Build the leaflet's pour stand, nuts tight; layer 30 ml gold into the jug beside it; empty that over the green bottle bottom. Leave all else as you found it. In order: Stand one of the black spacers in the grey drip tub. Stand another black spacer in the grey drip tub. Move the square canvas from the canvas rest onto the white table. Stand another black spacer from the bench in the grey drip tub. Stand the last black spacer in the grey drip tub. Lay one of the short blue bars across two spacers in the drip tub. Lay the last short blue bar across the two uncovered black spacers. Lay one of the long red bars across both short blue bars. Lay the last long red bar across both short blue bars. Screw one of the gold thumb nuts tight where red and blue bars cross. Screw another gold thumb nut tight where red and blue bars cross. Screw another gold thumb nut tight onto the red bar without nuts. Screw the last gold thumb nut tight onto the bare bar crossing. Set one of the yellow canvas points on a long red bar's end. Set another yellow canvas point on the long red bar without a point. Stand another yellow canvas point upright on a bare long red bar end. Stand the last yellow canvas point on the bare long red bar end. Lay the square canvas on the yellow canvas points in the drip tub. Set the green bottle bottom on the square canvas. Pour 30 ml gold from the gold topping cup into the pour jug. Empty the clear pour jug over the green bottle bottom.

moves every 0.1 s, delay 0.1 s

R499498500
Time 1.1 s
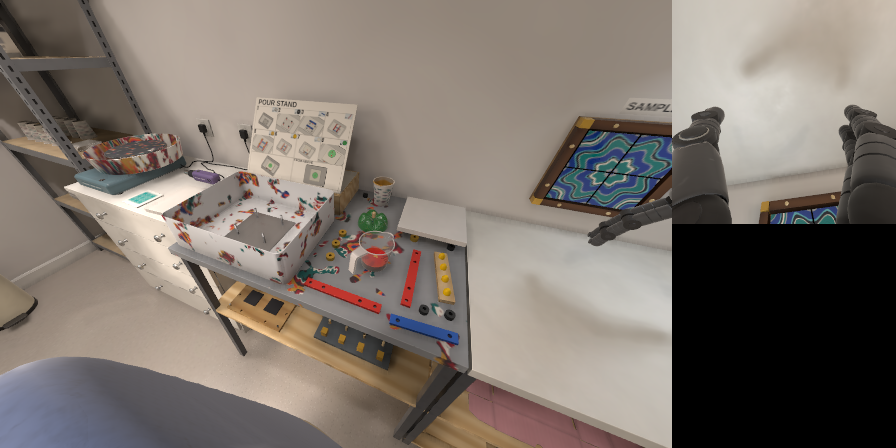C538 R664586332499600500423500564152t500408677i515590678m485590678e655477224 E539538

B499501503
B495502513
R497499500 B489503526
B484505538
B480507549
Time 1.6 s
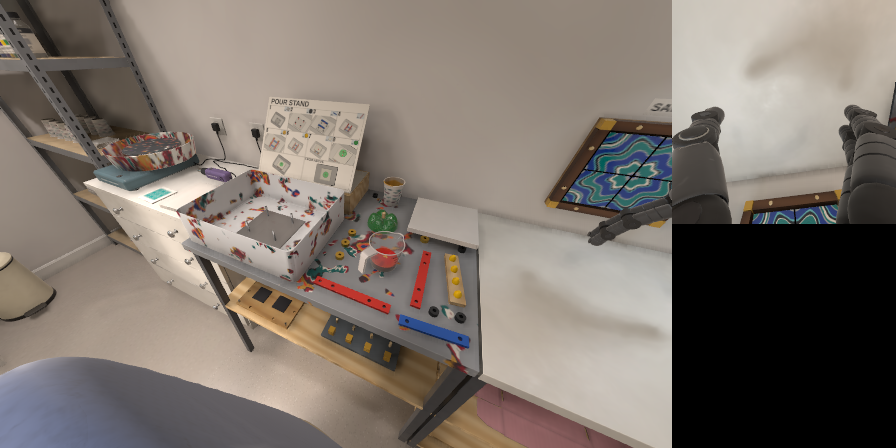C538 R663586332499600500423500563152t500408677i515590678m485590678e654477224 E539538

B476508559
B472508568
B469509574
R499498499 B468509578
B467509580
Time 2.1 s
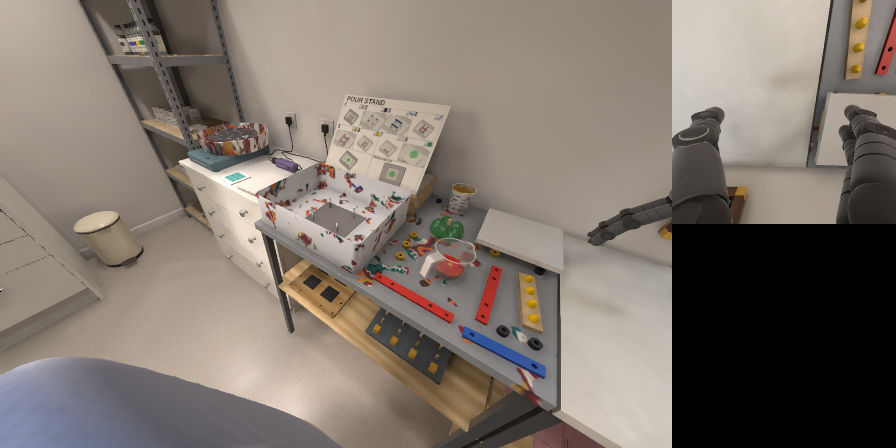C538 R664586332499600499423500564152t500408677i515590678m485590678e656477220 E539538

B467509578
B468510576
B471509571
B475508563
B478507553
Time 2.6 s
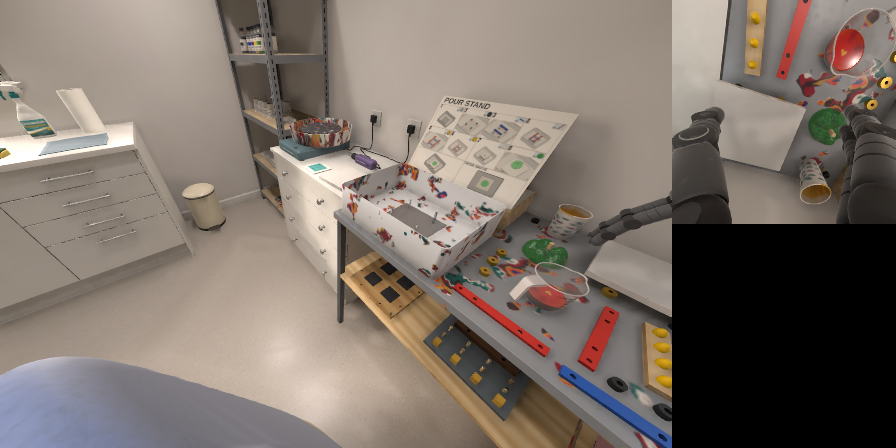C538 R664586332500600499423500563152t500408677i515590678m485590678e657477221 E539538

B483505542
B488504530
B493502518
hold
hold
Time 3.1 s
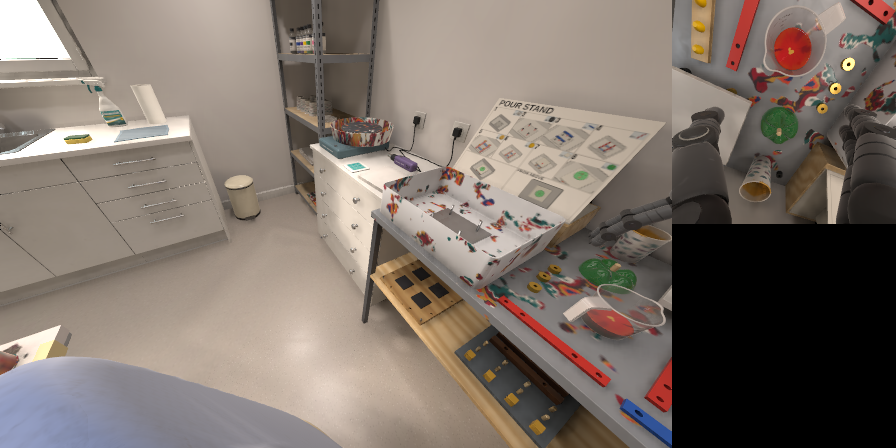C538 R664586332500600499423500564152t500408677i515590678m485590678e655478224 E539538

hold
hold
hold
R498499500
hold
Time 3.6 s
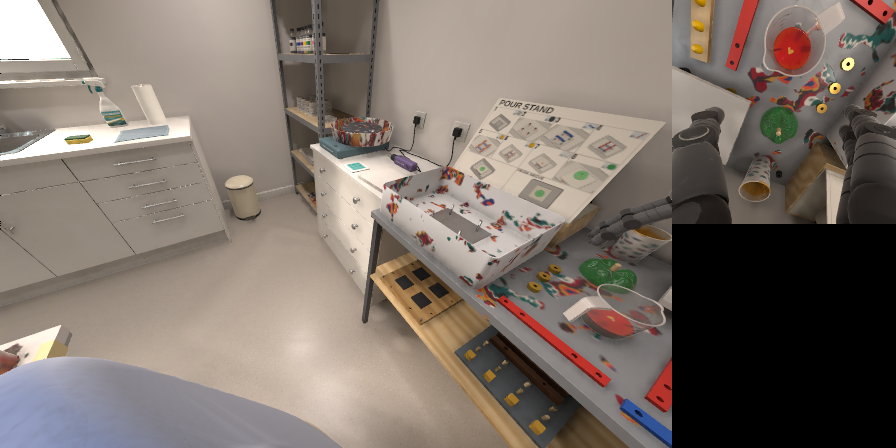C538 R664586332499600499423500563152t500408677i515590678m485590678e655477224 E539538

Re503501502
Re503499502
Re504497503
Re505497503
Re505496503
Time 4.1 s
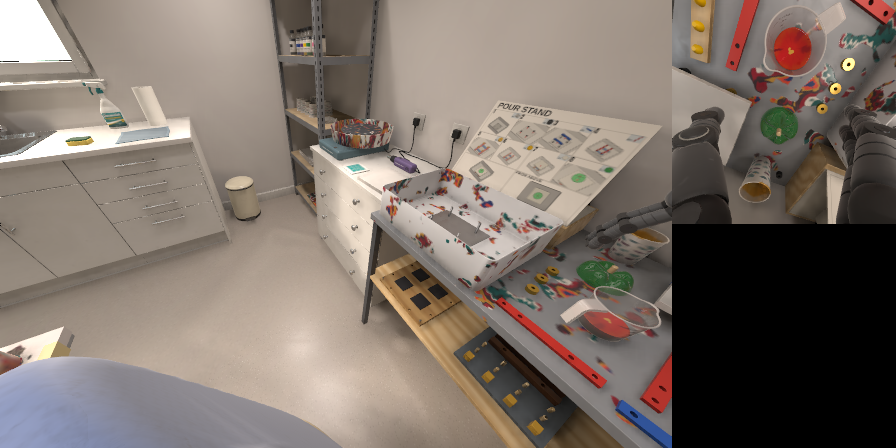C538 R664590332499600499423500563152t500408677i515590678m485590678e656479224 E539538

Re506496503
Re506495503
R499499500e506494504
Re507493504
Re507492504
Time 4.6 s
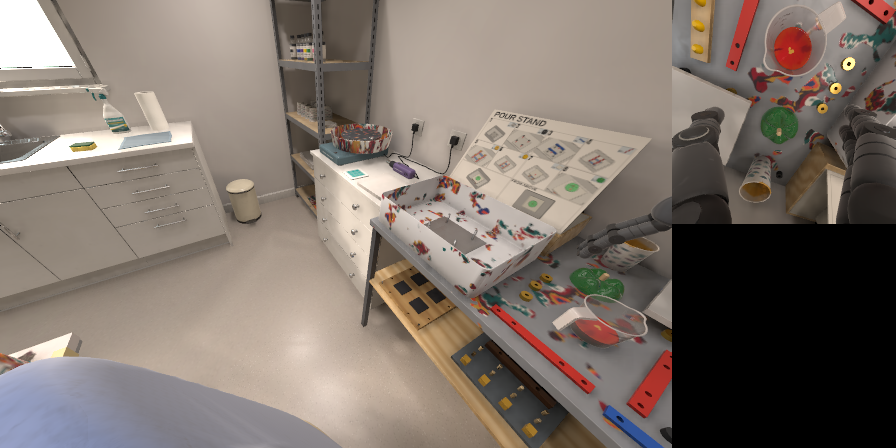C538 R664599332499600499423500564152t500408677i515590678m485590678e658483225 E539538

Re507492504
Re507493504
Re507492504
Re507492504
Re507492505
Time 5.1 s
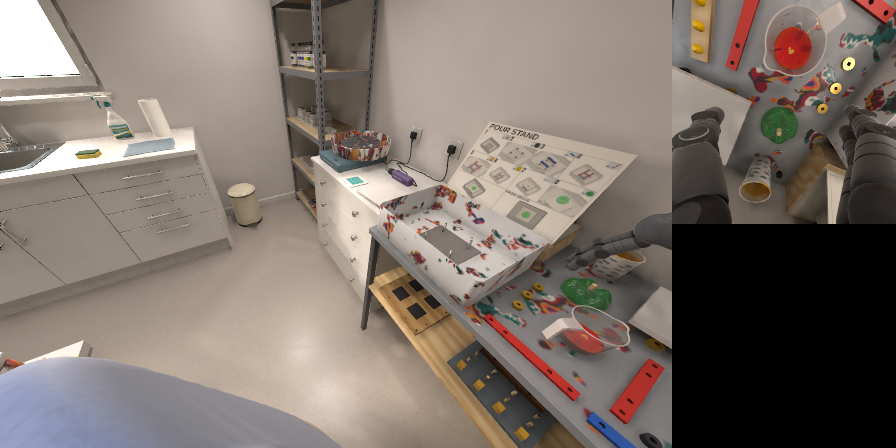C538 R664609332499600499423500564152t500408677i515590678m485590678e661489227 E539538

Re507492505
Re507492505
Re506492505
Re506492505
Re506492505
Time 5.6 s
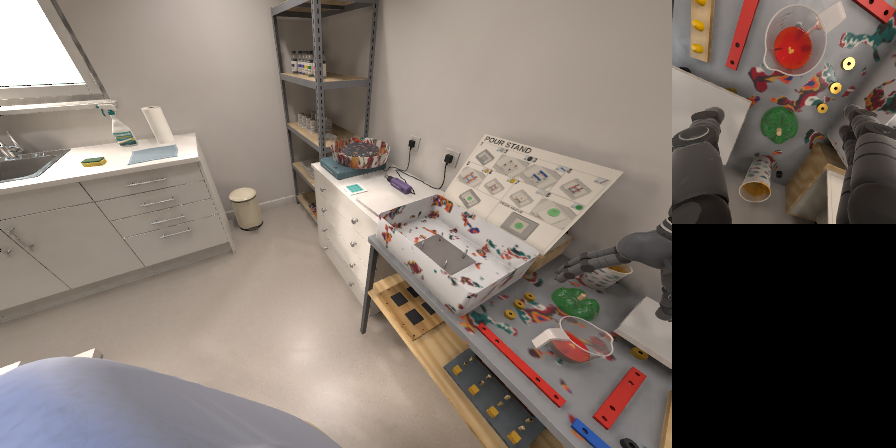C538 R664622332499600499423500564152t500408677i515590678m485590678e664495229 E539538

R499498500e505492505
Re505493505
Re505493506
Re504494505
Re504495504
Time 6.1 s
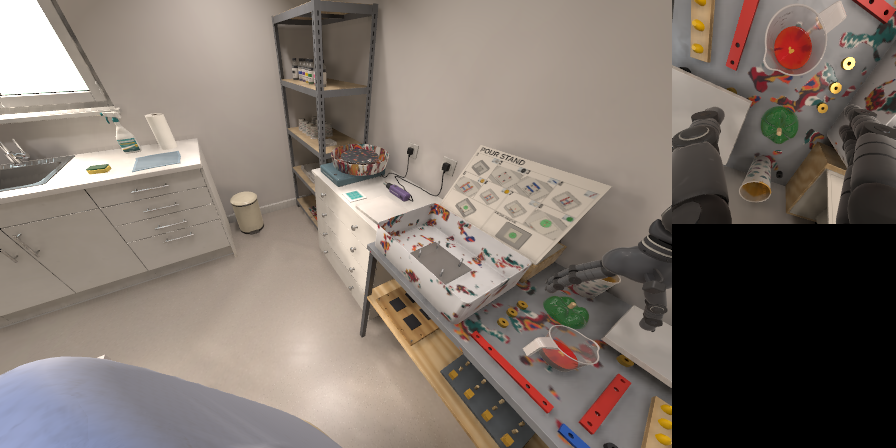C538 R664633332499600499423500564152t500408677i515590678m485590678e666501232 E539538

Re503497504
R499497500e503497503
Re502499503
Re502499502
hold
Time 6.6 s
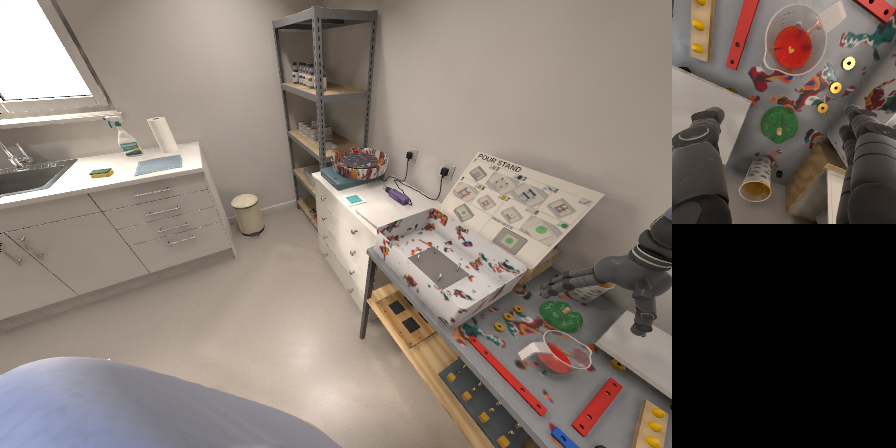C538 R664638332499600499423500563152t500408677i515590678m485590678e667504233 E539538

R498497500
R498498500
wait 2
E494500
E472501
E440502
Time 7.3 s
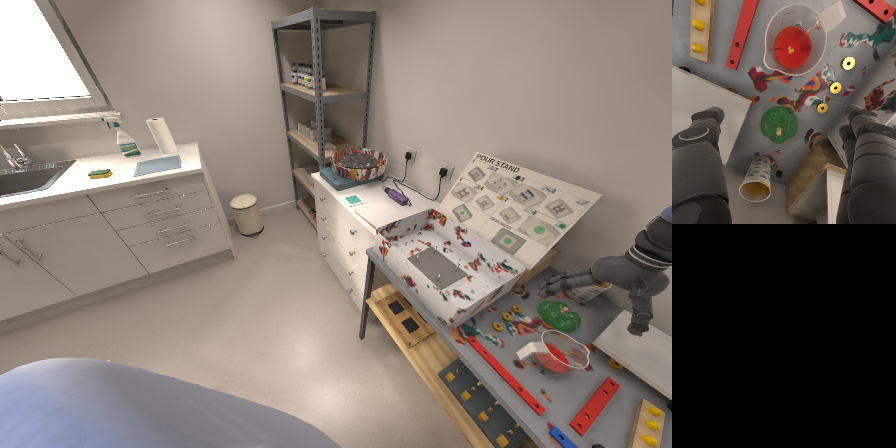C538 R662638334499600499422500563152t500408677i515590678m485590678e667504235 E539538

E405502
E378503
E364503
E367503
E386503
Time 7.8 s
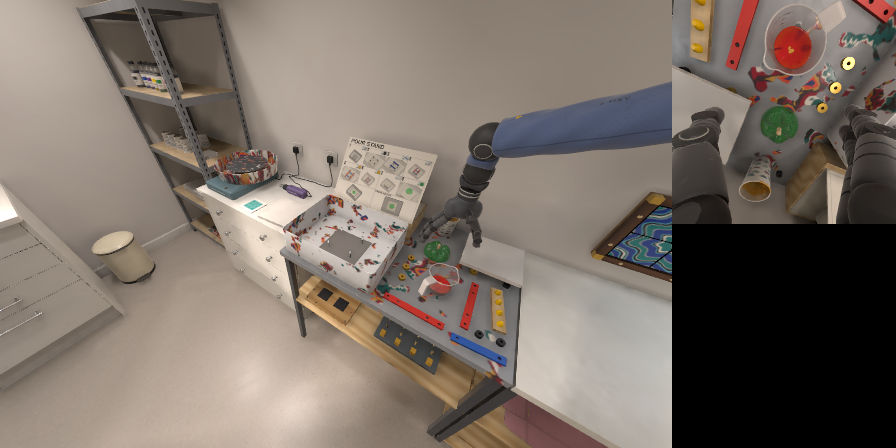C539 R572638410500600499400500507152t500408677i515590678m485590678e632503331 E504539

E418502
hold
hold
hold
hold
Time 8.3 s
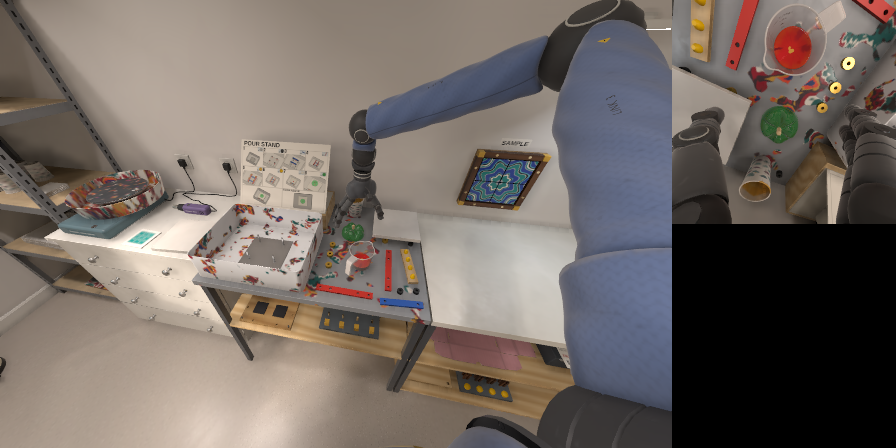C539 R518638424500600499402500479152t500408677i515590678m485590678e598503365 E488539

hold
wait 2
R507497490500501500500t500507500i500493500m500493500e514509499
R516496480500502500500t500512500i500488500m500488500e531517495
R527499469500503500500t500511500i500489500m500489500e547529491
R533504462500504500500t500509499i500490499m500490499e550527486
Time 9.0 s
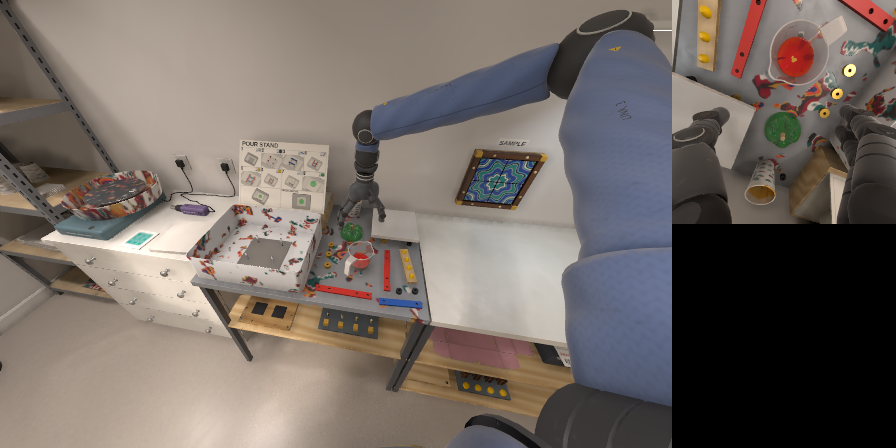C539 R524638417500600499402500481138t500419677i515579679m485579679e610509363 E487539

R536509458500505500500t500507500i500489500m500489500e547519482
R535511457500506500500t500506500i500489500m500489500e543513479
R535512457500507500500t500506500i500488500m500488500e542513477
R535512457500507499500t500507500i500489500m500489500e543515475
R536513457500506499500t500507500i500489500m500489500e541516474
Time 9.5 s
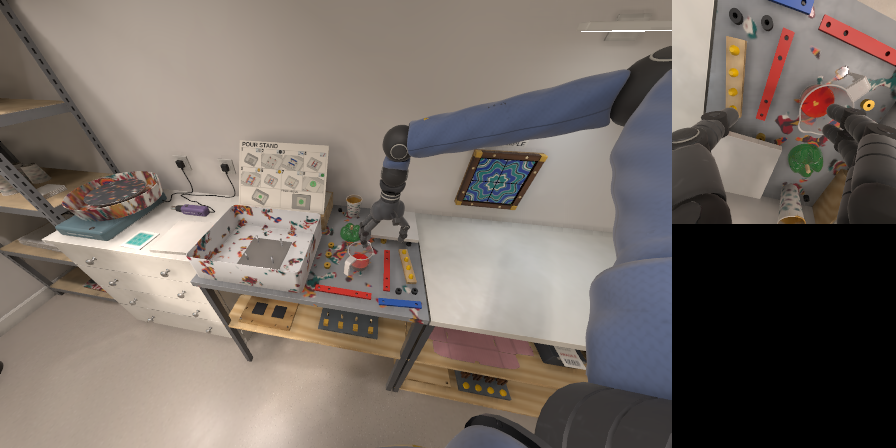C539 R543644395500600501400500492111t500429677i515563678m485563678e633517351 E487539

R536514458499506500500t500508500i500488500m500488500e540517472
R536514459499506500500t500508500i500488500m500488500e540518470
R535515459499506500500t500509500i500488500m500488500e538520469
R530514463500505499500t500509500i500488500m500488500
R525514469500504499500t500510500i500488500m500488500
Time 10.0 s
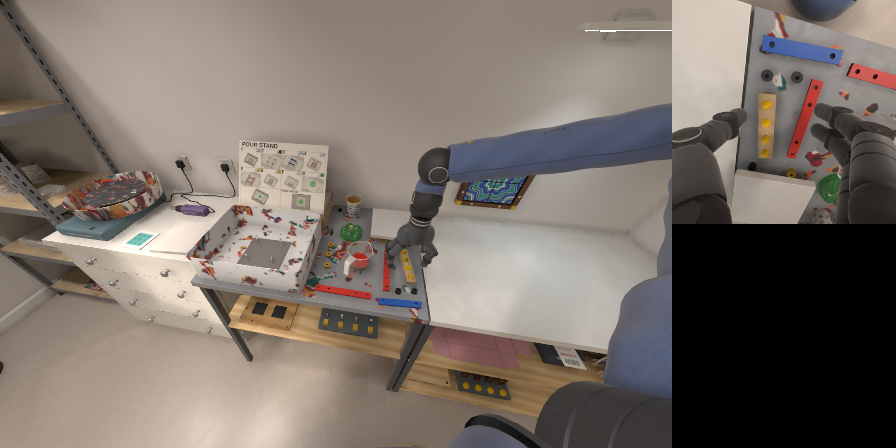C539 R559651376500600500400500502084t500440677i515547678m485547678e650524338 E487539

R517512478t500509500i500488500m500488500
R511510486499501500500t500510500i500488500m500488500
R504506493t500511500i500488500m500488500
Rt500512500i500494500m500494500
R499498499t500512500i500496500m500496500
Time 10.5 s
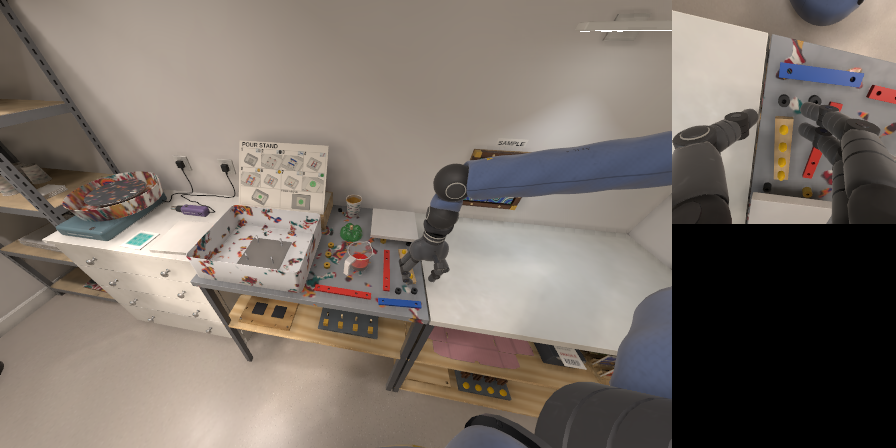C539 R566657368500600500400500505051t500456677i515529678m485529678e659531330 E487539

Rt500513500
Rt500503499i500496499m500496499
Rt500511496i500490497m500490497
R499498499t500503499i500498499m500498499
R498497499t500511498i500495499m500495499
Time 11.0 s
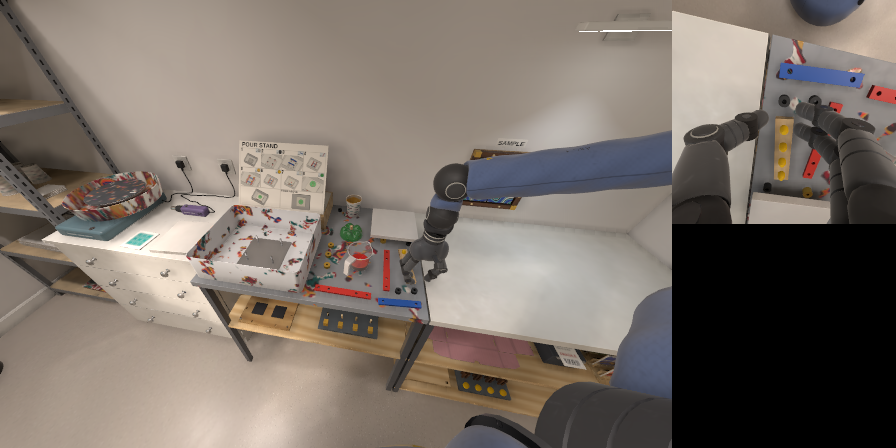C539 R566657368500600500400500505029t500471675i515522677m485522677e659531330 E487539

Rt500497502i500505502m500504502
Rt500499501m500504501
Rm500505501
Ri500502500
R500504497
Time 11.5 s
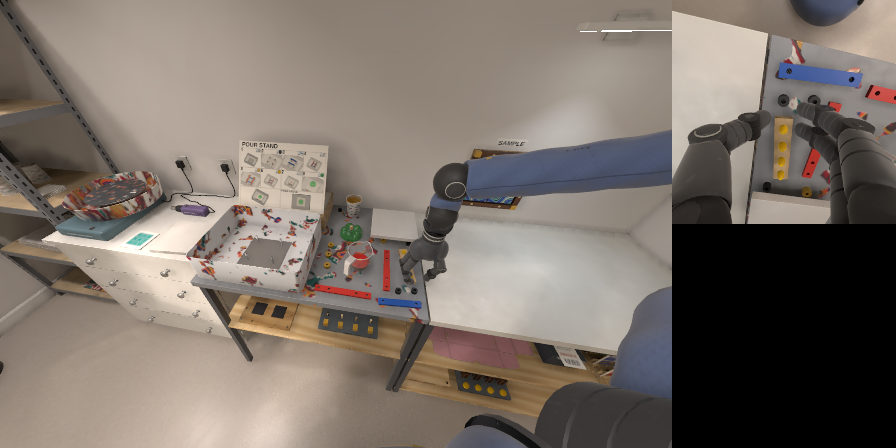C539 R566657368500600500400500505032t500472676i515526678m485526678e659531330 E487539

R502514494e506517497
R503523493e506524498
R502529495
R500527497501501500500
R499521498e502520501
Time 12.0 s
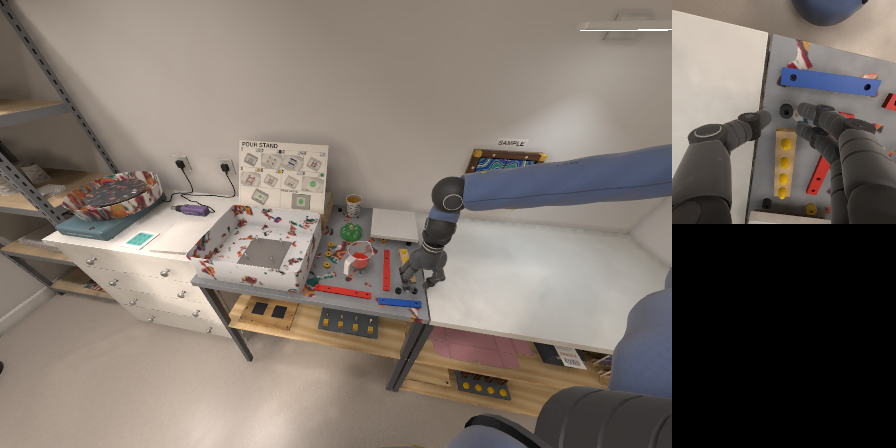C539 R567667366500600500400500505032t500472676i515526678m485527678e659537331 E487539

R499512498e504520498
R500505499
hold
Rt500504500i500496500m500496500
R499500499
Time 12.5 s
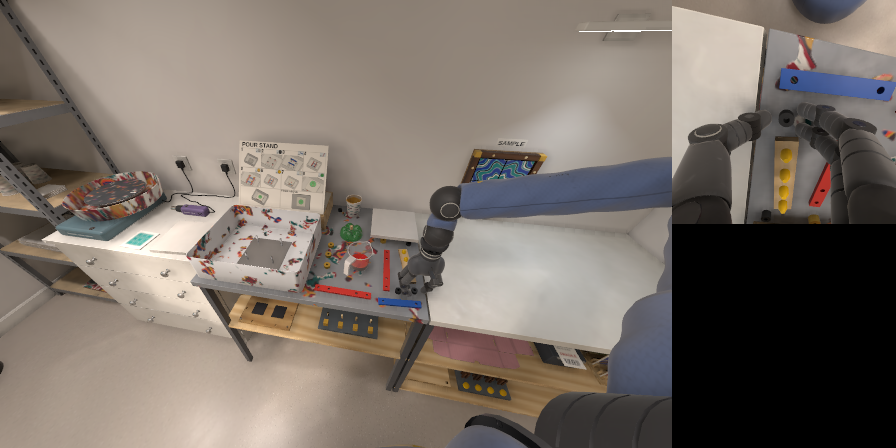C539 R567672366500600500400500505031t500472676i515526678m485526678e660543332 E487539

Rm500496500
Rt500503500i500496500m500496500
Rt500503501i500496501m500496501
Rt500503501m500496501
Rt500504500i500496500m500495500
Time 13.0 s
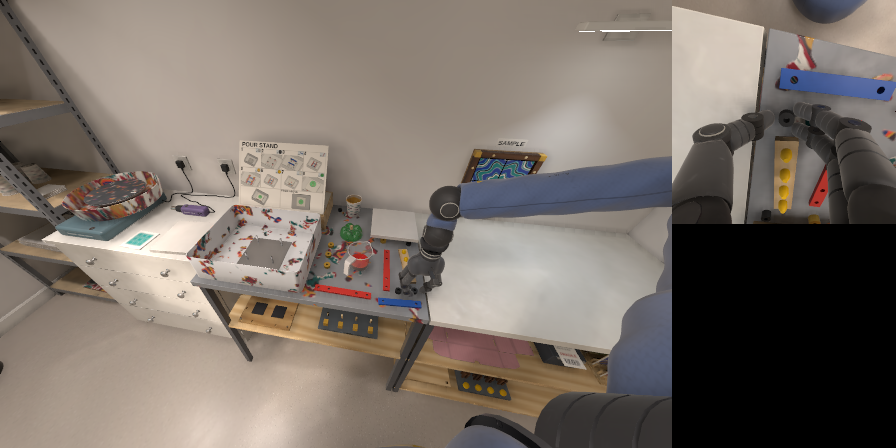C539 R567672366500600500400500505021t500477677i515520678m485520678e660543332 E487539

Rt500505500i500495500m500494500
Rt500505500i500495500m500494500
Rt500505500i500495500m500494500
Rt500505500i500495500m500494500
Rt500501500i500499500m500499500
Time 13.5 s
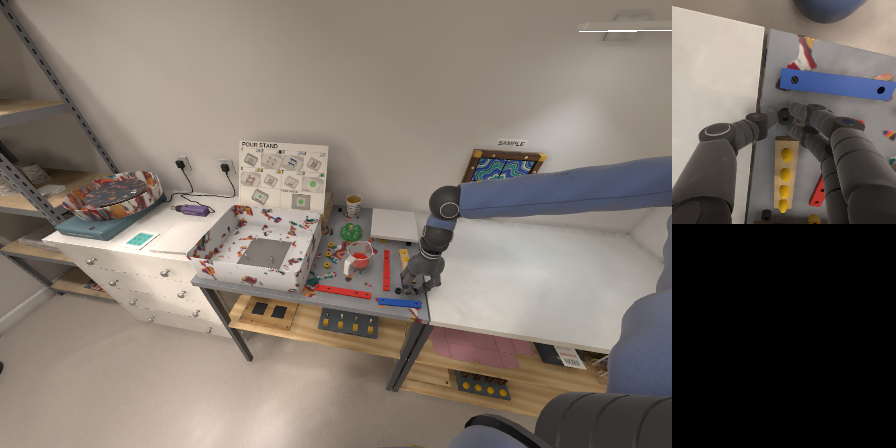C539 R567672366500600500400500505011t500481677i515515678m485513679e660543332 E487539

Rt500505498i500497499m500497498
Rt500509496i500495497m500494497
Rt500512495i500492496m500492496
hold
hold
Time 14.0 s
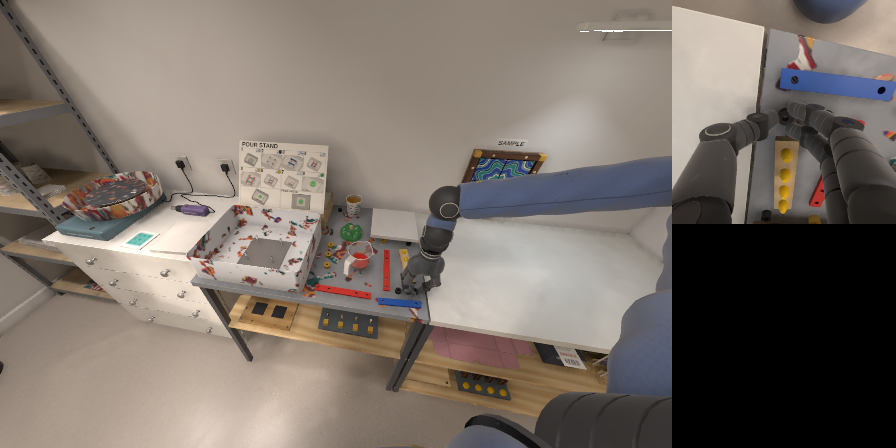C539 R567672366500600500400500505008t500482676i515514677m485512678e659543332 E487539

Ri500493498
hold
hold
R498488499
R496475500
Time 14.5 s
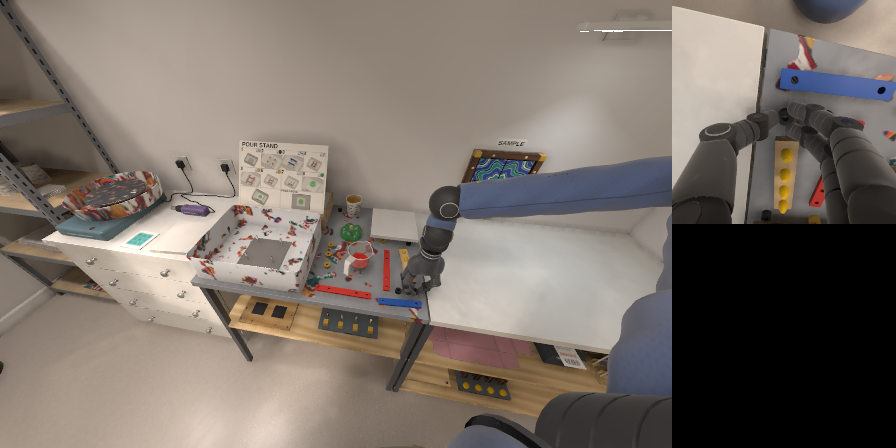C539 R567672366500600500400500505008t500482676i515514678m485512678e659543332 E487539

R489460503
R481453506e492479506
R471454510e482473516
R463459514
R457467517
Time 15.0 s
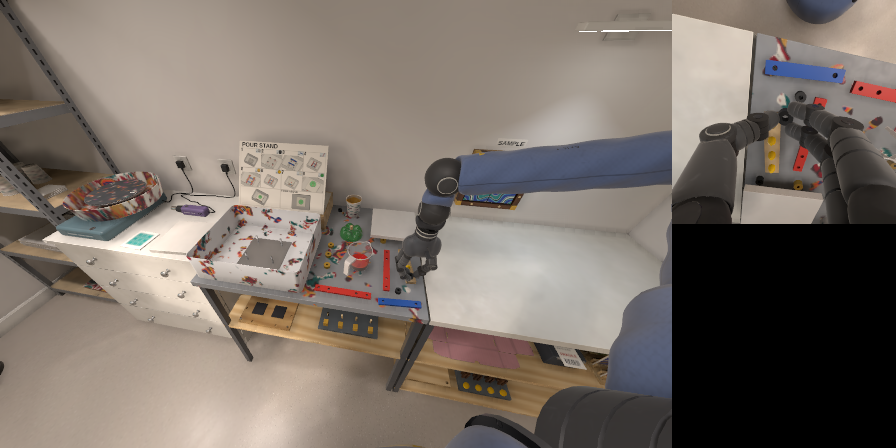C539 R556649371500600501400500505008t500482676i515514678m485512678e653531337 E487539

R453474519
R451481519e458482533
R449485519e457484532
R448489519e452478530
R448491520e449474527
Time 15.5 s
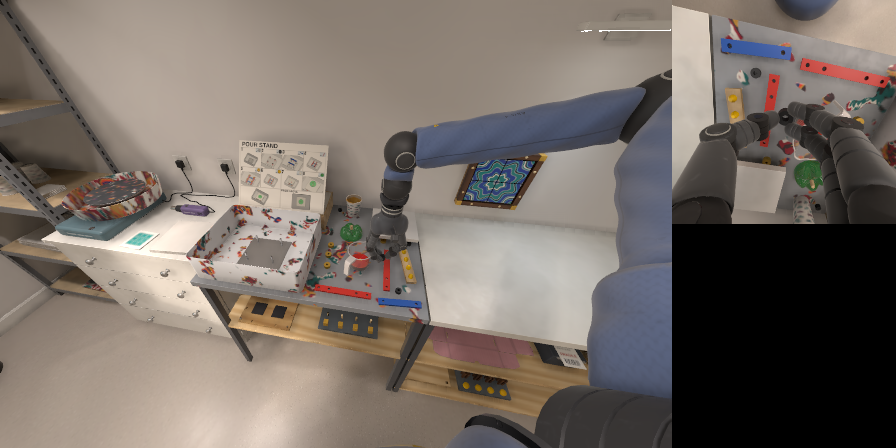C539 R531640381501600500400501505008t500482676i515514678m485512678e629520355 E487539

R447491521e449480525
R448492521e453491523
R449492520e453497522
R448492520e453497520
R447492520e452497518
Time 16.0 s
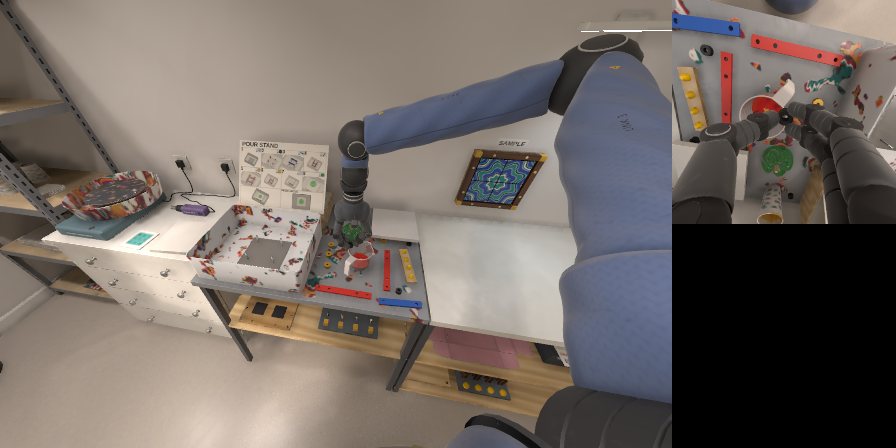C539 R504637393501600500400501505008t500482676i515514678m485512678e602512367 E487539

R448492520e452499516
R448492520e452500515
R448492520e451501513
R447492520e450501511
R448492520e450502509
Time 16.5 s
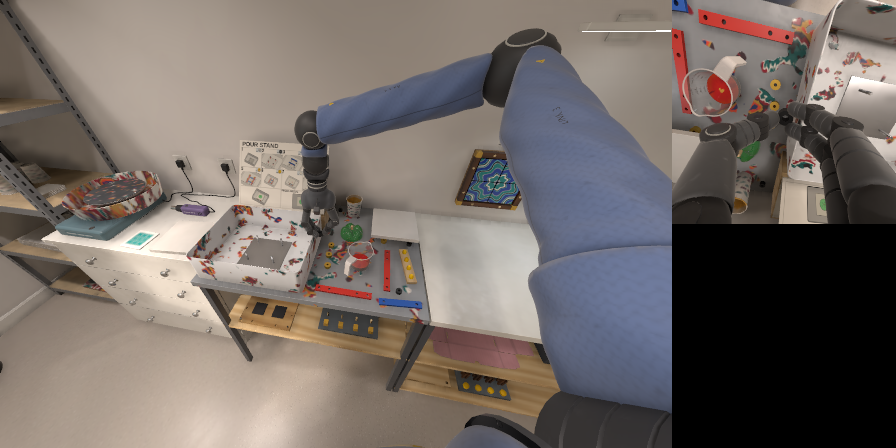C539 R477633404501600500400501505008t500482676i515514678m485512678e575511375 E487539

R448492521e450501507
R448493520i500492497m500493498e448504506
R448493520e447505504
R448492520e445506502
R447493521e443505499
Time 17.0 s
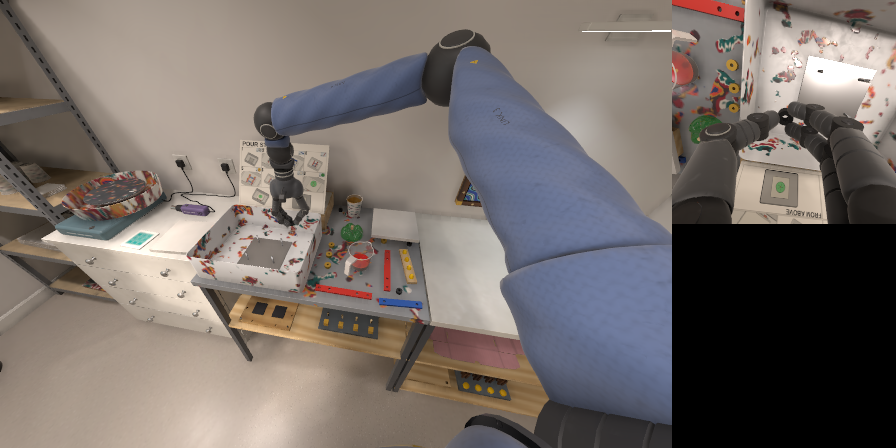C539 R450630416501600500400501505008t500483676i515514678m485512678e547512377 E487539

R447496520
R447500520
R449506520
R452515519
R457523518e442528492
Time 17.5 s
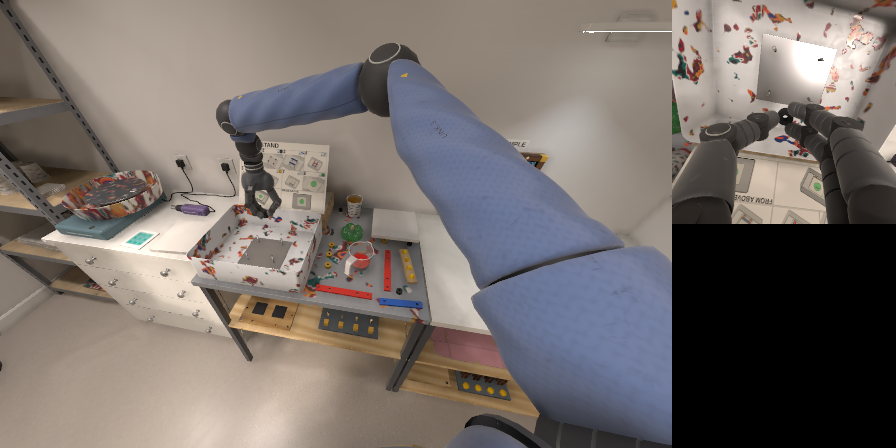C539 R426631426500600500400500505008t500483676i515514678m485512678e523516375 E487539

R468530513501500500500e454530493
R480532508e469529496
R491528503
R498520501
R500510499
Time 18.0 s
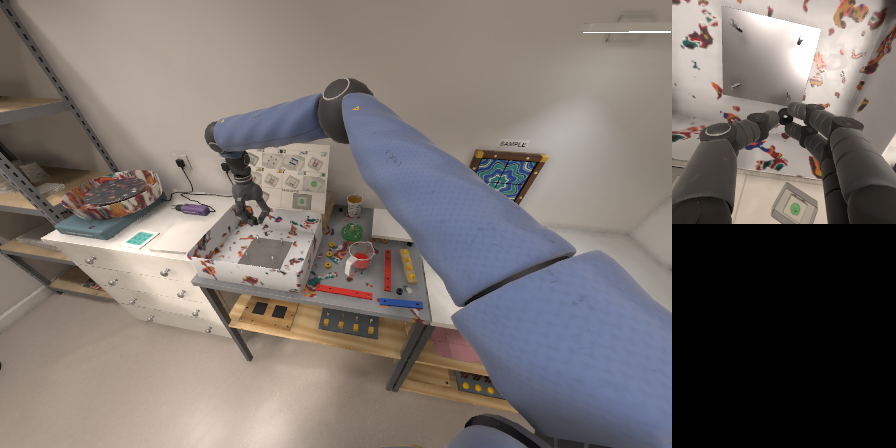C539 R414646431501600500400501505008t500483676i515514678m485512678e503529372 E487539

hold
hold
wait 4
R500499498
hold
hold
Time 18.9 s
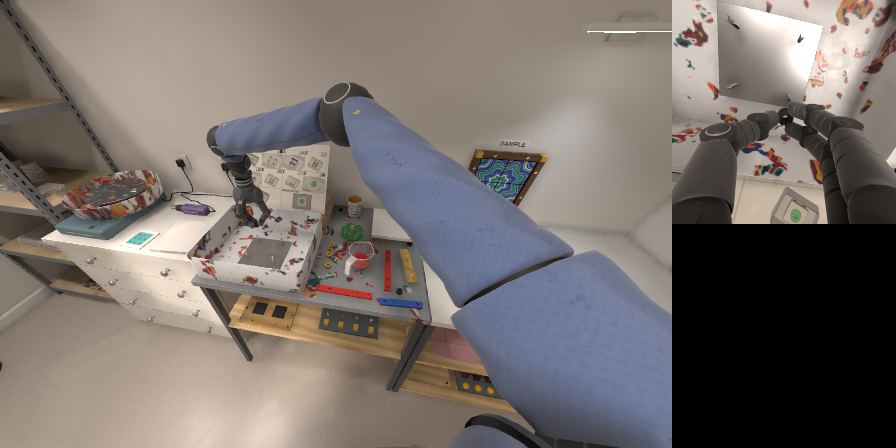C539 R414648431500600500400500505008t500483676i515514678m485512678e503530372 E487539

hold
R497506496
R495512493
R495517493
R496516495
R498514497
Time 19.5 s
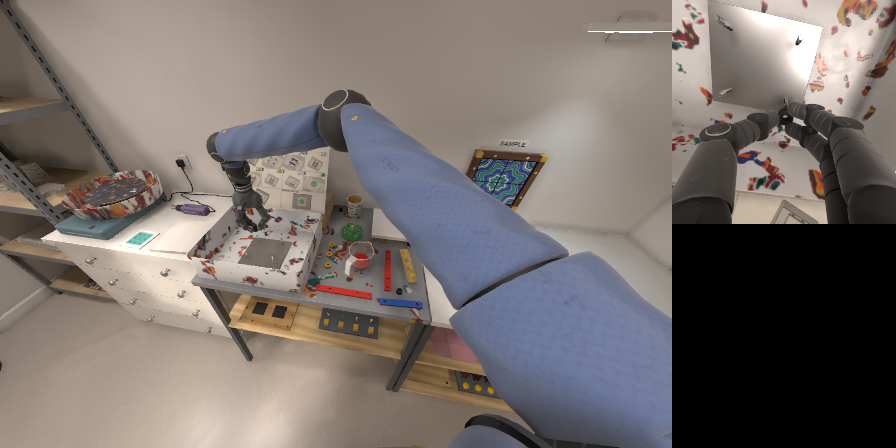C539 R412654429500600500400500505008t500483676i515514678m485512678e502533373 E487539

R499511498
hold
R499501498
hold
Rt500509497i500491496
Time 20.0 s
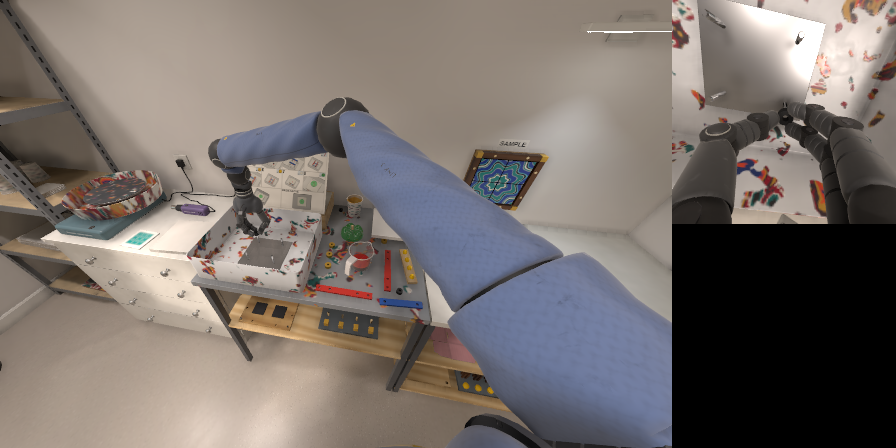C539 R412658429500600500400500505008t500483676i515514678m485512678e501537373 E487539

hold
hold
R500501499
R501504499
R501506499
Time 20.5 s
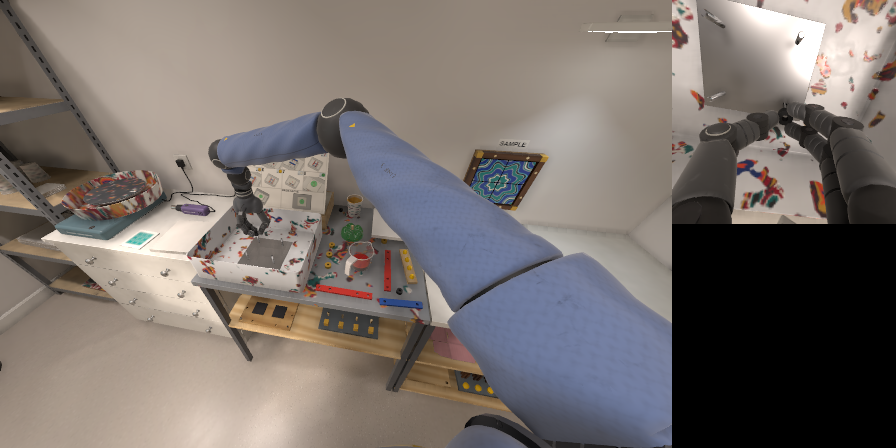C539 R412659429500600500400500505008t500482676i515513677m485511678e501537373 E487539

R500506498
R499503498
Rt500510496i500493497
hold
hold
R500506499
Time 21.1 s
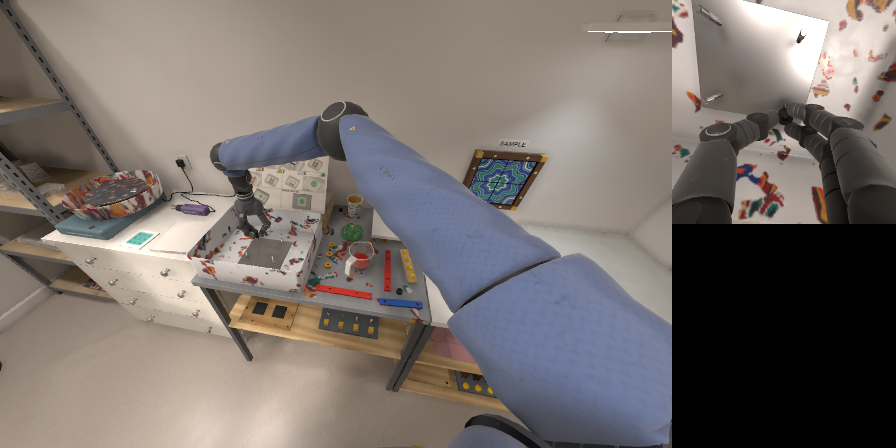C539 R412661429500600500400500505008t500482676i515513677m485511678e501539373 E487539

R500514499e494512499
R500518499e494514499
R500516499e494514499
R500512499e494513499
R500508499t500508497i500495498m500495498e495510499
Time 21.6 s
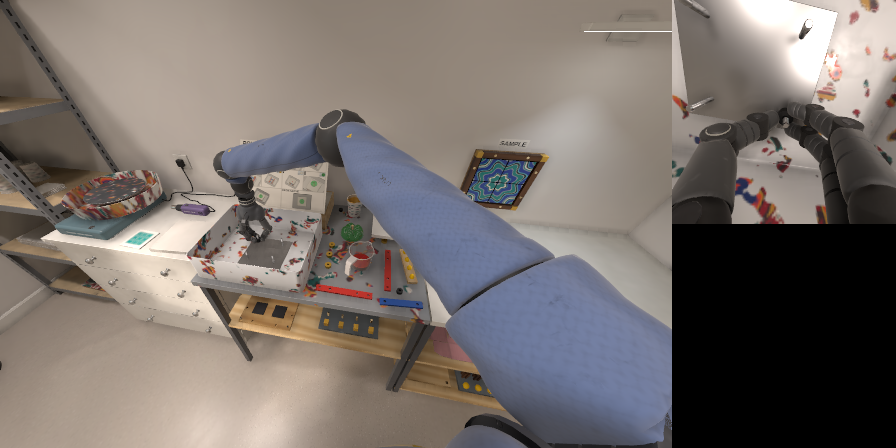C539 R412669429500600500400500505008t500482676i515513677m485512678e500543373 E487539

Rt500503499i500498499m500498499
Rt500499500i500501500m500501500
Rt500498500i500502500m500502500
Rt500497500i500503500m500503500
Rt500496500i500504500m500504500
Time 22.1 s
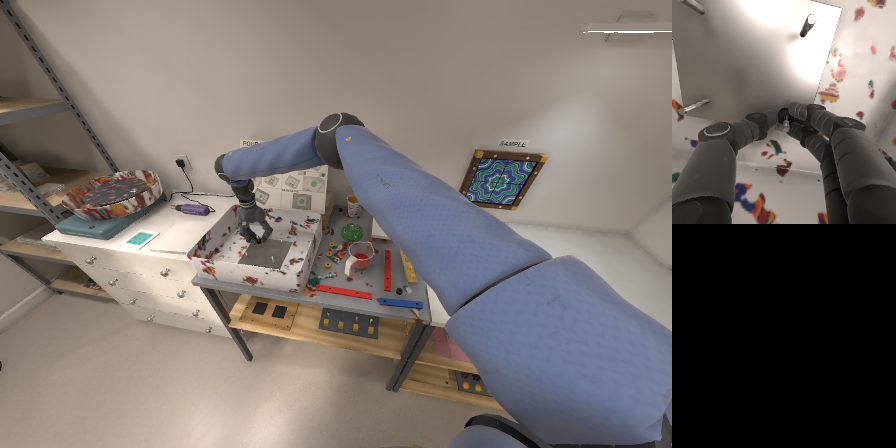C539 R412670429500600500400500505013t500480676i515516677m485514678e500544373 E487539

Rt500489500i500511500m500515500
Rt500488500m500512500
Rt500489500i500507501
Rt500498500
Rt500504500
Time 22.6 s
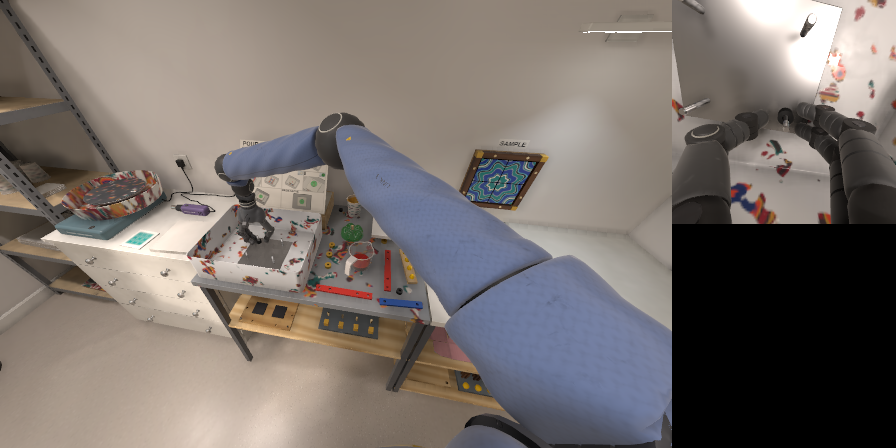C539 R412670429500600500400500505037t500467676i515526678m485526678e500544373 E487539

hold
hold
hold
hold
R500488498
R501474497
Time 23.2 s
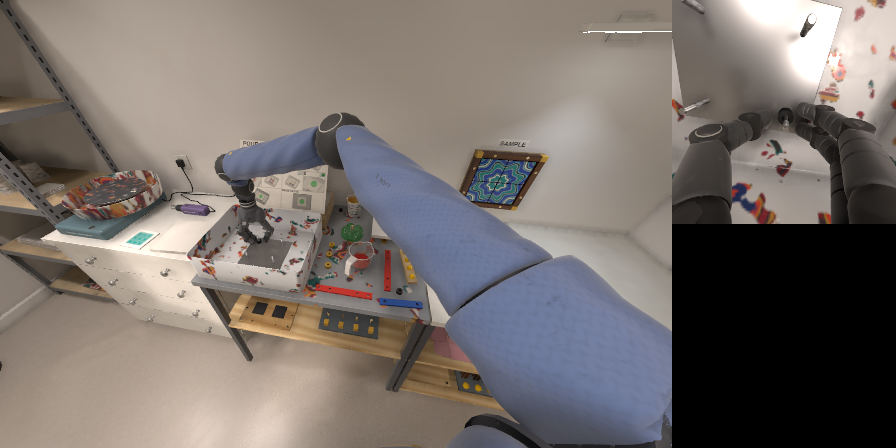C539 R412670429500600500400500505032t500472676i515526678m485527678e500543373 E487539

R506459496500498500500
R512452493500494500500
R522451489500485500500e525460502
R530455485499476500500e532456501
R538463482499470499500
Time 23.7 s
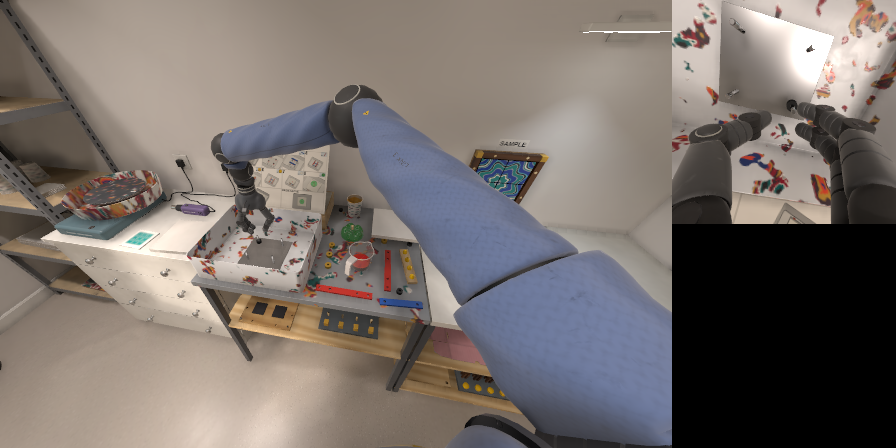C539 R417651426500600501400500495032t500472676i515526678m485527678e510529374 E487539

R544472480499467499500
R548481478499465499500
R550488477499463499500e547470498
R551494476499461499500e545473496
R550498475499461499500e543476495
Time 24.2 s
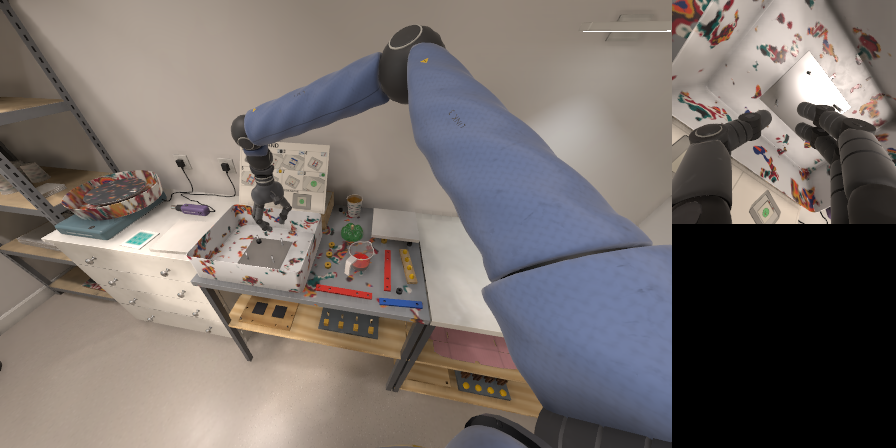C539 R443637415500600501425501434032t500472676i515526678m485527678e539505374 E487539

R551500475499460499500e542479494
R551500476499459499500e546488496
R551501476499458499500e549496497
R550501477499458499500e552505499
R550500477499458499500e553504497
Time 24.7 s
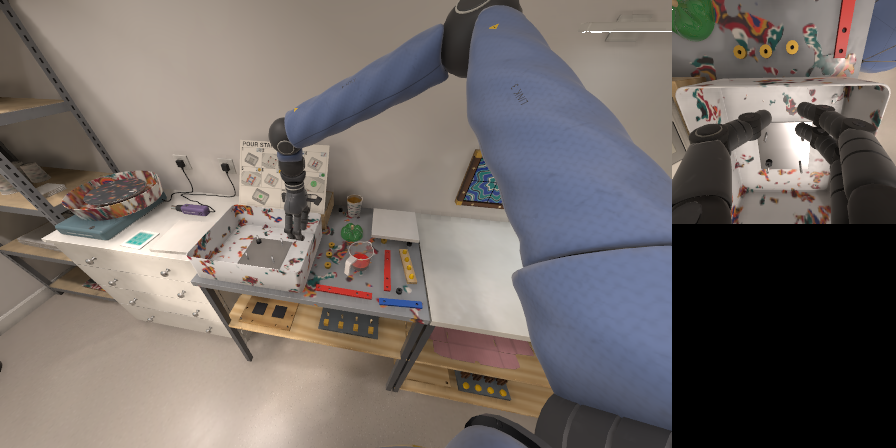C539 R469638403500600501489501401032t500472676i515526678m485527678e564498371 E487539

R550500477500458499500e554509496
R550501476500458499500e554508493
R550501476499458499500
R550500476499458499500
R550500476500459499500
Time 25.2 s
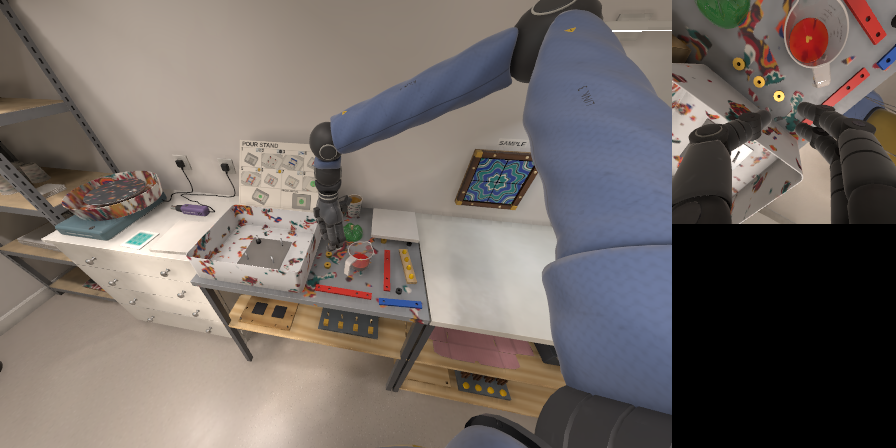C539 R496638391499600500561501421032t500472676i515526678m485527678e591499365 E487539

R550500476500459499500e544492480
R550500476500460499500e543493478
R550501477500461499500e544497477
R550503477500463499500e546502476
R550506476499464499500e545505476
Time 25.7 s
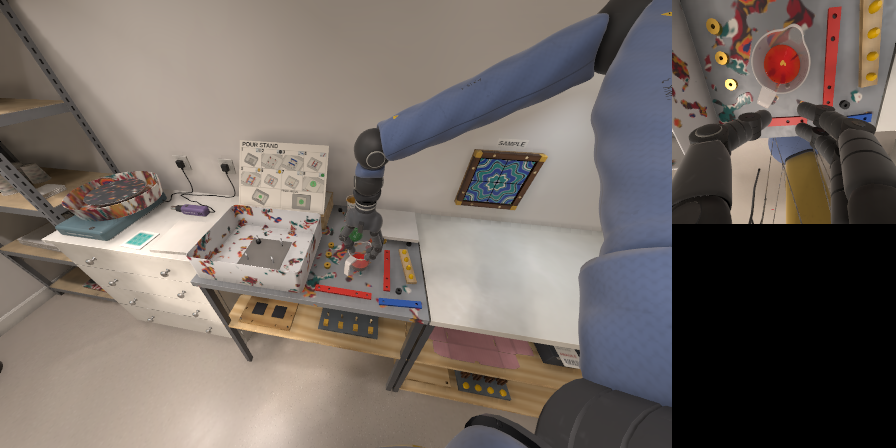C539 R522640380499600501598501482032t500472676i515526678m485527678e615496353 E487539

R549509476499465499500e545509475
R547514478500468499500e543514477
R543520480500471499500e540521480
R534525484500479499500e536535488
R523528488500487499500e534547494
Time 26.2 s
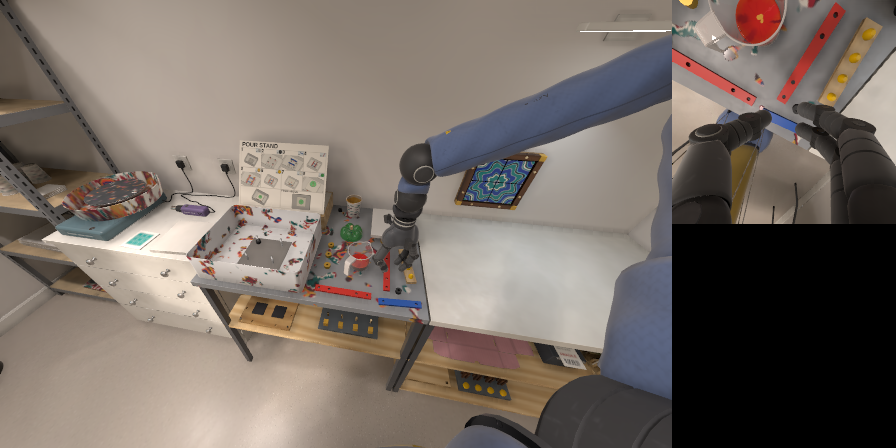C539 R545646370499600500594501535032t500472676i515526678m485527678e634501343 E487539

R512525493500494499500e524546500
R505519497500498499500e514536502
R500509498e508519501
R499502498e505509499
hold
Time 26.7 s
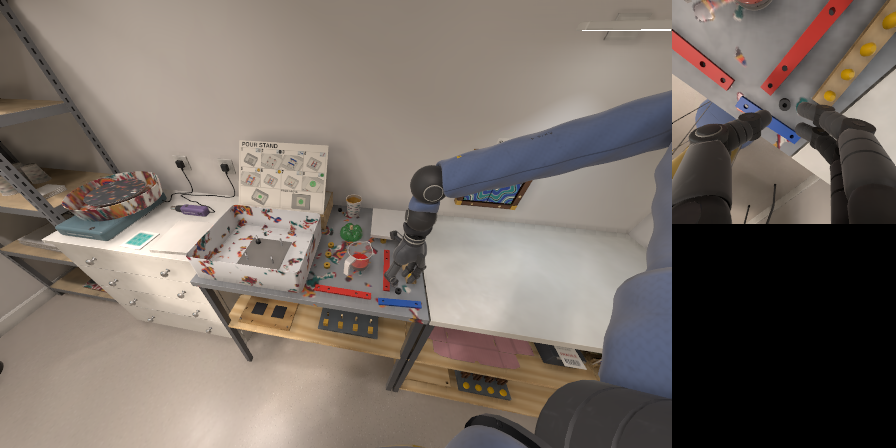C539 R552658366500600499589501546032t500472676i515526678m485527678e643519342 E487539

hold
hold
hold
R498498500
hold
hold
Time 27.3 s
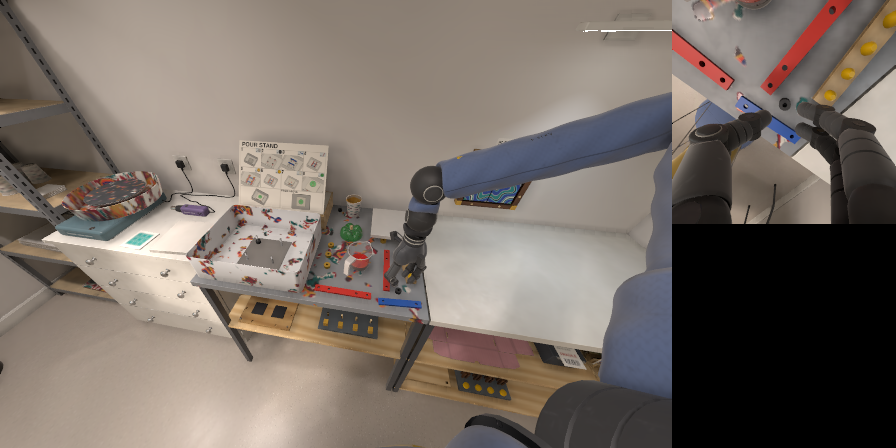C539 R552657367500600500589500546032t500472676i515526678m485527678e643520343 E487539

hold
R499509499e503516502
R499521500e507529504
R499528500e507537505
R499527500e506536504
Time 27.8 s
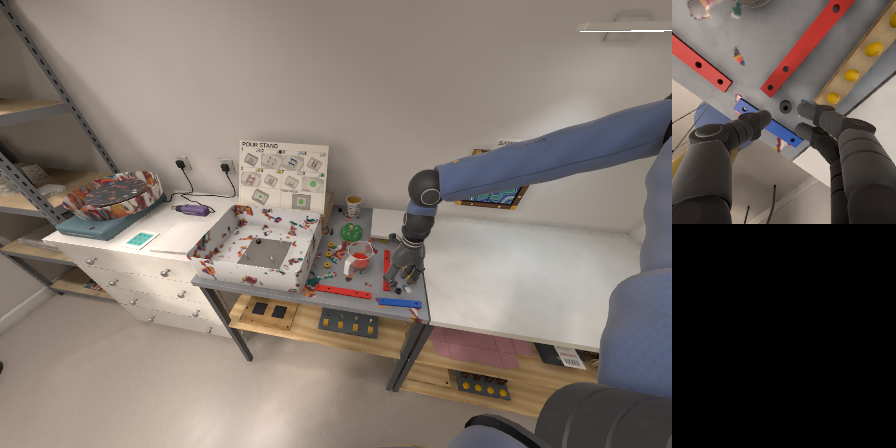C539 R552663367500600499589500546032t500472676i515526678m485527678e644529345 E487539

R499521498e505530502
R499514498e507521499
R499507498e505513498
hold
hold
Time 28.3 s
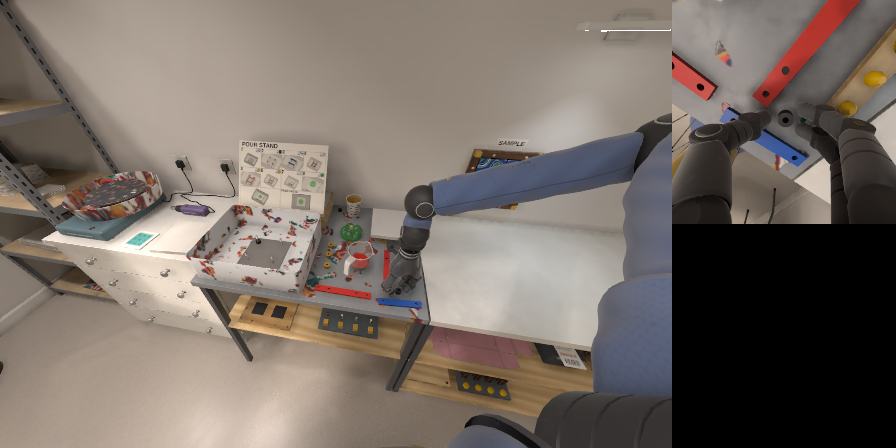C539 R551672367500600500589500546032t500472676i515526678m485527678e645537346 E487539

Rt500504500i500495500m500495500
hold
Rt500505500i500495500
Rt500504500i500495500m500495500
Rt500504500i500495500m500496500
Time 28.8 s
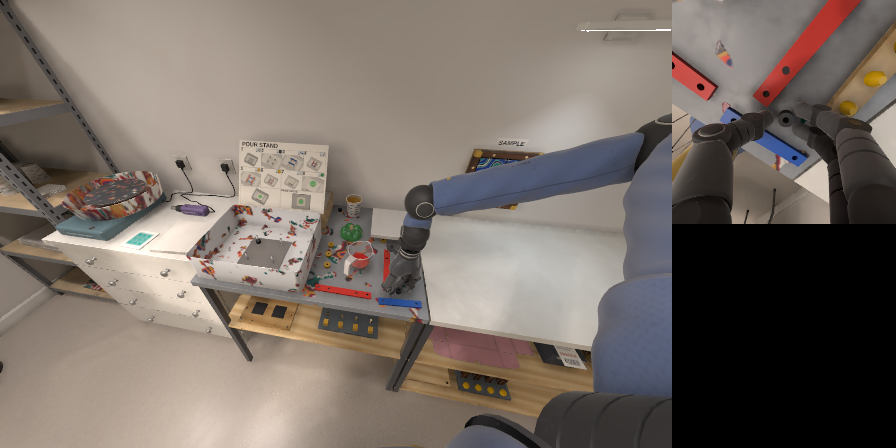C539 R551672367500600500589500546024t500476676i515522678m485522678e645537346 E487539

Rt500504500i500495500m500496500
Rt500504500i500495500m500496500
Rt500504500i500495500m500496500
Rt500504500i500495500m500496500
Rt500500501i500495500m500501500
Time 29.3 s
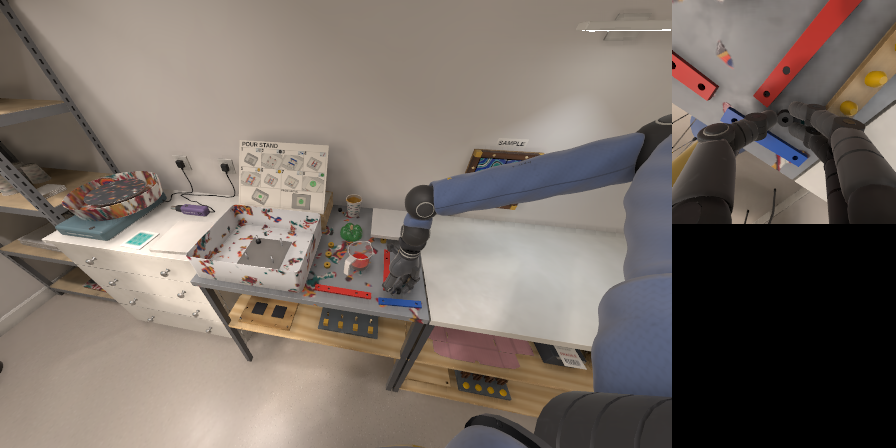C539 R551671367500600500589501546013t500480677i515514678m485517678e646537346 E487539

Ri500495500m500501500
Ri500494500
Rt500501500i500497500
Rt500505498i500497498m500496499
Rt500509497i500495497m500493498
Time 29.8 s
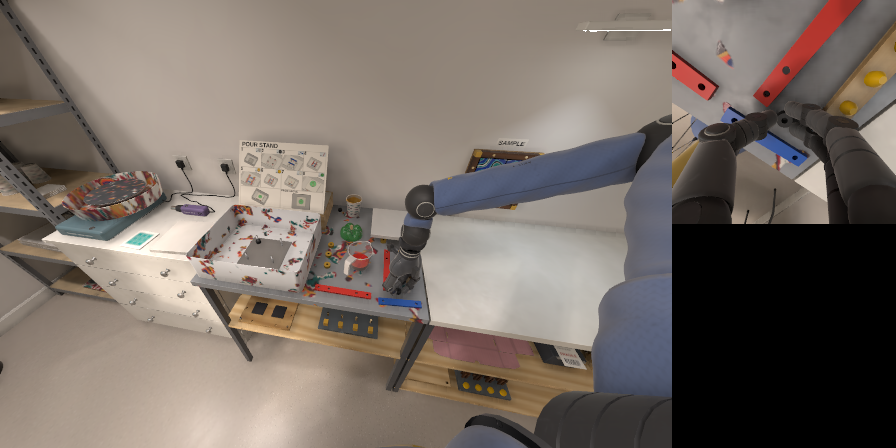C539 R551671367499600500589501546012t500480677i515510679m485518678e646537346 E487539

Rt500512495i500493496m500491497
hold
Ri500496498m500491497
Rt500509497i500497499m500492498
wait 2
R497489500
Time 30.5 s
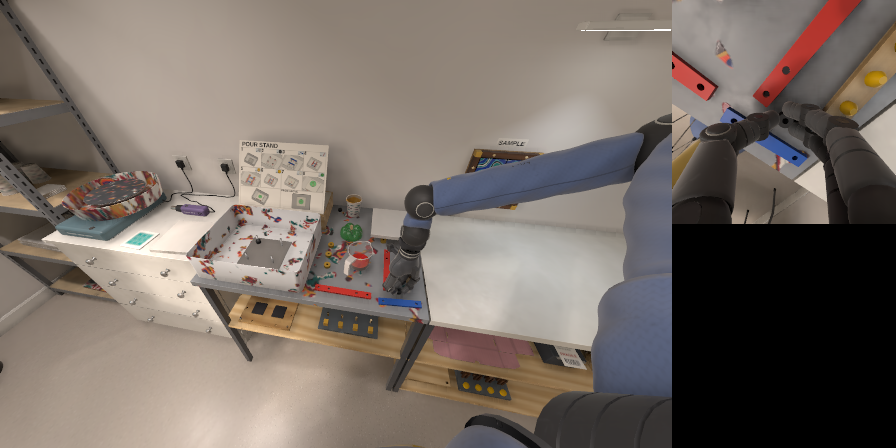C539 R551672367500600500589500546007t500483676i515507676m485517678e645537346 E487539

R493476501
R482465503m500489496
R470461505e479477513
R459464509e468475521
R453470511e461478525
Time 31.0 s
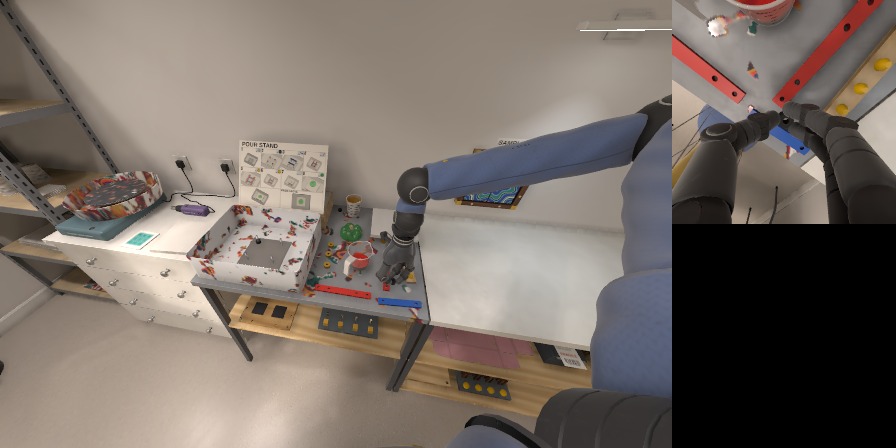C539 R540656370500600500589500546007t500483676i515507677m485518678e637528351 E487539

R451477511e458484526
R449480512e457485525
R448483512e455487524
R448485512e454489522
R447486512e453493521
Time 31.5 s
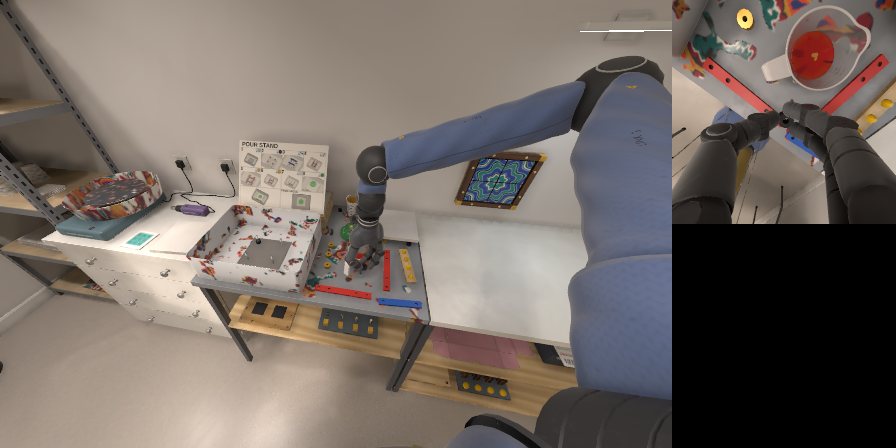C539 R517647376500600500589500546007t500483676i515507677m485518678e618520362 E487539

R447487512e453495519
R446488512e453494517
R447488512t500509497i500497500m500488496e453493514
R447487512
R446487512
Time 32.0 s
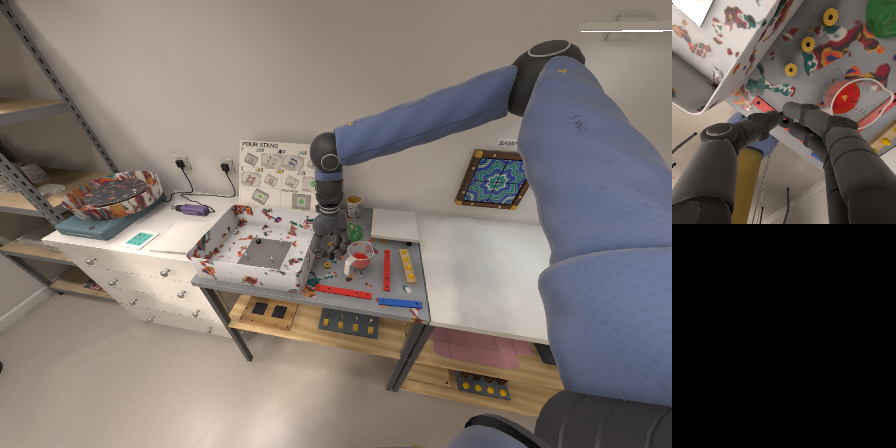C539 R487641383500600499589500546007t500483676i515507677m485517678e586514373 E487539

R446488512
R446487512
R447487512e453496505
R447487512e452495503
R447487512
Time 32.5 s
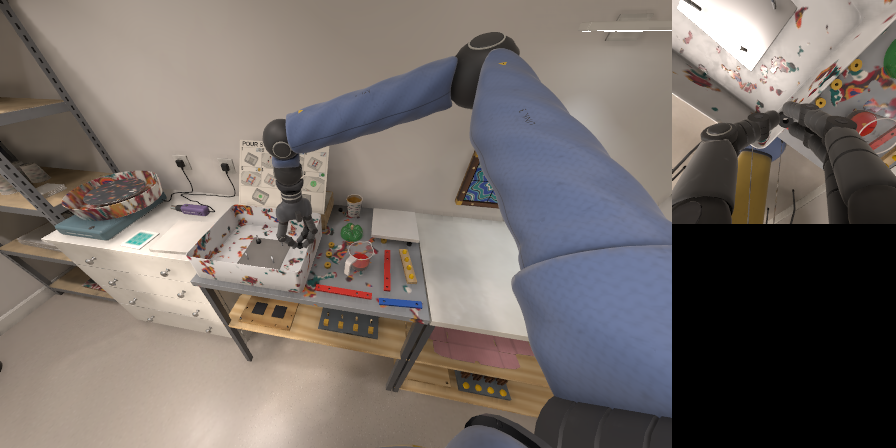C539 R459635390500600499589500546007t500483676i515507678m485517678e560511376 E487539

R447487512
R447489512
R447491513
R446495512i500498499m500488495
R446501512
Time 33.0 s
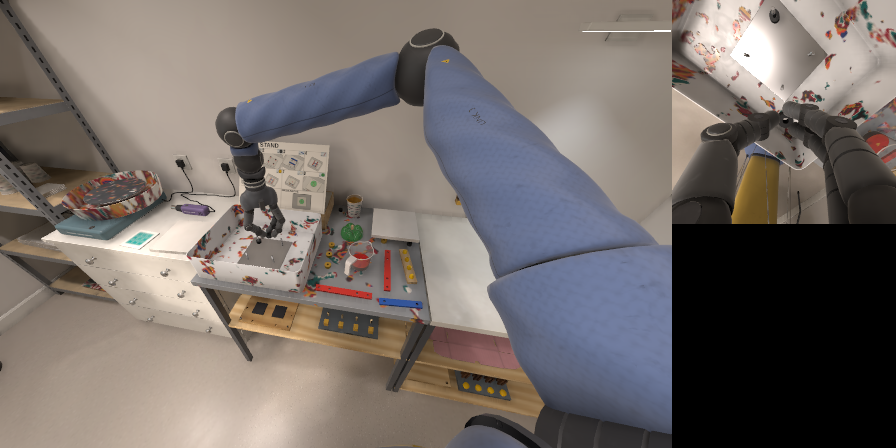C539 R431630398500600499589500546007t500483676i515507678m485517678e533512376 E487539

R448510511
R452520511
R460532509
R470542507
R482543504
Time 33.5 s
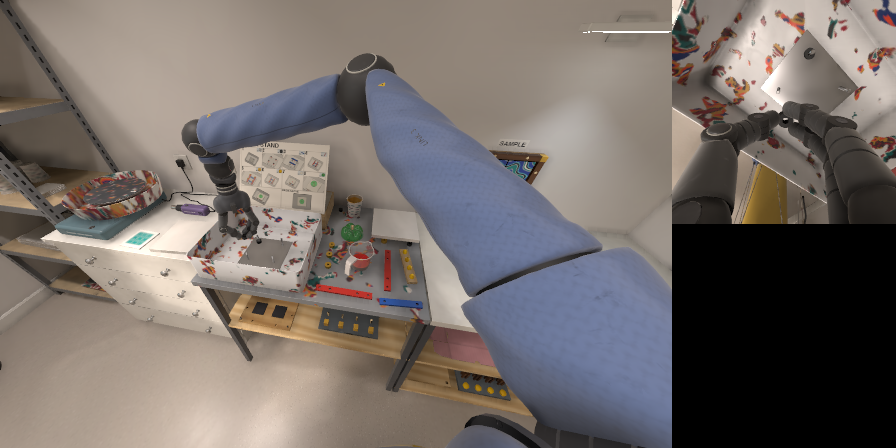C539 R409643403501600499589500546007t500483676i515507677m485517678e509523373 E487539

R490538502
R496529500
R499519499
R501510498t500507497i500500499m500489495
R500503499t500506498i500501500m500490496
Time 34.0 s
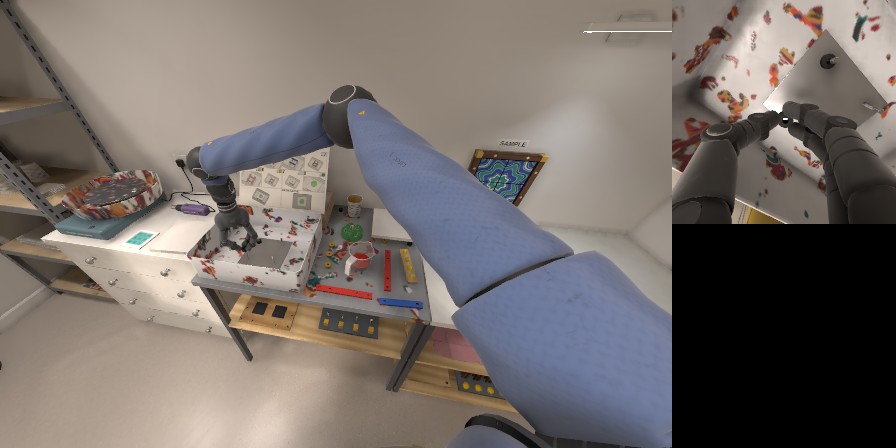C539 R406657404500600500589500546007t500483676i515507677m485517678e505532373 E487539

hold
hold
Rm500491496
hold
R501499498
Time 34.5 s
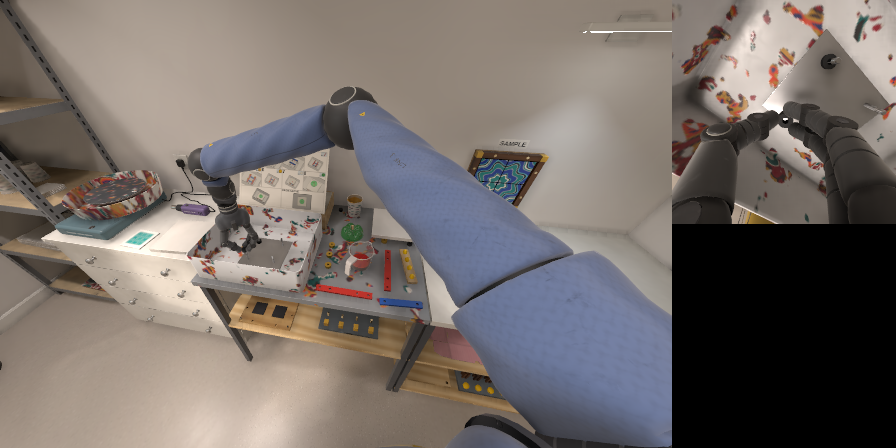C539 R406657404500600500589500546008t500483677i515508677m485517677e505532374 E487539

hold
hold
hold
R499503500
R499506501
R499508500
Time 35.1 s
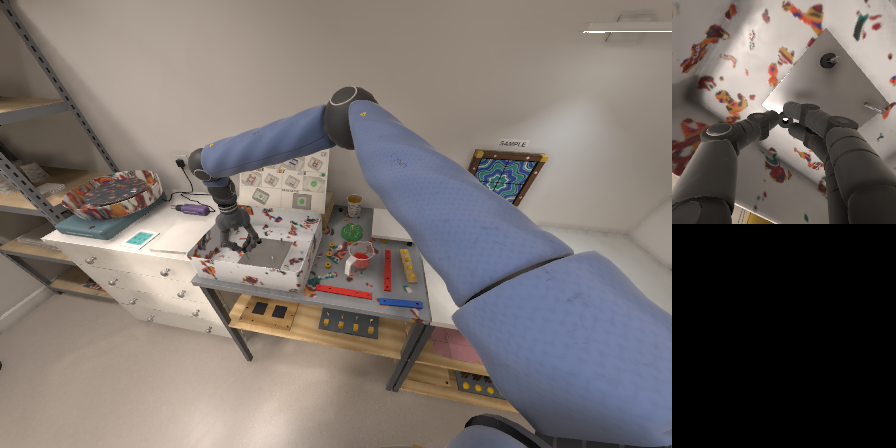C539 R406658404500600500589500546008t500483677i515508677m485517677e505533374 E487539

R499507499
hold
hold
hold
hold
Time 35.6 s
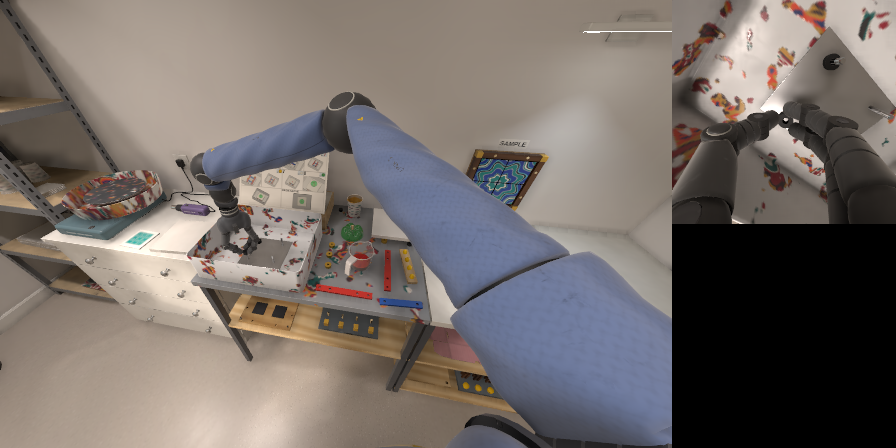C539 R406661404500600500589500546008t500483677i515508677m485517677e504535374 E487539

R500507499
R500515499
R499518499
R499516500
R500512499
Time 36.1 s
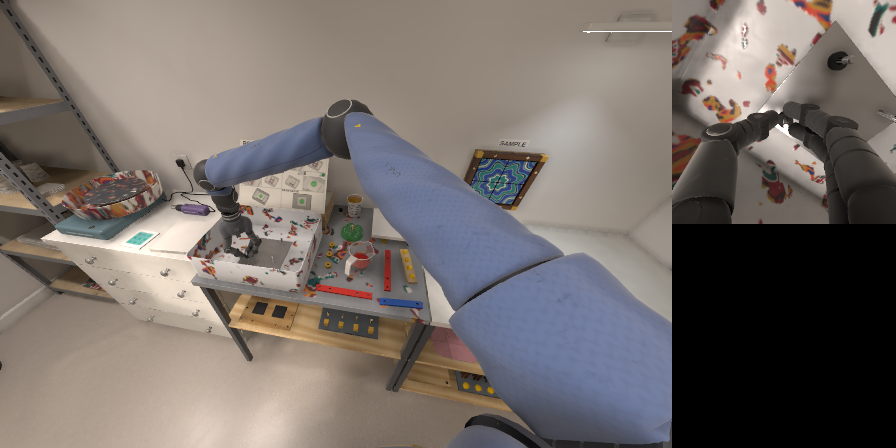C539 R406667404500600500589500546008t500483677i515508677m485517677e504538374 E487539

R500508499t500505498m500493498
R500503499t500502499m500498499
Rt500499500i500501500m500501500
Rt500497500i500502500m500502500
Rt500496500i500504500m500502500
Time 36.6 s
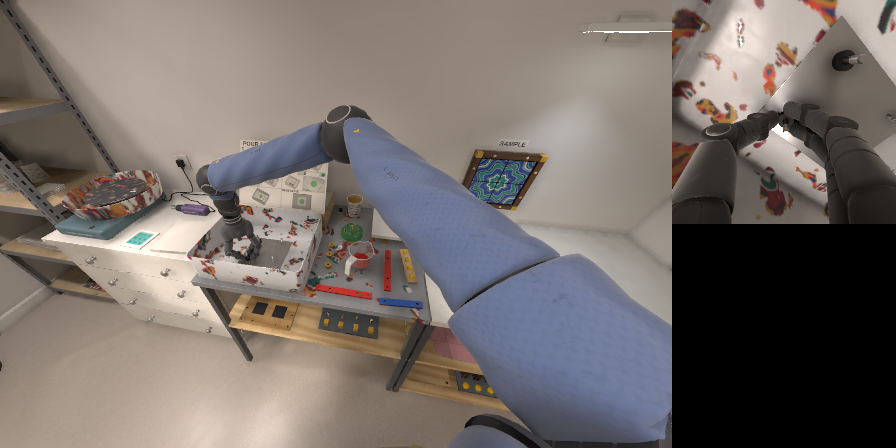C539 R406670405500600500589500546009t500482676i515509677m485519678e503541375 E487539

Rt500495500i500505500m500504499
Rt500488501i500519501m500511500
Rt500487501m500512501
Rt500487501i500512501m500507501
Rt500491501i500506501
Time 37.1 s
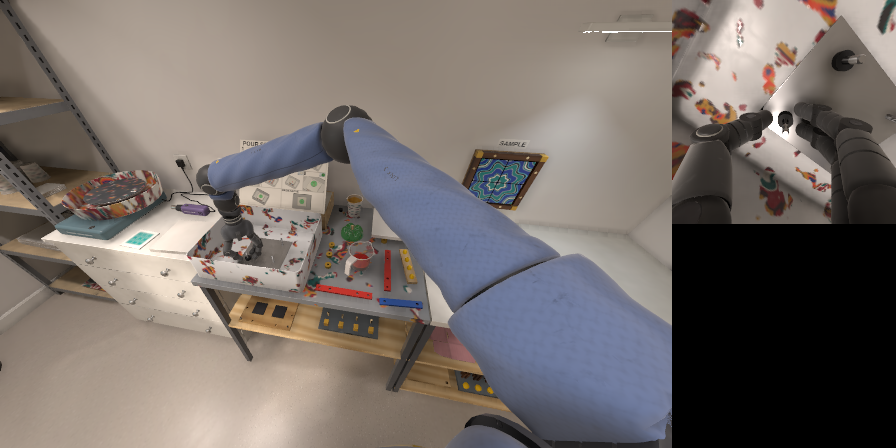C539 R406670405500600500589500546035t500470676i515525678m485529678e503541375 E487539

Rt500498500i500503500m500498500
Rt500504500i500499500
Rt500510498i500495499m500495499
Rt500513497i500491498m500493498
Rt500511497
Rt500497501i500505501m500502501
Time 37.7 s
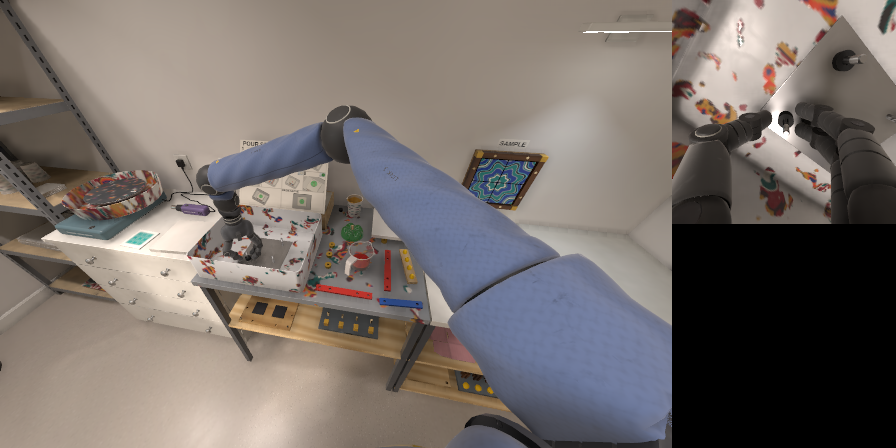C539 R406670405500600500589500546026t500475675i515522677m485525677e503541374 E487539

R500497498t500493503m500504502e495497498
R500487498i500508502e497492498
R499477499m500503501
R499474499t500499500i500501500m500501500
R500479499
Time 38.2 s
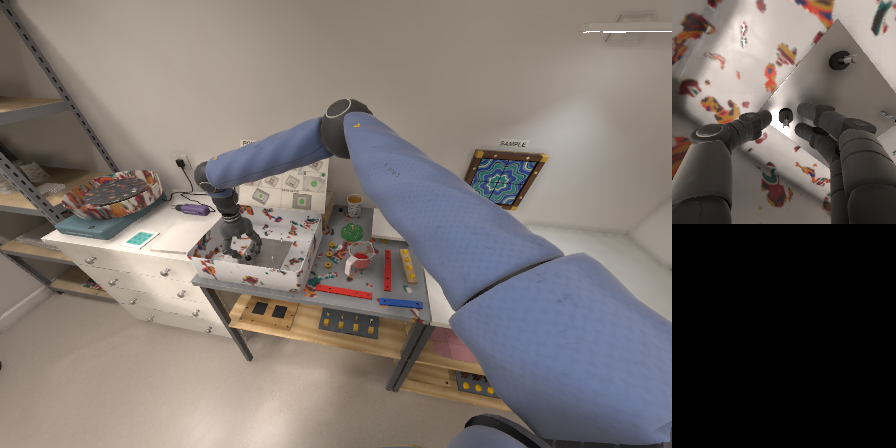C539 R406664404500600500589500546032t500472677i515527678m485527678e504535374 E487539

R500488499
hold
hold
hold
hold
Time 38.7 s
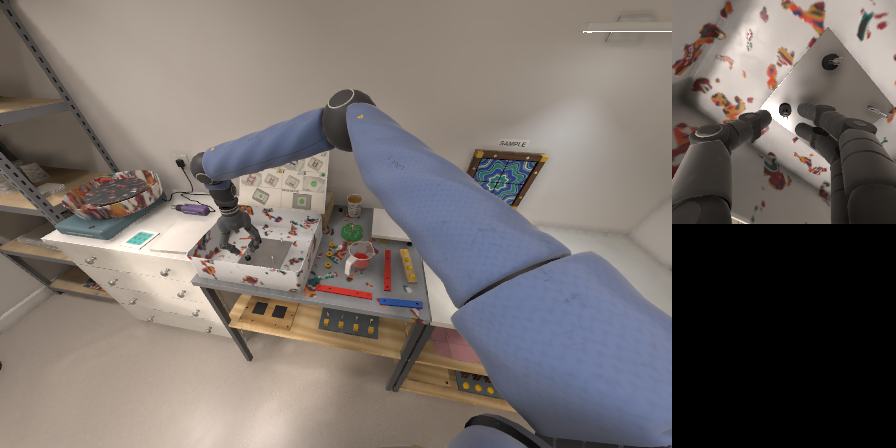C539 R406660405500600500589500546032t500472677i515527678m485527678e504533374 E487539

Rt500495501i500505501m500505501
Rt500471505i500528504m500528504
Rt500444500i500551502m500551502
Rt500426485i500569490m500569490
Rt500442481i500565479m500565479
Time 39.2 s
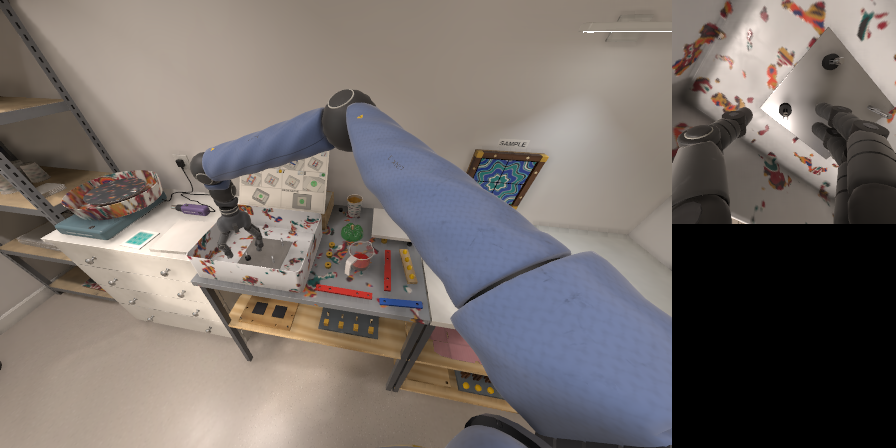C539 R406660405500600500589500546132t500420678i515574681m485574681e504533374 E487539

Rt500462480
Rt500482487i500523486m500523486
Rm500509494
hold
hold
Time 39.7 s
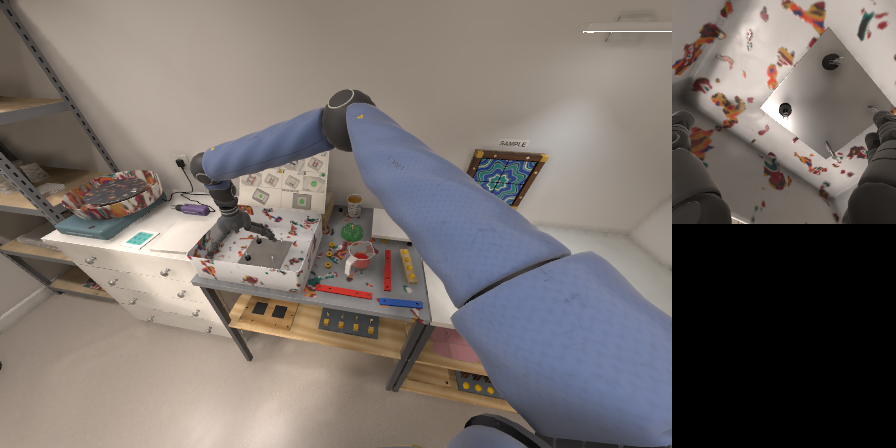C539 R406660405500600500589500546152t500381657i515618660m485618660e504533374 E487539

R502487499
R507475500500501500500
R520466502500505500500
R533467504500511500500
R545473507500515500500
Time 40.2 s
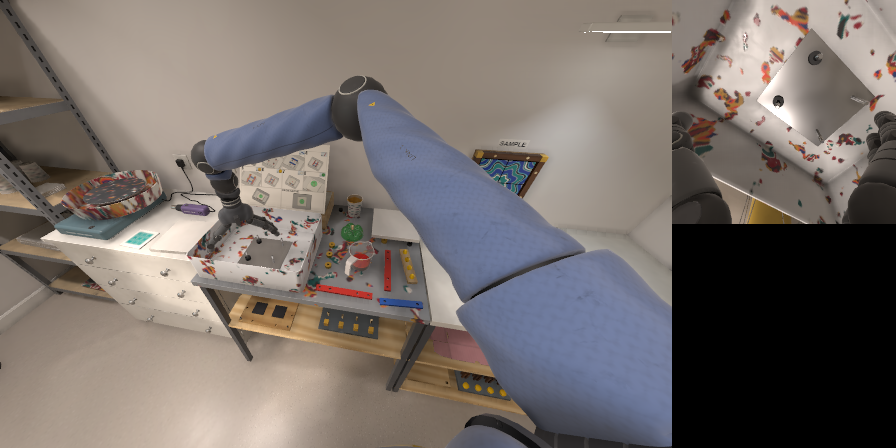C539 R412650405500600500591500542152t500381656i515618660m485619660e510528374 E487539

R550479509500517500500
R554487509499519500500
R553491508499520500500
R553495508499520499500e545491503
R554497508499521499500e542486500
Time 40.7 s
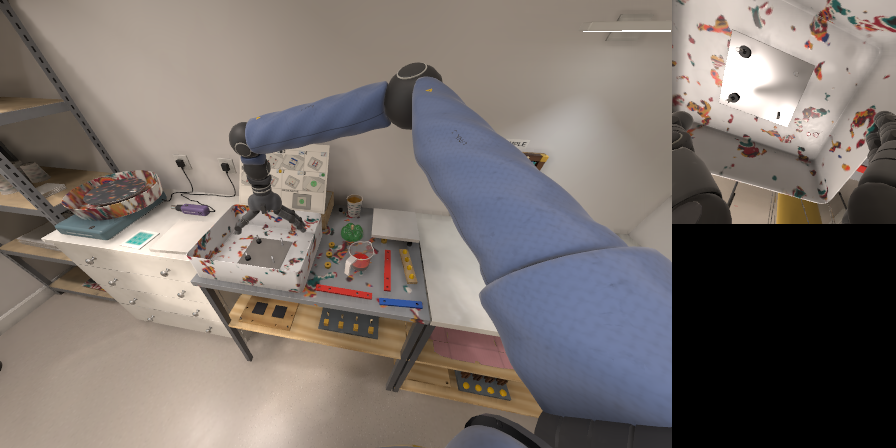C539 R441642410499600500600501506152t500381656i515618660m485619660e541522379 E487539

R554497508500522499500e545493500
R555498508500523499500e548501500
R555498509500523500500
R554497509499523500500
R553498509499524500500
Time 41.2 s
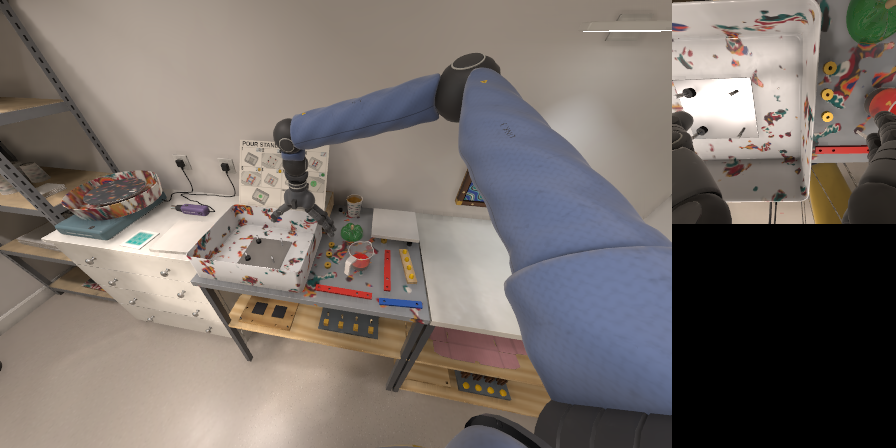C539 R467642415499600501595501468152t500381656i515618660m485619660e562520379 E487539

R553498510500524499500
R554498511500524499500e541503493
R553498513500524499500e537490489
R552497514500524500500e533491489
R552497516500524500500e534501490
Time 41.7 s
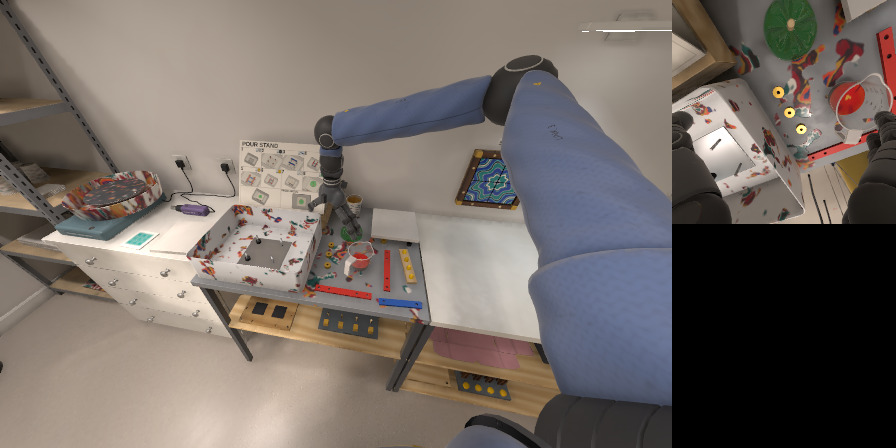C539 R495642421500600500572501431152t500381656i515618660m485619660e586520375 E487539

R552498518500524500500e533507491
R552498519500524500500
R551498520500523499500
R550498520500522499500
R549498521500522500500
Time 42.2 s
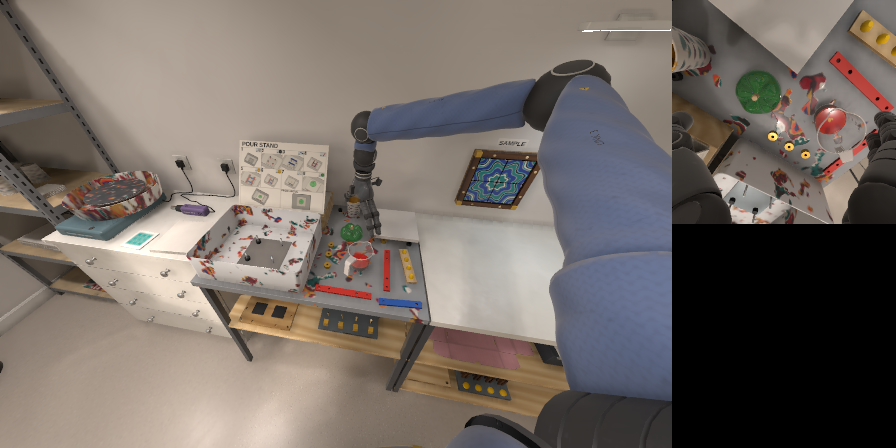C539 R523641432500600500536500407152t500381656i515618660m485619660e605522369 E487539

R550498521500521500500e523507491
R550500521500520499500e519506492
R550501521501520499500e517508493
R549506520501519499500e516512494
R547510520500517500500e513514496
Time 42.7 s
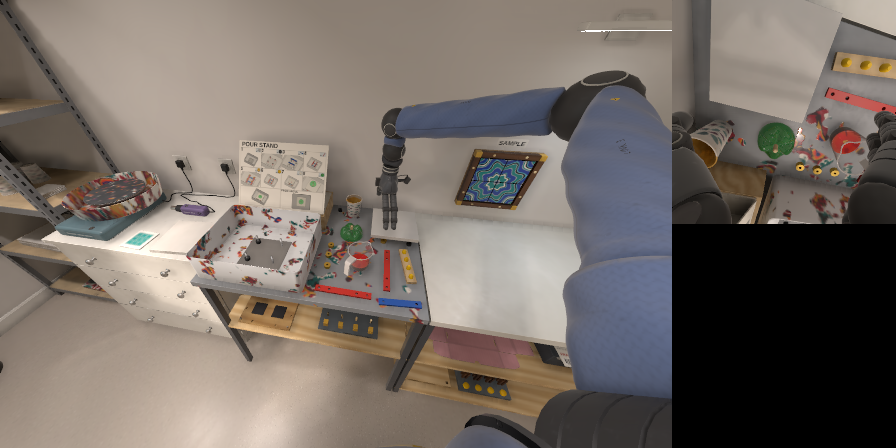C539 R552643445500600500495500400152t500381656i515618660m485619660e619526363 E487539

R539515517500513500500
R530518512501509499500
R517519507501505499500
R507515502
R502508499
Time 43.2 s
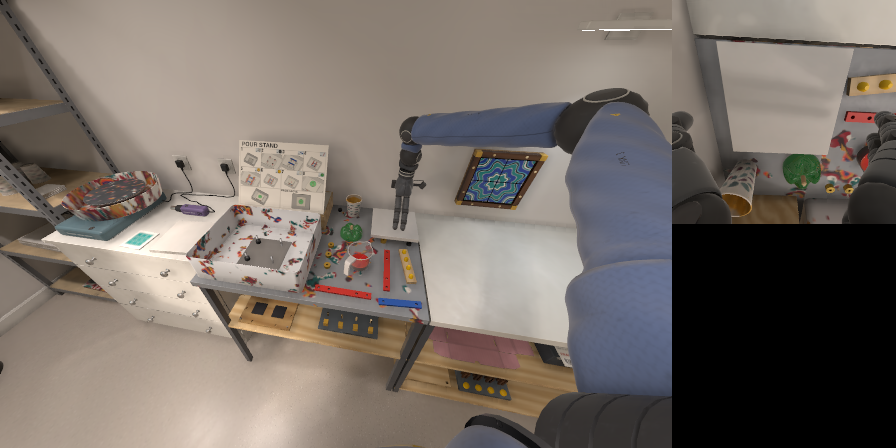C539 R566652451499600500481499402152t500381656i515618660m485619660e622533362 E487539

hold
R499498499
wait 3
R499498499
hold
R498497499
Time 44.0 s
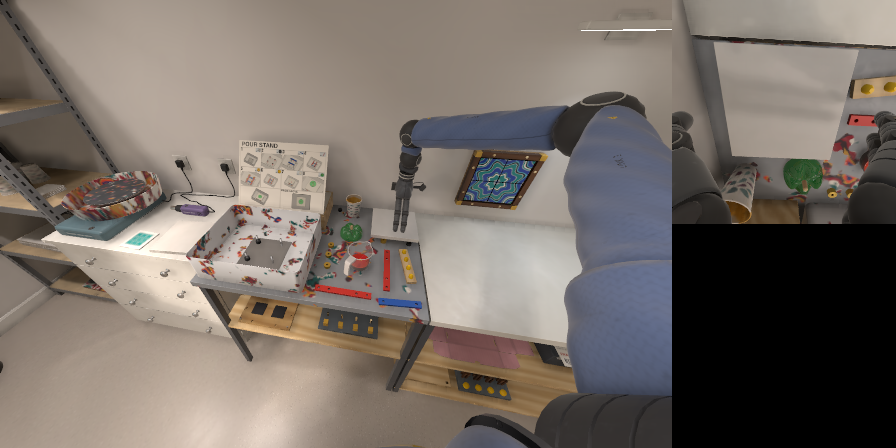C539 R566653451500600500481500402152t500381656i515618660m485619660e622533362 E487539

hold
R499498499
hold
R498505499
R495516499500499500500
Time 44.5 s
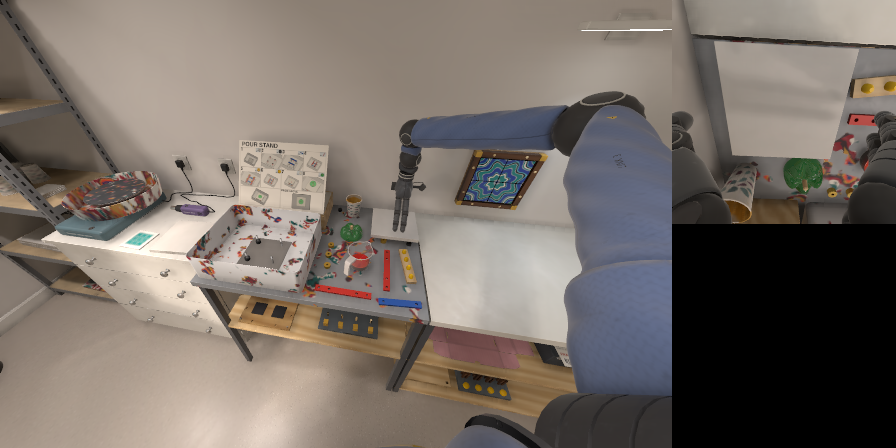C539 R566654451500600500481500402152t500381656i515618660m485619660e622533363 E487539

R494525499
R497528499
R499525499e493513506
R499518499e494511505
R499509499
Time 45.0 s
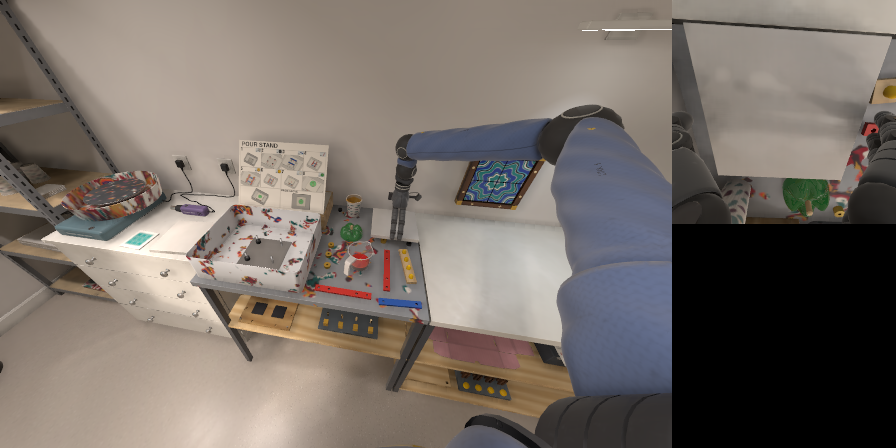C539 R564667451500600499482499402152t500381656i515618660m485619660e619539365 E487539

R499503498
hold
R499498499
Rt500508508i500491506m500490506
R499498499t500512511i500487509m500487509
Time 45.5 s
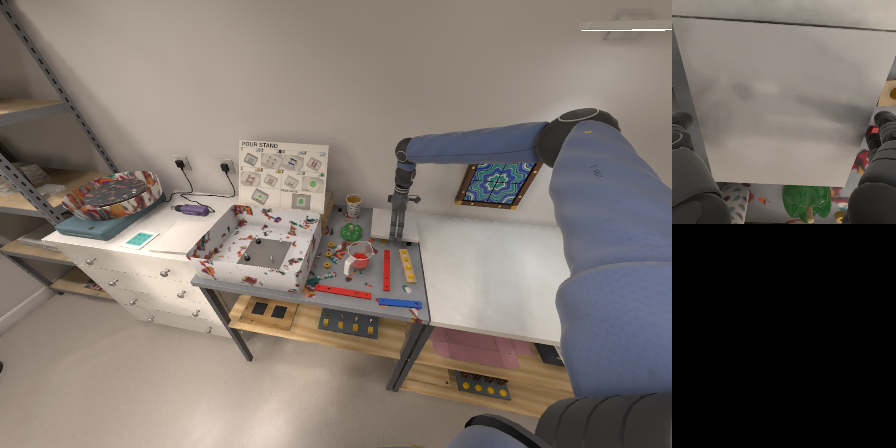C539 R564668451500600500482500402152t500381656i515618660m485619660e620540365 E487539

Rt500512510i500488508
Rt500504502i500503497m500503497
Rt500504502i500502498m500502498
Rt500506503i500499500m500498500
Rt500507504i500494504m500493504
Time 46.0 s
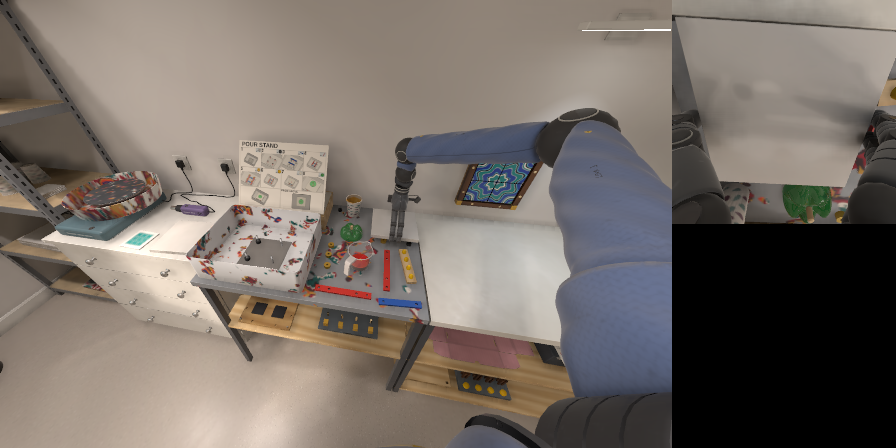C539 R564668451500600500482500402152t500389664i515614663m485614663e620540365 E487539

hold
Ri500494504m500494504
hold
Rt500507505i500493504m500492504
Rt500507505i500493503
Rt500507505i500493503
Rt500508505
hold
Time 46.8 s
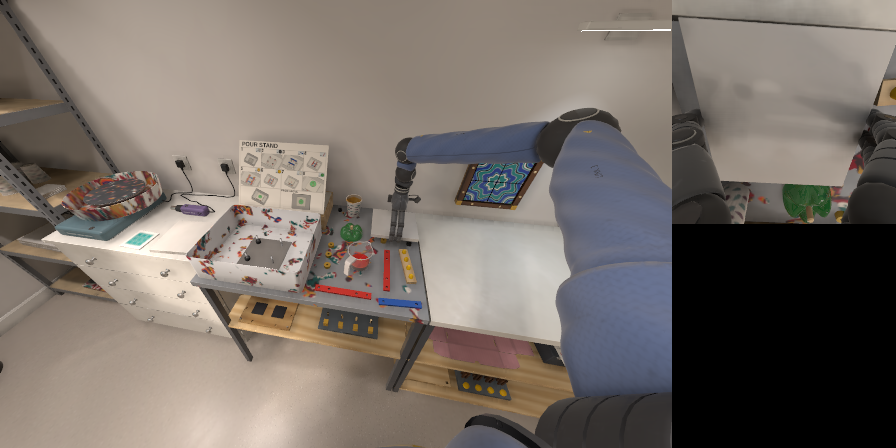C539 R564668451500600500482500402152t500393667i515607666m485607666e620540365 E487539

R499498499t500507504m500495503
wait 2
R500497499
R500496499t500504503i500495503m500495503
R499496499t500504502m500495503
R499495498t500504502i500495503m500494503
R499494498t500505503
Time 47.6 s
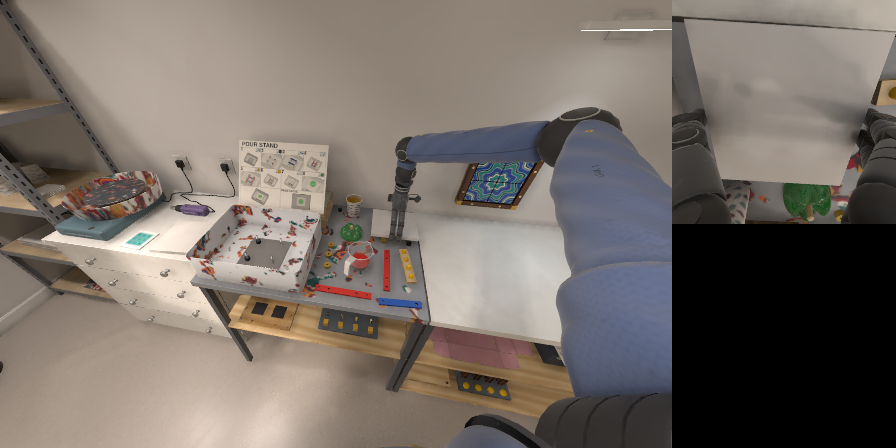C539 R564667451500600500482500402152t500394668i515605668m485605668e620540365 E487539

R499493499m500495503
R499493499t500505503i500496502
R499491499t500505503
R499489499t500505503i500495503m500495503
R499487498
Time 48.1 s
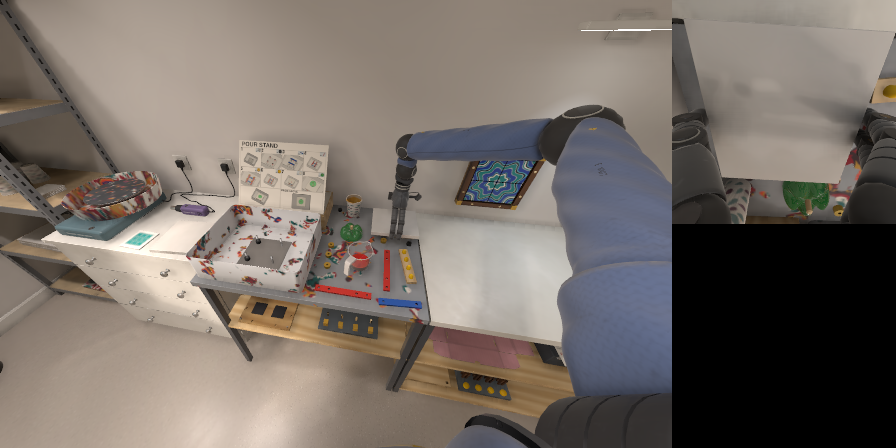C539 R564664451500600500482500402152t500396669i515603669m485603669e620538364 E487539

R500486498t500506503m500495503
R500484498i500495503m500495503
R499484499
R499487499
R499492499500500499500t500506503m500495502
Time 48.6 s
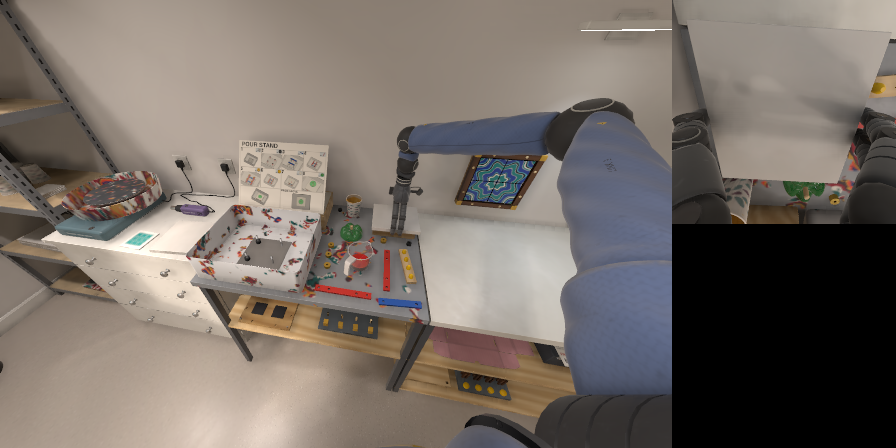C539 R564657451500600500482500402152t500397669i515602670m485602670e621535363 E487539

hold
Ri500496502
hold
R503496496
R508493491m500496502
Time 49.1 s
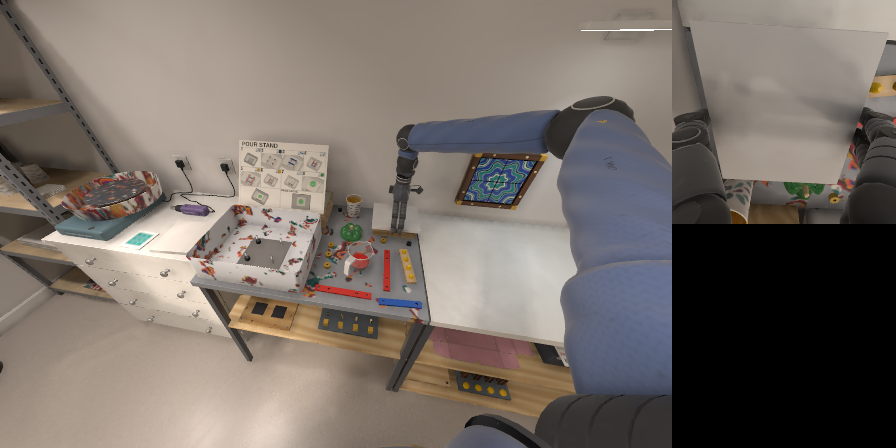C539 R564657451500600500482500402152t500398670i515601671m485601671e620535364 E487539

R516493485
R523496479e523498485
R529499474
R534500470
R538503467
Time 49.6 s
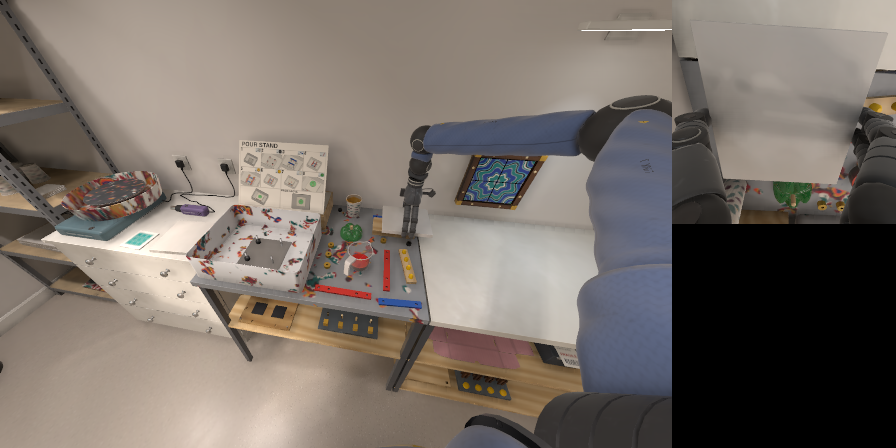C539 R576656442500600500482500402152t500399670i515600671m485600671e631534356 E487539

R541504465
R542505464500499500500e538507467
R542505463i500497502e537507465
R541506464e534511466
R540507465499500500500e532511465
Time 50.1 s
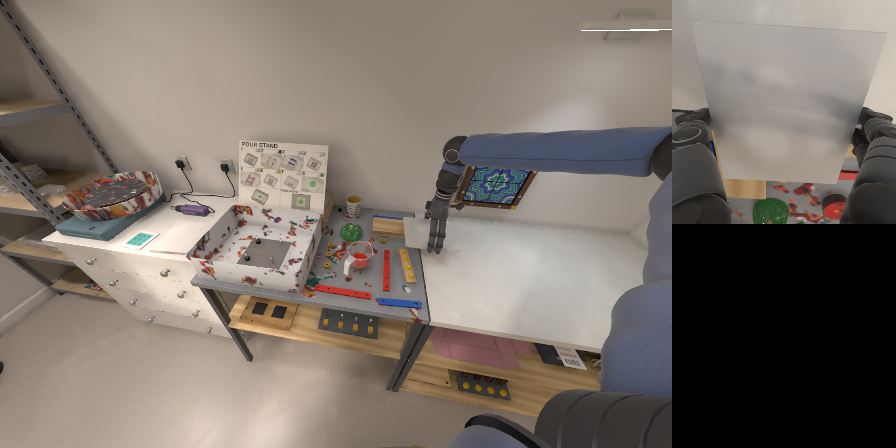C539 R599659422500600501483501402152t500399670i515600671m485600671e656538335 E487539

R539508466i500496501m500496502
R535508469
R531508473i500497501
R527510476t500504503
R522511480
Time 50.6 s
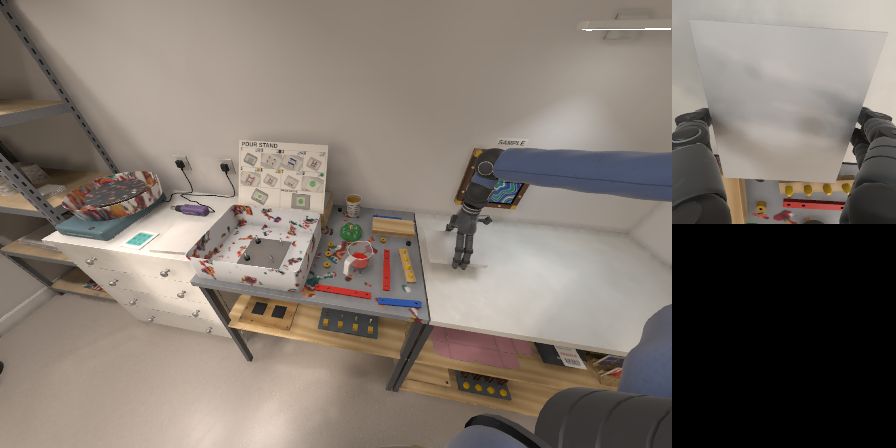C539 R617665407500600500483500402152t500399671i515599671m485599672e669544318 E487539

R517511484500500500500
R512510489t500506503i500496503m500495503
R507509493i500495503
R502506496t500506503m500494503
R500502498t500507503i500494503m500494503
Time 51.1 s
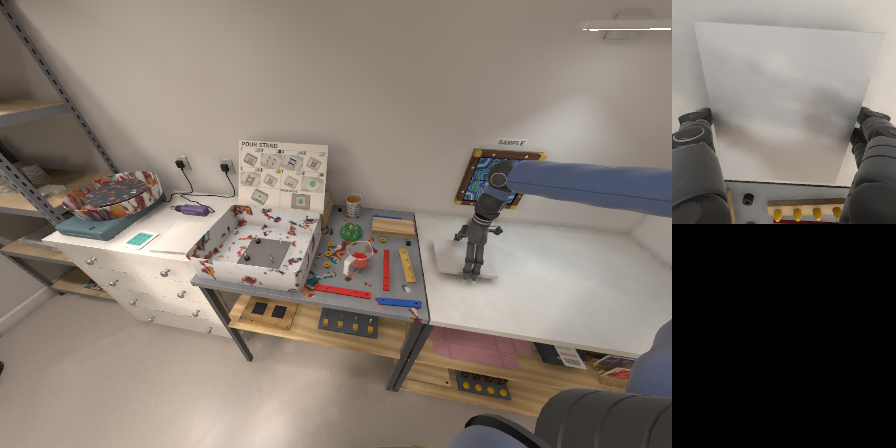C539 R623671402500600500483500402152t500400672i515599672m485598672e672547313 E487539

Rm500494503
hold
hold
R499501499
R499503499
R499504499e497498505
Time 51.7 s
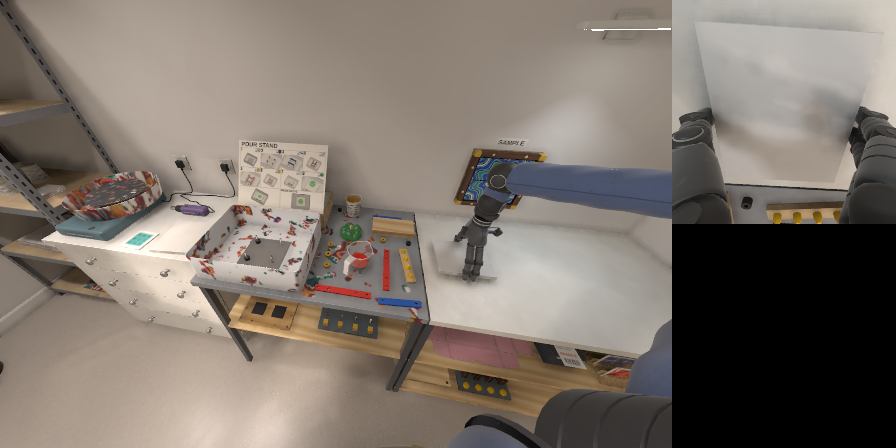C539 R623672402500600500483500402152t500401672i515597673m485597673e672548313 E487539

R499503499
R499502499
R500503498
hold
hold
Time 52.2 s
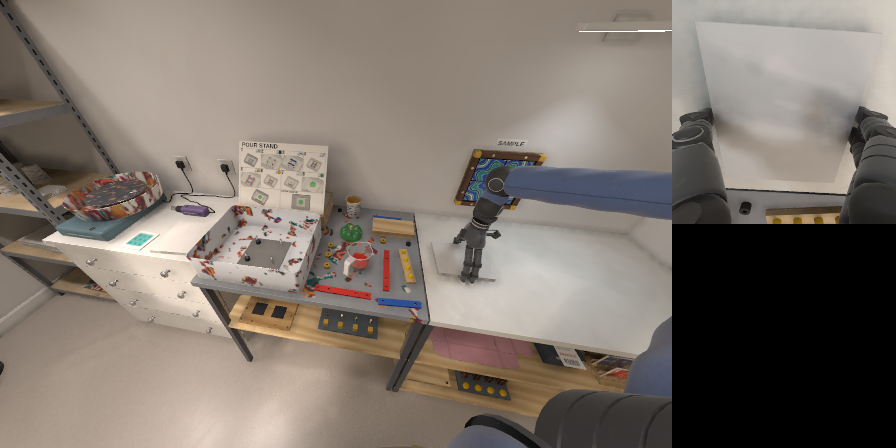C539 R623674403500600500483500402152t500402672i515597673m485597673e672548314 E487539

R500502499t500504502m500496502
Rt500501501i500499501m500499501
Rt500499499i500501499m500501499
Rt500498498i500502498m500502498
Rt500496497i500504497m500504497
Rt500495497i500505497m500505497
Rt500484489i500517490m500517490
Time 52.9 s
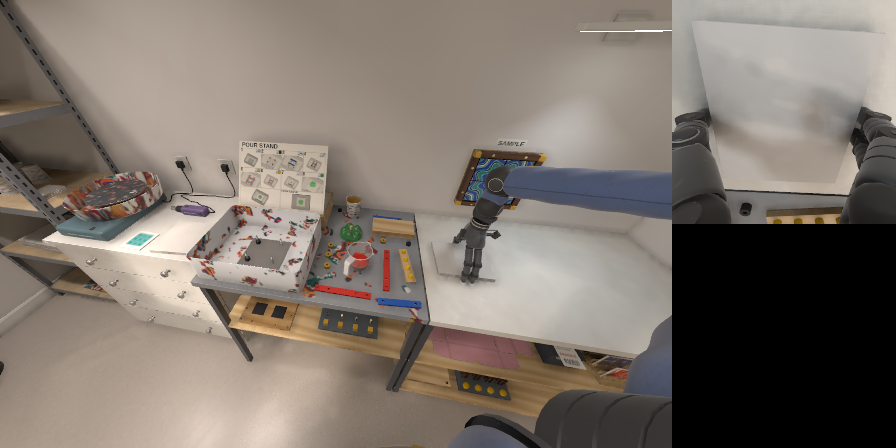C539 R624675403500600500483499402152t500398670i515600671m485600671e672548314 E487539

Rt500479483i500522486m500522486
Rt500484486i500520486m500520486
Rt500494495i500507495m500507495
Rt500501500i500501499m500501499
R499498499t500502502m500499500
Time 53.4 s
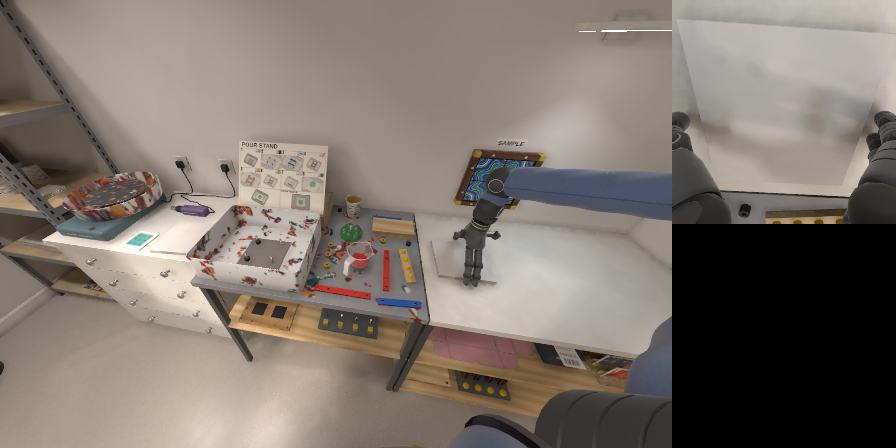C539 R623675402500600500483500402152t500379655i515618660m485619660e672548314 E487539

Rm500501500
Ri500501500m500501500
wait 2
R499495499
R499492499
R499490499
R499489498
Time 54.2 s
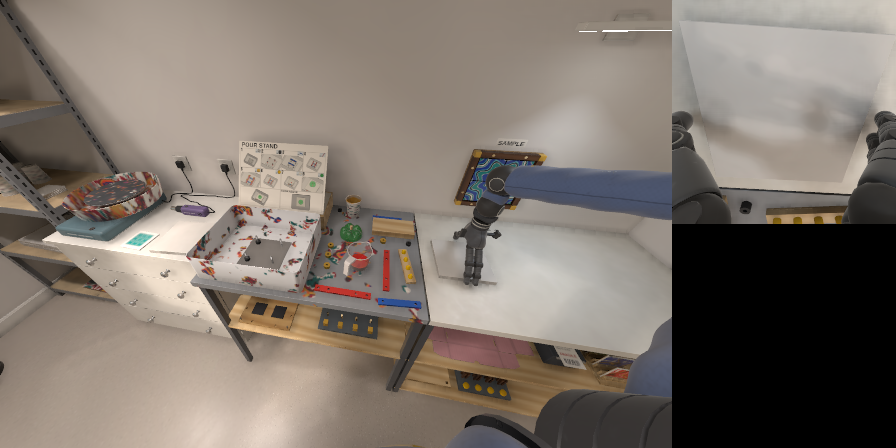C539 R623673402500600500483500402152t500381656i515619660m485619660e672548313 E487539

R499484498
R500478499
R499474499
R499473498
R499477498
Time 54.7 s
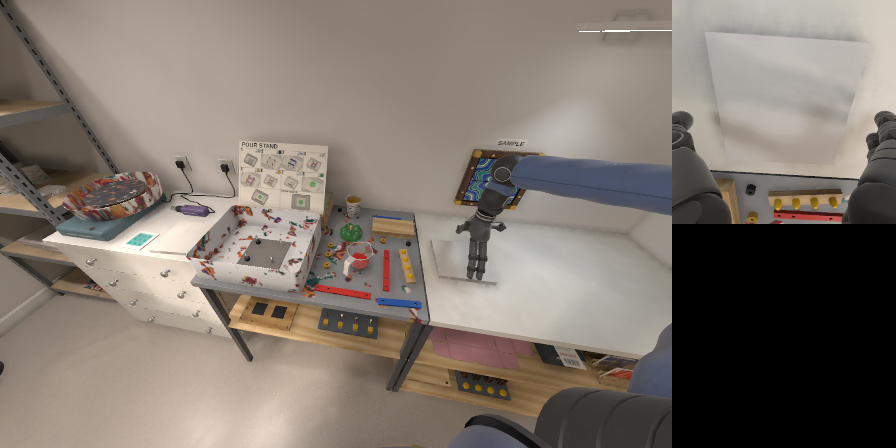C539 R623664402500600501483501402152t500381657i515619660m485619660e673547311 E487539

R499483499
R499491499
hold
R500498499
hold
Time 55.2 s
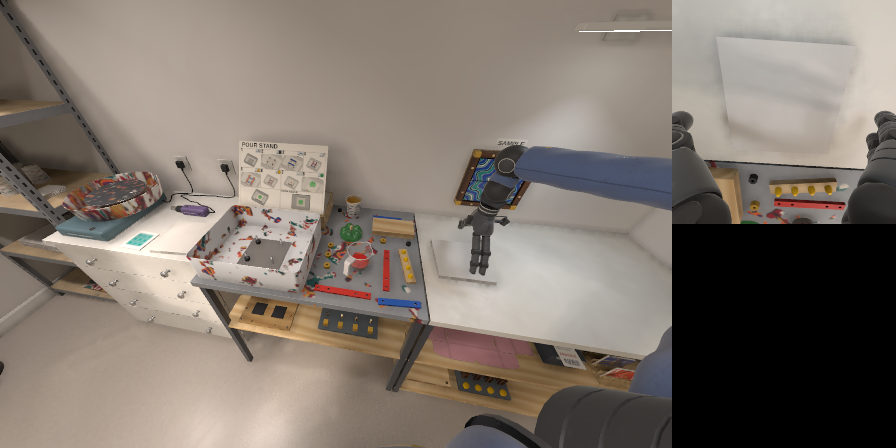C539 R623658402500600500483500402152t500381656i515619660m485619660e674546310 E487539

hold
R499498499
Rt500502501i500498501m500498501
Rt500508507i500492506m500492506
Rt500517514i500482512m500482512
Rt500524517i500476515m500476515
Rt500521514i500479513m500479513
Rt500512507i500487507m500487507
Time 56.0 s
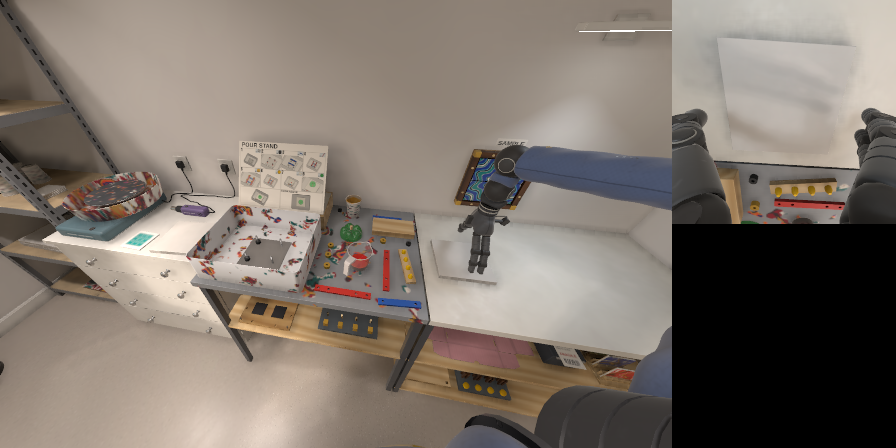C539 R623658402500600500483500402152t500400672i515600673m485600673e674546310 E487539

Rt500505503
Rt500501501
hold
R494496501500497500500t500508500i500491500m500491500
R485491506500493500500t500512500i500488500m500488500e491491514
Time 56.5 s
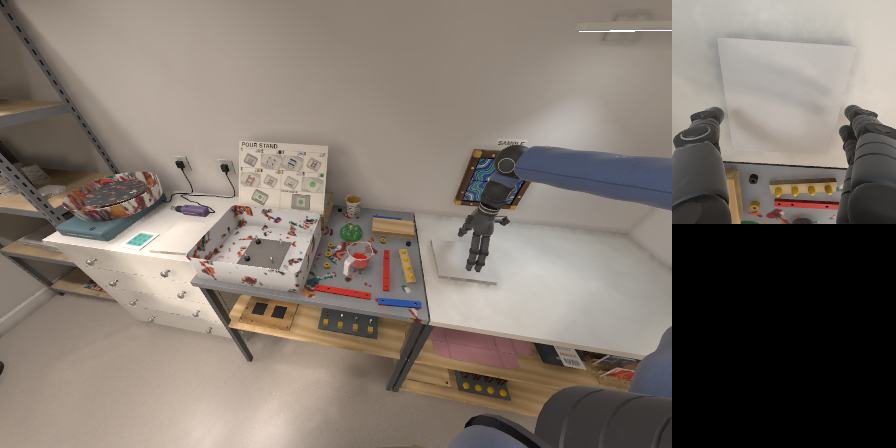C539 R623658402500600500483500401152t500408677i515590678m485590678e674546311 E487539

R471488513500484500500t500511500i500488500m500488500
R459489520500474499500t500509500i500489500m500489500
R451493523500465499500t500507500i500489500m500489500
R447495525500460500500t500506500i500489500m500489500e467484543
R448497525500458500500t500506500i500489500m500489500e465485542
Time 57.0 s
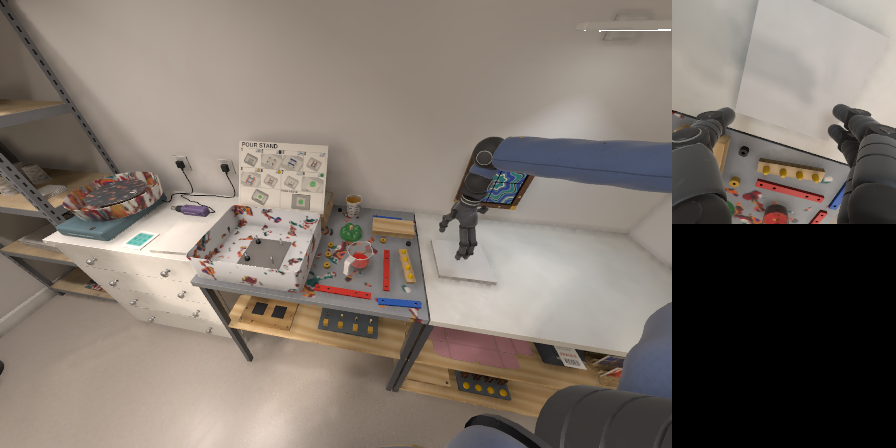C539 R605654412501600500526500403123t500425677i515570678m485570678e661537328 E487539

R448498525501459500500t500507500i500489500m500489500e463485540
R452501522501463500500t500507499i500489500m500489500
R457502520500469500500t500508499i500488500m500489500
R467504515500478501500t500508500i500488500m500488500
R477506510501488501500t500509500i500488500m500488500
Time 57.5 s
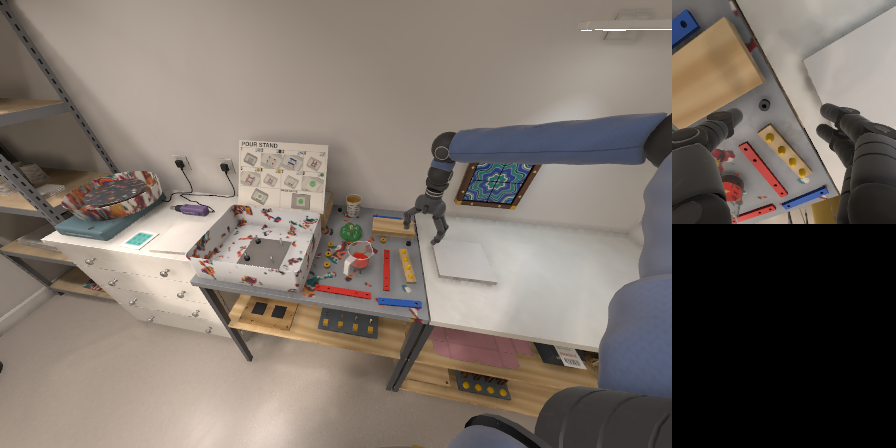C539 R583655423501600499577499436099t500434677i515556678m485556678e646531344 E487539

R488506504501495501500t500510500i500488500m500488500
Rt500510500i500488500m500488500
R498498499500500500500t500509500i500488500m500488500
R499498499t500511500i500488500m500488500
Rt500512500i500489500m500489500
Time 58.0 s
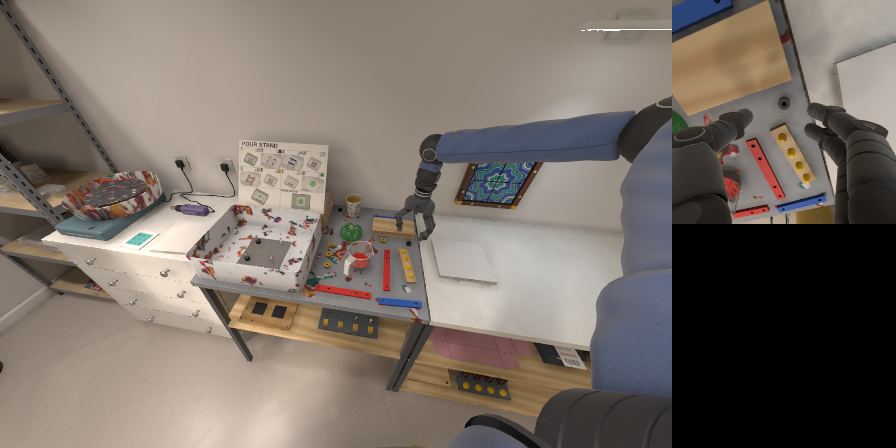C539 R576657426500600500584500446067t500448677i515538678m485538678e641531348 E487539

Rt500512500i500494500m500494500
Rt500512500i500496500m500496500
Rt500512500m500498500
Rt500502499i500497499m500497499
Rt500502500i500499500m500499500
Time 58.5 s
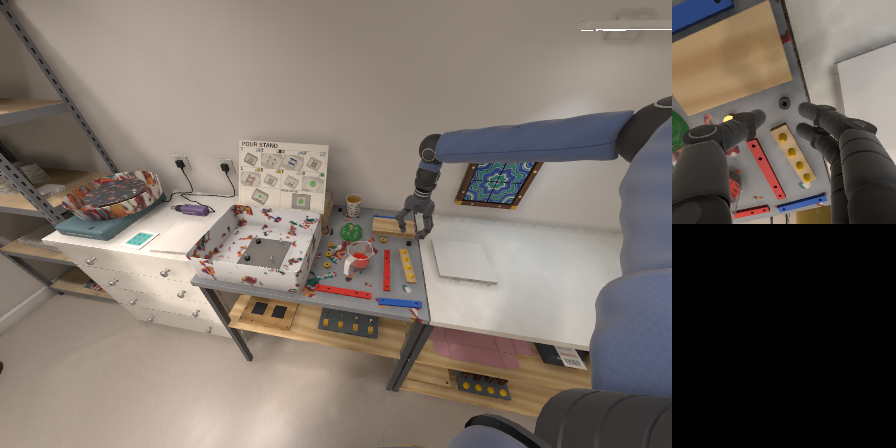C539 R576657426500600500584500446037t500468677i515527678m485527678e641531348 E487539

Rt500502500i500499500m500499500
Rt500507499i500497499m500497499
Rt500501500i500501500m500501500
R500500499500499500500t500502500i500499500m500499500
R500503500501496500500i500502501m500501501
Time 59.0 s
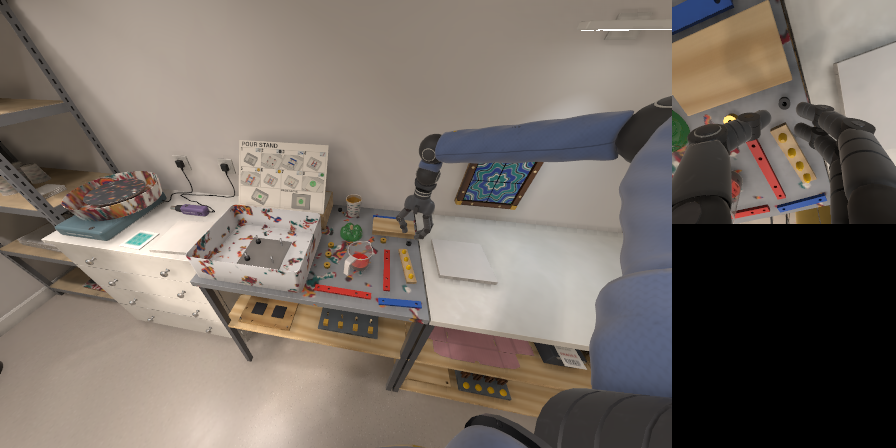C539 R576658426500600500584500446033t500471676i515526678m485526678e641531348 E487539

R499509500501493500500
R499517501500493500500i500501500m500501500
R499522501500494500500
R499523500
R500520499
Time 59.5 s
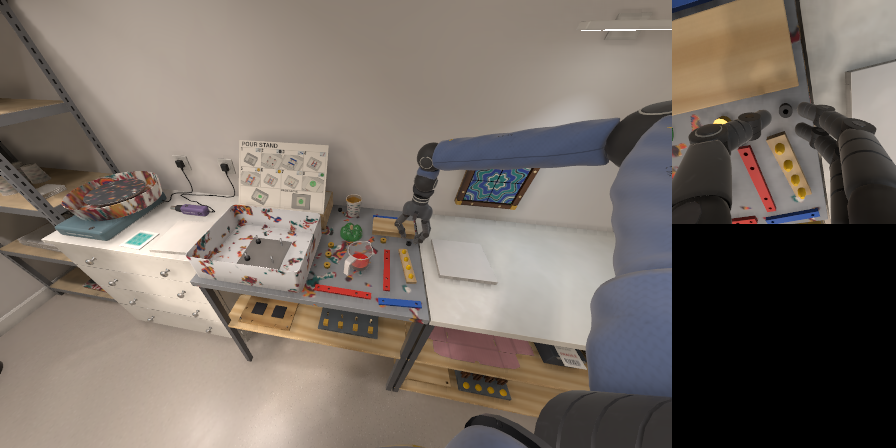C539 R576666427500600500589500455032t500472676i515526678m485526678e640534350 E487539

R500515499e502519502
R499509499e501517502
R500504498e502510500
R499501499t500502500i500498500m500498500
Rt500504500i500496500m500496500
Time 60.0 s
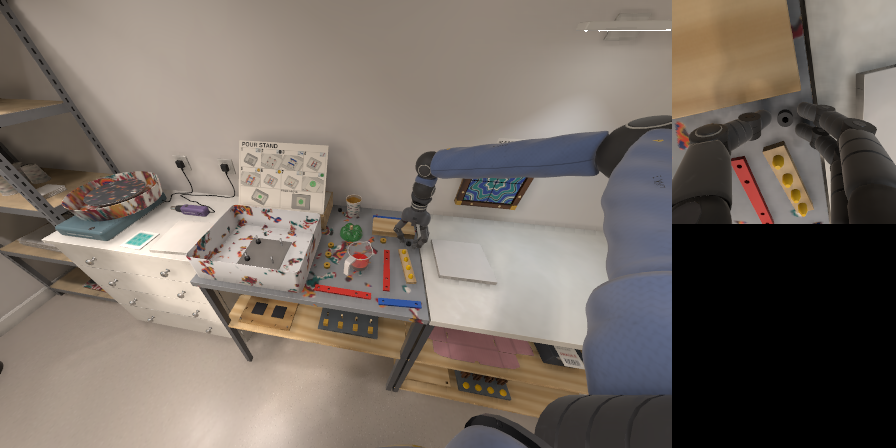C539 R576672427500600500589500455032t500472676i515526678m485526678e640541351 E487539

hold
Rt500504500i500496500m500496500
Rt500505500i500496500m500496500
Ri500496500
Rt500505500i500496500m500496500
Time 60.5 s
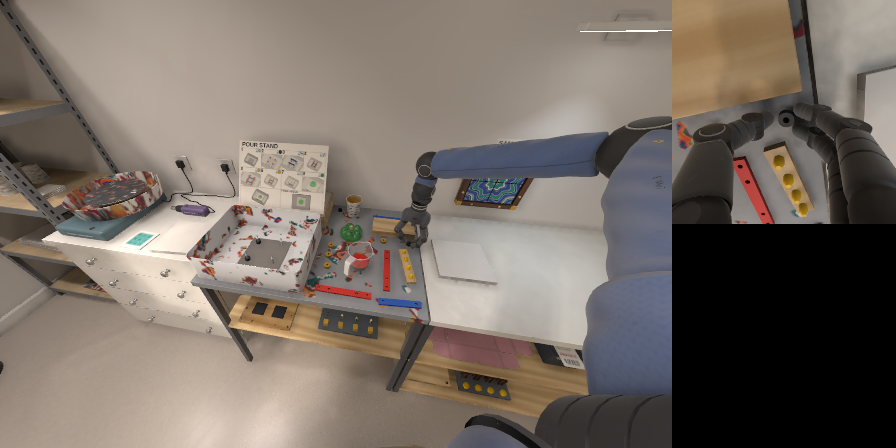C539 R576672428500600500589500455023t500476676i515521678m485522678e640541351 E487539

Rt500505500i500496500m500496500
Ri500496500
Rt500505500i500496500m500496500
Rt500505500i500496500m500496500
Rt500505500i500496500
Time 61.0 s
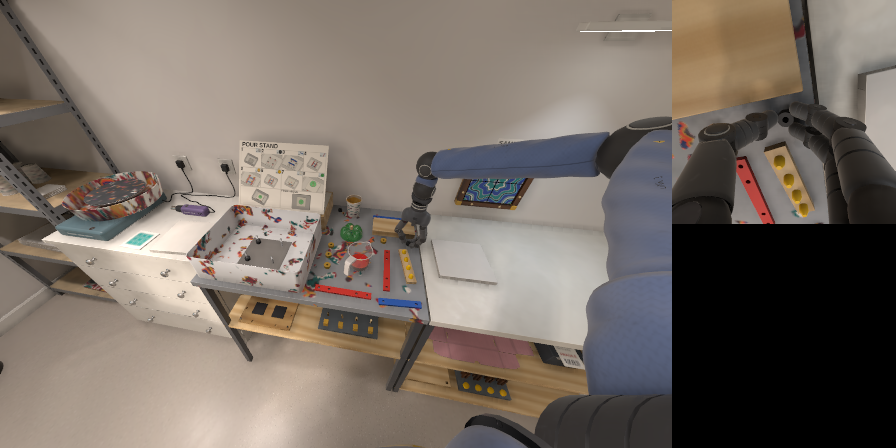C539 R576672428499600500589501455012t500481677i515515678m485517678e641541351 E487539

Rt500500499i500496500m500501500
Rt500499499i500496500
Rt500505498i500499499m500497499
Rt500510498i500497499m500495499
Rt500514496i500495498m500492498
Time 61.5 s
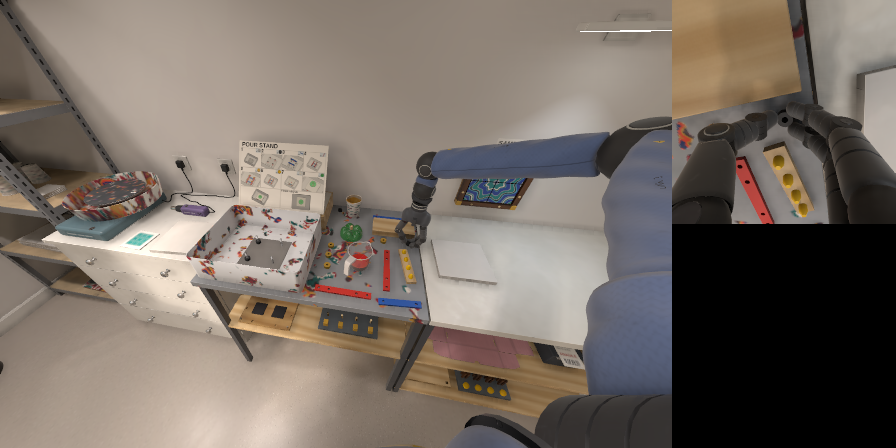C539 R576672428499600500589501455011t500481676i515513678m485516677e641541351 E487539

Rt500512496i500494497
Rt500510496i500493497m500491497
hold
hold
R497489498
R492476498
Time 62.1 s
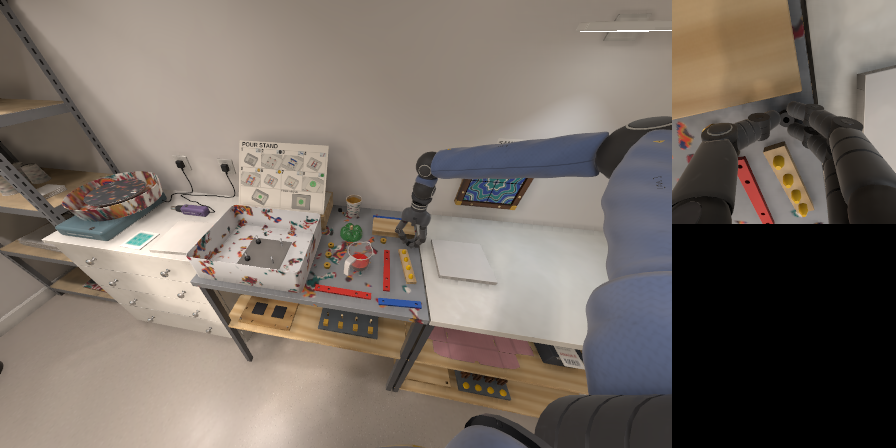C539 R576672428500600500589500455008t500484676i515513677m485516678e640541351 E487539

R479463498
R466460497
R455464497e477483515
R449471498e471485519
R446477498e467488521
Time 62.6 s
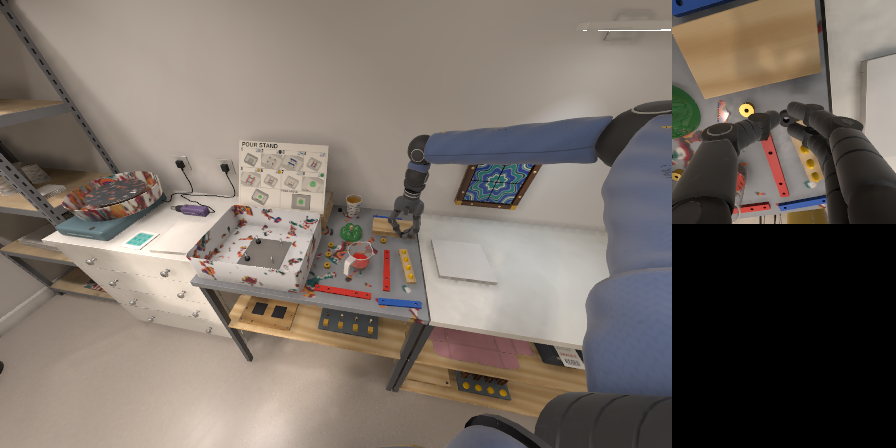C539 R564657427500600501589501455008t500484676i515513677m485516678e636534353 E487539

R445482498e466492521
R443485497e464493521
R443487497
R442488497
R442488497
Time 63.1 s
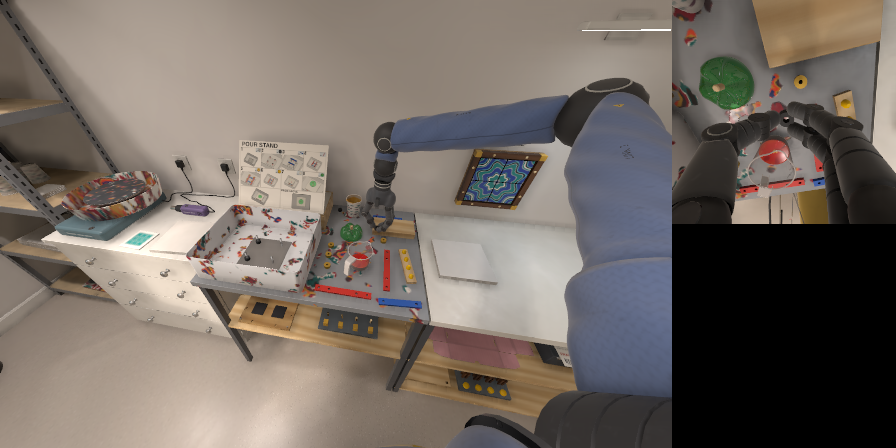C539 R535648426500600500589500455008t500484676i515513677m485516678e618528364 E487539

R442488497e457493518
R442488497e452481515
R442487497e451480513
R443487497e452490513
R443488497e454498512
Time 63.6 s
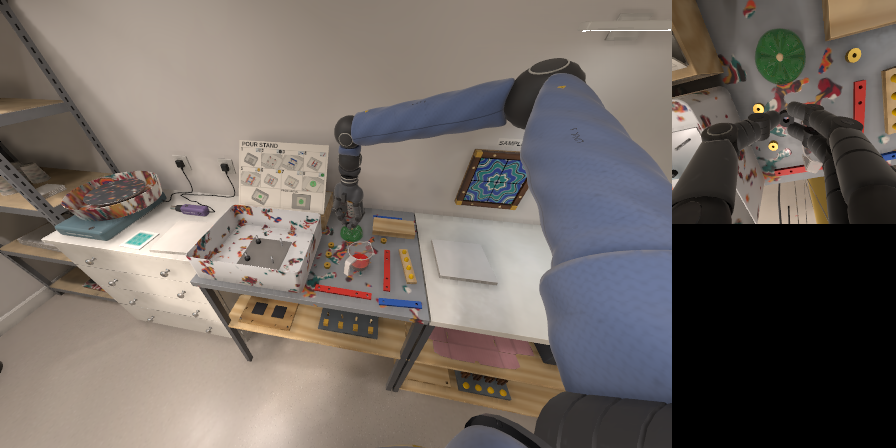C539 R502642425500600500589500455008t500484676i515513677m485515678e589520374 E487539

R444489498e454500511
R443489498e452499509
R442489498
R442491496
R442494496e445495503
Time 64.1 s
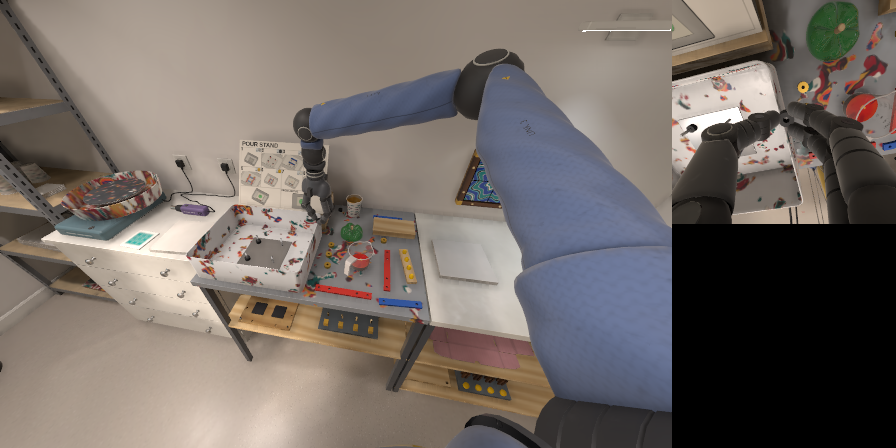C539 R473636425500600500589500455008t500484676i515513677m485515678e563518378 E487539

R443501497e442492500
R443507498e443501500
R448519498e449517502
R456530498e456526503
R471537498
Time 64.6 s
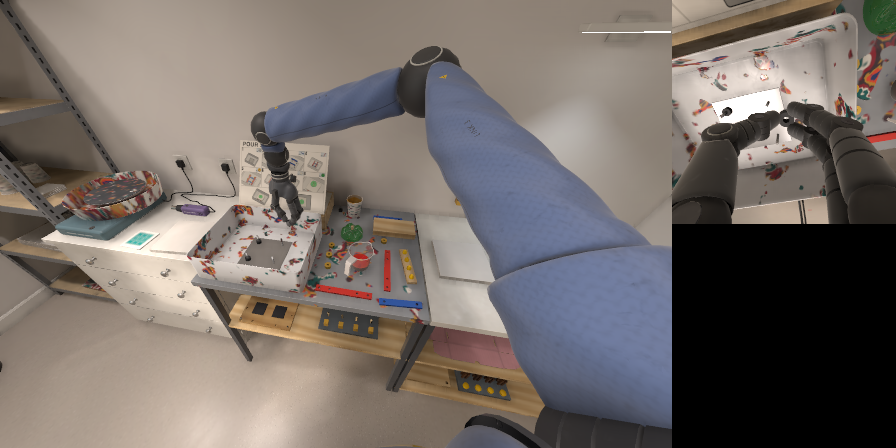C539 R447640424500600500589499455008t500484676i515513677m485515678e540518378 E487539

R482536499
R493529499
R497520498e497523504
R499509499e501517503
hold
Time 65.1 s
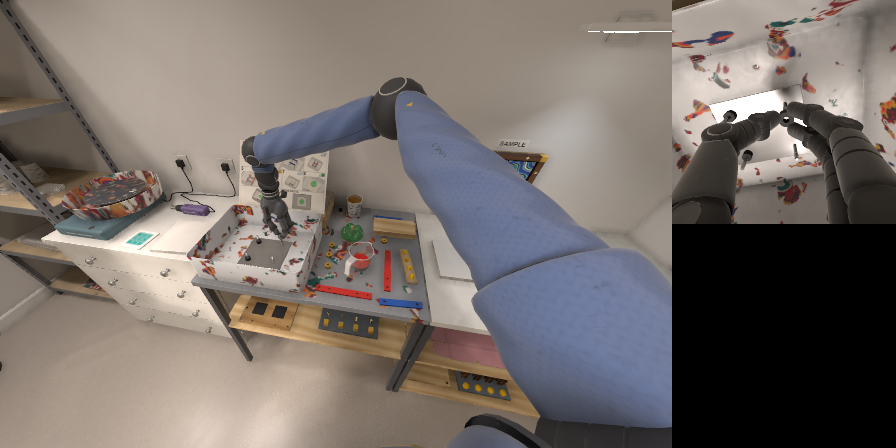C539 R438657424500600500589500455008t500484676i515513677m485515678e531532380 E487539

R500499499
hold
hold
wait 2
R500499498
hold
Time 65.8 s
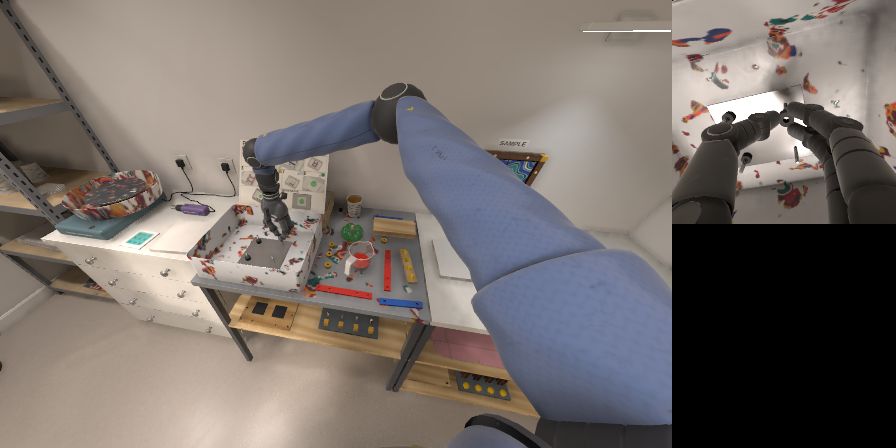C539 R438658424500600500589500455008t500484676i515513677m485515678e531532380 E487539

hold
hold
R499502500
R499505501
R499506501
R499505500
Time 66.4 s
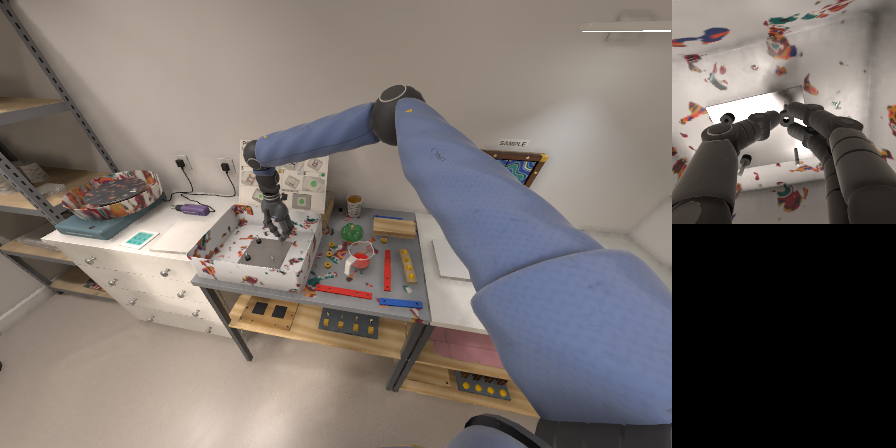C539 R438660424500600500589500455008t500484676i515513677m485515678e531533380 E487539

hold
hold
R500499499
hold
R500500499
R499506499
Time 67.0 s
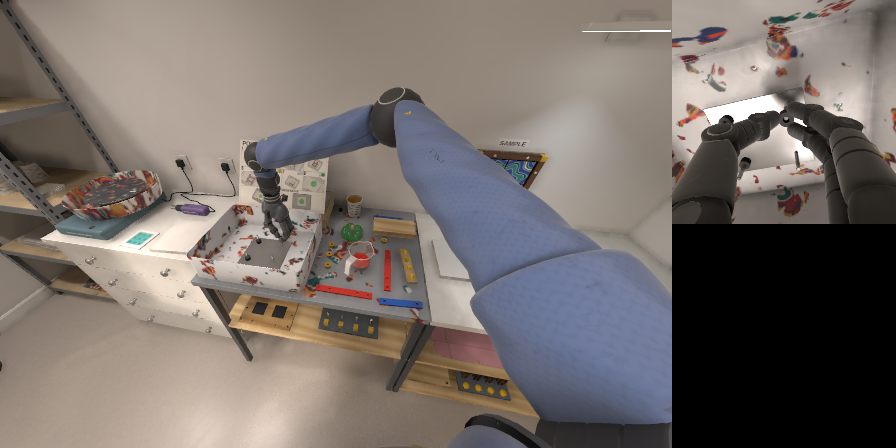C539 R438661424500600500589500455008t500484676i515513677m485515678e531534381 E487539

R499513499
R499518498
R499516499
R500512499
R500508498t500507498i500494498m500493498
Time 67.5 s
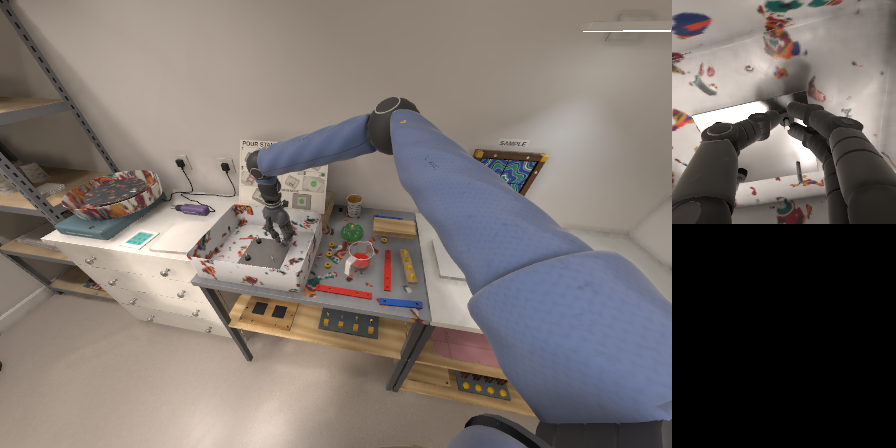C539 R438669424500600500589500455008t500484676i515513677m485515678e529539381 E487539

Rt500502499i500498499m500498499
Rt500499500i500501500m500501500
Rt500498500i500502500m500502500
Rt500497500i500503500m500503500
Rt500496500i500504500m500504500
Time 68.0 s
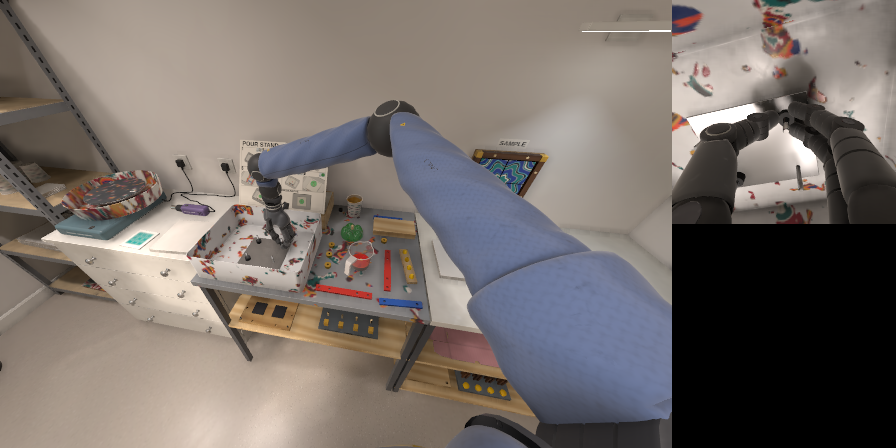C539 R438670424500600500589500455012t500482676i515515678m485517678e529540381 E487539

Rt500489500i500513500m500511500
Rt500488500i500511500m500512500
Rt500489500i500508500m500511500
Rt500495500m500508500
Rt500501500
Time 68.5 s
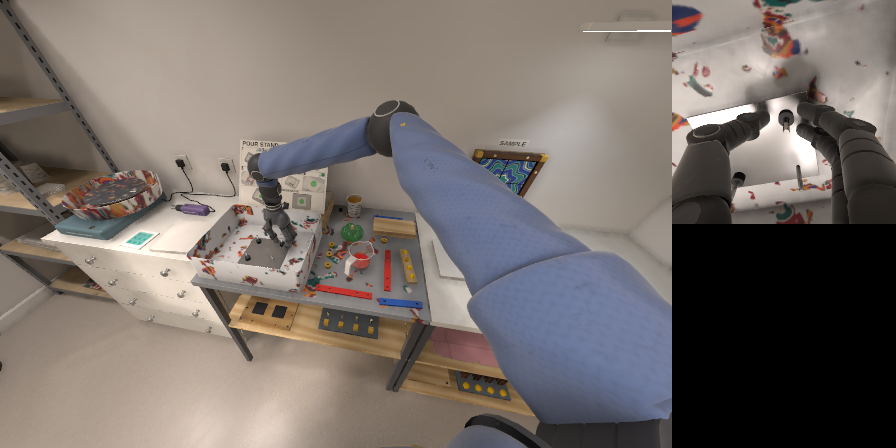C539 R438670424500600500589500455038t500468676i515526678m485530677e529540381 E487539

Rt500503500
Rt500503500m500500501
Rm500499501
Rm500498501
Rm500497500
Rm500496500
R499499499t500496500i500504500m500501500
R499490499t500488500i500513500m500512500
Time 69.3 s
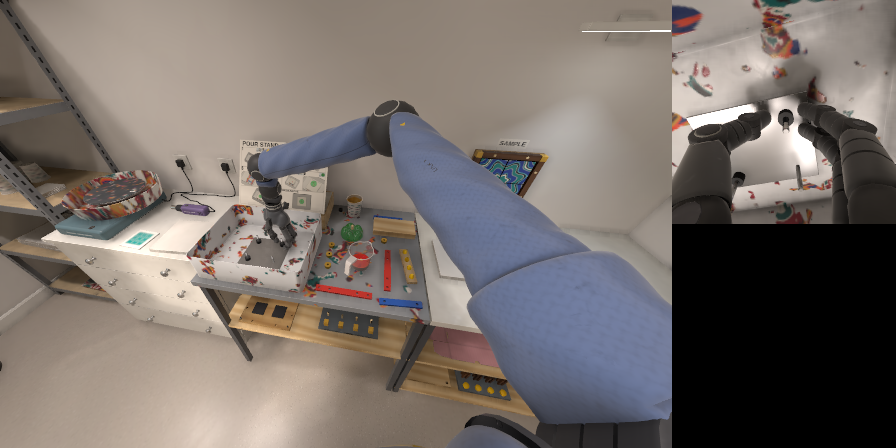C539 R438670424500600500589500455035t500471676i515527678m485530678e529540381 E487539

R499477499t500480500i500520500m500524499
R502461500500502500500t500476500i500525500m500526499
R506451500500505500500m500516500
R516448502500510500500
R527452504500514500500m500501500
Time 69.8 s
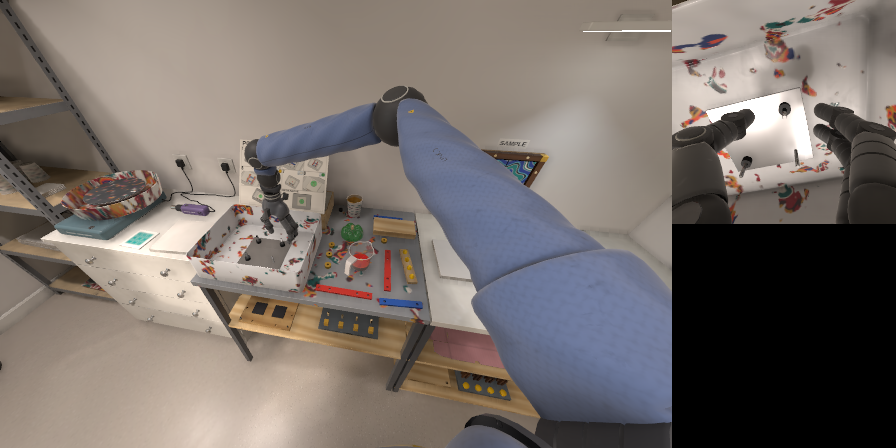C539 R439656425500600500588500452084t500447677i515552678m485555678e533531380 E487539

R540463508499517500500e535484500
R547473510499518500500e540483498
R552483511499520500500e540481496
R553487511499521500500e542487496
R554489511499521500500e544496497
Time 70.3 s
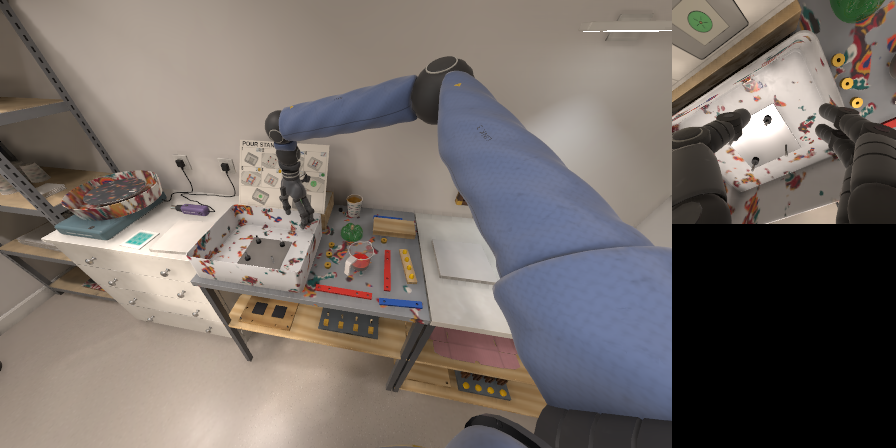C539 R462638430499600500566501425090t500444676i515555678m485556678e558518379 E487539

R554489512499521500500e544502497
R553489517499522500500e539503496
R550489522499522500500e530498495
R543488530499521500500e514491495
R535487539500521500500e502494498
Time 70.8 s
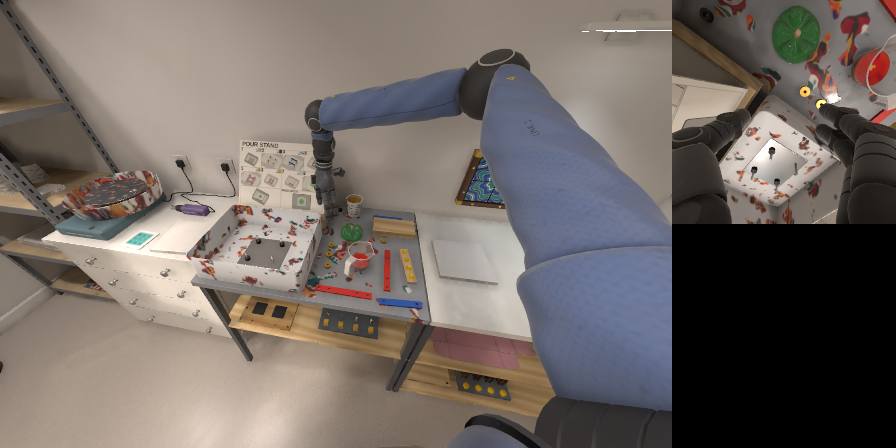C539 R490633439498600499532500405090t500444676i515555678m485556678e576516376 E487539

R523488546500521500500
R514490551500521500500
R505498554500519499500
R501507553500518499500
R498522543500517499500
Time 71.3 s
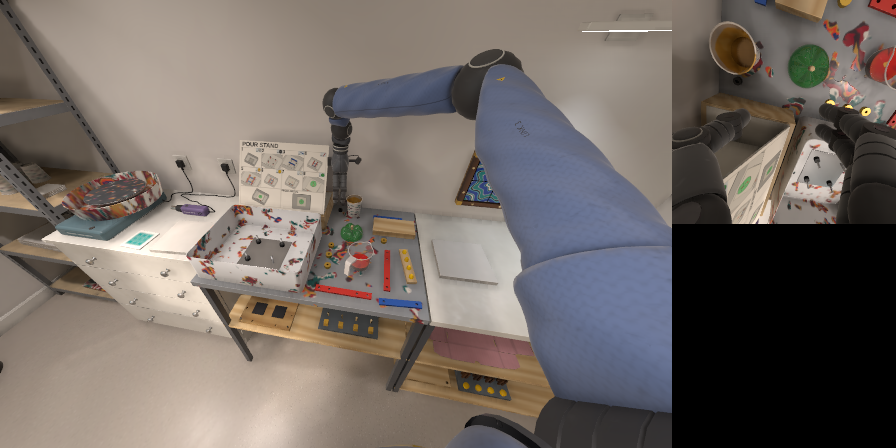C539 R499630466497600498496498400090t500444676i515555678m485556678e562522379 E487539

R499537531501516500500
R499545516501510500500
R500543506
R498533500
R498523498
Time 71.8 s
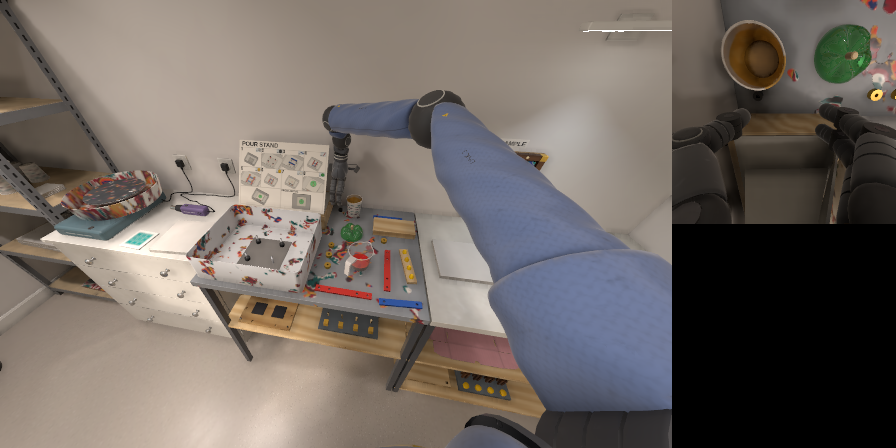C539 R500650477497600498478497403090t500444676i515555678m485556678e552538382 E487539

R499511498
R499504498
hold
hold
hold
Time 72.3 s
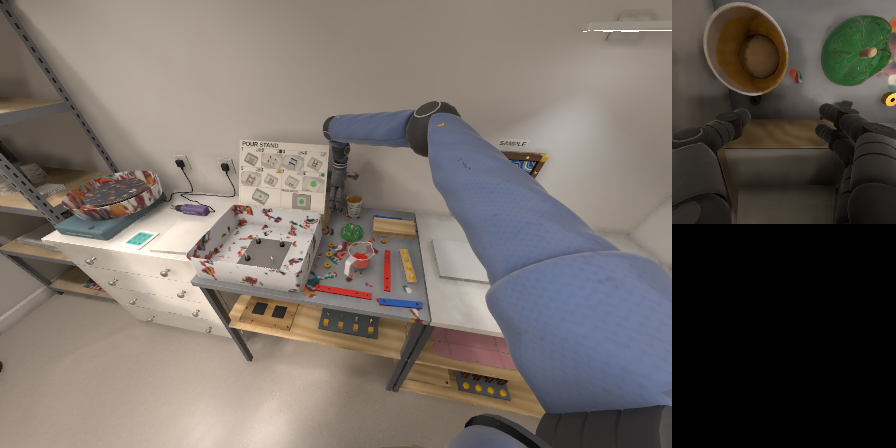C539 R500654478497600499478498403090t500444676i515555678m485556678e553540383 E487539

hold
hold
hold
R499498497
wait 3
R500507498
R501517498500501499500
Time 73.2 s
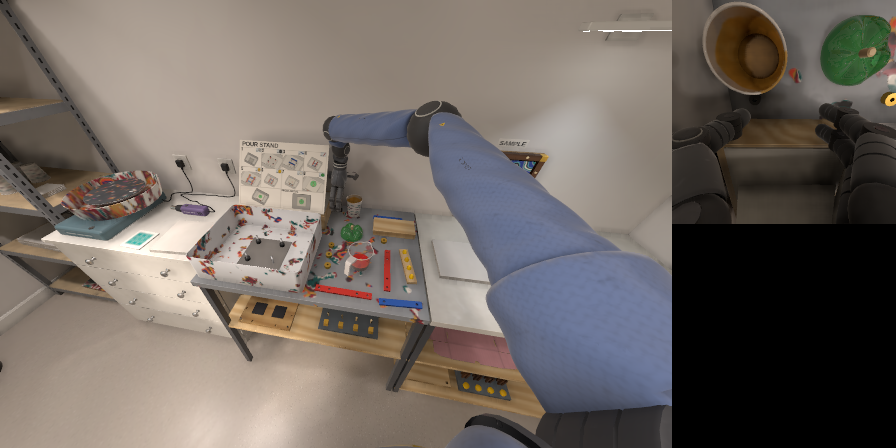C539 R499654477497600499478498403090t500444676i515555678m485556678e553541383 E487539

R502525498
R501525499501500500500e492519501
R501522498e495515501
R500515498
R500510499
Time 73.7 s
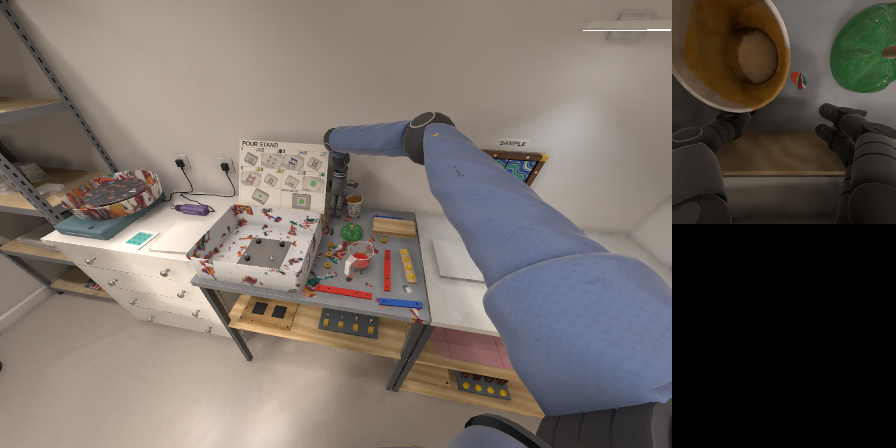C539 R500667477497600499477498403090t500444676i515555678m485556678e552547383 E487539

R499508498
R500504498
hold
hold
hold
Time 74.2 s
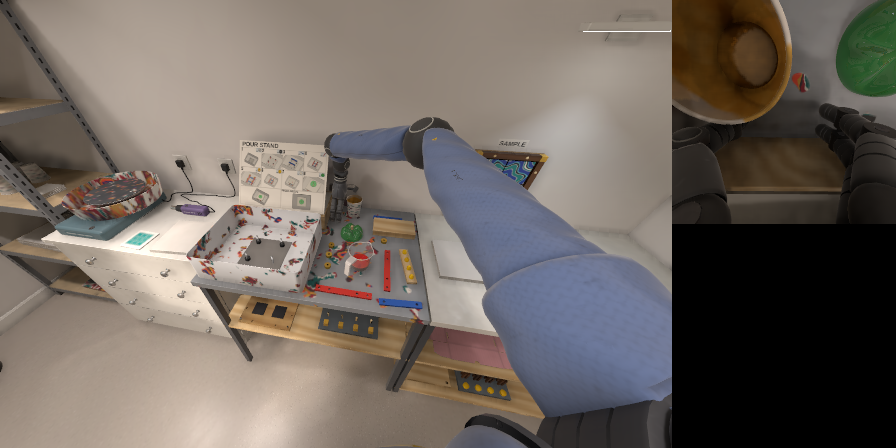C539 R500670478497600500477499403090t500443676i515555678m485556678e552549384 E487539

R499500496
R499500493
R499500490
R499500489t500500501
R499500488
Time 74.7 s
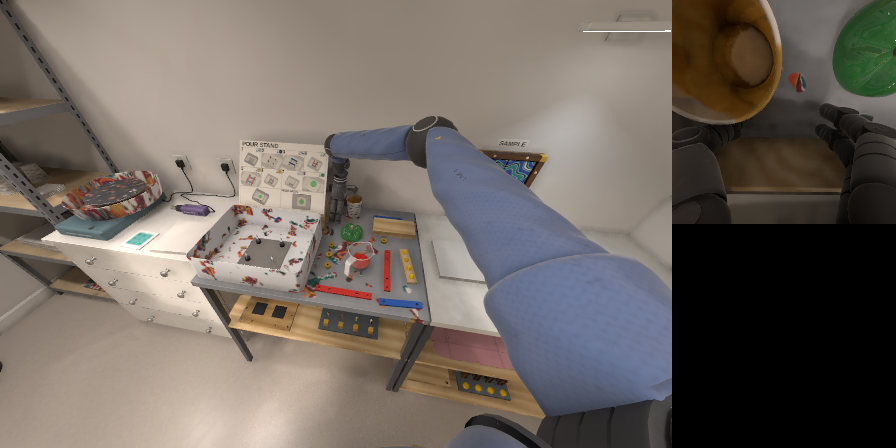C539 R500670475497600500477500403091t500442676i515555678m485556678e556548384 E487539

R498500488
R498500487t500502500
R498500488
R499500488t500503500
R499500488t500503500
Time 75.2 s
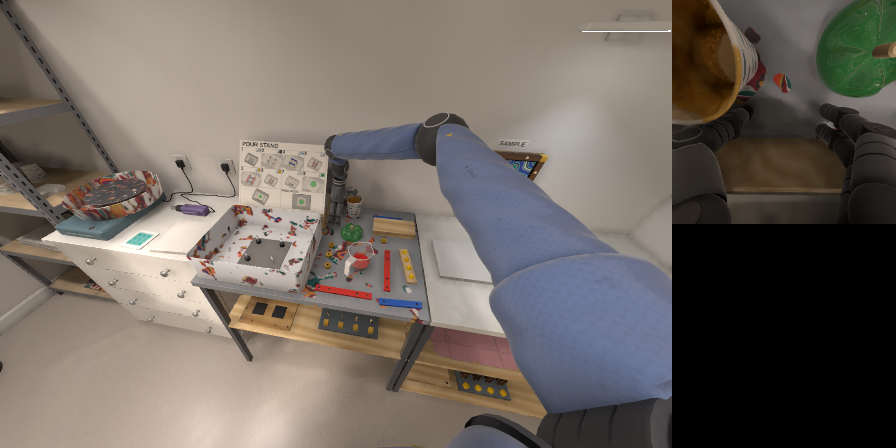C539 R499670470497600500477500403092t500442677i515555678m485556678e561546383 E487539

R498500488
R498500489t500503500
R499500492
hold
hold
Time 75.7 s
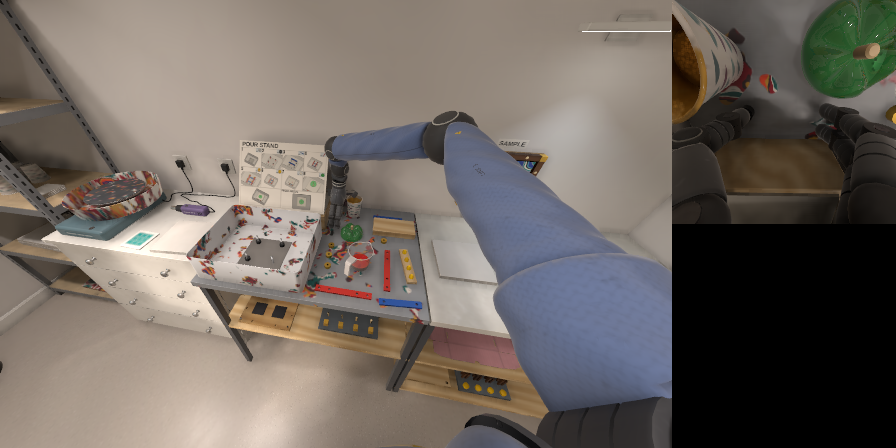C539 R499670466497600500477500403090t500443677i515555678m485556678e564545383 E487539

hold
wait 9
Rt500501501
Rt500500501
hold
Rt500502500i500498500m500498500
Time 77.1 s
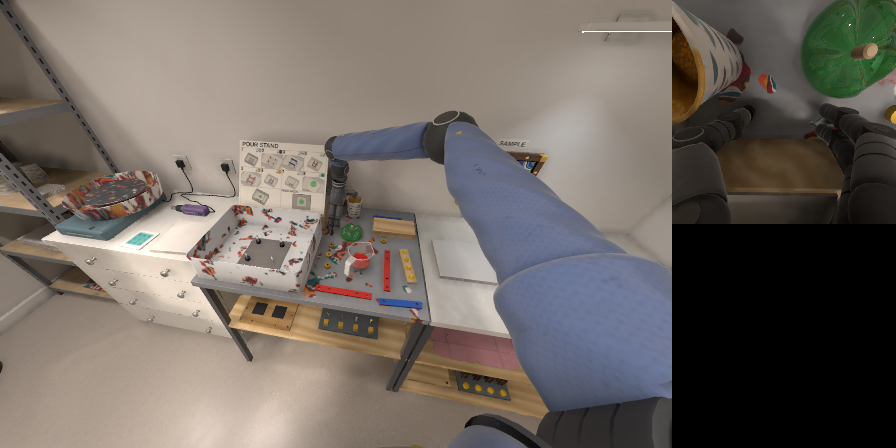C539 R499670466497600500477500403090t500444677i515555678m485556678e564545383 E487539

R501494503t500510499i500489500m500490500
R502486510499501499500t500511499i500488500m500488500
R503479519500502499500t500511500i500488500m500488500
R504478524500502498500t500512500i500488500m500488500
R505482523500502498500t500512500i500488500m500488500
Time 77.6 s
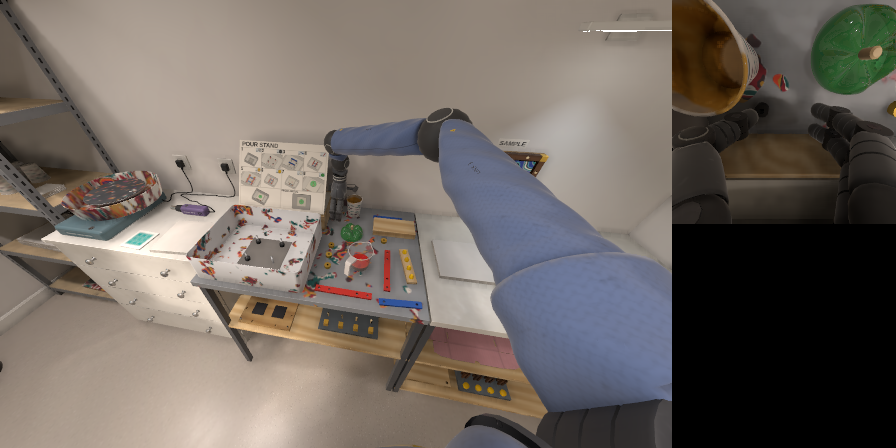C539 R500663474498600500475499403062t500457677i515542678m485542678e557544383 E487539

R504488517t500512500i500488500m500488500
R503493510501501499500t500511500i500489500m500488500
Rt500503500i500498500m500498500
Rt500501500i500499500m500499500
Rt500501500i500499500m500499500
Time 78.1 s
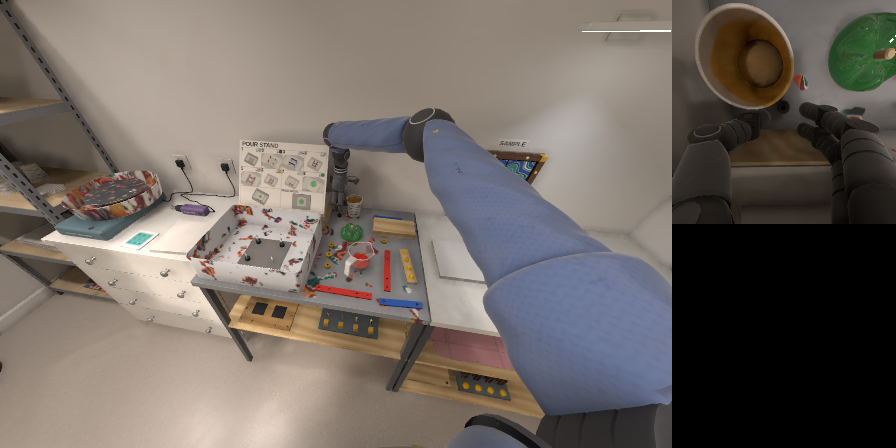C539 R502660479500600500474500403038t500470677i515530678m485530678e551544383 E487539

Rt500506498i500495499m500495499
Rt500501500i500500501m500499500
Rt500504499i500497499m500497499
Rt500499501i500499500m500499500
Rt500502500i500497500m500498500
Rt500506498i500495499m500495499
Rt500499501i500500501m500500501
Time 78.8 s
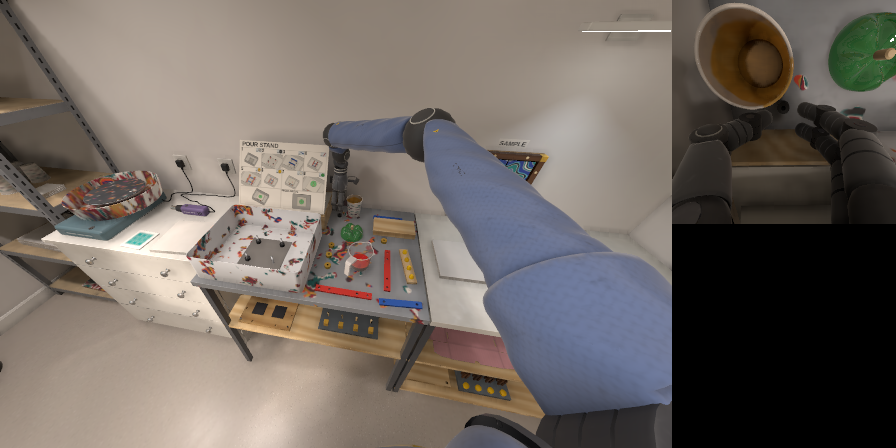C539 R502660479500600500474500403030t500473676i515526678m485526677e551544383 E487539

hold
Ri500502501
R499504500t500498500i500501500m500501500
R500513501500499500500
R500520502
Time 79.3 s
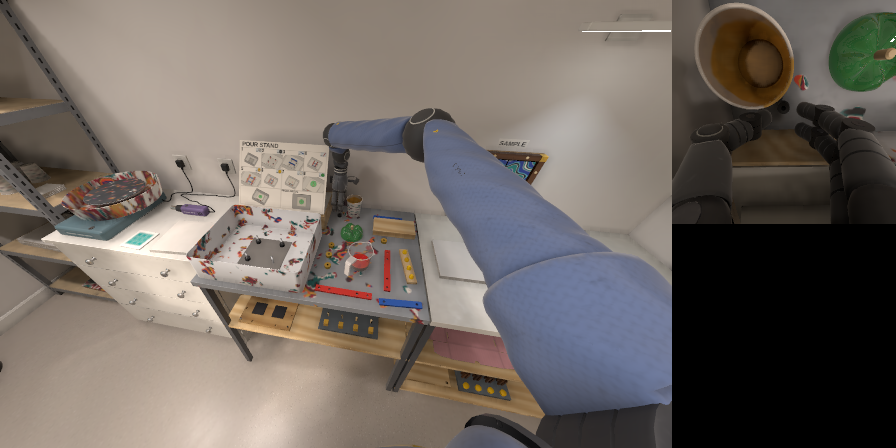C539 R502662479500600500474500403032t500472677i515526678m485526678e550546383 E487539

R500522502
R499520500
R499515498
R500508498
hold
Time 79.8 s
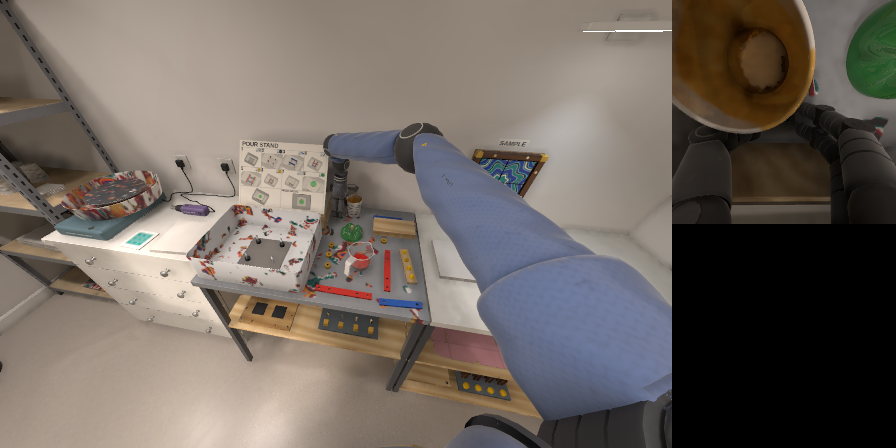C539 R502672480500600500475500403032t500472676i515526678m485526678e547552383 E487539

Rt500504500i500496500m500496500
Rt500505500
Ri500496500m500495500
Rt500505500i500496500m500495500
Rt500505500i500496500
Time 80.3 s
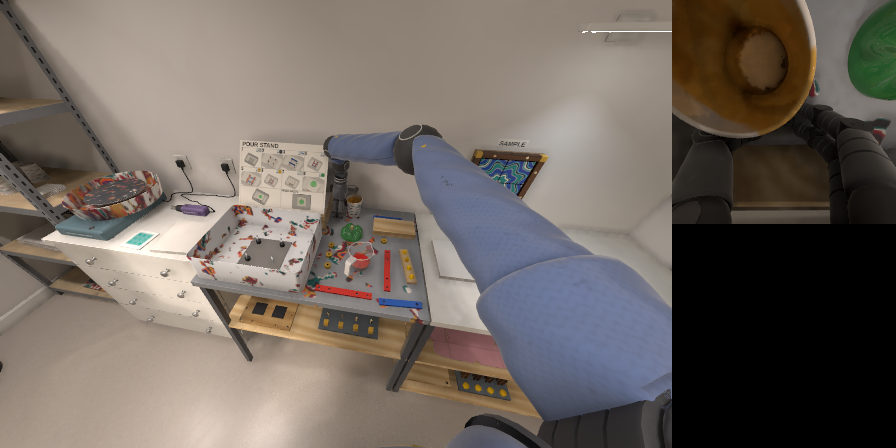C539 R502672480500600500475500403024t500476676i515523678m485522678e547553384 E487539

Ri500496500m500496500
Rt500505500i500496500m500496500
Rt500505500i500496500m500496500
Ri500496500m500496500
Rt500505500i500496500m500495500
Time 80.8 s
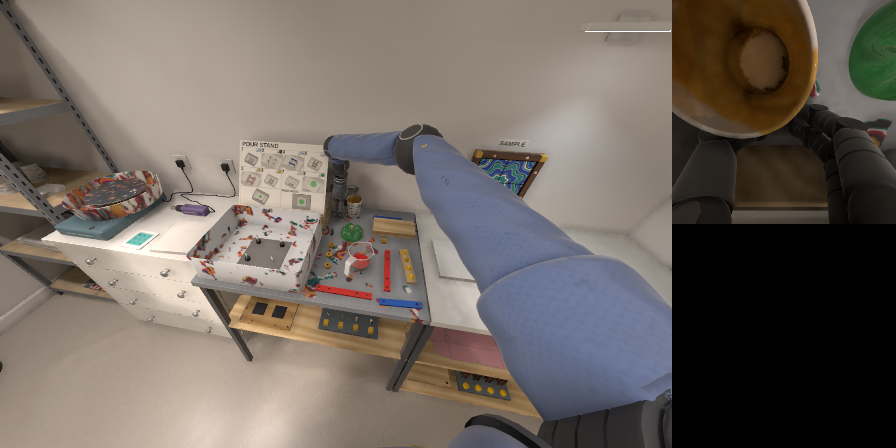C539 R502672481500600501475501403013t500482677i515517678m485517678e547553384 E487539

Rt500499500i500496500m500501500
R499501497t500501500i500500501m500499500
Rt500505498i500498499m500496499
Rt500509497i500496498m500493498
Rt500512495i500493497m500491497
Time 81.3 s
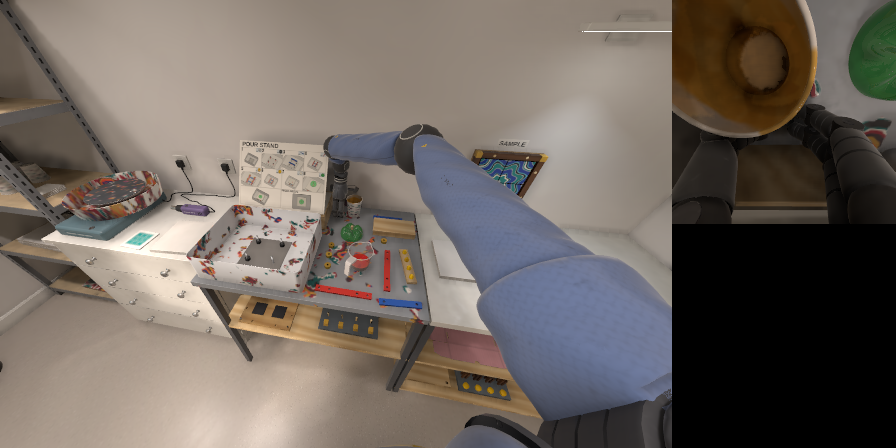C539 R502672481500600500475500403010t500483677i515515678m485515678e547553384 E487539

hold
Ri500493497
hold
hold
R500488497
R500474495
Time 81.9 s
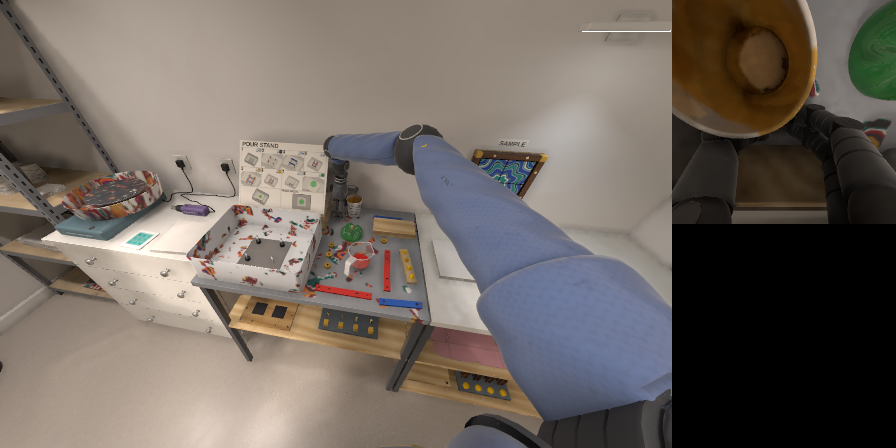C539 R502671480500600500475500403008t500484676i515514677m485515678e548552384 E487539

R500457490
R501449482e517465497
R502450472e528463495
R503457462
R504467453
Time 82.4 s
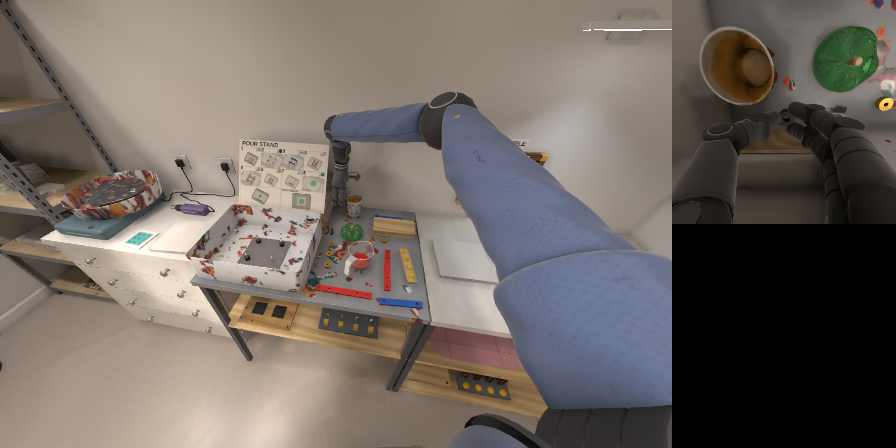C539 R503649470500600501475501403008t500484676i515514677m485515678e564532381 E487539

R503477447
R499485443
R494489443e524483492
R483492446e509479493
R472491450e497485497
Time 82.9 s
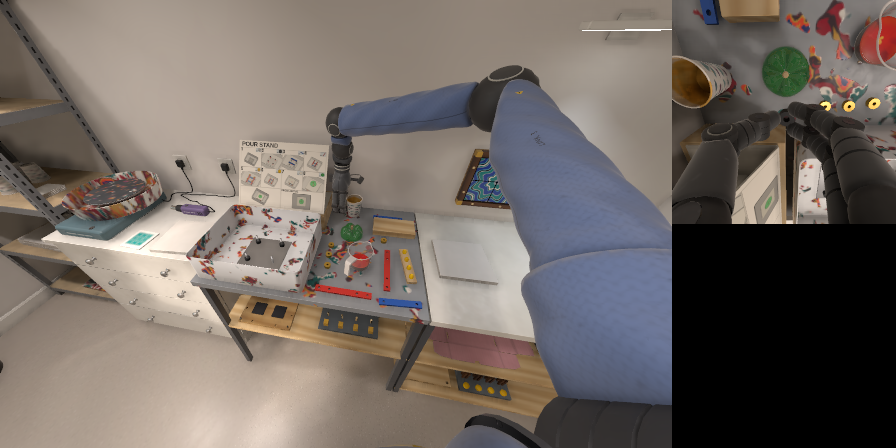C539 R500641442500600501475501403008t500484676i515514677m485515678e582521376 E487539

R462492456e488494501
R456492462e478497504
R451491467
R449491469
R448491471e461492503
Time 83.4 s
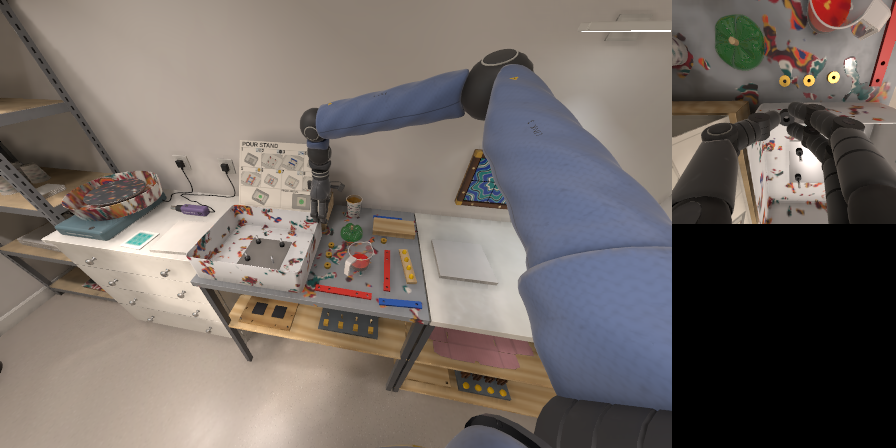C539 R478637423500600501475501403008t500484676i515514677m485515678e572518377 E487539

R449492471e457482499
R449494471e458487499
R449498471
R450504473
R451511474
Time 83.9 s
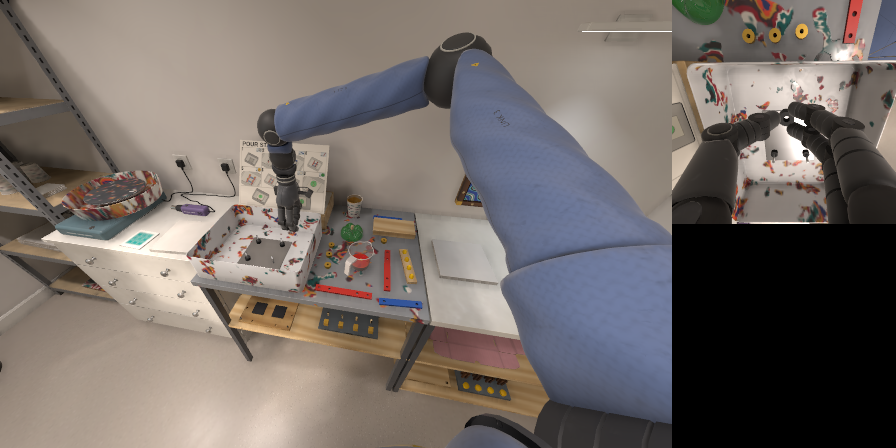C539 R452635409500600500475500403008t500484676i515514677m485515678e550513378 E487539

R456522475
R462531479e465523504
R474537485e472525504
R485536491
R493530495
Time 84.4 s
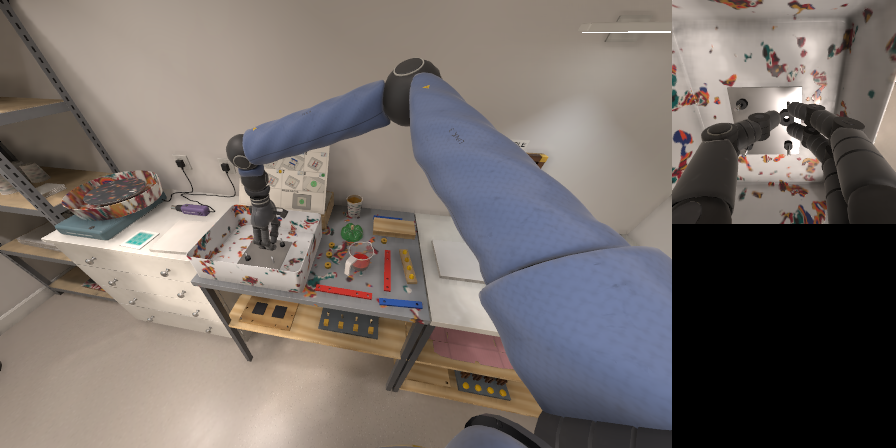C539 R435652400501600500475500403008t500484676i515514677m485515678e534524379 E487539

R497520498
R499510498
hold
Rt500509497m500491497
hold
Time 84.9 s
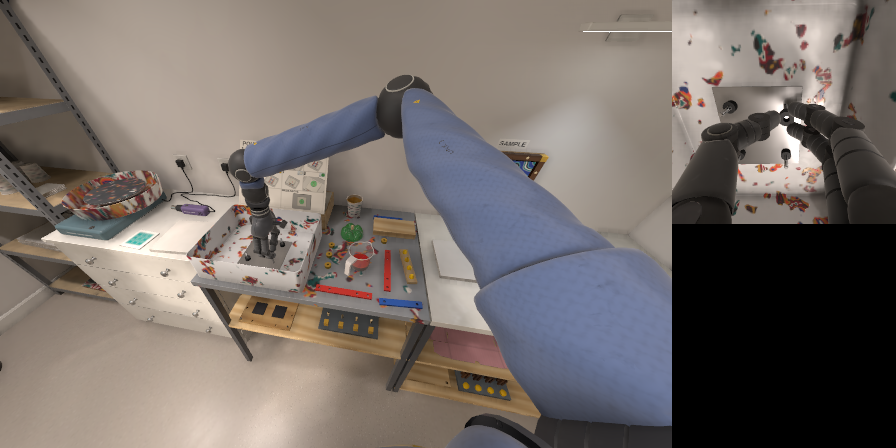C539 R434658400500600500475500403008t500484676i515514677m485515678e533528380 E487539

hold
hold
R500499500
R500500500
hold
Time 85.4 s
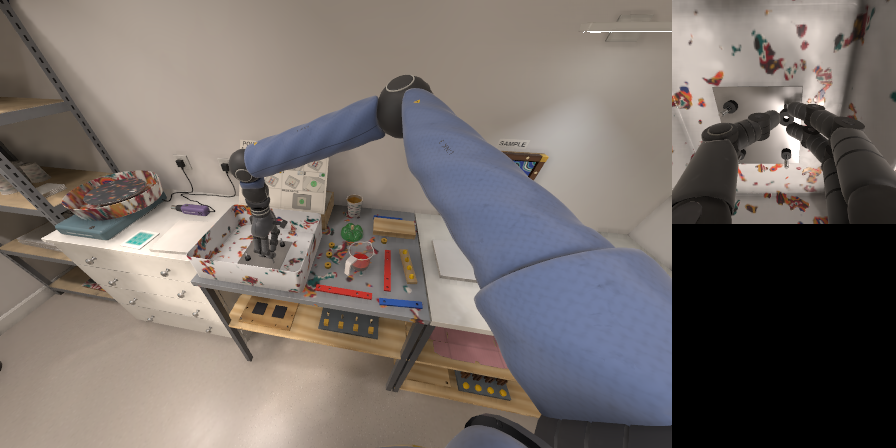C539 R434658400500600500475500403008t500484677i515514677m485514678e533528380 E487539

hold
hold
R499501498
R498504498
R498506499
R499506499
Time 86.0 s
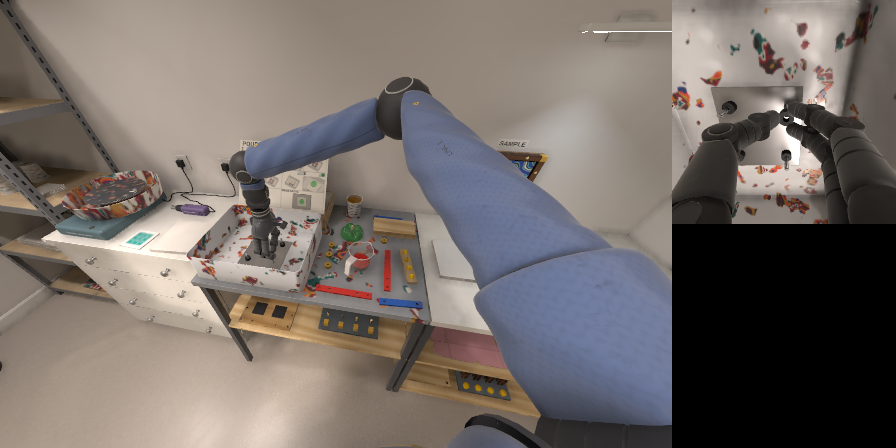C539 R434659400500600500475500403008t500484677i515514677m485514678e533529380 E487539

hold
hold
hold
hold
R499507499
R499514499
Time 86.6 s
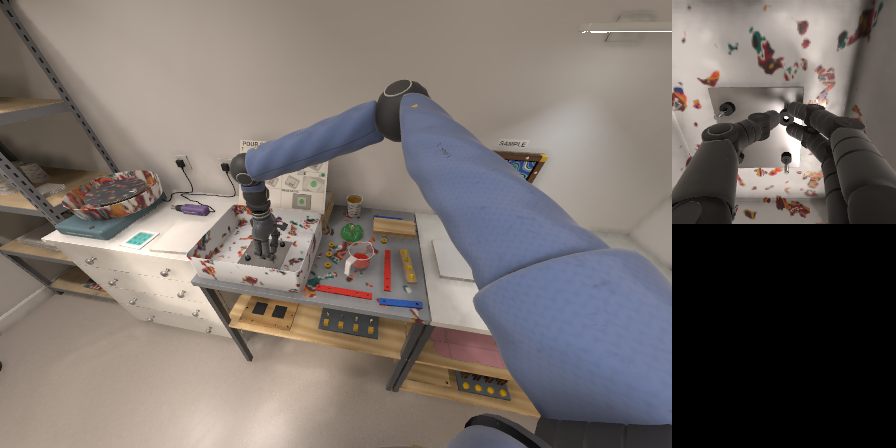C539 R434662400500600500475500403008t500484677i515514677m485514678e532531381 E487539

R499518499
R499516499
R500513499
R500508499t500508497i500495499m500494498e496505500
Rt500503499i500498499m500498499
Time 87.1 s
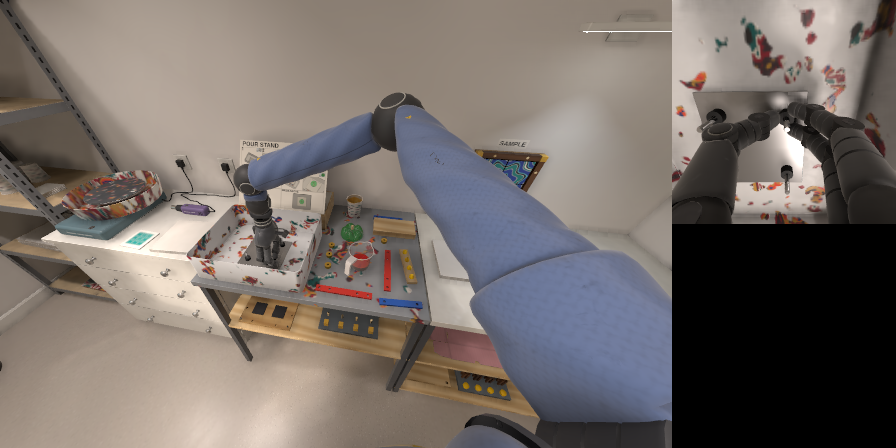C539 R434670400500600500475500403008t500484676i515514677m485514678e531536381 E487539

Rt500499500i500501500m500501500
Rt500498500i500502500m500502500
Rt500496500i500503500m500503500
Rt500495500i500504500m500504500
Rt500489500i500511500m500511500
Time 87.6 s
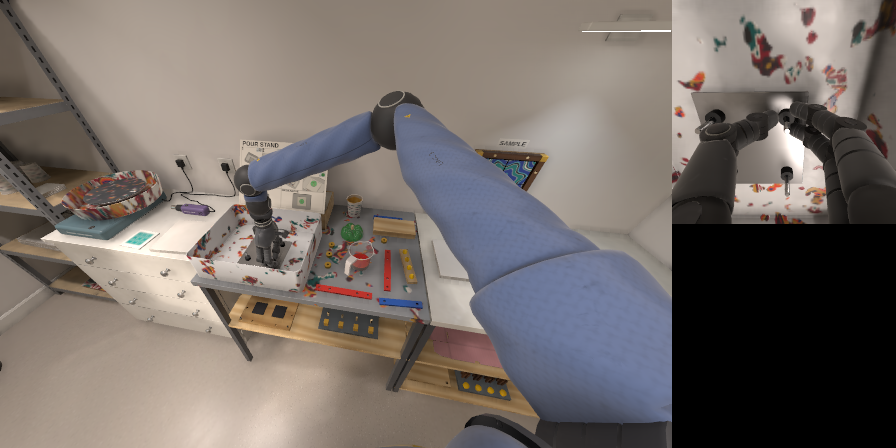C539 R434670400500600500475500403015t500480676i515518678m485518678e531535381 E487539

Rt500489500i500509500
Rt500490500m500509500
Rt500497500
Rt500501500m500504500
Rt500503500
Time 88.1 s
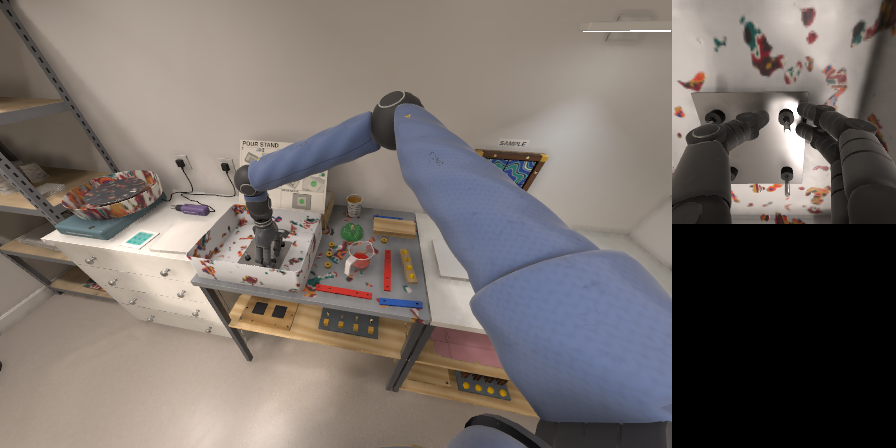C539 R434670400500600500475500403036t500469677i515526678m485528678e531535381 E487539

Rt500503499i500498500m500498500
Rt500506498i500495499m500493499
Rt500510497i500492498m500490498
R499497499t500508498
R499488499t500496502i500504501m500503501
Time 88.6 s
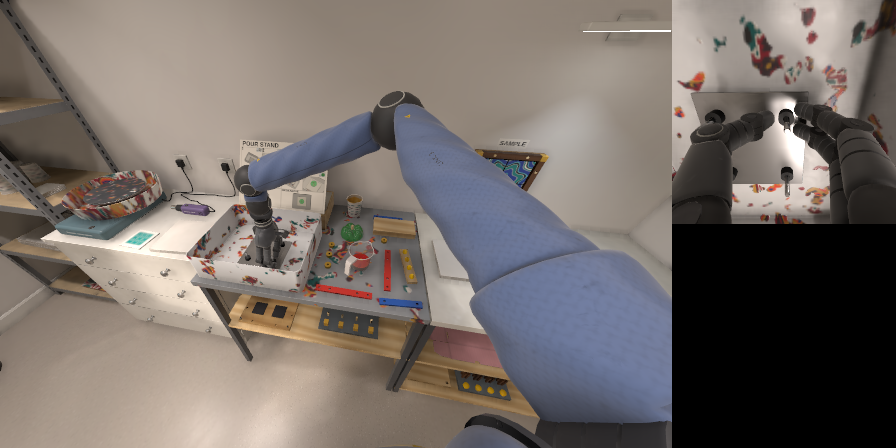C539 R434669400500600500475500403019t500479674i515520676m485521676e531535381 E487539

R500476499
R503464500
R506457502
R510458505
R513466506e512479497
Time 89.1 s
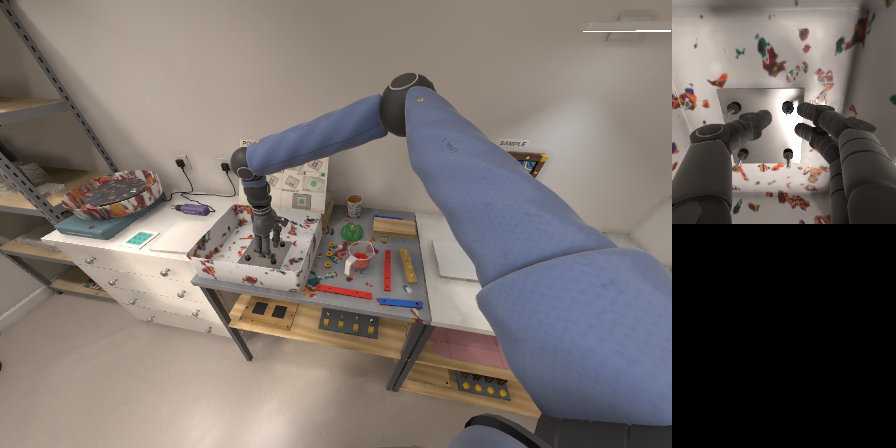C539 R436654401500600500475500403031t500472677i515526678m485526678e535527380 E487539

R511475506
R508482504
R503491501
hold
hold
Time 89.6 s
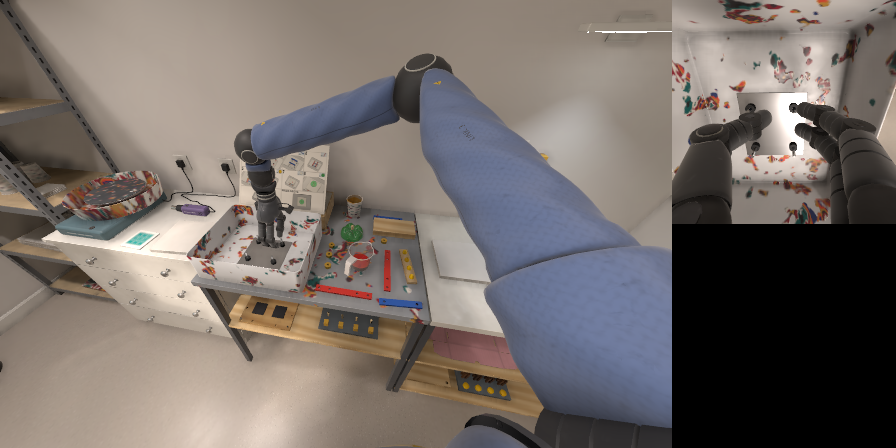C539 R440645404500600500475500403031t500472677i515526678m485526678e540520379 E487539

hold
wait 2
Rt500496501i500504501m500504501
Rt500484504i500519505m500517504
Rt500462506i500535505m500541505
Rt500445500i500548502m500545503
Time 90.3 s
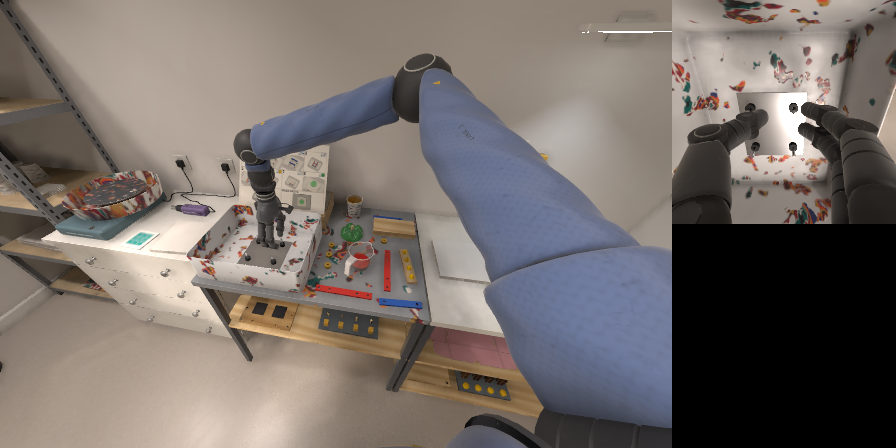C539 R440645404500600500475500403065t500456681i515543682m485543682e540520379 E487539

Rt500455497i500545497m500544497
Rt500472494i500532494m500529494
Rt500488496m500517495
hold
hold
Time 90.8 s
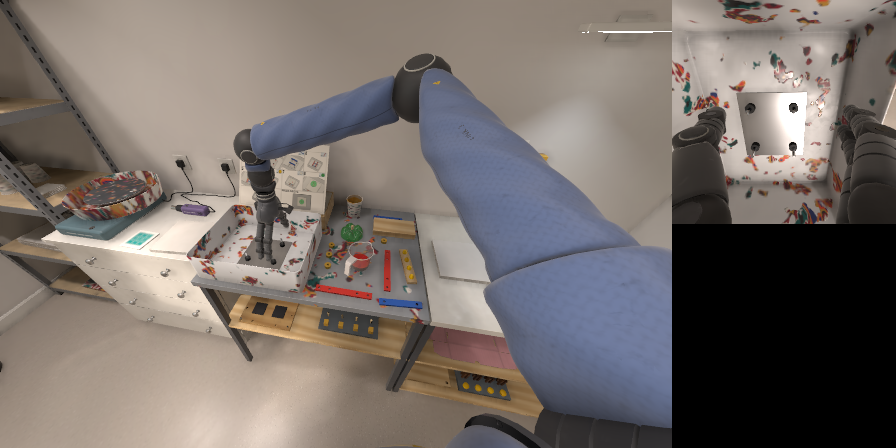C539 R440645404500600500475500403152t500409677i515590678m485589678e540520379 E487539

R507491503500501500500
R517483508500503500500
R530482516500508500500
R541487523500512500500
R548492527500515500500e537500500
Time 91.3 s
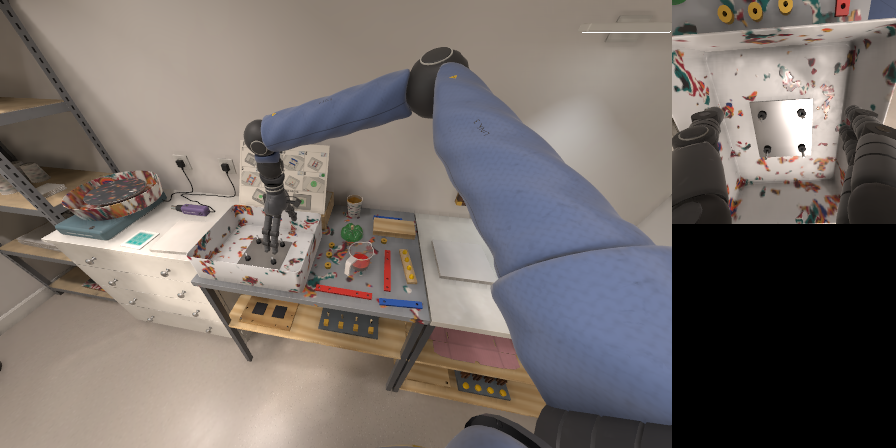C539 R449640409500600500467500405152t500408676i515591678m485590678e547517379 E487539

R549494527500516500500e537501499
R548496527500517499500e535504499
R548498527500518499500e534506499
R549499527500519499500e534507498
R550500527501519500500e533509498
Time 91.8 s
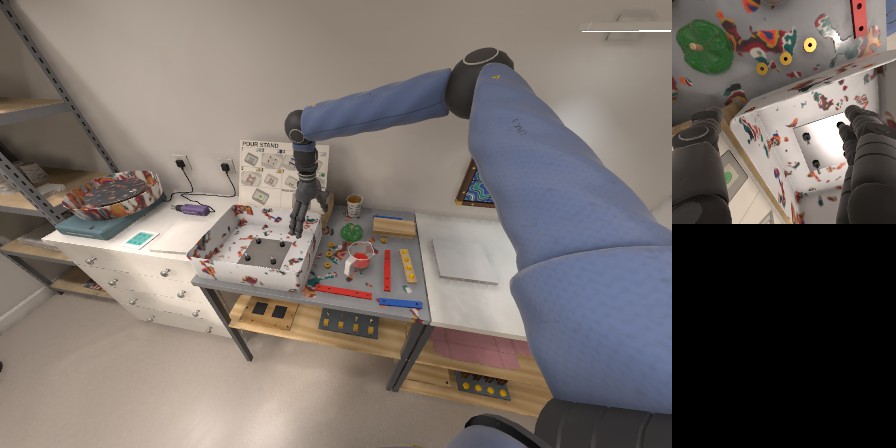C539 R475638423500600500440500420152t500408676i515591678m485590678e567518378 E487539

R550500527501520500500e532509497
R549499527500520500500e528509497
R548499527500520499500e525509497
R548499527500520499500e525509496
R548499526501520499500e523509496
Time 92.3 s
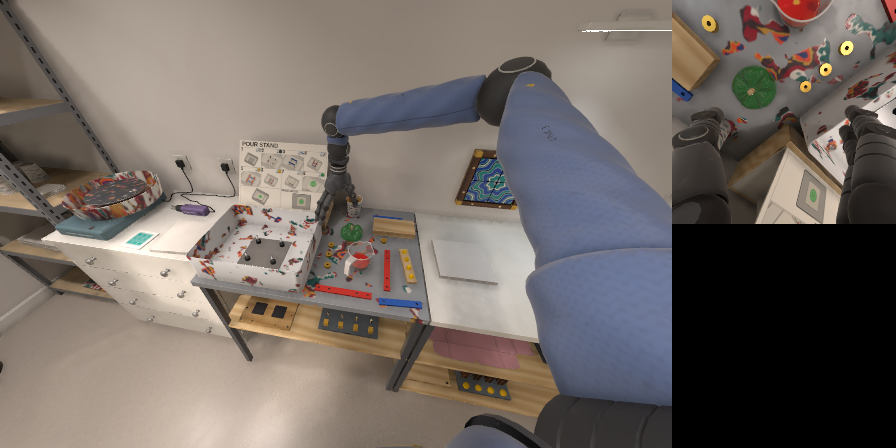C539 R504639440500600499414500449152t500408676i515591678m485590678e587522375 E487539

R549500527501520500500e521511497
R549499527500520500500e518510497
R549499527500520500500e516509497
R548500527501519499500
R548501526501519499500
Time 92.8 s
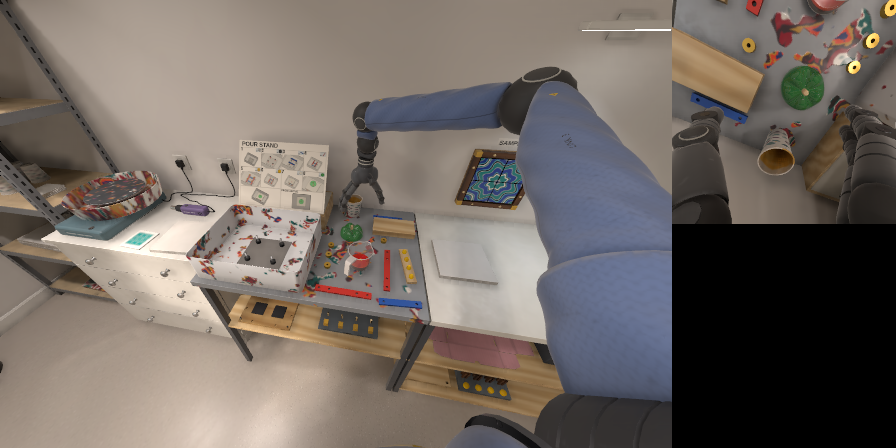C539 R530639455500600500401500484152t500408676i515591678m485590678e597525372 E487539

R548504526501518499500
R548507527501517500500
R546514526500515500500e500516503
R542519523500514499500
R533524518501511499500
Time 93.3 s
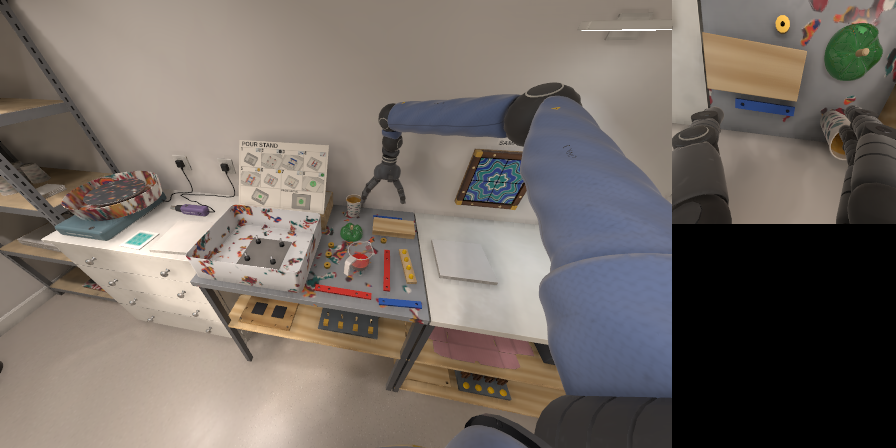C539 R552644468499600499401499511152t500408676i515591678m485590678e601531372 E487539

R523528512501507499500
R513525506
R504518502
R500508500
hold
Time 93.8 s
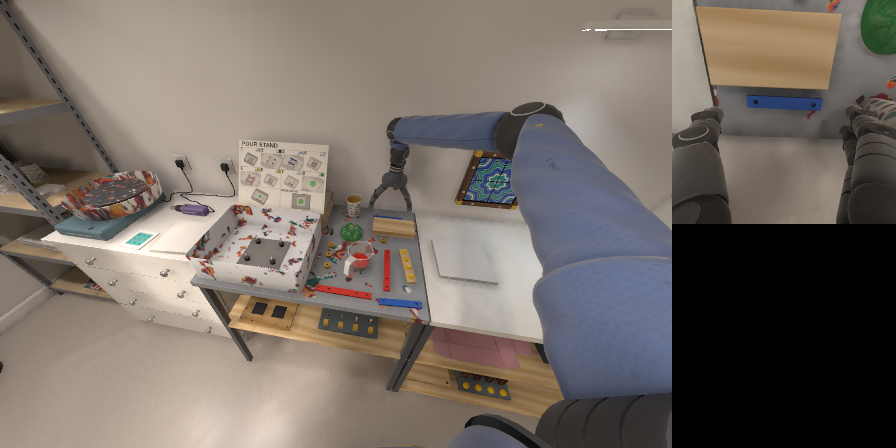C539 R562657473500600499402500520152t500408676i515591678m485590678e600540374 E487539

R499498498
hold
hold
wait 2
R498497499
hold
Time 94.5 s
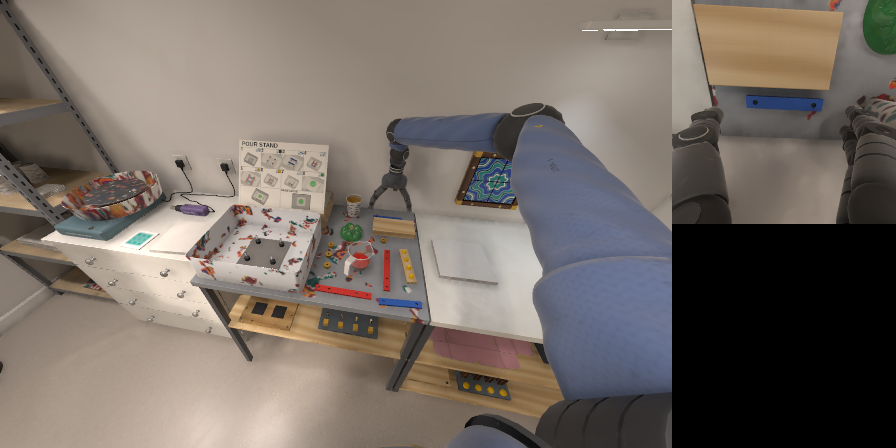C539 R562657473500600500402500520152t500408676i515591678m485590678e600540374 E487539

hold
hold
R499507497
R499516497
R500524497
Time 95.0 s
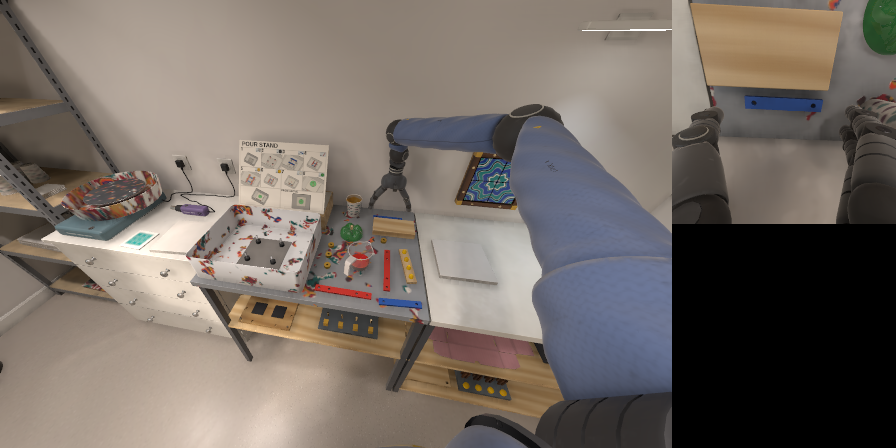C539 R561659473500600500402500520152t500408676i515591678m485590678e600540374 E487539

R499525498501499501500
R499522498e495514503
R500515498
R499509498
R499507498
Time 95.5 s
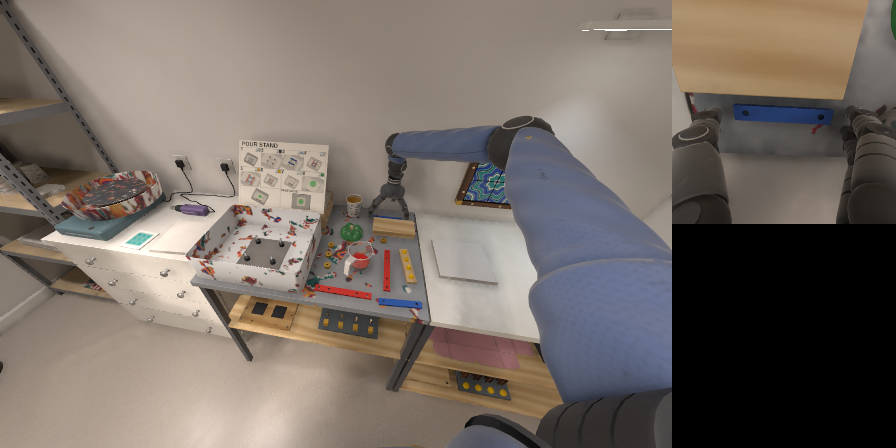C539 R561671472500600500402500519152t500408676i515591678m485590678e600547375 E487539

R499503499
hold
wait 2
R500499498
R500500499
hold
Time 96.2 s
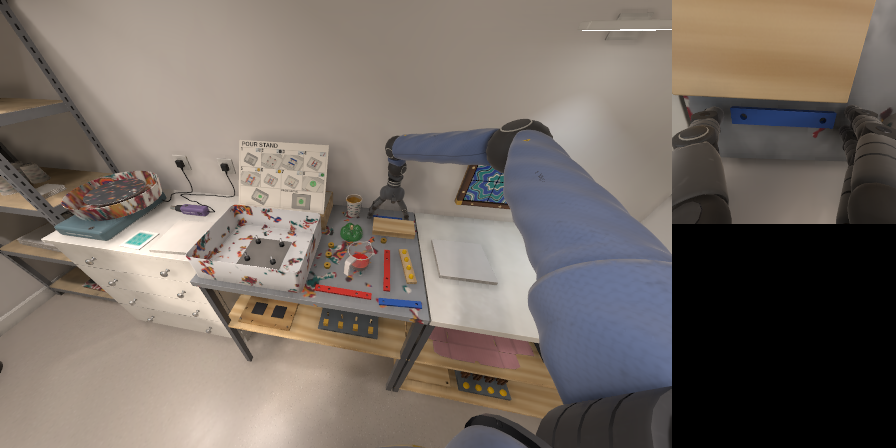C539 R561673472500600500402499519152t500408677i515591678m485590678e600548375 E487539

hold
hold
R499499498500500500500t500509500i500491500m500492500
Rt500512500i500487500m500488500
Rt500512500i500488500m500488500
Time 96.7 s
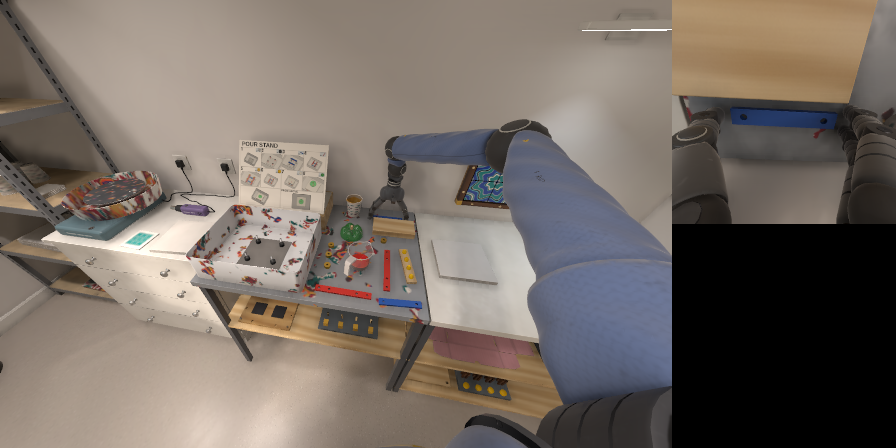C539 R561673472500600500402500519147t500413676i515583678m485583678e599548375 E487539

Rt500511500i500488500m500489500
Rt500505501i500487500m500501500
Rt500500502i500498501m500498501
Rt500504503i500497502m500495502
Rt500508503i500498502m500490502
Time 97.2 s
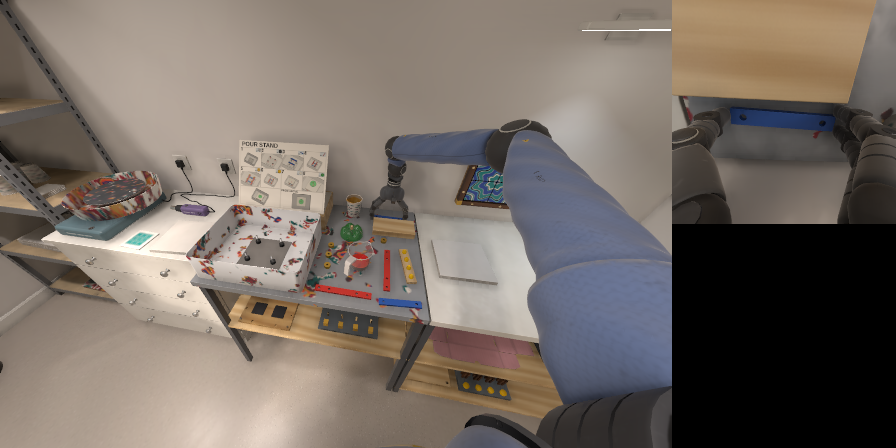C539 R561673472500600500402500519138t500417677i515575678m485580678e600548375 E487539

hold
Rt500510502i500495501m500489502
Ri500494501
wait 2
R500499499
R500498499
R499497498
R499497498t500504501i500501500m500492501
R499496498
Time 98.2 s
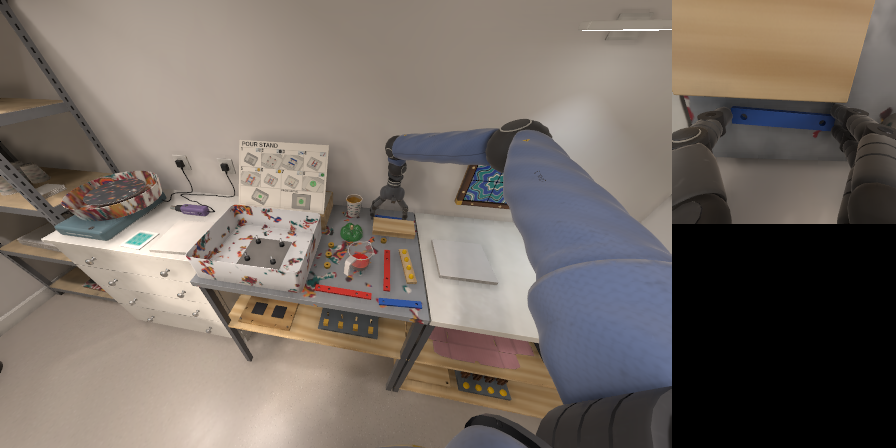C539 R561672472500600500402499519134t500419677i515571679m485579678e600548375 E487539

R499494499
R499492499i500498500
R500492499t500505500i500497500
R500492498t500504500i500496500
R499490498t500504500i500496500m500497500
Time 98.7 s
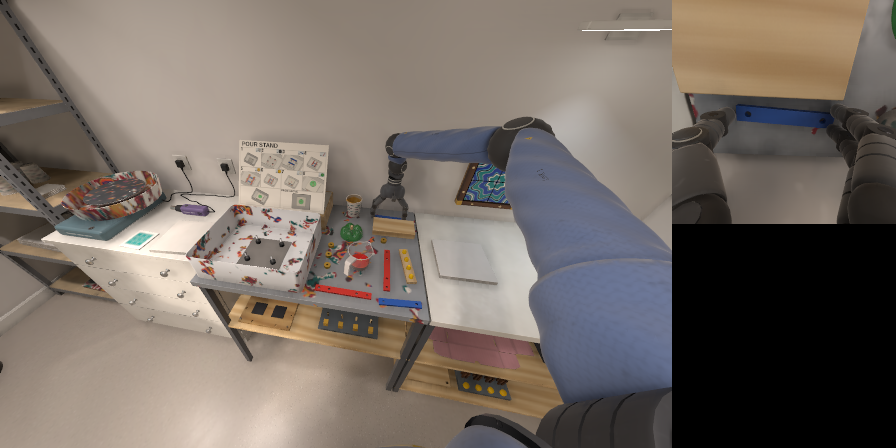C539 R561670472500600500402499519126t500423678i515571679m485572679e600547375 E487539

R499487498t500501499i500500499m500500499
R499484498t500508499i500492499m500492499
R500485499t500510499i500490499m500491499
Rt500511500i500489500m500489500
R500496499t500508499i500488500m500488500
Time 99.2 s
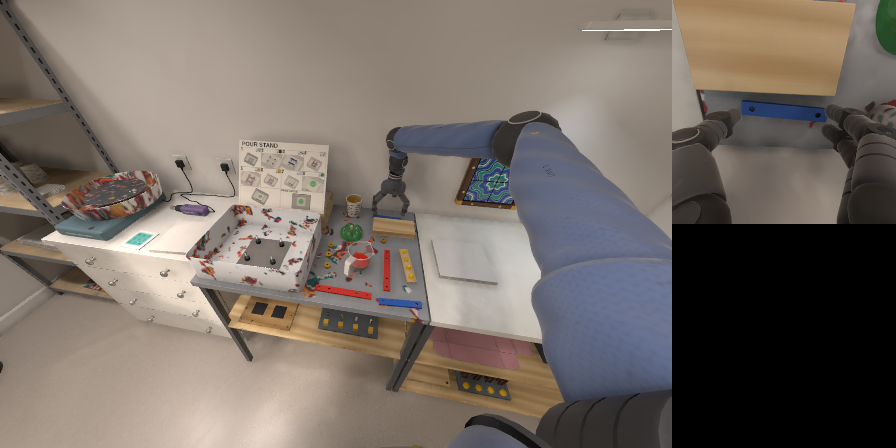C539 R561664472500600500402500519104t500435677i515560678m485562678e601543374 E487539

Rt500506500i500495500m500489500
Rt500506500i500495500m500495500
Rt500507500i500496500m500496500
Rt500499500i500499500m500499500
Rt500500499i500496500m500495500
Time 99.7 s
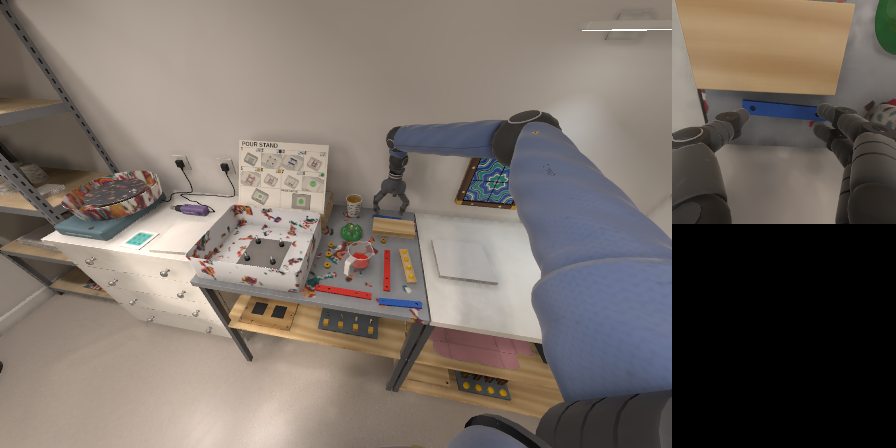C539 R561664472500600500402500519087t500442677i515552678m485552678e601543374 E487539

Rt500501500i500499500m500499500
Rt500505500m500499500
Rt500505500
R500498500501502501500t500502500i500498500m500498500
R501498501501506503500t500505500i500495500m500496500
R502499503502511505500t500502500i500499500m500501500
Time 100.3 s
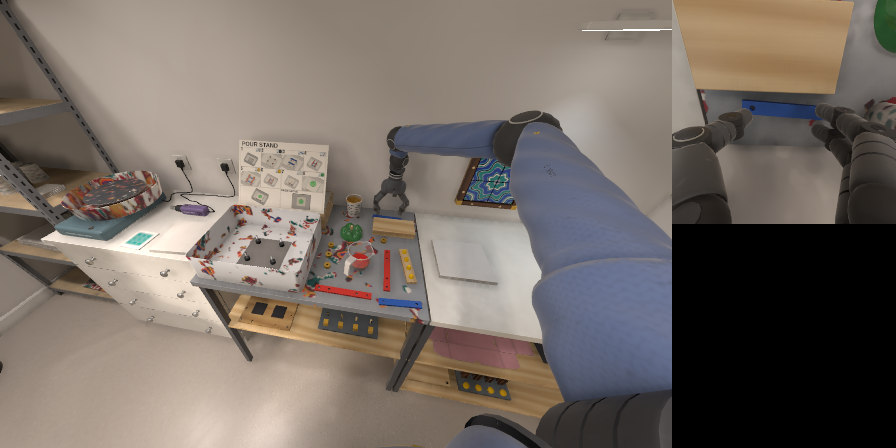C539 R562664473498600501403498523080t500447677i515549678m485549678e603544374 E487539

R503499504502514507500t500501500i500501500m500502500
R503499504502514507500
R503500503502513506500
R500504502502509504500
R500508501501505502500
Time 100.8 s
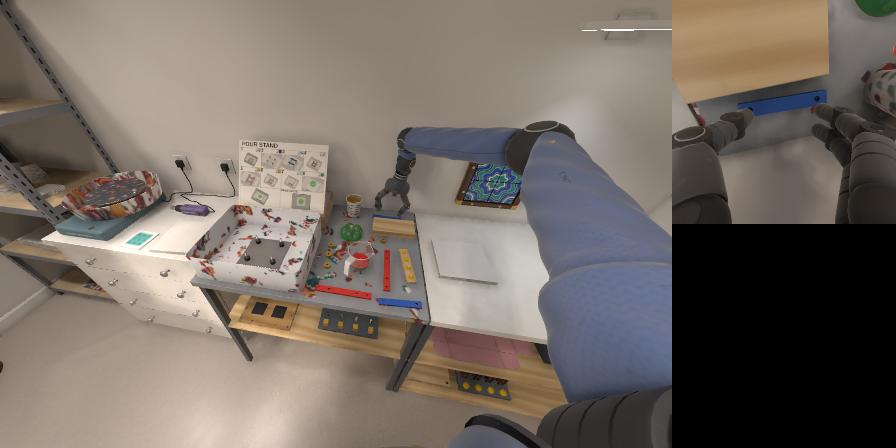C539 R563665475488599506411487544079t500448677i515550678m485550678e610549371 E487539

R500511500
R500510499
R499505499
hold
hold
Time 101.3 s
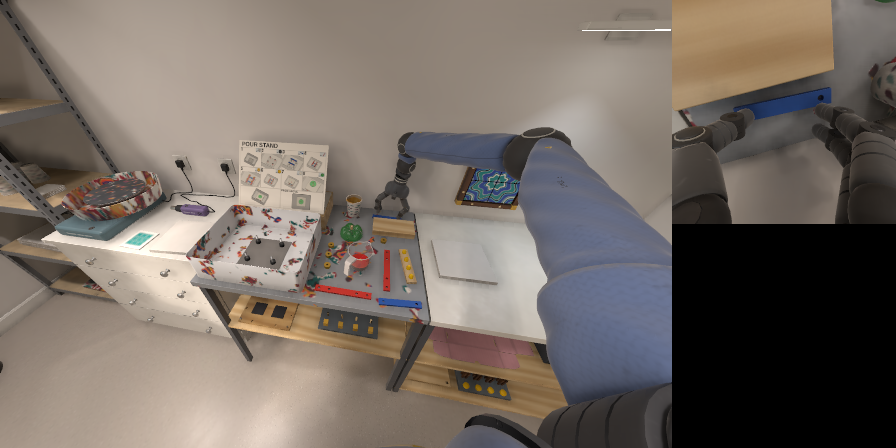C539 R563669476489599506412487545079t500449676i515550678m485550678e609551371 E487539

R500502498
R502502498
R506502496
R510502495t500498501
R513501494t500496501
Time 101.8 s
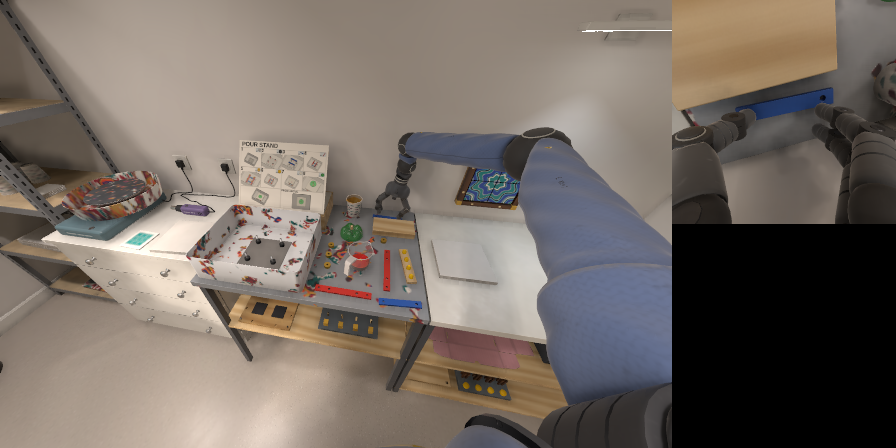C539 R565669476489599506412488545076t500451676i515550678m485550678e610551371 E487539

R515501493t500494501
R515501492t500493501
R516502492t500493501e513502494
R515502493t500493501e512501495
R515502493t500492501
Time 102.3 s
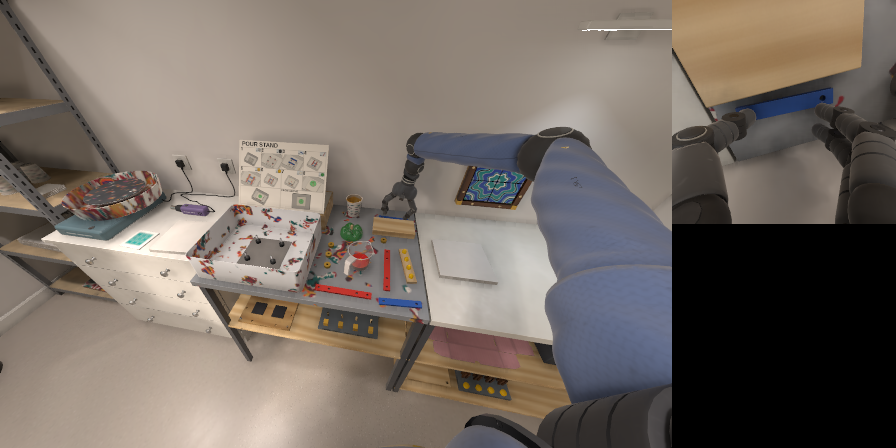C539 R572668473489599506412487545077t500451676i515550678m485550678e616550368 E487539

R516502493
R516502492t500493500
R516502492
R515502492
R515502492
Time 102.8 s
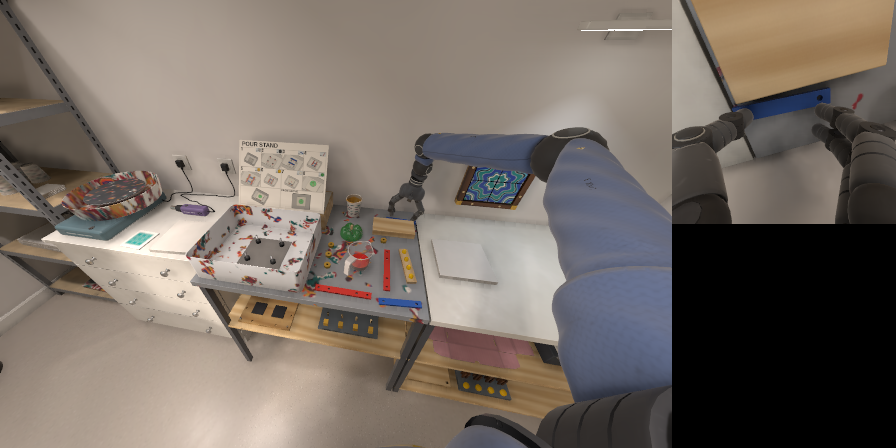C539 R580668470489599506412488545081t500447677i515550678m485550678e621549365 E487539

R515502493
R515502493t500497500
R515502493
R515502493t500499501
R514500493t500502500
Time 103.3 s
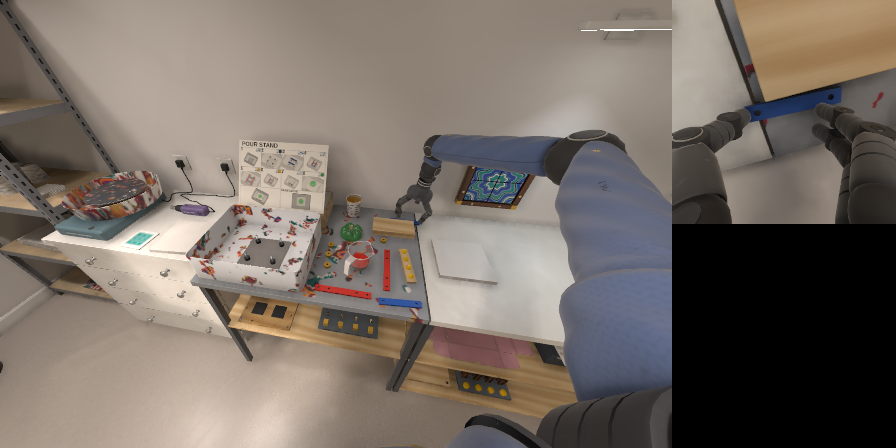C539 R588669467489599506412487545084t500443677i515550678m485550678e628550361 E487539

R514497493t500503500
R514497493t500504500
R514497493
R514498493t500502500e504500497
R514498494
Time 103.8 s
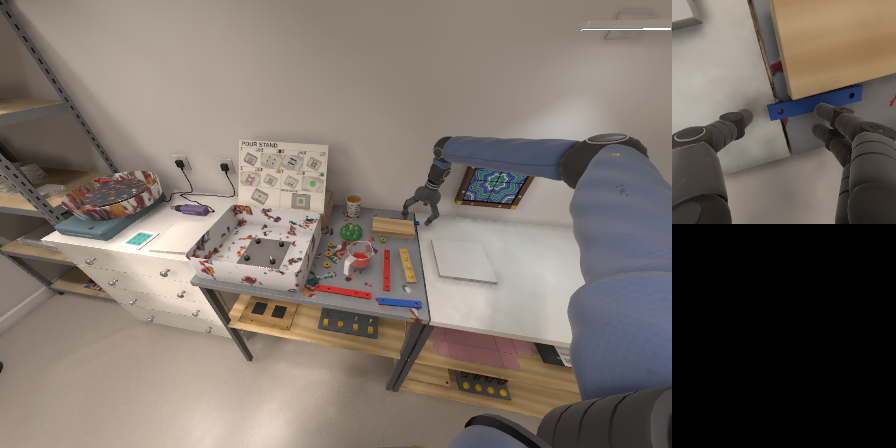C539 R596669464488599506412486545080t500448677i515550678m485550678e634550357 E487539

R513498494
R514498493
R514498493
R514498493
R513499494
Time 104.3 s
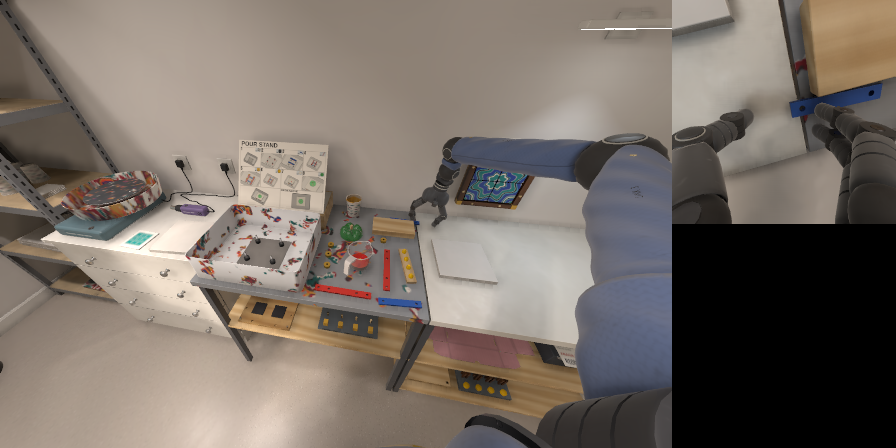C539 R603669462488599506412486545080t500448677i515550678m485550678e637549354 E487539

R512499494
R507498496
R502498498
R499498499
hold
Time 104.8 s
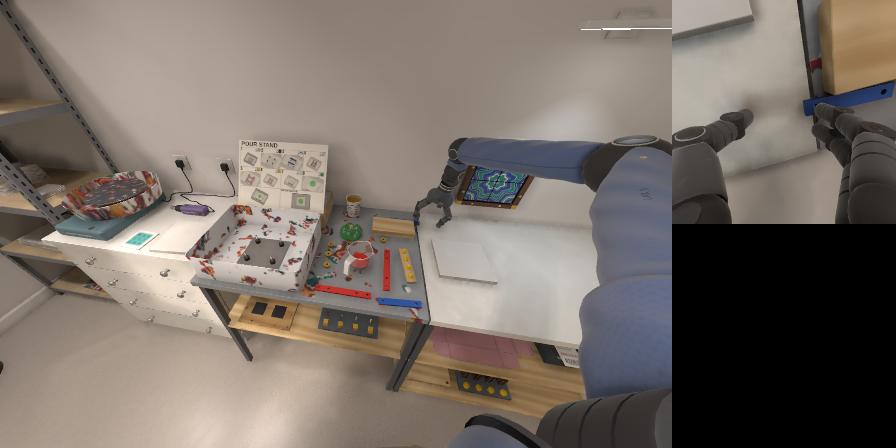C539 R607669460488599506412486545080t500448677i515550678m485550678e640549352 E487539

hold
hold
R500498498
hold
R500498499
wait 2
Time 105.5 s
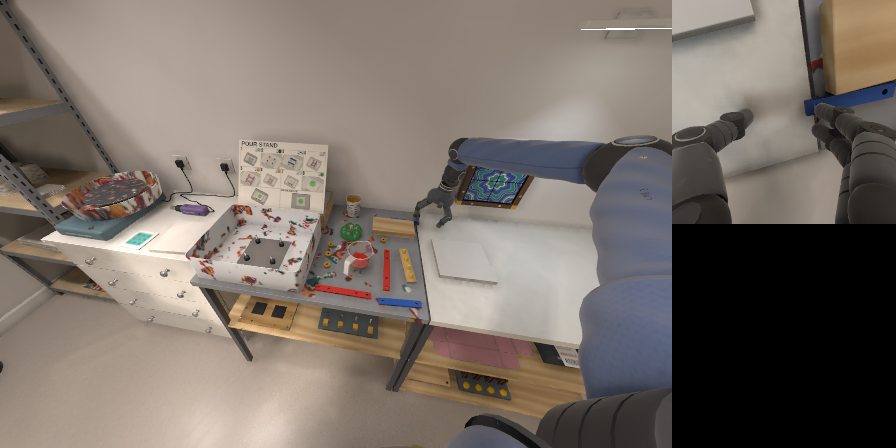C539 R607669460488599506412487545080t500448677i515550678m485550678e640549352 E487539

hold
R498487499
R495477499
R482477503e491492507
R469484507e481496515
R458492511e473500521
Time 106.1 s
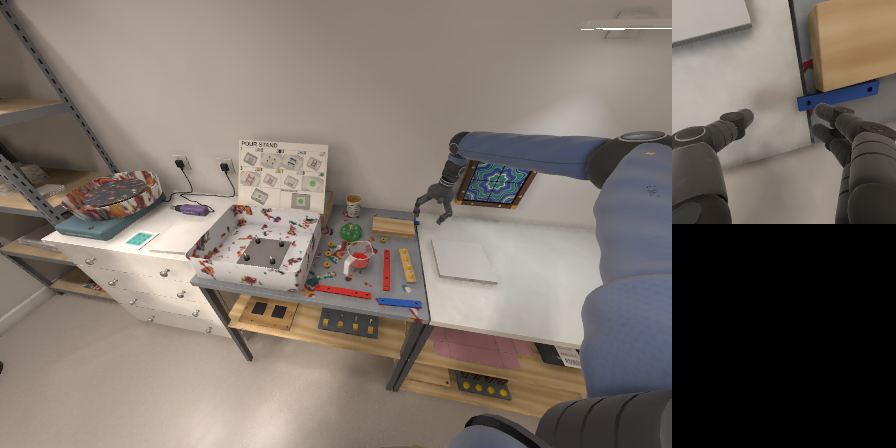C539 R602663461488599507412486545080t500448677i515550678m485550678e637546354 E487539

R454497513500500500500e470501522
R452497513
R452496512
R453496511
R453497512
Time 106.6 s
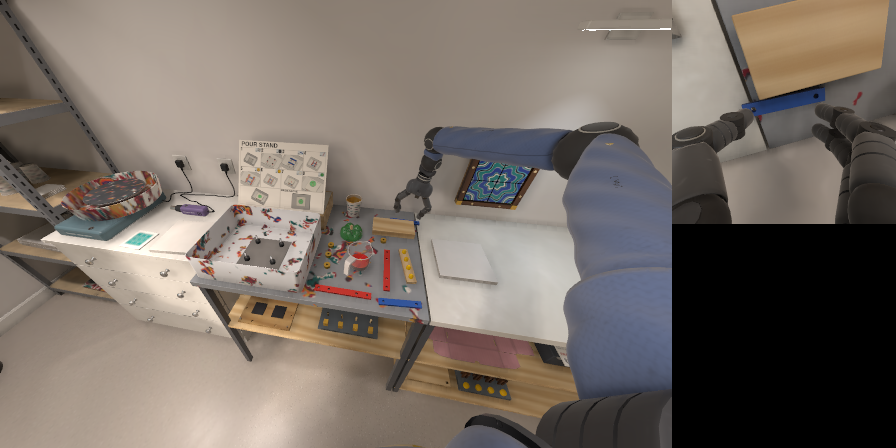C539 R582661467488599506412486545080t500448677i515550678m485550678e626546361 E487539

R455497512
R458499511e466503518
R466502508
R476507505
R488512502
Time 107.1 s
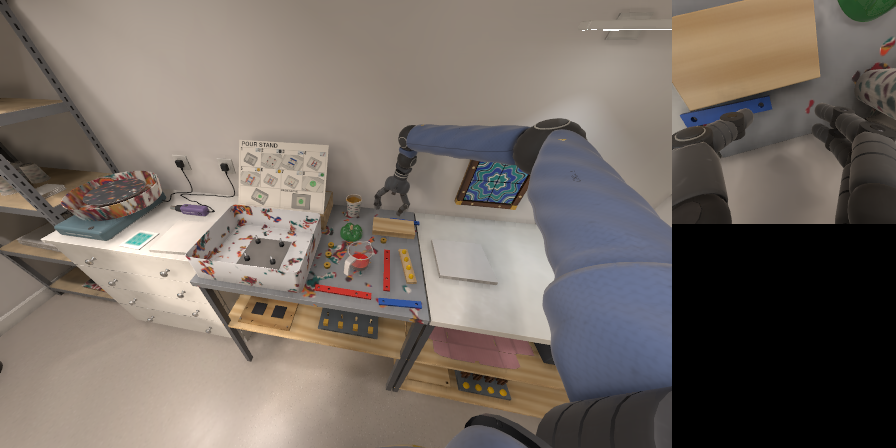C539 R560662474488599506412486545080t500448677i515550678m485550678e611546370 E487539

R495514501
R499512499
R499508498
R499502499
hold
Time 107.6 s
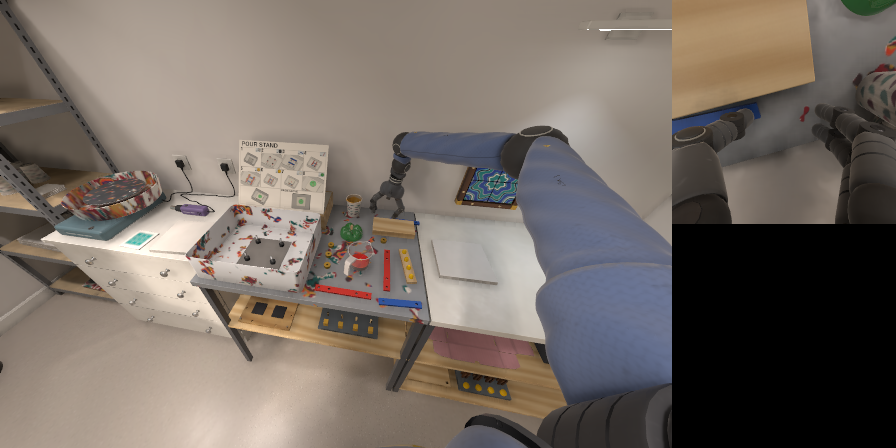C539 R557668475488599506412486545080t500448677i515550678m485550678e608551372 E487539

hold
R501500498
R503500498
R505500497
R506500497
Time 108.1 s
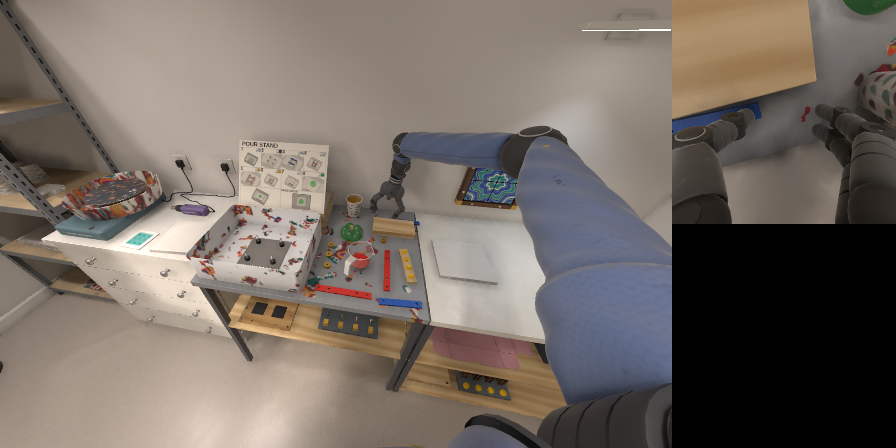C539 R558668475488599506412487545078t500450676i515550678m485550678e608551372 E487539

R507500497
R509500497t500497500
R511500496t500496500
R513500495
R513500495t500495501
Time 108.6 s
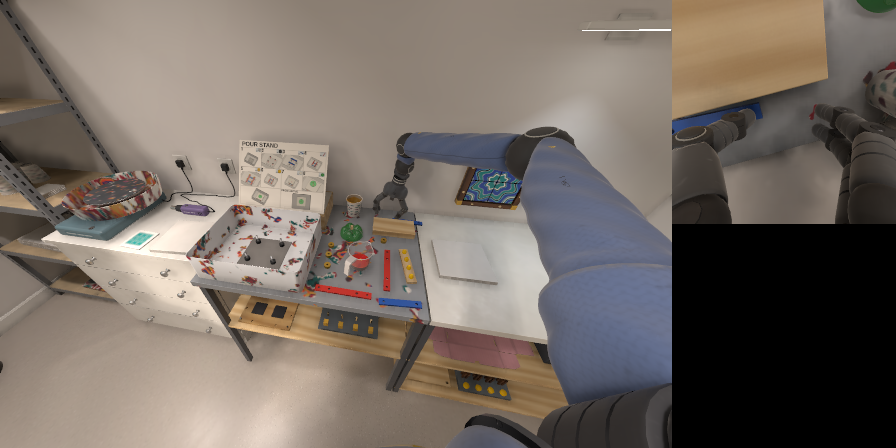C539 R562669474488599506412487545078t500450676i515550678m485550678e612551370 E487539

R514500496
R514500496t500495501
R514501495
R514501495
R514501495
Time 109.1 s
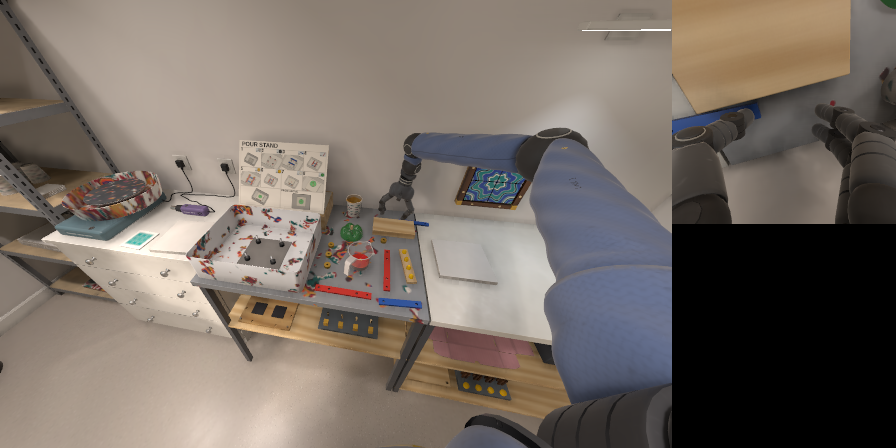C539 R569668472488599506412487545079t500448677i515550678m485550678e617551368 E487539

R514501495t500496500e507500497
R514501495e506501496
R514501495t500496500
R513501495
R513500496
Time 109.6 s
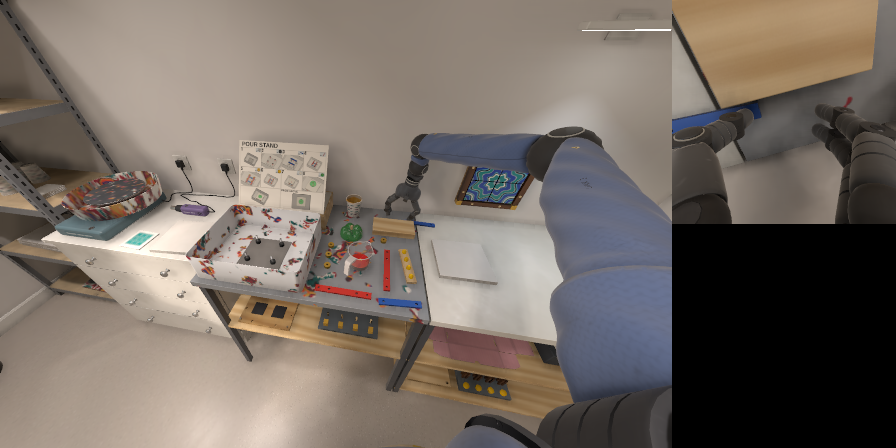C539 R575668471489599506412487545080t500448676i515550678m485550678e620549366 E487539

R512500496
R508500496
Rt500498501
hold
Rt500499501
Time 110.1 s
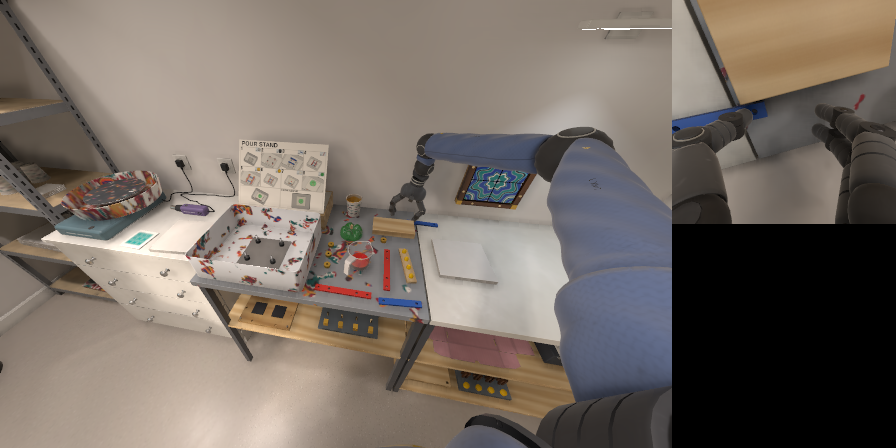C539 R580668470488599506412487545081t500447677i515550678m485550678e623549364 E487539

R500500498t500503500i500496499m500496499
R503494497501496500500t500511492i500488487m500488488
R507487495501491500500t500511490i500488486m500488487
R511483493502479498500t500511487i500488485m500488485
R513486491503468496500t500512488i500490492m500489491
R514489492503462496500i500496496m500496495e498485500
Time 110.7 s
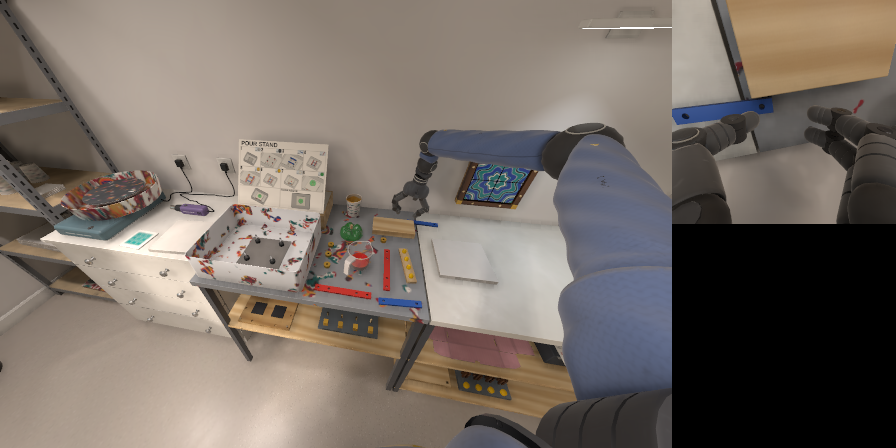C539 R583664468489599505404488525052t500460665i515534662m485535663e625544362 E487539

R514493492502461495500t500506495i500498498m500498498e496485501
R513494493502460495500t500503499i500498500m500498500
R514496492502460495500t500497506i500497500m500497500e498498501
R514495493501460496500t500493505i500498500e498500501
R515496491501460495500t500503499i500500499m500500499e499502501
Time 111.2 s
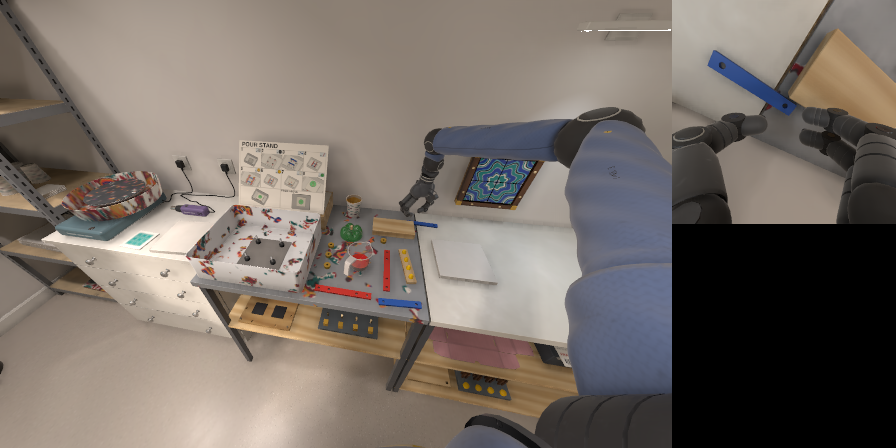C539 R590662465493600504408495461039t500468660i515530660m485530660e626539361 E487539

R514496492501460496500t500505496i500499500m500499500e499501501
R513496492500462496500t500505496e498499501
R512496493500466496500e497499502
R511497493499471497500e499504501
R510499493499478498500e500507501
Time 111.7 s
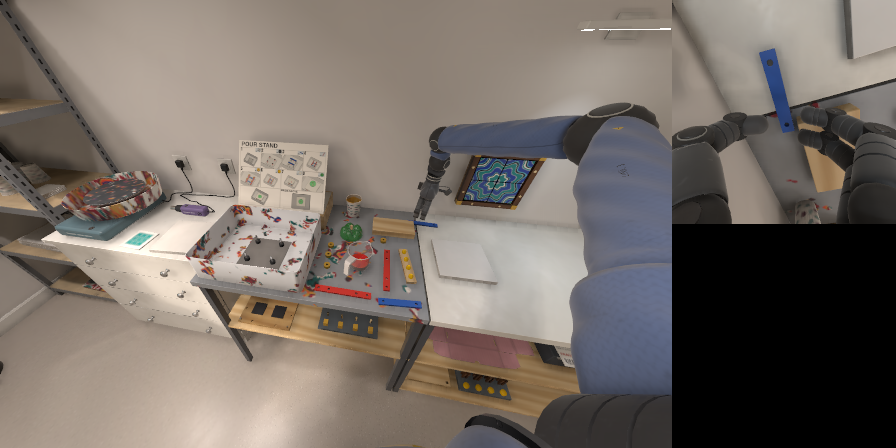C539 R598661461498600502454501411036t500470659i515528660m485528660e628537359 E487539

R507499495499485499500
R504498497500492499500i500501500m500501500
hold
R499498498
hold
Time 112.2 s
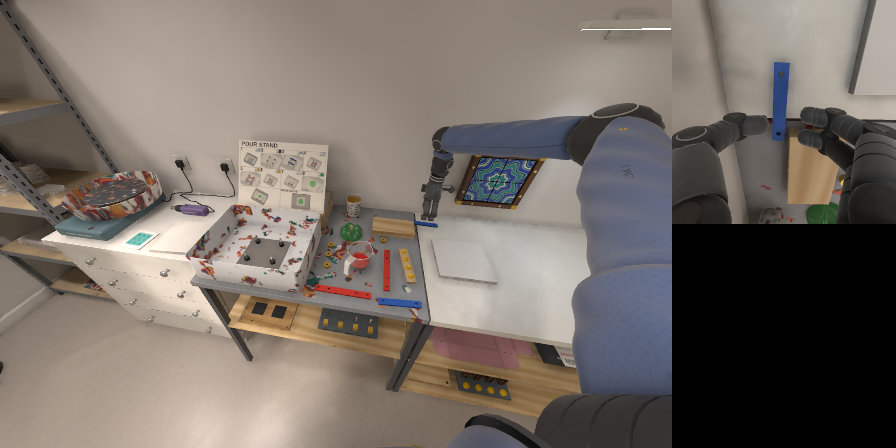C539 R601661460500600500477500403036t500470659i515529660m485529660e629537358 E487539

R499500499
R500506501
R501514503
R501521503
R500524502
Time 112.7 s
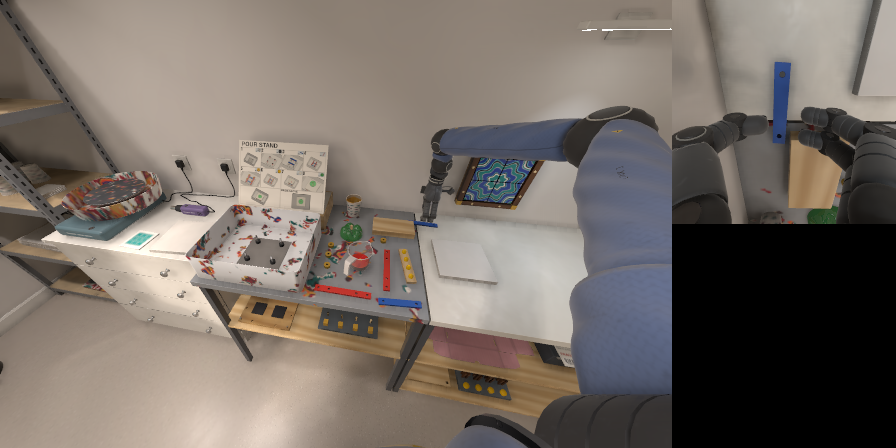C539 R602665461500600500477500403037t500470659i515529660m485529660e627540360 E487539

R499521499
R499514499500500500500
R499510498
R499507498
hold
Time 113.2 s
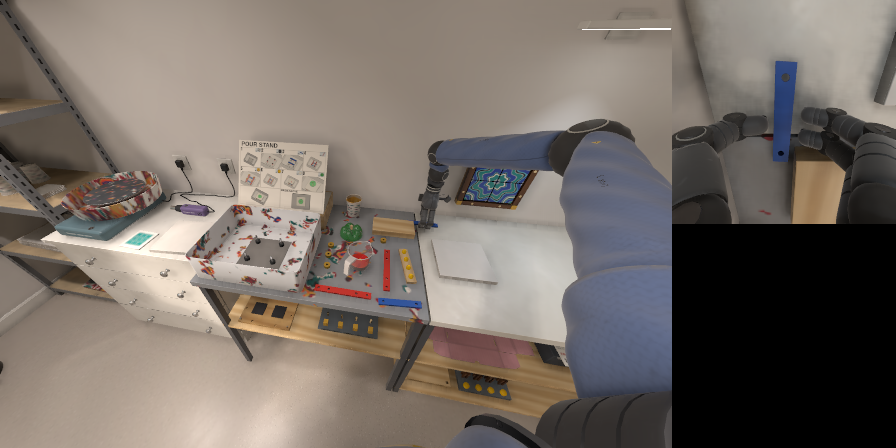C539 R602674461500600500477500403037t500470659i515529660m485529660e626545362 E487539

R500500499
Rt500504500i500496500m500496500
Rt500505500i500495500m500495500
Ri500495500m500495500
Rt500503500i500495500m500495500
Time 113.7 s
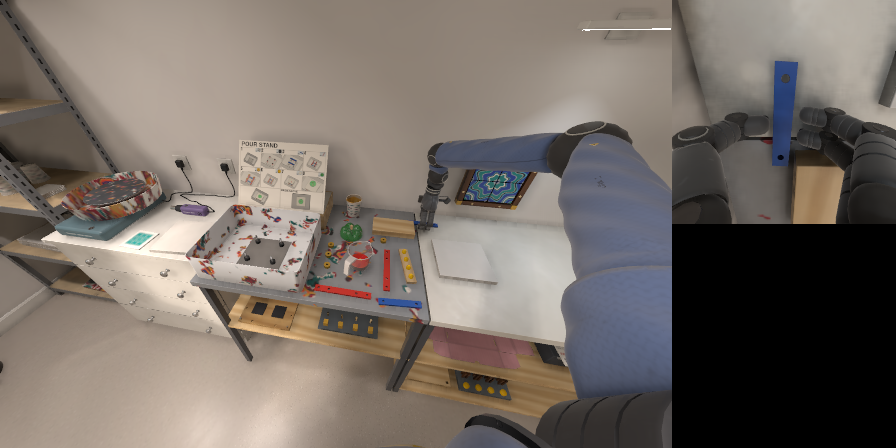C539 R602676461500600500477500403029t500474659i515525660m485525660e626546362 E487539

Rt500502500i500495500m500495500
Rt500502500i500495500m500495500
Rt500503500i500495500m500495500
Rt500504500i500495500m500495500
Rt500504500i500495500m500495500
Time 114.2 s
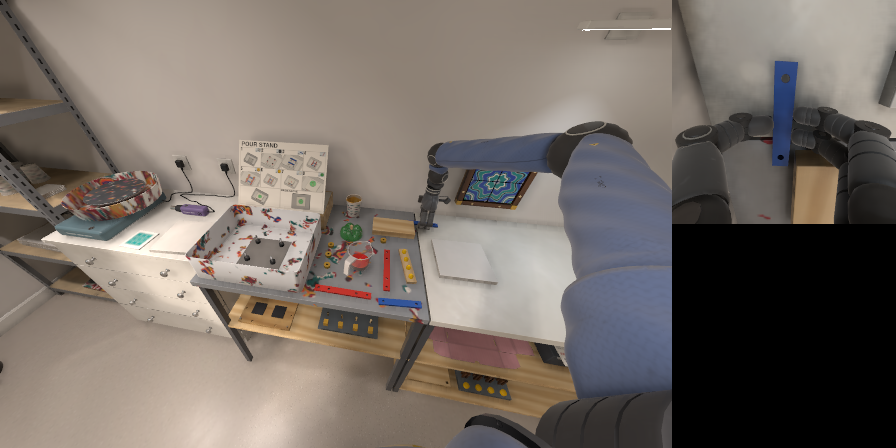C539 R602676461500600500477500403019t500477659i515518660m485518660e626546362 E487539

Rt500500499i500499500m500499500
Rt500501498i500499499m500499499
Rt500502497i500499498m500499498
Rt500504499i500497499m500497499
Rt500504499
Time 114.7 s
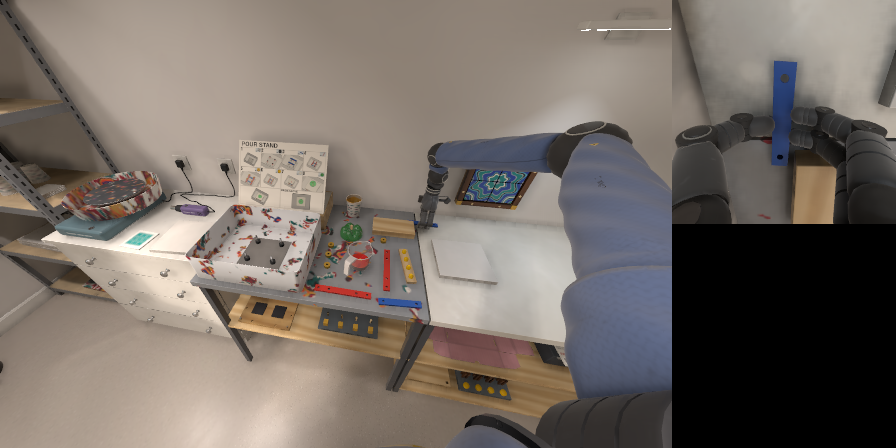C539 R602676461500600500477500403017t500478658i515517660m485517660e626546362 E487539

hold
Rt500505498
hold
R499497498i500496498m500496498
R496487498
R492474497
R480463495
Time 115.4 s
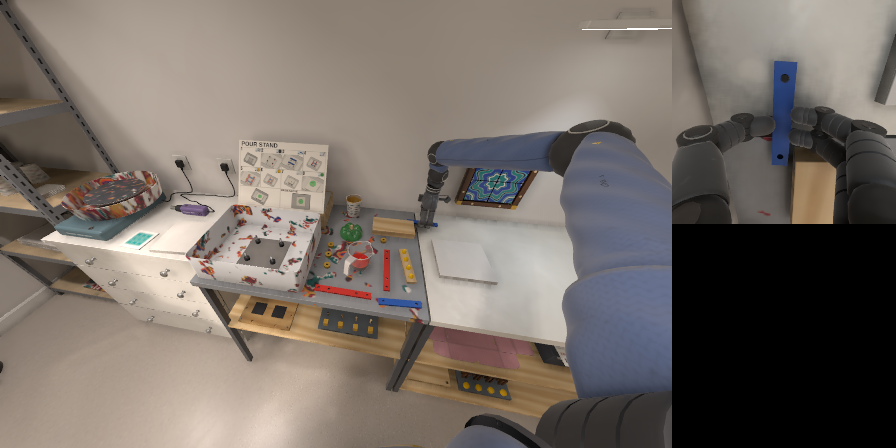C539 R600671460500600500477500403017t500478659i515517660m485517660e627543361 E487539

R468460493
R456464490
R450471489
R447478489
R446482488
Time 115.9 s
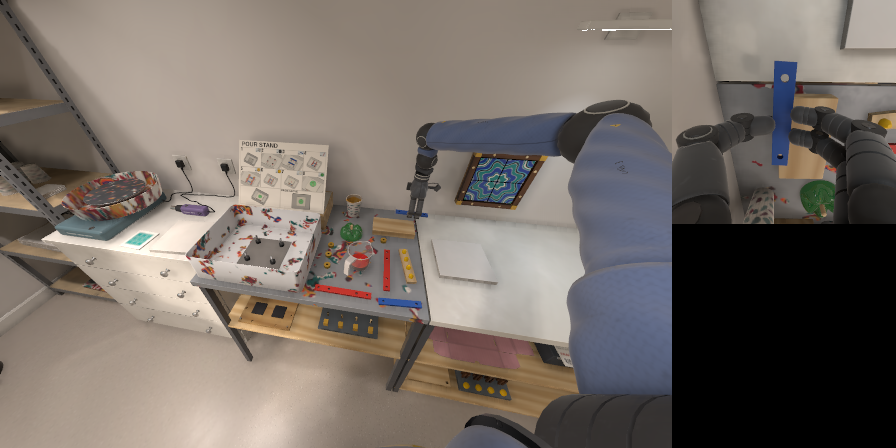C539 R581656457500600501477500403017t500478659i515517660m485517660e626536361 E487539

R445485488500499500500
R444487488e476495513
R444488487e475495513
R443488487e472495514
R444488488499499500500
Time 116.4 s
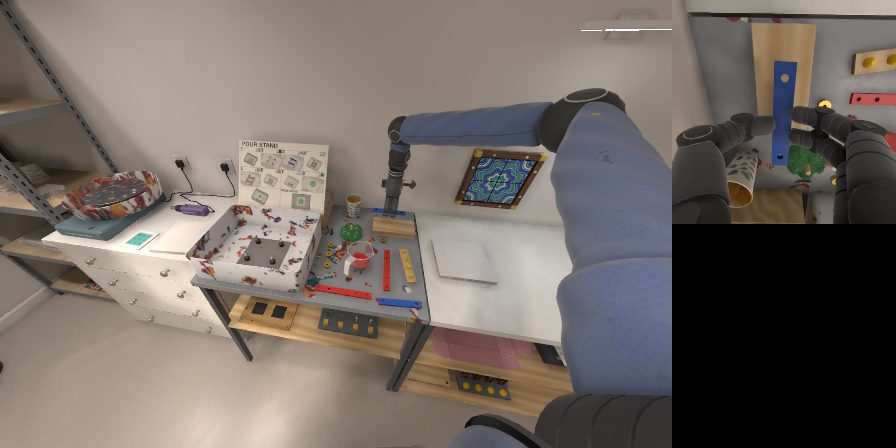C539 R553650451500600501478501403017t500478659i515517660m485517660e616532366 E487539

R443488488
R443489488500499501500e466487512
R445489487e464483511
R445488487e465490511
R445489487e465498512
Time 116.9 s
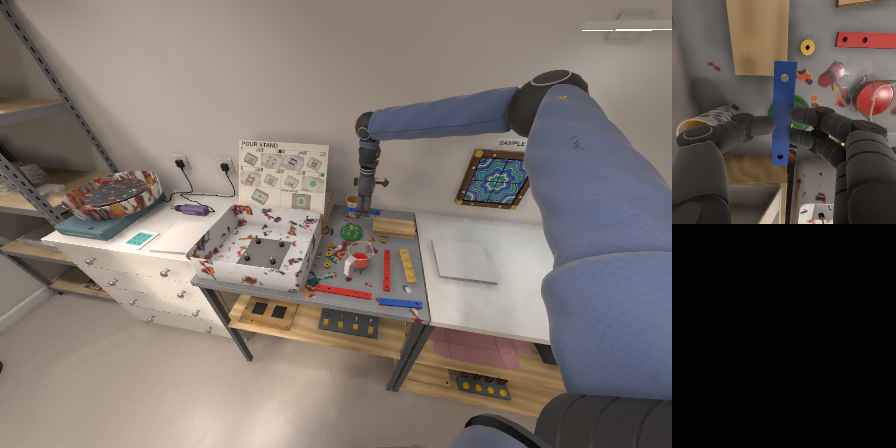C539 R521644445500600500479500402017t500478659i515517660m485517660e597525373 E487539

R444489488e464499511
R444489488500499500500e460499511
R443489488e457491508
R444488488500499501500e454484506
R445488487e455488505
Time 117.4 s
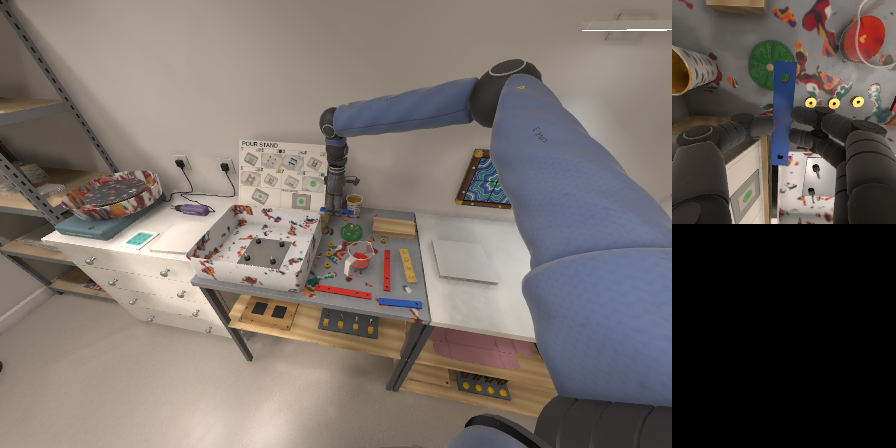C539 R492639439500600500480500402017t500478659i515517660m485517660e576519377 E487539

R444488487
R445489488
R444489488500499500500
R444491487
R443492487e451502501
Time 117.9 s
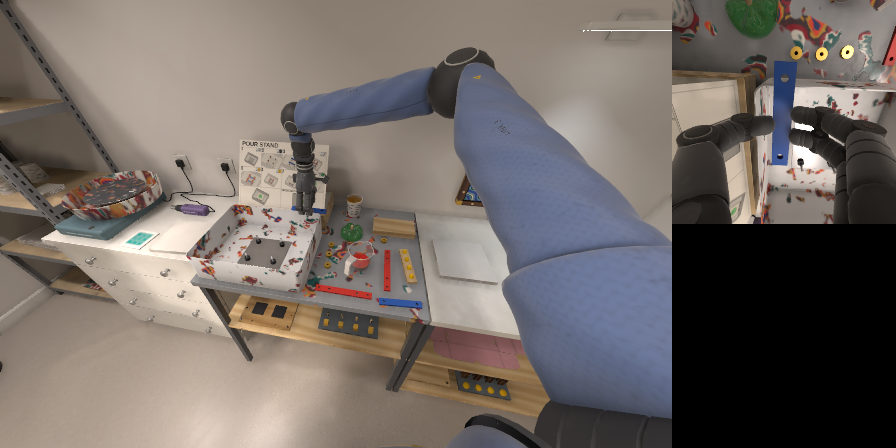C539 R466634434500600500481500402017t500478659i515517660m485517660e558518378 E487539

R444495488e450502499
R444501487e447499496
R446511487e445501494
R450519489500499501500e449512496
R458532491e458526499
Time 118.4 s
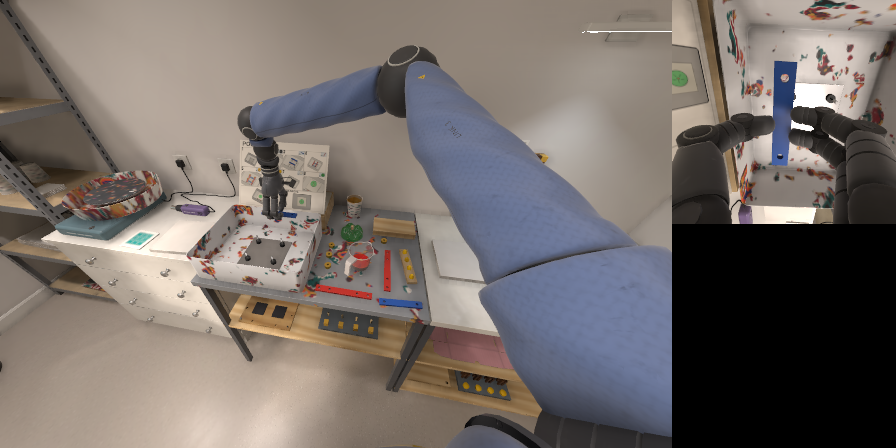C539 R435638428500600499481499402017t500478659i515517660m485517660e527518377 E487539

R467541493
R480543495
R489539497e487537505
R496530498
R499521498501500500500
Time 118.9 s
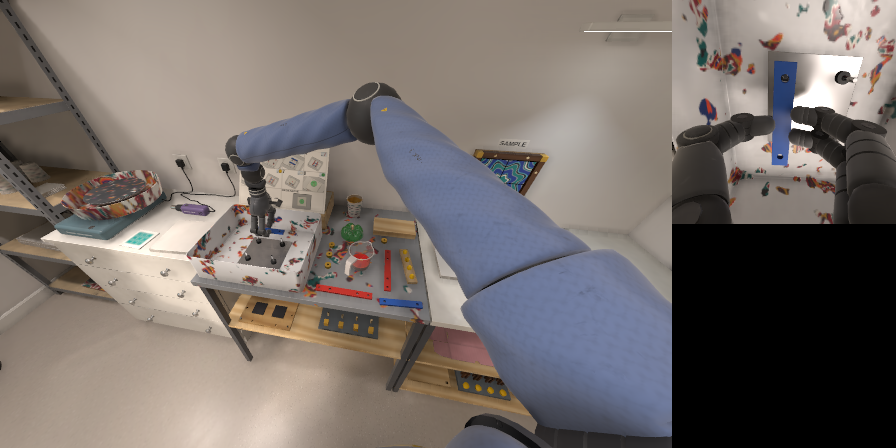C539 R425657426500600499482499402017t500478659i515517660m485517660e517531377 E487539

R500509499
R499502498
hold
hold
hold
hold
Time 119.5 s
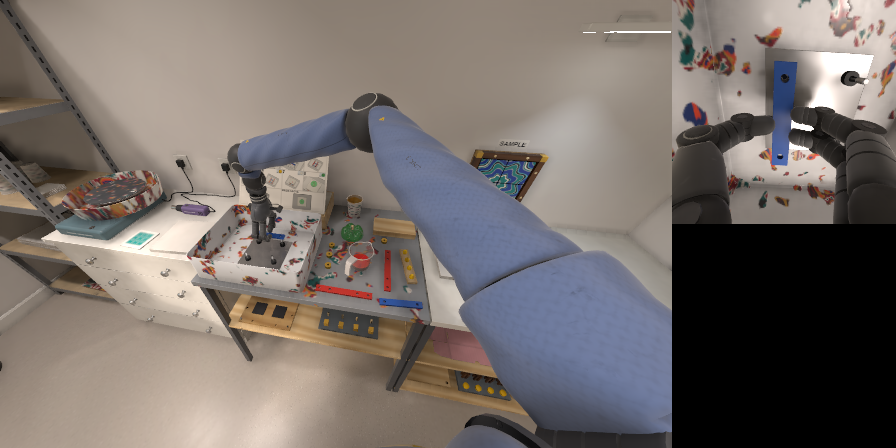C539 R425661426500600500482500402017t500478659i515517660m485517660e517536378 E487539

hold
R500499499
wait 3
R499502499
R498505499500500499500
R499506499
R499505498
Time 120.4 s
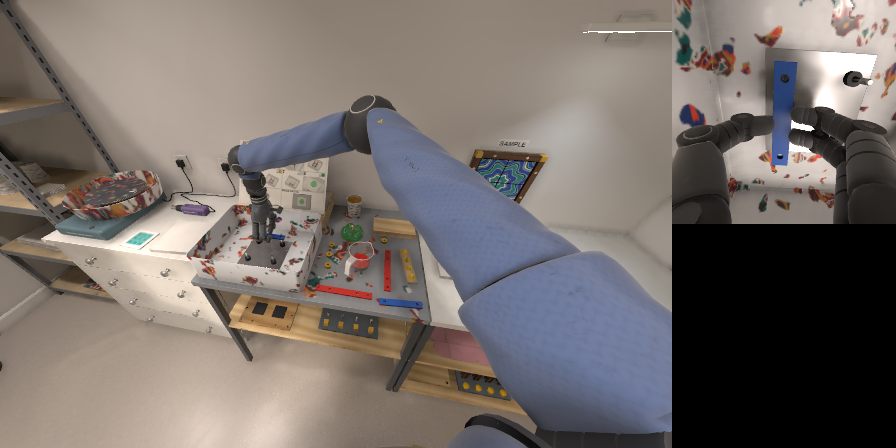C539 R425663426501600500482500402017t500478659i515517660m485517660e515537378 E487539

R500504498
hold
hold
hold
R499505499
R499512499
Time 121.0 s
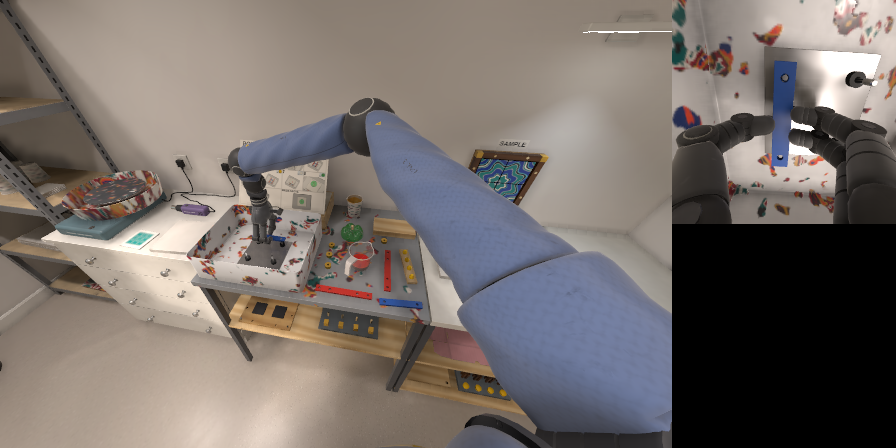C539 R425665426501600500482500402017t500478659i515517660m485517660e515538378 E487539

R500515499
R500512499t500504498i500497499m500497499
R500506499t500501500i500499500m500499500
Rt500499500i500501500m500501500
Rt500498500i500502500m500502500
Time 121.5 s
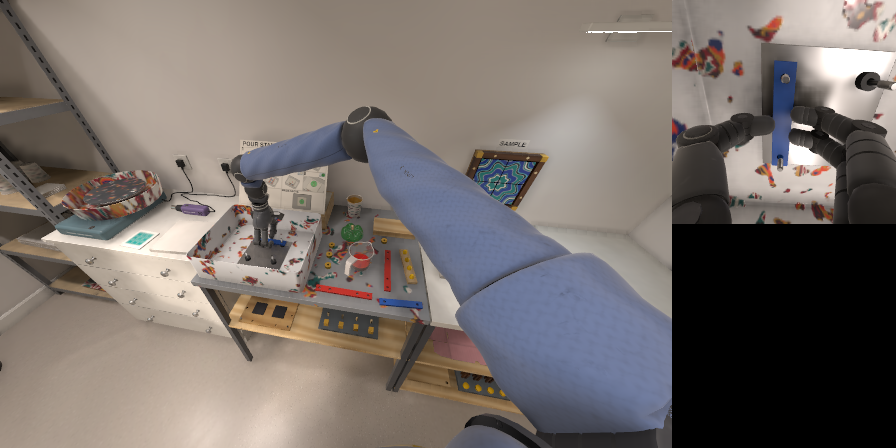C539 R425671426501600500482500402017t500478659i515517660m485517660e515542378 E487539

Rt500496500i500504500m500504500
Rt500495500i500505500m500505500
Rt500492500i500511500m500511500
Rt500494500
Rt500497500
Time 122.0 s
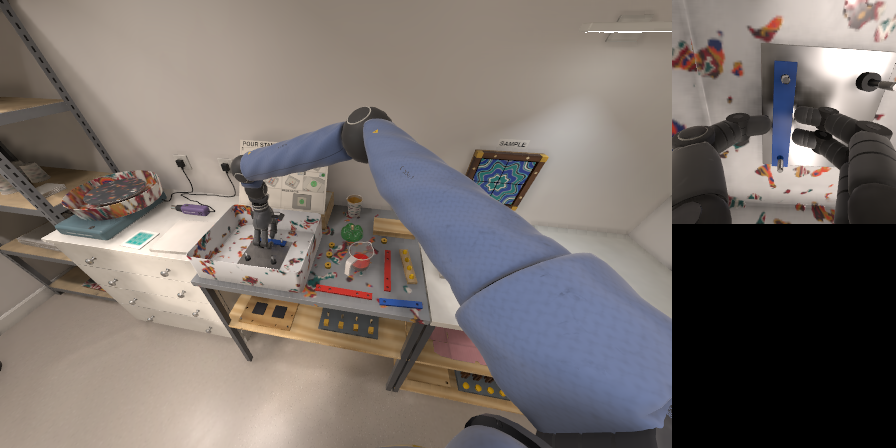C539 R425671426501600500482500402028t500472659i515523660m485523660e515542378 E487539

hold
hold
hold
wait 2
R500487498t500501500i500499500m500499500
R501473498
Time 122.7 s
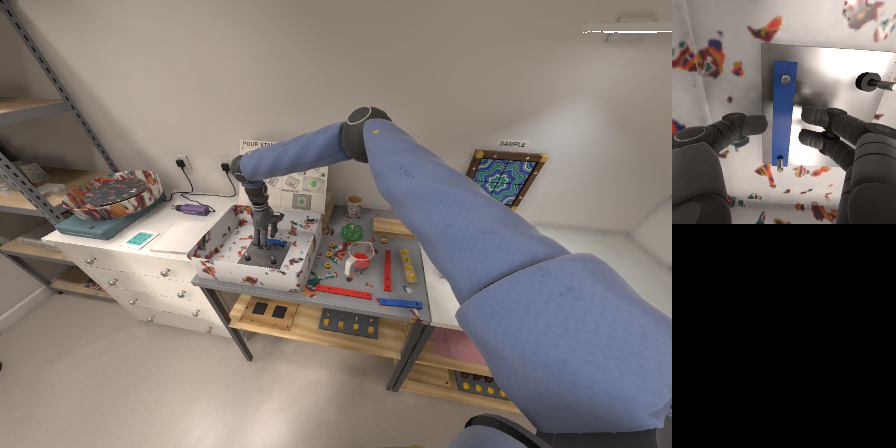C539 R425671426501600500482500402038t500469659i515529660m485529660e515541378 E487539

R505459496
R511453491
R521452487500499500500e527467500
R529457482e535467500
R537465478
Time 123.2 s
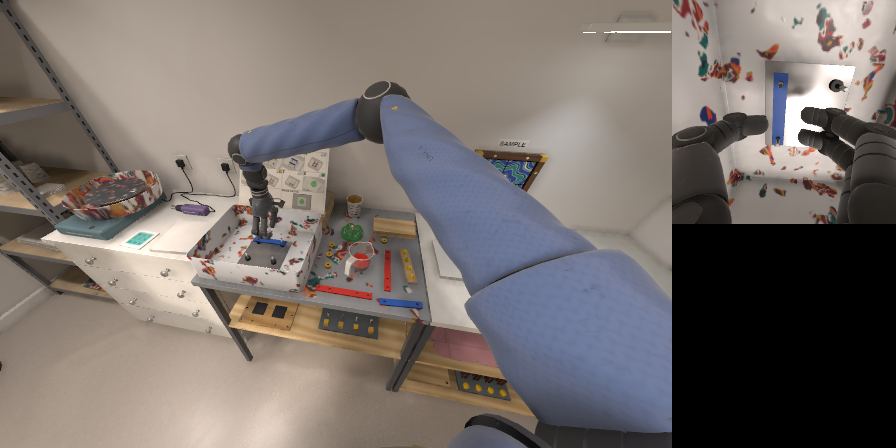C539 R430652423500600501482501402036t500470659i515528660m485528660e524528378 E487539

R542475475
R546485473
R547492471499499499500
R548497471
R548501471499499500500e550498498
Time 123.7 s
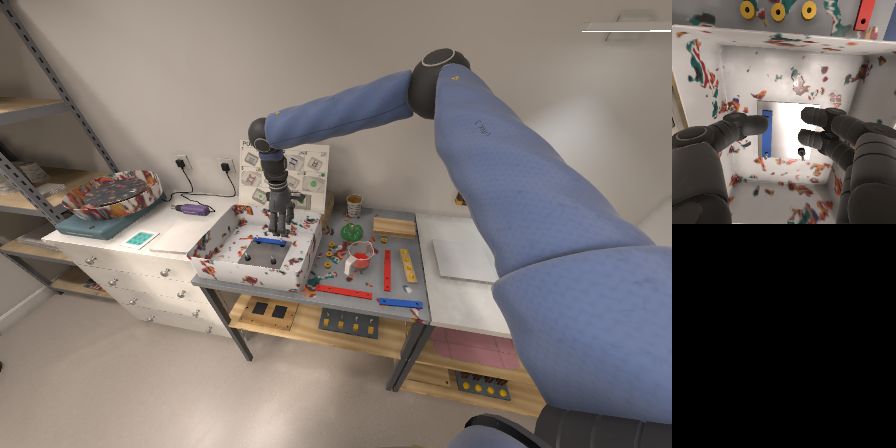C539 R454640409500600501483501401036t500470659i515528660m485528660e556517378 E487539

R549504471e549499496
R549504471499499499500
R548504471499499499500
R548503471
R548504471499499500500e549503489
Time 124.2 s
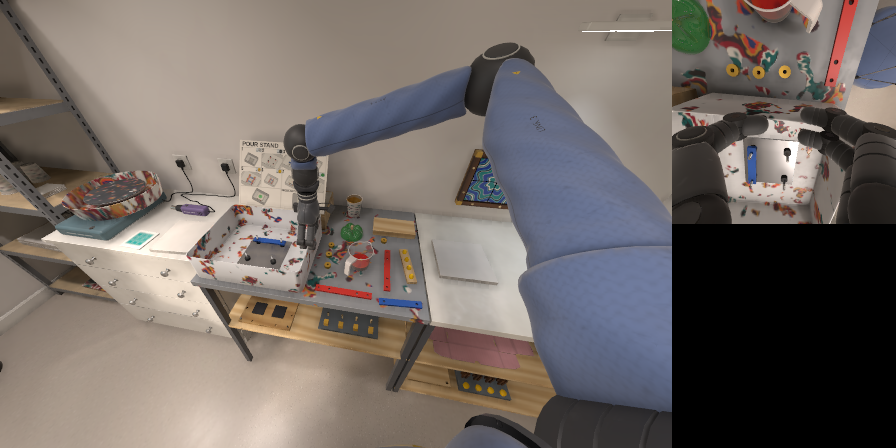C539 R477641396500600501485501401036t500470659i515528660m485528660e577516376 E487539

R548504472e548502487
R548504472499499499500
R548503472
R548503472499499499500
R548503472e550505479
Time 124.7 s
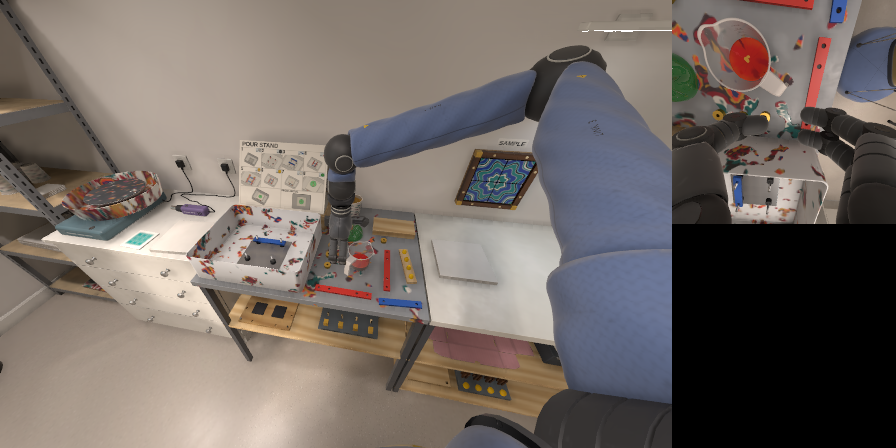C539 R505644380500600501486501401036t500470659i515528660m485528660e608518367 E487539

R547504471e547506478
R547504471500499500500e547510475
R547506472e550512472
R547508472e548514470
R546512473499499499500
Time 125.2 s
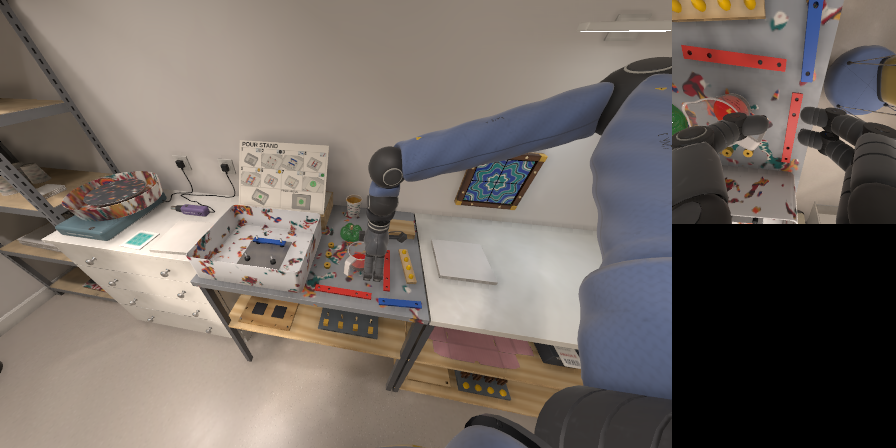C539 R528647367499600501488501401036t500470659i515528660m485528660e628521356 E487539

R543515474
R536519479
R527522483
R516521490e514515490
R507516495
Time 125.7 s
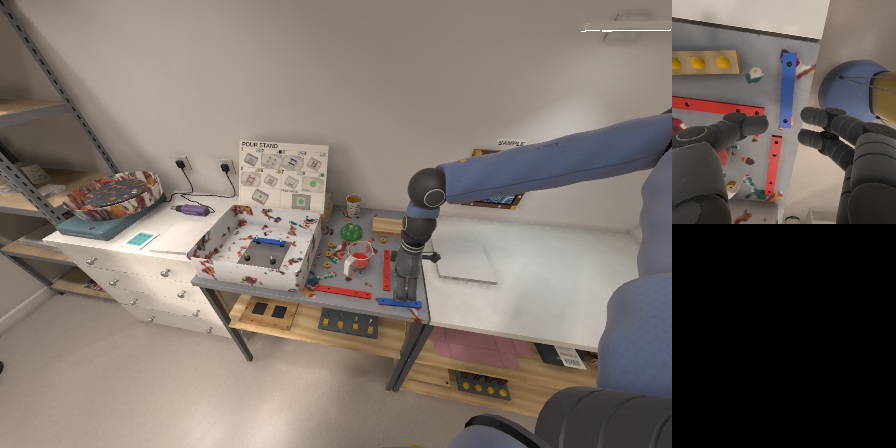C539 R549657355500600500489500401036t500470659i515528660m485528660e648532342 E487539

R501508498
R499502498
hold
hold
R501507499
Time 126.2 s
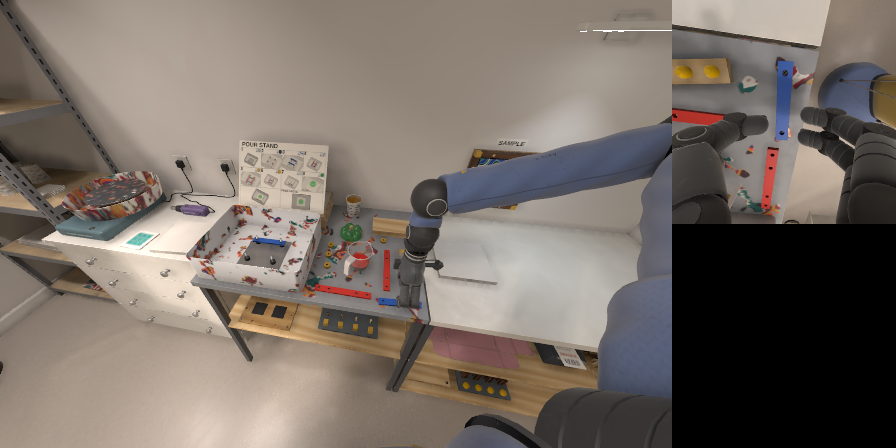C539 R550661355500600500489500401036t500470659i515528660m485528660e648533342 E487539

R501516498
R501523498
R501524499
R500520499
R499515499
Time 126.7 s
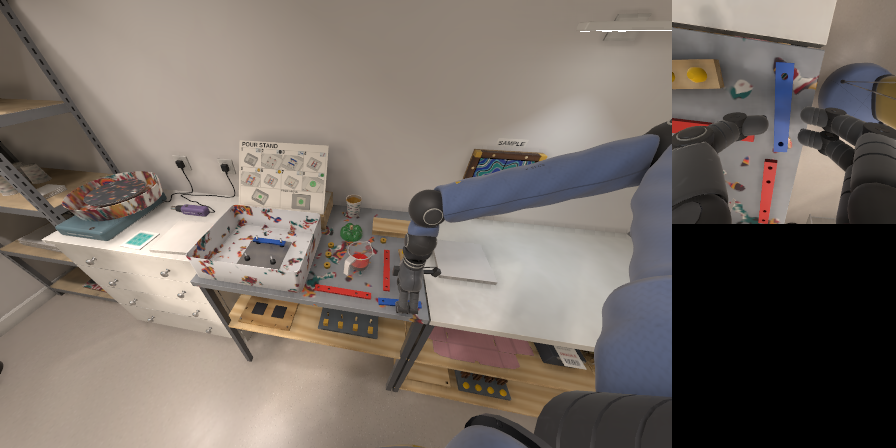C539 R551669354500600500489500401036t500470659i515528660m485528660e648538344 E487539

R499510499e506517497
R500507499e508518495
R500504498
hold
hold
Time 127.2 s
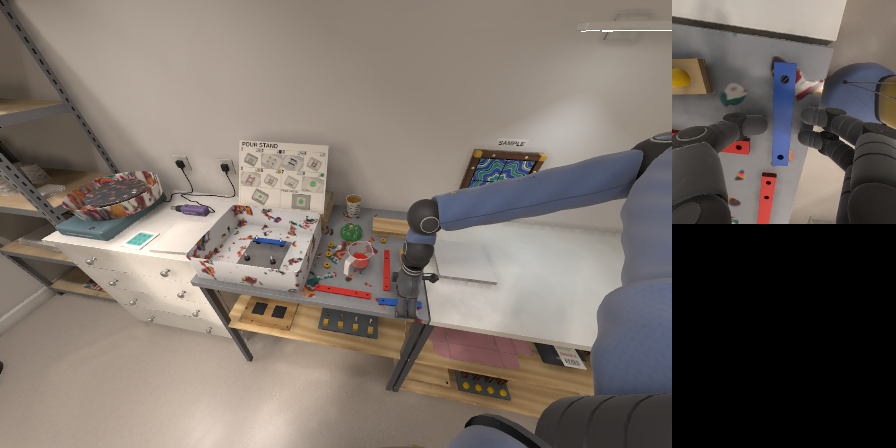C539 R551675354500600500489500401036t500470659i515528660m485528660e648545345 E487539

Rt500504500i500496500m500496500
Rt500505500i500495500m500495500
Ri500495500m500495500
Rt500503500i500495500m500495500
Rt500503500i500495500m500495500
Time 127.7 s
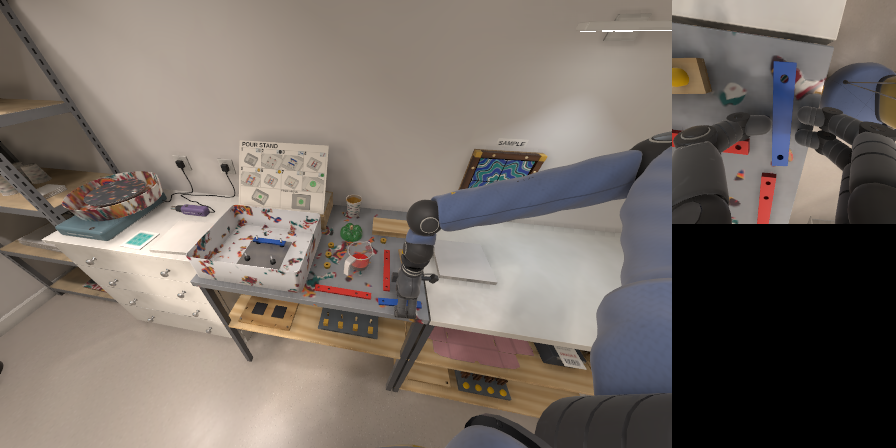C539 R551675354500600500489500401027t500474659i515524660m485524660e648545345 E487539

Ri500495500m500495500
Rt500503500i500495500m500495500
Rt500504500i500495500m500495500
Rt500504500i500495500m500495500
Rt500500499i500499500m500499500
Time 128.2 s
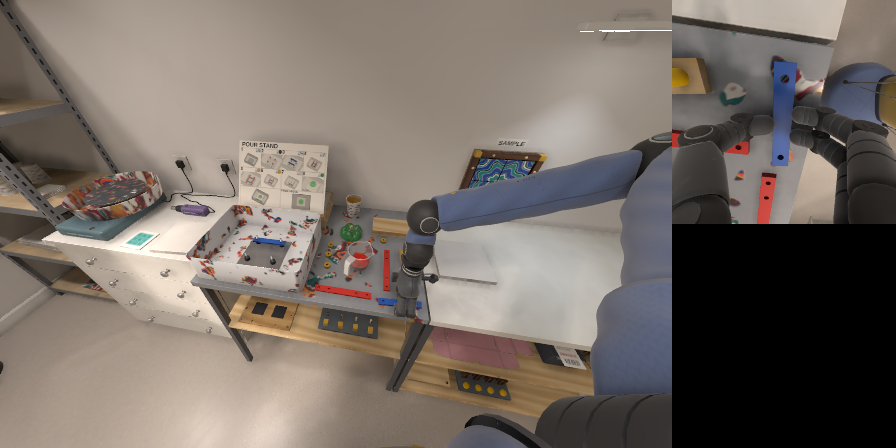C539 R551675354500600500489500401017t500478659i515517660m485517660e648545345 E487539

Rt500502498i500499499m500499499
Rt500503497i500498498m500498498
hold
Rt500505498i500496499m500496499
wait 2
R499487499
R497474500t500506497i500495498m500496498
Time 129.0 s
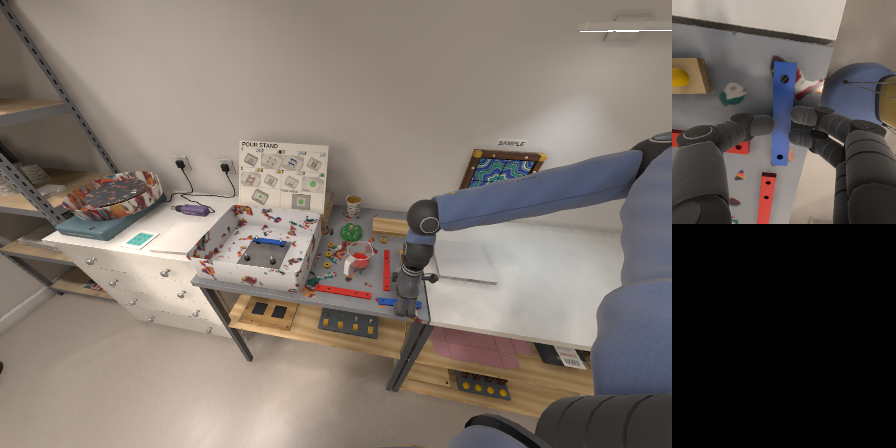C539 R551675354500600500489500401016t500478659i515516661m485517661e648545345 E487539

R492460501
R486451503e497475499
R478450506e489470506
R469454510500500500500e479470513
R461463513e468474521
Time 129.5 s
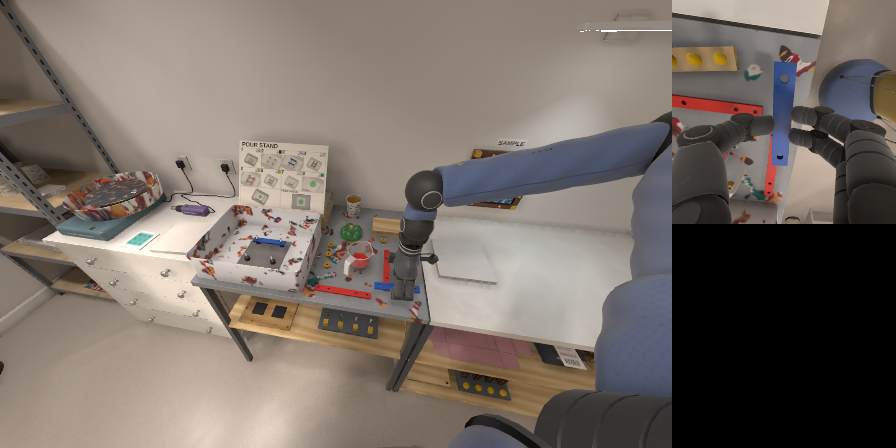C539 R542651358500600500488500401016t500478659i515517661m485517661e643531347 E487539

R455470515500501500500e461476525
R450478516e454480528
R448484516e449471526
R447490517500501500500e446474525
R447493518e447485524
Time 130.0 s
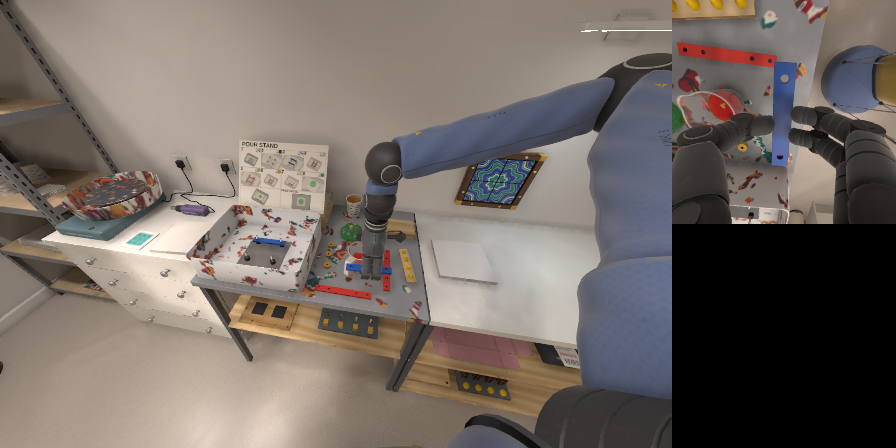C539 R517641366500600500487500401016t500478659i515517661m485517661e617516361 E487539

R447496517e453495522
R447497518e453498520
R447498517500501501500e453502519
R446497518e452501517
R446496518501501501500e452501514
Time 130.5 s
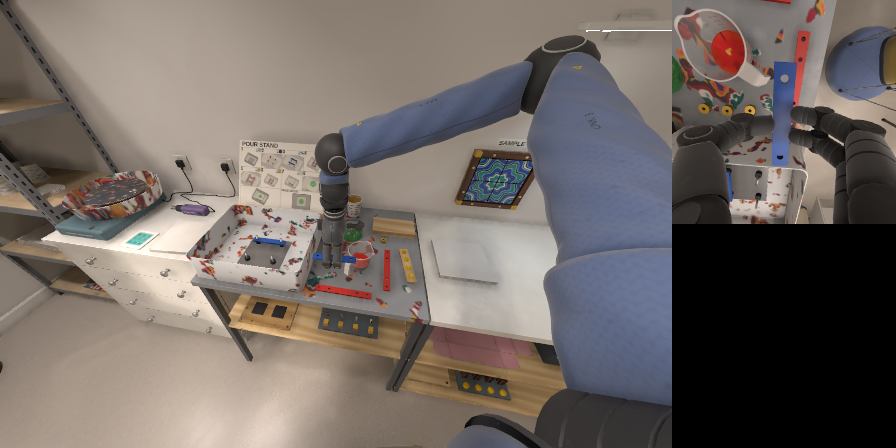C539 R490640376500600499486500401016t500478659i515517661m485517661e590513372 E487539

R447497517501501500500e452501512
R447497517e452503511
R447497517501501501500e452504509
R447498518501501501500e452505507
R447498518e451504505
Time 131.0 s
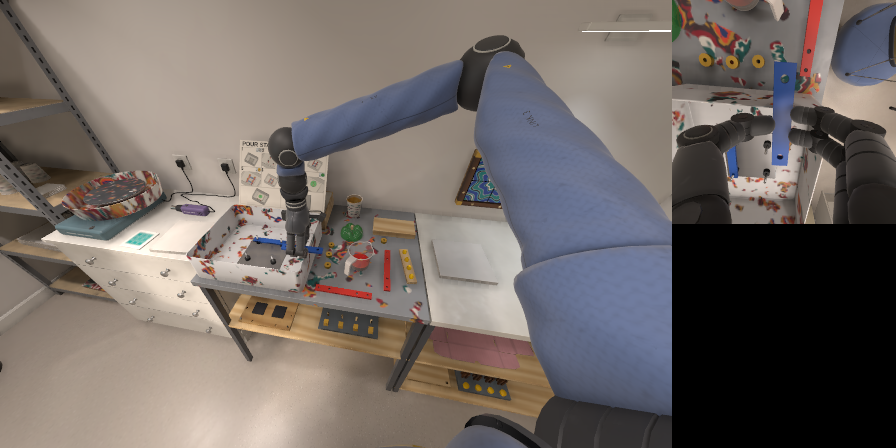C539 R462639386500600500484500401016t500478659i515517661m485517661e563513377 E487539

R446499517
R446501517501501501500
R448506517
R450511517501501500500
R452520516501501500500e449520499
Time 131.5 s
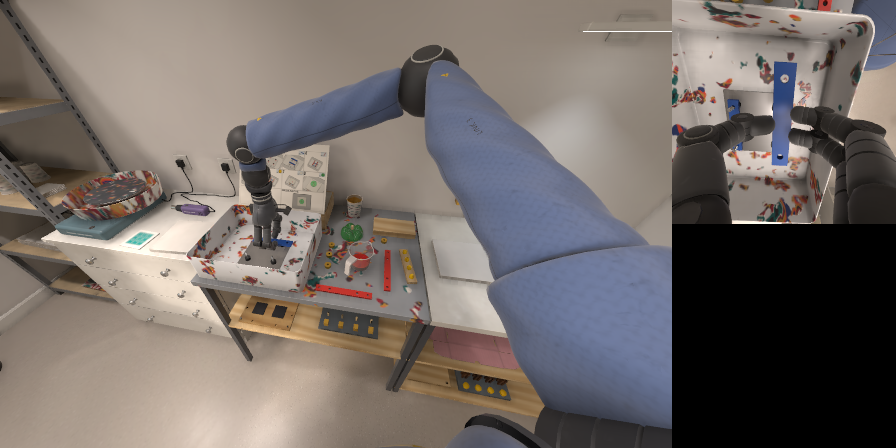C539 R438641395500600499483500401016t500478659i515517661m485517661e542517378 E487539

R457527514e454522498
R469532510
R481533506
R491528503
R497520501
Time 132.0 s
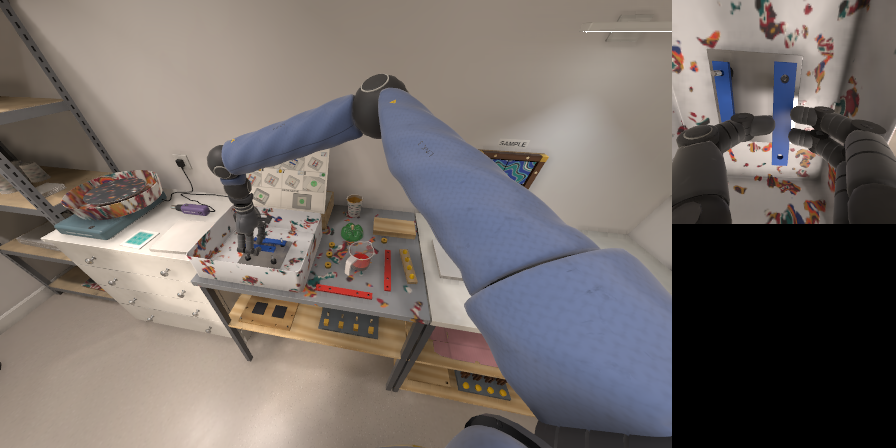C539 R421656401501600500482500402016t500478659i515517661m485517661e520528377 E487539

R500510499
hold
hold
hold
R500502500499501501500
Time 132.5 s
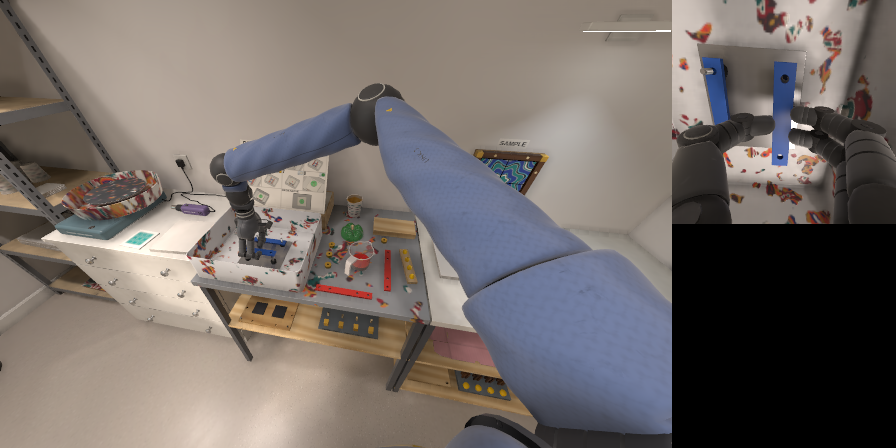C539 R421660401500600500482500402016t500478659i515517661m485517661e519532378 E487539

R500505500
R500506499
R499505498
R499504498499500500500
R500504499
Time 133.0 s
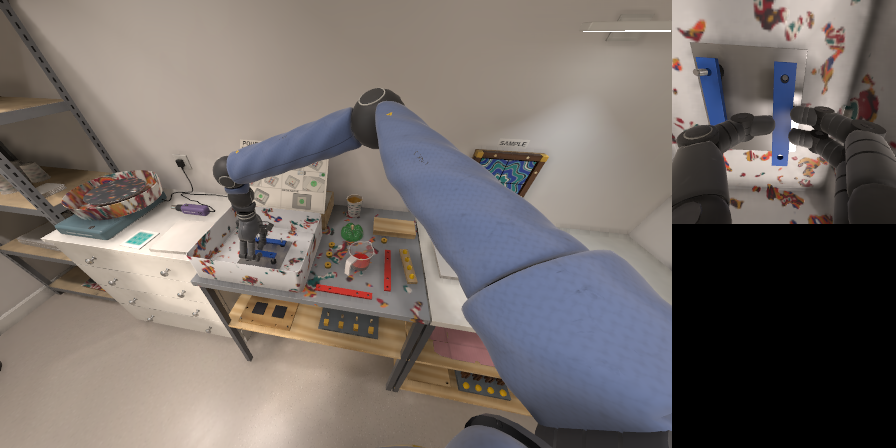C539 R421663401499600499481499402016t500478659i515516661m485517660e520534378 E487539

R500502499500500500500
hold
hold
hold
R499506499
R499513499
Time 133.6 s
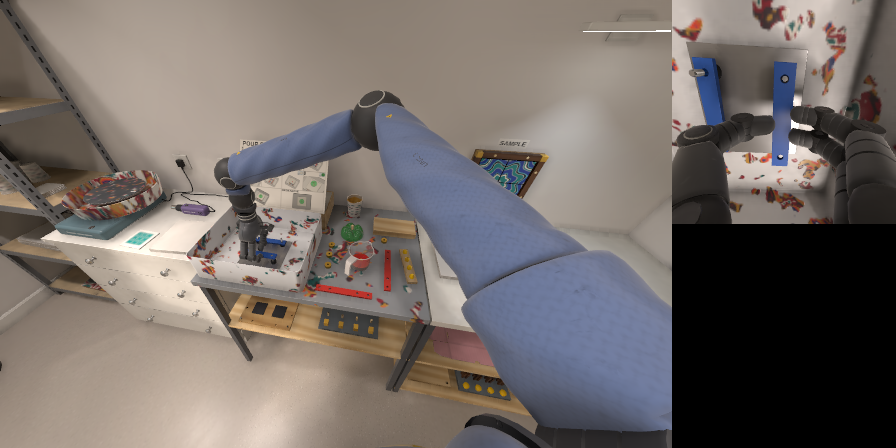C539 R421664401499600499481498402016t500478659i515516661m485517660e520535379 E487539

R500515499
R499511499t500504499i500496498
R499506499t500501499i500499499m500499499
Rt500499500i500501500m500501500
Rt500498500i500502500m500502500
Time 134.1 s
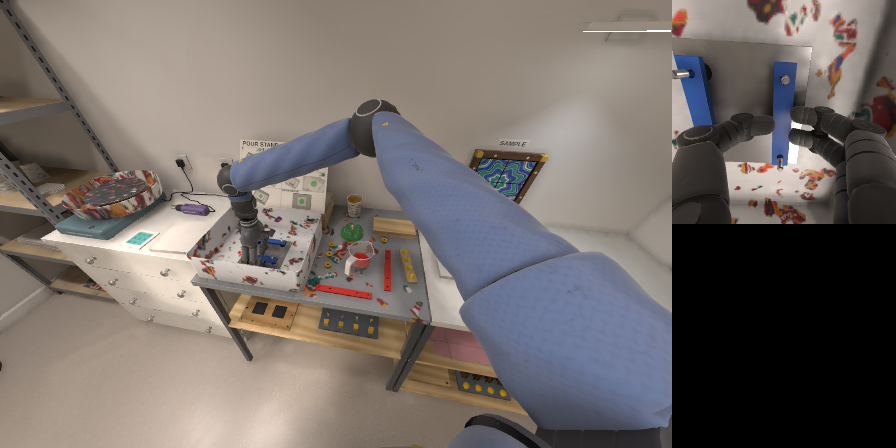C539 R421670401499600499482498402017t500478659i515517660m485517660e519539379 E487539

Rt500496500i500504500m500504500
Rt500495500i500505500m500505500
Rt500491500i500512500m500511500
Rt500494500i500510500
Rt500497500
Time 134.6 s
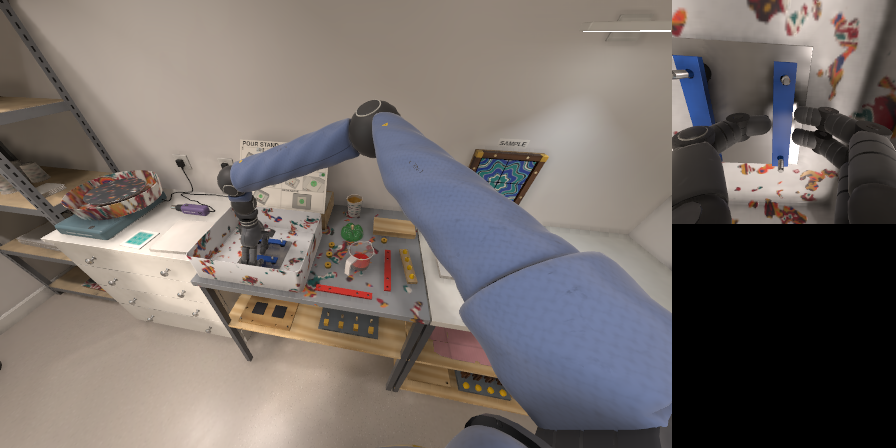C539 R421671401499600499481498402028t500472659i515523660m485523660e519539379 E487539

hold
hold
hold
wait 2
R500487498t500494501i500507503m500508503
R502474498t500491509i500516516m500516516e502482498
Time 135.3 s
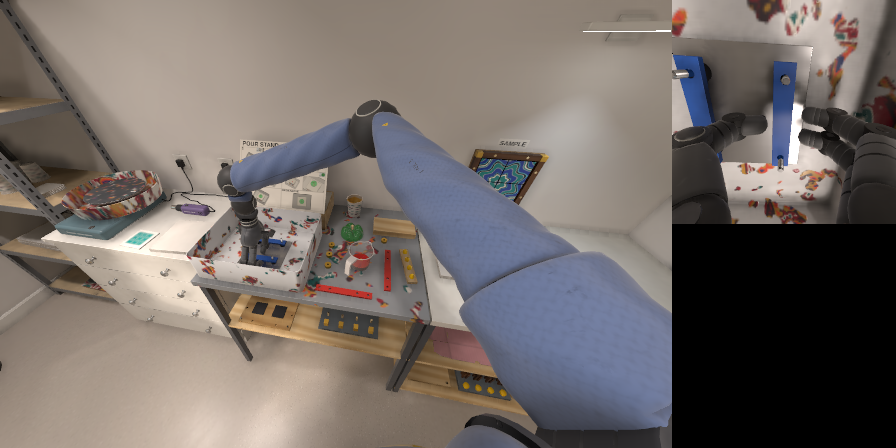C539 R421670401499600499481498402039t500469659i515530660m485529660e519538379 E487539

R506460496500499500500t500484517i500512515m500513515
R512453493500497500500
R520451490500491500500i500505505m500505505
R527455487500485499500
R534462484500482499500
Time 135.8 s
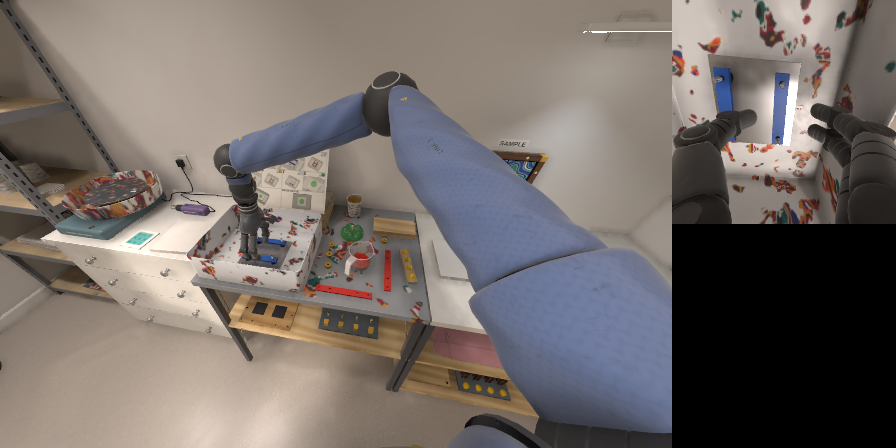C539 R427649398498600499490499400072t500452677i515546677m485546677e531521378 E487539

R540469481500480499500t500499499e539470496
R545478480500478499500t500499500e543474496
R548484478499477499500e544477495
R549490477499476499500
R550493477500475499500
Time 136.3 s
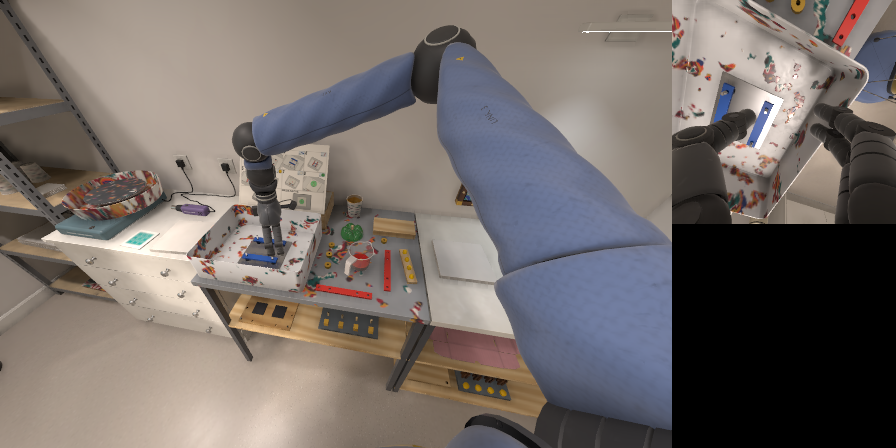C539 R450636389499600500528500404075t500451676i515548678m485548678e553507375 E487539

R551496477500476499500
R550498477499476499500
R550500477499476499500e545493491
R550503478500477499500e544494490
R549507478500478499500e543499491
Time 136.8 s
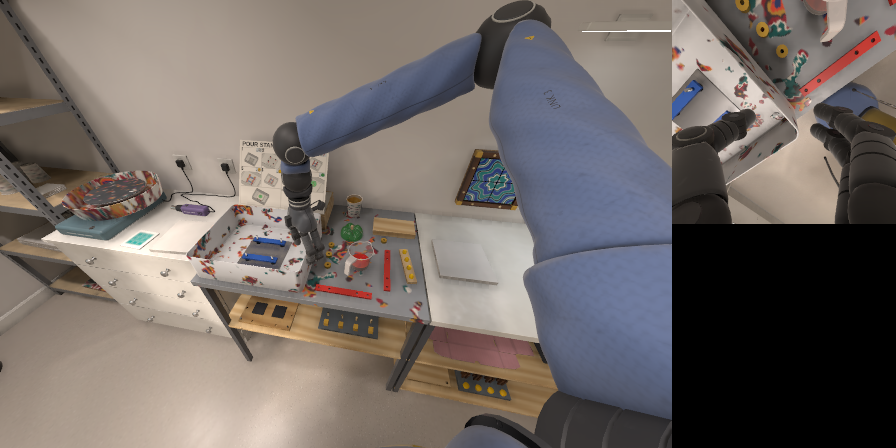C539 R476635377499600500567501426075t500451677i515548678m485548678e577501370 E487539

R548512478500479499500e542504492
R544520479500481499500e538510494
R539527482499483499500e531516497
R528531487499489499500e520522502
R517532491500495499500e511524506
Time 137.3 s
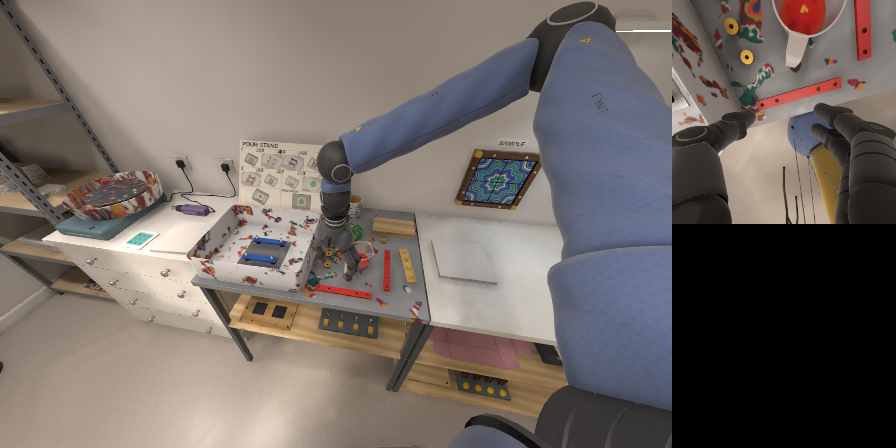C539 R499646368499600500588500453075t500451677i515548678m485548678e594507368 E487539

R507527495e503521507
R502518498500500500500e501513504
R500508499e501508502
hold
hold
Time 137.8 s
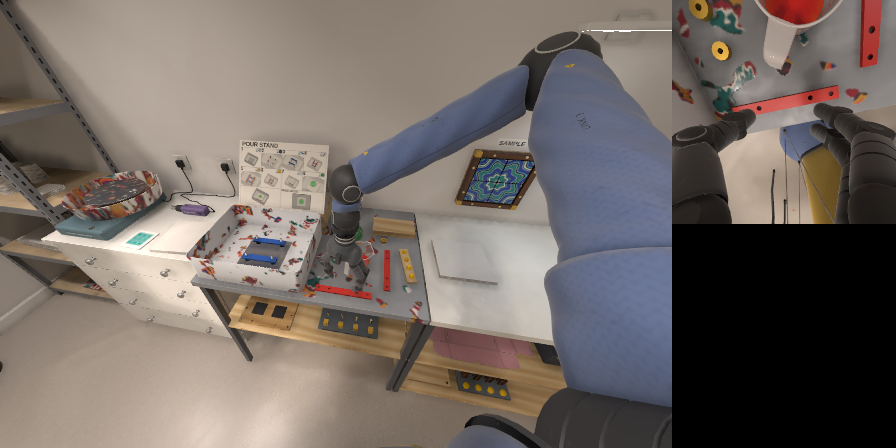C539 R503656366500600500589500455075t500451677i515548678m485548678e595513370 E487539

hold
R499507500
R499516500
R500523500e501526507
R499523500e506536508
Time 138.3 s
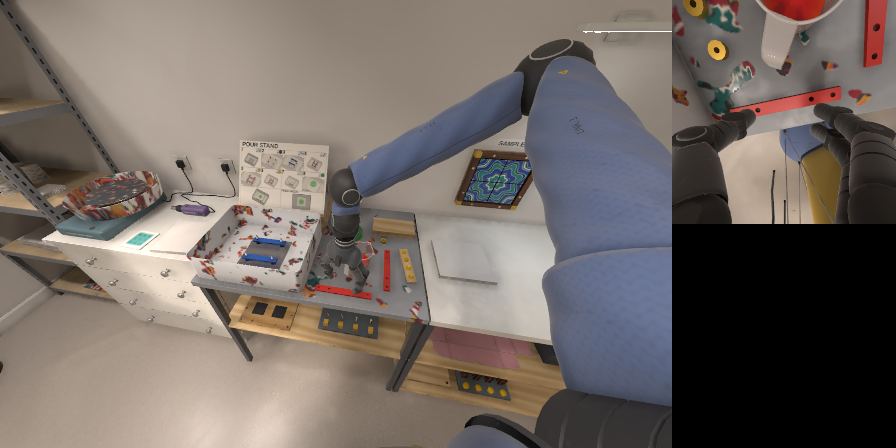C539 R503660366500600500589500455075t500451677i515548678m485548678e594516371 E487539

R500519499e505532506
R500514499
R499510499501500500500
R499507499
R499504499
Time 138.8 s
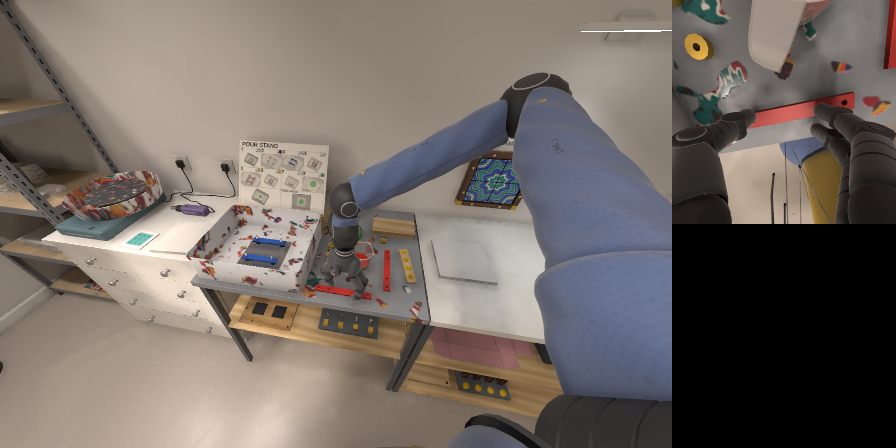C539 R503670366500600500589500455075t500451677i515548678m485548678e595527374 E487539

hold
hold
R502502498
R505502497
R509501497i500500501
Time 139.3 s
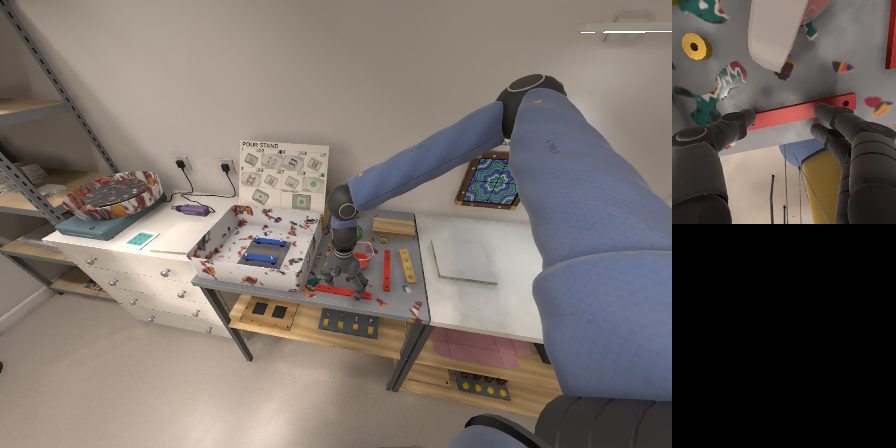C539 R503670367501600500589499455075t500450677i515547678m485548678e595528375 E487539

R513501496
R515502496
R516502495i500505501
R517501495i500507501e525512492
R517501495i500508501e530520491
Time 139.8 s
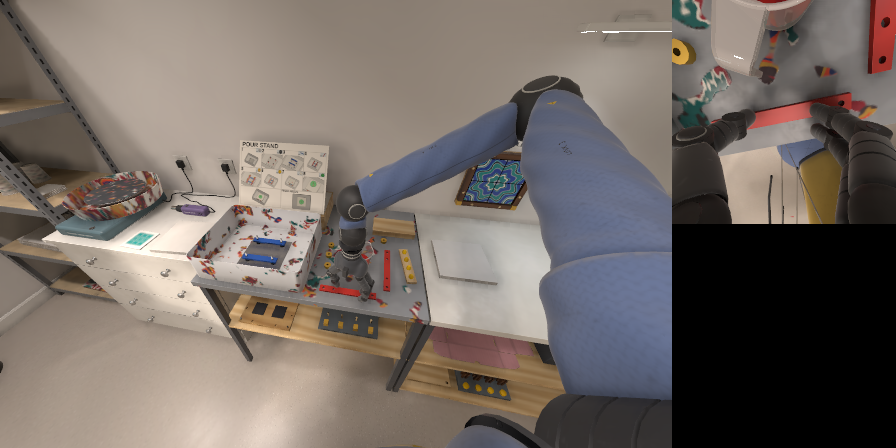C539 R509670366501600500589500455073t500450677i515543677m485548678e601528372 E487539

R517501495i500509501e530518490
R516501495
R514501495i500508502
R512501496i500508502
R508502497
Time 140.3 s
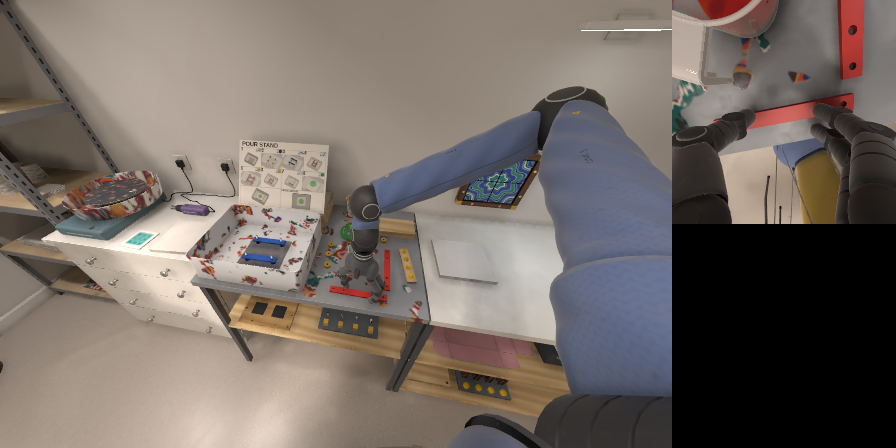C539 R518670364501600500589500455075t500451677i515547678m485548678e612532368 E487539

R503502498
hold
hold
hold
hold
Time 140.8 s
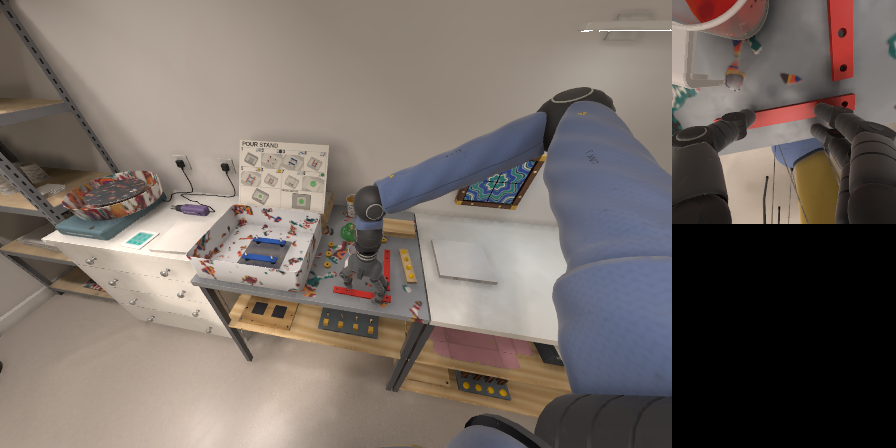C539 R519670363501600500589499455076t500451677i515549678m485548678e613532368 E487539

hold
Ri500505501
hold
R500496498t500507492i500493492m500492490
R500485498t500511486i500488486m500488484
R500474499500507501500t500513484i500488486m500488484
R499470498500520501500t500511489i500488489m500489490e511484491
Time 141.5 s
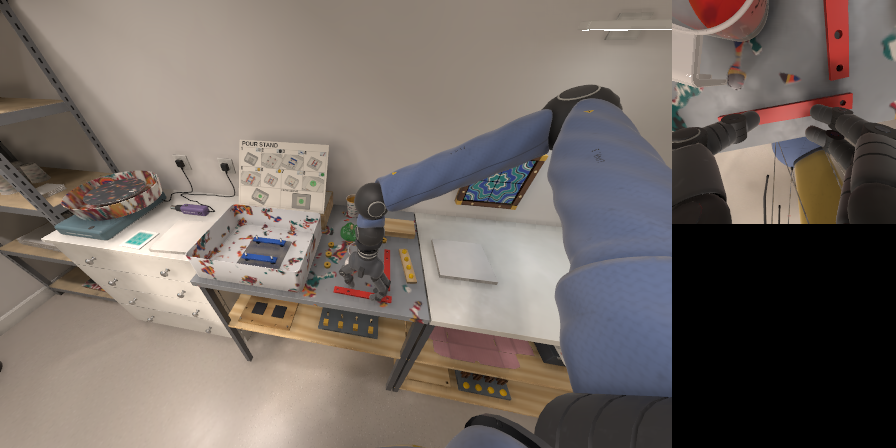C539 R519666363500600500589500454057t500460667i515539668m485538667e614531367 E487539

R499473498500531500500i500491494m500496496
R499477499500538500500i500496497m500497499
R500480499500541500500t500502500i500497499m500497500e507494495
R501482499500542500500t500498504i500498499m500498499e507494495
R501487498500541500500t500495505i500495499m500496499e507497496
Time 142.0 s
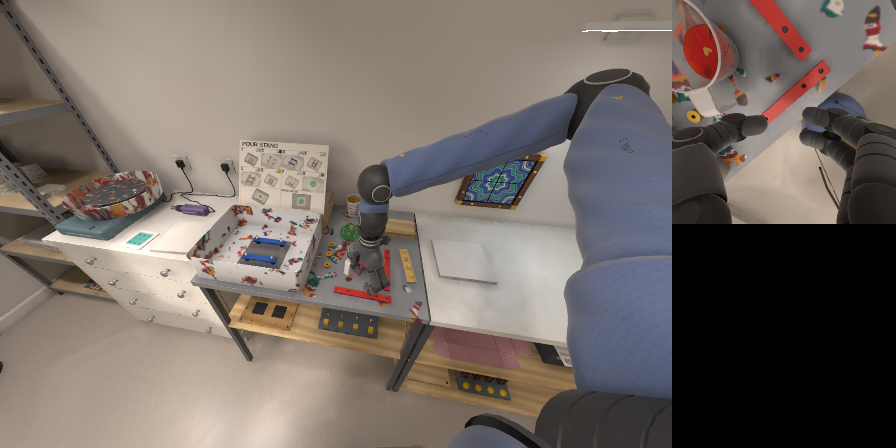C539 R520653363500600501539500408039t500468660i515530660m485529660e618524363 E487539

R502495497500540500500t500502499i500499500m500499500e507503497
R503504498500537500500e508507498
R502514499500529500500
R500519499500519500500t500501499
R499518499500509500500
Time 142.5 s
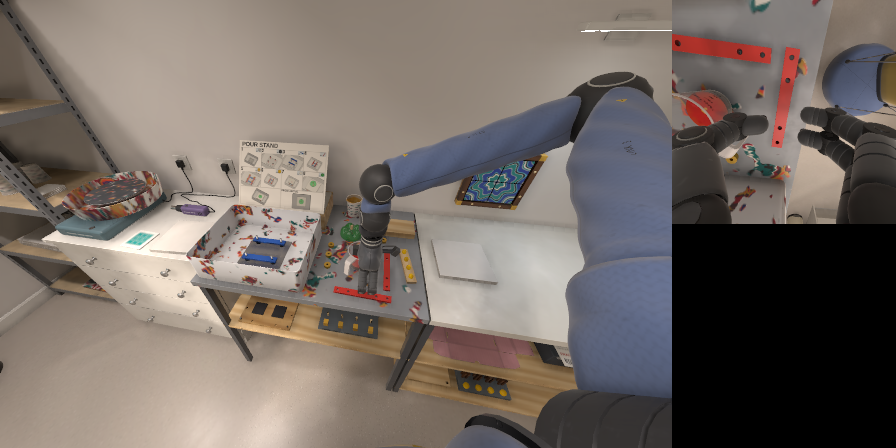C539 R521657363500600500482500402036t500470659i515528660m485528660e619527364 E487539

R499512498
R499505498
hold
hold
R498507499500501501500
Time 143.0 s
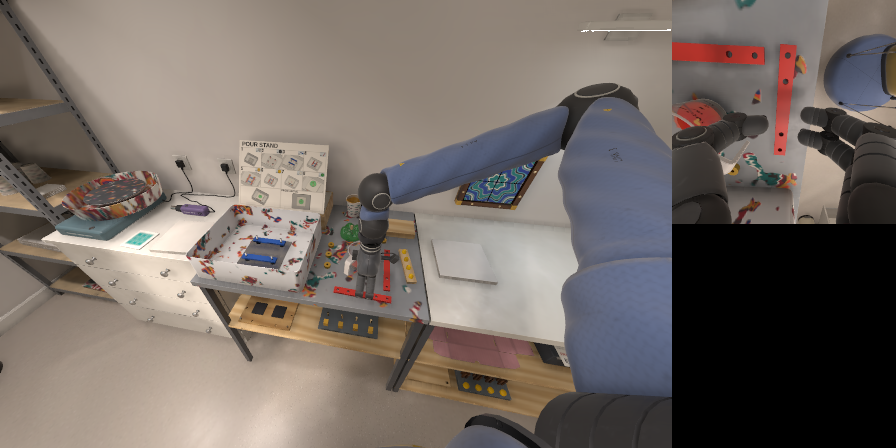C539 R521660363500600500480500402036t500470659i515528660m485528660e618530364 E487539

R496516500500502501500
R496523500e496515505
R497524500
R499520498
R499515498
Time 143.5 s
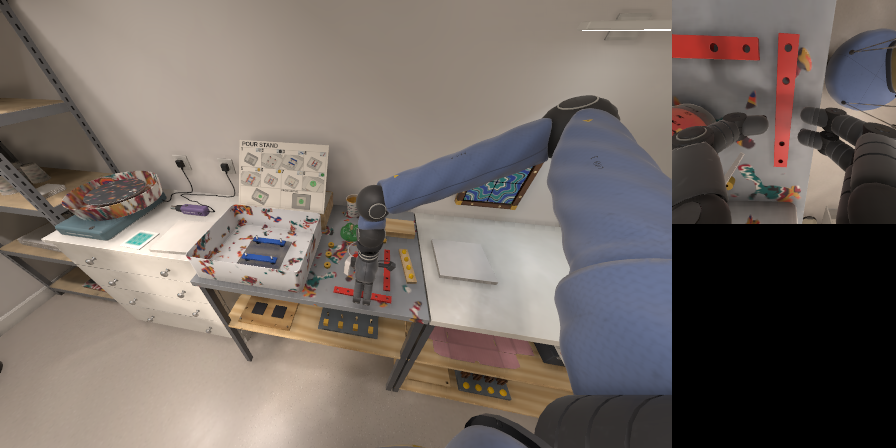C539 R520671363500600500478500402036t500470659i515529660m485528660e616537367 E487539

R499510499
R499508499
R499504499
hold
hold
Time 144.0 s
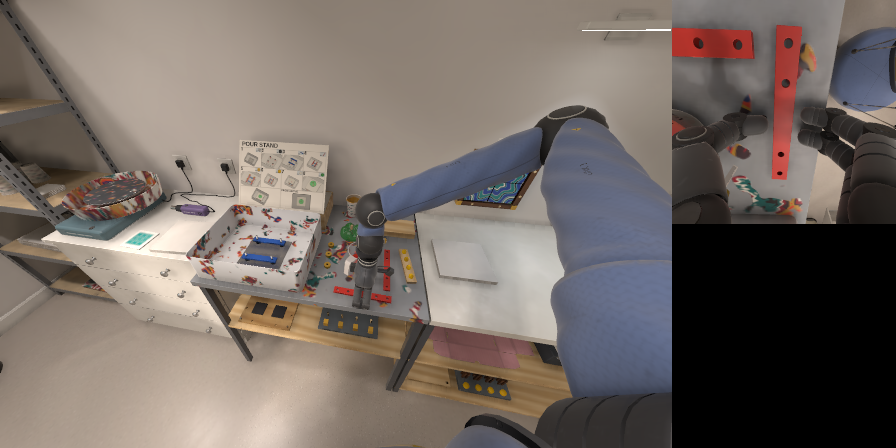C539 R520675363500600500478500402036t500470659i515529660m485528660e616540368 E487539

Rt500504500i500496500m500496500
Rt500505500i500495500m500495500
Ri500495500m500495500
Rt500503500i500495500m500495500
Rt500502500i500495500m500495500
Rt500503500i500495500m500495500
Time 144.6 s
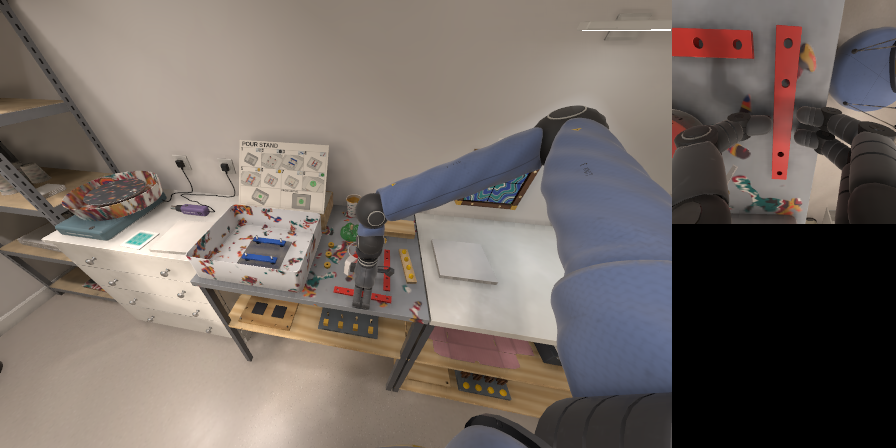C539 R520675363499600500478500402025t500475659i515522660m485522660e616540368 E487539

Rt500503500i500495500m500495500
Rt500504500i500495500m500495500
Rt500504500i500495500m500495500
Rt500500499i500499499m500499499
Rt500502498i500499499m500499499
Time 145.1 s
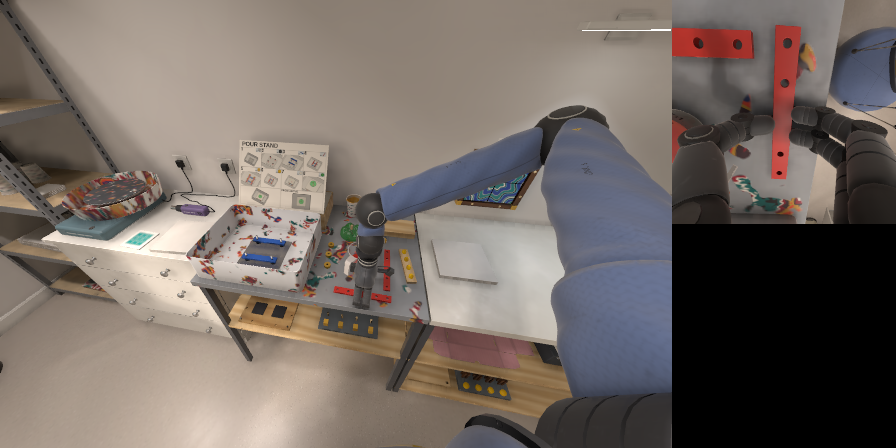C539 R520675363499600500478500402017t500478660i515517661m485517661e616540368 E487539

Rt500503497i500499498m500499498
R500499499t500504498i500497499m500497499
hold
Rt500505498i500496499m500496499
hold
R499499499t500506497m500496498
hold
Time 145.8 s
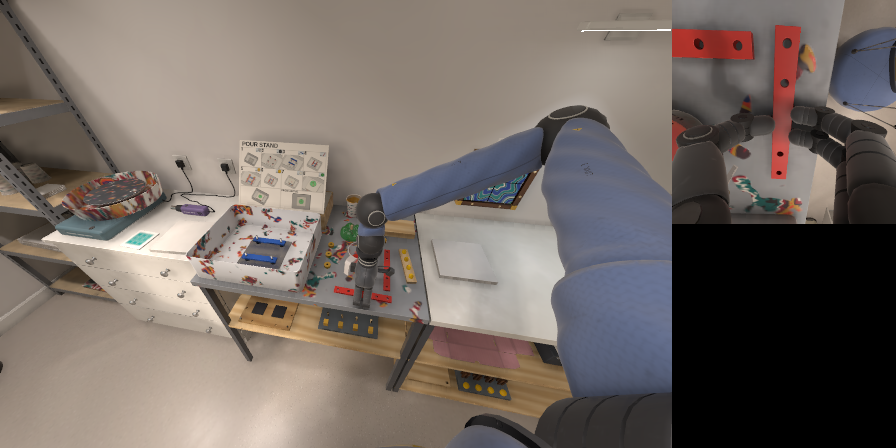C539 R520675363499600500478500402017t500478659i515517660m485517660e616540367 E487539

hold
R499487499
R498474499e505484495
R495460501e503474494
R491452502500501500500e499471494
R484448506500506500500e494470496
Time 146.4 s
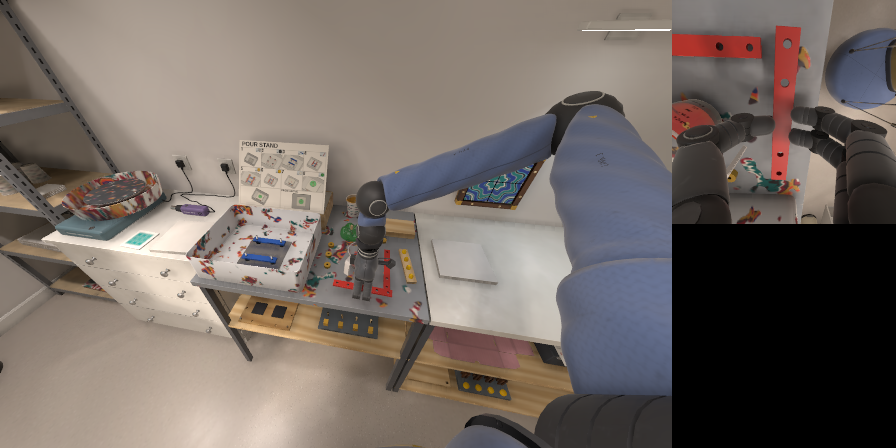C539 R518661363499600501478500402017t500478659i515517660m485517660e616530365 E487539

R477450509499511499500e487471500
R469456514499514499500e478476505
R462463517500516500500e470480508
R456473520500517500500e464483511
R453481521500518500500
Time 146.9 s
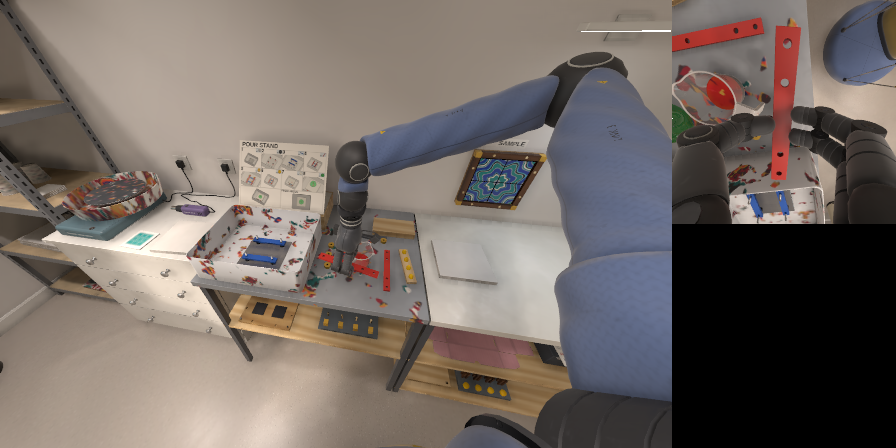C539 R502641372500600500454500411017t500478659i515517660m485517660e603517368 E487539

R451489522500519500500
R449495522500520500500e454500515
R449500522500520501500e449488510
R450501522501521501500e449490508
R450500523501521501500e452501509
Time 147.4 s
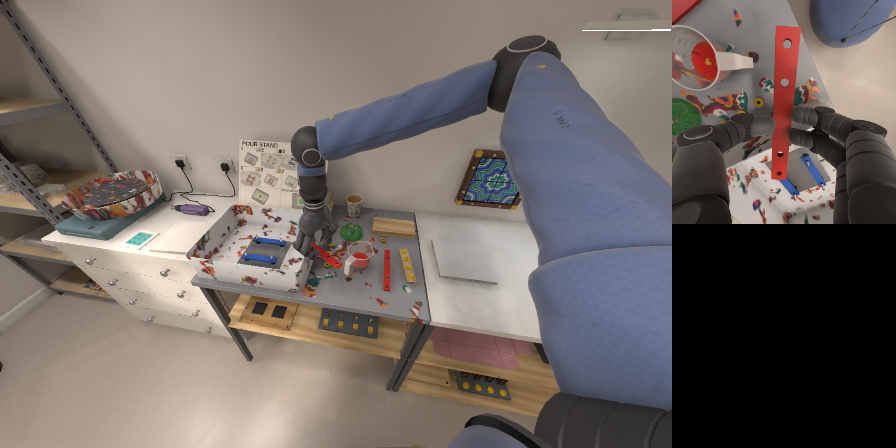C539 R476638384500600499425500433017t500478659i515517660m485517660e576512375 E487539

R450502522501521501500e454511510
R450502523501521501500
R450503523501521500500
R450502523501521500500
R449502522501520501500e452513503
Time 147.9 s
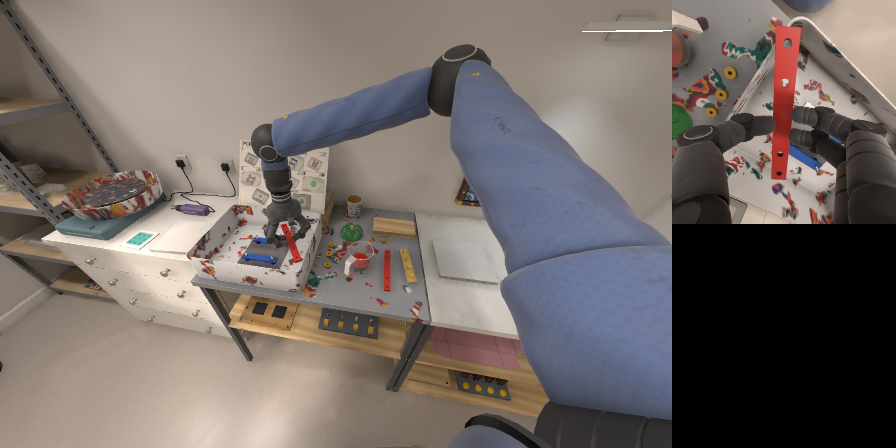C539 R450640396500600499406500467017t500478659i515517660m485517660e551518379 E487539

R450503522501520501500
R450505523501519501500e447510498
R451508523501518500500e444506494
R452511522501517500500e445512493
R453517521501517501500e448524494
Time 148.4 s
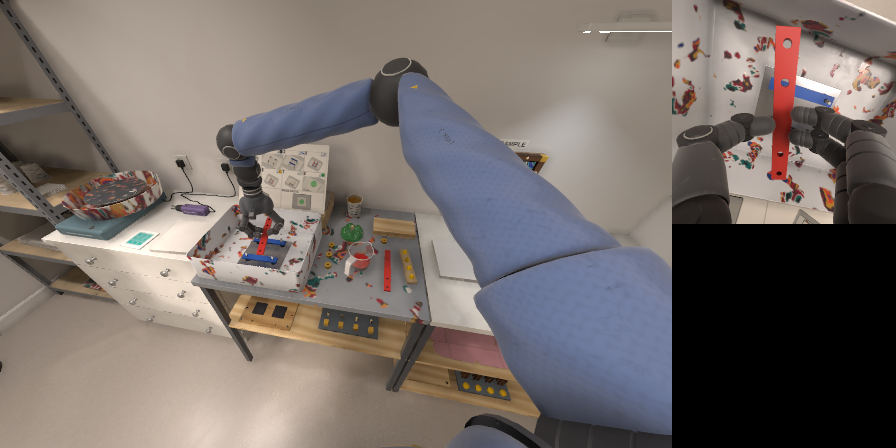C539 R424644409500600499400500500017t500478659i515517660m485517660e523523377 E487539

R458523520501515501500e452531494
R467527516502511501500e458530494
R477528510502506500500
R488525505
R496519502
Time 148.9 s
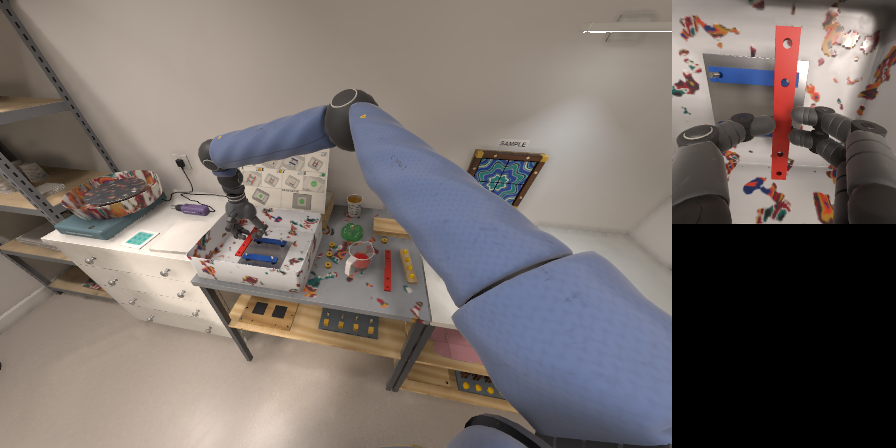C539 R409658416501600499402501518017t500478659i515517660m485517660e504536374 E487539

R500509500501500501500
hold
R500499499
hold
hold
R500502499
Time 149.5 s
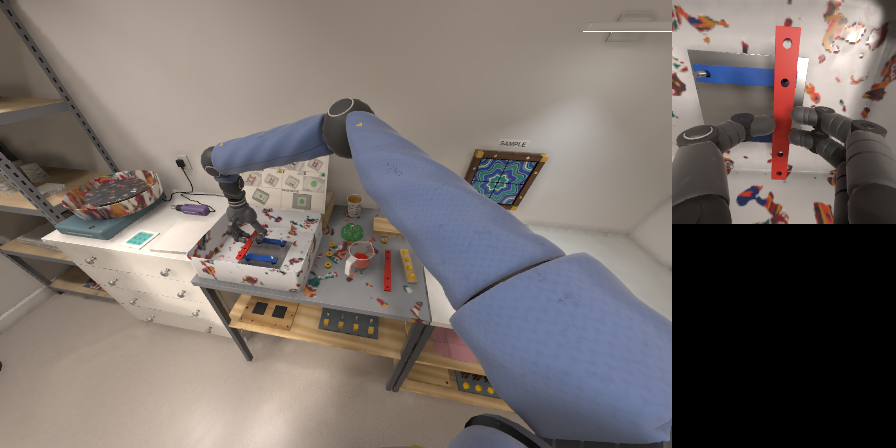C539 R409660416500600500402500518017t500478659i515517660m485517660e504538374 E487539

R500505499500500501500
R499506498
R499505498
R499504499
R500504499
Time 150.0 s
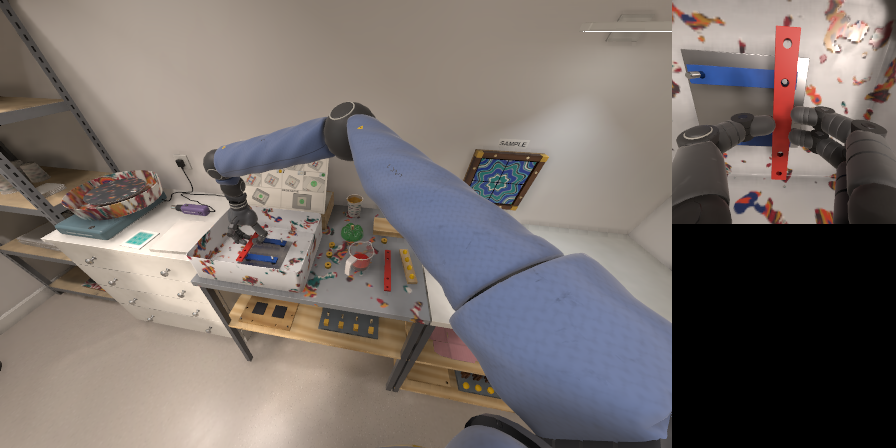C539 R409663416499600500402499518017t500478659i515517660m485517660e505540375 E487539

R500502499
hold
Rt500505498i500495498m500495498
hold
R499499499
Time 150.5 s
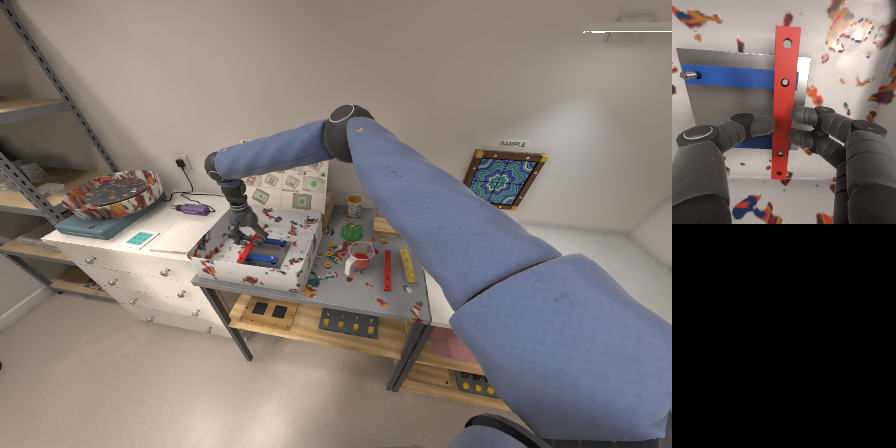C539 R409665416499600500402499518017t500478659i515517660m485517660e505540375 E487539

R499504499
R500509499
R500510499
R500508499t500504498i500497499m500497499
Rt500502499i500499499m500499499
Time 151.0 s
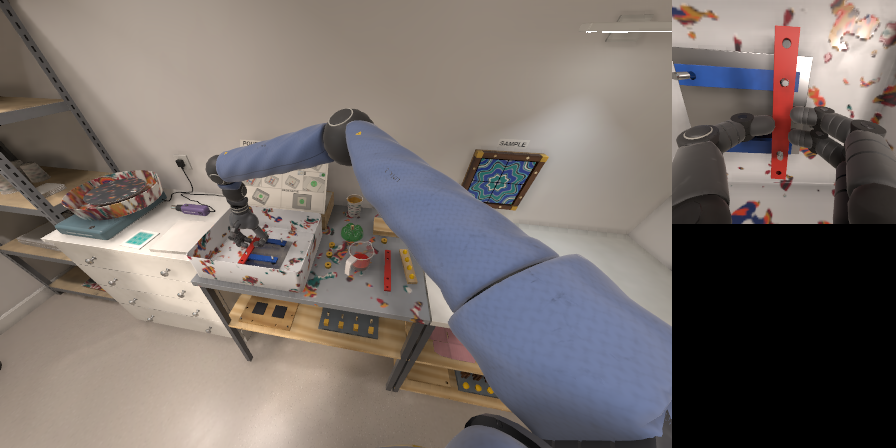C539 R409668416499600500402499518016t500478659i515516660m485516660e504543375 E487539

R500501499t500499500i500501500m500501500
Rt500497500i500502500m500502500
Rt500496500i500504500m500504500
Rt500495500i500505500m500505500
Rt500491500i500511500m500511500
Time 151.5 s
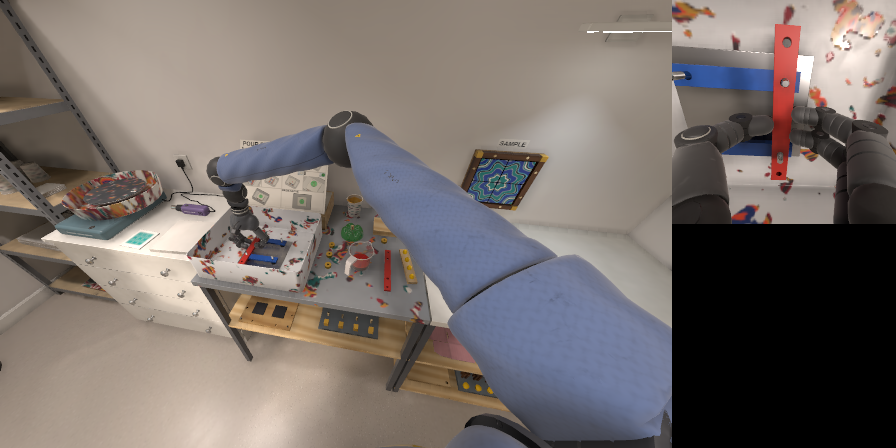C539 R409669416499600500402499518022t500475659i515519660m485519660e504544375 E487539

Rt500494500
Rt500497500
hold
hold
hold
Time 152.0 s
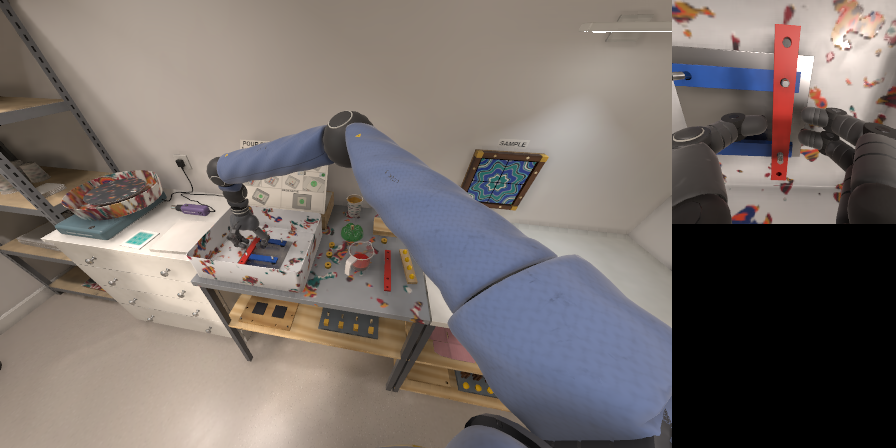C539 R409669416499600500402499518038t500469659i515529660m485529660e504544375 E487539

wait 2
R500487498t500494501i500508503m500508503
R502473498t500491509i500516516m500516516
R507459497t500484517i500513515m500513515e509475500
R513453494t500488515e514468500
R522451492499500500500i500505505m500505505
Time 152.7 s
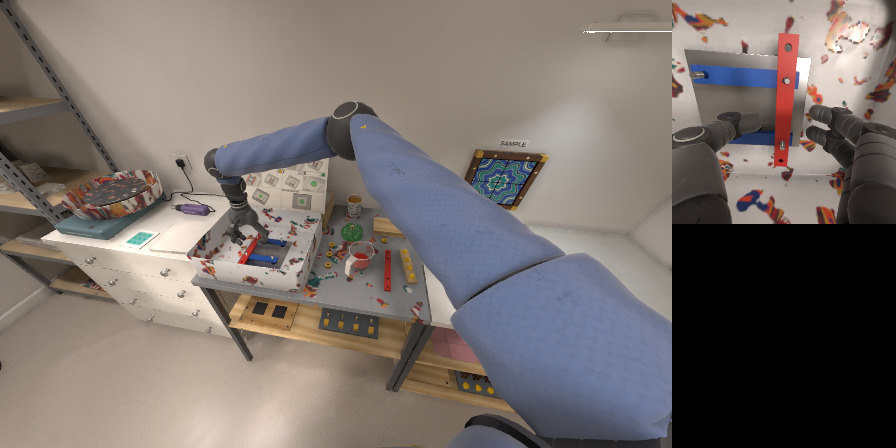C539 R411657416499600500402499518066t500456672i515544675m485544675e510533375 E487539

R531456490
R540464489
R546472487498500500500t500499499
R551481485e551484505
R553488484498500499500t500499500
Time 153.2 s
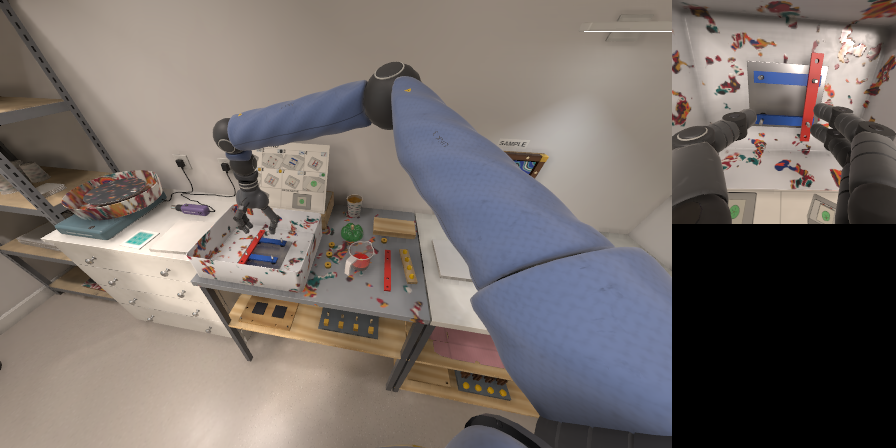C539 R430638410498600499402498518075t500451676i515548678m485548678e535520378 E487539

R553494483498500499500
R553498483
R554500484498501499500e553500500
R554501484e552501498
R554501484498500499500e552501496
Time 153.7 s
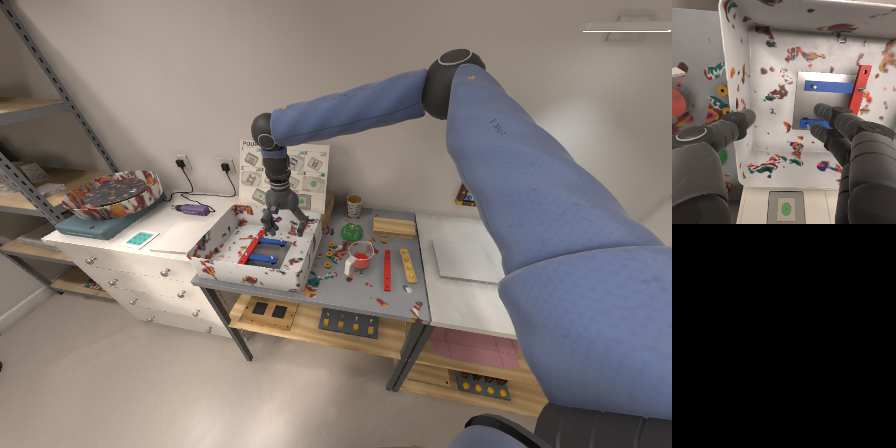C539 R457636402498600497402498519075t500451676i515548678m485548678e563518378 E487539

R554501483498500500500e551503494
R554501484498500500500e552502491
R553501484498500499500e551504490
R553500484498501499500e549504488
R553500484e550502485
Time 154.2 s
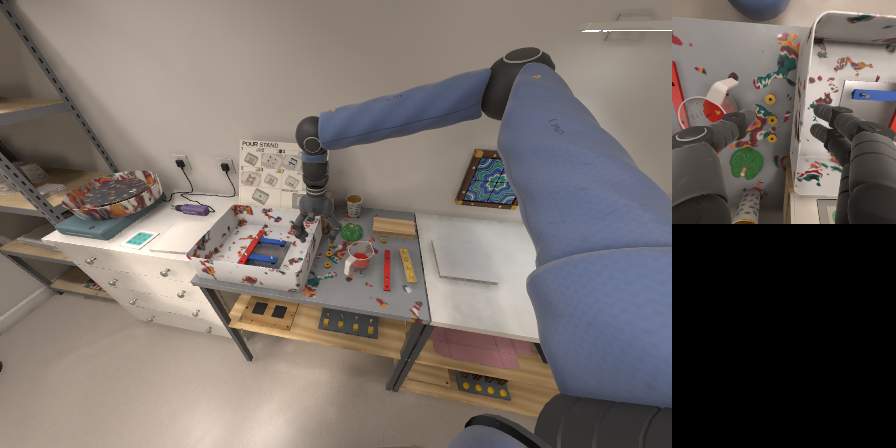C539 R483637395498600495402499518075t500451676i515548678m485548678e585518374 E487539

R553501484498500500500e549504483
R553500483e550506481
R553500484498500499500e550506479
R552500484e548506477
R552501484e548507475
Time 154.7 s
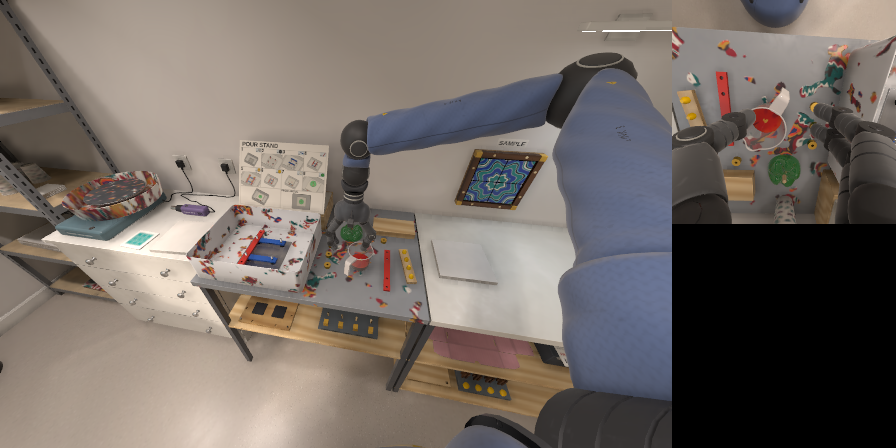C539 R514638386497600493402499519075t500451676i515548678m485548678e618520362 E487539

R553503484499501499500e548509473
R553506484e547511471
R552509484498500500500e546513469
R549515485
R546520486499500499500
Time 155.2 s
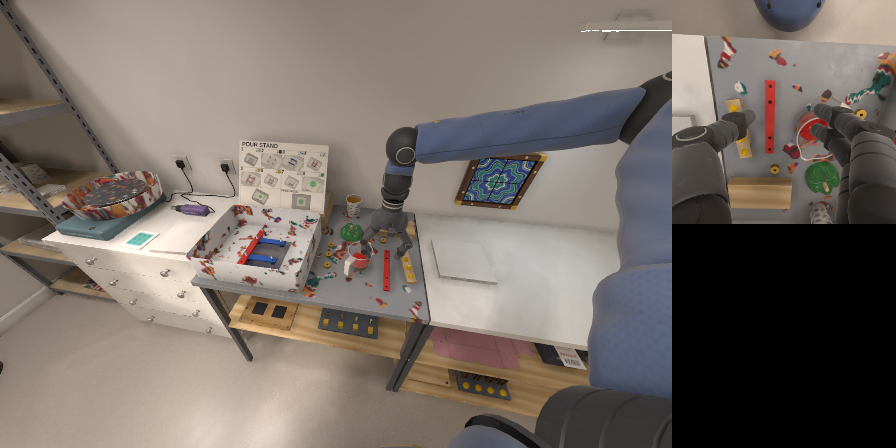C539 R541642379497600491402499520075t500451676i515548678m485548678e642526346 E487539

R536526489
R524528492
R512524495
R505517497e503509499
R501509499e501503500
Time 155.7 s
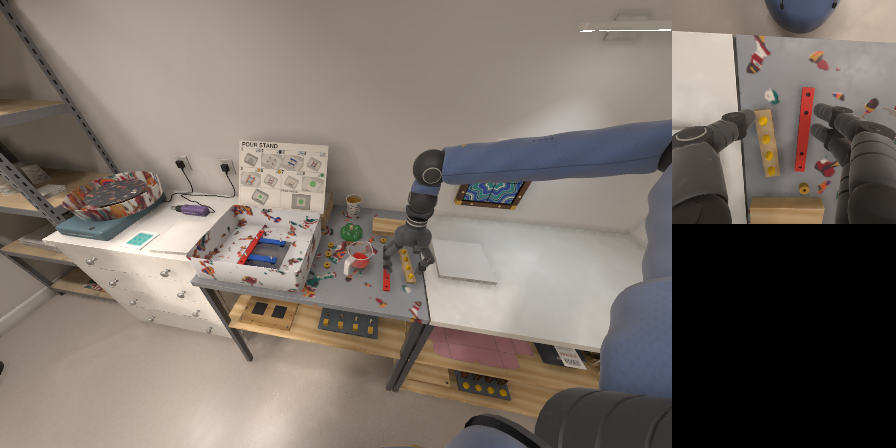C539 R555655374498599490402500520075t500451676i515548678m485548678e650534341 E487539

R499502499
hold
hold
R498510499
R497522499499500500500
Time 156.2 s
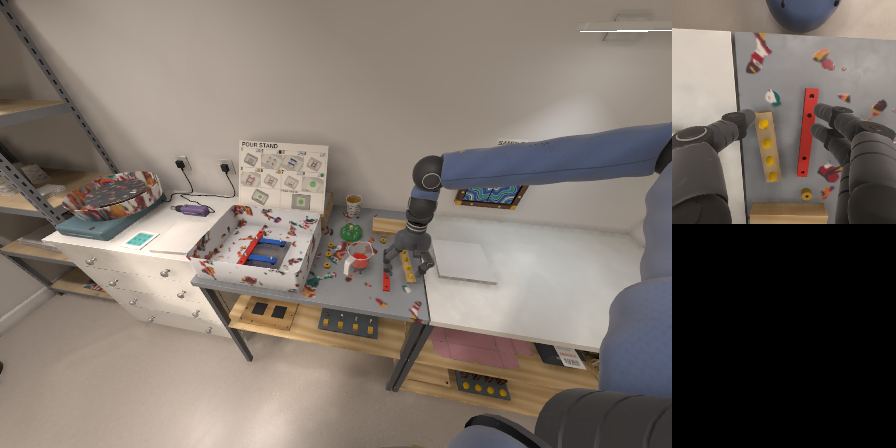C539 R556657374498600490402500520075t500451676i515548678m485548678e650535342 E487539

R497527499
R498524499
R499518498
R499511498e500505501
R499505499
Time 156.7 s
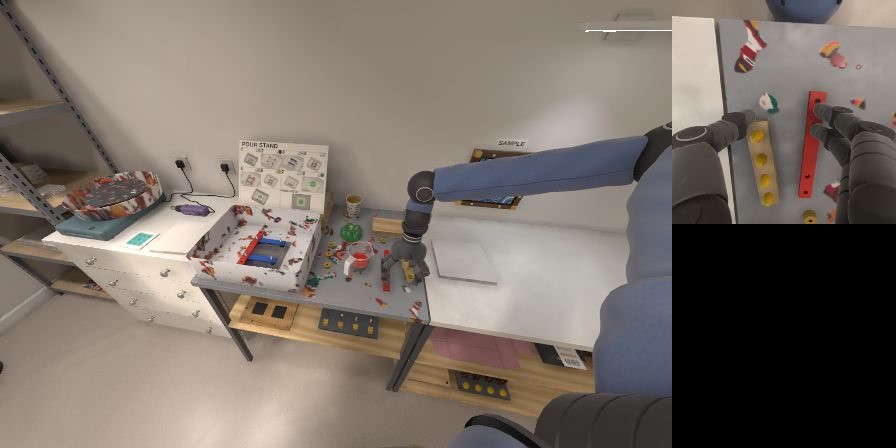C539 R555670374498599489402500520075t500451676i515548678m485548678e647540344 E487539

hold
R500501499
hold
hold
R499501496
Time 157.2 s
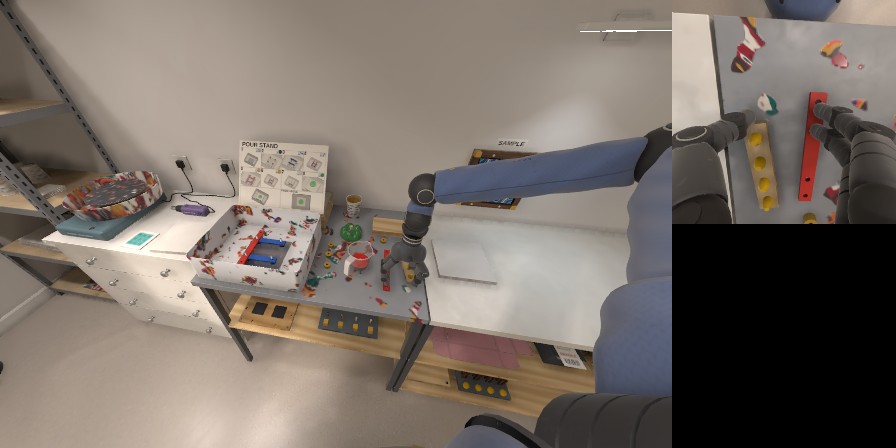C539 R555670374497599490402499520075t500451676i515548678m485548678e648540344 E487539

R498501493
R497501487
R497501483m500501501
R496501480
R496501480
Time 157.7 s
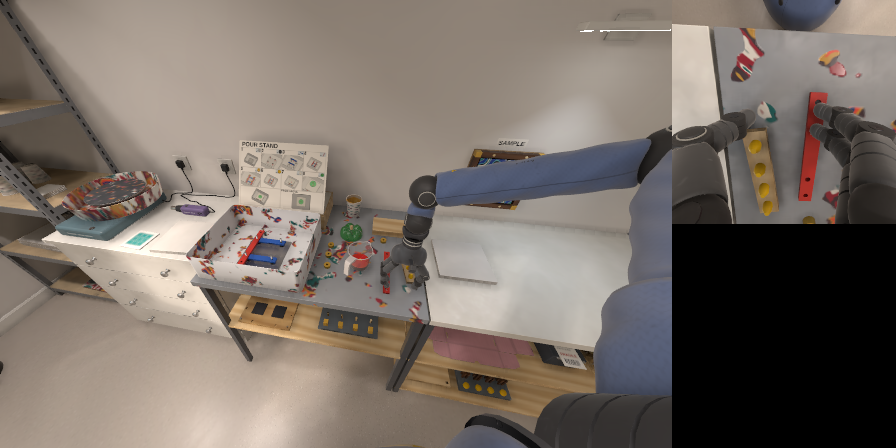C539 R554670370497599490402499520075t500451676i515548678m485548678e649541343 E487539

R496501480
R496501480e499501501
R496501480e500498501
R496501480
R496501481
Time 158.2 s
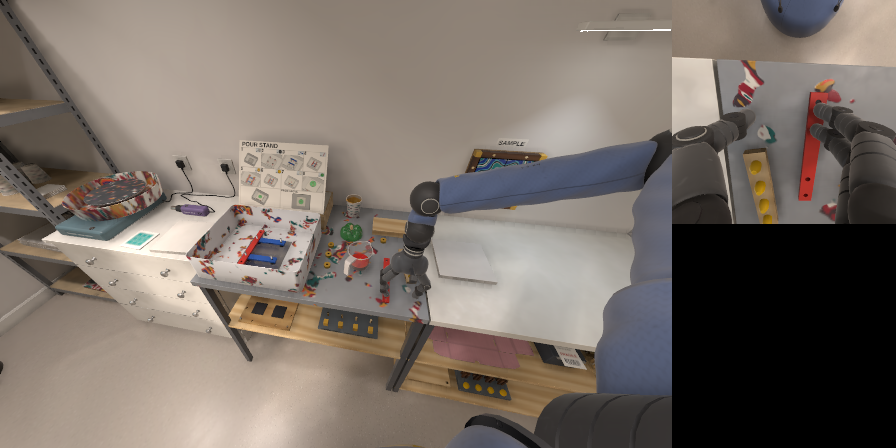C539 R552670361497599490402499520075t500451676i515548678m485548678e650541342 E487539

R497501483
R498501488
Rm500500501
hold
hold
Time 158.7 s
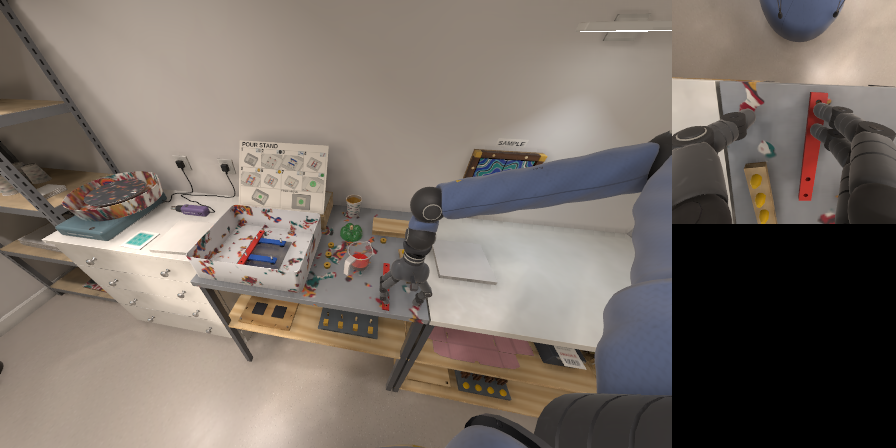C539 R551670356497599490402499520075t500451676i515548678m485548678e650541342 E487539

Rm500500502
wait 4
Rm500501500
hold
hold
R497494504500500498500t500502499i500497499m500498499
R493488512501500498500t500508491i500489486m500489486
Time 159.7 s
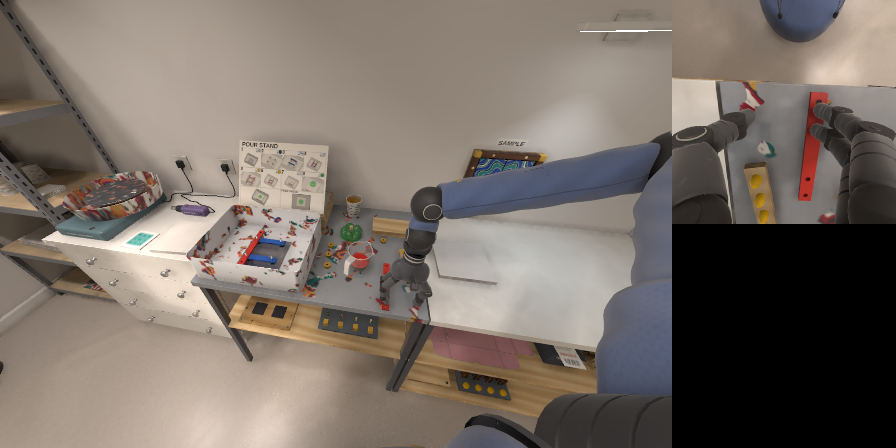C539 R551669356497599490402499520075t500451676i515548678m485548678e650541343 E487539

R487483523503500498500t500512485i500488484m500488484
R484482529505500498500t500512484i500489485m500489485e482487514
R484484530506499498500t500509490i500491493m500491493e484487513
R486487526505499499500i500497497m500496497e487491510
R489491520504500499500t500503499i500497499m500497499e490495508
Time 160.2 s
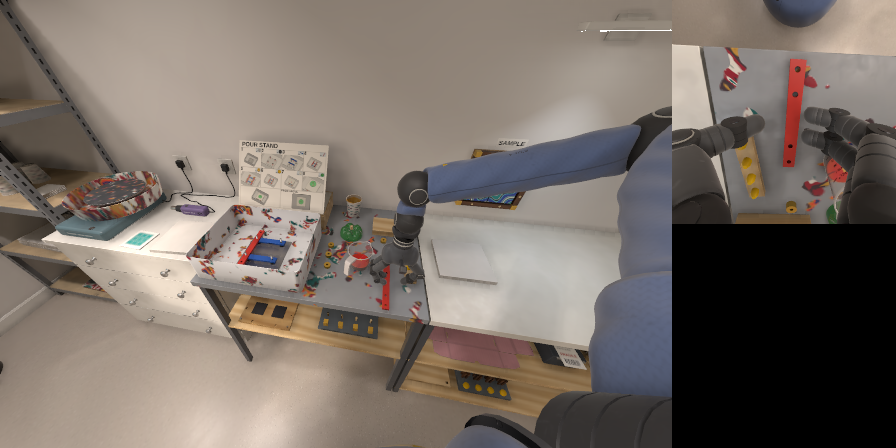C539 R544662370500600497402500519041t500468659i515531661m485531661e642535349 E487539

R492494513t500502500i500498500m500498500e492497506
R495497506t500494506i500496499m500497499
Rt500495504i500498500m500498500
R499498499t500502499
hold
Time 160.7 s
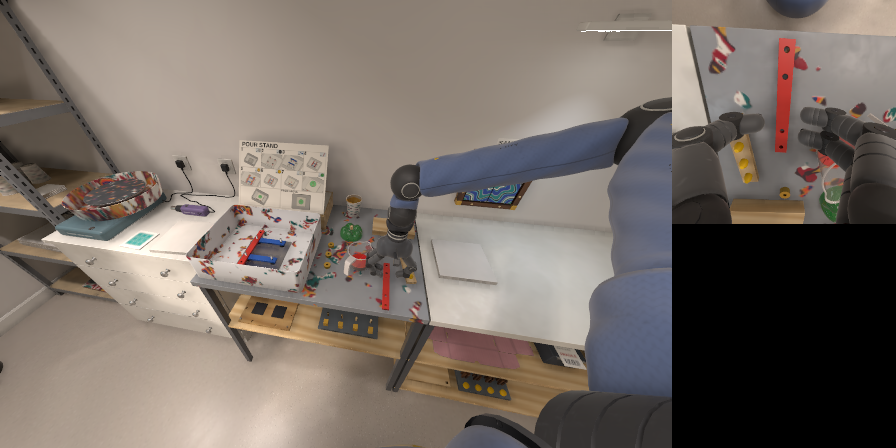C539 R542661374500600499402500519041t500465662i515528660m485528660e639533351 E487539

hold
hold
hold
hold
R499508498
R499517498501500500500
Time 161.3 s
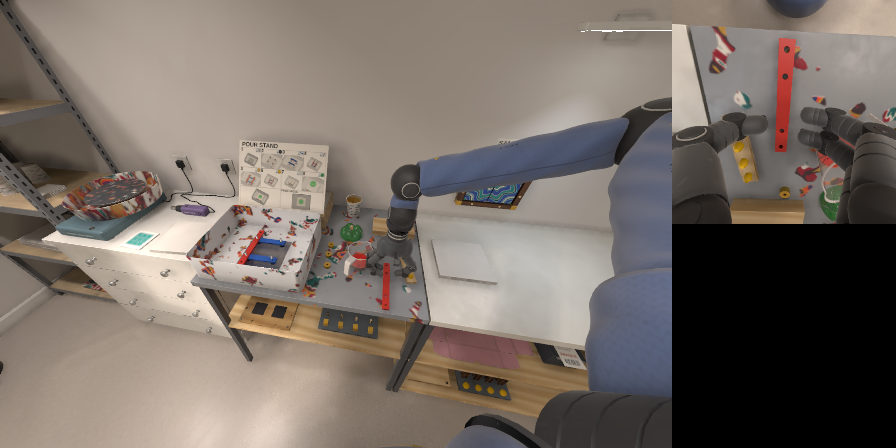C539 R542661374500600500402500519037t500469659i515528660m485528660e639533351 E487539

R499523498
R499523498
R499521498
R499516499e499509502
R499511499e500505501
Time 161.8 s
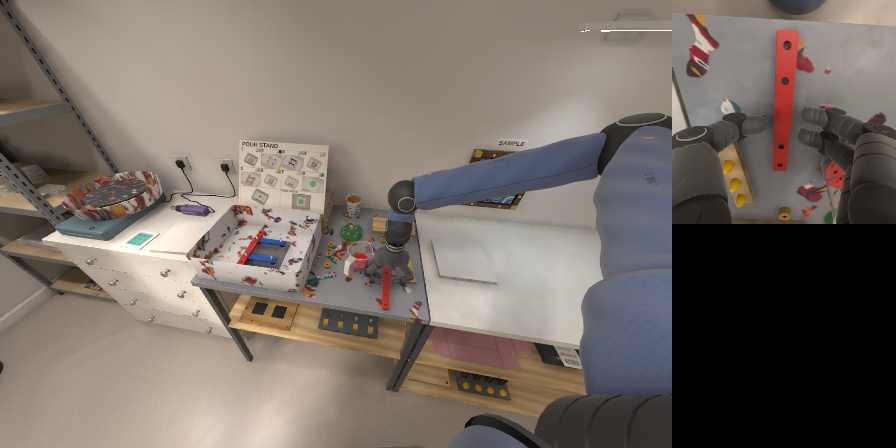C539 R542673374500600500402500519037t500469659i515528660m485528660e637540353 E487539

R500507499
R499503499
hold
hold
Rt500504500i500496500m500496500
Rt500505500i500495500m500495500
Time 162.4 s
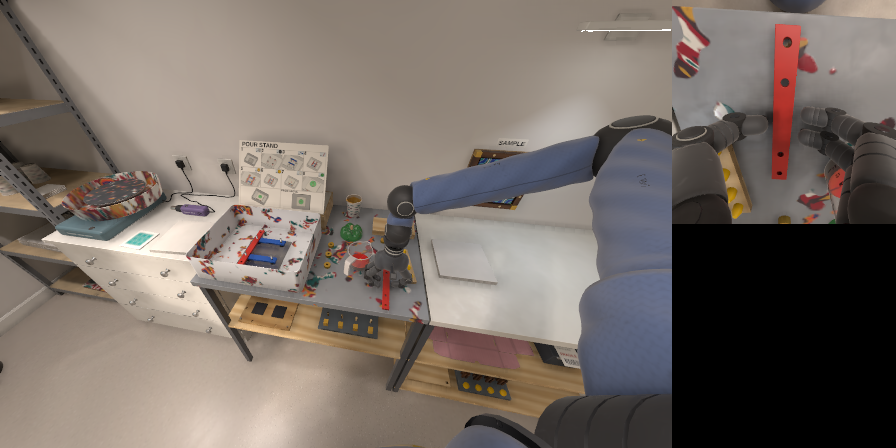C539 R542676374500600500402500519036t500469659i515528660m485528660e636541354 E487539

Ri500495500m500495500
Rt500504499i500495500m500495500
Ri500495500m500495500
Rt500503500i500495500m500495500
Rt500503500i500495500m500495500
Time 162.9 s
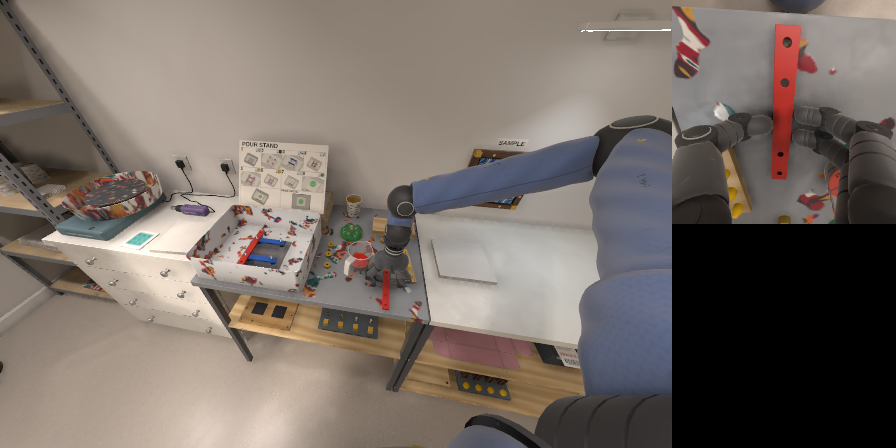C539 R542676374500600500402500519021t500476659i515520660m485520660e636541354 E487539

Rt500504500i500495500m500495500
Rt500504500i500495500m500495500
Rt500500499i500499499m500499499
Rt500502498i500498498m500498498
hold
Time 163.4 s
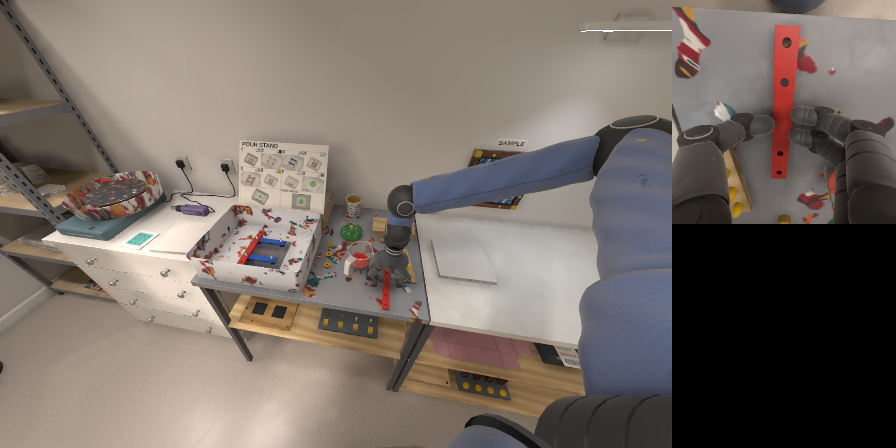C539 R542675374500600500402500519017t500477659i515517660m485517660e636541354 E487539

Rt500504498i500497499m500497499
hold
Rt500505498
Ri500496499m500496499
hold
R499498499
R499488499
R498475499
R493460501e503480495
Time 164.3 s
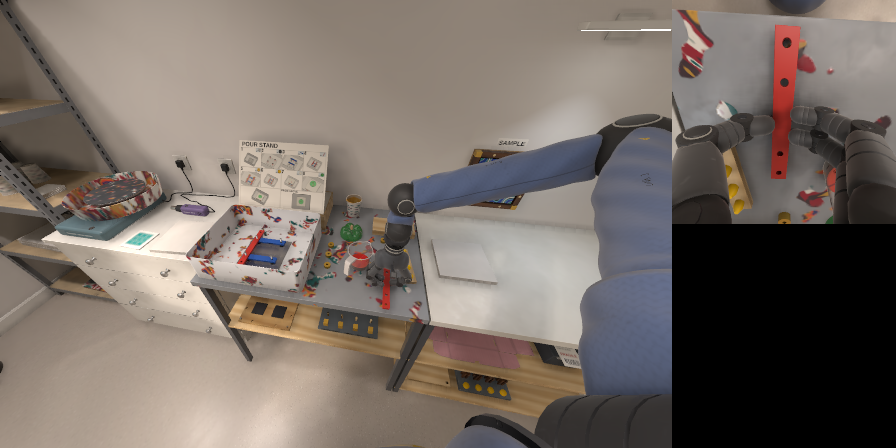C539 R542671374500600500402500519017t500478659i515516660m485516660e637539353 E487539

R487452503e497474498
R477450506e489473504
R470454509e479475510
R462462512e470477516
R456470514e465480519
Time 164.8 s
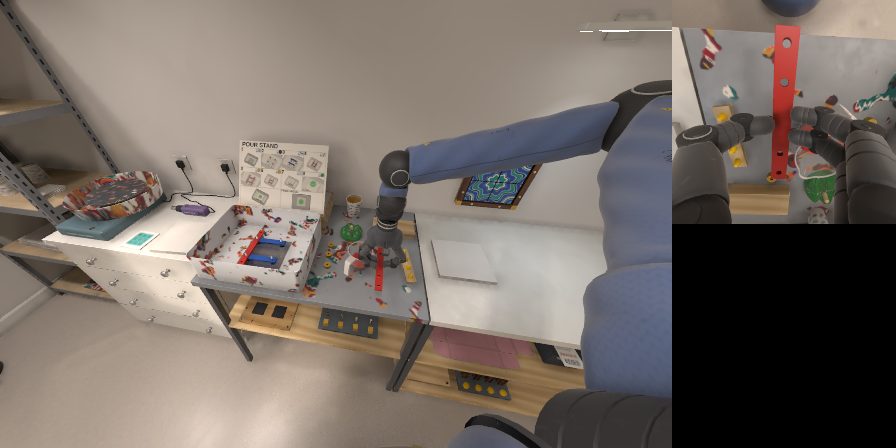C539 R529648378500600500402500520017t500478659i515516660m485516660e628525357 E487539

R452477516e458485522
R450483516e456489522
R448490516e454494522
R447493517e453497521
R447495517e451499520
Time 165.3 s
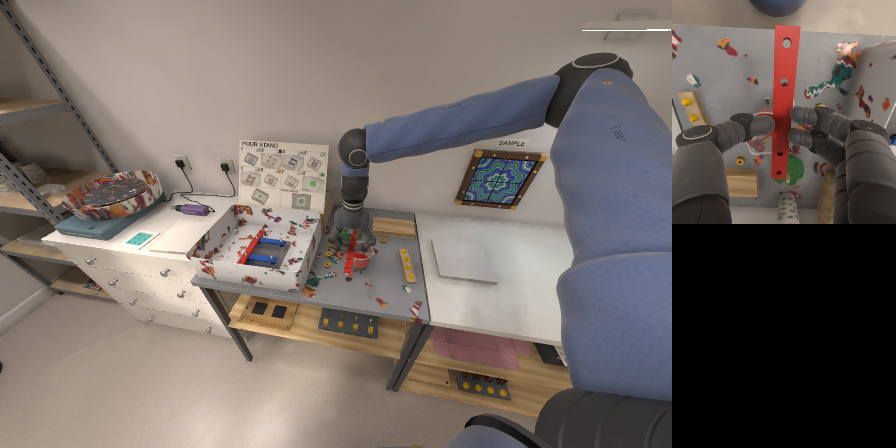C539 R506641386500600500402500520017t500478659i515516660m485516660e609519366 E487539

R447496517501499501500e452499517
R447497517e452501515
R447497517e451503514
R447497516e451503512
R447497517e450503510
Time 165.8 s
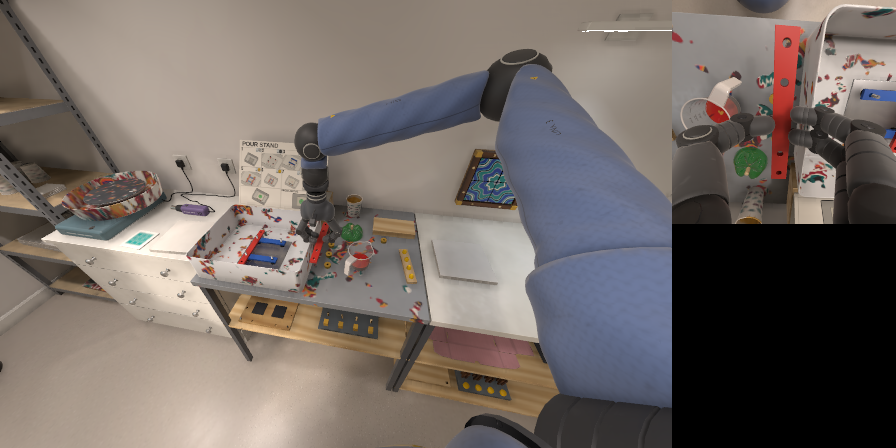C539 R476640397500600500402500519017t500478659i515516660m485516660e577518376 E487539

R447499517e450505508
R448501517e449507507
R448506516e448511506
R449511516e448515505
R453519515e450518503
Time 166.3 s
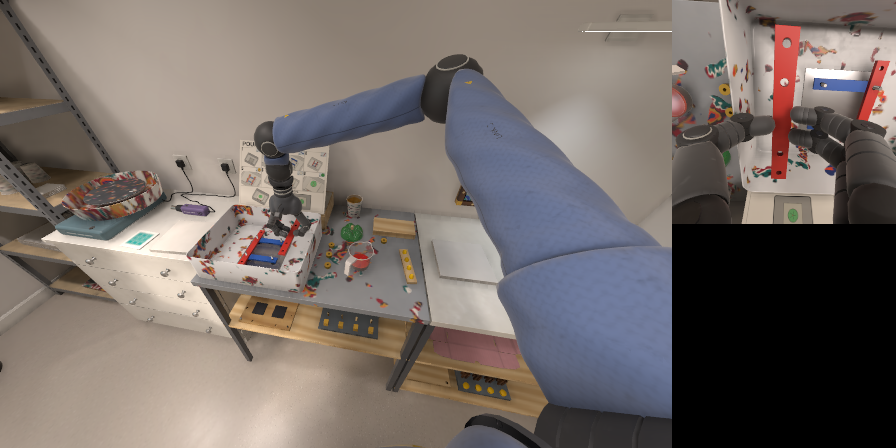C539 R452642405500600500402500519017t500478659i515516660m485516660e555520379 E487539

R459527514
R470532510501499500500
R482532506
R492526502501500501500
R497519500
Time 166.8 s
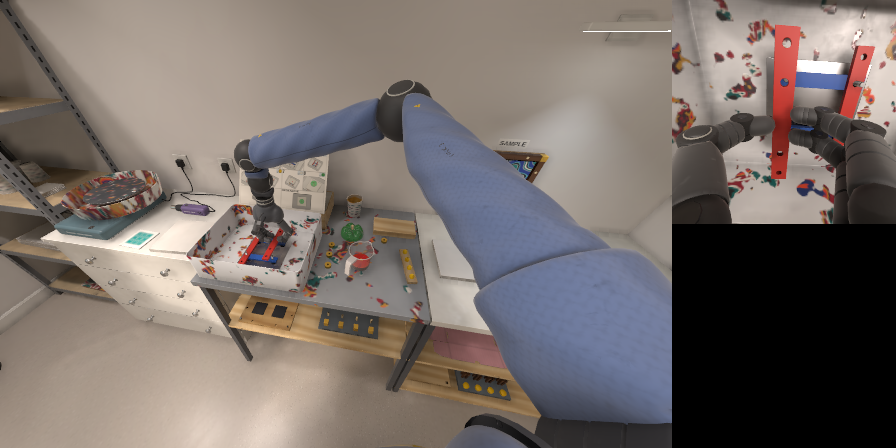C539 R436658411500600500402500518017t500478659i515516660m485516660e533533381 E487539

R500509500
R500503499
hold
hold
R499501499500500501500
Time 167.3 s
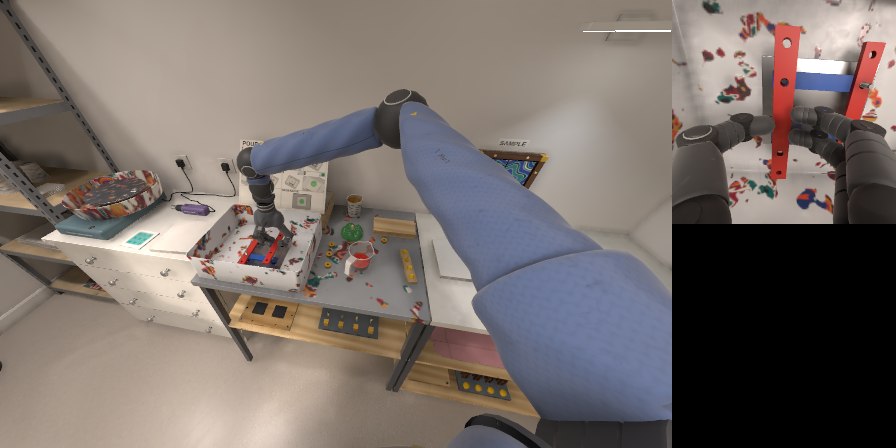C539 R435661411500600500402500518017t500478659i515516660m485516660e533535381 E487539

R500504500500500502500
R500505500
R500504499
R499504498
R499504498
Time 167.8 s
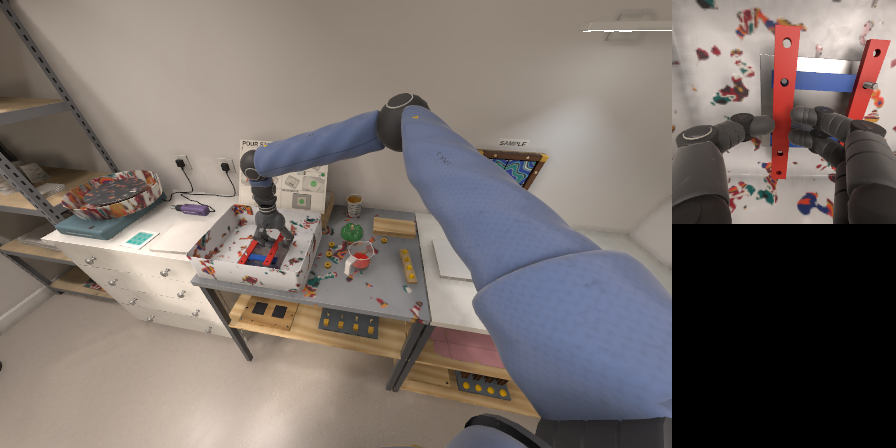C539 R435663411498600500402498518017t500478659i515516660m485516660e535537382 E487539

R499502499
hold
hold
hold
R500504499e496503500
R500509499
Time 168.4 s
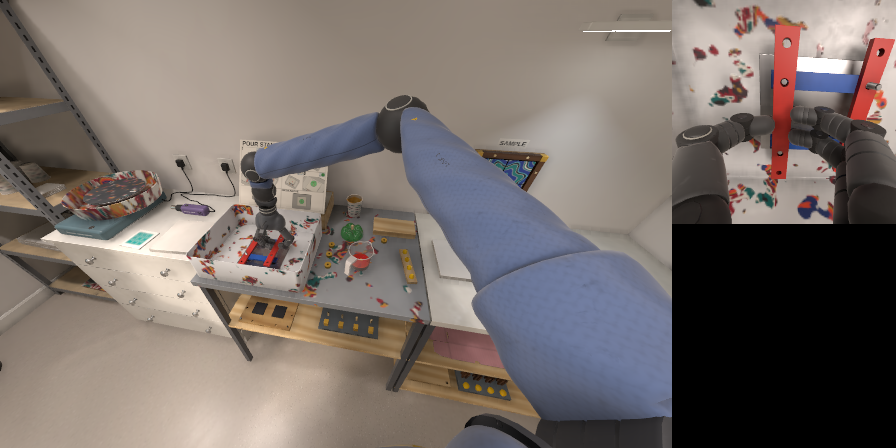C539 R435665411498600500402498518017t500478659i515516660m485516660e534538382 E487539

R499510499t500506498i500496498m500495497
R499507499t500504498i500497498m500496498
R499503499t500501499i500499499m500499499
Rt500499500i500501500m500501500
Rt500498500i500502500m500502500
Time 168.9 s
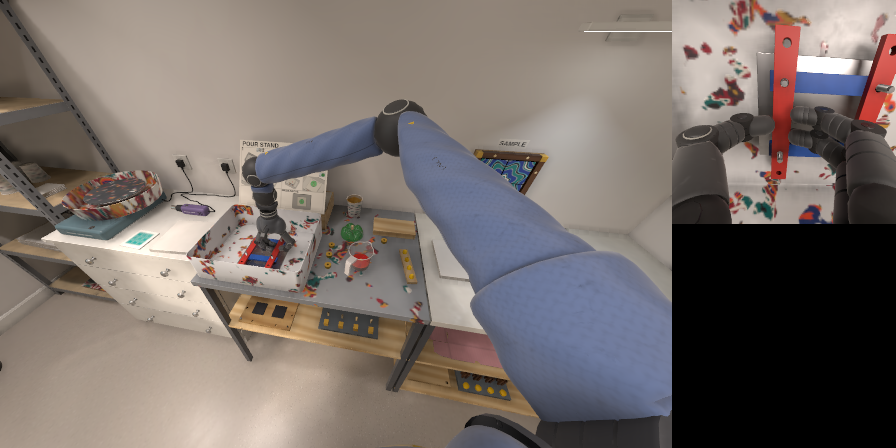C539 R435669412498600500402498518017t500477658i515517660m485517660e533540382 E487539

Rt500496500i500504500m500504500
Rt500495500i500505500m500505500
Rt500491500i500512500m500512500
Rt500495500i500510500m500510500
hold
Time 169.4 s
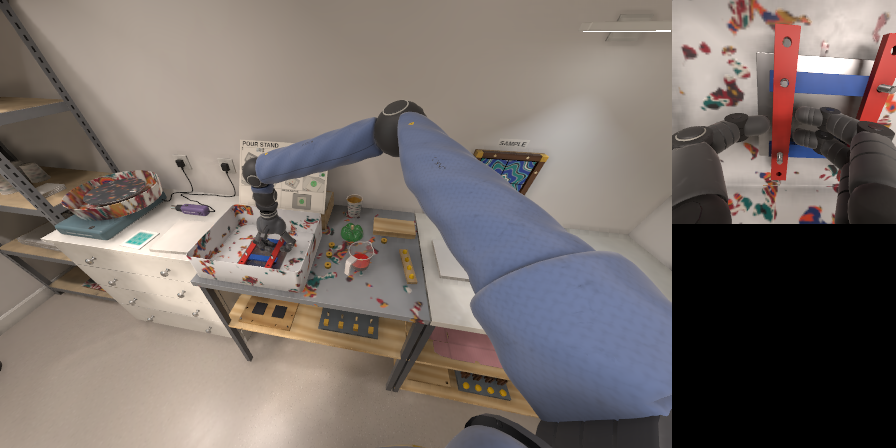C539 R435669411498600500402498518036t500469659i515527660m485527660e534540382 E487539

hold
hold
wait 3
R500487498
R500476498
R499472499
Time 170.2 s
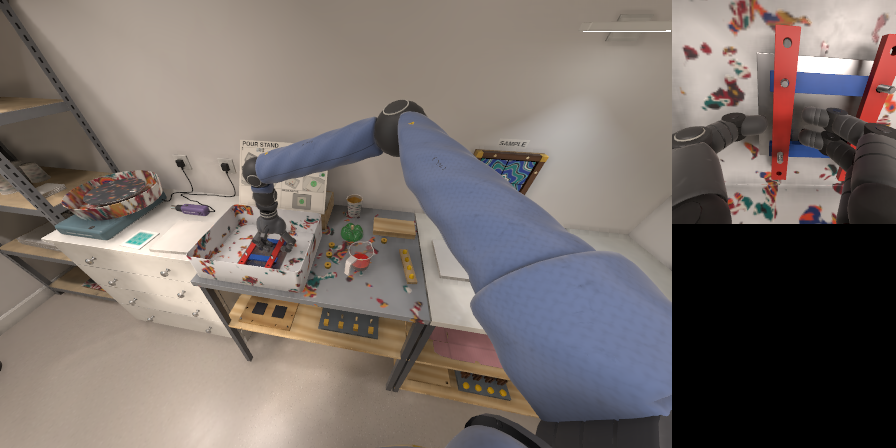C539 R436666411498600500402498518039t500469659i515530660m485530660e535537381 E487539

R499479498
R499488499
hold
hold
hold
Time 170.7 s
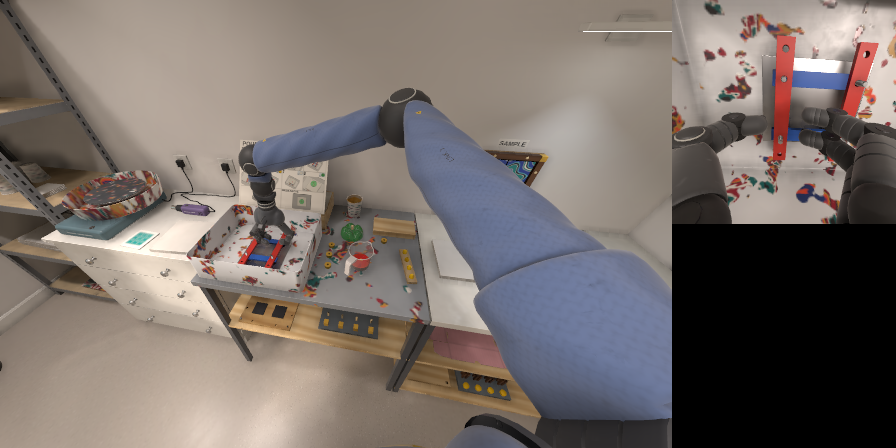C539 R435659412498600500402498518039t500469659i515530660m485530660e535534381 E487539

hold
Rt500493507i500507507m500507507
Rt500478517i500526517m500526517
Rt500458519i500547518m500547518
Rt500449511i500551510m500551510
hold
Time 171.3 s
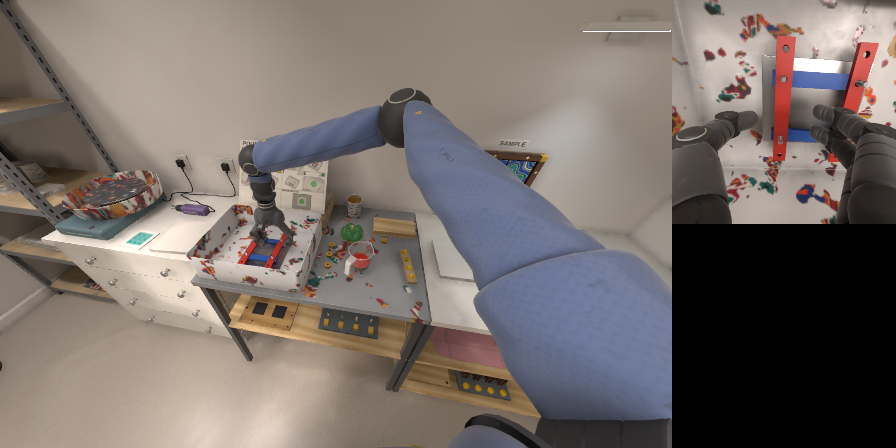C539 R435659411498600500402498518086t500447675i515555677m485555677e535534381 E487539

Rt500480497i500516498m500516498
hold
hold
R501487498t500503500i500496500m500496500e500490498
R504474497500498500500t500512500i500488500m500488500e504484498
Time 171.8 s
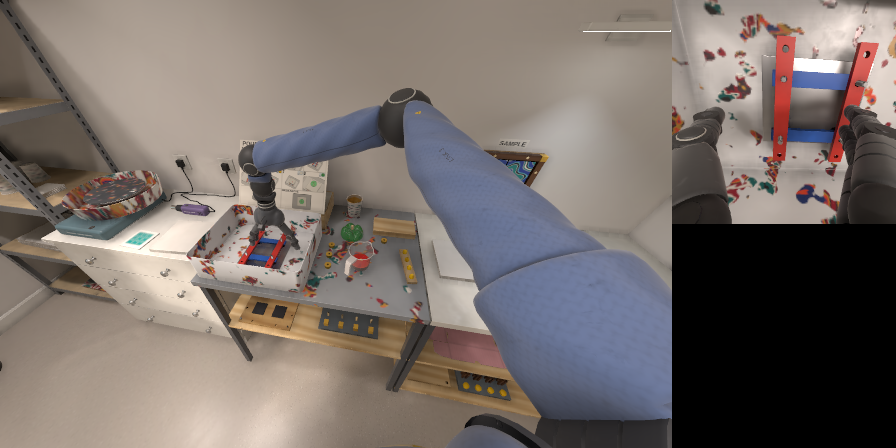C539 R435659411498600500402498518152t500409677i515590678m485590678e535534381 E487539

R512462495501492500500t500512500i500488500e513475497
R522458493500485499500t500510499i500489499m500489499e522469495
R534462490500478499500t500507499i500489499m500489499
R543470488500474499500t500506500i500489500m500489500
R549479487500471499500t500506500i500488500m500488500
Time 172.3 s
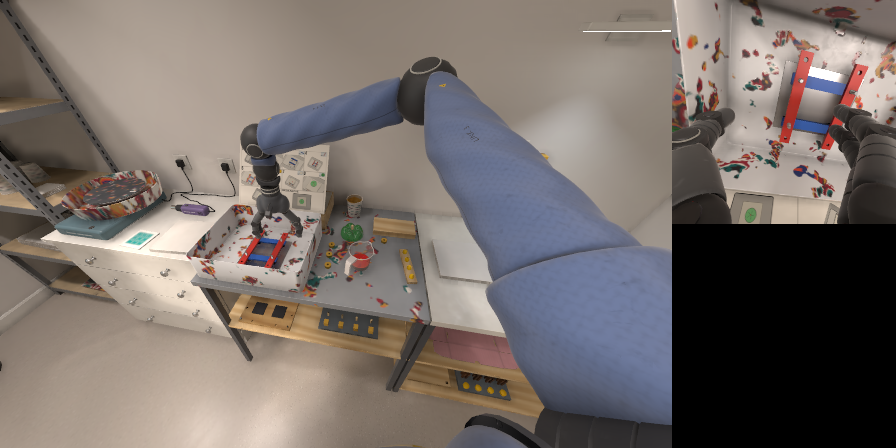C539 R447640408498600501400498493124t500425676i515571678m485571678e551517378 E487539

R551485486500469498500t500507500i500487500m500487500e544478492
R551488485500468498500t500507500i500488500m500488500e543479490
R551490485499468498500t500508500i500488500m500488500e544482489
R551497485499470498500t500509500i500488500m500488500e544489490
R549507486500471499500t500509500i500488500m500488500e541495491
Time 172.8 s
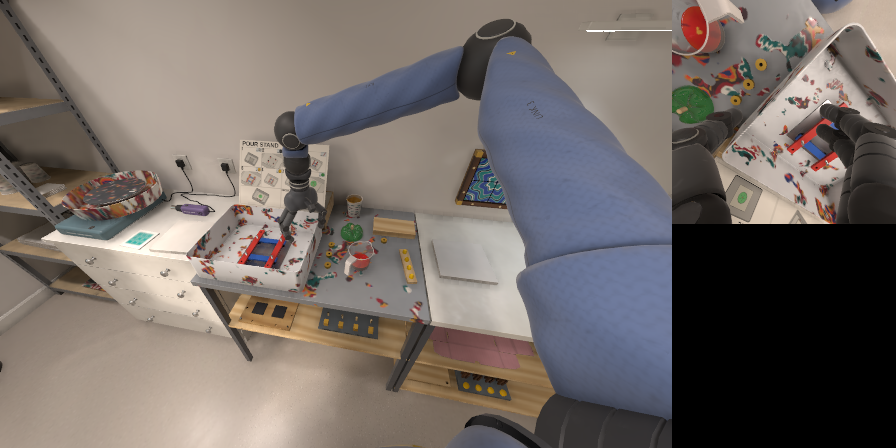C539 R473634402499600501420500441096t500435677i515553678m485553678e574506373 E487539

R539524488500474499500t500510500i500488500m500488500
R527538492499479499500t500510500i500488500m500488500
R513544495499487498500t500509500i500488500m500488500
R505539499500495499500t500511500i500488500m500488500e496524509
R500529499t500512500i500495500m500495500e496518507
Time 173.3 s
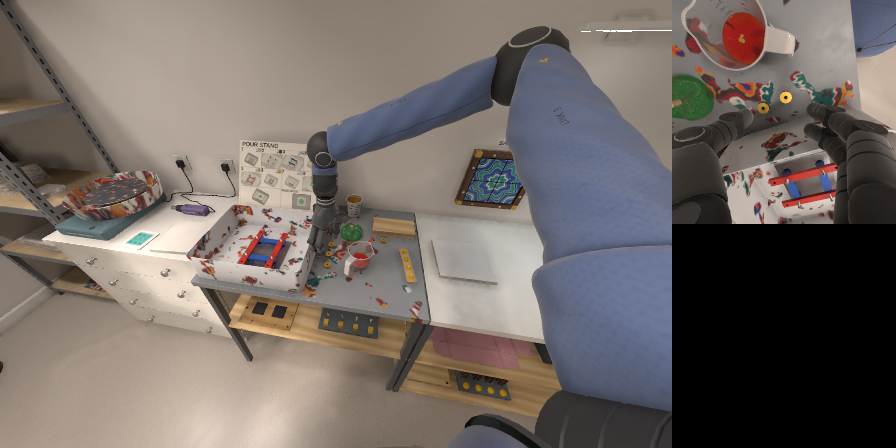C539 R488648397500600500446500416067t500448677i515537678m485537678e582512373 E487539

R500518498t500512500i500495500m500495500e497514505
R500508498t500512500i500497500m500497500
Rt500508500i500499500m500499500
Rt500503499i500497499m500496499
Rt500503500i500499500m500499500
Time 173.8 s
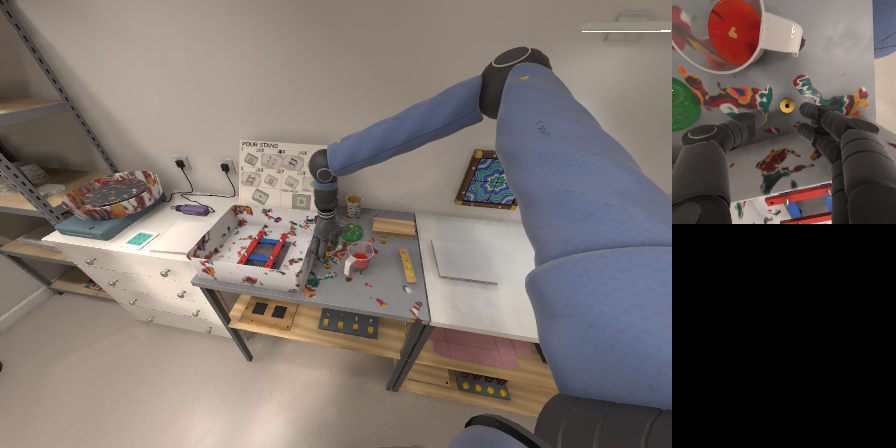C539 R489658397500600500446500416041t500466677i515529678m485529678e581517375 E487539

Rt500502500
Rt500505499i500498500m500498500
Rt500501500i500500501m500500501
Rt500503500i500498500m500498500
Rt500501500i500501500m500501500
Rt500501500
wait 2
R499510498
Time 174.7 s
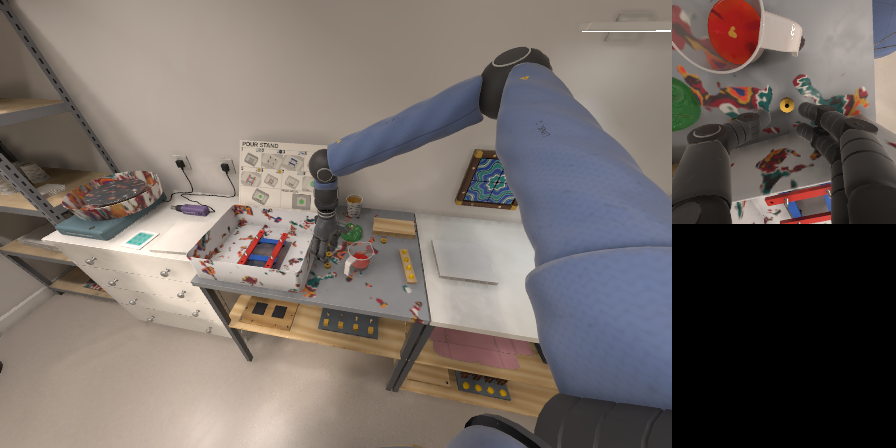C539 R489658397500600500446500416035t500471676i515528678m485528678e581517375 E487539

R499521497
R499529498
R499527499e493519506
R499522498
R499514499
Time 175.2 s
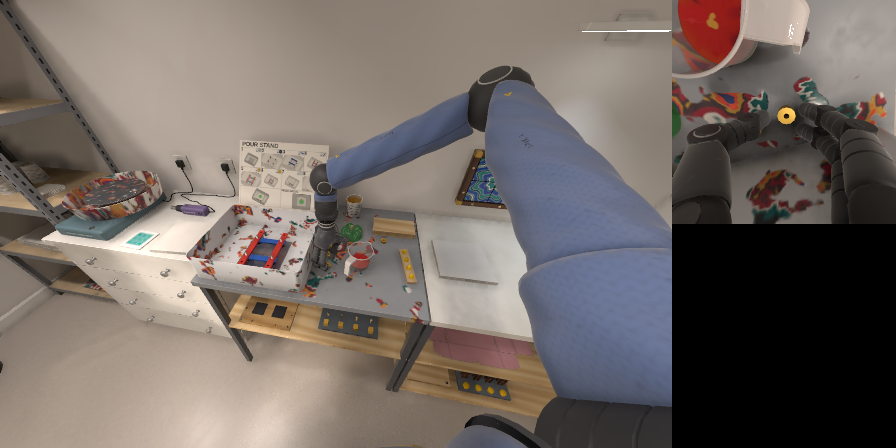C539 R489671397500600500446500416035t500471676i515528678m485528678e578525378 E487539

R500507499
hold
Rt500503500i500497500m500497500
Rt500504500i500496500m500496500
hold
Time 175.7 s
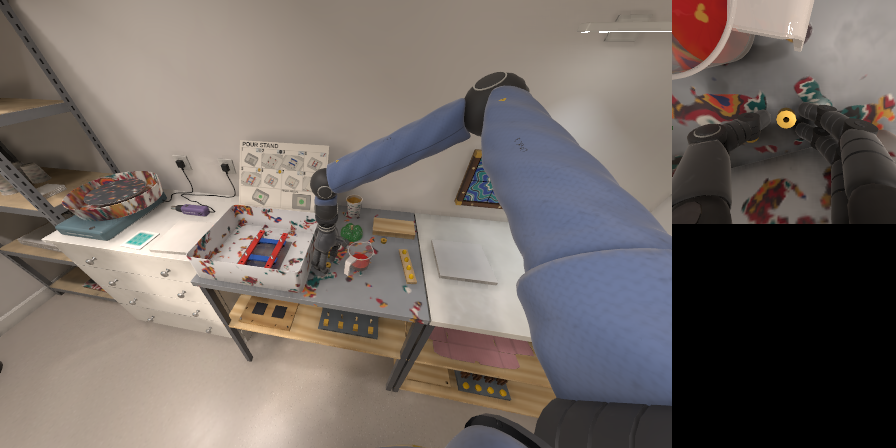C539 R489672397500600500446500416032t500472676i515526677m485526678e579527379 E487539

Rt500504500i500496500m500496500
Rt500504501i500496501m500496501
hold
Rt500505500i500496500m500496500
Rt500506500i500495500m500494500
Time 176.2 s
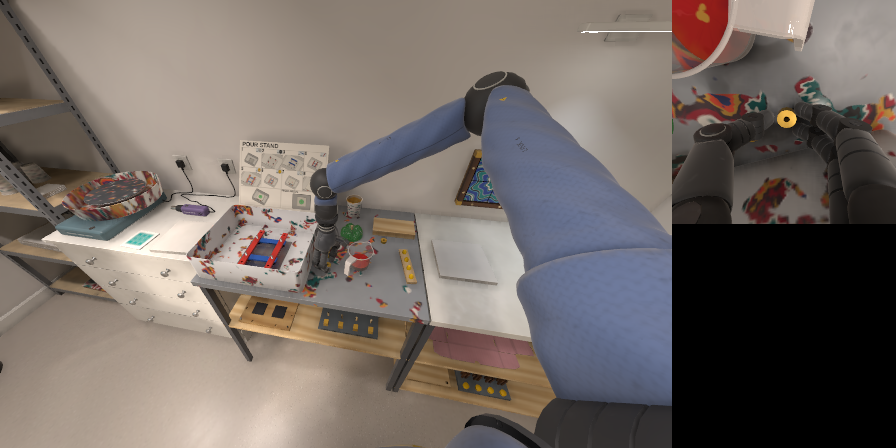C539 R489672397500600500446500416023t500476677i515522678m485522678e578527379 E487539

Rt500506500i500495500
Rt500501500i500495500m500499500
Rt500503498i500499499m500498499
Rt500508497i500496498m500495498
Rt500512495i500494497m500492497
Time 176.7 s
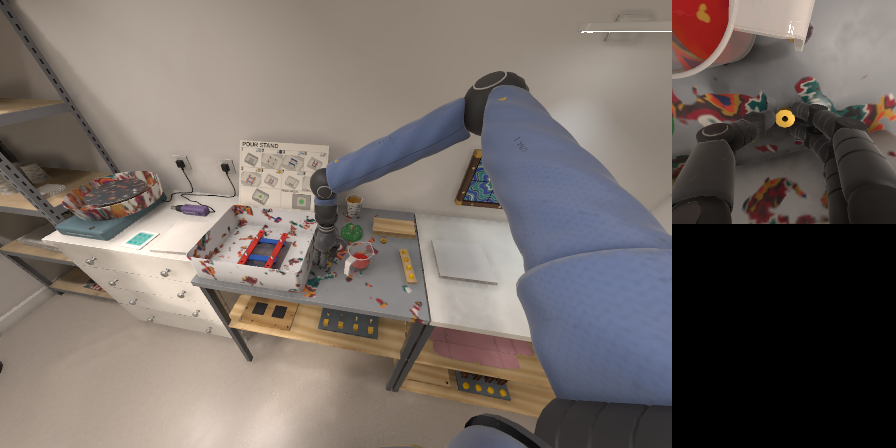C539 R489672397500600500446500416018t500478677i515518678m485519678e578527379 E487539

Rt500512496i500493498
Rm500492497
Ri500493498
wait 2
R500489498
R500475498
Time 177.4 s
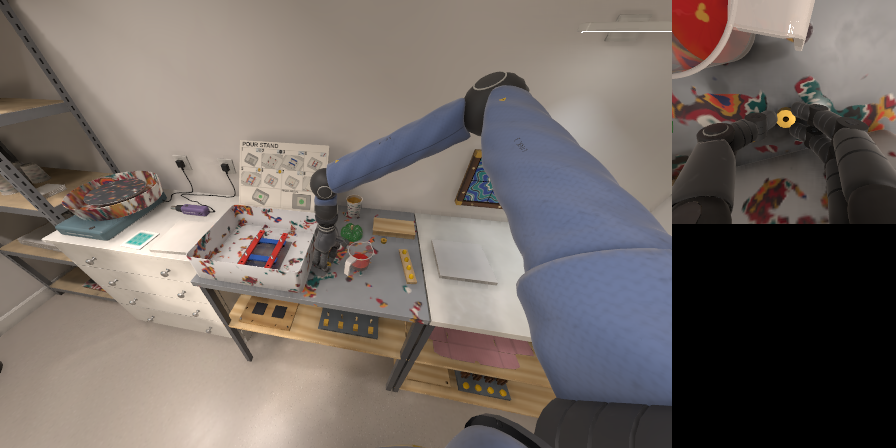C539 R489671397500600500446500416016t500480676i515518678m485518678e579526378 E487539

R498459499e505477493
R495449500500499500500e503469491
R490445501500490500500e498466490
R485447504500479499500e491465490
R478454507500468499500e480468492
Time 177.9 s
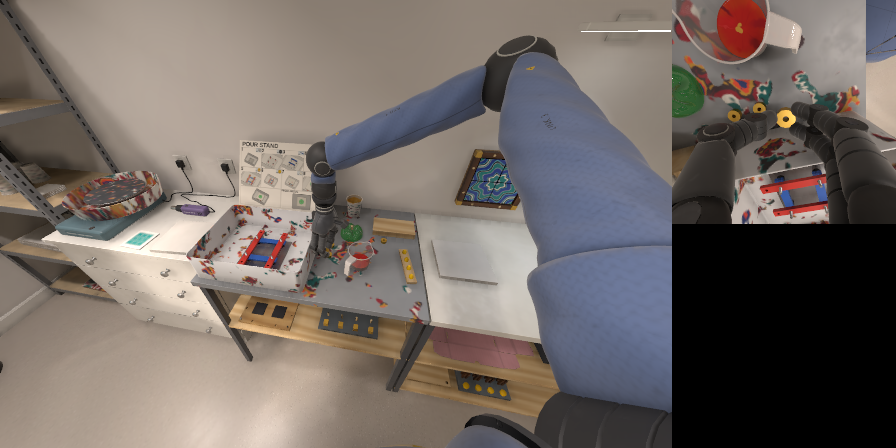C539 R485647398500600500459500409016t500480676i515518678m485518678e579509373 E487539

R472462510500461499500e472471494
R467472512500459499500e465476496
R464481513500458500500e461483498
R462491514500458500500e458490500
R463497514500459500500e457494500
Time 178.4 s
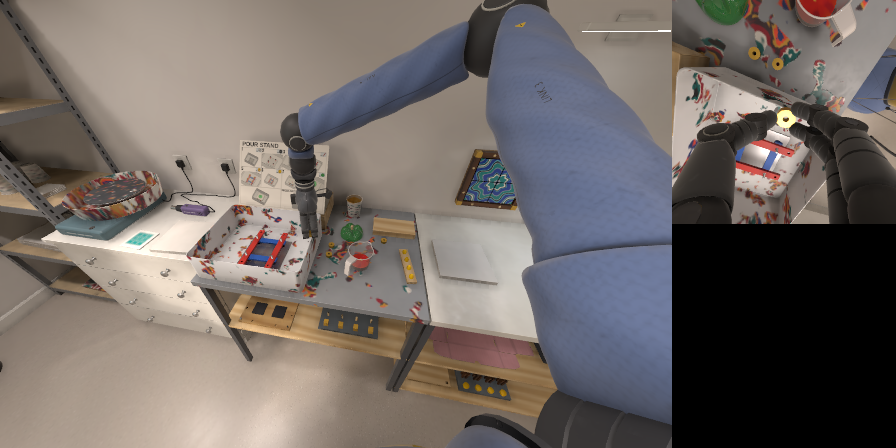C539 R469634405500600500531500405016t500480676i515518678m485518678e561497371 E487539

R463501513501458500500
R465504513501458500500e464510504
R465506512501458500500e465515506
R466509512500458500500e461510502
R465510512501458500500e456504497
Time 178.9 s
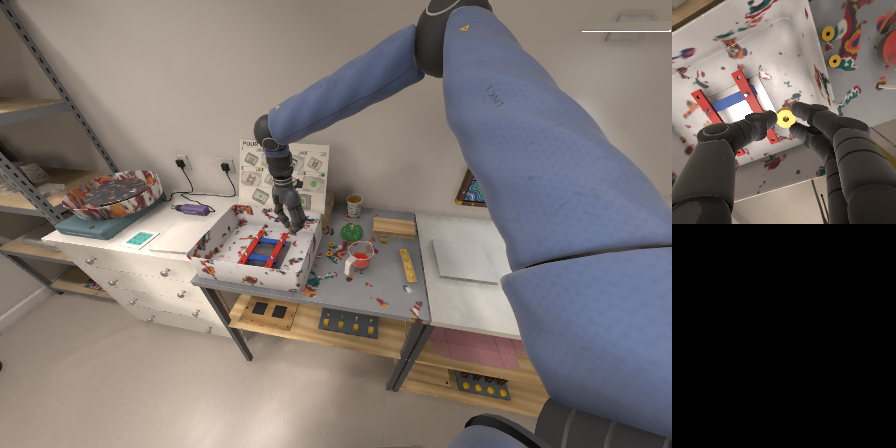C539 R450637412501600499588499453016t500480676i515518678m485518678e540499371 E487539

R466510512501459500500e455503495
R465509512501458500500e455504494
R465510512500458501500e454506493
R464513512500458501500
R463513514501458500500
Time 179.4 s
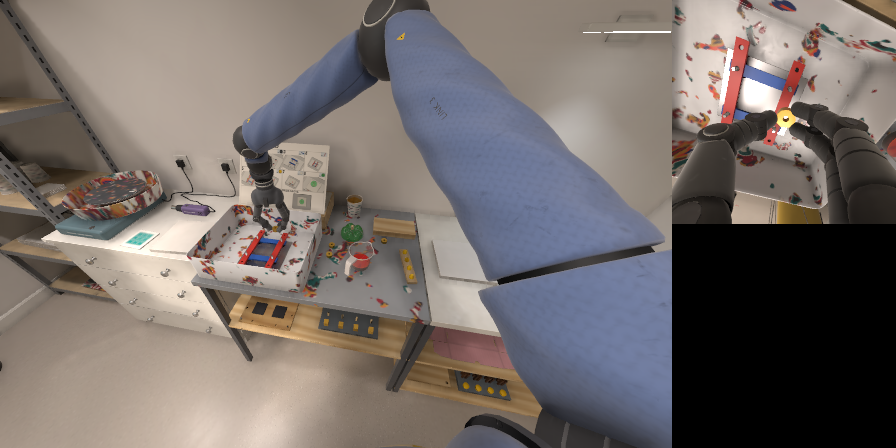C539 R433644419500600499596500527016t500480676i515518678m485518678e516500367 E487539

R463514514501460500500e459528498
R463515513501461500500e466537502
R467519513501465501500e469540503
R469519511501470501500e470538501
R479518507501481500500e480537503
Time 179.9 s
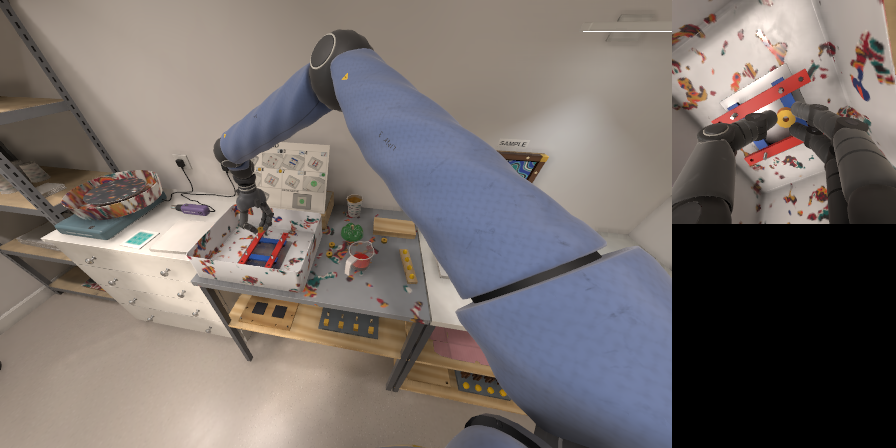C539 R415653427500600499559500580016t500480676i515518678m485518678e497515366 E487539

R488515503e490532505
R496509500e496521504
R499502499
hold
hold
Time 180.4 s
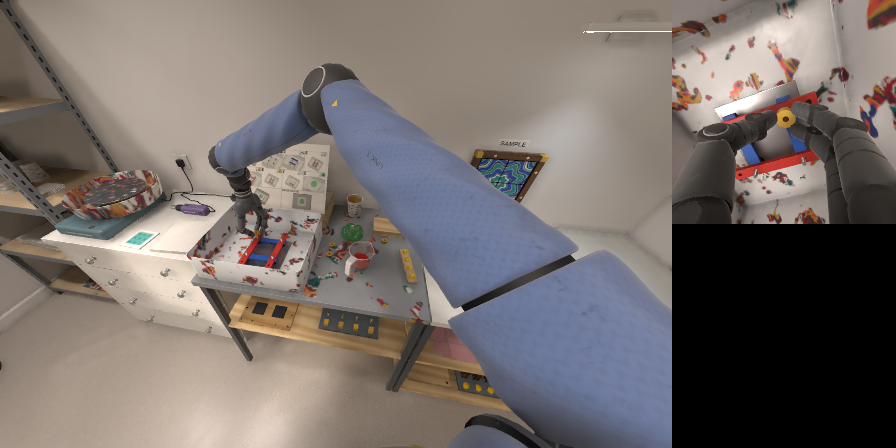C539 R412658428501600500554500584016t500480676i515518678m485518678e495522367 E487539

R499502499
R498506500
R498507500500499500500
R499505500
R500502499
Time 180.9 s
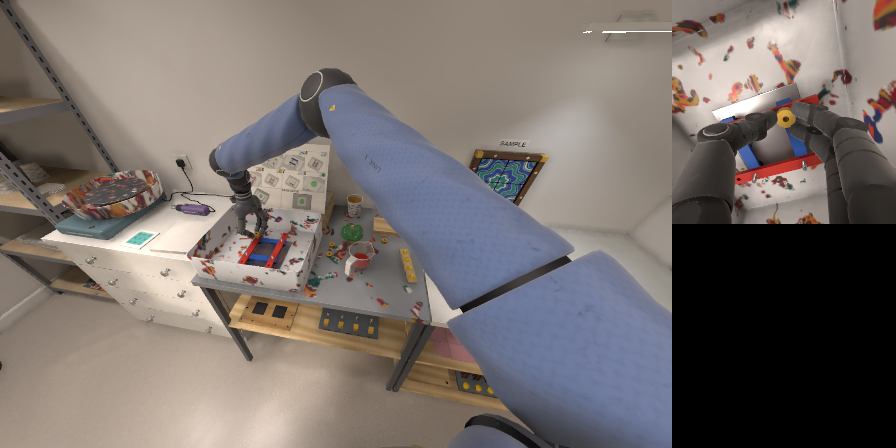C539 R411660428500600500553500585016t500480676i515518678m485518678e494524367 E487539

hold
hold
R500499499
hold
R500502499
R500504499
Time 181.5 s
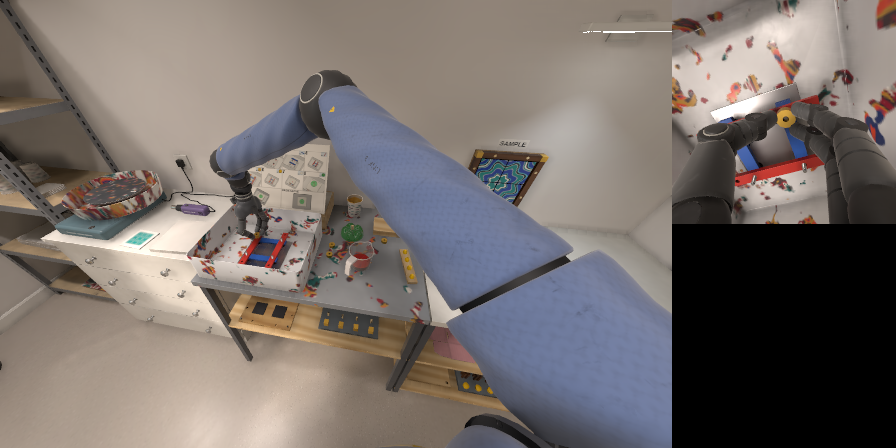C539 R411661428500600500553500585016t500480676i515518678m485518678e494525368 E487539

R500504498
hold
R500500499
hold
R500500499500504500500t500512496i500491497m500491497
R499500499500523501500t500513495i500489496m500489497e508524509
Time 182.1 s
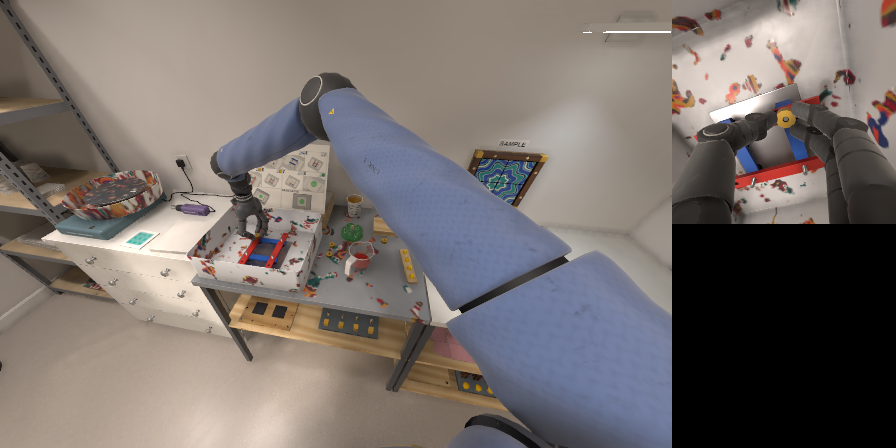C539 R411662428500600500554500584016t500480676i515518678m485518678e494526368 E487539

R499500499500545501500
R499500500500556501500t500513495m500488496
R499500500500557500500
R498500499500552500500
R499500499500548500500
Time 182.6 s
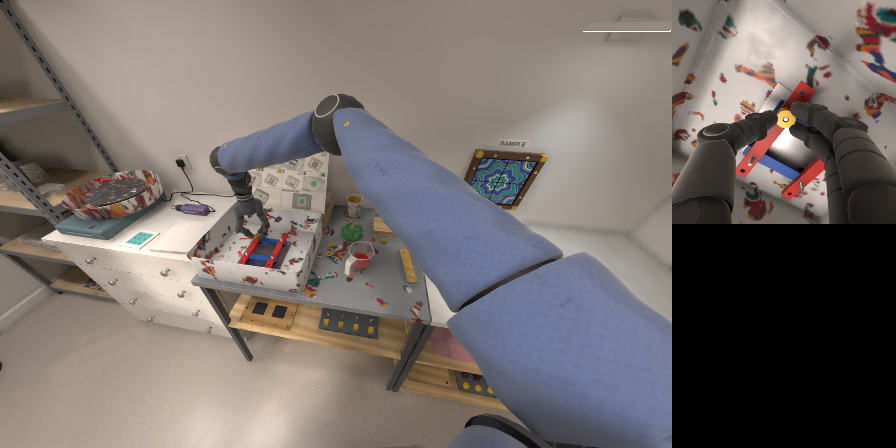C539 R411662429500600500598500518015t500480676i515517677m485518678e500538373 E487539

R499500500500548500500e497519501
R499500500499551500500
R499499500500553501500
R499500500500555501500
R499500500500556500500
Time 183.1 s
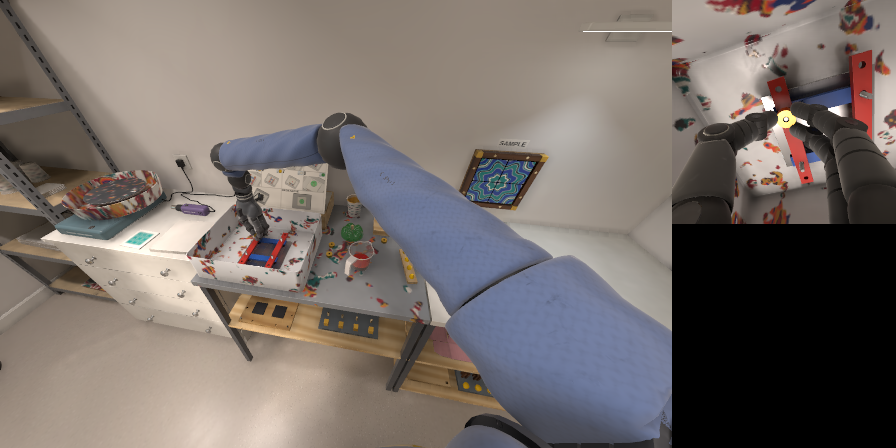C539 R411662429500600500581500442015t500480676i515518677m485519678e502545374 E487539

R499500500500556500500
R499499500500555500500
R499499500500554501500
R499499500500553501500
R499499500500553500500
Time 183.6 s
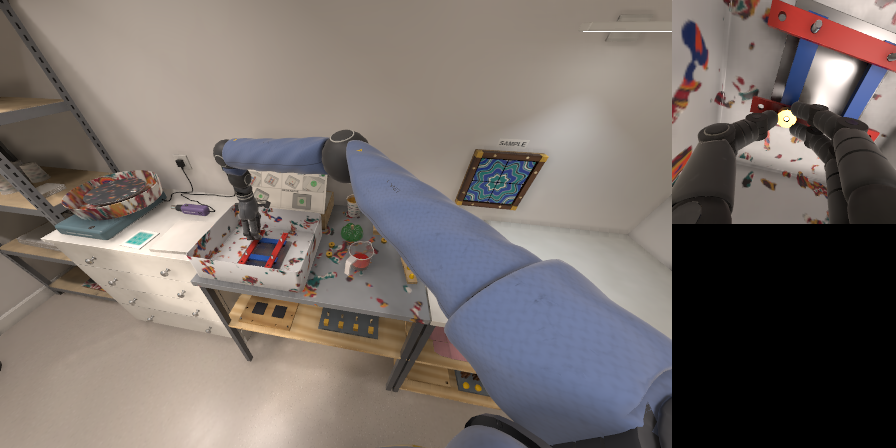C539 R411662430499600500486500401015t500481676i515519678m485519678e504556376 E487539

R499499500500553500500e495513497
R499499499500552500500
R499499499500551501500
R499499500500550501500e498507499
R499499500500550500500e495501497
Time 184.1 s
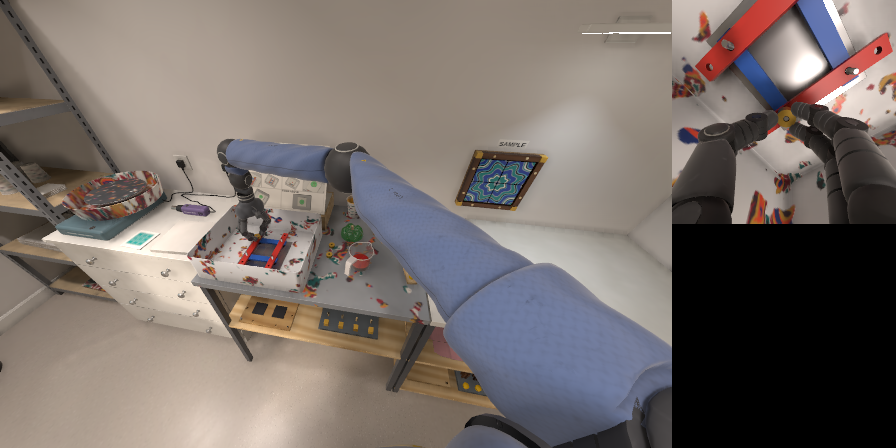C539 R412663429500600500413500452015t500481676i515518678m485518678e505562376 E487539

R499499500500550500500e494500498
R499499499500549500500e496503498
R499499500500548501500e496502500
R499499500501549501500e498501500
R499499499501550500500e496501498
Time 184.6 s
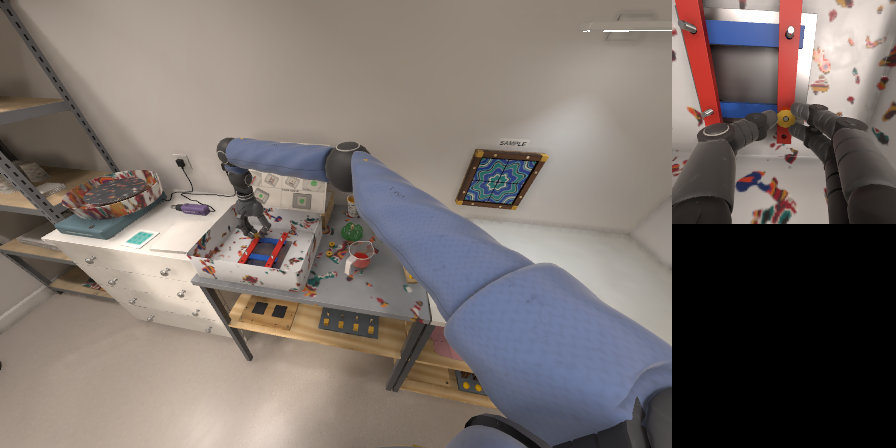C539 R412662429500600500407500536015t500480676i515518678m485517678e505561376 E487539

R499499499500551500500e496503497
R499499499500551501500e497502499
R499499499500547501500t500511496i500493497m500493497e498502499
R500499500500531500500t500504499i500498499m500498499
Rt500499500i500501500m500501500
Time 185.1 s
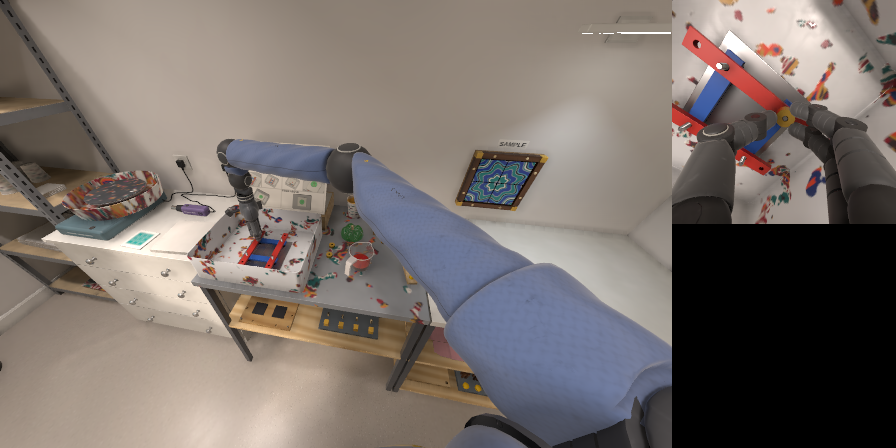C539 R412663428500600500461500592015t500479676i515517677m485517678e505561376 E487539

Rt500498500i500502500m500502500
Rt500497500i500503500m500503500
Rt500497500i500504500m500505500
Rt500493499i500508500m500509500
hold
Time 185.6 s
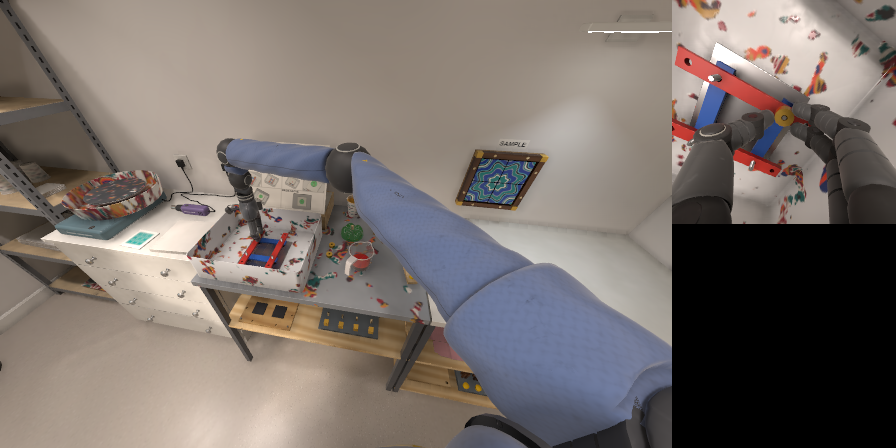C539 R412662429500600500471500596023t500475677i515520677m485520678e505561376 E487539

Rt500497500
hold
R499498498500497500500
R499497498500479500500i500501500e496490499
R500495498501460500500
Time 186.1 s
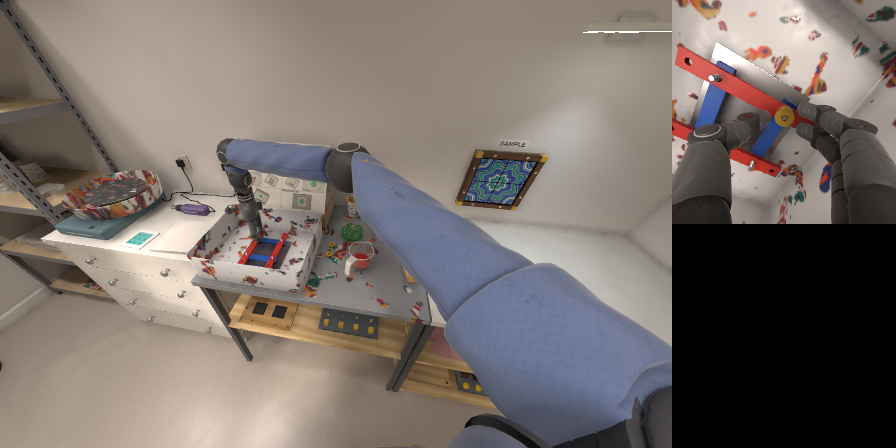C539 R412662428500600500470500595035t500470677i515527678m485528678e505561376 E487539

R501494499501450500500
R500495500500448500500
R500500500500448499500e489488496
R500499500500448499500
R499498500500447500500
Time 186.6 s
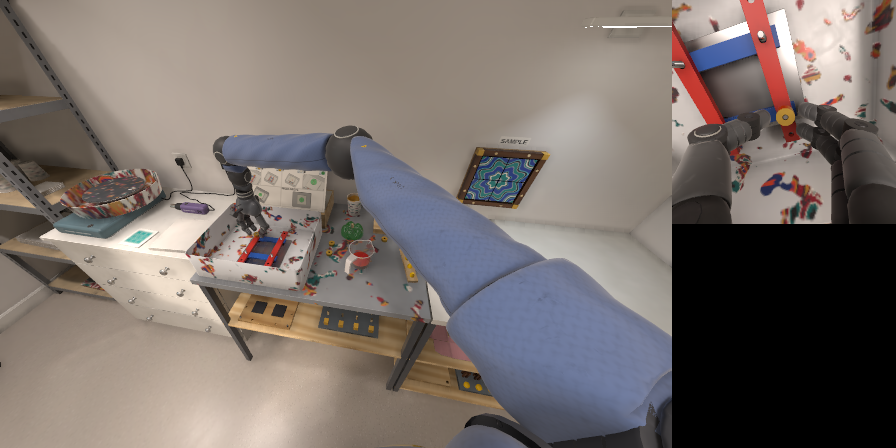C539 R412661429500600500405500531035t500471677i515528678m485528678e504550375 E487539

R500501499500447500500
R499498500501447500500e492486496
R499498500501447500500
R499498500501447500500
R499499500501446499500e487484493
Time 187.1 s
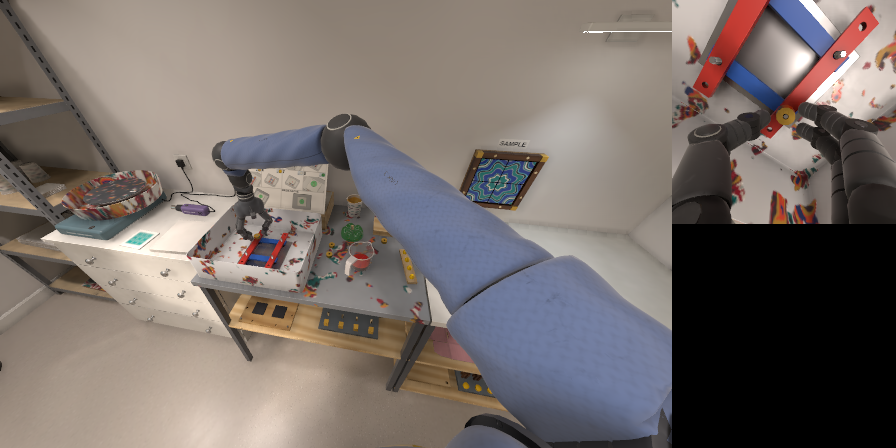C539 R412662429500600500420500440035t500471677i515528678m485528678e502543374 E487539

R498498499501444499500
R497498499500442500500
R498498499500442500500
R499499499501442500500e484480490
R498499498501441500500
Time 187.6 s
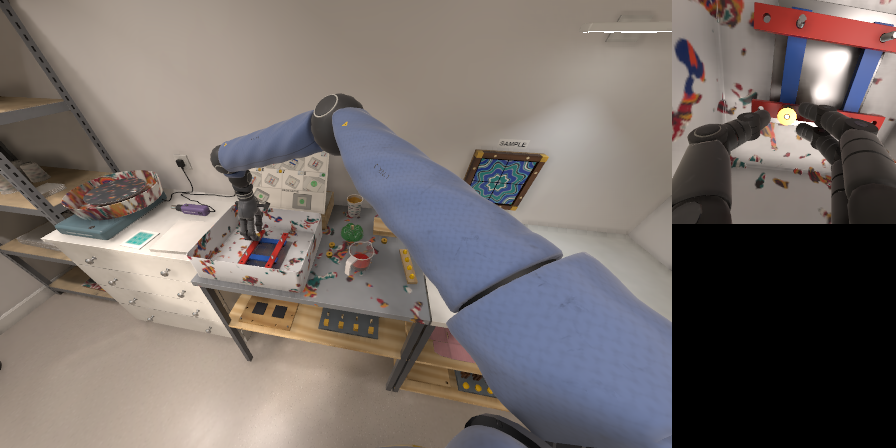C539 R411661430500600500500500400035t500471677i515528678m485528678e498534371 E487539

R498498498501440500500
R499498497501440500500
R499498497500442500500
R499499498500446500500
R499499498501449500500
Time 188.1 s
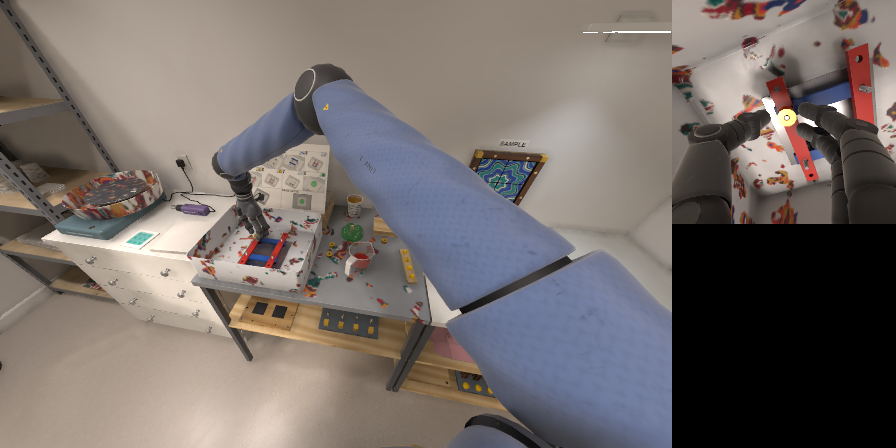C539 R411661429500600500592500462035t500471677i515528678m485528678e490520364 E487539

R500499497501450500500e492497495
R500497497501450500500e497503500
R501499498500451500500e499505501
R501499498500450500500e498505501
R501499498500450499500e497506500
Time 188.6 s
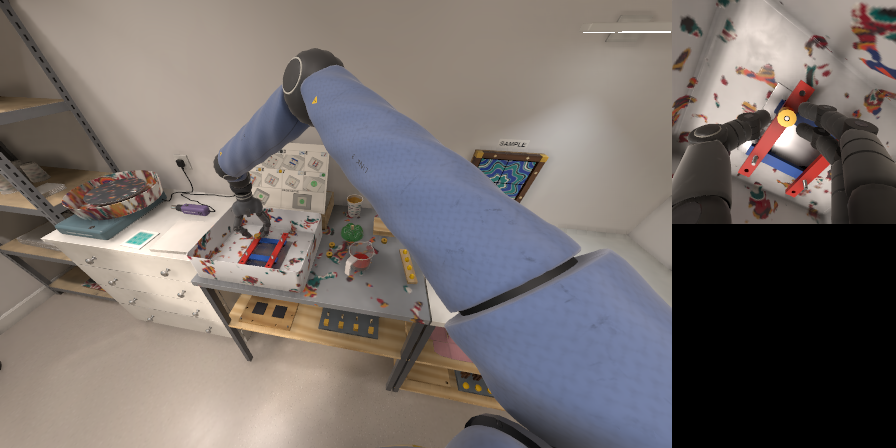C539 R411661429499600500587500549035t500471677i515528678m485528678e488517362 E487539

R501499498501450499500e499506501
R500499498501451500500e499505501
R500498498500466500500
hold
R500499499500497500500e499508502
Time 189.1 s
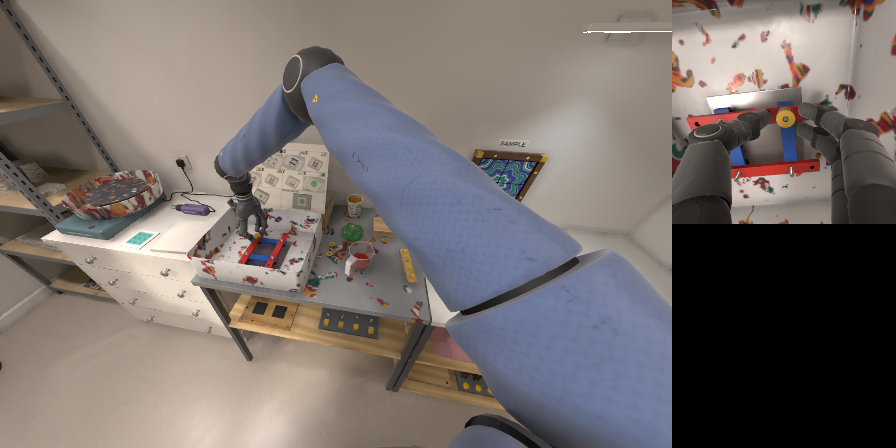C539 R411661428500600500529500596035t500471677i515528678m485528678e488516362 E487539

R500499499
hold
hold
R500500499
R499502499t500503500i500499500m500498500e499513504
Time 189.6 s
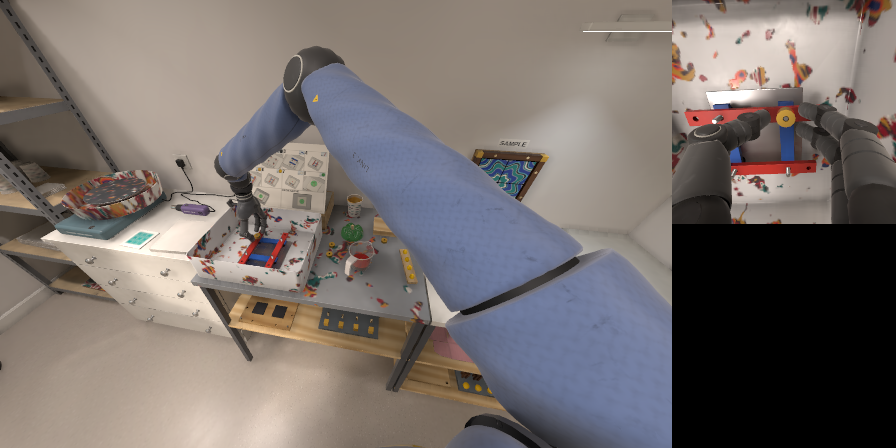C539 R411661428500600500528500596035t500471677i515528678m485528678e489517363 E487539

R499502499t500505500i500496500m500496500
Rt500505500
Rt500505500i500496500m500496500
R500498498t500505500i500496500m500496500
Rt500505500i500496500m500496500
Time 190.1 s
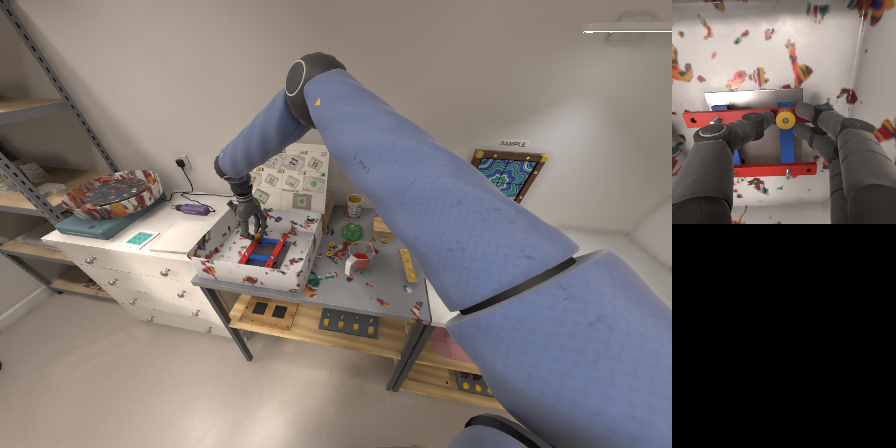C539 R411662428500600500528500596023t500478677i515523678m485523678e490518363 E487539

R500499499t500505500i500496500m500496500
Rt500501500i500496500m500496500
Rt500499500i500496501m500500501
Ri500496500m500501500
Ri500496501
Ri500498500
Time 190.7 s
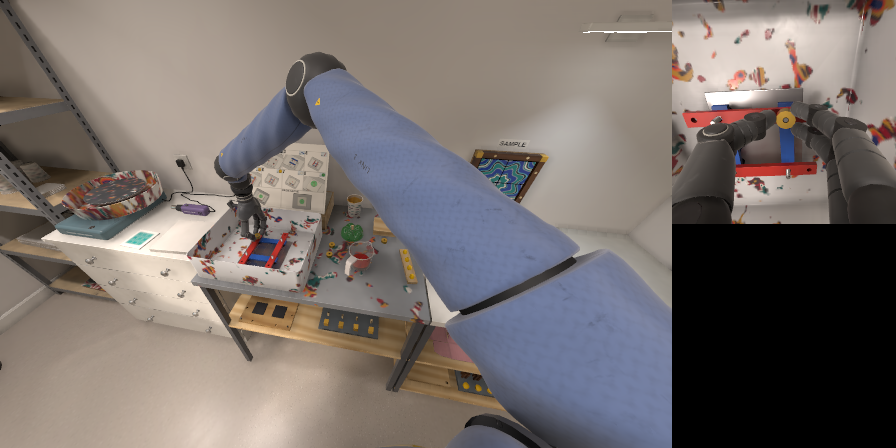C539 R411662428500600500528500596019t500478677i515517678m485521678e490519364 E487539

Rt500505498i500497499m500496499
Rt500509497i500496498m500493498
R500499499500502500500
R499498499500519500500t500508497i500495497
R499498499500542500500t500509497i500494497m500493498
R499499500500555500500t500510496i500492497m500492497
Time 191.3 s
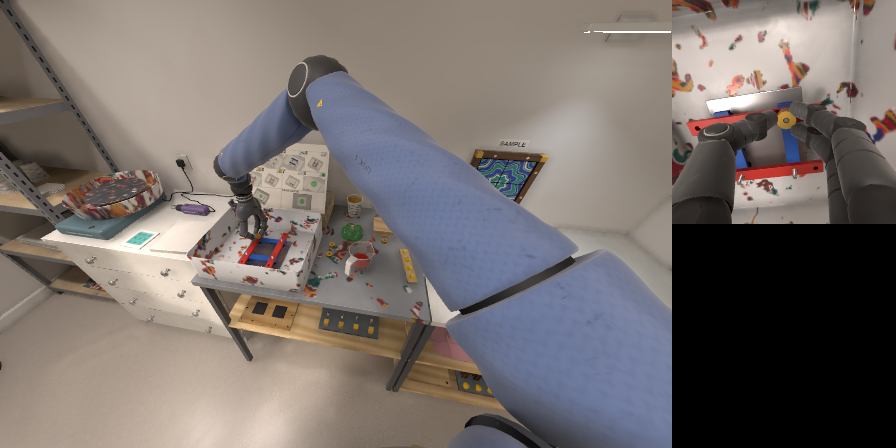C539 R411662428500600500555500584015t500481676i515516677m485520678e492521365 E487539

R499498500500558500500t500511496i500492497m500490497
R499498500500559500500t500513495i500491497m500489497
R499498500500558501500i500490497
R499498500500558501500m500489496
R500498500500558500500i500490496
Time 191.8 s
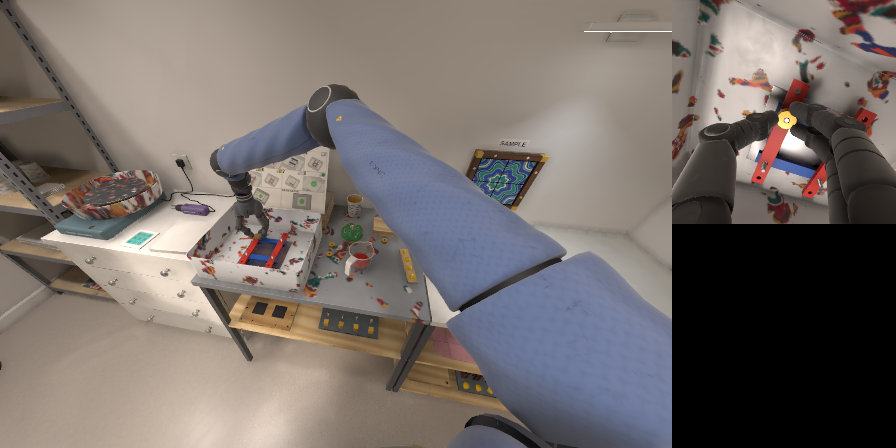C539 R411662429499600500600501505014t500481676i515516678m485520678e497531370 E487539

R500498500499558500500
R499498499500556500500
R499498499500555500500
R500498499500555500500
R499498499500555501500
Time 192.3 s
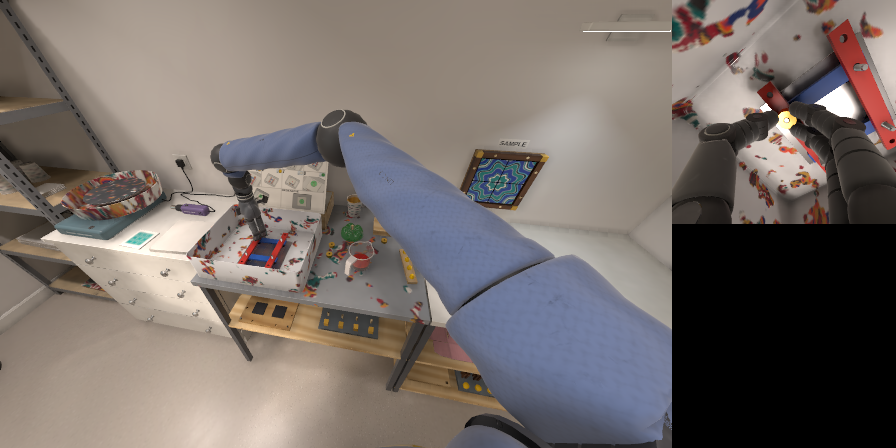C539 R411662429500600500555500416014t500481676i515516678m485519678e501543373 E487539

R499498499500554501500
R499498499500553500500
R499498499500553500500
R499498499500553500500e496514500
R499498499500553501500
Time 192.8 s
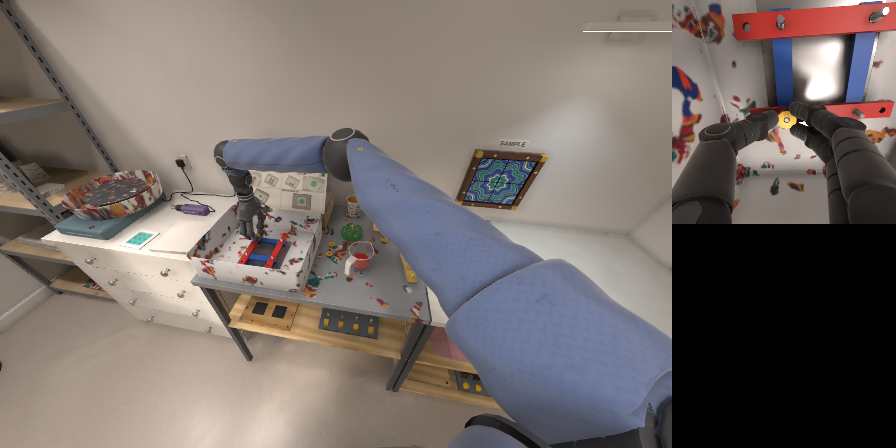C539 R412663429500600500452500412014t500482676i515516678m485519678e504554376 E487539

R498498499500552501500
R498497499500551500500
R498498499500552500500
R498498499500551500500
R498497500501549501500e496507500
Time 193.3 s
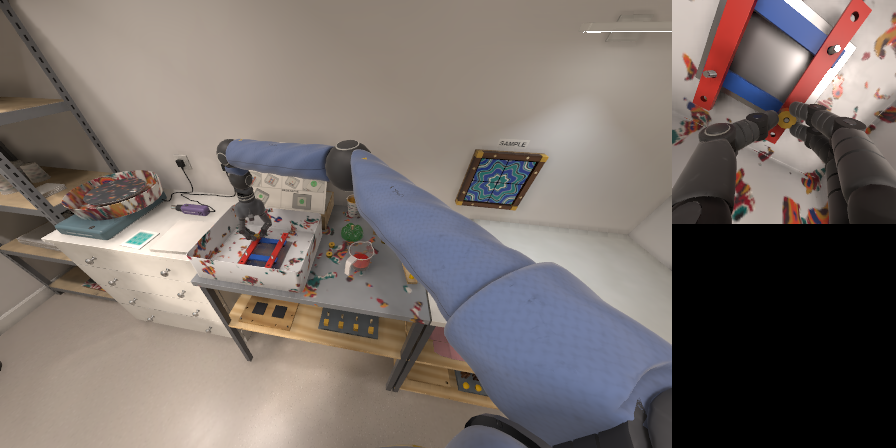C539 R412663429500600499401500486014t500481676i515516677m485519678e505561376 E487539

R498497500501548501500e496502500
R498497500501549500500e495501497
R498498500500549500500e494500498
R498497500500549501500e495499498
R499497500500549501500e496500499
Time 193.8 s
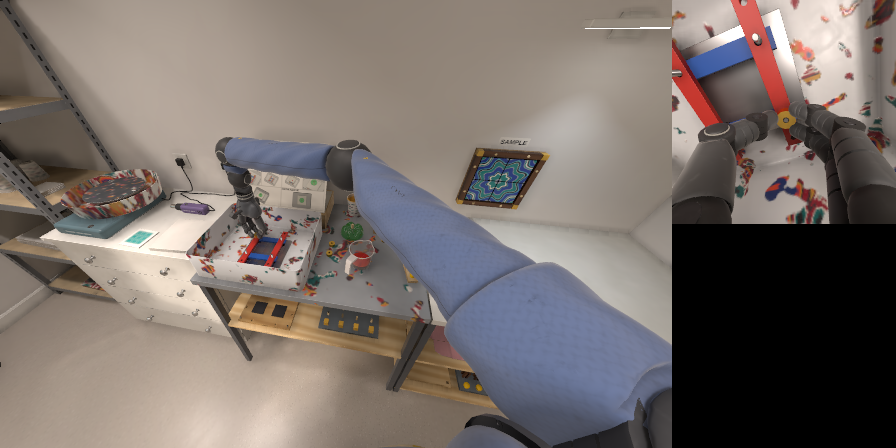C539 R412660428500600500427500568014t500481676i515515677m485518677e506559376 E487539

R499497500500538500500t500507497i500495498m500495498
R499498500501519500500t500501500i500501500m500501500
R500498500501505500500t500499500i500502500m500502500
Rt500498500i500503500m500503500
R500498500t500497499i500504500m500504500
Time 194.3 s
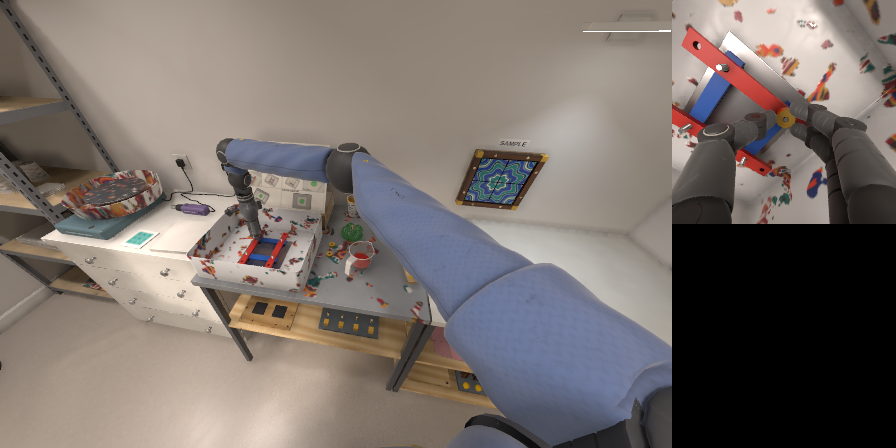C539 R412662428500600500455500589018t500478677i515517678m485520677e505561376 E487539

Rt500492499i500510500m500508500
Rt500493500i500511500
hold
Ri500504500
Ri500500501
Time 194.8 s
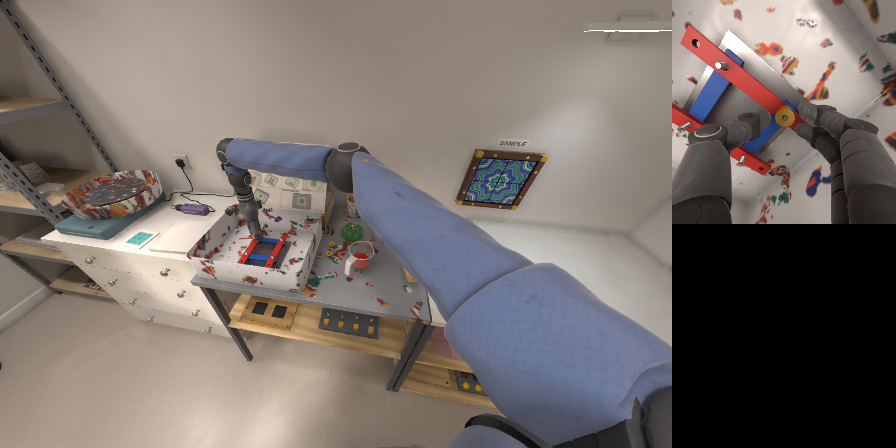C539 R412662428500600500454500589035t500471676i515529678m485528678e505561376 E487539

R499498499500489500500e495493497
R500496499500468500500
R501494499501453500500e495484498
R500495499501448500500e495485499
R500498500500448500500e493487497
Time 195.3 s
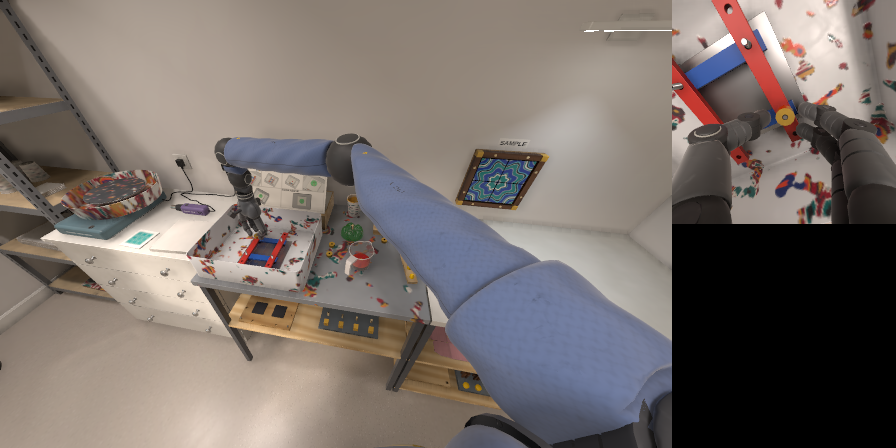C539 R412663429499600500413499549035t500471676i515528678m485528678e505556376 E487539

R500501500500447499500
R500500500501448499500
R499495500501448500500
R499498499500448500500e492486496
R499499499500447499500
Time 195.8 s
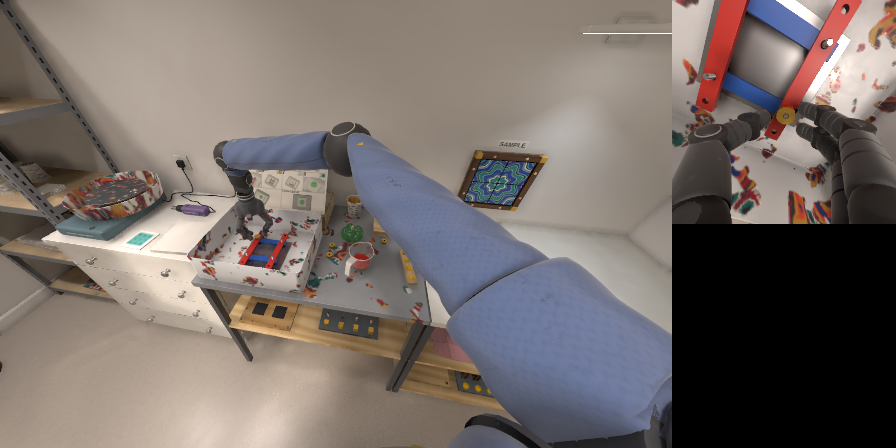C539 R412662429499600500409499458035t500471676i515528678m485528678e504547375 E487539

R499498500500446499500
R498498500500446500500
R498499500501445500500e490484494
R498499499501443500500
R498498498501442500500
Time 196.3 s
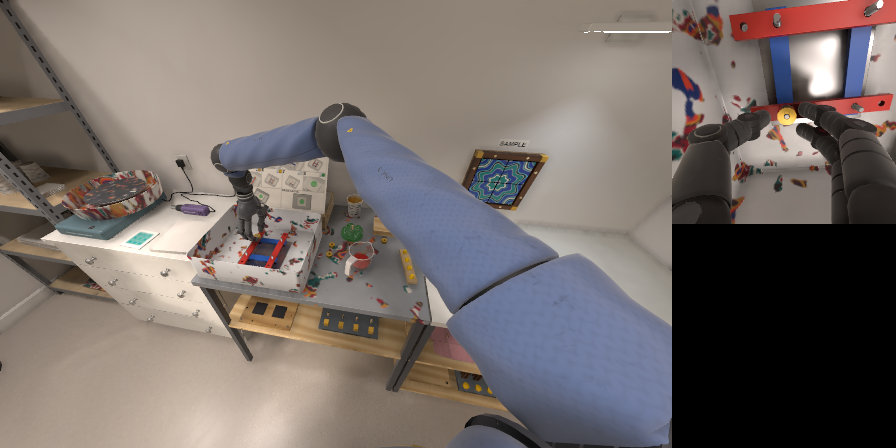C539 R411662430500600500477500403035t500471676i515528678m485528678e500539373 E487539

R499498498500443500500
R499499498501442499500e483481489
R498498498501440500500
R498498497501440500500
R499498498500441500500
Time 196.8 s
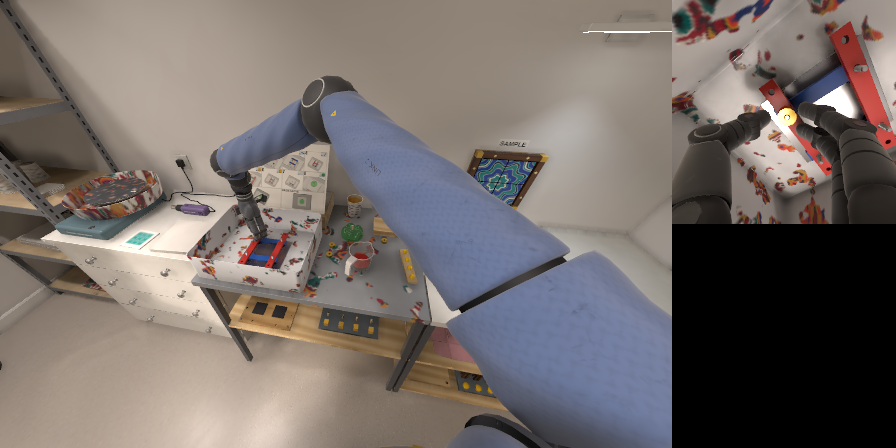C539 R411661429500600500581500441035t500471676i515528678m485528678e494525367 E487539

R499499498500444500500
R500499498501447500500
R500498497501449500500e489492492
R500498497500450500500e494499496
R500499498500450500500e497503499
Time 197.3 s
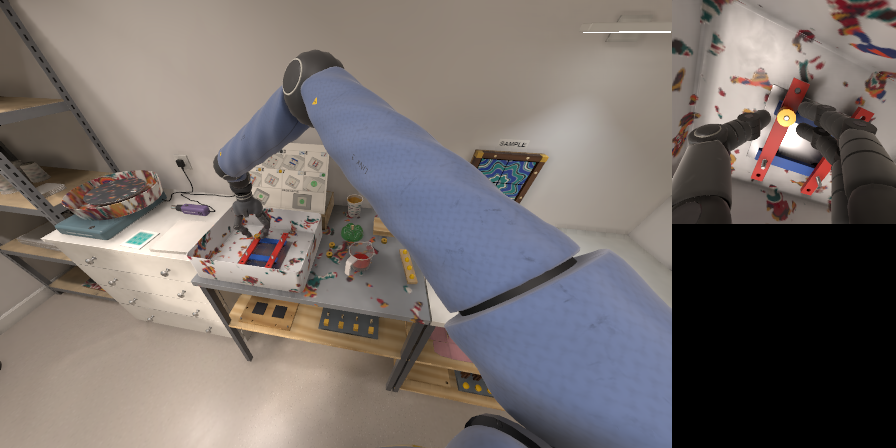C539 R411661429500600500597500525035t500471676i515528678m485528678e489518363 E487539

R501500498500450500500e499507502
R501499498501450500500e500505502
R501499498501450500500e499506502
R501498498500450499500e498505500
R500498498500457499500e498507501
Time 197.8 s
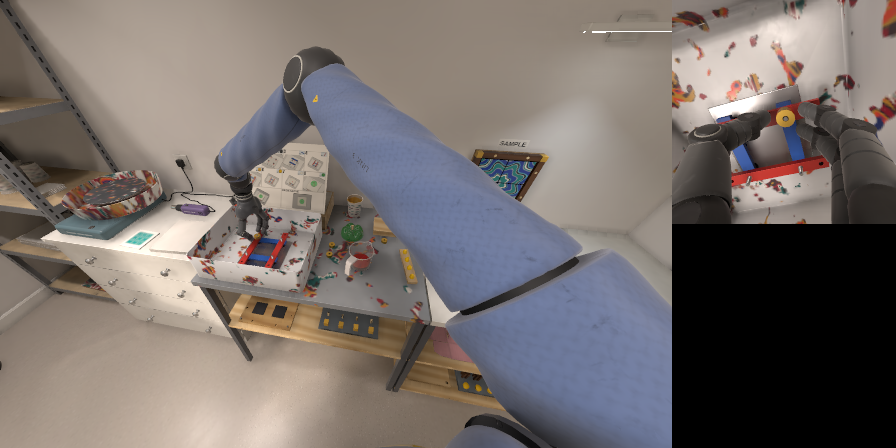C539 R411661428500600500531500595035t500471676i515528678m485528678e489517362 E487539

R500499499500476500500
hold
hold
hold
R500500498
R500502498t500504500i500495499m500497500
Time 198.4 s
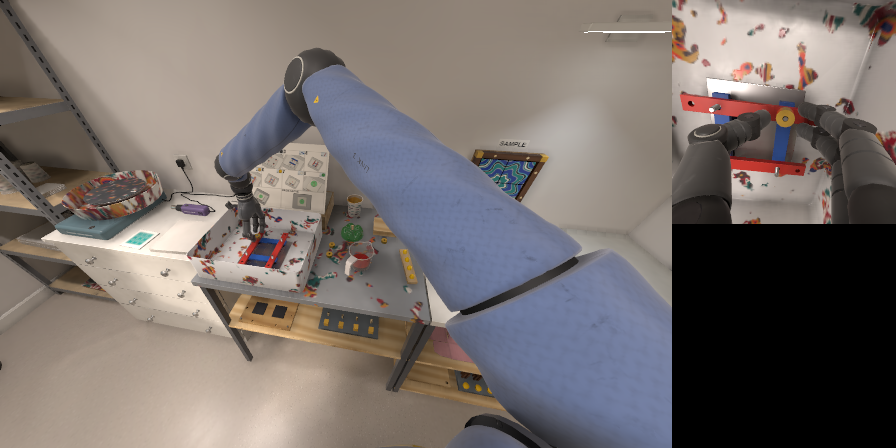C539 R411662428499600500511500599035t500471676i515528678m485528678e489517363 E487539

Rt500505500i500494499m500496500
R500500499i500494500
R500499499t500505500i500495500m500496500
Rt500505500i500496500m500496500
Rt500505500i500495500
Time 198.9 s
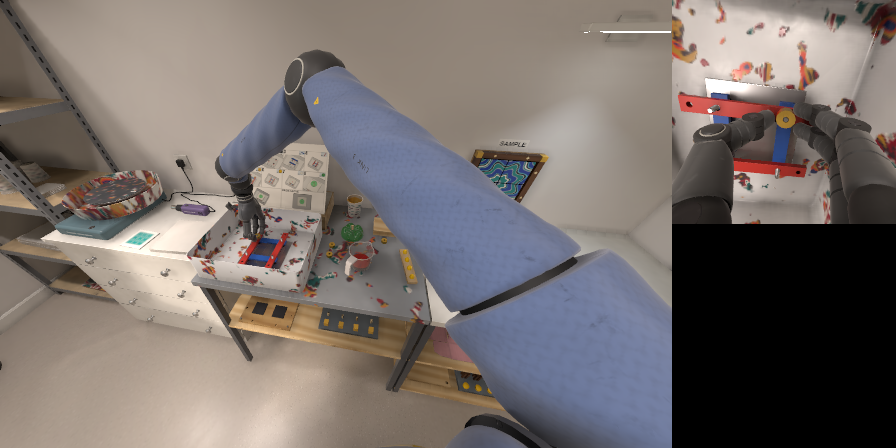C539 R411662428499600500511500599021t500478676i515520678m485523678e489518363 E487539

Rt500505500i500495500m500496500
Rt500499500i500495500m500496500
Rt500499500i500499500
Rt500504499i500498499m500499500
Rt500511496i500494497m500496498
Rt500516494i500490496m500492497
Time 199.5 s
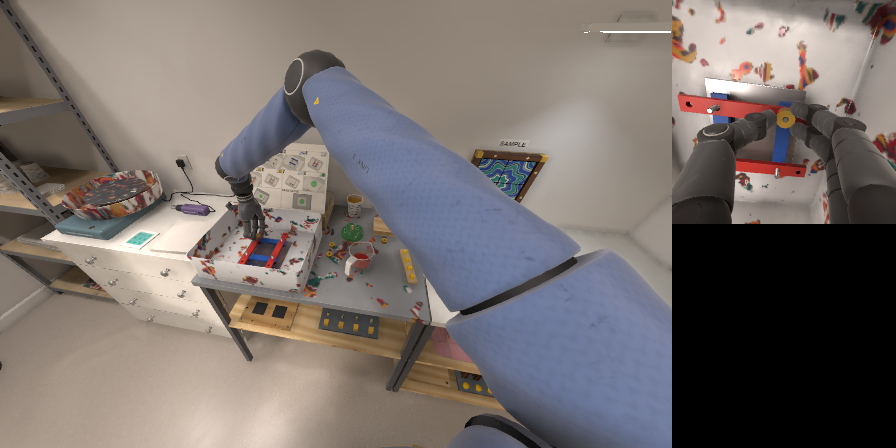C539 R411662428499600500511500599015t500481677i515517678m485520678e489518363 E487539

R499499499500504500500t500515494i500489496m500491497
R499498499500524500500m500491497
R499498500500546500500
R499498501500558500500i500489496
R499498501500560500500
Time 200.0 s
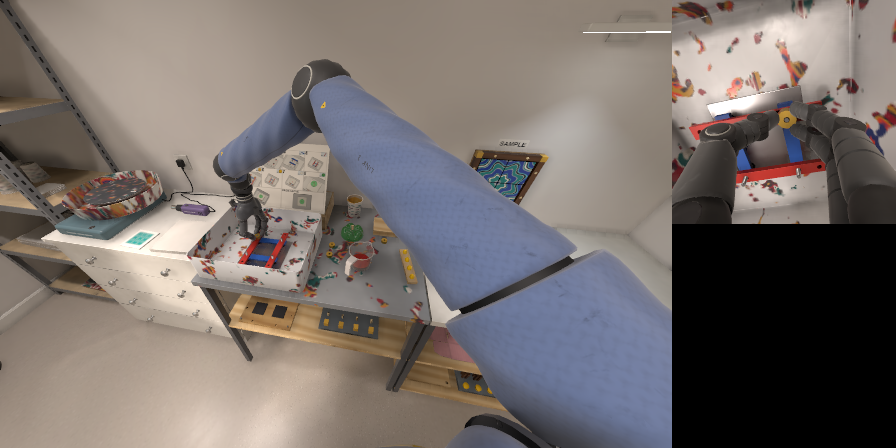C539 R411663428500600500553500585013t500482676i515516678m485519677e491521365 E487539

R499498500500560500500
R499498500500560500500
R499498500500559500500
R500498500500558500500
R500498500500558500500
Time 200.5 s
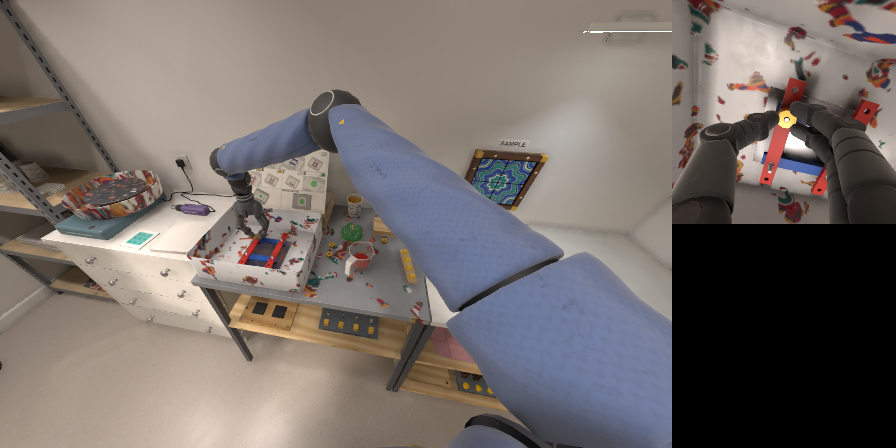C539 R411662429500600500599500483013t500482676i515516678m485519677e498535371 E487539

R500498500500557500500
R500498499500556500500
R500498499500556500500
R500498499500555501500
R500498499500555501500
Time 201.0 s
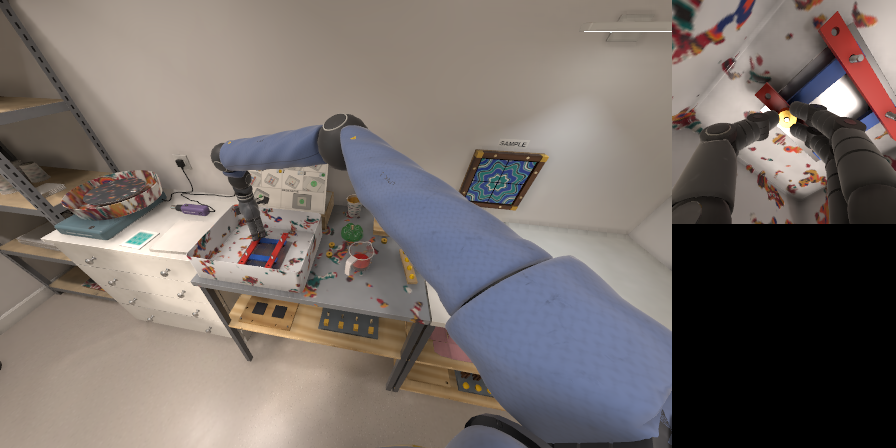C539 R411663429500600500546500411013t500483676i515517678m485519677e501545374 E487539

R500498499500554500500
R500498499500553500500
R499498498500553500500
R499498498500553501500
R499498498500552501500e497513500
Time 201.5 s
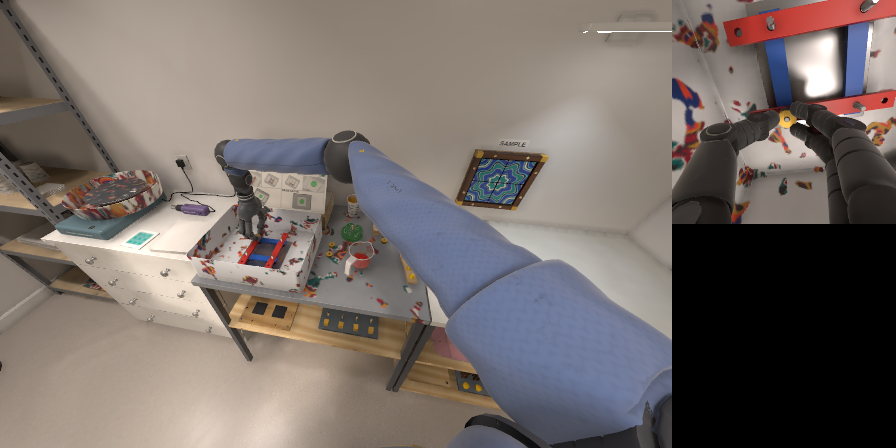C539 R412663429500600500444500417013t500483676i515517678m485519677e505556376 E487539

R499498498500551500500
R498498499500551500500
R498499499500550501500
R498499499500549501500e496509499
R498499499500549501500e496503499
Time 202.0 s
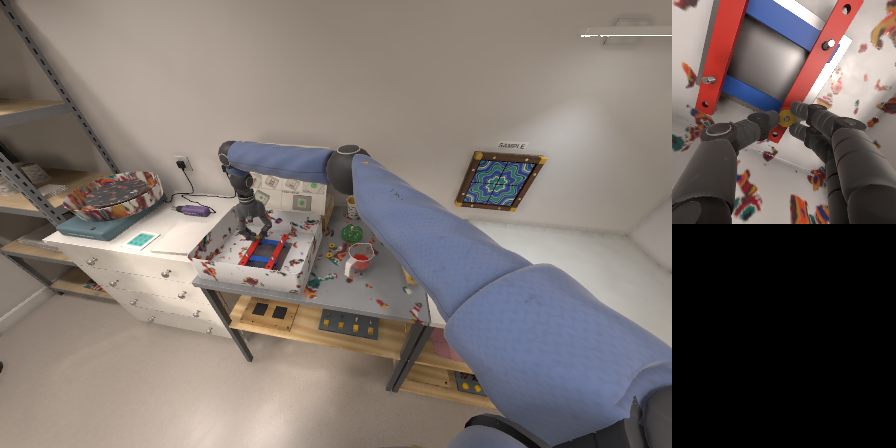C539 R412664429500600500400500494012t500483676i515517678m485518677e506562376 E487539

R498498499500548500500e495500497
R498499499500549500500e494501497
R498499499500548500500e494502497
R498499500500548501500e495503499
R498499500501546501500t500510496i500491496m500493497e495501500
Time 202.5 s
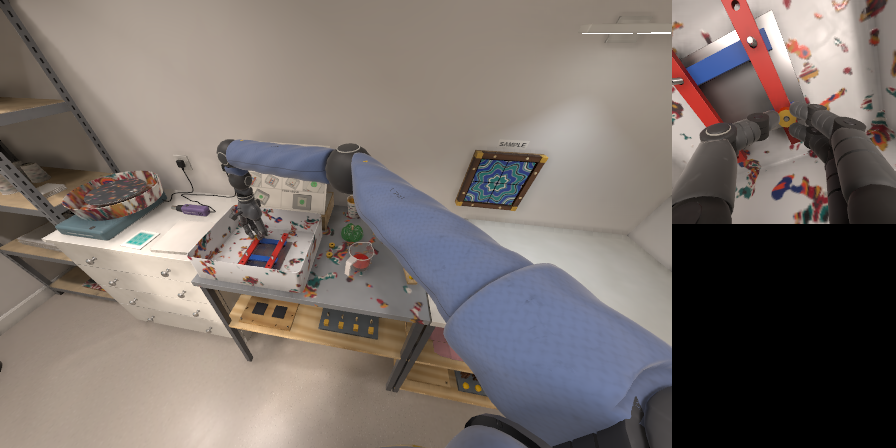C539 R412663428500600499431500573012t500483676i515516678m485518677e505562376 E487539

R498499500501531501500t500504499i500497499m500498499
R499499500501513500500t500499500i500501500m500501500
Rt500499500i500503500m500503500
Rt500498499i500504500m500504500
Rt500497499i500505500m500505500
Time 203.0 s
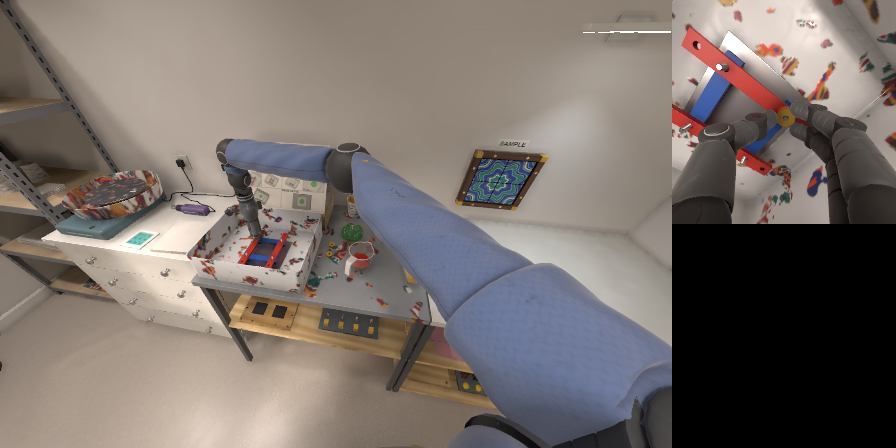C539 R412662428500600500455500589016t500480677i515518678m485519677e505561376 E487539

Rt500491500i500511500m500508501
Rt500490500i500509500m500506501
Rt500493501i500506500
Rt500498500
R499498498500497500500m500501500
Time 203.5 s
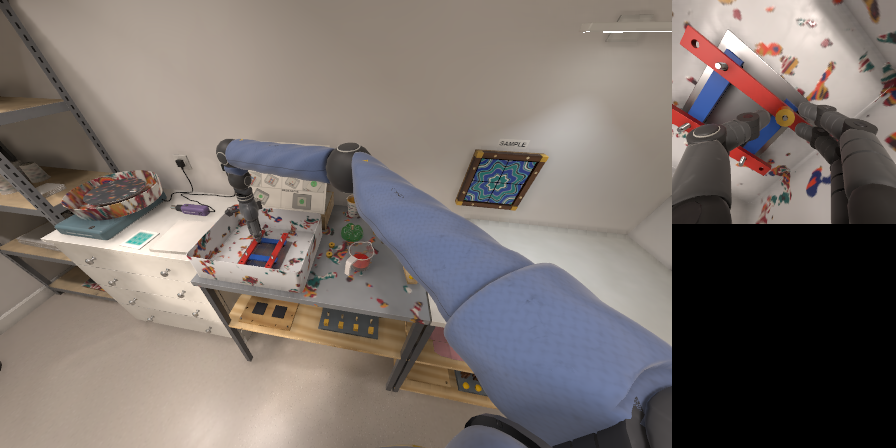C539 R412663428500600500454500589035t500470676i515528678m485527678e505561376 E487539

R500497499500481500500t500501500e496491498
R500495499500462500500m500501500
R501494500500451500500
R500496499500449500500e494487498
R500498500500449500500e493486498
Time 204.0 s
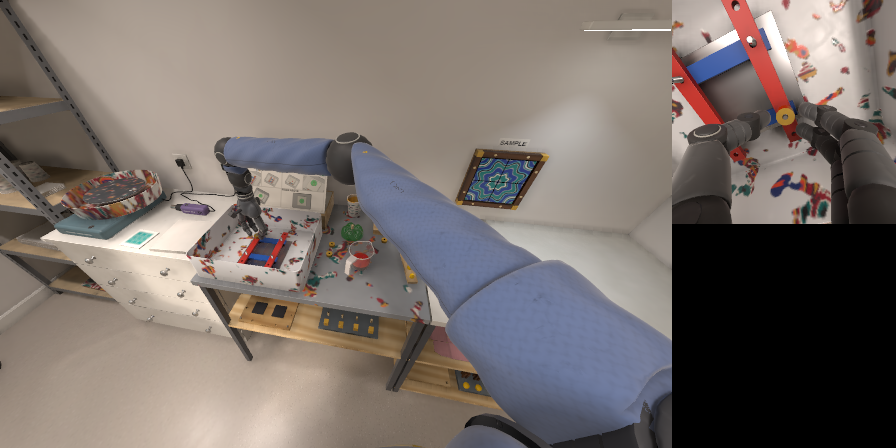C539 R412661428499600500410499544035t500471676i515528678m485528678e506554376 E487539

R499499500501448499500
R499501500501448499500
R499498500501447500500
R499497500500446500500e490485495
R499498499500446500500
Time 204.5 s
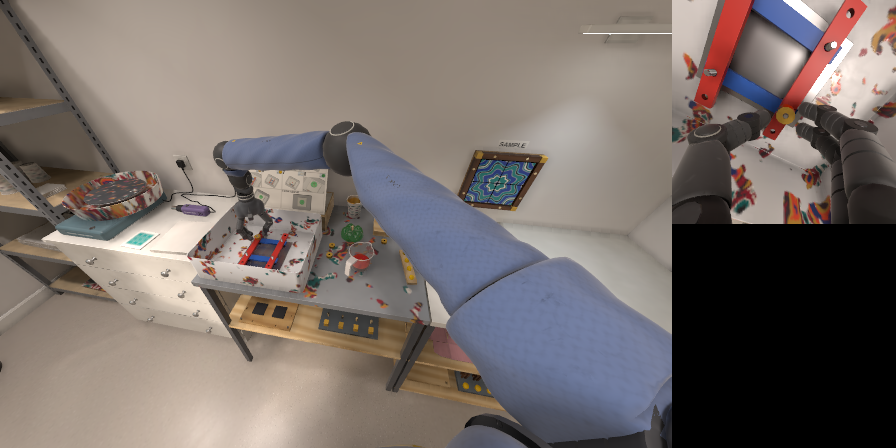C539 R412662429499600500412500452035t500471676i515528678m485528678e503546375 E487539

R498498499501447499500
R499498500501446500500
R498499499500444500500e487484493
R498498499500444499500
R498498498501443499500
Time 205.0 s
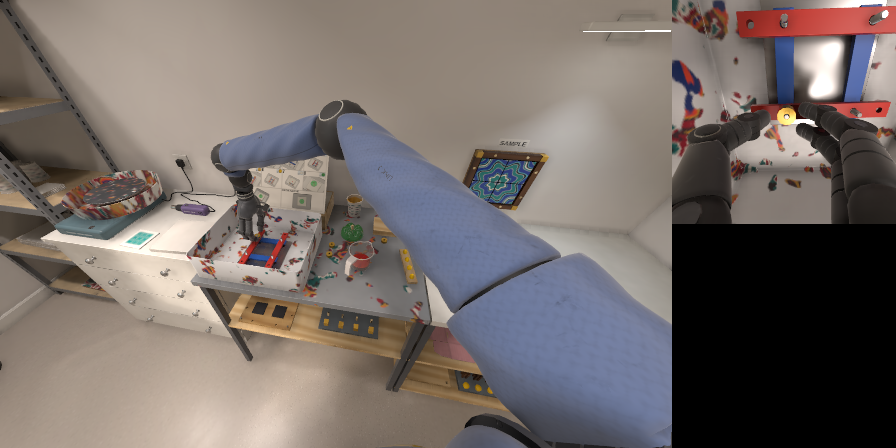C539 R411661430500600500493500400035t500471676i515528678m485528678e499536372 E487539

R498499498501443500500
R499499498500443500500
R499499498500444500500
R499498498501444500500e485482489
R499498497501444500500
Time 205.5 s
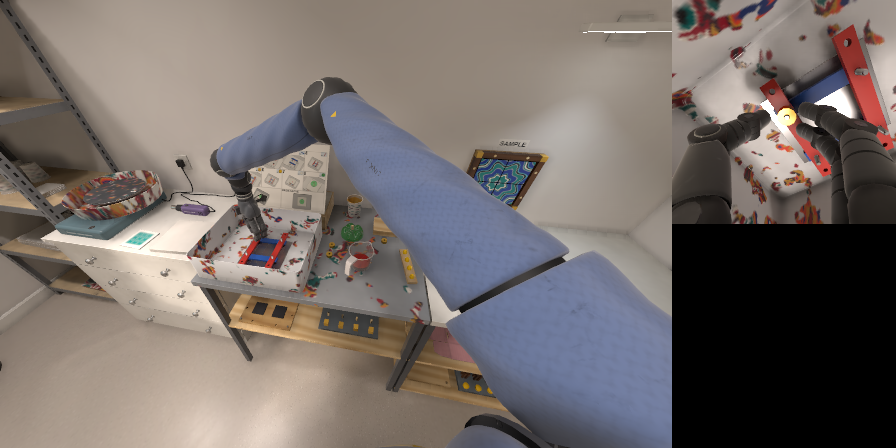C539 R411662429500600500576500435035t500471676i515528678m485528678e495528368 E487539

R499498497500444500500
R499499498500447500500
R500499498500450500500e490495493
R500498498501451500500e496500498
R500498498501451500500e499503500
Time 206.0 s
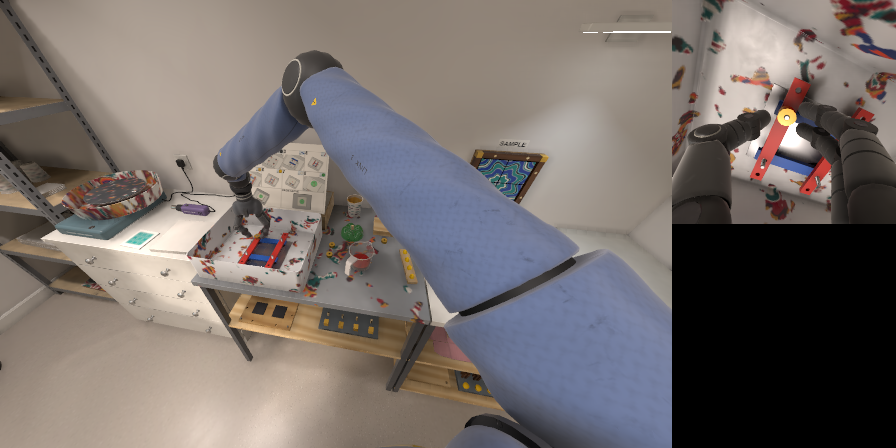C539 R411661429500600500597500526035t500471676i515528678m485528678e488518363 E487539

R501499498500462500500
R501500498500480500500e498506501
hold
hold
hold
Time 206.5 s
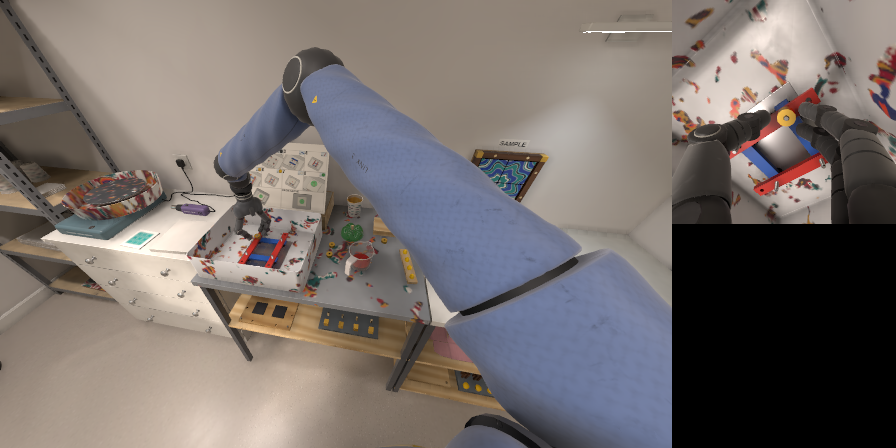C539 R411661429500600500576500565035t500471676i515528678m485528678e489517362 E487539

R500500499
R500502499t500504500i500496500m500496500e500512504
R500502499i500495500m500495500
Rt500504500i500495500
Rt500504500i500495500m500495500
Rt500504500i500495500m500495500
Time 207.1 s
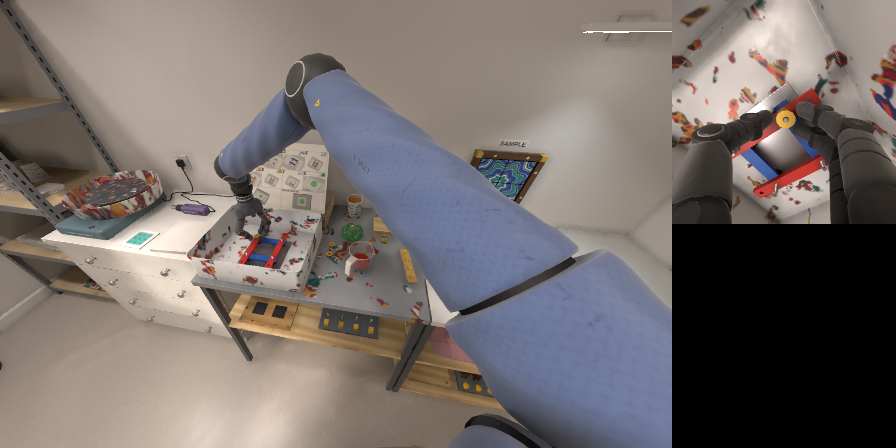C539 R411663429500600500576500565027t500474676i515524678m485524678e489519363 E487539

Rt500504500i500495500m500495500
Rt500504500i500495500m500499500
Rt500504500i500495500m500501500
Rt500499500i500495500m500501500
Rt500502499i500498499m500496499
Rt500508497i500494497m500492498
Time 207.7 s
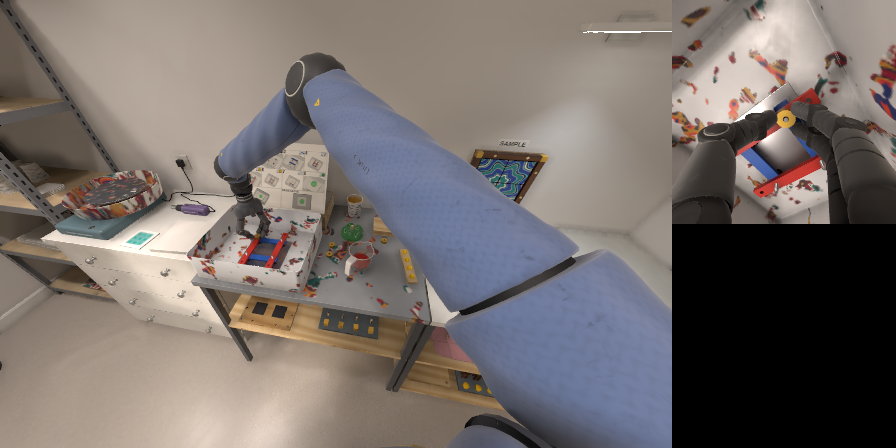C539 R411662429500600500576500565016t500480676i515517678m485520678e489519363 E487539

hold
R499499499500504500500t500507498i500495498m500495498
R499499500500525500500t500507497i500494498m500494498
R499498500500547500500t500508497i500493498m500492498
R500499501500559501500t500509497i500492497m500491497
R500499500500561501500t500510496i500491496m500490496
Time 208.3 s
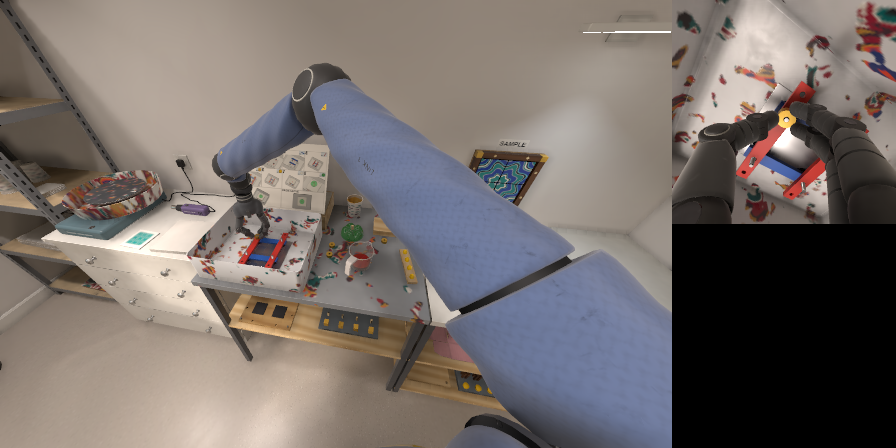C539 R411662429500600500599500514013t500482675i515516678m485519678e493525367 E487539

R500499500499562500500t500511496i500490496m500489496
R500499500499561500500
R500499500500560500500m500489496
R500499500500559500500i500490496m500488496
R500499500500557500500
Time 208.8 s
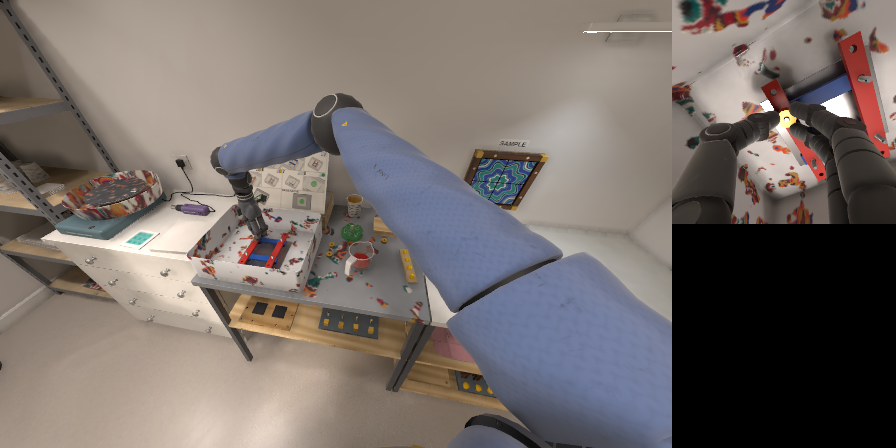C539 R411662430499600500566501425011t500484675i515516677m485519678e498535372 E487539

R500499499500556500500
R500500499500556500500t500506498i500493498m500492498e501524503
R500500499500556500500t500501500i500496499m500495499
R500500499500544500500i500498499m500498499
R499500500500522500500t500501500i500500499m500500499
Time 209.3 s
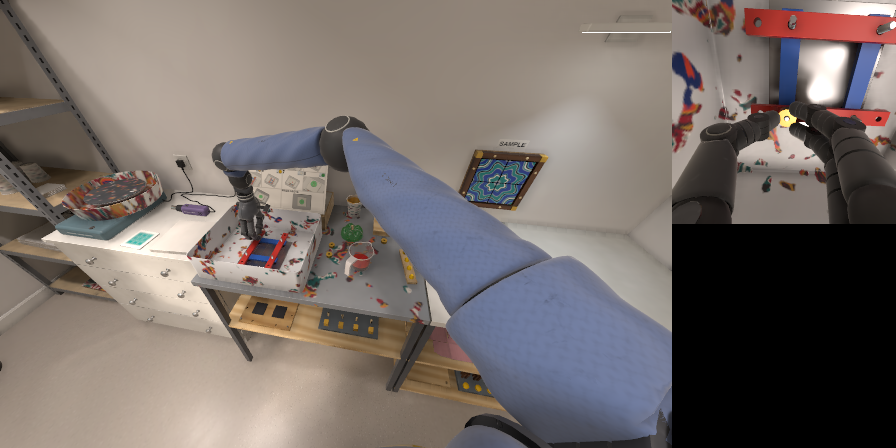C539 R412662430500600500467500406012t500483676i515516678m485519678e502547375 E487539

Rt500499500i500501500m500501500
R498500499500501500500t500498500i500502500m500502500
Rt500496500i500504500m500503500
Rt500491500i500510500m500508500
Rt500489500i500512501m500508500
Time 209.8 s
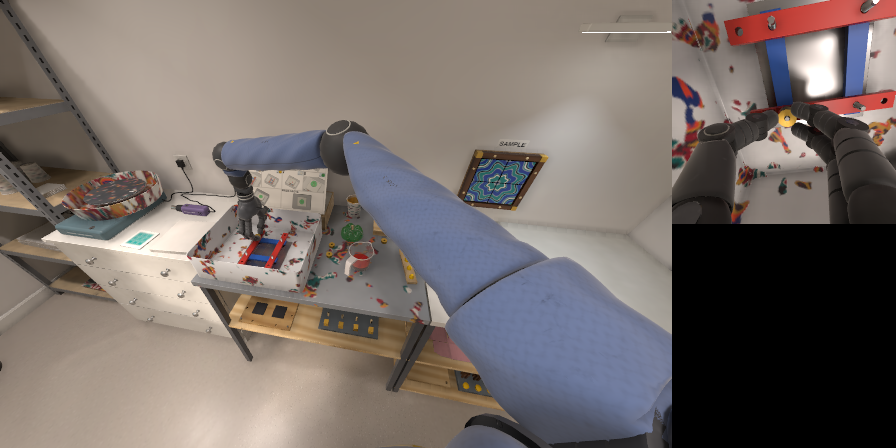C539 R412663430500600500461500408018t500480676i515519677m485522678e502548375 E487539

Rt500492501i500511501m500505500
R500498499i500504501
Ri500500501
Ri500498500
hold
hold
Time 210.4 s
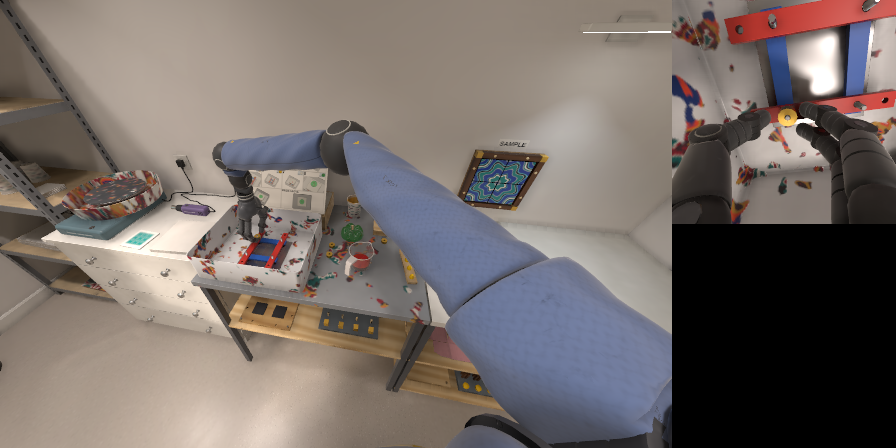C539 R412663430500600500462500408035t500471677i515528678m485528678e502548375 E487539

R500500498e495500498
R500501497t500504500i500495500m500496500e496496498
R500500497t500505500m500495500
Rt500505500i500495500
Rt500505500i500495500m500495500
Rt500505500i500495500m500495500
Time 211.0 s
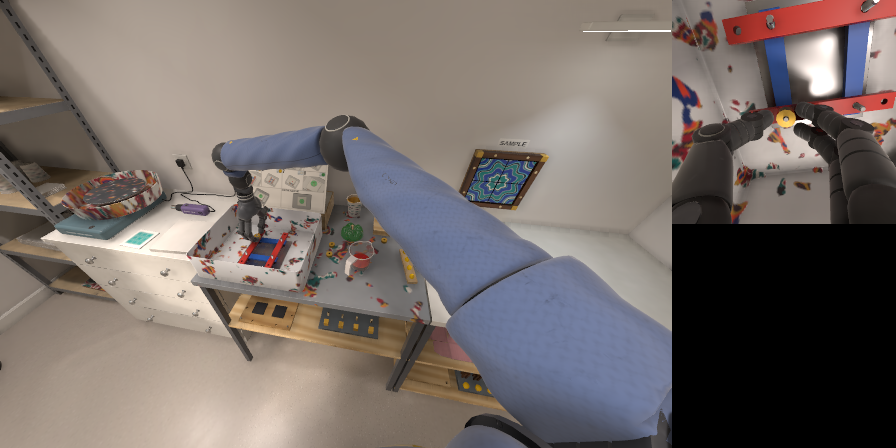C539 R412662429500600500462500408026t500475677i515524678m485524678e502546375 E487539

Rt500505500i500495500m500495500
Rt500505500i500495500m500495500
Rt500501500i500495500m500495500
Rt500505498i500497499m500497499
Rt500515494i500490496m500489496
Rt500524488i500483492m500483492
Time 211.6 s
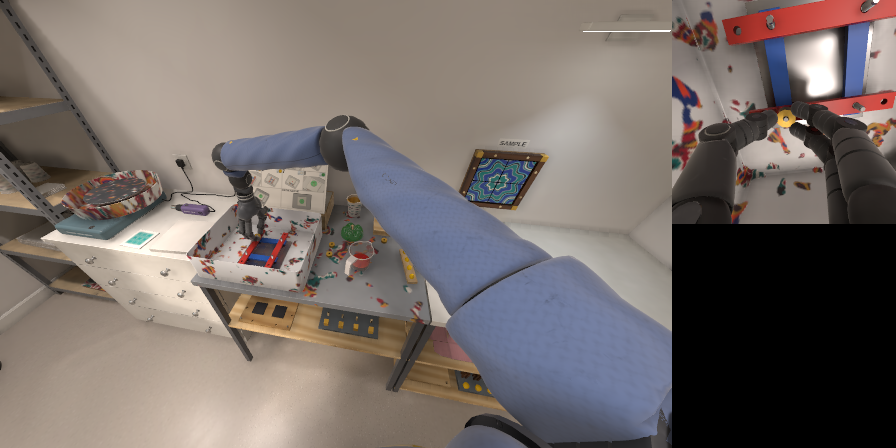C539 R412663429500600500462500408014t500481677i515518678m485518678e502546374 E487539

Rt500526487i500481491m500480491
R500499498500502500500i500480492
R500499498500515500500t500525488m500480492e497501499
R500499498500530501500e499503500
R500499498500538501500i500481492e499505500
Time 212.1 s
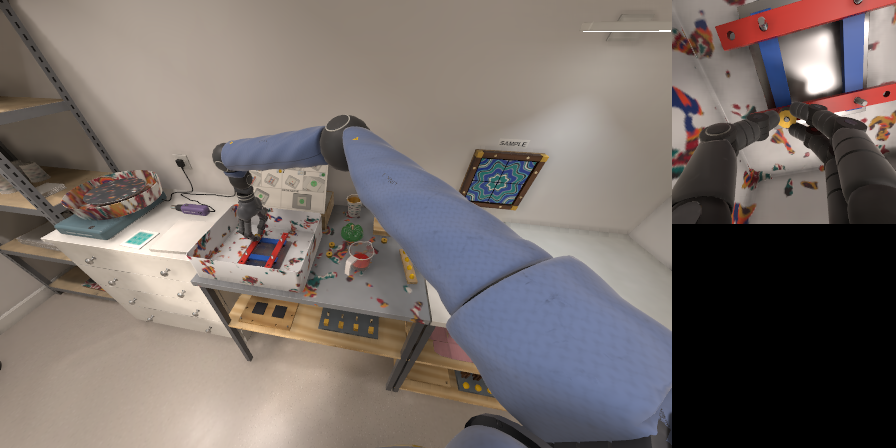C539 R412663429500600500443500418012t500483676i515517677m485517678e503546375 E487539

R501499498500539500500e497504499
R500499498500539500500e494504498
R500499498500539500500e494502498
R500499498499539501500
R499499498500539501500e496505499
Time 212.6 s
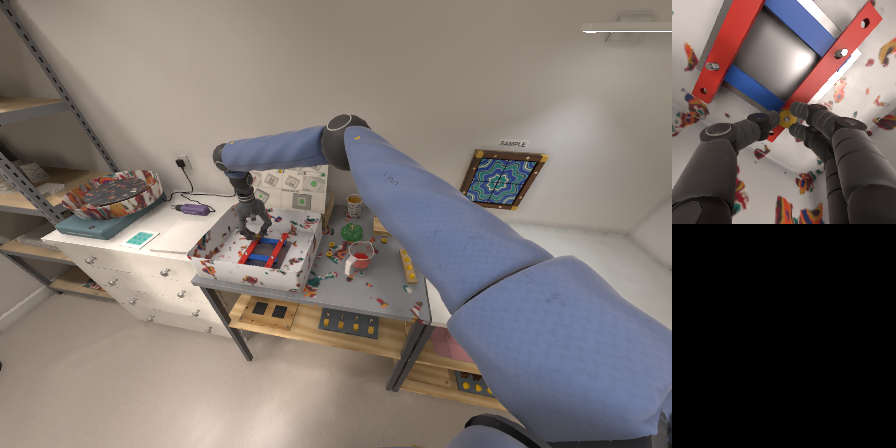C539 R412663429500600501406500467012t500483676i515517677m485518678e503545375 E487539

R500499498500539500500e497503499
R499499498500540500500e495500498
R499500498500540500500
R499499498500537500500e494503498
R499500499500524501500e495498498
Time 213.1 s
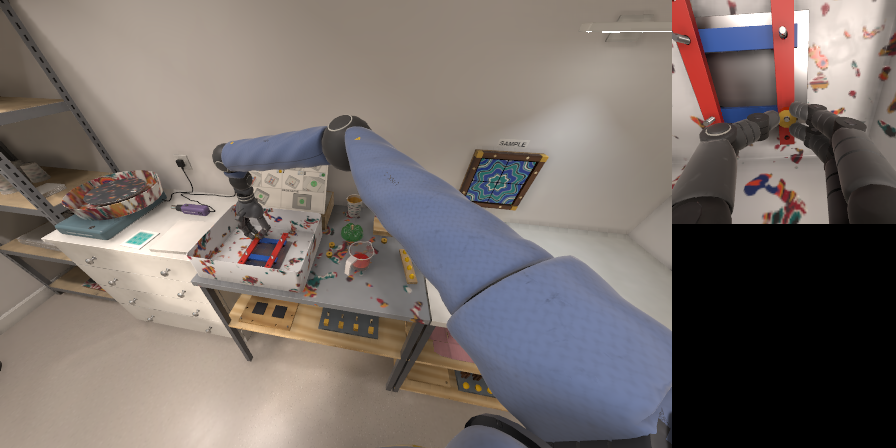C539 R412663428500600500409500541012t500483676i515516677m485518678e503545375 E487539

R499500499500510501500m500478490
R500500500500503500500
R500500500
hold
Rt500519492i500487495m500482493
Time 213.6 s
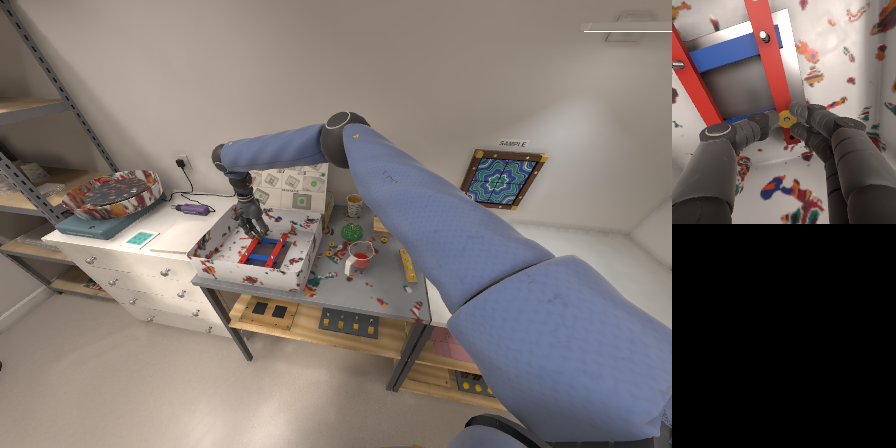C539 R412663428500600500412500548012t500483676i515515677m485519678e503544375 E487539

Rt500506498i500496499m500494498
Rt500499500i500501500m500501500
Rt500498500i500502500m500502500
Rt500497500i500503500m500503500
Rt500497500i500505500m500504500
Rt500491500i500512500m500509500
Rt500491500i500513501m500509500
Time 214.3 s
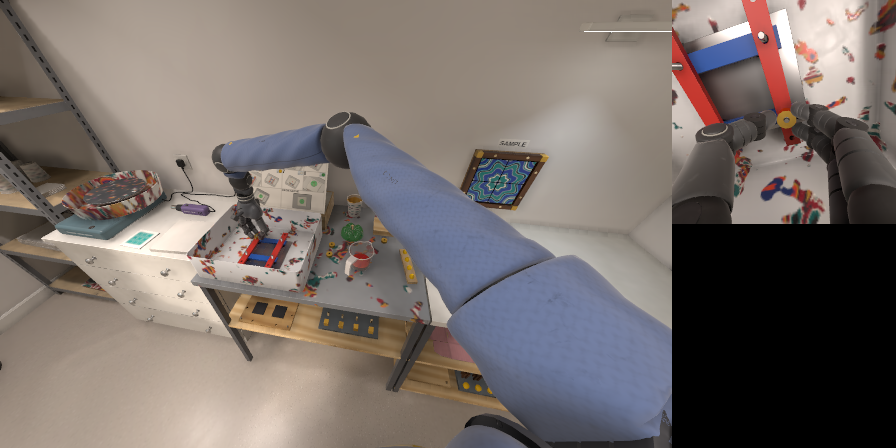C539 R412663428500600500413500549023t500477676i515521677m485524678e503544375 E487539

Rt500494500i500511500m500509500
Ri500503500m500502500
Ri500499500m500498500
hold
hold
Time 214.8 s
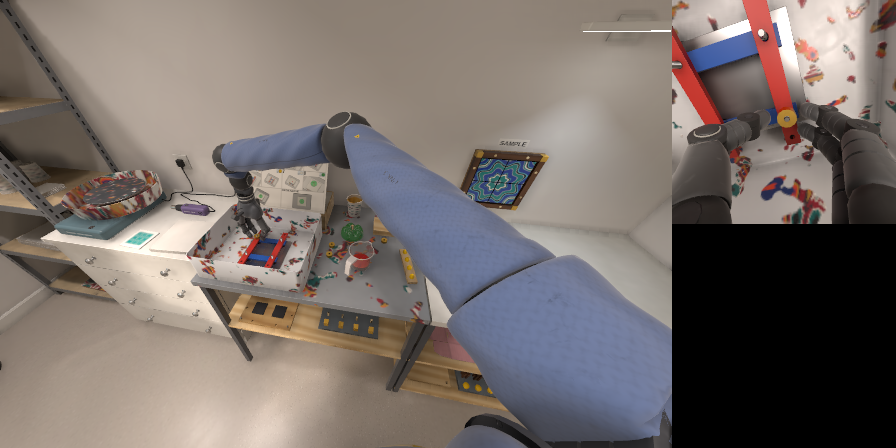C539 R412663428500600500413500549036t500471676i515529678m485529678e503544375 E487539

hold
R499495499500479500500
R498492499500457500500
R498493499501447500500e490481494
R499497499501446500500e487482493
R500499500500447499500
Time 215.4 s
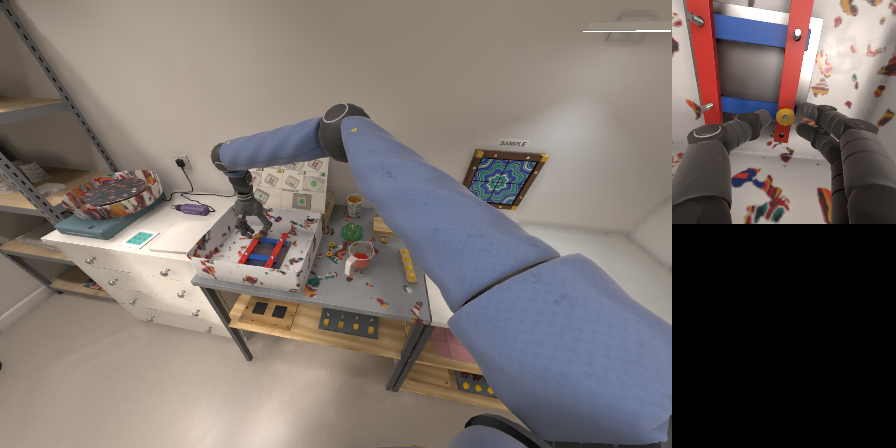C539 R412661428499600500400500492035t500471676i515528678m485528678e501536373 E487539

R499499500500447499500
R499499500500447500500e486485491
R498498500501450500500
R499498499501468500500
hold
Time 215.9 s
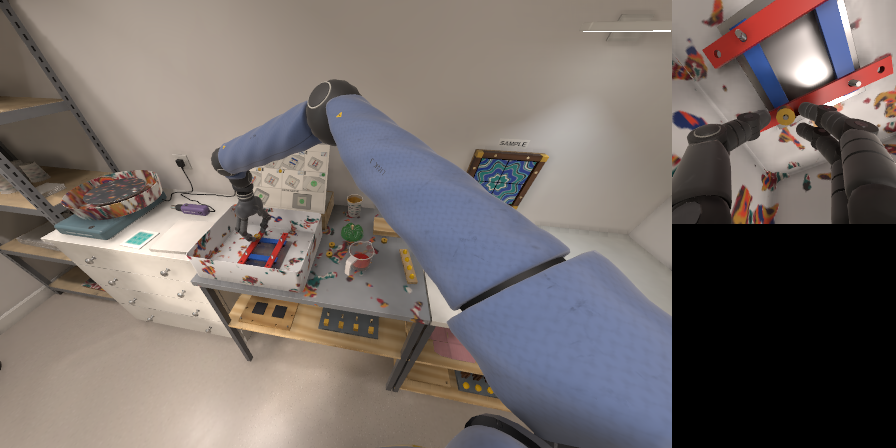C539 R412661429500600500446500416035t500471676i515528678m485528678e496527369 E487539

hold
hold
R501502499500500500500
R501505499t500503500i500497500m500496500e498512502
R501504499t500504500i500496500m500495500e498512502
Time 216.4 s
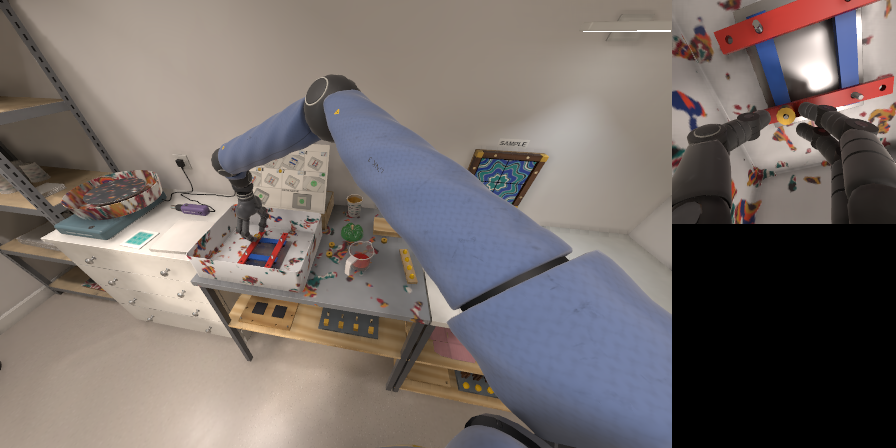C539 R412662429500600500450500414035t500471676i515528678m485528678e496528369 E487539

Rt500504500i500496500m500495500e497509501
Rt500504500i500496500m500495500
Rt500504500i500496500m500495500
Rt500504500i500496500m500495500
Rt500504500i500496500m500495500
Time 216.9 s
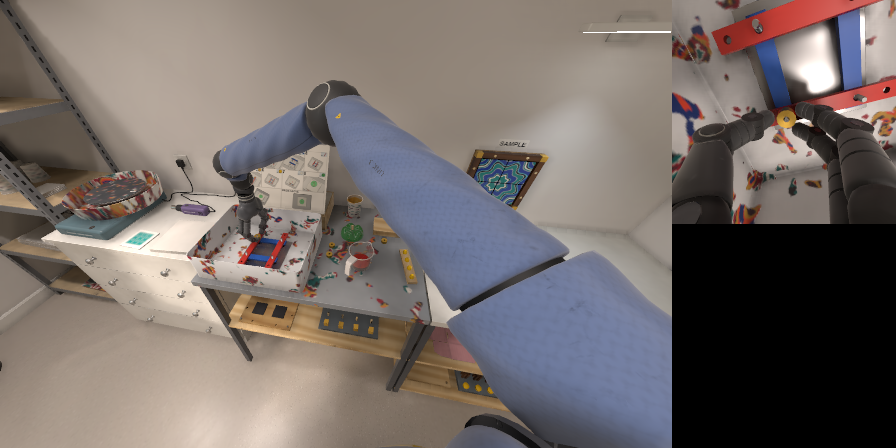C539 R412663429500600500450500414022t500477676i515523678m485521678e497529370 E487539

Rt500504501i500496501m500500499
Rt500499500i500496500m500501499
Rt500501500i500500499m500498499
Rt500510496i500493497m500489497
Rt500520491i500486494m500482494
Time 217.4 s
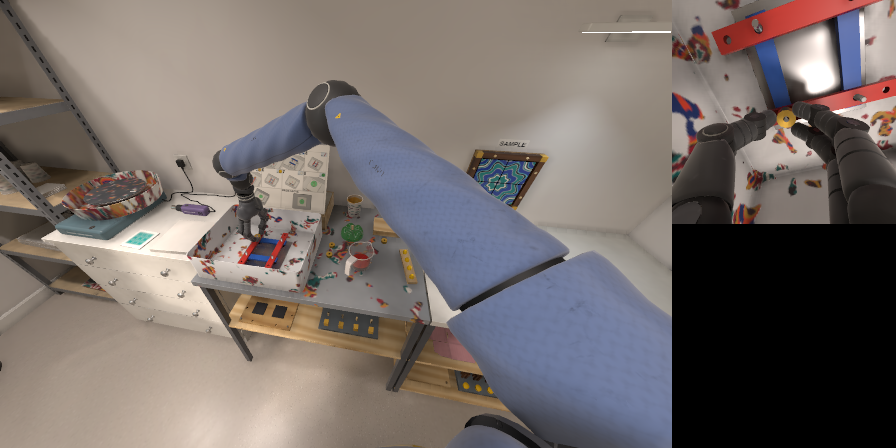C539 R412663429500600500450500414019t500479677i515520678m485520678e497529370 E487539

R500499499500502500500t500522490i500483494m500481493
R500499499500513500500e503519505
R500499498500524500500t500522489i500483493m500480492
R501499498500530500500t500524488i500483493m500479491
R500499499500532500500t500523489m500478491
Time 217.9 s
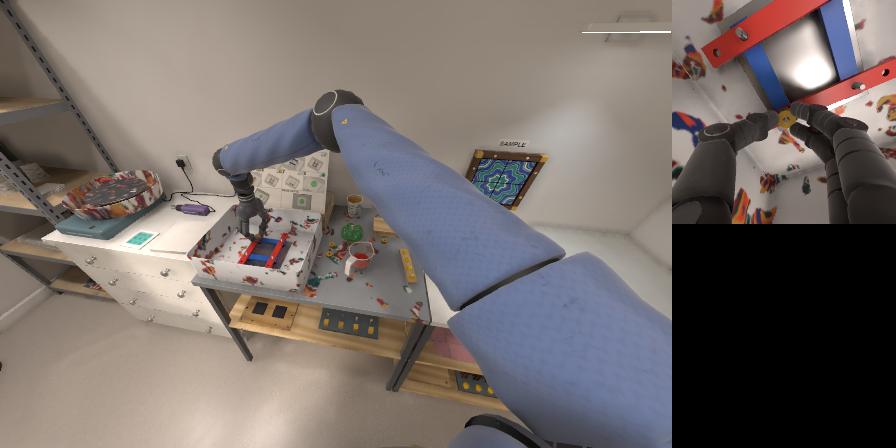C539 R412663429500600500432500427013t500483675i515517677m485519678e499533371 E487539

R499500499500532500500
R499502499500532500500t500515493i500487494m500482493
R500503499500532500500
R500504499500530500500t500514494i500487495m500483494
R500504500500520500500
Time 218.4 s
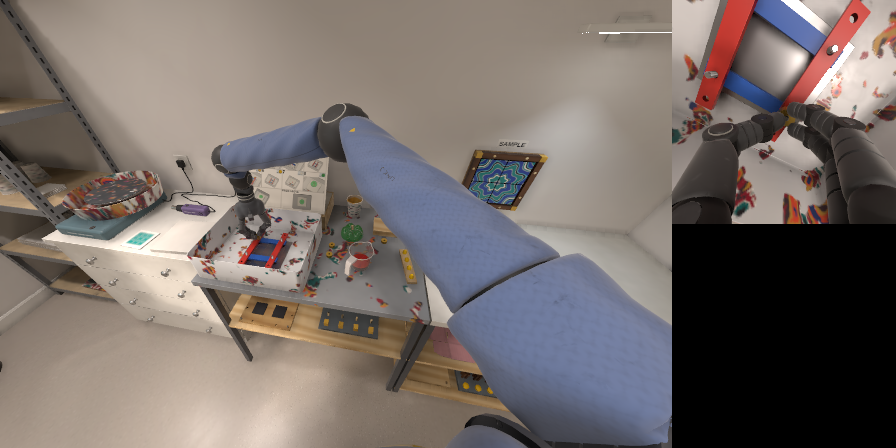C539 R412662429500600501402500479002t500490672i515512676m485516677e502541374 E487539

Rt500515493i500487494m500481492
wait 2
Rt500512494i500491495m500483493
Rt500500499i500501499m500494498
Rt500486503i500512501m500507500
Rt500480504i500516502m500512501
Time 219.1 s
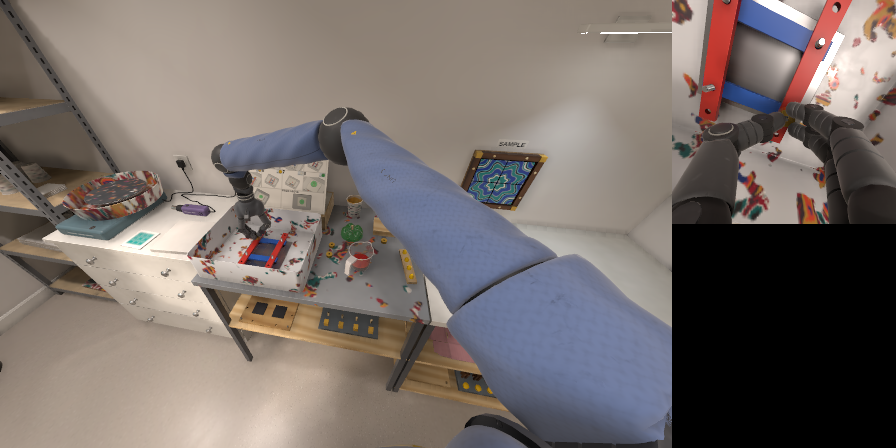C539 R412662429500600500401500485002t500490672i515512676m485516677e502542375 E487539

Rt500478506i500518503m500514502
Rt500485503i500514502
Rt500496501i500509502m500503501
Rt500501500i500503501
Rt500503500i500497500m500499500
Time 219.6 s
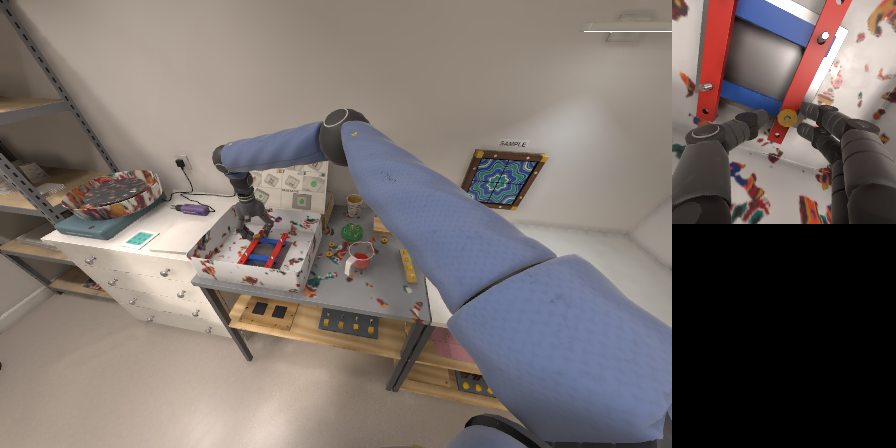C539 R412663429500600500401500486041t500468677i515532678m485529678e502542374 E487539

hold
hold
hold
R501486498
R505473497500499500500
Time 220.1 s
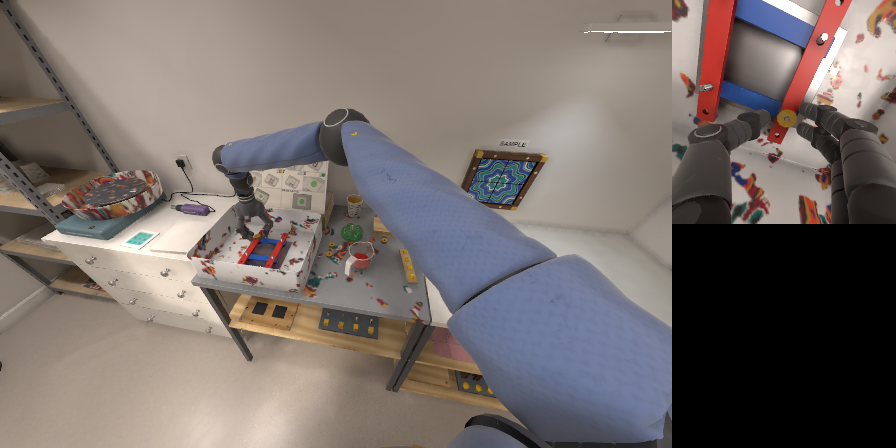C539 R413662429500600500401500486036t500470677i515529678m485529678e503541374 E487539

R515461495500491500500e518471502
R527459492500481500500e528462503
R539464490500472500500
R549474488499467500500
R554484488499464499500
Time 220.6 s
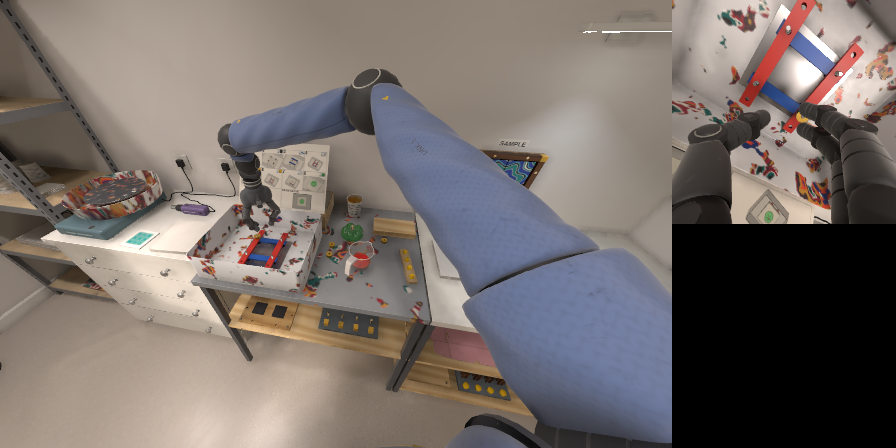C539 R428644425499600501412500452036t500471677i515529678m485529678e522522377 E487539

R556489488499462499500
R556492487499460499500e548472498
R556491486499460499500e547471495
R556491485500460499500e546473493
R556492486500461499500e547479493
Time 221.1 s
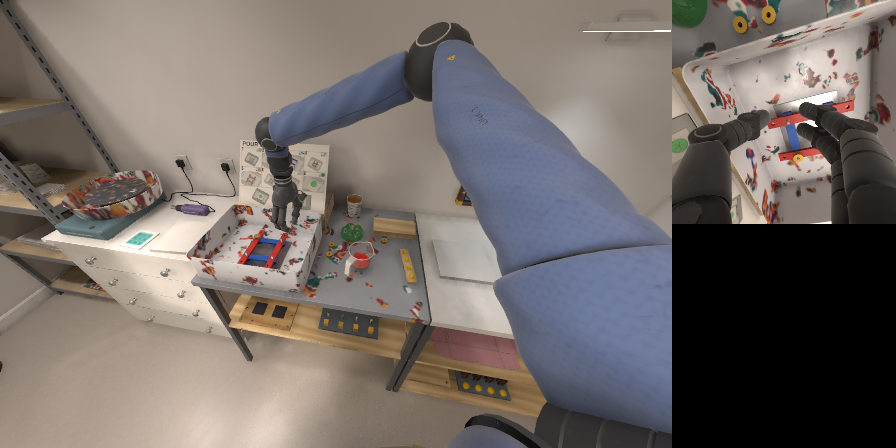C539 R457640419499600501465501406036t500471677i515529678m485529678e549506375 E487539

R556494487500462499500e552492495
R555498487499464499500e553500496
R551513488499467499500e549516501
R542526490499470499500e538521503
R527536493500479499500e523529507
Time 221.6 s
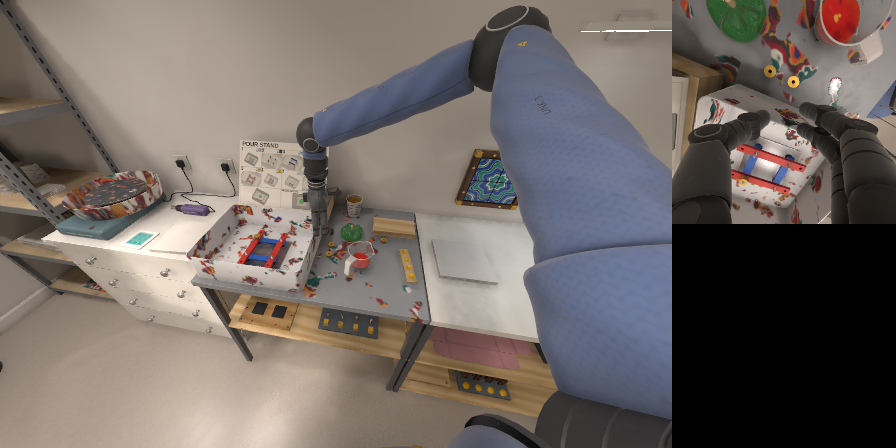C539 R484644413499600500528500404036t500471677i515529678m485529678e575507373 E487539

R513537496500490499500e514537510
R504531497500496499500e507534510
R501522499e501523507
R499509499e499510503
Re500504501
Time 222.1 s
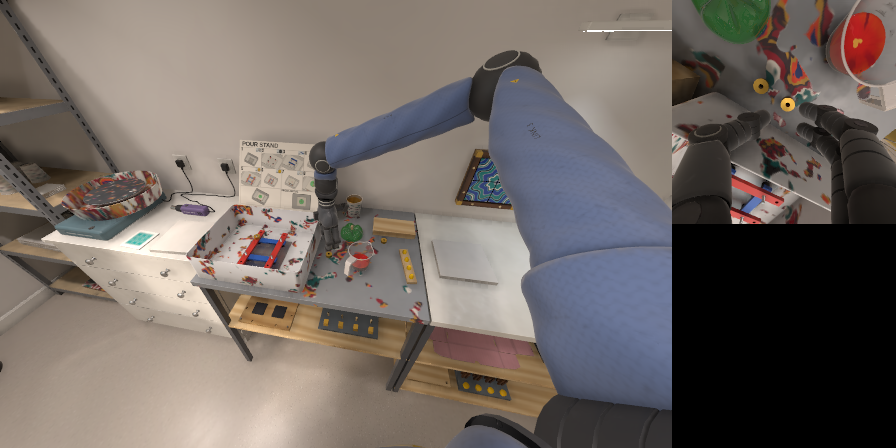C539 R488658412500600500537500407036t500471677i515529678m485529678e578519376 E487539

hold
hold
hold
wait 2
R498498499
hold
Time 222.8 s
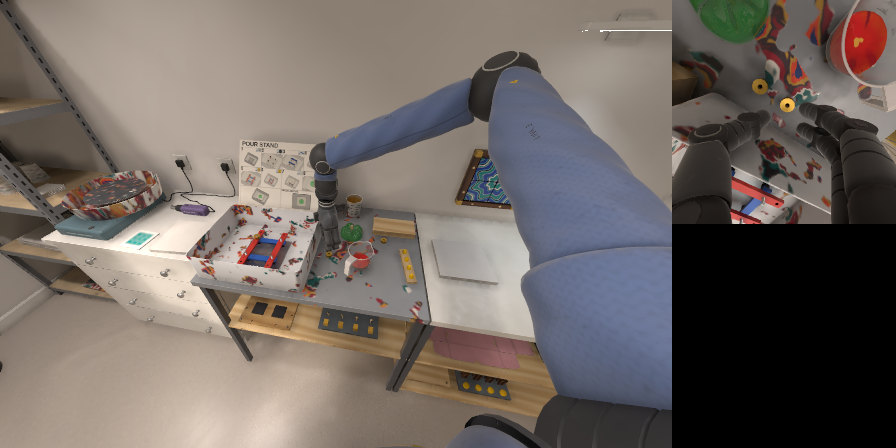C539 R488658412500600500537500407036t500471677i515529678m485529678e578519376 E487539

R499499499
hold
hold
R501509499
R502520498500501500500
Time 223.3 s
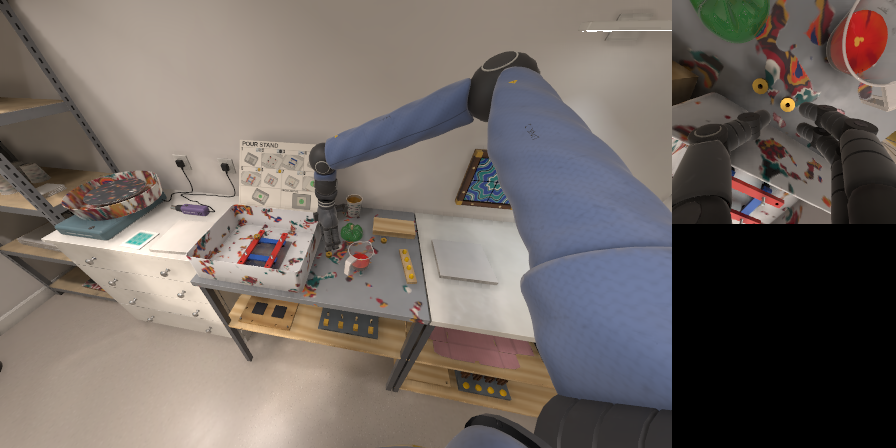C539 R488658412500600500537500407036t500471677i515529678m485529678e578520377 E487539

R503527498
R502527498
R500522498
R499515498e497511503
R499506498e497506502
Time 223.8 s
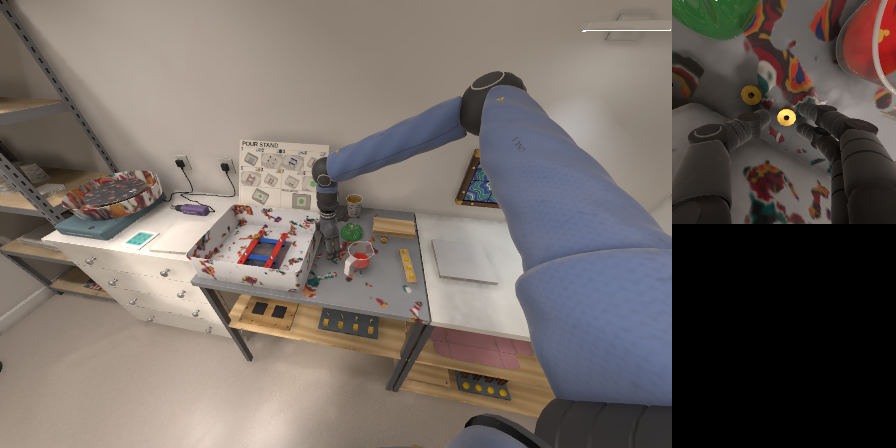C539 R489671411500600500536500407036t500471677i515529678m485529678e577528379 E487539

Rm500499500e499503501
R500501499t500505500i500495500m500495500
hold
Rt500505500m500495500
Rt500505500i500495500m500495500
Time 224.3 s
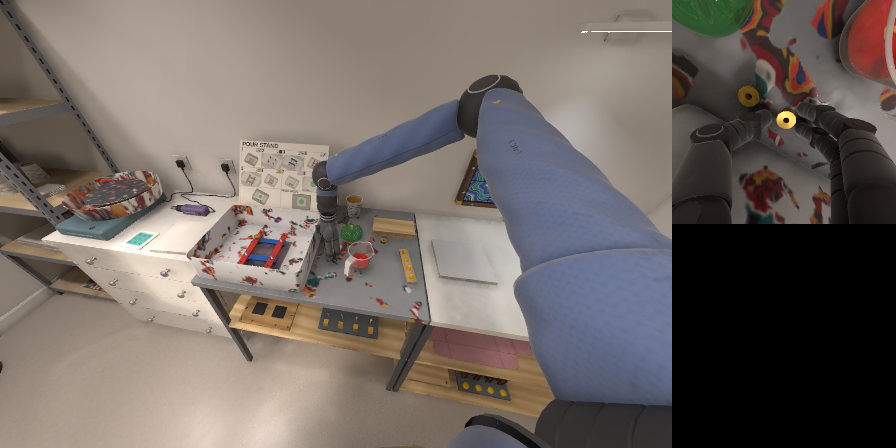C539 R489672412500600500536500407028t500474677i515525678m485525678e576528379 E487539

Rt500505500i500495500m500495500
Rt500505500m500495500
Rt500505500i500495500m500495500
Rt500506500i500495500m500495500
Rt500501500m500501500
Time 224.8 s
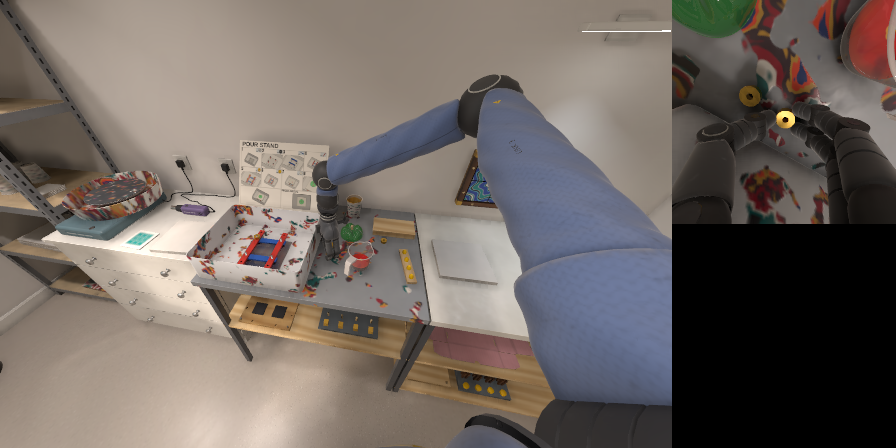C539 R489672412500600500536501407018t500479677i515519678m485520678e577528379 E487539

Ri500495500
Rt500504498i500499499m500497499
Rt500508497i500497498m500493498
Rt500513496i500494498m500490498
Ri500493497m500490497
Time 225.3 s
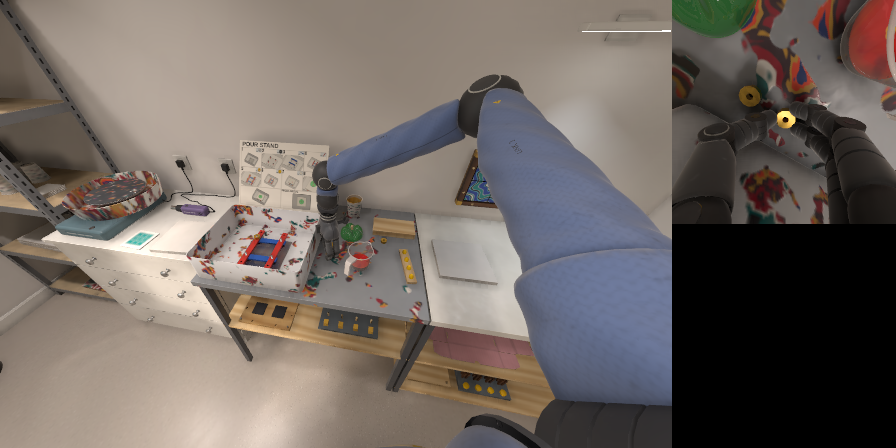C539 R489672412500600500536501407016t500480677i515517678m485519678e577528379 E487539

Rt500512496
Rt500511496i500492497
hold
hold
R500489498
R500476498
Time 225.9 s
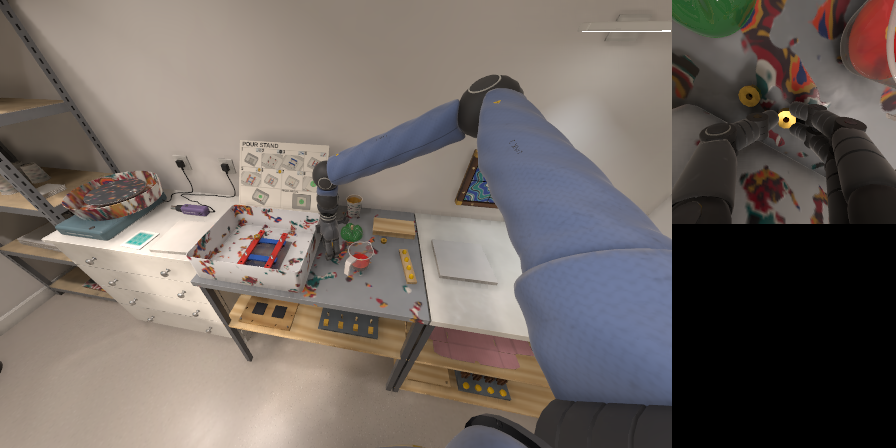C539 R489672412500600500536500407014t500481677i515516677m485519678e577527379 E487539

R499460499
R499450498500498500500e506471491
R497444498500489500500e502464489
R492444497500478499500e496463489
R479451497500470499500e482466492
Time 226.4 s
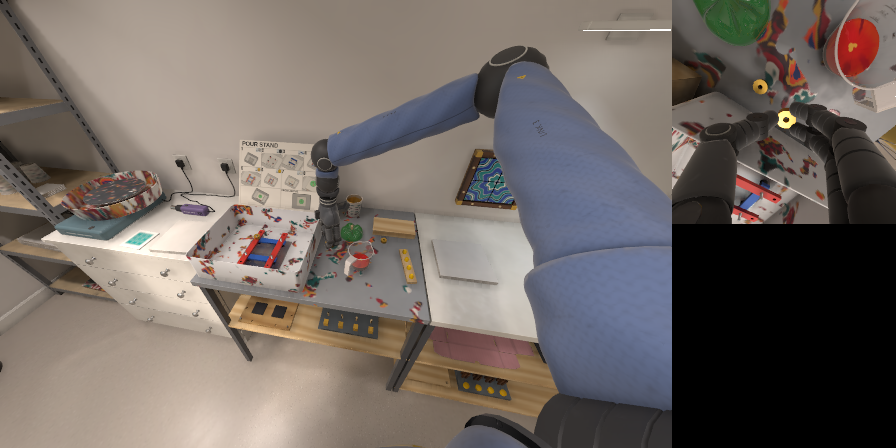C539 R489649411499600500546501411014t500482677i515516677m485519678e579510373 E487539

R466462496500465499500e469471495
R454479496500462499500e456481499
R448494494500461499500e449490502
R446504494500460500500e446496502
R447507494500458500500
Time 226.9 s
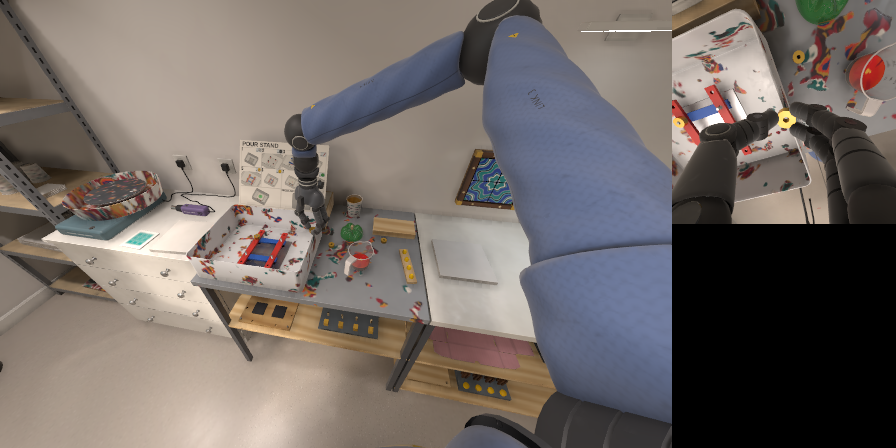C539 R468637410500600500591500458014t500481677i515516677m485519678e557500372 E487539

R448509494500458500500
R448508494500458500500
R448509494501459500500e453514502
R447510494501459501500
R447511494500459501500
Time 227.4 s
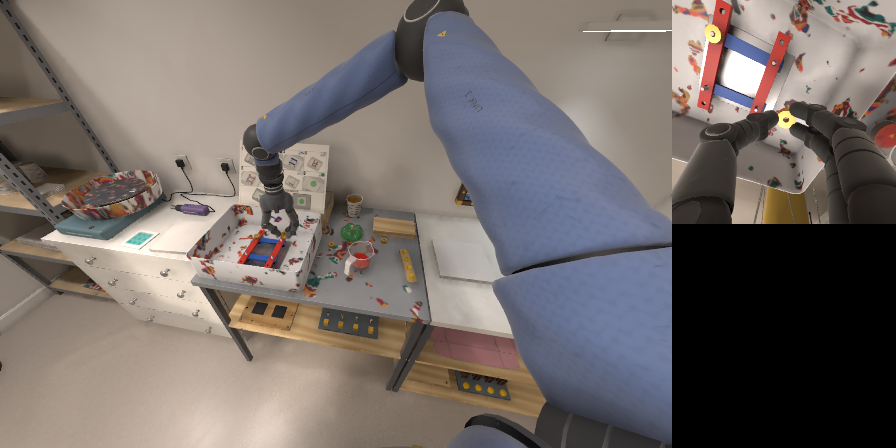C539 R444642408501600500597499525014t500481677i515516677m485519678e535501372 E487539

R446510494501460500500
R446511493501462500500e449518493
R448513493501465501500e453524494
R457517495500472501500
R467518497501478501500
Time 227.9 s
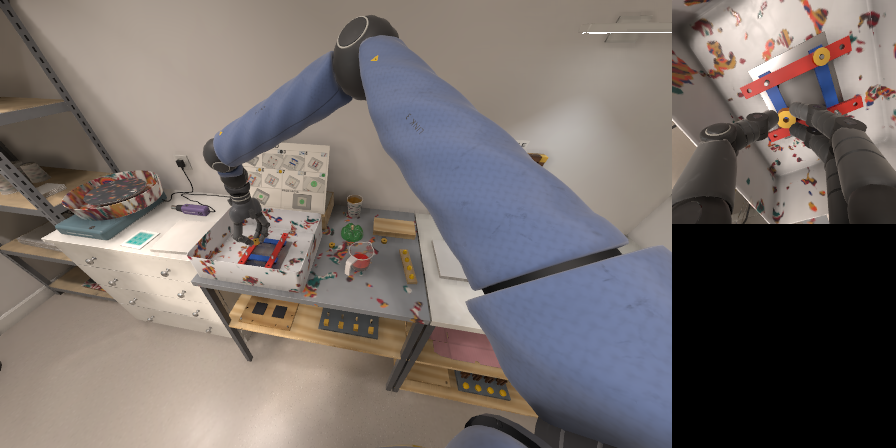C539 R414649405500600500553500584014t500481677i515516677m485519678e504509367 E487539

R479517497501488500500
R490515498501495500500
R496509498
hold
R501499499
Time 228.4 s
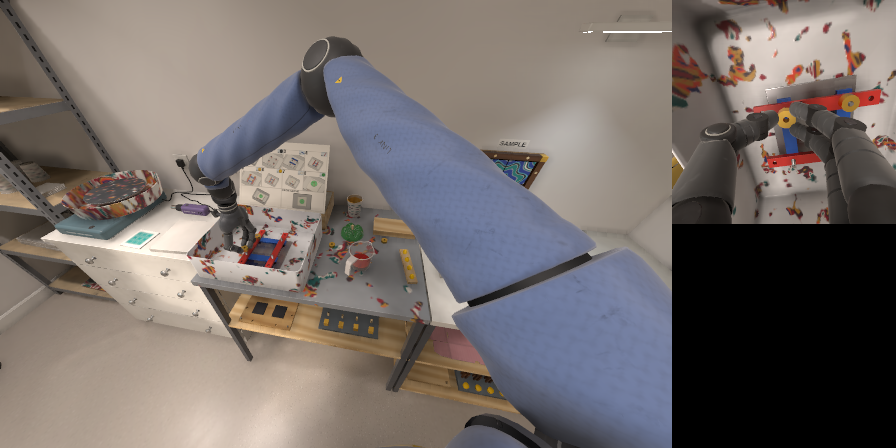C539 R406657404500600500539500592014t500481677i515516677m485519678e496514365 E487539

hold
hold
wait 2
R501498499
hold
hold
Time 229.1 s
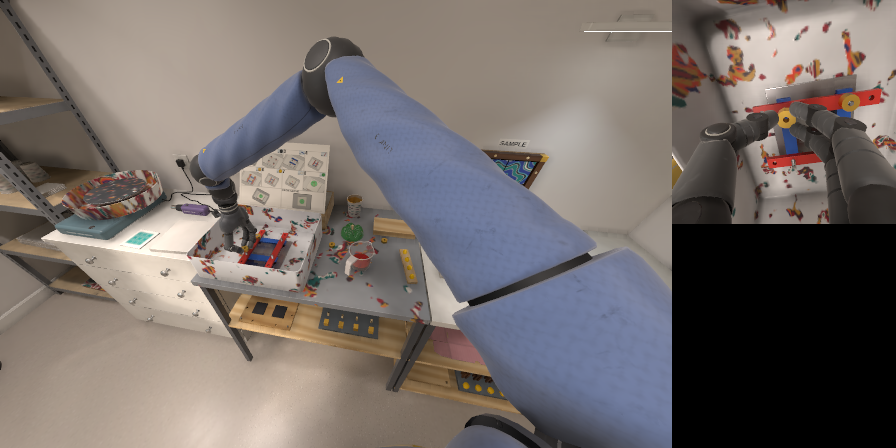C539 R407657404500600500539500592014t500481677i515516677m485519678e497514365 E487539

hold
R499503498
R498506497
R498508497
R499506499
R500503499
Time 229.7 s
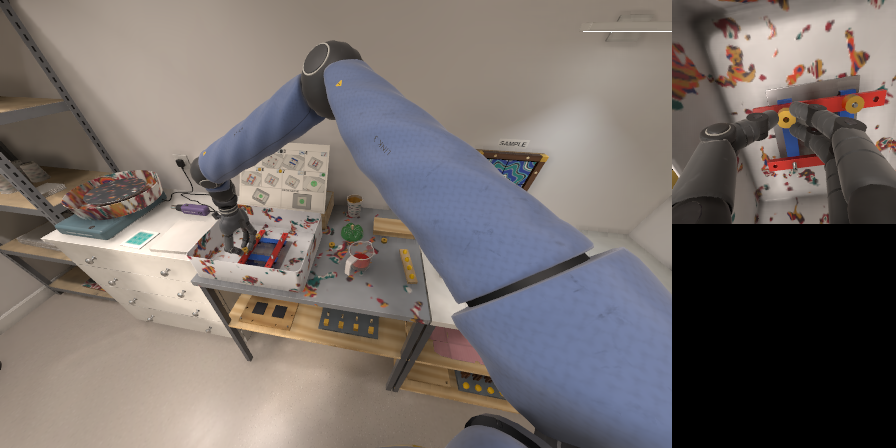C539 R406659404500600500539500592014t500481677i515516677m485519678e496515366 E487539

hold
hold
R500499499
R500500499
R500502499
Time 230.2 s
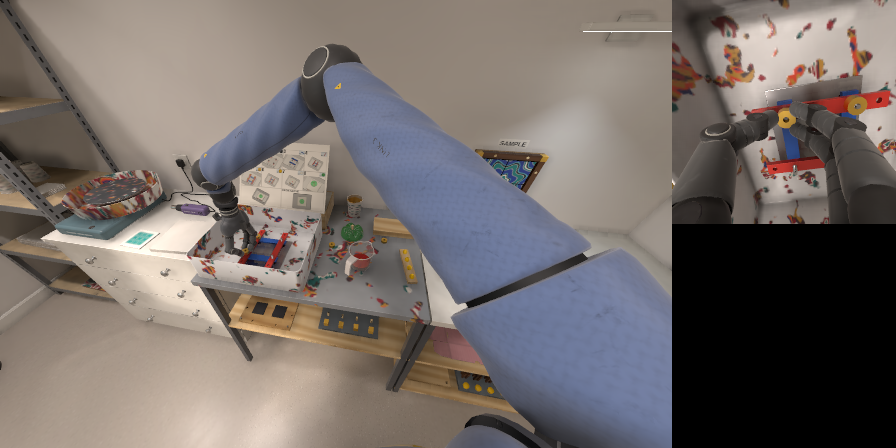C539 R407660404500600500539500592014t500481677i515516677m485519678e496516366 E487539

R499504499
R499503499
hold
hold
R499500499500523500500t500512495i500491497m500489496e510525512
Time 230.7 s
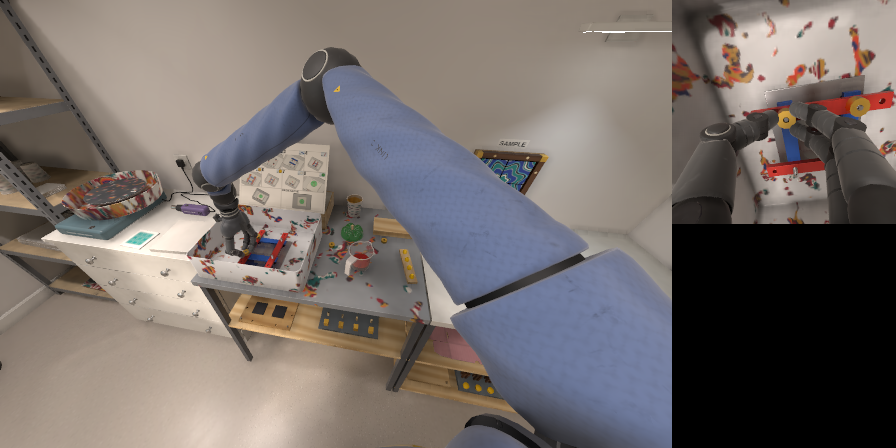C539 R406662404500600500539500592014t500482677i515516677m485519678e496517366 E487539

R499500500500546500500t500514495i500490497m500487496
R499501501499557501500i500490496m500487495
R499500500500557500500
R499500500500553500500
R499500500500548500500
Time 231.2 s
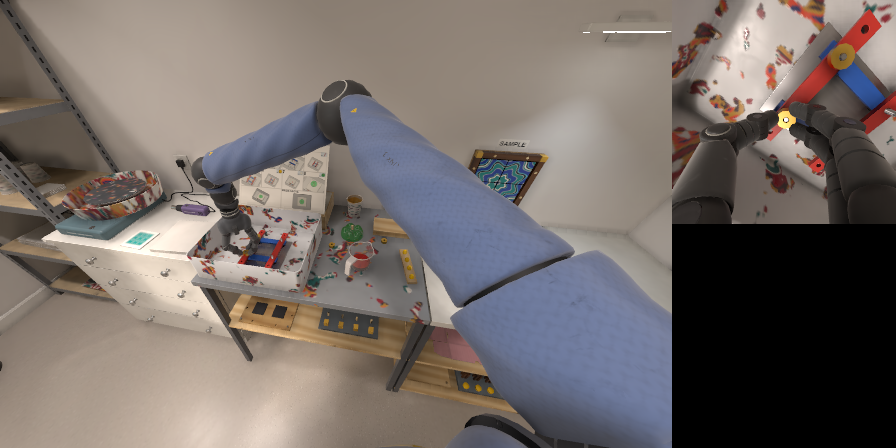C539 R406662404500600500597500526013t500482677i515516677m485518678e503532373 E487539

R499500500500547500500e503518504
R500500500500551500500
R500500500500554500500
R500500500500555500500
R500500500500555500500
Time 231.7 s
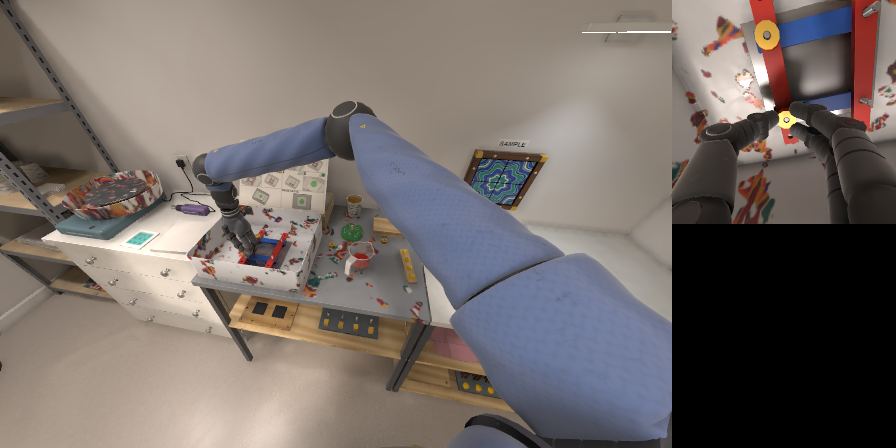C539 R406662405500600500579500439013t500482677i515516677m485519678e506541376 E487539

R501500500500554500500
R501500499500553500500e502519502
R500500499500553500500
R500500499500553500500
R500500499500552500500
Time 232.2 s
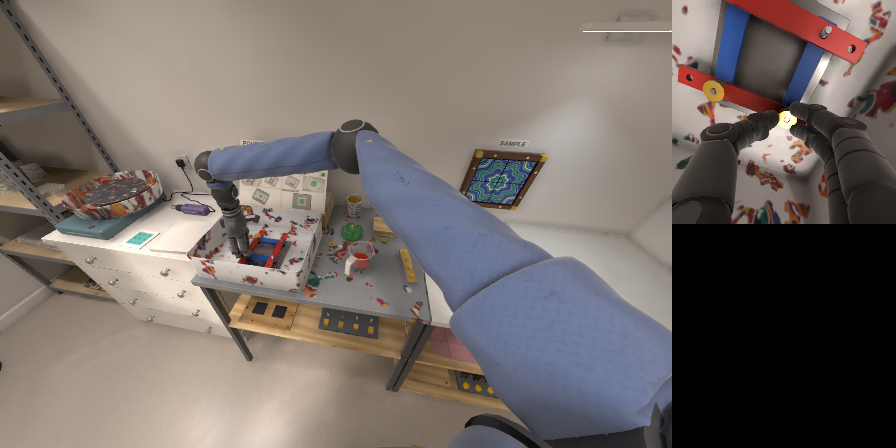C539 R407662405500600500496500400013t500482677i515516677m485519678e509551377 E487539

R500500499500552500500
R500500499500552501500
R500500499500552501500
R500500499500551500500e499513499
R499500499500551500500
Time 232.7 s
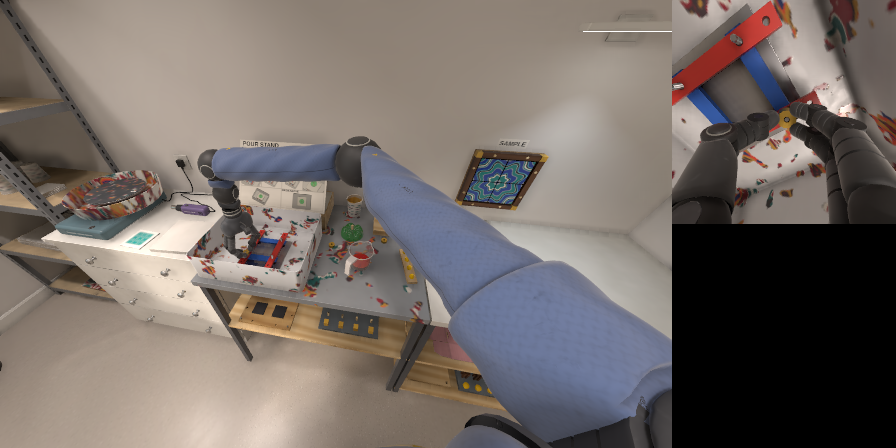C539 R408663405500600500418500443013t500482677i515516677m485519678e511559378 E487539

R499499498500551500500e499507499
R499500499500550500500e497503499
R499499499500550500500e496500499
R499499499500550501500e499500500
R499500499500551501500e498502501
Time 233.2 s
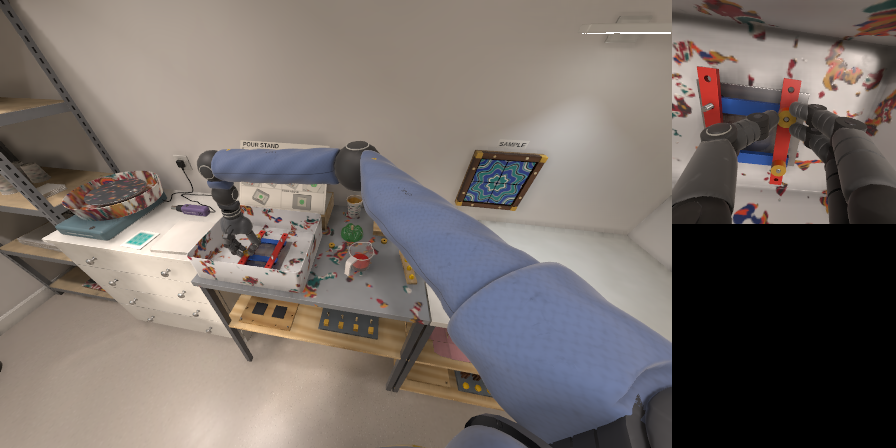C539 R408663404500600500404500529013t500482677i515516677m485518678e511561378 E487539

R499500499500551500500e497503499
R498499499500550500500e496504499
R498499500500545500500t500510496i500493498m500491497e498501498
R499499500500528500500t500503499i500498499m500497499
R500499500501511500500t500499500i500501500m500501500
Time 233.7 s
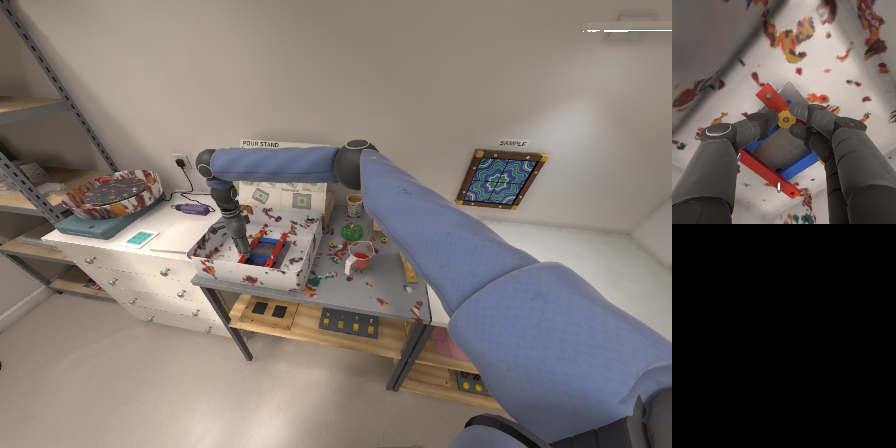C539 R407662403500600499452501588014t500481677i515516677m485518678e510560378 E487539

R500500500t500498500i500503500m500502500
Rt500497500i500504500m500504500
Rt500496500i500505500m500505500
Rt500490499i500511500m500508500
Rt500492499i500508500m500506500
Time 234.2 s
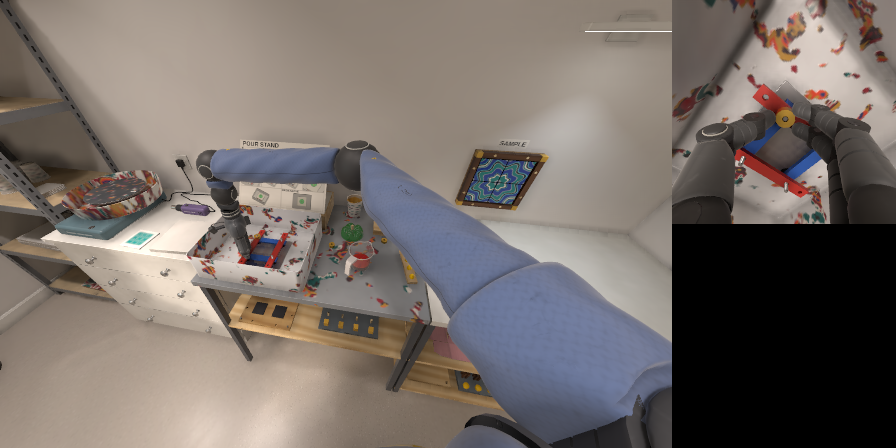C539 R407662404500600500454500589026t500475677i515522677m485524678e510560378 E487539

Rt500495500i500506501
Rt500499500i500502501
R499498498500496500500e497496499
R500497499500478500500e497487500
R501495500500460500500
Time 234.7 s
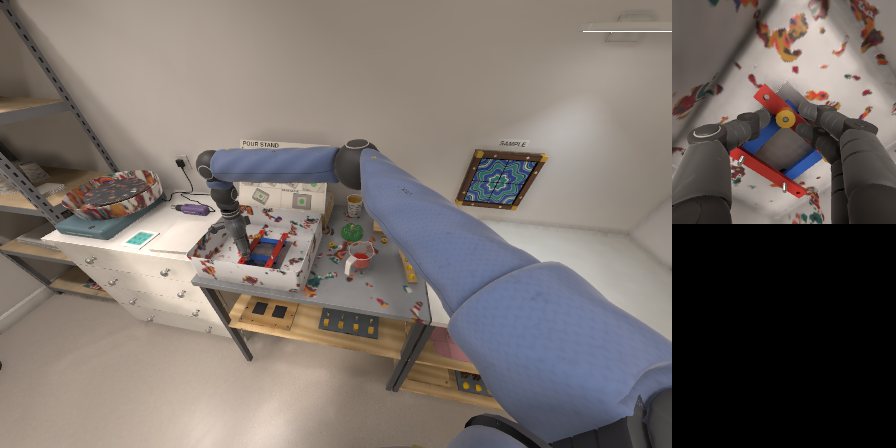C539 R407662403500600500449500586036t500470677i515528678m485528678e510560378 E487539

R501495500500451500500e498482500
R500496500500450500500e497483499
R499498501500449500500e495485498
R500501500500449499500
R499497501500448500500
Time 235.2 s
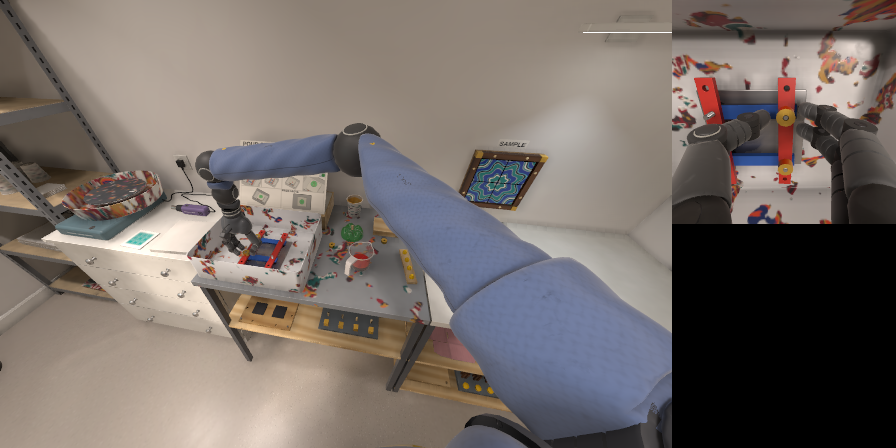C539 R408661405500600500400500505036t500470677i515528678m485528678e509549377 E487539

R499499499500448500500e492482496
R499499499501447500500
R499498499501448500500
R499498500500448500500
R498499500500448500500
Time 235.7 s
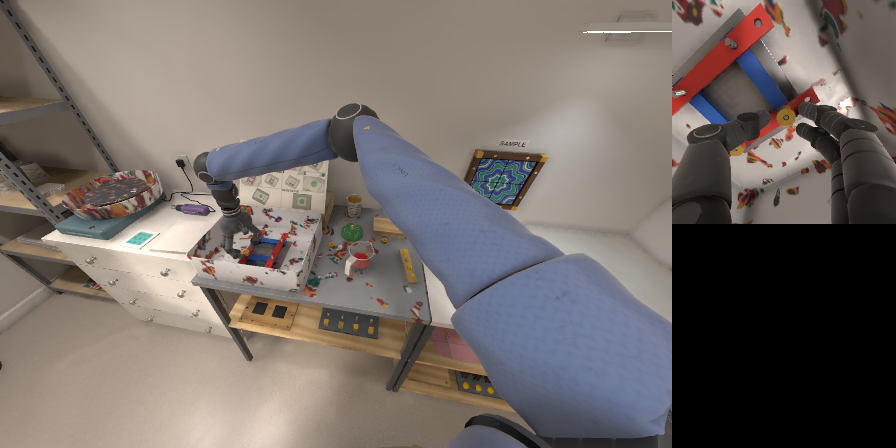C539 R408661405500600500438500422036t500470677i515528678m485528678e507539375 E487539

R498499500501447500500e488481493
R498499499501445500500
R498498498500445500500
R498498498500445500500e485480490
R498498499501444500500
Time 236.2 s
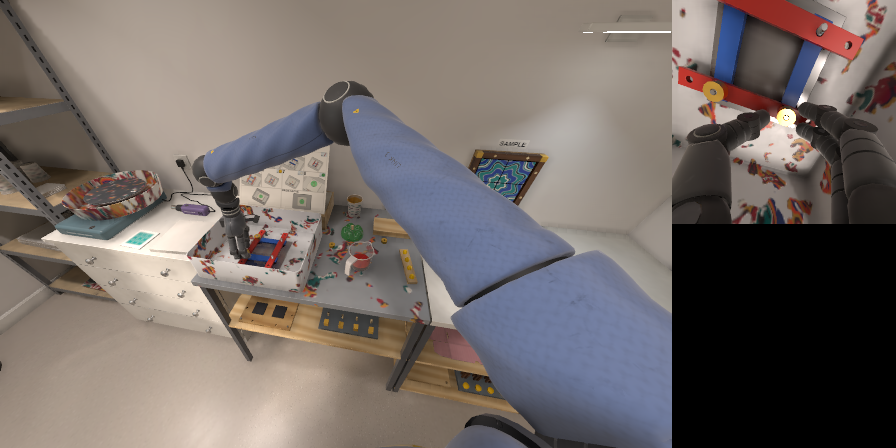C539 R407662405500600499531499405036t500470677i515528678m485528678e501527371 E487539

R498498498501443500500
R499499498500443500500
R499499497500443500500e482480486
R499498498500442500500
R499498497501441500500
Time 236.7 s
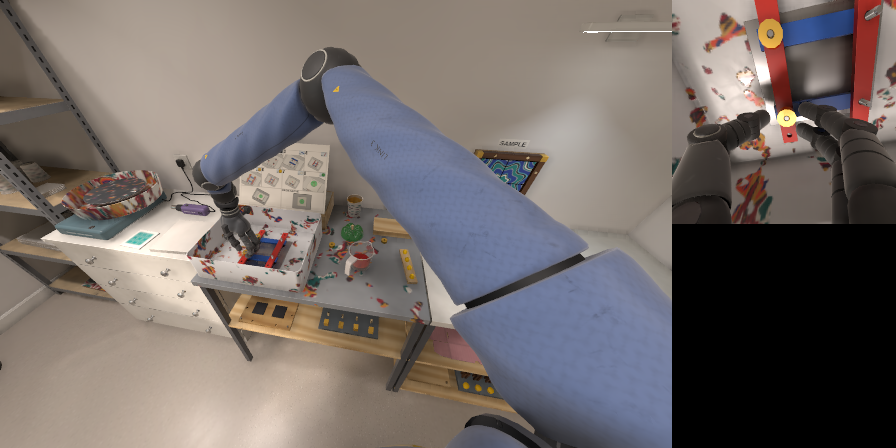C539 R406661405500600500598500479036t500470677i515528678m485528678e493514364 E487539

R500499497501440500500
R500499497500440500500
R501499498500443500500
R501499498500447500500e486491488
R501498498500450500500e493497494
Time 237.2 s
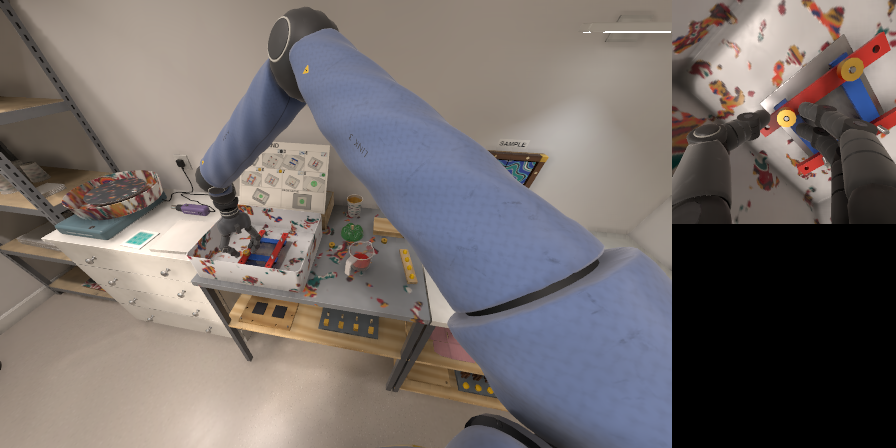C539 R407661404500600500574500568036t500470677i515528678m485528678e486506357 E487539

R500498498500450500500e498502500
R501499499500453500500e500504502
R501499500500470500500
R501499499500489500500
hold
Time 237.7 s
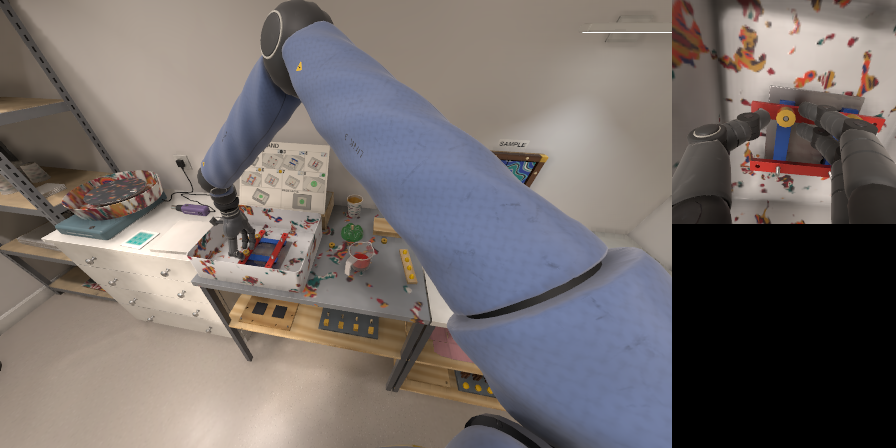C539 R407662404500600500510500599036t500470677i515528678m485528678e484504355 E487539

hold
R500501499e502509505
R500503499t500504500i500495500m500496500e504512508
Rt500505500
Rt500505500i500495500m500496500
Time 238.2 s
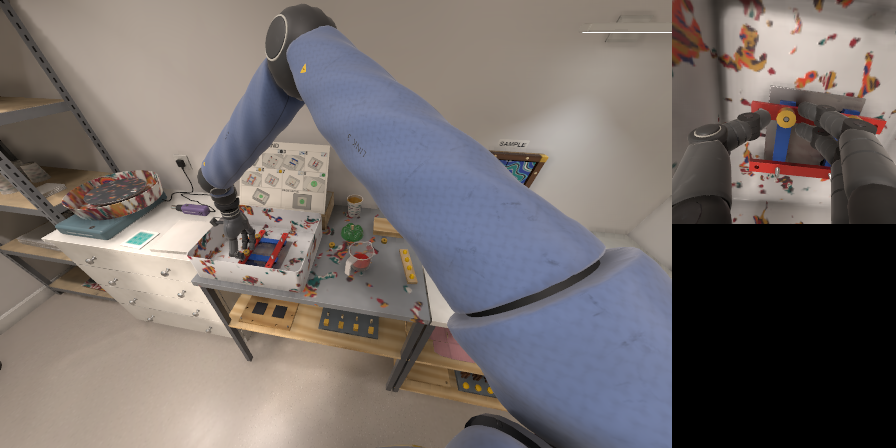C539 R407662404500600500510500599032t500472676i515526678m485526678e485505356 E487539

Rt500505500i500495500m500496500
Rt500505500i500495500m500496500
Rt500505500i500495500m500496500
Rt500505500i500495500m500496500
Rt500505500i500494500m500495500
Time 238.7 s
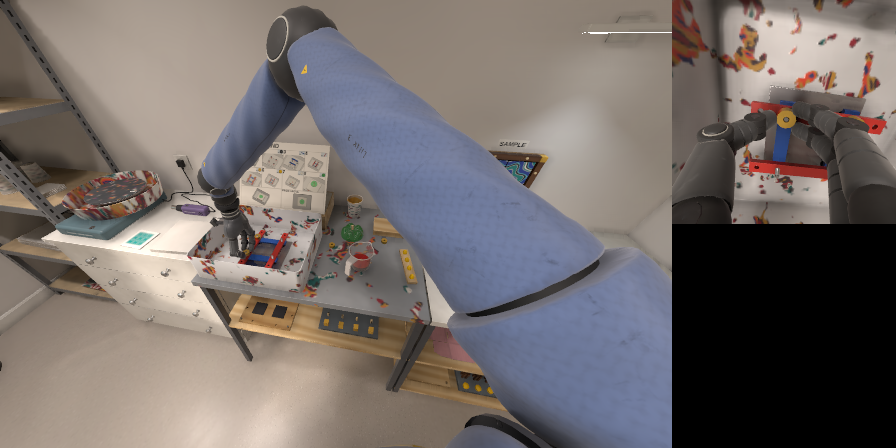C539 R407663404500600500510500599017t500480677i515519679m485521678e485506356 E487539

Rt500502499i500497499m500498499
Rt500508497i500494497m500495498
Rt500513494i500490495m500491496
Rt500512495i500491496
R500499499500504500500t500510496i500492497m500493498
R499499499500523500500
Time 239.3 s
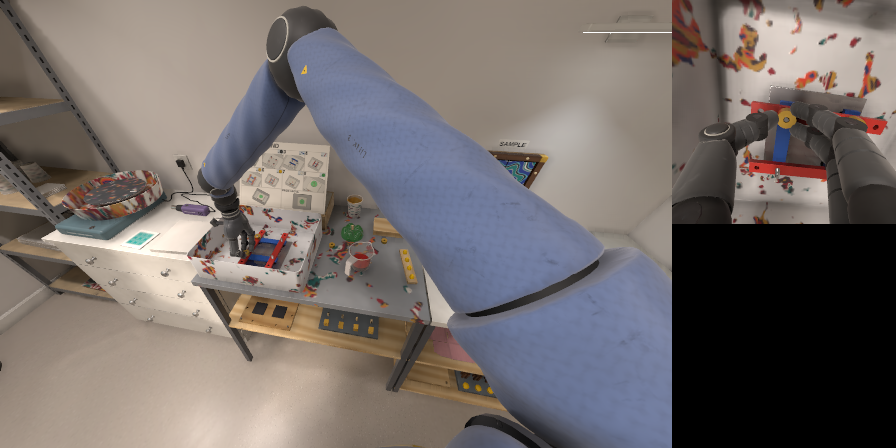C539 R407663404500600500513500599014t500481676i515517678m485519677e486506357 E487539

R499498500500544500500
R499498500500555500500
R499499500500558500500t500511496i500490497m500492497
R499498500500558500500t500513495i500489496m500491497
R499498500500558500500m500490497
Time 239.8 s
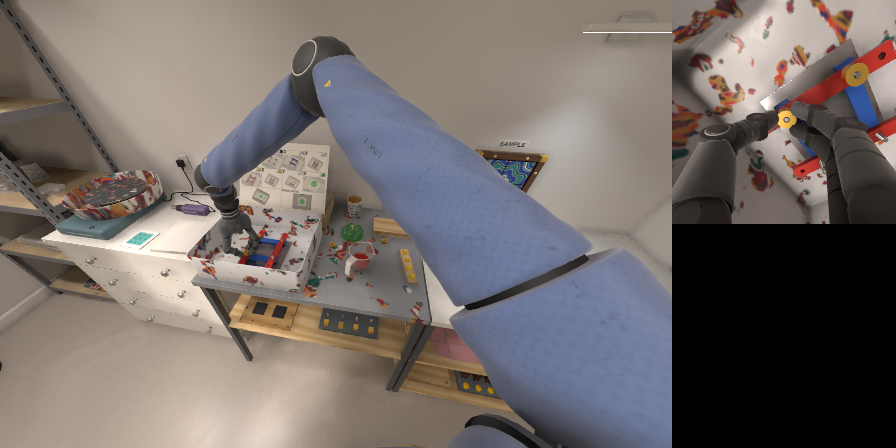C539 R406663404500600499587500549014t500482676i515517678m485519677e494516365 E487539

R499499500500558500500
R500498500500558500500
R500498500500557500500
R500498500500556500500
R500498500500555500500e505524507
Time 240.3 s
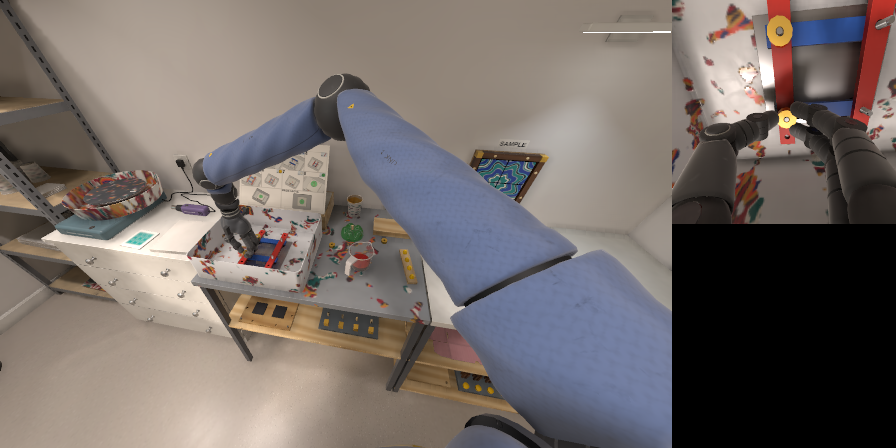C539 R406663405499600500591500459014t500482676i515517678m485518678e501527371 E487539

R500498500500555500500
R500498499500555500500
R501498499500555500500
R501498499500555500500
R500498499500553500500e501521503
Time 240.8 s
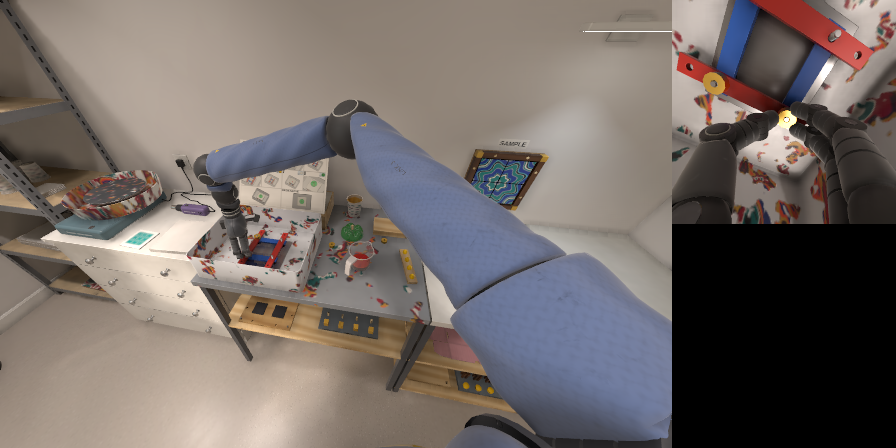C539 R407662405499600500515500401013t500482676i515517678m485518678e506538375 E487539

R500498499499553500500
R500498498499553500500
R500498498500553500500
R500498498500551500500
R500498498500551500500
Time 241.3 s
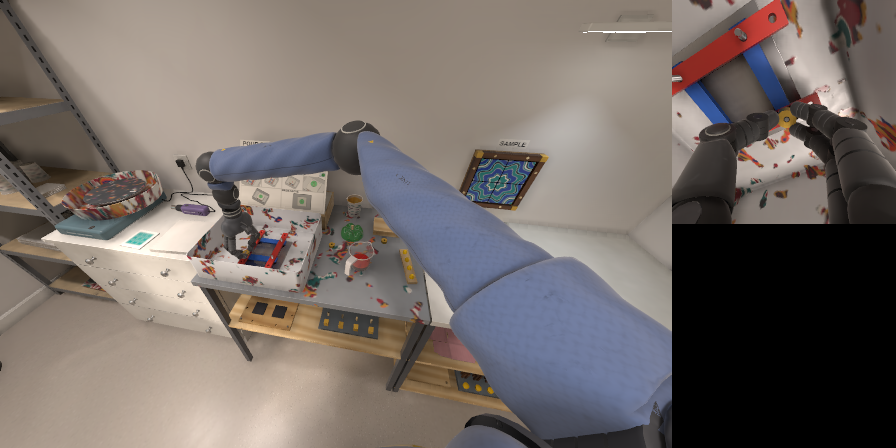C539 R408663405500600500428500431013t500482676i515517678m485518678e509549377 E487539

R499498498500551500500
R499498498500551500500e498512500
R499498499500550500500
R499498499500550500500
R499498499500550500500
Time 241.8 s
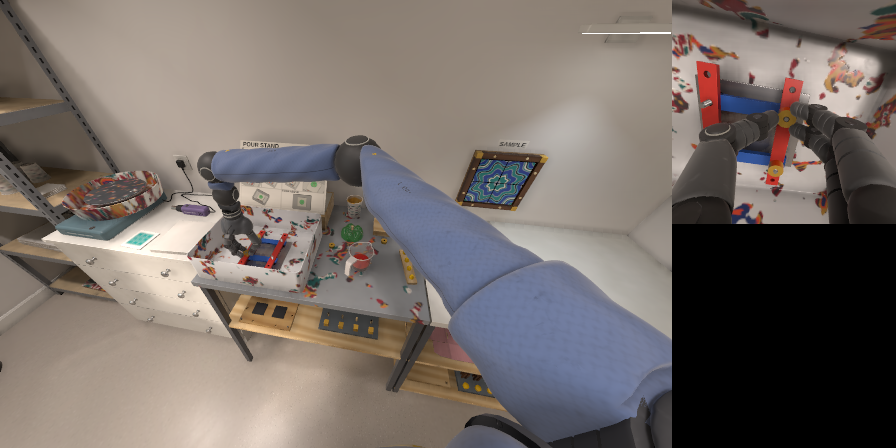C539 R408663404500600500403500525013t500482676i515517678m485518678e511559378 E487539

R499498499500549500500e497508499
R499498499500546500500t500510496i500492497m500493497e497501499
R499498499500529500500t500503499i500497499m500498499
Rt500499500i500501500m500501500
Rt500498500i500502500m500502500
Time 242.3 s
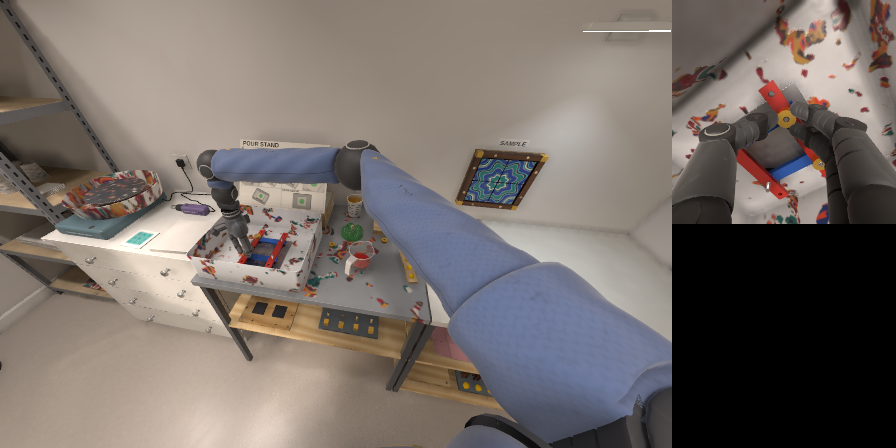C539 R407662403500600499435501576015t500481676i515517678m485518678e511560378 E487539

R500498500501500500500t500497500i500504500m500503500
Rt500497500i500504500m500505500
Rt500491500i500510500m500508500
Rt500493500i500507500
hold
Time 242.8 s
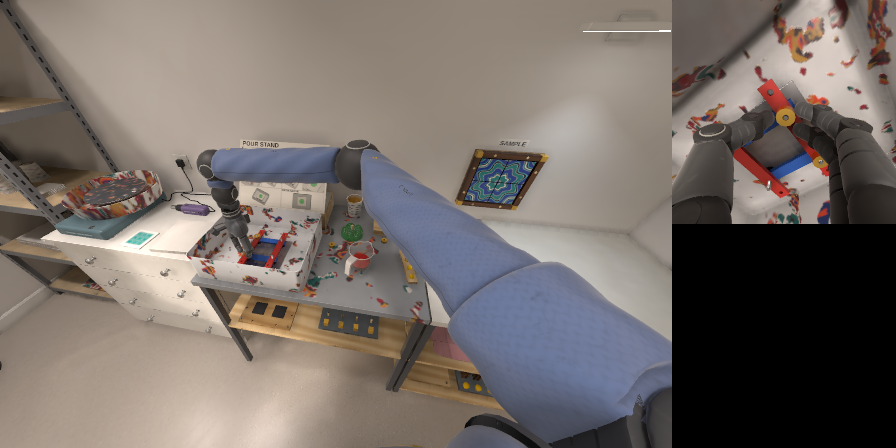C539 R408662404500600500435500576029t500473677i515525678m485525678e511560378 E487539

hold
R499498498500497500500e497496499
R499497499500480500500e496486499
R500495499500461500500
R500495500500451500500
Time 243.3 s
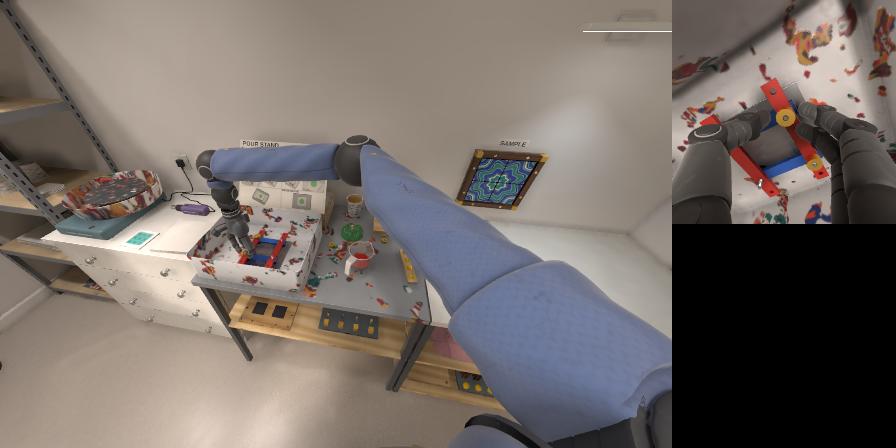C539 R407662404500600500422500562035t500471677i515528678m485528678e511557378 E487539

R500497500500450500500
R499498501500449500500e495485498
R500499500500449500500
R499498500501448500500
R499499499501448500500e491483496
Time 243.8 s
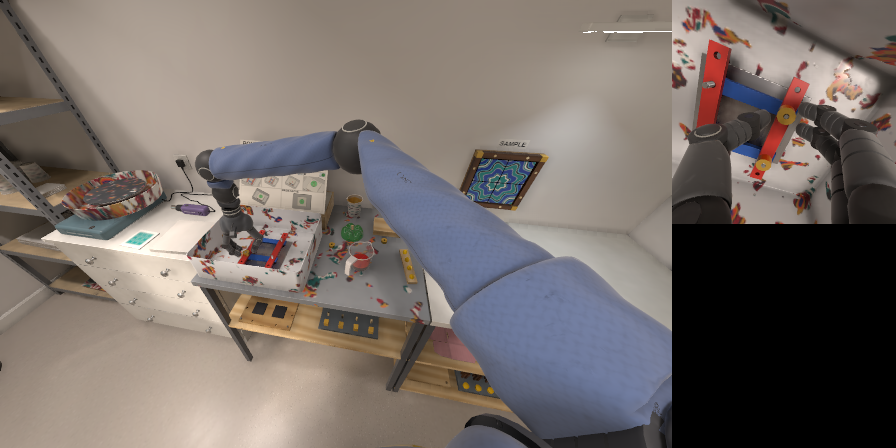C539 R408661405500600500406499466035t500471677i515528678m485528678e510547377 E487539

R499499499500448499500
R498498499500448499500
R498498500500447500500
R498499500500447500500e491482494
R499499500500447500500
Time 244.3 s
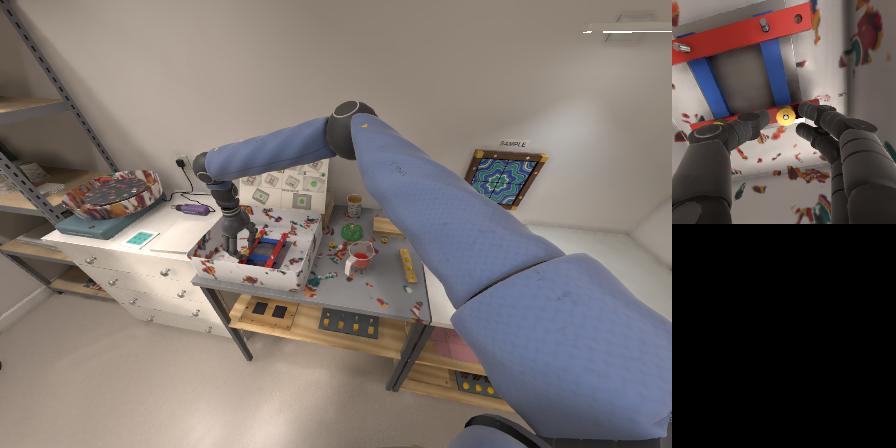C539 R407661405500600500473500404035t500471677i515528678m485528678e506537375 E487539

R498498498501445500500
R498498498501445500500e488480492
R498499498500445500500
R498499498500445500500
R498499498500443500500e485479488
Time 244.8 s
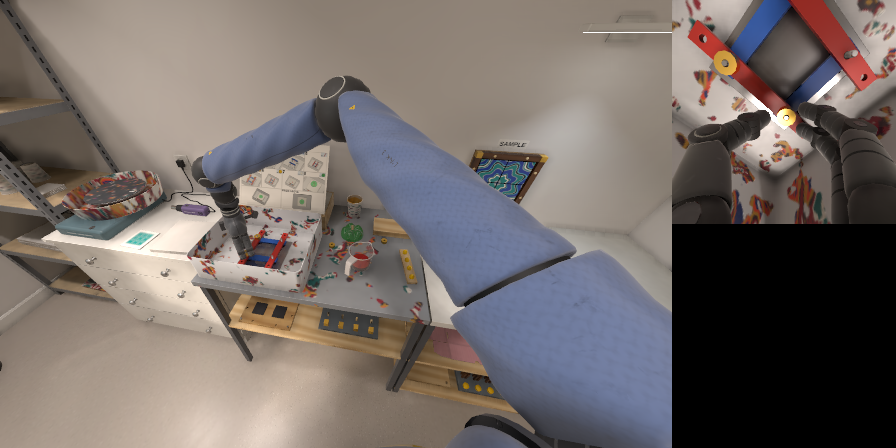C539 R406662405500600500567500426035t500471677i515528678m485528678e500525370 E487539

R499498498500443500500
R499498497500443500500
R500498497500442500500
R500499497500441500500
R500499498501440501500e481480483
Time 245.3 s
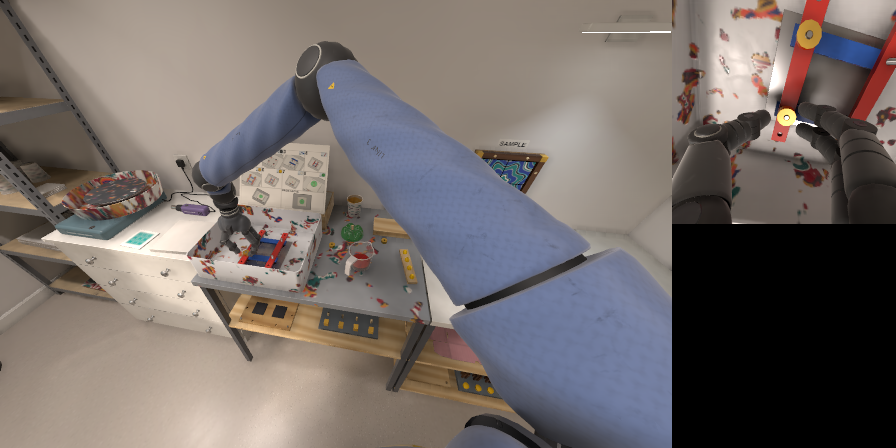C539 R406661404500600500599500511035t500471677i515528678m485528678e494515364 E487539

R500499497500440501500
R501498498500443500500
R501498498500447500500e485491487
R501498499500449500500e493497494
R501499499500450500500e499502500
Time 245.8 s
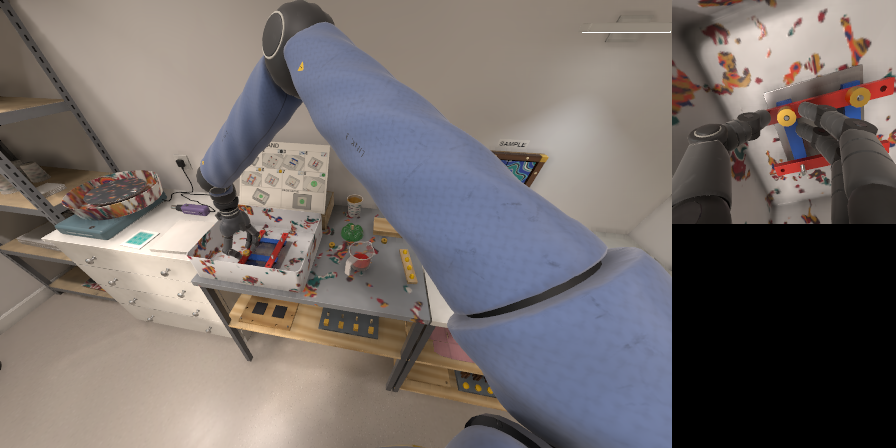C539 R407661404500600500534500594035t500471677i515528678m485528678e484504355 E487539

R501499499500452500500e501505503
R501499499500468500500
hold
R500498499501498500500
hold
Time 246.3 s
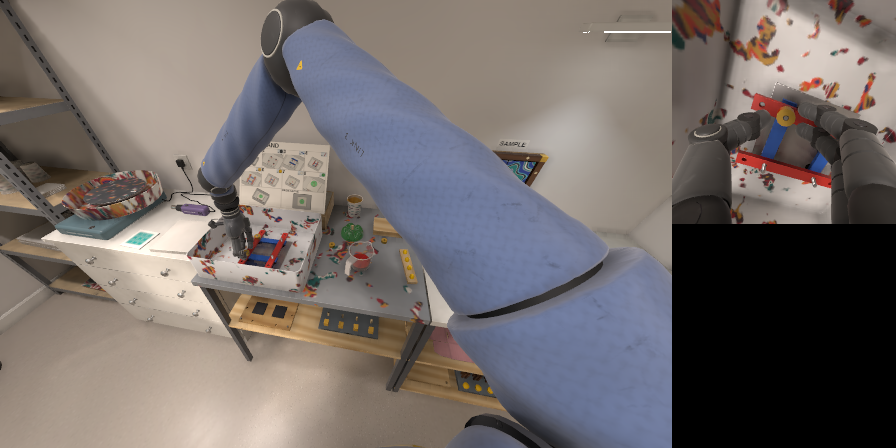C539 R407661404500600500488500599035t500471677i515528678m485528678e484504355 E487539

hold
R500501499e503509506
R500503499t500504500i500496500m500497500e504512508
Rt500505500i500495500m500496500
Rt500505500i500495500
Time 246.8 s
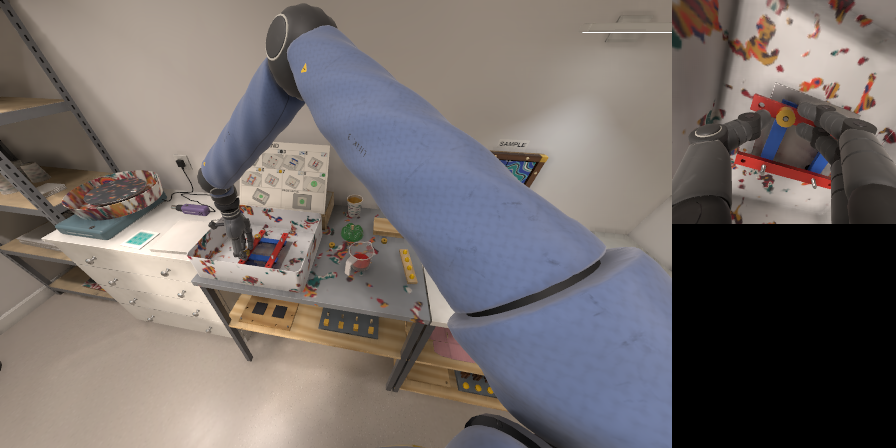C539 R407662404500600500488500599032t500472677i515526678m485527678e485505356 E487539

Rt500505500i500495500m500496500
Rt500505500i500495500m500496500
Rt500505500i500495500m500496500
Rt500505500i500495500m500496500
Rt500500499i500498500m500496500
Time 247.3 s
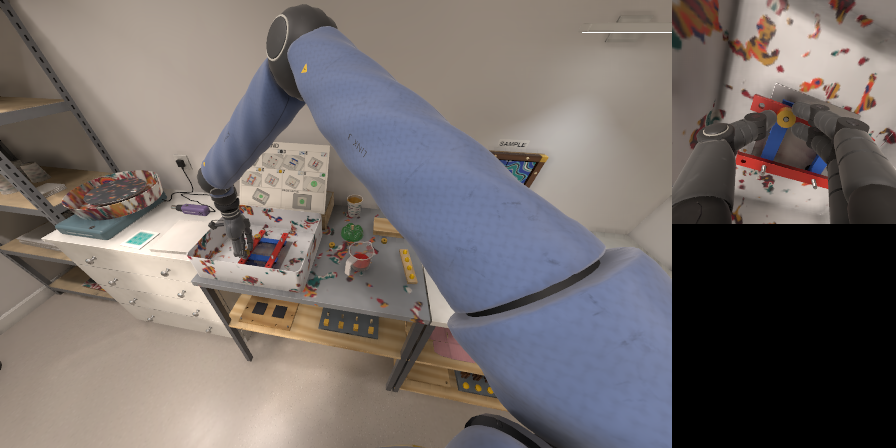C539 R407662404500600500488500599018t500479677i515519678m485521678e486505356 E487539

Rt500504499i500498499m500499500
Rt500509496i500494497m500495498
Rt500515494i500490496m500491496
Rt500515494i500489496m500490496
R500499499500504500500
R499499499500524500500
R499499500500546500500
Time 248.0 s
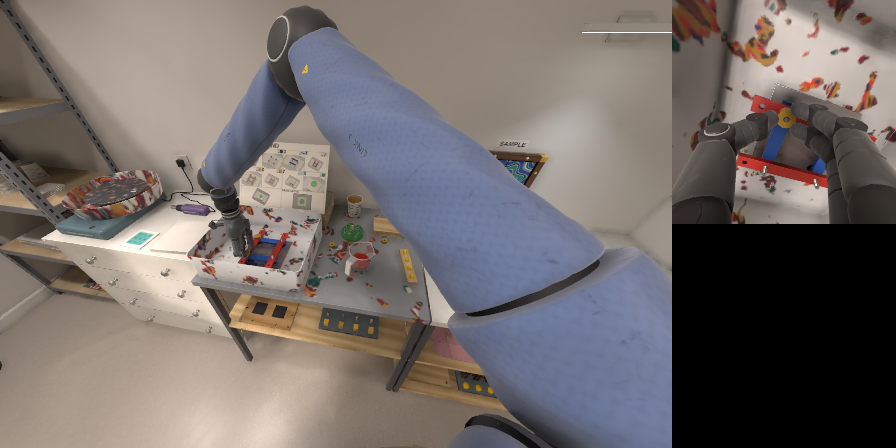C539 R407662404500600500493500600014t500482676i515518678m485519677e486506357 E487539

R498499500500558501500
R498499501500561501500
R499498501500560500500
R499498501500559500500
R499499500500558500500
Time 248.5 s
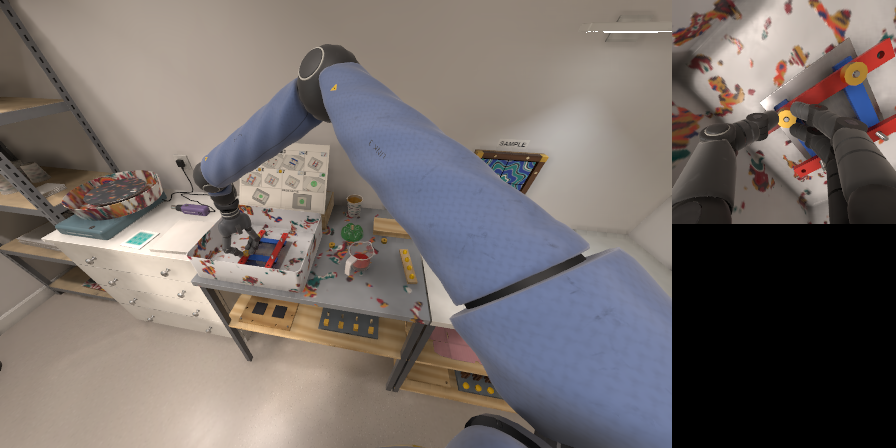C539 R406662404500600500583500556014t500482676i515517678m485519677e495516365 E487539

R499499500500557500500
R500498501500556500500
R500498500500555500500
R500499500500555500500
R500499500500555500500e504523506
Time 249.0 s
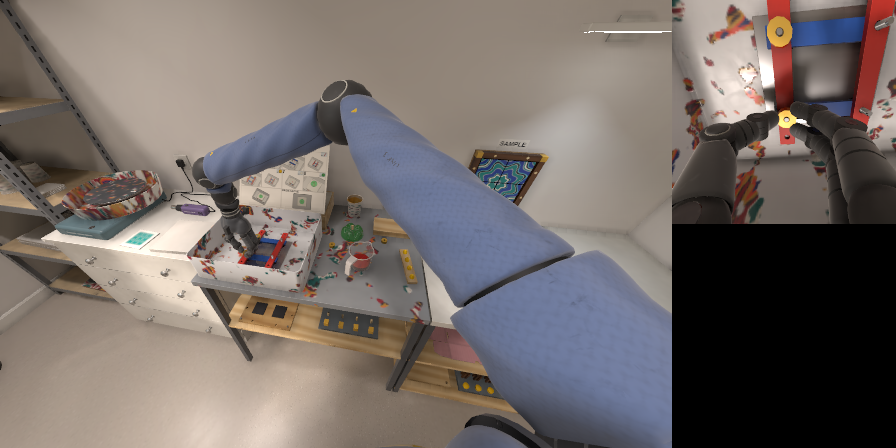C539 R406662405500600500591500459013t500482676i515517678m485519677e502529372 E487539

R501498500500555500500
R501499499500555500500
R500499499500554500500
R500499499499554500500
R500498499499553500500
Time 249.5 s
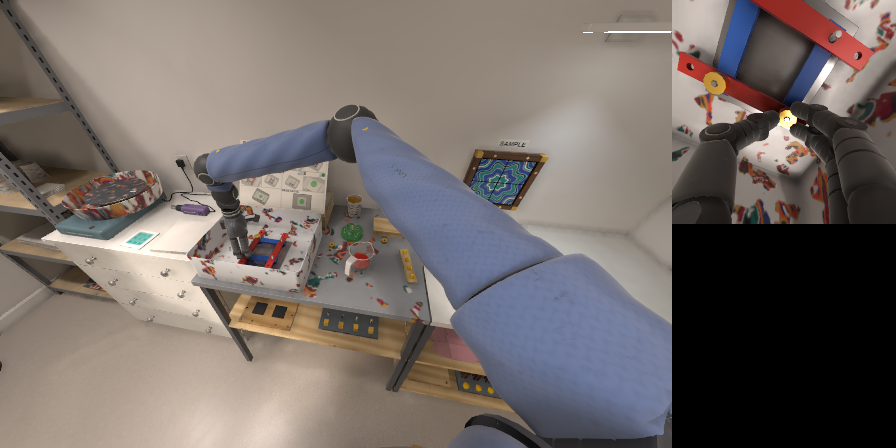C539 R407663405500600500506500400013t500483676i515517678m485519677e507543376 E487539

R500499498500553500500
R500499498500552500500e500517501
R500499498500552500500
R499499498500552500500
R499499498500552500500
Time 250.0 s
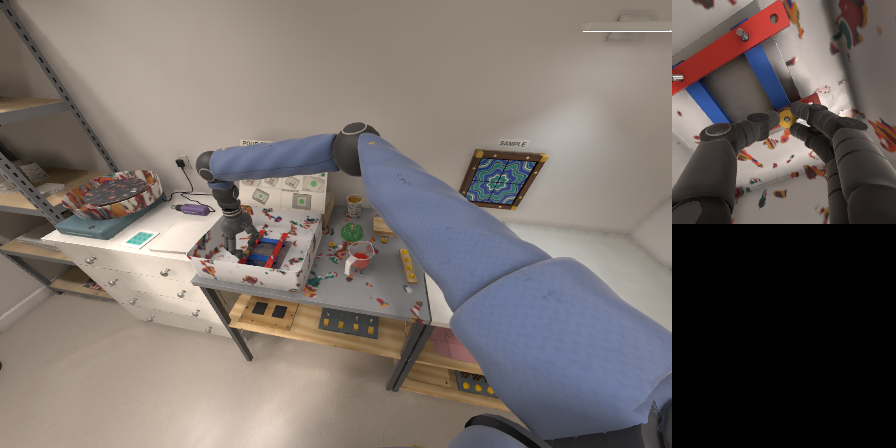C539 R408662405500600500422500437013t500483676i515518678m485519677e510552378 E487539

R499499499500551500500
R499499499500551500500
R499499499500550500500e499514499
R498499499500549500500
R498498499500548500500t500511496i500489496e498504498
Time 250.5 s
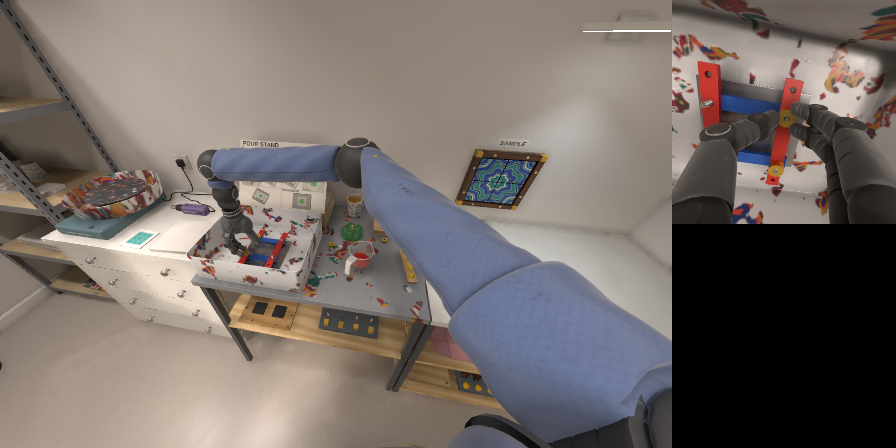C539 R408662404500600500401500515013t500483676i515518678m485518677e511558378 E487539

R498498499500548500500e498500498
R498499499501546500500t500509497i500491497m500493498e499500498
R499500499501530500500t500504498i500498499m500499500
R499500500500512500500t500499500i500502501m500503501
Rt500498500i500503501m500505501
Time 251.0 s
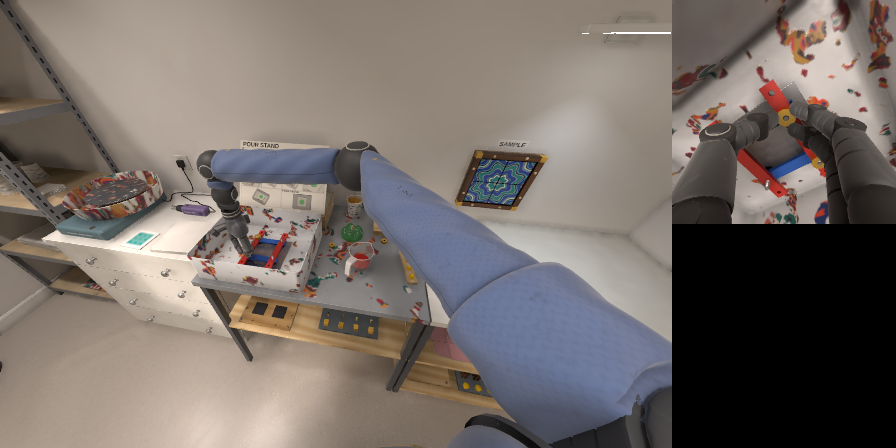C539 R407663404500600500434500575012t500482676i515516677m485516676e511561378 E487539

Rt500498499i500505500m500506500
R500500499t500497500i500505500m500506501
Rt500491500i500510500m500508501
Rt500490501i500508500m500506501
Rt500493500
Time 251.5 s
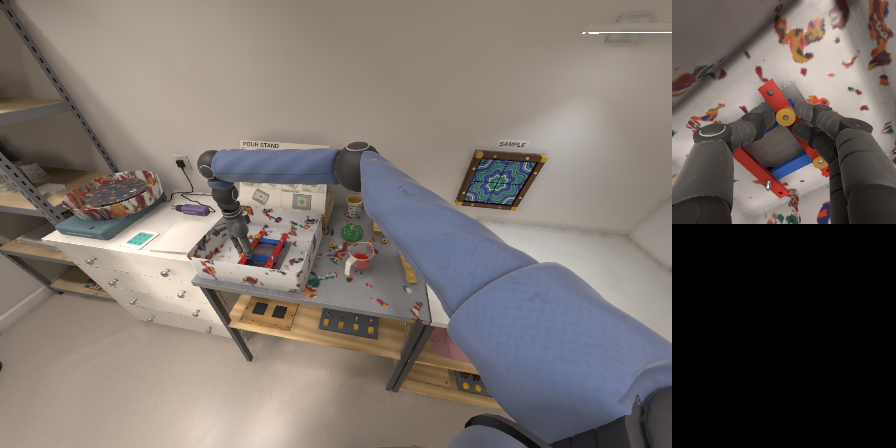C539 R408663404500600499435500576031t500473676i515526678m485526678e511561378 E487539

Rt500498500i500502500
R499498499500498500500e497497499
R499497499500482500500m500501500e497486501
R500495500501462500500
R500494500501451500500
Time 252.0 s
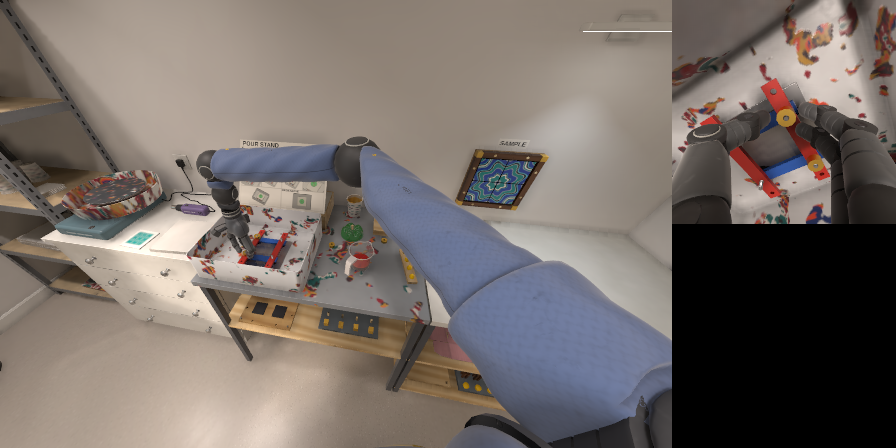C539 R407662404500600500417500556035t500470676i515528678m485528678e511556378 E487539

R500498499500448500500e497486499
R499498501500448500500
R500498501500449500500
R500499500500449500500e494484497
R499499499500448500500
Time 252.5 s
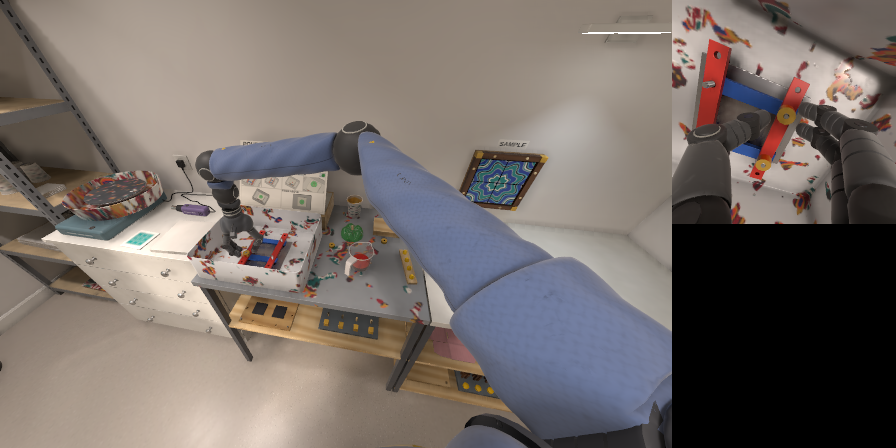C539 R408662405500600500406499466035t500470676i515528678m485528678e510547377 E487539

R498498499501448500500
R498498499501447500500
R498499500500447499500e490482494
R498499500500447499500
R498498500501446500500
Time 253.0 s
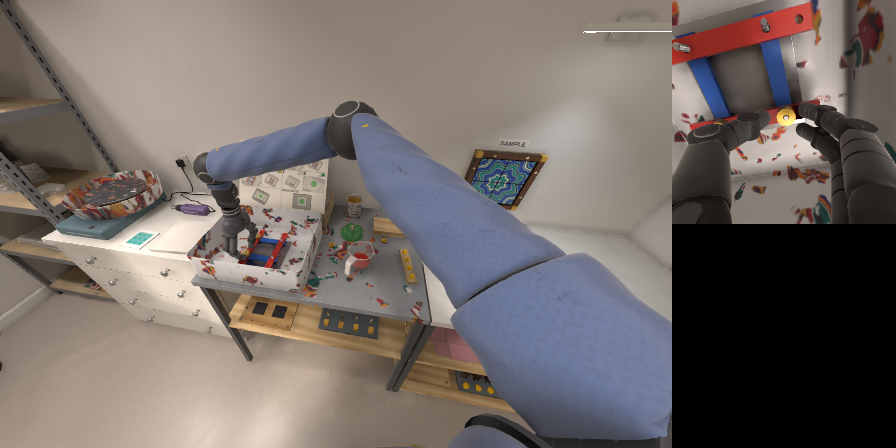C539 R407662405500600500464500407035t500470676i515528678m485528678e507539375 E487539

R498499498501445500500e490482493
R499498498500446500500
R498499498500445500500e486479490
R498499498500444500500
R498498498501444500500
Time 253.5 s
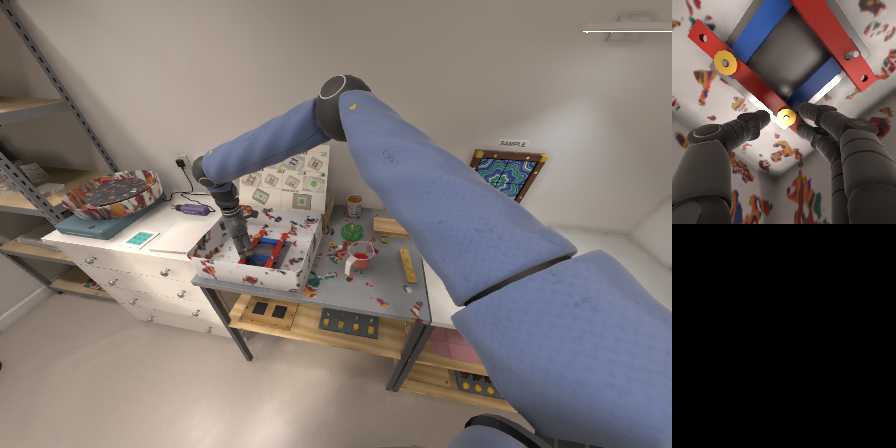C539 R406661405500600500567500426035t500470676i515528678m485528678e500524370 E487539

R499498498501444500500
R499499497500444500500e484480487
R499499497500444500500
R500498498500444500500
R501499497500443500500
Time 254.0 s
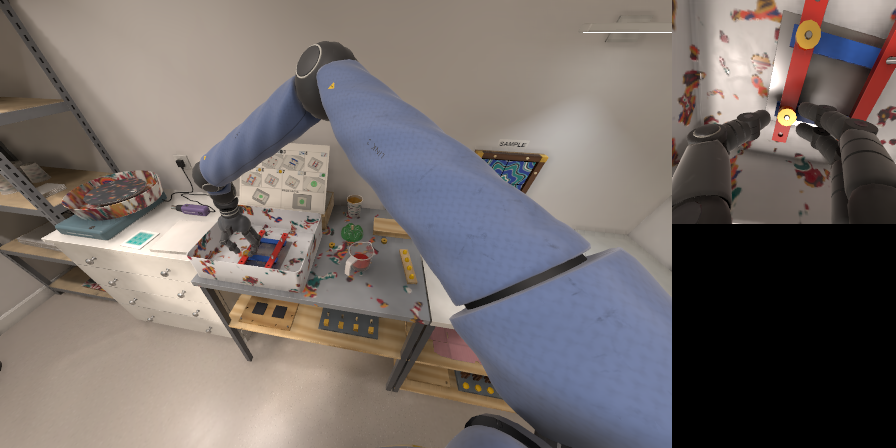C539 R406662404500600500600500509035t500471676i515528678m485528678e494515365 E487539

R500498498500443500500
R500499498500445500500
R500498498500462500500
R501499498500484500500
R500499499500497501500
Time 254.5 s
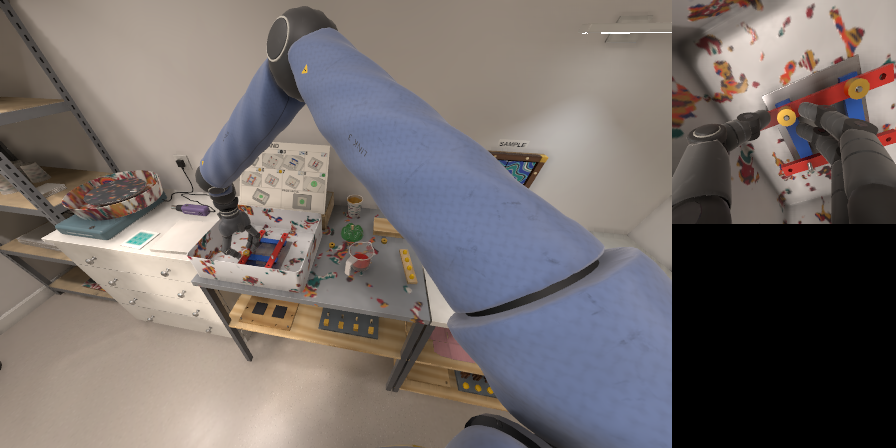C539 R407661404500600500559500581035t500471676i515528678m485528678e486506357 E487539

hold
hold
R500500499
R500502499t500502500i500498500m500498500
R500502499t500504500i500495500m500496500
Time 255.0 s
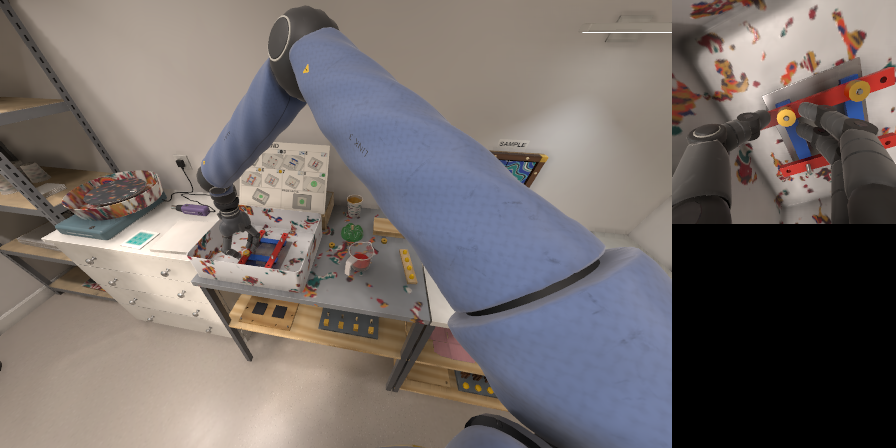C539 R407662404500600500558501581035t500471676i515528678m485528678e486506357 E487539

R500501499
Rt500504500i500495500m500496500
Rt500504500i500495500m500496500
Rt500504500m500496500
Rt500504500i500495500m500496500
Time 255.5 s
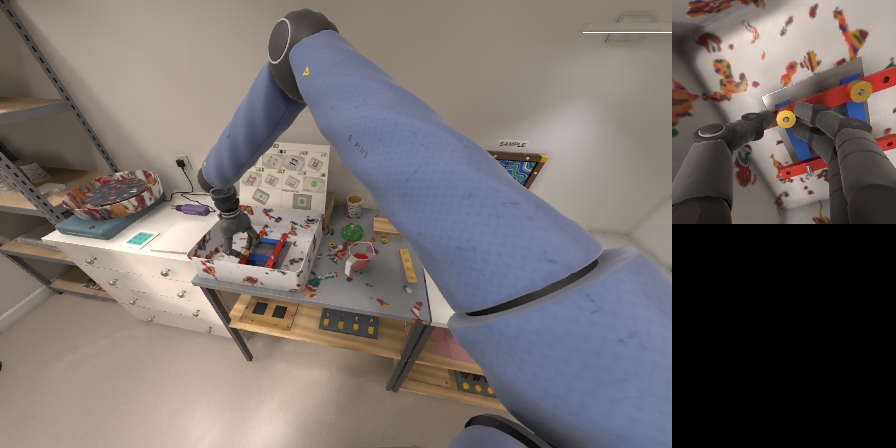C539 R407663404500600500558501581022t500477676i515521678m485522678e486506357 E487539

Rt500504500i500495500m500496500
Rt500504500i500495500m500501500
Rt500501499i500499499m500499499
Rt500506498i500495498m500494498
Rt500508497i500494497m500492498
R500499499500501500500t500505498i500495498m500495499e501508504
R499499499500518500500t500506498i500494498m500494499e515522517
R499498500500539500500t500508497i500493498m500493498e523532525
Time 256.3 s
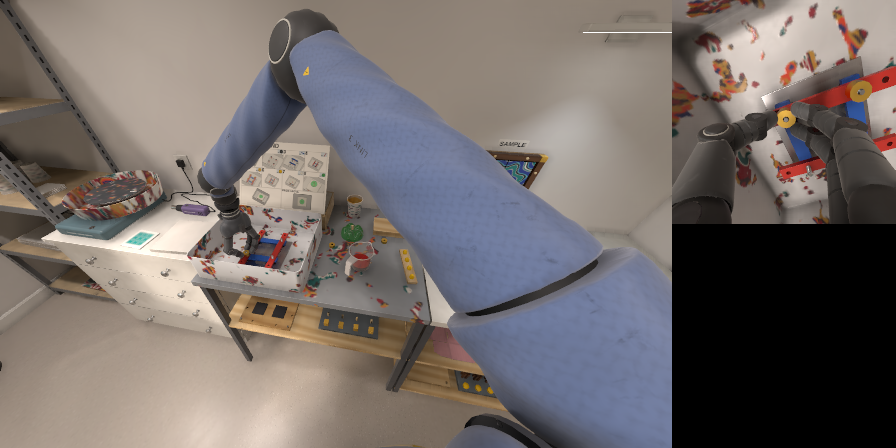C539 R407663404500600500559501581016t500480676i515518678m485520678e486507357 E487539

R500499500500552500500t500508497i500492497m500491497
R500499500500557500500t500509496i500492497m500490496
R499498500500558500500t500510496i500492497m500490496
R499499500500557500500
R500499500500557500500t500511496i500491497m500489497
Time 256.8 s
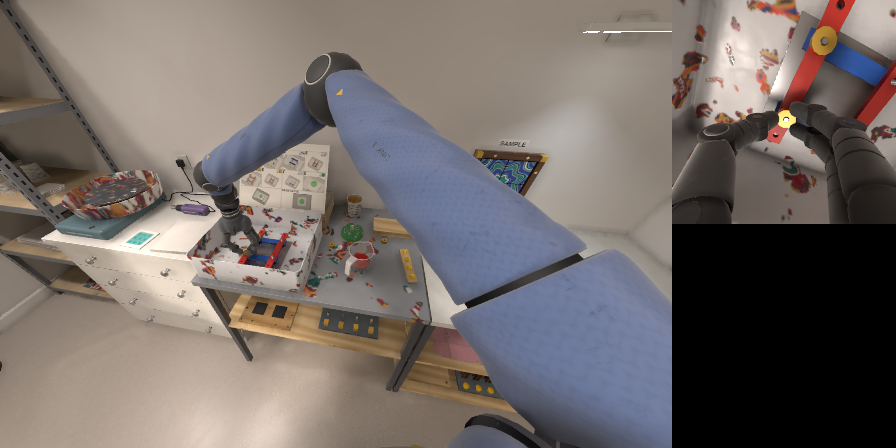C539 R406662405499600500600501496013t500482675i515516677m485519677e499523369 E487539

R500499500500557500500
R500499500499557500500
R500499500499556500500m500490496e504526507
R500499500500555499500
R500499499500554499500
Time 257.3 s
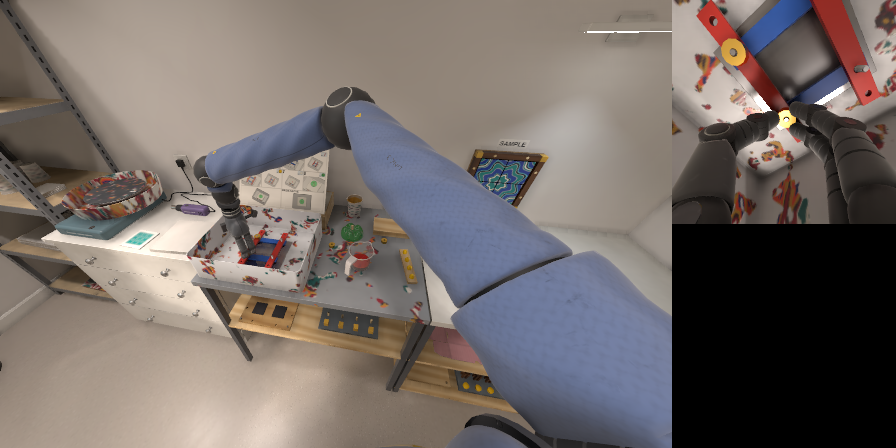C539 R407662405499600499557500418012t500483675i515516677m485518678e504533374 E487539

R500499499500554500500
R500499499500553500500
R500499499500544500500t500506498i500494498m500494498
R499499499500525500500t500501500i500499500m500499500
Rt500499500i500501500m500501500
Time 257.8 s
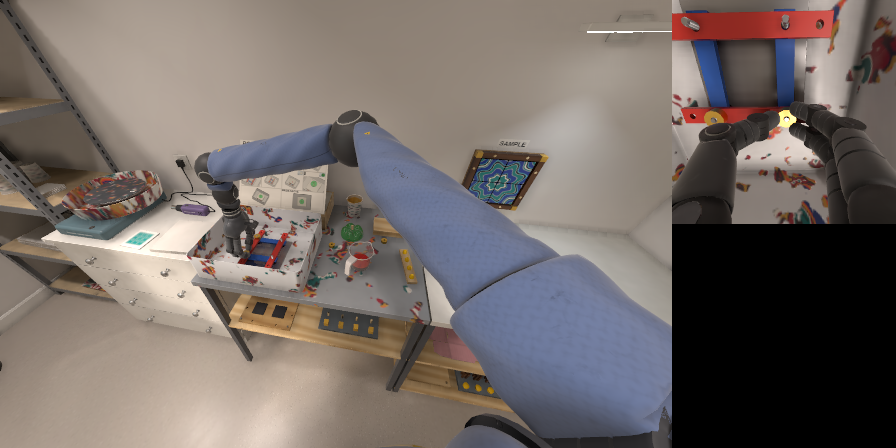C539 R407662405500600500464499407012t500483675i515516678m485519678e508545377 E487539

Rt500498500i500502500m500502500
Rt500496500i500503500m500503500
Rt500493500i500508500m500506500
Rt500491501i500511500m500508500
Ri500510500m500506500
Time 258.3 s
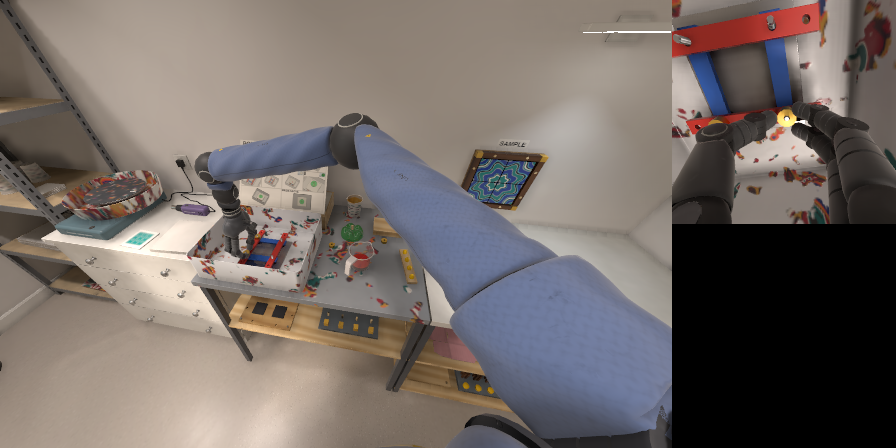C539 R407662405500600500461499408024t500477676i515522678m485524678e508545377 E487539

Ri500504500
Rt500498500
hold
Rt500499500
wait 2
R500500498e495496498
R501501498t500504500i500496500m500496500e496493498
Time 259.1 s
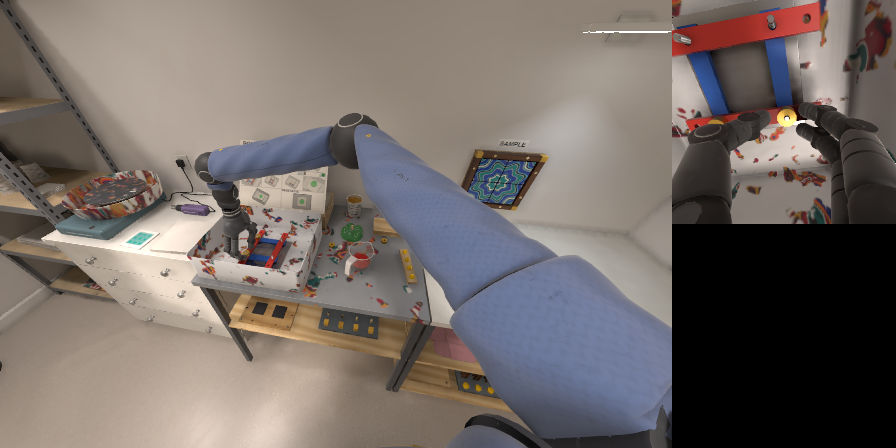C539 R407662405500600500461500408035t500471676i515529678m485528678e508545377 E487539

Ri500495500m500495500
Rt500504500m500495500
Rt500504500i500495500m500495500
Rt500504500i500495500m500495500
Rt500504500i500495500m500495500
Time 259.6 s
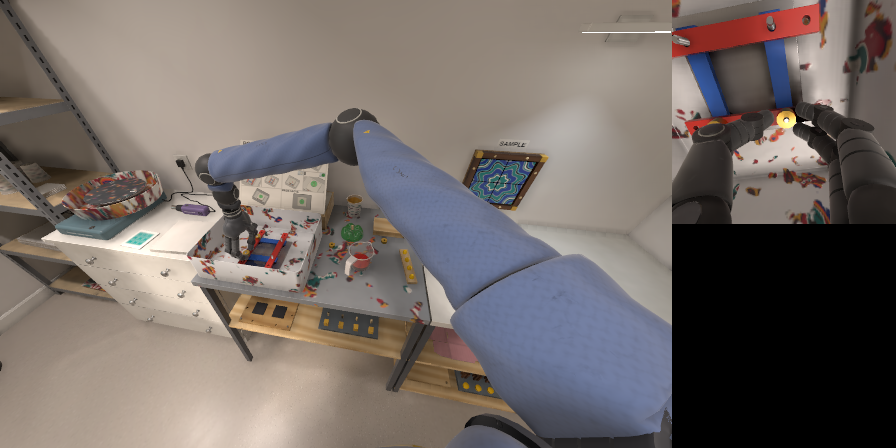C539 R408663405500600499461499408024t500476676i515523678m485522678e508543376 E487539

Rt500504500i500495500m500495500
Rt500504500i500495500m500501500
Rt500504500i500495500m500501500
R500500499t500501500i500499500m500498500
Rt500509496i500493497m500489497
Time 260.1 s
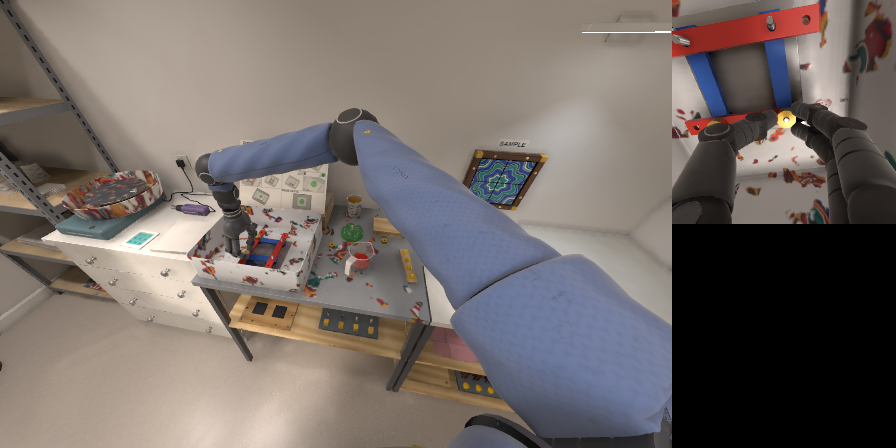C539 R408663405500600499461499408015t500481676i515517678m485520678e508543376 E487539

Rt500518492i500485494m500482494
R500500499500503500500t500525487i500480491m500478491e497500499
R500499498500516500500e496495498
R500499498500530500500t500524488i500481492m500479491
R500499498500537500500e497500499
R501499498500539500500e497499499
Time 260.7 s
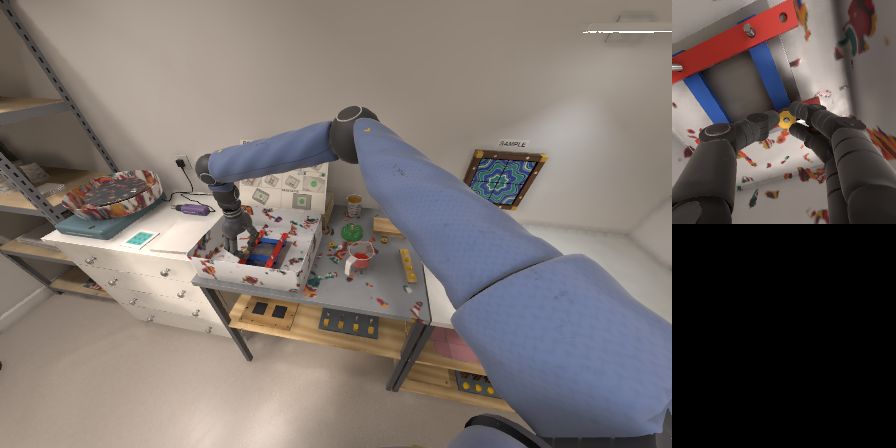C539 R408663405499600499437499422012t500483675i515515677m485518678e508541376 E487539

R500499498500539499500
R500499498500539500500e499504500
R500499498500539500500e499504500
R500499498500539500500e497501499
R500499499500539500500e497501499
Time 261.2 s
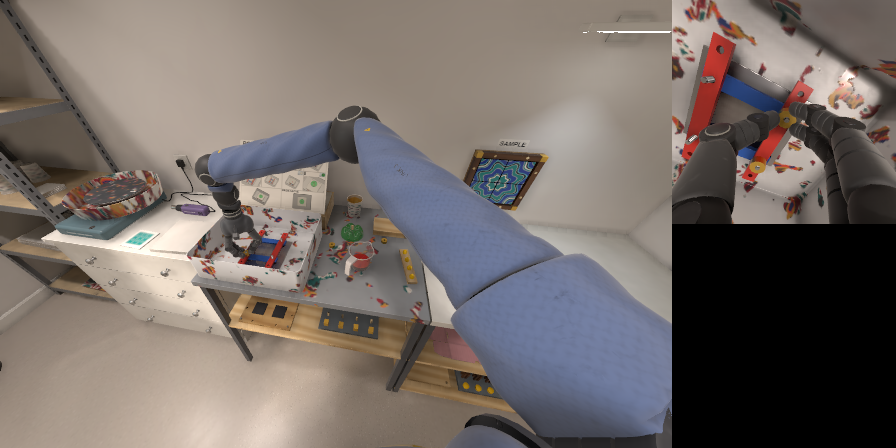C539 R408663404500600500401500489011t500483675i515515677m485518678e508541376 E487539

R500499499500539500500e499504500
R500499499500539500500e497500499
R500500499500537500500
R500500499500524500500
R501500500500510500500
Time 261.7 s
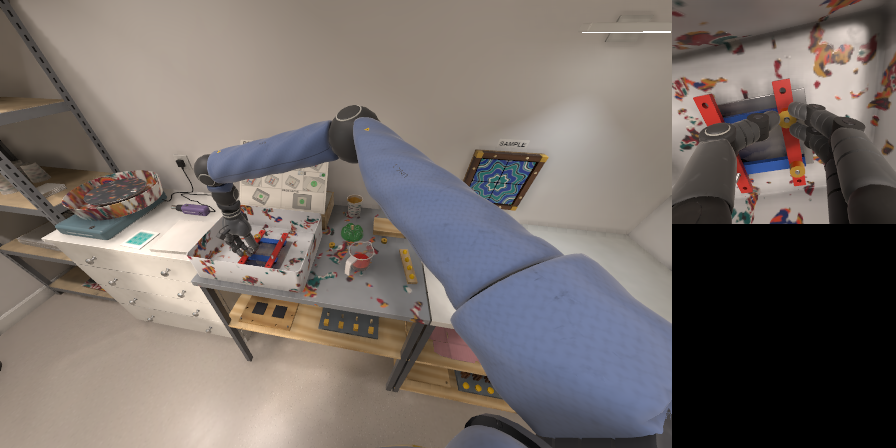C539 R408663404500600499412500548011t500483675i515515677m485519678e508542376 E487539

Rt500523490m500477491
hold
Rt500517493i500487495m500483494
Rt500506498i500495499m500494498
Rt500499500i500501500m500501500
Rt500498500i500502500m500502500
Rt500497499i500503499m500502499
Rt500496500i500504500m500503500
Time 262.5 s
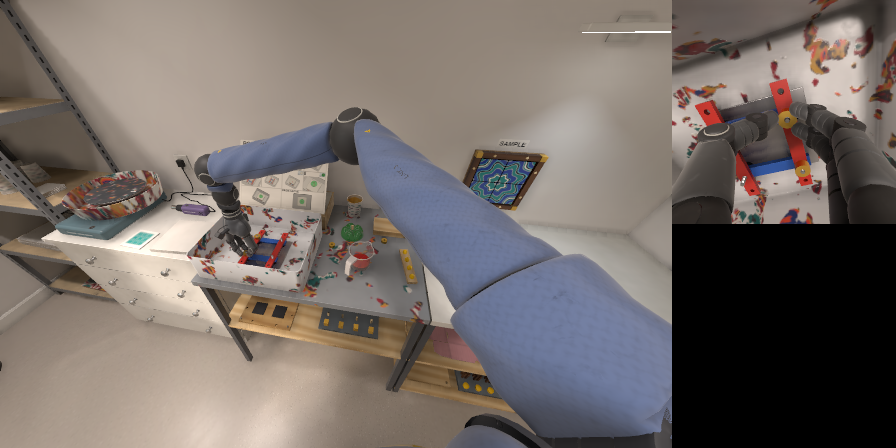C539 R408663404500600499413500550016t500481675i515517677m485522678e508542377 E487539

Rt500490500i500512500m500508499
Rt500491501i500513501m500509500
Ri500513500m500509500
Ri500505500m500506501
Rt500499501i500499500m500503501
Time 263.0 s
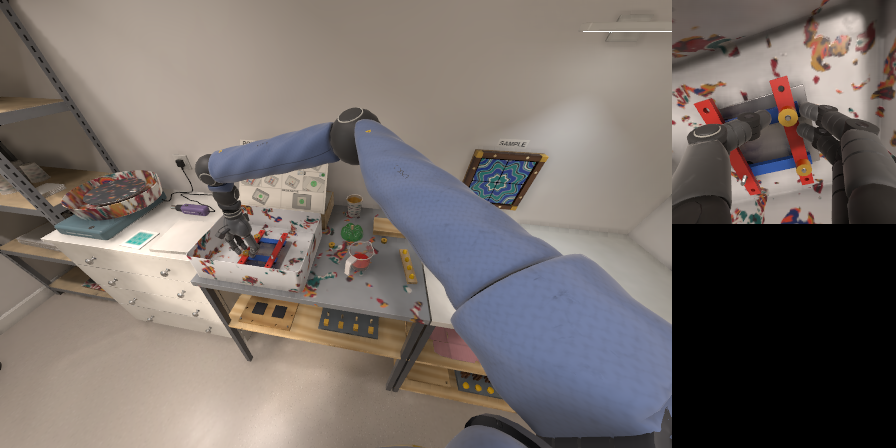C539 R408663404500600500413500550037t500471676i515531678m485530677e508542376 E487539

Rm500498501
Rm500496500
hold
hold
R498495499500478500500e495490497
R498492499500457500500e490479494
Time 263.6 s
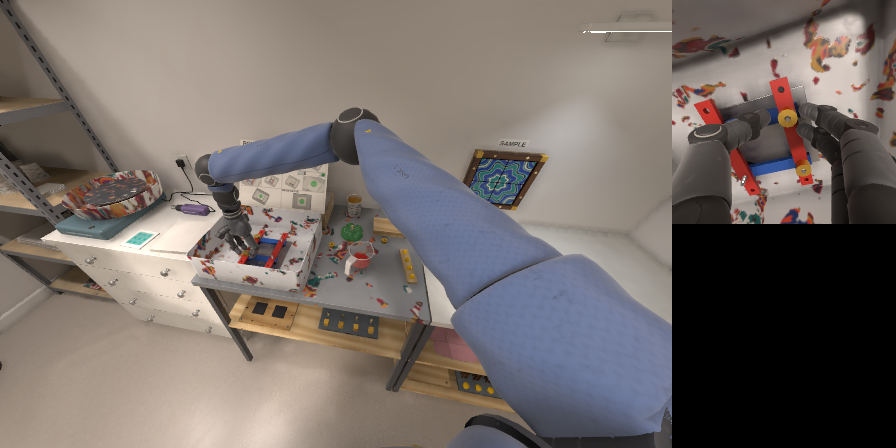C539 R408663404500600500413500550036t500470677i515529678m485529678e508542376 E487539

R498493499501447500500e489476493
R499497500501447500500e490480493
R500498501500447500500
R500499500500447499500
R499499500500446500500e485480490
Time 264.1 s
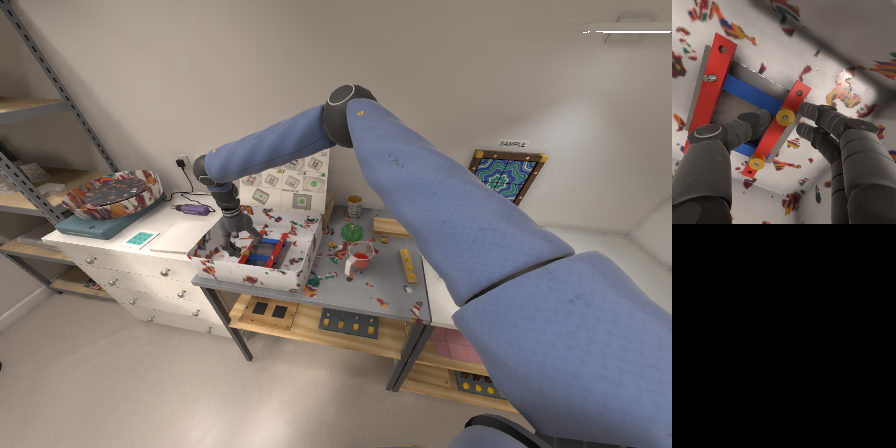C539 R408661404500600500406500465036t500470677i515528678m485528678e504530373 E487539

R498499499500450500500
R499498499501469500500
R500498499501488500500
hold
hold
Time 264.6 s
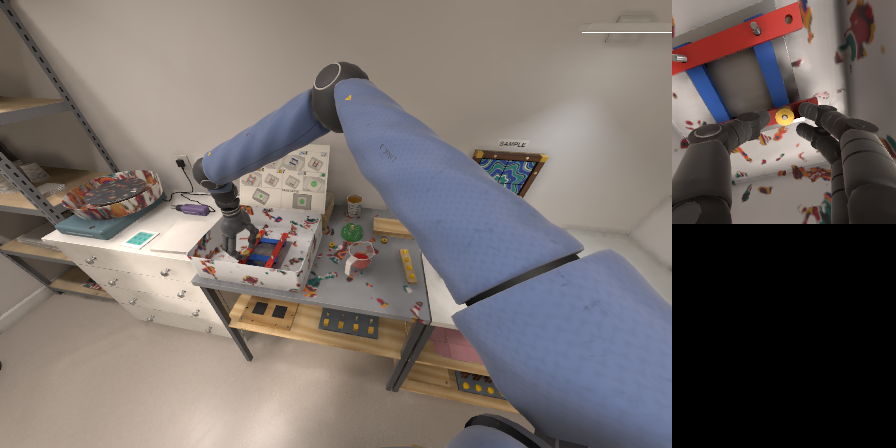C539 R408661405500600500449500414036t500470677i515528678m485528678e500522370 E487539

R500503499
R501505499t500505500i500496500m500496500
R501504500m500495500
Rt500505500i500496500m500495500
Rt500505500i500496500m500495500
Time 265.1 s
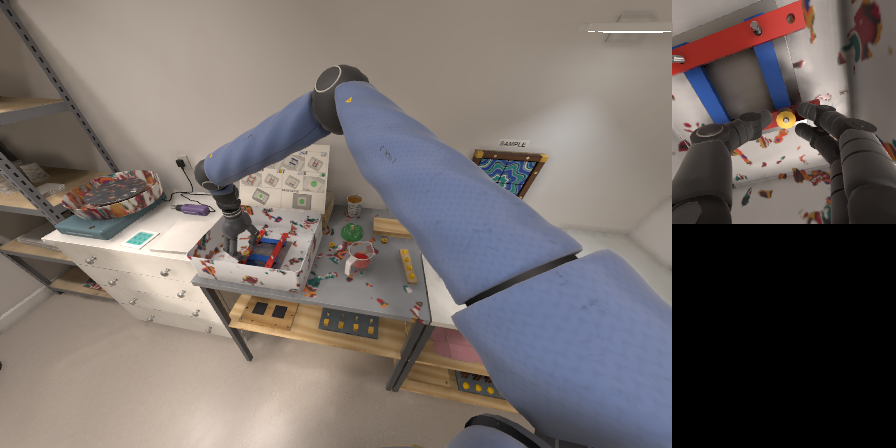C539 R408663405500600500449500414029t500474677i515525678m485525678e500523370 E487539

Rt500505500i500496500m500495500
Rt500505500i500496500m500495500
Rt500505500i500496501m500494500
Rt500505500i500496501m500494500
Rt500501500i500495500m500493499
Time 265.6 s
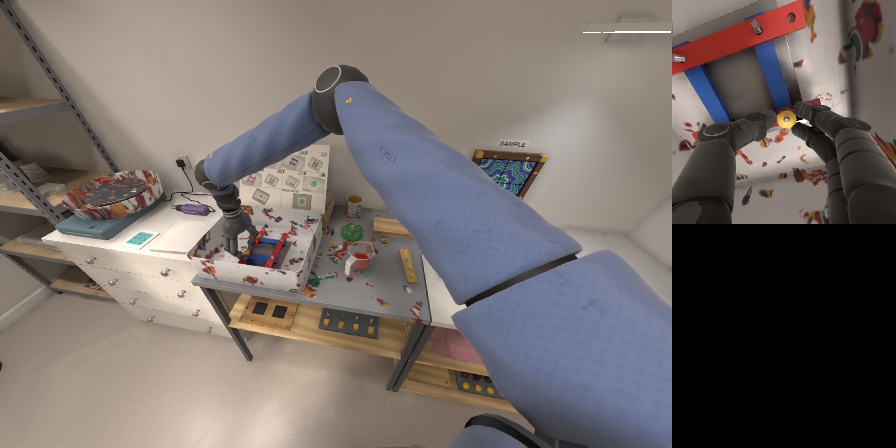C539 R408663405500600500449500414019t500480677i515521678m485521679e500523370 E487539

Ri500494500m500498499
Rt500507497i500495498m500493497
Rt500518493i500489495m500485494
Rt500527487i500482492m500478491
Rt500528486i500481491m500476490
R500500498500502500500i500481492
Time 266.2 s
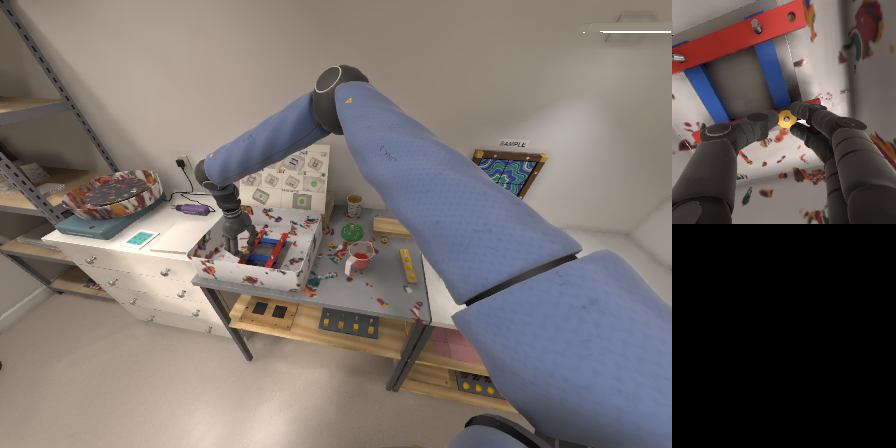C539 R408663405500600500449500414013t500483676i515517678m485519679e500523370 E487539

R501499498500512500500t500526488
R501499498500524500500
R501500498500530499500
R500500498500532500500e501515504
R499500499500532500500t500524488i500484493m500473489
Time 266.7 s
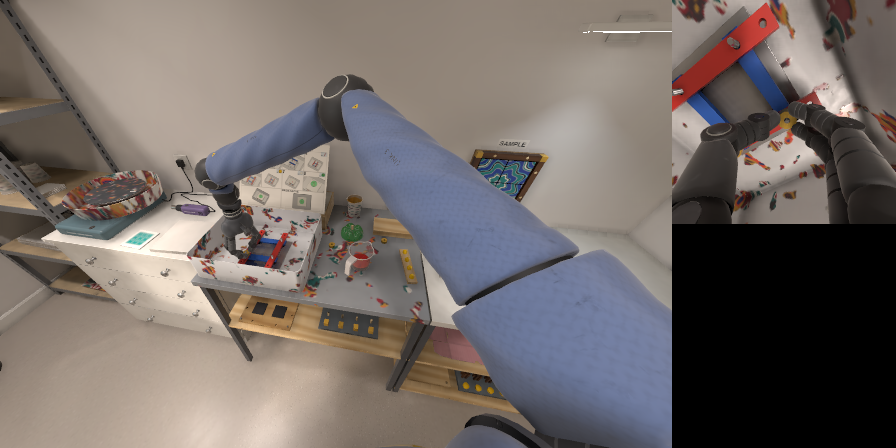C539 R408663405500600500423500436011t500484676i515514677m485521679e503527372 E487539

R499500500499532500500i500487494m500472488
R499501500499533500500i500491496m500471487
R499503500500531500500t500516492i500492496m500476490
R499503500500520500500
hold
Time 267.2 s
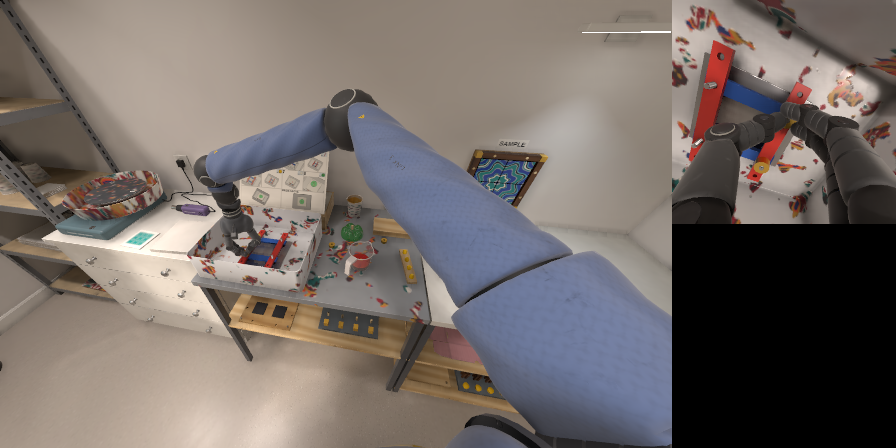C539 R408662404500600500401500485000t500492672i515504673m485520679e505534375 E487539

hold
R500504500
Rt500512495i500495498m500480493
Rt500504498i500498499m500493498
Rt500499500i500501500m500501500
Rt500498500i500502500m500502500
Rt500496500i500504500m500502499
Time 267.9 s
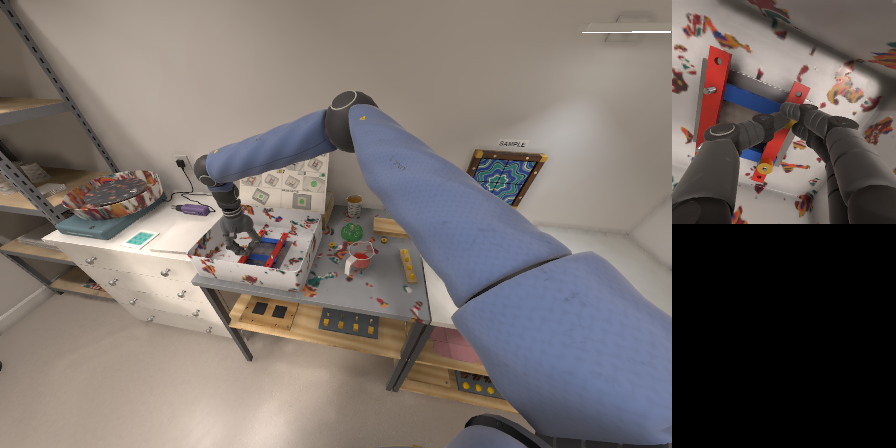C539 R408662405500600500401500487000t500492671i515504673m485523679e506534375 E487539

Rt500495501i500505501m500503500
Rt500482504i500521503m500509499
Rt500476506i500526505
Rt500473507i500528505m500504499
Rt500489503i500511503m500499500
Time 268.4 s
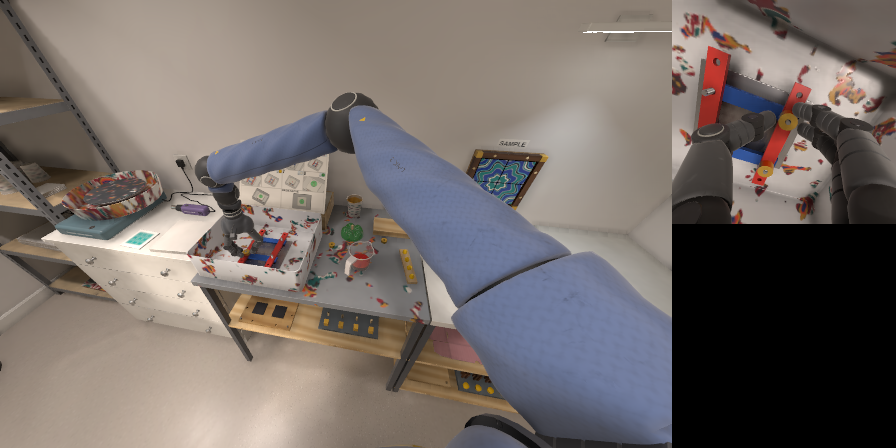C539 R408663404500600499401500487037t500470676i515526676m485531678e506535375 E487539

Rt500500501i500504502m500497500
Ri500498501
Ri500497500
Rt500502500i500497500
hold
R500497499
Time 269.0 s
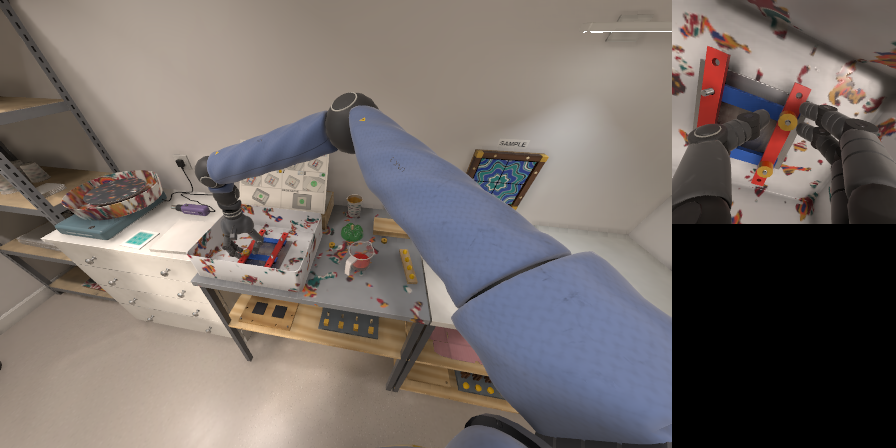C539 R408663404500600499401500487037t500470677i515529678m485528678e506535375 E487539

R503488500
R509478501500498500500i500498499
R521471504500490500500e519474501
R534469507500482500500e529468502
R543470510500476500500
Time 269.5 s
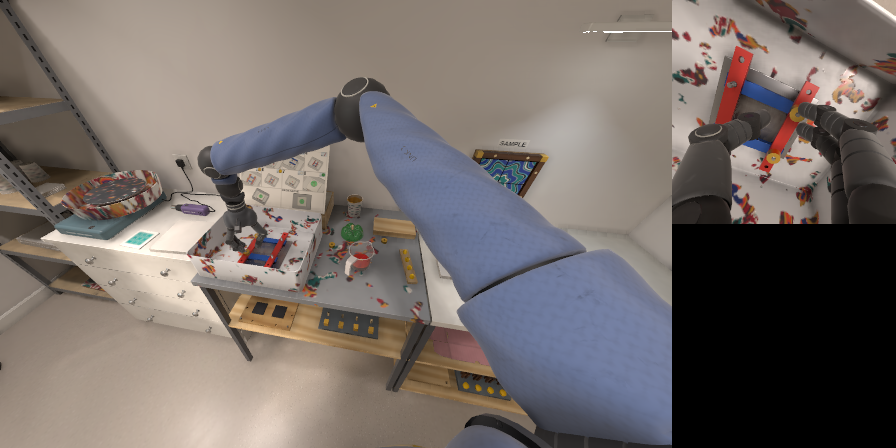C539 R417652406500600500403500474035t500471677i515527678m485528678e515524375 E487539

R547476511500473500500
R548480512500470499500
R550483512500468499500e536473498
R550484511500467499500e535473496
R551485511500467499500e536475495
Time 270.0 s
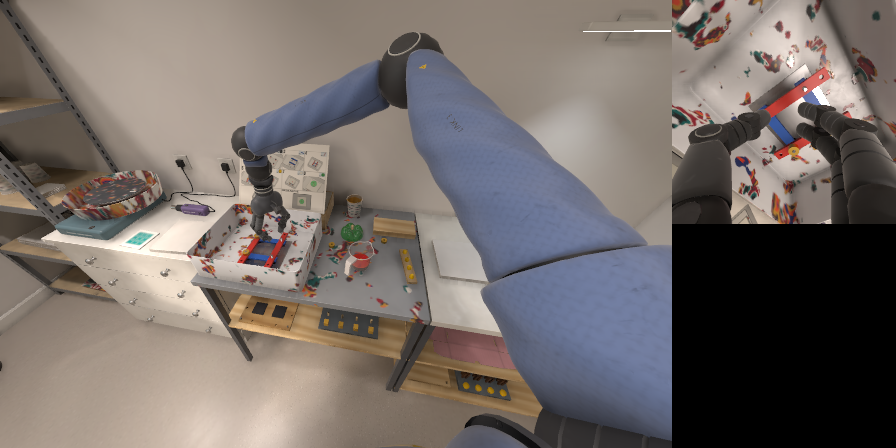C539 R440643412499600500427500432035t500471677i515527678m485528678e532512375 E487539

R551486512500466499500e536480496
R551488512500466500500e541491499
R551490512500467499500e542498500
R552494512500468499500e544505501
R551500512500469499500e545514503
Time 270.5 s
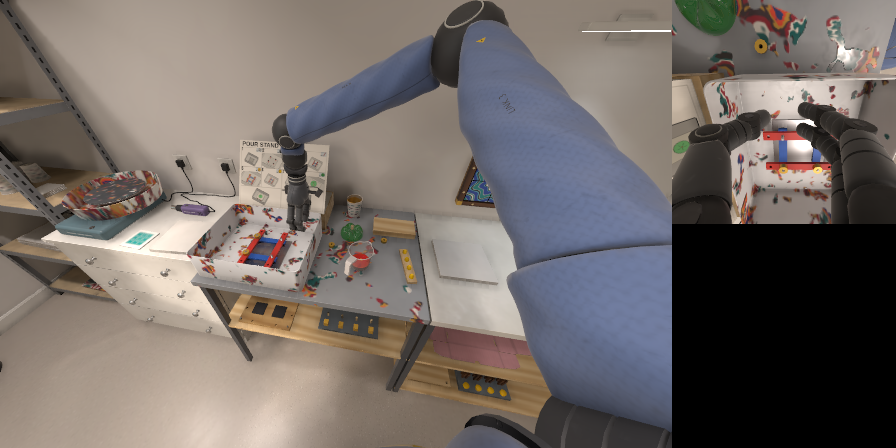C539 R467637419500600500479500402035t500471677i515527678m485528678e554502373 E487539

R549508512500471499500e544518503
R544520510500475499500e536526505
R537528509500479499500e530530506
R525534505500487499500
R514533503
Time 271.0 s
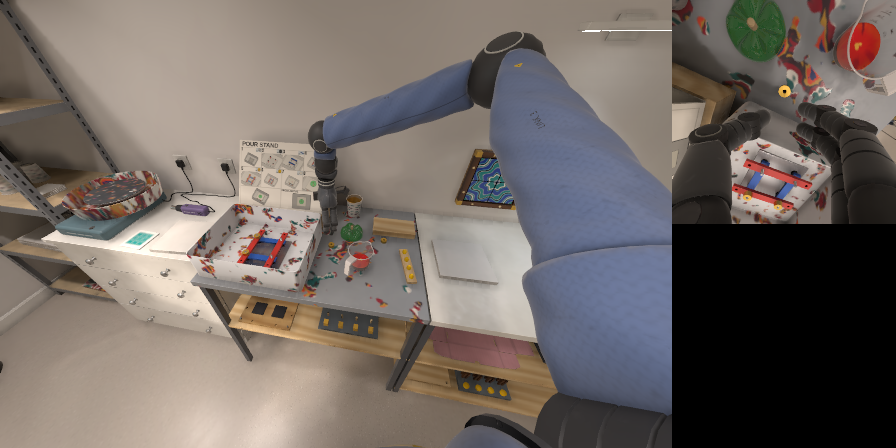C539 R490647425500600499524500403035t500471677i515527678m485528678e575512375 E487539

R504527500
R501518499
R500508499
hold
hold
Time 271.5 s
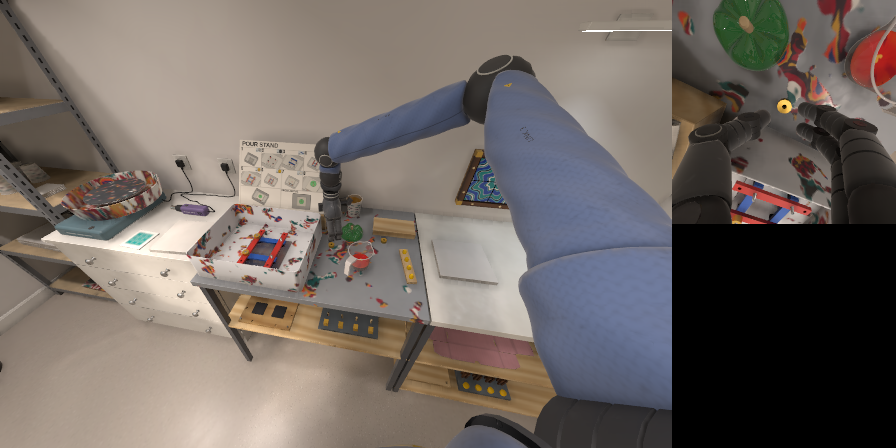C539 R492658425500600500526500403035t500471677i515527678m485528678e577520377 E487539

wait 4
R498498498
hold
hold
hold
R499510500
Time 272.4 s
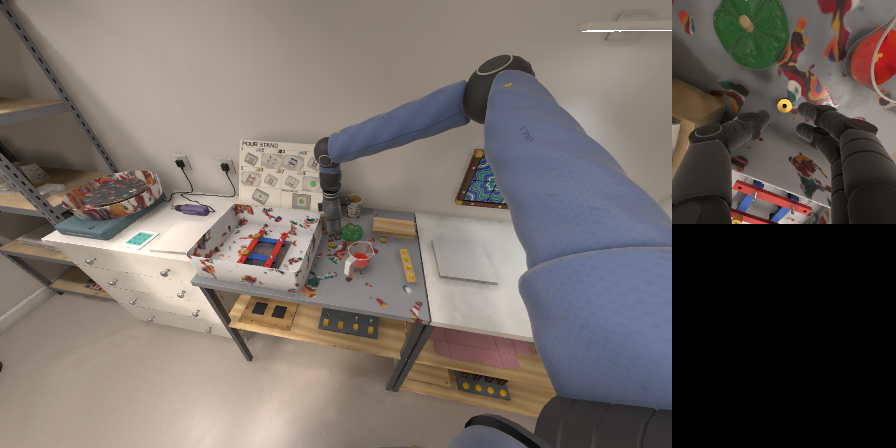C539 R492658425500600500526500403035t500471677i515527678m485528678e577520377 E487539

R499521501
R499528500e499528507
R499527500e504532506
R500522499e503528505
R500514499e500517503
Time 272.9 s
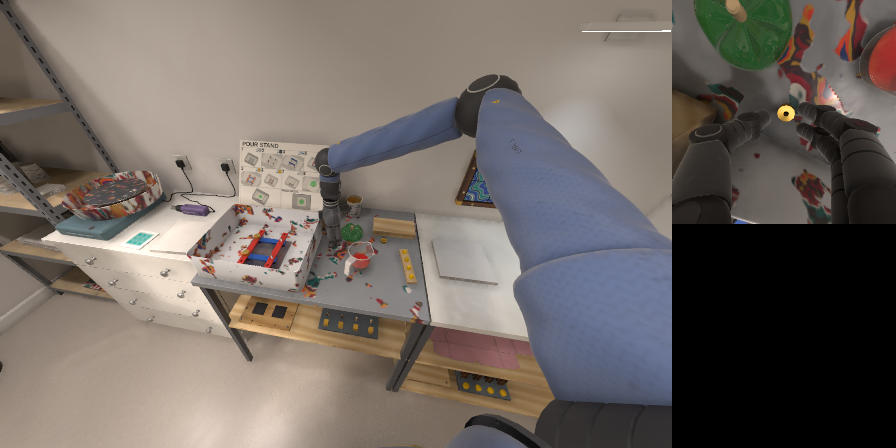C539 R492668426500600500526500403035t500471677i515527678m485528678e576529379 E487539

R499505499
R499502498
Ri500501500
Rt500505499i500497500m500496500
Ri500496500m500495500
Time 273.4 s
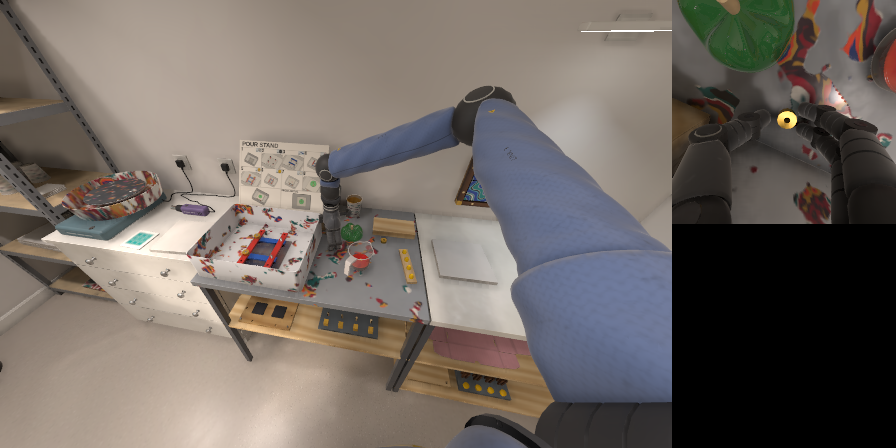C539 R492672426500600500526500403035t500471677i515528678m485528678e576533380 E487539

Rt500506500
Rt500504500i500496500m500496500
Rt500504500i500496500m500496500
Rt500505500i500496500m500496500
Ri500496500m500496500
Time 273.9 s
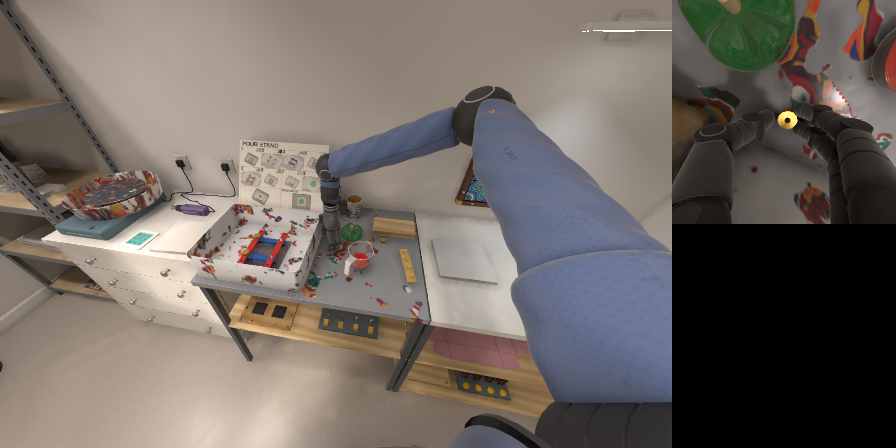C539 R492672426500600500526500403024t500477676i515522678m485523678e576533380 E487539

Rt500504500i500496500m500496500
Rt500505500i500496500m500496500
Rt500499500i500496500m500501500
Rt500499500i500499500
Rt500504498i500498499m500497499
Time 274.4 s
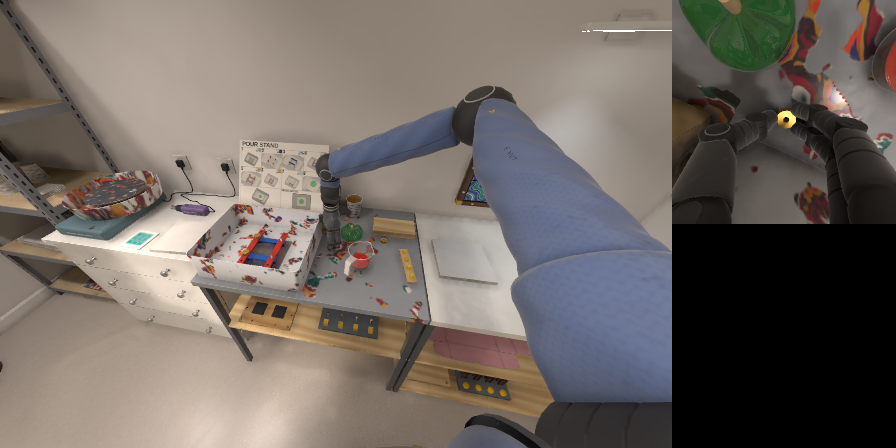C539 R492672426500600500526500403016t500480677i515518678m485520678e576533380 E487539

Rt500509497i500496498m500493498
Rt500512496i500494498m500491498
Ri500493498
Rm500492498
hold
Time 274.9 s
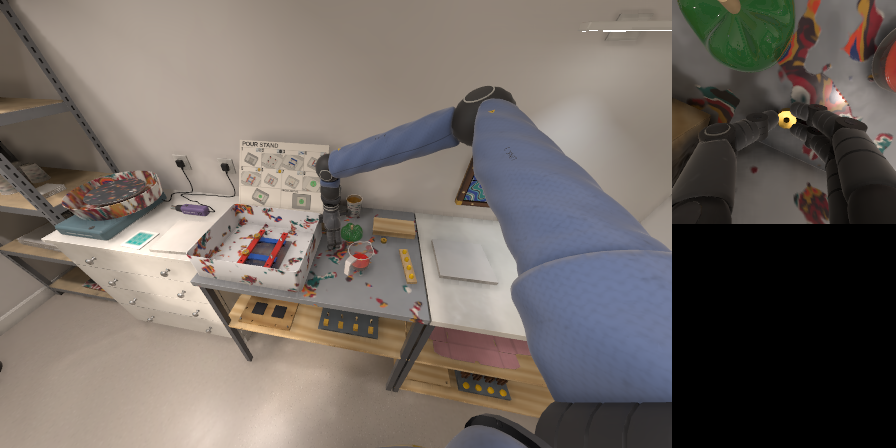C539 R492672426500600500526500403014t500482676i515517678m485519678e576533380 E487539

hold
R500489498
R500475498
R499458498
R499448498500497500500
R496443498500484500500e500464491
R493446498500469500500e492461491
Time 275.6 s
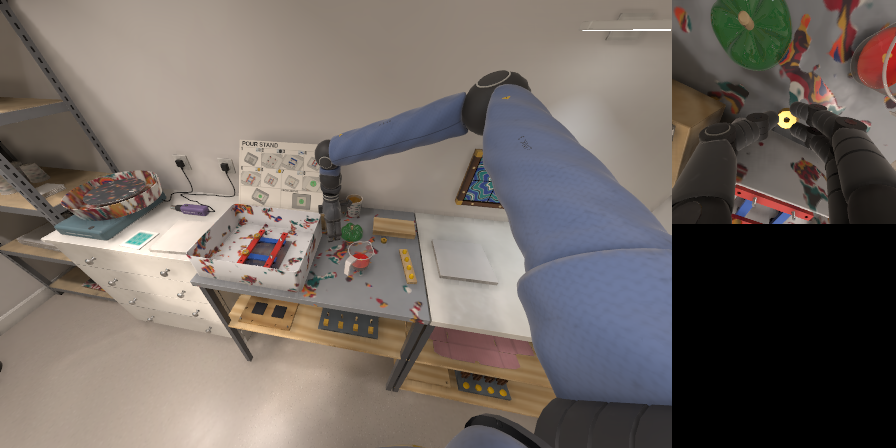C539 R492655426500600500530500405014t500482676i515517678m485519678e579520376 E487539

R483454499500460499500e481462492
R474465498500458499500
R465478497500458499500
R461490497500458499500
R459499497500457500500
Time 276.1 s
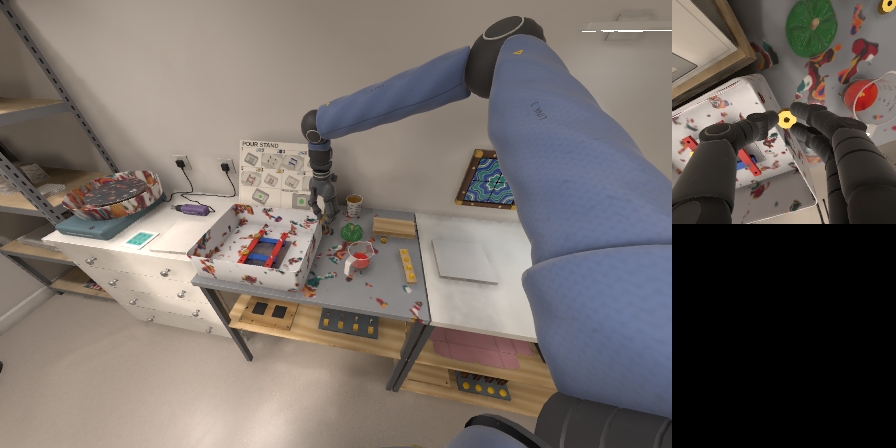C539 R480637425500600500585500448014t500482676i515517678m485519678e565505374 E487539

R460504497500457500500e463504504
R462506497500458500500e464509505
R461508497500458500500
R459508497501457500500e459506501
R459509496501458500500e462513502
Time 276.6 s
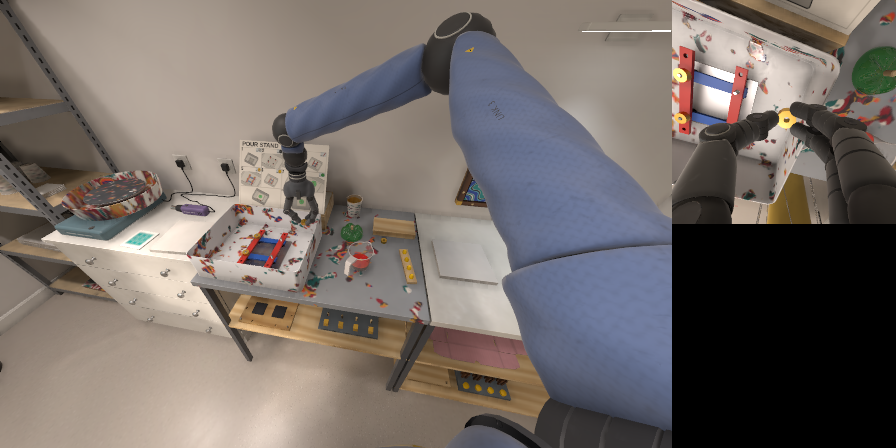C539 R459640425500600499597500523014t500482676i515517678m485519678e544506374 E487539

R458514496501458501500e460513501
R459519497500459501500e456512499
R466524498501466500500
R476528498501475500500
R487525498501487500500
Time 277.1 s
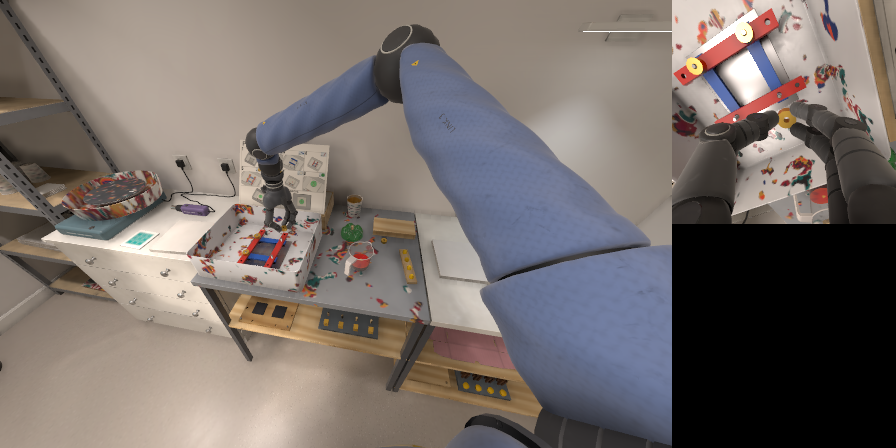C539 R441649424500600500564500577014t500482676i515517678m485519678e527510374 E487539

R494518499500496501500
R499509499
hold
R500498498501500500500
R499498498
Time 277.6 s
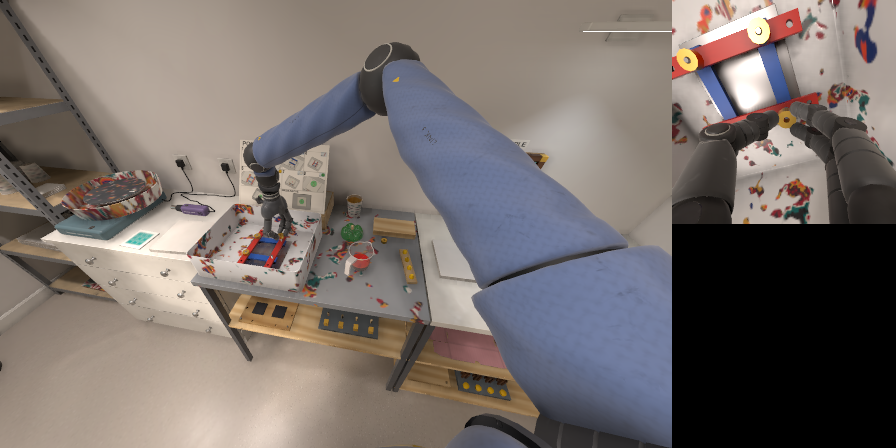C539 R438657423500600499554501584014t500482676i515517678m485519678e523515375 E487539

hold
R499499500
R499503501
R499506501
R499507500
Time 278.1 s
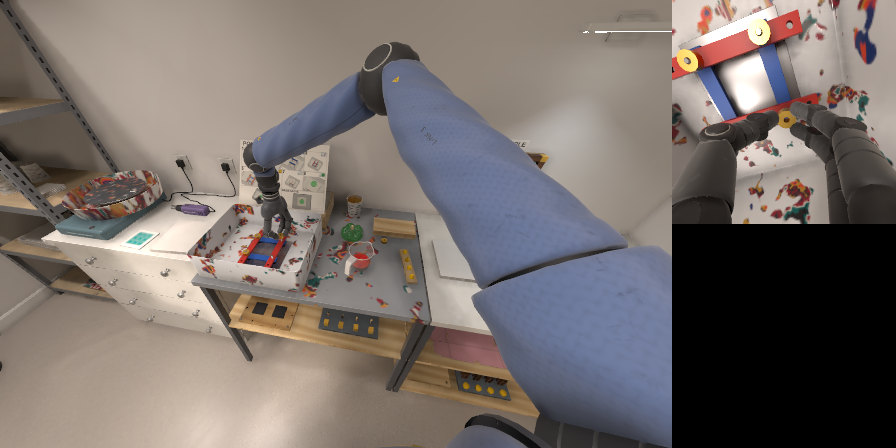C539 R438658424500600500554500584014t500482676i515517678m485519678e522516375 E487539

R499505500
R499503499
hold
Rt500508497i500493497m500491497
hold
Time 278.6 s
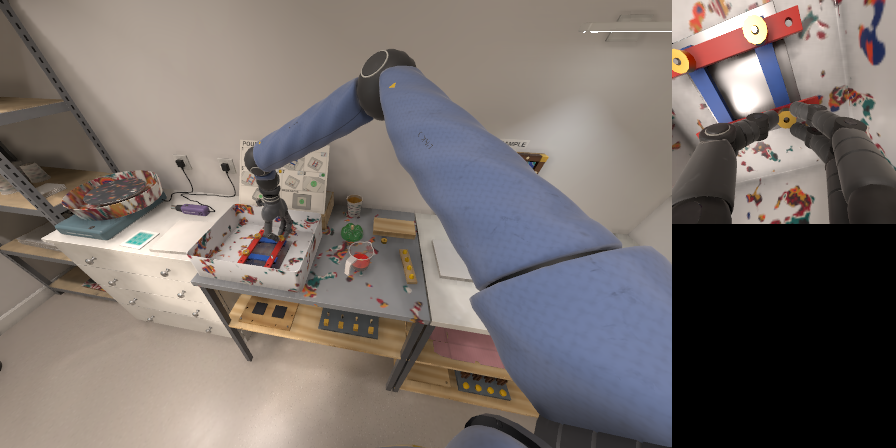C539 R437661424500600500554500584014t500482676i515517678m485519678e522518375 E487539

hold
R500502499
R500505499
hold
hold
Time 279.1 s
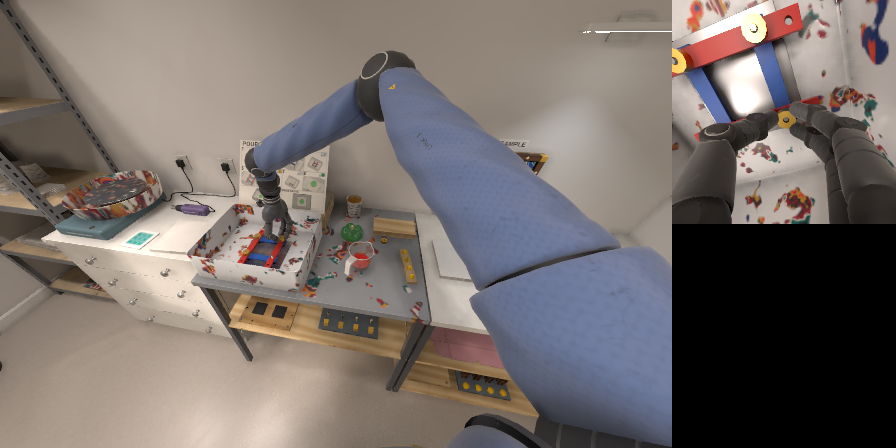C539 R438662424500600500554500584014t500481676i515516677m485519678e522519376 E487539

R498501499500523500500t500511496i500493498m500491497e505519506
R498500500500546500500t500513495i500492497m500490496
R499500501500556500500m500489496
R499500501500556500500
R499500501500555500500
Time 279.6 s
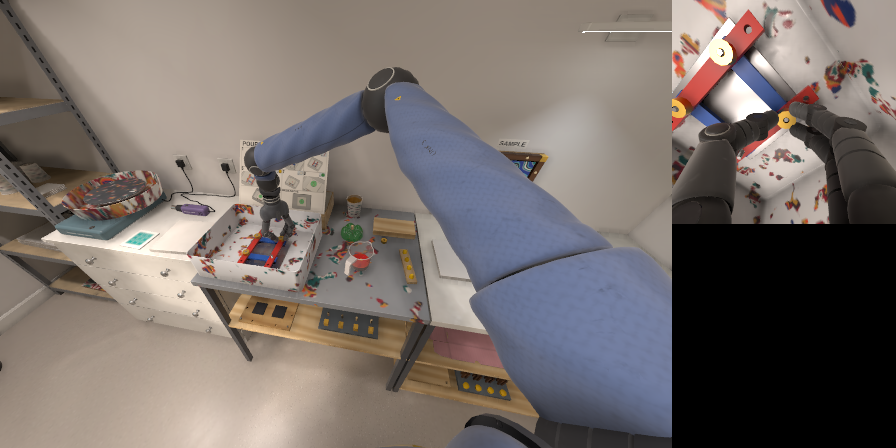C539 R437662425500600500589500547013t500482676i515516677m485519677e525526378 E487539

R498500501500556500500
R499500501500556500500
R499500501500556500500
R500500501500554500500
R500500500501553500500
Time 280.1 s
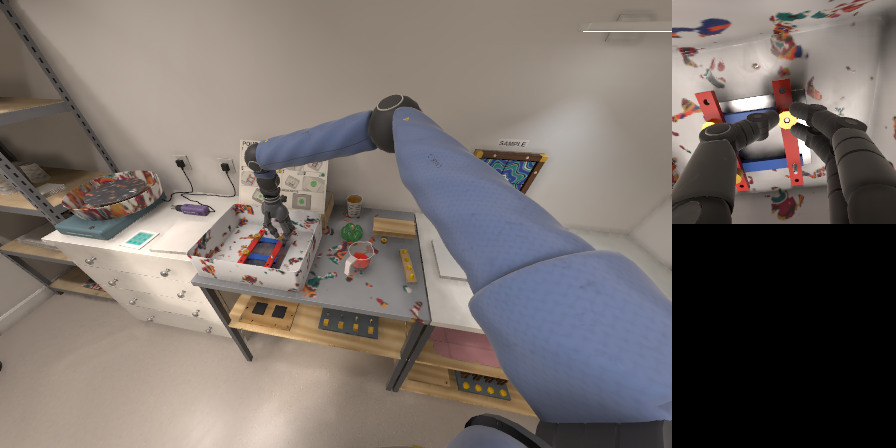C539 R437662425500600500587500451013t500483676i515516677m485520678e530538381 E487539

R500499500501553500500
R500500500500553500500
R500500500500553501500e503519502
R500499500500553501500
R500499500500553500500i500490496m500487495
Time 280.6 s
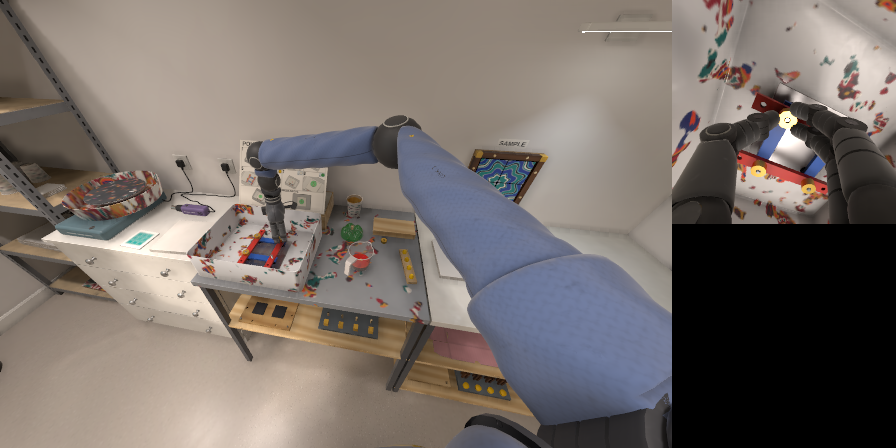C539 R438663426500600500511500401013t500483676i515517677m485520678e534549383 E487539

R499500499500552500500
R499499499501552500500
R499499499501551500500
R499499500500551500500e500513500
R499499500500550501500
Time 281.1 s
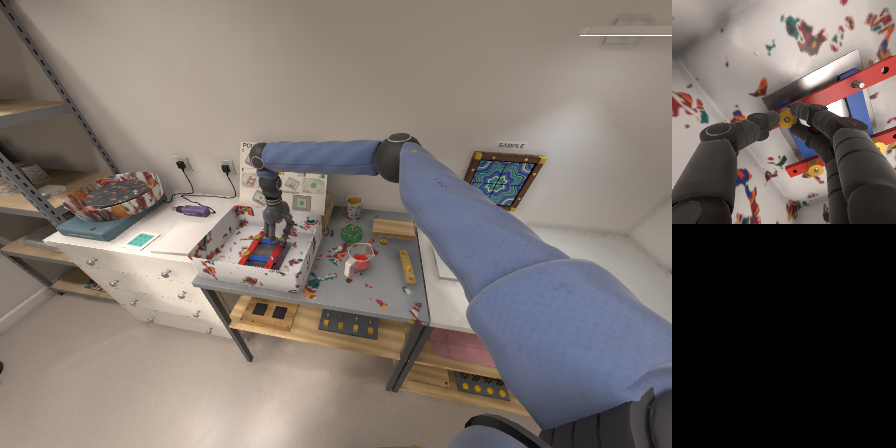C539 R439664425500600500421500438013t500483676i515517677m485519677e536559383 E487539

R499499500501549501500
R499499500500549500500e498505499
R499499500500550500500e497499499
R498499500500551500500e497501499
R499499500501551500500e499503499
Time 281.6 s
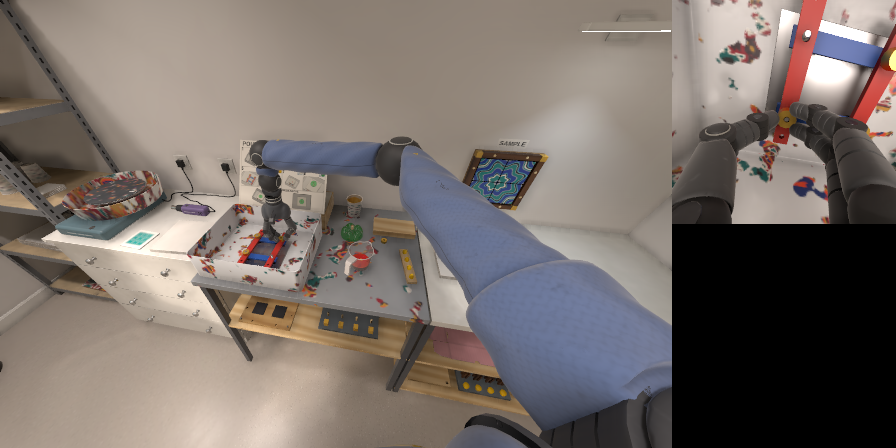C539 R439663424500600500402500522013t500482676i515516677m485518677e537561383 E487539

R499499500501551500500i500491497m500490496e497503500
R499498500501551501500e498502501
R499498500500551501500e499500500
R499499500500545501500t500508497i500495498m500493498
R499499500500527500500t500502499i500499499m500499499e496503500
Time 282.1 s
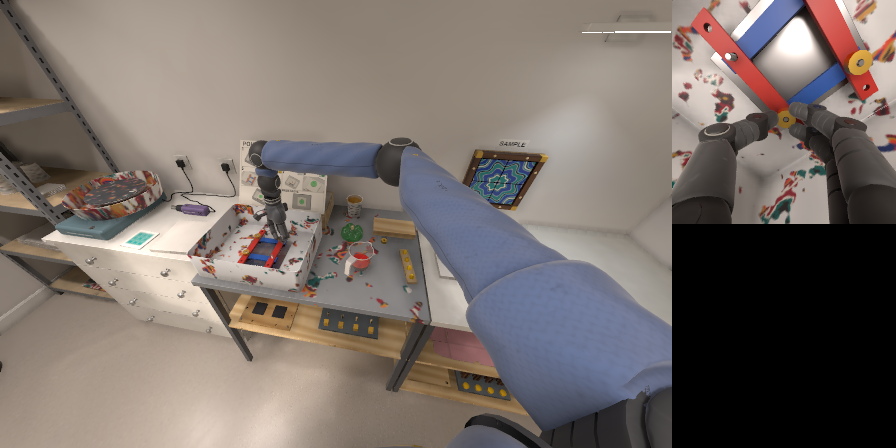C539 R438663424500600500449500586013t500481676i515515677m485518677e537560383 E487539

R500499500501510500500t500499500i500501500m500501500
Rt500498500i500503500m500503500
Rt500497500i500504500m500504500
Rt500495500i500506500m500506500
Rt500492500i500510501m500506501
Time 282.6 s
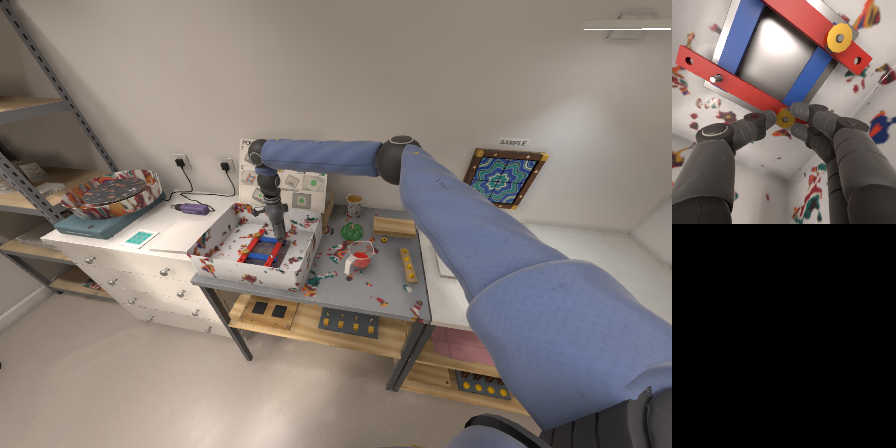C539 R438662424500600500471500596020t500478676i515519677m485521677e537559383 E487539

Ri500509501m500505501
Rt500496500i500506501m500504501
hold
R499498499500494500500e496494500
R500496500500476499500
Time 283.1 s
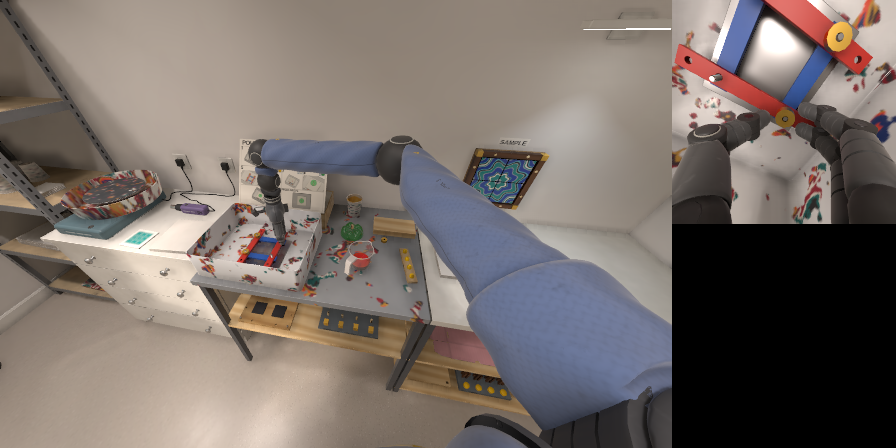C539 R438662424500600500470500596035t500470676i515528678m485527678e537558383 E487539

R500494500500459499500e494482500
R500496499500451500500e496484498
R500497500500449500500e495485499
R501499500500449500500
R499496501500450500500
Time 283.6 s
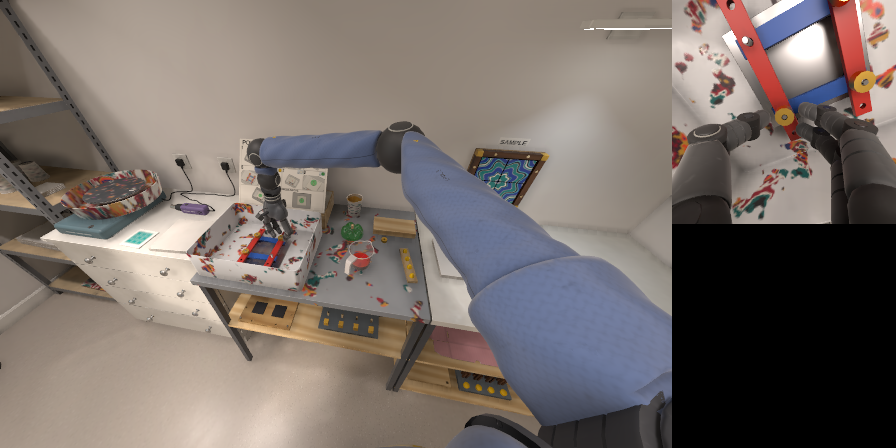C539 R439662424500600500412500548035t500470676i515528678m485528678e536550383 E487539

R500501499500450499500
R499499500500449499500e493486498
R499498500500448500500
R498498500500447500500e492483497
R499498499500447500500
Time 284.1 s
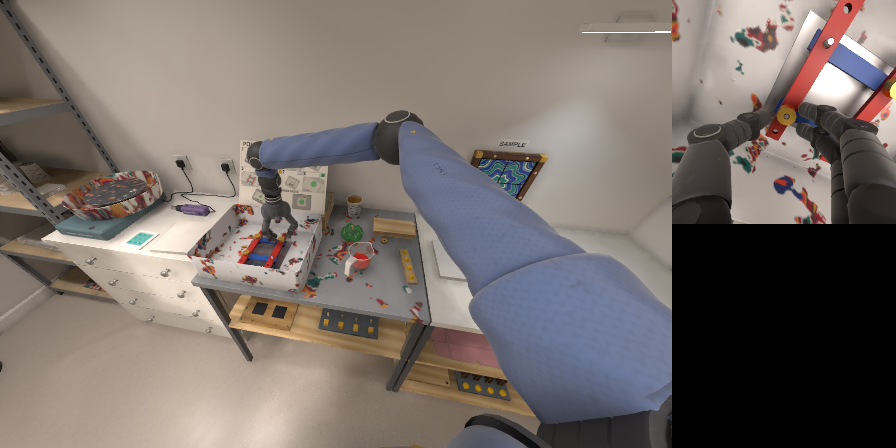C539 R439662425500600500409500459035t500470676i515528678m485528678e533542382 E487539

R499498500501448499500
R499498500501448499500e489483496
R498499499500447500500
R498499499500447500500e487482495
R498499499500446500500
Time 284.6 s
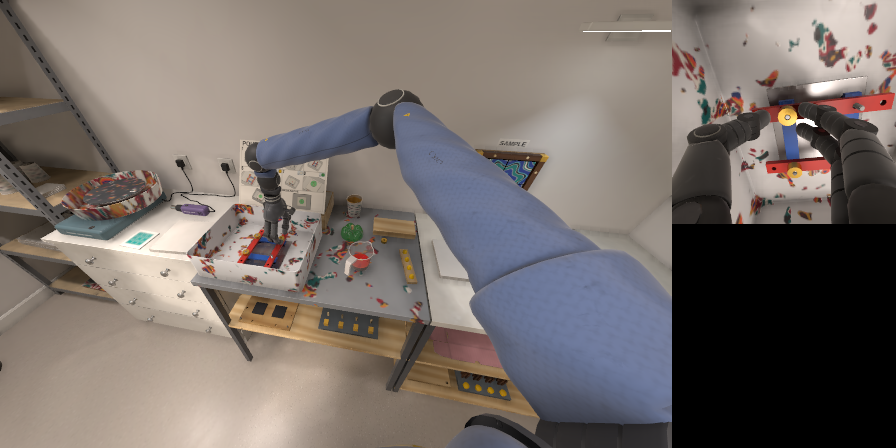C539 R438661426500600500481500402035t500470676i515528678m485528678e529531380 E487539

R498498499500445500500
R498498498500445500500
R498498498501445500500e483480492
R498499497501444500500
R498498497500443500500
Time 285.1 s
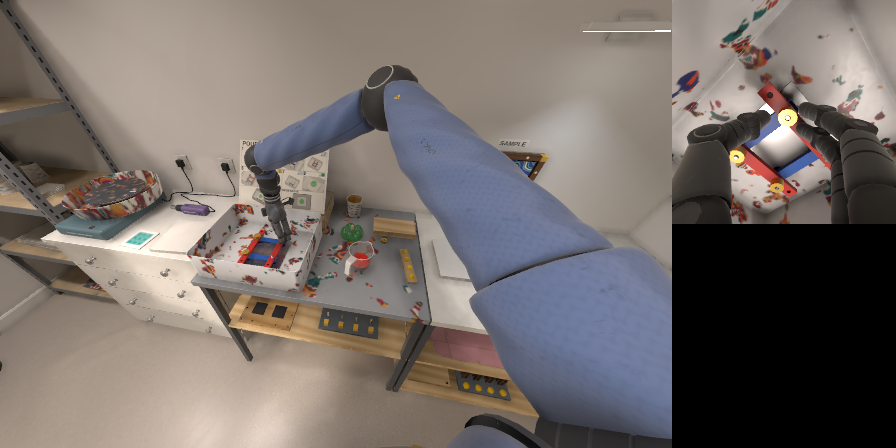C539 R438661425500600500572500431035t500470676i515528678m485528678e522520376 E487539

R499498498500442499500
R499499498500443500500e479480488
R499499497500443500500
R500498497500444500500
R501498497501446500500
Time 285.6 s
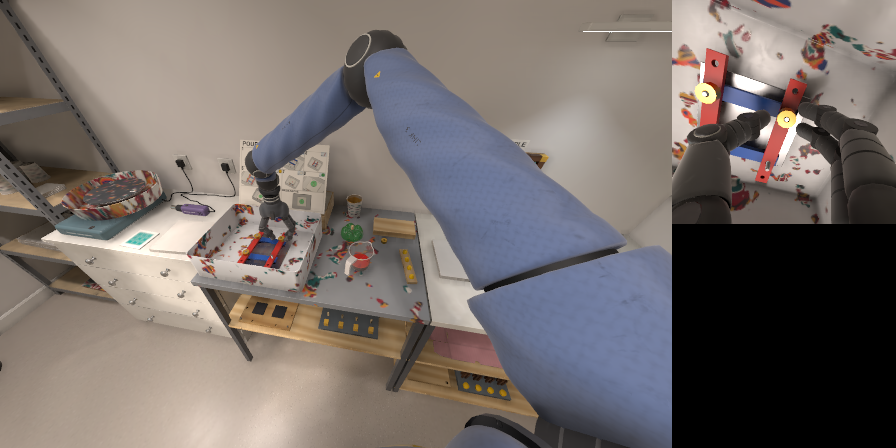C539 R437662425500600500596500528035t500470676i515528678m485528678e512508369 E487539

R501498498501449500500e490494494
R500499498500450500500e496503500
R500499499500450500500e499505502
R500499499500463500500e499505502
R500498498500482500500
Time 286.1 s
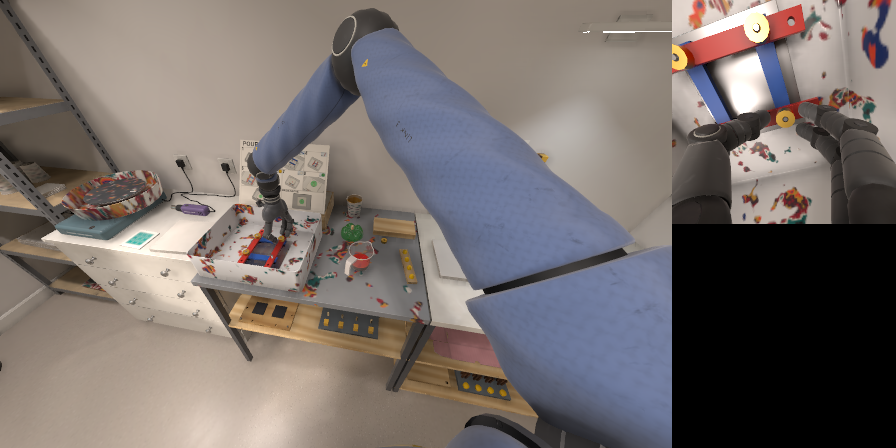C539 R438661424500600500543500590035t500470676i515528678m485528678e510505367 E487539

hold
hold
hold
R499501499e500510504
R499503499t500504500i500496500m500496500e502513506
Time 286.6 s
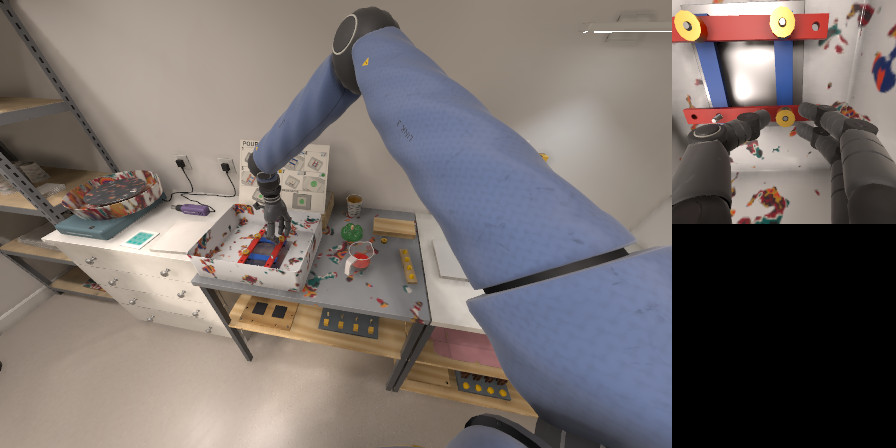C539 R438661424500600500528500596035t500470676i515528678m485528678e510505367 E487539

Rm500495500e501511505
R500500499t500504500i500496500m500495500
Rt500504500i500496500m500495500
Rt500504500i500496500m500495500
Rt500504500i500496500m500495500
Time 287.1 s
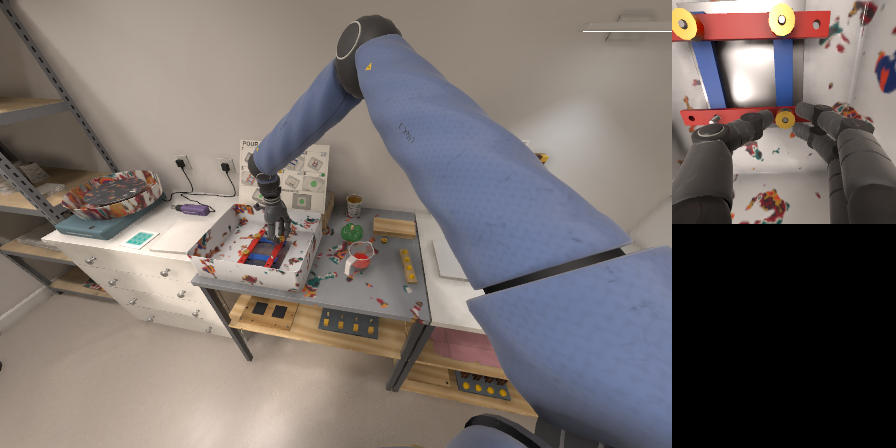C539 R438663424500600500528500596026t500475676i515524678m485523678e511507369 E487539

Rt500504500i500496500m500495500
Rt500504500i500496500m500500499
Rt500499500i500496500
Ri500496500m500501500
Ri500499500
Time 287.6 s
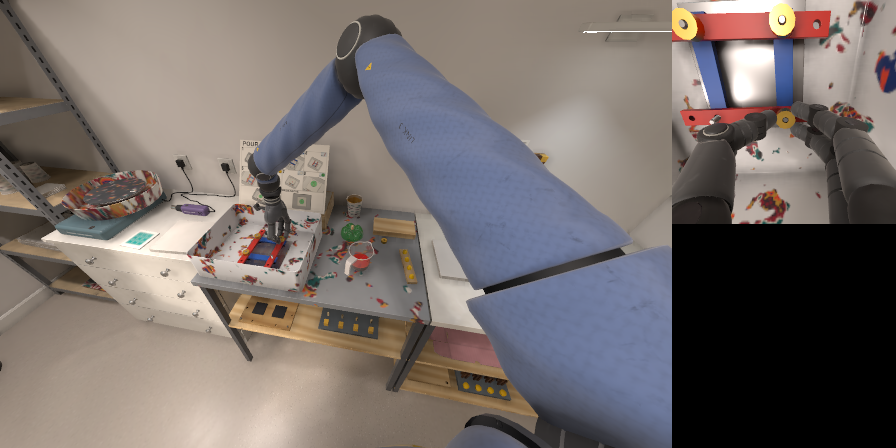C539 R438662424500600500529500596019t500478677i515517678m485521678e511507369 E487539

Rt500507498i500497499m500496499
Rt500511497i500494498m500493498
Rt500508498i500496498m500495498
R499498499500504499500t500507498i500495498m500495498
R499498500500524500500t500508497i500493497m500494498
R498498500500545500500t500510497m500493498
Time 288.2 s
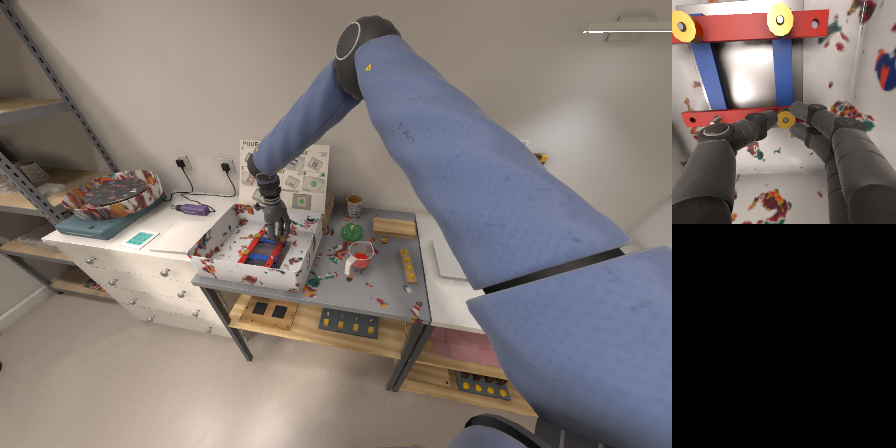C539 R438663424500600500541500591015t500480676i515516678m485519678e512508370 E487539

R499498500500556500500t500510496i500493497
R498498500500559500500t500511495i500492497m500492497
R499498501501559500500t500512495i500491497m500490497
R499498501501558500500t500513495i500490496m500490496
R499498500500557500500
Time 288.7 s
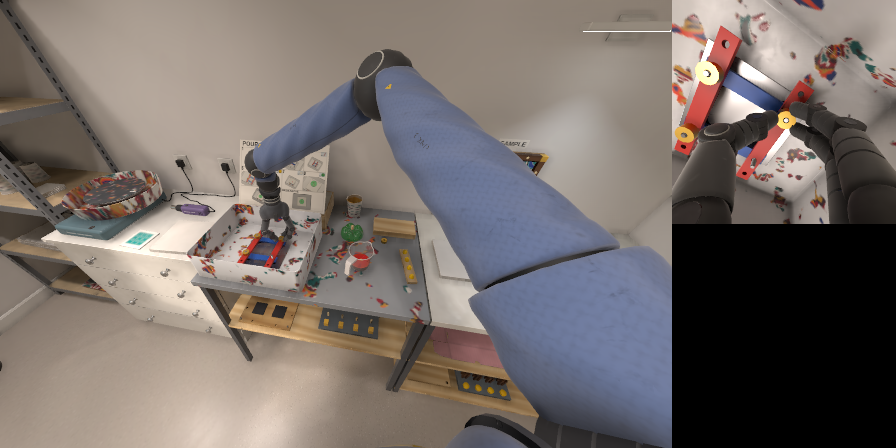C539 R437663425500600500599500511014t500482676i515516677m485519678e522520376 E487539

R499498501500556500500t500512495
R499498500500556500500
R500498500500556500500e509523506
R500498500500555501500
R500498500501554500500
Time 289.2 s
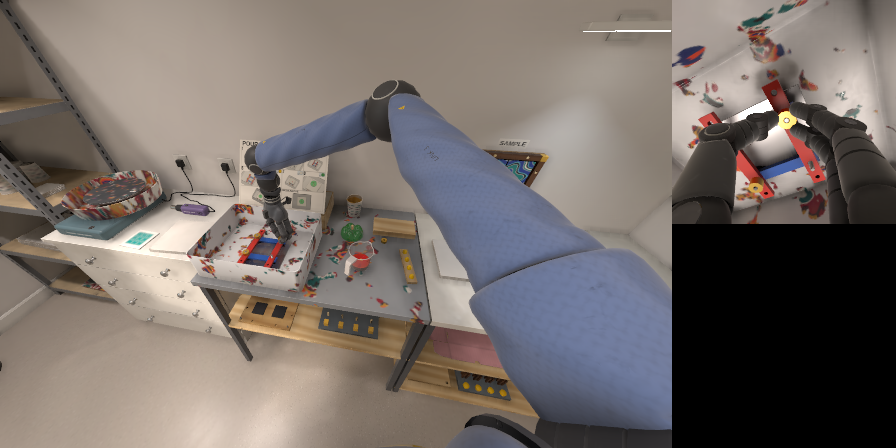C539 R438663425500600500562500421013t500482676i515516677m485519677e529532380 E487539

R500497500500553500500
R500498500500553500500
R499497500500553500500e504520503
R499497499501553500500
R499497499501553500500
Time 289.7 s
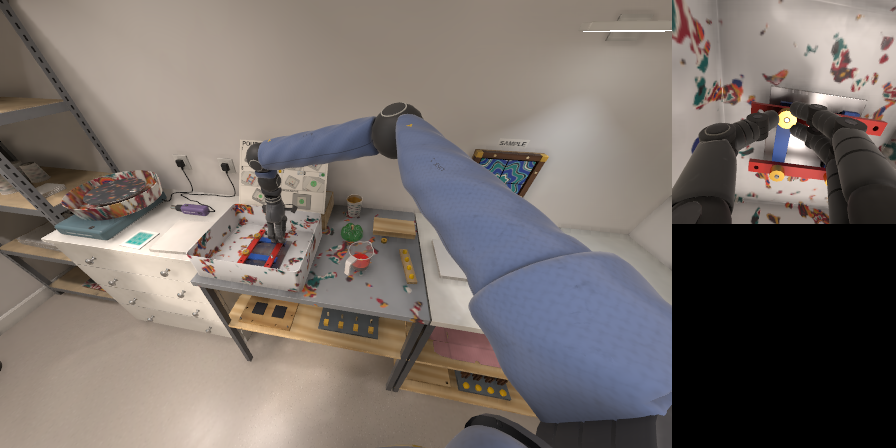C539 R438663425500600500471500404013t500482676i515517677m485519677e533543382 E487539

R499497499500552501500
R499497499500551501500e501517501
R499497499500551500500
R499497499500551500500
R498497500501551500500
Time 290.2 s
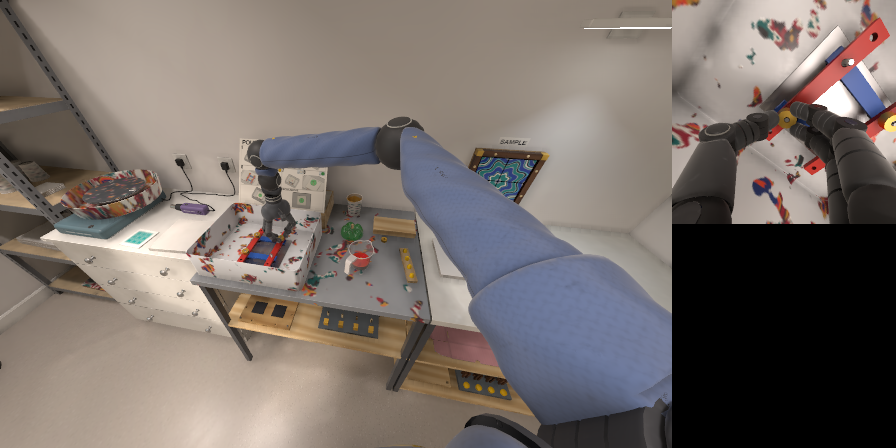C539 R439661425500600500406500467013t500482676i515517677m485519677e536551383 E487539

R498497500501551500500
R498497500501551501500e500513501
R499497499500550501500
R499497500500551500500
R499498499500550500500e498511499
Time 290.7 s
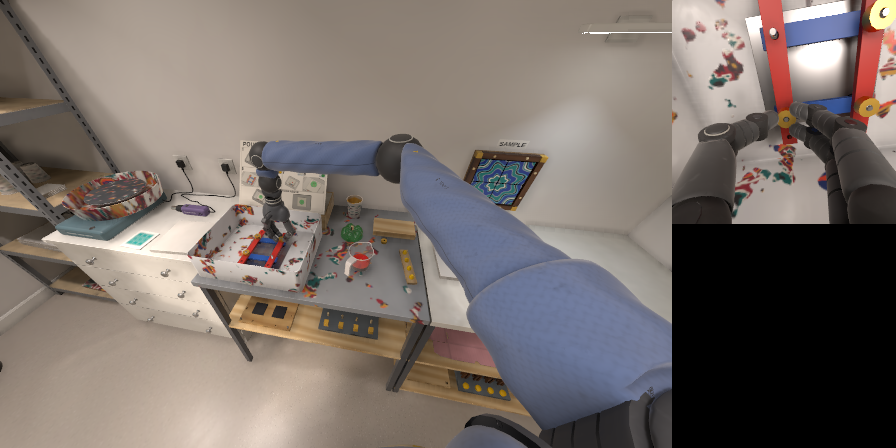C539 R439663424500600500412500547013t500482676i515516677m485518677e537558383 E487539

R498497499501549500500m500492498e498505499
R499497499501536500500t500506498i500495498m500497499
R500497500501518500500t500499500i500501500m500501500e497500500
Rt500498500i500502500m500502500
Rt500497500i500503500m500503500
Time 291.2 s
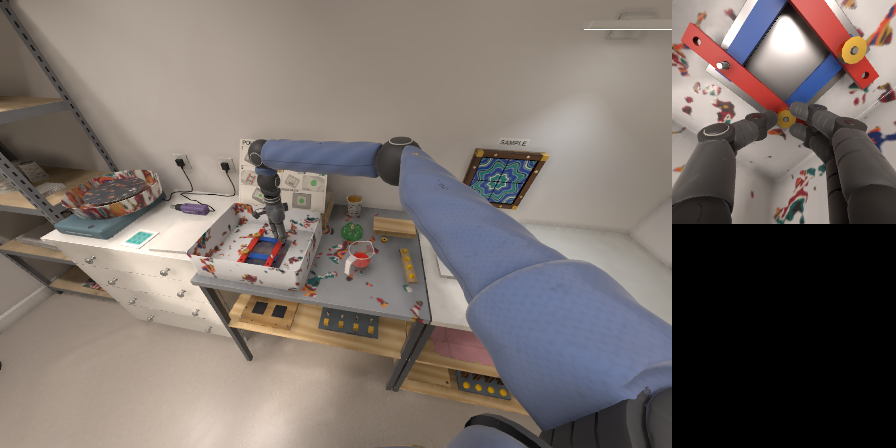C539 R438663424500600500454500589017t500479676i515518678m485519677e537560383 E487539

Rt500497500i500504500m500504500
R499499499t500493500i500509500m500507500
Rt500493500i500510500
Rm500505500
Ri500503501m500503501
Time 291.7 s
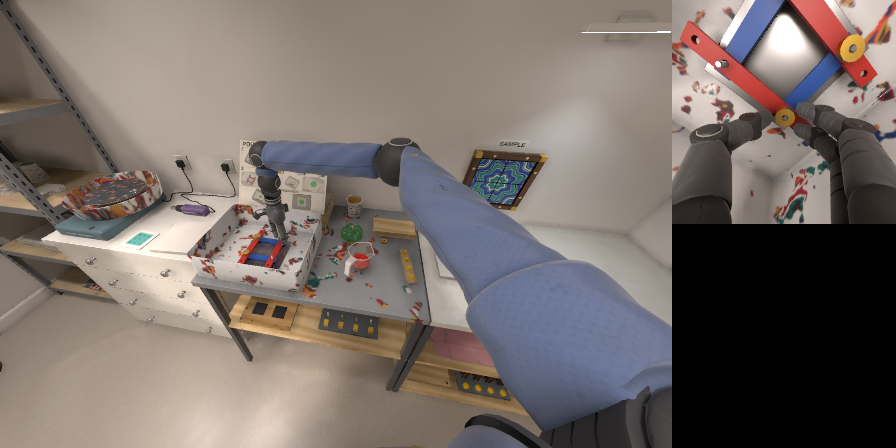C539 R438663424500600500454500589032t500472676i515527677m485525677e537560383 E487539

hold
R500497499500487500500
R500496499500468500500
R500495499500454500500
R500496500500450499500e493477499
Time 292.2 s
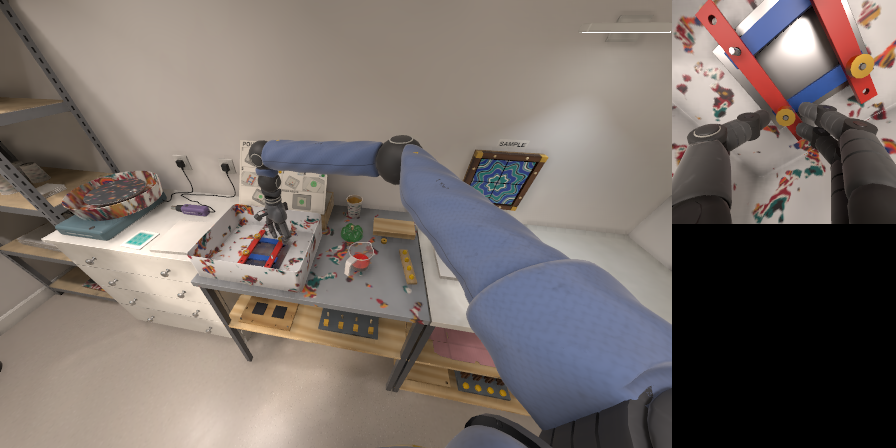C539 R439662424500600500430500571035t500471676i515528678m485528678e537559383 E487539

R500497500500450499500e493476499
R499497500500450500500
R499498500500450500500e496488499
R500499500500450499500
R499499500500449499500e492485498
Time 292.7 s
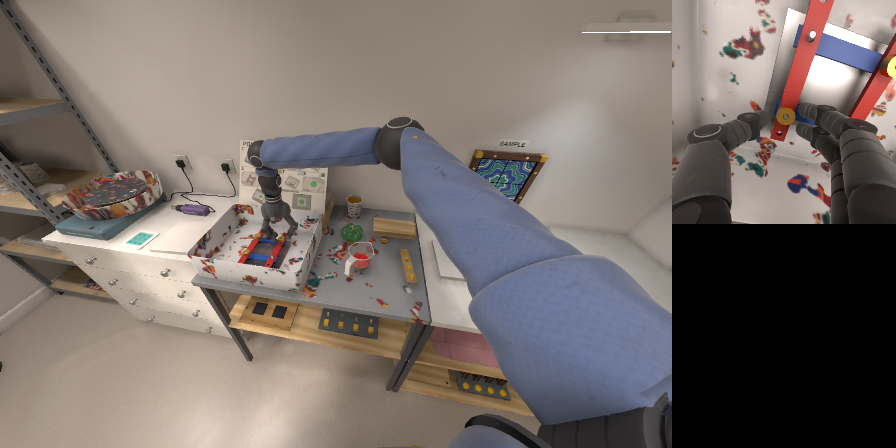C539 R439662425500600500402500479035t500471676i515528678m485528678e535547383 E487539

R499498500500448500500
R498498500500447500500
R498499499500448500500e490483496
R498498500500448500500
R499498499501448499500
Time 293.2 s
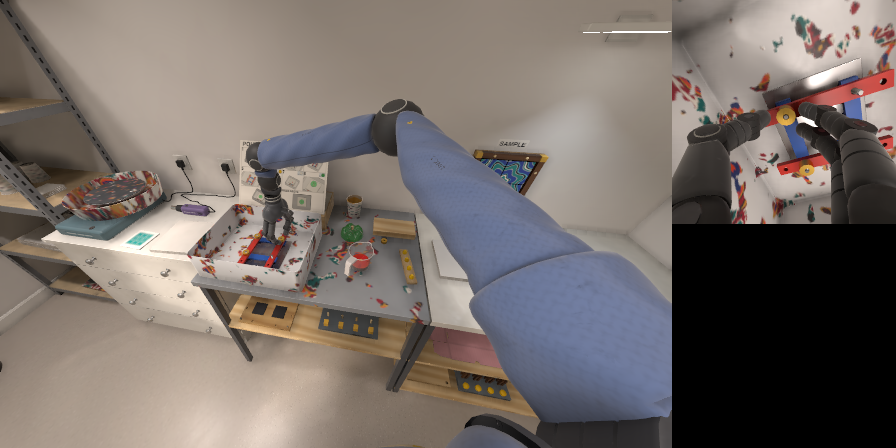C539 R438661425500600500460500408035t500471676i515528678m485528678e531536381 E487539

R498498499501447499500
R498499498500446500500e487482495
R498499499500445500500
R498498499500445500500
R498499497500445500500
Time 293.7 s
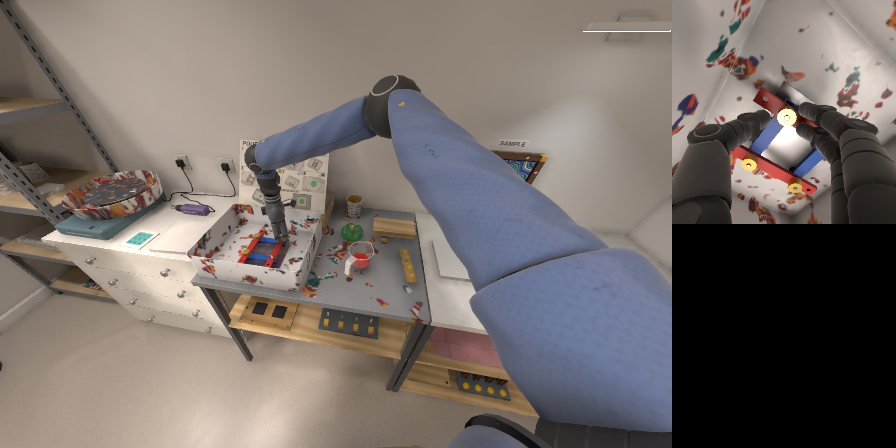C539 R438662426500600500546500411035t500471676i515528678m485528678e527528379 E487539

R499498497500445500500e484480492
R499498497501443500500
R498498497501443500500
R500498498500443499500
R500499498500443499500
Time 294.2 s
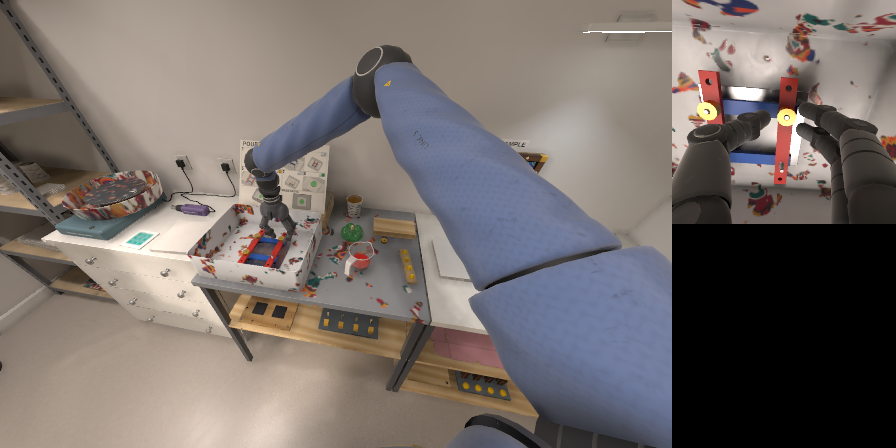C539 R437662425500600500600500503035t500471676i515528678m485528678e517514373 E487539

R500499498500443500500
R500498497500445500500e479483487
R501498498500448500500e482487489
R500498498500449500500e490496495
R500499498500450500500e498504501
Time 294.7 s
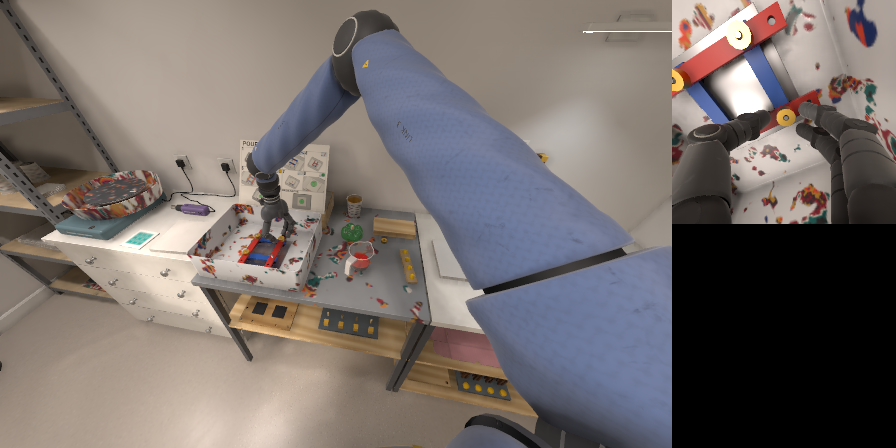C539 R438661424500600500560500580035t500471676i515528678m485528678e510506368 E487539

R501499499500454500500e500505502
R501499499500470500500
hold
R498498498
hold
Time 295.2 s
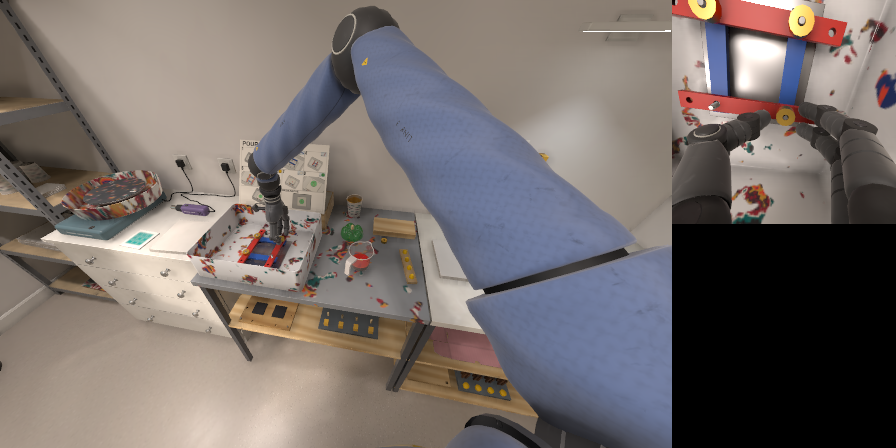C539 R438661424500600500510500599035t500471676i515528678m485528678e510505367 E487539

hold
R499501499
R499503500t500503501i500495500m500496500e500510504
Rt500504501i500494500m500495500e500510504
Rt500505500i500494500m500495500
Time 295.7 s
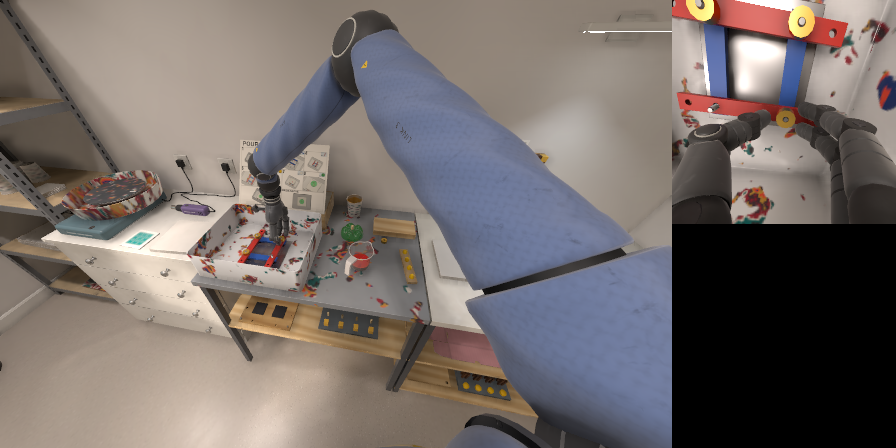C539 R438662424500600500511500599032t500472677i515526678m485526678e510506368 E487539

Rt500506500i500494500m500495500
Rt500506500i500494500m500495500
Rt500505500i500494500m500495500
Ri500494500m500495500
Rt500500499i500494500m500500499
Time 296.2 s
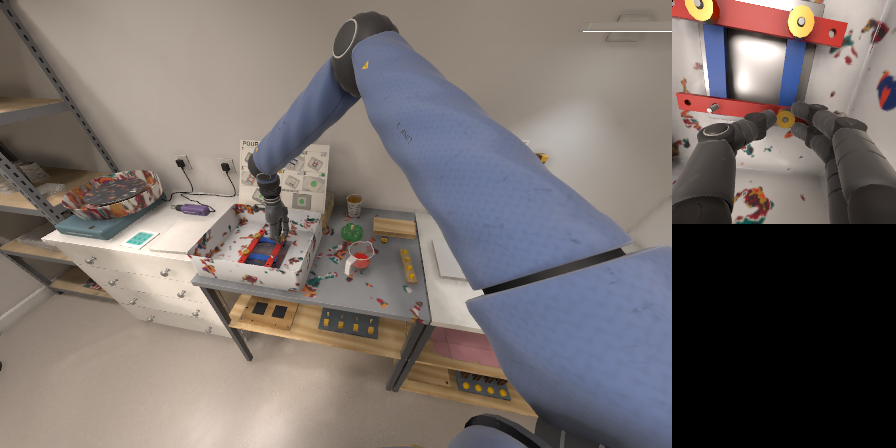C539 R438662425500600500511500599017t500479677i515517679m485520679e510506368 E487539

Rt500505498i500497498m500497498
Rt500511496i500494497m500493497
Rt500513495i500493496m500491497
Rt500512496
R500498499500504500500m500492498
R499498499500524500500
R499498500500546500500
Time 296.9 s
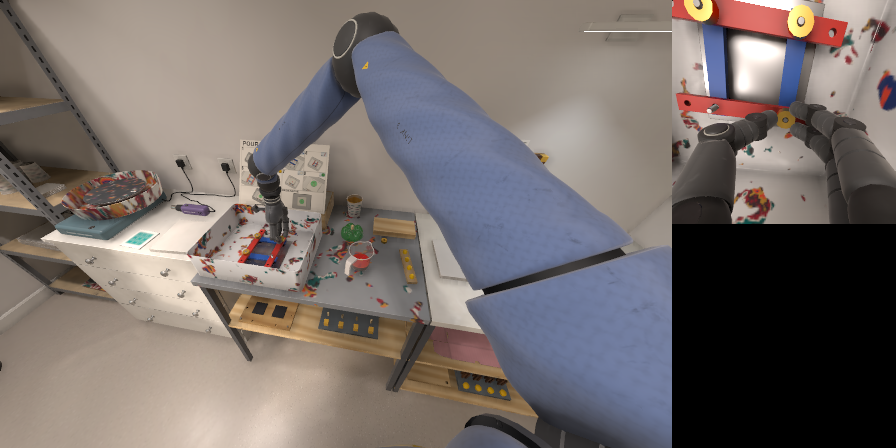C539 R438662424500600500513500599015t500480676i515516678m485519678e510506368 E487539

R498498500500557500500i500492497m500492497
R498498500500558500500t500513495i500490497m500490497
R498498500501557500500t500515494i500489496m500489496
R498498500501557500500
R499498500500558500500t500514494
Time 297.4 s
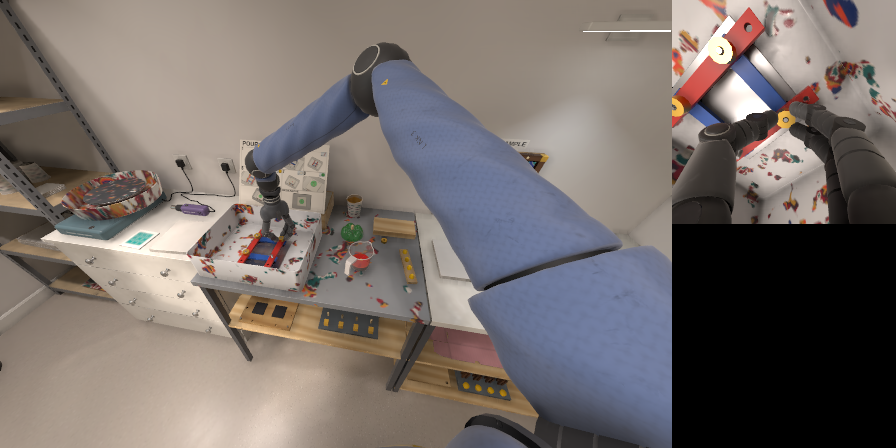C539 R437662425500600500592500538014t500481676i515516678m485519678e521519375 E487539

R499498500500557501500
R499498501500556500500
R499498500500556500500e505523506
R499498500500555500500
R499498500501555500500
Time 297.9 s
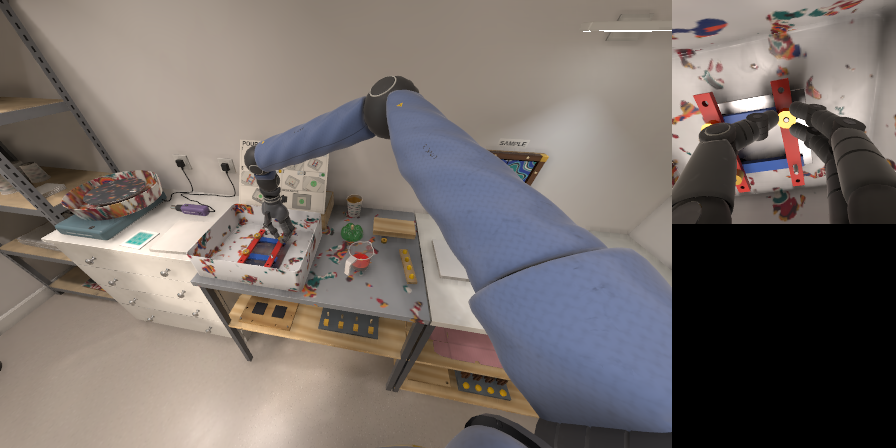C539 R438662425500600500581500441013t500482676i515516678m485519678e528531379 E487539

R500498500500555500500
R500498500500554500500
R500498500500553500500
R499498499501552500500e505521503
R499498499501552500500
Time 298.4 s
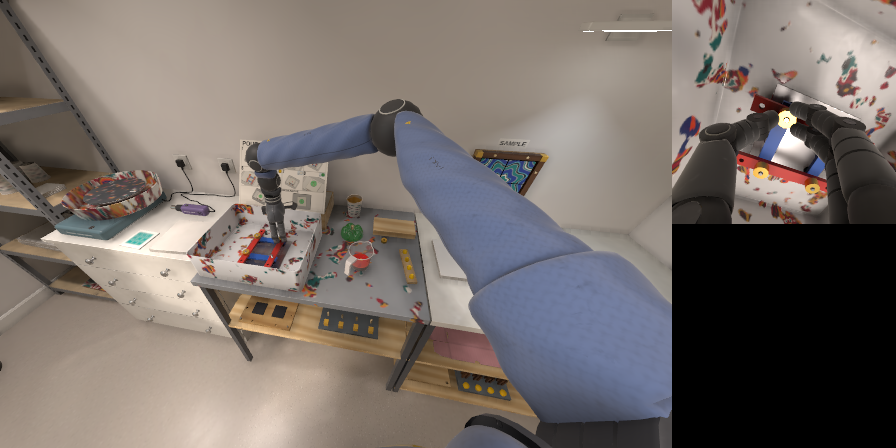C539 R438663426500600500506500400013t500482676i515517678m485519678e532540382 E487539

R499498499500552501500e503518502
R499498500500553501500
R499498499500552500500
R499498499500551500500t500512495i500487495m500488496
R498498500501550500500
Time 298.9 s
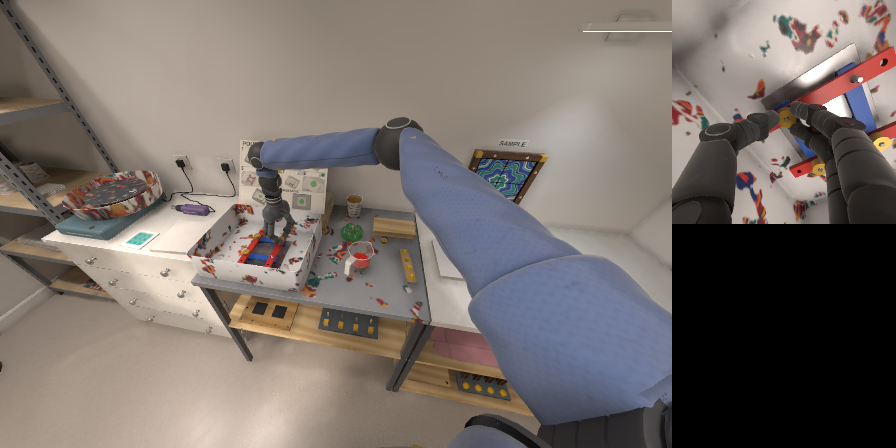C539 R439663425500600500422500437013t500482676i515517678m485519678e535550383 E487539

R498497500501551500500e499513501
R499498500501551500500
R499498500500551501500
R499497500500550501500
R499498500500549500500e497511499
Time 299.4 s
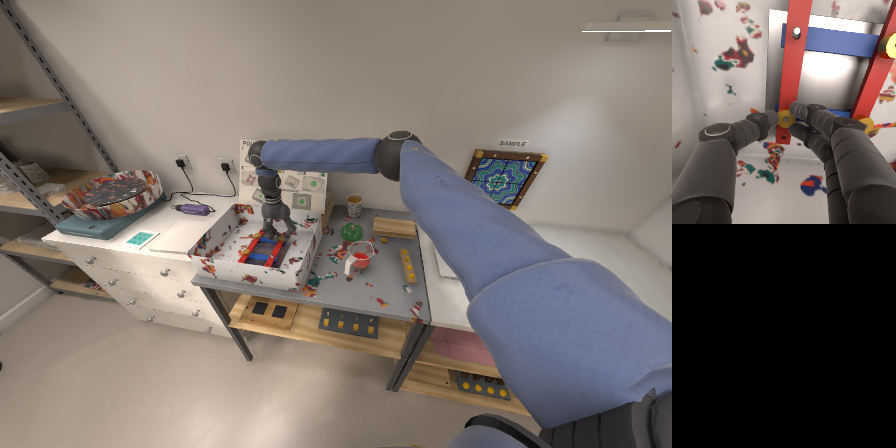C539 R439663424500600500403500524013t500482676i515516678m485518678e537557383 E487539

R498498500501549500500e495504500
R498498500501549500500t500512496i500490496m500491497e496502500
R499498500501535500500t500506498i500496498m500497499
Rt500501500i500501500m500501500
R500498500500503500500t500499499i500503500m500502500
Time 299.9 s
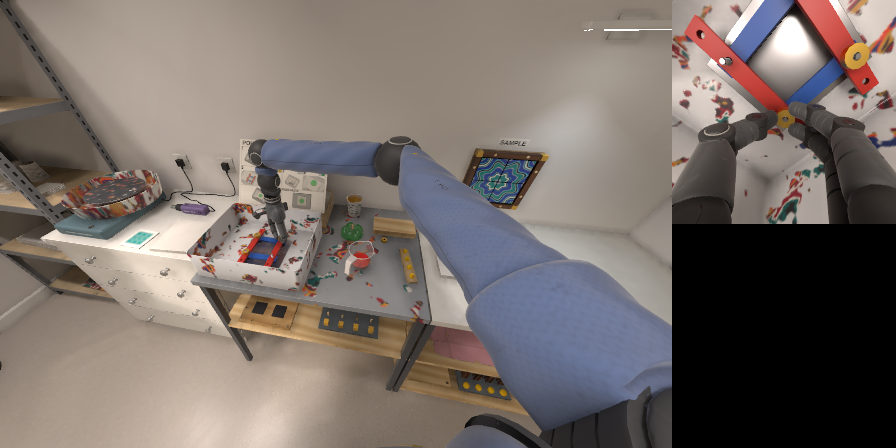C539 R438662424500600500453500588014t500480677i515515678m485517678e536560383 E487539

Rt500498499i500504500m500504500
Rt500497499i500504500m500505500
Rt500492500i500511500m500509500
Rt500492500
Rt500495500i500507500
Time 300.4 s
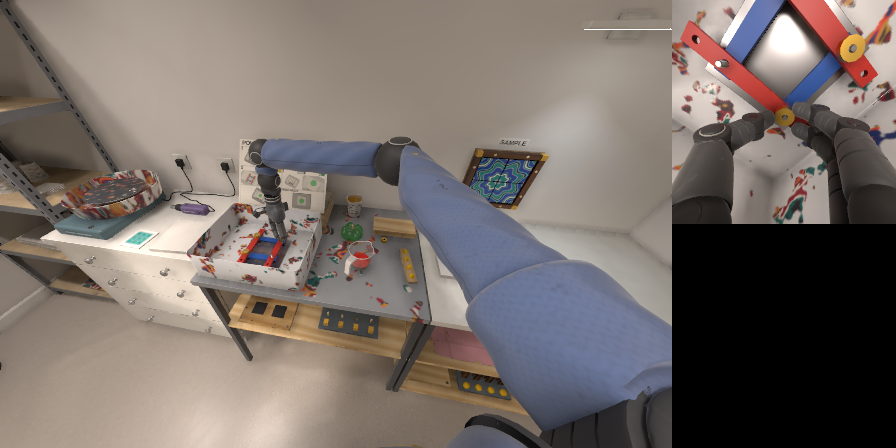C539 R438662424500600500454500589028t500473676i515524678m485524678e536560383 E487539

hold
R499498499501499500500
R500497499501485500500e498487500
R500495499500466500500
R500494500500454500500
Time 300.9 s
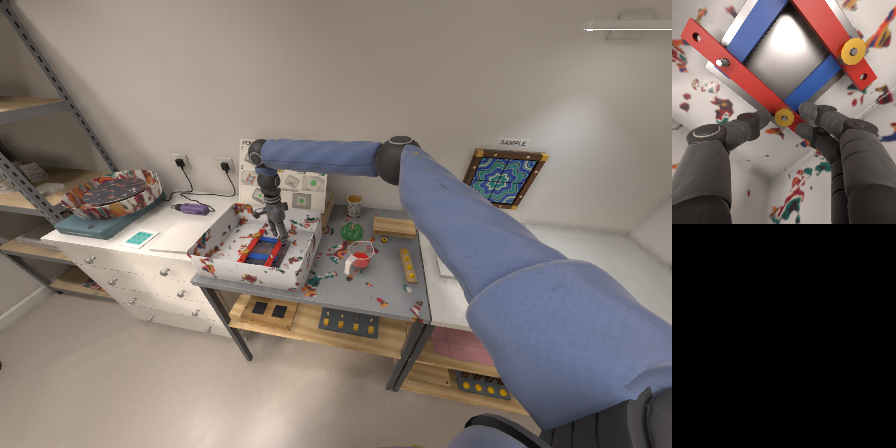C539 R438663424500600501441500581035t500470676i515528678m485528678e536556383 E487539

R501498499500450499500e495488499
R501498500500449499500
R500498500500449500500e495486499
R499498500500450500500
R499498500500448500500
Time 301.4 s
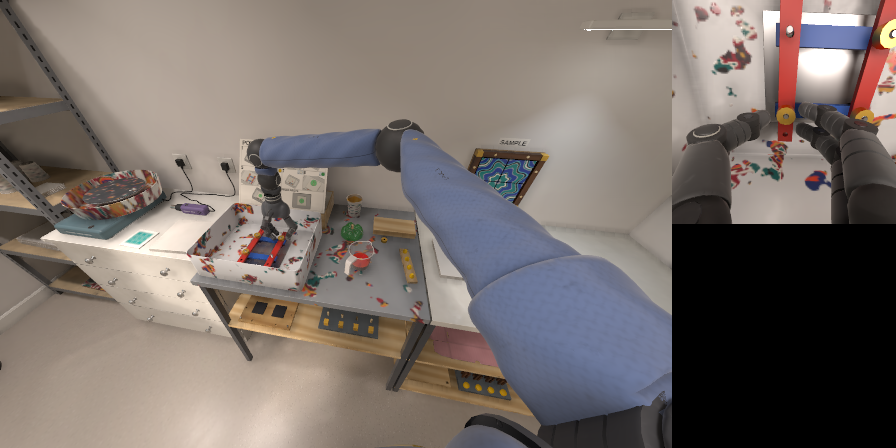C539 R439662425500600500400500504035t500470676i515528678m485528678e535548383 E487539

R499500499500447499500e490485497
R498498500500447499500
R498498499500448500500
R498497500500448500500
R499499500500447500500e490481496
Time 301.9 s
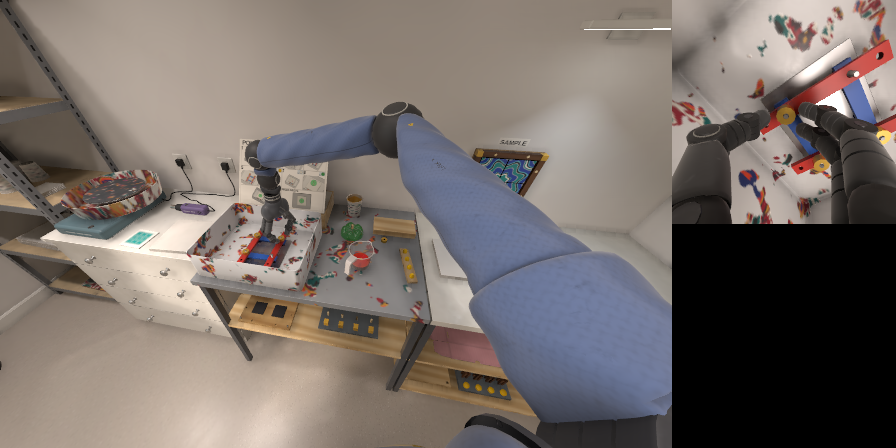C539 R438661425500600500439500421035t500470676i515528678m485528678e532538381 E487539

R498498499500447500500
R498498499501447500500
R498499498501447500500
R499499499500447499500
R499498499500445499500e484481493
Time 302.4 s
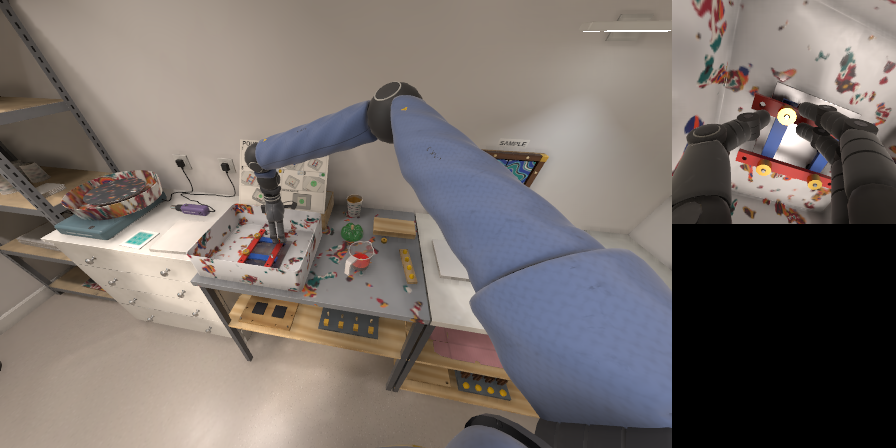C539 R438661426500600500531500405035t500470676i515528678m485528678e527528379 E487539

R498498498500445500500
R498498497500445500500
R498499497500444500500e483481491
R499499497501443500500
R500498498501442500500
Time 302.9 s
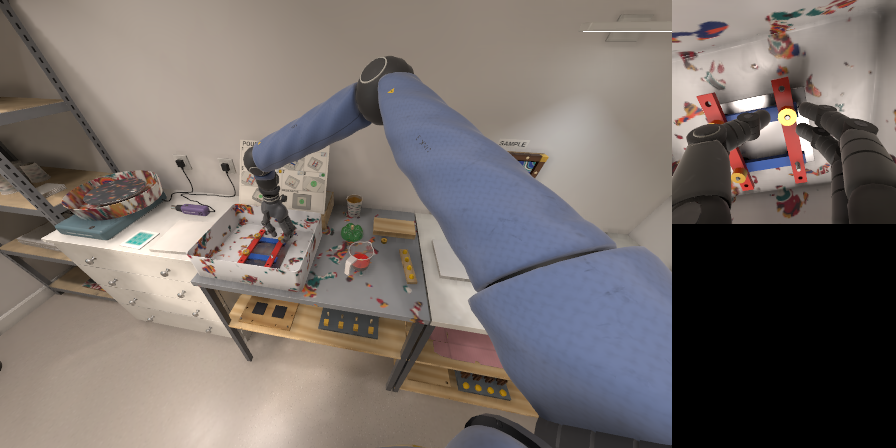C539 R437662425500600500594499465035t500470676i515528678m485528678e520519375 E487539

R500499497500442500500
R500498498500442500500
R500498498500444500500e477483486
R500498497500461500500
R500498498500483500500
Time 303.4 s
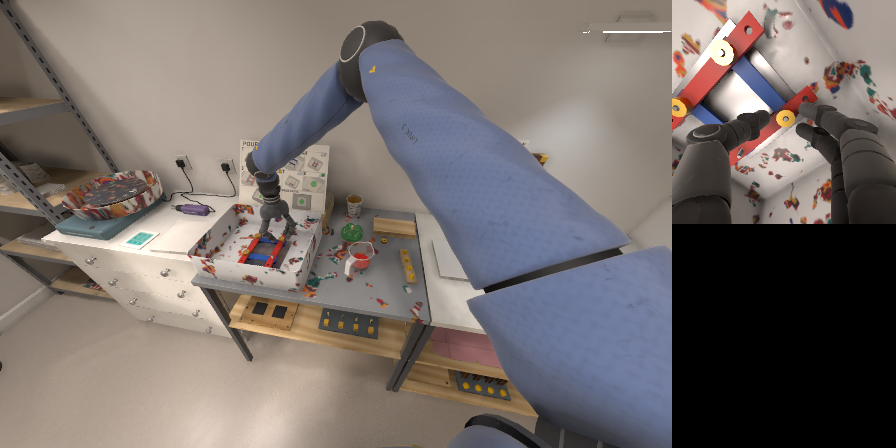C539 R438661425500600500571500570035t500470676i515528678m485528678e510505367 E487539

R500498499
R500499500500500500500
R499499499
hold
R499500498e500508504
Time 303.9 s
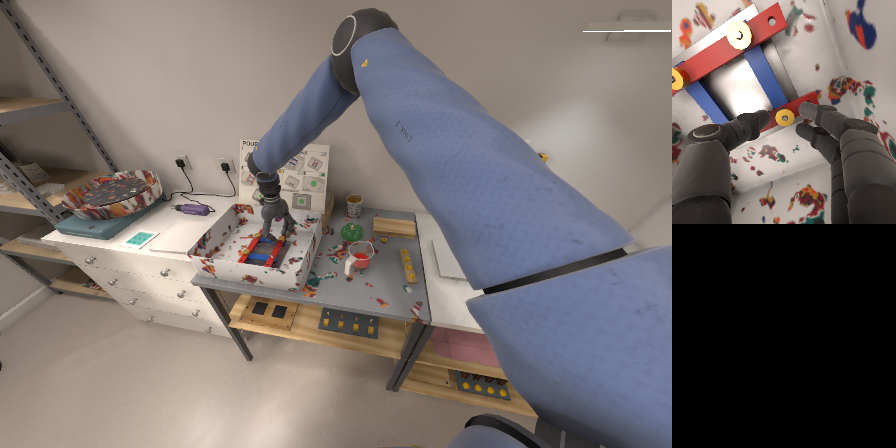C539 R438661425500600500566500575035t500470676i515528678m485528678e509505367 E487539

R500502499t500501500i500498500m500498500e503512506
R500502500t500504500i500495500m500496500e502511505
hold
R499499499t500504500i500495500m500496500
Rt500504500i500495500m500496500
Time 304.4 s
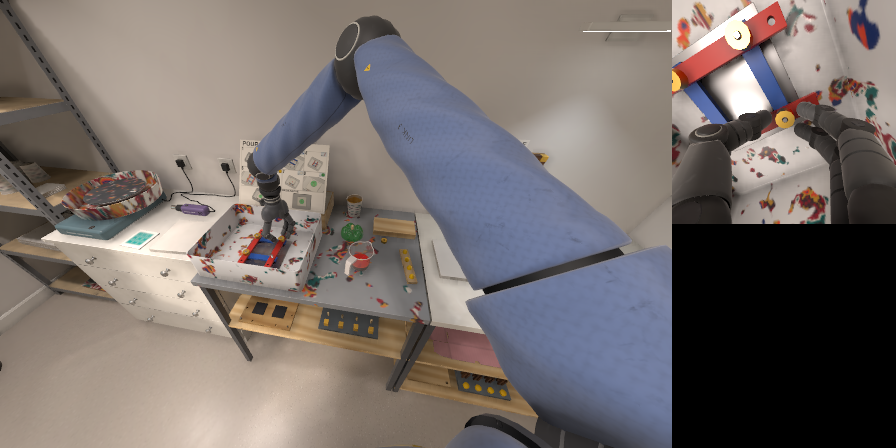C539 R438662425500600500566500575028t500474676i515524678m485524678e511507368 E487539

Ri500495500m500496500
Rt500504500i500495500m500496500
Rt500504500i500495500m500496500
Ri500495500m500496500
Rt500498500i500495500m500501500
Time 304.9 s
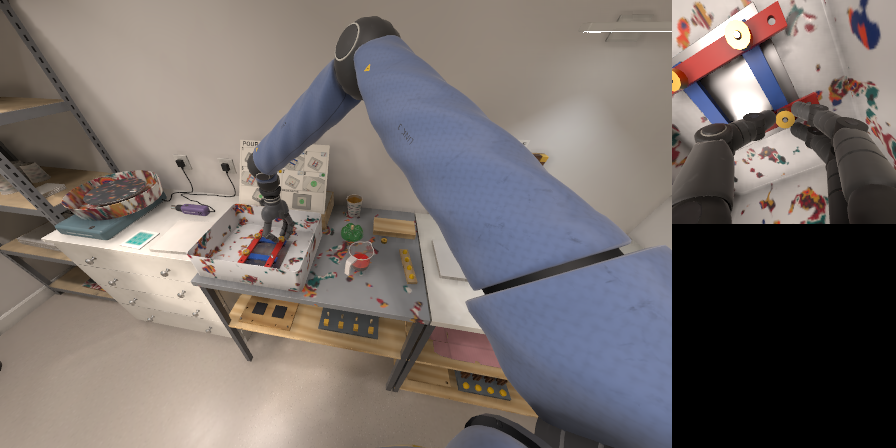C539 R438662425500600500566500575019t500478676i515518678m485520678e511507369 E487539

Rt500502499i500498499m500498499
Rt500508497i500495498m500494498
R499499498500502500500t500512496i500494497m500492497
R499499499500518500500t500510497e515522513
R499498500500539500500i500494498m500492498e525533519
R500499501500552500500t500509497i500493498m500489497
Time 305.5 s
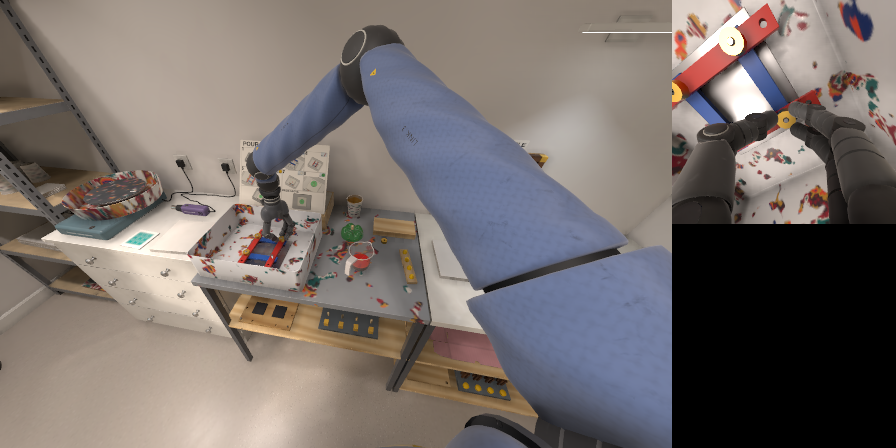C539 R438662425500600500584500555014t500481676i515515677m485520678e517513373 E487539

R500499500500556500500t500511496i500492497m500488496
R499499500500556500500t500512495m500488496
R499499500500556500500
R499499500500556500500t500513495i500493497m500487495
R499499500500555500500
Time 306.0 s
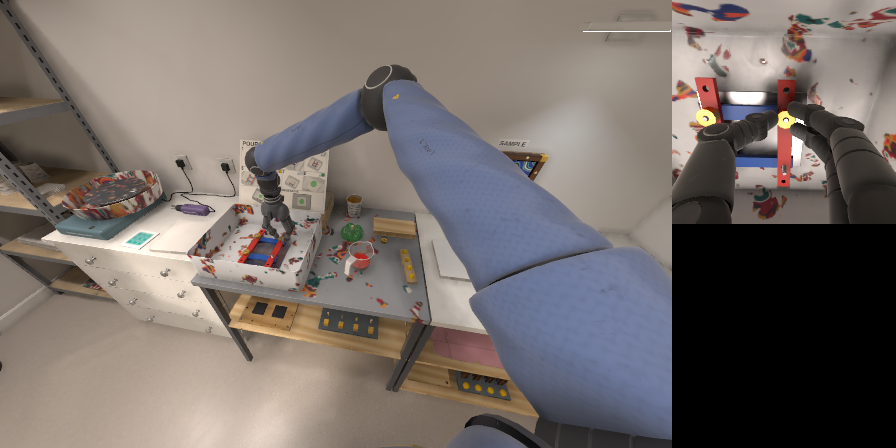C539 R438662426500600500591500458013t500481675i515513677m485519678e525526378 E487539

R499499500500555500500
R499499500500555500500e505523505
R499499500500555500500
R499499500501554500500
R499499500501553500500t500510496i500492497m500484494
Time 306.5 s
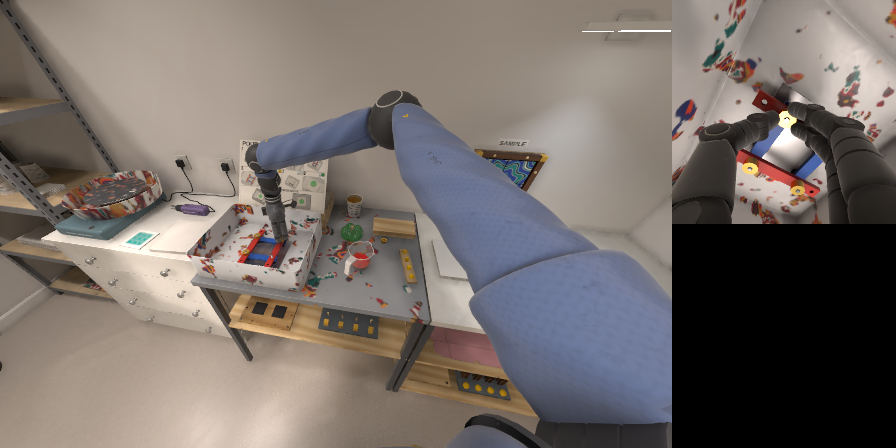C539 R438662426500600500523500403012t500483675i515514677m485520678e530535381 E487539

R499499500500552501500m500485495
R499499500500540501500t500504499i500496499m500493498
R498499501500520500500t500499500i500501500m500501500
R497499501t500498500i500502500m500501500
Rt500497500i500503500m500502500
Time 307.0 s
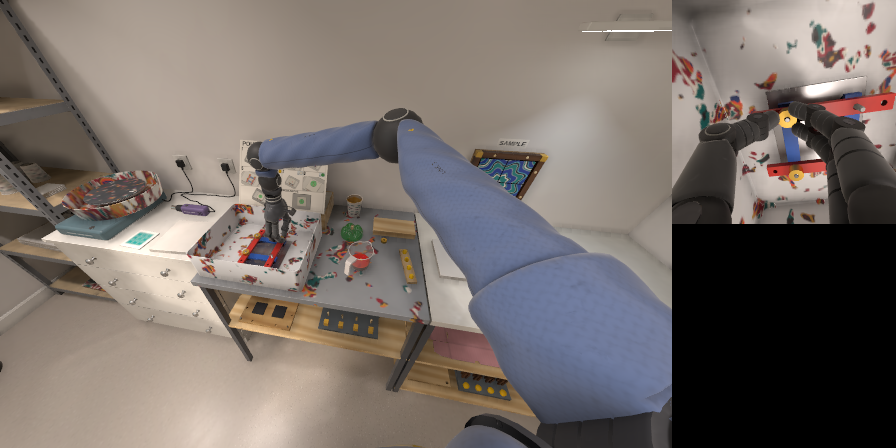C539 R439662426501600499460500408014t500482675i515515677m485522679e533544382 E487539

Rt500496500i500503500m500503499
Rt500491500i500511500m500507499
Rt500492501i500514501m500507499
Rt500494501i500515501m500504500
Rt500497501m500500501
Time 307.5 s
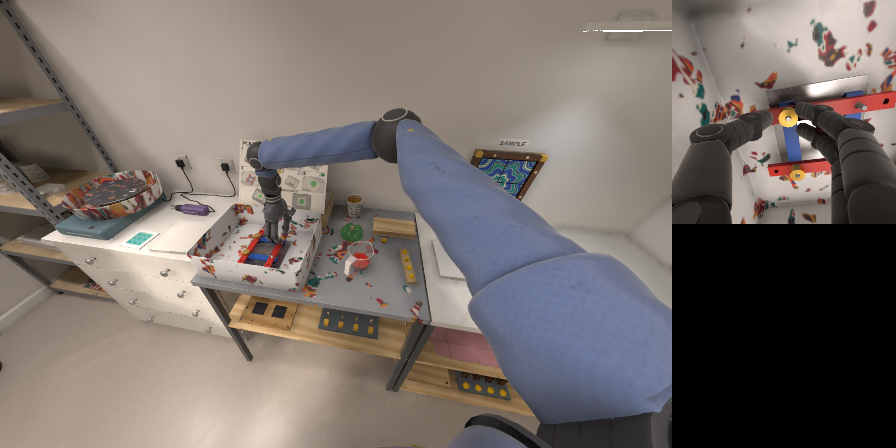C539 R438662426500600500460500408034t500473676i515528678m485530678e533544382 E487539

Ri500501500m500498500
Ri500497500
Rt500499500
hold
hold
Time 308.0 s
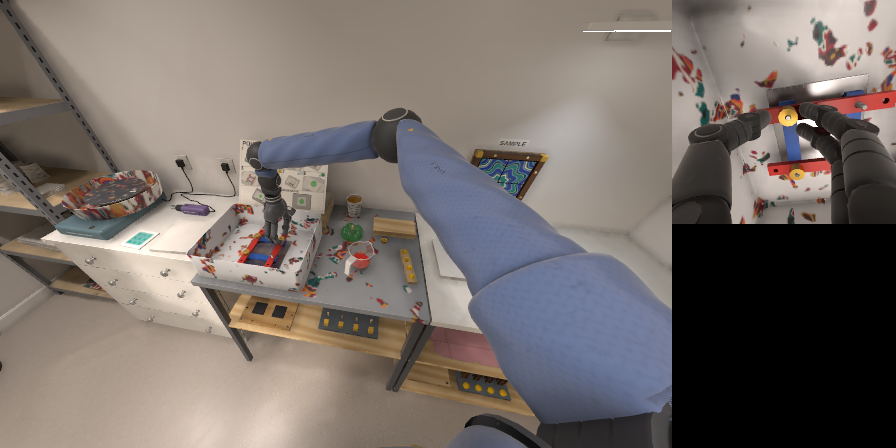C539 R438662426500600500460500408035t500471676i515528678m485528678e533544382 E487539

R500500498e497495499
R501501497t500504500i500497500m500496500e497494499
Rt500505500i500496500m500495500e497496499
hold
Rt500505500i500496500m500496500
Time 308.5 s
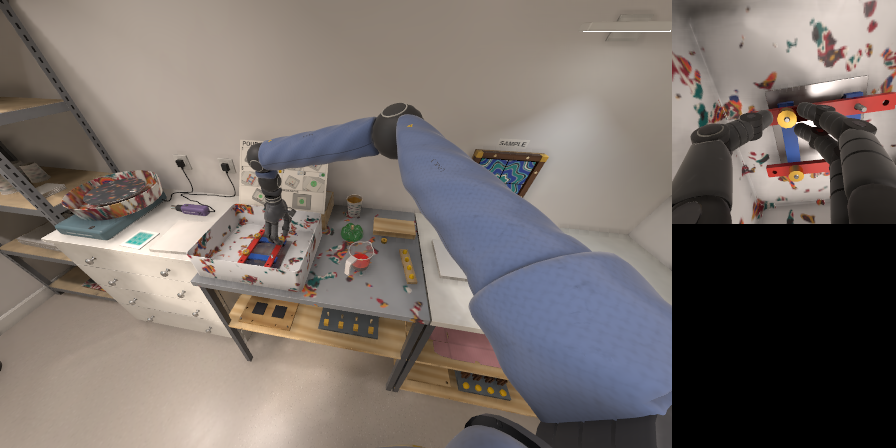C539 R439663426500600500460500408027t500475676i515525678m485524678e532541382 E487539

Rt500505500i500496500m500496500
Rm500496500
Rt500505500i500496500m500501500
Rt500504500i500496500m500501500
Rt500499500
Rt500505498i500497499m500494499
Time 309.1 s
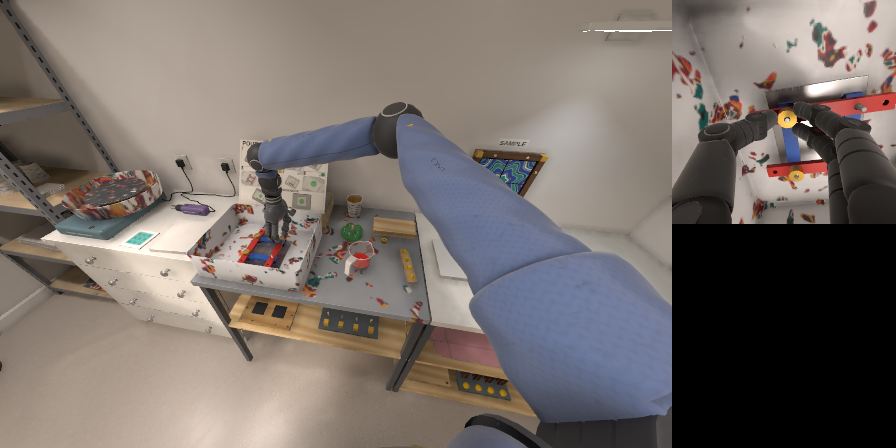C539 R439663426500600500460500408019t500480677i515521678m485523678e533541382 E487539

Rt500514494i500489496m500487496
Rt500524489i500482493m500481493
R499499499500502500500t500525487i500481492m500480492
R499499498500516500500t500525488m500480492e498503500
R499499498501530500500m500479492e499502500
R499499498501537500500e498503500
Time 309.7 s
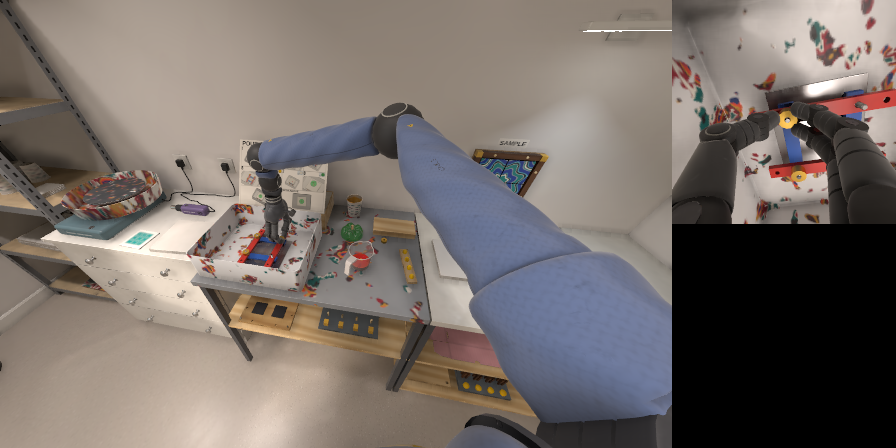C539 R439663425500600500447500415013t500483675i515517677m485521678e533541382 E487539

R499499498500539500500e497499499
R499499498500540501500
R499499499500540501500e500507501
R499499499500540500500e498501500
R499499499500539500500e496503500
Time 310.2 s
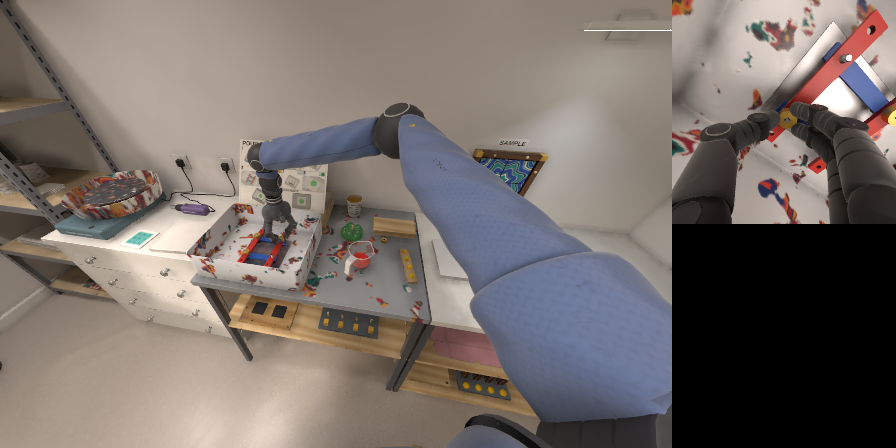C539 R439663425500600500407500462013t500484675i515517676m485521678e534541382 E487539

R498500500500540500500e498505500
R498501500500540501500t500519491i500486495e499503500
R499503500500540501500t500513494i500488495m500485494e498504500
R500503500500537500500e497499499
R500503500500524500500t500515492i500487494m500485493
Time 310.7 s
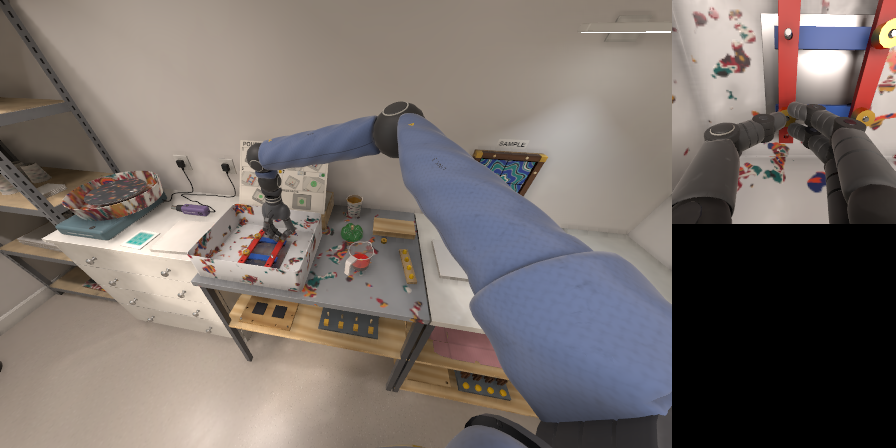C539 R439661425500600500407500537001t500491672i515514676m485516677e532539382 E487539

hold
R501504500501503500500
hold
hold
R501504501m500484494
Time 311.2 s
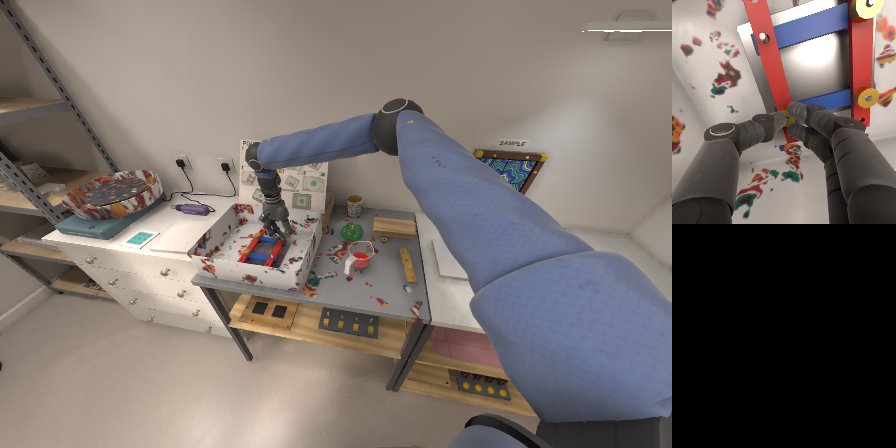C539 R439661425500600500413500549002t500491672i515513676m485516676e532539382 E487539

Rt500507496i500494497m500491496
Rt500492502i500505501m500503500
Rt500481504i500514502m500511501
Rt500479505i500516503m500513502
Rt500477506i500514502
Ri500505501m500504501
Rt500498500m500503501
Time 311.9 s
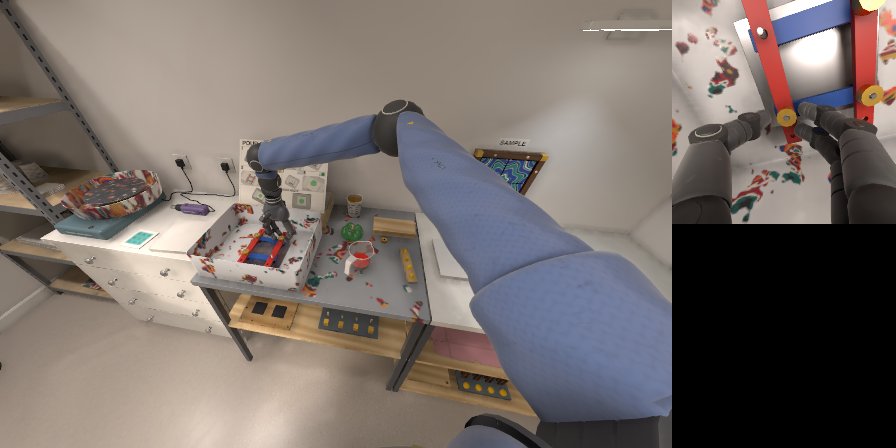C539 R439663424500600500414500550038t500467677i515529678m485526677e533539382 E487539

Rt500503499i500499500m500503501
Rm500503501
Rm500502501
Rm500500501
Rm500499500
R499498499500497500500
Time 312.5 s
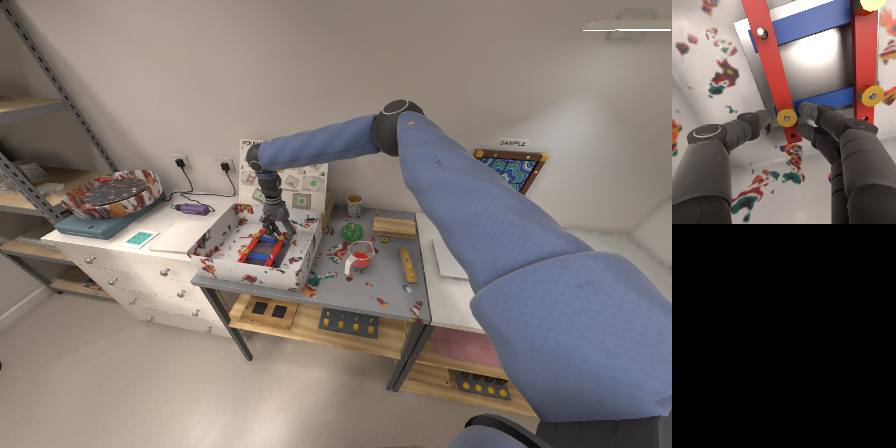C539 R439663424500600500414500550036t500470676i515529678m485529679e533540382 E487539

R498495499500479500500e494490498
R498492499500459500500e491480496
R498493499500449500500e489478495
R499497500500447500500
R499499500500446499500
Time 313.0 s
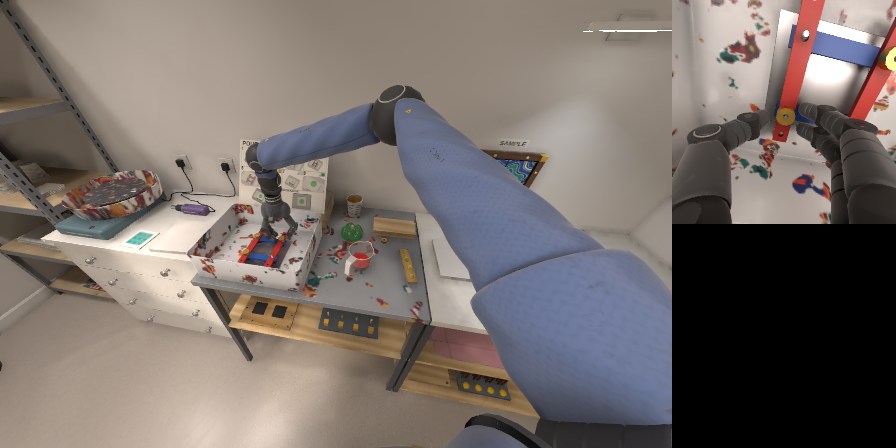C539 R439661425500600500401500485036t500470676i515529678m485528678e530531380 E487539

R499499500500446499500e486483494
R498499499500447500500
R498497500500450500500e486483493
R499499499500468500500
hold
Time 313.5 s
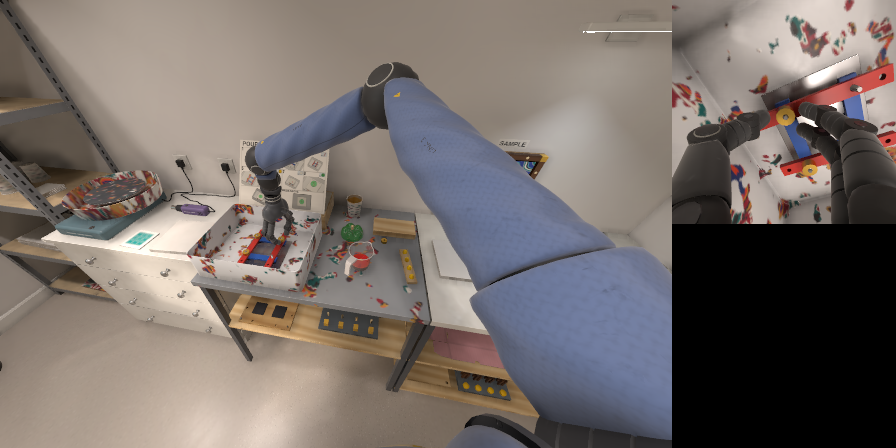C539 R439661425500600500447500415036t500470676i515529678m485528678e524521377 E487539

hold
hold
R500502499
R501504499t500504500i500495500m500495500e502511503
R501503499t500505500m500494500e501511503
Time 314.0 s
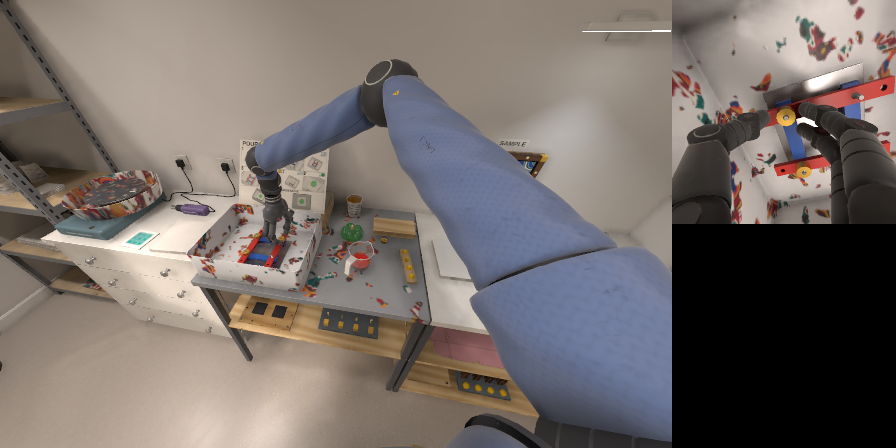C539 R439662425500600500448500415036t500470676i515528678m485528678e524522377 E487539

Ri500495500e499508502
Rt500505500i500495500m500494500
Rt500505500i500495500m500494500
Rt500505500i500495500m500494500
Rt500505500i500495500m500499500
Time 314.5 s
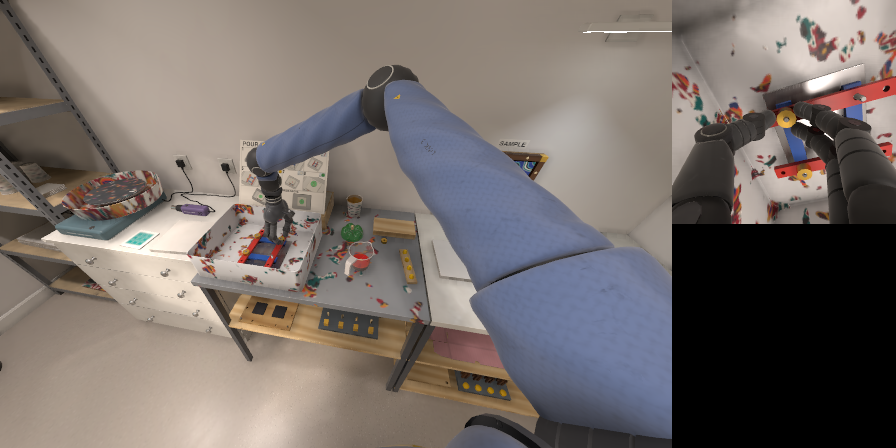C539 R439663425500600500448500415019t500479676i515520678m485520679e525524378 E487539

Rt500499500i500495500
Rt500501500i500499500m500497499
Rt500510496i500492497m500489496
Rt500521491i500485493m500482493
Rt500526487i500479491m500477490
R500499499501502500500i500481492
R500499499501512500500t500524489m500477491
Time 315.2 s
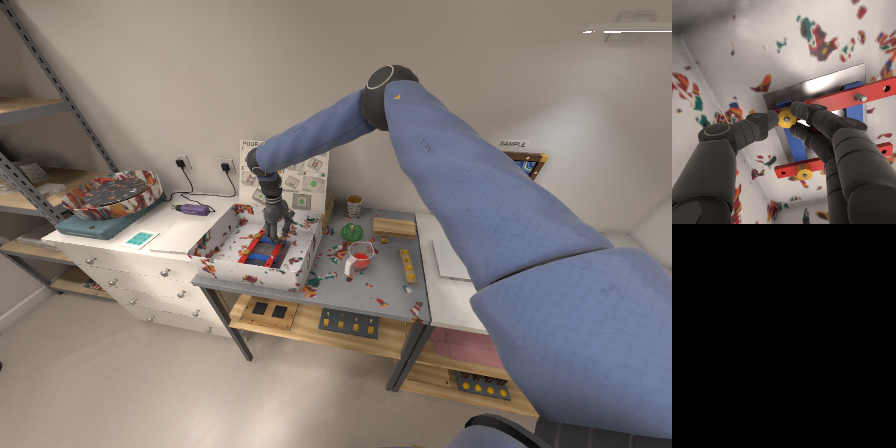C539 R439663425500600500448500415013t500482675i515516677m485519678e525524377 E487539

R500499499500524500500
R500499499500530500500m500476490
R499500499500532500500
R498500500500532500500t500521490i500485493m500473488e502515503
R498501501500532500500m500475490
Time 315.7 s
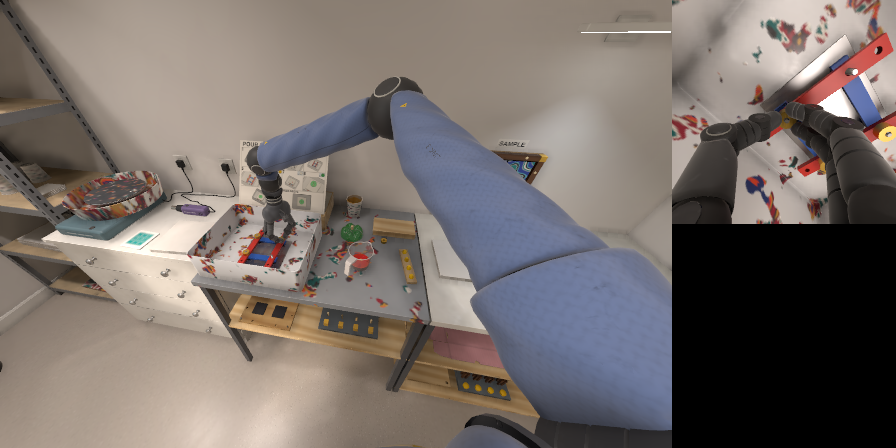C539 R439662425500600500413500450000t500492672i515508674m485519678e528529380 E487539

R499503501500532500500i500490495m500477491
R499503501500531501500
R499503502500520501500
Rt500515493i500491496m500476491
R498503503500503500500
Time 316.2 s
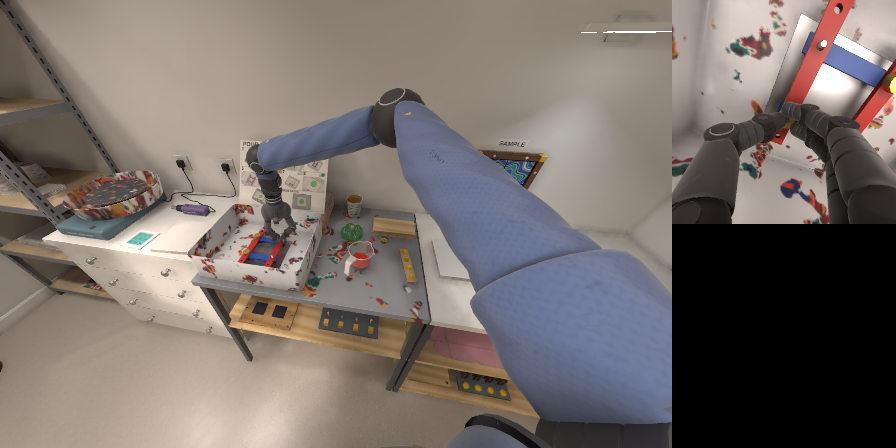C539 R439662425500600500401500486000t500492672i515506674m485519678e531534381 E487539

hold
R499504503t500512494i500493496m500481493
Rt500504498i500498499m500493498
Rt500499500i500501500m500501500
Rt500498500i500503500m500502500
Rt500496500i500505500m500503500
Rt500495501i500506501m500504500
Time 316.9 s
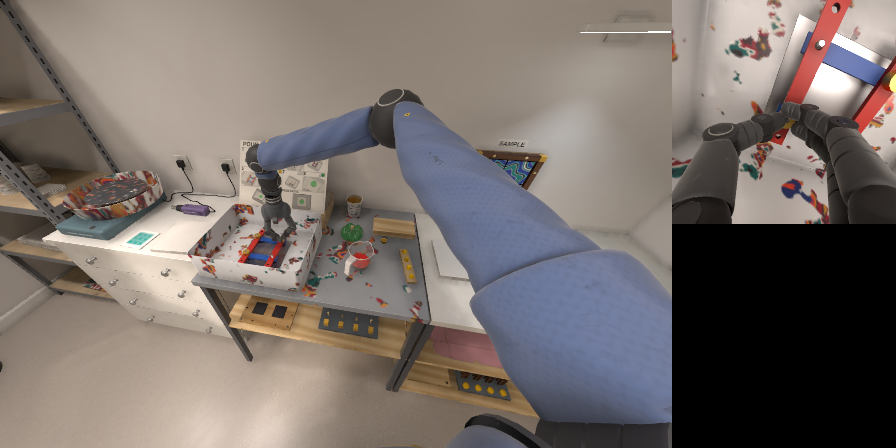C539 R439662425501600499401501488000t500491671i515506674m485522678e530534382 E487539

Rt500482504i500521503m500509499
Rt500476506i500527504m500509499
Rt500472508i500531506m500505500
Rt500490503i500532507m500499500
Rt500501501i500511503
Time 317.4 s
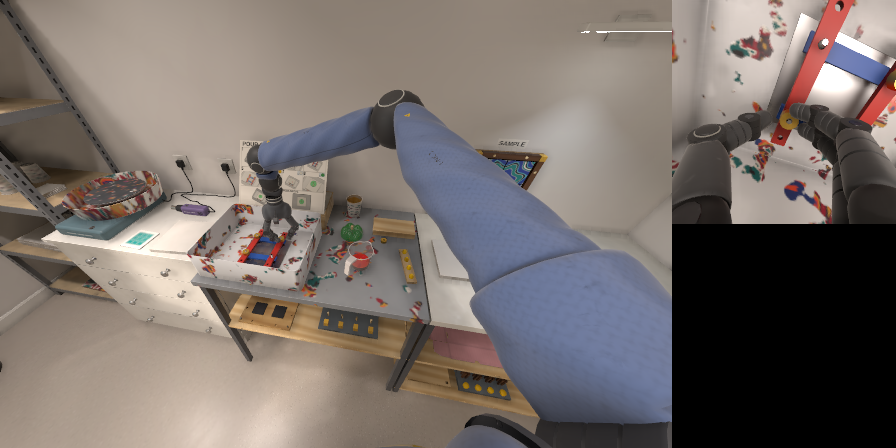C539 R439663425500600499401500488042t500466677i515530677m485531678e530535381 E487539

Ri500496500
Ri500490499
hold
Ri500496500
hold
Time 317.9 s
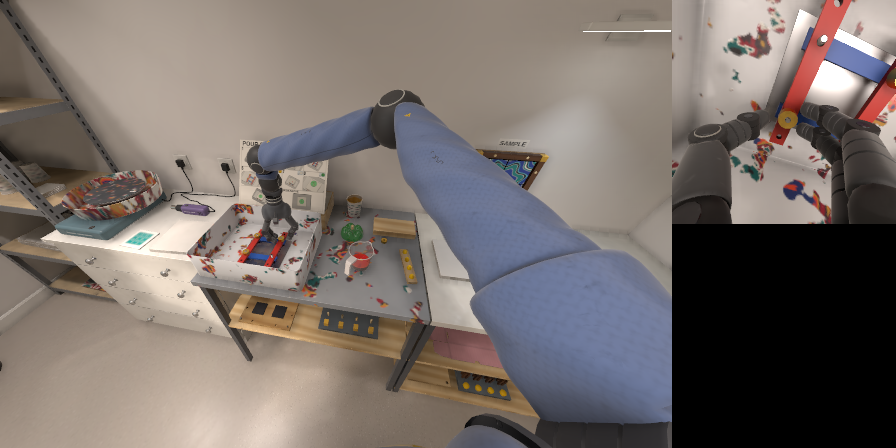C539 R439663425500600500401500488036t500470677i515529678m485528678e531535381 E487539

hold
R498495499501483500500e494493498
R497492500501466500500e490485496
R498492500500459500500e487483495
R499497500500459500500e488485495
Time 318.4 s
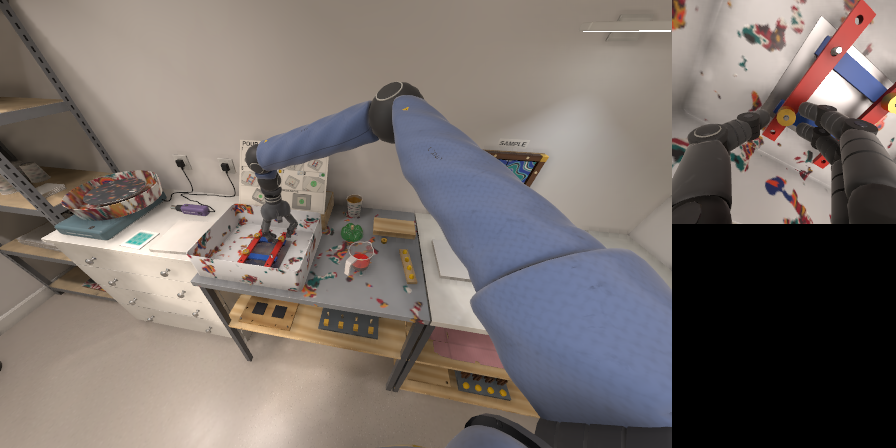C539 R439661425500600500412500452036t500470677i515529678m485528678e528529379 E487539

R499499500500459500500
R498498500500461500500
R499499499500475500500
hold
hold
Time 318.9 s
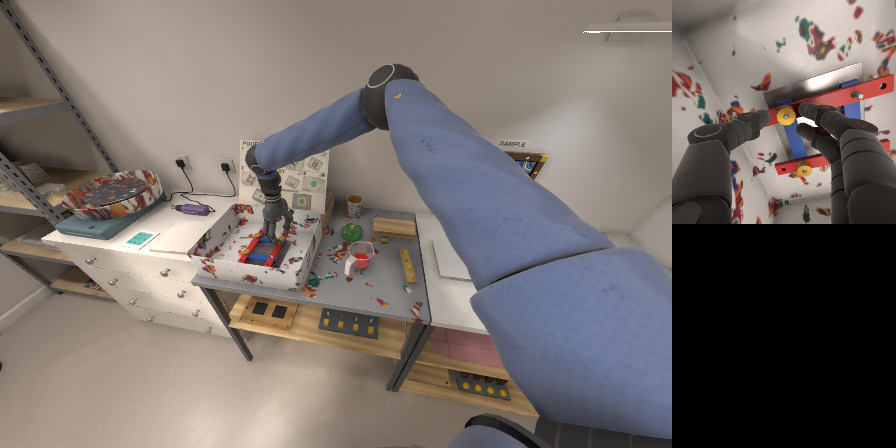C539 R438661426500600500448500414036t500470677i515529678m485528678e525523377 E487539

hold
hold
R500502499
R500504499t500505500i500495500m500496500
R500503499t500506500
Rt500506500i500495500m500496500
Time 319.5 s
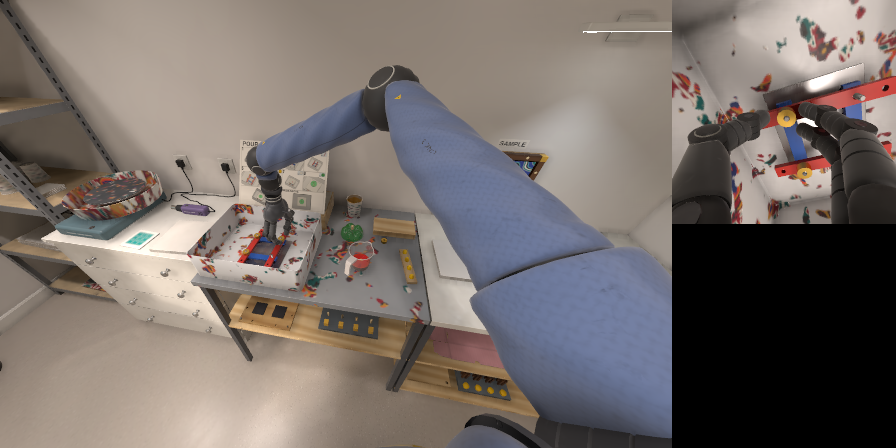C539 R439663426500600500448500415034t500471677i515528678m485527678e525524378 E487539

Rt500500499i500495500m500495500
Rt500498500i500495500
Ri500495500m500496500
Rt500499500i500495500m500495500
Ri500495500
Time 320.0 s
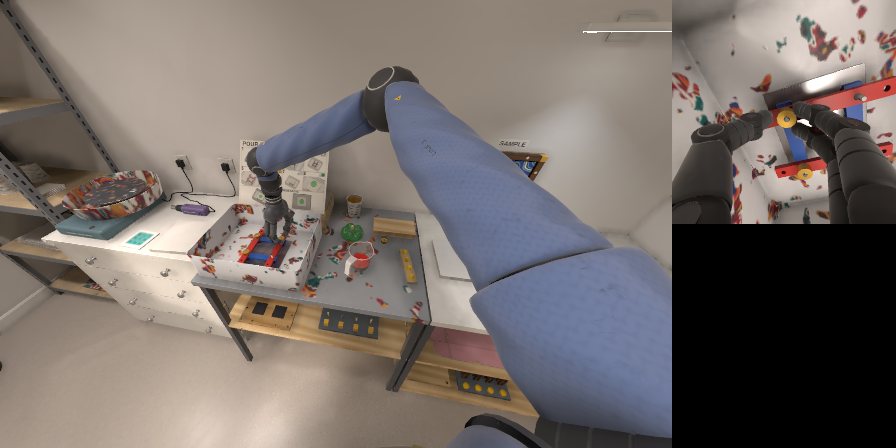C539 R439663426500600500448500415025t500474677i515520678m485521678e525524378 E487539

Rt500501500i500499500m500499500
Rt500511497i500492497m500493497
R500500500t500521492i500485493m500486494
Rt500526489i500480491m500481492
Rt500520491
Rt500520491i500480492m500480492
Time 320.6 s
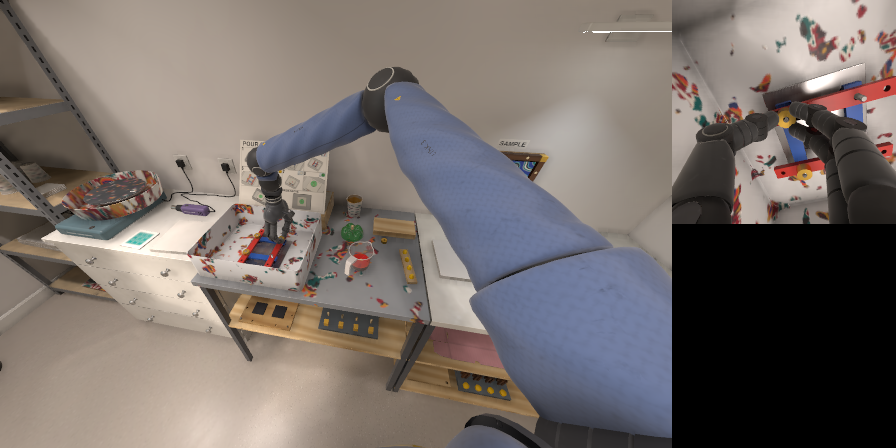C539 R439663426500600500448500415012t500483674i515516677m485518677e525525378 E487539

R500499499500502499500
R500499499500512500500
R500499499501524500500
R501499499500531500500e504515504
R501499499500532500500
R500500500500532500500i500483493m500476490
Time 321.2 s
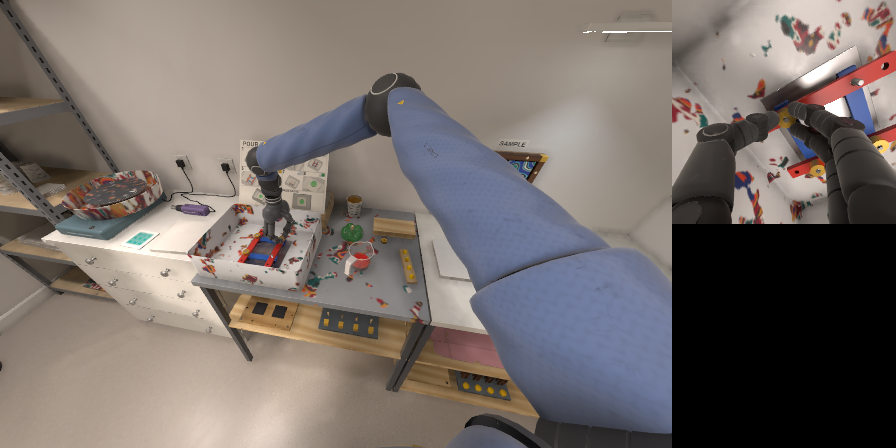C539 R439663425500600500423500436009t500484673i515512676m485520678e528528379 E487539

R499502501500533500500t500513495m500478492
R500503501500533500500t500513494m500477491e503516503
R500503501500530500500t500514494i500490495
R500503501500519500500
R500504501500509500500
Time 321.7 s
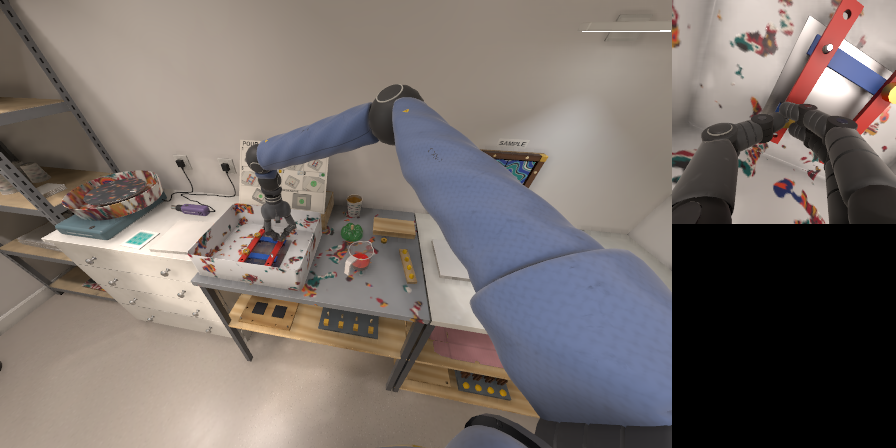C539 R439661426500600500401500485000t500490672i515501673m485516677e530533381 E487539

hold
hold
Ri500495498
Rt500506497i500502500m500487495
Rt500492502i500516504m500501499
Rt500482505i500526506m500510501
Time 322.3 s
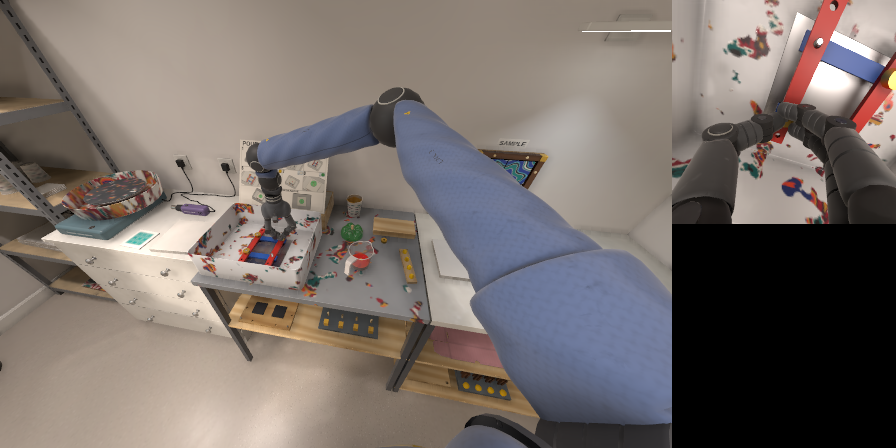C539 R439661426500600500401500488000t500490671i515502672m485517677e530534381 E487539

R500504498500500500500t500479505i500528506m500512501
Rt500479505i500530507m500512501
Rt500493501i500521504m500509501
Rt500499500i500506501m500502500
Rt500503499i500500501m500499500
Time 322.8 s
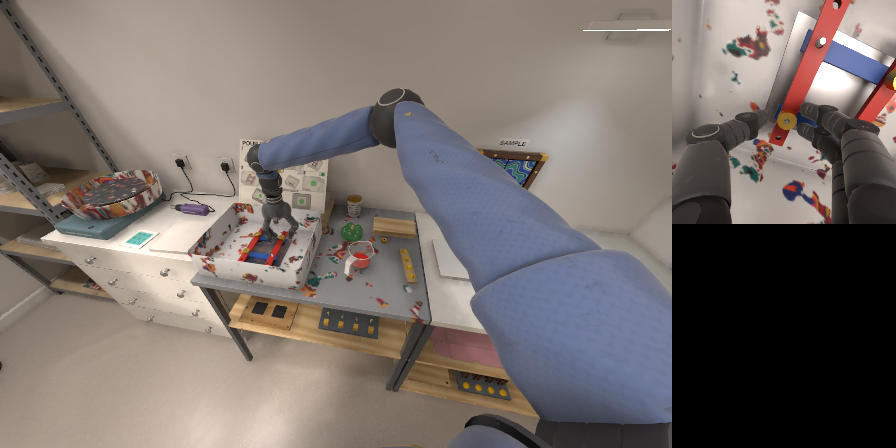C539 R439663425500600500401500488041t500468677i515533679m485531678e531534380 E487539

Rt500502500i500496500
Ri500496500m500498500
hold
hold
R500487499
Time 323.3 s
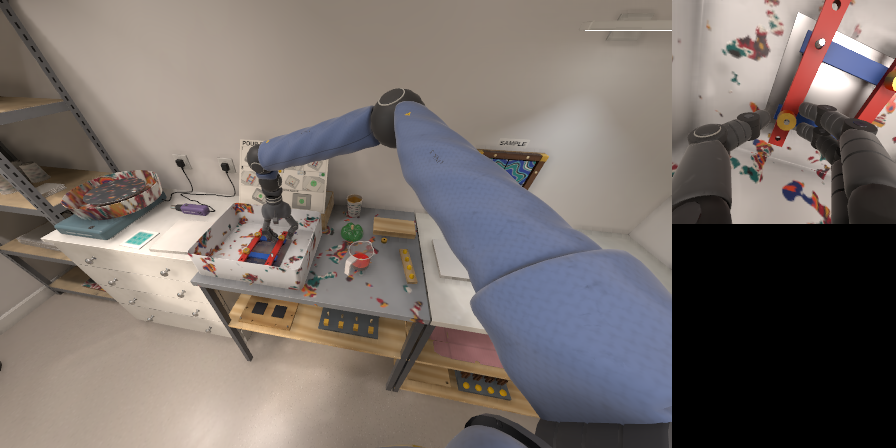C539 R439663425500600500401500488036t500470677i515528679m485528678e531534381 E487539

R502474499
R510461499500496500500
R520455499500490500500e518468496
R532458501500481499500
R540465501500473499500
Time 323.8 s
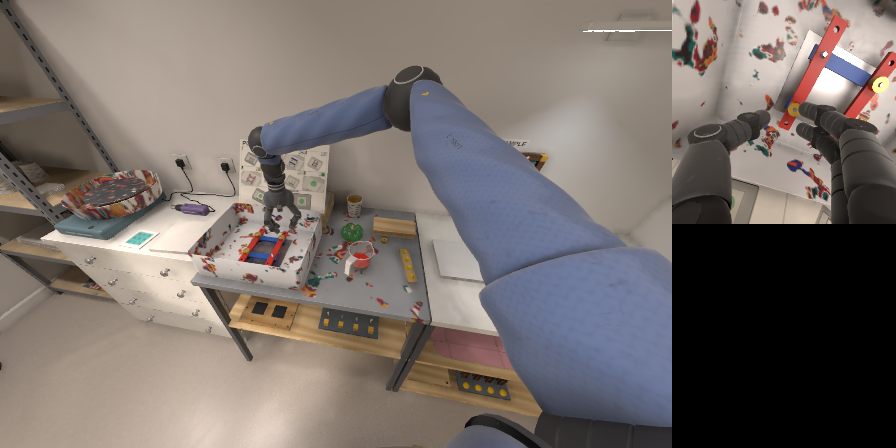C539 R447645426500600501403500474036t500470677i515528679m485528678e540520379 E487539

R548476502499468499500
R552483503499466500500
R553490502500463500500e540478492
R555494502500462499500e537479491
R554497501500461499500e534483491
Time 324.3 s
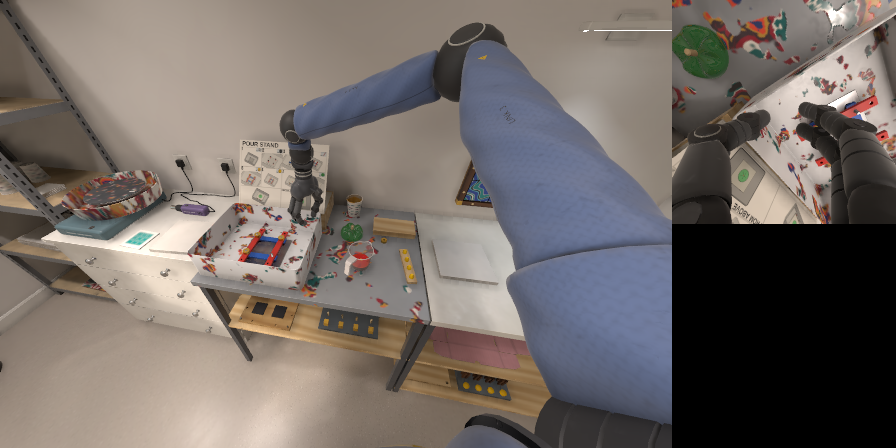C539 R474637427500600501438500422036t500470677i515528679m485528678e562506374 E487539

R554500502500460499500e534486491
R555501502500459499500e533486490
R555501502500459499500e531487489
R555501502500459499500e530488488
R554501502500459499500e528488488
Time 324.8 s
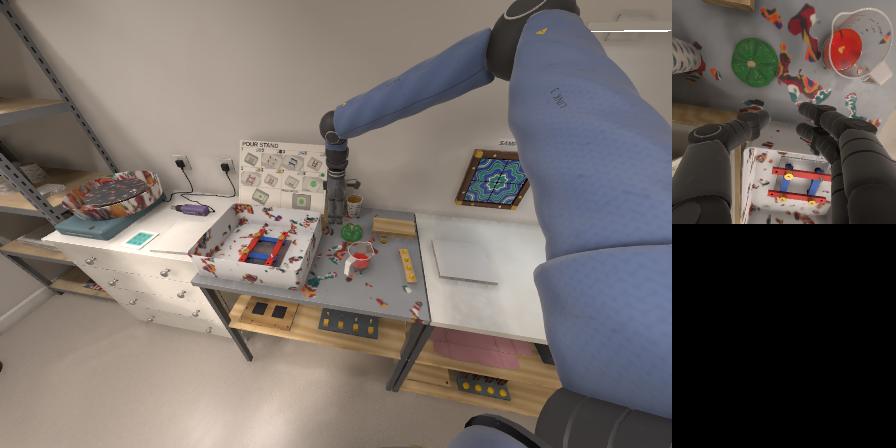C539 R500638429500600500500500400036t500470677i515528679m485528678e577499370 E487539

R553501502500461499500e526489488
R552503502500463499500e531498490
R552505503500464500500e541514493
R553509502500465500500e550529496
R552516502500467499500e550538497
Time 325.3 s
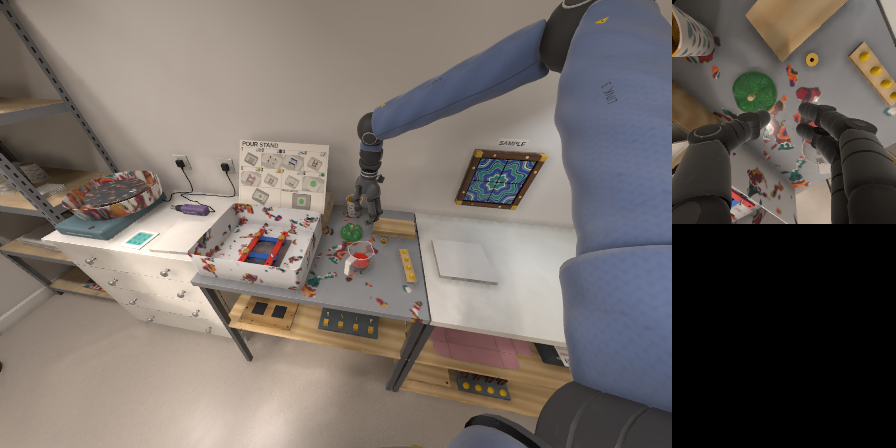C539 R529640431499600500563500423036t500470677i515528679m485528678e595496363 E487539

R549521502500470499500e546543498
R537525501500478499500e536545500
R525527501501486499500e529545501
R513525500501493499500e518540503
R506518499e511534504
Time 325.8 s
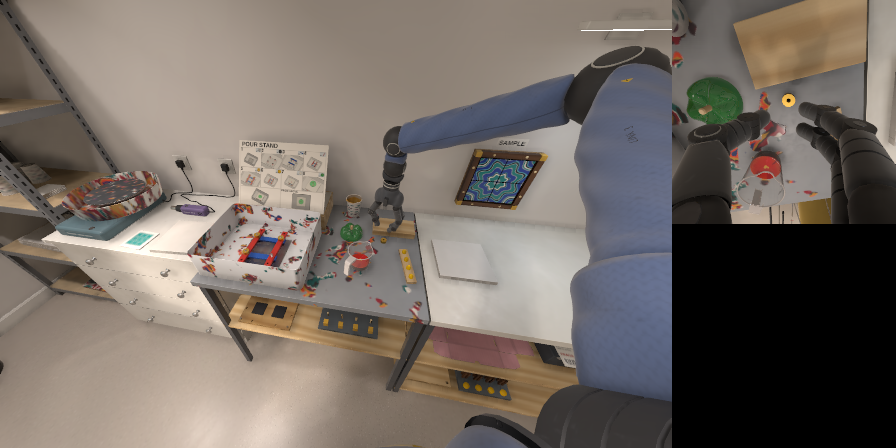C539 R548654432500600500589500454036t500470677i515528679m485528678e617517361 E487539

R501509499
hold
hold
hold
R499510499e502517503
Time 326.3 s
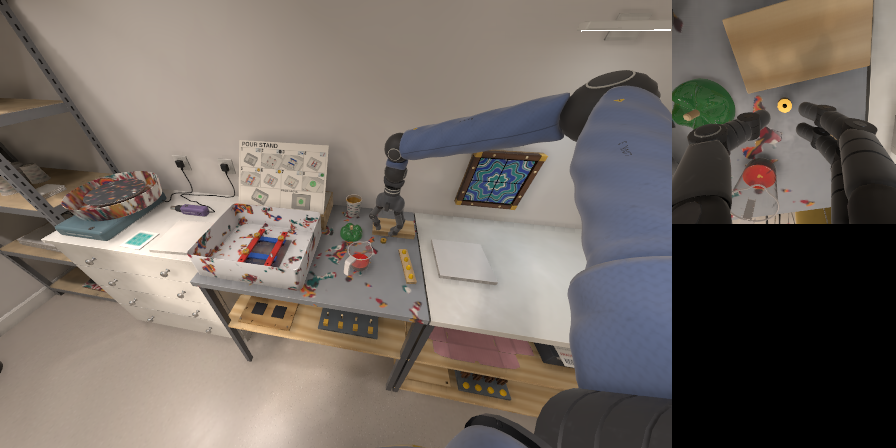C539 R549658432500600500589500455036t500470677i515528679m485528678e620525362 E487539

R498522500e503529505
R499530500e499530507
R499527500
R499521498500500500500
R499514498
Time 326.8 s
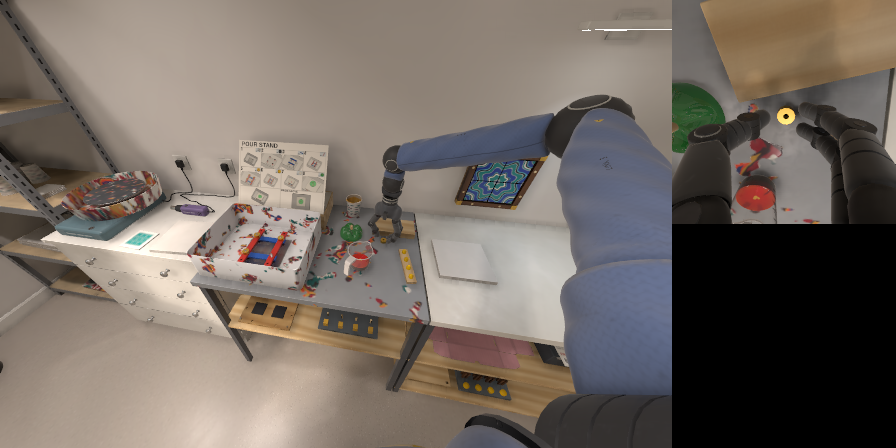C539 R549671432500600500589500455036t500470677i515528679m485528678e620536364 E487539

R499506498
hold
Rt500505500i500495500m500495500
hold
Rt500505500i500495500
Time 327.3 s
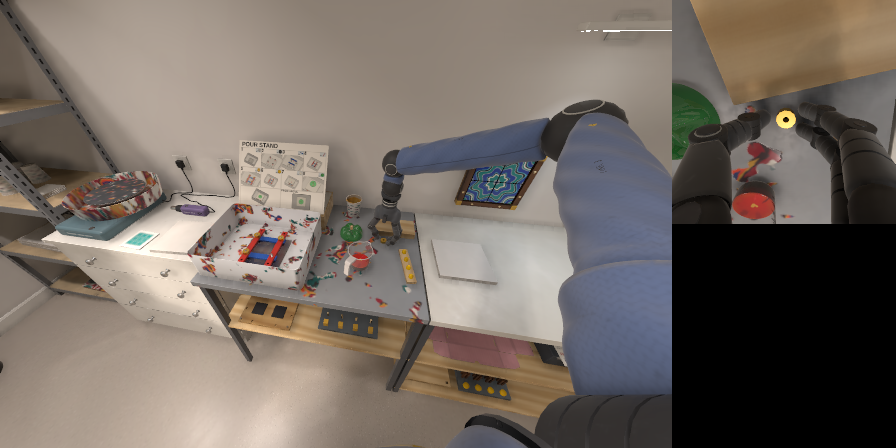C539 R549672432500600500589500455030t500473677i515525678m485525678e620537365 E487539

Rt500505500i500495500m500495500
Rt500505500i500495500m500495500
Rt500505500i500495500
Rt500505500i500495500m500495500
Rt500505500i500495500m500495500
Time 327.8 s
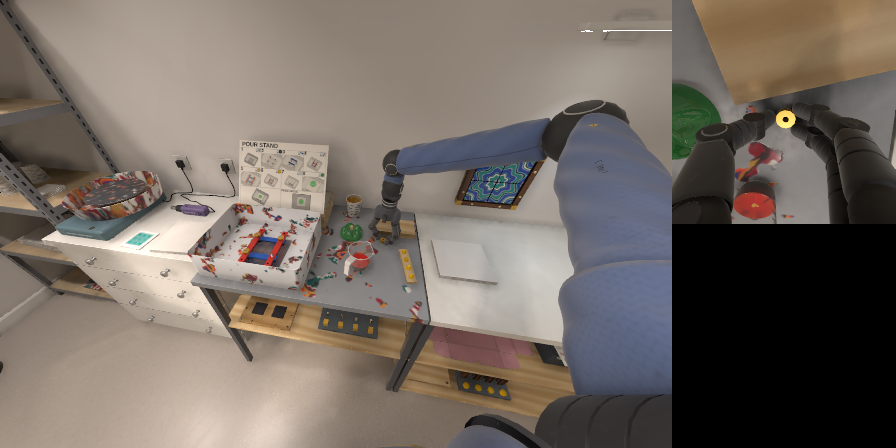C539 R549672432500600500589500455019t500478677i515519678m485520678e620537365 E487539

Rt500505500i500495500m500499500
Rt500500499i500495500m500501500
Rt500505498i500498499m500497499
Rt500509497i500495498m500493498
Rt500513495i500494497m500491497
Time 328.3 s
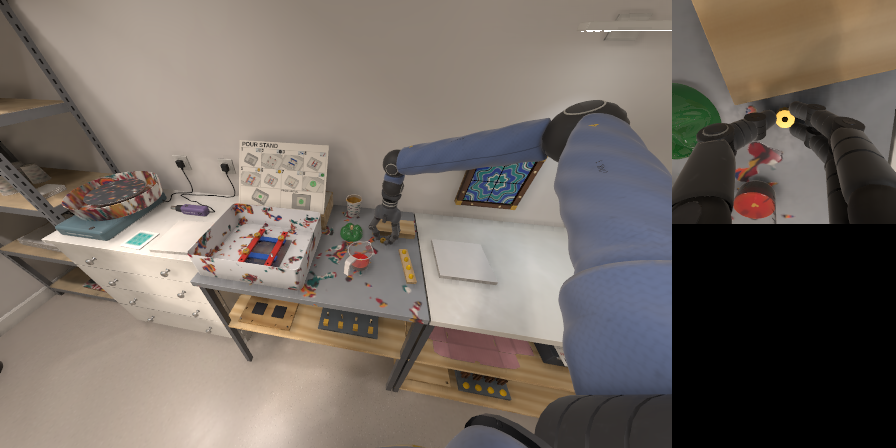C539 R549672432500600500589500455016t500479677i515516678m485518678e620537365 E487539

Rt500512496i500493497
hold
hold
R496490497
R490478496500498500500
R476467493500493500500
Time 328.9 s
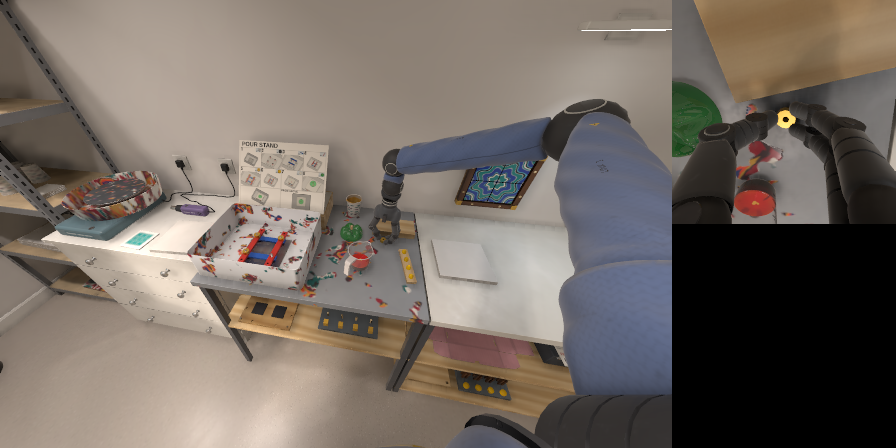C539 R547668432500600500590500456014t500481676i515516678m485518678e620535364 E487539

R465464489500488499500
R455467487500484499500e475479509
R451472486500482500500e471480510
R450476485500481500500
R449478485500480500500
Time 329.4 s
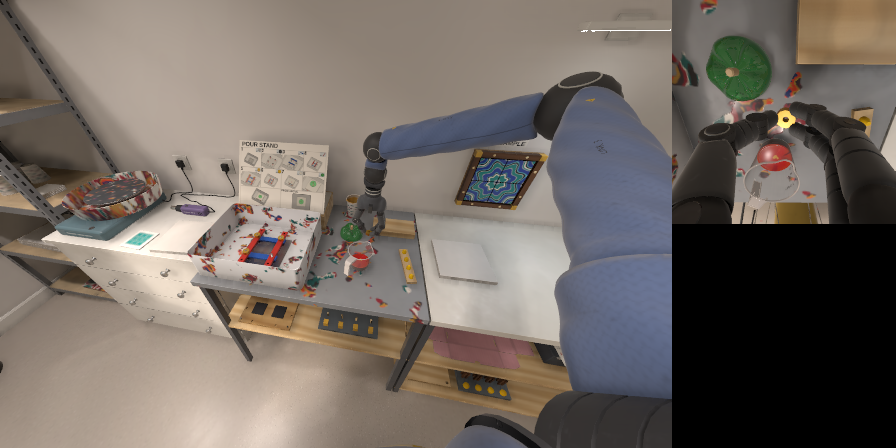C539 R525653426500600501598500483014t500481676i515516678m485518678e608524368 E487539

R448480485500479500500
R448482485499478500500
R447482485499477500500e460486510
R447482485500477500500e459486509
R447482484500477500500e459485507
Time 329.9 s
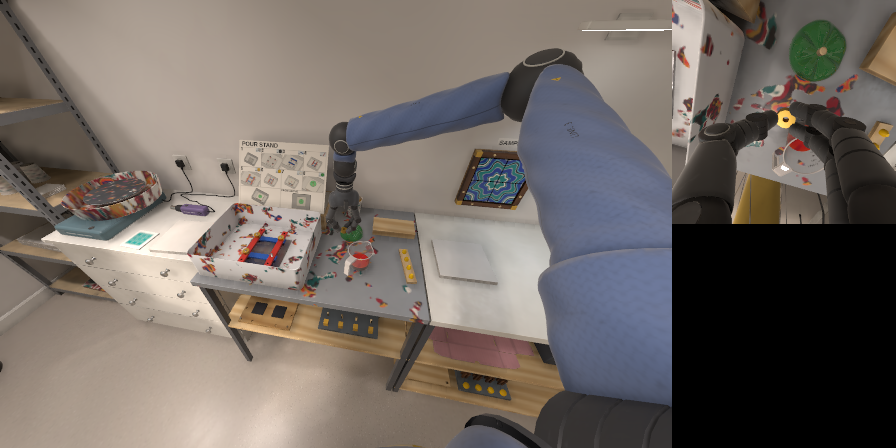C539 R498644419500600500597500523014t500481676i515516678m485518678e588516373 E487539

R447482484500477500500
R447482485500477500500
R447482485500478500500
R448483485500478500500
R447484485500478500500
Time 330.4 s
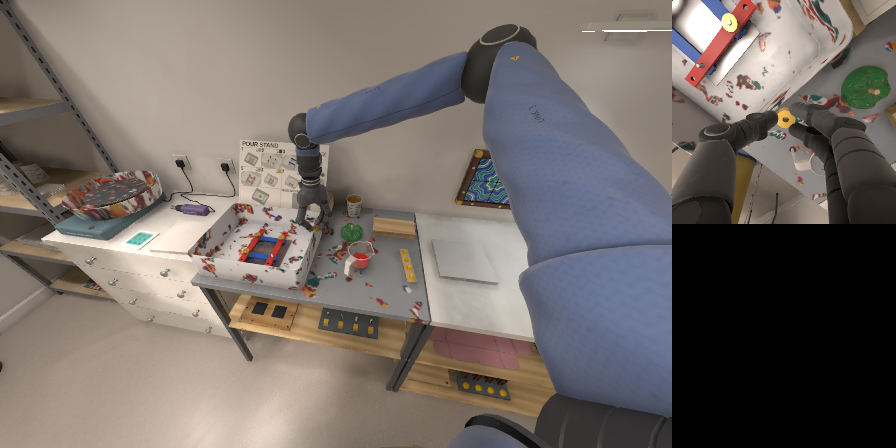C539 R471636411501600500580499560014t500481676i515516678m485518678e566508375 E487539

R446488484500479500500e453491500
R445493484500480501500e451494499
R446502484500481501500
R449513485500482500500
R457527488500485500500
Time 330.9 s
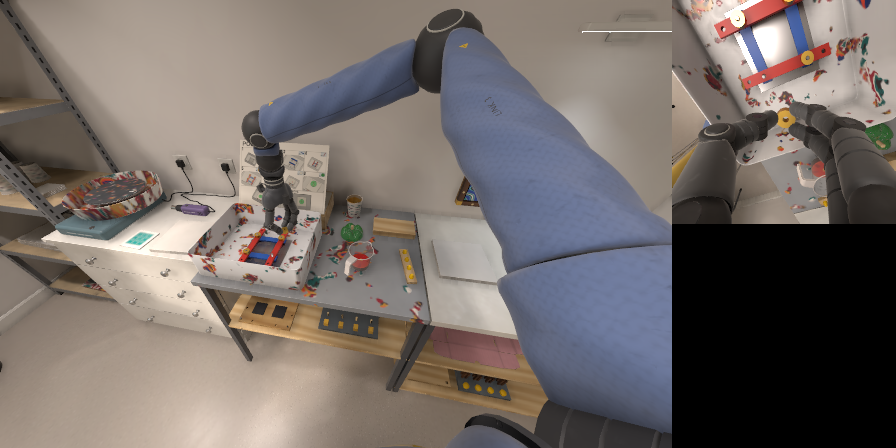C539 R444635404501600500553500585014t500481676i515516678m485518678e541506374 E487539

R466538490500488501500
R480542494
R489538496501498501500
R496529497
R498520499
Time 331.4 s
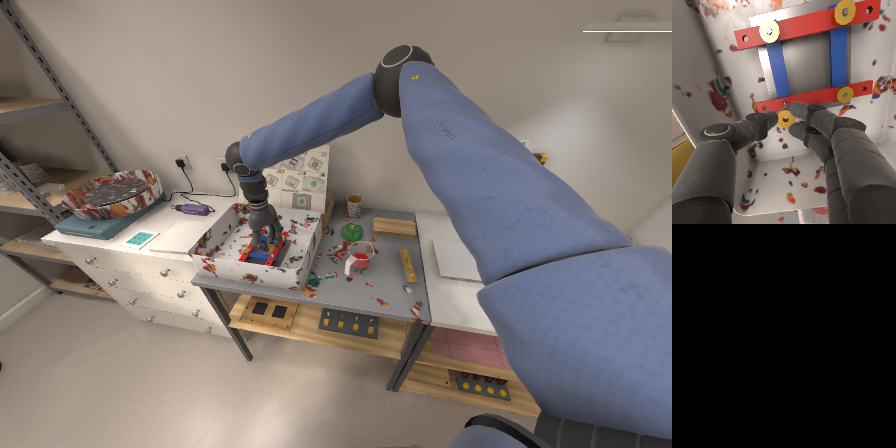C539 R433655401500600500543500590014t500481676i515516678m485518678e529518377 E487539

R500510499
hold
hold
hold
hold
hold
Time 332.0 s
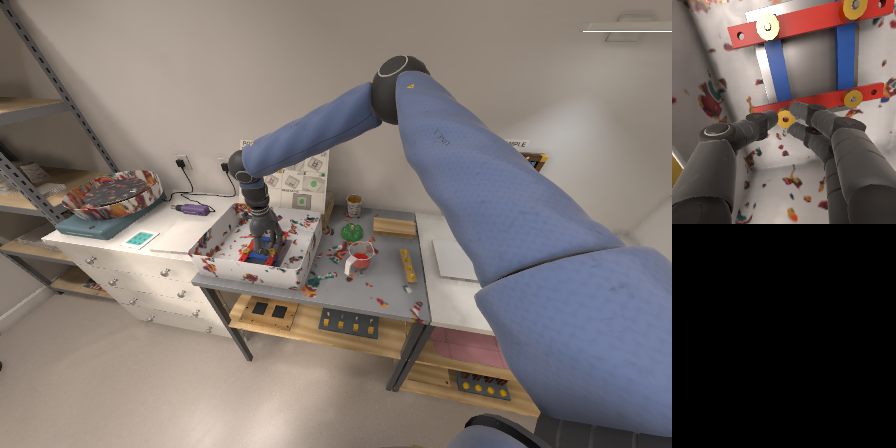C539 R433658401500600500544500590014t500481676i515516678m485518678e529520377 E487539

hold
R500499499
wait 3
R498502499
R498505500
R498506499
R499505499
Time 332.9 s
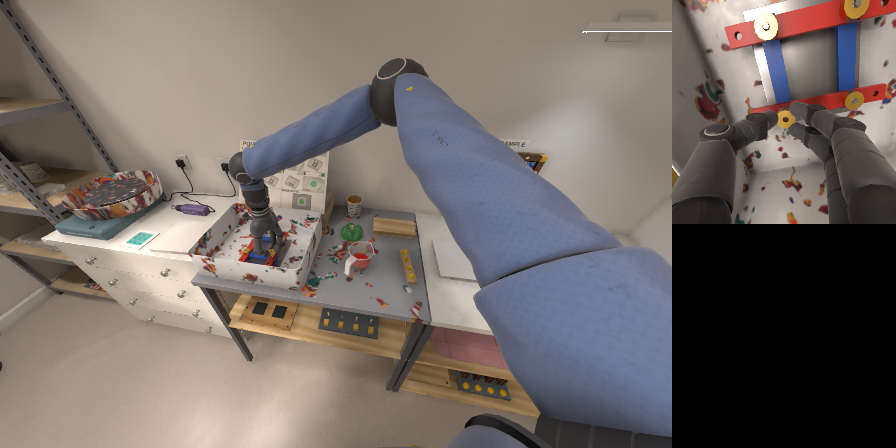C539 R433659401500600500544500590014t500481676i515516678m485518678e528521378 E487539

R499503498
hold
hold
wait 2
R500502499
R500505499
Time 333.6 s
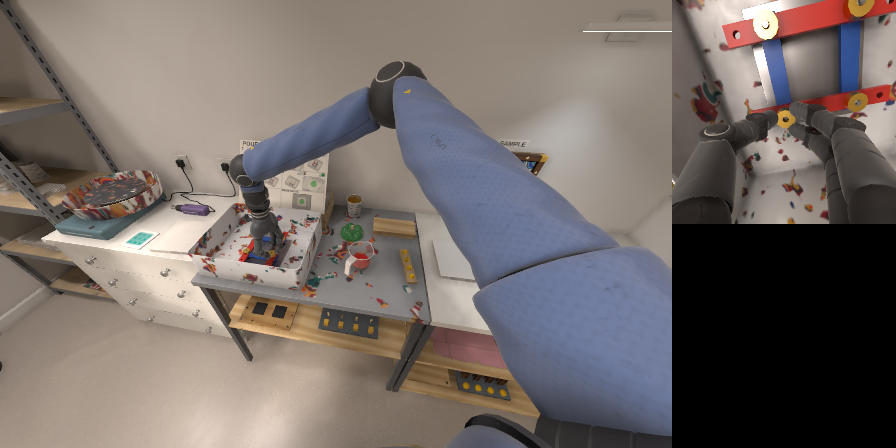C539 R433661401500600500544500590014t500481676i515516678m485518678e528522378 E487539

hold
hold
hold
R499500499500521500500t500512496i500491497m500491497
R498500500500542499500t500514494i500489496m500489496
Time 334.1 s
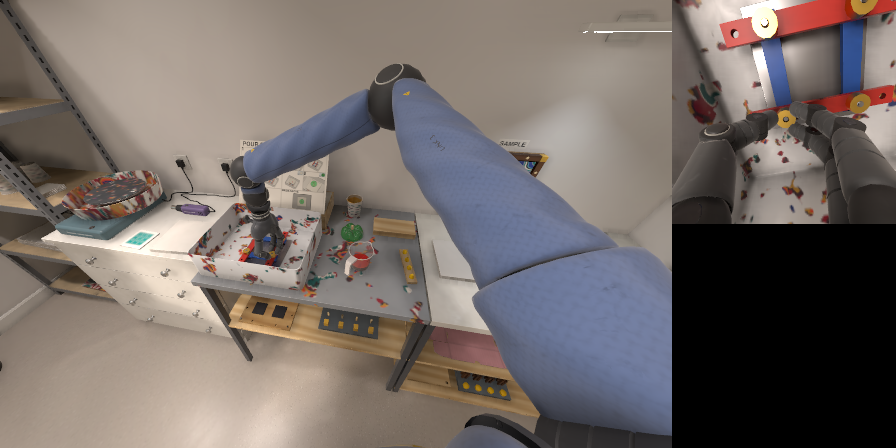C539 R433662401500600500546500589013t500481676i515516678m485517678e528525379 E487539

R499500500500552500500
R499500500500553500500
R499500500500553500500t500513495e506523505
R499500500500553500500
R499500500500553500500
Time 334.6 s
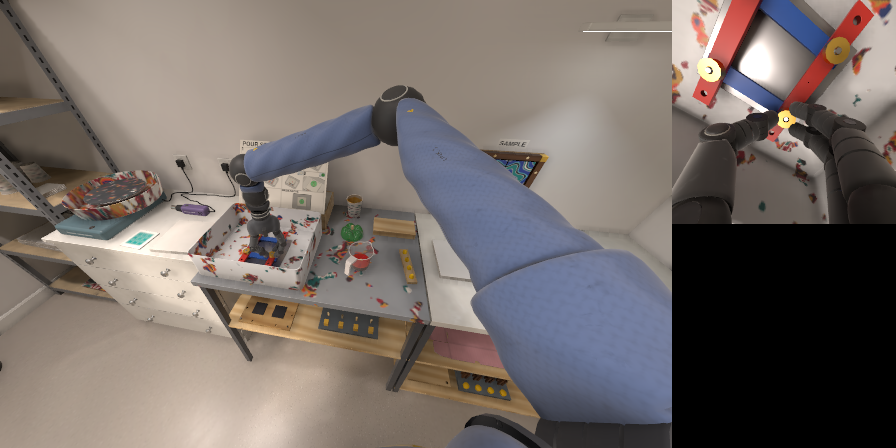C539 R433662402500600500599500516013t500482676i515516678m485517678e532536381 E487539

R499500500500552500500
R499500500500553500500
R499500500500553500500e502517502
R500500500500553500500
R499499500501552500500
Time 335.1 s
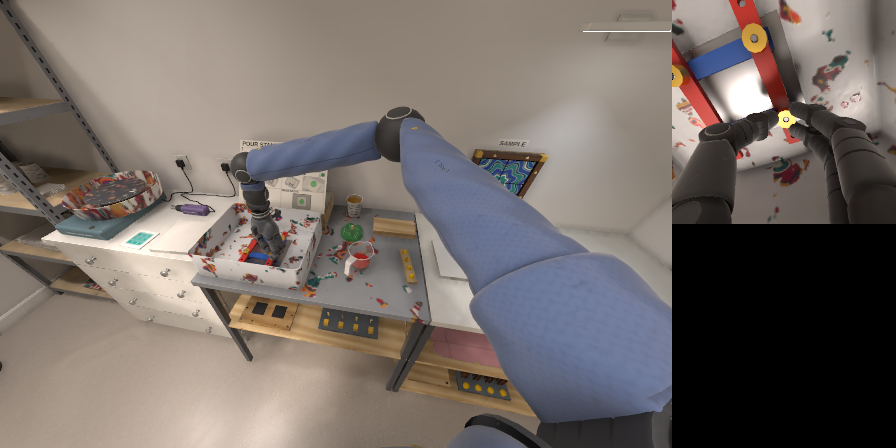C539 R433662402500600499577500436013t500482676i515516678m485517678e534544382 E487539

R500500500500553500500
R500499500500552500500
R499499499500551500500
R499499499500551500500
R500500499500551500500
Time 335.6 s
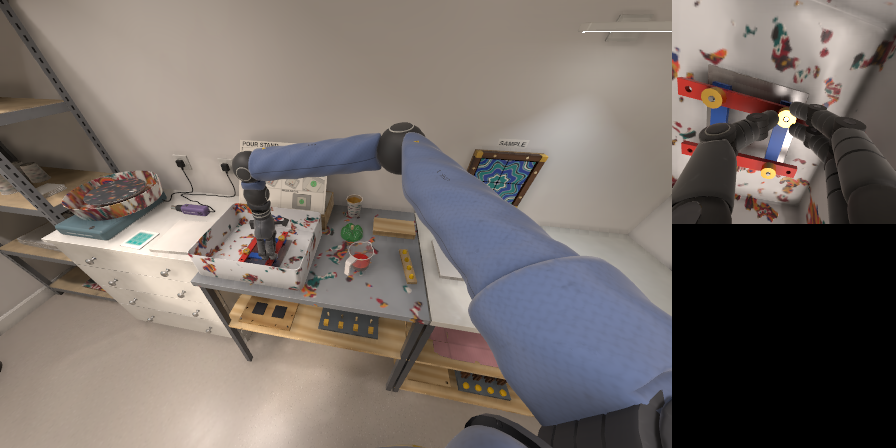C539 R433662402500600500494500400013t500482676i515516678m485517678e537553383 E487539

R499500499501550500500
R499499499501548500500e498494500
R499499500500546500500
R499499500500545500500
R499500500500545500500
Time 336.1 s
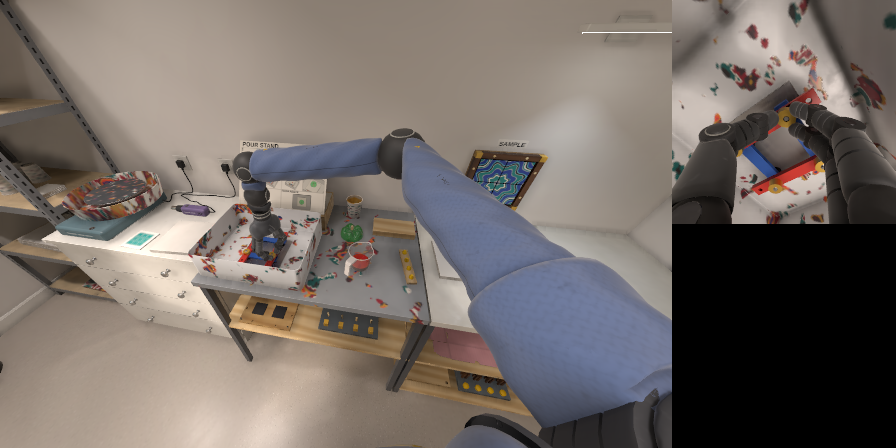C539 R434663402500600500415500447013t500482676i515516678m485517677e538557384 E487539

R499500499500545500500e498494500
R499499499501545500500
R499499499501544500500
R499499500500544501500
R499499500500545501500
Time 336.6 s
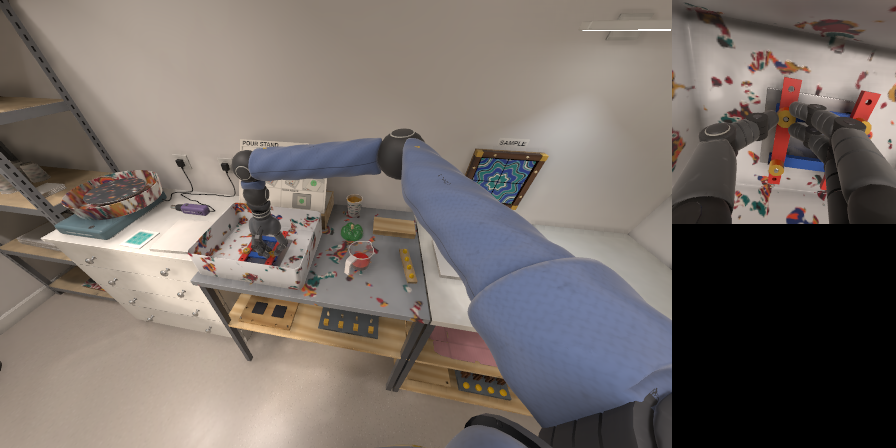C539 R434662402501600500403501524013t500481676i515516678m485517677e538558384 E487539

R499499499500545500500e497491500
R499499499501547500500
R499499499501549500500
R499500500500540500500t500507497i500495498m500495498
R500500500500521500500t500501500i500501500m500501500
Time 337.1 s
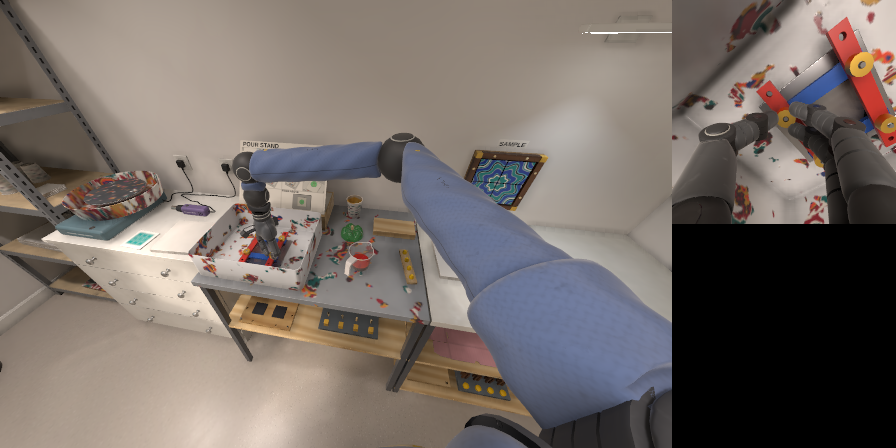C539 R434663401500600500453500588013t500481676i515516678m485517677e538560384 E487539

Rt500499500i500502500m500502500
Rt500498500i500503500m500503500
Rt500497500i500504500m500504500
Rt500492499i500509500m500509500
Rt500491500i500511500
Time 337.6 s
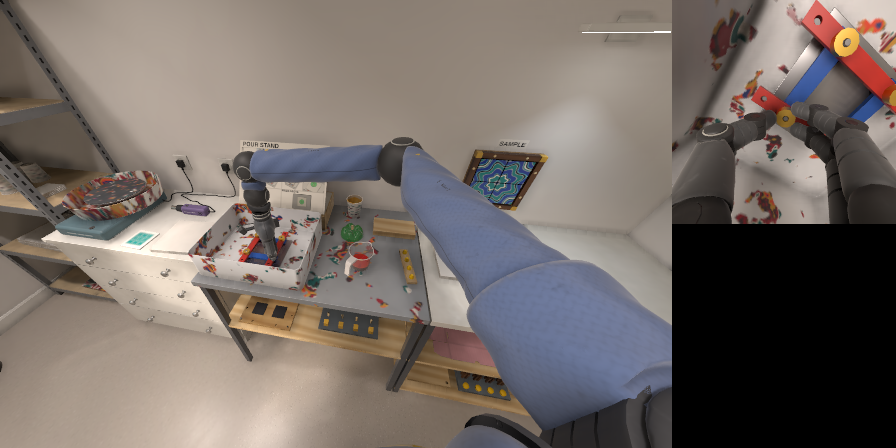C539 R434663401500600500462501593020t500477677i515520678m485520677e538560383 E487539

Rt500494500i500508500m500506501
Ri500503500
hold
R499497499500490500500e497483500
R499496499500473500500e496470500
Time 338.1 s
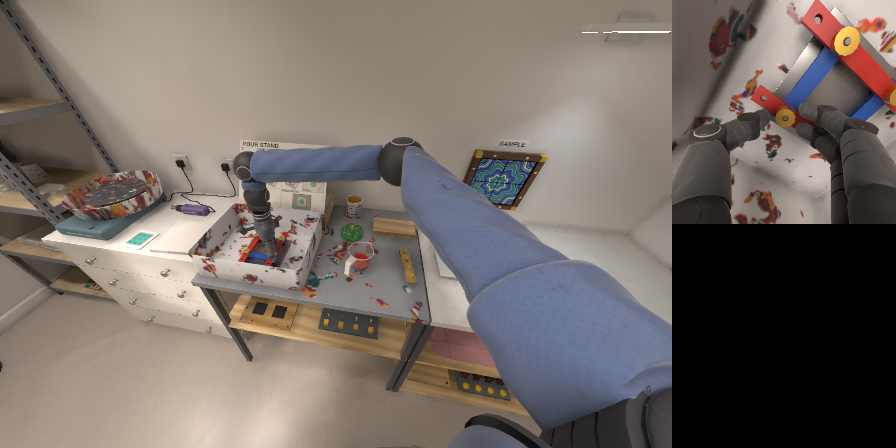C539 R434663401500600500461500592035t500470677i515528678m485528678e538558383 E487539

R499494499500460500500e495474499
R500497498500454500500e497486499
R501498500500451500500
R500497501500450500500
R500499500500450500500e494484498
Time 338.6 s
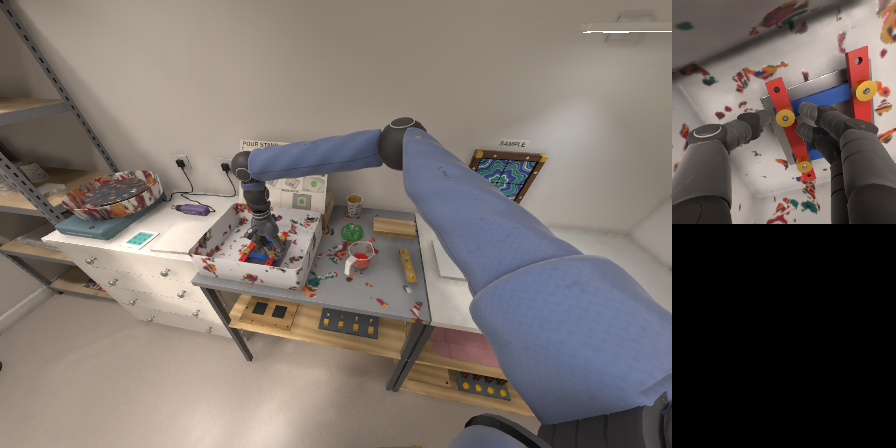C539 R434661402500600500412500548035t500470677i515528678m485528678e537548383 E487539

R499498500500450500500
R499498500500450500500
R499498500500450500500
R499499500500449499500e492484497
R498499500500448499500
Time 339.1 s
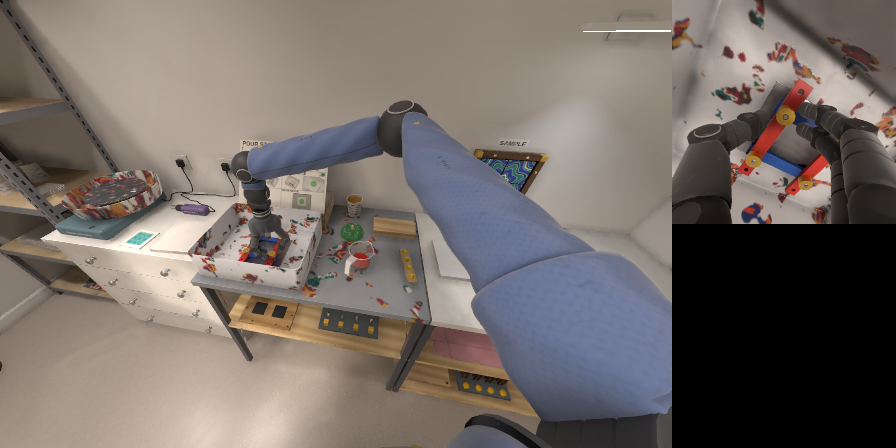C539 R434661402500600500413500451035t500470677i515528678m485528678e534537382 E487539

R498499499500449500500e490482496
R499499499500453500500
R499498500500456500500e496492498
R498499499500455500500
R498499499500451500500
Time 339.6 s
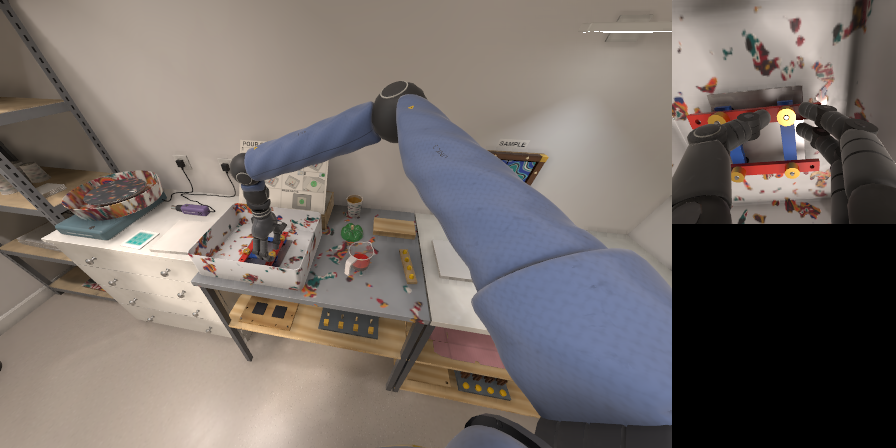C539 R434661403501600500473500404035t500470677i515528678m485528678e531531380 E487539

R498498498500449500500
R498498498500448500500e488480493
R498498498500448500500
R498499498500447500500
R499499498500446500500
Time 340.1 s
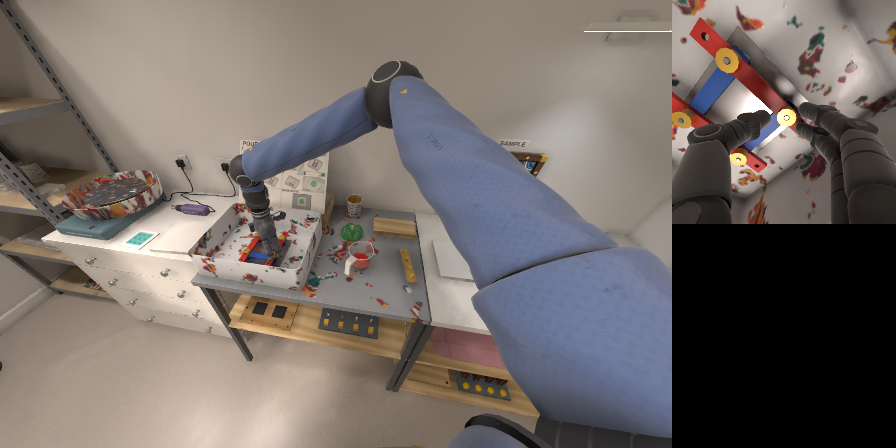C539 R433661402501600499568499426035t500470677i515528678m485528678e524519376 E487539

R499498498500445500500e485479490
R499498497500445500500
R499498498500445500500
R500499497500446500500e482481488
R500499498500445500500
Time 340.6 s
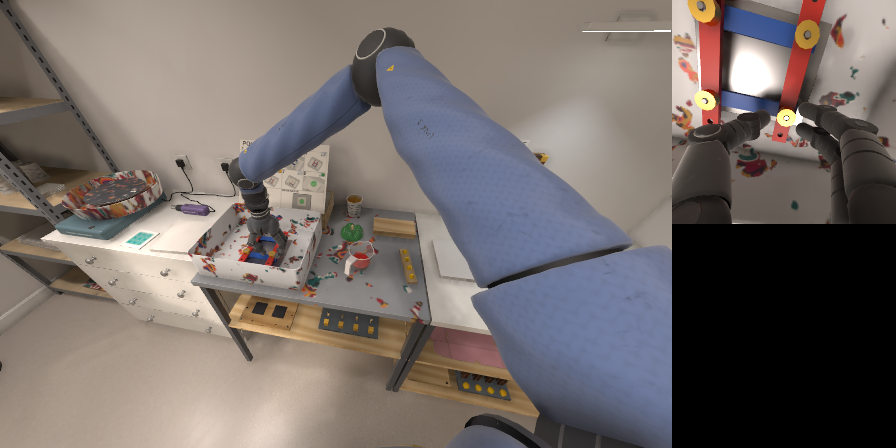C539 R433661402501600500599499517035t500470677i515528678m485528678e516507370 E487539

R500498498500444500500
R500499498500443500500
R500499497500443500500e478483485
R501499498500448500500
R500498499500468500500
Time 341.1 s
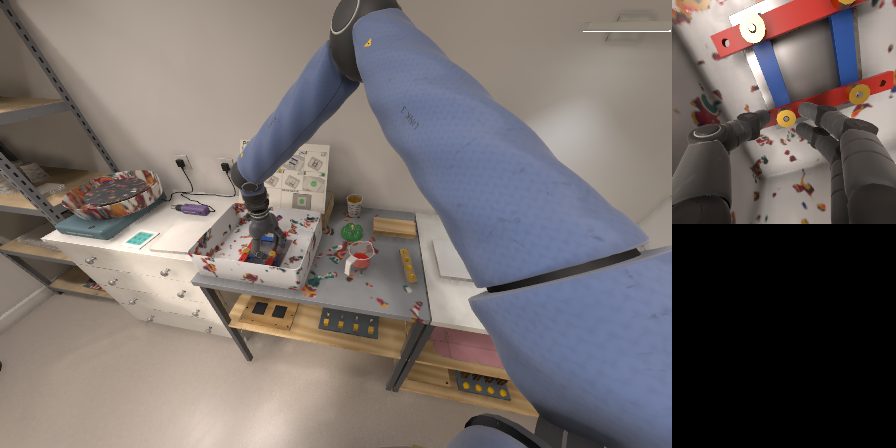C539 R433661401501600500537500593035t500470677i515528678m485528678e505497362 E487539

hold
R500499499
hold
R500499499500500500500
hold
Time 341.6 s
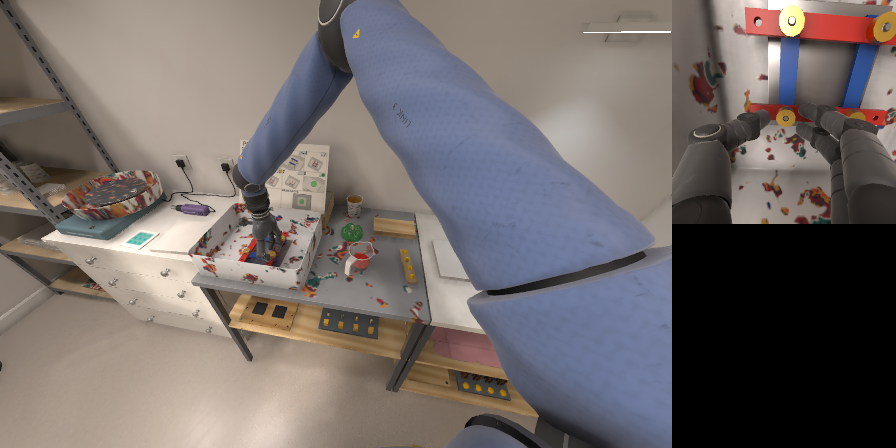C539 R433661401501600500519500598035t500470677i515528678m485528678e505496361 E487539

R499500499
R499502499t500501500m500499500e502509505
R500502499t500505500i500496500m500494500e504510506
R500501499
Rt500505500i500496500m500494500
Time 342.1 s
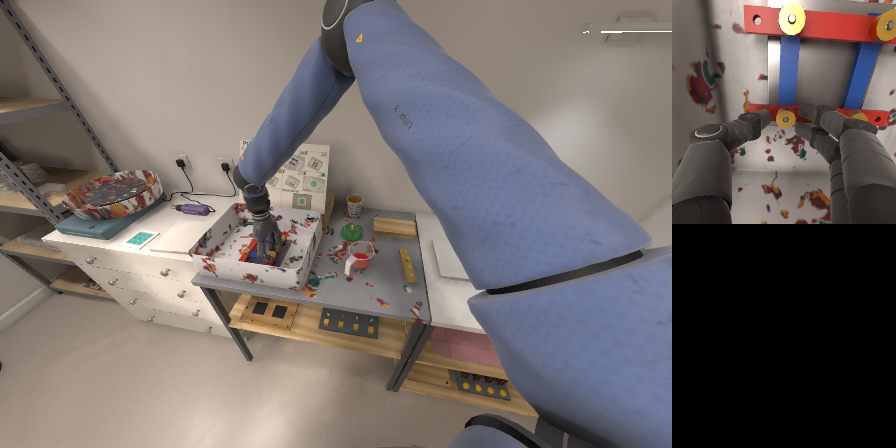C539 R434662401500600500519500598028t500474676i515526678m485524678e506497363 E487539

Rt500505500i500496500m500494500
Rt500505500i500496500m500494500
Rt500505500i500496500m500494500
Rt500505500i500496500m500500499
Rt500499500i500496500m500500499
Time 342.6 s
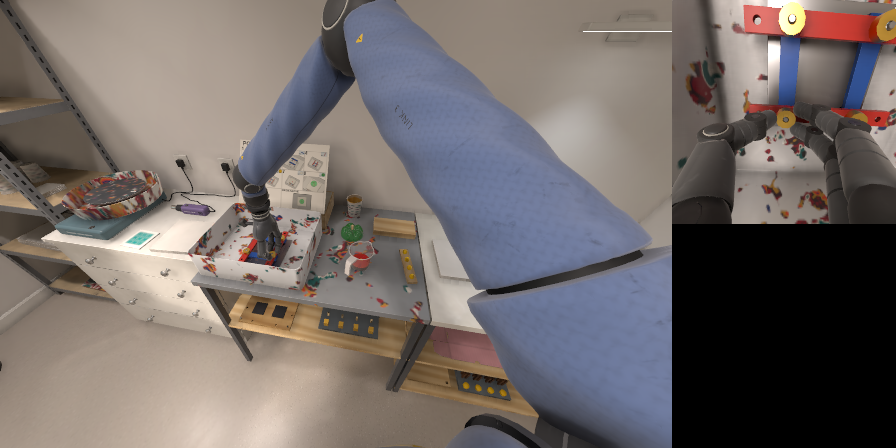C539 R434662401501600500519500598018t500479677i515521678m485519679e506497363 E487539

Ri500496500
Ri500499500
Rt500508498i500497499m500495499
Rt500514496i500493497m500491497
Rt500517494i500490496m500488496
Rt500515494i500490496
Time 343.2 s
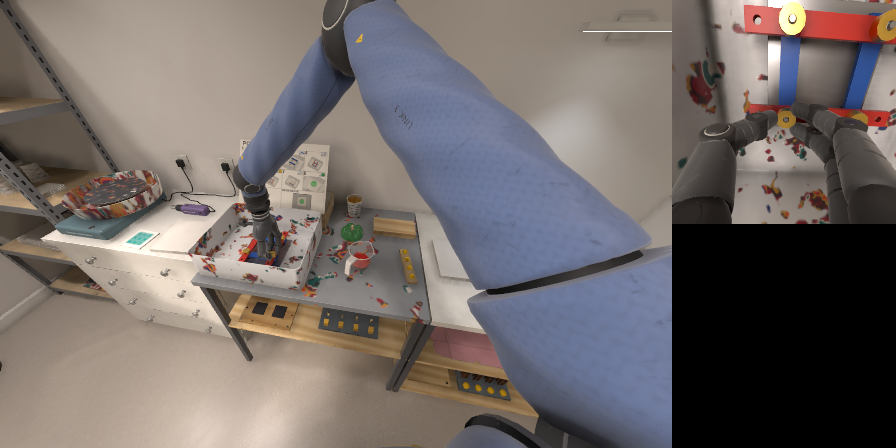C539 R433662401501600500519500598015t500481677i515518678m485519678e506497363 E487539

R499498500500514500500i500489496m500488496e510512510
R498498500500535500500
R498498501500550500500
R498498500500555500500
R498498500501555500500
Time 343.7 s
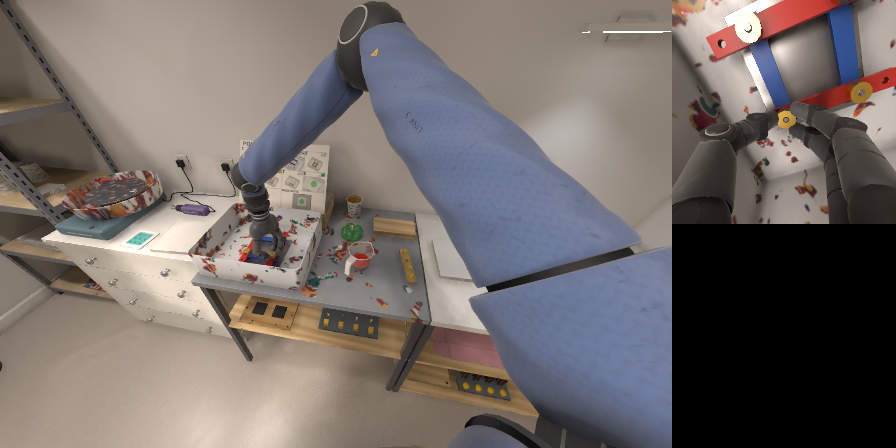C539 R433663401500600499573500569013t500482676i515517677m485518678e514506369 E487539

R499498501501555500500
R499498501500555500500
R499498501500556500500e514526512
R499498501501555500500
R500498500501555500500
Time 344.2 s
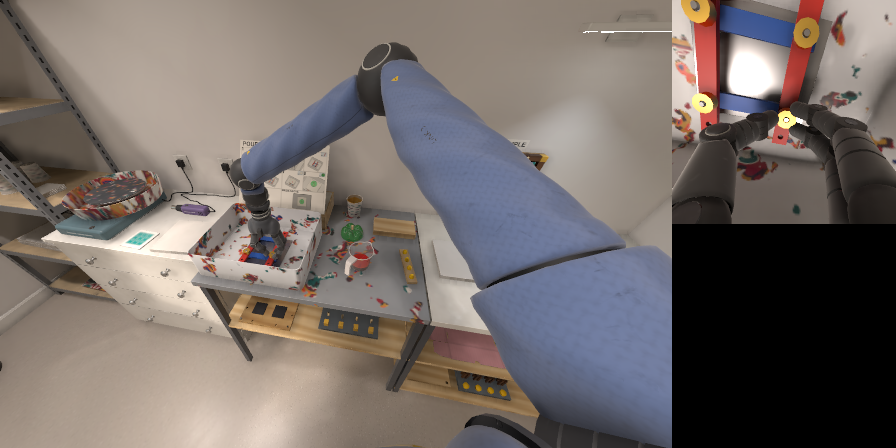C539 R433663402500600500597499476013t500482676i515517677m485518678e523518375 E487539

R500498500500554500500e512524509
R500498500500553500500
R500498500500553500500
R500497500501553500500
R500497500501553500500e507521505
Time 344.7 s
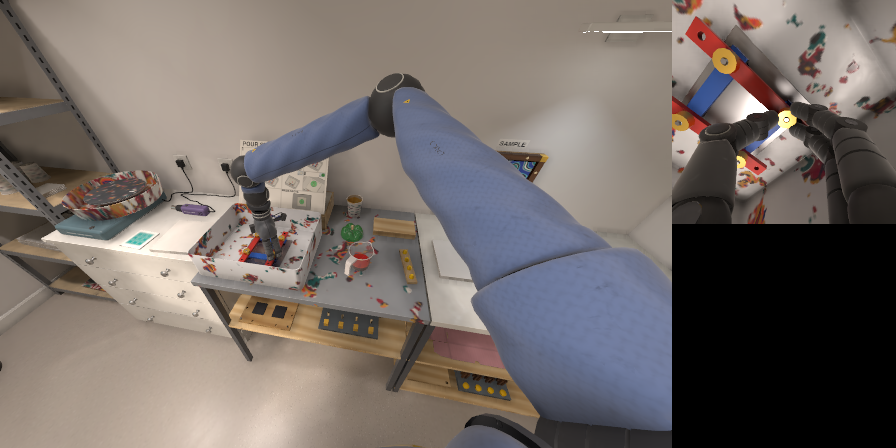C539 R433663403500600500535500406013t500482676i515517678m485518678e530530380 E487539

R500498499500552500500
R500497499500552500500
R500498499500552500500
R500498499500552500500e504518503
R500498499500552500500
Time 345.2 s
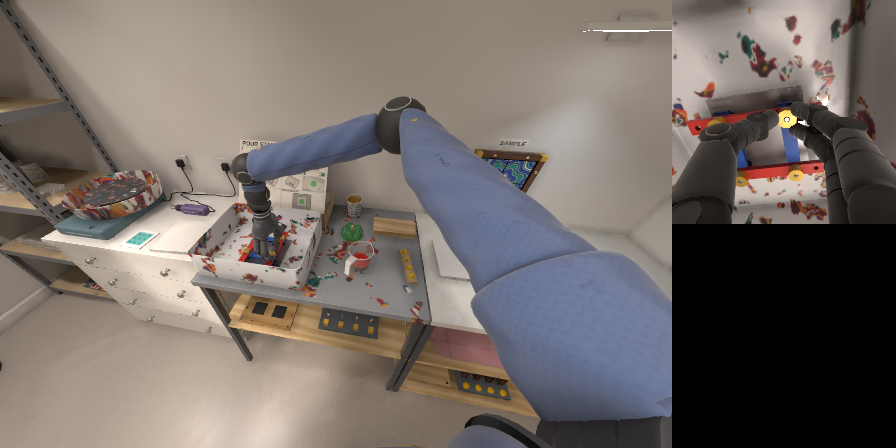C539 R434663402500600499444499417013t500482676i515518678m485518678e534540382 E487539

R500497499501551500500
R499497499501551500500
R499497499500551500500e503518502
R499498499500550500500
R499497499500550500500
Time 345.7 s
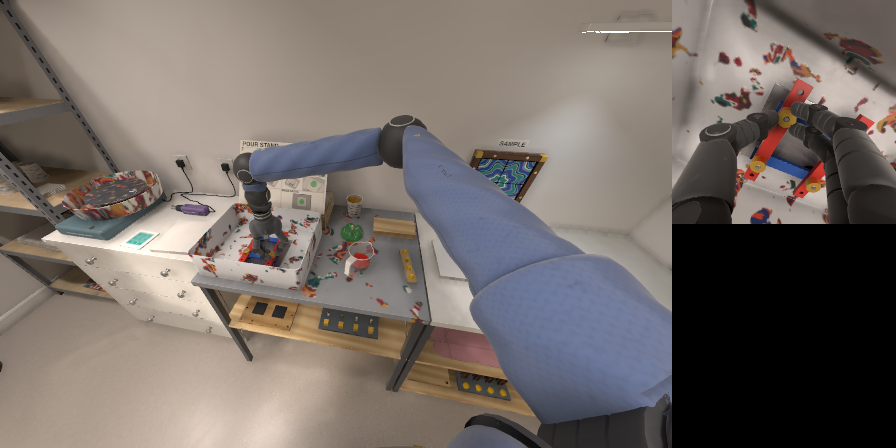C539 R434663402500600499401500486013t500482676i515518678m485518678e537548383 E487539

R498497499501550500500e502514501
R498497499501550500500
R498497499500550500500
R498497499500546500500t500510496i500493497m500493497
R499497500500528500500t500503499i500498499m500498499
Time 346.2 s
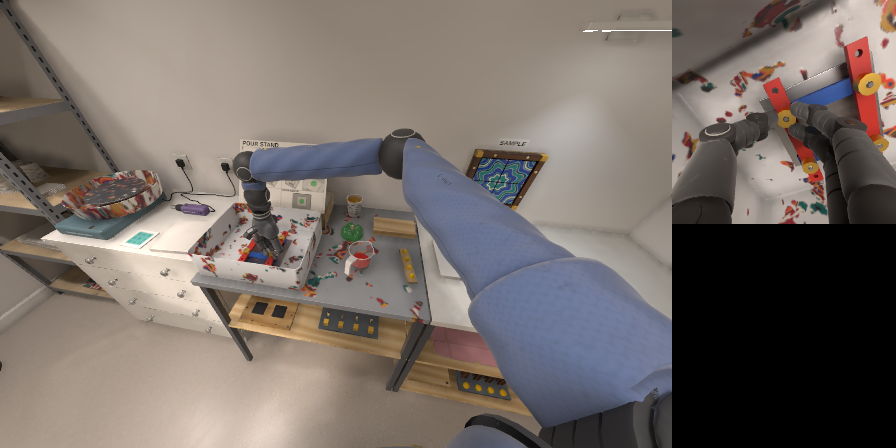C539 R434662401500600499427501569013t500481676i515517678m485517678e538555383 E487539

Rt500499500i500501500m500501500e498500501
Rt500498500i500503500m500503500
Rt500498499i500504500m500504500
Rt500497499i500504500m500505500
Rt500492499i500509500m500509500
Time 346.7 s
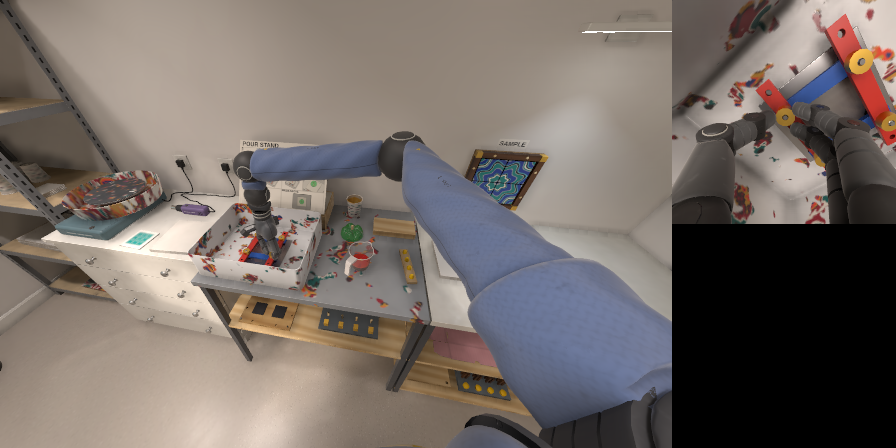C539 R434662402500600499439501580021t500477676i515521678m485521678e538557383 E487539

Rt500493500i500507500
hold
R499499498
R499499498501496500500
R499497499501481500500e496478499
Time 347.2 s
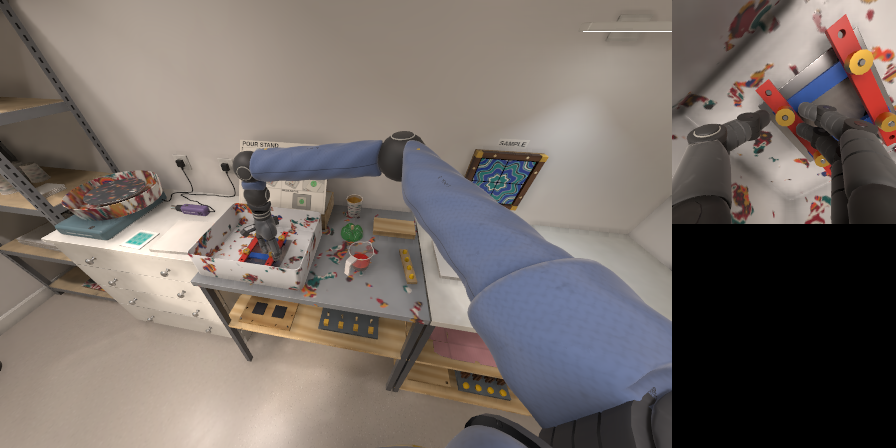C539 R434662401500600499439501579035t500471676i515528678m485528678e538557383 E487539

R500495499500465500500
R500493500500456500500e494475498
R500497500500452500500e497484499
R500498501500450500500
R500499500500450499500e494486498
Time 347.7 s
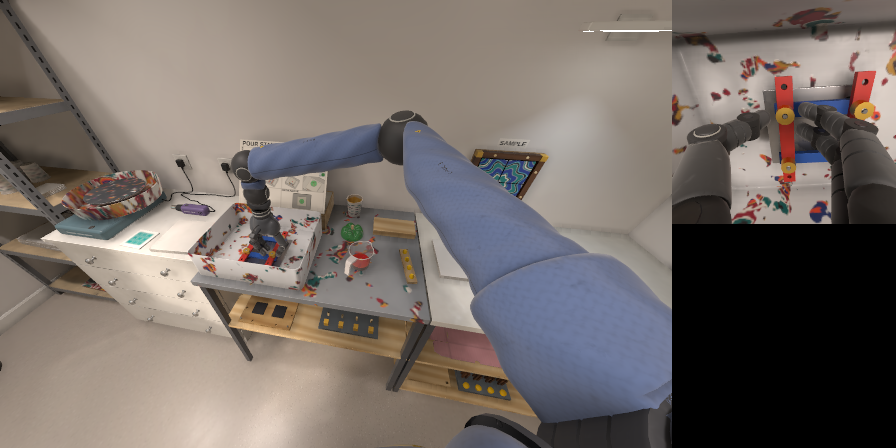C539 R434661402500600500402500522035t500471676i515528678m485528678e536546383 E487539

R499500500500450499500
R499498500500449500500e493483497
R499498500500448500500
R499498500500449500500
R498499499500452500500e490484496
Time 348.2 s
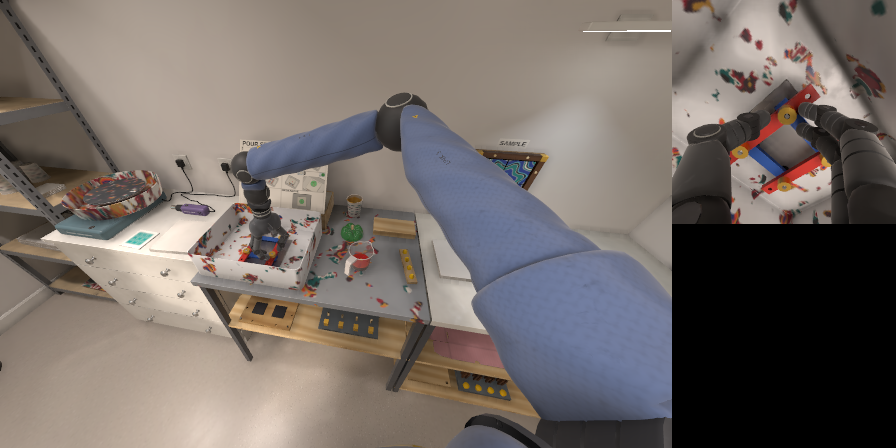C539 R434661403500600500430500428035t500471676i515528678m485528678e533535381 E487539

R498498499500456500500
R498498499500455500500e494493498
R498499499500452500500
R499499499500449500500
R498499498500448500500
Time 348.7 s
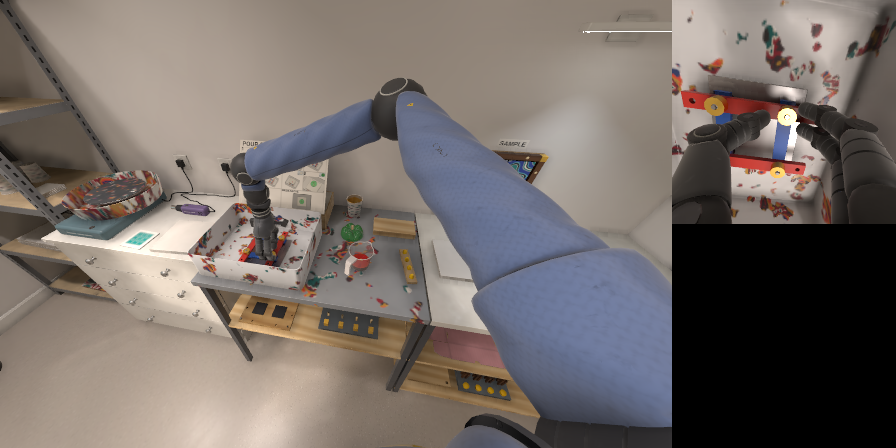C539 R433661403500600499509499400035t500471676i515528678m485528678e529528379 E487539

R498498498501448500500e486480493
R498498498501447500500
R498498498500445500500
R499499498500445499500
R499499498500446500500e484480490
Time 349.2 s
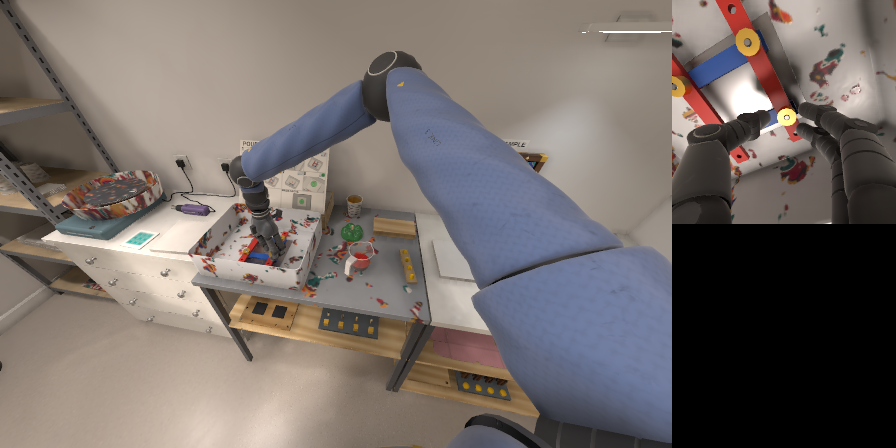C539 R433661403500600500582499443035t500471676i515528678m485528678e524518376 E487539

R499499497500446500500
R500498497500445500500
R499498497500445500500
R500498498500444500500e480480486
R500499498500443500500
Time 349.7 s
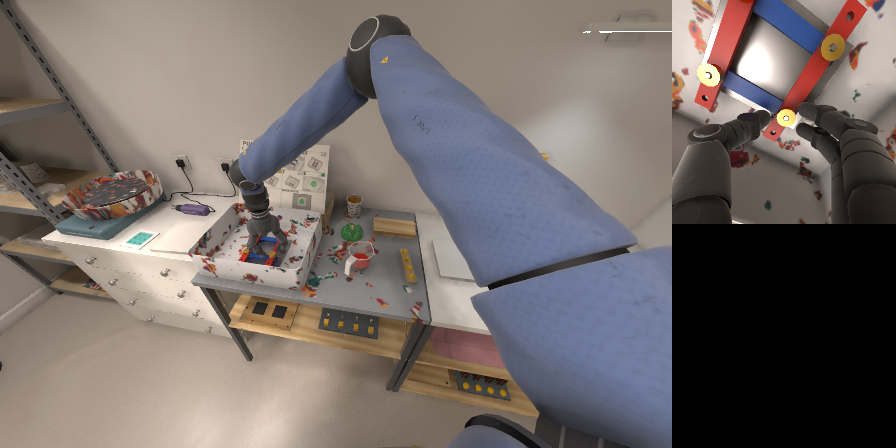C539 R433661402500600500588500548035t500471676i515528678m485528678e514504368 E487539

R500499498500443500500
R501499497500444500500
R501498499500447500500
R501498499500450500500e487494492
R500498499500463500500e495500498
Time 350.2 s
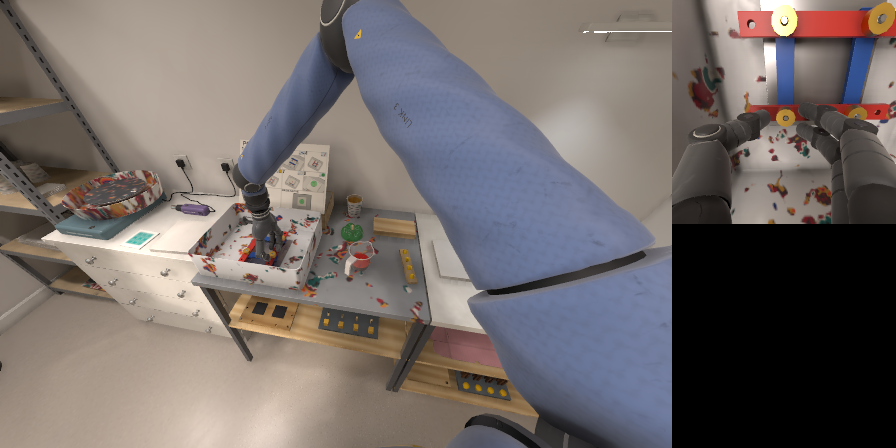C539 R433661402501600500517500599035t500471676i515528678m485528678e505496362 E487539

R501499499500483500500
hold
hold
hold
hold
R499501499e502508505
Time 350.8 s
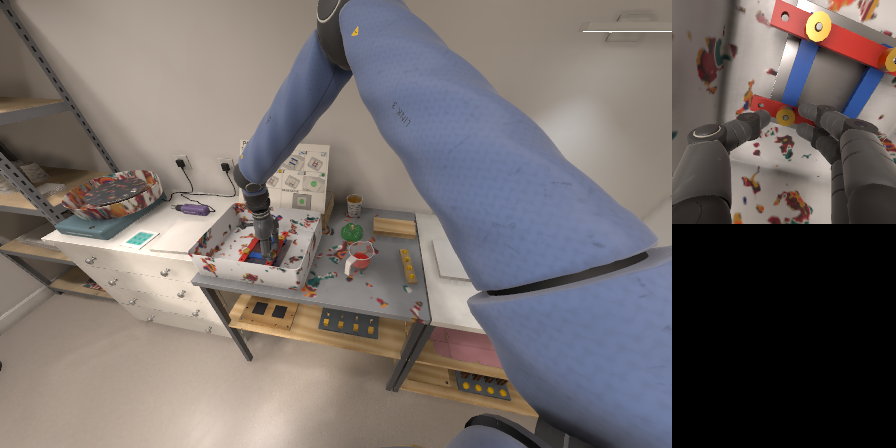C539 R434661401500600500493500600035t500471676i515528678m485528678e504495361 E487539

R499503499t500503500i500496500m500496500e504512508
Rt500504500m500495500
Rt500504500i500496500
R499498498t500504500i500496500m500495500
Rt500504500i500496500m500495500
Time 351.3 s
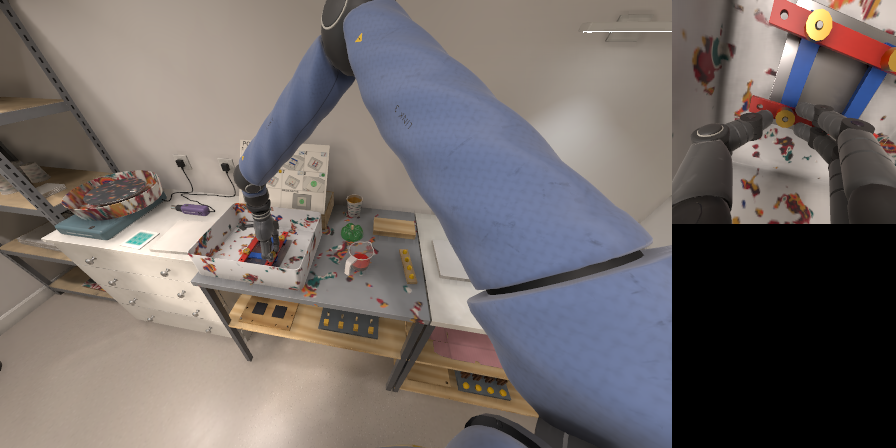C539 R434662401500600500493500600027t500474676i515524678m485524678e506497362 E487539

Rt500504500i500496500
Rt500504500i500496500m500495500
Rt500504500i500496500m500501500
Rt500499501i500496501m500501500
Rt500501500i500501500m500498499
Rt500506498i500496498m500493498
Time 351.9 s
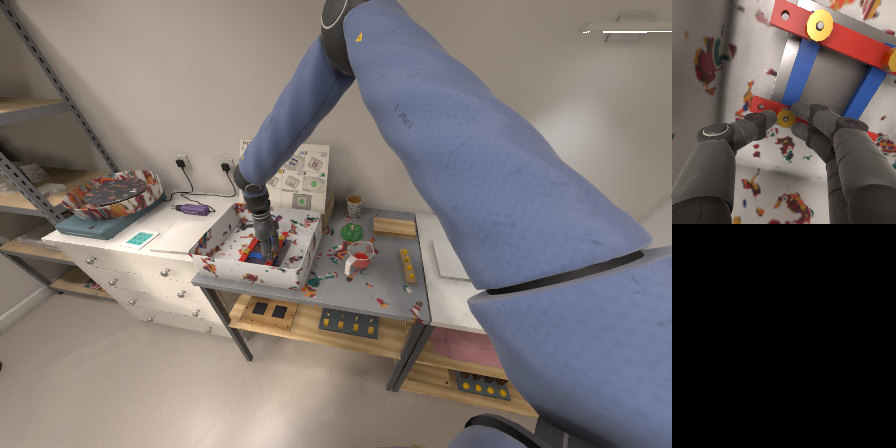C539 R434662401500600500493500600018t500479677i515519678m485520678e506497362 E487539

Rt500511496i500493497m500490497
R499499499500504500500t500508497m500492498
R499499499500523500500t500509497m500492498
R498499499500544500500t500509496
R498499500500554500500t500510496i500492497m500491497e529533524
R498499500501555500500t500512495i500491496m500489496
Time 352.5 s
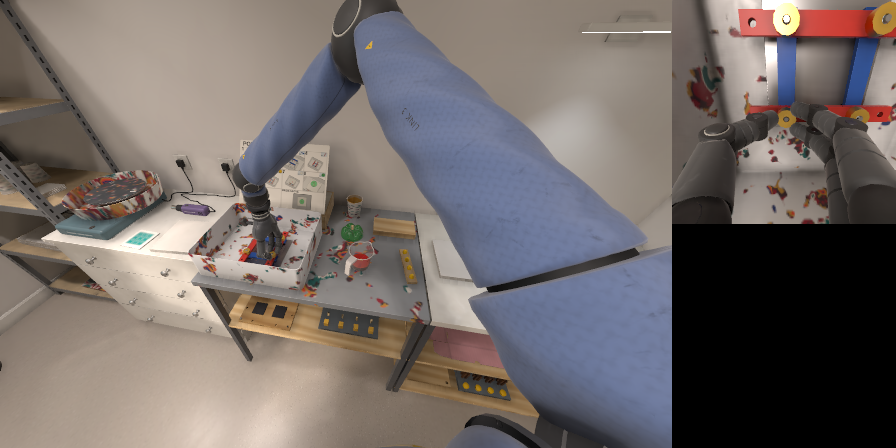C539 R433662402500600499544500590014t500482676i515517678m485519678e513504368 E487539

R499499500500555500500t500512495i500490496m500488496
R498499500500555500500i500491497
R498499500500555500500
R499498500501555500500
R499499500501555500500
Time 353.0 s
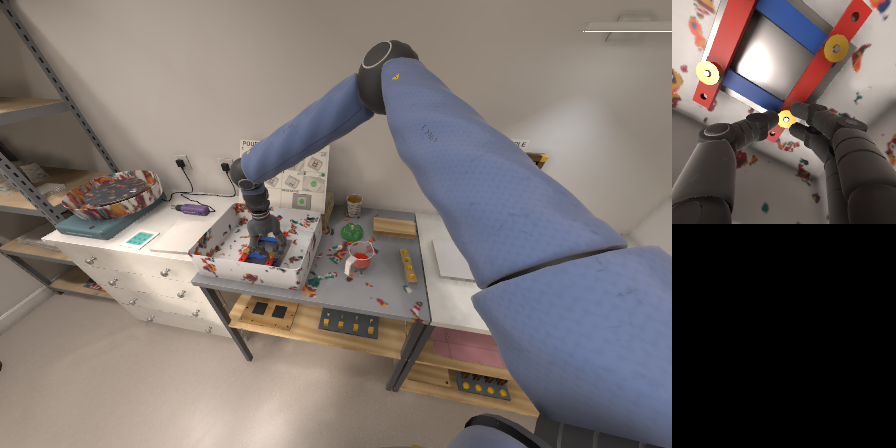C539 R433662402500600499598500522013t500482675i515517677m485518678e522515374 E487539

R499499500500555500500
R500498500500554500500
R500499500500554500500e508524507
R500499500500553500500
R500498500500549500500
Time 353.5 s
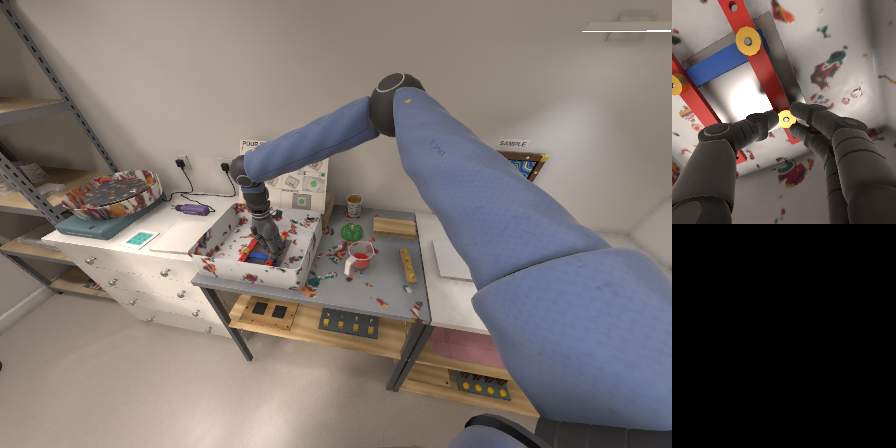C539 R433662402500600500572500431013t500482675i515517677m485518678e529527379 E487539

R500499500500546500500e502514503
R500498499500544500500
R500498499500547500500e501512502
R500499499500550500500
R500498499500552500500
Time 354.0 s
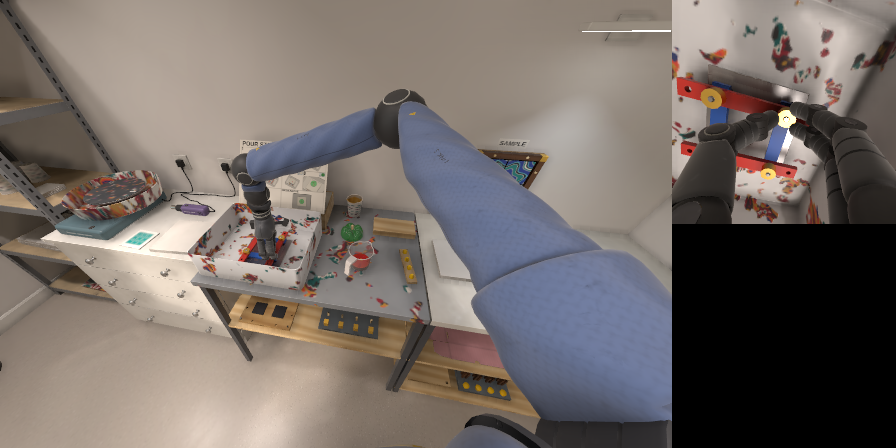C539 R434662403500600500495500400013t500482675i515517678m485518678e532534381 E487539

R500498499500552500500
R500499499500552500500
R499499499500551500500e501518502
R499499499500551500500
R499498499500551500500
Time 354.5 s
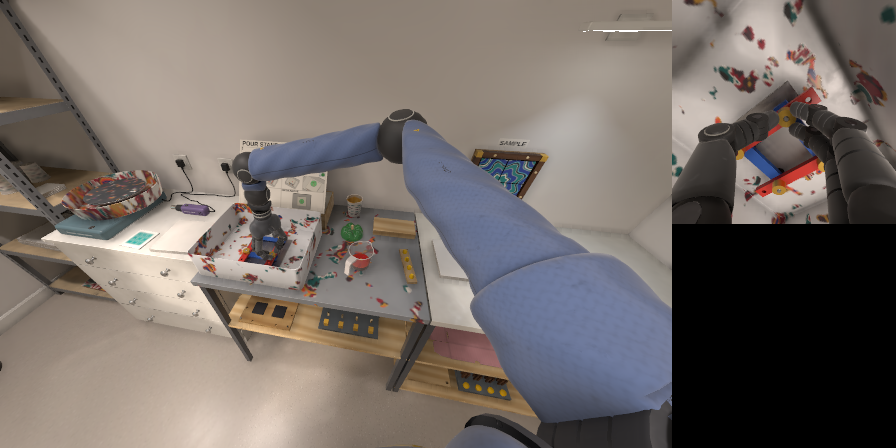C539 R434662402500600500416500445013t500482675i515517678m485518678e536545383 E487539

R499499499500551500500
R499499499500550500500e502514501
R499498499501550500500
R499498499501549500500
R499499499500548500500
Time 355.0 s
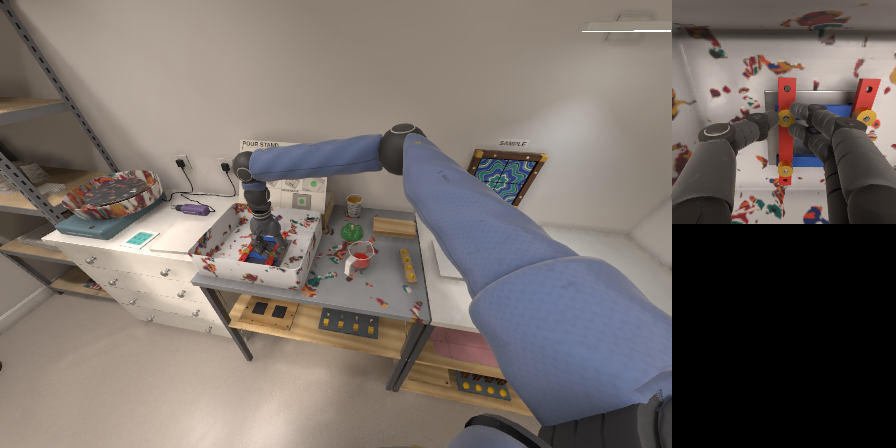C539 R434662402500600500409500541012t500482675i515517677m485517678e538554384 E487539

R499499499500546500500e499508500
R499498499500536500500t500506498i500495498m500495498
R499498500501518500500t500501500i500500501m500500501e499498501
Rt500499500i500502500m500502500
Rt500498500i500503500m500503500
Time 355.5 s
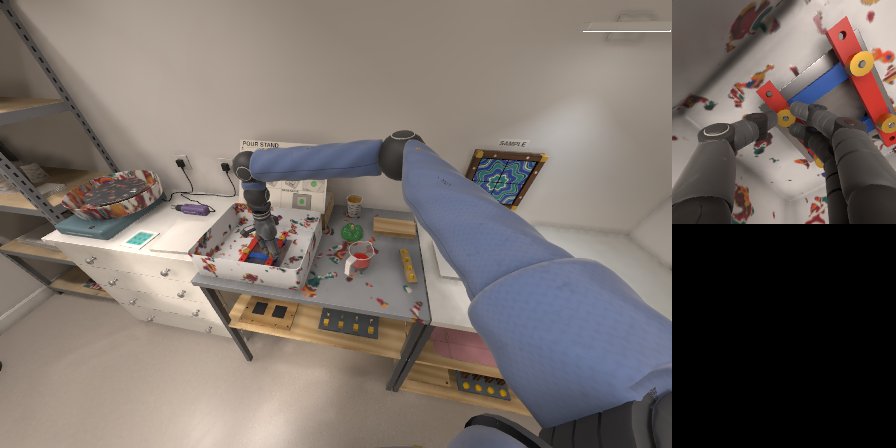C539 R434663401500600500439500579015t500480676i515518678m485518679e538556383 E487539

Rt500497499i500504499m500504499
Rt500492500i500509500m500509500
Rt500490500i500509500
R499499498t500494500
Rt500498500
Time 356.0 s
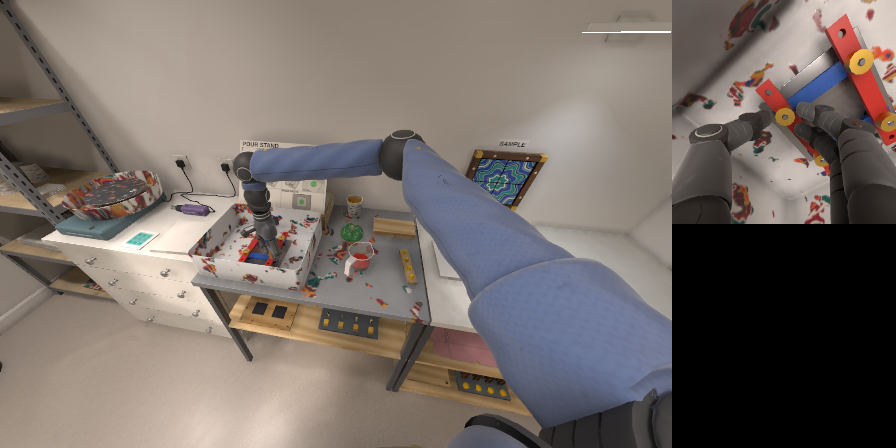C539 R434663401500600500439500579033t500471676i515526678m485526678e538556383 E487539

Rt500500501m500501500
R499498499500490500500
R500496499500471500500e497481499
R500495499500456500500
R500495500500450499500
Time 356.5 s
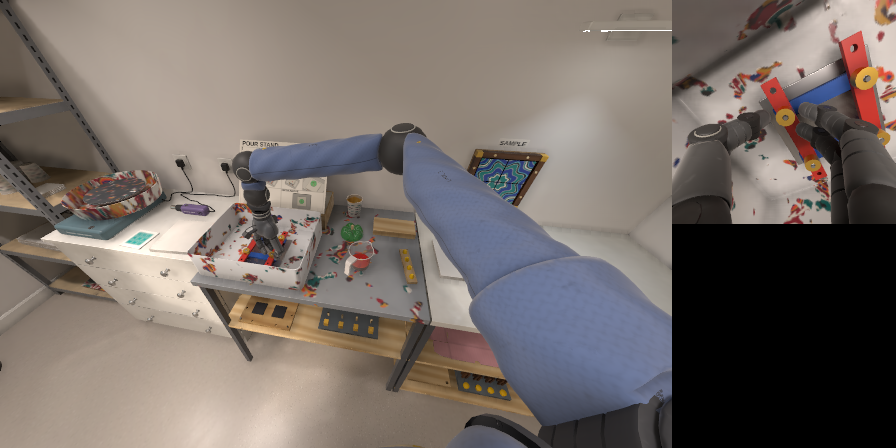C539 R434660401500600500415500552035t500470677i515528678m485528678e537548383 E487539

R500497501500448499500
R499499501500449500500e496486499
R500499500500448500500
R499498500500449500500e494484498
R499500499500448499500
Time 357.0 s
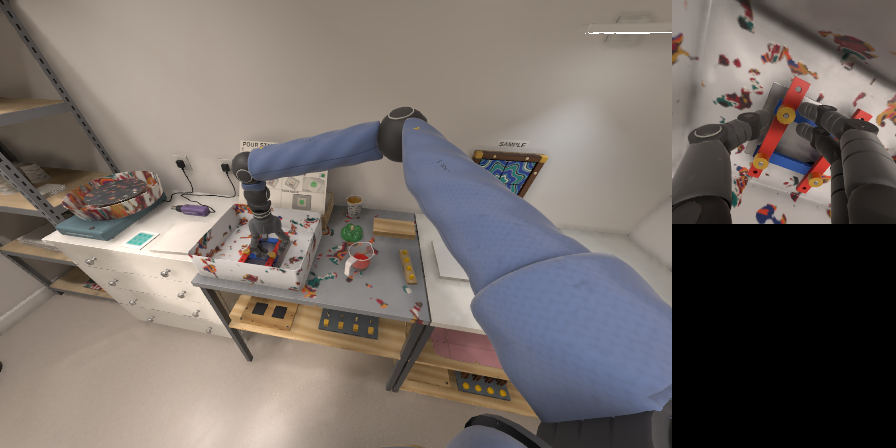C539 R434662402500600500407500462035t500470677i515528678m485528678e535542382 E487539

R498498500500449500500e490481496
R498498500500449500500
R499498500500449500500
R499498499500448500500
R498499498500448500500e489483495
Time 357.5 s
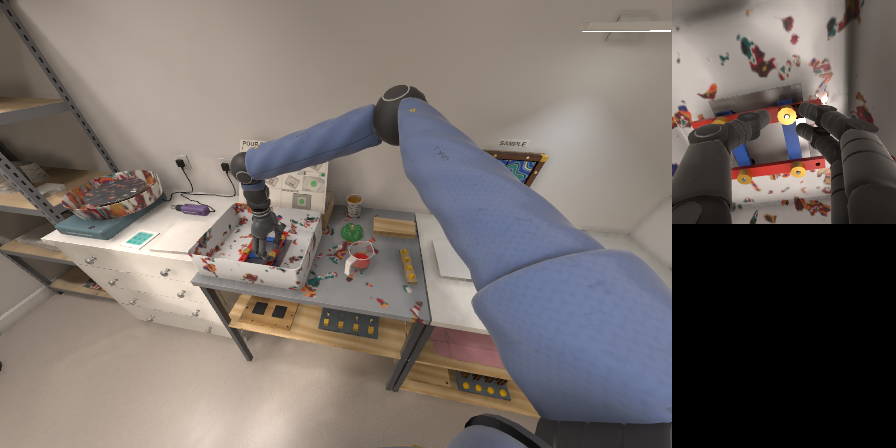C539 R434661403500600500466500406035t500470677i515528678m485528678e532533381 E487539

R497499499500448500500
R498499498500446500500
R499498499500446500500e487480493
R499498498500446500500
R498498498501446500500
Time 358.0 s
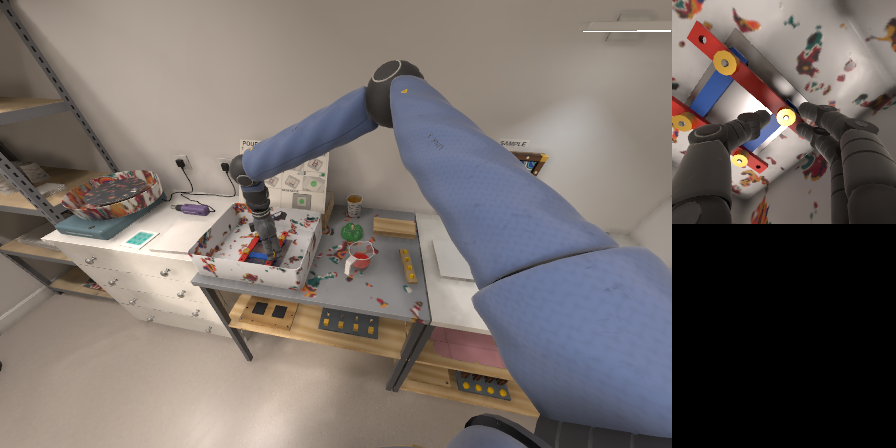C539 R433661403500600499558499419035t500470677i515528678m485528678e526522377 E487539

R498499498500446500500e484481491
R498499497500446500500
R499498497500446500500
R500499497500446500500e483481488
R500498498500445500500
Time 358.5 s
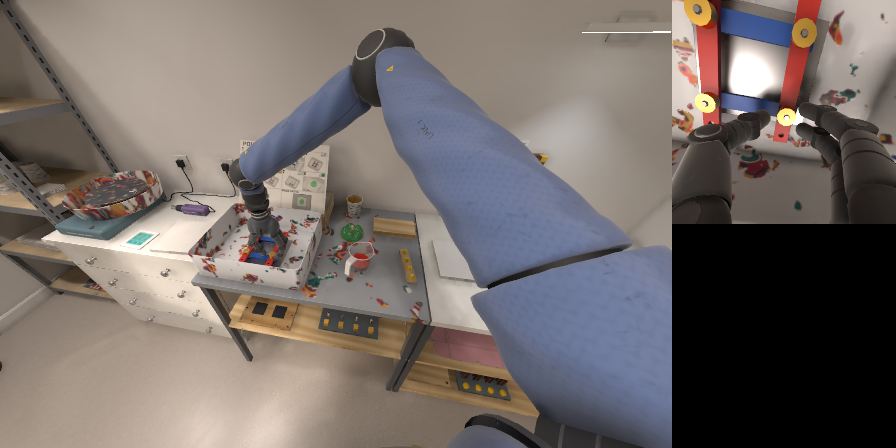C539 R433661402500600500599500514035t500470677i515528678m485528678e517508371 E487539

R500499498500444500500
R500499498500445500500
R500498498500461500500
R500498498500484500500
hold
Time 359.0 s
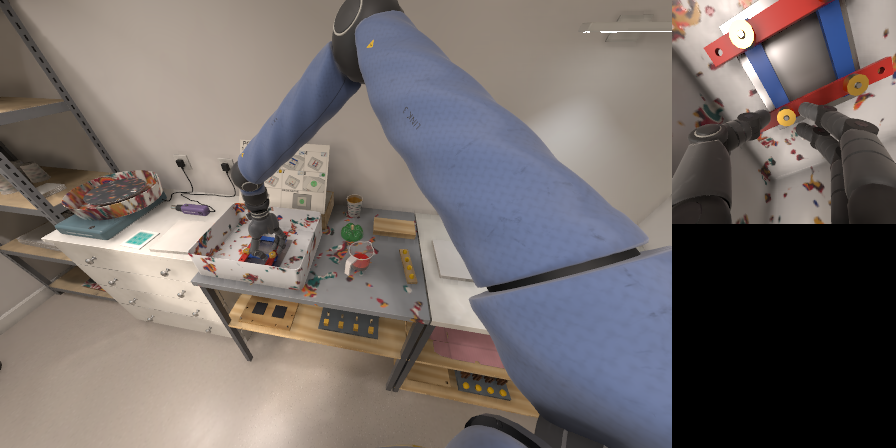C539 R433661402500600500563500577035t500470677i515528678m485528678e510500365 E487539

hold
R499501499
R499503499t500505500i500497501m500495500e501510505
Rt500506500i500496501e502510505
Rt500506500i500496500m500495500
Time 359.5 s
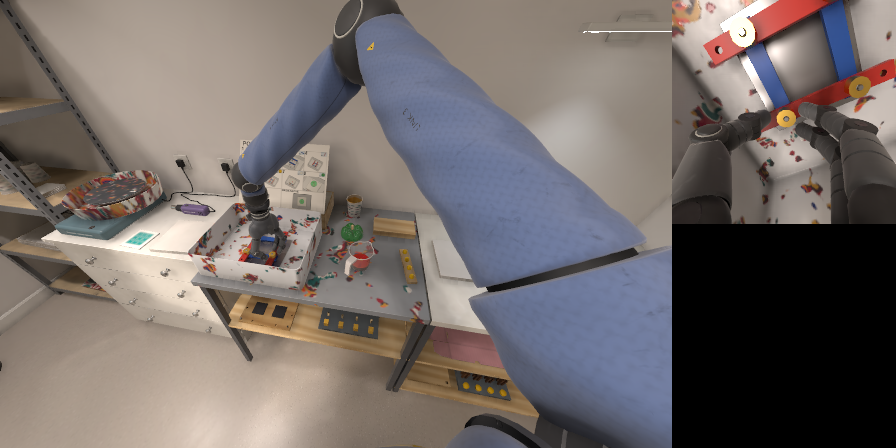C539 R433662402500600500563500577032t500473677i515527678m485526678e510501366 E487539

R500499499t500506500i500494500m500495500
Rt500506500i500494500m500495500
Rt500506500i500495500m500495500
Rt500500499i500494500m500498500
Ri500494499m500499499
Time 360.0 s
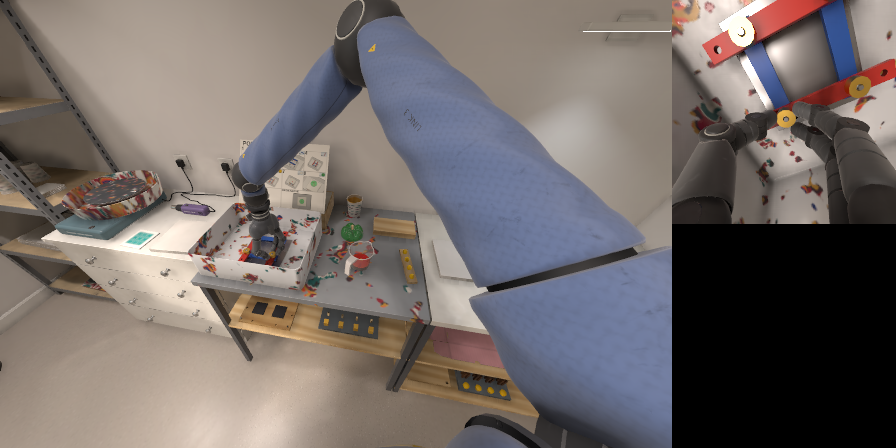C539 R433662402500600500563500577018t500479677i515520679m485520679e511501366 E487539

Rt500503499i500499499m500497499
Rt500510497i500497498m500494498
Rt500514495i500494497m500491497
hold
R499498499500503500500t500512496i500493498m500491497e503508505
R499498500500522500500i500492498e523529519
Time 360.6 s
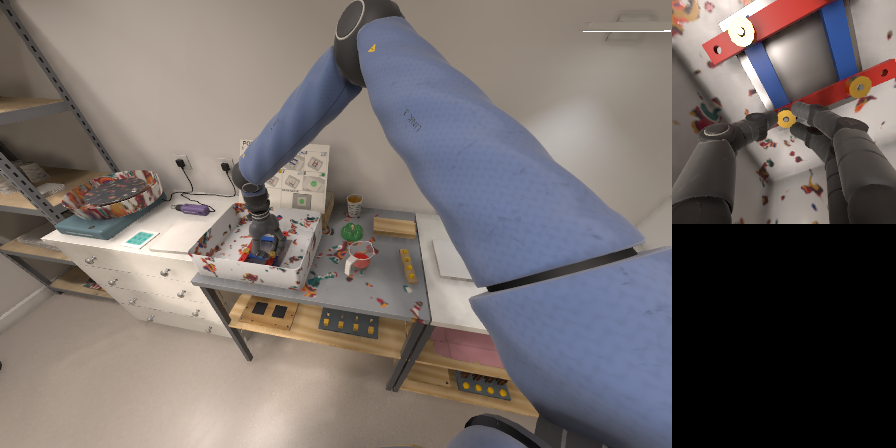C539 R433662402500600500563500577016t500481676i515518678m485519678e511502366 E487539

R499498500500543500500m500490497e533543526
R500499501500554500500t500511496i500492497m500488496
R500499501500557500500t500513495i500491496
R499499500501556499500t500514494i500491496m500488496
R499499500501555499500
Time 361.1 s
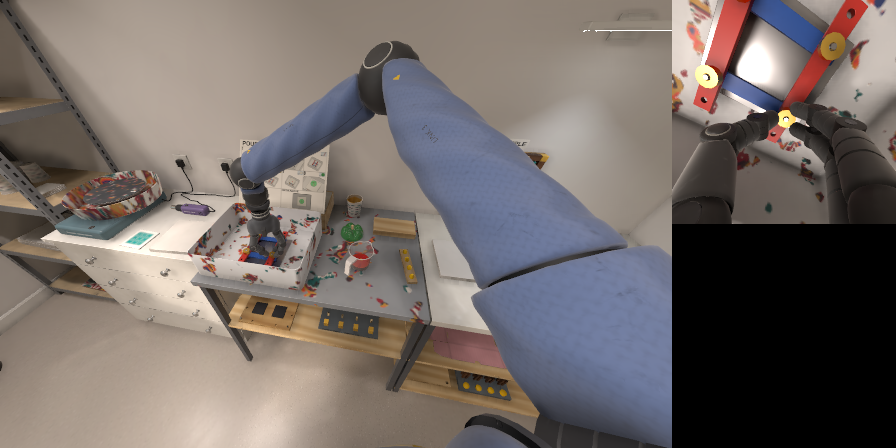C539 R433662402500600499600500507013t500482676i515516677m485518678e524519376 E487539

R500499500500553500500
R500499501500553500500e511525508
R501499500500553500500
R500499500500554500500e505520505
R500499500500551500500e503513503
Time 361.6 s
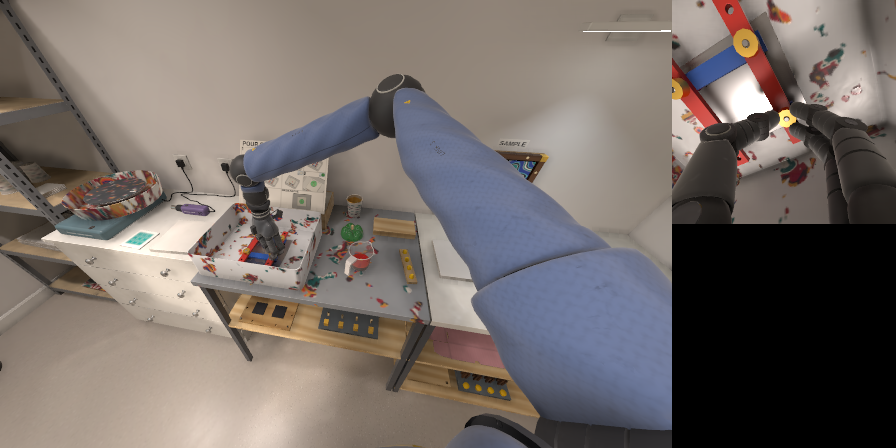C539 R433662403500600499562500422012t500483676i515516677m485518678e531531380 E487539

R500499500501548499500
R500499499501546499500
R500500499500548500500e506520504
R500500499500546501500t500509497i500493498m500491497
R500499499500530500500t500503499i500498499m500497499
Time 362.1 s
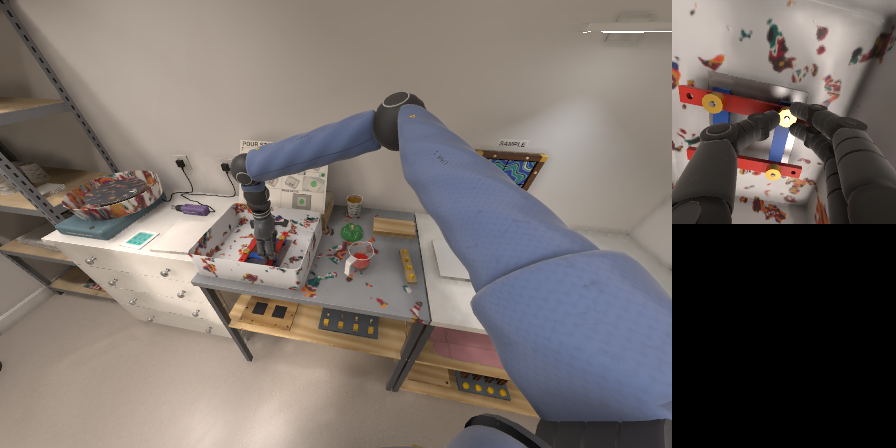C539 R434662403500600500479500402011t500484675i515517677m485518678e534539382 E487539

Rt500499500i500501500m500501500
Rt500498500i500502500m500502500
R498500499500500500500t500497500i500503500m500503500
Rt500496500i500504500m500504500
R499499499t500489500i500510500m500509499
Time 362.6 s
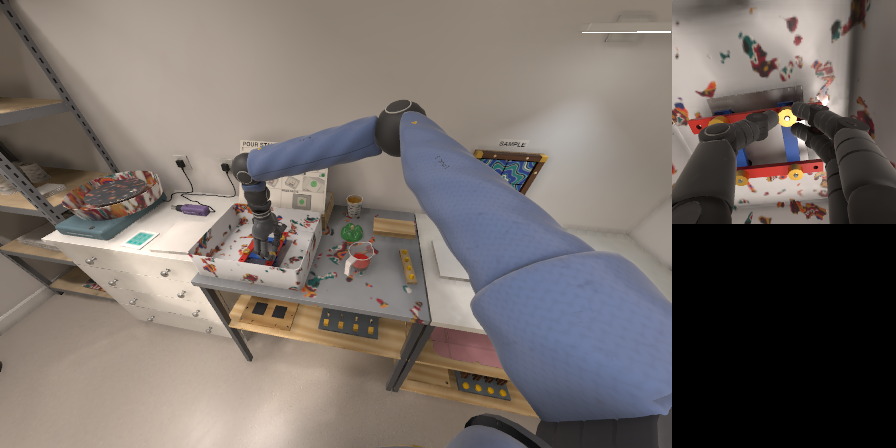C539 R434663403500600499461500408017t500481676i515520677m485521678e534540382 E487539

Ri500511500m500506499
Rt500493501i500506501m500504500
hold
Ri500499500
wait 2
R500500498e497497499
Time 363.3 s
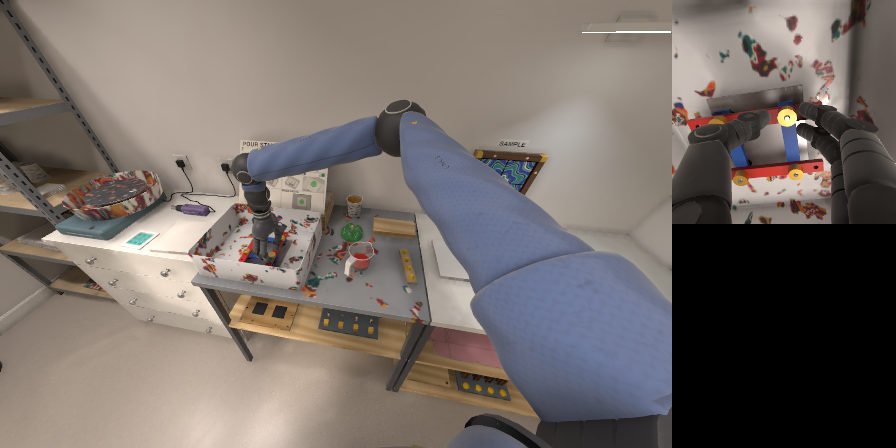C539 R434663403500600499461500408036t500470677i515528678m485528678e534540382 E487539

R501501497t500505500i500496500m500495500e497495499
Re497496499
Rt500506500i500496500m500495500
Rt500506500i500496500m500495500
Rt500505500i500496500m500495500
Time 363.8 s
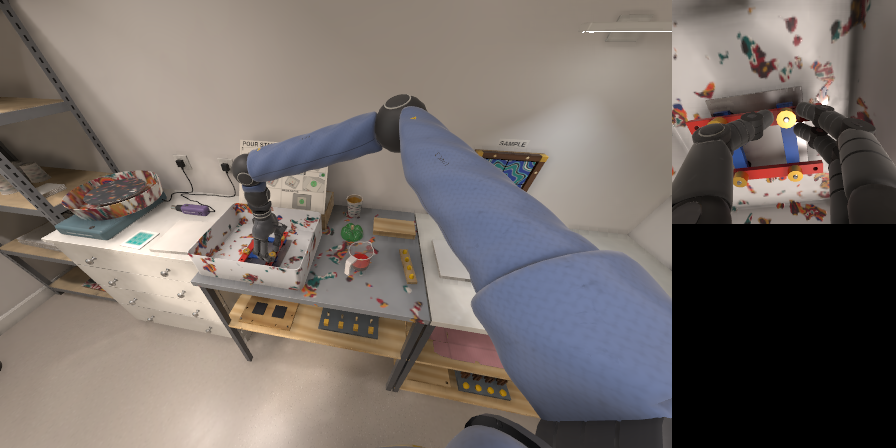C539 R434663402500600500461500408027t500475677i515525678m485524678e533537382 E487539

Rt500506500i500496500m500495500
Rt500505500i500496501m500499500
Rt500501500i500496501
Ri500495500
Ri500494499
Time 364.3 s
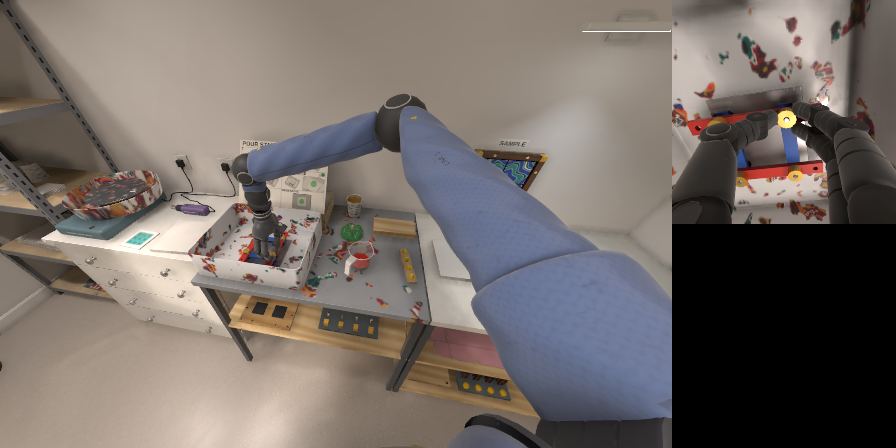C539 R434663402500600500461500408017t500480677i515519679m485522679e533537382 E487539

Rt500507497i500496498m500495498
Rt500517493i500489495m500487495
Rt500526488i500482492m500480492
Rt500527487i500480492m500479492
R499499498500502500500
R499499498500515500500
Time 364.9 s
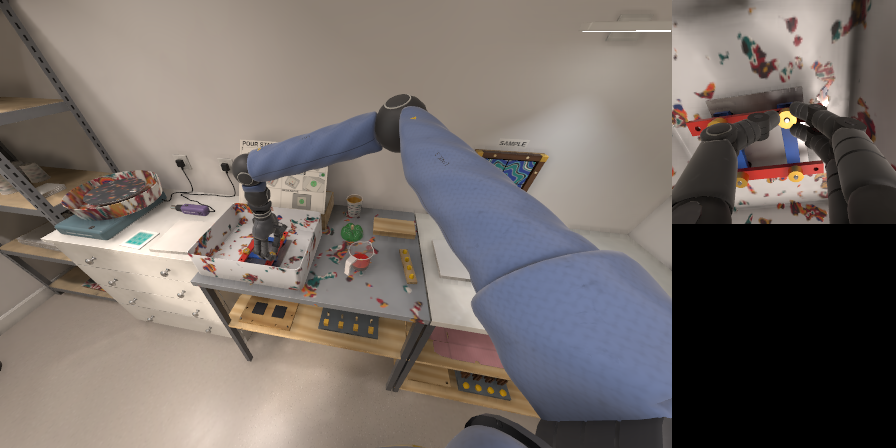C539 R434663402500600500461500408012t500483676i515516678m485519678e533537381 E487539

R500499498500530500500i500481492e498501500
R500499498500538500500e499500500
R499499498501539500500
R499499498500539500500e499502500
R500499498500539500500e497497499
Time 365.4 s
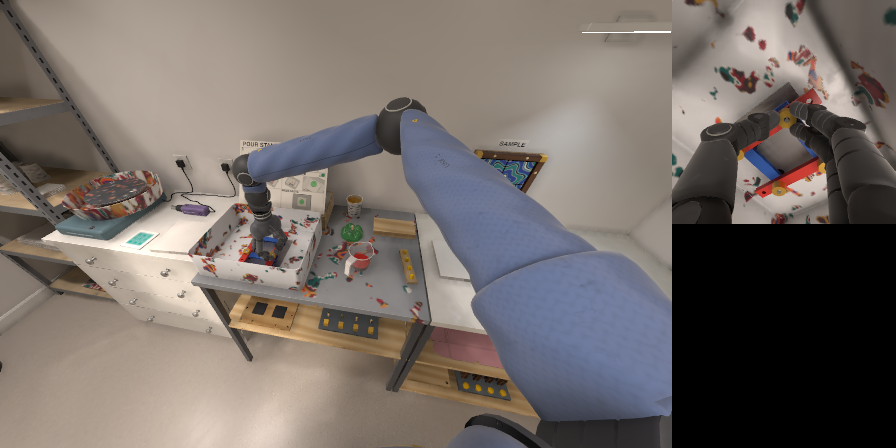C539 R434663402500600500414500449012t500484676i515516678m485519678e534538382 E487539

R499499498500539500500
R499499498500539500500e499501500
R499500499500539500500e499500500
R499499499501539500500
R499500499500540500500e500501500
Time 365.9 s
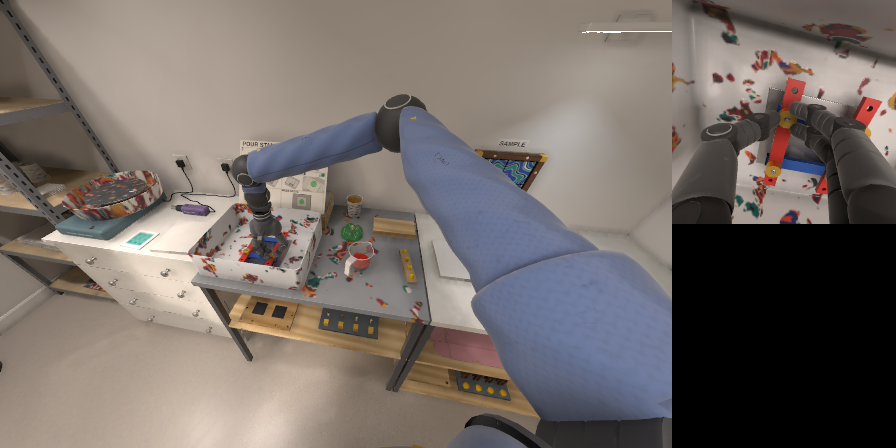C539 R434663401501600500401501517011t500484676i515515677m485519678e534539382 E487539

R499500499500537501500e497496499
R499500500501524500500
hold
hold
hold
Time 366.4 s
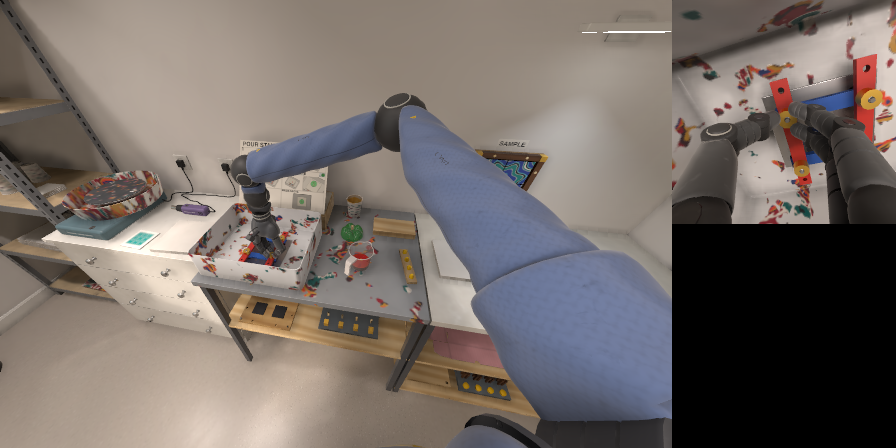C539 R434663401501600500413501548013t500483676i515515678m485520678e533537382 E487539

Rt500513495i500491497m500489496
Rt500499500i500499500m500499500
Rt500499500i500501500m500501500
Rt500498500i500503500m500503500
R501500501500501500500t500498500i500505500m500504500
Rt500492500i500511500m500508500
Rt500489500i500513500m500510500
Rt500491500i500512500m500511500
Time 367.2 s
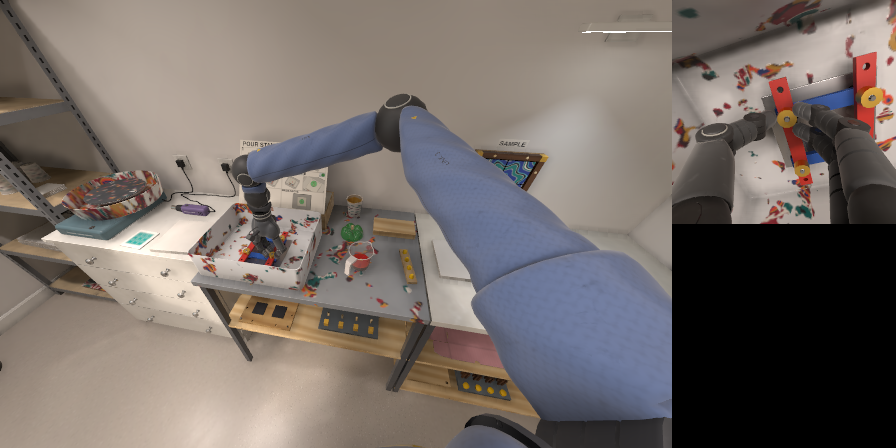C539 R434663401500600500413501550029t500474676i515525678m485526677e534537382 E487539

Rt500496500i500506500m500509500
Ri500500501m500502500
Rm500496500
Ri500498500
Rm500496500
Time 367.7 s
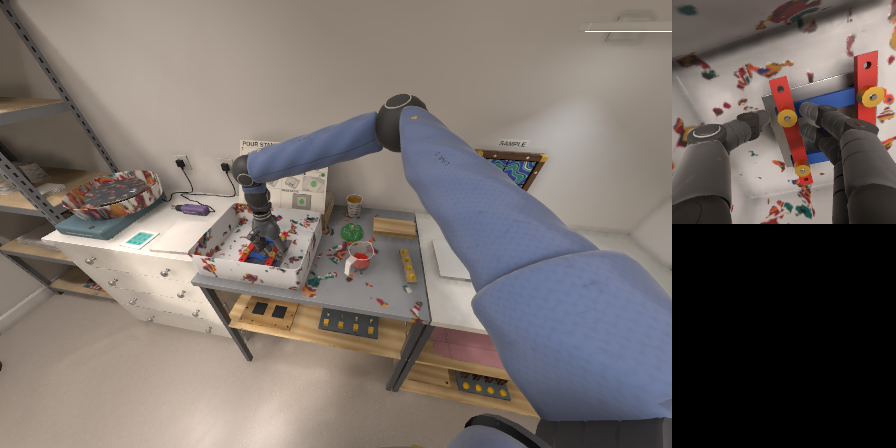C539 R435663401501600500413501549037t500470676i515529678m485530678e534537382 E487539

hold
hold
R500487498t500504500i500495500m500496500
R501474498
R506459498t500504500m500496500e510475497
R513453497499499500500t500504500i500496500m500496500e513458493
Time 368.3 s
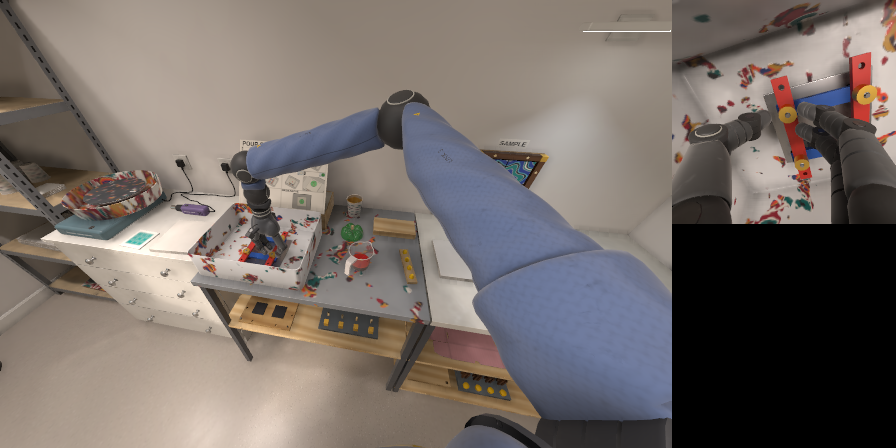C539 R435658401500600500413500549030t500473676i515525678m485526678e535534381 E487539

R524452495496496500500t500504500m500496500e522456492
R534459494494493500500m500499500e533468494
R543470493492491501500t500509497i500492498m500493498e543482497
R550480493492491501500t500502500i500499500m500499500e547491498
R554490492491490501500t500506498i500495499m500495499e549497498
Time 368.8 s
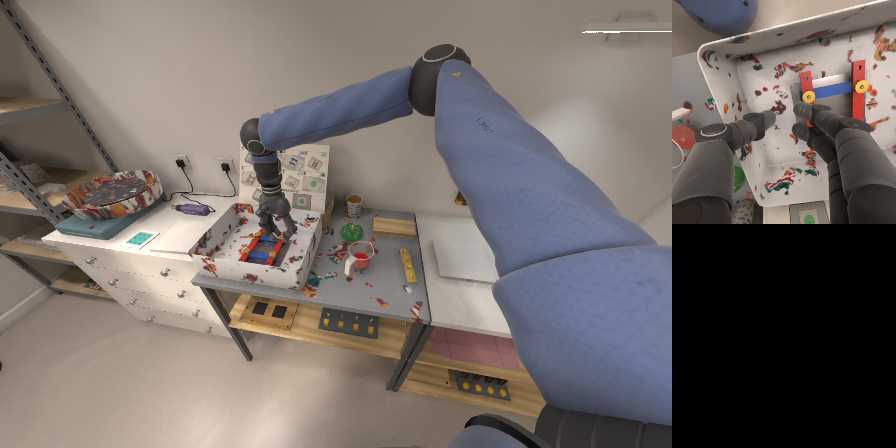C539 R452636399499600492408503540016t500481675i515519677m485520677e555515378 E487539

R554497491491490501500t500496502i500503501m500502501e547501497
R554503491490490502500e545504496
R554507491490489502500
R554508491490488502500m500501501
R554508491490489503500
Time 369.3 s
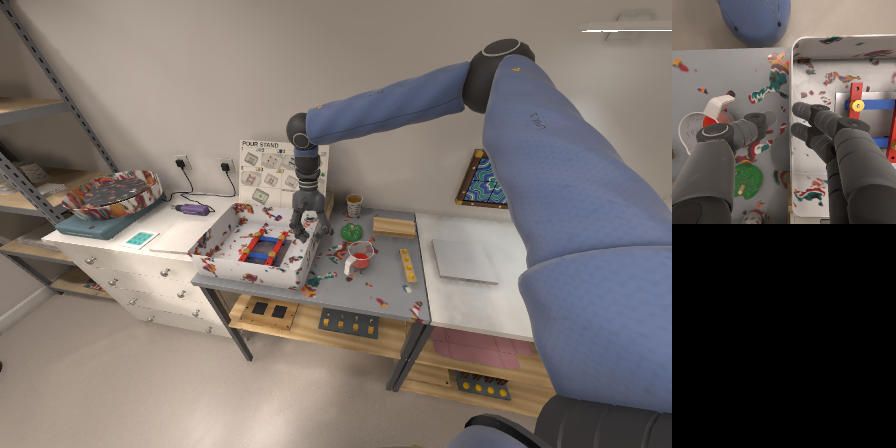C539 R477636395498597478403504524020t500478677i515520678m485520677e576515376 E487539

R554508491490489504500e538508493
R554508491490489504500e534505492
R553508491490489504500e530505492
R554508492491489504500e528507492
R554508492491490504500e527505491
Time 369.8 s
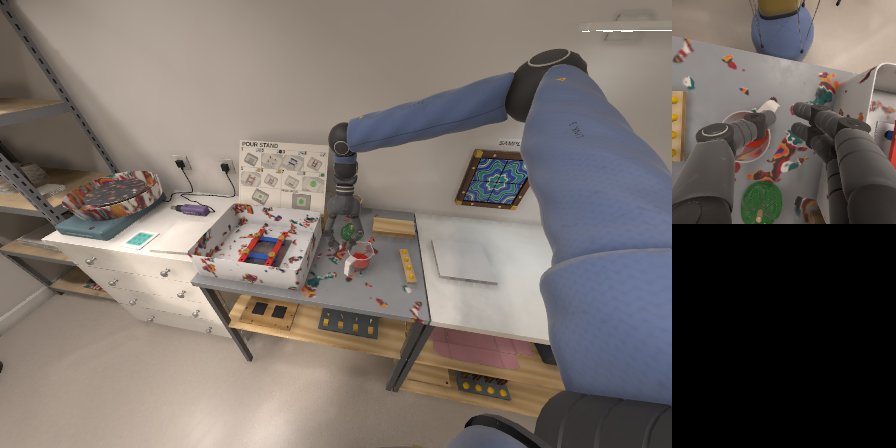C539 R508641390497591459400497501020t500478677i515521678m485521678e600519370 E487539

R553508492491490505500e525504491
R553508491491490505500e522505492
R553508491491490505500e519505493
R553509491492491505500e515505494
R553511491492492505500e514504494
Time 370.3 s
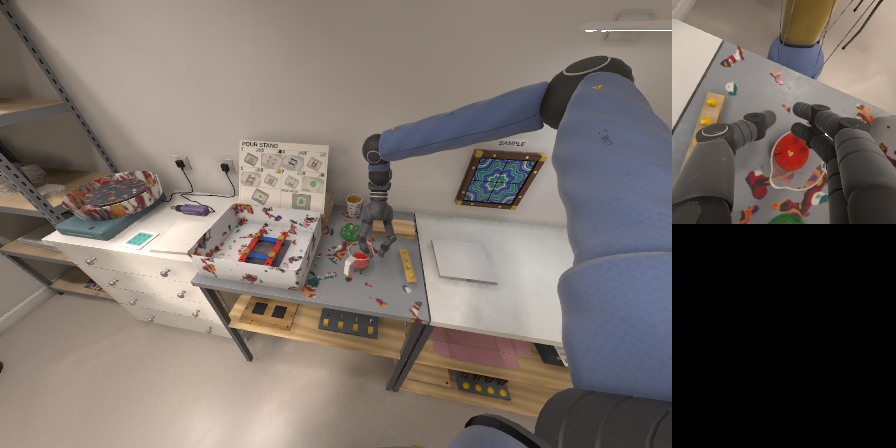C539 R534645386496584446402487487020t500478677i515521678m485521678e611520366 E487539

R552513491492492505500
R549513492493493505500
R543515493495494504500
R535516494496495503500
R523516495e495508505
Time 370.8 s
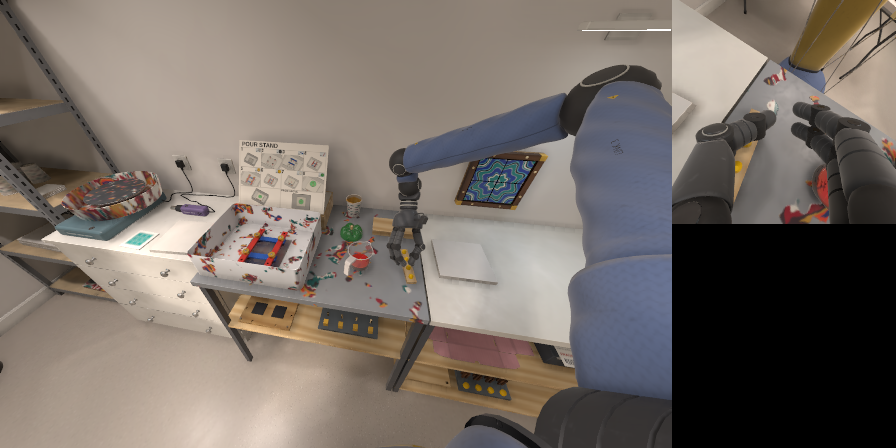C539 R562653381495575435407473476020t500478677i515521678m485521678e620524362 E487539

R512513497499498500500e495508505
R504507498e495505504
hold
hold
hold
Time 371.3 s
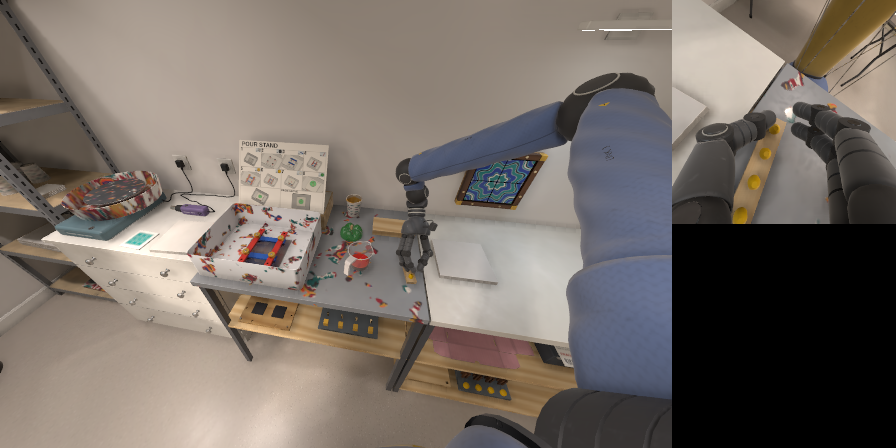C539 R567658380496574433408472475020t500478677i515521678m485521678e620525362 E487539

hold
hold
R498498499
hold
hold
hold
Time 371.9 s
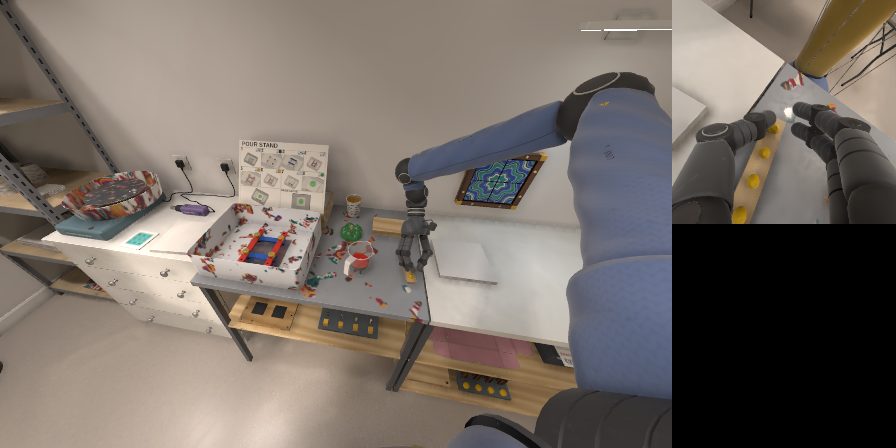C539 R567658380496574433407472474020t500478677i515521678m485521678e619525362 E487539

R500509499500501500500
R501520500
R501523500500501500500
R500518500
R500512499
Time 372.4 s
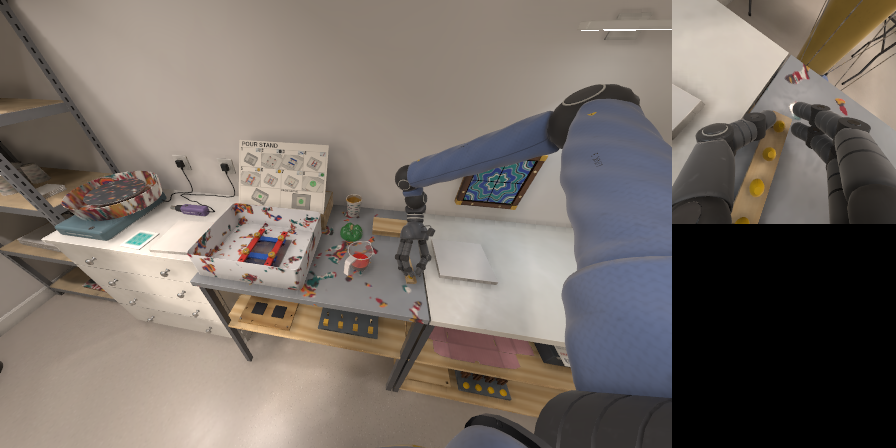C539 R567666381495574433407472476020t500478677i515521678m485521678e619531364 E487539

R500508498
R499503498
hold
Rt500499500
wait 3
Rt500503500i500496500m500495500
Rt500504500
Rt500504500i500495500m500498500
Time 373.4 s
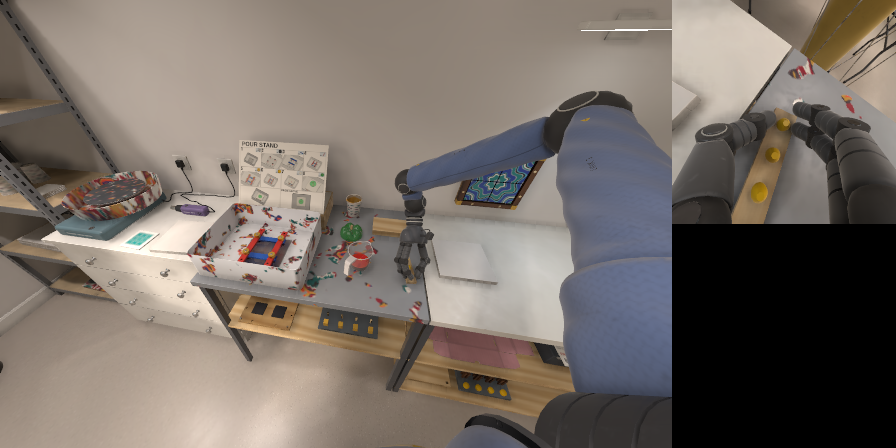C539 R567669381495574433407472476018t500479676i515519678m485520678e619533365 E487539

Rt500505500i500495500m500500499
Rt500505500i500495500
Rt500505500i500495500
Rt500506500i500495500
Rt500506500i500495500m500499500
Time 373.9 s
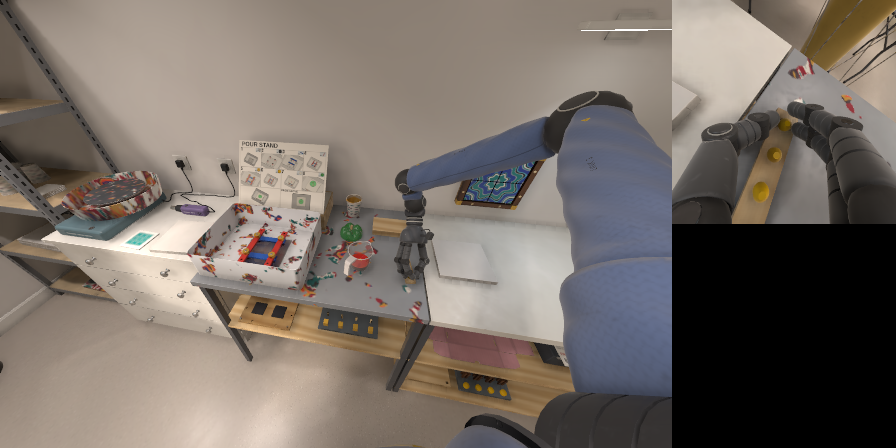C539 R567669381495574433407472476011t500484677i515512678m485522679e619533364 E487539

Rt500506500i500495500
Rt500501499i500500499m500498499
Rt500503498i500499499m500496498
hold
hold
hold
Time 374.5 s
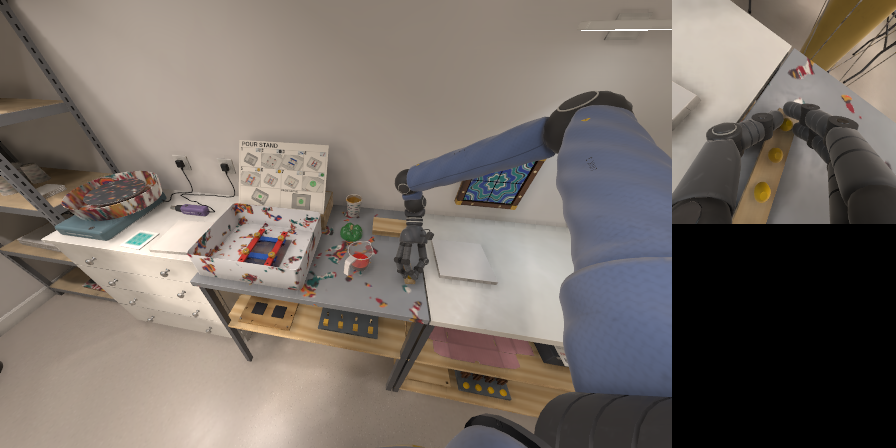C539 R567669381495574433407472476005t500488677i515508677m485523678e619533364 E487539

R499498499
R499497499
R499494498
R499491498
R500488499
R500486499
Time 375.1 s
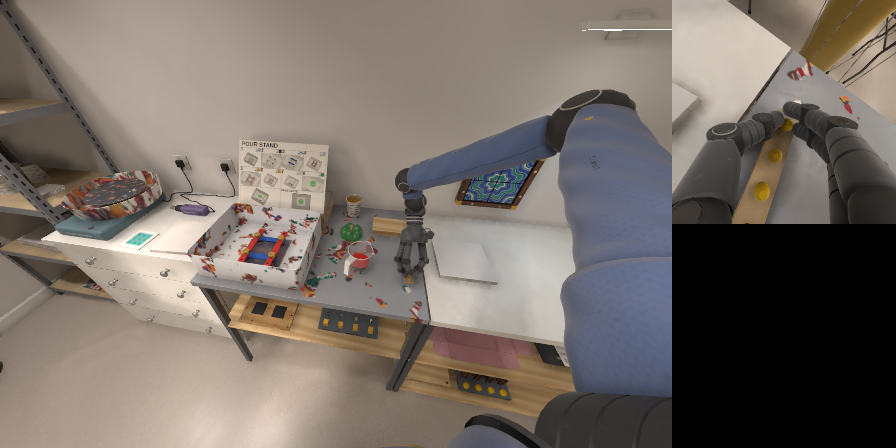C539 R567667380495574433407472476004t500488676i515508677m485522678e619532364 E487539

R499485499
R499487499e496493501
R499492499
R499496499
hold
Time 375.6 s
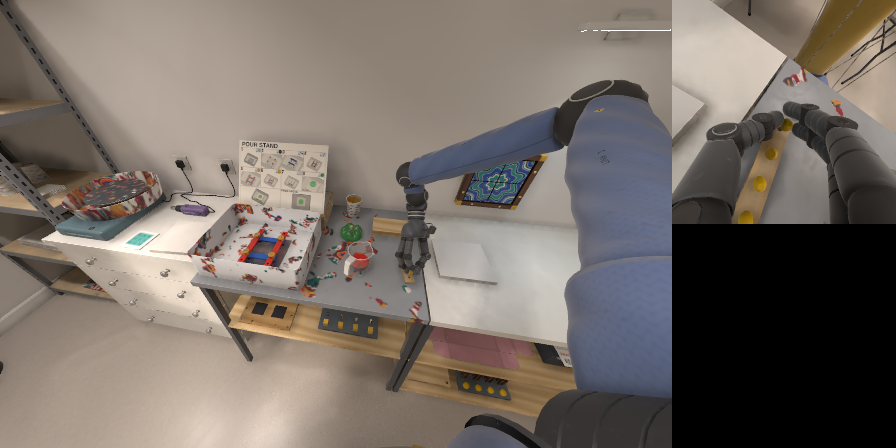C539 R567662381495574433407472476004t500488676i515508677m485522678e620528363 E487539

hold
R495488499
R489477499
R475471500
R462472501500501500500
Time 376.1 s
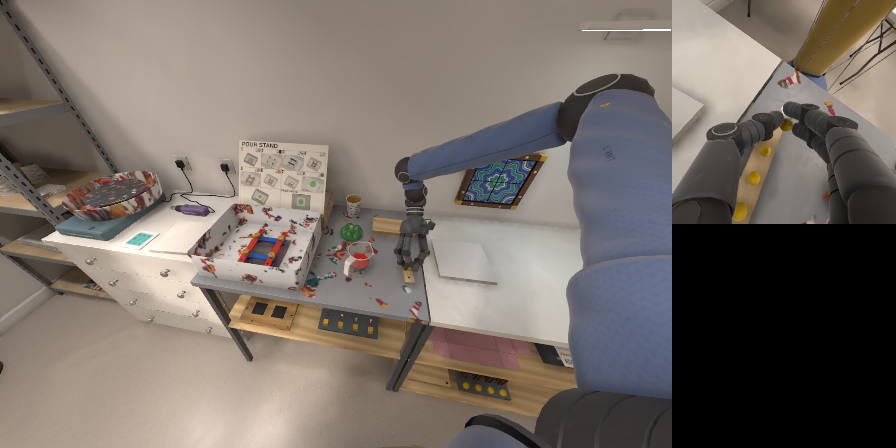C539 R564656381495574433407472476004t500488676i515508677m485522678e619526362 E487539

R452475504e475492511
R448480504500502500500e470492513
R446485503e465487513
R446488503500502500500e465491513
R445489503500502501500e469500513
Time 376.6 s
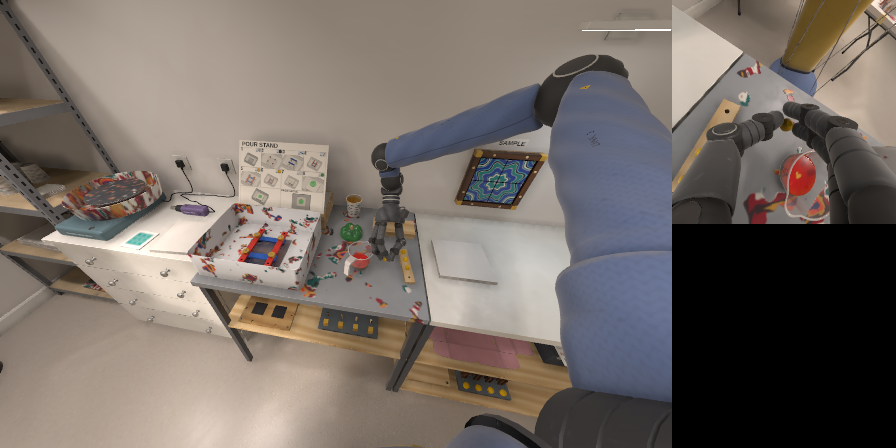C539 R539646383494574434407472477004t500488676i515508677m485522678e608519367 E487539

R446491503500503501500e472506513
R445492503
R445492504500502501500
R445491503500502501500
R445491503500503501500
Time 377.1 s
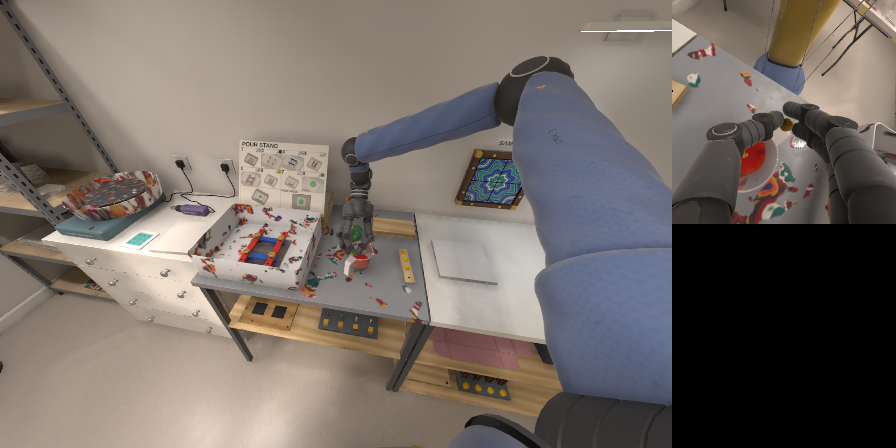C539 R508642386492574434406472481004t500488676i515508677m485522678e588521374 E487539

R445492503500503501500e467508510
R446492504500503501500e465506509
R446492503
R445491503501502501500
R445492503501502501500
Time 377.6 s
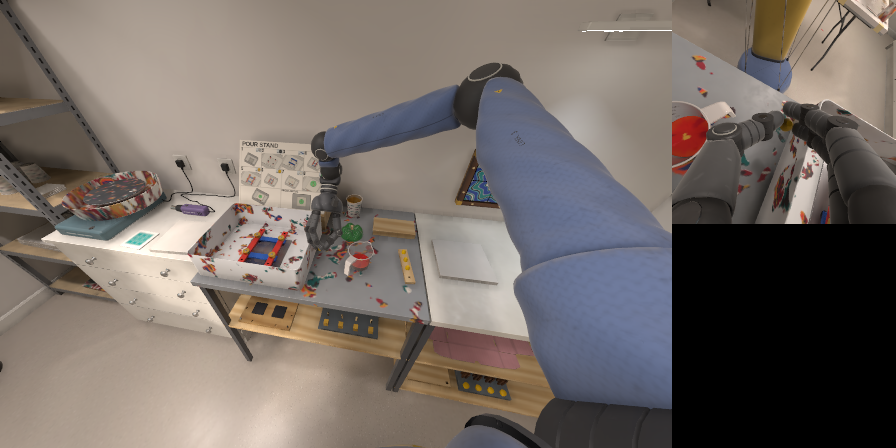C539 R479638388489574434406471484004t500488676i515508677m485522678e570524379 E487539

R446494503500503501500
R445496503
R445500504500502500500e452508503
R446506503501502500500
R449513503501502501500
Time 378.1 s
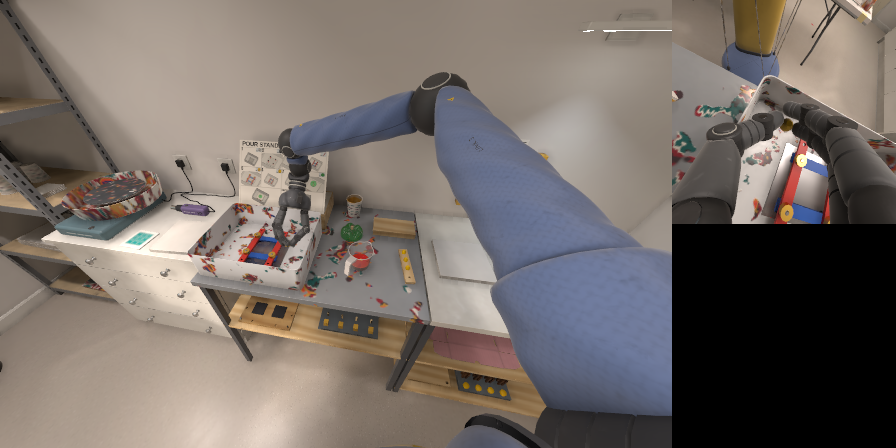C539 R454637391487574434405471487004t500488676i515508677m485522678e551527381 E487539

R455524503500502501500
R463533502
R474537501
R485536500
R494529500
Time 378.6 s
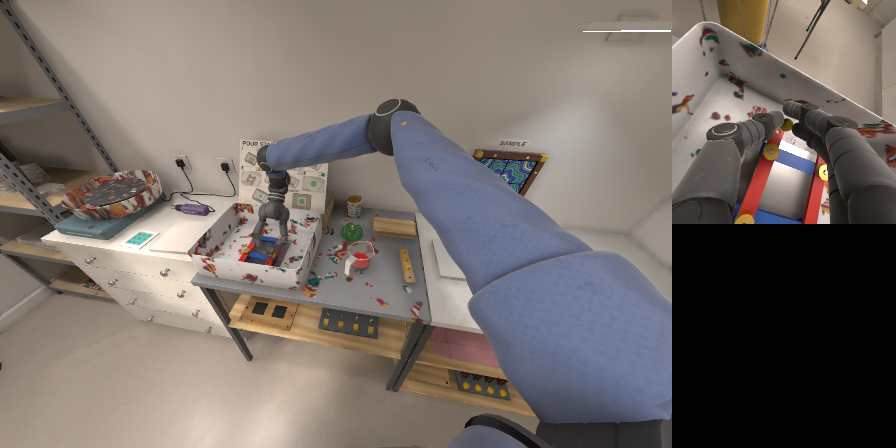C539 R434653392485573434405471489004t500488676i515508677m485522678e529542381 E487539

R498520499
R500510499
R500502499501501500500
hold
hold
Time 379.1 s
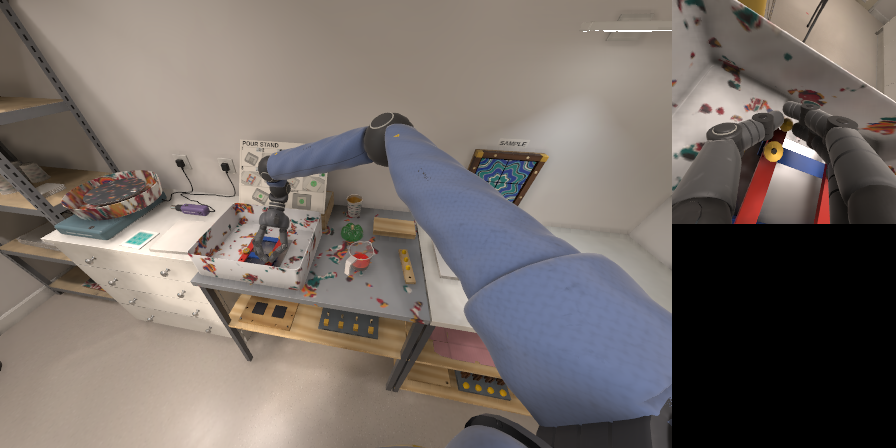C539 R433659393485574434405471489004t500488676i515508677m485522678e528546381 E487539

hold
hold
hold
R501500498
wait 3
R499502499
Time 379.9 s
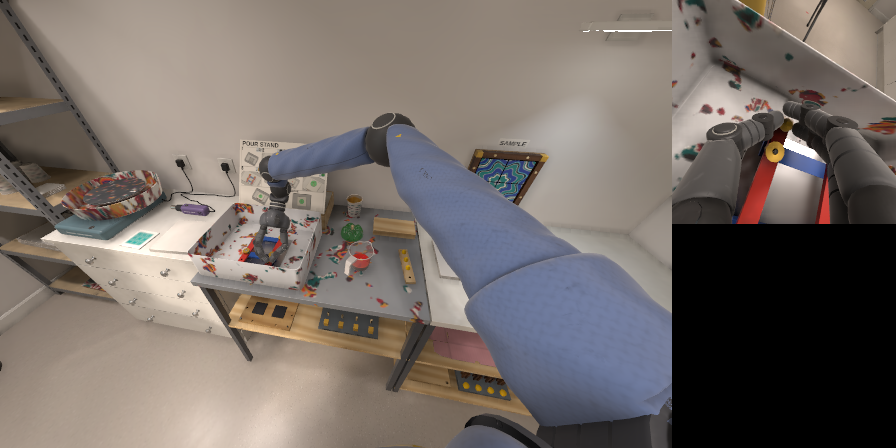C539 R434659392484574435405471489004t500488676i515508677m485522678e529546382 E487539

R498505499
R498507498
R499506498
R500504499
hold
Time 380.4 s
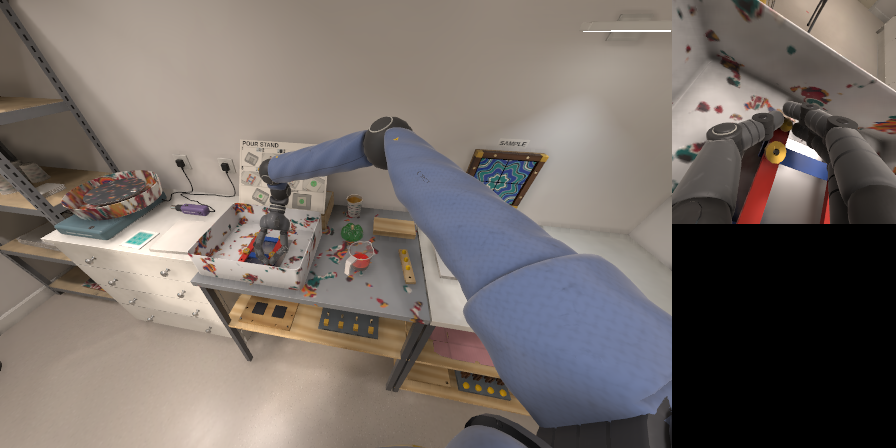C539 R434662393485574434405471489004t500488676i515508677m485522678e528548382 E487539

hold
hold
hold
Rt500501499m500497499
Rt500501500m500499500
Rt500499500i500501500m500501500
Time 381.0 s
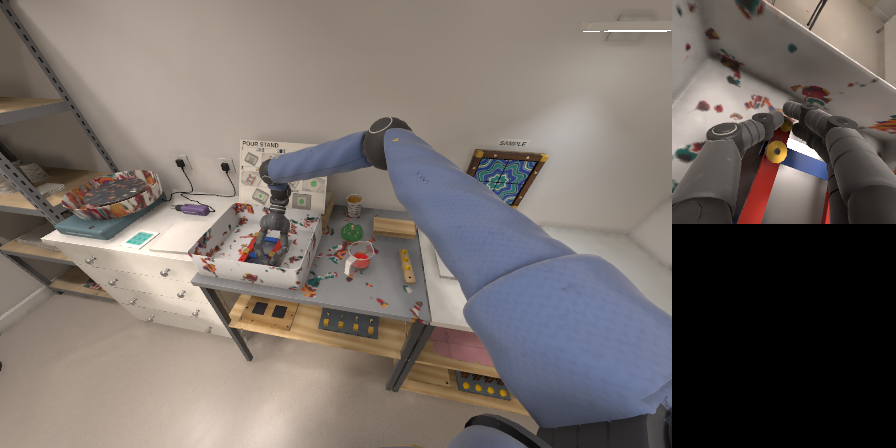C539 R434663393484574435405471489004t500488676i515508677m485522678e528548382 E487539

Rt500498500i500503500m500502500
Rt500496500i500504500m500504500
Rt500495500i500505500m500505500
Rt500488500i500514501m500509500
Ri500513501m500505500
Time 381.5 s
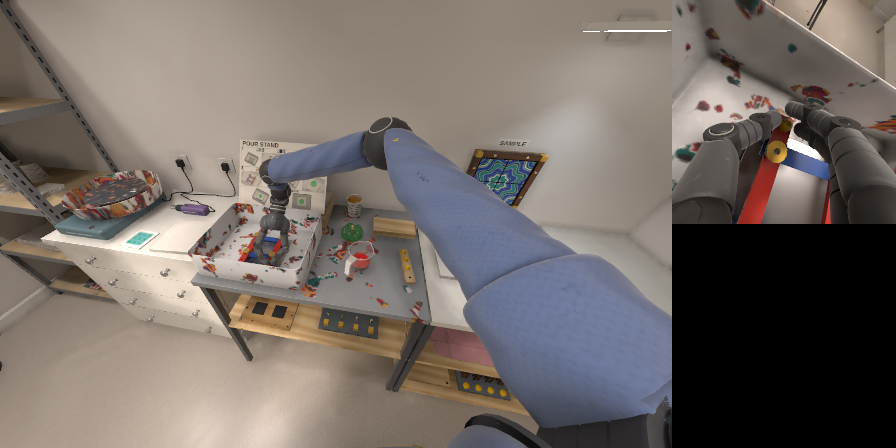C539 R434663393484574435405471489014t500483676i515512677m485527678e528548382 E487539

Ri500511501m500501500
Rt500497500m500496500
R499498498m500494500
R499496498m500496500
R500493498
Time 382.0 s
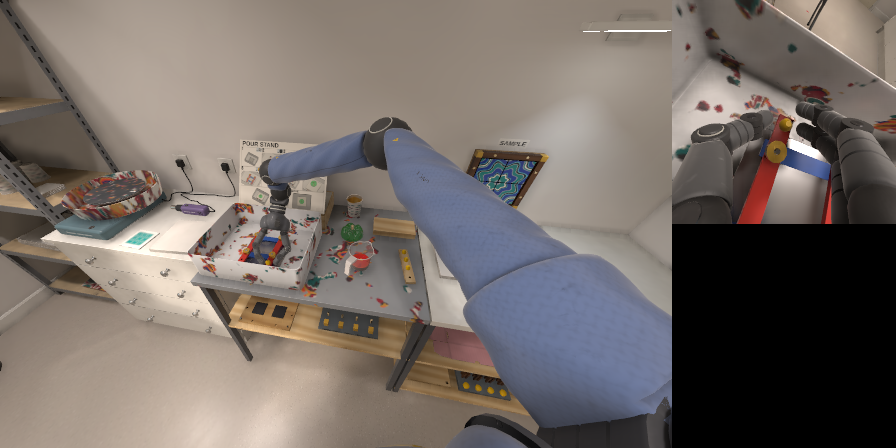C539 R433662393484574435405471489030t500474676i515525678m485527678e528548382 E487539

R500489499
R500486499
R499485498
R499487498e496491499
hold
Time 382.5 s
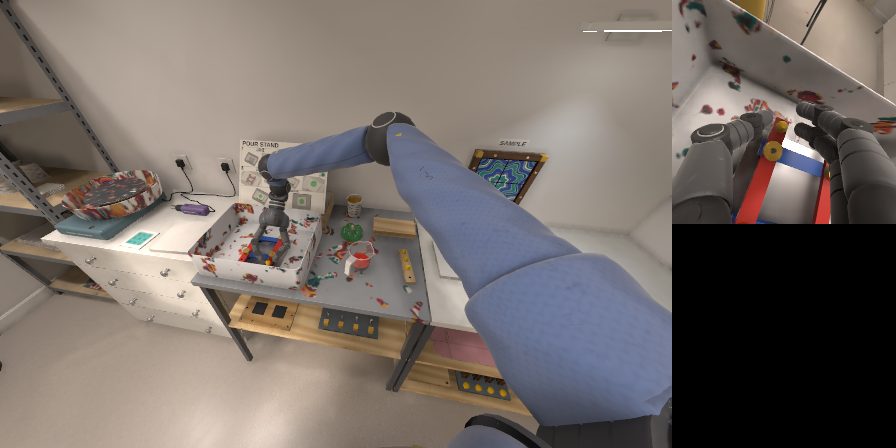C539 R433657392484574435405471489029t500474676i515525678m485525678e529544382 E487539

R500497499
R500499498
hold
hold
hold
R499499498
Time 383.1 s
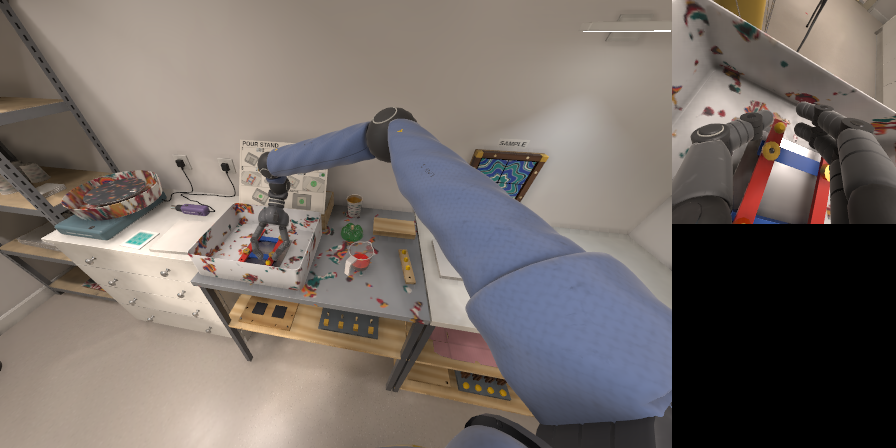C539 R433656392484574435405471489029t500474676i515525678m485525678e529543382 E487539

hold
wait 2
R501487498i500499500
R505473498t500503499i500497499m500498499
R517463498t500503500i500496500m500497500
R530461498500499500500t500501500i500498500m500499500
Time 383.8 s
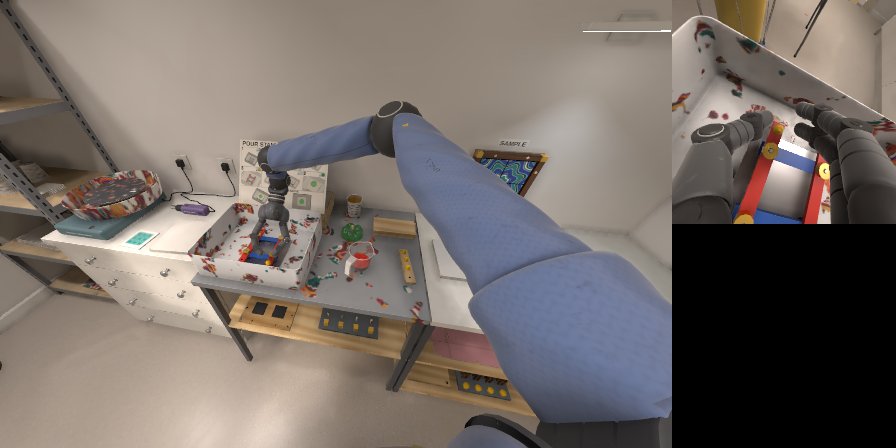C539 R437647392484574435405471489025t500476676i515523678m485524678e534537381 E487539

R543467499500498500500t500501500i500498500m500498500
R550477498i500499500m500499500e537476498
R555488498500498499500t500502499i500498499m500498499
R556494498t500501500i500499500m500498500
R557499498499498499500t500501500i500498500m500499500
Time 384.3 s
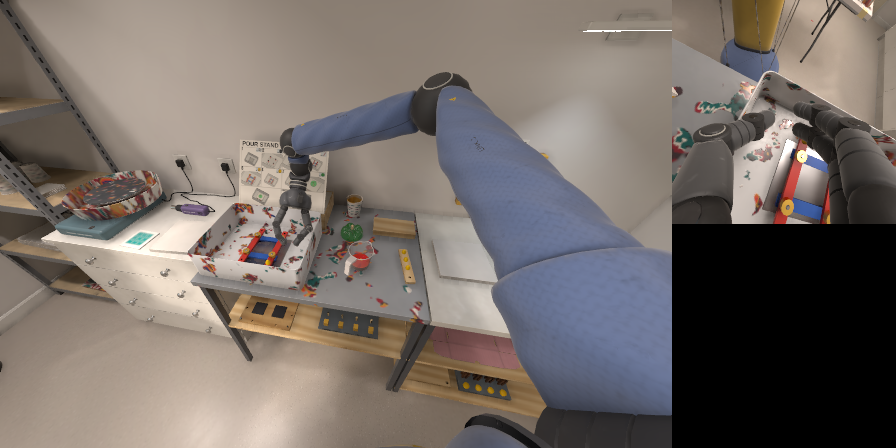C539 R462636392486575435405471487022t500477676i515521678m485522677e557526381 E487539

R557502498499497500500t500501500m500499500
R557504498t500500501i500501500m500499500e529490495
R557505498500497499500t500501500i500499500
R557505498t500500501i500501500
R556504499500498499500
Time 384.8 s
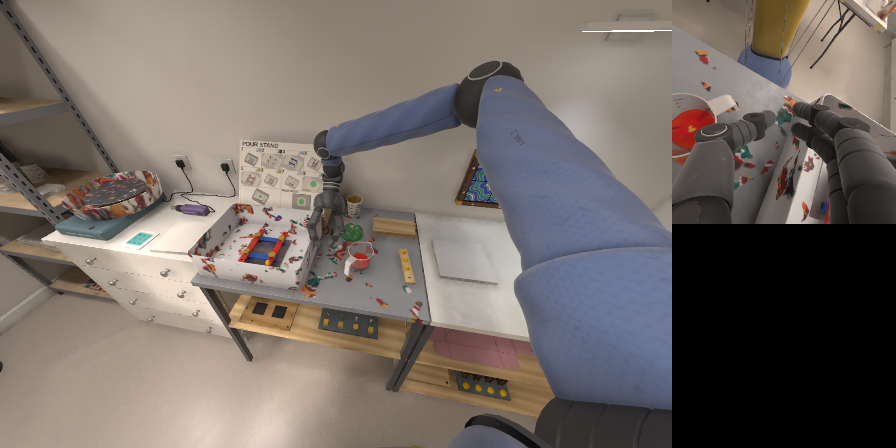C539 R492639392488574434406470483020t500478676i515520678m485521678e577522377 E487539

R556504499500497499500
R556505499500497499500e519491493
R557505498500497499500e518489492
R556504498
R556504498500498499500
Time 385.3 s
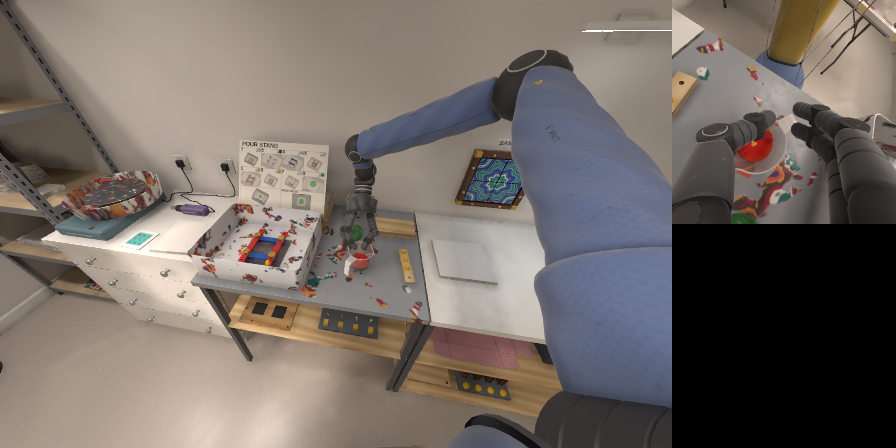C539 R522642392491574434407470480021t500478677i515521678m485521678e593517372 E487539

R557505498500497498500
R556507498e512495494
R555509499500497499500e510496495
R554512499e511501496
R552516499500498499500e512509498
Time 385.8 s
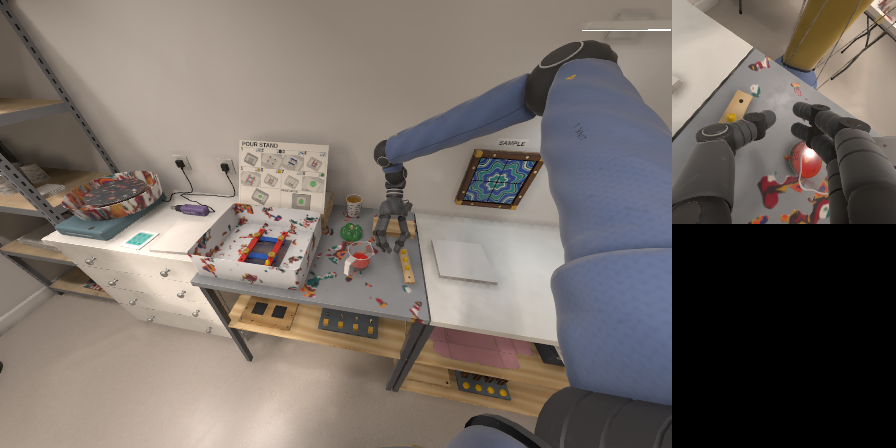C539 R552647391493574433407471477021t500478677i515521678m485521678e603515367 E487539

R544520499e512517500
R534523499500498499500e509521502
R519522498
R508517499
R501509499
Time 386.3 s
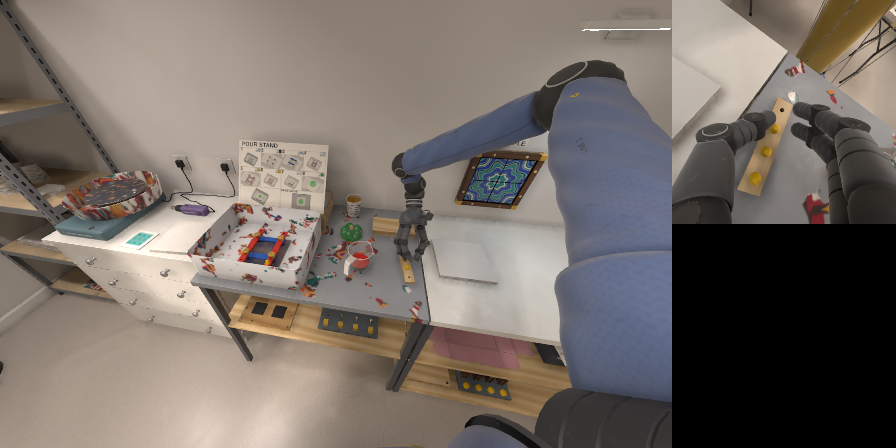C539 R567658391495574433407471475021t500478677i515521678m485521678e608522367 E487539

hold
hold
hold
hold
hold
hold
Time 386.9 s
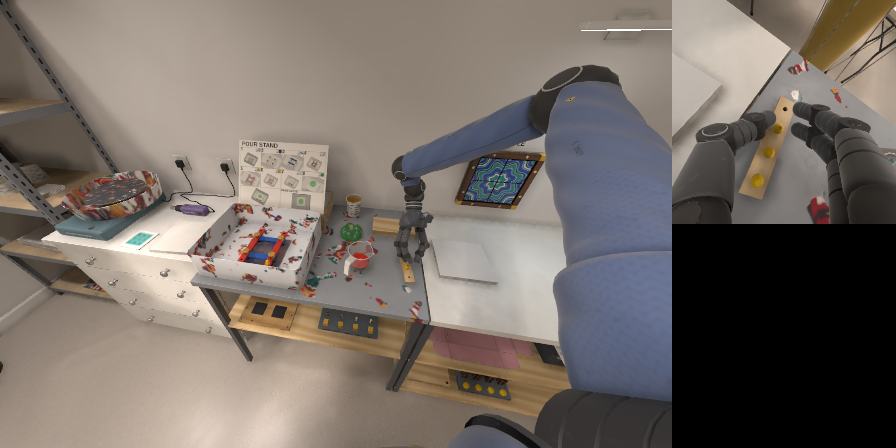C539 R568659391495574433407472475021t500478677i515521678m485521678e608523367 E487539

R499498499
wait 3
R498509498501501500500
R496519497501502499500
R497522497500502499500
R498517499
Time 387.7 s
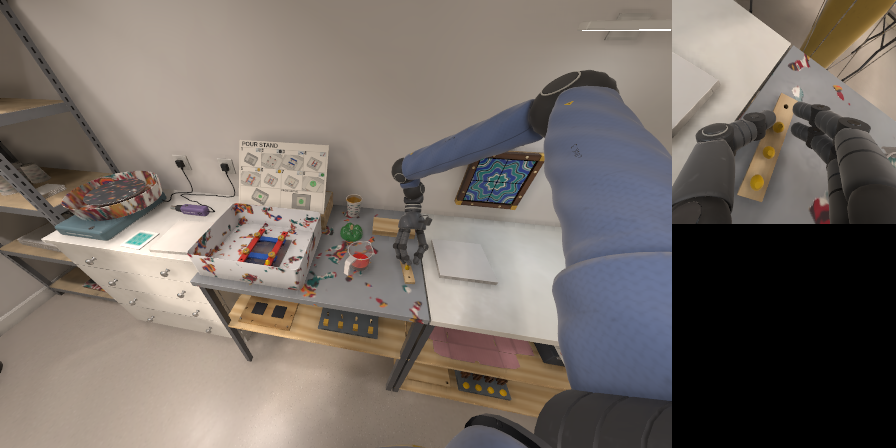C539 R567663391495575434407472476021t500478677i515521678m485521678e609526368 E487539

R498512499
R499508498
R500503498
R500501499t500499500
hold
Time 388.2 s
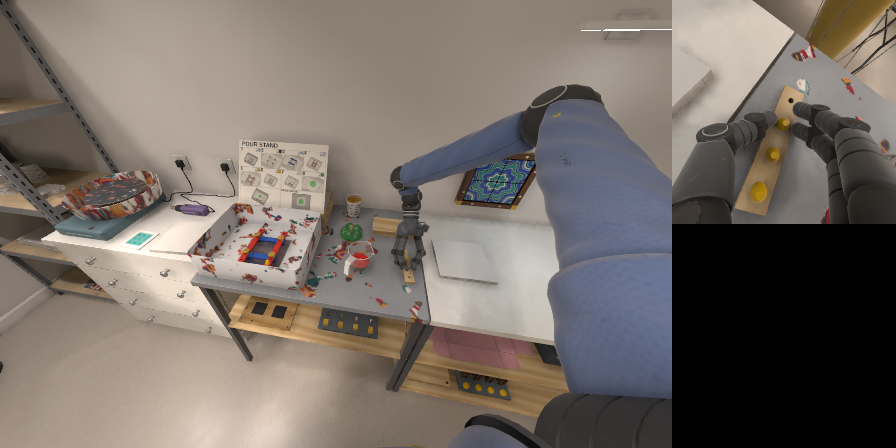C539 R567669391495574433407472477019t500479676i515521678m485521678e608531369 E487539

hold
R499499498
Rt500503500i500496500m500501500
Ri500495500
Rt500504500
Rt500504500i500495500
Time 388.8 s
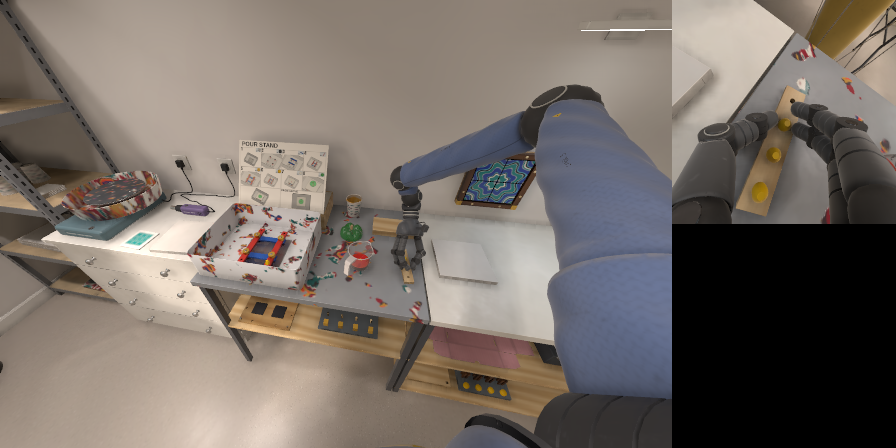C539 R566669391494574433407472477015t500482676i515517678m485522678e608531369 E487539

Ri500495500m500501500
Rt500504500i500495500
Rt500504500i500495500
Rt500504500i500495500
Rt500504500i500495500m500500501
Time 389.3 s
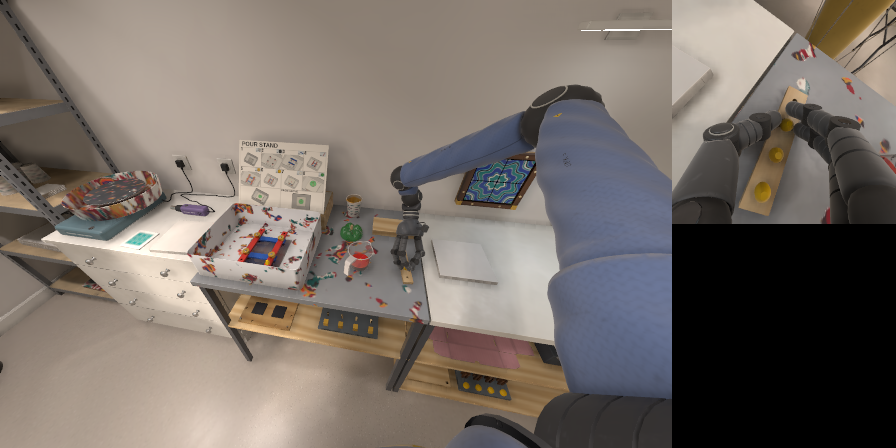C539 R567669391494574433407472477009t500486676i515510678m485524678e609531369 E487539

Rt500504500
Rt500504500
Rt500501499i500499499m500497499
Rt500501499i500499499m500496498
Rt500502499i500497499m500494498
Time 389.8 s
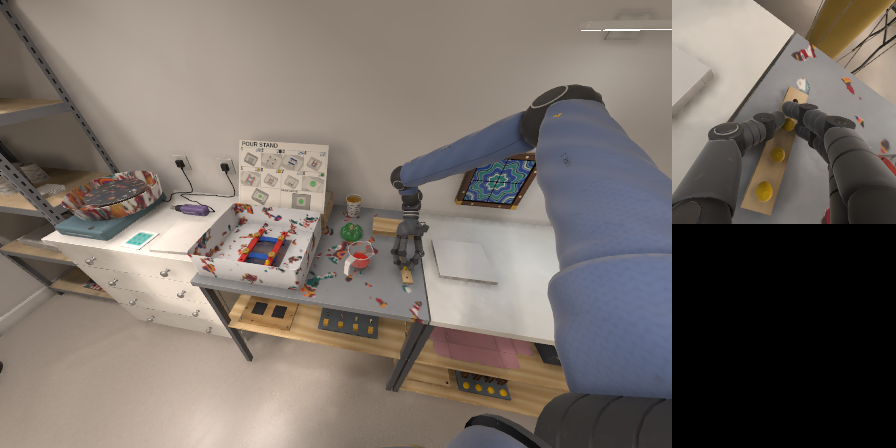C539 R566669391494574433407472477004t500489676i515506677m485525679e609531369 E487539

Rm500495499
hold
hold
R500498499
R500496499
R499494499
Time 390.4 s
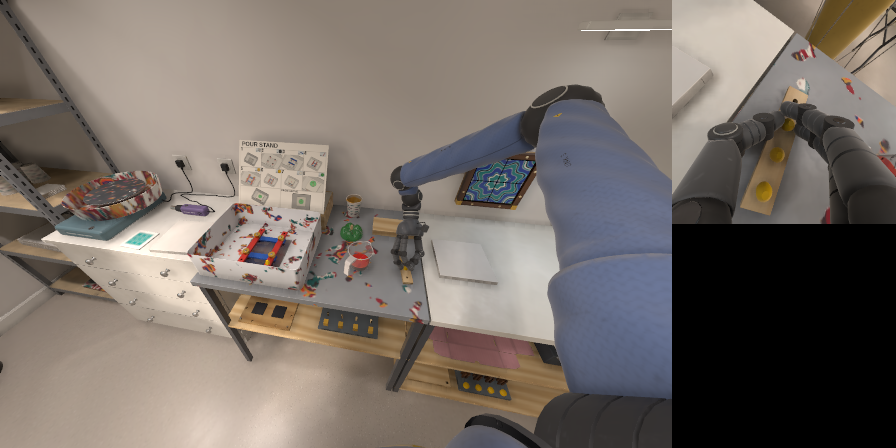C539 R567669391494574433407472477003t500489676i515504677m485524679e609531369 E487539

R499492498
R499488498
R499485499
R499485499
R499487498
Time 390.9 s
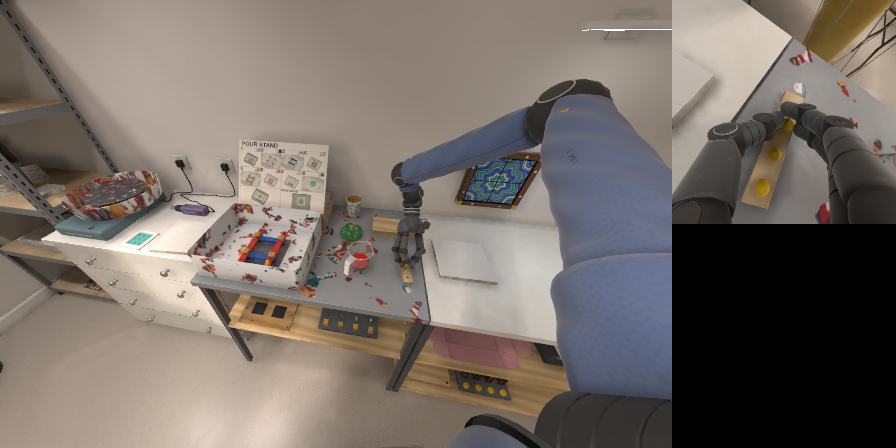C539 R567664391494575434407472477002t500489676i515504677m485523679e610527368 E487539

hold
R499496499
hold
hold
R497487498e496493500
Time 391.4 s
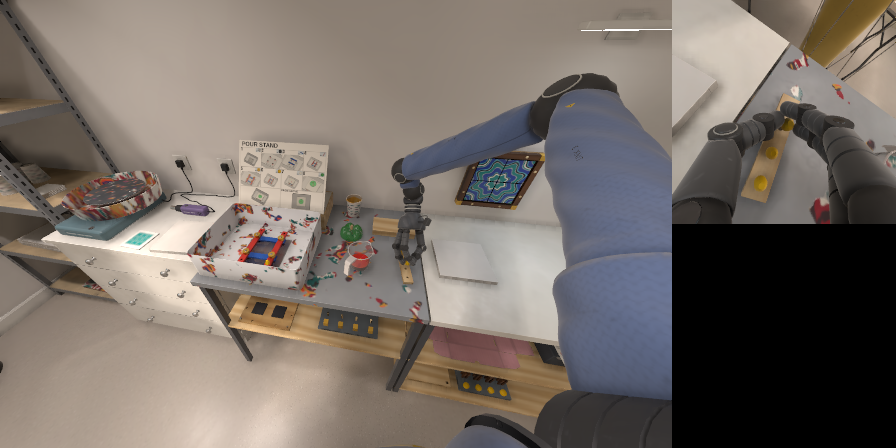C539 R567662391494574434407472477002t500489676i515504677m485523679e610526367 E487539

R492475498e496485498
R479465499e491481499
R466464500500501500500e485484502
R455469501
R450476502
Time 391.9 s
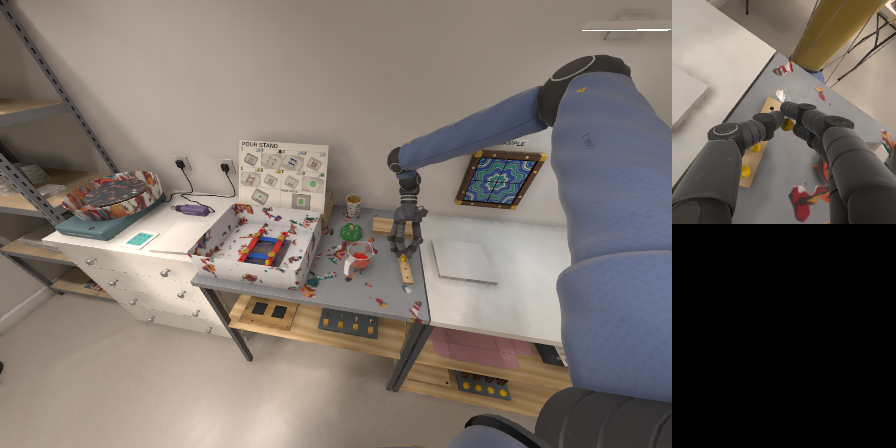C539 R556648391494575434407472478002t500489676i515504677m485523679e606517367 E487539

R446483501500501500500
R444487501500502501500
R444490501e472505512
R444492501500502501500e465499512
R443494501e463495510
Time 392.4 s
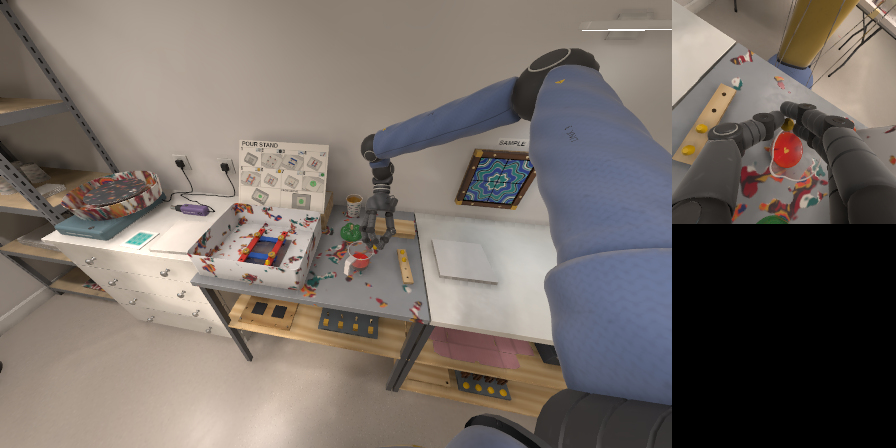C539 R528641393493575434406472479002t500489676i515504677m485523679e592517372 E487539

R443494501500502501500e465501510
R443494501500502501500e468507510
R445494501500502501500e469511510
R445494501500502501500e468510509
R444494501500502501500
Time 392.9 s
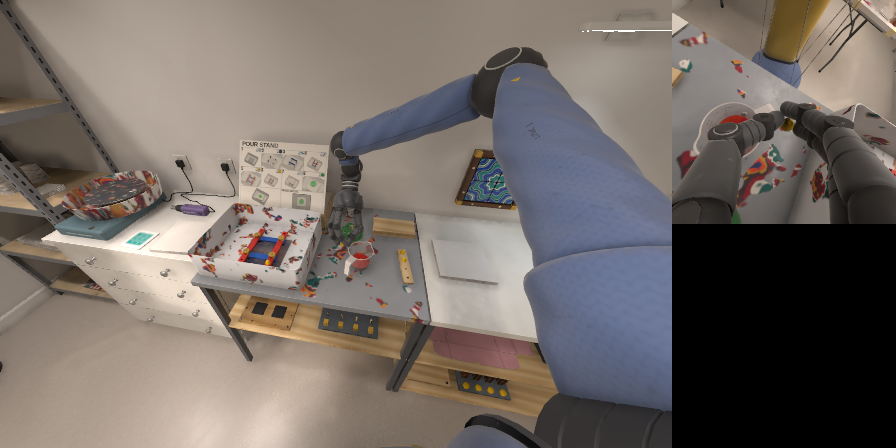C539 R499638394491575434406472481002t500489676i515504677m485523679e574518377 E487539

R443494501500502501500
R443493501500502501500
R444494501500502501500
R444494501501502501500
R444494501501502501500e458507502
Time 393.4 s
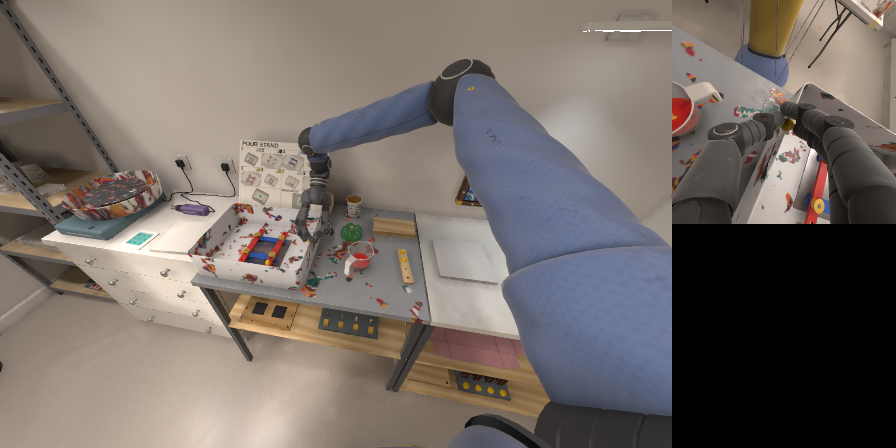C539 R473636395489574434406471484002t500489676i515504677m485523679e558522380 E487539

R444494501500502500500
R443494501500502500500
R443496501501502501500
R444498501501502501500
R445502501500502501500
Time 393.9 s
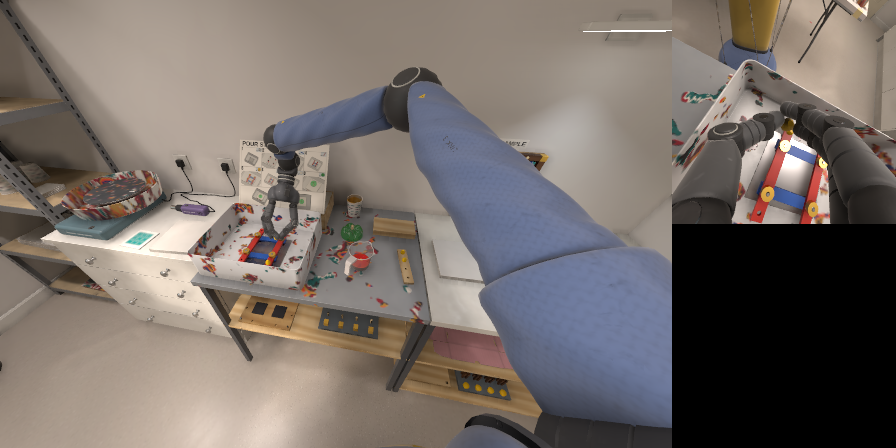C539 R443634397487574434405471486002t500489676i515504677m485523679e534525379 E487539

R444508501500502501500
R447516501
R453526500501502500500
R460534500
R474538501
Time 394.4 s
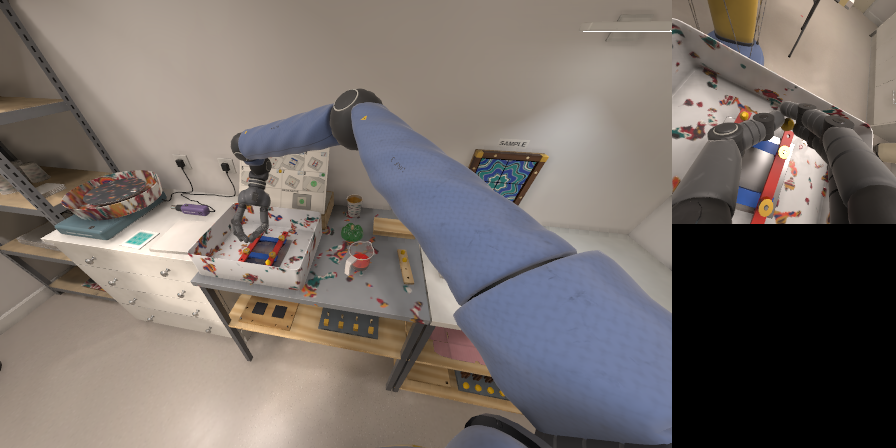C539 R416640398485574434405470489002t500489676i515504677m485523679e506535374 E487539

R484537500
R494530500
R499521500
R500510499
hold
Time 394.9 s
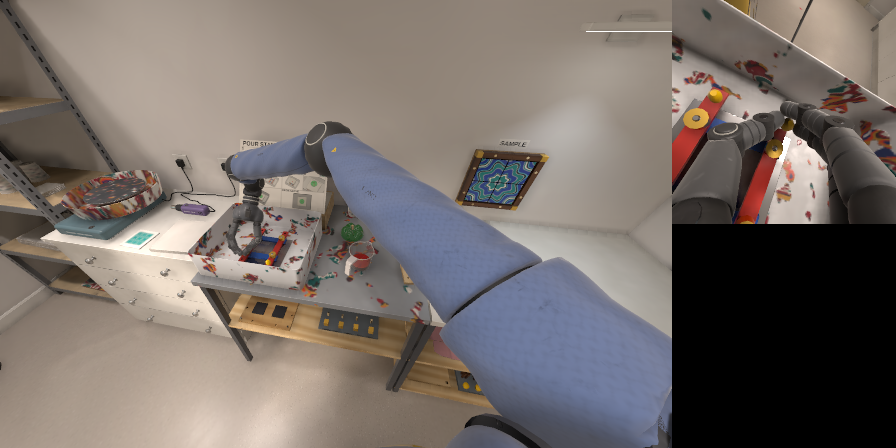C539 R408658399484574435405470489002t500489676i515504677m485523679e494549371 E487539

hold
hold
hold
R501499498
R502500497
hold
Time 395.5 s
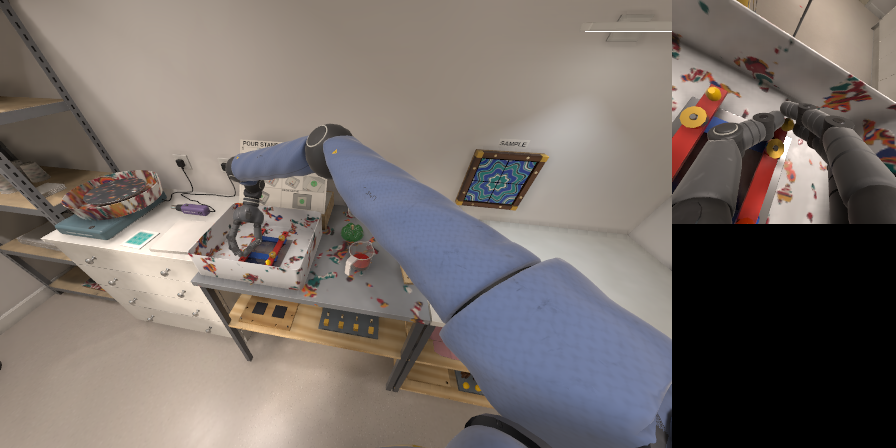C539 R408658399484574435405470489002t500489676i515504677m485523679e495549371 E487539

hold
hold
R499502498
R498506497
R498507496
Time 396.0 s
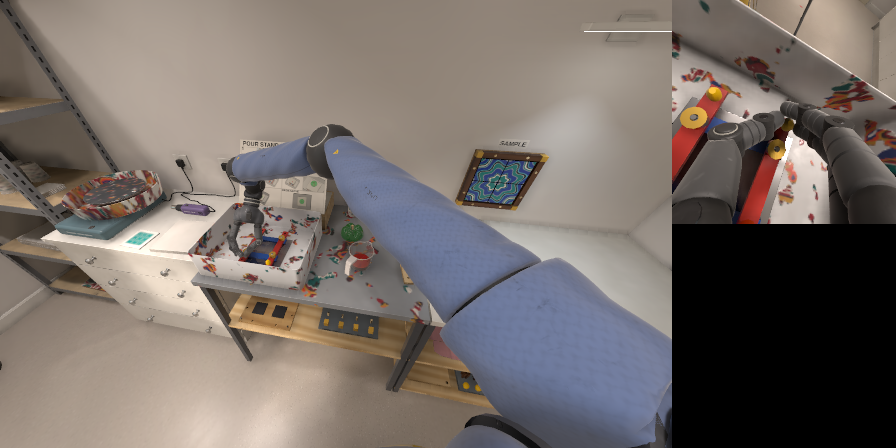C539 R408659398484574435405470489002t500489676i515504677m485523679e495549372 E487539

R499506497
R499505498
R500505498
hold
R500500498
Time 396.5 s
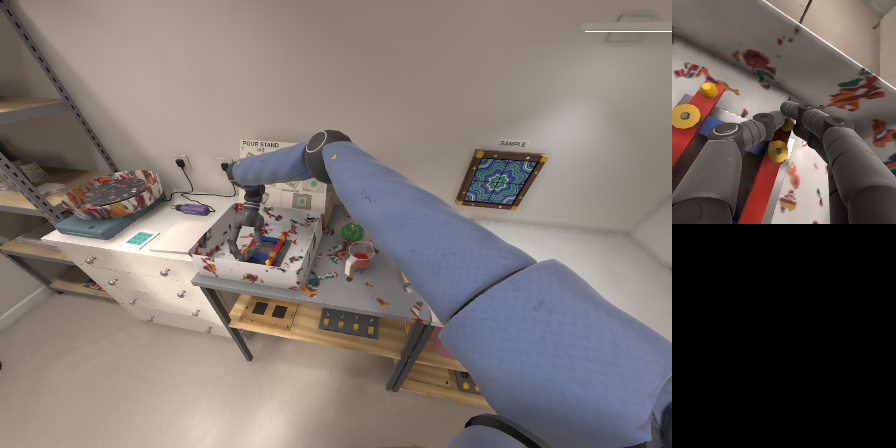C539 R407663398484574435405470489002t500489676i515504677m485523679e494552371 E487539

hold
hold
Rt500501500m500499500
Rt500501500i500499500m500499500
Rt500498500i500502500m500502500
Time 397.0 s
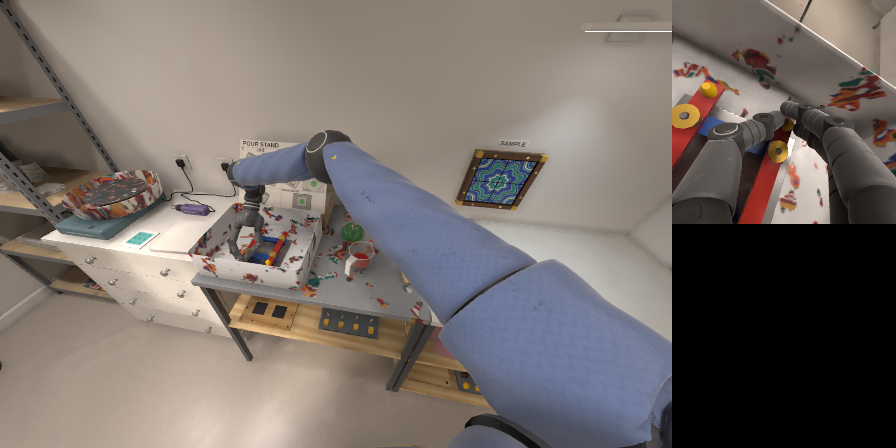C539 R407663398484574435405470489003t500489677i515504677m485524679e494552371 E487539

Rt500497500i500503500m500503500
Rt500496500i500505500m500504500
Rt500490500i500513501m500507500
Rt500487500i500518501m500508500
Rm500504500
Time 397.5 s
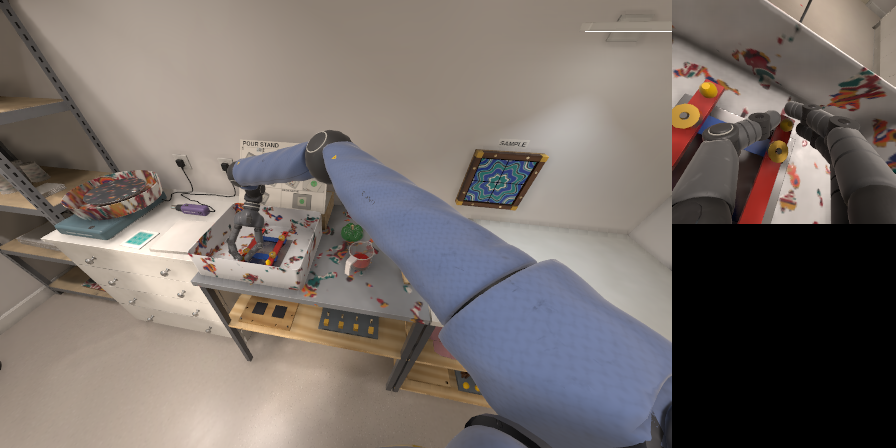C539 R407663398484574435405470489022t500479677i515516678m485531679e494552371 E487539

Rm500499499
Rm500495499
R500498498m500494500
R500495498m500495500
R500491498
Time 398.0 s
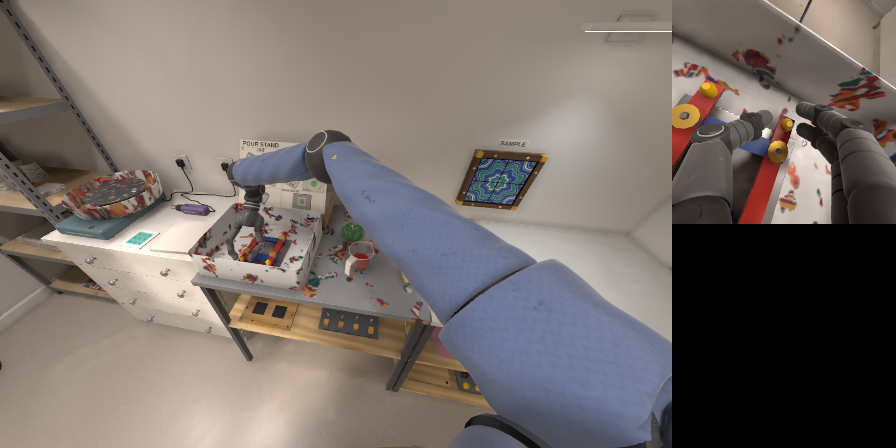C539 R407662398484574435405470489030t500473677i515525678m485527678e494552371 E487539

R500487498
R500485498
R500486498
R500490498
R500495498
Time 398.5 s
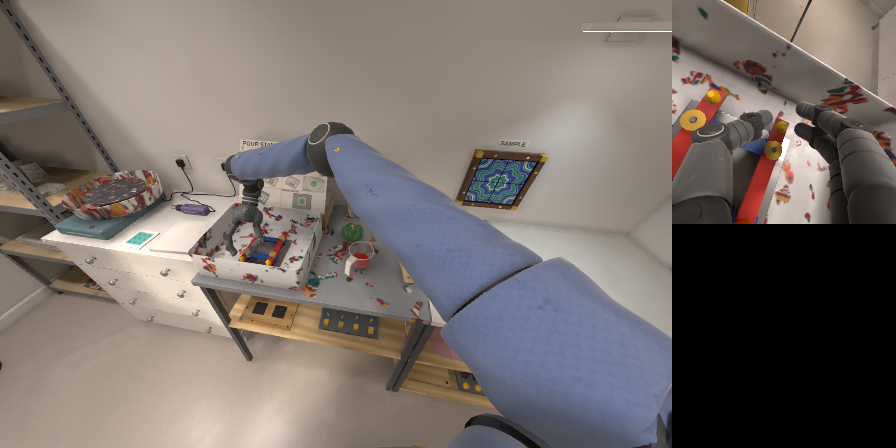C539 R407656398484575435405470489029t500473677i515525678m485526678e495548372 E487539

hold
hold
R501487498t500501500i500499500m500499500
R504473498t500503499i500497499m500497499
R513459499503497503500t500501500i500499500m500499500
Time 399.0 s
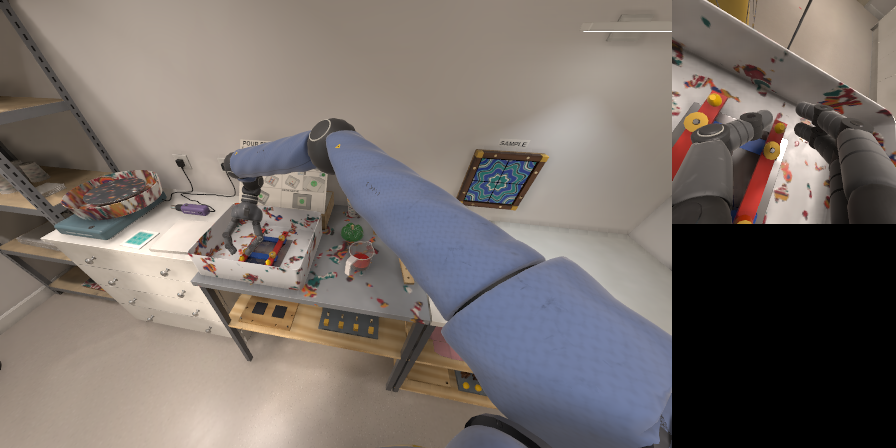C539 R408651398484575435405470489028t500474677i515524678m485525678e497544372 E487539

R525455497506492506500t500503499i500497499m500497499
R539459498511486510500t500502500i500498500m500497500e556453511
R548469498514480512500m500499500e564454509
R554481499516476513500t500502500m500499500e564459505
R556490499517474513500t500501500e561463501
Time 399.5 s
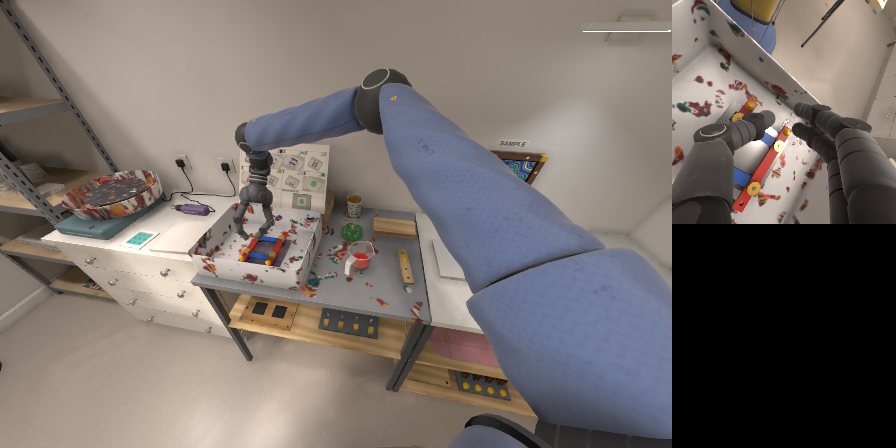C539 R428634398486584448419460457022t500477676i515521678m485522678e528521377 E487539

R556497499518472512500t500502500i500498500m500498500
R557501499519470511500t500500501i500499500m500499500
R556504499519468510500t500502500i500498500m500498500
R556506499519467508500t500499500i500501500m500500501
R556506498520465506500t500499500e547481490
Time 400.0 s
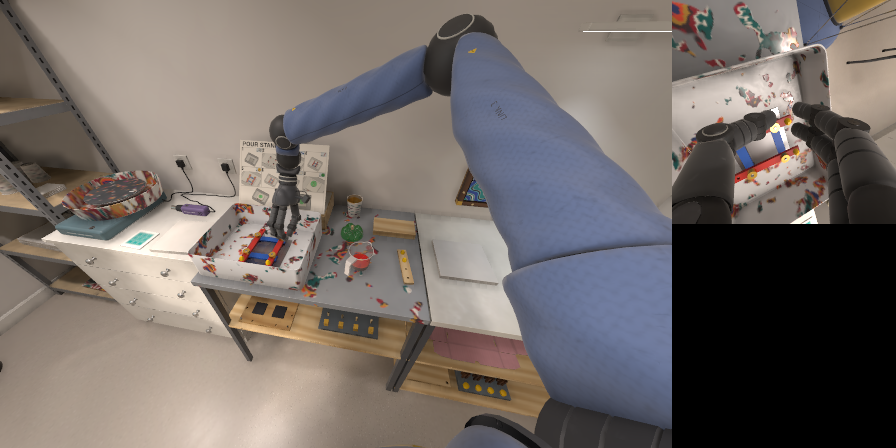C539 R455635399489595469459468415019t500479676i515520678m485521678e552506375 E487539

R557506498520464505500e554495493
R557507499520463502500e554501493
R556507499520463500500m500500499e552506493
R556507498519462497500e552512493
R556506498519461494500e550511491
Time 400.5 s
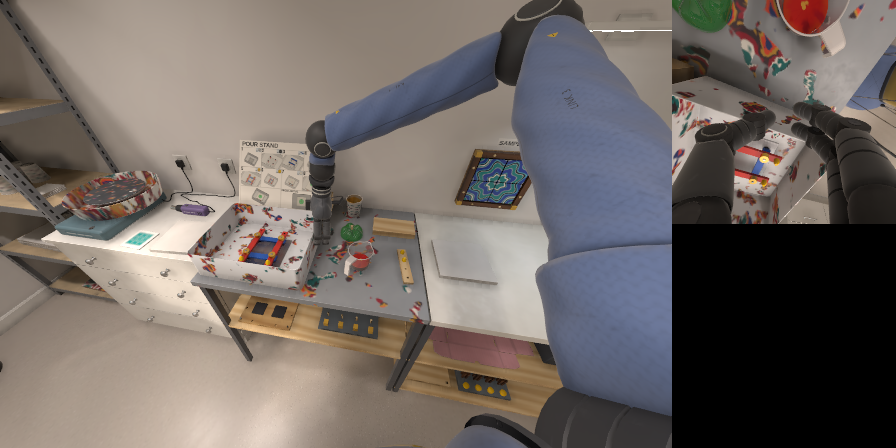C539 R488640400494600503531504405021t500478676i515521678m485521678e586503369 E487539

R556508498519462492500e553521491
R556507499518463490500e556528490
R557508499517464488500
R557508499517466486500
R555508499516468484500e548523483
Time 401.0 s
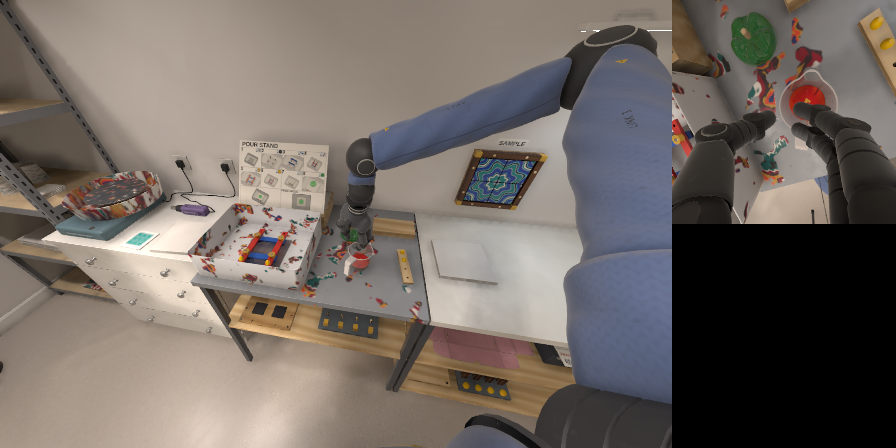C539 R518644400499595532584518450021t500478676i515521678m485521678e613511361 E487539

R554508499515470483500e551531481
R554509499514471482500e556539477
R554509499513473482500e555537472
R553511499513476482500e553533468
R552513499512478481500
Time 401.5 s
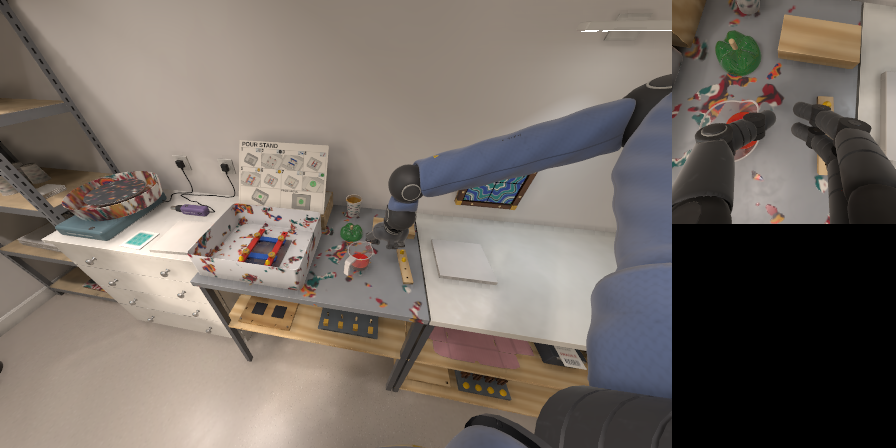C539 R544648401503585553600498497021t500478676i515521678m485521678e635525352 E487539

R546515499510481483500e552540460
R541517500509484485500e554551454
R531517499506490490500e544549459
R519515499503495495500e529534470
R507509500
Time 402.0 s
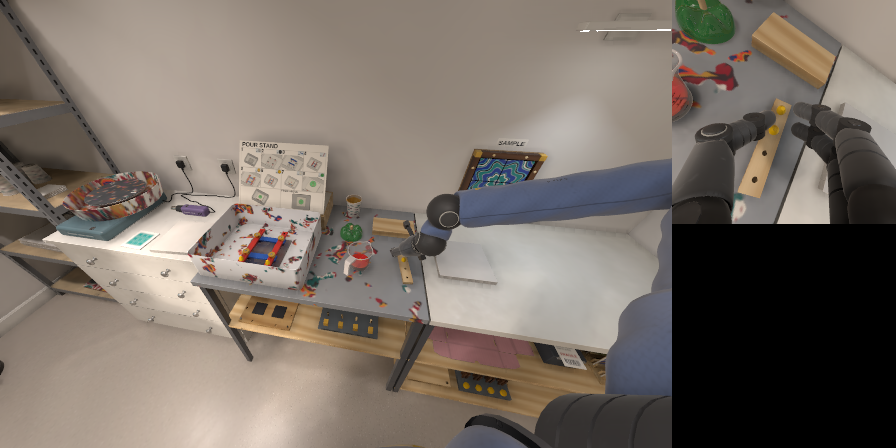C539 R564657402506575566594473522021t500478676i515521678m485521678e658545333 E487539

R501503500
hold
hold
hold
hold
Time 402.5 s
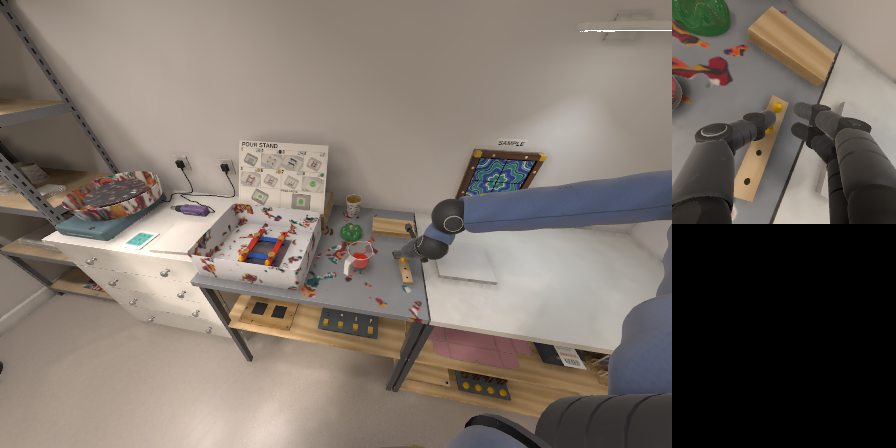C539 R566659402506574566593472523021t500478676i515521678m485521678e662548330 E487539

R498498498
R496498499
hold
hold
hold
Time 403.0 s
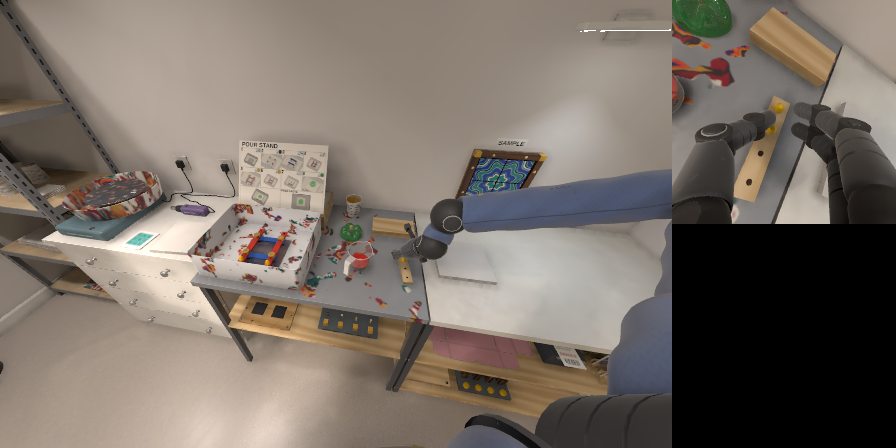C539 R565659402506575566593472523021t500478676i515521678m485521678e661548330 E487539

R496508496
R492517495501501500500
R493520496
R496517498
R499512499
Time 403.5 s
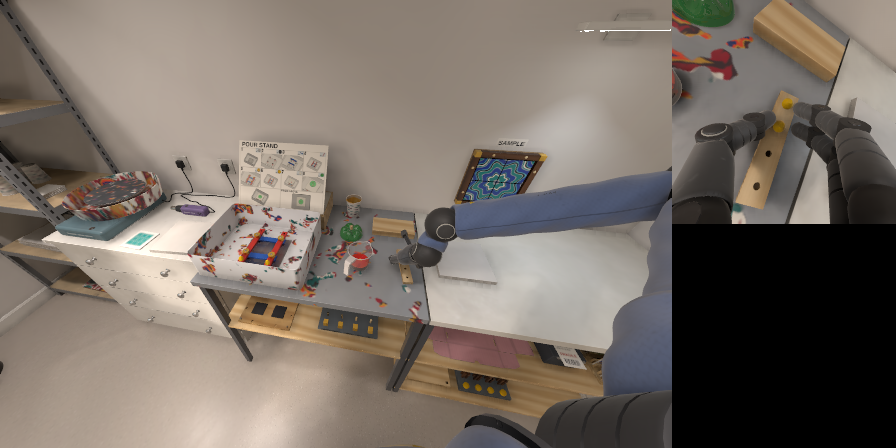C539 R564667401507574567593472522021t500478676i515521678m485521678e659552334 E487539

R500508498e506511493
R499503498e506509493
hold
hold
hold
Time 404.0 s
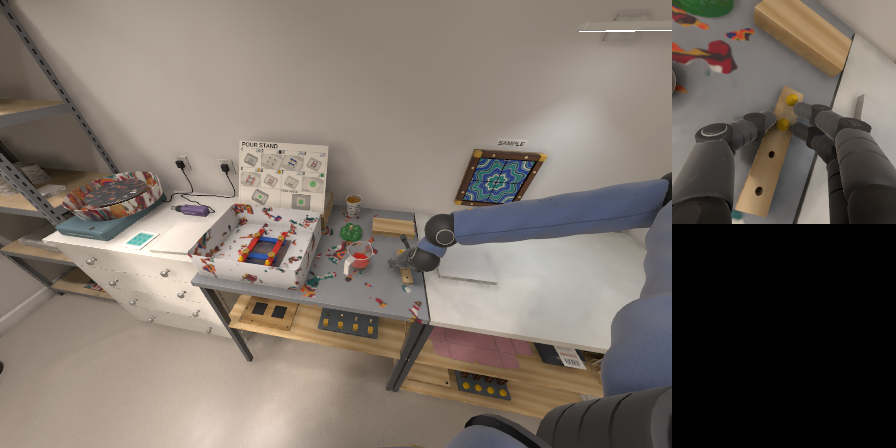C539 R563670401506574567593472522021t500478676i515521678m485521678e659555333 E487539

hold
R499498499t500503500i500496500m500497500
Rt500504500m500496500
Rt500504500i500496500
Rt500505500i500495500m500501500
Rt500505500
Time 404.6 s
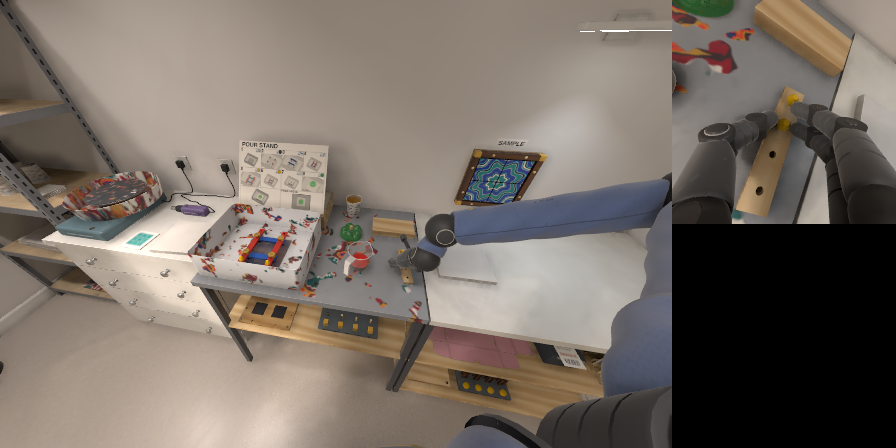C539 R564669401506574567593472522016t500481677i515517678m485520678e659555333 E487539

Rt500505500i500495500
Rt500505500i500495500m500499500
Rt500505500i500495500m500499500
Rt500505500i500495500
Rt500503500i500499500
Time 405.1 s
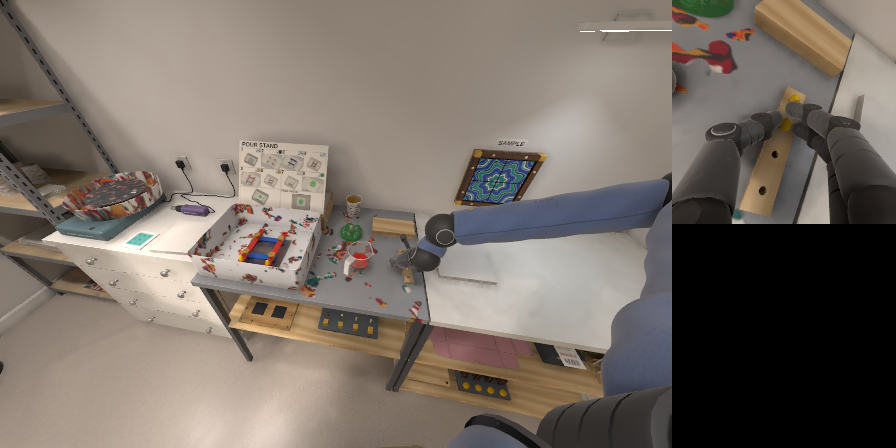C539 R563669401506574567593472522006t500488677i515510678m485523679e659555333 E487539

Rt500502498i500499499m500496498
Rm500495498
Rt500503498i500498499m500493498
R499498499t500504499m500494499
hold
hold
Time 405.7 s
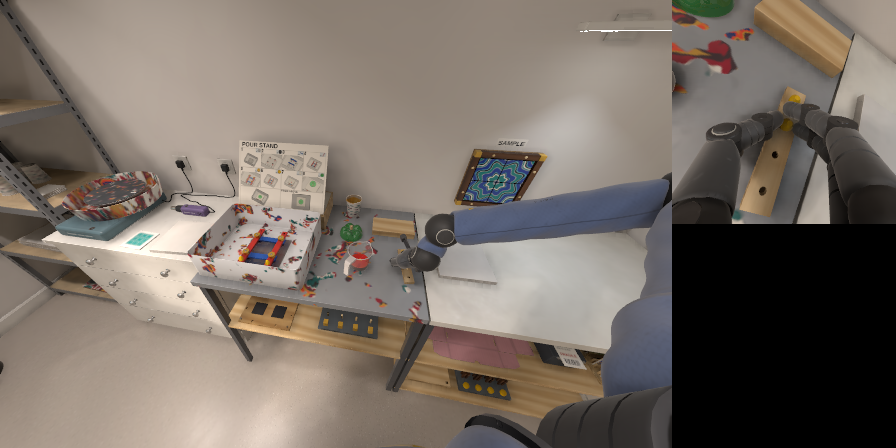C539 R564669401506574567593472522005t500488677i515507677m485523679e659555333 E487539

hold
R499497499
R499496499
R499494499
R499492499
R499488499
R498485498
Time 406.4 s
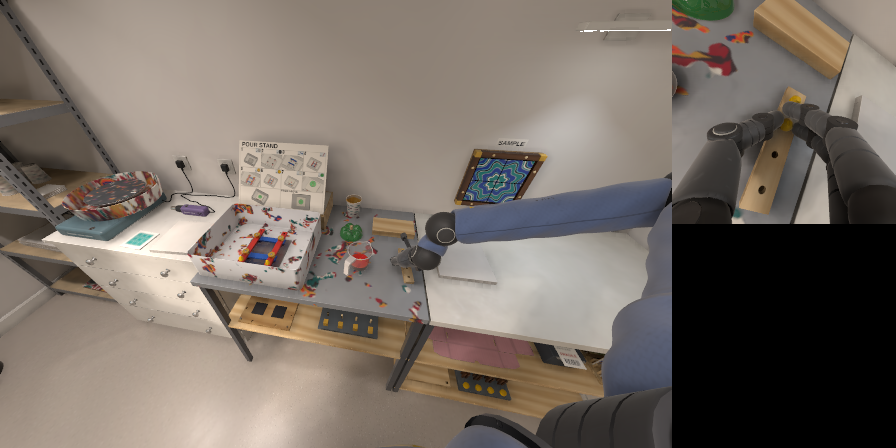C539 R564667401506574567593472522004t500488677i515507677m485522679e660553332 E487539

R498485498
R498487498
R499491499500500499500
hold
hold
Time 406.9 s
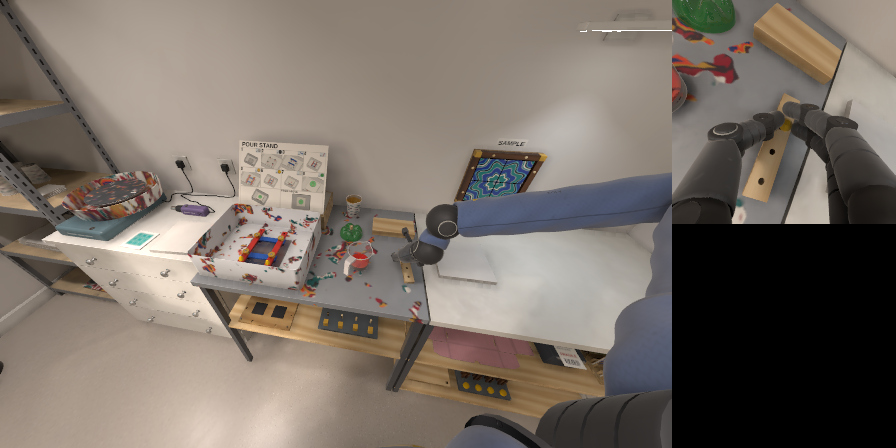C539 R564662401506574567593472522002t500489676i515507677m485521678e660551333 E487539

hold
hold
R496487499
R492475500
R480466504e483479517
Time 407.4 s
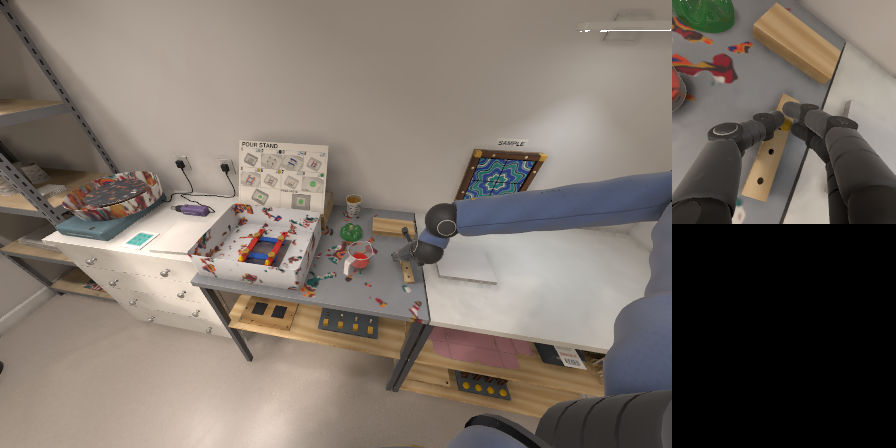C539 R563660401507574567593472522002t500489676i515507677m485521678e659551333 E487539

R467464507e467472533
R455468510e454471543
R450475512e446475546
R447482512e443479544
R445485512e440481541
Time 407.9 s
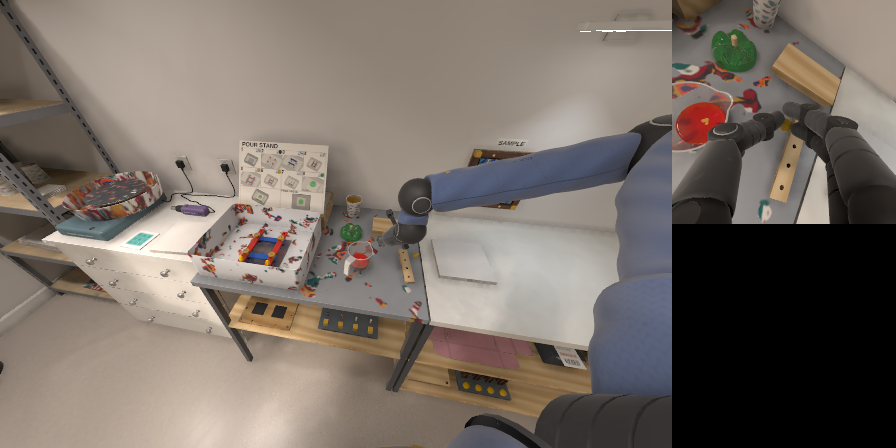C539 R544644406506574567593472522002t500489676i515507677m485521678e634535355 E487539

R445489512500501500500e441486536
R445492512e443489531
R446493512e443493527
R446493513e444491523
R446494512e441479518
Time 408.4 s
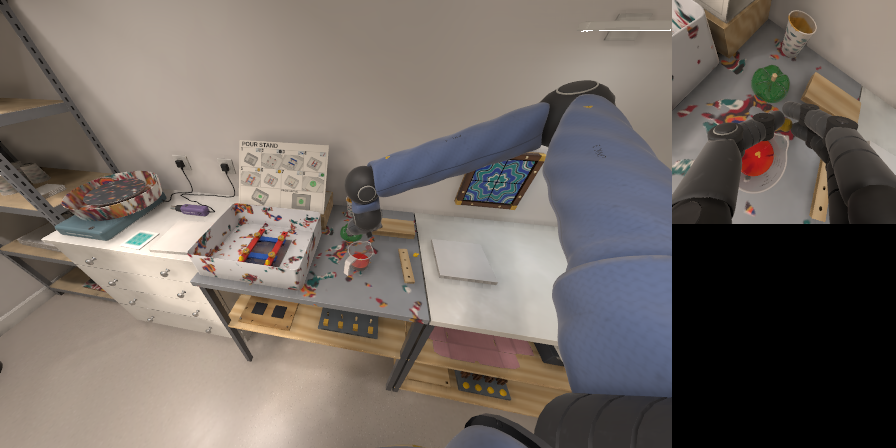C539 R516640413507574567593472522002t500489676i515507677m485521678e602528372 E487539

R447494512e441477514
R447493512e440472509
R448494511e444480507
R447493512e445482504
R447494512e444482501
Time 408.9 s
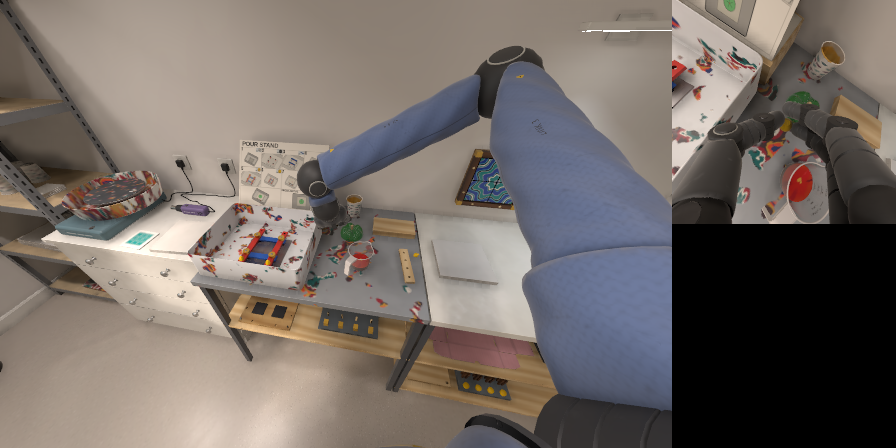C539 R492638420507574567593471521002t500489676i515507677m485521678e575516376 E487539

R446493513e447490501
R446492512e454500502
R446494512e455506502
R446494513500500501500
R445493513
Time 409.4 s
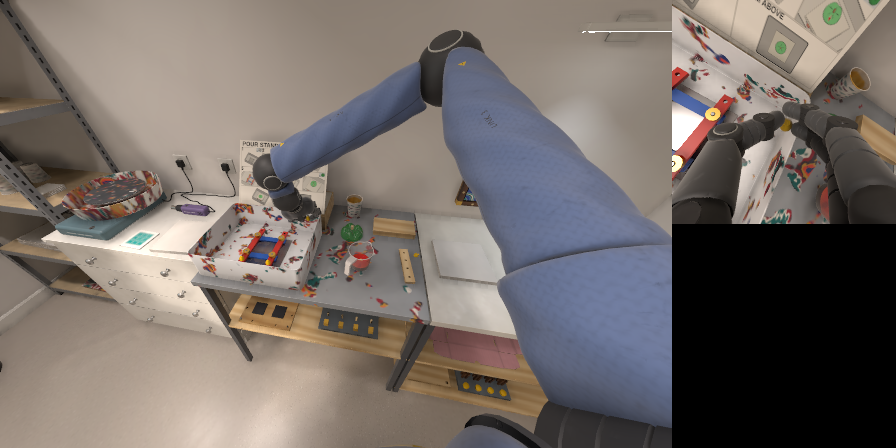C539 R461636428507574567593472521002t500489676i515507677m485521678e542512377 E487539

R446495512500500500500
R445497512
R446500512
R447506512
R449514512501500501500
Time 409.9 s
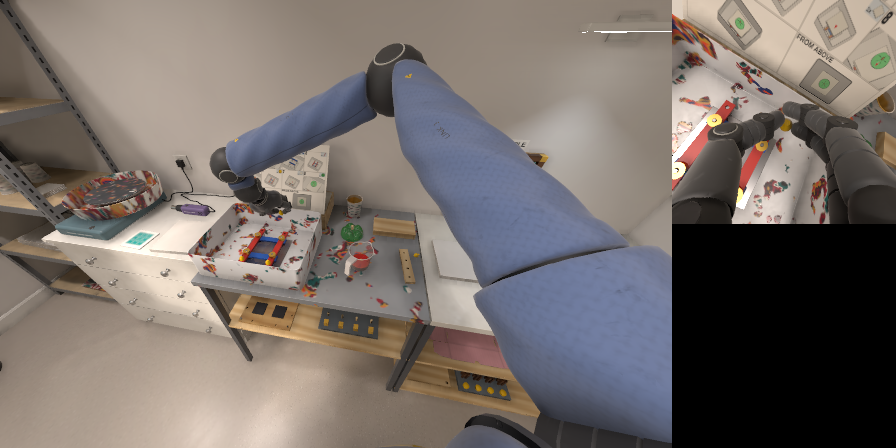C539 R436635435508575566594472521002t500489676i515507677m485521678e523517375 E487539

R454524511
R460533509e458534494
R472537506e468532495
R483536503e482536500
R493530501e493533503
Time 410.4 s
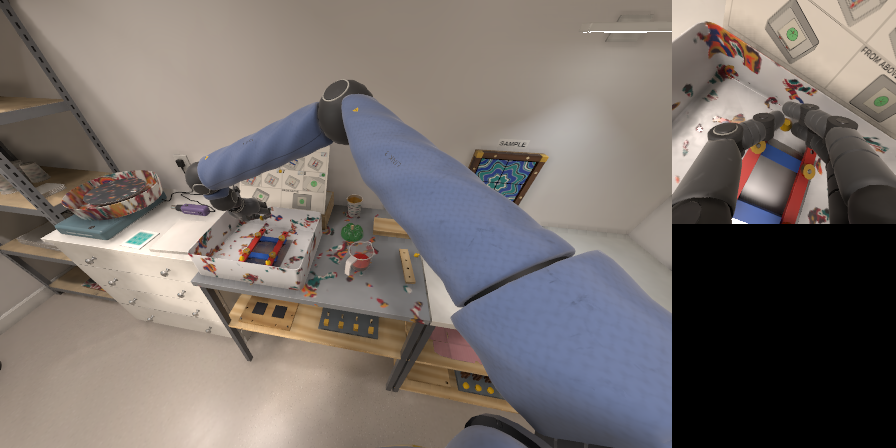C539 R414648440508575566594472520002t500489676i515507677m485521678e501530372 E487539

R499523500e498525503
R501512499
hold
hold
hold
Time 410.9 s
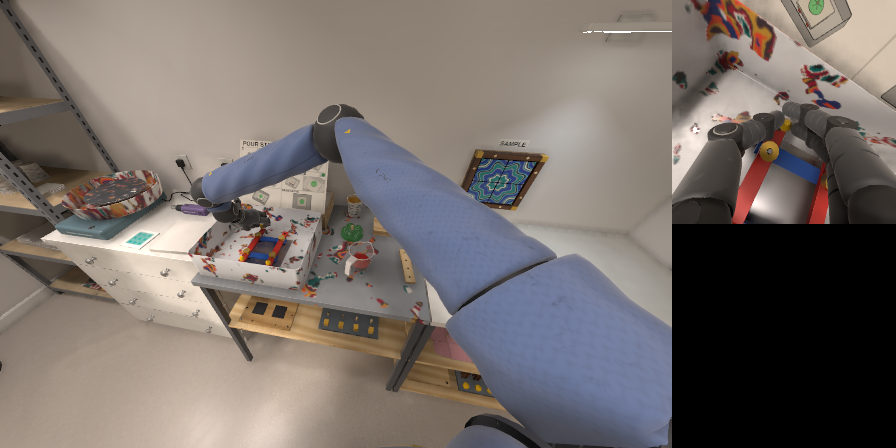C539 R412659441507574566594472521002t500489676i515507677m485521678e499540373 E487539

hold
hold
R501499500
hold
R501499499
hold
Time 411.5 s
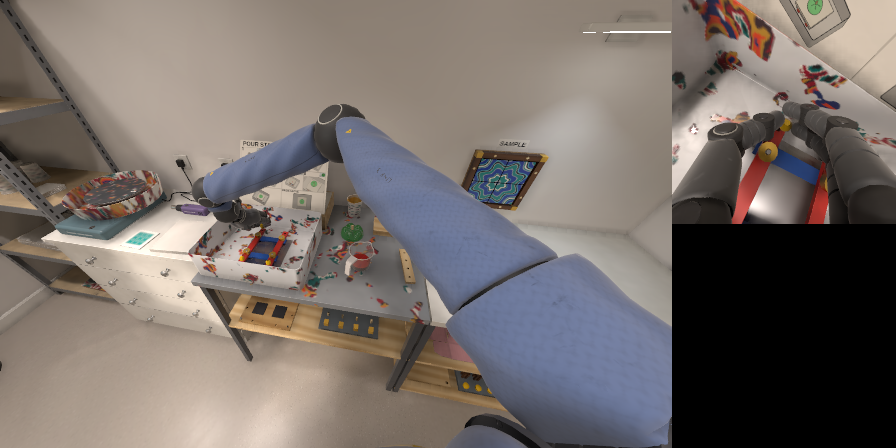C539 R412659441507574566594472521002t500489676i515507677m485521678e500540373 E487539

hold
R498501498
R497504497
R498506497
R499505498
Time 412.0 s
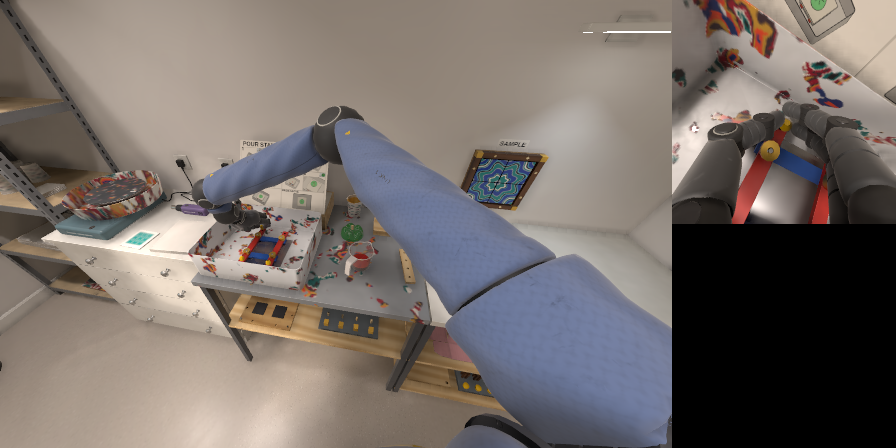C539 R412660440507574566594472521002t500489676i515507677m485521678e499541373 E487539

R500504498
R500504498
hold
hold
hold
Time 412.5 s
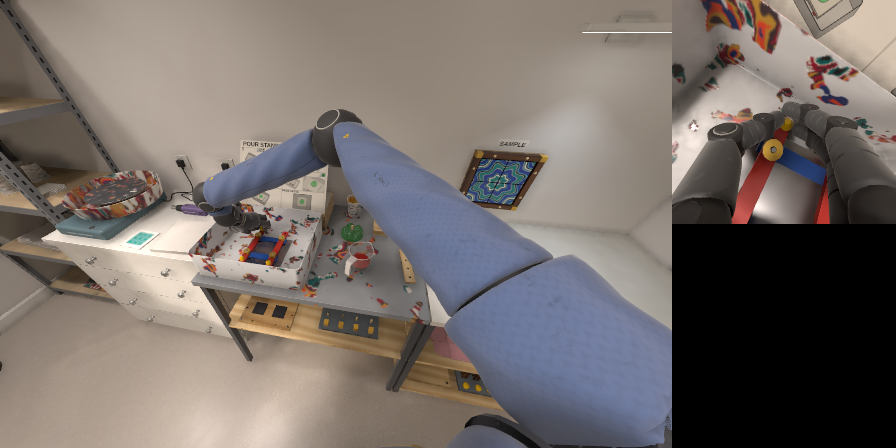C539 R411662440507574567594472521002t500490676i515507677m485521678e499542373 E487539

Rt500502499m500497499
Rt500501500m500499500
Rt500499500i500501500m500501500
Rt500498500i500503500m500502500
Rt500496500i500504500m500503500
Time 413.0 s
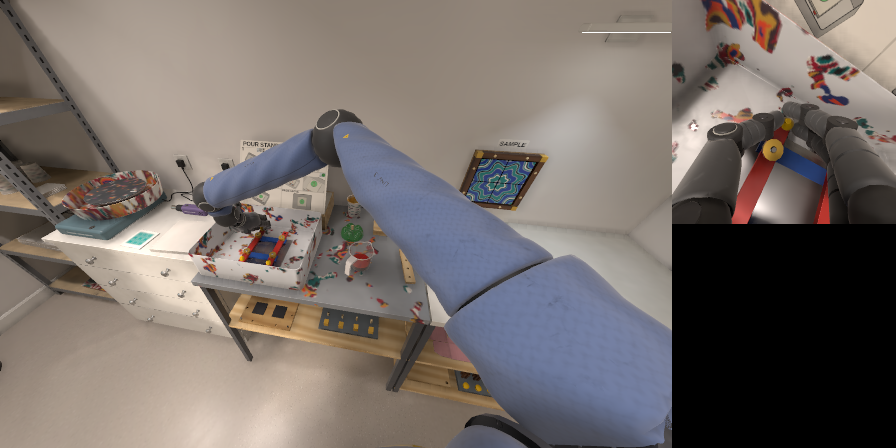C539 R412662440507574566594472521004t500488676i515507677m485523679e499542373 E487539

Rt500496500i500505500m500504500
Rt500487500i500514501m500509500
Rt500488500i500514501m500506499
R499499499m500501499
Rm500496499
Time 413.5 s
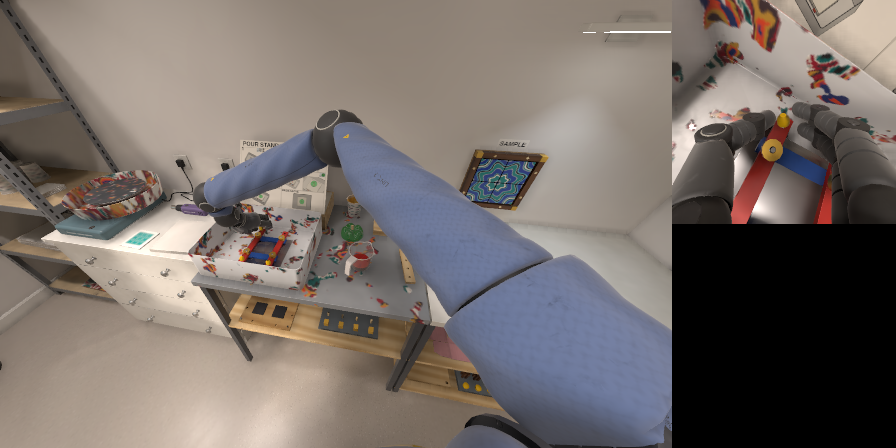C539 R412663440507574566594472521029t500475676i515523678m485530678e499542373 E487539

Rm500495500
R500496499
R500492499
R500488499
R500485499
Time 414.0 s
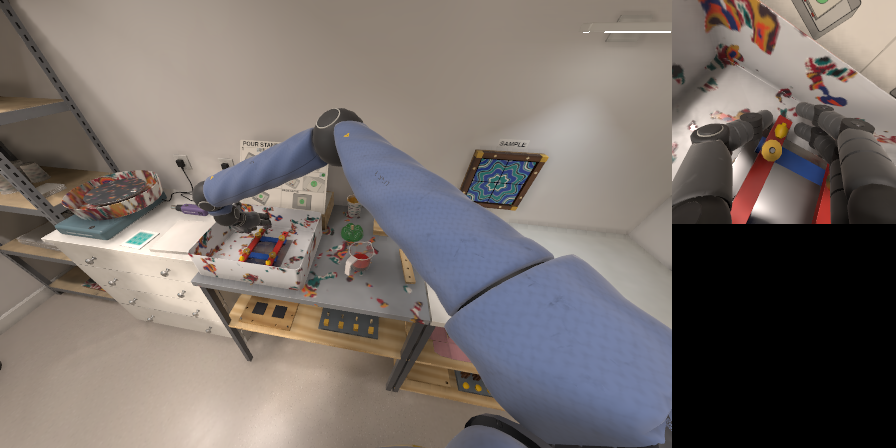C539 R412660440507574566594472521029t500474676i515524678m485525678e499541373 E487539

R499485499
R499487498
R499492498
hold
hold
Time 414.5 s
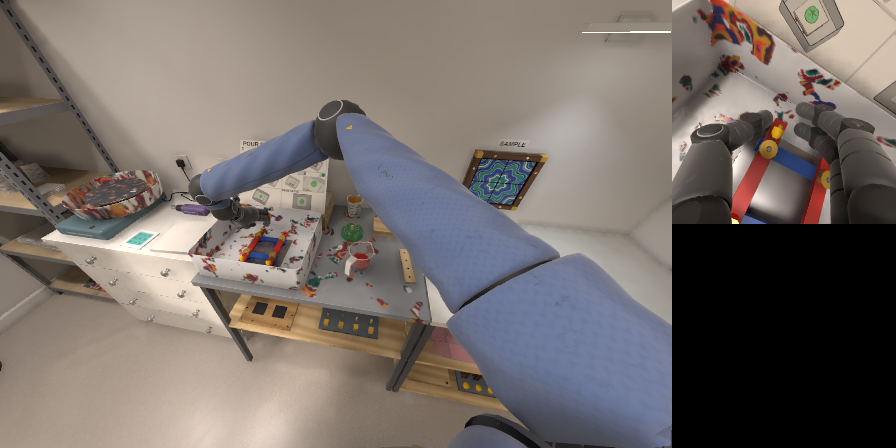C539 R412656440507574566594472521029t500474676i515524678m485525678e500538373 E487539

hold
R500494497505501499500
R500490495511503499500t500502500i500498500m500498500
R499492491518505498500t500501500i500499500
R498497490521506498500t500502500i500498500
R498500490519505498500t500500501i500500501
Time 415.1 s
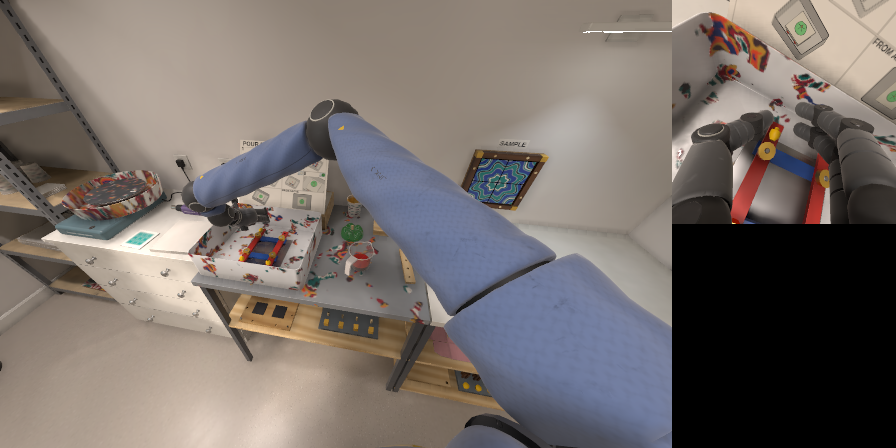C539 R412653439512561578594468511026t500475676i515523678m485524678e489539368 E487539

R499500493515503499500
R500500496509502499500
hold
Ri500500499
R500499498500500500500t500500499
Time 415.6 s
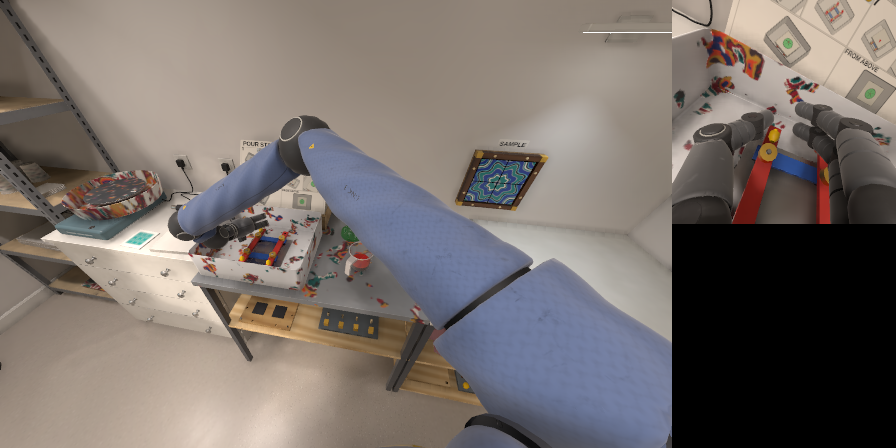C539 R412653437516547587594466501026t500475677i515524679m485523678e482543365 E487539

R500500498
R500508498
R500517498
R500520498
R500515498
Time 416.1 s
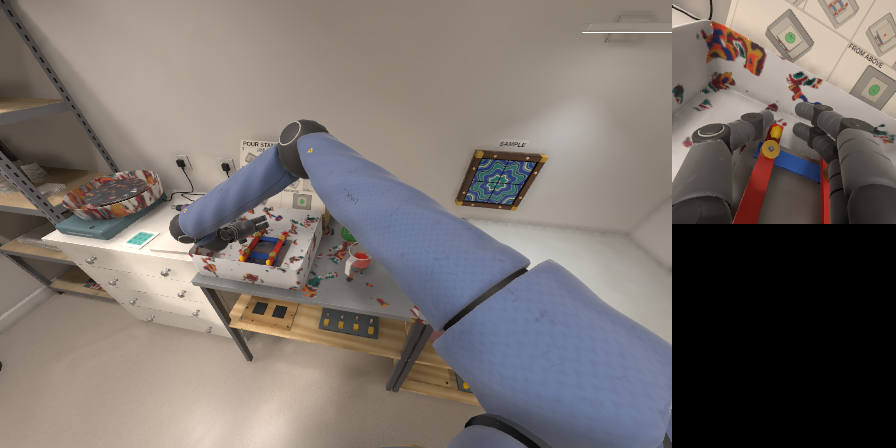C539 R412658437516547587594466501026t500475676i515524678m485523678e481548364 E487539

R500510499
R500508499
R501504499
hold
R500498499
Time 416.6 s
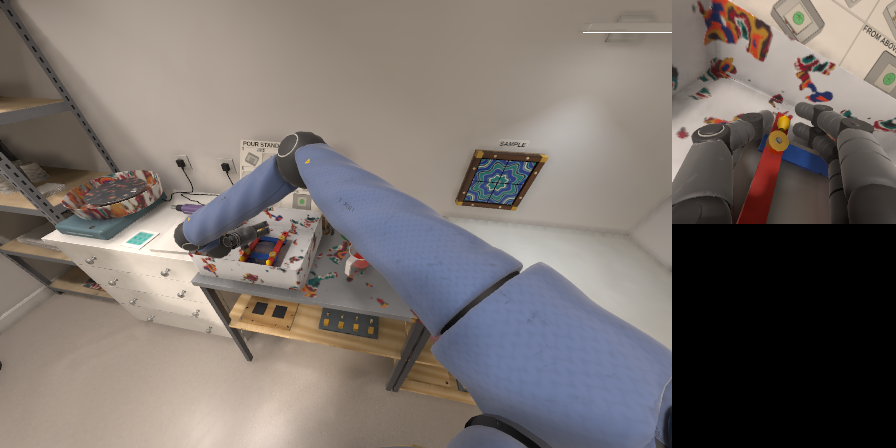C539 R412663437516547587594466501026t500475676i515524678m485523678e480551364 E487539

Rt500503500i500497500m500496500
Rt500504500i500496500
Ri500496500m500495500
Rt500504500i500496500m500495500
Rt500504500i500496500m500495500
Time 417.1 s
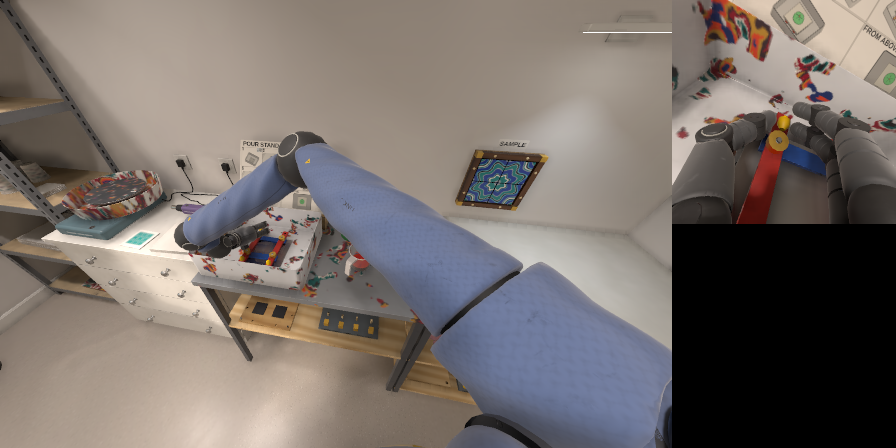C539 R412663437516547587594466501018t500479676i515520678m485519678e480551364 E487539

Rt500504500i500496500m500495500
Rt500504500i500496500m500495500
Rt500499500i500496500m500501500
Ri500496500m500501499
Ri500496500
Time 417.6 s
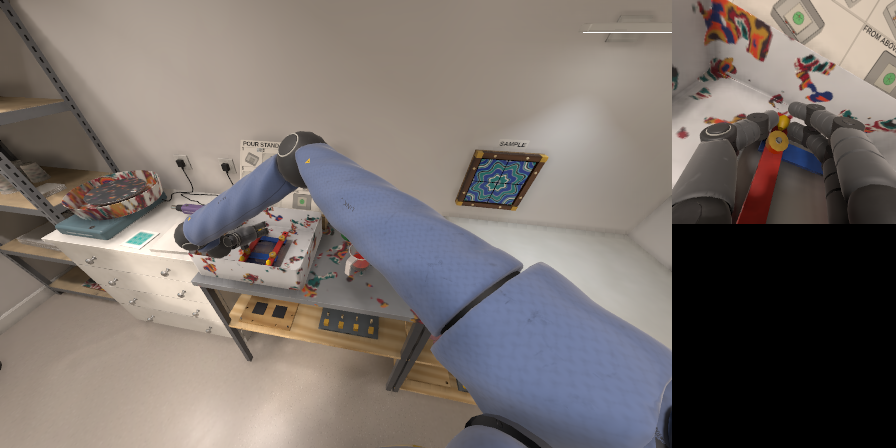C539 R412663437516547587594466501012t500481677i515514678m485516678e480551364 E487539

Ri500496500
Ri500496500
Ri500496500
Rt500502500i500499500m500499500
Rt500504499i500499499m500497499
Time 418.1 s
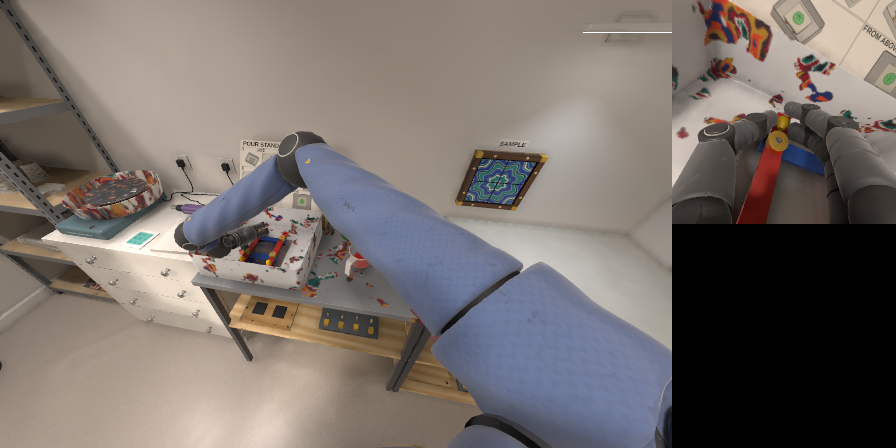C539 R412663437516547587594466501009t500481676i515508678m485516678e480551364 E487539

Rt500505500i500498500m500496500
Rt500501500i500499500m500500501
Rt500502499i500498499m500498499
hold
Rt500504498i500497499m500495498
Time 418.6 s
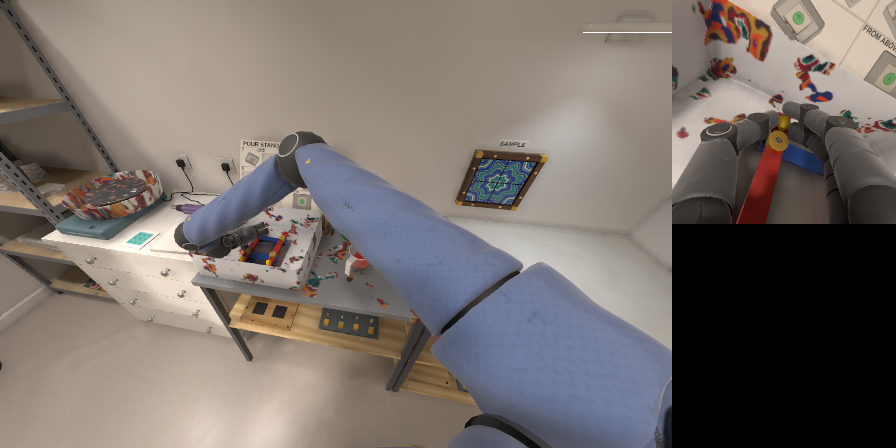C539 R412663437516547587594466501006t500483676i515506677m485516678e480551364 E487539

R500496499t500503499i500498500
R500492499
R500488499
R501485499m500496499
R501485499
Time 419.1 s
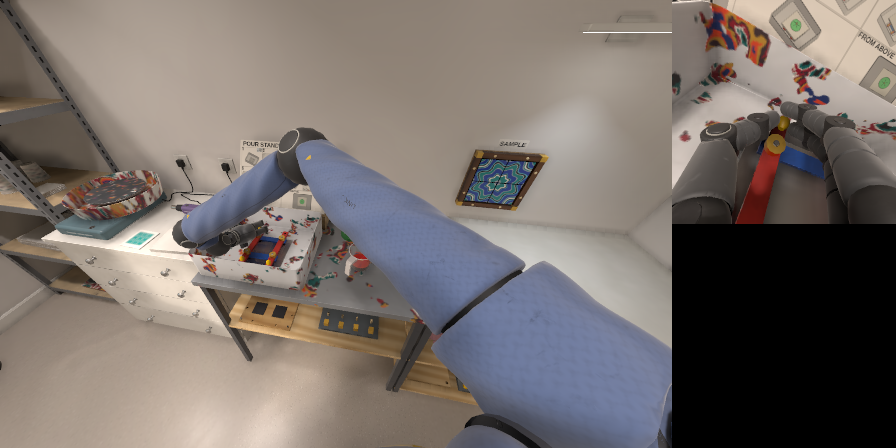C539 R412659437516547587594466501005t500483676i515504677m485516678e481548364 E487539

R500485499
hold
hold
R500499498
hold
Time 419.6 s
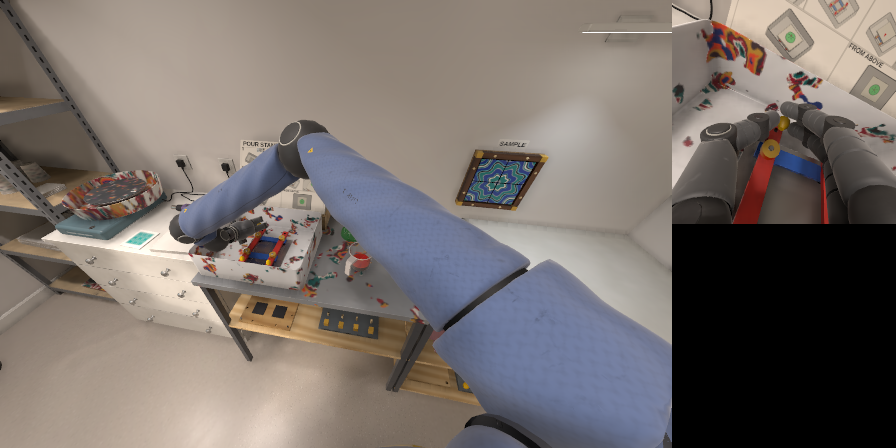C539 R412655437516547587594466501005t500483676i515504677m485516678e482545365 E487539

hold
hold
R500495500498500501500
R501491501495500502500
R501490501492500502500
R501492501490500503500
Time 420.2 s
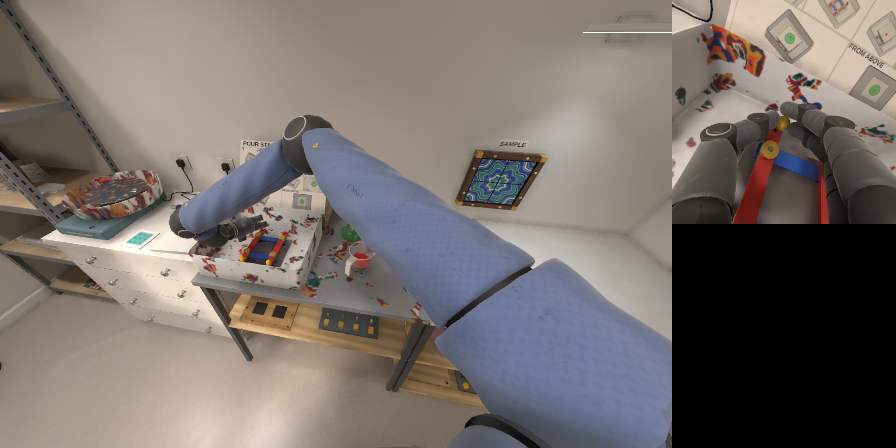C539 R412653437515552584595468503005t500483676i515504677m485516678e486542366 E487539

R501493503487501504500
R502494504484501504500
R501495504483501504500
R501495504482501505500
R501496504481501505500
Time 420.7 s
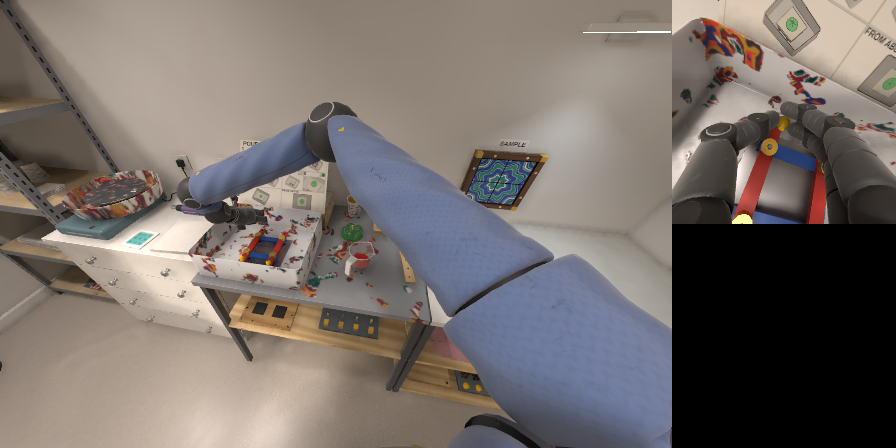C539 R412652438513572568596475508005t500483676i515504677m485516678e495538371 E487539

R502497505481501505500
R502498505482501505500
R501498504482501505500
R501499504481501505500
R500500503481501505500e497505500
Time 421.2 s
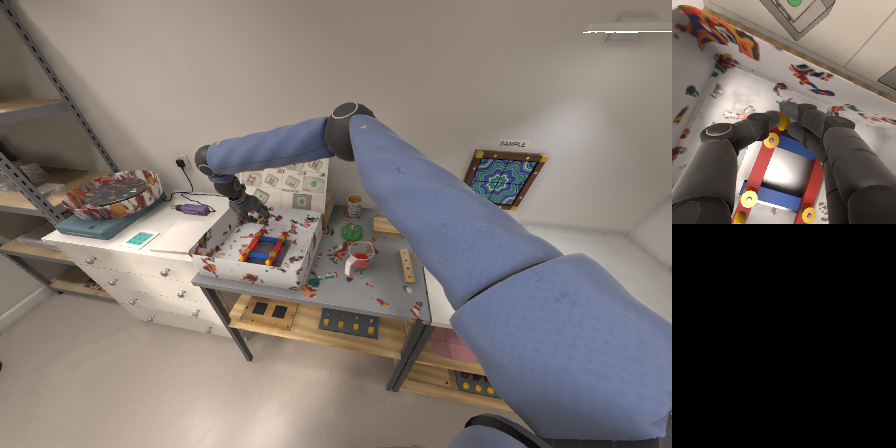C539 R413652440506593537598488513005t500483676i515504677m485516678e506541375 E487539

R501502503482501504500e491502497
R500502503482501504500e483501494
R501502503482501504500
R500501502483501504500e473514491
R501503502484502503500e469516489
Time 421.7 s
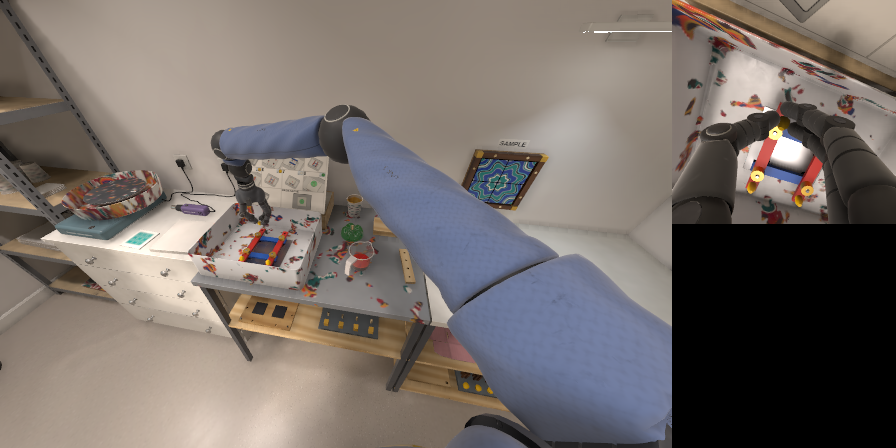C539 R413654442499600506599500513005t500483676i515504677m485516678e500542373 E487539

R500503501485501503500e460517484
R501503500487501503500e458522481
R500502500489501502500e454524478
R500504500491501502500
R500505498493500501500
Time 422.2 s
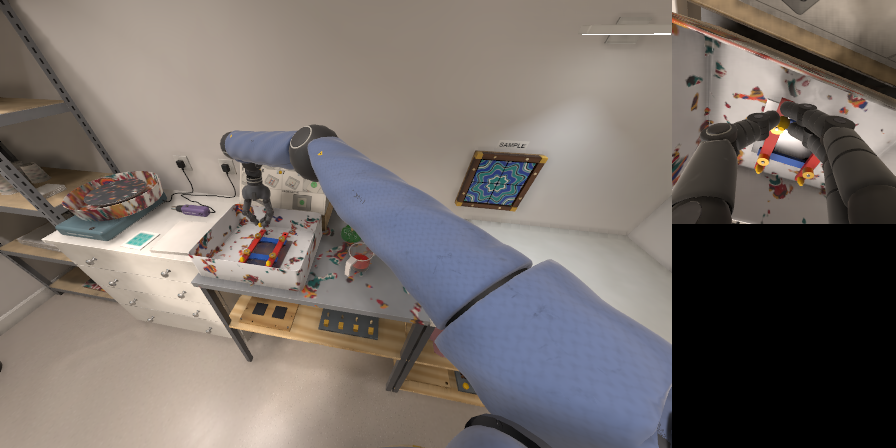C539 R413656443495599484599507510005t500483676i515504677m485516678e486547367 E487539

R501505498e483517490
R501508497e496507498
R503506497e500506500
hold
hold
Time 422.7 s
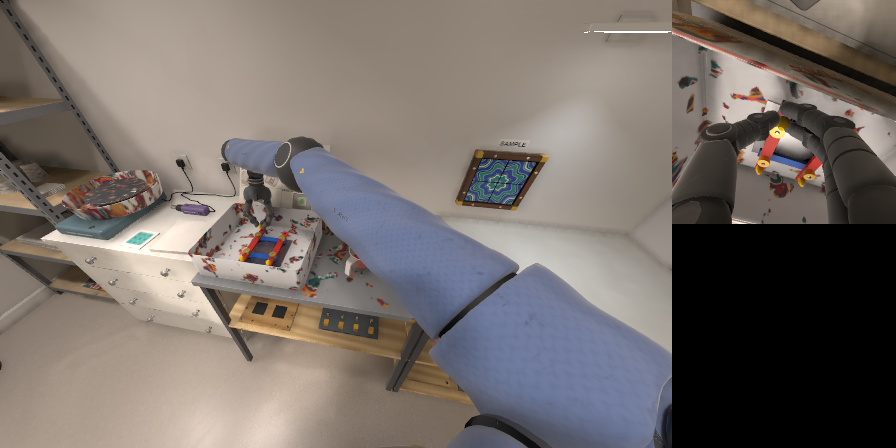C539 R413659443494598480599508510005t500483676i515504677m485516678e479553363 E487539

hold
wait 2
R501499496
R502499495
hold
hold
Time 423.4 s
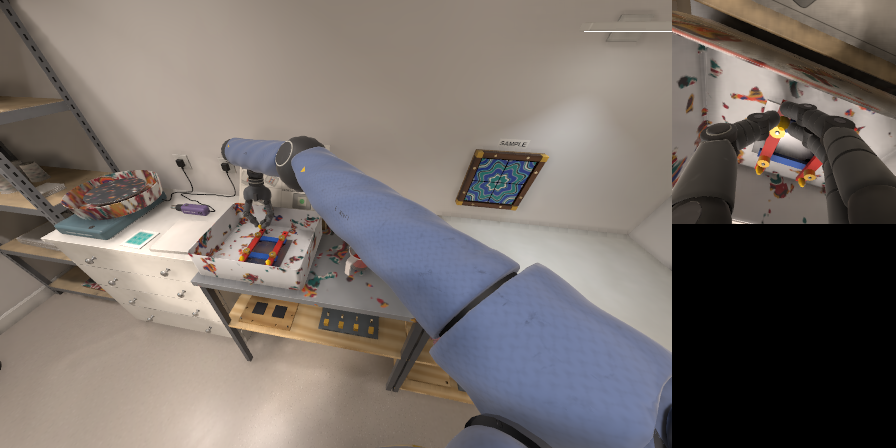C539 R413659442494598480599508510005t500483676i515504677m485516678e480552364 E487539

hold
R501503498
R501507498e497508499
R501508498e499506500
R502506498e500505500
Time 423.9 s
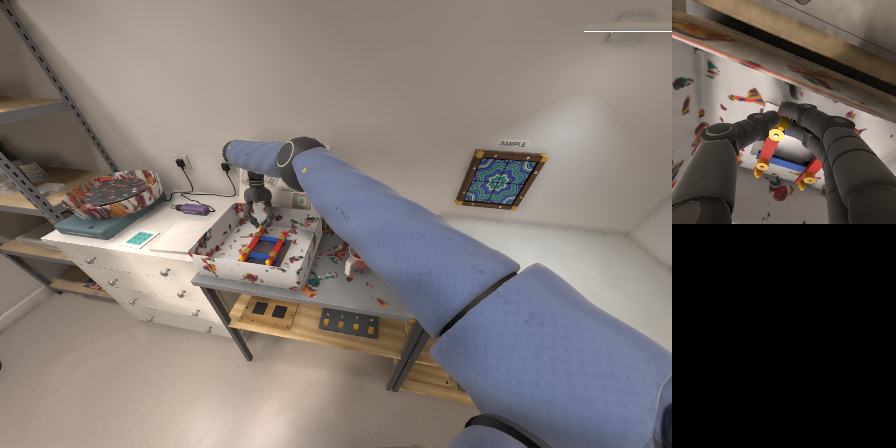C539 R413661443494598480599508510005t500483676i515504677m485516678e480553364 E487539

R501504498e498507498
R501502497e498507498
R501502496
R500502496
R501503497
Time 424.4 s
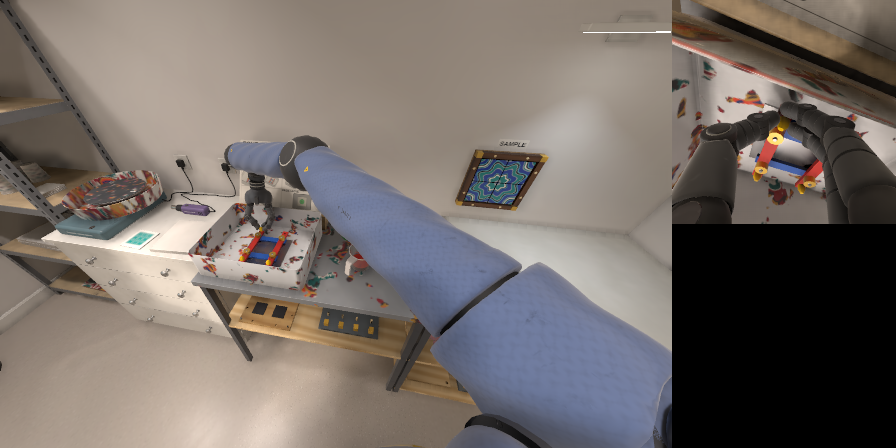C539 R413663443494598480599508510005t500483676i515504677m485515678e481553365 E487539

R501502498
R502503499
Ri500502501m500495498
R501502498
R501502498i500504502
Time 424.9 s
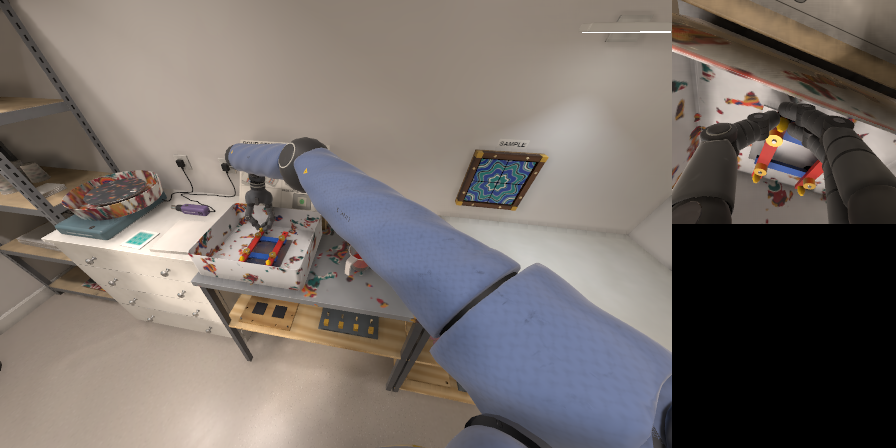C539 R413663443494598480599508510003t500483676i515502675m485515678e480554364 E487539

hold
hold
R501500497
R501499496
R501499495
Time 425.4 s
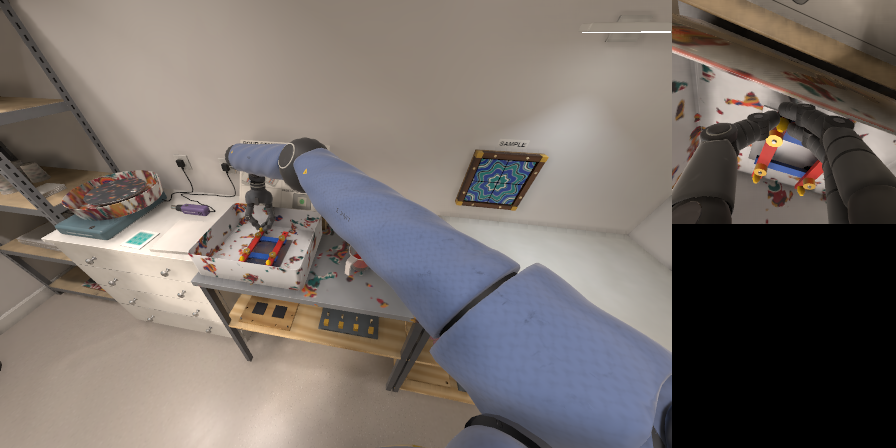C539 R413663443494598480599508510003t500483676i515502675m485515678e481554364 E487539

R501499494
hold
hold
hold
R501500496504501499500
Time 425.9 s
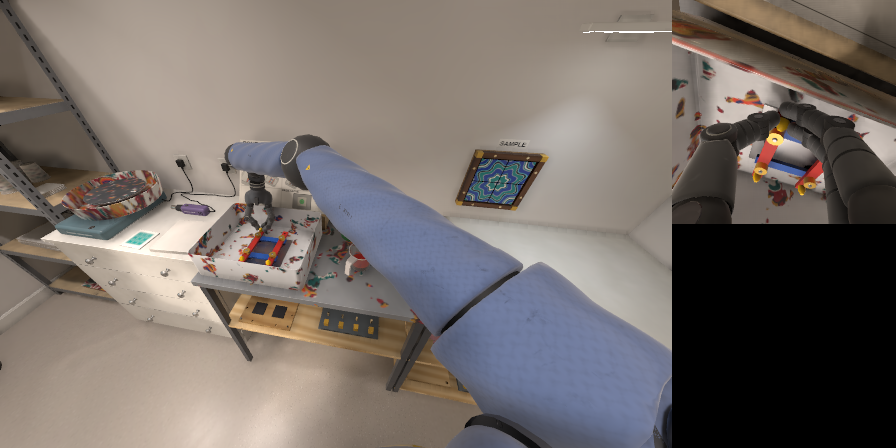C539 R413663442494598480599508510003t500483676i515503676m485515678e482553365 E487539

R501500496507501498500
R501500497507500498500
R502500498505500498500t500502500m500497499
R501500499504500499500i500500501m500496499
R501499500503500499500
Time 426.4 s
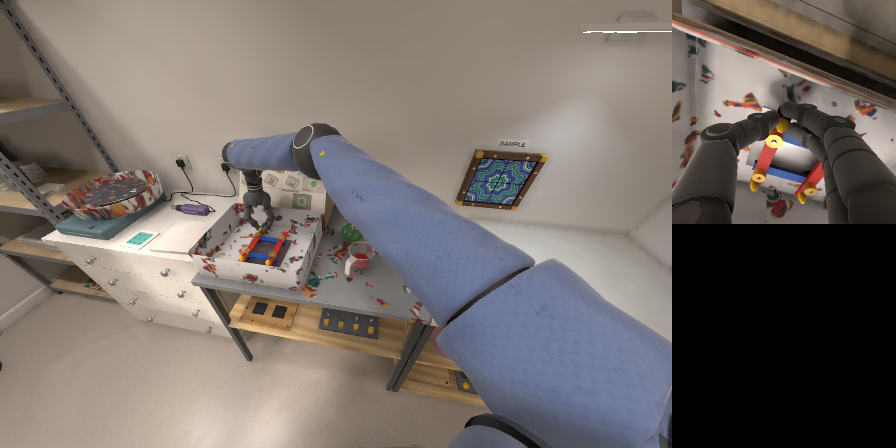C539 R413663443497599490599504510004t500483676i515505677m485515677e489547369 E487539

hold
Rm500497499
Rm500498499
R500499498m500497499
hold
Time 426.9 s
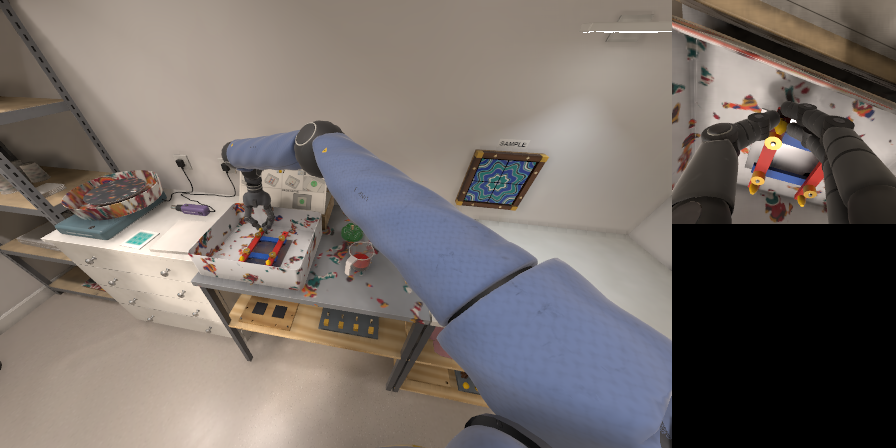C539 R414663443497600491599504510003t500484676i515505678m485514677e489547369 E487539

hold
hold
R500500499
hold
hold
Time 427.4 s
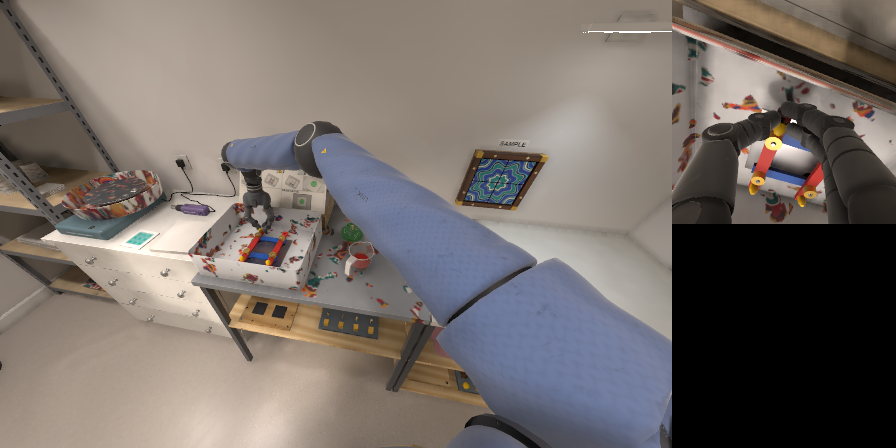C539 R413663443497600491599504510003t500484676i515505678m485513677e488547368 E487539

hold
Rm500499500
Rt500499500m500499500
Rt500498500i500502500m500502500
Rt500497500i500503500m500503500
Rt500496500i500505500m500505500
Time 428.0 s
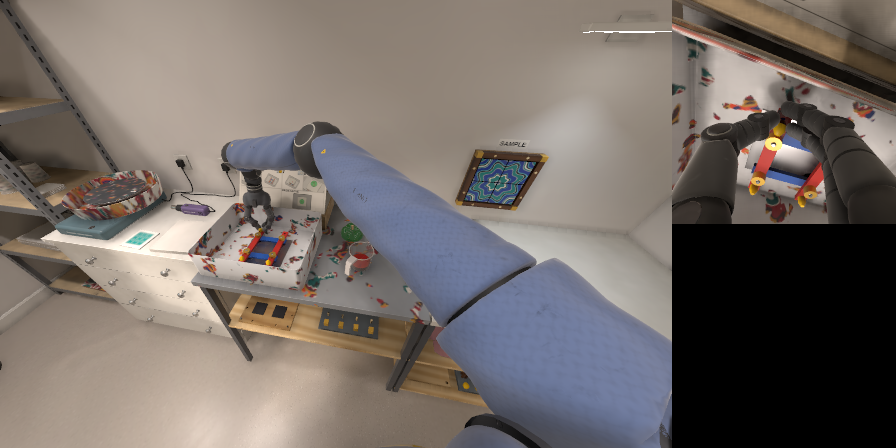C539 R413663443497600491599504510006t500482676i515506678m485515677e489547368 E487539

Rt500492500i500513500m500509500
Ri500516500
Rt500496500m500505501
hold
Ri500503501
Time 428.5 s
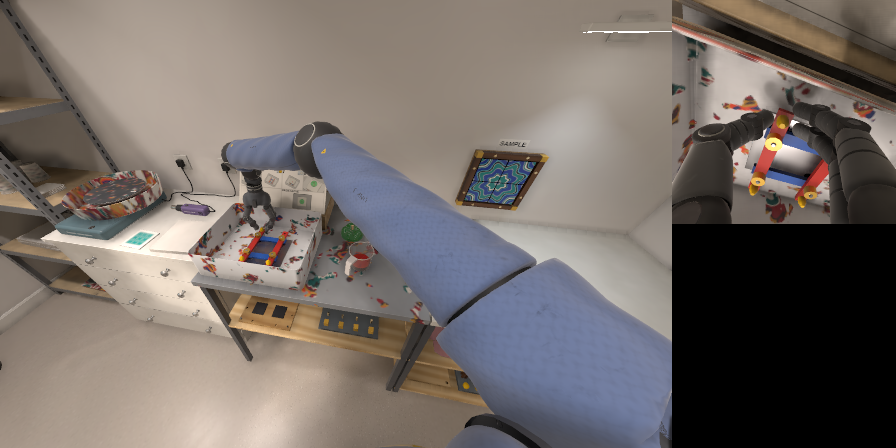C539 R413663443497600491599504510025t500475676i515522677m485523678e489547368 E487539

R500497498
R500495498
R500491498
R501487498
R501485498
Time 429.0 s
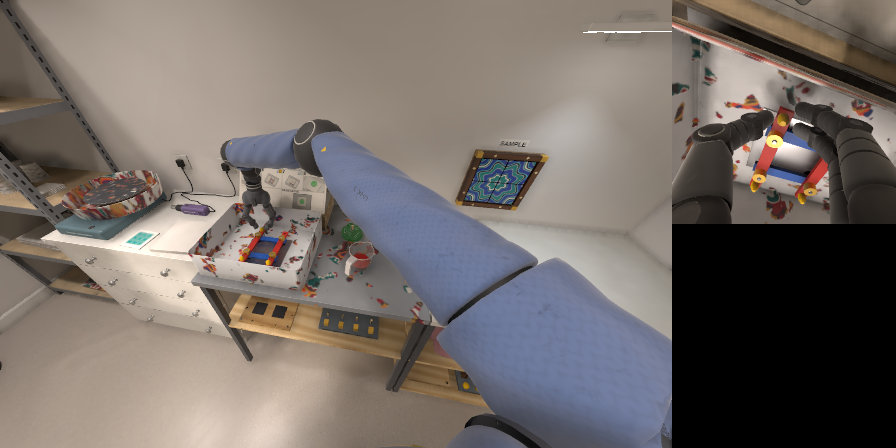C539 R413660443497600491599504510026t500475677i515524678m485523678e489545368 E487539

R501486497
R500490497
hold
hold
hold
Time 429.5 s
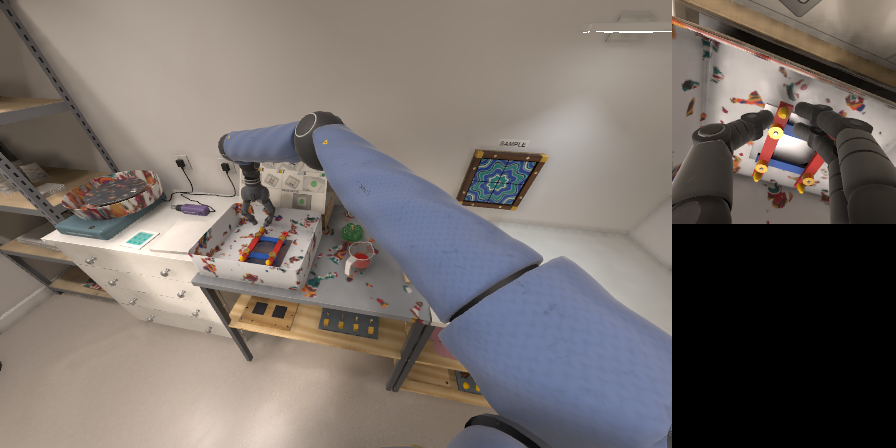C539 R413656443497600491599504510026t500475677i515524678m485523678e489542368 E487539

R502487497
R506475497
R516463495501502500500
R527462492500505499500
R539466491500508499500
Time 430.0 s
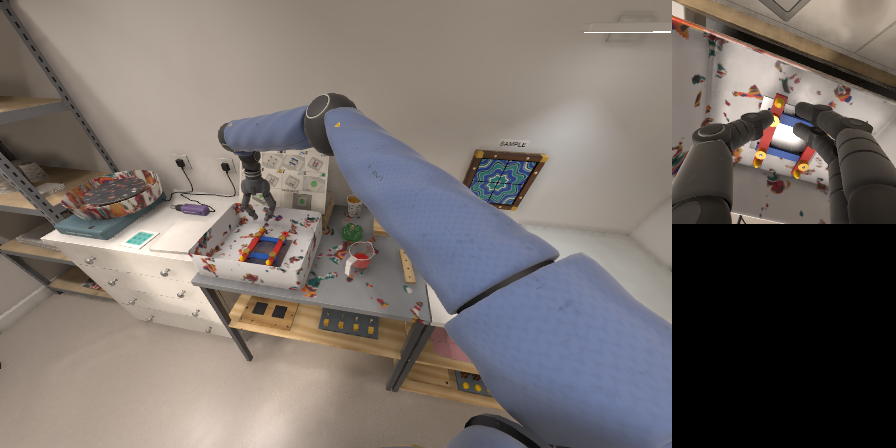C539 R419644442497600493600503507026t500475677i515524678m485523678e500530371 E487539

R546475488499510499500
R552484488500511499500
R554491487500511499500
R554496487499512499500
R554499487499513499500
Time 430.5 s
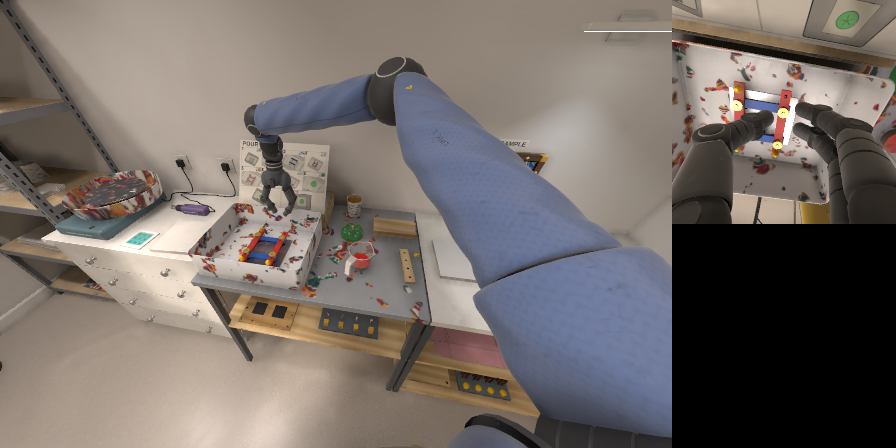C539 R442636437497600494599502490026t500475677i515524678m485523678e527521377 E487539

R554502487499513498500
R554502487500513498500
R552502487500514499500
R553502488500514499500e550498497
R554502488500514498500e546492493
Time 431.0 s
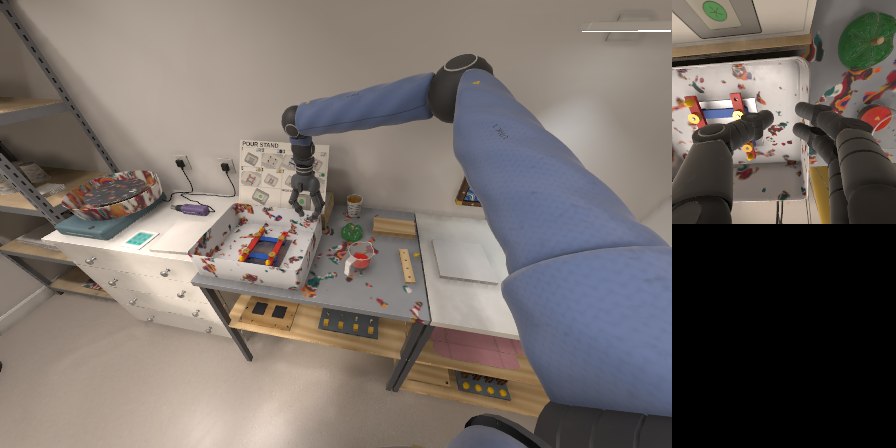C539 R473638430498600495593500463026t500475677i515524678m485523678e565519378 E487539

R553502487500514498500e546495492
R552503487500515499500e548502492
R552502488500515499500e549503490
R553502488500515499500
R553502487500514499500
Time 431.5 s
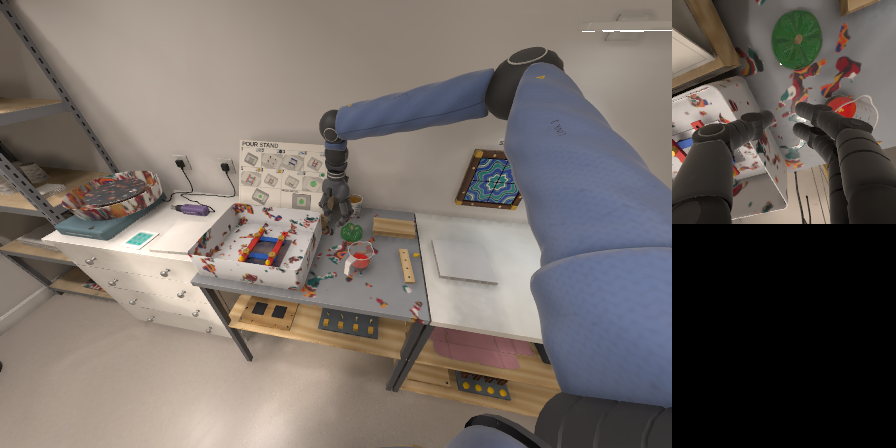C539 R501639424498600497580499440026t500475677i515524678m485523678e591518373 E487539

R553502487500514499500
R553502487500514499500
R553502487500514498500e544506482
R553502487500514498500e543505480
R553502488501514499500e543507478
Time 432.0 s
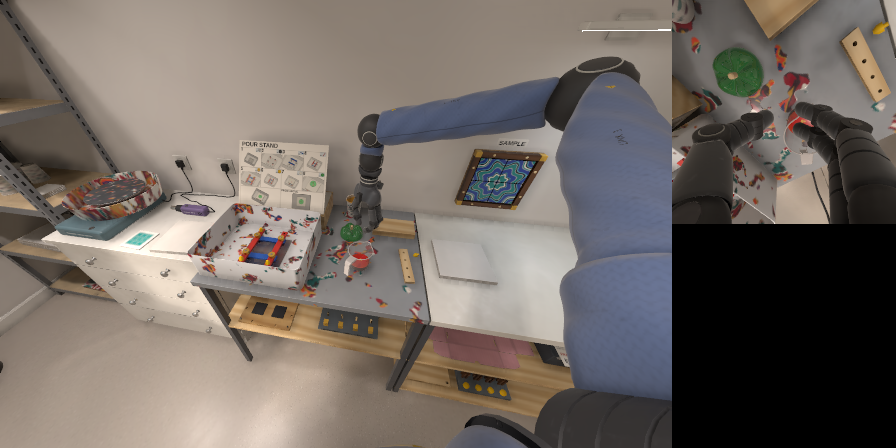C539 R529641418499600498562499421026t500475677i515524678m485523678e616521363 E487539

R553503488501514499500e544509476
R553504487500513499500e542510475
R552505487500512499500e540510474
R552508488500512499500
R551510488501512499500
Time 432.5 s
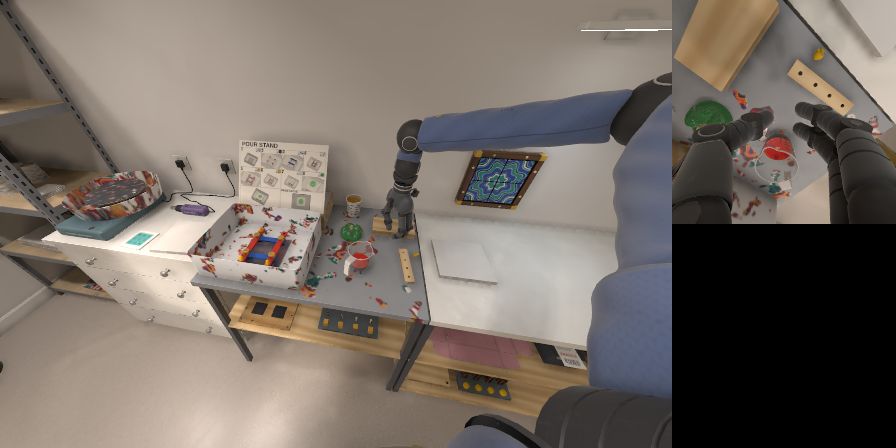C539 R557644412499600499541500409026t500475677i515524678m485523678e639525349 E487539

R549517488501511499500
R545522489500510499500
R534527492500507499500e519516485
R523528495e513519491
R511523497500501500500e508519496
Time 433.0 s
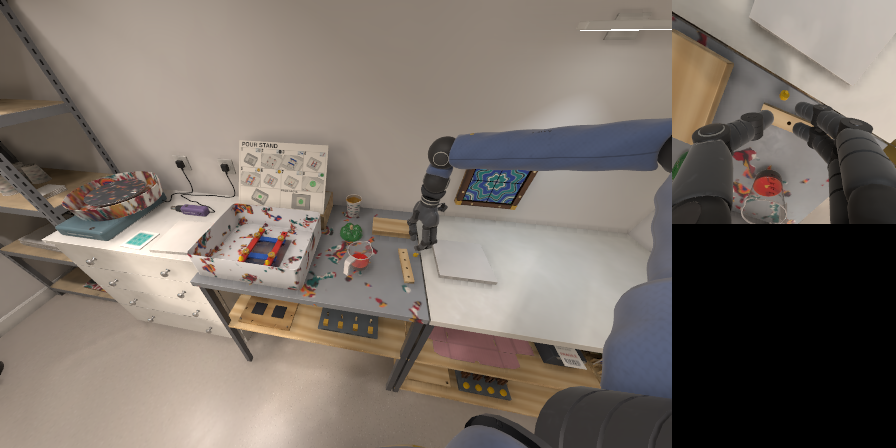C539 R577655408500600500528500404026t500475677i515524678m485523678e651533339 E487539

R505518497500501500500e504515499
R501508499e500505501
Re499501501
hold
R499498498
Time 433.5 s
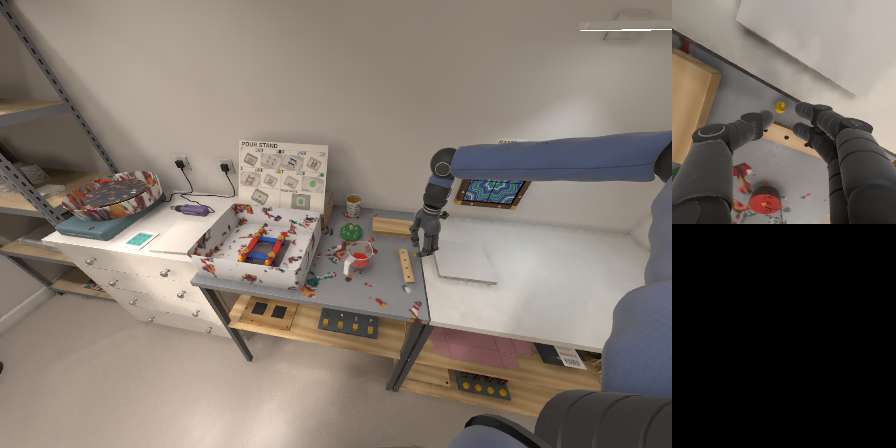C539 R579662408500600500527500404026t500475677i515524678m485523678e653537338 E487539

hold
hold
R499498500
R498498500
hold
hold
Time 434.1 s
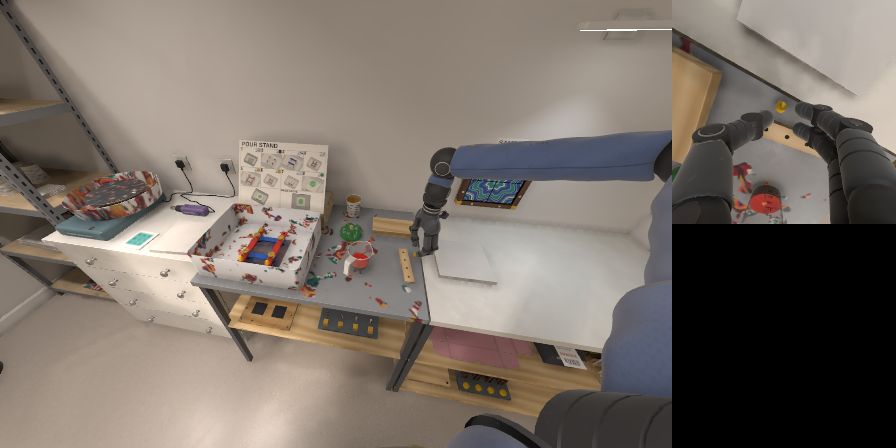C539 R579662408500600500527500404026t500475677i515524678m485523678e653537338 E487539

hold
R499499499500500496500
R499499500499500492500
R497500501499501488500
R498501501498501485500
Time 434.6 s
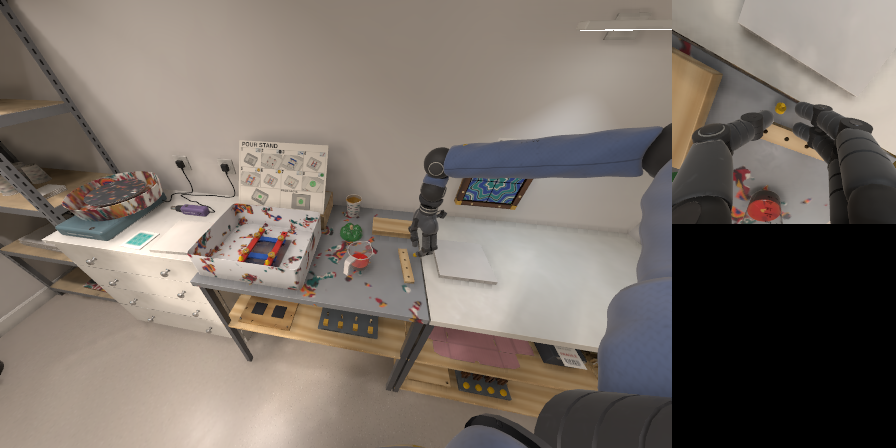C539 R579662408507600499527497404026t500475677i515524678m485523678e649536342 E487539

R498502501498501483500
R498502502498501482500e448486538
R497502501498501481500e441479538
R497501501498500482500e437479536
R498501501498500483500e438481531
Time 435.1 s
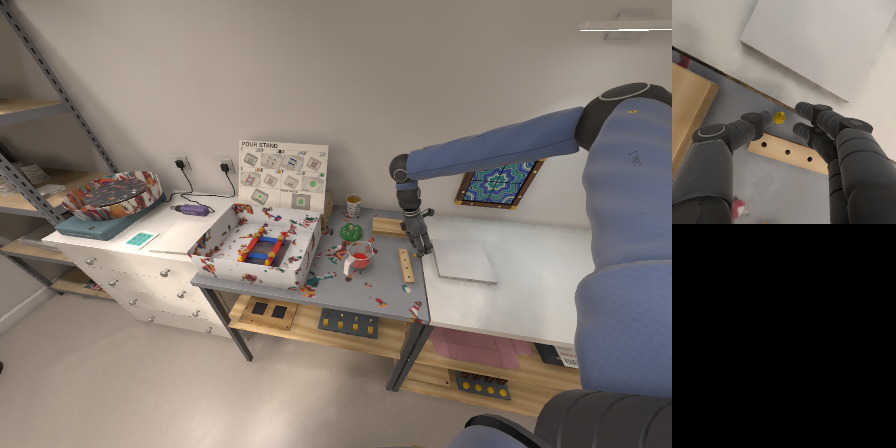C539 R579664409539592495522485404026t500475677i515524678m485523678e621527362 E487539

R499502500498501486500e442486526
R499505500498501489500e454494520
R500507501499500493500e467500514
R500509500e481505509
R500509499
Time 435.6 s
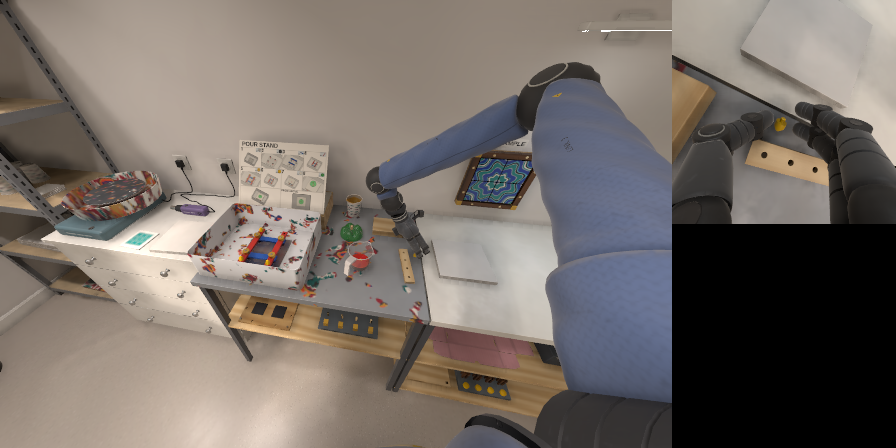C539 R580667410554584492519479404026t500475677i515524678m485523678e602522370 E487539

R499508498
R499507498
R499503499
hold
hold
Rt500503501i500494500m500495500
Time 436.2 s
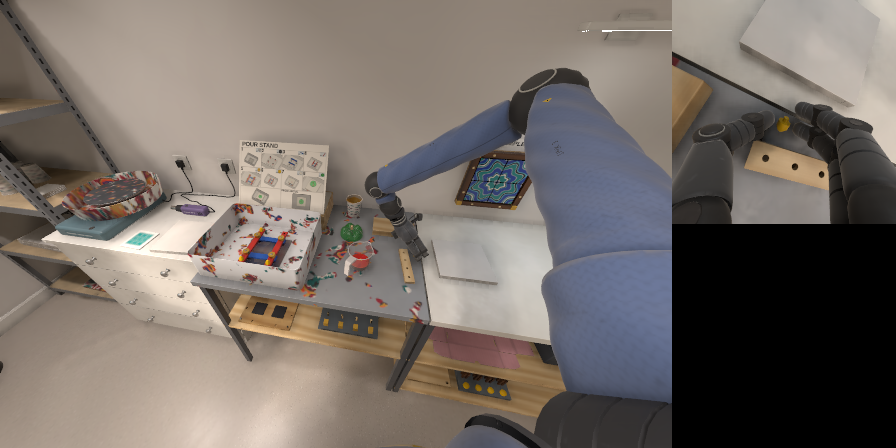C539 R580671410554584493519480404025t500476676i515524678m485523678e600525372 E487539

hold
Rt500504501i500494500m500495500
Rt500505500i500494500m500495500
Rt500505500i500494500m500495500
Rt500505500i500494500m500495500
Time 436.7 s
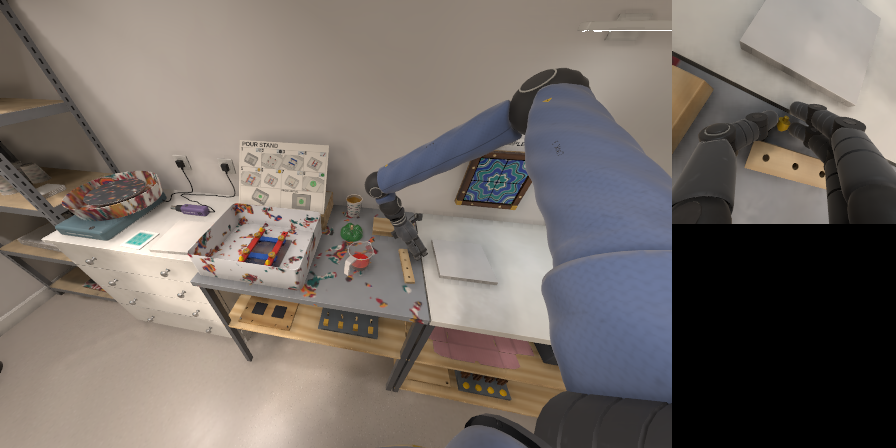C539 R580671410554584493519480404012t500482676i515516679m485517678e600525372 E487539

Rt500499500i500494500m500499500
Rt500499500i500494500
Rt500503499i500498499m500497499
Rt500505499
hold
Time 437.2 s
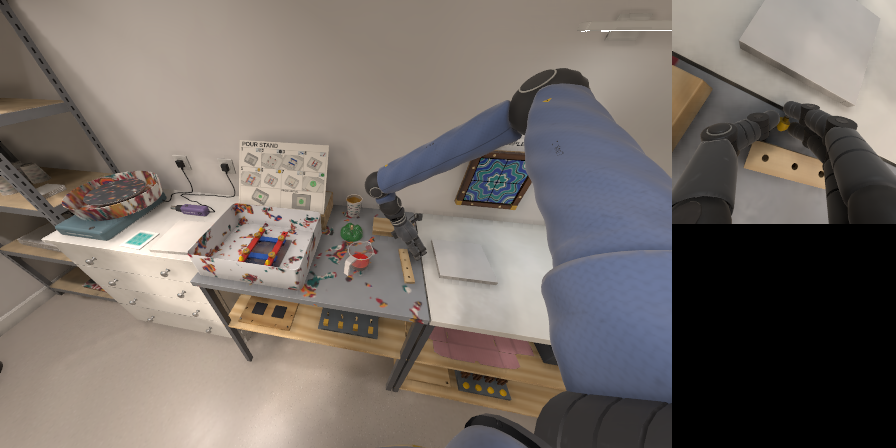C539 R580671410554584492519479404007t500483677i515509678m485516678e600525372 E487539

hold
R500496499t500503499m500496499
R500492499
R500488499
R499485498
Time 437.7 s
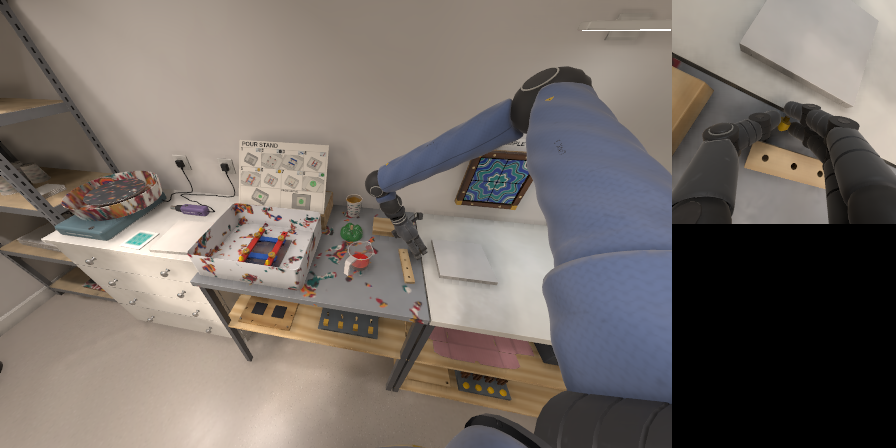C539 R580668410554584492519479404006t500484677i515509678m485517678e601523371 E487539

R499484498
R499485499
R499490499
R499495499500500499500
hold
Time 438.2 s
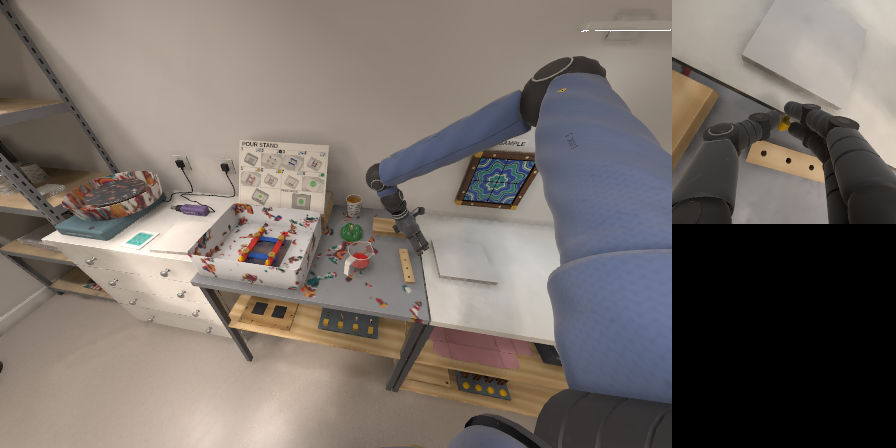C539 R580663410554584492519479404006t500484677i515509678m485517678e602520370 E487539

R499499499
R499498499
R498494502500498501500
R497490506500496502500
R497489509501493503500
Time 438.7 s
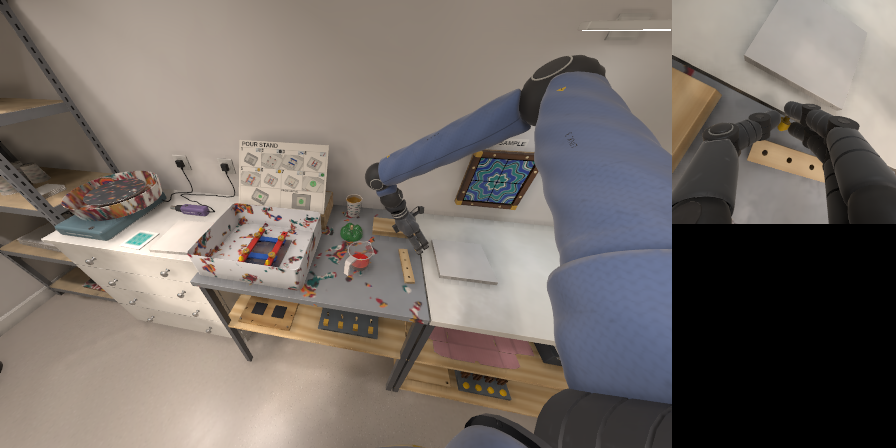C539 R580662411553584493521479404006t500484677i515509678m485517678e602520369 E487539

R496491511501489504500
R495492513501486506500e512492492
R495493514500485507500
R495493515500483507500
R495494515500482507500
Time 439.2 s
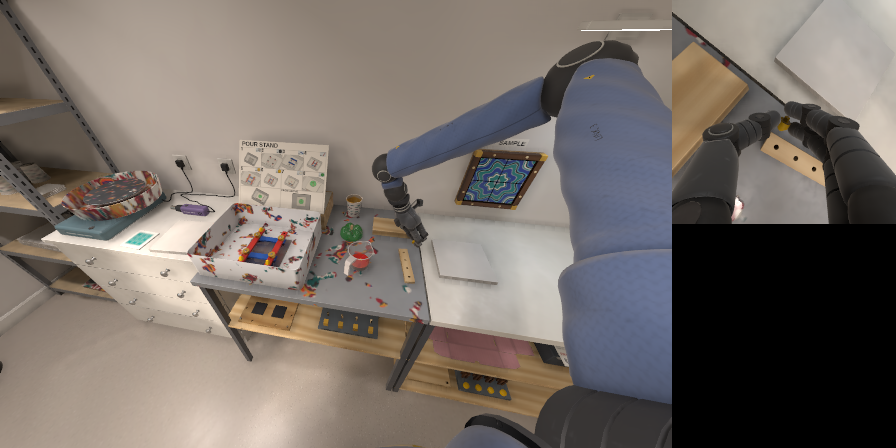C539 R577658419544589506546483413006t500484677i515509678m485517678e609514364 E487539

R495494515499482507500e531511488
R496494515498482508500e534516487
R497495514498482508500e532516487
R496496514498482507500e530519488
R496496514497482507500e525518490
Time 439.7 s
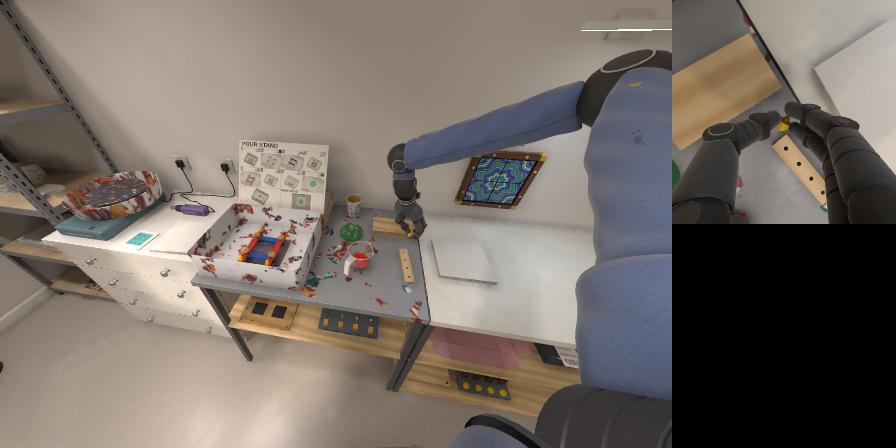C539 R575657427530594514571487431006t500484677i515509678m485517678e621518359 E487539

R496496514496482506500e522519491
R495495514496482506500e520520492
R496496514496482506500
R496496516496482506500
R495497516495483506500
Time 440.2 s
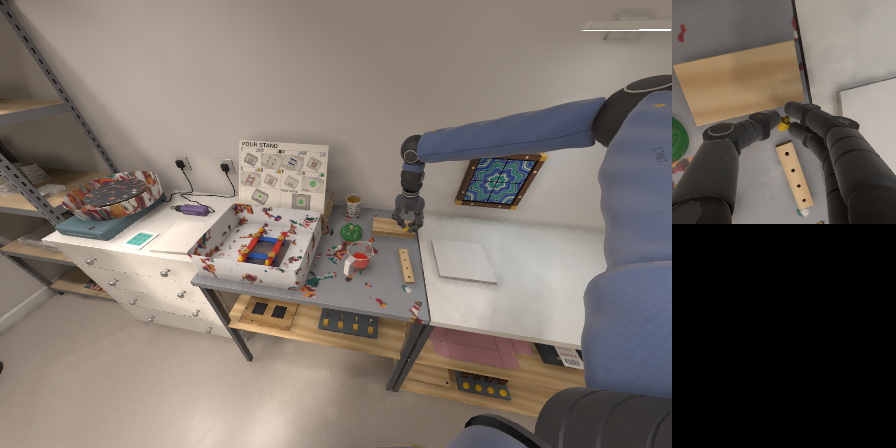C539 R573656435515598514591492458006t500484677i515509678m485517678e631526355 E487539

R494497516495483505500
R494497516495483504500e495510506
R495499515495484504500e494516508
R496500514495485503500e490514510
R496501513496487502500e485508512
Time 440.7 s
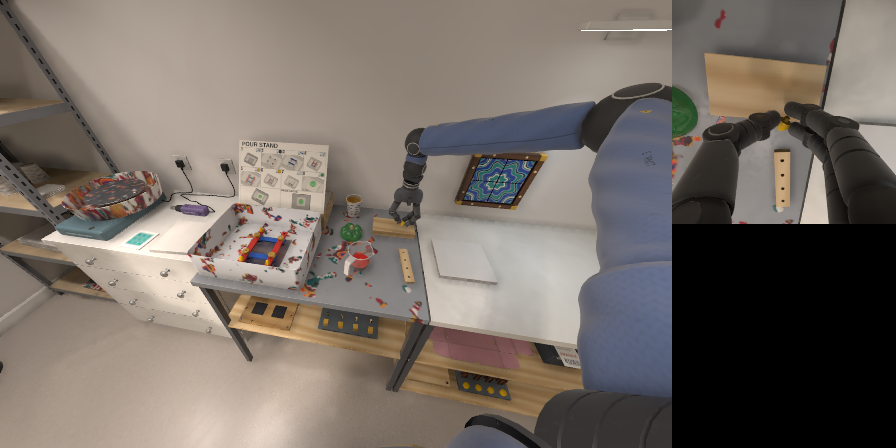C539 R570656444503600505600498491006t500484677i515509678m485517678e628530358 E487539

R495501512496489502500
R495503511497491502500
R497506509498493501500
R498508506499496500500
R498508503
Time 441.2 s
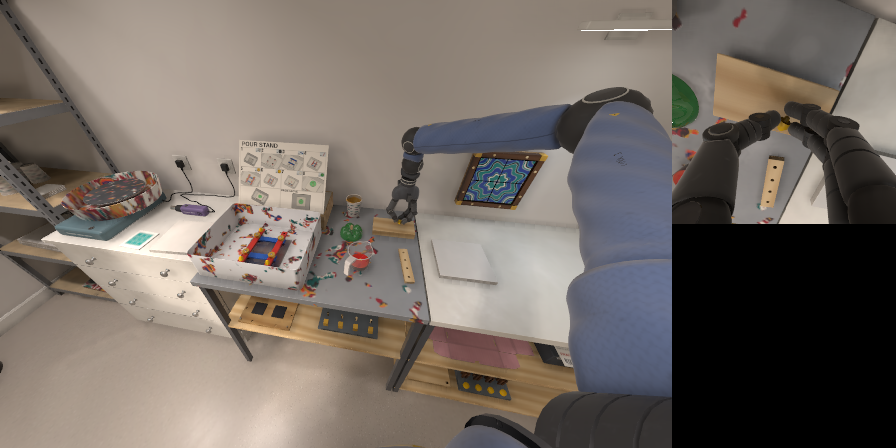C539 R568659450500600500600500506006t500484677i515509678m485517678e622532362 E487539

R499505501
hold
R500498499500500500500
R499498498
hold
R499502499
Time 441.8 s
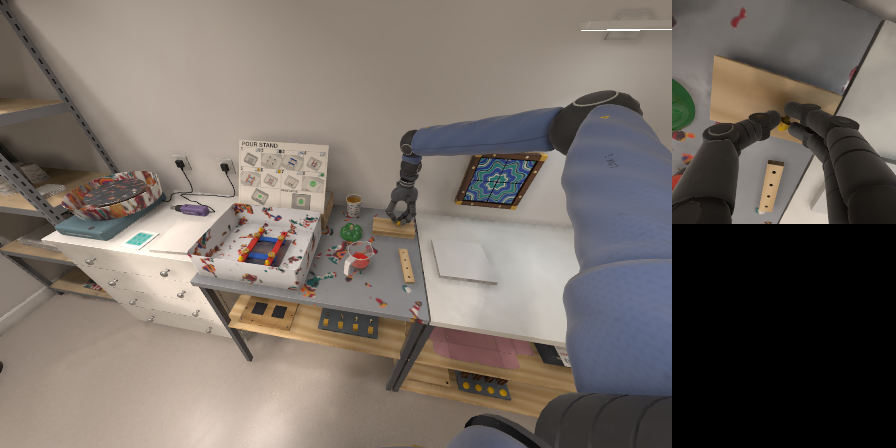C539 R568661451500600500600500506006t500484677i515509678m485517678e621533363 E487539

R499504499
R499505499
R499503499
R499502499
R499501498
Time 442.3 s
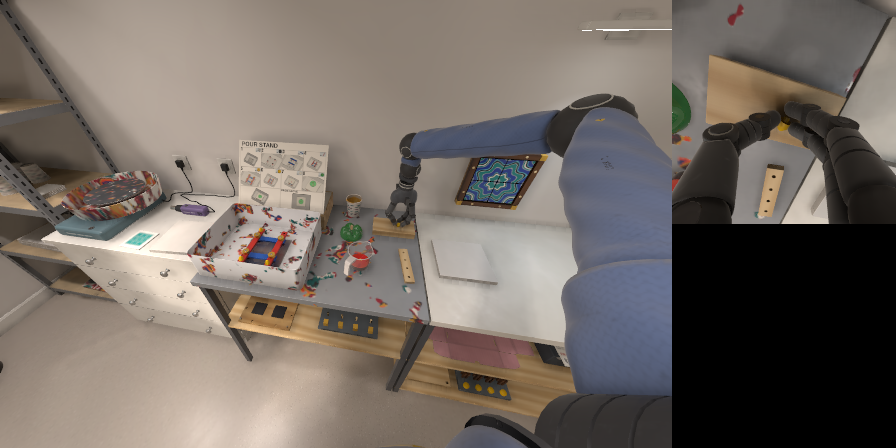C539 R568664451500600500600500506006t500484677i515509678m485517678e621534363 E487539

hold
hold
R500498499
hold
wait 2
R499499499
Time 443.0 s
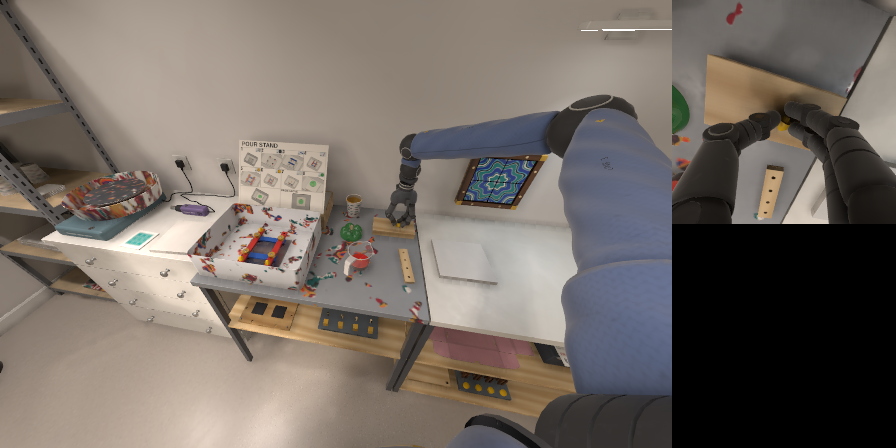C539 R568664451500600500600500506006t500484677i515509678m485517678e621534363 E487539

hold
hold
Rt500502500m500496499
Rt500501500m500499500
Rt500499500i500501500m500501500
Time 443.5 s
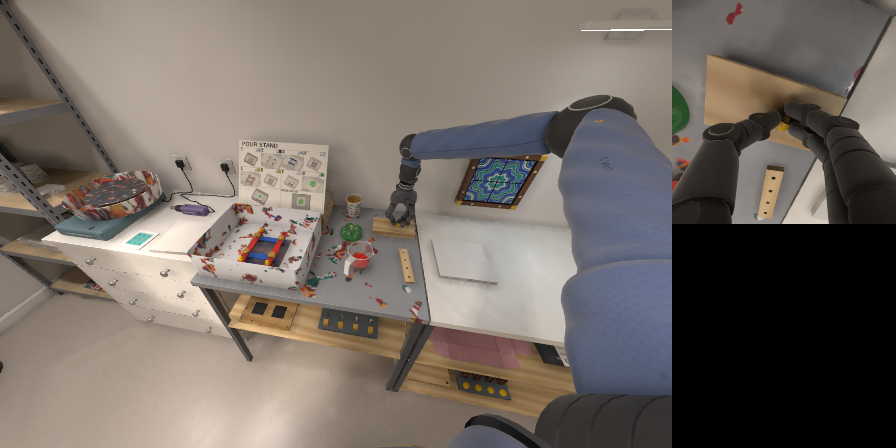C539 R568664451500600500600500506007t500484677i515509678m485517679e620535364 E487539

Rt500498500i500503500m500502500
Rt500496500i500504500m500504500
Rt500495500i500505500m500505500
Rt500491499i500512500m500509499
Rm500509499
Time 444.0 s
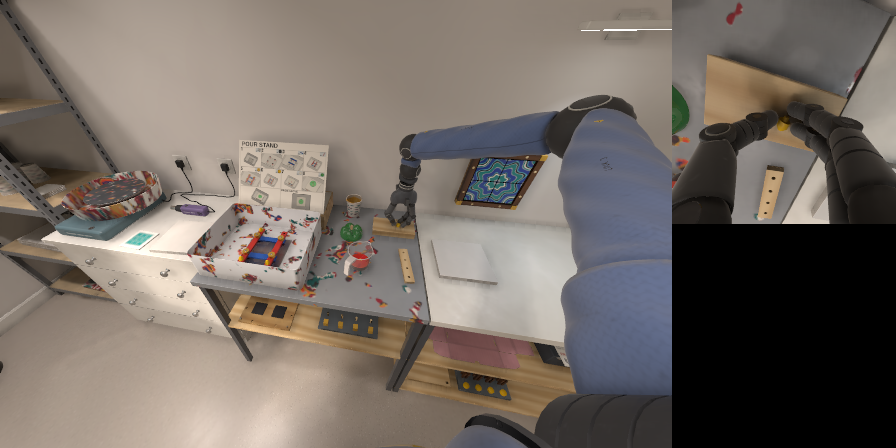C539 R568664451500600500600500506018t500478677i515516678m485522678e620535364 E487539

Rt500496500m500505500
Rm500499500
hold
R499495498m500497500
R499490498
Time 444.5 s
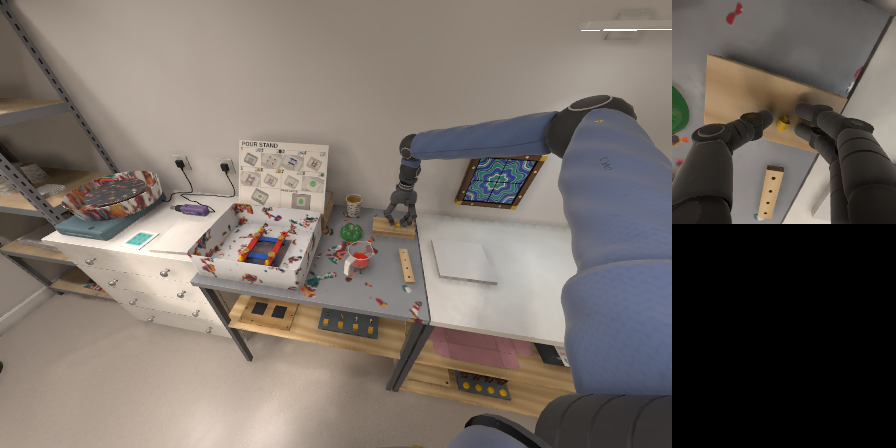C539 R568664451500600500600500506028t500474677i515523678m485525678e621535364 E487539

R499484499
R499480499
R500481499
R500485499
hold
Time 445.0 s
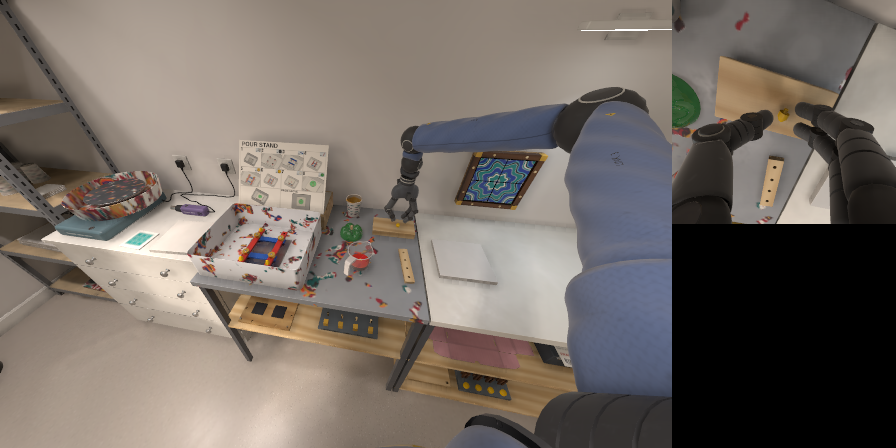C539 R568656451500600500600500506027t500474677i515524678m485524678e622531362 E487539

R499496499
hold
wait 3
R500497499
hold
hold
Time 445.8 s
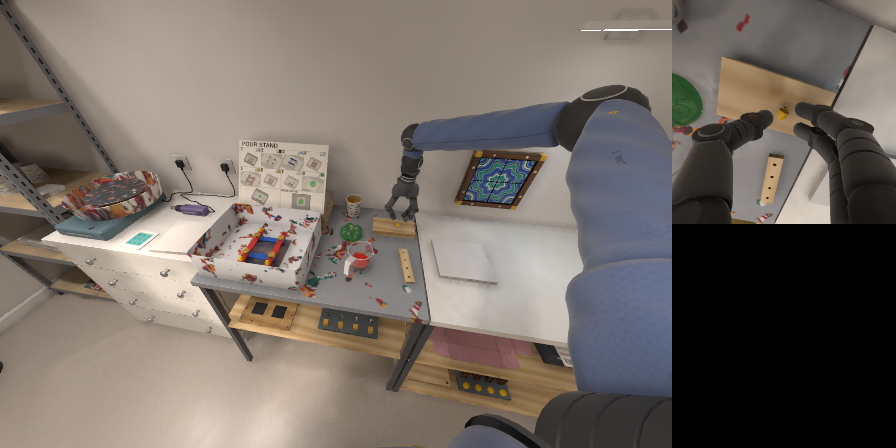C539 R568655451500600500600500506027t500474677i515524678m485524678e622530362 E487539

hold
R498495497505500498500t500501500m500499500
R498492496511500496500
R498492494520500492500
R497495493527501490500e521495485
R496498493531501489500e515493488
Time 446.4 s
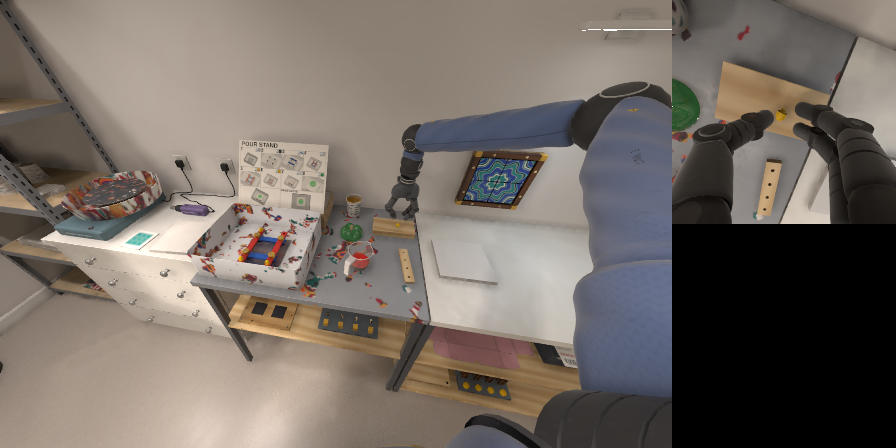C539 R568654450508598520599491505026t500475677i515524678m485523678e629527356 E487539

R496501493531501489500e506496495
R496502493531501489500
R496503494531501489500
R497504494530500489500e489523513
R498503494527500490500e493535512
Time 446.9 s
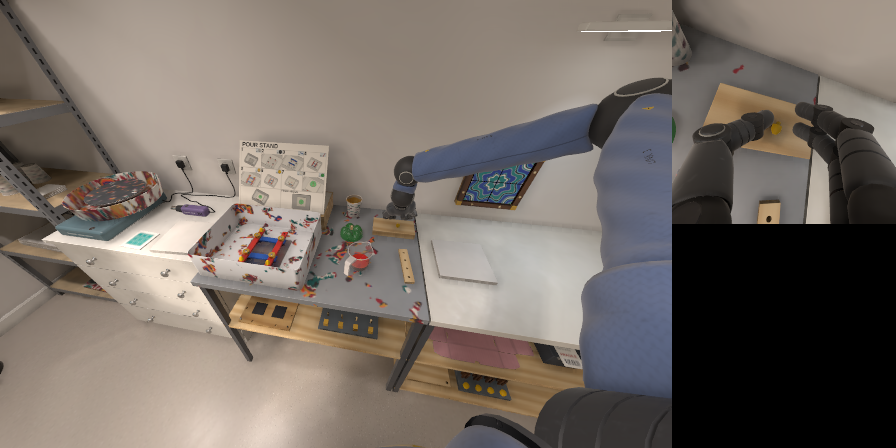C539 R567654449526570567596472493026t500475677i515524678m485523678e628530358 E487539

R498503495523500492500e499545509
R498502496517500494500e503543505
R498501497511500496500e504533503
R499500497506500498500
hold
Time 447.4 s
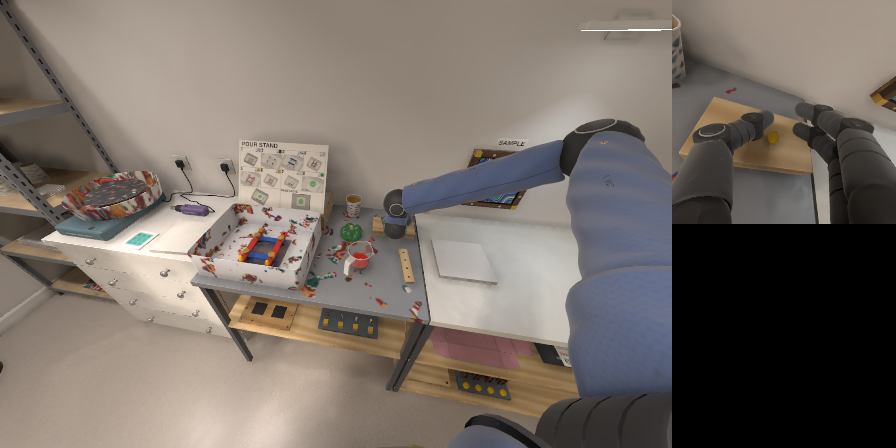C539 R567654448531544584592466484026t500475677i515524678m485523678e629545360 E487539

hold
hold
hold
R498508497500501499500
R497516496500502499500
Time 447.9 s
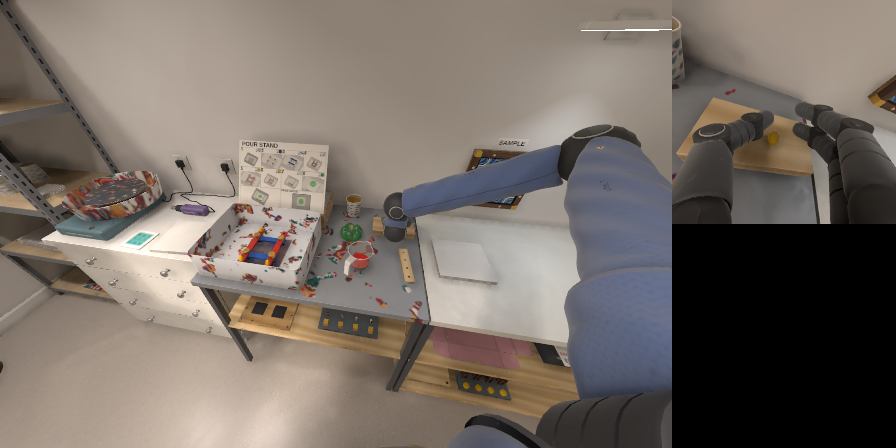C539 R567656448532542585592465483026t500475677i515524678m485523678e628548361 E487539

R497519497
R497515498
R498510497
R499507497
R499503498
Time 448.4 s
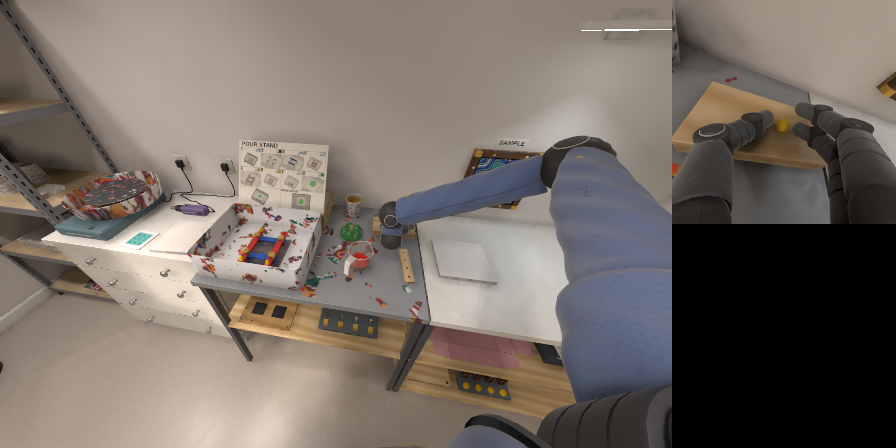C539 R566664447533542584592465481025t500476677i515524678m485523678e625553363 E487539

hold
R499500498
Rt500503500i500497500m500496500
Rt500504500i500496500
Rm500495500
Rt500504500i500496500m500495500
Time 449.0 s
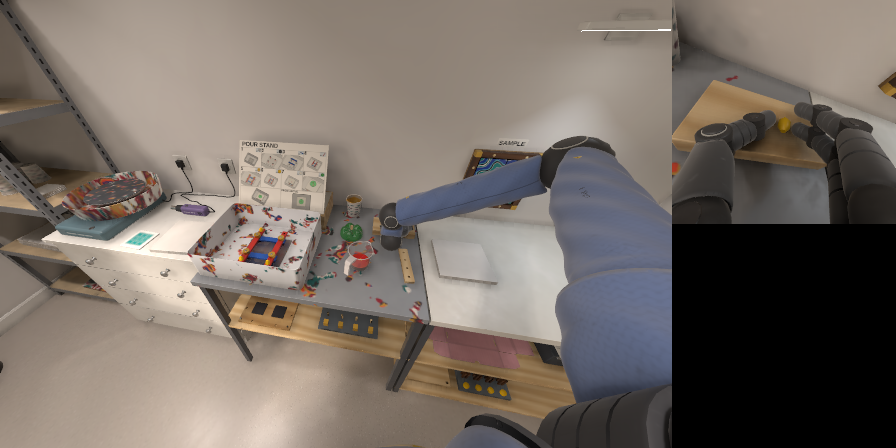C539 R566664447533542585592465481020t500479676i515522678m485521678e625553363 E487539

Rt500504500i500496500m500495500
Ri500496500m500495500
Rt500499500i500496500m500501500
Ri500496500m500500499
Ri500496500
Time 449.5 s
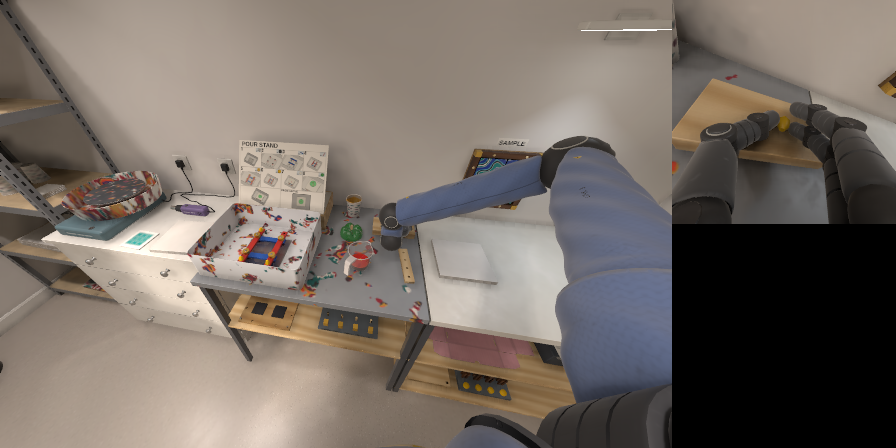C539 R566664447533542584592465481012t500482676i515516678m485517678e625553363 E487539

Ri500496501
Ri500496500
Ri500495500m500501500
Ri500499499
Rt500502499i500499499m500498499
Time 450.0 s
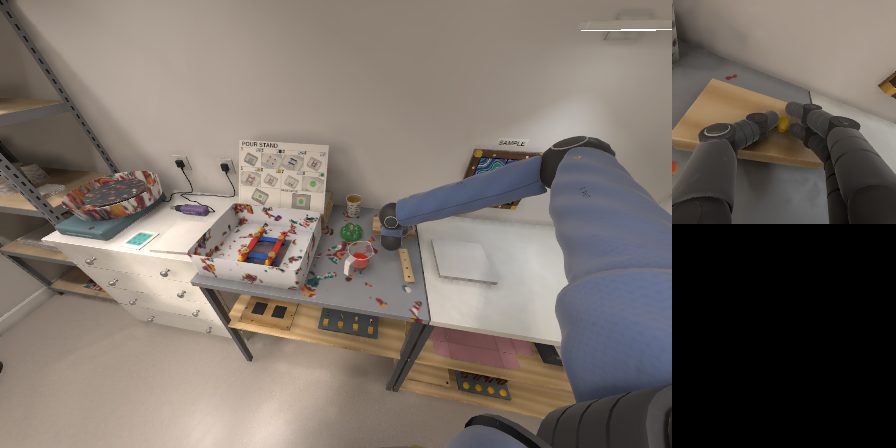C539 R566664447533542584592465481010t500482676i515510678m485518678e625553363 E487539

hold
Rt500502500i500499500
Rm500498500
hold
hold
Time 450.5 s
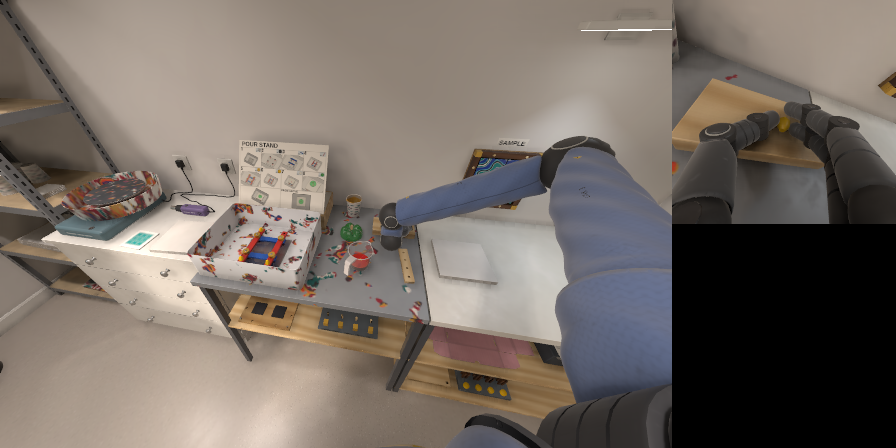C539 R566664447533542584592465481008t500483676i515509677m485517678e625553363 E487539

hold
Ri500499500m500497500
hold
R498498498t500502499m500497499
hold
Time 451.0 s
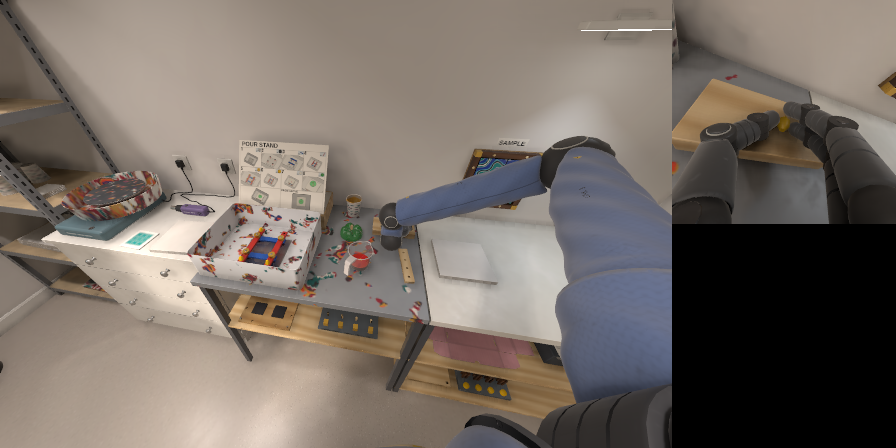C539 R566664447533542584592465481008t500483676i515508677m485517678e625553363 E487539

hold
hold
R498495498
R498491498
R499487498
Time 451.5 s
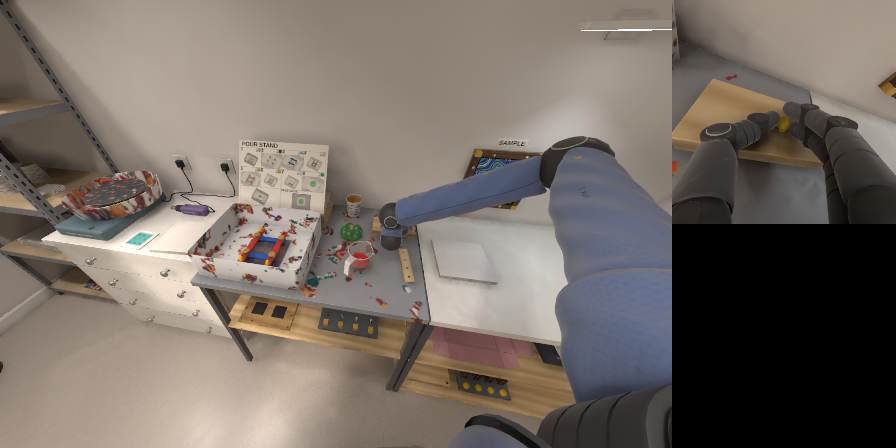C539 R566664447533542584592465482007t500483676i515508677m485517678e625553363 E487539

R499485497
R499484497
R498485498
R498490499
hold
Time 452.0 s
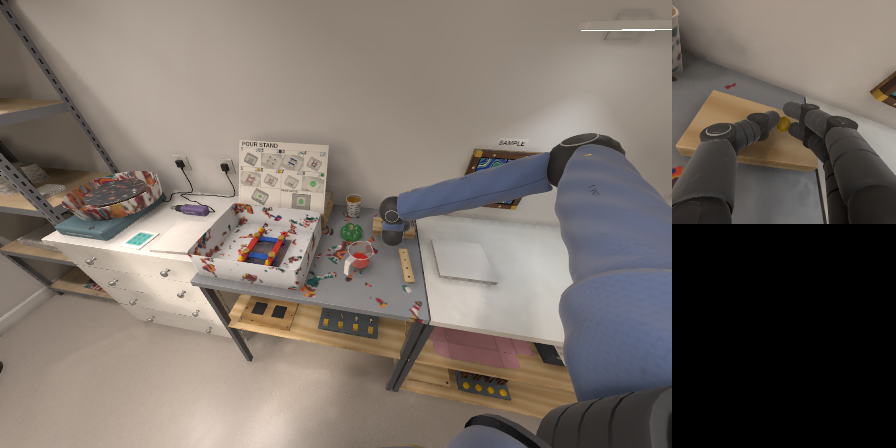C539 R566658447533542584592465482007t500483676i515508677m485517678e627551362 E487539

hold
hold
R496490497
R492482497
R484476497499500501500t500502500i500499500m500497499
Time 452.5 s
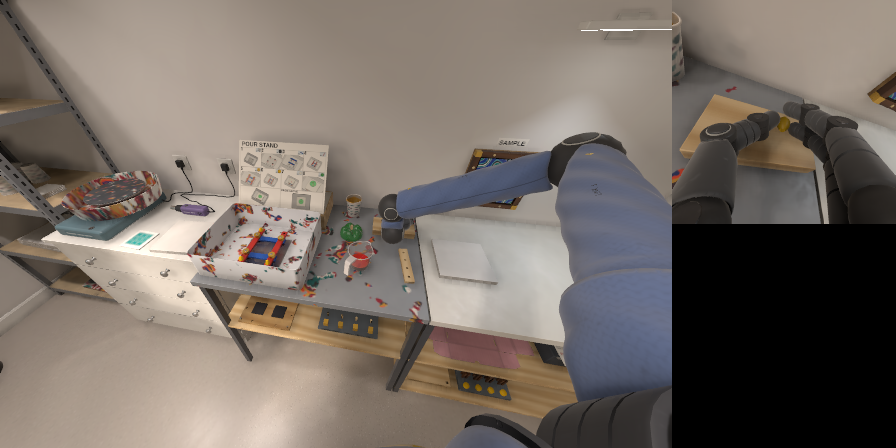C539 R565654447533542584592465482007t500483676i515508677m485517678e627551362 E487539

R475475496496499502500
R463477495494499503500m500496499e475476513
R455479495493499503500t500503499e462464518
R448481496491499503500e456458518
R447485495489498504500i500499500e462465513
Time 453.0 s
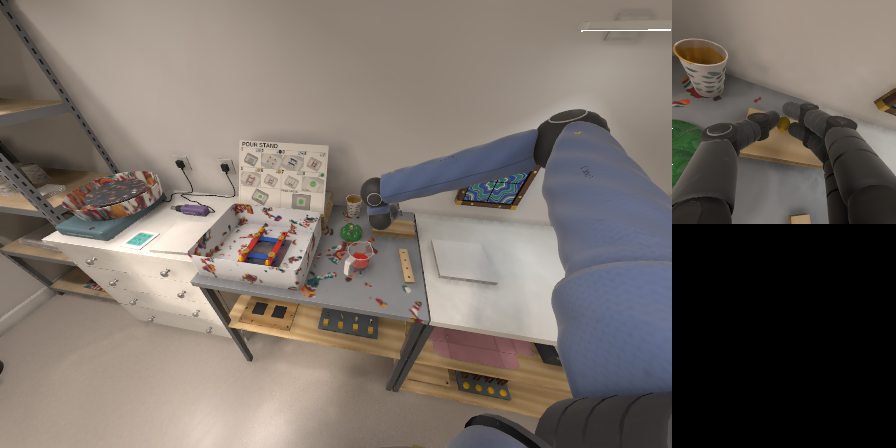C539 R549644446529551581594468487006t500483676i515507677m485517678e617541367 E487539

R446487494488498505500e462465510
R447489494488498505500e467473508
R445490495488497505500e472484507
R445492495487497505500
R446492495487497505500e474495507
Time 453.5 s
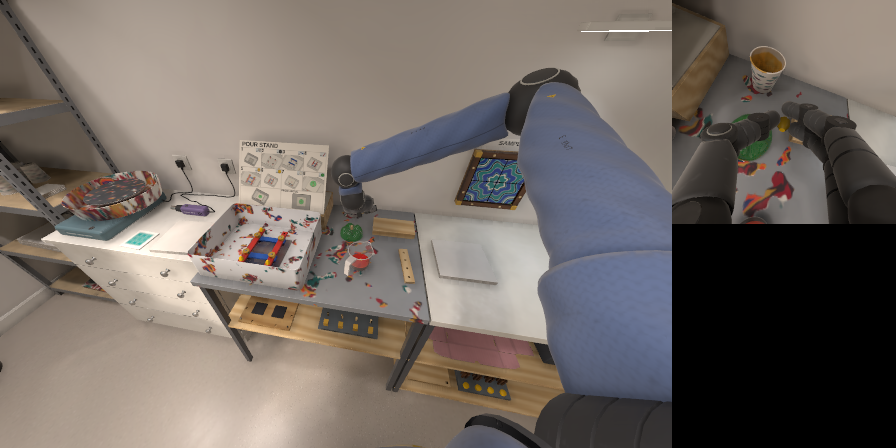C539 R518639443520570568597475498006t500483676i515506677m485517678e594524374 E487539

R446492495487497505500e467482505
R445491495486497504500e464483505
R445490495486497504500e468491505
R446492495486497504500
R446492496487497504500
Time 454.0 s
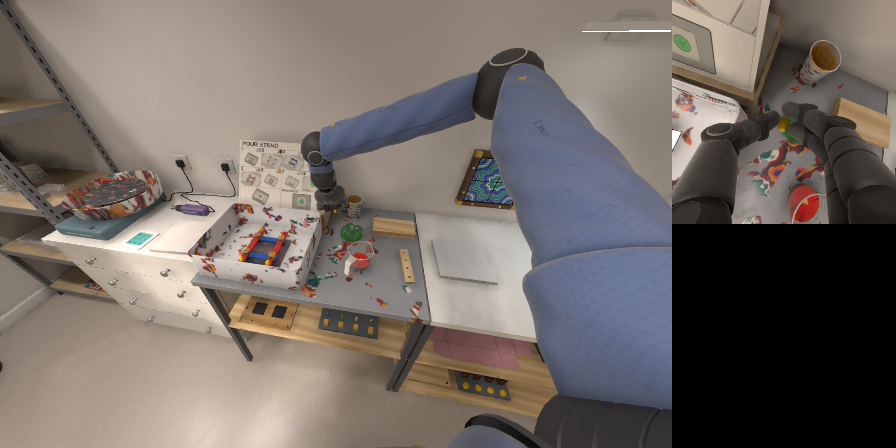C539 R490636441512586550598482508006t500483676i515506677m485517678e576517377 E487539

R446493496487497503500
R446494495487497503500
R445497495488497503500e456505505
R445502495488497502500e449497501
R448507495489498502500e447502501
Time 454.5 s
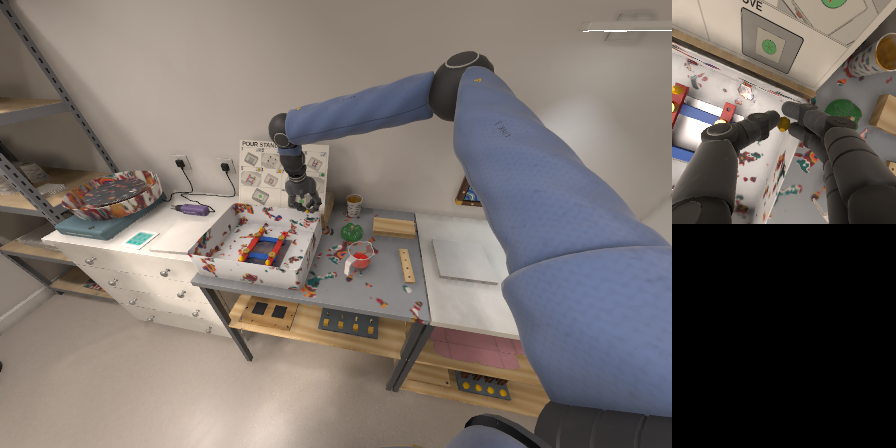C539 R461636438506596529598489516006t500483676i515506677m485517678e553518379 E487539

R450512495490498502500e451513502
R459521496491498502500
R467526498493498501500
R477529498496499501500
R484527498
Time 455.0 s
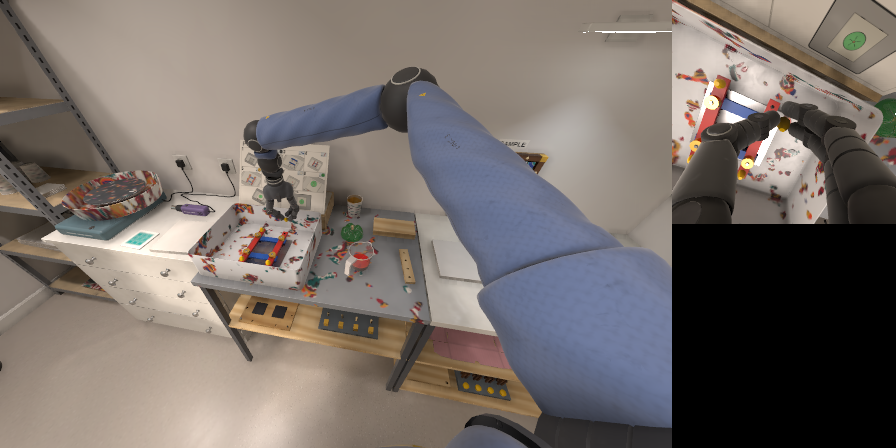C539 R441647436503599514598494520006t500483676i515506677m485517678e532527379 E487539

R492525498500500500500
R495522498
R497516499
R498511499
R499506498
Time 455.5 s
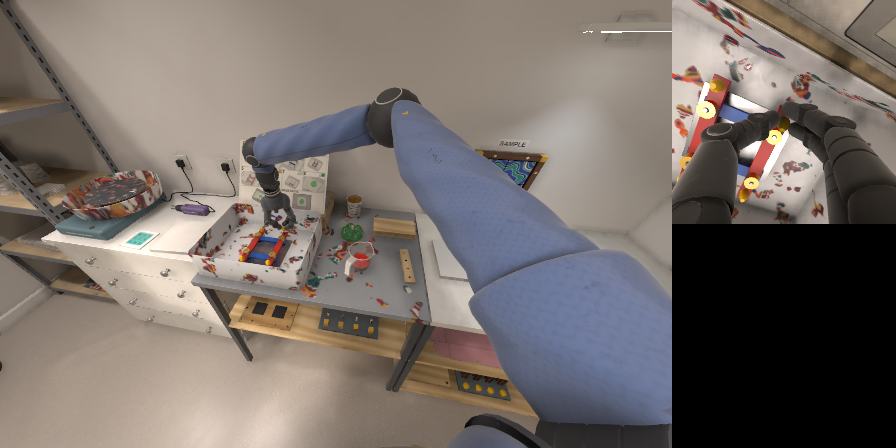C539 R439658436503599514598494520006t500483676i515506677m485517678e529534380 E487539

hold
hold
R500498499
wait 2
R500499499
R500499500
hold
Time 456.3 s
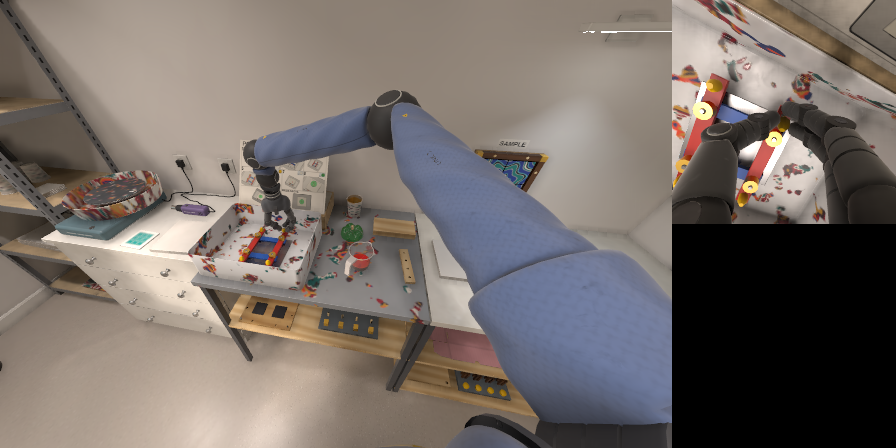C539 R439659436503599514598494520006t500483676i515506677m485517678e529535380 E487539

hold
hold
R499503498
R499507497
R499508497
R499505498
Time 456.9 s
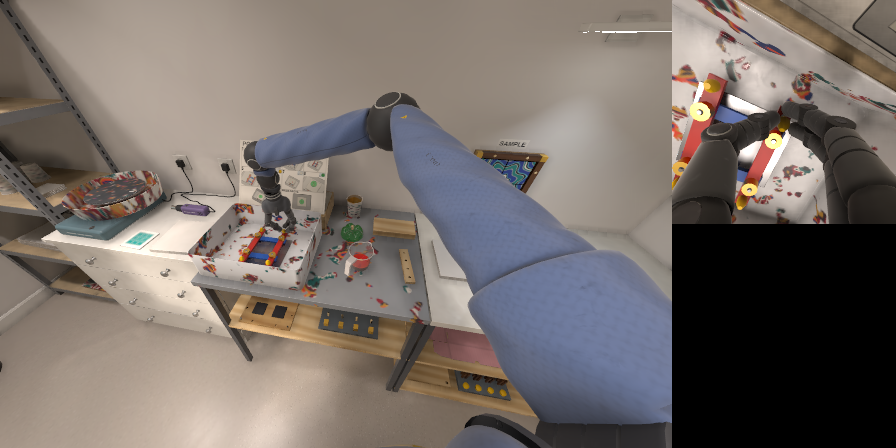C539 R439661436503599514598494520006t500483676i515506677m485517678e529537381 E487539

R499503499
R499503499
hold
hold
R500500498
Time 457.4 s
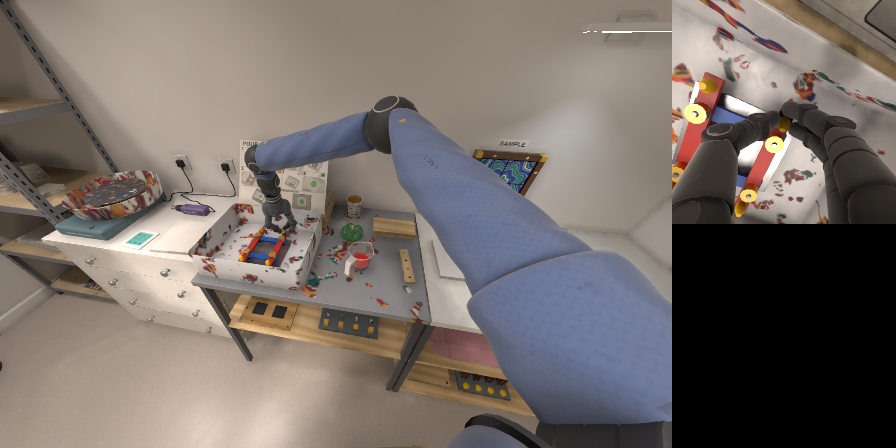C539 R439663436503599514598494520005t500484676i515506677m485517678e528537381 E487539

hold
hold
hold
hold
Rt500501500m500499500
R500499499t500499500i500501500m500501500
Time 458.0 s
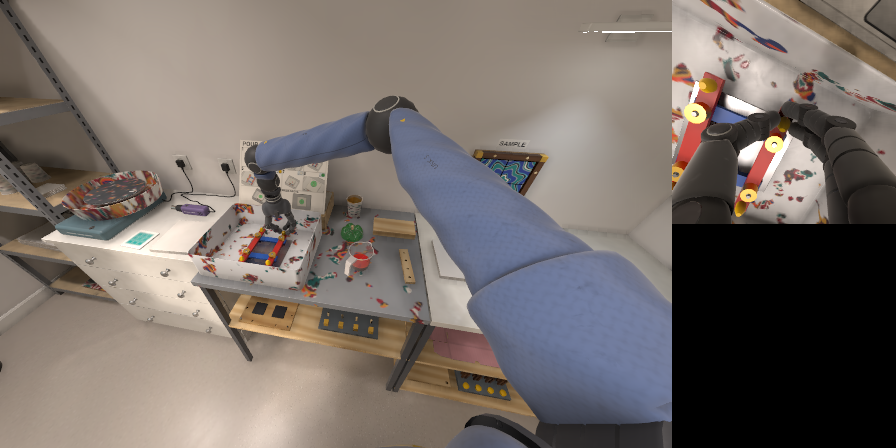C539 R439663436503599514598494520005t500484676i515506677m485517678e528537381 E487539

Rt500498500i500503500m500502500
Rt500496500i500504500m500503500
Rt500495500i500505500m500504500
Rt500492501i500514501m500507500
Rt500495501i500513501m500504500
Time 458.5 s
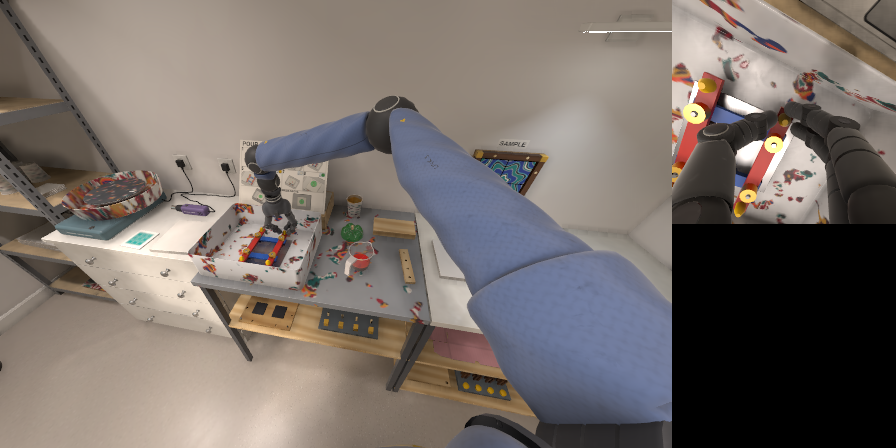C539 R439663436503599514598494520014t500479676i515511677m485521678e528537381 E487539

Rt500497500
Ri500505500
Rm500499500
R499496498
R499492498
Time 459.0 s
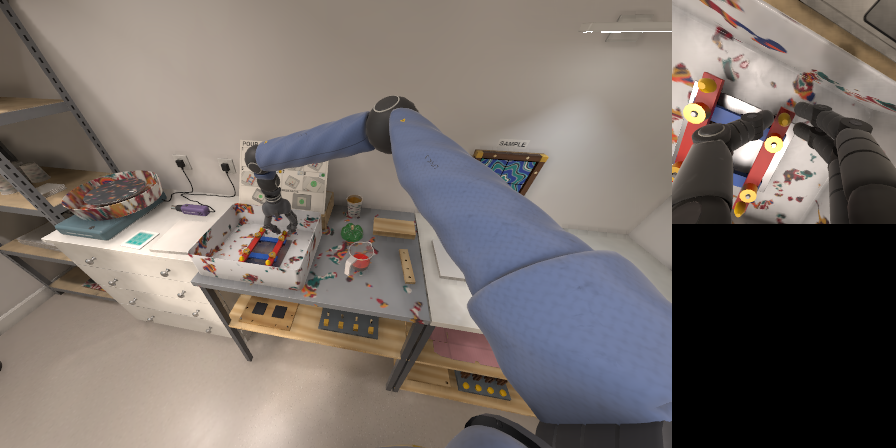C539 R439663436503599514598494520026t500475676i515523678m485524678e528537381 E487539

R499487499
R500484499
R500484499
R499486499
R499492498
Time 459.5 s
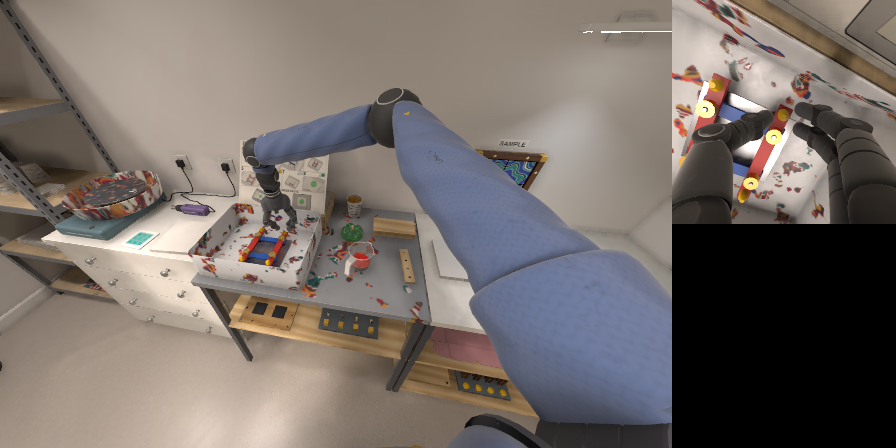C539 R439656436503599514598494520026t500475676i515523678m485523678e529533380 E487539

hold
hold
hold
R499487499
R499476499
R500472499
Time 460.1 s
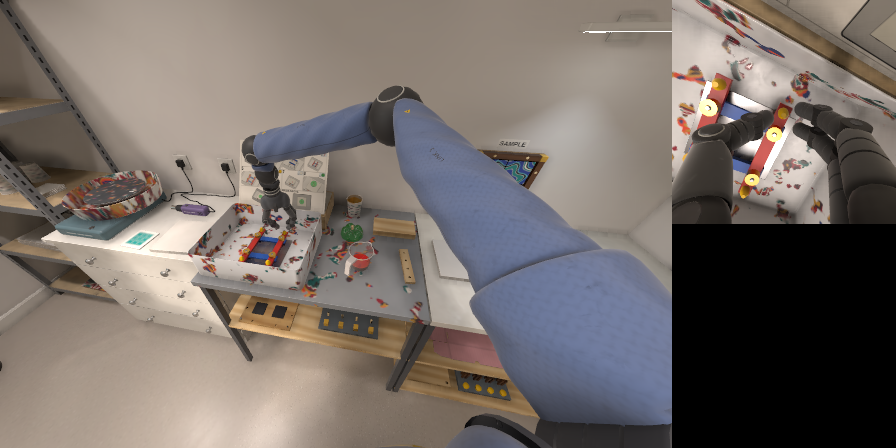C539 R439655436503599514598494520026t500475676i515523678m485523678e530532380 E487539

R500478498
R499488499
R499495499
hold
hold
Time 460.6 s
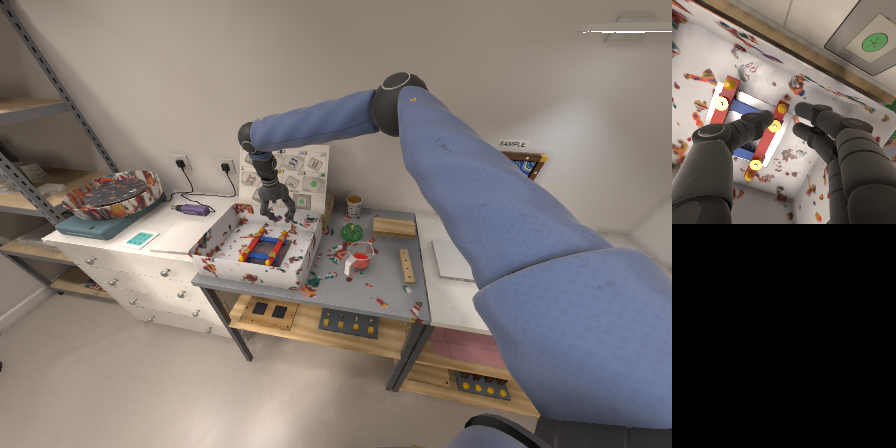C539 R439646436503599514598494520026t500475676i515523678m485523678e530527379 E487539

Ri500501500m500501500
Rt500486504i500515503m500515503
Rt500455504i500546503m500544503
Rt500430494i500563497m500566496
Rt500430482i500578479m500579479
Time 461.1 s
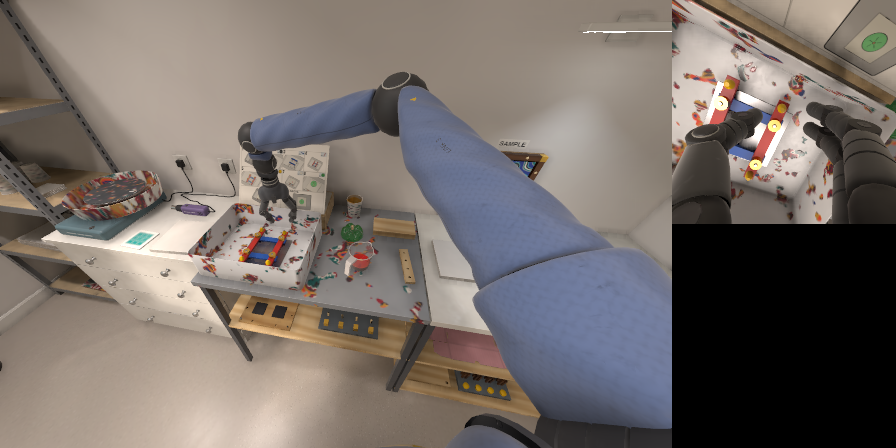C539 R439646436503599514598494520080t500448682i515550683m485550683e531527379 E487539

Rt500447476
Ri500533483m500532483
Rm500511492
Rt500493495
hold
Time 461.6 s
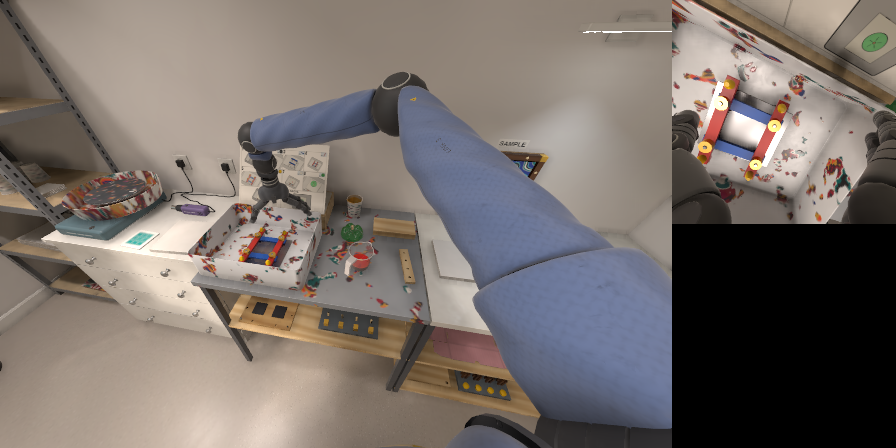C539 R439646436503599514598494520152t500382658i515618661m485618660e531527379 E487539

Rt500499498
R500498498
R507491497500501501500
R518485496500503501500
R534485493500507501500e533488501
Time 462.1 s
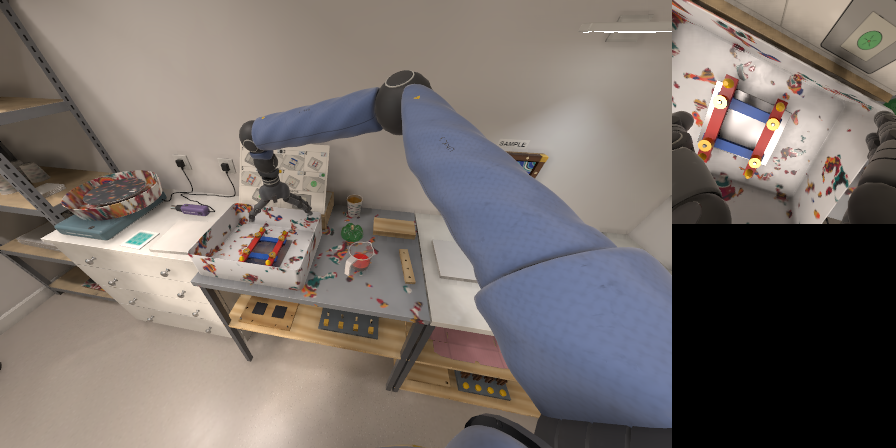C539 R441644435503599514598495519152t500381656i515618661m485618660e533526379 E487539

R545490490499510501500e540481498
R552495490499513502500e547484498
R554498489499514502500
R555501489498515502500
R555502489498515502500
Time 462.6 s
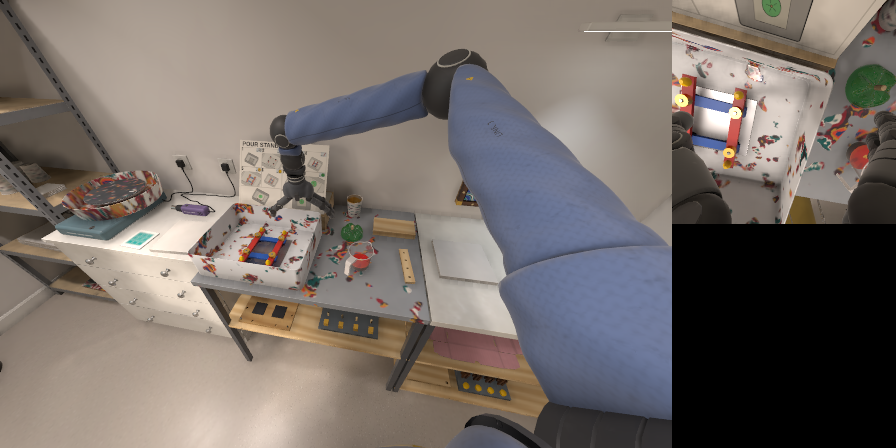C539 R466641431502599513600498498152t500381656i515618660m485618660e556518379 E487539

R554503489498516502500
R553503489499517502500
R554503489499517501500e549505491
R554503489498517501500
R554503489498518502500
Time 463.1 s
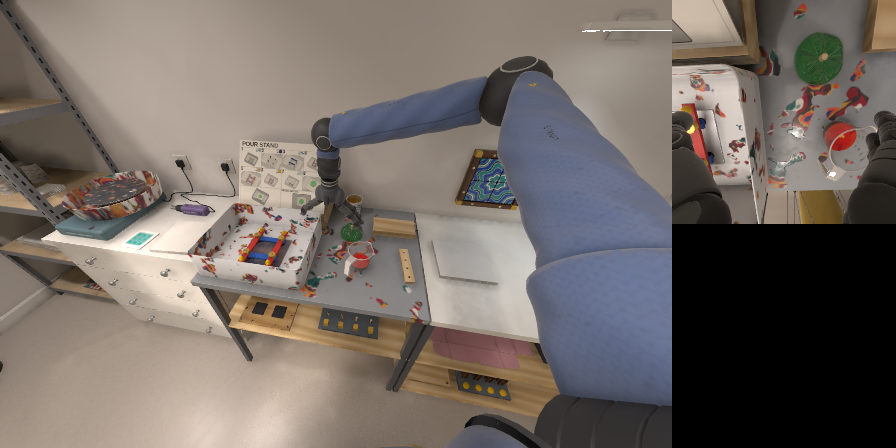C539 R495643426502599511595502468152t500381656i515618660m485618660e584521375 E487539

R554504489498519502500
R554503489499519501500
R554503489499519501500e546508482
R554503489498518501500e547507479
R554503489498518502500e544509478
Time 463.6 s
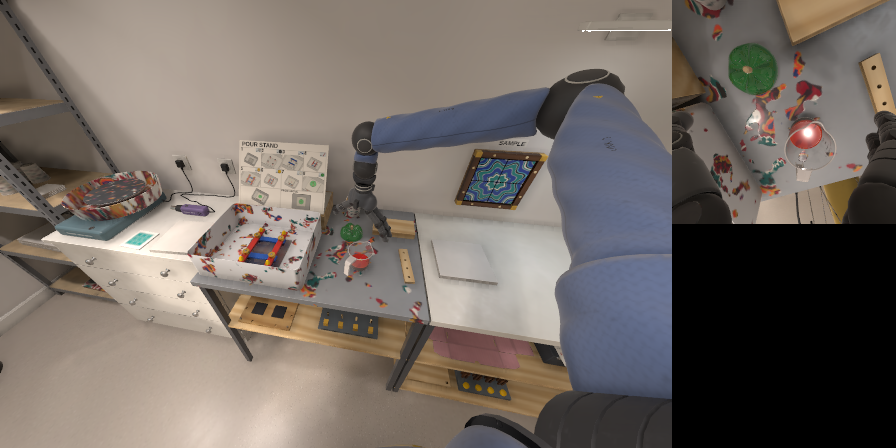C539 R523645420501600508578504438152t500381656i515618660m485618660e611525367 E487539

R554503490498519501500
R554503490499519501500
R554503489499519501500
R554503489499519501500e540511472
R554503489498519501500e536509472
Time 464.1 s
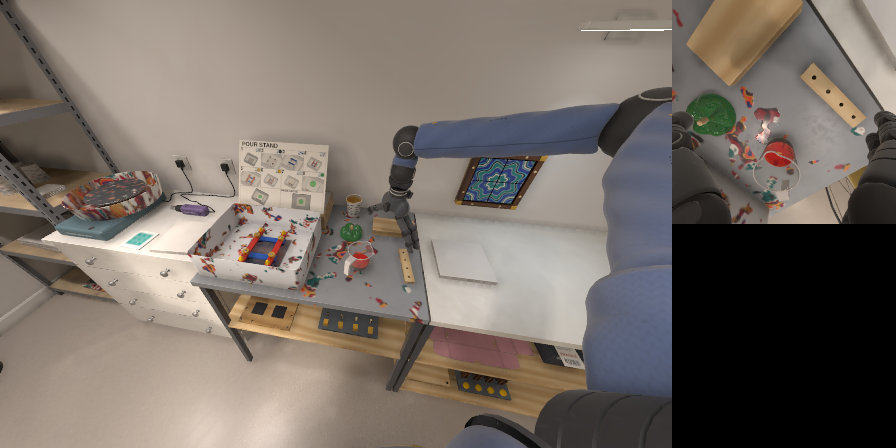C539 R555648415500600505549505413152t500381656i515618660m485618660e639531350 E487539

R554503489498518500500
R554503489499517500500
R554503489499517500500
R554503489499517501500
R553504489498517500500e528511469
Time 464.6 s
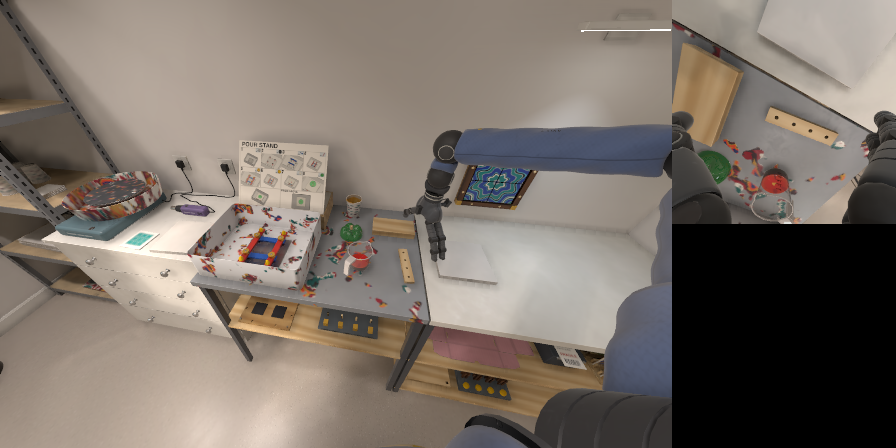C539 R580650410500600503522503403152t500381656i515618660m485618660e654536336 E487539

R554504489498516500500e526511469
R553505490499515500500e524511469
R553507489499515500500
R551509489499514499500
R545511491499511499500
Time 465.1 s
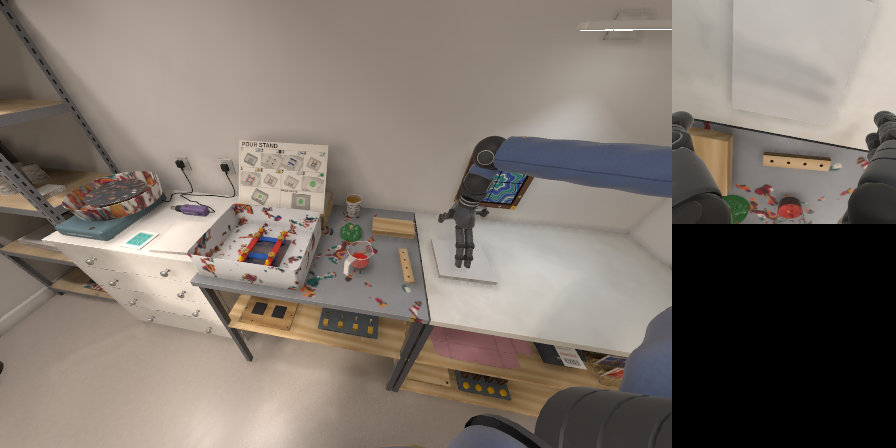C539 R609653405499600501494501400152t500381656i515618660m485618660e668542319 E487539

R537513493499509499500
R524513495
R513512496500502499500
R504506498
R501501498
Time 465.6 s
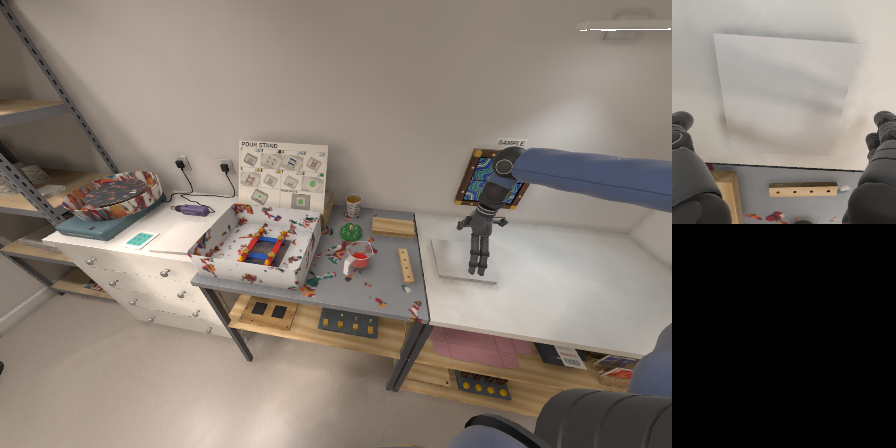C539 R623661402500600499483499402152t500381656i515618660m485618660e674547311 E487539

hold
hold
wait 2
R498498499
hold
R498498499
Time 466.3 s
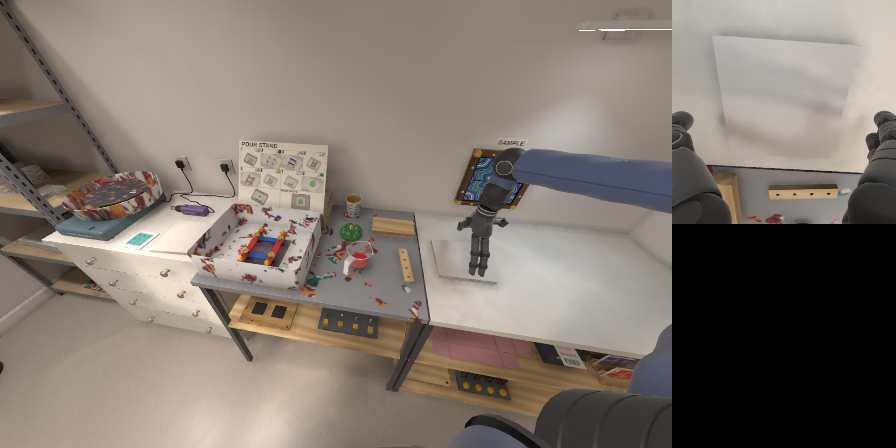C539 R623661402500600500483499401152t500381656i515618660m485618660e674547311 E487539

hold
hold
hold
R500510499501500500500
R500522499e498503504
R500528499
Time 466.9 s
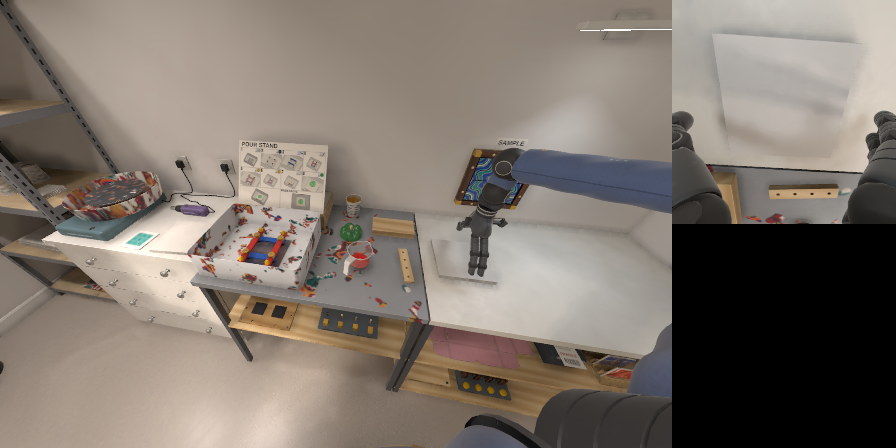C539 R623664403500600500483500401152t500381656i515618660m485618660e673548312 E487539

R499524500
R499519498
R499513498
hold
R500500499
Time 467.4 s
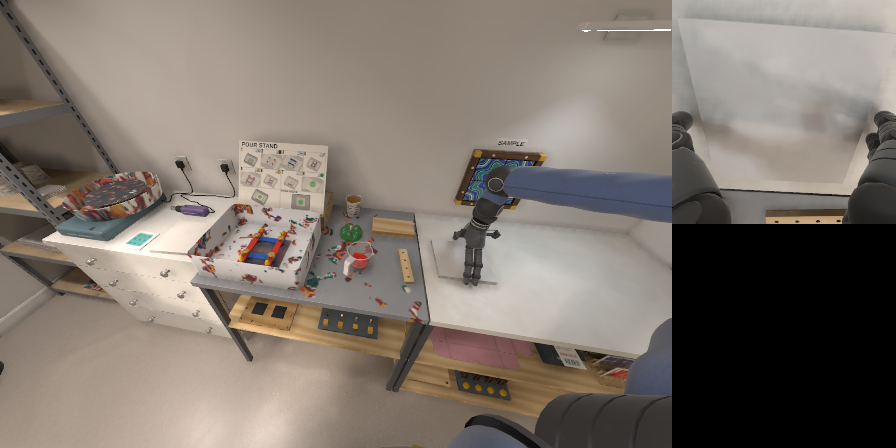C539 R623676402500600500483500401152t500381656i515618660m485618660e672550313 E487539

hold
Rt500504504i500495502m500495503
Rt500512511i500487508m500487509
Ri500488508m500487509
Rt500512510i500489508m500490507
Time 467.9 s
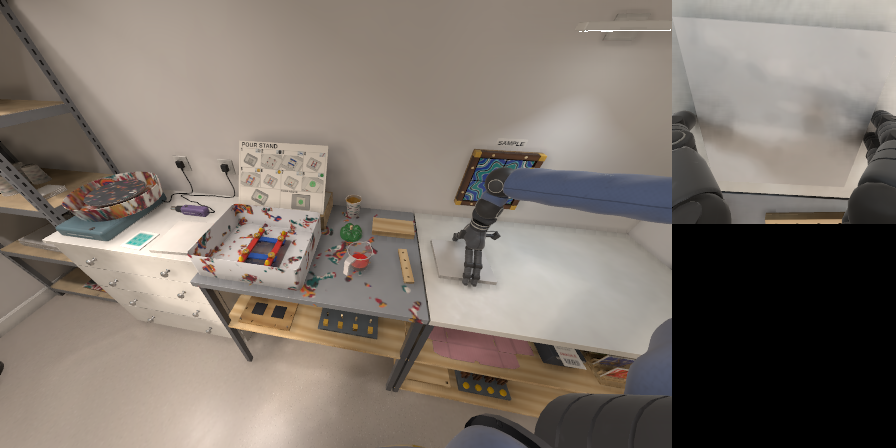C539 R623675402500600500483500401152t500387662i515612664m485612665e672550313 E487539

Rt500501500i500501499m500502498
R499500499t500504501i500499500m500501499
Rt500506502i500497501m500498500
Ri500495502m500496502
Rt500506504i500493503m500493503
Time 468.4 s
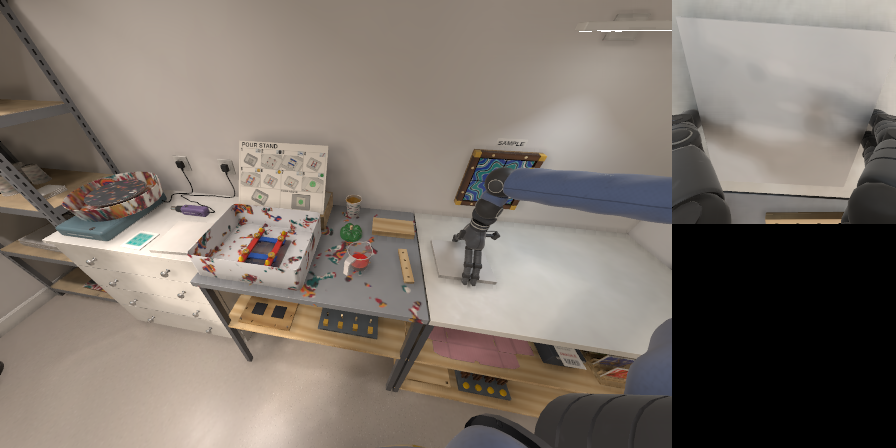C539 R623676403500600500483500401152t500390664i515611665m485612664e672550313 E487539

Rt500507504i500492504m500493503
Rm500494503
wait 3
R499498499
R499497499t500504503
Rm500496502
R500497499
R500496499
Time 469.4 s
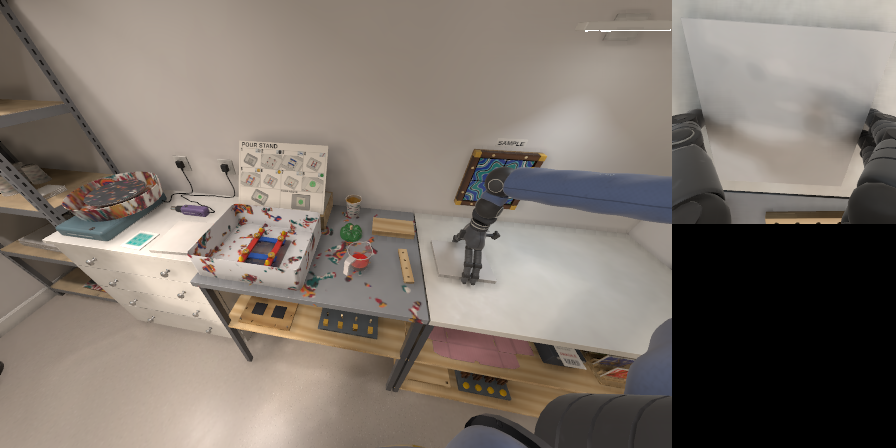C539 R623675403500600500483500401152t500393666i515607667m485607667e672550313 E487539

R499495499
R499495499i500496502m500497502
R499494499
R499493499
R499492499i500497502
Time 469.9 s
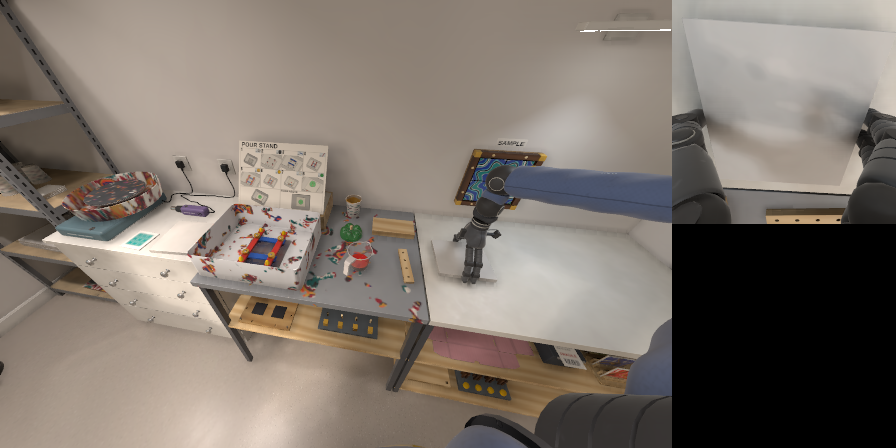C539 R623674403500600500483500401152t500393666i515605667m485605667e673550313 E487539

R499490498m500497501
R499488498i500497502
R499486498
R499485499
R499484499
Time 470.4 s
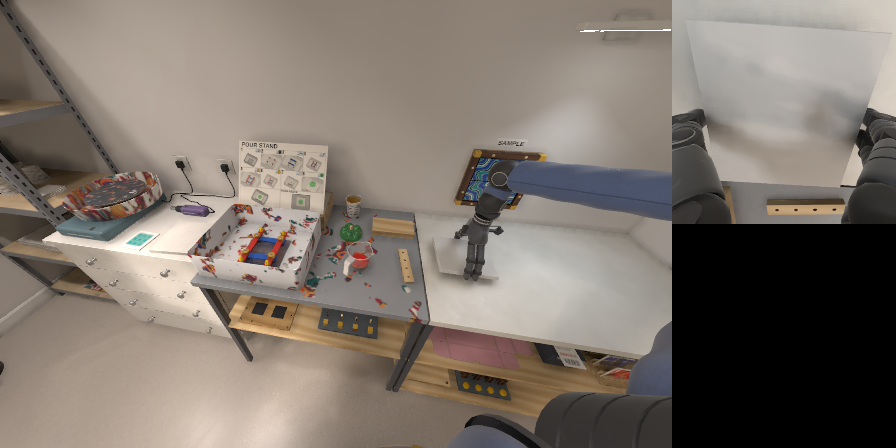C539 R623668402500600500483500401152t500394666i515604668m485604668e673549311 E487539

R500485499
R500489499m500498502
R499495499
hold
hold
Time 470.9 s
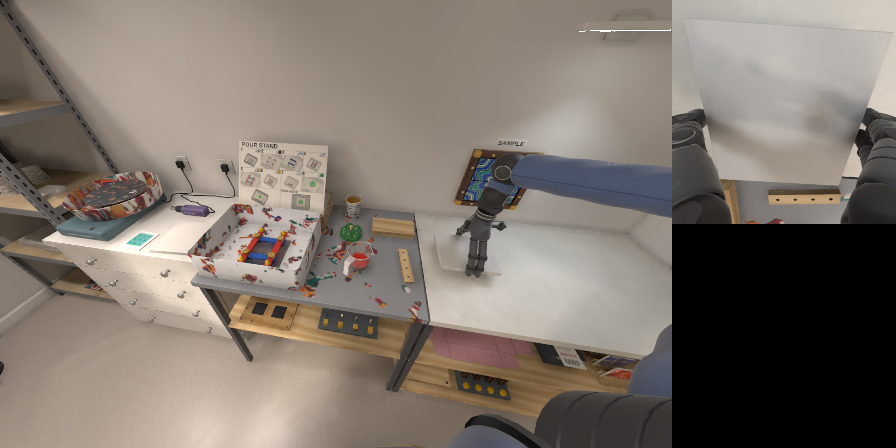C539 R623664402500600500483500401152t500394667i515604669m485604669e674549311 E487539

R494491499t500503502i500497502m500497501e498495503
R488484500
R479480501
R470481501
R460482502t500503502m500498502
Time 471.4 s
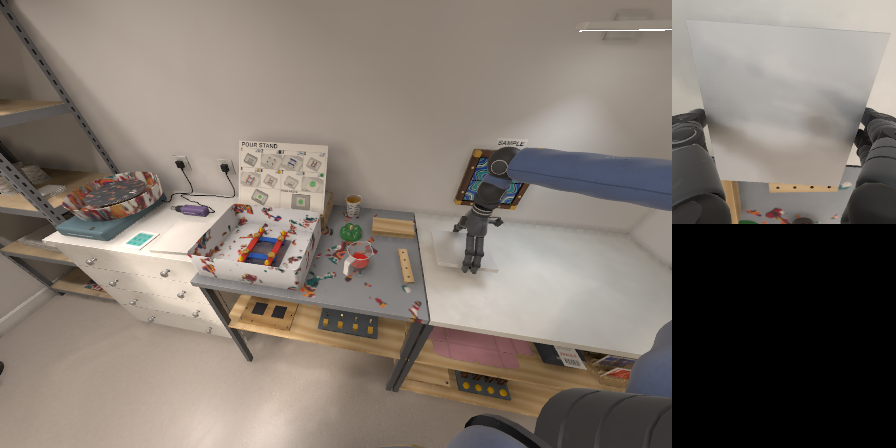C539 R615658403500600501483501402152t500394667i515603669m485603669e672546314 E487539

R453484502e483487525
R448485502t500503502i500497502m500497502
R446485503t500504502i500496502m500496502
R445488502
R445489503m500496502
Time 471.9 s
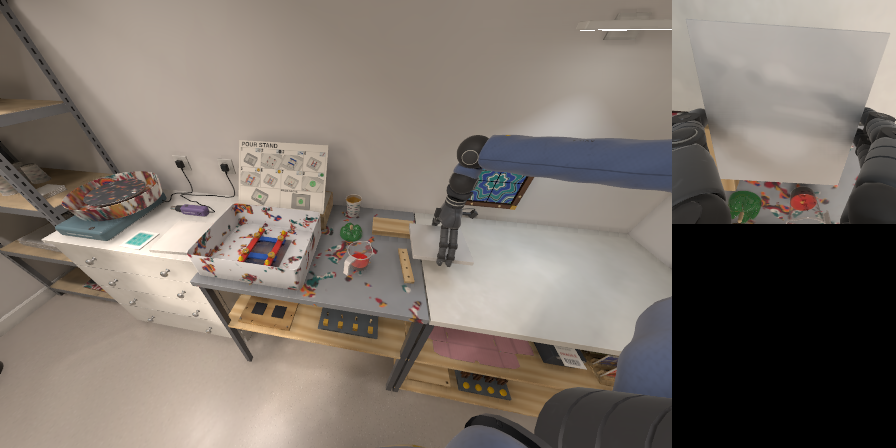C539 R589651405500600500483501402152t500395668i515602670m485602670e661539329 E487539

R445489503e471489532
R444489503e469481531
R444489503e465476531
R444488503e464480530
R445489503t500504502e466489528
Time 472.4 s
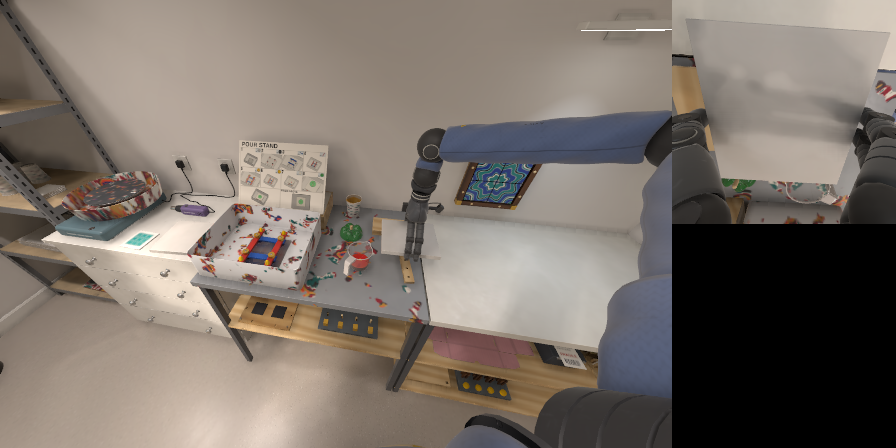C539 R560647407501600500483500402152t500396668i515601670m485601670e644529346 E487539

R445490503e464493528
R445490503e462491527
R445489502i500497502
R445488502e460491524
R444489503e454481522
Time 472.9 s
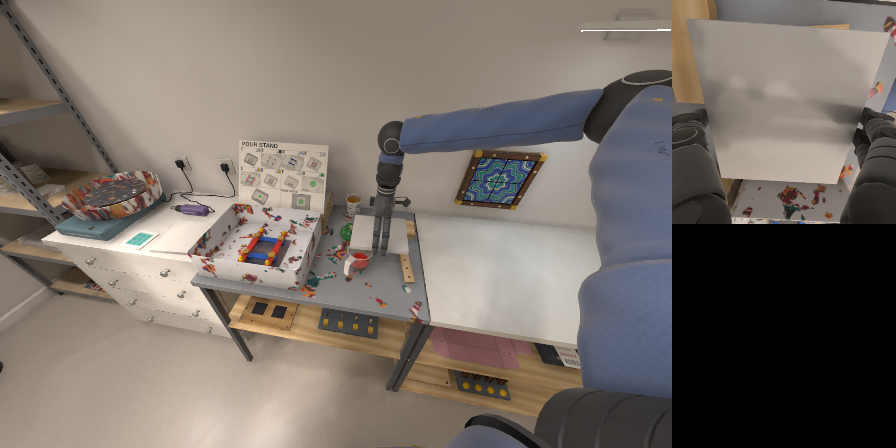C539 R532642409501600500483500402152t500396668i515601671m485601670e623523360 E487539

R444489503e452479520
R444489503e453487519
R445489503e456495518
R446489503500499501500e456497517
R445489503e454498516
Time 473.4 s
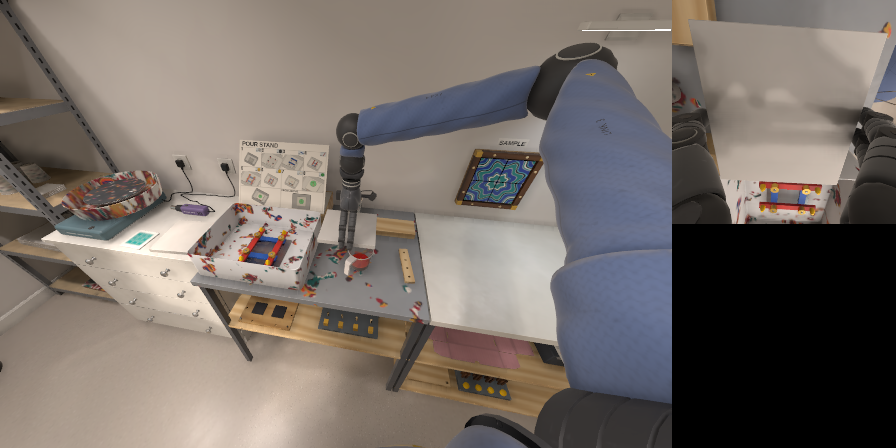C539 R503637411500600500483500401152t500396668i515601671m485601671e597515370 E487539

R445490502m500497502e453498514
R445490502e452499512
R444489503e451500511
R444489503t500503502m500497501e450499509
R444489503
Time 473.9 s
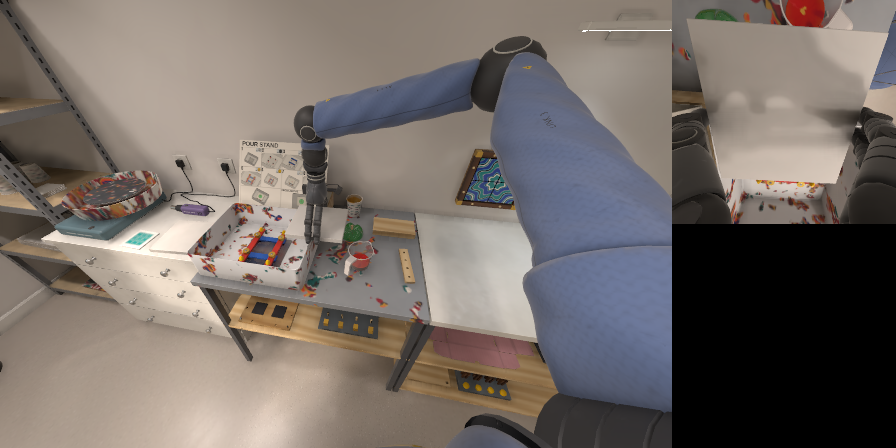C539 R475633413500600500484500401152t500397668i515600671m485600671e572513376 E487539

R444489502e446490502
R444491502i500497501e442487499
R444493503e442492498
R446497503m500497502
R447503503
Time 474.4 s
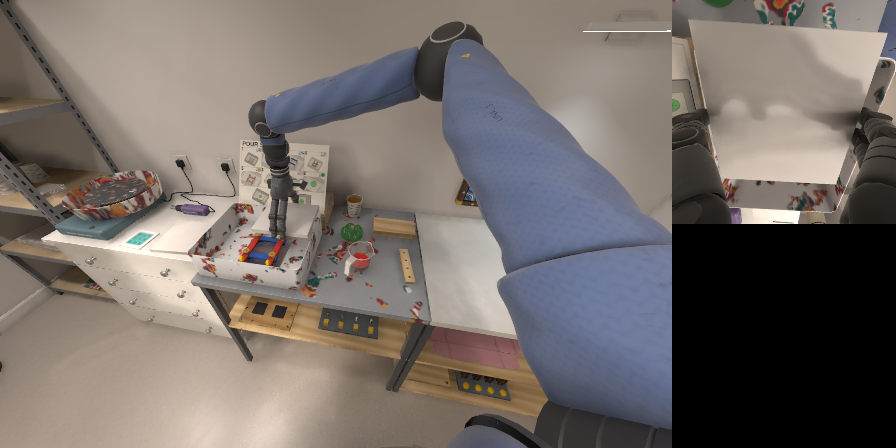C539 R446630416500600500484500401152t500397669i515600671m485600671e543509376 E487539

R449509503
R455517502t500504502
R463523501m500497501
R474528500e469522500
R483528500
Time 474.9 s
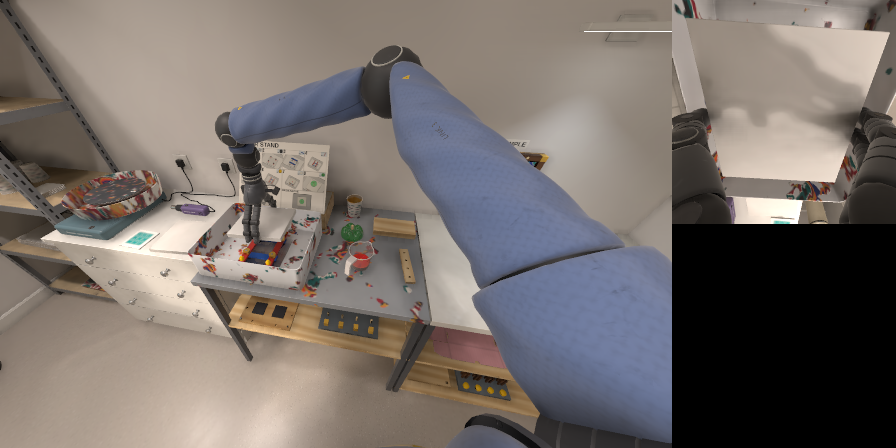C539 R425640417500600499484499401152t500397669i515599671m485599672e521519375 E487539

R491525500
R495522500
R498517499
R498512498
R499506498500500500500
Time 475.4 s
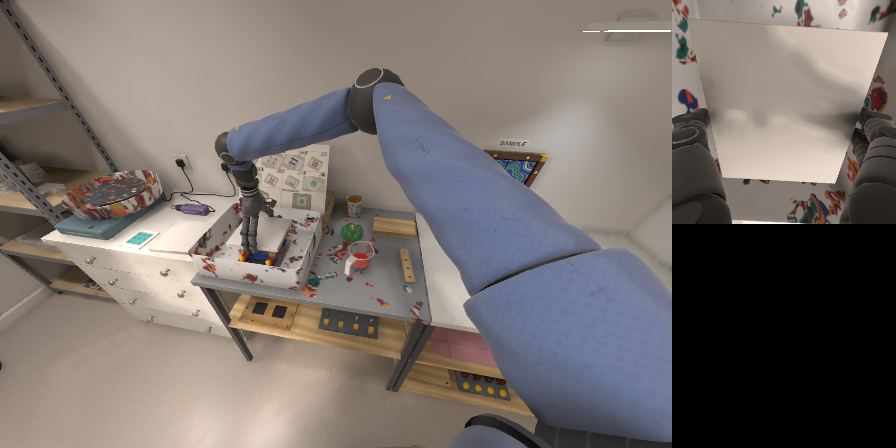C539 R422651418500600500484500401152t500397669i515599671m485599672e517526376 E487539

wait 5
R500498499
hold
hold
hold
R499505498
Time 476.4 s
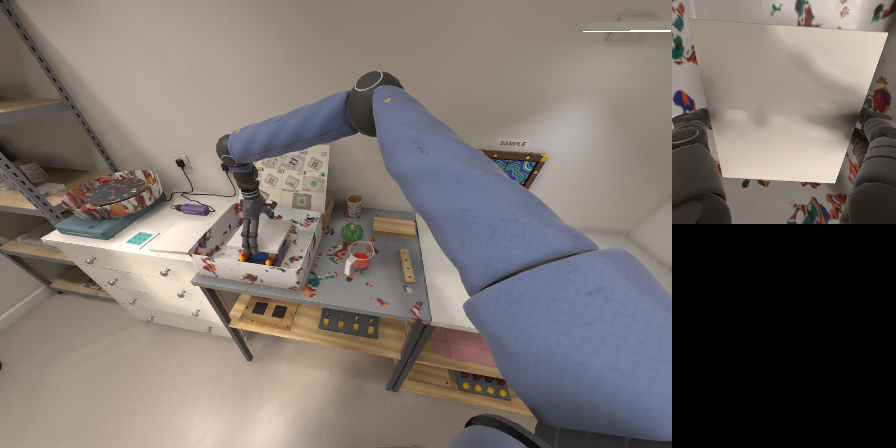C539 R422652418500600500484500401152t500397669i515599671m485599672e518526376 E487539

R499511497
R499513496501499499500
R499510497
R499507497
R500505499
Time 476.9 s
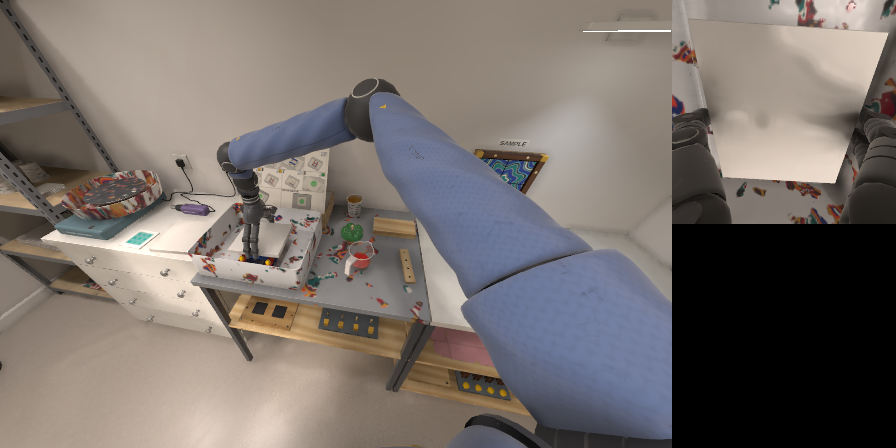C539 R422658417501600500485501401152t500398669i515599671m485599672e516530377 E487539

R500503499
R500503499
R500503499
R500503499
Ri500498502
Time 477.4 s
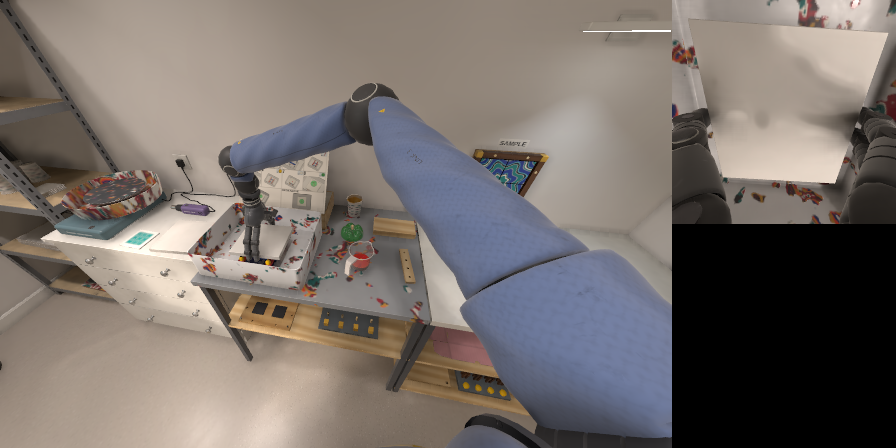C539 R422660417501600500485500401152t500398669i515599671m485599672e516531377 E487539

R499499499
hold
Rt500503502i500497501
Rm500497502
R500500499t500504502
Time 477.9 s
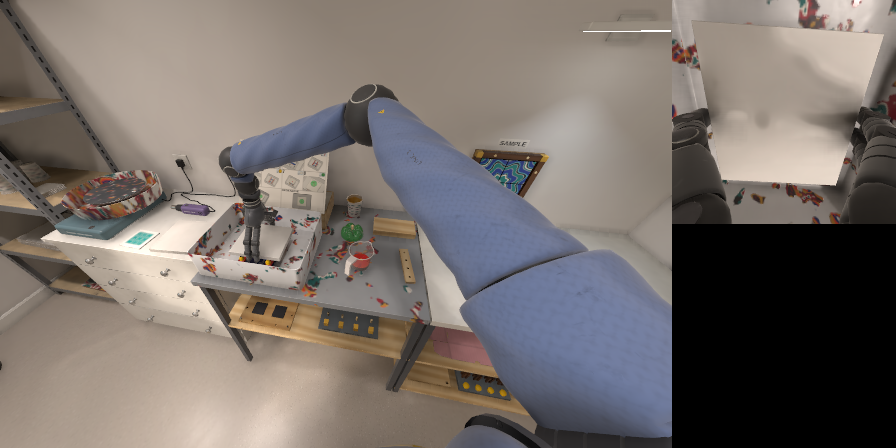C539 R422660417501600500485501401152t500397669i515599672m485599672e516532377 E487539

Rm500496502
hold
Ri500497502
hold
Rt500504502
hold
R499499499t500503502
Rt500501501i500499501m500499501
Rt500499500i500501500m500501500
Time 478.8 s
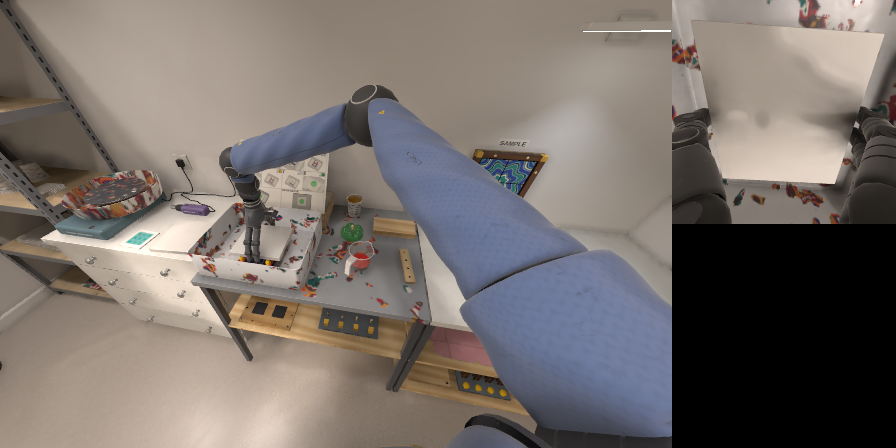C539 R422661417501600500485501401152t500398670i515599673m485598672e516532377 E487539

Rt500498498i500502498m500502498
Rt500497497i500503497m500503497
Rt500496496i500504496m500504496
Rt500489491i500513492m500512493
R500499498t500488491i500516491m500516492
Rt500490492i500514492m500514492
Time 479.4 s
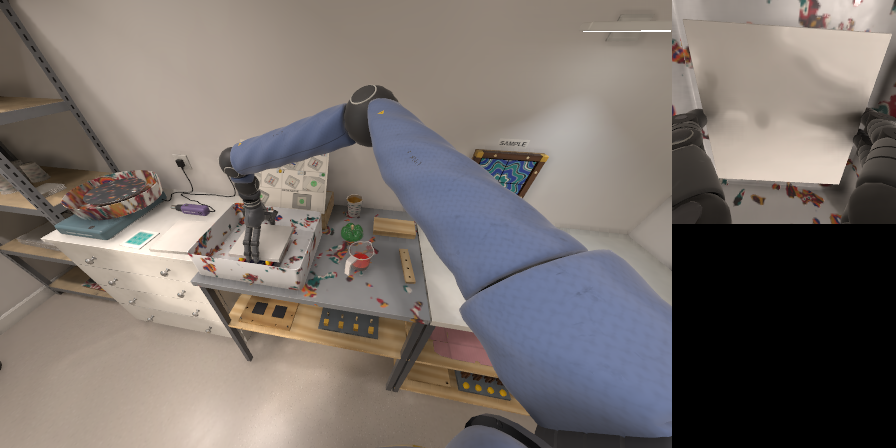C539 R422661417501600500485501401152t500392665i515604668m485604668e516532377 E487539

hold
Rt500497498
Rm500502499
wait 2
R499495499
R499491499
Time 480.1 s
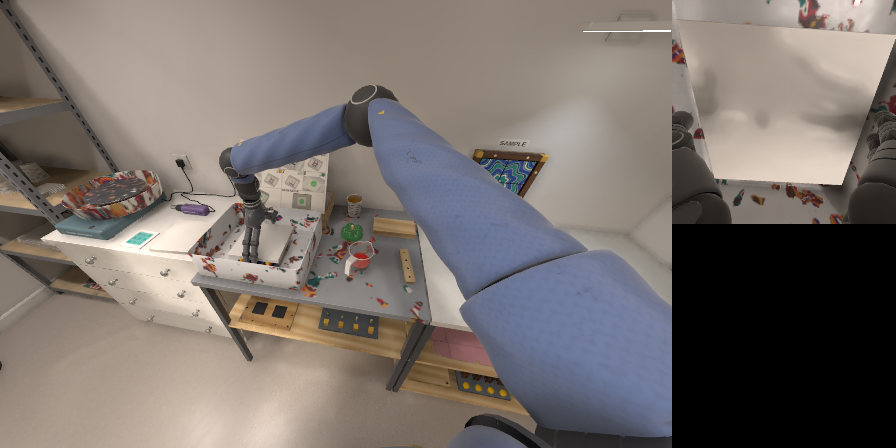C539 R422661417501600500484501401152t500381657i515618661m485619660e516532377 E487539

R499485499
R500481499
R500475498e500486497
R499471498e499483496
R498472498
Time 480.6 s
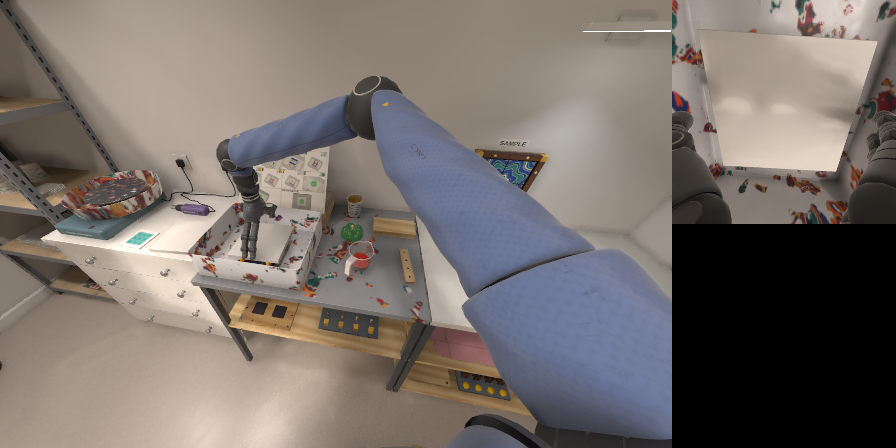C539 R423653417500600501484501401152t500381657i515618661m485619660e517527376 E487539

R499479498
R499489499
hold
hold
R500499498
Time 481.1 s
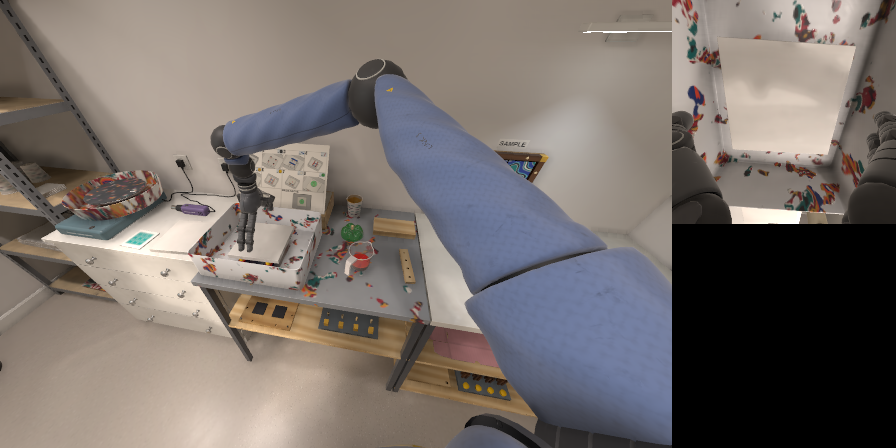C539 R422645417500600501484501401152t500381657i515618660m485619660e518522375 E487539

hold
Rt500504503i500497502m500496503
Rt500512510i500488509m500487509
Rt500521517i500478515m500478515
Rt500523516i500476515m500476515
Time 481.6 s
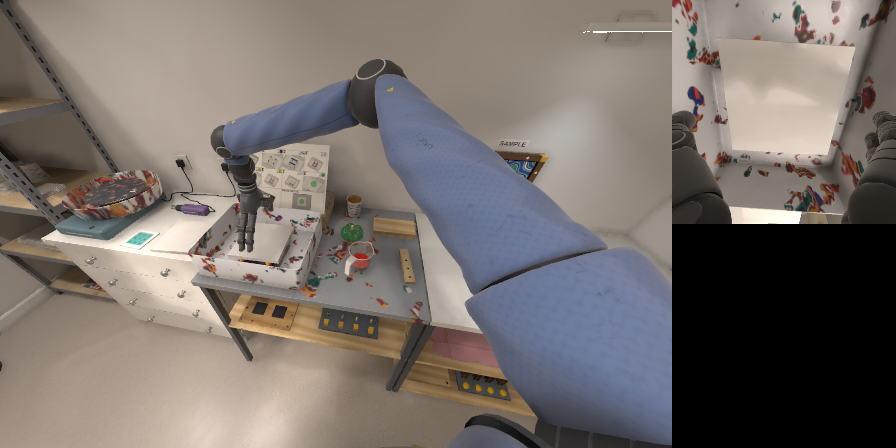C539 R422645417501600501484501401152t500388663i515612665m485612665e518522375 E487539

Rt500517511
hold
hold
hold
R509494502t500504500i500495500m500495500
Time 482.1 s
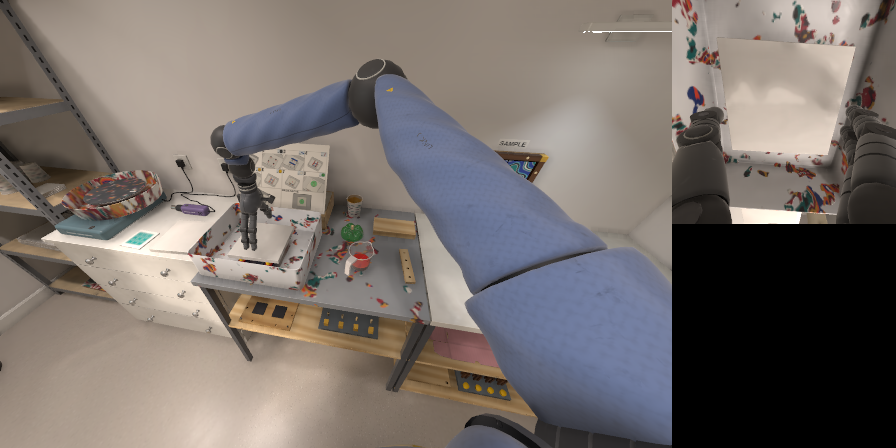C539 R422645417501600501484501401152t500408677i515591678m485591678e518522375 E487539

R521489505t500512499i500487500m500487500
R535487510t500511499i500488500
R545489512t500510500i500488500m500489500
R551491515499499500500t500507500i500495500m500496500e542492504
R552493515t500506500i500495500m500495500e540493503
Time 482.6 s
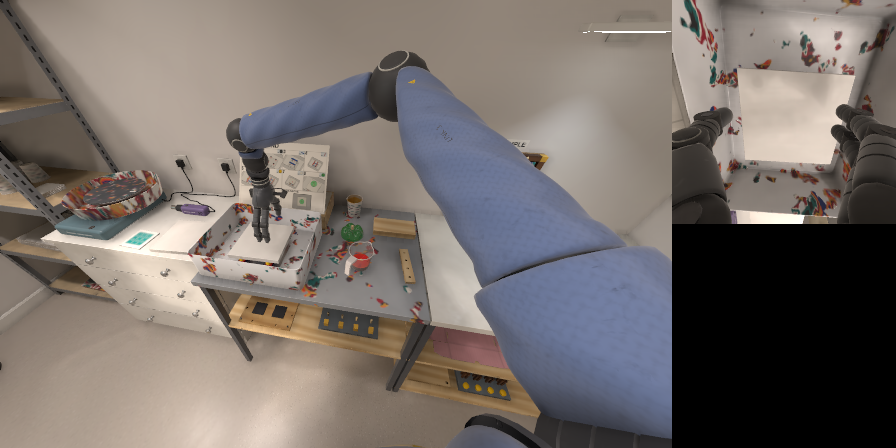C539 R438640421500600501485501401132t500422677i515576678m485576678e535517377 E487539

R552494515500499500500t500500501i500499500m500499500e541494502
R552494515i500496501m500496501
R553494515t500499500i500498500m500498500
R552494515t500502499i500501500m500501500
R552495515500499499500t500504500i500498500m500498500e535496497
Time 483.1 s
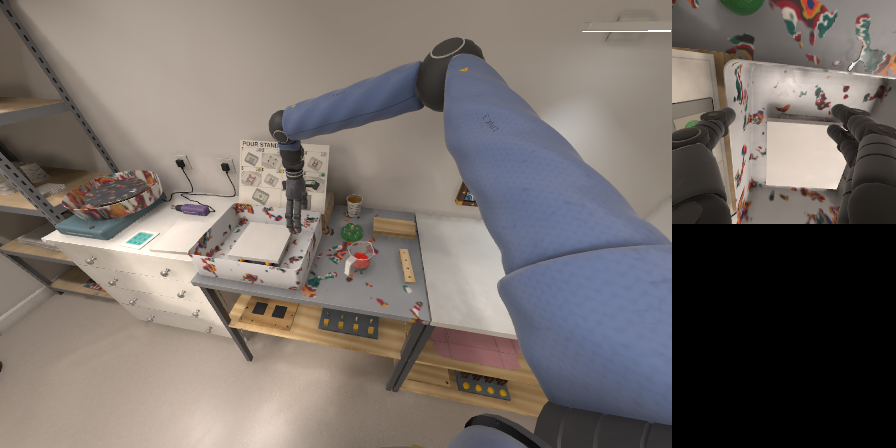C539 R466638430500600501486500401126t500424678i515572679m485572679e558514377 E487539

R552495515t500503499i500500499m500499499e534496496
R552496515500499500500t500502500i500498500m500498500e534499496
R552499515i500500499e534502496
R553504515i500501500
R551509515
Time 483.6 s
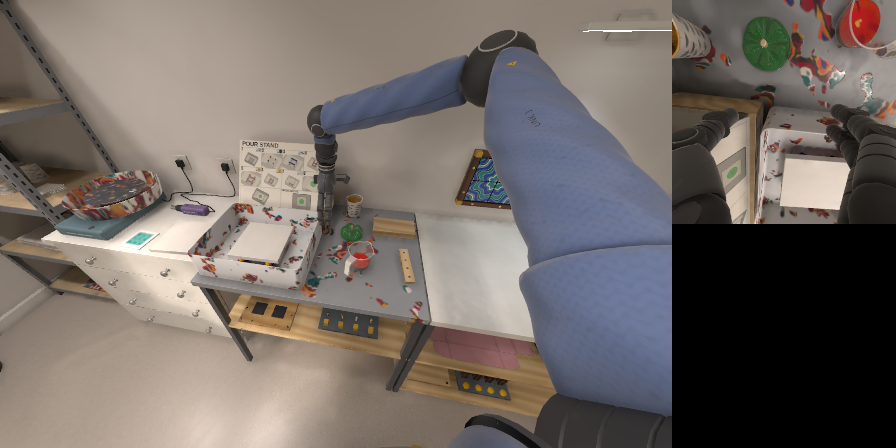C539 R491637438500600500487500401122t500427677i515571678m485571678e574511375 E487539

R548517514500499499500
R541524512e522523502
R530531508i500499500e518533505
R519533504
R509526502
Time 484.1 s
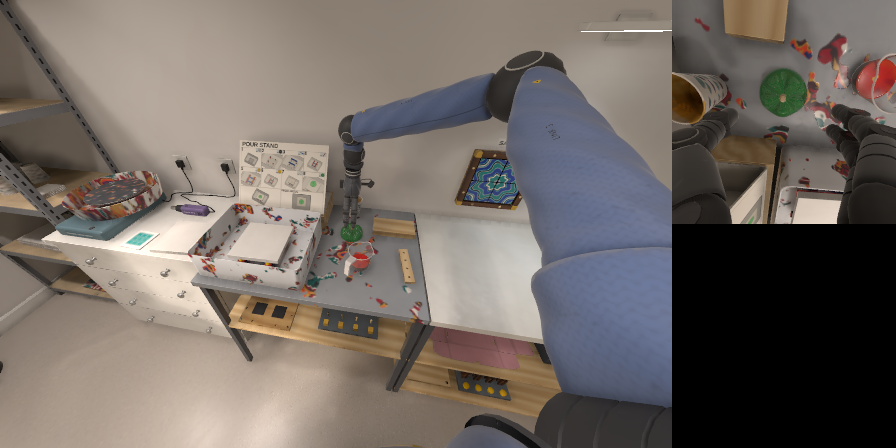C539 R515650445500600500488500401122t500427677i515572678m485571678e589523375 E487539

R503517500
R500508498
R499502498500500500500
hold
hold
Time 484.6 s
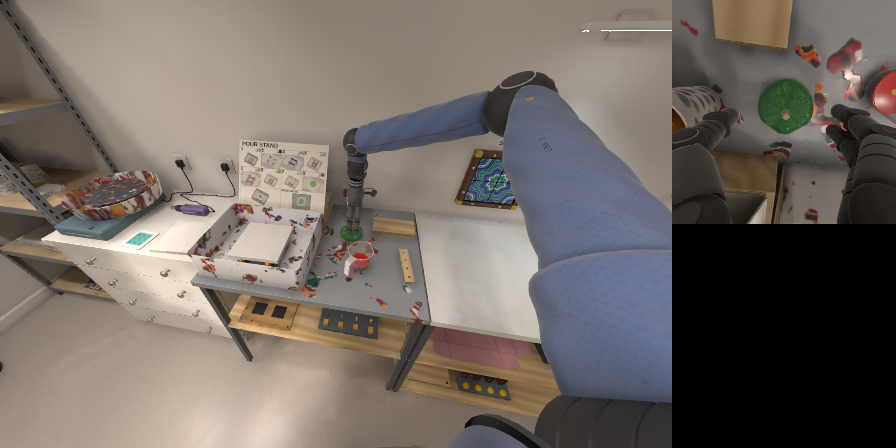C539 R516657445500600500488500401122t500427677i515572678m485571678e589526375 E487539

R499509498
R498520496
R498527496
R498526498501500500500
R499522498
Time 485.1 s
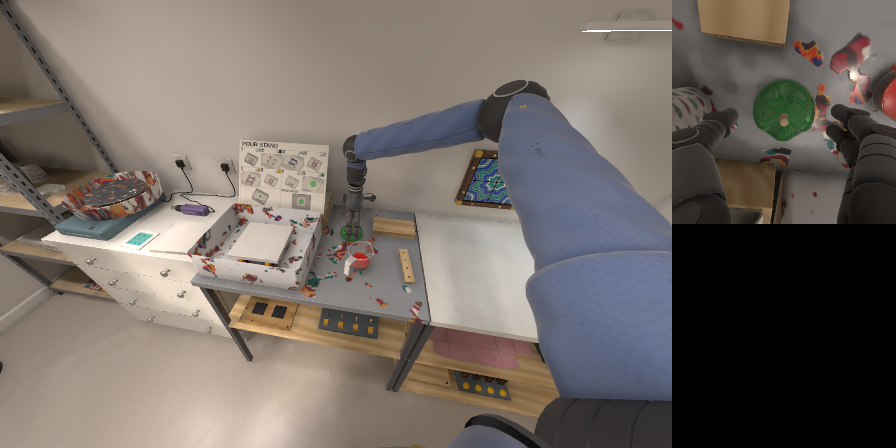C539 R516666445500600500488500401122t500427677i515572678m485571678e588533377 E487539

R499515499
R499507498
hold
hold
Rt500504499i500495500m500497499
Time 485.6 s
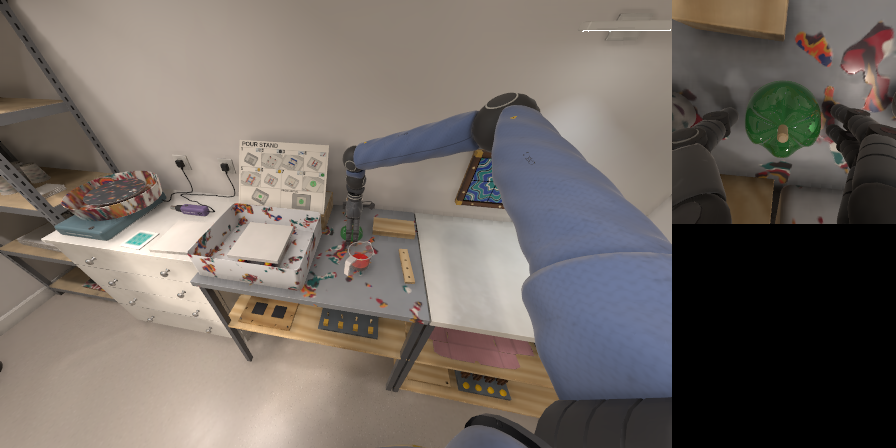C539 R516672444500600500488500401122t500427677i515572678m485571678e588536377 E487539

Ri500494500m500496499
Rt500504500i500494500m500496500
Rt500503500i500494500m500494500
Ri500494500m500494500
R500498499t500502500i500494500m500495500
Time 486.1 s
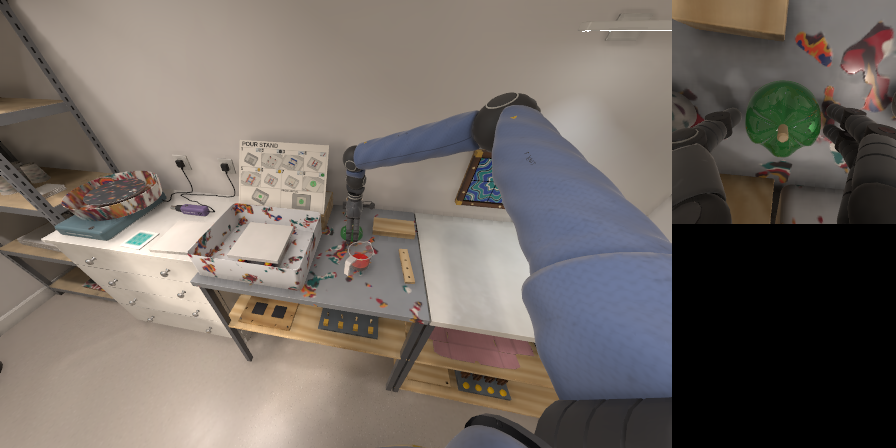C539 R516672444500600500488500401110t500432677i515564678m485565678e588535377 E487539

Rt500503500i500494500m500494500
Rt500504500i500494500m500494500
Rt500504500i500494500m500494500
Rt500504500i500494500m500494500
Rt500504500i500494500m500494500
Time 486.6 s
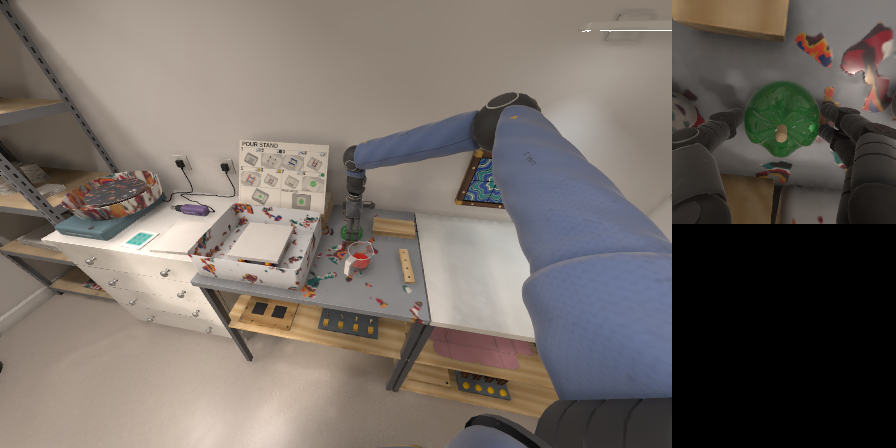C539 R516672444500600500488500401098t500436676i515556678m485557678e588535377 E487539

Rt500499500i500495500m500499500
Rt500502500i500499500m500499500
Rt500506500i500498500m500497500
hold
Rt500507500i500496500m500495500
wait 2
R499490499e497495500
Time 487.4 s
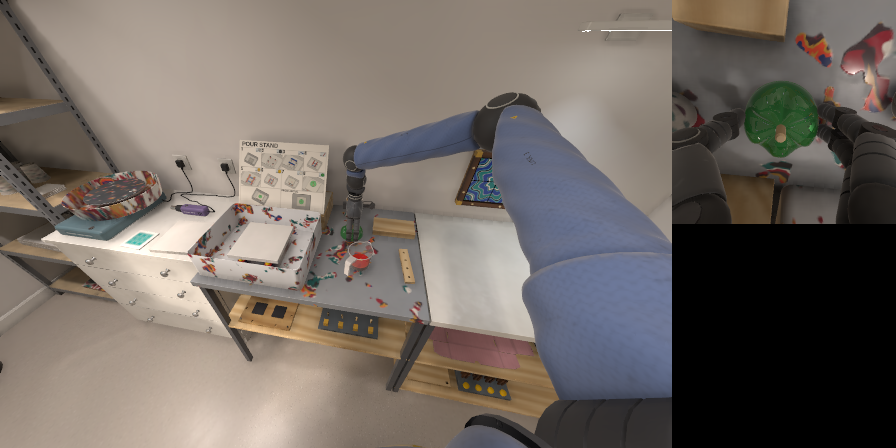C539 R516672444500600500488500401092t500439676i515552678m485554678e588535377 E487539

R498480499
R496469498
R495464496
R490457496
R485453494e492477497
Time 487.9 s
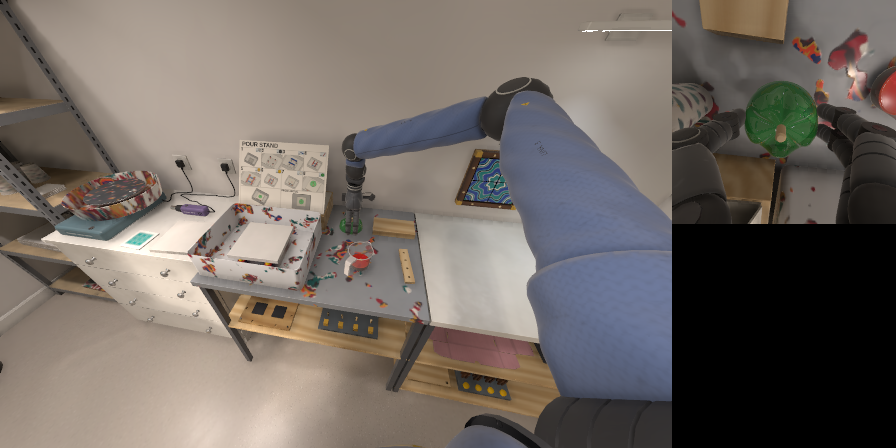C539 R514657444500600501488501401091t500440676i515552678m485554678e589526375 E487539

R476453492e486477498
R468455489e480478499
R459464487e474485502
R454471485e469489504
R449482484e464495506
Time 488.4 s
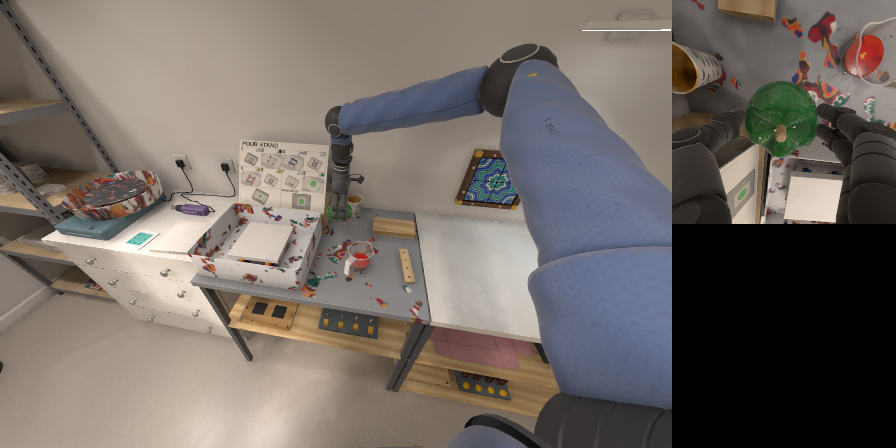C539 R499638440500600501488501401091t500440676i515552678m485554678e583516375 E487539

R448488484e462497506
R446495483e460501506
R446498483e460505506
R446501482e459507505
R447502483e458507504
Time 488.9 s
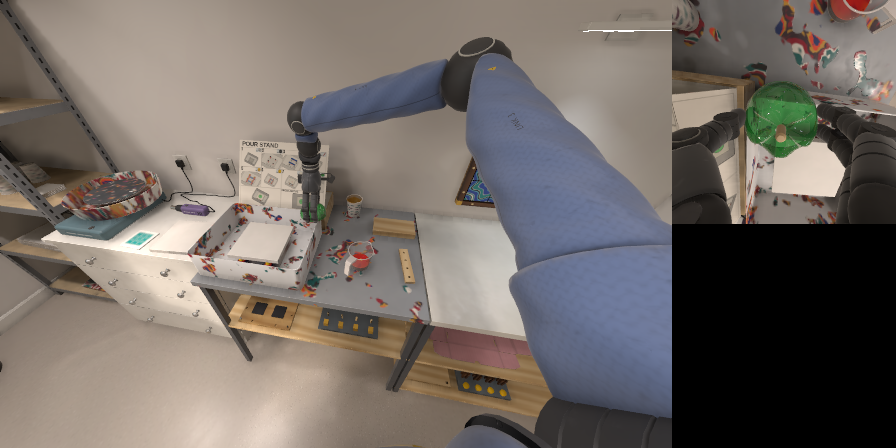C539 R472634432500600500488500401091t500440676i515552678m485554678e564514377 E487539

R446503483e457508503
R446503483e456509502
R447504483e455510501
R448505483e456510499
R452508484
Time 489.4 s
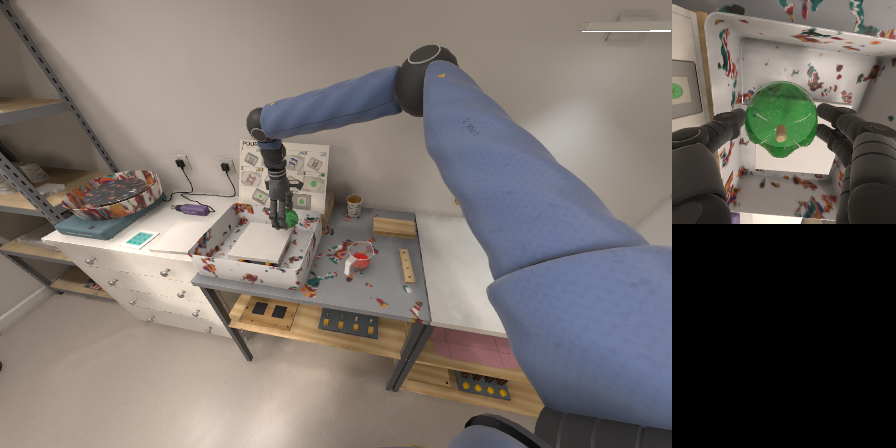C539 R442637422500600500488500401091t500440676i515552678m485554678e536517378 E487539

R458510486
R465512489
R470514490
R477516492
R484516494
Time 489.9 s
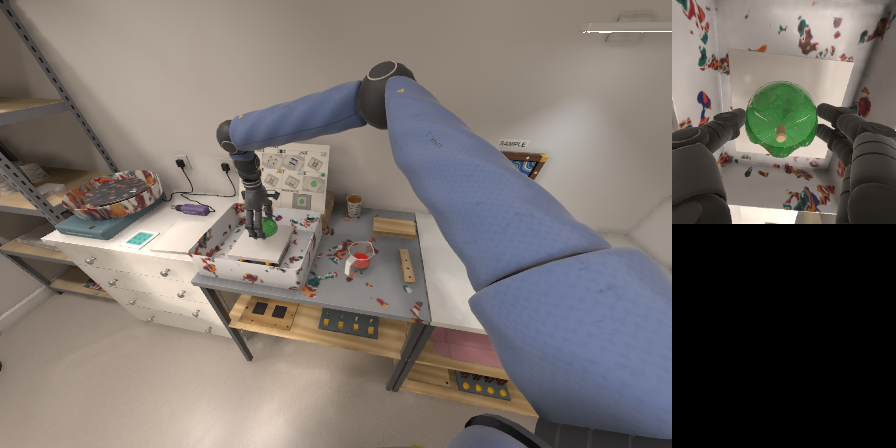C539 R425643417500600500488500401091t500440676i515552678m485554678e523522377 E487539

R491514497
R496512498
R498506498
hold
hold
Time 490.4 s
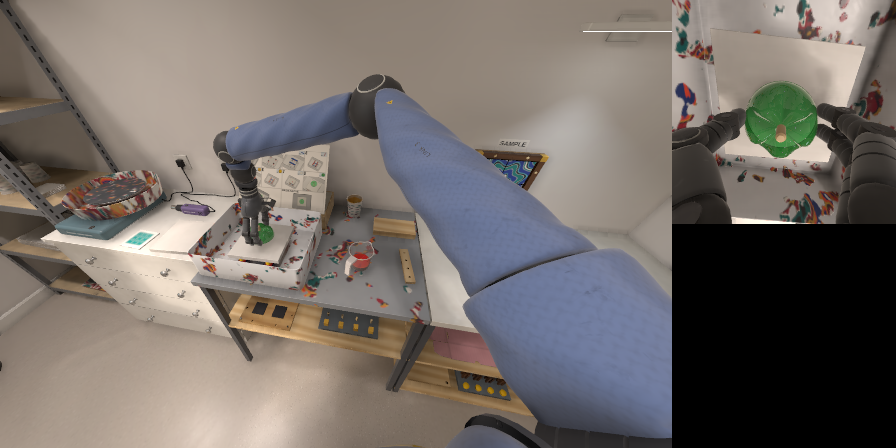C539 R422650416500600500488500401091t500440676i515552678m485554678e518528377 E487539

hold
R500504499
R501509499
R501511499
R501508499
R500506498
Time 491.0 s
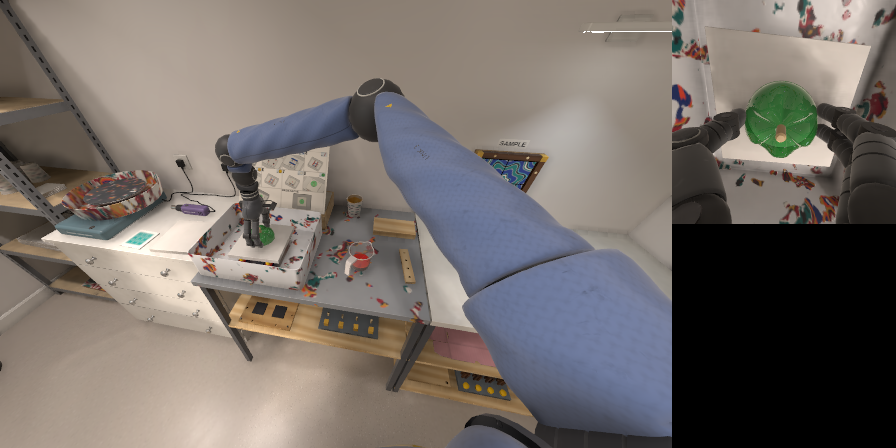C539 R422653417500600500488500401091t500440676i515552678m485554678e518530377 E487539

R500504498
hold
hold
R499501499t500502500i500498500m500498500
Rt500499500i500500501m500501500
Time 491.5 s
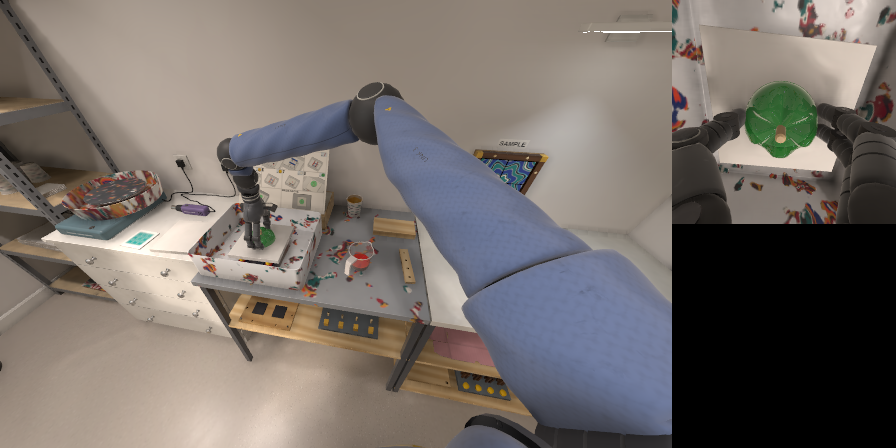C539 R422655417500600500488500401090t500440676i515552678m485554678e518531378 E487539

Rt500498500i500502500m500502500
Rt500497500i500503500m500503500
Rt500496500i500504500m500504500
Rt500493500i500513500m500509500
Rt500486500i500524499m500518500
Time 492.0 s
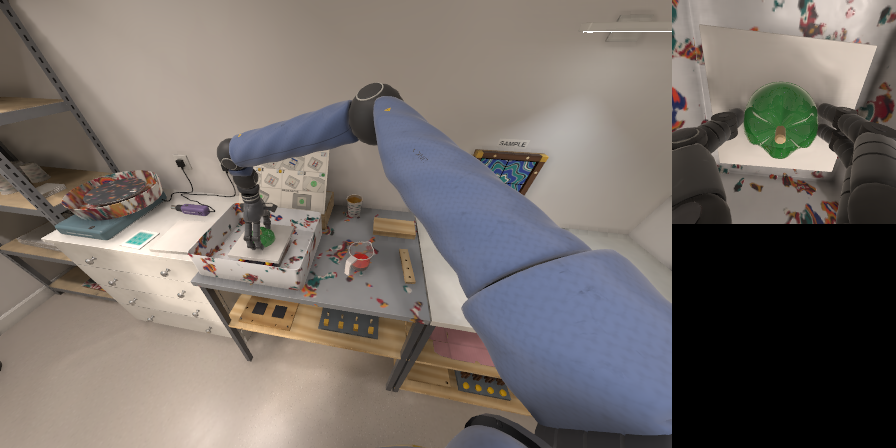C539 R422655417500600500488500401100t500434676i515556678m485559678e518531378 E487539

Rt500490500i500525499m500515500
Rt500495500i500520498m500509500
Ri500503500m500504500
Ri500495501
Ri500493501
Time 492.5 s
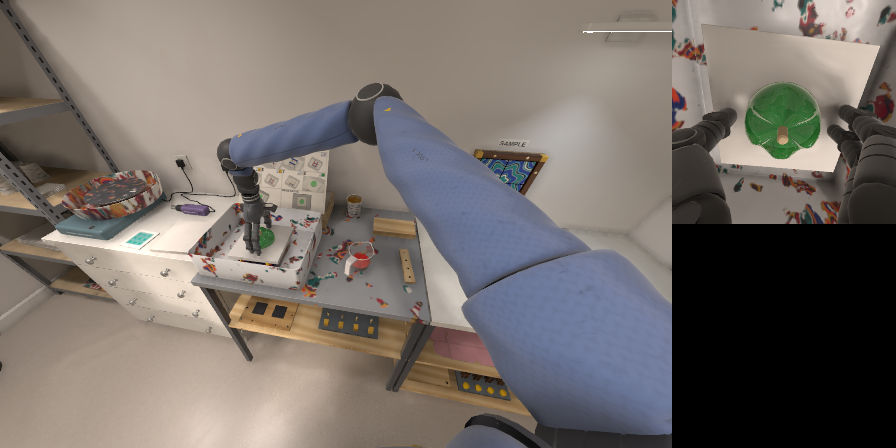C539 R422655416500600500488500401128t500426676i515579677m485573678e518531378 E487539

R500497499
R500492499
R499485498i500499500m500499500e499492498
R499477498e498487497
R500473498e499487497
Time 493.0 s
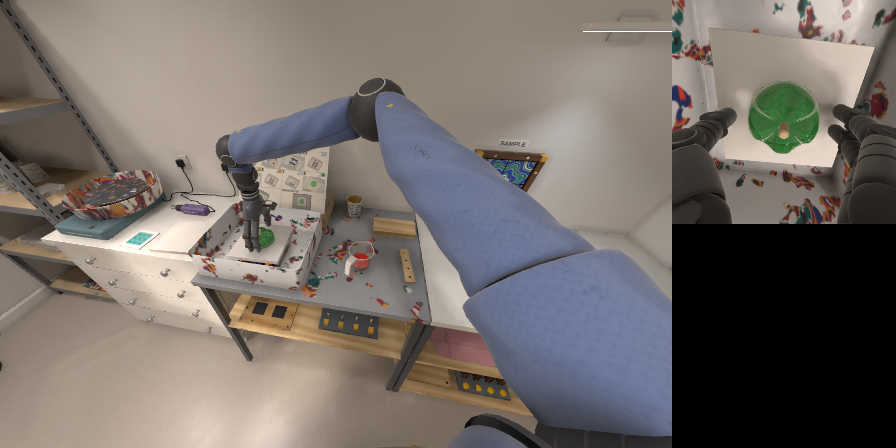C539 R422651416500600500488500401126t500425676i515574678m485574678e519529377 E487539

R500470499e498485496
R499472499
R499478499
R499486499
hold
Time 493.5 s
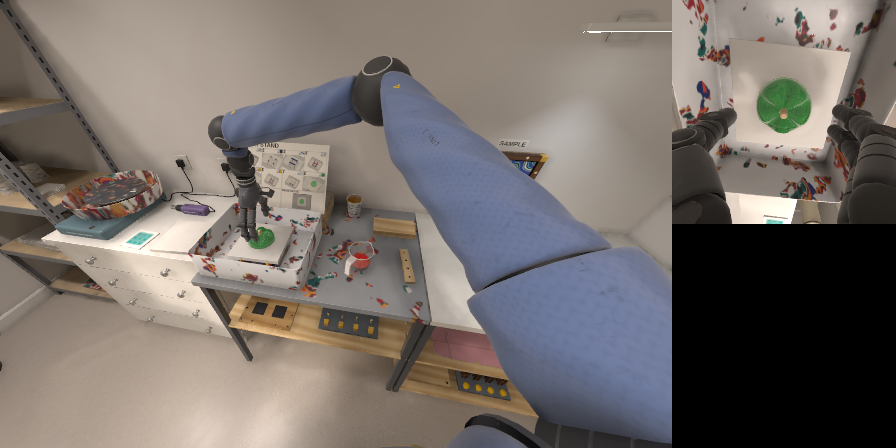C539 R422638417500600501488501401126t500425676i515574678m485573678e520521376 E487539

hold
hold
hold
R510495500500499500500t500504500i500495500m500496500
R522491503501498499500t500512500i500487500m500488500
R536491507502495498500m500488500
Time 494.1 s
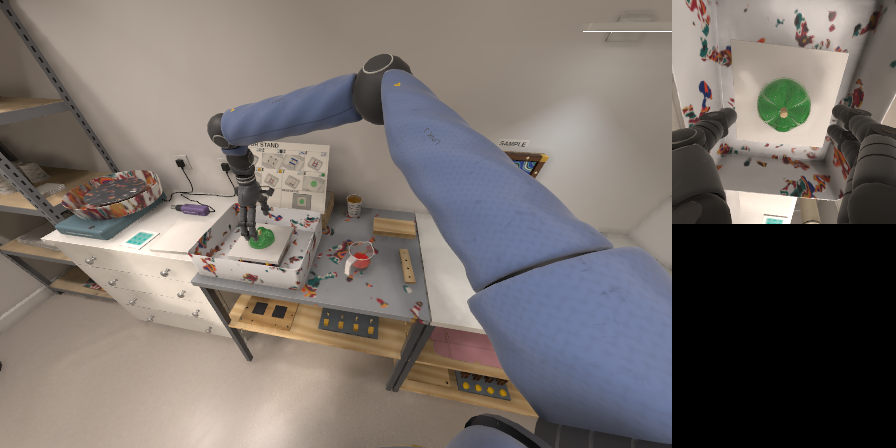C539 R425637417500600501489501401121t500427676i515571678m485571678e525518376 E487539

R544495508502492497500t500508500i500494500m500495500
R551497510502491497500t500497500e534489502
R553499510502491496500t500497501i500496501m500497500
R552500509503490496500t500498500i500498500m500498500
R552501509503489495500m500499500
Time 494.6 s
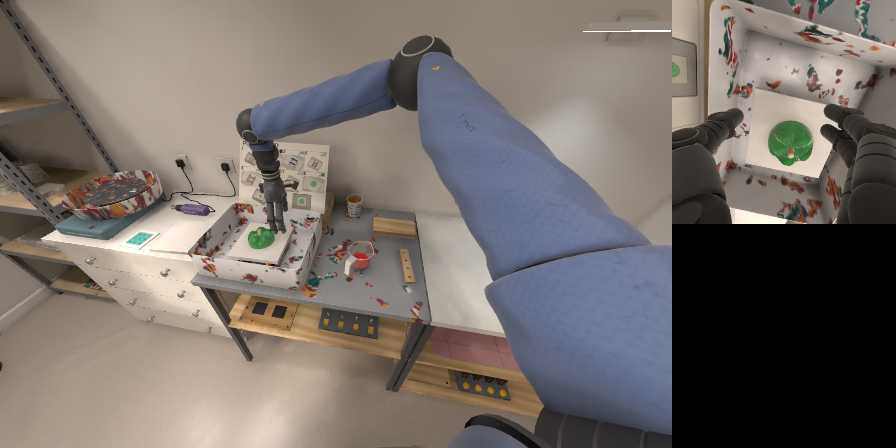C539 R450635422505600505504505400106t500433677i515561678m485562678e543512376 E487539

R552501509502489495500t500506500i500498500m500497500
R552500510502489495500t500504500i500501500m500499500e528492498
R552501511502488494500t500504500i500499500m500498500e527490496
R552501512503488494500t500501500i500501500m500501500e526491496
R550501515502488494500e524495497
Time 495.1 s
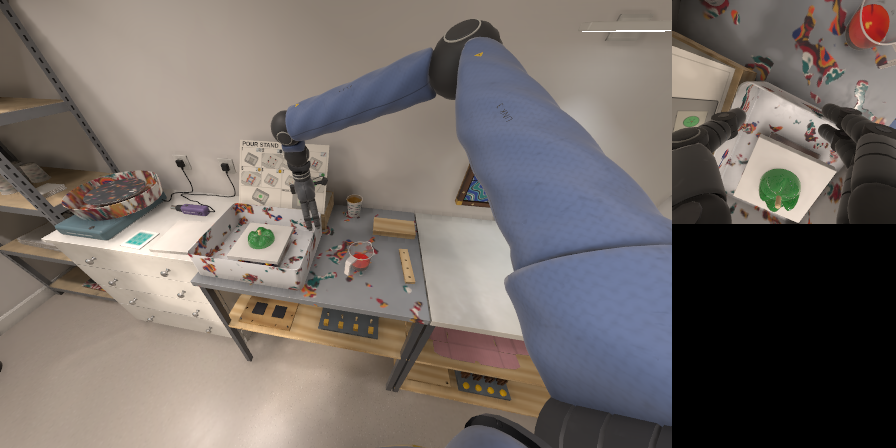C539 R478636428511599511526508404099t500438677i515559678m485560678e560506375 E487539

R549501519502488494500e521497497
R545501526502489494500e514499498
R540501532502489494500
R534501538502489493500
R529501543502489493500e497514506
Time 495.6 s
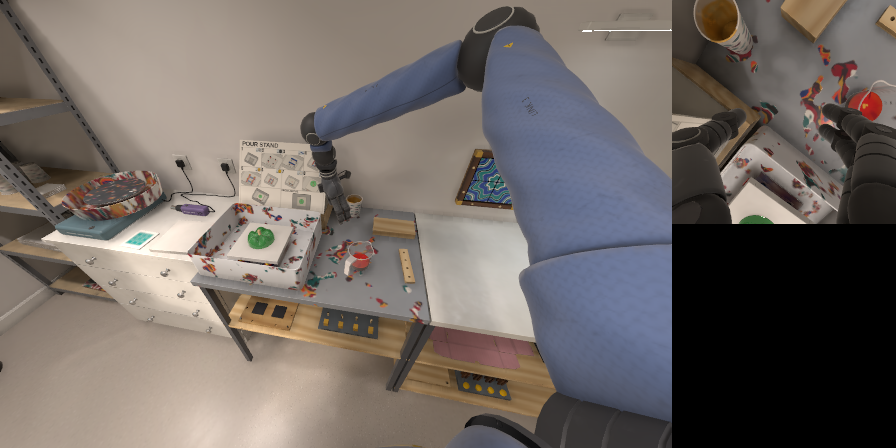C539 R500638440517597517544507411100t500438677i515560678m485561678e567504373 E487539

R523501546502490494500e495522509
R522502548502490494500
R520502549502490494500
R518502548502491494500e485527510
R515503541502493495500e488529510
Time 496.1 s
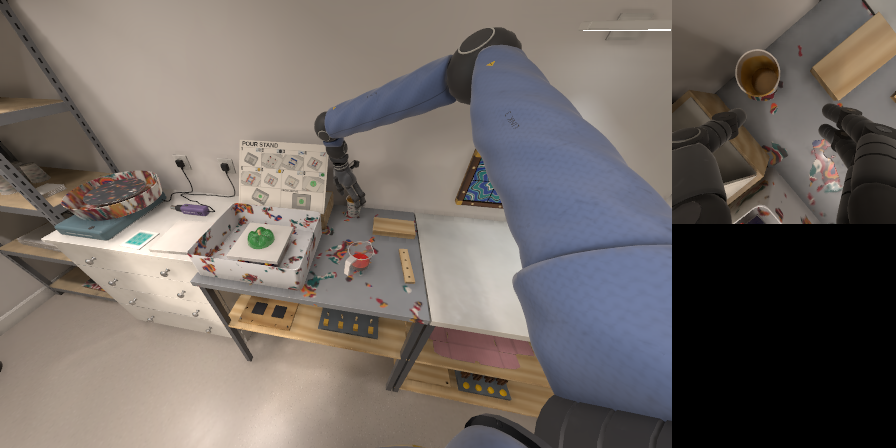C539 R515639468524594522563502422100t500438677i515560678m485561678e563514377 E487539

R513506534501495496500
R509506525501496498500
R504507515502498499500
R502504506502499499500
hold
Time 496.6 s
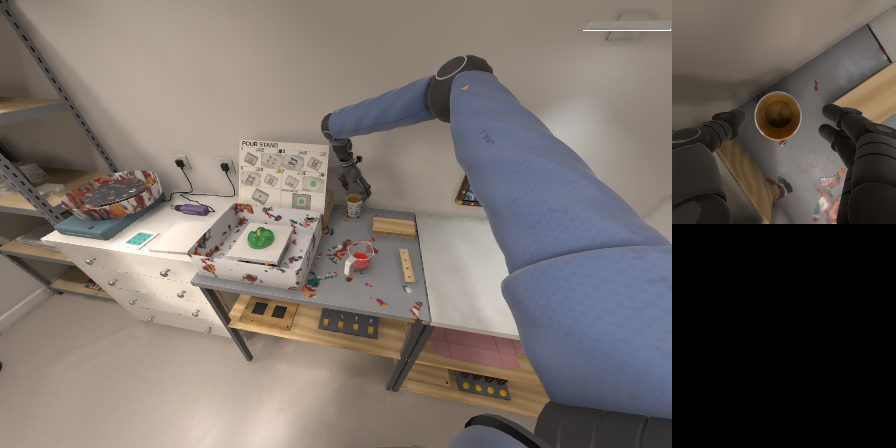C539 R520643482527593525568500427100t500438677i515560678m485561678e559521379 E487539

hold
hold
hold
hold
R498507499e499517504
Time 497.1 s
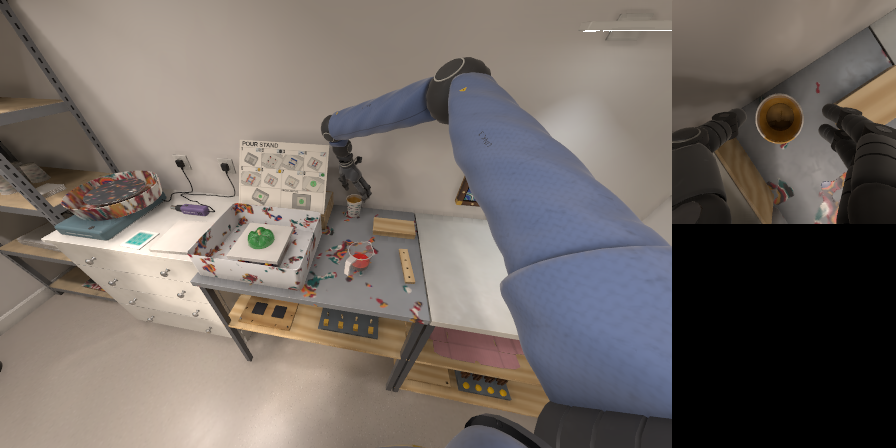C539 R520644482527593526568500427100t500438677i515560678m485561678e559521379 E487539

R497517500t500504500i500496500m500496500e499529507
R497527501t500505500i500495500m500495500
R497530502i500495500m500495500
R497529500t500503500i500495500m500495500
R498525499i500496500m500496500
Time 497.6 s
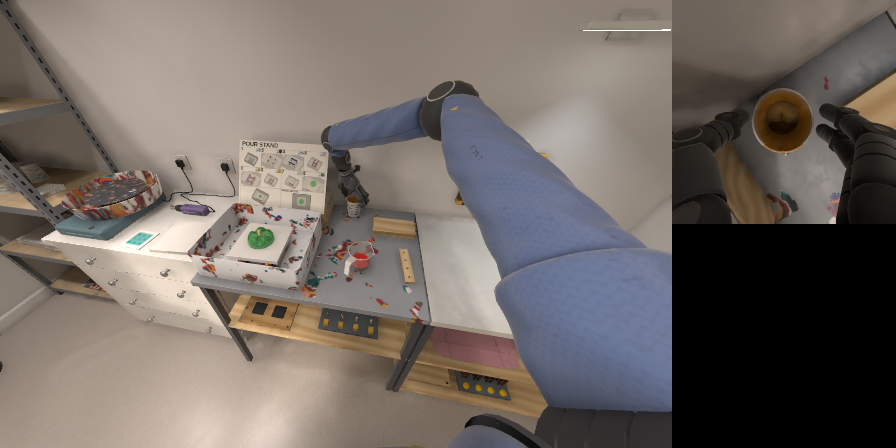C539 R519656483528593525568500427091t500442677i515555678m485556678e558530381 E487539

R499519498t500502500
R500513498t500503500m500498500e499520503
R500506499t500501500i500498500
Rt500503500i500496500m500496500
Rt500501500i500499500m500499500
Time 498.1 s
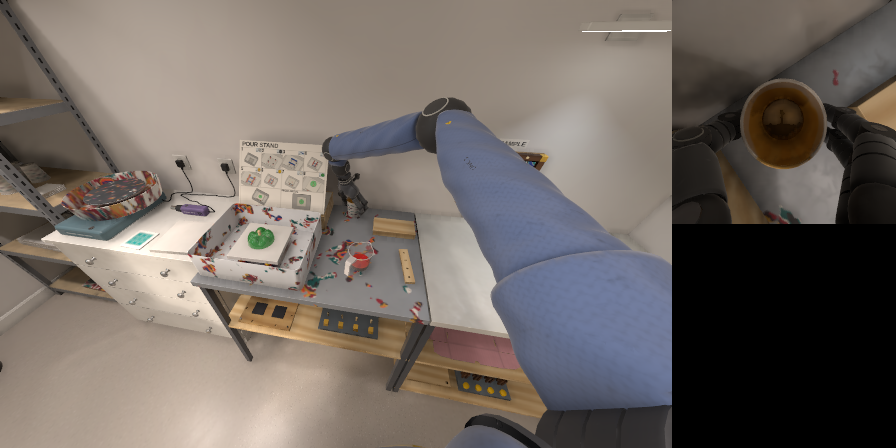C539 R519664483527593526568500427084t500445677i515551678m485552678e558538382 E487539

Rt500504500i500496500m500496500
Rt500505500i500495500m500495500
hold
Rt500505500i500495500m500495500
Rt500505500i500495500m500495500
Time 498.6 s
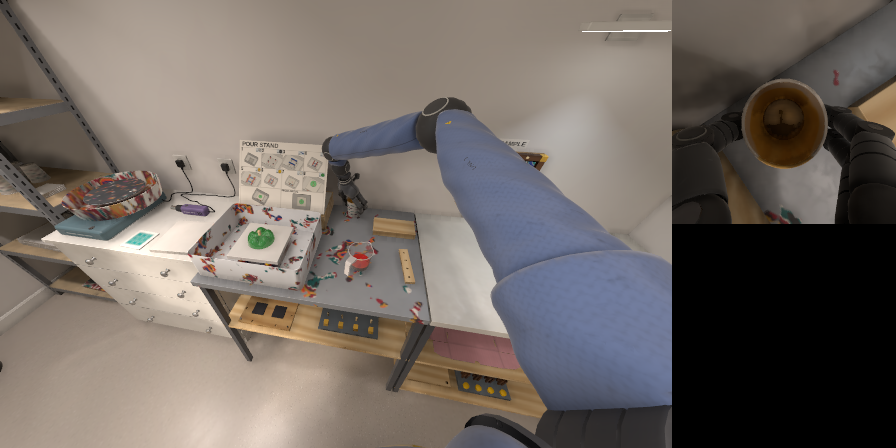C539 R519664483527593526568500427073t500451677i515545678m485546678e558538382 E487539

Rt500505500i500495500m500495500
Rt500505500i500495500m500495500
Rt500505500i500495500m500495500
Rt500501500i500499500m500499500
Rt500504499i500498499m500498499
Rt500505499i500497499m500497499
Rt500506499i500496499m500496499
hold
Ri500496500m500496500
hold
Ri500496500m500496500
hold
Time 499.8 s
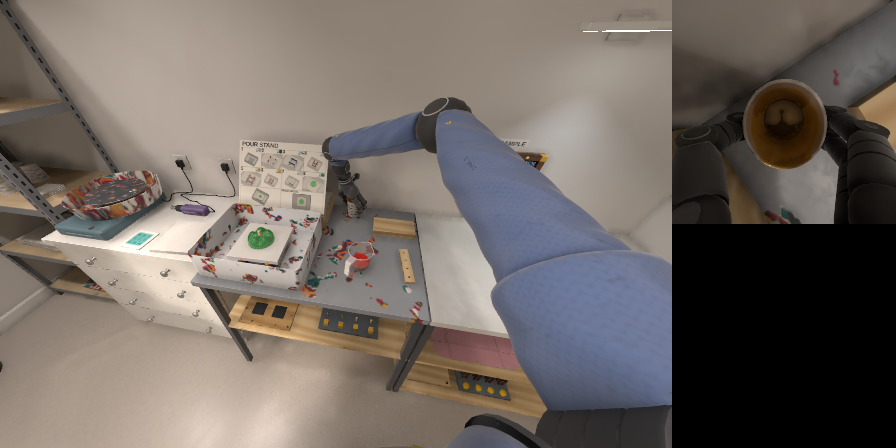C539 R519664483527593526568500427061t500457676i515540678m485540678e558538382 E487539

R499498498
R499497498
hold
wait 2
R499491494
R498483488499502501500
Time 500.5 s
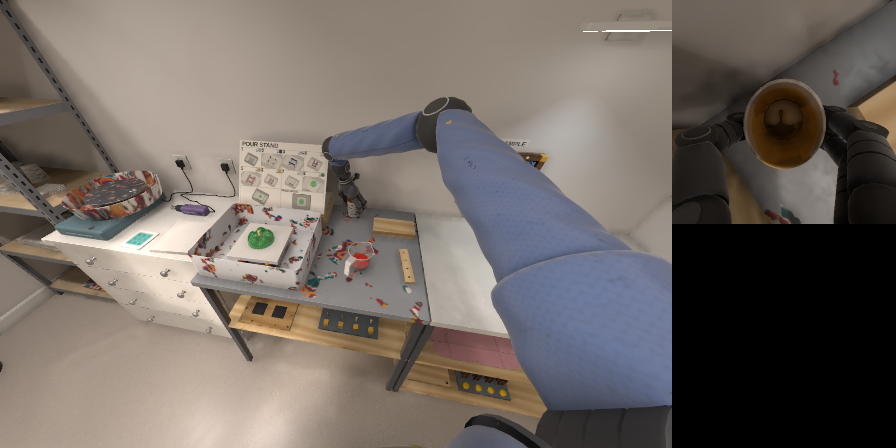C539 R519664483527593526568500427060t500457676i515540678m485540678e558538382 E487539

R497478478498505502500
R496478469497508504500
R495479461496510505500t500505499i500496499m500496499
R494480455495513506500
R493482451494515507500e523491495
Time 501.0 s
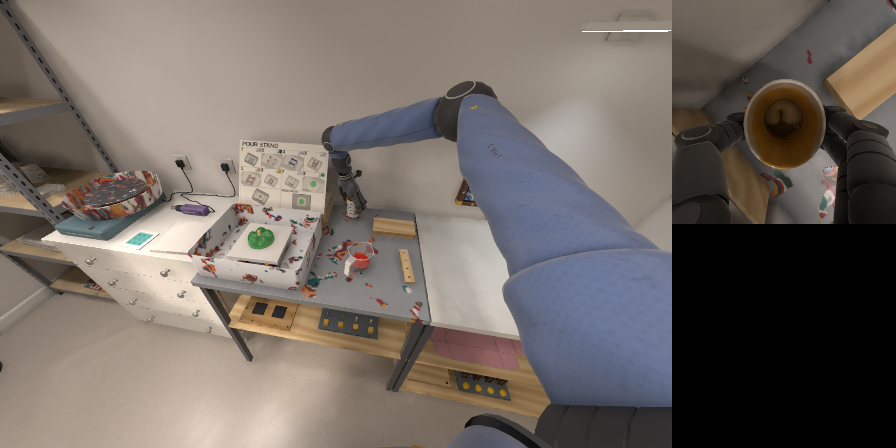C539 R517654468524595519559501419059t500458676i515539678m485540678e567531381 E487539

R493483451494516508500e521483493
R494484450494516509500e525484492
R494485449495517510500e533494492
R494486449495517510500e540499490
R494486449495517510500e536491488
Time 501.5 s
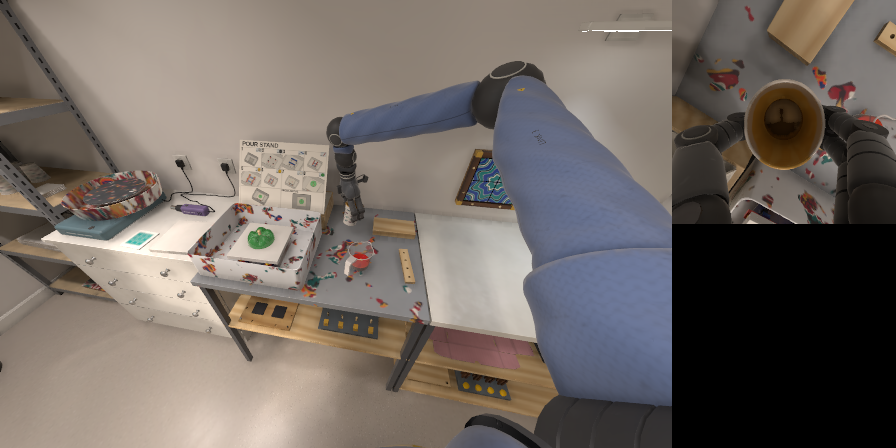C539 R514646443513599506533502406059t500458676i515539678m485539678e583522376 E487539

R494487449496517510500e537490486
R493487449497517510500e540499486
R493488450497515510500e543508486
R494489452498514510500e542509485
R495491457499512508500
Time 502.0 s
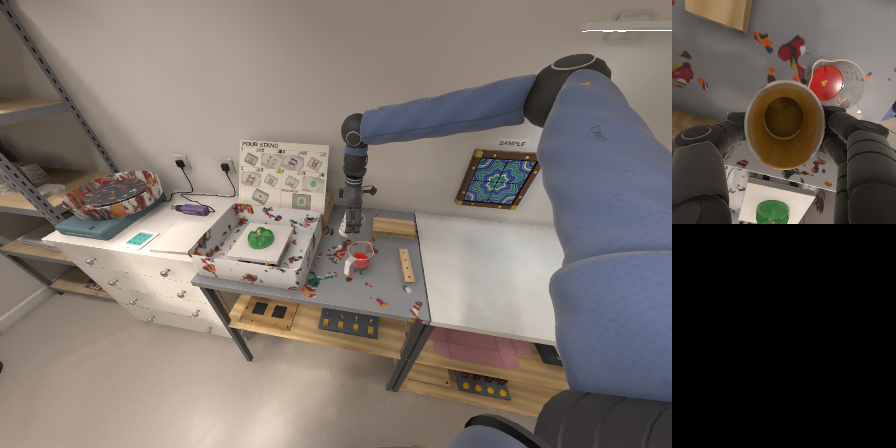C539 R510640417496600501504501400059t500458676i515539678m485539678e603520369 E487539

R495493461499510507500
R495495467499508505500
R495497472499506504500
R496500480499503503500
R497503486499501503500
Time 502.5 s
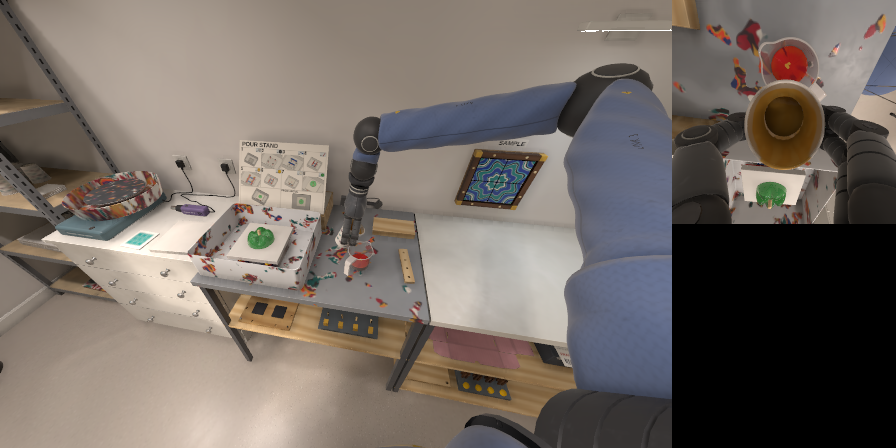C539 R508637400486599502489501401058t500458676i515539678m485539678e618523363 E487539

R498506492500501506500
R499507496501500511500
R501505498502500514500e541531481
R502502499502500515500e542532478
R501500499502500515500
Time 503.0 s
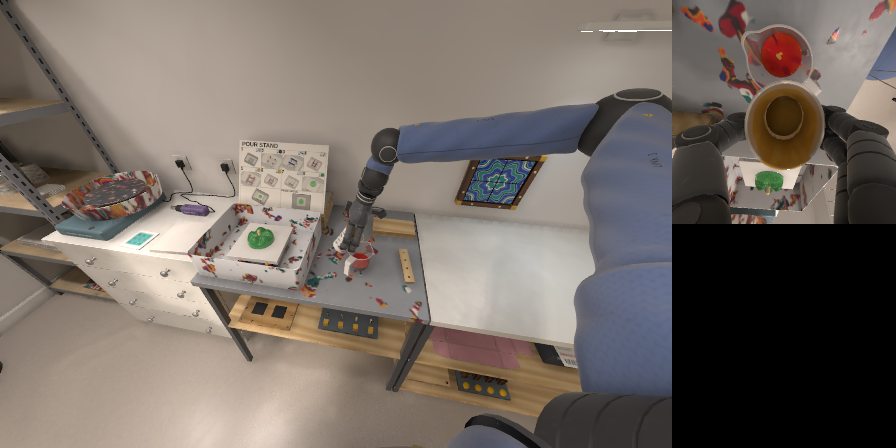C539 R507641398469595504488500401058t500458676i515539678m485539678e632534356 E487539

R500500499502500515500
R500501499502500515500
R501502499502500515500
R502503498502499516500
R502502499502499515500
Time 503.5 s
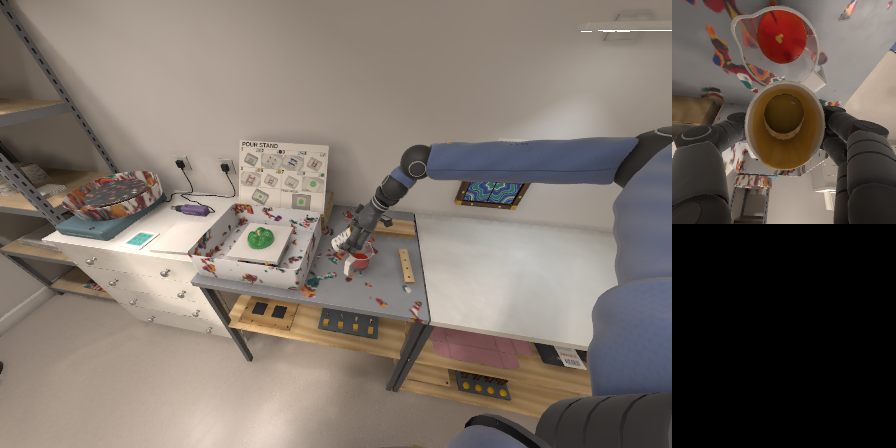C539 R507642398446584507488500401058t500458676i515539678m485539678e649546344 E487539

R502500499501500510500
R500499499
hold
hold
hold
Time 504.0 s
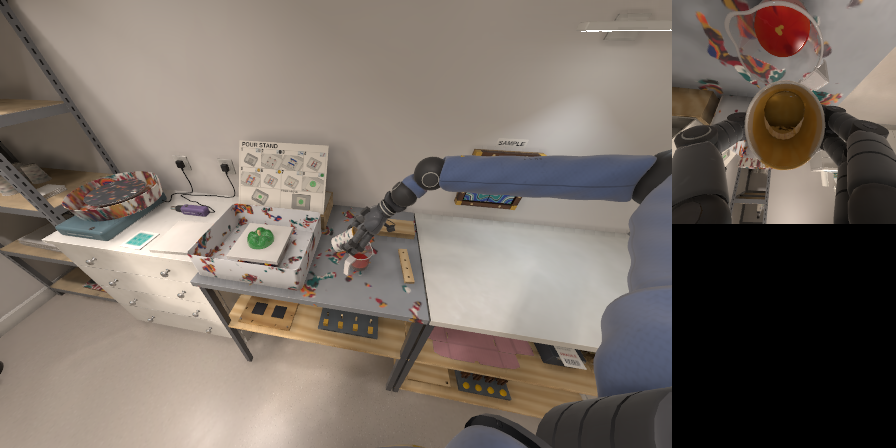C539 R507642398439579507488500401058t500458676i515539678m485539678e653550340 E487539

hold
hold
R500499498
hold
R499499499
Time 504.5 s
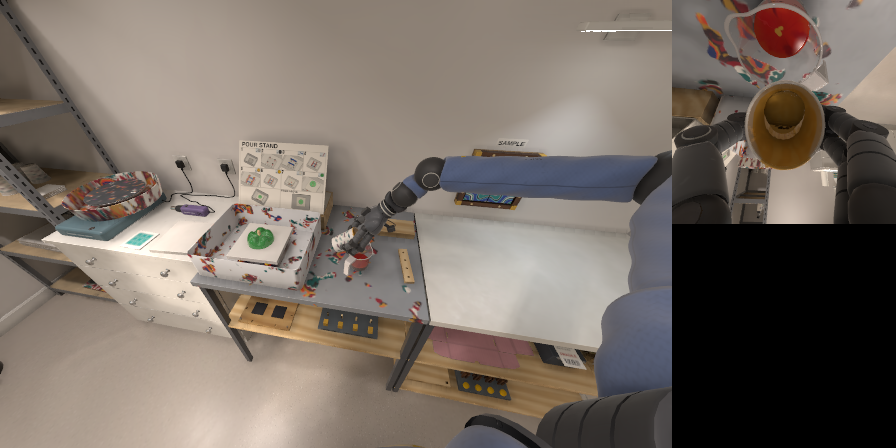C539 R507643398439579507488500401058t500458676i515539678m485539678e653550340 E487539

hold
hold
hold
hold
hold
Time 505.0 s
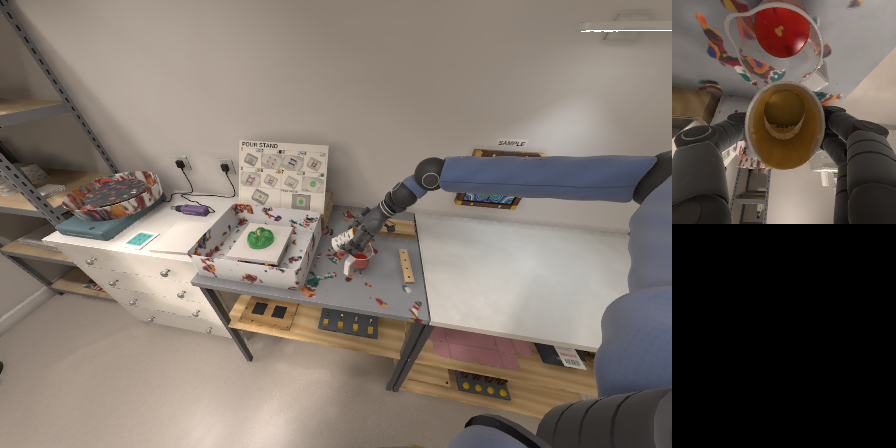C539 R507643398439579507488500401058t500458676i515539678m485539678e653550340 E487539

hold
hold
hold
R500500498501500503500
R501501498501500506500e510506489
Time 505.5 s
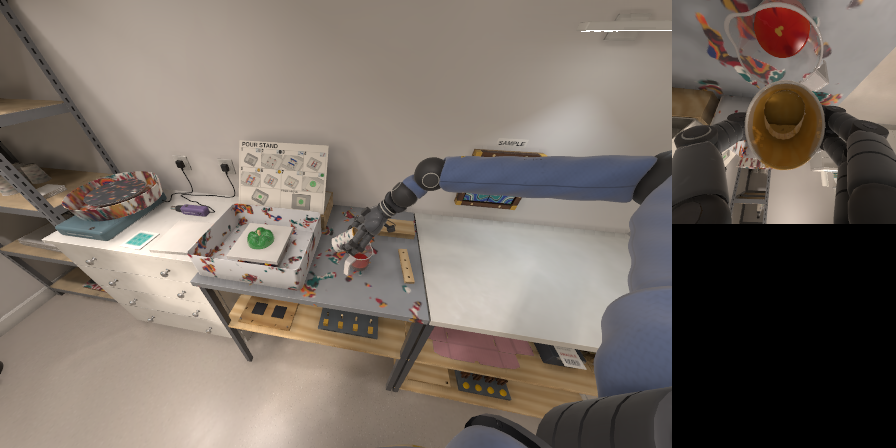C539 R507643398438578508488500401058t500458676i515539678m485539678e654551339 E487539

R502501498501500508500
R502500499501500508500
R501502499501500508500
R501501500501500509500
R502501499501500509500
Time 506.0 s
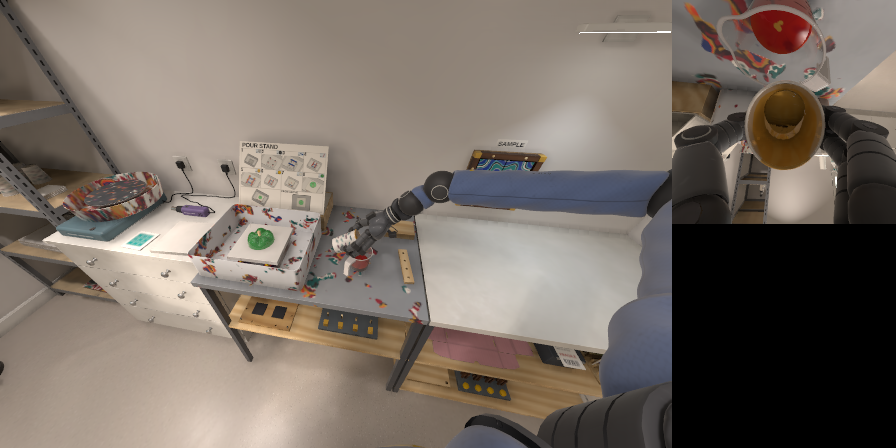C539 R508645398427568508488500401058t500458676i515539678m485539678e659556333 E487539

R502500498502500508500
R502500498501500508500
R502500499501500508500
R502500499501500505500
hold
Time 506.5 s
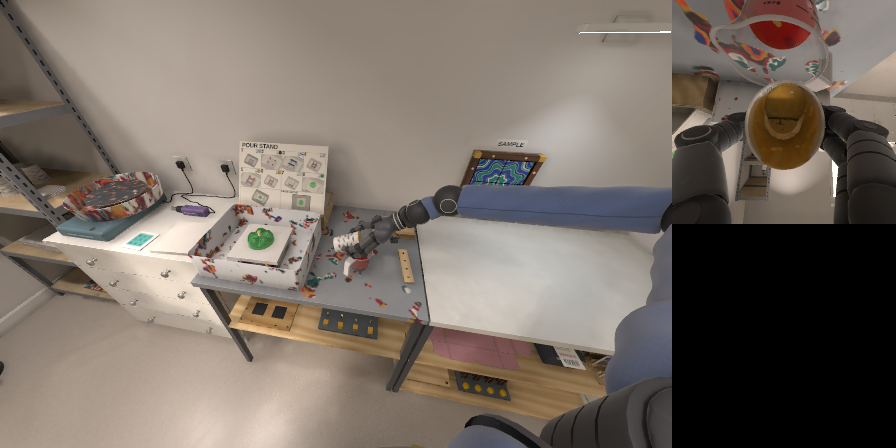C539 R509645398419558510488500401058t500458676i515539678m485539678e663560327 E487539

hold
hold
R499498499
hold
hold
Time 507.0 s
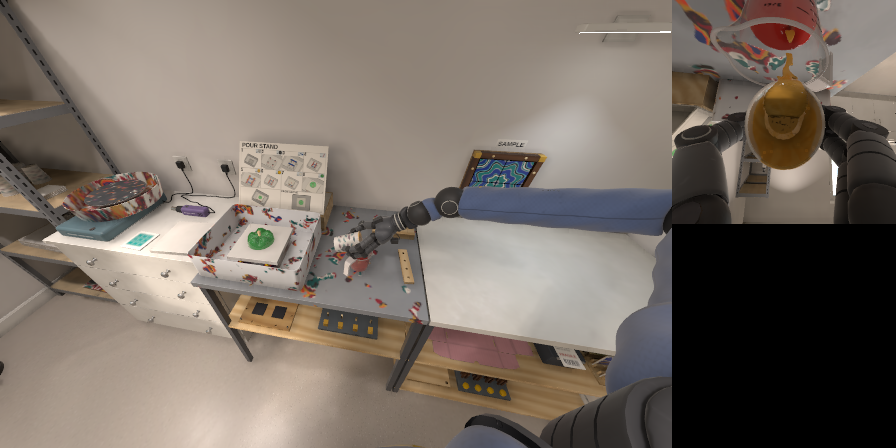C539 R509645398419558510488500401058t500458676i515539678m485539678e664561327 E487539

hold
hold
hold
hold
hold
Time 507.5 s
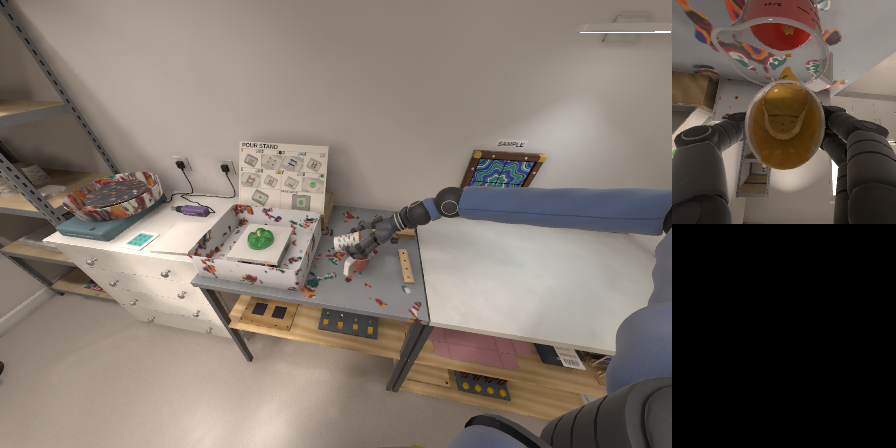C539 R509645398419558510488500401058t500458676i515539678m485539678e664561327 E487539

hold
hold
hold
hold
hold
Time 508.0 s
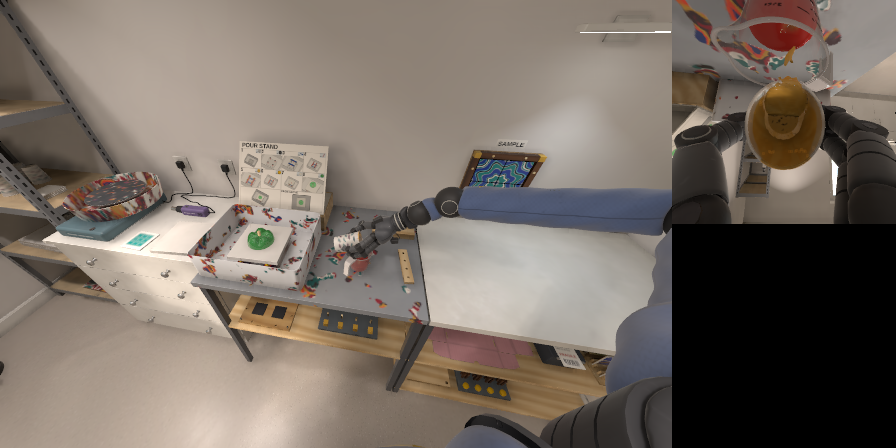C539 R509645398419558510488500401058t500458676i515539678m485539678e664561327 E487539

hold
hold
hold
hold
hold
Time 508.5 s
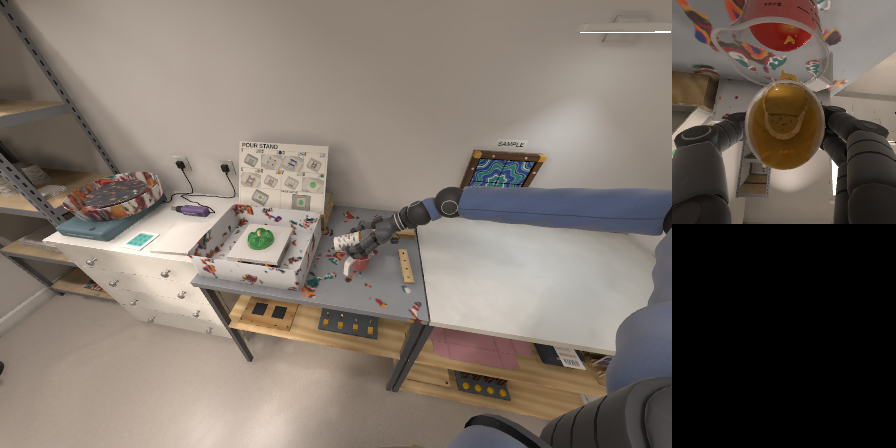C539 R509645398419558510488500401058t500458676i515539678m485539678e664561327 E487539

hold
hold
hold
hold
hold
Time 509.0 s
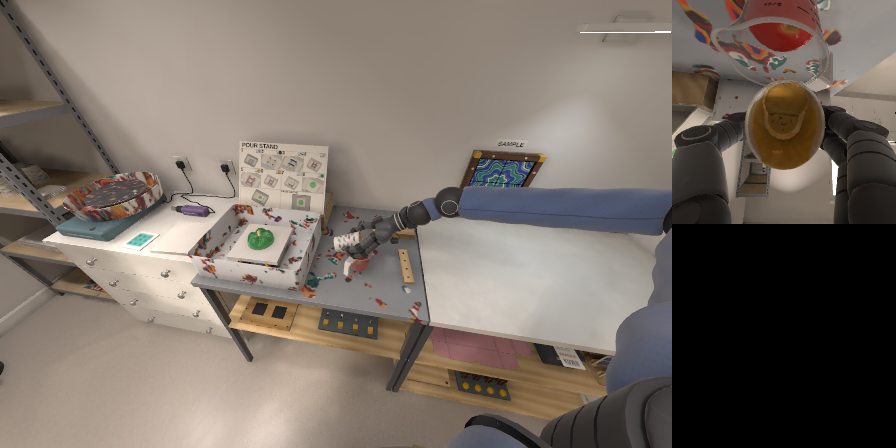C539 R509645398419558510488500401058t500458676i515539678m485539678e664561327 E487539

hold
R497498499499500495500
R495497499499500490500
R494494499499500487500
R495494499498500486500
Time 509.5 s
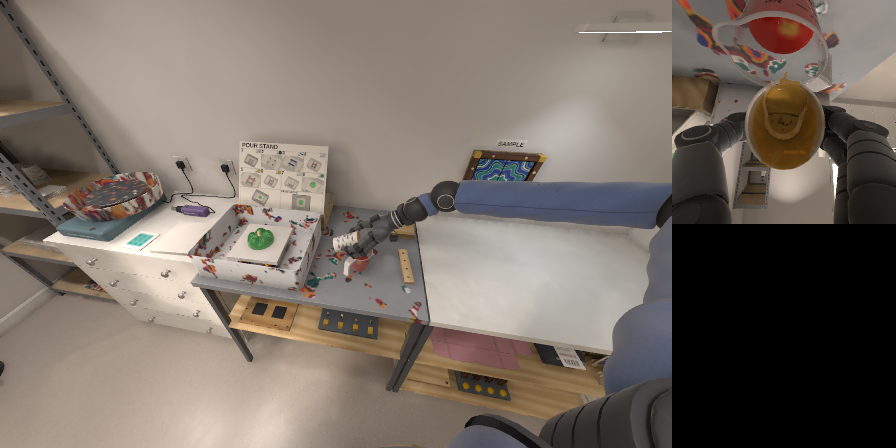C539 R508645398426567509488500401058t500458676i515539678m485539678e660557332 E487539

R495493499498500486500
R496493499499500487500e482480520
R498495499499500491500e486484514
Re494494506
hold
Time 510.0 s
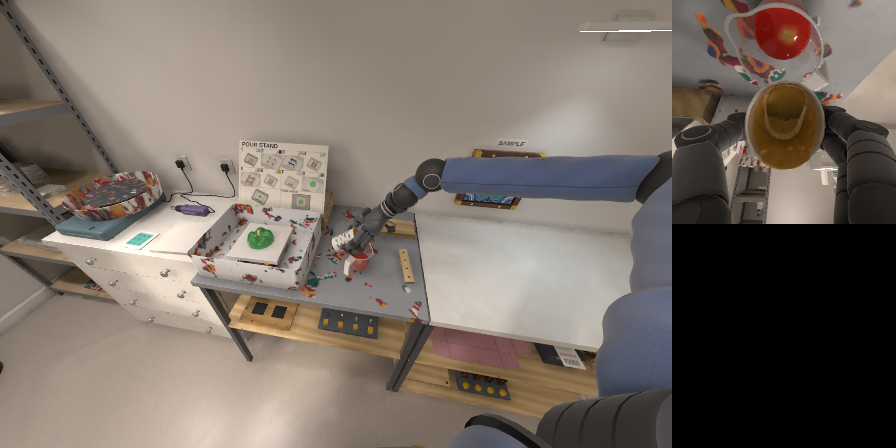C539 R508643398438578507488500401058t500458676i515539678m485539678e654549340 E487539

hold
hold
R498498499
R497498499
hold
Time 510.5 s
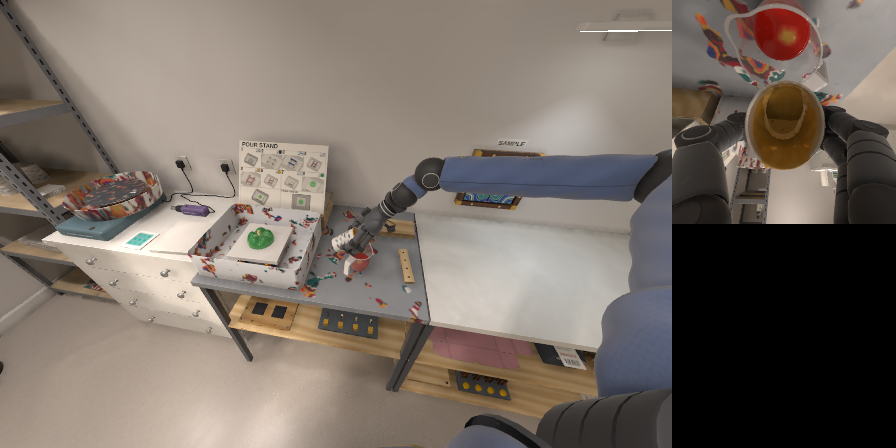C539 R507643398439579507488500401058t500458676i515539678m485539678e653549340 E487539

hold
R499498499
hold
hold
hold
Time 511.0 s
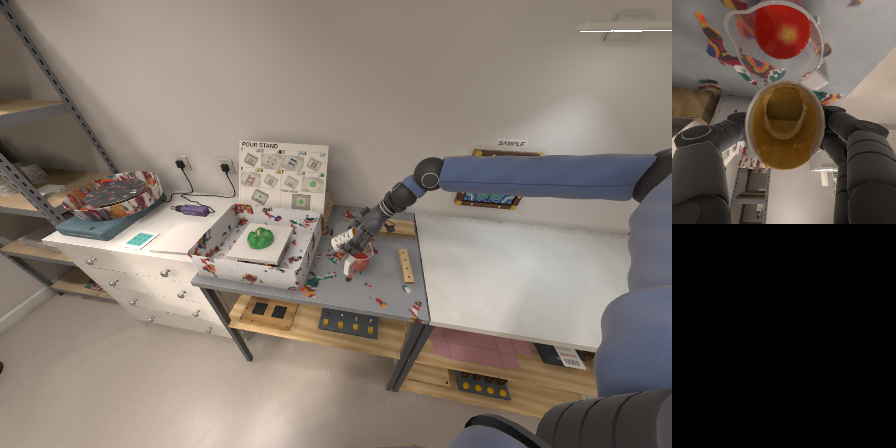C539 R507643398439579507488500401058t500458676i515539678m485539678e653549340 E487539

hold
hold
hold
hold
R500500499501500503500
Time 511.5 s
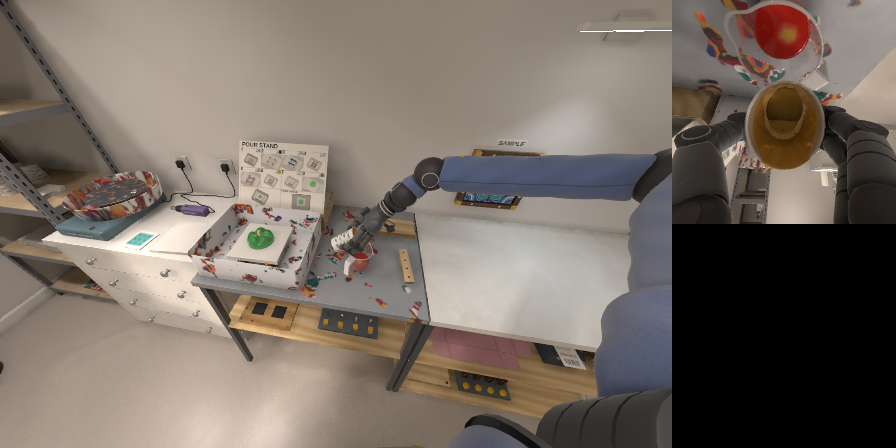C539 R507643398439579507488500401058t500458676i515539678m485539678e653549340 E487539

R501501499501500506500
R502502498501500508500
R502501498501500509500
R502502498501500509500
R502501499502500509500
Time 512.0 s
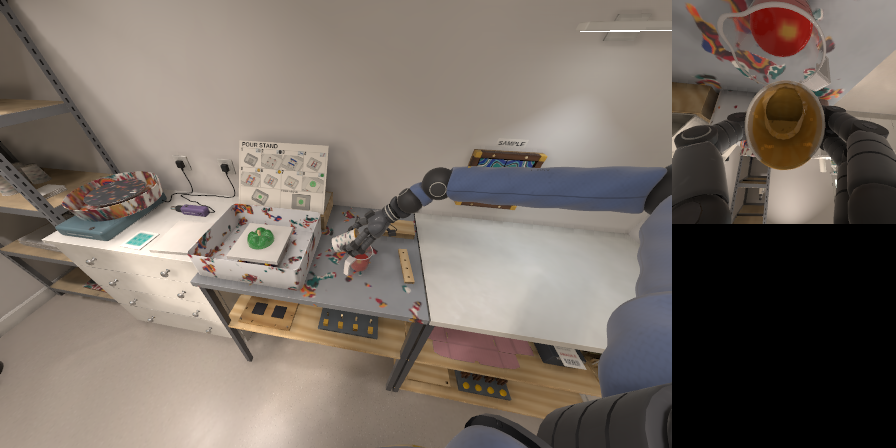C539 R508644398429570508488499401058t500458676i515539678m485539678e658555334 E487539

R502501499502500509500
R502500499501500509500
R502500498501500509500
R502500499501500509500
R502500498501500509500
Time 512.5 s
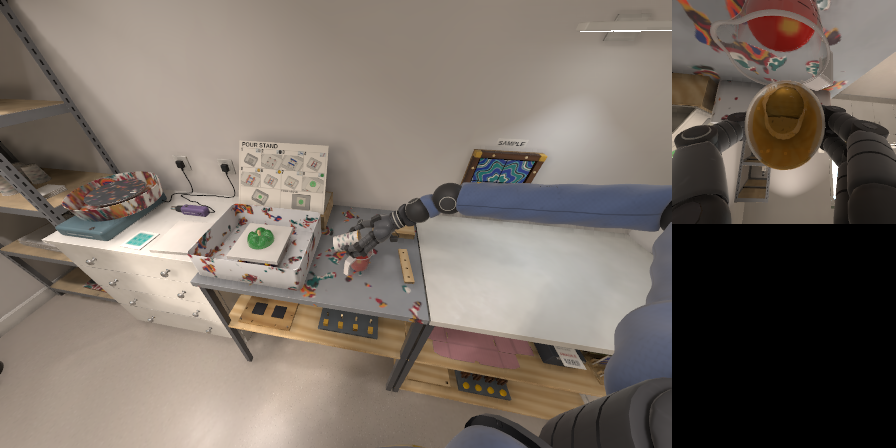C539 R508645398420559509488500401058t500458676i515539678m485539678e663559329 E487539

R503500499501500508500
R501500498501500505500
R500499499
hold
hold
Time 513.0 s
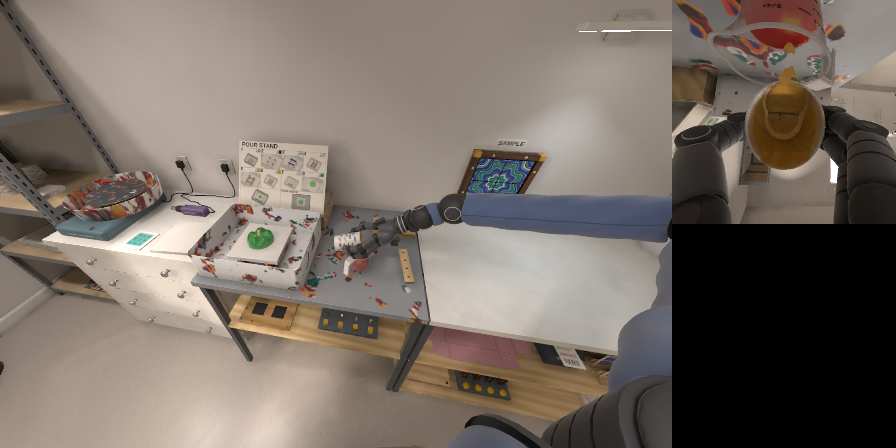C539 R509645398415551510488500401058t500458676i515539678m485539678e665563325 E487539

hold
hold
hold
hold
hold
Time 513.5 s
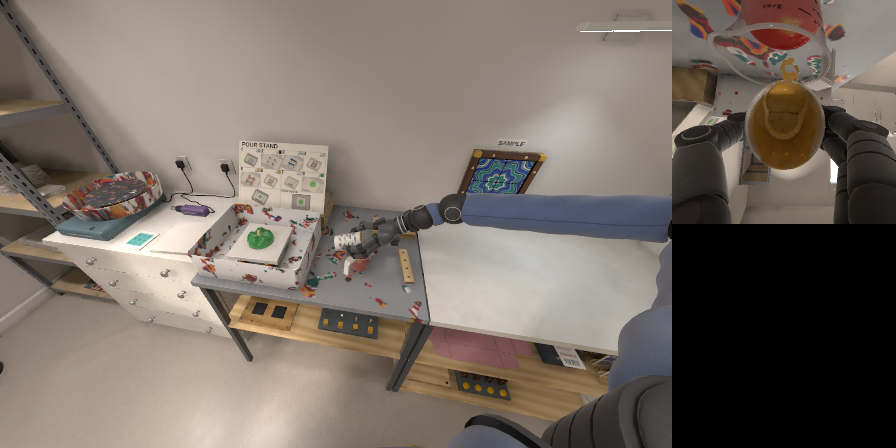C539 R509645398415551510488500401058t500458676i515539678m485539678e665563325 E487539

hold
hold
hold
hold
hold
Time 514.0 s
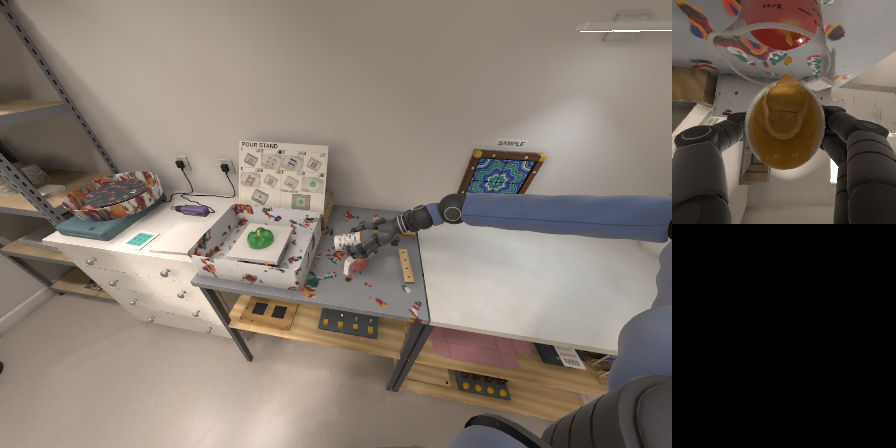C539 R509645398415551510488500401058t500458676i515539678m485539678e665563325 E487539

hold
hold
hold
hold
hold
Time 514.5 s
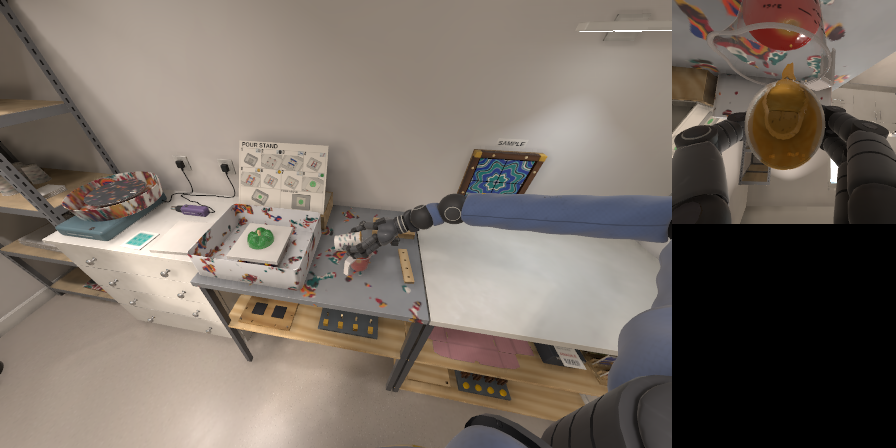C539 R509645398415551510488500401058t500458676i515539678m485539677e665563325 E487539

hold
hold
hold
hold
hold
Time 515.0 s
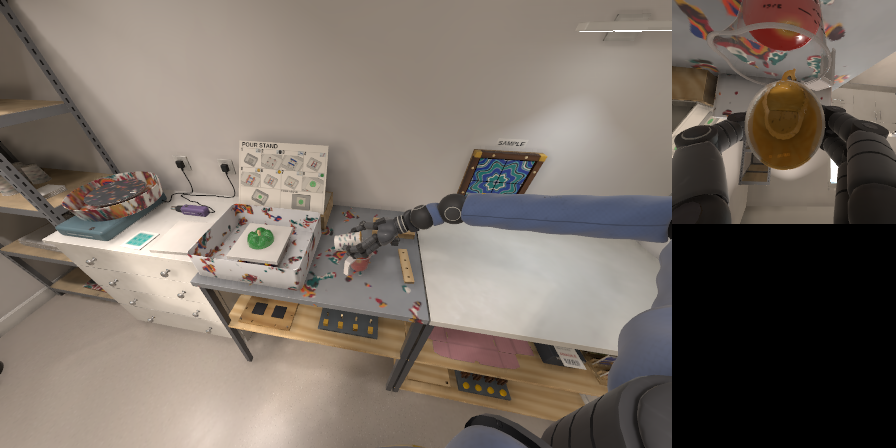C539 R509645398415551510488500401058t500458676i515539678m485539677e665563325 E487539

hold
hold
hold
R499498499500500499500
R497497499499500493500
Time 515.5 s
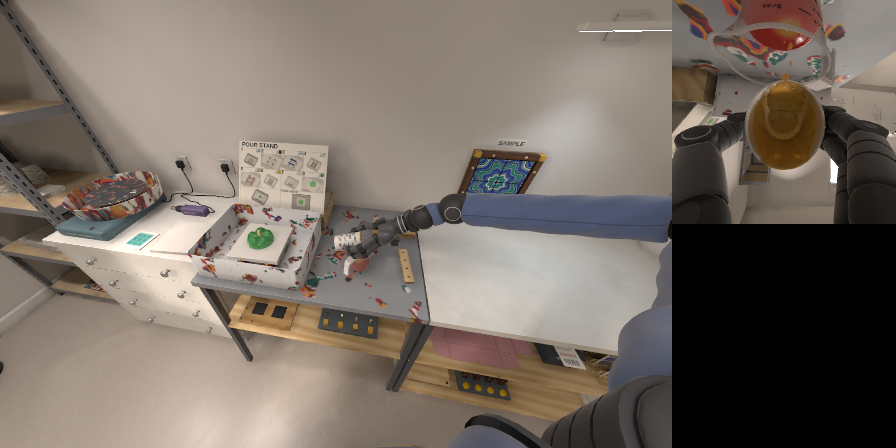C539 R509645398415552510488500401058t500458676i515539678m485539678e665563325 E487539

R494496499498500487500
R492495499498500484500e484481522
R493494500498500483500
R494492500498500482500
R496493499498500483500
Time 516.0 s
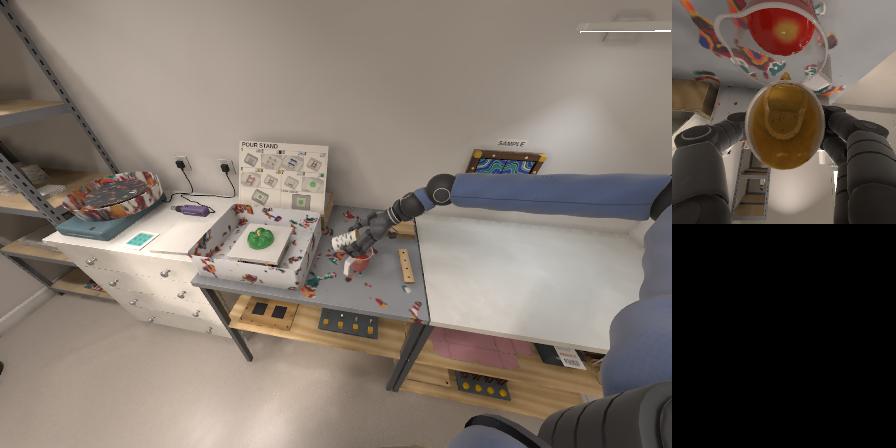C539 R507644398431572508488500401058t500458676i515539678m485539677e657554336 E487539

R497494499499500489500
R498497499500500495500
hold
R500499498500500499500
hold
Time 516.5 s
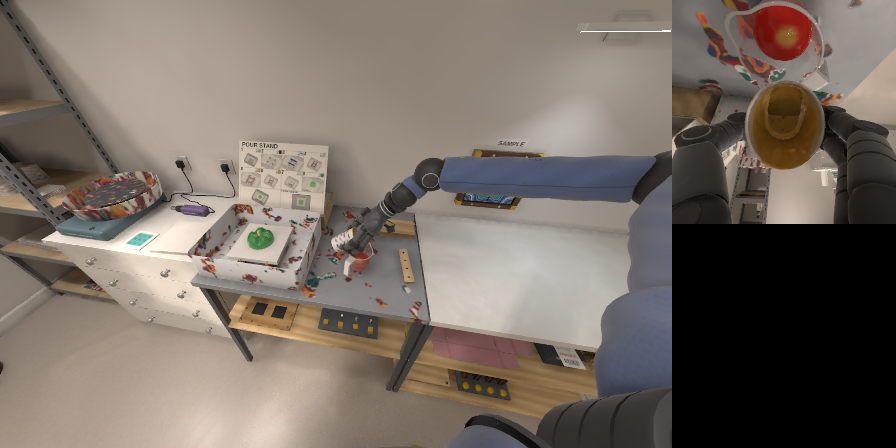C539 R507643398439579507488500401058t500458676i515539678m485539677e653550340 E487539

hold
hold
R499498499
hold
hold
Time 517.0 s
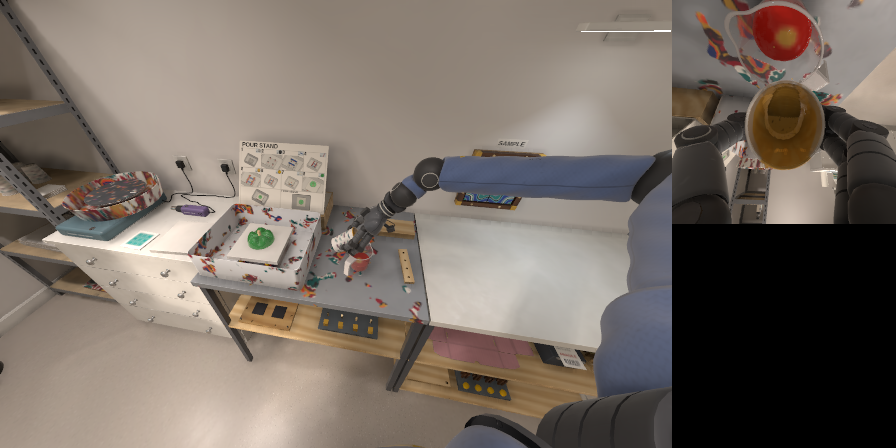C539 R507643398439579507488500401058t500458676i515539678m485539677e653550340 E487539

hold
hold
hold
hold
hold
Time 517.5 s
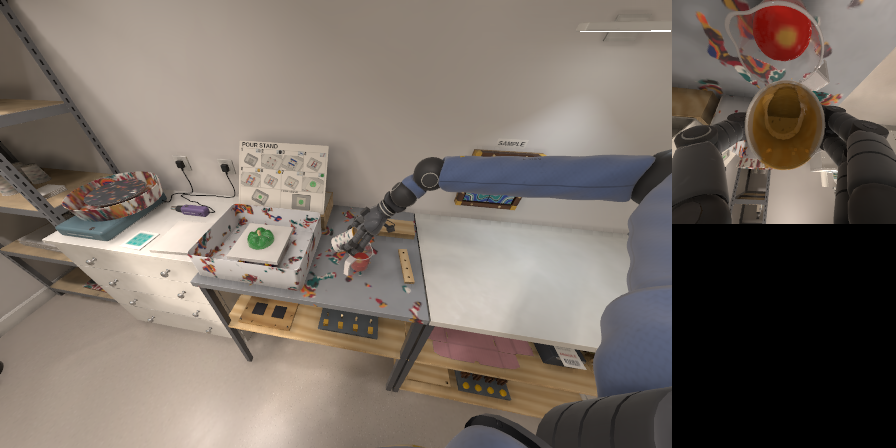C539 R507643398439579507488500401058t500458676i515539678m485539677e653550340 E487539

hold
hold
hold
hold
hold
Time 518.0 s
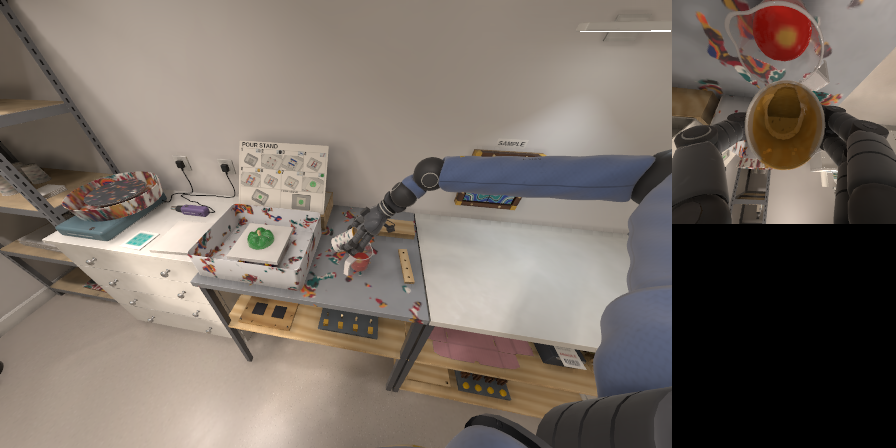C539 R507643398439579507488500401058t500458676i515539678m485539677e653550340 E487539

hold
hold
hold
hold
hold
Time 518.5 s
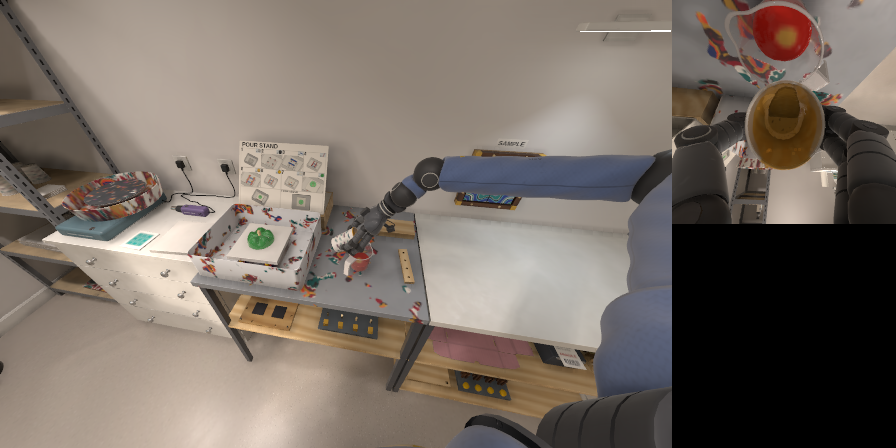C539 R507643398439579507488500401058t500458676i515539678m485539677e653550340 E487539

hold
hold
hold
hold
hold
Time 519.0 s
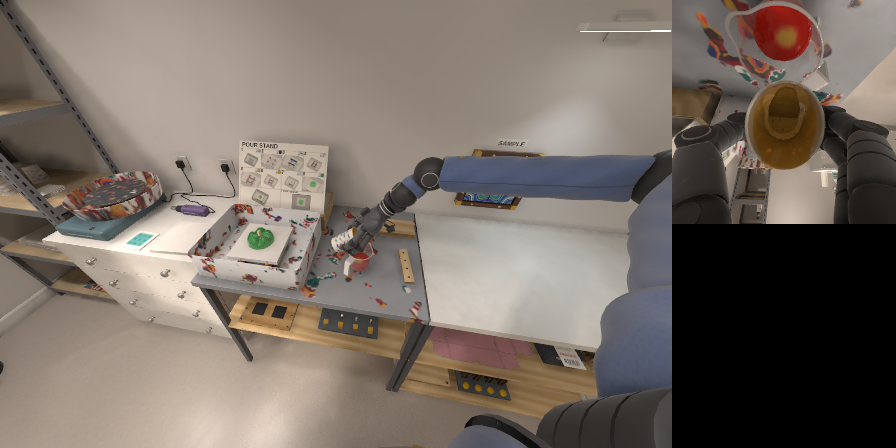C539 R507643398439579507488500401058t500458676i515539678m485539677e653550340 E487539

R499498499500500499500
R498498499500500498500
R498497499500500496500
R498497498499500495500
R498496499499500492500
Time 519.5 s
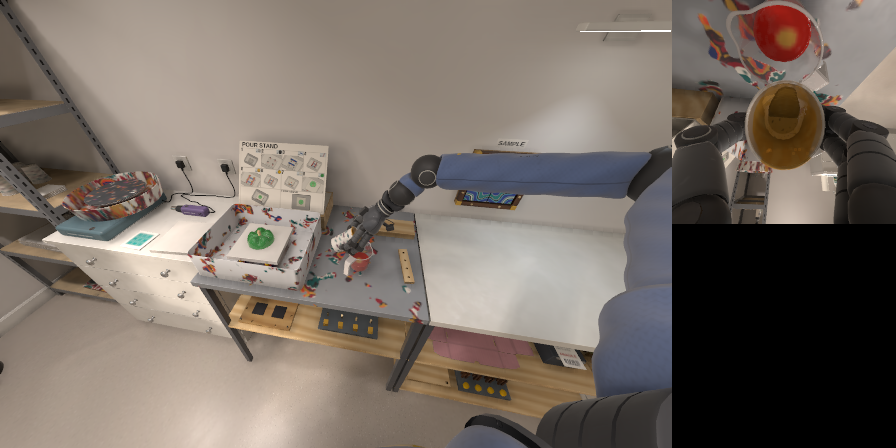C539 R507643398443582507488500401058t500458676i515539678m485539677e650548343 E487539

R497495499499500490500
R497495499499500488500e477481519
R497496499499500487500e472478521
R497495500499500486500
R498495499498500486500
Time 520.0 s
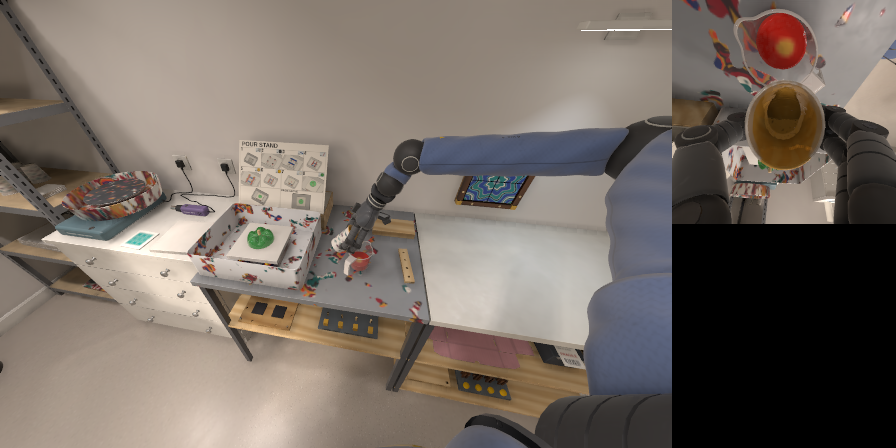C539 R507641398458591505488500401058t500458676i515539678m485539677e641540350 E487539

R498496499498500486500
R499496499499500486500
R499493499499500486500
R499491500499500487500
R500491507499499490500
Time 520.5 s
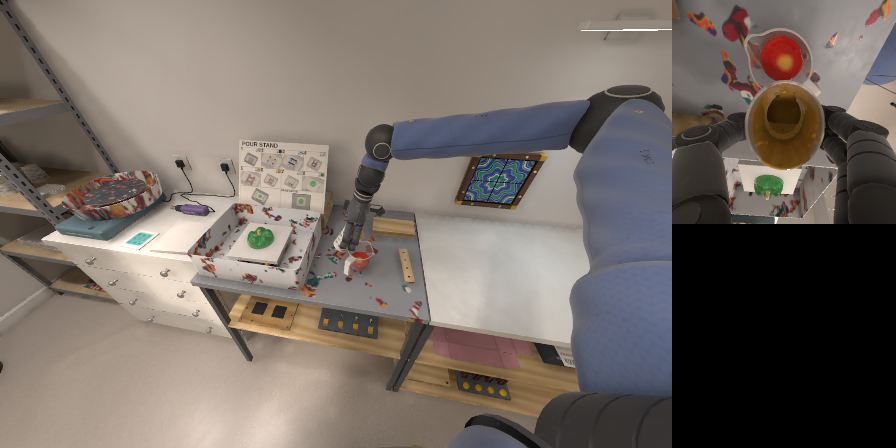C539 R507639398480598502488500401058t500458676i515539678m485539677e625530360 E487539

R501493515499497494500
R502496526500495496500
R504500534500492495500e478493510
R504504542500489493500e468492514
R504506547501487491500e459493517
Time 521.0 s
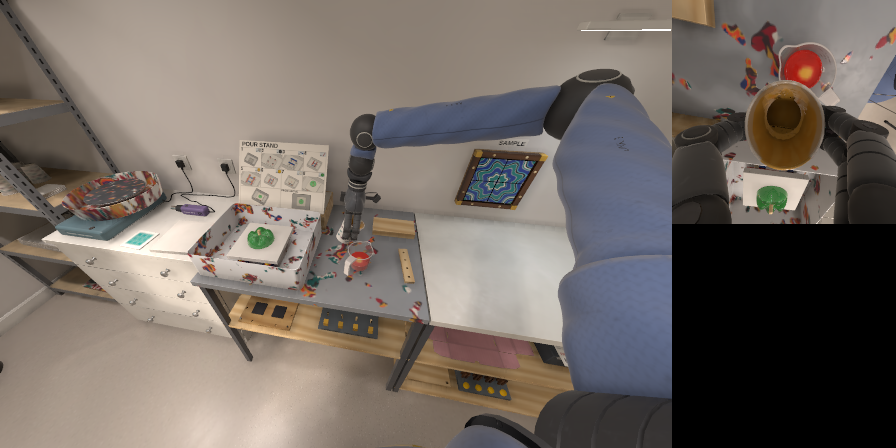C539 R509639413492600499500499400058t500458676i515539678m485539677e609524367 E487539

R504507550502485490500e456494517
R504507551502483490500
R505508549503483489500
R505509548504483489500
R505509547505483490500
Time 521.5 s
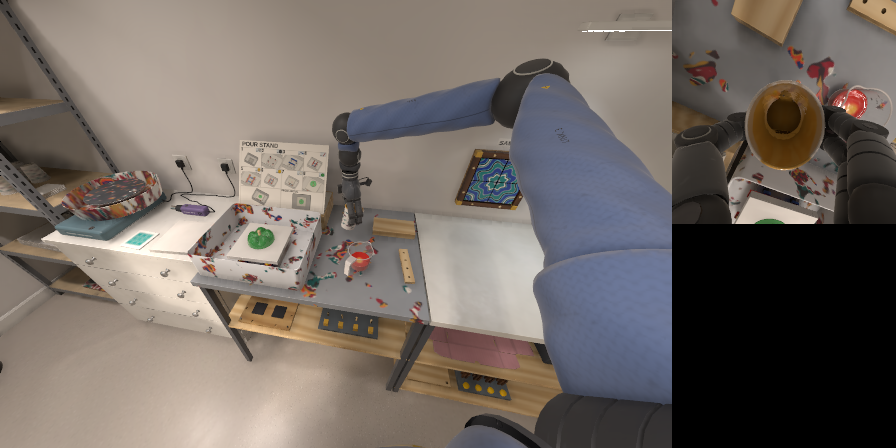C539 R512643437508600501526499404058t500458676i515539678m485539677e591521374 E487539

R506509547506484490500e457502510
R506511548506484490500
R505511548506483491500
R505513545506484492500
R505512542507487493500
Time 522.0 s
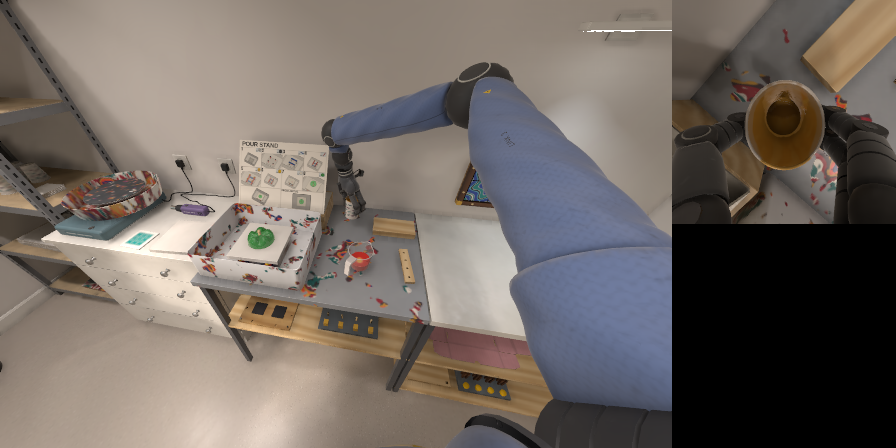C539 R516650463522597512553499415058t500458676i515539678m485539677e570523379 E487539

R504513537506489494500
R504513531506490495500
R502513525505492496500
R502513519504495498500e492525505
R501512511502497499500e497525504
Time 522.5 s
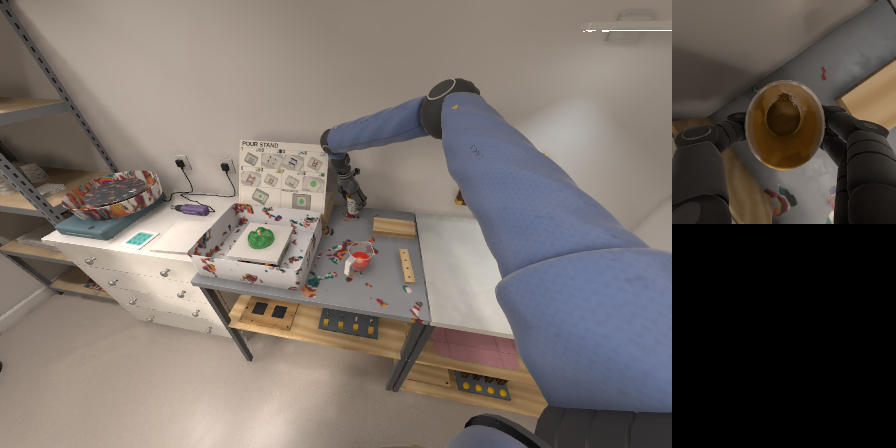C539 R518657481527593524568500426058t500458676i515539678m485539677e558532382 E487539

R502511505
R500508502
R499506499
R499505498
R499504498
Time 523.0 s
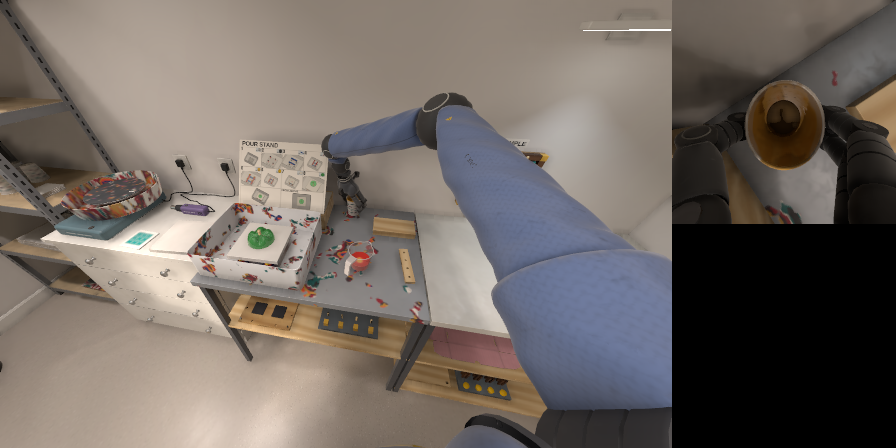C539 R519662483527593525569500427058t500458676i515539678m485539677e557537382 E487539

R500502499
R500501499
hold
hold
hold
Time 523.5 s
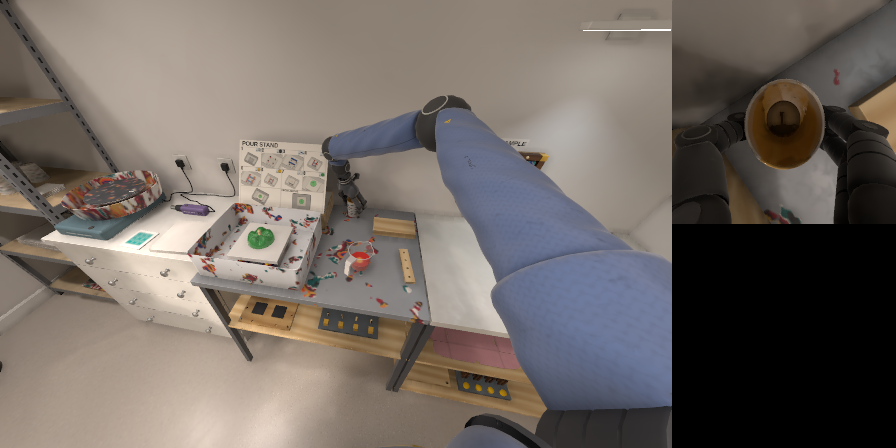C539 R519664483527593525569500427058t500458676i515539678m485539677e557537382 E487539

hold
hold
R500498499
hold
hold
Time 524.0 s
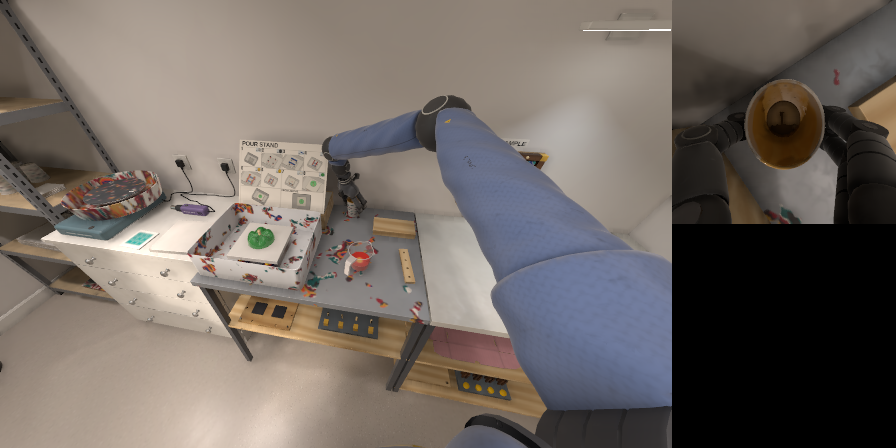C539 R519664483527593525569500427058t500458676i515539678m485539677e557537382 E487539

hold
hold
Rt500503500m500498500
Rt500501500i500499500m500499500
Rt500499500i500501500m500501500
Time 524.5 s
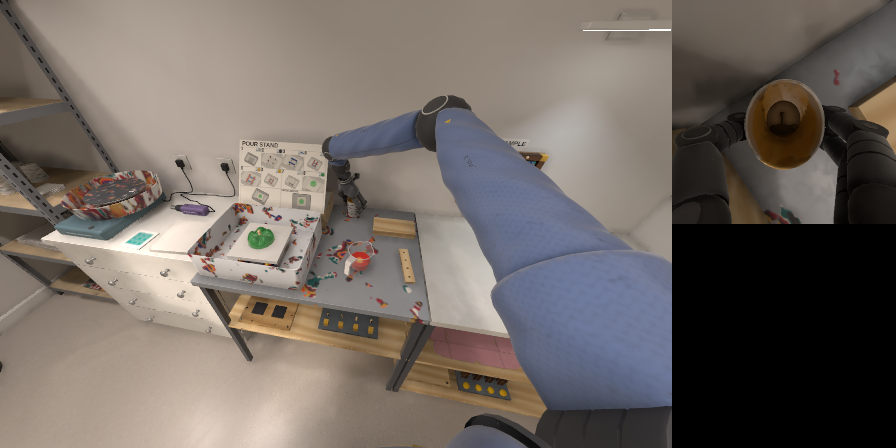C539 R519664483527593525569500427058t500458676i515539678m485539677e557537382 E487539

Rt500497500i500503500m500503500
Rt500496500i500504500m500504500
Rt500494500i500507500m500507500
Rt500491500i500511500m500511500
hold
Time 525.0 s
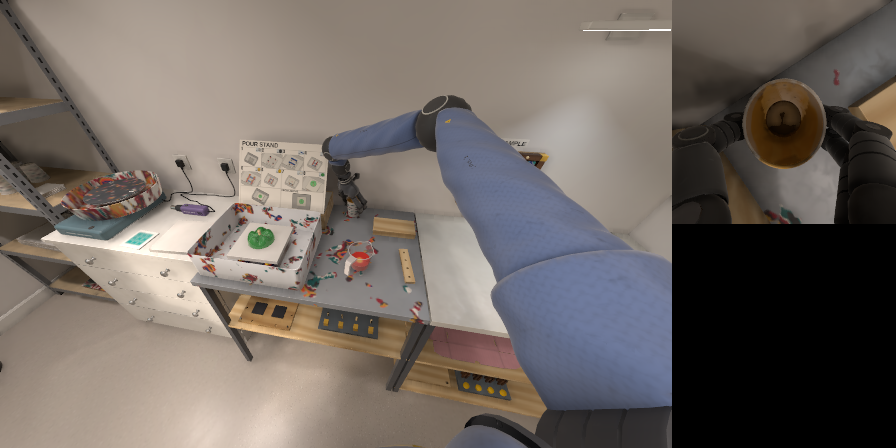C539 R519664483527593525569500427073t500451676i515546678m485546678e557537382 E487539

hold
Ri500503500
hold
hold
R500496498t500494500i500506500m500506500
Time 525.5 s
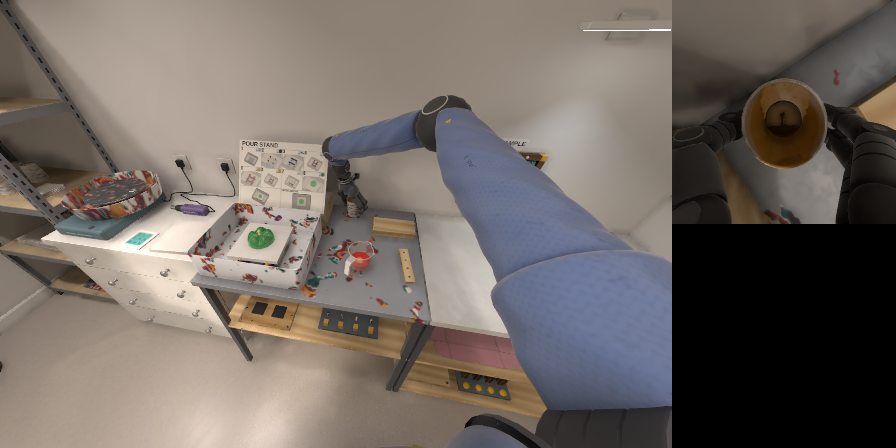C539 R519664483527593525569500427083t500447676i515552678m485552677e557537382 E487539

R500489498t500491500i500509500m500509500
R499482499
R499477498t500496500i500504500
R499474498
R499468499
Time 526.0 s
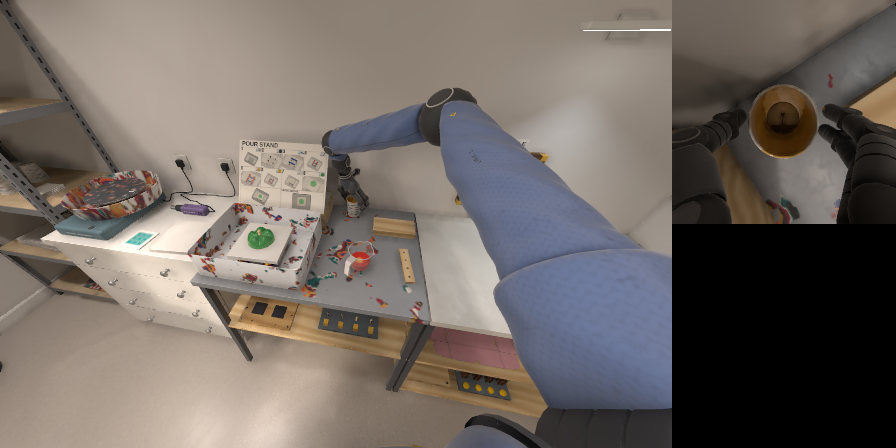C539 R519655483527593526569500427100t500438676i515560678m485560677e559532381 E487539

R499466499
R500470498
R500478498
R500488499
hold
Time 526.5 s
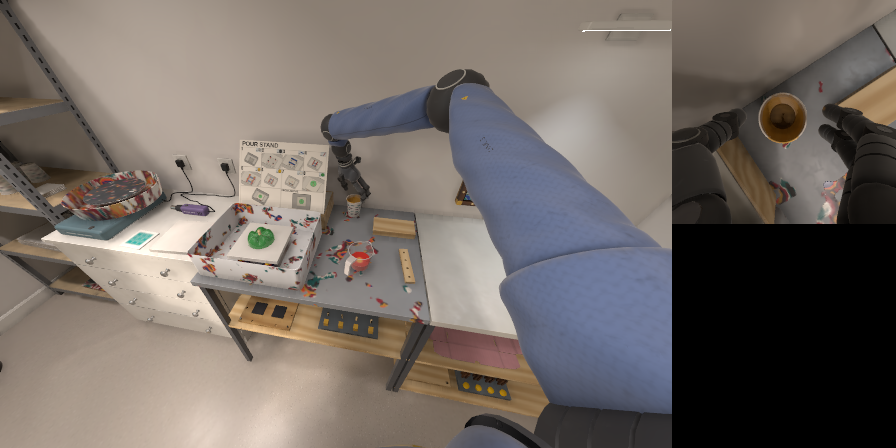C539 R519643483527593526569500427100t500438676i515560678m485560677e560525380 E487539

hold
hold
R499494487t500495500i500505500m500505500
R499490475t500491500i500509500m500509500
R500490461501499500500
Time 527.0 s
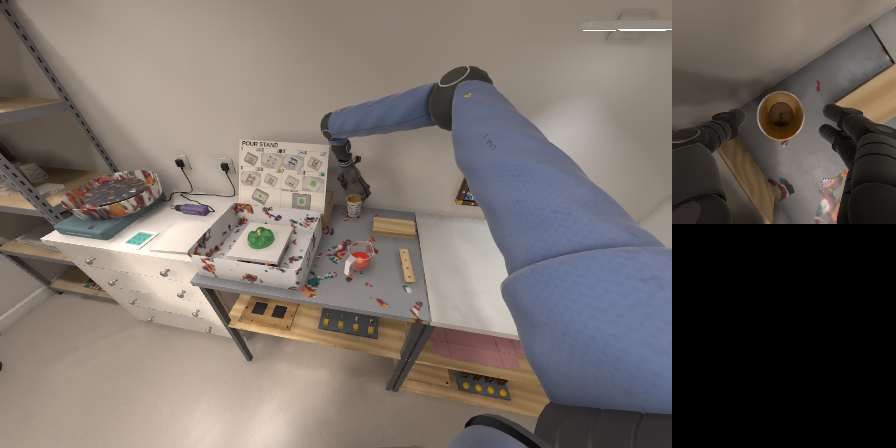C539 R519642480527593526569500427104t500436676i515562678m485562678e561524379 E487539

R500494451500498500500m500505500e528485493
R500496445500498500500e529485492
R500497443499498500500i500501500
R499499442499498500500
R500500443499498500500
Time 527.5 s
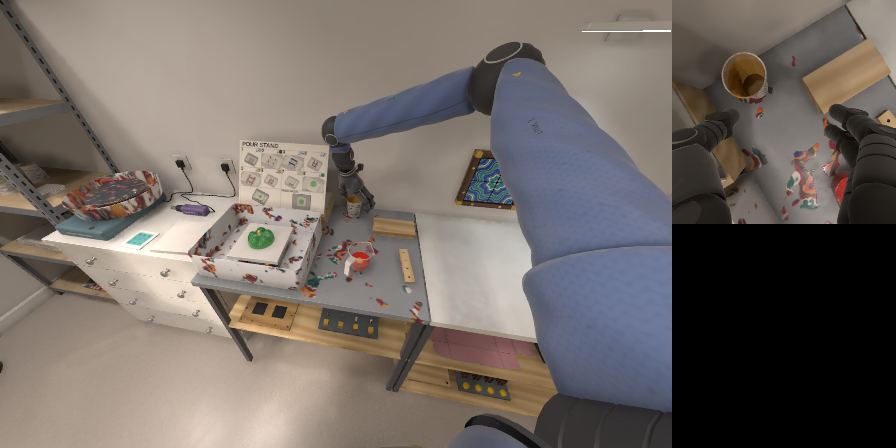C539 R520640455526592528571501430117t500430676i515569678m485569678e577515375 E487539

R500501443499498500500e519494493
R500501443498498500500
R499500443498498499500
R500501443499498499500
R499503443499498500500e510497496
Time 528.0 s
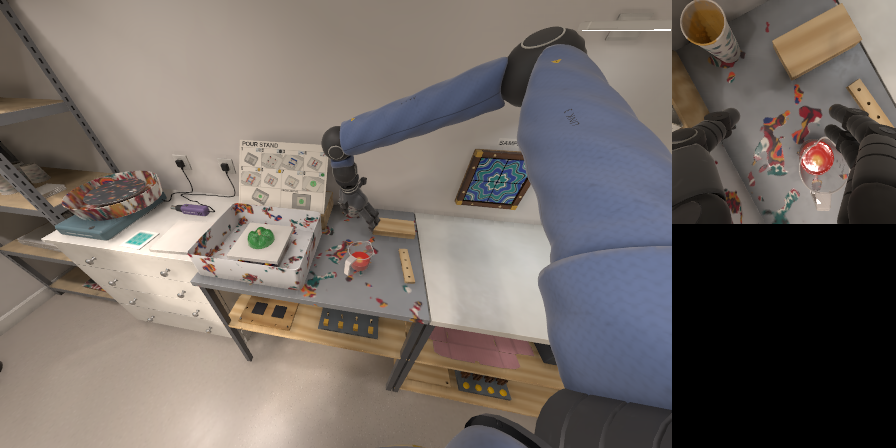C539 R520640426525592529574501433117t500429676i515569678m485569678e588511371 E487539

R499504444499498500500e502488495
R499504450499498499500e494481495
R499505458e494489498
R499506470e497497500
R500508480
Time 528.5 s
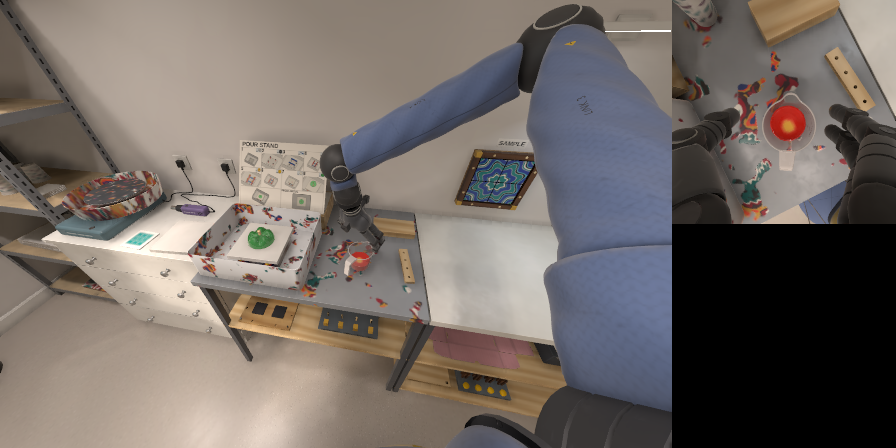C539 R520643401524592530576501435117t500429676i515569678m485569678e589504369 E487539

R500505490499500500500
hold
hold
hold
hold
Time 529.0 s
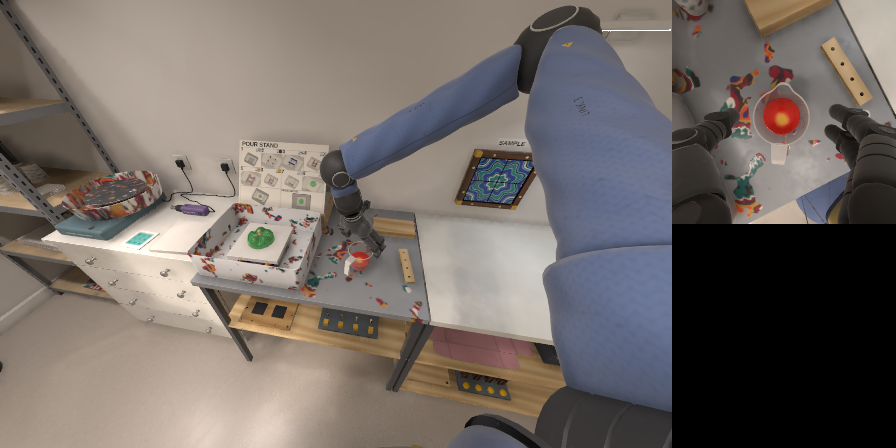C539 R520645397524592529576500435117t500429676i515569678m485569678e588505369 E487539

R499508500
R499518500500501500500t500505500i500495500m500495500
R498527501499502500500t500506500m500494500
R498530501i500494500m500494500
R499530499i500494500m500495500e494522509
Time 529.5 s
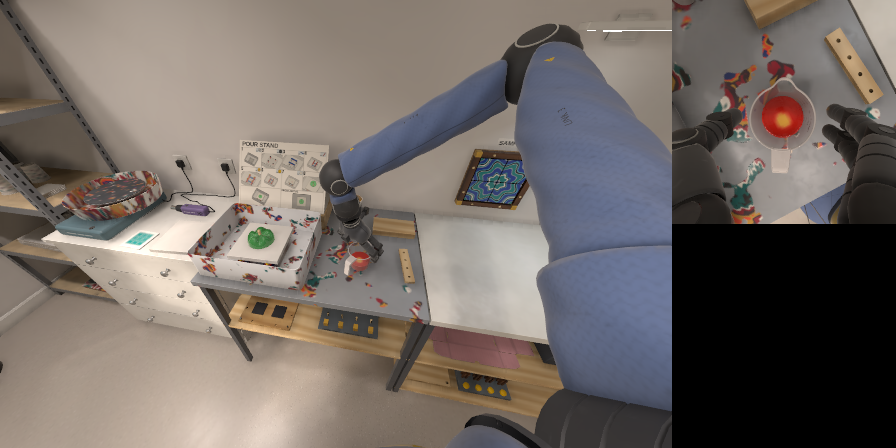C539 R520655398525593527575499434107t500434676i515565678m485564678e586512373 E487539

R499525498e495517507
R499518498t500502500
R499513498t500503500
R500506499t500499500m500498500
Rt500503501i500496501m500496501
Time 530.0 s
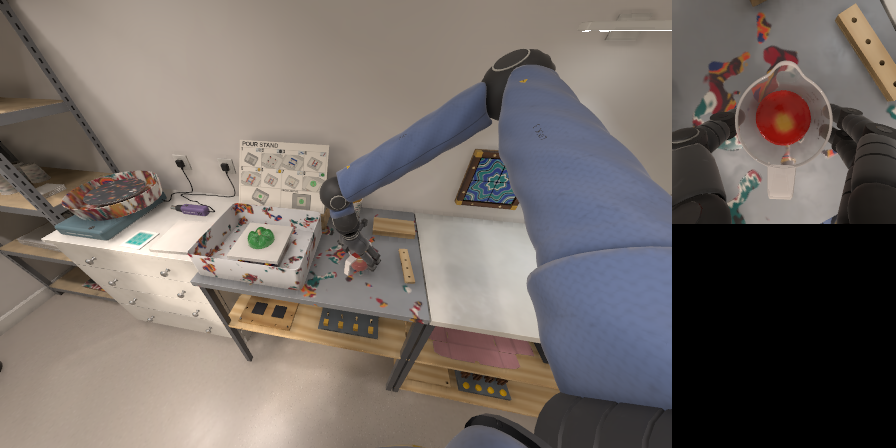C539 R520665398525593528575500434102t500437676i515560678m485561678e583518375 E487539

Rt500502500i500500501m500499500
Rt500505500i500496500m500495500
Rt500504500i500496500m500495500
Rt500504500m500495500
Rt500503500i500495500m500495500
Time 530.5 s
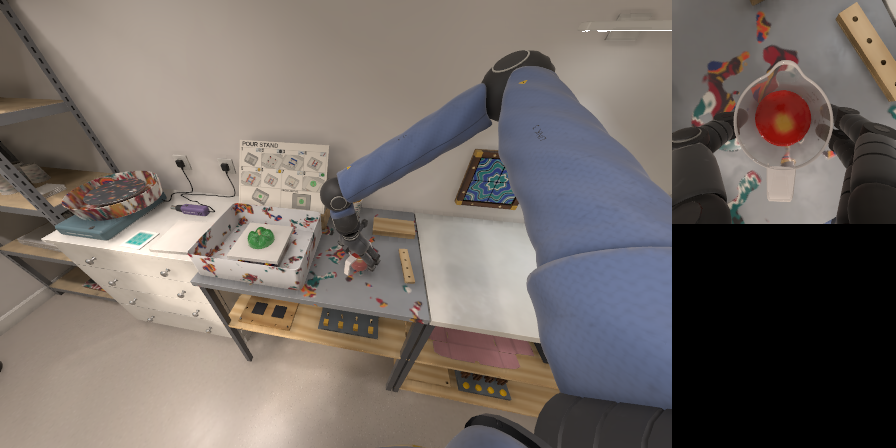C539 R520665398525593528575500434091t500441677i515556678m485555678e583518375 E487539

Rt500503500i500495500m500495500
Rm500495500
Rt500503500i500495500m500495500
Rt500505500i500495500m500495500
Ri500495500m500495500
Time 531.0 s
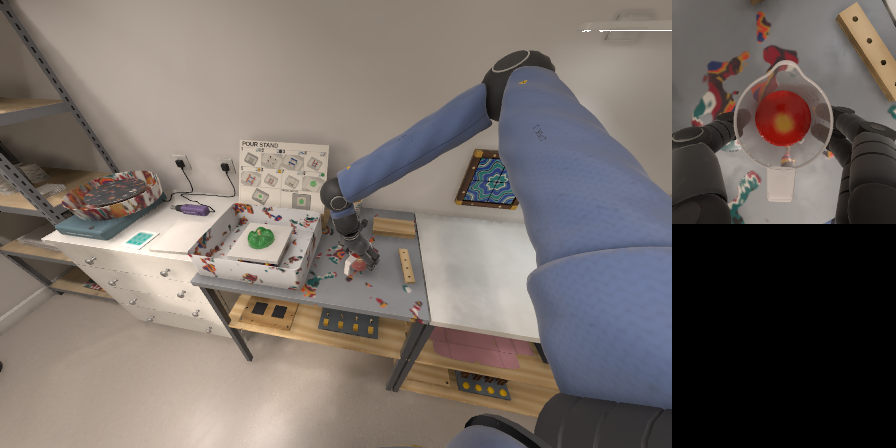C539 R520665398525593528575500434080t500446677i515549678m485548678e583518375 E487539

Rt500505500i500495500m500495500
Rt500503500i500497500m500498500
Rt500510499i500493499m500494499
Rt500516498i500489498m500489499
Rt500517498i500488498m500488498
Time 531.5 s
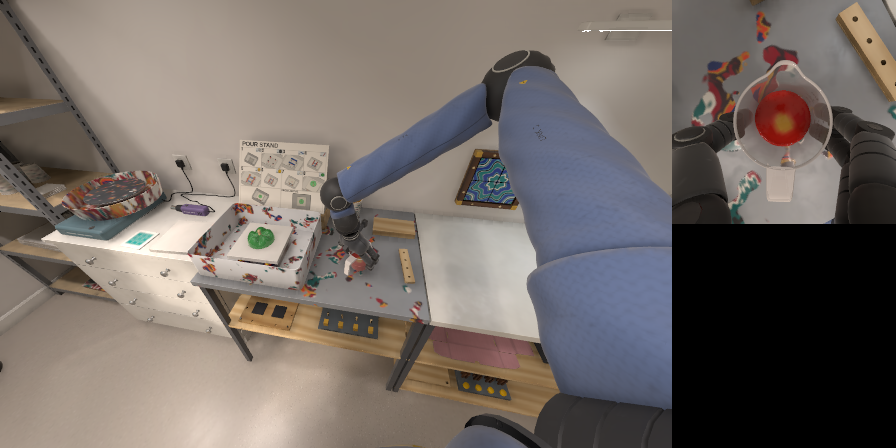C539 R520665398525593528575500434077t500448677i515547678m485546678e583518375 E487539

Rt500518498i500486498m500486498
hold
R499498499
hold
hold
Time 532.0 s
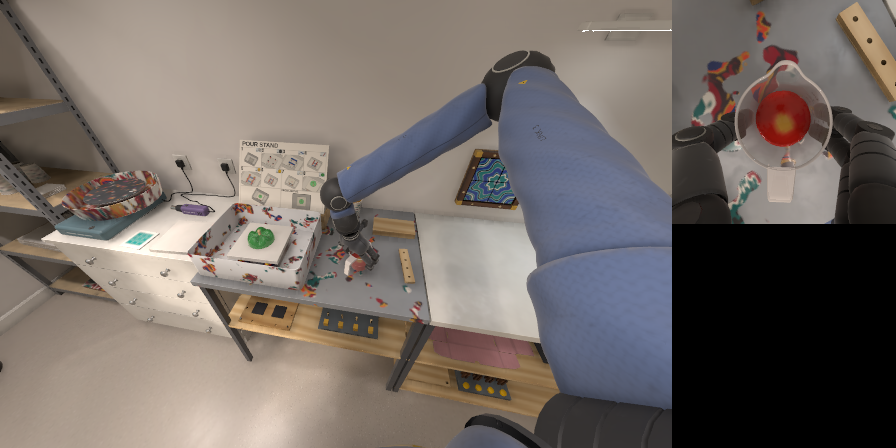C539 R520665398525593528575500434074t500449676i515546678m485545678e583518375 E487539

hold
hold
hold
hold
hold
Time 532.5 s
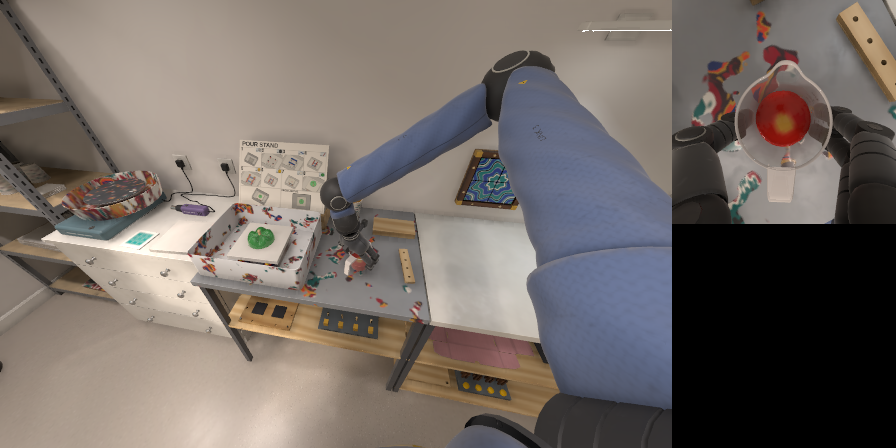C539 R520665398525593528575500434074t500449676i515546678m485545678e583518375 E487539

hold
R499490499
R498480499
R496469499
R492463499
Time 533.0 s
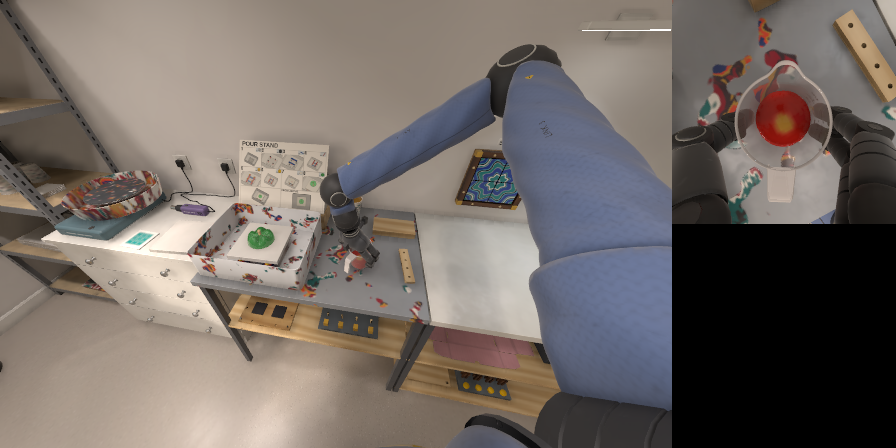C539 R520660398525593528575500434074t500450676i515546678m485545678e584516374 E487539

R486458500499502501500e499476492
R480455502498504502500e495473491
R472457503497505502500e490478494
R466462503496506503500e479475494
R460469504496506504500e470472494
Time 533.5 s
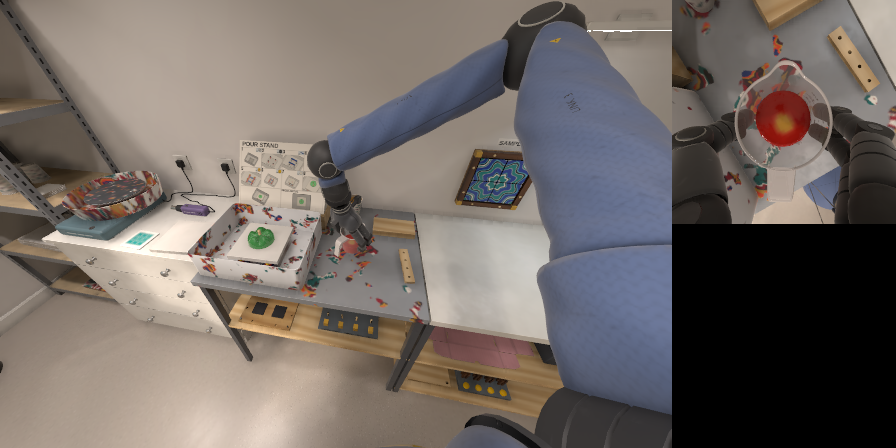C539 R510640399523594524571500430074t500450676i515546678m485545678e582503370 E487539

R455474504496507504500e468480497
R453481504496507504500e471497503
R452485506496507505500e473504505
R451490506496508506500e473507506
R451492505496508506500e473510507
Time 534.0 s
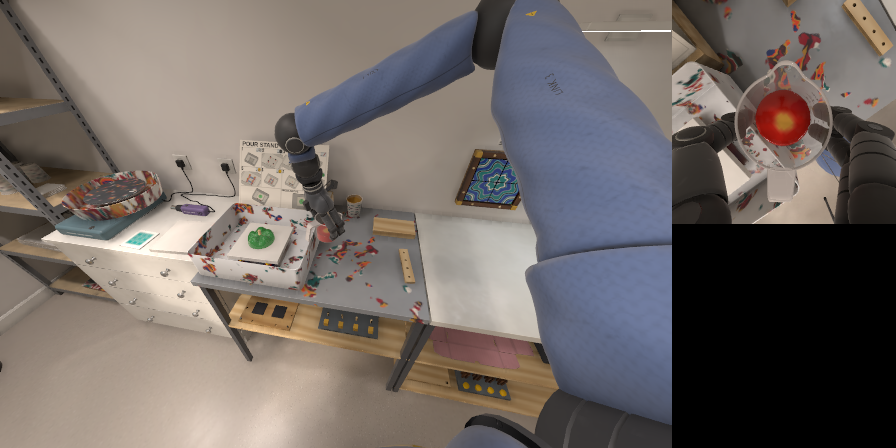C539 R486629402519597513562499421074t500450676i515546678m485545678e566495369 E487539

R449494504496508506500e472512508
R449494504497508506500e472513507
R450495505497508507500e473515507
R450495505497508507500e474515506
R451494505497508507500e474514505
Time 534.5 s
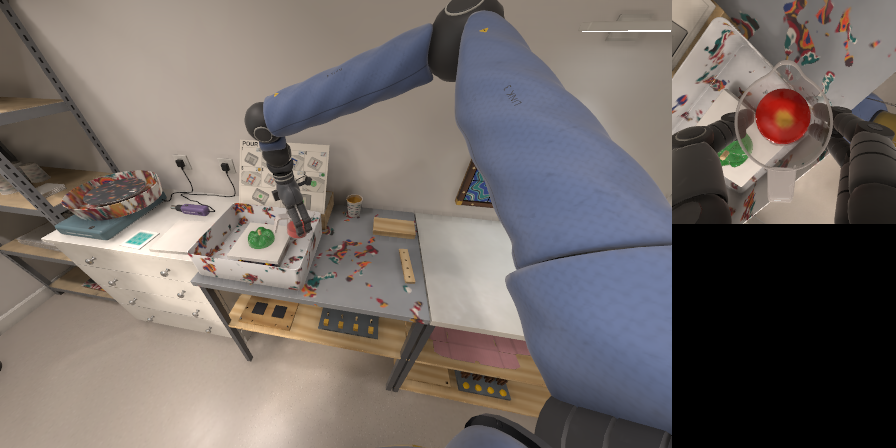C539 R457627405508600504548499412073t500450676i515546678m485545678e548501373 E487539

R451495504497508507500e473515505
R451495505498508507500
R450495505498507507500
R450496504498507506500
R450496504499507506500
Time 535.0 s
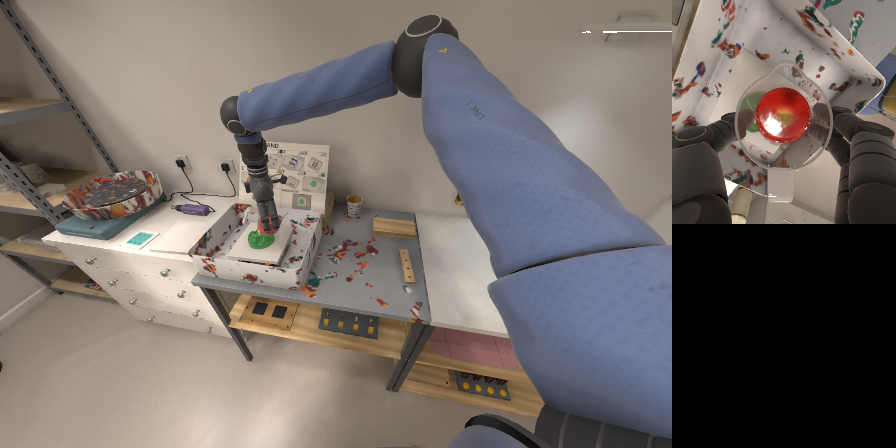C539 R431626408498600498535499406073t500450676i515546678m485545678e533508374 E487539

R452498504499507506500
R455499504499506506500
R460501504500505505500e473513498
R466503503500504504500
R471505502500503503500
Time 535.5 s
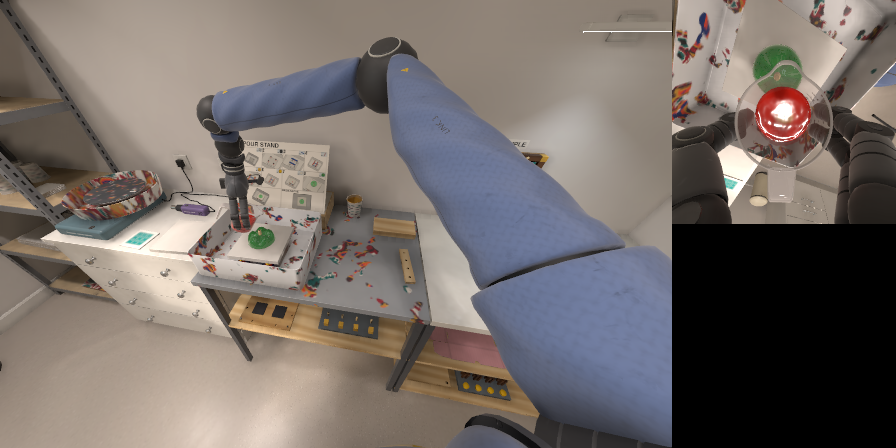C539 R409626411489599496525499403073t500450676i515546678m485545678e519515373 E487539

R478507501500502502500
R485509500501501502500
R492508500501501502500
R497504499499500506500e515518509
R500500499498500511500e533523515
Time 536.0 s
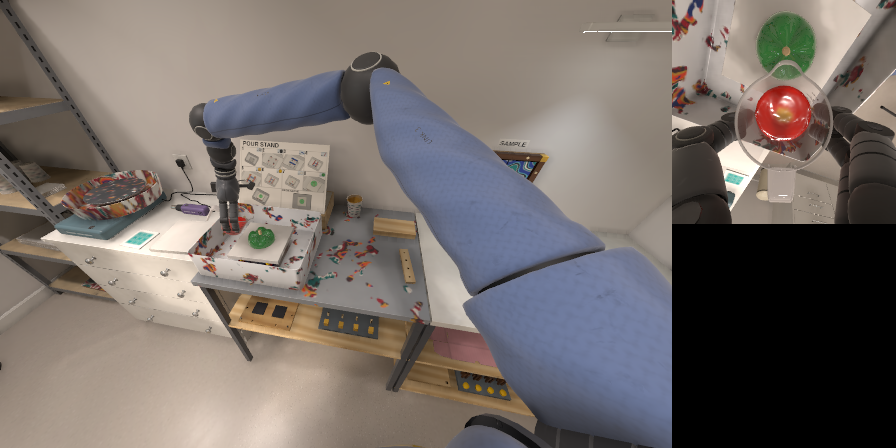C539 R402631412484599496523500403073t500450676i515546678m485545678e516521375 E487539

R504498500497500514500
R504497500497500514500
R502498499498500509500
R499498498499500504500
hold
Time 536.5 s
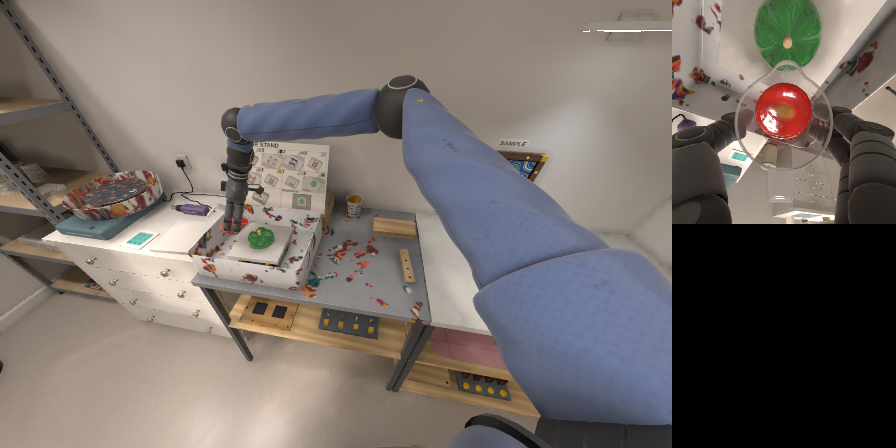C539 R402631412467594492523500403073t500450676i515546678m485545678e532529380 E487539

hold
hold
hold
R501499500
R501499500
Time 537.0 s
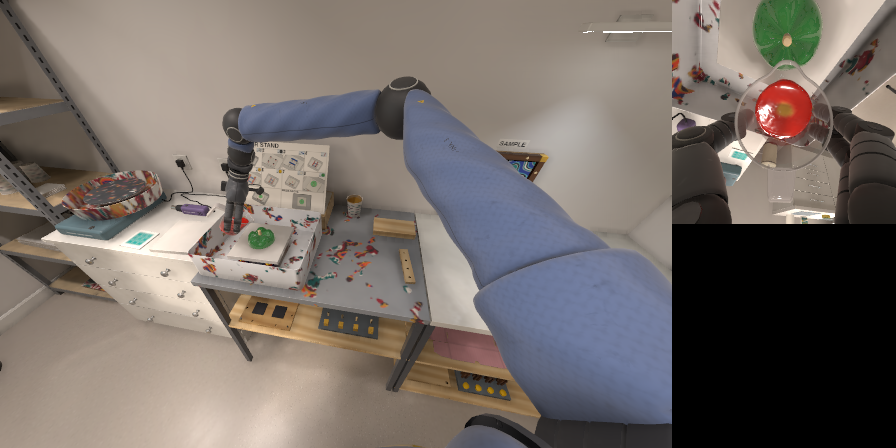C539 R402631412467594492523500403073t500450676i515546678m485545678e533529380 E487539

hold
hold
hold
hold
hold
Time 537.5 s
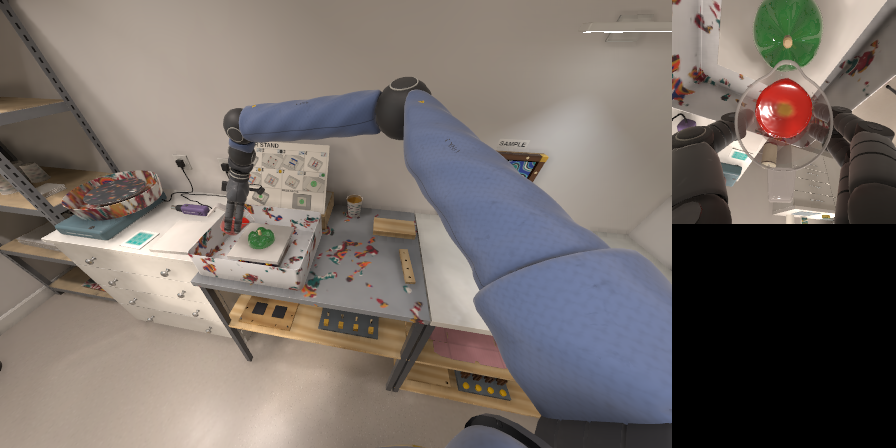C539 R403631412467594492523500403073t500450676i515546678m485545678e533529380 E487539

hold
hold
hold
hold
hold
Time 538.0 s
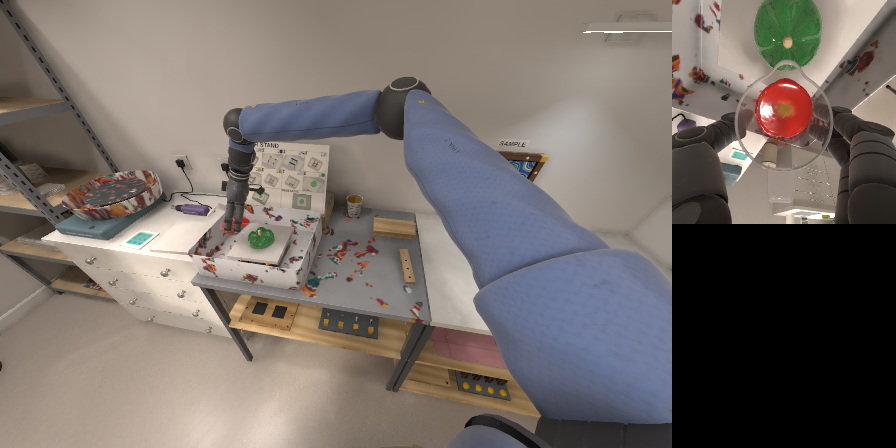C539 R403631412467594492523500403073t500450676i515546678m485545678e533529380 E487539

R499498498500500501500
R500498499499500505500
R501499500498500509500
R503500501497500511500
R503500500497500511500
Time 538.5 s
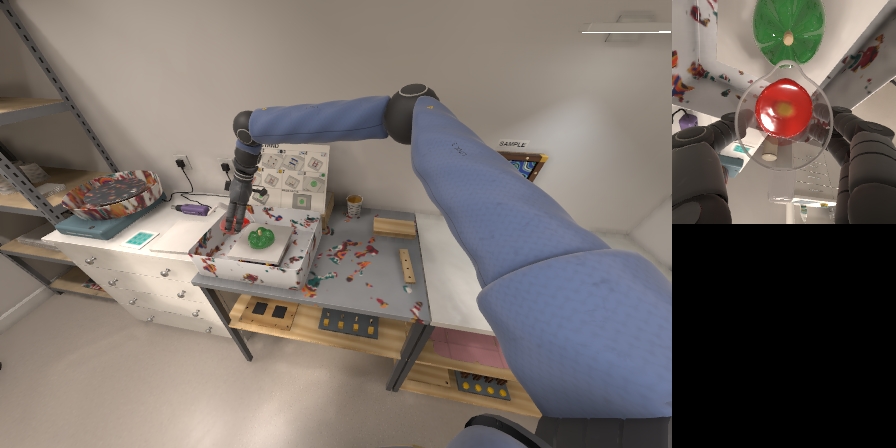C539 R403631412459591490523500403073t500450676i515546678m485545678e539532381 E487539

R502500500498500509500
R500499499499500506500
R500499498499500504500
R500499498499500503500
R501499499499500503500
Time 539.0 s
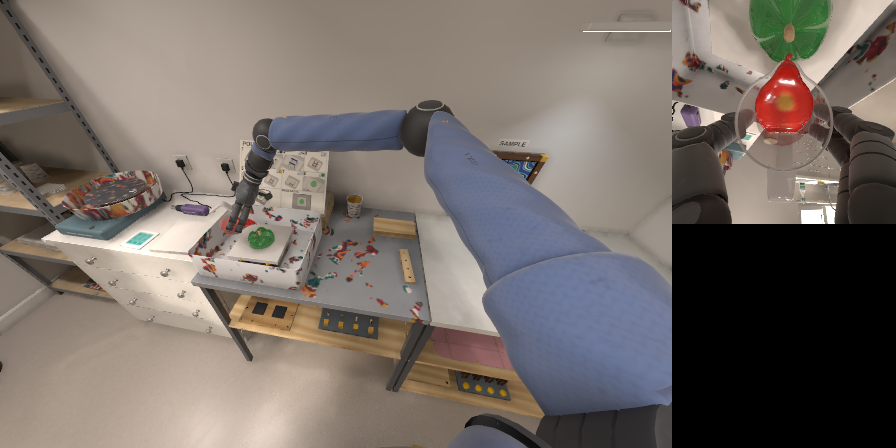C539 R403631412448585488523500403073t500450676i515546678m485545678e549540383 E487539

R501499500499500504500
R501499500499500504500
R501499499500500503500
R501498498500500503500
R501498498499500503500
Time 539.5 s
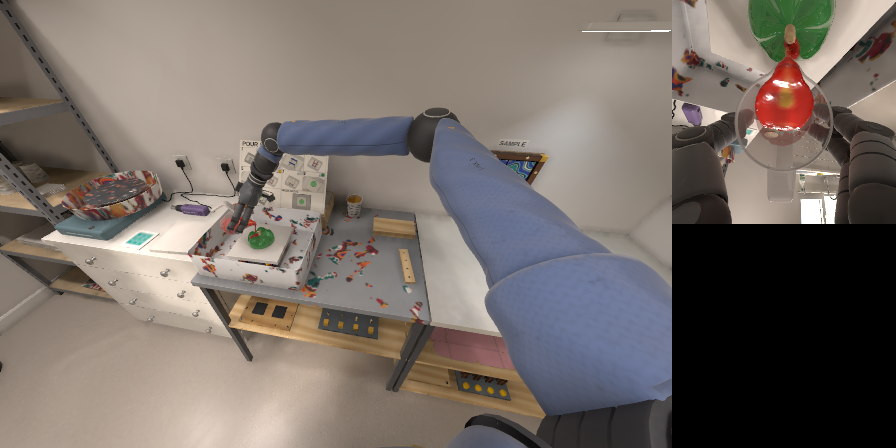C539 R404631413443581487523500403073t500450676i515546678m485545678e554544383 E487539

R501498499499500504500
R500497499499500504500
R500497500499500503500
R500496500500500503500
R501497499500500503500
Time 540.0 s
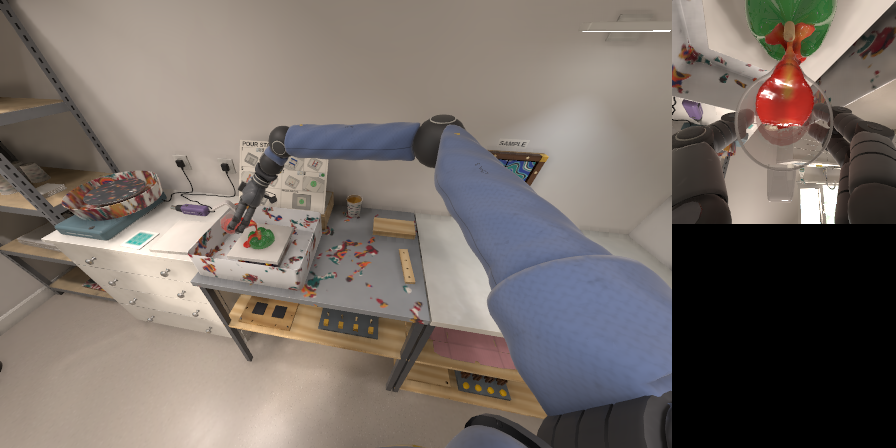C539 R404631413439578485523499403073t500450676i515546678m485545678e558548383 E487539

R502497499499500503500
R501497498499500503500
R500497498499500504500
R500497499499499504500
R501497500499500503500
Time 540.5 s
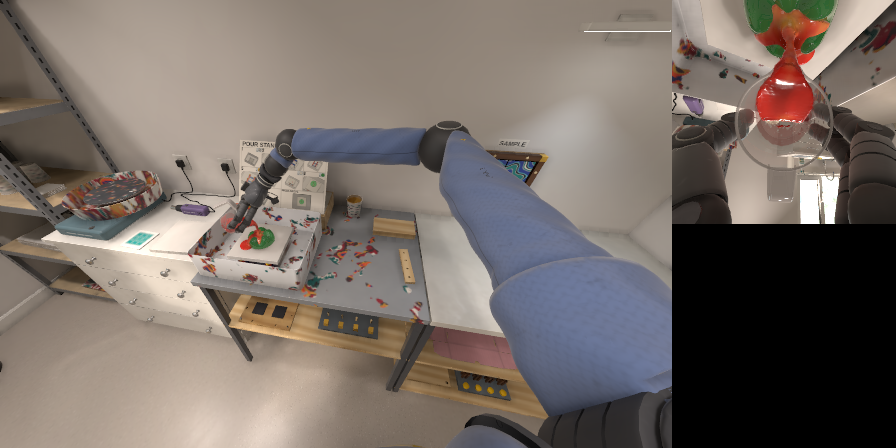C539 R405630413434573484523500403074t500450676i515546678m485545678e563552383 E487539

R501497499500500503500
R501497498500500503500
R501497499499500504500
R501497499499500504500
R501498500499500503500
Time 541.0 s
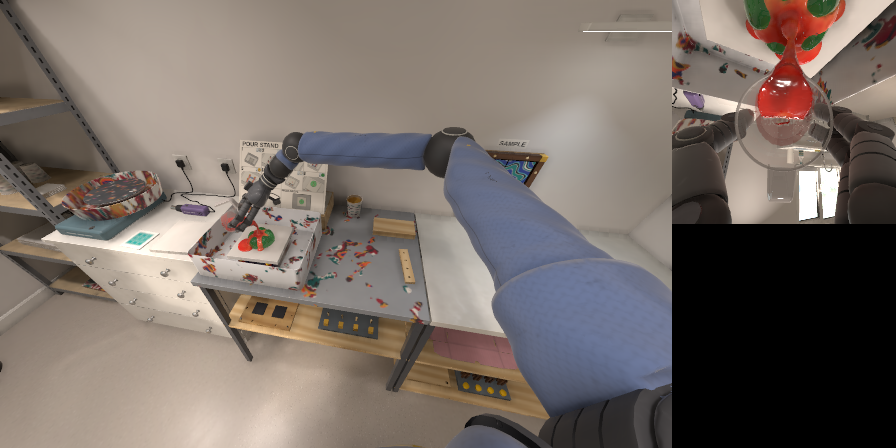C539 R405629413430569483523500403074t500450676i515546678m485545678e567554383 E487539

R501497500499500503500
R500497499499500503500
R501497498500500503500
R501497498500500504500
R501497499499500504500
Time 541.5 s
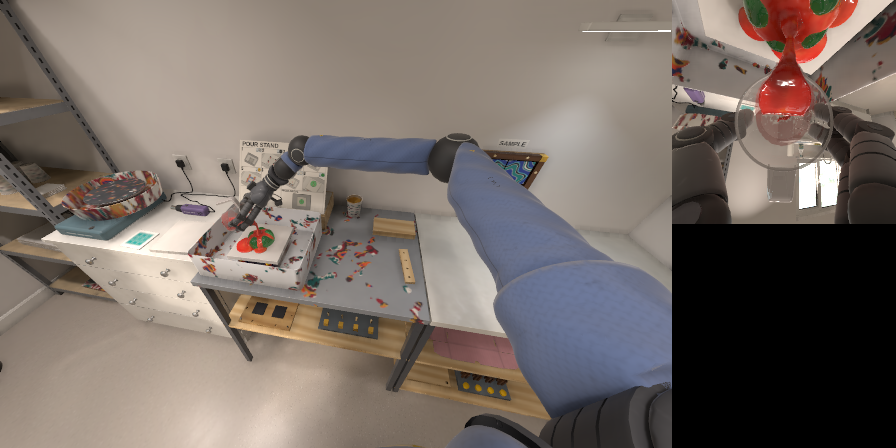C539 R406628413426565483523500403074t500450676i515546678m485545678e570558383 E487539

R501497500499500503500
R501497500499500503500
R501497499499500503500
R501497498499500504500
R501496499500500504500e506505500
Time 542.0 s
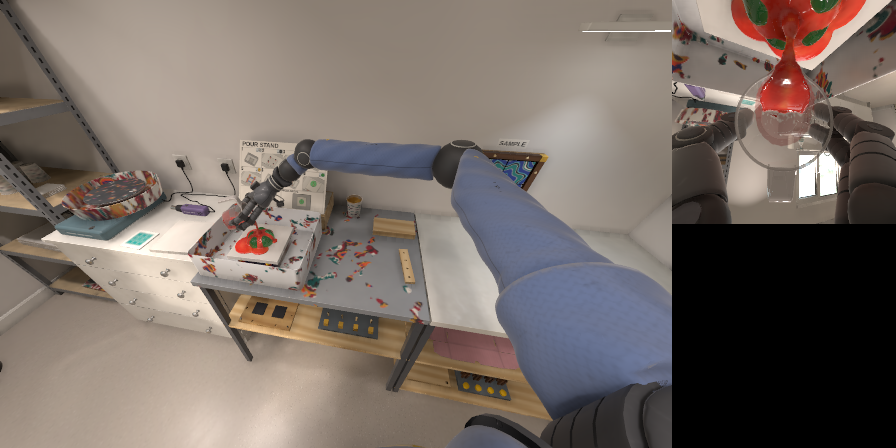C539 R407627413422560481523499403074t500450676i515546678m485545678e574562382 E487539

R501497499500500503500
R501496500499500503500
R501497499499500503500
R501497499499500504500
R501497499500500504500
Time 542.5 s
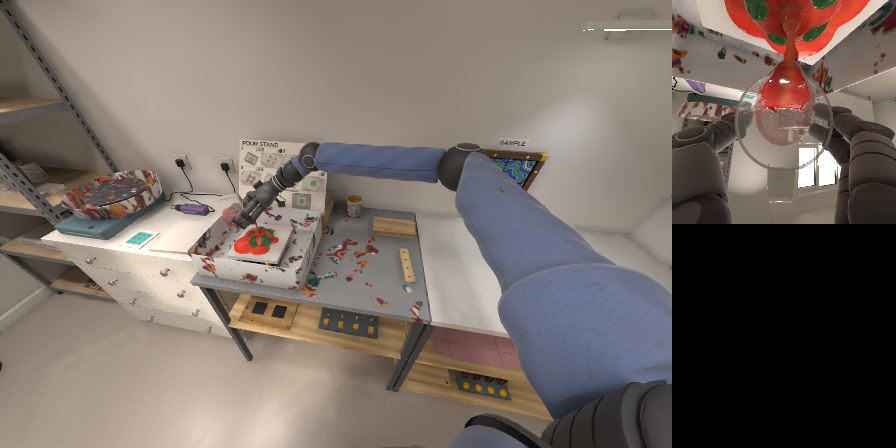C539 R408625414418554481523500403074t500450676i515546678m485545678e578564381 E487539

R502497499499500505500
R503496499498500506500
R504496500498500507500
R505496500499500507500
R504496500499500507500
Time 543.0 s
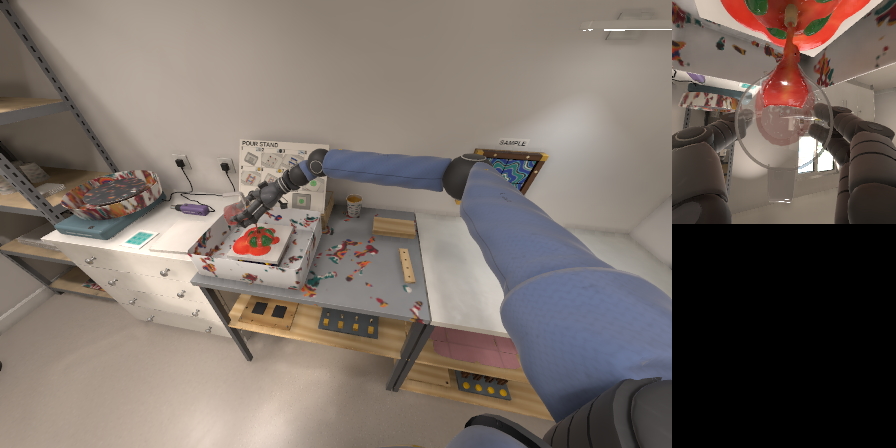C539 R409623414413545480523500403074t500450676i515546678m485545678e583571380 E487539

R504496500498500507500
R504497500498500507500
R505496500499500508500
R505496500498500509500
R506496500498500509500
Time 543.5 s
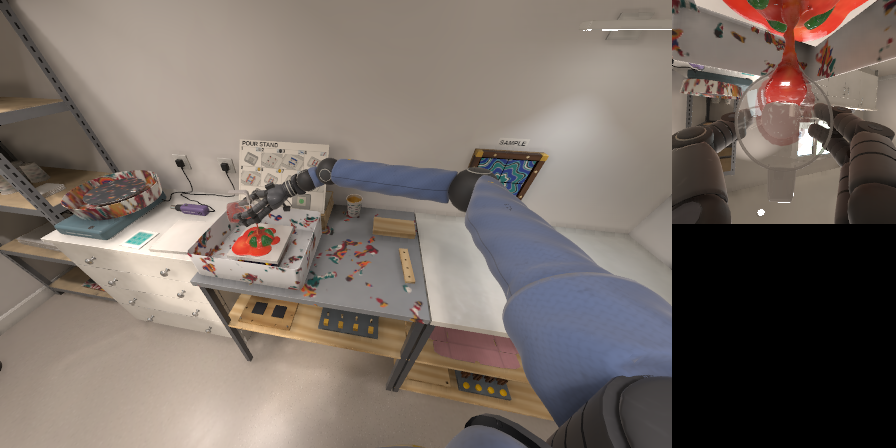C539 R412622415408532478523500403074t500450676i515546678m485545678e589580377 E487539

R507496501498500509500
R507496501498500510500
R506497500498500510500
R506497500498500510500
R506496500498500510500
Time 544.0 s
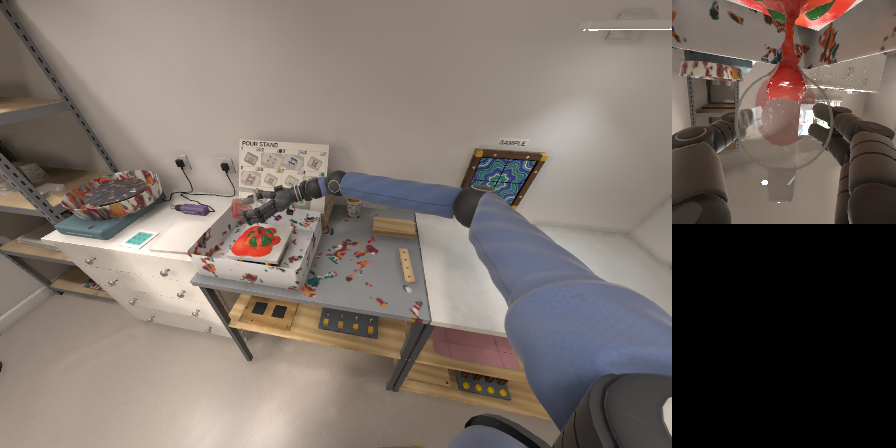C539 R415620415404518478523500403074t500450676i515546678m485545678e593588374 E487539

R506497500497500510500
R505497500497500510500
R505498500498500510500
R505499500498500509500
R504499500498500509500
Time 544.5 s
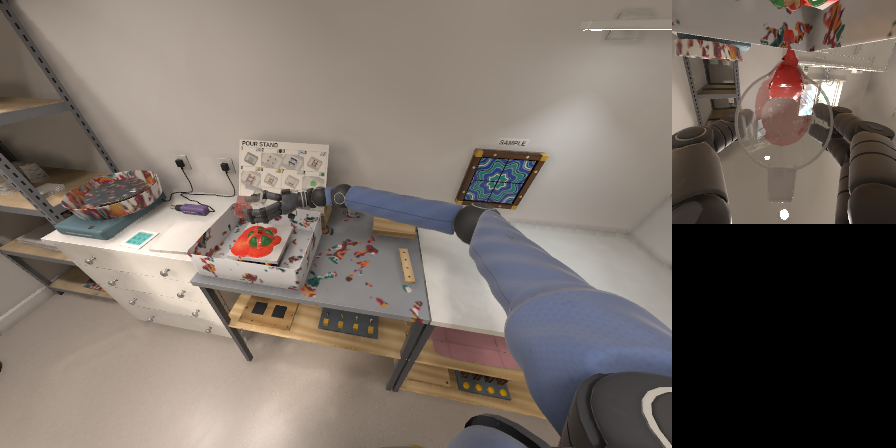C539 R419619416403498477523500403074t500450676i515546678m485545678e596602369 E487539

R502499500499500506500
hold
hold
hold
hold
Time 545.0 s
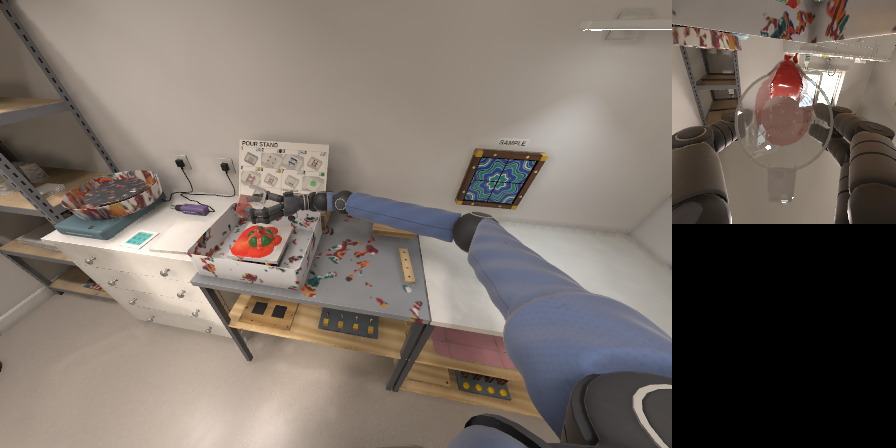C539 R419619417403493477523500403074t500450676i515546678m485545678e595606367 E487539

hold
hold
hold
hold
hold
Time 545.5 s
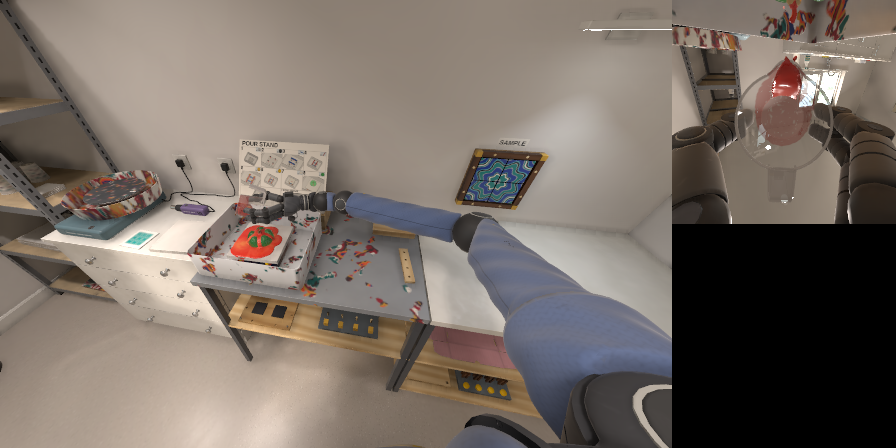C539 R419619417403493477523500403074t500450676i515546678m485545678e595606367 E487539

hold
R498499498
hold
hold
hold
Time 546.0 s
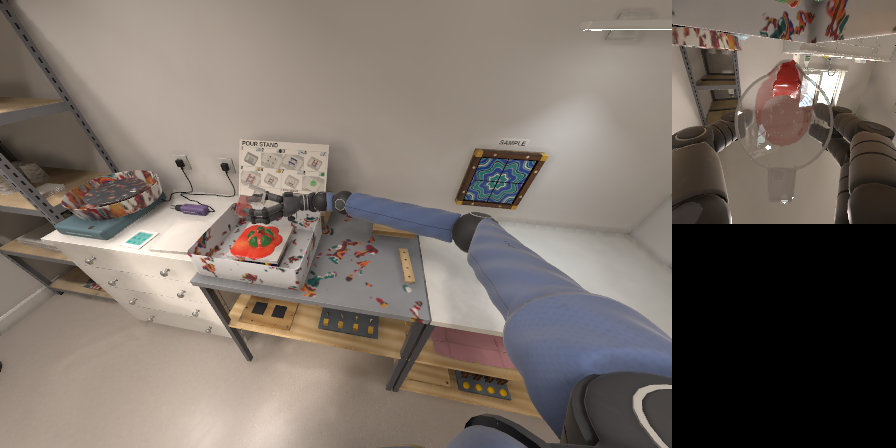C539 R419619416403493477523500403074t500450676i515546678m485545678e595606367 E487539

hold
hold
hold
hold
hold
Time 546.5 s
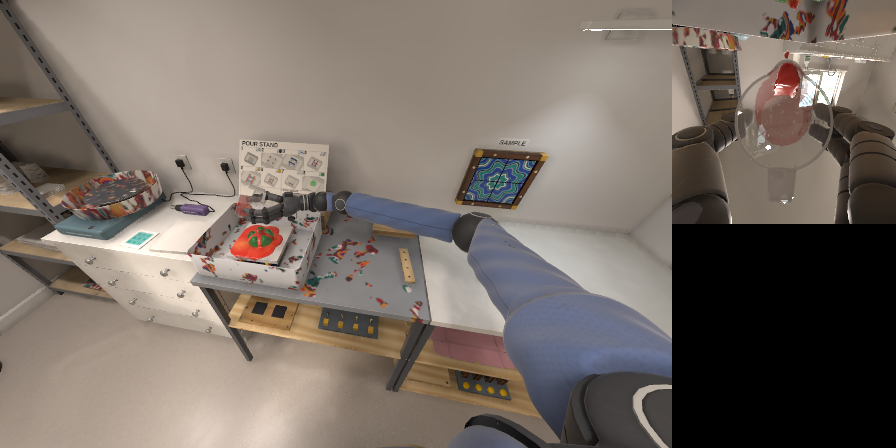C539 R419619416403493477523500403074t500450676i515546678m485545678e595606367 E487539

hold
hold
hold
hold
hold
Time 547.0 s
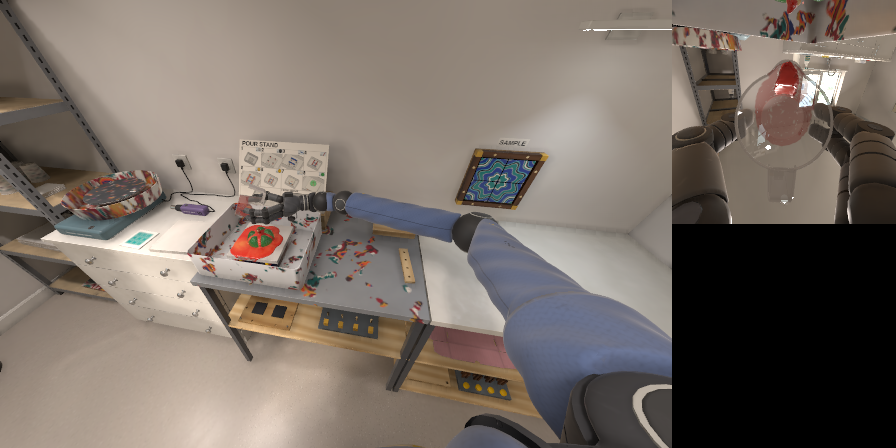C539 R419619416403493477523500403074t500450676i515546678m485545678e595606367 E487539

hold
hold
hold
hold
hold
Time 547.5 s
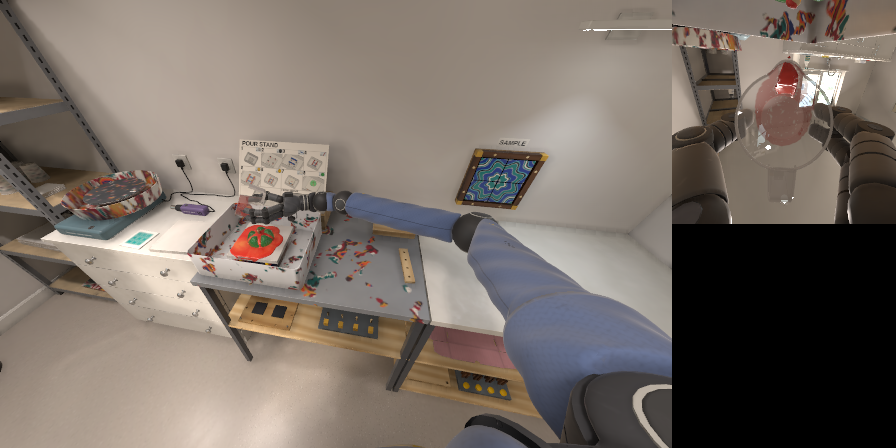C539 R419619416403493477523500403074t500450676i515546678m485545678e595606367 E487539

hold
hold
hold
hold
hold
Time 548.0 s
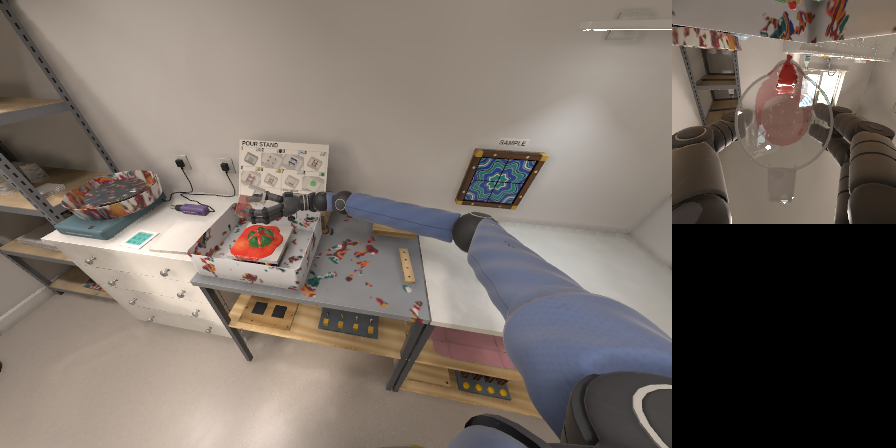C539 R419619416403493477523500403074t500450676i515546678m485545678e595606367 E487539

hold
hold
hold
hold
hold
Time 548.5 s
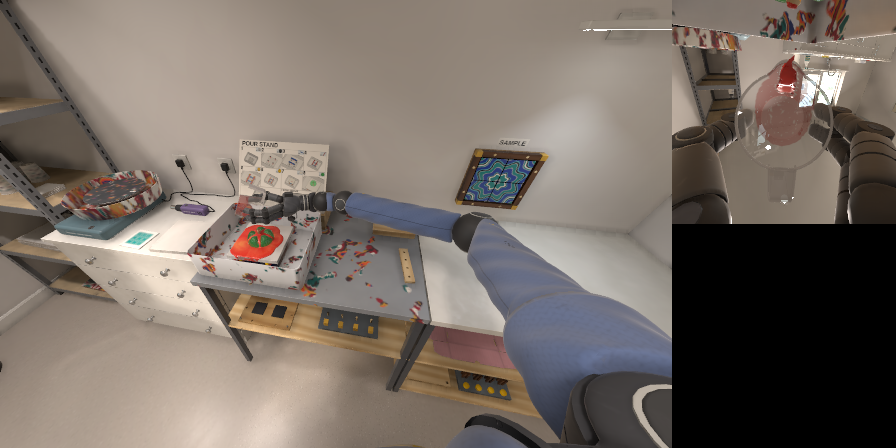C539 R419619416403493477523500403074t500450676i515546678m485545678e595606367 E487539

hold
hold
hold
hold
hold
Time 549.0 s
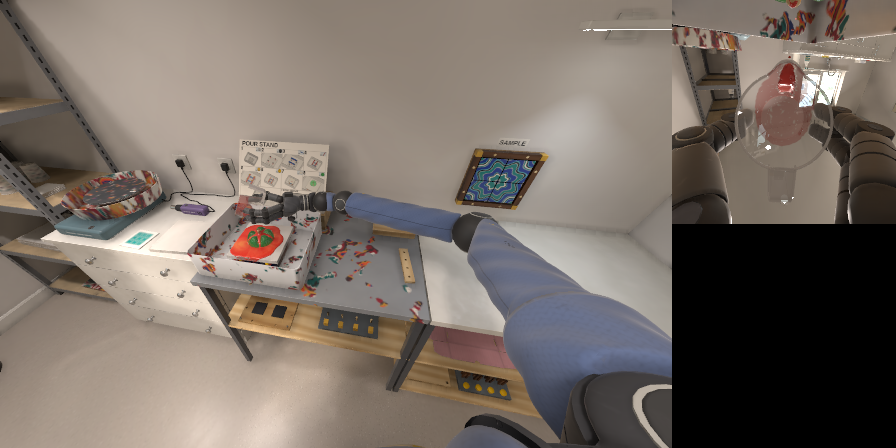C539 R419619416403493477523500403074t500450676i515546678m485545678e595606367 E487539

hold
hold
hold
hold
hold
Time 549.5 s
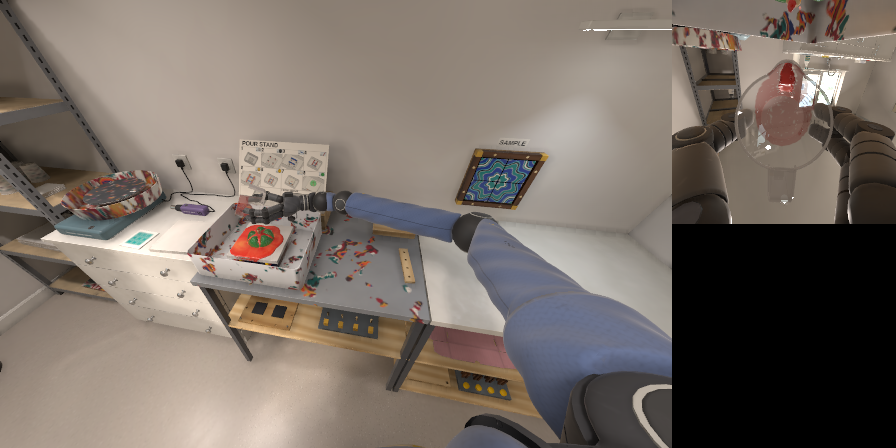C539 R419619416403493477523500403074t500450676i515546678m485545678e595606367 E487539

hold
hold
hold
hold
hold
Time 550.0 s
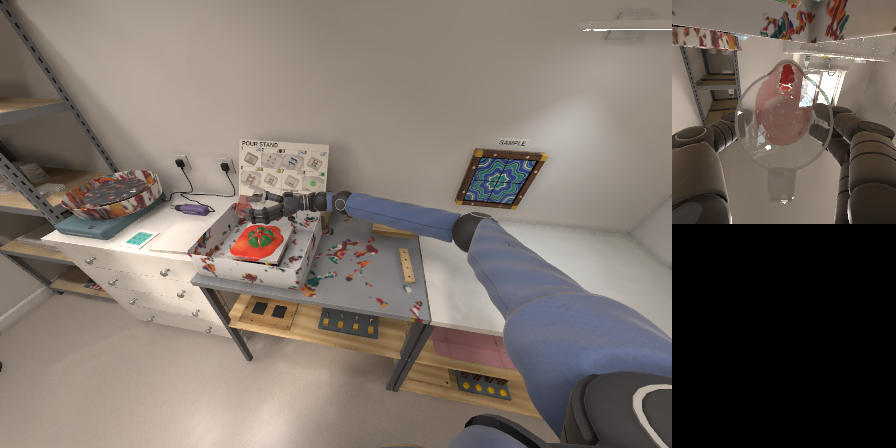C539 R419619416403493477523500403074t500450676i515546678m485545678e595606367 E487539

hold
R498493498500500499500
R498487498500500498500
R497483498501500496500
R496484498502500494500
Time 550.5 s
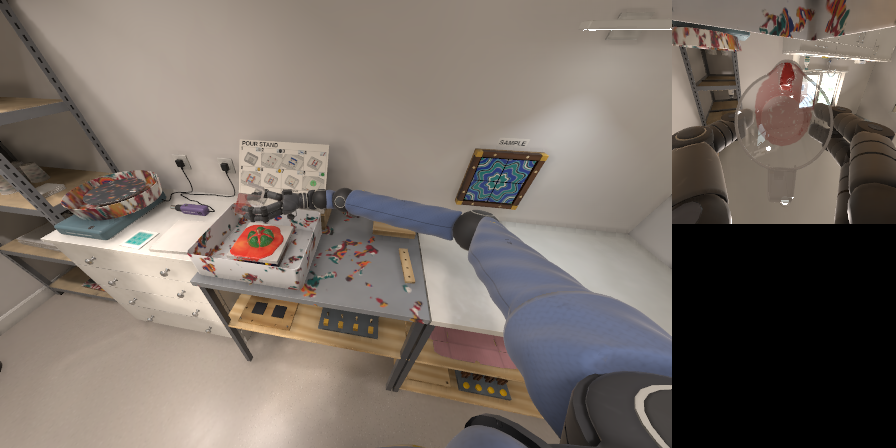C539 R419616416403495477523499403074t500450676i515546678m485545678e595605368 E487539

R494485497502500492500e499472509
R493486497503500490500
R491491497503500488500
R489499496503500485500
R488502496504500484500
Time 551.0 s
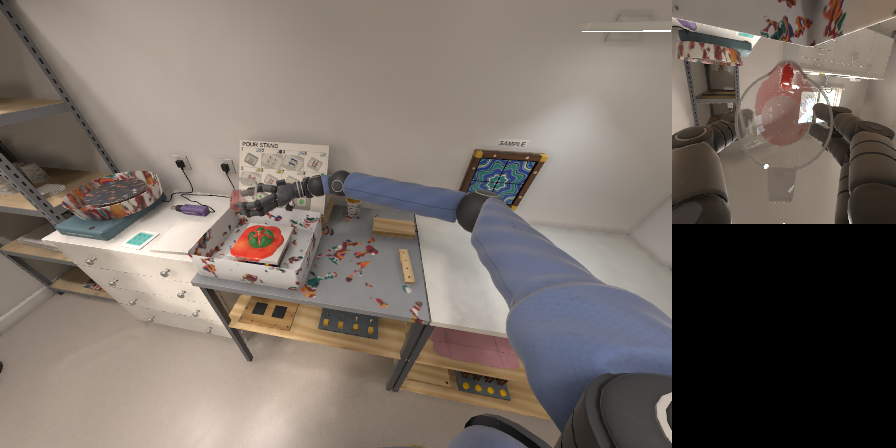C539 R415612415404515478523499403074t500450676i515546678m485545678e594588374 E487539

R488502496504500484500
R488503496504500484500
R487503495504499484500
R487504496504500484500
R488505496504500484500
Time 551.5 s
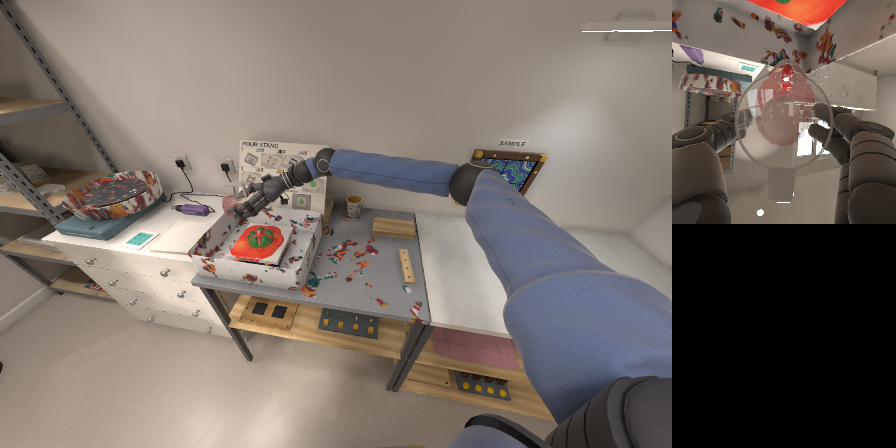C539 R409615414412542479523500403074t500450676i515546678m485545678e584570379 E487539

R490505496504500484500
R491506497504500484500
R492506497504500484500
R491505496504500484500e466464505
R492505497504500484500e463464503
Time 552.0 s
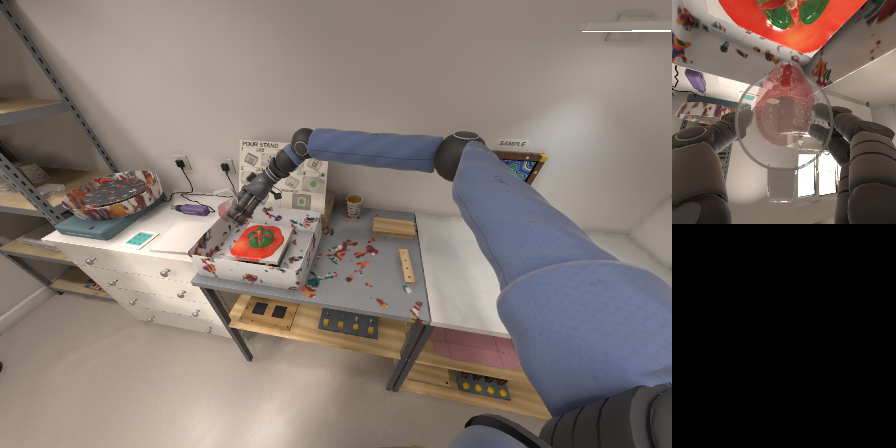C539 R405620413427565482523500403074t500450676i515546678m485545678e570553383 E487539

R492505497504500484500e462467502
R493504497504500483500e458467500
R493502497504500484500e457468498
R493500497504500484500
R494498497504500484500
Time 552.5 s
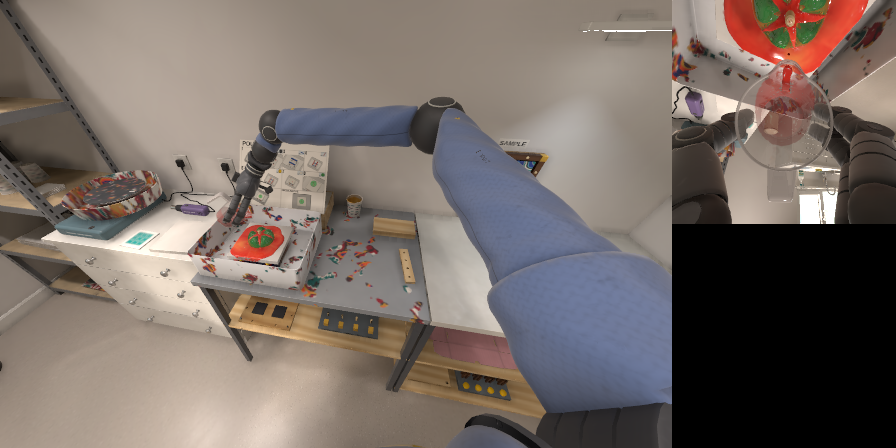C539 R403622412447584487523500403074t500450676i515546678m485545678e550535382 E487539

R495496497504500484500
R495497497504500484500
R495497497504501484500
R495498497504500484500
R496499498504500484500
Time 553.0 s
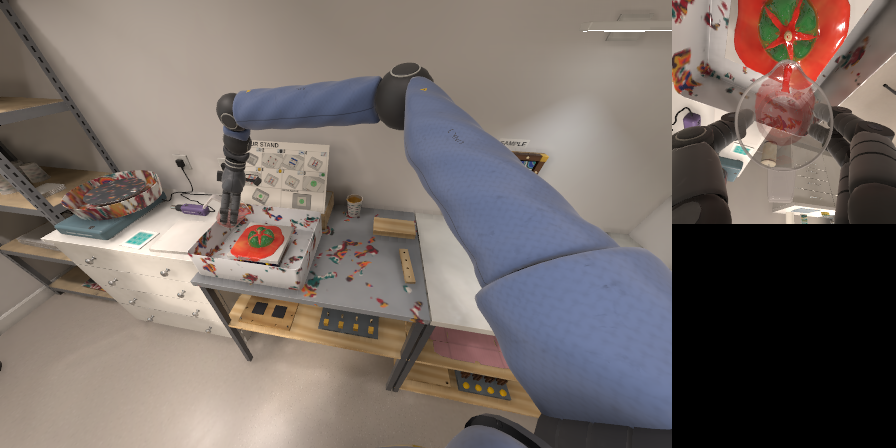C539 R402622412470595492523500403074t500450676i515546678m485545678e532523379 E487539

R498499498504500485500
R505497497503500489500
R515494496502499495500
R526495496501497497500
R534497495501496497500
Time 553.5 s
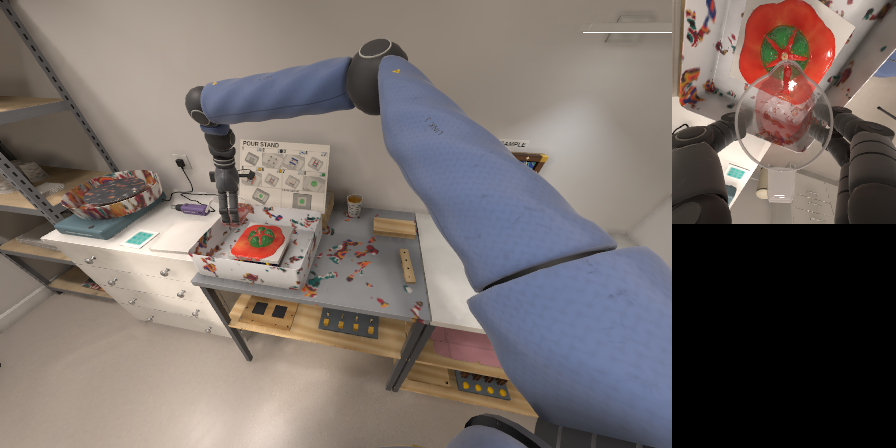C539 R408621412488599497525500403074t500450676i515546678m485545678e519514373 E487539

R540500494501495496500e524490503
R546502493501494495500
R549504492501493493500
R552506492502493493500
R552506492502492493500
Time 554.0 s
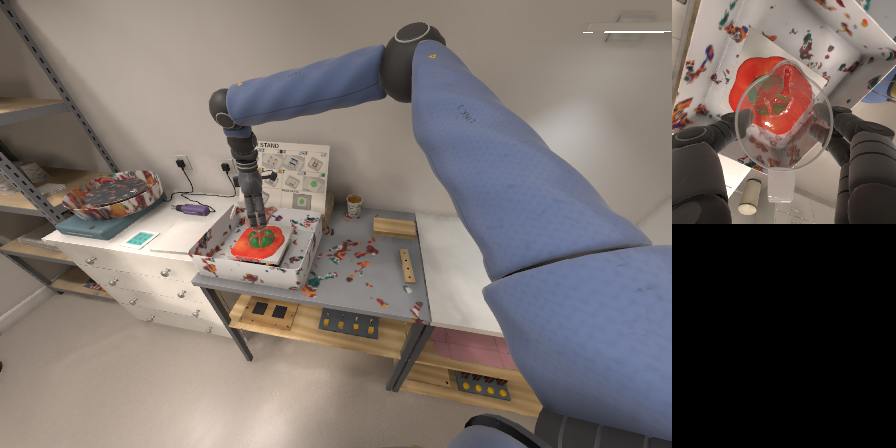C539 R429623409496600499534500406074t500450676i515546678m485545678e532509374 E487539

R554506492502491493500e528490499
R552506492503491492500e525489497
R552506492503492492500e525490497
R552506492503491492500e526491497
R552506492503491493500e528492497
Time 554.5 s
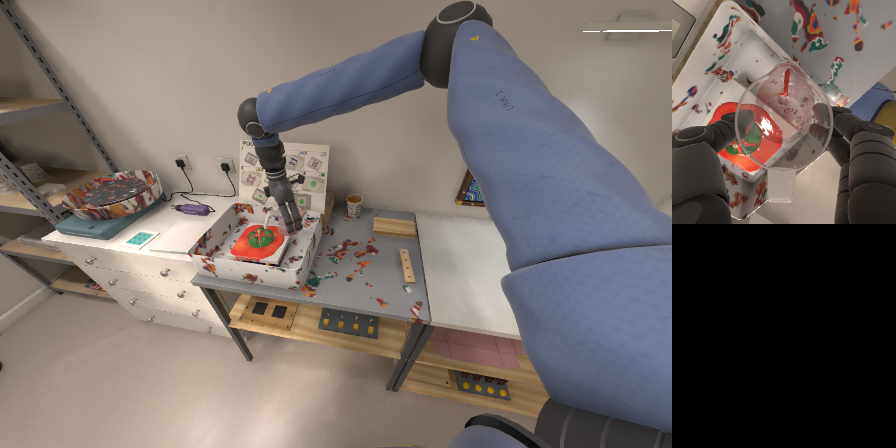C539 R458626405508600504548500412074t500450676i515546678m485545678e548503374 E487539

R552506492504491493500e528493496
R553507492504492493500e528494496
R553507492504492493500e529496496
R552508492504492493500e529497496
R551512492505492493500e529499496
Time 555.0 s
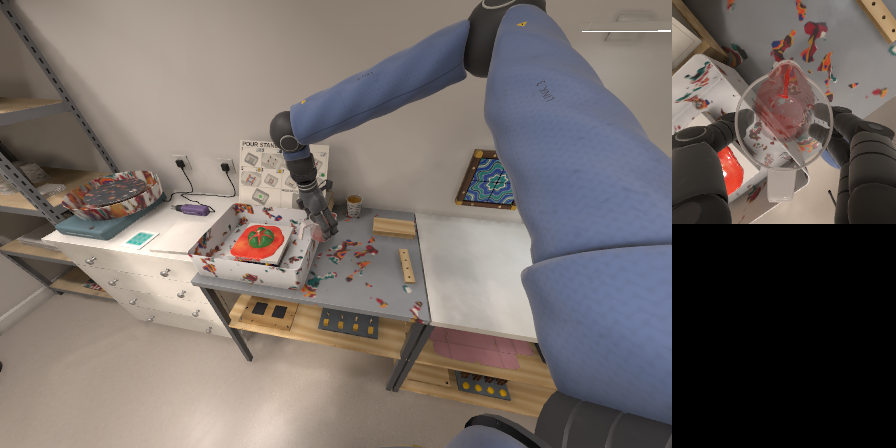C539 R486631402517597514562500421074t500450676i515546678m485545678e565498371 E487539

R550516492505492494500e529503497
R547522492504492495500e527508499
R543526493504493495500
R536530494504494495500
R528532495503495496500
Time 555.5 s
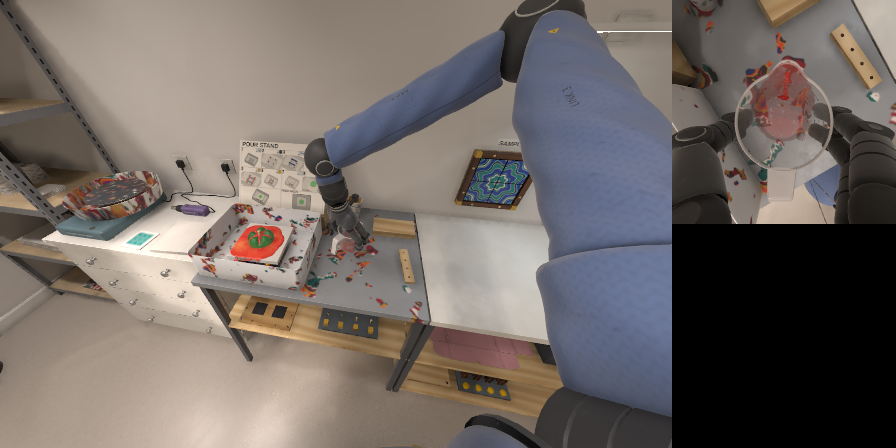C539 R513644399524594525573500432074t500450676i515546678m485545678e581502370 E487539

R519531496502497498500
R512530496e505521507
R507525497e500518506
R504521498
R501516499
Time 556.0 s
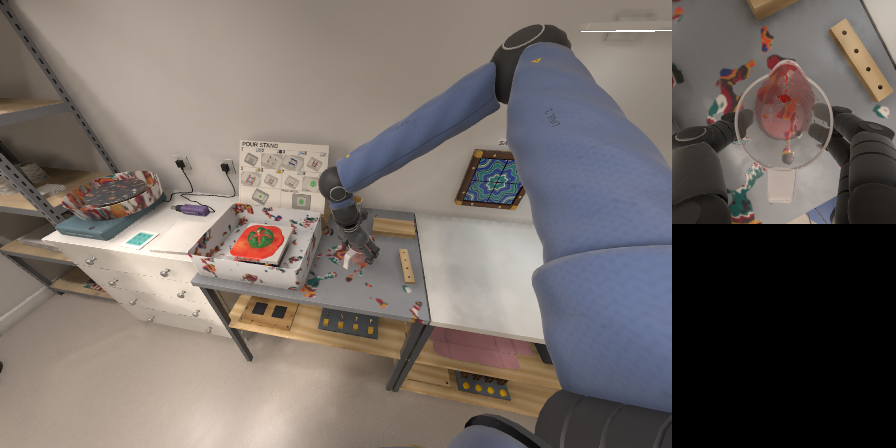C539 R520659398525593528575500434074t500450676i515546678m485545678e582511373 E487539

R500512499
R499509499
R499507499
R499505499
R499503499
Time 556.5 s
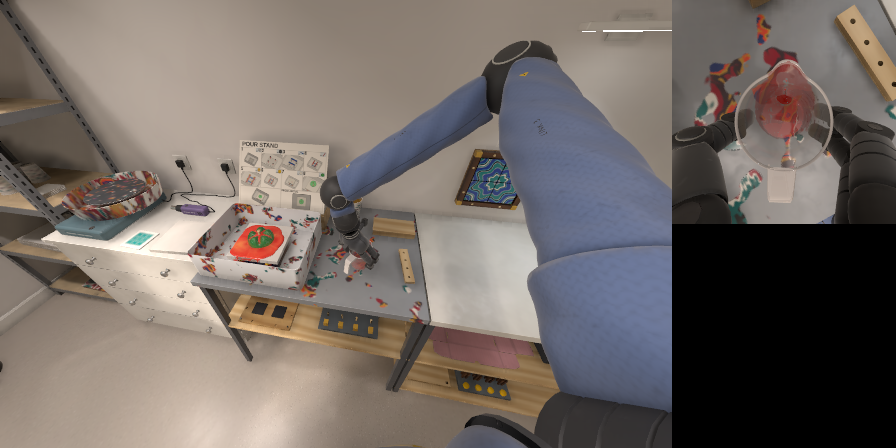C539 R520664398525593528575500434074t500450676i515546678m485545678e582515374 E487539

R499502499
hold
hold
hold
hold
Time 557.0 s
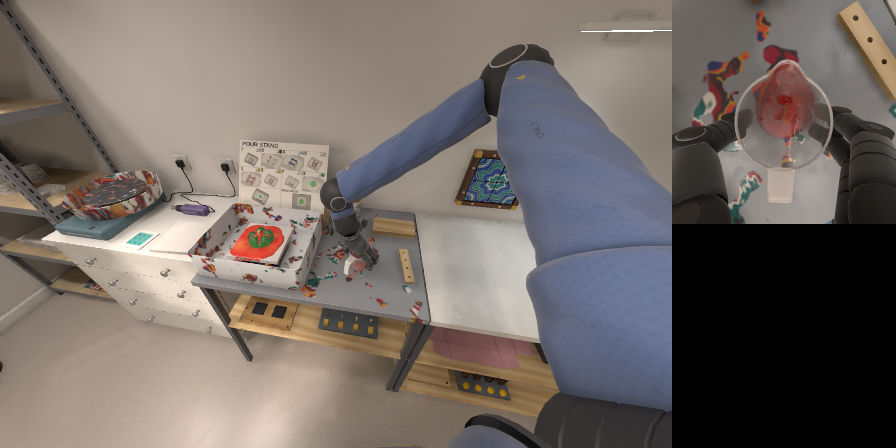C539 R520665398525593528575500434073t500450676i515546678m485545678e581516375 E487539

hold
Rt500516498i500488499
Rt500508499i500494500m500494499
Rt500499500i500501500m500501500
Rt500498500i500501500m500502500
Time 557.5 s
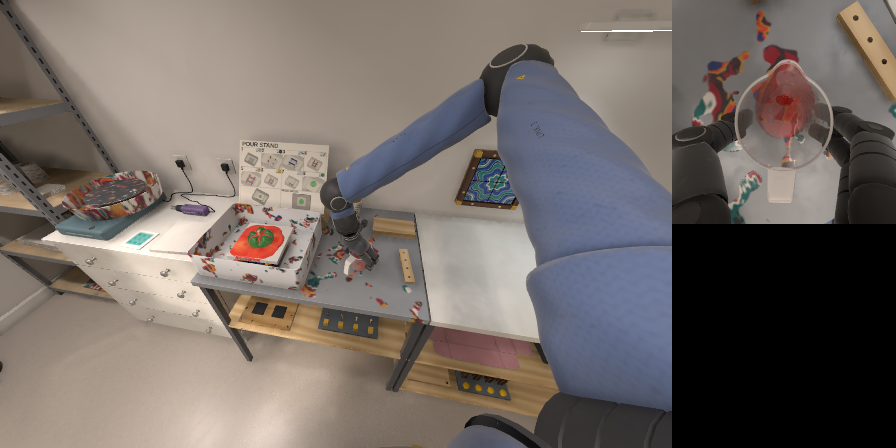C539 R520665398525593528575500434075t500449676i515547678m485546678e581516375 E487539

Rt500497500i500503500m500503500
Rt500497500i500503500m500503500
Rt500492500i500509500m500511500
Rt500491500i500510500m500512500
Rt500495500
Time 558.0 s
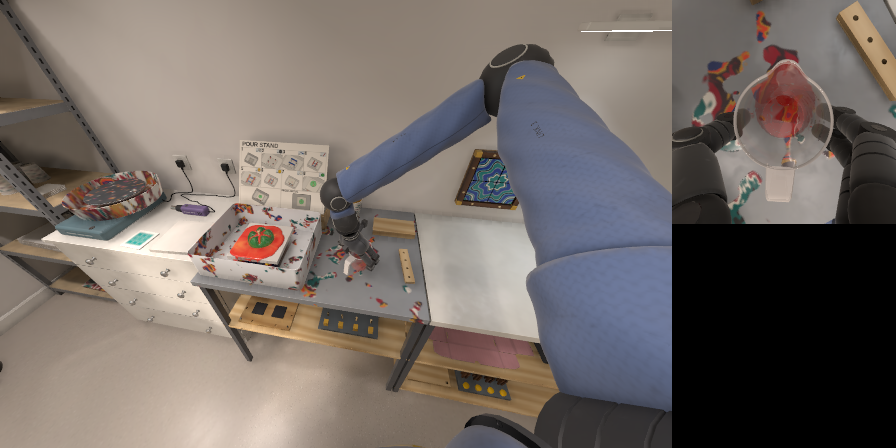C539 R520665398525593528575500434093t500440677i515556678m485555678e581516375 E487539

Rm500504500
Rt500501500i500501500
R500494499t500493500i500508500m500508500
R500486498t500490500i500511500m500510500
R499477498i500509500m500509500
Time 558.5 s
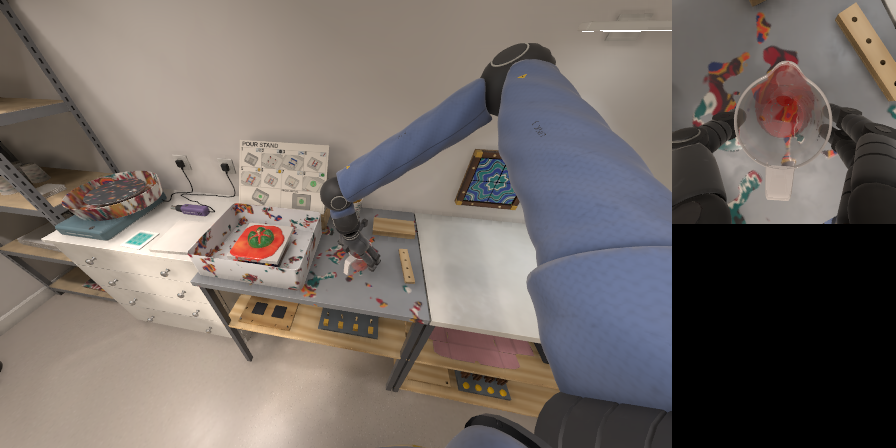C539 R520663398525593528575500434109t500433677i515565678m485565678e582514374 E487539

R499471498e505482492
R499464499e507477490
R499457499e509473487
R499453499
R500454499
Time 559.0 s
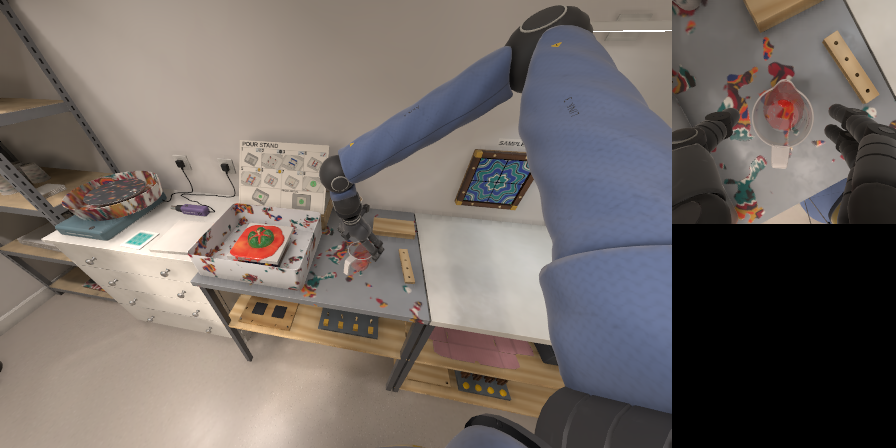C539 R520646398524593528575500434118t500429677i515569678m485569678e585504370 E487539

R499458499
R499466499
R499478499
hold
hold
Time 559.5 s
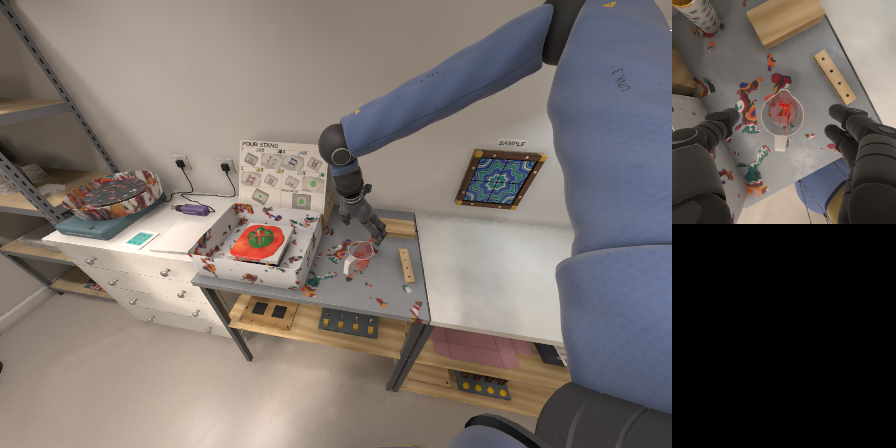C539 R520630398524593528575500434118t500429677i515569678m485569678e590493364 E487539

hold
hold
hold
hold
hold
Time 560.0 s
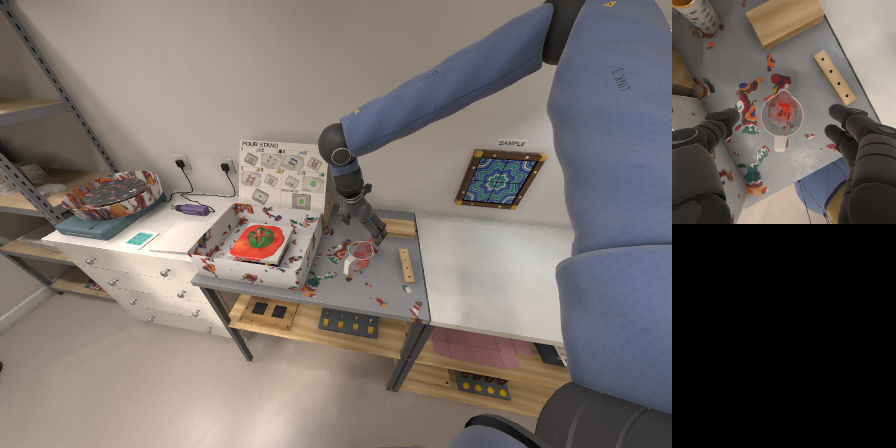C539 R520630398525593528575500434118t500429677i515569678m485569678e589493363 E487539

hold
hold
hold
hold
hold
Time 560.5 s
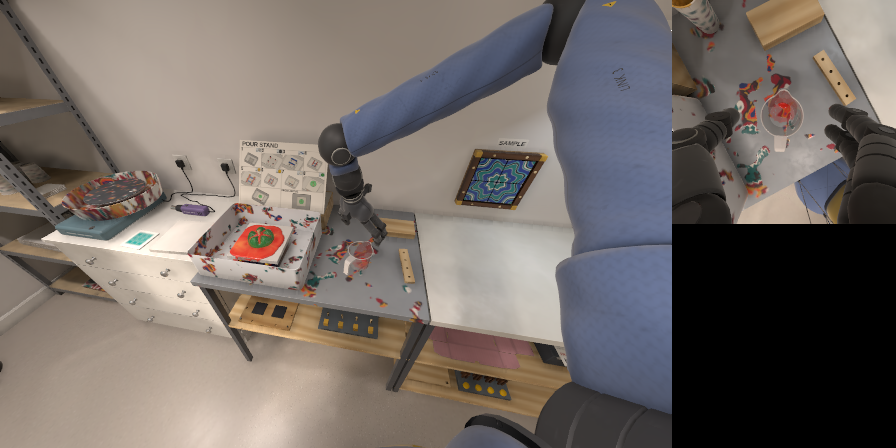C539 R520630398525593528575500434118t500429677i515569678m485569678e589493363 E487539

hold
hold
hold
hold
hold
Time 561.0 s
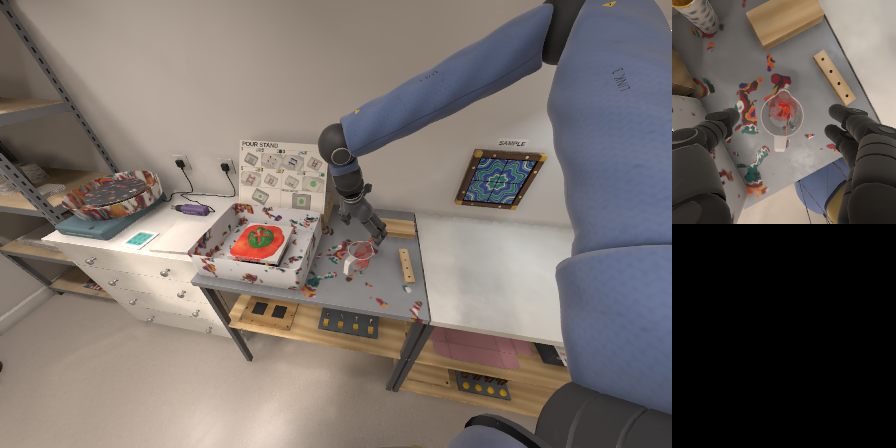C539 R520630398525593528575500434118t500429677i515569678m485569678e589493363 E487539

done
